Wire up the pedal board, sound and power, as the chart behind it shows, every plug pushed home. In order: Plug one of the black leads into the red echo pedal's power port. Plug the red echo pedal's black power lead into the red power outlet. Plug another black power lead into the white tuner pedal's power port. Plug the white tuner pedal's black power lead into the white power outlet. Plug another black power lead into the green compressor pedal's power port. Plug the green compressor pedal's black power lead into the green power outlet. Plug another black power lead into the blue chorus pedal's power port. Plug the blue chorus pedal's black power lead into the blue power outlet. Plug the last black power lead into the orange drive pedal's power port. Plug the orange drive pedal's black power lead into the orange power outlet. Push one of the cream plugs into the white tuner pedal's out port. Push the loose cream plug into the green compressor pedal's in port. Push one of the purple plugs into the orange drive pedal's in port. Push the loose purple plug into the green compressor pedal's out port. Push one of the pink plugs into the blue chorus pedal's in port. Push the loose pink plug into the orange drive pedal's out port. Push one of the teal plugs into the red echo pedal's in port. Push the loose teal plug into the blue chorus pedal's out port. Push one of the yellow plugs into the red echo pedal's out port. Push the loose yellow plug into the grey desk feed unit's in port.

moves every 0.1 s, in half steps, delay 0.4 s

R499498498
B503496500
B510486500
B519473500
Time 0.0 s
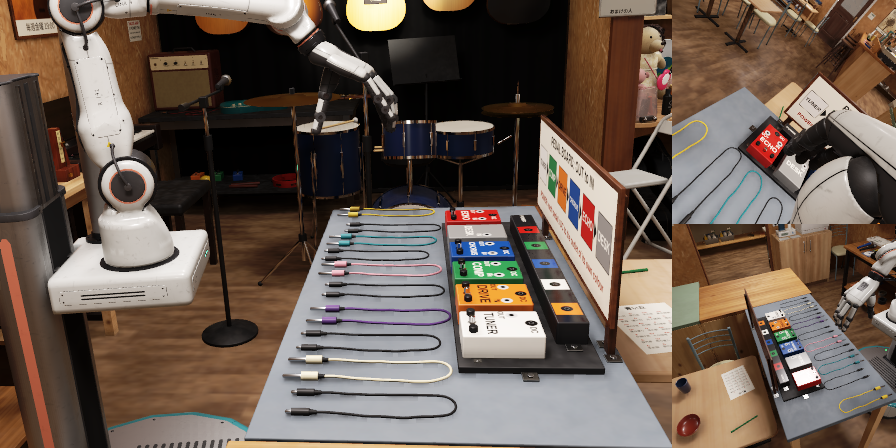C519 R509571628499600500600501505136t521485675i530648677m506649678r482650673l460647646e378499593

B526462500
B530457500
B530458500
B527463500
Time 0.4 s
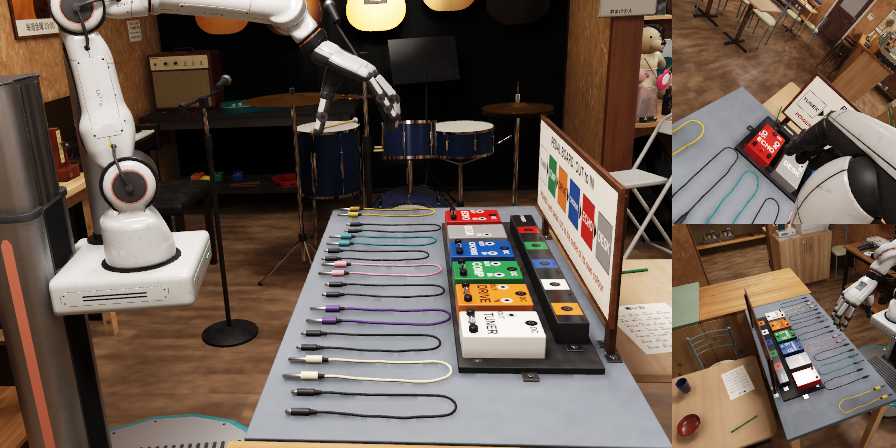C519 R511571627499600499600501505136t521484675i530648677m506649678r482650673l460647646e380499590

B520472500
B510485499
R495498504
hold
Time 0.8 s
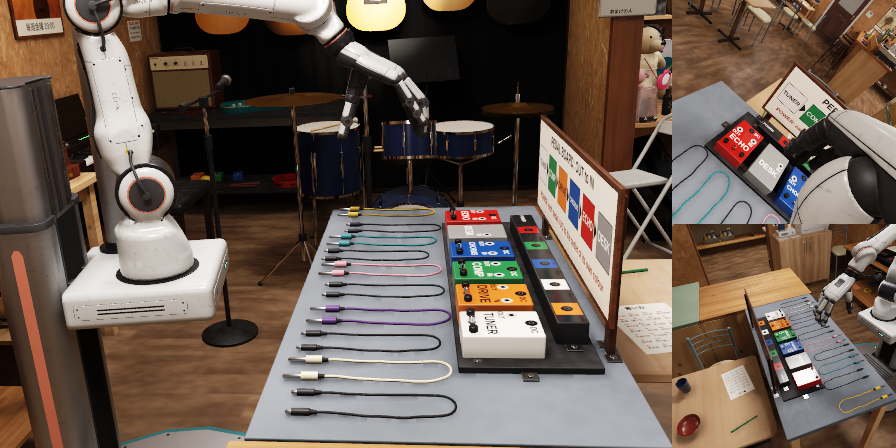C519 R526571607499600500600501505136t521484675i530648677m506649678r482650673l460647646e393499574

hold
hold
hold
Ri499500500m500497500
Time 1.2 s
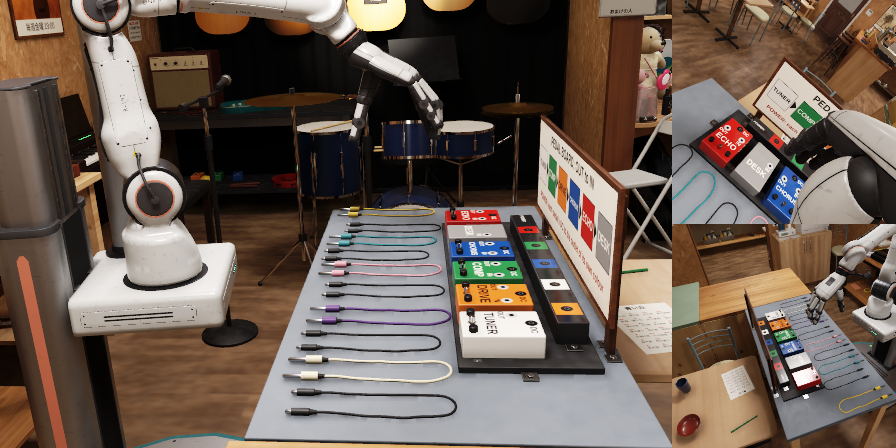C519 R530571601499600500600501505136t521484675i530648677m506649678r482650673l460647646e399499566

Ri497500500m500473498r500485502l500497502
Ri494500500m501438479r501441491l502469509
Ri493500499m502424446r502417458l509424494
Rm503446440r503431425l510415454
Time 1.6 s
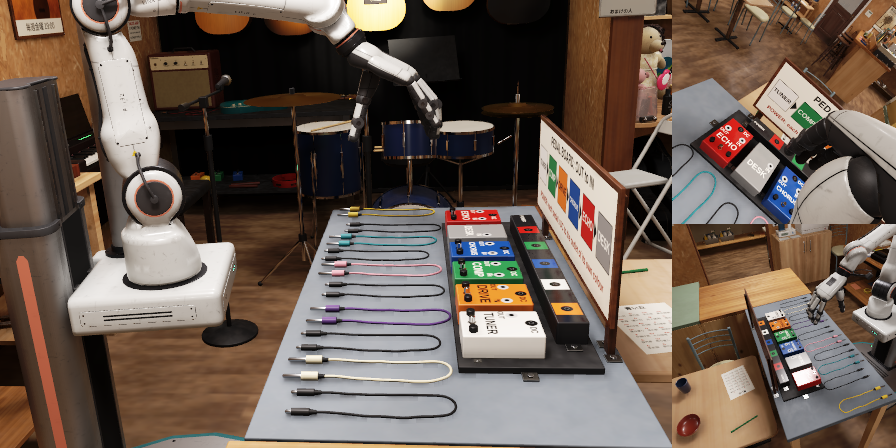C519 R530571602499600500600501505136t521484675i530648677m506649678r482650673l460647646e399499566

Rm502478458r502470436l506447436
Rm501496484r501495467l501488453
Rm500499491r501500492l500502479
Ri500501500m500500494r501500497l501501493
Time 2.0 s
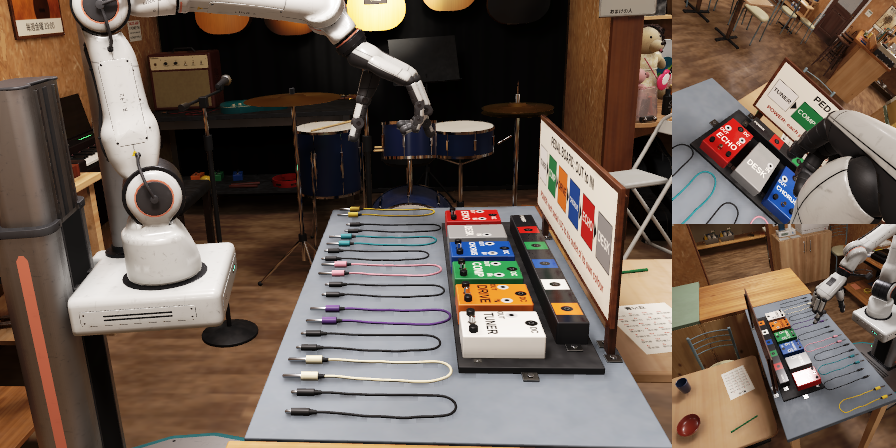C519 R530571602499600500600501505103t521484675i523645677m507572638r484572645l466586649e399499566

R505498502498498494500t500506501i500496500l501500495
R515498506495498487500t500511501i500490500
R527500512493494479500t500513501i500488500
R536502519492490471500t500513500i500489500
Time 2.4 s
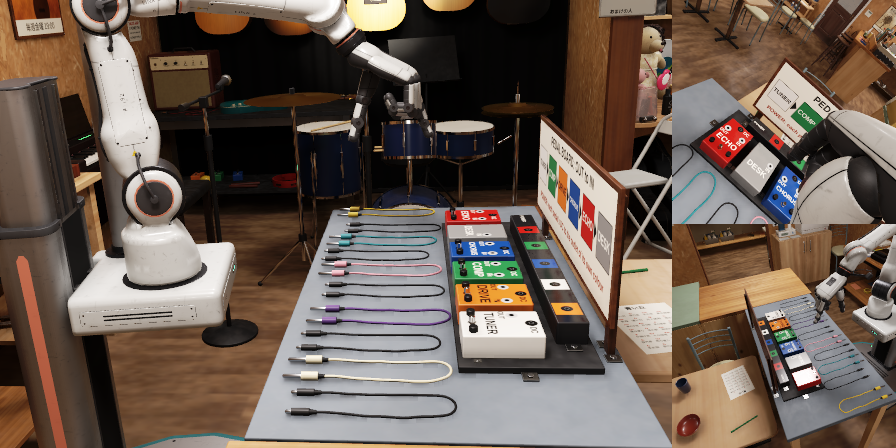C519 R530571602499600500600501505097t521484675i522643678m509562608r486557596l469555588e399499566

R542504530493486467500t500512500i500488500
R541504539495484466500t500512500i500488500
R537508546500480468500t500513500i500489500
R533510554502474470500t500512500i500488494
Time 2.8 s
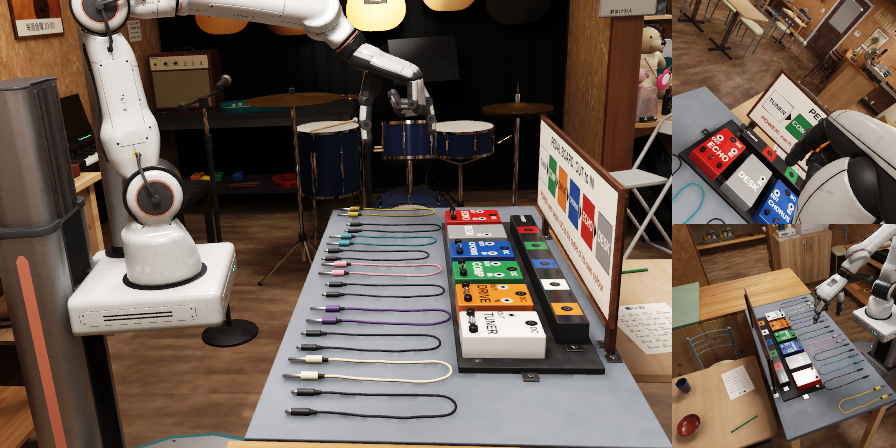C519 R535571603510599496599490508078t522497677i522631678m509562606r486557594l470555584e398499566

R525514559504470475500t500510499i500488488
R520518565507468478500t500509493i501488480
R514518559507470485500t500510486i502490485
R504516549507474491500t500507486i502490492
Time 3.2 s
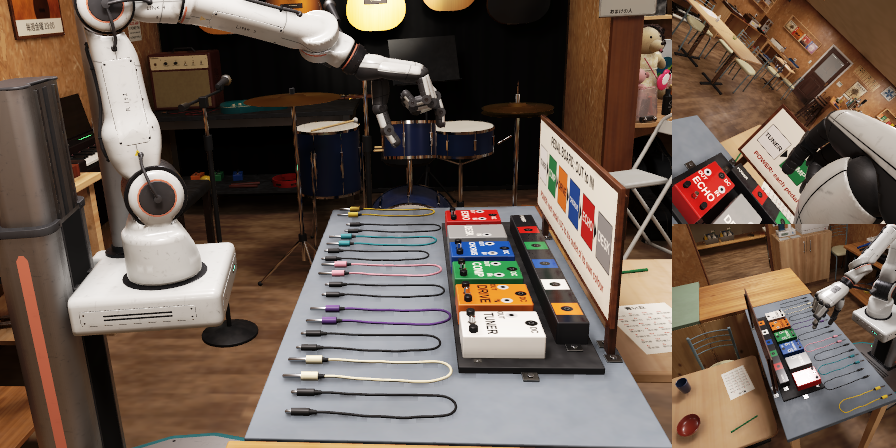C519 R545572612534594496592468522055t522513677i522616678m509562606r486557594l470555584e400499566

R501512540507478495500i501490498
R499514540508478497500t501506491i501489500
R496520550509470501500t502511493i501490500
R491524560510464503500t502510495i501494499
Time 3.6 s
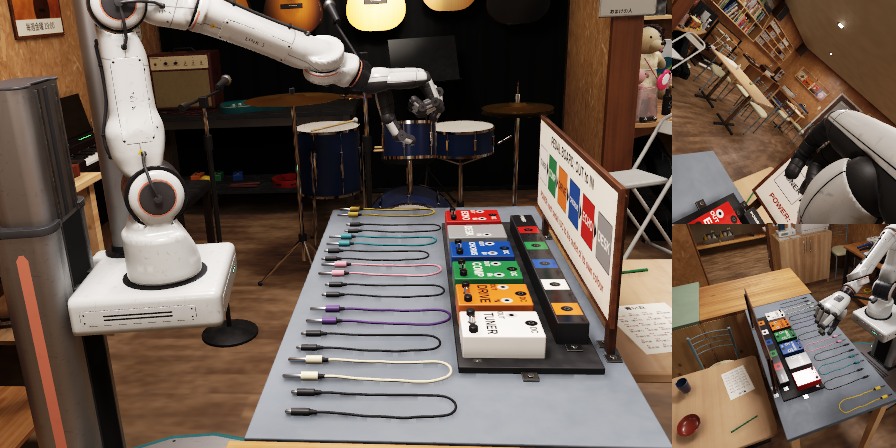C519 R550576626545589507580456540032t522527666i524599657m509562606r486557594l470555584e405499568

R485530560509464507500t502508499i501496500
R481532555508464510500t501507500i500498500
R477532550506464513500t500509500
R473534545503464516500t500504498i501493497m500500498r500501498l500500499
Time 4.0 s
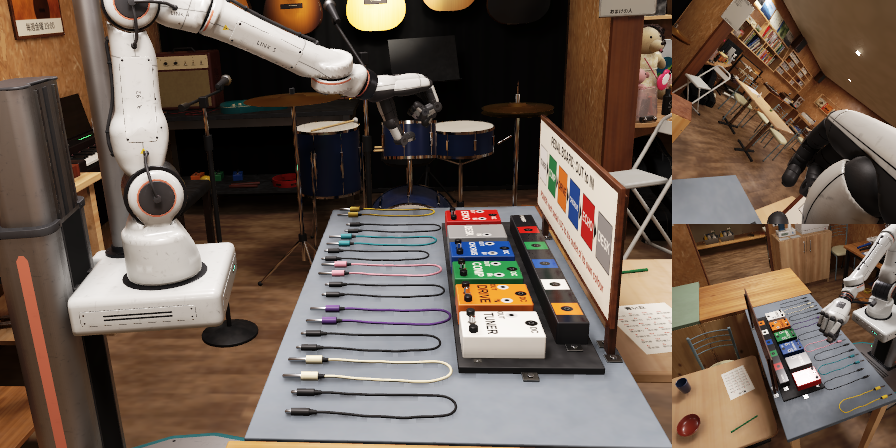C519 R550580638544588521571453552016t523537655i525587657m509562606r486557594l470555584e410499570

R472536541501466516500t500499500i500499500m500501500r499500500l501500500
R472536535500468517500t500502500
R470538529498468520500t501507498i501495498m500500499r500500499l500500499
R470540523496468520500t500502500i500501500m500500501r500500501l500500501
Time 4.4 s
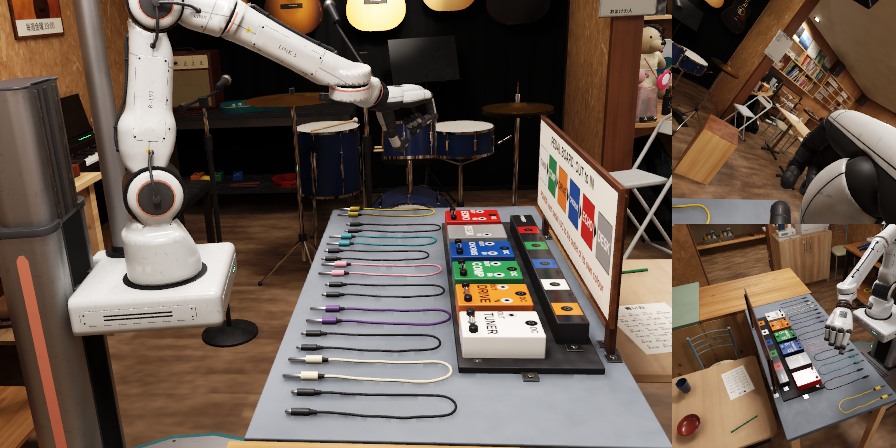C519 R545586649532589533560455566007t524545655i525585657m509562606r486557594l470555584e421499573

R470540519495468521500t500500501m500500501r500500501l500500501
R470540517493470522500r500500501
R470542512490470520500
R469544509488470521500
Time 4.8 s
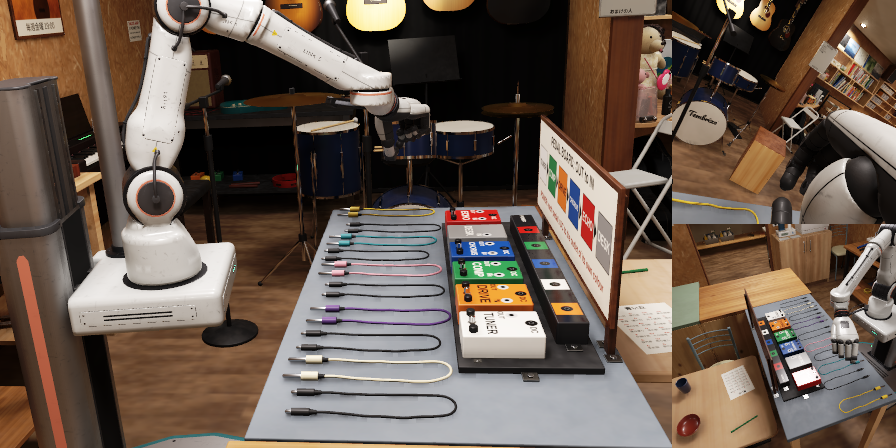C519 R537596659508593536546464581000t525550653i526580655m509562604r486557593l470555584e432502577

R470544506486472520500
R472546503483474519500
R472546499481474519500
R475544496482476517500
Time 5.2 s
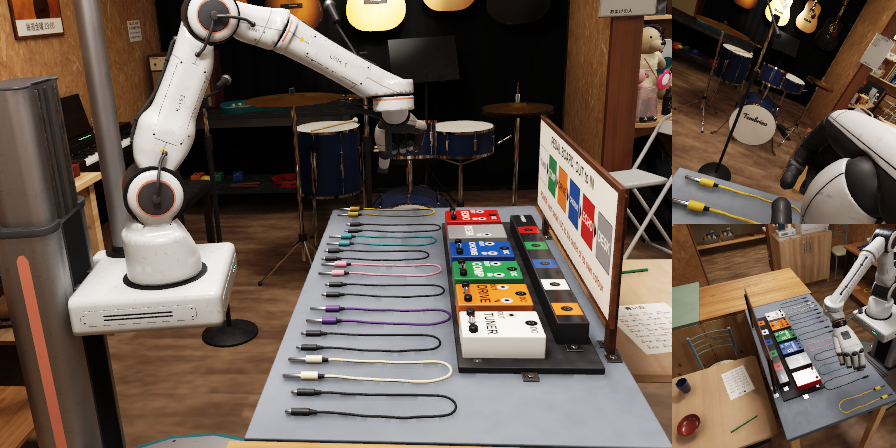C519 R529605662486595529530476592003t525549655i526584657m509562606r486557594l469555585e444506581

R480538496484480514500
R484526497489486510500
R490512497493492505500
hold
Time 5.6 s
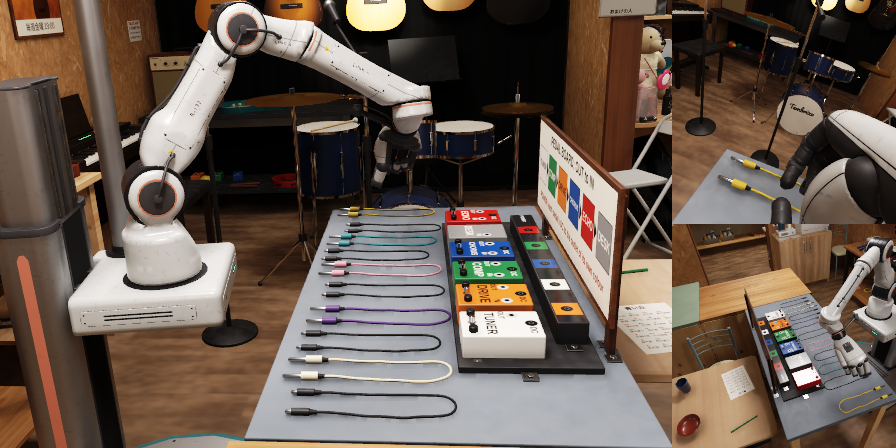C519 R522616662468594512513492599003t525549655i526584657m509562606r486557594l469555585e455513586

hold
hold
hold
hold
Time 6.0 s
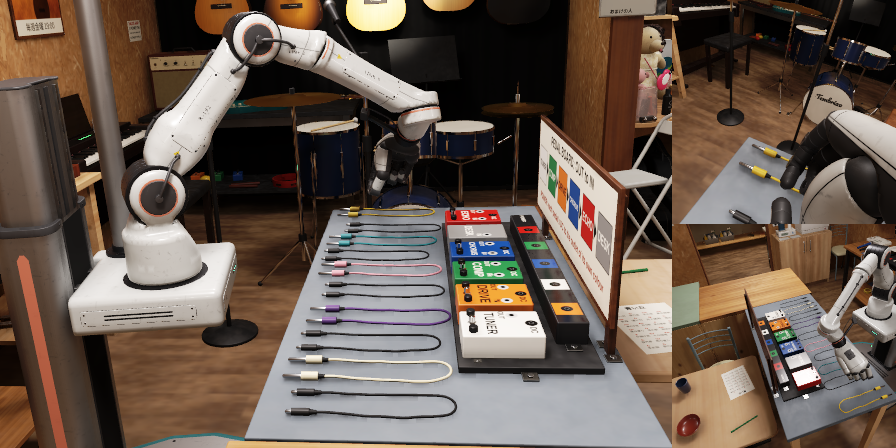C519 R519621661462592501504501600003t525549655i526584657m509562606r486557594l469555585e461519590

R497496499
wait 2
R495500498
R490510497499502498500
R484524495498502494500
R472540493497504491500
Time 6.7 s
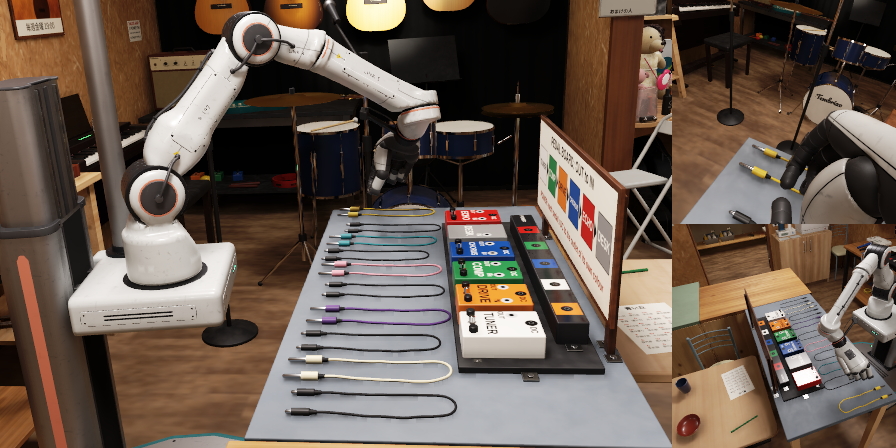C519 R519621661462592501504500600003t525549655i526584657m509562606r486557594l469555585e461518591

R466552493495506487500
R466556493494506487500
R468554492494504487500
R475546494497502491500
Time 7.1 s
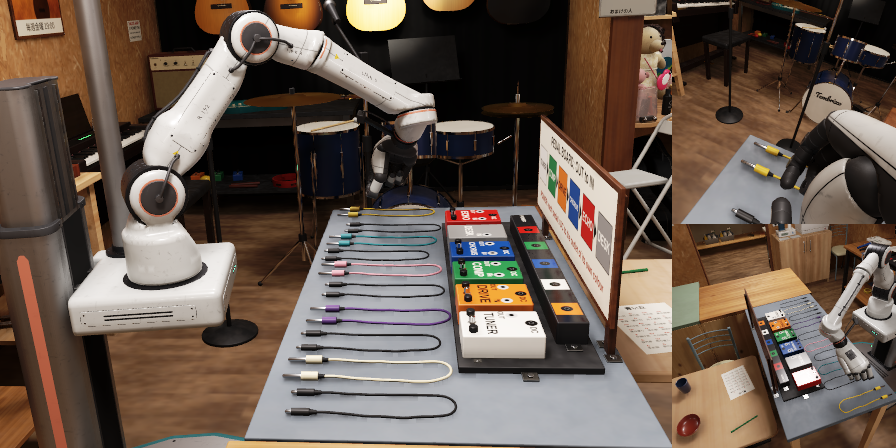C519 R518623660463593501505501600003t525549655i526584657m509562606r486557594l469555585e460517590

R484534497498502494500
R491522499
R493514498
hold
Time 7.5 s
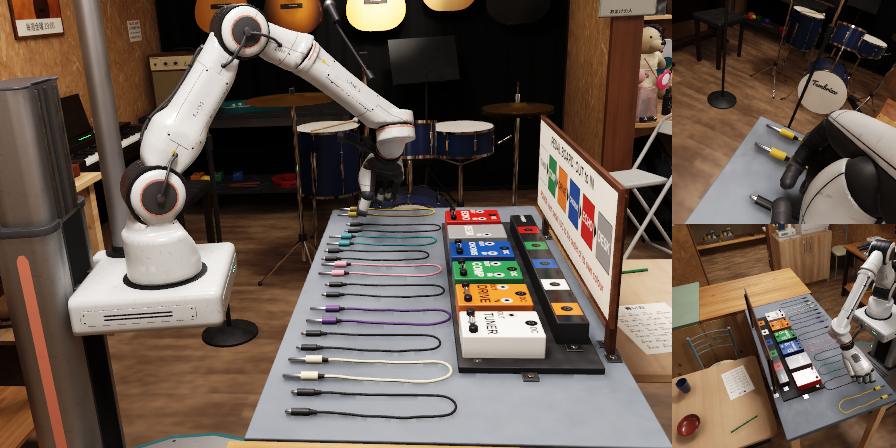C519 R511636659471596498509505599003t525549655i526584657m509562606r486557594l469555585e455514591

hold
hold
Rt500504500i500497500
Rt500506500i500495500
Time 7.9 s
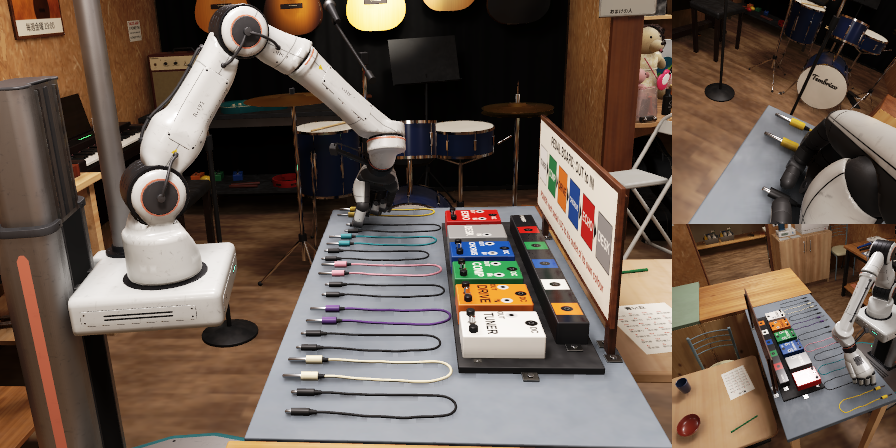C519 R509642659473596497511506599003t525549655i526584657m509562606r486557594l469555585e455515591

Ri500495500
Rt499504500i500495500
Rt500502498i501496498m500500499r500500499l501500499
R499500498m500500498r500500498l501500498
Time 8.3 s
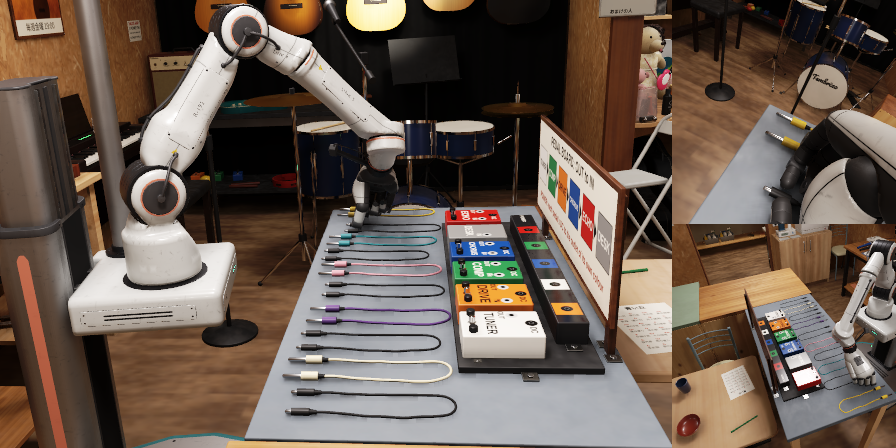C519 R509642659473596497510506599002t525550655i526583657m509562606r486557594l469555585e455515591

Rt501504498i501495498m500500497r500501497l501501497
Ri500496499m500500497r500501497
hold
hold
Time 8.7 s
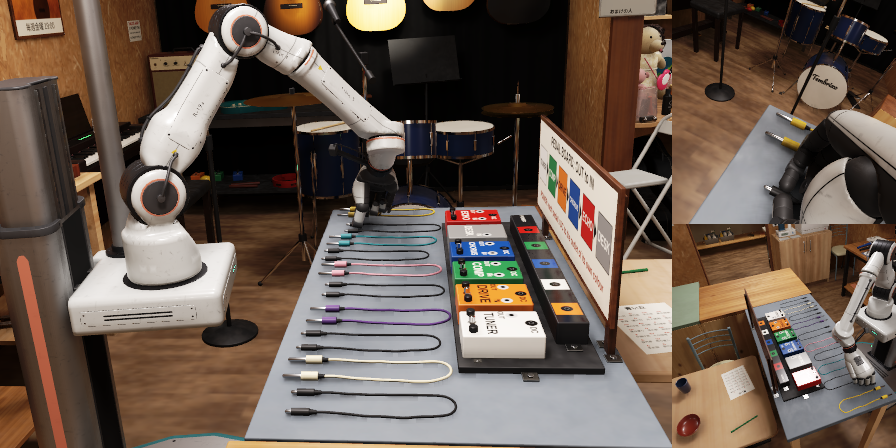C519 R509642659473596497510506599000t524554655i526580657m509562605r486557594l470555585e455515591

R499484498501500497500
R499466498500500494500
R503440497500500481500
R509424495498498471500t500505498i501495497m500500499r500500498l500500499
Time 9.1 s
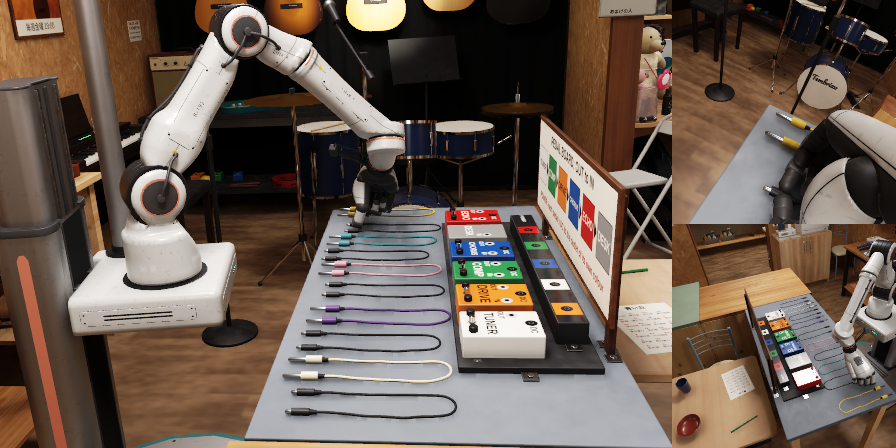C519 R509642659473596497510506599000t525554655i526579657m509562602r486558591l470556582e455515591

R519424489498494465500
R530440483500492464500t500506497i501494497m500500498l500500498
R542456479502488463500
R547466475503486465500t501507497i501493497m500500498r500501498
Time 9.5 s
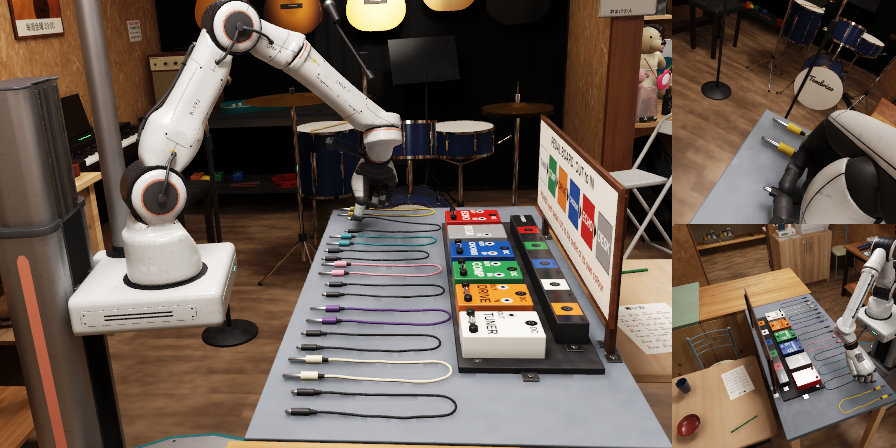C519 R510636659480598497511505599000t525554655i526579657m509562602r486558591l470556582e450511589

R550472472503486465500
R552474472503484465500t501509496i501492496m500500498l500500499
R553476469503484465500
R555476470503486465500t501510495i502491495m500500498r499500499l500501499
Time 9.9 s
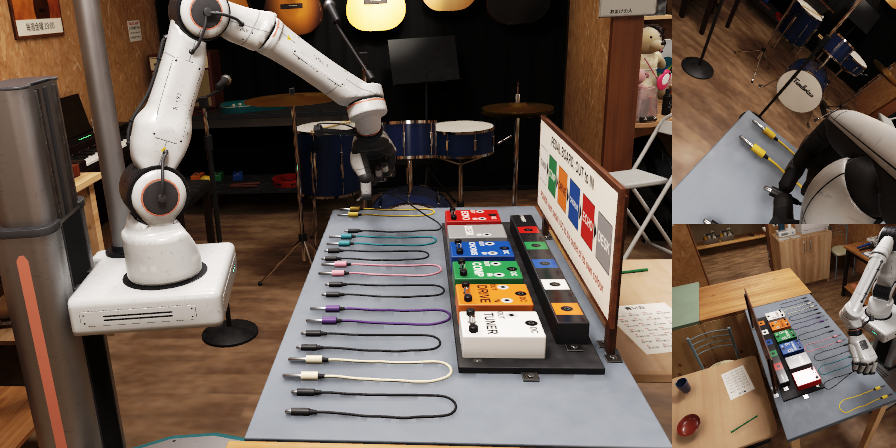C519 R517623656503600497507502600000t524554655i526578657m509562600r486558589l470556580e438504584

R557478468503488465500
R561478468502488463500t501511495i502490494r500501498l501500499
R566478464502492463500
R574480464500498464500t502512494i502489493m500500499l501500499
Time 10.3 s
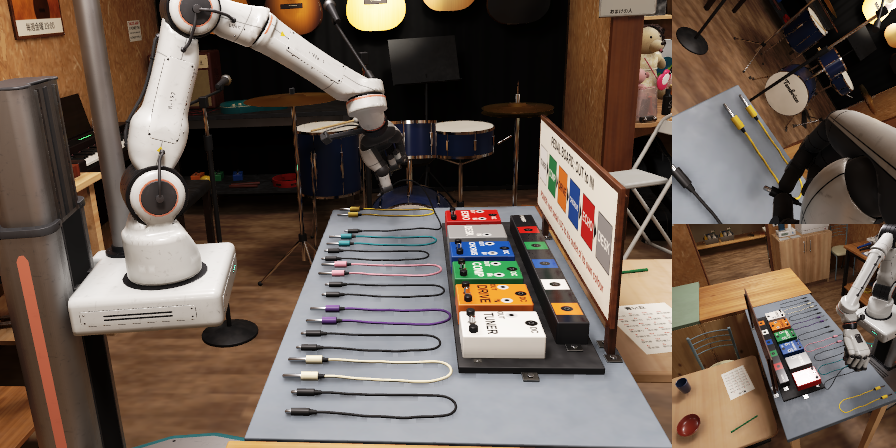C519 R531617651532595502494499600000t525554655i526578657m509562598r486558587l469556579e435503580

R582482461500506464500
R586484462503514465500t502513494i503488493m500500498r499500499l500501499
R585488464502522470500
R586494466502528474500t502514493i503487492r500500498l500500499
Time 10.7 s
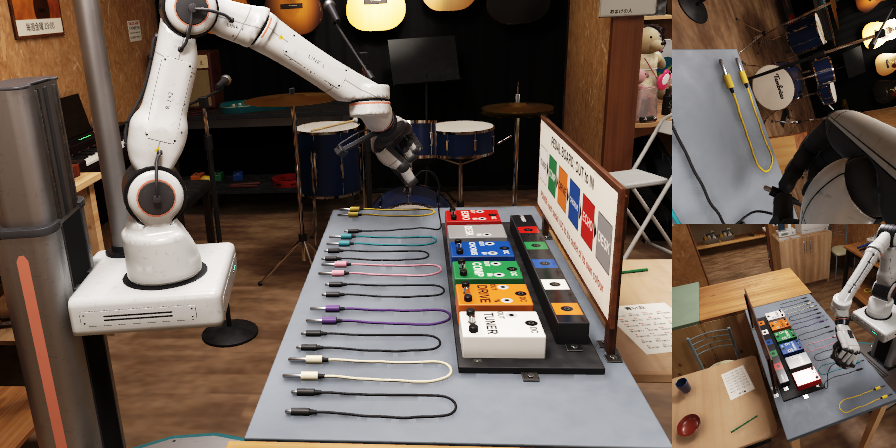C519 R546612644555583508486500599000t525554655i526578657m509562597r486559585l470557578e435503578

R582502474500526477500
R575510478501520478500t502515492i501485491m500501499r500501499l501500499
R566518483500512483500
R557520489499504485500t502516491m500501498r500501499l501501499
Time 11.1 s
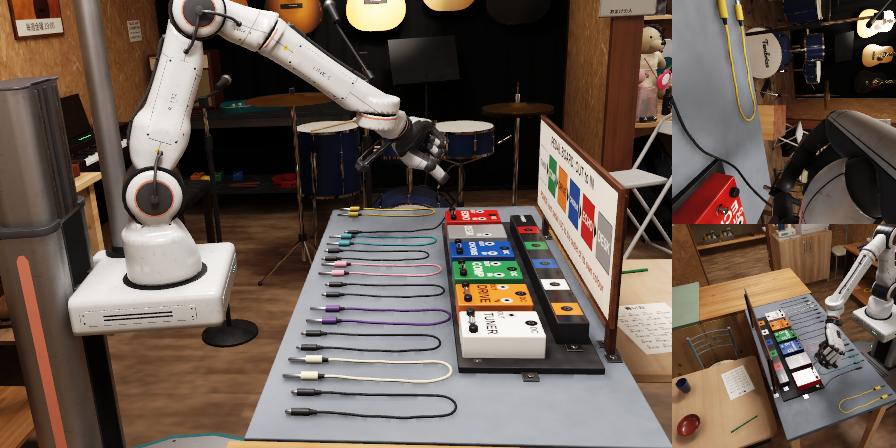C519 R566608636574567502496501600000t525555655i528578657m509562595r486559585l469558577e440504578

R545518495500500487500t502517491i501484490l500501499
R531512498
R515504499500500494500t503518490i502483489m500500499r499500499l500500499
hold
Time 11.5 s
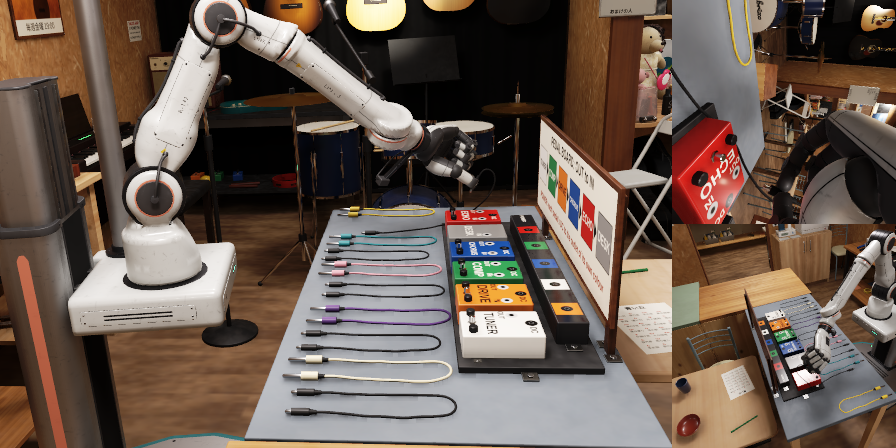C519 R583610631582557491511500599000t525555655i529578657m509563594r486560583l469558576e449509580

Rt503517491i503484491m500500498r500501498l500500498
R497498499t502512494i501488494m500501496r500501497l500501497
Rt501510495i499490495m500501497r500501497
hold
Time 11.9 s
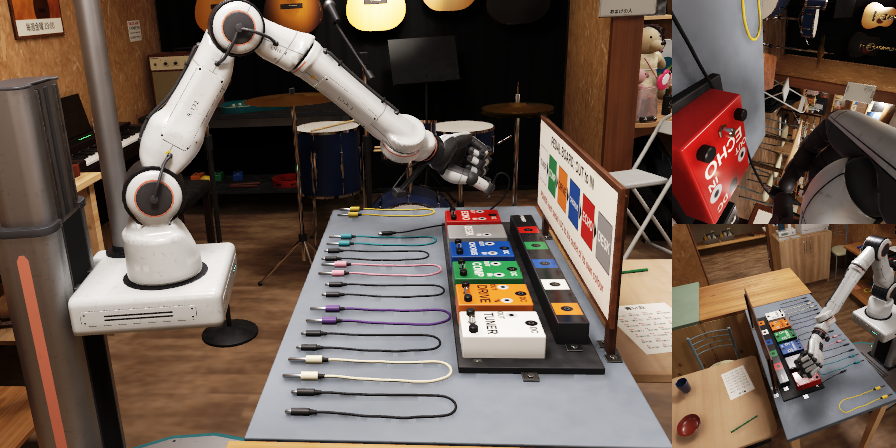C519 R591613630585552491511500599000t525555655i527578657m509564592r486560582l469559575e456512581

Ri499490494l501500500
hold
R499504498499500498500
R499518496499500490500
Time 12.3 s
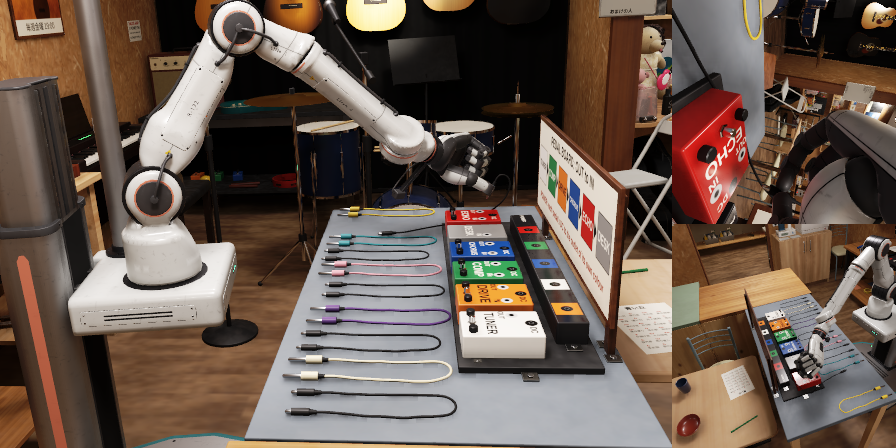C519 R591613630585551491511500599000t525555655i529578657m509564589r486561579l468559572e456512581

R500530494499500484500
R500532494497500480500t502512494i502489494
R500530494498500482500t503515492i503487492r500501500
R498526494498500488500t503517491i503485491
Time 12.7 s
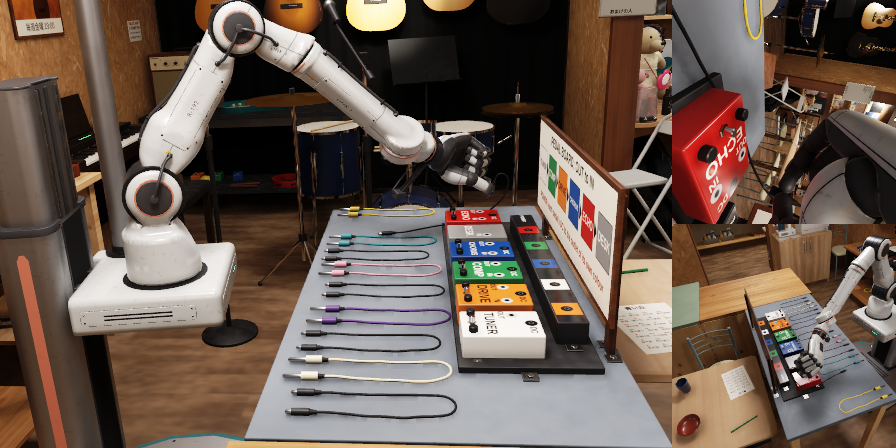C519 R591614630585551490511500599000t525555655i526578657m509564588r486561579l469559572e456513581

R500520494
R501508497499500498500
R502504499t502514493i503488493
R500502500t502510495i502491495
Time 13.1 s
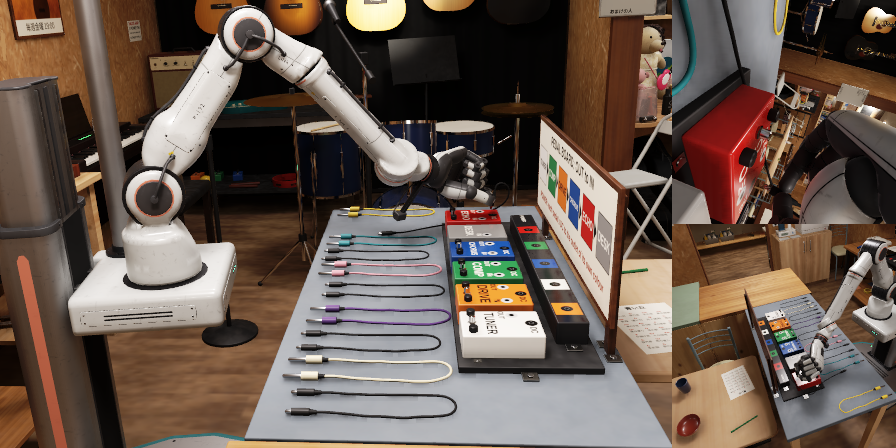C519 R591620629591540490511500599000t525555655i526578657m509564588r486561579l469559572e461516583

hold
R497502499t502512494i502488494
Rt502515492i502486492
Rt503517491i503484491
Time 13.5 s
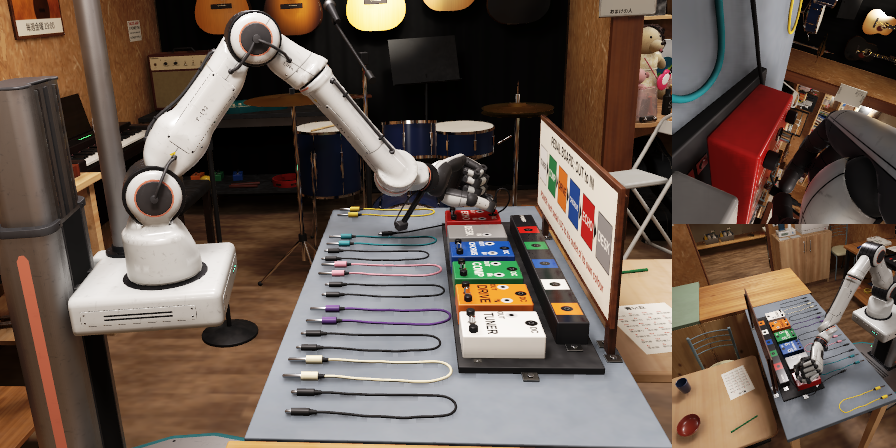C519 R592623628592538490511501599000t525555655i526578657m509564588r486561579l469559572e463518583

Rt503519490i503483489
Rt503520488i501480487
Rt504520488i497478484
Ri502479486
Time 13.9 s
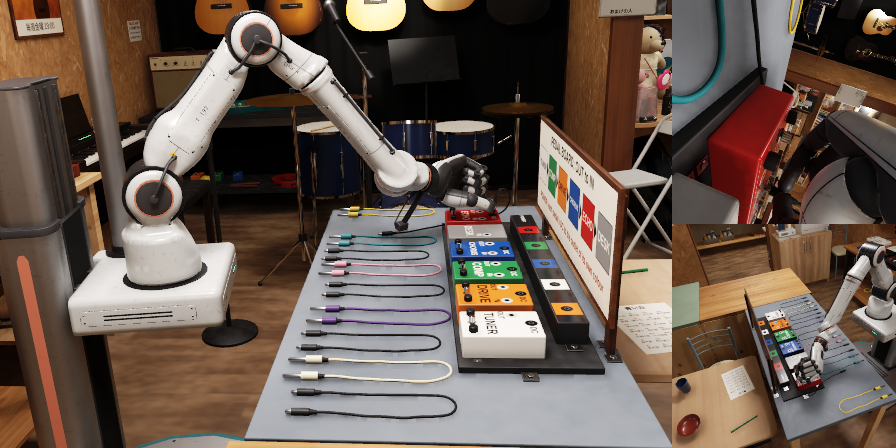C519 R592623629592538490511501599000t525555655i527578657m509564588r486561579l469560572e463518584

R497498499499500498500t506516491i502483490
R494500500501500489500t506512494i502487493m500500499r499501499l500501499
R487506498502500476500i498486491
R486512496501500478500t506516491i495485490m499500500l501500500
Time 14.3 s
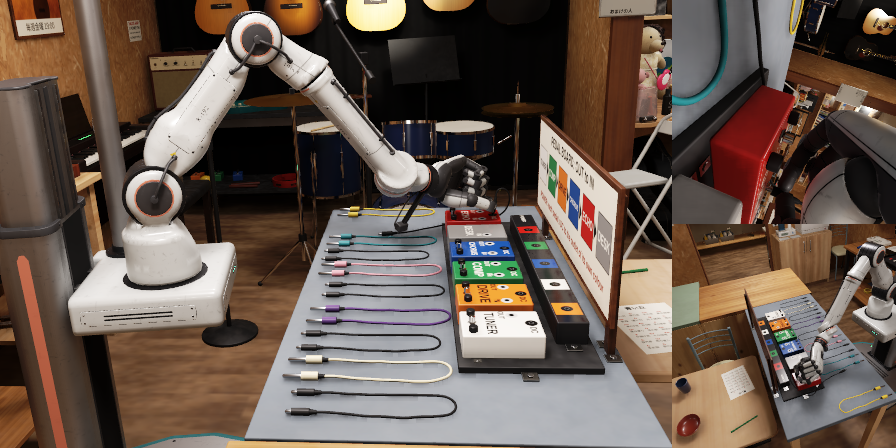C519 R592624629592538490511501599000t523556655i527579658m509564588r486561579l469560572e463518584

R495514498t506519489i501482488m500500501l501499501
R497518499t505522487i503480487r500499501
R497524497t506524486i502478485
R495520498t507526484i504476483
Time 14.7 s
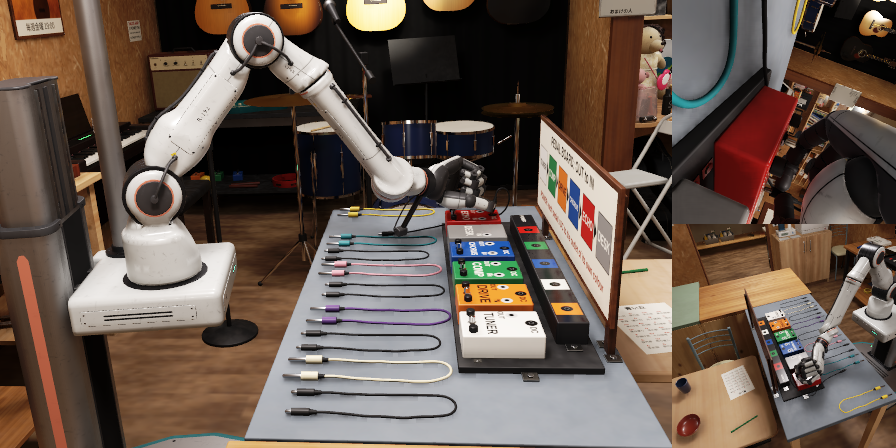C519 R591623629594533490511500599000t523555655i531578658m509564588r486562579l468560571e464519584

Ri505476483
hold
R497510499
hold
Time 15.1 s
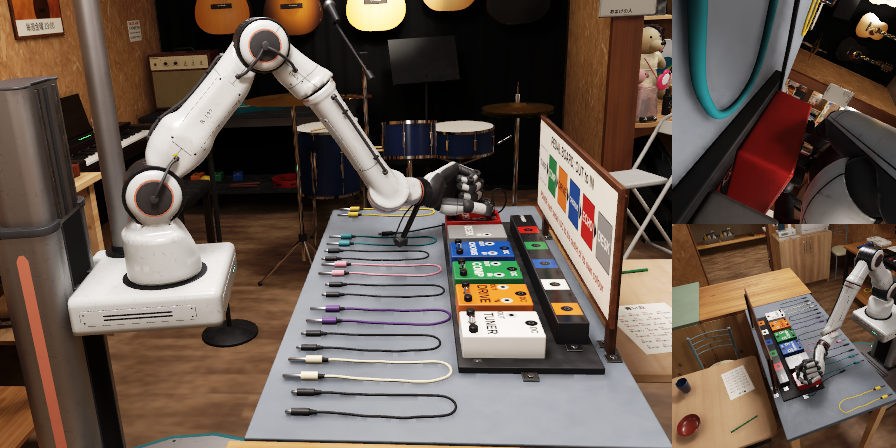C519 R591625629596525490511499599000t523555655i526579658m509565589r485561579l469559572e467521585

R497504499
R497500499t507522487i505479486
R497498499t503510495i502491495
Rt500499500i501500500
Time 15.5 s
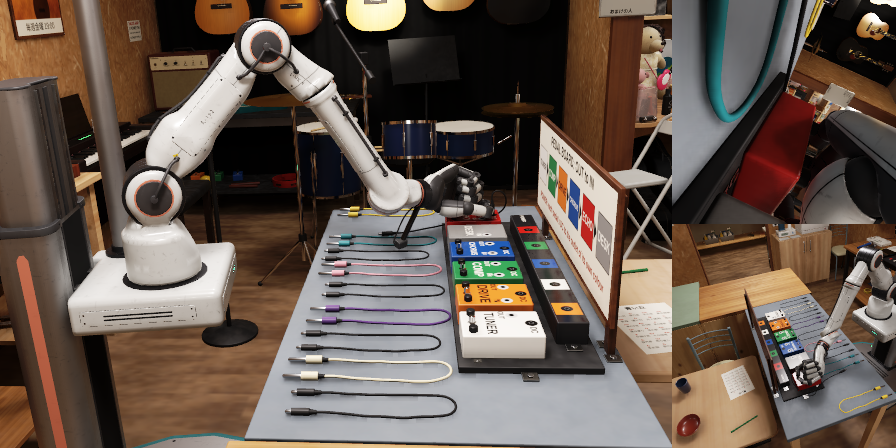C519 R591626629596526490511499599000t524555655i526579658m509565589r486561579l469559572e467522585

Ri500501500
Rt500498500i500502500
Rt500497500i499503500
Rt500495500i499505500m500500501r500500501l500500501
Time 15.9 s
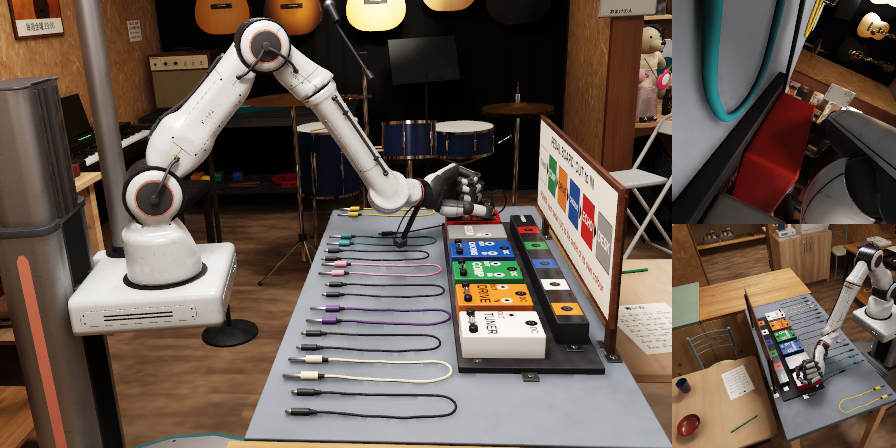C519 R591626629596526490511499599000t524555655i526579658m509565589r486561579l469559572e467522585

Ri499504499m500499507r500500505l500499502
Rt501498499m500499508r500498505l501497507
Rm499500508r500497509l501498504
Rm499499505r500499506l501498507
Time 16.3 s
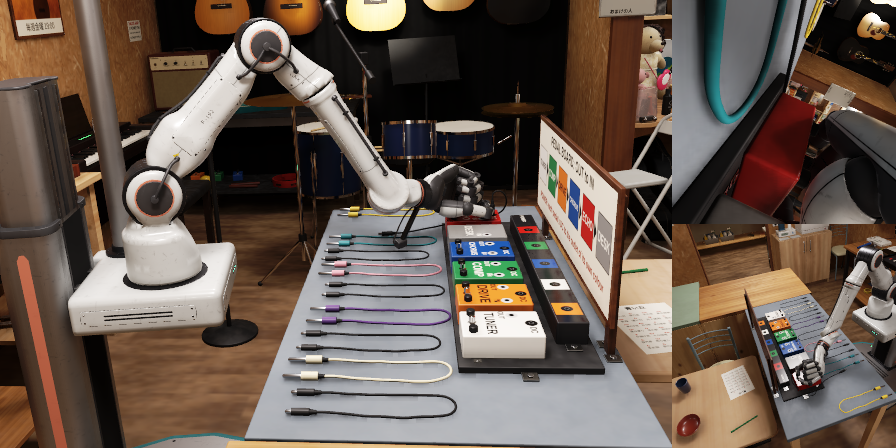C519 R590626629596526490511499599000t524552655i526581658m509565589r486561580l469559572e467522585

Ri500499500m500500503r500501505l501499506
Rm500500503r500500503l501499506
Rm500500503
Rm500500503r500499502
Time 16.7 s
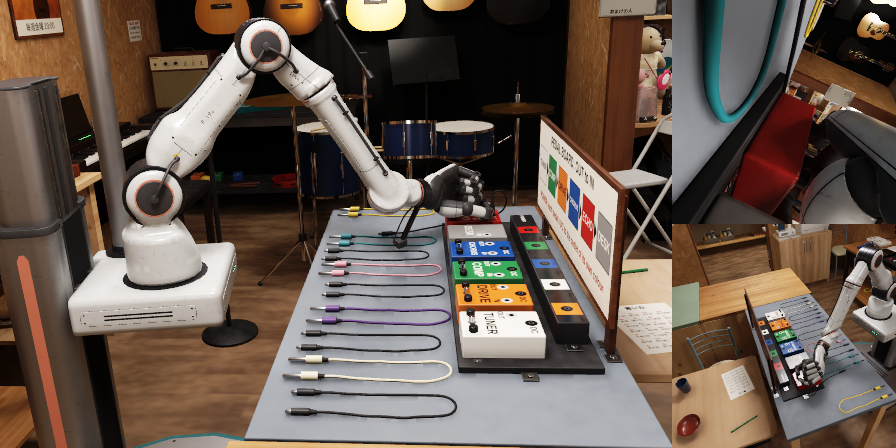C519 R590626629596526490511499599004t524549654i525585657m509563598r486558588l469557578e467522585

Rm500500503r500499502
R491488499m500500503
R479476501
R463452502m500499502
R448430503501498502500
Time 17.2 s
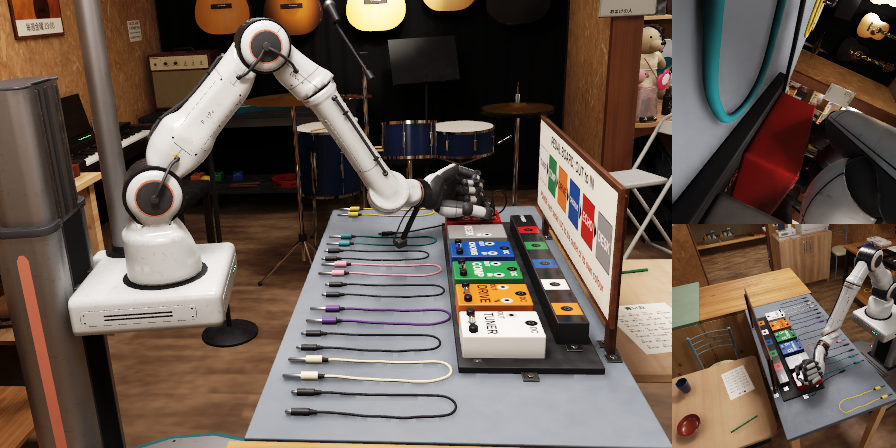C519 R590626629596526490511499599003t524549654i525585657m509562602r486558592l469555585e467522585

R444428504498488507500
R450448502496476512500
R461470497493470517500
R468482494493468517500
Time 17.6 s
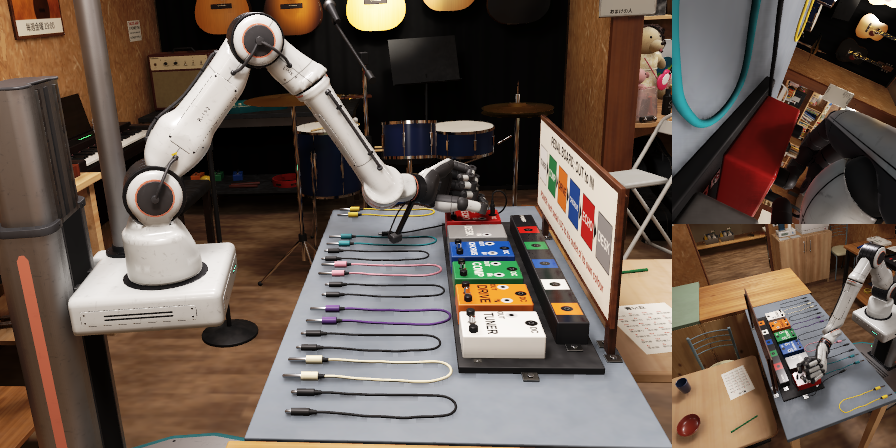C519 R588623629596526490511499599003t524549654i525584657m509562604r486557594l470555585e462517584

R473490495493466517500
R477496495492466520500
R478500497493468522500
R478502497493468523500
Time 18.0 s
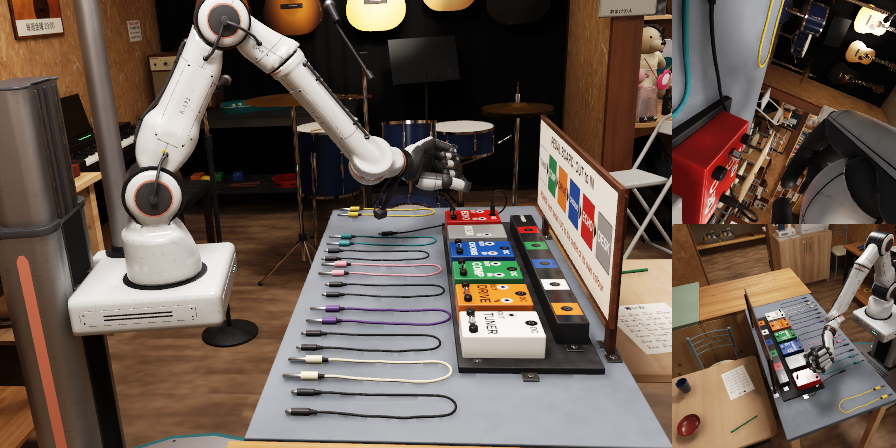C519 R576610631594533503496502600003t524549654i525584657m509561605r486557594l470555585e449508579

R476504498492470526500
R476506498491474530500
R473508503491480535500
R474510505492486537500
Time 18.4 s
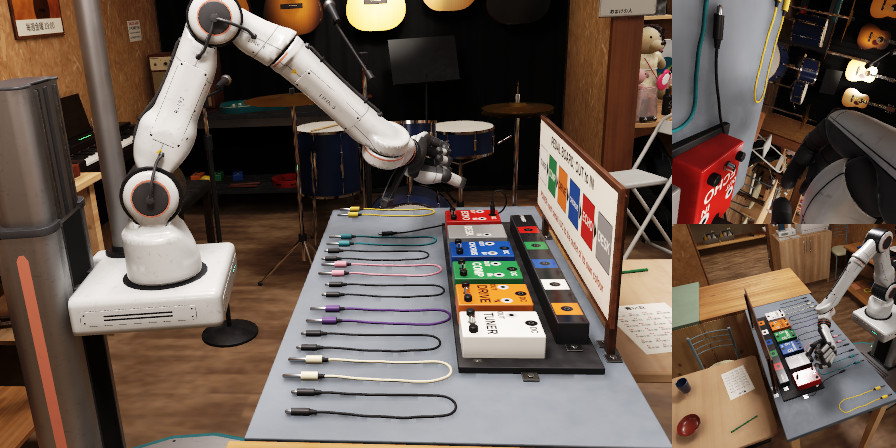C519 R570609632586545524471505596003t524549654i525584657m509561605r486557594l470555585e448507575

R474512505490494537500
R474514505488498538500
R475514507490502539500
R477514508490508537500
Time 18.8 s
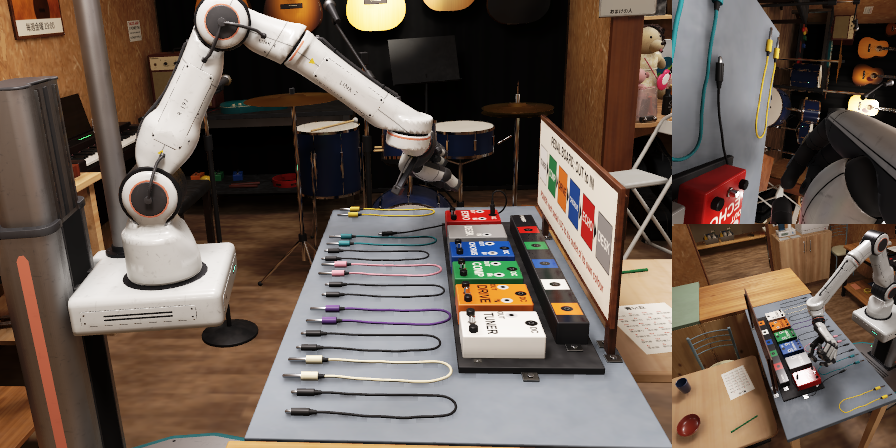C519 R564611633571561535453503588003t524549654i525584657m509561605r486557594l470555585e452510573

R479514507489510536500
R477514508489512536500
R479516507489514536500
R481516507488516534500
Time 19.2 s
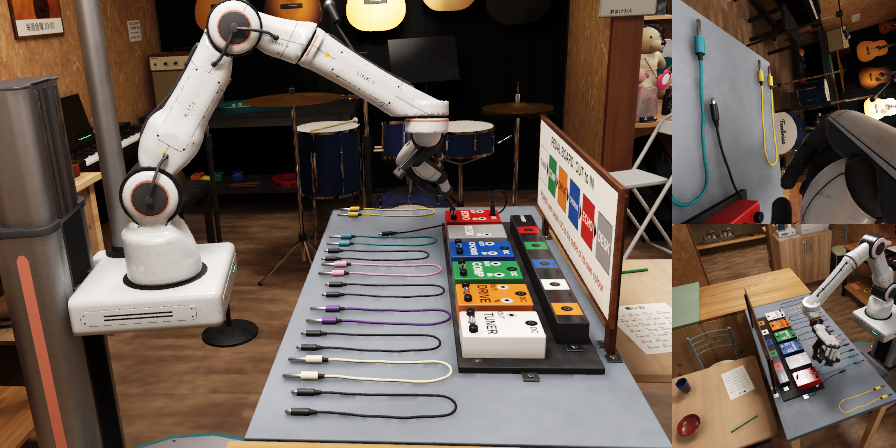C519 R557615634547582532450495587003t524549654i525584657m509561605r486557594l470555585e457513575

R482518508490518533500
R482518508490516533500
R483518506488516534500
R483518506488518532500
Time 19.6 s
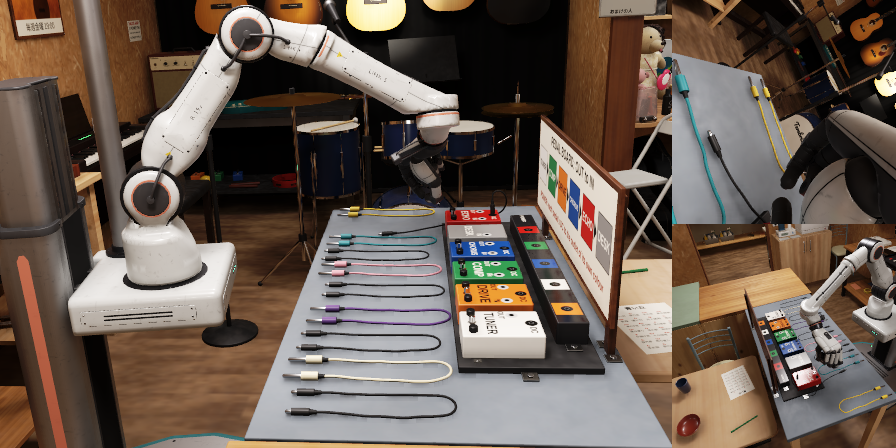C519 R552620635525595521460491591003t524549654i525584657m509561605r486557594l470555585e461516578

R481518507490518531500
R481518507490516533500
R483520506488516534500
R482520504488518532500
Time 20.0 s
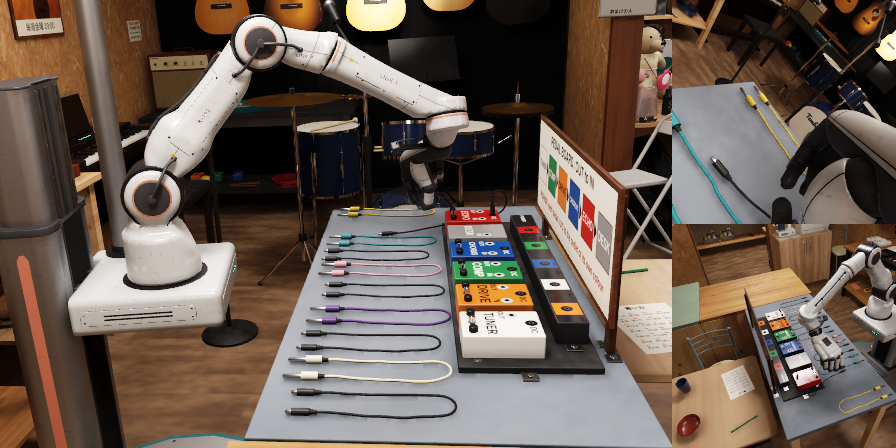C519 R547624637502599510475490596003t524549654i525584657m509561605r486557594l470555585e467520581

R484518503490516527500
R488512502493512522500
R492508501496506514500
hold
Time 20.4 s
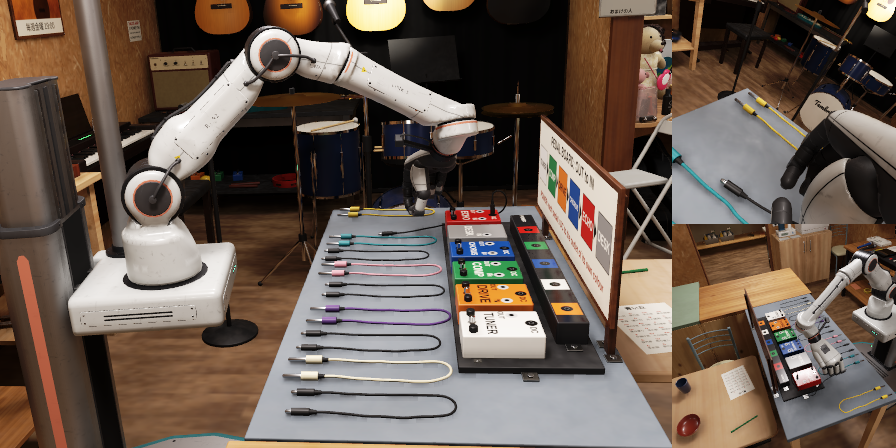C519 R542629638478598503489495599003t524549654i525584657m509561605r486557594l470555585e472526583

hold
R499498498500500500500
hold
R497498499
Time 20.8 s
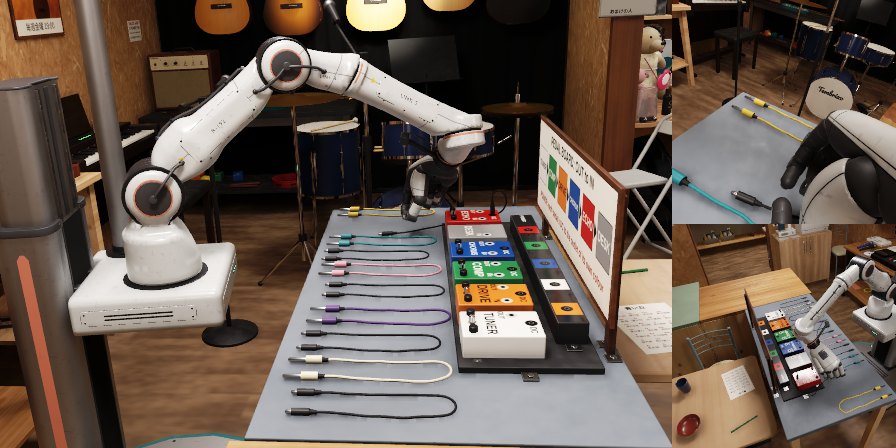C519 R539632639462593500499500600003t524549654i525584657m509561605r486557594l470555585e476531584

R493502498499500496500
R485512499497500491500
R474524498495500487500
R468530498494498483500
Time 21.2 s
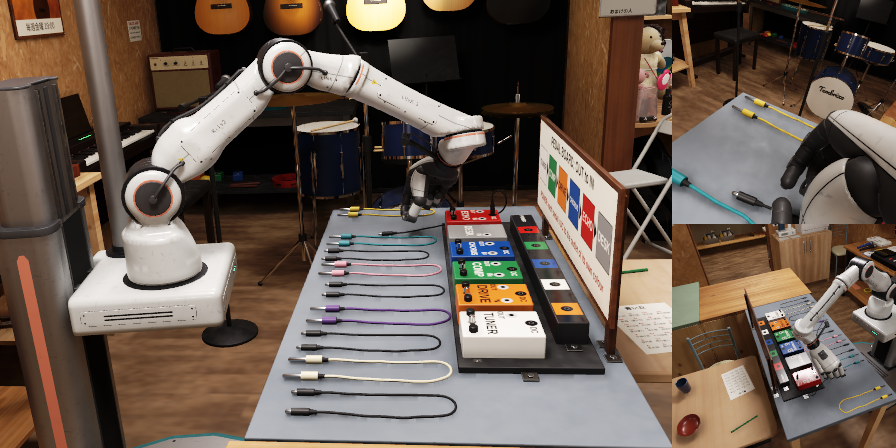C519 R539632639462592499499500600003t524549654i525584657m509561605r486557594l470555585e477532585

R470532500495498485500
R478528499497498491500
R484520497
R484510497499500498500
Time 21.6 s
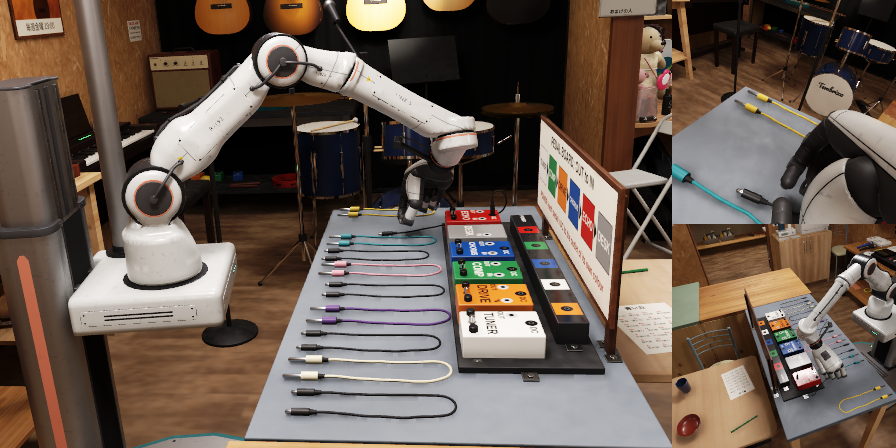C519 R536635639467594497499502600003t524549654i525584657m509561605r486557594l470555585e473528585

R482506498
R483502500
R487502498
R491502499t500500501
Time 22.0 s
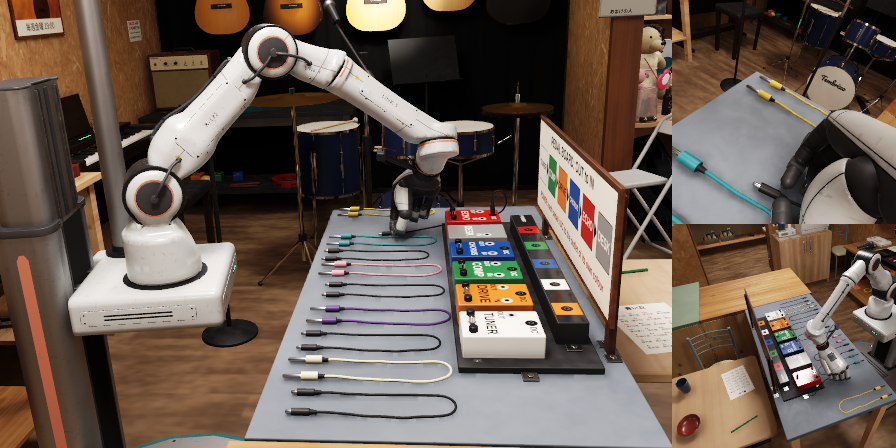C519 R532642638473596494498505600003t524549654i525584657m509561605r486557594l470555585e470524585

hold
hold
Rt501505500i501495500
hold
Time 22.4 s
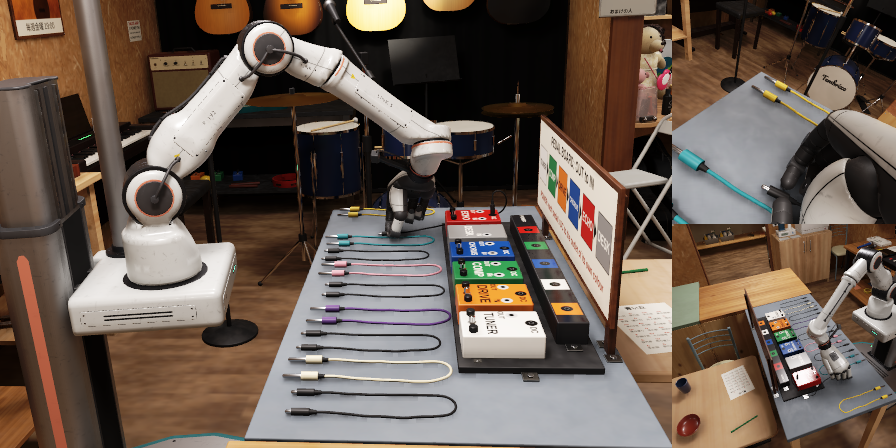C519 R529642638474596494498506600002t524549654i525584656m509561605r486557594l470555585e468523585

Ri500495500
Rt500498500i500495500
Rt501504498i501495497m500501499r500500499l501500499
Ri501495497m500501497r500500497l501501497
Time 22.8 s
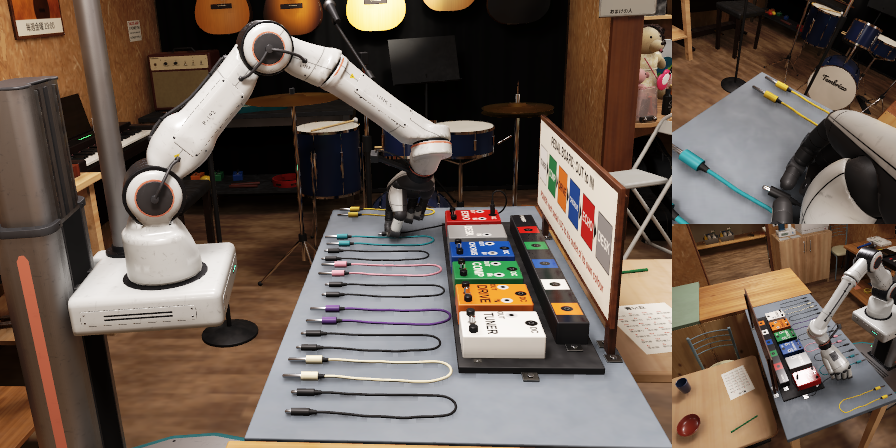C519 R529642638474596494498506600000t524551654i526581657m509561605r486557594l470555585e468523585

Rt500504499i500497498m500500496r500500496
Ri500498499l500500498
R497502499l500500499
hold
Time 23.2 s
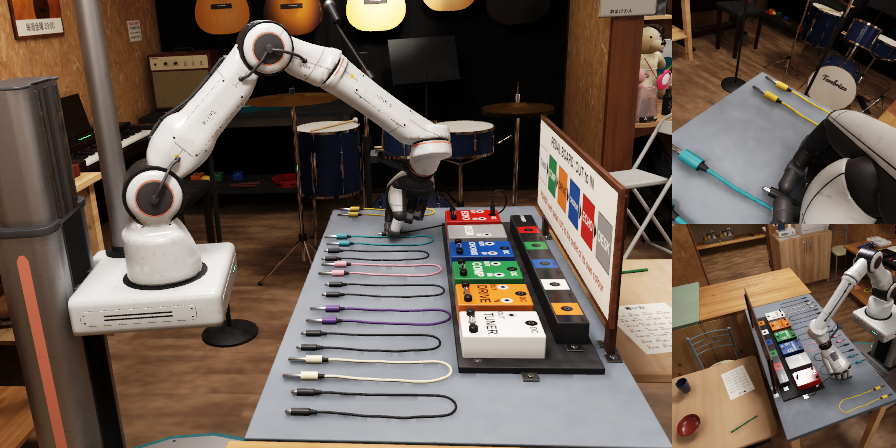C519 R529642638474596494498506600000t524551654i526577656m509562604r486557593l470556584e468523586

hold
R497494499502500499500
R497478499501500497500
R501452497500502487500
R508426497500502475500
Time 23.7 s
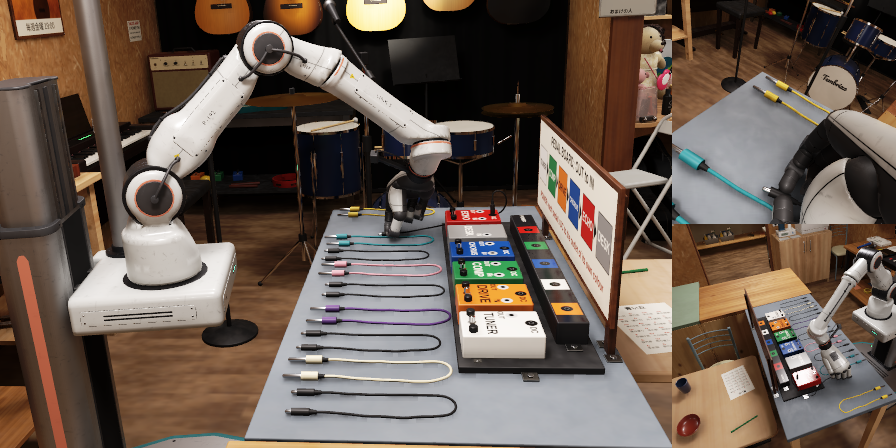C519 R529642638474596494498506600000t524552654i526577656m509562601r486557590l470556581e468523585

R518412496500506468500
R532408493497514467500
R545412491496520470500
R556416489495524474500
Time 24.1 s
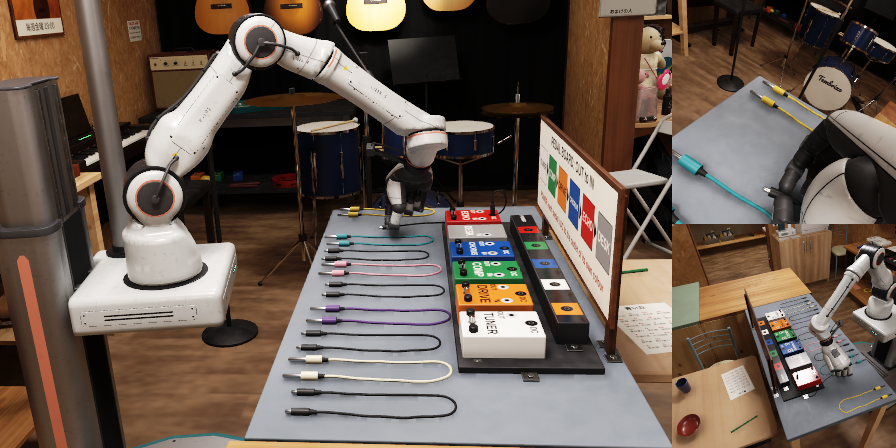C519 R529638638478597494499506600000t524552654i526578656m509562601r486557590l470556581e464519585

R562420489496524476500
R564420490497522478500
R564420490497518478500
R564422490496510476500
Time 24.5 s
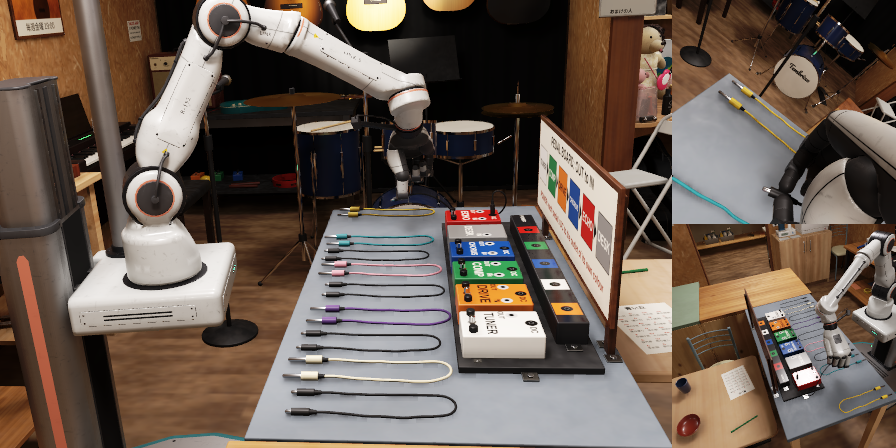C519 R537619637501600493510506599000t524552654i526578656m509562601r486557590l470556581e449509581

R566420490496504476500t501505499i501496499m500500499r500501499l500500499
R566420488496498476500
R564424489496494476500t501506498i501495498m500500498r500501498
R564424489496490476500t501507497i501493496l501500499
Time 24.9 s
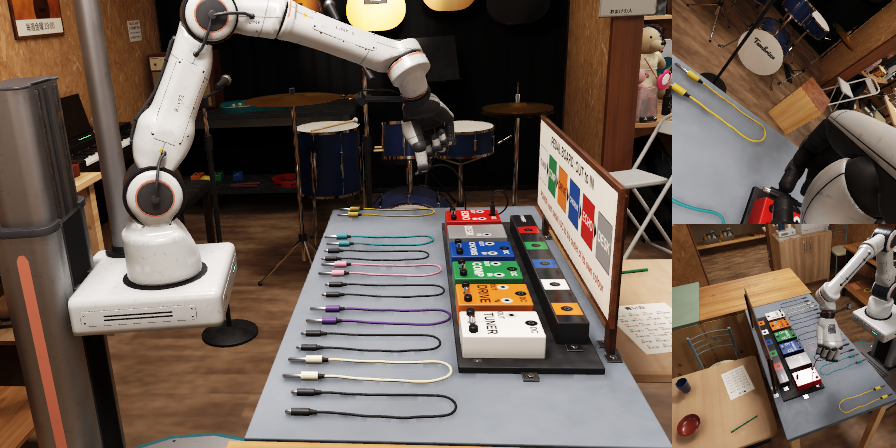C519 R554600635517598489528506596000t524552654i526578656m509562601r486557590l470556581e444506579

R563422487496486476500m500500498
R565422486496484476500t501508497i501492496r500500499l501501499
R564428484498484475500
R566434477497482473500t501509496i502491495m500501499r500500499l500500499
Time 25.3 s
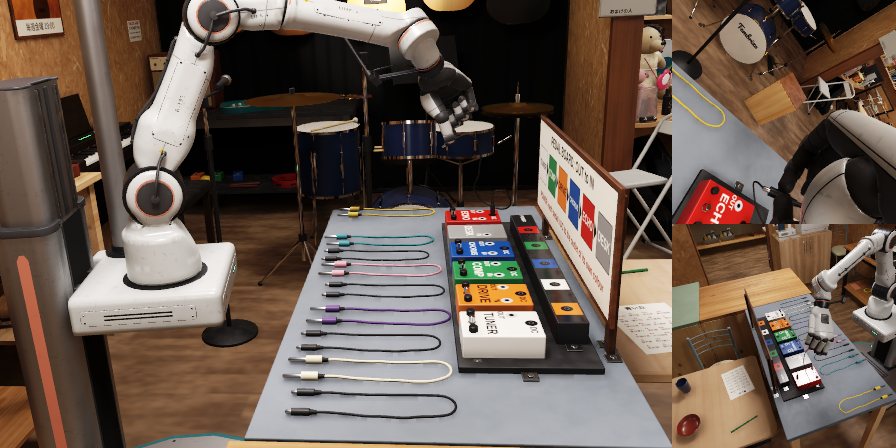C519 R570583633534593487526504596000t524553654i526578657m509562600r486558588l469556580e445506579

R560462460497484472500
R551506440496490470500t501510495i502489494m500500498r500500498l500500499
R535546429499496473500
R521566425500498477500t501511495i502488494l501501499
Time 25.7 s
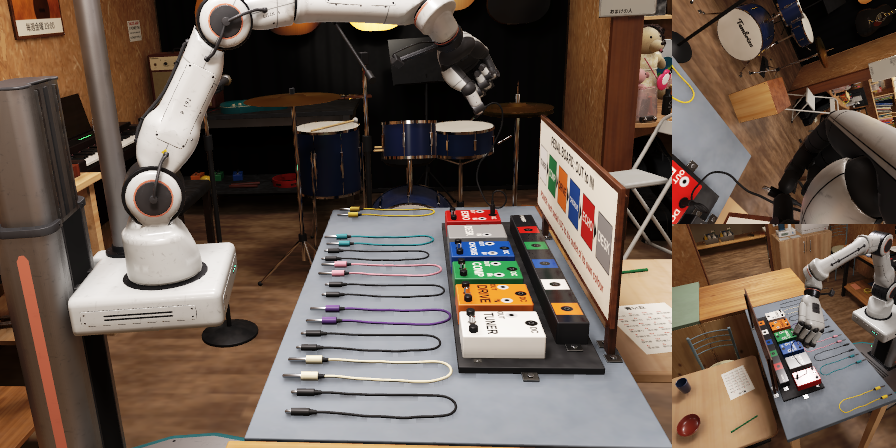C519 R585567630551586490515503599000t524553655i526578657m510562598r486558587l470557579e450509579

R512578426500500477500
R509584429499502479500t502513494i503487492m499501498r499501498l500501498
R509588435499502479500
R513590445500502481500t502514493i503486491
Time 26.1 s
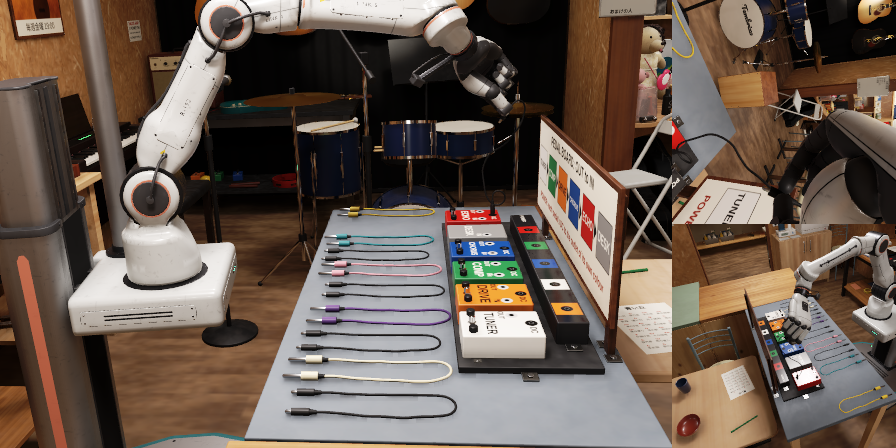C519 R596568620566575492509503600000t524553655i526577657m510562596r486558586l469557578e452510576

R513596459499502484500
R514602478497500484500t501515493i501485491m500500499r500501499
R510596492497500486500
R506584498499500490500t501516492l501500499
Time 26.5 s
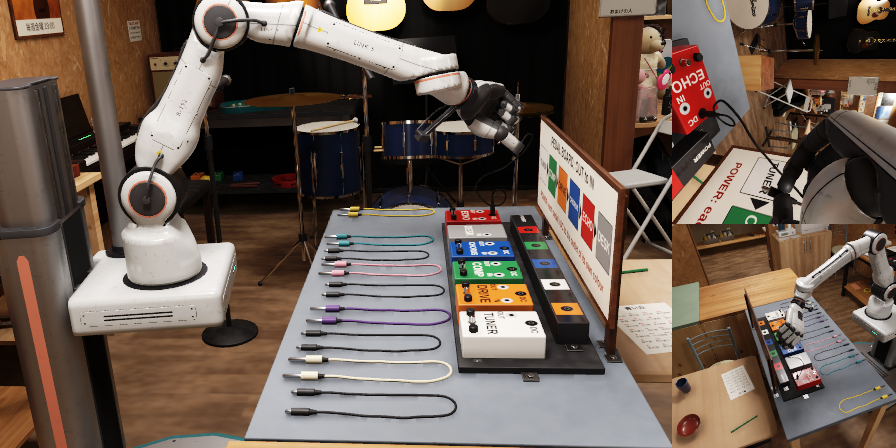C519 R600588603578562492510500600000t525554655i528577657m509563594r486559584l469558576e452509571

R500562500499500492500t502516491i500484490m500500499r500500499
R498544501500500494500t502517491m500500498r500501498l501500498
R498524501t503516492i502484490m500501497r500501498l500501498
Rt502515492i503485491m500501497r500501497l500501498
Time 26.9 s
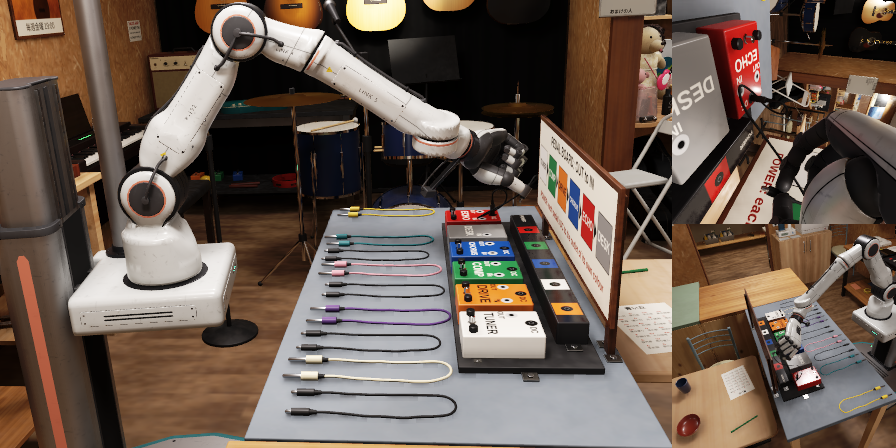C519 R603609599583555491511500599000t525554655i530577657m509563593r486560583l469558576e460514570

Rt502510495i502489494m500501497r500501497l500501498
Ri502490494
hold
R498498501
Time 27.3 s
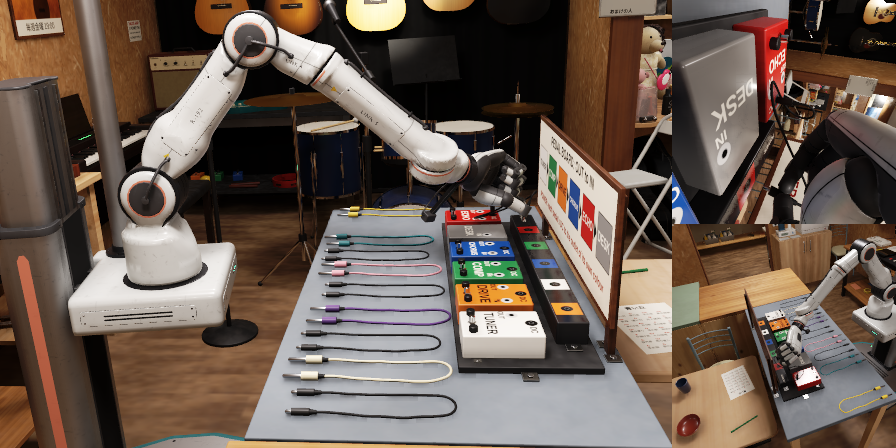C519 R603618599585552491511500599000t524554655i526577657m509564591r486560581l469559574e464518570

R503510501501500489500
R506522500498500475500
R506528498498500475500t502512494i503488493
R503524497499500484500t502514493i503486491
R501514497499500492500t502516492i503484490
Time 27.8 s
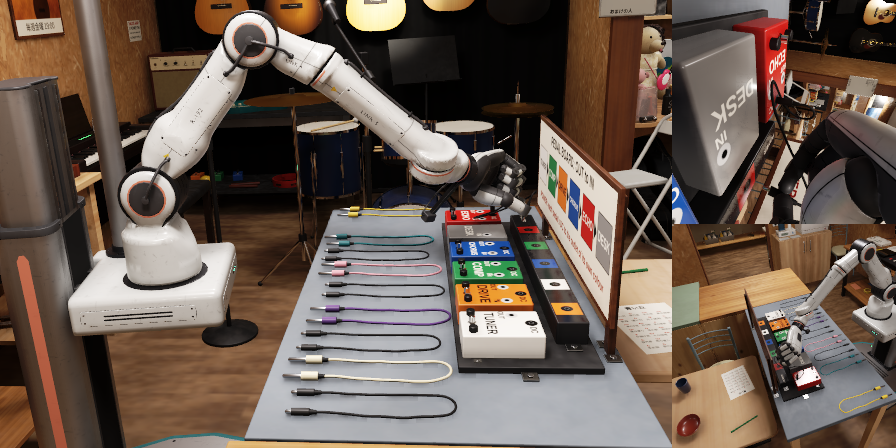C519 R603617599585552491511500599000t524554655i526577657m509564588r486561579l469560572e464518570

R500506500t501514493i501487492
R500502500t501511495i502490494
R500504500
Rt502512494i502488493
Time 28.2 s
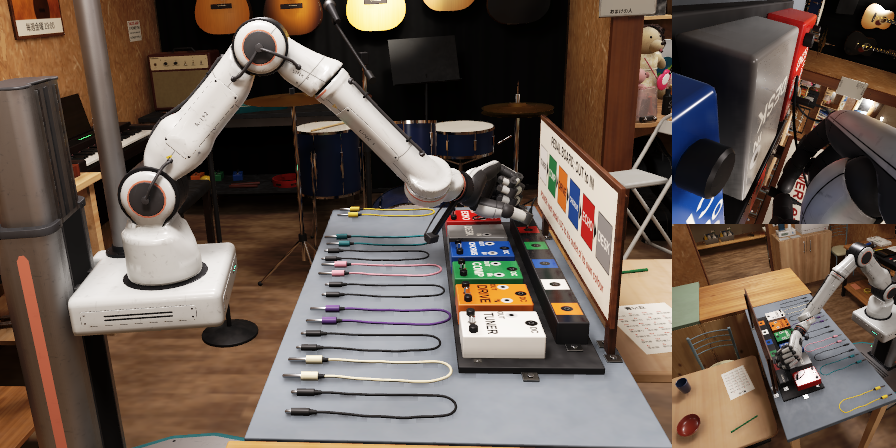C519 R605622599592539491510500599000t525554655i527577657m509564588r486561579l469560572e469522570

R497502499t503514493i503486492
Rt503517491i503484490
Rt503519490i504482489
Rt503520489i501480487
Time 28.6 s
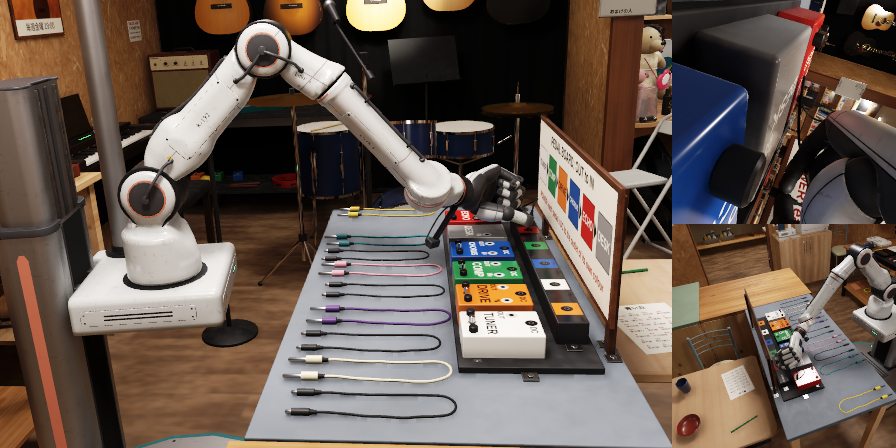C519 R605623599592538491510500599000t524554655i526577657m509564588r486561579l469560572e470522570

Rt505522488i499479486
hold
Rt506521489i504479487
Rt505517491i503482489r499501500
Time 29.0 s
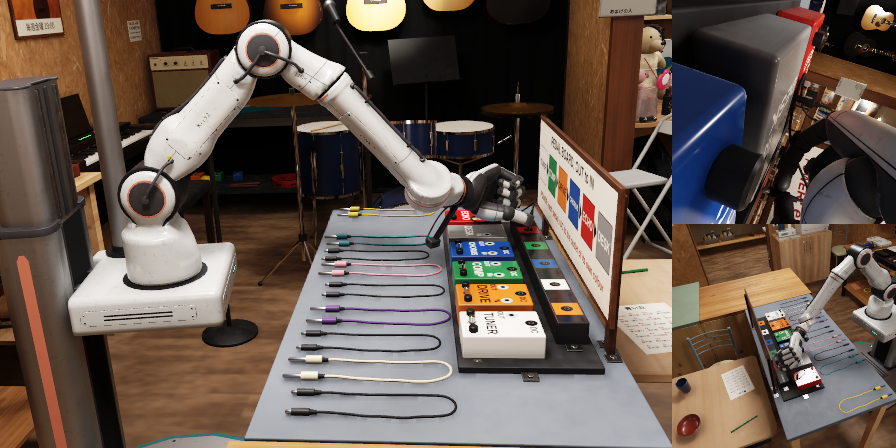C519 R605623600592538491510500599000t523554655i531577657m509564588r486561579l469560572e470522570

Rt505513494i503486492r499501499
R498500501499500498500t504511494i502487493
R494502500501500489500t504512494i502487492
R489504499501500478500t504515492i502484490r500500501
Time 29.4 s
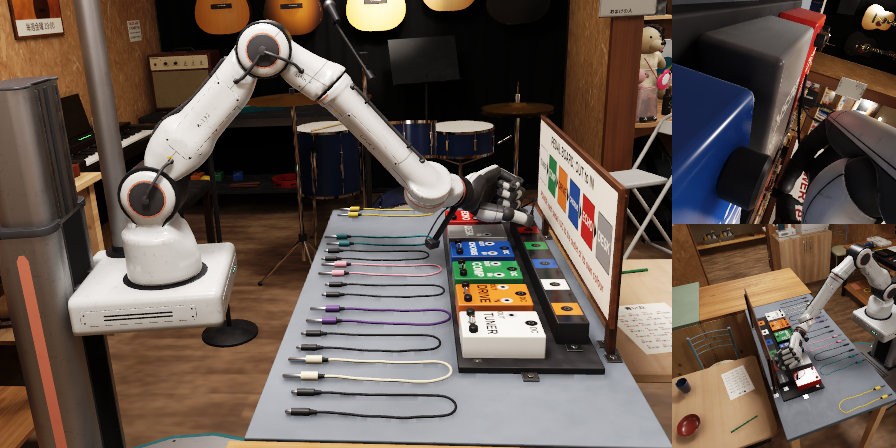C519 R605623599592538491510500599000t521555655i526578658m509564588r486561579l469560572e470522570

R491508499502502482500t505518491i504482489
R495514498t505520489i502480487
R496520495499500498500t506522487i498478485
R497520499t508525486i504475483
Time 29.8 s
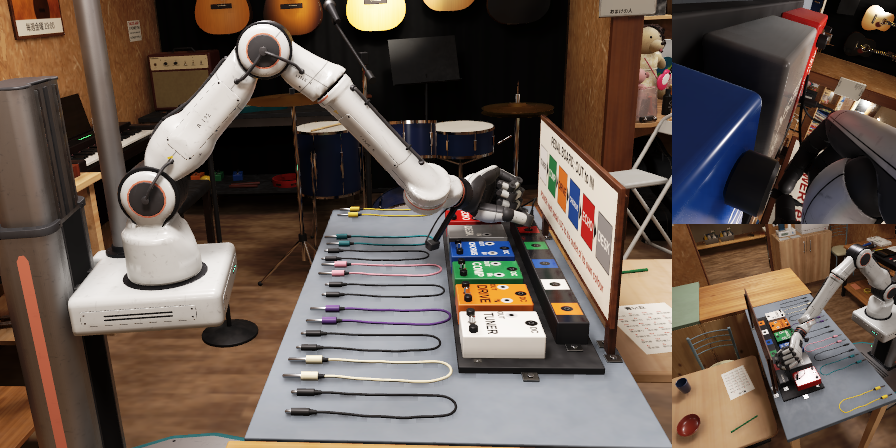C519 R605623599593537491510500599000t521554655i526577658m509564588r485561579l469560572e470523570

R497518499t509526485i506474482
hold
hold
R497514497
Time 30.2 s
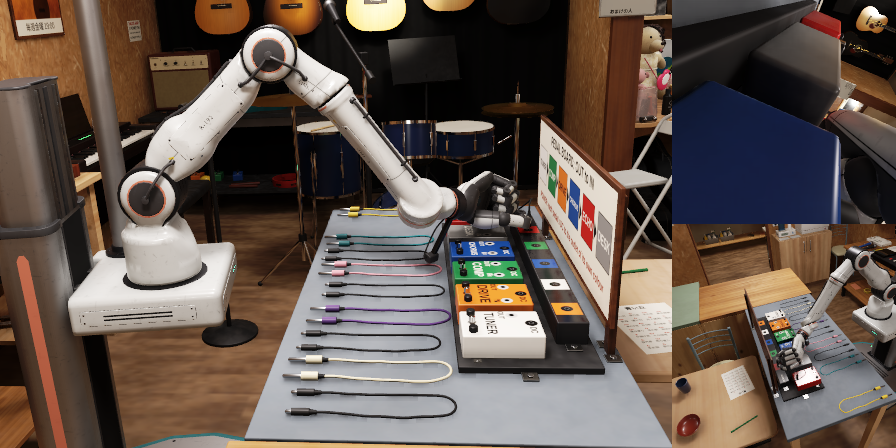C519 R604624599596527491510498599000t519555655i526578658m509564588r486561580l469560572e473525570

hold
R495514498501500497500
R493516498499500492500
hold
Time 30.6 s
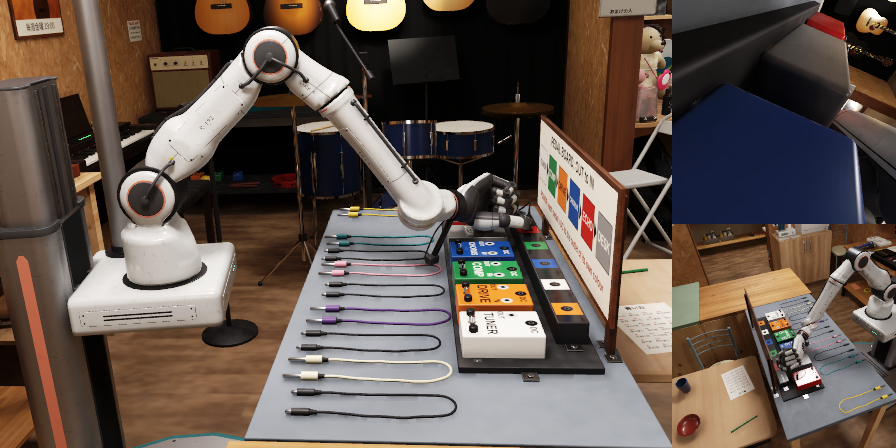C519 R604625600596527491510498599000t519555654i526578658m509564588r486561580l469560572e473525570

R495514498499502498500
R495514498
hold
hold
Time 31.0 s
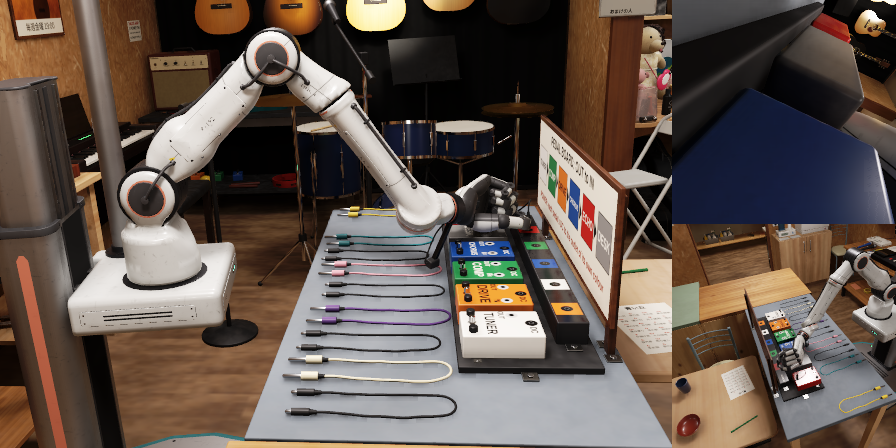C519 R604625600597523491510498600000t519555655i526578658m509564588r486561580l469560572e474526570

R497512499500500506500
R499512498502500512500
R501512497503500516500
R503512497501500515500
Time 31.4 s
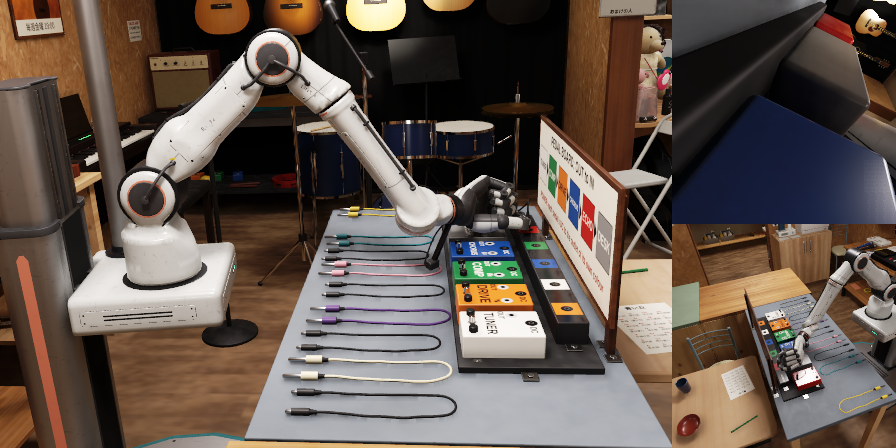C519 R604625600597522490510498599000t519555654i526578658m509564588r486561580l469560572e474526571

R501512497501500510500
hold
hold
R496514499499500496500
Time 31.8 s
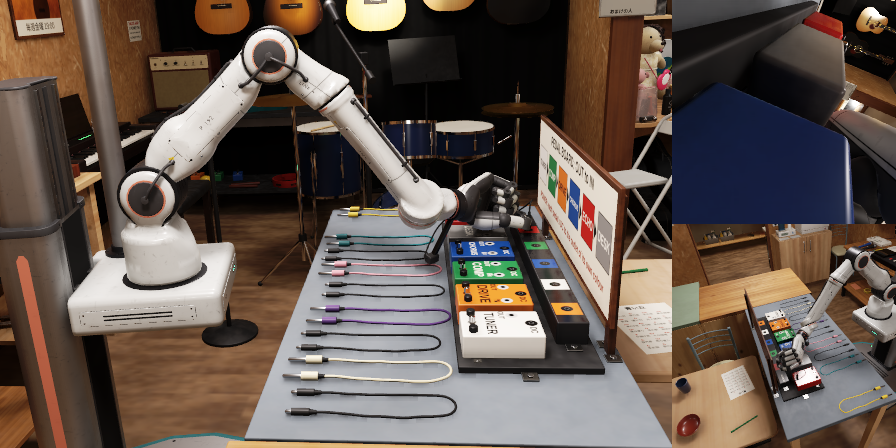C519 R604625600596528491510498599000t519555654i526578658m509564588r486561580l469560572e473525570

R493514498499500490500
hold
hold
hold
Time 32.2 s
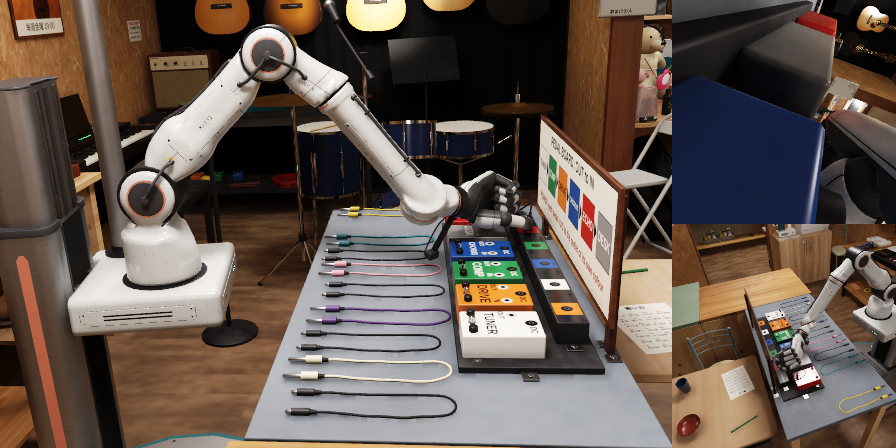C519 R604625599594532491510498599000t519555654i526578658m509564588r486561580l469560572e472525570

R497510499t508522488i505477485r500500499
R497508499t508518491i504481488
R497504499t508516492i504483490
R497500499t507514493i503484491
R500496500501500508500t507513494i503486492
R500494500501500516500t507512494
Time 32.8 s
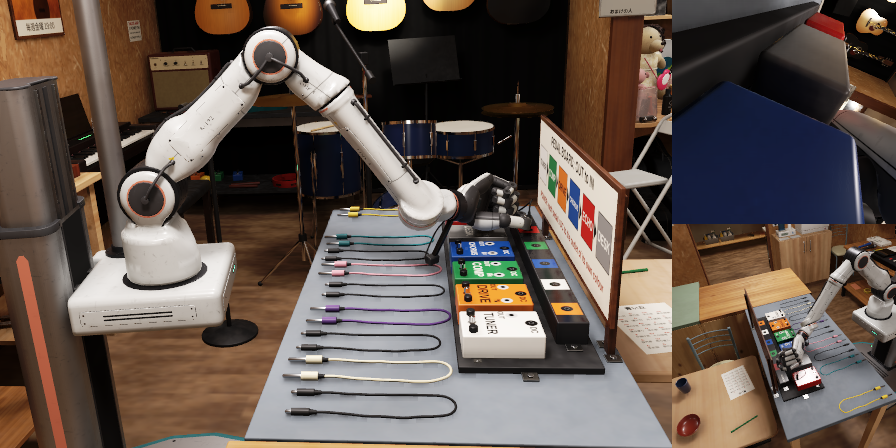C519 R604625600596527491510498599000t519555654i526578658m509564588r486561579l469560572e473525570

R500494500503500522500i502487493
R497494499505498526500t506511495i502488493
R497496499504498524500
R499496498502500518500
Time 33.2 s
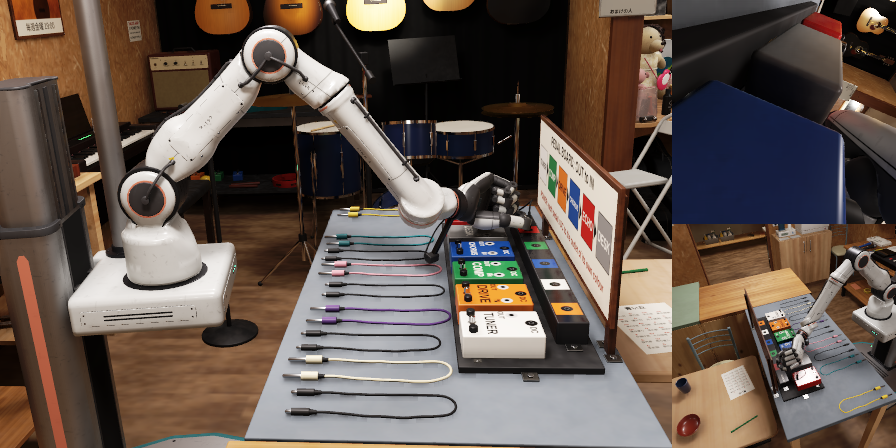C519 R604625600595530491510498599000t519554655i526577658m509564588r486561579l469560572e472525570

Ri502489493
hold
R496500499500500500500
hold
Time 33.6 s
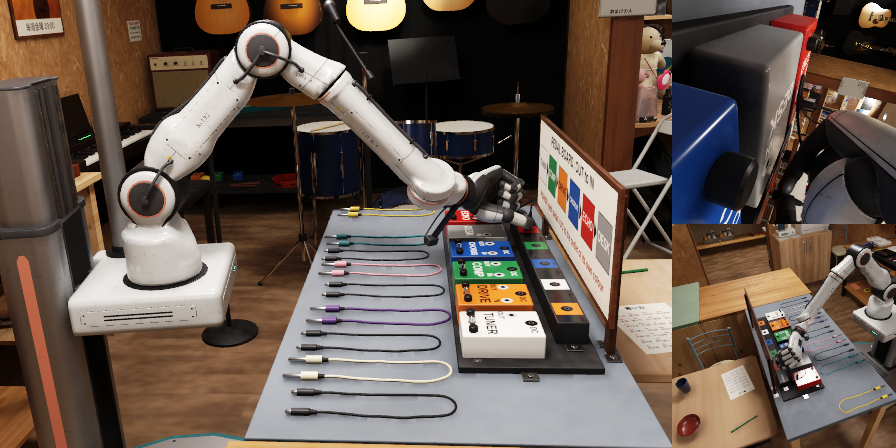C519 R604625599589545492510498599000t520554655i526577658m509564588r486561579l469560572e470522570

hold
R498498501
Rt504511495i502489494m500500501
Rt504507496i501493495m500500503r500499502l501499502
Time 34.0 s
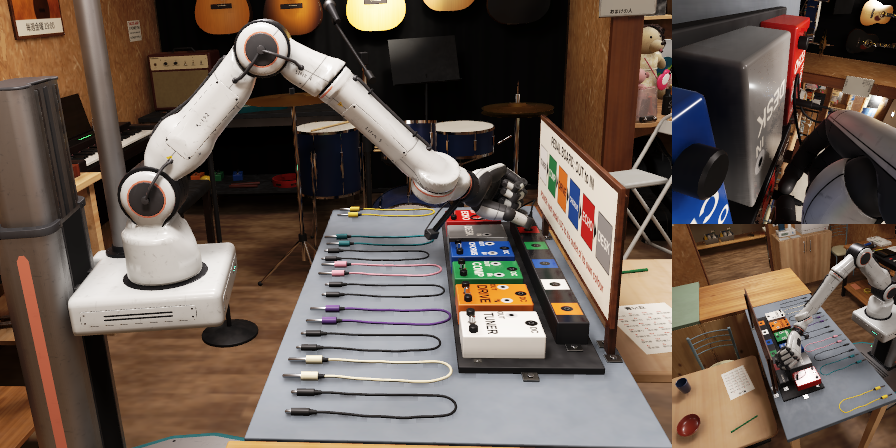C519 R604625599586550492510498599000t521554655i526577658m509564588r486561579l469560572e469522570

Rt504501498i501501497m500498510r500497509l502497508
Rt503496499i499506498m500499510r500499509l501498508
Ri499506499m500499507r500498511l501498509
Rt501495501i499505501m500500503l500499506
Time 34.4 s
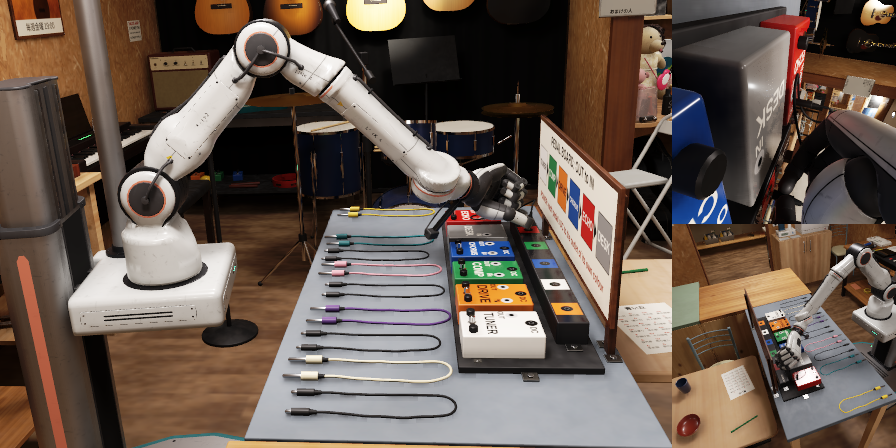C519 R604625599586550492510498599000t521554655i526577658m509564588r486561579l469560572e469522570

Rt501498501m500500503
Rm500500503
R499498498m500500503
Rt500501500i500499500m500500503
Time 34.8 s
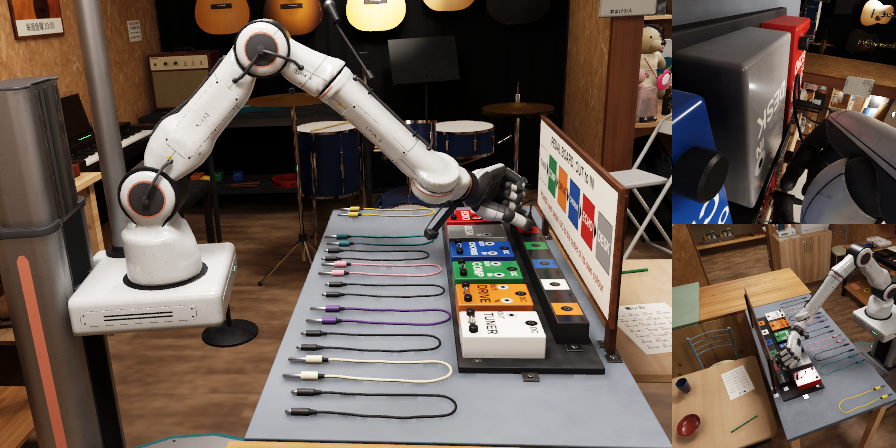C519 R604625600586550492510498599000t524551654i526582656m509562599r486559589l470557581e469522570

Rm500500503
hold
hold
R503490497498500501500
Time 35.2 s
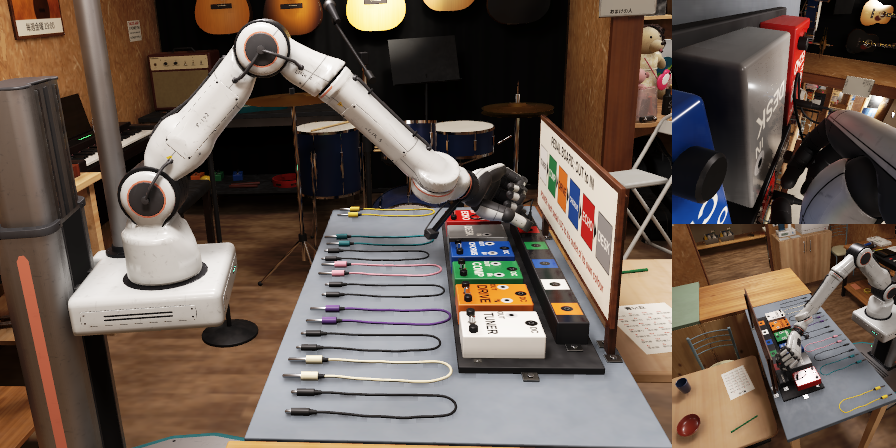C519 R604625600586550492510498599004t525549655i525585657m509562602r486557593l469556584e469522570

R507484495496500499500t499503500i500496500
R505486496t500505500i501494500
hold
Rt500499500i500499499
Rt501509495i502490494m500500499r500500498l501500498
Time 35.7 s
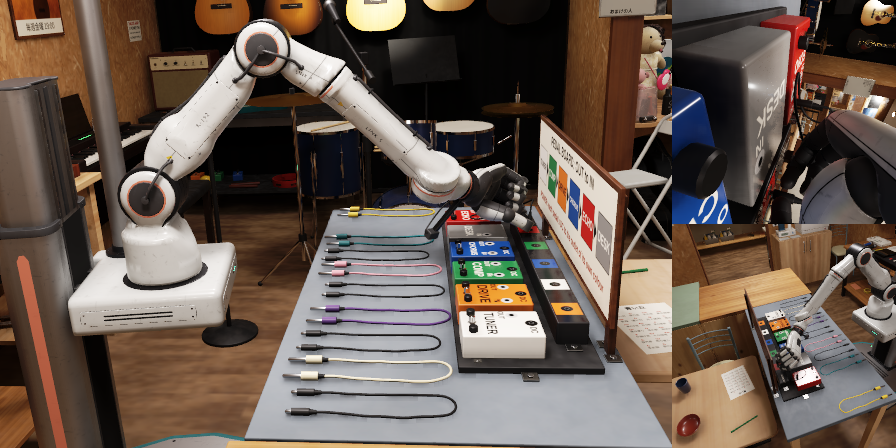C519 R605625599586550492510499599002t525550655i525584657m509562605r486557593l469556584e469522570

Rt502518490i503481489m500500495r500500496l501500496
Rt503525486i505475485r500500496
Rm500500495r500500496l501501496
R497500492t504523487m500500496r500500496l501501496
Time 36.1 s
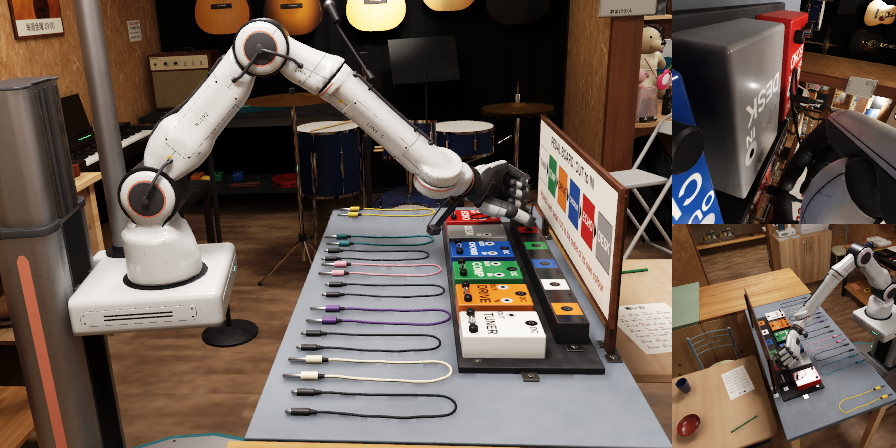C519 R606623599586550491510500599000t525552655i526581658m509562605r486557593l469556584e469522570

Rt506524486i503475483m500500496r500501496
Ri505475484m500500496r500501496l500501497
R499496498m500500496r500501496l500501497
R497500499m500500496r499501496l500501497
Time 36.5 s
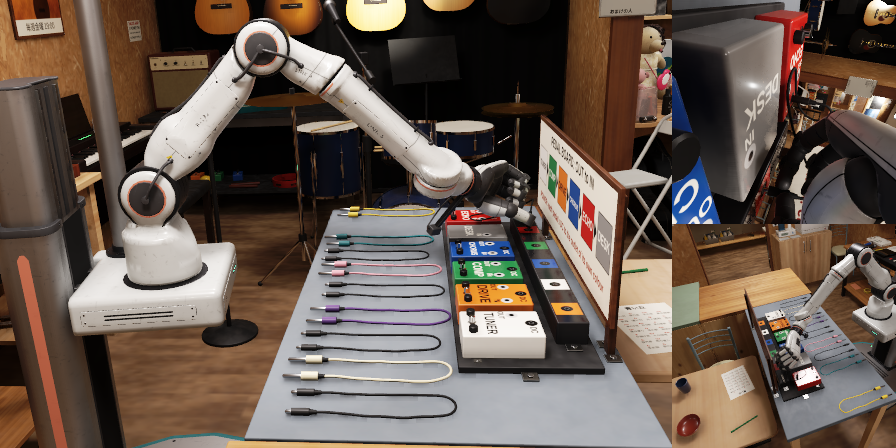C519 R606623599586550491510500599000t522555654i528578657m509562600r486557589l470556580e469522570

R496504499m500500496r499501497l500501497
R496510499
R497516497m500502498r500502498l500501498
R497520497
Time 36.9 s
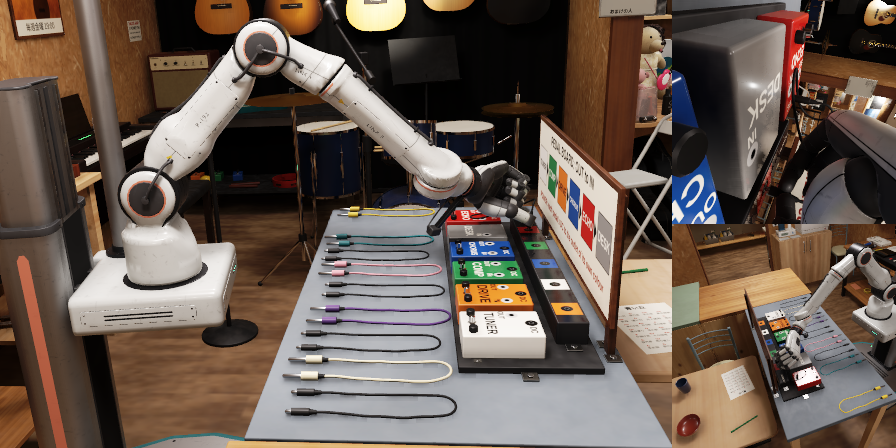C519 R606623599586550491510500599000t522555654i526578657m509562595r486558584l470557576e469522570

R495524498
R495524498
hold
hold
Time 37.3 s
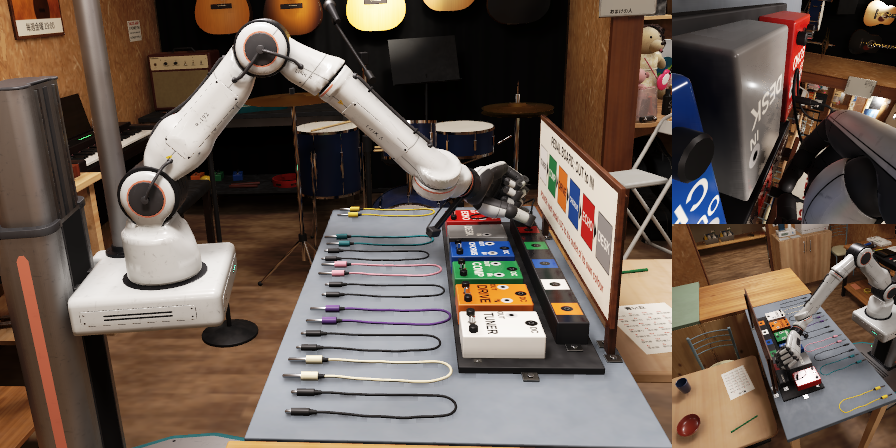C519 R605624599587549491510500599000t521556654i526578657m509562590r486559581l469559573e469522570

R496528495
R496534495
R494534494
hold
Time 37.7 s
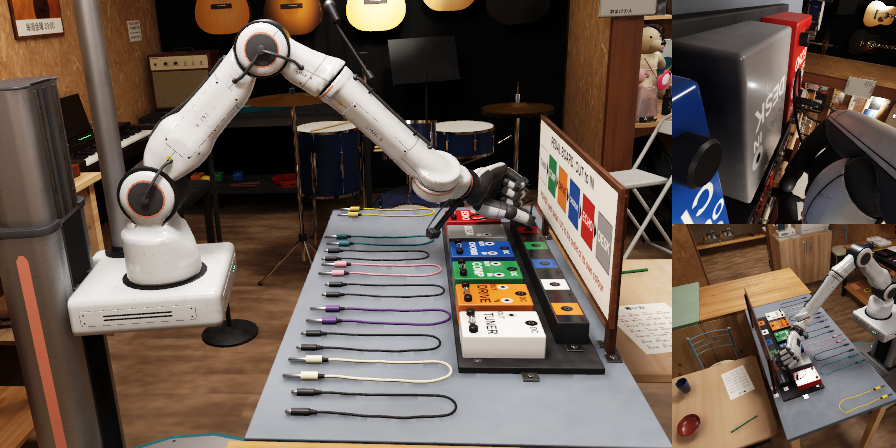C519 R605624599587549492510500600000t520556654i526578657m509564589r486560580l469559572e470522570

hold
R494536496
R494540496
R494544496
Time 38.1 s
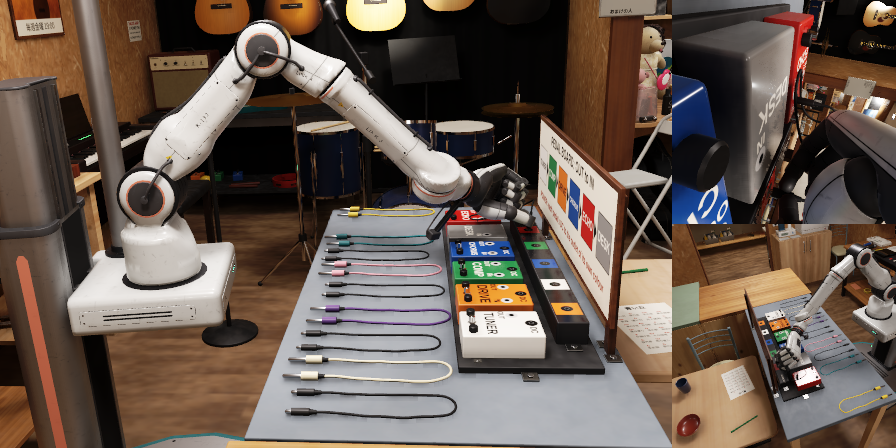C519 R605625599587549492510499600000t518556654i526578657m509564589r486560580l469559572e470523570

R494548494499502504500
hold
hold
hold
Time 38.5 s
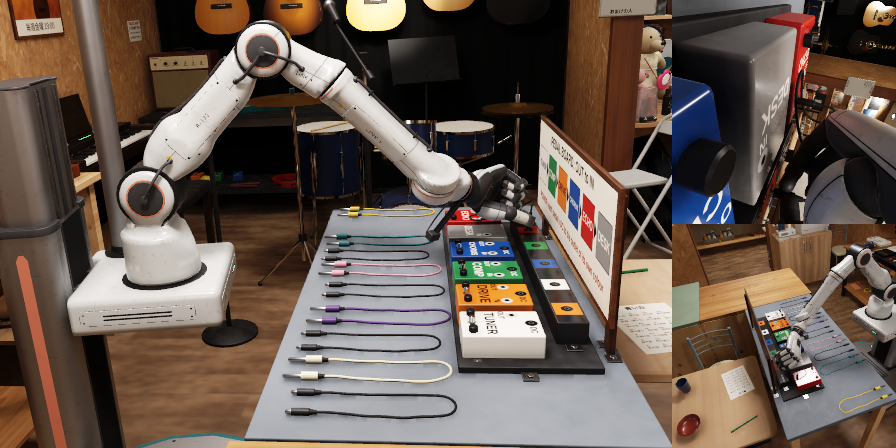C519 R605625599587548492510499600000t517556653i526578657m509564589r486560580l469559572e470523570

R497518497
R497500499t512522488r499501499
R499498498t511516492i504482489m500500503r500500502l501499502
R497500499t508504498i501495496m500495506r500498505l501497508
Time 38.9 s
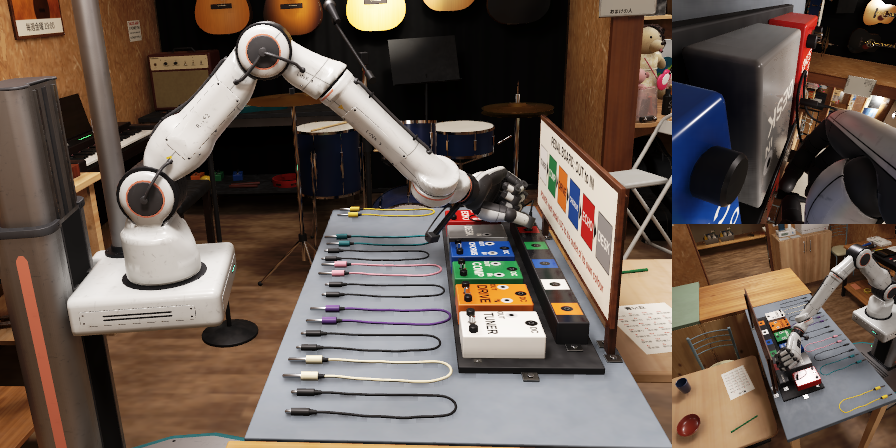C519 R605626599587549491511499599000t515557653i526578657m509564589r486560580l469559572e471523570

R497500499t506495501i499505499m500498513r500497511l501498508
Rt506494501i499506499r500498507l501498509
Rt504493501i499506500m499501507
Rt502496501m499500503r500500503
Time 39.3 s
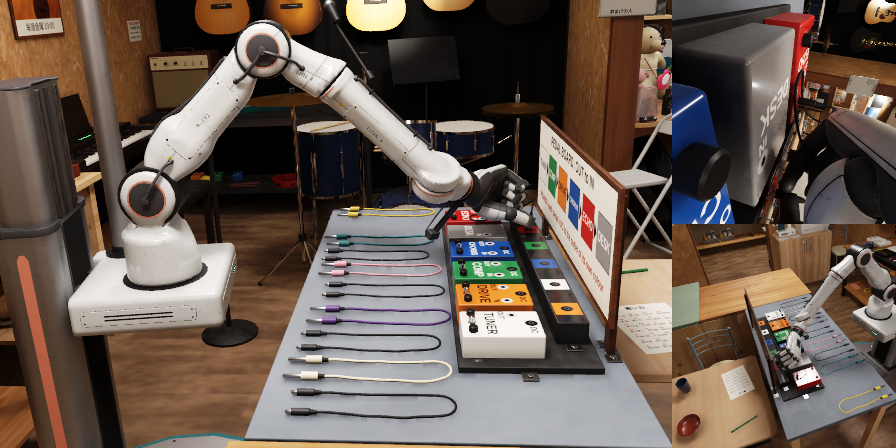C519 R605626599586550491511500599000t517556653i526578657m509564591r486560581l469559573e470522570

Rt500499500i500500501m500500503l500500502
Ri500499500m500501502r500500503
Rr500500502
Rr500500502
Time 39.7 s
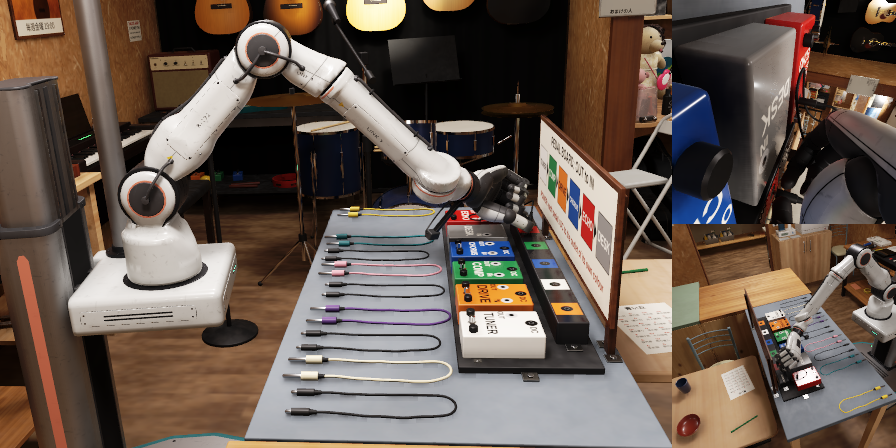C519 R605626599586550491511500599002t524550654i525584656m509561603r486557589l470556583e470522570

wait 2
R497484499
R497472499
R499466498
R501472496
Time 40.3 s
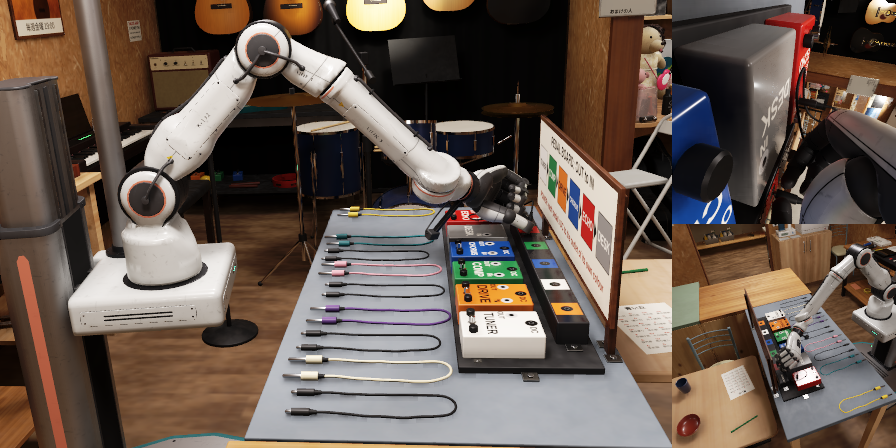C519 R605626599586550491511500599003t524549654i525585657m509562605r486557594l469556585e470522570

hold
R499494498
hold
Rt500502500i500497500
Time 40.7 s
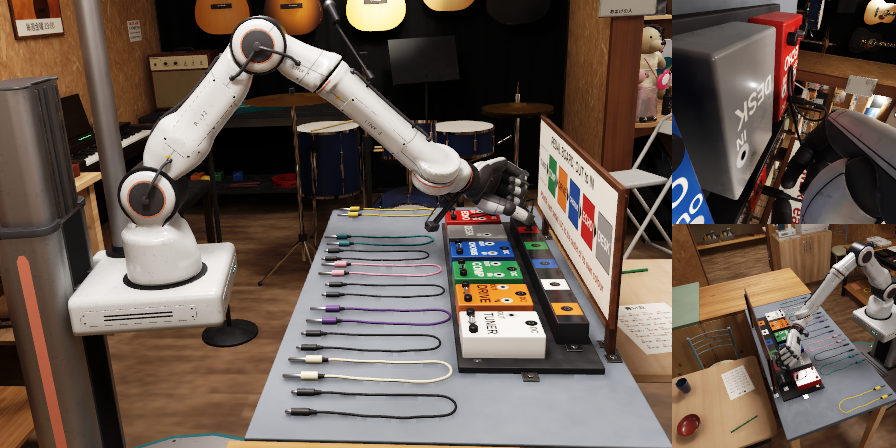C519 R605621599586550491511500599003t524549654i525585657m509562605r486557594l470556585e468520570

Rt500505500i501495500
hold
Rt500504500i501495500
Rt500503500i500499500
Rt500503500
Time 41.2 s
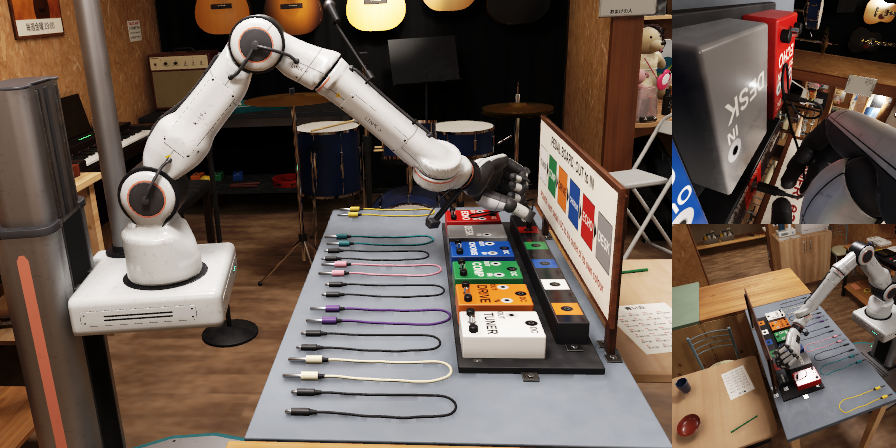C519 R605620599586550491511500599003t524549654i525585657m509562605r486557594l470556585e467520570

Rt500503500
Rt500504500
Rt500504500
Rt500499500
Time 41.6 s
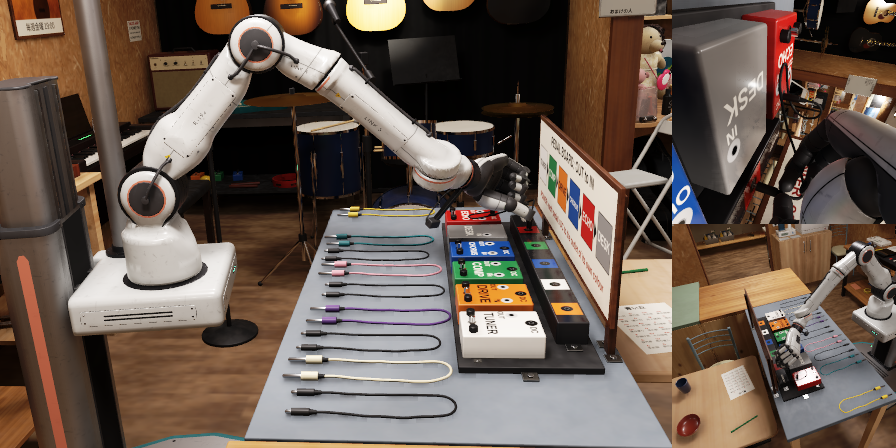C519 R605620599586550491511500599000t524555655i526580657m509562605r486557594l470556585e467520570

Rt501503498i501495498m500500498r500500499l501500499
Rm500500497r500500497l501500498
Rt501504498i501494497m500500496r500500496l500500497
Rt501505498m500500497l500500497
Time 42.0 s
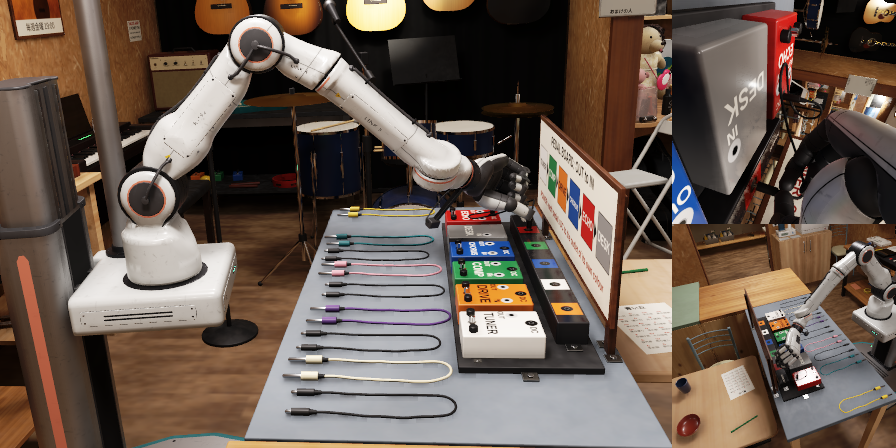C519 R605620599586550491511500599000t524558655i526581657m509562606r486557594l470556585e467520570

R499504498t501505497i501493496m500500497r500501497
R499508498t501506497l501501498
R499514496
R497520497t501507497i501492496m500500498r500500499
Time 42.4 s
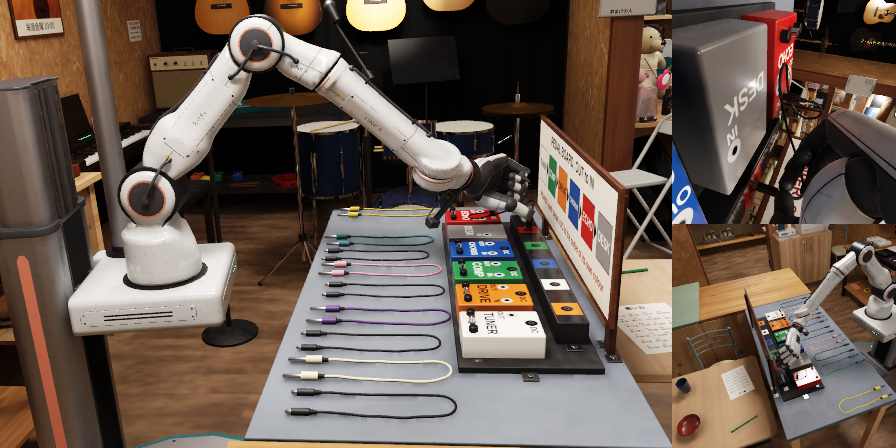C519 R605620599586550491511500599000t525558655i526580657m509562603r486557591l470556583e467520570

R497522499
R500514500t501503499l500500499
Rt501504499
R499502498
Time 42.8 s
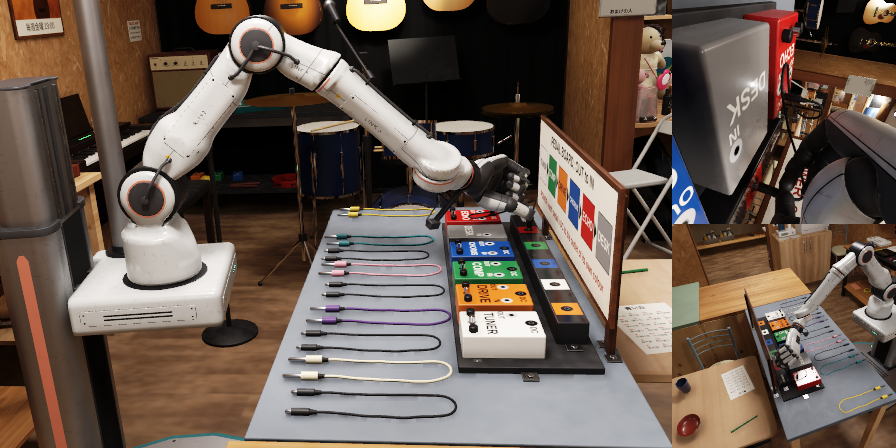C519 R605620599586550491511500599000t523558654i526580657m509562600r486558588l470557580e468520570

Rt501501500i500498499
Rm500500501l500500501
Rm500500502r499500501
R499504498
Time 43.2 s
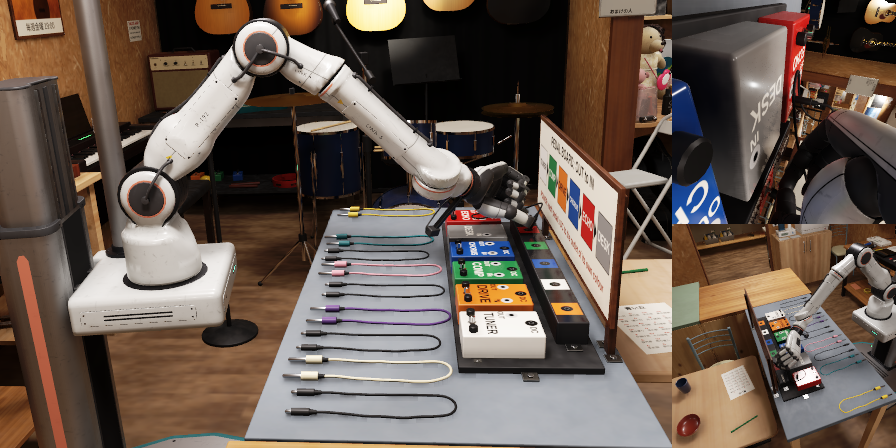C519 R605624599586550491511500599000t524561653i526577655m509562598r486558588l470557579e469522570

R499508498i501497499r500500501
hold
hold
Ri500497499
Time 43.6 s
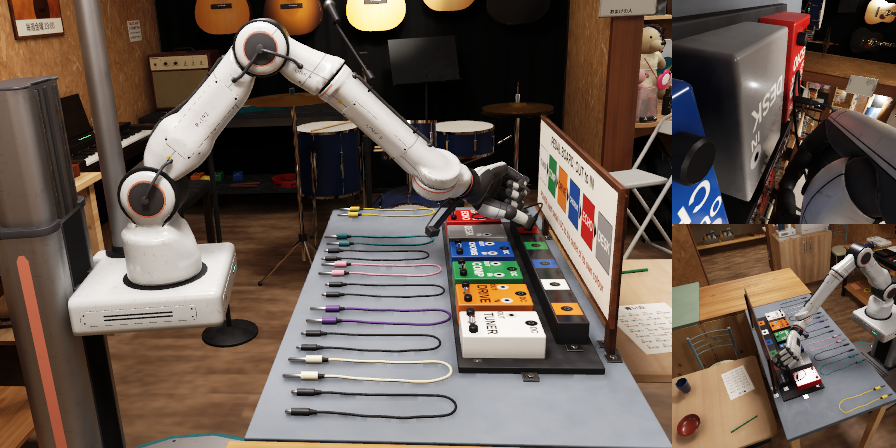C519 R605624599586550491511500599000t524560653i526577656m509562599r486558588l469557580e469522570

hold
R501502497m500500501l501499501
R501506497
R501512497
hold
Rt501500501
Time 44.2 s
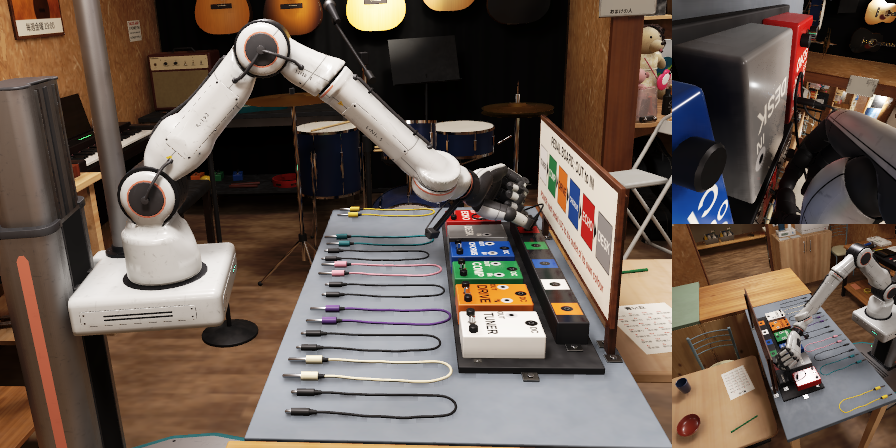C519 R605625599586550491511500599000t524561653i526578656m509562600r486558589l469557580e469522570

hold
hold
R501504497
R499502498
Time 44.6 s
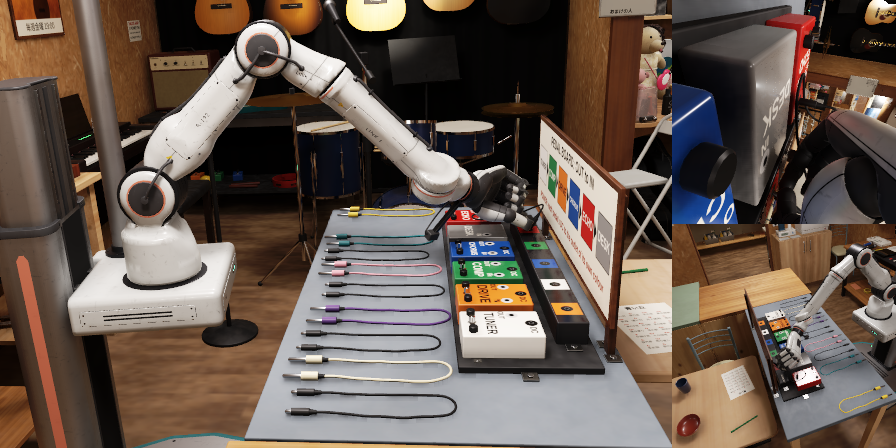C519 R605626599586550491511500599000t524561652i526578656m509562601r486558589l470556581e470522570

R495498498
R491496499
R490492501
R490488501t501502499
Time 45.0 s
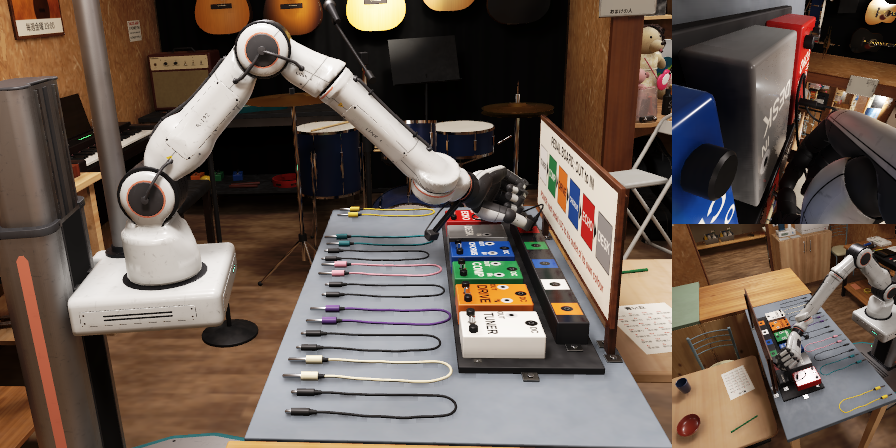C519 R605626599586550491511500599000t524561652i526578656m509562601r486558589l470556581e470522570

R490486501t501500500i500499499m500500501r500500501
R490488501t500496501i500501500m500500503r500500503l500500502
R490490501t500490501i499506500
R494490500i499506501m499500503r500500503l500500503
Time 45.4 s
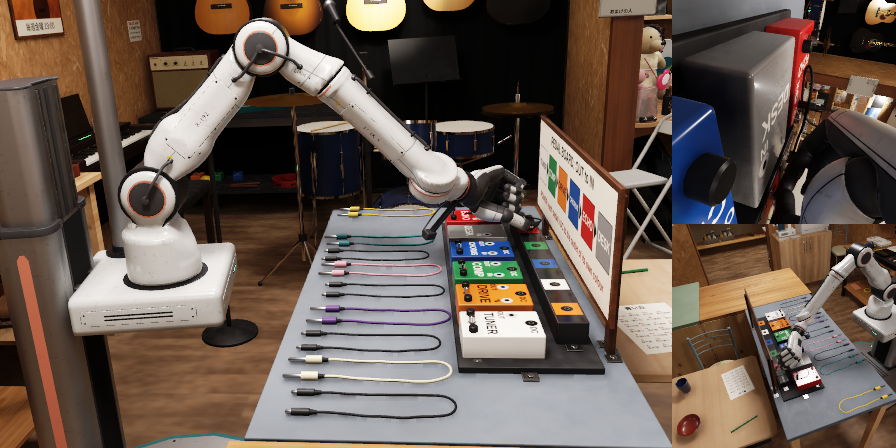C519 R603626599586550491511500599000t524560653i526577656m509562601r486558589l470556581e469521570

Rm499500503
R497496499
Rt500499500i500501500m500500501
hold
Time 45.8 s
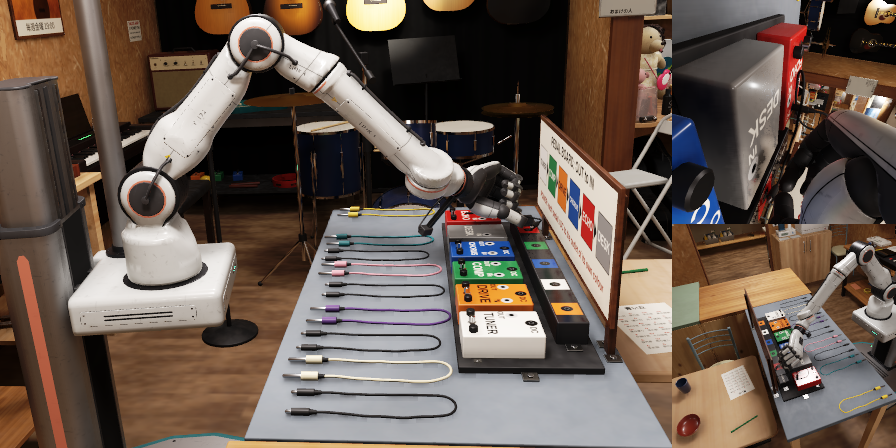C519 R601623599586550491511500599000t524553654i526581656m509562603r486558592l469556583e467520570

hold
R499488504502502506500
R499476509502504512500
R498462518504502518500
R497458522505498520500
R502462525503486514500
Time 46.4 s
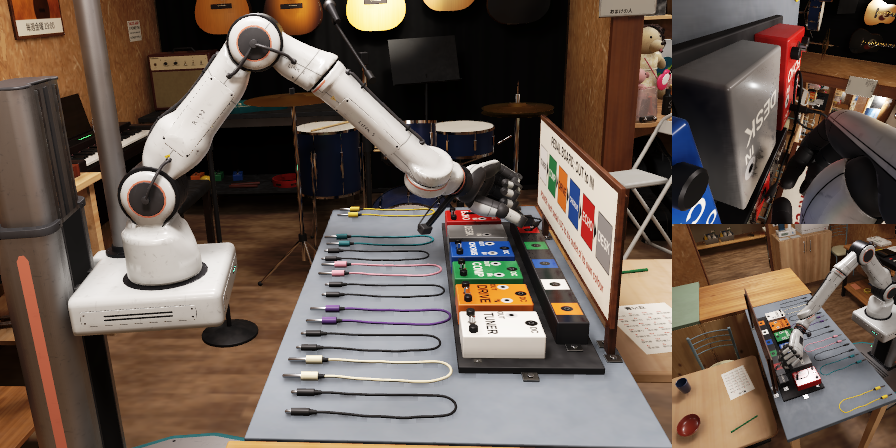C519 R601623599586550491511500599003t524549654i526584657m509562606r486558593l469556585e466519570

R503478527503476508500t500499500i500501500
R504492530503484509500
R505500534503498516500t500498500i499502500
R507504532503512520500
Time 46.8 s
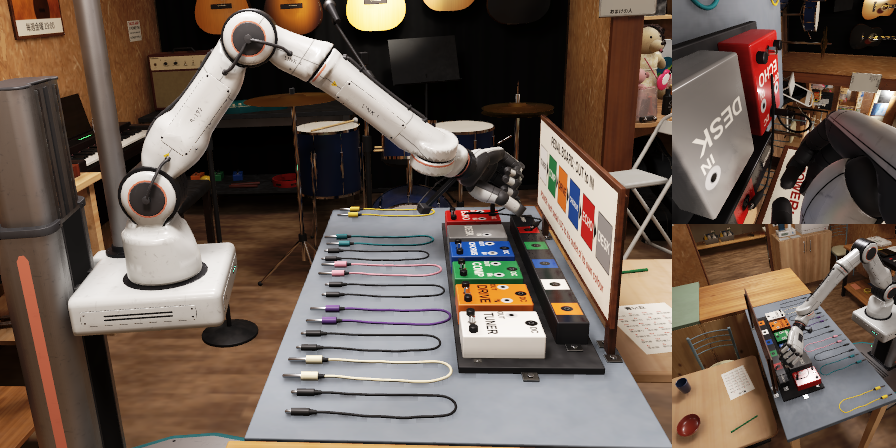C519 R601618602581558491512499599003t524549654i526584657m509562606r486558593l469556585e463517571

R504508524501522521500t500498500i499502500
R504508518500526519500i500501500
R503508514501526516500i500501500
R502508512501522515500
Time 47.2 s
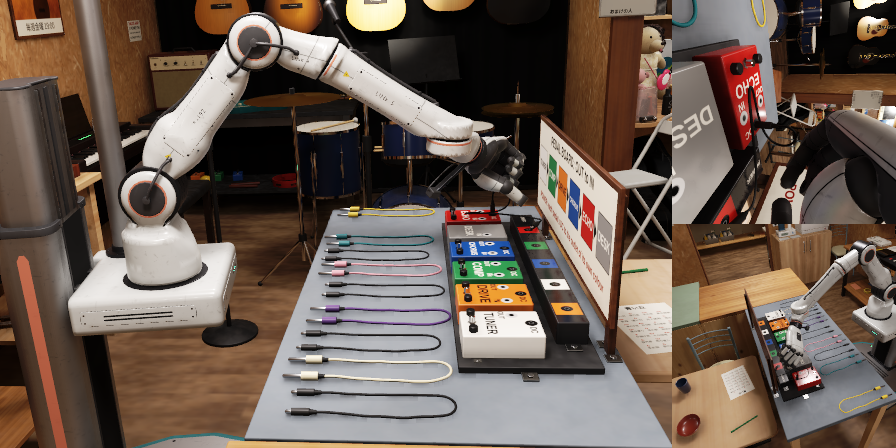C519 R602615610575567500502498600004t524548654i526585657m509562606r486558593l469556585e466519572

R501504508499516511500
R499500504499510504500
hold
hold
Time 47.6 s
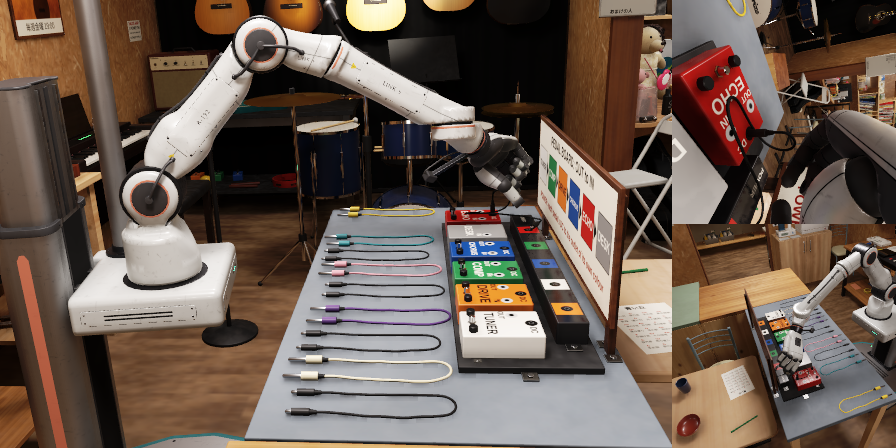C519 R603617614564576490517499598006t524547654i525587657m509562606r486558593l469556585e467520576

hold
R502514499
R504528501
R504534501
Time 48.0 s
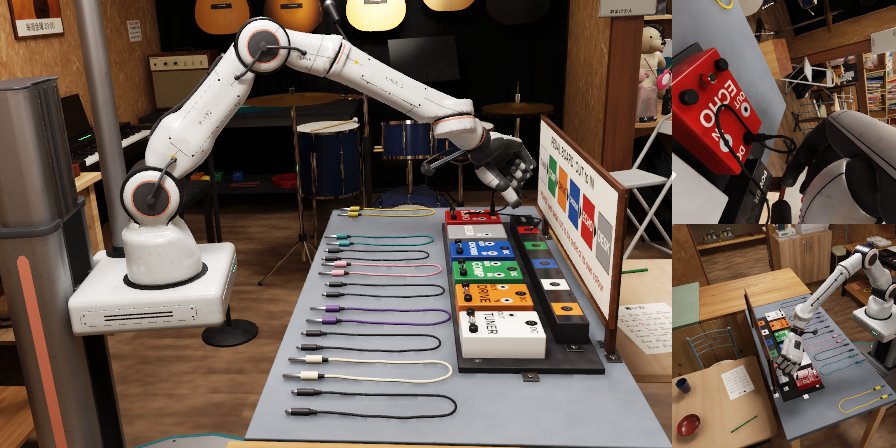C519 R603619615558580483528500596007t524546654i525587657m509562606r486558593l469556585e468521578

R502526499
R497520499
R497514499
hold
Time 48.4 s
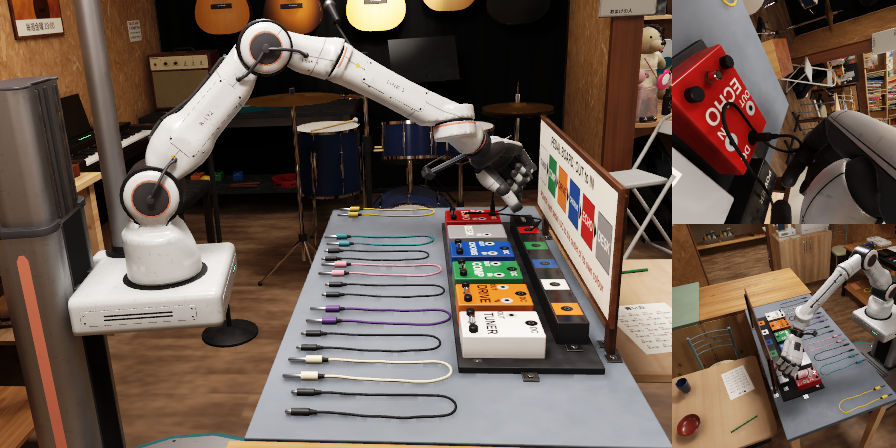C519 R604622615558580483528500596007t524546654i525587657m509562606r486558593l469556585e469522578

R499502498
hold
Rt500503500i500497500
R497498499t500505500i500495500
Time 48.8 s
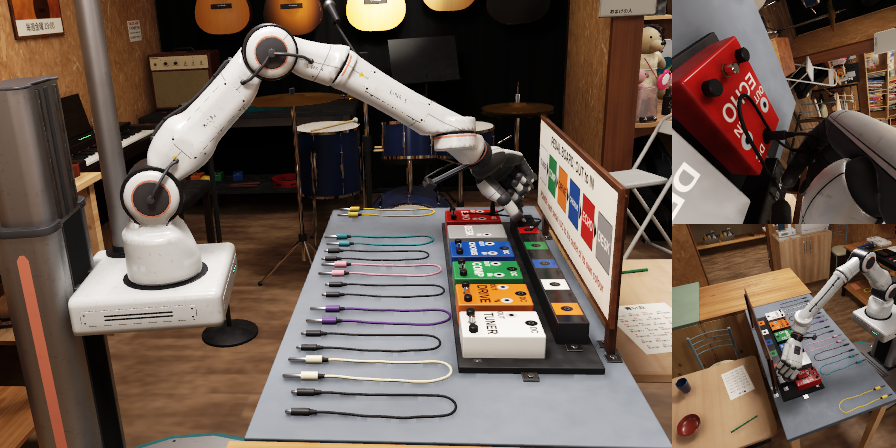C519 R604627616558580483528500596007t524546654i525587657m509562606r486558593l469556585e471524579

Ri500495500
Rt500503500i501494499
Rt500503500i501494499
Ri501495500
Rt500503500i500495500
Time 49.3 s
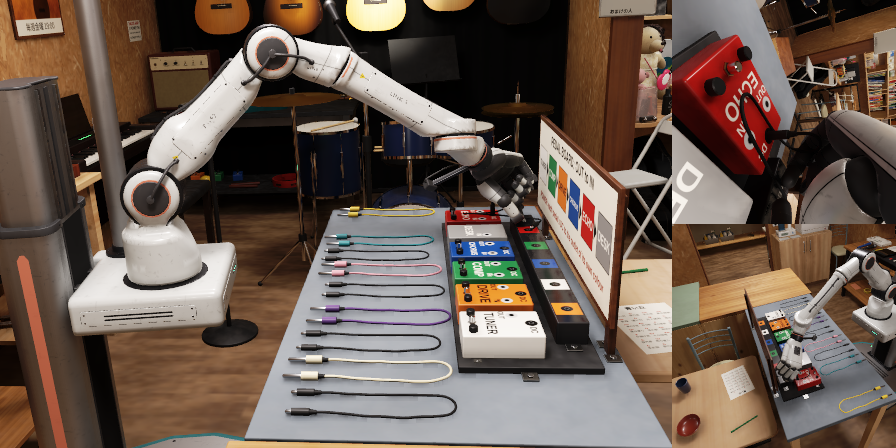C519 R604628616558580483528500596003t524549654i525585657m509562606r486558593l469556585e471525579

Rt500503500i500495500
Rt500504500i500495500
Rt500504500i501495499
Rt500504500i501495499
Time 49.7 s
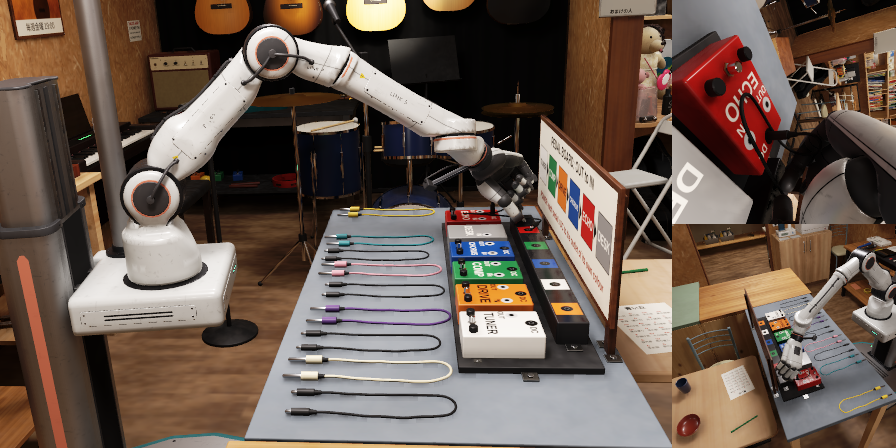C519 R604628616558580483528500596000t524553654i526579657m509562605r486558593l469556585e471524579

Rt500505500
Rt500501499i500498499
Rt501505497i501495497m500500498r500500499l501500499
Rt501508495i502491495m500499495r500500496l501500496
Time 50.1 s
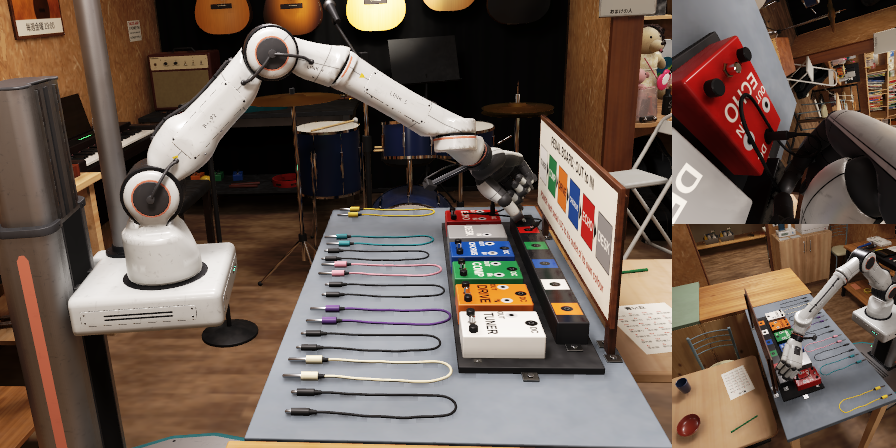C519 R604627616558580483528500596000t524556655i526575657m509561605r486558593l469556585e471524579

Rt501510495i502489494
Rm500500495r500500496l501501496
Rm500500495r500500496l501501496
Rr499500496
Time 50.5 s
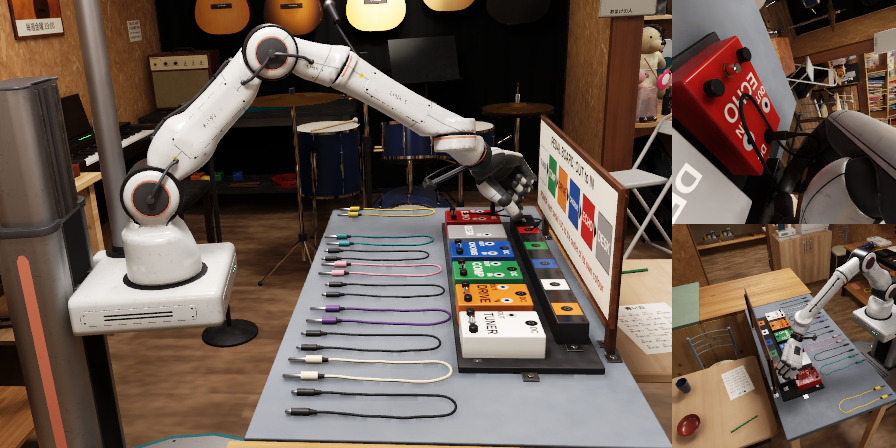C519 R604627616558580483528500596000t525557655i527575657m509562605r486558593l470556585e471524579

Rm500500496r499501496l500501497
Rm500500496r500501496l500501497
Rm500500496r500501496l500501497
R497492497m500501496r500501496l500501497
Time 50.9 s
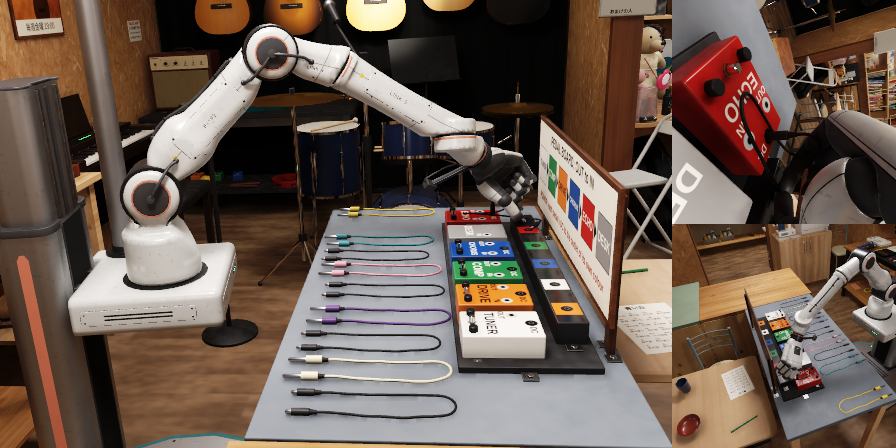C519 R604628616558580483528500596000t525557655i527574657m509561598r486558588l470557579e471524579

R496484495l500501497
R495472491t501509496i502492496m500502498r499502498l500501498
R492466490t500506497i501494497m500502498
R490464491501500502500t500505497i501495497r499502499
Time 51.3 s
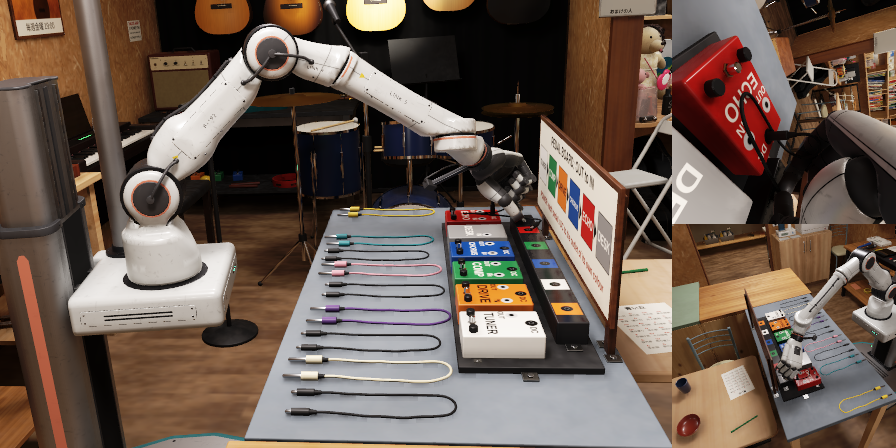C519 R604628616558580483528500596000t525557655i527574657m509561593r486558583l470558575e471524579

R489464493r500501500
R492460494501500504500m500500501l501500501
R490458495502500506500
R490456495503498508500
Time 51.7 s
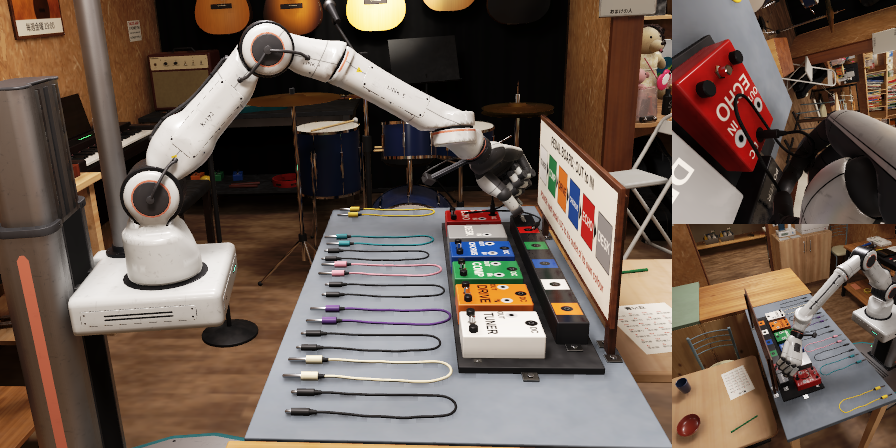C519 R603624614558580483528500596000t525557655i527574657m509563590r486560580l469559572e469522578

R490450497503498508500
R489450498501498510500t500506497i501494497
R485450499503498514500i500495497
R479452501505500513500
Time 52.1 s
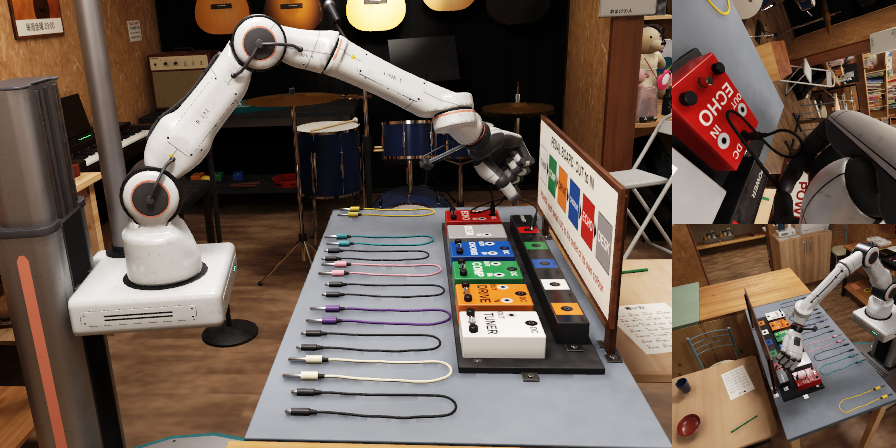C519 R602616613556581484528500596000t525556655i527574657m509564589r486561580l469559573e466519577

R474456505505500515500t500507497i501494497m500500499
R468462507503498516500t500506497l500500499
R467466507503498516500
R468474507505498513500t501507496i502493496
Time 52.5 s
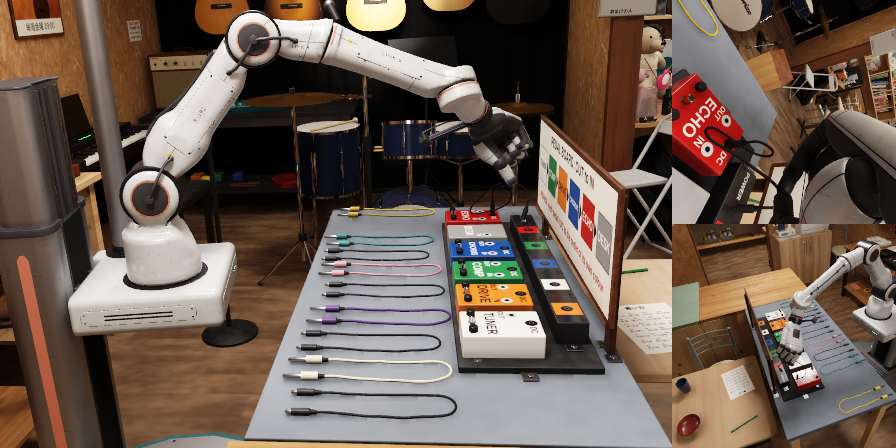C519 R599606613551585486526500597000t525556655i527574657m509564590r486561580l469559573e464518576

R477480506503498509500t501508496i502492496
R486490503t501509495i502491495
Rt500507497i500494497r500501499
Rt500505497i500495497
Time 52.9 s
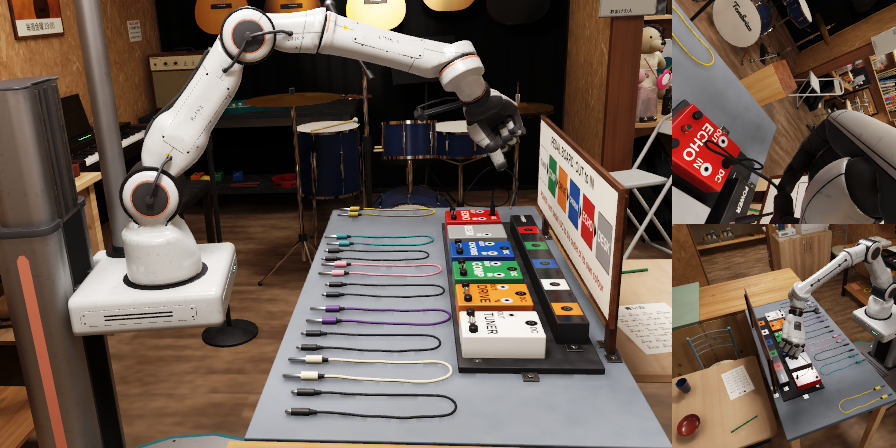C519 R592597615540591489525500597000t524557655i526574657m509564589r486561580l469559572e462516576

Rm500500501r499500500l501500501
hold
Rr500500501
hold
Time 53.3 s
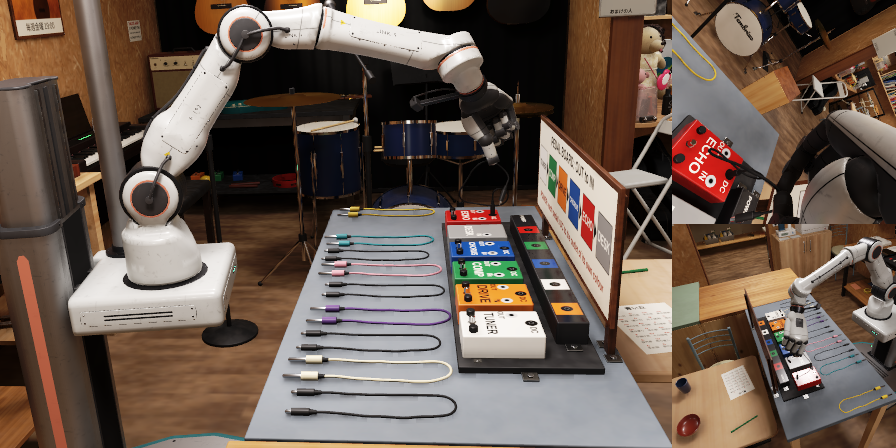C519 R589595616537593491524500597000t525557655i528574657m509564589r486561580l469559572e461515576

hold
hold
hold
hold
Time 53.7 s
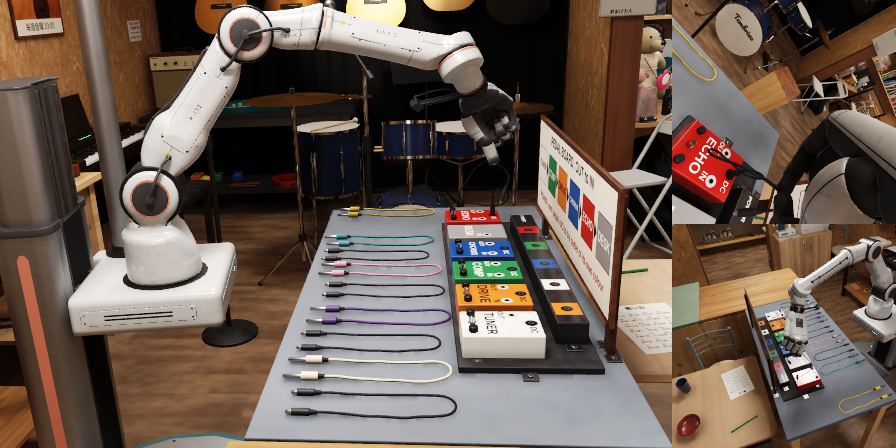C519 R589595616536593491524500597000t525556655i527574657m509564590r485561580l469559573e461515576

hold
hold
hold
hold
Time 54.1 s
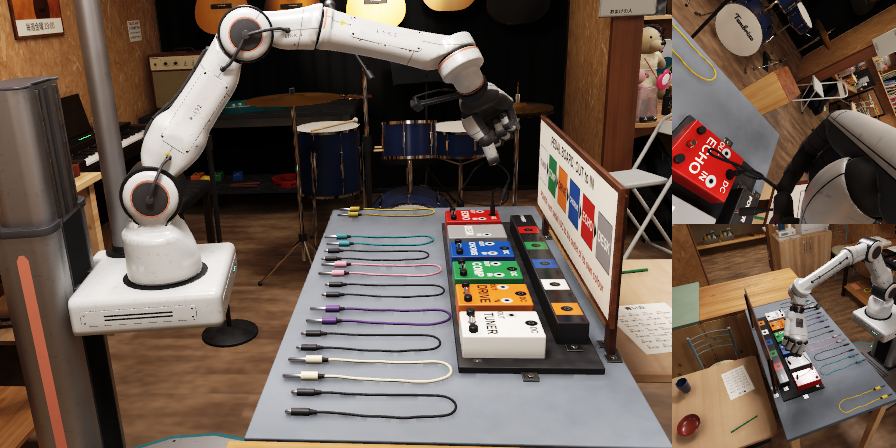C519 R589595616536593491524500597000t525556655i527574657m509564590r486561580l469559573e461515576

hold
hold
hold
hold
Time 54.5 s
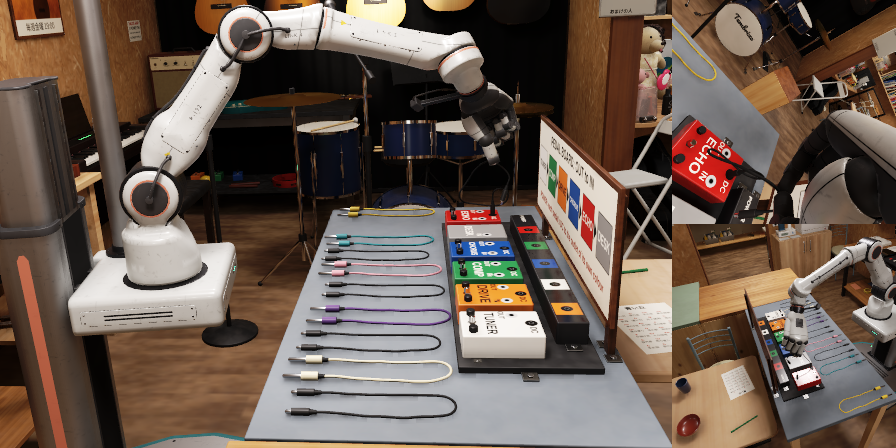C519 R589595616536593491524500597000t525556655i527574657m509564590r486561580l469559573e461515576

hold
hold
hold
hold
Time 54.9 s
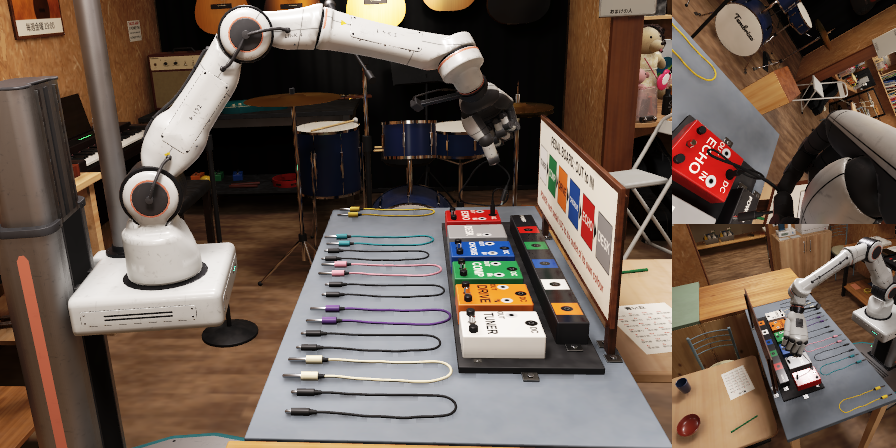C519 R589595616536593491524500597000t525556655i527574657m509564590r486561580l469559573e461515576

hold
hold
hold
R483498512501500504500
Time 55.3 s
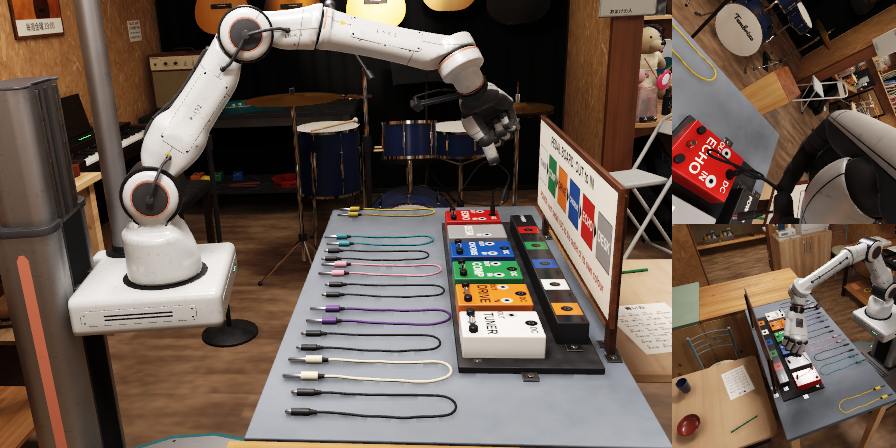C519 R589595616536593491524500597000t525556655i527574657m509564590r486561580l469559573e461515576

R464498525503498509500
R448498539502498512500
R439498549503498516500
R432498555504496518500
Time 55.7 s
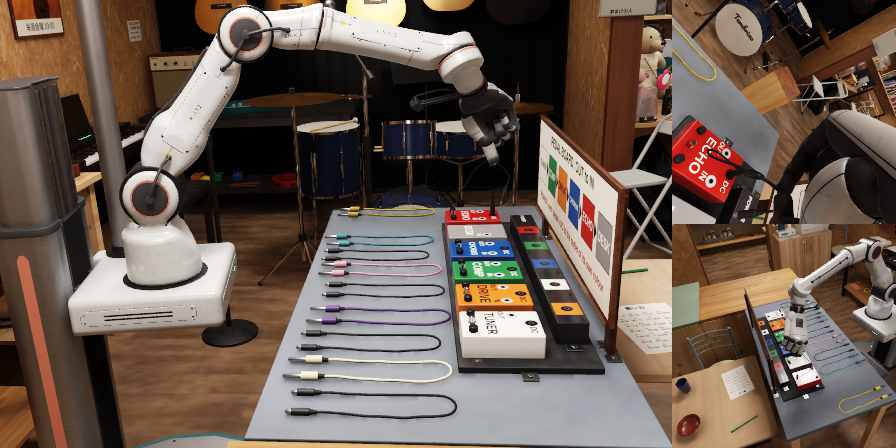C519 R589595616536593491524500597000t525556655i527574657m509564590r486561580l469559573e461515576

R432498553504496518500t500507497i501494497r500500499
R433500551505498520500t501508496i502493496
R435502550505498520500t501509496i502492496l500500499
R436506548505496520500i502491495m500500499
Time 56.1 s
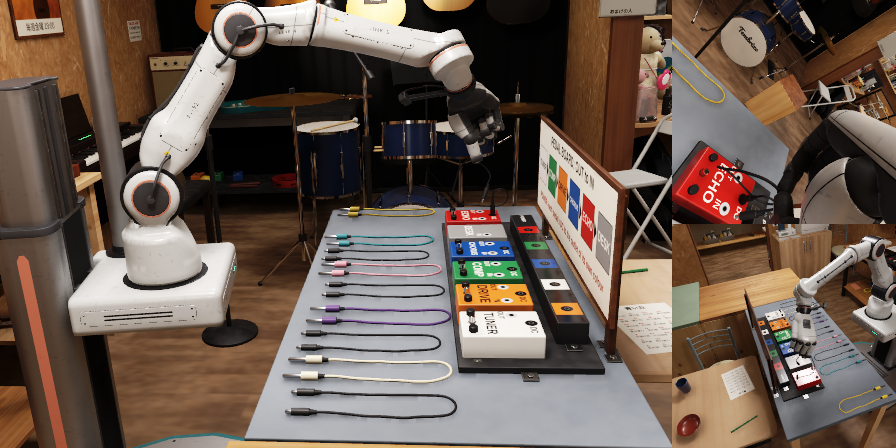C519 R578595624528596493523500597000t525556655i527574657m509564590r486561580l469559573e457513577

R433510546505496520500t500510495i501490494
R438514541505498520500
R440518540504498518500
R442522535504496518500t501510495
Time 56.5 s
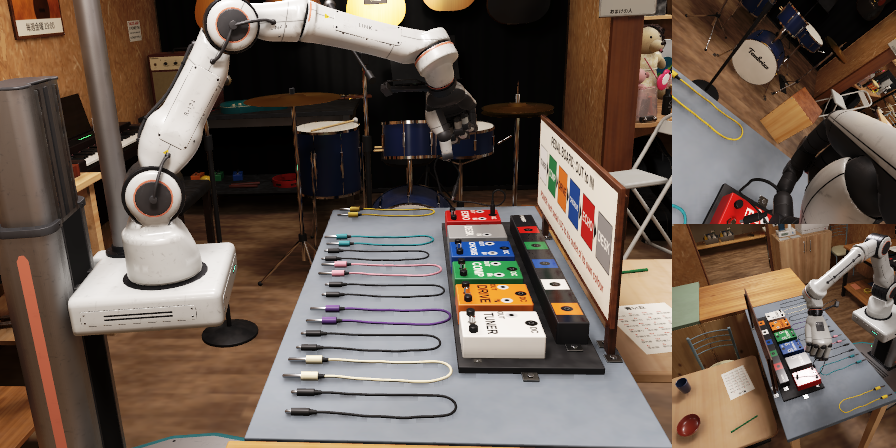C519 R564596636516599496521500598000t525557655i527574657m509564590r486561580l469559573e453511580

R443526532505496520500t501507496i502493496
R447528529505498520500t501508496i502492496
R447530529504498518500t500507496i501493496
R452532525503498516500t500505497i500495497
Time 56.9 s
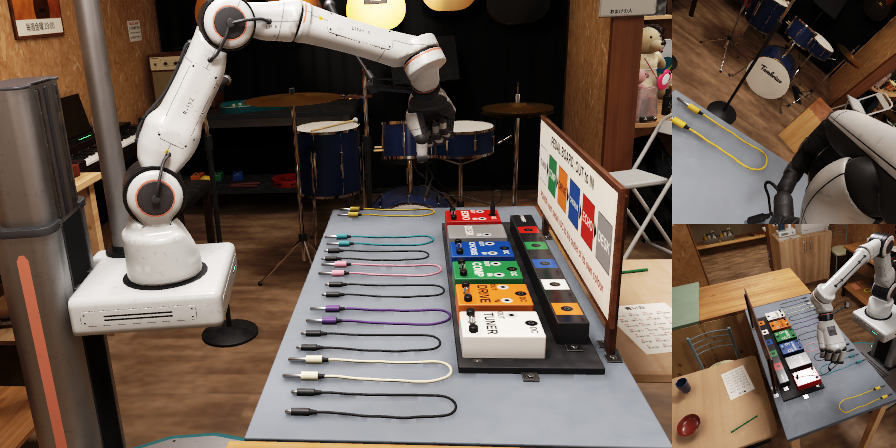C519 R549599646503600499519501598000t525557655i526574657m509564589r486561580l468559572e451510582

R458536521505498513500m500500501
R470538512504498511500t500505498l501500501
R481538507503500508500
R492534501501500504500
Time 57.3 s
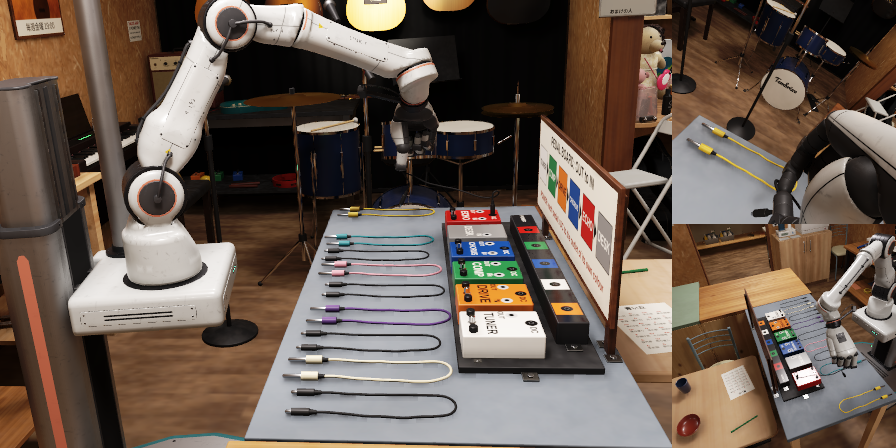C519 R537606653489599501517501599000t525557655i527574657m509564589r486561580l468559572e451510584

R497532499501500502500r499500500
R501528496501500502500m500500501
R504528494
R510526492
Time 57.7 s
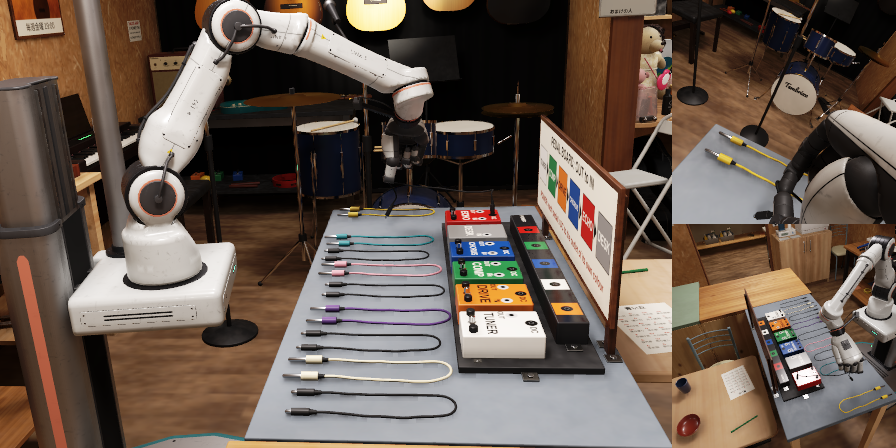C519 R530614657481598503516500599000t525556655i526574657m509564589r486561580l469559573e453512586

R516524490
R521518488
R525516485
R526516485
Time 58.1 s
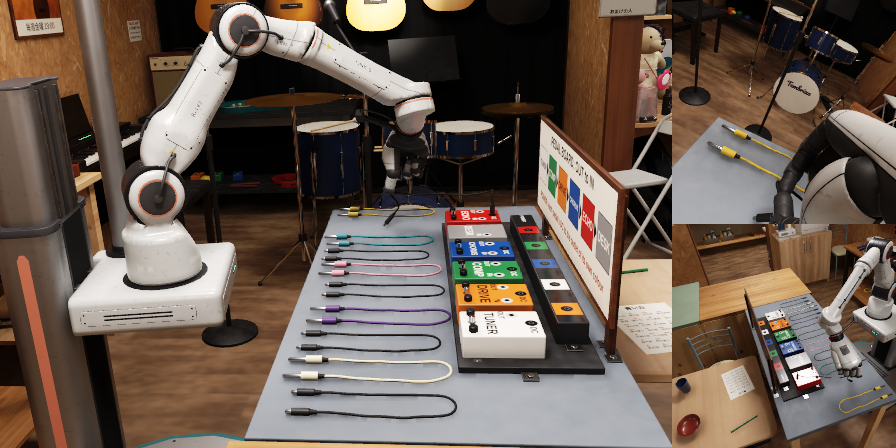C519 R530621657479598503516500599000t525556655i526574657m509564590r485561580l469559573e456514587

R525518485
R525516487
R523518488501500497500
R526520489501500496500
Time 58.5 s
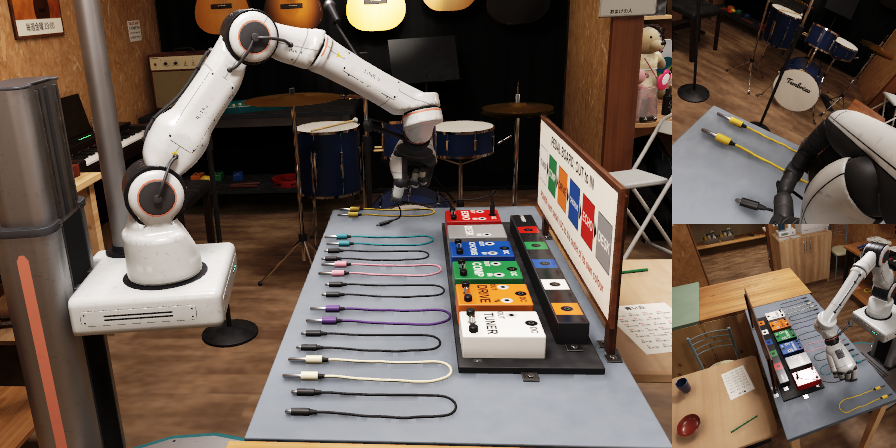C519 R534626655479598503516500599000t525556655i526574657m509564590r485561580l469559573e461518588

R524520490498500494500t500506497
R523520488
R519520489501500496500
R516518490501500496500
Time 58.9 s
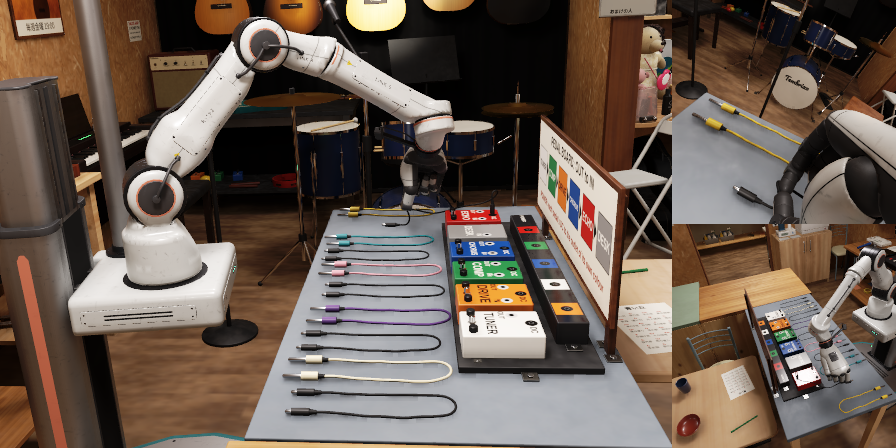C519 R541630652480598503515500599000t525556655i526574657m509564590r485561580l469559573e466522587

R513512494501500496500
hold
R501500497
hold
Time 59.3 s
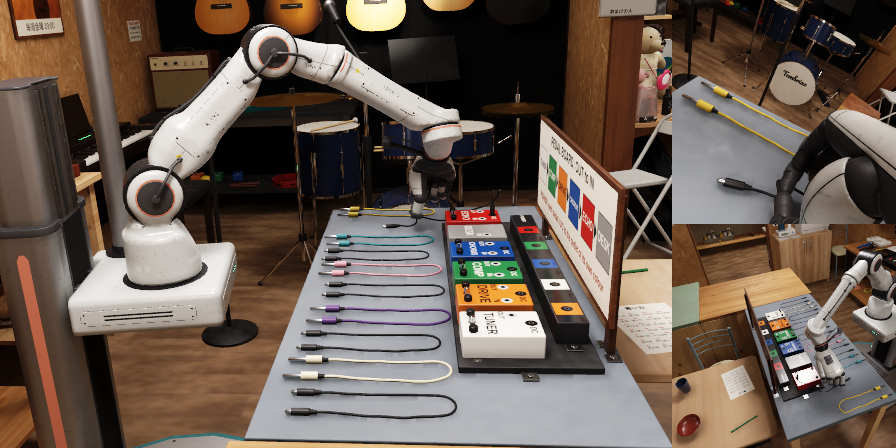C519 R546635650482598503515500599000t525556655i526574657m509564590r485561580l469559573e470525587

hold
Rt500504498i501496498m500500501r500499501l501499501
Rt500499499i500502499m500500503r500499502l501498505
Rt500493499i499509499m500498510r501497509l501497508
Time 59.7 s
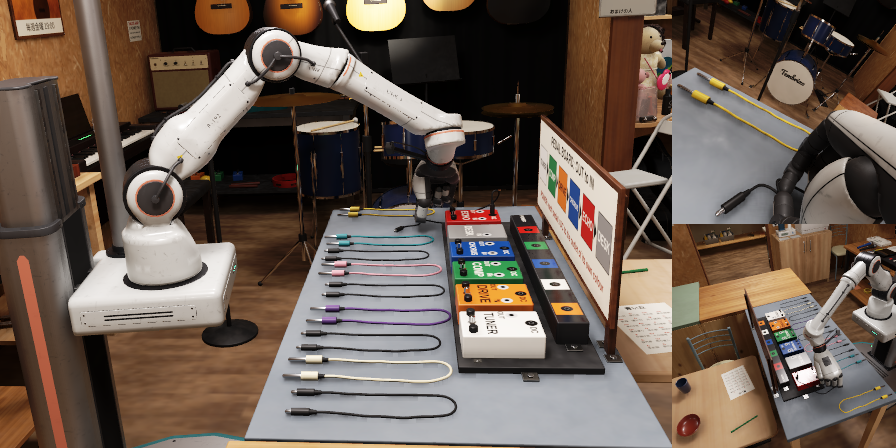C519 R548637649484599503515500599000t525556655i526574657m509564590r485561580l469559573e471526587

Rt500492500i499511500m499498513r501497511l501497509
Rt500493500i499509500r500498509
Ri499504500m500499504r500499504
Rt500499500m500501502r500500502l501500502
hold
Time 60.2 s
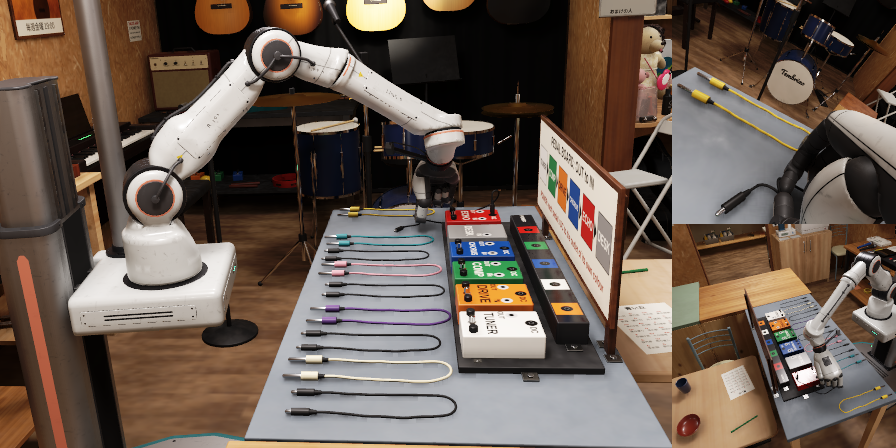C519 R548637649484599503515500599000t524556655i527576657m509563592r485560582l469558576e471526587

hold
Rm500500501
Ri500499500
hold
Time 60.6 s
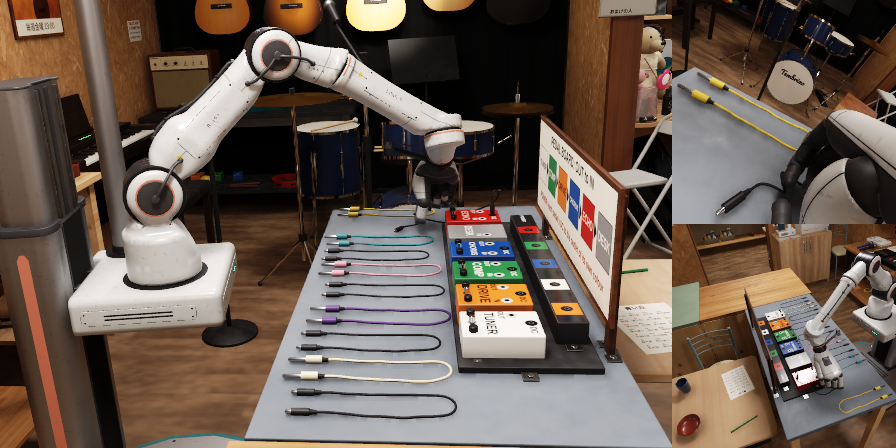C519 R548637649484599503515500599005t524548654i525586656m509561604r486557593l470555584e471526587

hold
R497486497
R497476497500498500500
R496474499498484501500
R492480503499468503500
R489488504499462503500
R488492502499462503500
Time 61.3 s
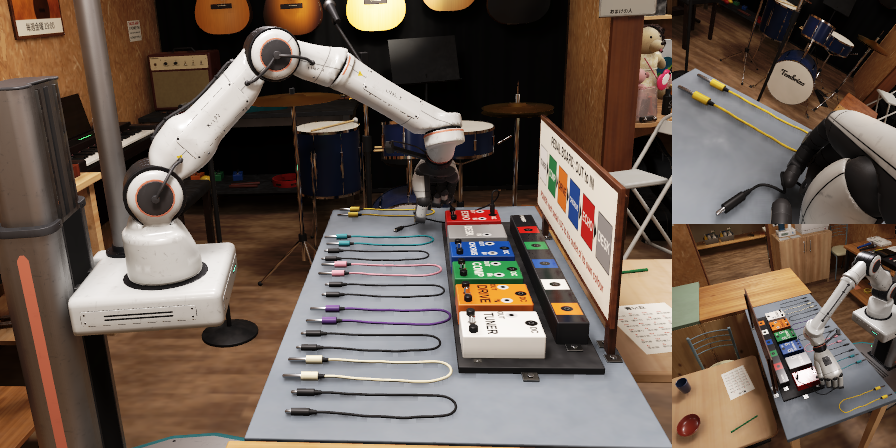C519 R548636649484599503515500599005t524548655i525586656m509561605r486557594l470555585e471526587

R486494503498462505500
R488494502498462505500
R489496504499462504500t500503499i500497499m500500499r500500499l500500499
R489496504499462504500t501500500i500499500m500501500r499500500l500501500
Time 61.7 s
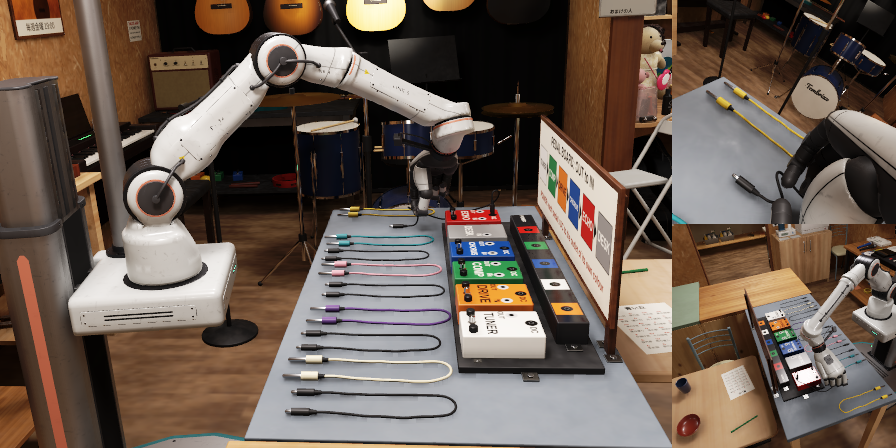C519 R547632650483599498493501600005t524548655i525586657m509561605r486557594l470555585e473529589

R486496503498462505500t500503499i500497499m500500499r500500499l500500499
R486496503498462505500t500499500i500500501m500500501r500500501l500500501
R488496502498462505500t500500501
R486496503498462505500t500499501
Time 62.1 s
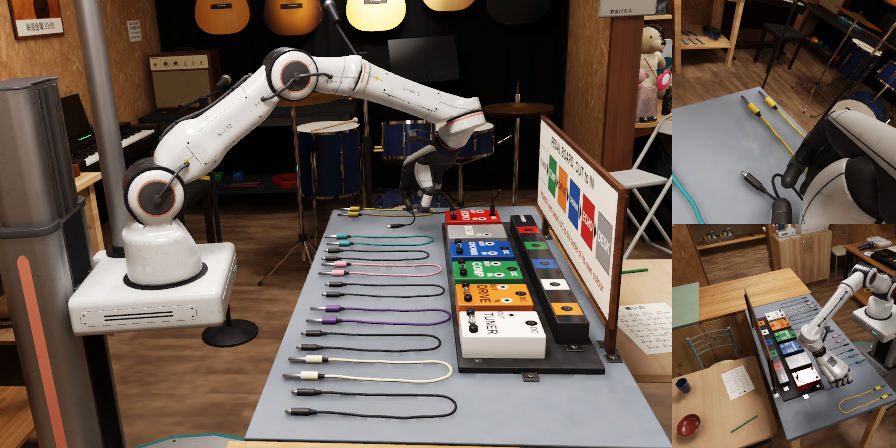C519 R544631650483598492465501594003t524549654i525585656m509561605r486557593l470555584e478537593

R486496503497462503500
R486496503499464503500
R488498502499470504500
R489498499498478505500
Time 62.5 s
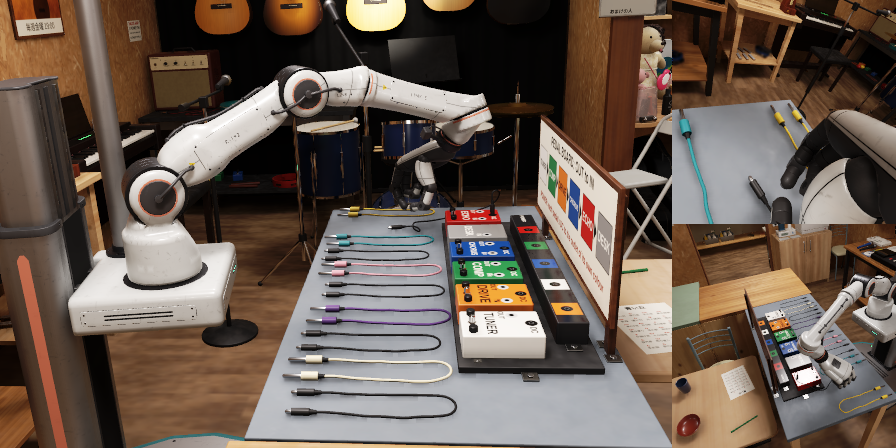C519 R542631651483598487442501582003t525549654i525585657m509561605r486557594l470555585e483546598

R493500498499488503500
hold
R495498498
hold
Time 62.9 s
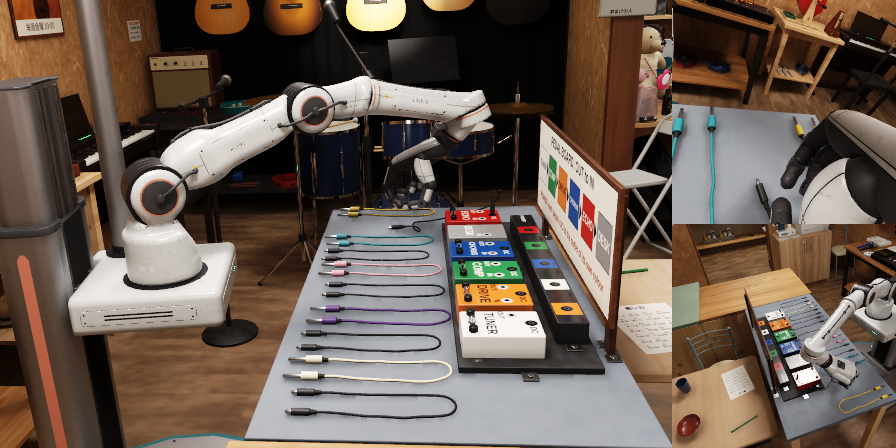C519 R541630651486597482423500564003t525549655i525585657m509561605r486557594l470555585e485556603

hold
hold
hold
hold
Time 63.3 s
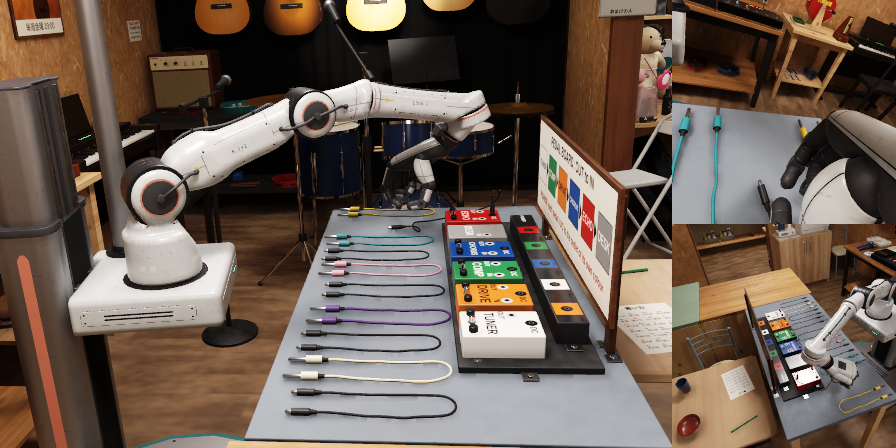C519 R540630651486597481419500559003t525549655i525585657m509561605r486557594l470555585e486558604

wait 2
R499498498498508501500
R503500497497518503500
R507500495498526505500
R509500495499532504500
R509500495499536504500
R509500495498536505500
R509500495498536505500
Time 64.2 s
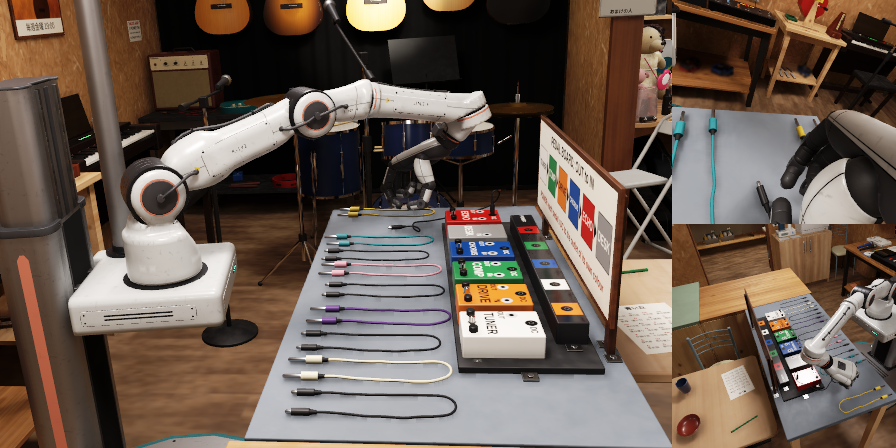C519 R540630651483597480424500564003t525549655i525585657m509561605r486557594l470555585e486558604

R509500497499536503500
R509500495497538503500
R509500495498536505500
R508500493499536504500
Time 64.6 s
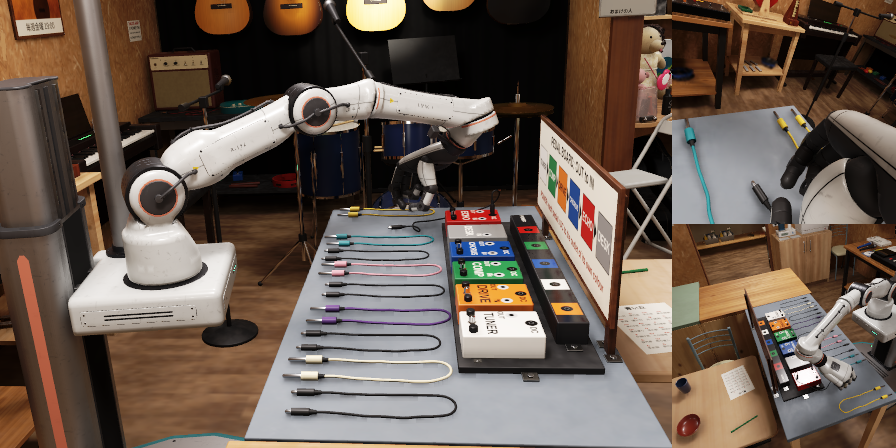C519 R542631651474595484443498582003t525549655i525585657m509561605r486557594l470555585e487555599

R507500495499534503500
R507498495499530503500
R505500496498522501500
R501498497500512500500
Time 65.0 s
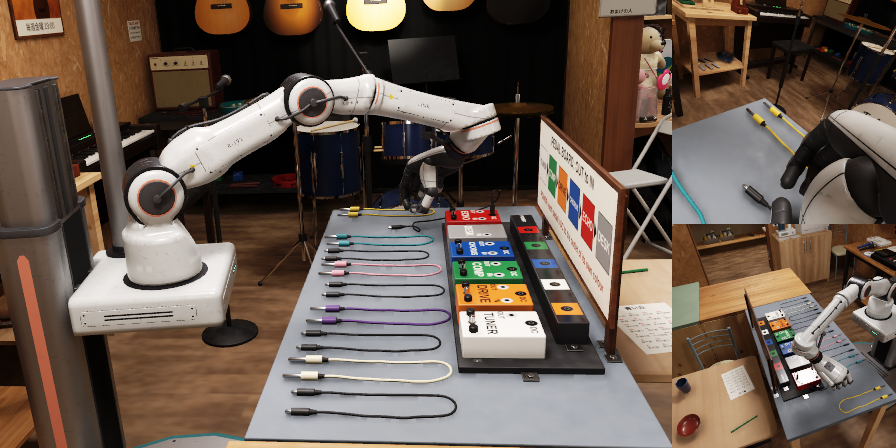C519 R544631651466593489467499595003t525549655i525585657m509561605r486557594l470555585e486550595

hold
hold
hold
R475514496501500491500
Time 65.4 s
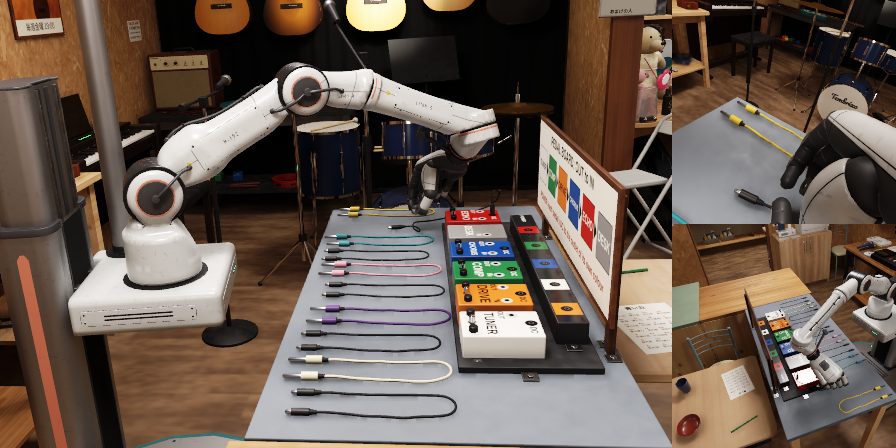C519 R545632650462592496489500599003t525549655i525585657m509561605r486557594l470555585e483544592

R454530495502500482500
R447534495502500480500
R460530495501502485500
R475528496
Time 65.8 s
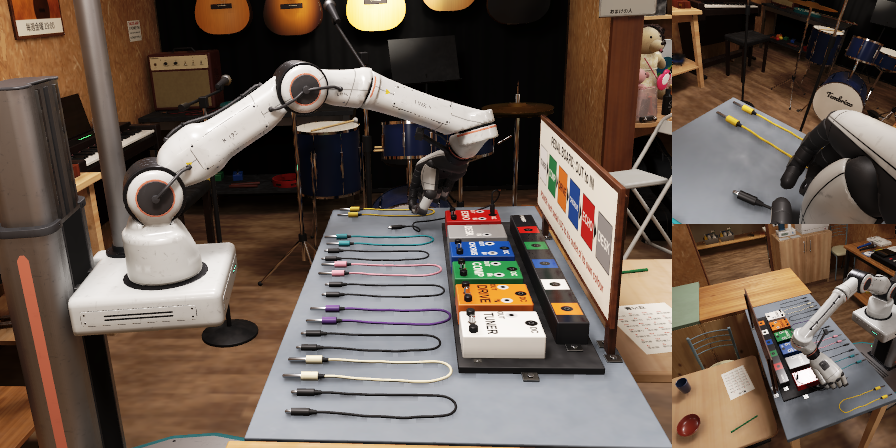C519 R545632651462592497491500600003t525549655i525585657m509561605r486557594l470555585e483543591

R489522498
R495512498499498498500
hold
R497502497500500500500i500499500
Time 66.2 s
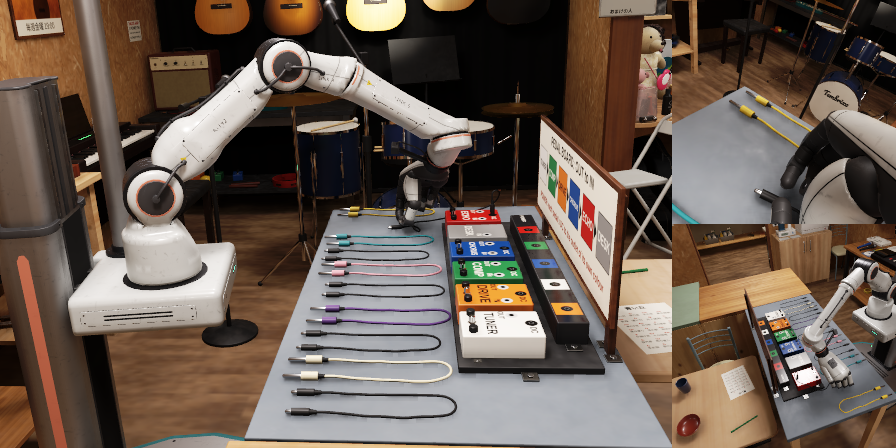C519 R537638650472596498491500600003t525549655i525585657m509561605r486557594l470555585e475531590

Rt499503500i500497500
Rt500505500i501495500
Ri501495500
R499500498t500503500i500495500
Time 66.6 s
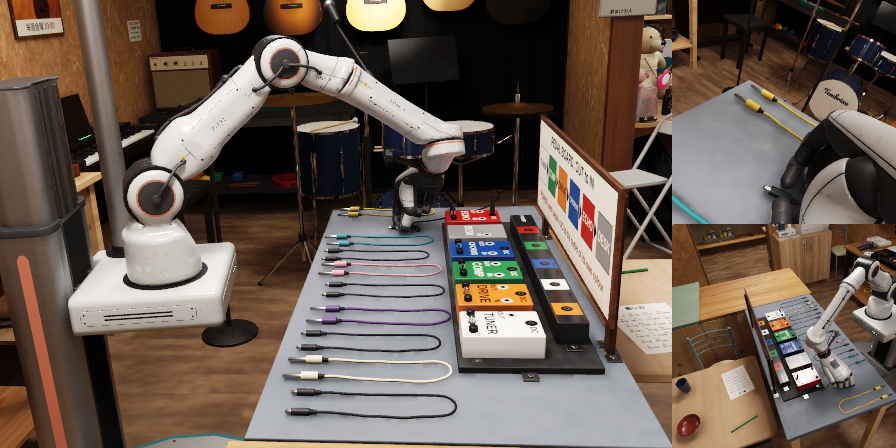C519 R535642650475597498491500600003t525549654i525585657m509561605r486557594l470555585e474530590

Rt500501499i500497498r500500499l501500499
Rt501509495i502490494m500500496r500501496l501501497
Rt502517491i503484490m500499495r500500496l501501496
Rt502519490i503483489r500500496l501501496
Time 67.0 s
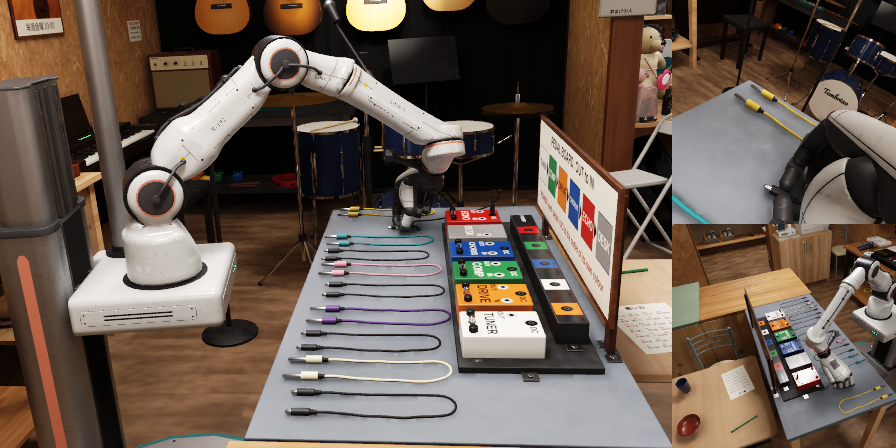C519 R535642650474597498491500600000t525553654i526581657m509561605r486557594l470555585e474530590

Rt503519490i504482490m500500495r500500496l501501496
Rt502515493i503486493m500500495r500500496
Rt501511495i500489495m500500496r500501496l500500497
Rt501509496i501492496m500500496r500501496l500500497
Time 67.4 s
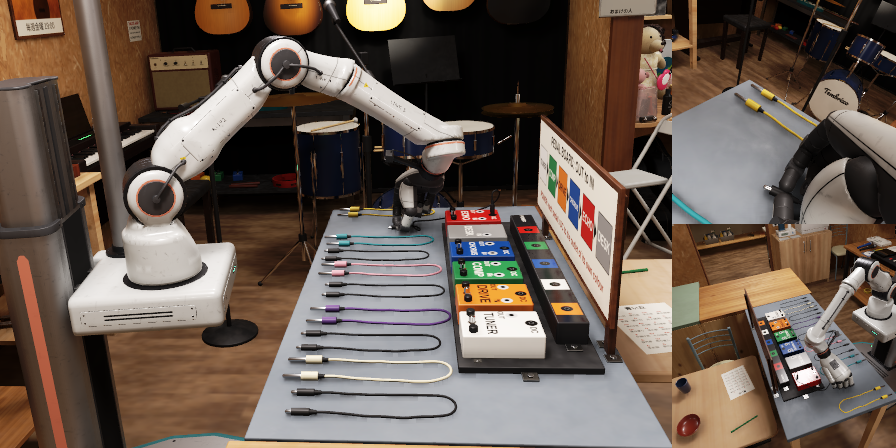C519 R535642650474597498491500600000t525554653i526578655m509561602r486557591l470556582e474531590

R497500499t501511495i500490495m500500496r499501496l500501497
Rt502514493i502488493m500500496r499501496l500501497
R499496498t502516492i502485492m500501497r499501497l500501497
R499484498499500498500t503518490i503483490m500501497r500502497
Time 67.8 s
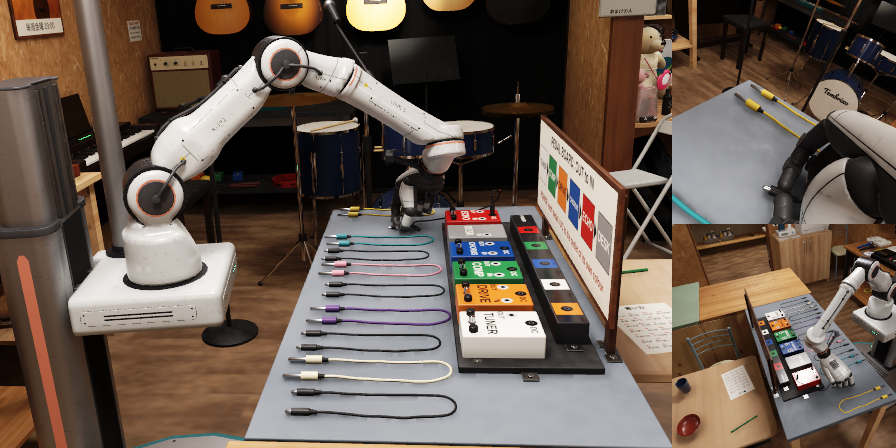C519 R535642650474597498491500600000t525554654i528578656m509561596r486557586l470557578e474531590

R499462498500500494500t503516492i503485492m500502498l500501498
R503434497502502480500t502512494i502489494m500502497r500502498l500501498
R511414494502502468500t502508496i502492496
R524408490501496466500t502511495i502490495m500501499r499502499
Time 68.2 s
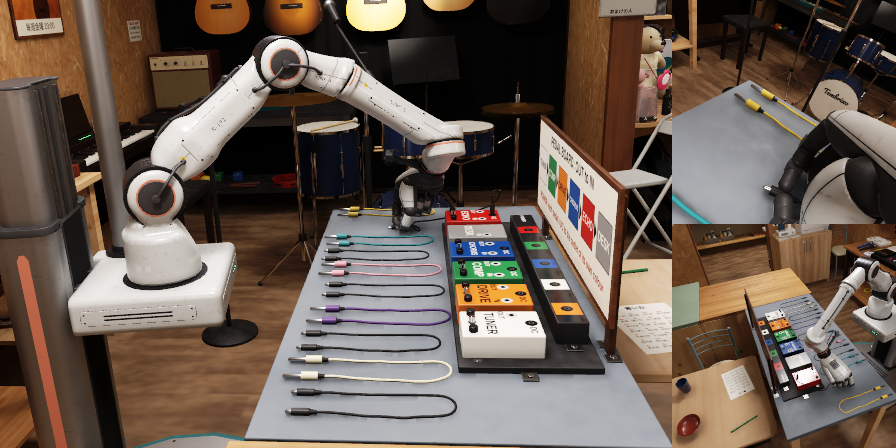C519 R535642650474597498491500600000t524554654i526578656m509561591r486558581l469558574e474531590

R537410485502486468500t502513493i502488493
R549414483504480473500t502514493i502487493l500500501
R556416479504478475500t502510495i502491495l500501500
R560418477503480478500l501500500
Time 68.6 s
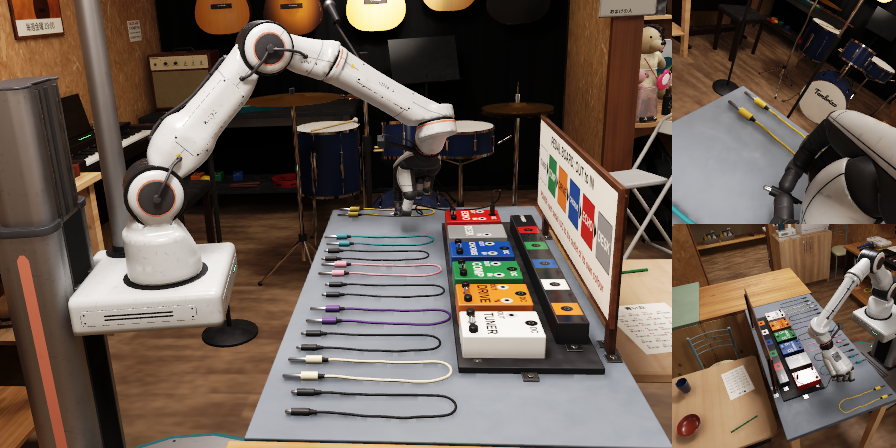C519 R538630649488599499492501600000t524554654i526578656m509564588r486560579l469559571e465521588

R560418477503486478500t502512494i502489494l501500500
R558420478503492478500t502514493i502487493m500500501
R558418478502498476500t503516491i503485491
R558420478502506476500t503517491
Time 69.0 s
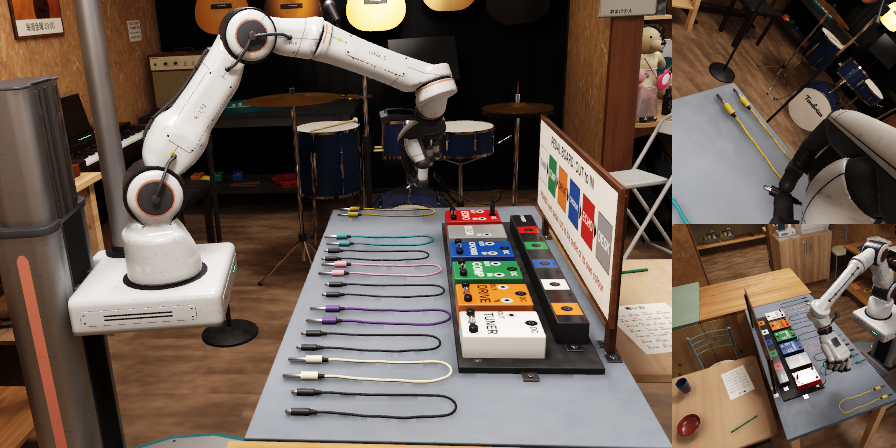C519 R549612646510600501480501598000t525554654i526578656m509564588r485562579l468560572e460516585

R558420478503512478500
R558420478503516478500t503518490i504483490
R559418480502520476500t502517491i503485491
R559420480502520476500t503518490i504483490
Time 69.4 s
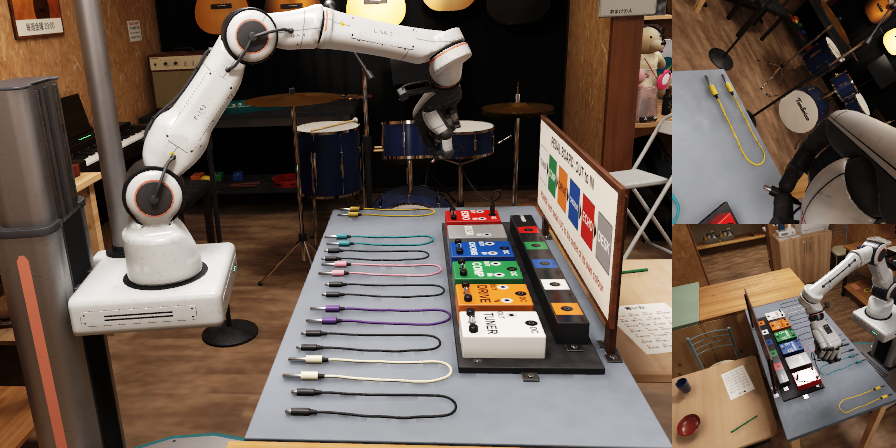C519 R563594642526596504473503596000t525554654i526578656m509564589r485562579l468560571e461516582

R560424477504522473500t503520489i504482489
R561436468505524471500
R554458454505520471500
R542502437503514472500
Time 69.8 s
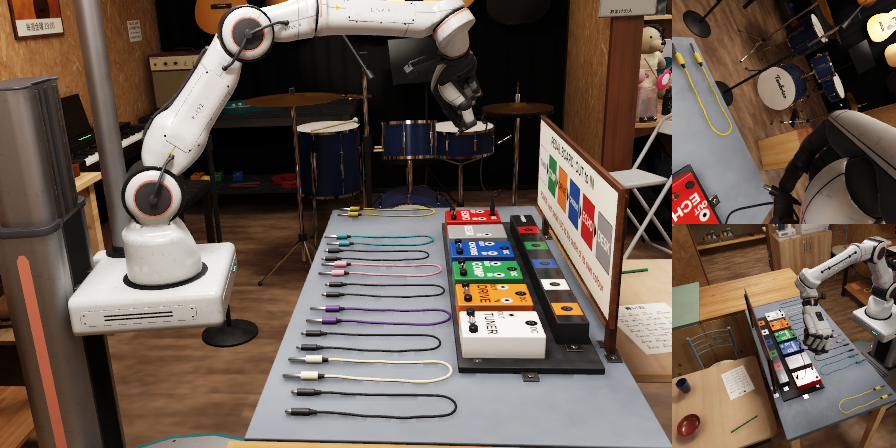C519 R576579638540592503483504598000t525554654i526578656m509564589r485562579l468560571e460515581

R528542423501510472500i504480488
R516566418500508475500
R509574421498504477500
R508580425499502479500
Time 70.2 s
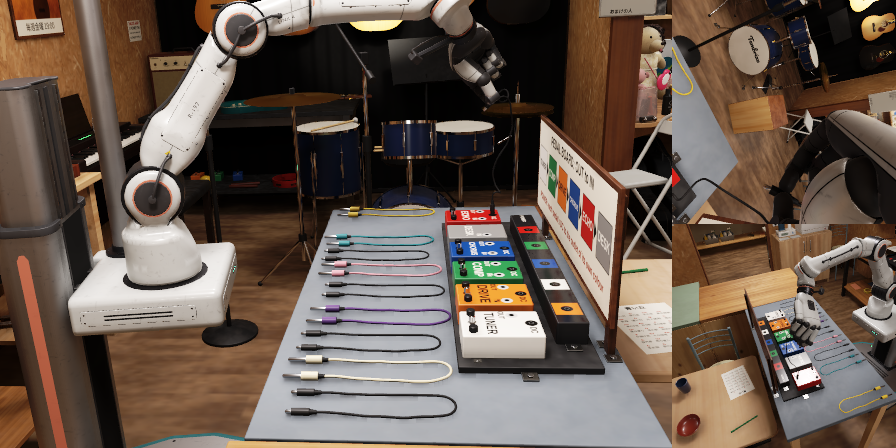C519 R592563631558582497501503600000t525555654i526578656m509564589r485562579l468560571e457513579

R509584427500502481500
R510586437500502481500
R510594450499502484500
R511602471499502484500
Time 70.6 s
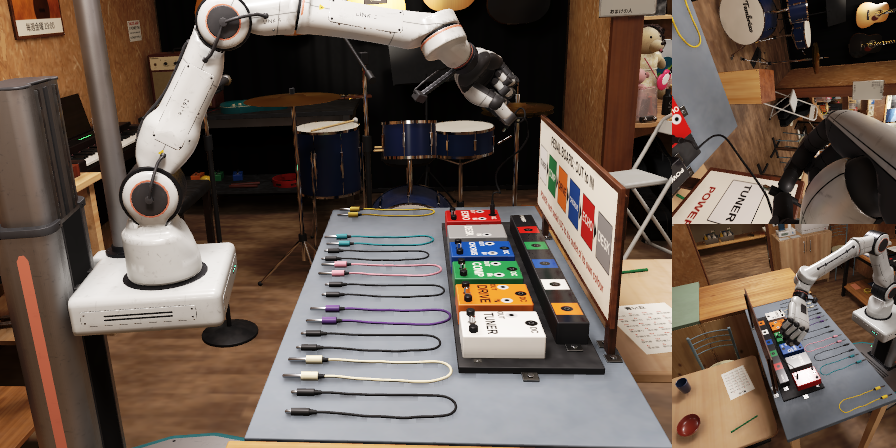C519 R597574614571570494507502600000t525554654i527578656m509564589r485562579l468560571e451509574

R512600485499502485500
R507588495498502488500
R504574499499502492500
R500552500498500494500
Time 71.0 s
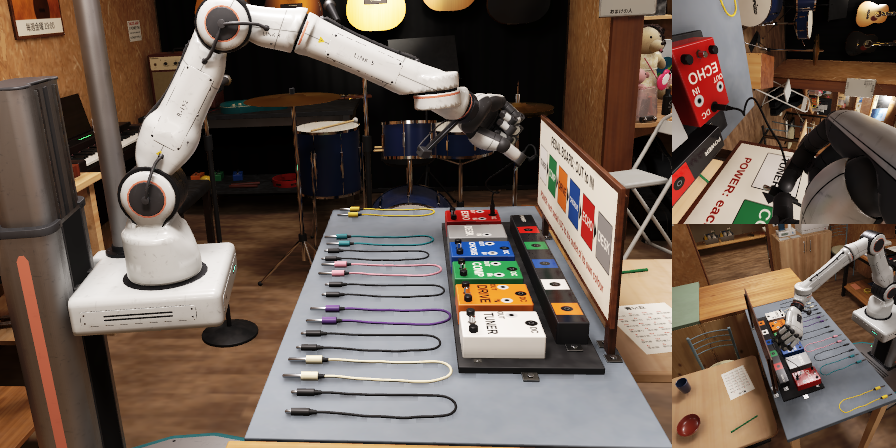C519 R600590602579561493508500600000t525554654i527578656m509564589r485562579l468560571e454511570

R498532501499500496500
R496512501t501516492i502484491m500500499
Rt501512495i502488494m500501498r500501499l500500499
Rt501510495i498491495
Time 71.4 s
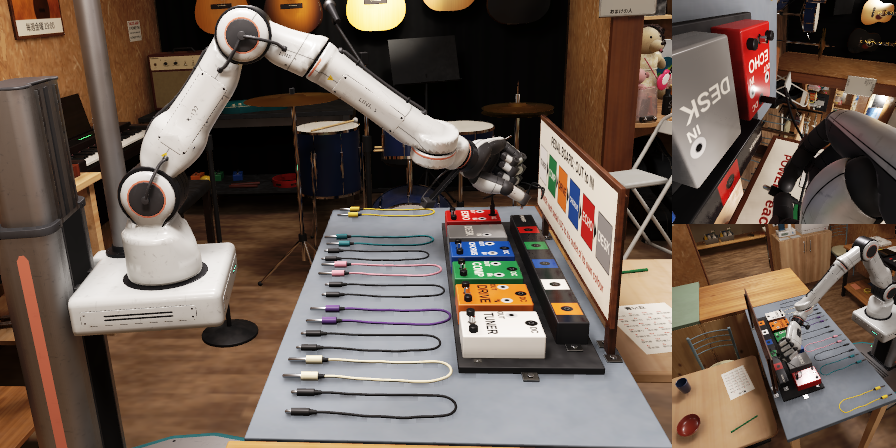C519 R602611599584554492510500599000t525554654i527578656m509564589r485562579l468560571e462516570

Rm499500500l501500500
Ri499490494m500499501r500499500l501500501
hold
R500498500
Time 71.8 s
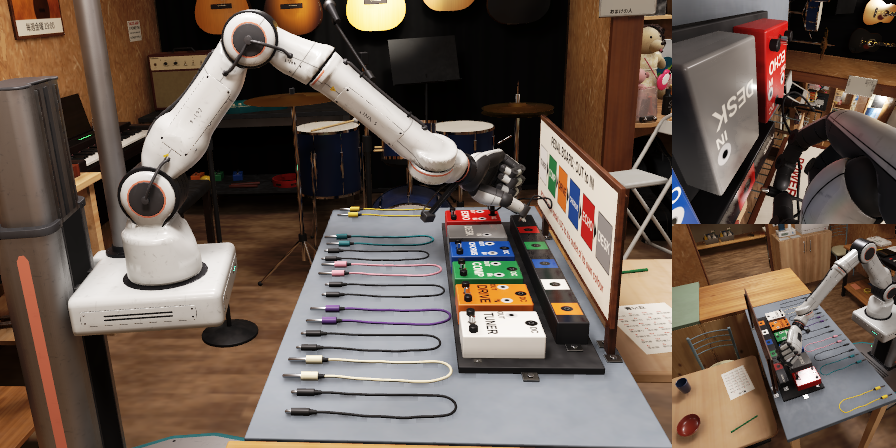C519 R603617599585552491510500599000t524554655i534576656m509564588r485562579l468560571e464517570

hold
R498498501
hold
hold
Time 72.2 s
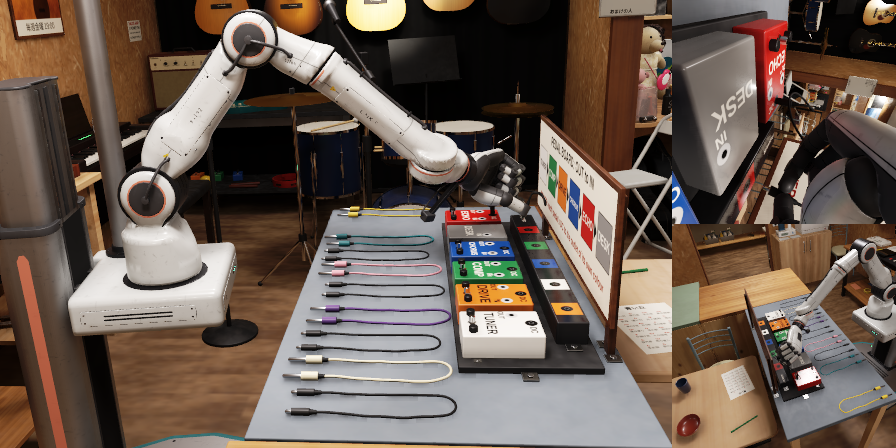C519 R603617599585552491510500599000t524554655i526578657m509564588r486562578l468560571e464517570

R503512501499500485500
R509526501495500474500
R508532499496500476500t502512495i502489494m500500501r500500501
R504522499497500486500t502514494i502487493
R501512497499500492500t503516492i503485491
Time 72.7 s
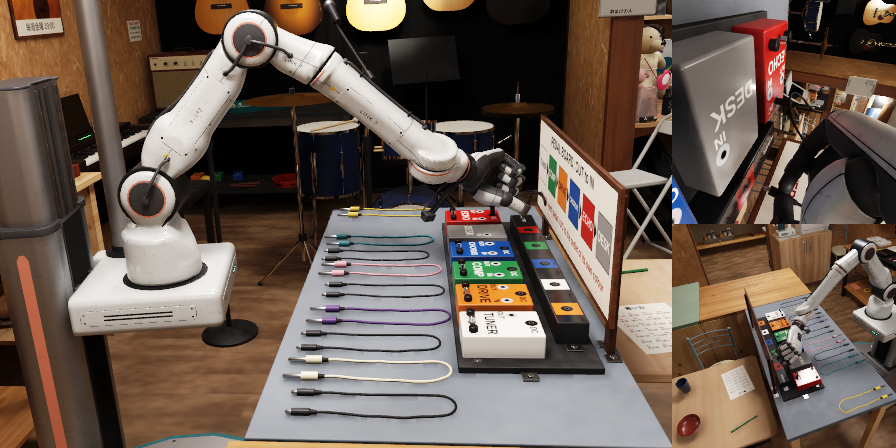C519 R603617599585552491510500599000t524554655i526578657m509564588r486561578l468560571e464518570

R500506500t503518491i504483490
Rt503514493i503486492m500500499r500500499
R500502500t502511495i502489494
Rt503513494i503487493
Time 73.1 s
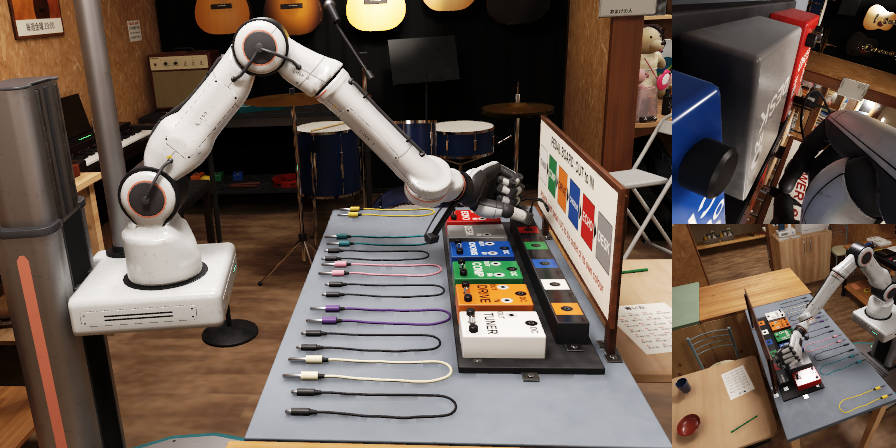C519 R605622599592539490510501599000t524554655i526578657m509564589r486561579l468560572e469521570

R497502499t503515493i503485492m500500501
Rt503517491i503483490
Rt503519490i502481489
Rt503521488i500479487
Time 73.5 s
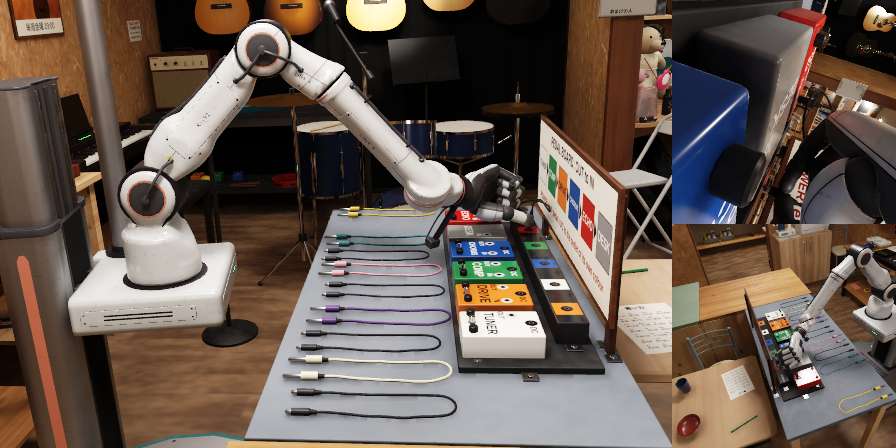C519 R605623599592537490510501599000t524554655i526578657m509564588r486561579l468560572e470522570

Rt504522487i500478486
hold
hold
hold
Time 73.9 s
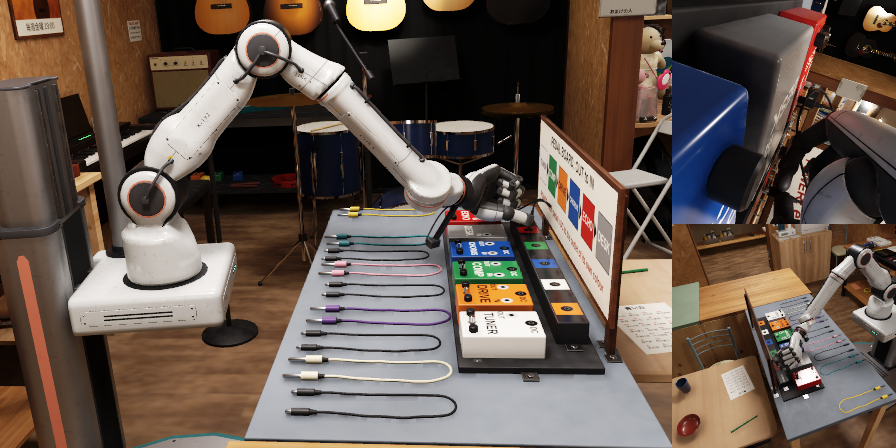C519 R605623600592537490510501599000t523555655i531578658m509564589r486561579l468560572e470522571

hold
hold
hold
hold
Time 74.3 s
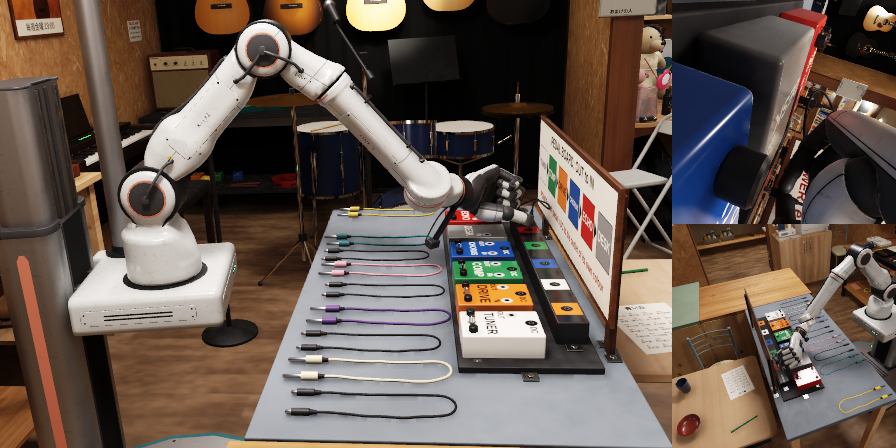C519 R605623599592537490510501599000t522555655i526578658m509564589r486561579l468560572e470522570

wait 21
R494502500500500487500
R490506497500500477500t506525485i505475483
R492512496502502480500t506526484i505474482
R497516497
R497522499
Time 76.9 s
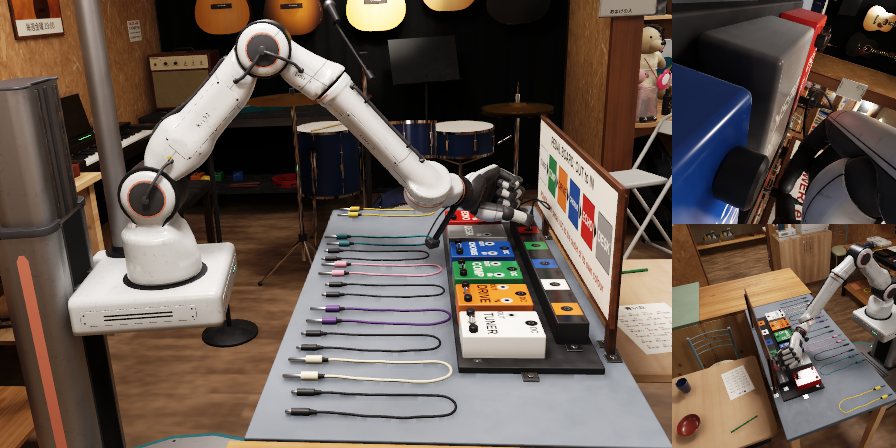C519 R605623599593536490510501599000t522555655i526578658m509564589r486561579l468560572e470522570

R497524499
hold
hold
hold
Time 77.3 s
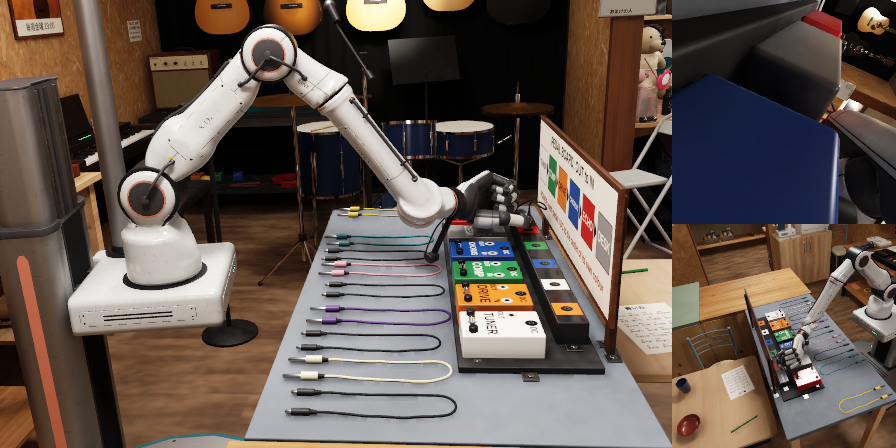C519 R604624599596526490511499599000t521555655i526578658m509564589r486561579l468560572e472525571

hold
hold
hold
R496514499499500496500
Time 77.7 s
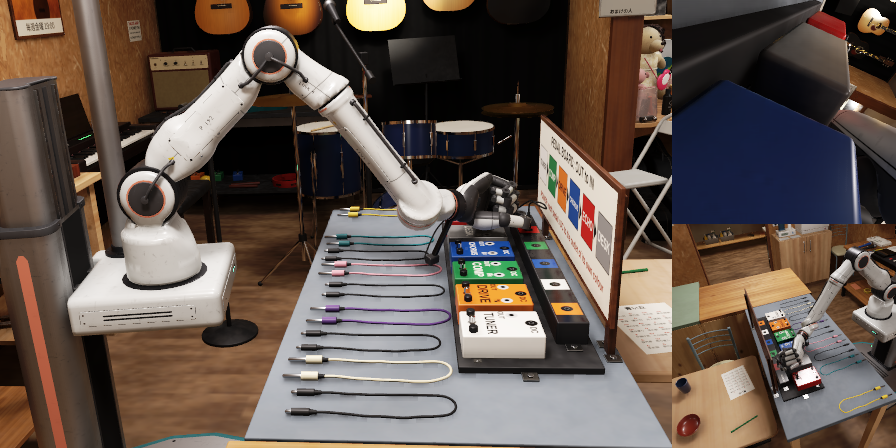C519 R604625599596526490511499599000t520556654i526578658m509564589r486561579l468560572e473525571

R493514498499500490500
hold
hold
hold
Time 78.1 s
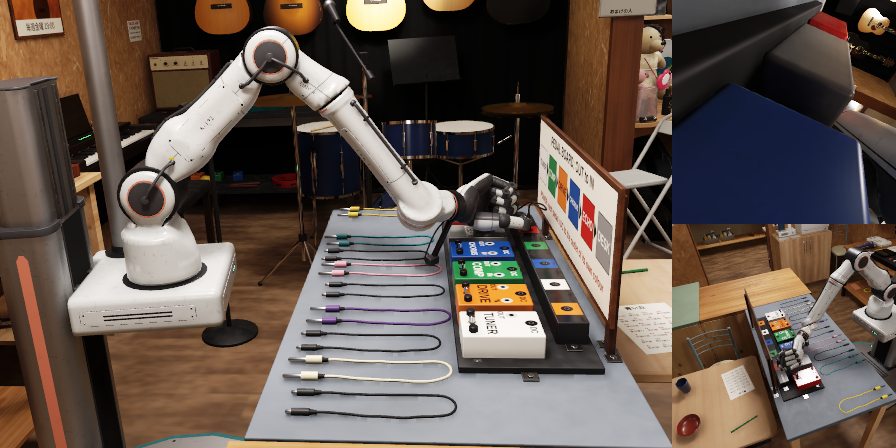C519 R604625599596526490511499599000t520555654i526578658m509564589r486561579l468560572e473526571

R497512499500500506500
R501512497500500513500
R504512499501500515500
R504512499500500513500
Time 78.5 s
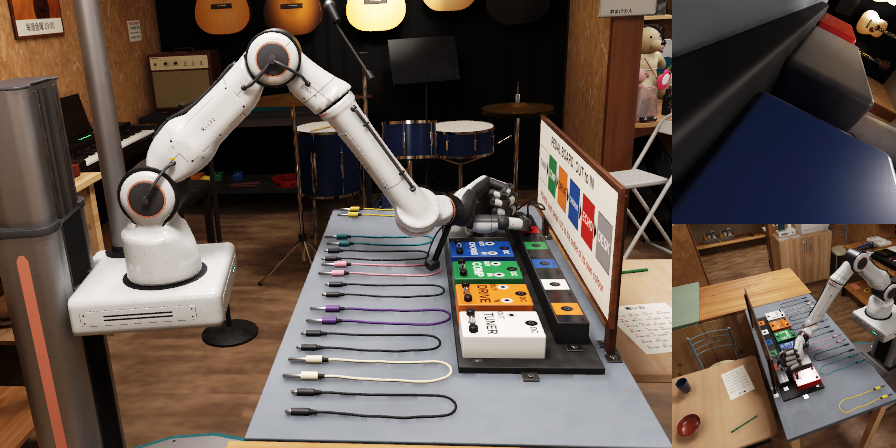C519 R604625599597521490510498599000t520556654i526578658m509564589r486561579l468560572e474527571

R501512497501500508500
hold
hold
R497514499499500496500
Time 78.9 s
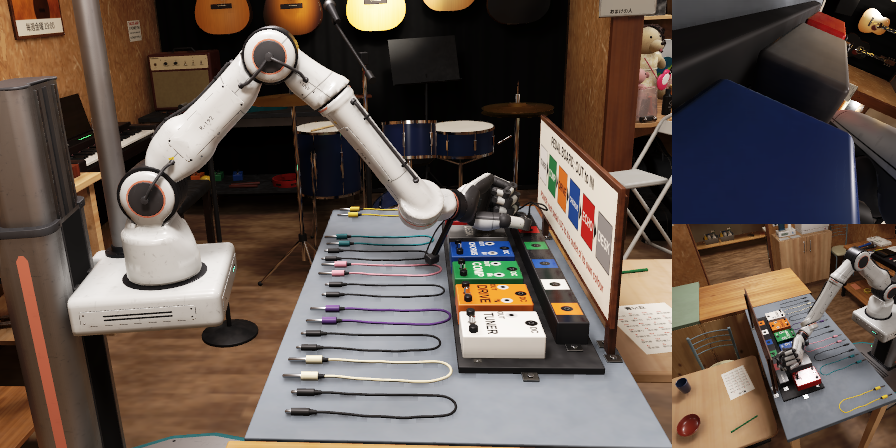C519 R604625599596527490510499599000t520555654i526578658m509564589r486561579l468560572e473525570

R496514499499500492500
R496514499498502494500
hold
R497514499500500500500
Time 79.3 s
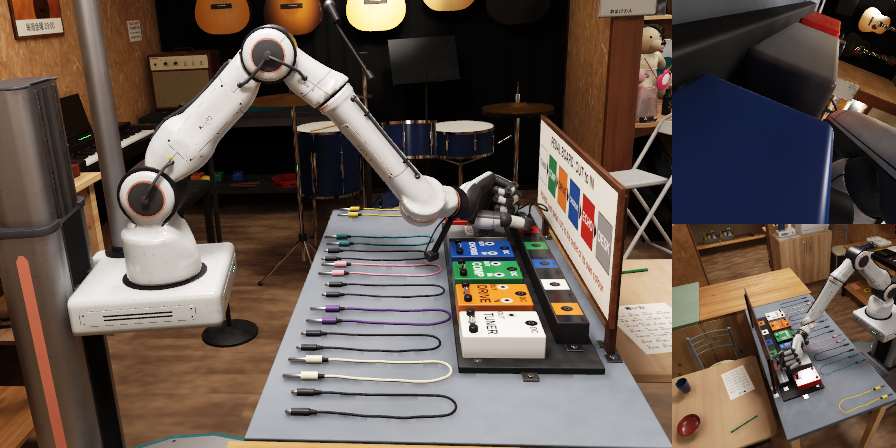C519 R604625599595530491510499599000t520555654i526578658m509564589r486561579l468560572e472525570

hold
hold
R497514497
R498514494
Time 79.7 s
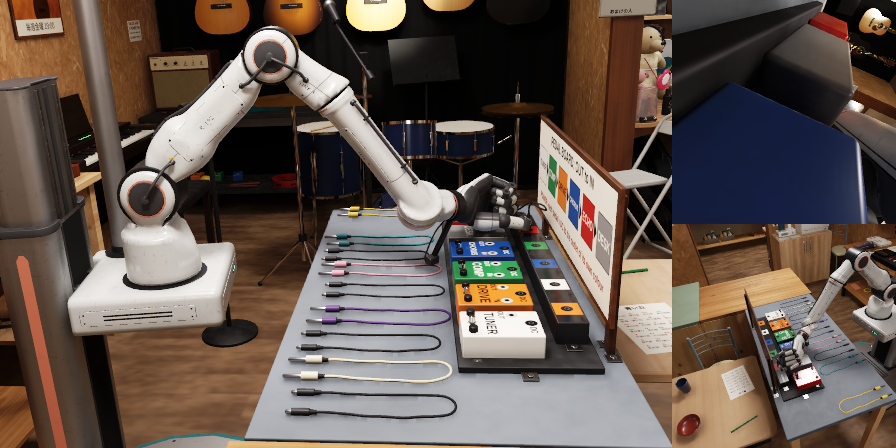C519 R604625599596526490511499599000t520555654i526578658m509564589r486561579l468560572e473525571

hold
R498514494
hold
hold
R499514496
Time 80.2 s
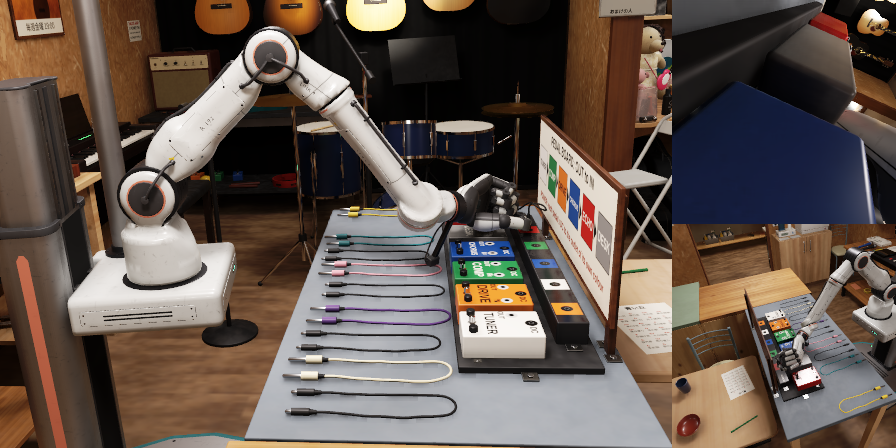C519 R604625599596526491510499599000t520556654i526578658m509564589r486561579l468560572e473526570

R499514498
R502514499
hold
R504514501
hold
R504514501
hold
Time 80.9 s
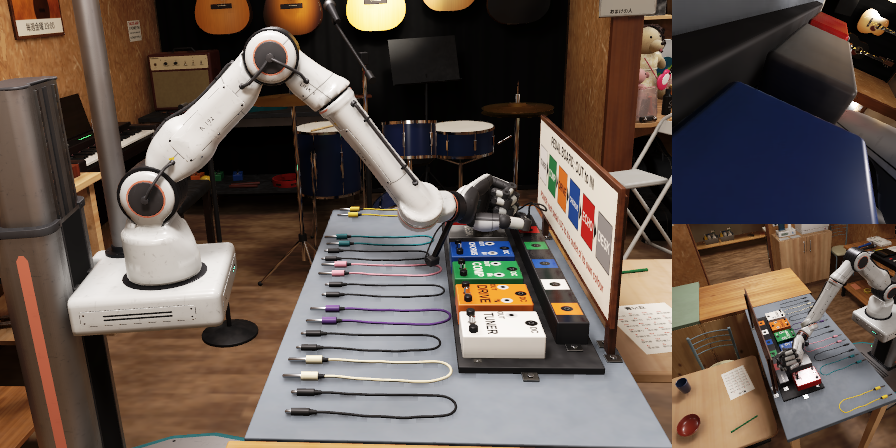C519 R604625599596526491510498599000t520555654i526578658m509564589r486561579l468560572e473526570

hold
R503512501t507522488i504477485
R503510501t506518491i503481489
R500506500t506516492i503483490
R500502500t505514493i502485491
R500498500500500506500t505513494i502486492
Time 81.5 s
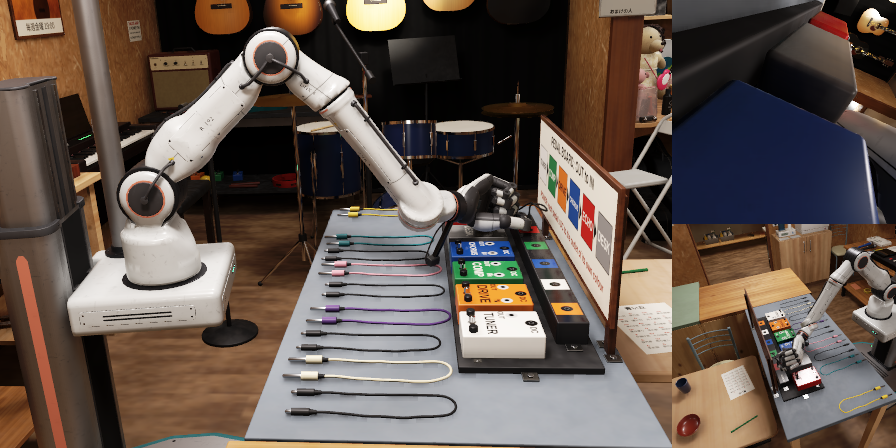C519 R604625599596526491510498599000t520555654i526578658m509564589r486561579l468560572e473526570

R500496500501500515500i502487493
R500496500502500525500t503512494i499488493
R500496500504498530500
R500494500503498527500t504511495
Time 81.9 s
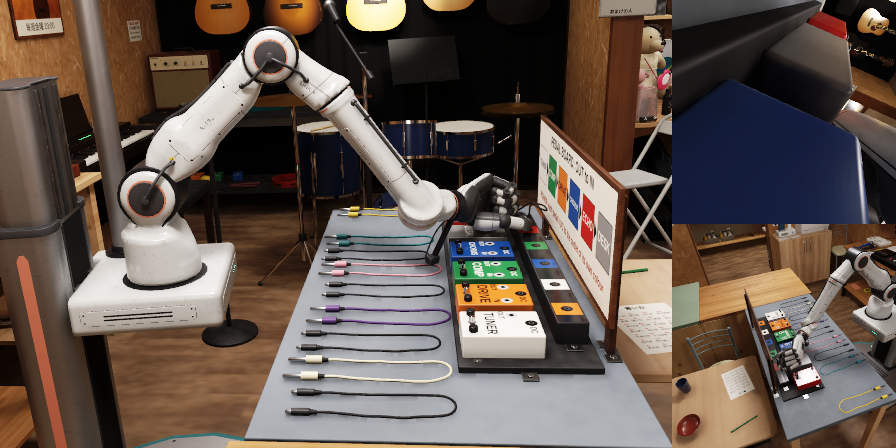C519 R604625599596526490510499599000t521555654i527578658m509564589r486561579l468560572e473525570

R499494498503500520500i502489494
hold
hold
R497498499500500500500t503510496i502491495
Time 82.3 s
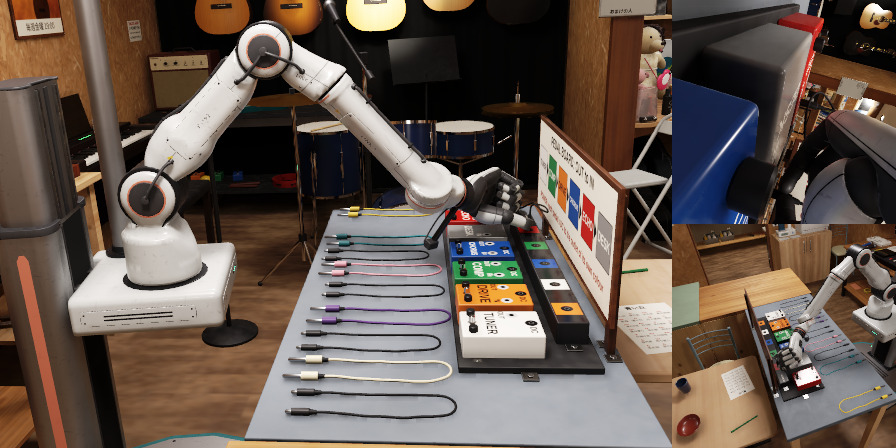C519 R604625599591542492510498599000t522554655i526578658m509564589r486561579l468560572e470523570

Rt503507497i501493496
Rt503506498i501494497
Rr500500501l501499501
Rm500500501
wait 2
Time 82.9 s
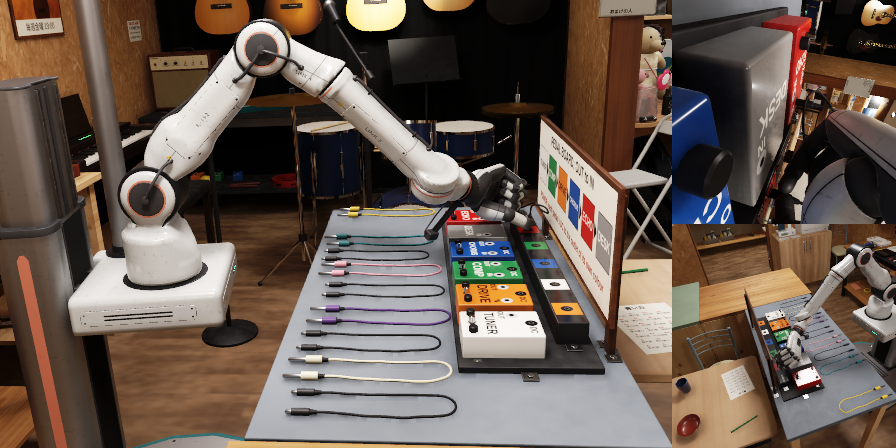C519 R604625599586550492510498599000t522554655i526578658m509564589r486561579l468560572e469522570

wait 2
Rl500500501
Rt502503498i501497497m500500503r500499502l501499502
Rt502499499i500502498m500498509r500497508l501498504
Rt502496499i500506499m500498512r500497511l501498506
Rt501495500i499506500m500499506r500498506l501499505
R497498499t500496500i499504500m500500503r500500503
Rm499500503r500500503l500500502
Rl500500502
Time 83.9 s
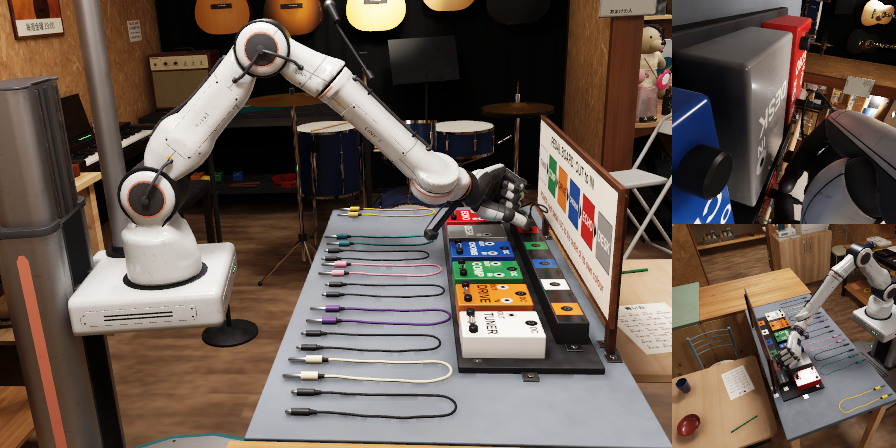C519 R604625599586550492510498599000t523554655i526578658m509564592r486560582l469558574e469522570

Rm500500503l500500502
Rt500501500m500500502r500499502l500500502
Ri500499500l500500502
Rl501500502
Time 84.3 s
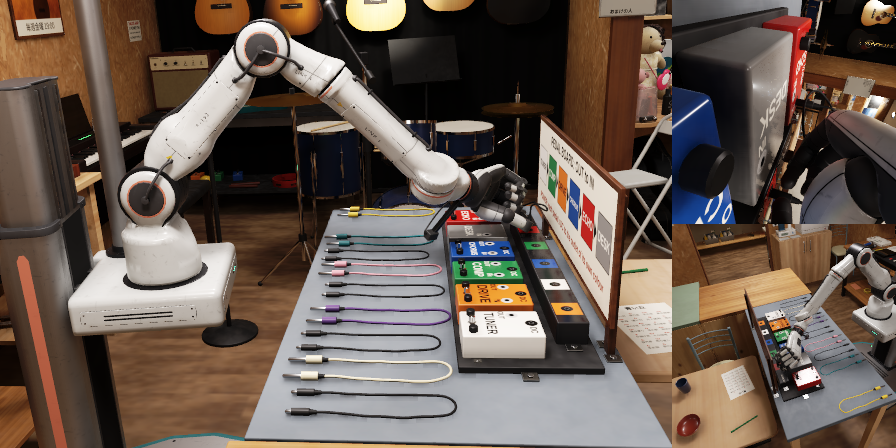C519 R604625599586550492510498599003t524549655i525584657m509562602r486558591l469556580e469522570

hold
R496496499l501499501
R487490500
R475480502
R461456503
R449436501501500502500
R441430482500500506500
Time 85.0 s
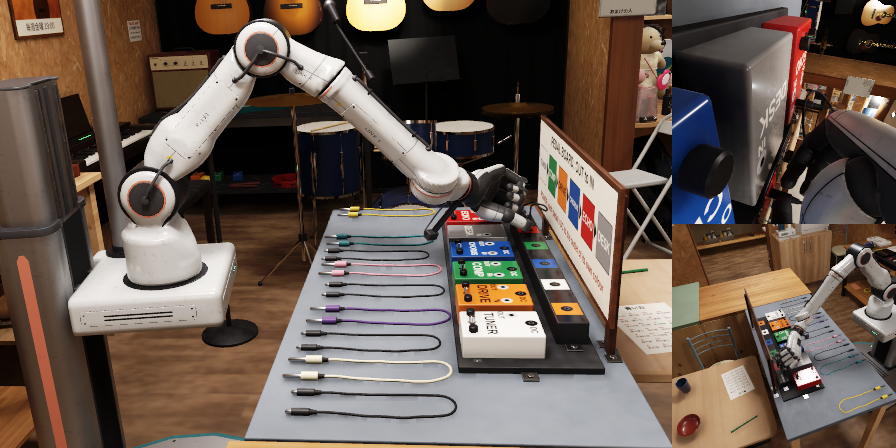C519 R604625599586550492510498599002t524550655i525584657m509561605r486557594l470556584e469522570

R437442458500500513500
R436466431502500518500
R439492415502500525500
R442508406503502527500
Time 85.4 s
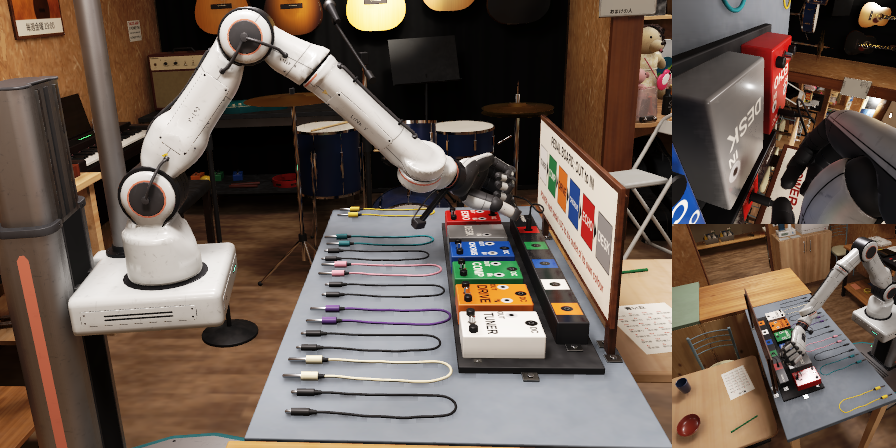C519 R596617600586550492510498599002t524550655i525584657m509561605r486557594l470555584e460515570

R443510403503502527500
R441512404503500527500
R441510404500500525500
R442512406501502527500
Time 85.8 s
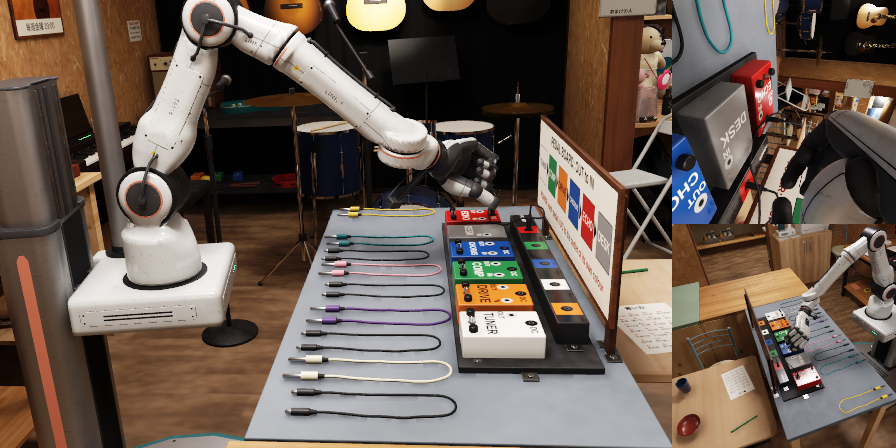C519 R583610587580559493510498600002t524550655i525584657m509561605r486557594l470555584e448507566

R442512406501502527500
R445512407501502527500
R442512406501502527500
R442512406501502527500
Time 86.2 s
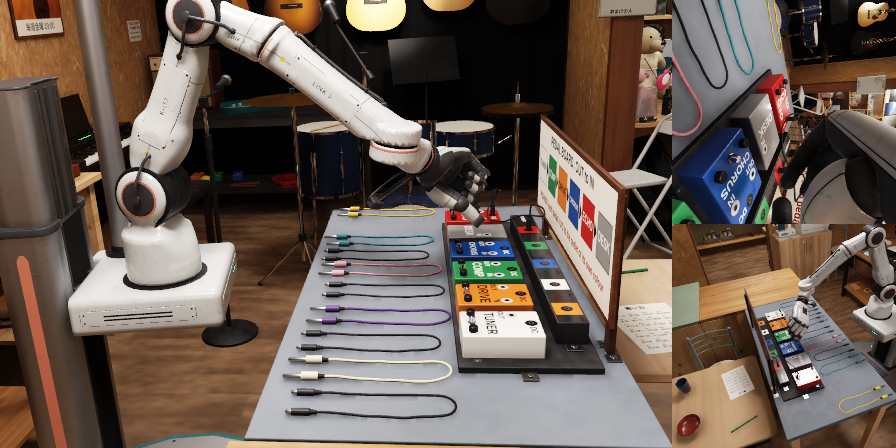C519 R570612567569572495509498600002t524550655i525584657m509561605r486557594l470555584e443506560

R443512408500500525500
R444512405500500525500
R444514405500502525500
R442514406501502527500i501500500
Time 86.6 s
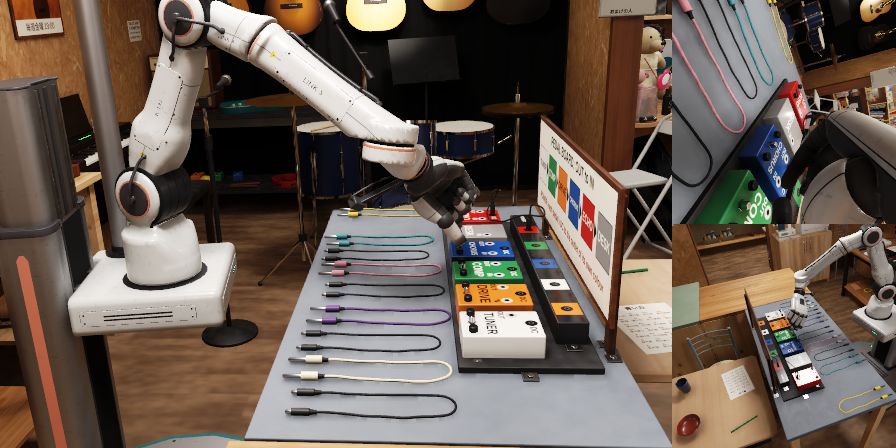C519 R557615548554584496510498599002t524550655i525584657m509561605r486557594l470555584e442506554

R442512406501500527500
R443512408500500525500
R442514406498502526500i499500500
R442514406499502528500
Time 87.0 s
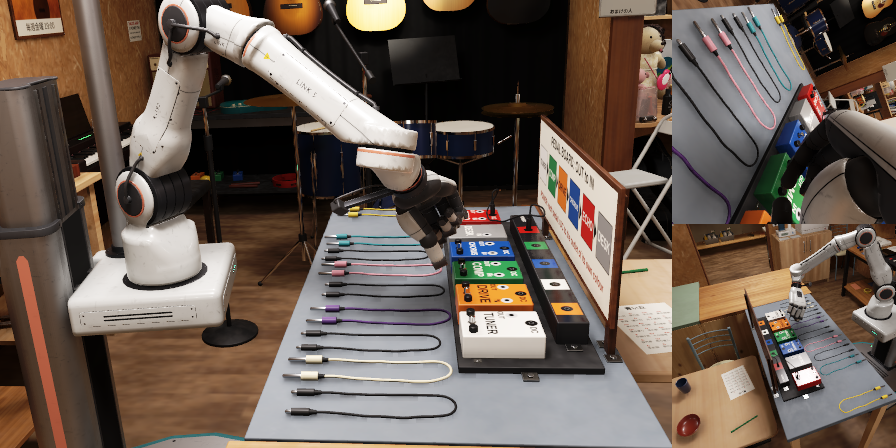C519 R544618528540592498510498599002t524550655i525584657m509561605r486557594l470555584e444509546

R444514405501500527500
R443514408500500525500
R443516408500500525500
R443514410500500525500
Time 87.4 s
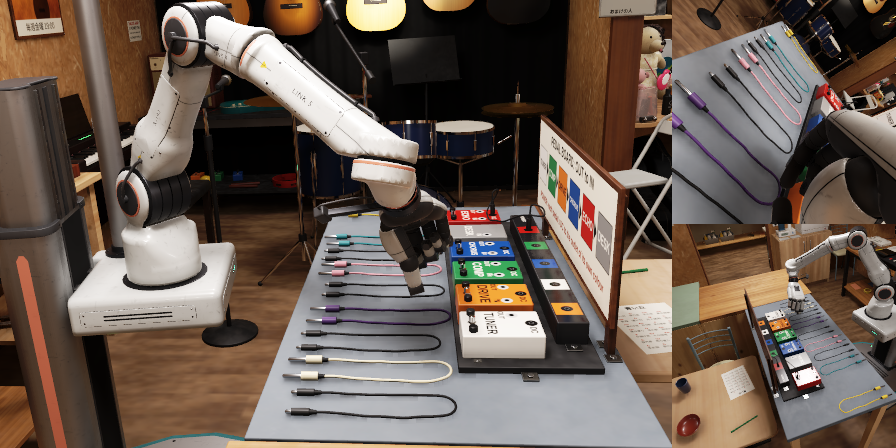C519 R531621509522597499510498599002t524550655i526585657m509561605r486557594l470555584e447514536

R443516408500500525500
R443514408498500526500
R443516410498500526500
R443516410500500525500
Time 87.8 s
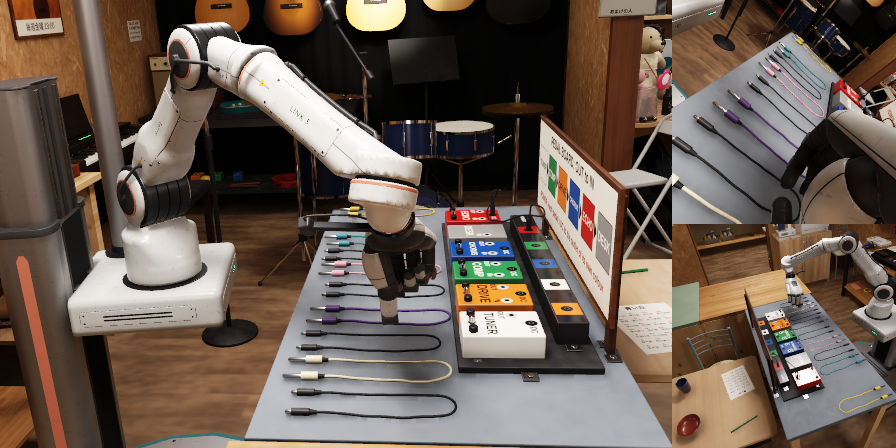C519 R518624489505600501510498599002t524550655i525585657m509561605r486557594l470555584e451523525

R444516411500500523500
R451514426499500522500
R465510447500500517500
R481506470497500510500
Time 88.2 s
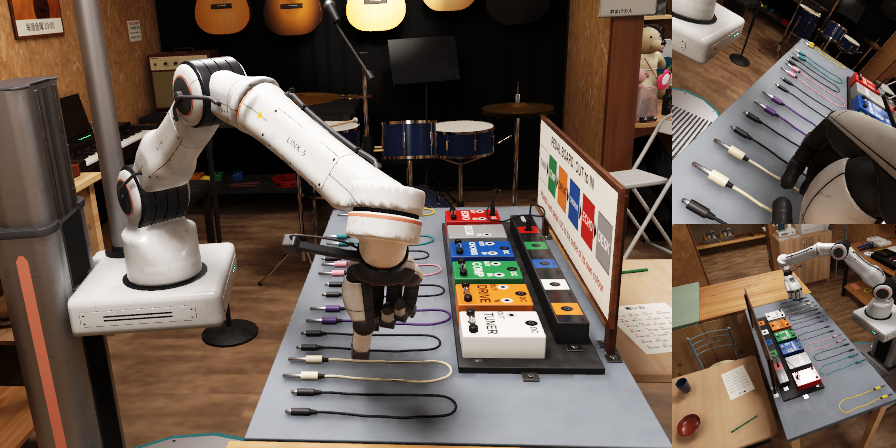C519 R506627469487599503510499599002t524550655i525585657m509561605r486557594l470555584e454536512

R492502490
hold
hold
hold
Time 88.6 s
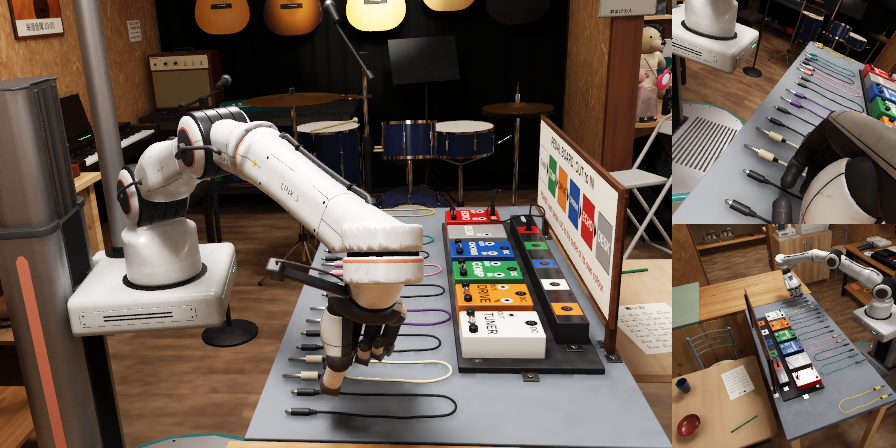C519 R495630454473596504510498599002t524550655i525585657m509561605r486557594l470555584e456554501

R498498501i500499500
R487508500
R470526500501500496500
R460540501
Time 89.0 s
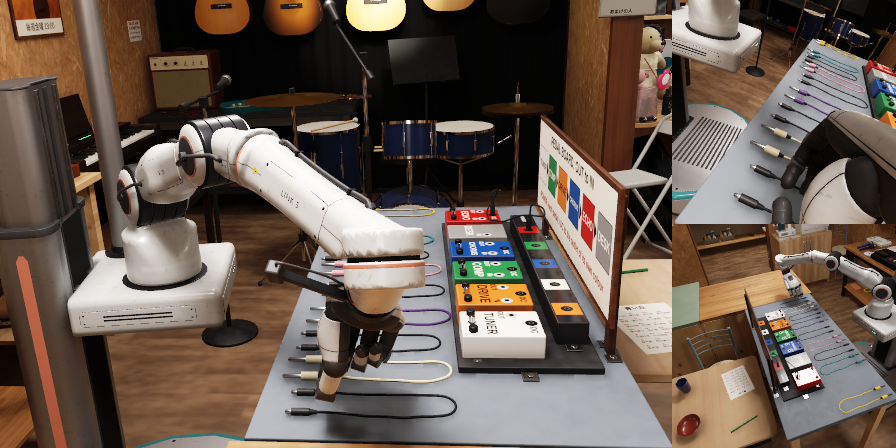C519 R494631452471596503510500599002t524550655i525585657m509561605r486557594l470555584e456555501

R462540500499500496500i501500500
R475532502499500496500
R485524501
R494516500i499500499
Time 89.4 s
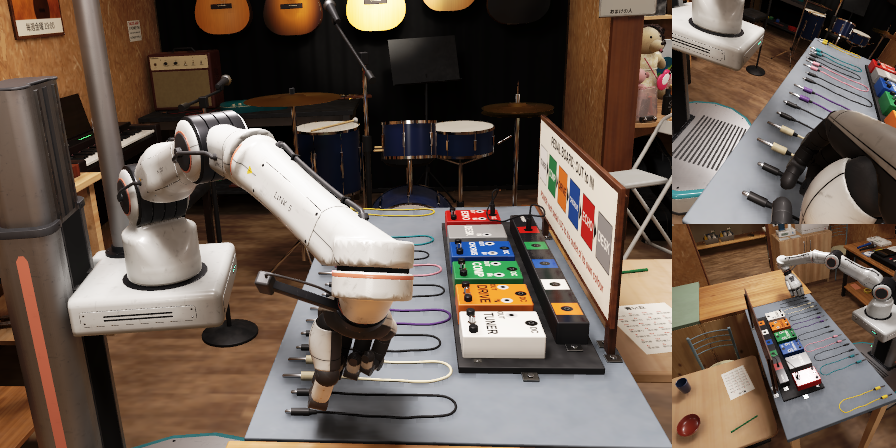C519 R490635452472596503511500599002t524550655i525584657m509561605r486557594l470555584e455553501

hold
Ri499500500
Rt500502500i500498500
Rt500504500i500496500
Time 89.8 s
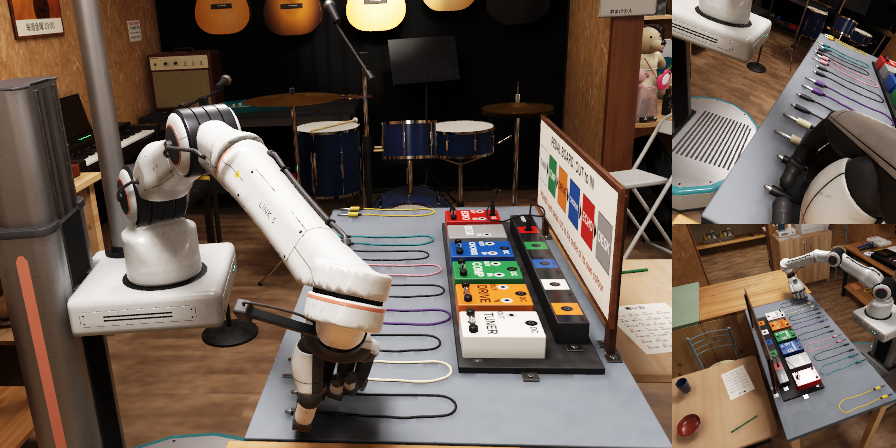C519 R486642452474597503511500599002t524550655i526584657m509561605r486557594l470555584e452551500

Ri500495500
Rt500503500i501495500
Rt500498500i500500501
R499500503t501506497i501494496m500501499r500501498l500500499
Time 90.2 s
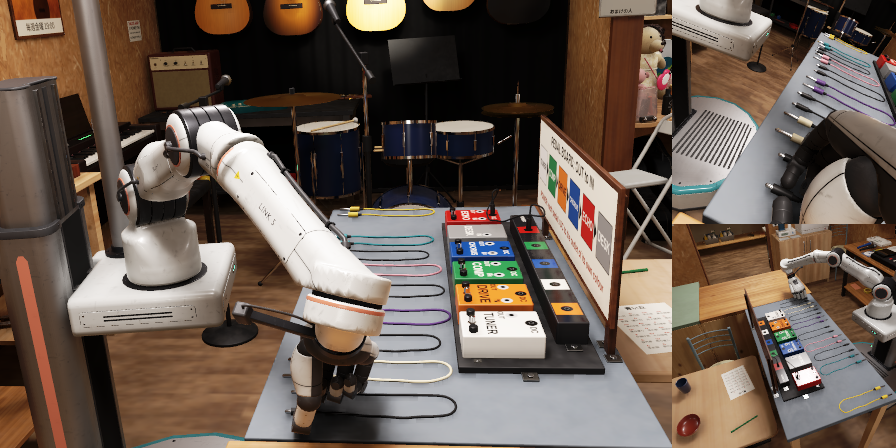C519 R486642452474597503511500599001t524550654i525584656m509561605r486557594l470555584e452551500

Rt502514493i502487492m500500496r500500496l500500496
Rt503520490i504482489m500500495r500500496l501501496
Rm500500495r500500496l501501496
Rt502517491i503484491m500500496r500500496l501501496
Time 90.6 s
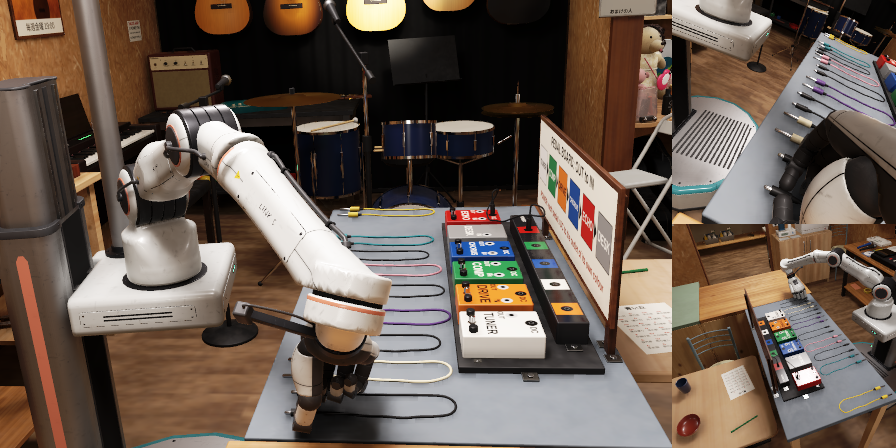C519 R486642452474597503511500599000t524552654i526580657m509561605r486557594l470555584e452551500

Rt501513494i502487494m500500496r500500496
Rt501508496i502491496m500500496r499501496l500501497
Rt501507497i501493497m500500496r499501496l500501497
R498496501m500500496r500501496l500501497
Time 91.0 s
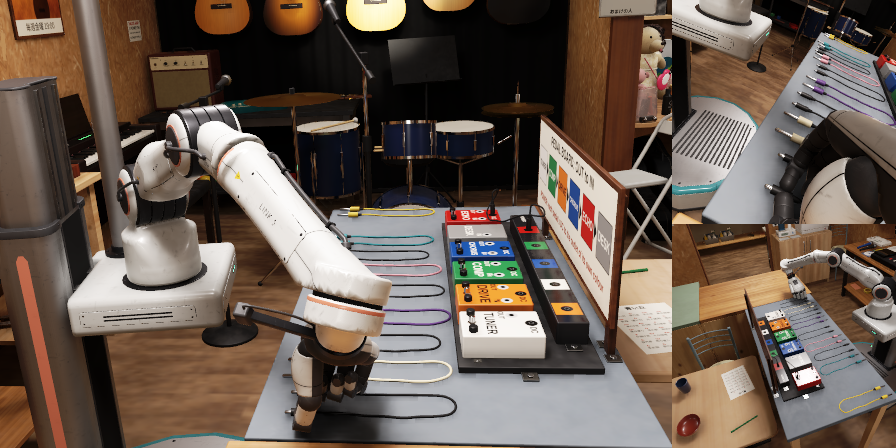C519 R486642452474597503511500599000t525555653i526579655m509562599r486557589l470556579e452551500

R499484503499500498500m500500496r500501496l500501497
R501466502498500494500
R505440502498500482500m500502498r499502498l500501498
R512424504498500469500t501509496i502491496m500502498
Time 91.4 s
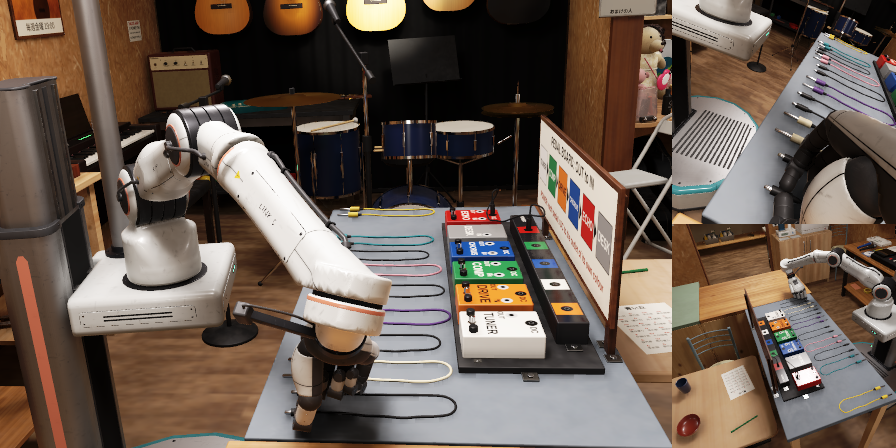C519 R486642452474597503511500599000t525555654i526579656m509562594r486557584l470558576e452551500

R528428514496500463500t501511494i502489494r499502499
R545442527497500461500t502513493i503487493r500502499
R564462539498500463500i502488493
R577472545498500463500
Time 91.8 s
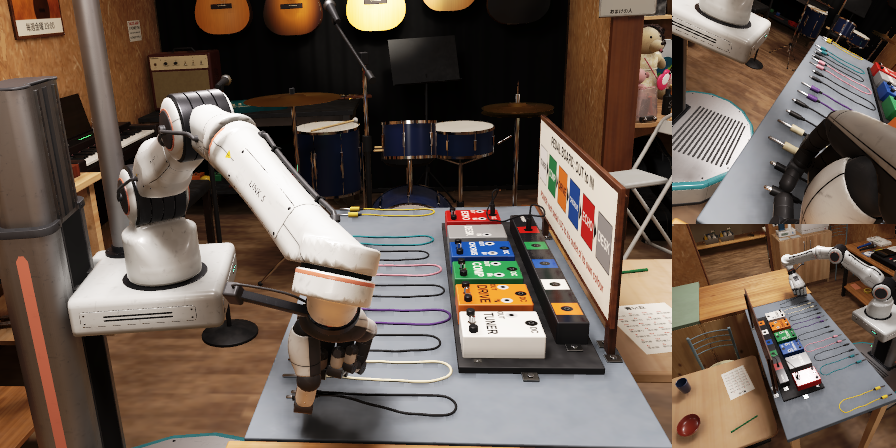C519 R488633452483599501510500599000t525555654i526579656m509563590r486559580l469559572e450545502

R585480551498500463500
R587480550498500463500
R587482550496500463500t502515492i503486492
R588482552497500461500t502517491i503484491
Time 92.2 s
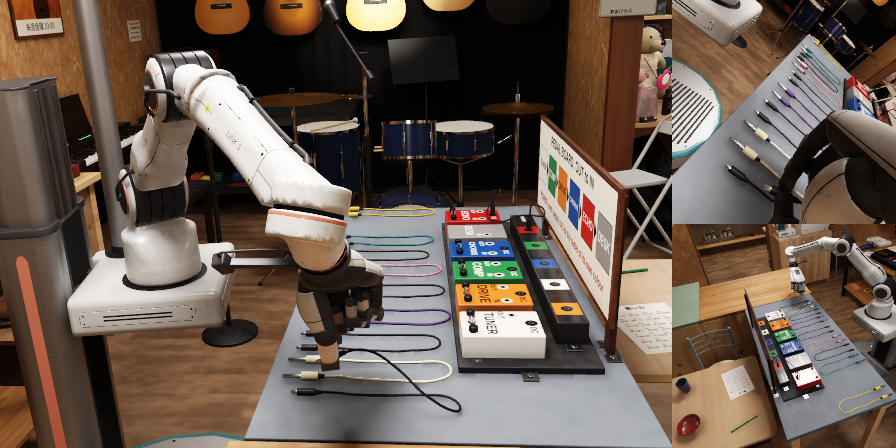C519 R498623457508600499511500599000t525555654i527579656m509564589r486561579l469559572e444531510

R586484553497500461500t503519489i504482489
R585484551498500463500
R588484552497498461500t503520489i504481489
R588486552497498461500
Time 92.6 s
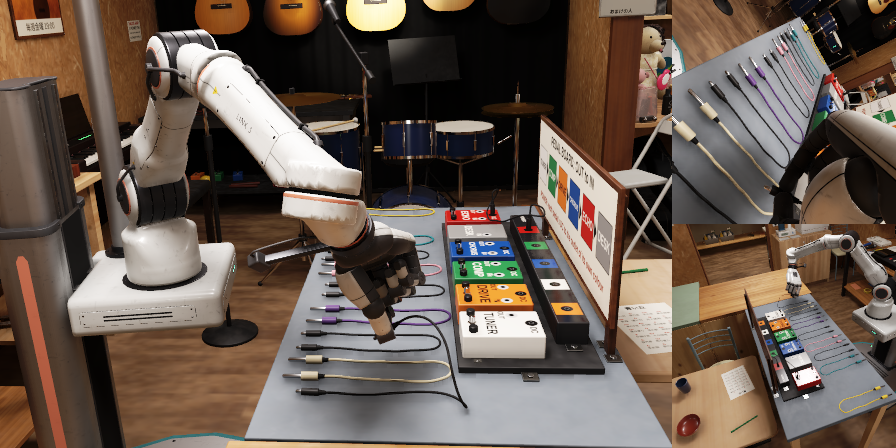C519 R521619468537593495511501599000t525555654i526579656m509564589r486561579l469559572e444524518

R590486552497500461500
R588488548498500463500
R583498539497500467500
R579508528497500472500
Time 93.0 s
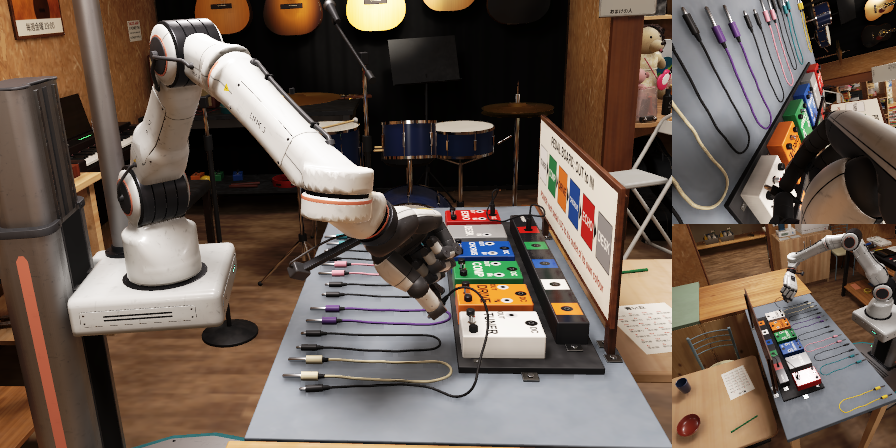C519 R542615479561579493510500599000t525555654i526579656m509564589r486561579l469559572e444520523

R570518514498500477500
R558522503500500483500
R544520500500498487500
R534516499499498492500
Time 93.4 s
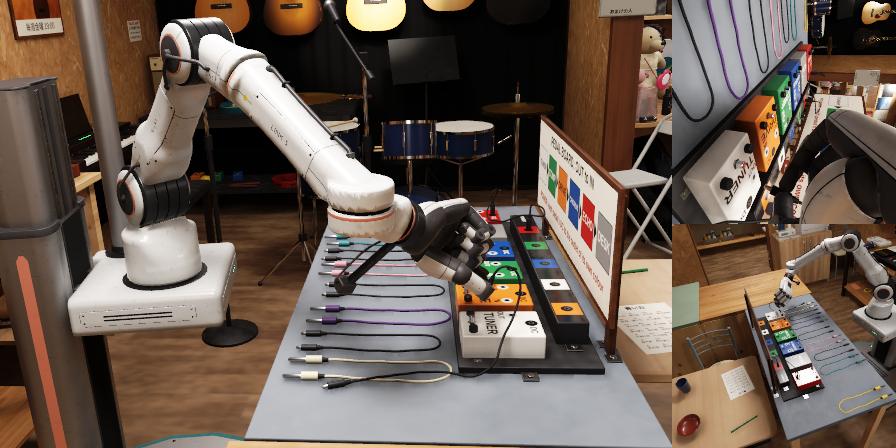C519 R561613487578561491511500599000t525555654i526579656m509564589r486561579l469559572e448519527

R516508499
Rt503519490i504483490
Rt502514493i503486493m500501499r499501498l500501499
R496498501499502498500t501510495i502490495m500501498
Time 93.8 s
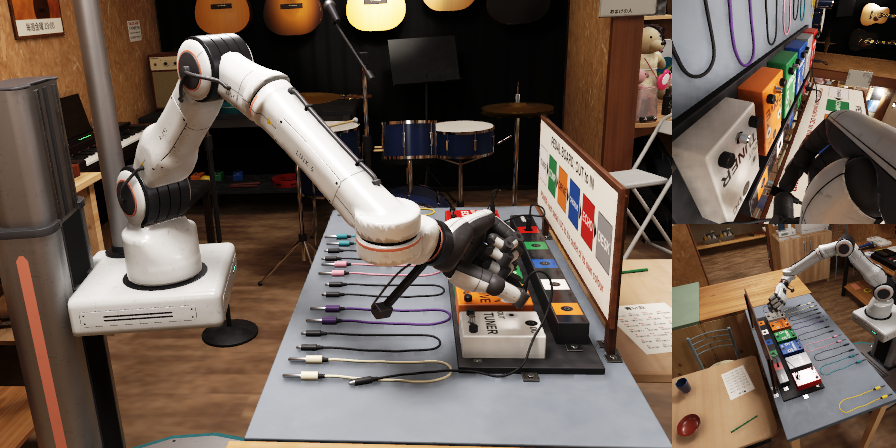C519 R574617488585553491510500599000t525555654i526579656m509564589r486561579l469559572e455526524

Rt501509496i502491496m500500499
Rr500501500l501500501
Rm500500501r500500501
hold
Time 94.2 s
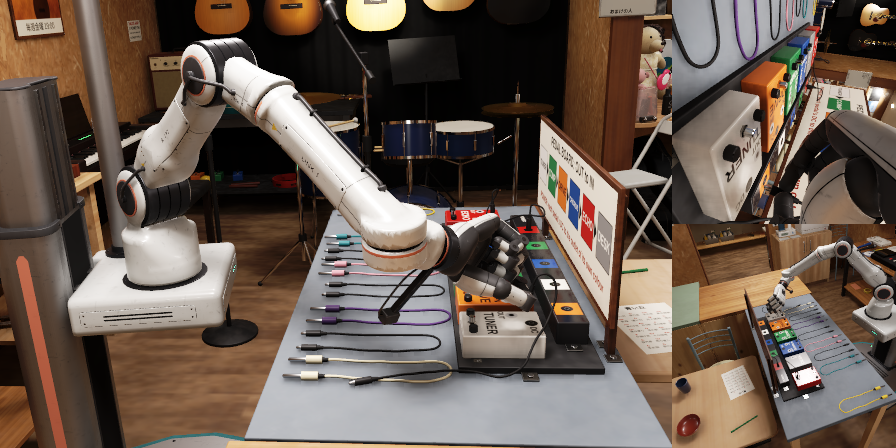C519 R575617488585552491510500599000t525555654i526579656m509564588r486561579l469560571e456528523

R499496504
hold
hold
R497498503
hold
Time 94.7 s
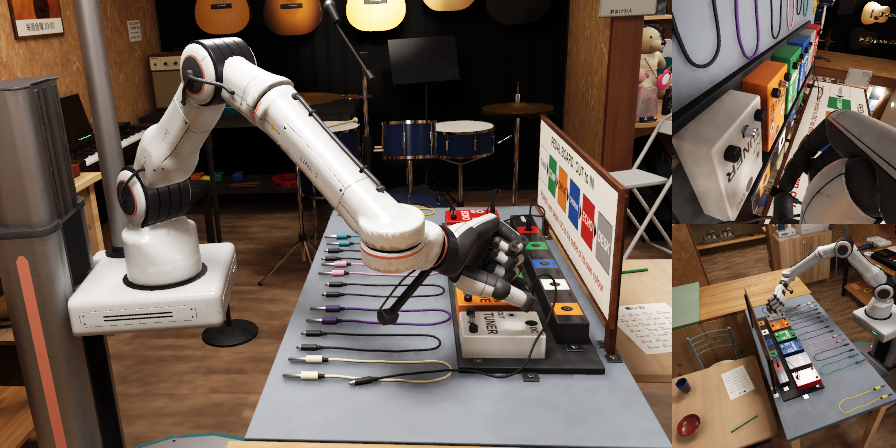C519 R575617488585551491511500599000t525555654i527579657m509564588r485562579l469560572e456527523

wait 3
R503510501504498486500
R507522502506498475500
R504530501507500477500t502511495i501490495m500499501l500499501
R502522499503502484500t502510495i501491495l500499500
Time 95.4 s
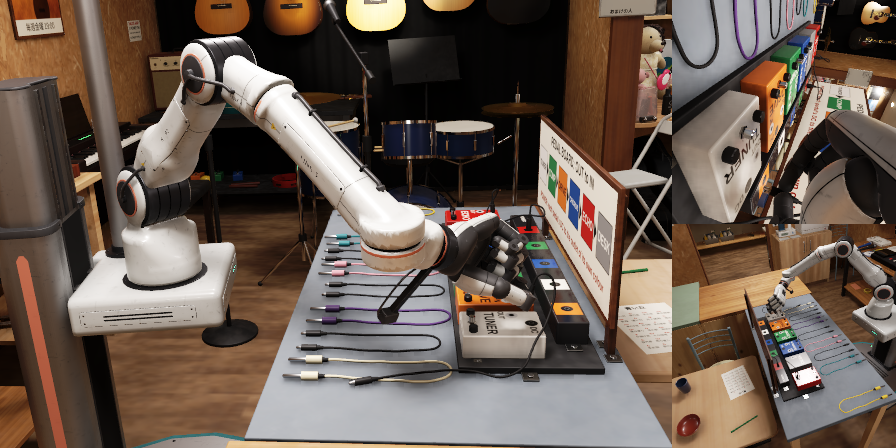C519 R575617488585551491511500599000t525555654i527579657m509565588r485562579l469560572e456527523

R503512501501500491500
R501504504l501500500
R501502502
R499502503
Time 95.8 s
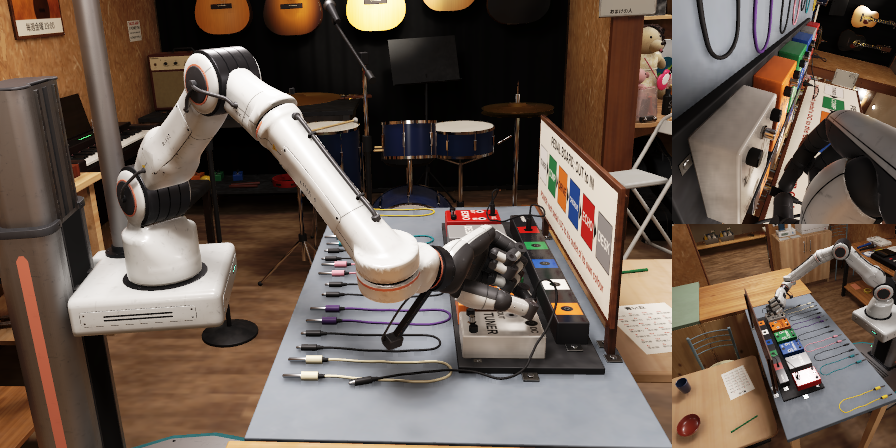C519 R577621488591541493510495599000t525555654i526579657m509564588r485562579l469560572e458532520

hold
hold
Rt502512494i502489494
Rt503514493i503487493
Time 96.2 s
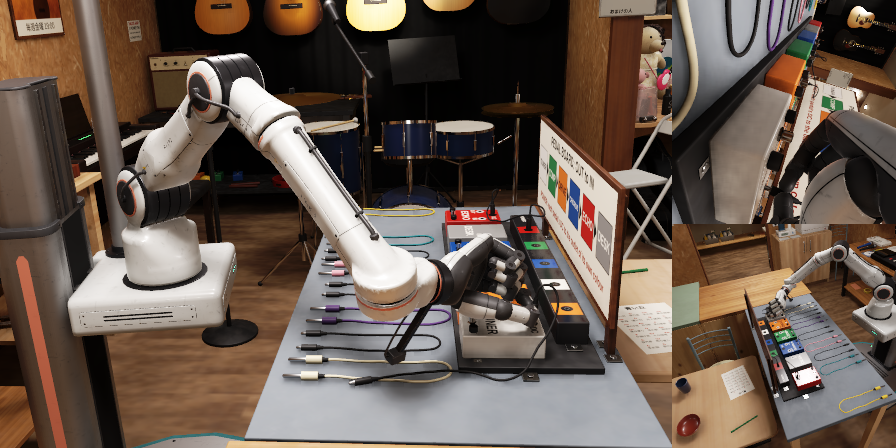C519 R577623488593537493510494599000t525555654i526579657m509564589r485561579l468559572e459534518

R496500501499500498500t503518490i503484490
R492502503502502487500t504522488i504480487
R489504504502502476500t504524486i505477485
R491510503500500481500
R494516502
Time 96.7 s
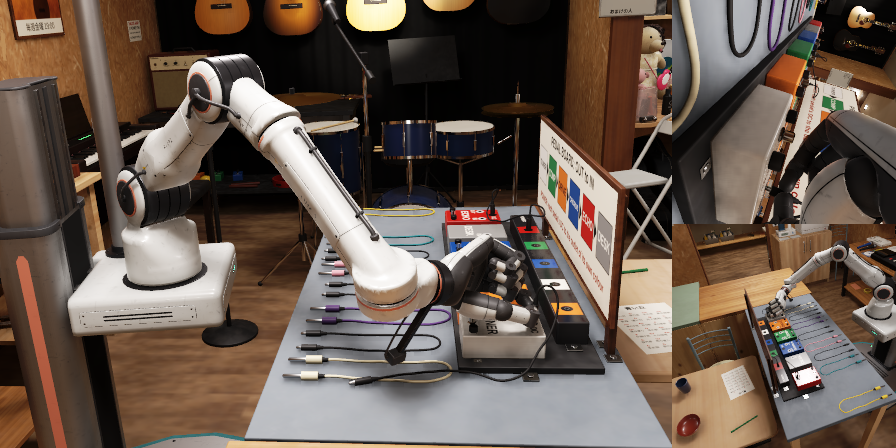C519 R578623488593537493510494599000t525555654i526579657m509564589r485562579l469559572e459534518

R495520504
R495522504
hold
hold
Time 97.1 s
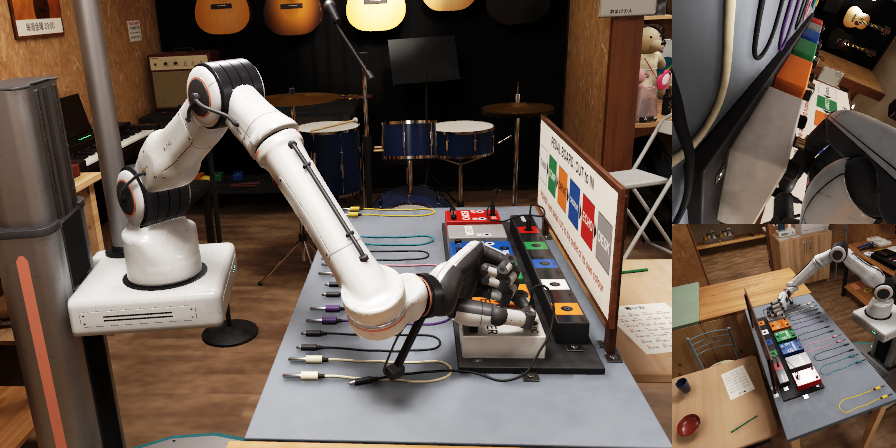C519 R577623488596527492510492599000t524555654i526578657m509564589r485562579l469559572e459536516

R497506503
R499498503t505519490i504482489
R499496503t501507497i501494497
Rt500499500i500501500
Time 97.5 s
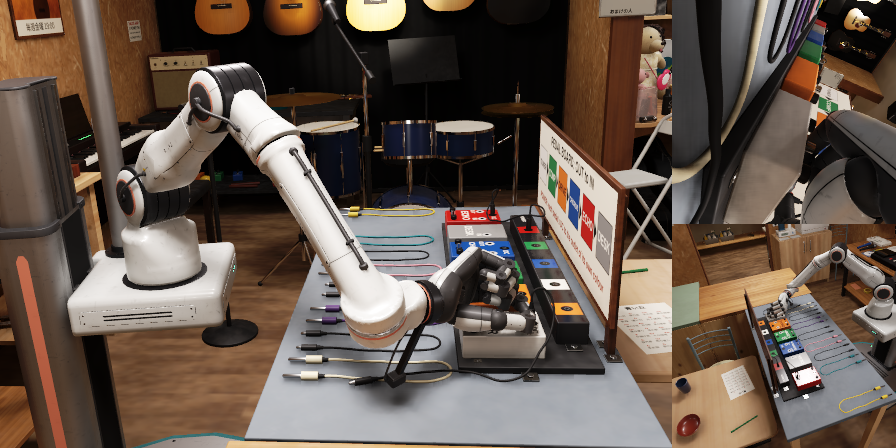C519 R577625488596525492510493599000t523555654i526579657m509564589r485562579l469559572e460537516

Rt499499500
Rt500498500i500502500
Rt500498500i500502500
Rt500496500i500504500
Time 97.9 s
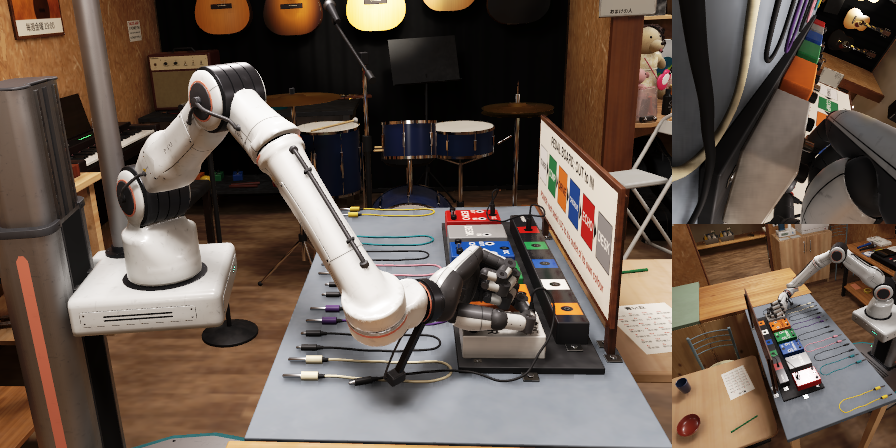C519 R577625488596526493510493599000t524555655i526579657m509564589r485562579l469559572e459537516

hold
Ri499502500m500499507r500500504l500499502
Rt501499500m500497510r500497508l501497508
Rm500498511r500498505l501498505
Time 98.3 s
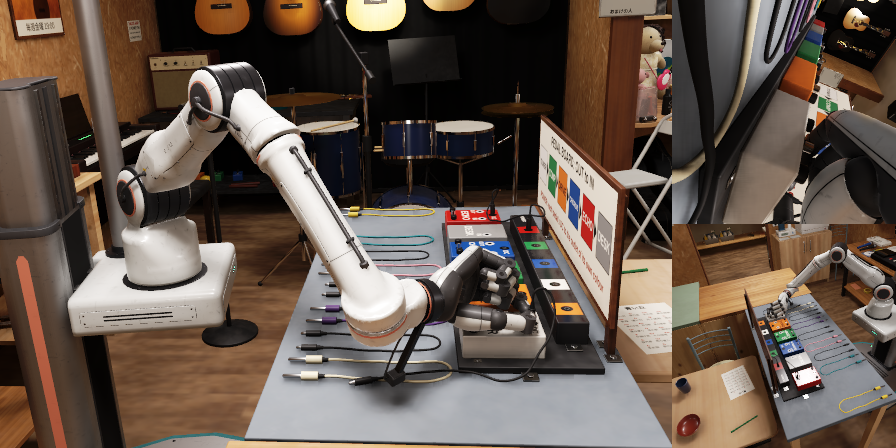C519 R577625488596526493510493599000t523552655i526581657m509564589r485562579l469559572e459537516

Rm500500507r500497508l501498508
Rm500502505r500498506l501499506
Rm500500503r500499506
Rm499500503l501500502
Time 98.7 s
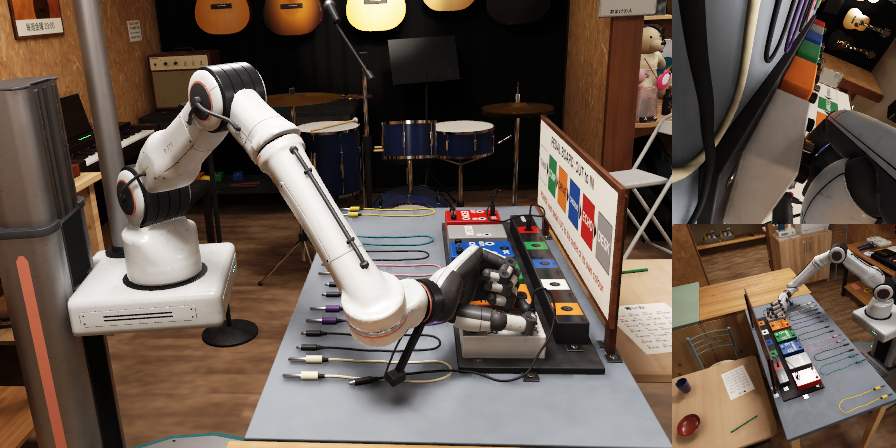C519 R577625488596526493510493599002t524549655i525584657m509561597r486559585l469557577e459537516

R496496501r500500502
R488488502
R478474503
R461448505
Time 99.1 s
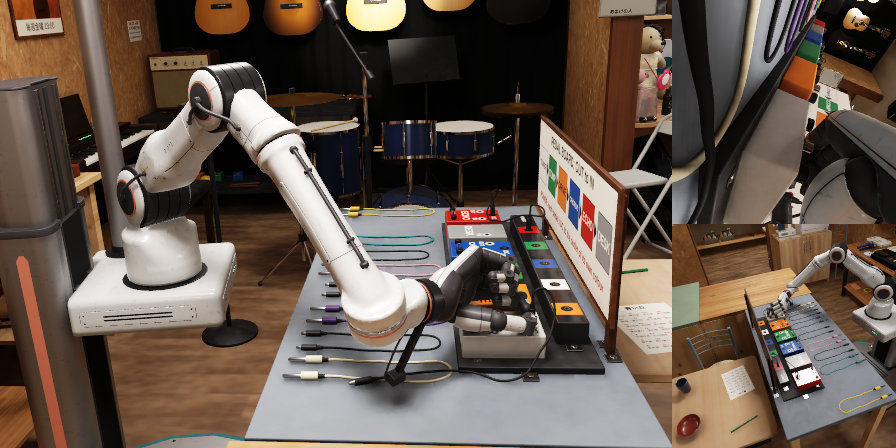C519 R577625488596526493510493599002t524549655i525584657m509561604r486557592l469556584e459537516

R448432503501500502500
R444436498499496515500
R449456492497492528500
R457476487497492535500i501500500
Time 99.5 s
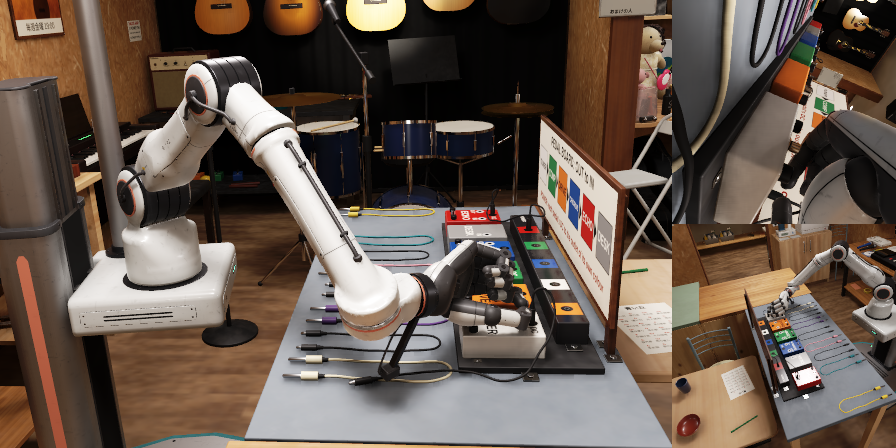C519 R574621489596526492510493599003t524549655i525585657m509561605r486557594l470556584e458535517

R465490485498492537500
R471498484496490537500
R473504484496490537500
R476508485495492535500i499499500
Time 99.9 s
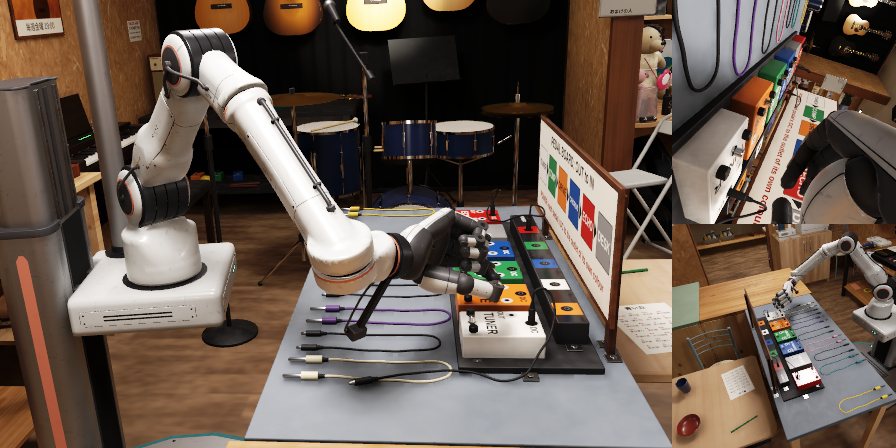C519 R562610488592538495507495600003t524549655i525585657m509561605r486557594l470556584e449524522

R476508485495492535500
R476508487496492537500
R478508486496492537500i500500499
R480510486495492535500
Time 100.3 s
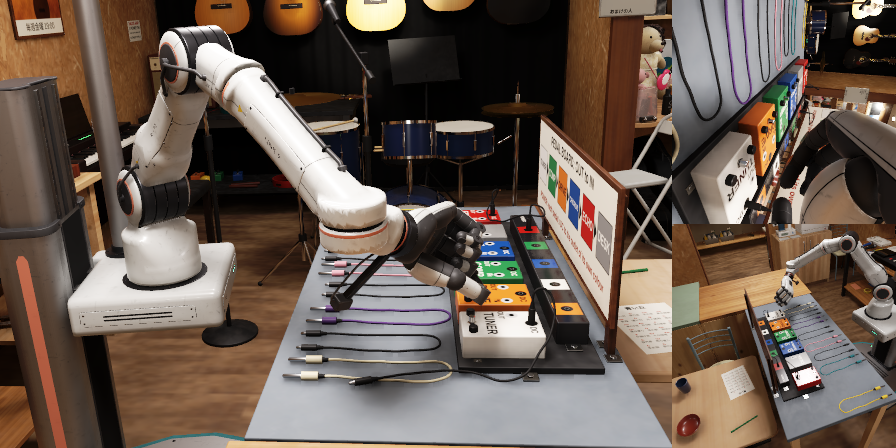C519 R556612485581559500502498600003t524549655i526585657m508561605r486557594l470556584e448522522

R480510486495492535500
R478510486496490537500
R479510488495490535500
R479512488495492535500
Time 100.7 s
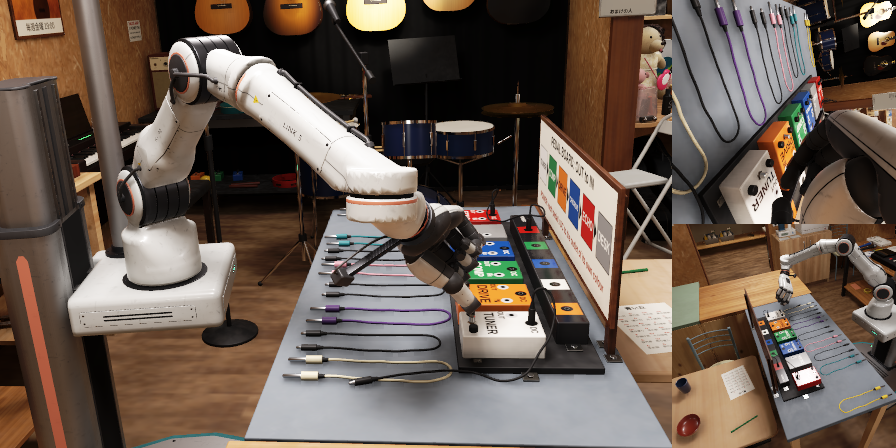C519 R550615481562578502495501600003t524549655i525584657m508561605r486557594l470556584e452526520

R479512488495492535500
R481512488495492535500
R482514489495492535500
R484512491497492528500
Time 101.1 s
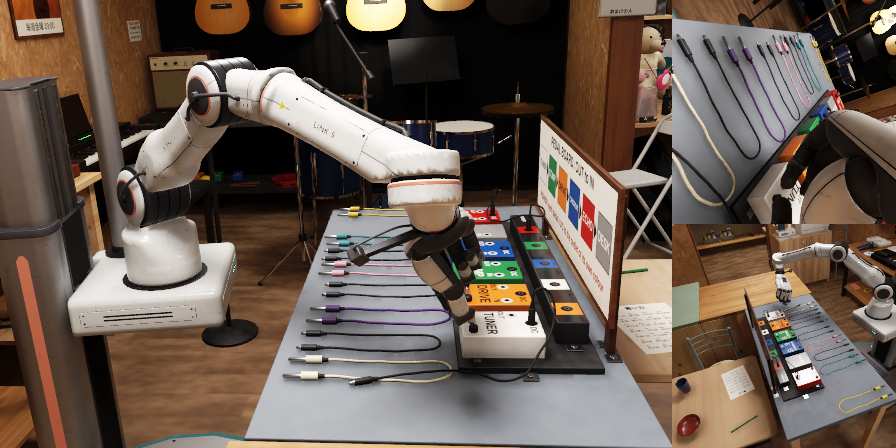C519 R544618478536593503487502599003t524549655i526585656m508561605r486557594l470556584e459535517

R487510494497494522500
hold
R496502501
R499498503500500500500
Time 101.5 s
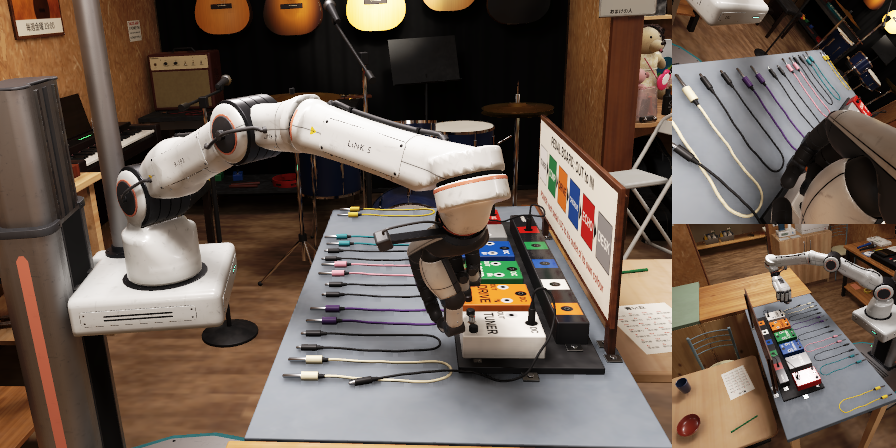C519 R539621475513599502481501598003t524549655i526585656m508561605r486557594l470556584e467550513

hold
hold
R473508503498496511500
R450518502493494523500
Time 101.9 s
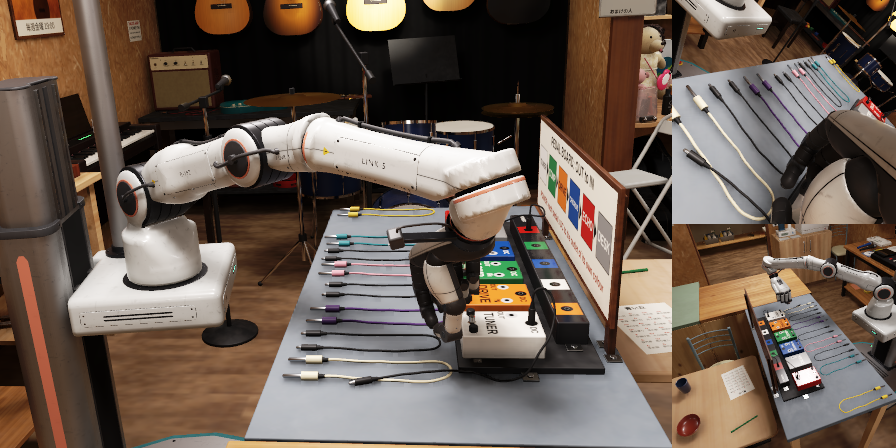C519 R537623473503600501479500598003t524549655i526585656m508561605r486557594l470556584e471559512

R444522503493492528500i501499500
R444520504493492528500
R444524503493492528500
R444522504493494528500
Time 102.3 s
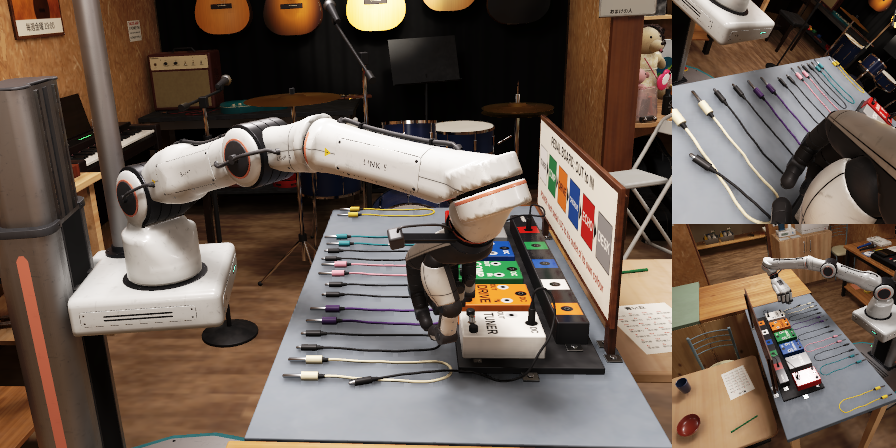C519 R534624473500600500477500597003t524549655i526585656m508561605r486557594l470556584e471559512

R465512504495496516500
R486502503498498507500i499500500
hold
hold
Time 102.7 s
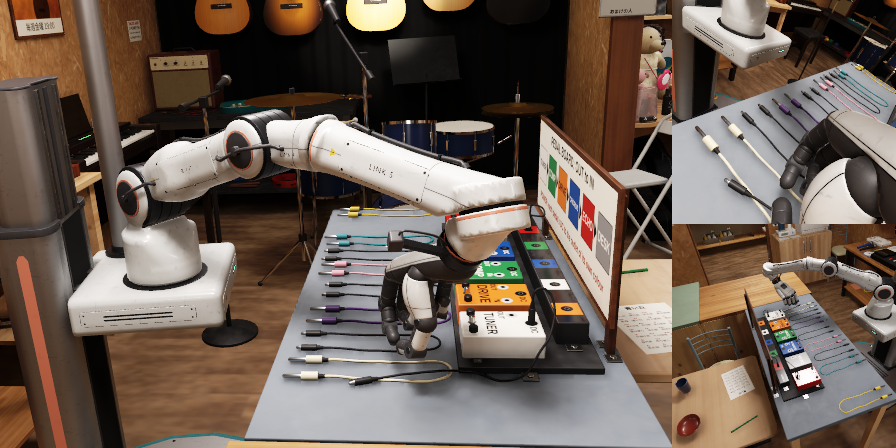C519 R520630473477597493471500596002t524549655i527584657m508562605r486557594l470556584e472556514

R492508501502504499500
R485520499506508498500
R477532495508512497500
R475540496507514495500
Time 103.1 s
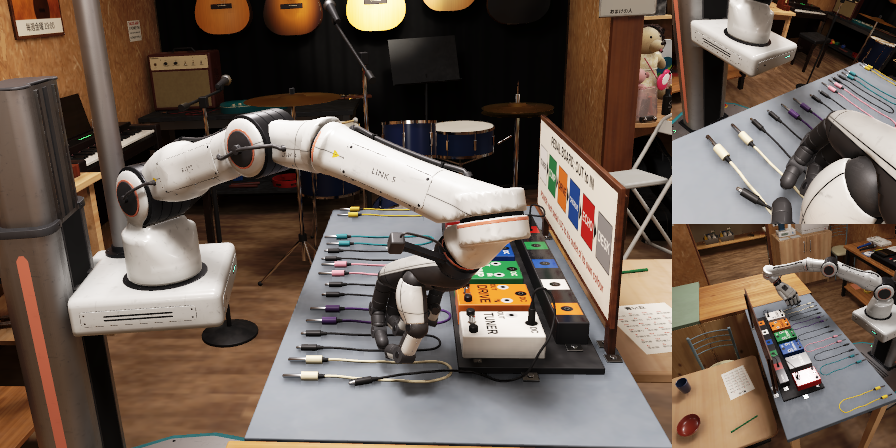C519 R517631473472596491470500595002t524549655i526584657m508562605r486557594l470556584e472556515

R480536498505510496500
R485526499
R487516498
R484508497
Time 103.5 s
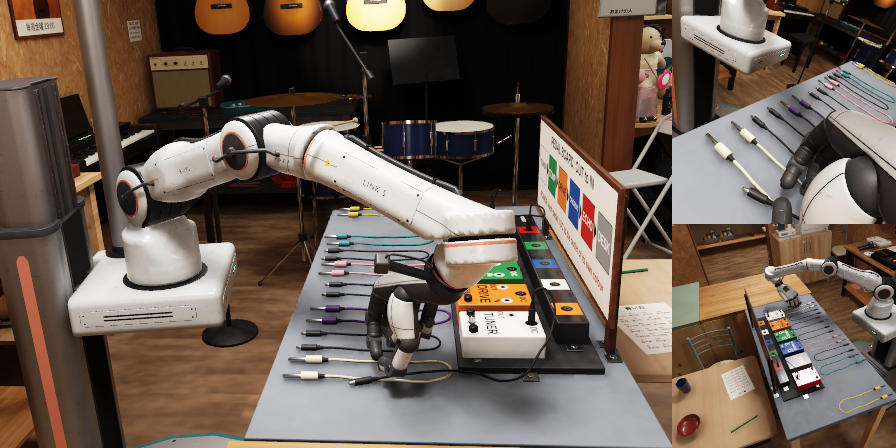C519 R514636472472596497477496597002t524549655i526584657m508562605r486557594l470556584e470556513

R484502497
R485502499
hold
hold
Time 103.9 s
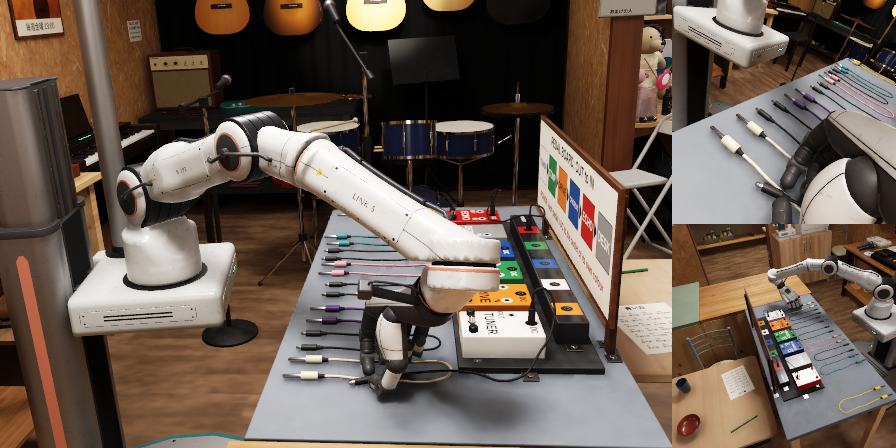C519 R511642472473596500480495598002t524550654i526584657m508562605r486557594l470556584e469556511

hold
Rt500504501i500495500
hold
Ri500495500
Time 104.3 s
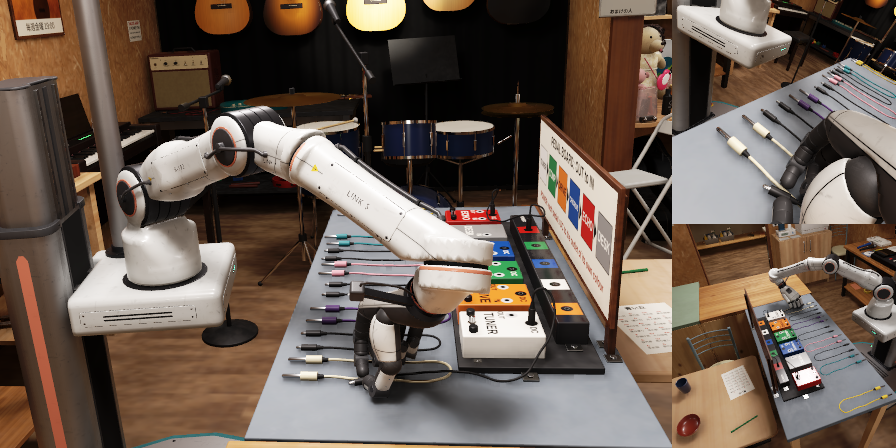C519 R509642471474597499479495598001t524550654i526584657m508562605r486557594l470556584e467554511

Rt500498500i500494499
R497502503i501494499
Rt501503499i501495498
Rm500501499r500500498l500500499
Ri501496498m500501498r500500497l500500498
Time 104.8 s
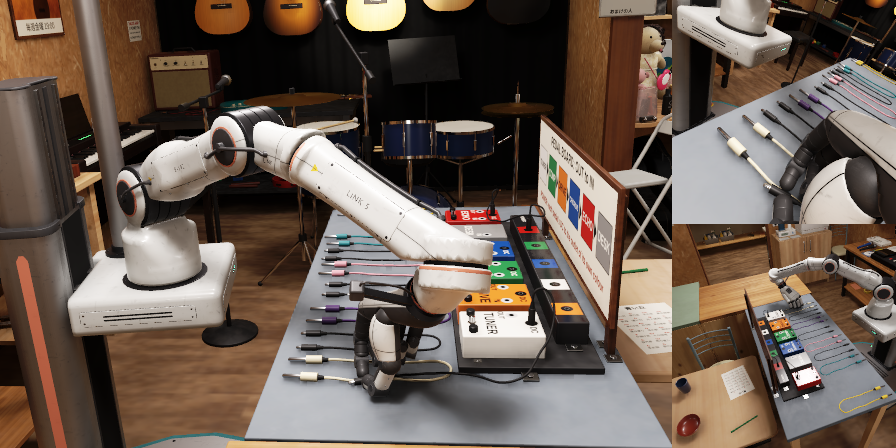C519 R509642471474597499479495598000t524553655i526582658m508561605r486557594l470556584e467554511

Rt500504499m500500497r500500497l500500497
hold
Rr500501498
R498492501m500500499
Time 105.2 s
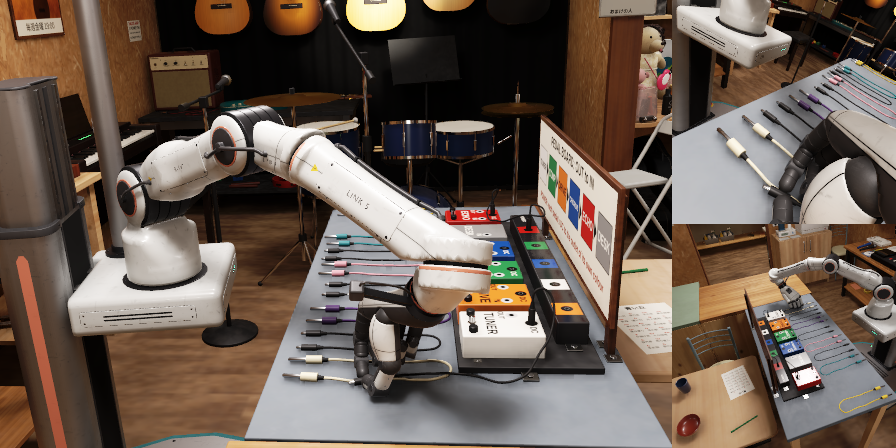C519 R509642471474597499479495598000t524552654i526580657m509561604r486557593l470556584e467554511

R498478501501502497500
R501454502501504489500
R504428501500506475500m500500499l501501499
R514416504499512466500t501504499i500495497m500500498r500500499
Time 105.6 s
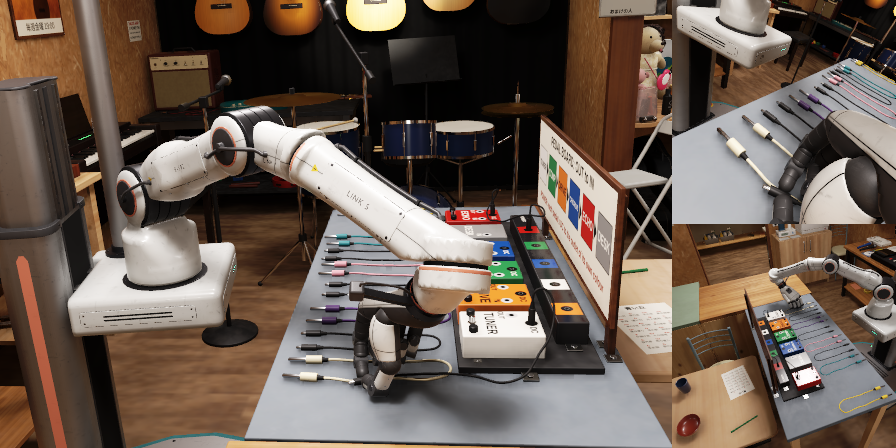C519 R509642471474596499479495598000t524552654i526580657m509561602r486557590l469556581e467554511

R521418505497518467500t501505498i500495497m500500498r500500498l501501498
R530424509494522470500i501494497m500500497r500500497l500500498
R537430510491526474500t501506498l500500498
R542434511492528475500t501507497m500501498r500501498
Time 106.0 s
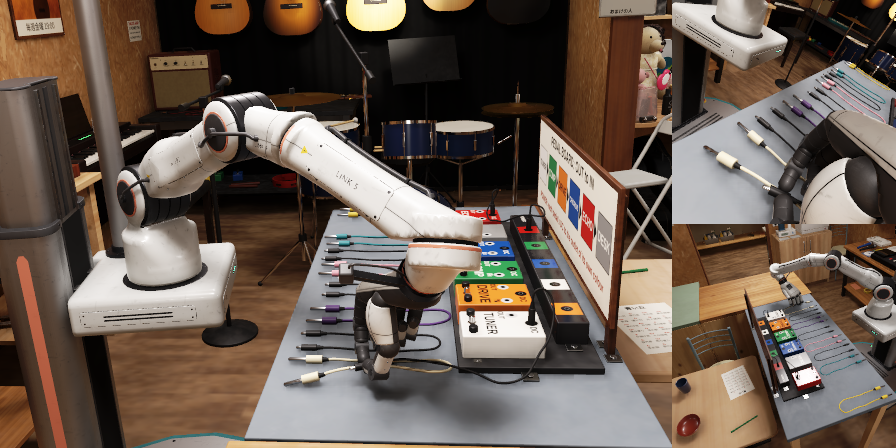C519 R510633471483598500482497598000t524553654i527579657m509562601r486558589l469556581e463546512

R543438513492530475500i501493496
R543438515492530477500t501508497i501492496
R545438514492530477500
R547438513490530476500
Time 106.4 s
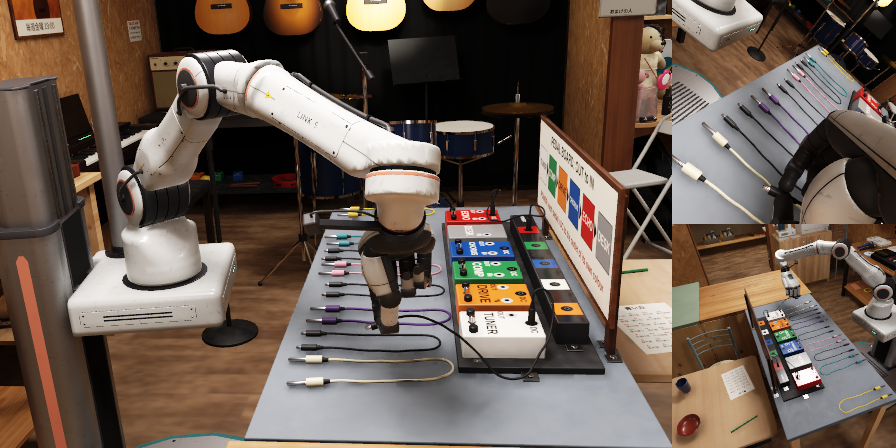C519 R518617472505600496498504600000t524553654i526578657m509562597r486558587l469557578e454530518

R548438515489528474500t502508496i502491495
R551432518491528474500
R557426518491526474500
R563424518491520474500
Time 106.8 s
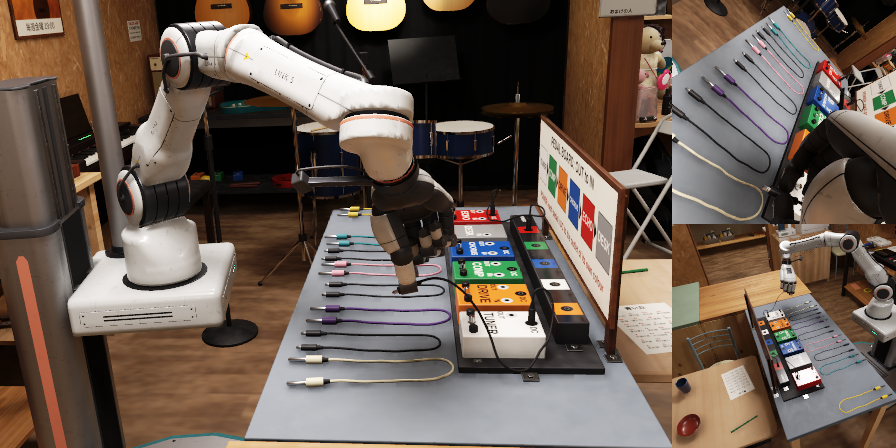C519 R527606474517598488518509598000t524554654i526578657m509563596r486559586l469557578e447520526

R570422518493514473500
R574422517493504475500
R573424515495490480500
R570434514499476484500
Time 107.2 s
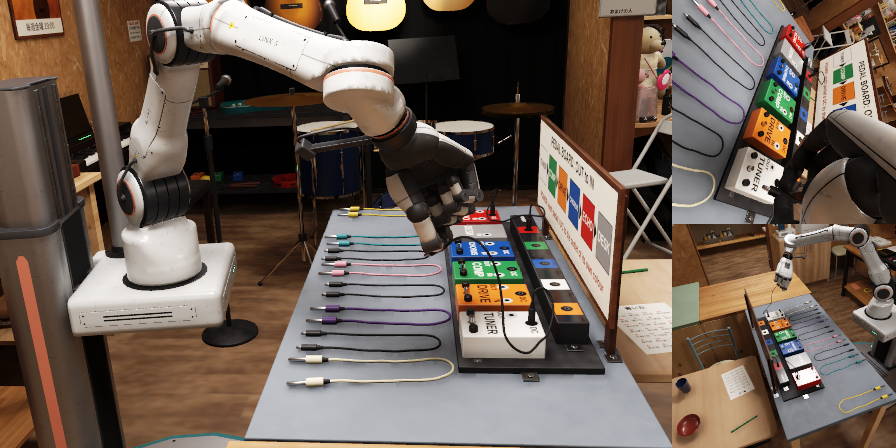C519 R539592476530592476541510591000t524554654i527578657m509563596r486559586l469557578e441511536

R563444510501466489500
R551458508502464493500
R543470508502468495500
R537480510501470496500
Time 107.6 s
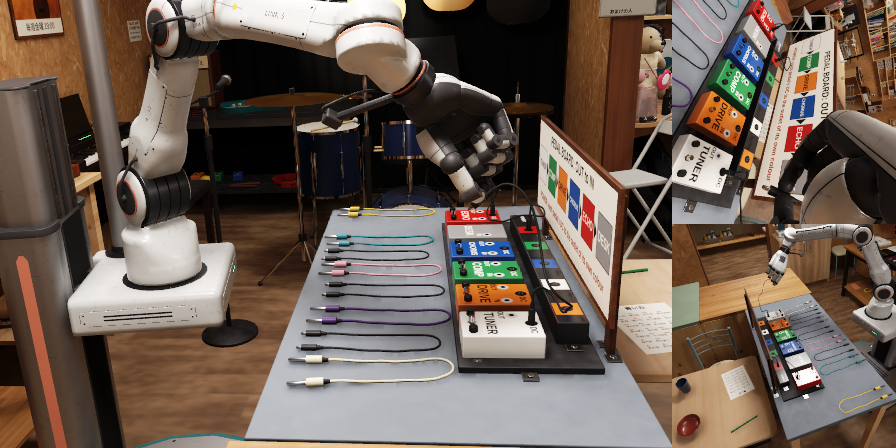C519 R557573479545584469548507588000t524554654i527578657m509563596r486559586l469557578e441510539

R543488525500468494500
R550500540501468491500
R544512546501476489500
R526524546501490489500
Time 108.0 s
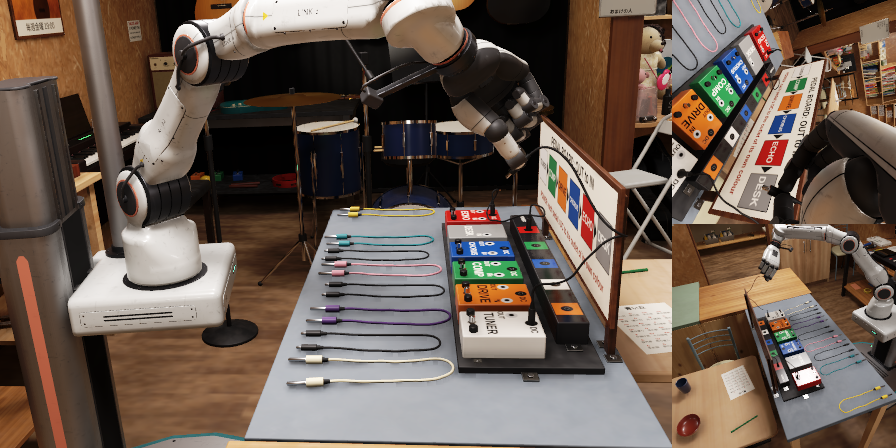C519 R570563482556581482526504597000t524554654i527578657m509563596r486559586l469557578e454522529

R514524546501498491500
R509528544501498491500
R515538550501498489500
R518548564500502487500
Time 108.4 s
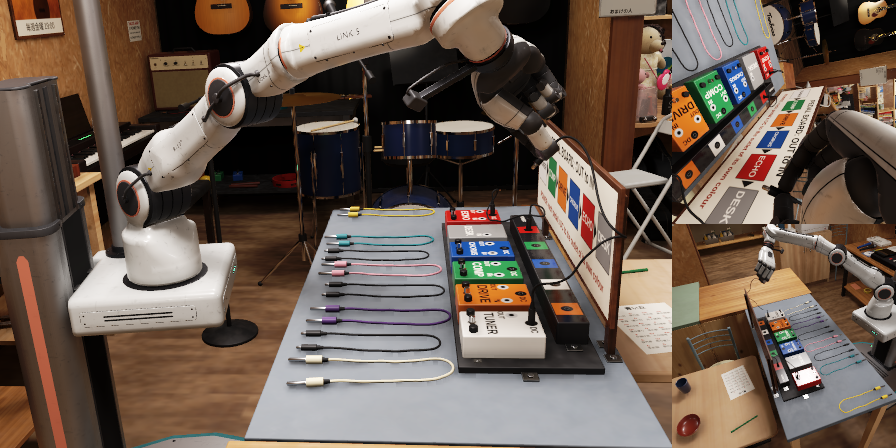C519 R580563489563578495505503600000t524554654i527578657m509563596r486559586l469557578e465536523

R518554576499504485500
R518562583499502484500
R518568583500502483500
R520578576500504483500
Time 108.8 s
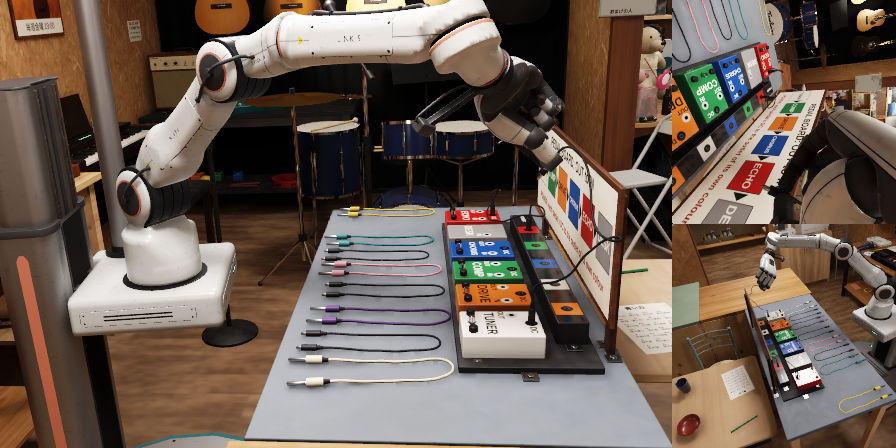C519 R584569499568573496504502600000t524554654i527578657m509563596r486559586l469557578e461526530

R520590563500504483500
R516600541501502485500
R513602519502502487500
R508596506501502489500
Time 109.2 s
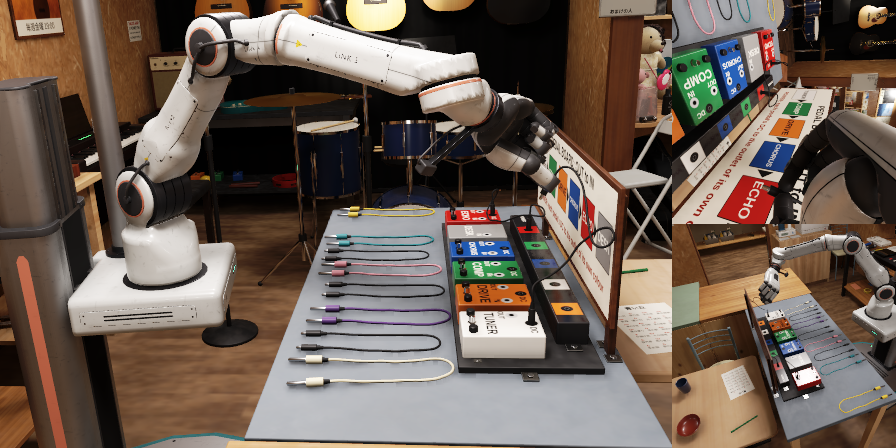C519 R589580513575566494506502600000t524554654i527578657m509563596r486559586l469557578e456517540

R503582501501502489500
R501558502
R498536501
R498514501499500498500
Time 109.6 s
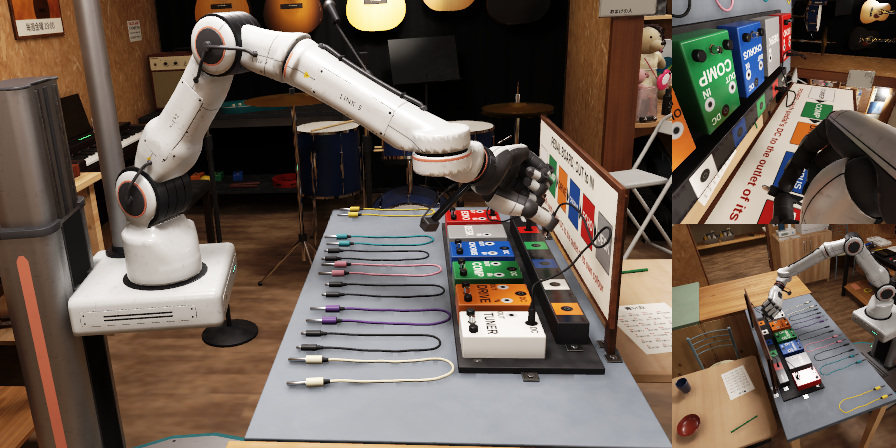C519 R594603524582556492510501600000t524554654i527578657m509563596r486559586l469557578e459519542

Rm500500498r500500499l501501499
Rm500500497r499501497l501501497
Rm500500496r499501496
R499502503501500497500m500501497l500501497
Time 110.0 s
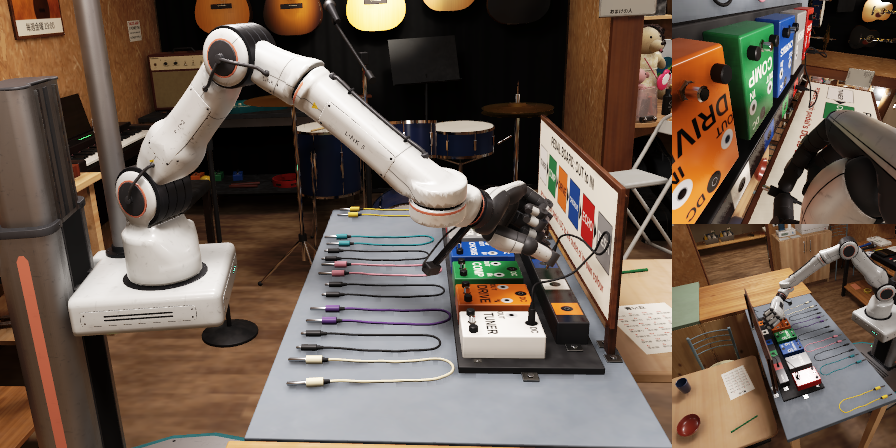C519 R595616525585552491511500599000t524554654i527578657m509563596r486559586l469557578e463523539

R503514501503500484500t502508497m500501497r500501498
R506526500504498475500
R506528498503498478500
R504520499502500487500
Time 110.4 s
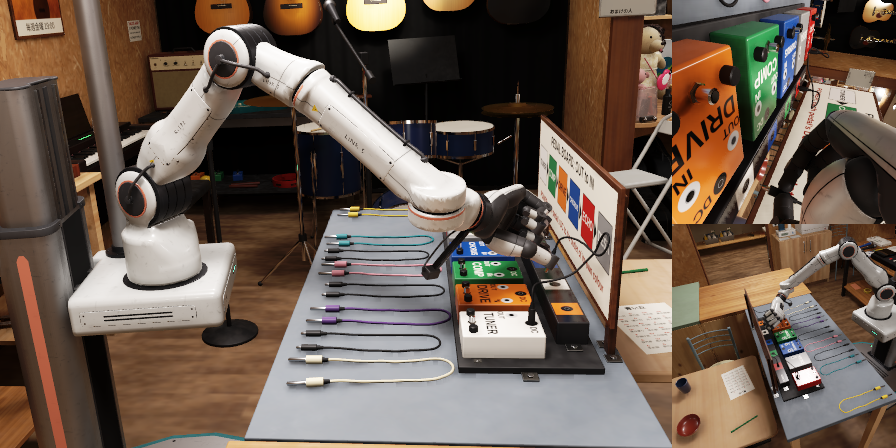C519 R595617524585551491511500599000t524554654i527578657m509563593r486559583l470558575e463523539

R503510501i501492496m500500501
R501504502
R499502503499500498500
R499502503m500500499
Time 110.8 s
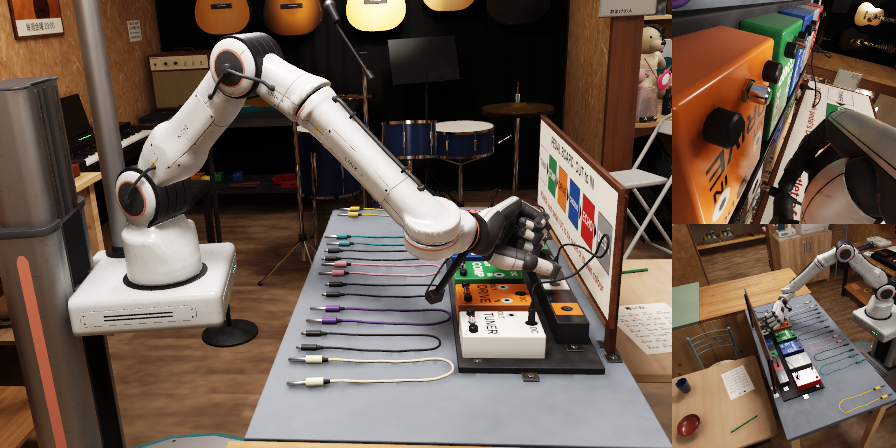C519 R597621524591540492510497599000t525554654i527578657m509564591r486560581l469559574e466527536

Rm500499500
Rm500499501r500500501l501500501
Rm500499502
Rm500500503r500499502l501499502
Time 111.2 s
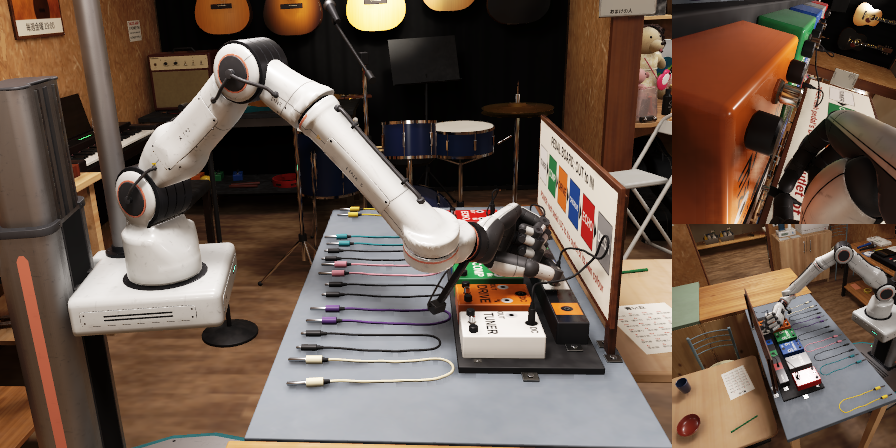C519 R597622524592538492510496599000t524554654i526578657m509564591r486560581l469559574e467529536

R494502502501500497500m500500503r500499502l501499502
R490506501501500485500m500500503r500499503l501499502
R485510501500500477500m500500503l501499502
R490516501501502485500t503509496
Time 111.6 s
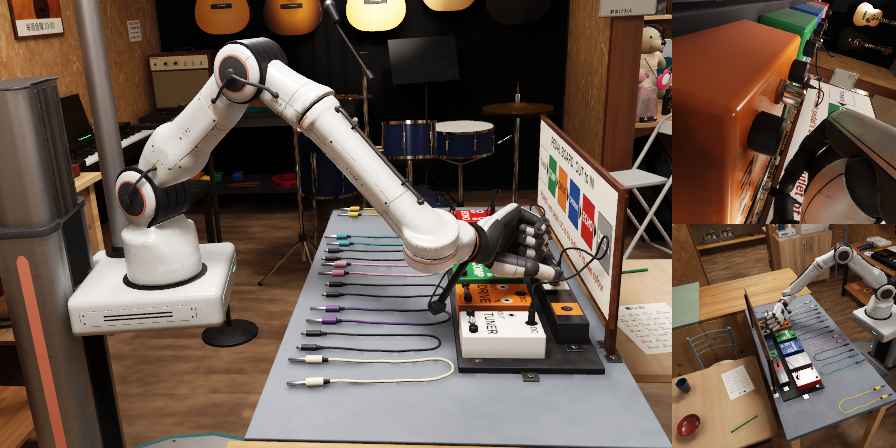C519 R597622525593537492510496599000t524554654i526578657m509562592r486560582l469558575e467529536

R496520501
R498524501t504510495i502491495
R496522501
R496514501t504511495i502489494
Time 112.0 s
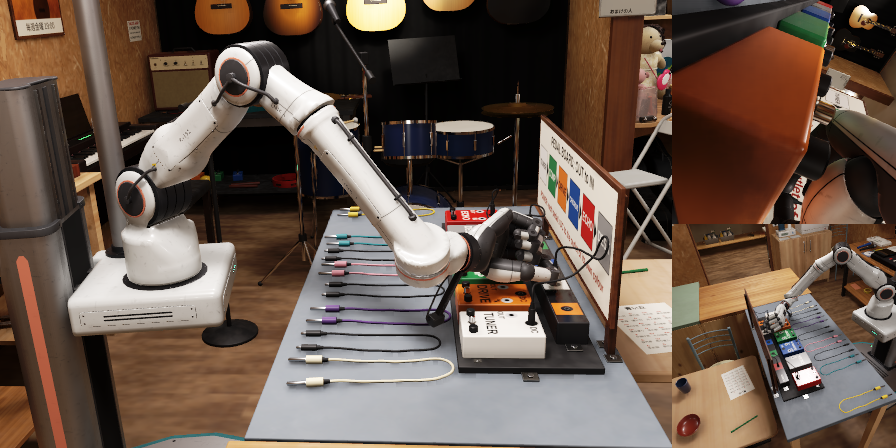C519 R596622525596527492510495599000t523554654i526578657m509562596r486559585l470557577e468530535

R498508501
Rt503512494i502488493m500500499l500501500
hold
Rt503514493i502487492r500500499l500501499
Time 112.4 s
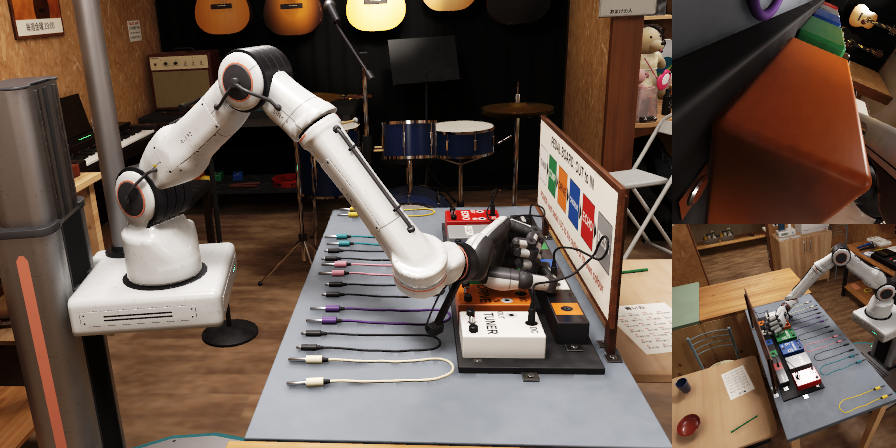C519 R596626525596527492510494599000t524554654i527578657m509562597r486559586l470557578e469532534

hold
hold
Rt503515492i502485491m500500499r500500499
R498500501t503516492m500500498r500501498l501500499
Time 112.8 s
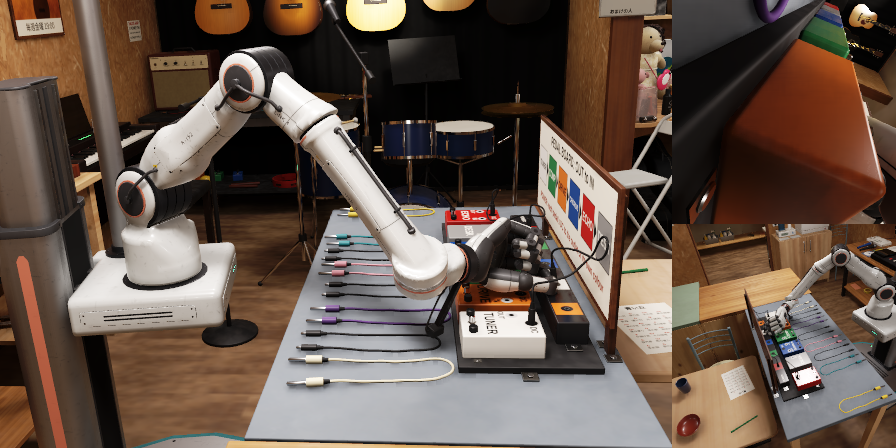C519 R596626525596527492510494599000t525554655i528578657m509563596r486559586l469557578e469533534

R496496501500500506500m500501497r499501497l501501498
R496496501501498515500t503515492m500501496r499501497l500501497
R496496501503498522500t503513493i500487492m500501496r499501497
R496494501503498527500t502512494l500501498
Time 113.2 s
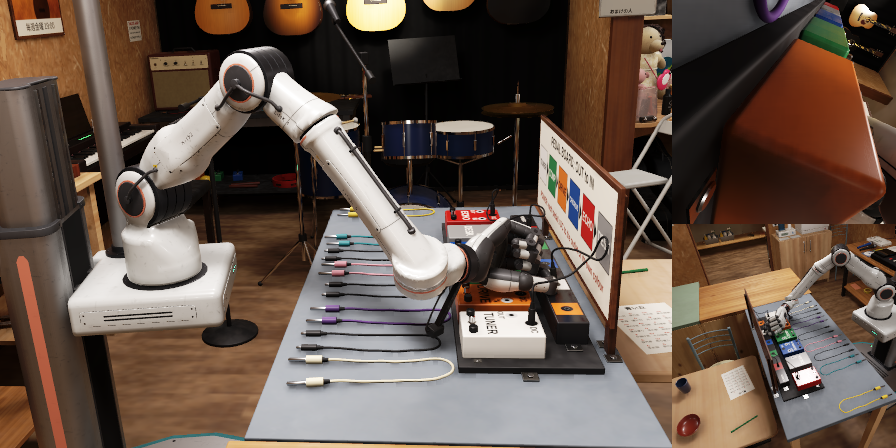C519 R596626525596527492510494599000t525554655i528578657m509563595r486559584l469558577e469533533

R496494501502498529500t503511494i500489493m500500498r500501498
R496494501502500523500
R494496502502500512500t503510494i501490494
hold
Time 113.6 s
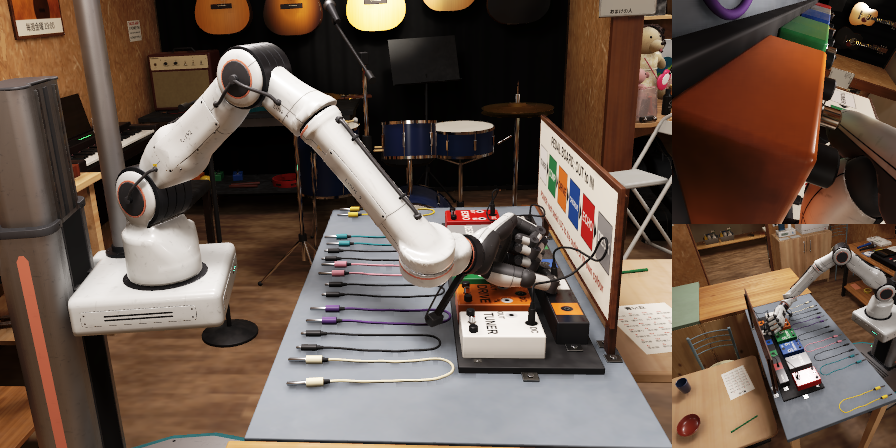C519 R596626525593536493510494599000t525554655i529578658m509564591r485560581l469559574e468531534

Rt502510495
Ri501491495
Rt501505497i500495497
R497496503t501500500i501500500
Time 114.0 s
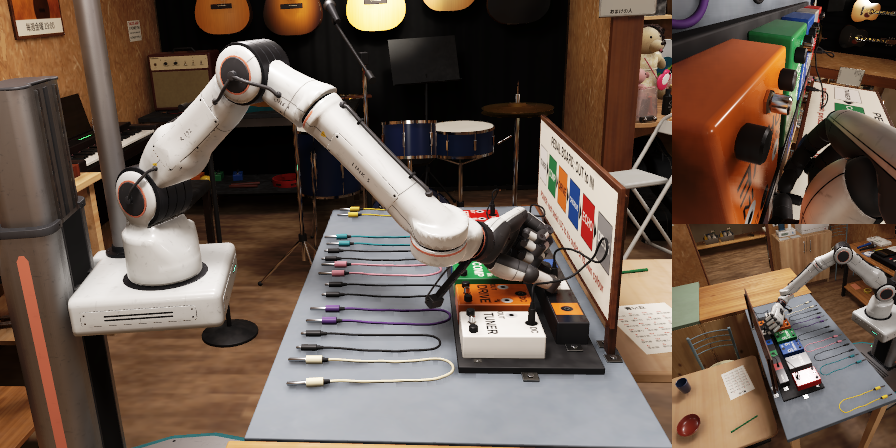C519 R596626525586550494510494599000t525554655i527578657m509564589r486561580l469560573e468529536

R499492503498500501500t501499500i501501500
R503484501494500500500t500498500i500502500
R504480499492500501500t500497500i500503500
R506480498492500501500
R504484499t500499500i500502500m500499503r500499502l500499502
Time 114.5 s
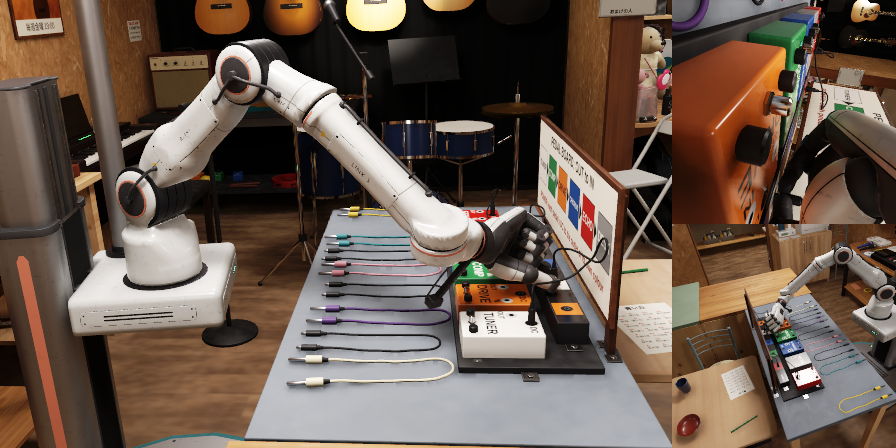C519 R596626525586550494510494599000t525553655i527578657m509564589r486561580l469560573e468529536

R500490500498502501500t499501500i499501500m500499505r500498503
R498496501m500499507r500497504l500499502
Ri499500499m500499508r500496505l502496504
Rt500506499i500494499m500499511r500499511l502497510
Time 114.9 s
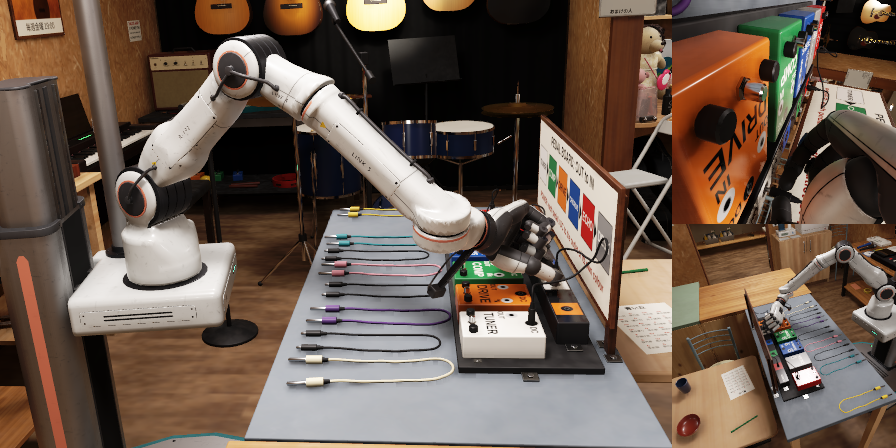C519 R597623524586550492510499599001t525550655i527581658m509564589r486561580l469560573e467528537

hold
Rt500500499i500499499
Rt501509495i502492494m500501499r500501500l500501500
Rt503518490i504483489m500500496r500500496l501500496
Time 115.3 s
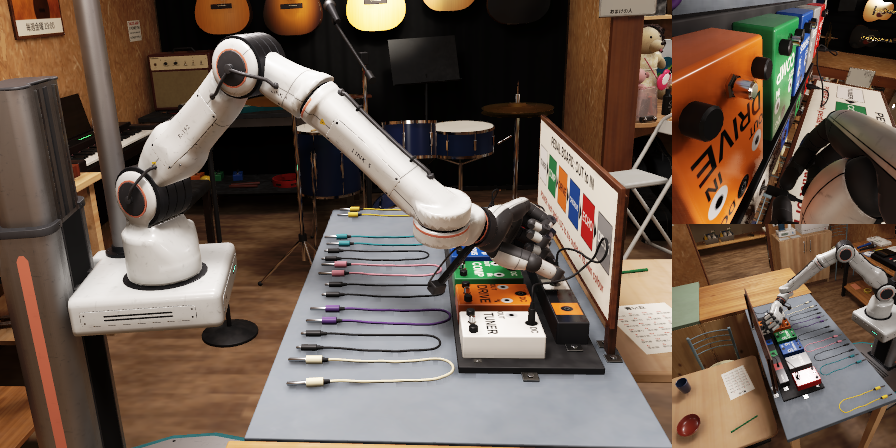C519 R597622524586550491511500599000t524551655i526582657m509562597r486557584l469557576e466527538

Rt504525486i505477486m500500495l501501496
Rt503522487m500500495r500500496l501501496
Rt503523487i500476485m500500495r500500496l501501496
Rm500500496r500501496
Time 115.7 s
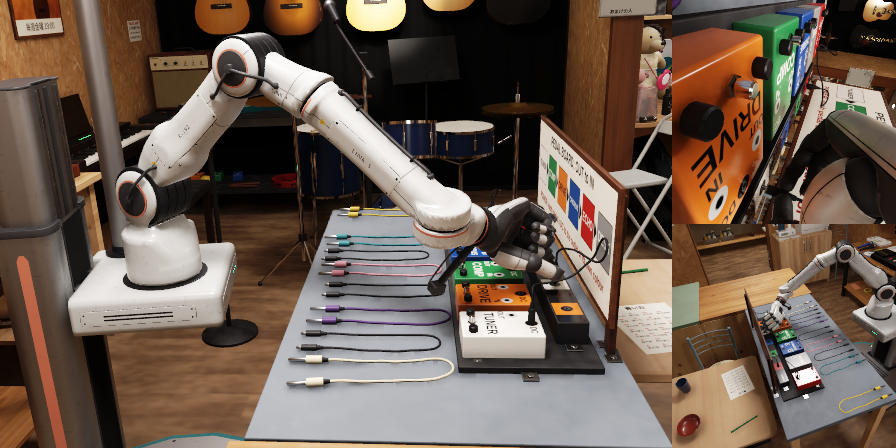C519 R597622524586550491511500599000t524553654i526580656m509561604r486557593l470556584e466527538

Rt505523487m500500496r500501496l500501497
Ri504477485m500500496r500501496l500501497
R498500501m500500496r500501496l500501497
R498506501m500501496r500501496l500501497
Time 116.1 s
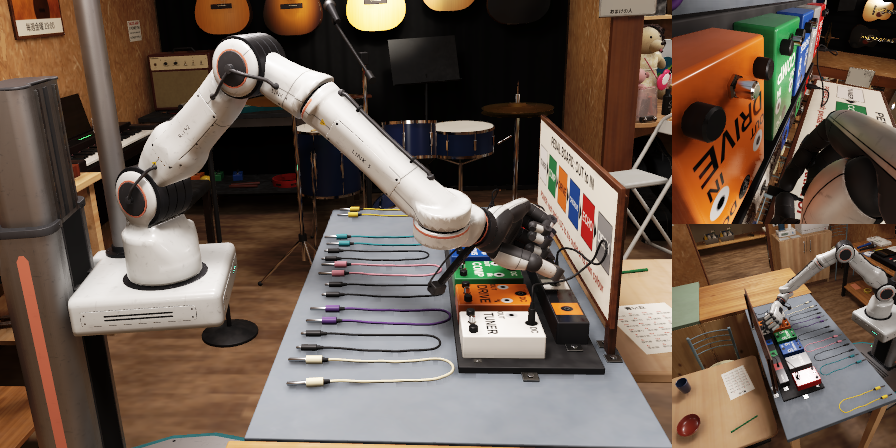C519 R597623524586550491511499599000t524556654i527579656m509562597r486557587l470557578e466527538

R496512501
R496516499m500502498r499502498l500501498
R496520499
R496522499
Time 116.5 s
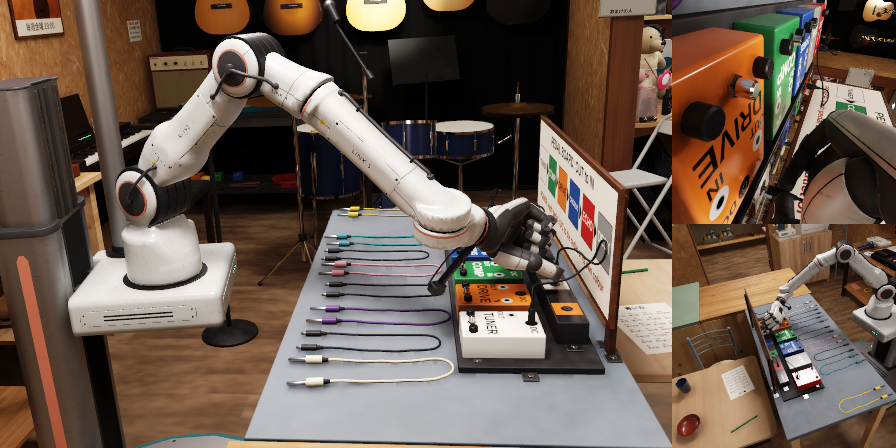C519 R597623524586550491511500599000t524556654i526579656m509562592r486559582l470558574e466527538

R496520499
hold
hold
R498506501
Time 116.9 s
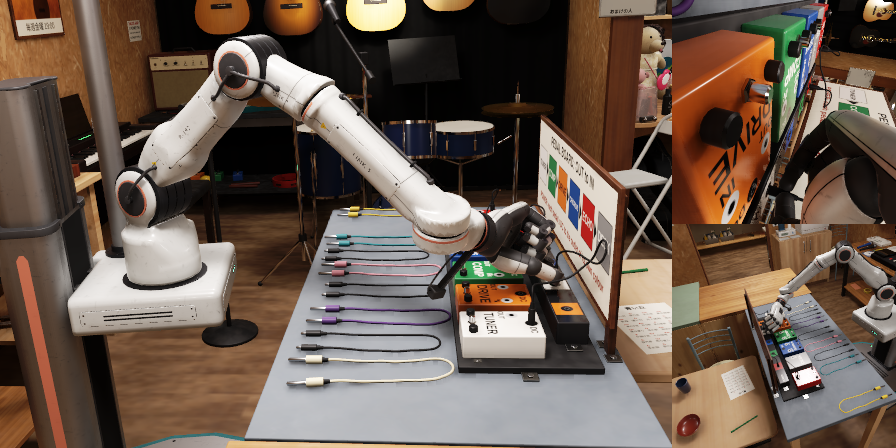C519 R597625524586550491511500599000t523556654i526579656m509564589r486560580l469559572e467528537

R499498503t504518490i503482489
Rt501506497i501493497
R496500501t498500500i498500500
Rt499499500i496501500
Rt500498500i499502500
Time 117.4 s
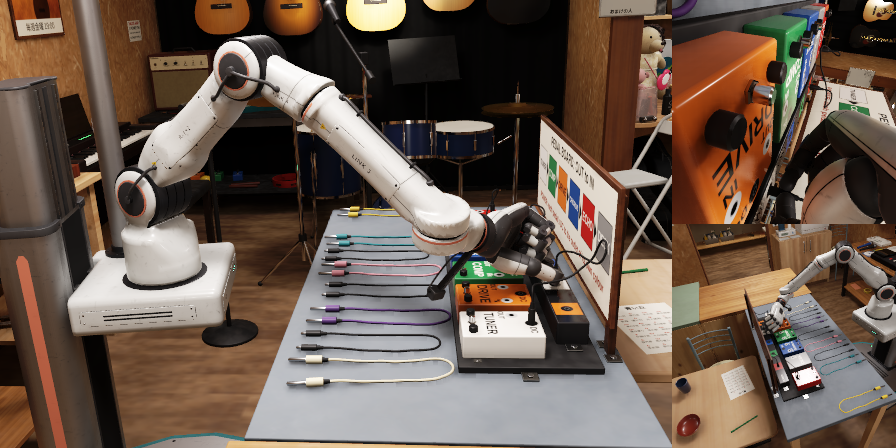C519 R597625524586550491511499599000t522556654i526579656m509564589r486560580l469559572e467528537

Rt501498499i499502499
Rt501497499i499503499
Ri499503500
Rt500498500i499501500m500499505r500499502l501498503
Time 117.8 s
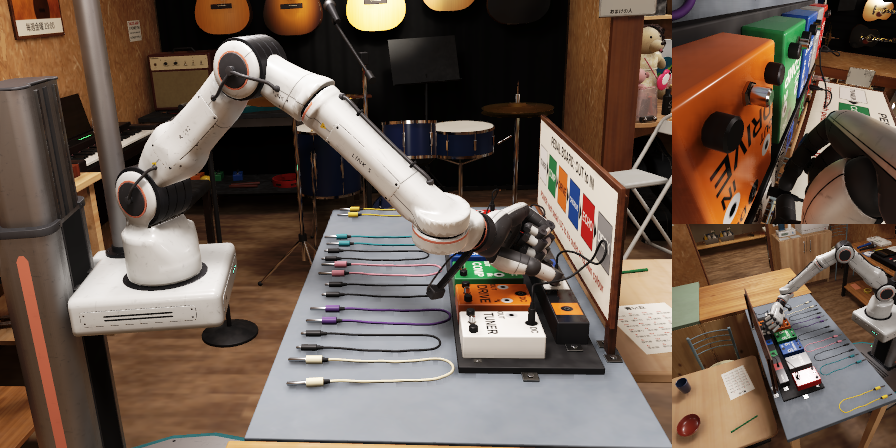C519 R597625525586550491511499599000t522555654i527580657m509564589r486560580l469559572e467528537

Rt501499501m500499508r501499505l500498505
Rt501499501m500499508r501496507l501496506
Rm500501506r501498509l500498507
Rt501499500m499502505r499499506l501500505
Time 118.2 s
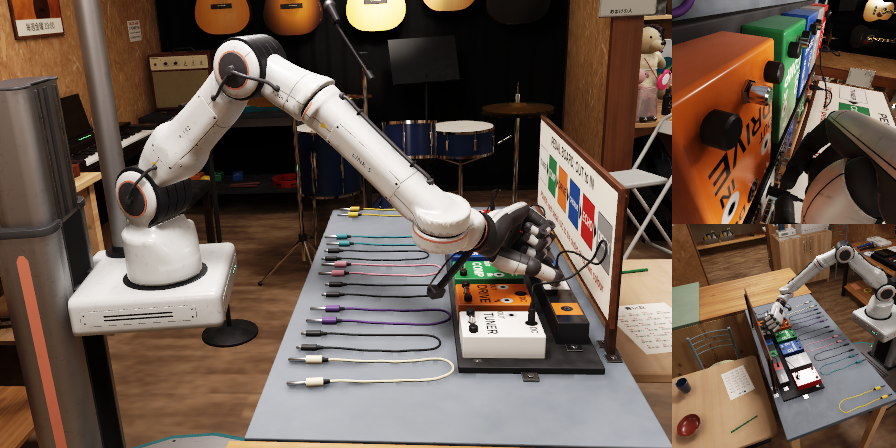C519 R597624525586550491511500599001t523552653i526583656m509564589r486560580l469559572e467528537

Rm499500503r499501505l500501504
Rm500500503r499500503l501500502
Rm500500503r500500503l501500502
R488492502m500500503l501500502
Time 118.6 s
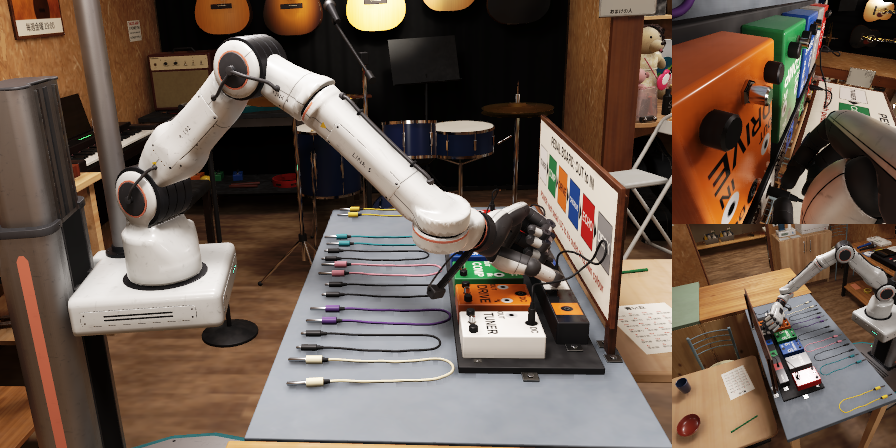C519 R597624525586550491511500599002t523550654i525584656m509562597r487557586l469556578e467528537

R473480503
R459456504m500499502
R449438507499498503500
R437434513499498511500
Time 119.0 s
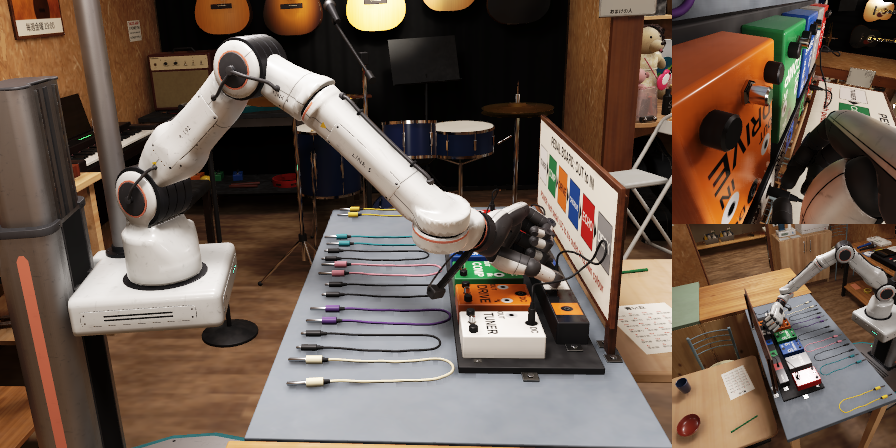C519 R597624525586550491511500599003t524549654i525584656m509563602r486557593l470556583e467528537

R428444518501498521500
R425470522502500531500
R429496520504500537500
R431512522505498539500
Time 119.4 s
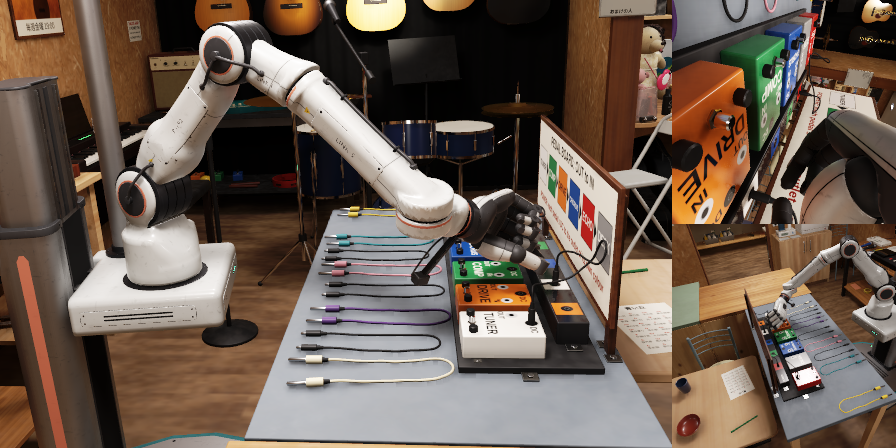C519 R589616525586550491511500599003t524549654i525584656m509562605r486557594l470556584e460520540

R432516523504498541500
R432518524504498541500
R434516523503498539500
R434518523503498539500
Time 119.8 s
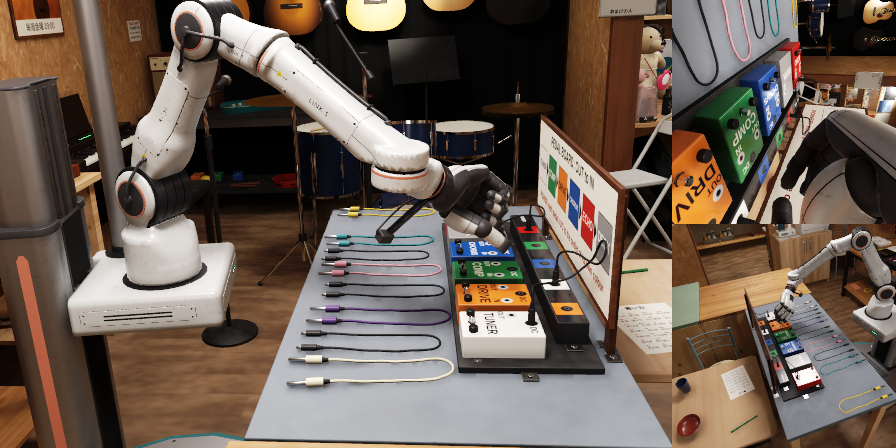C519 R573610529575566492510501599002t524549654i525584656m509562605r486557594l470556585e449511546

R434518523503498539500
R434520523503498539500
R434520523504498541500
R436522522504500541500i501500500m499500501
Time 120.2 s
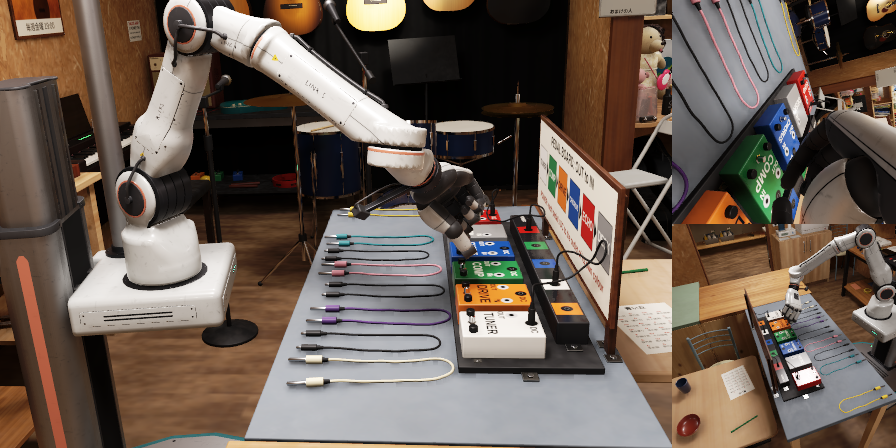C519 R558615534554584495509501600002t524549654i525584656m509562605r486557594l470556585e446509549

R436522522503500539500
R436522522503498539500
R434522523504498541500i499500500
R434524523504498541500m501500500
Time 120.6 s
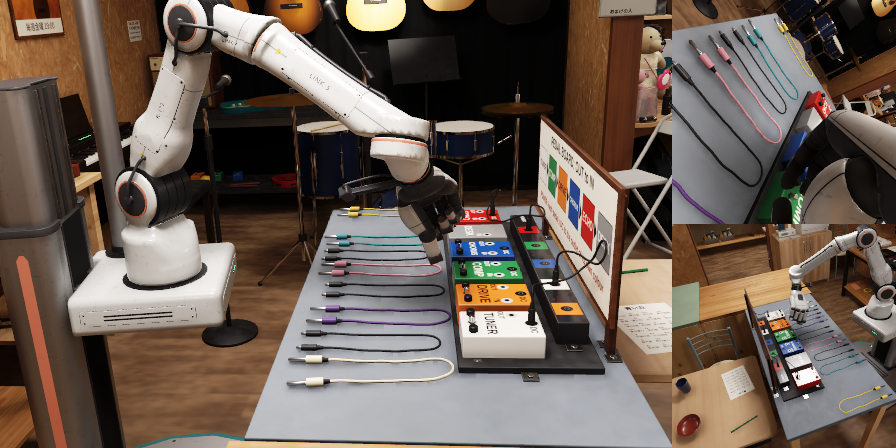C519 R542620539528596497507501600002t524549654i525584656m509562605r486557594l470556585e446509550

R436524522503498539500
R436524522503498539500
R438524522502500537500
R447520518502500531500
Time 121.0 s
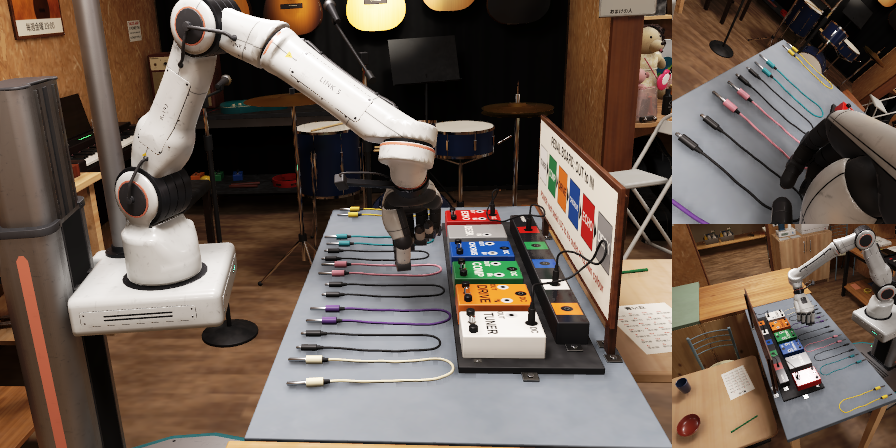C519 R527625544500600499506501600002t524549654i526584656m508562606r486557594l470556585e449510550

R460514514502500523500
R479506505502500512500
hold
hold
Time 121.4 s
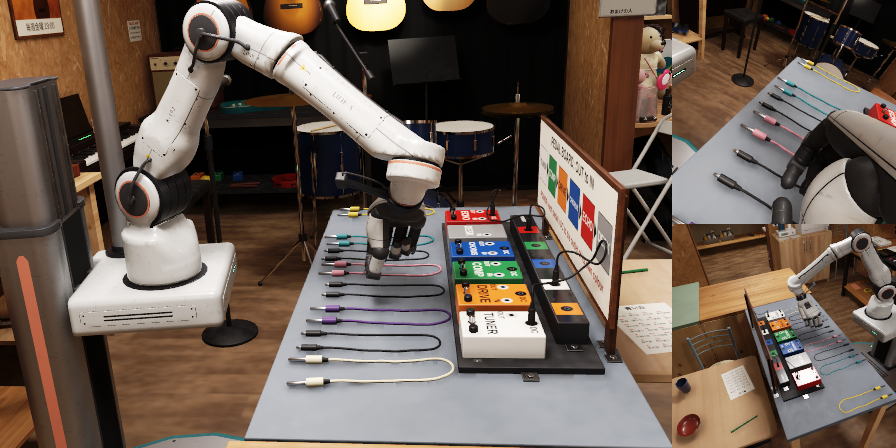C519 R514629548475597501505501600003t524549654i525584656m509562605r486557594l470556585e454513550

hold
hold
hold
R498500501
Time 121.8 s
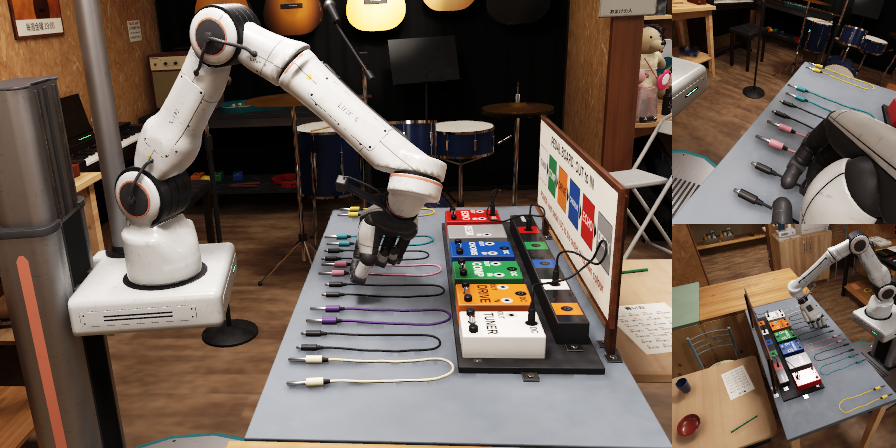C519 R506632550462592502505500600003t524549654i525584656m509562605r486557594l470556585e456515549

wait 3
R475514502501504491500
R453530504500508483500
R446536504500508481500
R459532504501506485500
R475528502
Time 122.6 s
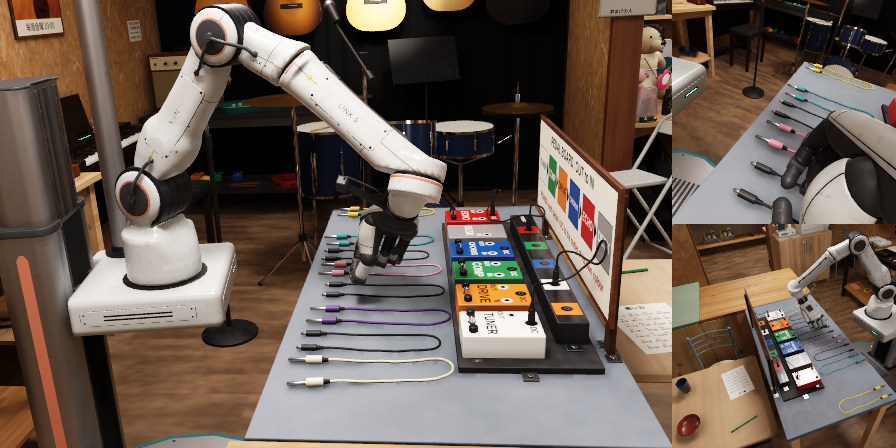C519 R506632551463593502505500600003t524549654i525584656m509562605r486557594l470556585e456515549

R487524500
hold
R498504501t500500501
Rt500504501i500496500
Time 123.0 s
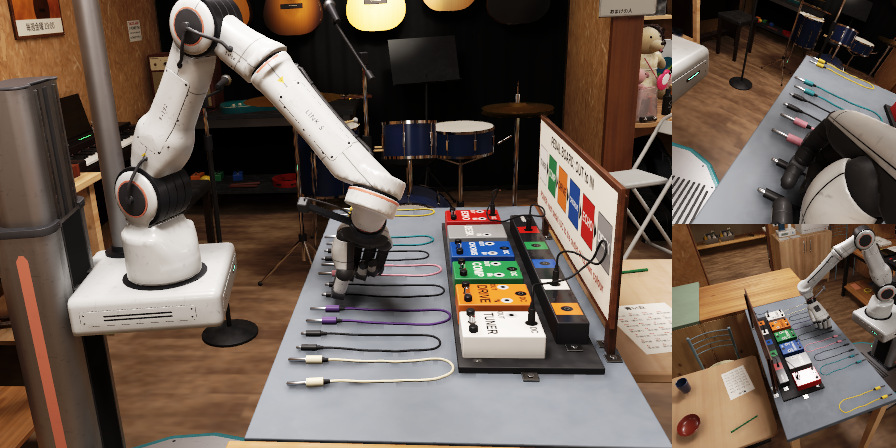C519 R497640551474596505511498599003t524549654i525584656m509562605r486557594l470556585e448510549

hold
Ri501496501
Rt499502501i500496501
Rt500501499i501497498m500500499r500500499
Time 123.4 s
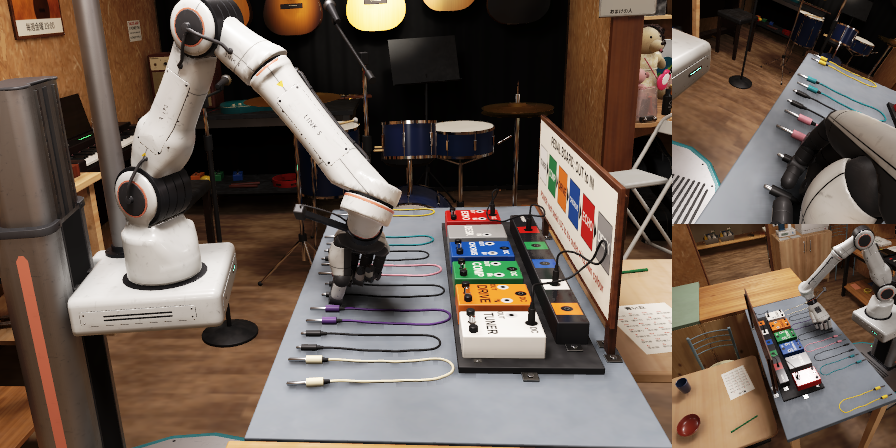C519 R496642551474596504510498599002t524550653i525584656m509562605r486557594l470556585e449510549

Rt501508496i502492495m500500496r500500496l500500497
Rt501505497i501495496m500499495l500500496
Rt500503500i500498500m500500496r500500496
Rt500502500
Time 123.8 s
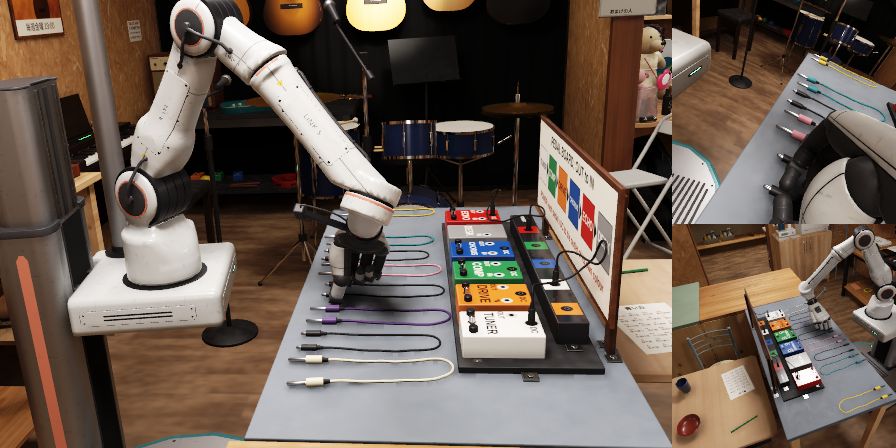C519 R496642551474597504510499599000t525553654i526580657m509562605r486557594l470556585e448510549

Rr500501499
hold
R498494501499500498500
R498480501
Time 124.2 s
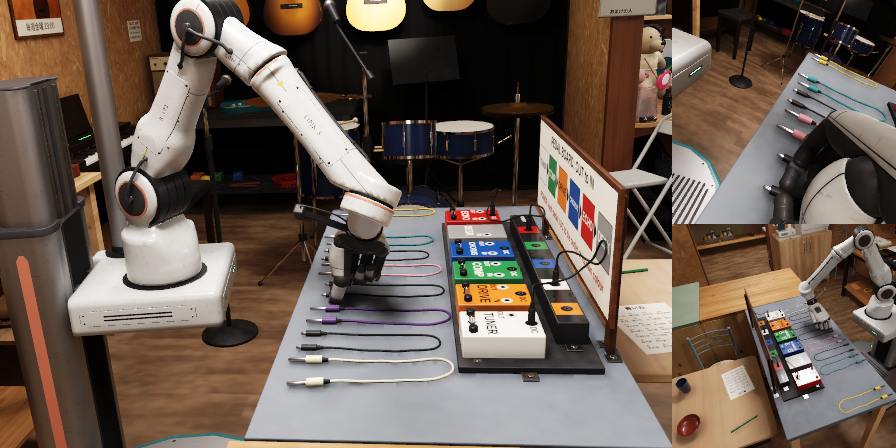C519 R496642551474596504510499599000t525553653i526579656m509561600r486557590l470556581e449510549

R503456501501500489500i500497499
R506432500498500475500t500503499
R516426499496500465500m500500499r500500499l500500499
R534436499496500463500
R552452497496500465500
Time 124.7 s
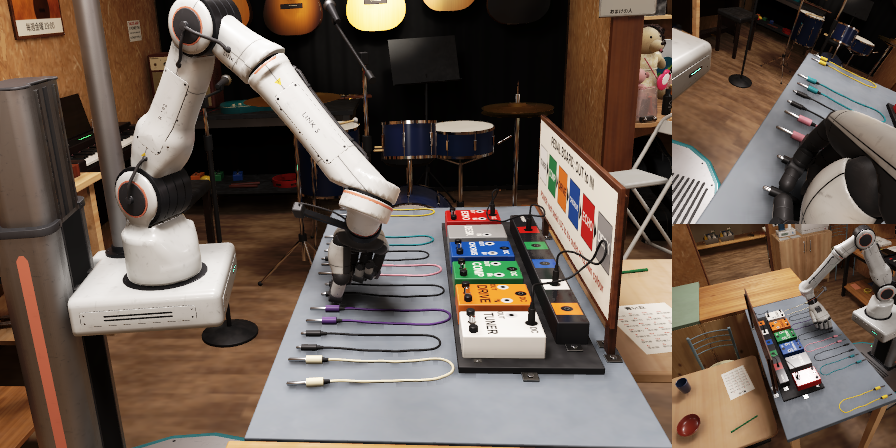C519 R496641551475597504510499599000t525553654i526579656m509562600r486558589l470556581e447509550

R564468495496500465500
R574476494496500463500
R580480493496500463500
R580482493498500463500i501497498
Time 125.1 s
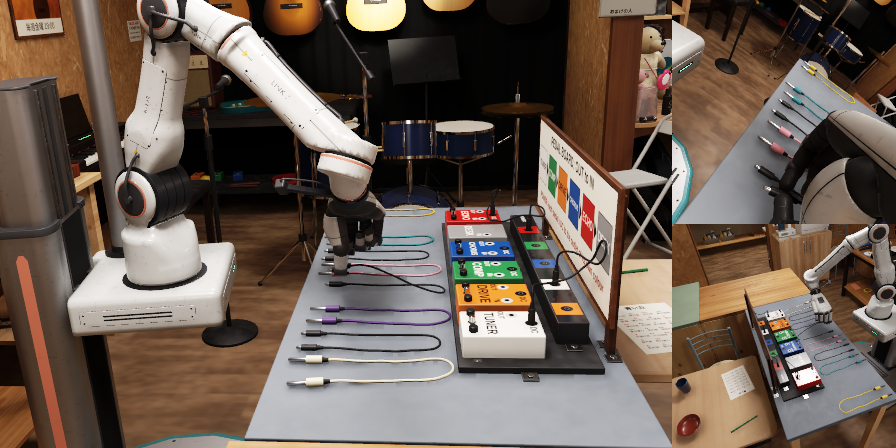C519 R502627551498600501510499599000t525553654i526579657m509562599r486558588l469556580e432502557

R580482493497500461500
R580482493495500461500m500500501
R581484495495502461500r500500501l501500501
R583484495497502461500t501504499i500496498
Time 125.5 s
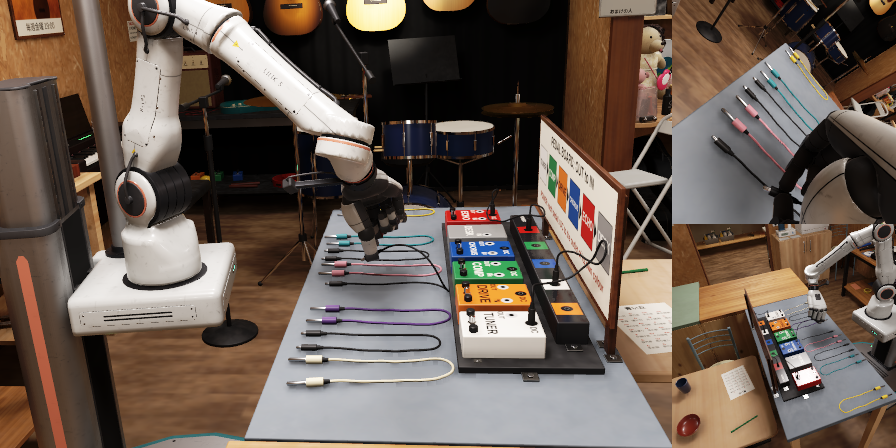C519 R517621550521598499510499600000t525553654i526579657m509562599r486558588l469556580e429501558

R583484495497500461500m500500499r499500500l501500500
R583486495495500461500t501505498i500495498
R585488494495500461500t501506498i501495498r500501499l500501499
R582494493496500463500i501494497r500501499
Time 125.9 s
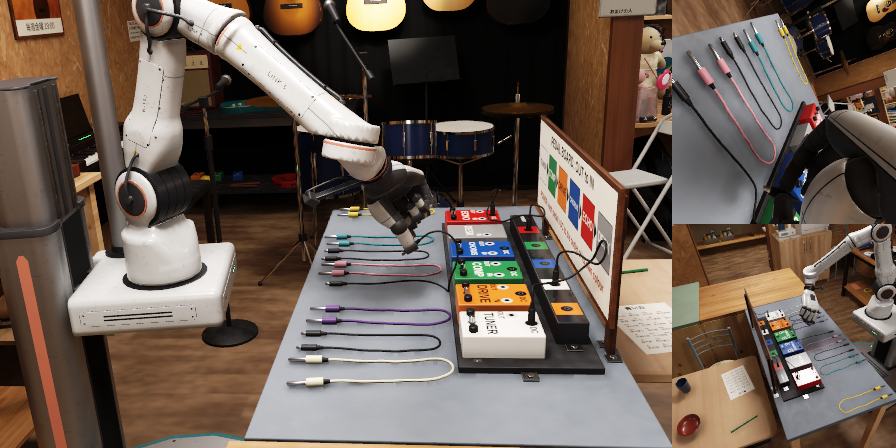C519 R538617548549587495510500599000t525553654i526579656m509562600r486558588l469556580e431502558

R580504493497500467500t501507497i501493497m500500499r500501498l500500499
R572514494497500473500t501508497
R564520495497500480500t501508496i501492496m500501498l501500499
R549522496499500485500
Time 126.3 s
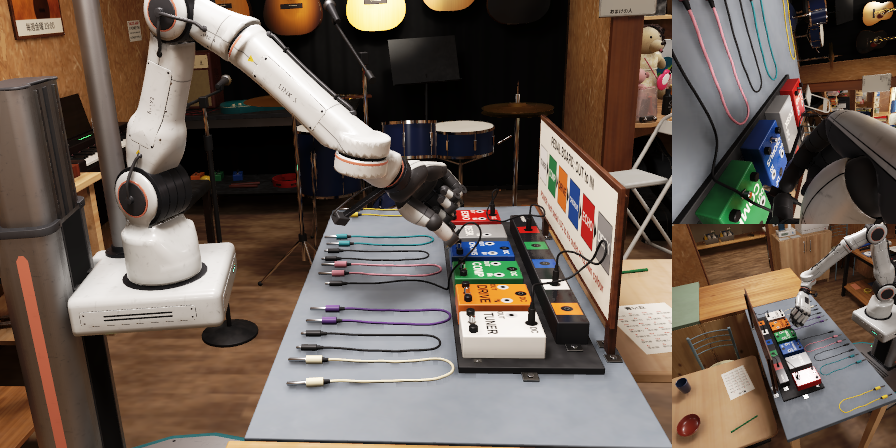C519 R558613547571570493510500599000t525554654i526579656m509562599r486558588l470556580e437504555

R537518498501500489500t501510495i502490495r500500499l501501499
R523512498500500494500
hold
R498500501499500498500t502512494i502489494m500500498r500501498l500500499
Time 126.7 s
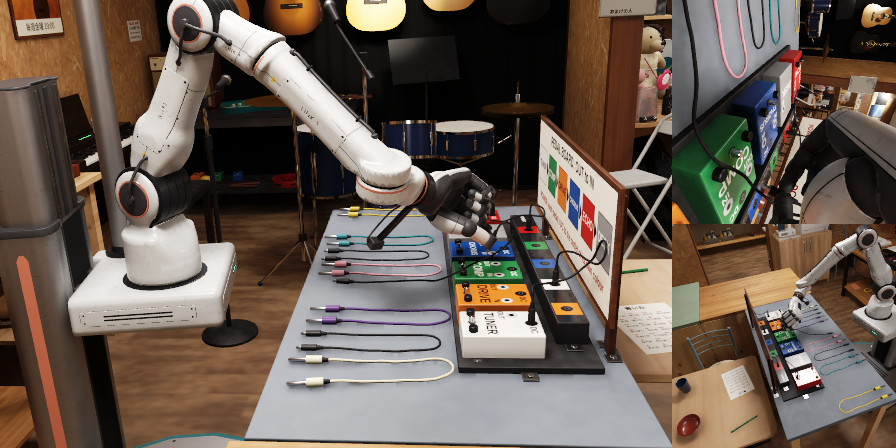C519 R575615545582556491510500599000t525554654i526579657m510562598r486559587l469556579e448509551

Rm500500496r500501497l500501497
Rt502510495i502491495m500500496r500501496
Rm500500496r500501496l500501497
Rm500501497l500501497
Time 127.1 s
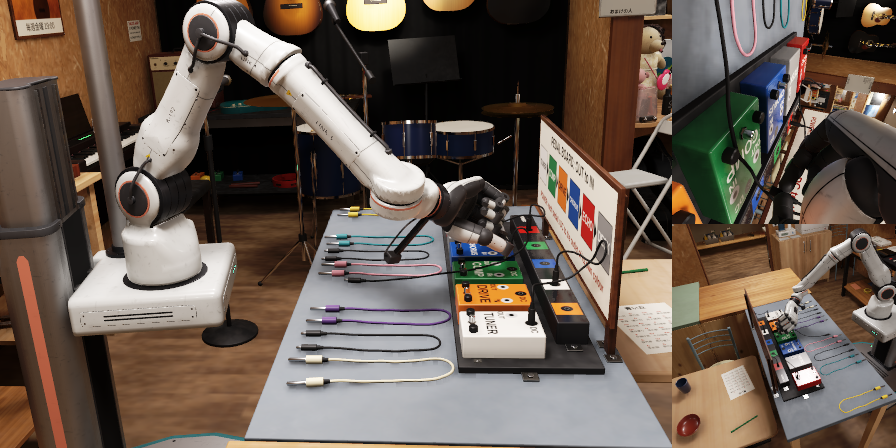C519 R581617544585552491510500599000t525554654i526578656m510563597r486559586l470557578e453513549

Rm500501497r499501498
hold
hold
R505510502499500485500
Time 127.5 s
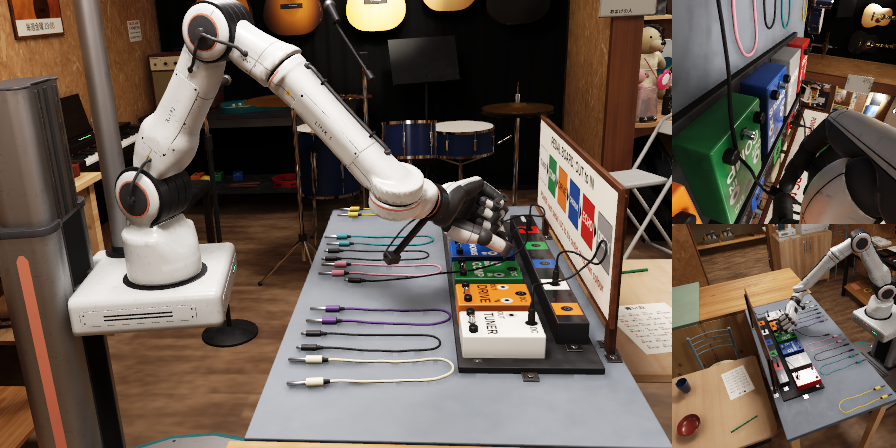C519 R580617544585552491510500599000t525554654i526578656m510563592r486560582l469558575e453513549

R509522501498500475500
R506528500497500478500t501511495i501490495r500501499
R502522499499500485500t501510495i501491495
R502514499499500492500
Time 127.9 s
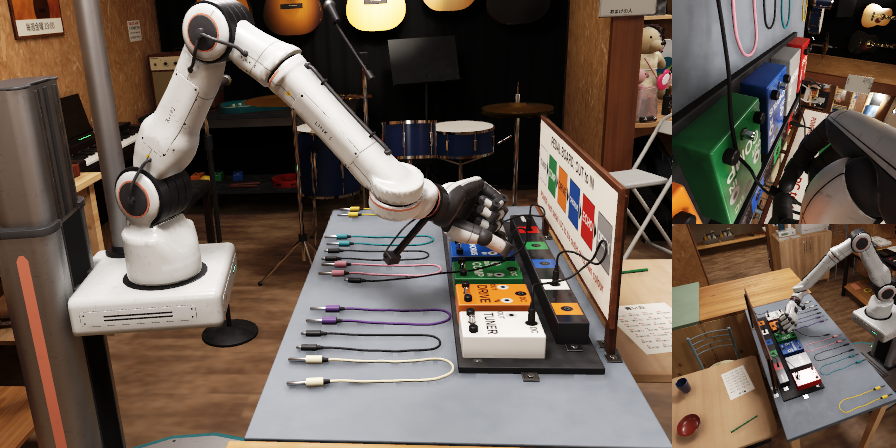C519 R581617544586550491510500599000t525554654i527578656m510564589r485560580l469559573e453513549

R503506501
hold
R498504501t502511495i502490495
Rt502513494i502488494
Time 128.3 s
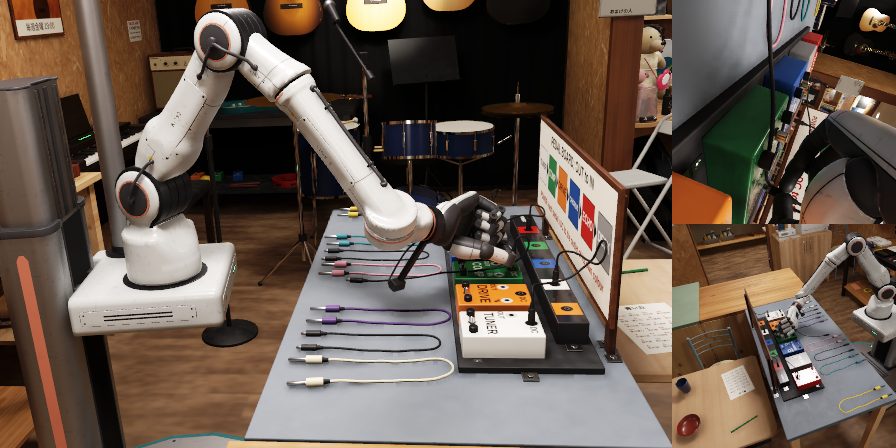C519 R583622545592538490510500599000t525554654i526578656m510564589r486561580l469559572e458517547

Rt503515492i503486492
Rt503517491i503484491
Rt503519490i504482490
R496502501501500497500t504523487i505479487
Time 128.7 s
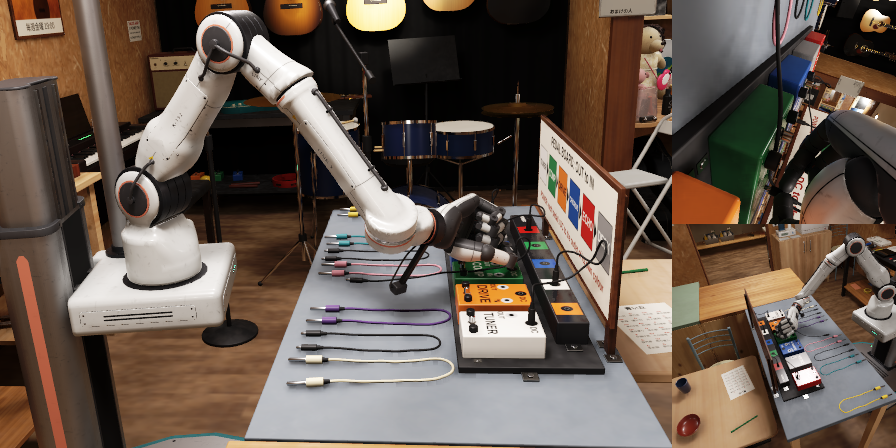C519 R583623545592537490510500599000t525554654i526578657m510564589r486561580l469559572e459517546

R492504501502500487500
R486508503500500477500t504524486i505478486
R488514502500500483500
R494520500502500493500t505525485i505477485
R496524499
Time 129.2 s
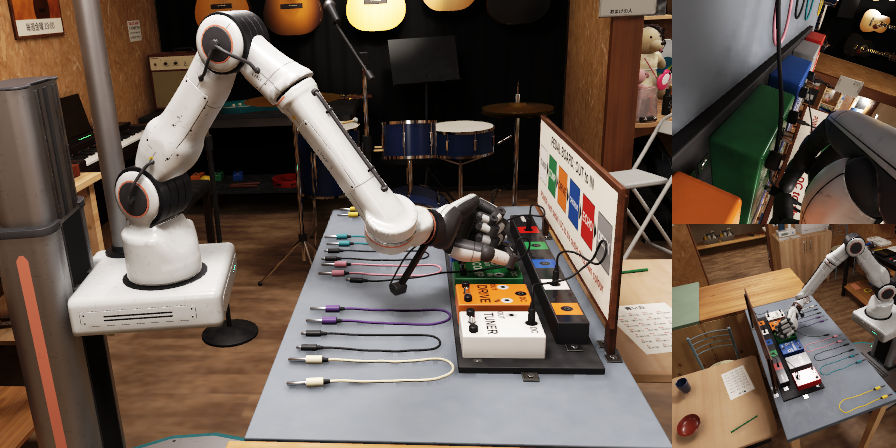C519 R583623545593537490510500599000t525555654i526578657m510564589r486561580l469559572e459518546

R494526502
R494524502t505524486
Rt505525485i505476484
hold
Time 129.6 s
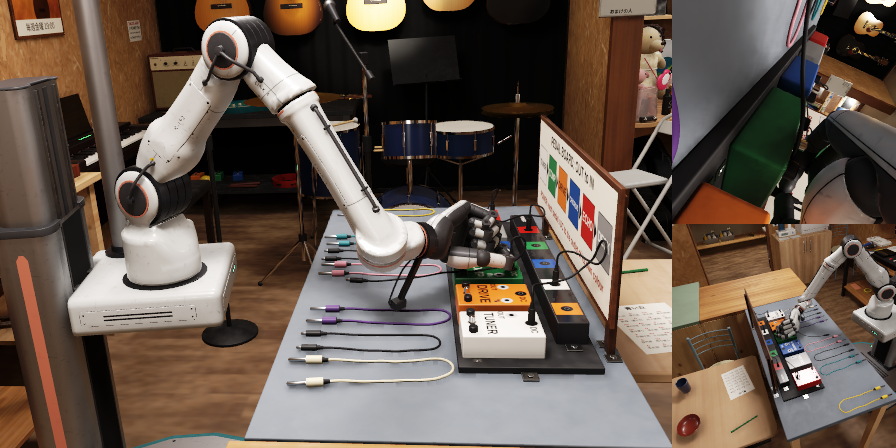C519 R582623545596525491510498599000t524555654i526578657m510564589r486561580l469559572e462520544

hold
R496506501
R498498501t505524486
R497498499t504518490i503482489m499499503r500499502l501499502
R497498499t503505497i501495496m499499508r500499505l501499505
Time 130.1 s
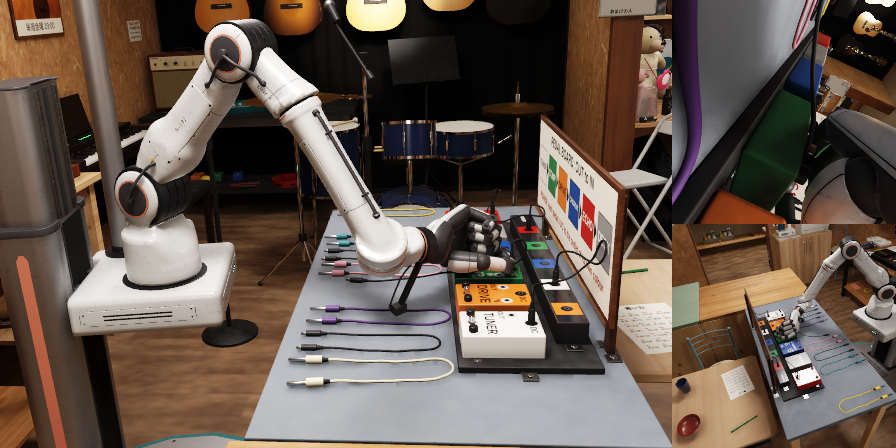C519 R582625545596525491510498599000t523555654i526578657m510564589r486561580l469559572e463521543

Rt501495500i499505500m500497512r500497510l502496508
Rt500494500i497506500m500498511r500498507l501497509
Rt500493500i498506500m500500508r500499504
Rt500497500i499503500m500500503r500500503
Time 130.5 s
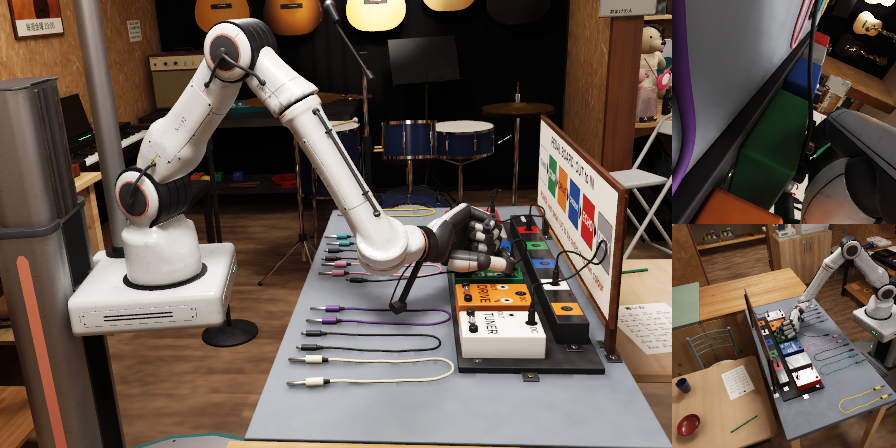C519 R582625545596526491510498599000t524555655i528578657m509563591r486560581l469559574e462521544

Ri499500500m500501502r500500503l500500502
Ri500499500r500500503
Rr500499502
Rr500499502
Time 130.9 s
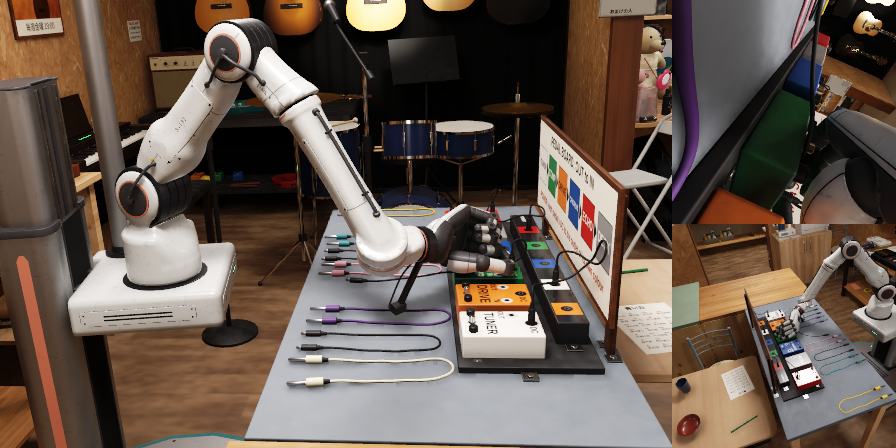C519 R582625544596526491510497599003t524549654i525585657m509561604r486558590l470555583e463521544

Rl501500500
hold
R496496501
R488488502
R478474503
R459448504
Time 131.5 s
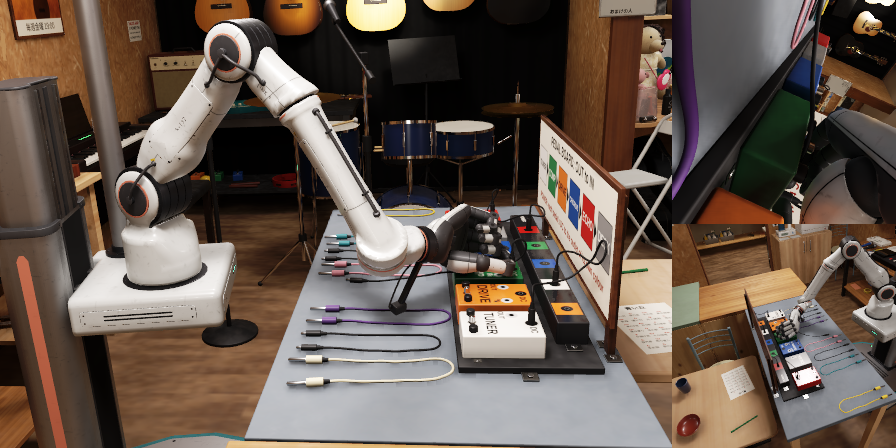C519 R582625544596526491510498599003t524549654i525585657m509561605r486557594l470555585e463521544

R445426506499500504500
R436436511501500516500
R436458518504502530500
R445482517507502538500
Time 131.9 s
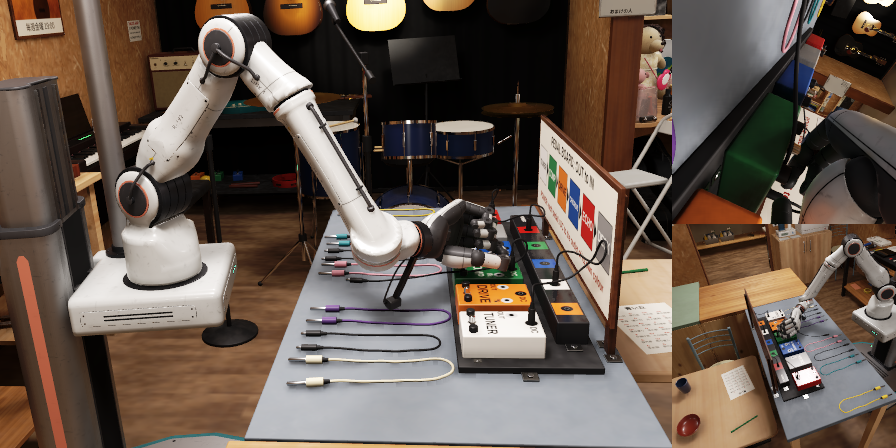C519 R579621545596526491510497599003t524549654i525585657m509561605r486557594l470555585e460519544

R453496516507502540500
R458508514507502540500
R461512516507502540500
R463512515507502540500
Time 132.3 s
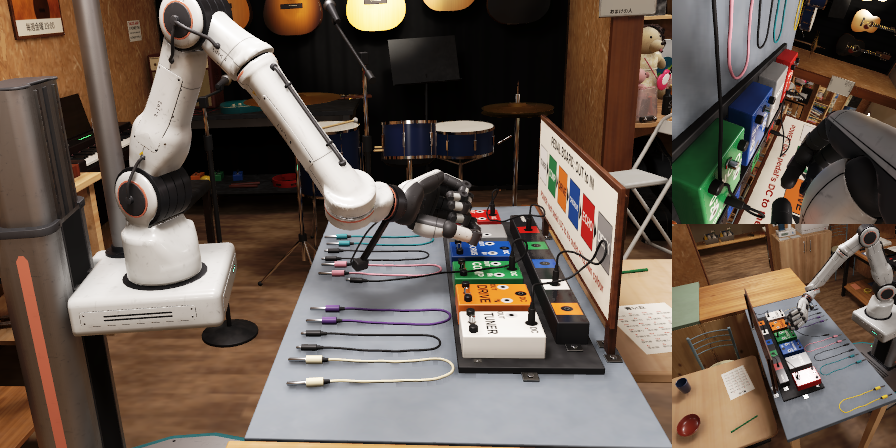C519 R565610548591540491512497599003t524549654i525585657m509561605r486557594l470555585e443507552

R463512515505502540500
R463512515505502540500
R465514514507504540500
R465514514507502540500
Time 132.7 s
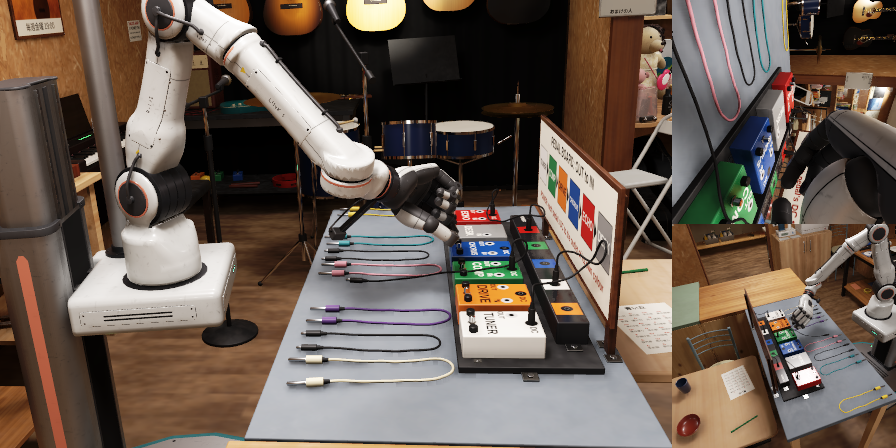C519 R557613551578562492514496599003t524549654i525585657m509561605r486557594l470555585e435503557

R465514514507502538500
R465516514507502540500
R465518514507502540500
R465516514507502540500
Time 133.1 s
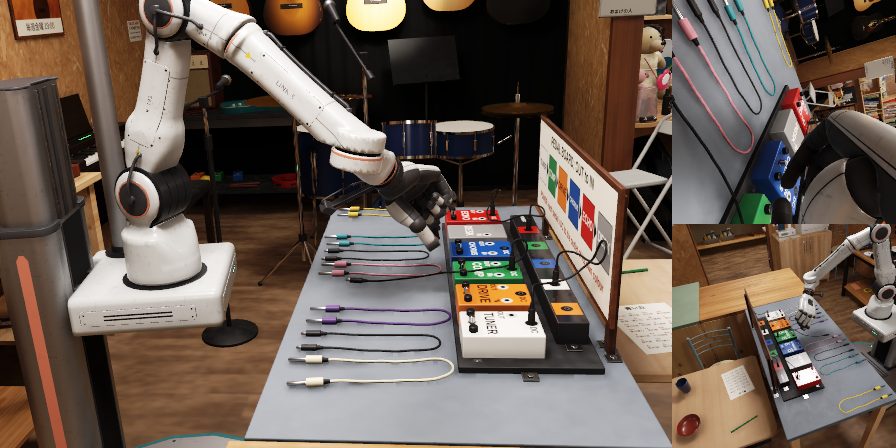C519 R547618554553584494517495598003t524549654i525585657m509561605r486557594l470555585e434503558

R465516514507502540500
R467518514507502538500
R465520514507502538500
R465520514507504538500
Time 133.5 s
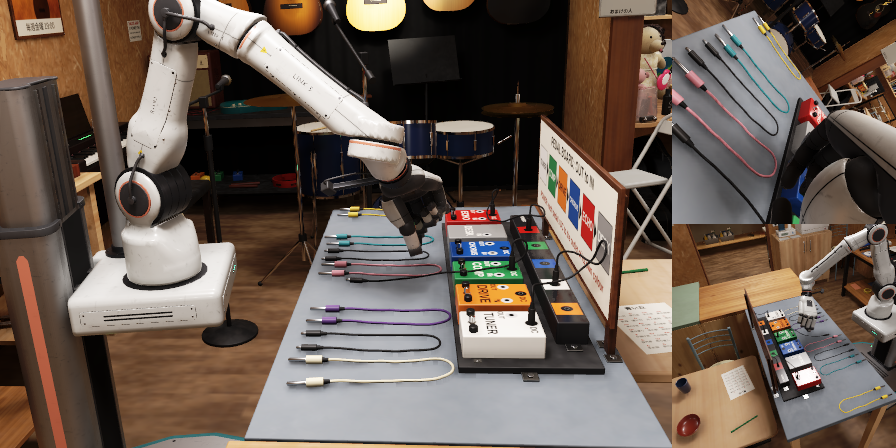C519 R538622558527596498520496598003t524549654i525585657m509561605r486557594l470555585e438504558

R465520514507504538500
R465520514507502540500
R467520514507502538500
R472518512505502532500
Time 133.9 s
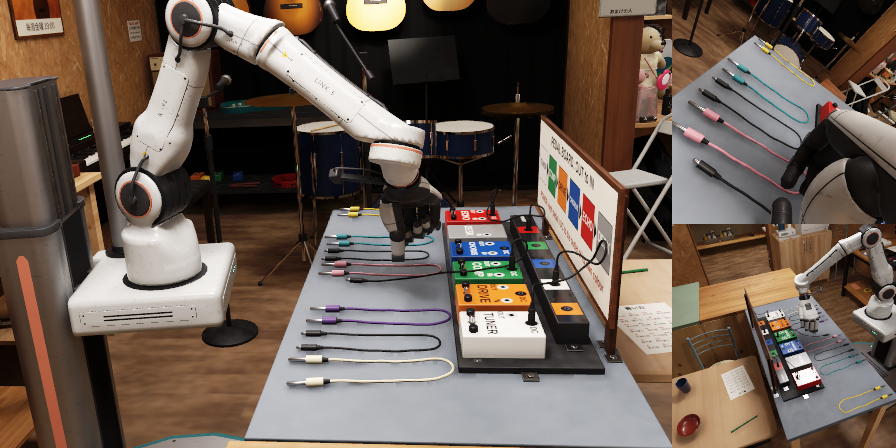C519 R529626561498600503522497597003t524549654i525585657m509561605r486557594l470555585e445507556

R477512508503500522500
R487506505502500512500
hold
hold
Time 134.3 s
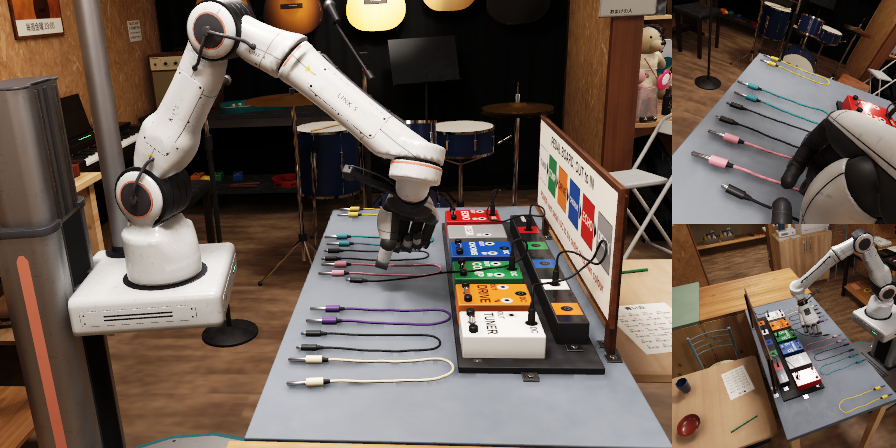C519 R520631564470595508525500597003t524549654i525585657m509561605r486557594l470555585e454512553

hold
R475514507503500490500
R453530512504500482500
R449534511502498480500
R461532509500498483500
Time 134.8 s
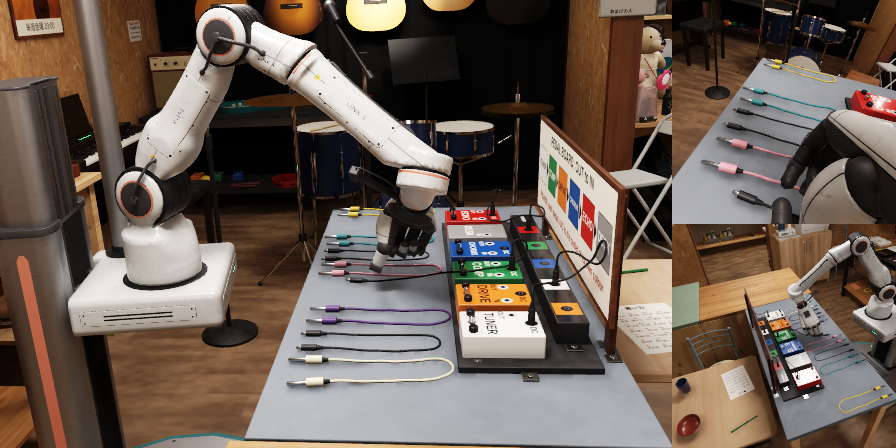C519 R518632565463592509525500597003t524549654i525585657m509561605r486557594l470555585e458515553

R477528506
R488522502501500497500
R496512501
R498504501
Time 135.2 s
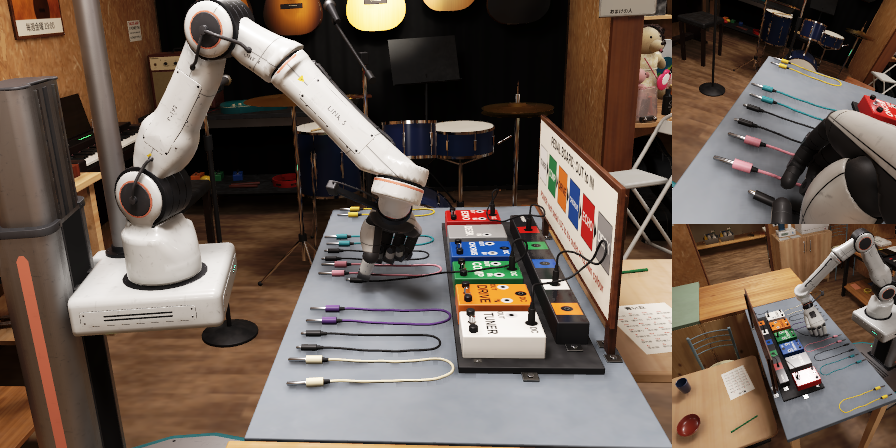C519 R511637567472595511524496597003t524549654i525585657m509561605r486557594l470555585e452511553

Rt500502501i501497500
Rt500504501i501495500
Ri501495500
Rt499503501i500495500
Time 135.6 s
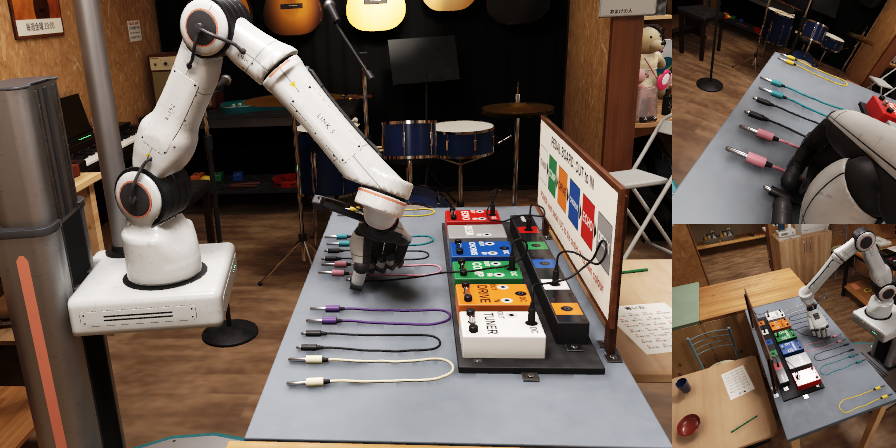C519 R508642568476596511524495597003t525549654i525585657m509561605r486557594l470555585e452511553

Rt499502501i499498500
Rt500505497i501493496m500500498r500500498l500501498
Rt501514493i503485491m500500495r500500496l501500496
Rt502520489i504479487r500500496l501501496
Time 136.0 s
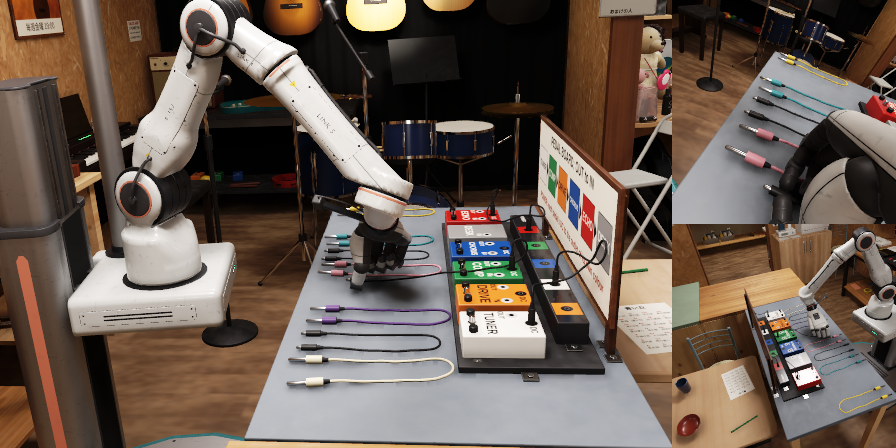C519 R508642568476597511524495597000t525552654i526581657m509562605r486557594l470555585e451511553

Rt502519491i504481489m500500495r500500496l501501496
Rm500500495r500500496l501501496
Rt502520490i503481489r500501496
Rm500500496r500501496l500501497
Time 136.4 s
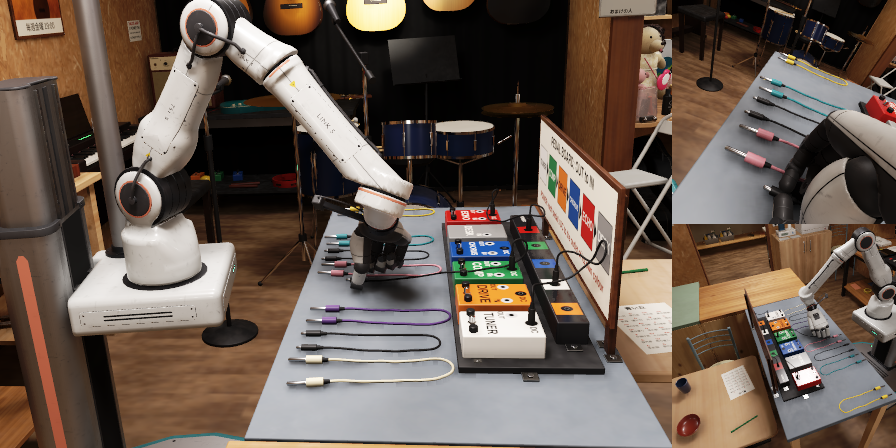C519 R508642568476597511524495597000t525553653i526578656m509562603r486557592l470556583e452511553

Rm500500496r500501496l500501497
hold
R498498501i504480488m500501496r499501496l500501497
R498484501499500498500
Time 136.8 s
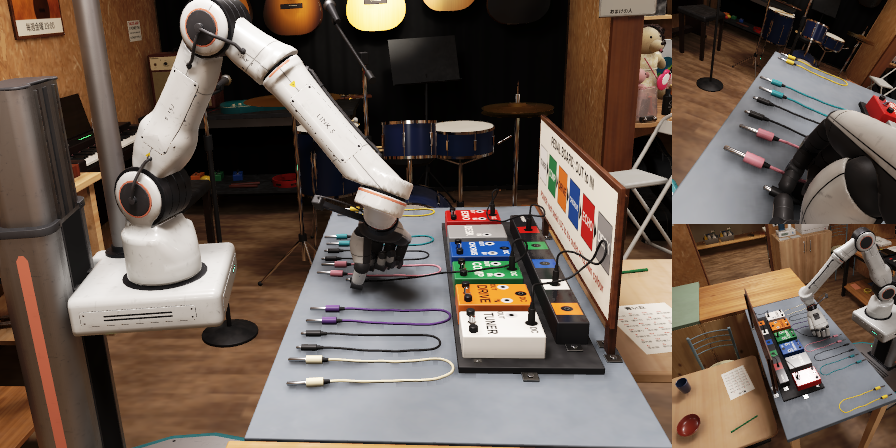C519 R508642568476597511524495597000t525554654i526577656m509562597r486557587l470557578e451511553

R501462502499500492500m500501497r499502498l500501498
R507432502497498478500t502516492i503484491m500501497r500502498l500501498
R515414501493498468500t502512495i503488494m500501497r500502498
R533408503493498467500t501510495i501490494m500501498r500502498l500501499
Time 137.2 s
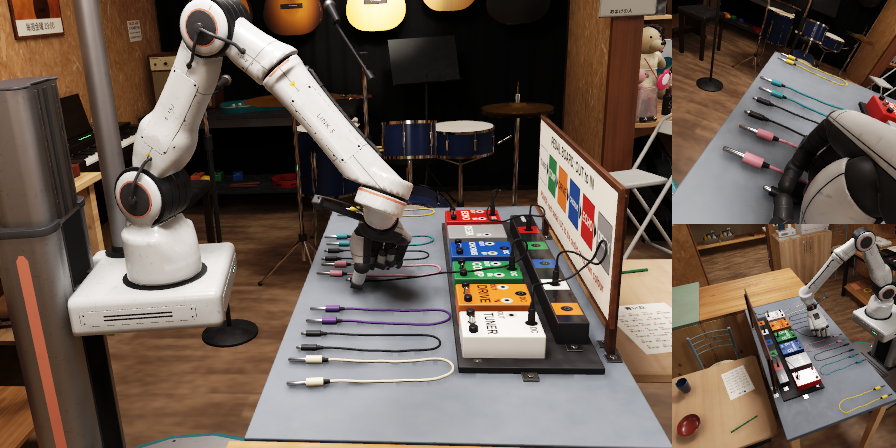C519 R508642568476597511524495597000t525554654i526577656m509562592r486558582l470558574e451511553

R553412507493498468500m500501500
R568420508495498472500t501512494i500489494
R577424509495498474500t501510495i501490494m500500501
R580428511495498474500t501513494i502488493l501499501
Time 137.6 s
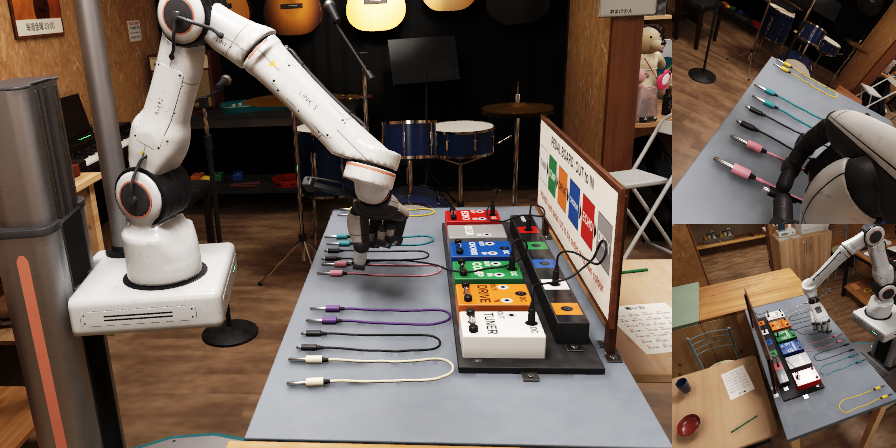C519 R511630568490599508522494597000t525553655i530577657m509564588r486560579l469560572e439504558

R578432511496498476500t502515493i503486492r500500501
R577430509495498474500t502517491i503484490m500500501
R577430509495498474500t503519490i504482488
R577428509495500474500t502521489i502480487
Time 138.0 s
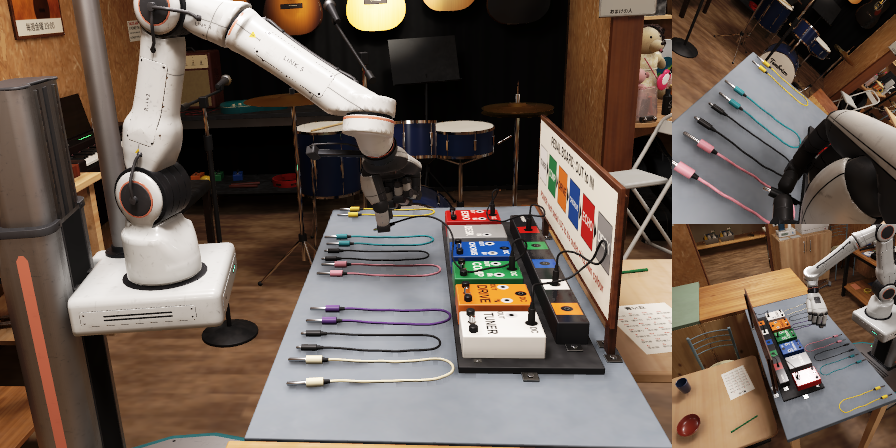C519 R524614569510599503520495598000t524553655i526577657m509565588r486561578l468560571e430501562

R578428511495500474500
R577430509495498474500t503521489
R577430509495498472500
R579430509497498472500
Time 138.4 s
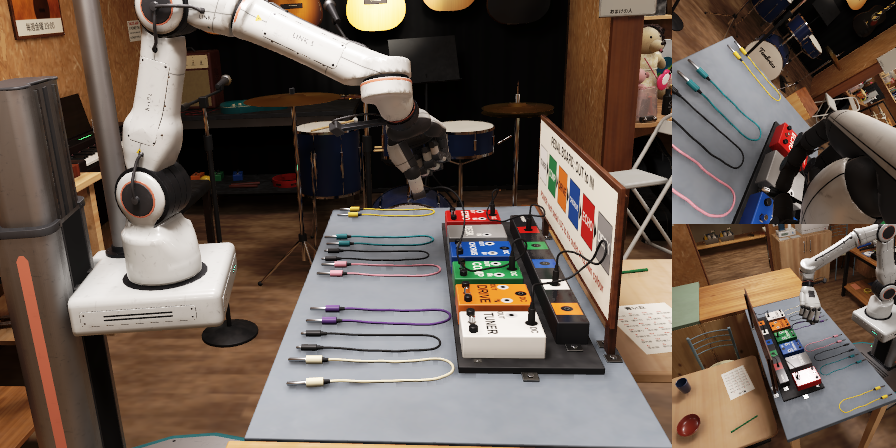C519 R542599571528596500517495598000t524554655i530577657m509564589r486561579l469559572e430501563

R579438509497498472500
R587460508495498468500
R587494508493498467500
R575542504493498467500
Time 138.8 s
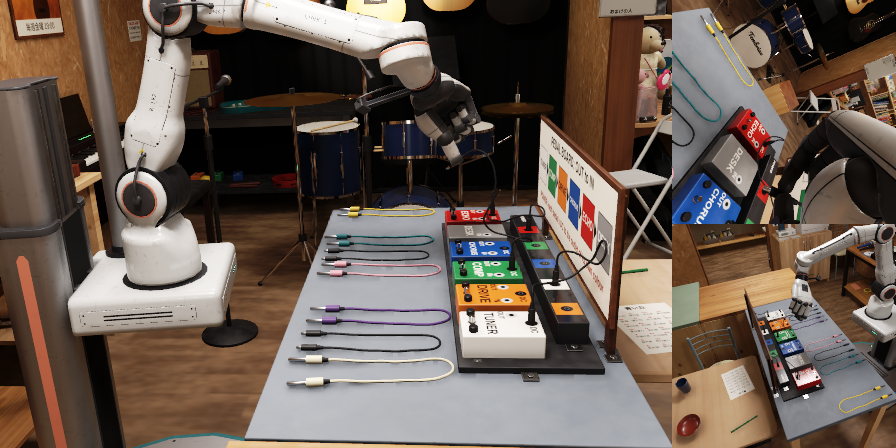C519 R563581573547588496515496599000t524554655i527577657m509564589r486561580l469559572e434502564

R557582499496500470500
R540604495495500474500
R532608493496498476500
R528610495497498478500
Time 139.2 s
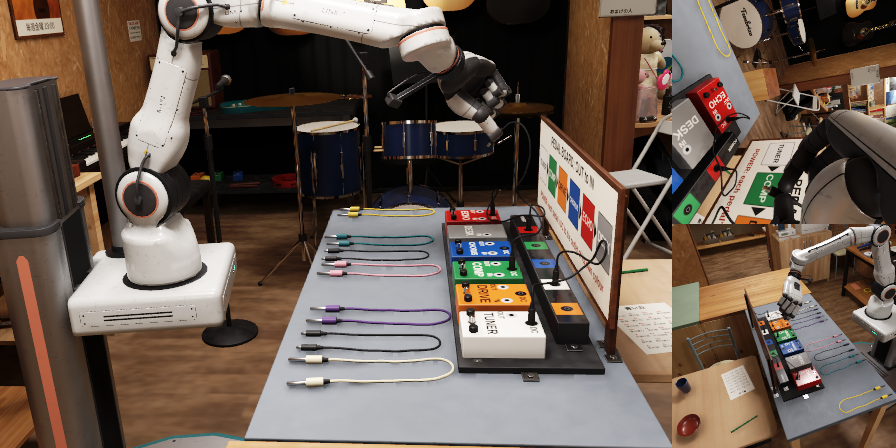C519 R583572575564576494513497599000t524554655i527577657m509564589r486561580l469559572e441505563

R526608495495500480500
R518600496497500484500
R508586497498500488500
R501562497499500492500
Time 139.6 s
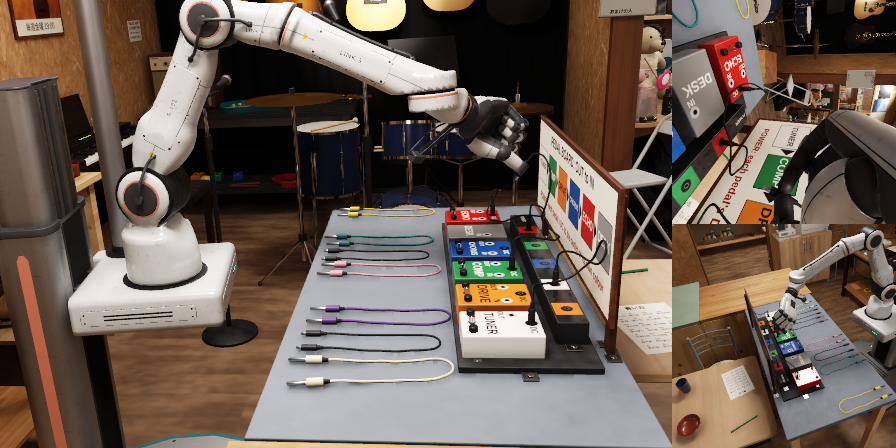C519 R595591575578563492511499599000t524554655i527577657m509564589r486561580l469559572e450509562

R496540499
R496516499499500498500t503520489
Rt502518490i503481488r499501499
Rt501514493i502485491m500500499l500501499
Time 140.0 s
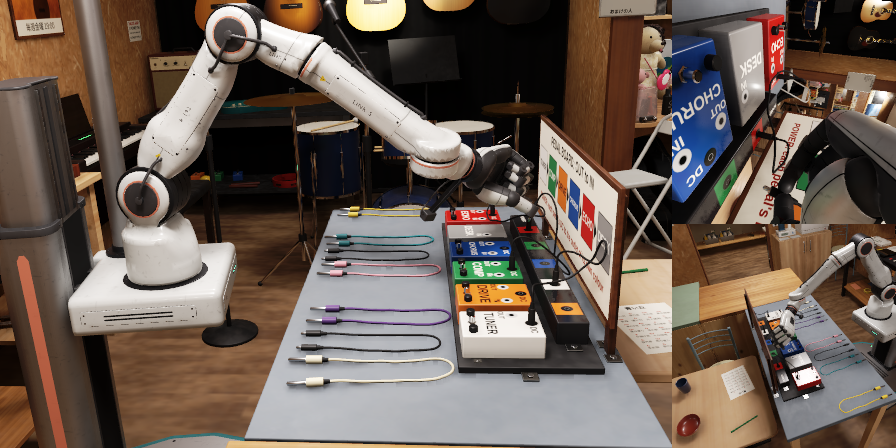C519 R600612574584553491511500599000t524554655i527577657m509564589r486561580l469559572e460515561

Rt500509496i501489494m500500498r499501498
R500504500501500497500m500500499r500500499
R504516501503498484500
R508528499502498476500m500500501l501499501
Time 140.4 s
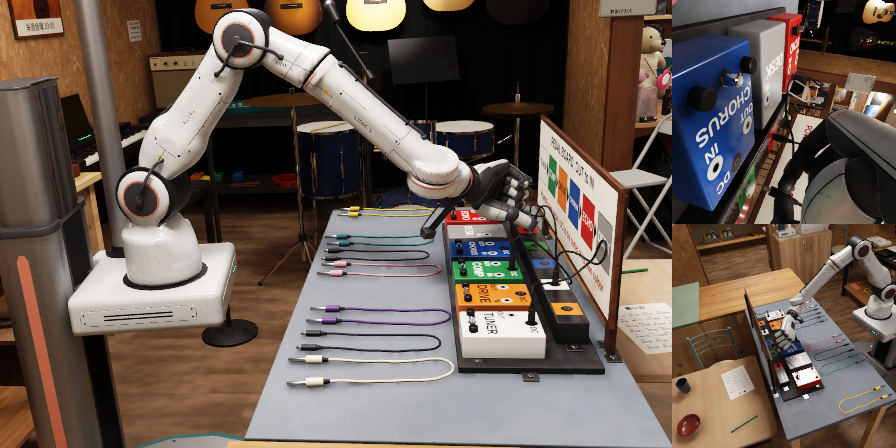C519 R600617574585551491511500599000t524554654i527577657m509564589r486561579l469559572e463517560

R508528497501500478500t501511495i502488493r500500501
R504520499501502485500t501513493i503486491
R502512499t501514492i503485490
Rt501510495i502489493r500501499
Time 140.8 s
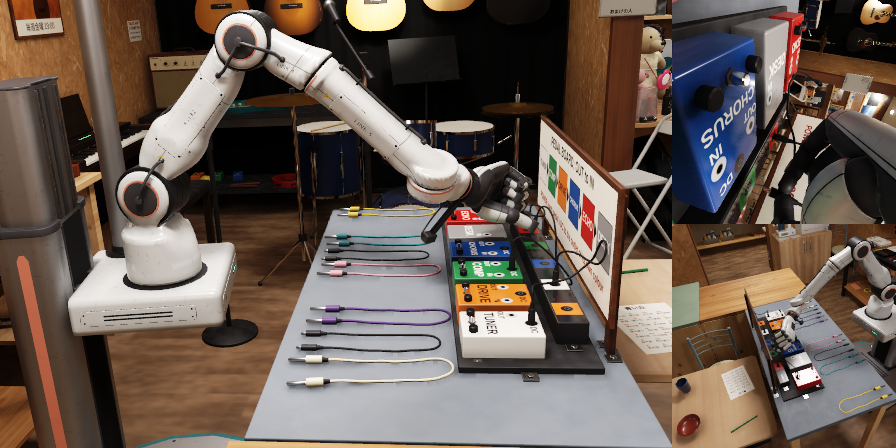C519 R600619575588548492510498599000t523554655i526577657m509564588r486561578l468560571e464518560

R500504500
R498504501t501509496
Rt502510495i503488492r499500500
Rt502513494i503486491
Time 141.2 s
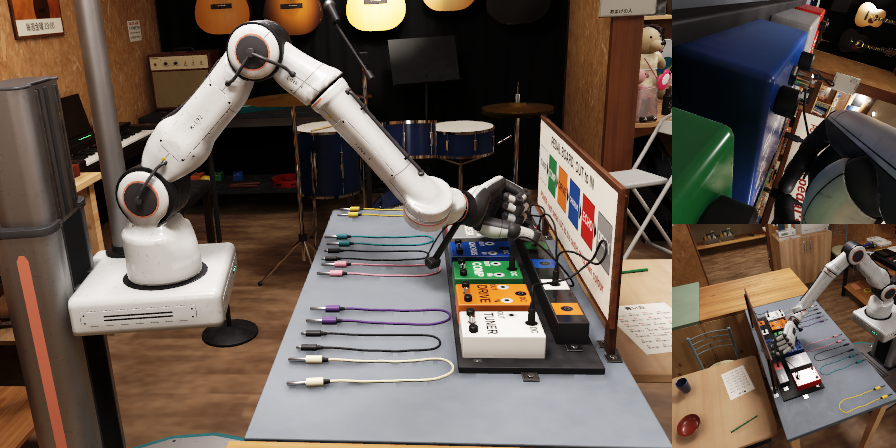C519 R602623574592538492510496599000t523554655i526577657m509564588r486561579l469559572e469522559

Rt502515493i503484490
Rt502517491i503482488
R496504499501500496500t503522488i503477485
R489506498501500485500t504524486i501476483
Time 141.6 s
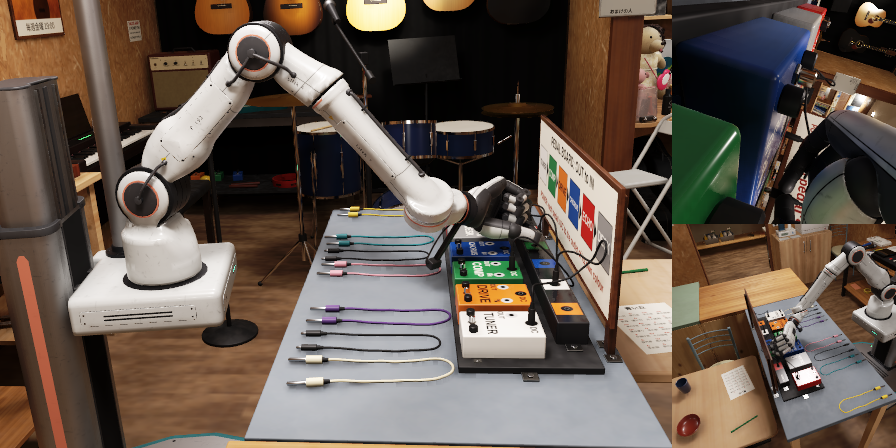C519 R602623574592537492511496599000t523554654i526577657m509564588r486562579l469559572e469523559

R485508499502500476500
R489512499
R493518498i505475482
R494524500
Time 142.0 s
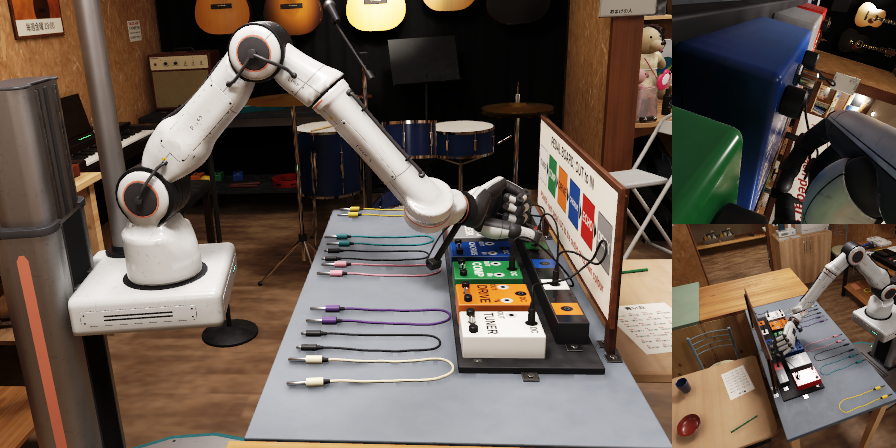C519 R602623574593536492510496599000t522554655i528577657m509564588r485562579l468559572e469523559

R494526500
R493520498
hold
hold
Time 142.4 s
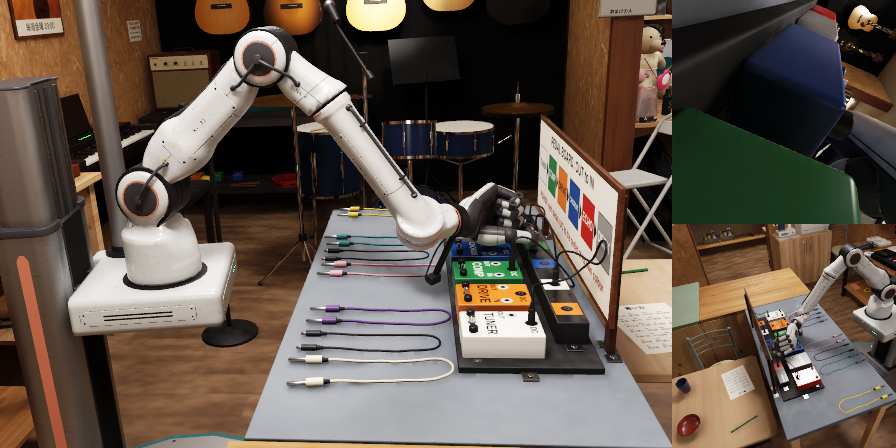C519 R601623574596526492510494599000t520555654i527577657m509564588r485562579l468559572e472525558

R496506499
R498498501t505518490i504480487
R498498501500500500500t502506497i502493496
Rt499500500i500501500
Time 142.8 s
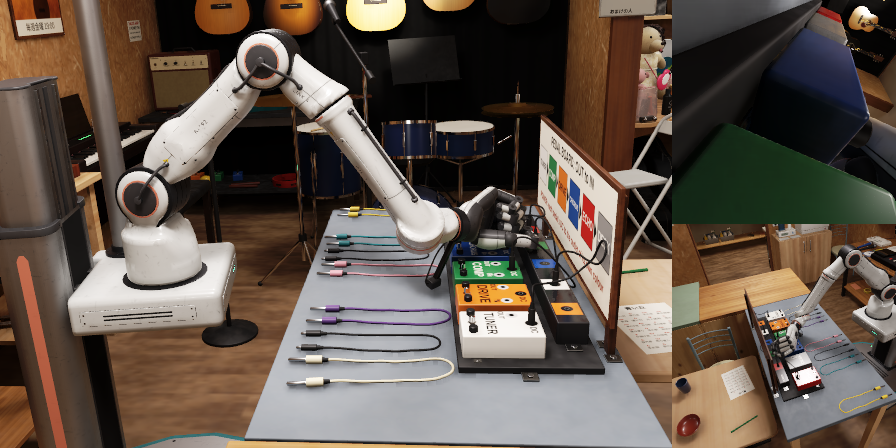C519 R601626574596526492510494599000t520555654i526577657m509564588r485562579l468559572e473526558

Rt499499500
Rt499498500i499502500
Rt500497500i499502500
Rt501495500i499507500m500499503r500499502l500499502
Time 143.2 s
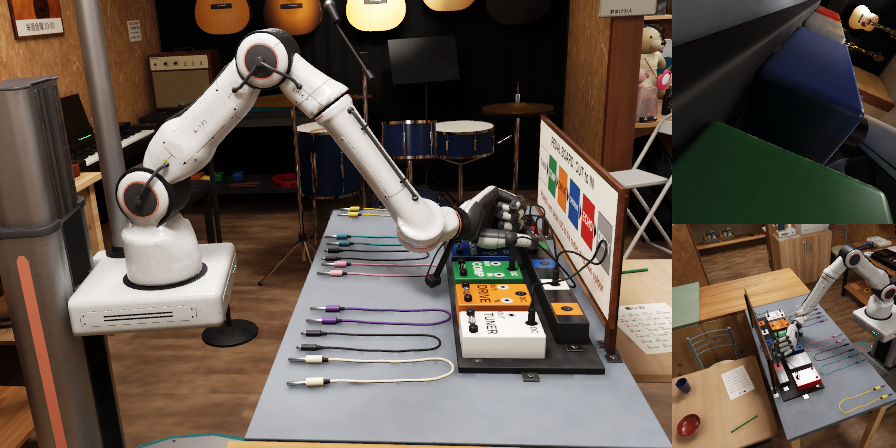C519 R602625575596526492510494599000t521554654i527577658m509564588r485562579l468559572e472526558

Rt503496500i499506499m500499508r500500505
Rt504499500i500503499m500499508r500498505l501497507
Rm499500509r500497509l501499504
Ri500499500m499501505r500498506l502498507
Rm500500503r500501505l501499506
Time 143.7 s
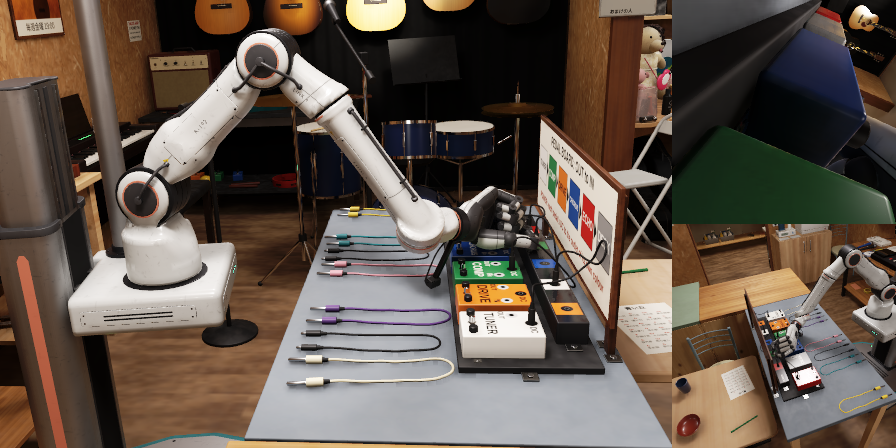C519 R601626575596526492510494599000t520551655i526580658m509564589r485561579l468559572e473526558

Rm500500503r500500503l501499505
Rm500500503
Rm500500503r500499502l501500501
R496496499m500500502r500499502
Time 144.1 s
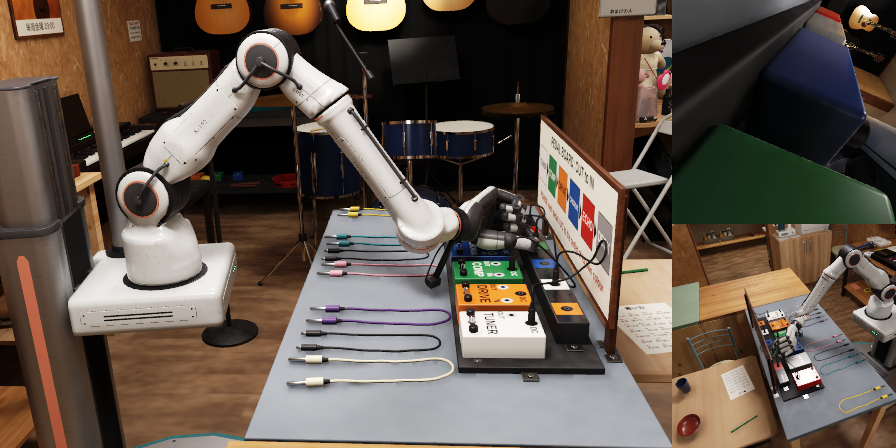C519 R601625575596526492510494599004t524549655i525585657m509563600r485558589l469557579e473526558

R487488500m500499502
R479476501m500499502
R463450504
R449432505499500503500
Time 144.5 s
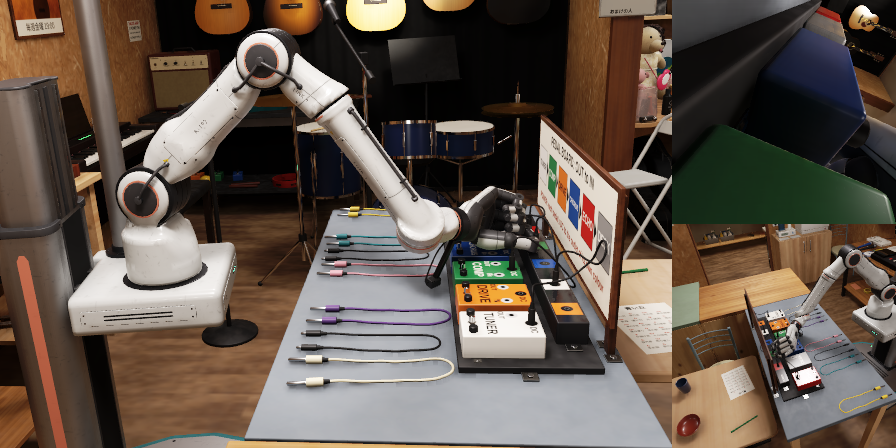C519 R601625575596526492510494599003t524549655i525585657m509563603r486558593l470555584e473526558

R433434508500500513500
R424450513503500522500
R426474517504500530500
R430494518504500537500
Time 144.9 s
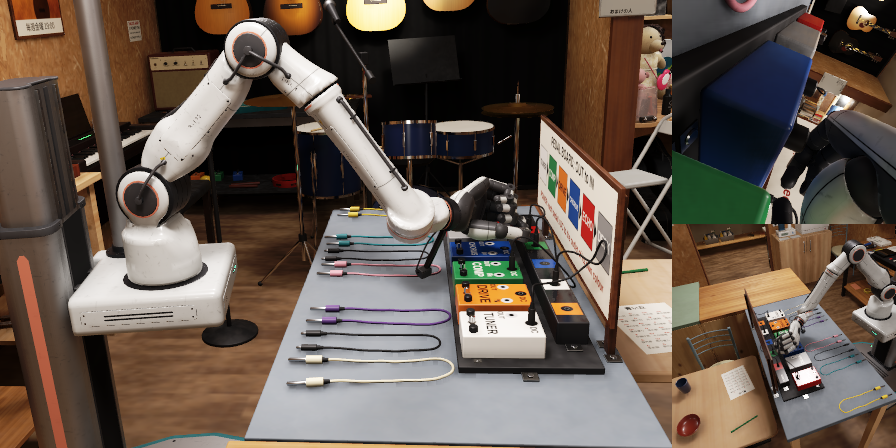C519 R596618575596526492510494599003t524549655i525585657m509561605r486557594l470555584e468521558

R436506518503500539500
R438510517505500539500
R438512517505500539500
R440512516505500539500
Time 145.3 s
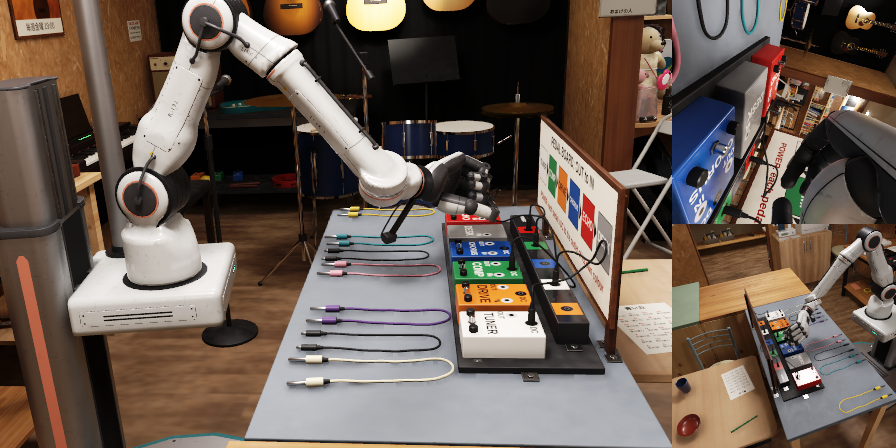C519 R580611578590542493511494599003t524549655i525585657m509561605r486557594l470555584e450509562

R440510516503500539500
R439512515503500539500
R441512514503500539500
R441514514505500539500
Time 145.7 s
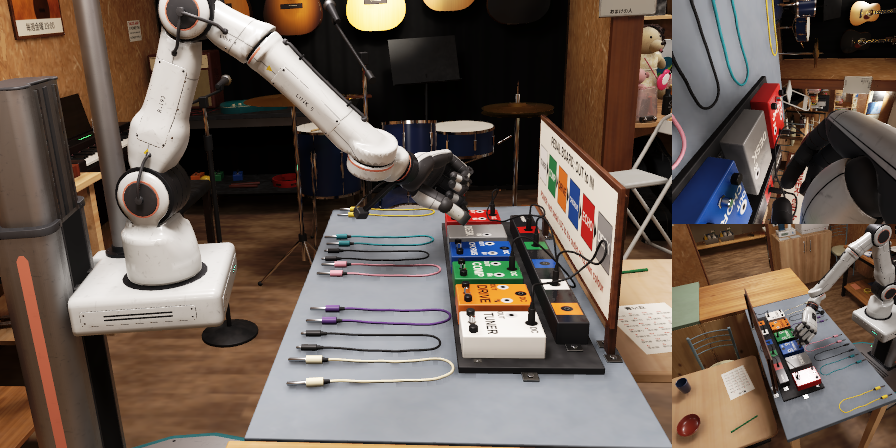C519 R566614582576565494512494599003t524549655i525585657m509561605r486557594l470555584e440504564

R442514516505500539500
R442516516503500539500
R444516515503500539500
R442516516505500539500
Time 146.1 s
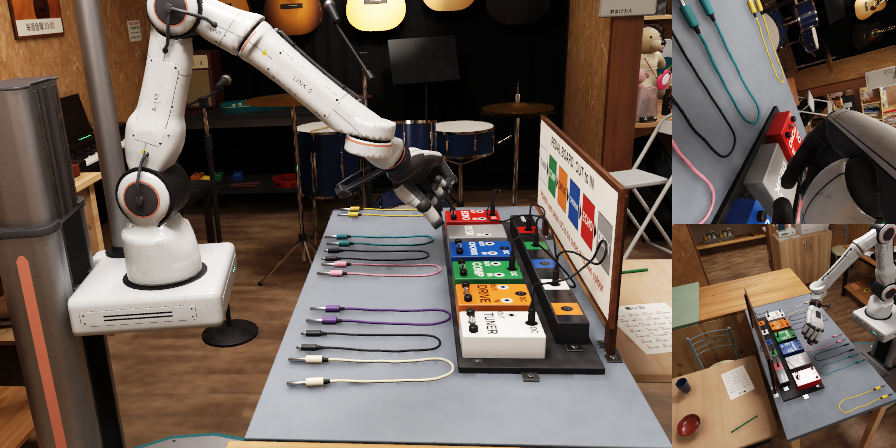C519 R552618585555583496514496599003t524549655i525585657m509561605r486557594l470555584e434502566

R442516516505500539500
R442516516505500539500
R444516515505500539500
R444518515505500539500
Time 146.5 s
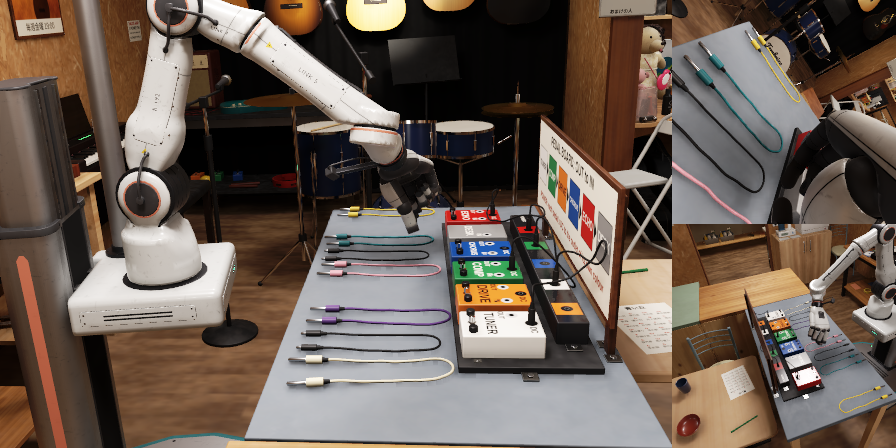C519 R539622589530595499515497599003t524549655i525585657m509561605r486557594l470555584e434502566

R445520517504500537500
R445520517504500537500
R442520516505500539500
R444518515504500537500
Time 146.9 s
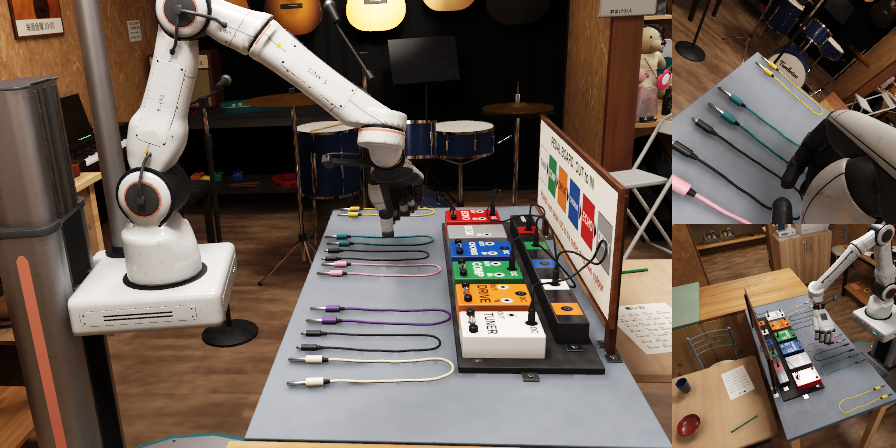C519 R525626593503600502516498599003t524549655i525585657m509561605r486557594l470555584e438503566

R453516512504500530500
R465512510503500522500
R480506505502500512500
hold
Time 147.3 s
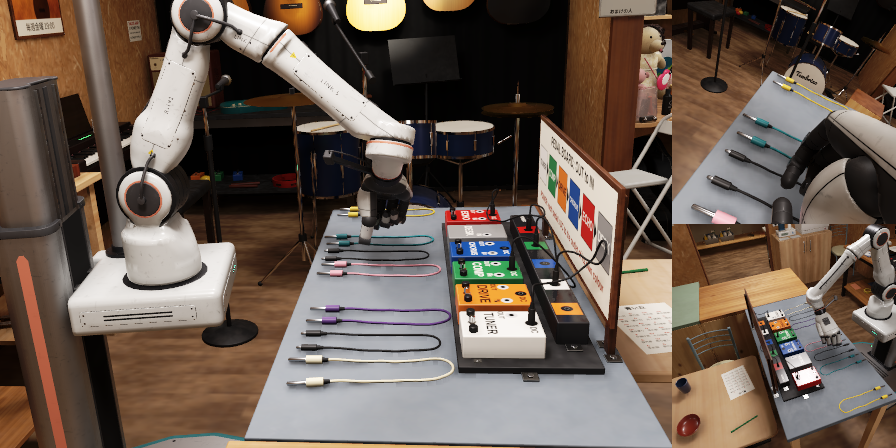C519 R511630597475597505516499599003t524549655i525585657m509561605r486557594l470555584e444506566

hold
hold
R498510501496496495500
R497524503492494488500
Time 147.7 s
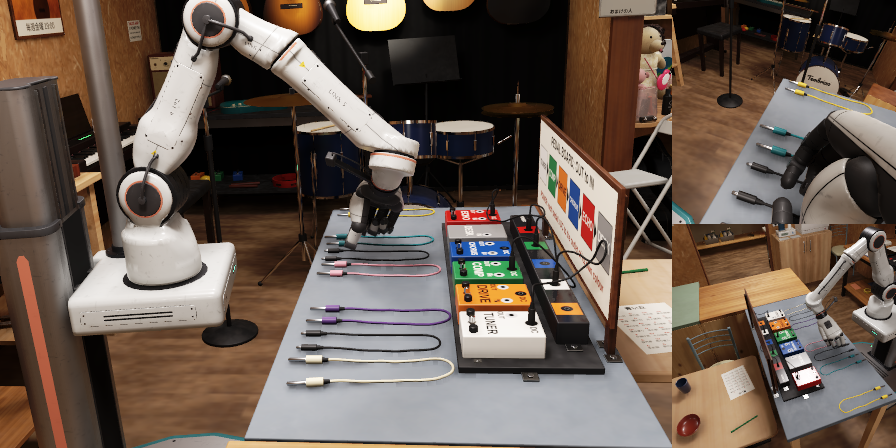C519 R504632599463593506517500599003t524549655i525585657m509561605r486557594l470555584e449508566

R498536507490492484500
R496538506492490484500
R493532505496494489500
R490522501498498494500
R484510501
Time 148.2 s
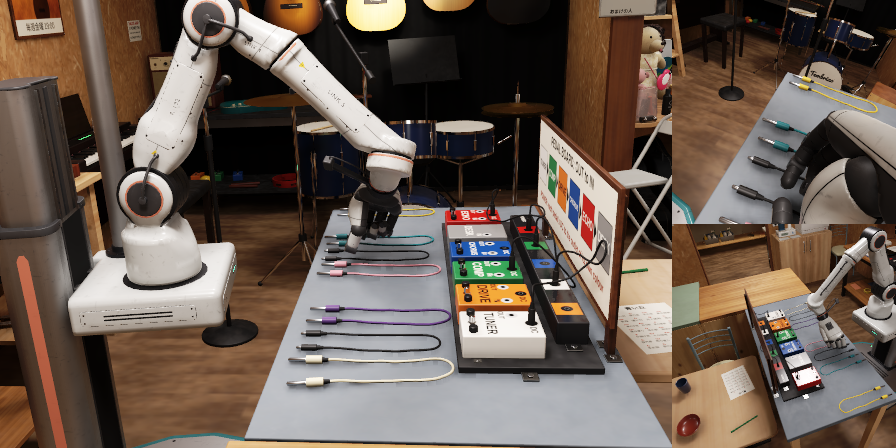C519 R504636599467594502514503599003t524549655i525585657m509561605r486557594l470555584e448508567

R477504502
R473504501t501500500
R471504502
R471504502
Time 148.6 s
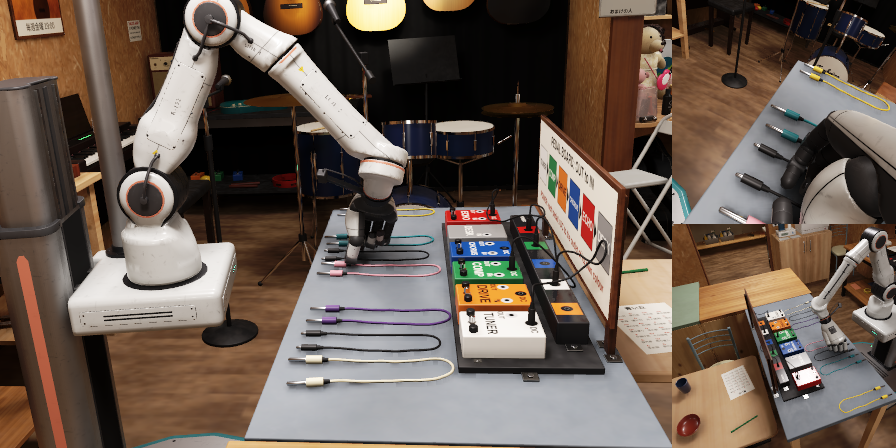C519 R504642599473596497510505599002t524549655i525584656m509561605r486557594l470555584e449508568

R471502502
R475502502
R481504500i500501502
R489502499t501499501
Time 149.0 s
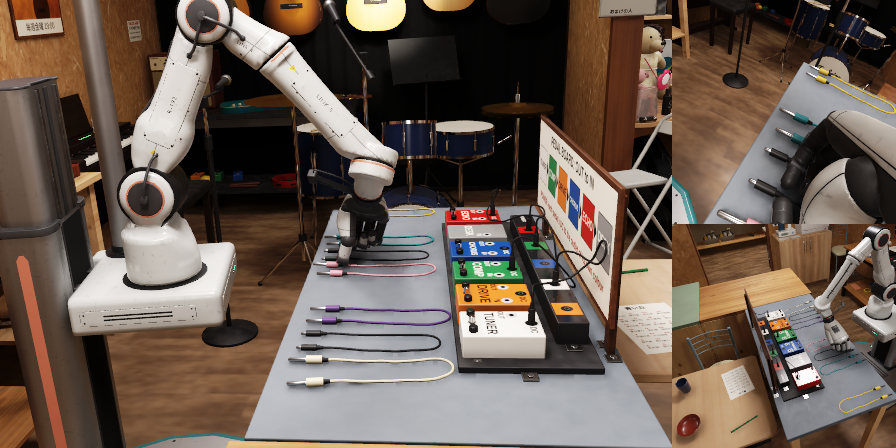C519 R499642600474597497510505599001t524550654i526583656m509561605r486557594l470555584e445506569

hold
R494504500t500505500i500496501
hold
Ri500495500
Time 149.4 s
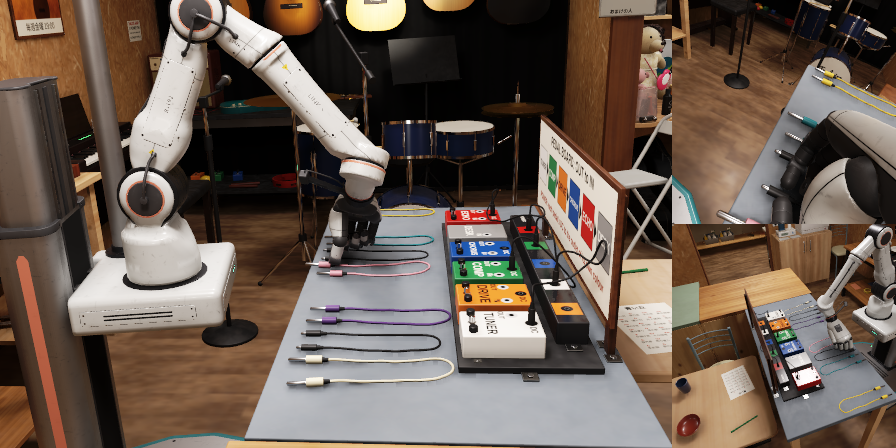C519 R495642600474597498510505599001t524550654i526583656m509561605r486557594l470555584e442505569

Rt500499500i500499500
Rt501507496i501492496m500500498r500500498l500500499
Rt502515492i503485492m500500495r500500496l501500496
Rt502516492i503485492r500500496
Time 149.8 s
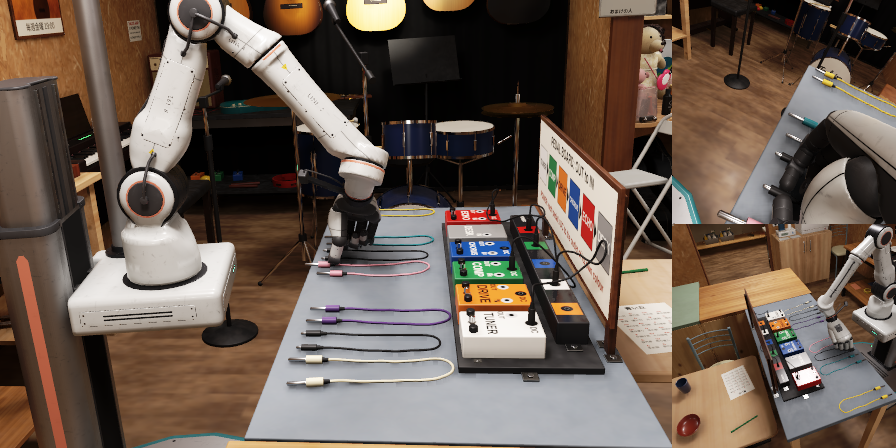C519 R495642601474597498510505599000t524553655i526580657m509561605r486557594l470555584e442505569

Rt502513494i502489494m500500495r500500496l501501496
Ri502488494m500500495r500500496l501501496
Rt502513494r500501496
Ri503487493m500500496r500501496l500501497
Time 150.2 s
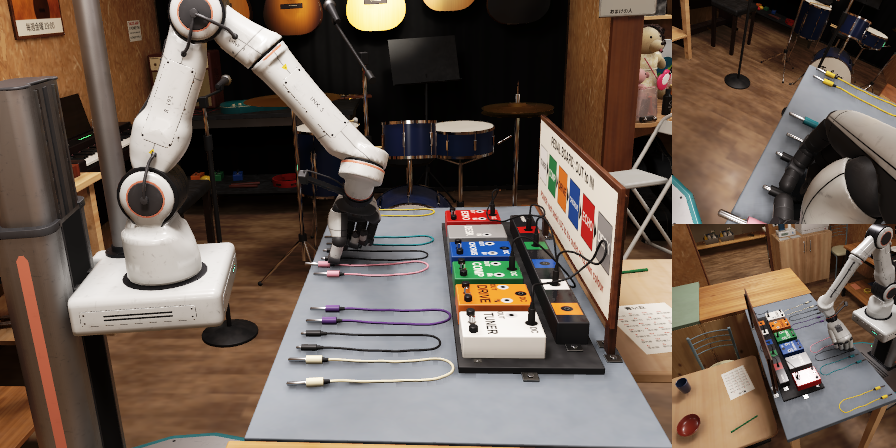C519 R495642600474596497510505599000t524554654i526578656m509561603r486557592l470555583e442505569

Rt502515493m500501497r500501497
hold
Rt502516492i501485492m500501498r500502498l500501498
hold
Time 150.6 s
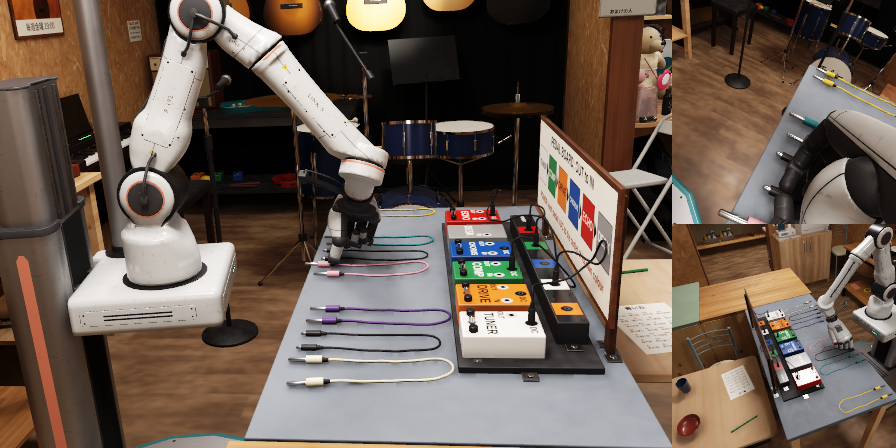C519 R495642600474596497510506599000t524554654i526578656m509562596r486558586l470557577e442505569

R497492499t503517491i503484491m500501498r499502498
R497478499501500497500
R501452497499500485500t503518491i504483490r499501498
R508426497499500473500i502484491m500500499l500501499
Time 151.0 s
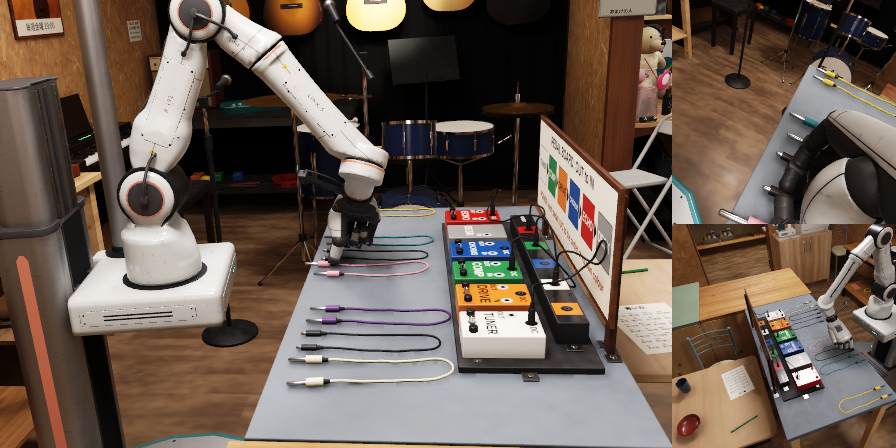C519 R495642600474596497510506599000t524554654i526578656m509563593r486559583l469558575e442505569

R523424492498500465500t502516492i502485491m500500498r500501498l500501498
R539438484498500463500t503518491i504483490
R558458478496498465500t503520489i504481488
R575468472496498465500
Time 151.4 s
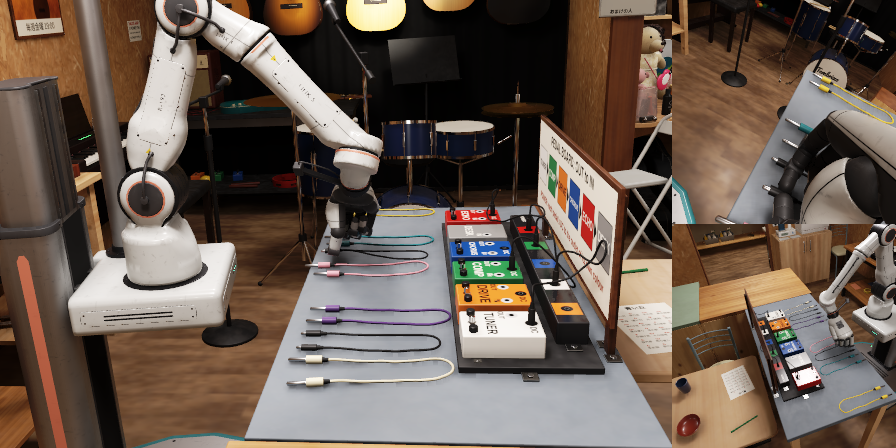C519 R496635600481598497510505599000t524554654i526578656m509564591r485561581l469558574e436503569

R584476467498500463500t503518490i504483489r500500499
R585480464498500463500t502516492i503484491m500501499
R587482464498498463500t503518491i504483490
R589482465497498461500t503520489i504481488
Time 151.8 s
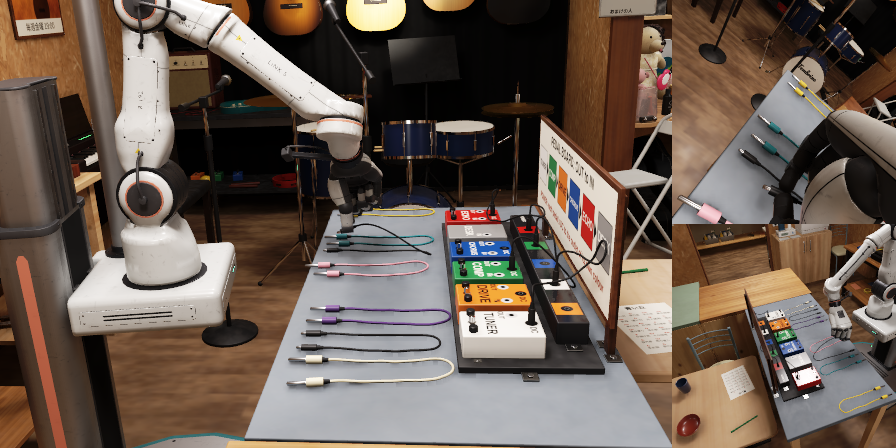C519 R507623597508600495511504599000t524554654i526578656m509564589r486561580l469559572e419499569

R588484466497500461500
R588484466497500461500
R589484465497500461500
R588486466497500461500
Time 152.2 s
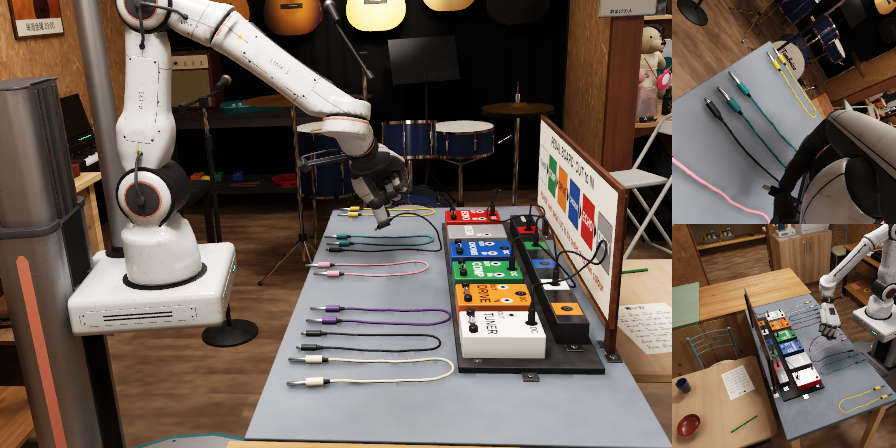C519 R528619589535594494511502599000t524554654i526578656m509565589r486561579l469559572e420499568

R588486466496500459500
R588488466497500461500
R587494470496500465500
R582504474498500469500
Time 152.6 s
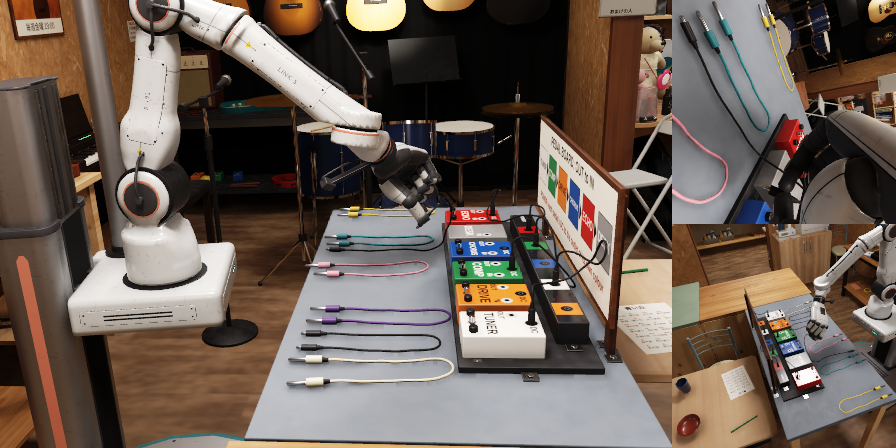C519 R549615582559580493511501599000t524555654i527578656m509565589r486561579l468559572e426500567

R570514482498500475500
R560522490500500481500
R547522496500500487500
R535518498499498492500
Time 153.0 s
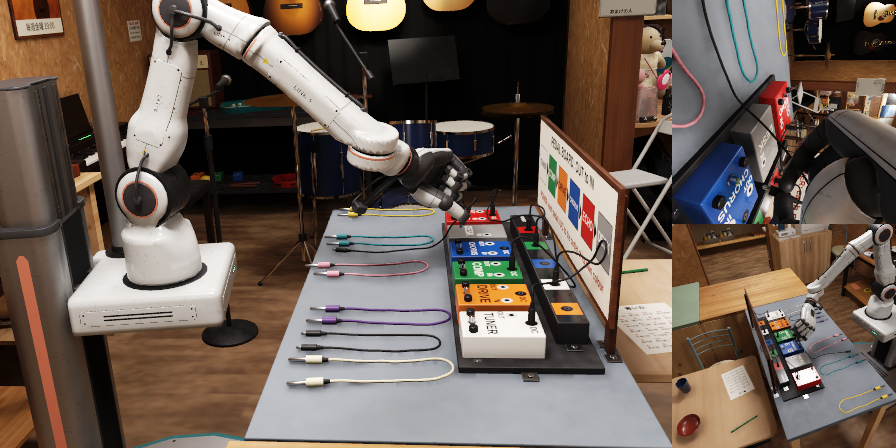C519 R569612575577563491511501599000t524555654i527578656m509565589r486561579l468559572e437503564

R519508500500498494500
hold
R498500501t503518491i503483490
Rt502514493i502487492m500500499r500501499l500501499
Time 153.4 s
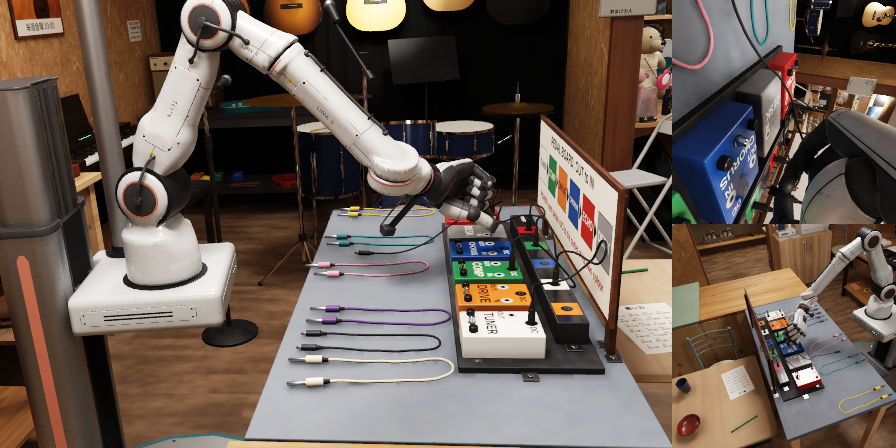C519 R581616572584554491511500599000t524555654i527578656m509565589r486561579l469559572e450509561

Rt501509496i501491495r500501498
R503508501502500489500r500501499
R506520500505500477500l501499501
R508530497502500476500t502511495i502490494m500500501
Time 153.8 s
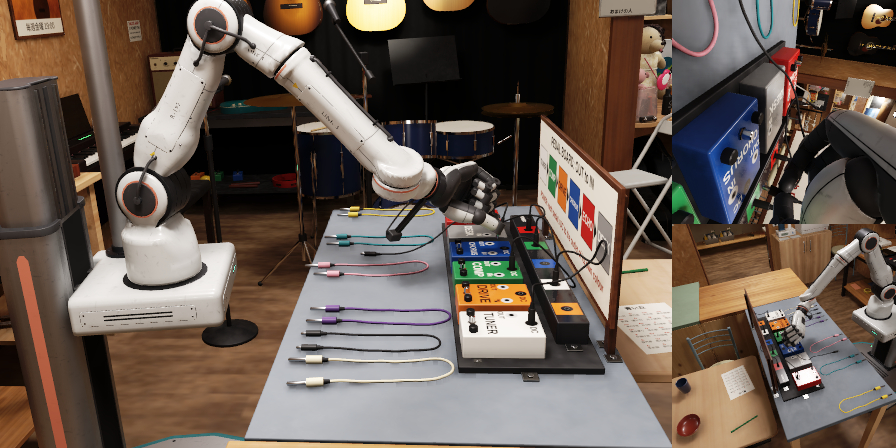C519 R583617572585552491510500599000t524555654i527578657m509565589r486561579l469559572e452510560

R505526496502500480500t502513494i502488493r499500501
R502518499t503515493i503486492
R500508500
R500504500t503515492i503485491
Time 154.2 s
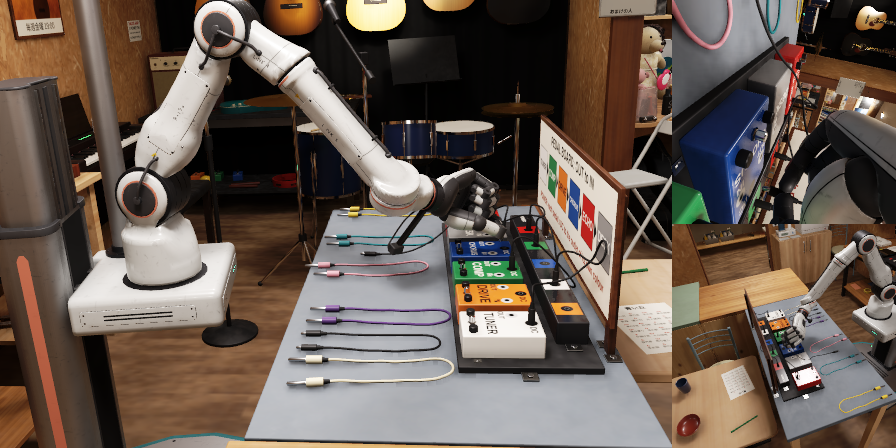C519 R585620573590543492510497599000t524554654i526578657m509565588r486562578l468560571e455512559

Rt503517491i503483490
R498504501t503519490i504482489
Rt503520489i504480488
hold
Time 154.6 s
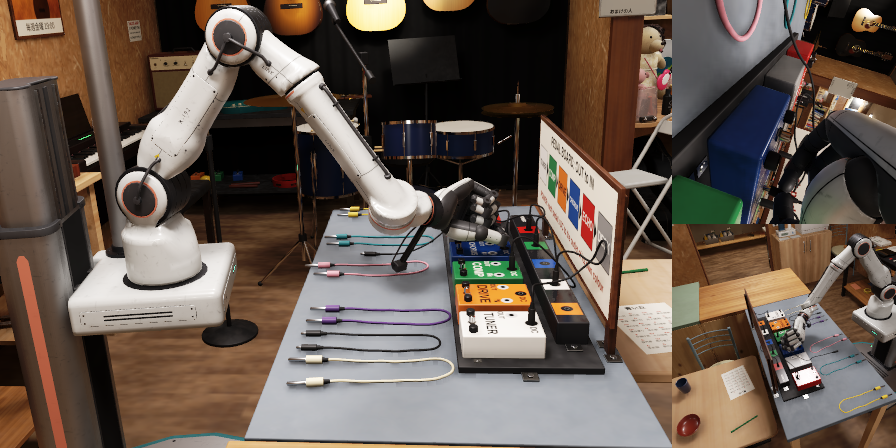C519 R586622573592537492510496599000t524555654i527578657m509565589r485562579l468559572e460515558

Rt504520489
Rt504521489i504480487
R492504501501500491500t504524487i504477485
R487506500502500480500t505524486i505477484
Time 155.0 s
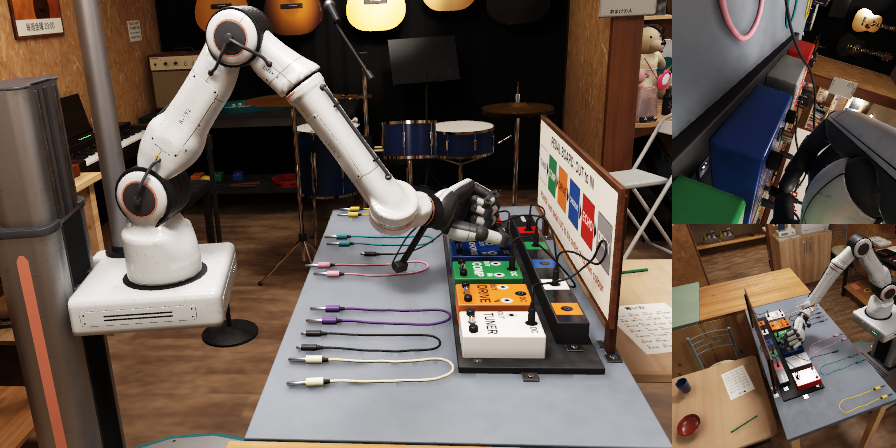C519 R586623573592537492510496599000t524555654i526578657m509565589r485562579l468559572e461516558

R489512499502500482500t505524486
R491516499501500491500
R494520500
R494524500
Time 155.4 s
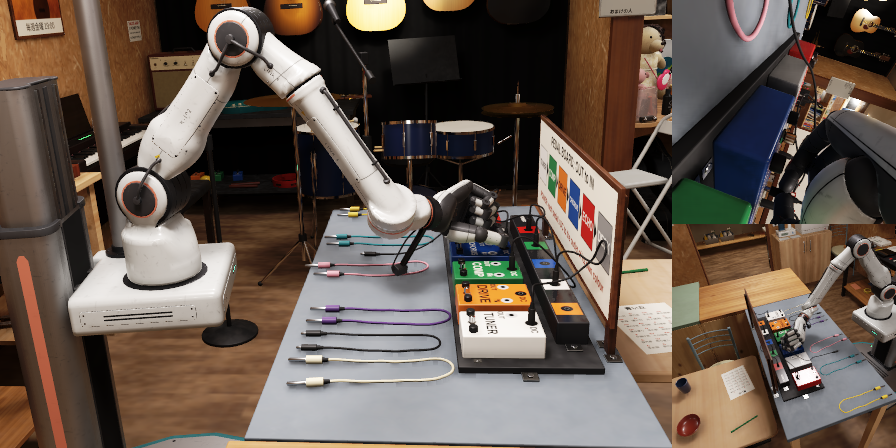C519 R586623573594533493510495599000t524555654i526578657m509565589r485562579l468559572e461516558

R496522499
R494518500
hold
hold
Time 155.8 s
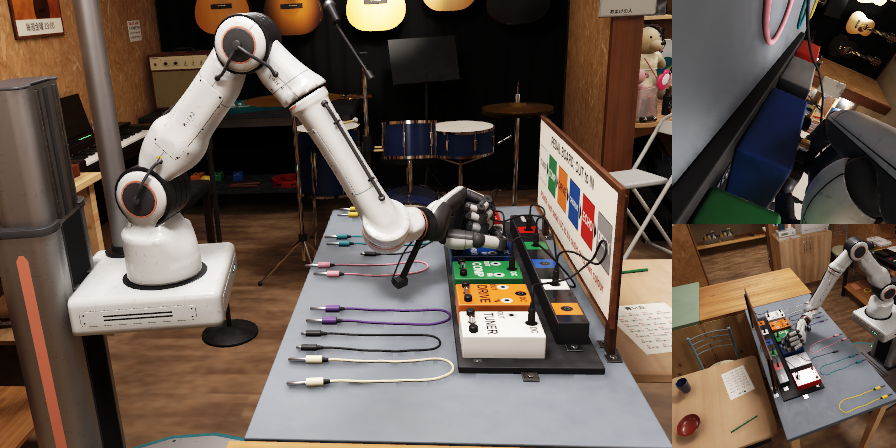C519 R585625573596527493509494599000t523555654i526578657m509565589r485562579l468559572e464519557

R496508499
R498500501t504518490i504482489
R498498501t501506497i501493497
Rt499500500i500501500
Rt500499500
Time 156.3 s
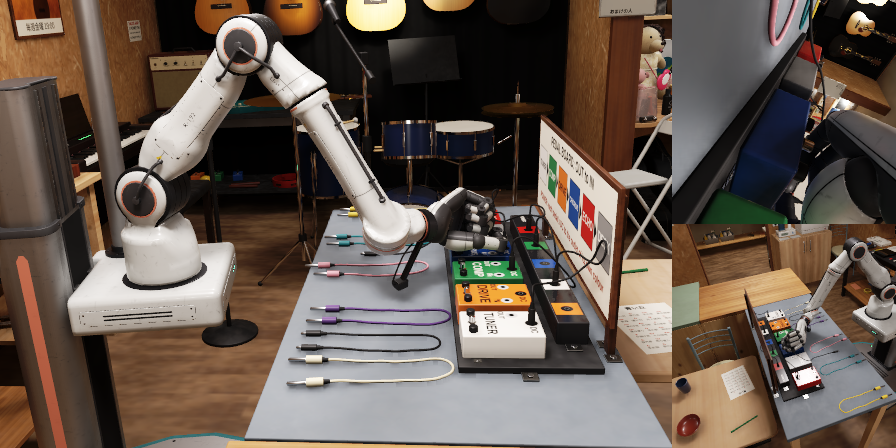C519 R585625573596527493509494599000t523555654i526578657m509565589r485562579l468559572e465519556

Rt500498500i500502500
R499498498t500497500i500502500
Rt500496500i500504500
Ri499504500
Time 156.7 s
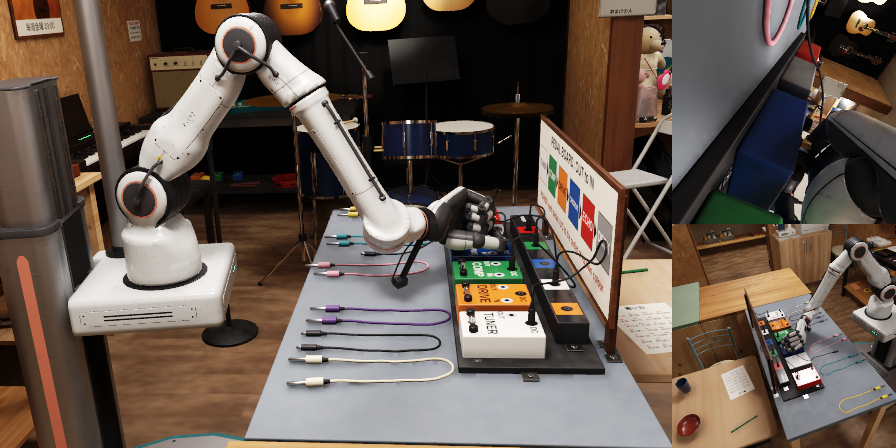C519 R585625573596528493509494599000t523554655i526579657m509565589r485562579l468559572e464519557

Rt500499500
Rt501500500m500498507r501497504l501498505
Rt501500500m500499508r500498504l501498504
Ri500499500m499499508r500497509l501497508
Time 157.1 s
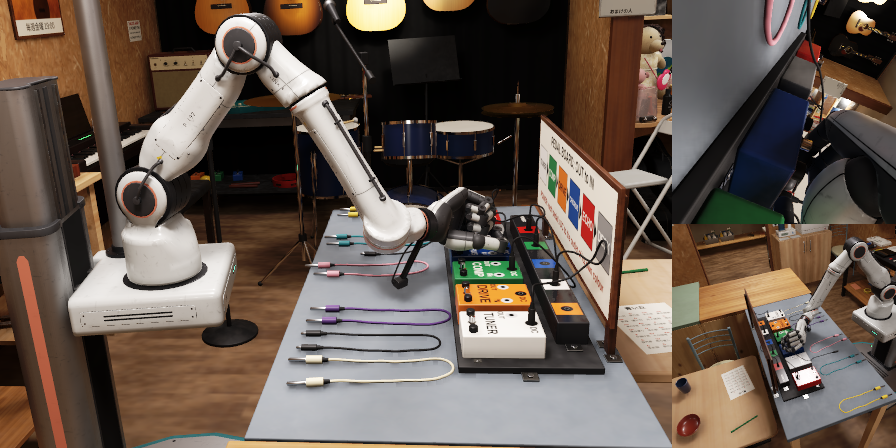C519 R585625572596528493509494599001t523551655i526582657m509565589r485562579l468559572e464519557

Rm499500505r500499505l501499505
Rt501500500l501500504
Rm500500503r500500503l501500502
R496496499m500500503l500500502
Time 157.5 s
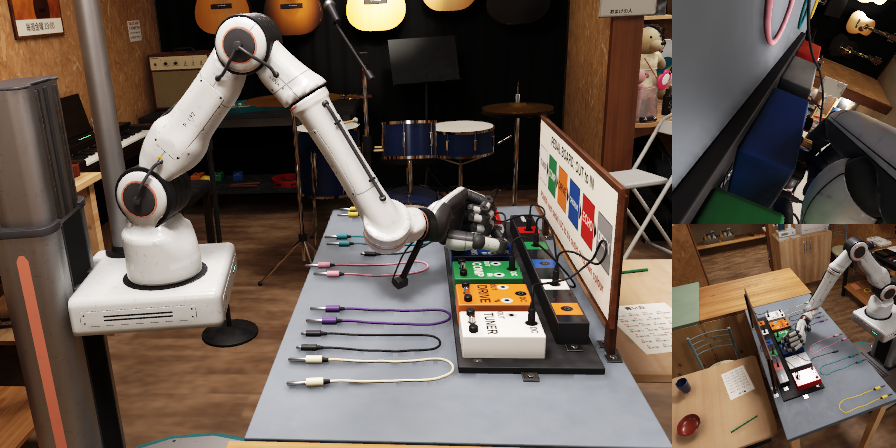C519 R585625572596528493509494599003t524550655i525585657m509563595r486559583l469557576e464519557

R487488500m500500503r500500503l500500503
R477474502m500500503r500500503
R461448503m500500503l501500502
R445428506499500504500m500500503r500499502l501499501
R439436515501502516500m500500503
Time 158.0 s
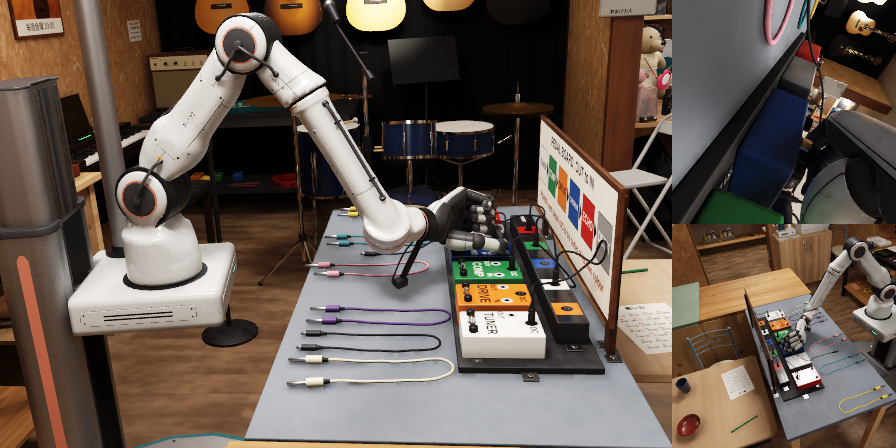C519 R585624572596528493509494599003t524550655i525585657m509562600r486558590l469556582e464519557

R442460522504502530500
R449482524507502538500
R457496521507502540500
R463506521507502540500
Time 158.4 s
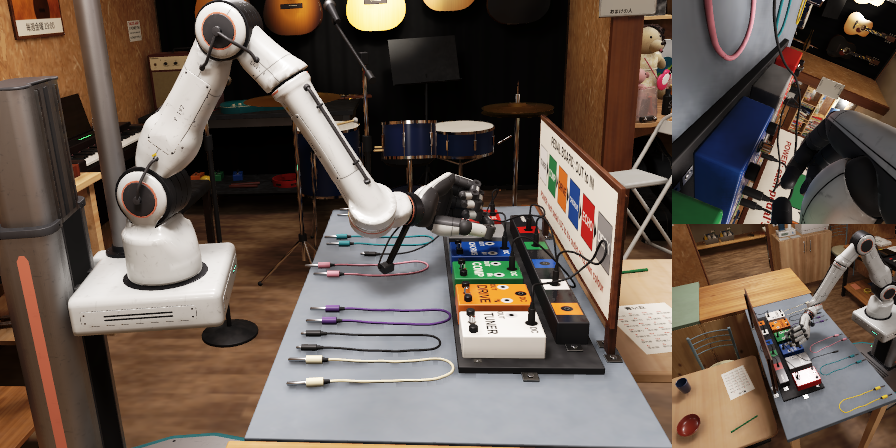C519 R577615573596528493509494599002t524550655i525585657m509562604r486558593l470556585e453511559

R465510523505500539500
R467512522505500539500
R467512522507502538500
R467514522507502540500
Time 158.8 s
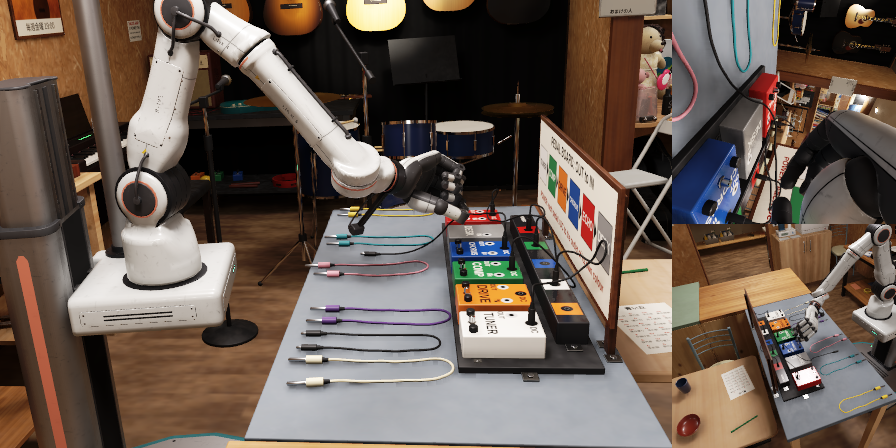C519 R567611577587548493512493599002t524550655i525584657m509562605r486557594l470555585e437503563

R467514520505502540500
R469514519505502540500
R467516522507502540500
R467516522507502540500i500500499
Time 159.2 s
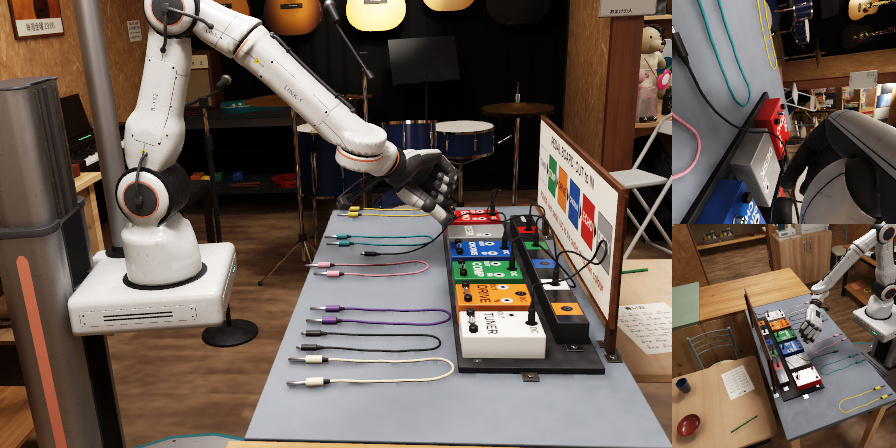C519 R558614582570571494515493599002t524550655i525584657m509562605r486557594l470555585e433502565

R469516521507502540500
R469516521507502538500
R469518521505502539500
R469518521505502539500
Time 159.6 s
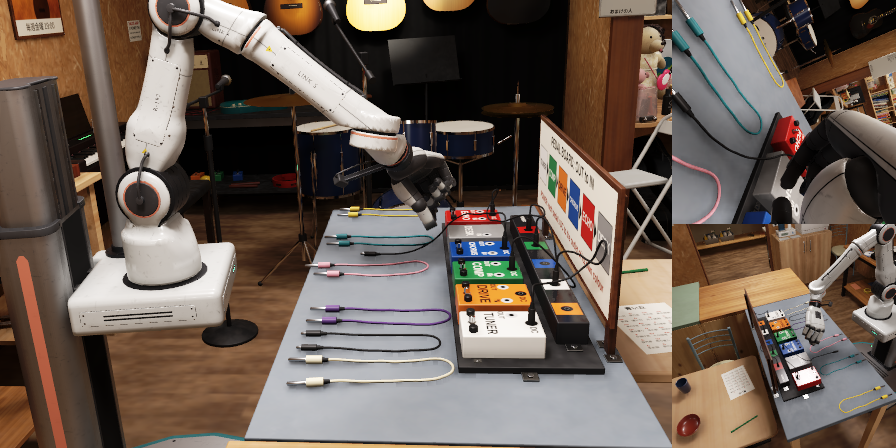C519 R549619588544590497519494598002t524550655i525584657m509562605r486557594l470555585e435503566

R469518521507502540500
R469520521507502540500
R469520521507502538500
R471520521507502538500
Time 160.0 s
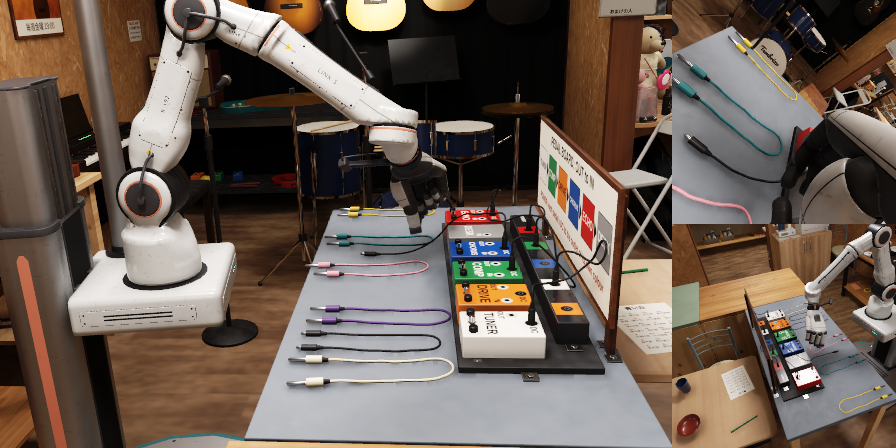C519 R541624593516599501522496598002t524550655i525585656m509562606r486557594l470555585e442505566

R470520519507502538500
R475518515506500530500
R481514513505500521500
R487506506502502512500
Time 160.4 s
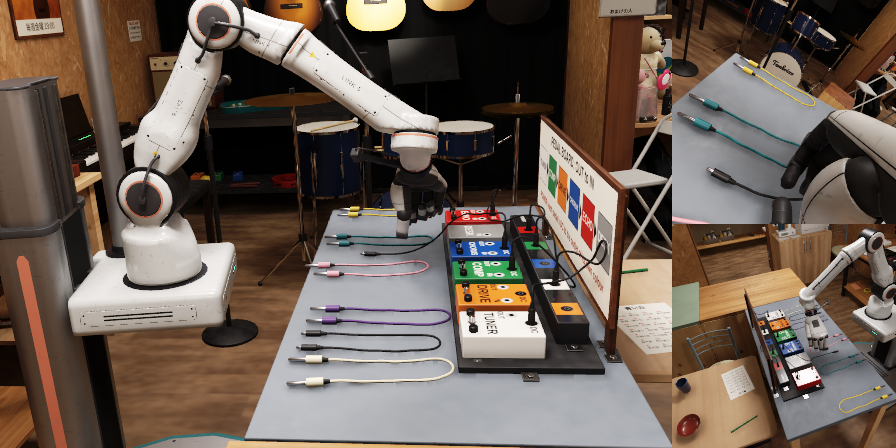C519 R533628598487599505524498597002t524550655i525585656m509562606r486557594l470555585e452510566

hold
hold
hold
R477514506499494492500
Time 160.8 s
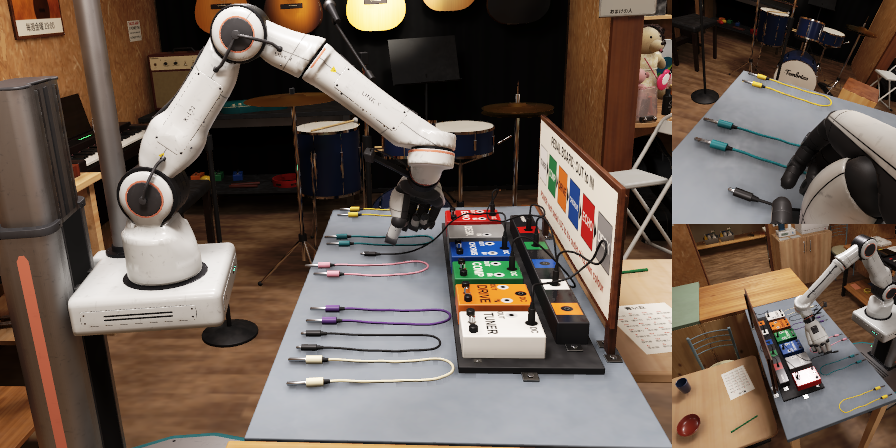C519 R527632601465593509525500597002t524550655i525585656m509562606r486557594l470555585e461515566

R456530513497490484500
R450534515496490482500
R460532512497492484500i501499500m499500500
R474530505
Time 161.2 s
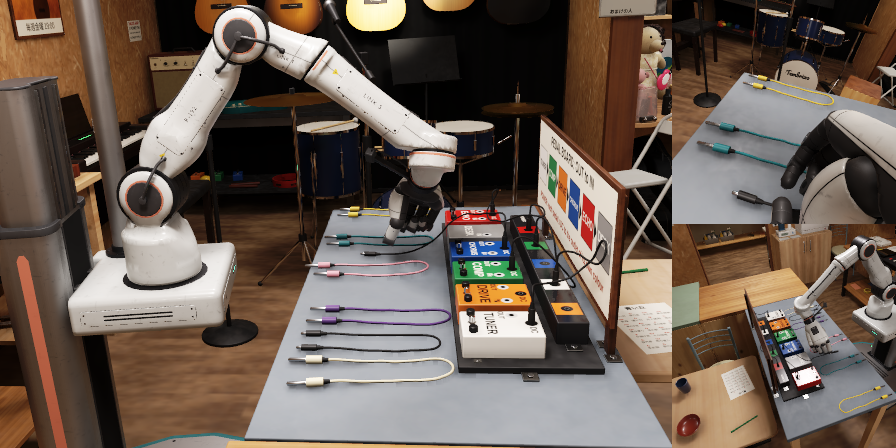C519 R526632602463592509525500597002t524550655i525585656m509562606r486557594l470555585e461515566

R488522502i500499500m500501500
R496512499i499500500m501500500
hold
hold
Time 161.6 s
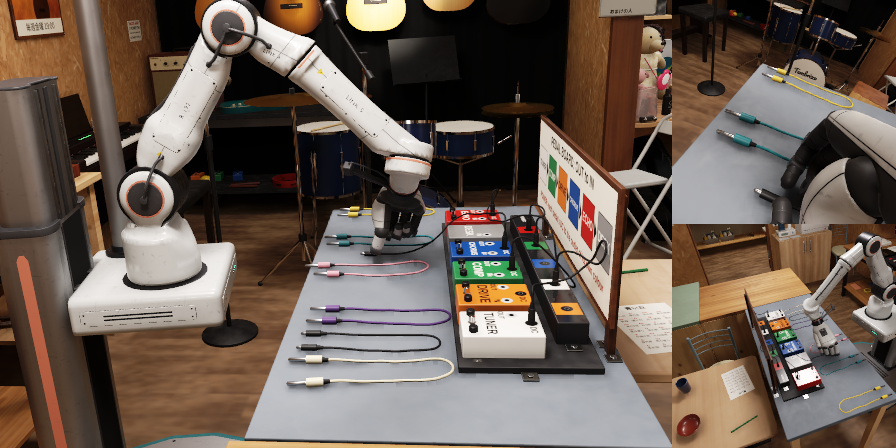C519 R518639604473596505519500598002t524550655i526585656m509562606r486557594l470555585e456512568

Rt500501501i500498501
Rt500504501i501496501
hold
Ri500495500
Rt500501499i500497499
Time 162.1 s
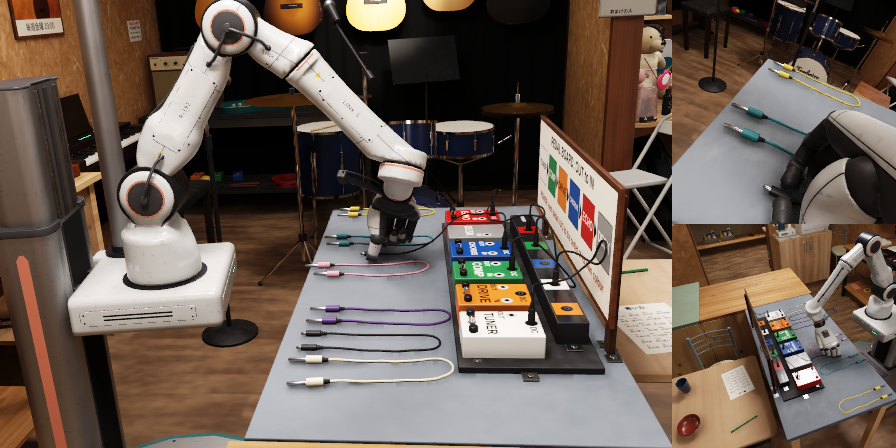C519 R517642604474597505518500598001t525550654i525584656m509562605r486557594l470555585e456512569

Rt501509495i502490494m500500496r500501497l500501497
Rt500506497i501494496m500499495r500500496l501500496
Rt500503499i500497499r500500496l501501496
Rt500502500i500498500m500500497r500501497
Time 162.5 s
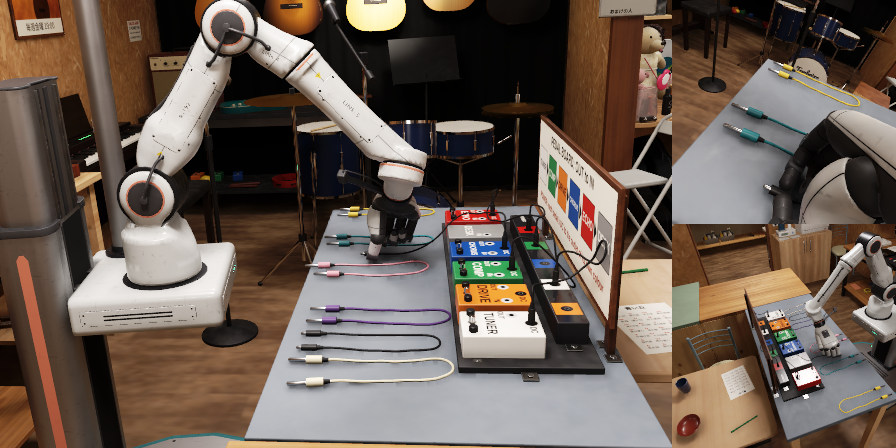C519 R517642605475597505518500598000t525553654i526581657m509562605r486557594l470555585e456512569

Rm500501499r500501499
hold
R497498499
R500486500501500497500
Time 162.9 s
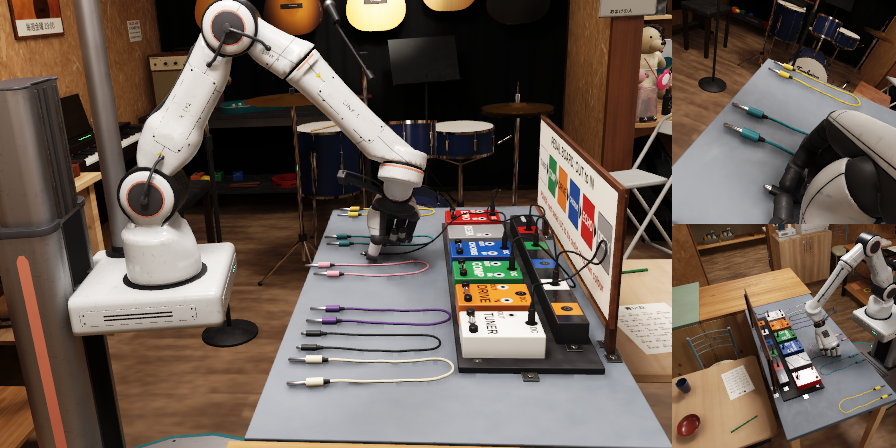C519 R517643605474597505518500598000t525554653i526579655m509561601r486557590l470556582e456512569

R500468500500500494500
R504440499498498482500t500503499i500496498
R511418496496496470500t500504499m500500499r500500499
R526408489497496467500i501495498m500500498r500501498l500500498
R542408481498496469500t500505498m500500497r500501497
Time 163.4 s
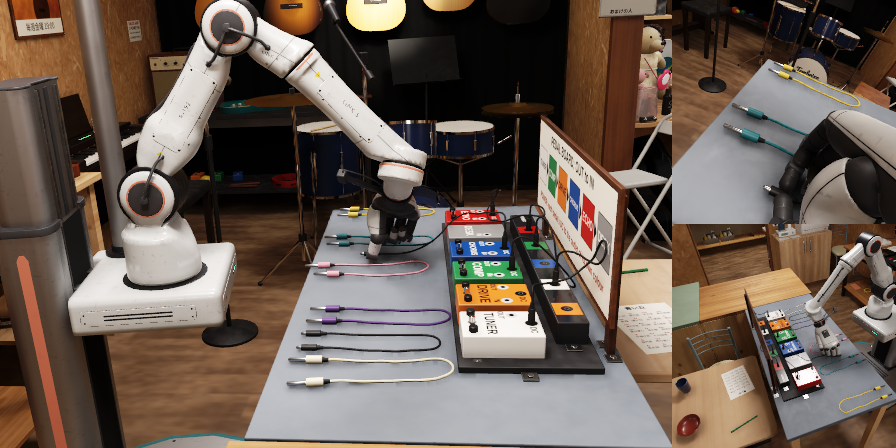C519 R517642605475597505518500598000t525554654i526579656m509562600r486558589l470556580e455511569

R559414473497498473500t500506497i501494497
R564422471497498478500i501493497m500501498r499500498l500501498
R568426470497498480500t501507497
R570426470497498480500t501508496i502492496m500500498r500501498
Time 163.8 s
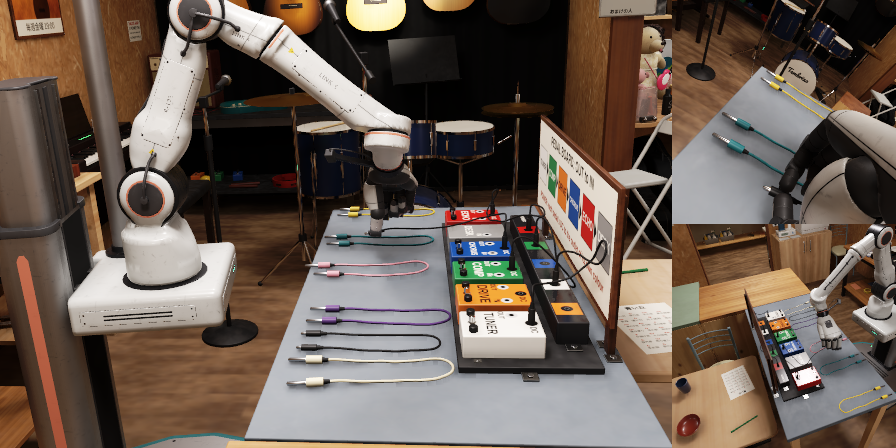C519 R521626604494600503516499599000t525554654i526579656m510562599r486558588l470557580e440504569

R570426470497498478500t501509496r500501498l501500499
R568426470497498478500t501510496i502491495m500500498r500501498l501501498
R568426470497498478500i501490495
R568426470498498477500t501510495m500501498
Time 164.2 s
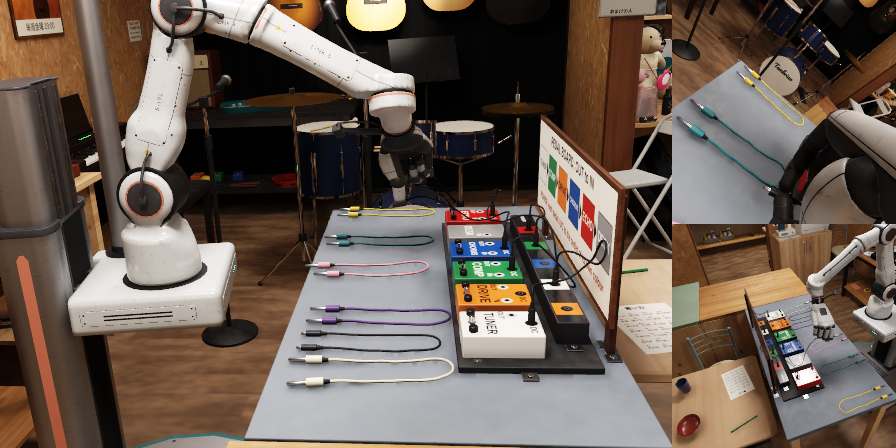C519 R536609598512599501514498599000t525554654i526578657m510563596r486559585l469557577e435502568

R566428471498498477500i502489494m500501497r500501498l500500499
R567426468497500478500t501512494l500500498
R568426470497498478500i502488493
R568428470498498477500t502513494
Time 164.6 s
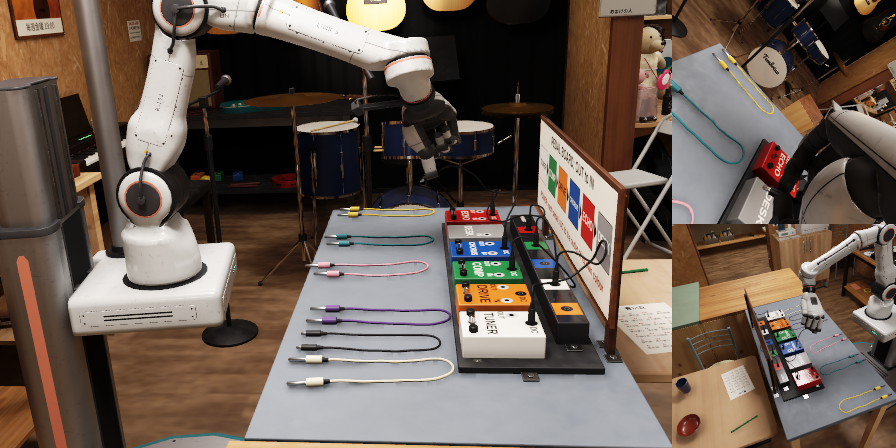C519 R552592591528596499512498599000t525554655i526578657m510563594r486560583l469558575e436503567

R569428468498498477500t502513493i503487492m499500501l501500501
R568436464498498475500t502514493r499500501
R565464450497498472500i503486492
R557500432496498470500t502515492
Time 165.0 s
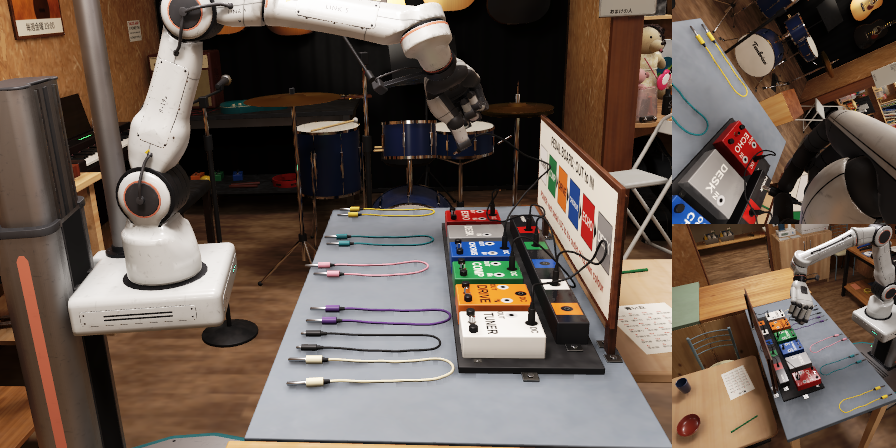C519 R568577585542591498510498599000t525554655i526578657m510564591r486560581l469558574e441504565

R540540425497498472500i502485491
R523570424497500473500
R511586428498500475500t502516491i500484490
R509588433498498477500t502518490m500500499r500500499l500500499
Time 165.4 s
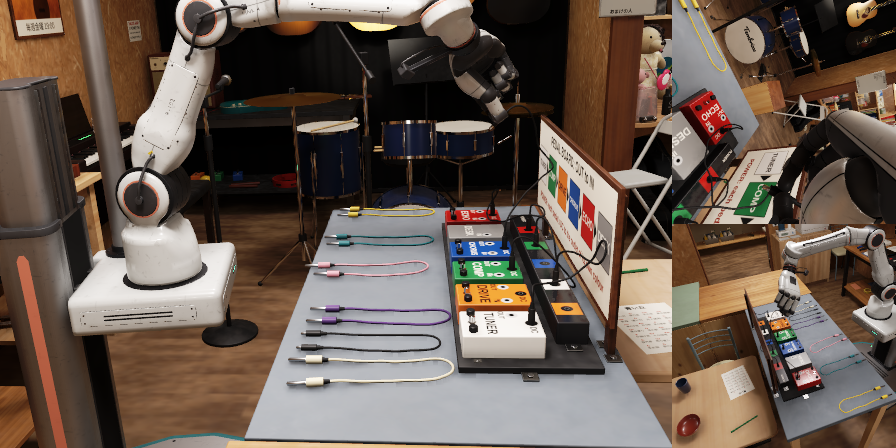C519 R584564576557582498507498600000t525555655i528578657m509564592r485560582l469558574e448507562

R511592441497498478500t504518490i496484491
R512600449497500480500i501483490r500501498
R512602468496500482500t505519489i501482488m500500499
R511604483497498484500l501501499
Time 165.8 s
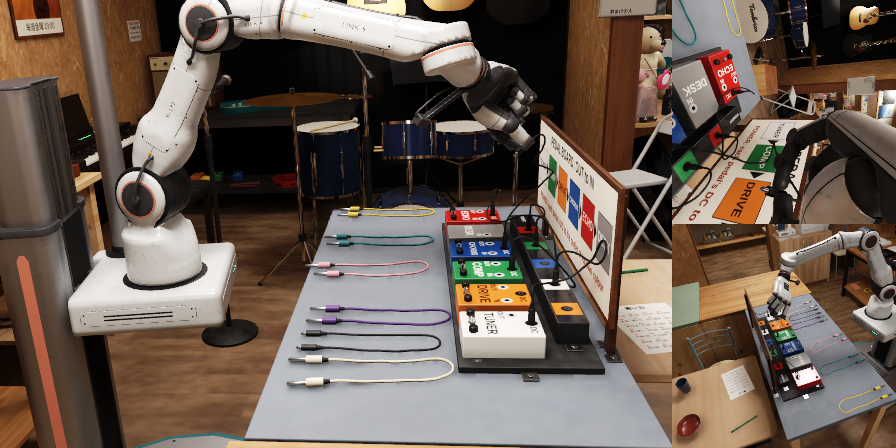C519 R592574562570571497506498600000t525554655i535576656m509564592r485560582l469558575e450509557

R507596495498498488500t505520488
R504582499499500492500i503481488r500500499
R501560502498500494500
R499540503499500496500t505519489i502482489m500501499l500500499
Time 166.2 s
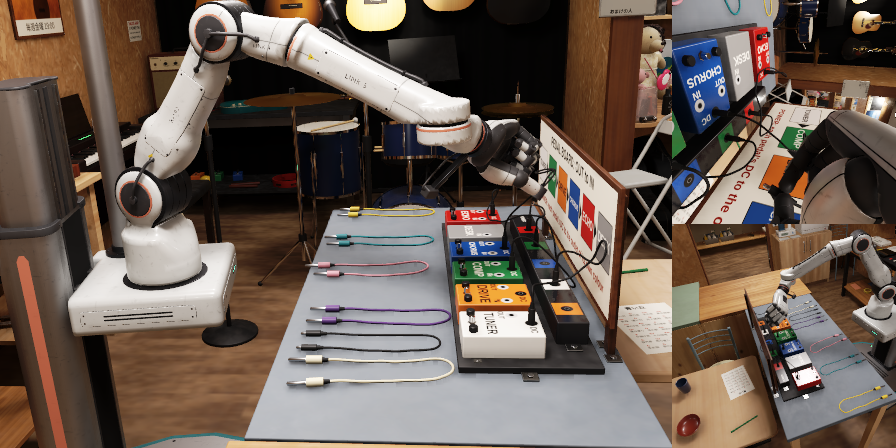C519 R596597550581558497505499600000t524555655i526578657m509563591r485561581l469558574e456514551

R496518501t505521488i504481488
Rt503518491i503483490m500501498r500501499
Rt502513493i501487492m500500497r500502498l500501499
Rt502510495i500490494m500500498
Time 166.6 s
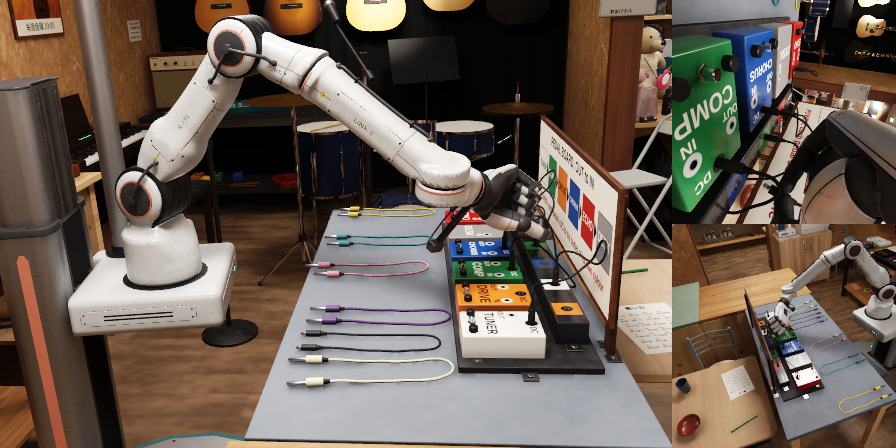C519 R597613549585553497504499600000t524555655i526578657m509563590r486561580l469559573e463520548

Rt502510495r500500499
Rm500500501
hold
hold
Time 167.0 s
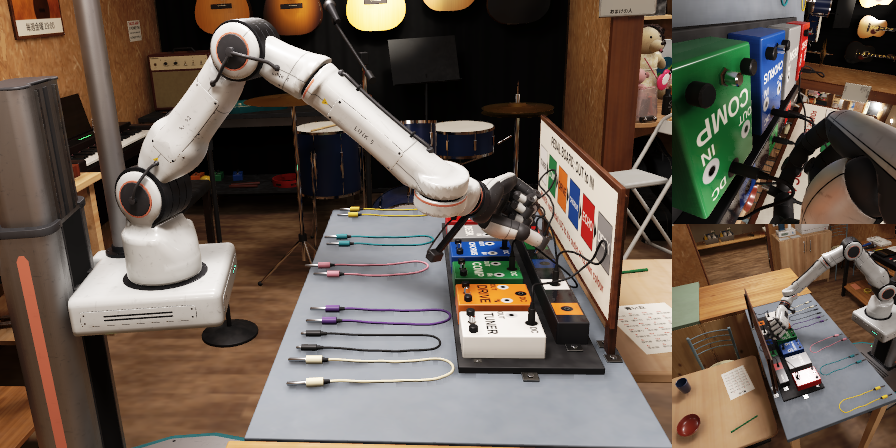C519 R597617549586552497504500600000t524555655i529578657m509565588r486562579l468560572e464521548

Rm500500501r499500501l501499501
hold
R501504502500500494500
R507516502500500481500
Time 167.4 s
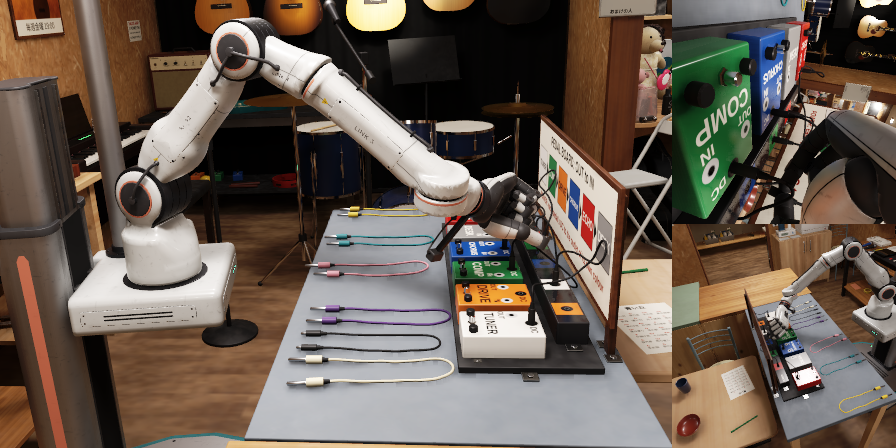C519 R597617549586552497504500600000t523554655i526578657m509564588r486562578l468560571e464521548

R509526501500500475500t502511495i502488494
R506526498499500479500
R502520499498500488500t503514493i503486492
R500510500t503512494i503488493r500500499
R501504502t503514493i502486492
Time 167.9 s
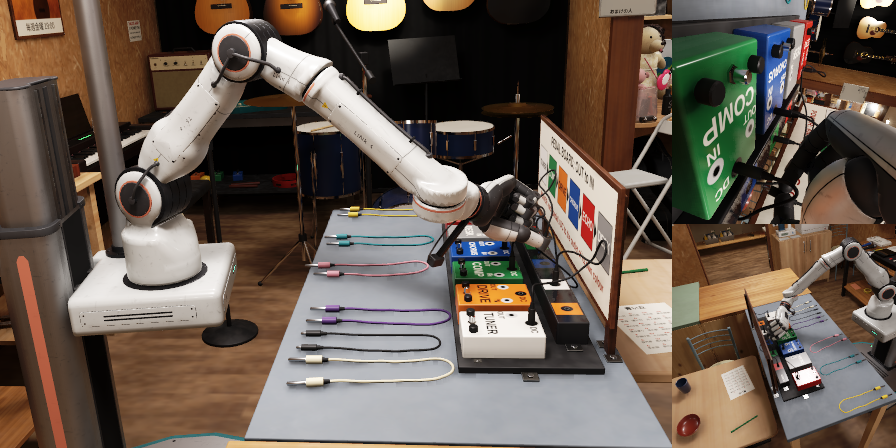C519 R598619549588547497504500600000t523554655i526578657m509564589r485561579l468559572e465522547

Rt503516492i502484491
R498504501t504518490i503482489
Rt505520489i504480488
Rt504521488i501478486
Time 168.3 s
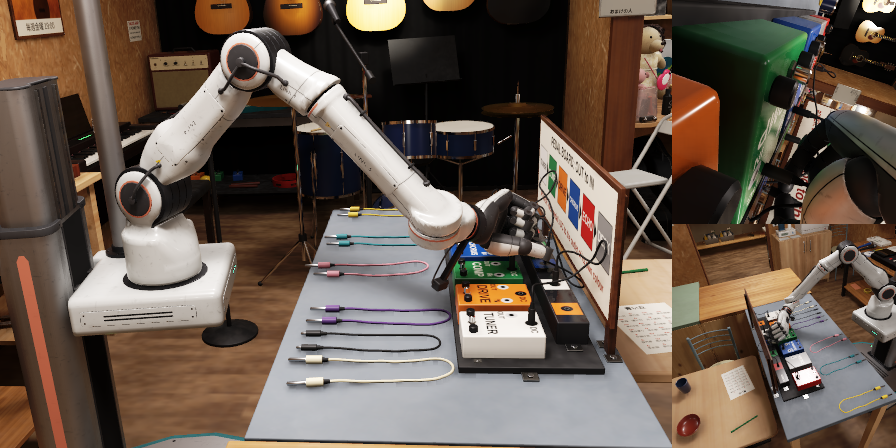C519 R600622549593537497504500600000t523555655i527578657m509564589r485561579l468559572e468525546

Ri503478486
hold
hold
hold
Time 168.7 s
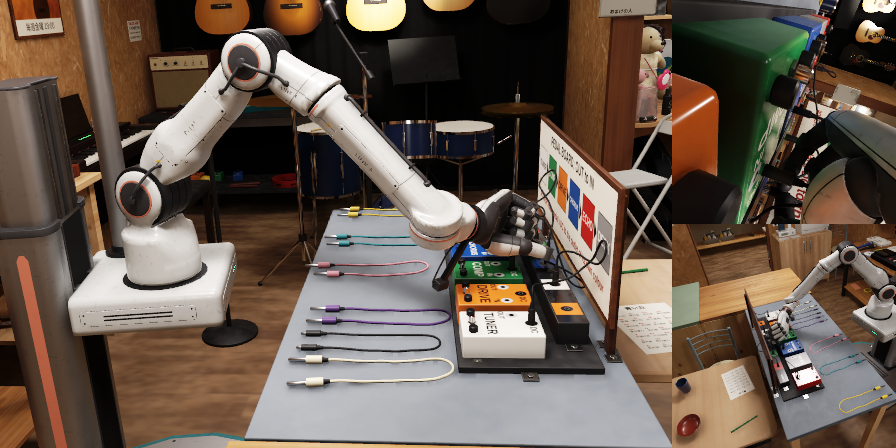C519 R600622550593537497504500600000t523555655i529578658m509564589r485561579l468559572e469525546

hold
hold
Rt505520489i504480487
Rt505518490i504482489
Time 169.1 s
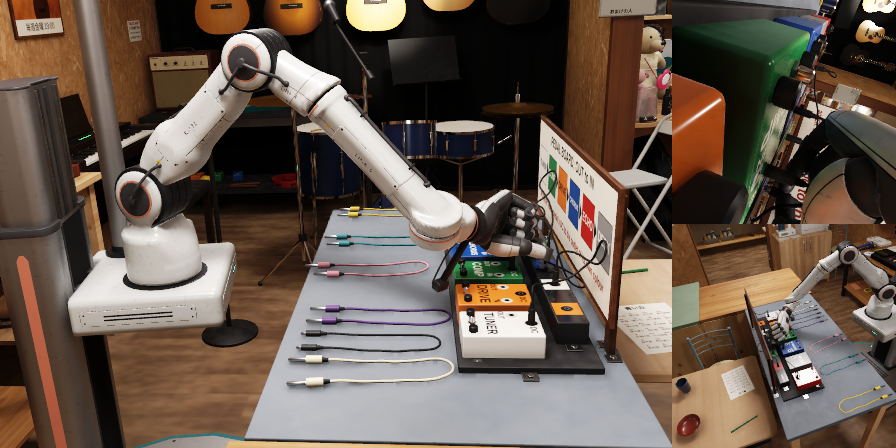C519 R600623549593537497504500600000t522555655i526578657m509564589r485561579l468559572e469525546

R494500500501500497500t504516492i503483491
R489502499t504514492i503485491
R490502501499500498500t504514493i503486492
R492504501t504513493
hold
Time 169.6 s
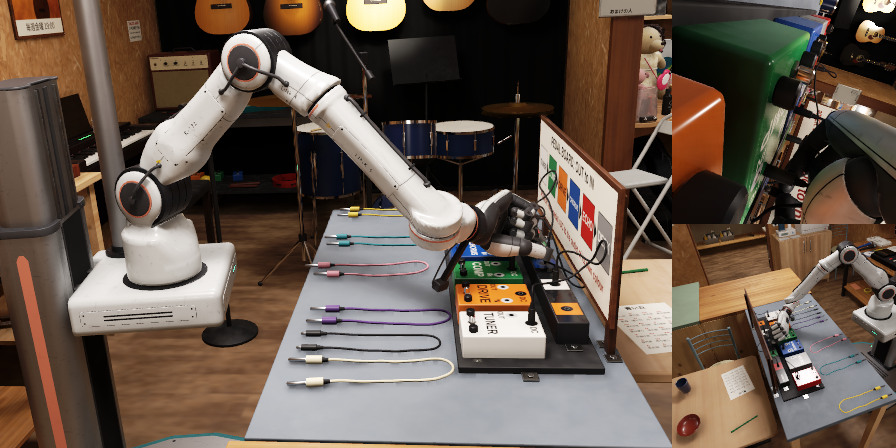C519 R600623549593537497504500600000t522555655i526578657m509564589r485561579l468559572e469525546

Ri502487493
R496504499t504512494
hold
R496504499t504514492i503485491m500499501r500500501
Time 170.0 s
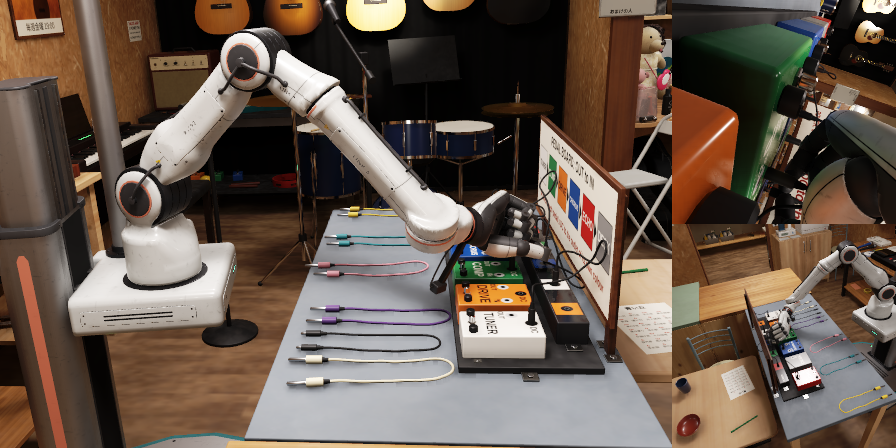C519 R599623550593536497504500600000t522555655i526578658m509564589r485561579l468559572e468525546

R496510499503500501500t505522488i505478486m500499502l501500501
R494516500504500501500t506526485i506475483m500500501
R493524498i506474482
R493526498t507526484m500500499r500500499
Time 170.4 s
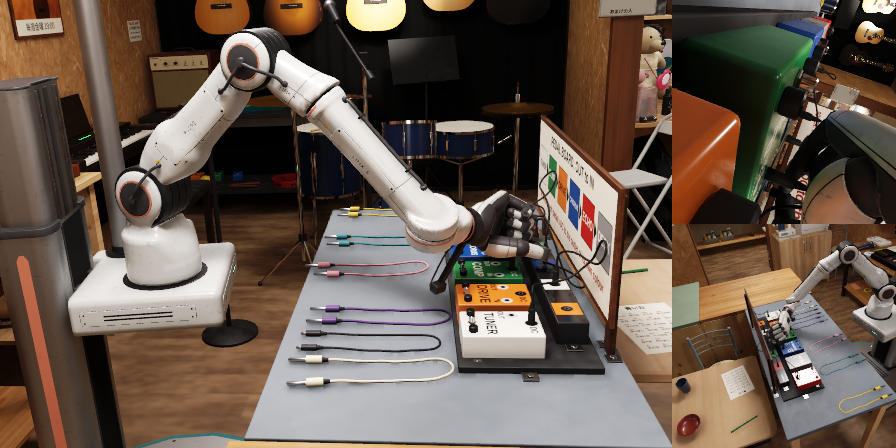C519 R599623550593536497504500600000t522555655i526578658m509564589r485561579l468559572e468525546

R494524500
hold
hold
R496506499
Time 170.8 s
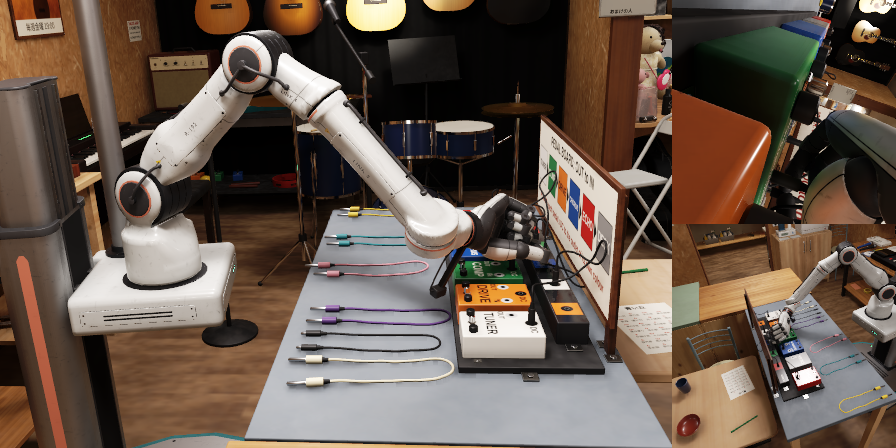C519 R599624550594535497503498600000t521556655i526579658m509564590r486561580l469559573e469526545

R498500501t508525485
R498498501t506518489i504481487m500500503r500499502l501499502
Rt504505496i501494495m500498510r500495505l501499503
Rt503495499i499504498r500497512l501497510
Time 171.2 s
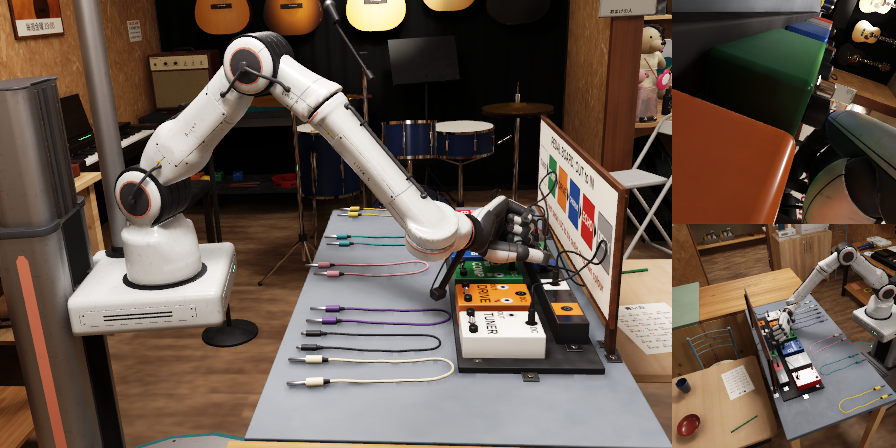C519 R599625550594535497504498600000t521556655i526579658m509564589r486561580l469559573e470527545

Rt503494500i499506499m500499507r500498510
Rt502494501i499506500m500500503
Rt501495501m500500503r500500503l500500502
Ri500501500m500500503l501500502
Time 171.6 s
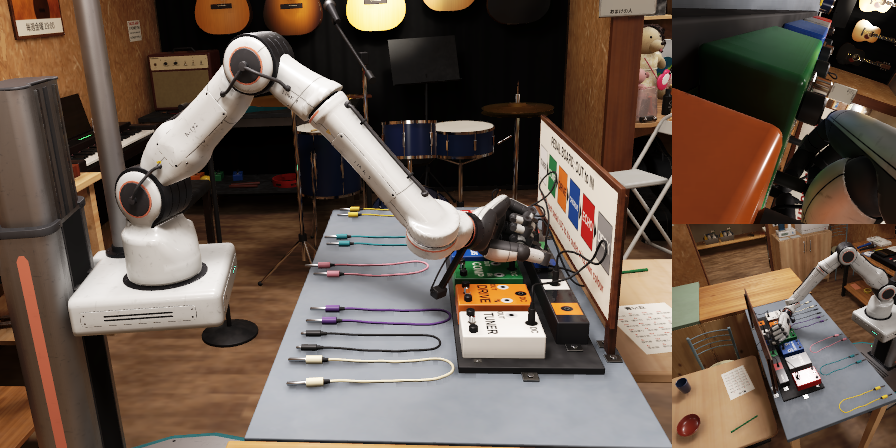C519 R599625550593536497504498600000t522555654i526579657m509562596r486558584l469558575e470527545

Ri500499500m500500503l501499502
Rm500500503
Rm500501503
Rt500501500
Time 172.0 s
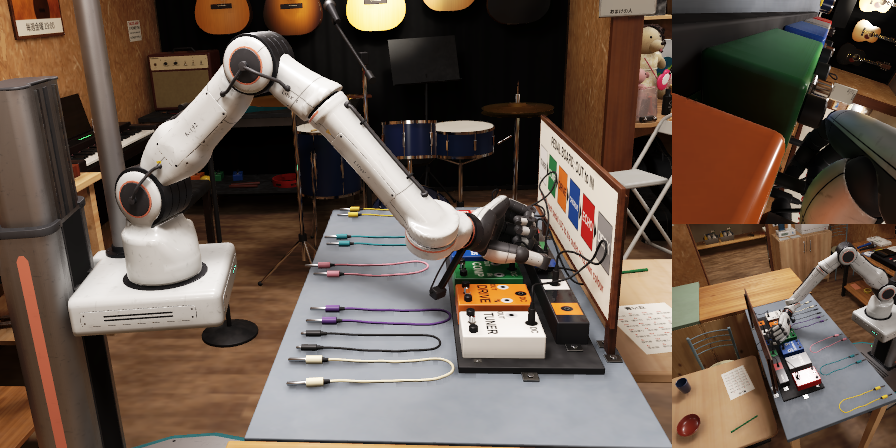C519 R599625550593536497504498600004t525548655i525585657m509561601r486557593l469556583e470527545

hold
R496496499t499502500
R489488499
R477476502
R460450501
R445430500501500502500
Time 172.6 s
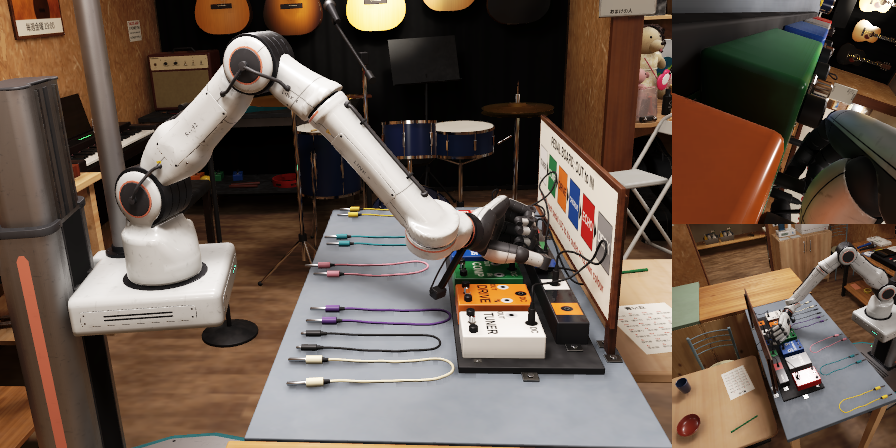C519 R599625550593536497504498600004t525548655i525585657m509562605r486557594l470555585e470527545

R430432493500500513500
R420452483500500525500
R419478473501500534500
R426498469502500537500
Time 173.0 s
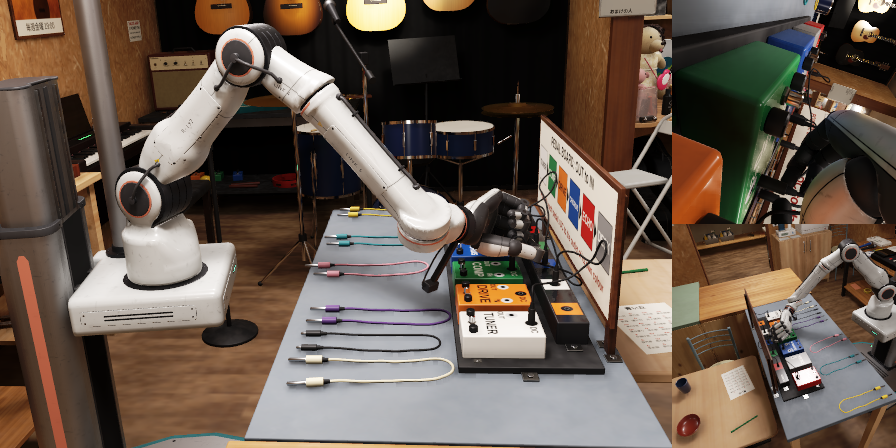C519 R594620550593536497504498600003t524549655i525585657m509562605r486557594l470555585e465522546

R431510467502500537500t501501499
R429510467501500540500
R429512467501500540500
R432512468501500540500
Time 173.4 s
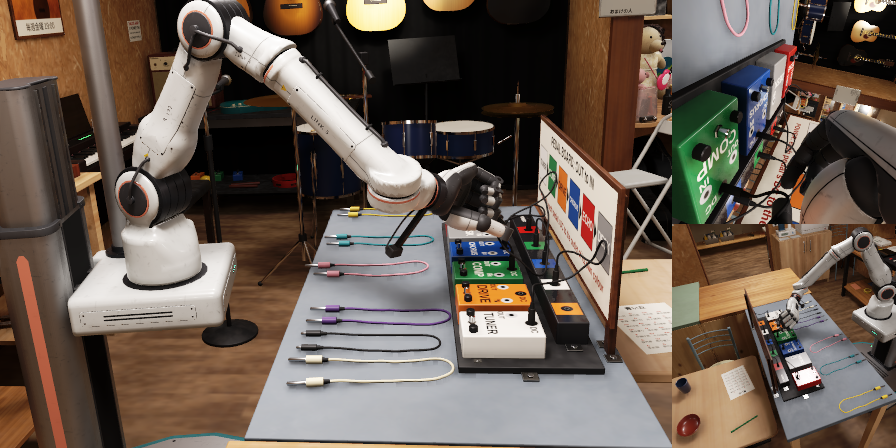C519 R580610547589546497504498600003t524549655i525585657m509562605r486557594l470555585e450511550

R432516468501500540500
R434516468499500540500t499500500
R434516468499500540500
R434516468501500540500
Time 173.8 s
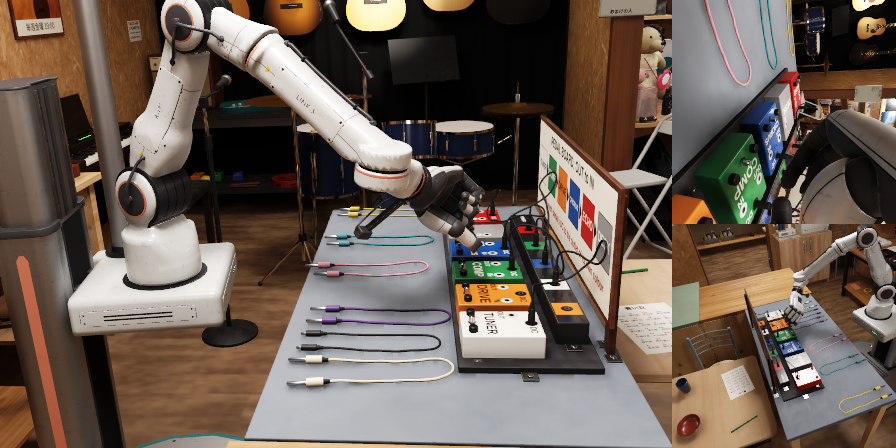C519 R564613540573569498504498600002t525550654i525585657m509562605r486557594l470555585e444508549

R432518468501500540500
R435518470501500540500
R435518470499500540500
R434518468499500540500
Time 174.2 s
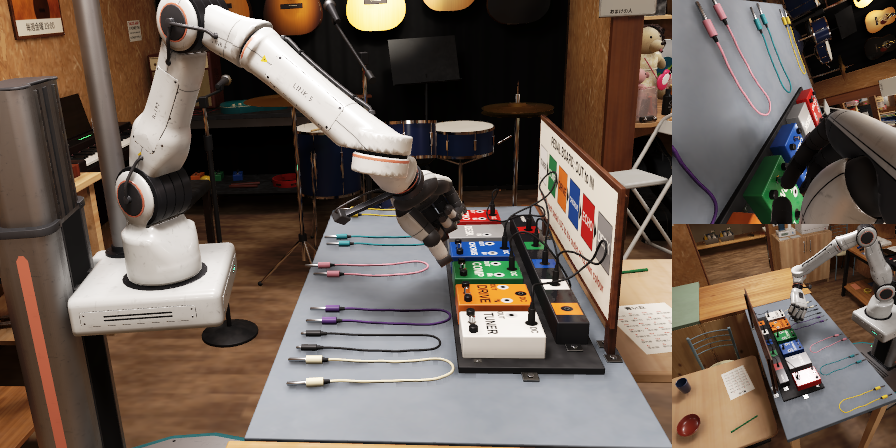C519 R548617534551586499504499600002t525550654i525585657m509562605r486557594l470555585e443508548

R434518468501500540500
R434520468501500540500
R434522468501500540500
R434522468501500540500
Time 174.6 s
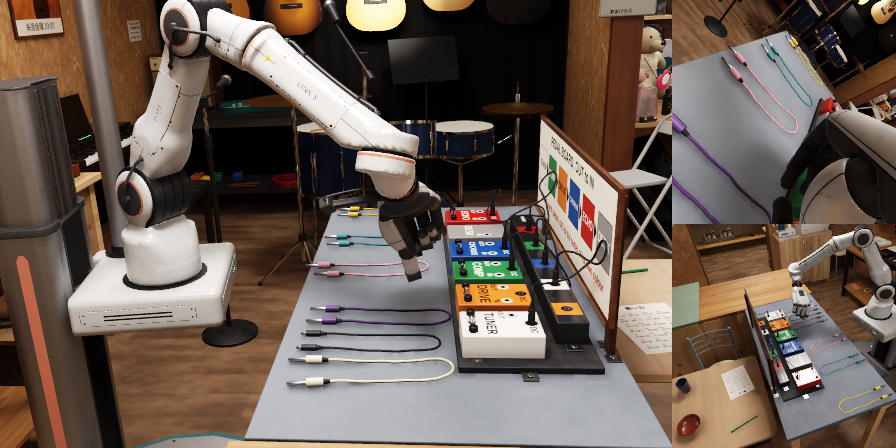C519 R531622526521598500504499600002t524550654i525585657m509562605r486557594l470555585e446510544

R435522470499500540500
R437522471499500539500
R445518475500500532500
R460514482500500523500
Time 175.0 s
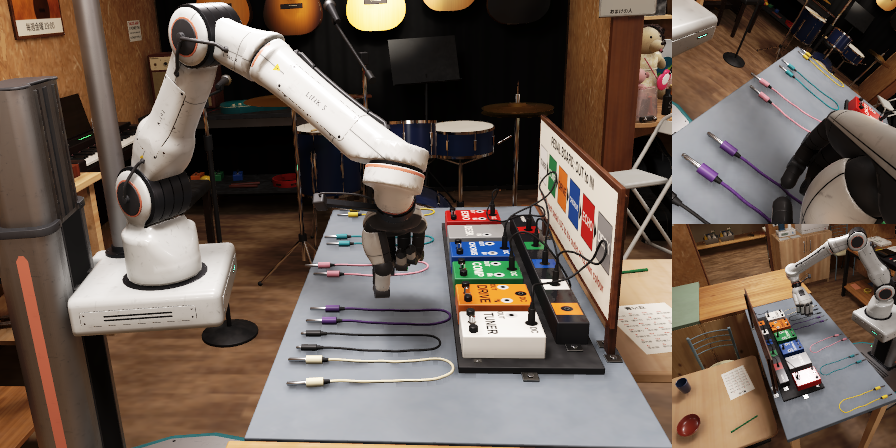C519 R515627519493600501505499600002t524550654i525585657m509562605r486557594l470555585e450514539

R478506491
R492502501499498504500
hold
hold
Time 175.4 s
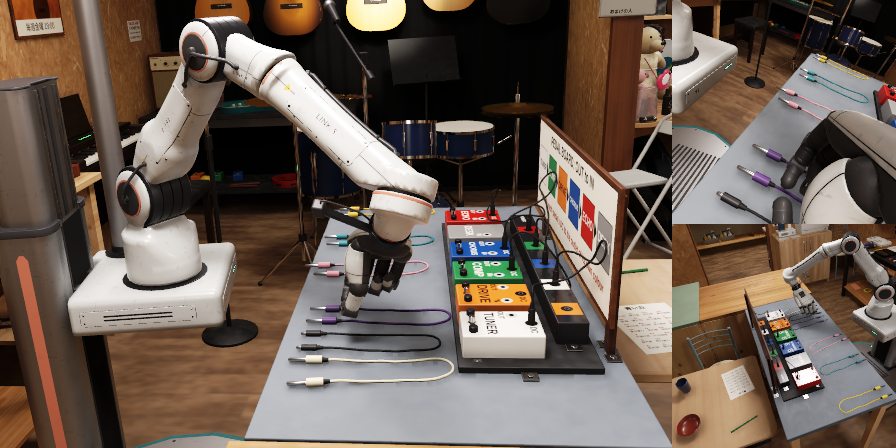C519 R501631513467595502505499600002t524550654i525585657m509562605r486557594l470555585e455520533

R500498500
hold
R499506498501502497500
R499516496503506490500
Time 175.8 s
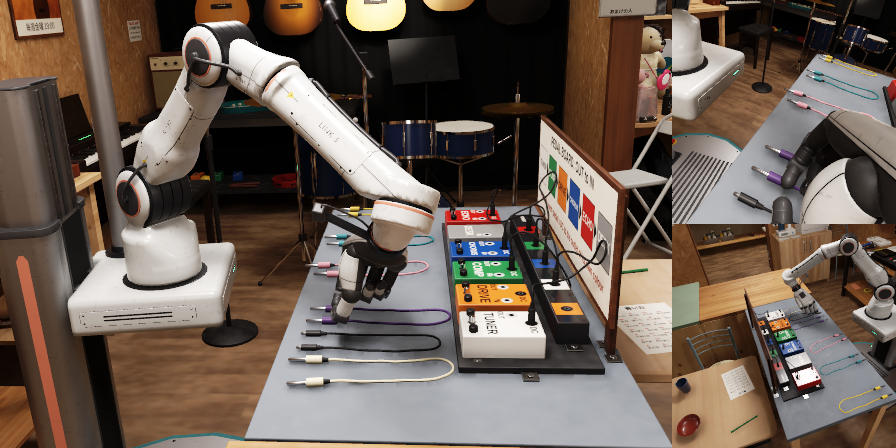C519 R498632512462592502504500600002t524550654i525585657m509562605r486557594l470555585e456521532

R498528494505508484500
R498536494506508481500
R496538495505506484500
R491528499
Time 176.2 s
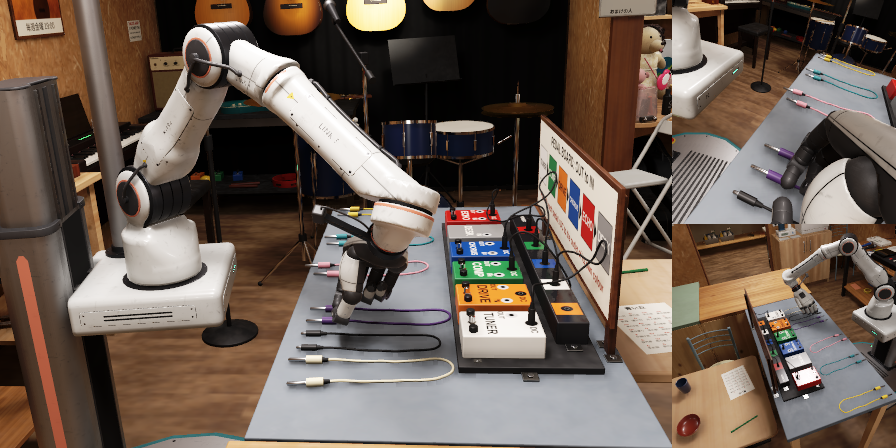C519 R498633511463593503505499600002t524550654i525585657m509562605r486557594l470555585e456522532

R486516503
R480506505
R474502505t501499501
R472502503
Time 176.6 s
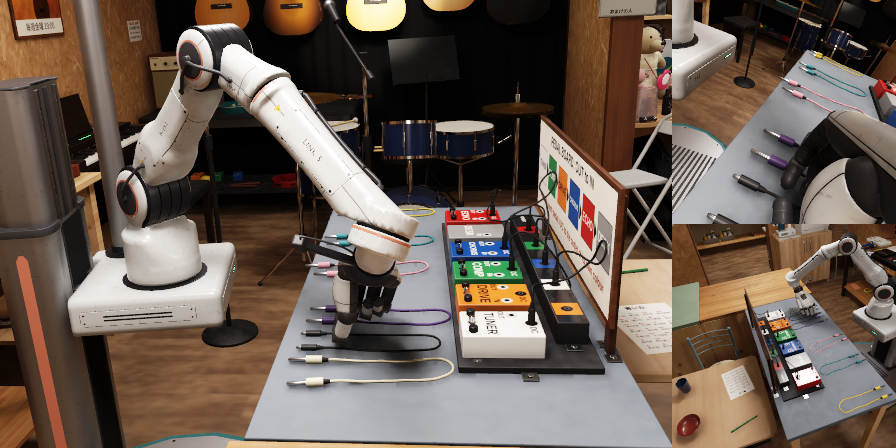C519 R498641510474596508510494599002t524550654i525585657m509562605r486557594l470555585e454522529

R473502503t501498502
R472502503
R474502505t501497502
R480502503t501497503
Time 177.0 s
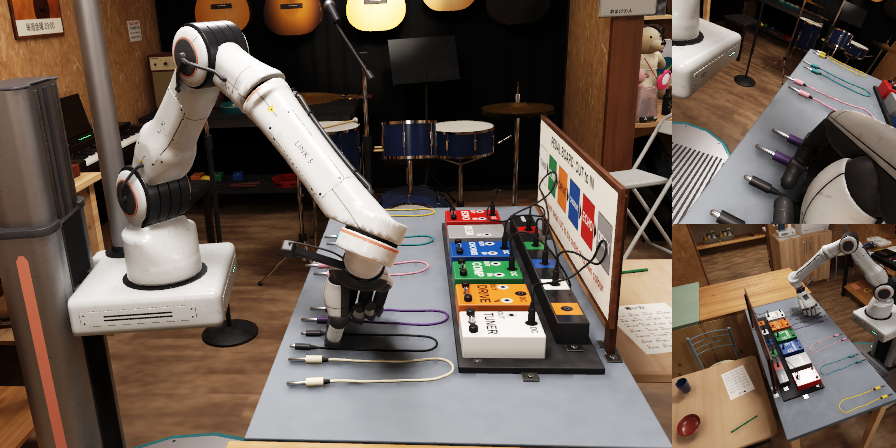C519 R494642511475597508510495599001t524551653i525584657m509562605r486557594l470555585e452521529

R486502503
hold
R494504502t501497502
Rt500501501i500497500
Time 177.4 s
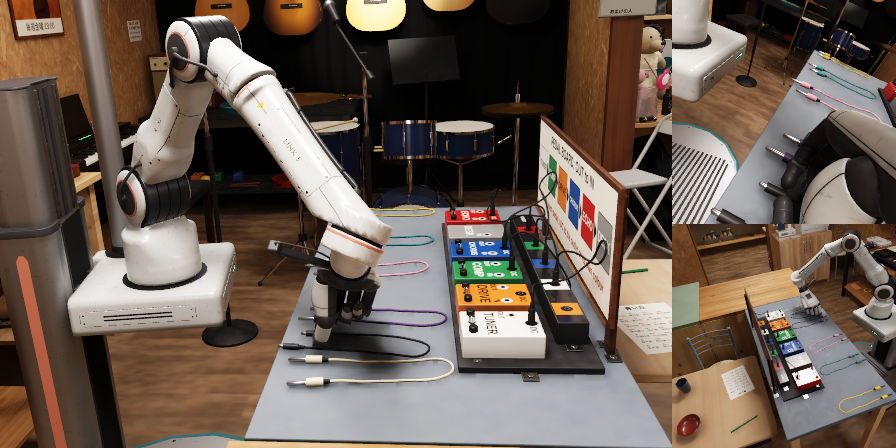C519 R490642511475597507510495599001t524550654i525584657m509562605r486557594l470555585e450519529

Rt500504501i500495500
hold
Ri501495500
Rt500498500i500499499
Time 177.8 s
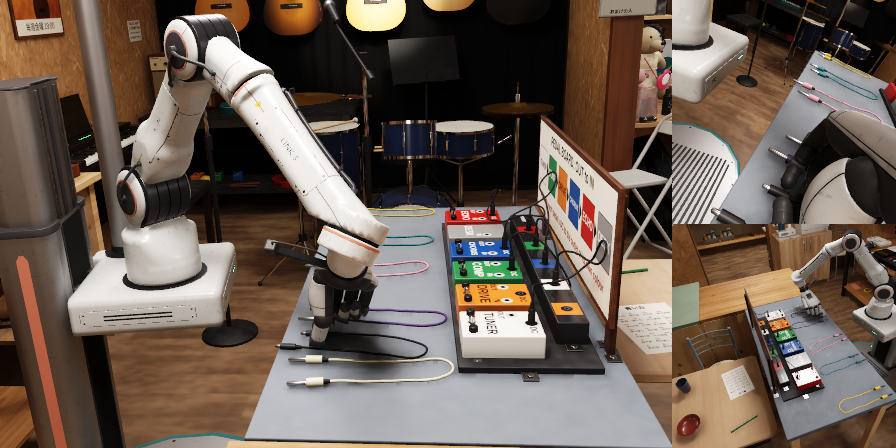C519 R489642511475597507510495599002t524550654i525584657m509562605r486557594l470555585e449518530

Rt501506497i502492496m500500498r500500498l500501498
Rt502515493i503485491m500499495r500500496l501500496
Rt503521490i504480488r500500496l501500496
Rt503520490i503482489m500500495r500500496l501501496
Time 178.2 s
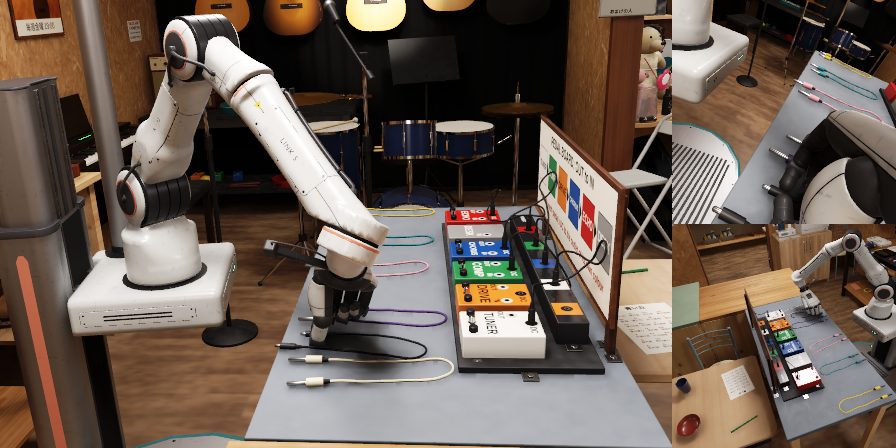C519 R489642511475597507510495599000t524553655i526580657m509562605r486557594l470555585e449518530

Ri504481489m500500495r500500496l501501496
Rr500501496
Rm500500496r500501496l500501497
Rt503520490m500500496r500501496l500501497
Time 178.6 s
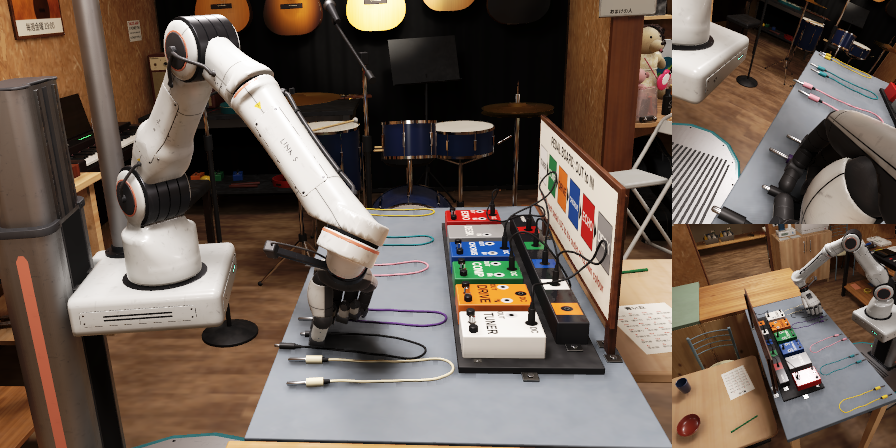C519 R488642511475597507510495599000t525554653i527578656m509561600r486557590l470555581e449518530

hold
Rm500501496r499501496l500501497
R497500503
R497486503500500500500
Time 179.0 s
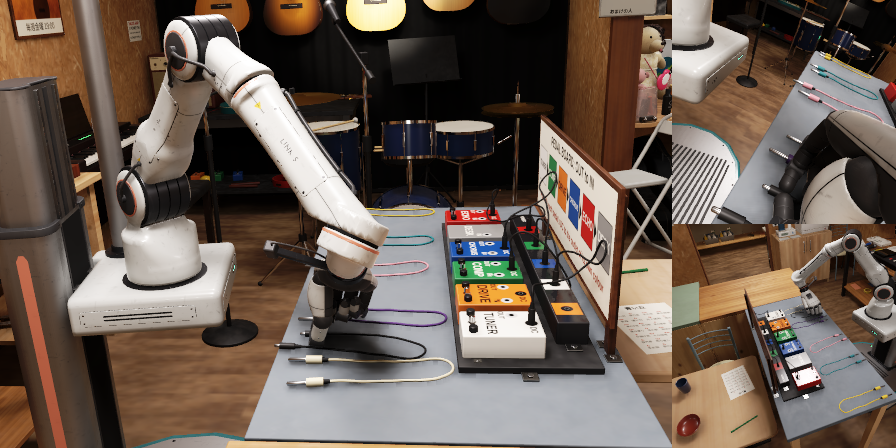C519 R488642511475597507510495599000t525554654i526578656m509562595r486558585l470557577e449518530

R499468503500500494500m500502498r500502499l500501499
R504440501498502482500t503518491i504482490r500502499l500501499
R513424500496502470500t502515492i503485491r500502499l500501499
R528430503496502463500t502513494i503487493r499502499
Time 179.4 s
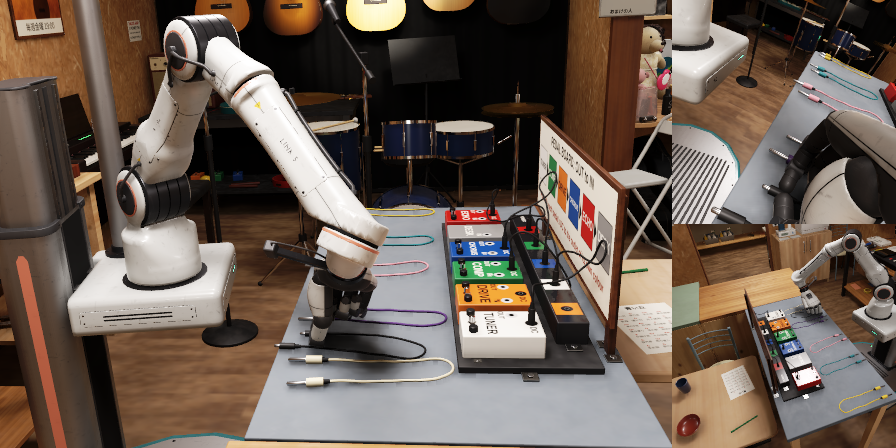C519 R488642511475597508510495599000t524554654i526578656m509562590r486558581l469558573e449518530

R547446507496500463500t502516492i503485491
R566462507496500463500t503518491i504483490
R579472509496502463500t503520489i504481488
R584478511496502463500t503518491i504483490
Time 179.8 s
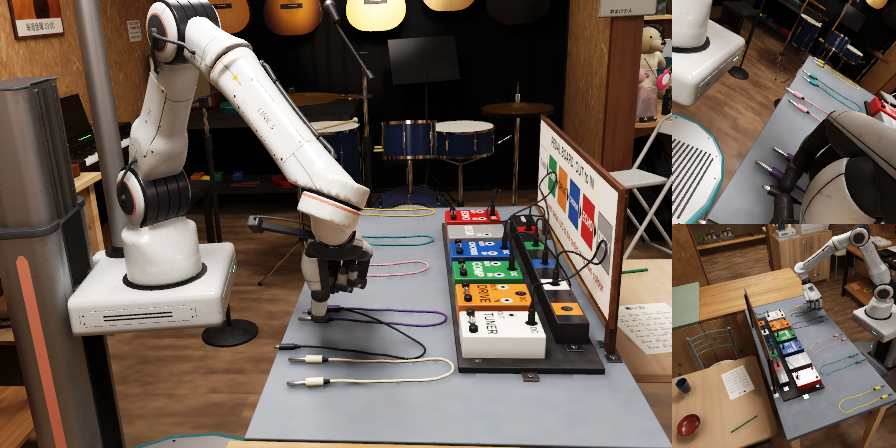C519 R492629511491599505510496599000t524554654i526578657m509564589r486560580l469560572e441512536

R587480512496500463500t503520489i504481488
R587484512495500461500t503521489i504480488
R588484510495502461500
R588484510495502461500
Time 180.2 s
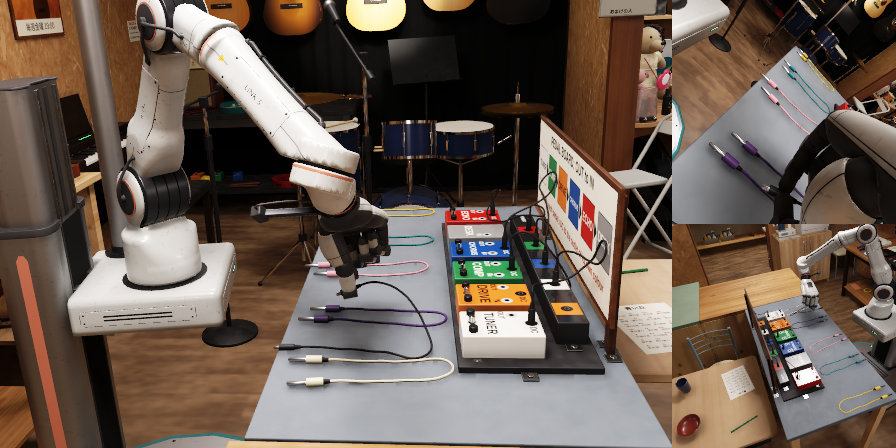C519 R508621512519598502510497599000t524554654i526578657m509564588r485561579l468560572e436507542

R589484512495500460500
R589484512495500461500
R589486512495502461500
R591486511495502460500
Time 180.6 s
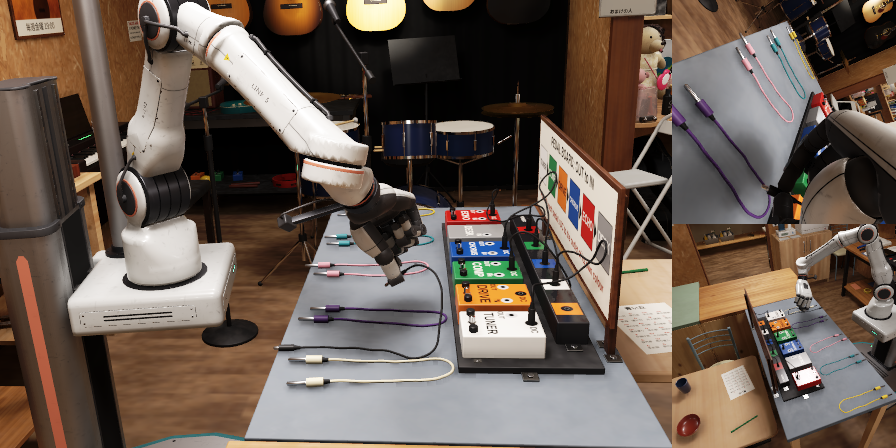C519 R529617514544590498510498600000t525555655i527578657m509564588r485561579l468560572e436507543

R588490510495500461500
R585500507497500467500
R579510502497500472500
R568518500497500478500
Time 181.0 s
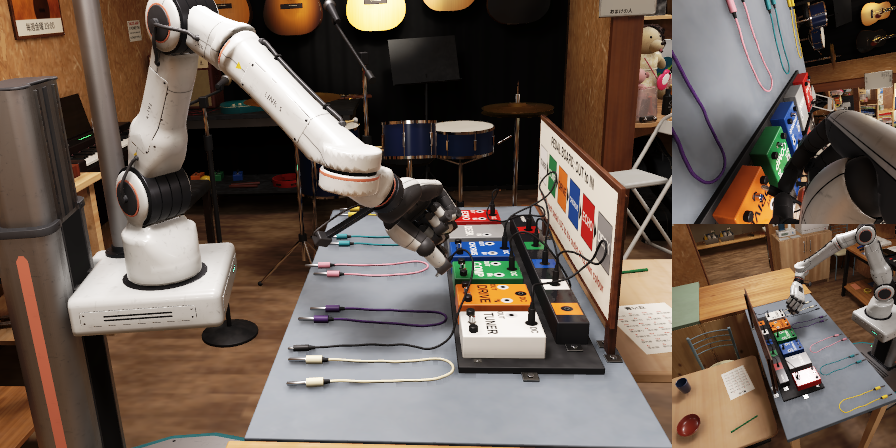C519 R550613516567574494510499599000t525555655i527578657m509564588r485561579l468560572e439508543

R556522497499502484500
R544520498500500487500
R529516498499500492500
R513508500
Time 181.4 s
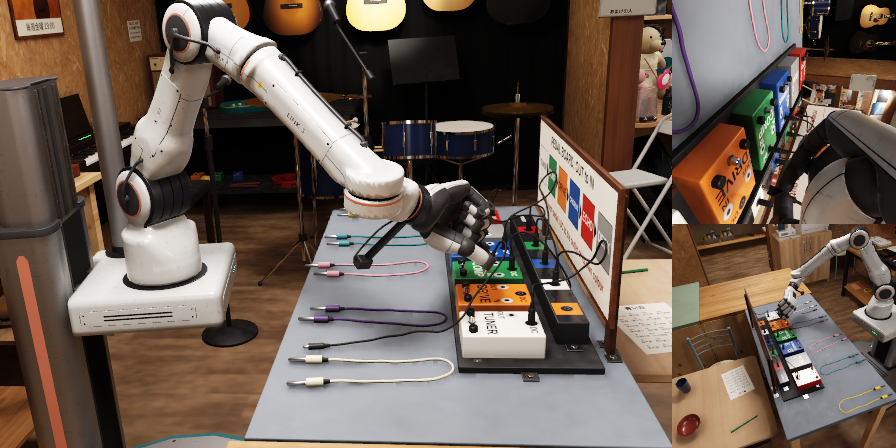C519 R568613517581558492510500600000t525555655i527578657m509564588r485561579l468560572e447512540

R503502501t502517491i503483490
Rt502513494i502487493m500500498r500501498l500500499
Rt501510495i502489494m500500499
Rr500501499
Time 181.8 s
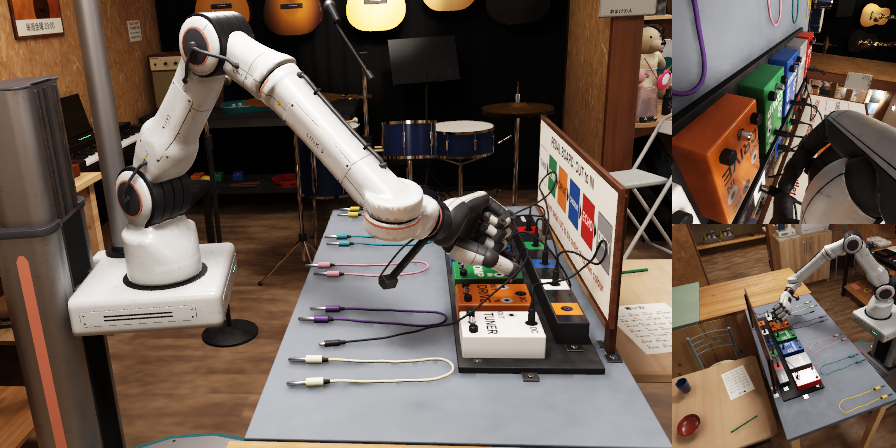C519 R577617516585552491510500599000t525555655i527578657m509564588r485561579l468560572e454517537

Rm500500501l501500501
R498500501499500498500
R503512503502500487500
R510524503504500475500m500500501r500500501
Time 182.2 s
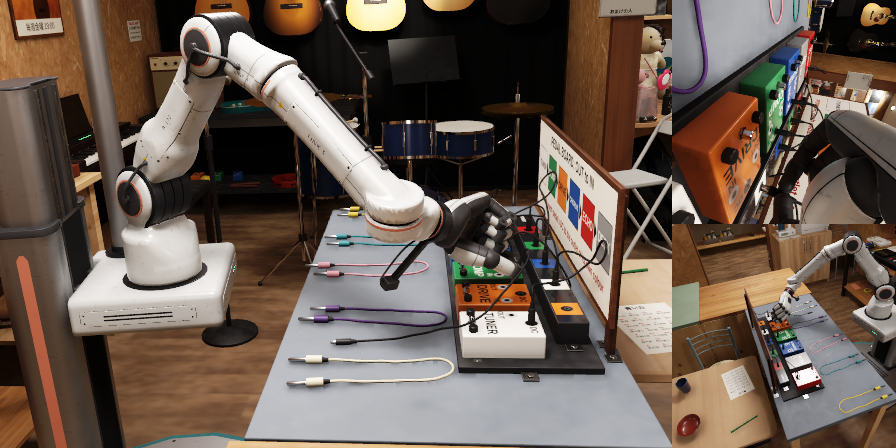C519 R578617516585552491511500599000t524554655i526578657m509564587r485562578l468560571e454518537

R508528499504500475500t502511495
R504522499503500484500
R501512502
R501506504499500498500t501510495
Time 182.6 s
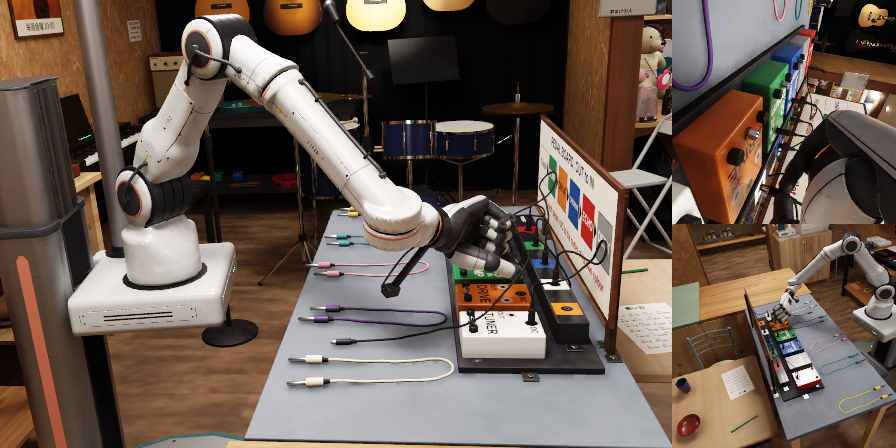C519 R578619517588547492510498599000t524554655i526578657m509564588r485562578l468560572e455519536

R501504502499500498500
R499504503t502512494i503487493
Rt503514493i503485492
Rt503516491i503483490
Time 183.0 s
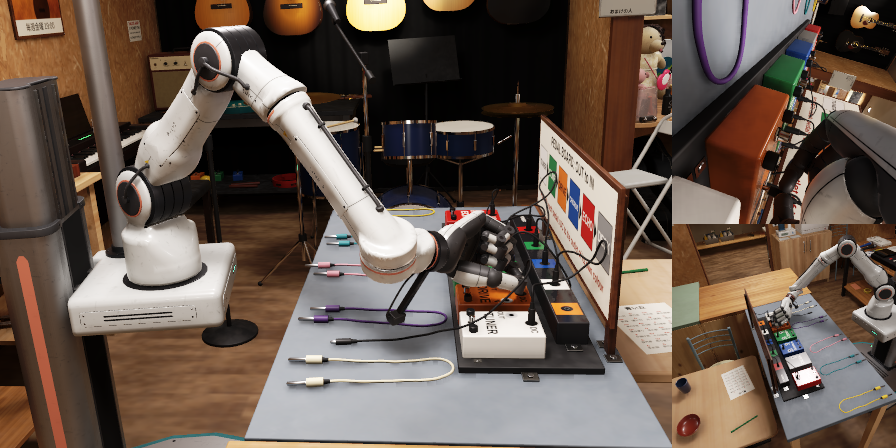C519 R580622516592538492510495599000t524554655i526578657m509564589r486562579l468560572e459523532

Rt503519490i503481489
Rt503520489i502480487
Rt504521488i499479486
Rt506520489
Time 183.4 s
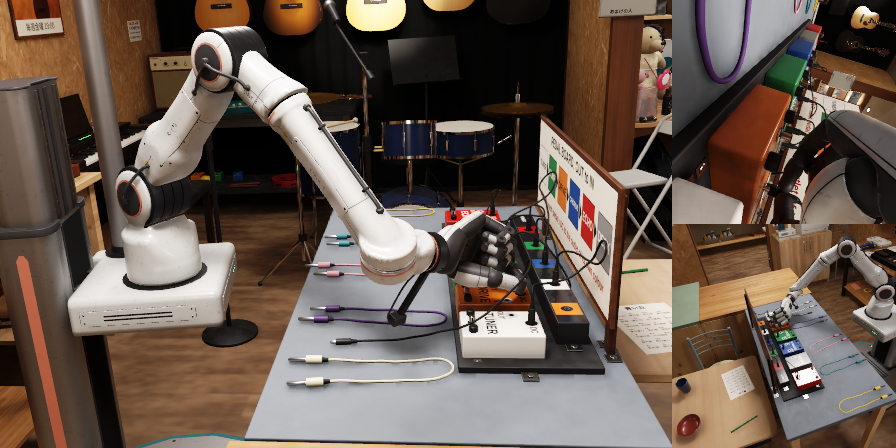C519 R580622517593537492510496599000t524554655i527578657m509564589r486562579l468560572e459524532

Rt505517491i502483490r500500499
R498500501t505516491i502484490
Rt504518490i500482488
Rt505519490i498480487
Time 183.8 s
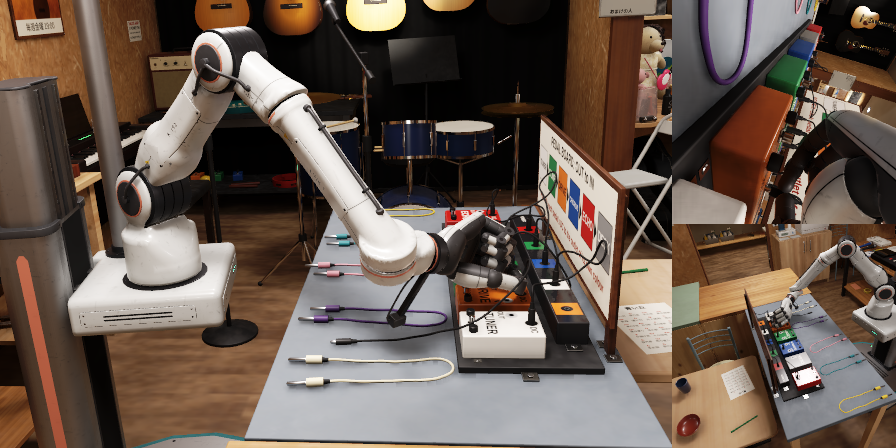C519 R580623517592537492510495599000t522555655i527578657m509564589r486562579l468560572e459524532

R496500501499498498500i502481488
R494500502500500487500t506518490i503482489
R492504501502502476500t507521488i505480487
R492510503502502480500t507523487i505477485
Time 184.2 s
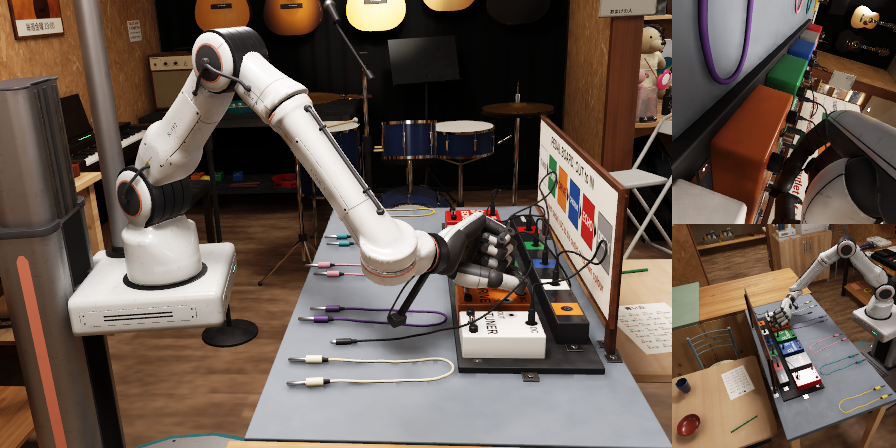C519 R580623517592537492510495599000t522555655i527578658m509564589r486562579l468560572e459524532

R496516501t507525485i505475483
R499520503
R499524503
hold
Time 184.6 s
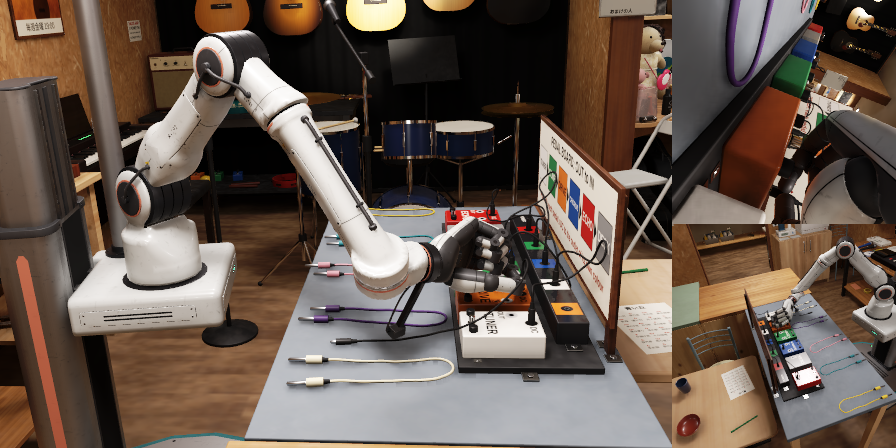C519 R579623516596527492510494599000t522555655i526578658m509564589r486562579l468560572e460525531

R501514502
Rt507525485
hold
hold
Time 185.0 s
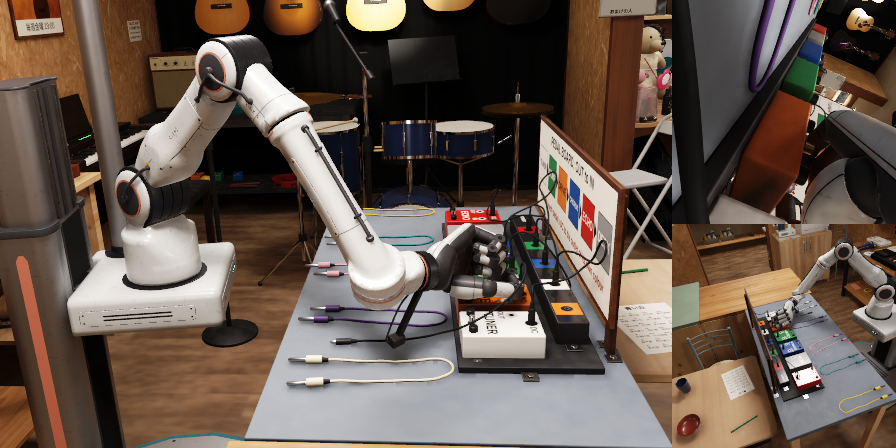C519 R579625516596525492510494599000t521555655i526578658m509564589r486562579l468560572e461527529

hold
R499504503
R498498501t505519490i504481488
Rt502507497i502493497
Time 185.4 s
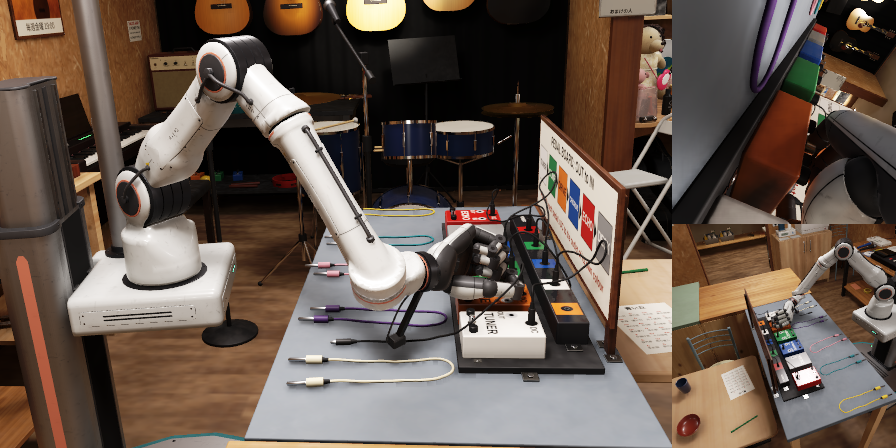C519 R579625517596526492510494599000t521555655i526578658m509564589r486562579l468560572e461528529

R498498501t500499500i500501500
hold
Rt500498500i499502500
Rt500497500i499502500
Rt500494500i499506500m500499503r500499502l500499502
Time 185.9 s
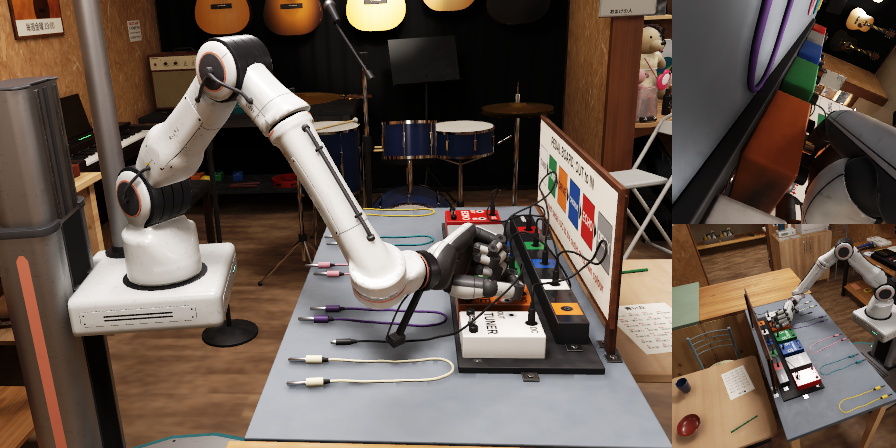C519 R579625517596526492510494599000t521555655i527578658m509564589r486562579l468560572e461527530

Rt501496500i499506499m500499508l501497506
Rt503498500i500503499m500499508r500497508l501498504
Ri500500499m499500509r500498505l501498507
Ri500498500m500500504r500498509l500500505
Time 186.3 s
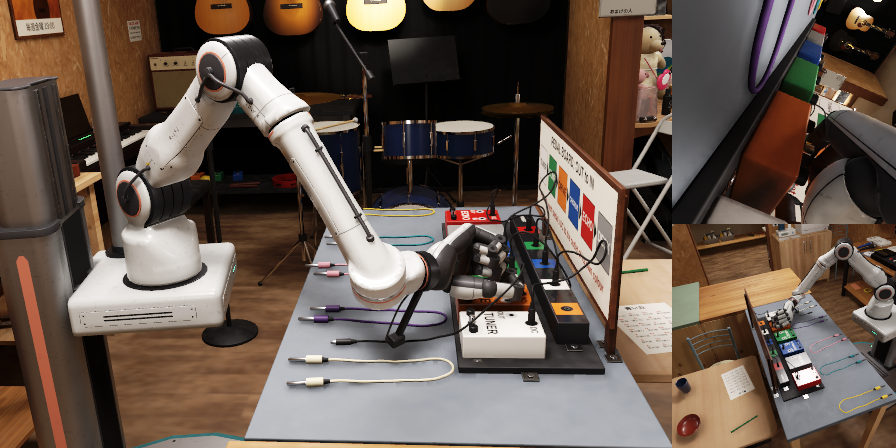C519 R579625516596526492510494599000t521553655i526581658m509564589r486562579l468560572e461527529

Rm500500503r500499507
Rm500500503r500499506l501500502
Rl501500502
Rm500500503
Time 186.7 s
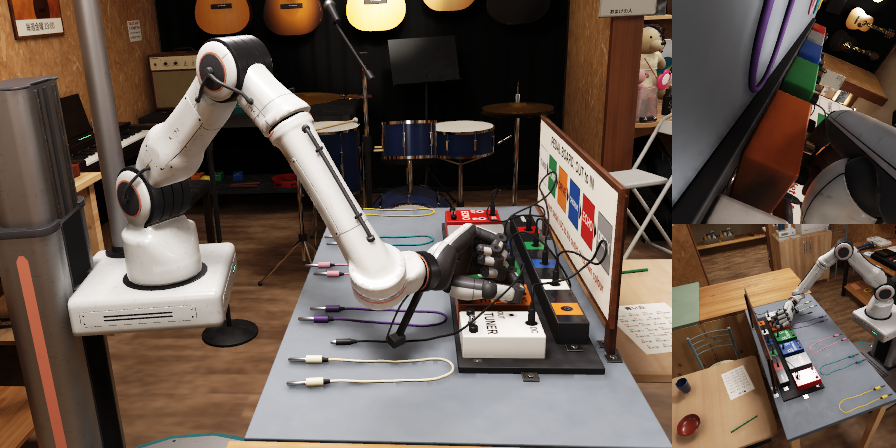C519 R579625516596526492510494599004t523549655i525586657m509563597r486559585l469557577e461527529

R496496501m500500503l501499501
R488486502l501499501
R477474502m500499502
R459448504l500499501
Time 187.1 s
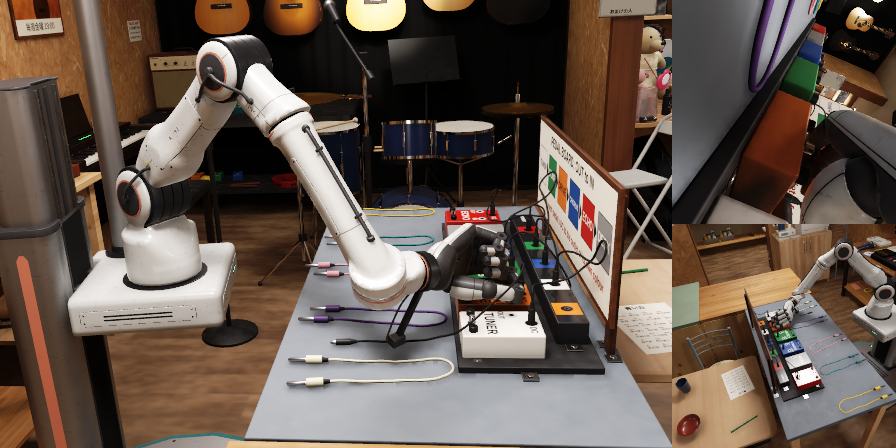C519 R579625516596526492510494599004t524549655i525585657m509563602r486557593l469557583e461527529

R446428504499498504500
R440434497500498517500
R440458493500496532500
R449480488500496538500
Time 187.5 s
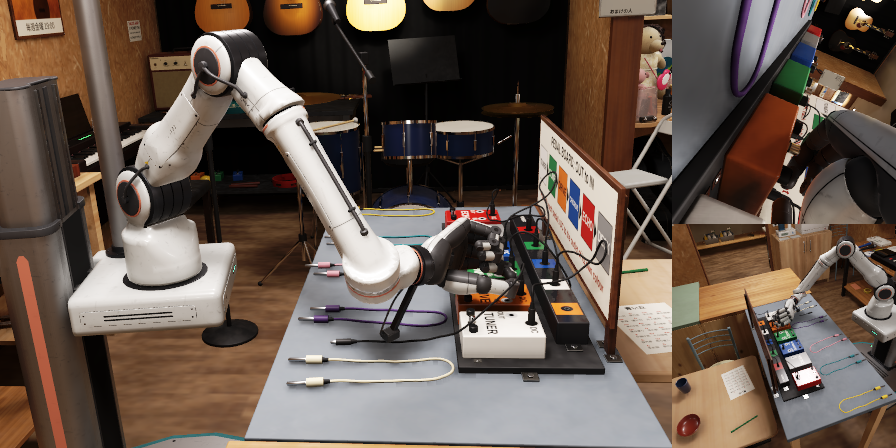C519 R576621517596526492510493599003t524549655i525584657m509562605r486557593l470556584e459525530

R459494487501496540500
R463504485502498542500
R464506483500498542500
R467508484499498540500
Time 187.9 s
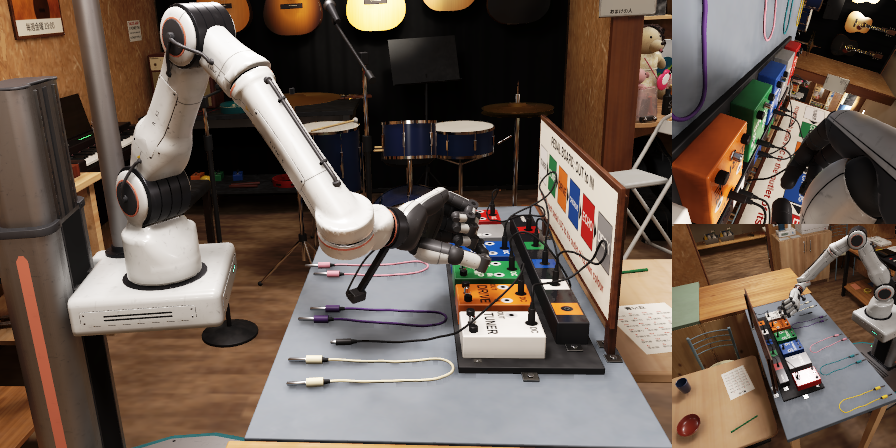C519 R563610516591540494509495599003t524549655i525584657m509561606r486557593l469555584e447514537

R469510485501498540500
R470512487501498540500
R468512486499498540500
R468510486499496540500
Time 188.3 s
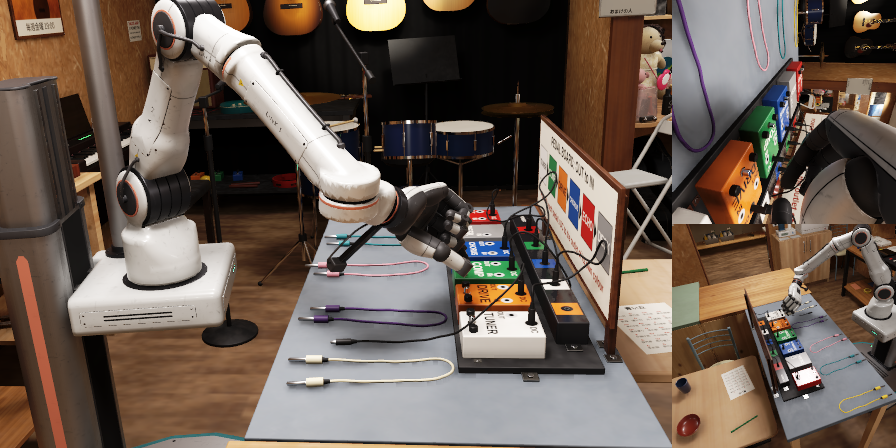C519 R554613513576565496508497600003t524549655i525584657m509561606r486557593l469555584e442511539

R469510485501496540500
R472514486501498540500
R472514486499498540500
R470514487499496540500
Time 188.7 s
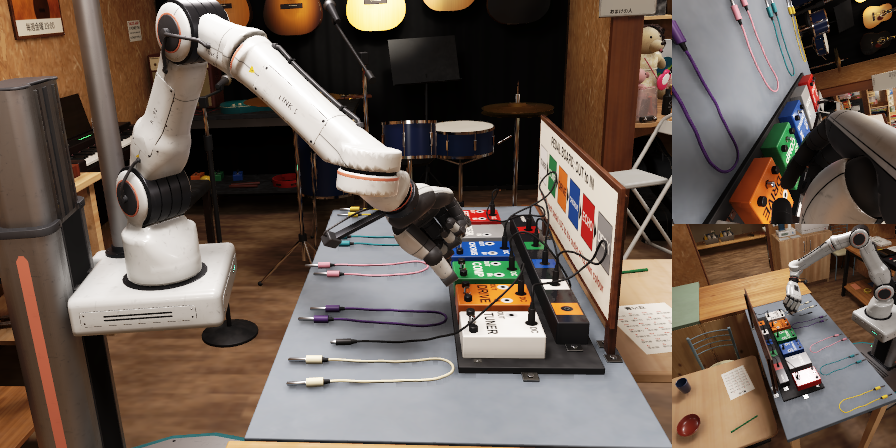C519 R546616510554584497507499600003t524549655i525584657m509561606r486557593l469555584e444512538

R470516487501496540500
R470516487501498540500
R470516487501498540500
R471516489499498539500
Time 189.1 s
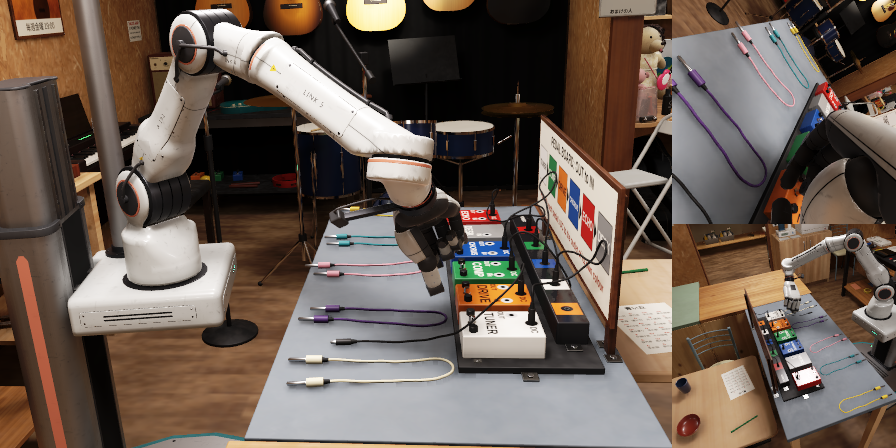C519 R539620506527596499504500600003t524549655i525584657m509561606r486557593l469555584e450516535

R470518487499496539500
R470518487501496540500
R473520488501498540500
R476516491500498532500
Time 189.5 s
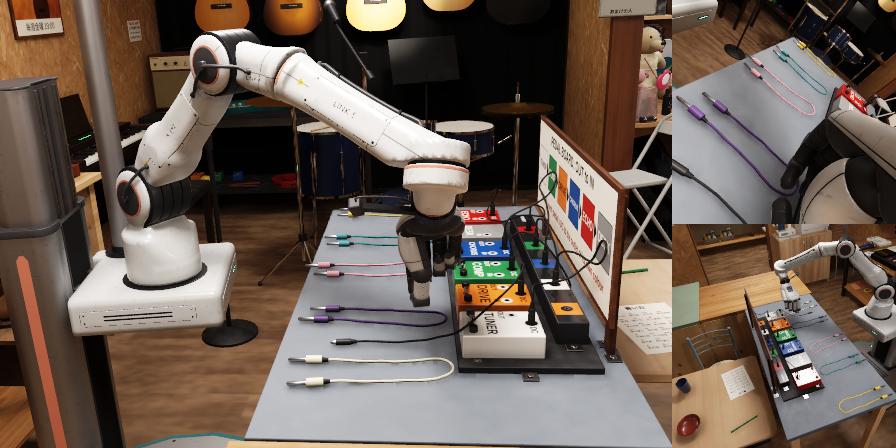C519 R532623504501600500502500600003t524549655i525584657m509561606r486557593l469555584e459525530

R481512494500498523500
R489506498500498513500
R496502499499500504500
hold
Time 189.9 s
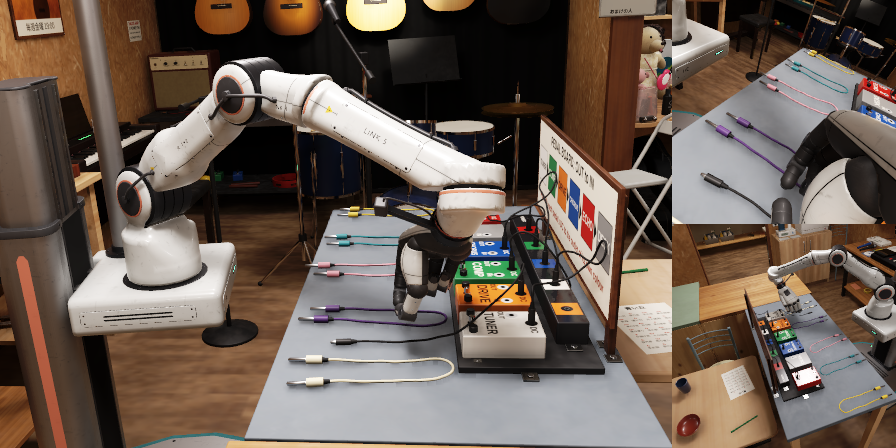C519 R524628500469595500499500600003t524549655i525584657m509561606r486557593l469555584e468536526

hold
hold
hold
R497498503
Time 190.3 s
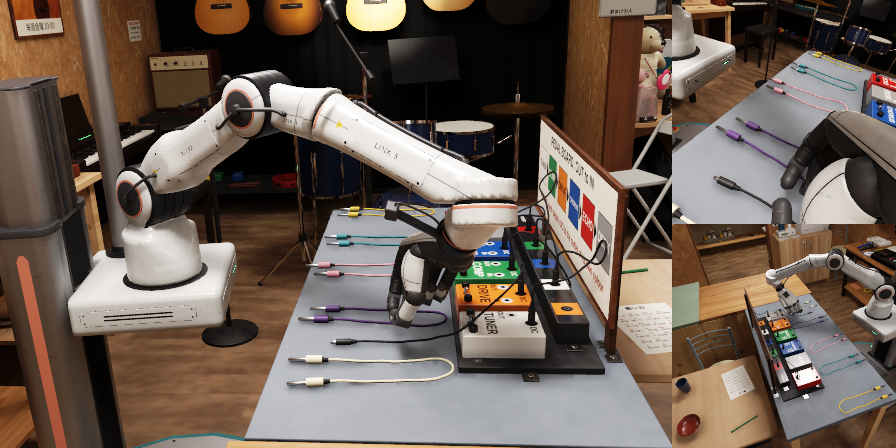C519 R521629499462592499499500600003t524549655i525584657m509561606r486557593l469555584e471542524

R498496505
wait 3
R482506504499500498500
R466514505500500494500
R450520509501502489500
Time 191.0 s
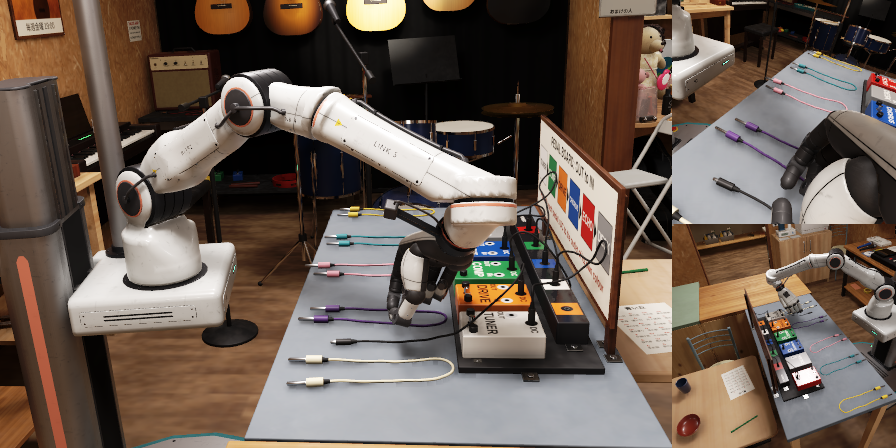C519 R521629500462592499499500600003t524549655i525584657m509561606r486557593l469555584e471541525

R440524510500504487500
R436528511500504487500
R438528511501502489500
R452528508501502491500
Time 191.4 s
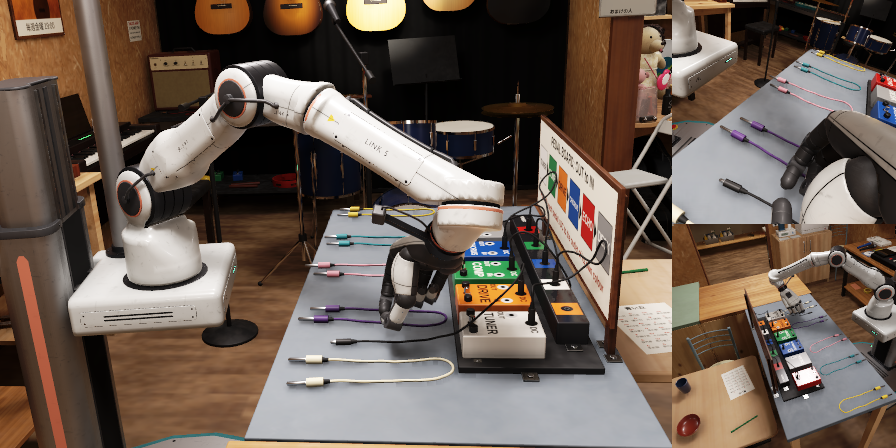C519 R518630500463593499499500600003t524549655i525584657m509561606r486557593l469555584e468537525

R468526505
R484522503499500498500
R492514503
R498506501
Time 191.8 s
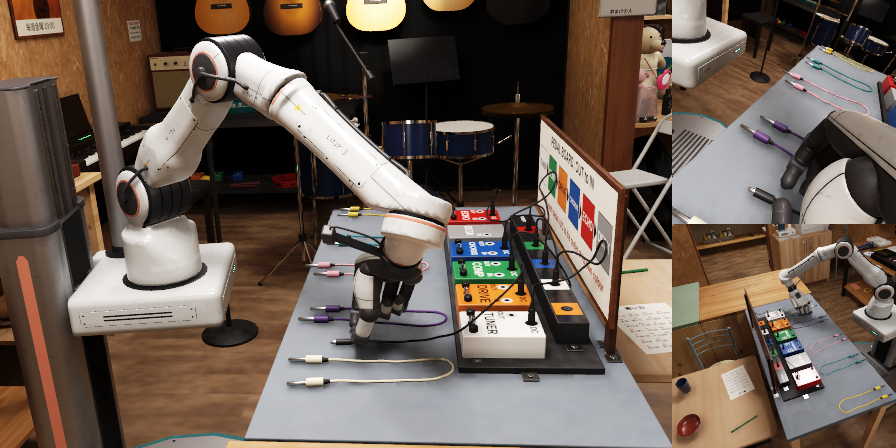C519 R504638503472596500501500600003t524549655i525584657m509561606r486557593l469555584e459527527

hold
Rt500502500i500497500
Rt500504500i501495500
hold
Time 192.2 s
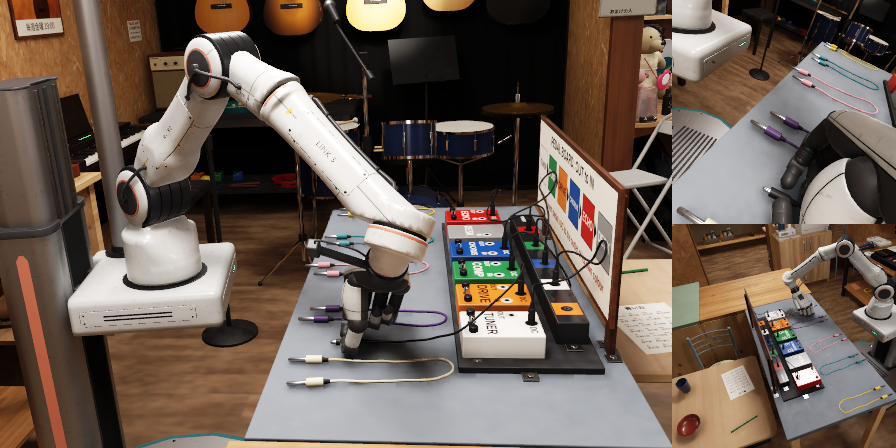C519 R501642503474597500502500600003t524549655i525584657m509561606r486557593l469555584e457525527

Rt500503500i501495500
Rt500501499i500497499m499501499
Rt501509496i501491495m500500496r500500497l501501497
Rt502517491i503484490m500499495r500500496l501501496
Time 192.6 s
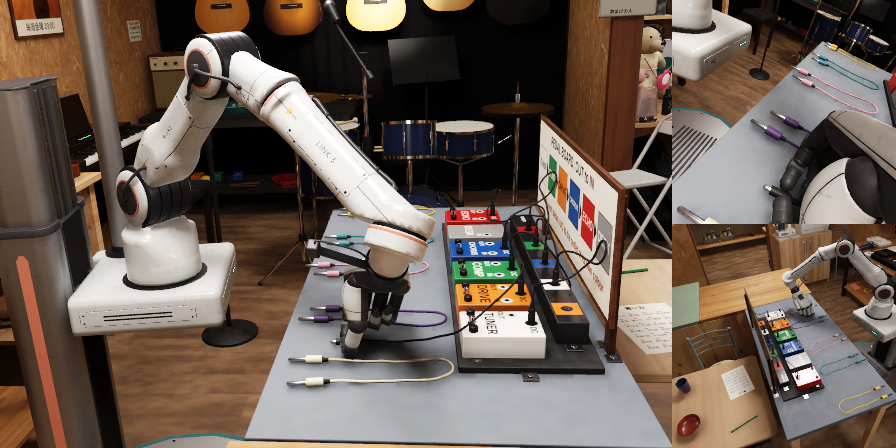C519 R501642503474597500502500600000t524552654i526581656m509561606r486557593l469555584e457526527

Rt503519490i504483489m500500495r500500496
Rt503519491i504482490m500500495r500500496l501501496
Rt502516493i503486493m500500495r500500496
Rt501511495i502490495m500500496r500501496l501501497
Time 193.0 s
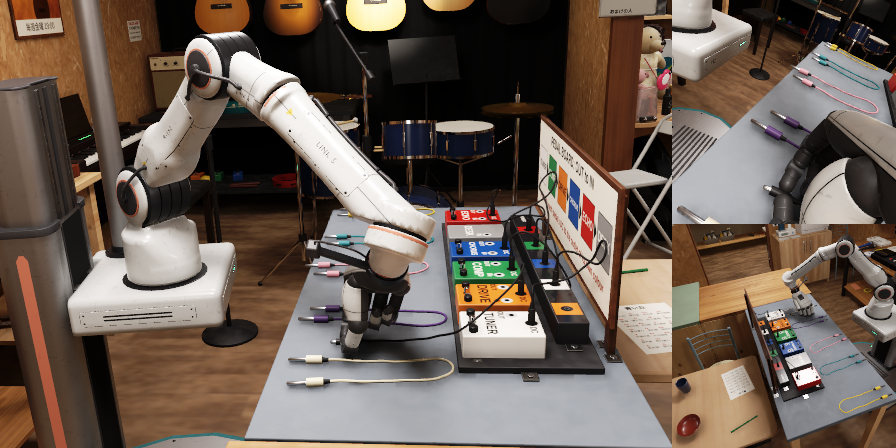C519 R501642503474597500502500600000t525553653i526578656m509562603r486557592l470556583e457526527

Rt501513494i502488494m500500496r500501496l500501497
Rt502515492i502486492m500500496r500501496l500501497
Rt502517491i503484491m500500496r499501496l500501497
R499496503t503519490i502482489m500501497r499501497l500501497
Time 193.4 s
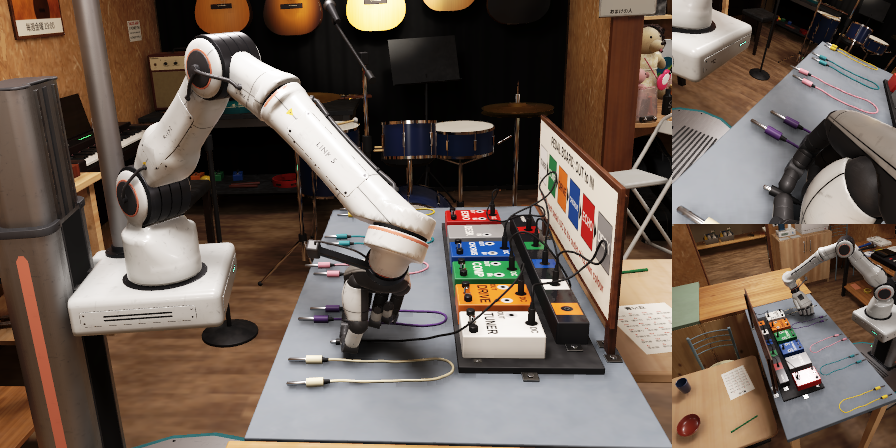C519 R501642503474597500502500600000t525554654i527577656m509561597r486557587l470557578e457526527

R499484503501500497500m500502498r499501497
R501464502499502492500t503517491i502484491m500502498r500502498l500501498
R504438501493508481500t503514493i502487493m500502498
R511418502492510471500t502510495i499491495m500501498r500502498l500501499
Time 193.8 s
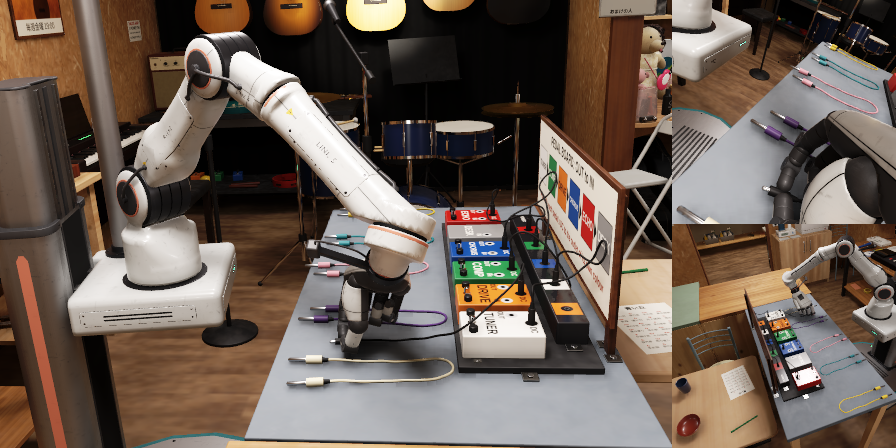C519 R501642503474597500502500600000t525554654i529577656m509562592r486558582l470558575e457526527

R528406503491512467500t502509495r499502499
R548410505491512469500
R563416506493510473500t502508496i501492496
R570420507493508475500t502511495i502491495m500500501l501499501
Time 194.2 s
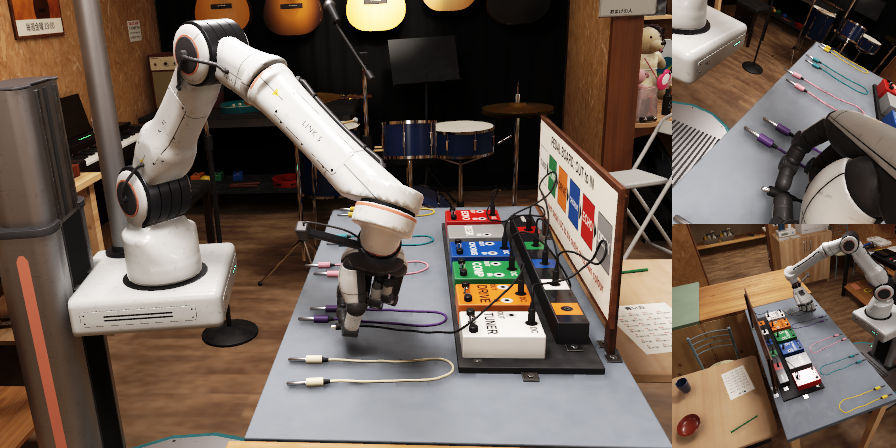C519 R503633503484599498505503600000t525554654i531577656m509564589r486560579l469560572e452520530

R575424508494508477500t502513494i502489494
R577422507495508474500t502515492i502487492
R577424507495508474500t502517491i503485491
R575422508493506475500t503519490i504483490
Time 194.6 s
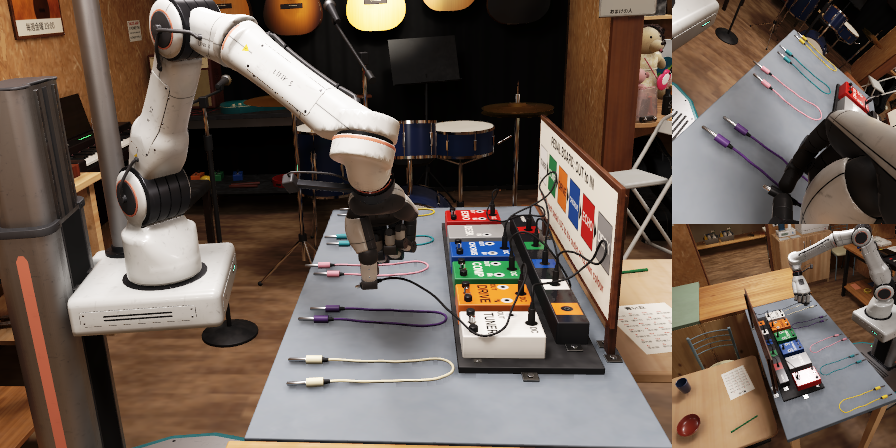C519 R514616503503600493514507599000t525553654i526578656m509564588r485561579l468560571e442510539

R575424508494506477500t503520489i503482488
R577422507493508475500
R575426508493508475500t503517491i504484490
R575426508493508475500t503519490i504482489
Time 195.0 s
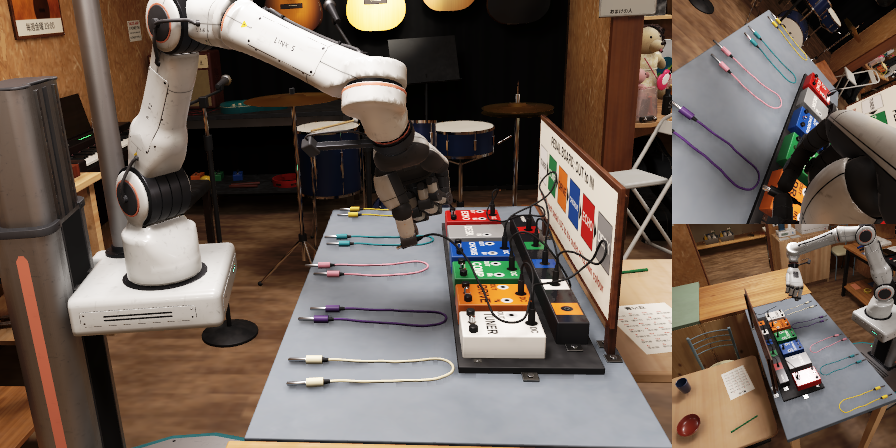C519 R533597505522597487522508597000t525554654i530578656m509564589r485562579l469560572e440508543

R575424508493508475500t503519489
R577426507493508475500
R579432507493508473500
R582450505492510471500
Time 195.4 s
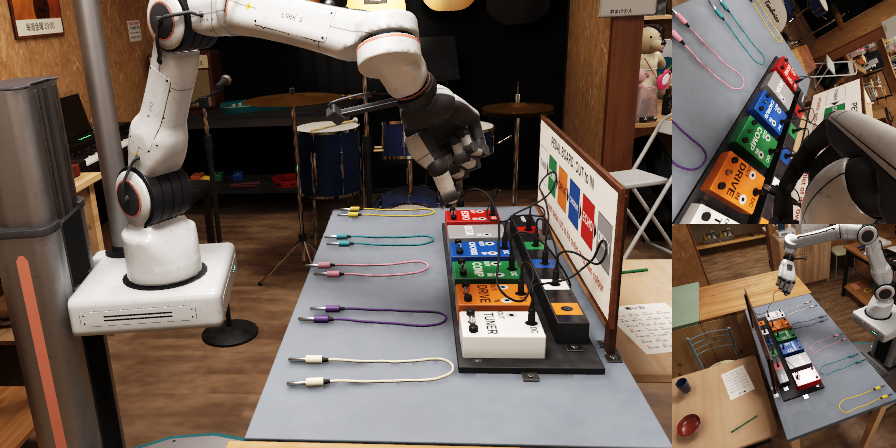C519 R551581506537591481529508595000t525554654i526578656m509564589r485562579l469560572e440507546

R582494499491510467500
R572542494491510467500
R551582489492508471500
R533604486492506477500
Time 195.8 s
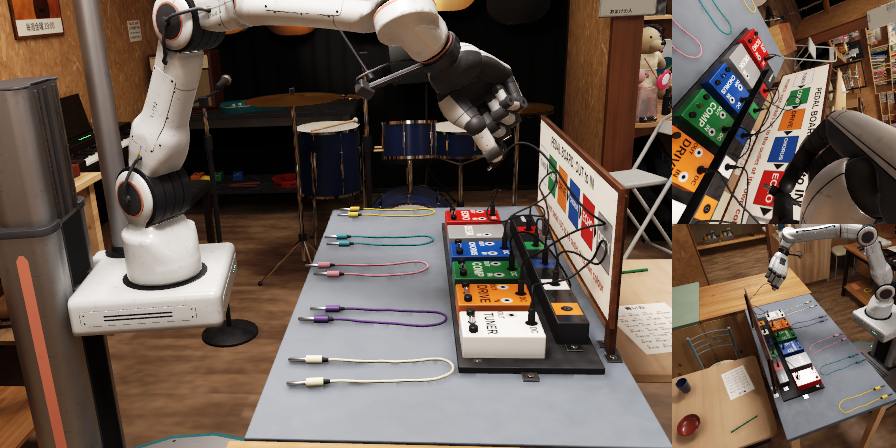C519 R567567507550583475535507593000t525554654i526578656m509564589r485562579l469560572e442507548

R522614484493506479500
R520614485493506481500
R520614485494506483500
R519612487494506483500
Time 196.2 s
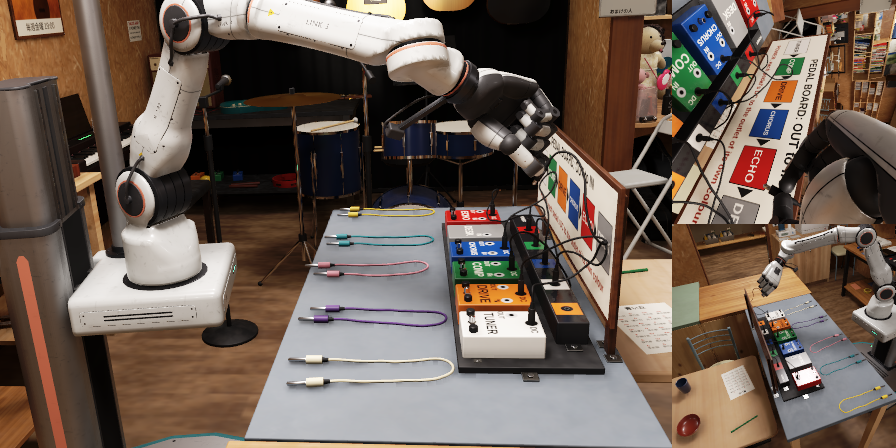C519 R585575505565568466543504590000t525554654i526578656m509564589r485562579l469560572e444508548

R511602490495504485500
R504588494496502489500
R501566496497502492500
R497544499
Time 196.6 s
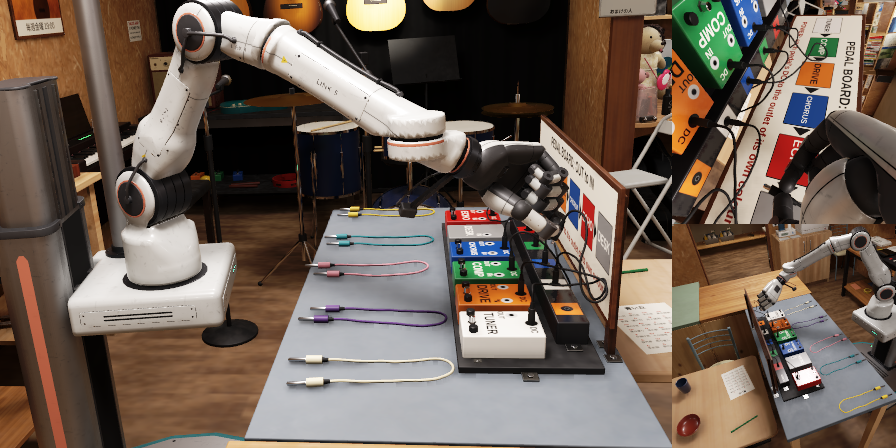C519 R591599501571558460548502588000t525554654i526578656m509564589r485562579l469560572e450512545

R496520501499500498500
Rt502515492i503485491m500500499
Rt501512495i502488494m500500498r500501498l500501499
Rt501509496i502490495m500500499r500501499
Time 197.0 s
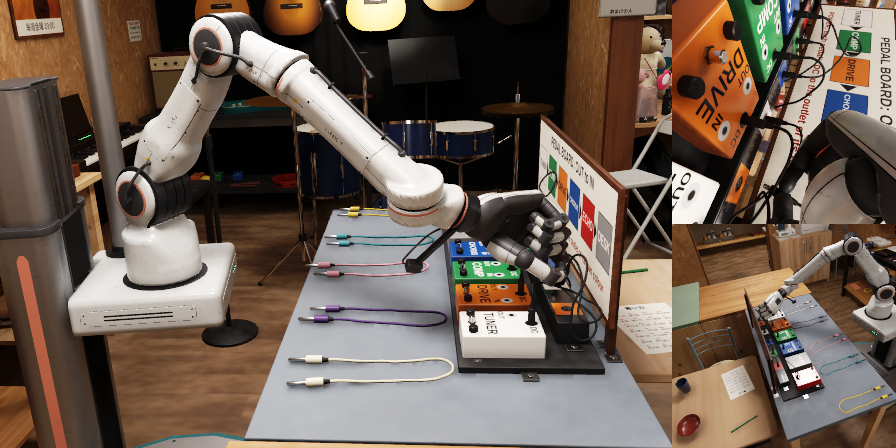C519 R592614500574552457550500587000t525554654i526578656m509564589r485562579l469559572e457518541

Rr500500499
Rm500500501l501499501
hold
hold
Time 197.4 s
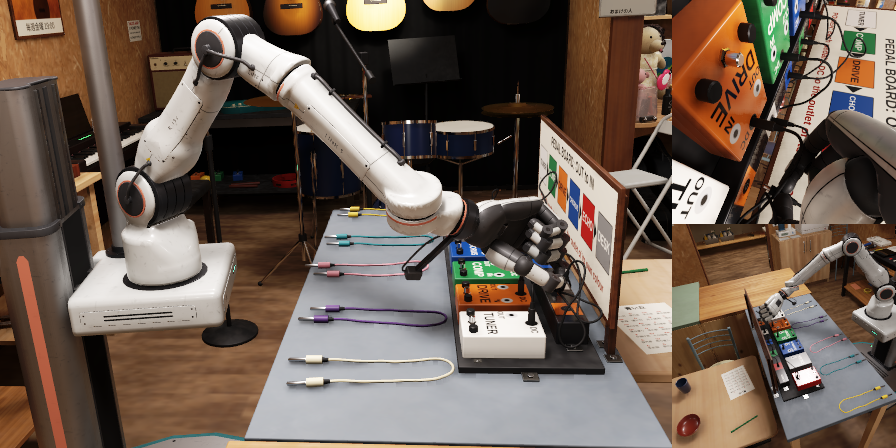C519 R592617500574552457550500587000t525554654i526578657m509564587r485562578l468560571e458519540

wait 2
R503512501492500488500
R508524499486500479500
R506530498487500481500t501511495i502489494m500500501r500500501
R503522497489500487500t501510495i502490495
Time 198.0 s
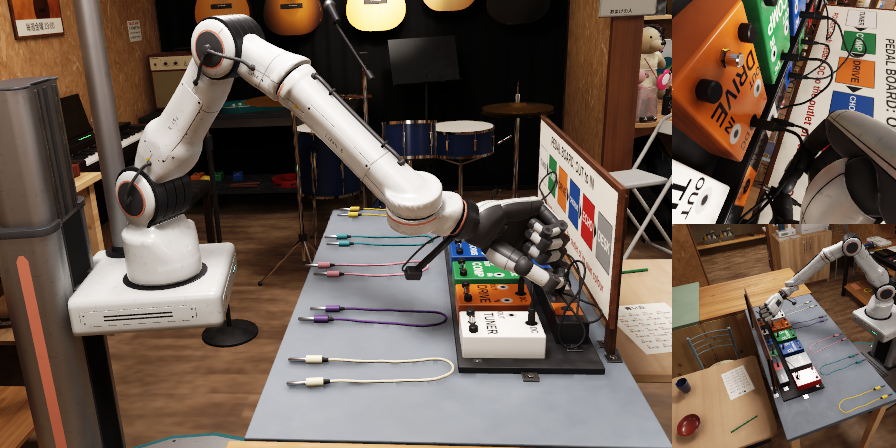C519 R592617500574552457550500587000t525553654i526578657m509564588r486561578l468560572e458519540

R500516500t501512494i502488493
R503506501i502489494r500500499
R500502500i503488493
R498502501t502514493i503486492
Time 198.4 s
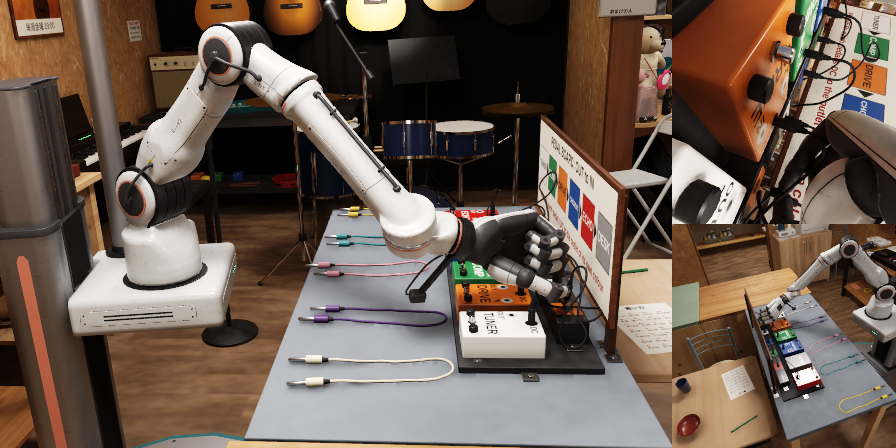C519 R594621499579540454550502587000t524554654i526578657m509564589r486561579l468560572e461522539

R498502501t503516492i503484491
Rt503518491i502482489
Rt503520490i503480488
Rt504521489i503479487
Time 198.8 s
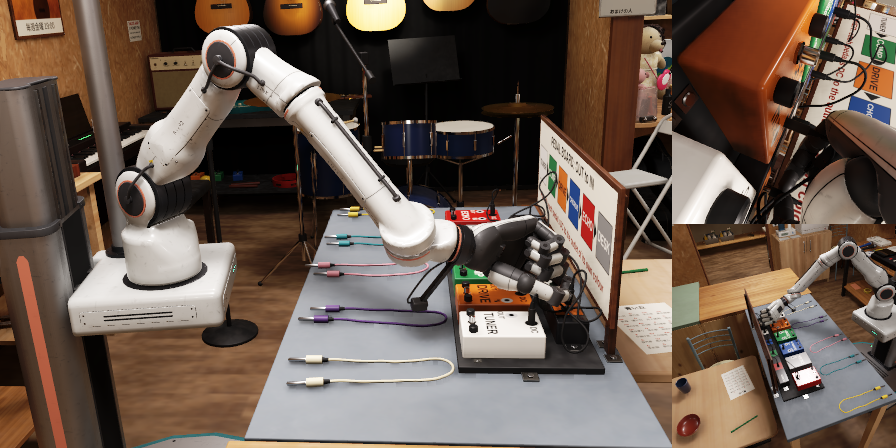C519 R595623499580538453550502587000t524554654i526578657m509564589r486561579l468559572e462523538

hold
hold
hold
R498500501501500497500
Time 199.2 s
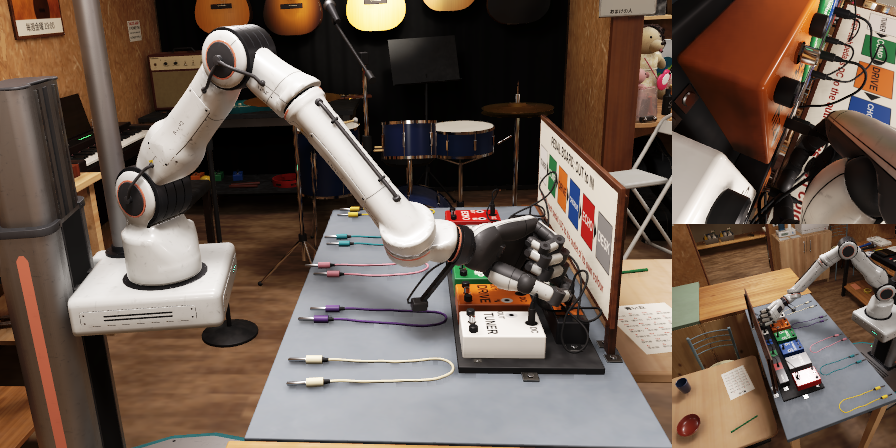C519 R595623499580537453550502587000t524554655i528578657m509564589r486561579l468559572e462523538

R492504503497500486500t505524486i505476484
R489506504492500477500t505525485
R491512503492500482500i506475483
R494518502i505475483
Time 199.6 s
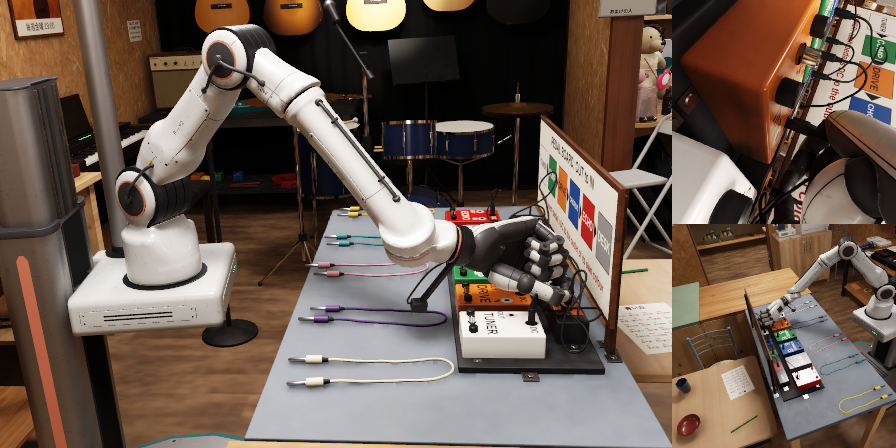C519 R595623499580538453550502587000t523554655i526577657m509564589r486561579l468559572e462523538

R494524502
R496526501
R496524499
R496522499
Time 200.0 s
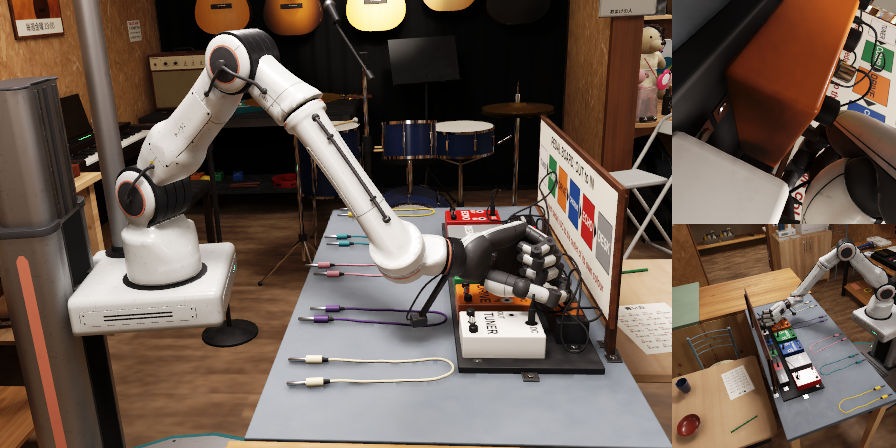C519 R594623500584526452550500587000t523555654i526578657m509564589r486561579l468559572e464525537

hold
hold
hold
R496506501
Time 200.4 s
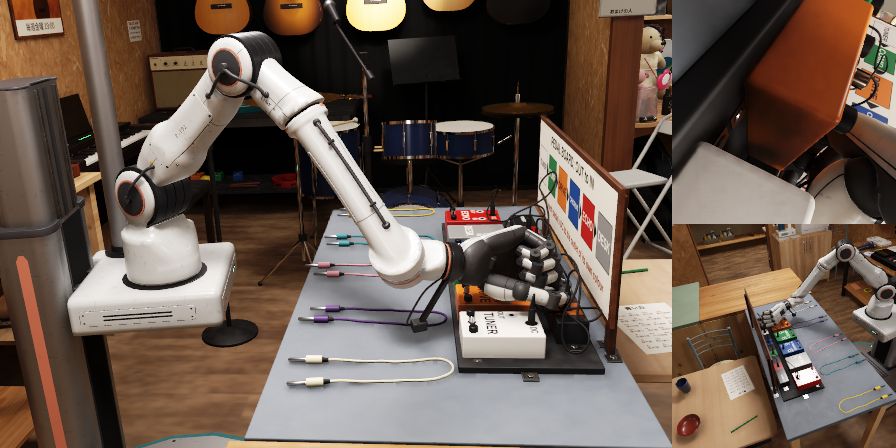C519 R594624500584525451550500587000t521555654i526578657m509564589r486561579l468559572e465526536

R498498501t507525486r499500500
R498496501t506518490i504482488m500500503r500499502l501499502
Rt504505496i501496495m500497510r500497508l502497507
Rt502496500i499505499m500496510r500497512l501497508
Rt502495501i499507500m499499511r500498510
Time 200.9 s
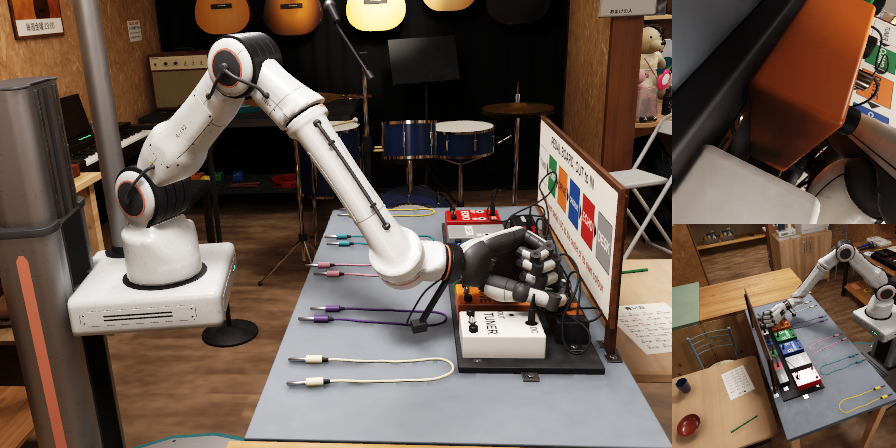C519 R594625500584526451550500586000t521555654i526578657m509564589r486561579l468559572e465526536

Rt502494501i499507500r500499506
Rt501495501i499503500m500502505r500500503l501500502
Rm500500503r500500502l501500502
Ri500499500l500500502
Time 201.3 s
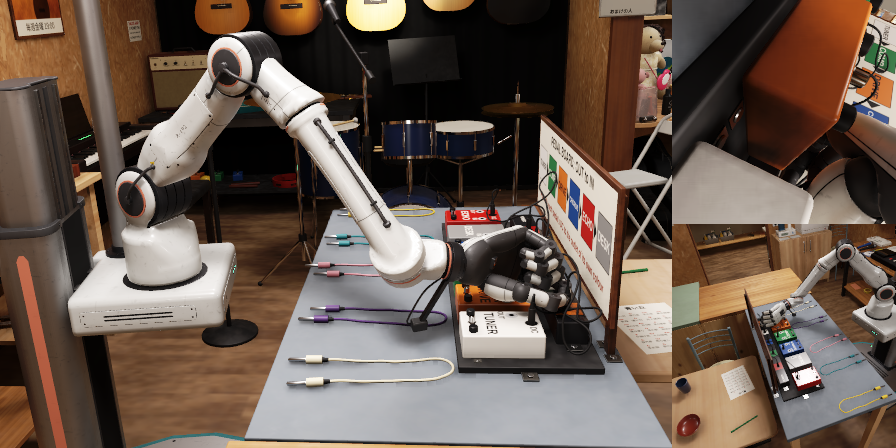C519 R594625499583526451550500586000t523554653i526579656m509561598r486558587l469556578e465526536

Rl500500502
hold
Rt501500500i500499500l501500502
hold
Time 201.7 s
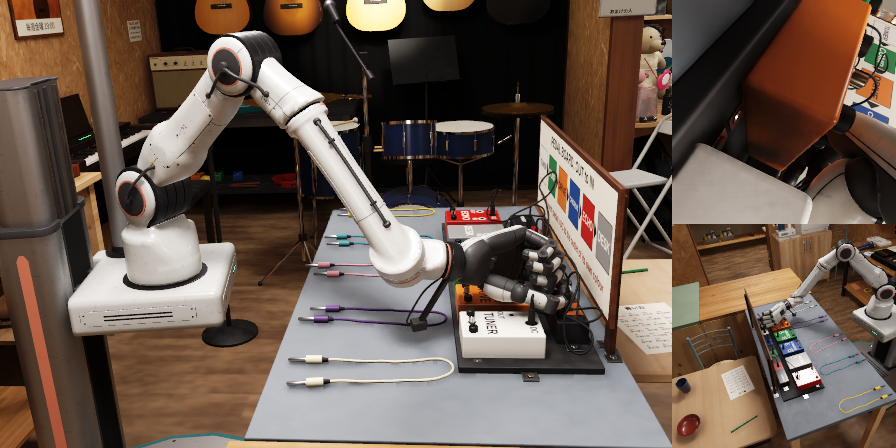C519 R594625500583526451550500586004t524548655i525585656m509561606r486557594l469556583e465526536

hold
Rt500501500
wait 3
R489488504
R479474512
R465446521
R452428525501500502500
R436432516505498513500
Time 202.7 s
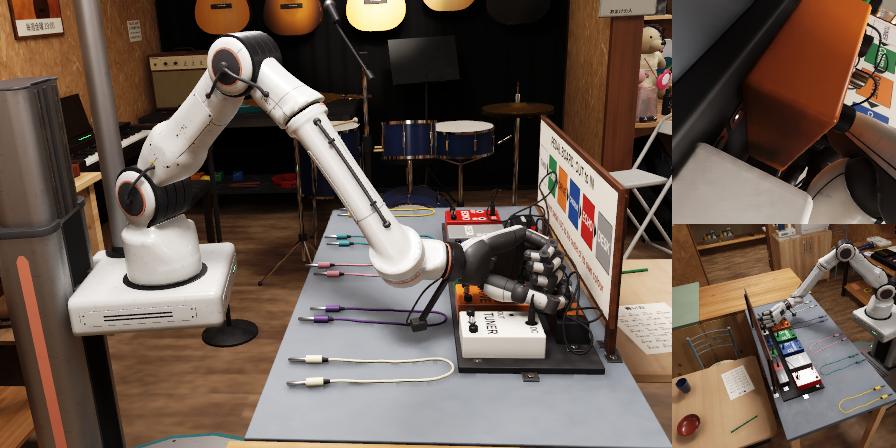C519 R594625500583526451550500586003t524549654i525585657m509561606r486557594l470556585e465526536

R425454505511496526500
R428478495514494533500
R435496489513494538500
R437508484514496540500
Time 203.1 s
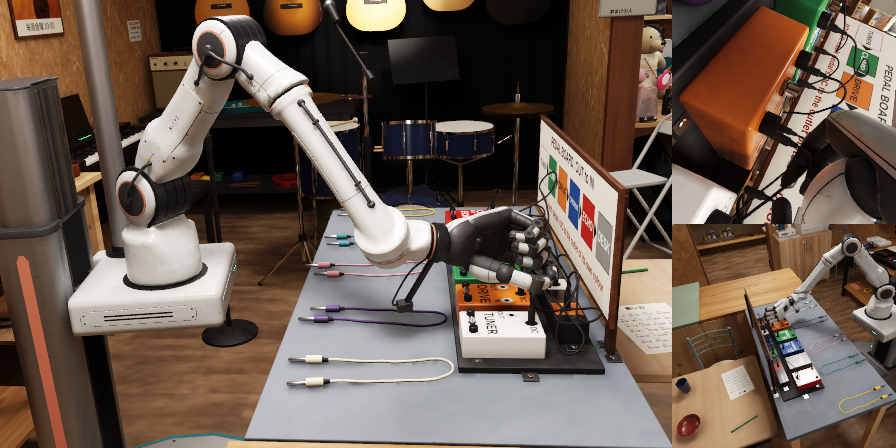C519 R588617503584526452550500587003t525549655i525585657m509561606r486557594l470556585e456518541

R438510481513496538500
R440512480513496538500
R441512482513496538500
R441512482513496538500
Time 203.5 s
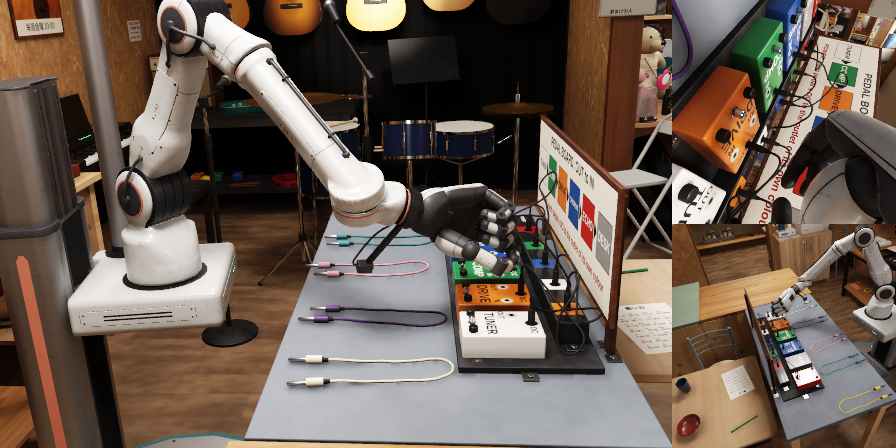C519 R573610504579544457546503588003t525549655i525585657m509561606r486557594l470556585e443509546

R441512482514494540500
R442514480514494540500
R443514482513496538500
R443516482513496538500
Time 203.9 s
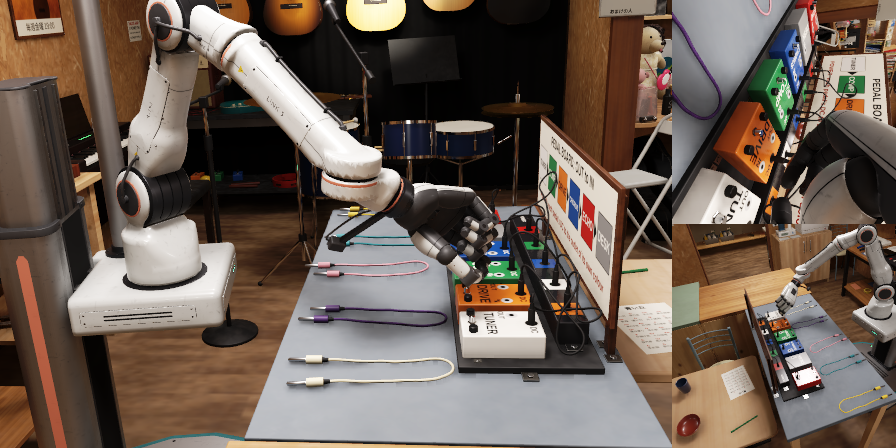C519 R559614501565567465542506591003t525549655i525585657m509561606r486557594l470556585e439507545

R443514482513496538500
R443516482512496540500
R443516482511494538500
R443518482513494538500
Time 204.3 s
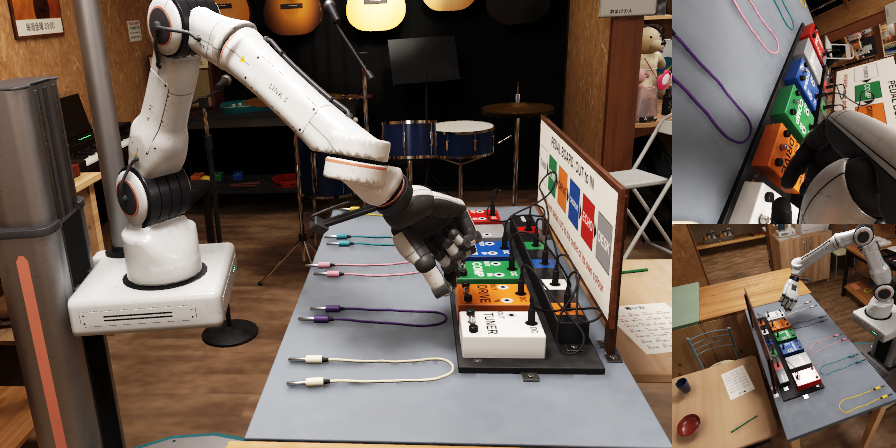C519 R546618497546586475536508593003t525549655i525585657m509561606r486557594l470556585e441509541

R443518482513496538500t500499500i500501500
R444518484513496538500i501500500
R444520485513494538500
R444520484511494538500i499500500
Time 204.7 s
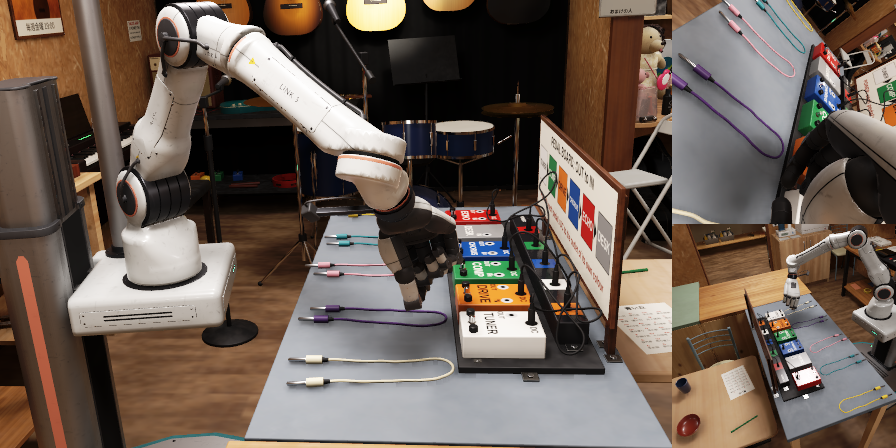C519 R531622494518597486529508595003t525549655i525585657m509561606r486557594l470556585e446514534

R444520484511494538500i499500500
R444522484513494538500
R446522485513494538500
R454518488511496532500
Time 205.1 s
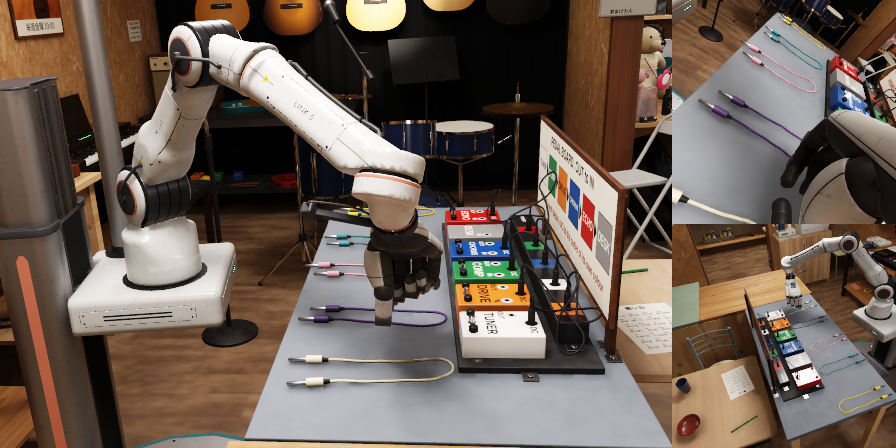C519 R517626491492600497523505597004t525548655i526585657m509561606r486557594l470556585e452522527

R465514491506498523500
R480508496503498514500
hold
R499498503
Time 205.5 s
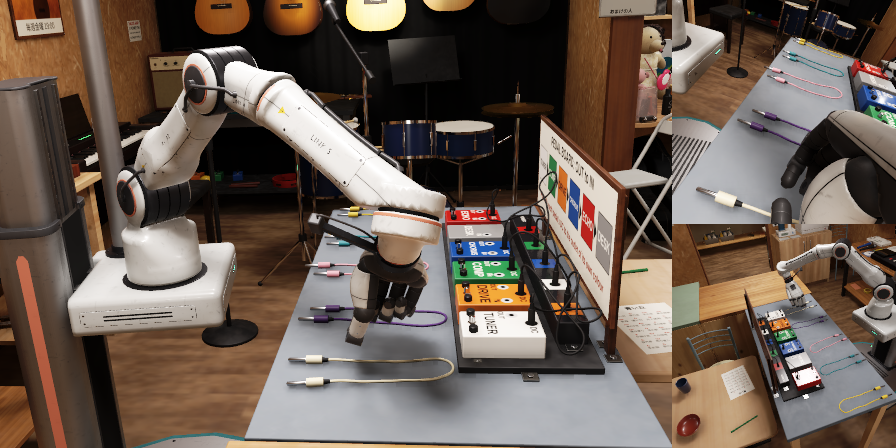C519 R504630487466594505518501598004t525548654i525586657m509561606r486557594l470556585e458532519

hold
R494500502
R477514506499496496500
R459528510499492492500
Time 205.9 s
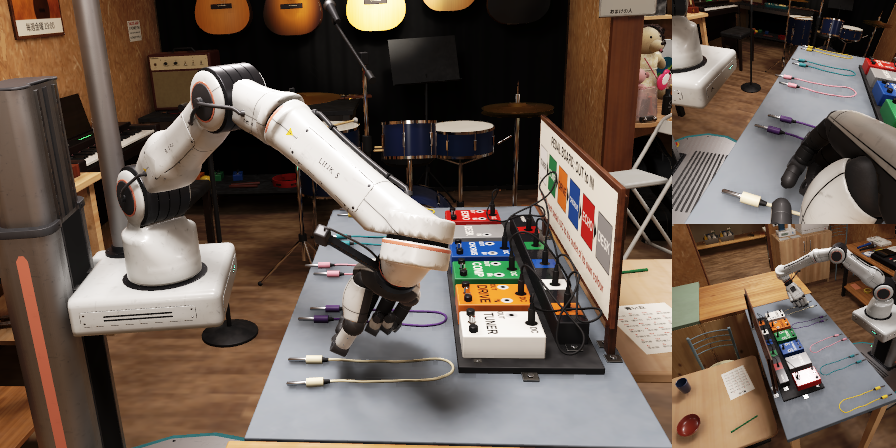C519 R499632486455589508517500599004t525548654i525586657m509561606r486557594l470556585e460537516

R457532511499492492500
R465530508500494494500
R479526505
R491522503
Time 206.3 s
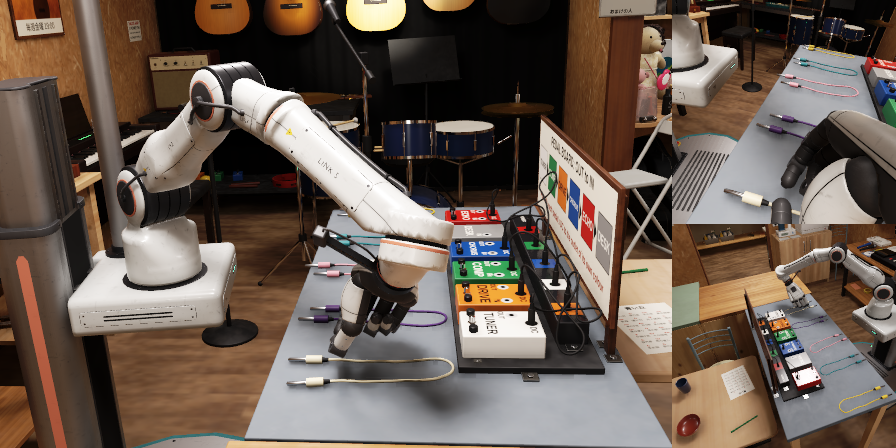C519 R497633486456589507515500599004t525548654i525586657m509561606r486557594l470556585e459536517

hold
R499502503
hold
Rt500505500i501495500
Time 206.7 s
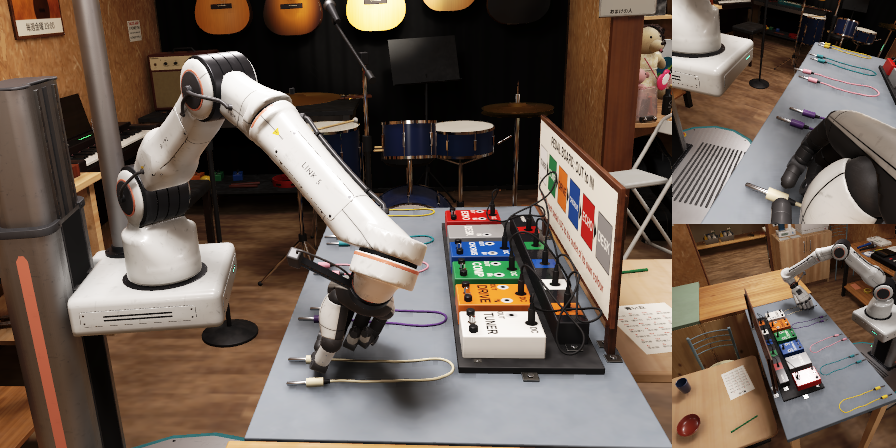C519 R490640488459591505511500599004t525548654i525586657m509561606r486557594l470556585e456533517

hold
Ri500495500
Rt500501499i500497498m500500499
Rt501509495i502490494m500500496r500500496l500500497
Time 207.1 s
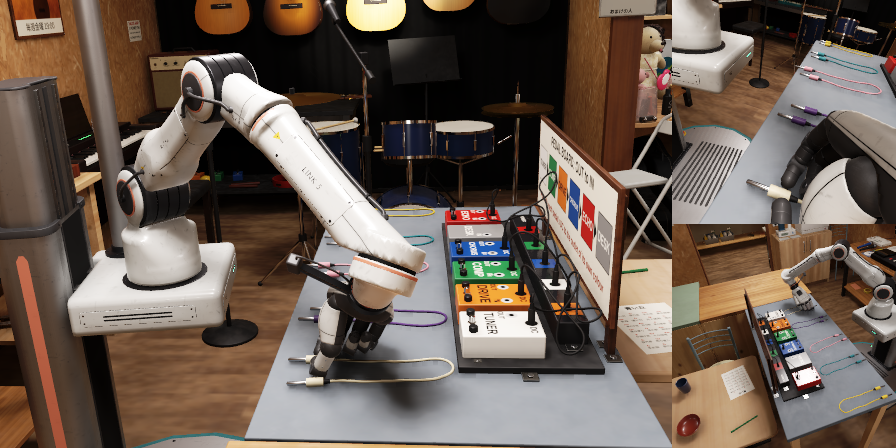C519 R490642488459591505511500599004t525548654i525585657m509561606r486557594l470556585e457533517

R498500501t502517491i504483490m500499495l501500496
Rt502517491m500500495r500500496
Rt501513494i501487494m500500495r500500496l501501496
Rt501509496i498491496m500500495r500500496
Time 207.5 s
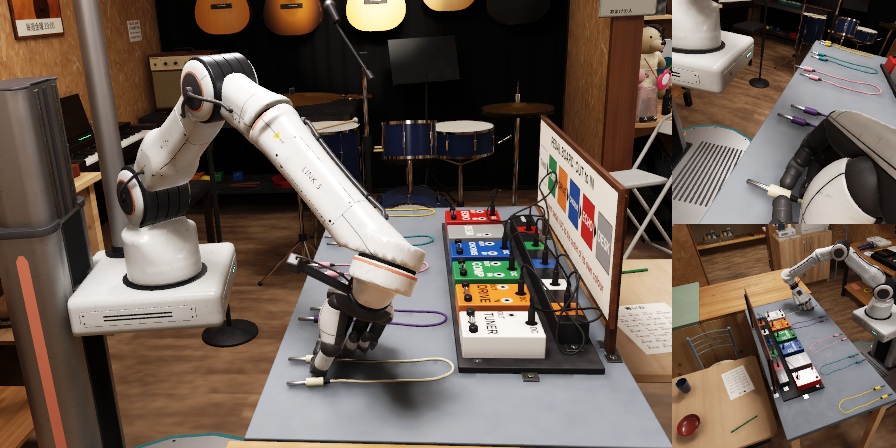C519 R490642488459591505511500599000t525551655i526582657m509561605r486557594l470556585e457533517

Rt501508497i498493497m500500496r500501496l501501497
Rm500500496r500501496l500501497
Rt501508496m500500496r500501496l500501497
R499490503499500498500t502509496i501491496m500500496r500501496l500501497
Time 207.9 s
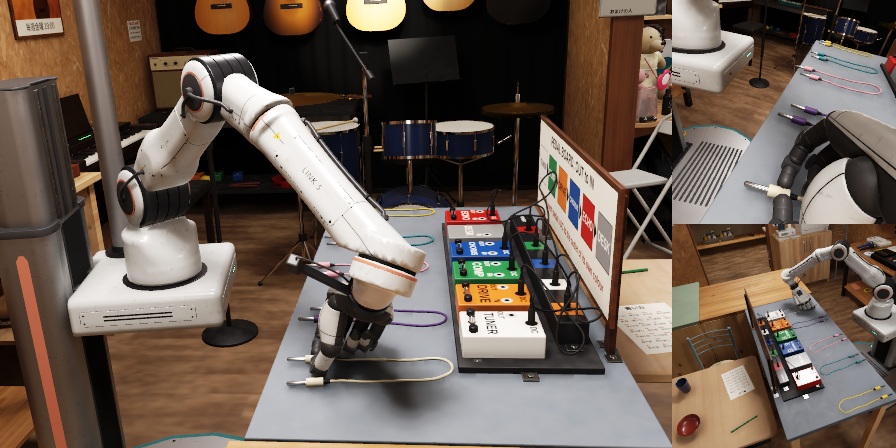C519 R490642488459591505511500599000t525553654i528580656m509561598r486557588l470557579e457533517

R499476503i501492496m500501497r499501497l500501497
R501454502498500488500m500502498r499501497
R504434501497500473500t501508496m500502498r499502498l500501498
R513428502496500465500t501509495i501491495
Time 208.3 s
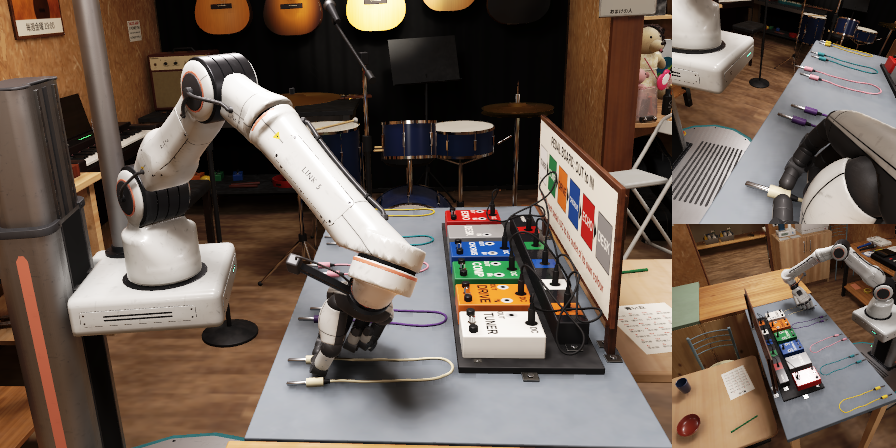C519 R490642488460591505511500599000t525552654i527580656m509561593r486558583l470558575e457533517

R523438505496500465500t502512494i502489494m500501499r500502499
R536452507496500465500t502514494i502487493
R548462509496500463500t502512495i502488494
R555470513498500463500t502513494i503487493
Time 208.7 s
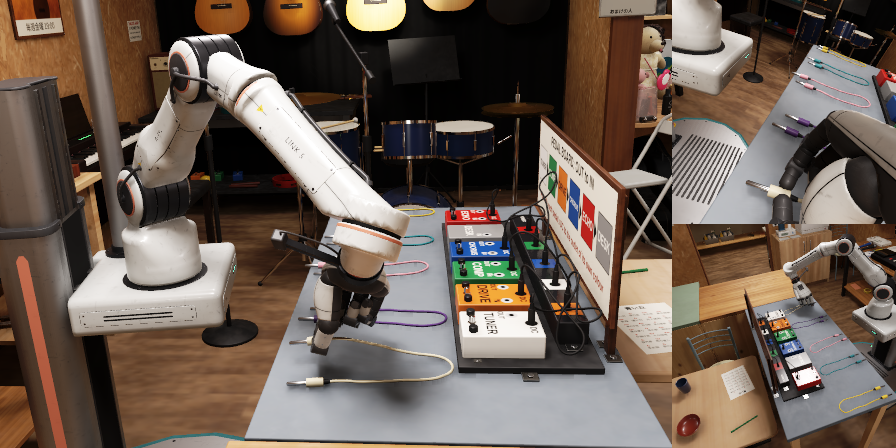C519 R491633488469595503511500599000t525552654i526580656m509563590r486559580l469559573e452526521

R560474513498500463500t502515492i503485492
R561478513496500463500t502517491i503484491
R564478514496500463500t502516492
R566478513498500463500t502517491
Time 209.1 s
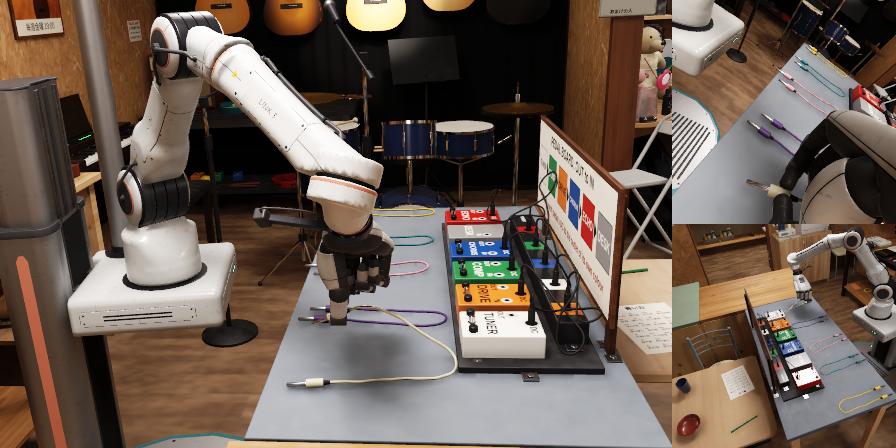C519 R502622489499600500511500599000t525553654i526580656m509564589r486561579l469560572e444517528

R564480514498500463500t503519490i504482490
R564480514495500461500
R564480514495500461500t503521489i504481489
R564480514497500461500
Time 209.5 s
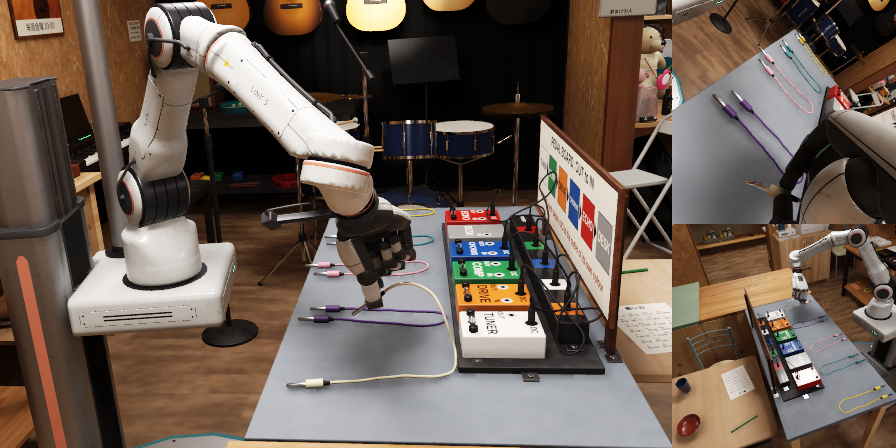C519 R517617492526597497511500599000t525553654i526580656m509564589r486561579l469560572e441513532

R566482513497500461500
R566484513497500461500
R566486513496500463500
R569492510496500463500
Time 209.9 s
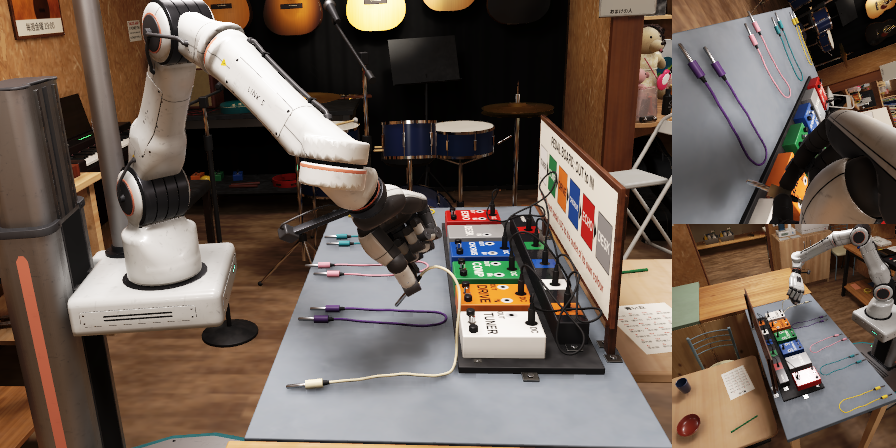C519 R533613494551586494511500599000t525553654i526580656m509564589r486561579l469560572e440511534

R573500509496498465500
R569512504497498473500
R561520498499500479500
R548522498499500485500
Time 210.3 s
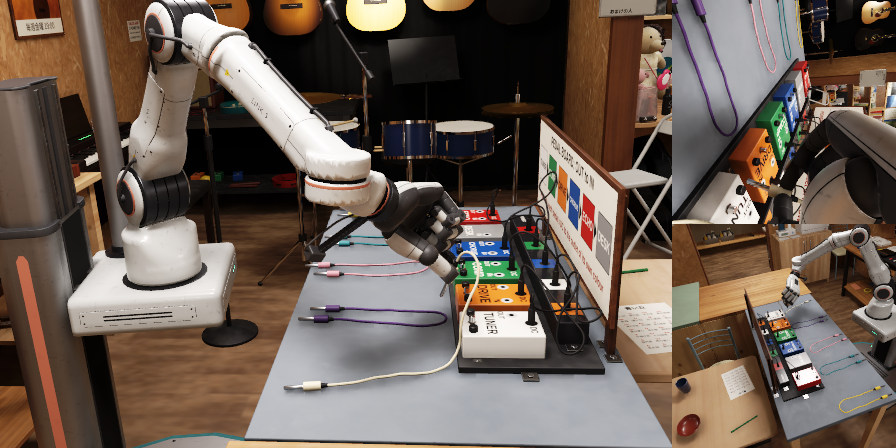C519 R547609496570571492511500599000t525553654i526580656m509564589r486561579l469560572e440512535

R535518498499500490500
R521510499
R507504502t502518491i504482490
Rt502514494i503486493m500500499r499501499
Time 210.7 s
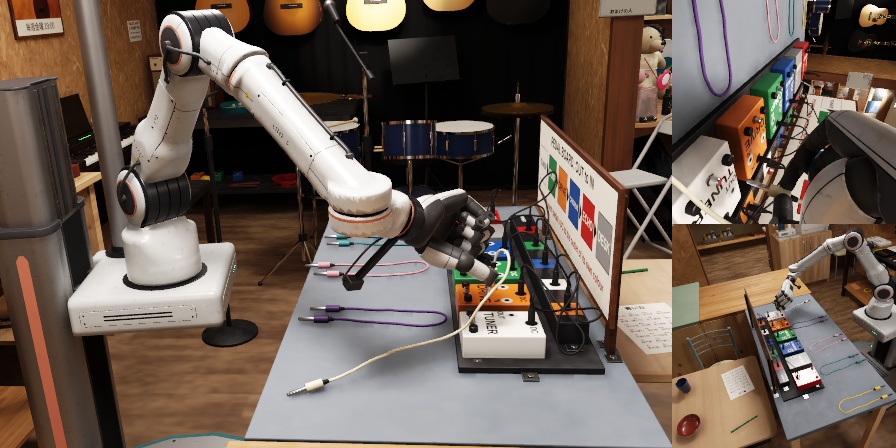C519 R564611496583555491511500599000t525553654i526580656m509564589r486561579l469560572e447516531

R499498503499500498500t501510496i502490496m500501498r499502498l500500499
Rt501509496m500500499r500501499
R498498501
Rt501510496m500500501r500500501l501500501
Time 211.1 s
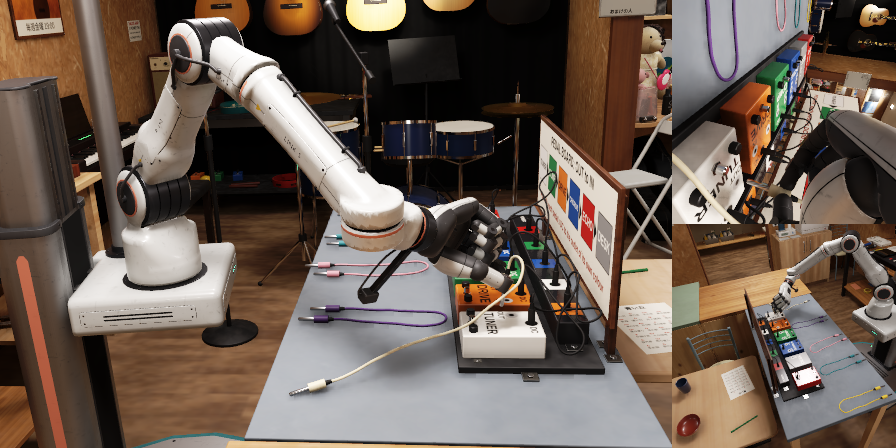C519 R569613496585552491511500599000t525553654i526580656m509564589r486561579l469560572e450520529

R501504502501500491500
R504512501505500479500
R504520501505500477500t501511495i502489494m500500501
R502522499504500482500
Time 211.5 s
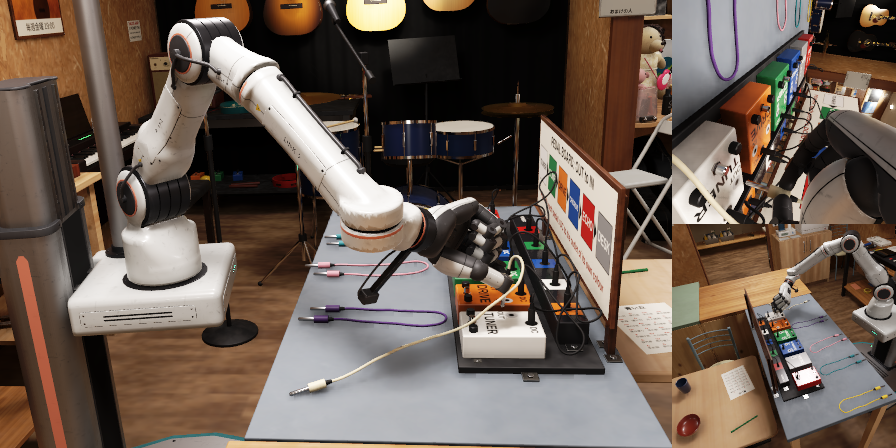C519 R569613496585552491511500599000t525553654i526580657m509564588r486562578l468560571e450520529

R501514502502500489500t501514494i502487493
R501508502t501510495i501490494
R501502502499500498500t501511495i502489494
R499502503t501510495
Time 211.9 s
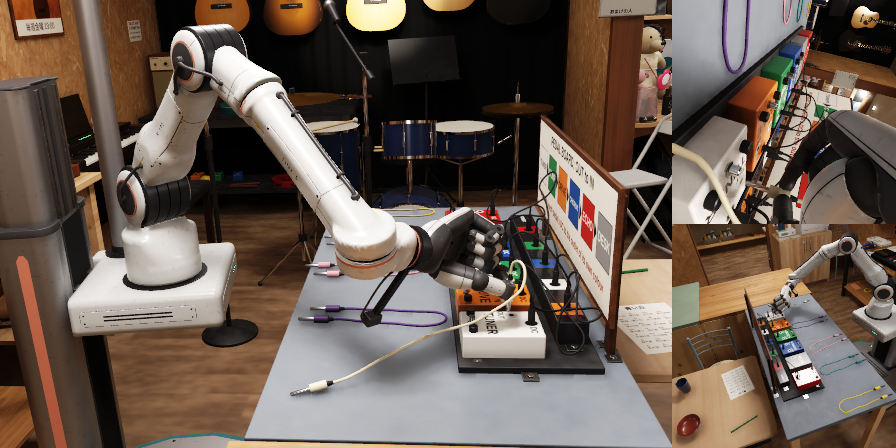C519 R570615496591541492511496599000t524553655i526580657m509565589r486562579l469560572e452522526

hold
R498500501i502490495
hold
hold
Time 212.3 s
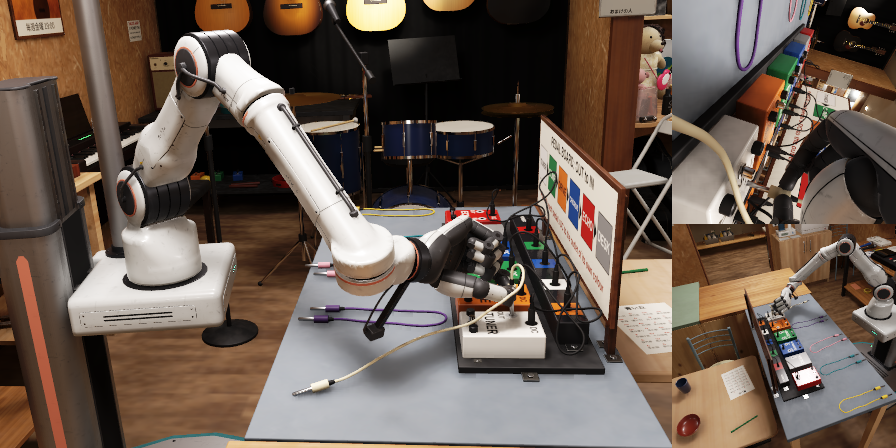C519 R571617496592538492510495599000t524553655i526580657m509564589r486562579l469560572e453525524

Rt501512495i502488494
Rt502514493i503486492
Rt502512495i503488494
R498504501i502488494
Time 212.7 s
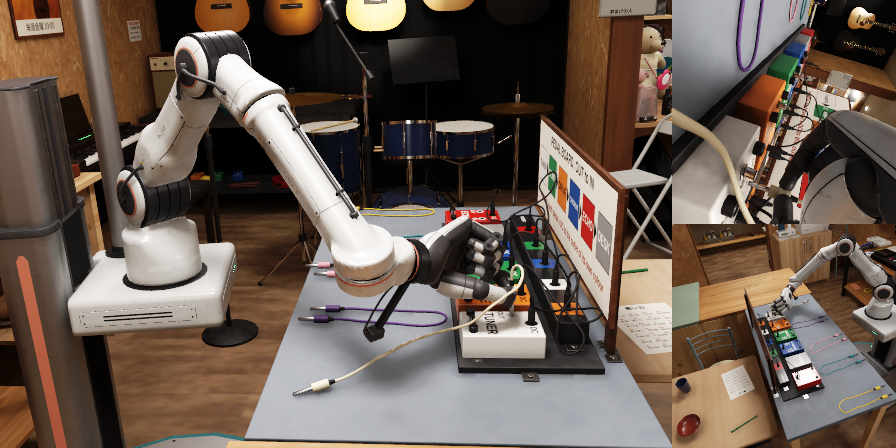C519 R571618496592538492510495599000t524553655i526580657m509564589r486562579l469560572e453525524

R496516501502500499500t502514493i502485492
R496522501504500499500t502517491i503483490
R498520501t502513494i503487493m500500499r500500499
R498524501t502514493i500485491
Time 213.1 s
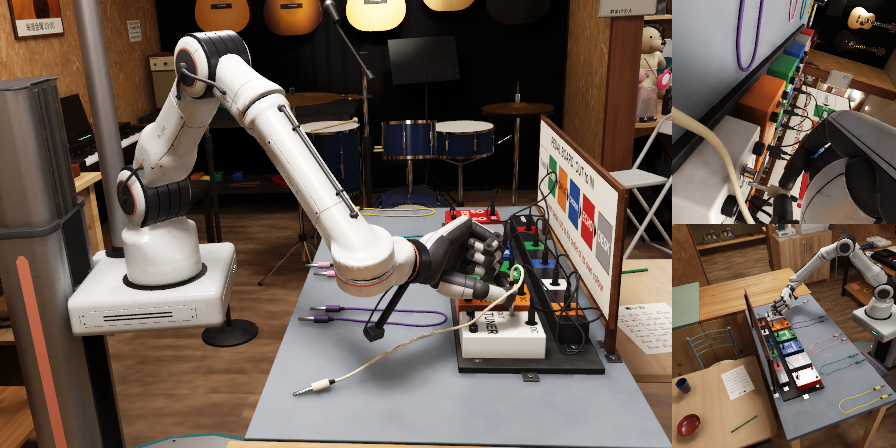C519 R571618496592538492510495599000t525553655i527580657m509564589r486562579l469560572e453525524

R497522499t503517491i497482489
R498522501t504519490i502479488m500500501
R499524503t506522488i505477486
R499524503t506524486i505475484
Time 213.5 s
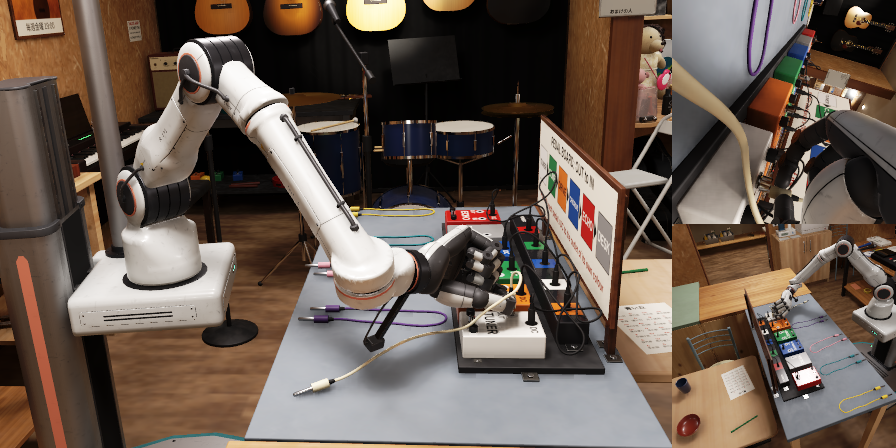C519 R570622496593537493510493599000t523554654i530581658m509564588r486561579l469560572e455527523

Rt507525486
hold
R498506501i505474483
hold
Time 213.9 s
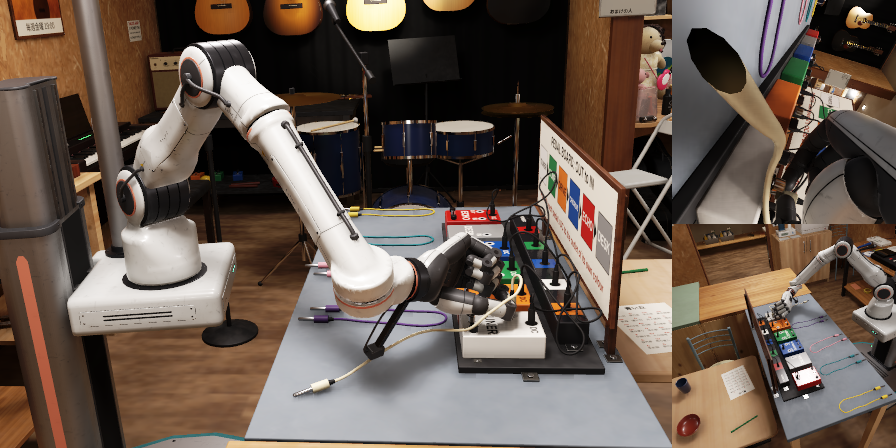C519 R570625496593537493510493599000t521554654i526581658m509564589r486561579l469560572e456528521

R498502501
R498498501t506523486i505475484
R498496501t503512494i502487493
R498496501t499500500i499500500
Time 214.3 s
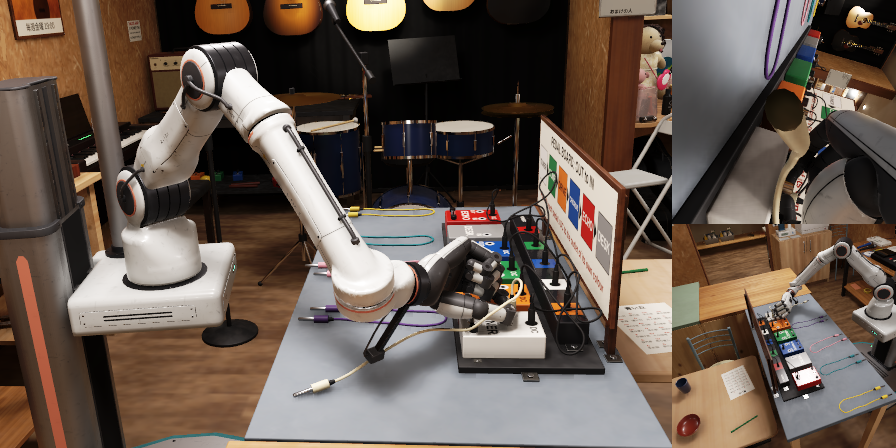C519 R570626496593537493510493599000t521554655i526581658m509565589r486561579l469560572e456529521

Rt500499500i500501500
R500496500500500500500t500498500i500502500
Rt500497500i500502500
Rt500496500i500503500
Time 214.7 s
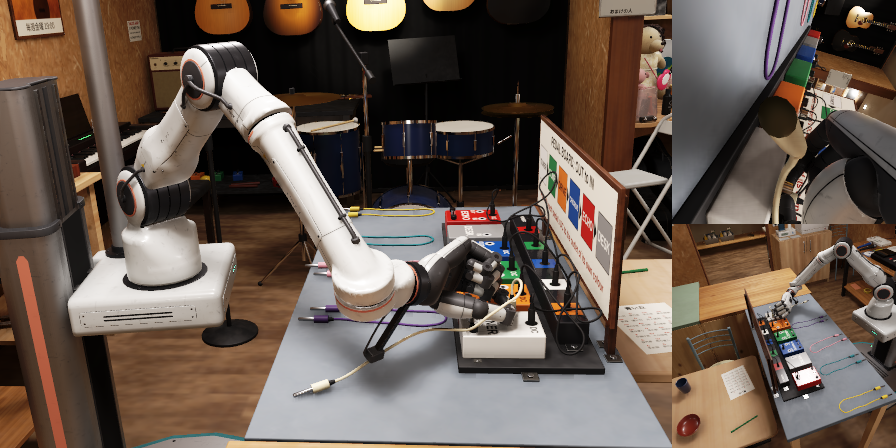C519 R570626496592538493510493599000t521554655i526581658m509565589r486561579l469560572e456529521

Rt501496500i499504499m500498506r500499502l500499502
Rt502497500m500499508r500497509l501496505
Rt503498500i500501499m500500508r500498506l501498506
Ri500499500m500500505r500498509l502497505
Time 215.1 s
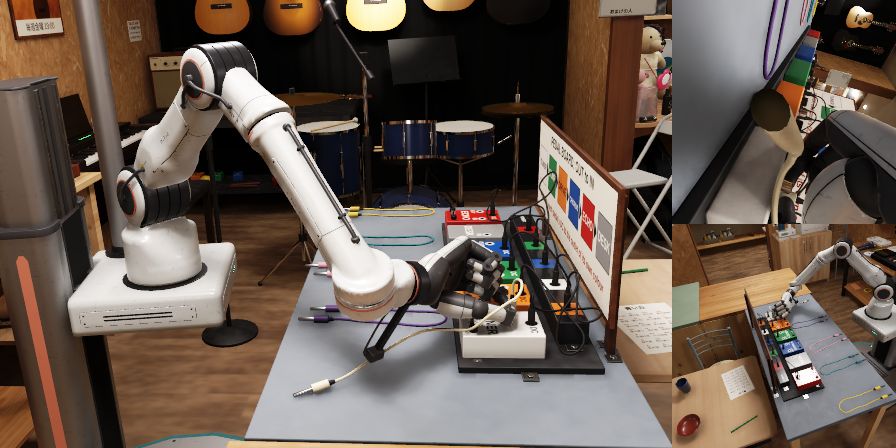C519 R570626496592538493510493599001t521552655i525584658m509565589r486561579l469560572e456529521

Rm500500503r500499507l501499506
Rm500500503r500499506l501499506
Rm500500503
Rm500500503r500499502
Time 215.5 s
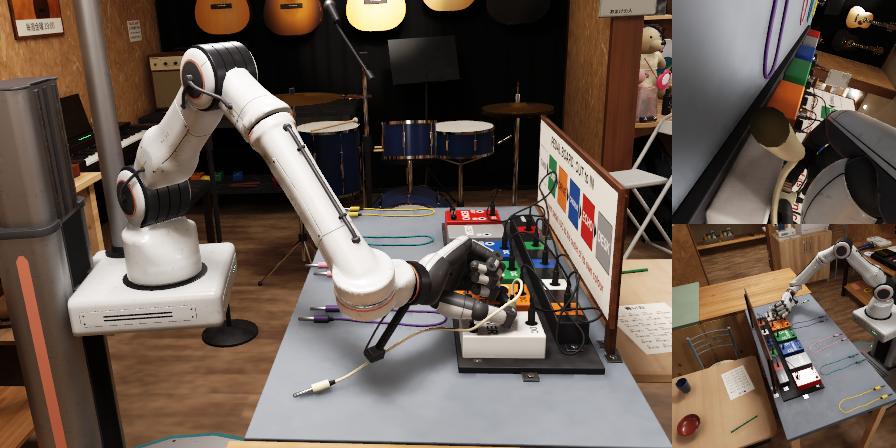C519 R570626496592538493510493599006t523548655i525587657m509563597r486559586l469557577e456529521

Rm500500503l500500501
R492496503m500500503
R486494503
R478490503499500503500m500499502
R474484505498500507500
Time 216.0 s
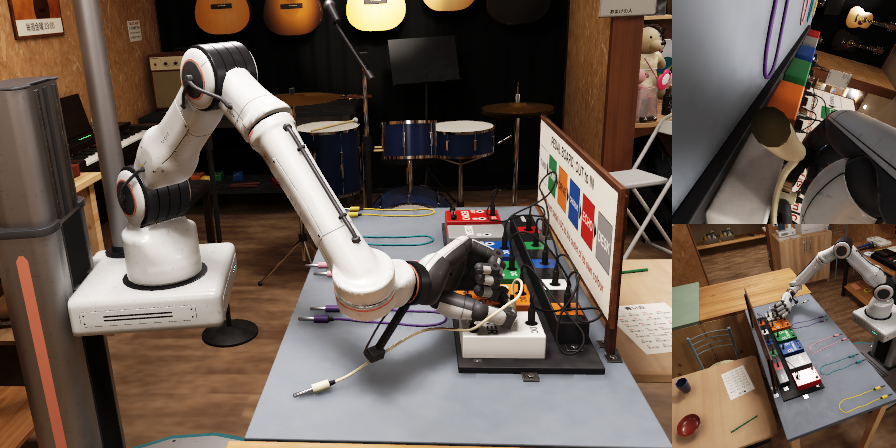C519 R570626496592538493510493599006t524547655i525586657m509563601r486557593l470555584e456529521

R476472504499500515500
R482464504498498524500
R487458505497498528500
R489456504497500528500
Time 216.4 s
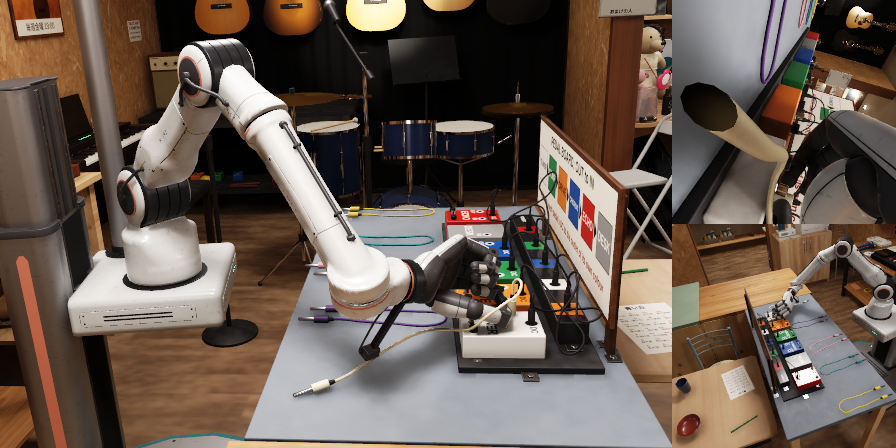C519 R568625496592538493510493599005t524547655i525586657m509562604r486557594l470555585e455527522

R491462503496500527500
R492470501496500520500
R494482500498500513500
R496490501
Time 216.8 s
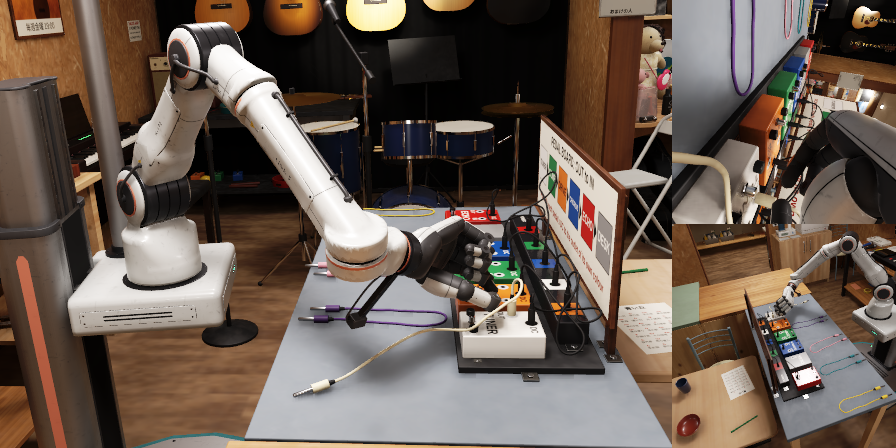C519 R564620496587549493510496599005t524547655i525586657m509561605r486557594l470555585e450521527

hold
hold
R501500502
R504510501500500494500
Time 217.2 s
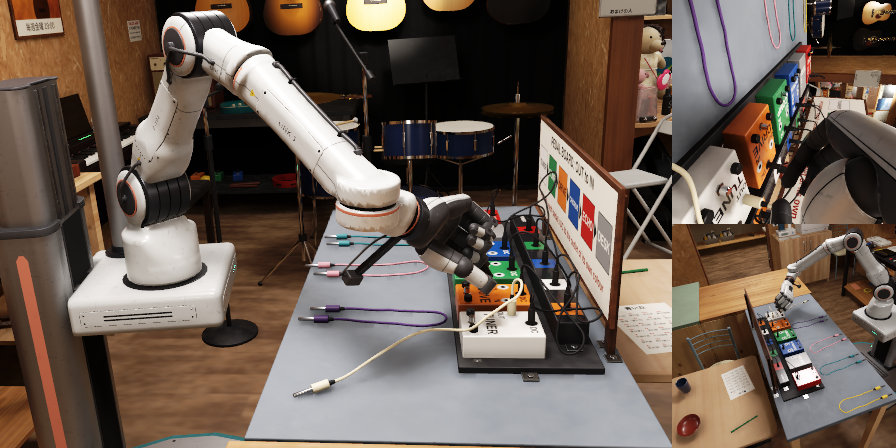C519 R562613497576564491511500599005t524547655i525586657m509561605r486557594l470555585e448517531

R511520501499500490500
R515524499498500488500
R515522499500500487500
R513524500500500487500
R515524499498500488500
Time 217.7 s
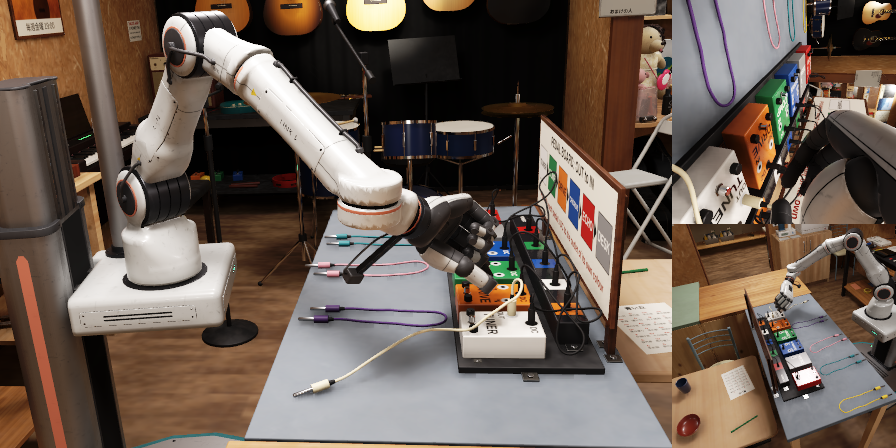C519 R562614497577563492511500599005t524547655i525586657m509561605r486557594l470555585e448517531

R515522499498500488500
R515518499499500490500
R515510499500500494500
R517502500
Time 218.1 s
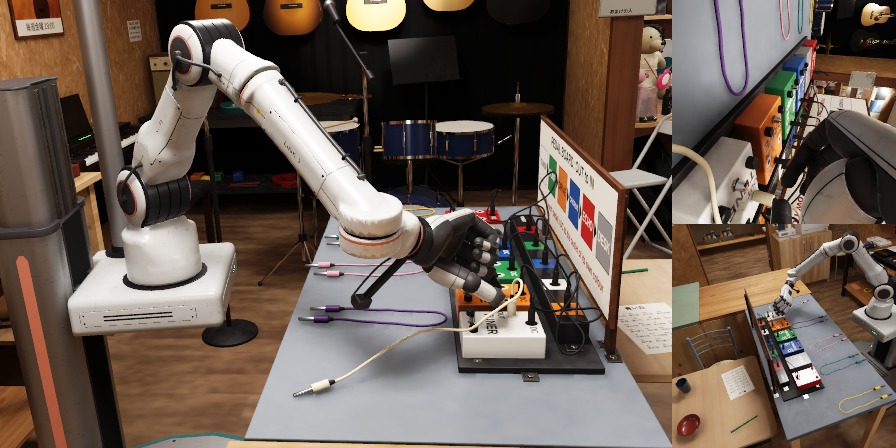C519 R566619496582556491511500599005t524547655i525586657m509561605r486557594l470555585e451521528

hold
hold
hold
Rt500505500i501494500
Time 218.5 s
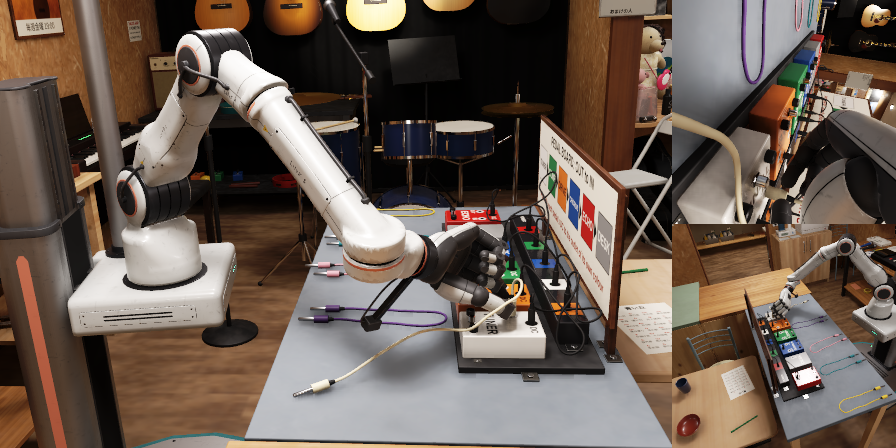C519 R570623496586551491511500599005t524547655i525586657m509561605r486557594l470555585e454524526

hold
Ri501494499
Rt500499500i500498499
Rt501508495i501490494m500500498r500501498l501500498
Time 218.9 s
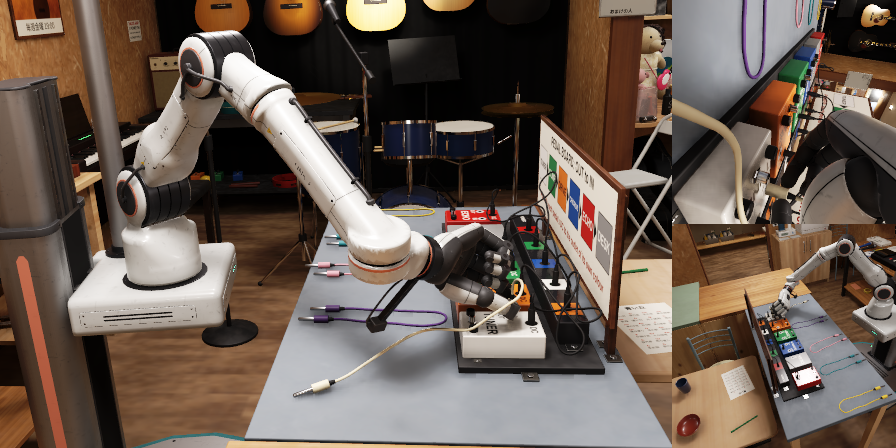C519 R571623496586550491511500599005t524547655i525586657m509561605r486557594l470555585e455525525

Rt503517491i504481489m500500495r500500496l501501496
Rt503524487i505476485r500500496
Rt503522488m500500495r500500496l501501496
Rt502523488i500475484m500500495r500500496l501501497
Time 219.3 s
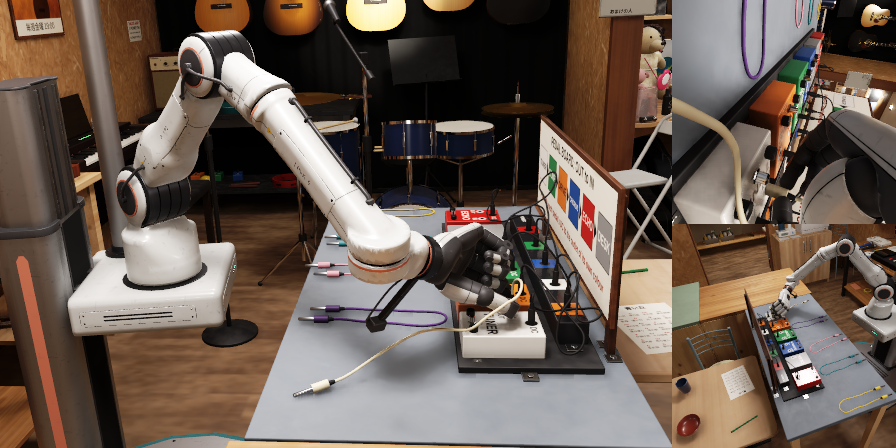C519 R571623496586550491511500599000t524551655i526582658m509561605r486557594l470555585e455525526

Rr500500496l501501497
Ri504476485m500500496r500501496l500501497
Rm500500496r500501496l500501497
hold
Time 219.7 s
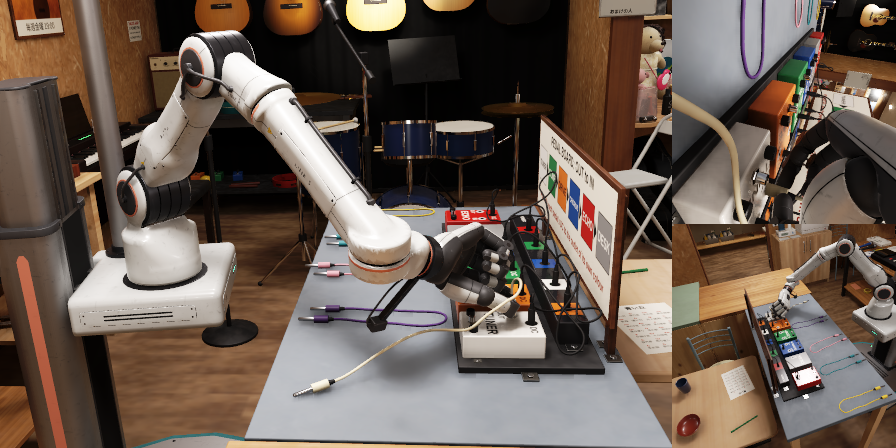C519 R571623496586550491511499599000t524553653i528580657m509561600r486557590l470556580e455525525

R497500499m500501496r499501496l500501497
R498506501
R496514501
R496522501m500502498r500502498l500501499
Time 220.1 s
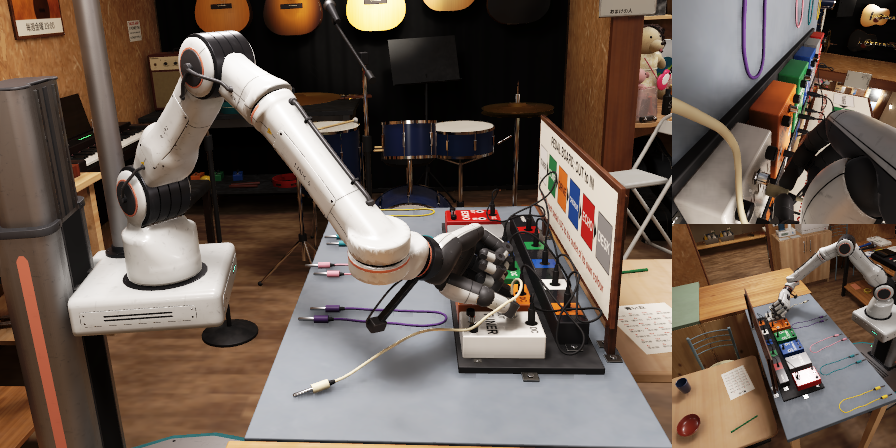C519 R571624496586550491511499599000t524553654i527580657m509562594r486558584l470558576e455525525

R496524499
hold
Rr499502499
hold
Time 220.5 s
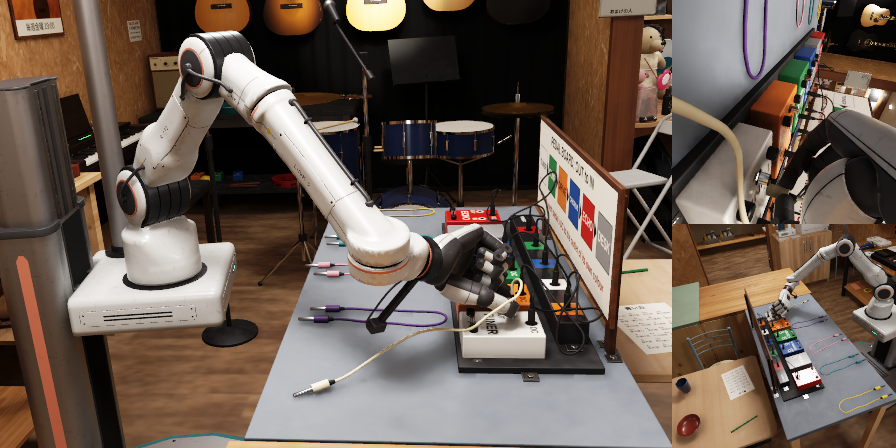C519 R571624496586550491511499599000t524554653i526580657m509563590r486558581l469559573e455525525

hold
R498508501
R498500501t504517491i503481489
R498498501t501506497i501493497
Rt498500500i498500500
Rt498499499i496501499
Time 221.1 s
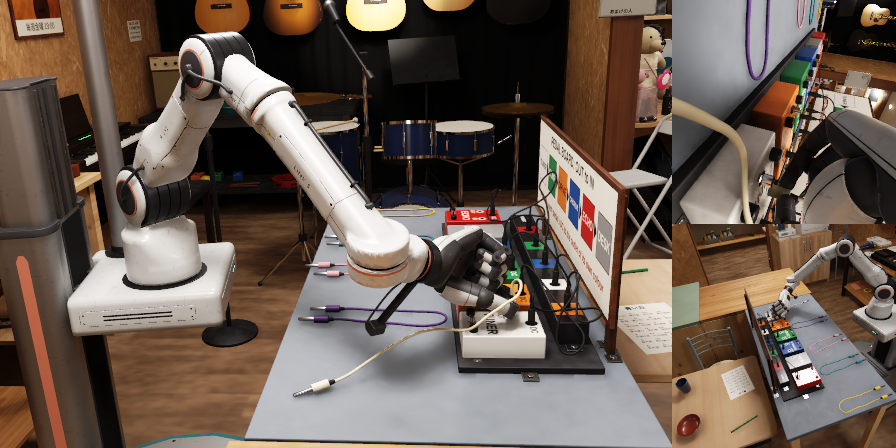C519 R571624496586550491511499599000t522554653i526581657m509564589r485561579l469560572e455526525

R498500501497500499500t500498499i499501499
Rt500498499i499501499
Rt500498500i499502499
hold
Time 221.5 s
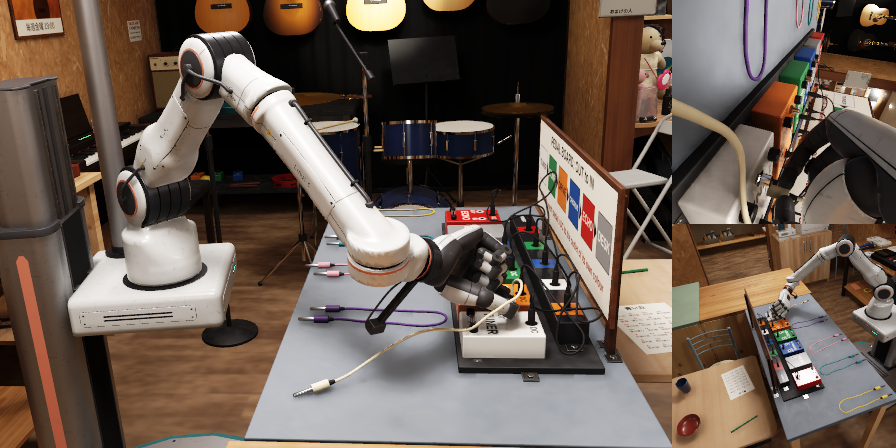C519 R571624496586551491511499599000t522552654i527582658m509564589r485561579l469560572e455525525

Ri500501500
Rt501499501m500498506r500498505l501497503
Rt502499501i500501500m500497510r501498505l500498504
Rt502499501m500498512r501497510l500497508
Rm500500509r500499506l500499505
R496496501m500500506r499500505
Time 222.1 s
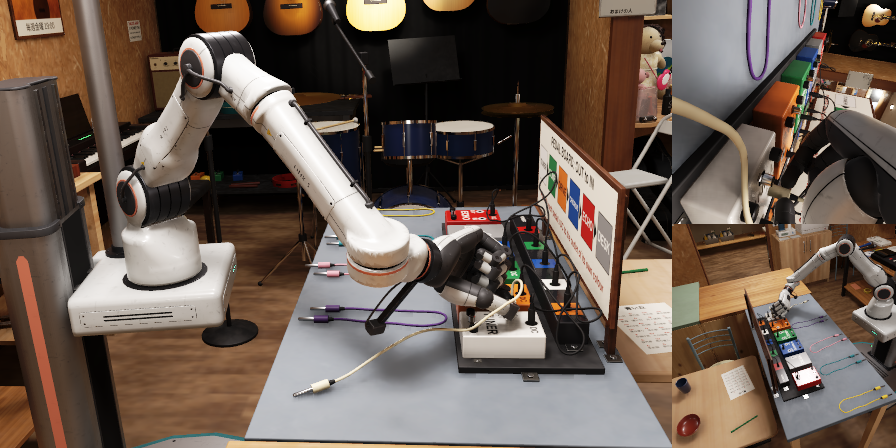C519 R571625496586550491511500599004t522550653i525585656m509564589r485561579l469560572e455525525

R488490502r499500503l501500502
R476480504m500500502r500500503l501500502
R461460505r500500503l501500502
R453440506501500502500r500499502l501500502
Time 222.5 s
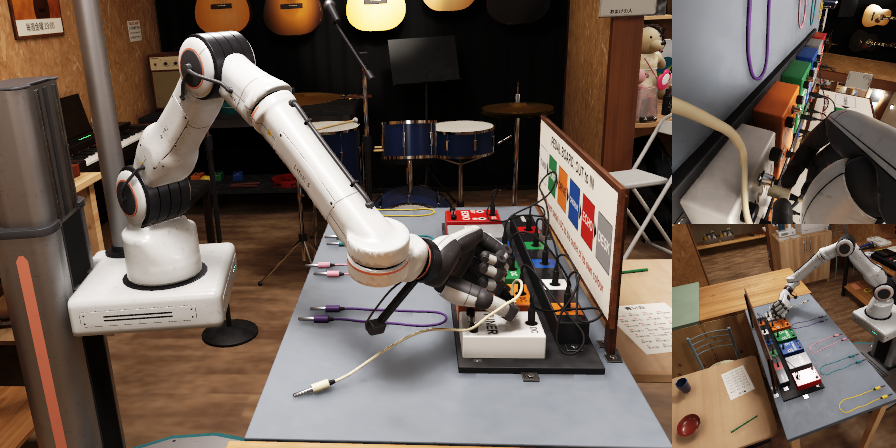C519 R571625496586550491511500599004t524548654i525586656m509561601r486558589l469556580e455525525

R446436497499498511500
R444446490501496521500l500499502
R452468483502496531500l500499501
R461490478502496535500
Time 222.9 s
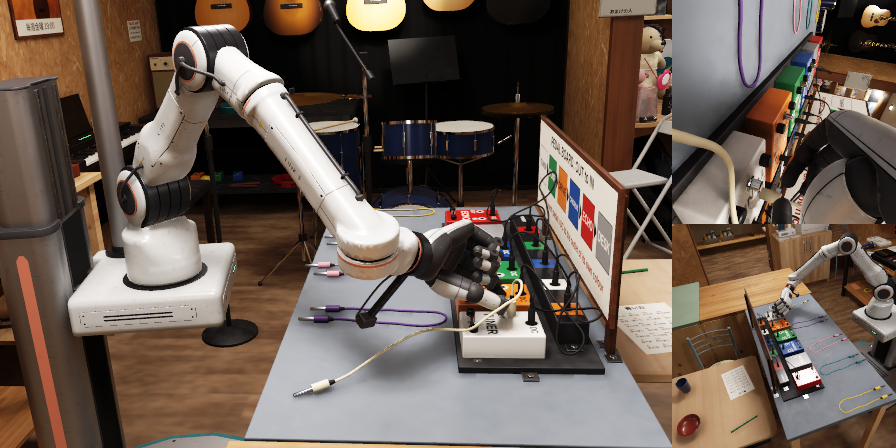C519 R566620496586550491511500599004t524548654i525586656m509561605r486558592l469556582e451521527

R464506476500496538500
R467510478500496538500
R469512477500496538500
R469516477500496538500
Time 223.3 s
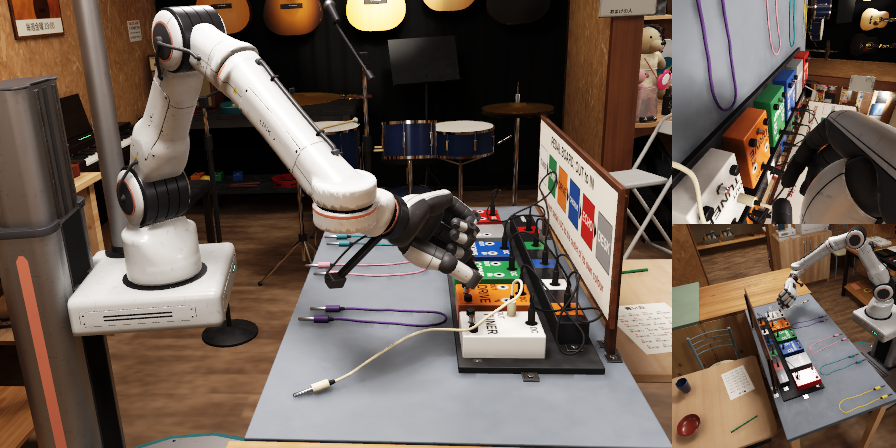C519 R556610495581558492509501600004t524548654i525586656m509561605r486557594l469556584e444515532

R468516475500496538500
R471516476500498538500
R471516476500498538500
R469516477500496536500
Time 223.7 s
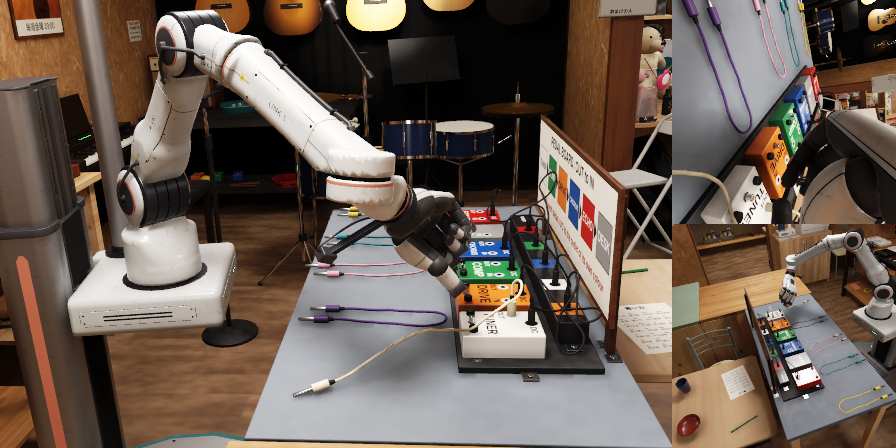C519 R547613490560580495505502600004t524548654i525586656m509561605r486557594l469555584e446517529

R469518477500496536500
R471518478500496536500
R471518478500496538500
R471518478500498538500
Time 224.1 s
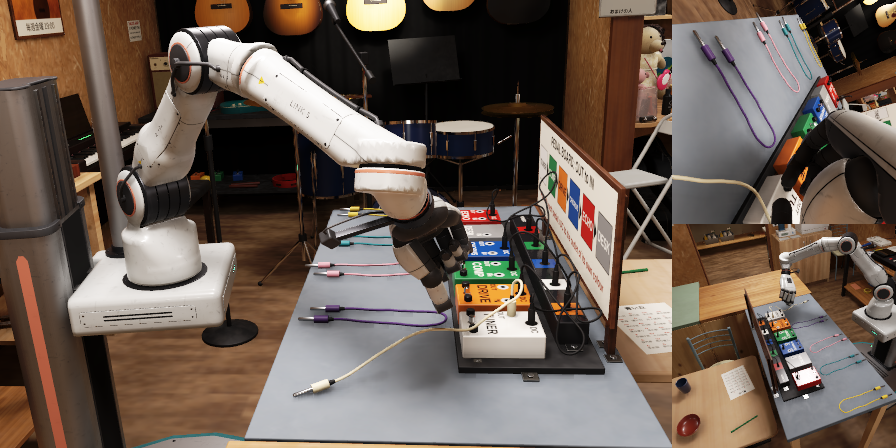C519 R539617484535593497502502600004t524548654i525586656m509561605r486557594l469555584e452524524

R469520479500498536500
R469520479500496536500
R475518483500496530500
R483514487500498523500
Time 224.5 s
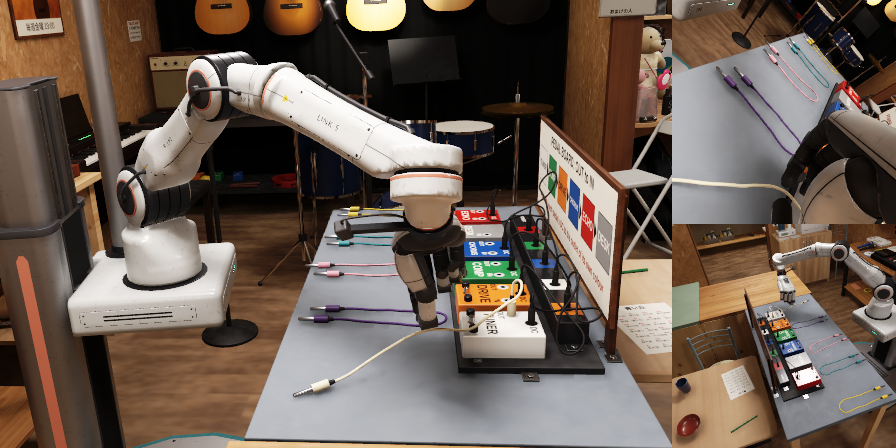C519 R531621479509600499498501600004t524548654i525586656m509561605r486557594l469555584e460535518

R490506495
hold
hold
hold
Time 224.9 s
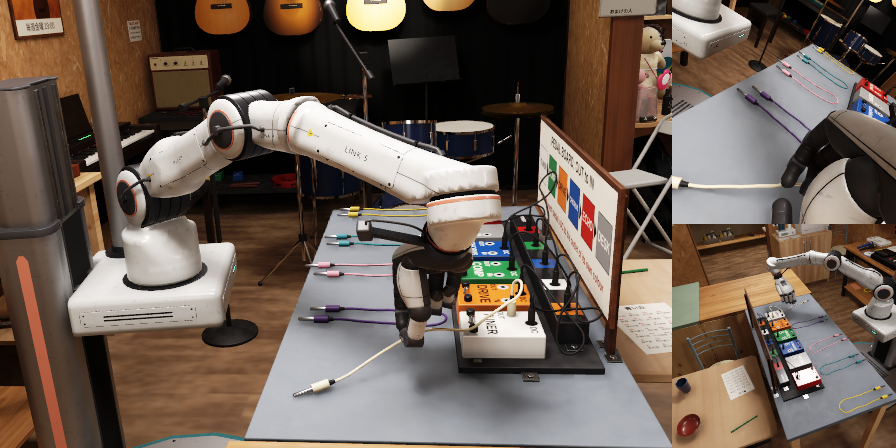C519 R524625474484599499495500600004t524548654i525586656m509561605r486557594l469555584e467549513

hold
hold
hold
R497496503
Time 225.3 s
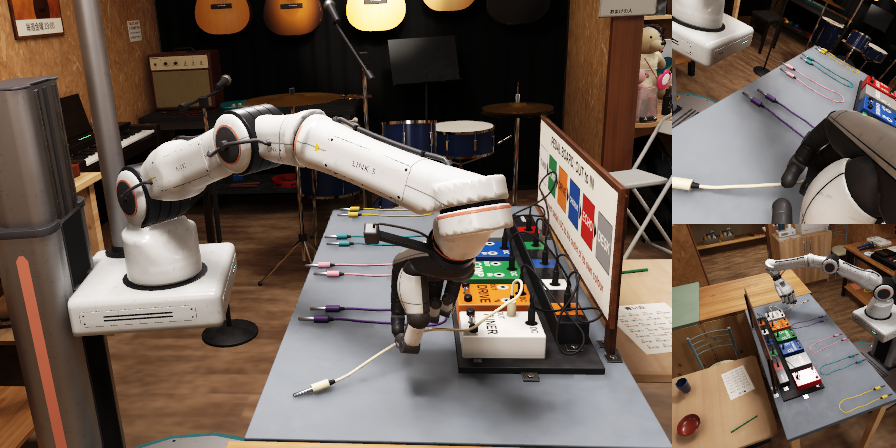C519 R522626473479598499495500600004t524548654i525586656m509561605r486557594l469555584e468553512

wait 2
R499498503
hold
R485502501500494506500
R461508497497486516500
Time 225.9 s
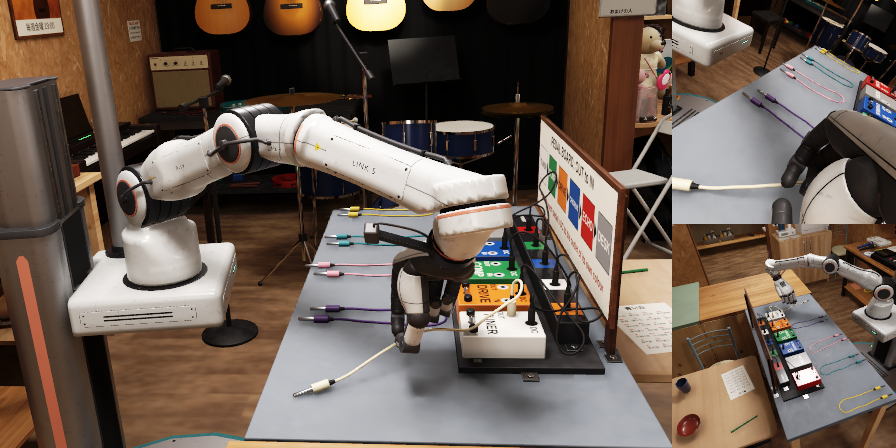C519 R522626473479598499495500600004t524548654i525586656m509561605r486557594l469555584e468553512

R446514496496480520500
R441514495495478523500
R437516494495476523500
R437516496495478523500
R451512498496482518500
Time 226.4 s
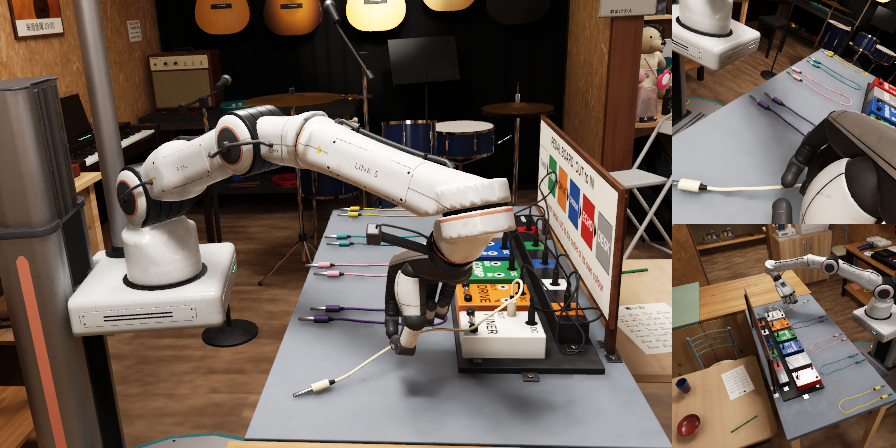C519 R519627473474596497490500600004t524548654i525586656m509561605r486557594l469555584e469554513

hold
R492498503
R496498501501500502500
hold
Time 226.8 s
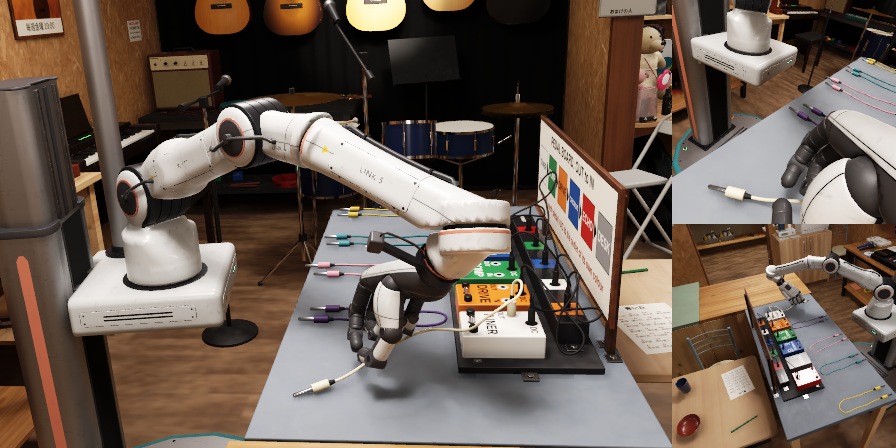C519 R505631471460591489474501596004t524548654i525586656m509561605r486557594l469555584e469551515

hold
hold
R475508496504500486500
R456518488508500474500
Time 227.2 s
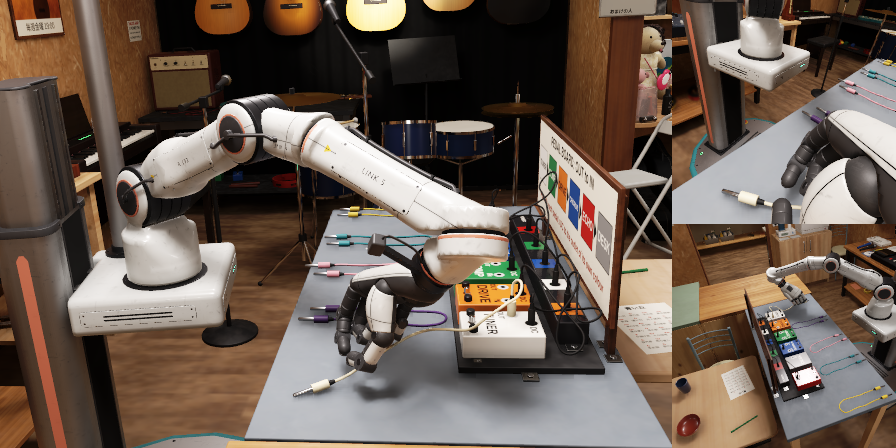C519 R502631470457589486470500595004t524548654i525586656m509561605r486557594l469555584e470550515

R450522483509500471500
R463524490507500477500
R477524493504500486500
R489520499
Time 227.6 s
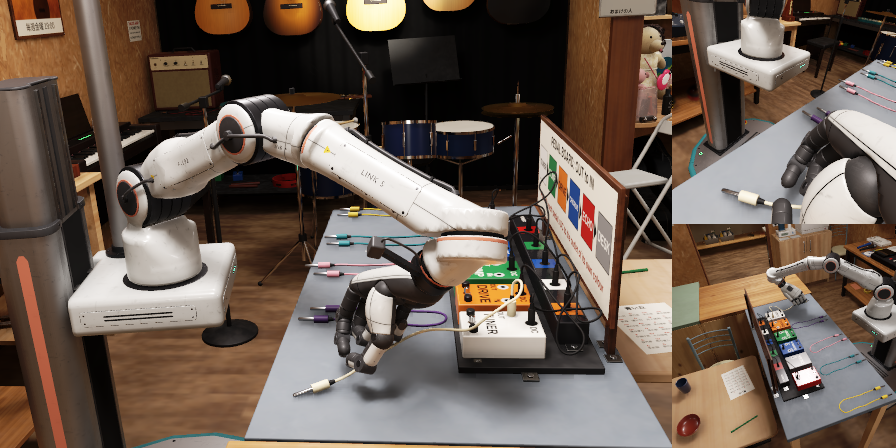C519 R501633470459590487470500595004t524548654i525586656m509561605r486557594l469555584e468548515

R496512501
hold
hold
Rt501502500i500498500
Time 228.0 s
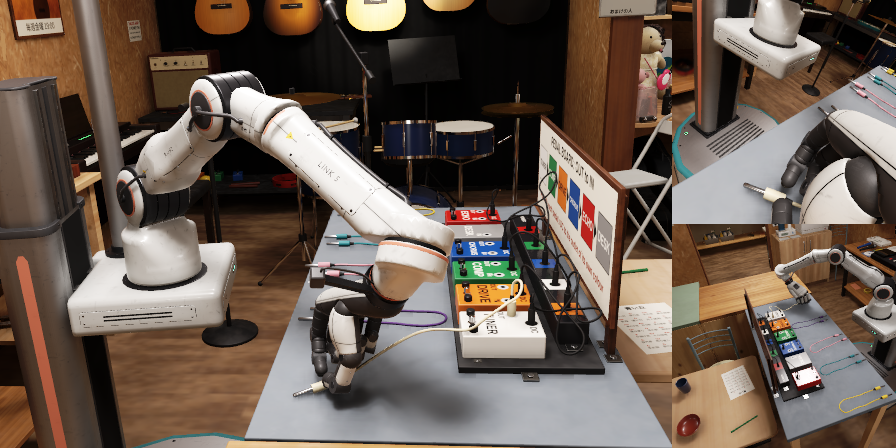C519 R494638468474596492470500595004t524548654i525586656m509561605r486557594l469555584e460540513

Rt500505500i500496500
Rt500504500i500495500
Rt500503500i500495500
Rt500503500i500495500
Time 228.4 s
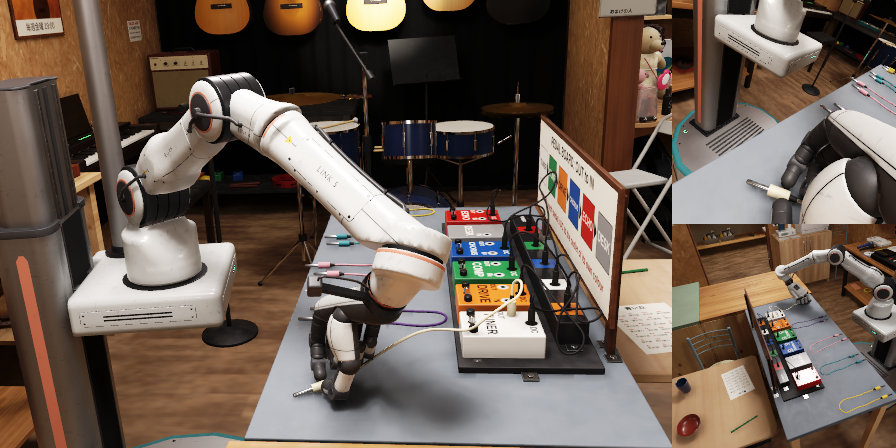C519 R493640467475596492470500595004t524548654i525586656m509561605r486557594l469555584e460541513

Rt501501499i501497499
Rt501503498i501497498m500500498r500501498l501500498
Rt501506497i501494497m500500496r500501497l501501497
Rr500500496l501501497
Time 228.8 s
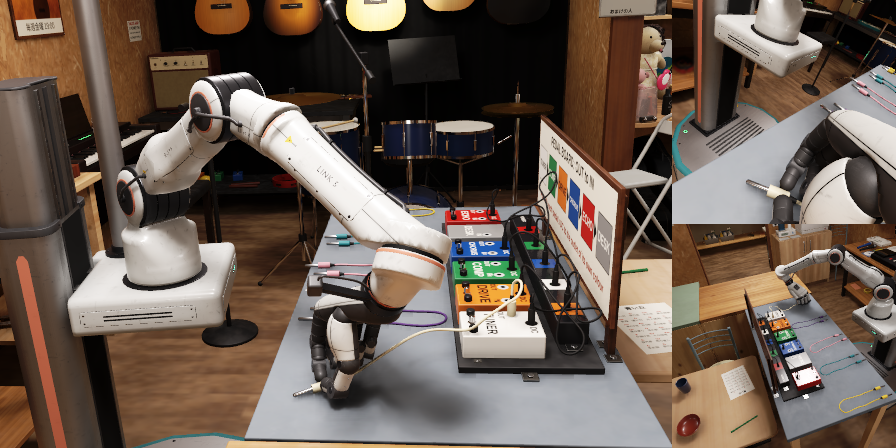C519 R493640467475596492470500595000t524552655i526581657m509561605r486557594l469555584e460541513

Ri501494497m500500497r500501496l500501497
Rt500508497i501493497m500500497
Rt500506497i501495497m500500498
Rt500502499i500498499m500500501r500499501l500500501
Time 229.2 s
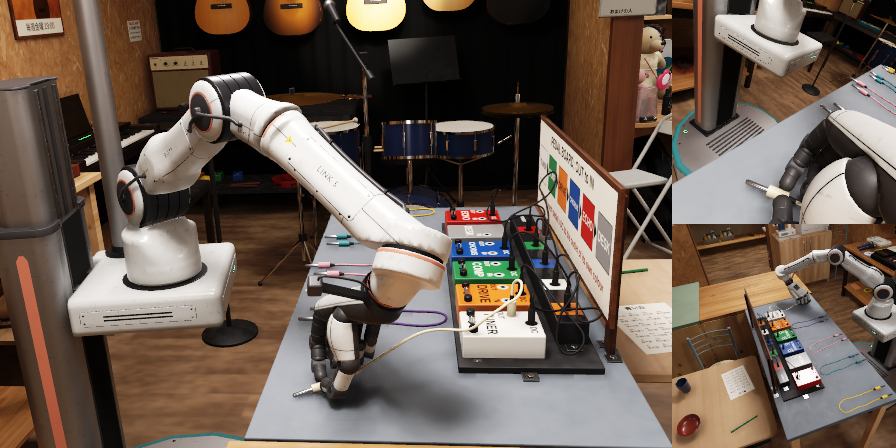C519 R493640467475596492470500595000t525552655i526580657m509562602r486558591l470556582e460541513

Rt500499500i500501500m500500502r500499502
Rt500498500
Rt500497500i500502500
Rt500497500i499503500
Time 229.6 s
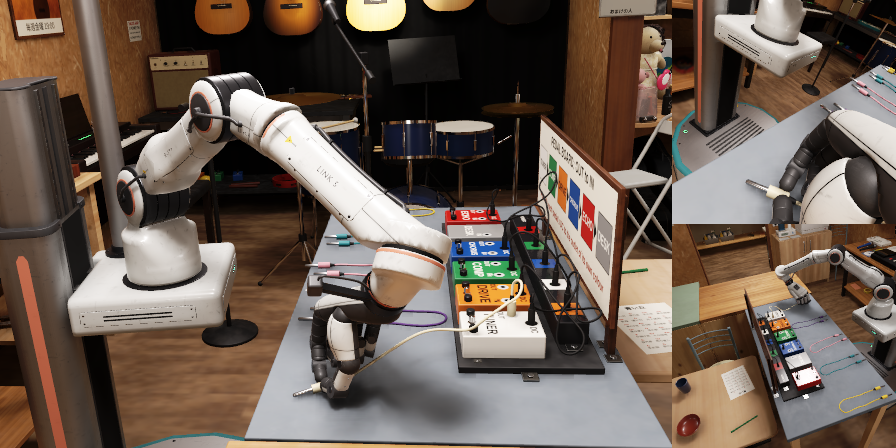C519 R493640467475596492470500595000t524552655i526580657m510562599r486558588l469557580e460541513

Rt500497500i499504500m500500501r500500501l501499501
Rm500500503r500500502l501500502
Rm499500503r500500503
Rm499500503l500500502
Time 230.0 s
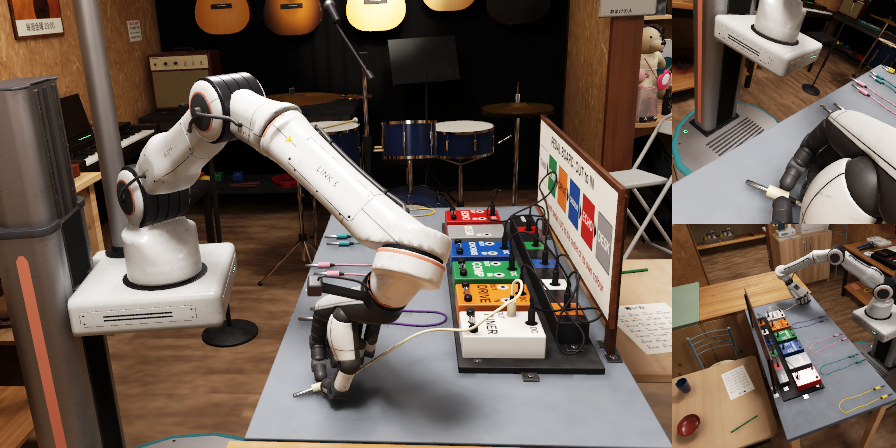C519 R493640467475596492470500595000t524550655i526582657m510562601r486557590l469557581e460541513

Rr500500502
hold
Rl501499501
hold
hold
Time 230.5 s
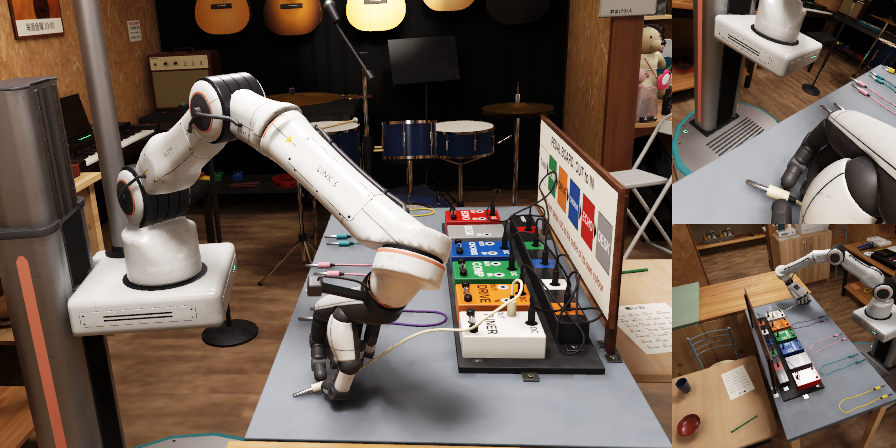C519 R493640467475596492470500595005t524547655i525586657m509561604r486557593l469556583e460541513

R506490504
R515480507
R520476510
R516480509
R508488506
R501494502
hold
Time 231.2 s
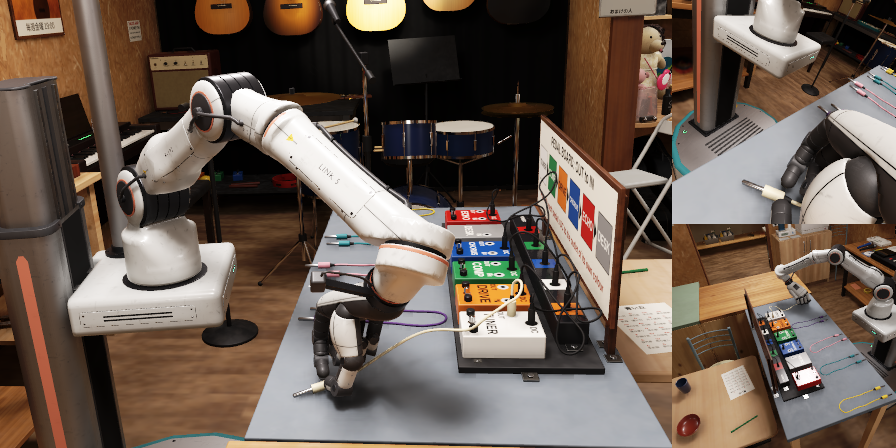C519 R495639468475597492470500595005t524547655i525586657m509561605r486557594l470555584e460541514

hold
R484508495499502498500
R469516490501504497500
R472520493
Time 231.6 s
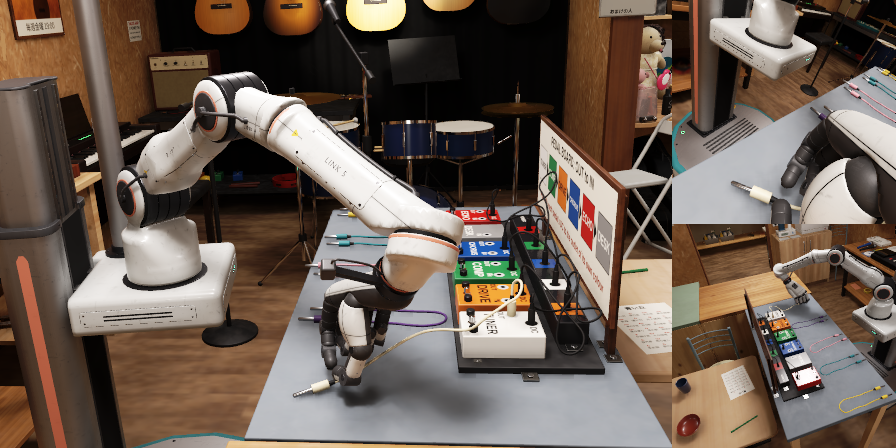C519 R497636469475596492470500595005t524547655i525586657m509561605r486557594l470555584e461541514

R487518498
R496512501
hold
hold
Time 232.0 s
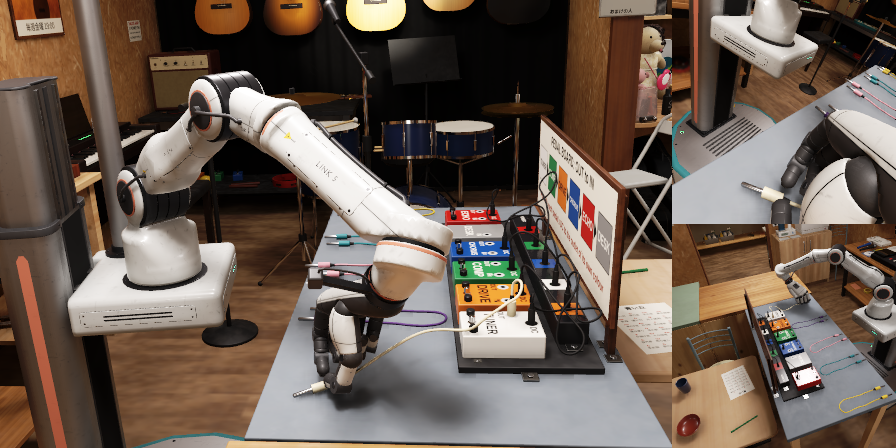C519 R493639467476597493471500596005t524547655i525586657m509561605r486557594l470555584e460540513

Rt500503500i500496500
Rt500505500i501494500
hold
Rt500504500i501494499
Rt501502498i501496497
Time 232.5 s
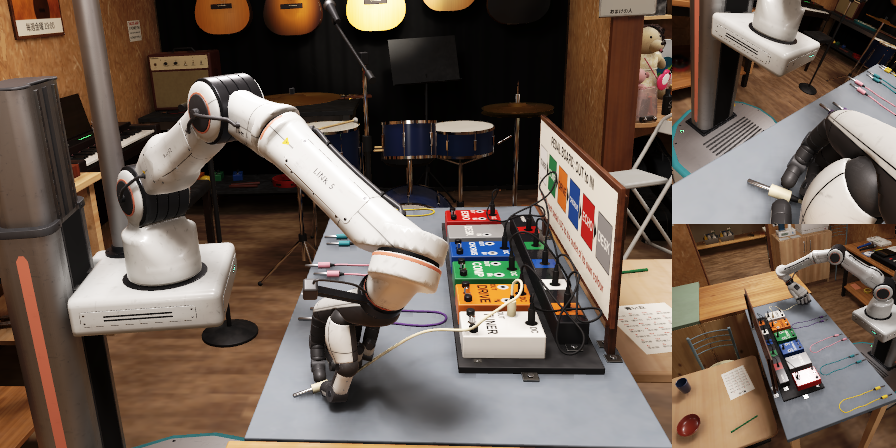C519 R493641467476597493471499596005t524547655i525586657m509561605r486557594l470555584e459541512

Rt502509495i502490494m500501497r500501496l500501497
Rt502515491i503484490m500500495r500500496l501500496
Rt502517491i503483491r500500496l501501496
Rt502518490i503482490m500500495r500500496l501501496
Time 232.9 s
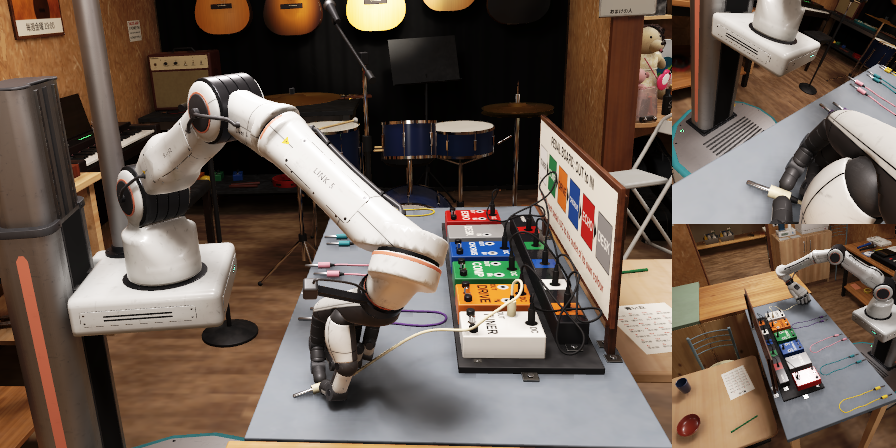C519 R493641467476597493471500596000t524551655i526581658m509561605r486557594l470555584e459541512

Rm500500496r500500496
Rt502517491i500484491m500500496r500501496l500501497
Rt502513494i499488494m500500496r500501496l500501497
Rt502508496i500491496m500500496r499501496l500501497
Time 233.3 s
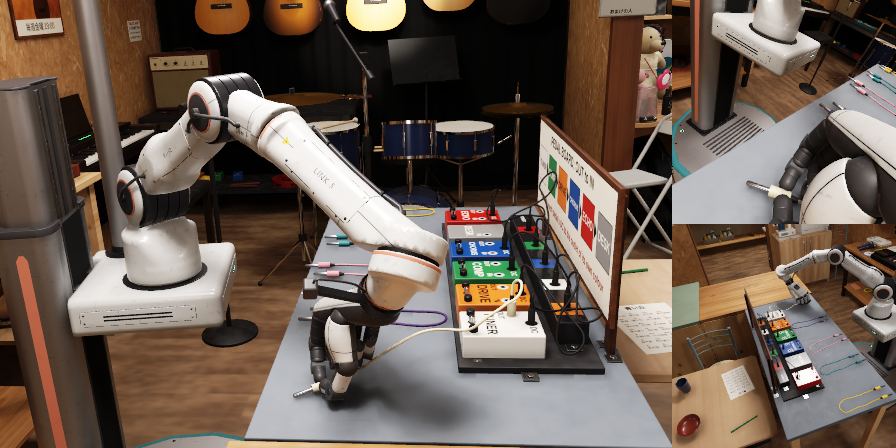C519 R493641467476597493471500596000t525552654i526579656m509562601r486557590l470556581e459541512

Rm500500496r499501496l500501497
Rm500501496r499501496l500501497
R499494503499500498500
R499482503t502510495m500502498r500502498
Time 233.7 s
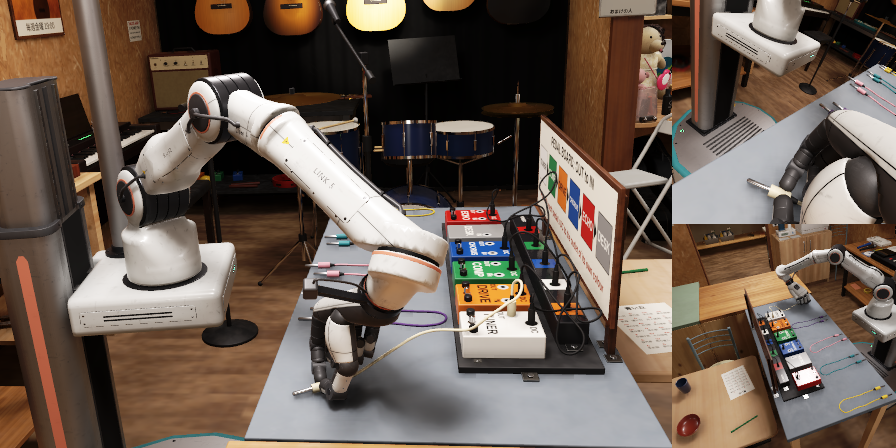C519 R493641467476597493471500596000t524552654i526579657m509562596r486558585l470557577e459541512

R501464502500502494500
R504440501502506480500
R510420505502508470500t502512494i502489494r500501500
R524416521503508467500t502514493i502487492
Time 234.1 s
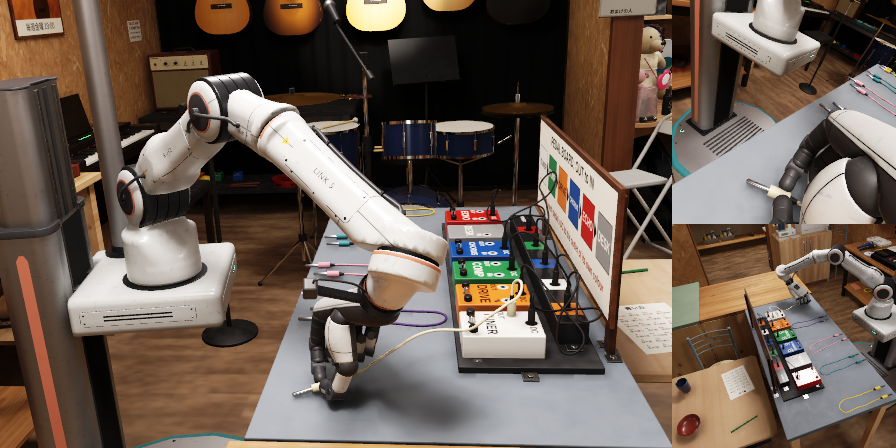C519 R493641467476597493471500596000t525552654i526579657m509563590r486559580l469559573e459540513

R542424541504508469500t502515493i502486492
R555436555504508473500t502517492i503484491
R560446564503506478500t503519490i504482489
R563450567504506480500t503520489i504481488
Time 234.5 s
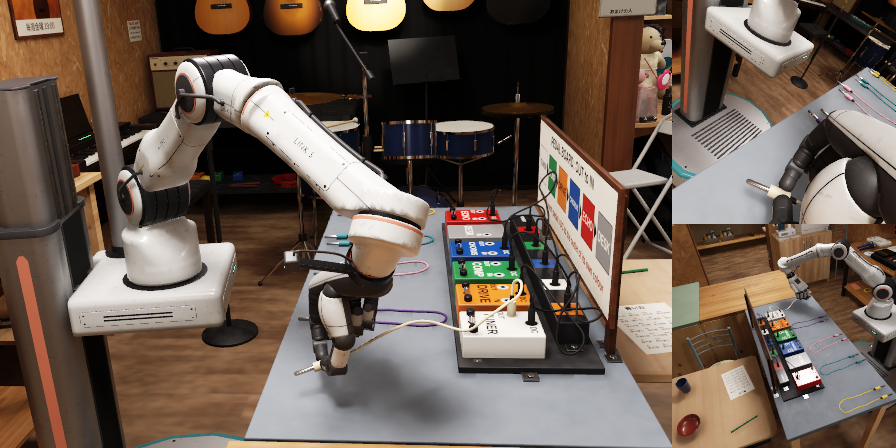C519 R495629467489599494475503597000t525552654i526579657m509564589r486560579l469559572e453532516

R564450569504506480500t503522489i504480488
R564450569504506480500
R565450571503504478500
R563452567503504478500
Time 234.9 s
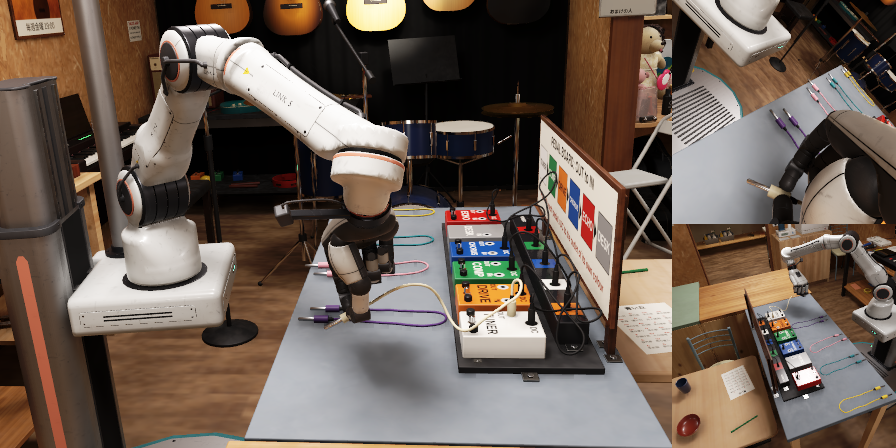C519 R505616476507600496480506598000t524552654i526579657m509564589r486561580l469559572e448521524

R564450569505506477500
R564450569505506479500
R564450569504504480500
R566452568503504478500t503518490i502481489r499501499
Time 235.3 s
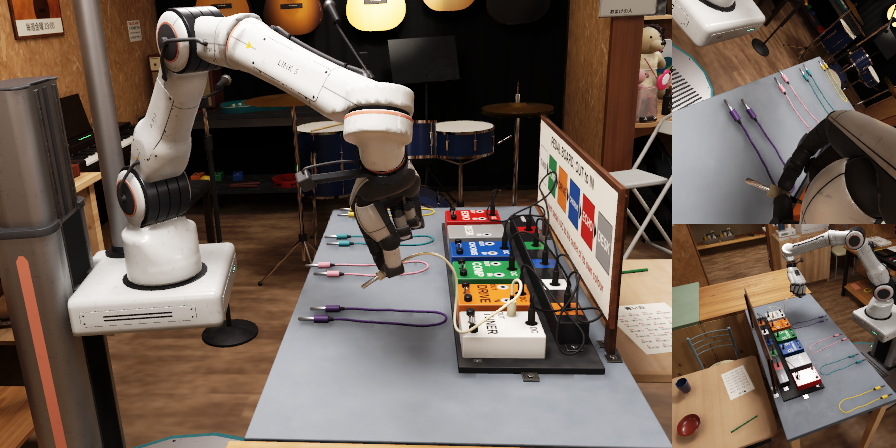C519 R520606491521598496486507599000t524553655i527580657m509564589r486561580l469559572e445514533

R564452569503504478500t504520489i503480488
R564452569503504478500t503521488i502479487
R564450569503506478500
R563452567503506478500
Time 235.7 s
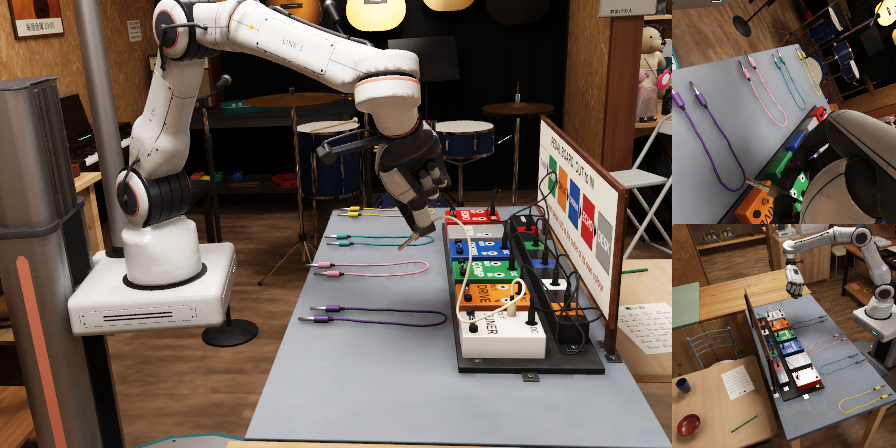C519 R535595505536593497491507599000t524553655i527580657m509564589r486561580l469559572e443510541

R564458569504504475500
R563480567505506471500
R561508561503508467500
R545552544503508465500
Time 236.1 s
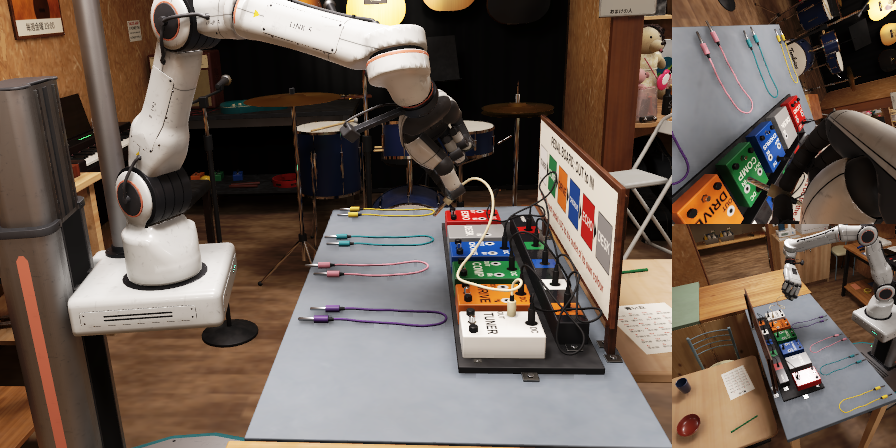C519 R550584520549587496495507600000t525553655i526579657m509564589r485561579l469559572e441507548

R527588524505506465500
R511608509503506467500
R504610501503506472500
R499600498501506478500
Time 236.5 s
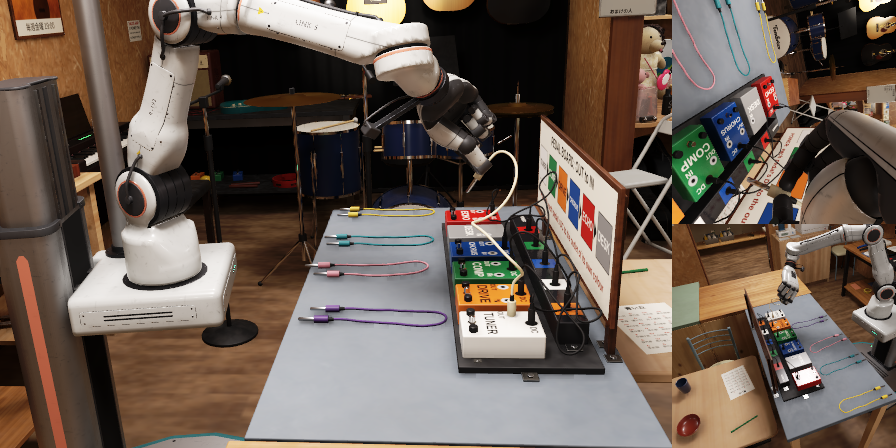C519 R567578536566575495503505600000t525553655i526579657m509564589r485561579l469559572e439505553

R499586498501504485500
R497562499501502491500
R496540501t504519490i504481489
R496516501t503516492i503484491l500501499
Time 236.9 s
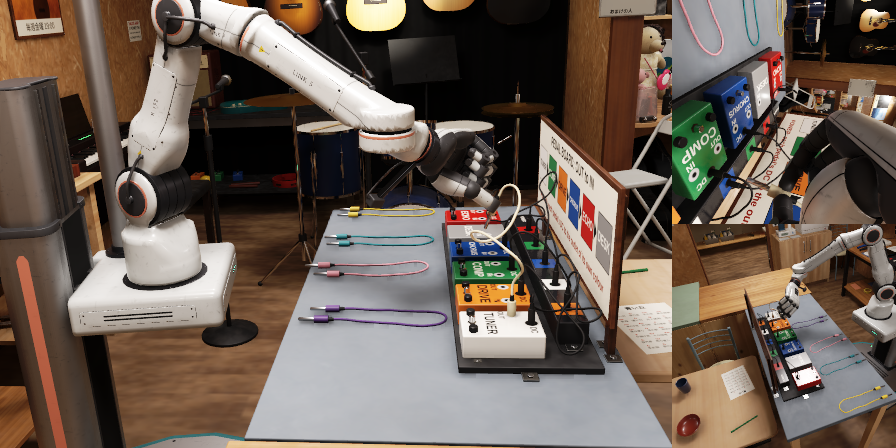C519 R572595539580560493508502600000t525553655i526579657m509564589r485561579l469559572e441506552

Rt502511494i502488494m500501499r500501499
Rt502510495i502490495
hold
Rm500499500
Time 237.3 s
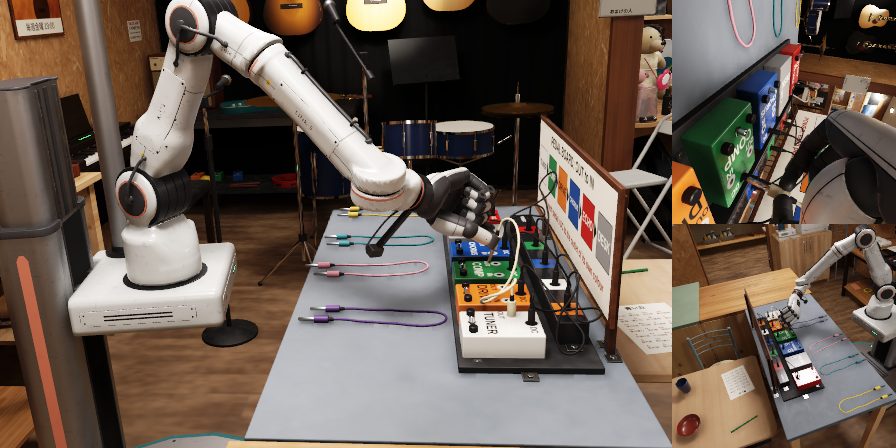C519 R573612538585552491511500599000t525553655i526579657m509564589r485561579l469559572e447509549

hold
R499498498
hold
hold
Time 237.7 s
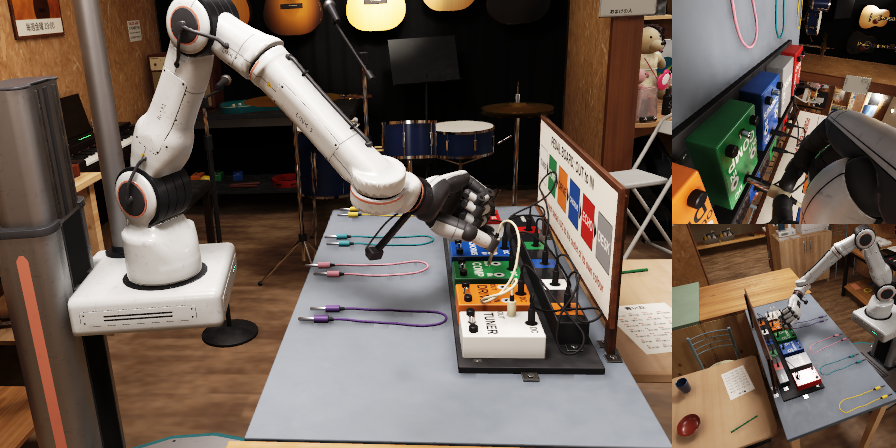C519 R573613538585552491511500599000t525553655i526579657m509565588r486562579l468560571e447509549

R498500501499500496500
R501508502497500484500
R503516503494500470500
R503522501494500470500t502511494i502489494m500500501l501499501
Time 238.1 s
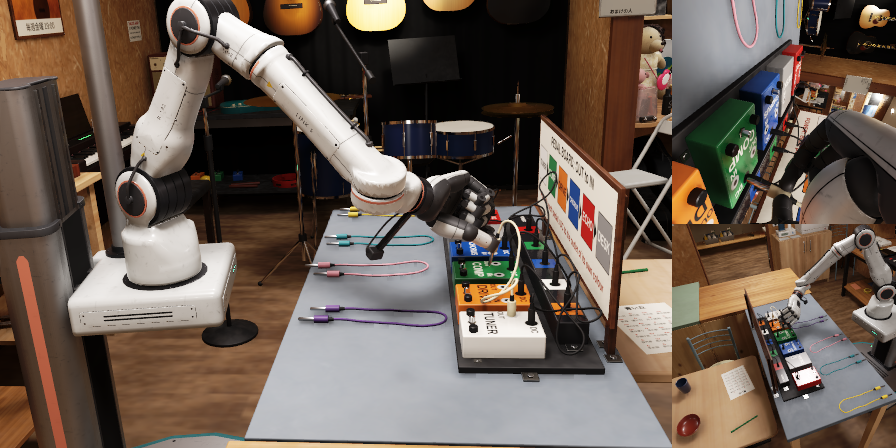C519 R573613538585552491511500599000t525553655i526579657m509564588r486562579l468560571e447510549

R502522499494500477500t502512494i502488494
R502514499t502513493i502487493
R501506502499500496500
R501500502t503514492i503486492
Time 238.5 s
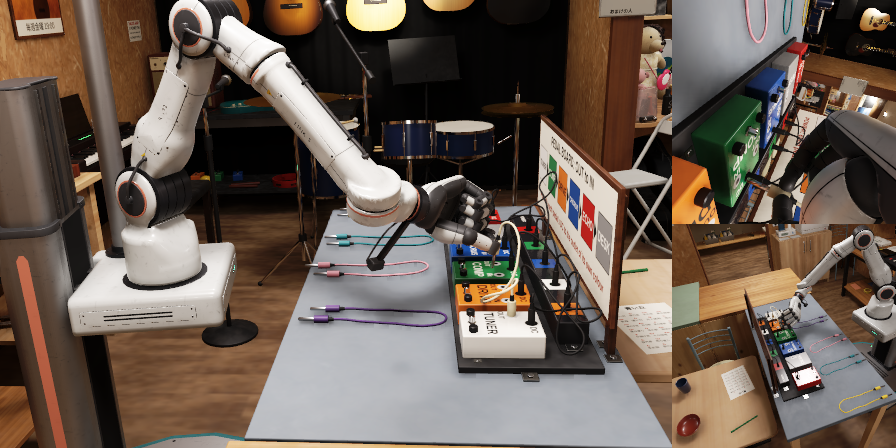C519 R573614538589545490510501599000t525553655i526579657m509564588r486562579l468560571e449511548

R498502501
Rt502513494i502488494
Rt502510495i502490495
R498498501t502512494i502488494
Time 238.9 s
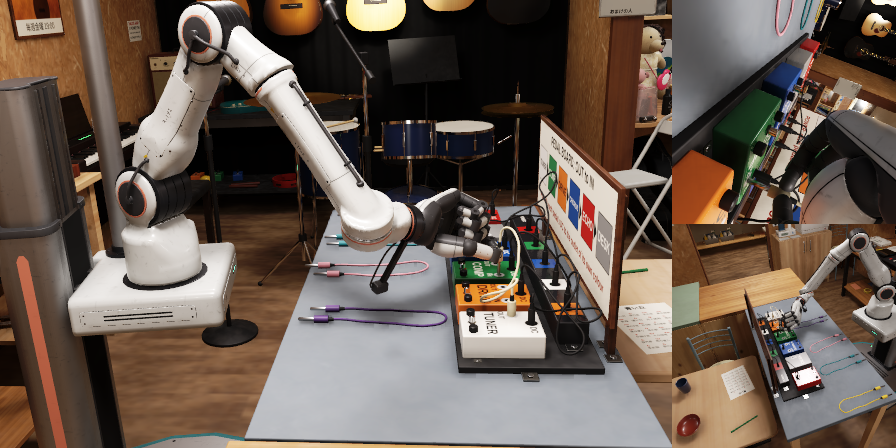C519 R575617538594532489511502599000t525553655i526579657m509564589r486562579l469559572e452513545

hold
R498500501t502513493i502487493
R497508499502500499500t502514492i503486492
R496518499504500499500
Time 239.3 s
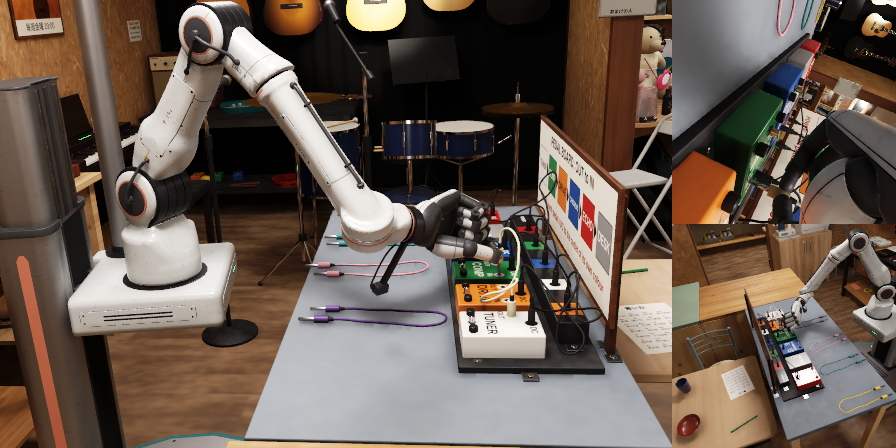C519 R575617539594532489511502599000t525553655i526579657m509564589r486562579l469559572e452513545

R496522499
R498522501t503517491i503483490
R498522501t504519490i504481489
R498524501t504522488i504479487
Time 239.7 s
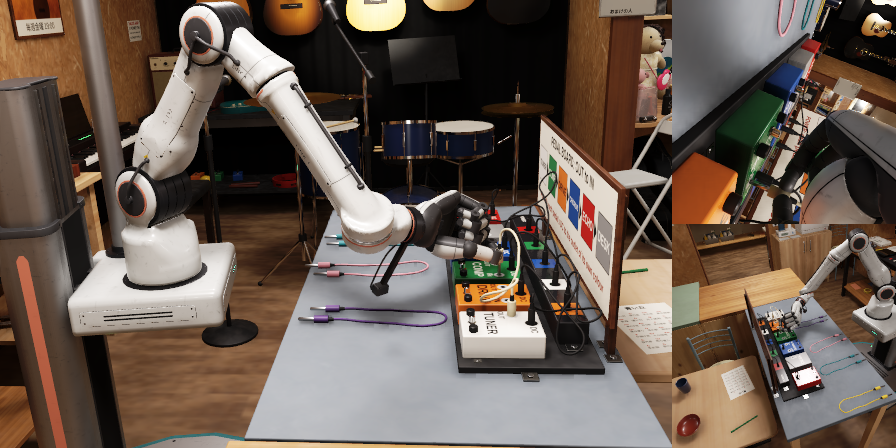C519 R575618539594532489511502599000t525553655i526579657m509564589r486562579l469559572e453514545

R496528499t505524486i505477485
R497526499t505525485i505476484
R496518499
Ri505475484
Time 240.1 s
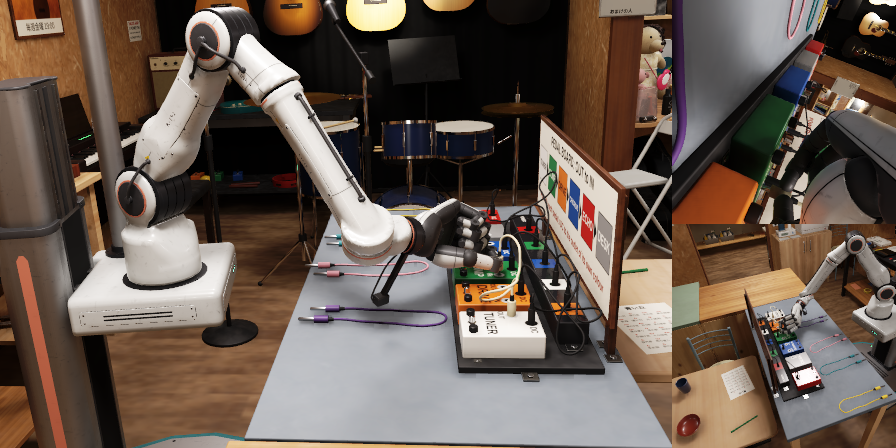C519 R575622539594531490511501599000t523553655i526579657m509564589r486562579l469559572e456516543

hold
hold
R498506501
R498498501t504519490i504480488
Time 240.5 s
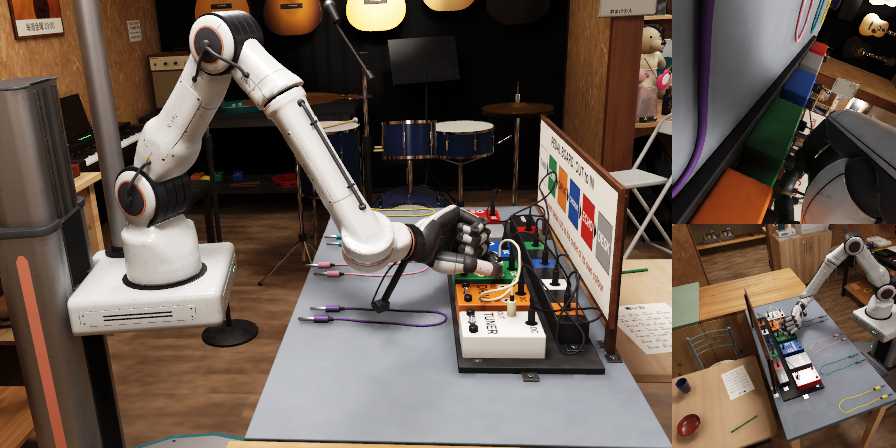C519 R575625538594531490511500599000t523553654i526580657m509564589r486562579l469559572e457518542

R498496501500500500500t501507497i501493497
Rt499500500i500501500
Rt499499500
R500498500t500498500i500502500
Rt500497500i500502500
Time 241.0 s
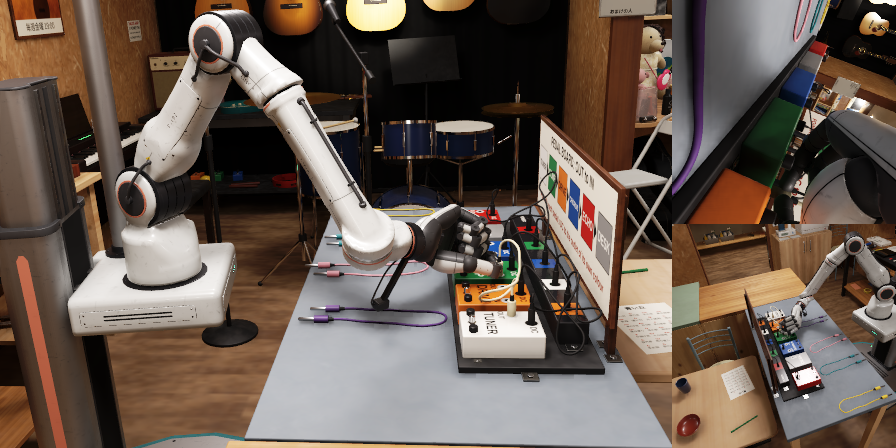C519 R575624539594532490511500599000t524553655i526579657m509564589r486562579l469559572e457517543

Rt500495500i499506500m500499503r500499502l500499502
Ri499505499m500499508r501495505
Rt501498500i499503499m500497510r500497508l501497507
Rt501500500i500500499m500499510r500499505l501499504
Ri500499500m500500507r500499503l501498508
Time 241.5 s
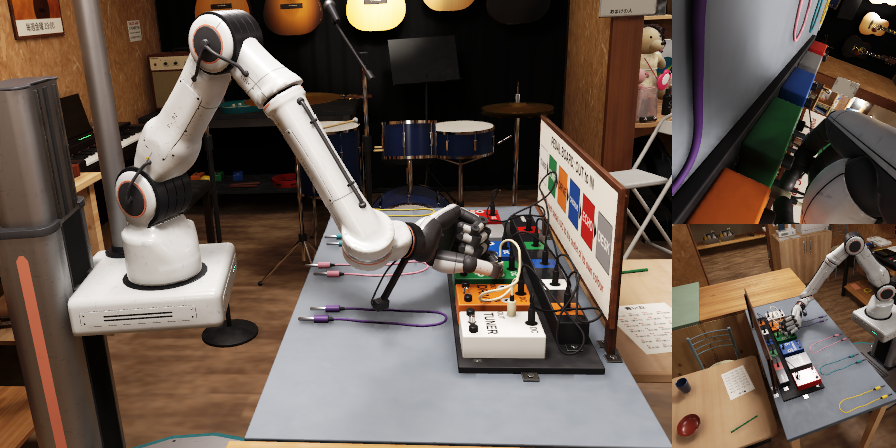C519 R575624538594532490511500599000t523551655i526582657m509564589r486562579l469559572e457517543

Rm500500503r500501505l501499506
Rm500500503l501499505
Rr500501504
Rm500501502
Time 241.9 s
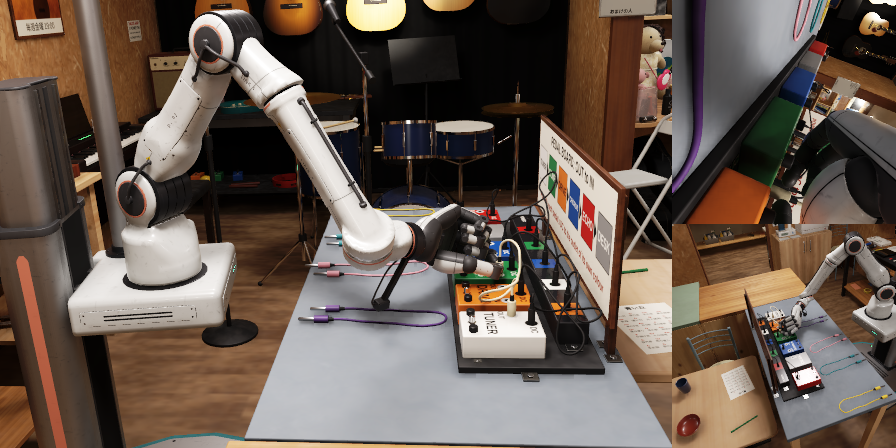C519 R575624538594532490511500599006t524547655i525587657m509561600r486558586l469556578e457517543

R496496501r500499502
R488488502
R478476503r500499501
R463452504r500499501
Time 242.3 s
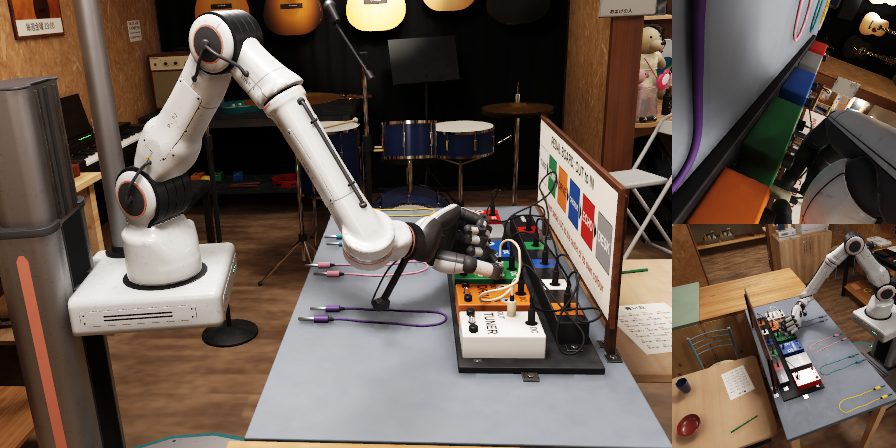C519 R575624538594532490511500599005t524547655i525586657m509561604r486559591l469555584e457517543

R449432505501500502500
R439436502501500515500l500500501
R437454501503500527500
R444476498505500534500
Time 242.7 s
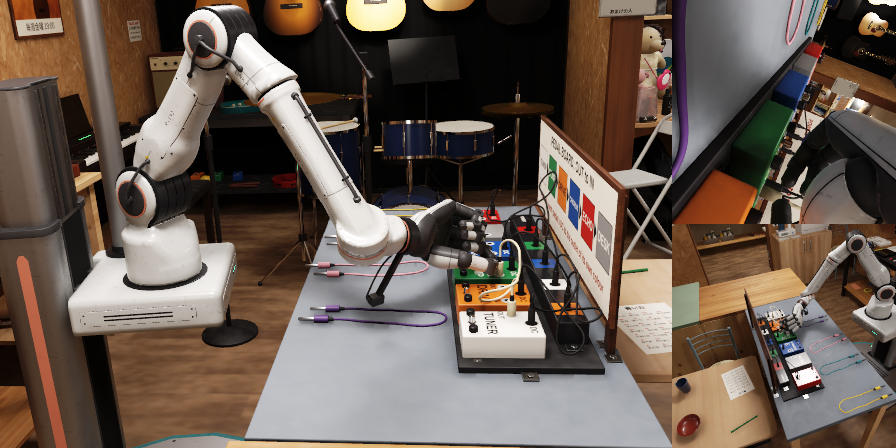C519 R572621539594532490511500599005t524547655i525586657m509562605r486558593l470555584e454515544

R453494497504500537500
R458504494503500539500
R462508494505500539500
R462512494505502539500
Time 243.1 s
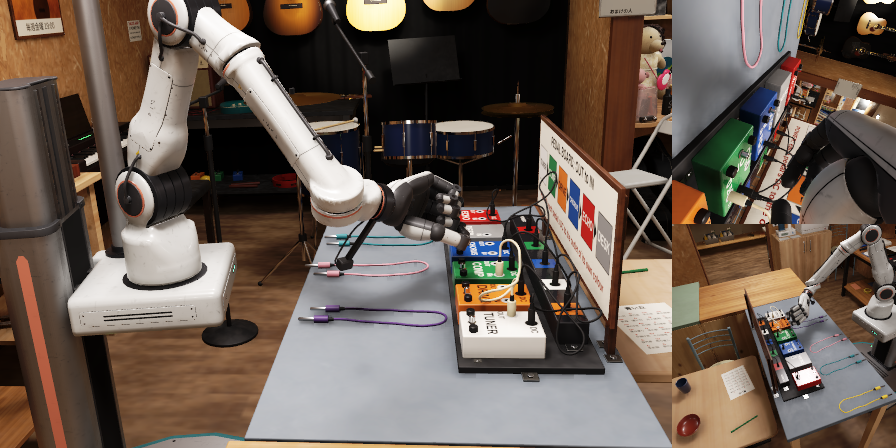C519 R559610540590543490511500599005t524547655i525586657m509562605r486557594l469555585e439506551

R462514494503500539500
R464512493502500537500
R466512493504500537500
R464514493505500539500
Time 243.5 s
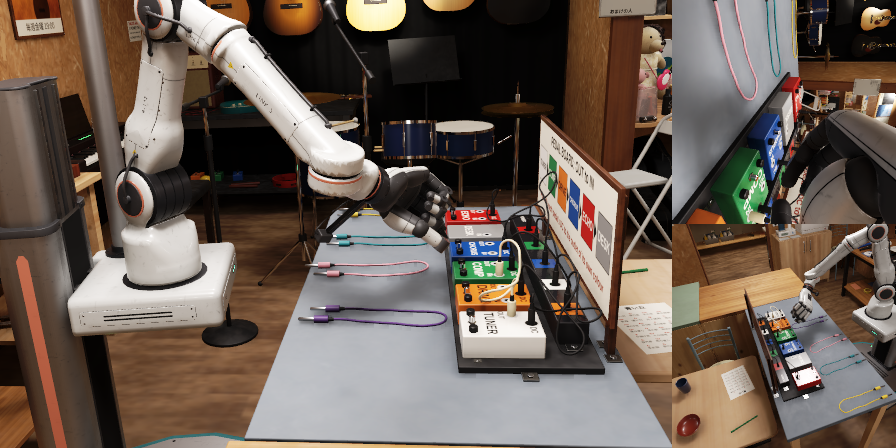C519 R550612539577564492510500599005t524547655i525586657m509562605r486557594l469555585e433503554

R464516493505502539500
R465514495502502537500
R465516495502500537500
R466516495504500537500
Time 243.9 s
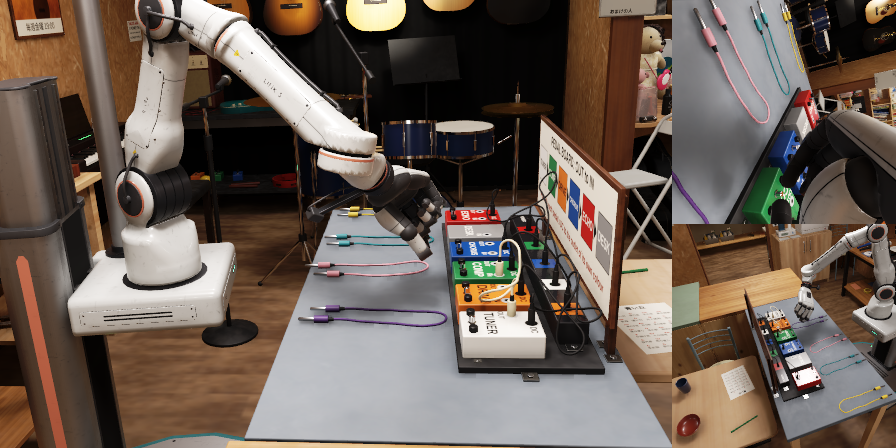C519 R540616537553584495510500599005t524547655i525586657m509562605r486557594l469555585e433503554

R466516495504500537500
R465516495504500537500
R465516495504500537500
R466518493504500537500
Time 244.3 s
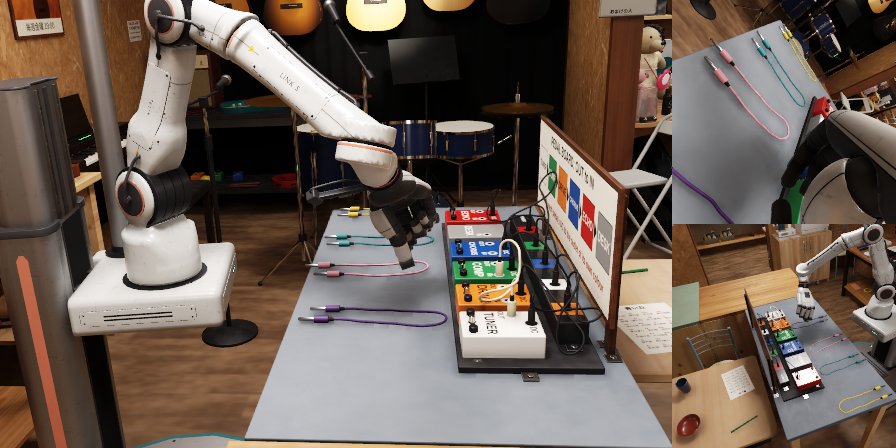C519 R531620536528596497511500599005t524547655i525586657m509562605r486557594l469555585e437505552

R464518493502500537500
R465520495502500537500
R465520495504500537500
R466520495504500537500
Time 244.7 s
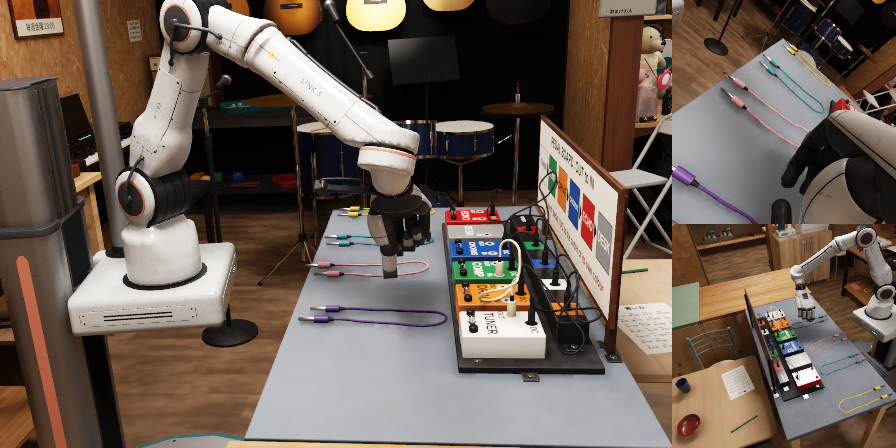C519 R522624535501600500511500599005t524547655i525586657m509562605r486557594l469555585e444509548

R466520495504500535500
R472516497504500530500
R477512500502500523500
R487506500500500513500
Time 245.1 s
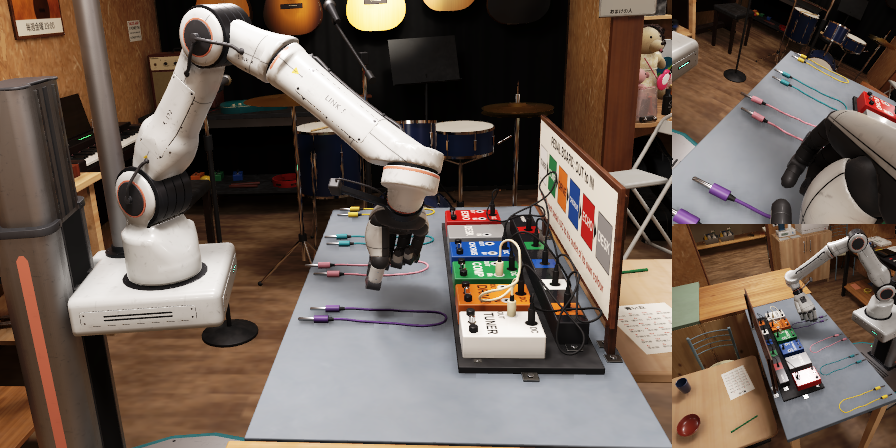C519 R513628534474596503511500599005t524547655i525586657m509562605r486557594l469555585e453514544

hold
hold
R474514505496500495500
R452530508493500492500
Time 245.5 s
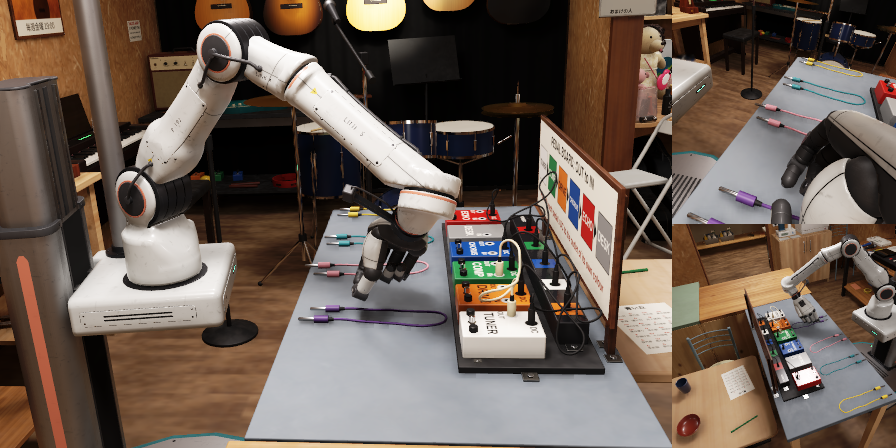C519 R507631533456590505511500599005t524547655i525586657m509562605r486557594l469555585e460521540

R449534507491500493500
R461532505494500494500
R476528504497500497500
R488522502
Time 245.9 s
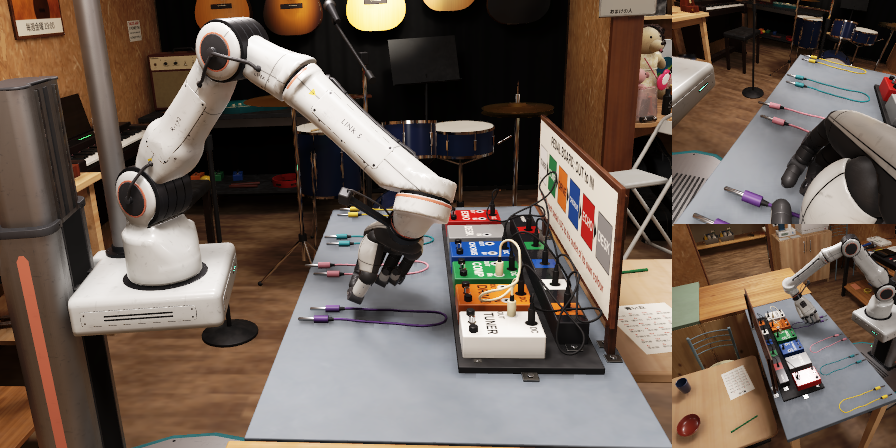C519 R503634534456590503511502599005t524547655i525586657m509562605r486557594l469555585e460520540

R496512501
hold
R497502499t500503500i500498501
Rt500505500i500496501
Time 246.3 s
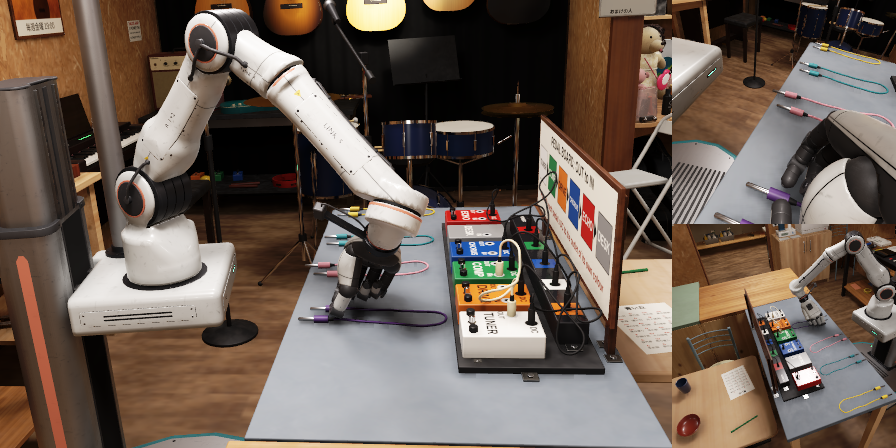C519 R496641535459591500511505599005t524547655i525586657m509562605r486557594l469555585e456517542

hold
Rt500504500i500495500
Rt500499500i500499500
Rt501507496i502492496m500500498r500500498l501500498
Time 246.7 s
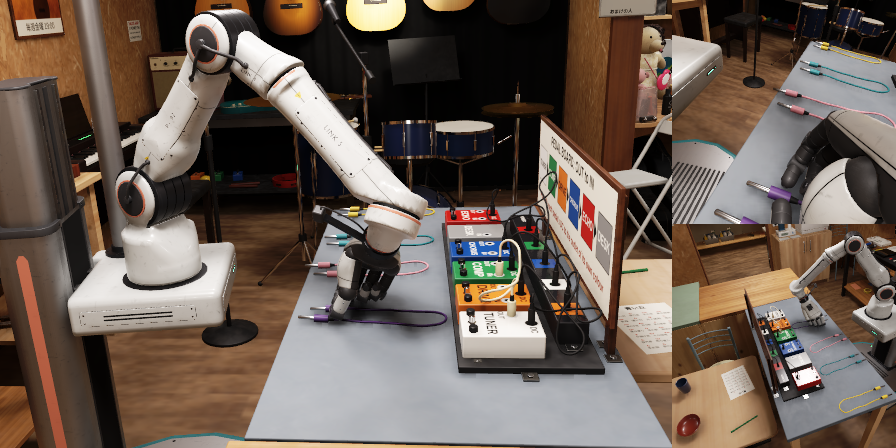C519 R496642535459591500511505599003t524549655i525585656m509562605r486557594l469555585e456517541

Rt502515492i503485492m500500495r500500496l501501496
Rt503521489i504480489r500500496
Rm500500495r500500496l501501496
Rm500500496r500500496l501501496
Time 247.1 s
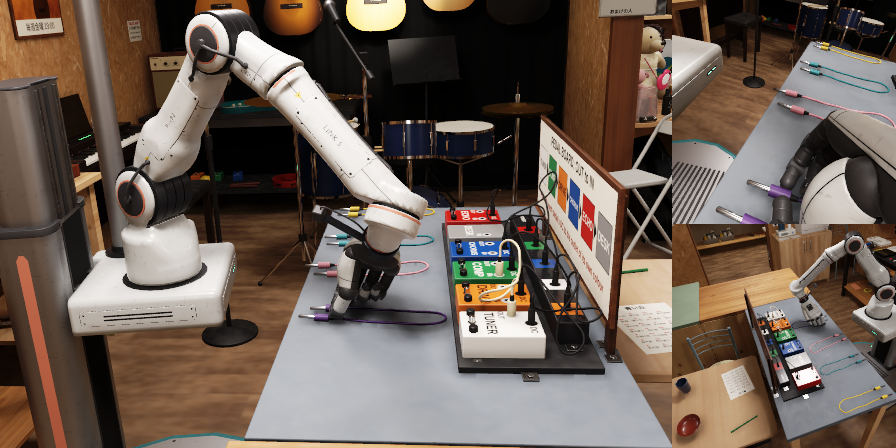C519 R496642535459591500511505599000t524551655i526582657m509562605r486557594l469555585e456517541

Rm500500496r500500496
Rm500500496r500501496l500501497
Rm500500496r499501496l500501497
R498498501m500500496r499501496l500501497
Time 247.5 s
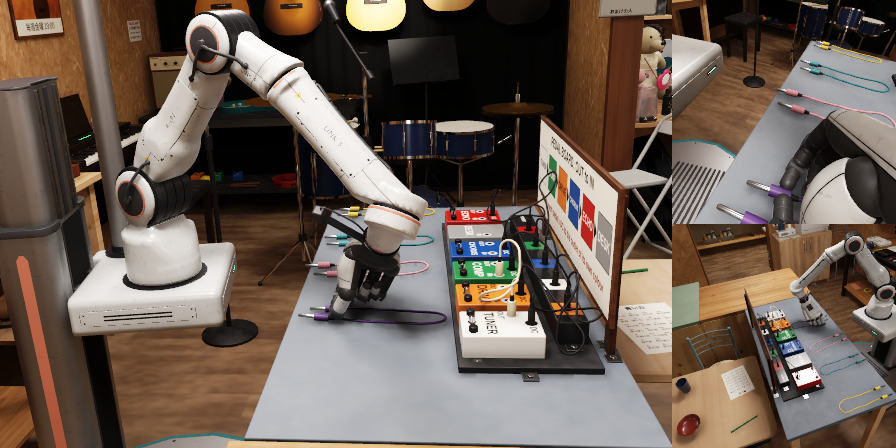C519 R496642535459591500511505599000t525553654i526580655m509562599r486557589l470556580e456517541

R500486500499500498500m500501496r499501496l500501497
R500468500498500494500t502518491i503483491m500501497l500501497
R502444499499500484500t502514493i503486493m500501497r500502497
R506430500498500471500t501510496i502490496m500501497l500501498
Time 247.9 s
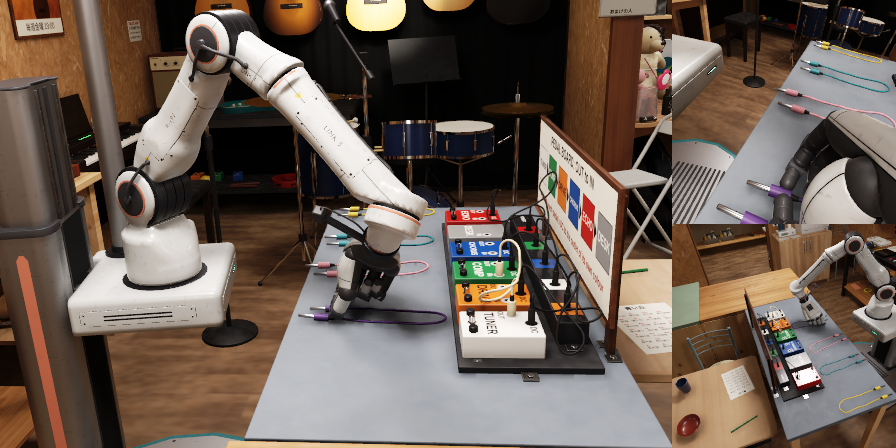C519 R496642535459591500511505599000t525553654i526580655m509562593r486558583l470558575e456517541

R517432494496500463500m500501498r500502499
R526444491496500463500t501509496i501491496m500501500r499502499
R537456485496502465500
R547464482496500465500l500500501
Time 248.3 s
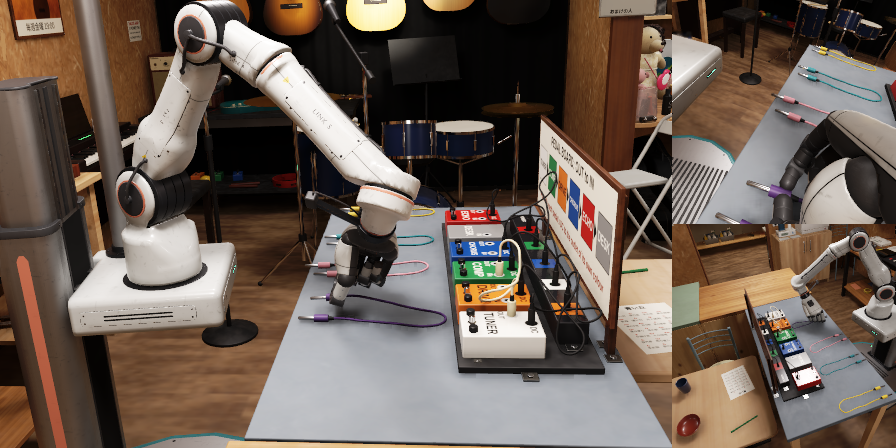C519 R497634534467594499511505599000t524553654i526580656m509563589r486559579l469559572e451513544

R552474478496500465500t502510495i502490495r500501500
R555478477496500463500i502491495
R557478476496500463500t501511494i502489494
R557478476496500463500t502513494i503487493
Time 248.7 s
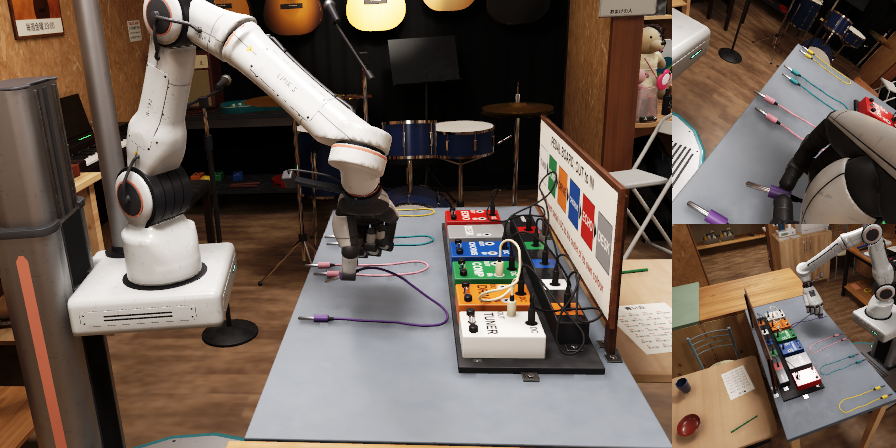C519 R504624532491600496513505599000t524553655i526580657m509564588r485561578l469560571e437505550

R559480475495500461500t502515492i503485491
R560482477495500461500t502517491i503483490
R560482477495502461500t503520489i503482489
R559482475495502461500i504481489
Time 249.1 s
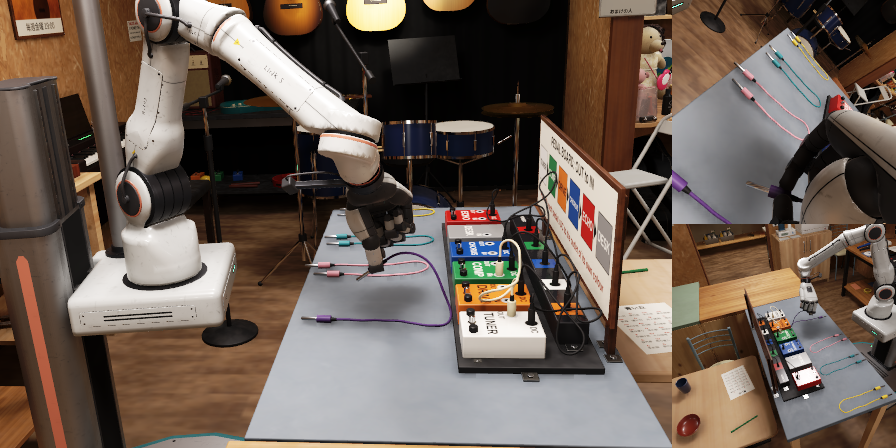C519 R520618526521598493514504599000t524553654i526580656m509564588r486562579l468560572e434504551

R557482476495500461500t503521489
R560484477496500463500
R562484477498500463500
R562488477497500461500
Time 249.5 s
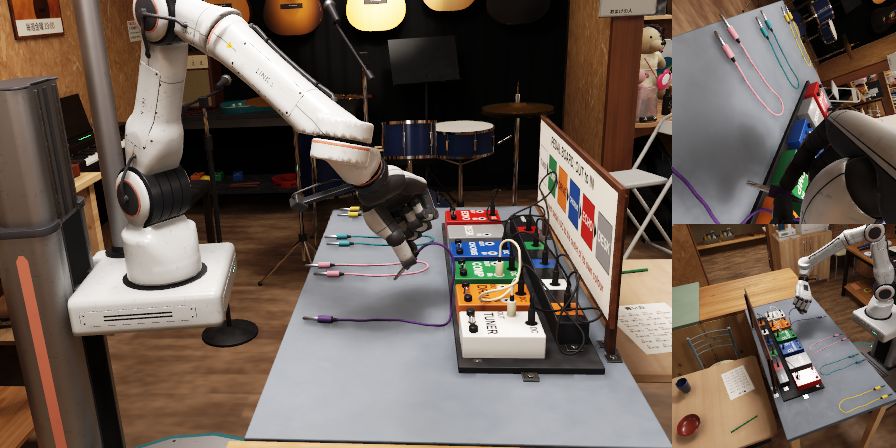C519 R533614521544589490516503599000t524553654i526580656m509564588r486562579l468560572e433504551

R566496477496500463500
R569506480495500468500
R565516486498500475500
R554522492498500482500
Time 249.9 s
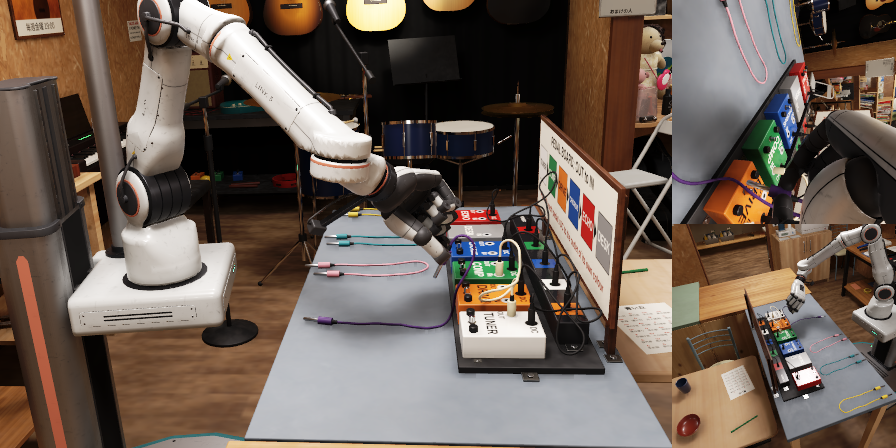C519 R549609515568572488517501599000t524553654i526580656m509564588r486562579l468560572e435505547

R542518494498502488500
R530514496499502490500
R515508499
hold
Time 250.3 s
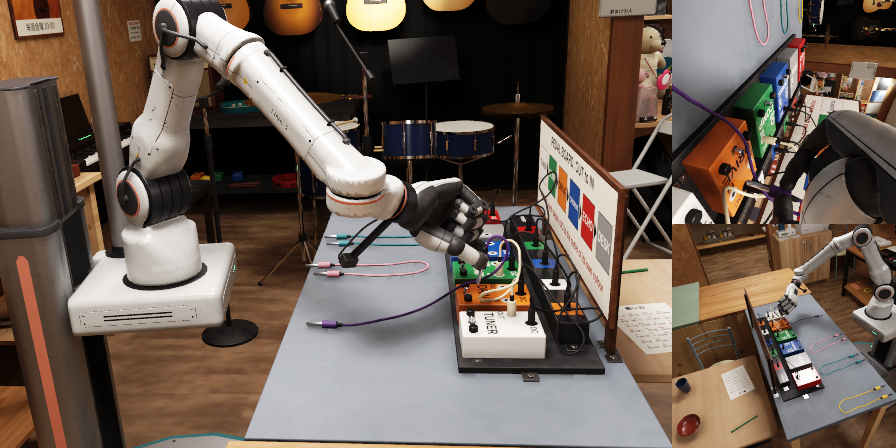C519 R564611511581556486517500599000t524553654i526580656m509564588r486562579l468560572e443510541

Rt502517491i503484491l501500500
R499498503t501513494i502488494m500500499r500501498l501500499
R499500503499500498500t501509496i502491496r500501499
R503508501501500489500
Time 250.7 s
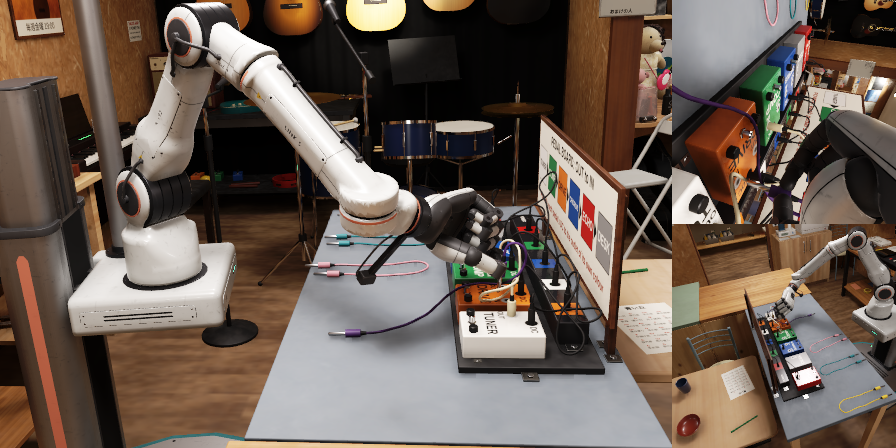C519 R570613510584552485518500598000t524553654i526580656m509564588r486562579l468560572e448514538

R505516502502500480500m500500501r500500501l501500501
R504520501500500481500t502511495i502489495
R502516499500500487500t502513494i502487493l501499501
R500510500t501510495i501490495
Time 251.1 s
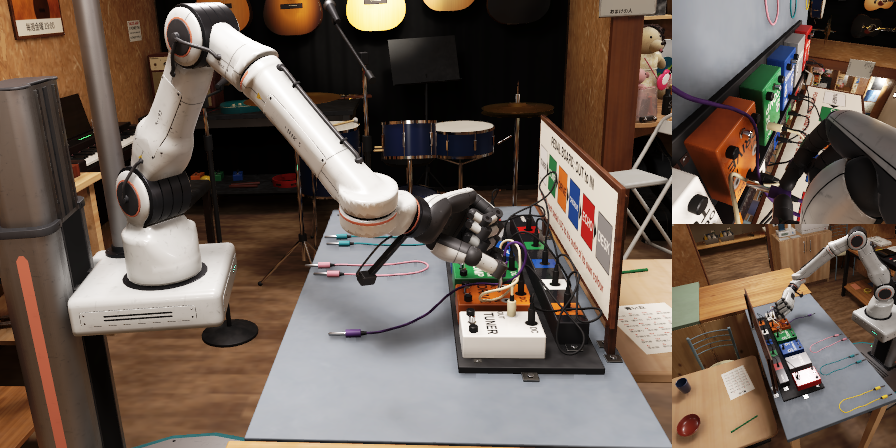C519 R570613510585550485518500598000t524553655i526580657m509564588r486562578l468560571e448514538

R501506502
R501502502
R499504503
Rt502512495i502489494r499500500
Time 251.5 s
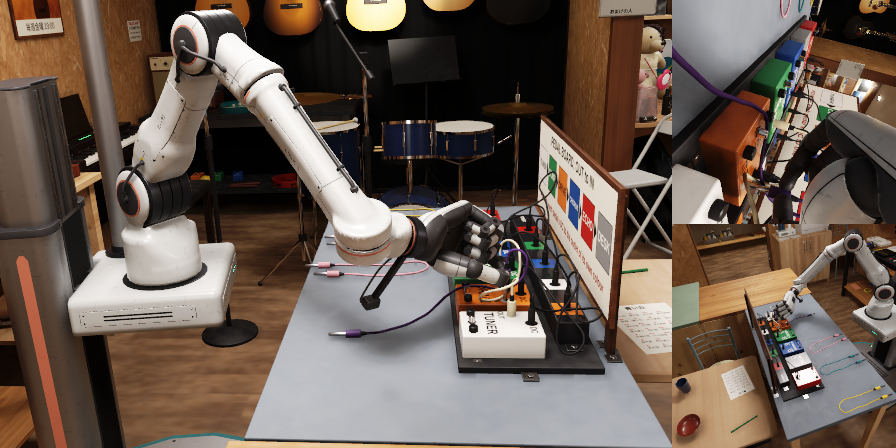C519 R572617510590541485518497598000t524553655i526580657m509564589r486562579l469560572e451517535

Rt503514493i503487492
Rt503516492i503485491
Rt503518491i503483490
R500500500t503521489i504480488
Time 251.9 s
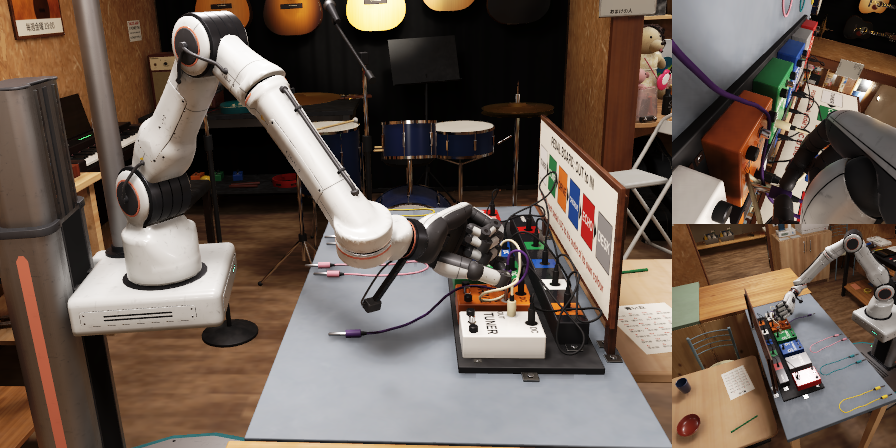C519 R572617510590541485518497598000t524553655i526580657m509564589r486562579l469559572e452517535

R500488500t502517491i503484491r500500499
R498474501499500503500t502513494i503488494m500500498r500501498l500501499
R500464500501500508500t501509495i502491495m500500499
R504458499503500514500r500500499
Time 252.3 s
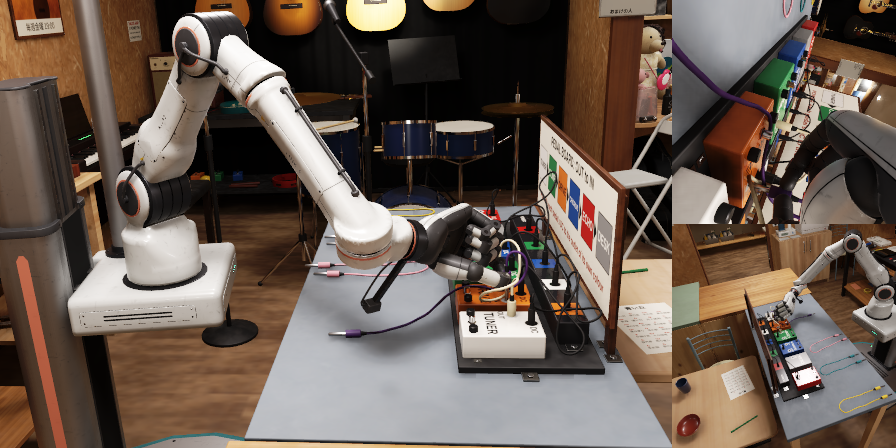C519 R572618510590541485518497598000t524553654i526580656m509564589r485562579l469559572e452517534

R506458500503500514500m500500501
R504462501503500514500
R503474501
hold
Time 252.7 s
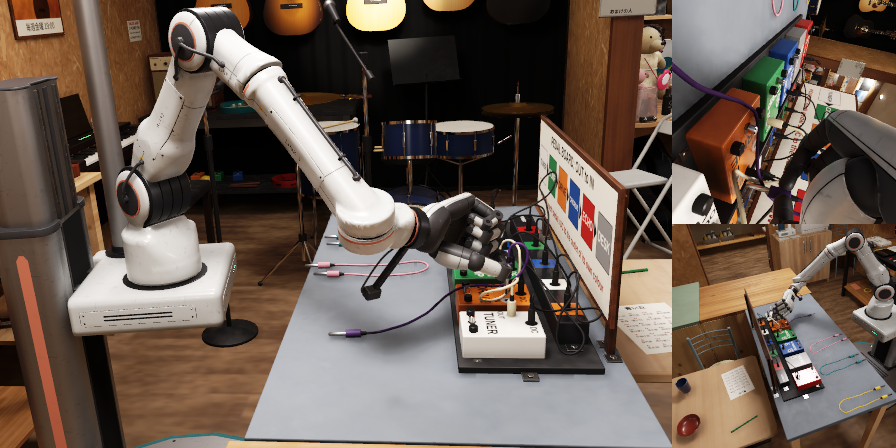C519 R572614510589543485518497598000t524553655i527580657m509564587r486562578l468560571e450516536

R498498501t502511495i502490495r500500501l501499501
Rt501510496i501491496
hold
hold
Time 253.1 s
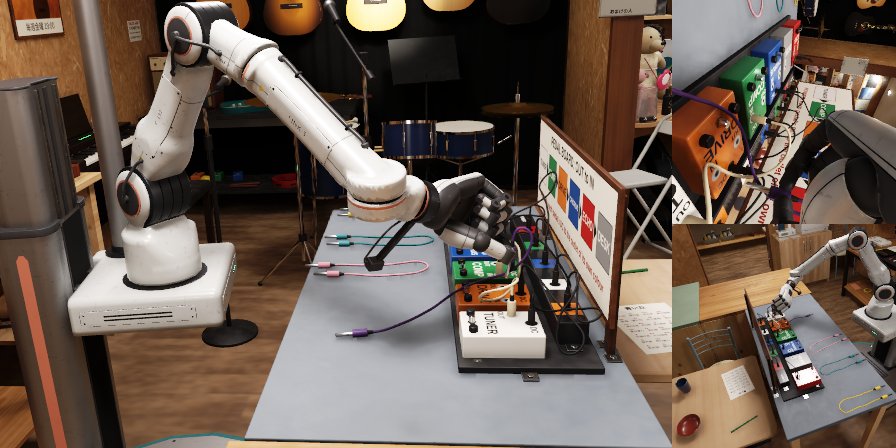C519 R573607510584552486518497598000t524552654i526580656m509564588r486562578l468560571e448513539

hold
R494514502500500494500
R491530503502500487500
R490538501503500484500t502511495i502490495m500500501
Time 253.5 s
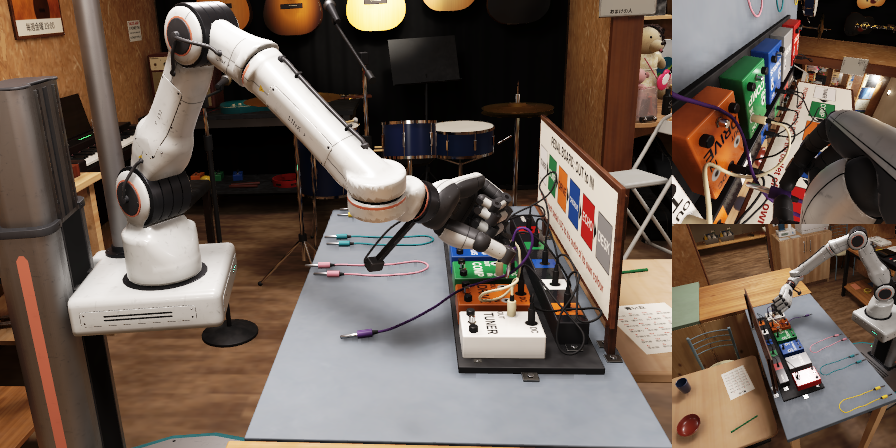C519 R573607510585551486518497598000t524553655i526580657m509564588r486561579l468559572e448513539

R492534501501500485500t502510495i502491495
R494530502501500489500
R494526502502500493500
R498514501
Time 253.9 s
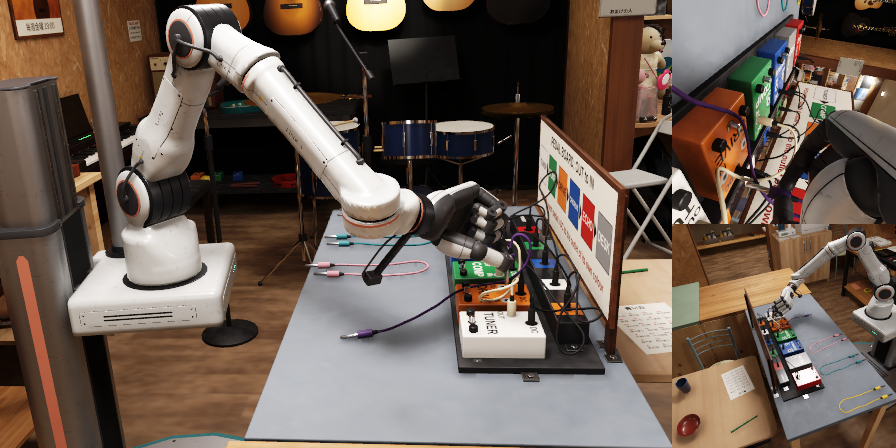C519 R573610510587548486518496598000t524553655i526580657m509564588r486561579l468559572e449514537

R501506502
R501500504
R499500503
R498500501
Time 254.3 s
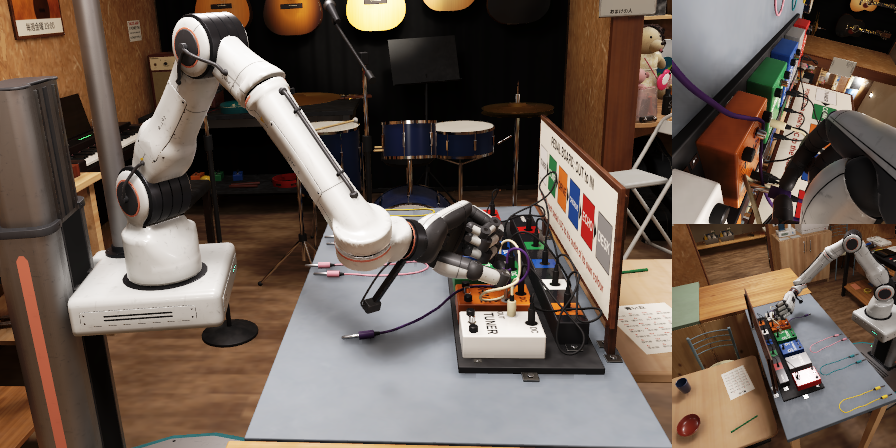C519 R572617510591540487518493598000t524553655i526580656m509564589r486561579l468559572e452518534

hold
hold
hold
R496510501502500499500t502512495i502489495
R496520501i502489494
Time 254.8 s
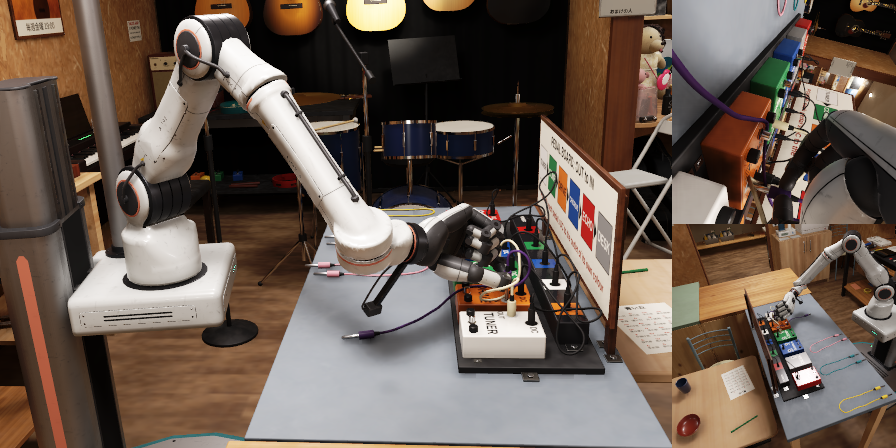C519 R572618510591540487518493598000t524553655i526580656m509564589r486561579l468559572e452518533

R496522501502500499500t502513493i502488493
R498520501502500499500t502512494i502489494
R498522501t502515493i502486493
R498524501t503517491i503484491
R498526501t504520490i504482489
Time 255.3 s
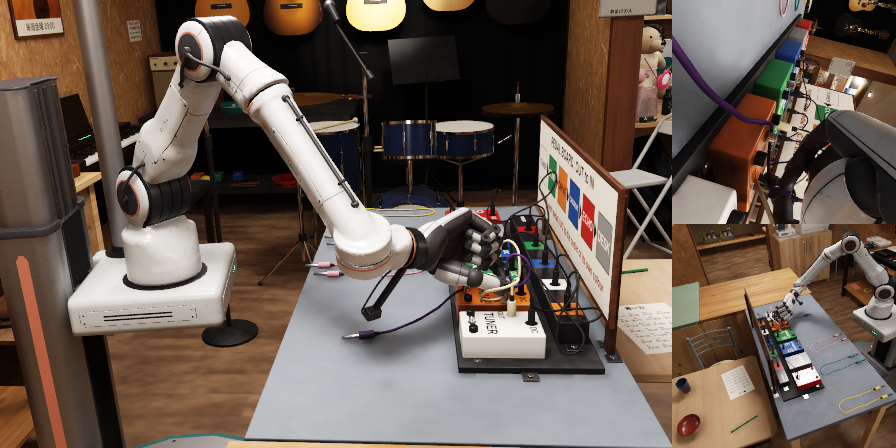C519 R572620510591540487518492598000t524553655i526580657m509564589r486561579l468559572e453520532

R499524503t505522488i504479487
R497520503t506524487i505477486
R499518503t507525487i505476485
hold
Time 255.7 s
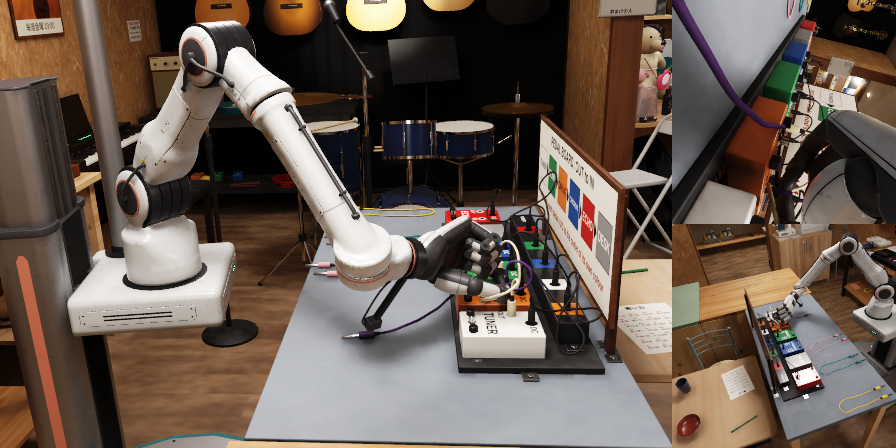C519 R572624510591540487517491598000t522553654i526580657m509564589r486561579l468559572e455522531

hold
R499520503
R499524503
hold
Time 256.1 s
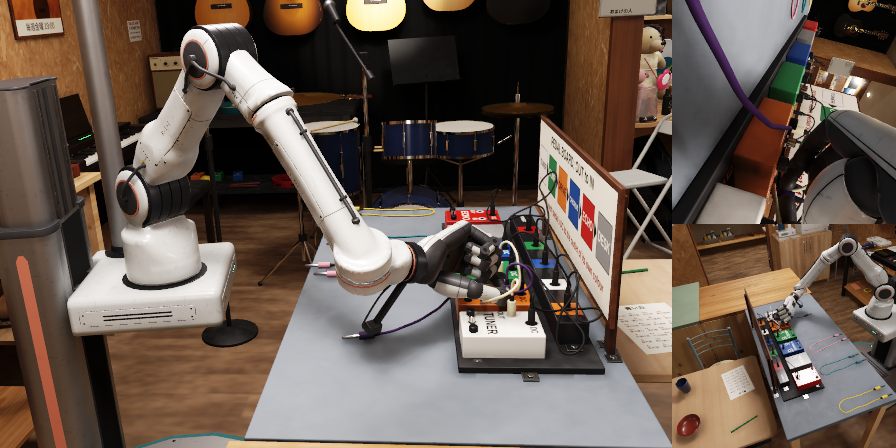C519 R572625510591540487517491598000t520554654i526580657m509564589r486561579l468559572e456522530

hold
hold
R499510503
R498500501t508524487
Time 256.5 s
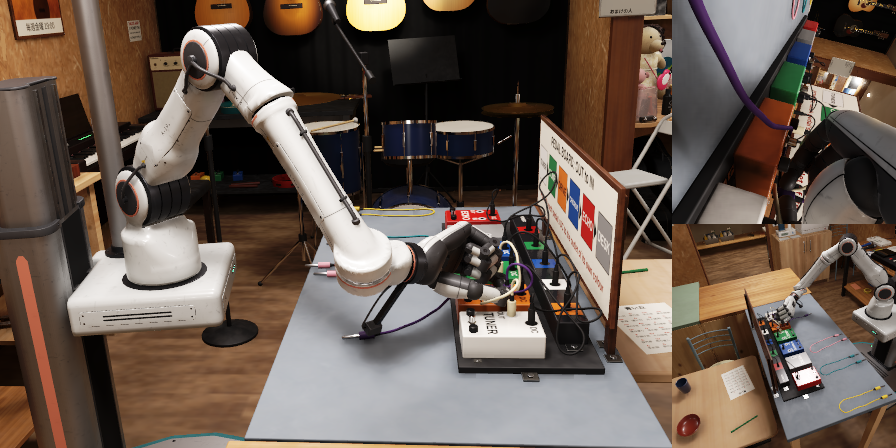C519 R572625510591540487517491598000t520554654i526580657m509564589r486561579l468559572e456523530

R498498501t507518491i504482489m500499504r500499502l501499502
Rt505506497i501494496m500497510r500498506l501498504
Rt504497500i500502499m499498513r500495510l501497510
Rt504496501i500503500m499499506r500497511l501498506
Rt503496501i500503500m500500503
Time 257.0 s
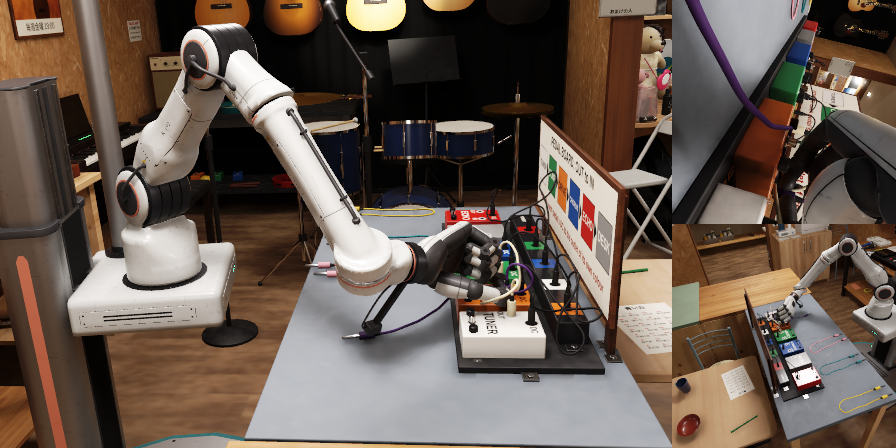C519 R572625510591540487517491598000t520554654i526580657m509564589r486561579l468559572e455522530

R501496502499500503500t501497501m500500503r500500503l500500502
R503488501492498513500t500499500r500500502l501499503
R504480501487498524500m500500503l500500502
R504482499489500518500i500499500m500501502l501500502
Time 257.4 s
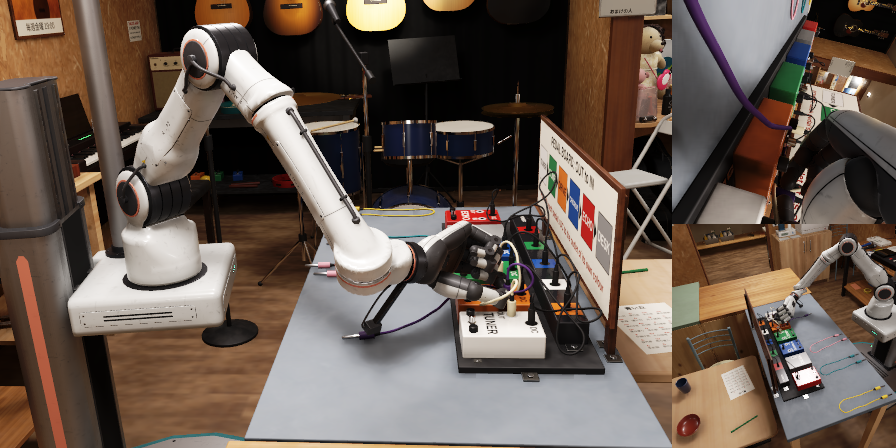C519 R572625510591540487518491598000t524552654i526583657m509562601r486557590l469556581e455522530

Rt498499500
Rt499500500
Rt500503500i500497500
Rt500505500i500499499
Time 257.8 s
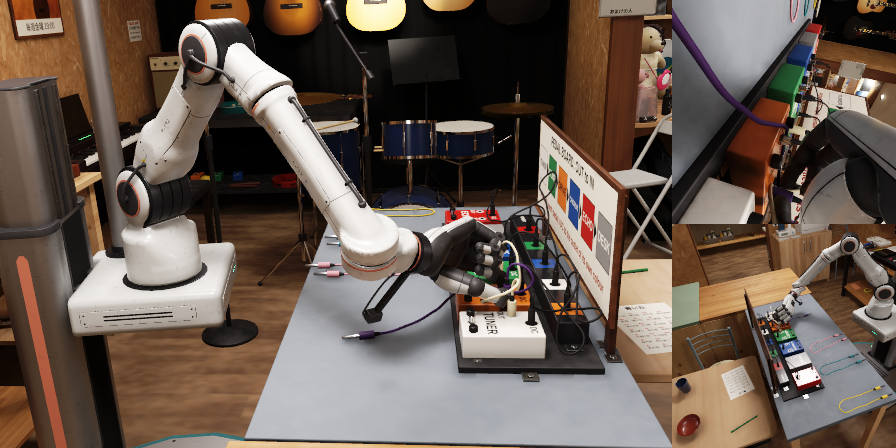C519 R572624510587548486517498599001t526550654i526585657m509561604r486557594l470555583e454519533

hold
Rt501503498i501494497r500501499
Rt502512493i503485493m500500496r500501496l500500497
Rt503521488i504477487r500500496l501500496
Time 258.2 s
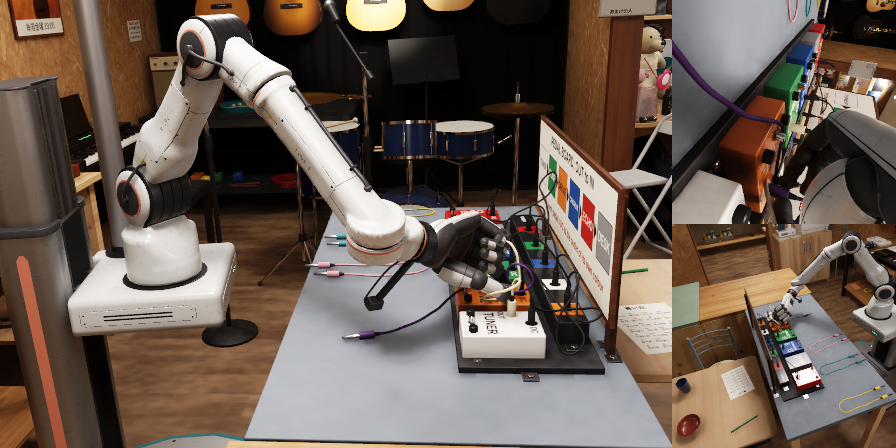C519 R573623510585550485517500598001t524550654i526584657m509562605r486557594l470556584e453519534

Rt503523487i504476486m500500495r500500496l501501496
Rt503523487m500500495r500500496l501501496
Rr500500496
Rm500500496r500501496l500501497
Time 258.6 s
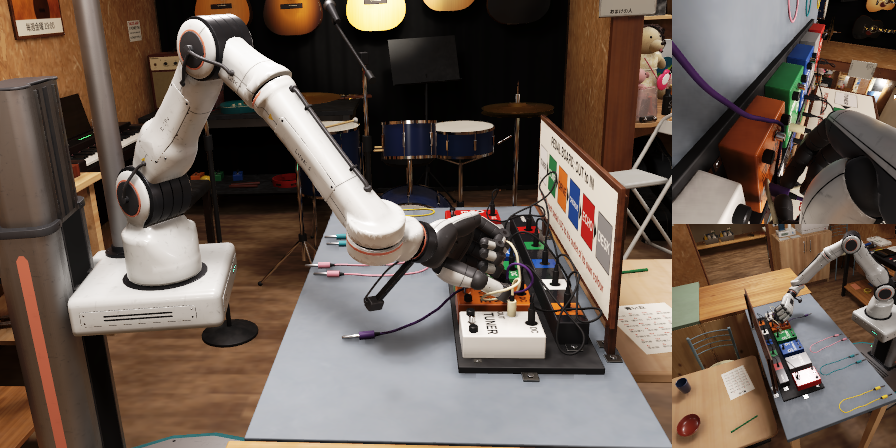C519 R573623510585550485517500598000t525553654i526582656m509562604r486557593l470556583e453519534

Rm500500496r500501496l500501497
R498498501
R498492501m500500496r499501496l500501497
R498486501m500500496l500501497
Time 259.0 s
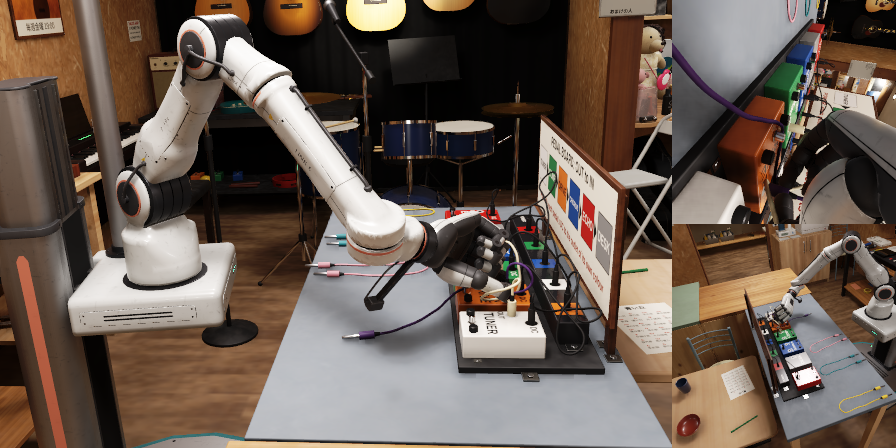C519 R573623510585550485517500598000t525554653i527581656m509562597r486557587l470557578e453519534

R498482501
R498478501t503523487i504476485m500502498r500502498l500501499
R498480501
hold
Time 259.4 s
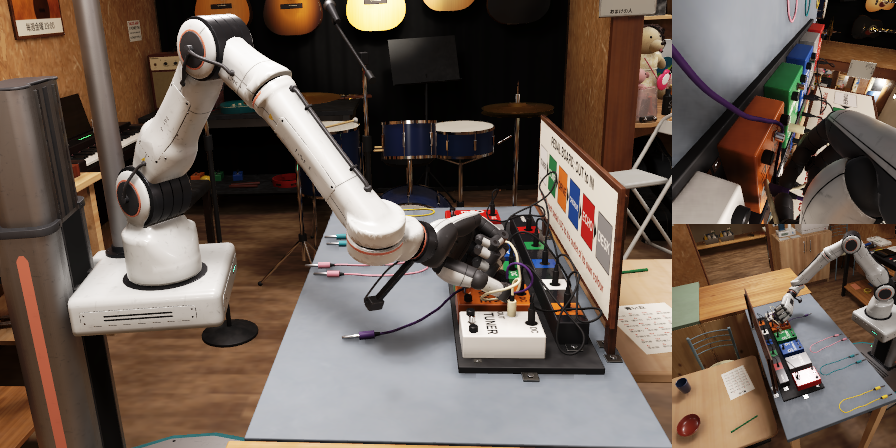C519 R573623510585550485517500598000t525554654i527581656m509562593r486558583l470558575e453518534

hold
hold
R496508501
R496514501t503518491i504482490
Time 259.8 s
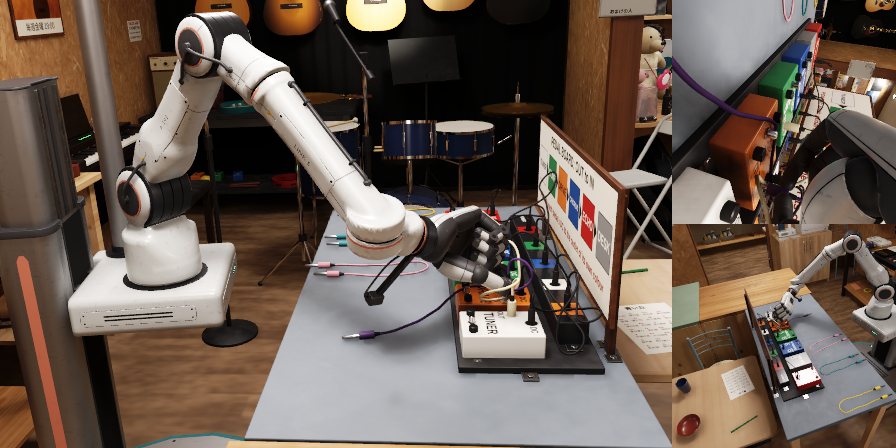C519 R573620510585550485517500598000t525554654i526581656m509564589r486560580l469559572e452517535

R496514501t501506497i501493497
Rt500499500i500500501
Rt500499500i500501500
R498504501t501499500i500501499
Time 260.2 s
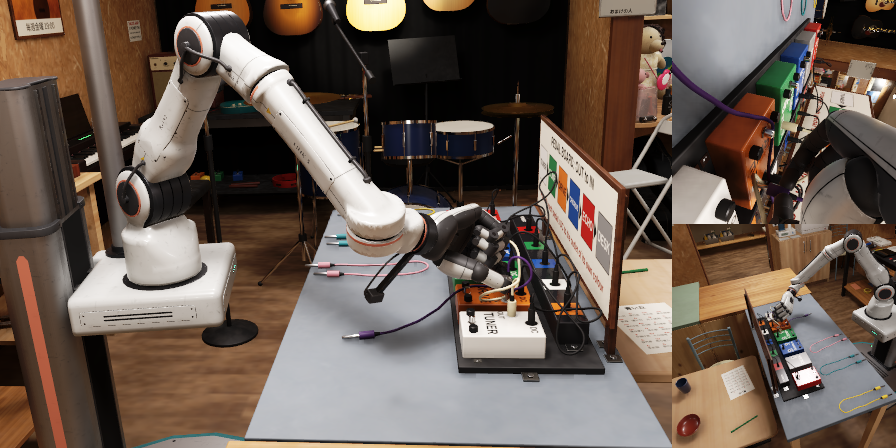C519 R573620510585550485517500598000t525554654i526581656m509564589r486560580l469560572e452517535

Rt501498500i500502499
Ri500502499
Rt501498500i500502500
Rt500499500m500499502r500499501l500499501
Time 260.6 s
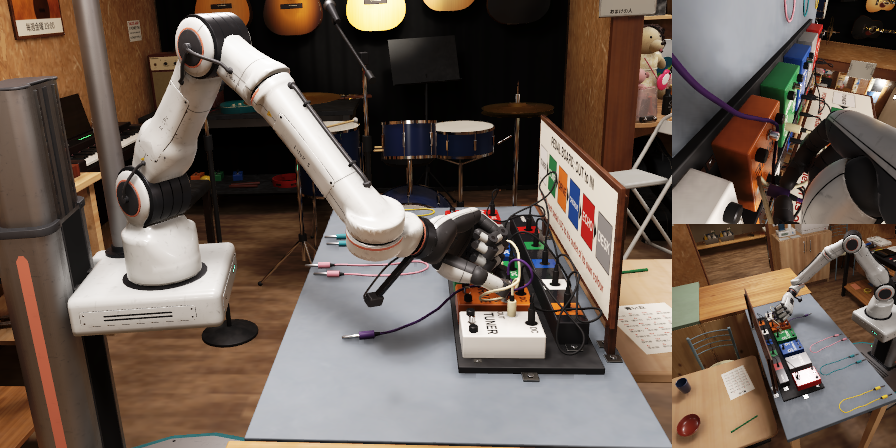C519 R573622510585550485517500599000t524552654i525582657m509564589r486560580l469560572e453518535

Rt500499500m500499507r500500505l501497504
Rm500497510r500498505l502496506
Rt500499500m500498511r500498510l501498507
Rm500498506
Rm500500503r500499506l500500503
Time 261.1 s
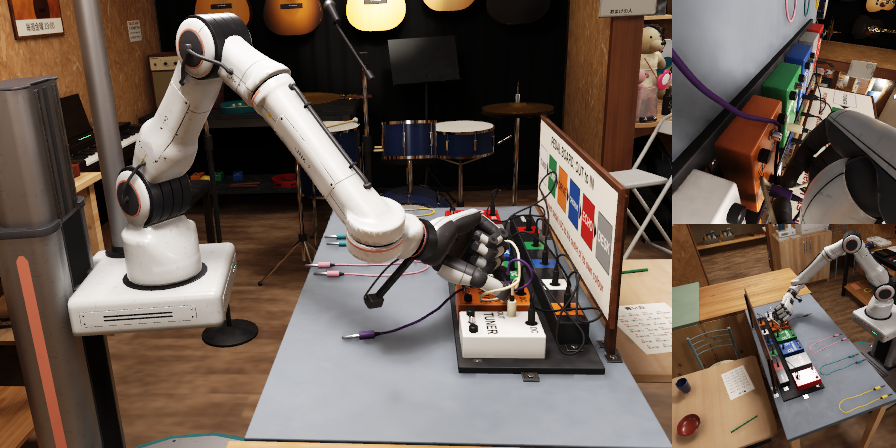C519 R573622510585550485517500598004t525550654i525585656m509564589r486560580l469560572e453518535

R490496501m500501503r500500503l500500502
R482492504r500500502l500500503
R474486505501500502500
R470482506501498508500m500500501l501500502
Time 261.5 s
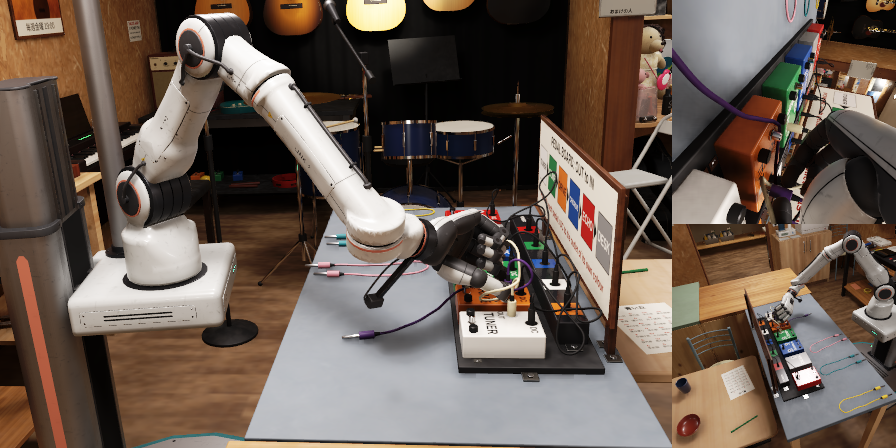C519 R573622510585550485517500598003t525549654i526585656m509561602r486557590l469556580e453518535

R470472506502496518500
R476464504504494524500
R479460501503494528500
R479464501504494530500
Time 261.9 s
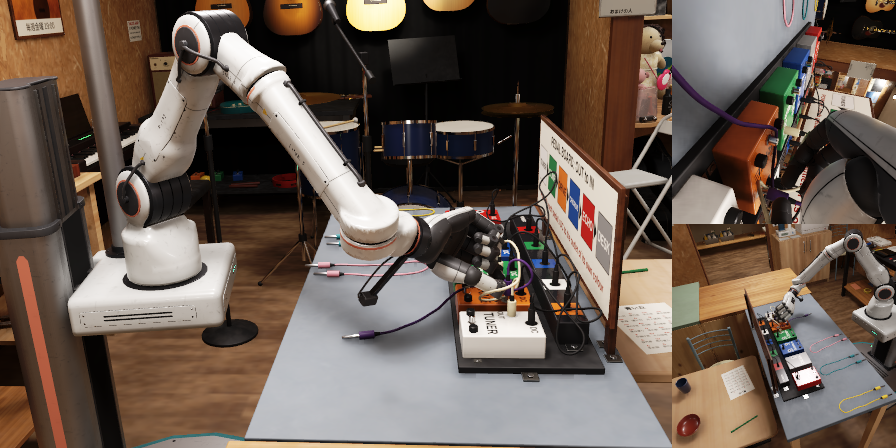C519 R570621510585550485517500598004t525549654i526586656m509562604r486557593l469556583e451516536

R484468503503494527500
R488476502503496520500
R492486501501498510500
hold
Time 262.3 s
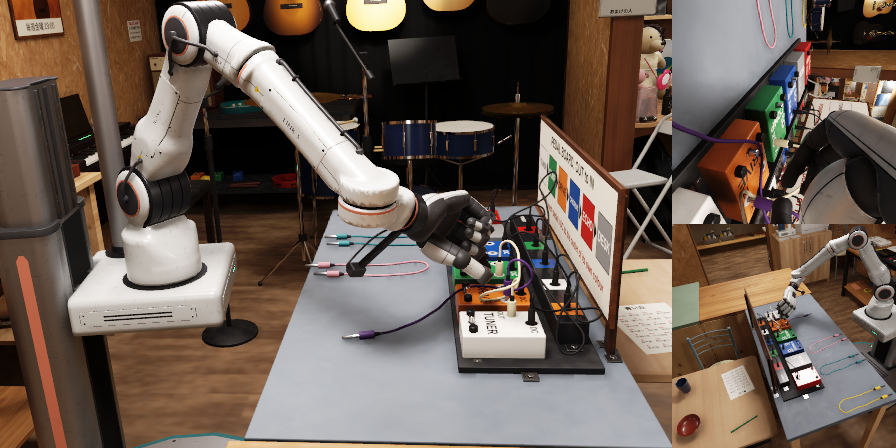C519 R564616511578562489514500599004t525549654i526586656m509561605r486557593l470556584e447513539

hold
hold
R493496486514500504500
R487494469529498509500
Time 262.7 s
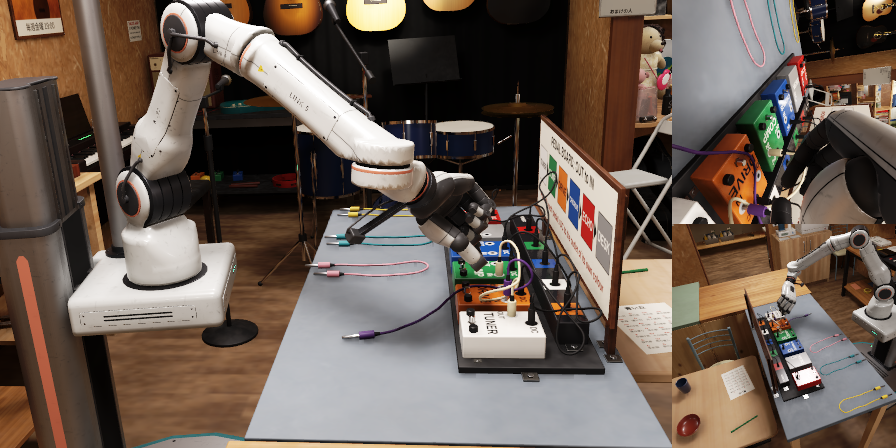C519 R560611512566574493510500599004t525549654i526586656m509561605r486557593l470556584e446512540

R484494459536498511500
R485496463532498508500
R490498478519498506500
R495498491507500502500
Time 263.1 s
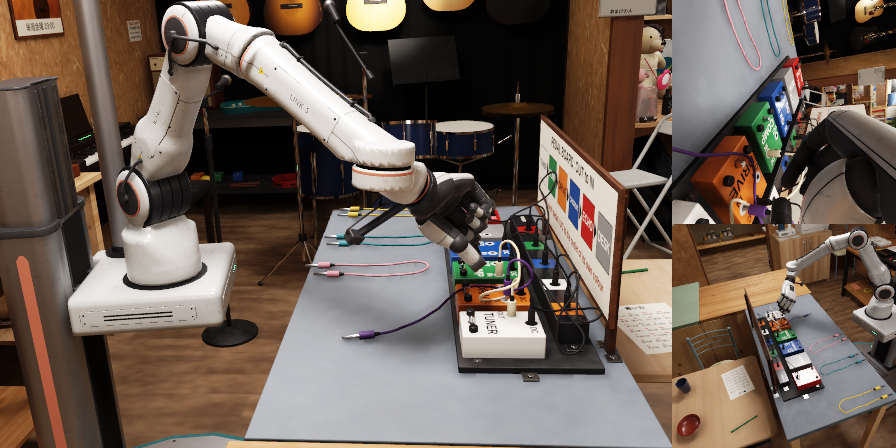C519 R559610510565576498510494599004t525549654i526586656m509561605r486557593l470556584e447513538

hold
hold
Rt500499501i499501501
Rt517506503i499510505m499500508r500500502
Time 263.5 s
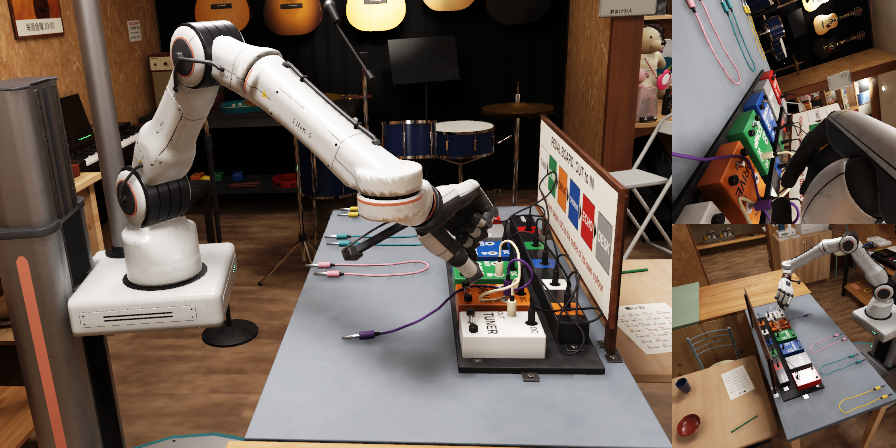C519 R557610504560579514510476597004t525549654i526586656m509561605r486557593l470556584e452521528

Rt548529498i498552513m497516545r499500524l500499509
Rt562553482i506593498m495577572r494538569l495510541
Rt547570463i507591481m496638539r489611565l483558562
Rt511570452i512560470m500634488r491638519l470607531
Rt488549464i509524481r495603475l479603492
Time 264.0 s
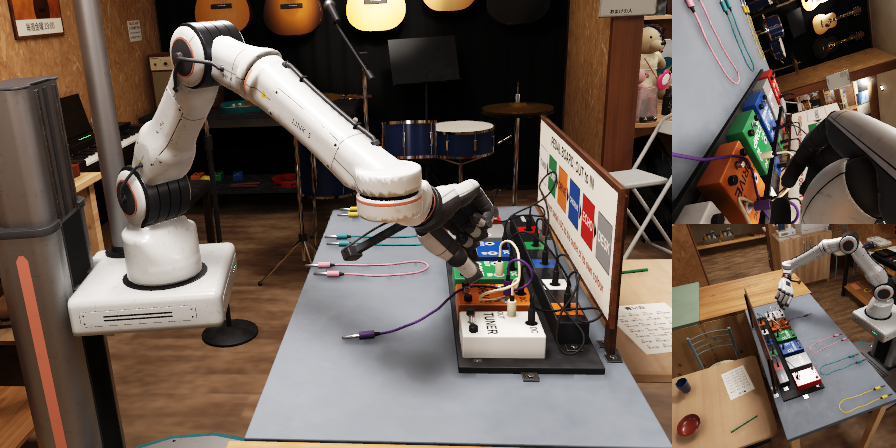C519 R557610504561578513510476596005t529549656i525589658m509561607r486557594l470556584e451521528

Rt487521484i506506494m502515488r501530484l492549481
Rt493501502i497485515m500488510r500503497l499512490
Rt497480515i487444536m499432530r501471517l500493506
Rt487461519i487399537m500374501r505403514l509446519
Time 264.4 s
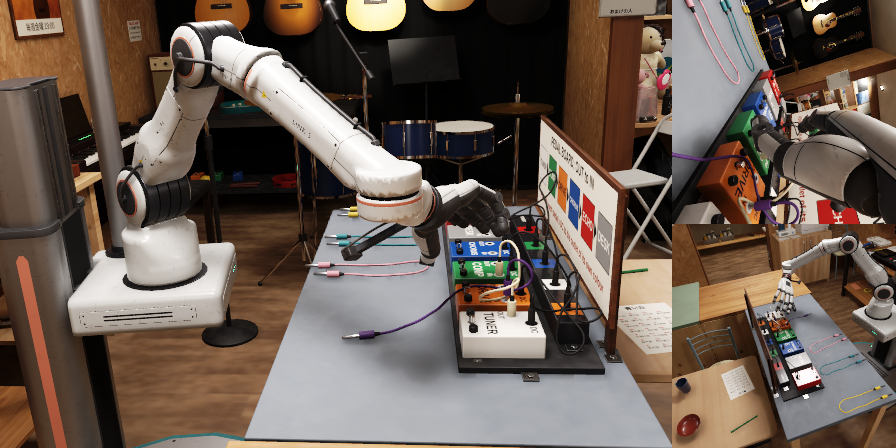C519 R557610504560579513510476596048t597624621i532693648m504693665r476661668l449614650e452521528

Rt471444512i494391517m503377452r509370465l522398493
Rt455438494i500431501m504427433r508403429l523405452
Rt465457491i501473496m503479458r504464437l506450441
Rt482479494i500496499m501496487r501496474l507490464
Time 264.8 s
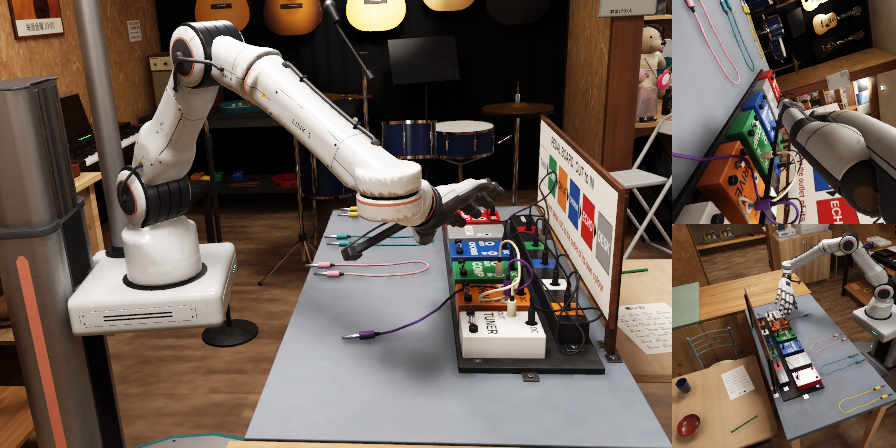C519 R557610504561578513510476597023t581640613i531679661m505688667r476688654l442665629e451521528

Rt494496497i500495499m500499492r501500492l504500489
R499502503t498498498m500500494l502500497
R509516501t496497497i501494498
R517532500
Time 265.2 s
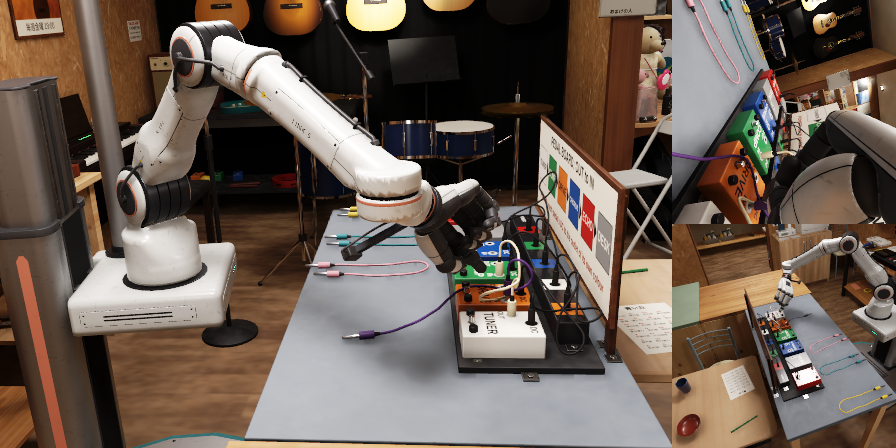C519 R557610504561578513510476596000t540569619i523576679m508563613r485557601l464554596e451521528

R521540499t498499499
R518538498
R510532499
R502528499
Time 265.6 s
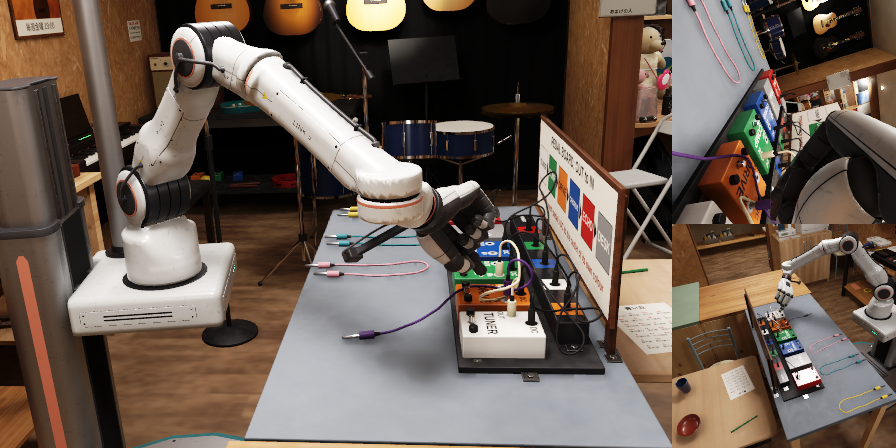C519 R558611504561578513510476596000t532564615i524570677m509562606r486557594l468555585e452522527

R498524501
R499520503
R498512507
R500504513
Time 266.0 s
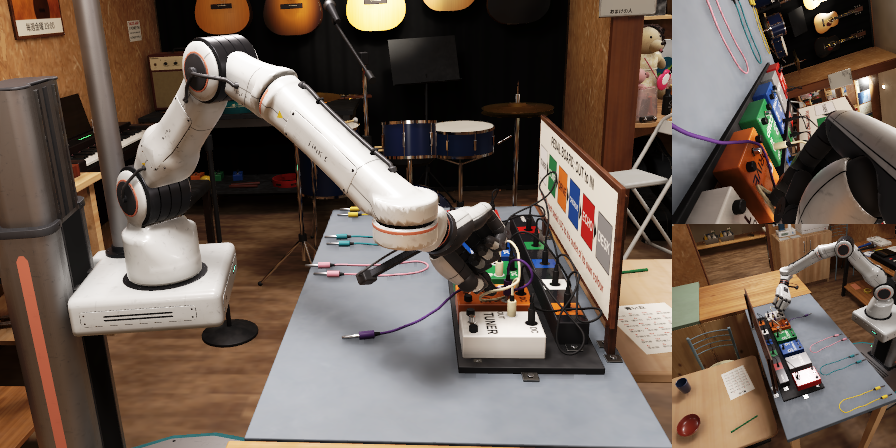C519 R562619504560579514510476596000t530563614i525568677m509562605r486557594l468555585e457527525

R501496516
R502496518i500498499
R503498520i500499500
R503500522i499502501
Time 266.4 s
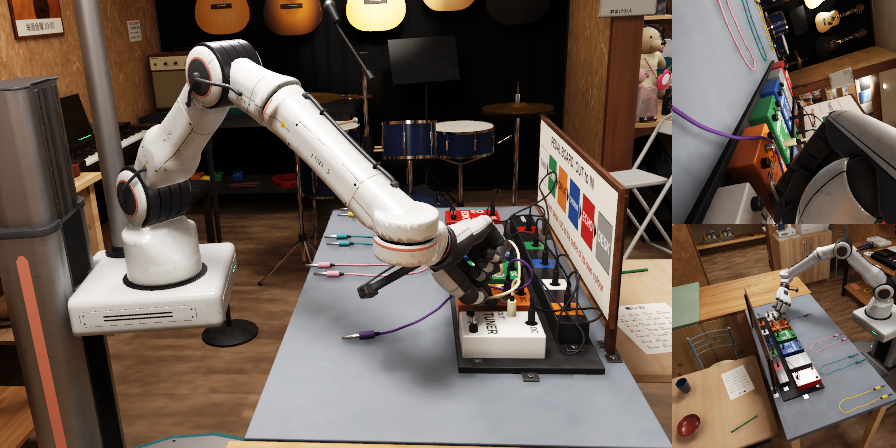C519 R562625504561578513510476596000t530563614i525568677m509562605r486557594l468555585e458528524

R506500523
R507500525
Ri497516506
Rt501503499i497519507
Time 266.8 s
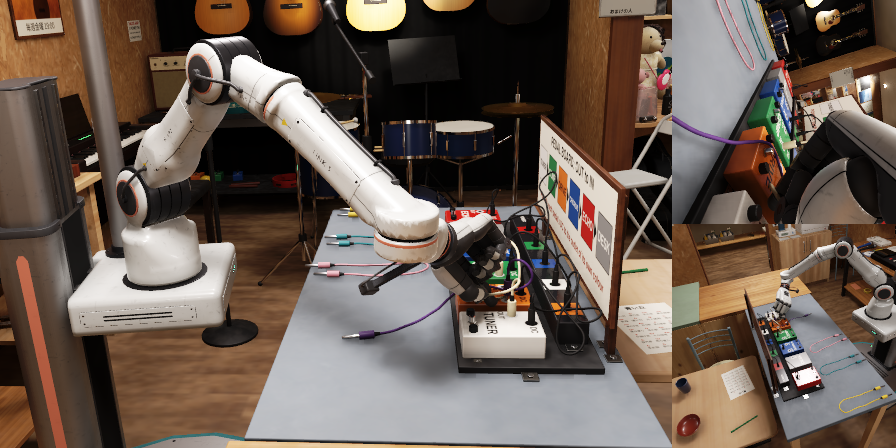C519 R563624507561578513511476597000t530563614i526560674m509562605r486557594l468555585e458527525

Rt500502499i499507502
Ri500502501
Rt500501500
R494500496
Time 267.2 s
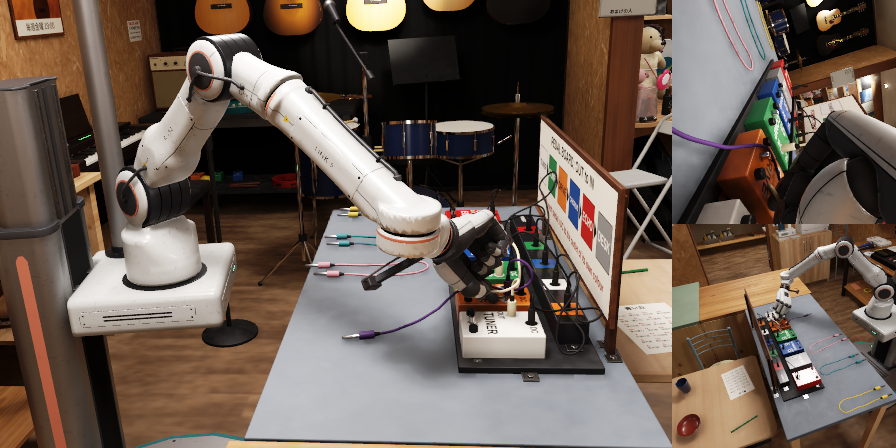C519 R564624510561578513510476597000t530561614i525564676m509562605r486557594l468555585e458526527

R492496488
R489488481
R489476474t500499500i500497499
R486462477i500497499
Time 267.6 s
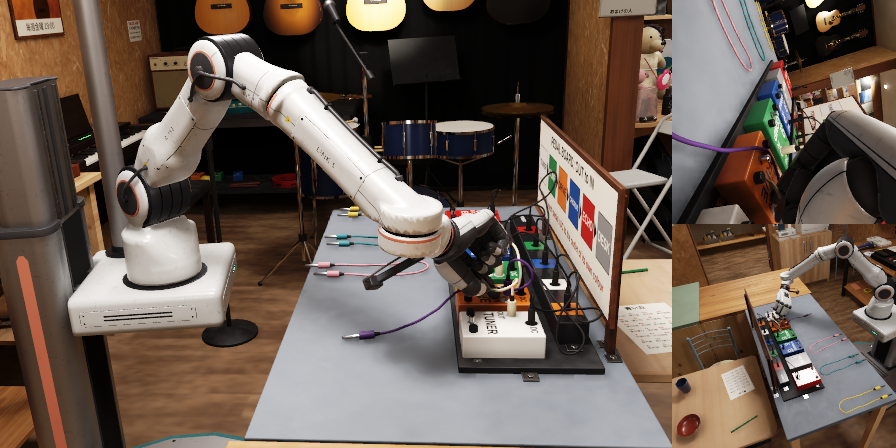C519 R564624511561578513510476597000t530563614i524571678m509562605r486557594l468555585e458526527

R481454483i500497499
R475452494
R468452498
R469460502
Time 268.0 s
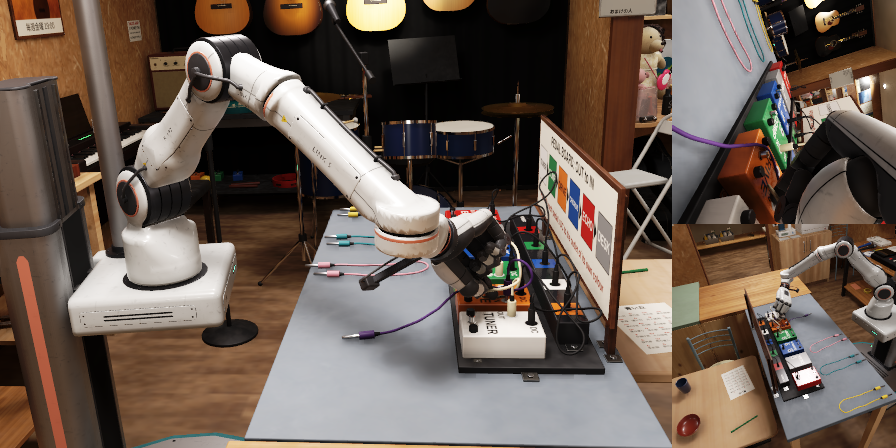C519 R563622507561578513510476596000t530564614i524571678m509562605r486557594l468555585e457527526

R476470504
R487484505
R494494502
hold
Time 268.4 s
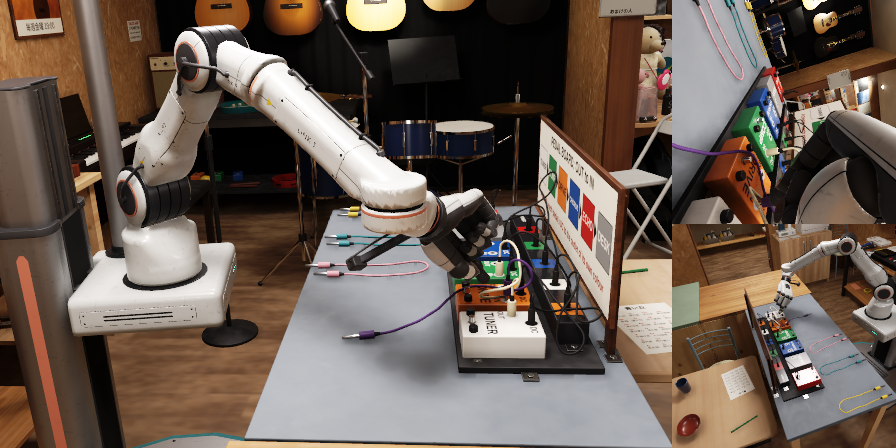C519 R558612504561578513510476597000t530563614i524568677m509562605r486557594l468555585e452522527

hold
hold
Rt500501510i499512503
Rt497490540i497531506
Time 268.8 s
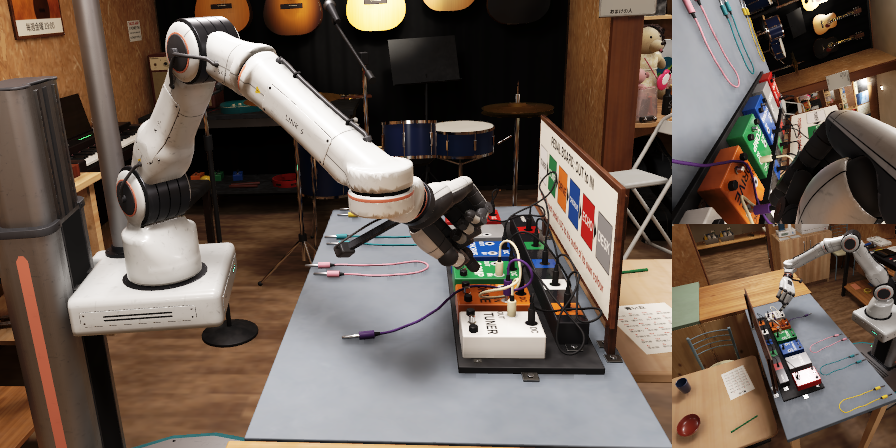C519 R555608505561578513510476597000t530563614i524568677m509562605r486557594l468555585e450519529

Rt494457560i497560504
Rt493425547i499558499l501501499
Rt495435520
Rt498468500i500523494
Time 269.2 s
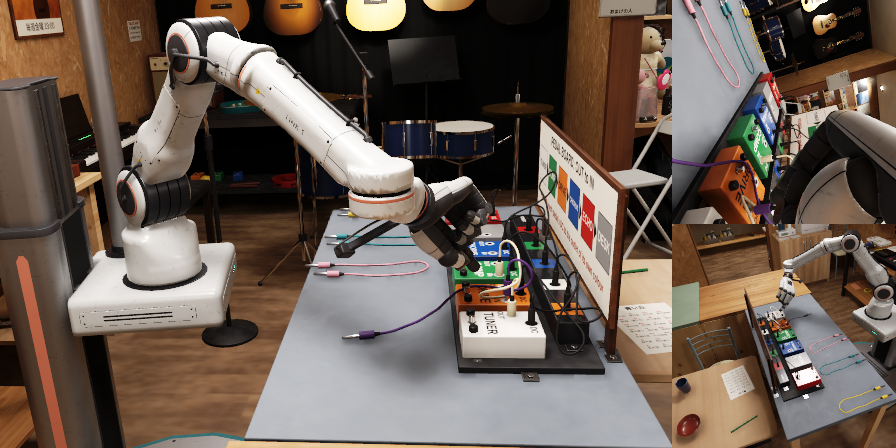C519 R555608505561578513510476596000t530563621i524575679m509562605r486557594l468555585e450519529

Rt499489497i500512497l501500500
hold
hold
hold
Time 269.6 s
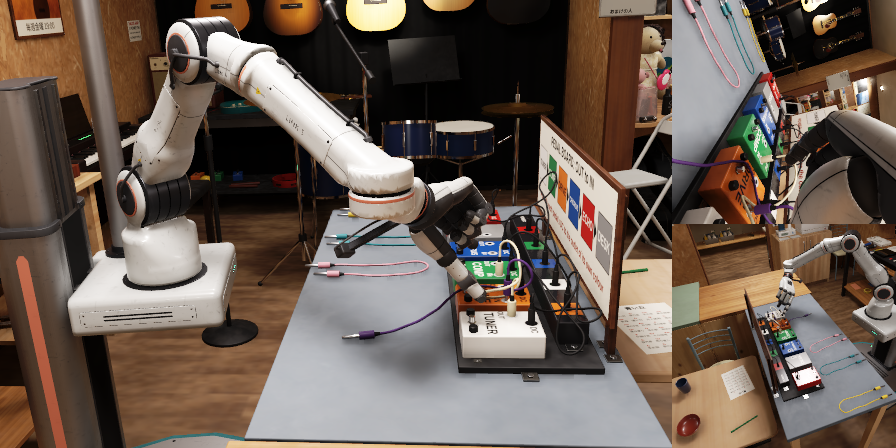C519 R555609505561578513510476596088t522491677i522639679m509562605r486557594l469556584e450519529

hold
R501502516486500496500t500505501i500499500
R505508532471502491500t500512502i500494502
R506510542466502488500t500516501i500489501
R502508537467502490500t500513500i500489500
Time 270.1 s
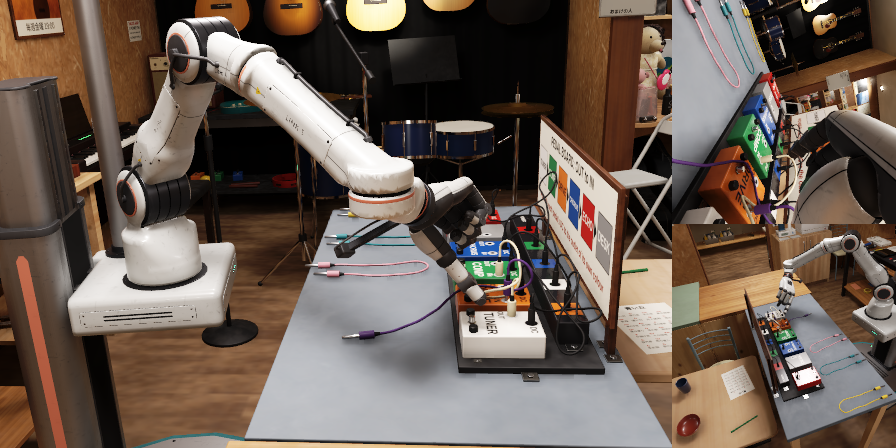C519 R555608505561578513510476596099t521485675i522649676m509562605r486557594l470555585e450519529

R499504522479500495500t500510500i500490500
R499498509493500498500t500511500i500490500
R498498501t500514500i500488500
Rt500512500i500490500
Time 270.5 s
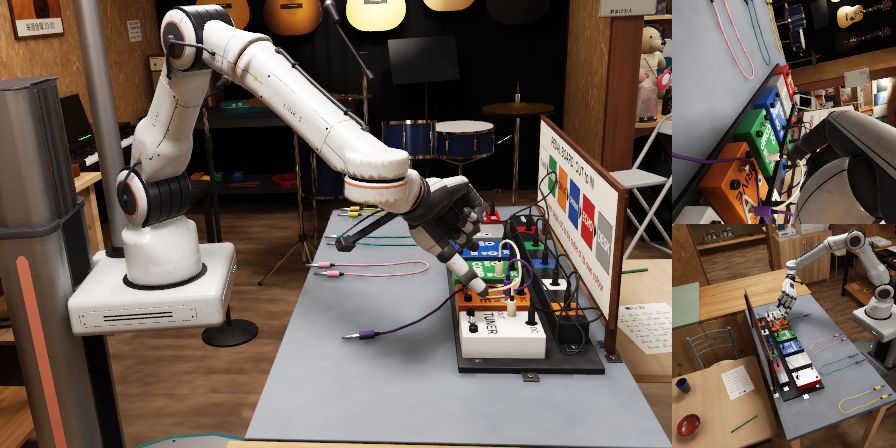C519 R556610509565576500510491599083t522497677i522640679m509562605r486557594l470555585e446514536

Rt500509499i500489500
Rt500508493i500488494
Rt500509486i499489490
Rt500506487i501489482
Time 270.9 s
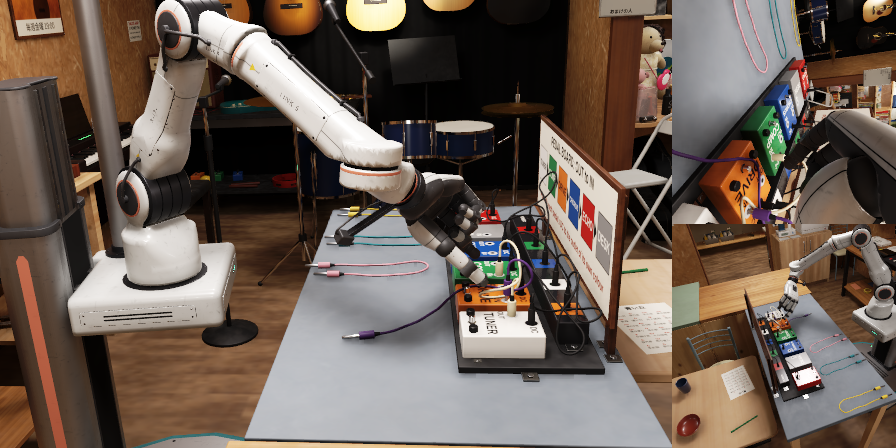C519 R557611511567574493511500599064t522509677i522627678m509562605r486557594l470555585e444511540

Ri502489484
Rt501506491i502490490
Rt502512492i501490497
Rt502512494i501490499
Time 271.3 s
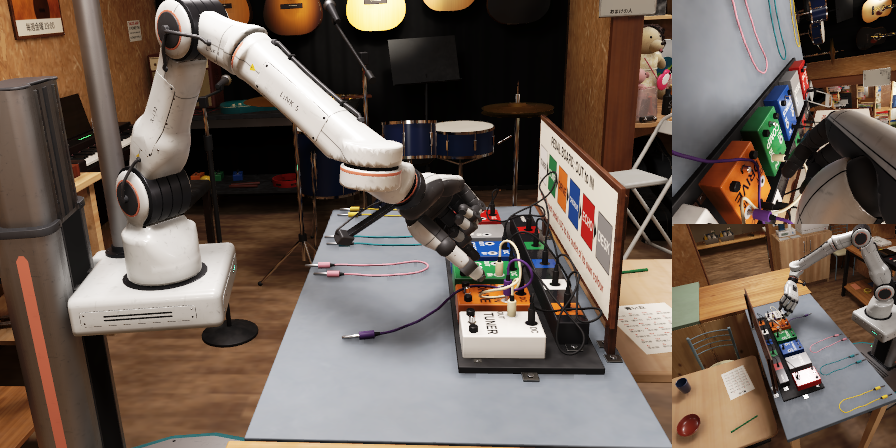C519 R556611511567574493510500599039t522525670i522609672m509562605r486557594l470555585e444511540

Ri501495500
Ri501495500
Rt500504500i500495500
Rt500497500i500499499
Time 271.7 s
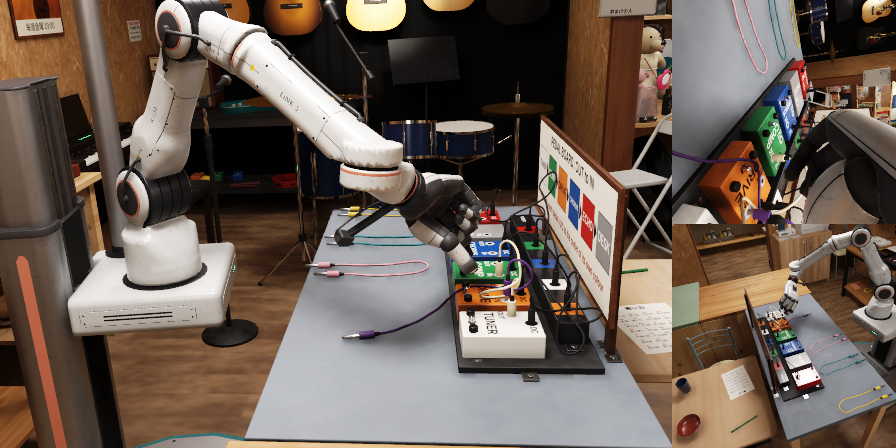C519 R556611511567574493510500599024t523534656i524595657m509562605r486557594l470555585e444511540

Rt500504498i501493497m500500498r499501498l500500499
Rt500501500i500498500m500500501r499500500l501500500
Rt500505501i500499501m500500501r500500501
Rt500501501i500501501l500500501
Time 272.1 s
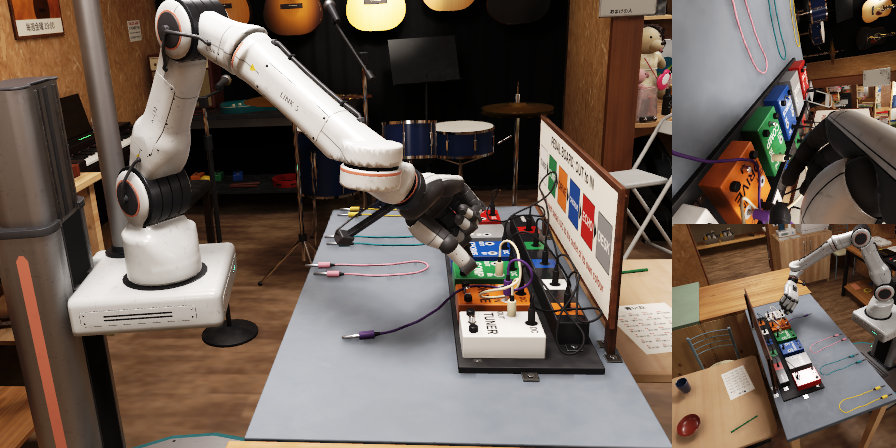C519 R556611511567574493510500599011t524542654i525588657m509562605r486557594l470555585e444511540

Rt501509497i502491496m500500498r500500498l500500498
Rt500502500i499500500m500500501r499500500l501500500
Rt500504499i500498499m500500499r500500499l500500499
Rt500498501i499505502m500500501r500500501l500500501
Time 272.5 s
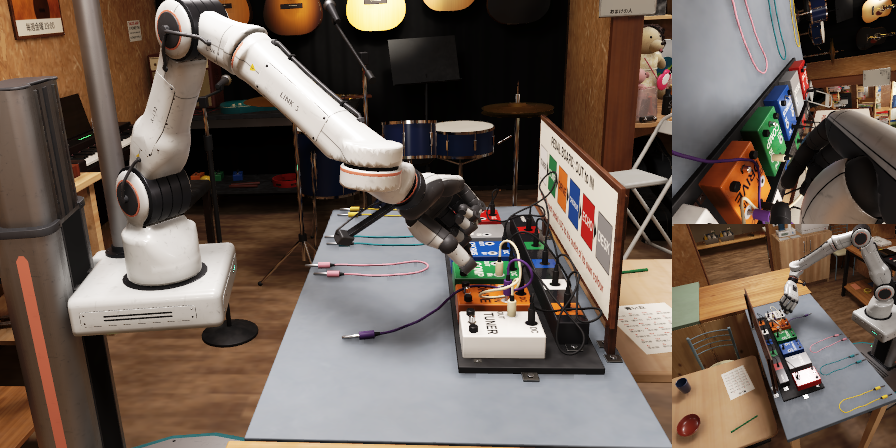C519 R556611511567574493510500599008t524544654i525585656m509562605r486557593l470555584e444511540

Rt500499501r500500501
hold
R500500500499500498500
R511510501499502490500
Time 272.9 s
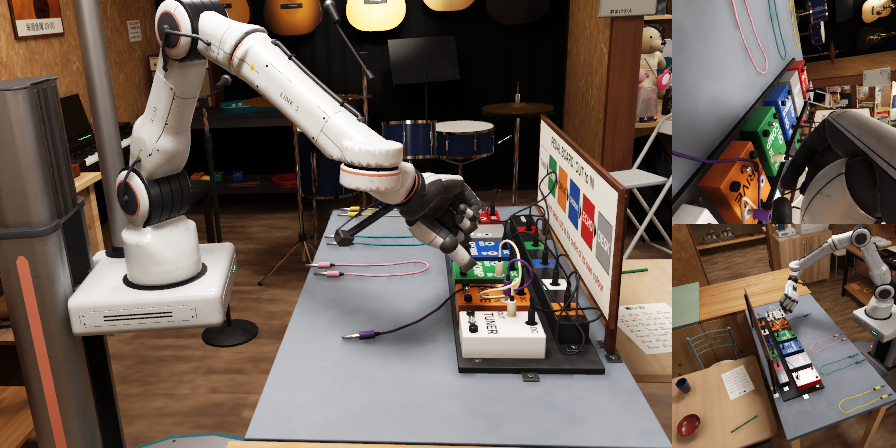C519 R556611511567574493510500599002t525549654i526583655m509562605r486557593l470555584e444511540

R522520501498504482500
R527526499497506478500
R529524498496506476500
R530524500496504476500
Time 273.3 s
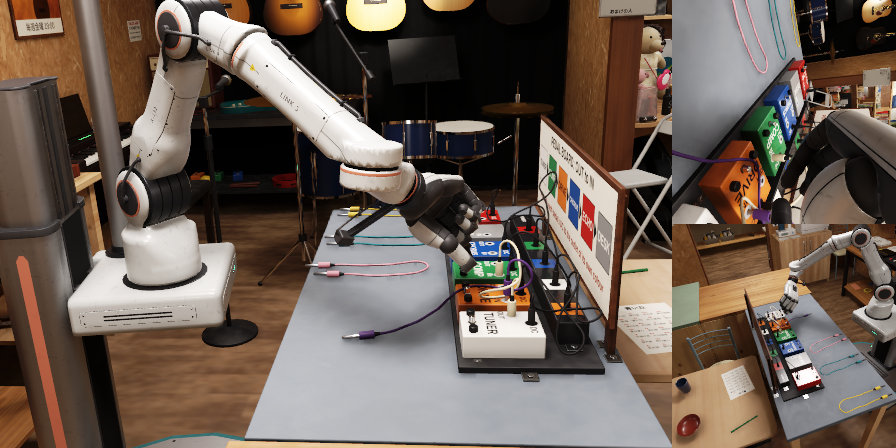C519 R557611511567574493510500599004t525548655i525585656m509562605r486557594l469555585e444511540

R527524499497504478500
R527522499497504480500
R527518497497504484500
R525510498499502490500
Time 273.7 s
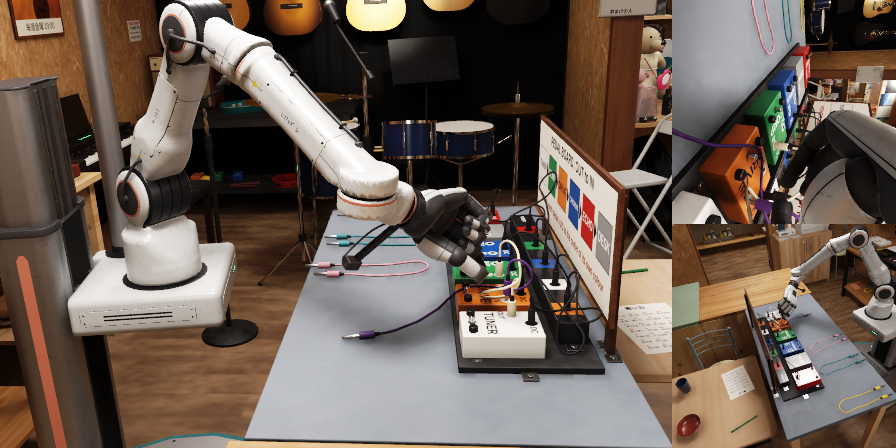C519 R563616511577563489514500599004t525548655i525585656m509562605r486557594l469555585e446513539

R519504500
R511498501
hold
hold
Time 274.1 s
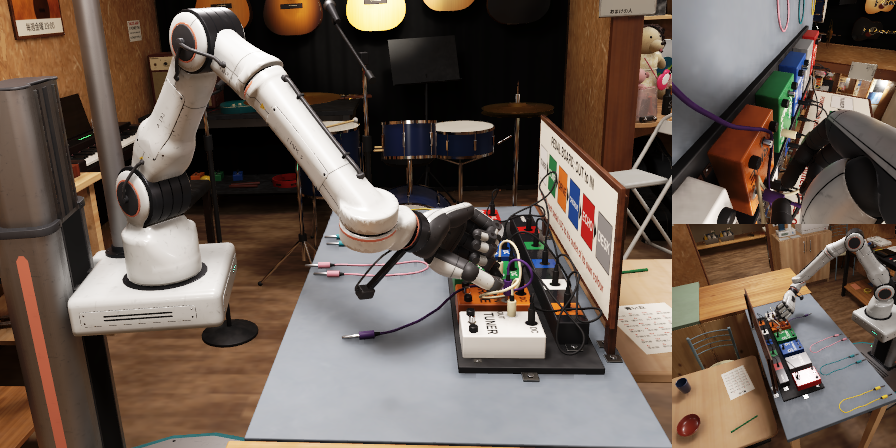C519 R569620510584553486517500599004t525548655i525585656m509562605r486557594l469555585e451516536

Rt500504500i500498500
Rt499506500i500495500
hold
Rt500499500i500499500
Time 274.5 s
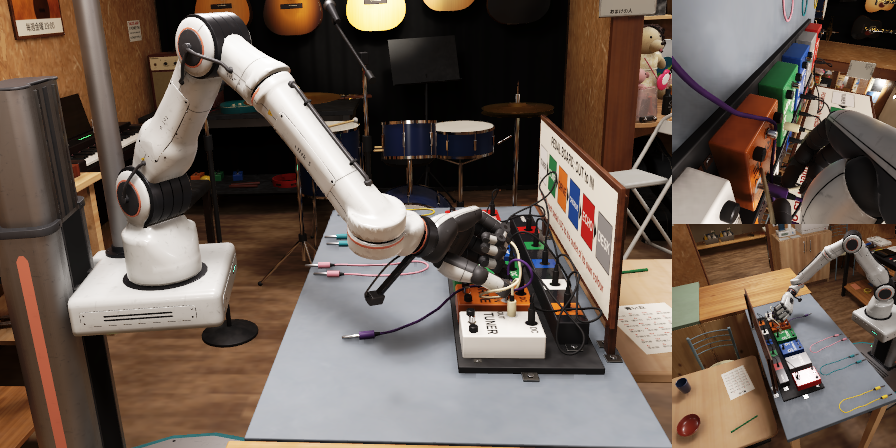C519 R573621510585550485517500599004t525548655i525585656m509562605r486557594l469555585e453518535

R498498501t501508495i501492495m500500498r500501498l501500498
Rt503517490i504483490m500500495r500500496l501501496
Rt504524486i505478486r500500496
Rt503522488m500500495r500500496l501501496
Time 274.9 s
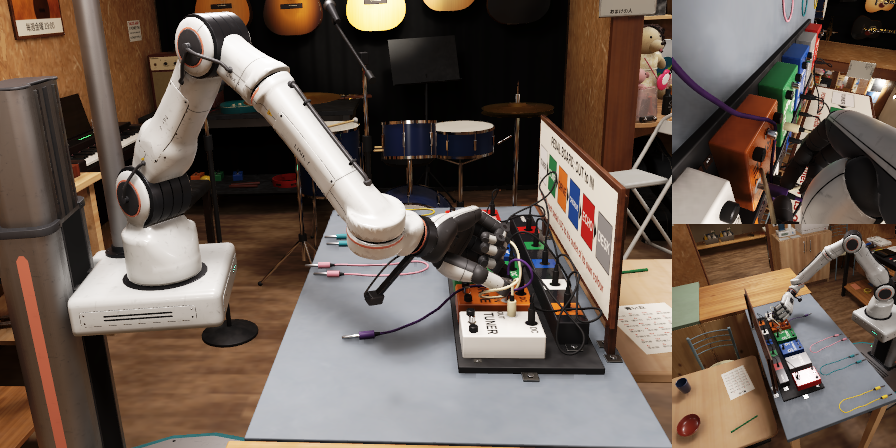C519 R573621510585550485517500599000t524552655i525583657m509561605r486557594l469555585e453518535

Rt503523488i504478487m500500496r500500496l501501497
Rm500500496r500501496l501501497
Rm500500496r500501496l500501497
R498498501m500500496r500501496l500501497
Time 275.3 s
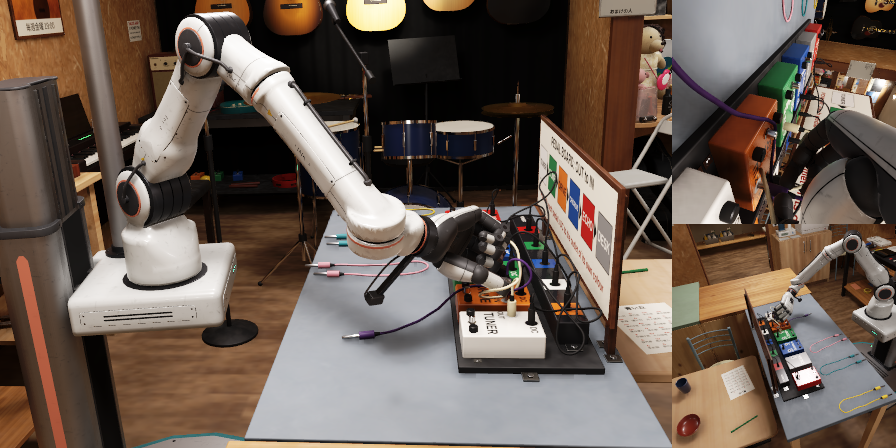C519 R573621510585550485517500599000t525554653i526581655m509562600r486557590l470556581e453518535

R498500501m500500496r500501496l500501497
R498504501m500501496r500501496l500501497
R498508501
R498512501m500502498r499502498l500501498
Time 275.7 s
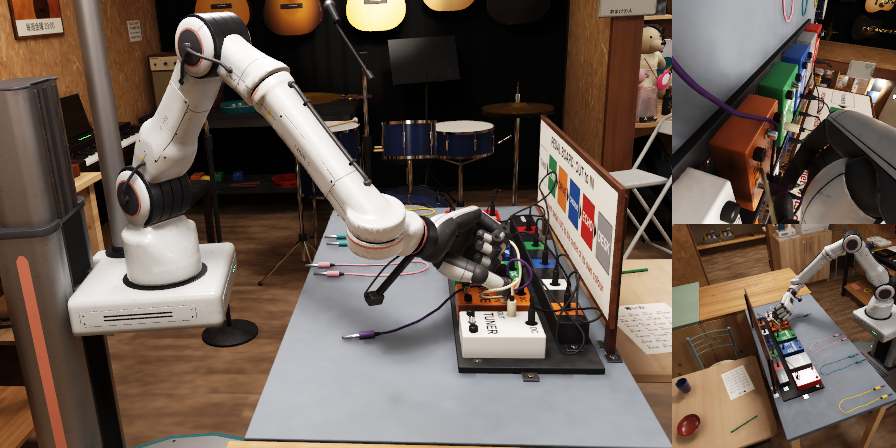C519 R573621510585550485517500599000t525554653i526581655m509562595r486558585l470558577e453518535

R498516501
R498522501
R496524499
R496524499
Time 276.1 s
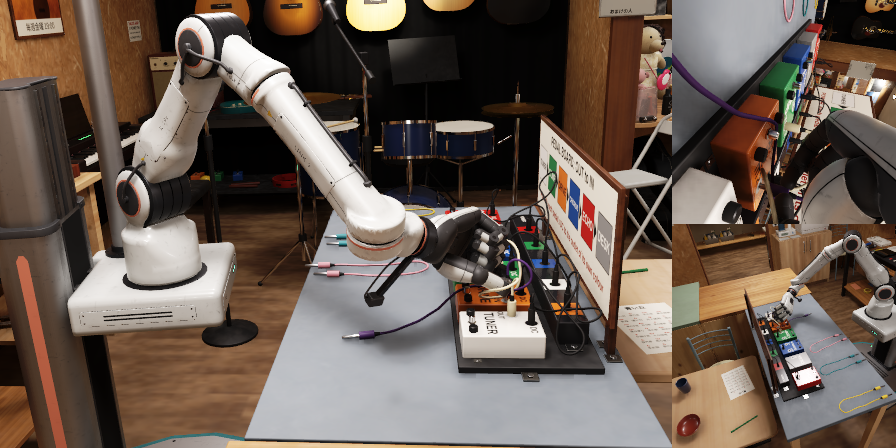C519 R573621510585550485517500599000t524554653i526581655m509563590r486559581l469559573e453518535

R496522499
R496522501
R496522501
R498522501
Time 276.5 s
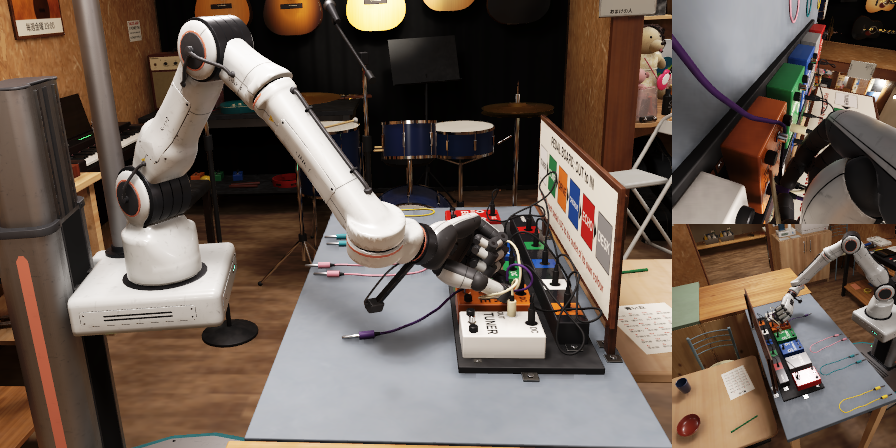C519 R573624510585550485517500599000t524554653i526581656m509564589r486560580l469560572e454519534

hold
hold
R498510501
R498500501i505477487r500501500
R498498501t504516492i503483491m500499503r500500502l501499502
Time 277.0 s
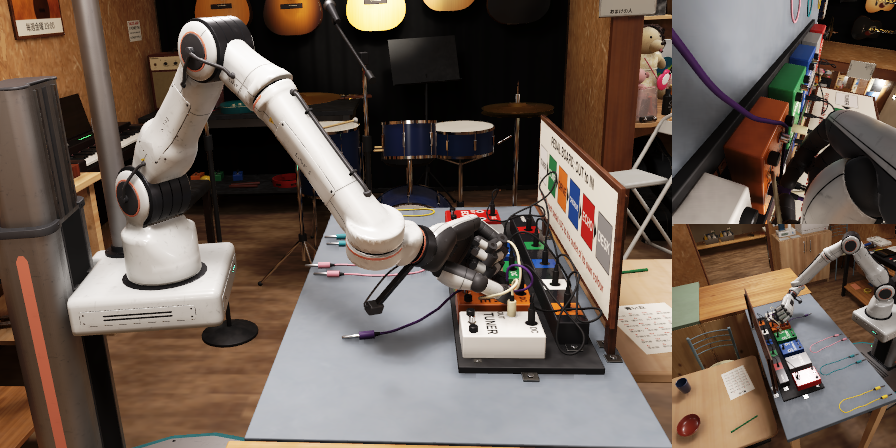C519 R573625510586550485517499599000t522555653i526581656m509564589r486560580l469560572e454519533

Rt502504498i501495497m500499508r500499505l502497507
Rt501495501i499503501m499498514r500497511l501498507
R498500501t501493501i499505501r500498506l500498505
Rt501493501m500500507
Rt501494501r500500503l500500502
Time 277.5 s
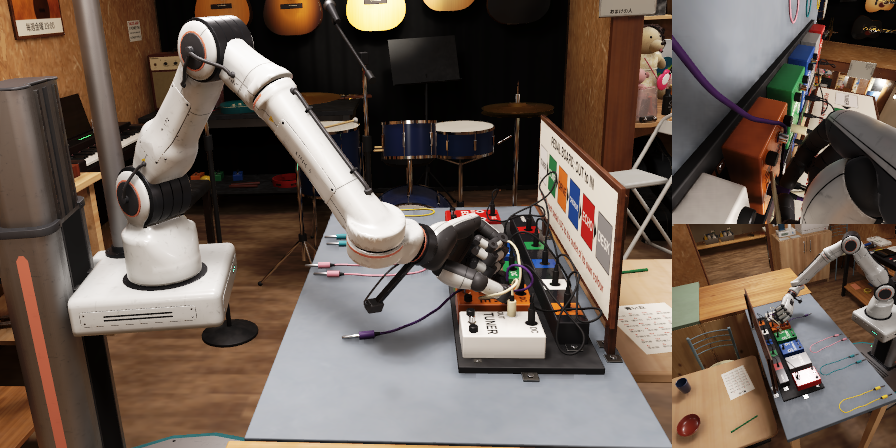C519 R573624510585550486517499599000t523554653i526581656m509564590r486560580l469560573e454519534

Rl501500502
Rt501496502i500499500m500500501l501500502
Rt501496502r500500503l500500502
Rl500500502
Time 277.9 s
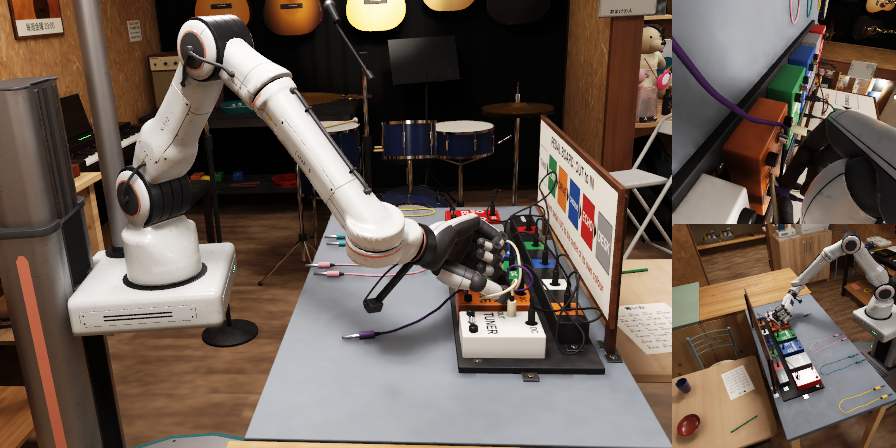C519 R572624510585550485517500599003t524550654i525586657m509561604r486558589l469556580e454519534

hold
Rl501499501
R499498498l501499501
R489492499
R477482502
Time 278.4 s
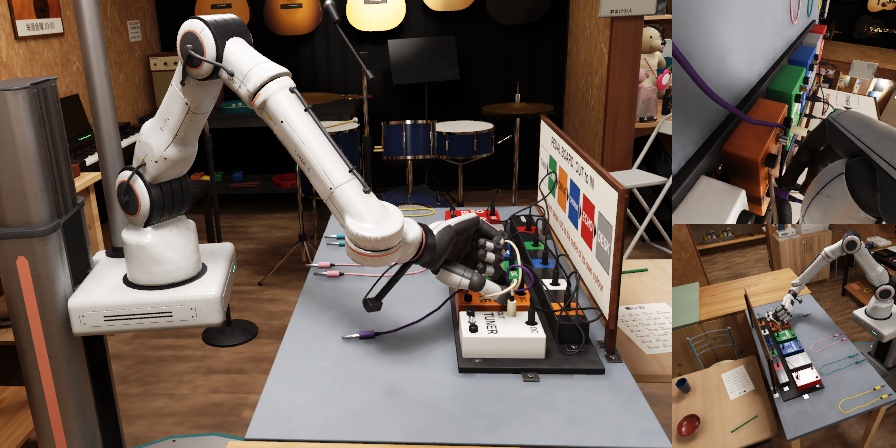C519 R572624510585550485517500598005t524548654i525586657m509561605r486557593l469556583e453519534

R461454505t500501500
R450432509501500502500
R445434506501498515500t499502499
R444454504501494527500
R453478499500494536500t500501499
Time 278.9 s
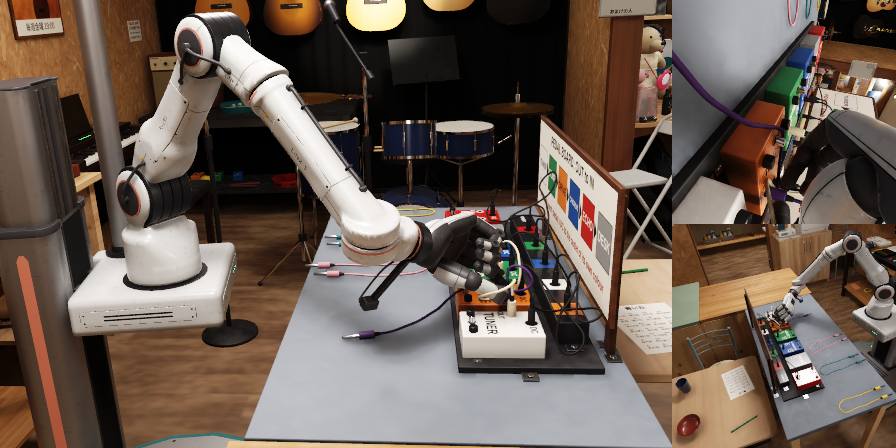C519 R570623510585550485517500598007t525545656i525586657m509561605r486557594l470555585e452517535

R461496499501494540500
R467508497502494542500
R469514496502494542500
R471516495499494540500
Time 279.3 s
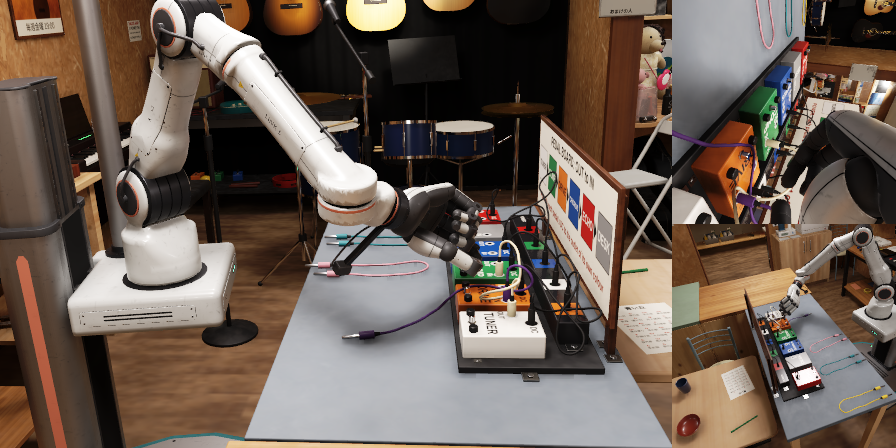C519 R559611511580558487516501599006t524547655i525586657m509561605r486557594l470555585e441509542

R471516495499494540500
R471518495501494540500
R472518497501494540500
R472518497501494540500
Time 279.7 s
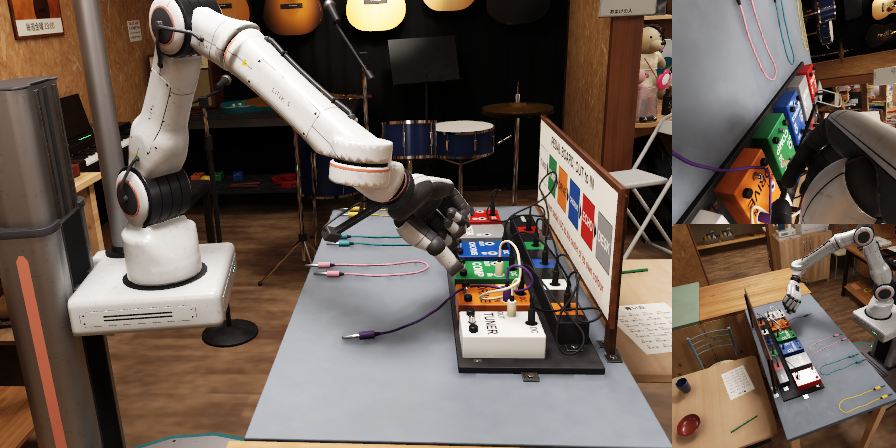C519 R550613511561579491510504599005t525547654i525586657m509561605r486557594l470555585e442509542

R472518497499494540500
R472520497499494540500
R474522498500494538500
R473522496500496538500
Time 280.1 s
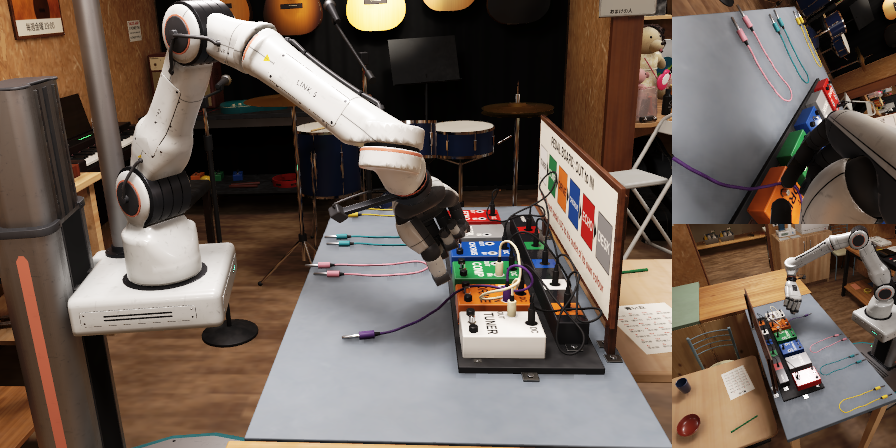C519 R543617510539592493504506600005t525547654i525586657m509561605r486557594l470555585e448513539

R472522497501494540500
R472522499501494540500
R472524499500494538500
R472524499500494538500
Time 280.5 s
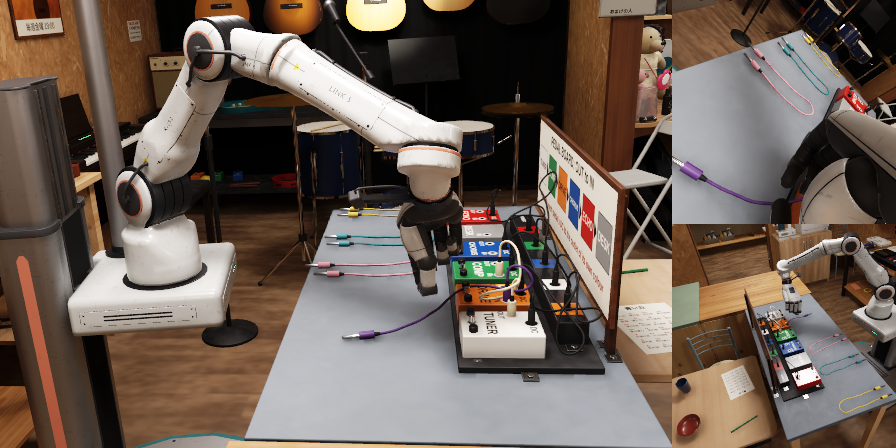C519 R535622509508600495497506600005t525547654i525586657m509561605r486557594l470555585e457520535

R472524499500494538500
R476520498500496532500
R481514500500496523500
R490506501500498513500
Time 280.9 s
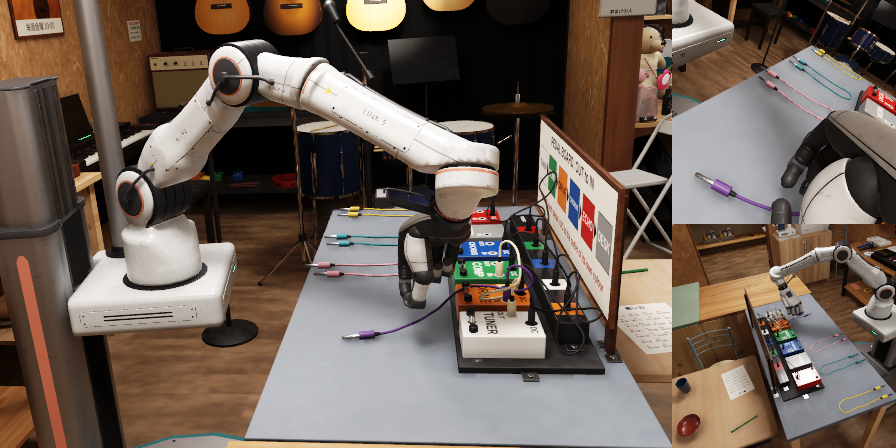C519 R528627508479598495491503600005t525547654i525586657m509561605r486557594l470555585e467531532

R496502501499500504500
hold
hold
R499498503500500500500
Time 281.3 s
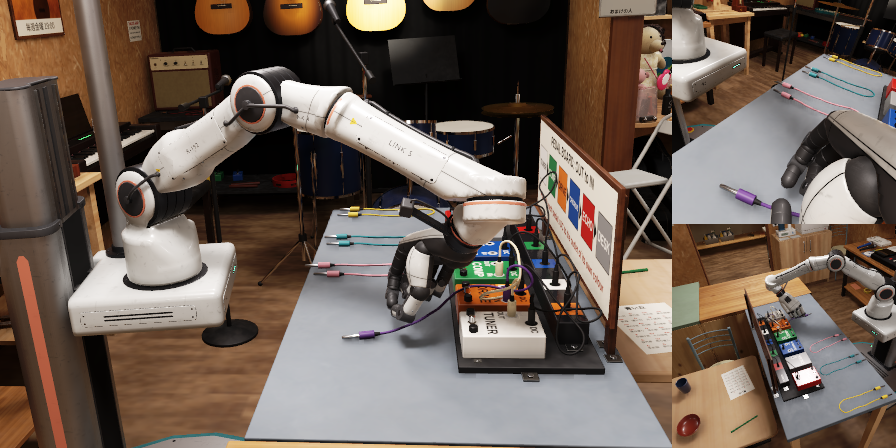C519 R522631508457590494487500599005t525547654i525586657m509561605r486557594l470555585e474541530

hold
R485506501501502497500
R465522497501504496500
R454530495500506494500
R456532496502506493500
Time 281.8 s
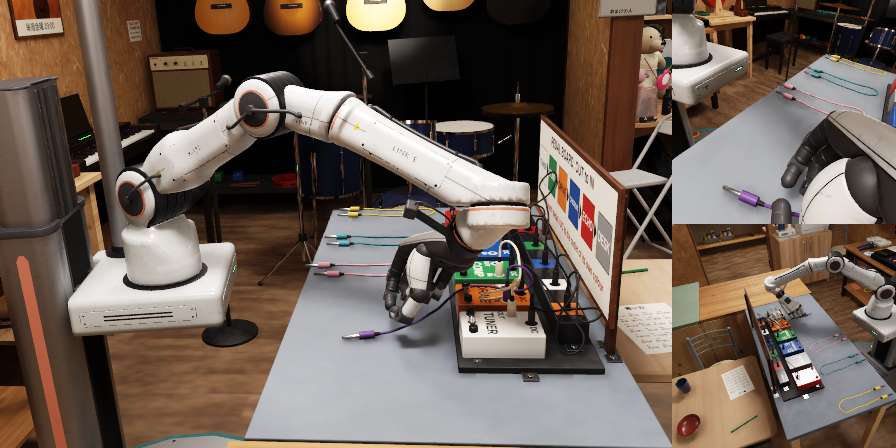C519 R521632508455589494487500599005t525547654i525586657m509561605r486557594l470555585e475543529

R469528496500504494500
R483526500
R494516500
R496506501
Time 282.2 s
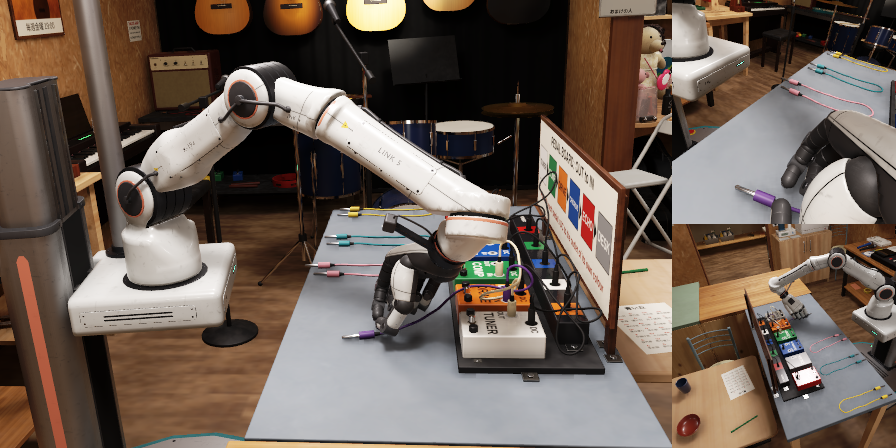C519 R514637507458590496491500600005t525547654i525586657m509561605r486557594l470555585e472538529

hold
hold
Rt500504500i501495500
hold
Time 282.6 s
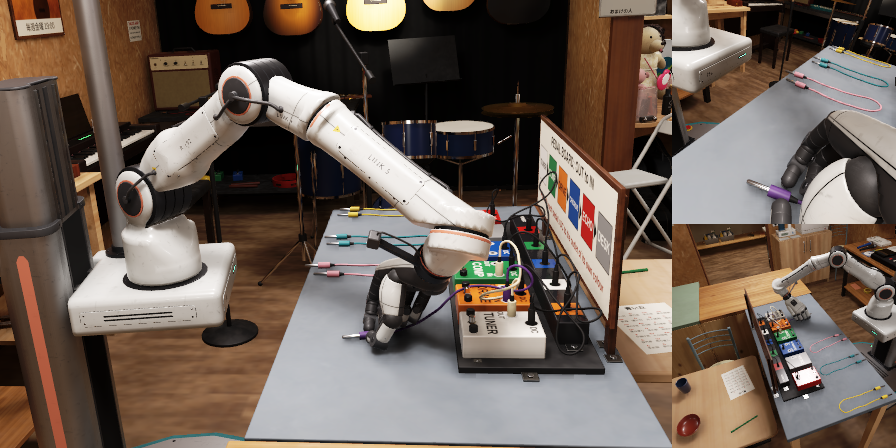C519 R511642507459591496492500600005t525547654i525586657m509561605r486557594l470555585e470537528

Rt500504500i501495500
Rt500499500i500499500
Rt501506497i501493496m500500498r500500498l500500498
Rt501514493i502486492m500500495r500500496l501500496
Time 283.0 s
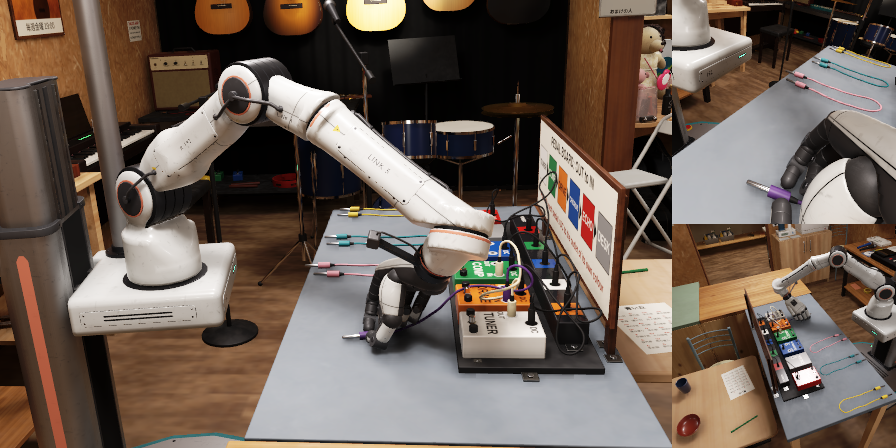C519 R511642507459591496492500600004t525548654i525585657m509561605r486557594l470555585e469537528

Rt503521489i504480488r500500496
Rt502516493i503485492m500500495r500500496l501501496
R498498501t501512495i502489495m500500495r500500496l501501496
Rt501508497i502492497r500500496
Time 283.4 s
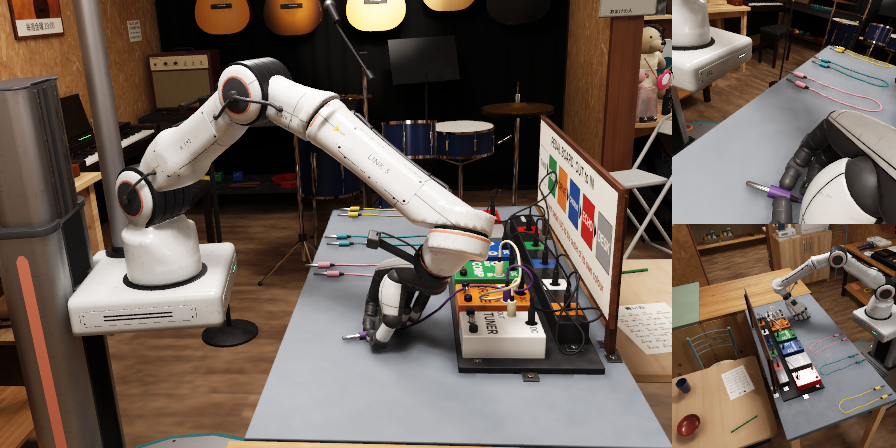C519 R511642507459591496492500600000t525551654i526580656m509561604r486557593l470555583e469537528

Rm500500496r500501496l500501497
Rm500500496r500501496l500501497
hold
R498492501i501491495m500501496r499501496l500501497
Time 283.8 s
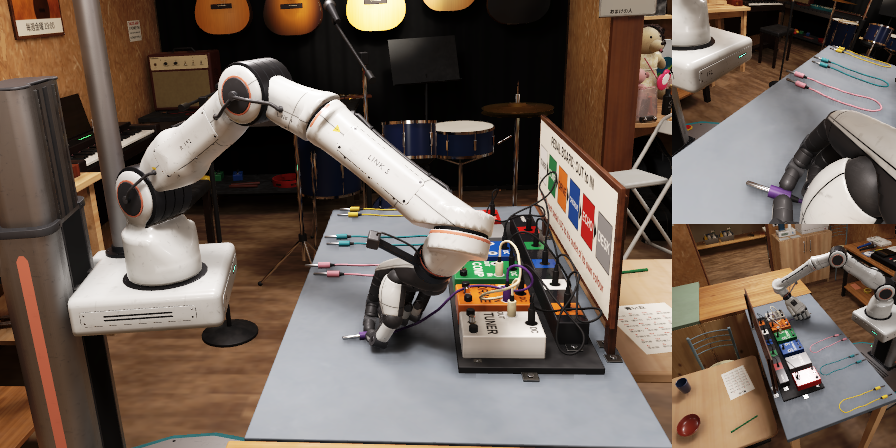C519 R511642507459591496492500600000t525552654i526579656m509562597r486557587l470556578e469537528

R498478501501500497500
R500456500501502489500
R503436501498504475500m500502498r500502498l500501499
R511424507497506467500t501510496
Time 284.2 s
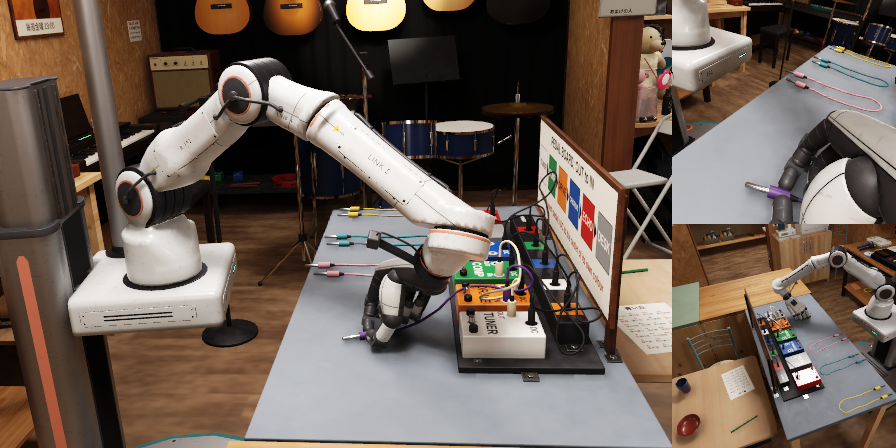C519 R511642507459591496492500600000t525552654i527580657m509562593r486558583l470558575e469537528

R520422514496510465500m500501499r500502499
R533428527497514467500t501509496r499502499
R543430538496518470500t501508496
R552432548495520472500
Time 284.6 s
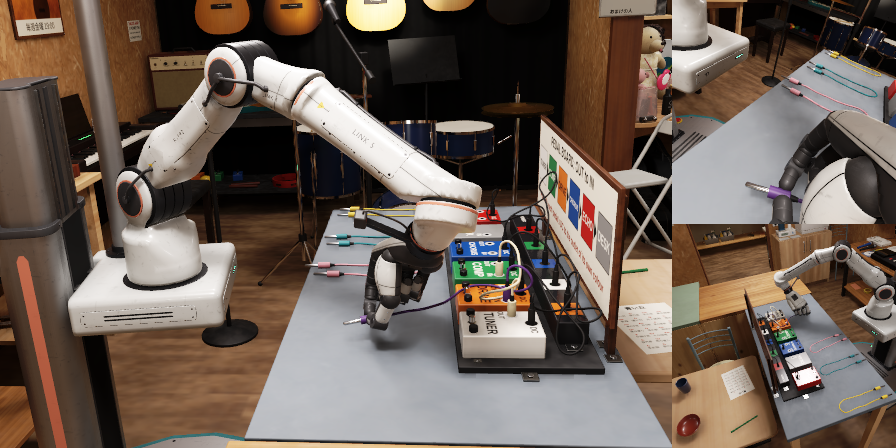C519 R513632507471596496494502600000t525552654i527579656m509564589r486559580l469559572e464529530

R556436553495522472500t502511495i502489494
R559438556496522470500t502513494i502487493
R559436556496520470500t502515493i502486492
R559436556496518470500t503517491i503484490
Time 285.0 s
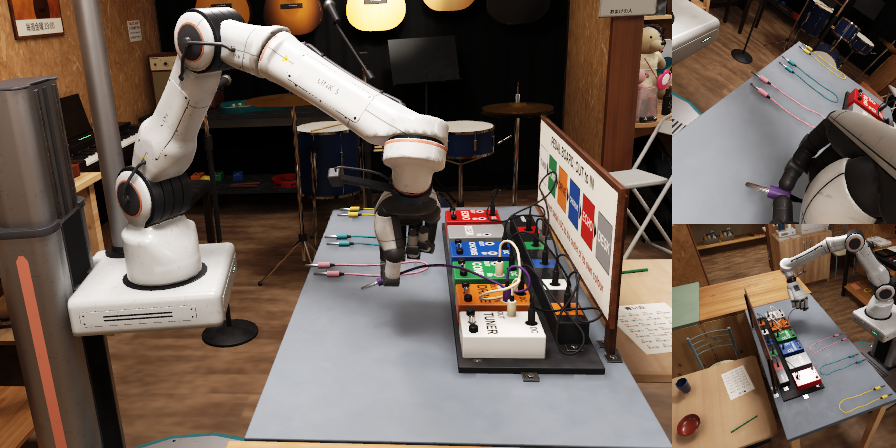C519 R522617513494600494506506600000t525552654i527579656m509564589r485561579l469559572e452516538

R557438554497514472500t503519490i504482489
R558436556497510472500t503520490
R559438556496506470500i500482489
R559438554496498470500
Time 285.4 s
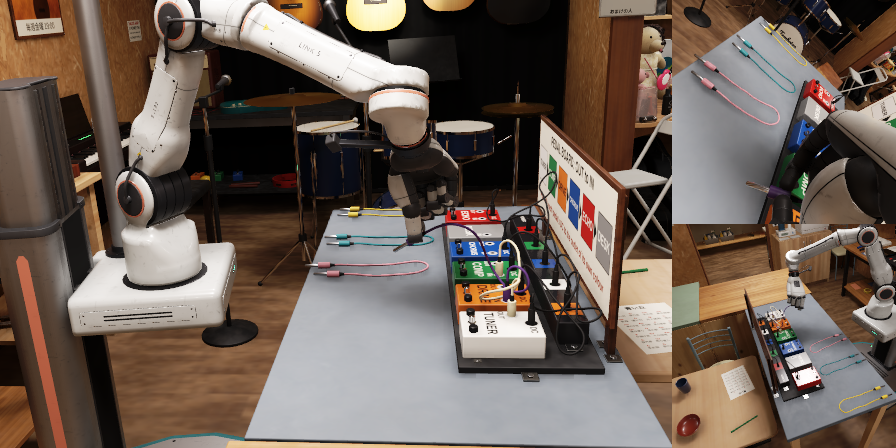C519 R537603524513599489523507597000t525552654i526579656m509564589r485561579l469559572e442507548

R558438552496490470500
R558444552496486470500
R555454549496482470500
R551472544496480470500
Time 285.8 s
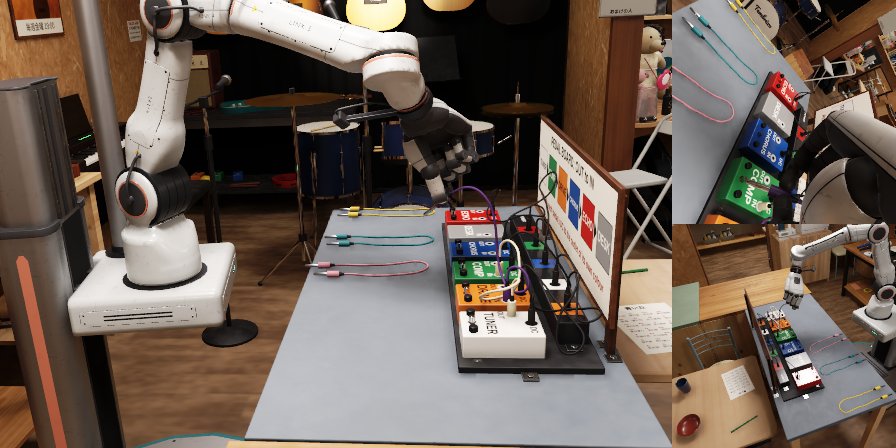C519 R549591535530594485531505595000t525552654i526579656m509564589r485561579l469559572e434503556

R545500537495482468500
R535534528496488465500
R523568517498494465500
R513592506499500466500
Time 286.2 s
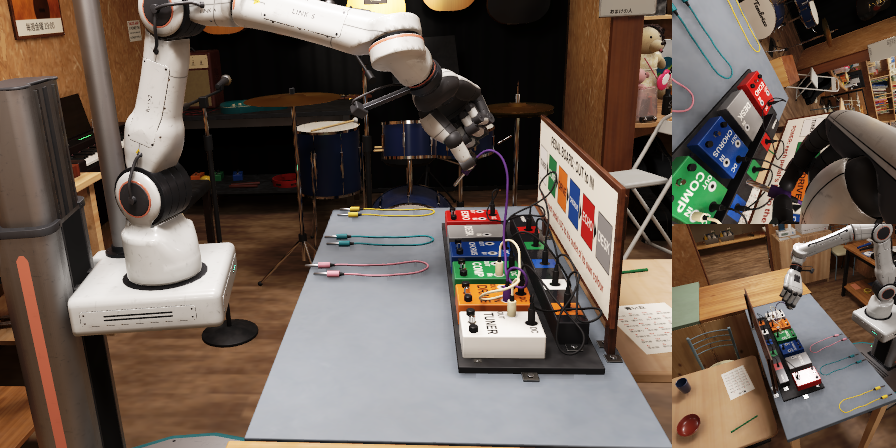C519 R563579546551585485523503597000t525552654i526579656m509564589r485561579l469559572e433502560

R506606500498502469500
R501606497497504473500
R499596498499504479500
R497576499499502485500
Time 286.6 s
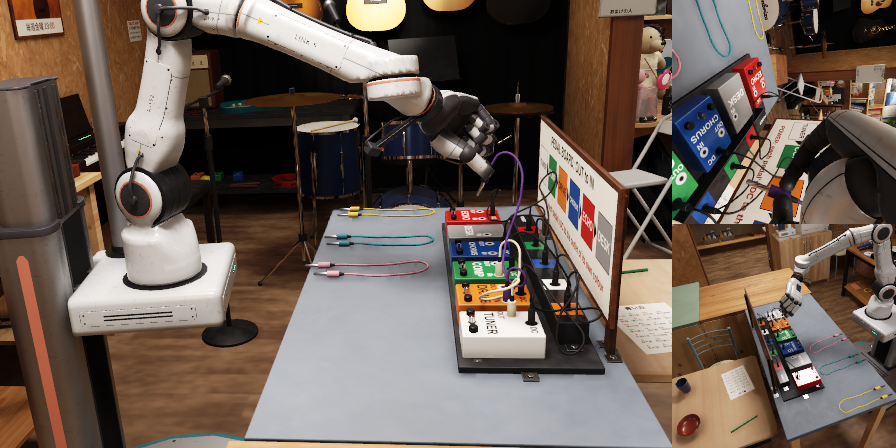C519 R573587552573568488515502599000t525552654i526579656m509564589r485561579l469559572e434502560

R497554499499500492500
R497530499
R496514499t503518490i504483490
R498502501500500500500t502514493i502487493m500500499r500501499l500500499
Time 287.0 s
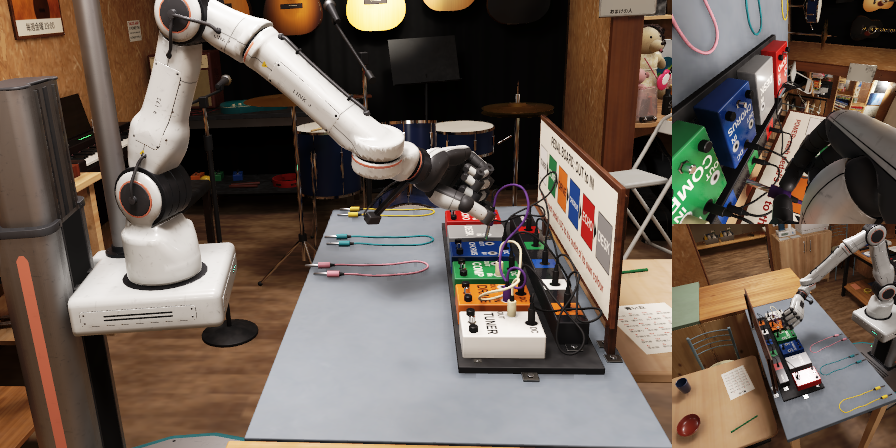C519 R574607552583554485518500598000t525552654i526579656m509564589r485561579l469559572e440505558

Rt502510495i502491495m500501498r500501498l500501499
R498498501t501508496i501492496m500500499
R501502502500500494500r499500500l501500500
R505512502500500481500m500499501r500500501
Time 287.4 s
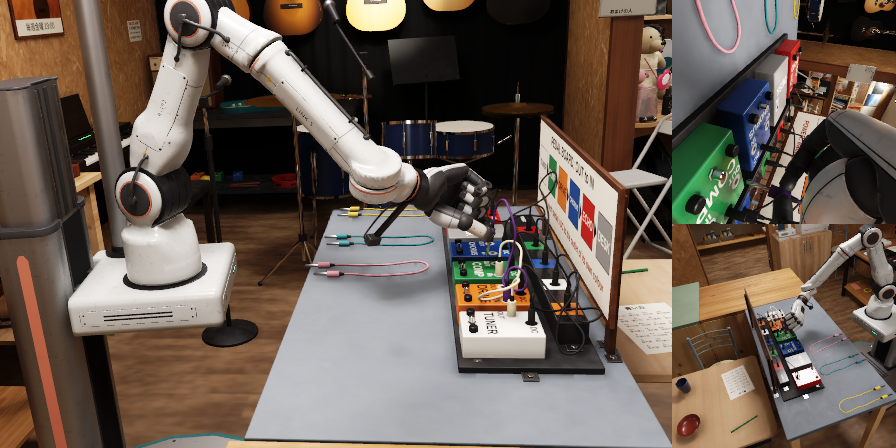C519 R574613552584552485518500598000t525552654i526579656m509564589r485561579l469559572e444507556

R507520502498500477500t502510495i502491495l501499501
R506522500497500480500t502512494i502489494m500500501
R504516499498500488500t502512495
R502510499t501508496i501492496
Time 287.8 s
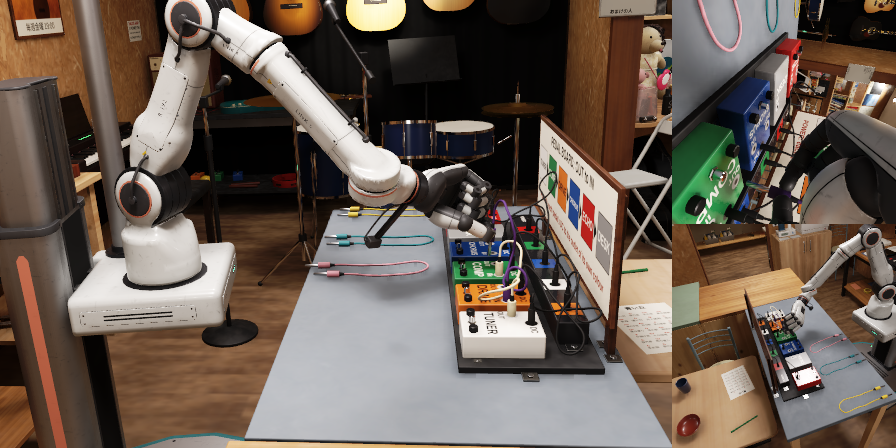C519 R575613552585550485518500598000t525552654i526579656m509564587r485562578l468560571e445507556

R501502502
R501502502
hold
R497500499
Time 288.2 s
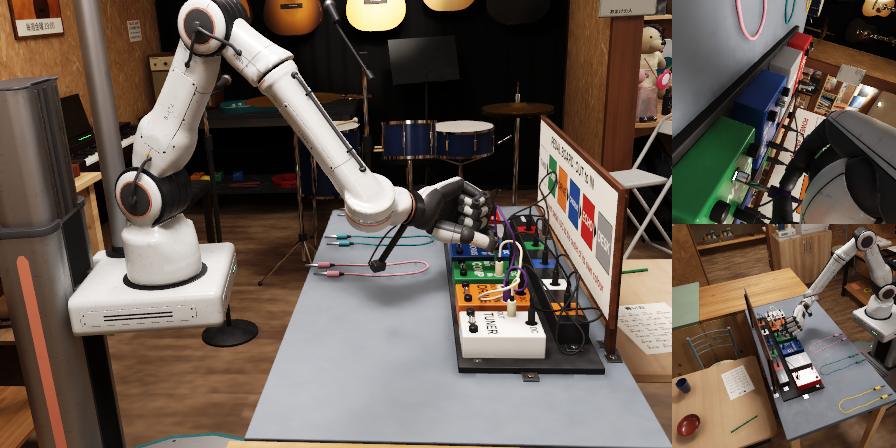C519 R577617552591538484518499598000t525552654i526579656m509564588r486562579l469559572e450510553

hold
hold
hold
R498508501502500499500t501509496i502491495
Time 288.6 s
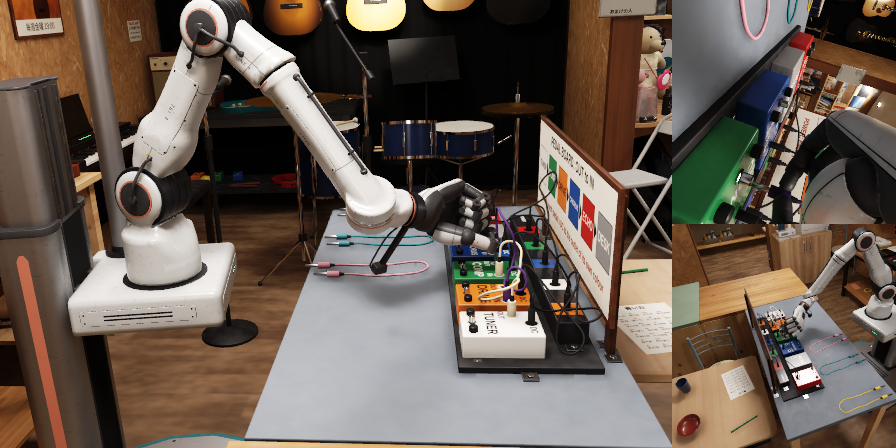C519 R577618552591538484518499598000t525552654i526579656m509564588r486562579l469559572e451511553

R497520499504500499500t501510496i502490495
R497524499504500499500t501511496i502489495
R497522499t502512495i502488494
R497524499t503515493i503486492
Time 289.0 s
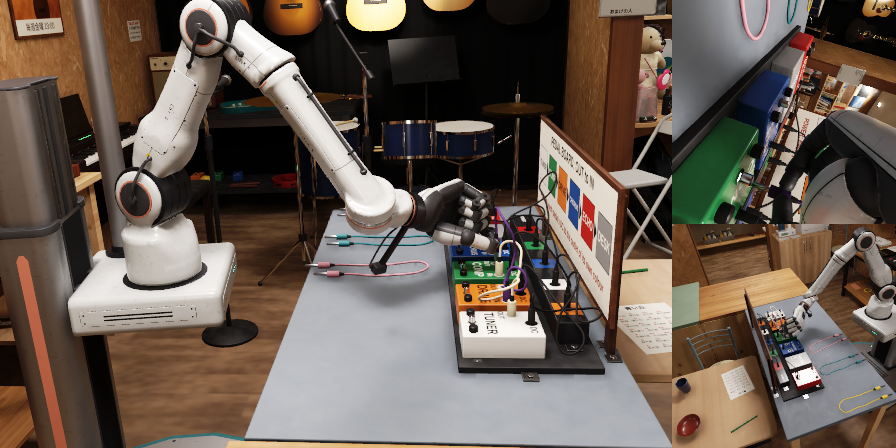C519 R577618552591538484518499598000t525552654i526579656m509564588r486562579l469559572e451511553

R497524499t504517492i504483490
R498528501t505519491i504481489
R498532501t505522489i504479487
Rt505524488i505477486
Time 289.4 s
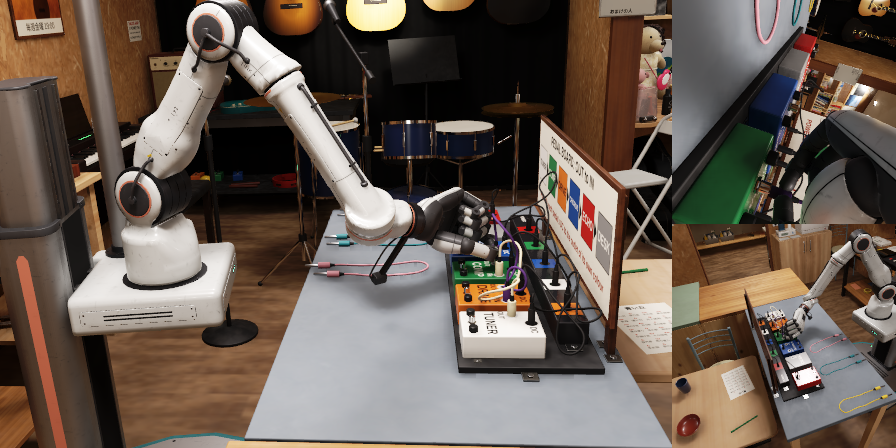C519 R577622552591537485518496598000t523552654i526579656m509564588r486562579l469559572e454513552

R497512499
hold
Rt506523487
hold
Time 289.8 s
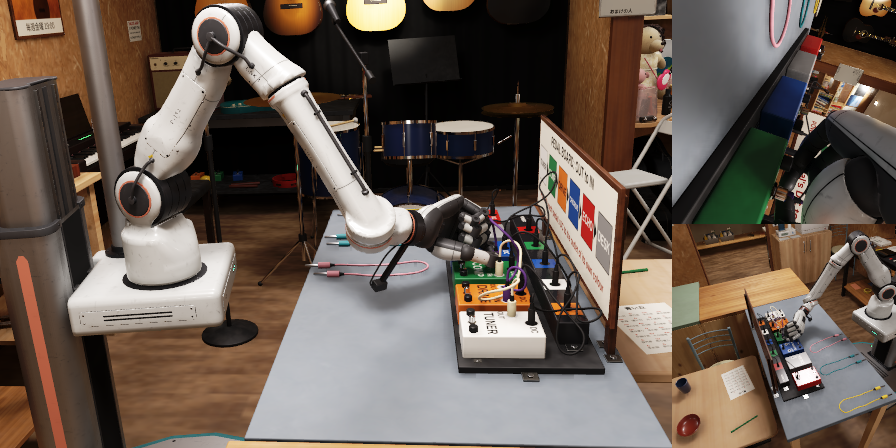C519 R577625552592537485518496598000t522553653i527579656m509564588r486562579l469559572e457515551

R498504501
R500498500t505518491i504482490
Rt501506497i501493497
R498498501t499500500i500501500
Rt499499500
Rt500498500i500502500
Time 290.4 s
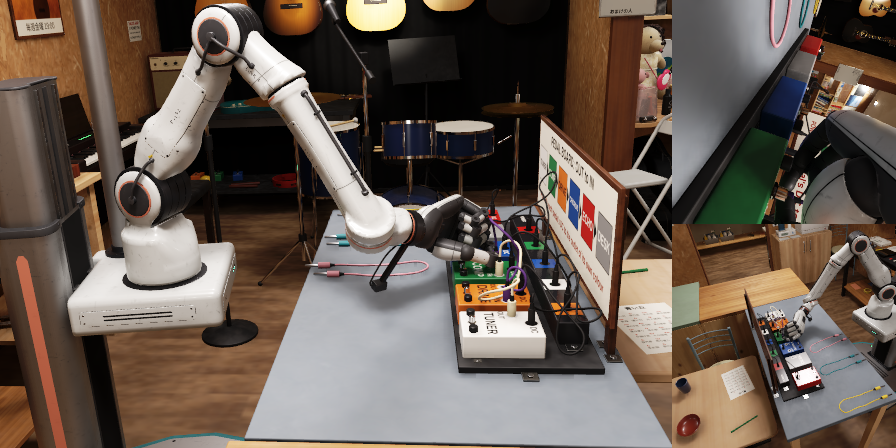C519 R577625552591538485518496598000t522553654i526579656m509564588r486562579l469559572e457514551

Rt500498500i500502500
Rt500497500i499503500
Rt500497500
Rt500497500
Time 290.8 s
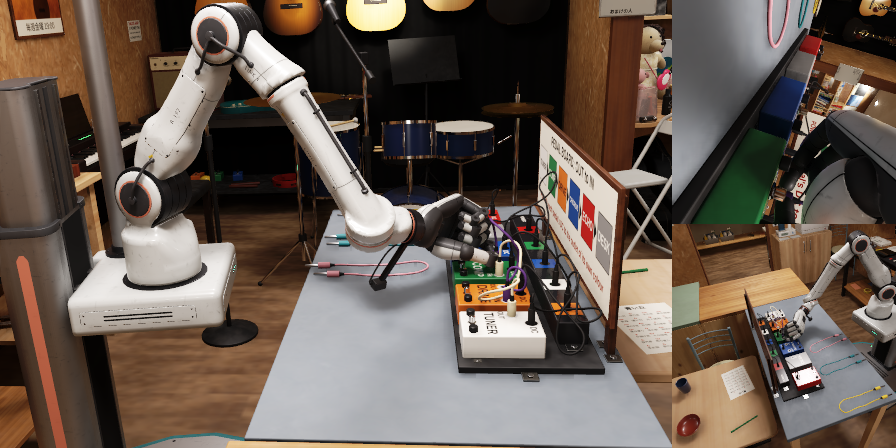C519 R577625552591538485518496598000t522551654i526581657m509564588r486562579l469559572e456514551

R499498498t500497500
hold
hold
R491488499
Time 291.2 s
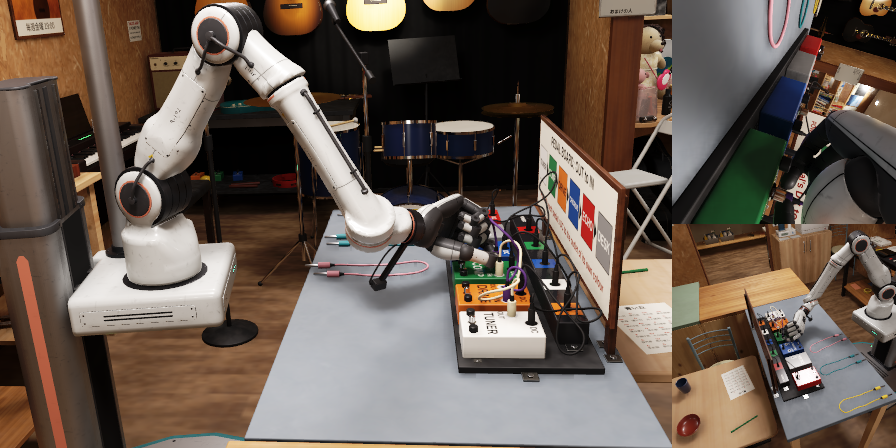C519 R577625552591538485518497598004t522549654i525584657m509564588r486562579l469559572e456514551

R479474501t499497501
R460448505t500500501i500501500m500499504r500499502l500499502
R444428511501500502500t502501501m500499508r501497508l501496504
R436436516503498514500t502502500i500501500m500499508r501498505l500499506
R434458518503498528500t502501500m499500509r500498509l501499504
R441480518504498537500m499501505r499498507l501499508
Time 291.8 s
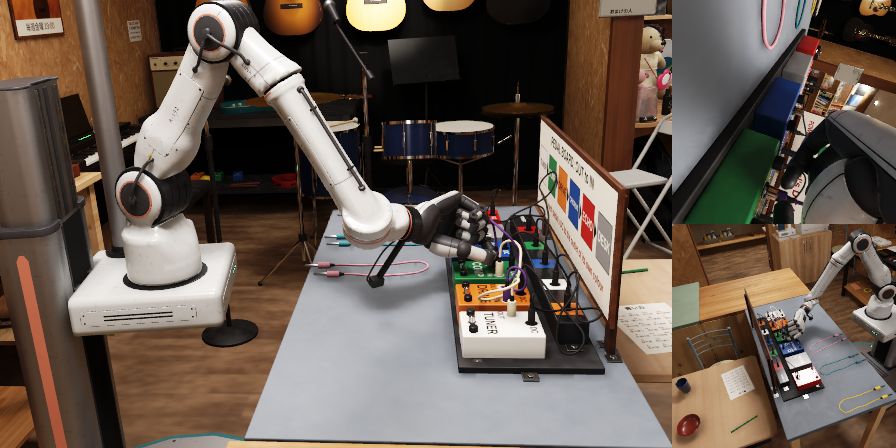C519 R575623552591538485518497598007t522546654i525584657m509564588r486562579l469559572e454512552

R447498518506498540500m500500503r499498506
R455508516505498540500m500500503r500500503l501499504
R457512515505498540500r500500502l501500502
R457514517505498540500m500500503
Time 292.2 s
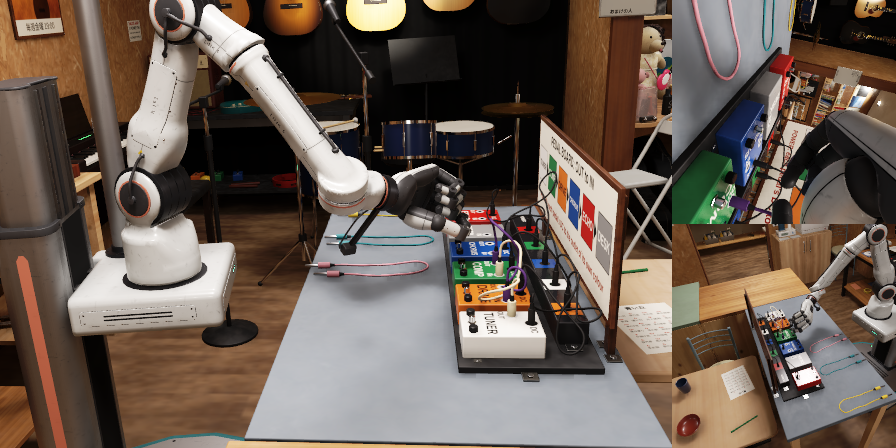C519 R562611555587547486517497598005t524548654i525585657m509563598r487559587l469557578e436503558

R457514517504498541500m500500502
R457514515504498541500m500499502
R458514514505498539500
R458516514505498539500
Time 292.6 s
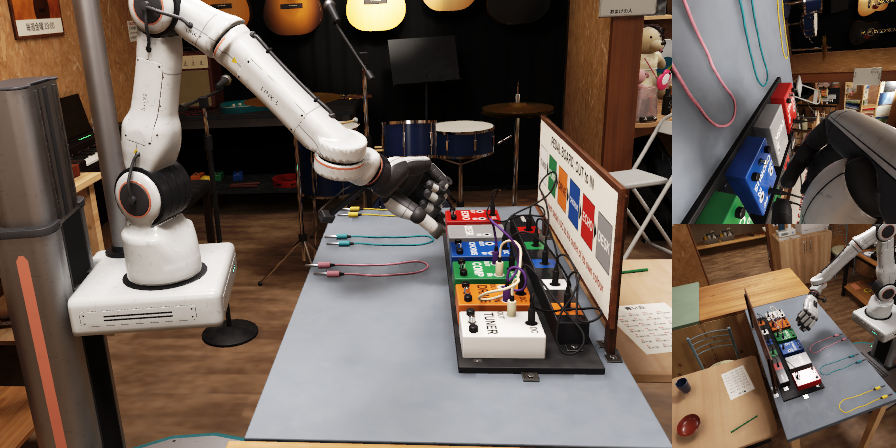C519 R550613559571570490516498599005t524548654i525586657m509563603r486557593l470555584e428501562

R461518516505498540500
R461516516505498540500
R459518516505498539500
R459518516505498539500
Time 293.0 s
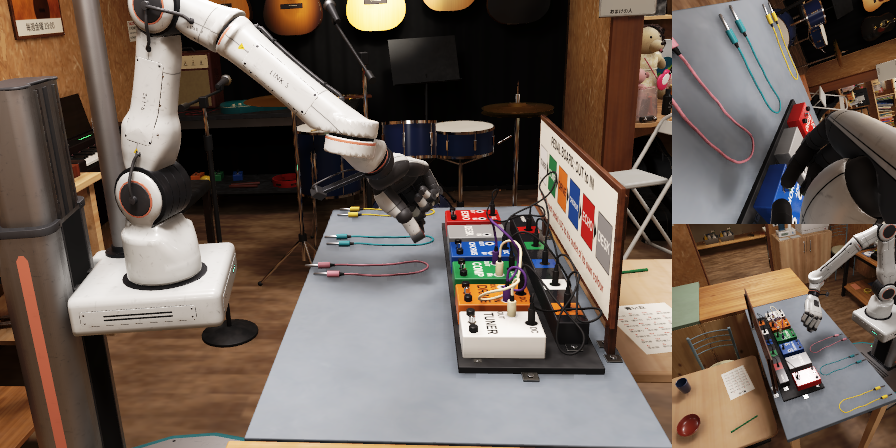C519 R541617563551586493516499599005t524548654i525586657m509562605r486557594l470555585e428501562

R461518516505498539500
R461518516505498539500
R459520516505498539500
R459520516505498539500
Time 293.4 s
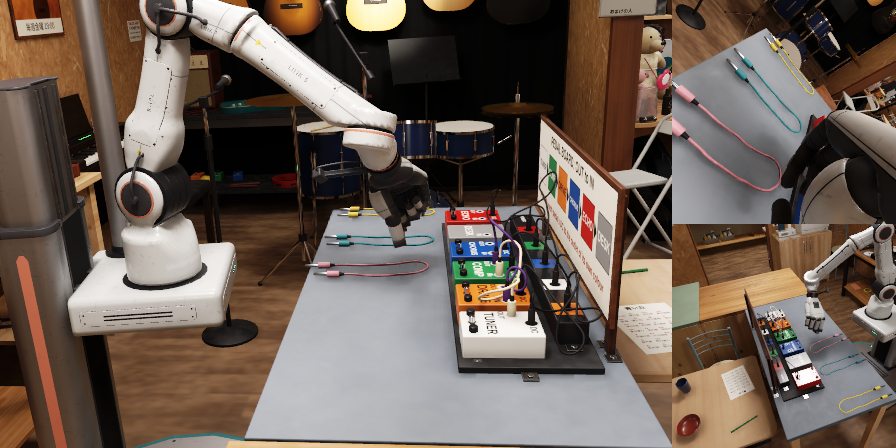C519 R530621567521598497514500599005t524548654i525586657m509562605r486557594l470555585e434502561

R461520516505498539500
R462522517505498539500
R462522517505498539500
R467518514505500532500
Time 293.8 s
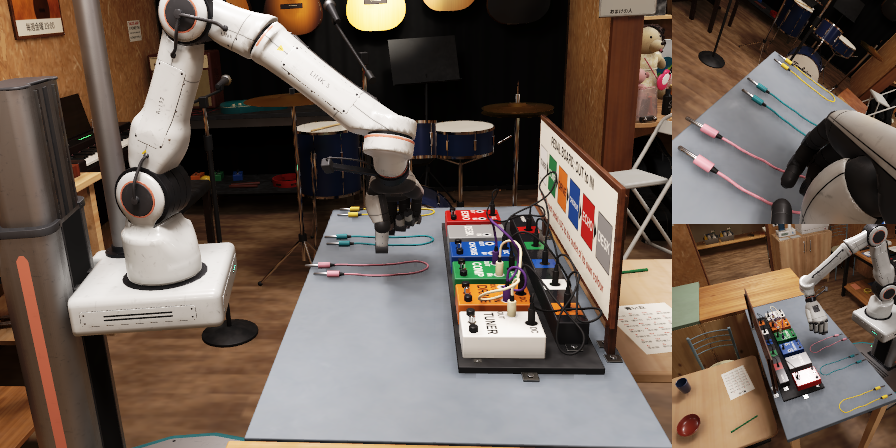C519 R520626570493600500512501599005t524548654i525586657m509562605r486557594l470555585e442505560

R475514508503500522500
R485506505502500512500
hold
hold
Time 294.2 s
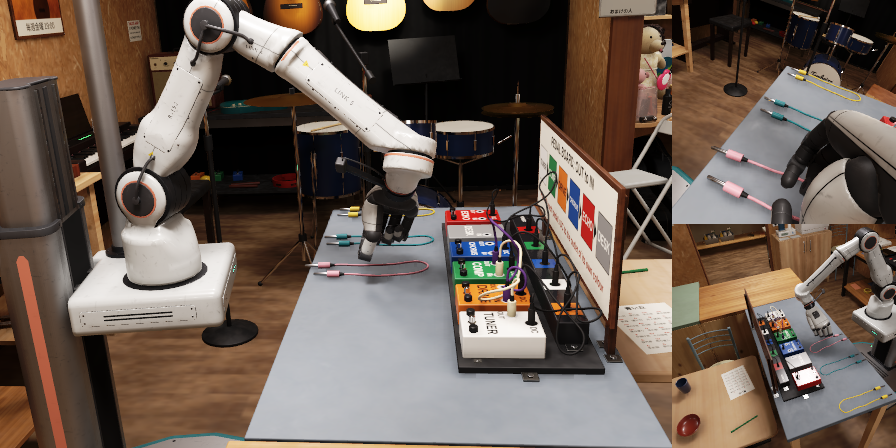C519 R510630574465593503511501599005t524548654i525586657m509562605r486557594l470555585e453511558

hold
R477514502501502496500
R454530503499504492500
R448534503499506492500
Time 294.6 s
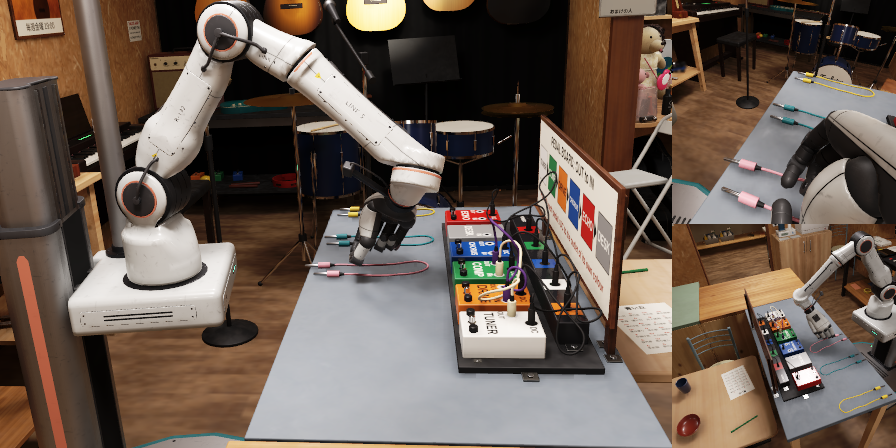C519 R506632576454589505511500599005t524548654i525586657m509562605r486557594l470555585e457513558

R461532503500504494500
R477528502
R490522501
R496512501
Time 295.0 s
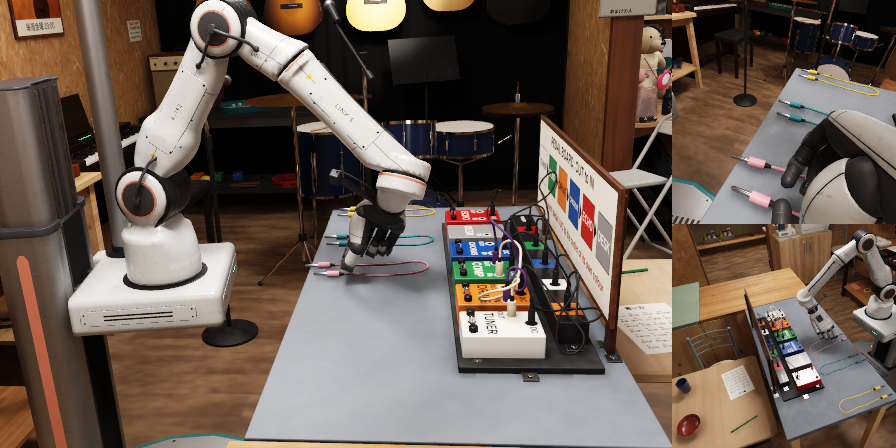C519 R500636576458590505513500599005t524548654i525586657m509562605r486557594l470555585e454512558

hold
hold
Rt500502500i500497500
Rt500504500i500495500
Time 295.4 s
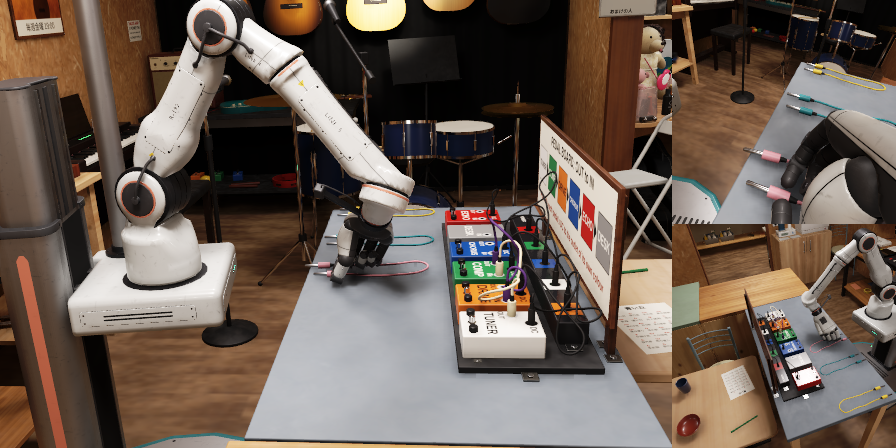C519 R496641577459591506514500599005t524548654i525586657m509562605r486557594l470555585e453511557

hold
Rt500504500i501495500
Rt500502499i500497498
Rt501510495i502490494m500500497r500500496l500501497
Rt502517491i503483490m500500495l501500496
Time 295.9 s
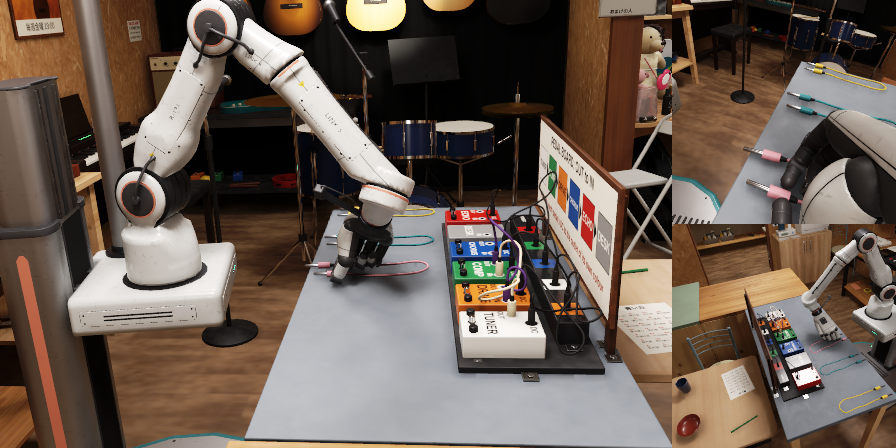C519 R496642577460591506514500599002t524549654i525583657m509562605r486557594l470555585e453511557

Rt502514493i503486492r500500496l501501496
Rt501510496i502490495m500500495r500500496l501501496
Rt501508497i501492497m500500496r500500496
Rm500500496r500501496l500501497
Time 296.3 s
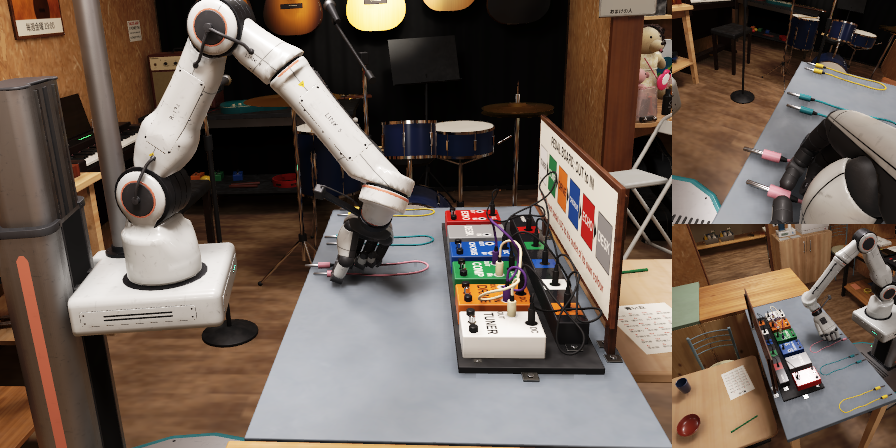C519 R496642577460591506514500599000t524551654i526581656m509561605r486557594l470555585e453511558

Rm500500496r500501496l500501497
Rm500500496r500501496l500501497
Rm500500496r500501496l500501497
Rm500501496l500501497
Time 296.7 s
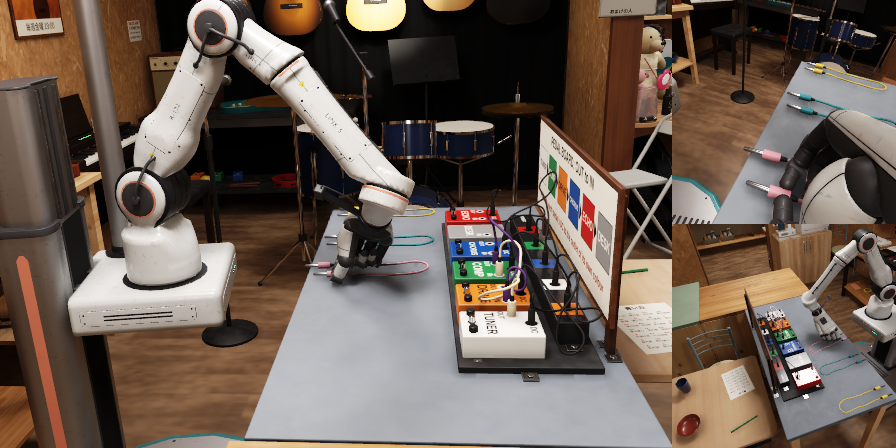C519 R496642577459591506514500599000t524552654i526580656m509562597r486557587l470557579e453511557

R499500498r499501497
R499502498
Rm500501499r499502499
Rt501510496i502490495r500502499
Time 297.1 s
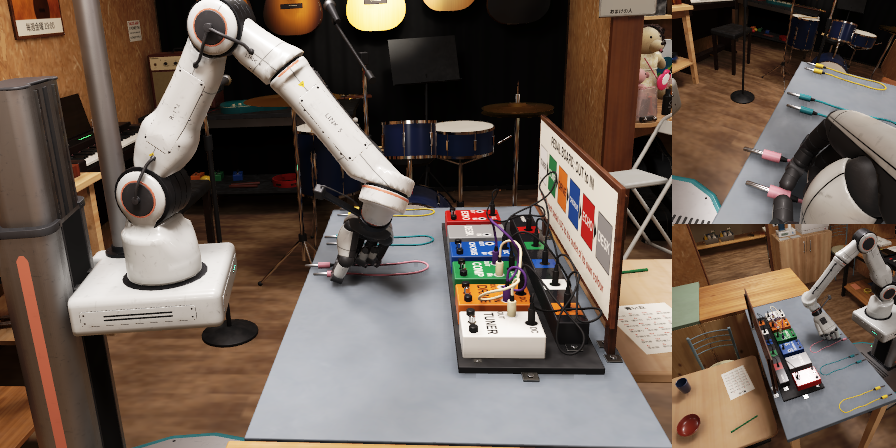C519 R496642577459591506514500599000t524552654i526580656m509562592r486558582l470558575e453511557

Rt502512494i503488493r500502499
Rt502514493i503486492
R499494498499502498500t502517491i503483490
R498478501t503519490i503482489
R500456500499500490500t502518492i502483491
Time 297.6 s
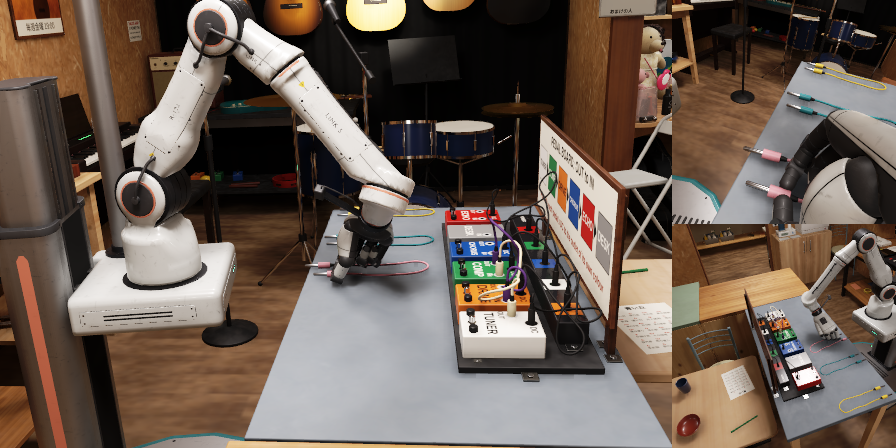C519 R496642577459591506514500599000t525552654i526580656m509563589r486560580l469559573e453511557

R504436501496500476500t502513494i503488494m500501498r500501498l500501499
R512428498495500466500t501509496i499491496l500501498
R522436497494500464500l500501499
R535450496494500464500t503512494i499490495m500500501r499500500
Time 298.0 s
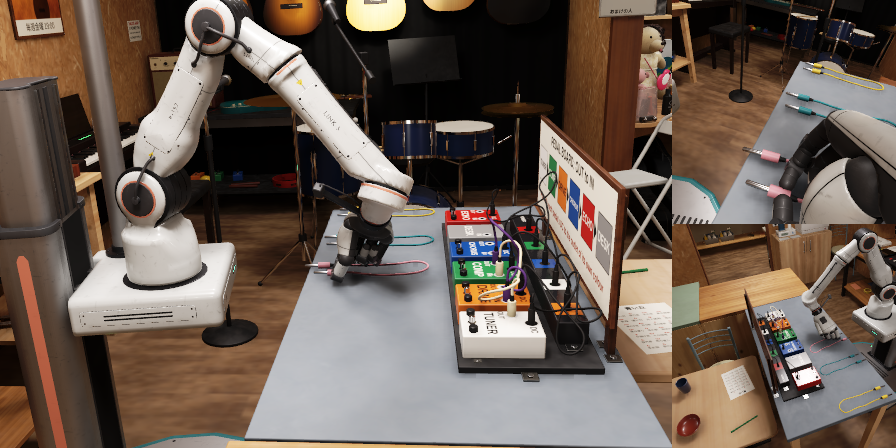C519 R496640577460592506515500599000t525552653i526579656m509564589r486561579l469559572e452510558

R547462494495500466500t503514492i502488493l501499501
R557470493495500466500t503510495i502492496
R563476491496500463500t502509496i501493496
R563478491495500461500i501492496
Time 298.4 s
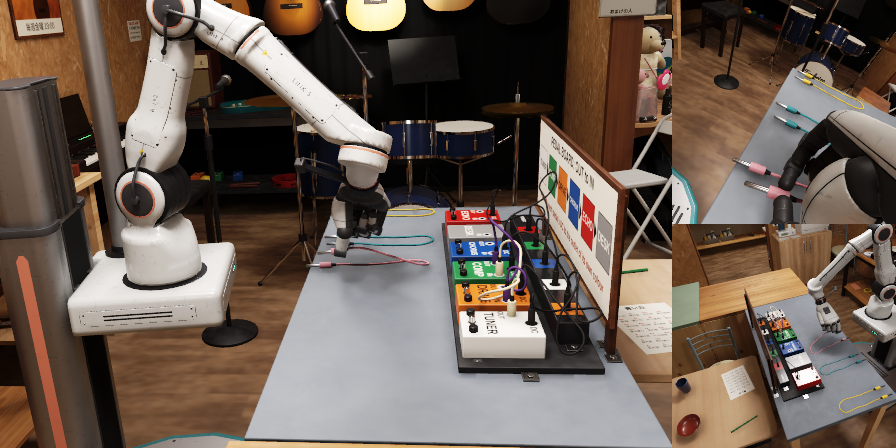C519 R501627576482598502515501599000t524552654i526579656m509565587r486561578l468560571e433502563

R564478490493502462500t502512494i502490494
R565478492493502462500t502514493i502488493
R565480492493500462500t503516492i503486492
R565482492496500463500t503518491i503484491
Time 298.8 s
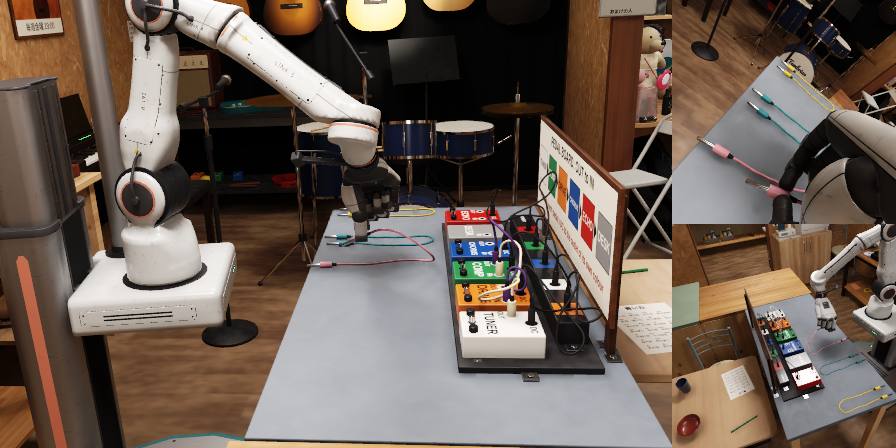C519 R514620574508600498515501599000t525552654i526579656m509564588r485561579l469559572e425500565

R565482492495500461500t504520490i504482490
R566482490495502461500
R565482492495502461500t503521489i504481489
R569482491495500461500
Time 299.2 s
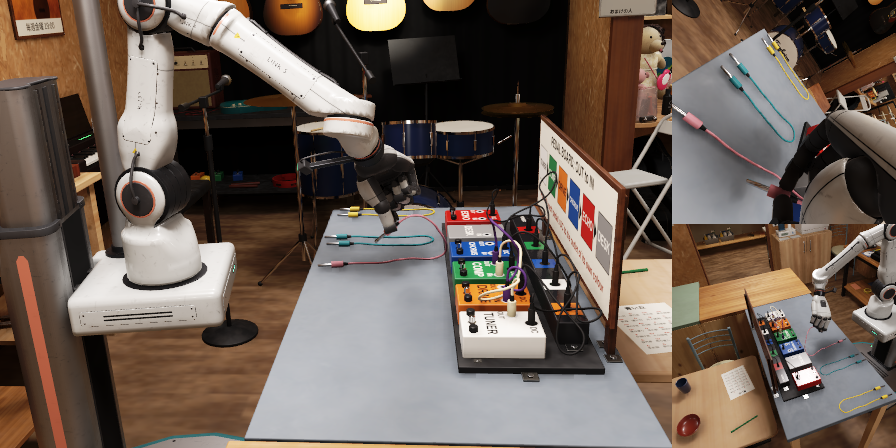C519 R530616572535593493516501599000t525552654i526579656m509564588r485561579l469559572e422500566

R569486491493500462500
R573490490493500462500
R570502488495500466500
R569512487497502472500
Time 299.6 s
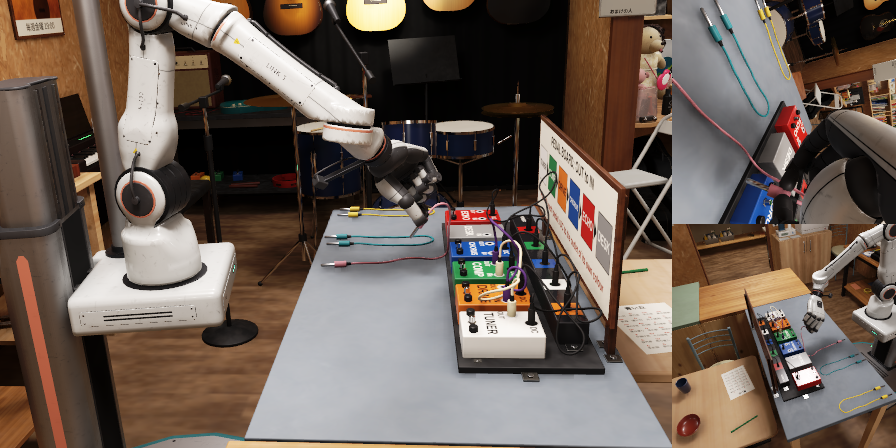C519 R546611570559580490517500599000t525553654i526579656m509564588r485561579l469559572e423500565

R562520489497502478500
R550520491499500484500
R536518494500500487500
R521512495499500492500
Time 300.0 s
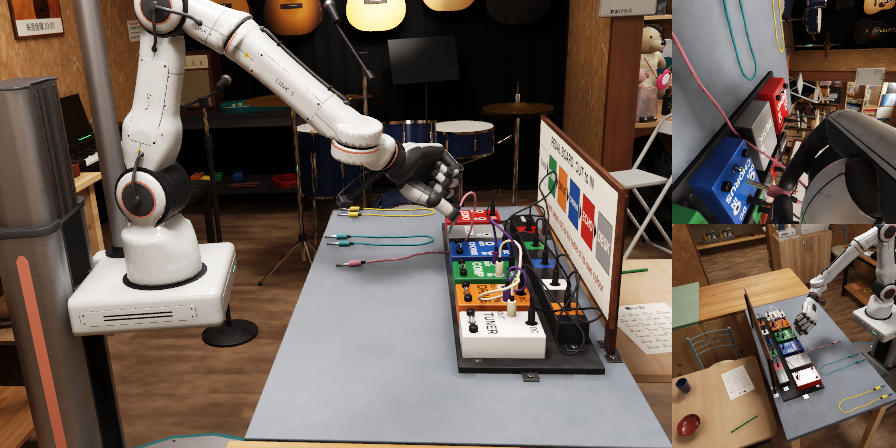C519 R563609568577563486517501599000t525553654i526579656m509564588r485561579l469559572e431501564

R508506497
Rt503519490i503482490
R498498501t503515493i503486493m500500499r500501499l500501500
Rt502511495i499490495m500500498l500501499
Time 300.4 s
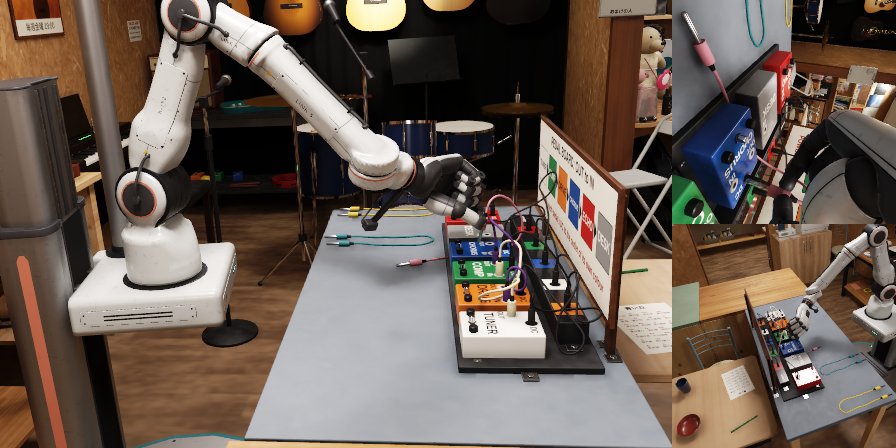C519 R574612566583554485518500598000t525553654i526579656m509564588r485561579l469559572e442505561

Rt503510495i497491495m500500499
Rm500500501l501499500
R498496501i502491496r500500501l501499501
hold
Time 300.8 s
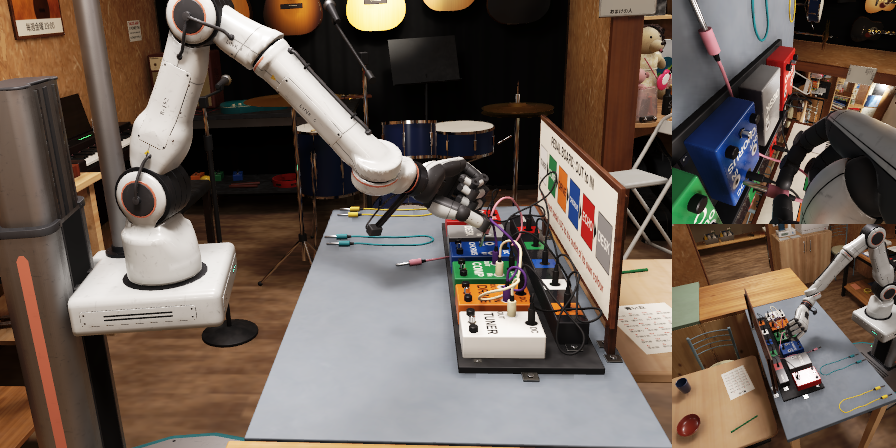C519 R576613566584551485518500598000t525553655i531579657m509564588r485561579l468560572e444506561

hold
hold
hold
hold
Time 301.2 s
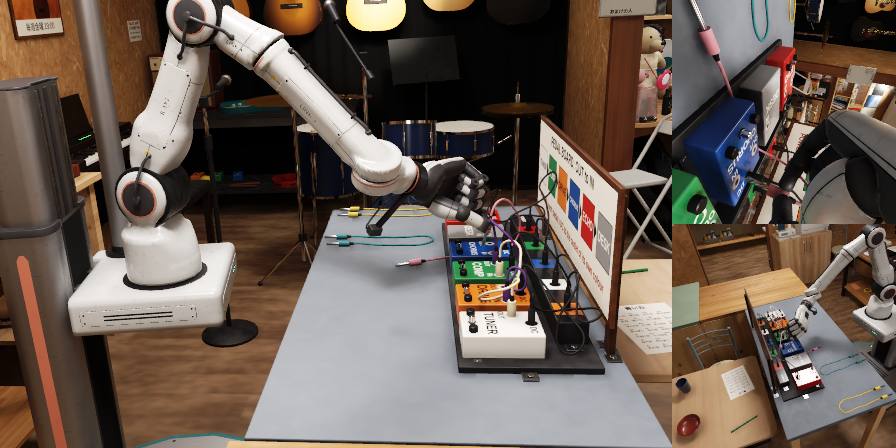C519 R576613566584551485518500598000t525552654i526579657m509564588r486562578l468560571e444506561

hold
R501506502495500485500
R503516503490500472500
R503522501490500472500t502511495i501490495
R504520499494500477500t502510495i501491495
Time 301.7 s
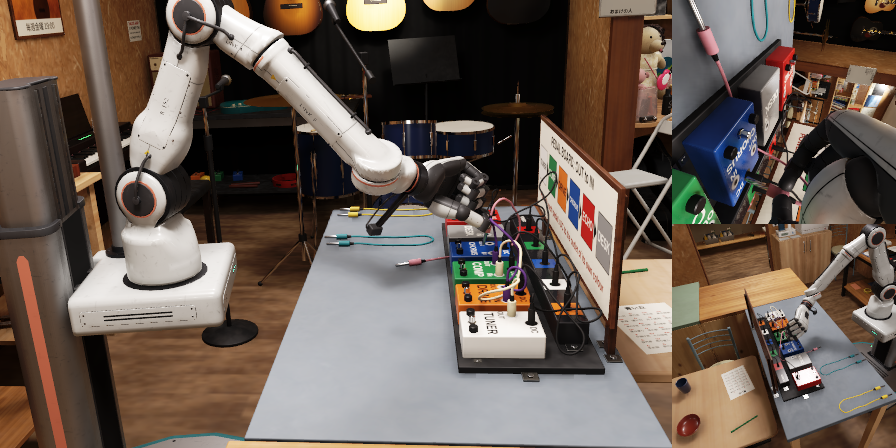C519 R576613566584551485518500598000t525552655i526579657m509565588r486561579l468560572e444506561

R502514499497500486500
R502508499
Rt502511494i502490495
R498502501t502510495i502491496
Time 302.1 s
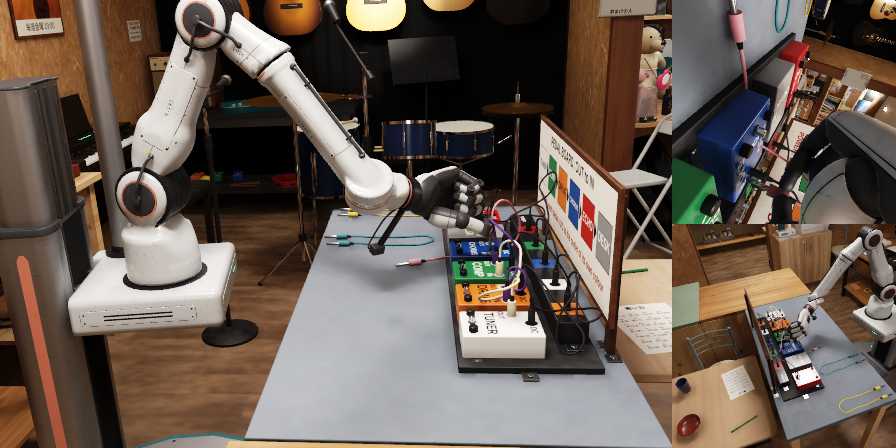C519 R577615566592536482518503598000t525552655i526579657m509565588r486561579l468560572e448508560

hold
hold
hold
R497500499
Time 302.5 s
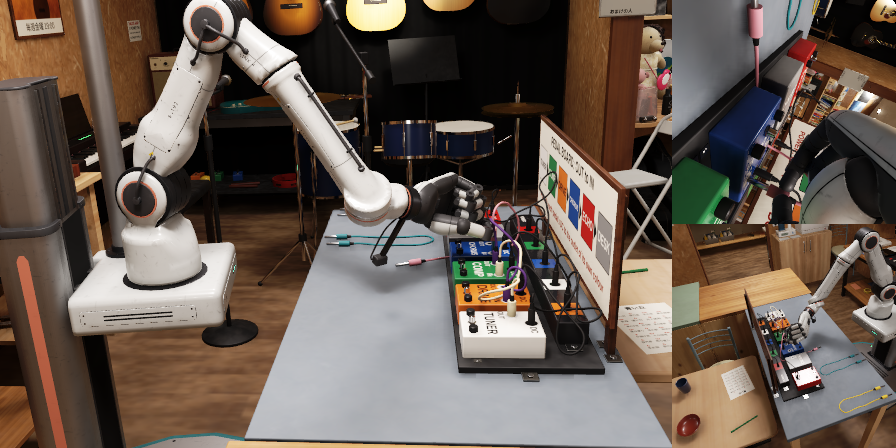C519 R578617566593532482518503598000t525552654i526579657m509565588r486561579l468560572e451510559

R497508499t502512494i501490494
R496518499502500499500
R497522499504500499500i502489494
R497522499
R497522499t503515493i502487493
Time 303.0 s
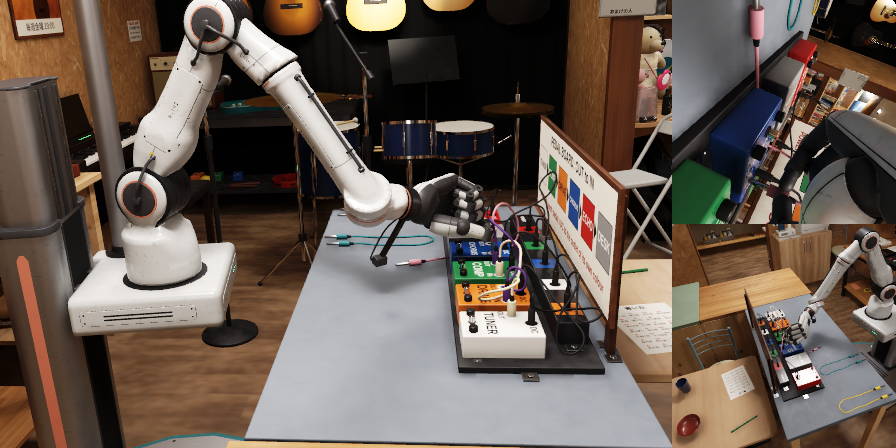C519 R578617566593532482518503598000t525552655i526579657m509565588r486561579l468560572e451510559

R497522499t504517491i503485491
R498526501t505519490i504482490
R498526501t505522488i504480488
R497518499t505524486i505478486
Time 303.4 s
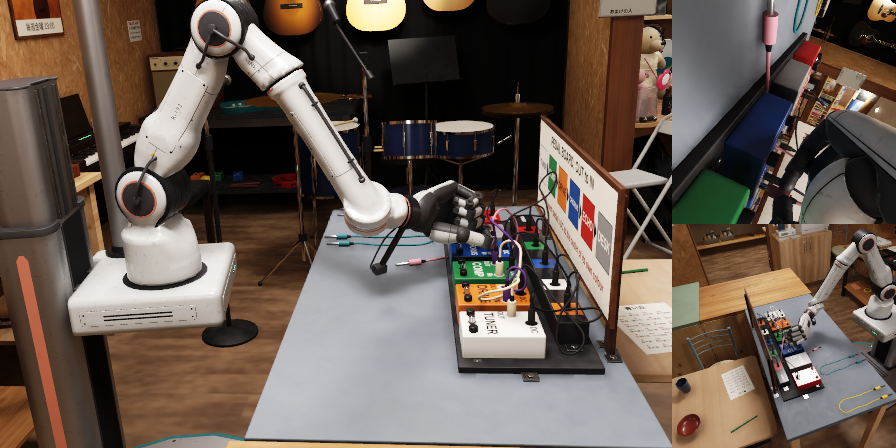C519 R578621566593532483518501598000t525552654i526579657m509565588r486561579l468560572e455512558

R496516499t506525485i505477485
Rt504524486i505476484
hold
R496514499
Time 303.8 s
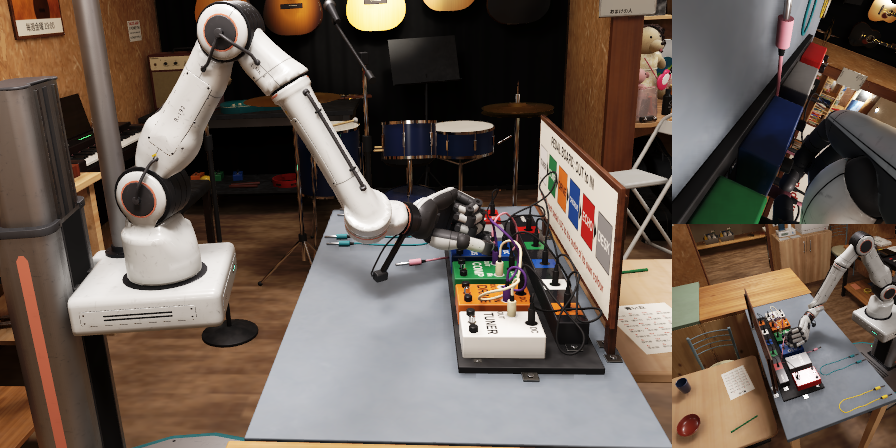C519 R578624566593531483518501598000t524553654i526579657m509565588r486561579l468560572e457513558

R498506501
R498498501t504519490i504481489
R498496501t501507497i501493497
Rt500499500i500501500
hold
Rt500498500i500502500
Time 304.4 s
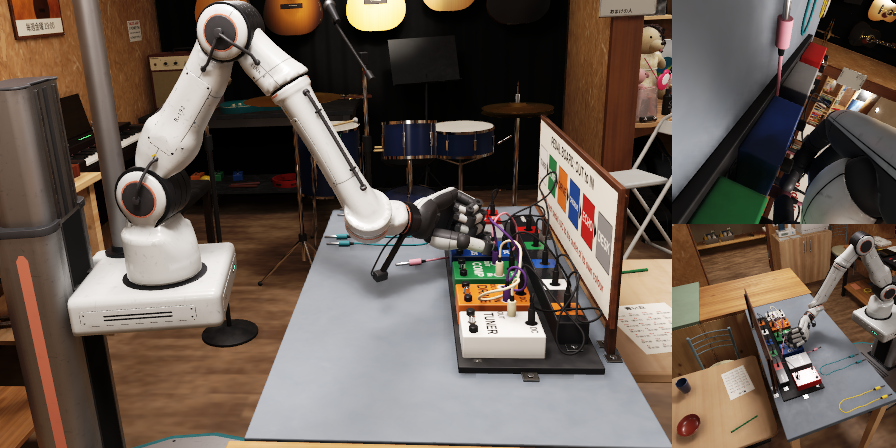C519 R578624566593532483518501598000t523553654i526579657m509565588r486561579l468560572e457513558

Rt500498500i500503500
Rt500496500i500504500
Rt500496500
Rt500498500i499503500m500499503r500499502l500499502
Ri499501500m500499508r500498506l501498505
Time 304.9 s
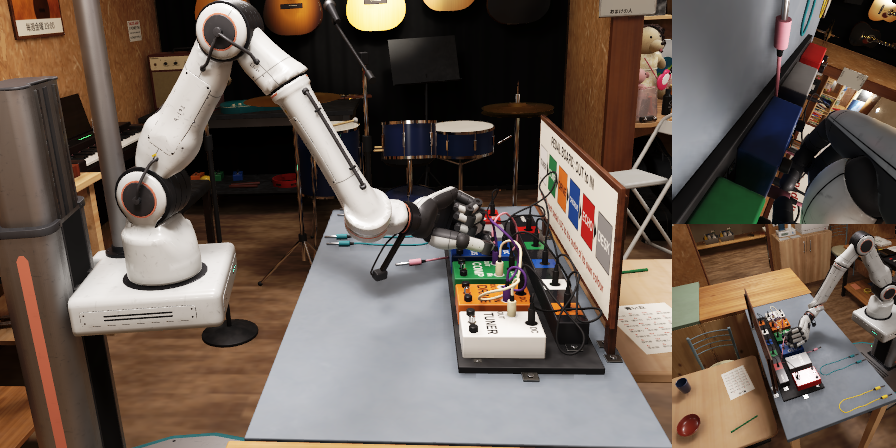C519 R578624566593532483518501598001t523551655i526581657m509565588r486561579l468560572e457513558

Rt501501500m500499508r500495507l502496506
Rm500500509r500498508l501499505
Rm499501505l500500505
Rm500500503r500500506l500500504
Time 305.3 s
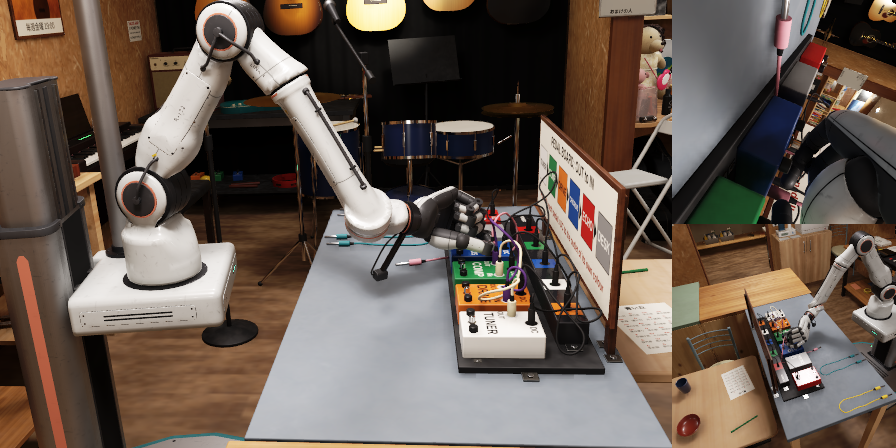C519 R578624566593532483518501598006t523547654i525586657m509564590r486561580l468559573e457513558

Rm500500503r500500503
R496496501m500500503r500500503l501500502
R488488502m500500503r500500502l501500502
R478476503
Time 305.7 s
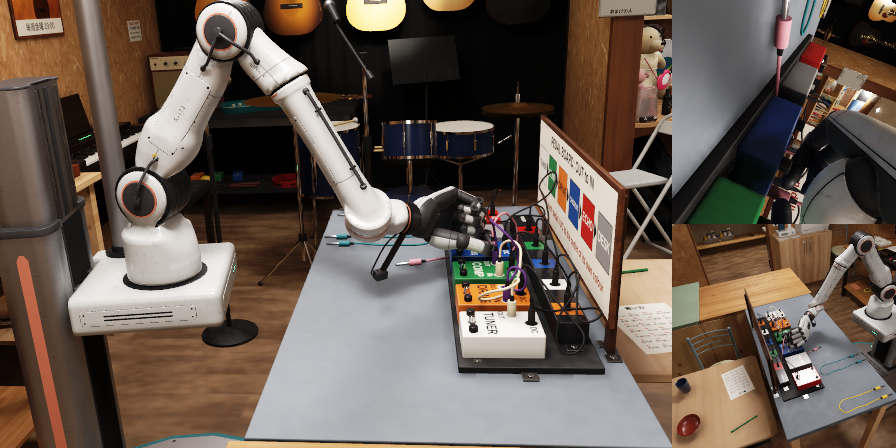C519 R578624566593532483518501598006t524548654i525586657m509563600r486558589l469557580e457513558

R462452507m500499502l501499501
R451432511499500504500
R450440515501498516500m499499502
R458462519502496529500
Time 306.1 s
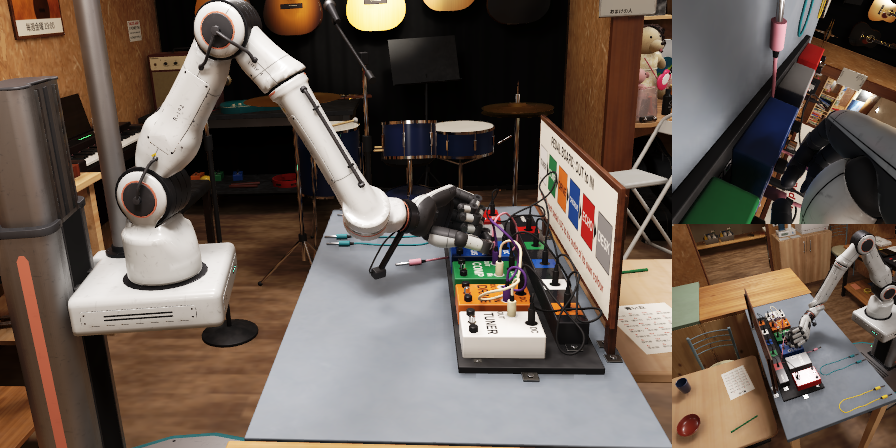C519 R576623567593532483518501598005t524548654i525586657m509563603r486557593l470556584e456512558

R469484519502494535500
R474496517502494537500
R480506515503496539500
R484508514503496539500
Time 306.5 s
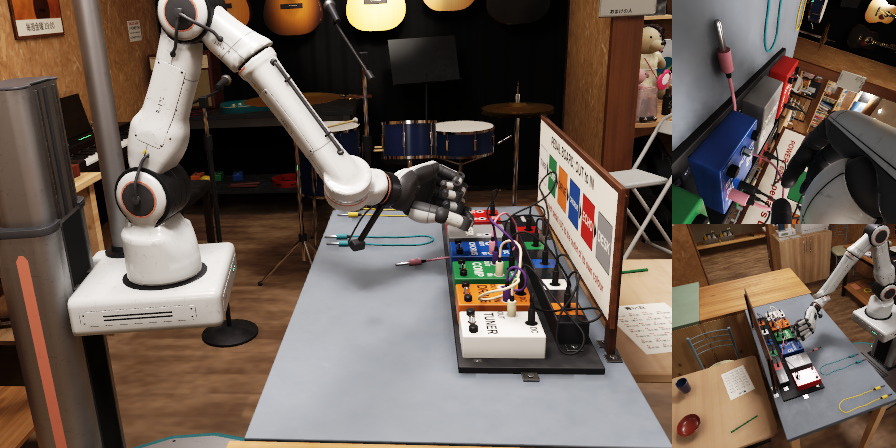C519 R567611570591539484517502599005t524548654i525586657m509562605r486557594l470555584e440504562

R486510515503496539500
R488512515502496537500i501500499
R488514515502496537500
R486516513502496537500
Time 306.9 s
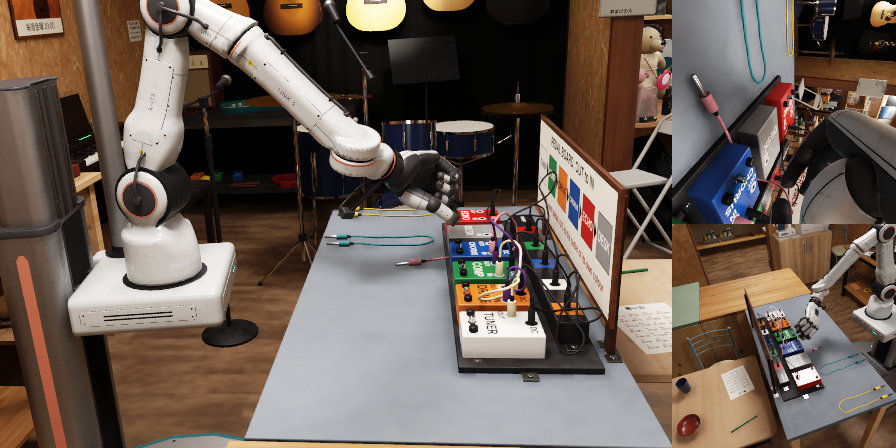C519 R561612574577562488512504599004t524548654i525586657m509561606r486557594l470555584e432502564

R486514515503496539500
R488516515505496539500i499500500
R488516515504496537500
R488518515502494537500
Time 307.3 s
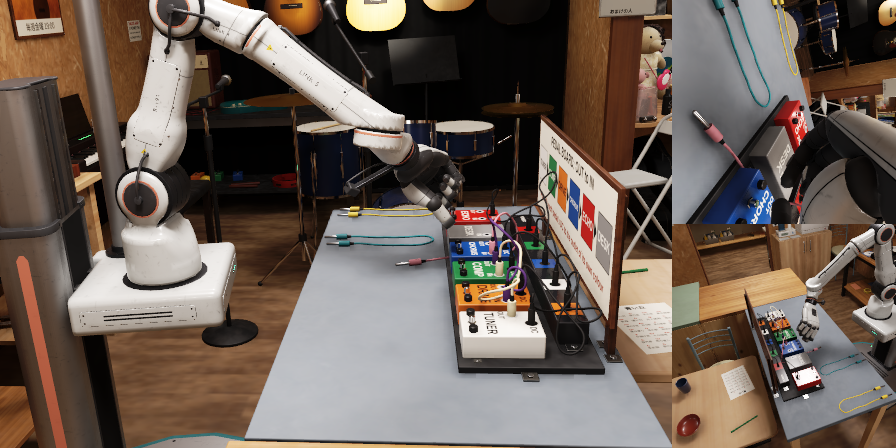C519 R558616577560579491508506600004t524548654i526586656m508561606r486557594l470555584e436503564

R489516517502494537500
R489518517502496537500
R489518517502496537500
R489520517504496537500
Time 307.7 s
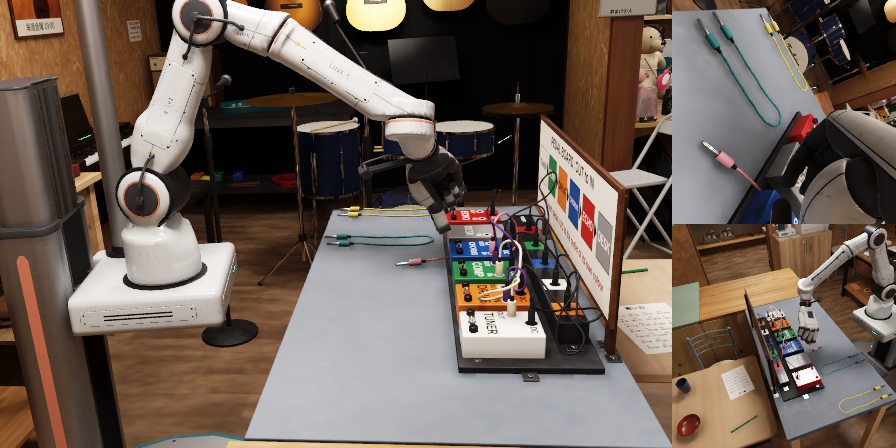C519 R554620580536593494503505600004t524548654i525586656m508561606r486557594l470555584e445506564

R489520517504496537500
R490520514502496535500
R491516511502496529500i501500500
R493512509502498523500
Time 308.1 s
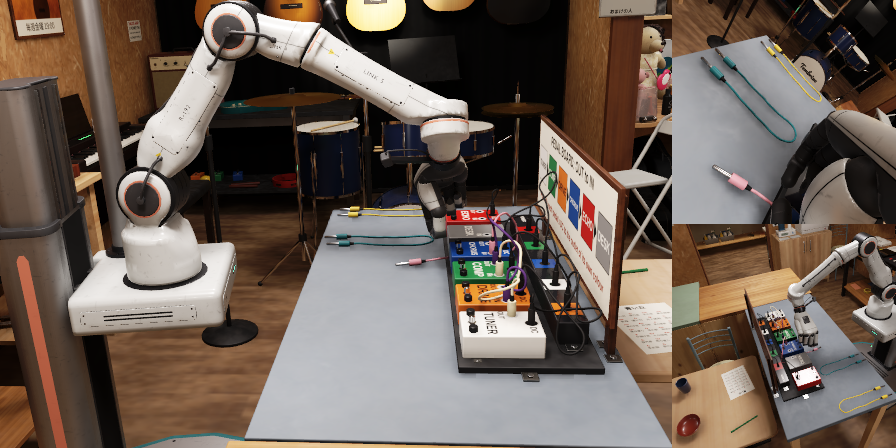C519 R550625585506600497497503600005t524548654i525586656m508561606r486557594l470555584e458513564

hold
R496502501
R498498501i499500500
hold
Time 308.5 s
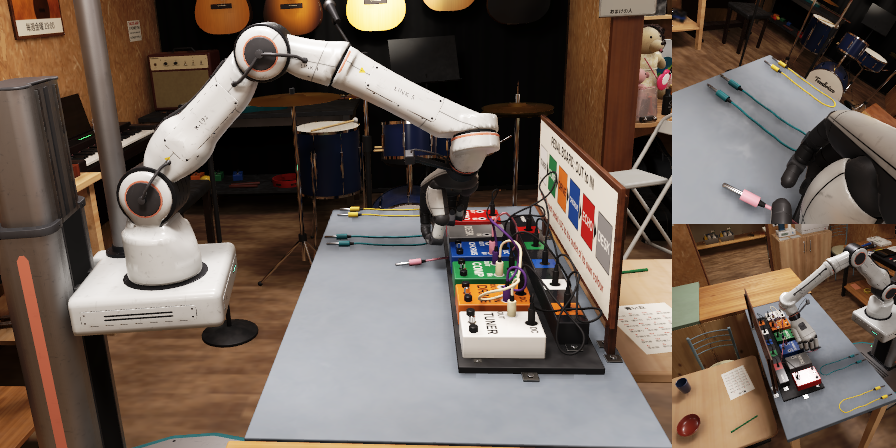C519 R547629588482598498493501600005t524548654i526586656m508561606r486557594l470555584e471523564

R497500499501500497500
R485514499503500484500
R473528496502500470500
R467536497502500463500
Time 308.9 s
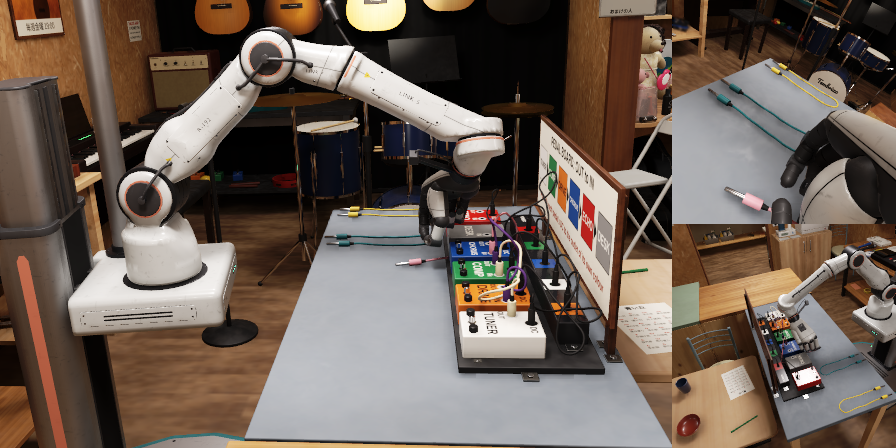C519 R546630588479598498493500600005t524548654i526586656m508561606r486557594l470555584e473526564

R471538495503500465500
R479534495501500478500
R486528496
R494514500
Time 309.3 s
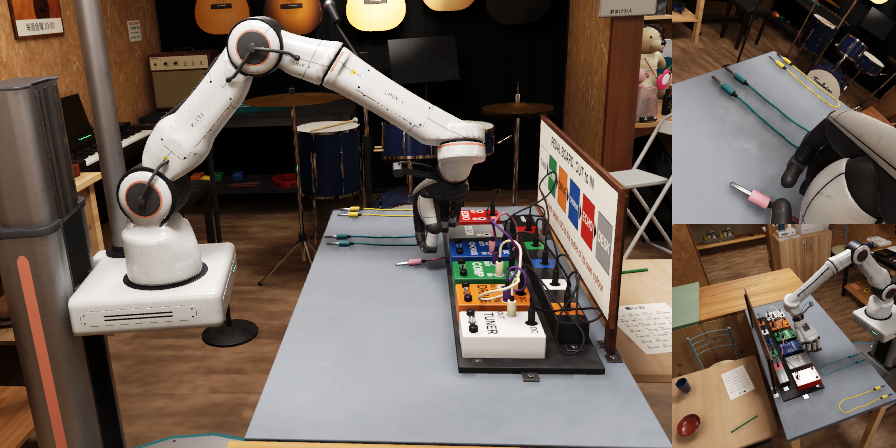C519 R544634588493600500493500600005t524548654i526586656m508561606r486557594l470555584e468521564

R498504501
hold
Rt500505500i500496500
hold
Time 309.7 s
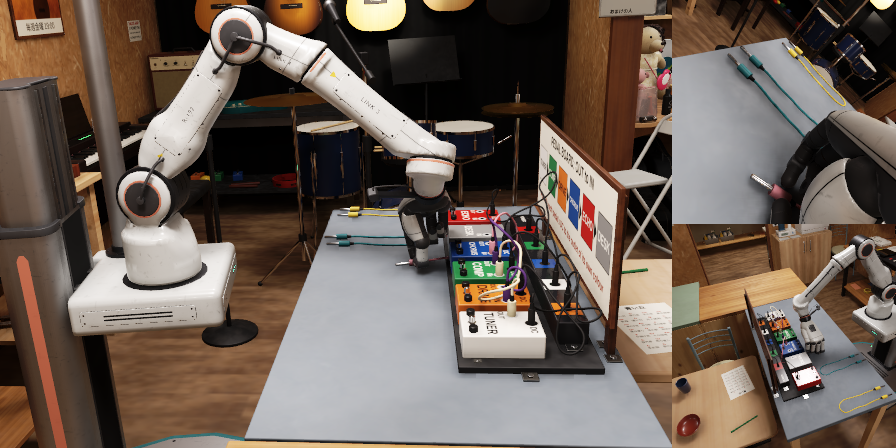C519 R540641587506600500493500600005t524548654i526586656m508561606r486557594l470555584e461515563

Ri500495500
Rt500498500i500498500
Rt501505497i501493496m500501498r500500498l500500499
Rt502514493i503486492m501500495r500500496l500500497
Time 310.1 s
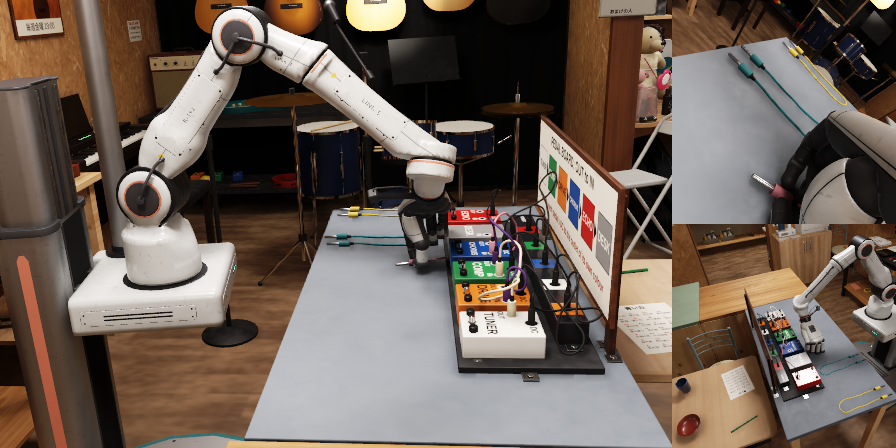C519 R541642587506600500493500600001t524550654i526584657m508561606r486557594l470555584e462516563

R497498499t503520489i504482489r500500496l501501496
Rt502519490m500500495r500500496l501501496
Rt502519491i501482490m500500495r500500496l501501496
Rr500500496l501501497
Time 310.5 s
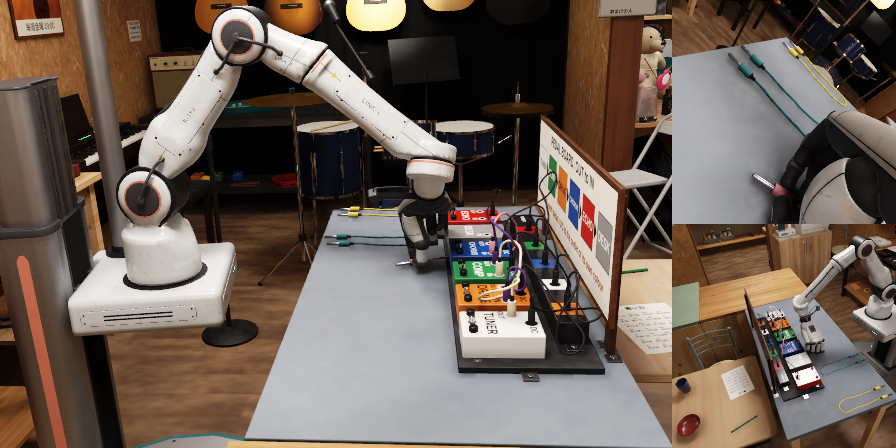C519 R541641587506600500493500600000t525552654i526581656m509562604r486557593l470555584e462516563

Rt504518491m500500496r500501496l500501497
Rt505518490m500500496r500501496l500501497
hold
Rm500501496r499501496l500501497
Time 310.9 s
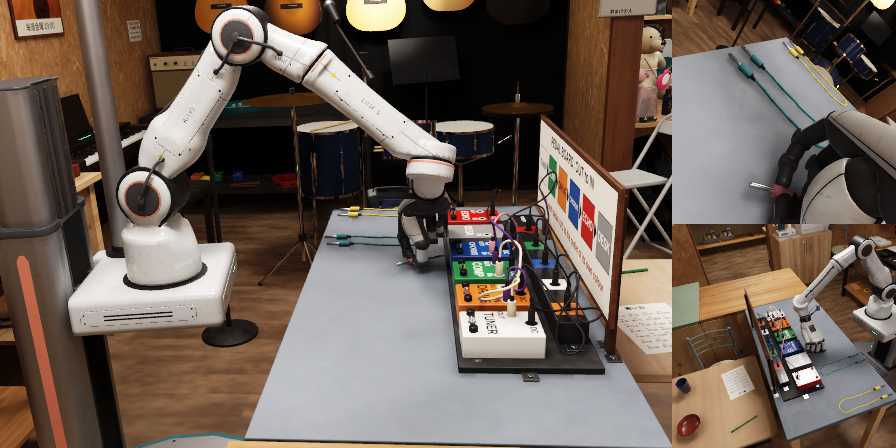C519 R541641587506600500493500600000t523554653i531580656m509562597r486557587l470557578e461516563

hold
hold
R500484500501500497500t505518490m500502498r500502499l500501499
R500464500500500494500
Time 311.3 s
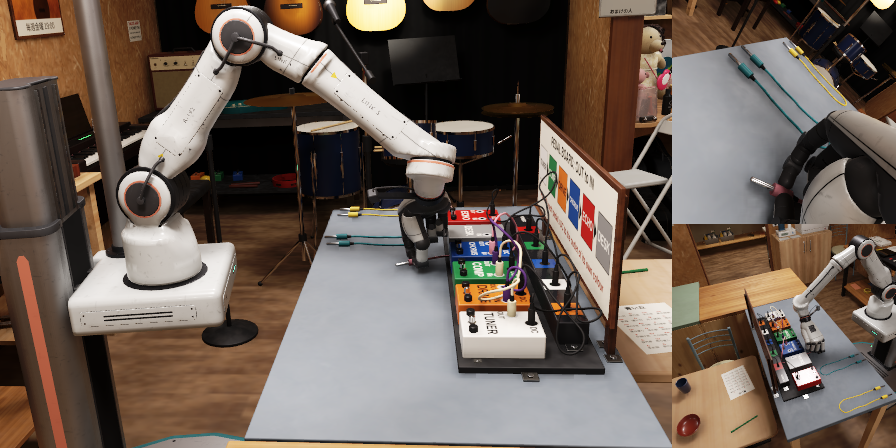C519 R541641587506600500493500600000t524554653i528581656m509562593r486558583l470558575e461516563

R504432494499504484500
R511410488499506473500r499502499
R516404467498506471500
R522414446497506473500
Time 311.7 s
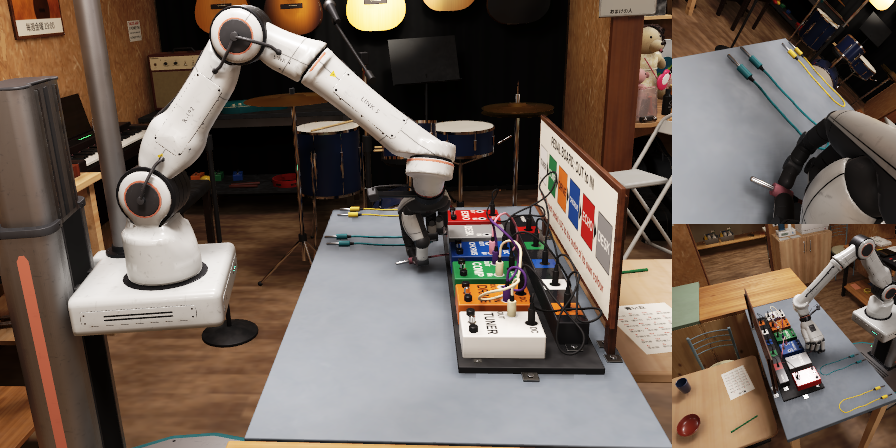C519 R541639587507600501493500600000t524554653i528581656m509564589r486559580l469559573e461515563

R525426430498506477500
R526430423499506479500
R528432421499506479500
R528434421499504479500
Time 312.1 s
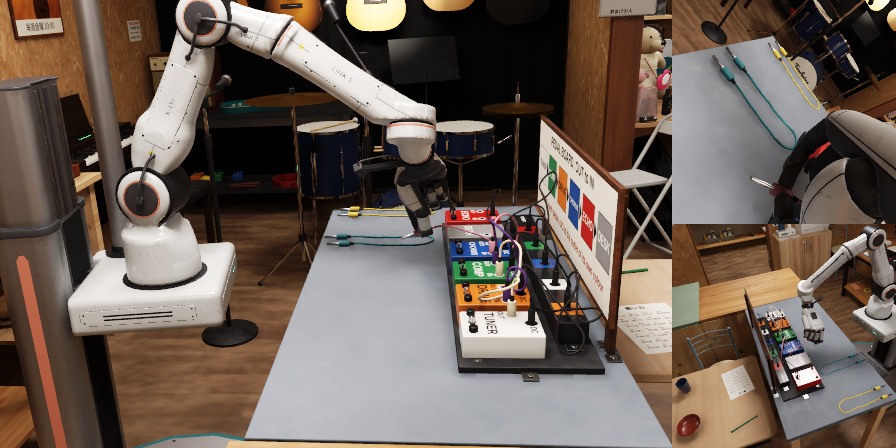C519 R544623584523597499497502600000t524554653i528581656m509564589r485561580l469560572e447507564

R526434421497504480500
R526434421497506480500
R526434423497506480500
R526434421497506480500
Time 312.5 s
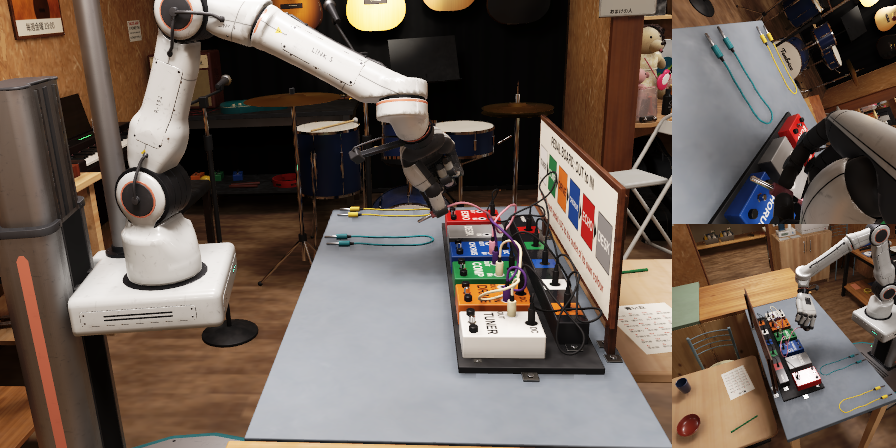C519 R552606566541591497502502600000t524554653i528581656m509564589r485561579l469560572e439504561

R526434421497506480500t505518491
R526438421497506480500
R529452420498506475500
R530476422498506471500
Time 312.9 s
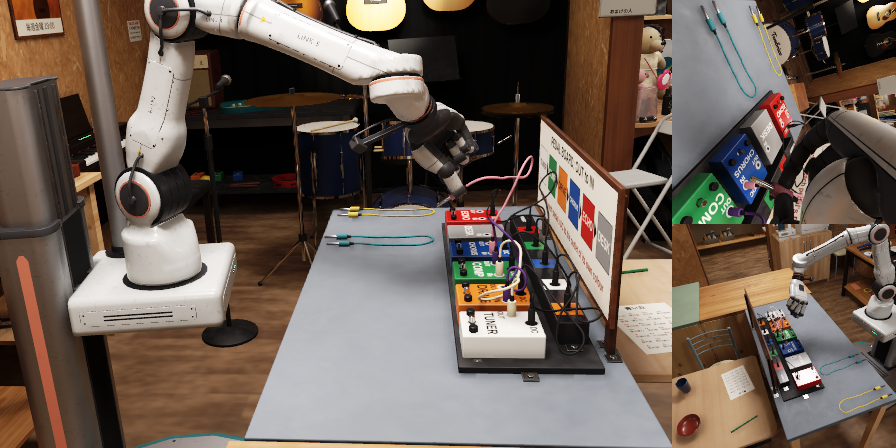C519 R559591549554584495506502600000t524554653i528581656m509564589r485561579l469560572e436503558

R526528440498508469500
R519578464498508469500
R512606485497508473500
R505610496497506478500
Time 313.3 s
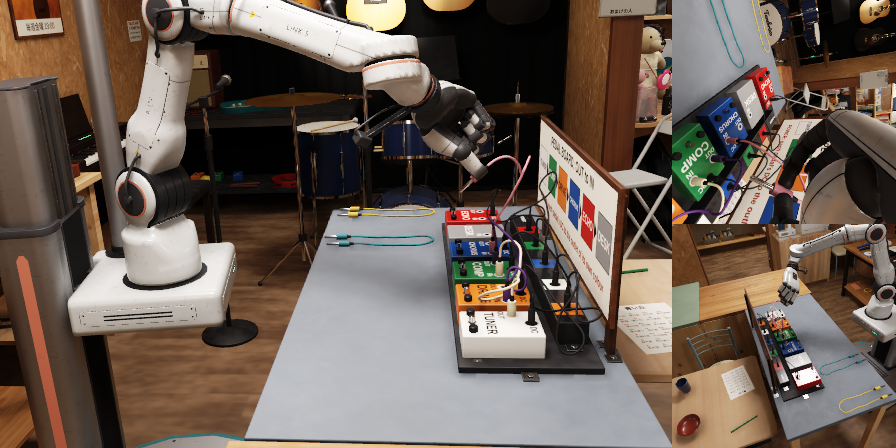C519 R565580534565575492510502600000t525554653i528581656m509564589r485561579l469560572e436504554

R501600504497504484500
R499588504498504488500
R497564503t503519490i502480489
R497542503499500498500
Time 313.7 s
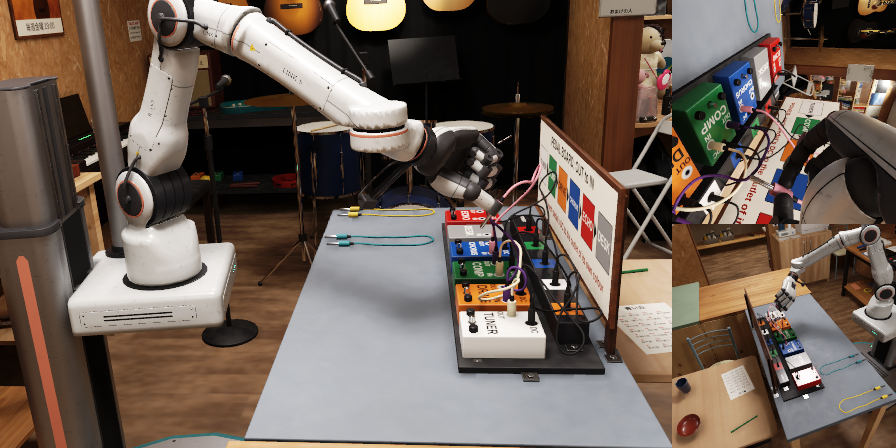C519 R571594524580558487516500599000t525554653i528581656m509564589r485561579l469560572e439506550

R498518501499500498500
hold
hold
R497498503
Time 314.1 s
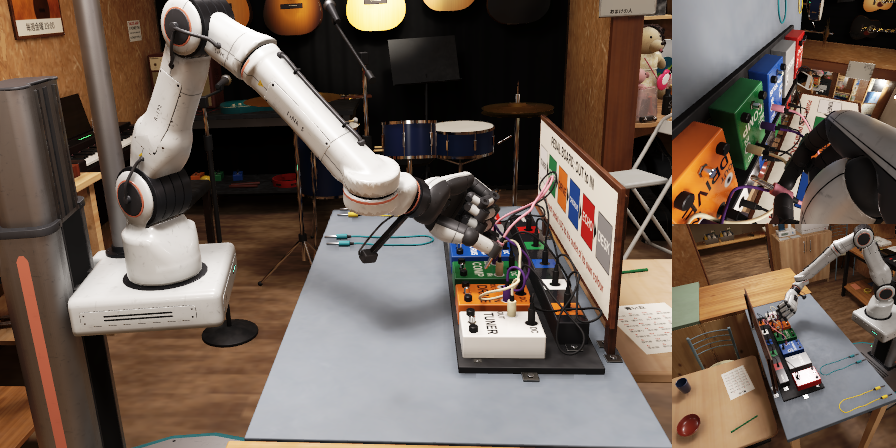C519 R571611524584552485517500598000t524554654i526581656m509564589r485561579l469560572e445510545

hold
hold
hold
hold
hold
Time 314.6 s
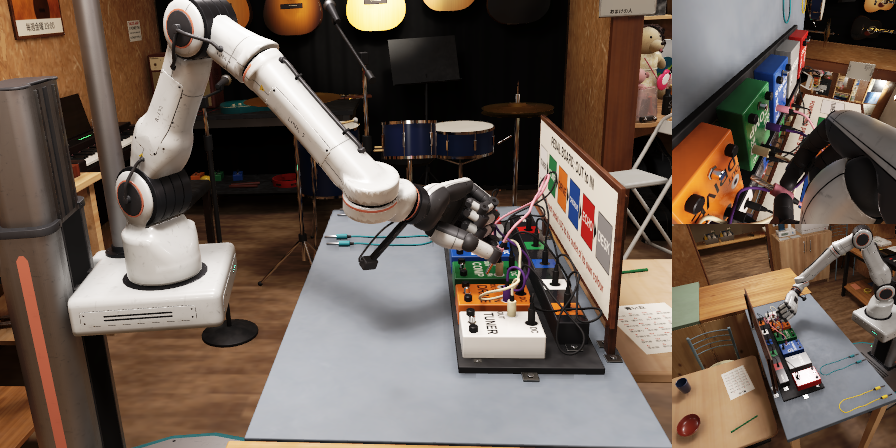C519 R571612524584551485517500598000t524554654i526580656m509564589r485561579l469560572e446510545

R504506499500500487500
R508514499499500473500
R509520497498500469500
R509516497496500470500
R508518497498500475500
R504518499499500484500
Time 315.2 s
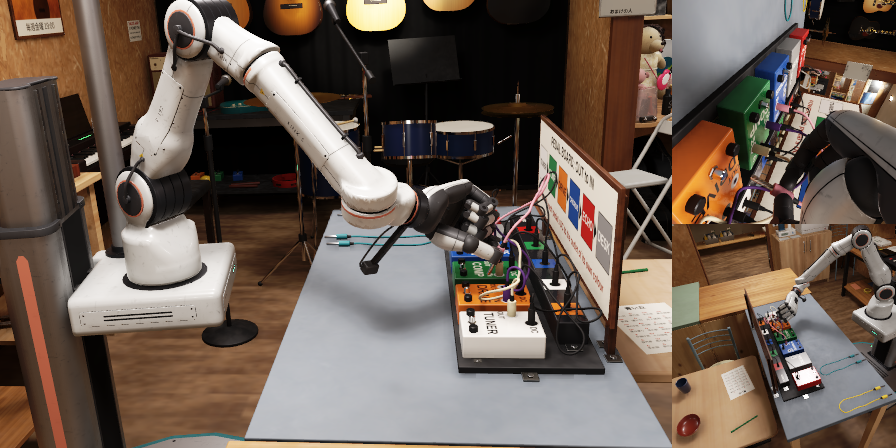C519 R572613524587546485517499598000t524554654i526580656m509564589r485561579l469560572e447511544

R502512499499500492500
R503504501499500496500
R501502502
R498502501
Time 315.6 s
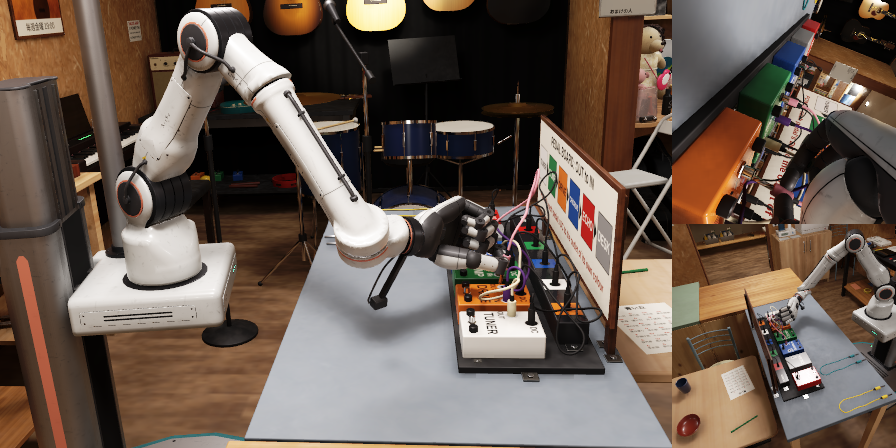C519 R575617523595528484517497598000t524554654i526580656m509564589r485561579l469560572e453516539

hold
hold
hold
hold
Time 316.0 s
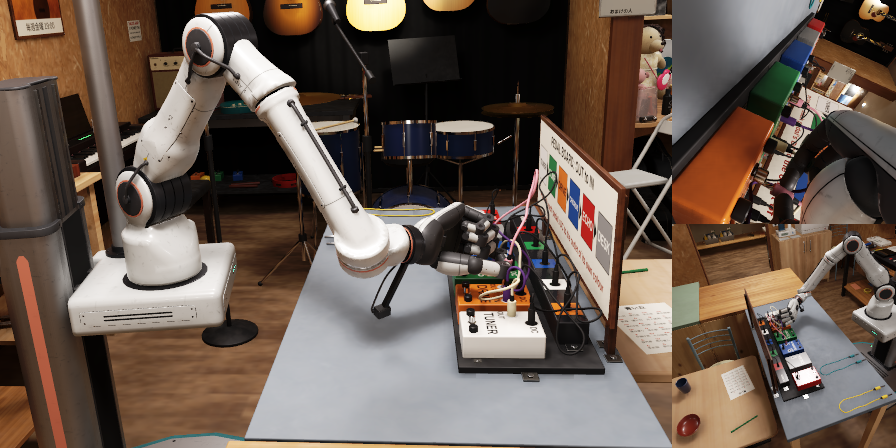C519 R576618523595526484517498598000t524554654i526580656m509564589r485561579l469560572e455518538

Rt503517491i504483490
R492498501501500504500t502515493i503485492
R486498503501500508500t501514494i501486493
R485498501501500508500t500512494
R490498501t502512494i501487493
R494500500t502511494i501488493
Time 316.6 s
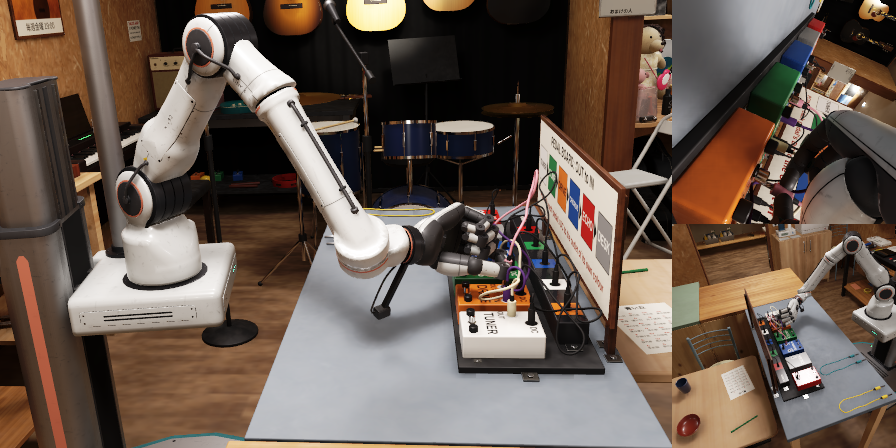C519 R576618523595526484517497598000t524554654i526580656m509564589r485561579l469560572e455518538

R496500499501500502500i501488494
R496498501i501489494
Rt503511495
hold
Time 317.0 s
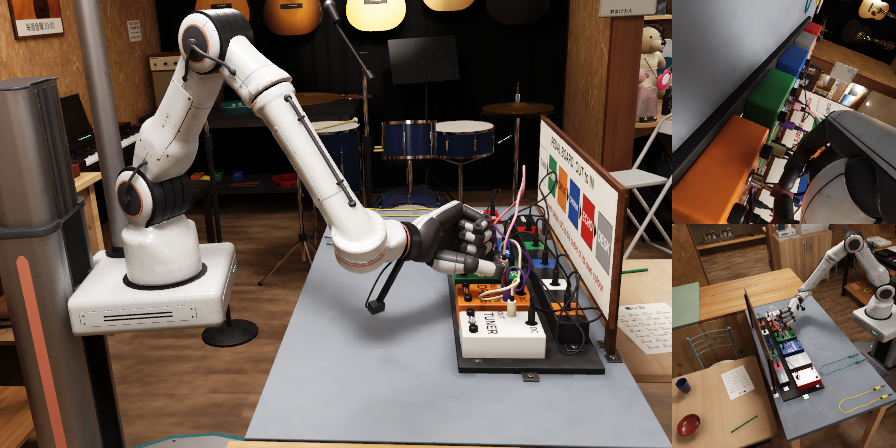C519 R574618524594530484517497598000t524554654i527581657m509564589r485561579l469560572e453516539

Rt502510495
hold
hold
hold
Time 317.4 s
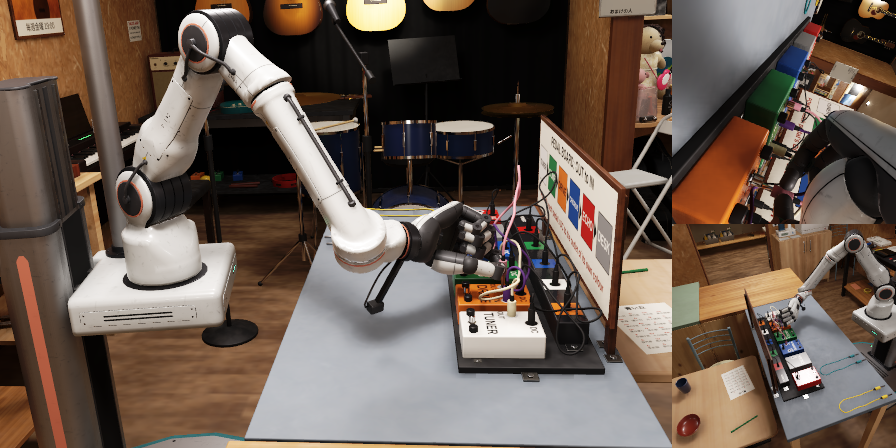C519 R573619524594531484517497598000t524554654i526581657m509564589r485561579l469560572e453516539

R496508501t503517491i503484491m500499502r500500501l501499501
R496518501504500499500t505524486i505477486
R496522501i505476485m500500501
R496520501t505525486m500500499r500500499
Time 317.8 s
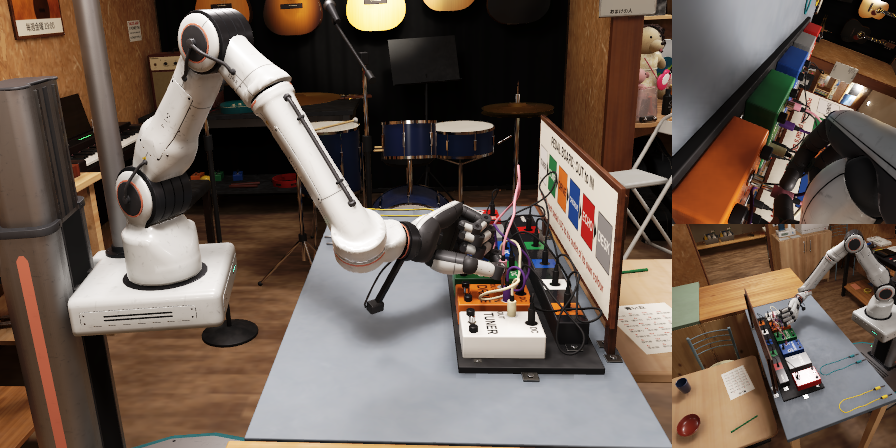C519 R573619524594531484517497598000t524554655i526581657m509564589r485561579l469560572e453516539

R496524501l500501499
R496524501m500500499
R496526499
R496530499
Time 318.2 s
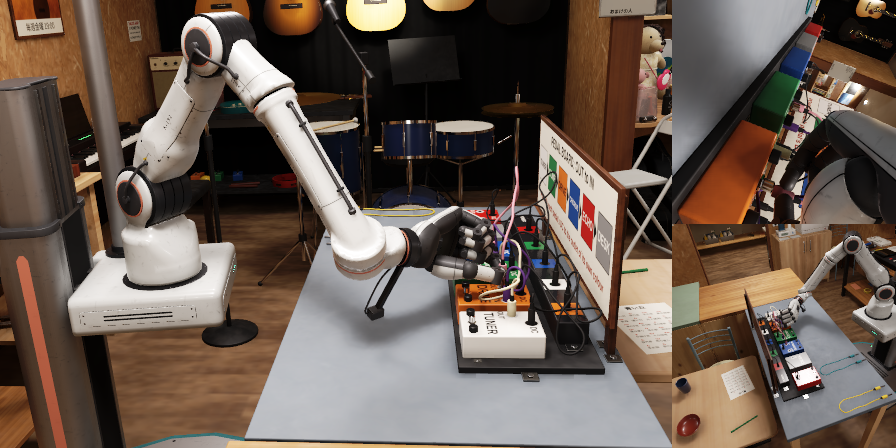C519 R573621524594530485517496598000t523554654i526580657m509564590r485561581l469559573e455518537

R496524501
hold
hold
R496504501
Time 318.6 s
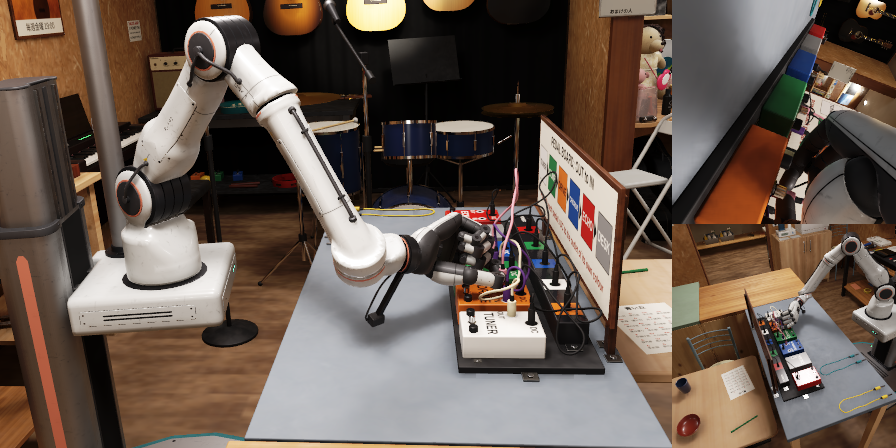C519 R573623524594530485517496598000t522555654i526581657m509564589r486561580l468560572e457520536

R497498503t505518490i504481489
R497496503t501507497i501493497
Rt499500500i501500500
Rt499499500i500502500
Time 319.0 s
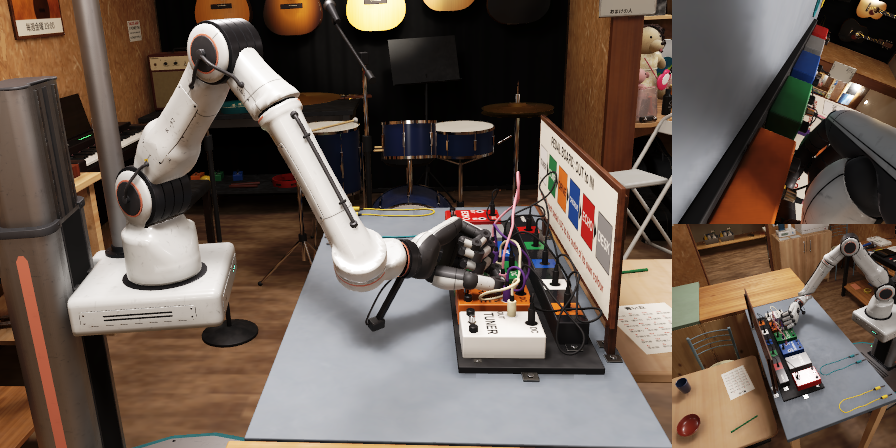C519 R573626524594530485517495598000t522555654i526581657m509564589r486561580l468560572e457521536

Rt500498500i500502500
Rt500498499i499502499
Rt501495499i500504499m500499503r500499502l500499502
Rt502496500i500503500m500499508r500498506l500500504
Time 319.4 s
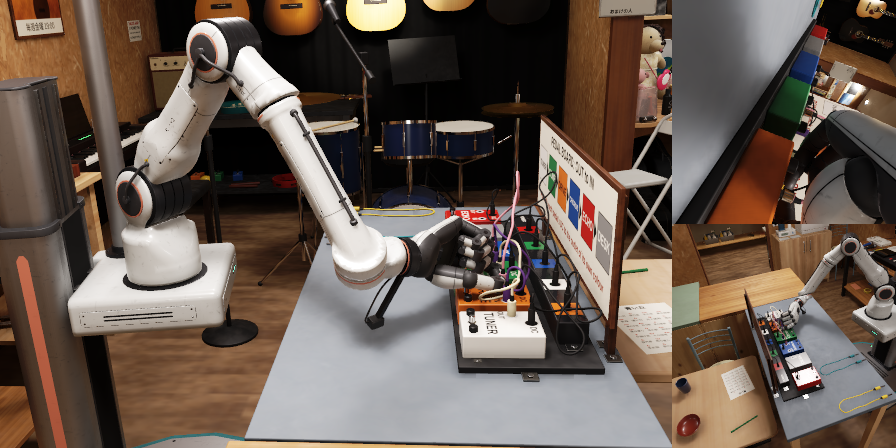C519 R573625524594531485517495598000t522554655i526581657m509564589r486561580l468560572e457520536

Rm500497510r500498505l501498505
Rm500499510r500498509l502497508
Rt501500500m500500508l501498505
Rm500500503r500499507l500500504
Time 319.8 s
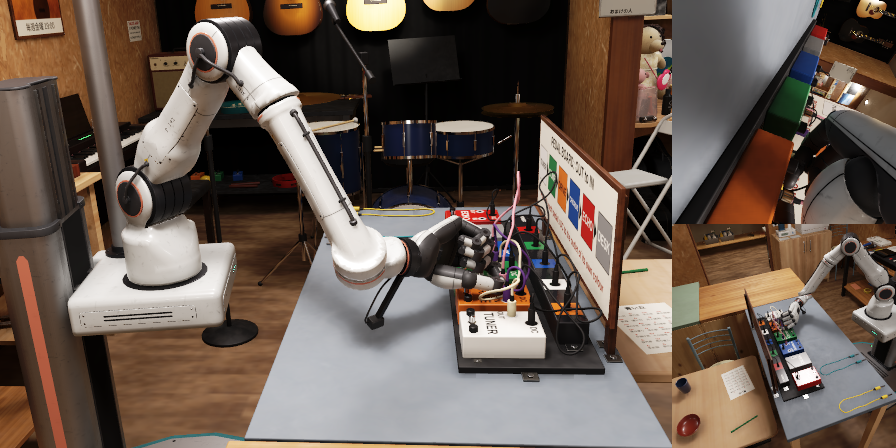C519 R573625524594531485517495598004t522549654i526585656m509563591r486560581l468559573e457520536

Rm500500503r500500503l500500502
Rr500500502l501500502
hold
R496496501l501499501
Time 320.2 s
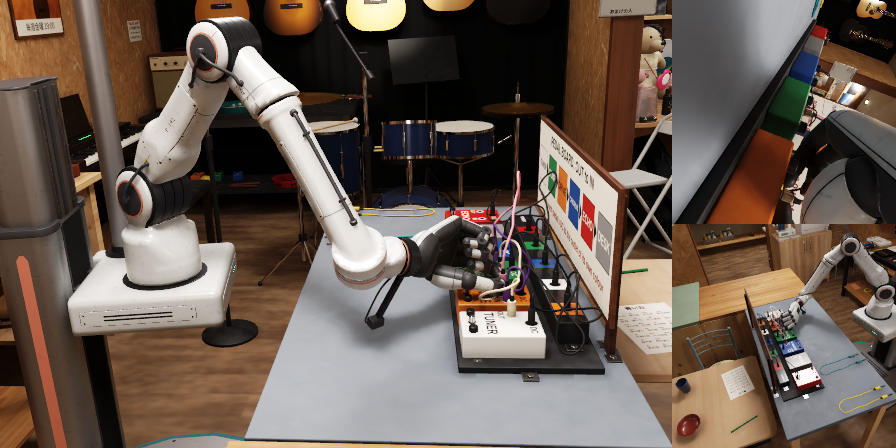C519 R573625524594531485517495598005t524548655i526586657m509561603r486558591l469556581e457520536

R490488501l500499501
R478476503
R462452507
R450430513499500503500
R441432531500498513500
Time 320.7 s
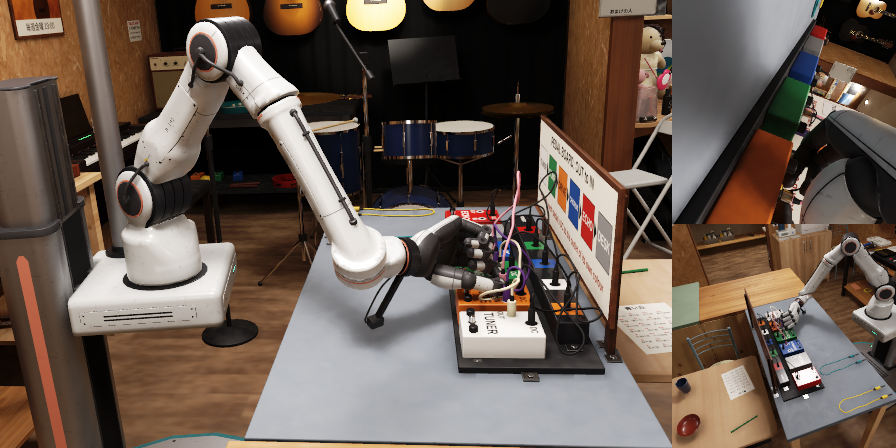C519 R573625524594531485517495598005t524548655i526586657m509561605r486557594l470556584e457520536

R440450553504498524500
R449476566505498532500
R460496573504498537500
R466508573505498539500
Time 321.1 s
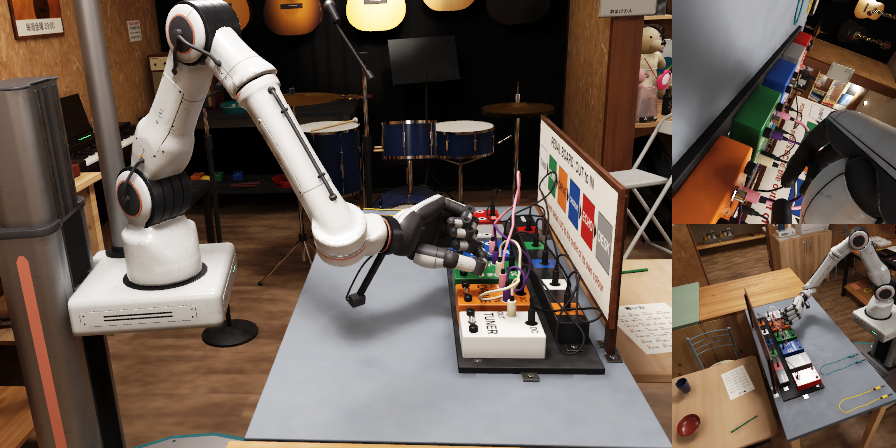C519 R566616526594531485517496598005t524548655i526586657m509561605r486557594l469555584e448513541

R465508571505498539500
R465510571505498539500
R467510571505498539500
R467510571507496538500
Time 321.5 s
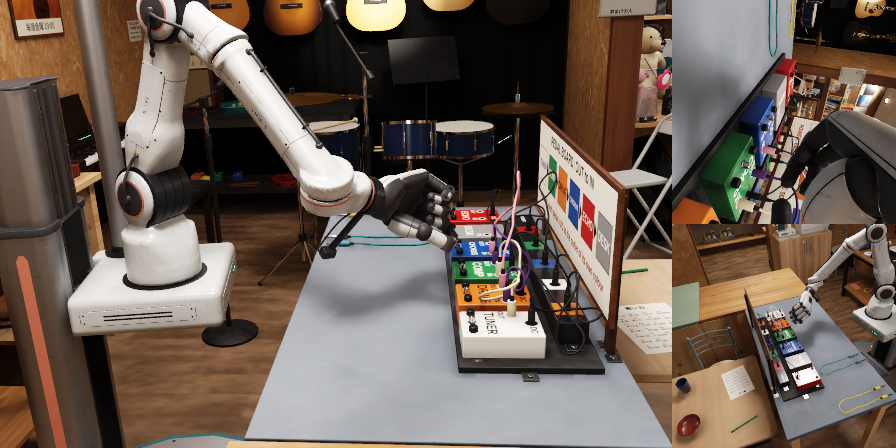C519 R554611541583554487517497599005t524548655i526586657m509561605r486557594l469555584e434503554

R467510571507496538500
R469514570506498536500
R470512572506498536500
R469512570507498538500
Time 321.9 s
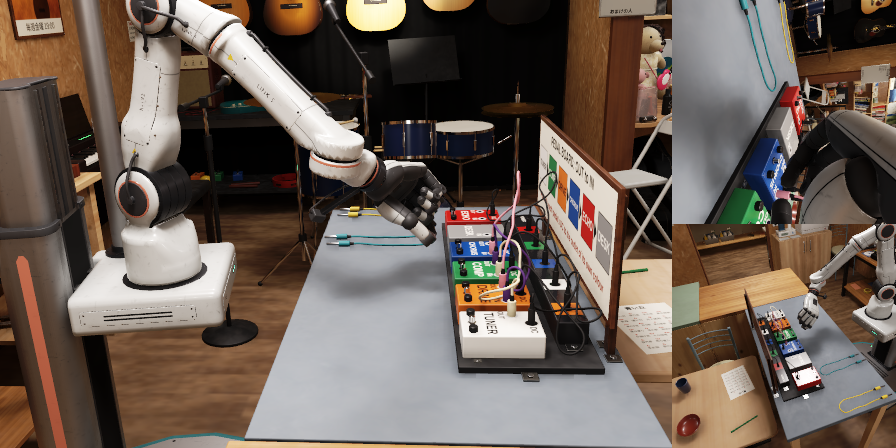C519 R545615556565575490517499599005t524548655i526586657m509561605r486557594l469555584e427501561

R469514570507498538500
R469516570507498538500
R469516570507498538500
R469516570507498538500
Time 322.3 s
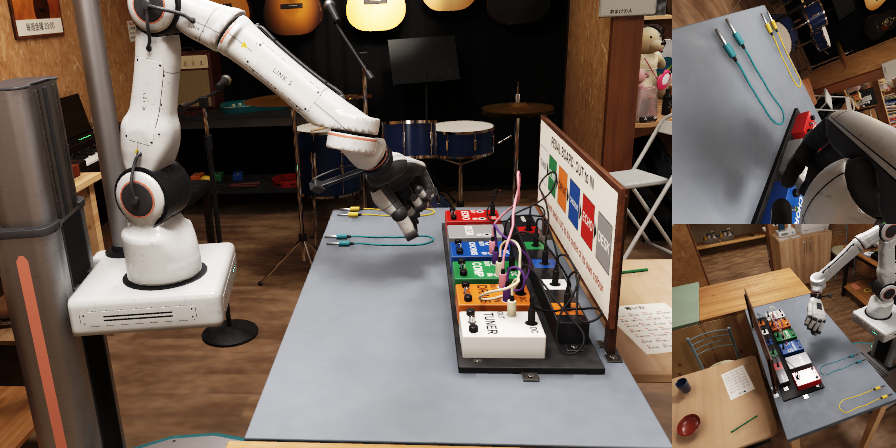C519 R538619572543590494515500599005t524548655i526586657m509561605r486557594l469555584e427500564

R469516570506498536500
R471516569506498536500
R471518569507498538500
R472520571507498538500
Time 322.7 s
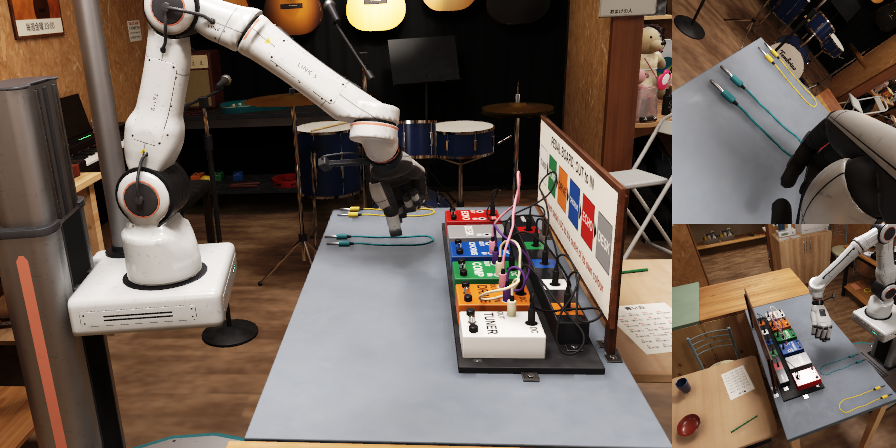C519 R529623587515599497514501599005t524548655i526586657m509561605r486557594l469555584e433502566

R471518569508500535500
R469518570508500535500
R470520565506500536500
R475516555506500530500
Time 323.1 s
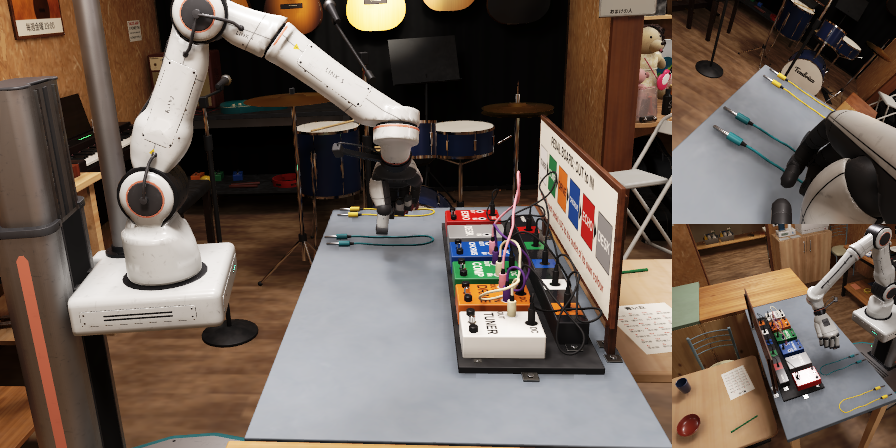C519 R522627602488599500512502599005t524548655i526586657m509561605r486557594l469555584e443505569

R481512543505500521500
R488504521504500511500
R496500506
hold
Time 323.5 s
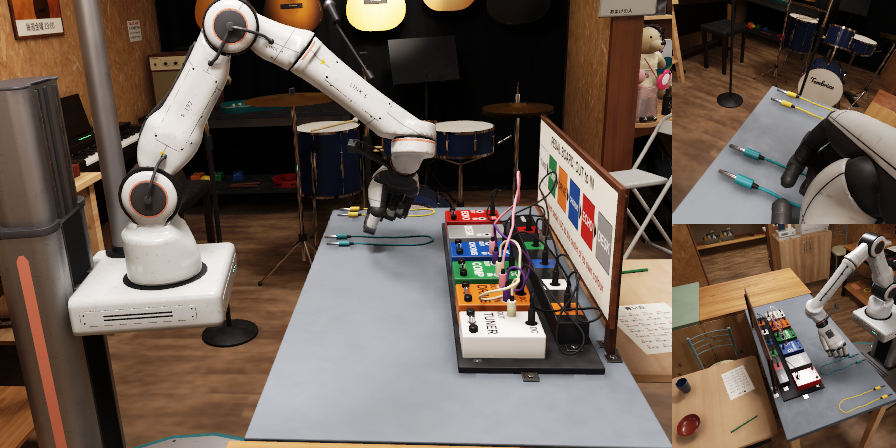C519 R515630616465593503511501599005t524548655i526586657m509561605r486557594l469555584e455511573

hold
hold
hold
hold
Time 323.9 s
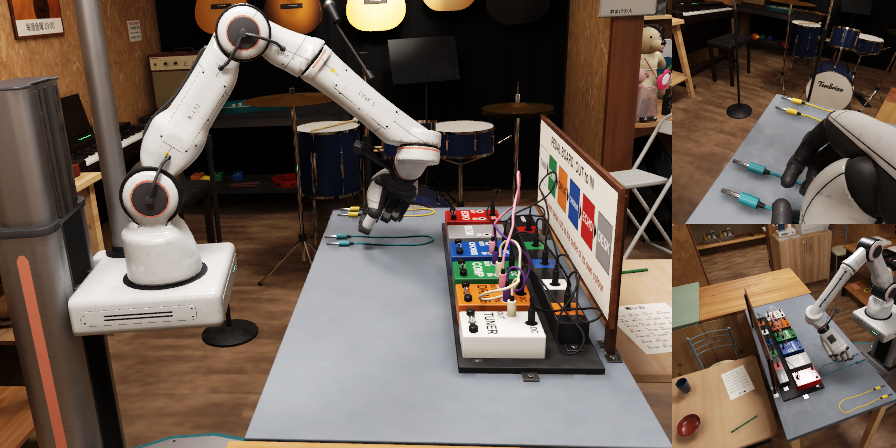C519 R512632622455589504510501599005t524548655i526586657m509561605r486557594l469555584e460515575

R499500496
hold
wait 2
R475512500501500497500
R454528503504500492500
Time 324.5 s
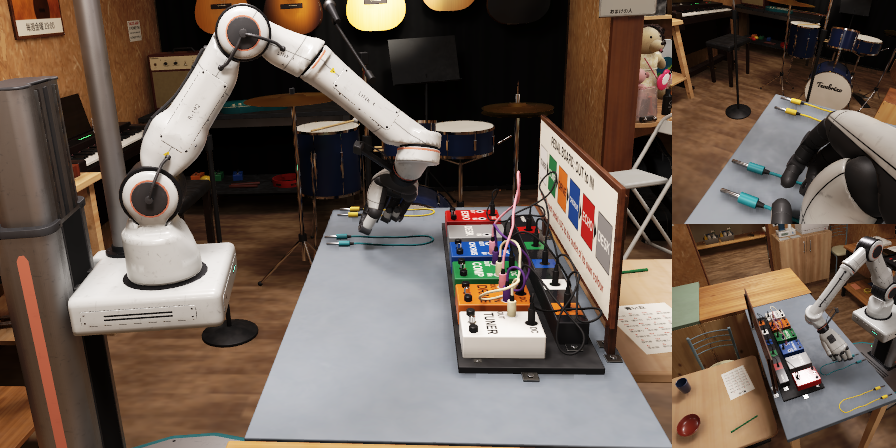C519 R512632622455589505511500599005t524548655i526586657m509561605r486557594l469555584e460515575

R449534505504500492500
R461532503502500493500
R477528500
R489522499
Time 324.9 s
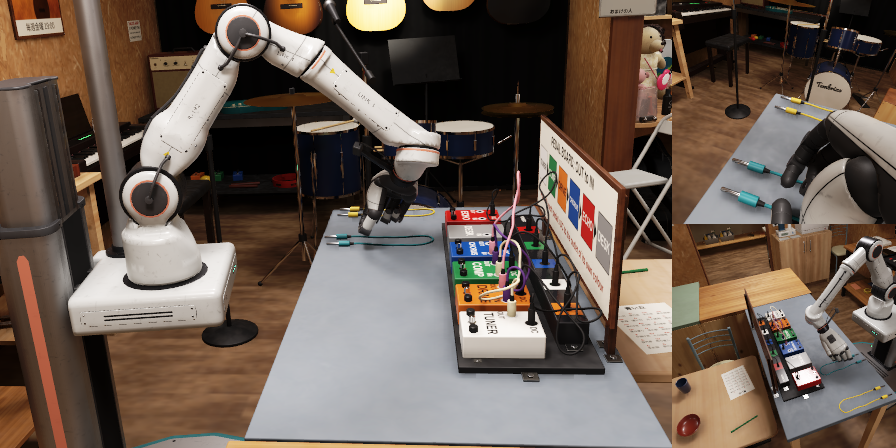C519 R511633622456589505511500599005t524548655i526586657m509561605r486557594l469555584e459514575

R496512499
hold
Ri500499499
Rt500502500i500496499
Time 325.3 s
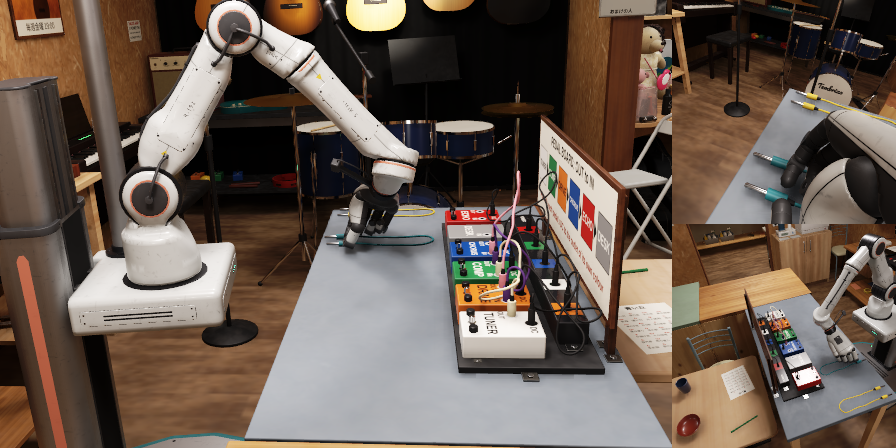C519 R503640623460591506511498599005t524548655i526586657m509561605r486557594l469555584e456512575

Rt500504501i500495500
Ri500495500
Rt499503500i500495500
Rt500502499i501496498l501500500
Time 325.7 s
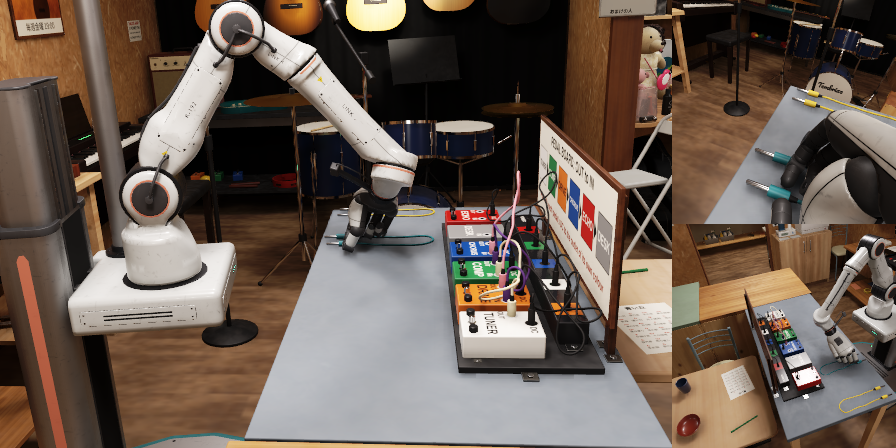C519 R502642623460591506511498599004t524548654i526586657m509561605r486557594l469555584e457513575

Rt501510495i502489494m500500496r500500497l501501497
R497502499t502517490i504483489m500499495r500500496l501501496
Rt502519490i504482489m500500495r500500496
Rt502520490i503481489m500500495r500500496l501501497
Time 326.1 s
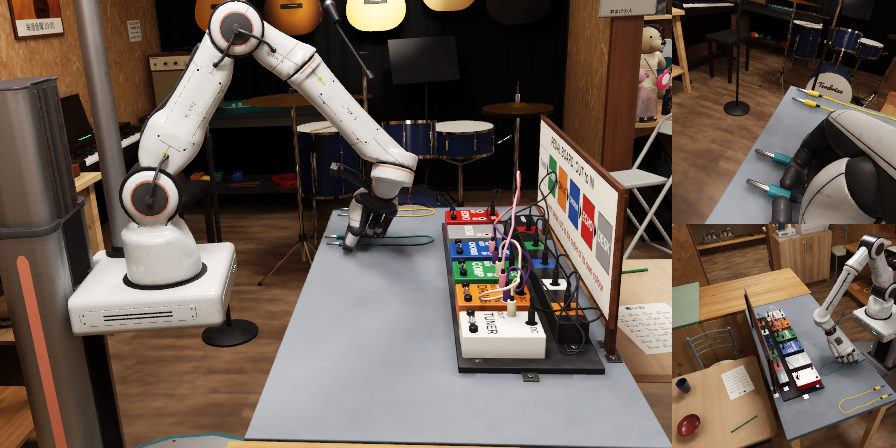C519 R502642623460591506511498599000t525551655i526582657m509561605r486557594l469555584e457513575

Ri502482490m500500495r500500496l501501497
Rm500500496r500501496l501501497
Rm500500496r500501496l500501497
Rm500500496r500501496l500501497
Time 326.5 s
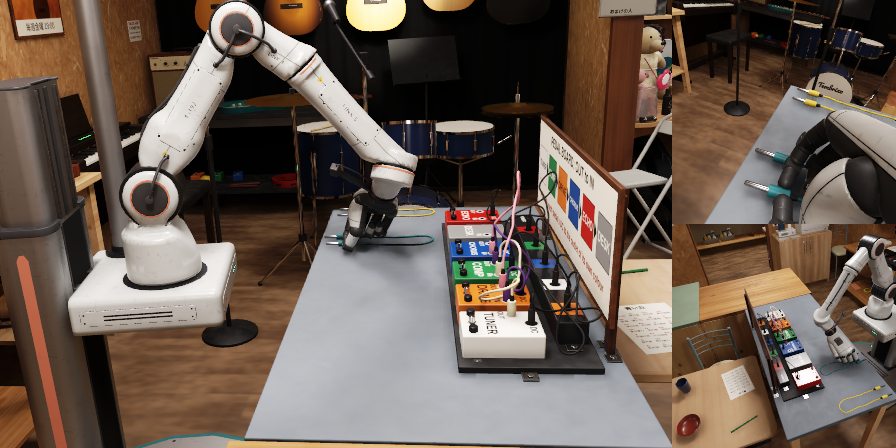C519 R502642623460591506511498599000t525552653i528579655m509561600r486557590l470556580e457513575

R498498501
R498486501m500501497r499501496l500501497
R499468498501500496500t502518491i503483491
R503444497498500482500t502514494i502487494m500501497r500501497l500501497
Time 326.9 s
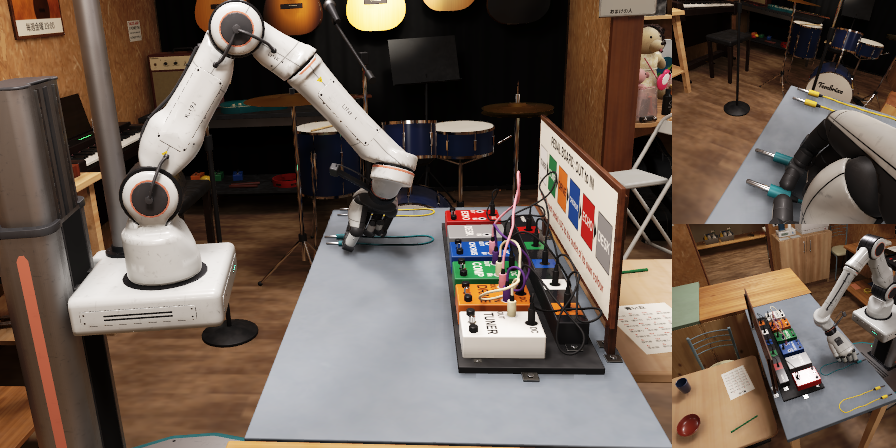C519 R502642623460591506511498599000t525552654i526579655m509561595r486558585l470558577e457513575

R506430498498500469500t501510496i498491496m500501497r500502498l500501498
R515430499498498463500t503510495m500502498
R523442500498494465500t503512493i501490494r499502499
R532454500500490464500t503515492i502488493m500501501l500499501
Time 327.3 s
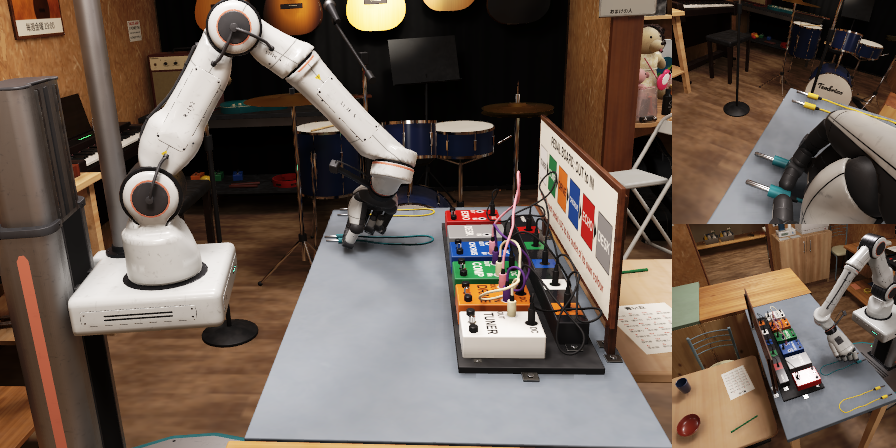C519 R502639623461592506511498599000t525552654i529579656m509562590r486559581l469559573e455511575

R538464500500488464500t503514493
R542470498501488466500t502510495i501492495m500501500
R544472500501488466500t502509495i501493496l501500500
R546476499503488465500t502511494i502491495m499500500
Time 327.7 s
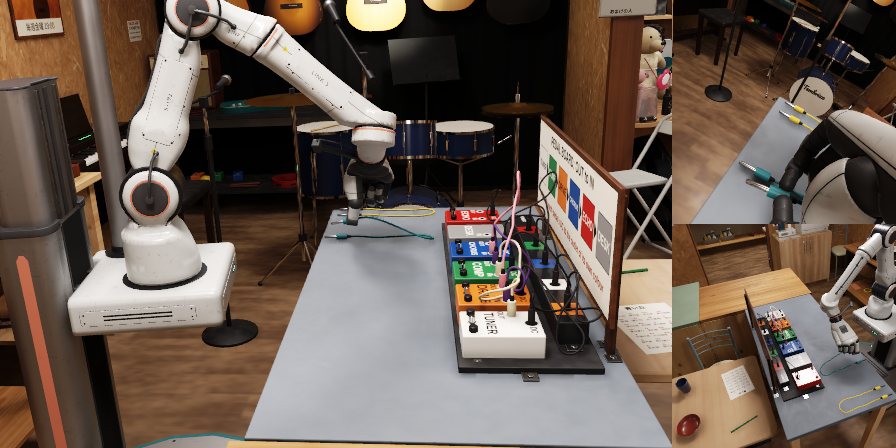C519 R507626623485599505508497600000t524552654i526579656m509564588r486561579l469560571e437503573

R546476499503488465500t502509496i502492496m500499500
R546478497503488465500t502511495i502490495m500499501
R548478498503490465500t502510495i502491495
R552478499502492463500t502511495
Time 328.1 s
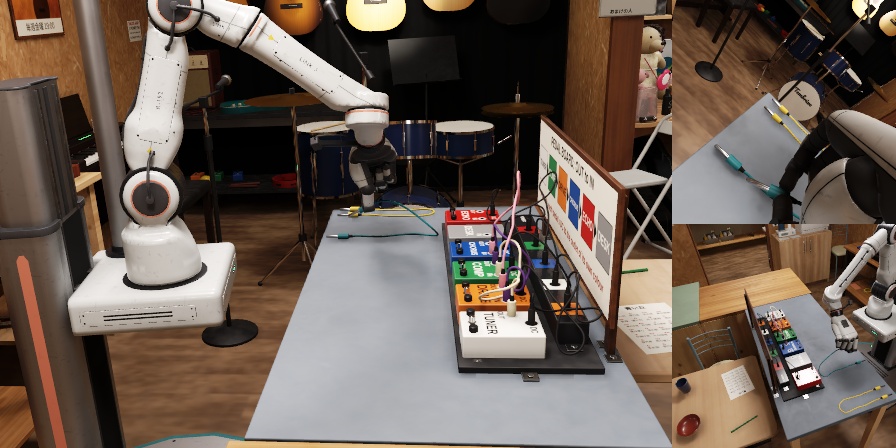C519 R516620623508600505499495600000t525552654i526579656m509565588r485561579l468559572e430501572

R557478499500494462500t501510495i501491495m500500499
R559480499500498462500t502511495i501490495
R564482501500502464500t502513494i502488494
R569486504501510466500t503515493i503487493m500500501
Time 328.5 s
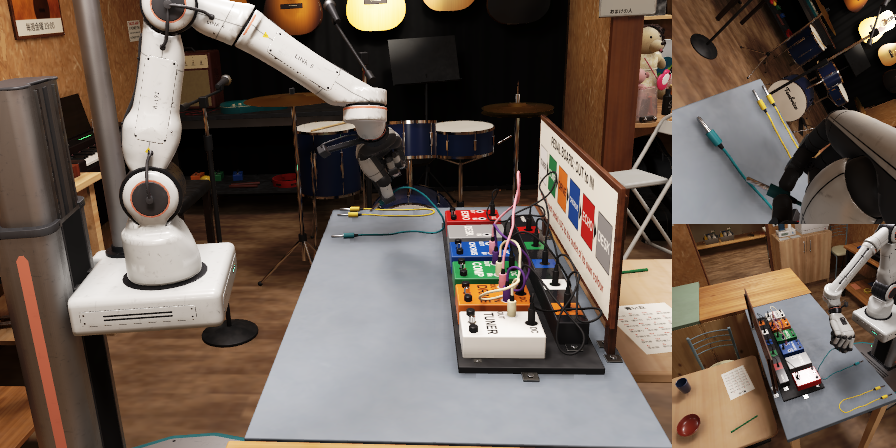C519 R530614623535593509488495599000t525552654i526579656m509564589r485561579l468560572e428501572

R572488505501516466500t503517491i503485491
R572492505502522470500t503519490i503483490
R571496503502526474500t503520489i502482489
R572504500500524477500t503521489i503481489
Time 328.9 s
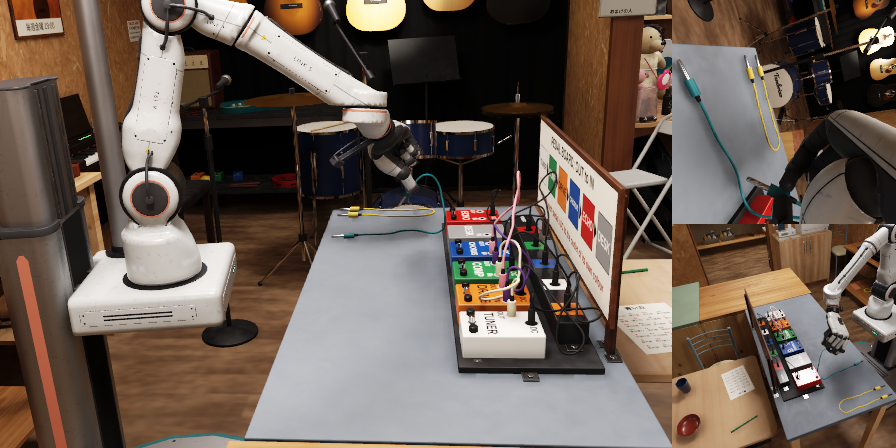C519 R544609623559580510485499599000t525552654i526579656m509564588r485561579l468560572e429501572

R570510499500520477500
R564518497501512478500
R557522493500506483500
R544518493500502487500
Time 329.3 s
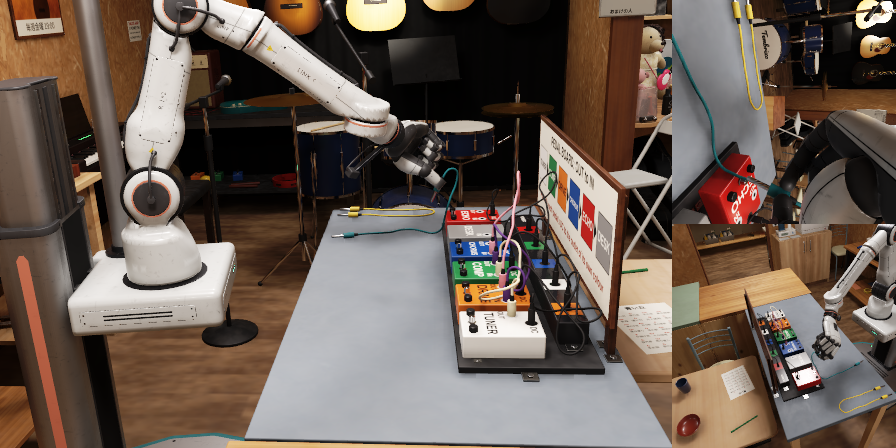C519 R562607624575566499500501600000t525553654i526579656m509564589r485561579l468560572e433502574

R532514495501500489500
R516506497
R503502497t502520490i501480489
Rt501515492i500484491m500501499
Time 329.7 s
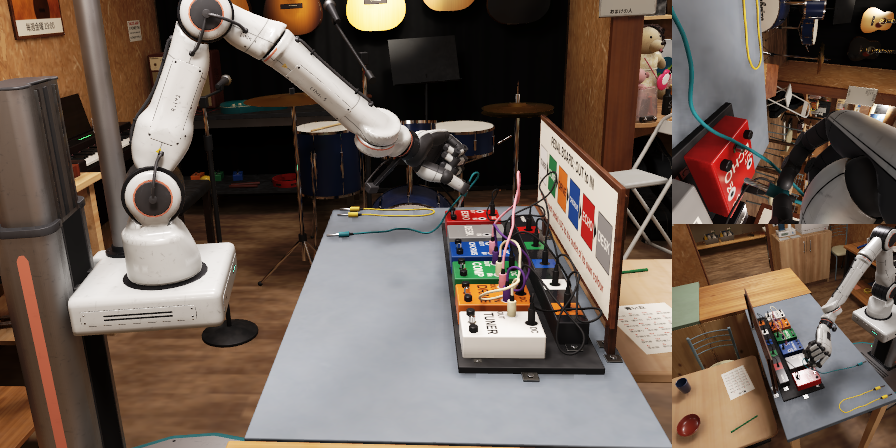C519 R575610623582556491510500599000t525553654i529580657m509564589r485561579l468560572e444506577

Rt501511495i500488494m500501498r500501499l500501499
Rt501510496i502489495
Rm500499500l501500500
Rr500500501l501499501
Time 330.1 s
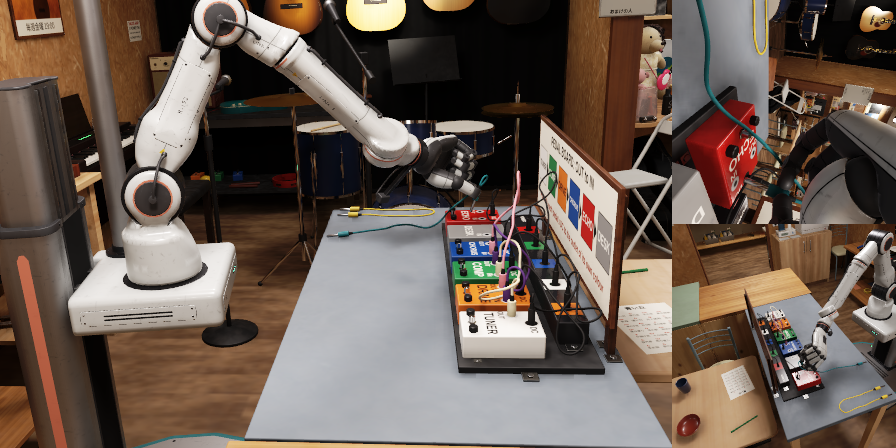C519 R581613622585552491510500599000t525553654i528579657m509564589r485561579l468560572e449508578

R500500500498500494500
R501504502497500484500
R503510501496500476500
R503512497497500473500t502512494i502488494m500500501
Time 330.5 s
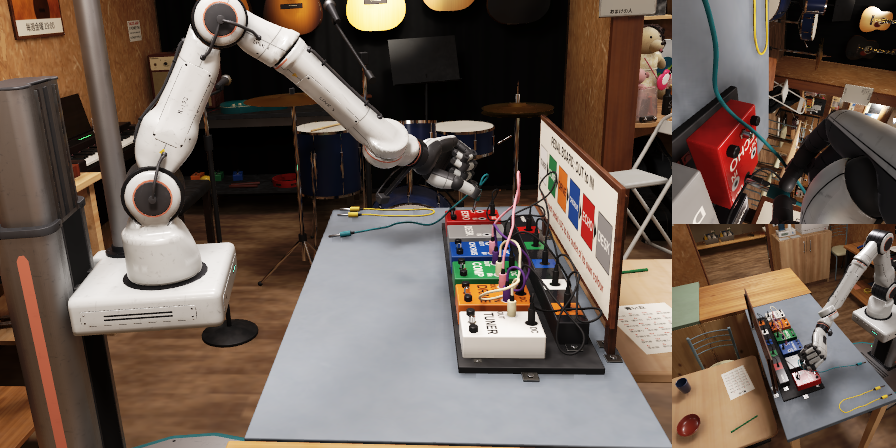C519 R581613622585552491510500599000t524552655i526579657m509565587r486562578l468560571e449508578

R503512497496500476500t502514493i503486492
R501516497497500484500t502517492i503484491
R502512499499500490500t502519491i503483490
R500506500t502515493i503486492m500501499r500500499
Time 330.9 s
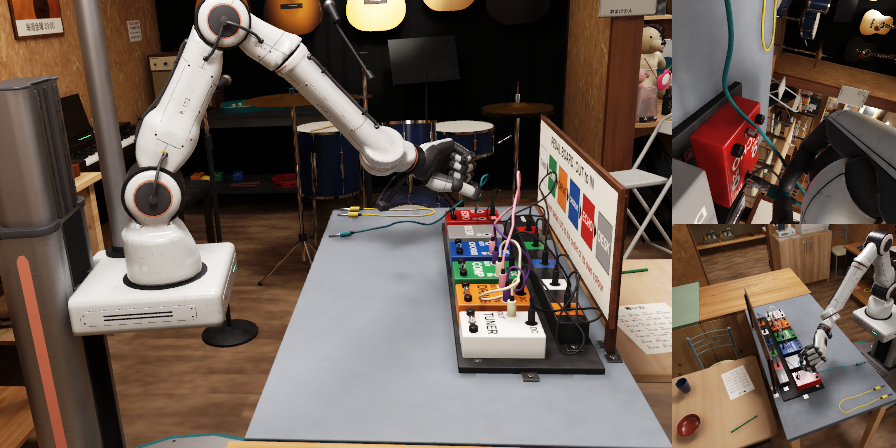C519 R582614623590543490510501599000t524552655i526579657m509564588r486562579l468560572e451509579

R500502500t501511495i501489494
R497504499
hold
R497500499m500499501
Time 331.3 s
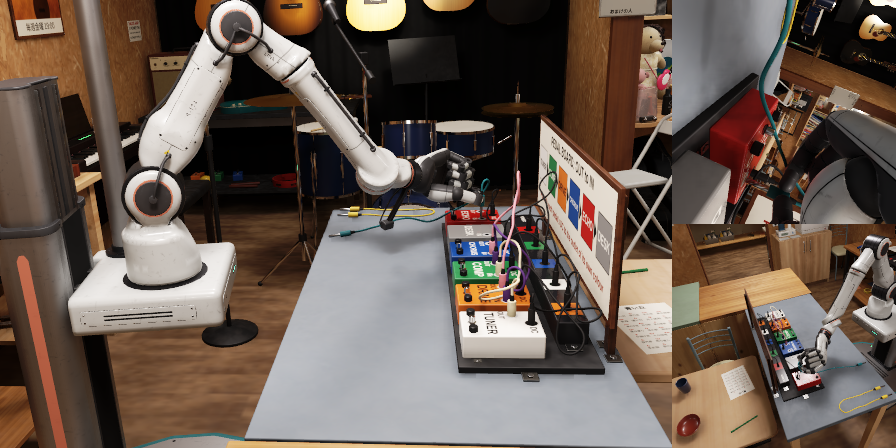C519 R583616622595531490510501599000t524553655i527579657m509564589r486562579l468560572e456512580

hold
hold
hold
R499498498
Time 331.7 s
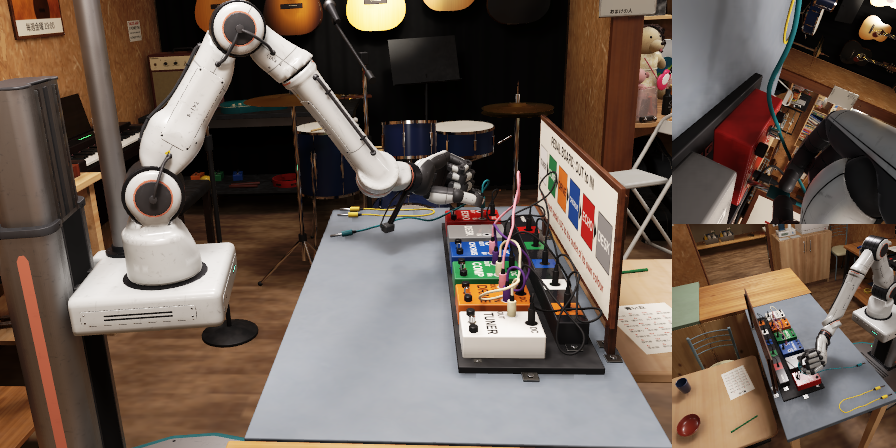C519 R583617623595531490510501599000t524552655i526579658m509565588r486561579l468560572e456513580

R497508499502500499500t502513493i503487493r499500500
R497518497504500499500
R497522497t502515493i503486492
R497522497t502517491i502483490
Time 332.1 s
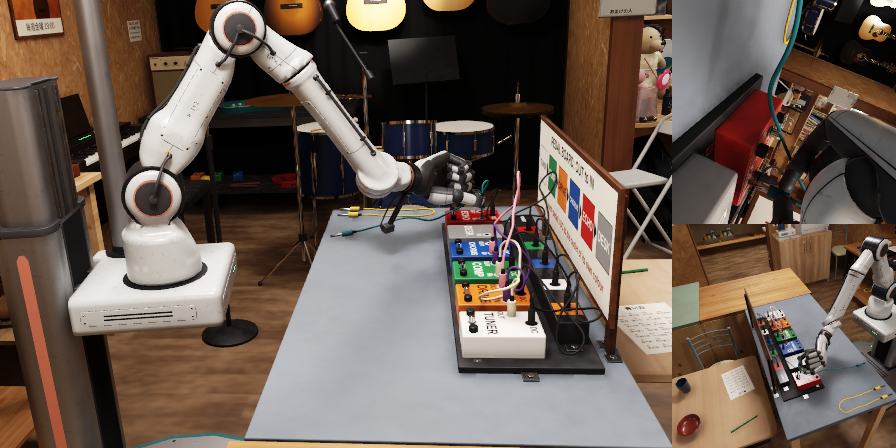C519 R583618623595531490510501599000t524552655i526579658m509564589r486561579l468560572e456513580

R497522497t503520489i503481488
R497522497t504522488i504479487
R497526497t505524486i505476485
R497526497t505527484i506474483
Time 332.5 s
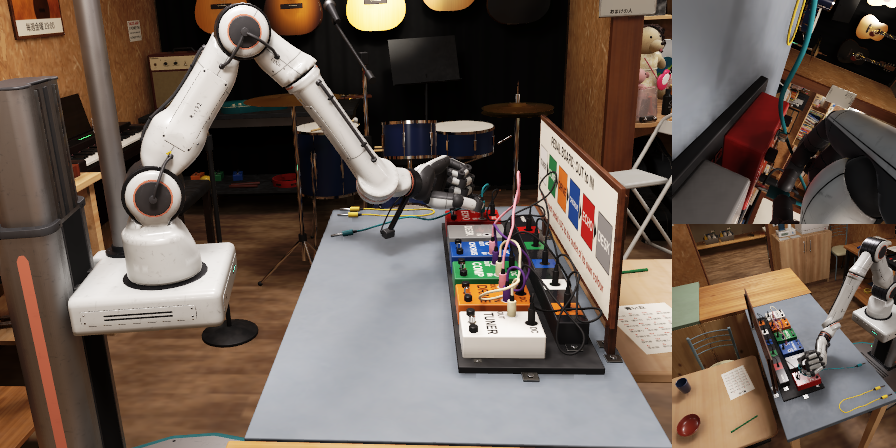C519 R583620623595530490510500599000t524553655i527579658m509564589r485561579l468560572e459515581

R497520497
hold
hold
R497506499
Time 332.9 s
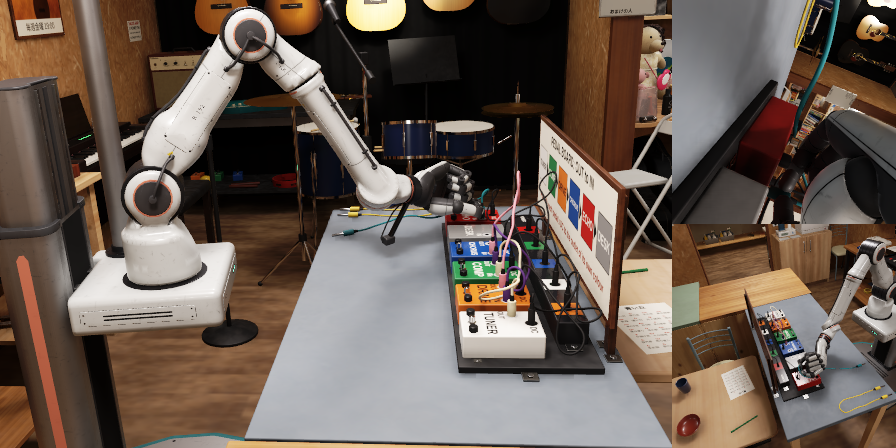C519 R583624623595530491510499599000t523553655i526579658m509564589r485561579l468560572e461516581

R499498498i506475483
R499496498t504519489i504482488m500499504r500499502l501499502
Rt502506496i501495495m500499508r501497509l502497507
Rt501496499i499505499m500498513r500499509l502497511
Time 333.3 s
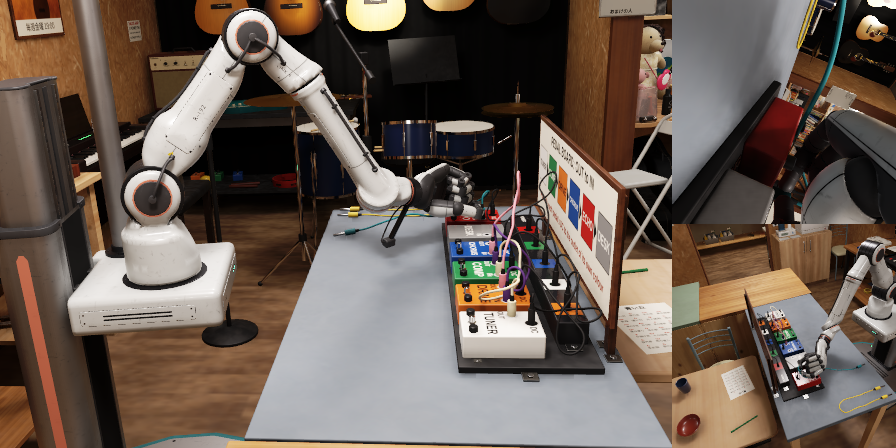C519 R583625623595529491510499599000t523553655i526579658m509564589r485561579l468560572e462517581

Rt501495499i499507499m500499507r500498511l501498509
Rt501494500i499507500l500499505
Rt501497500i500503500m500500503r500498504l500500502
Rl501500501
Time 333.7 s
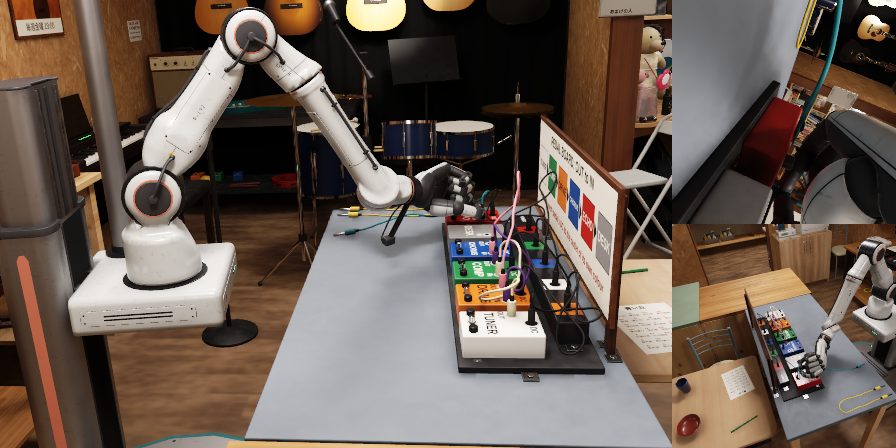C519 R584624623595531490510500599000t523553655i526579657m509563593r486559582l469558574e461516581

Rt500501500i500499500r500500501
Rm499501503
hold
hold
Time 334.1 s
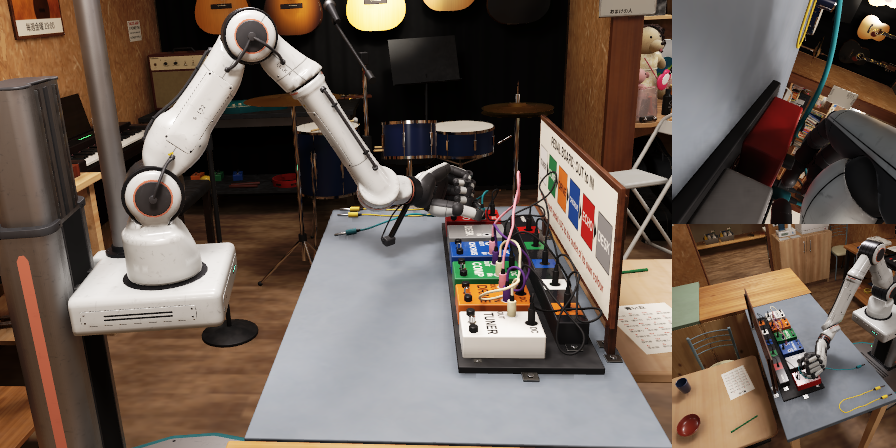C519 R584624623595530490510500599006t525547654i525587656m509561601r486557593l469556584e461516581

R489488499
R477474502
R461450503
R446432504501498502500i500499500
R442434505498488507500
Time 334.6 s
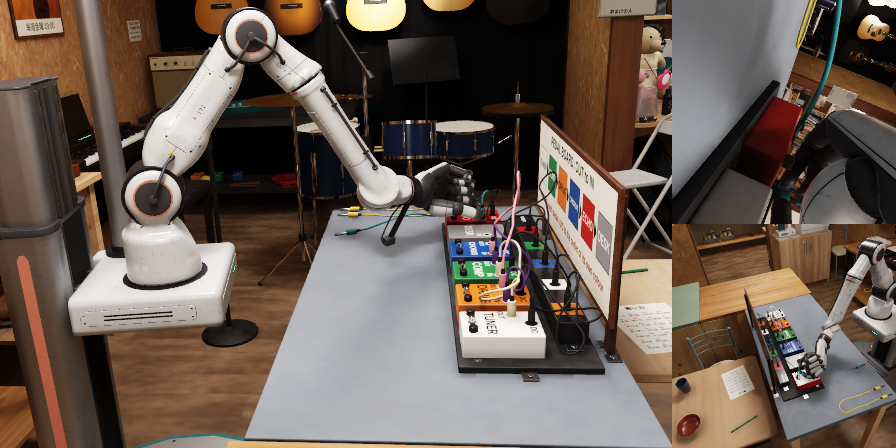C519 R583624622595530490510500599005t525548654i525586656m509562605r486557594l470556584e461516581

R445450506494476513500
R454470503491470516500
R461484503491468518500
R467494503491466518500
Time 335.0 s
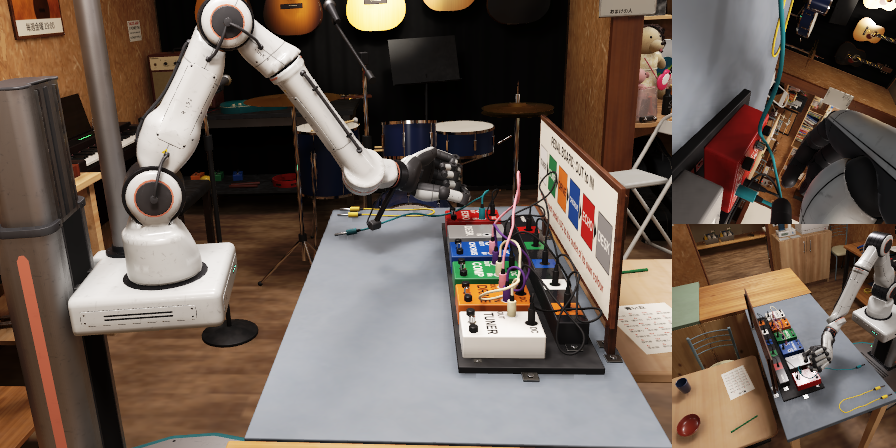C519 R574613624595531492508500600005t525548654i525586657m509562605r486557594l470556584e451510580

R469496502491466518500
R471500502490468520500
R472502503490468520500
R470504506491470522500
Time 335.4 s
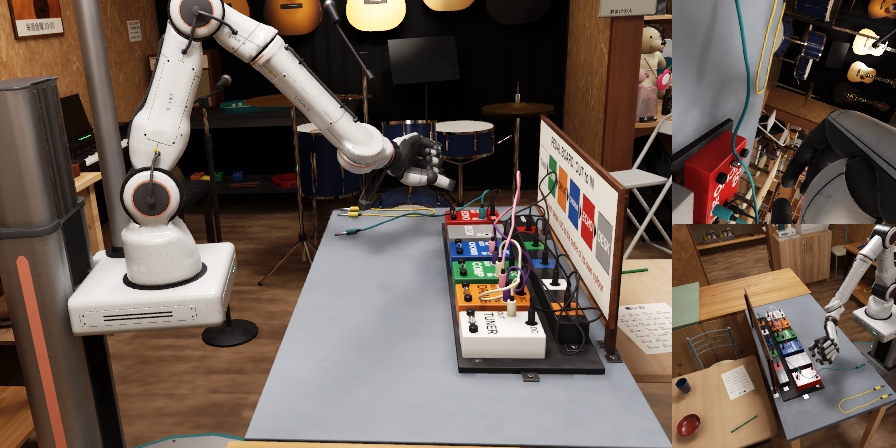C519 R564608626591541511486505599005t525548654i525586657m509562605r486557594l470556584e439504575

R467506507490474527500
R465508508490478531500
R465510510490482533500
R466512512488488534500
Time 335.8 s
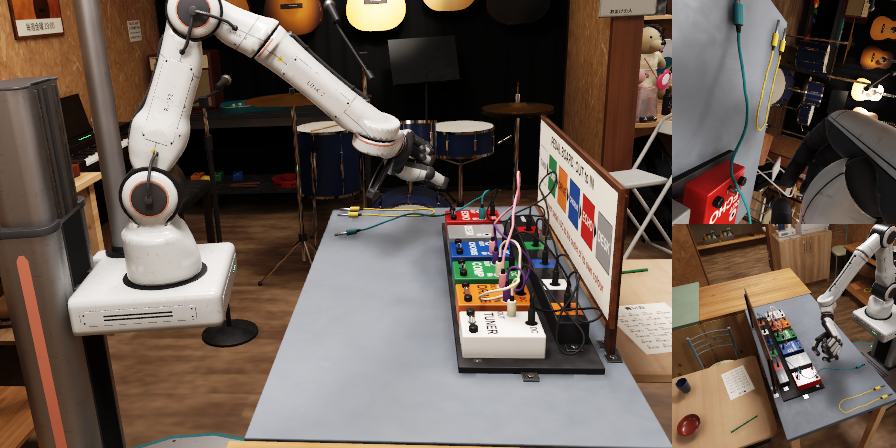C519 R558608628580554528462509592005t525548654i525586657m509562605r486557594l470556584e439504572

R465514514487494536500
R465514514487498536500
R465514514487502536500
R467514516489506536500
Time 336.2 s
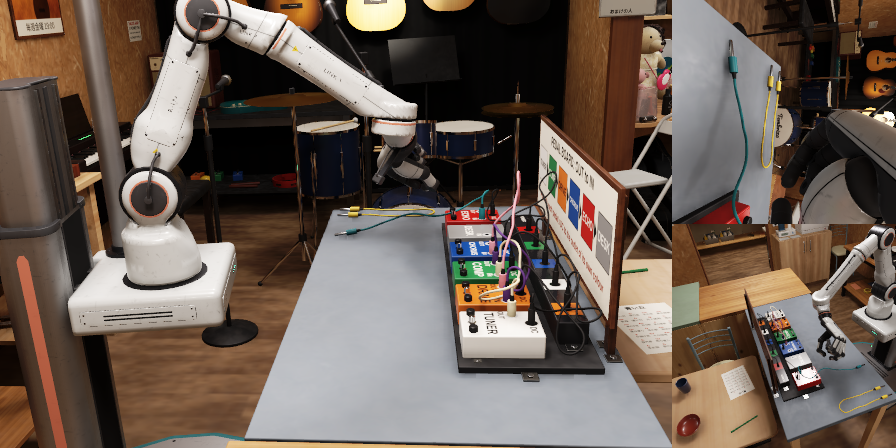C519 R549611631561572534447505585005t525548654i525586657m509562605r486557594l470556584e443505573

R469516515489508536500
R471516514488510534500i501499500
R473516514488512534500
R473516514488512532500
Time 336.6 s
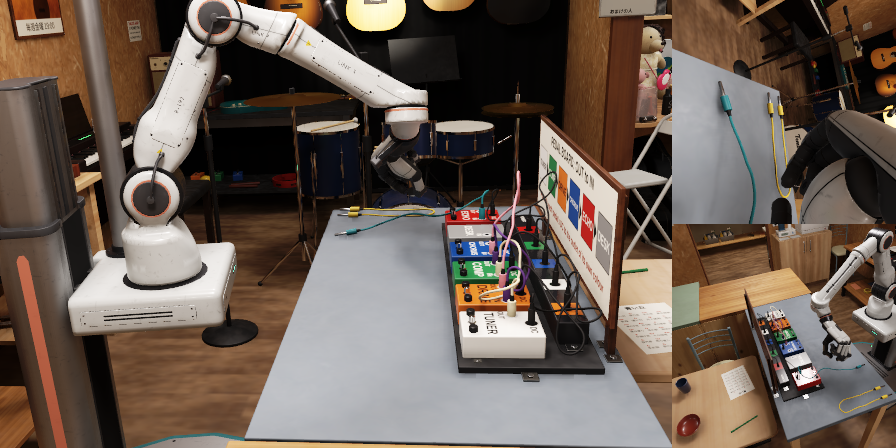C519 R541615634540588527446499584005t525548654i525586657m509562605r486557594l470556584e447507575

R473518514488514532500
R474518511488516532500i499500500
R474518511488516532500
R474518511488514532500
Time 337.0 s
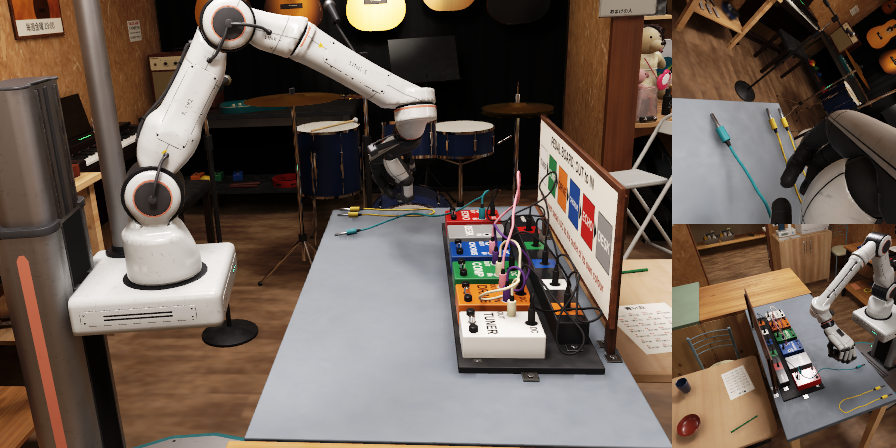C519 R535619637520596517453494588004t525548654i526586657m508562605r486557594l470556584e452510579

R475518513490514531500
R475520513489516529500
R474520511487516530500
R474520509488514532500
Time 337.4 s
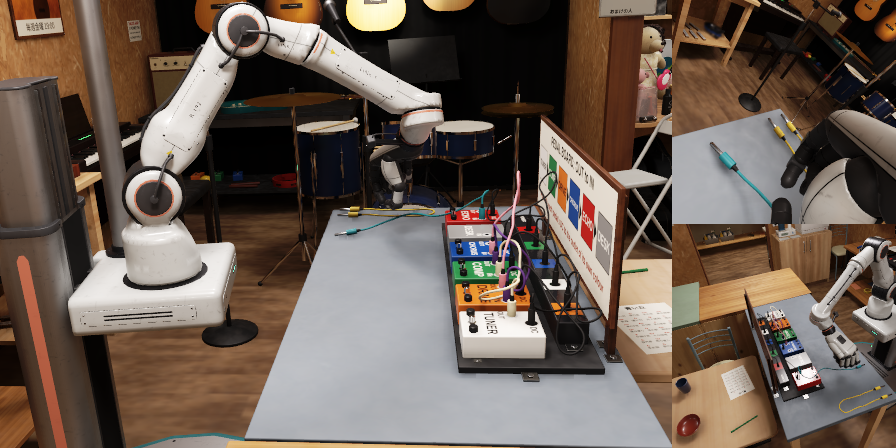C519 R527624639494600505466493594004t525548654i526586657m508562605r486557594l470556584e458514582

R476520510489514529500
R480518509490512525500
R485510505491510518500
R490504501497506510500
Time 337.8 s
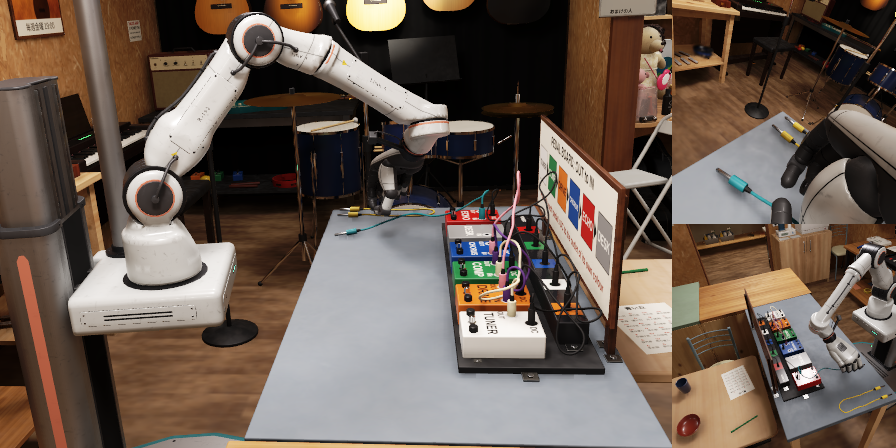C519 R521628642472596497478496598004t525548654i525586657m508562605r486557594l470556584e463519585

R496500499
hold
R499498498500500500500
hold
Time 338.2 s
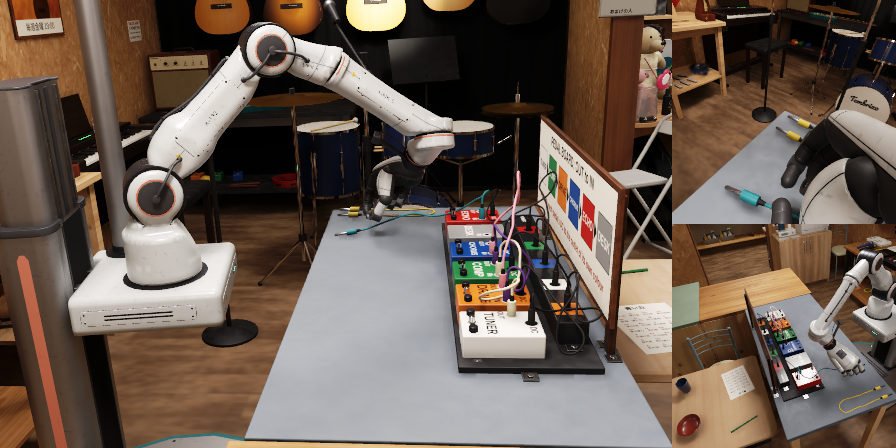C519 R516632643456590494486500599004t525548654i525586657m508562605r486557594l470556584e468524588

hold
R476512498502506487500
R456528494502512476500
R451532492502512476500
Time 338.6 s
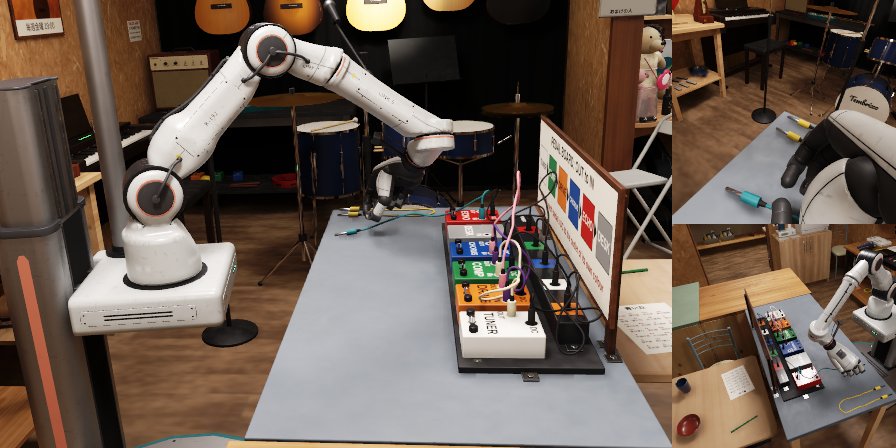C519 R516632644455589494487500599004t525548654i525586657m508562605r486557594l470556584e469524588

R463532492502510480500
R479528495502506487500
R489522498
hold
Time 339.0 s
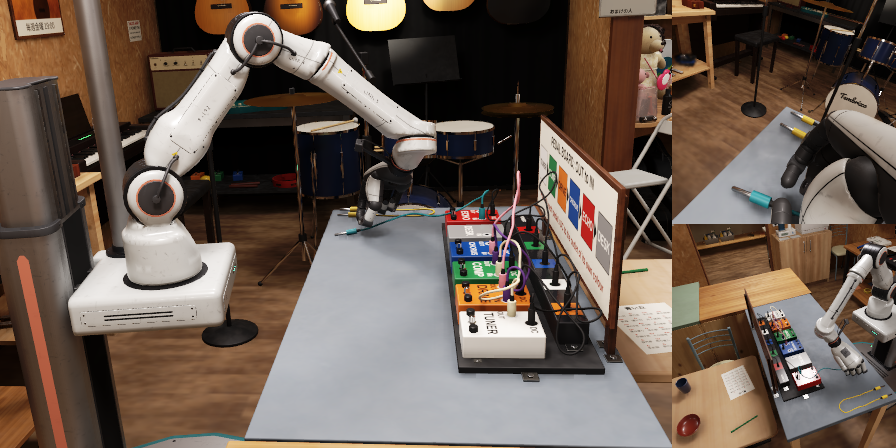C519 R510636643464593497493500600004t525548654i525586657m508562605r486557594l470556584e463519586

R497502499
Rt500502500i500498500
Rt500504500i500495500
hold
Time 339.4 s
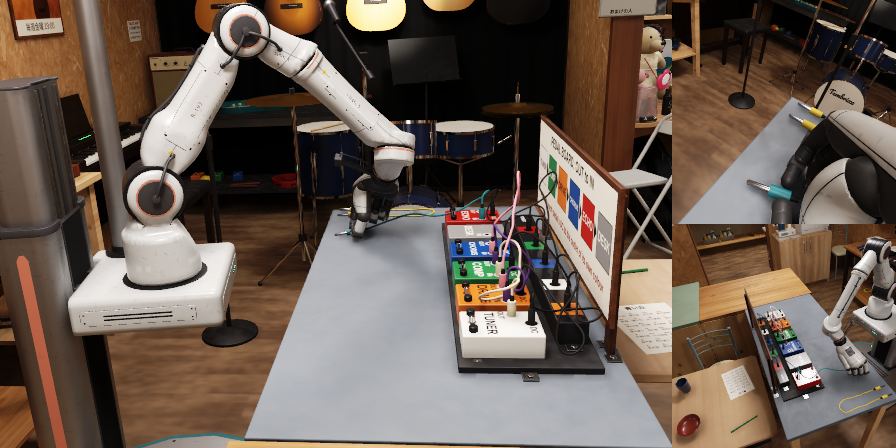C519 R507642643471596499497500600004t525548654i526586656m508562605r486557594l470556584e457514585

Rt499503501i500495501
Rt500505498i501494497m500500498r500500498l500500499
Rt502513493i503487492m500500495r500500496l500500496
Rt503520489i504482488r500500496l501500496
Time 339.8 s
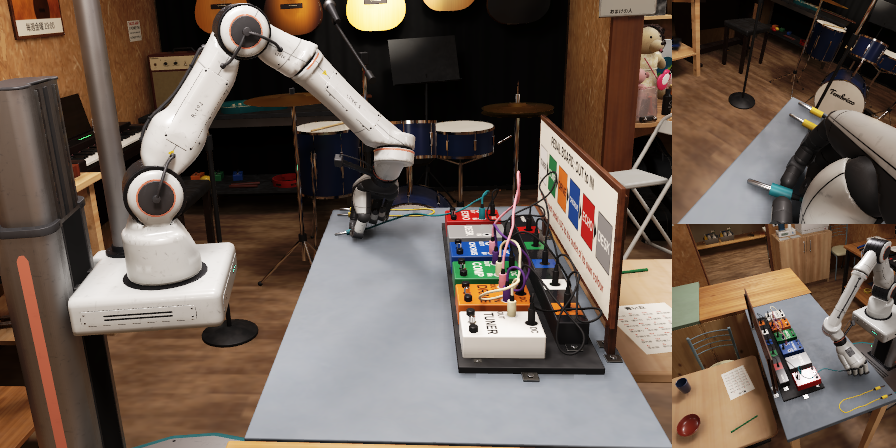C519 R507642643471596499497500600002t525550654i526584656m508562605r486557594l470556584e457514585

Rt502517491i503484491m500500495r500500496l501501496
Rt502513494i501487494m500500496r500500496l501501496
Rt502508497i499491496m501500496r500501496
Rt502507498i500492497m501500496r500501496l500501497
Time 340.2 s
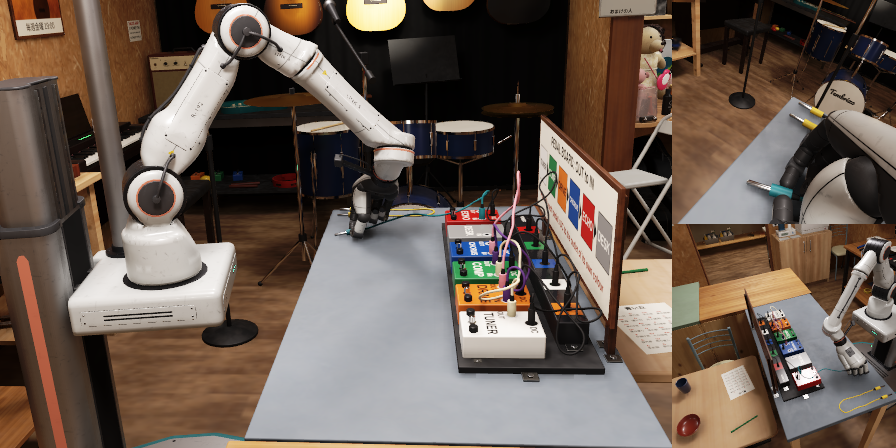C519 R507642643471596499497500600000t525552654i526581656m509562603r486557592l470556583e457514585

Rt502507497m500500496r500501496l500501497
Rm500500496r500501496l500501497
R499494498m500500496r500501496l500501497
R499482498499500498500
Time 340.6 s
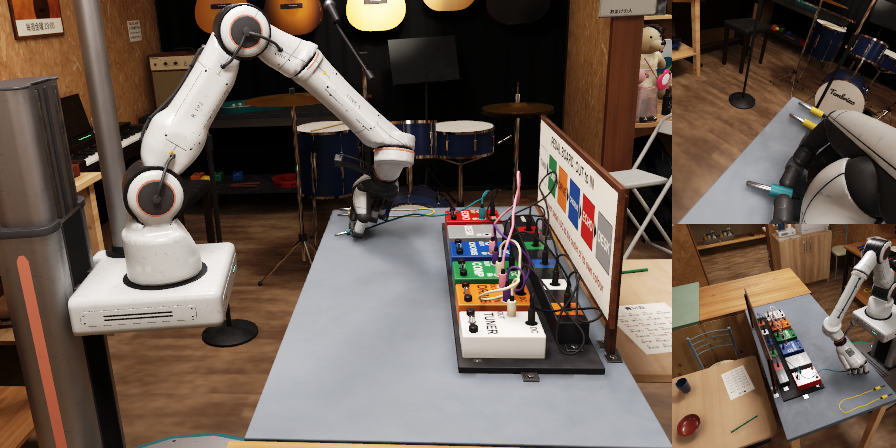C519 R507642643471596499497500600000t524553653i527581656m509562597r486557587l470557578e458514585

R499466498499500492500m500501497r499502498l500501498
R499450498499502479500
R501442496498504469500t501509496m500502499r499502499
R506436492498502465500t501511495i502489495
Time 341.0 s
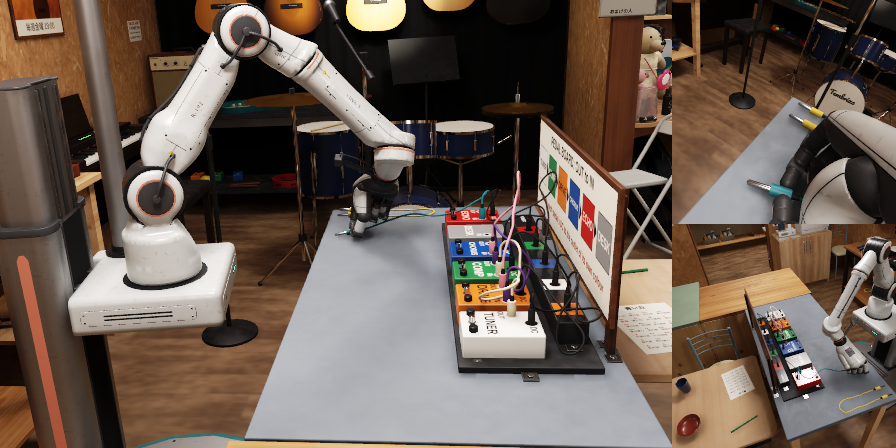C519 R507642643471596499497500600000t525552654i526581656m509562591r486558581l469558573e457514585

R515436482500498464500t502513494i503487493
R531438466501492466500t502515493i503485492
R542438451502488468500t503517492i503484491
R553442444501484472500t503519490i503482489
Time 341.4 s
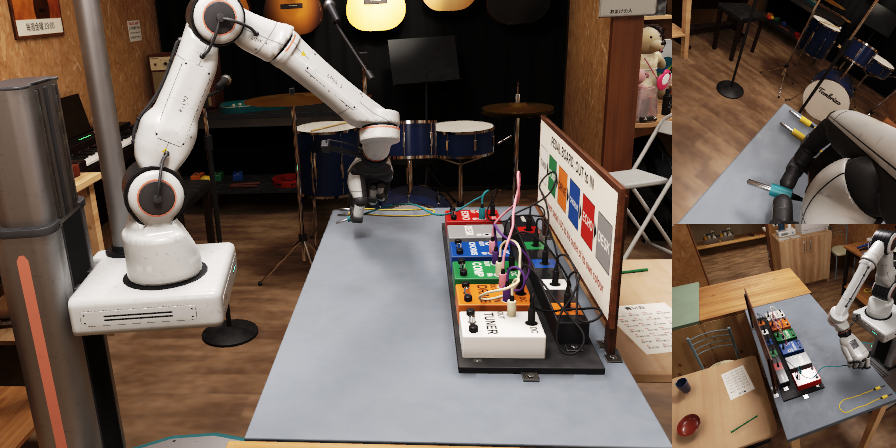C519 R508631642488599498499502600000t525552654i526581656m509564589r485560580l469559572e446508582

R555446439502482474500
R558448435500484475500
R558448435500488475500
R560446435500492475500
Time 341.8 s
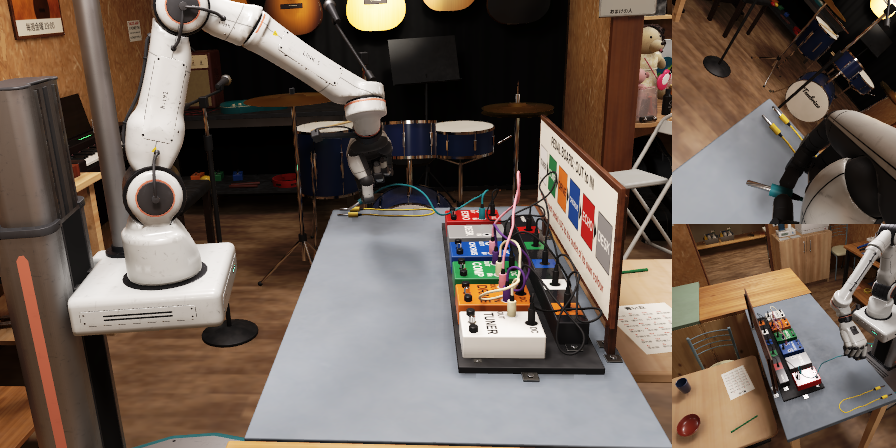C519 R518618635514599500492501600000t524553654i526581656m509564589r485560579l469559572e432502576

R558448435500498477500
R559448437500504475500
R559448437500508475500
R559446437500512475500
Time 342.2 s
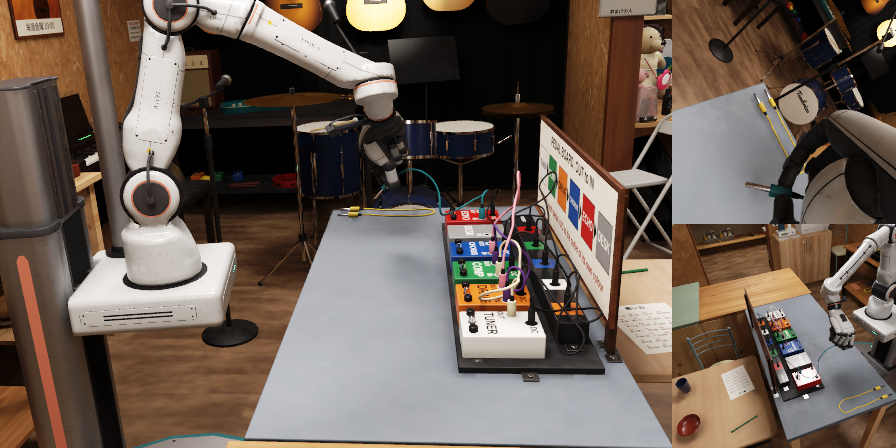C519 R530608623531595503482502598000t524553653i528581656m509564589r485560579l469559572e429501573

R557448438502516474500
R558448440501518472500
R559448439501520472500t504519491
R559448439501520472500
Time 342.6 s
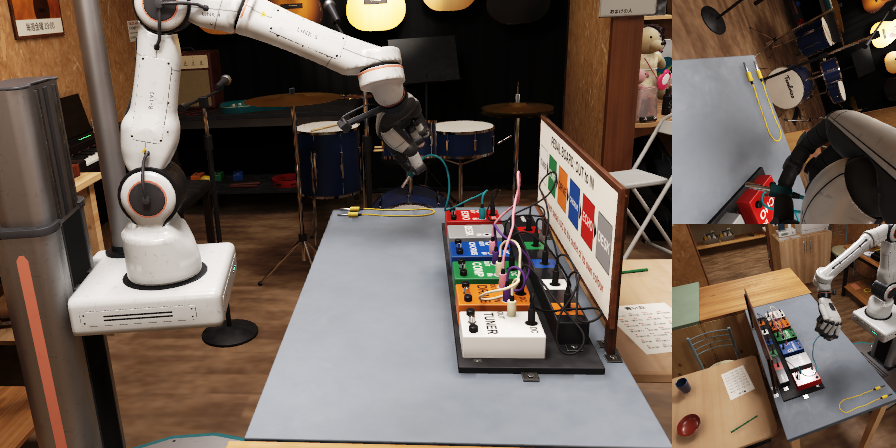C519 R546595608550587503485504599000t524553653i528581656m509564589r485560579l469559572e426500570

R561456439501520472500
R562478441502522470500
R558512448503520472500
R542558462500514477500t505519490
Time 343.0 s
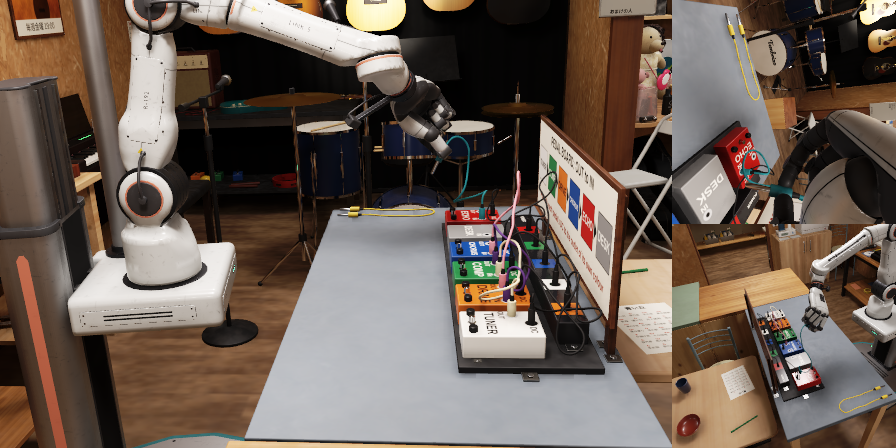C519 R560583594565576497499504600000t524553653i528581656m509564589r485560579l469559572e424500569

R525590481500508481500
R514606491499504485500
R507602495499502490500
R502592499499502492500
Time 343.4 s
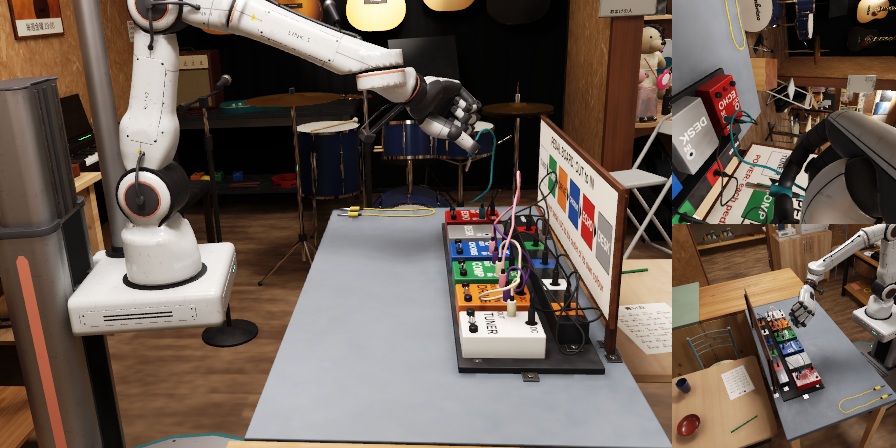C519 R574581582578562488514501599000t524553654i528581656m509564589r485560579l469559572e425500567

R498576501499502492500
R496556501
R496536501499500496500t505518490i501482490
R496516501t505516491i501484491r500501499
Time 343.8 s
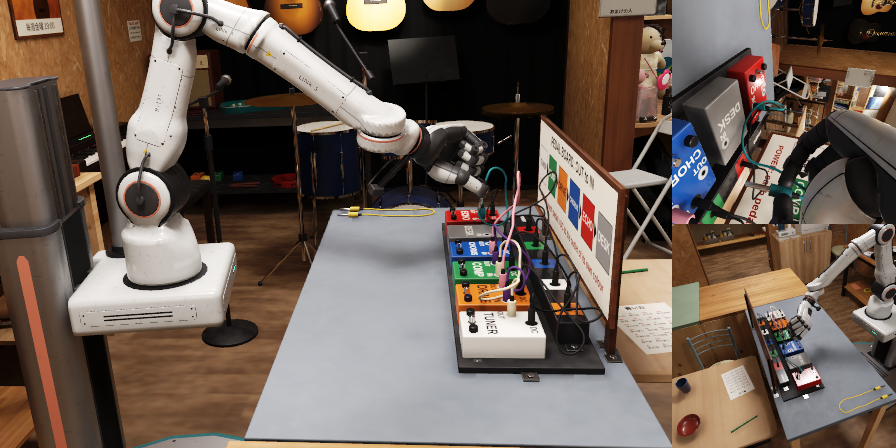C519 R577600580582555486517500599000t525553653i528581656m509564589r485560579l469559572e436503566

Rt504512494i499488494m500500499
Rt503508496i498492496m500500498r500501498l500501499
Rt502508497m500500499r500501499
Ri501493497l501500500
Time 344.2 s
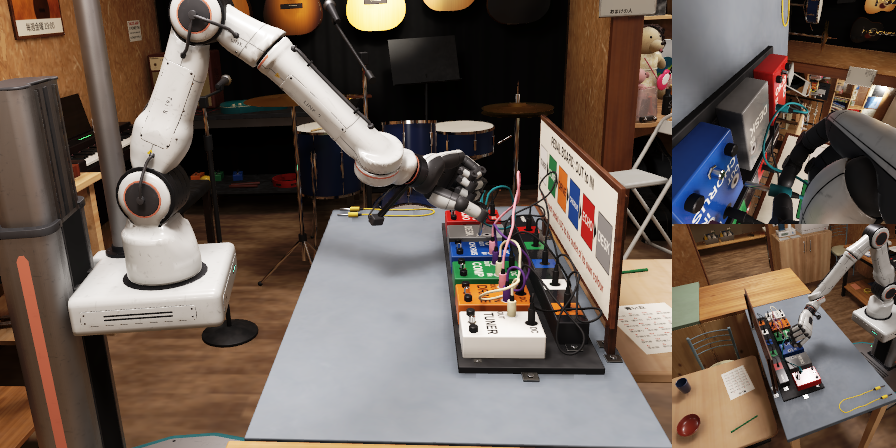C519 R577613580584551485518500598000t526553653i529581656m509564589r485561579l469559572e444506565

Rm500500501
R500502500501500491500
R504508499500500481500
R505514496498500475500t502510495i502491495r500500501l500500501
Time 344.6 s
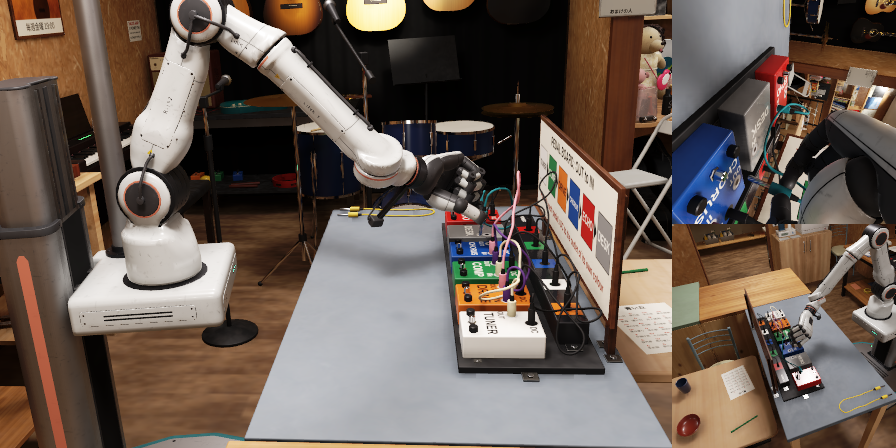C519 R577613580584551485517500598000t527552654i526581656m509564588r486562578l468560571e444506565

R505512496499500473500t502511495i502490495
R503514497498500477500t501510495i501491495
R503516497499500484500t501512494i501489494
R501512497t501514494i502488494
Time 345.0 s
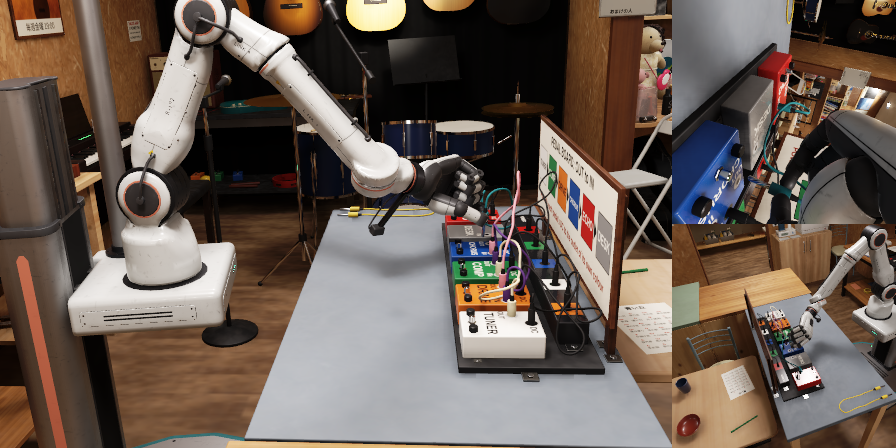C519 R578614580589544485517499598000t527552654i526581656m509564588r486562579l469560571e446507565

R500506500t501509496i501492496r499500499
R500502500
Rt501508496i501493496
R497502499i501492496
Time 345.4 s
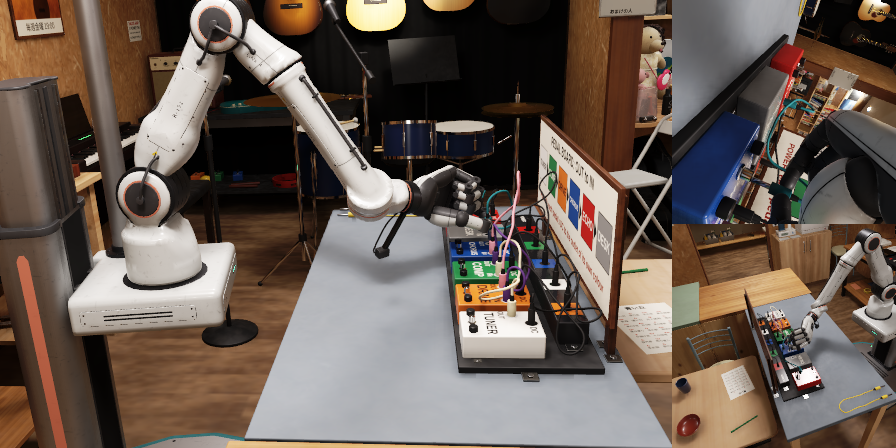C519 R579617579594531485517497599000t527552654i526581656m509564588r486562580l468560572e453510564

hold
hold
hold
R498508501501500497500t501509496
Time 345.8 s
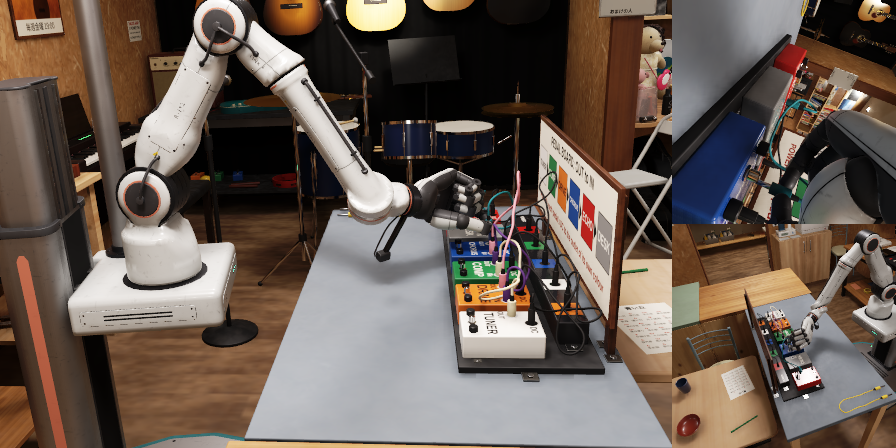C519 R580618579594531485517497599000t526552654i526581656m509564588r485561579l468560572e454511563

R496520499504500499500t502510496i502491496
R497524499t502512495i502489495
R497522499502500499500
R497530499t503514493i502487493
R497532499t503516492i503484491
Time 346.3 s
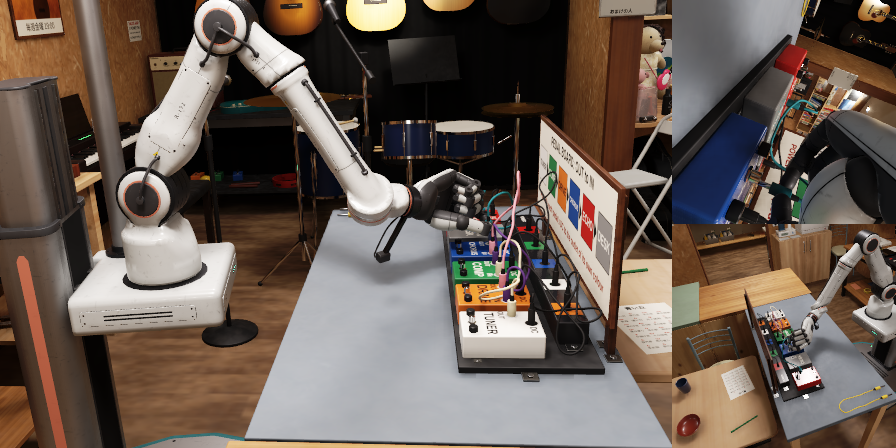C519 R580618579594530485517497599000t526552654i526581656m509564588r485561579l468560572e455511563

R495528498t504518491i504482490
R495532498t504519490i505479488
R497526499t505521489i504478487
Ri503477486
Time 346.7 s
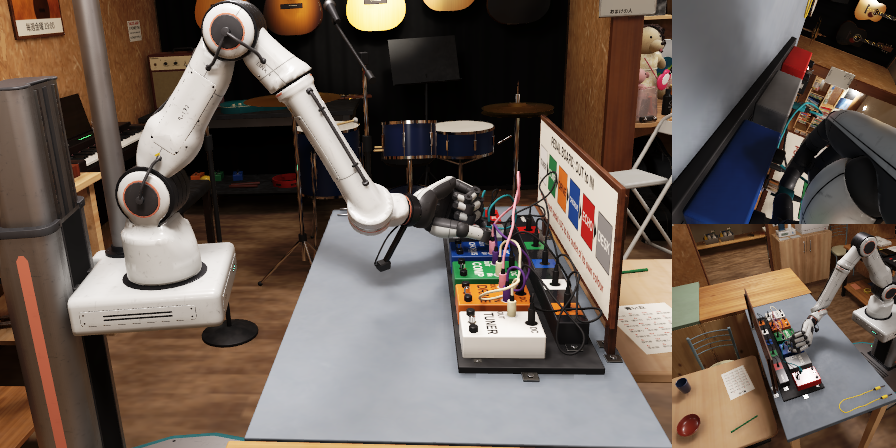C519 R580622580594530485517495598000t525553653i526582656m509564588r485561579l468560572e459514563

hold
hold
R497518497
R497522497
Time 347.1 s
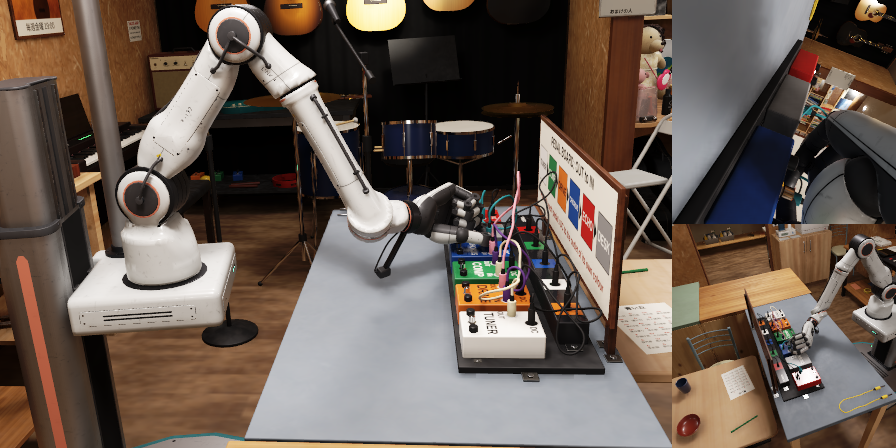C519 R579625580594530486517495598000t521554653i526581656m509564588r485561579l468560572e461515562

hold
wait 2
R497504499
R497498499t505516491i504483490
R497496499t501506497i501494497
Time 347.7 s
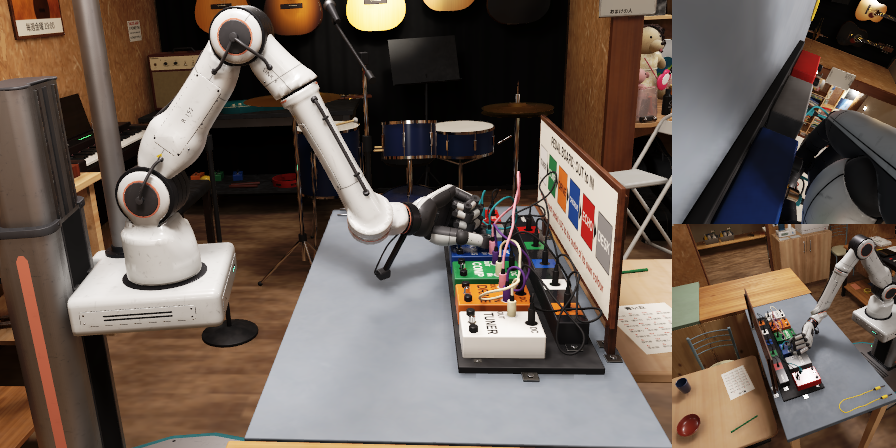C519 R579626580594530486517495598000t521555653i526581656m509564588r485561579l468560572e461516562

Rt499500500i499500500
Rt498499500i497501500
Rt499498500i499501500
hold
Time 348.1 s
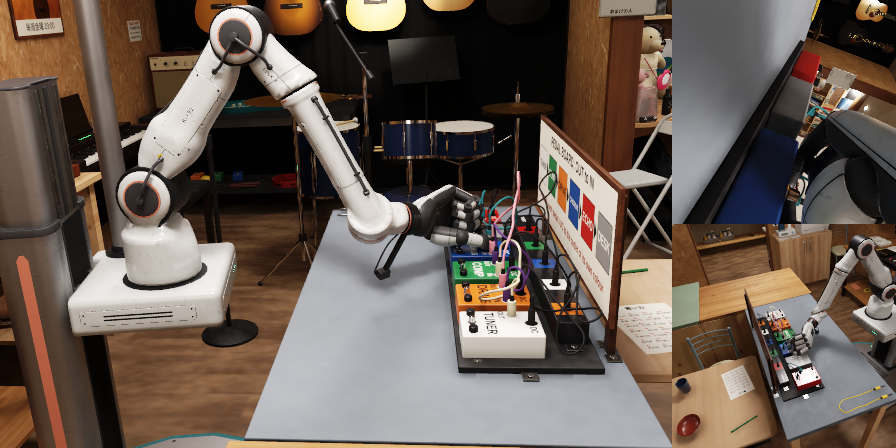C519 R579626580594530485517495598000t522554653i527581656m509564588r485561579l468560572e461515563

R499498498501500502500i499500499
R502492499500500513500
R504484499500500523500
R504476501497500528500
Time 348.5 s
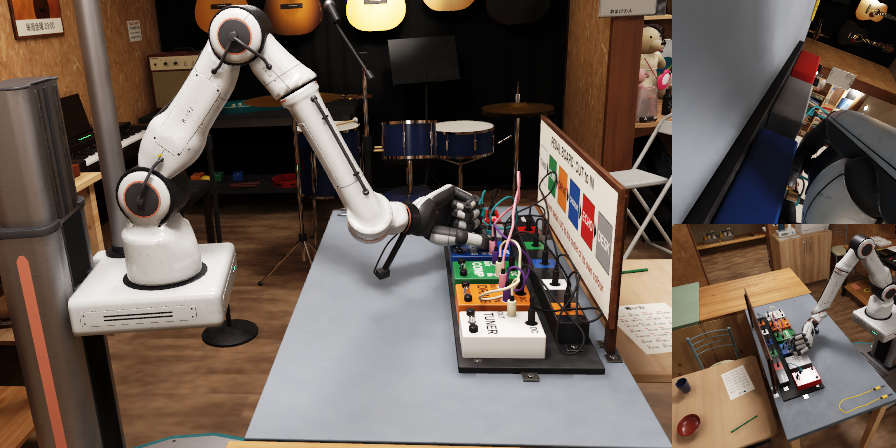C519 R579626580594530485517495598000t521553653i526583657m509564588r485561579l468560572e461515563

R504476499497500528500
R503484497r501500500l499500500
R499494498500500506500
hold
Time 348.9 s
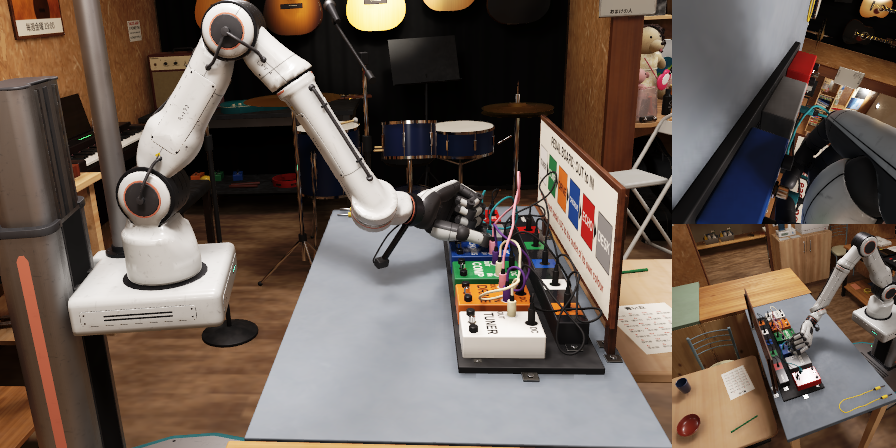C519 R579625580590541485518497598000t522553653i526583656m509564588r485561579l468560572e458513563

Rt503502500i500497499m499497517r500496514l502496512
Rt505509497i502491496m500497513r500496511l503496510
Rt505516493i503485492m500500505r499499504l502499504
Rt503516492i503485492m500500495r500500496l501501497
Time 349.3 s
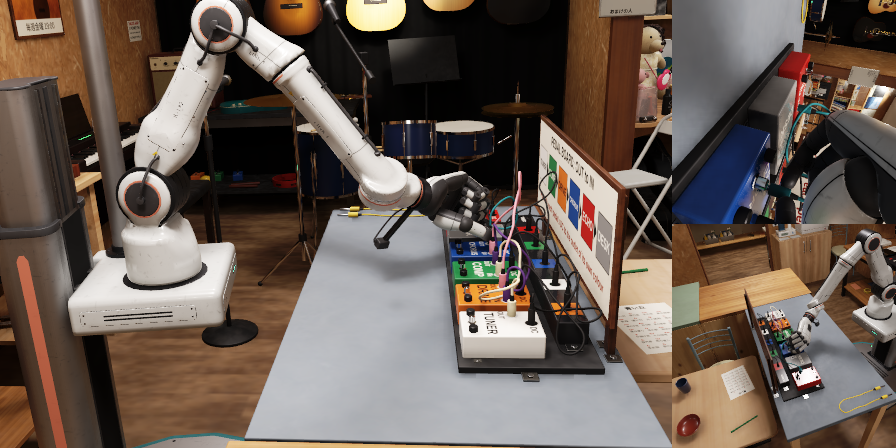C519 R580623580585550484518500598001t521552653i525584656m509564588r486561579l467560572e453510564

Rt503516492i503485492r500500496l501501497
Rm500500496r500501496l501501497
Rt503517492i503483491m500500496r500501496l501501497
Rt503519490i503481489m500500496r500501496l500501497
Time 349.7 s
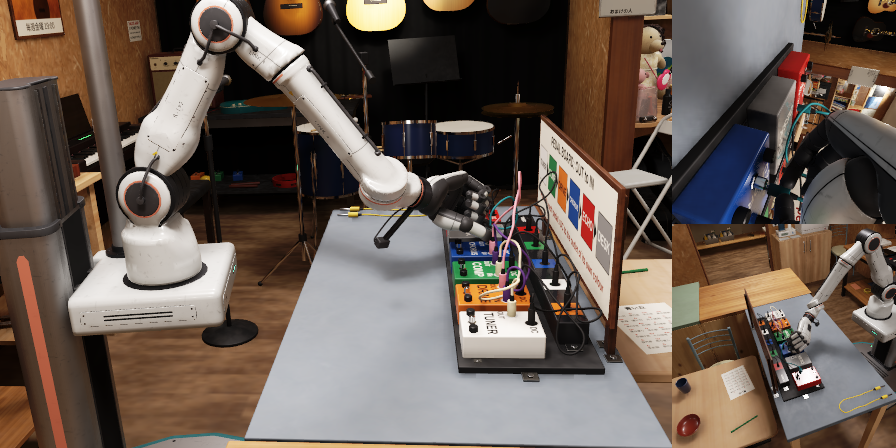C519 R580623580585550484518500598000t524554653i526582655m509562599r486558588l469557580e453510564

Rt503521489i503478488m500501496r500501496l500501497
Rt504522488i504478487l500501497
Rt504520489i505479488m500502498r499502498l500501498
R499502498t503516492i503483491m500501497r499501497l500501497
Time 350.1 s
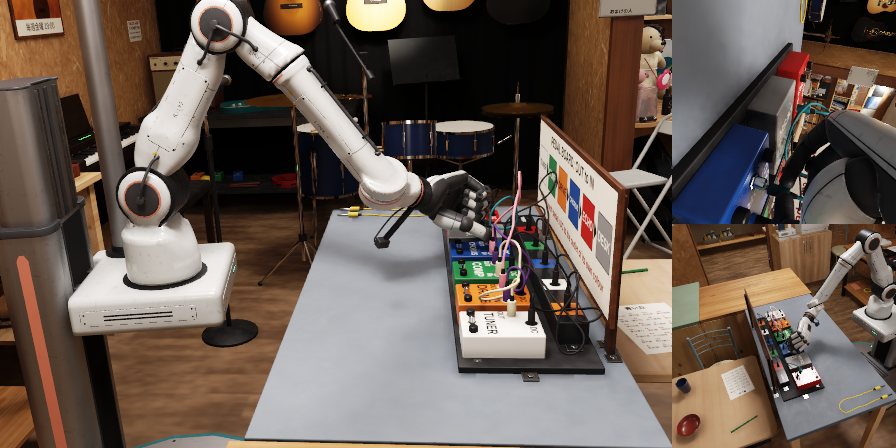C519 R580623580585550485518500598000t524555653i527582656m509562594r486558584l470558576e453510564

R497510499t502512494i502487493m500501496r499501497
R497518499t502510495i502489494m500501497r500502498
R497524499501500502500t503512494i503487493m500501500r500502500l500500501
R497526497t504515493i503484492
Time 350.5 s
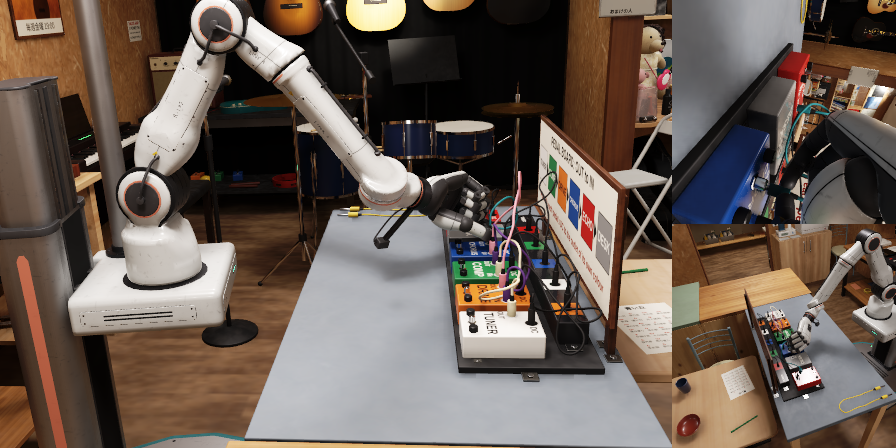C519 R580623580585550485518500598000t523555653i526582656m509563590r486560580l469559572e453510564

Rt505518491i504482490m500500502r499500501
Rt506520490i504480489
Rt507522488i503478486
hold
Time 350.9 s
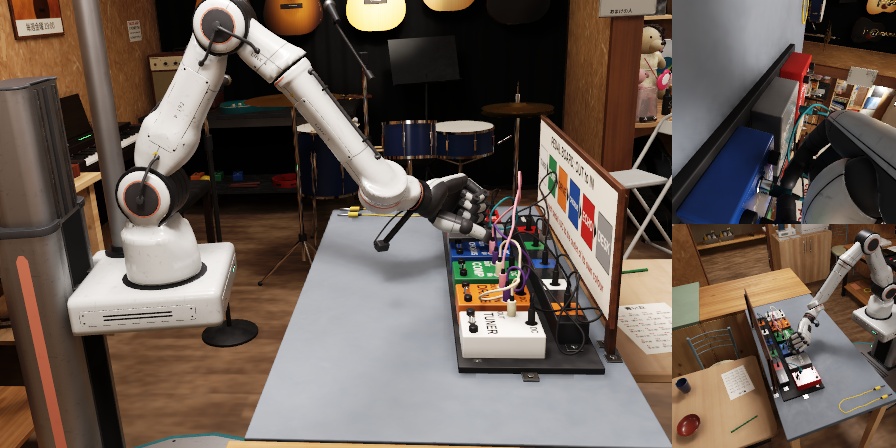C519 R580625580586549485518500598000t522555653i526582656m509564586r486561578l468560571e454511564

R501504497i504477486
R500496500
R500492500t505511495i503488494
Rt499500500i499500500
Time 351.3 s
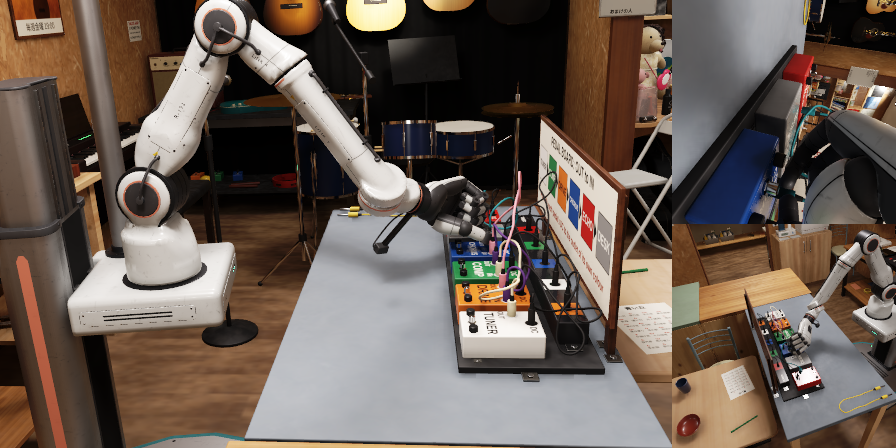C519 R579626580585550485518499598000t519555653i526582656m509564588r485561579l468560572e455511564

R499494498t499499500i499501500
Rt499498500i499502500
Rt499498499i499502499
Ri500502499
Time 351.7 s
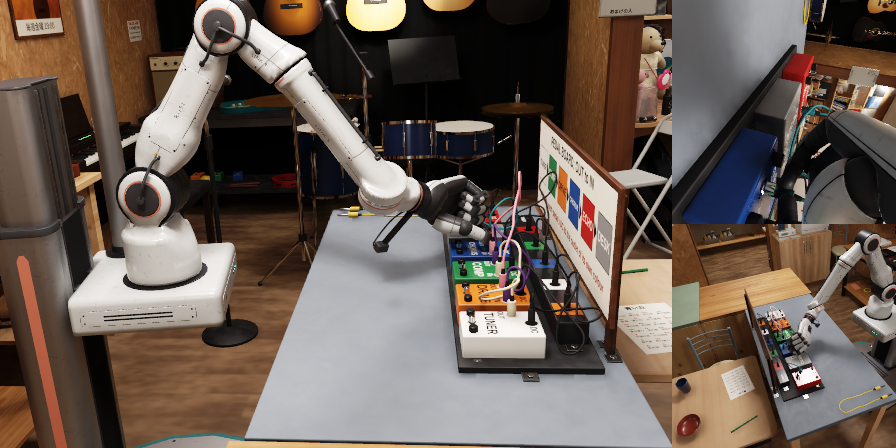C519 R579626580585550485518500598000t520555653i527582657m509564588r485561579l468560572e454511564

Rt499498500
Rt499498500
Rt499498501
hold
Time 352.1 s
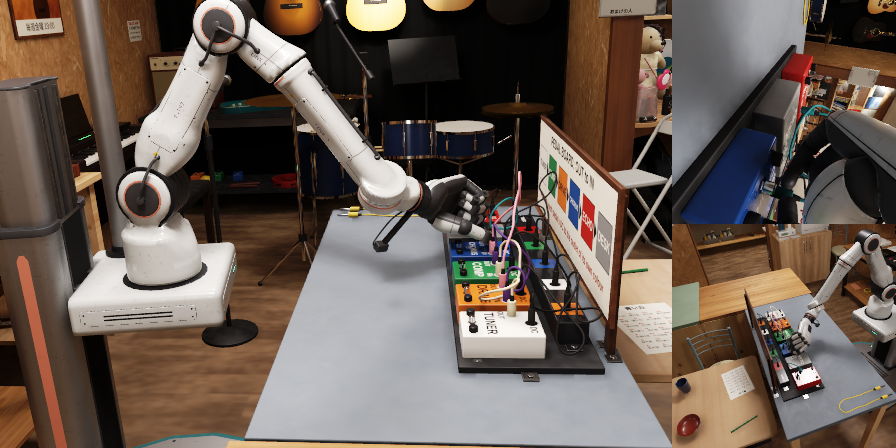C519 R579625580585550485518500598000t519553652i525585656m509564588r485561579l468560572e454511564

Rt500498501i500499500
Rr501500500l499500500
hold
R494494500
R482488502r499500500l501500500
R468470505t502498501m500499503r499499502l501500502
R454444507t504498501i500501501m500498509r500498506l502497506
R448430520499496504500t504498501m500497510r500497510l502497508
R443436539499490515500t503499501m500498510r500499507l501498504
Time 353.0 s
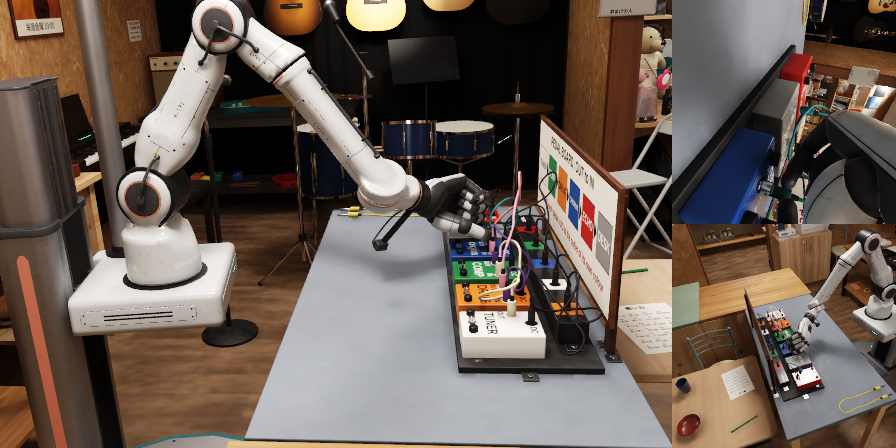C519 R579625580585550484518500598003t518551653i525585656m509564588r486561579l467560572e453510564

R449458554498486524500t502499501m500500507r500500505l502498504
R456482564498482530500r500500503l502498504
R464504567499480534500t501500500m500501503r500500503
R468510568499480534500m500500502r500500503l500500503
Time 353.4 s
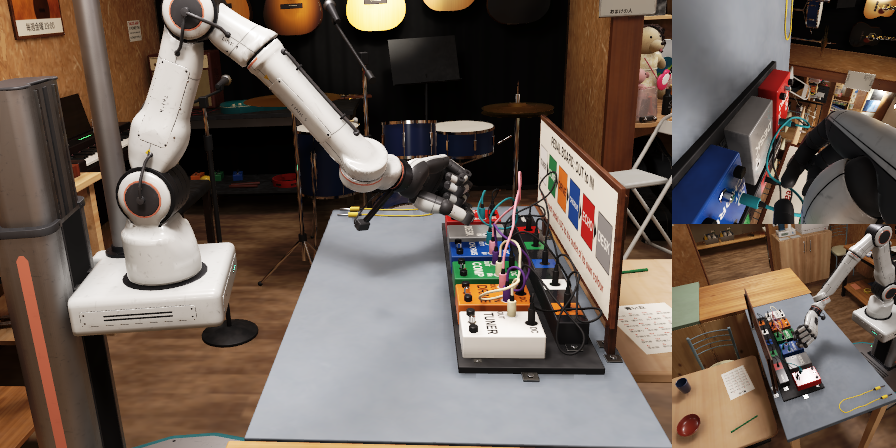C519 R569613583584552486516500599004t522548654i526586657m509561598r486558587l469557579e440504566

R467514571499480534500m500500502r500499502
R465514571498482537500r500499502
R464514574499486539500
R465516578500488538500
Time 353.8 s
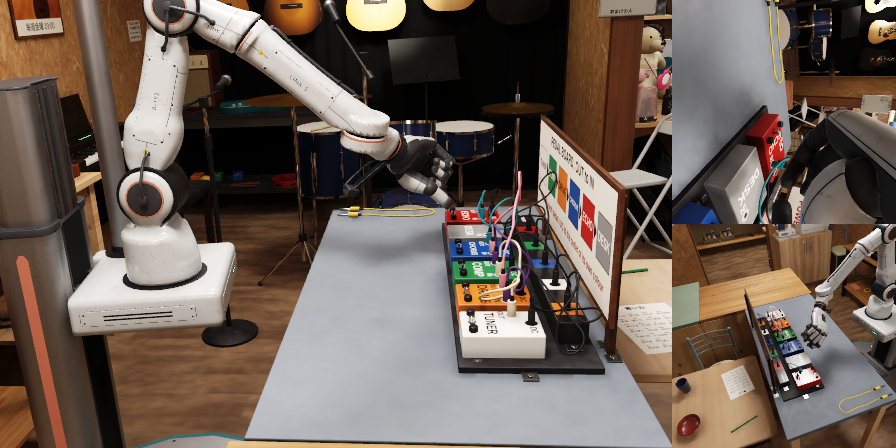C519 R560611596574567495504504600005t524548655i526586657m509562603r486558591l470555582e432501568

R465516582500492538500
R463516583500496538500
R463516583502498537500
R465518582502502537500
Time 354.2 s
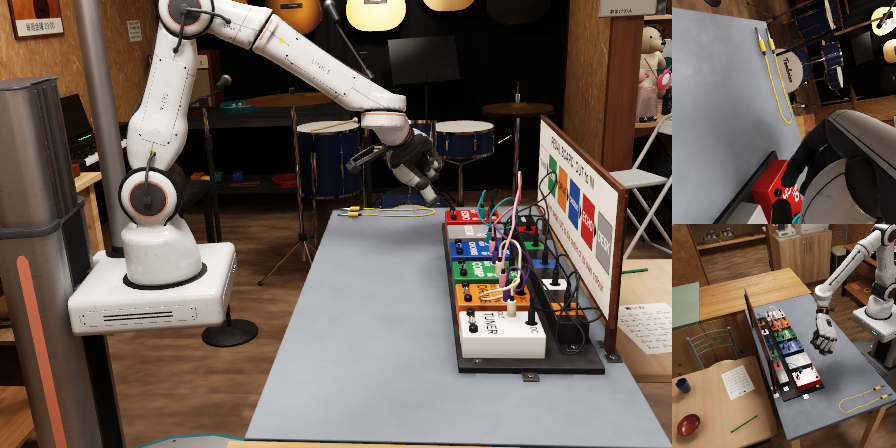C519 R552615611555584501490505599005t524548654i526586657m509561605r486557594l469555584e436503571

R465518582501504540500
R465518582500506538500
R463518583500508538500
R464518580500510536500
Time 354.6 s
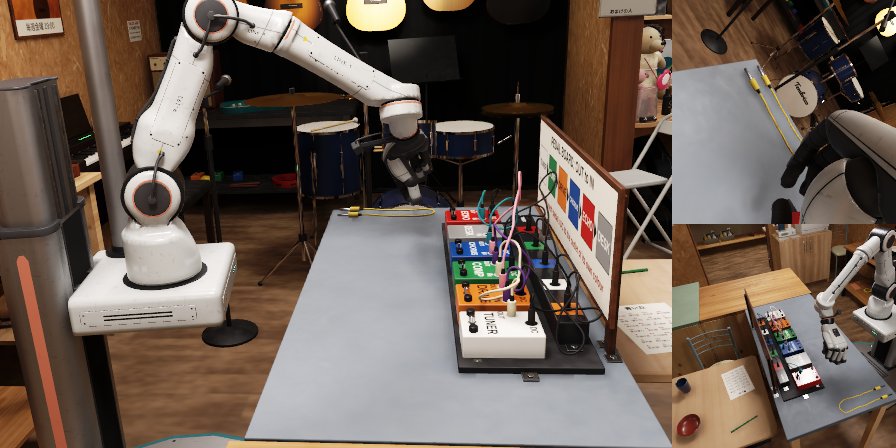C519 R542620632526597503486501599005t524548655i526586657m509562605r486557594l469555584e445506577

R466520579502512535500
R464520580502512535500
R465520578500510536500
R464520580500510538500
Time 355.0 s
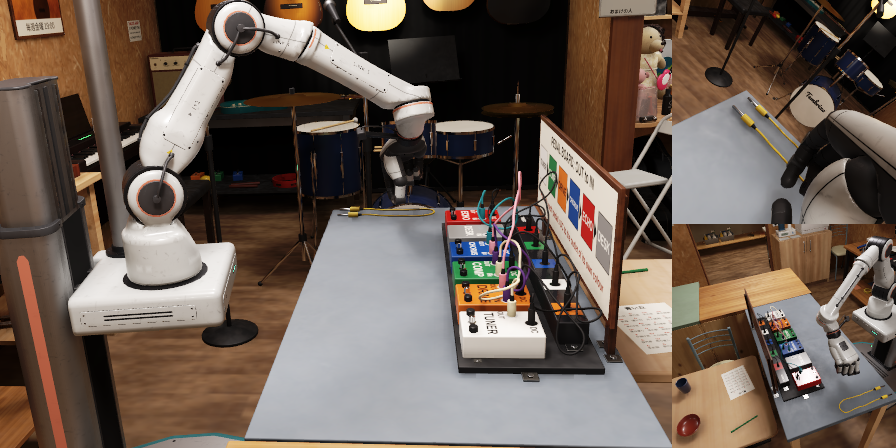C519 R533624650497600500491500600005t524548655i526586657m509562605r486557594l469555584e455513585

R468520572501510534500
R475516555500510525500
R484508533501508516500
R492500513
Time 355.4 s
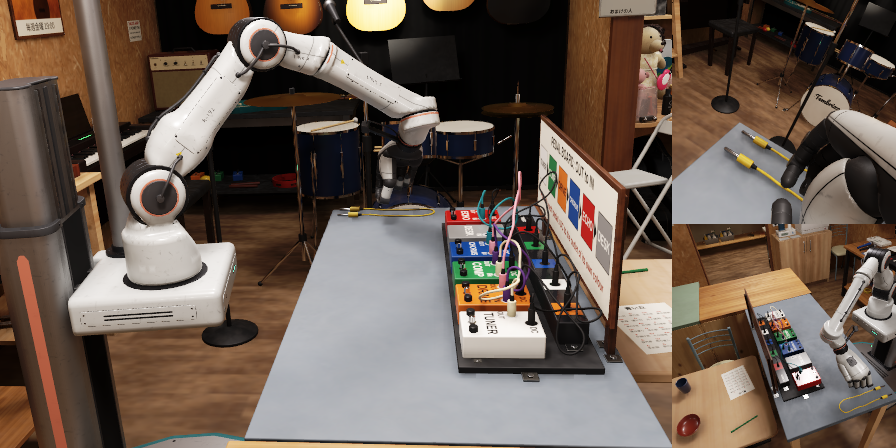C519 R524629667471596500499500600005t524548654i526586657m509562605r486557594l469555584e463521594

hold
R499496498502500499500
hold
hold
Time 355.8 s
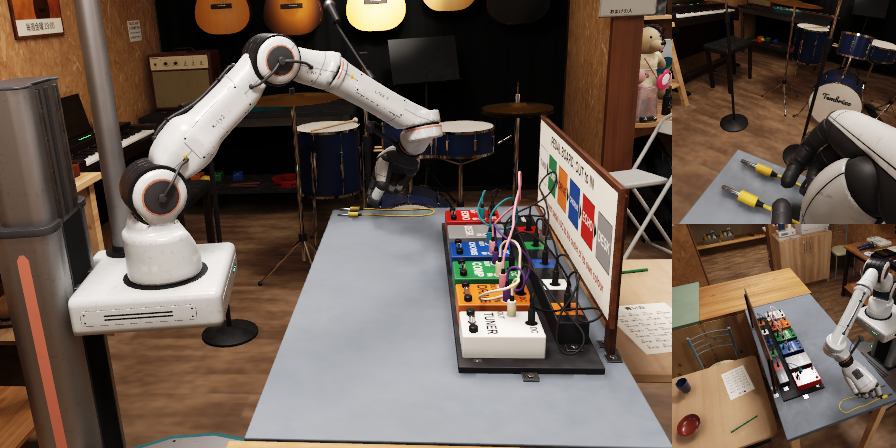C519 R518632678454589501504501600005t524548654i526586657m509562605r486557594l469555584e469530601

R476512498507506495500
R454528497512510492500
R449534494510508492500
R463532496506506494500
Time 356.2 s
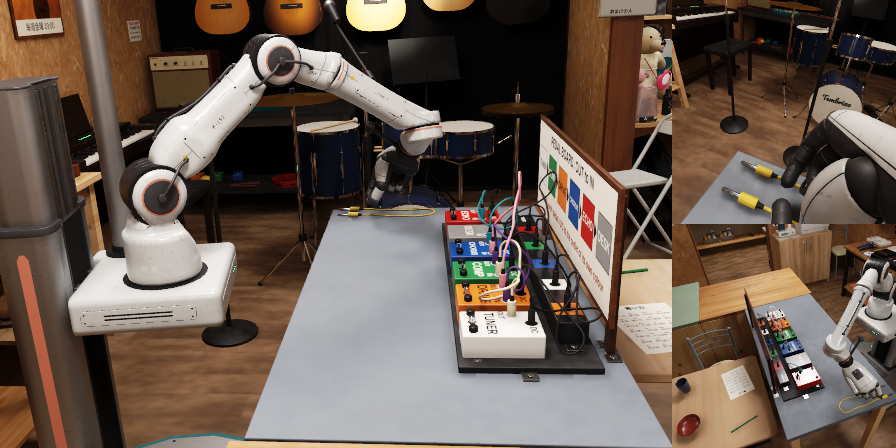C519 R518632678454589502504500600005t524548654i526586657m509562605r486557594l469555584e469530601

R476530498505504496500
R489522498
R497510497
R499502496
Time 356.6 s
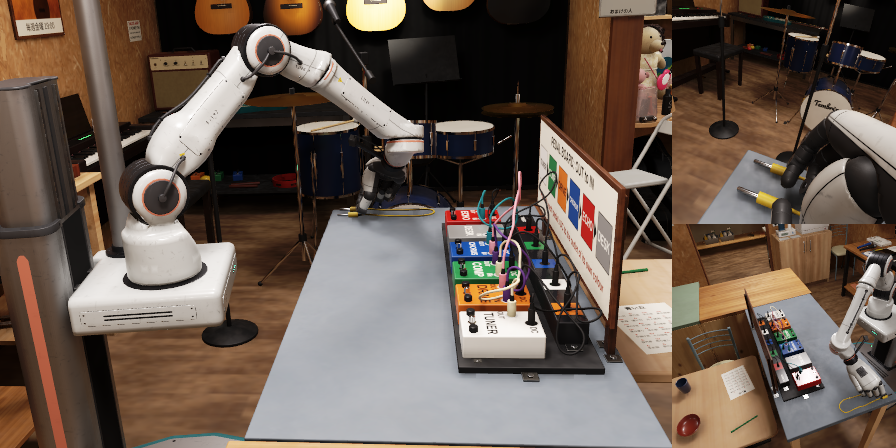C519 R512637679458590509509494599005t524548654i526586657m509562605r486557594l469555584e465524599

Ri499500500
Rt500502501i500497500
Rt500504501i500495500
hold
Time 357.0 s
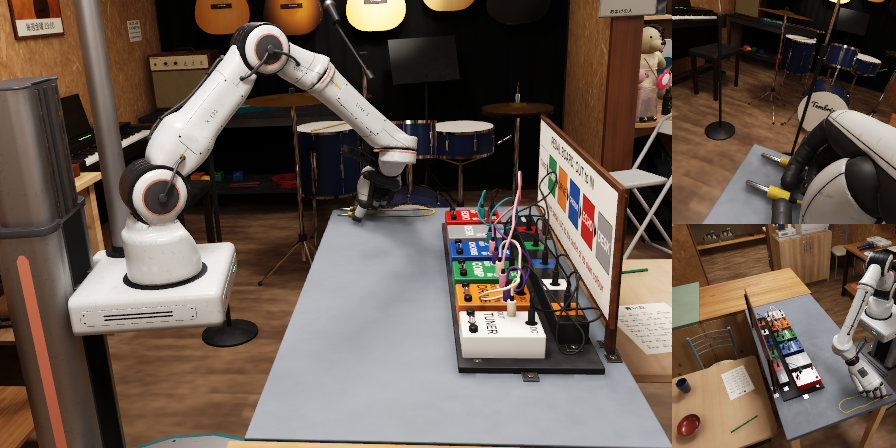C519 R509642679460591512511492599004t524548654i526585657m509562605r486557594l469555584e464524599

Rt500504500i501495500
Rt500502499i501496498
Rt500510495i502489494m500500496r500500496l501501497
Rt501517490i503483489m500499495l501501496
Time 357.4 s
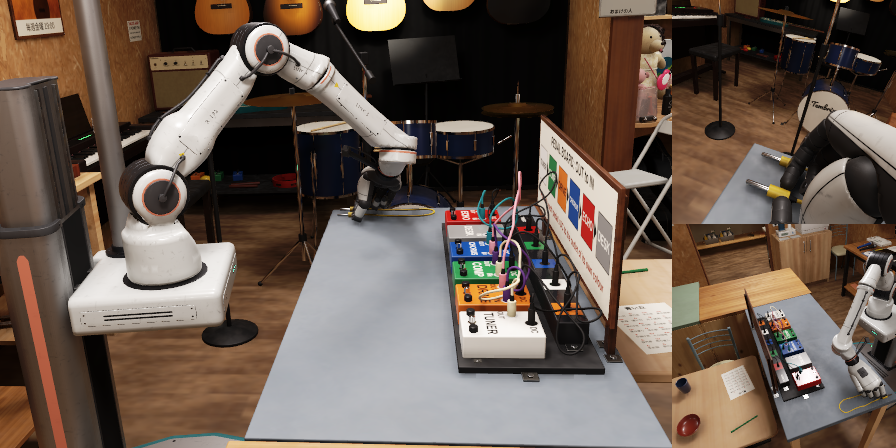C519 R509642678460591512511492599000t525551655i526582657m509562605r486557594l469555584e464524599

R497500499t502518490i504482489r500500496
Rt502520490i504481489m500500495r500500496l501501496
Rm500500495r500500496
Rm500500496r500501496l501501497
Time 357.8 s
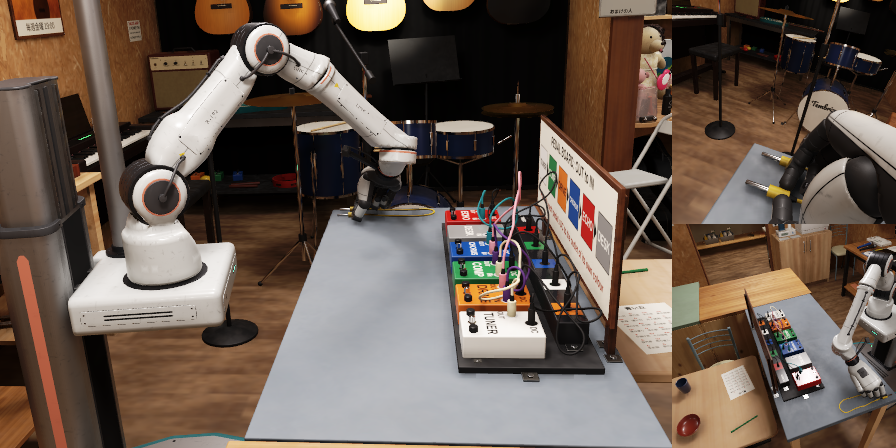C519 R509642678460591512511492599000t525552654i526580656m509562604r486557593l470555583e464524599

Rm500500496r500501496l500501497
Rm500500496r500501496l500501497
R497498499m500500496r500501496l500501497
R497486499499500498500m500501497r499501497l500501497
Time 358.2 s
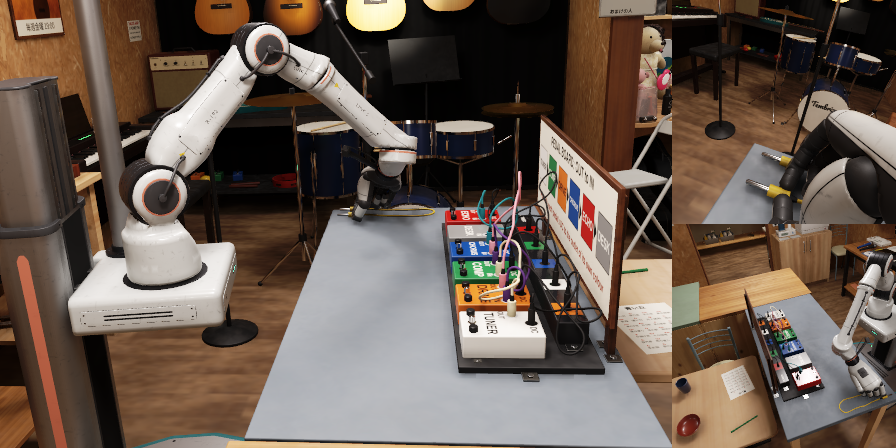C519 R509642678460591512511492599000t525553654i526580656m509561597r486557587l470557578e464524599

R499468498498500494500t502518490i503482490m500501497r499501497
R503442497496502482500t502514493i503486493m500501497r499502497l500501498
R507428495496502470500t501510495i498490495m500501497l500501498
R514428491496500463500m500502499r500502499l500501499
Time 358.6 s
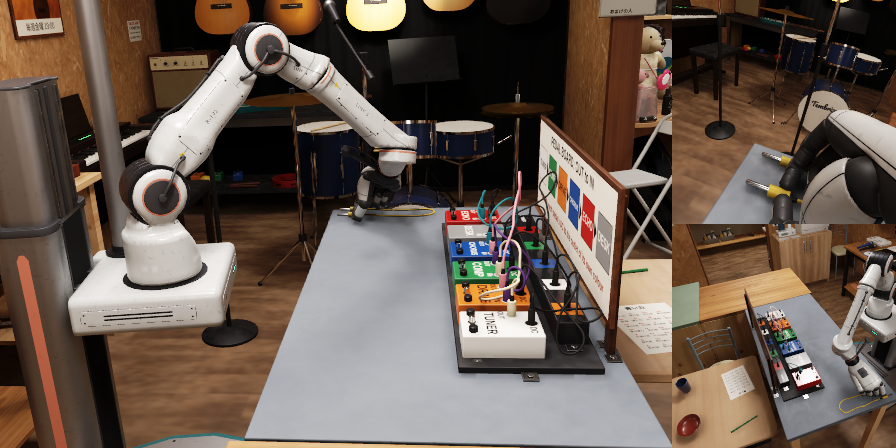C519 R509642678460591512511492599000t525553654i526580656m509561592r486559582l470558574e464524599

R520440485495496461500t504512494i500489494
R528454476498492463500t504514492i503487492l501500501
R534462469498490465500t504517491i503485491
R541468465498490465500t504516492
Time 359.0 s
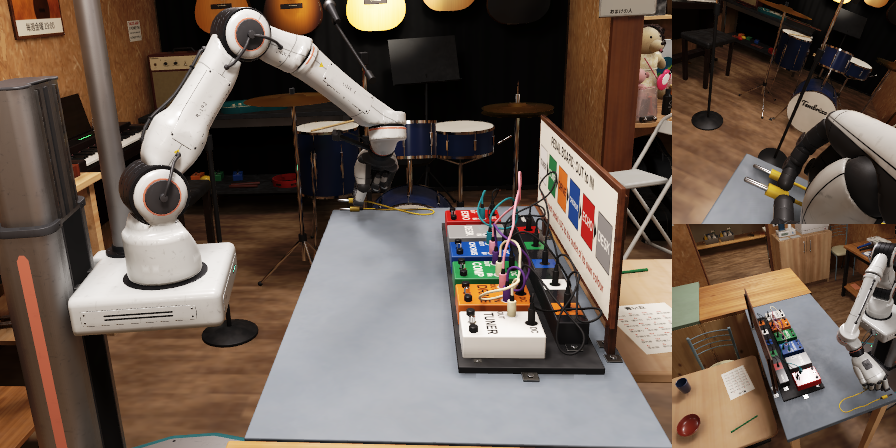C519 R511630678475596510511493599000t523553654i527579657m509563588r485560579l469560571e456516595

R543472464500490464500
R542476462500488464500i503486492
R542476462498488465500t504514493i503488493
R544476462498490465500t503509495i501492495m500500499
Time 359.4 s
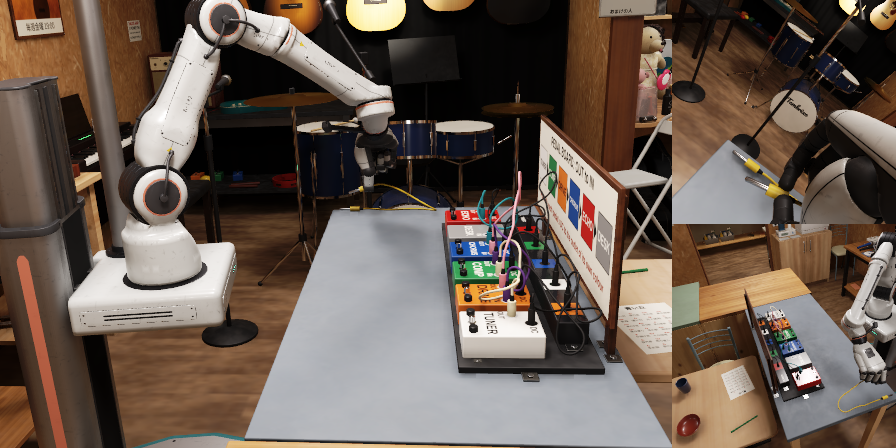C519 R518622673499600508505492600000t524553654i527579657m509564588r486561579l469560572e445509590

R546478461500492464500
R547478458500494462500t503509496m500500501
R552478455498496463500i502492496m500500501
R556480453498502463500t503511495i502491496
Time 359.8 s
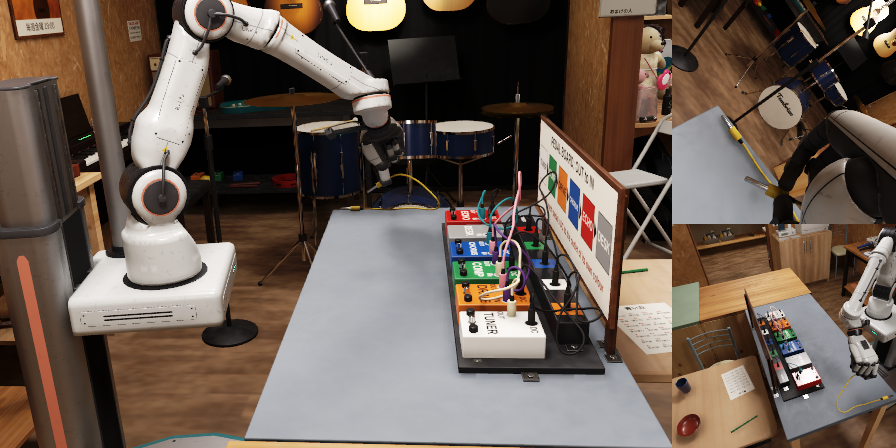C519 R529616666525596509494492600000t524553654i527579657m509564588r486561579l469560572e440506585

R560484454498506463500t502509495i501492496
R562486453496514465500t502512495i501490495
R561486456496520470500t503514493i502488493
R555492462498522475500t503516492i503486492
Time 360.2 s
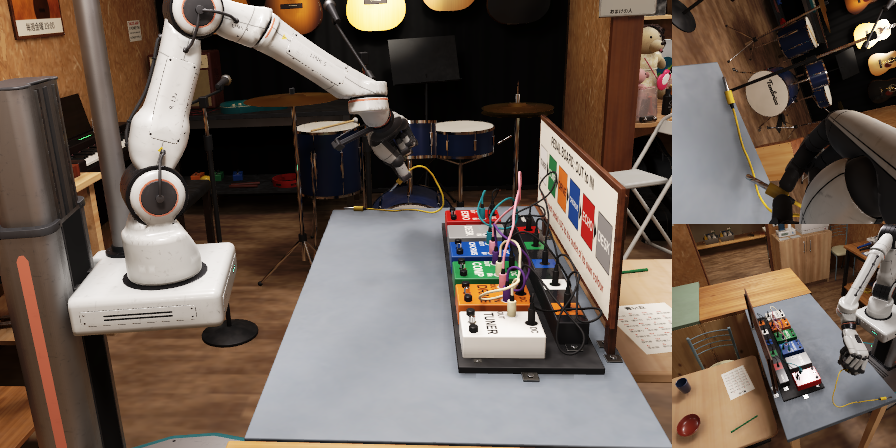C519 R543611656552585510487496599000t525552654i526580656m509564589r486561579l469560572e436504581

R546496469500522481500t503518491i503484491
R541498473499520484500t504520490i504482490
R544500474499518484500t504520489i504482489
R549506477499516484500
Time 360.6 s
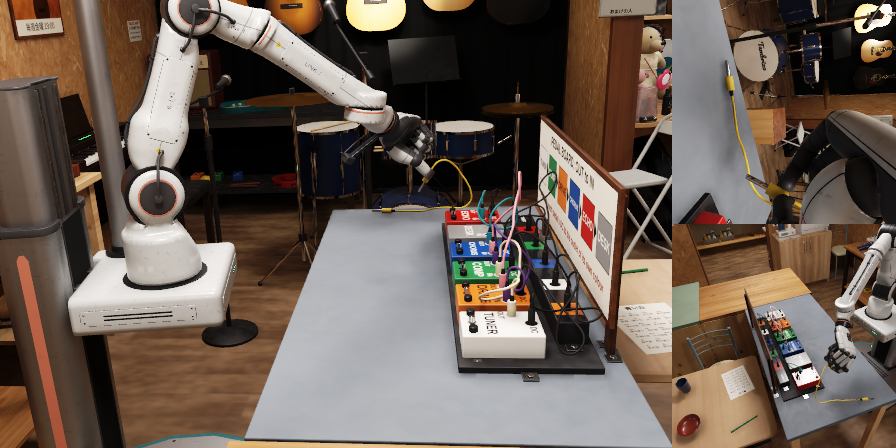C519 R558607646571570502498500600000t525552654i526580656m509564589r486561579l469560572e435503580

R552512478499512484500
R554518484497508484500
R550520487497504486500
R542516492498502488500
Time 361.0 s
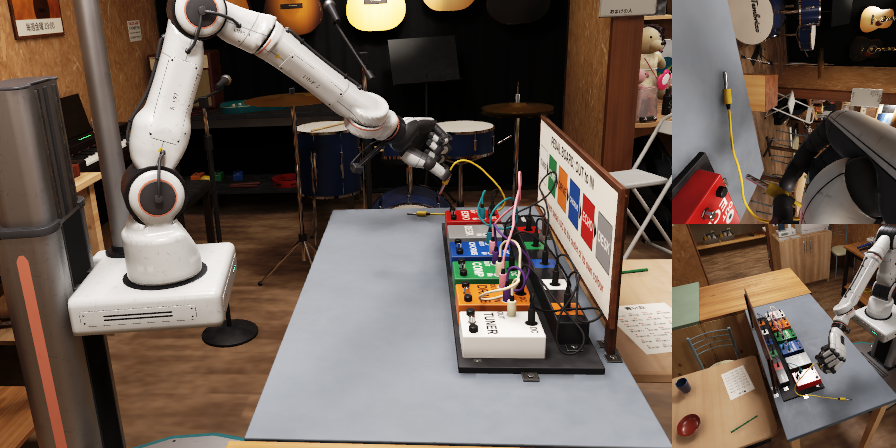C519 R568608640578562490512500599000t525553654i526580657m509564589r486561579l469560572e438504581

R528510495499500492500
R510504499501500496500
hold
R498496501t503515492i503486492m500500499
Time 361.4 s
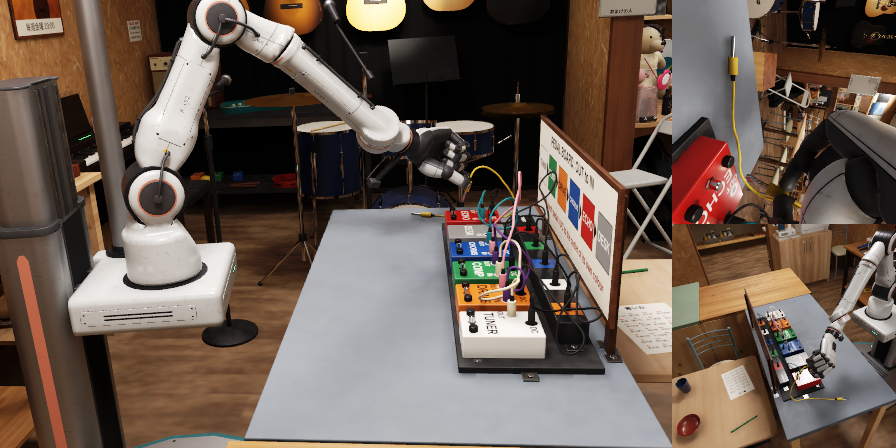C519 R580612636583554485518501598000t525553654i526580657m509564589r486561579l469560572e447508583

Rt503511495i502490495m500501498r499501498l500500499
Rt503509496i502492496m500500499r499501499
Ri501492496
Rt502509495m500500501l501499501
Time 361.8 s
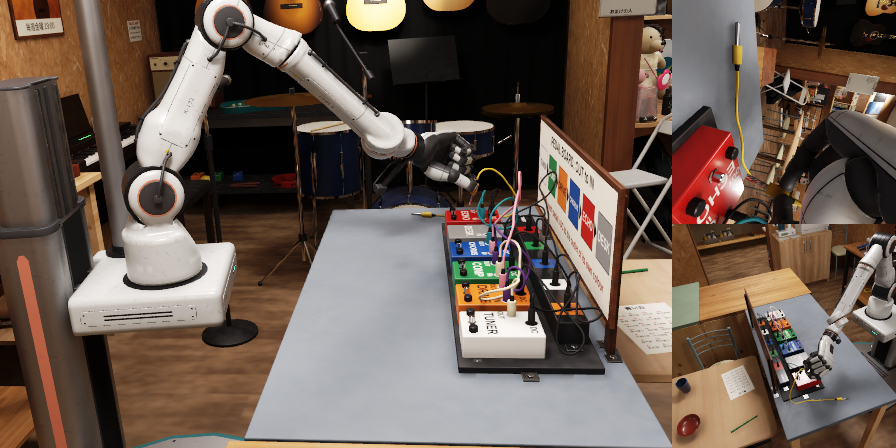C519 R582613636584552485518500598000t525553654i526580657m509564589r486561579l469560572e450510584

hold
hold
Rm500500501
R497498499499500498500r500499500
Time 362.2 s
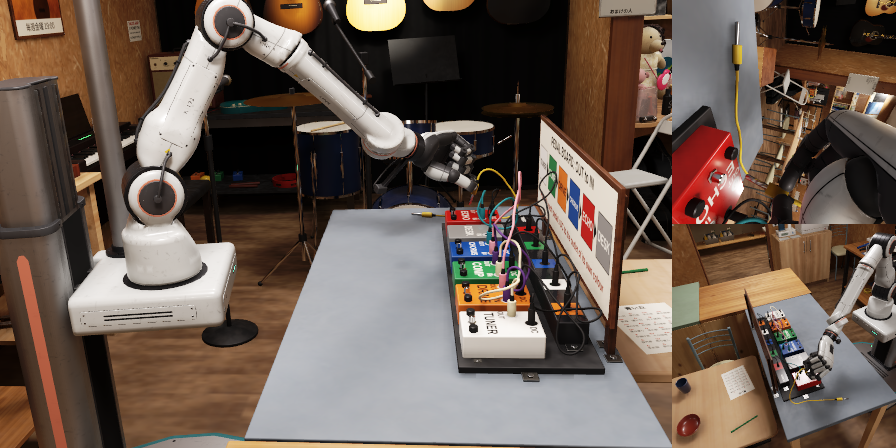C519 R583613636584552485518500598000t525553655i526580657m509564587r485562578l468560571e450510584

R499502498497500491500
R502506499493500479500
R502510499488500472500
R502510499488500472500t503511494i502490495
R503512497490500478500t503514493i502488493
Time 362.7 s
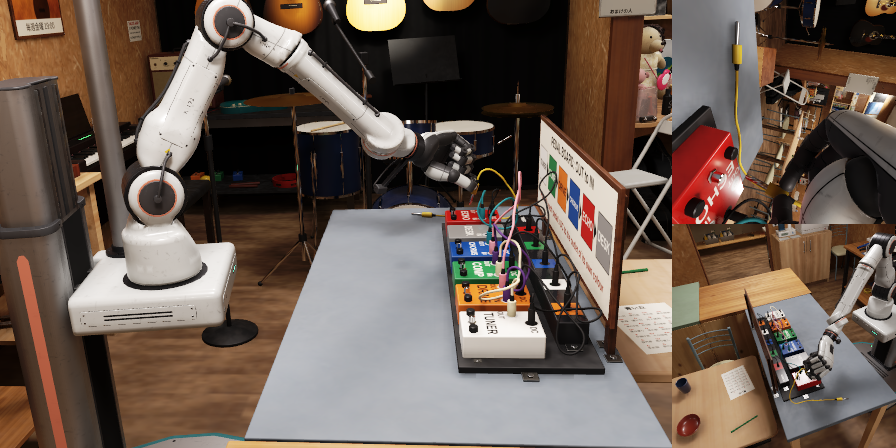C519 R583613636584551485518500598000t525552654i526580657m509565589r485561579l468559571e450510584

R501516497492502484500t503511495i502491495r500501500
R499512498495502491500t502509495i501492496
R500504500499500496500
R501502497
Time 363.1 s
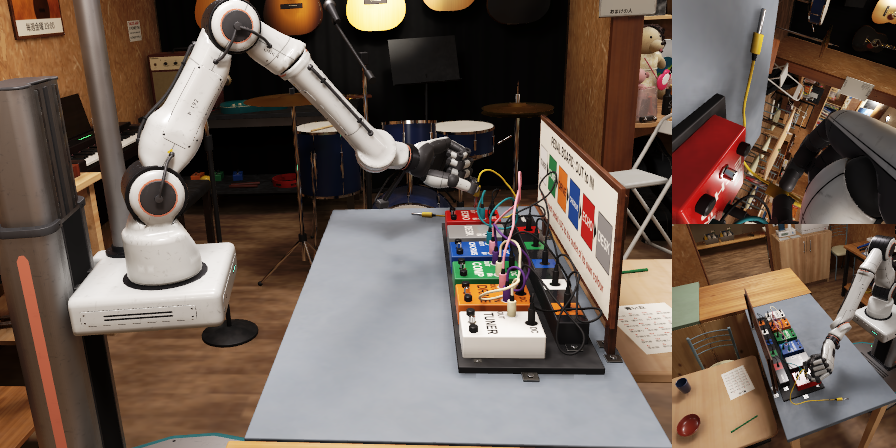C519 R584614636592535482518504598000t525552654i526580657m509565589r485561579l469559572e453512587

R501504497t502510495
Rt503513494i502489495
Rt503515492i502487493
Rt503517491i503485492
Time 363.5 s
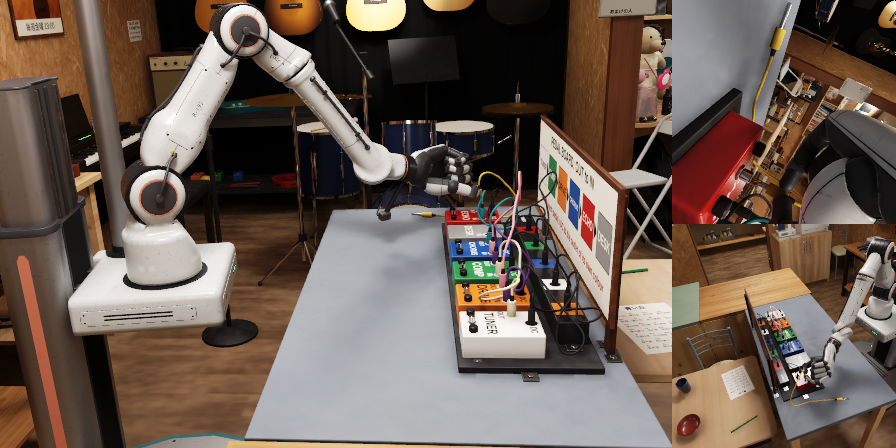C519 R584616636594527480519507598000t525552654i526580657m509565589r486561579l469559572e456514589

Rt504519490i504483490
Rt504521489i504482489
R497498497499500503500
R499492498498500507500
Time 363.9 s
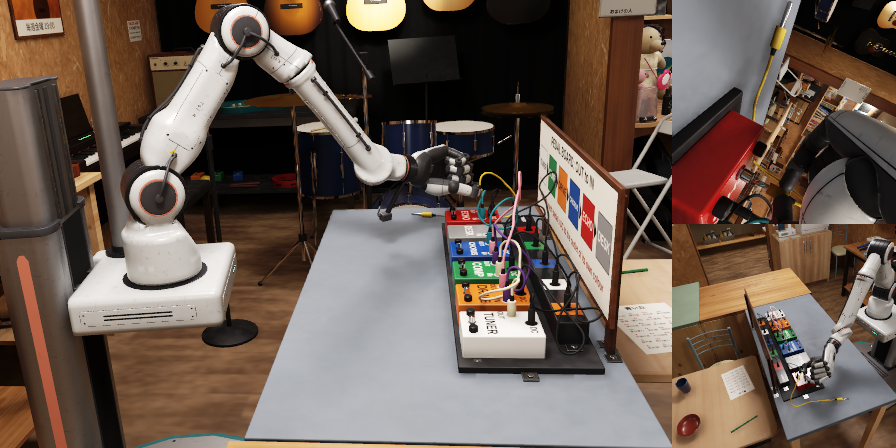C519 R585616636594527480519506598000t525552654i526580657m509565589r486561579l469559572e456515589

R500488500496500514500t504519489
R499488498495500521500t504515492i503486492
R497496497495500521500t503517491i503484491
R499502496495500516500t504519489i504483490
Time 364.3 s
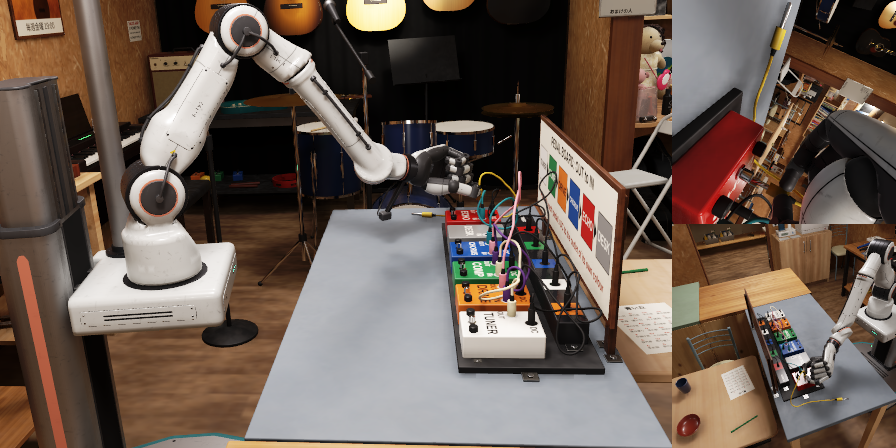C519 R585616636594529480518507598000t525553654i526580657m509565589r486561579l469559572e456514589

R499506498t504521488i504482489
R502502499501500504500
Rt503520489i504482490
R497504499
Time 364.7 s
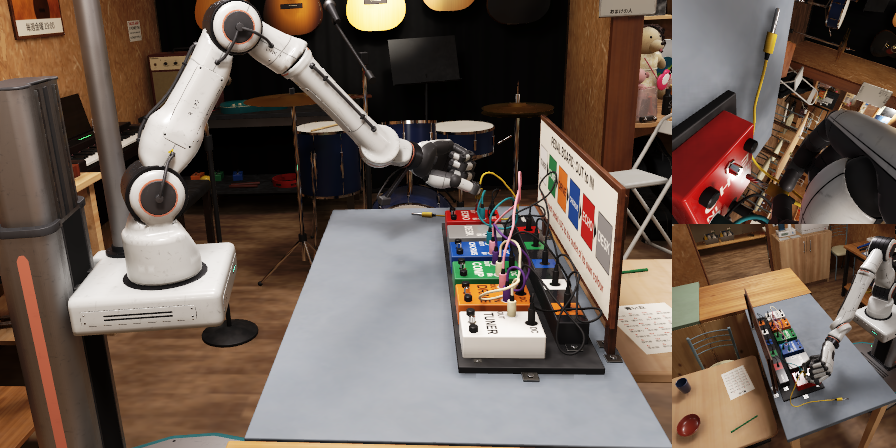C519 R585616636589540479517514598000t526553654i526580656m509565589r486561579l469559572e453512588

Ri504482489
hold
R497504497
hold
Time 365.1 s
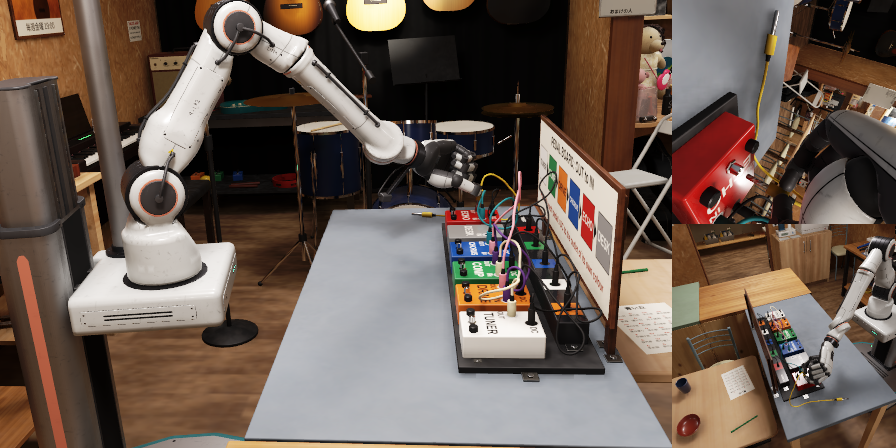C519 R585617636588543479517515598000t525553654i526580657m509565589r486561579l469559572e453512587

hold
R497498497501500496500
R497492497502500493500
R497490497507500485500
R495492498510500475500t503517490i503484491
R494502496509500476500t503516491i503485492
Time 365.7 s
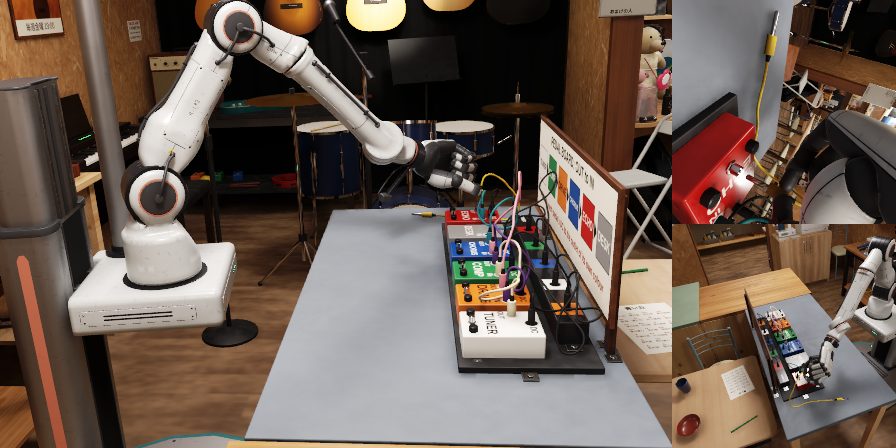C519 R585617636588542479517514598000t525553654i526580657m509565589r486561579l469559572e453512587

R494508496505500479500t503518490i503484491
R497506497504500486500t504521488i504482489
R500504500
Rt504519489i504482490
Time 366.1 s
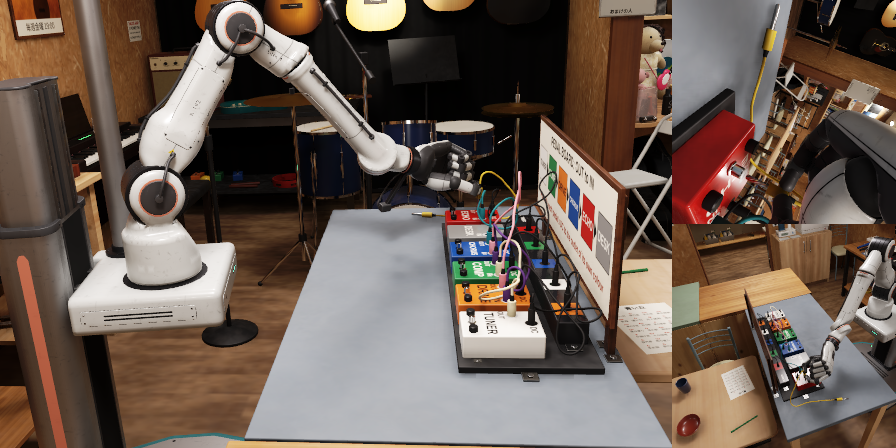C519 R585616636593533481518507598000t525553654i526580657m509565589r486561579l469559572e454513588

R499502498t503515492i503486493m500500499r500501499l500501500
Rt502511494i502491495m500500498r500501498l500501499
Rt502509495i502493496m500500499
Ri501492496r499500500l501500500
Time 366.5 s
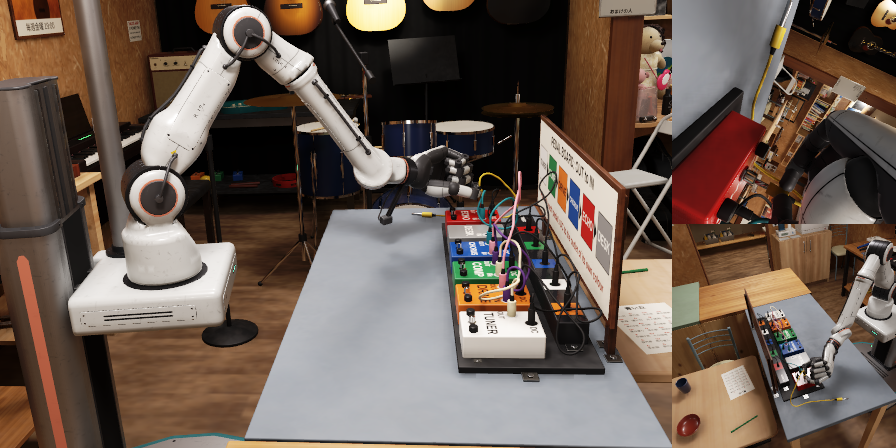C519 R585617636595526481518503598000t526553654i526580657m509565589r486561579l469559572e457515589

Rm500500501r500500501
Rt502510495l501499501
R497506497503500503500t502511494i502491495
R497516497504500505500
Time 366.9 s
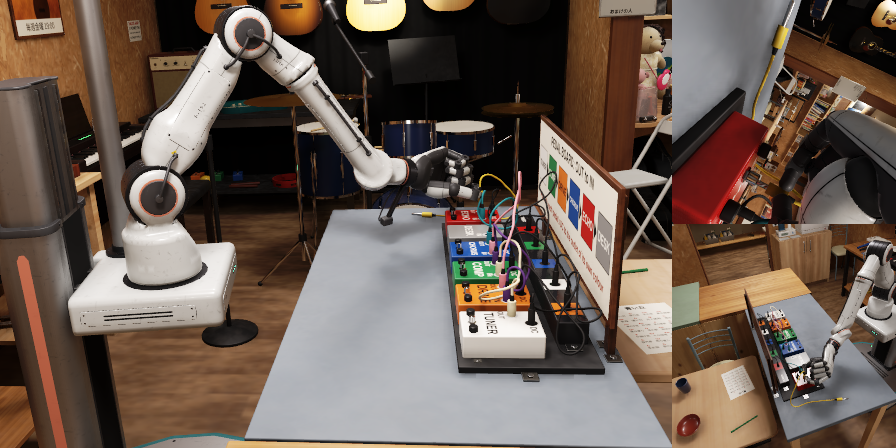C519 R585617636595526481518504598000t526553654i527580657m509565587r486562578l468560571e458516589

R497522497504500505500
R497522497t502512494i502489495
R497524497t503515493i502487493r500499500
R497524497t501518491i503482490
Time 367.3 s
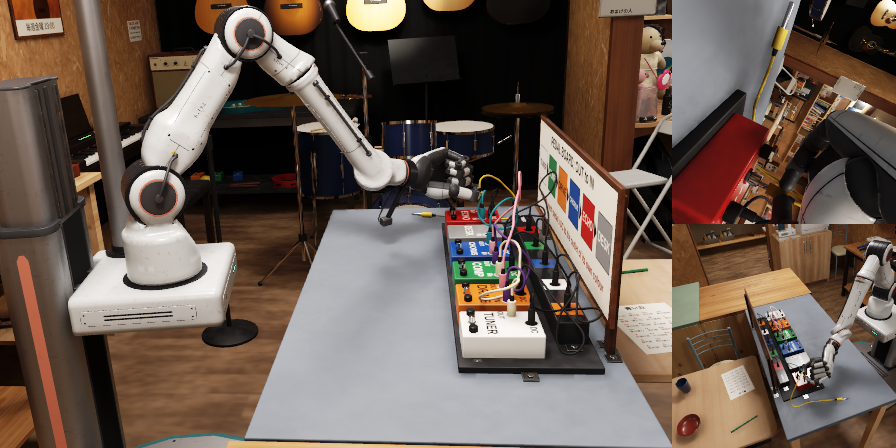C519 R585618636594527482518503598000t526553654i526580657m509565588r486562579l469559572e458516589

R497528497t503520489i504480488
R496532495t504522488i503477486
R494526496t507525486i501475483
Rt507525486i504475484
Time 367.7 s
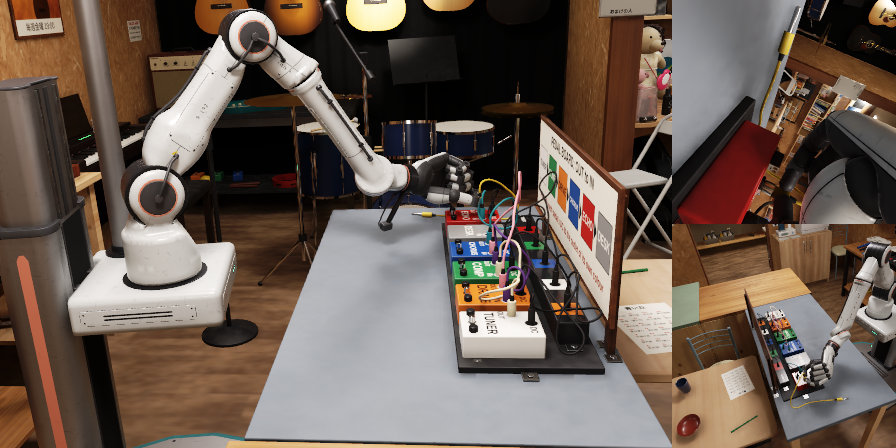C519 R585622636594528482518501598000t524553654i526580657m509565588r486561579l469559572e460517590

R496516495
hold
hold
R496520495
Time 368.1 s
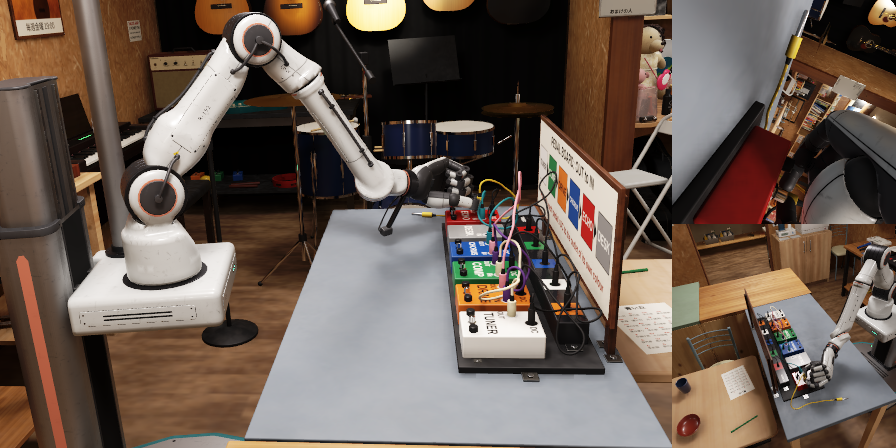C519 R585624636594528482518501598000t520553654i526580657m509565588r486561579l469559572e462519591

R498524494
hold
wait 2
R497502497
R497498499m500499501l500500501
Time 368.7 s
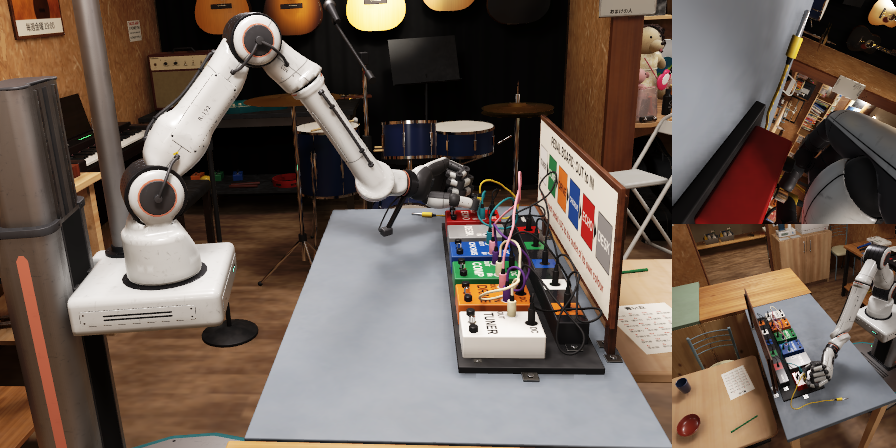C519 R585624636594528482518501598000t520553654i526580657m509565588r486561579l469559572e462519591

R499496498t506519490i504481488m500498504r500499502l501499502
Rt504506497i501494496m500499508r500499506l501498504
Rt503498500i499503499m499499514r500495510l501497510
Rt503496501i499504500m499499513r500497511l501498507
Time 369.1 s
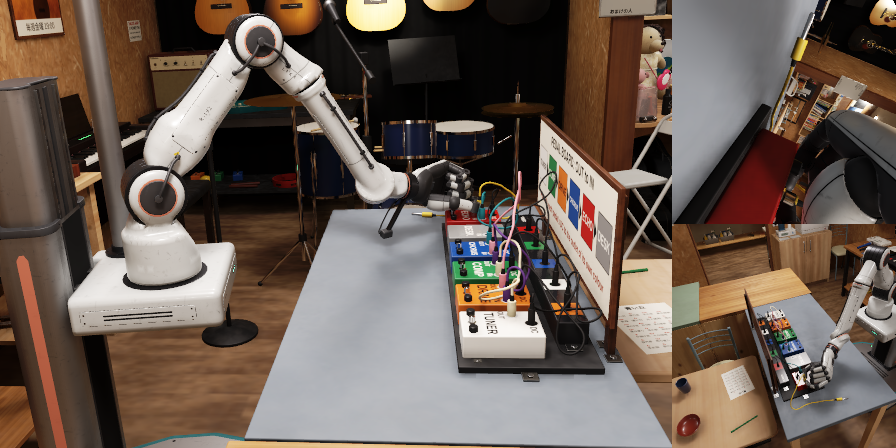C519 R585626636594529482518501598000t521553654i526580657m509565588r486561579l469559572e462519591

Rt503496501i499504500
R499496498501500502500i500502500r500500503l501500502
R499490498504500511500t501498500i500499500r500500502l500500502
R503484497508498523500t501499500i500499500l500500503
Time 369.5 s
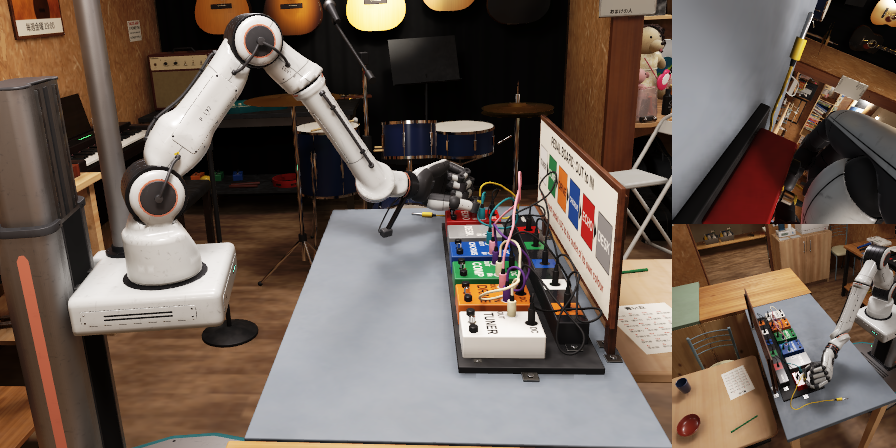C519 R585626636594529482518502598000t522553654i526581656m509562597r486558586l469557577e462519591

R504482494508498529500
R504482492508500529500
R502486493504500518500t499500500
R502492495t498500500
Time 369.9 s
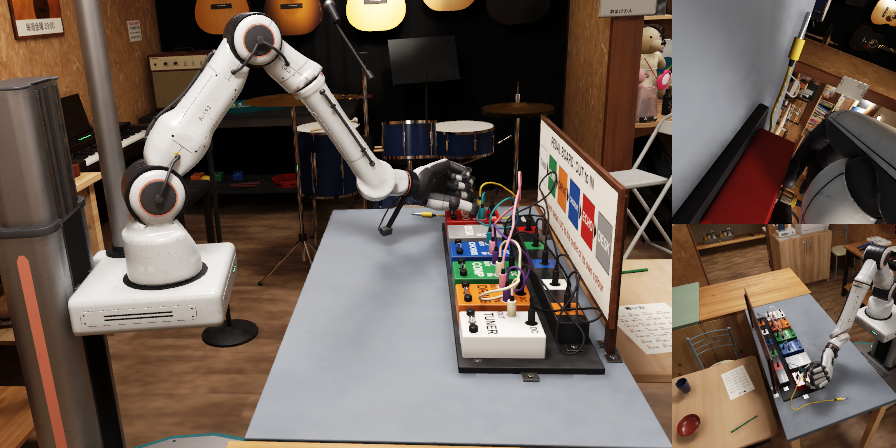C519 R585626636593533482518502598003t525549655i525585657m509561605r486557593l470556582e461518590

hold
Rt499502500
Rt499504500
Rt499504500
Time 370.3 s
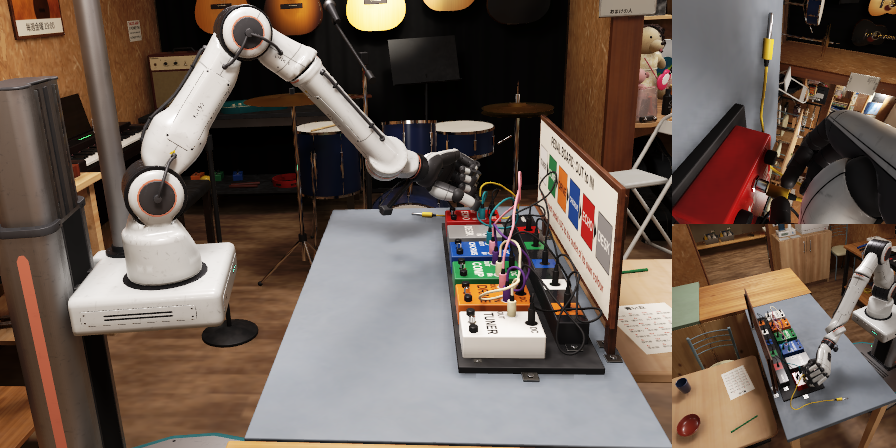C519 R586624636586549484518500598002t526549655i525584657m509561605r486557594l469556584e458515587

Rt500504500
Rt501503498i501494497m500500499r500501499
Rt502512493i503485492m500500496r500501496l501500497
Rt503521488i505477487m500500495r500500496l501501496
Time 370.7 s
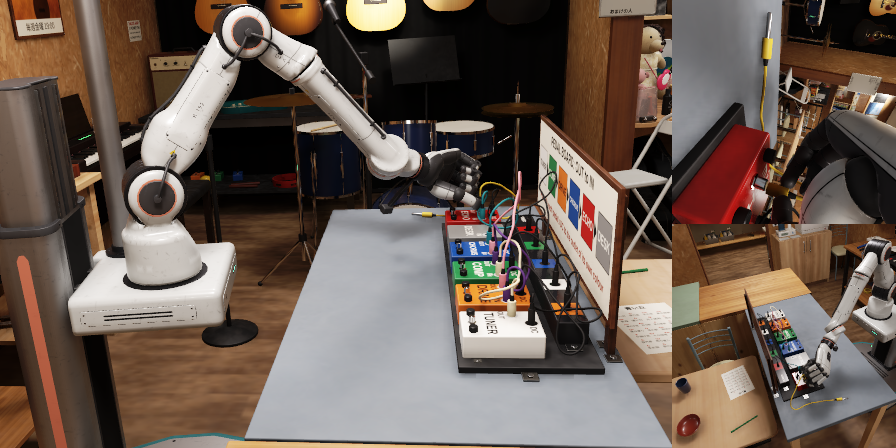C519 R586624636585550484518501598000t525551654i525585657m509561605r486557594l469556584e458515587

Rt503523487i505477486m500500495r500500496
Rm500500495r500500496l501501496
Ri505478487m500500496r500500496
Rm500500496r500501496l500501497
Rm500500496r499501496l500501497
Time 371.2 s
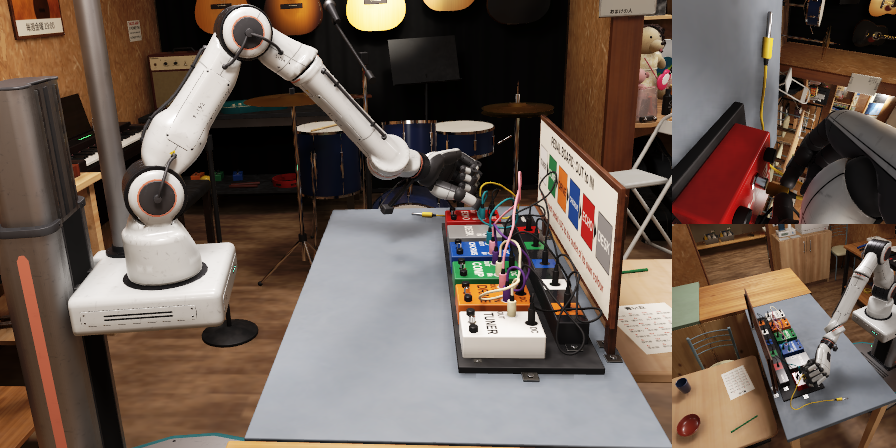C519 R586624636585550484518500598000t525554653i526582656m509561601r486557591l470556582e458515587

Rm500500496r499501496l500501497
R497498499m500501496r500501496l500501497
R497504497
R495512498m500502498r500502498l500501498
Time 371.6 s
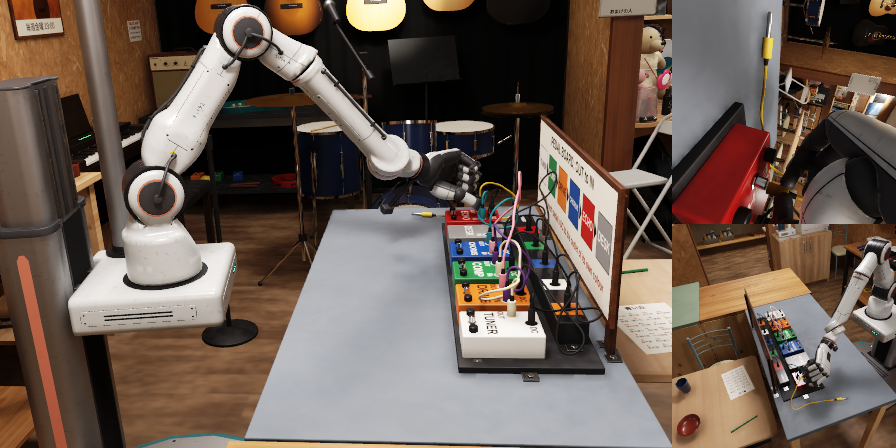C519 R586624636585550484518500598000t525554653i526582655m509561596r486557586l470558578e458515587

R495520498501500502500
R495526498
R494524496m500501499r499502499
hold
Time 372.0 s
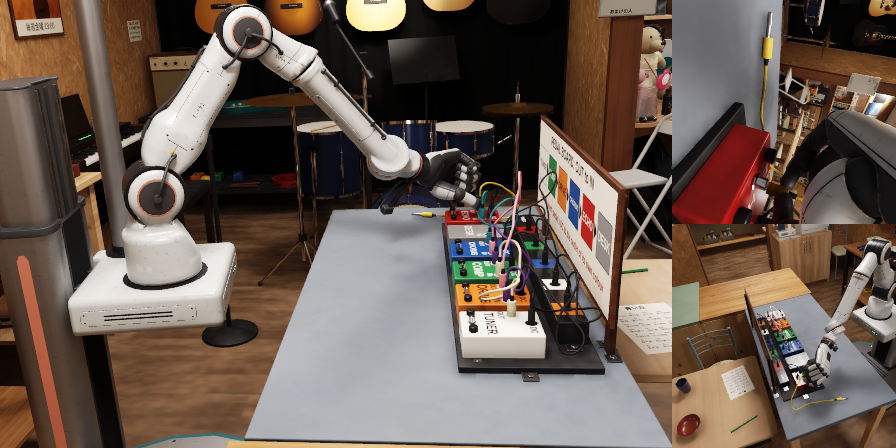C519 R586624636586549485518500598000t525554653i526582655m509562591r486559581l469559574e458515587

hold
R497508497
R497498499t505522488
R497496499t503516491i503483491m500498504r500499502l501499502
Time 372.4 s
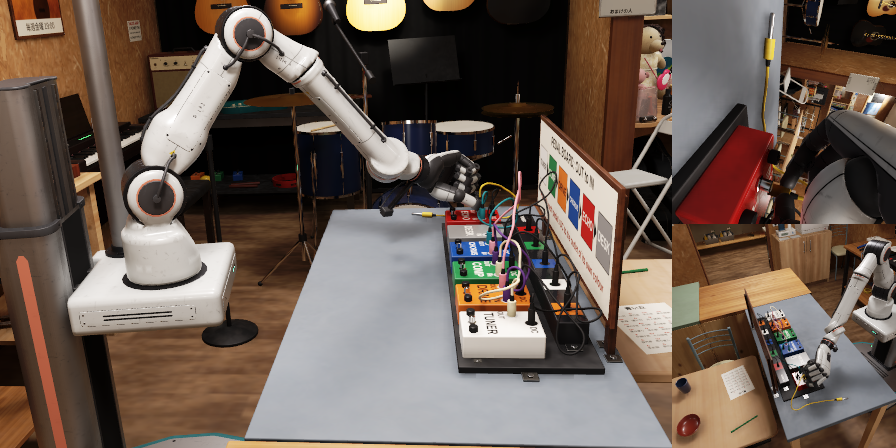C519 R586625636586549485518499598000t523555653i526582655m509564589r486561580l469560573e459516587

Rt501503498i501495498m500497510r501495505l502497507
Rt500495501i499503501m500500511r500497512l501498507
Rt500494501i499504501m500500510r500498510l500499504
R499498498t500494501i499504501m500500507l500499502
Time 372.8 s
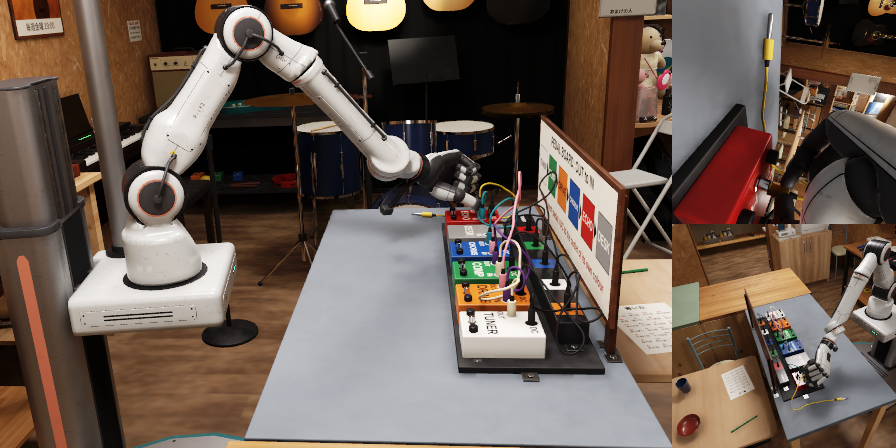C519 R586624636585550485518500598000t524554654i526581655m509564589r485561580l469560573e458515587

Rt501495501m500499505r500500503l500500502
Rt501495501r500500502l500500502
Ri500499500l500500502
Rl500500502
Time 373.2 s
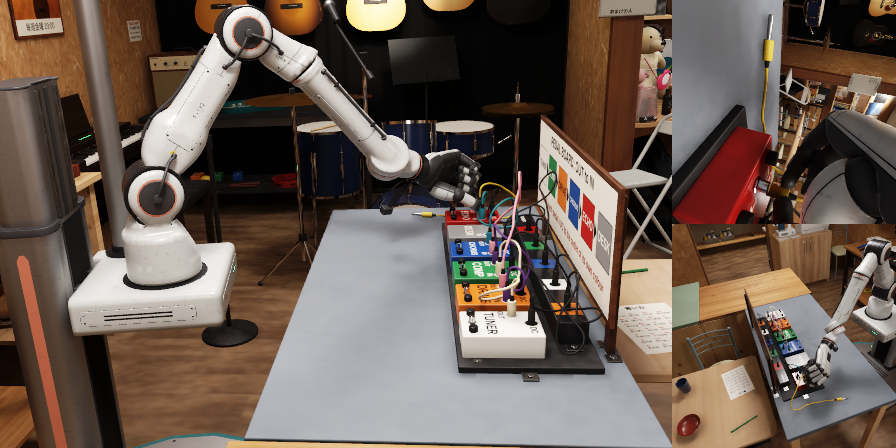C519 R586624636585550485518500598002t524550654i525585657m509562602r486557591l469557580e458515587

Rt500496501
Rl501499501
Rl501499501
R498498494t500497502
R489494498l501499501
R477482500
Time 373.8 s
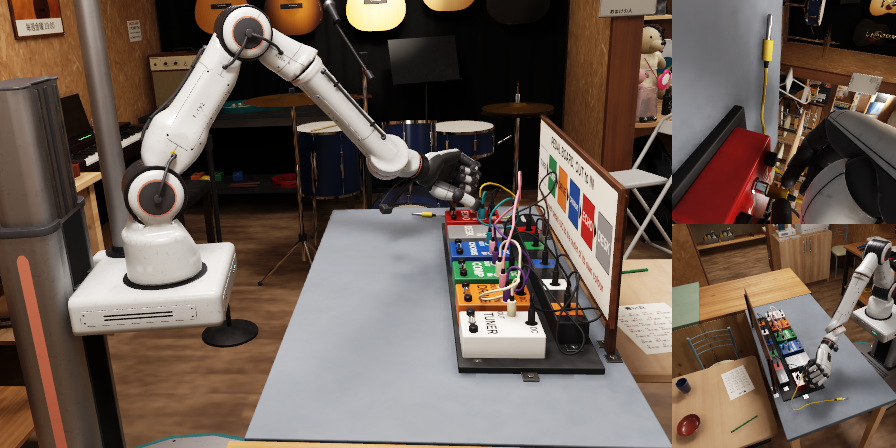C519 R585624636585550484518501598005t525548654i525586657m509561605r486557594l469556583e458515587

R463456504
R454436507502498499500t500502499
R459440510501492504500
R472454510499484509500t500503499
R482464508499482511500
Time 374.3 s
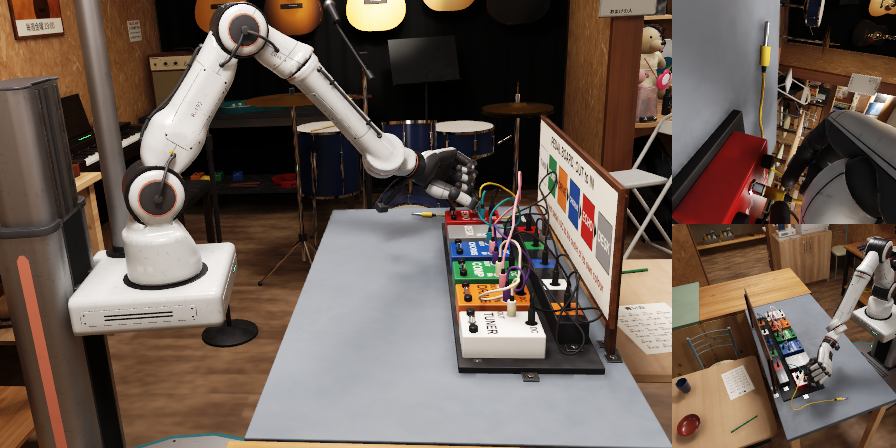C519 R582622636585550484518500598007t525545656i525586657m509561605r486557594l470555584e456514587

R487474506499482511500
R491486505499480511500
R494492506499478511500
R494496508501474515500
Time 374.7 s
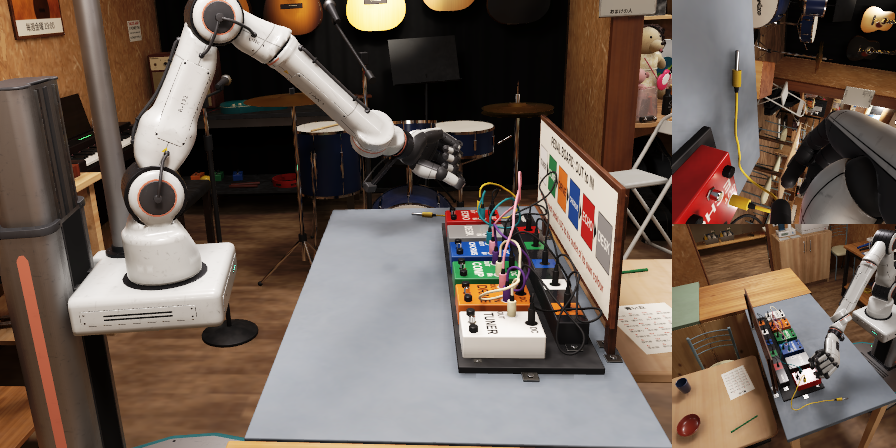C519 R575611639585552490511501599005t525547655i525586657m509561605r486557594l470555584e445507583

R497496510500470517500
R497500510498468520500
R498504511499468522500
R499506515501474527500
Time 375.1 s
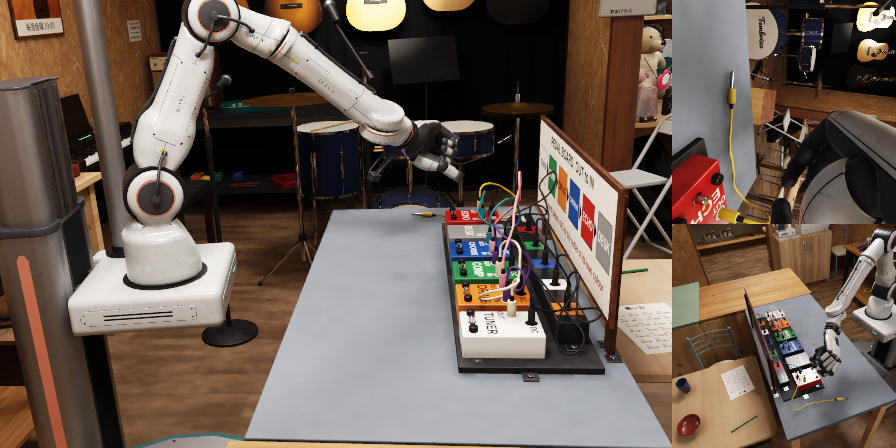C519 R573608641581558502496502600004t525548655i525586657m509561605r486557594l470555584e444507581

R500508517500480532500
R498512520499486534500
R499516522500492536500
R500516523500500536500
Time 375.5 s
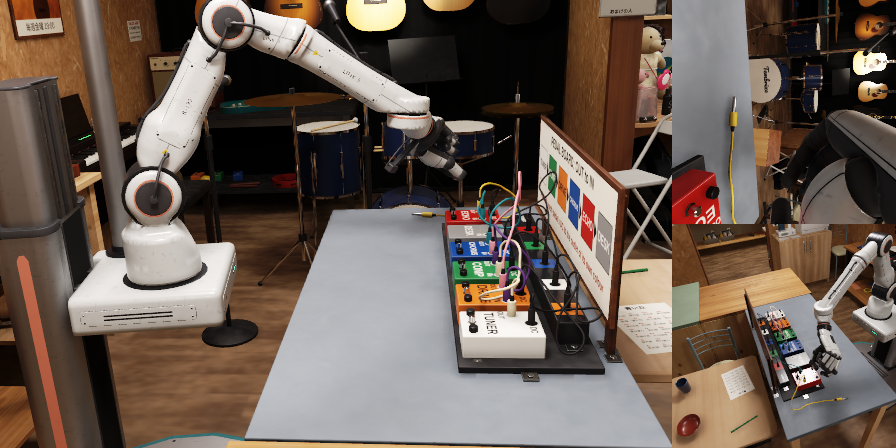C519 R572609646569570521471499596004t525548655i525586657m509561605r486557594l470555584e451510580

R502516523498506537500
R499516522497510535500
R500516519497514535500
R500516517497516533500
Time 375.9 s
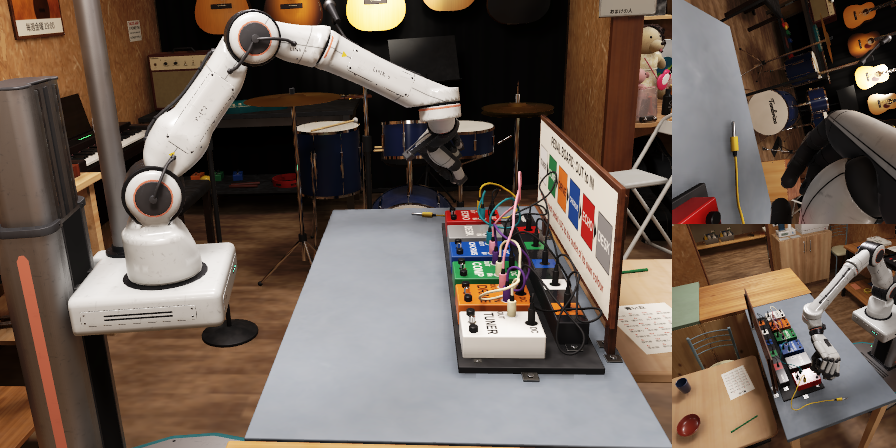C519 R570613651546585526464491593004t525548655i525586657m509561605r486557594l470555584e463517582

R500516519498516530500
R500518519498518530500
R500518517496520531500
R501518516496520531500
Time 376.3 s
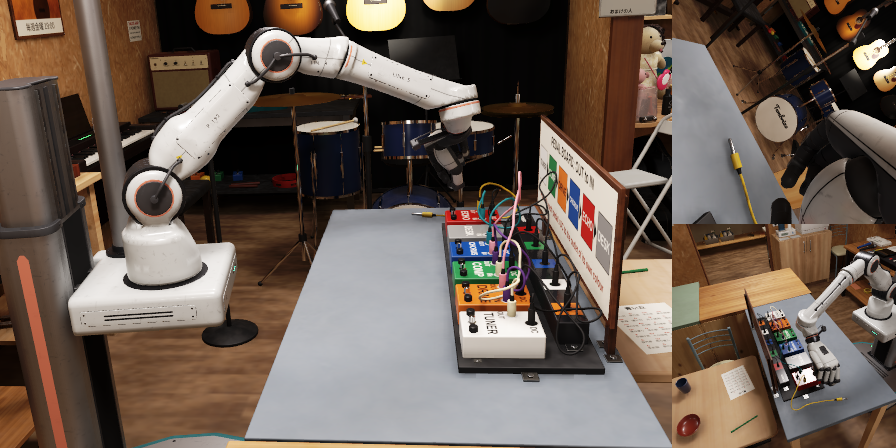C519 R569617656524595520475486596004t525548655i525586657m509561605r486557594l470555584e472526586

R501516516495520529500
R501518515495520529500
R499518515495520529500
R501520515495520529500
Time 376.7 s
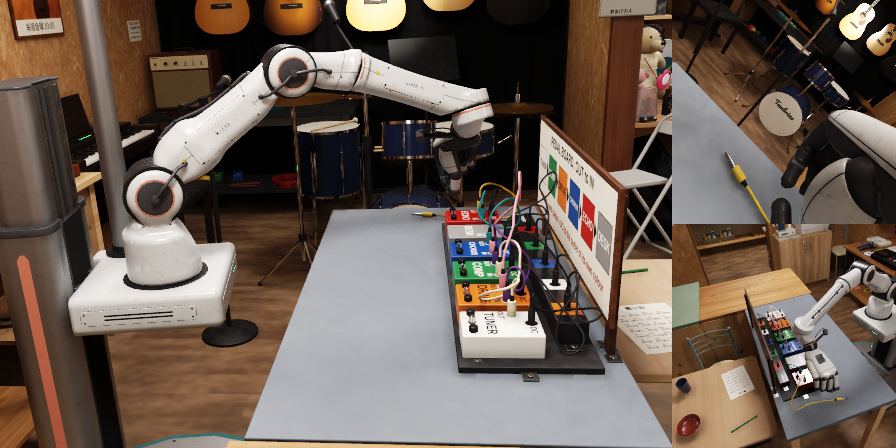C519 R569622660503599515492485599004t525548655i525586657m509561605r486557594l470555584e478535589

R501520515495520529500
R501520515496520531500
R499520515496520531500
R500516513498516524500
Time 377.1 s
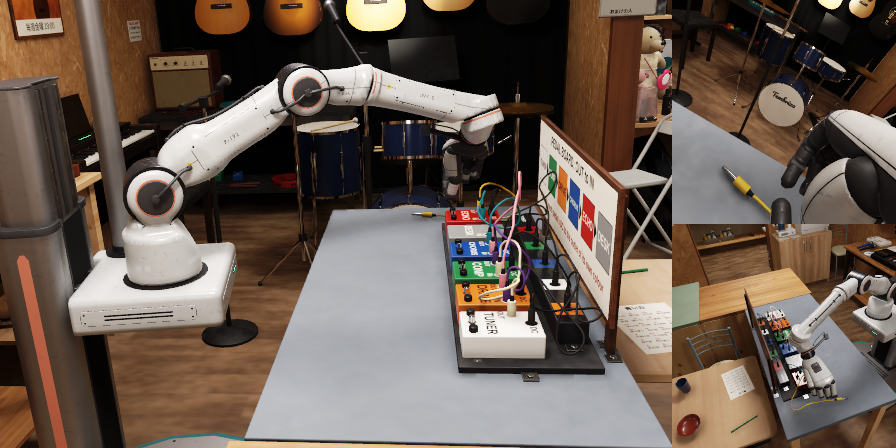C519 R568626663482598512510490599004t525548655i525586657m509561605r486557594l470555584e484545592

R499510509498512518500
R499504503
R498502501501502502500
hold
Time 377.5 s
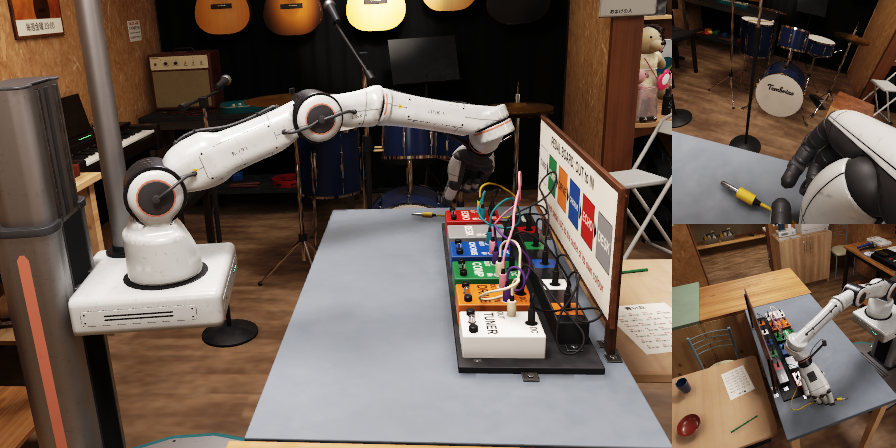C519 R567630666464592512525497597004t525548655i525586657m509561605r486557594l470555585e490558594

hold
R484506501499504498500
R470514504499506496500
R461518505498506494500
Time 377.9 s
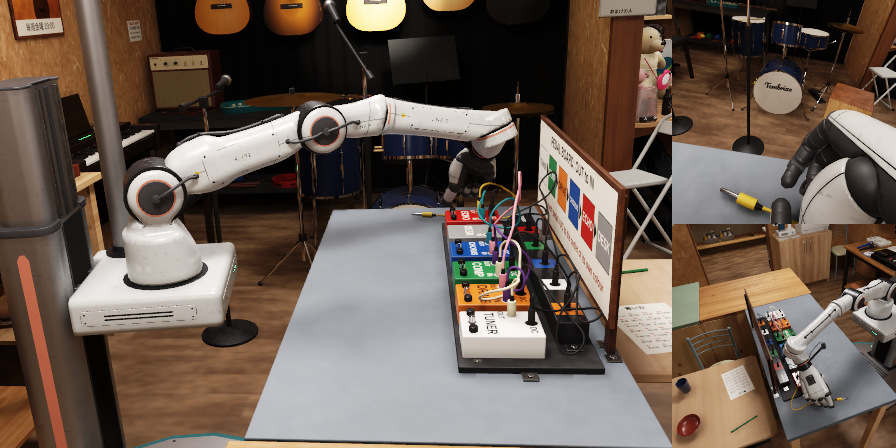C519 R567632668457589513530500595004t525548655i525586657m509561605r486557594l470555585e491565595

R463524504498506494500
R464528506498506494500
R474526505
R487522500
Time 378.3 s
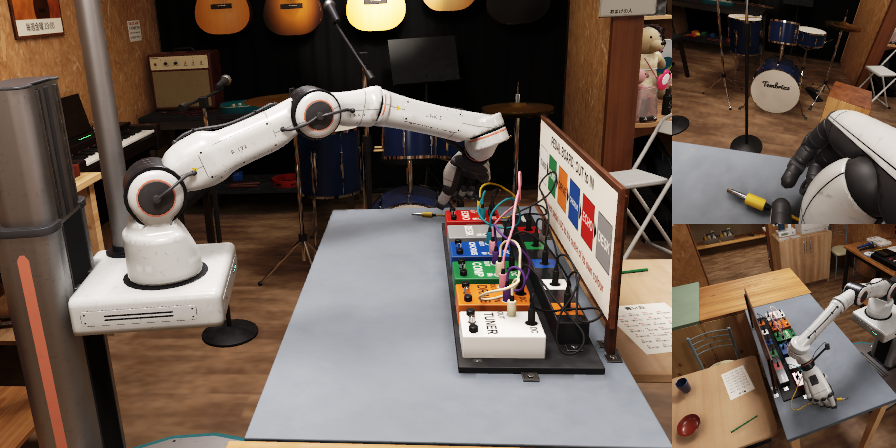C519 R563634669458590514533500595004t525548655i525586657m509561605r486557594l470555585e489557595

R495514498499500498500
hold
hold
R499498498t500501500i501497500
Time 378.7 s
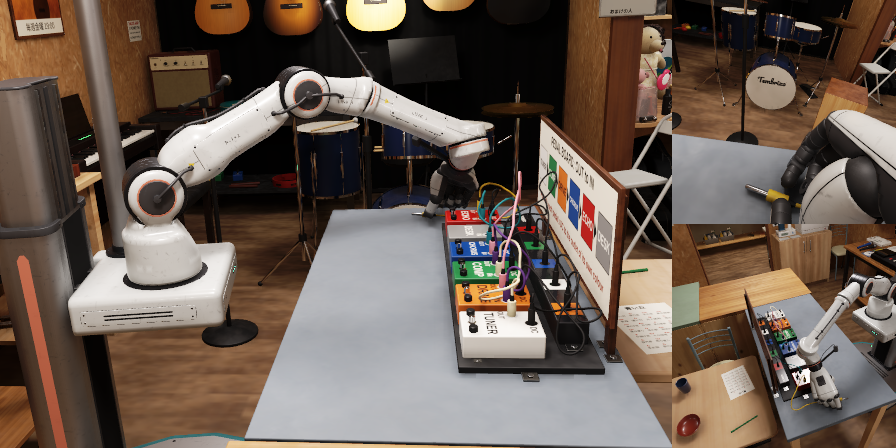C519 R557641670461591514536500593004t525548655i525586657m509561605r486557594l470555585e484546595

Rt500504500i501494500
hold
Rt499504500i500494500
Rt500502499i500496498
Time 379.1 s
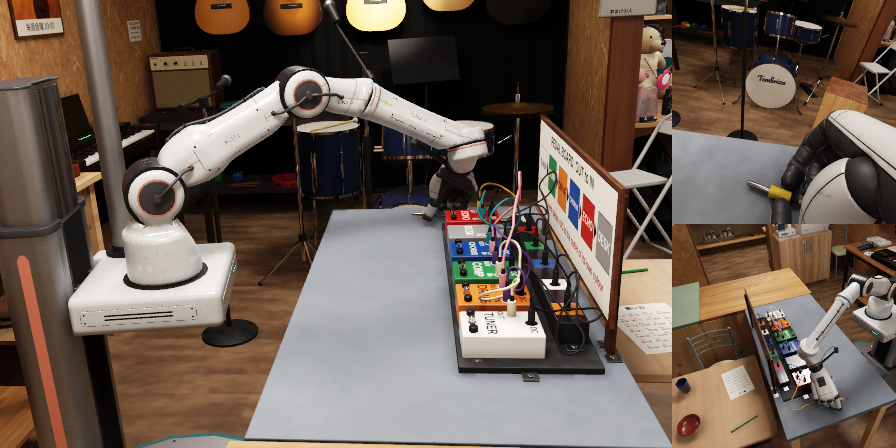C519 R557642670462591514536500593004t525548655i525586657m509561605r486557594l470555585e484546596

Rt501510494i502489493m500500496r500501497l500501497
Rt503517490i504483489m500499495r500500496l501500496
Rt503520489i504482488m500500495r500500496l501501496
Rt503520490i503481489m500500495r500500496l501501496
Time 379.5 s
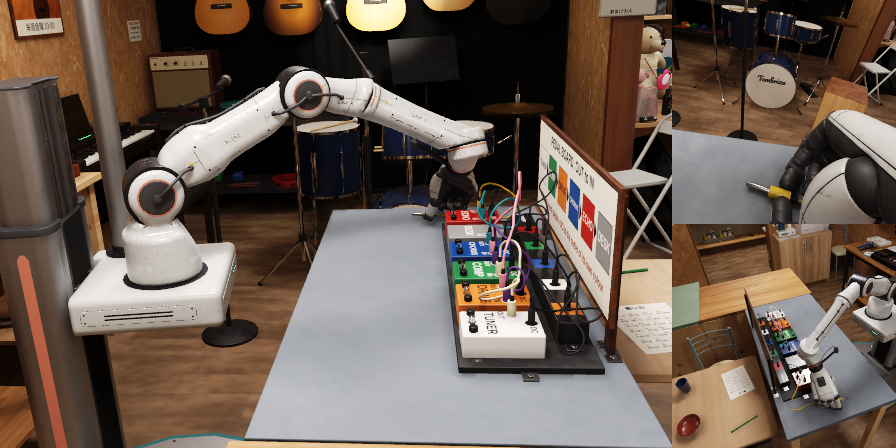C519 R557642670462591514536500593000t524551655i526581658m509561605r486557594l470555585e484546596

Rm500500495r500500496
Rm500500496r500501496l500501497
Rm500500496r500501496l500501497
Rm500500496r500501496l500501497
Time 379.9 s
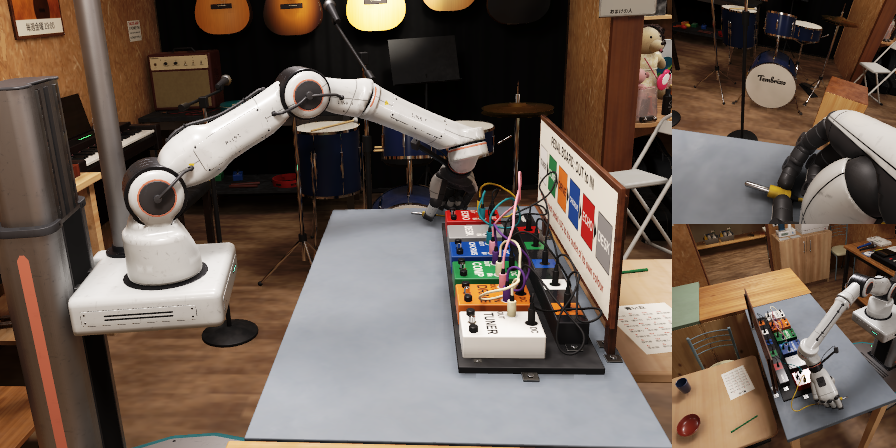C519 R557642670462591514536500593000t525552654i527579655m509561600r486557590l470556580e484547596

R497496499m500500496r499501496l500501497
R499484498501500497500
R499468498500500494500m500502498r499501497l500501498
R499452498496498482500
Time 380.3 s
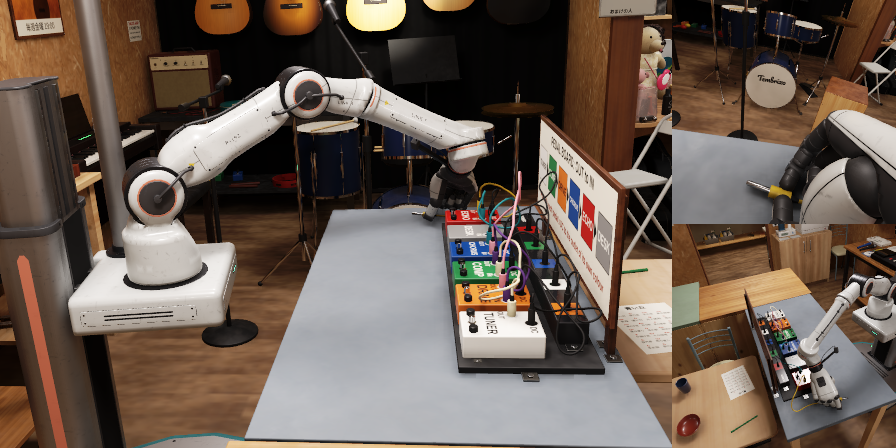C519 R557642670462591514536500593000t524552654i526579656m509561594r486558585l470558576e484546596

R500444500492496471500i504482490m500502498r500502498
R501438496489494463500
R501438489491492463500
R501442478496486463500
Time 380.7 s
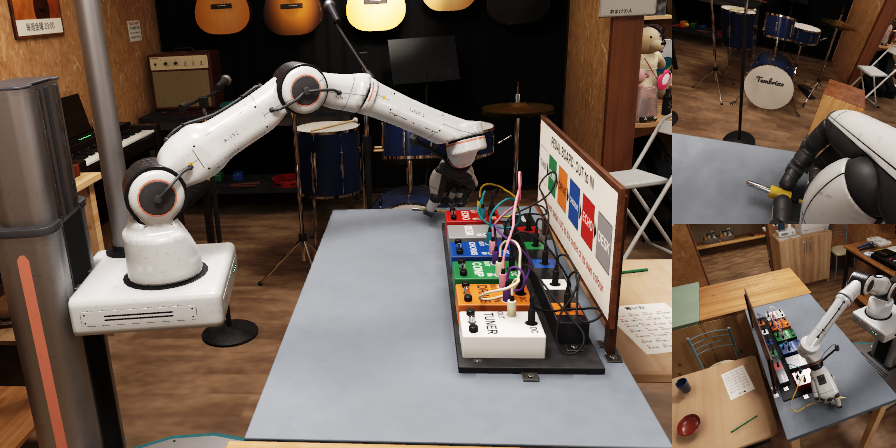C519 R558638670465593514536499593000t524552654i526579656m509562590r486559581l469559573e482544595

R503446467498482465500
R504448456500480468500
R505450452501478472500
R505452447504474473500
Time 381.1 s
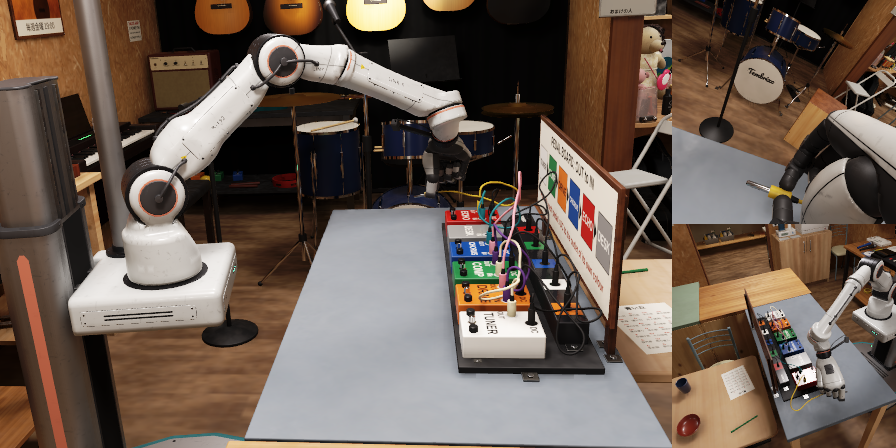C519 R560626668490599507530496595000t525552654i526579656m509564589r486560580l469559573e472530594

R504452446504472473500
R504454444504474473500
R503456442504474473500
R503454442504474473500
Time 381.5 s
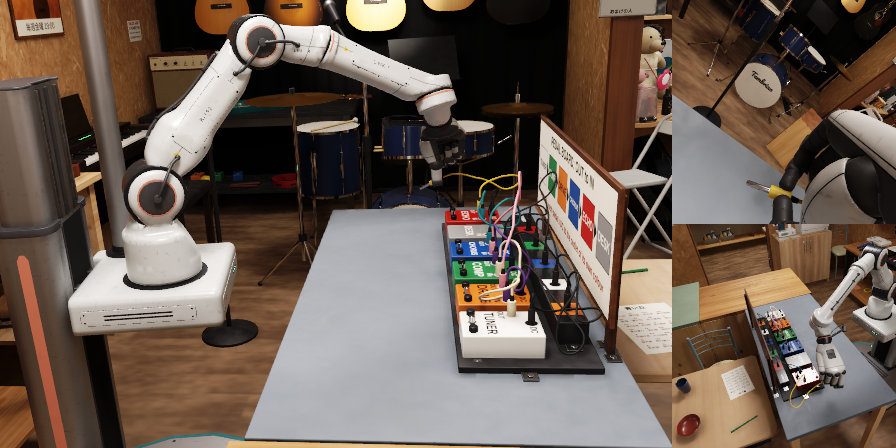C519 R562615659513599508513490599000t525552654i526579656m509564589r486560580l469559573e463520589

R505454441504474473500
R506452437504476473500
R507448430503478472500
R509444423502482470500
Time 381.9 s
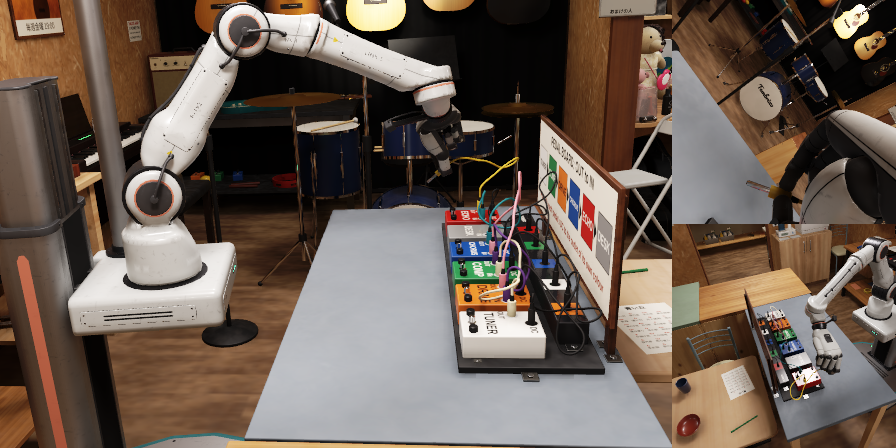C519 R564606649530594515493487599000t525552654i526579656m509564589r486560580l469559573e458514582

R511442416500488468500
R512442411498500469500
R512444413499512473500
R511452422497524480500
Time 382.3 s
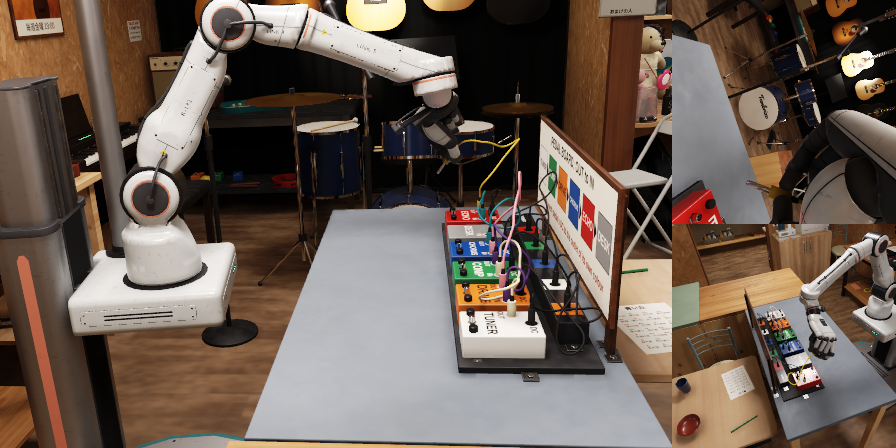C519 R567594634548584525471488595000t525552654i526579656m509564589r486560580l469559573e453510575

R509464433497532484500
R508472444496538489500
R508480451497538491500
R510494454497538491500
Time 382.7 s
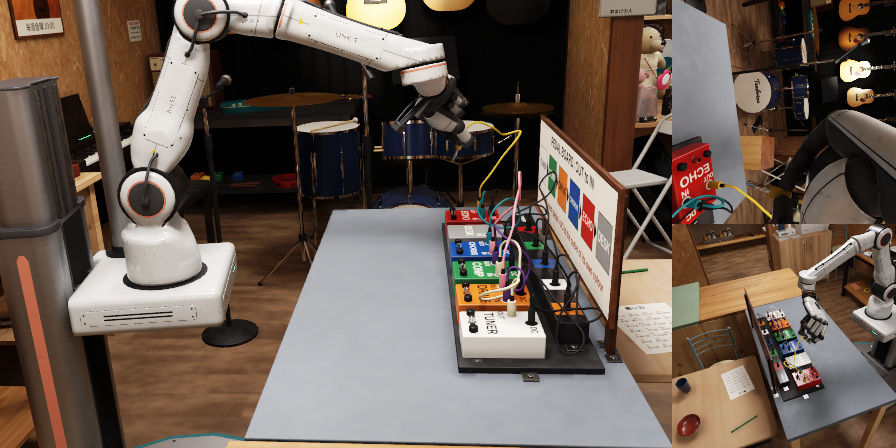C519 R571581616566571524471495596000t525552654i526579656m509564589r486560580l469559573e444505570

R510512456498538488500
R511544464498530488500
R512576473498522488500
R511600483496514489500
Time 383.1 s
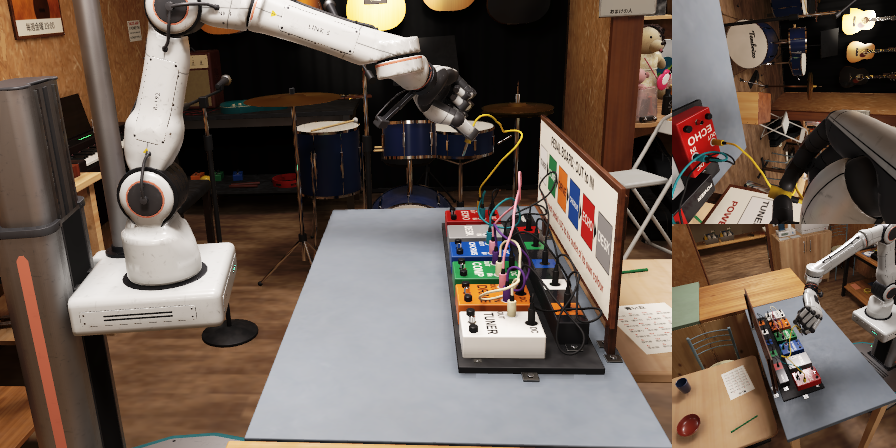C519 R574576603576565503497498600000t524552654i526579656m509564589r486560580l469559573e432501569

R508612493496506489500
R504606499496500489500
R502594499497500491500t504521488r500501499
R500568500498500494500
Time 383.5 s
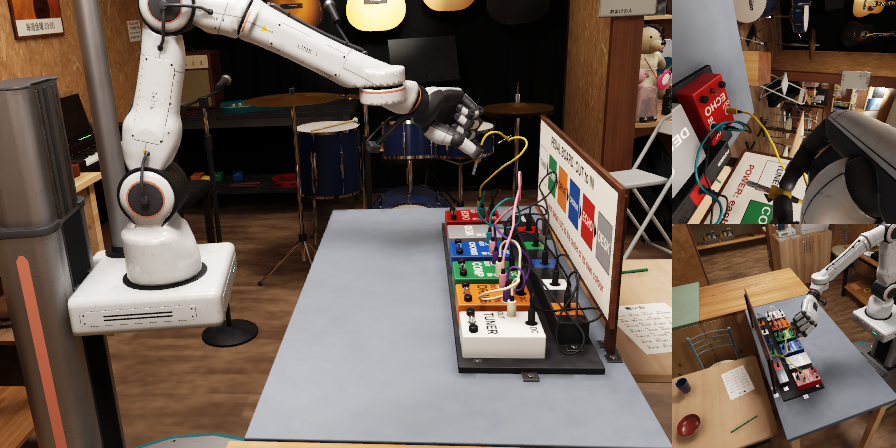C519 R577587595580559487517499599000t524552654i526579656m509564589r486560580l469559573e429501569

R498546501499498496500
R496524499
R497508499499500498500
hold
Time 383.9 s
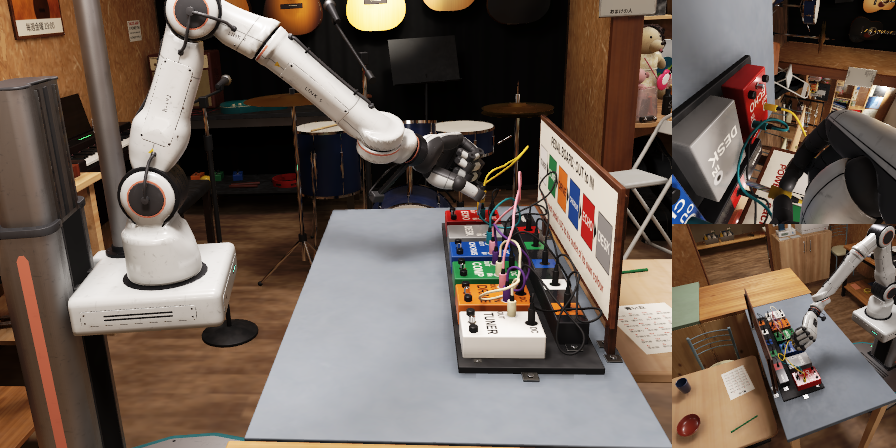C519 R579608594583553485518500598000t525552654i526579656m509564589r486560579l469559572e440504569

hold
hold
hold
hold
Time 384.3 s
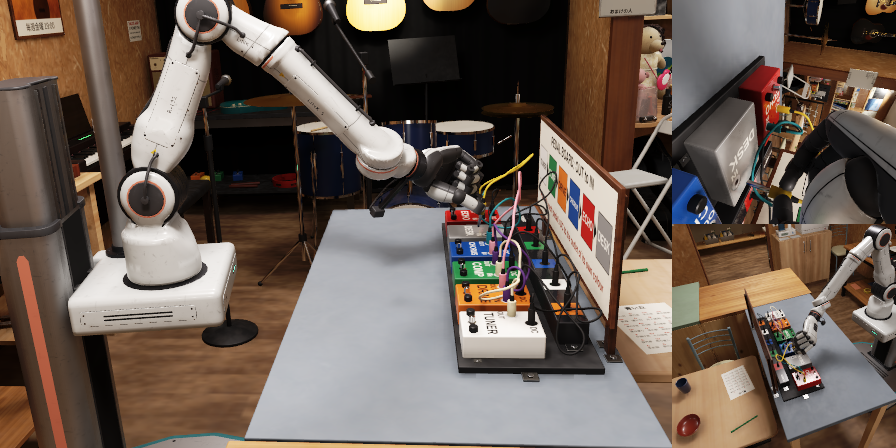C519 R579613594584551485517501598000t525552654i526579656m509564589r486561579l469559572e445506570

R496496501502500499500
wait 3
R504510501500500487500
R508520499500500475500
R508526497500500477500
R505518496500500483500
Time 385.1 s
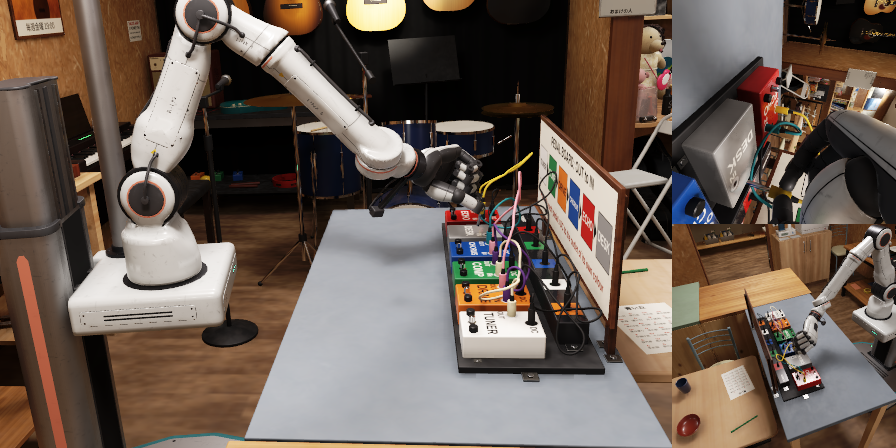C519 R578613594584551485517500598000t525552654i526579656m509564589r486561579l469559572e444506570

R501512497
R500506500
R500502500
hold
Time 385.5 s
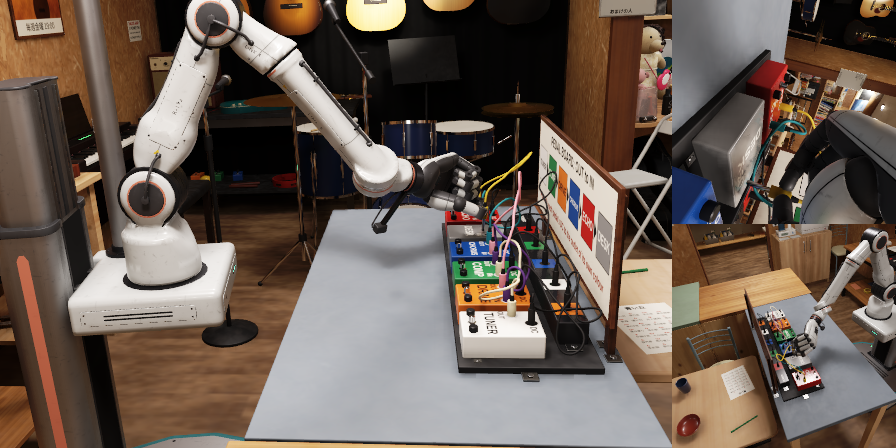C519 R580616595590541485517497598000t525552654i526579656m509564589r486561579l469559572e450508570

R497500499
hold
hold
hold
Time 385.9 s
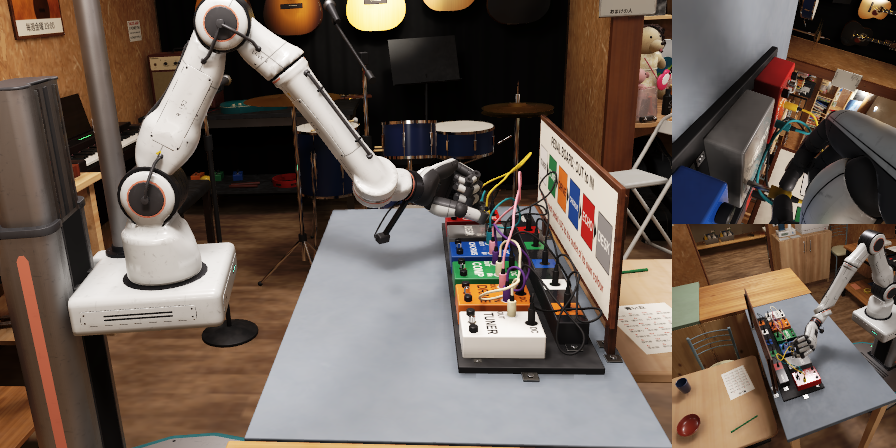C519 R581618595591538485517497598000t525552654i526579656m509564589r486561579l469559572e453510570

R496510499502500499500t504524486i504480488
R495520498504500499500i505479488
R497522497t504525485i504478487
R497522499
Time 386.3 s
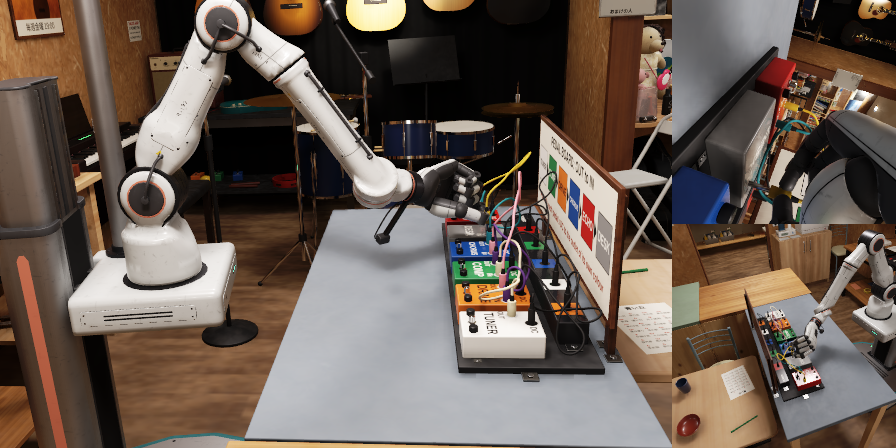C519 R581618594591538485517497598000t525552654i526579656m509564589r486561579l469559572e453510570

R497524499
R496524499
R496530499
R496534499t505524487i504476485
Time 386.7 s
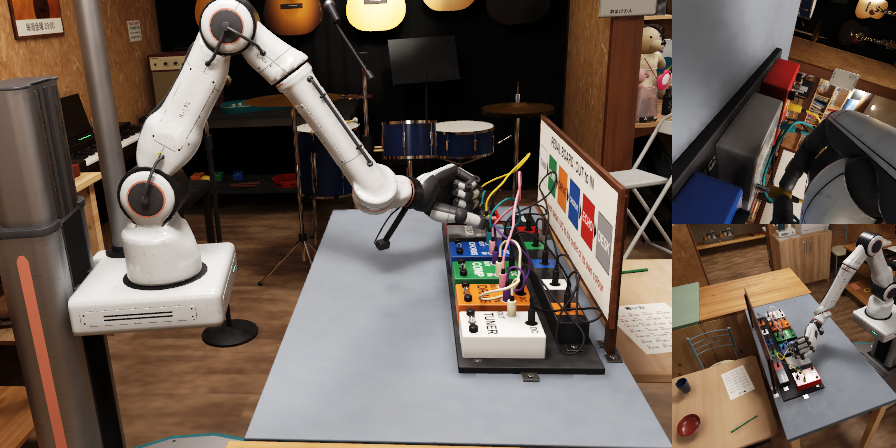C519 R581621594592537486517495598000t524552654i526579656m509564589r486561579l469559572e455511569

R497528499
hold
hold
R497504499
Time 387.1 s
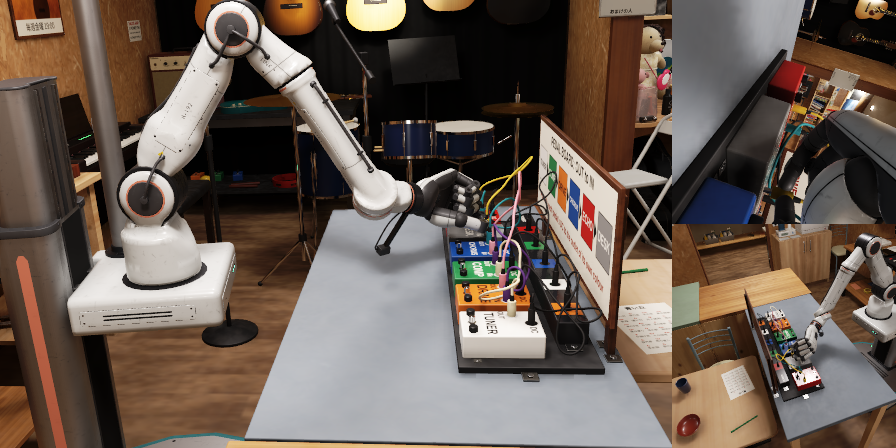C519 R581624595592537486517495598000t522553654i527579657m509564589r486561579l469559572e458513569

R498496501t505519490i504481489
R498496501t501506497i501493497
Rt499500500i500501500
Rt499499500
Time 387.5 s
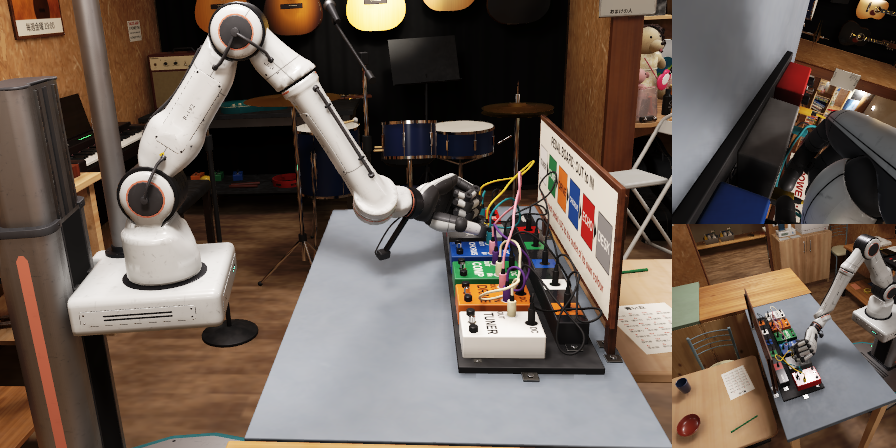C519 R581626594592537486517495598000t521553654i526579657m509564589r486561579l469559572e459514569

Rt500499500i500502500
Rt500498499i500503500
Rt500496499i500504500
hold
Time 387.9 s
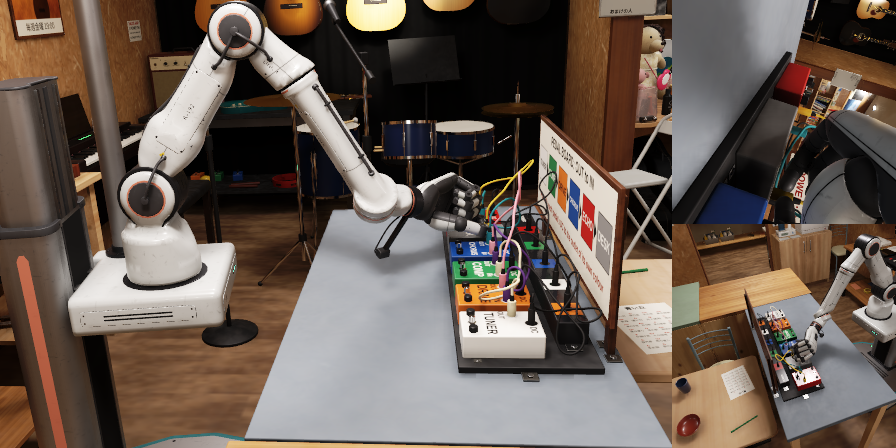C519 R581625595592538486517495598000t521551654i526579657m509564589r486561579l469559572e458513570

Rt500497500
hold
hold
hold
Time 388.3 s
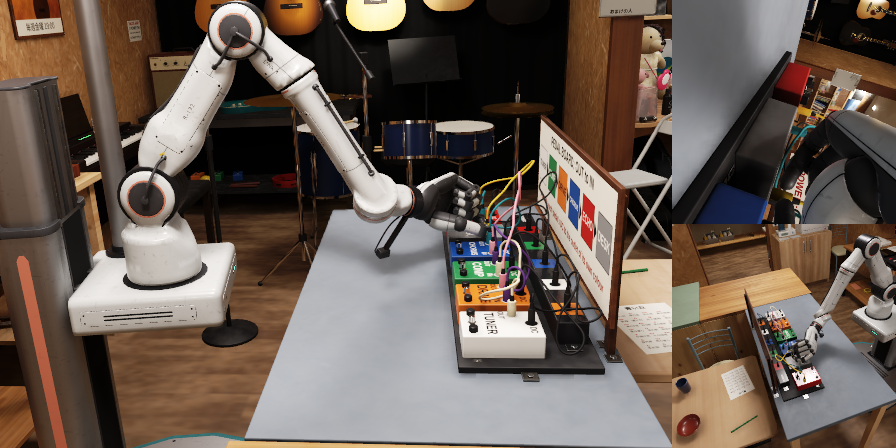C519 R581625595592537486517495598003t521549654i526583657m509564589r486561579l469559572e459513570

hold
hold
R499498496
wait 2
Rt500498501
hold
R499496498
R491490499r501500500l499500500
R484478501500496500500t499499501
R479460501500486506500t500501500i499501500m500499504r500499502l500499502
R482444498500476513500t501502500m500498509r500495505l502497507
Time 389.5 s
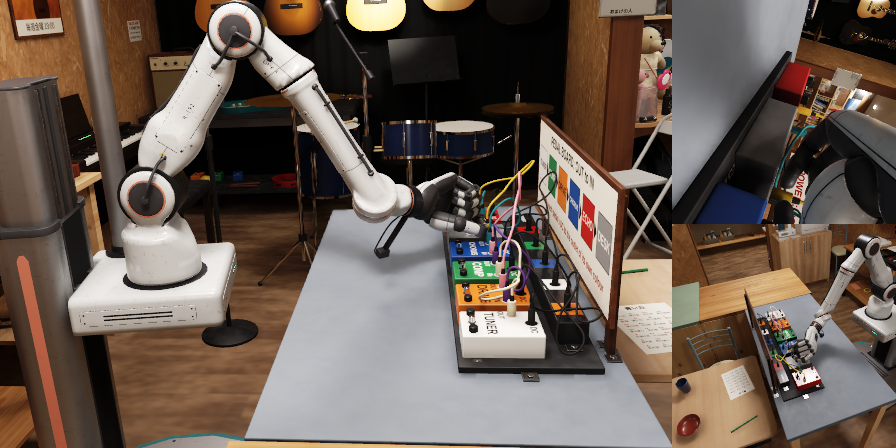C519 R581625595592537486517495598006t522547654i526584657m509564589r486561579l469559572e458513570

R485428494498480520500t502502500m500497511r499497509l501498505
R489420498496490525500t502501500m499499512r499499512l501498510
R508420506496502527500t502501500m500498505r499502507l501499507
R536436513498512526500t501501500i500499500m500501505r500500505
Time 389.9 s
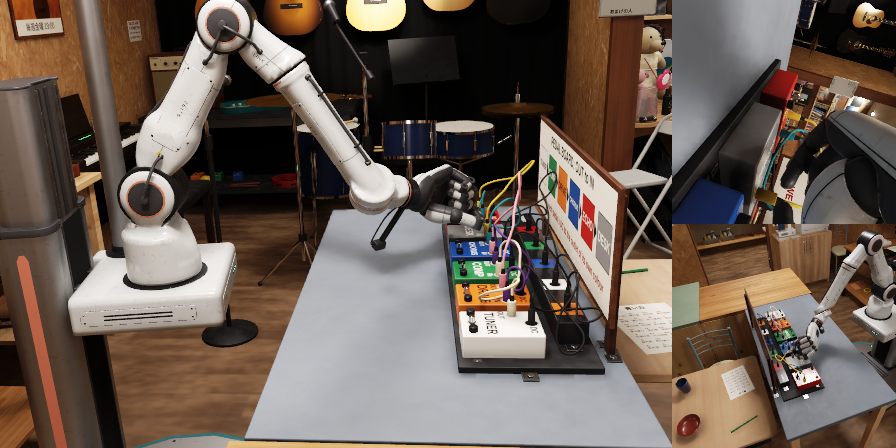C519 R578621595592539490513496599007t521546655i526585657m509563590r487560580l468559573e454510569

R563462516499512522500t501502499i501497498m500502502r500500501l501500500
R574490517501506515500t500501500i500498500r500499501l501500500
R566516513501500510500t500502499i500497499
R552530510502500506500t501506498i501495498m500500496r500500497l500501497
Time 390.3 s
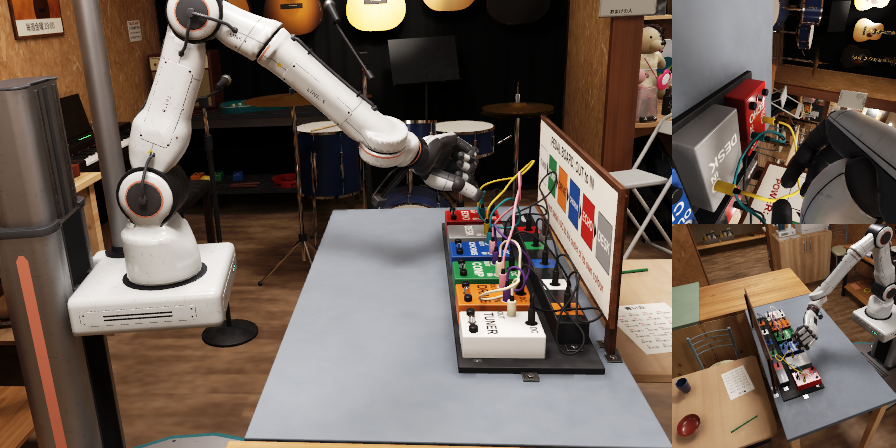C519 R578605596583555495507499600004t524548654i525586657m509560603r486558592l470555584e442505568

R530540507t500500501i500501500m500500501r500500501l500500501
R510546503i500502501r500500501l500500501
R500542500
R497532499
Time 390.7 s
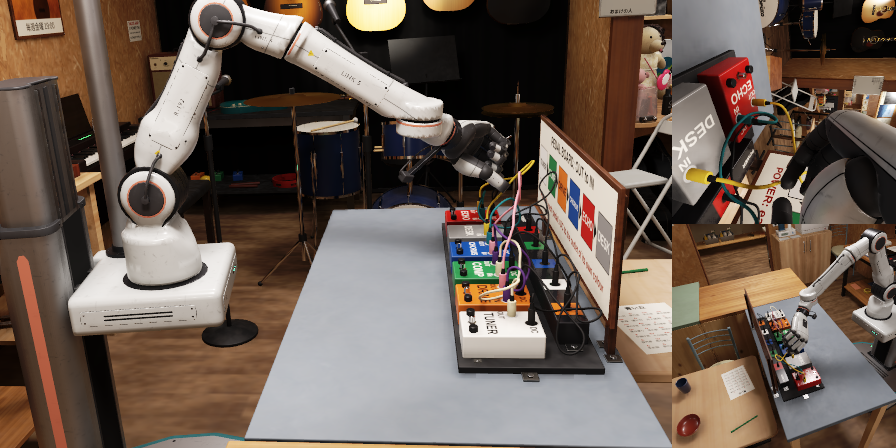C519 R591604599577563491511501599003t524549654i525584656m509562605r486557593l470555584e450509570

R497516499500498500500
hold
R498498501500500500500
hold
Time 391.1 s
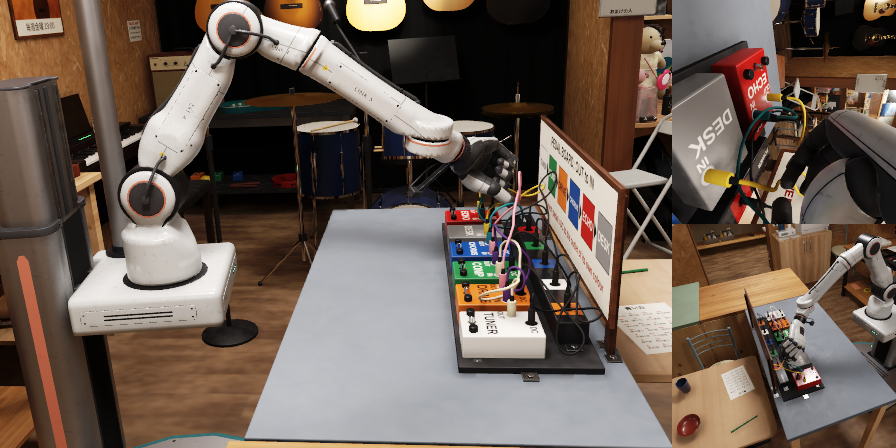C519 R595613600576564491511500599002t524550655i526584656m509562605r486557594l470556585e458513570

R500500500
R508504497501500496500
R518510496499500490500
R522514497498500488500i499500500
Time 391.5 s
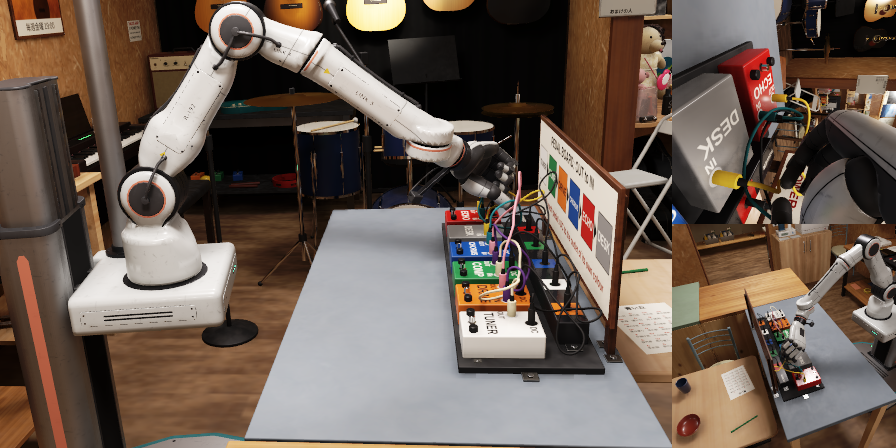C519 R595615600576564492511500599003t524549655i526584656m509562606r486557594l470556585e459514570

R523514498499500485500
R521514499500500487500
R518516498499500490500t500500499
R516516497499500492500
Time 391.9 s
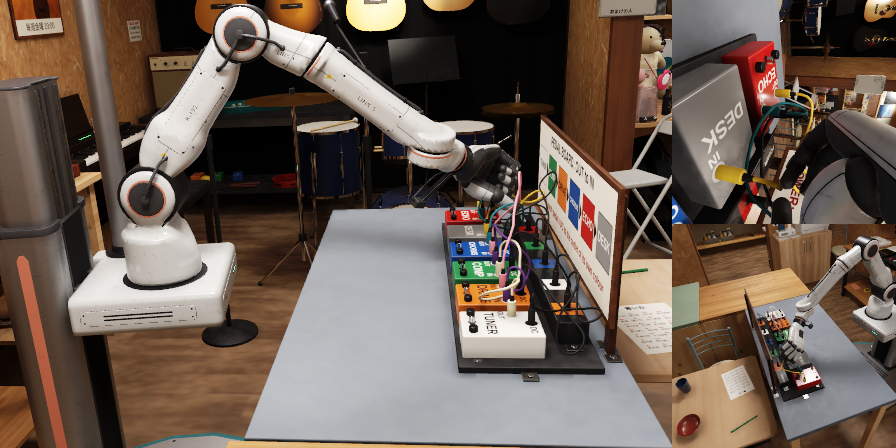C519 R598617599579561491511500599003t524549655i526584656m509562606r486557594l470556585e461515570

R510516499
R508516497t500501500
R506514498
hold
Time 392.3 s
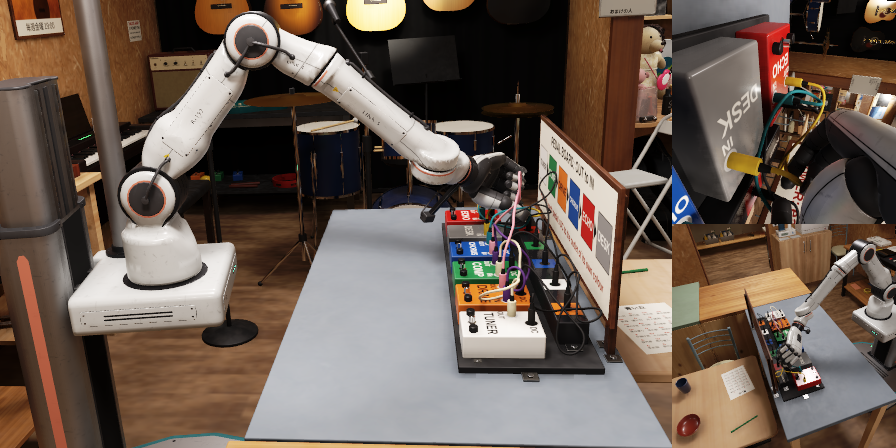C519 R603620599583555491511500599003t524549655i525584656m509562606r486557594l470556585e465518570

R500502500
hold
Rt500502500i500498500
Rt500504500i500495500
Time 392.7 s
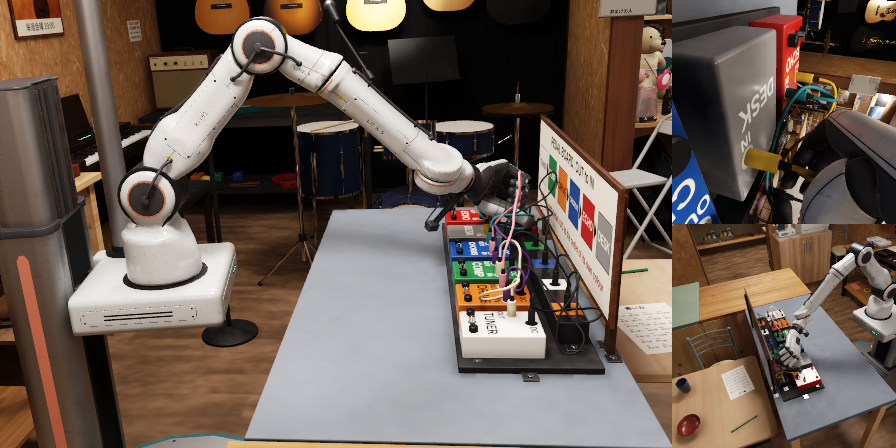C519 R605624599584553491511500599002t524549654i525584656m509562606r486557594l470556585e468521570

Rt500504500
Rt500504500i500495500
Rt500504500i500499500
hold
Rt501503498i501495498m500500499
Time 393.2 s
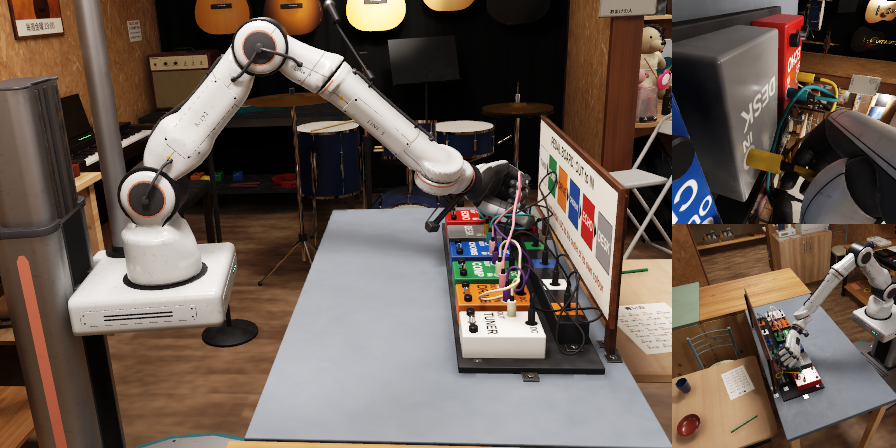C519 R605624599584553491511500599001t524550654i525583657m509562606r486557594l470556585e469521570

Rt502512493i503485492m500500496r500501497l500500497
Rt504521487i505477486m500499495r500500496l501500496
Rt504523487i505476485m500500495r500500496l501501496
Ri505477485m500500495r500500496l501501496
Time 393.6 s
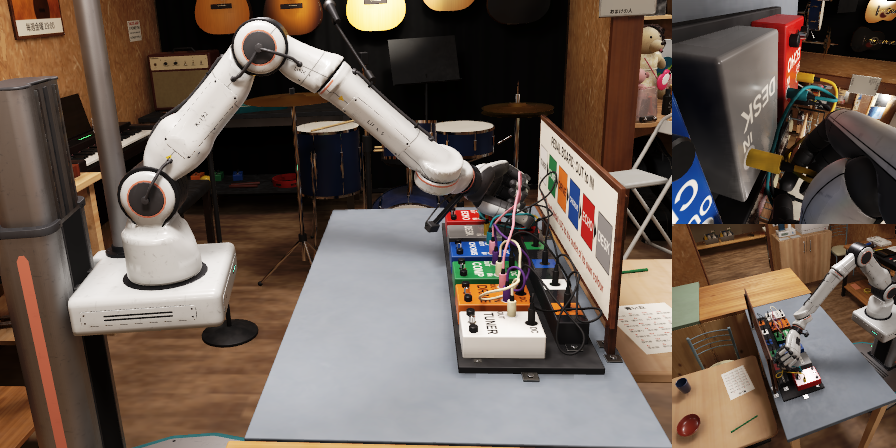C519 R605624599584553491511500599000t524554655i526581657m509562606r486557594l470556585e468521570

Rt503519490i504481489m500500496r500500496l501501496
Rt502515492i503484491m500500496r500501496
Rt502513494i503487493m500500496r500501496l500501497
Rt502515492i503484491m500500496r500501496l500501497
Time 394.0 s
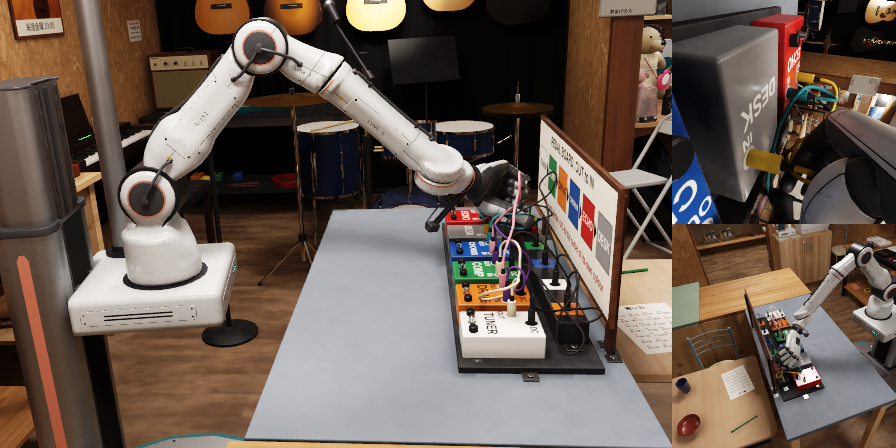C519 R605624599584553491511500599000t524554654i526578657m509561600r486557590l470556581e469521570

Rt503519489i504481488m500500496r499501496l500501497
R497504499m500501496r499501496l500501497
R497510497t502517491i503483490r499501497
R497516497m500502498r500502498l499501498
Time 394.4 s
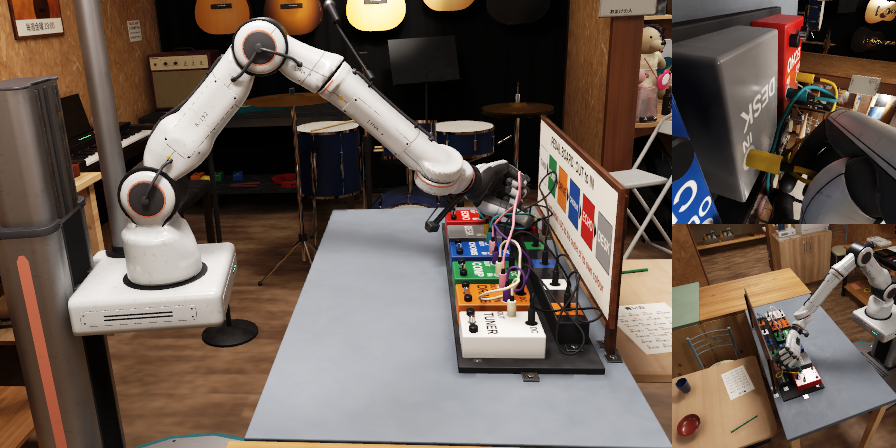C519 R605624599584553491511500599000t525554655i526578657m509562594r486558584l470558576e469521570

R496522495t503519490i501480488l500501499
R498520494t505522488i495480487r500502499
R501518496497500499500t506524487i497477485
Rt508525485i504474483
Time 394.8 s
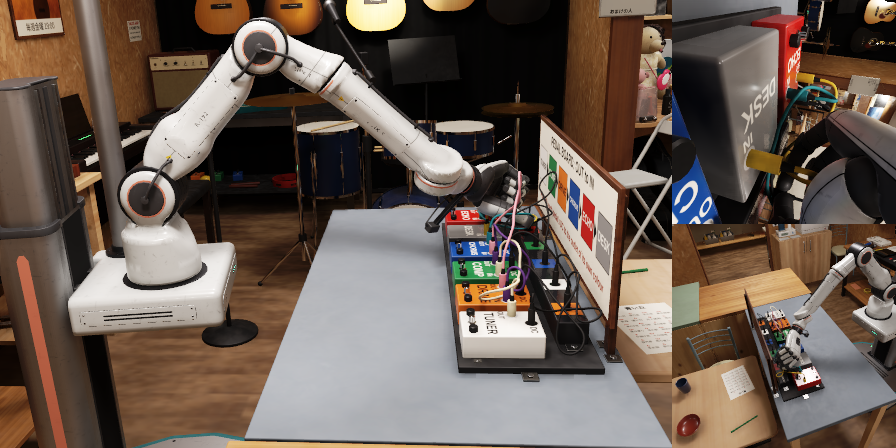C519 R605624599584553491510500599000t523555654i533579658m509563590r486559580l469559573e469521570

hold
hold
R501502497
R499496498
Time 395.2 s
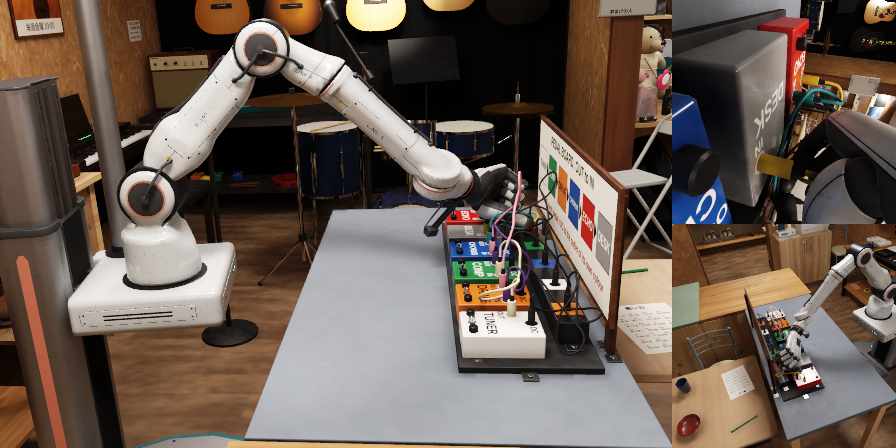C519 R604626599584553491511499599000t520555654i526579658m509564589r486561579l469560572e469522570

Rt507520489i504479487m500499503r500499502l501499502
Rt506508496i502492494m499499508r500498505l501498505
Rt504498500i499502498m499498514r500497511l502495509
Rt504496500i499503498m500499512r500498507l501498506
Ri499503499m500500508l500499504
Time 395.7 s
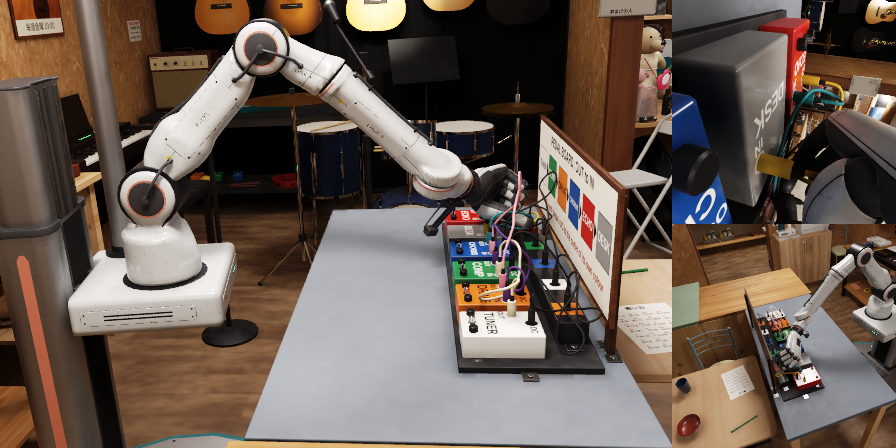C519 R604626599584553491510500599000t520555654i526579658m509564589r486561579l469560572e469522570

R498496501t502496501r500500503l500500503
R500490500
R504480499i500499500r500500503l501500503
R506474498r500500503
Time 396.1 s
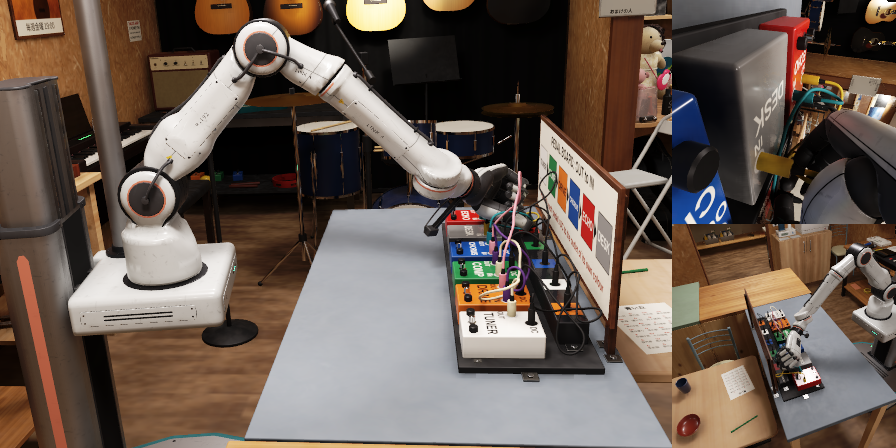C519 R604626599584553491511500599000t524553654i526581656m509561602r486558588l470555580e469522570

R506474498
R501482497l500500501
R499492498t499501500
hold
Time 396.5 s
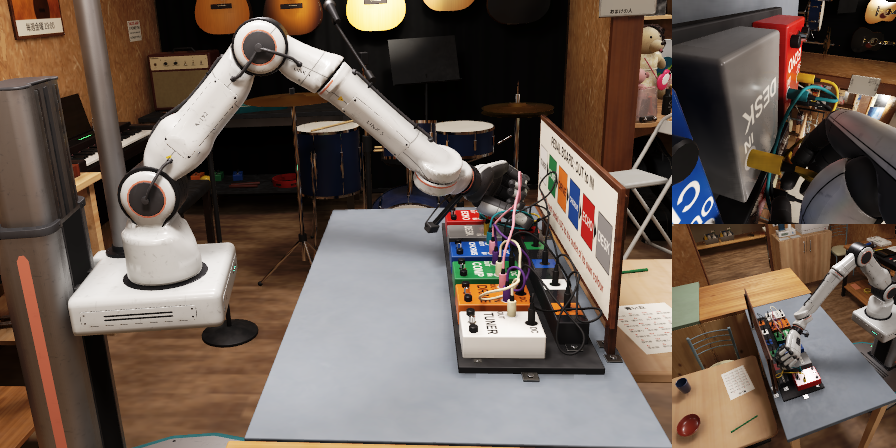C519 R605623599584553491511500599001t525550655i526583656m509562605r486557592l470555584e468521570

Rt499502500i500498500
Rt499505500i500495500
hold
Rt500504500i501495500
Rt500504500i500499500
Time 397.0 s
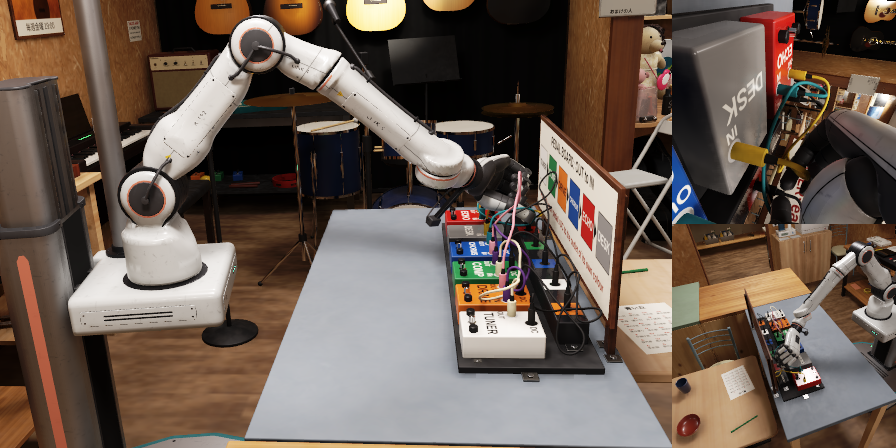C519 R605620599584553491511500599001t525550655i526583657m509562605r486557594l470555585e467520570

Rt500504500
Rt500502498i501496498
Rt500503497i501494497m500500498r500500498l500500498
Rm500500497r500500497
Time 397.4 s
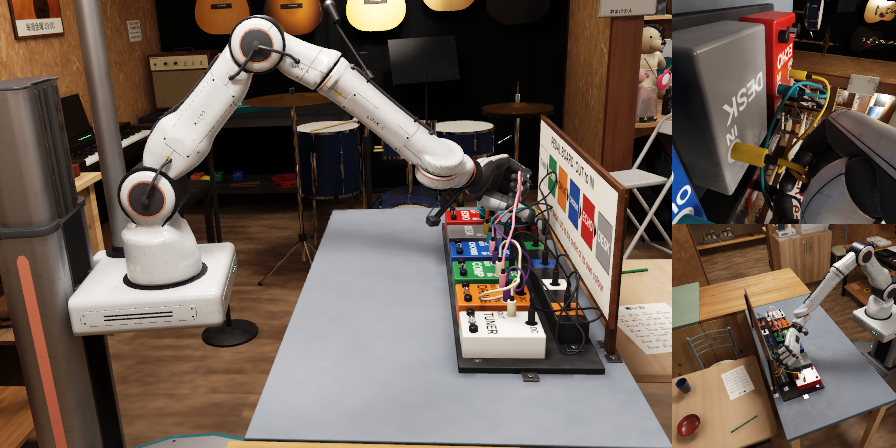C519 R605620599584553491511500599000t525555655i526579657m509562605r486557594l470555585e467520570

Rt500503499m500500497l500500497
Rr500500498
Rm500500499
Rm500500499l501501499
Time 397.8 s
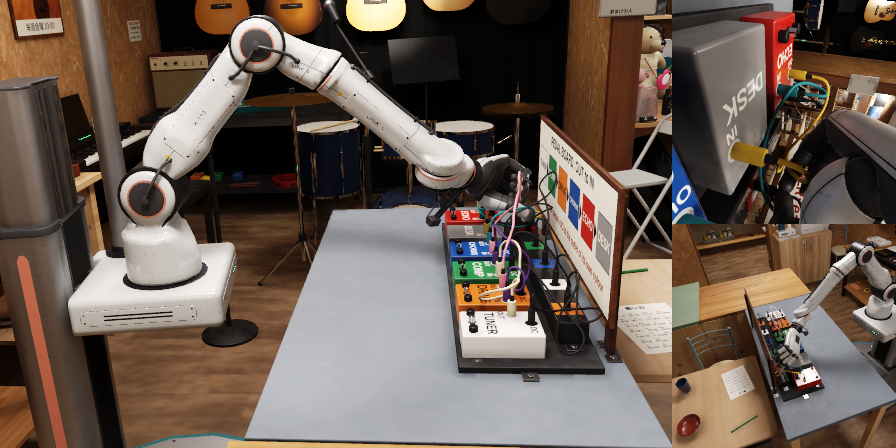C519 R605620599584553491511500599000t525556654i526578657m509562604r486557593l470556584e467520570

hold
R499504498
R497512499
R497518499
R497524499
R497526497
Rt501504498i501494498m500500499r499500499
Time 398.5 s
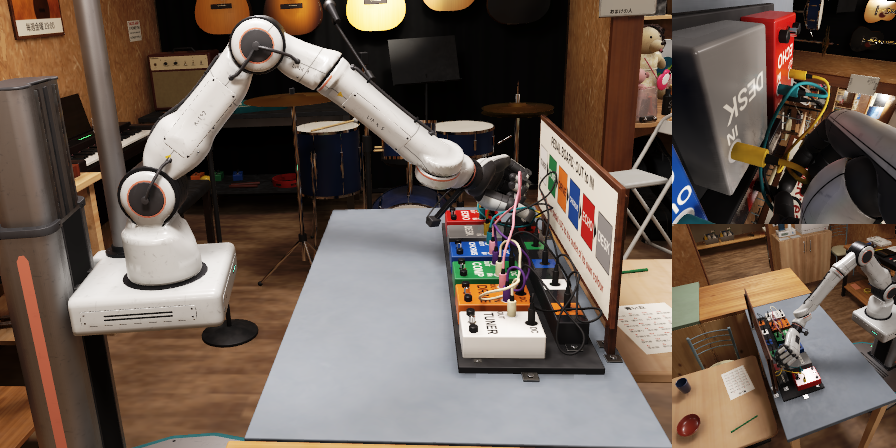C519 R605621599584553491511500599000t524556654i526577657m509562601r486557590l470556581e467520570

hold
Rt505505499i502492497m500500498r500501498l500500499
hold
R499520498t505506498i502491495l500500499
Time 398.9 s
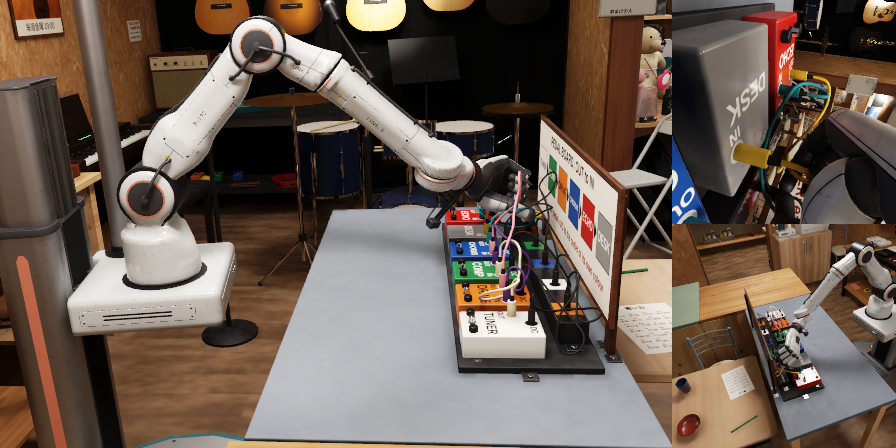C519 R605621599585552491511499599000t522557654i526578657m509562601r486557590l470556581e468521570

R497524497
R497528497t505508498i501490495m500500499r500500499l501500499
R497530497
Rt506509497i502489494m500500498r500500499
hold
Rt506510497i502488494r499501499l500501499
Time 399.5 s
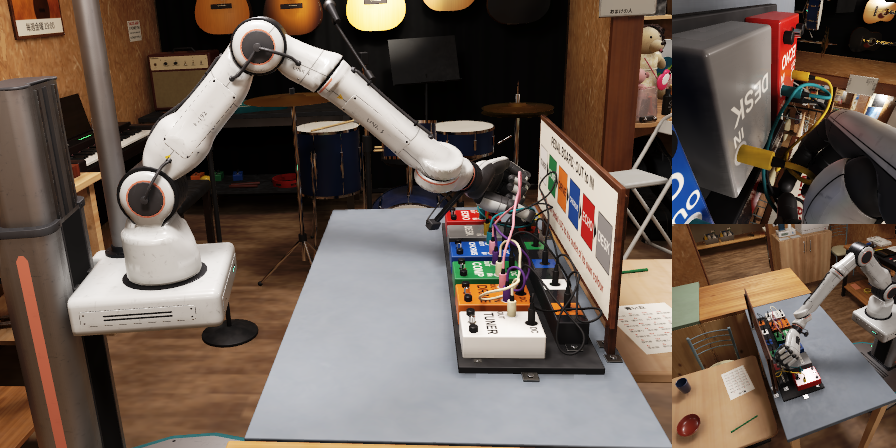C519 R605622599585552491511499599000t520557653i527578657m509562599r486558588l469557580e468521570

hold
Rt506511496i503487493m500500499r500501498l500500499
R499522496
R499514496t506512495i503486492m500500499l500500499
R499508496
R499502498t506513495i502484491m500500499r499500499
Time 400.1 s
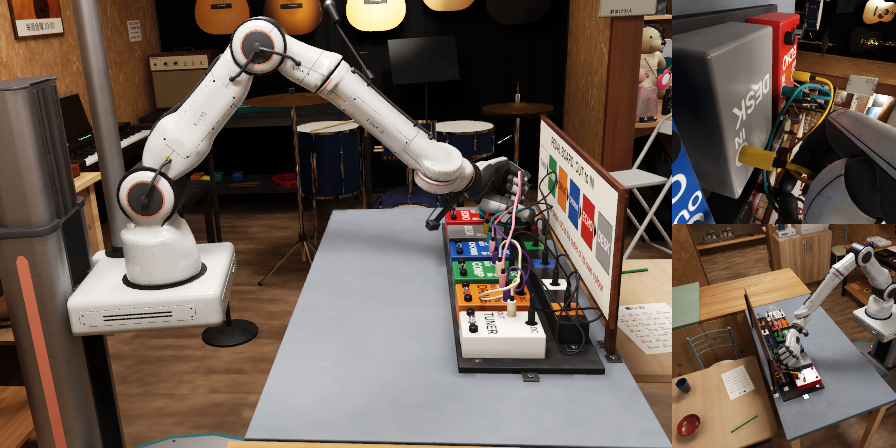C519 R605622599585552491511499599000t520557653i526578657m509562597r486559587l470557578e468521570

R501496497
R501490497t506514493i503484490m500500498r500500499l501500499
R499490498
R499490498t505515492i504483489r500501499
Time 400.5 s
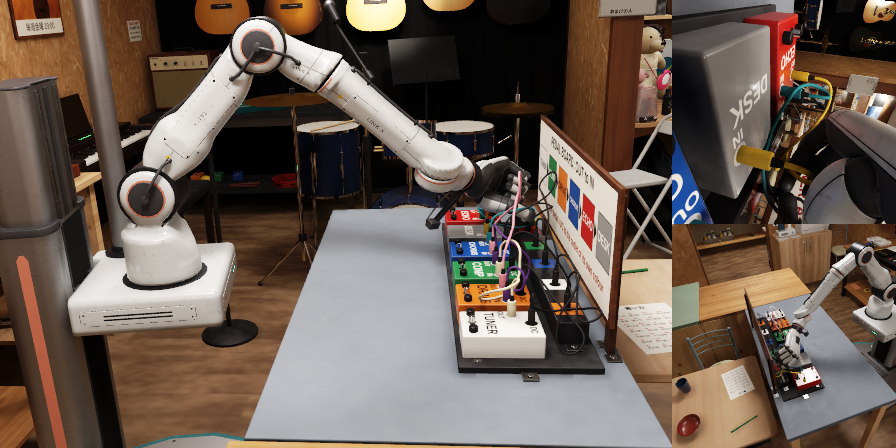C519 R605622599584553491511499599000t520557653i527578658m509562596r486559585l469557577e468521570

hold
Rt504517492i504482489m500501499r500501499l500501499
hold
R497492499t503518491i504481488r500500498
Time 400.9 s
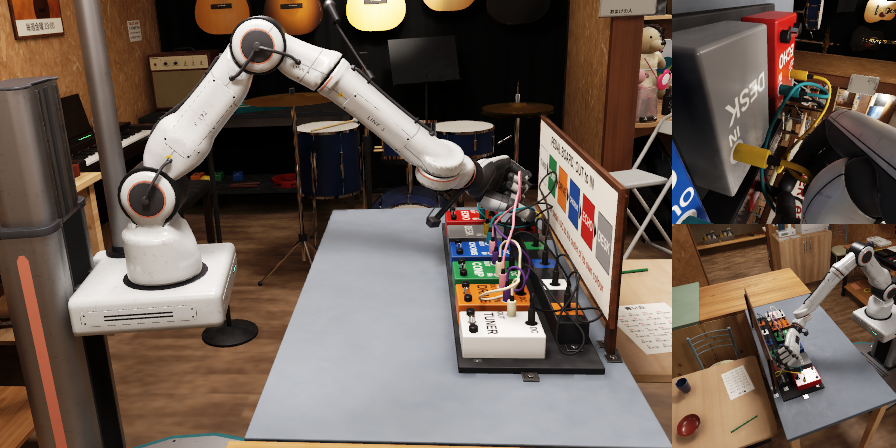C519 R605621599584553491511500599000t522557654i526578658m509562595r486559584l469557577e468520570

R496492499t503519490i504481488m500500499l501500499
Rt503520488i505480487
hold
Rt503521488i505479486m500500499r499501499l500500499
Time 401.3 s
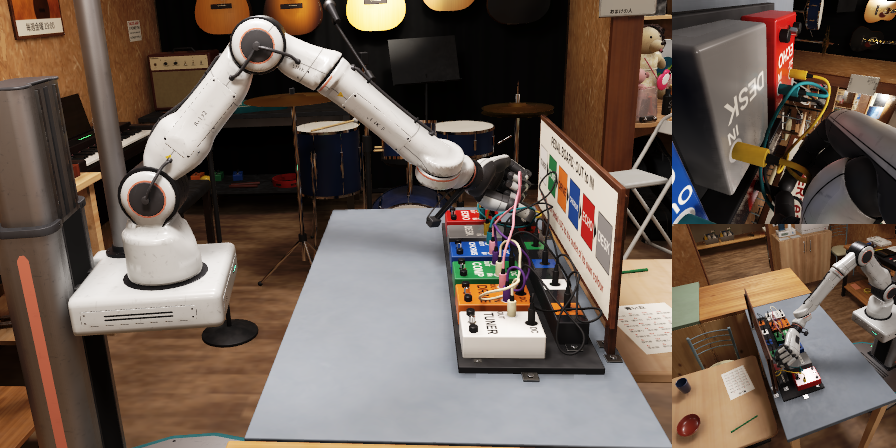C519 R606620599585553491511500599000t524557654i526577657m509563593r486560583l469558576e467520570

hold
Rt503522487i505478485m500500499l500501499
R497496499
R499498498t503523486i505477485r500501499
Rt502517490i504483489m500500502r500499502l501499502
Rt500504496i501496495m499500503l501497504
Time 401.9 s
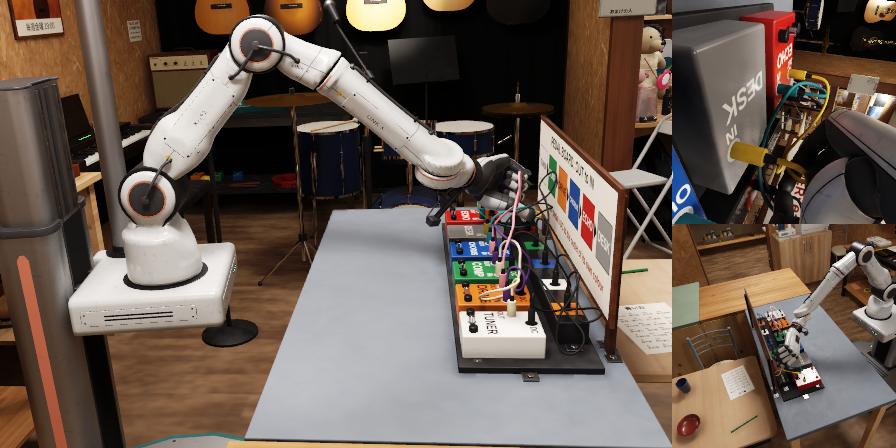C519 R605620599585553491511500599000t525557655i526576657m510563591r485560581l469559574e467520570

Rt500494500i500506499m499500508r500499507l501497508
Rt499492500i499508499m500499507r500499505l500499505
Rt499491501i499508501m500500504l500500503
Rt499493501i499503501m500500503r500500503l501500502
Rm500500503r500500503l501500502
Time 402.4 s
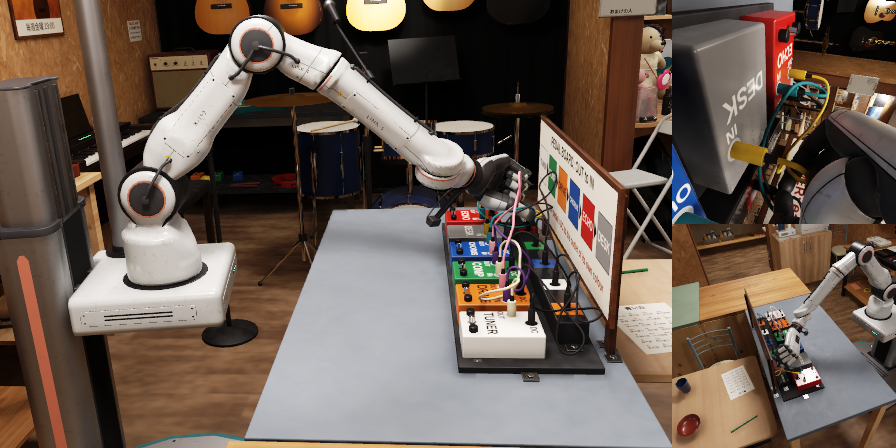C519 R605620599585553491511500599000t525557654i526577657m509563593r486559583l469558576e467520570

Rm500500503r500500503l501500502
Rm500500503r500500503l500500502
Rm500500503r500499502
Rt500501500r500499502
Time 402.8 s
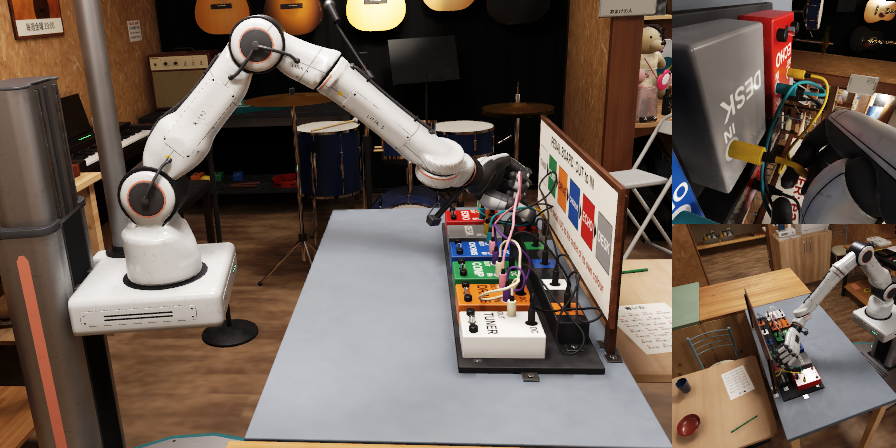C519 R606620599584553491511500599004t524548654i525585656m509562600r486559589l469556581e467520570

R497498499m500500502r500499501
R497496499t500502500
R491482499
R483464500t500501500
R481446500t500501500
R485442501
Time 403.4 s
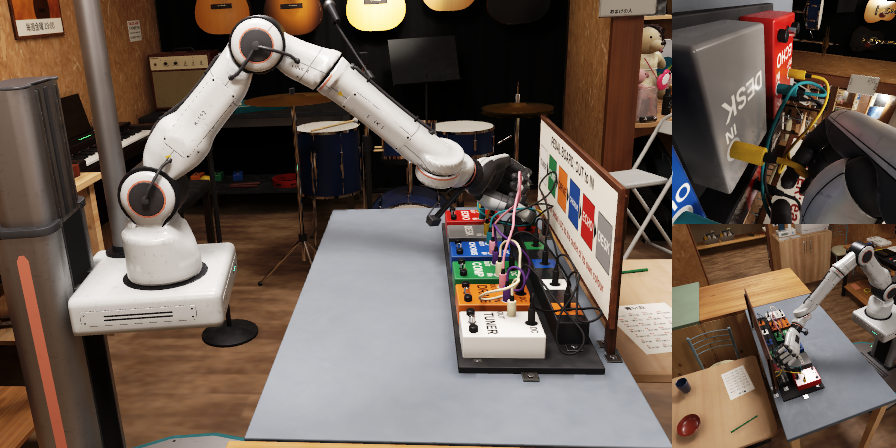C519 R605620599584553491511500599005t524547655i525585657m509562605r486557593l469556584e467520570

R487440500
R489444499
R494460500t499501500
R498484501
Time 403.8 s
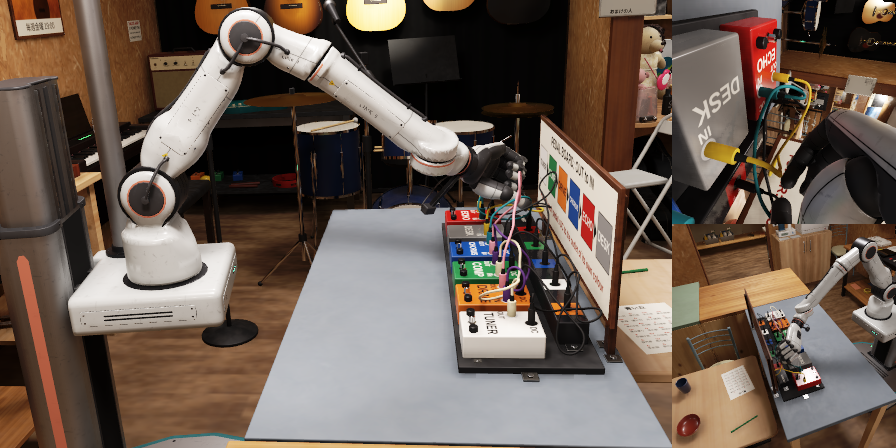C519 R603614599585553491511500599003t525549655i525585657m509562605r486557593l469556584e463516570

R500496500
hold
Rt498500500
hold
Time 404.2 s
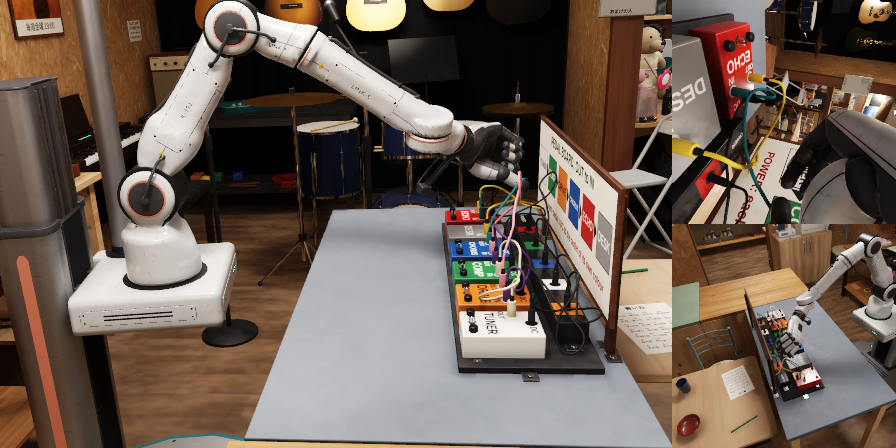C519 R601603599584553491511500599003t525549655i525585657m509562605r486557593l469556584e457512570

Rt497500499
R496498499
R480498505
R465496508
R457496511
R458500508
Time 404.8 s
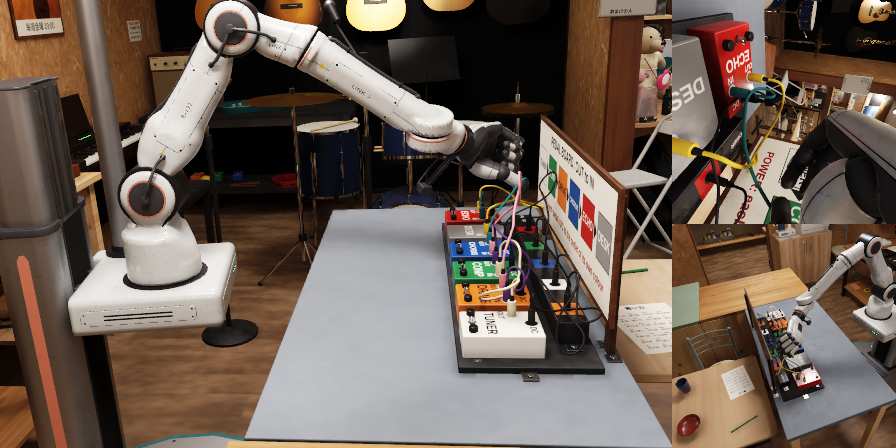C519 R601603599584553491511500599003t525550655i525585657m509562605r486557593l469556584e457512570

R458500508t500500501
R460500507t501500501
R474500505
Rt501500500
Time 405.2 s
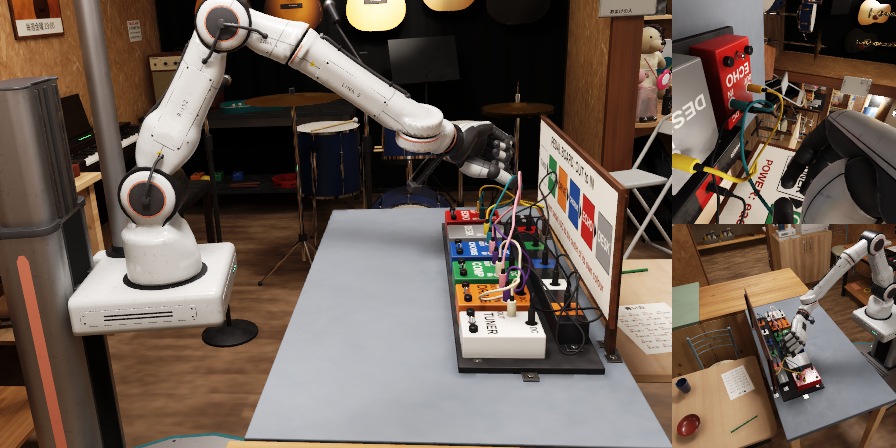C519 R595602600585553491511500599002t523550654i525585657m509562605r486557593l469556584e452509570

hold
hold
R473496501
R444494504
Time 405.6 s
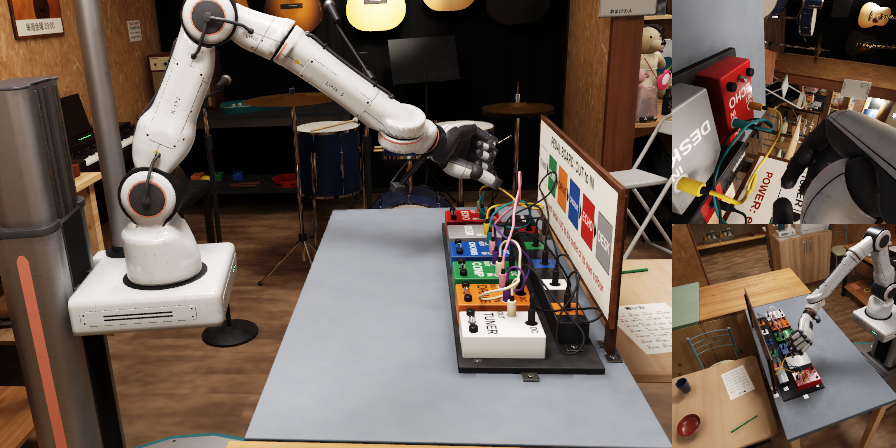C519 R588602602585552491511500599002t523550655i525585657m509562605r486557593l469556584e447507571

R416490508
R399492507t501497500i500502500
R392496495499500504500t501496500i500503500
R395502479501500510500i500502500
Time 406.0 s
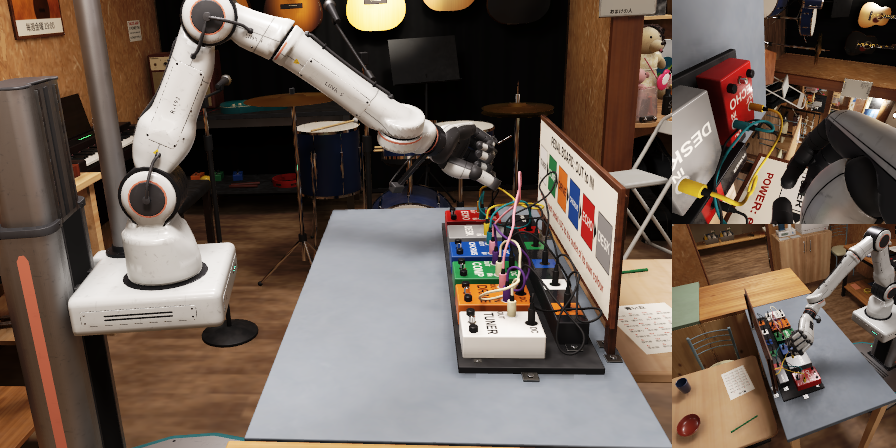C519 R587603602584553491511500599002t524550655i525585657m509562605r486557593l469556584e445506571

R405512457501500515500t500493500i499506500
R412520442502500518500t500498500i500501500
R421524432502500523500t499494500i499506499
R426526428502500523500t500499500i500501500
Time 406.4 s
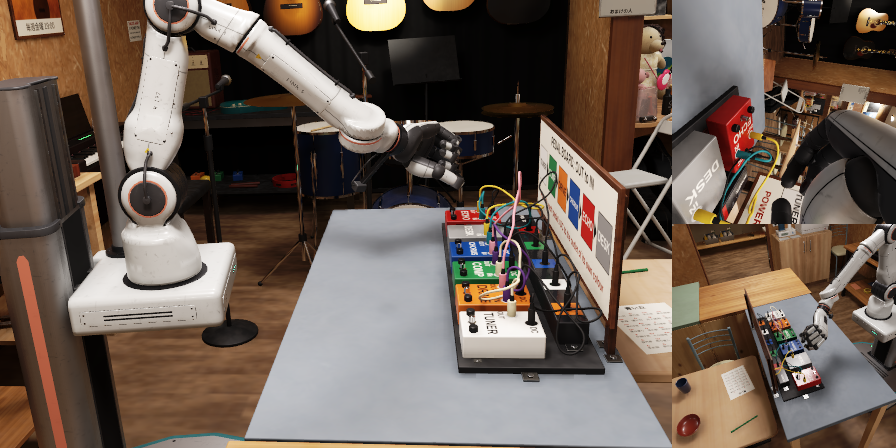C519 R566601603584553491511500599006t524547655i525587657m509562605r486557593l469556584e428501570

R439522439501502521500t499494500i499506500
R455518454500502517500t499490502i499510502
R476510474t496486510i497513509
Rt496490510i497510510
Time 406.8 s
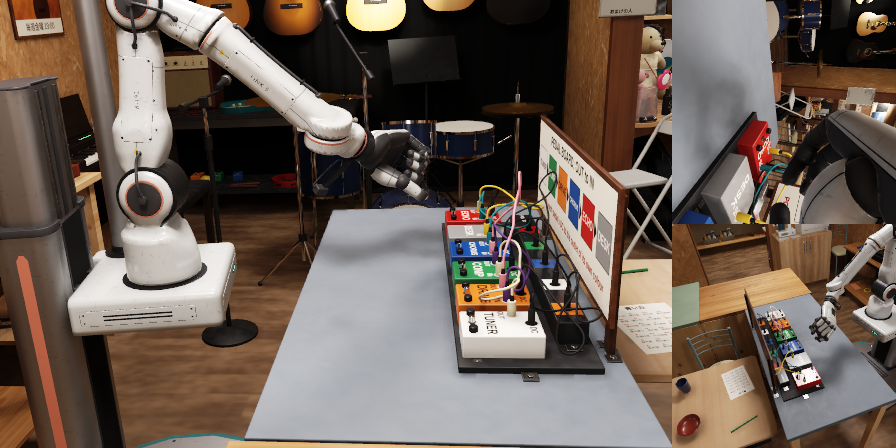C519 R546605592578562493510499599012t524542655i525591657m509562606r486557593l469556584e414499569

hold
Rt500499502
hold
hold
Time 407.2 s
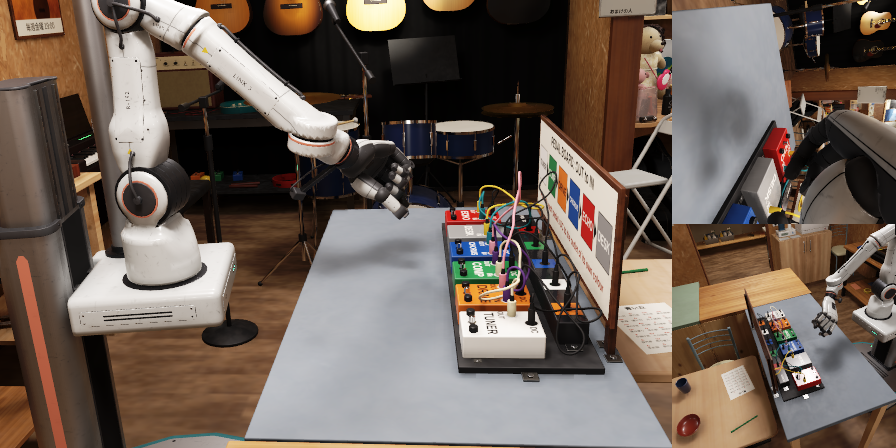C519 R535609583571570493510500599030t523531659i523602661m509562606r486557593l469556584e409499569

hold
hold
hold
hold
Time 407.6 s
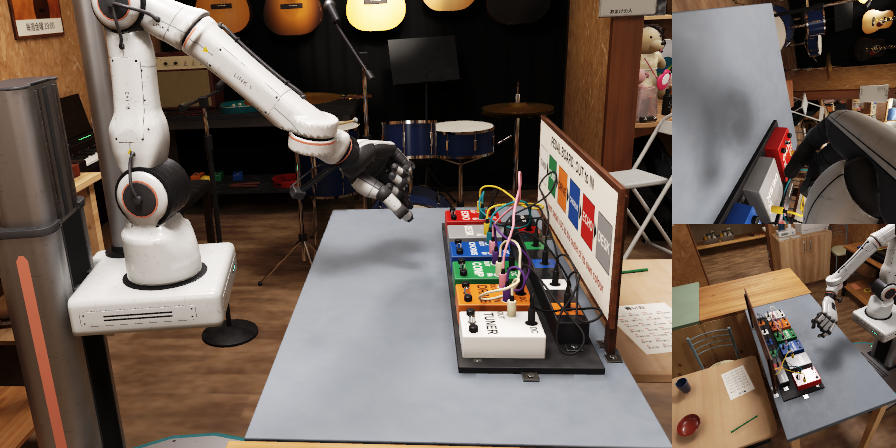C519 R536609582570571492511500599037t520526666i521607667m509562606r486557593l469556584e409499569

hold
hold
hold
hold
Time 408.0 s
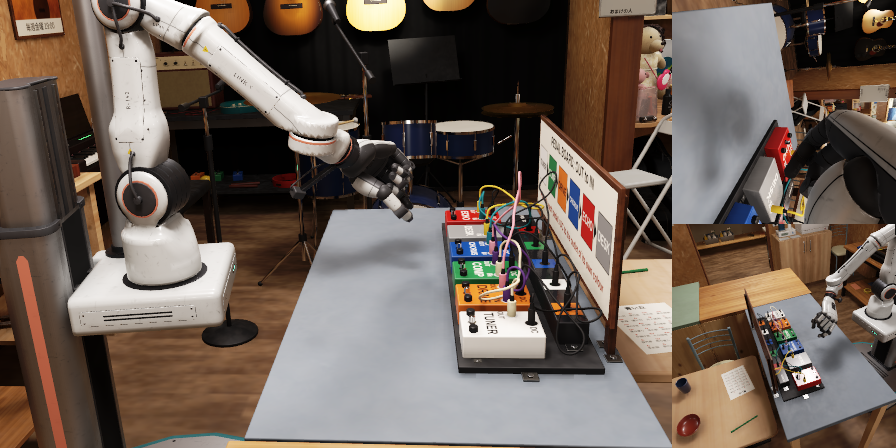C519 R536609582570571492511500599037t521526665i521607667m509562606r486557593l469556584e409499569

hold
hold
hold
hold
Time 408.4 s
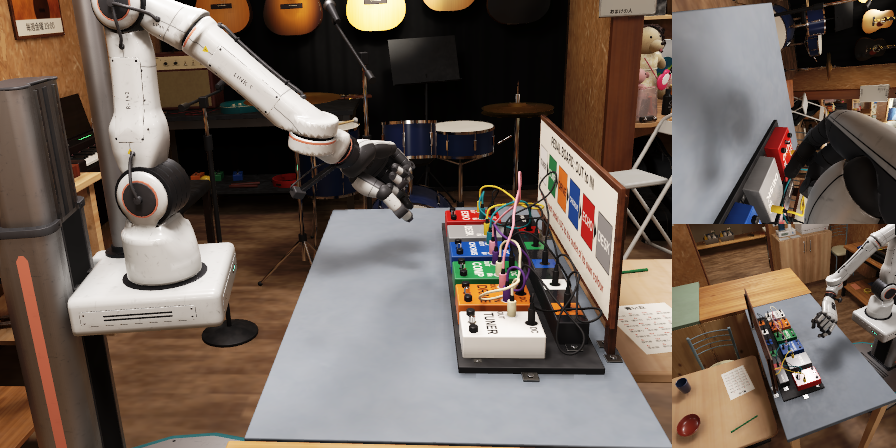C519 R536609582570571492511500599037t521526665i521607667m509562606r486557593l469556584e409499569

done
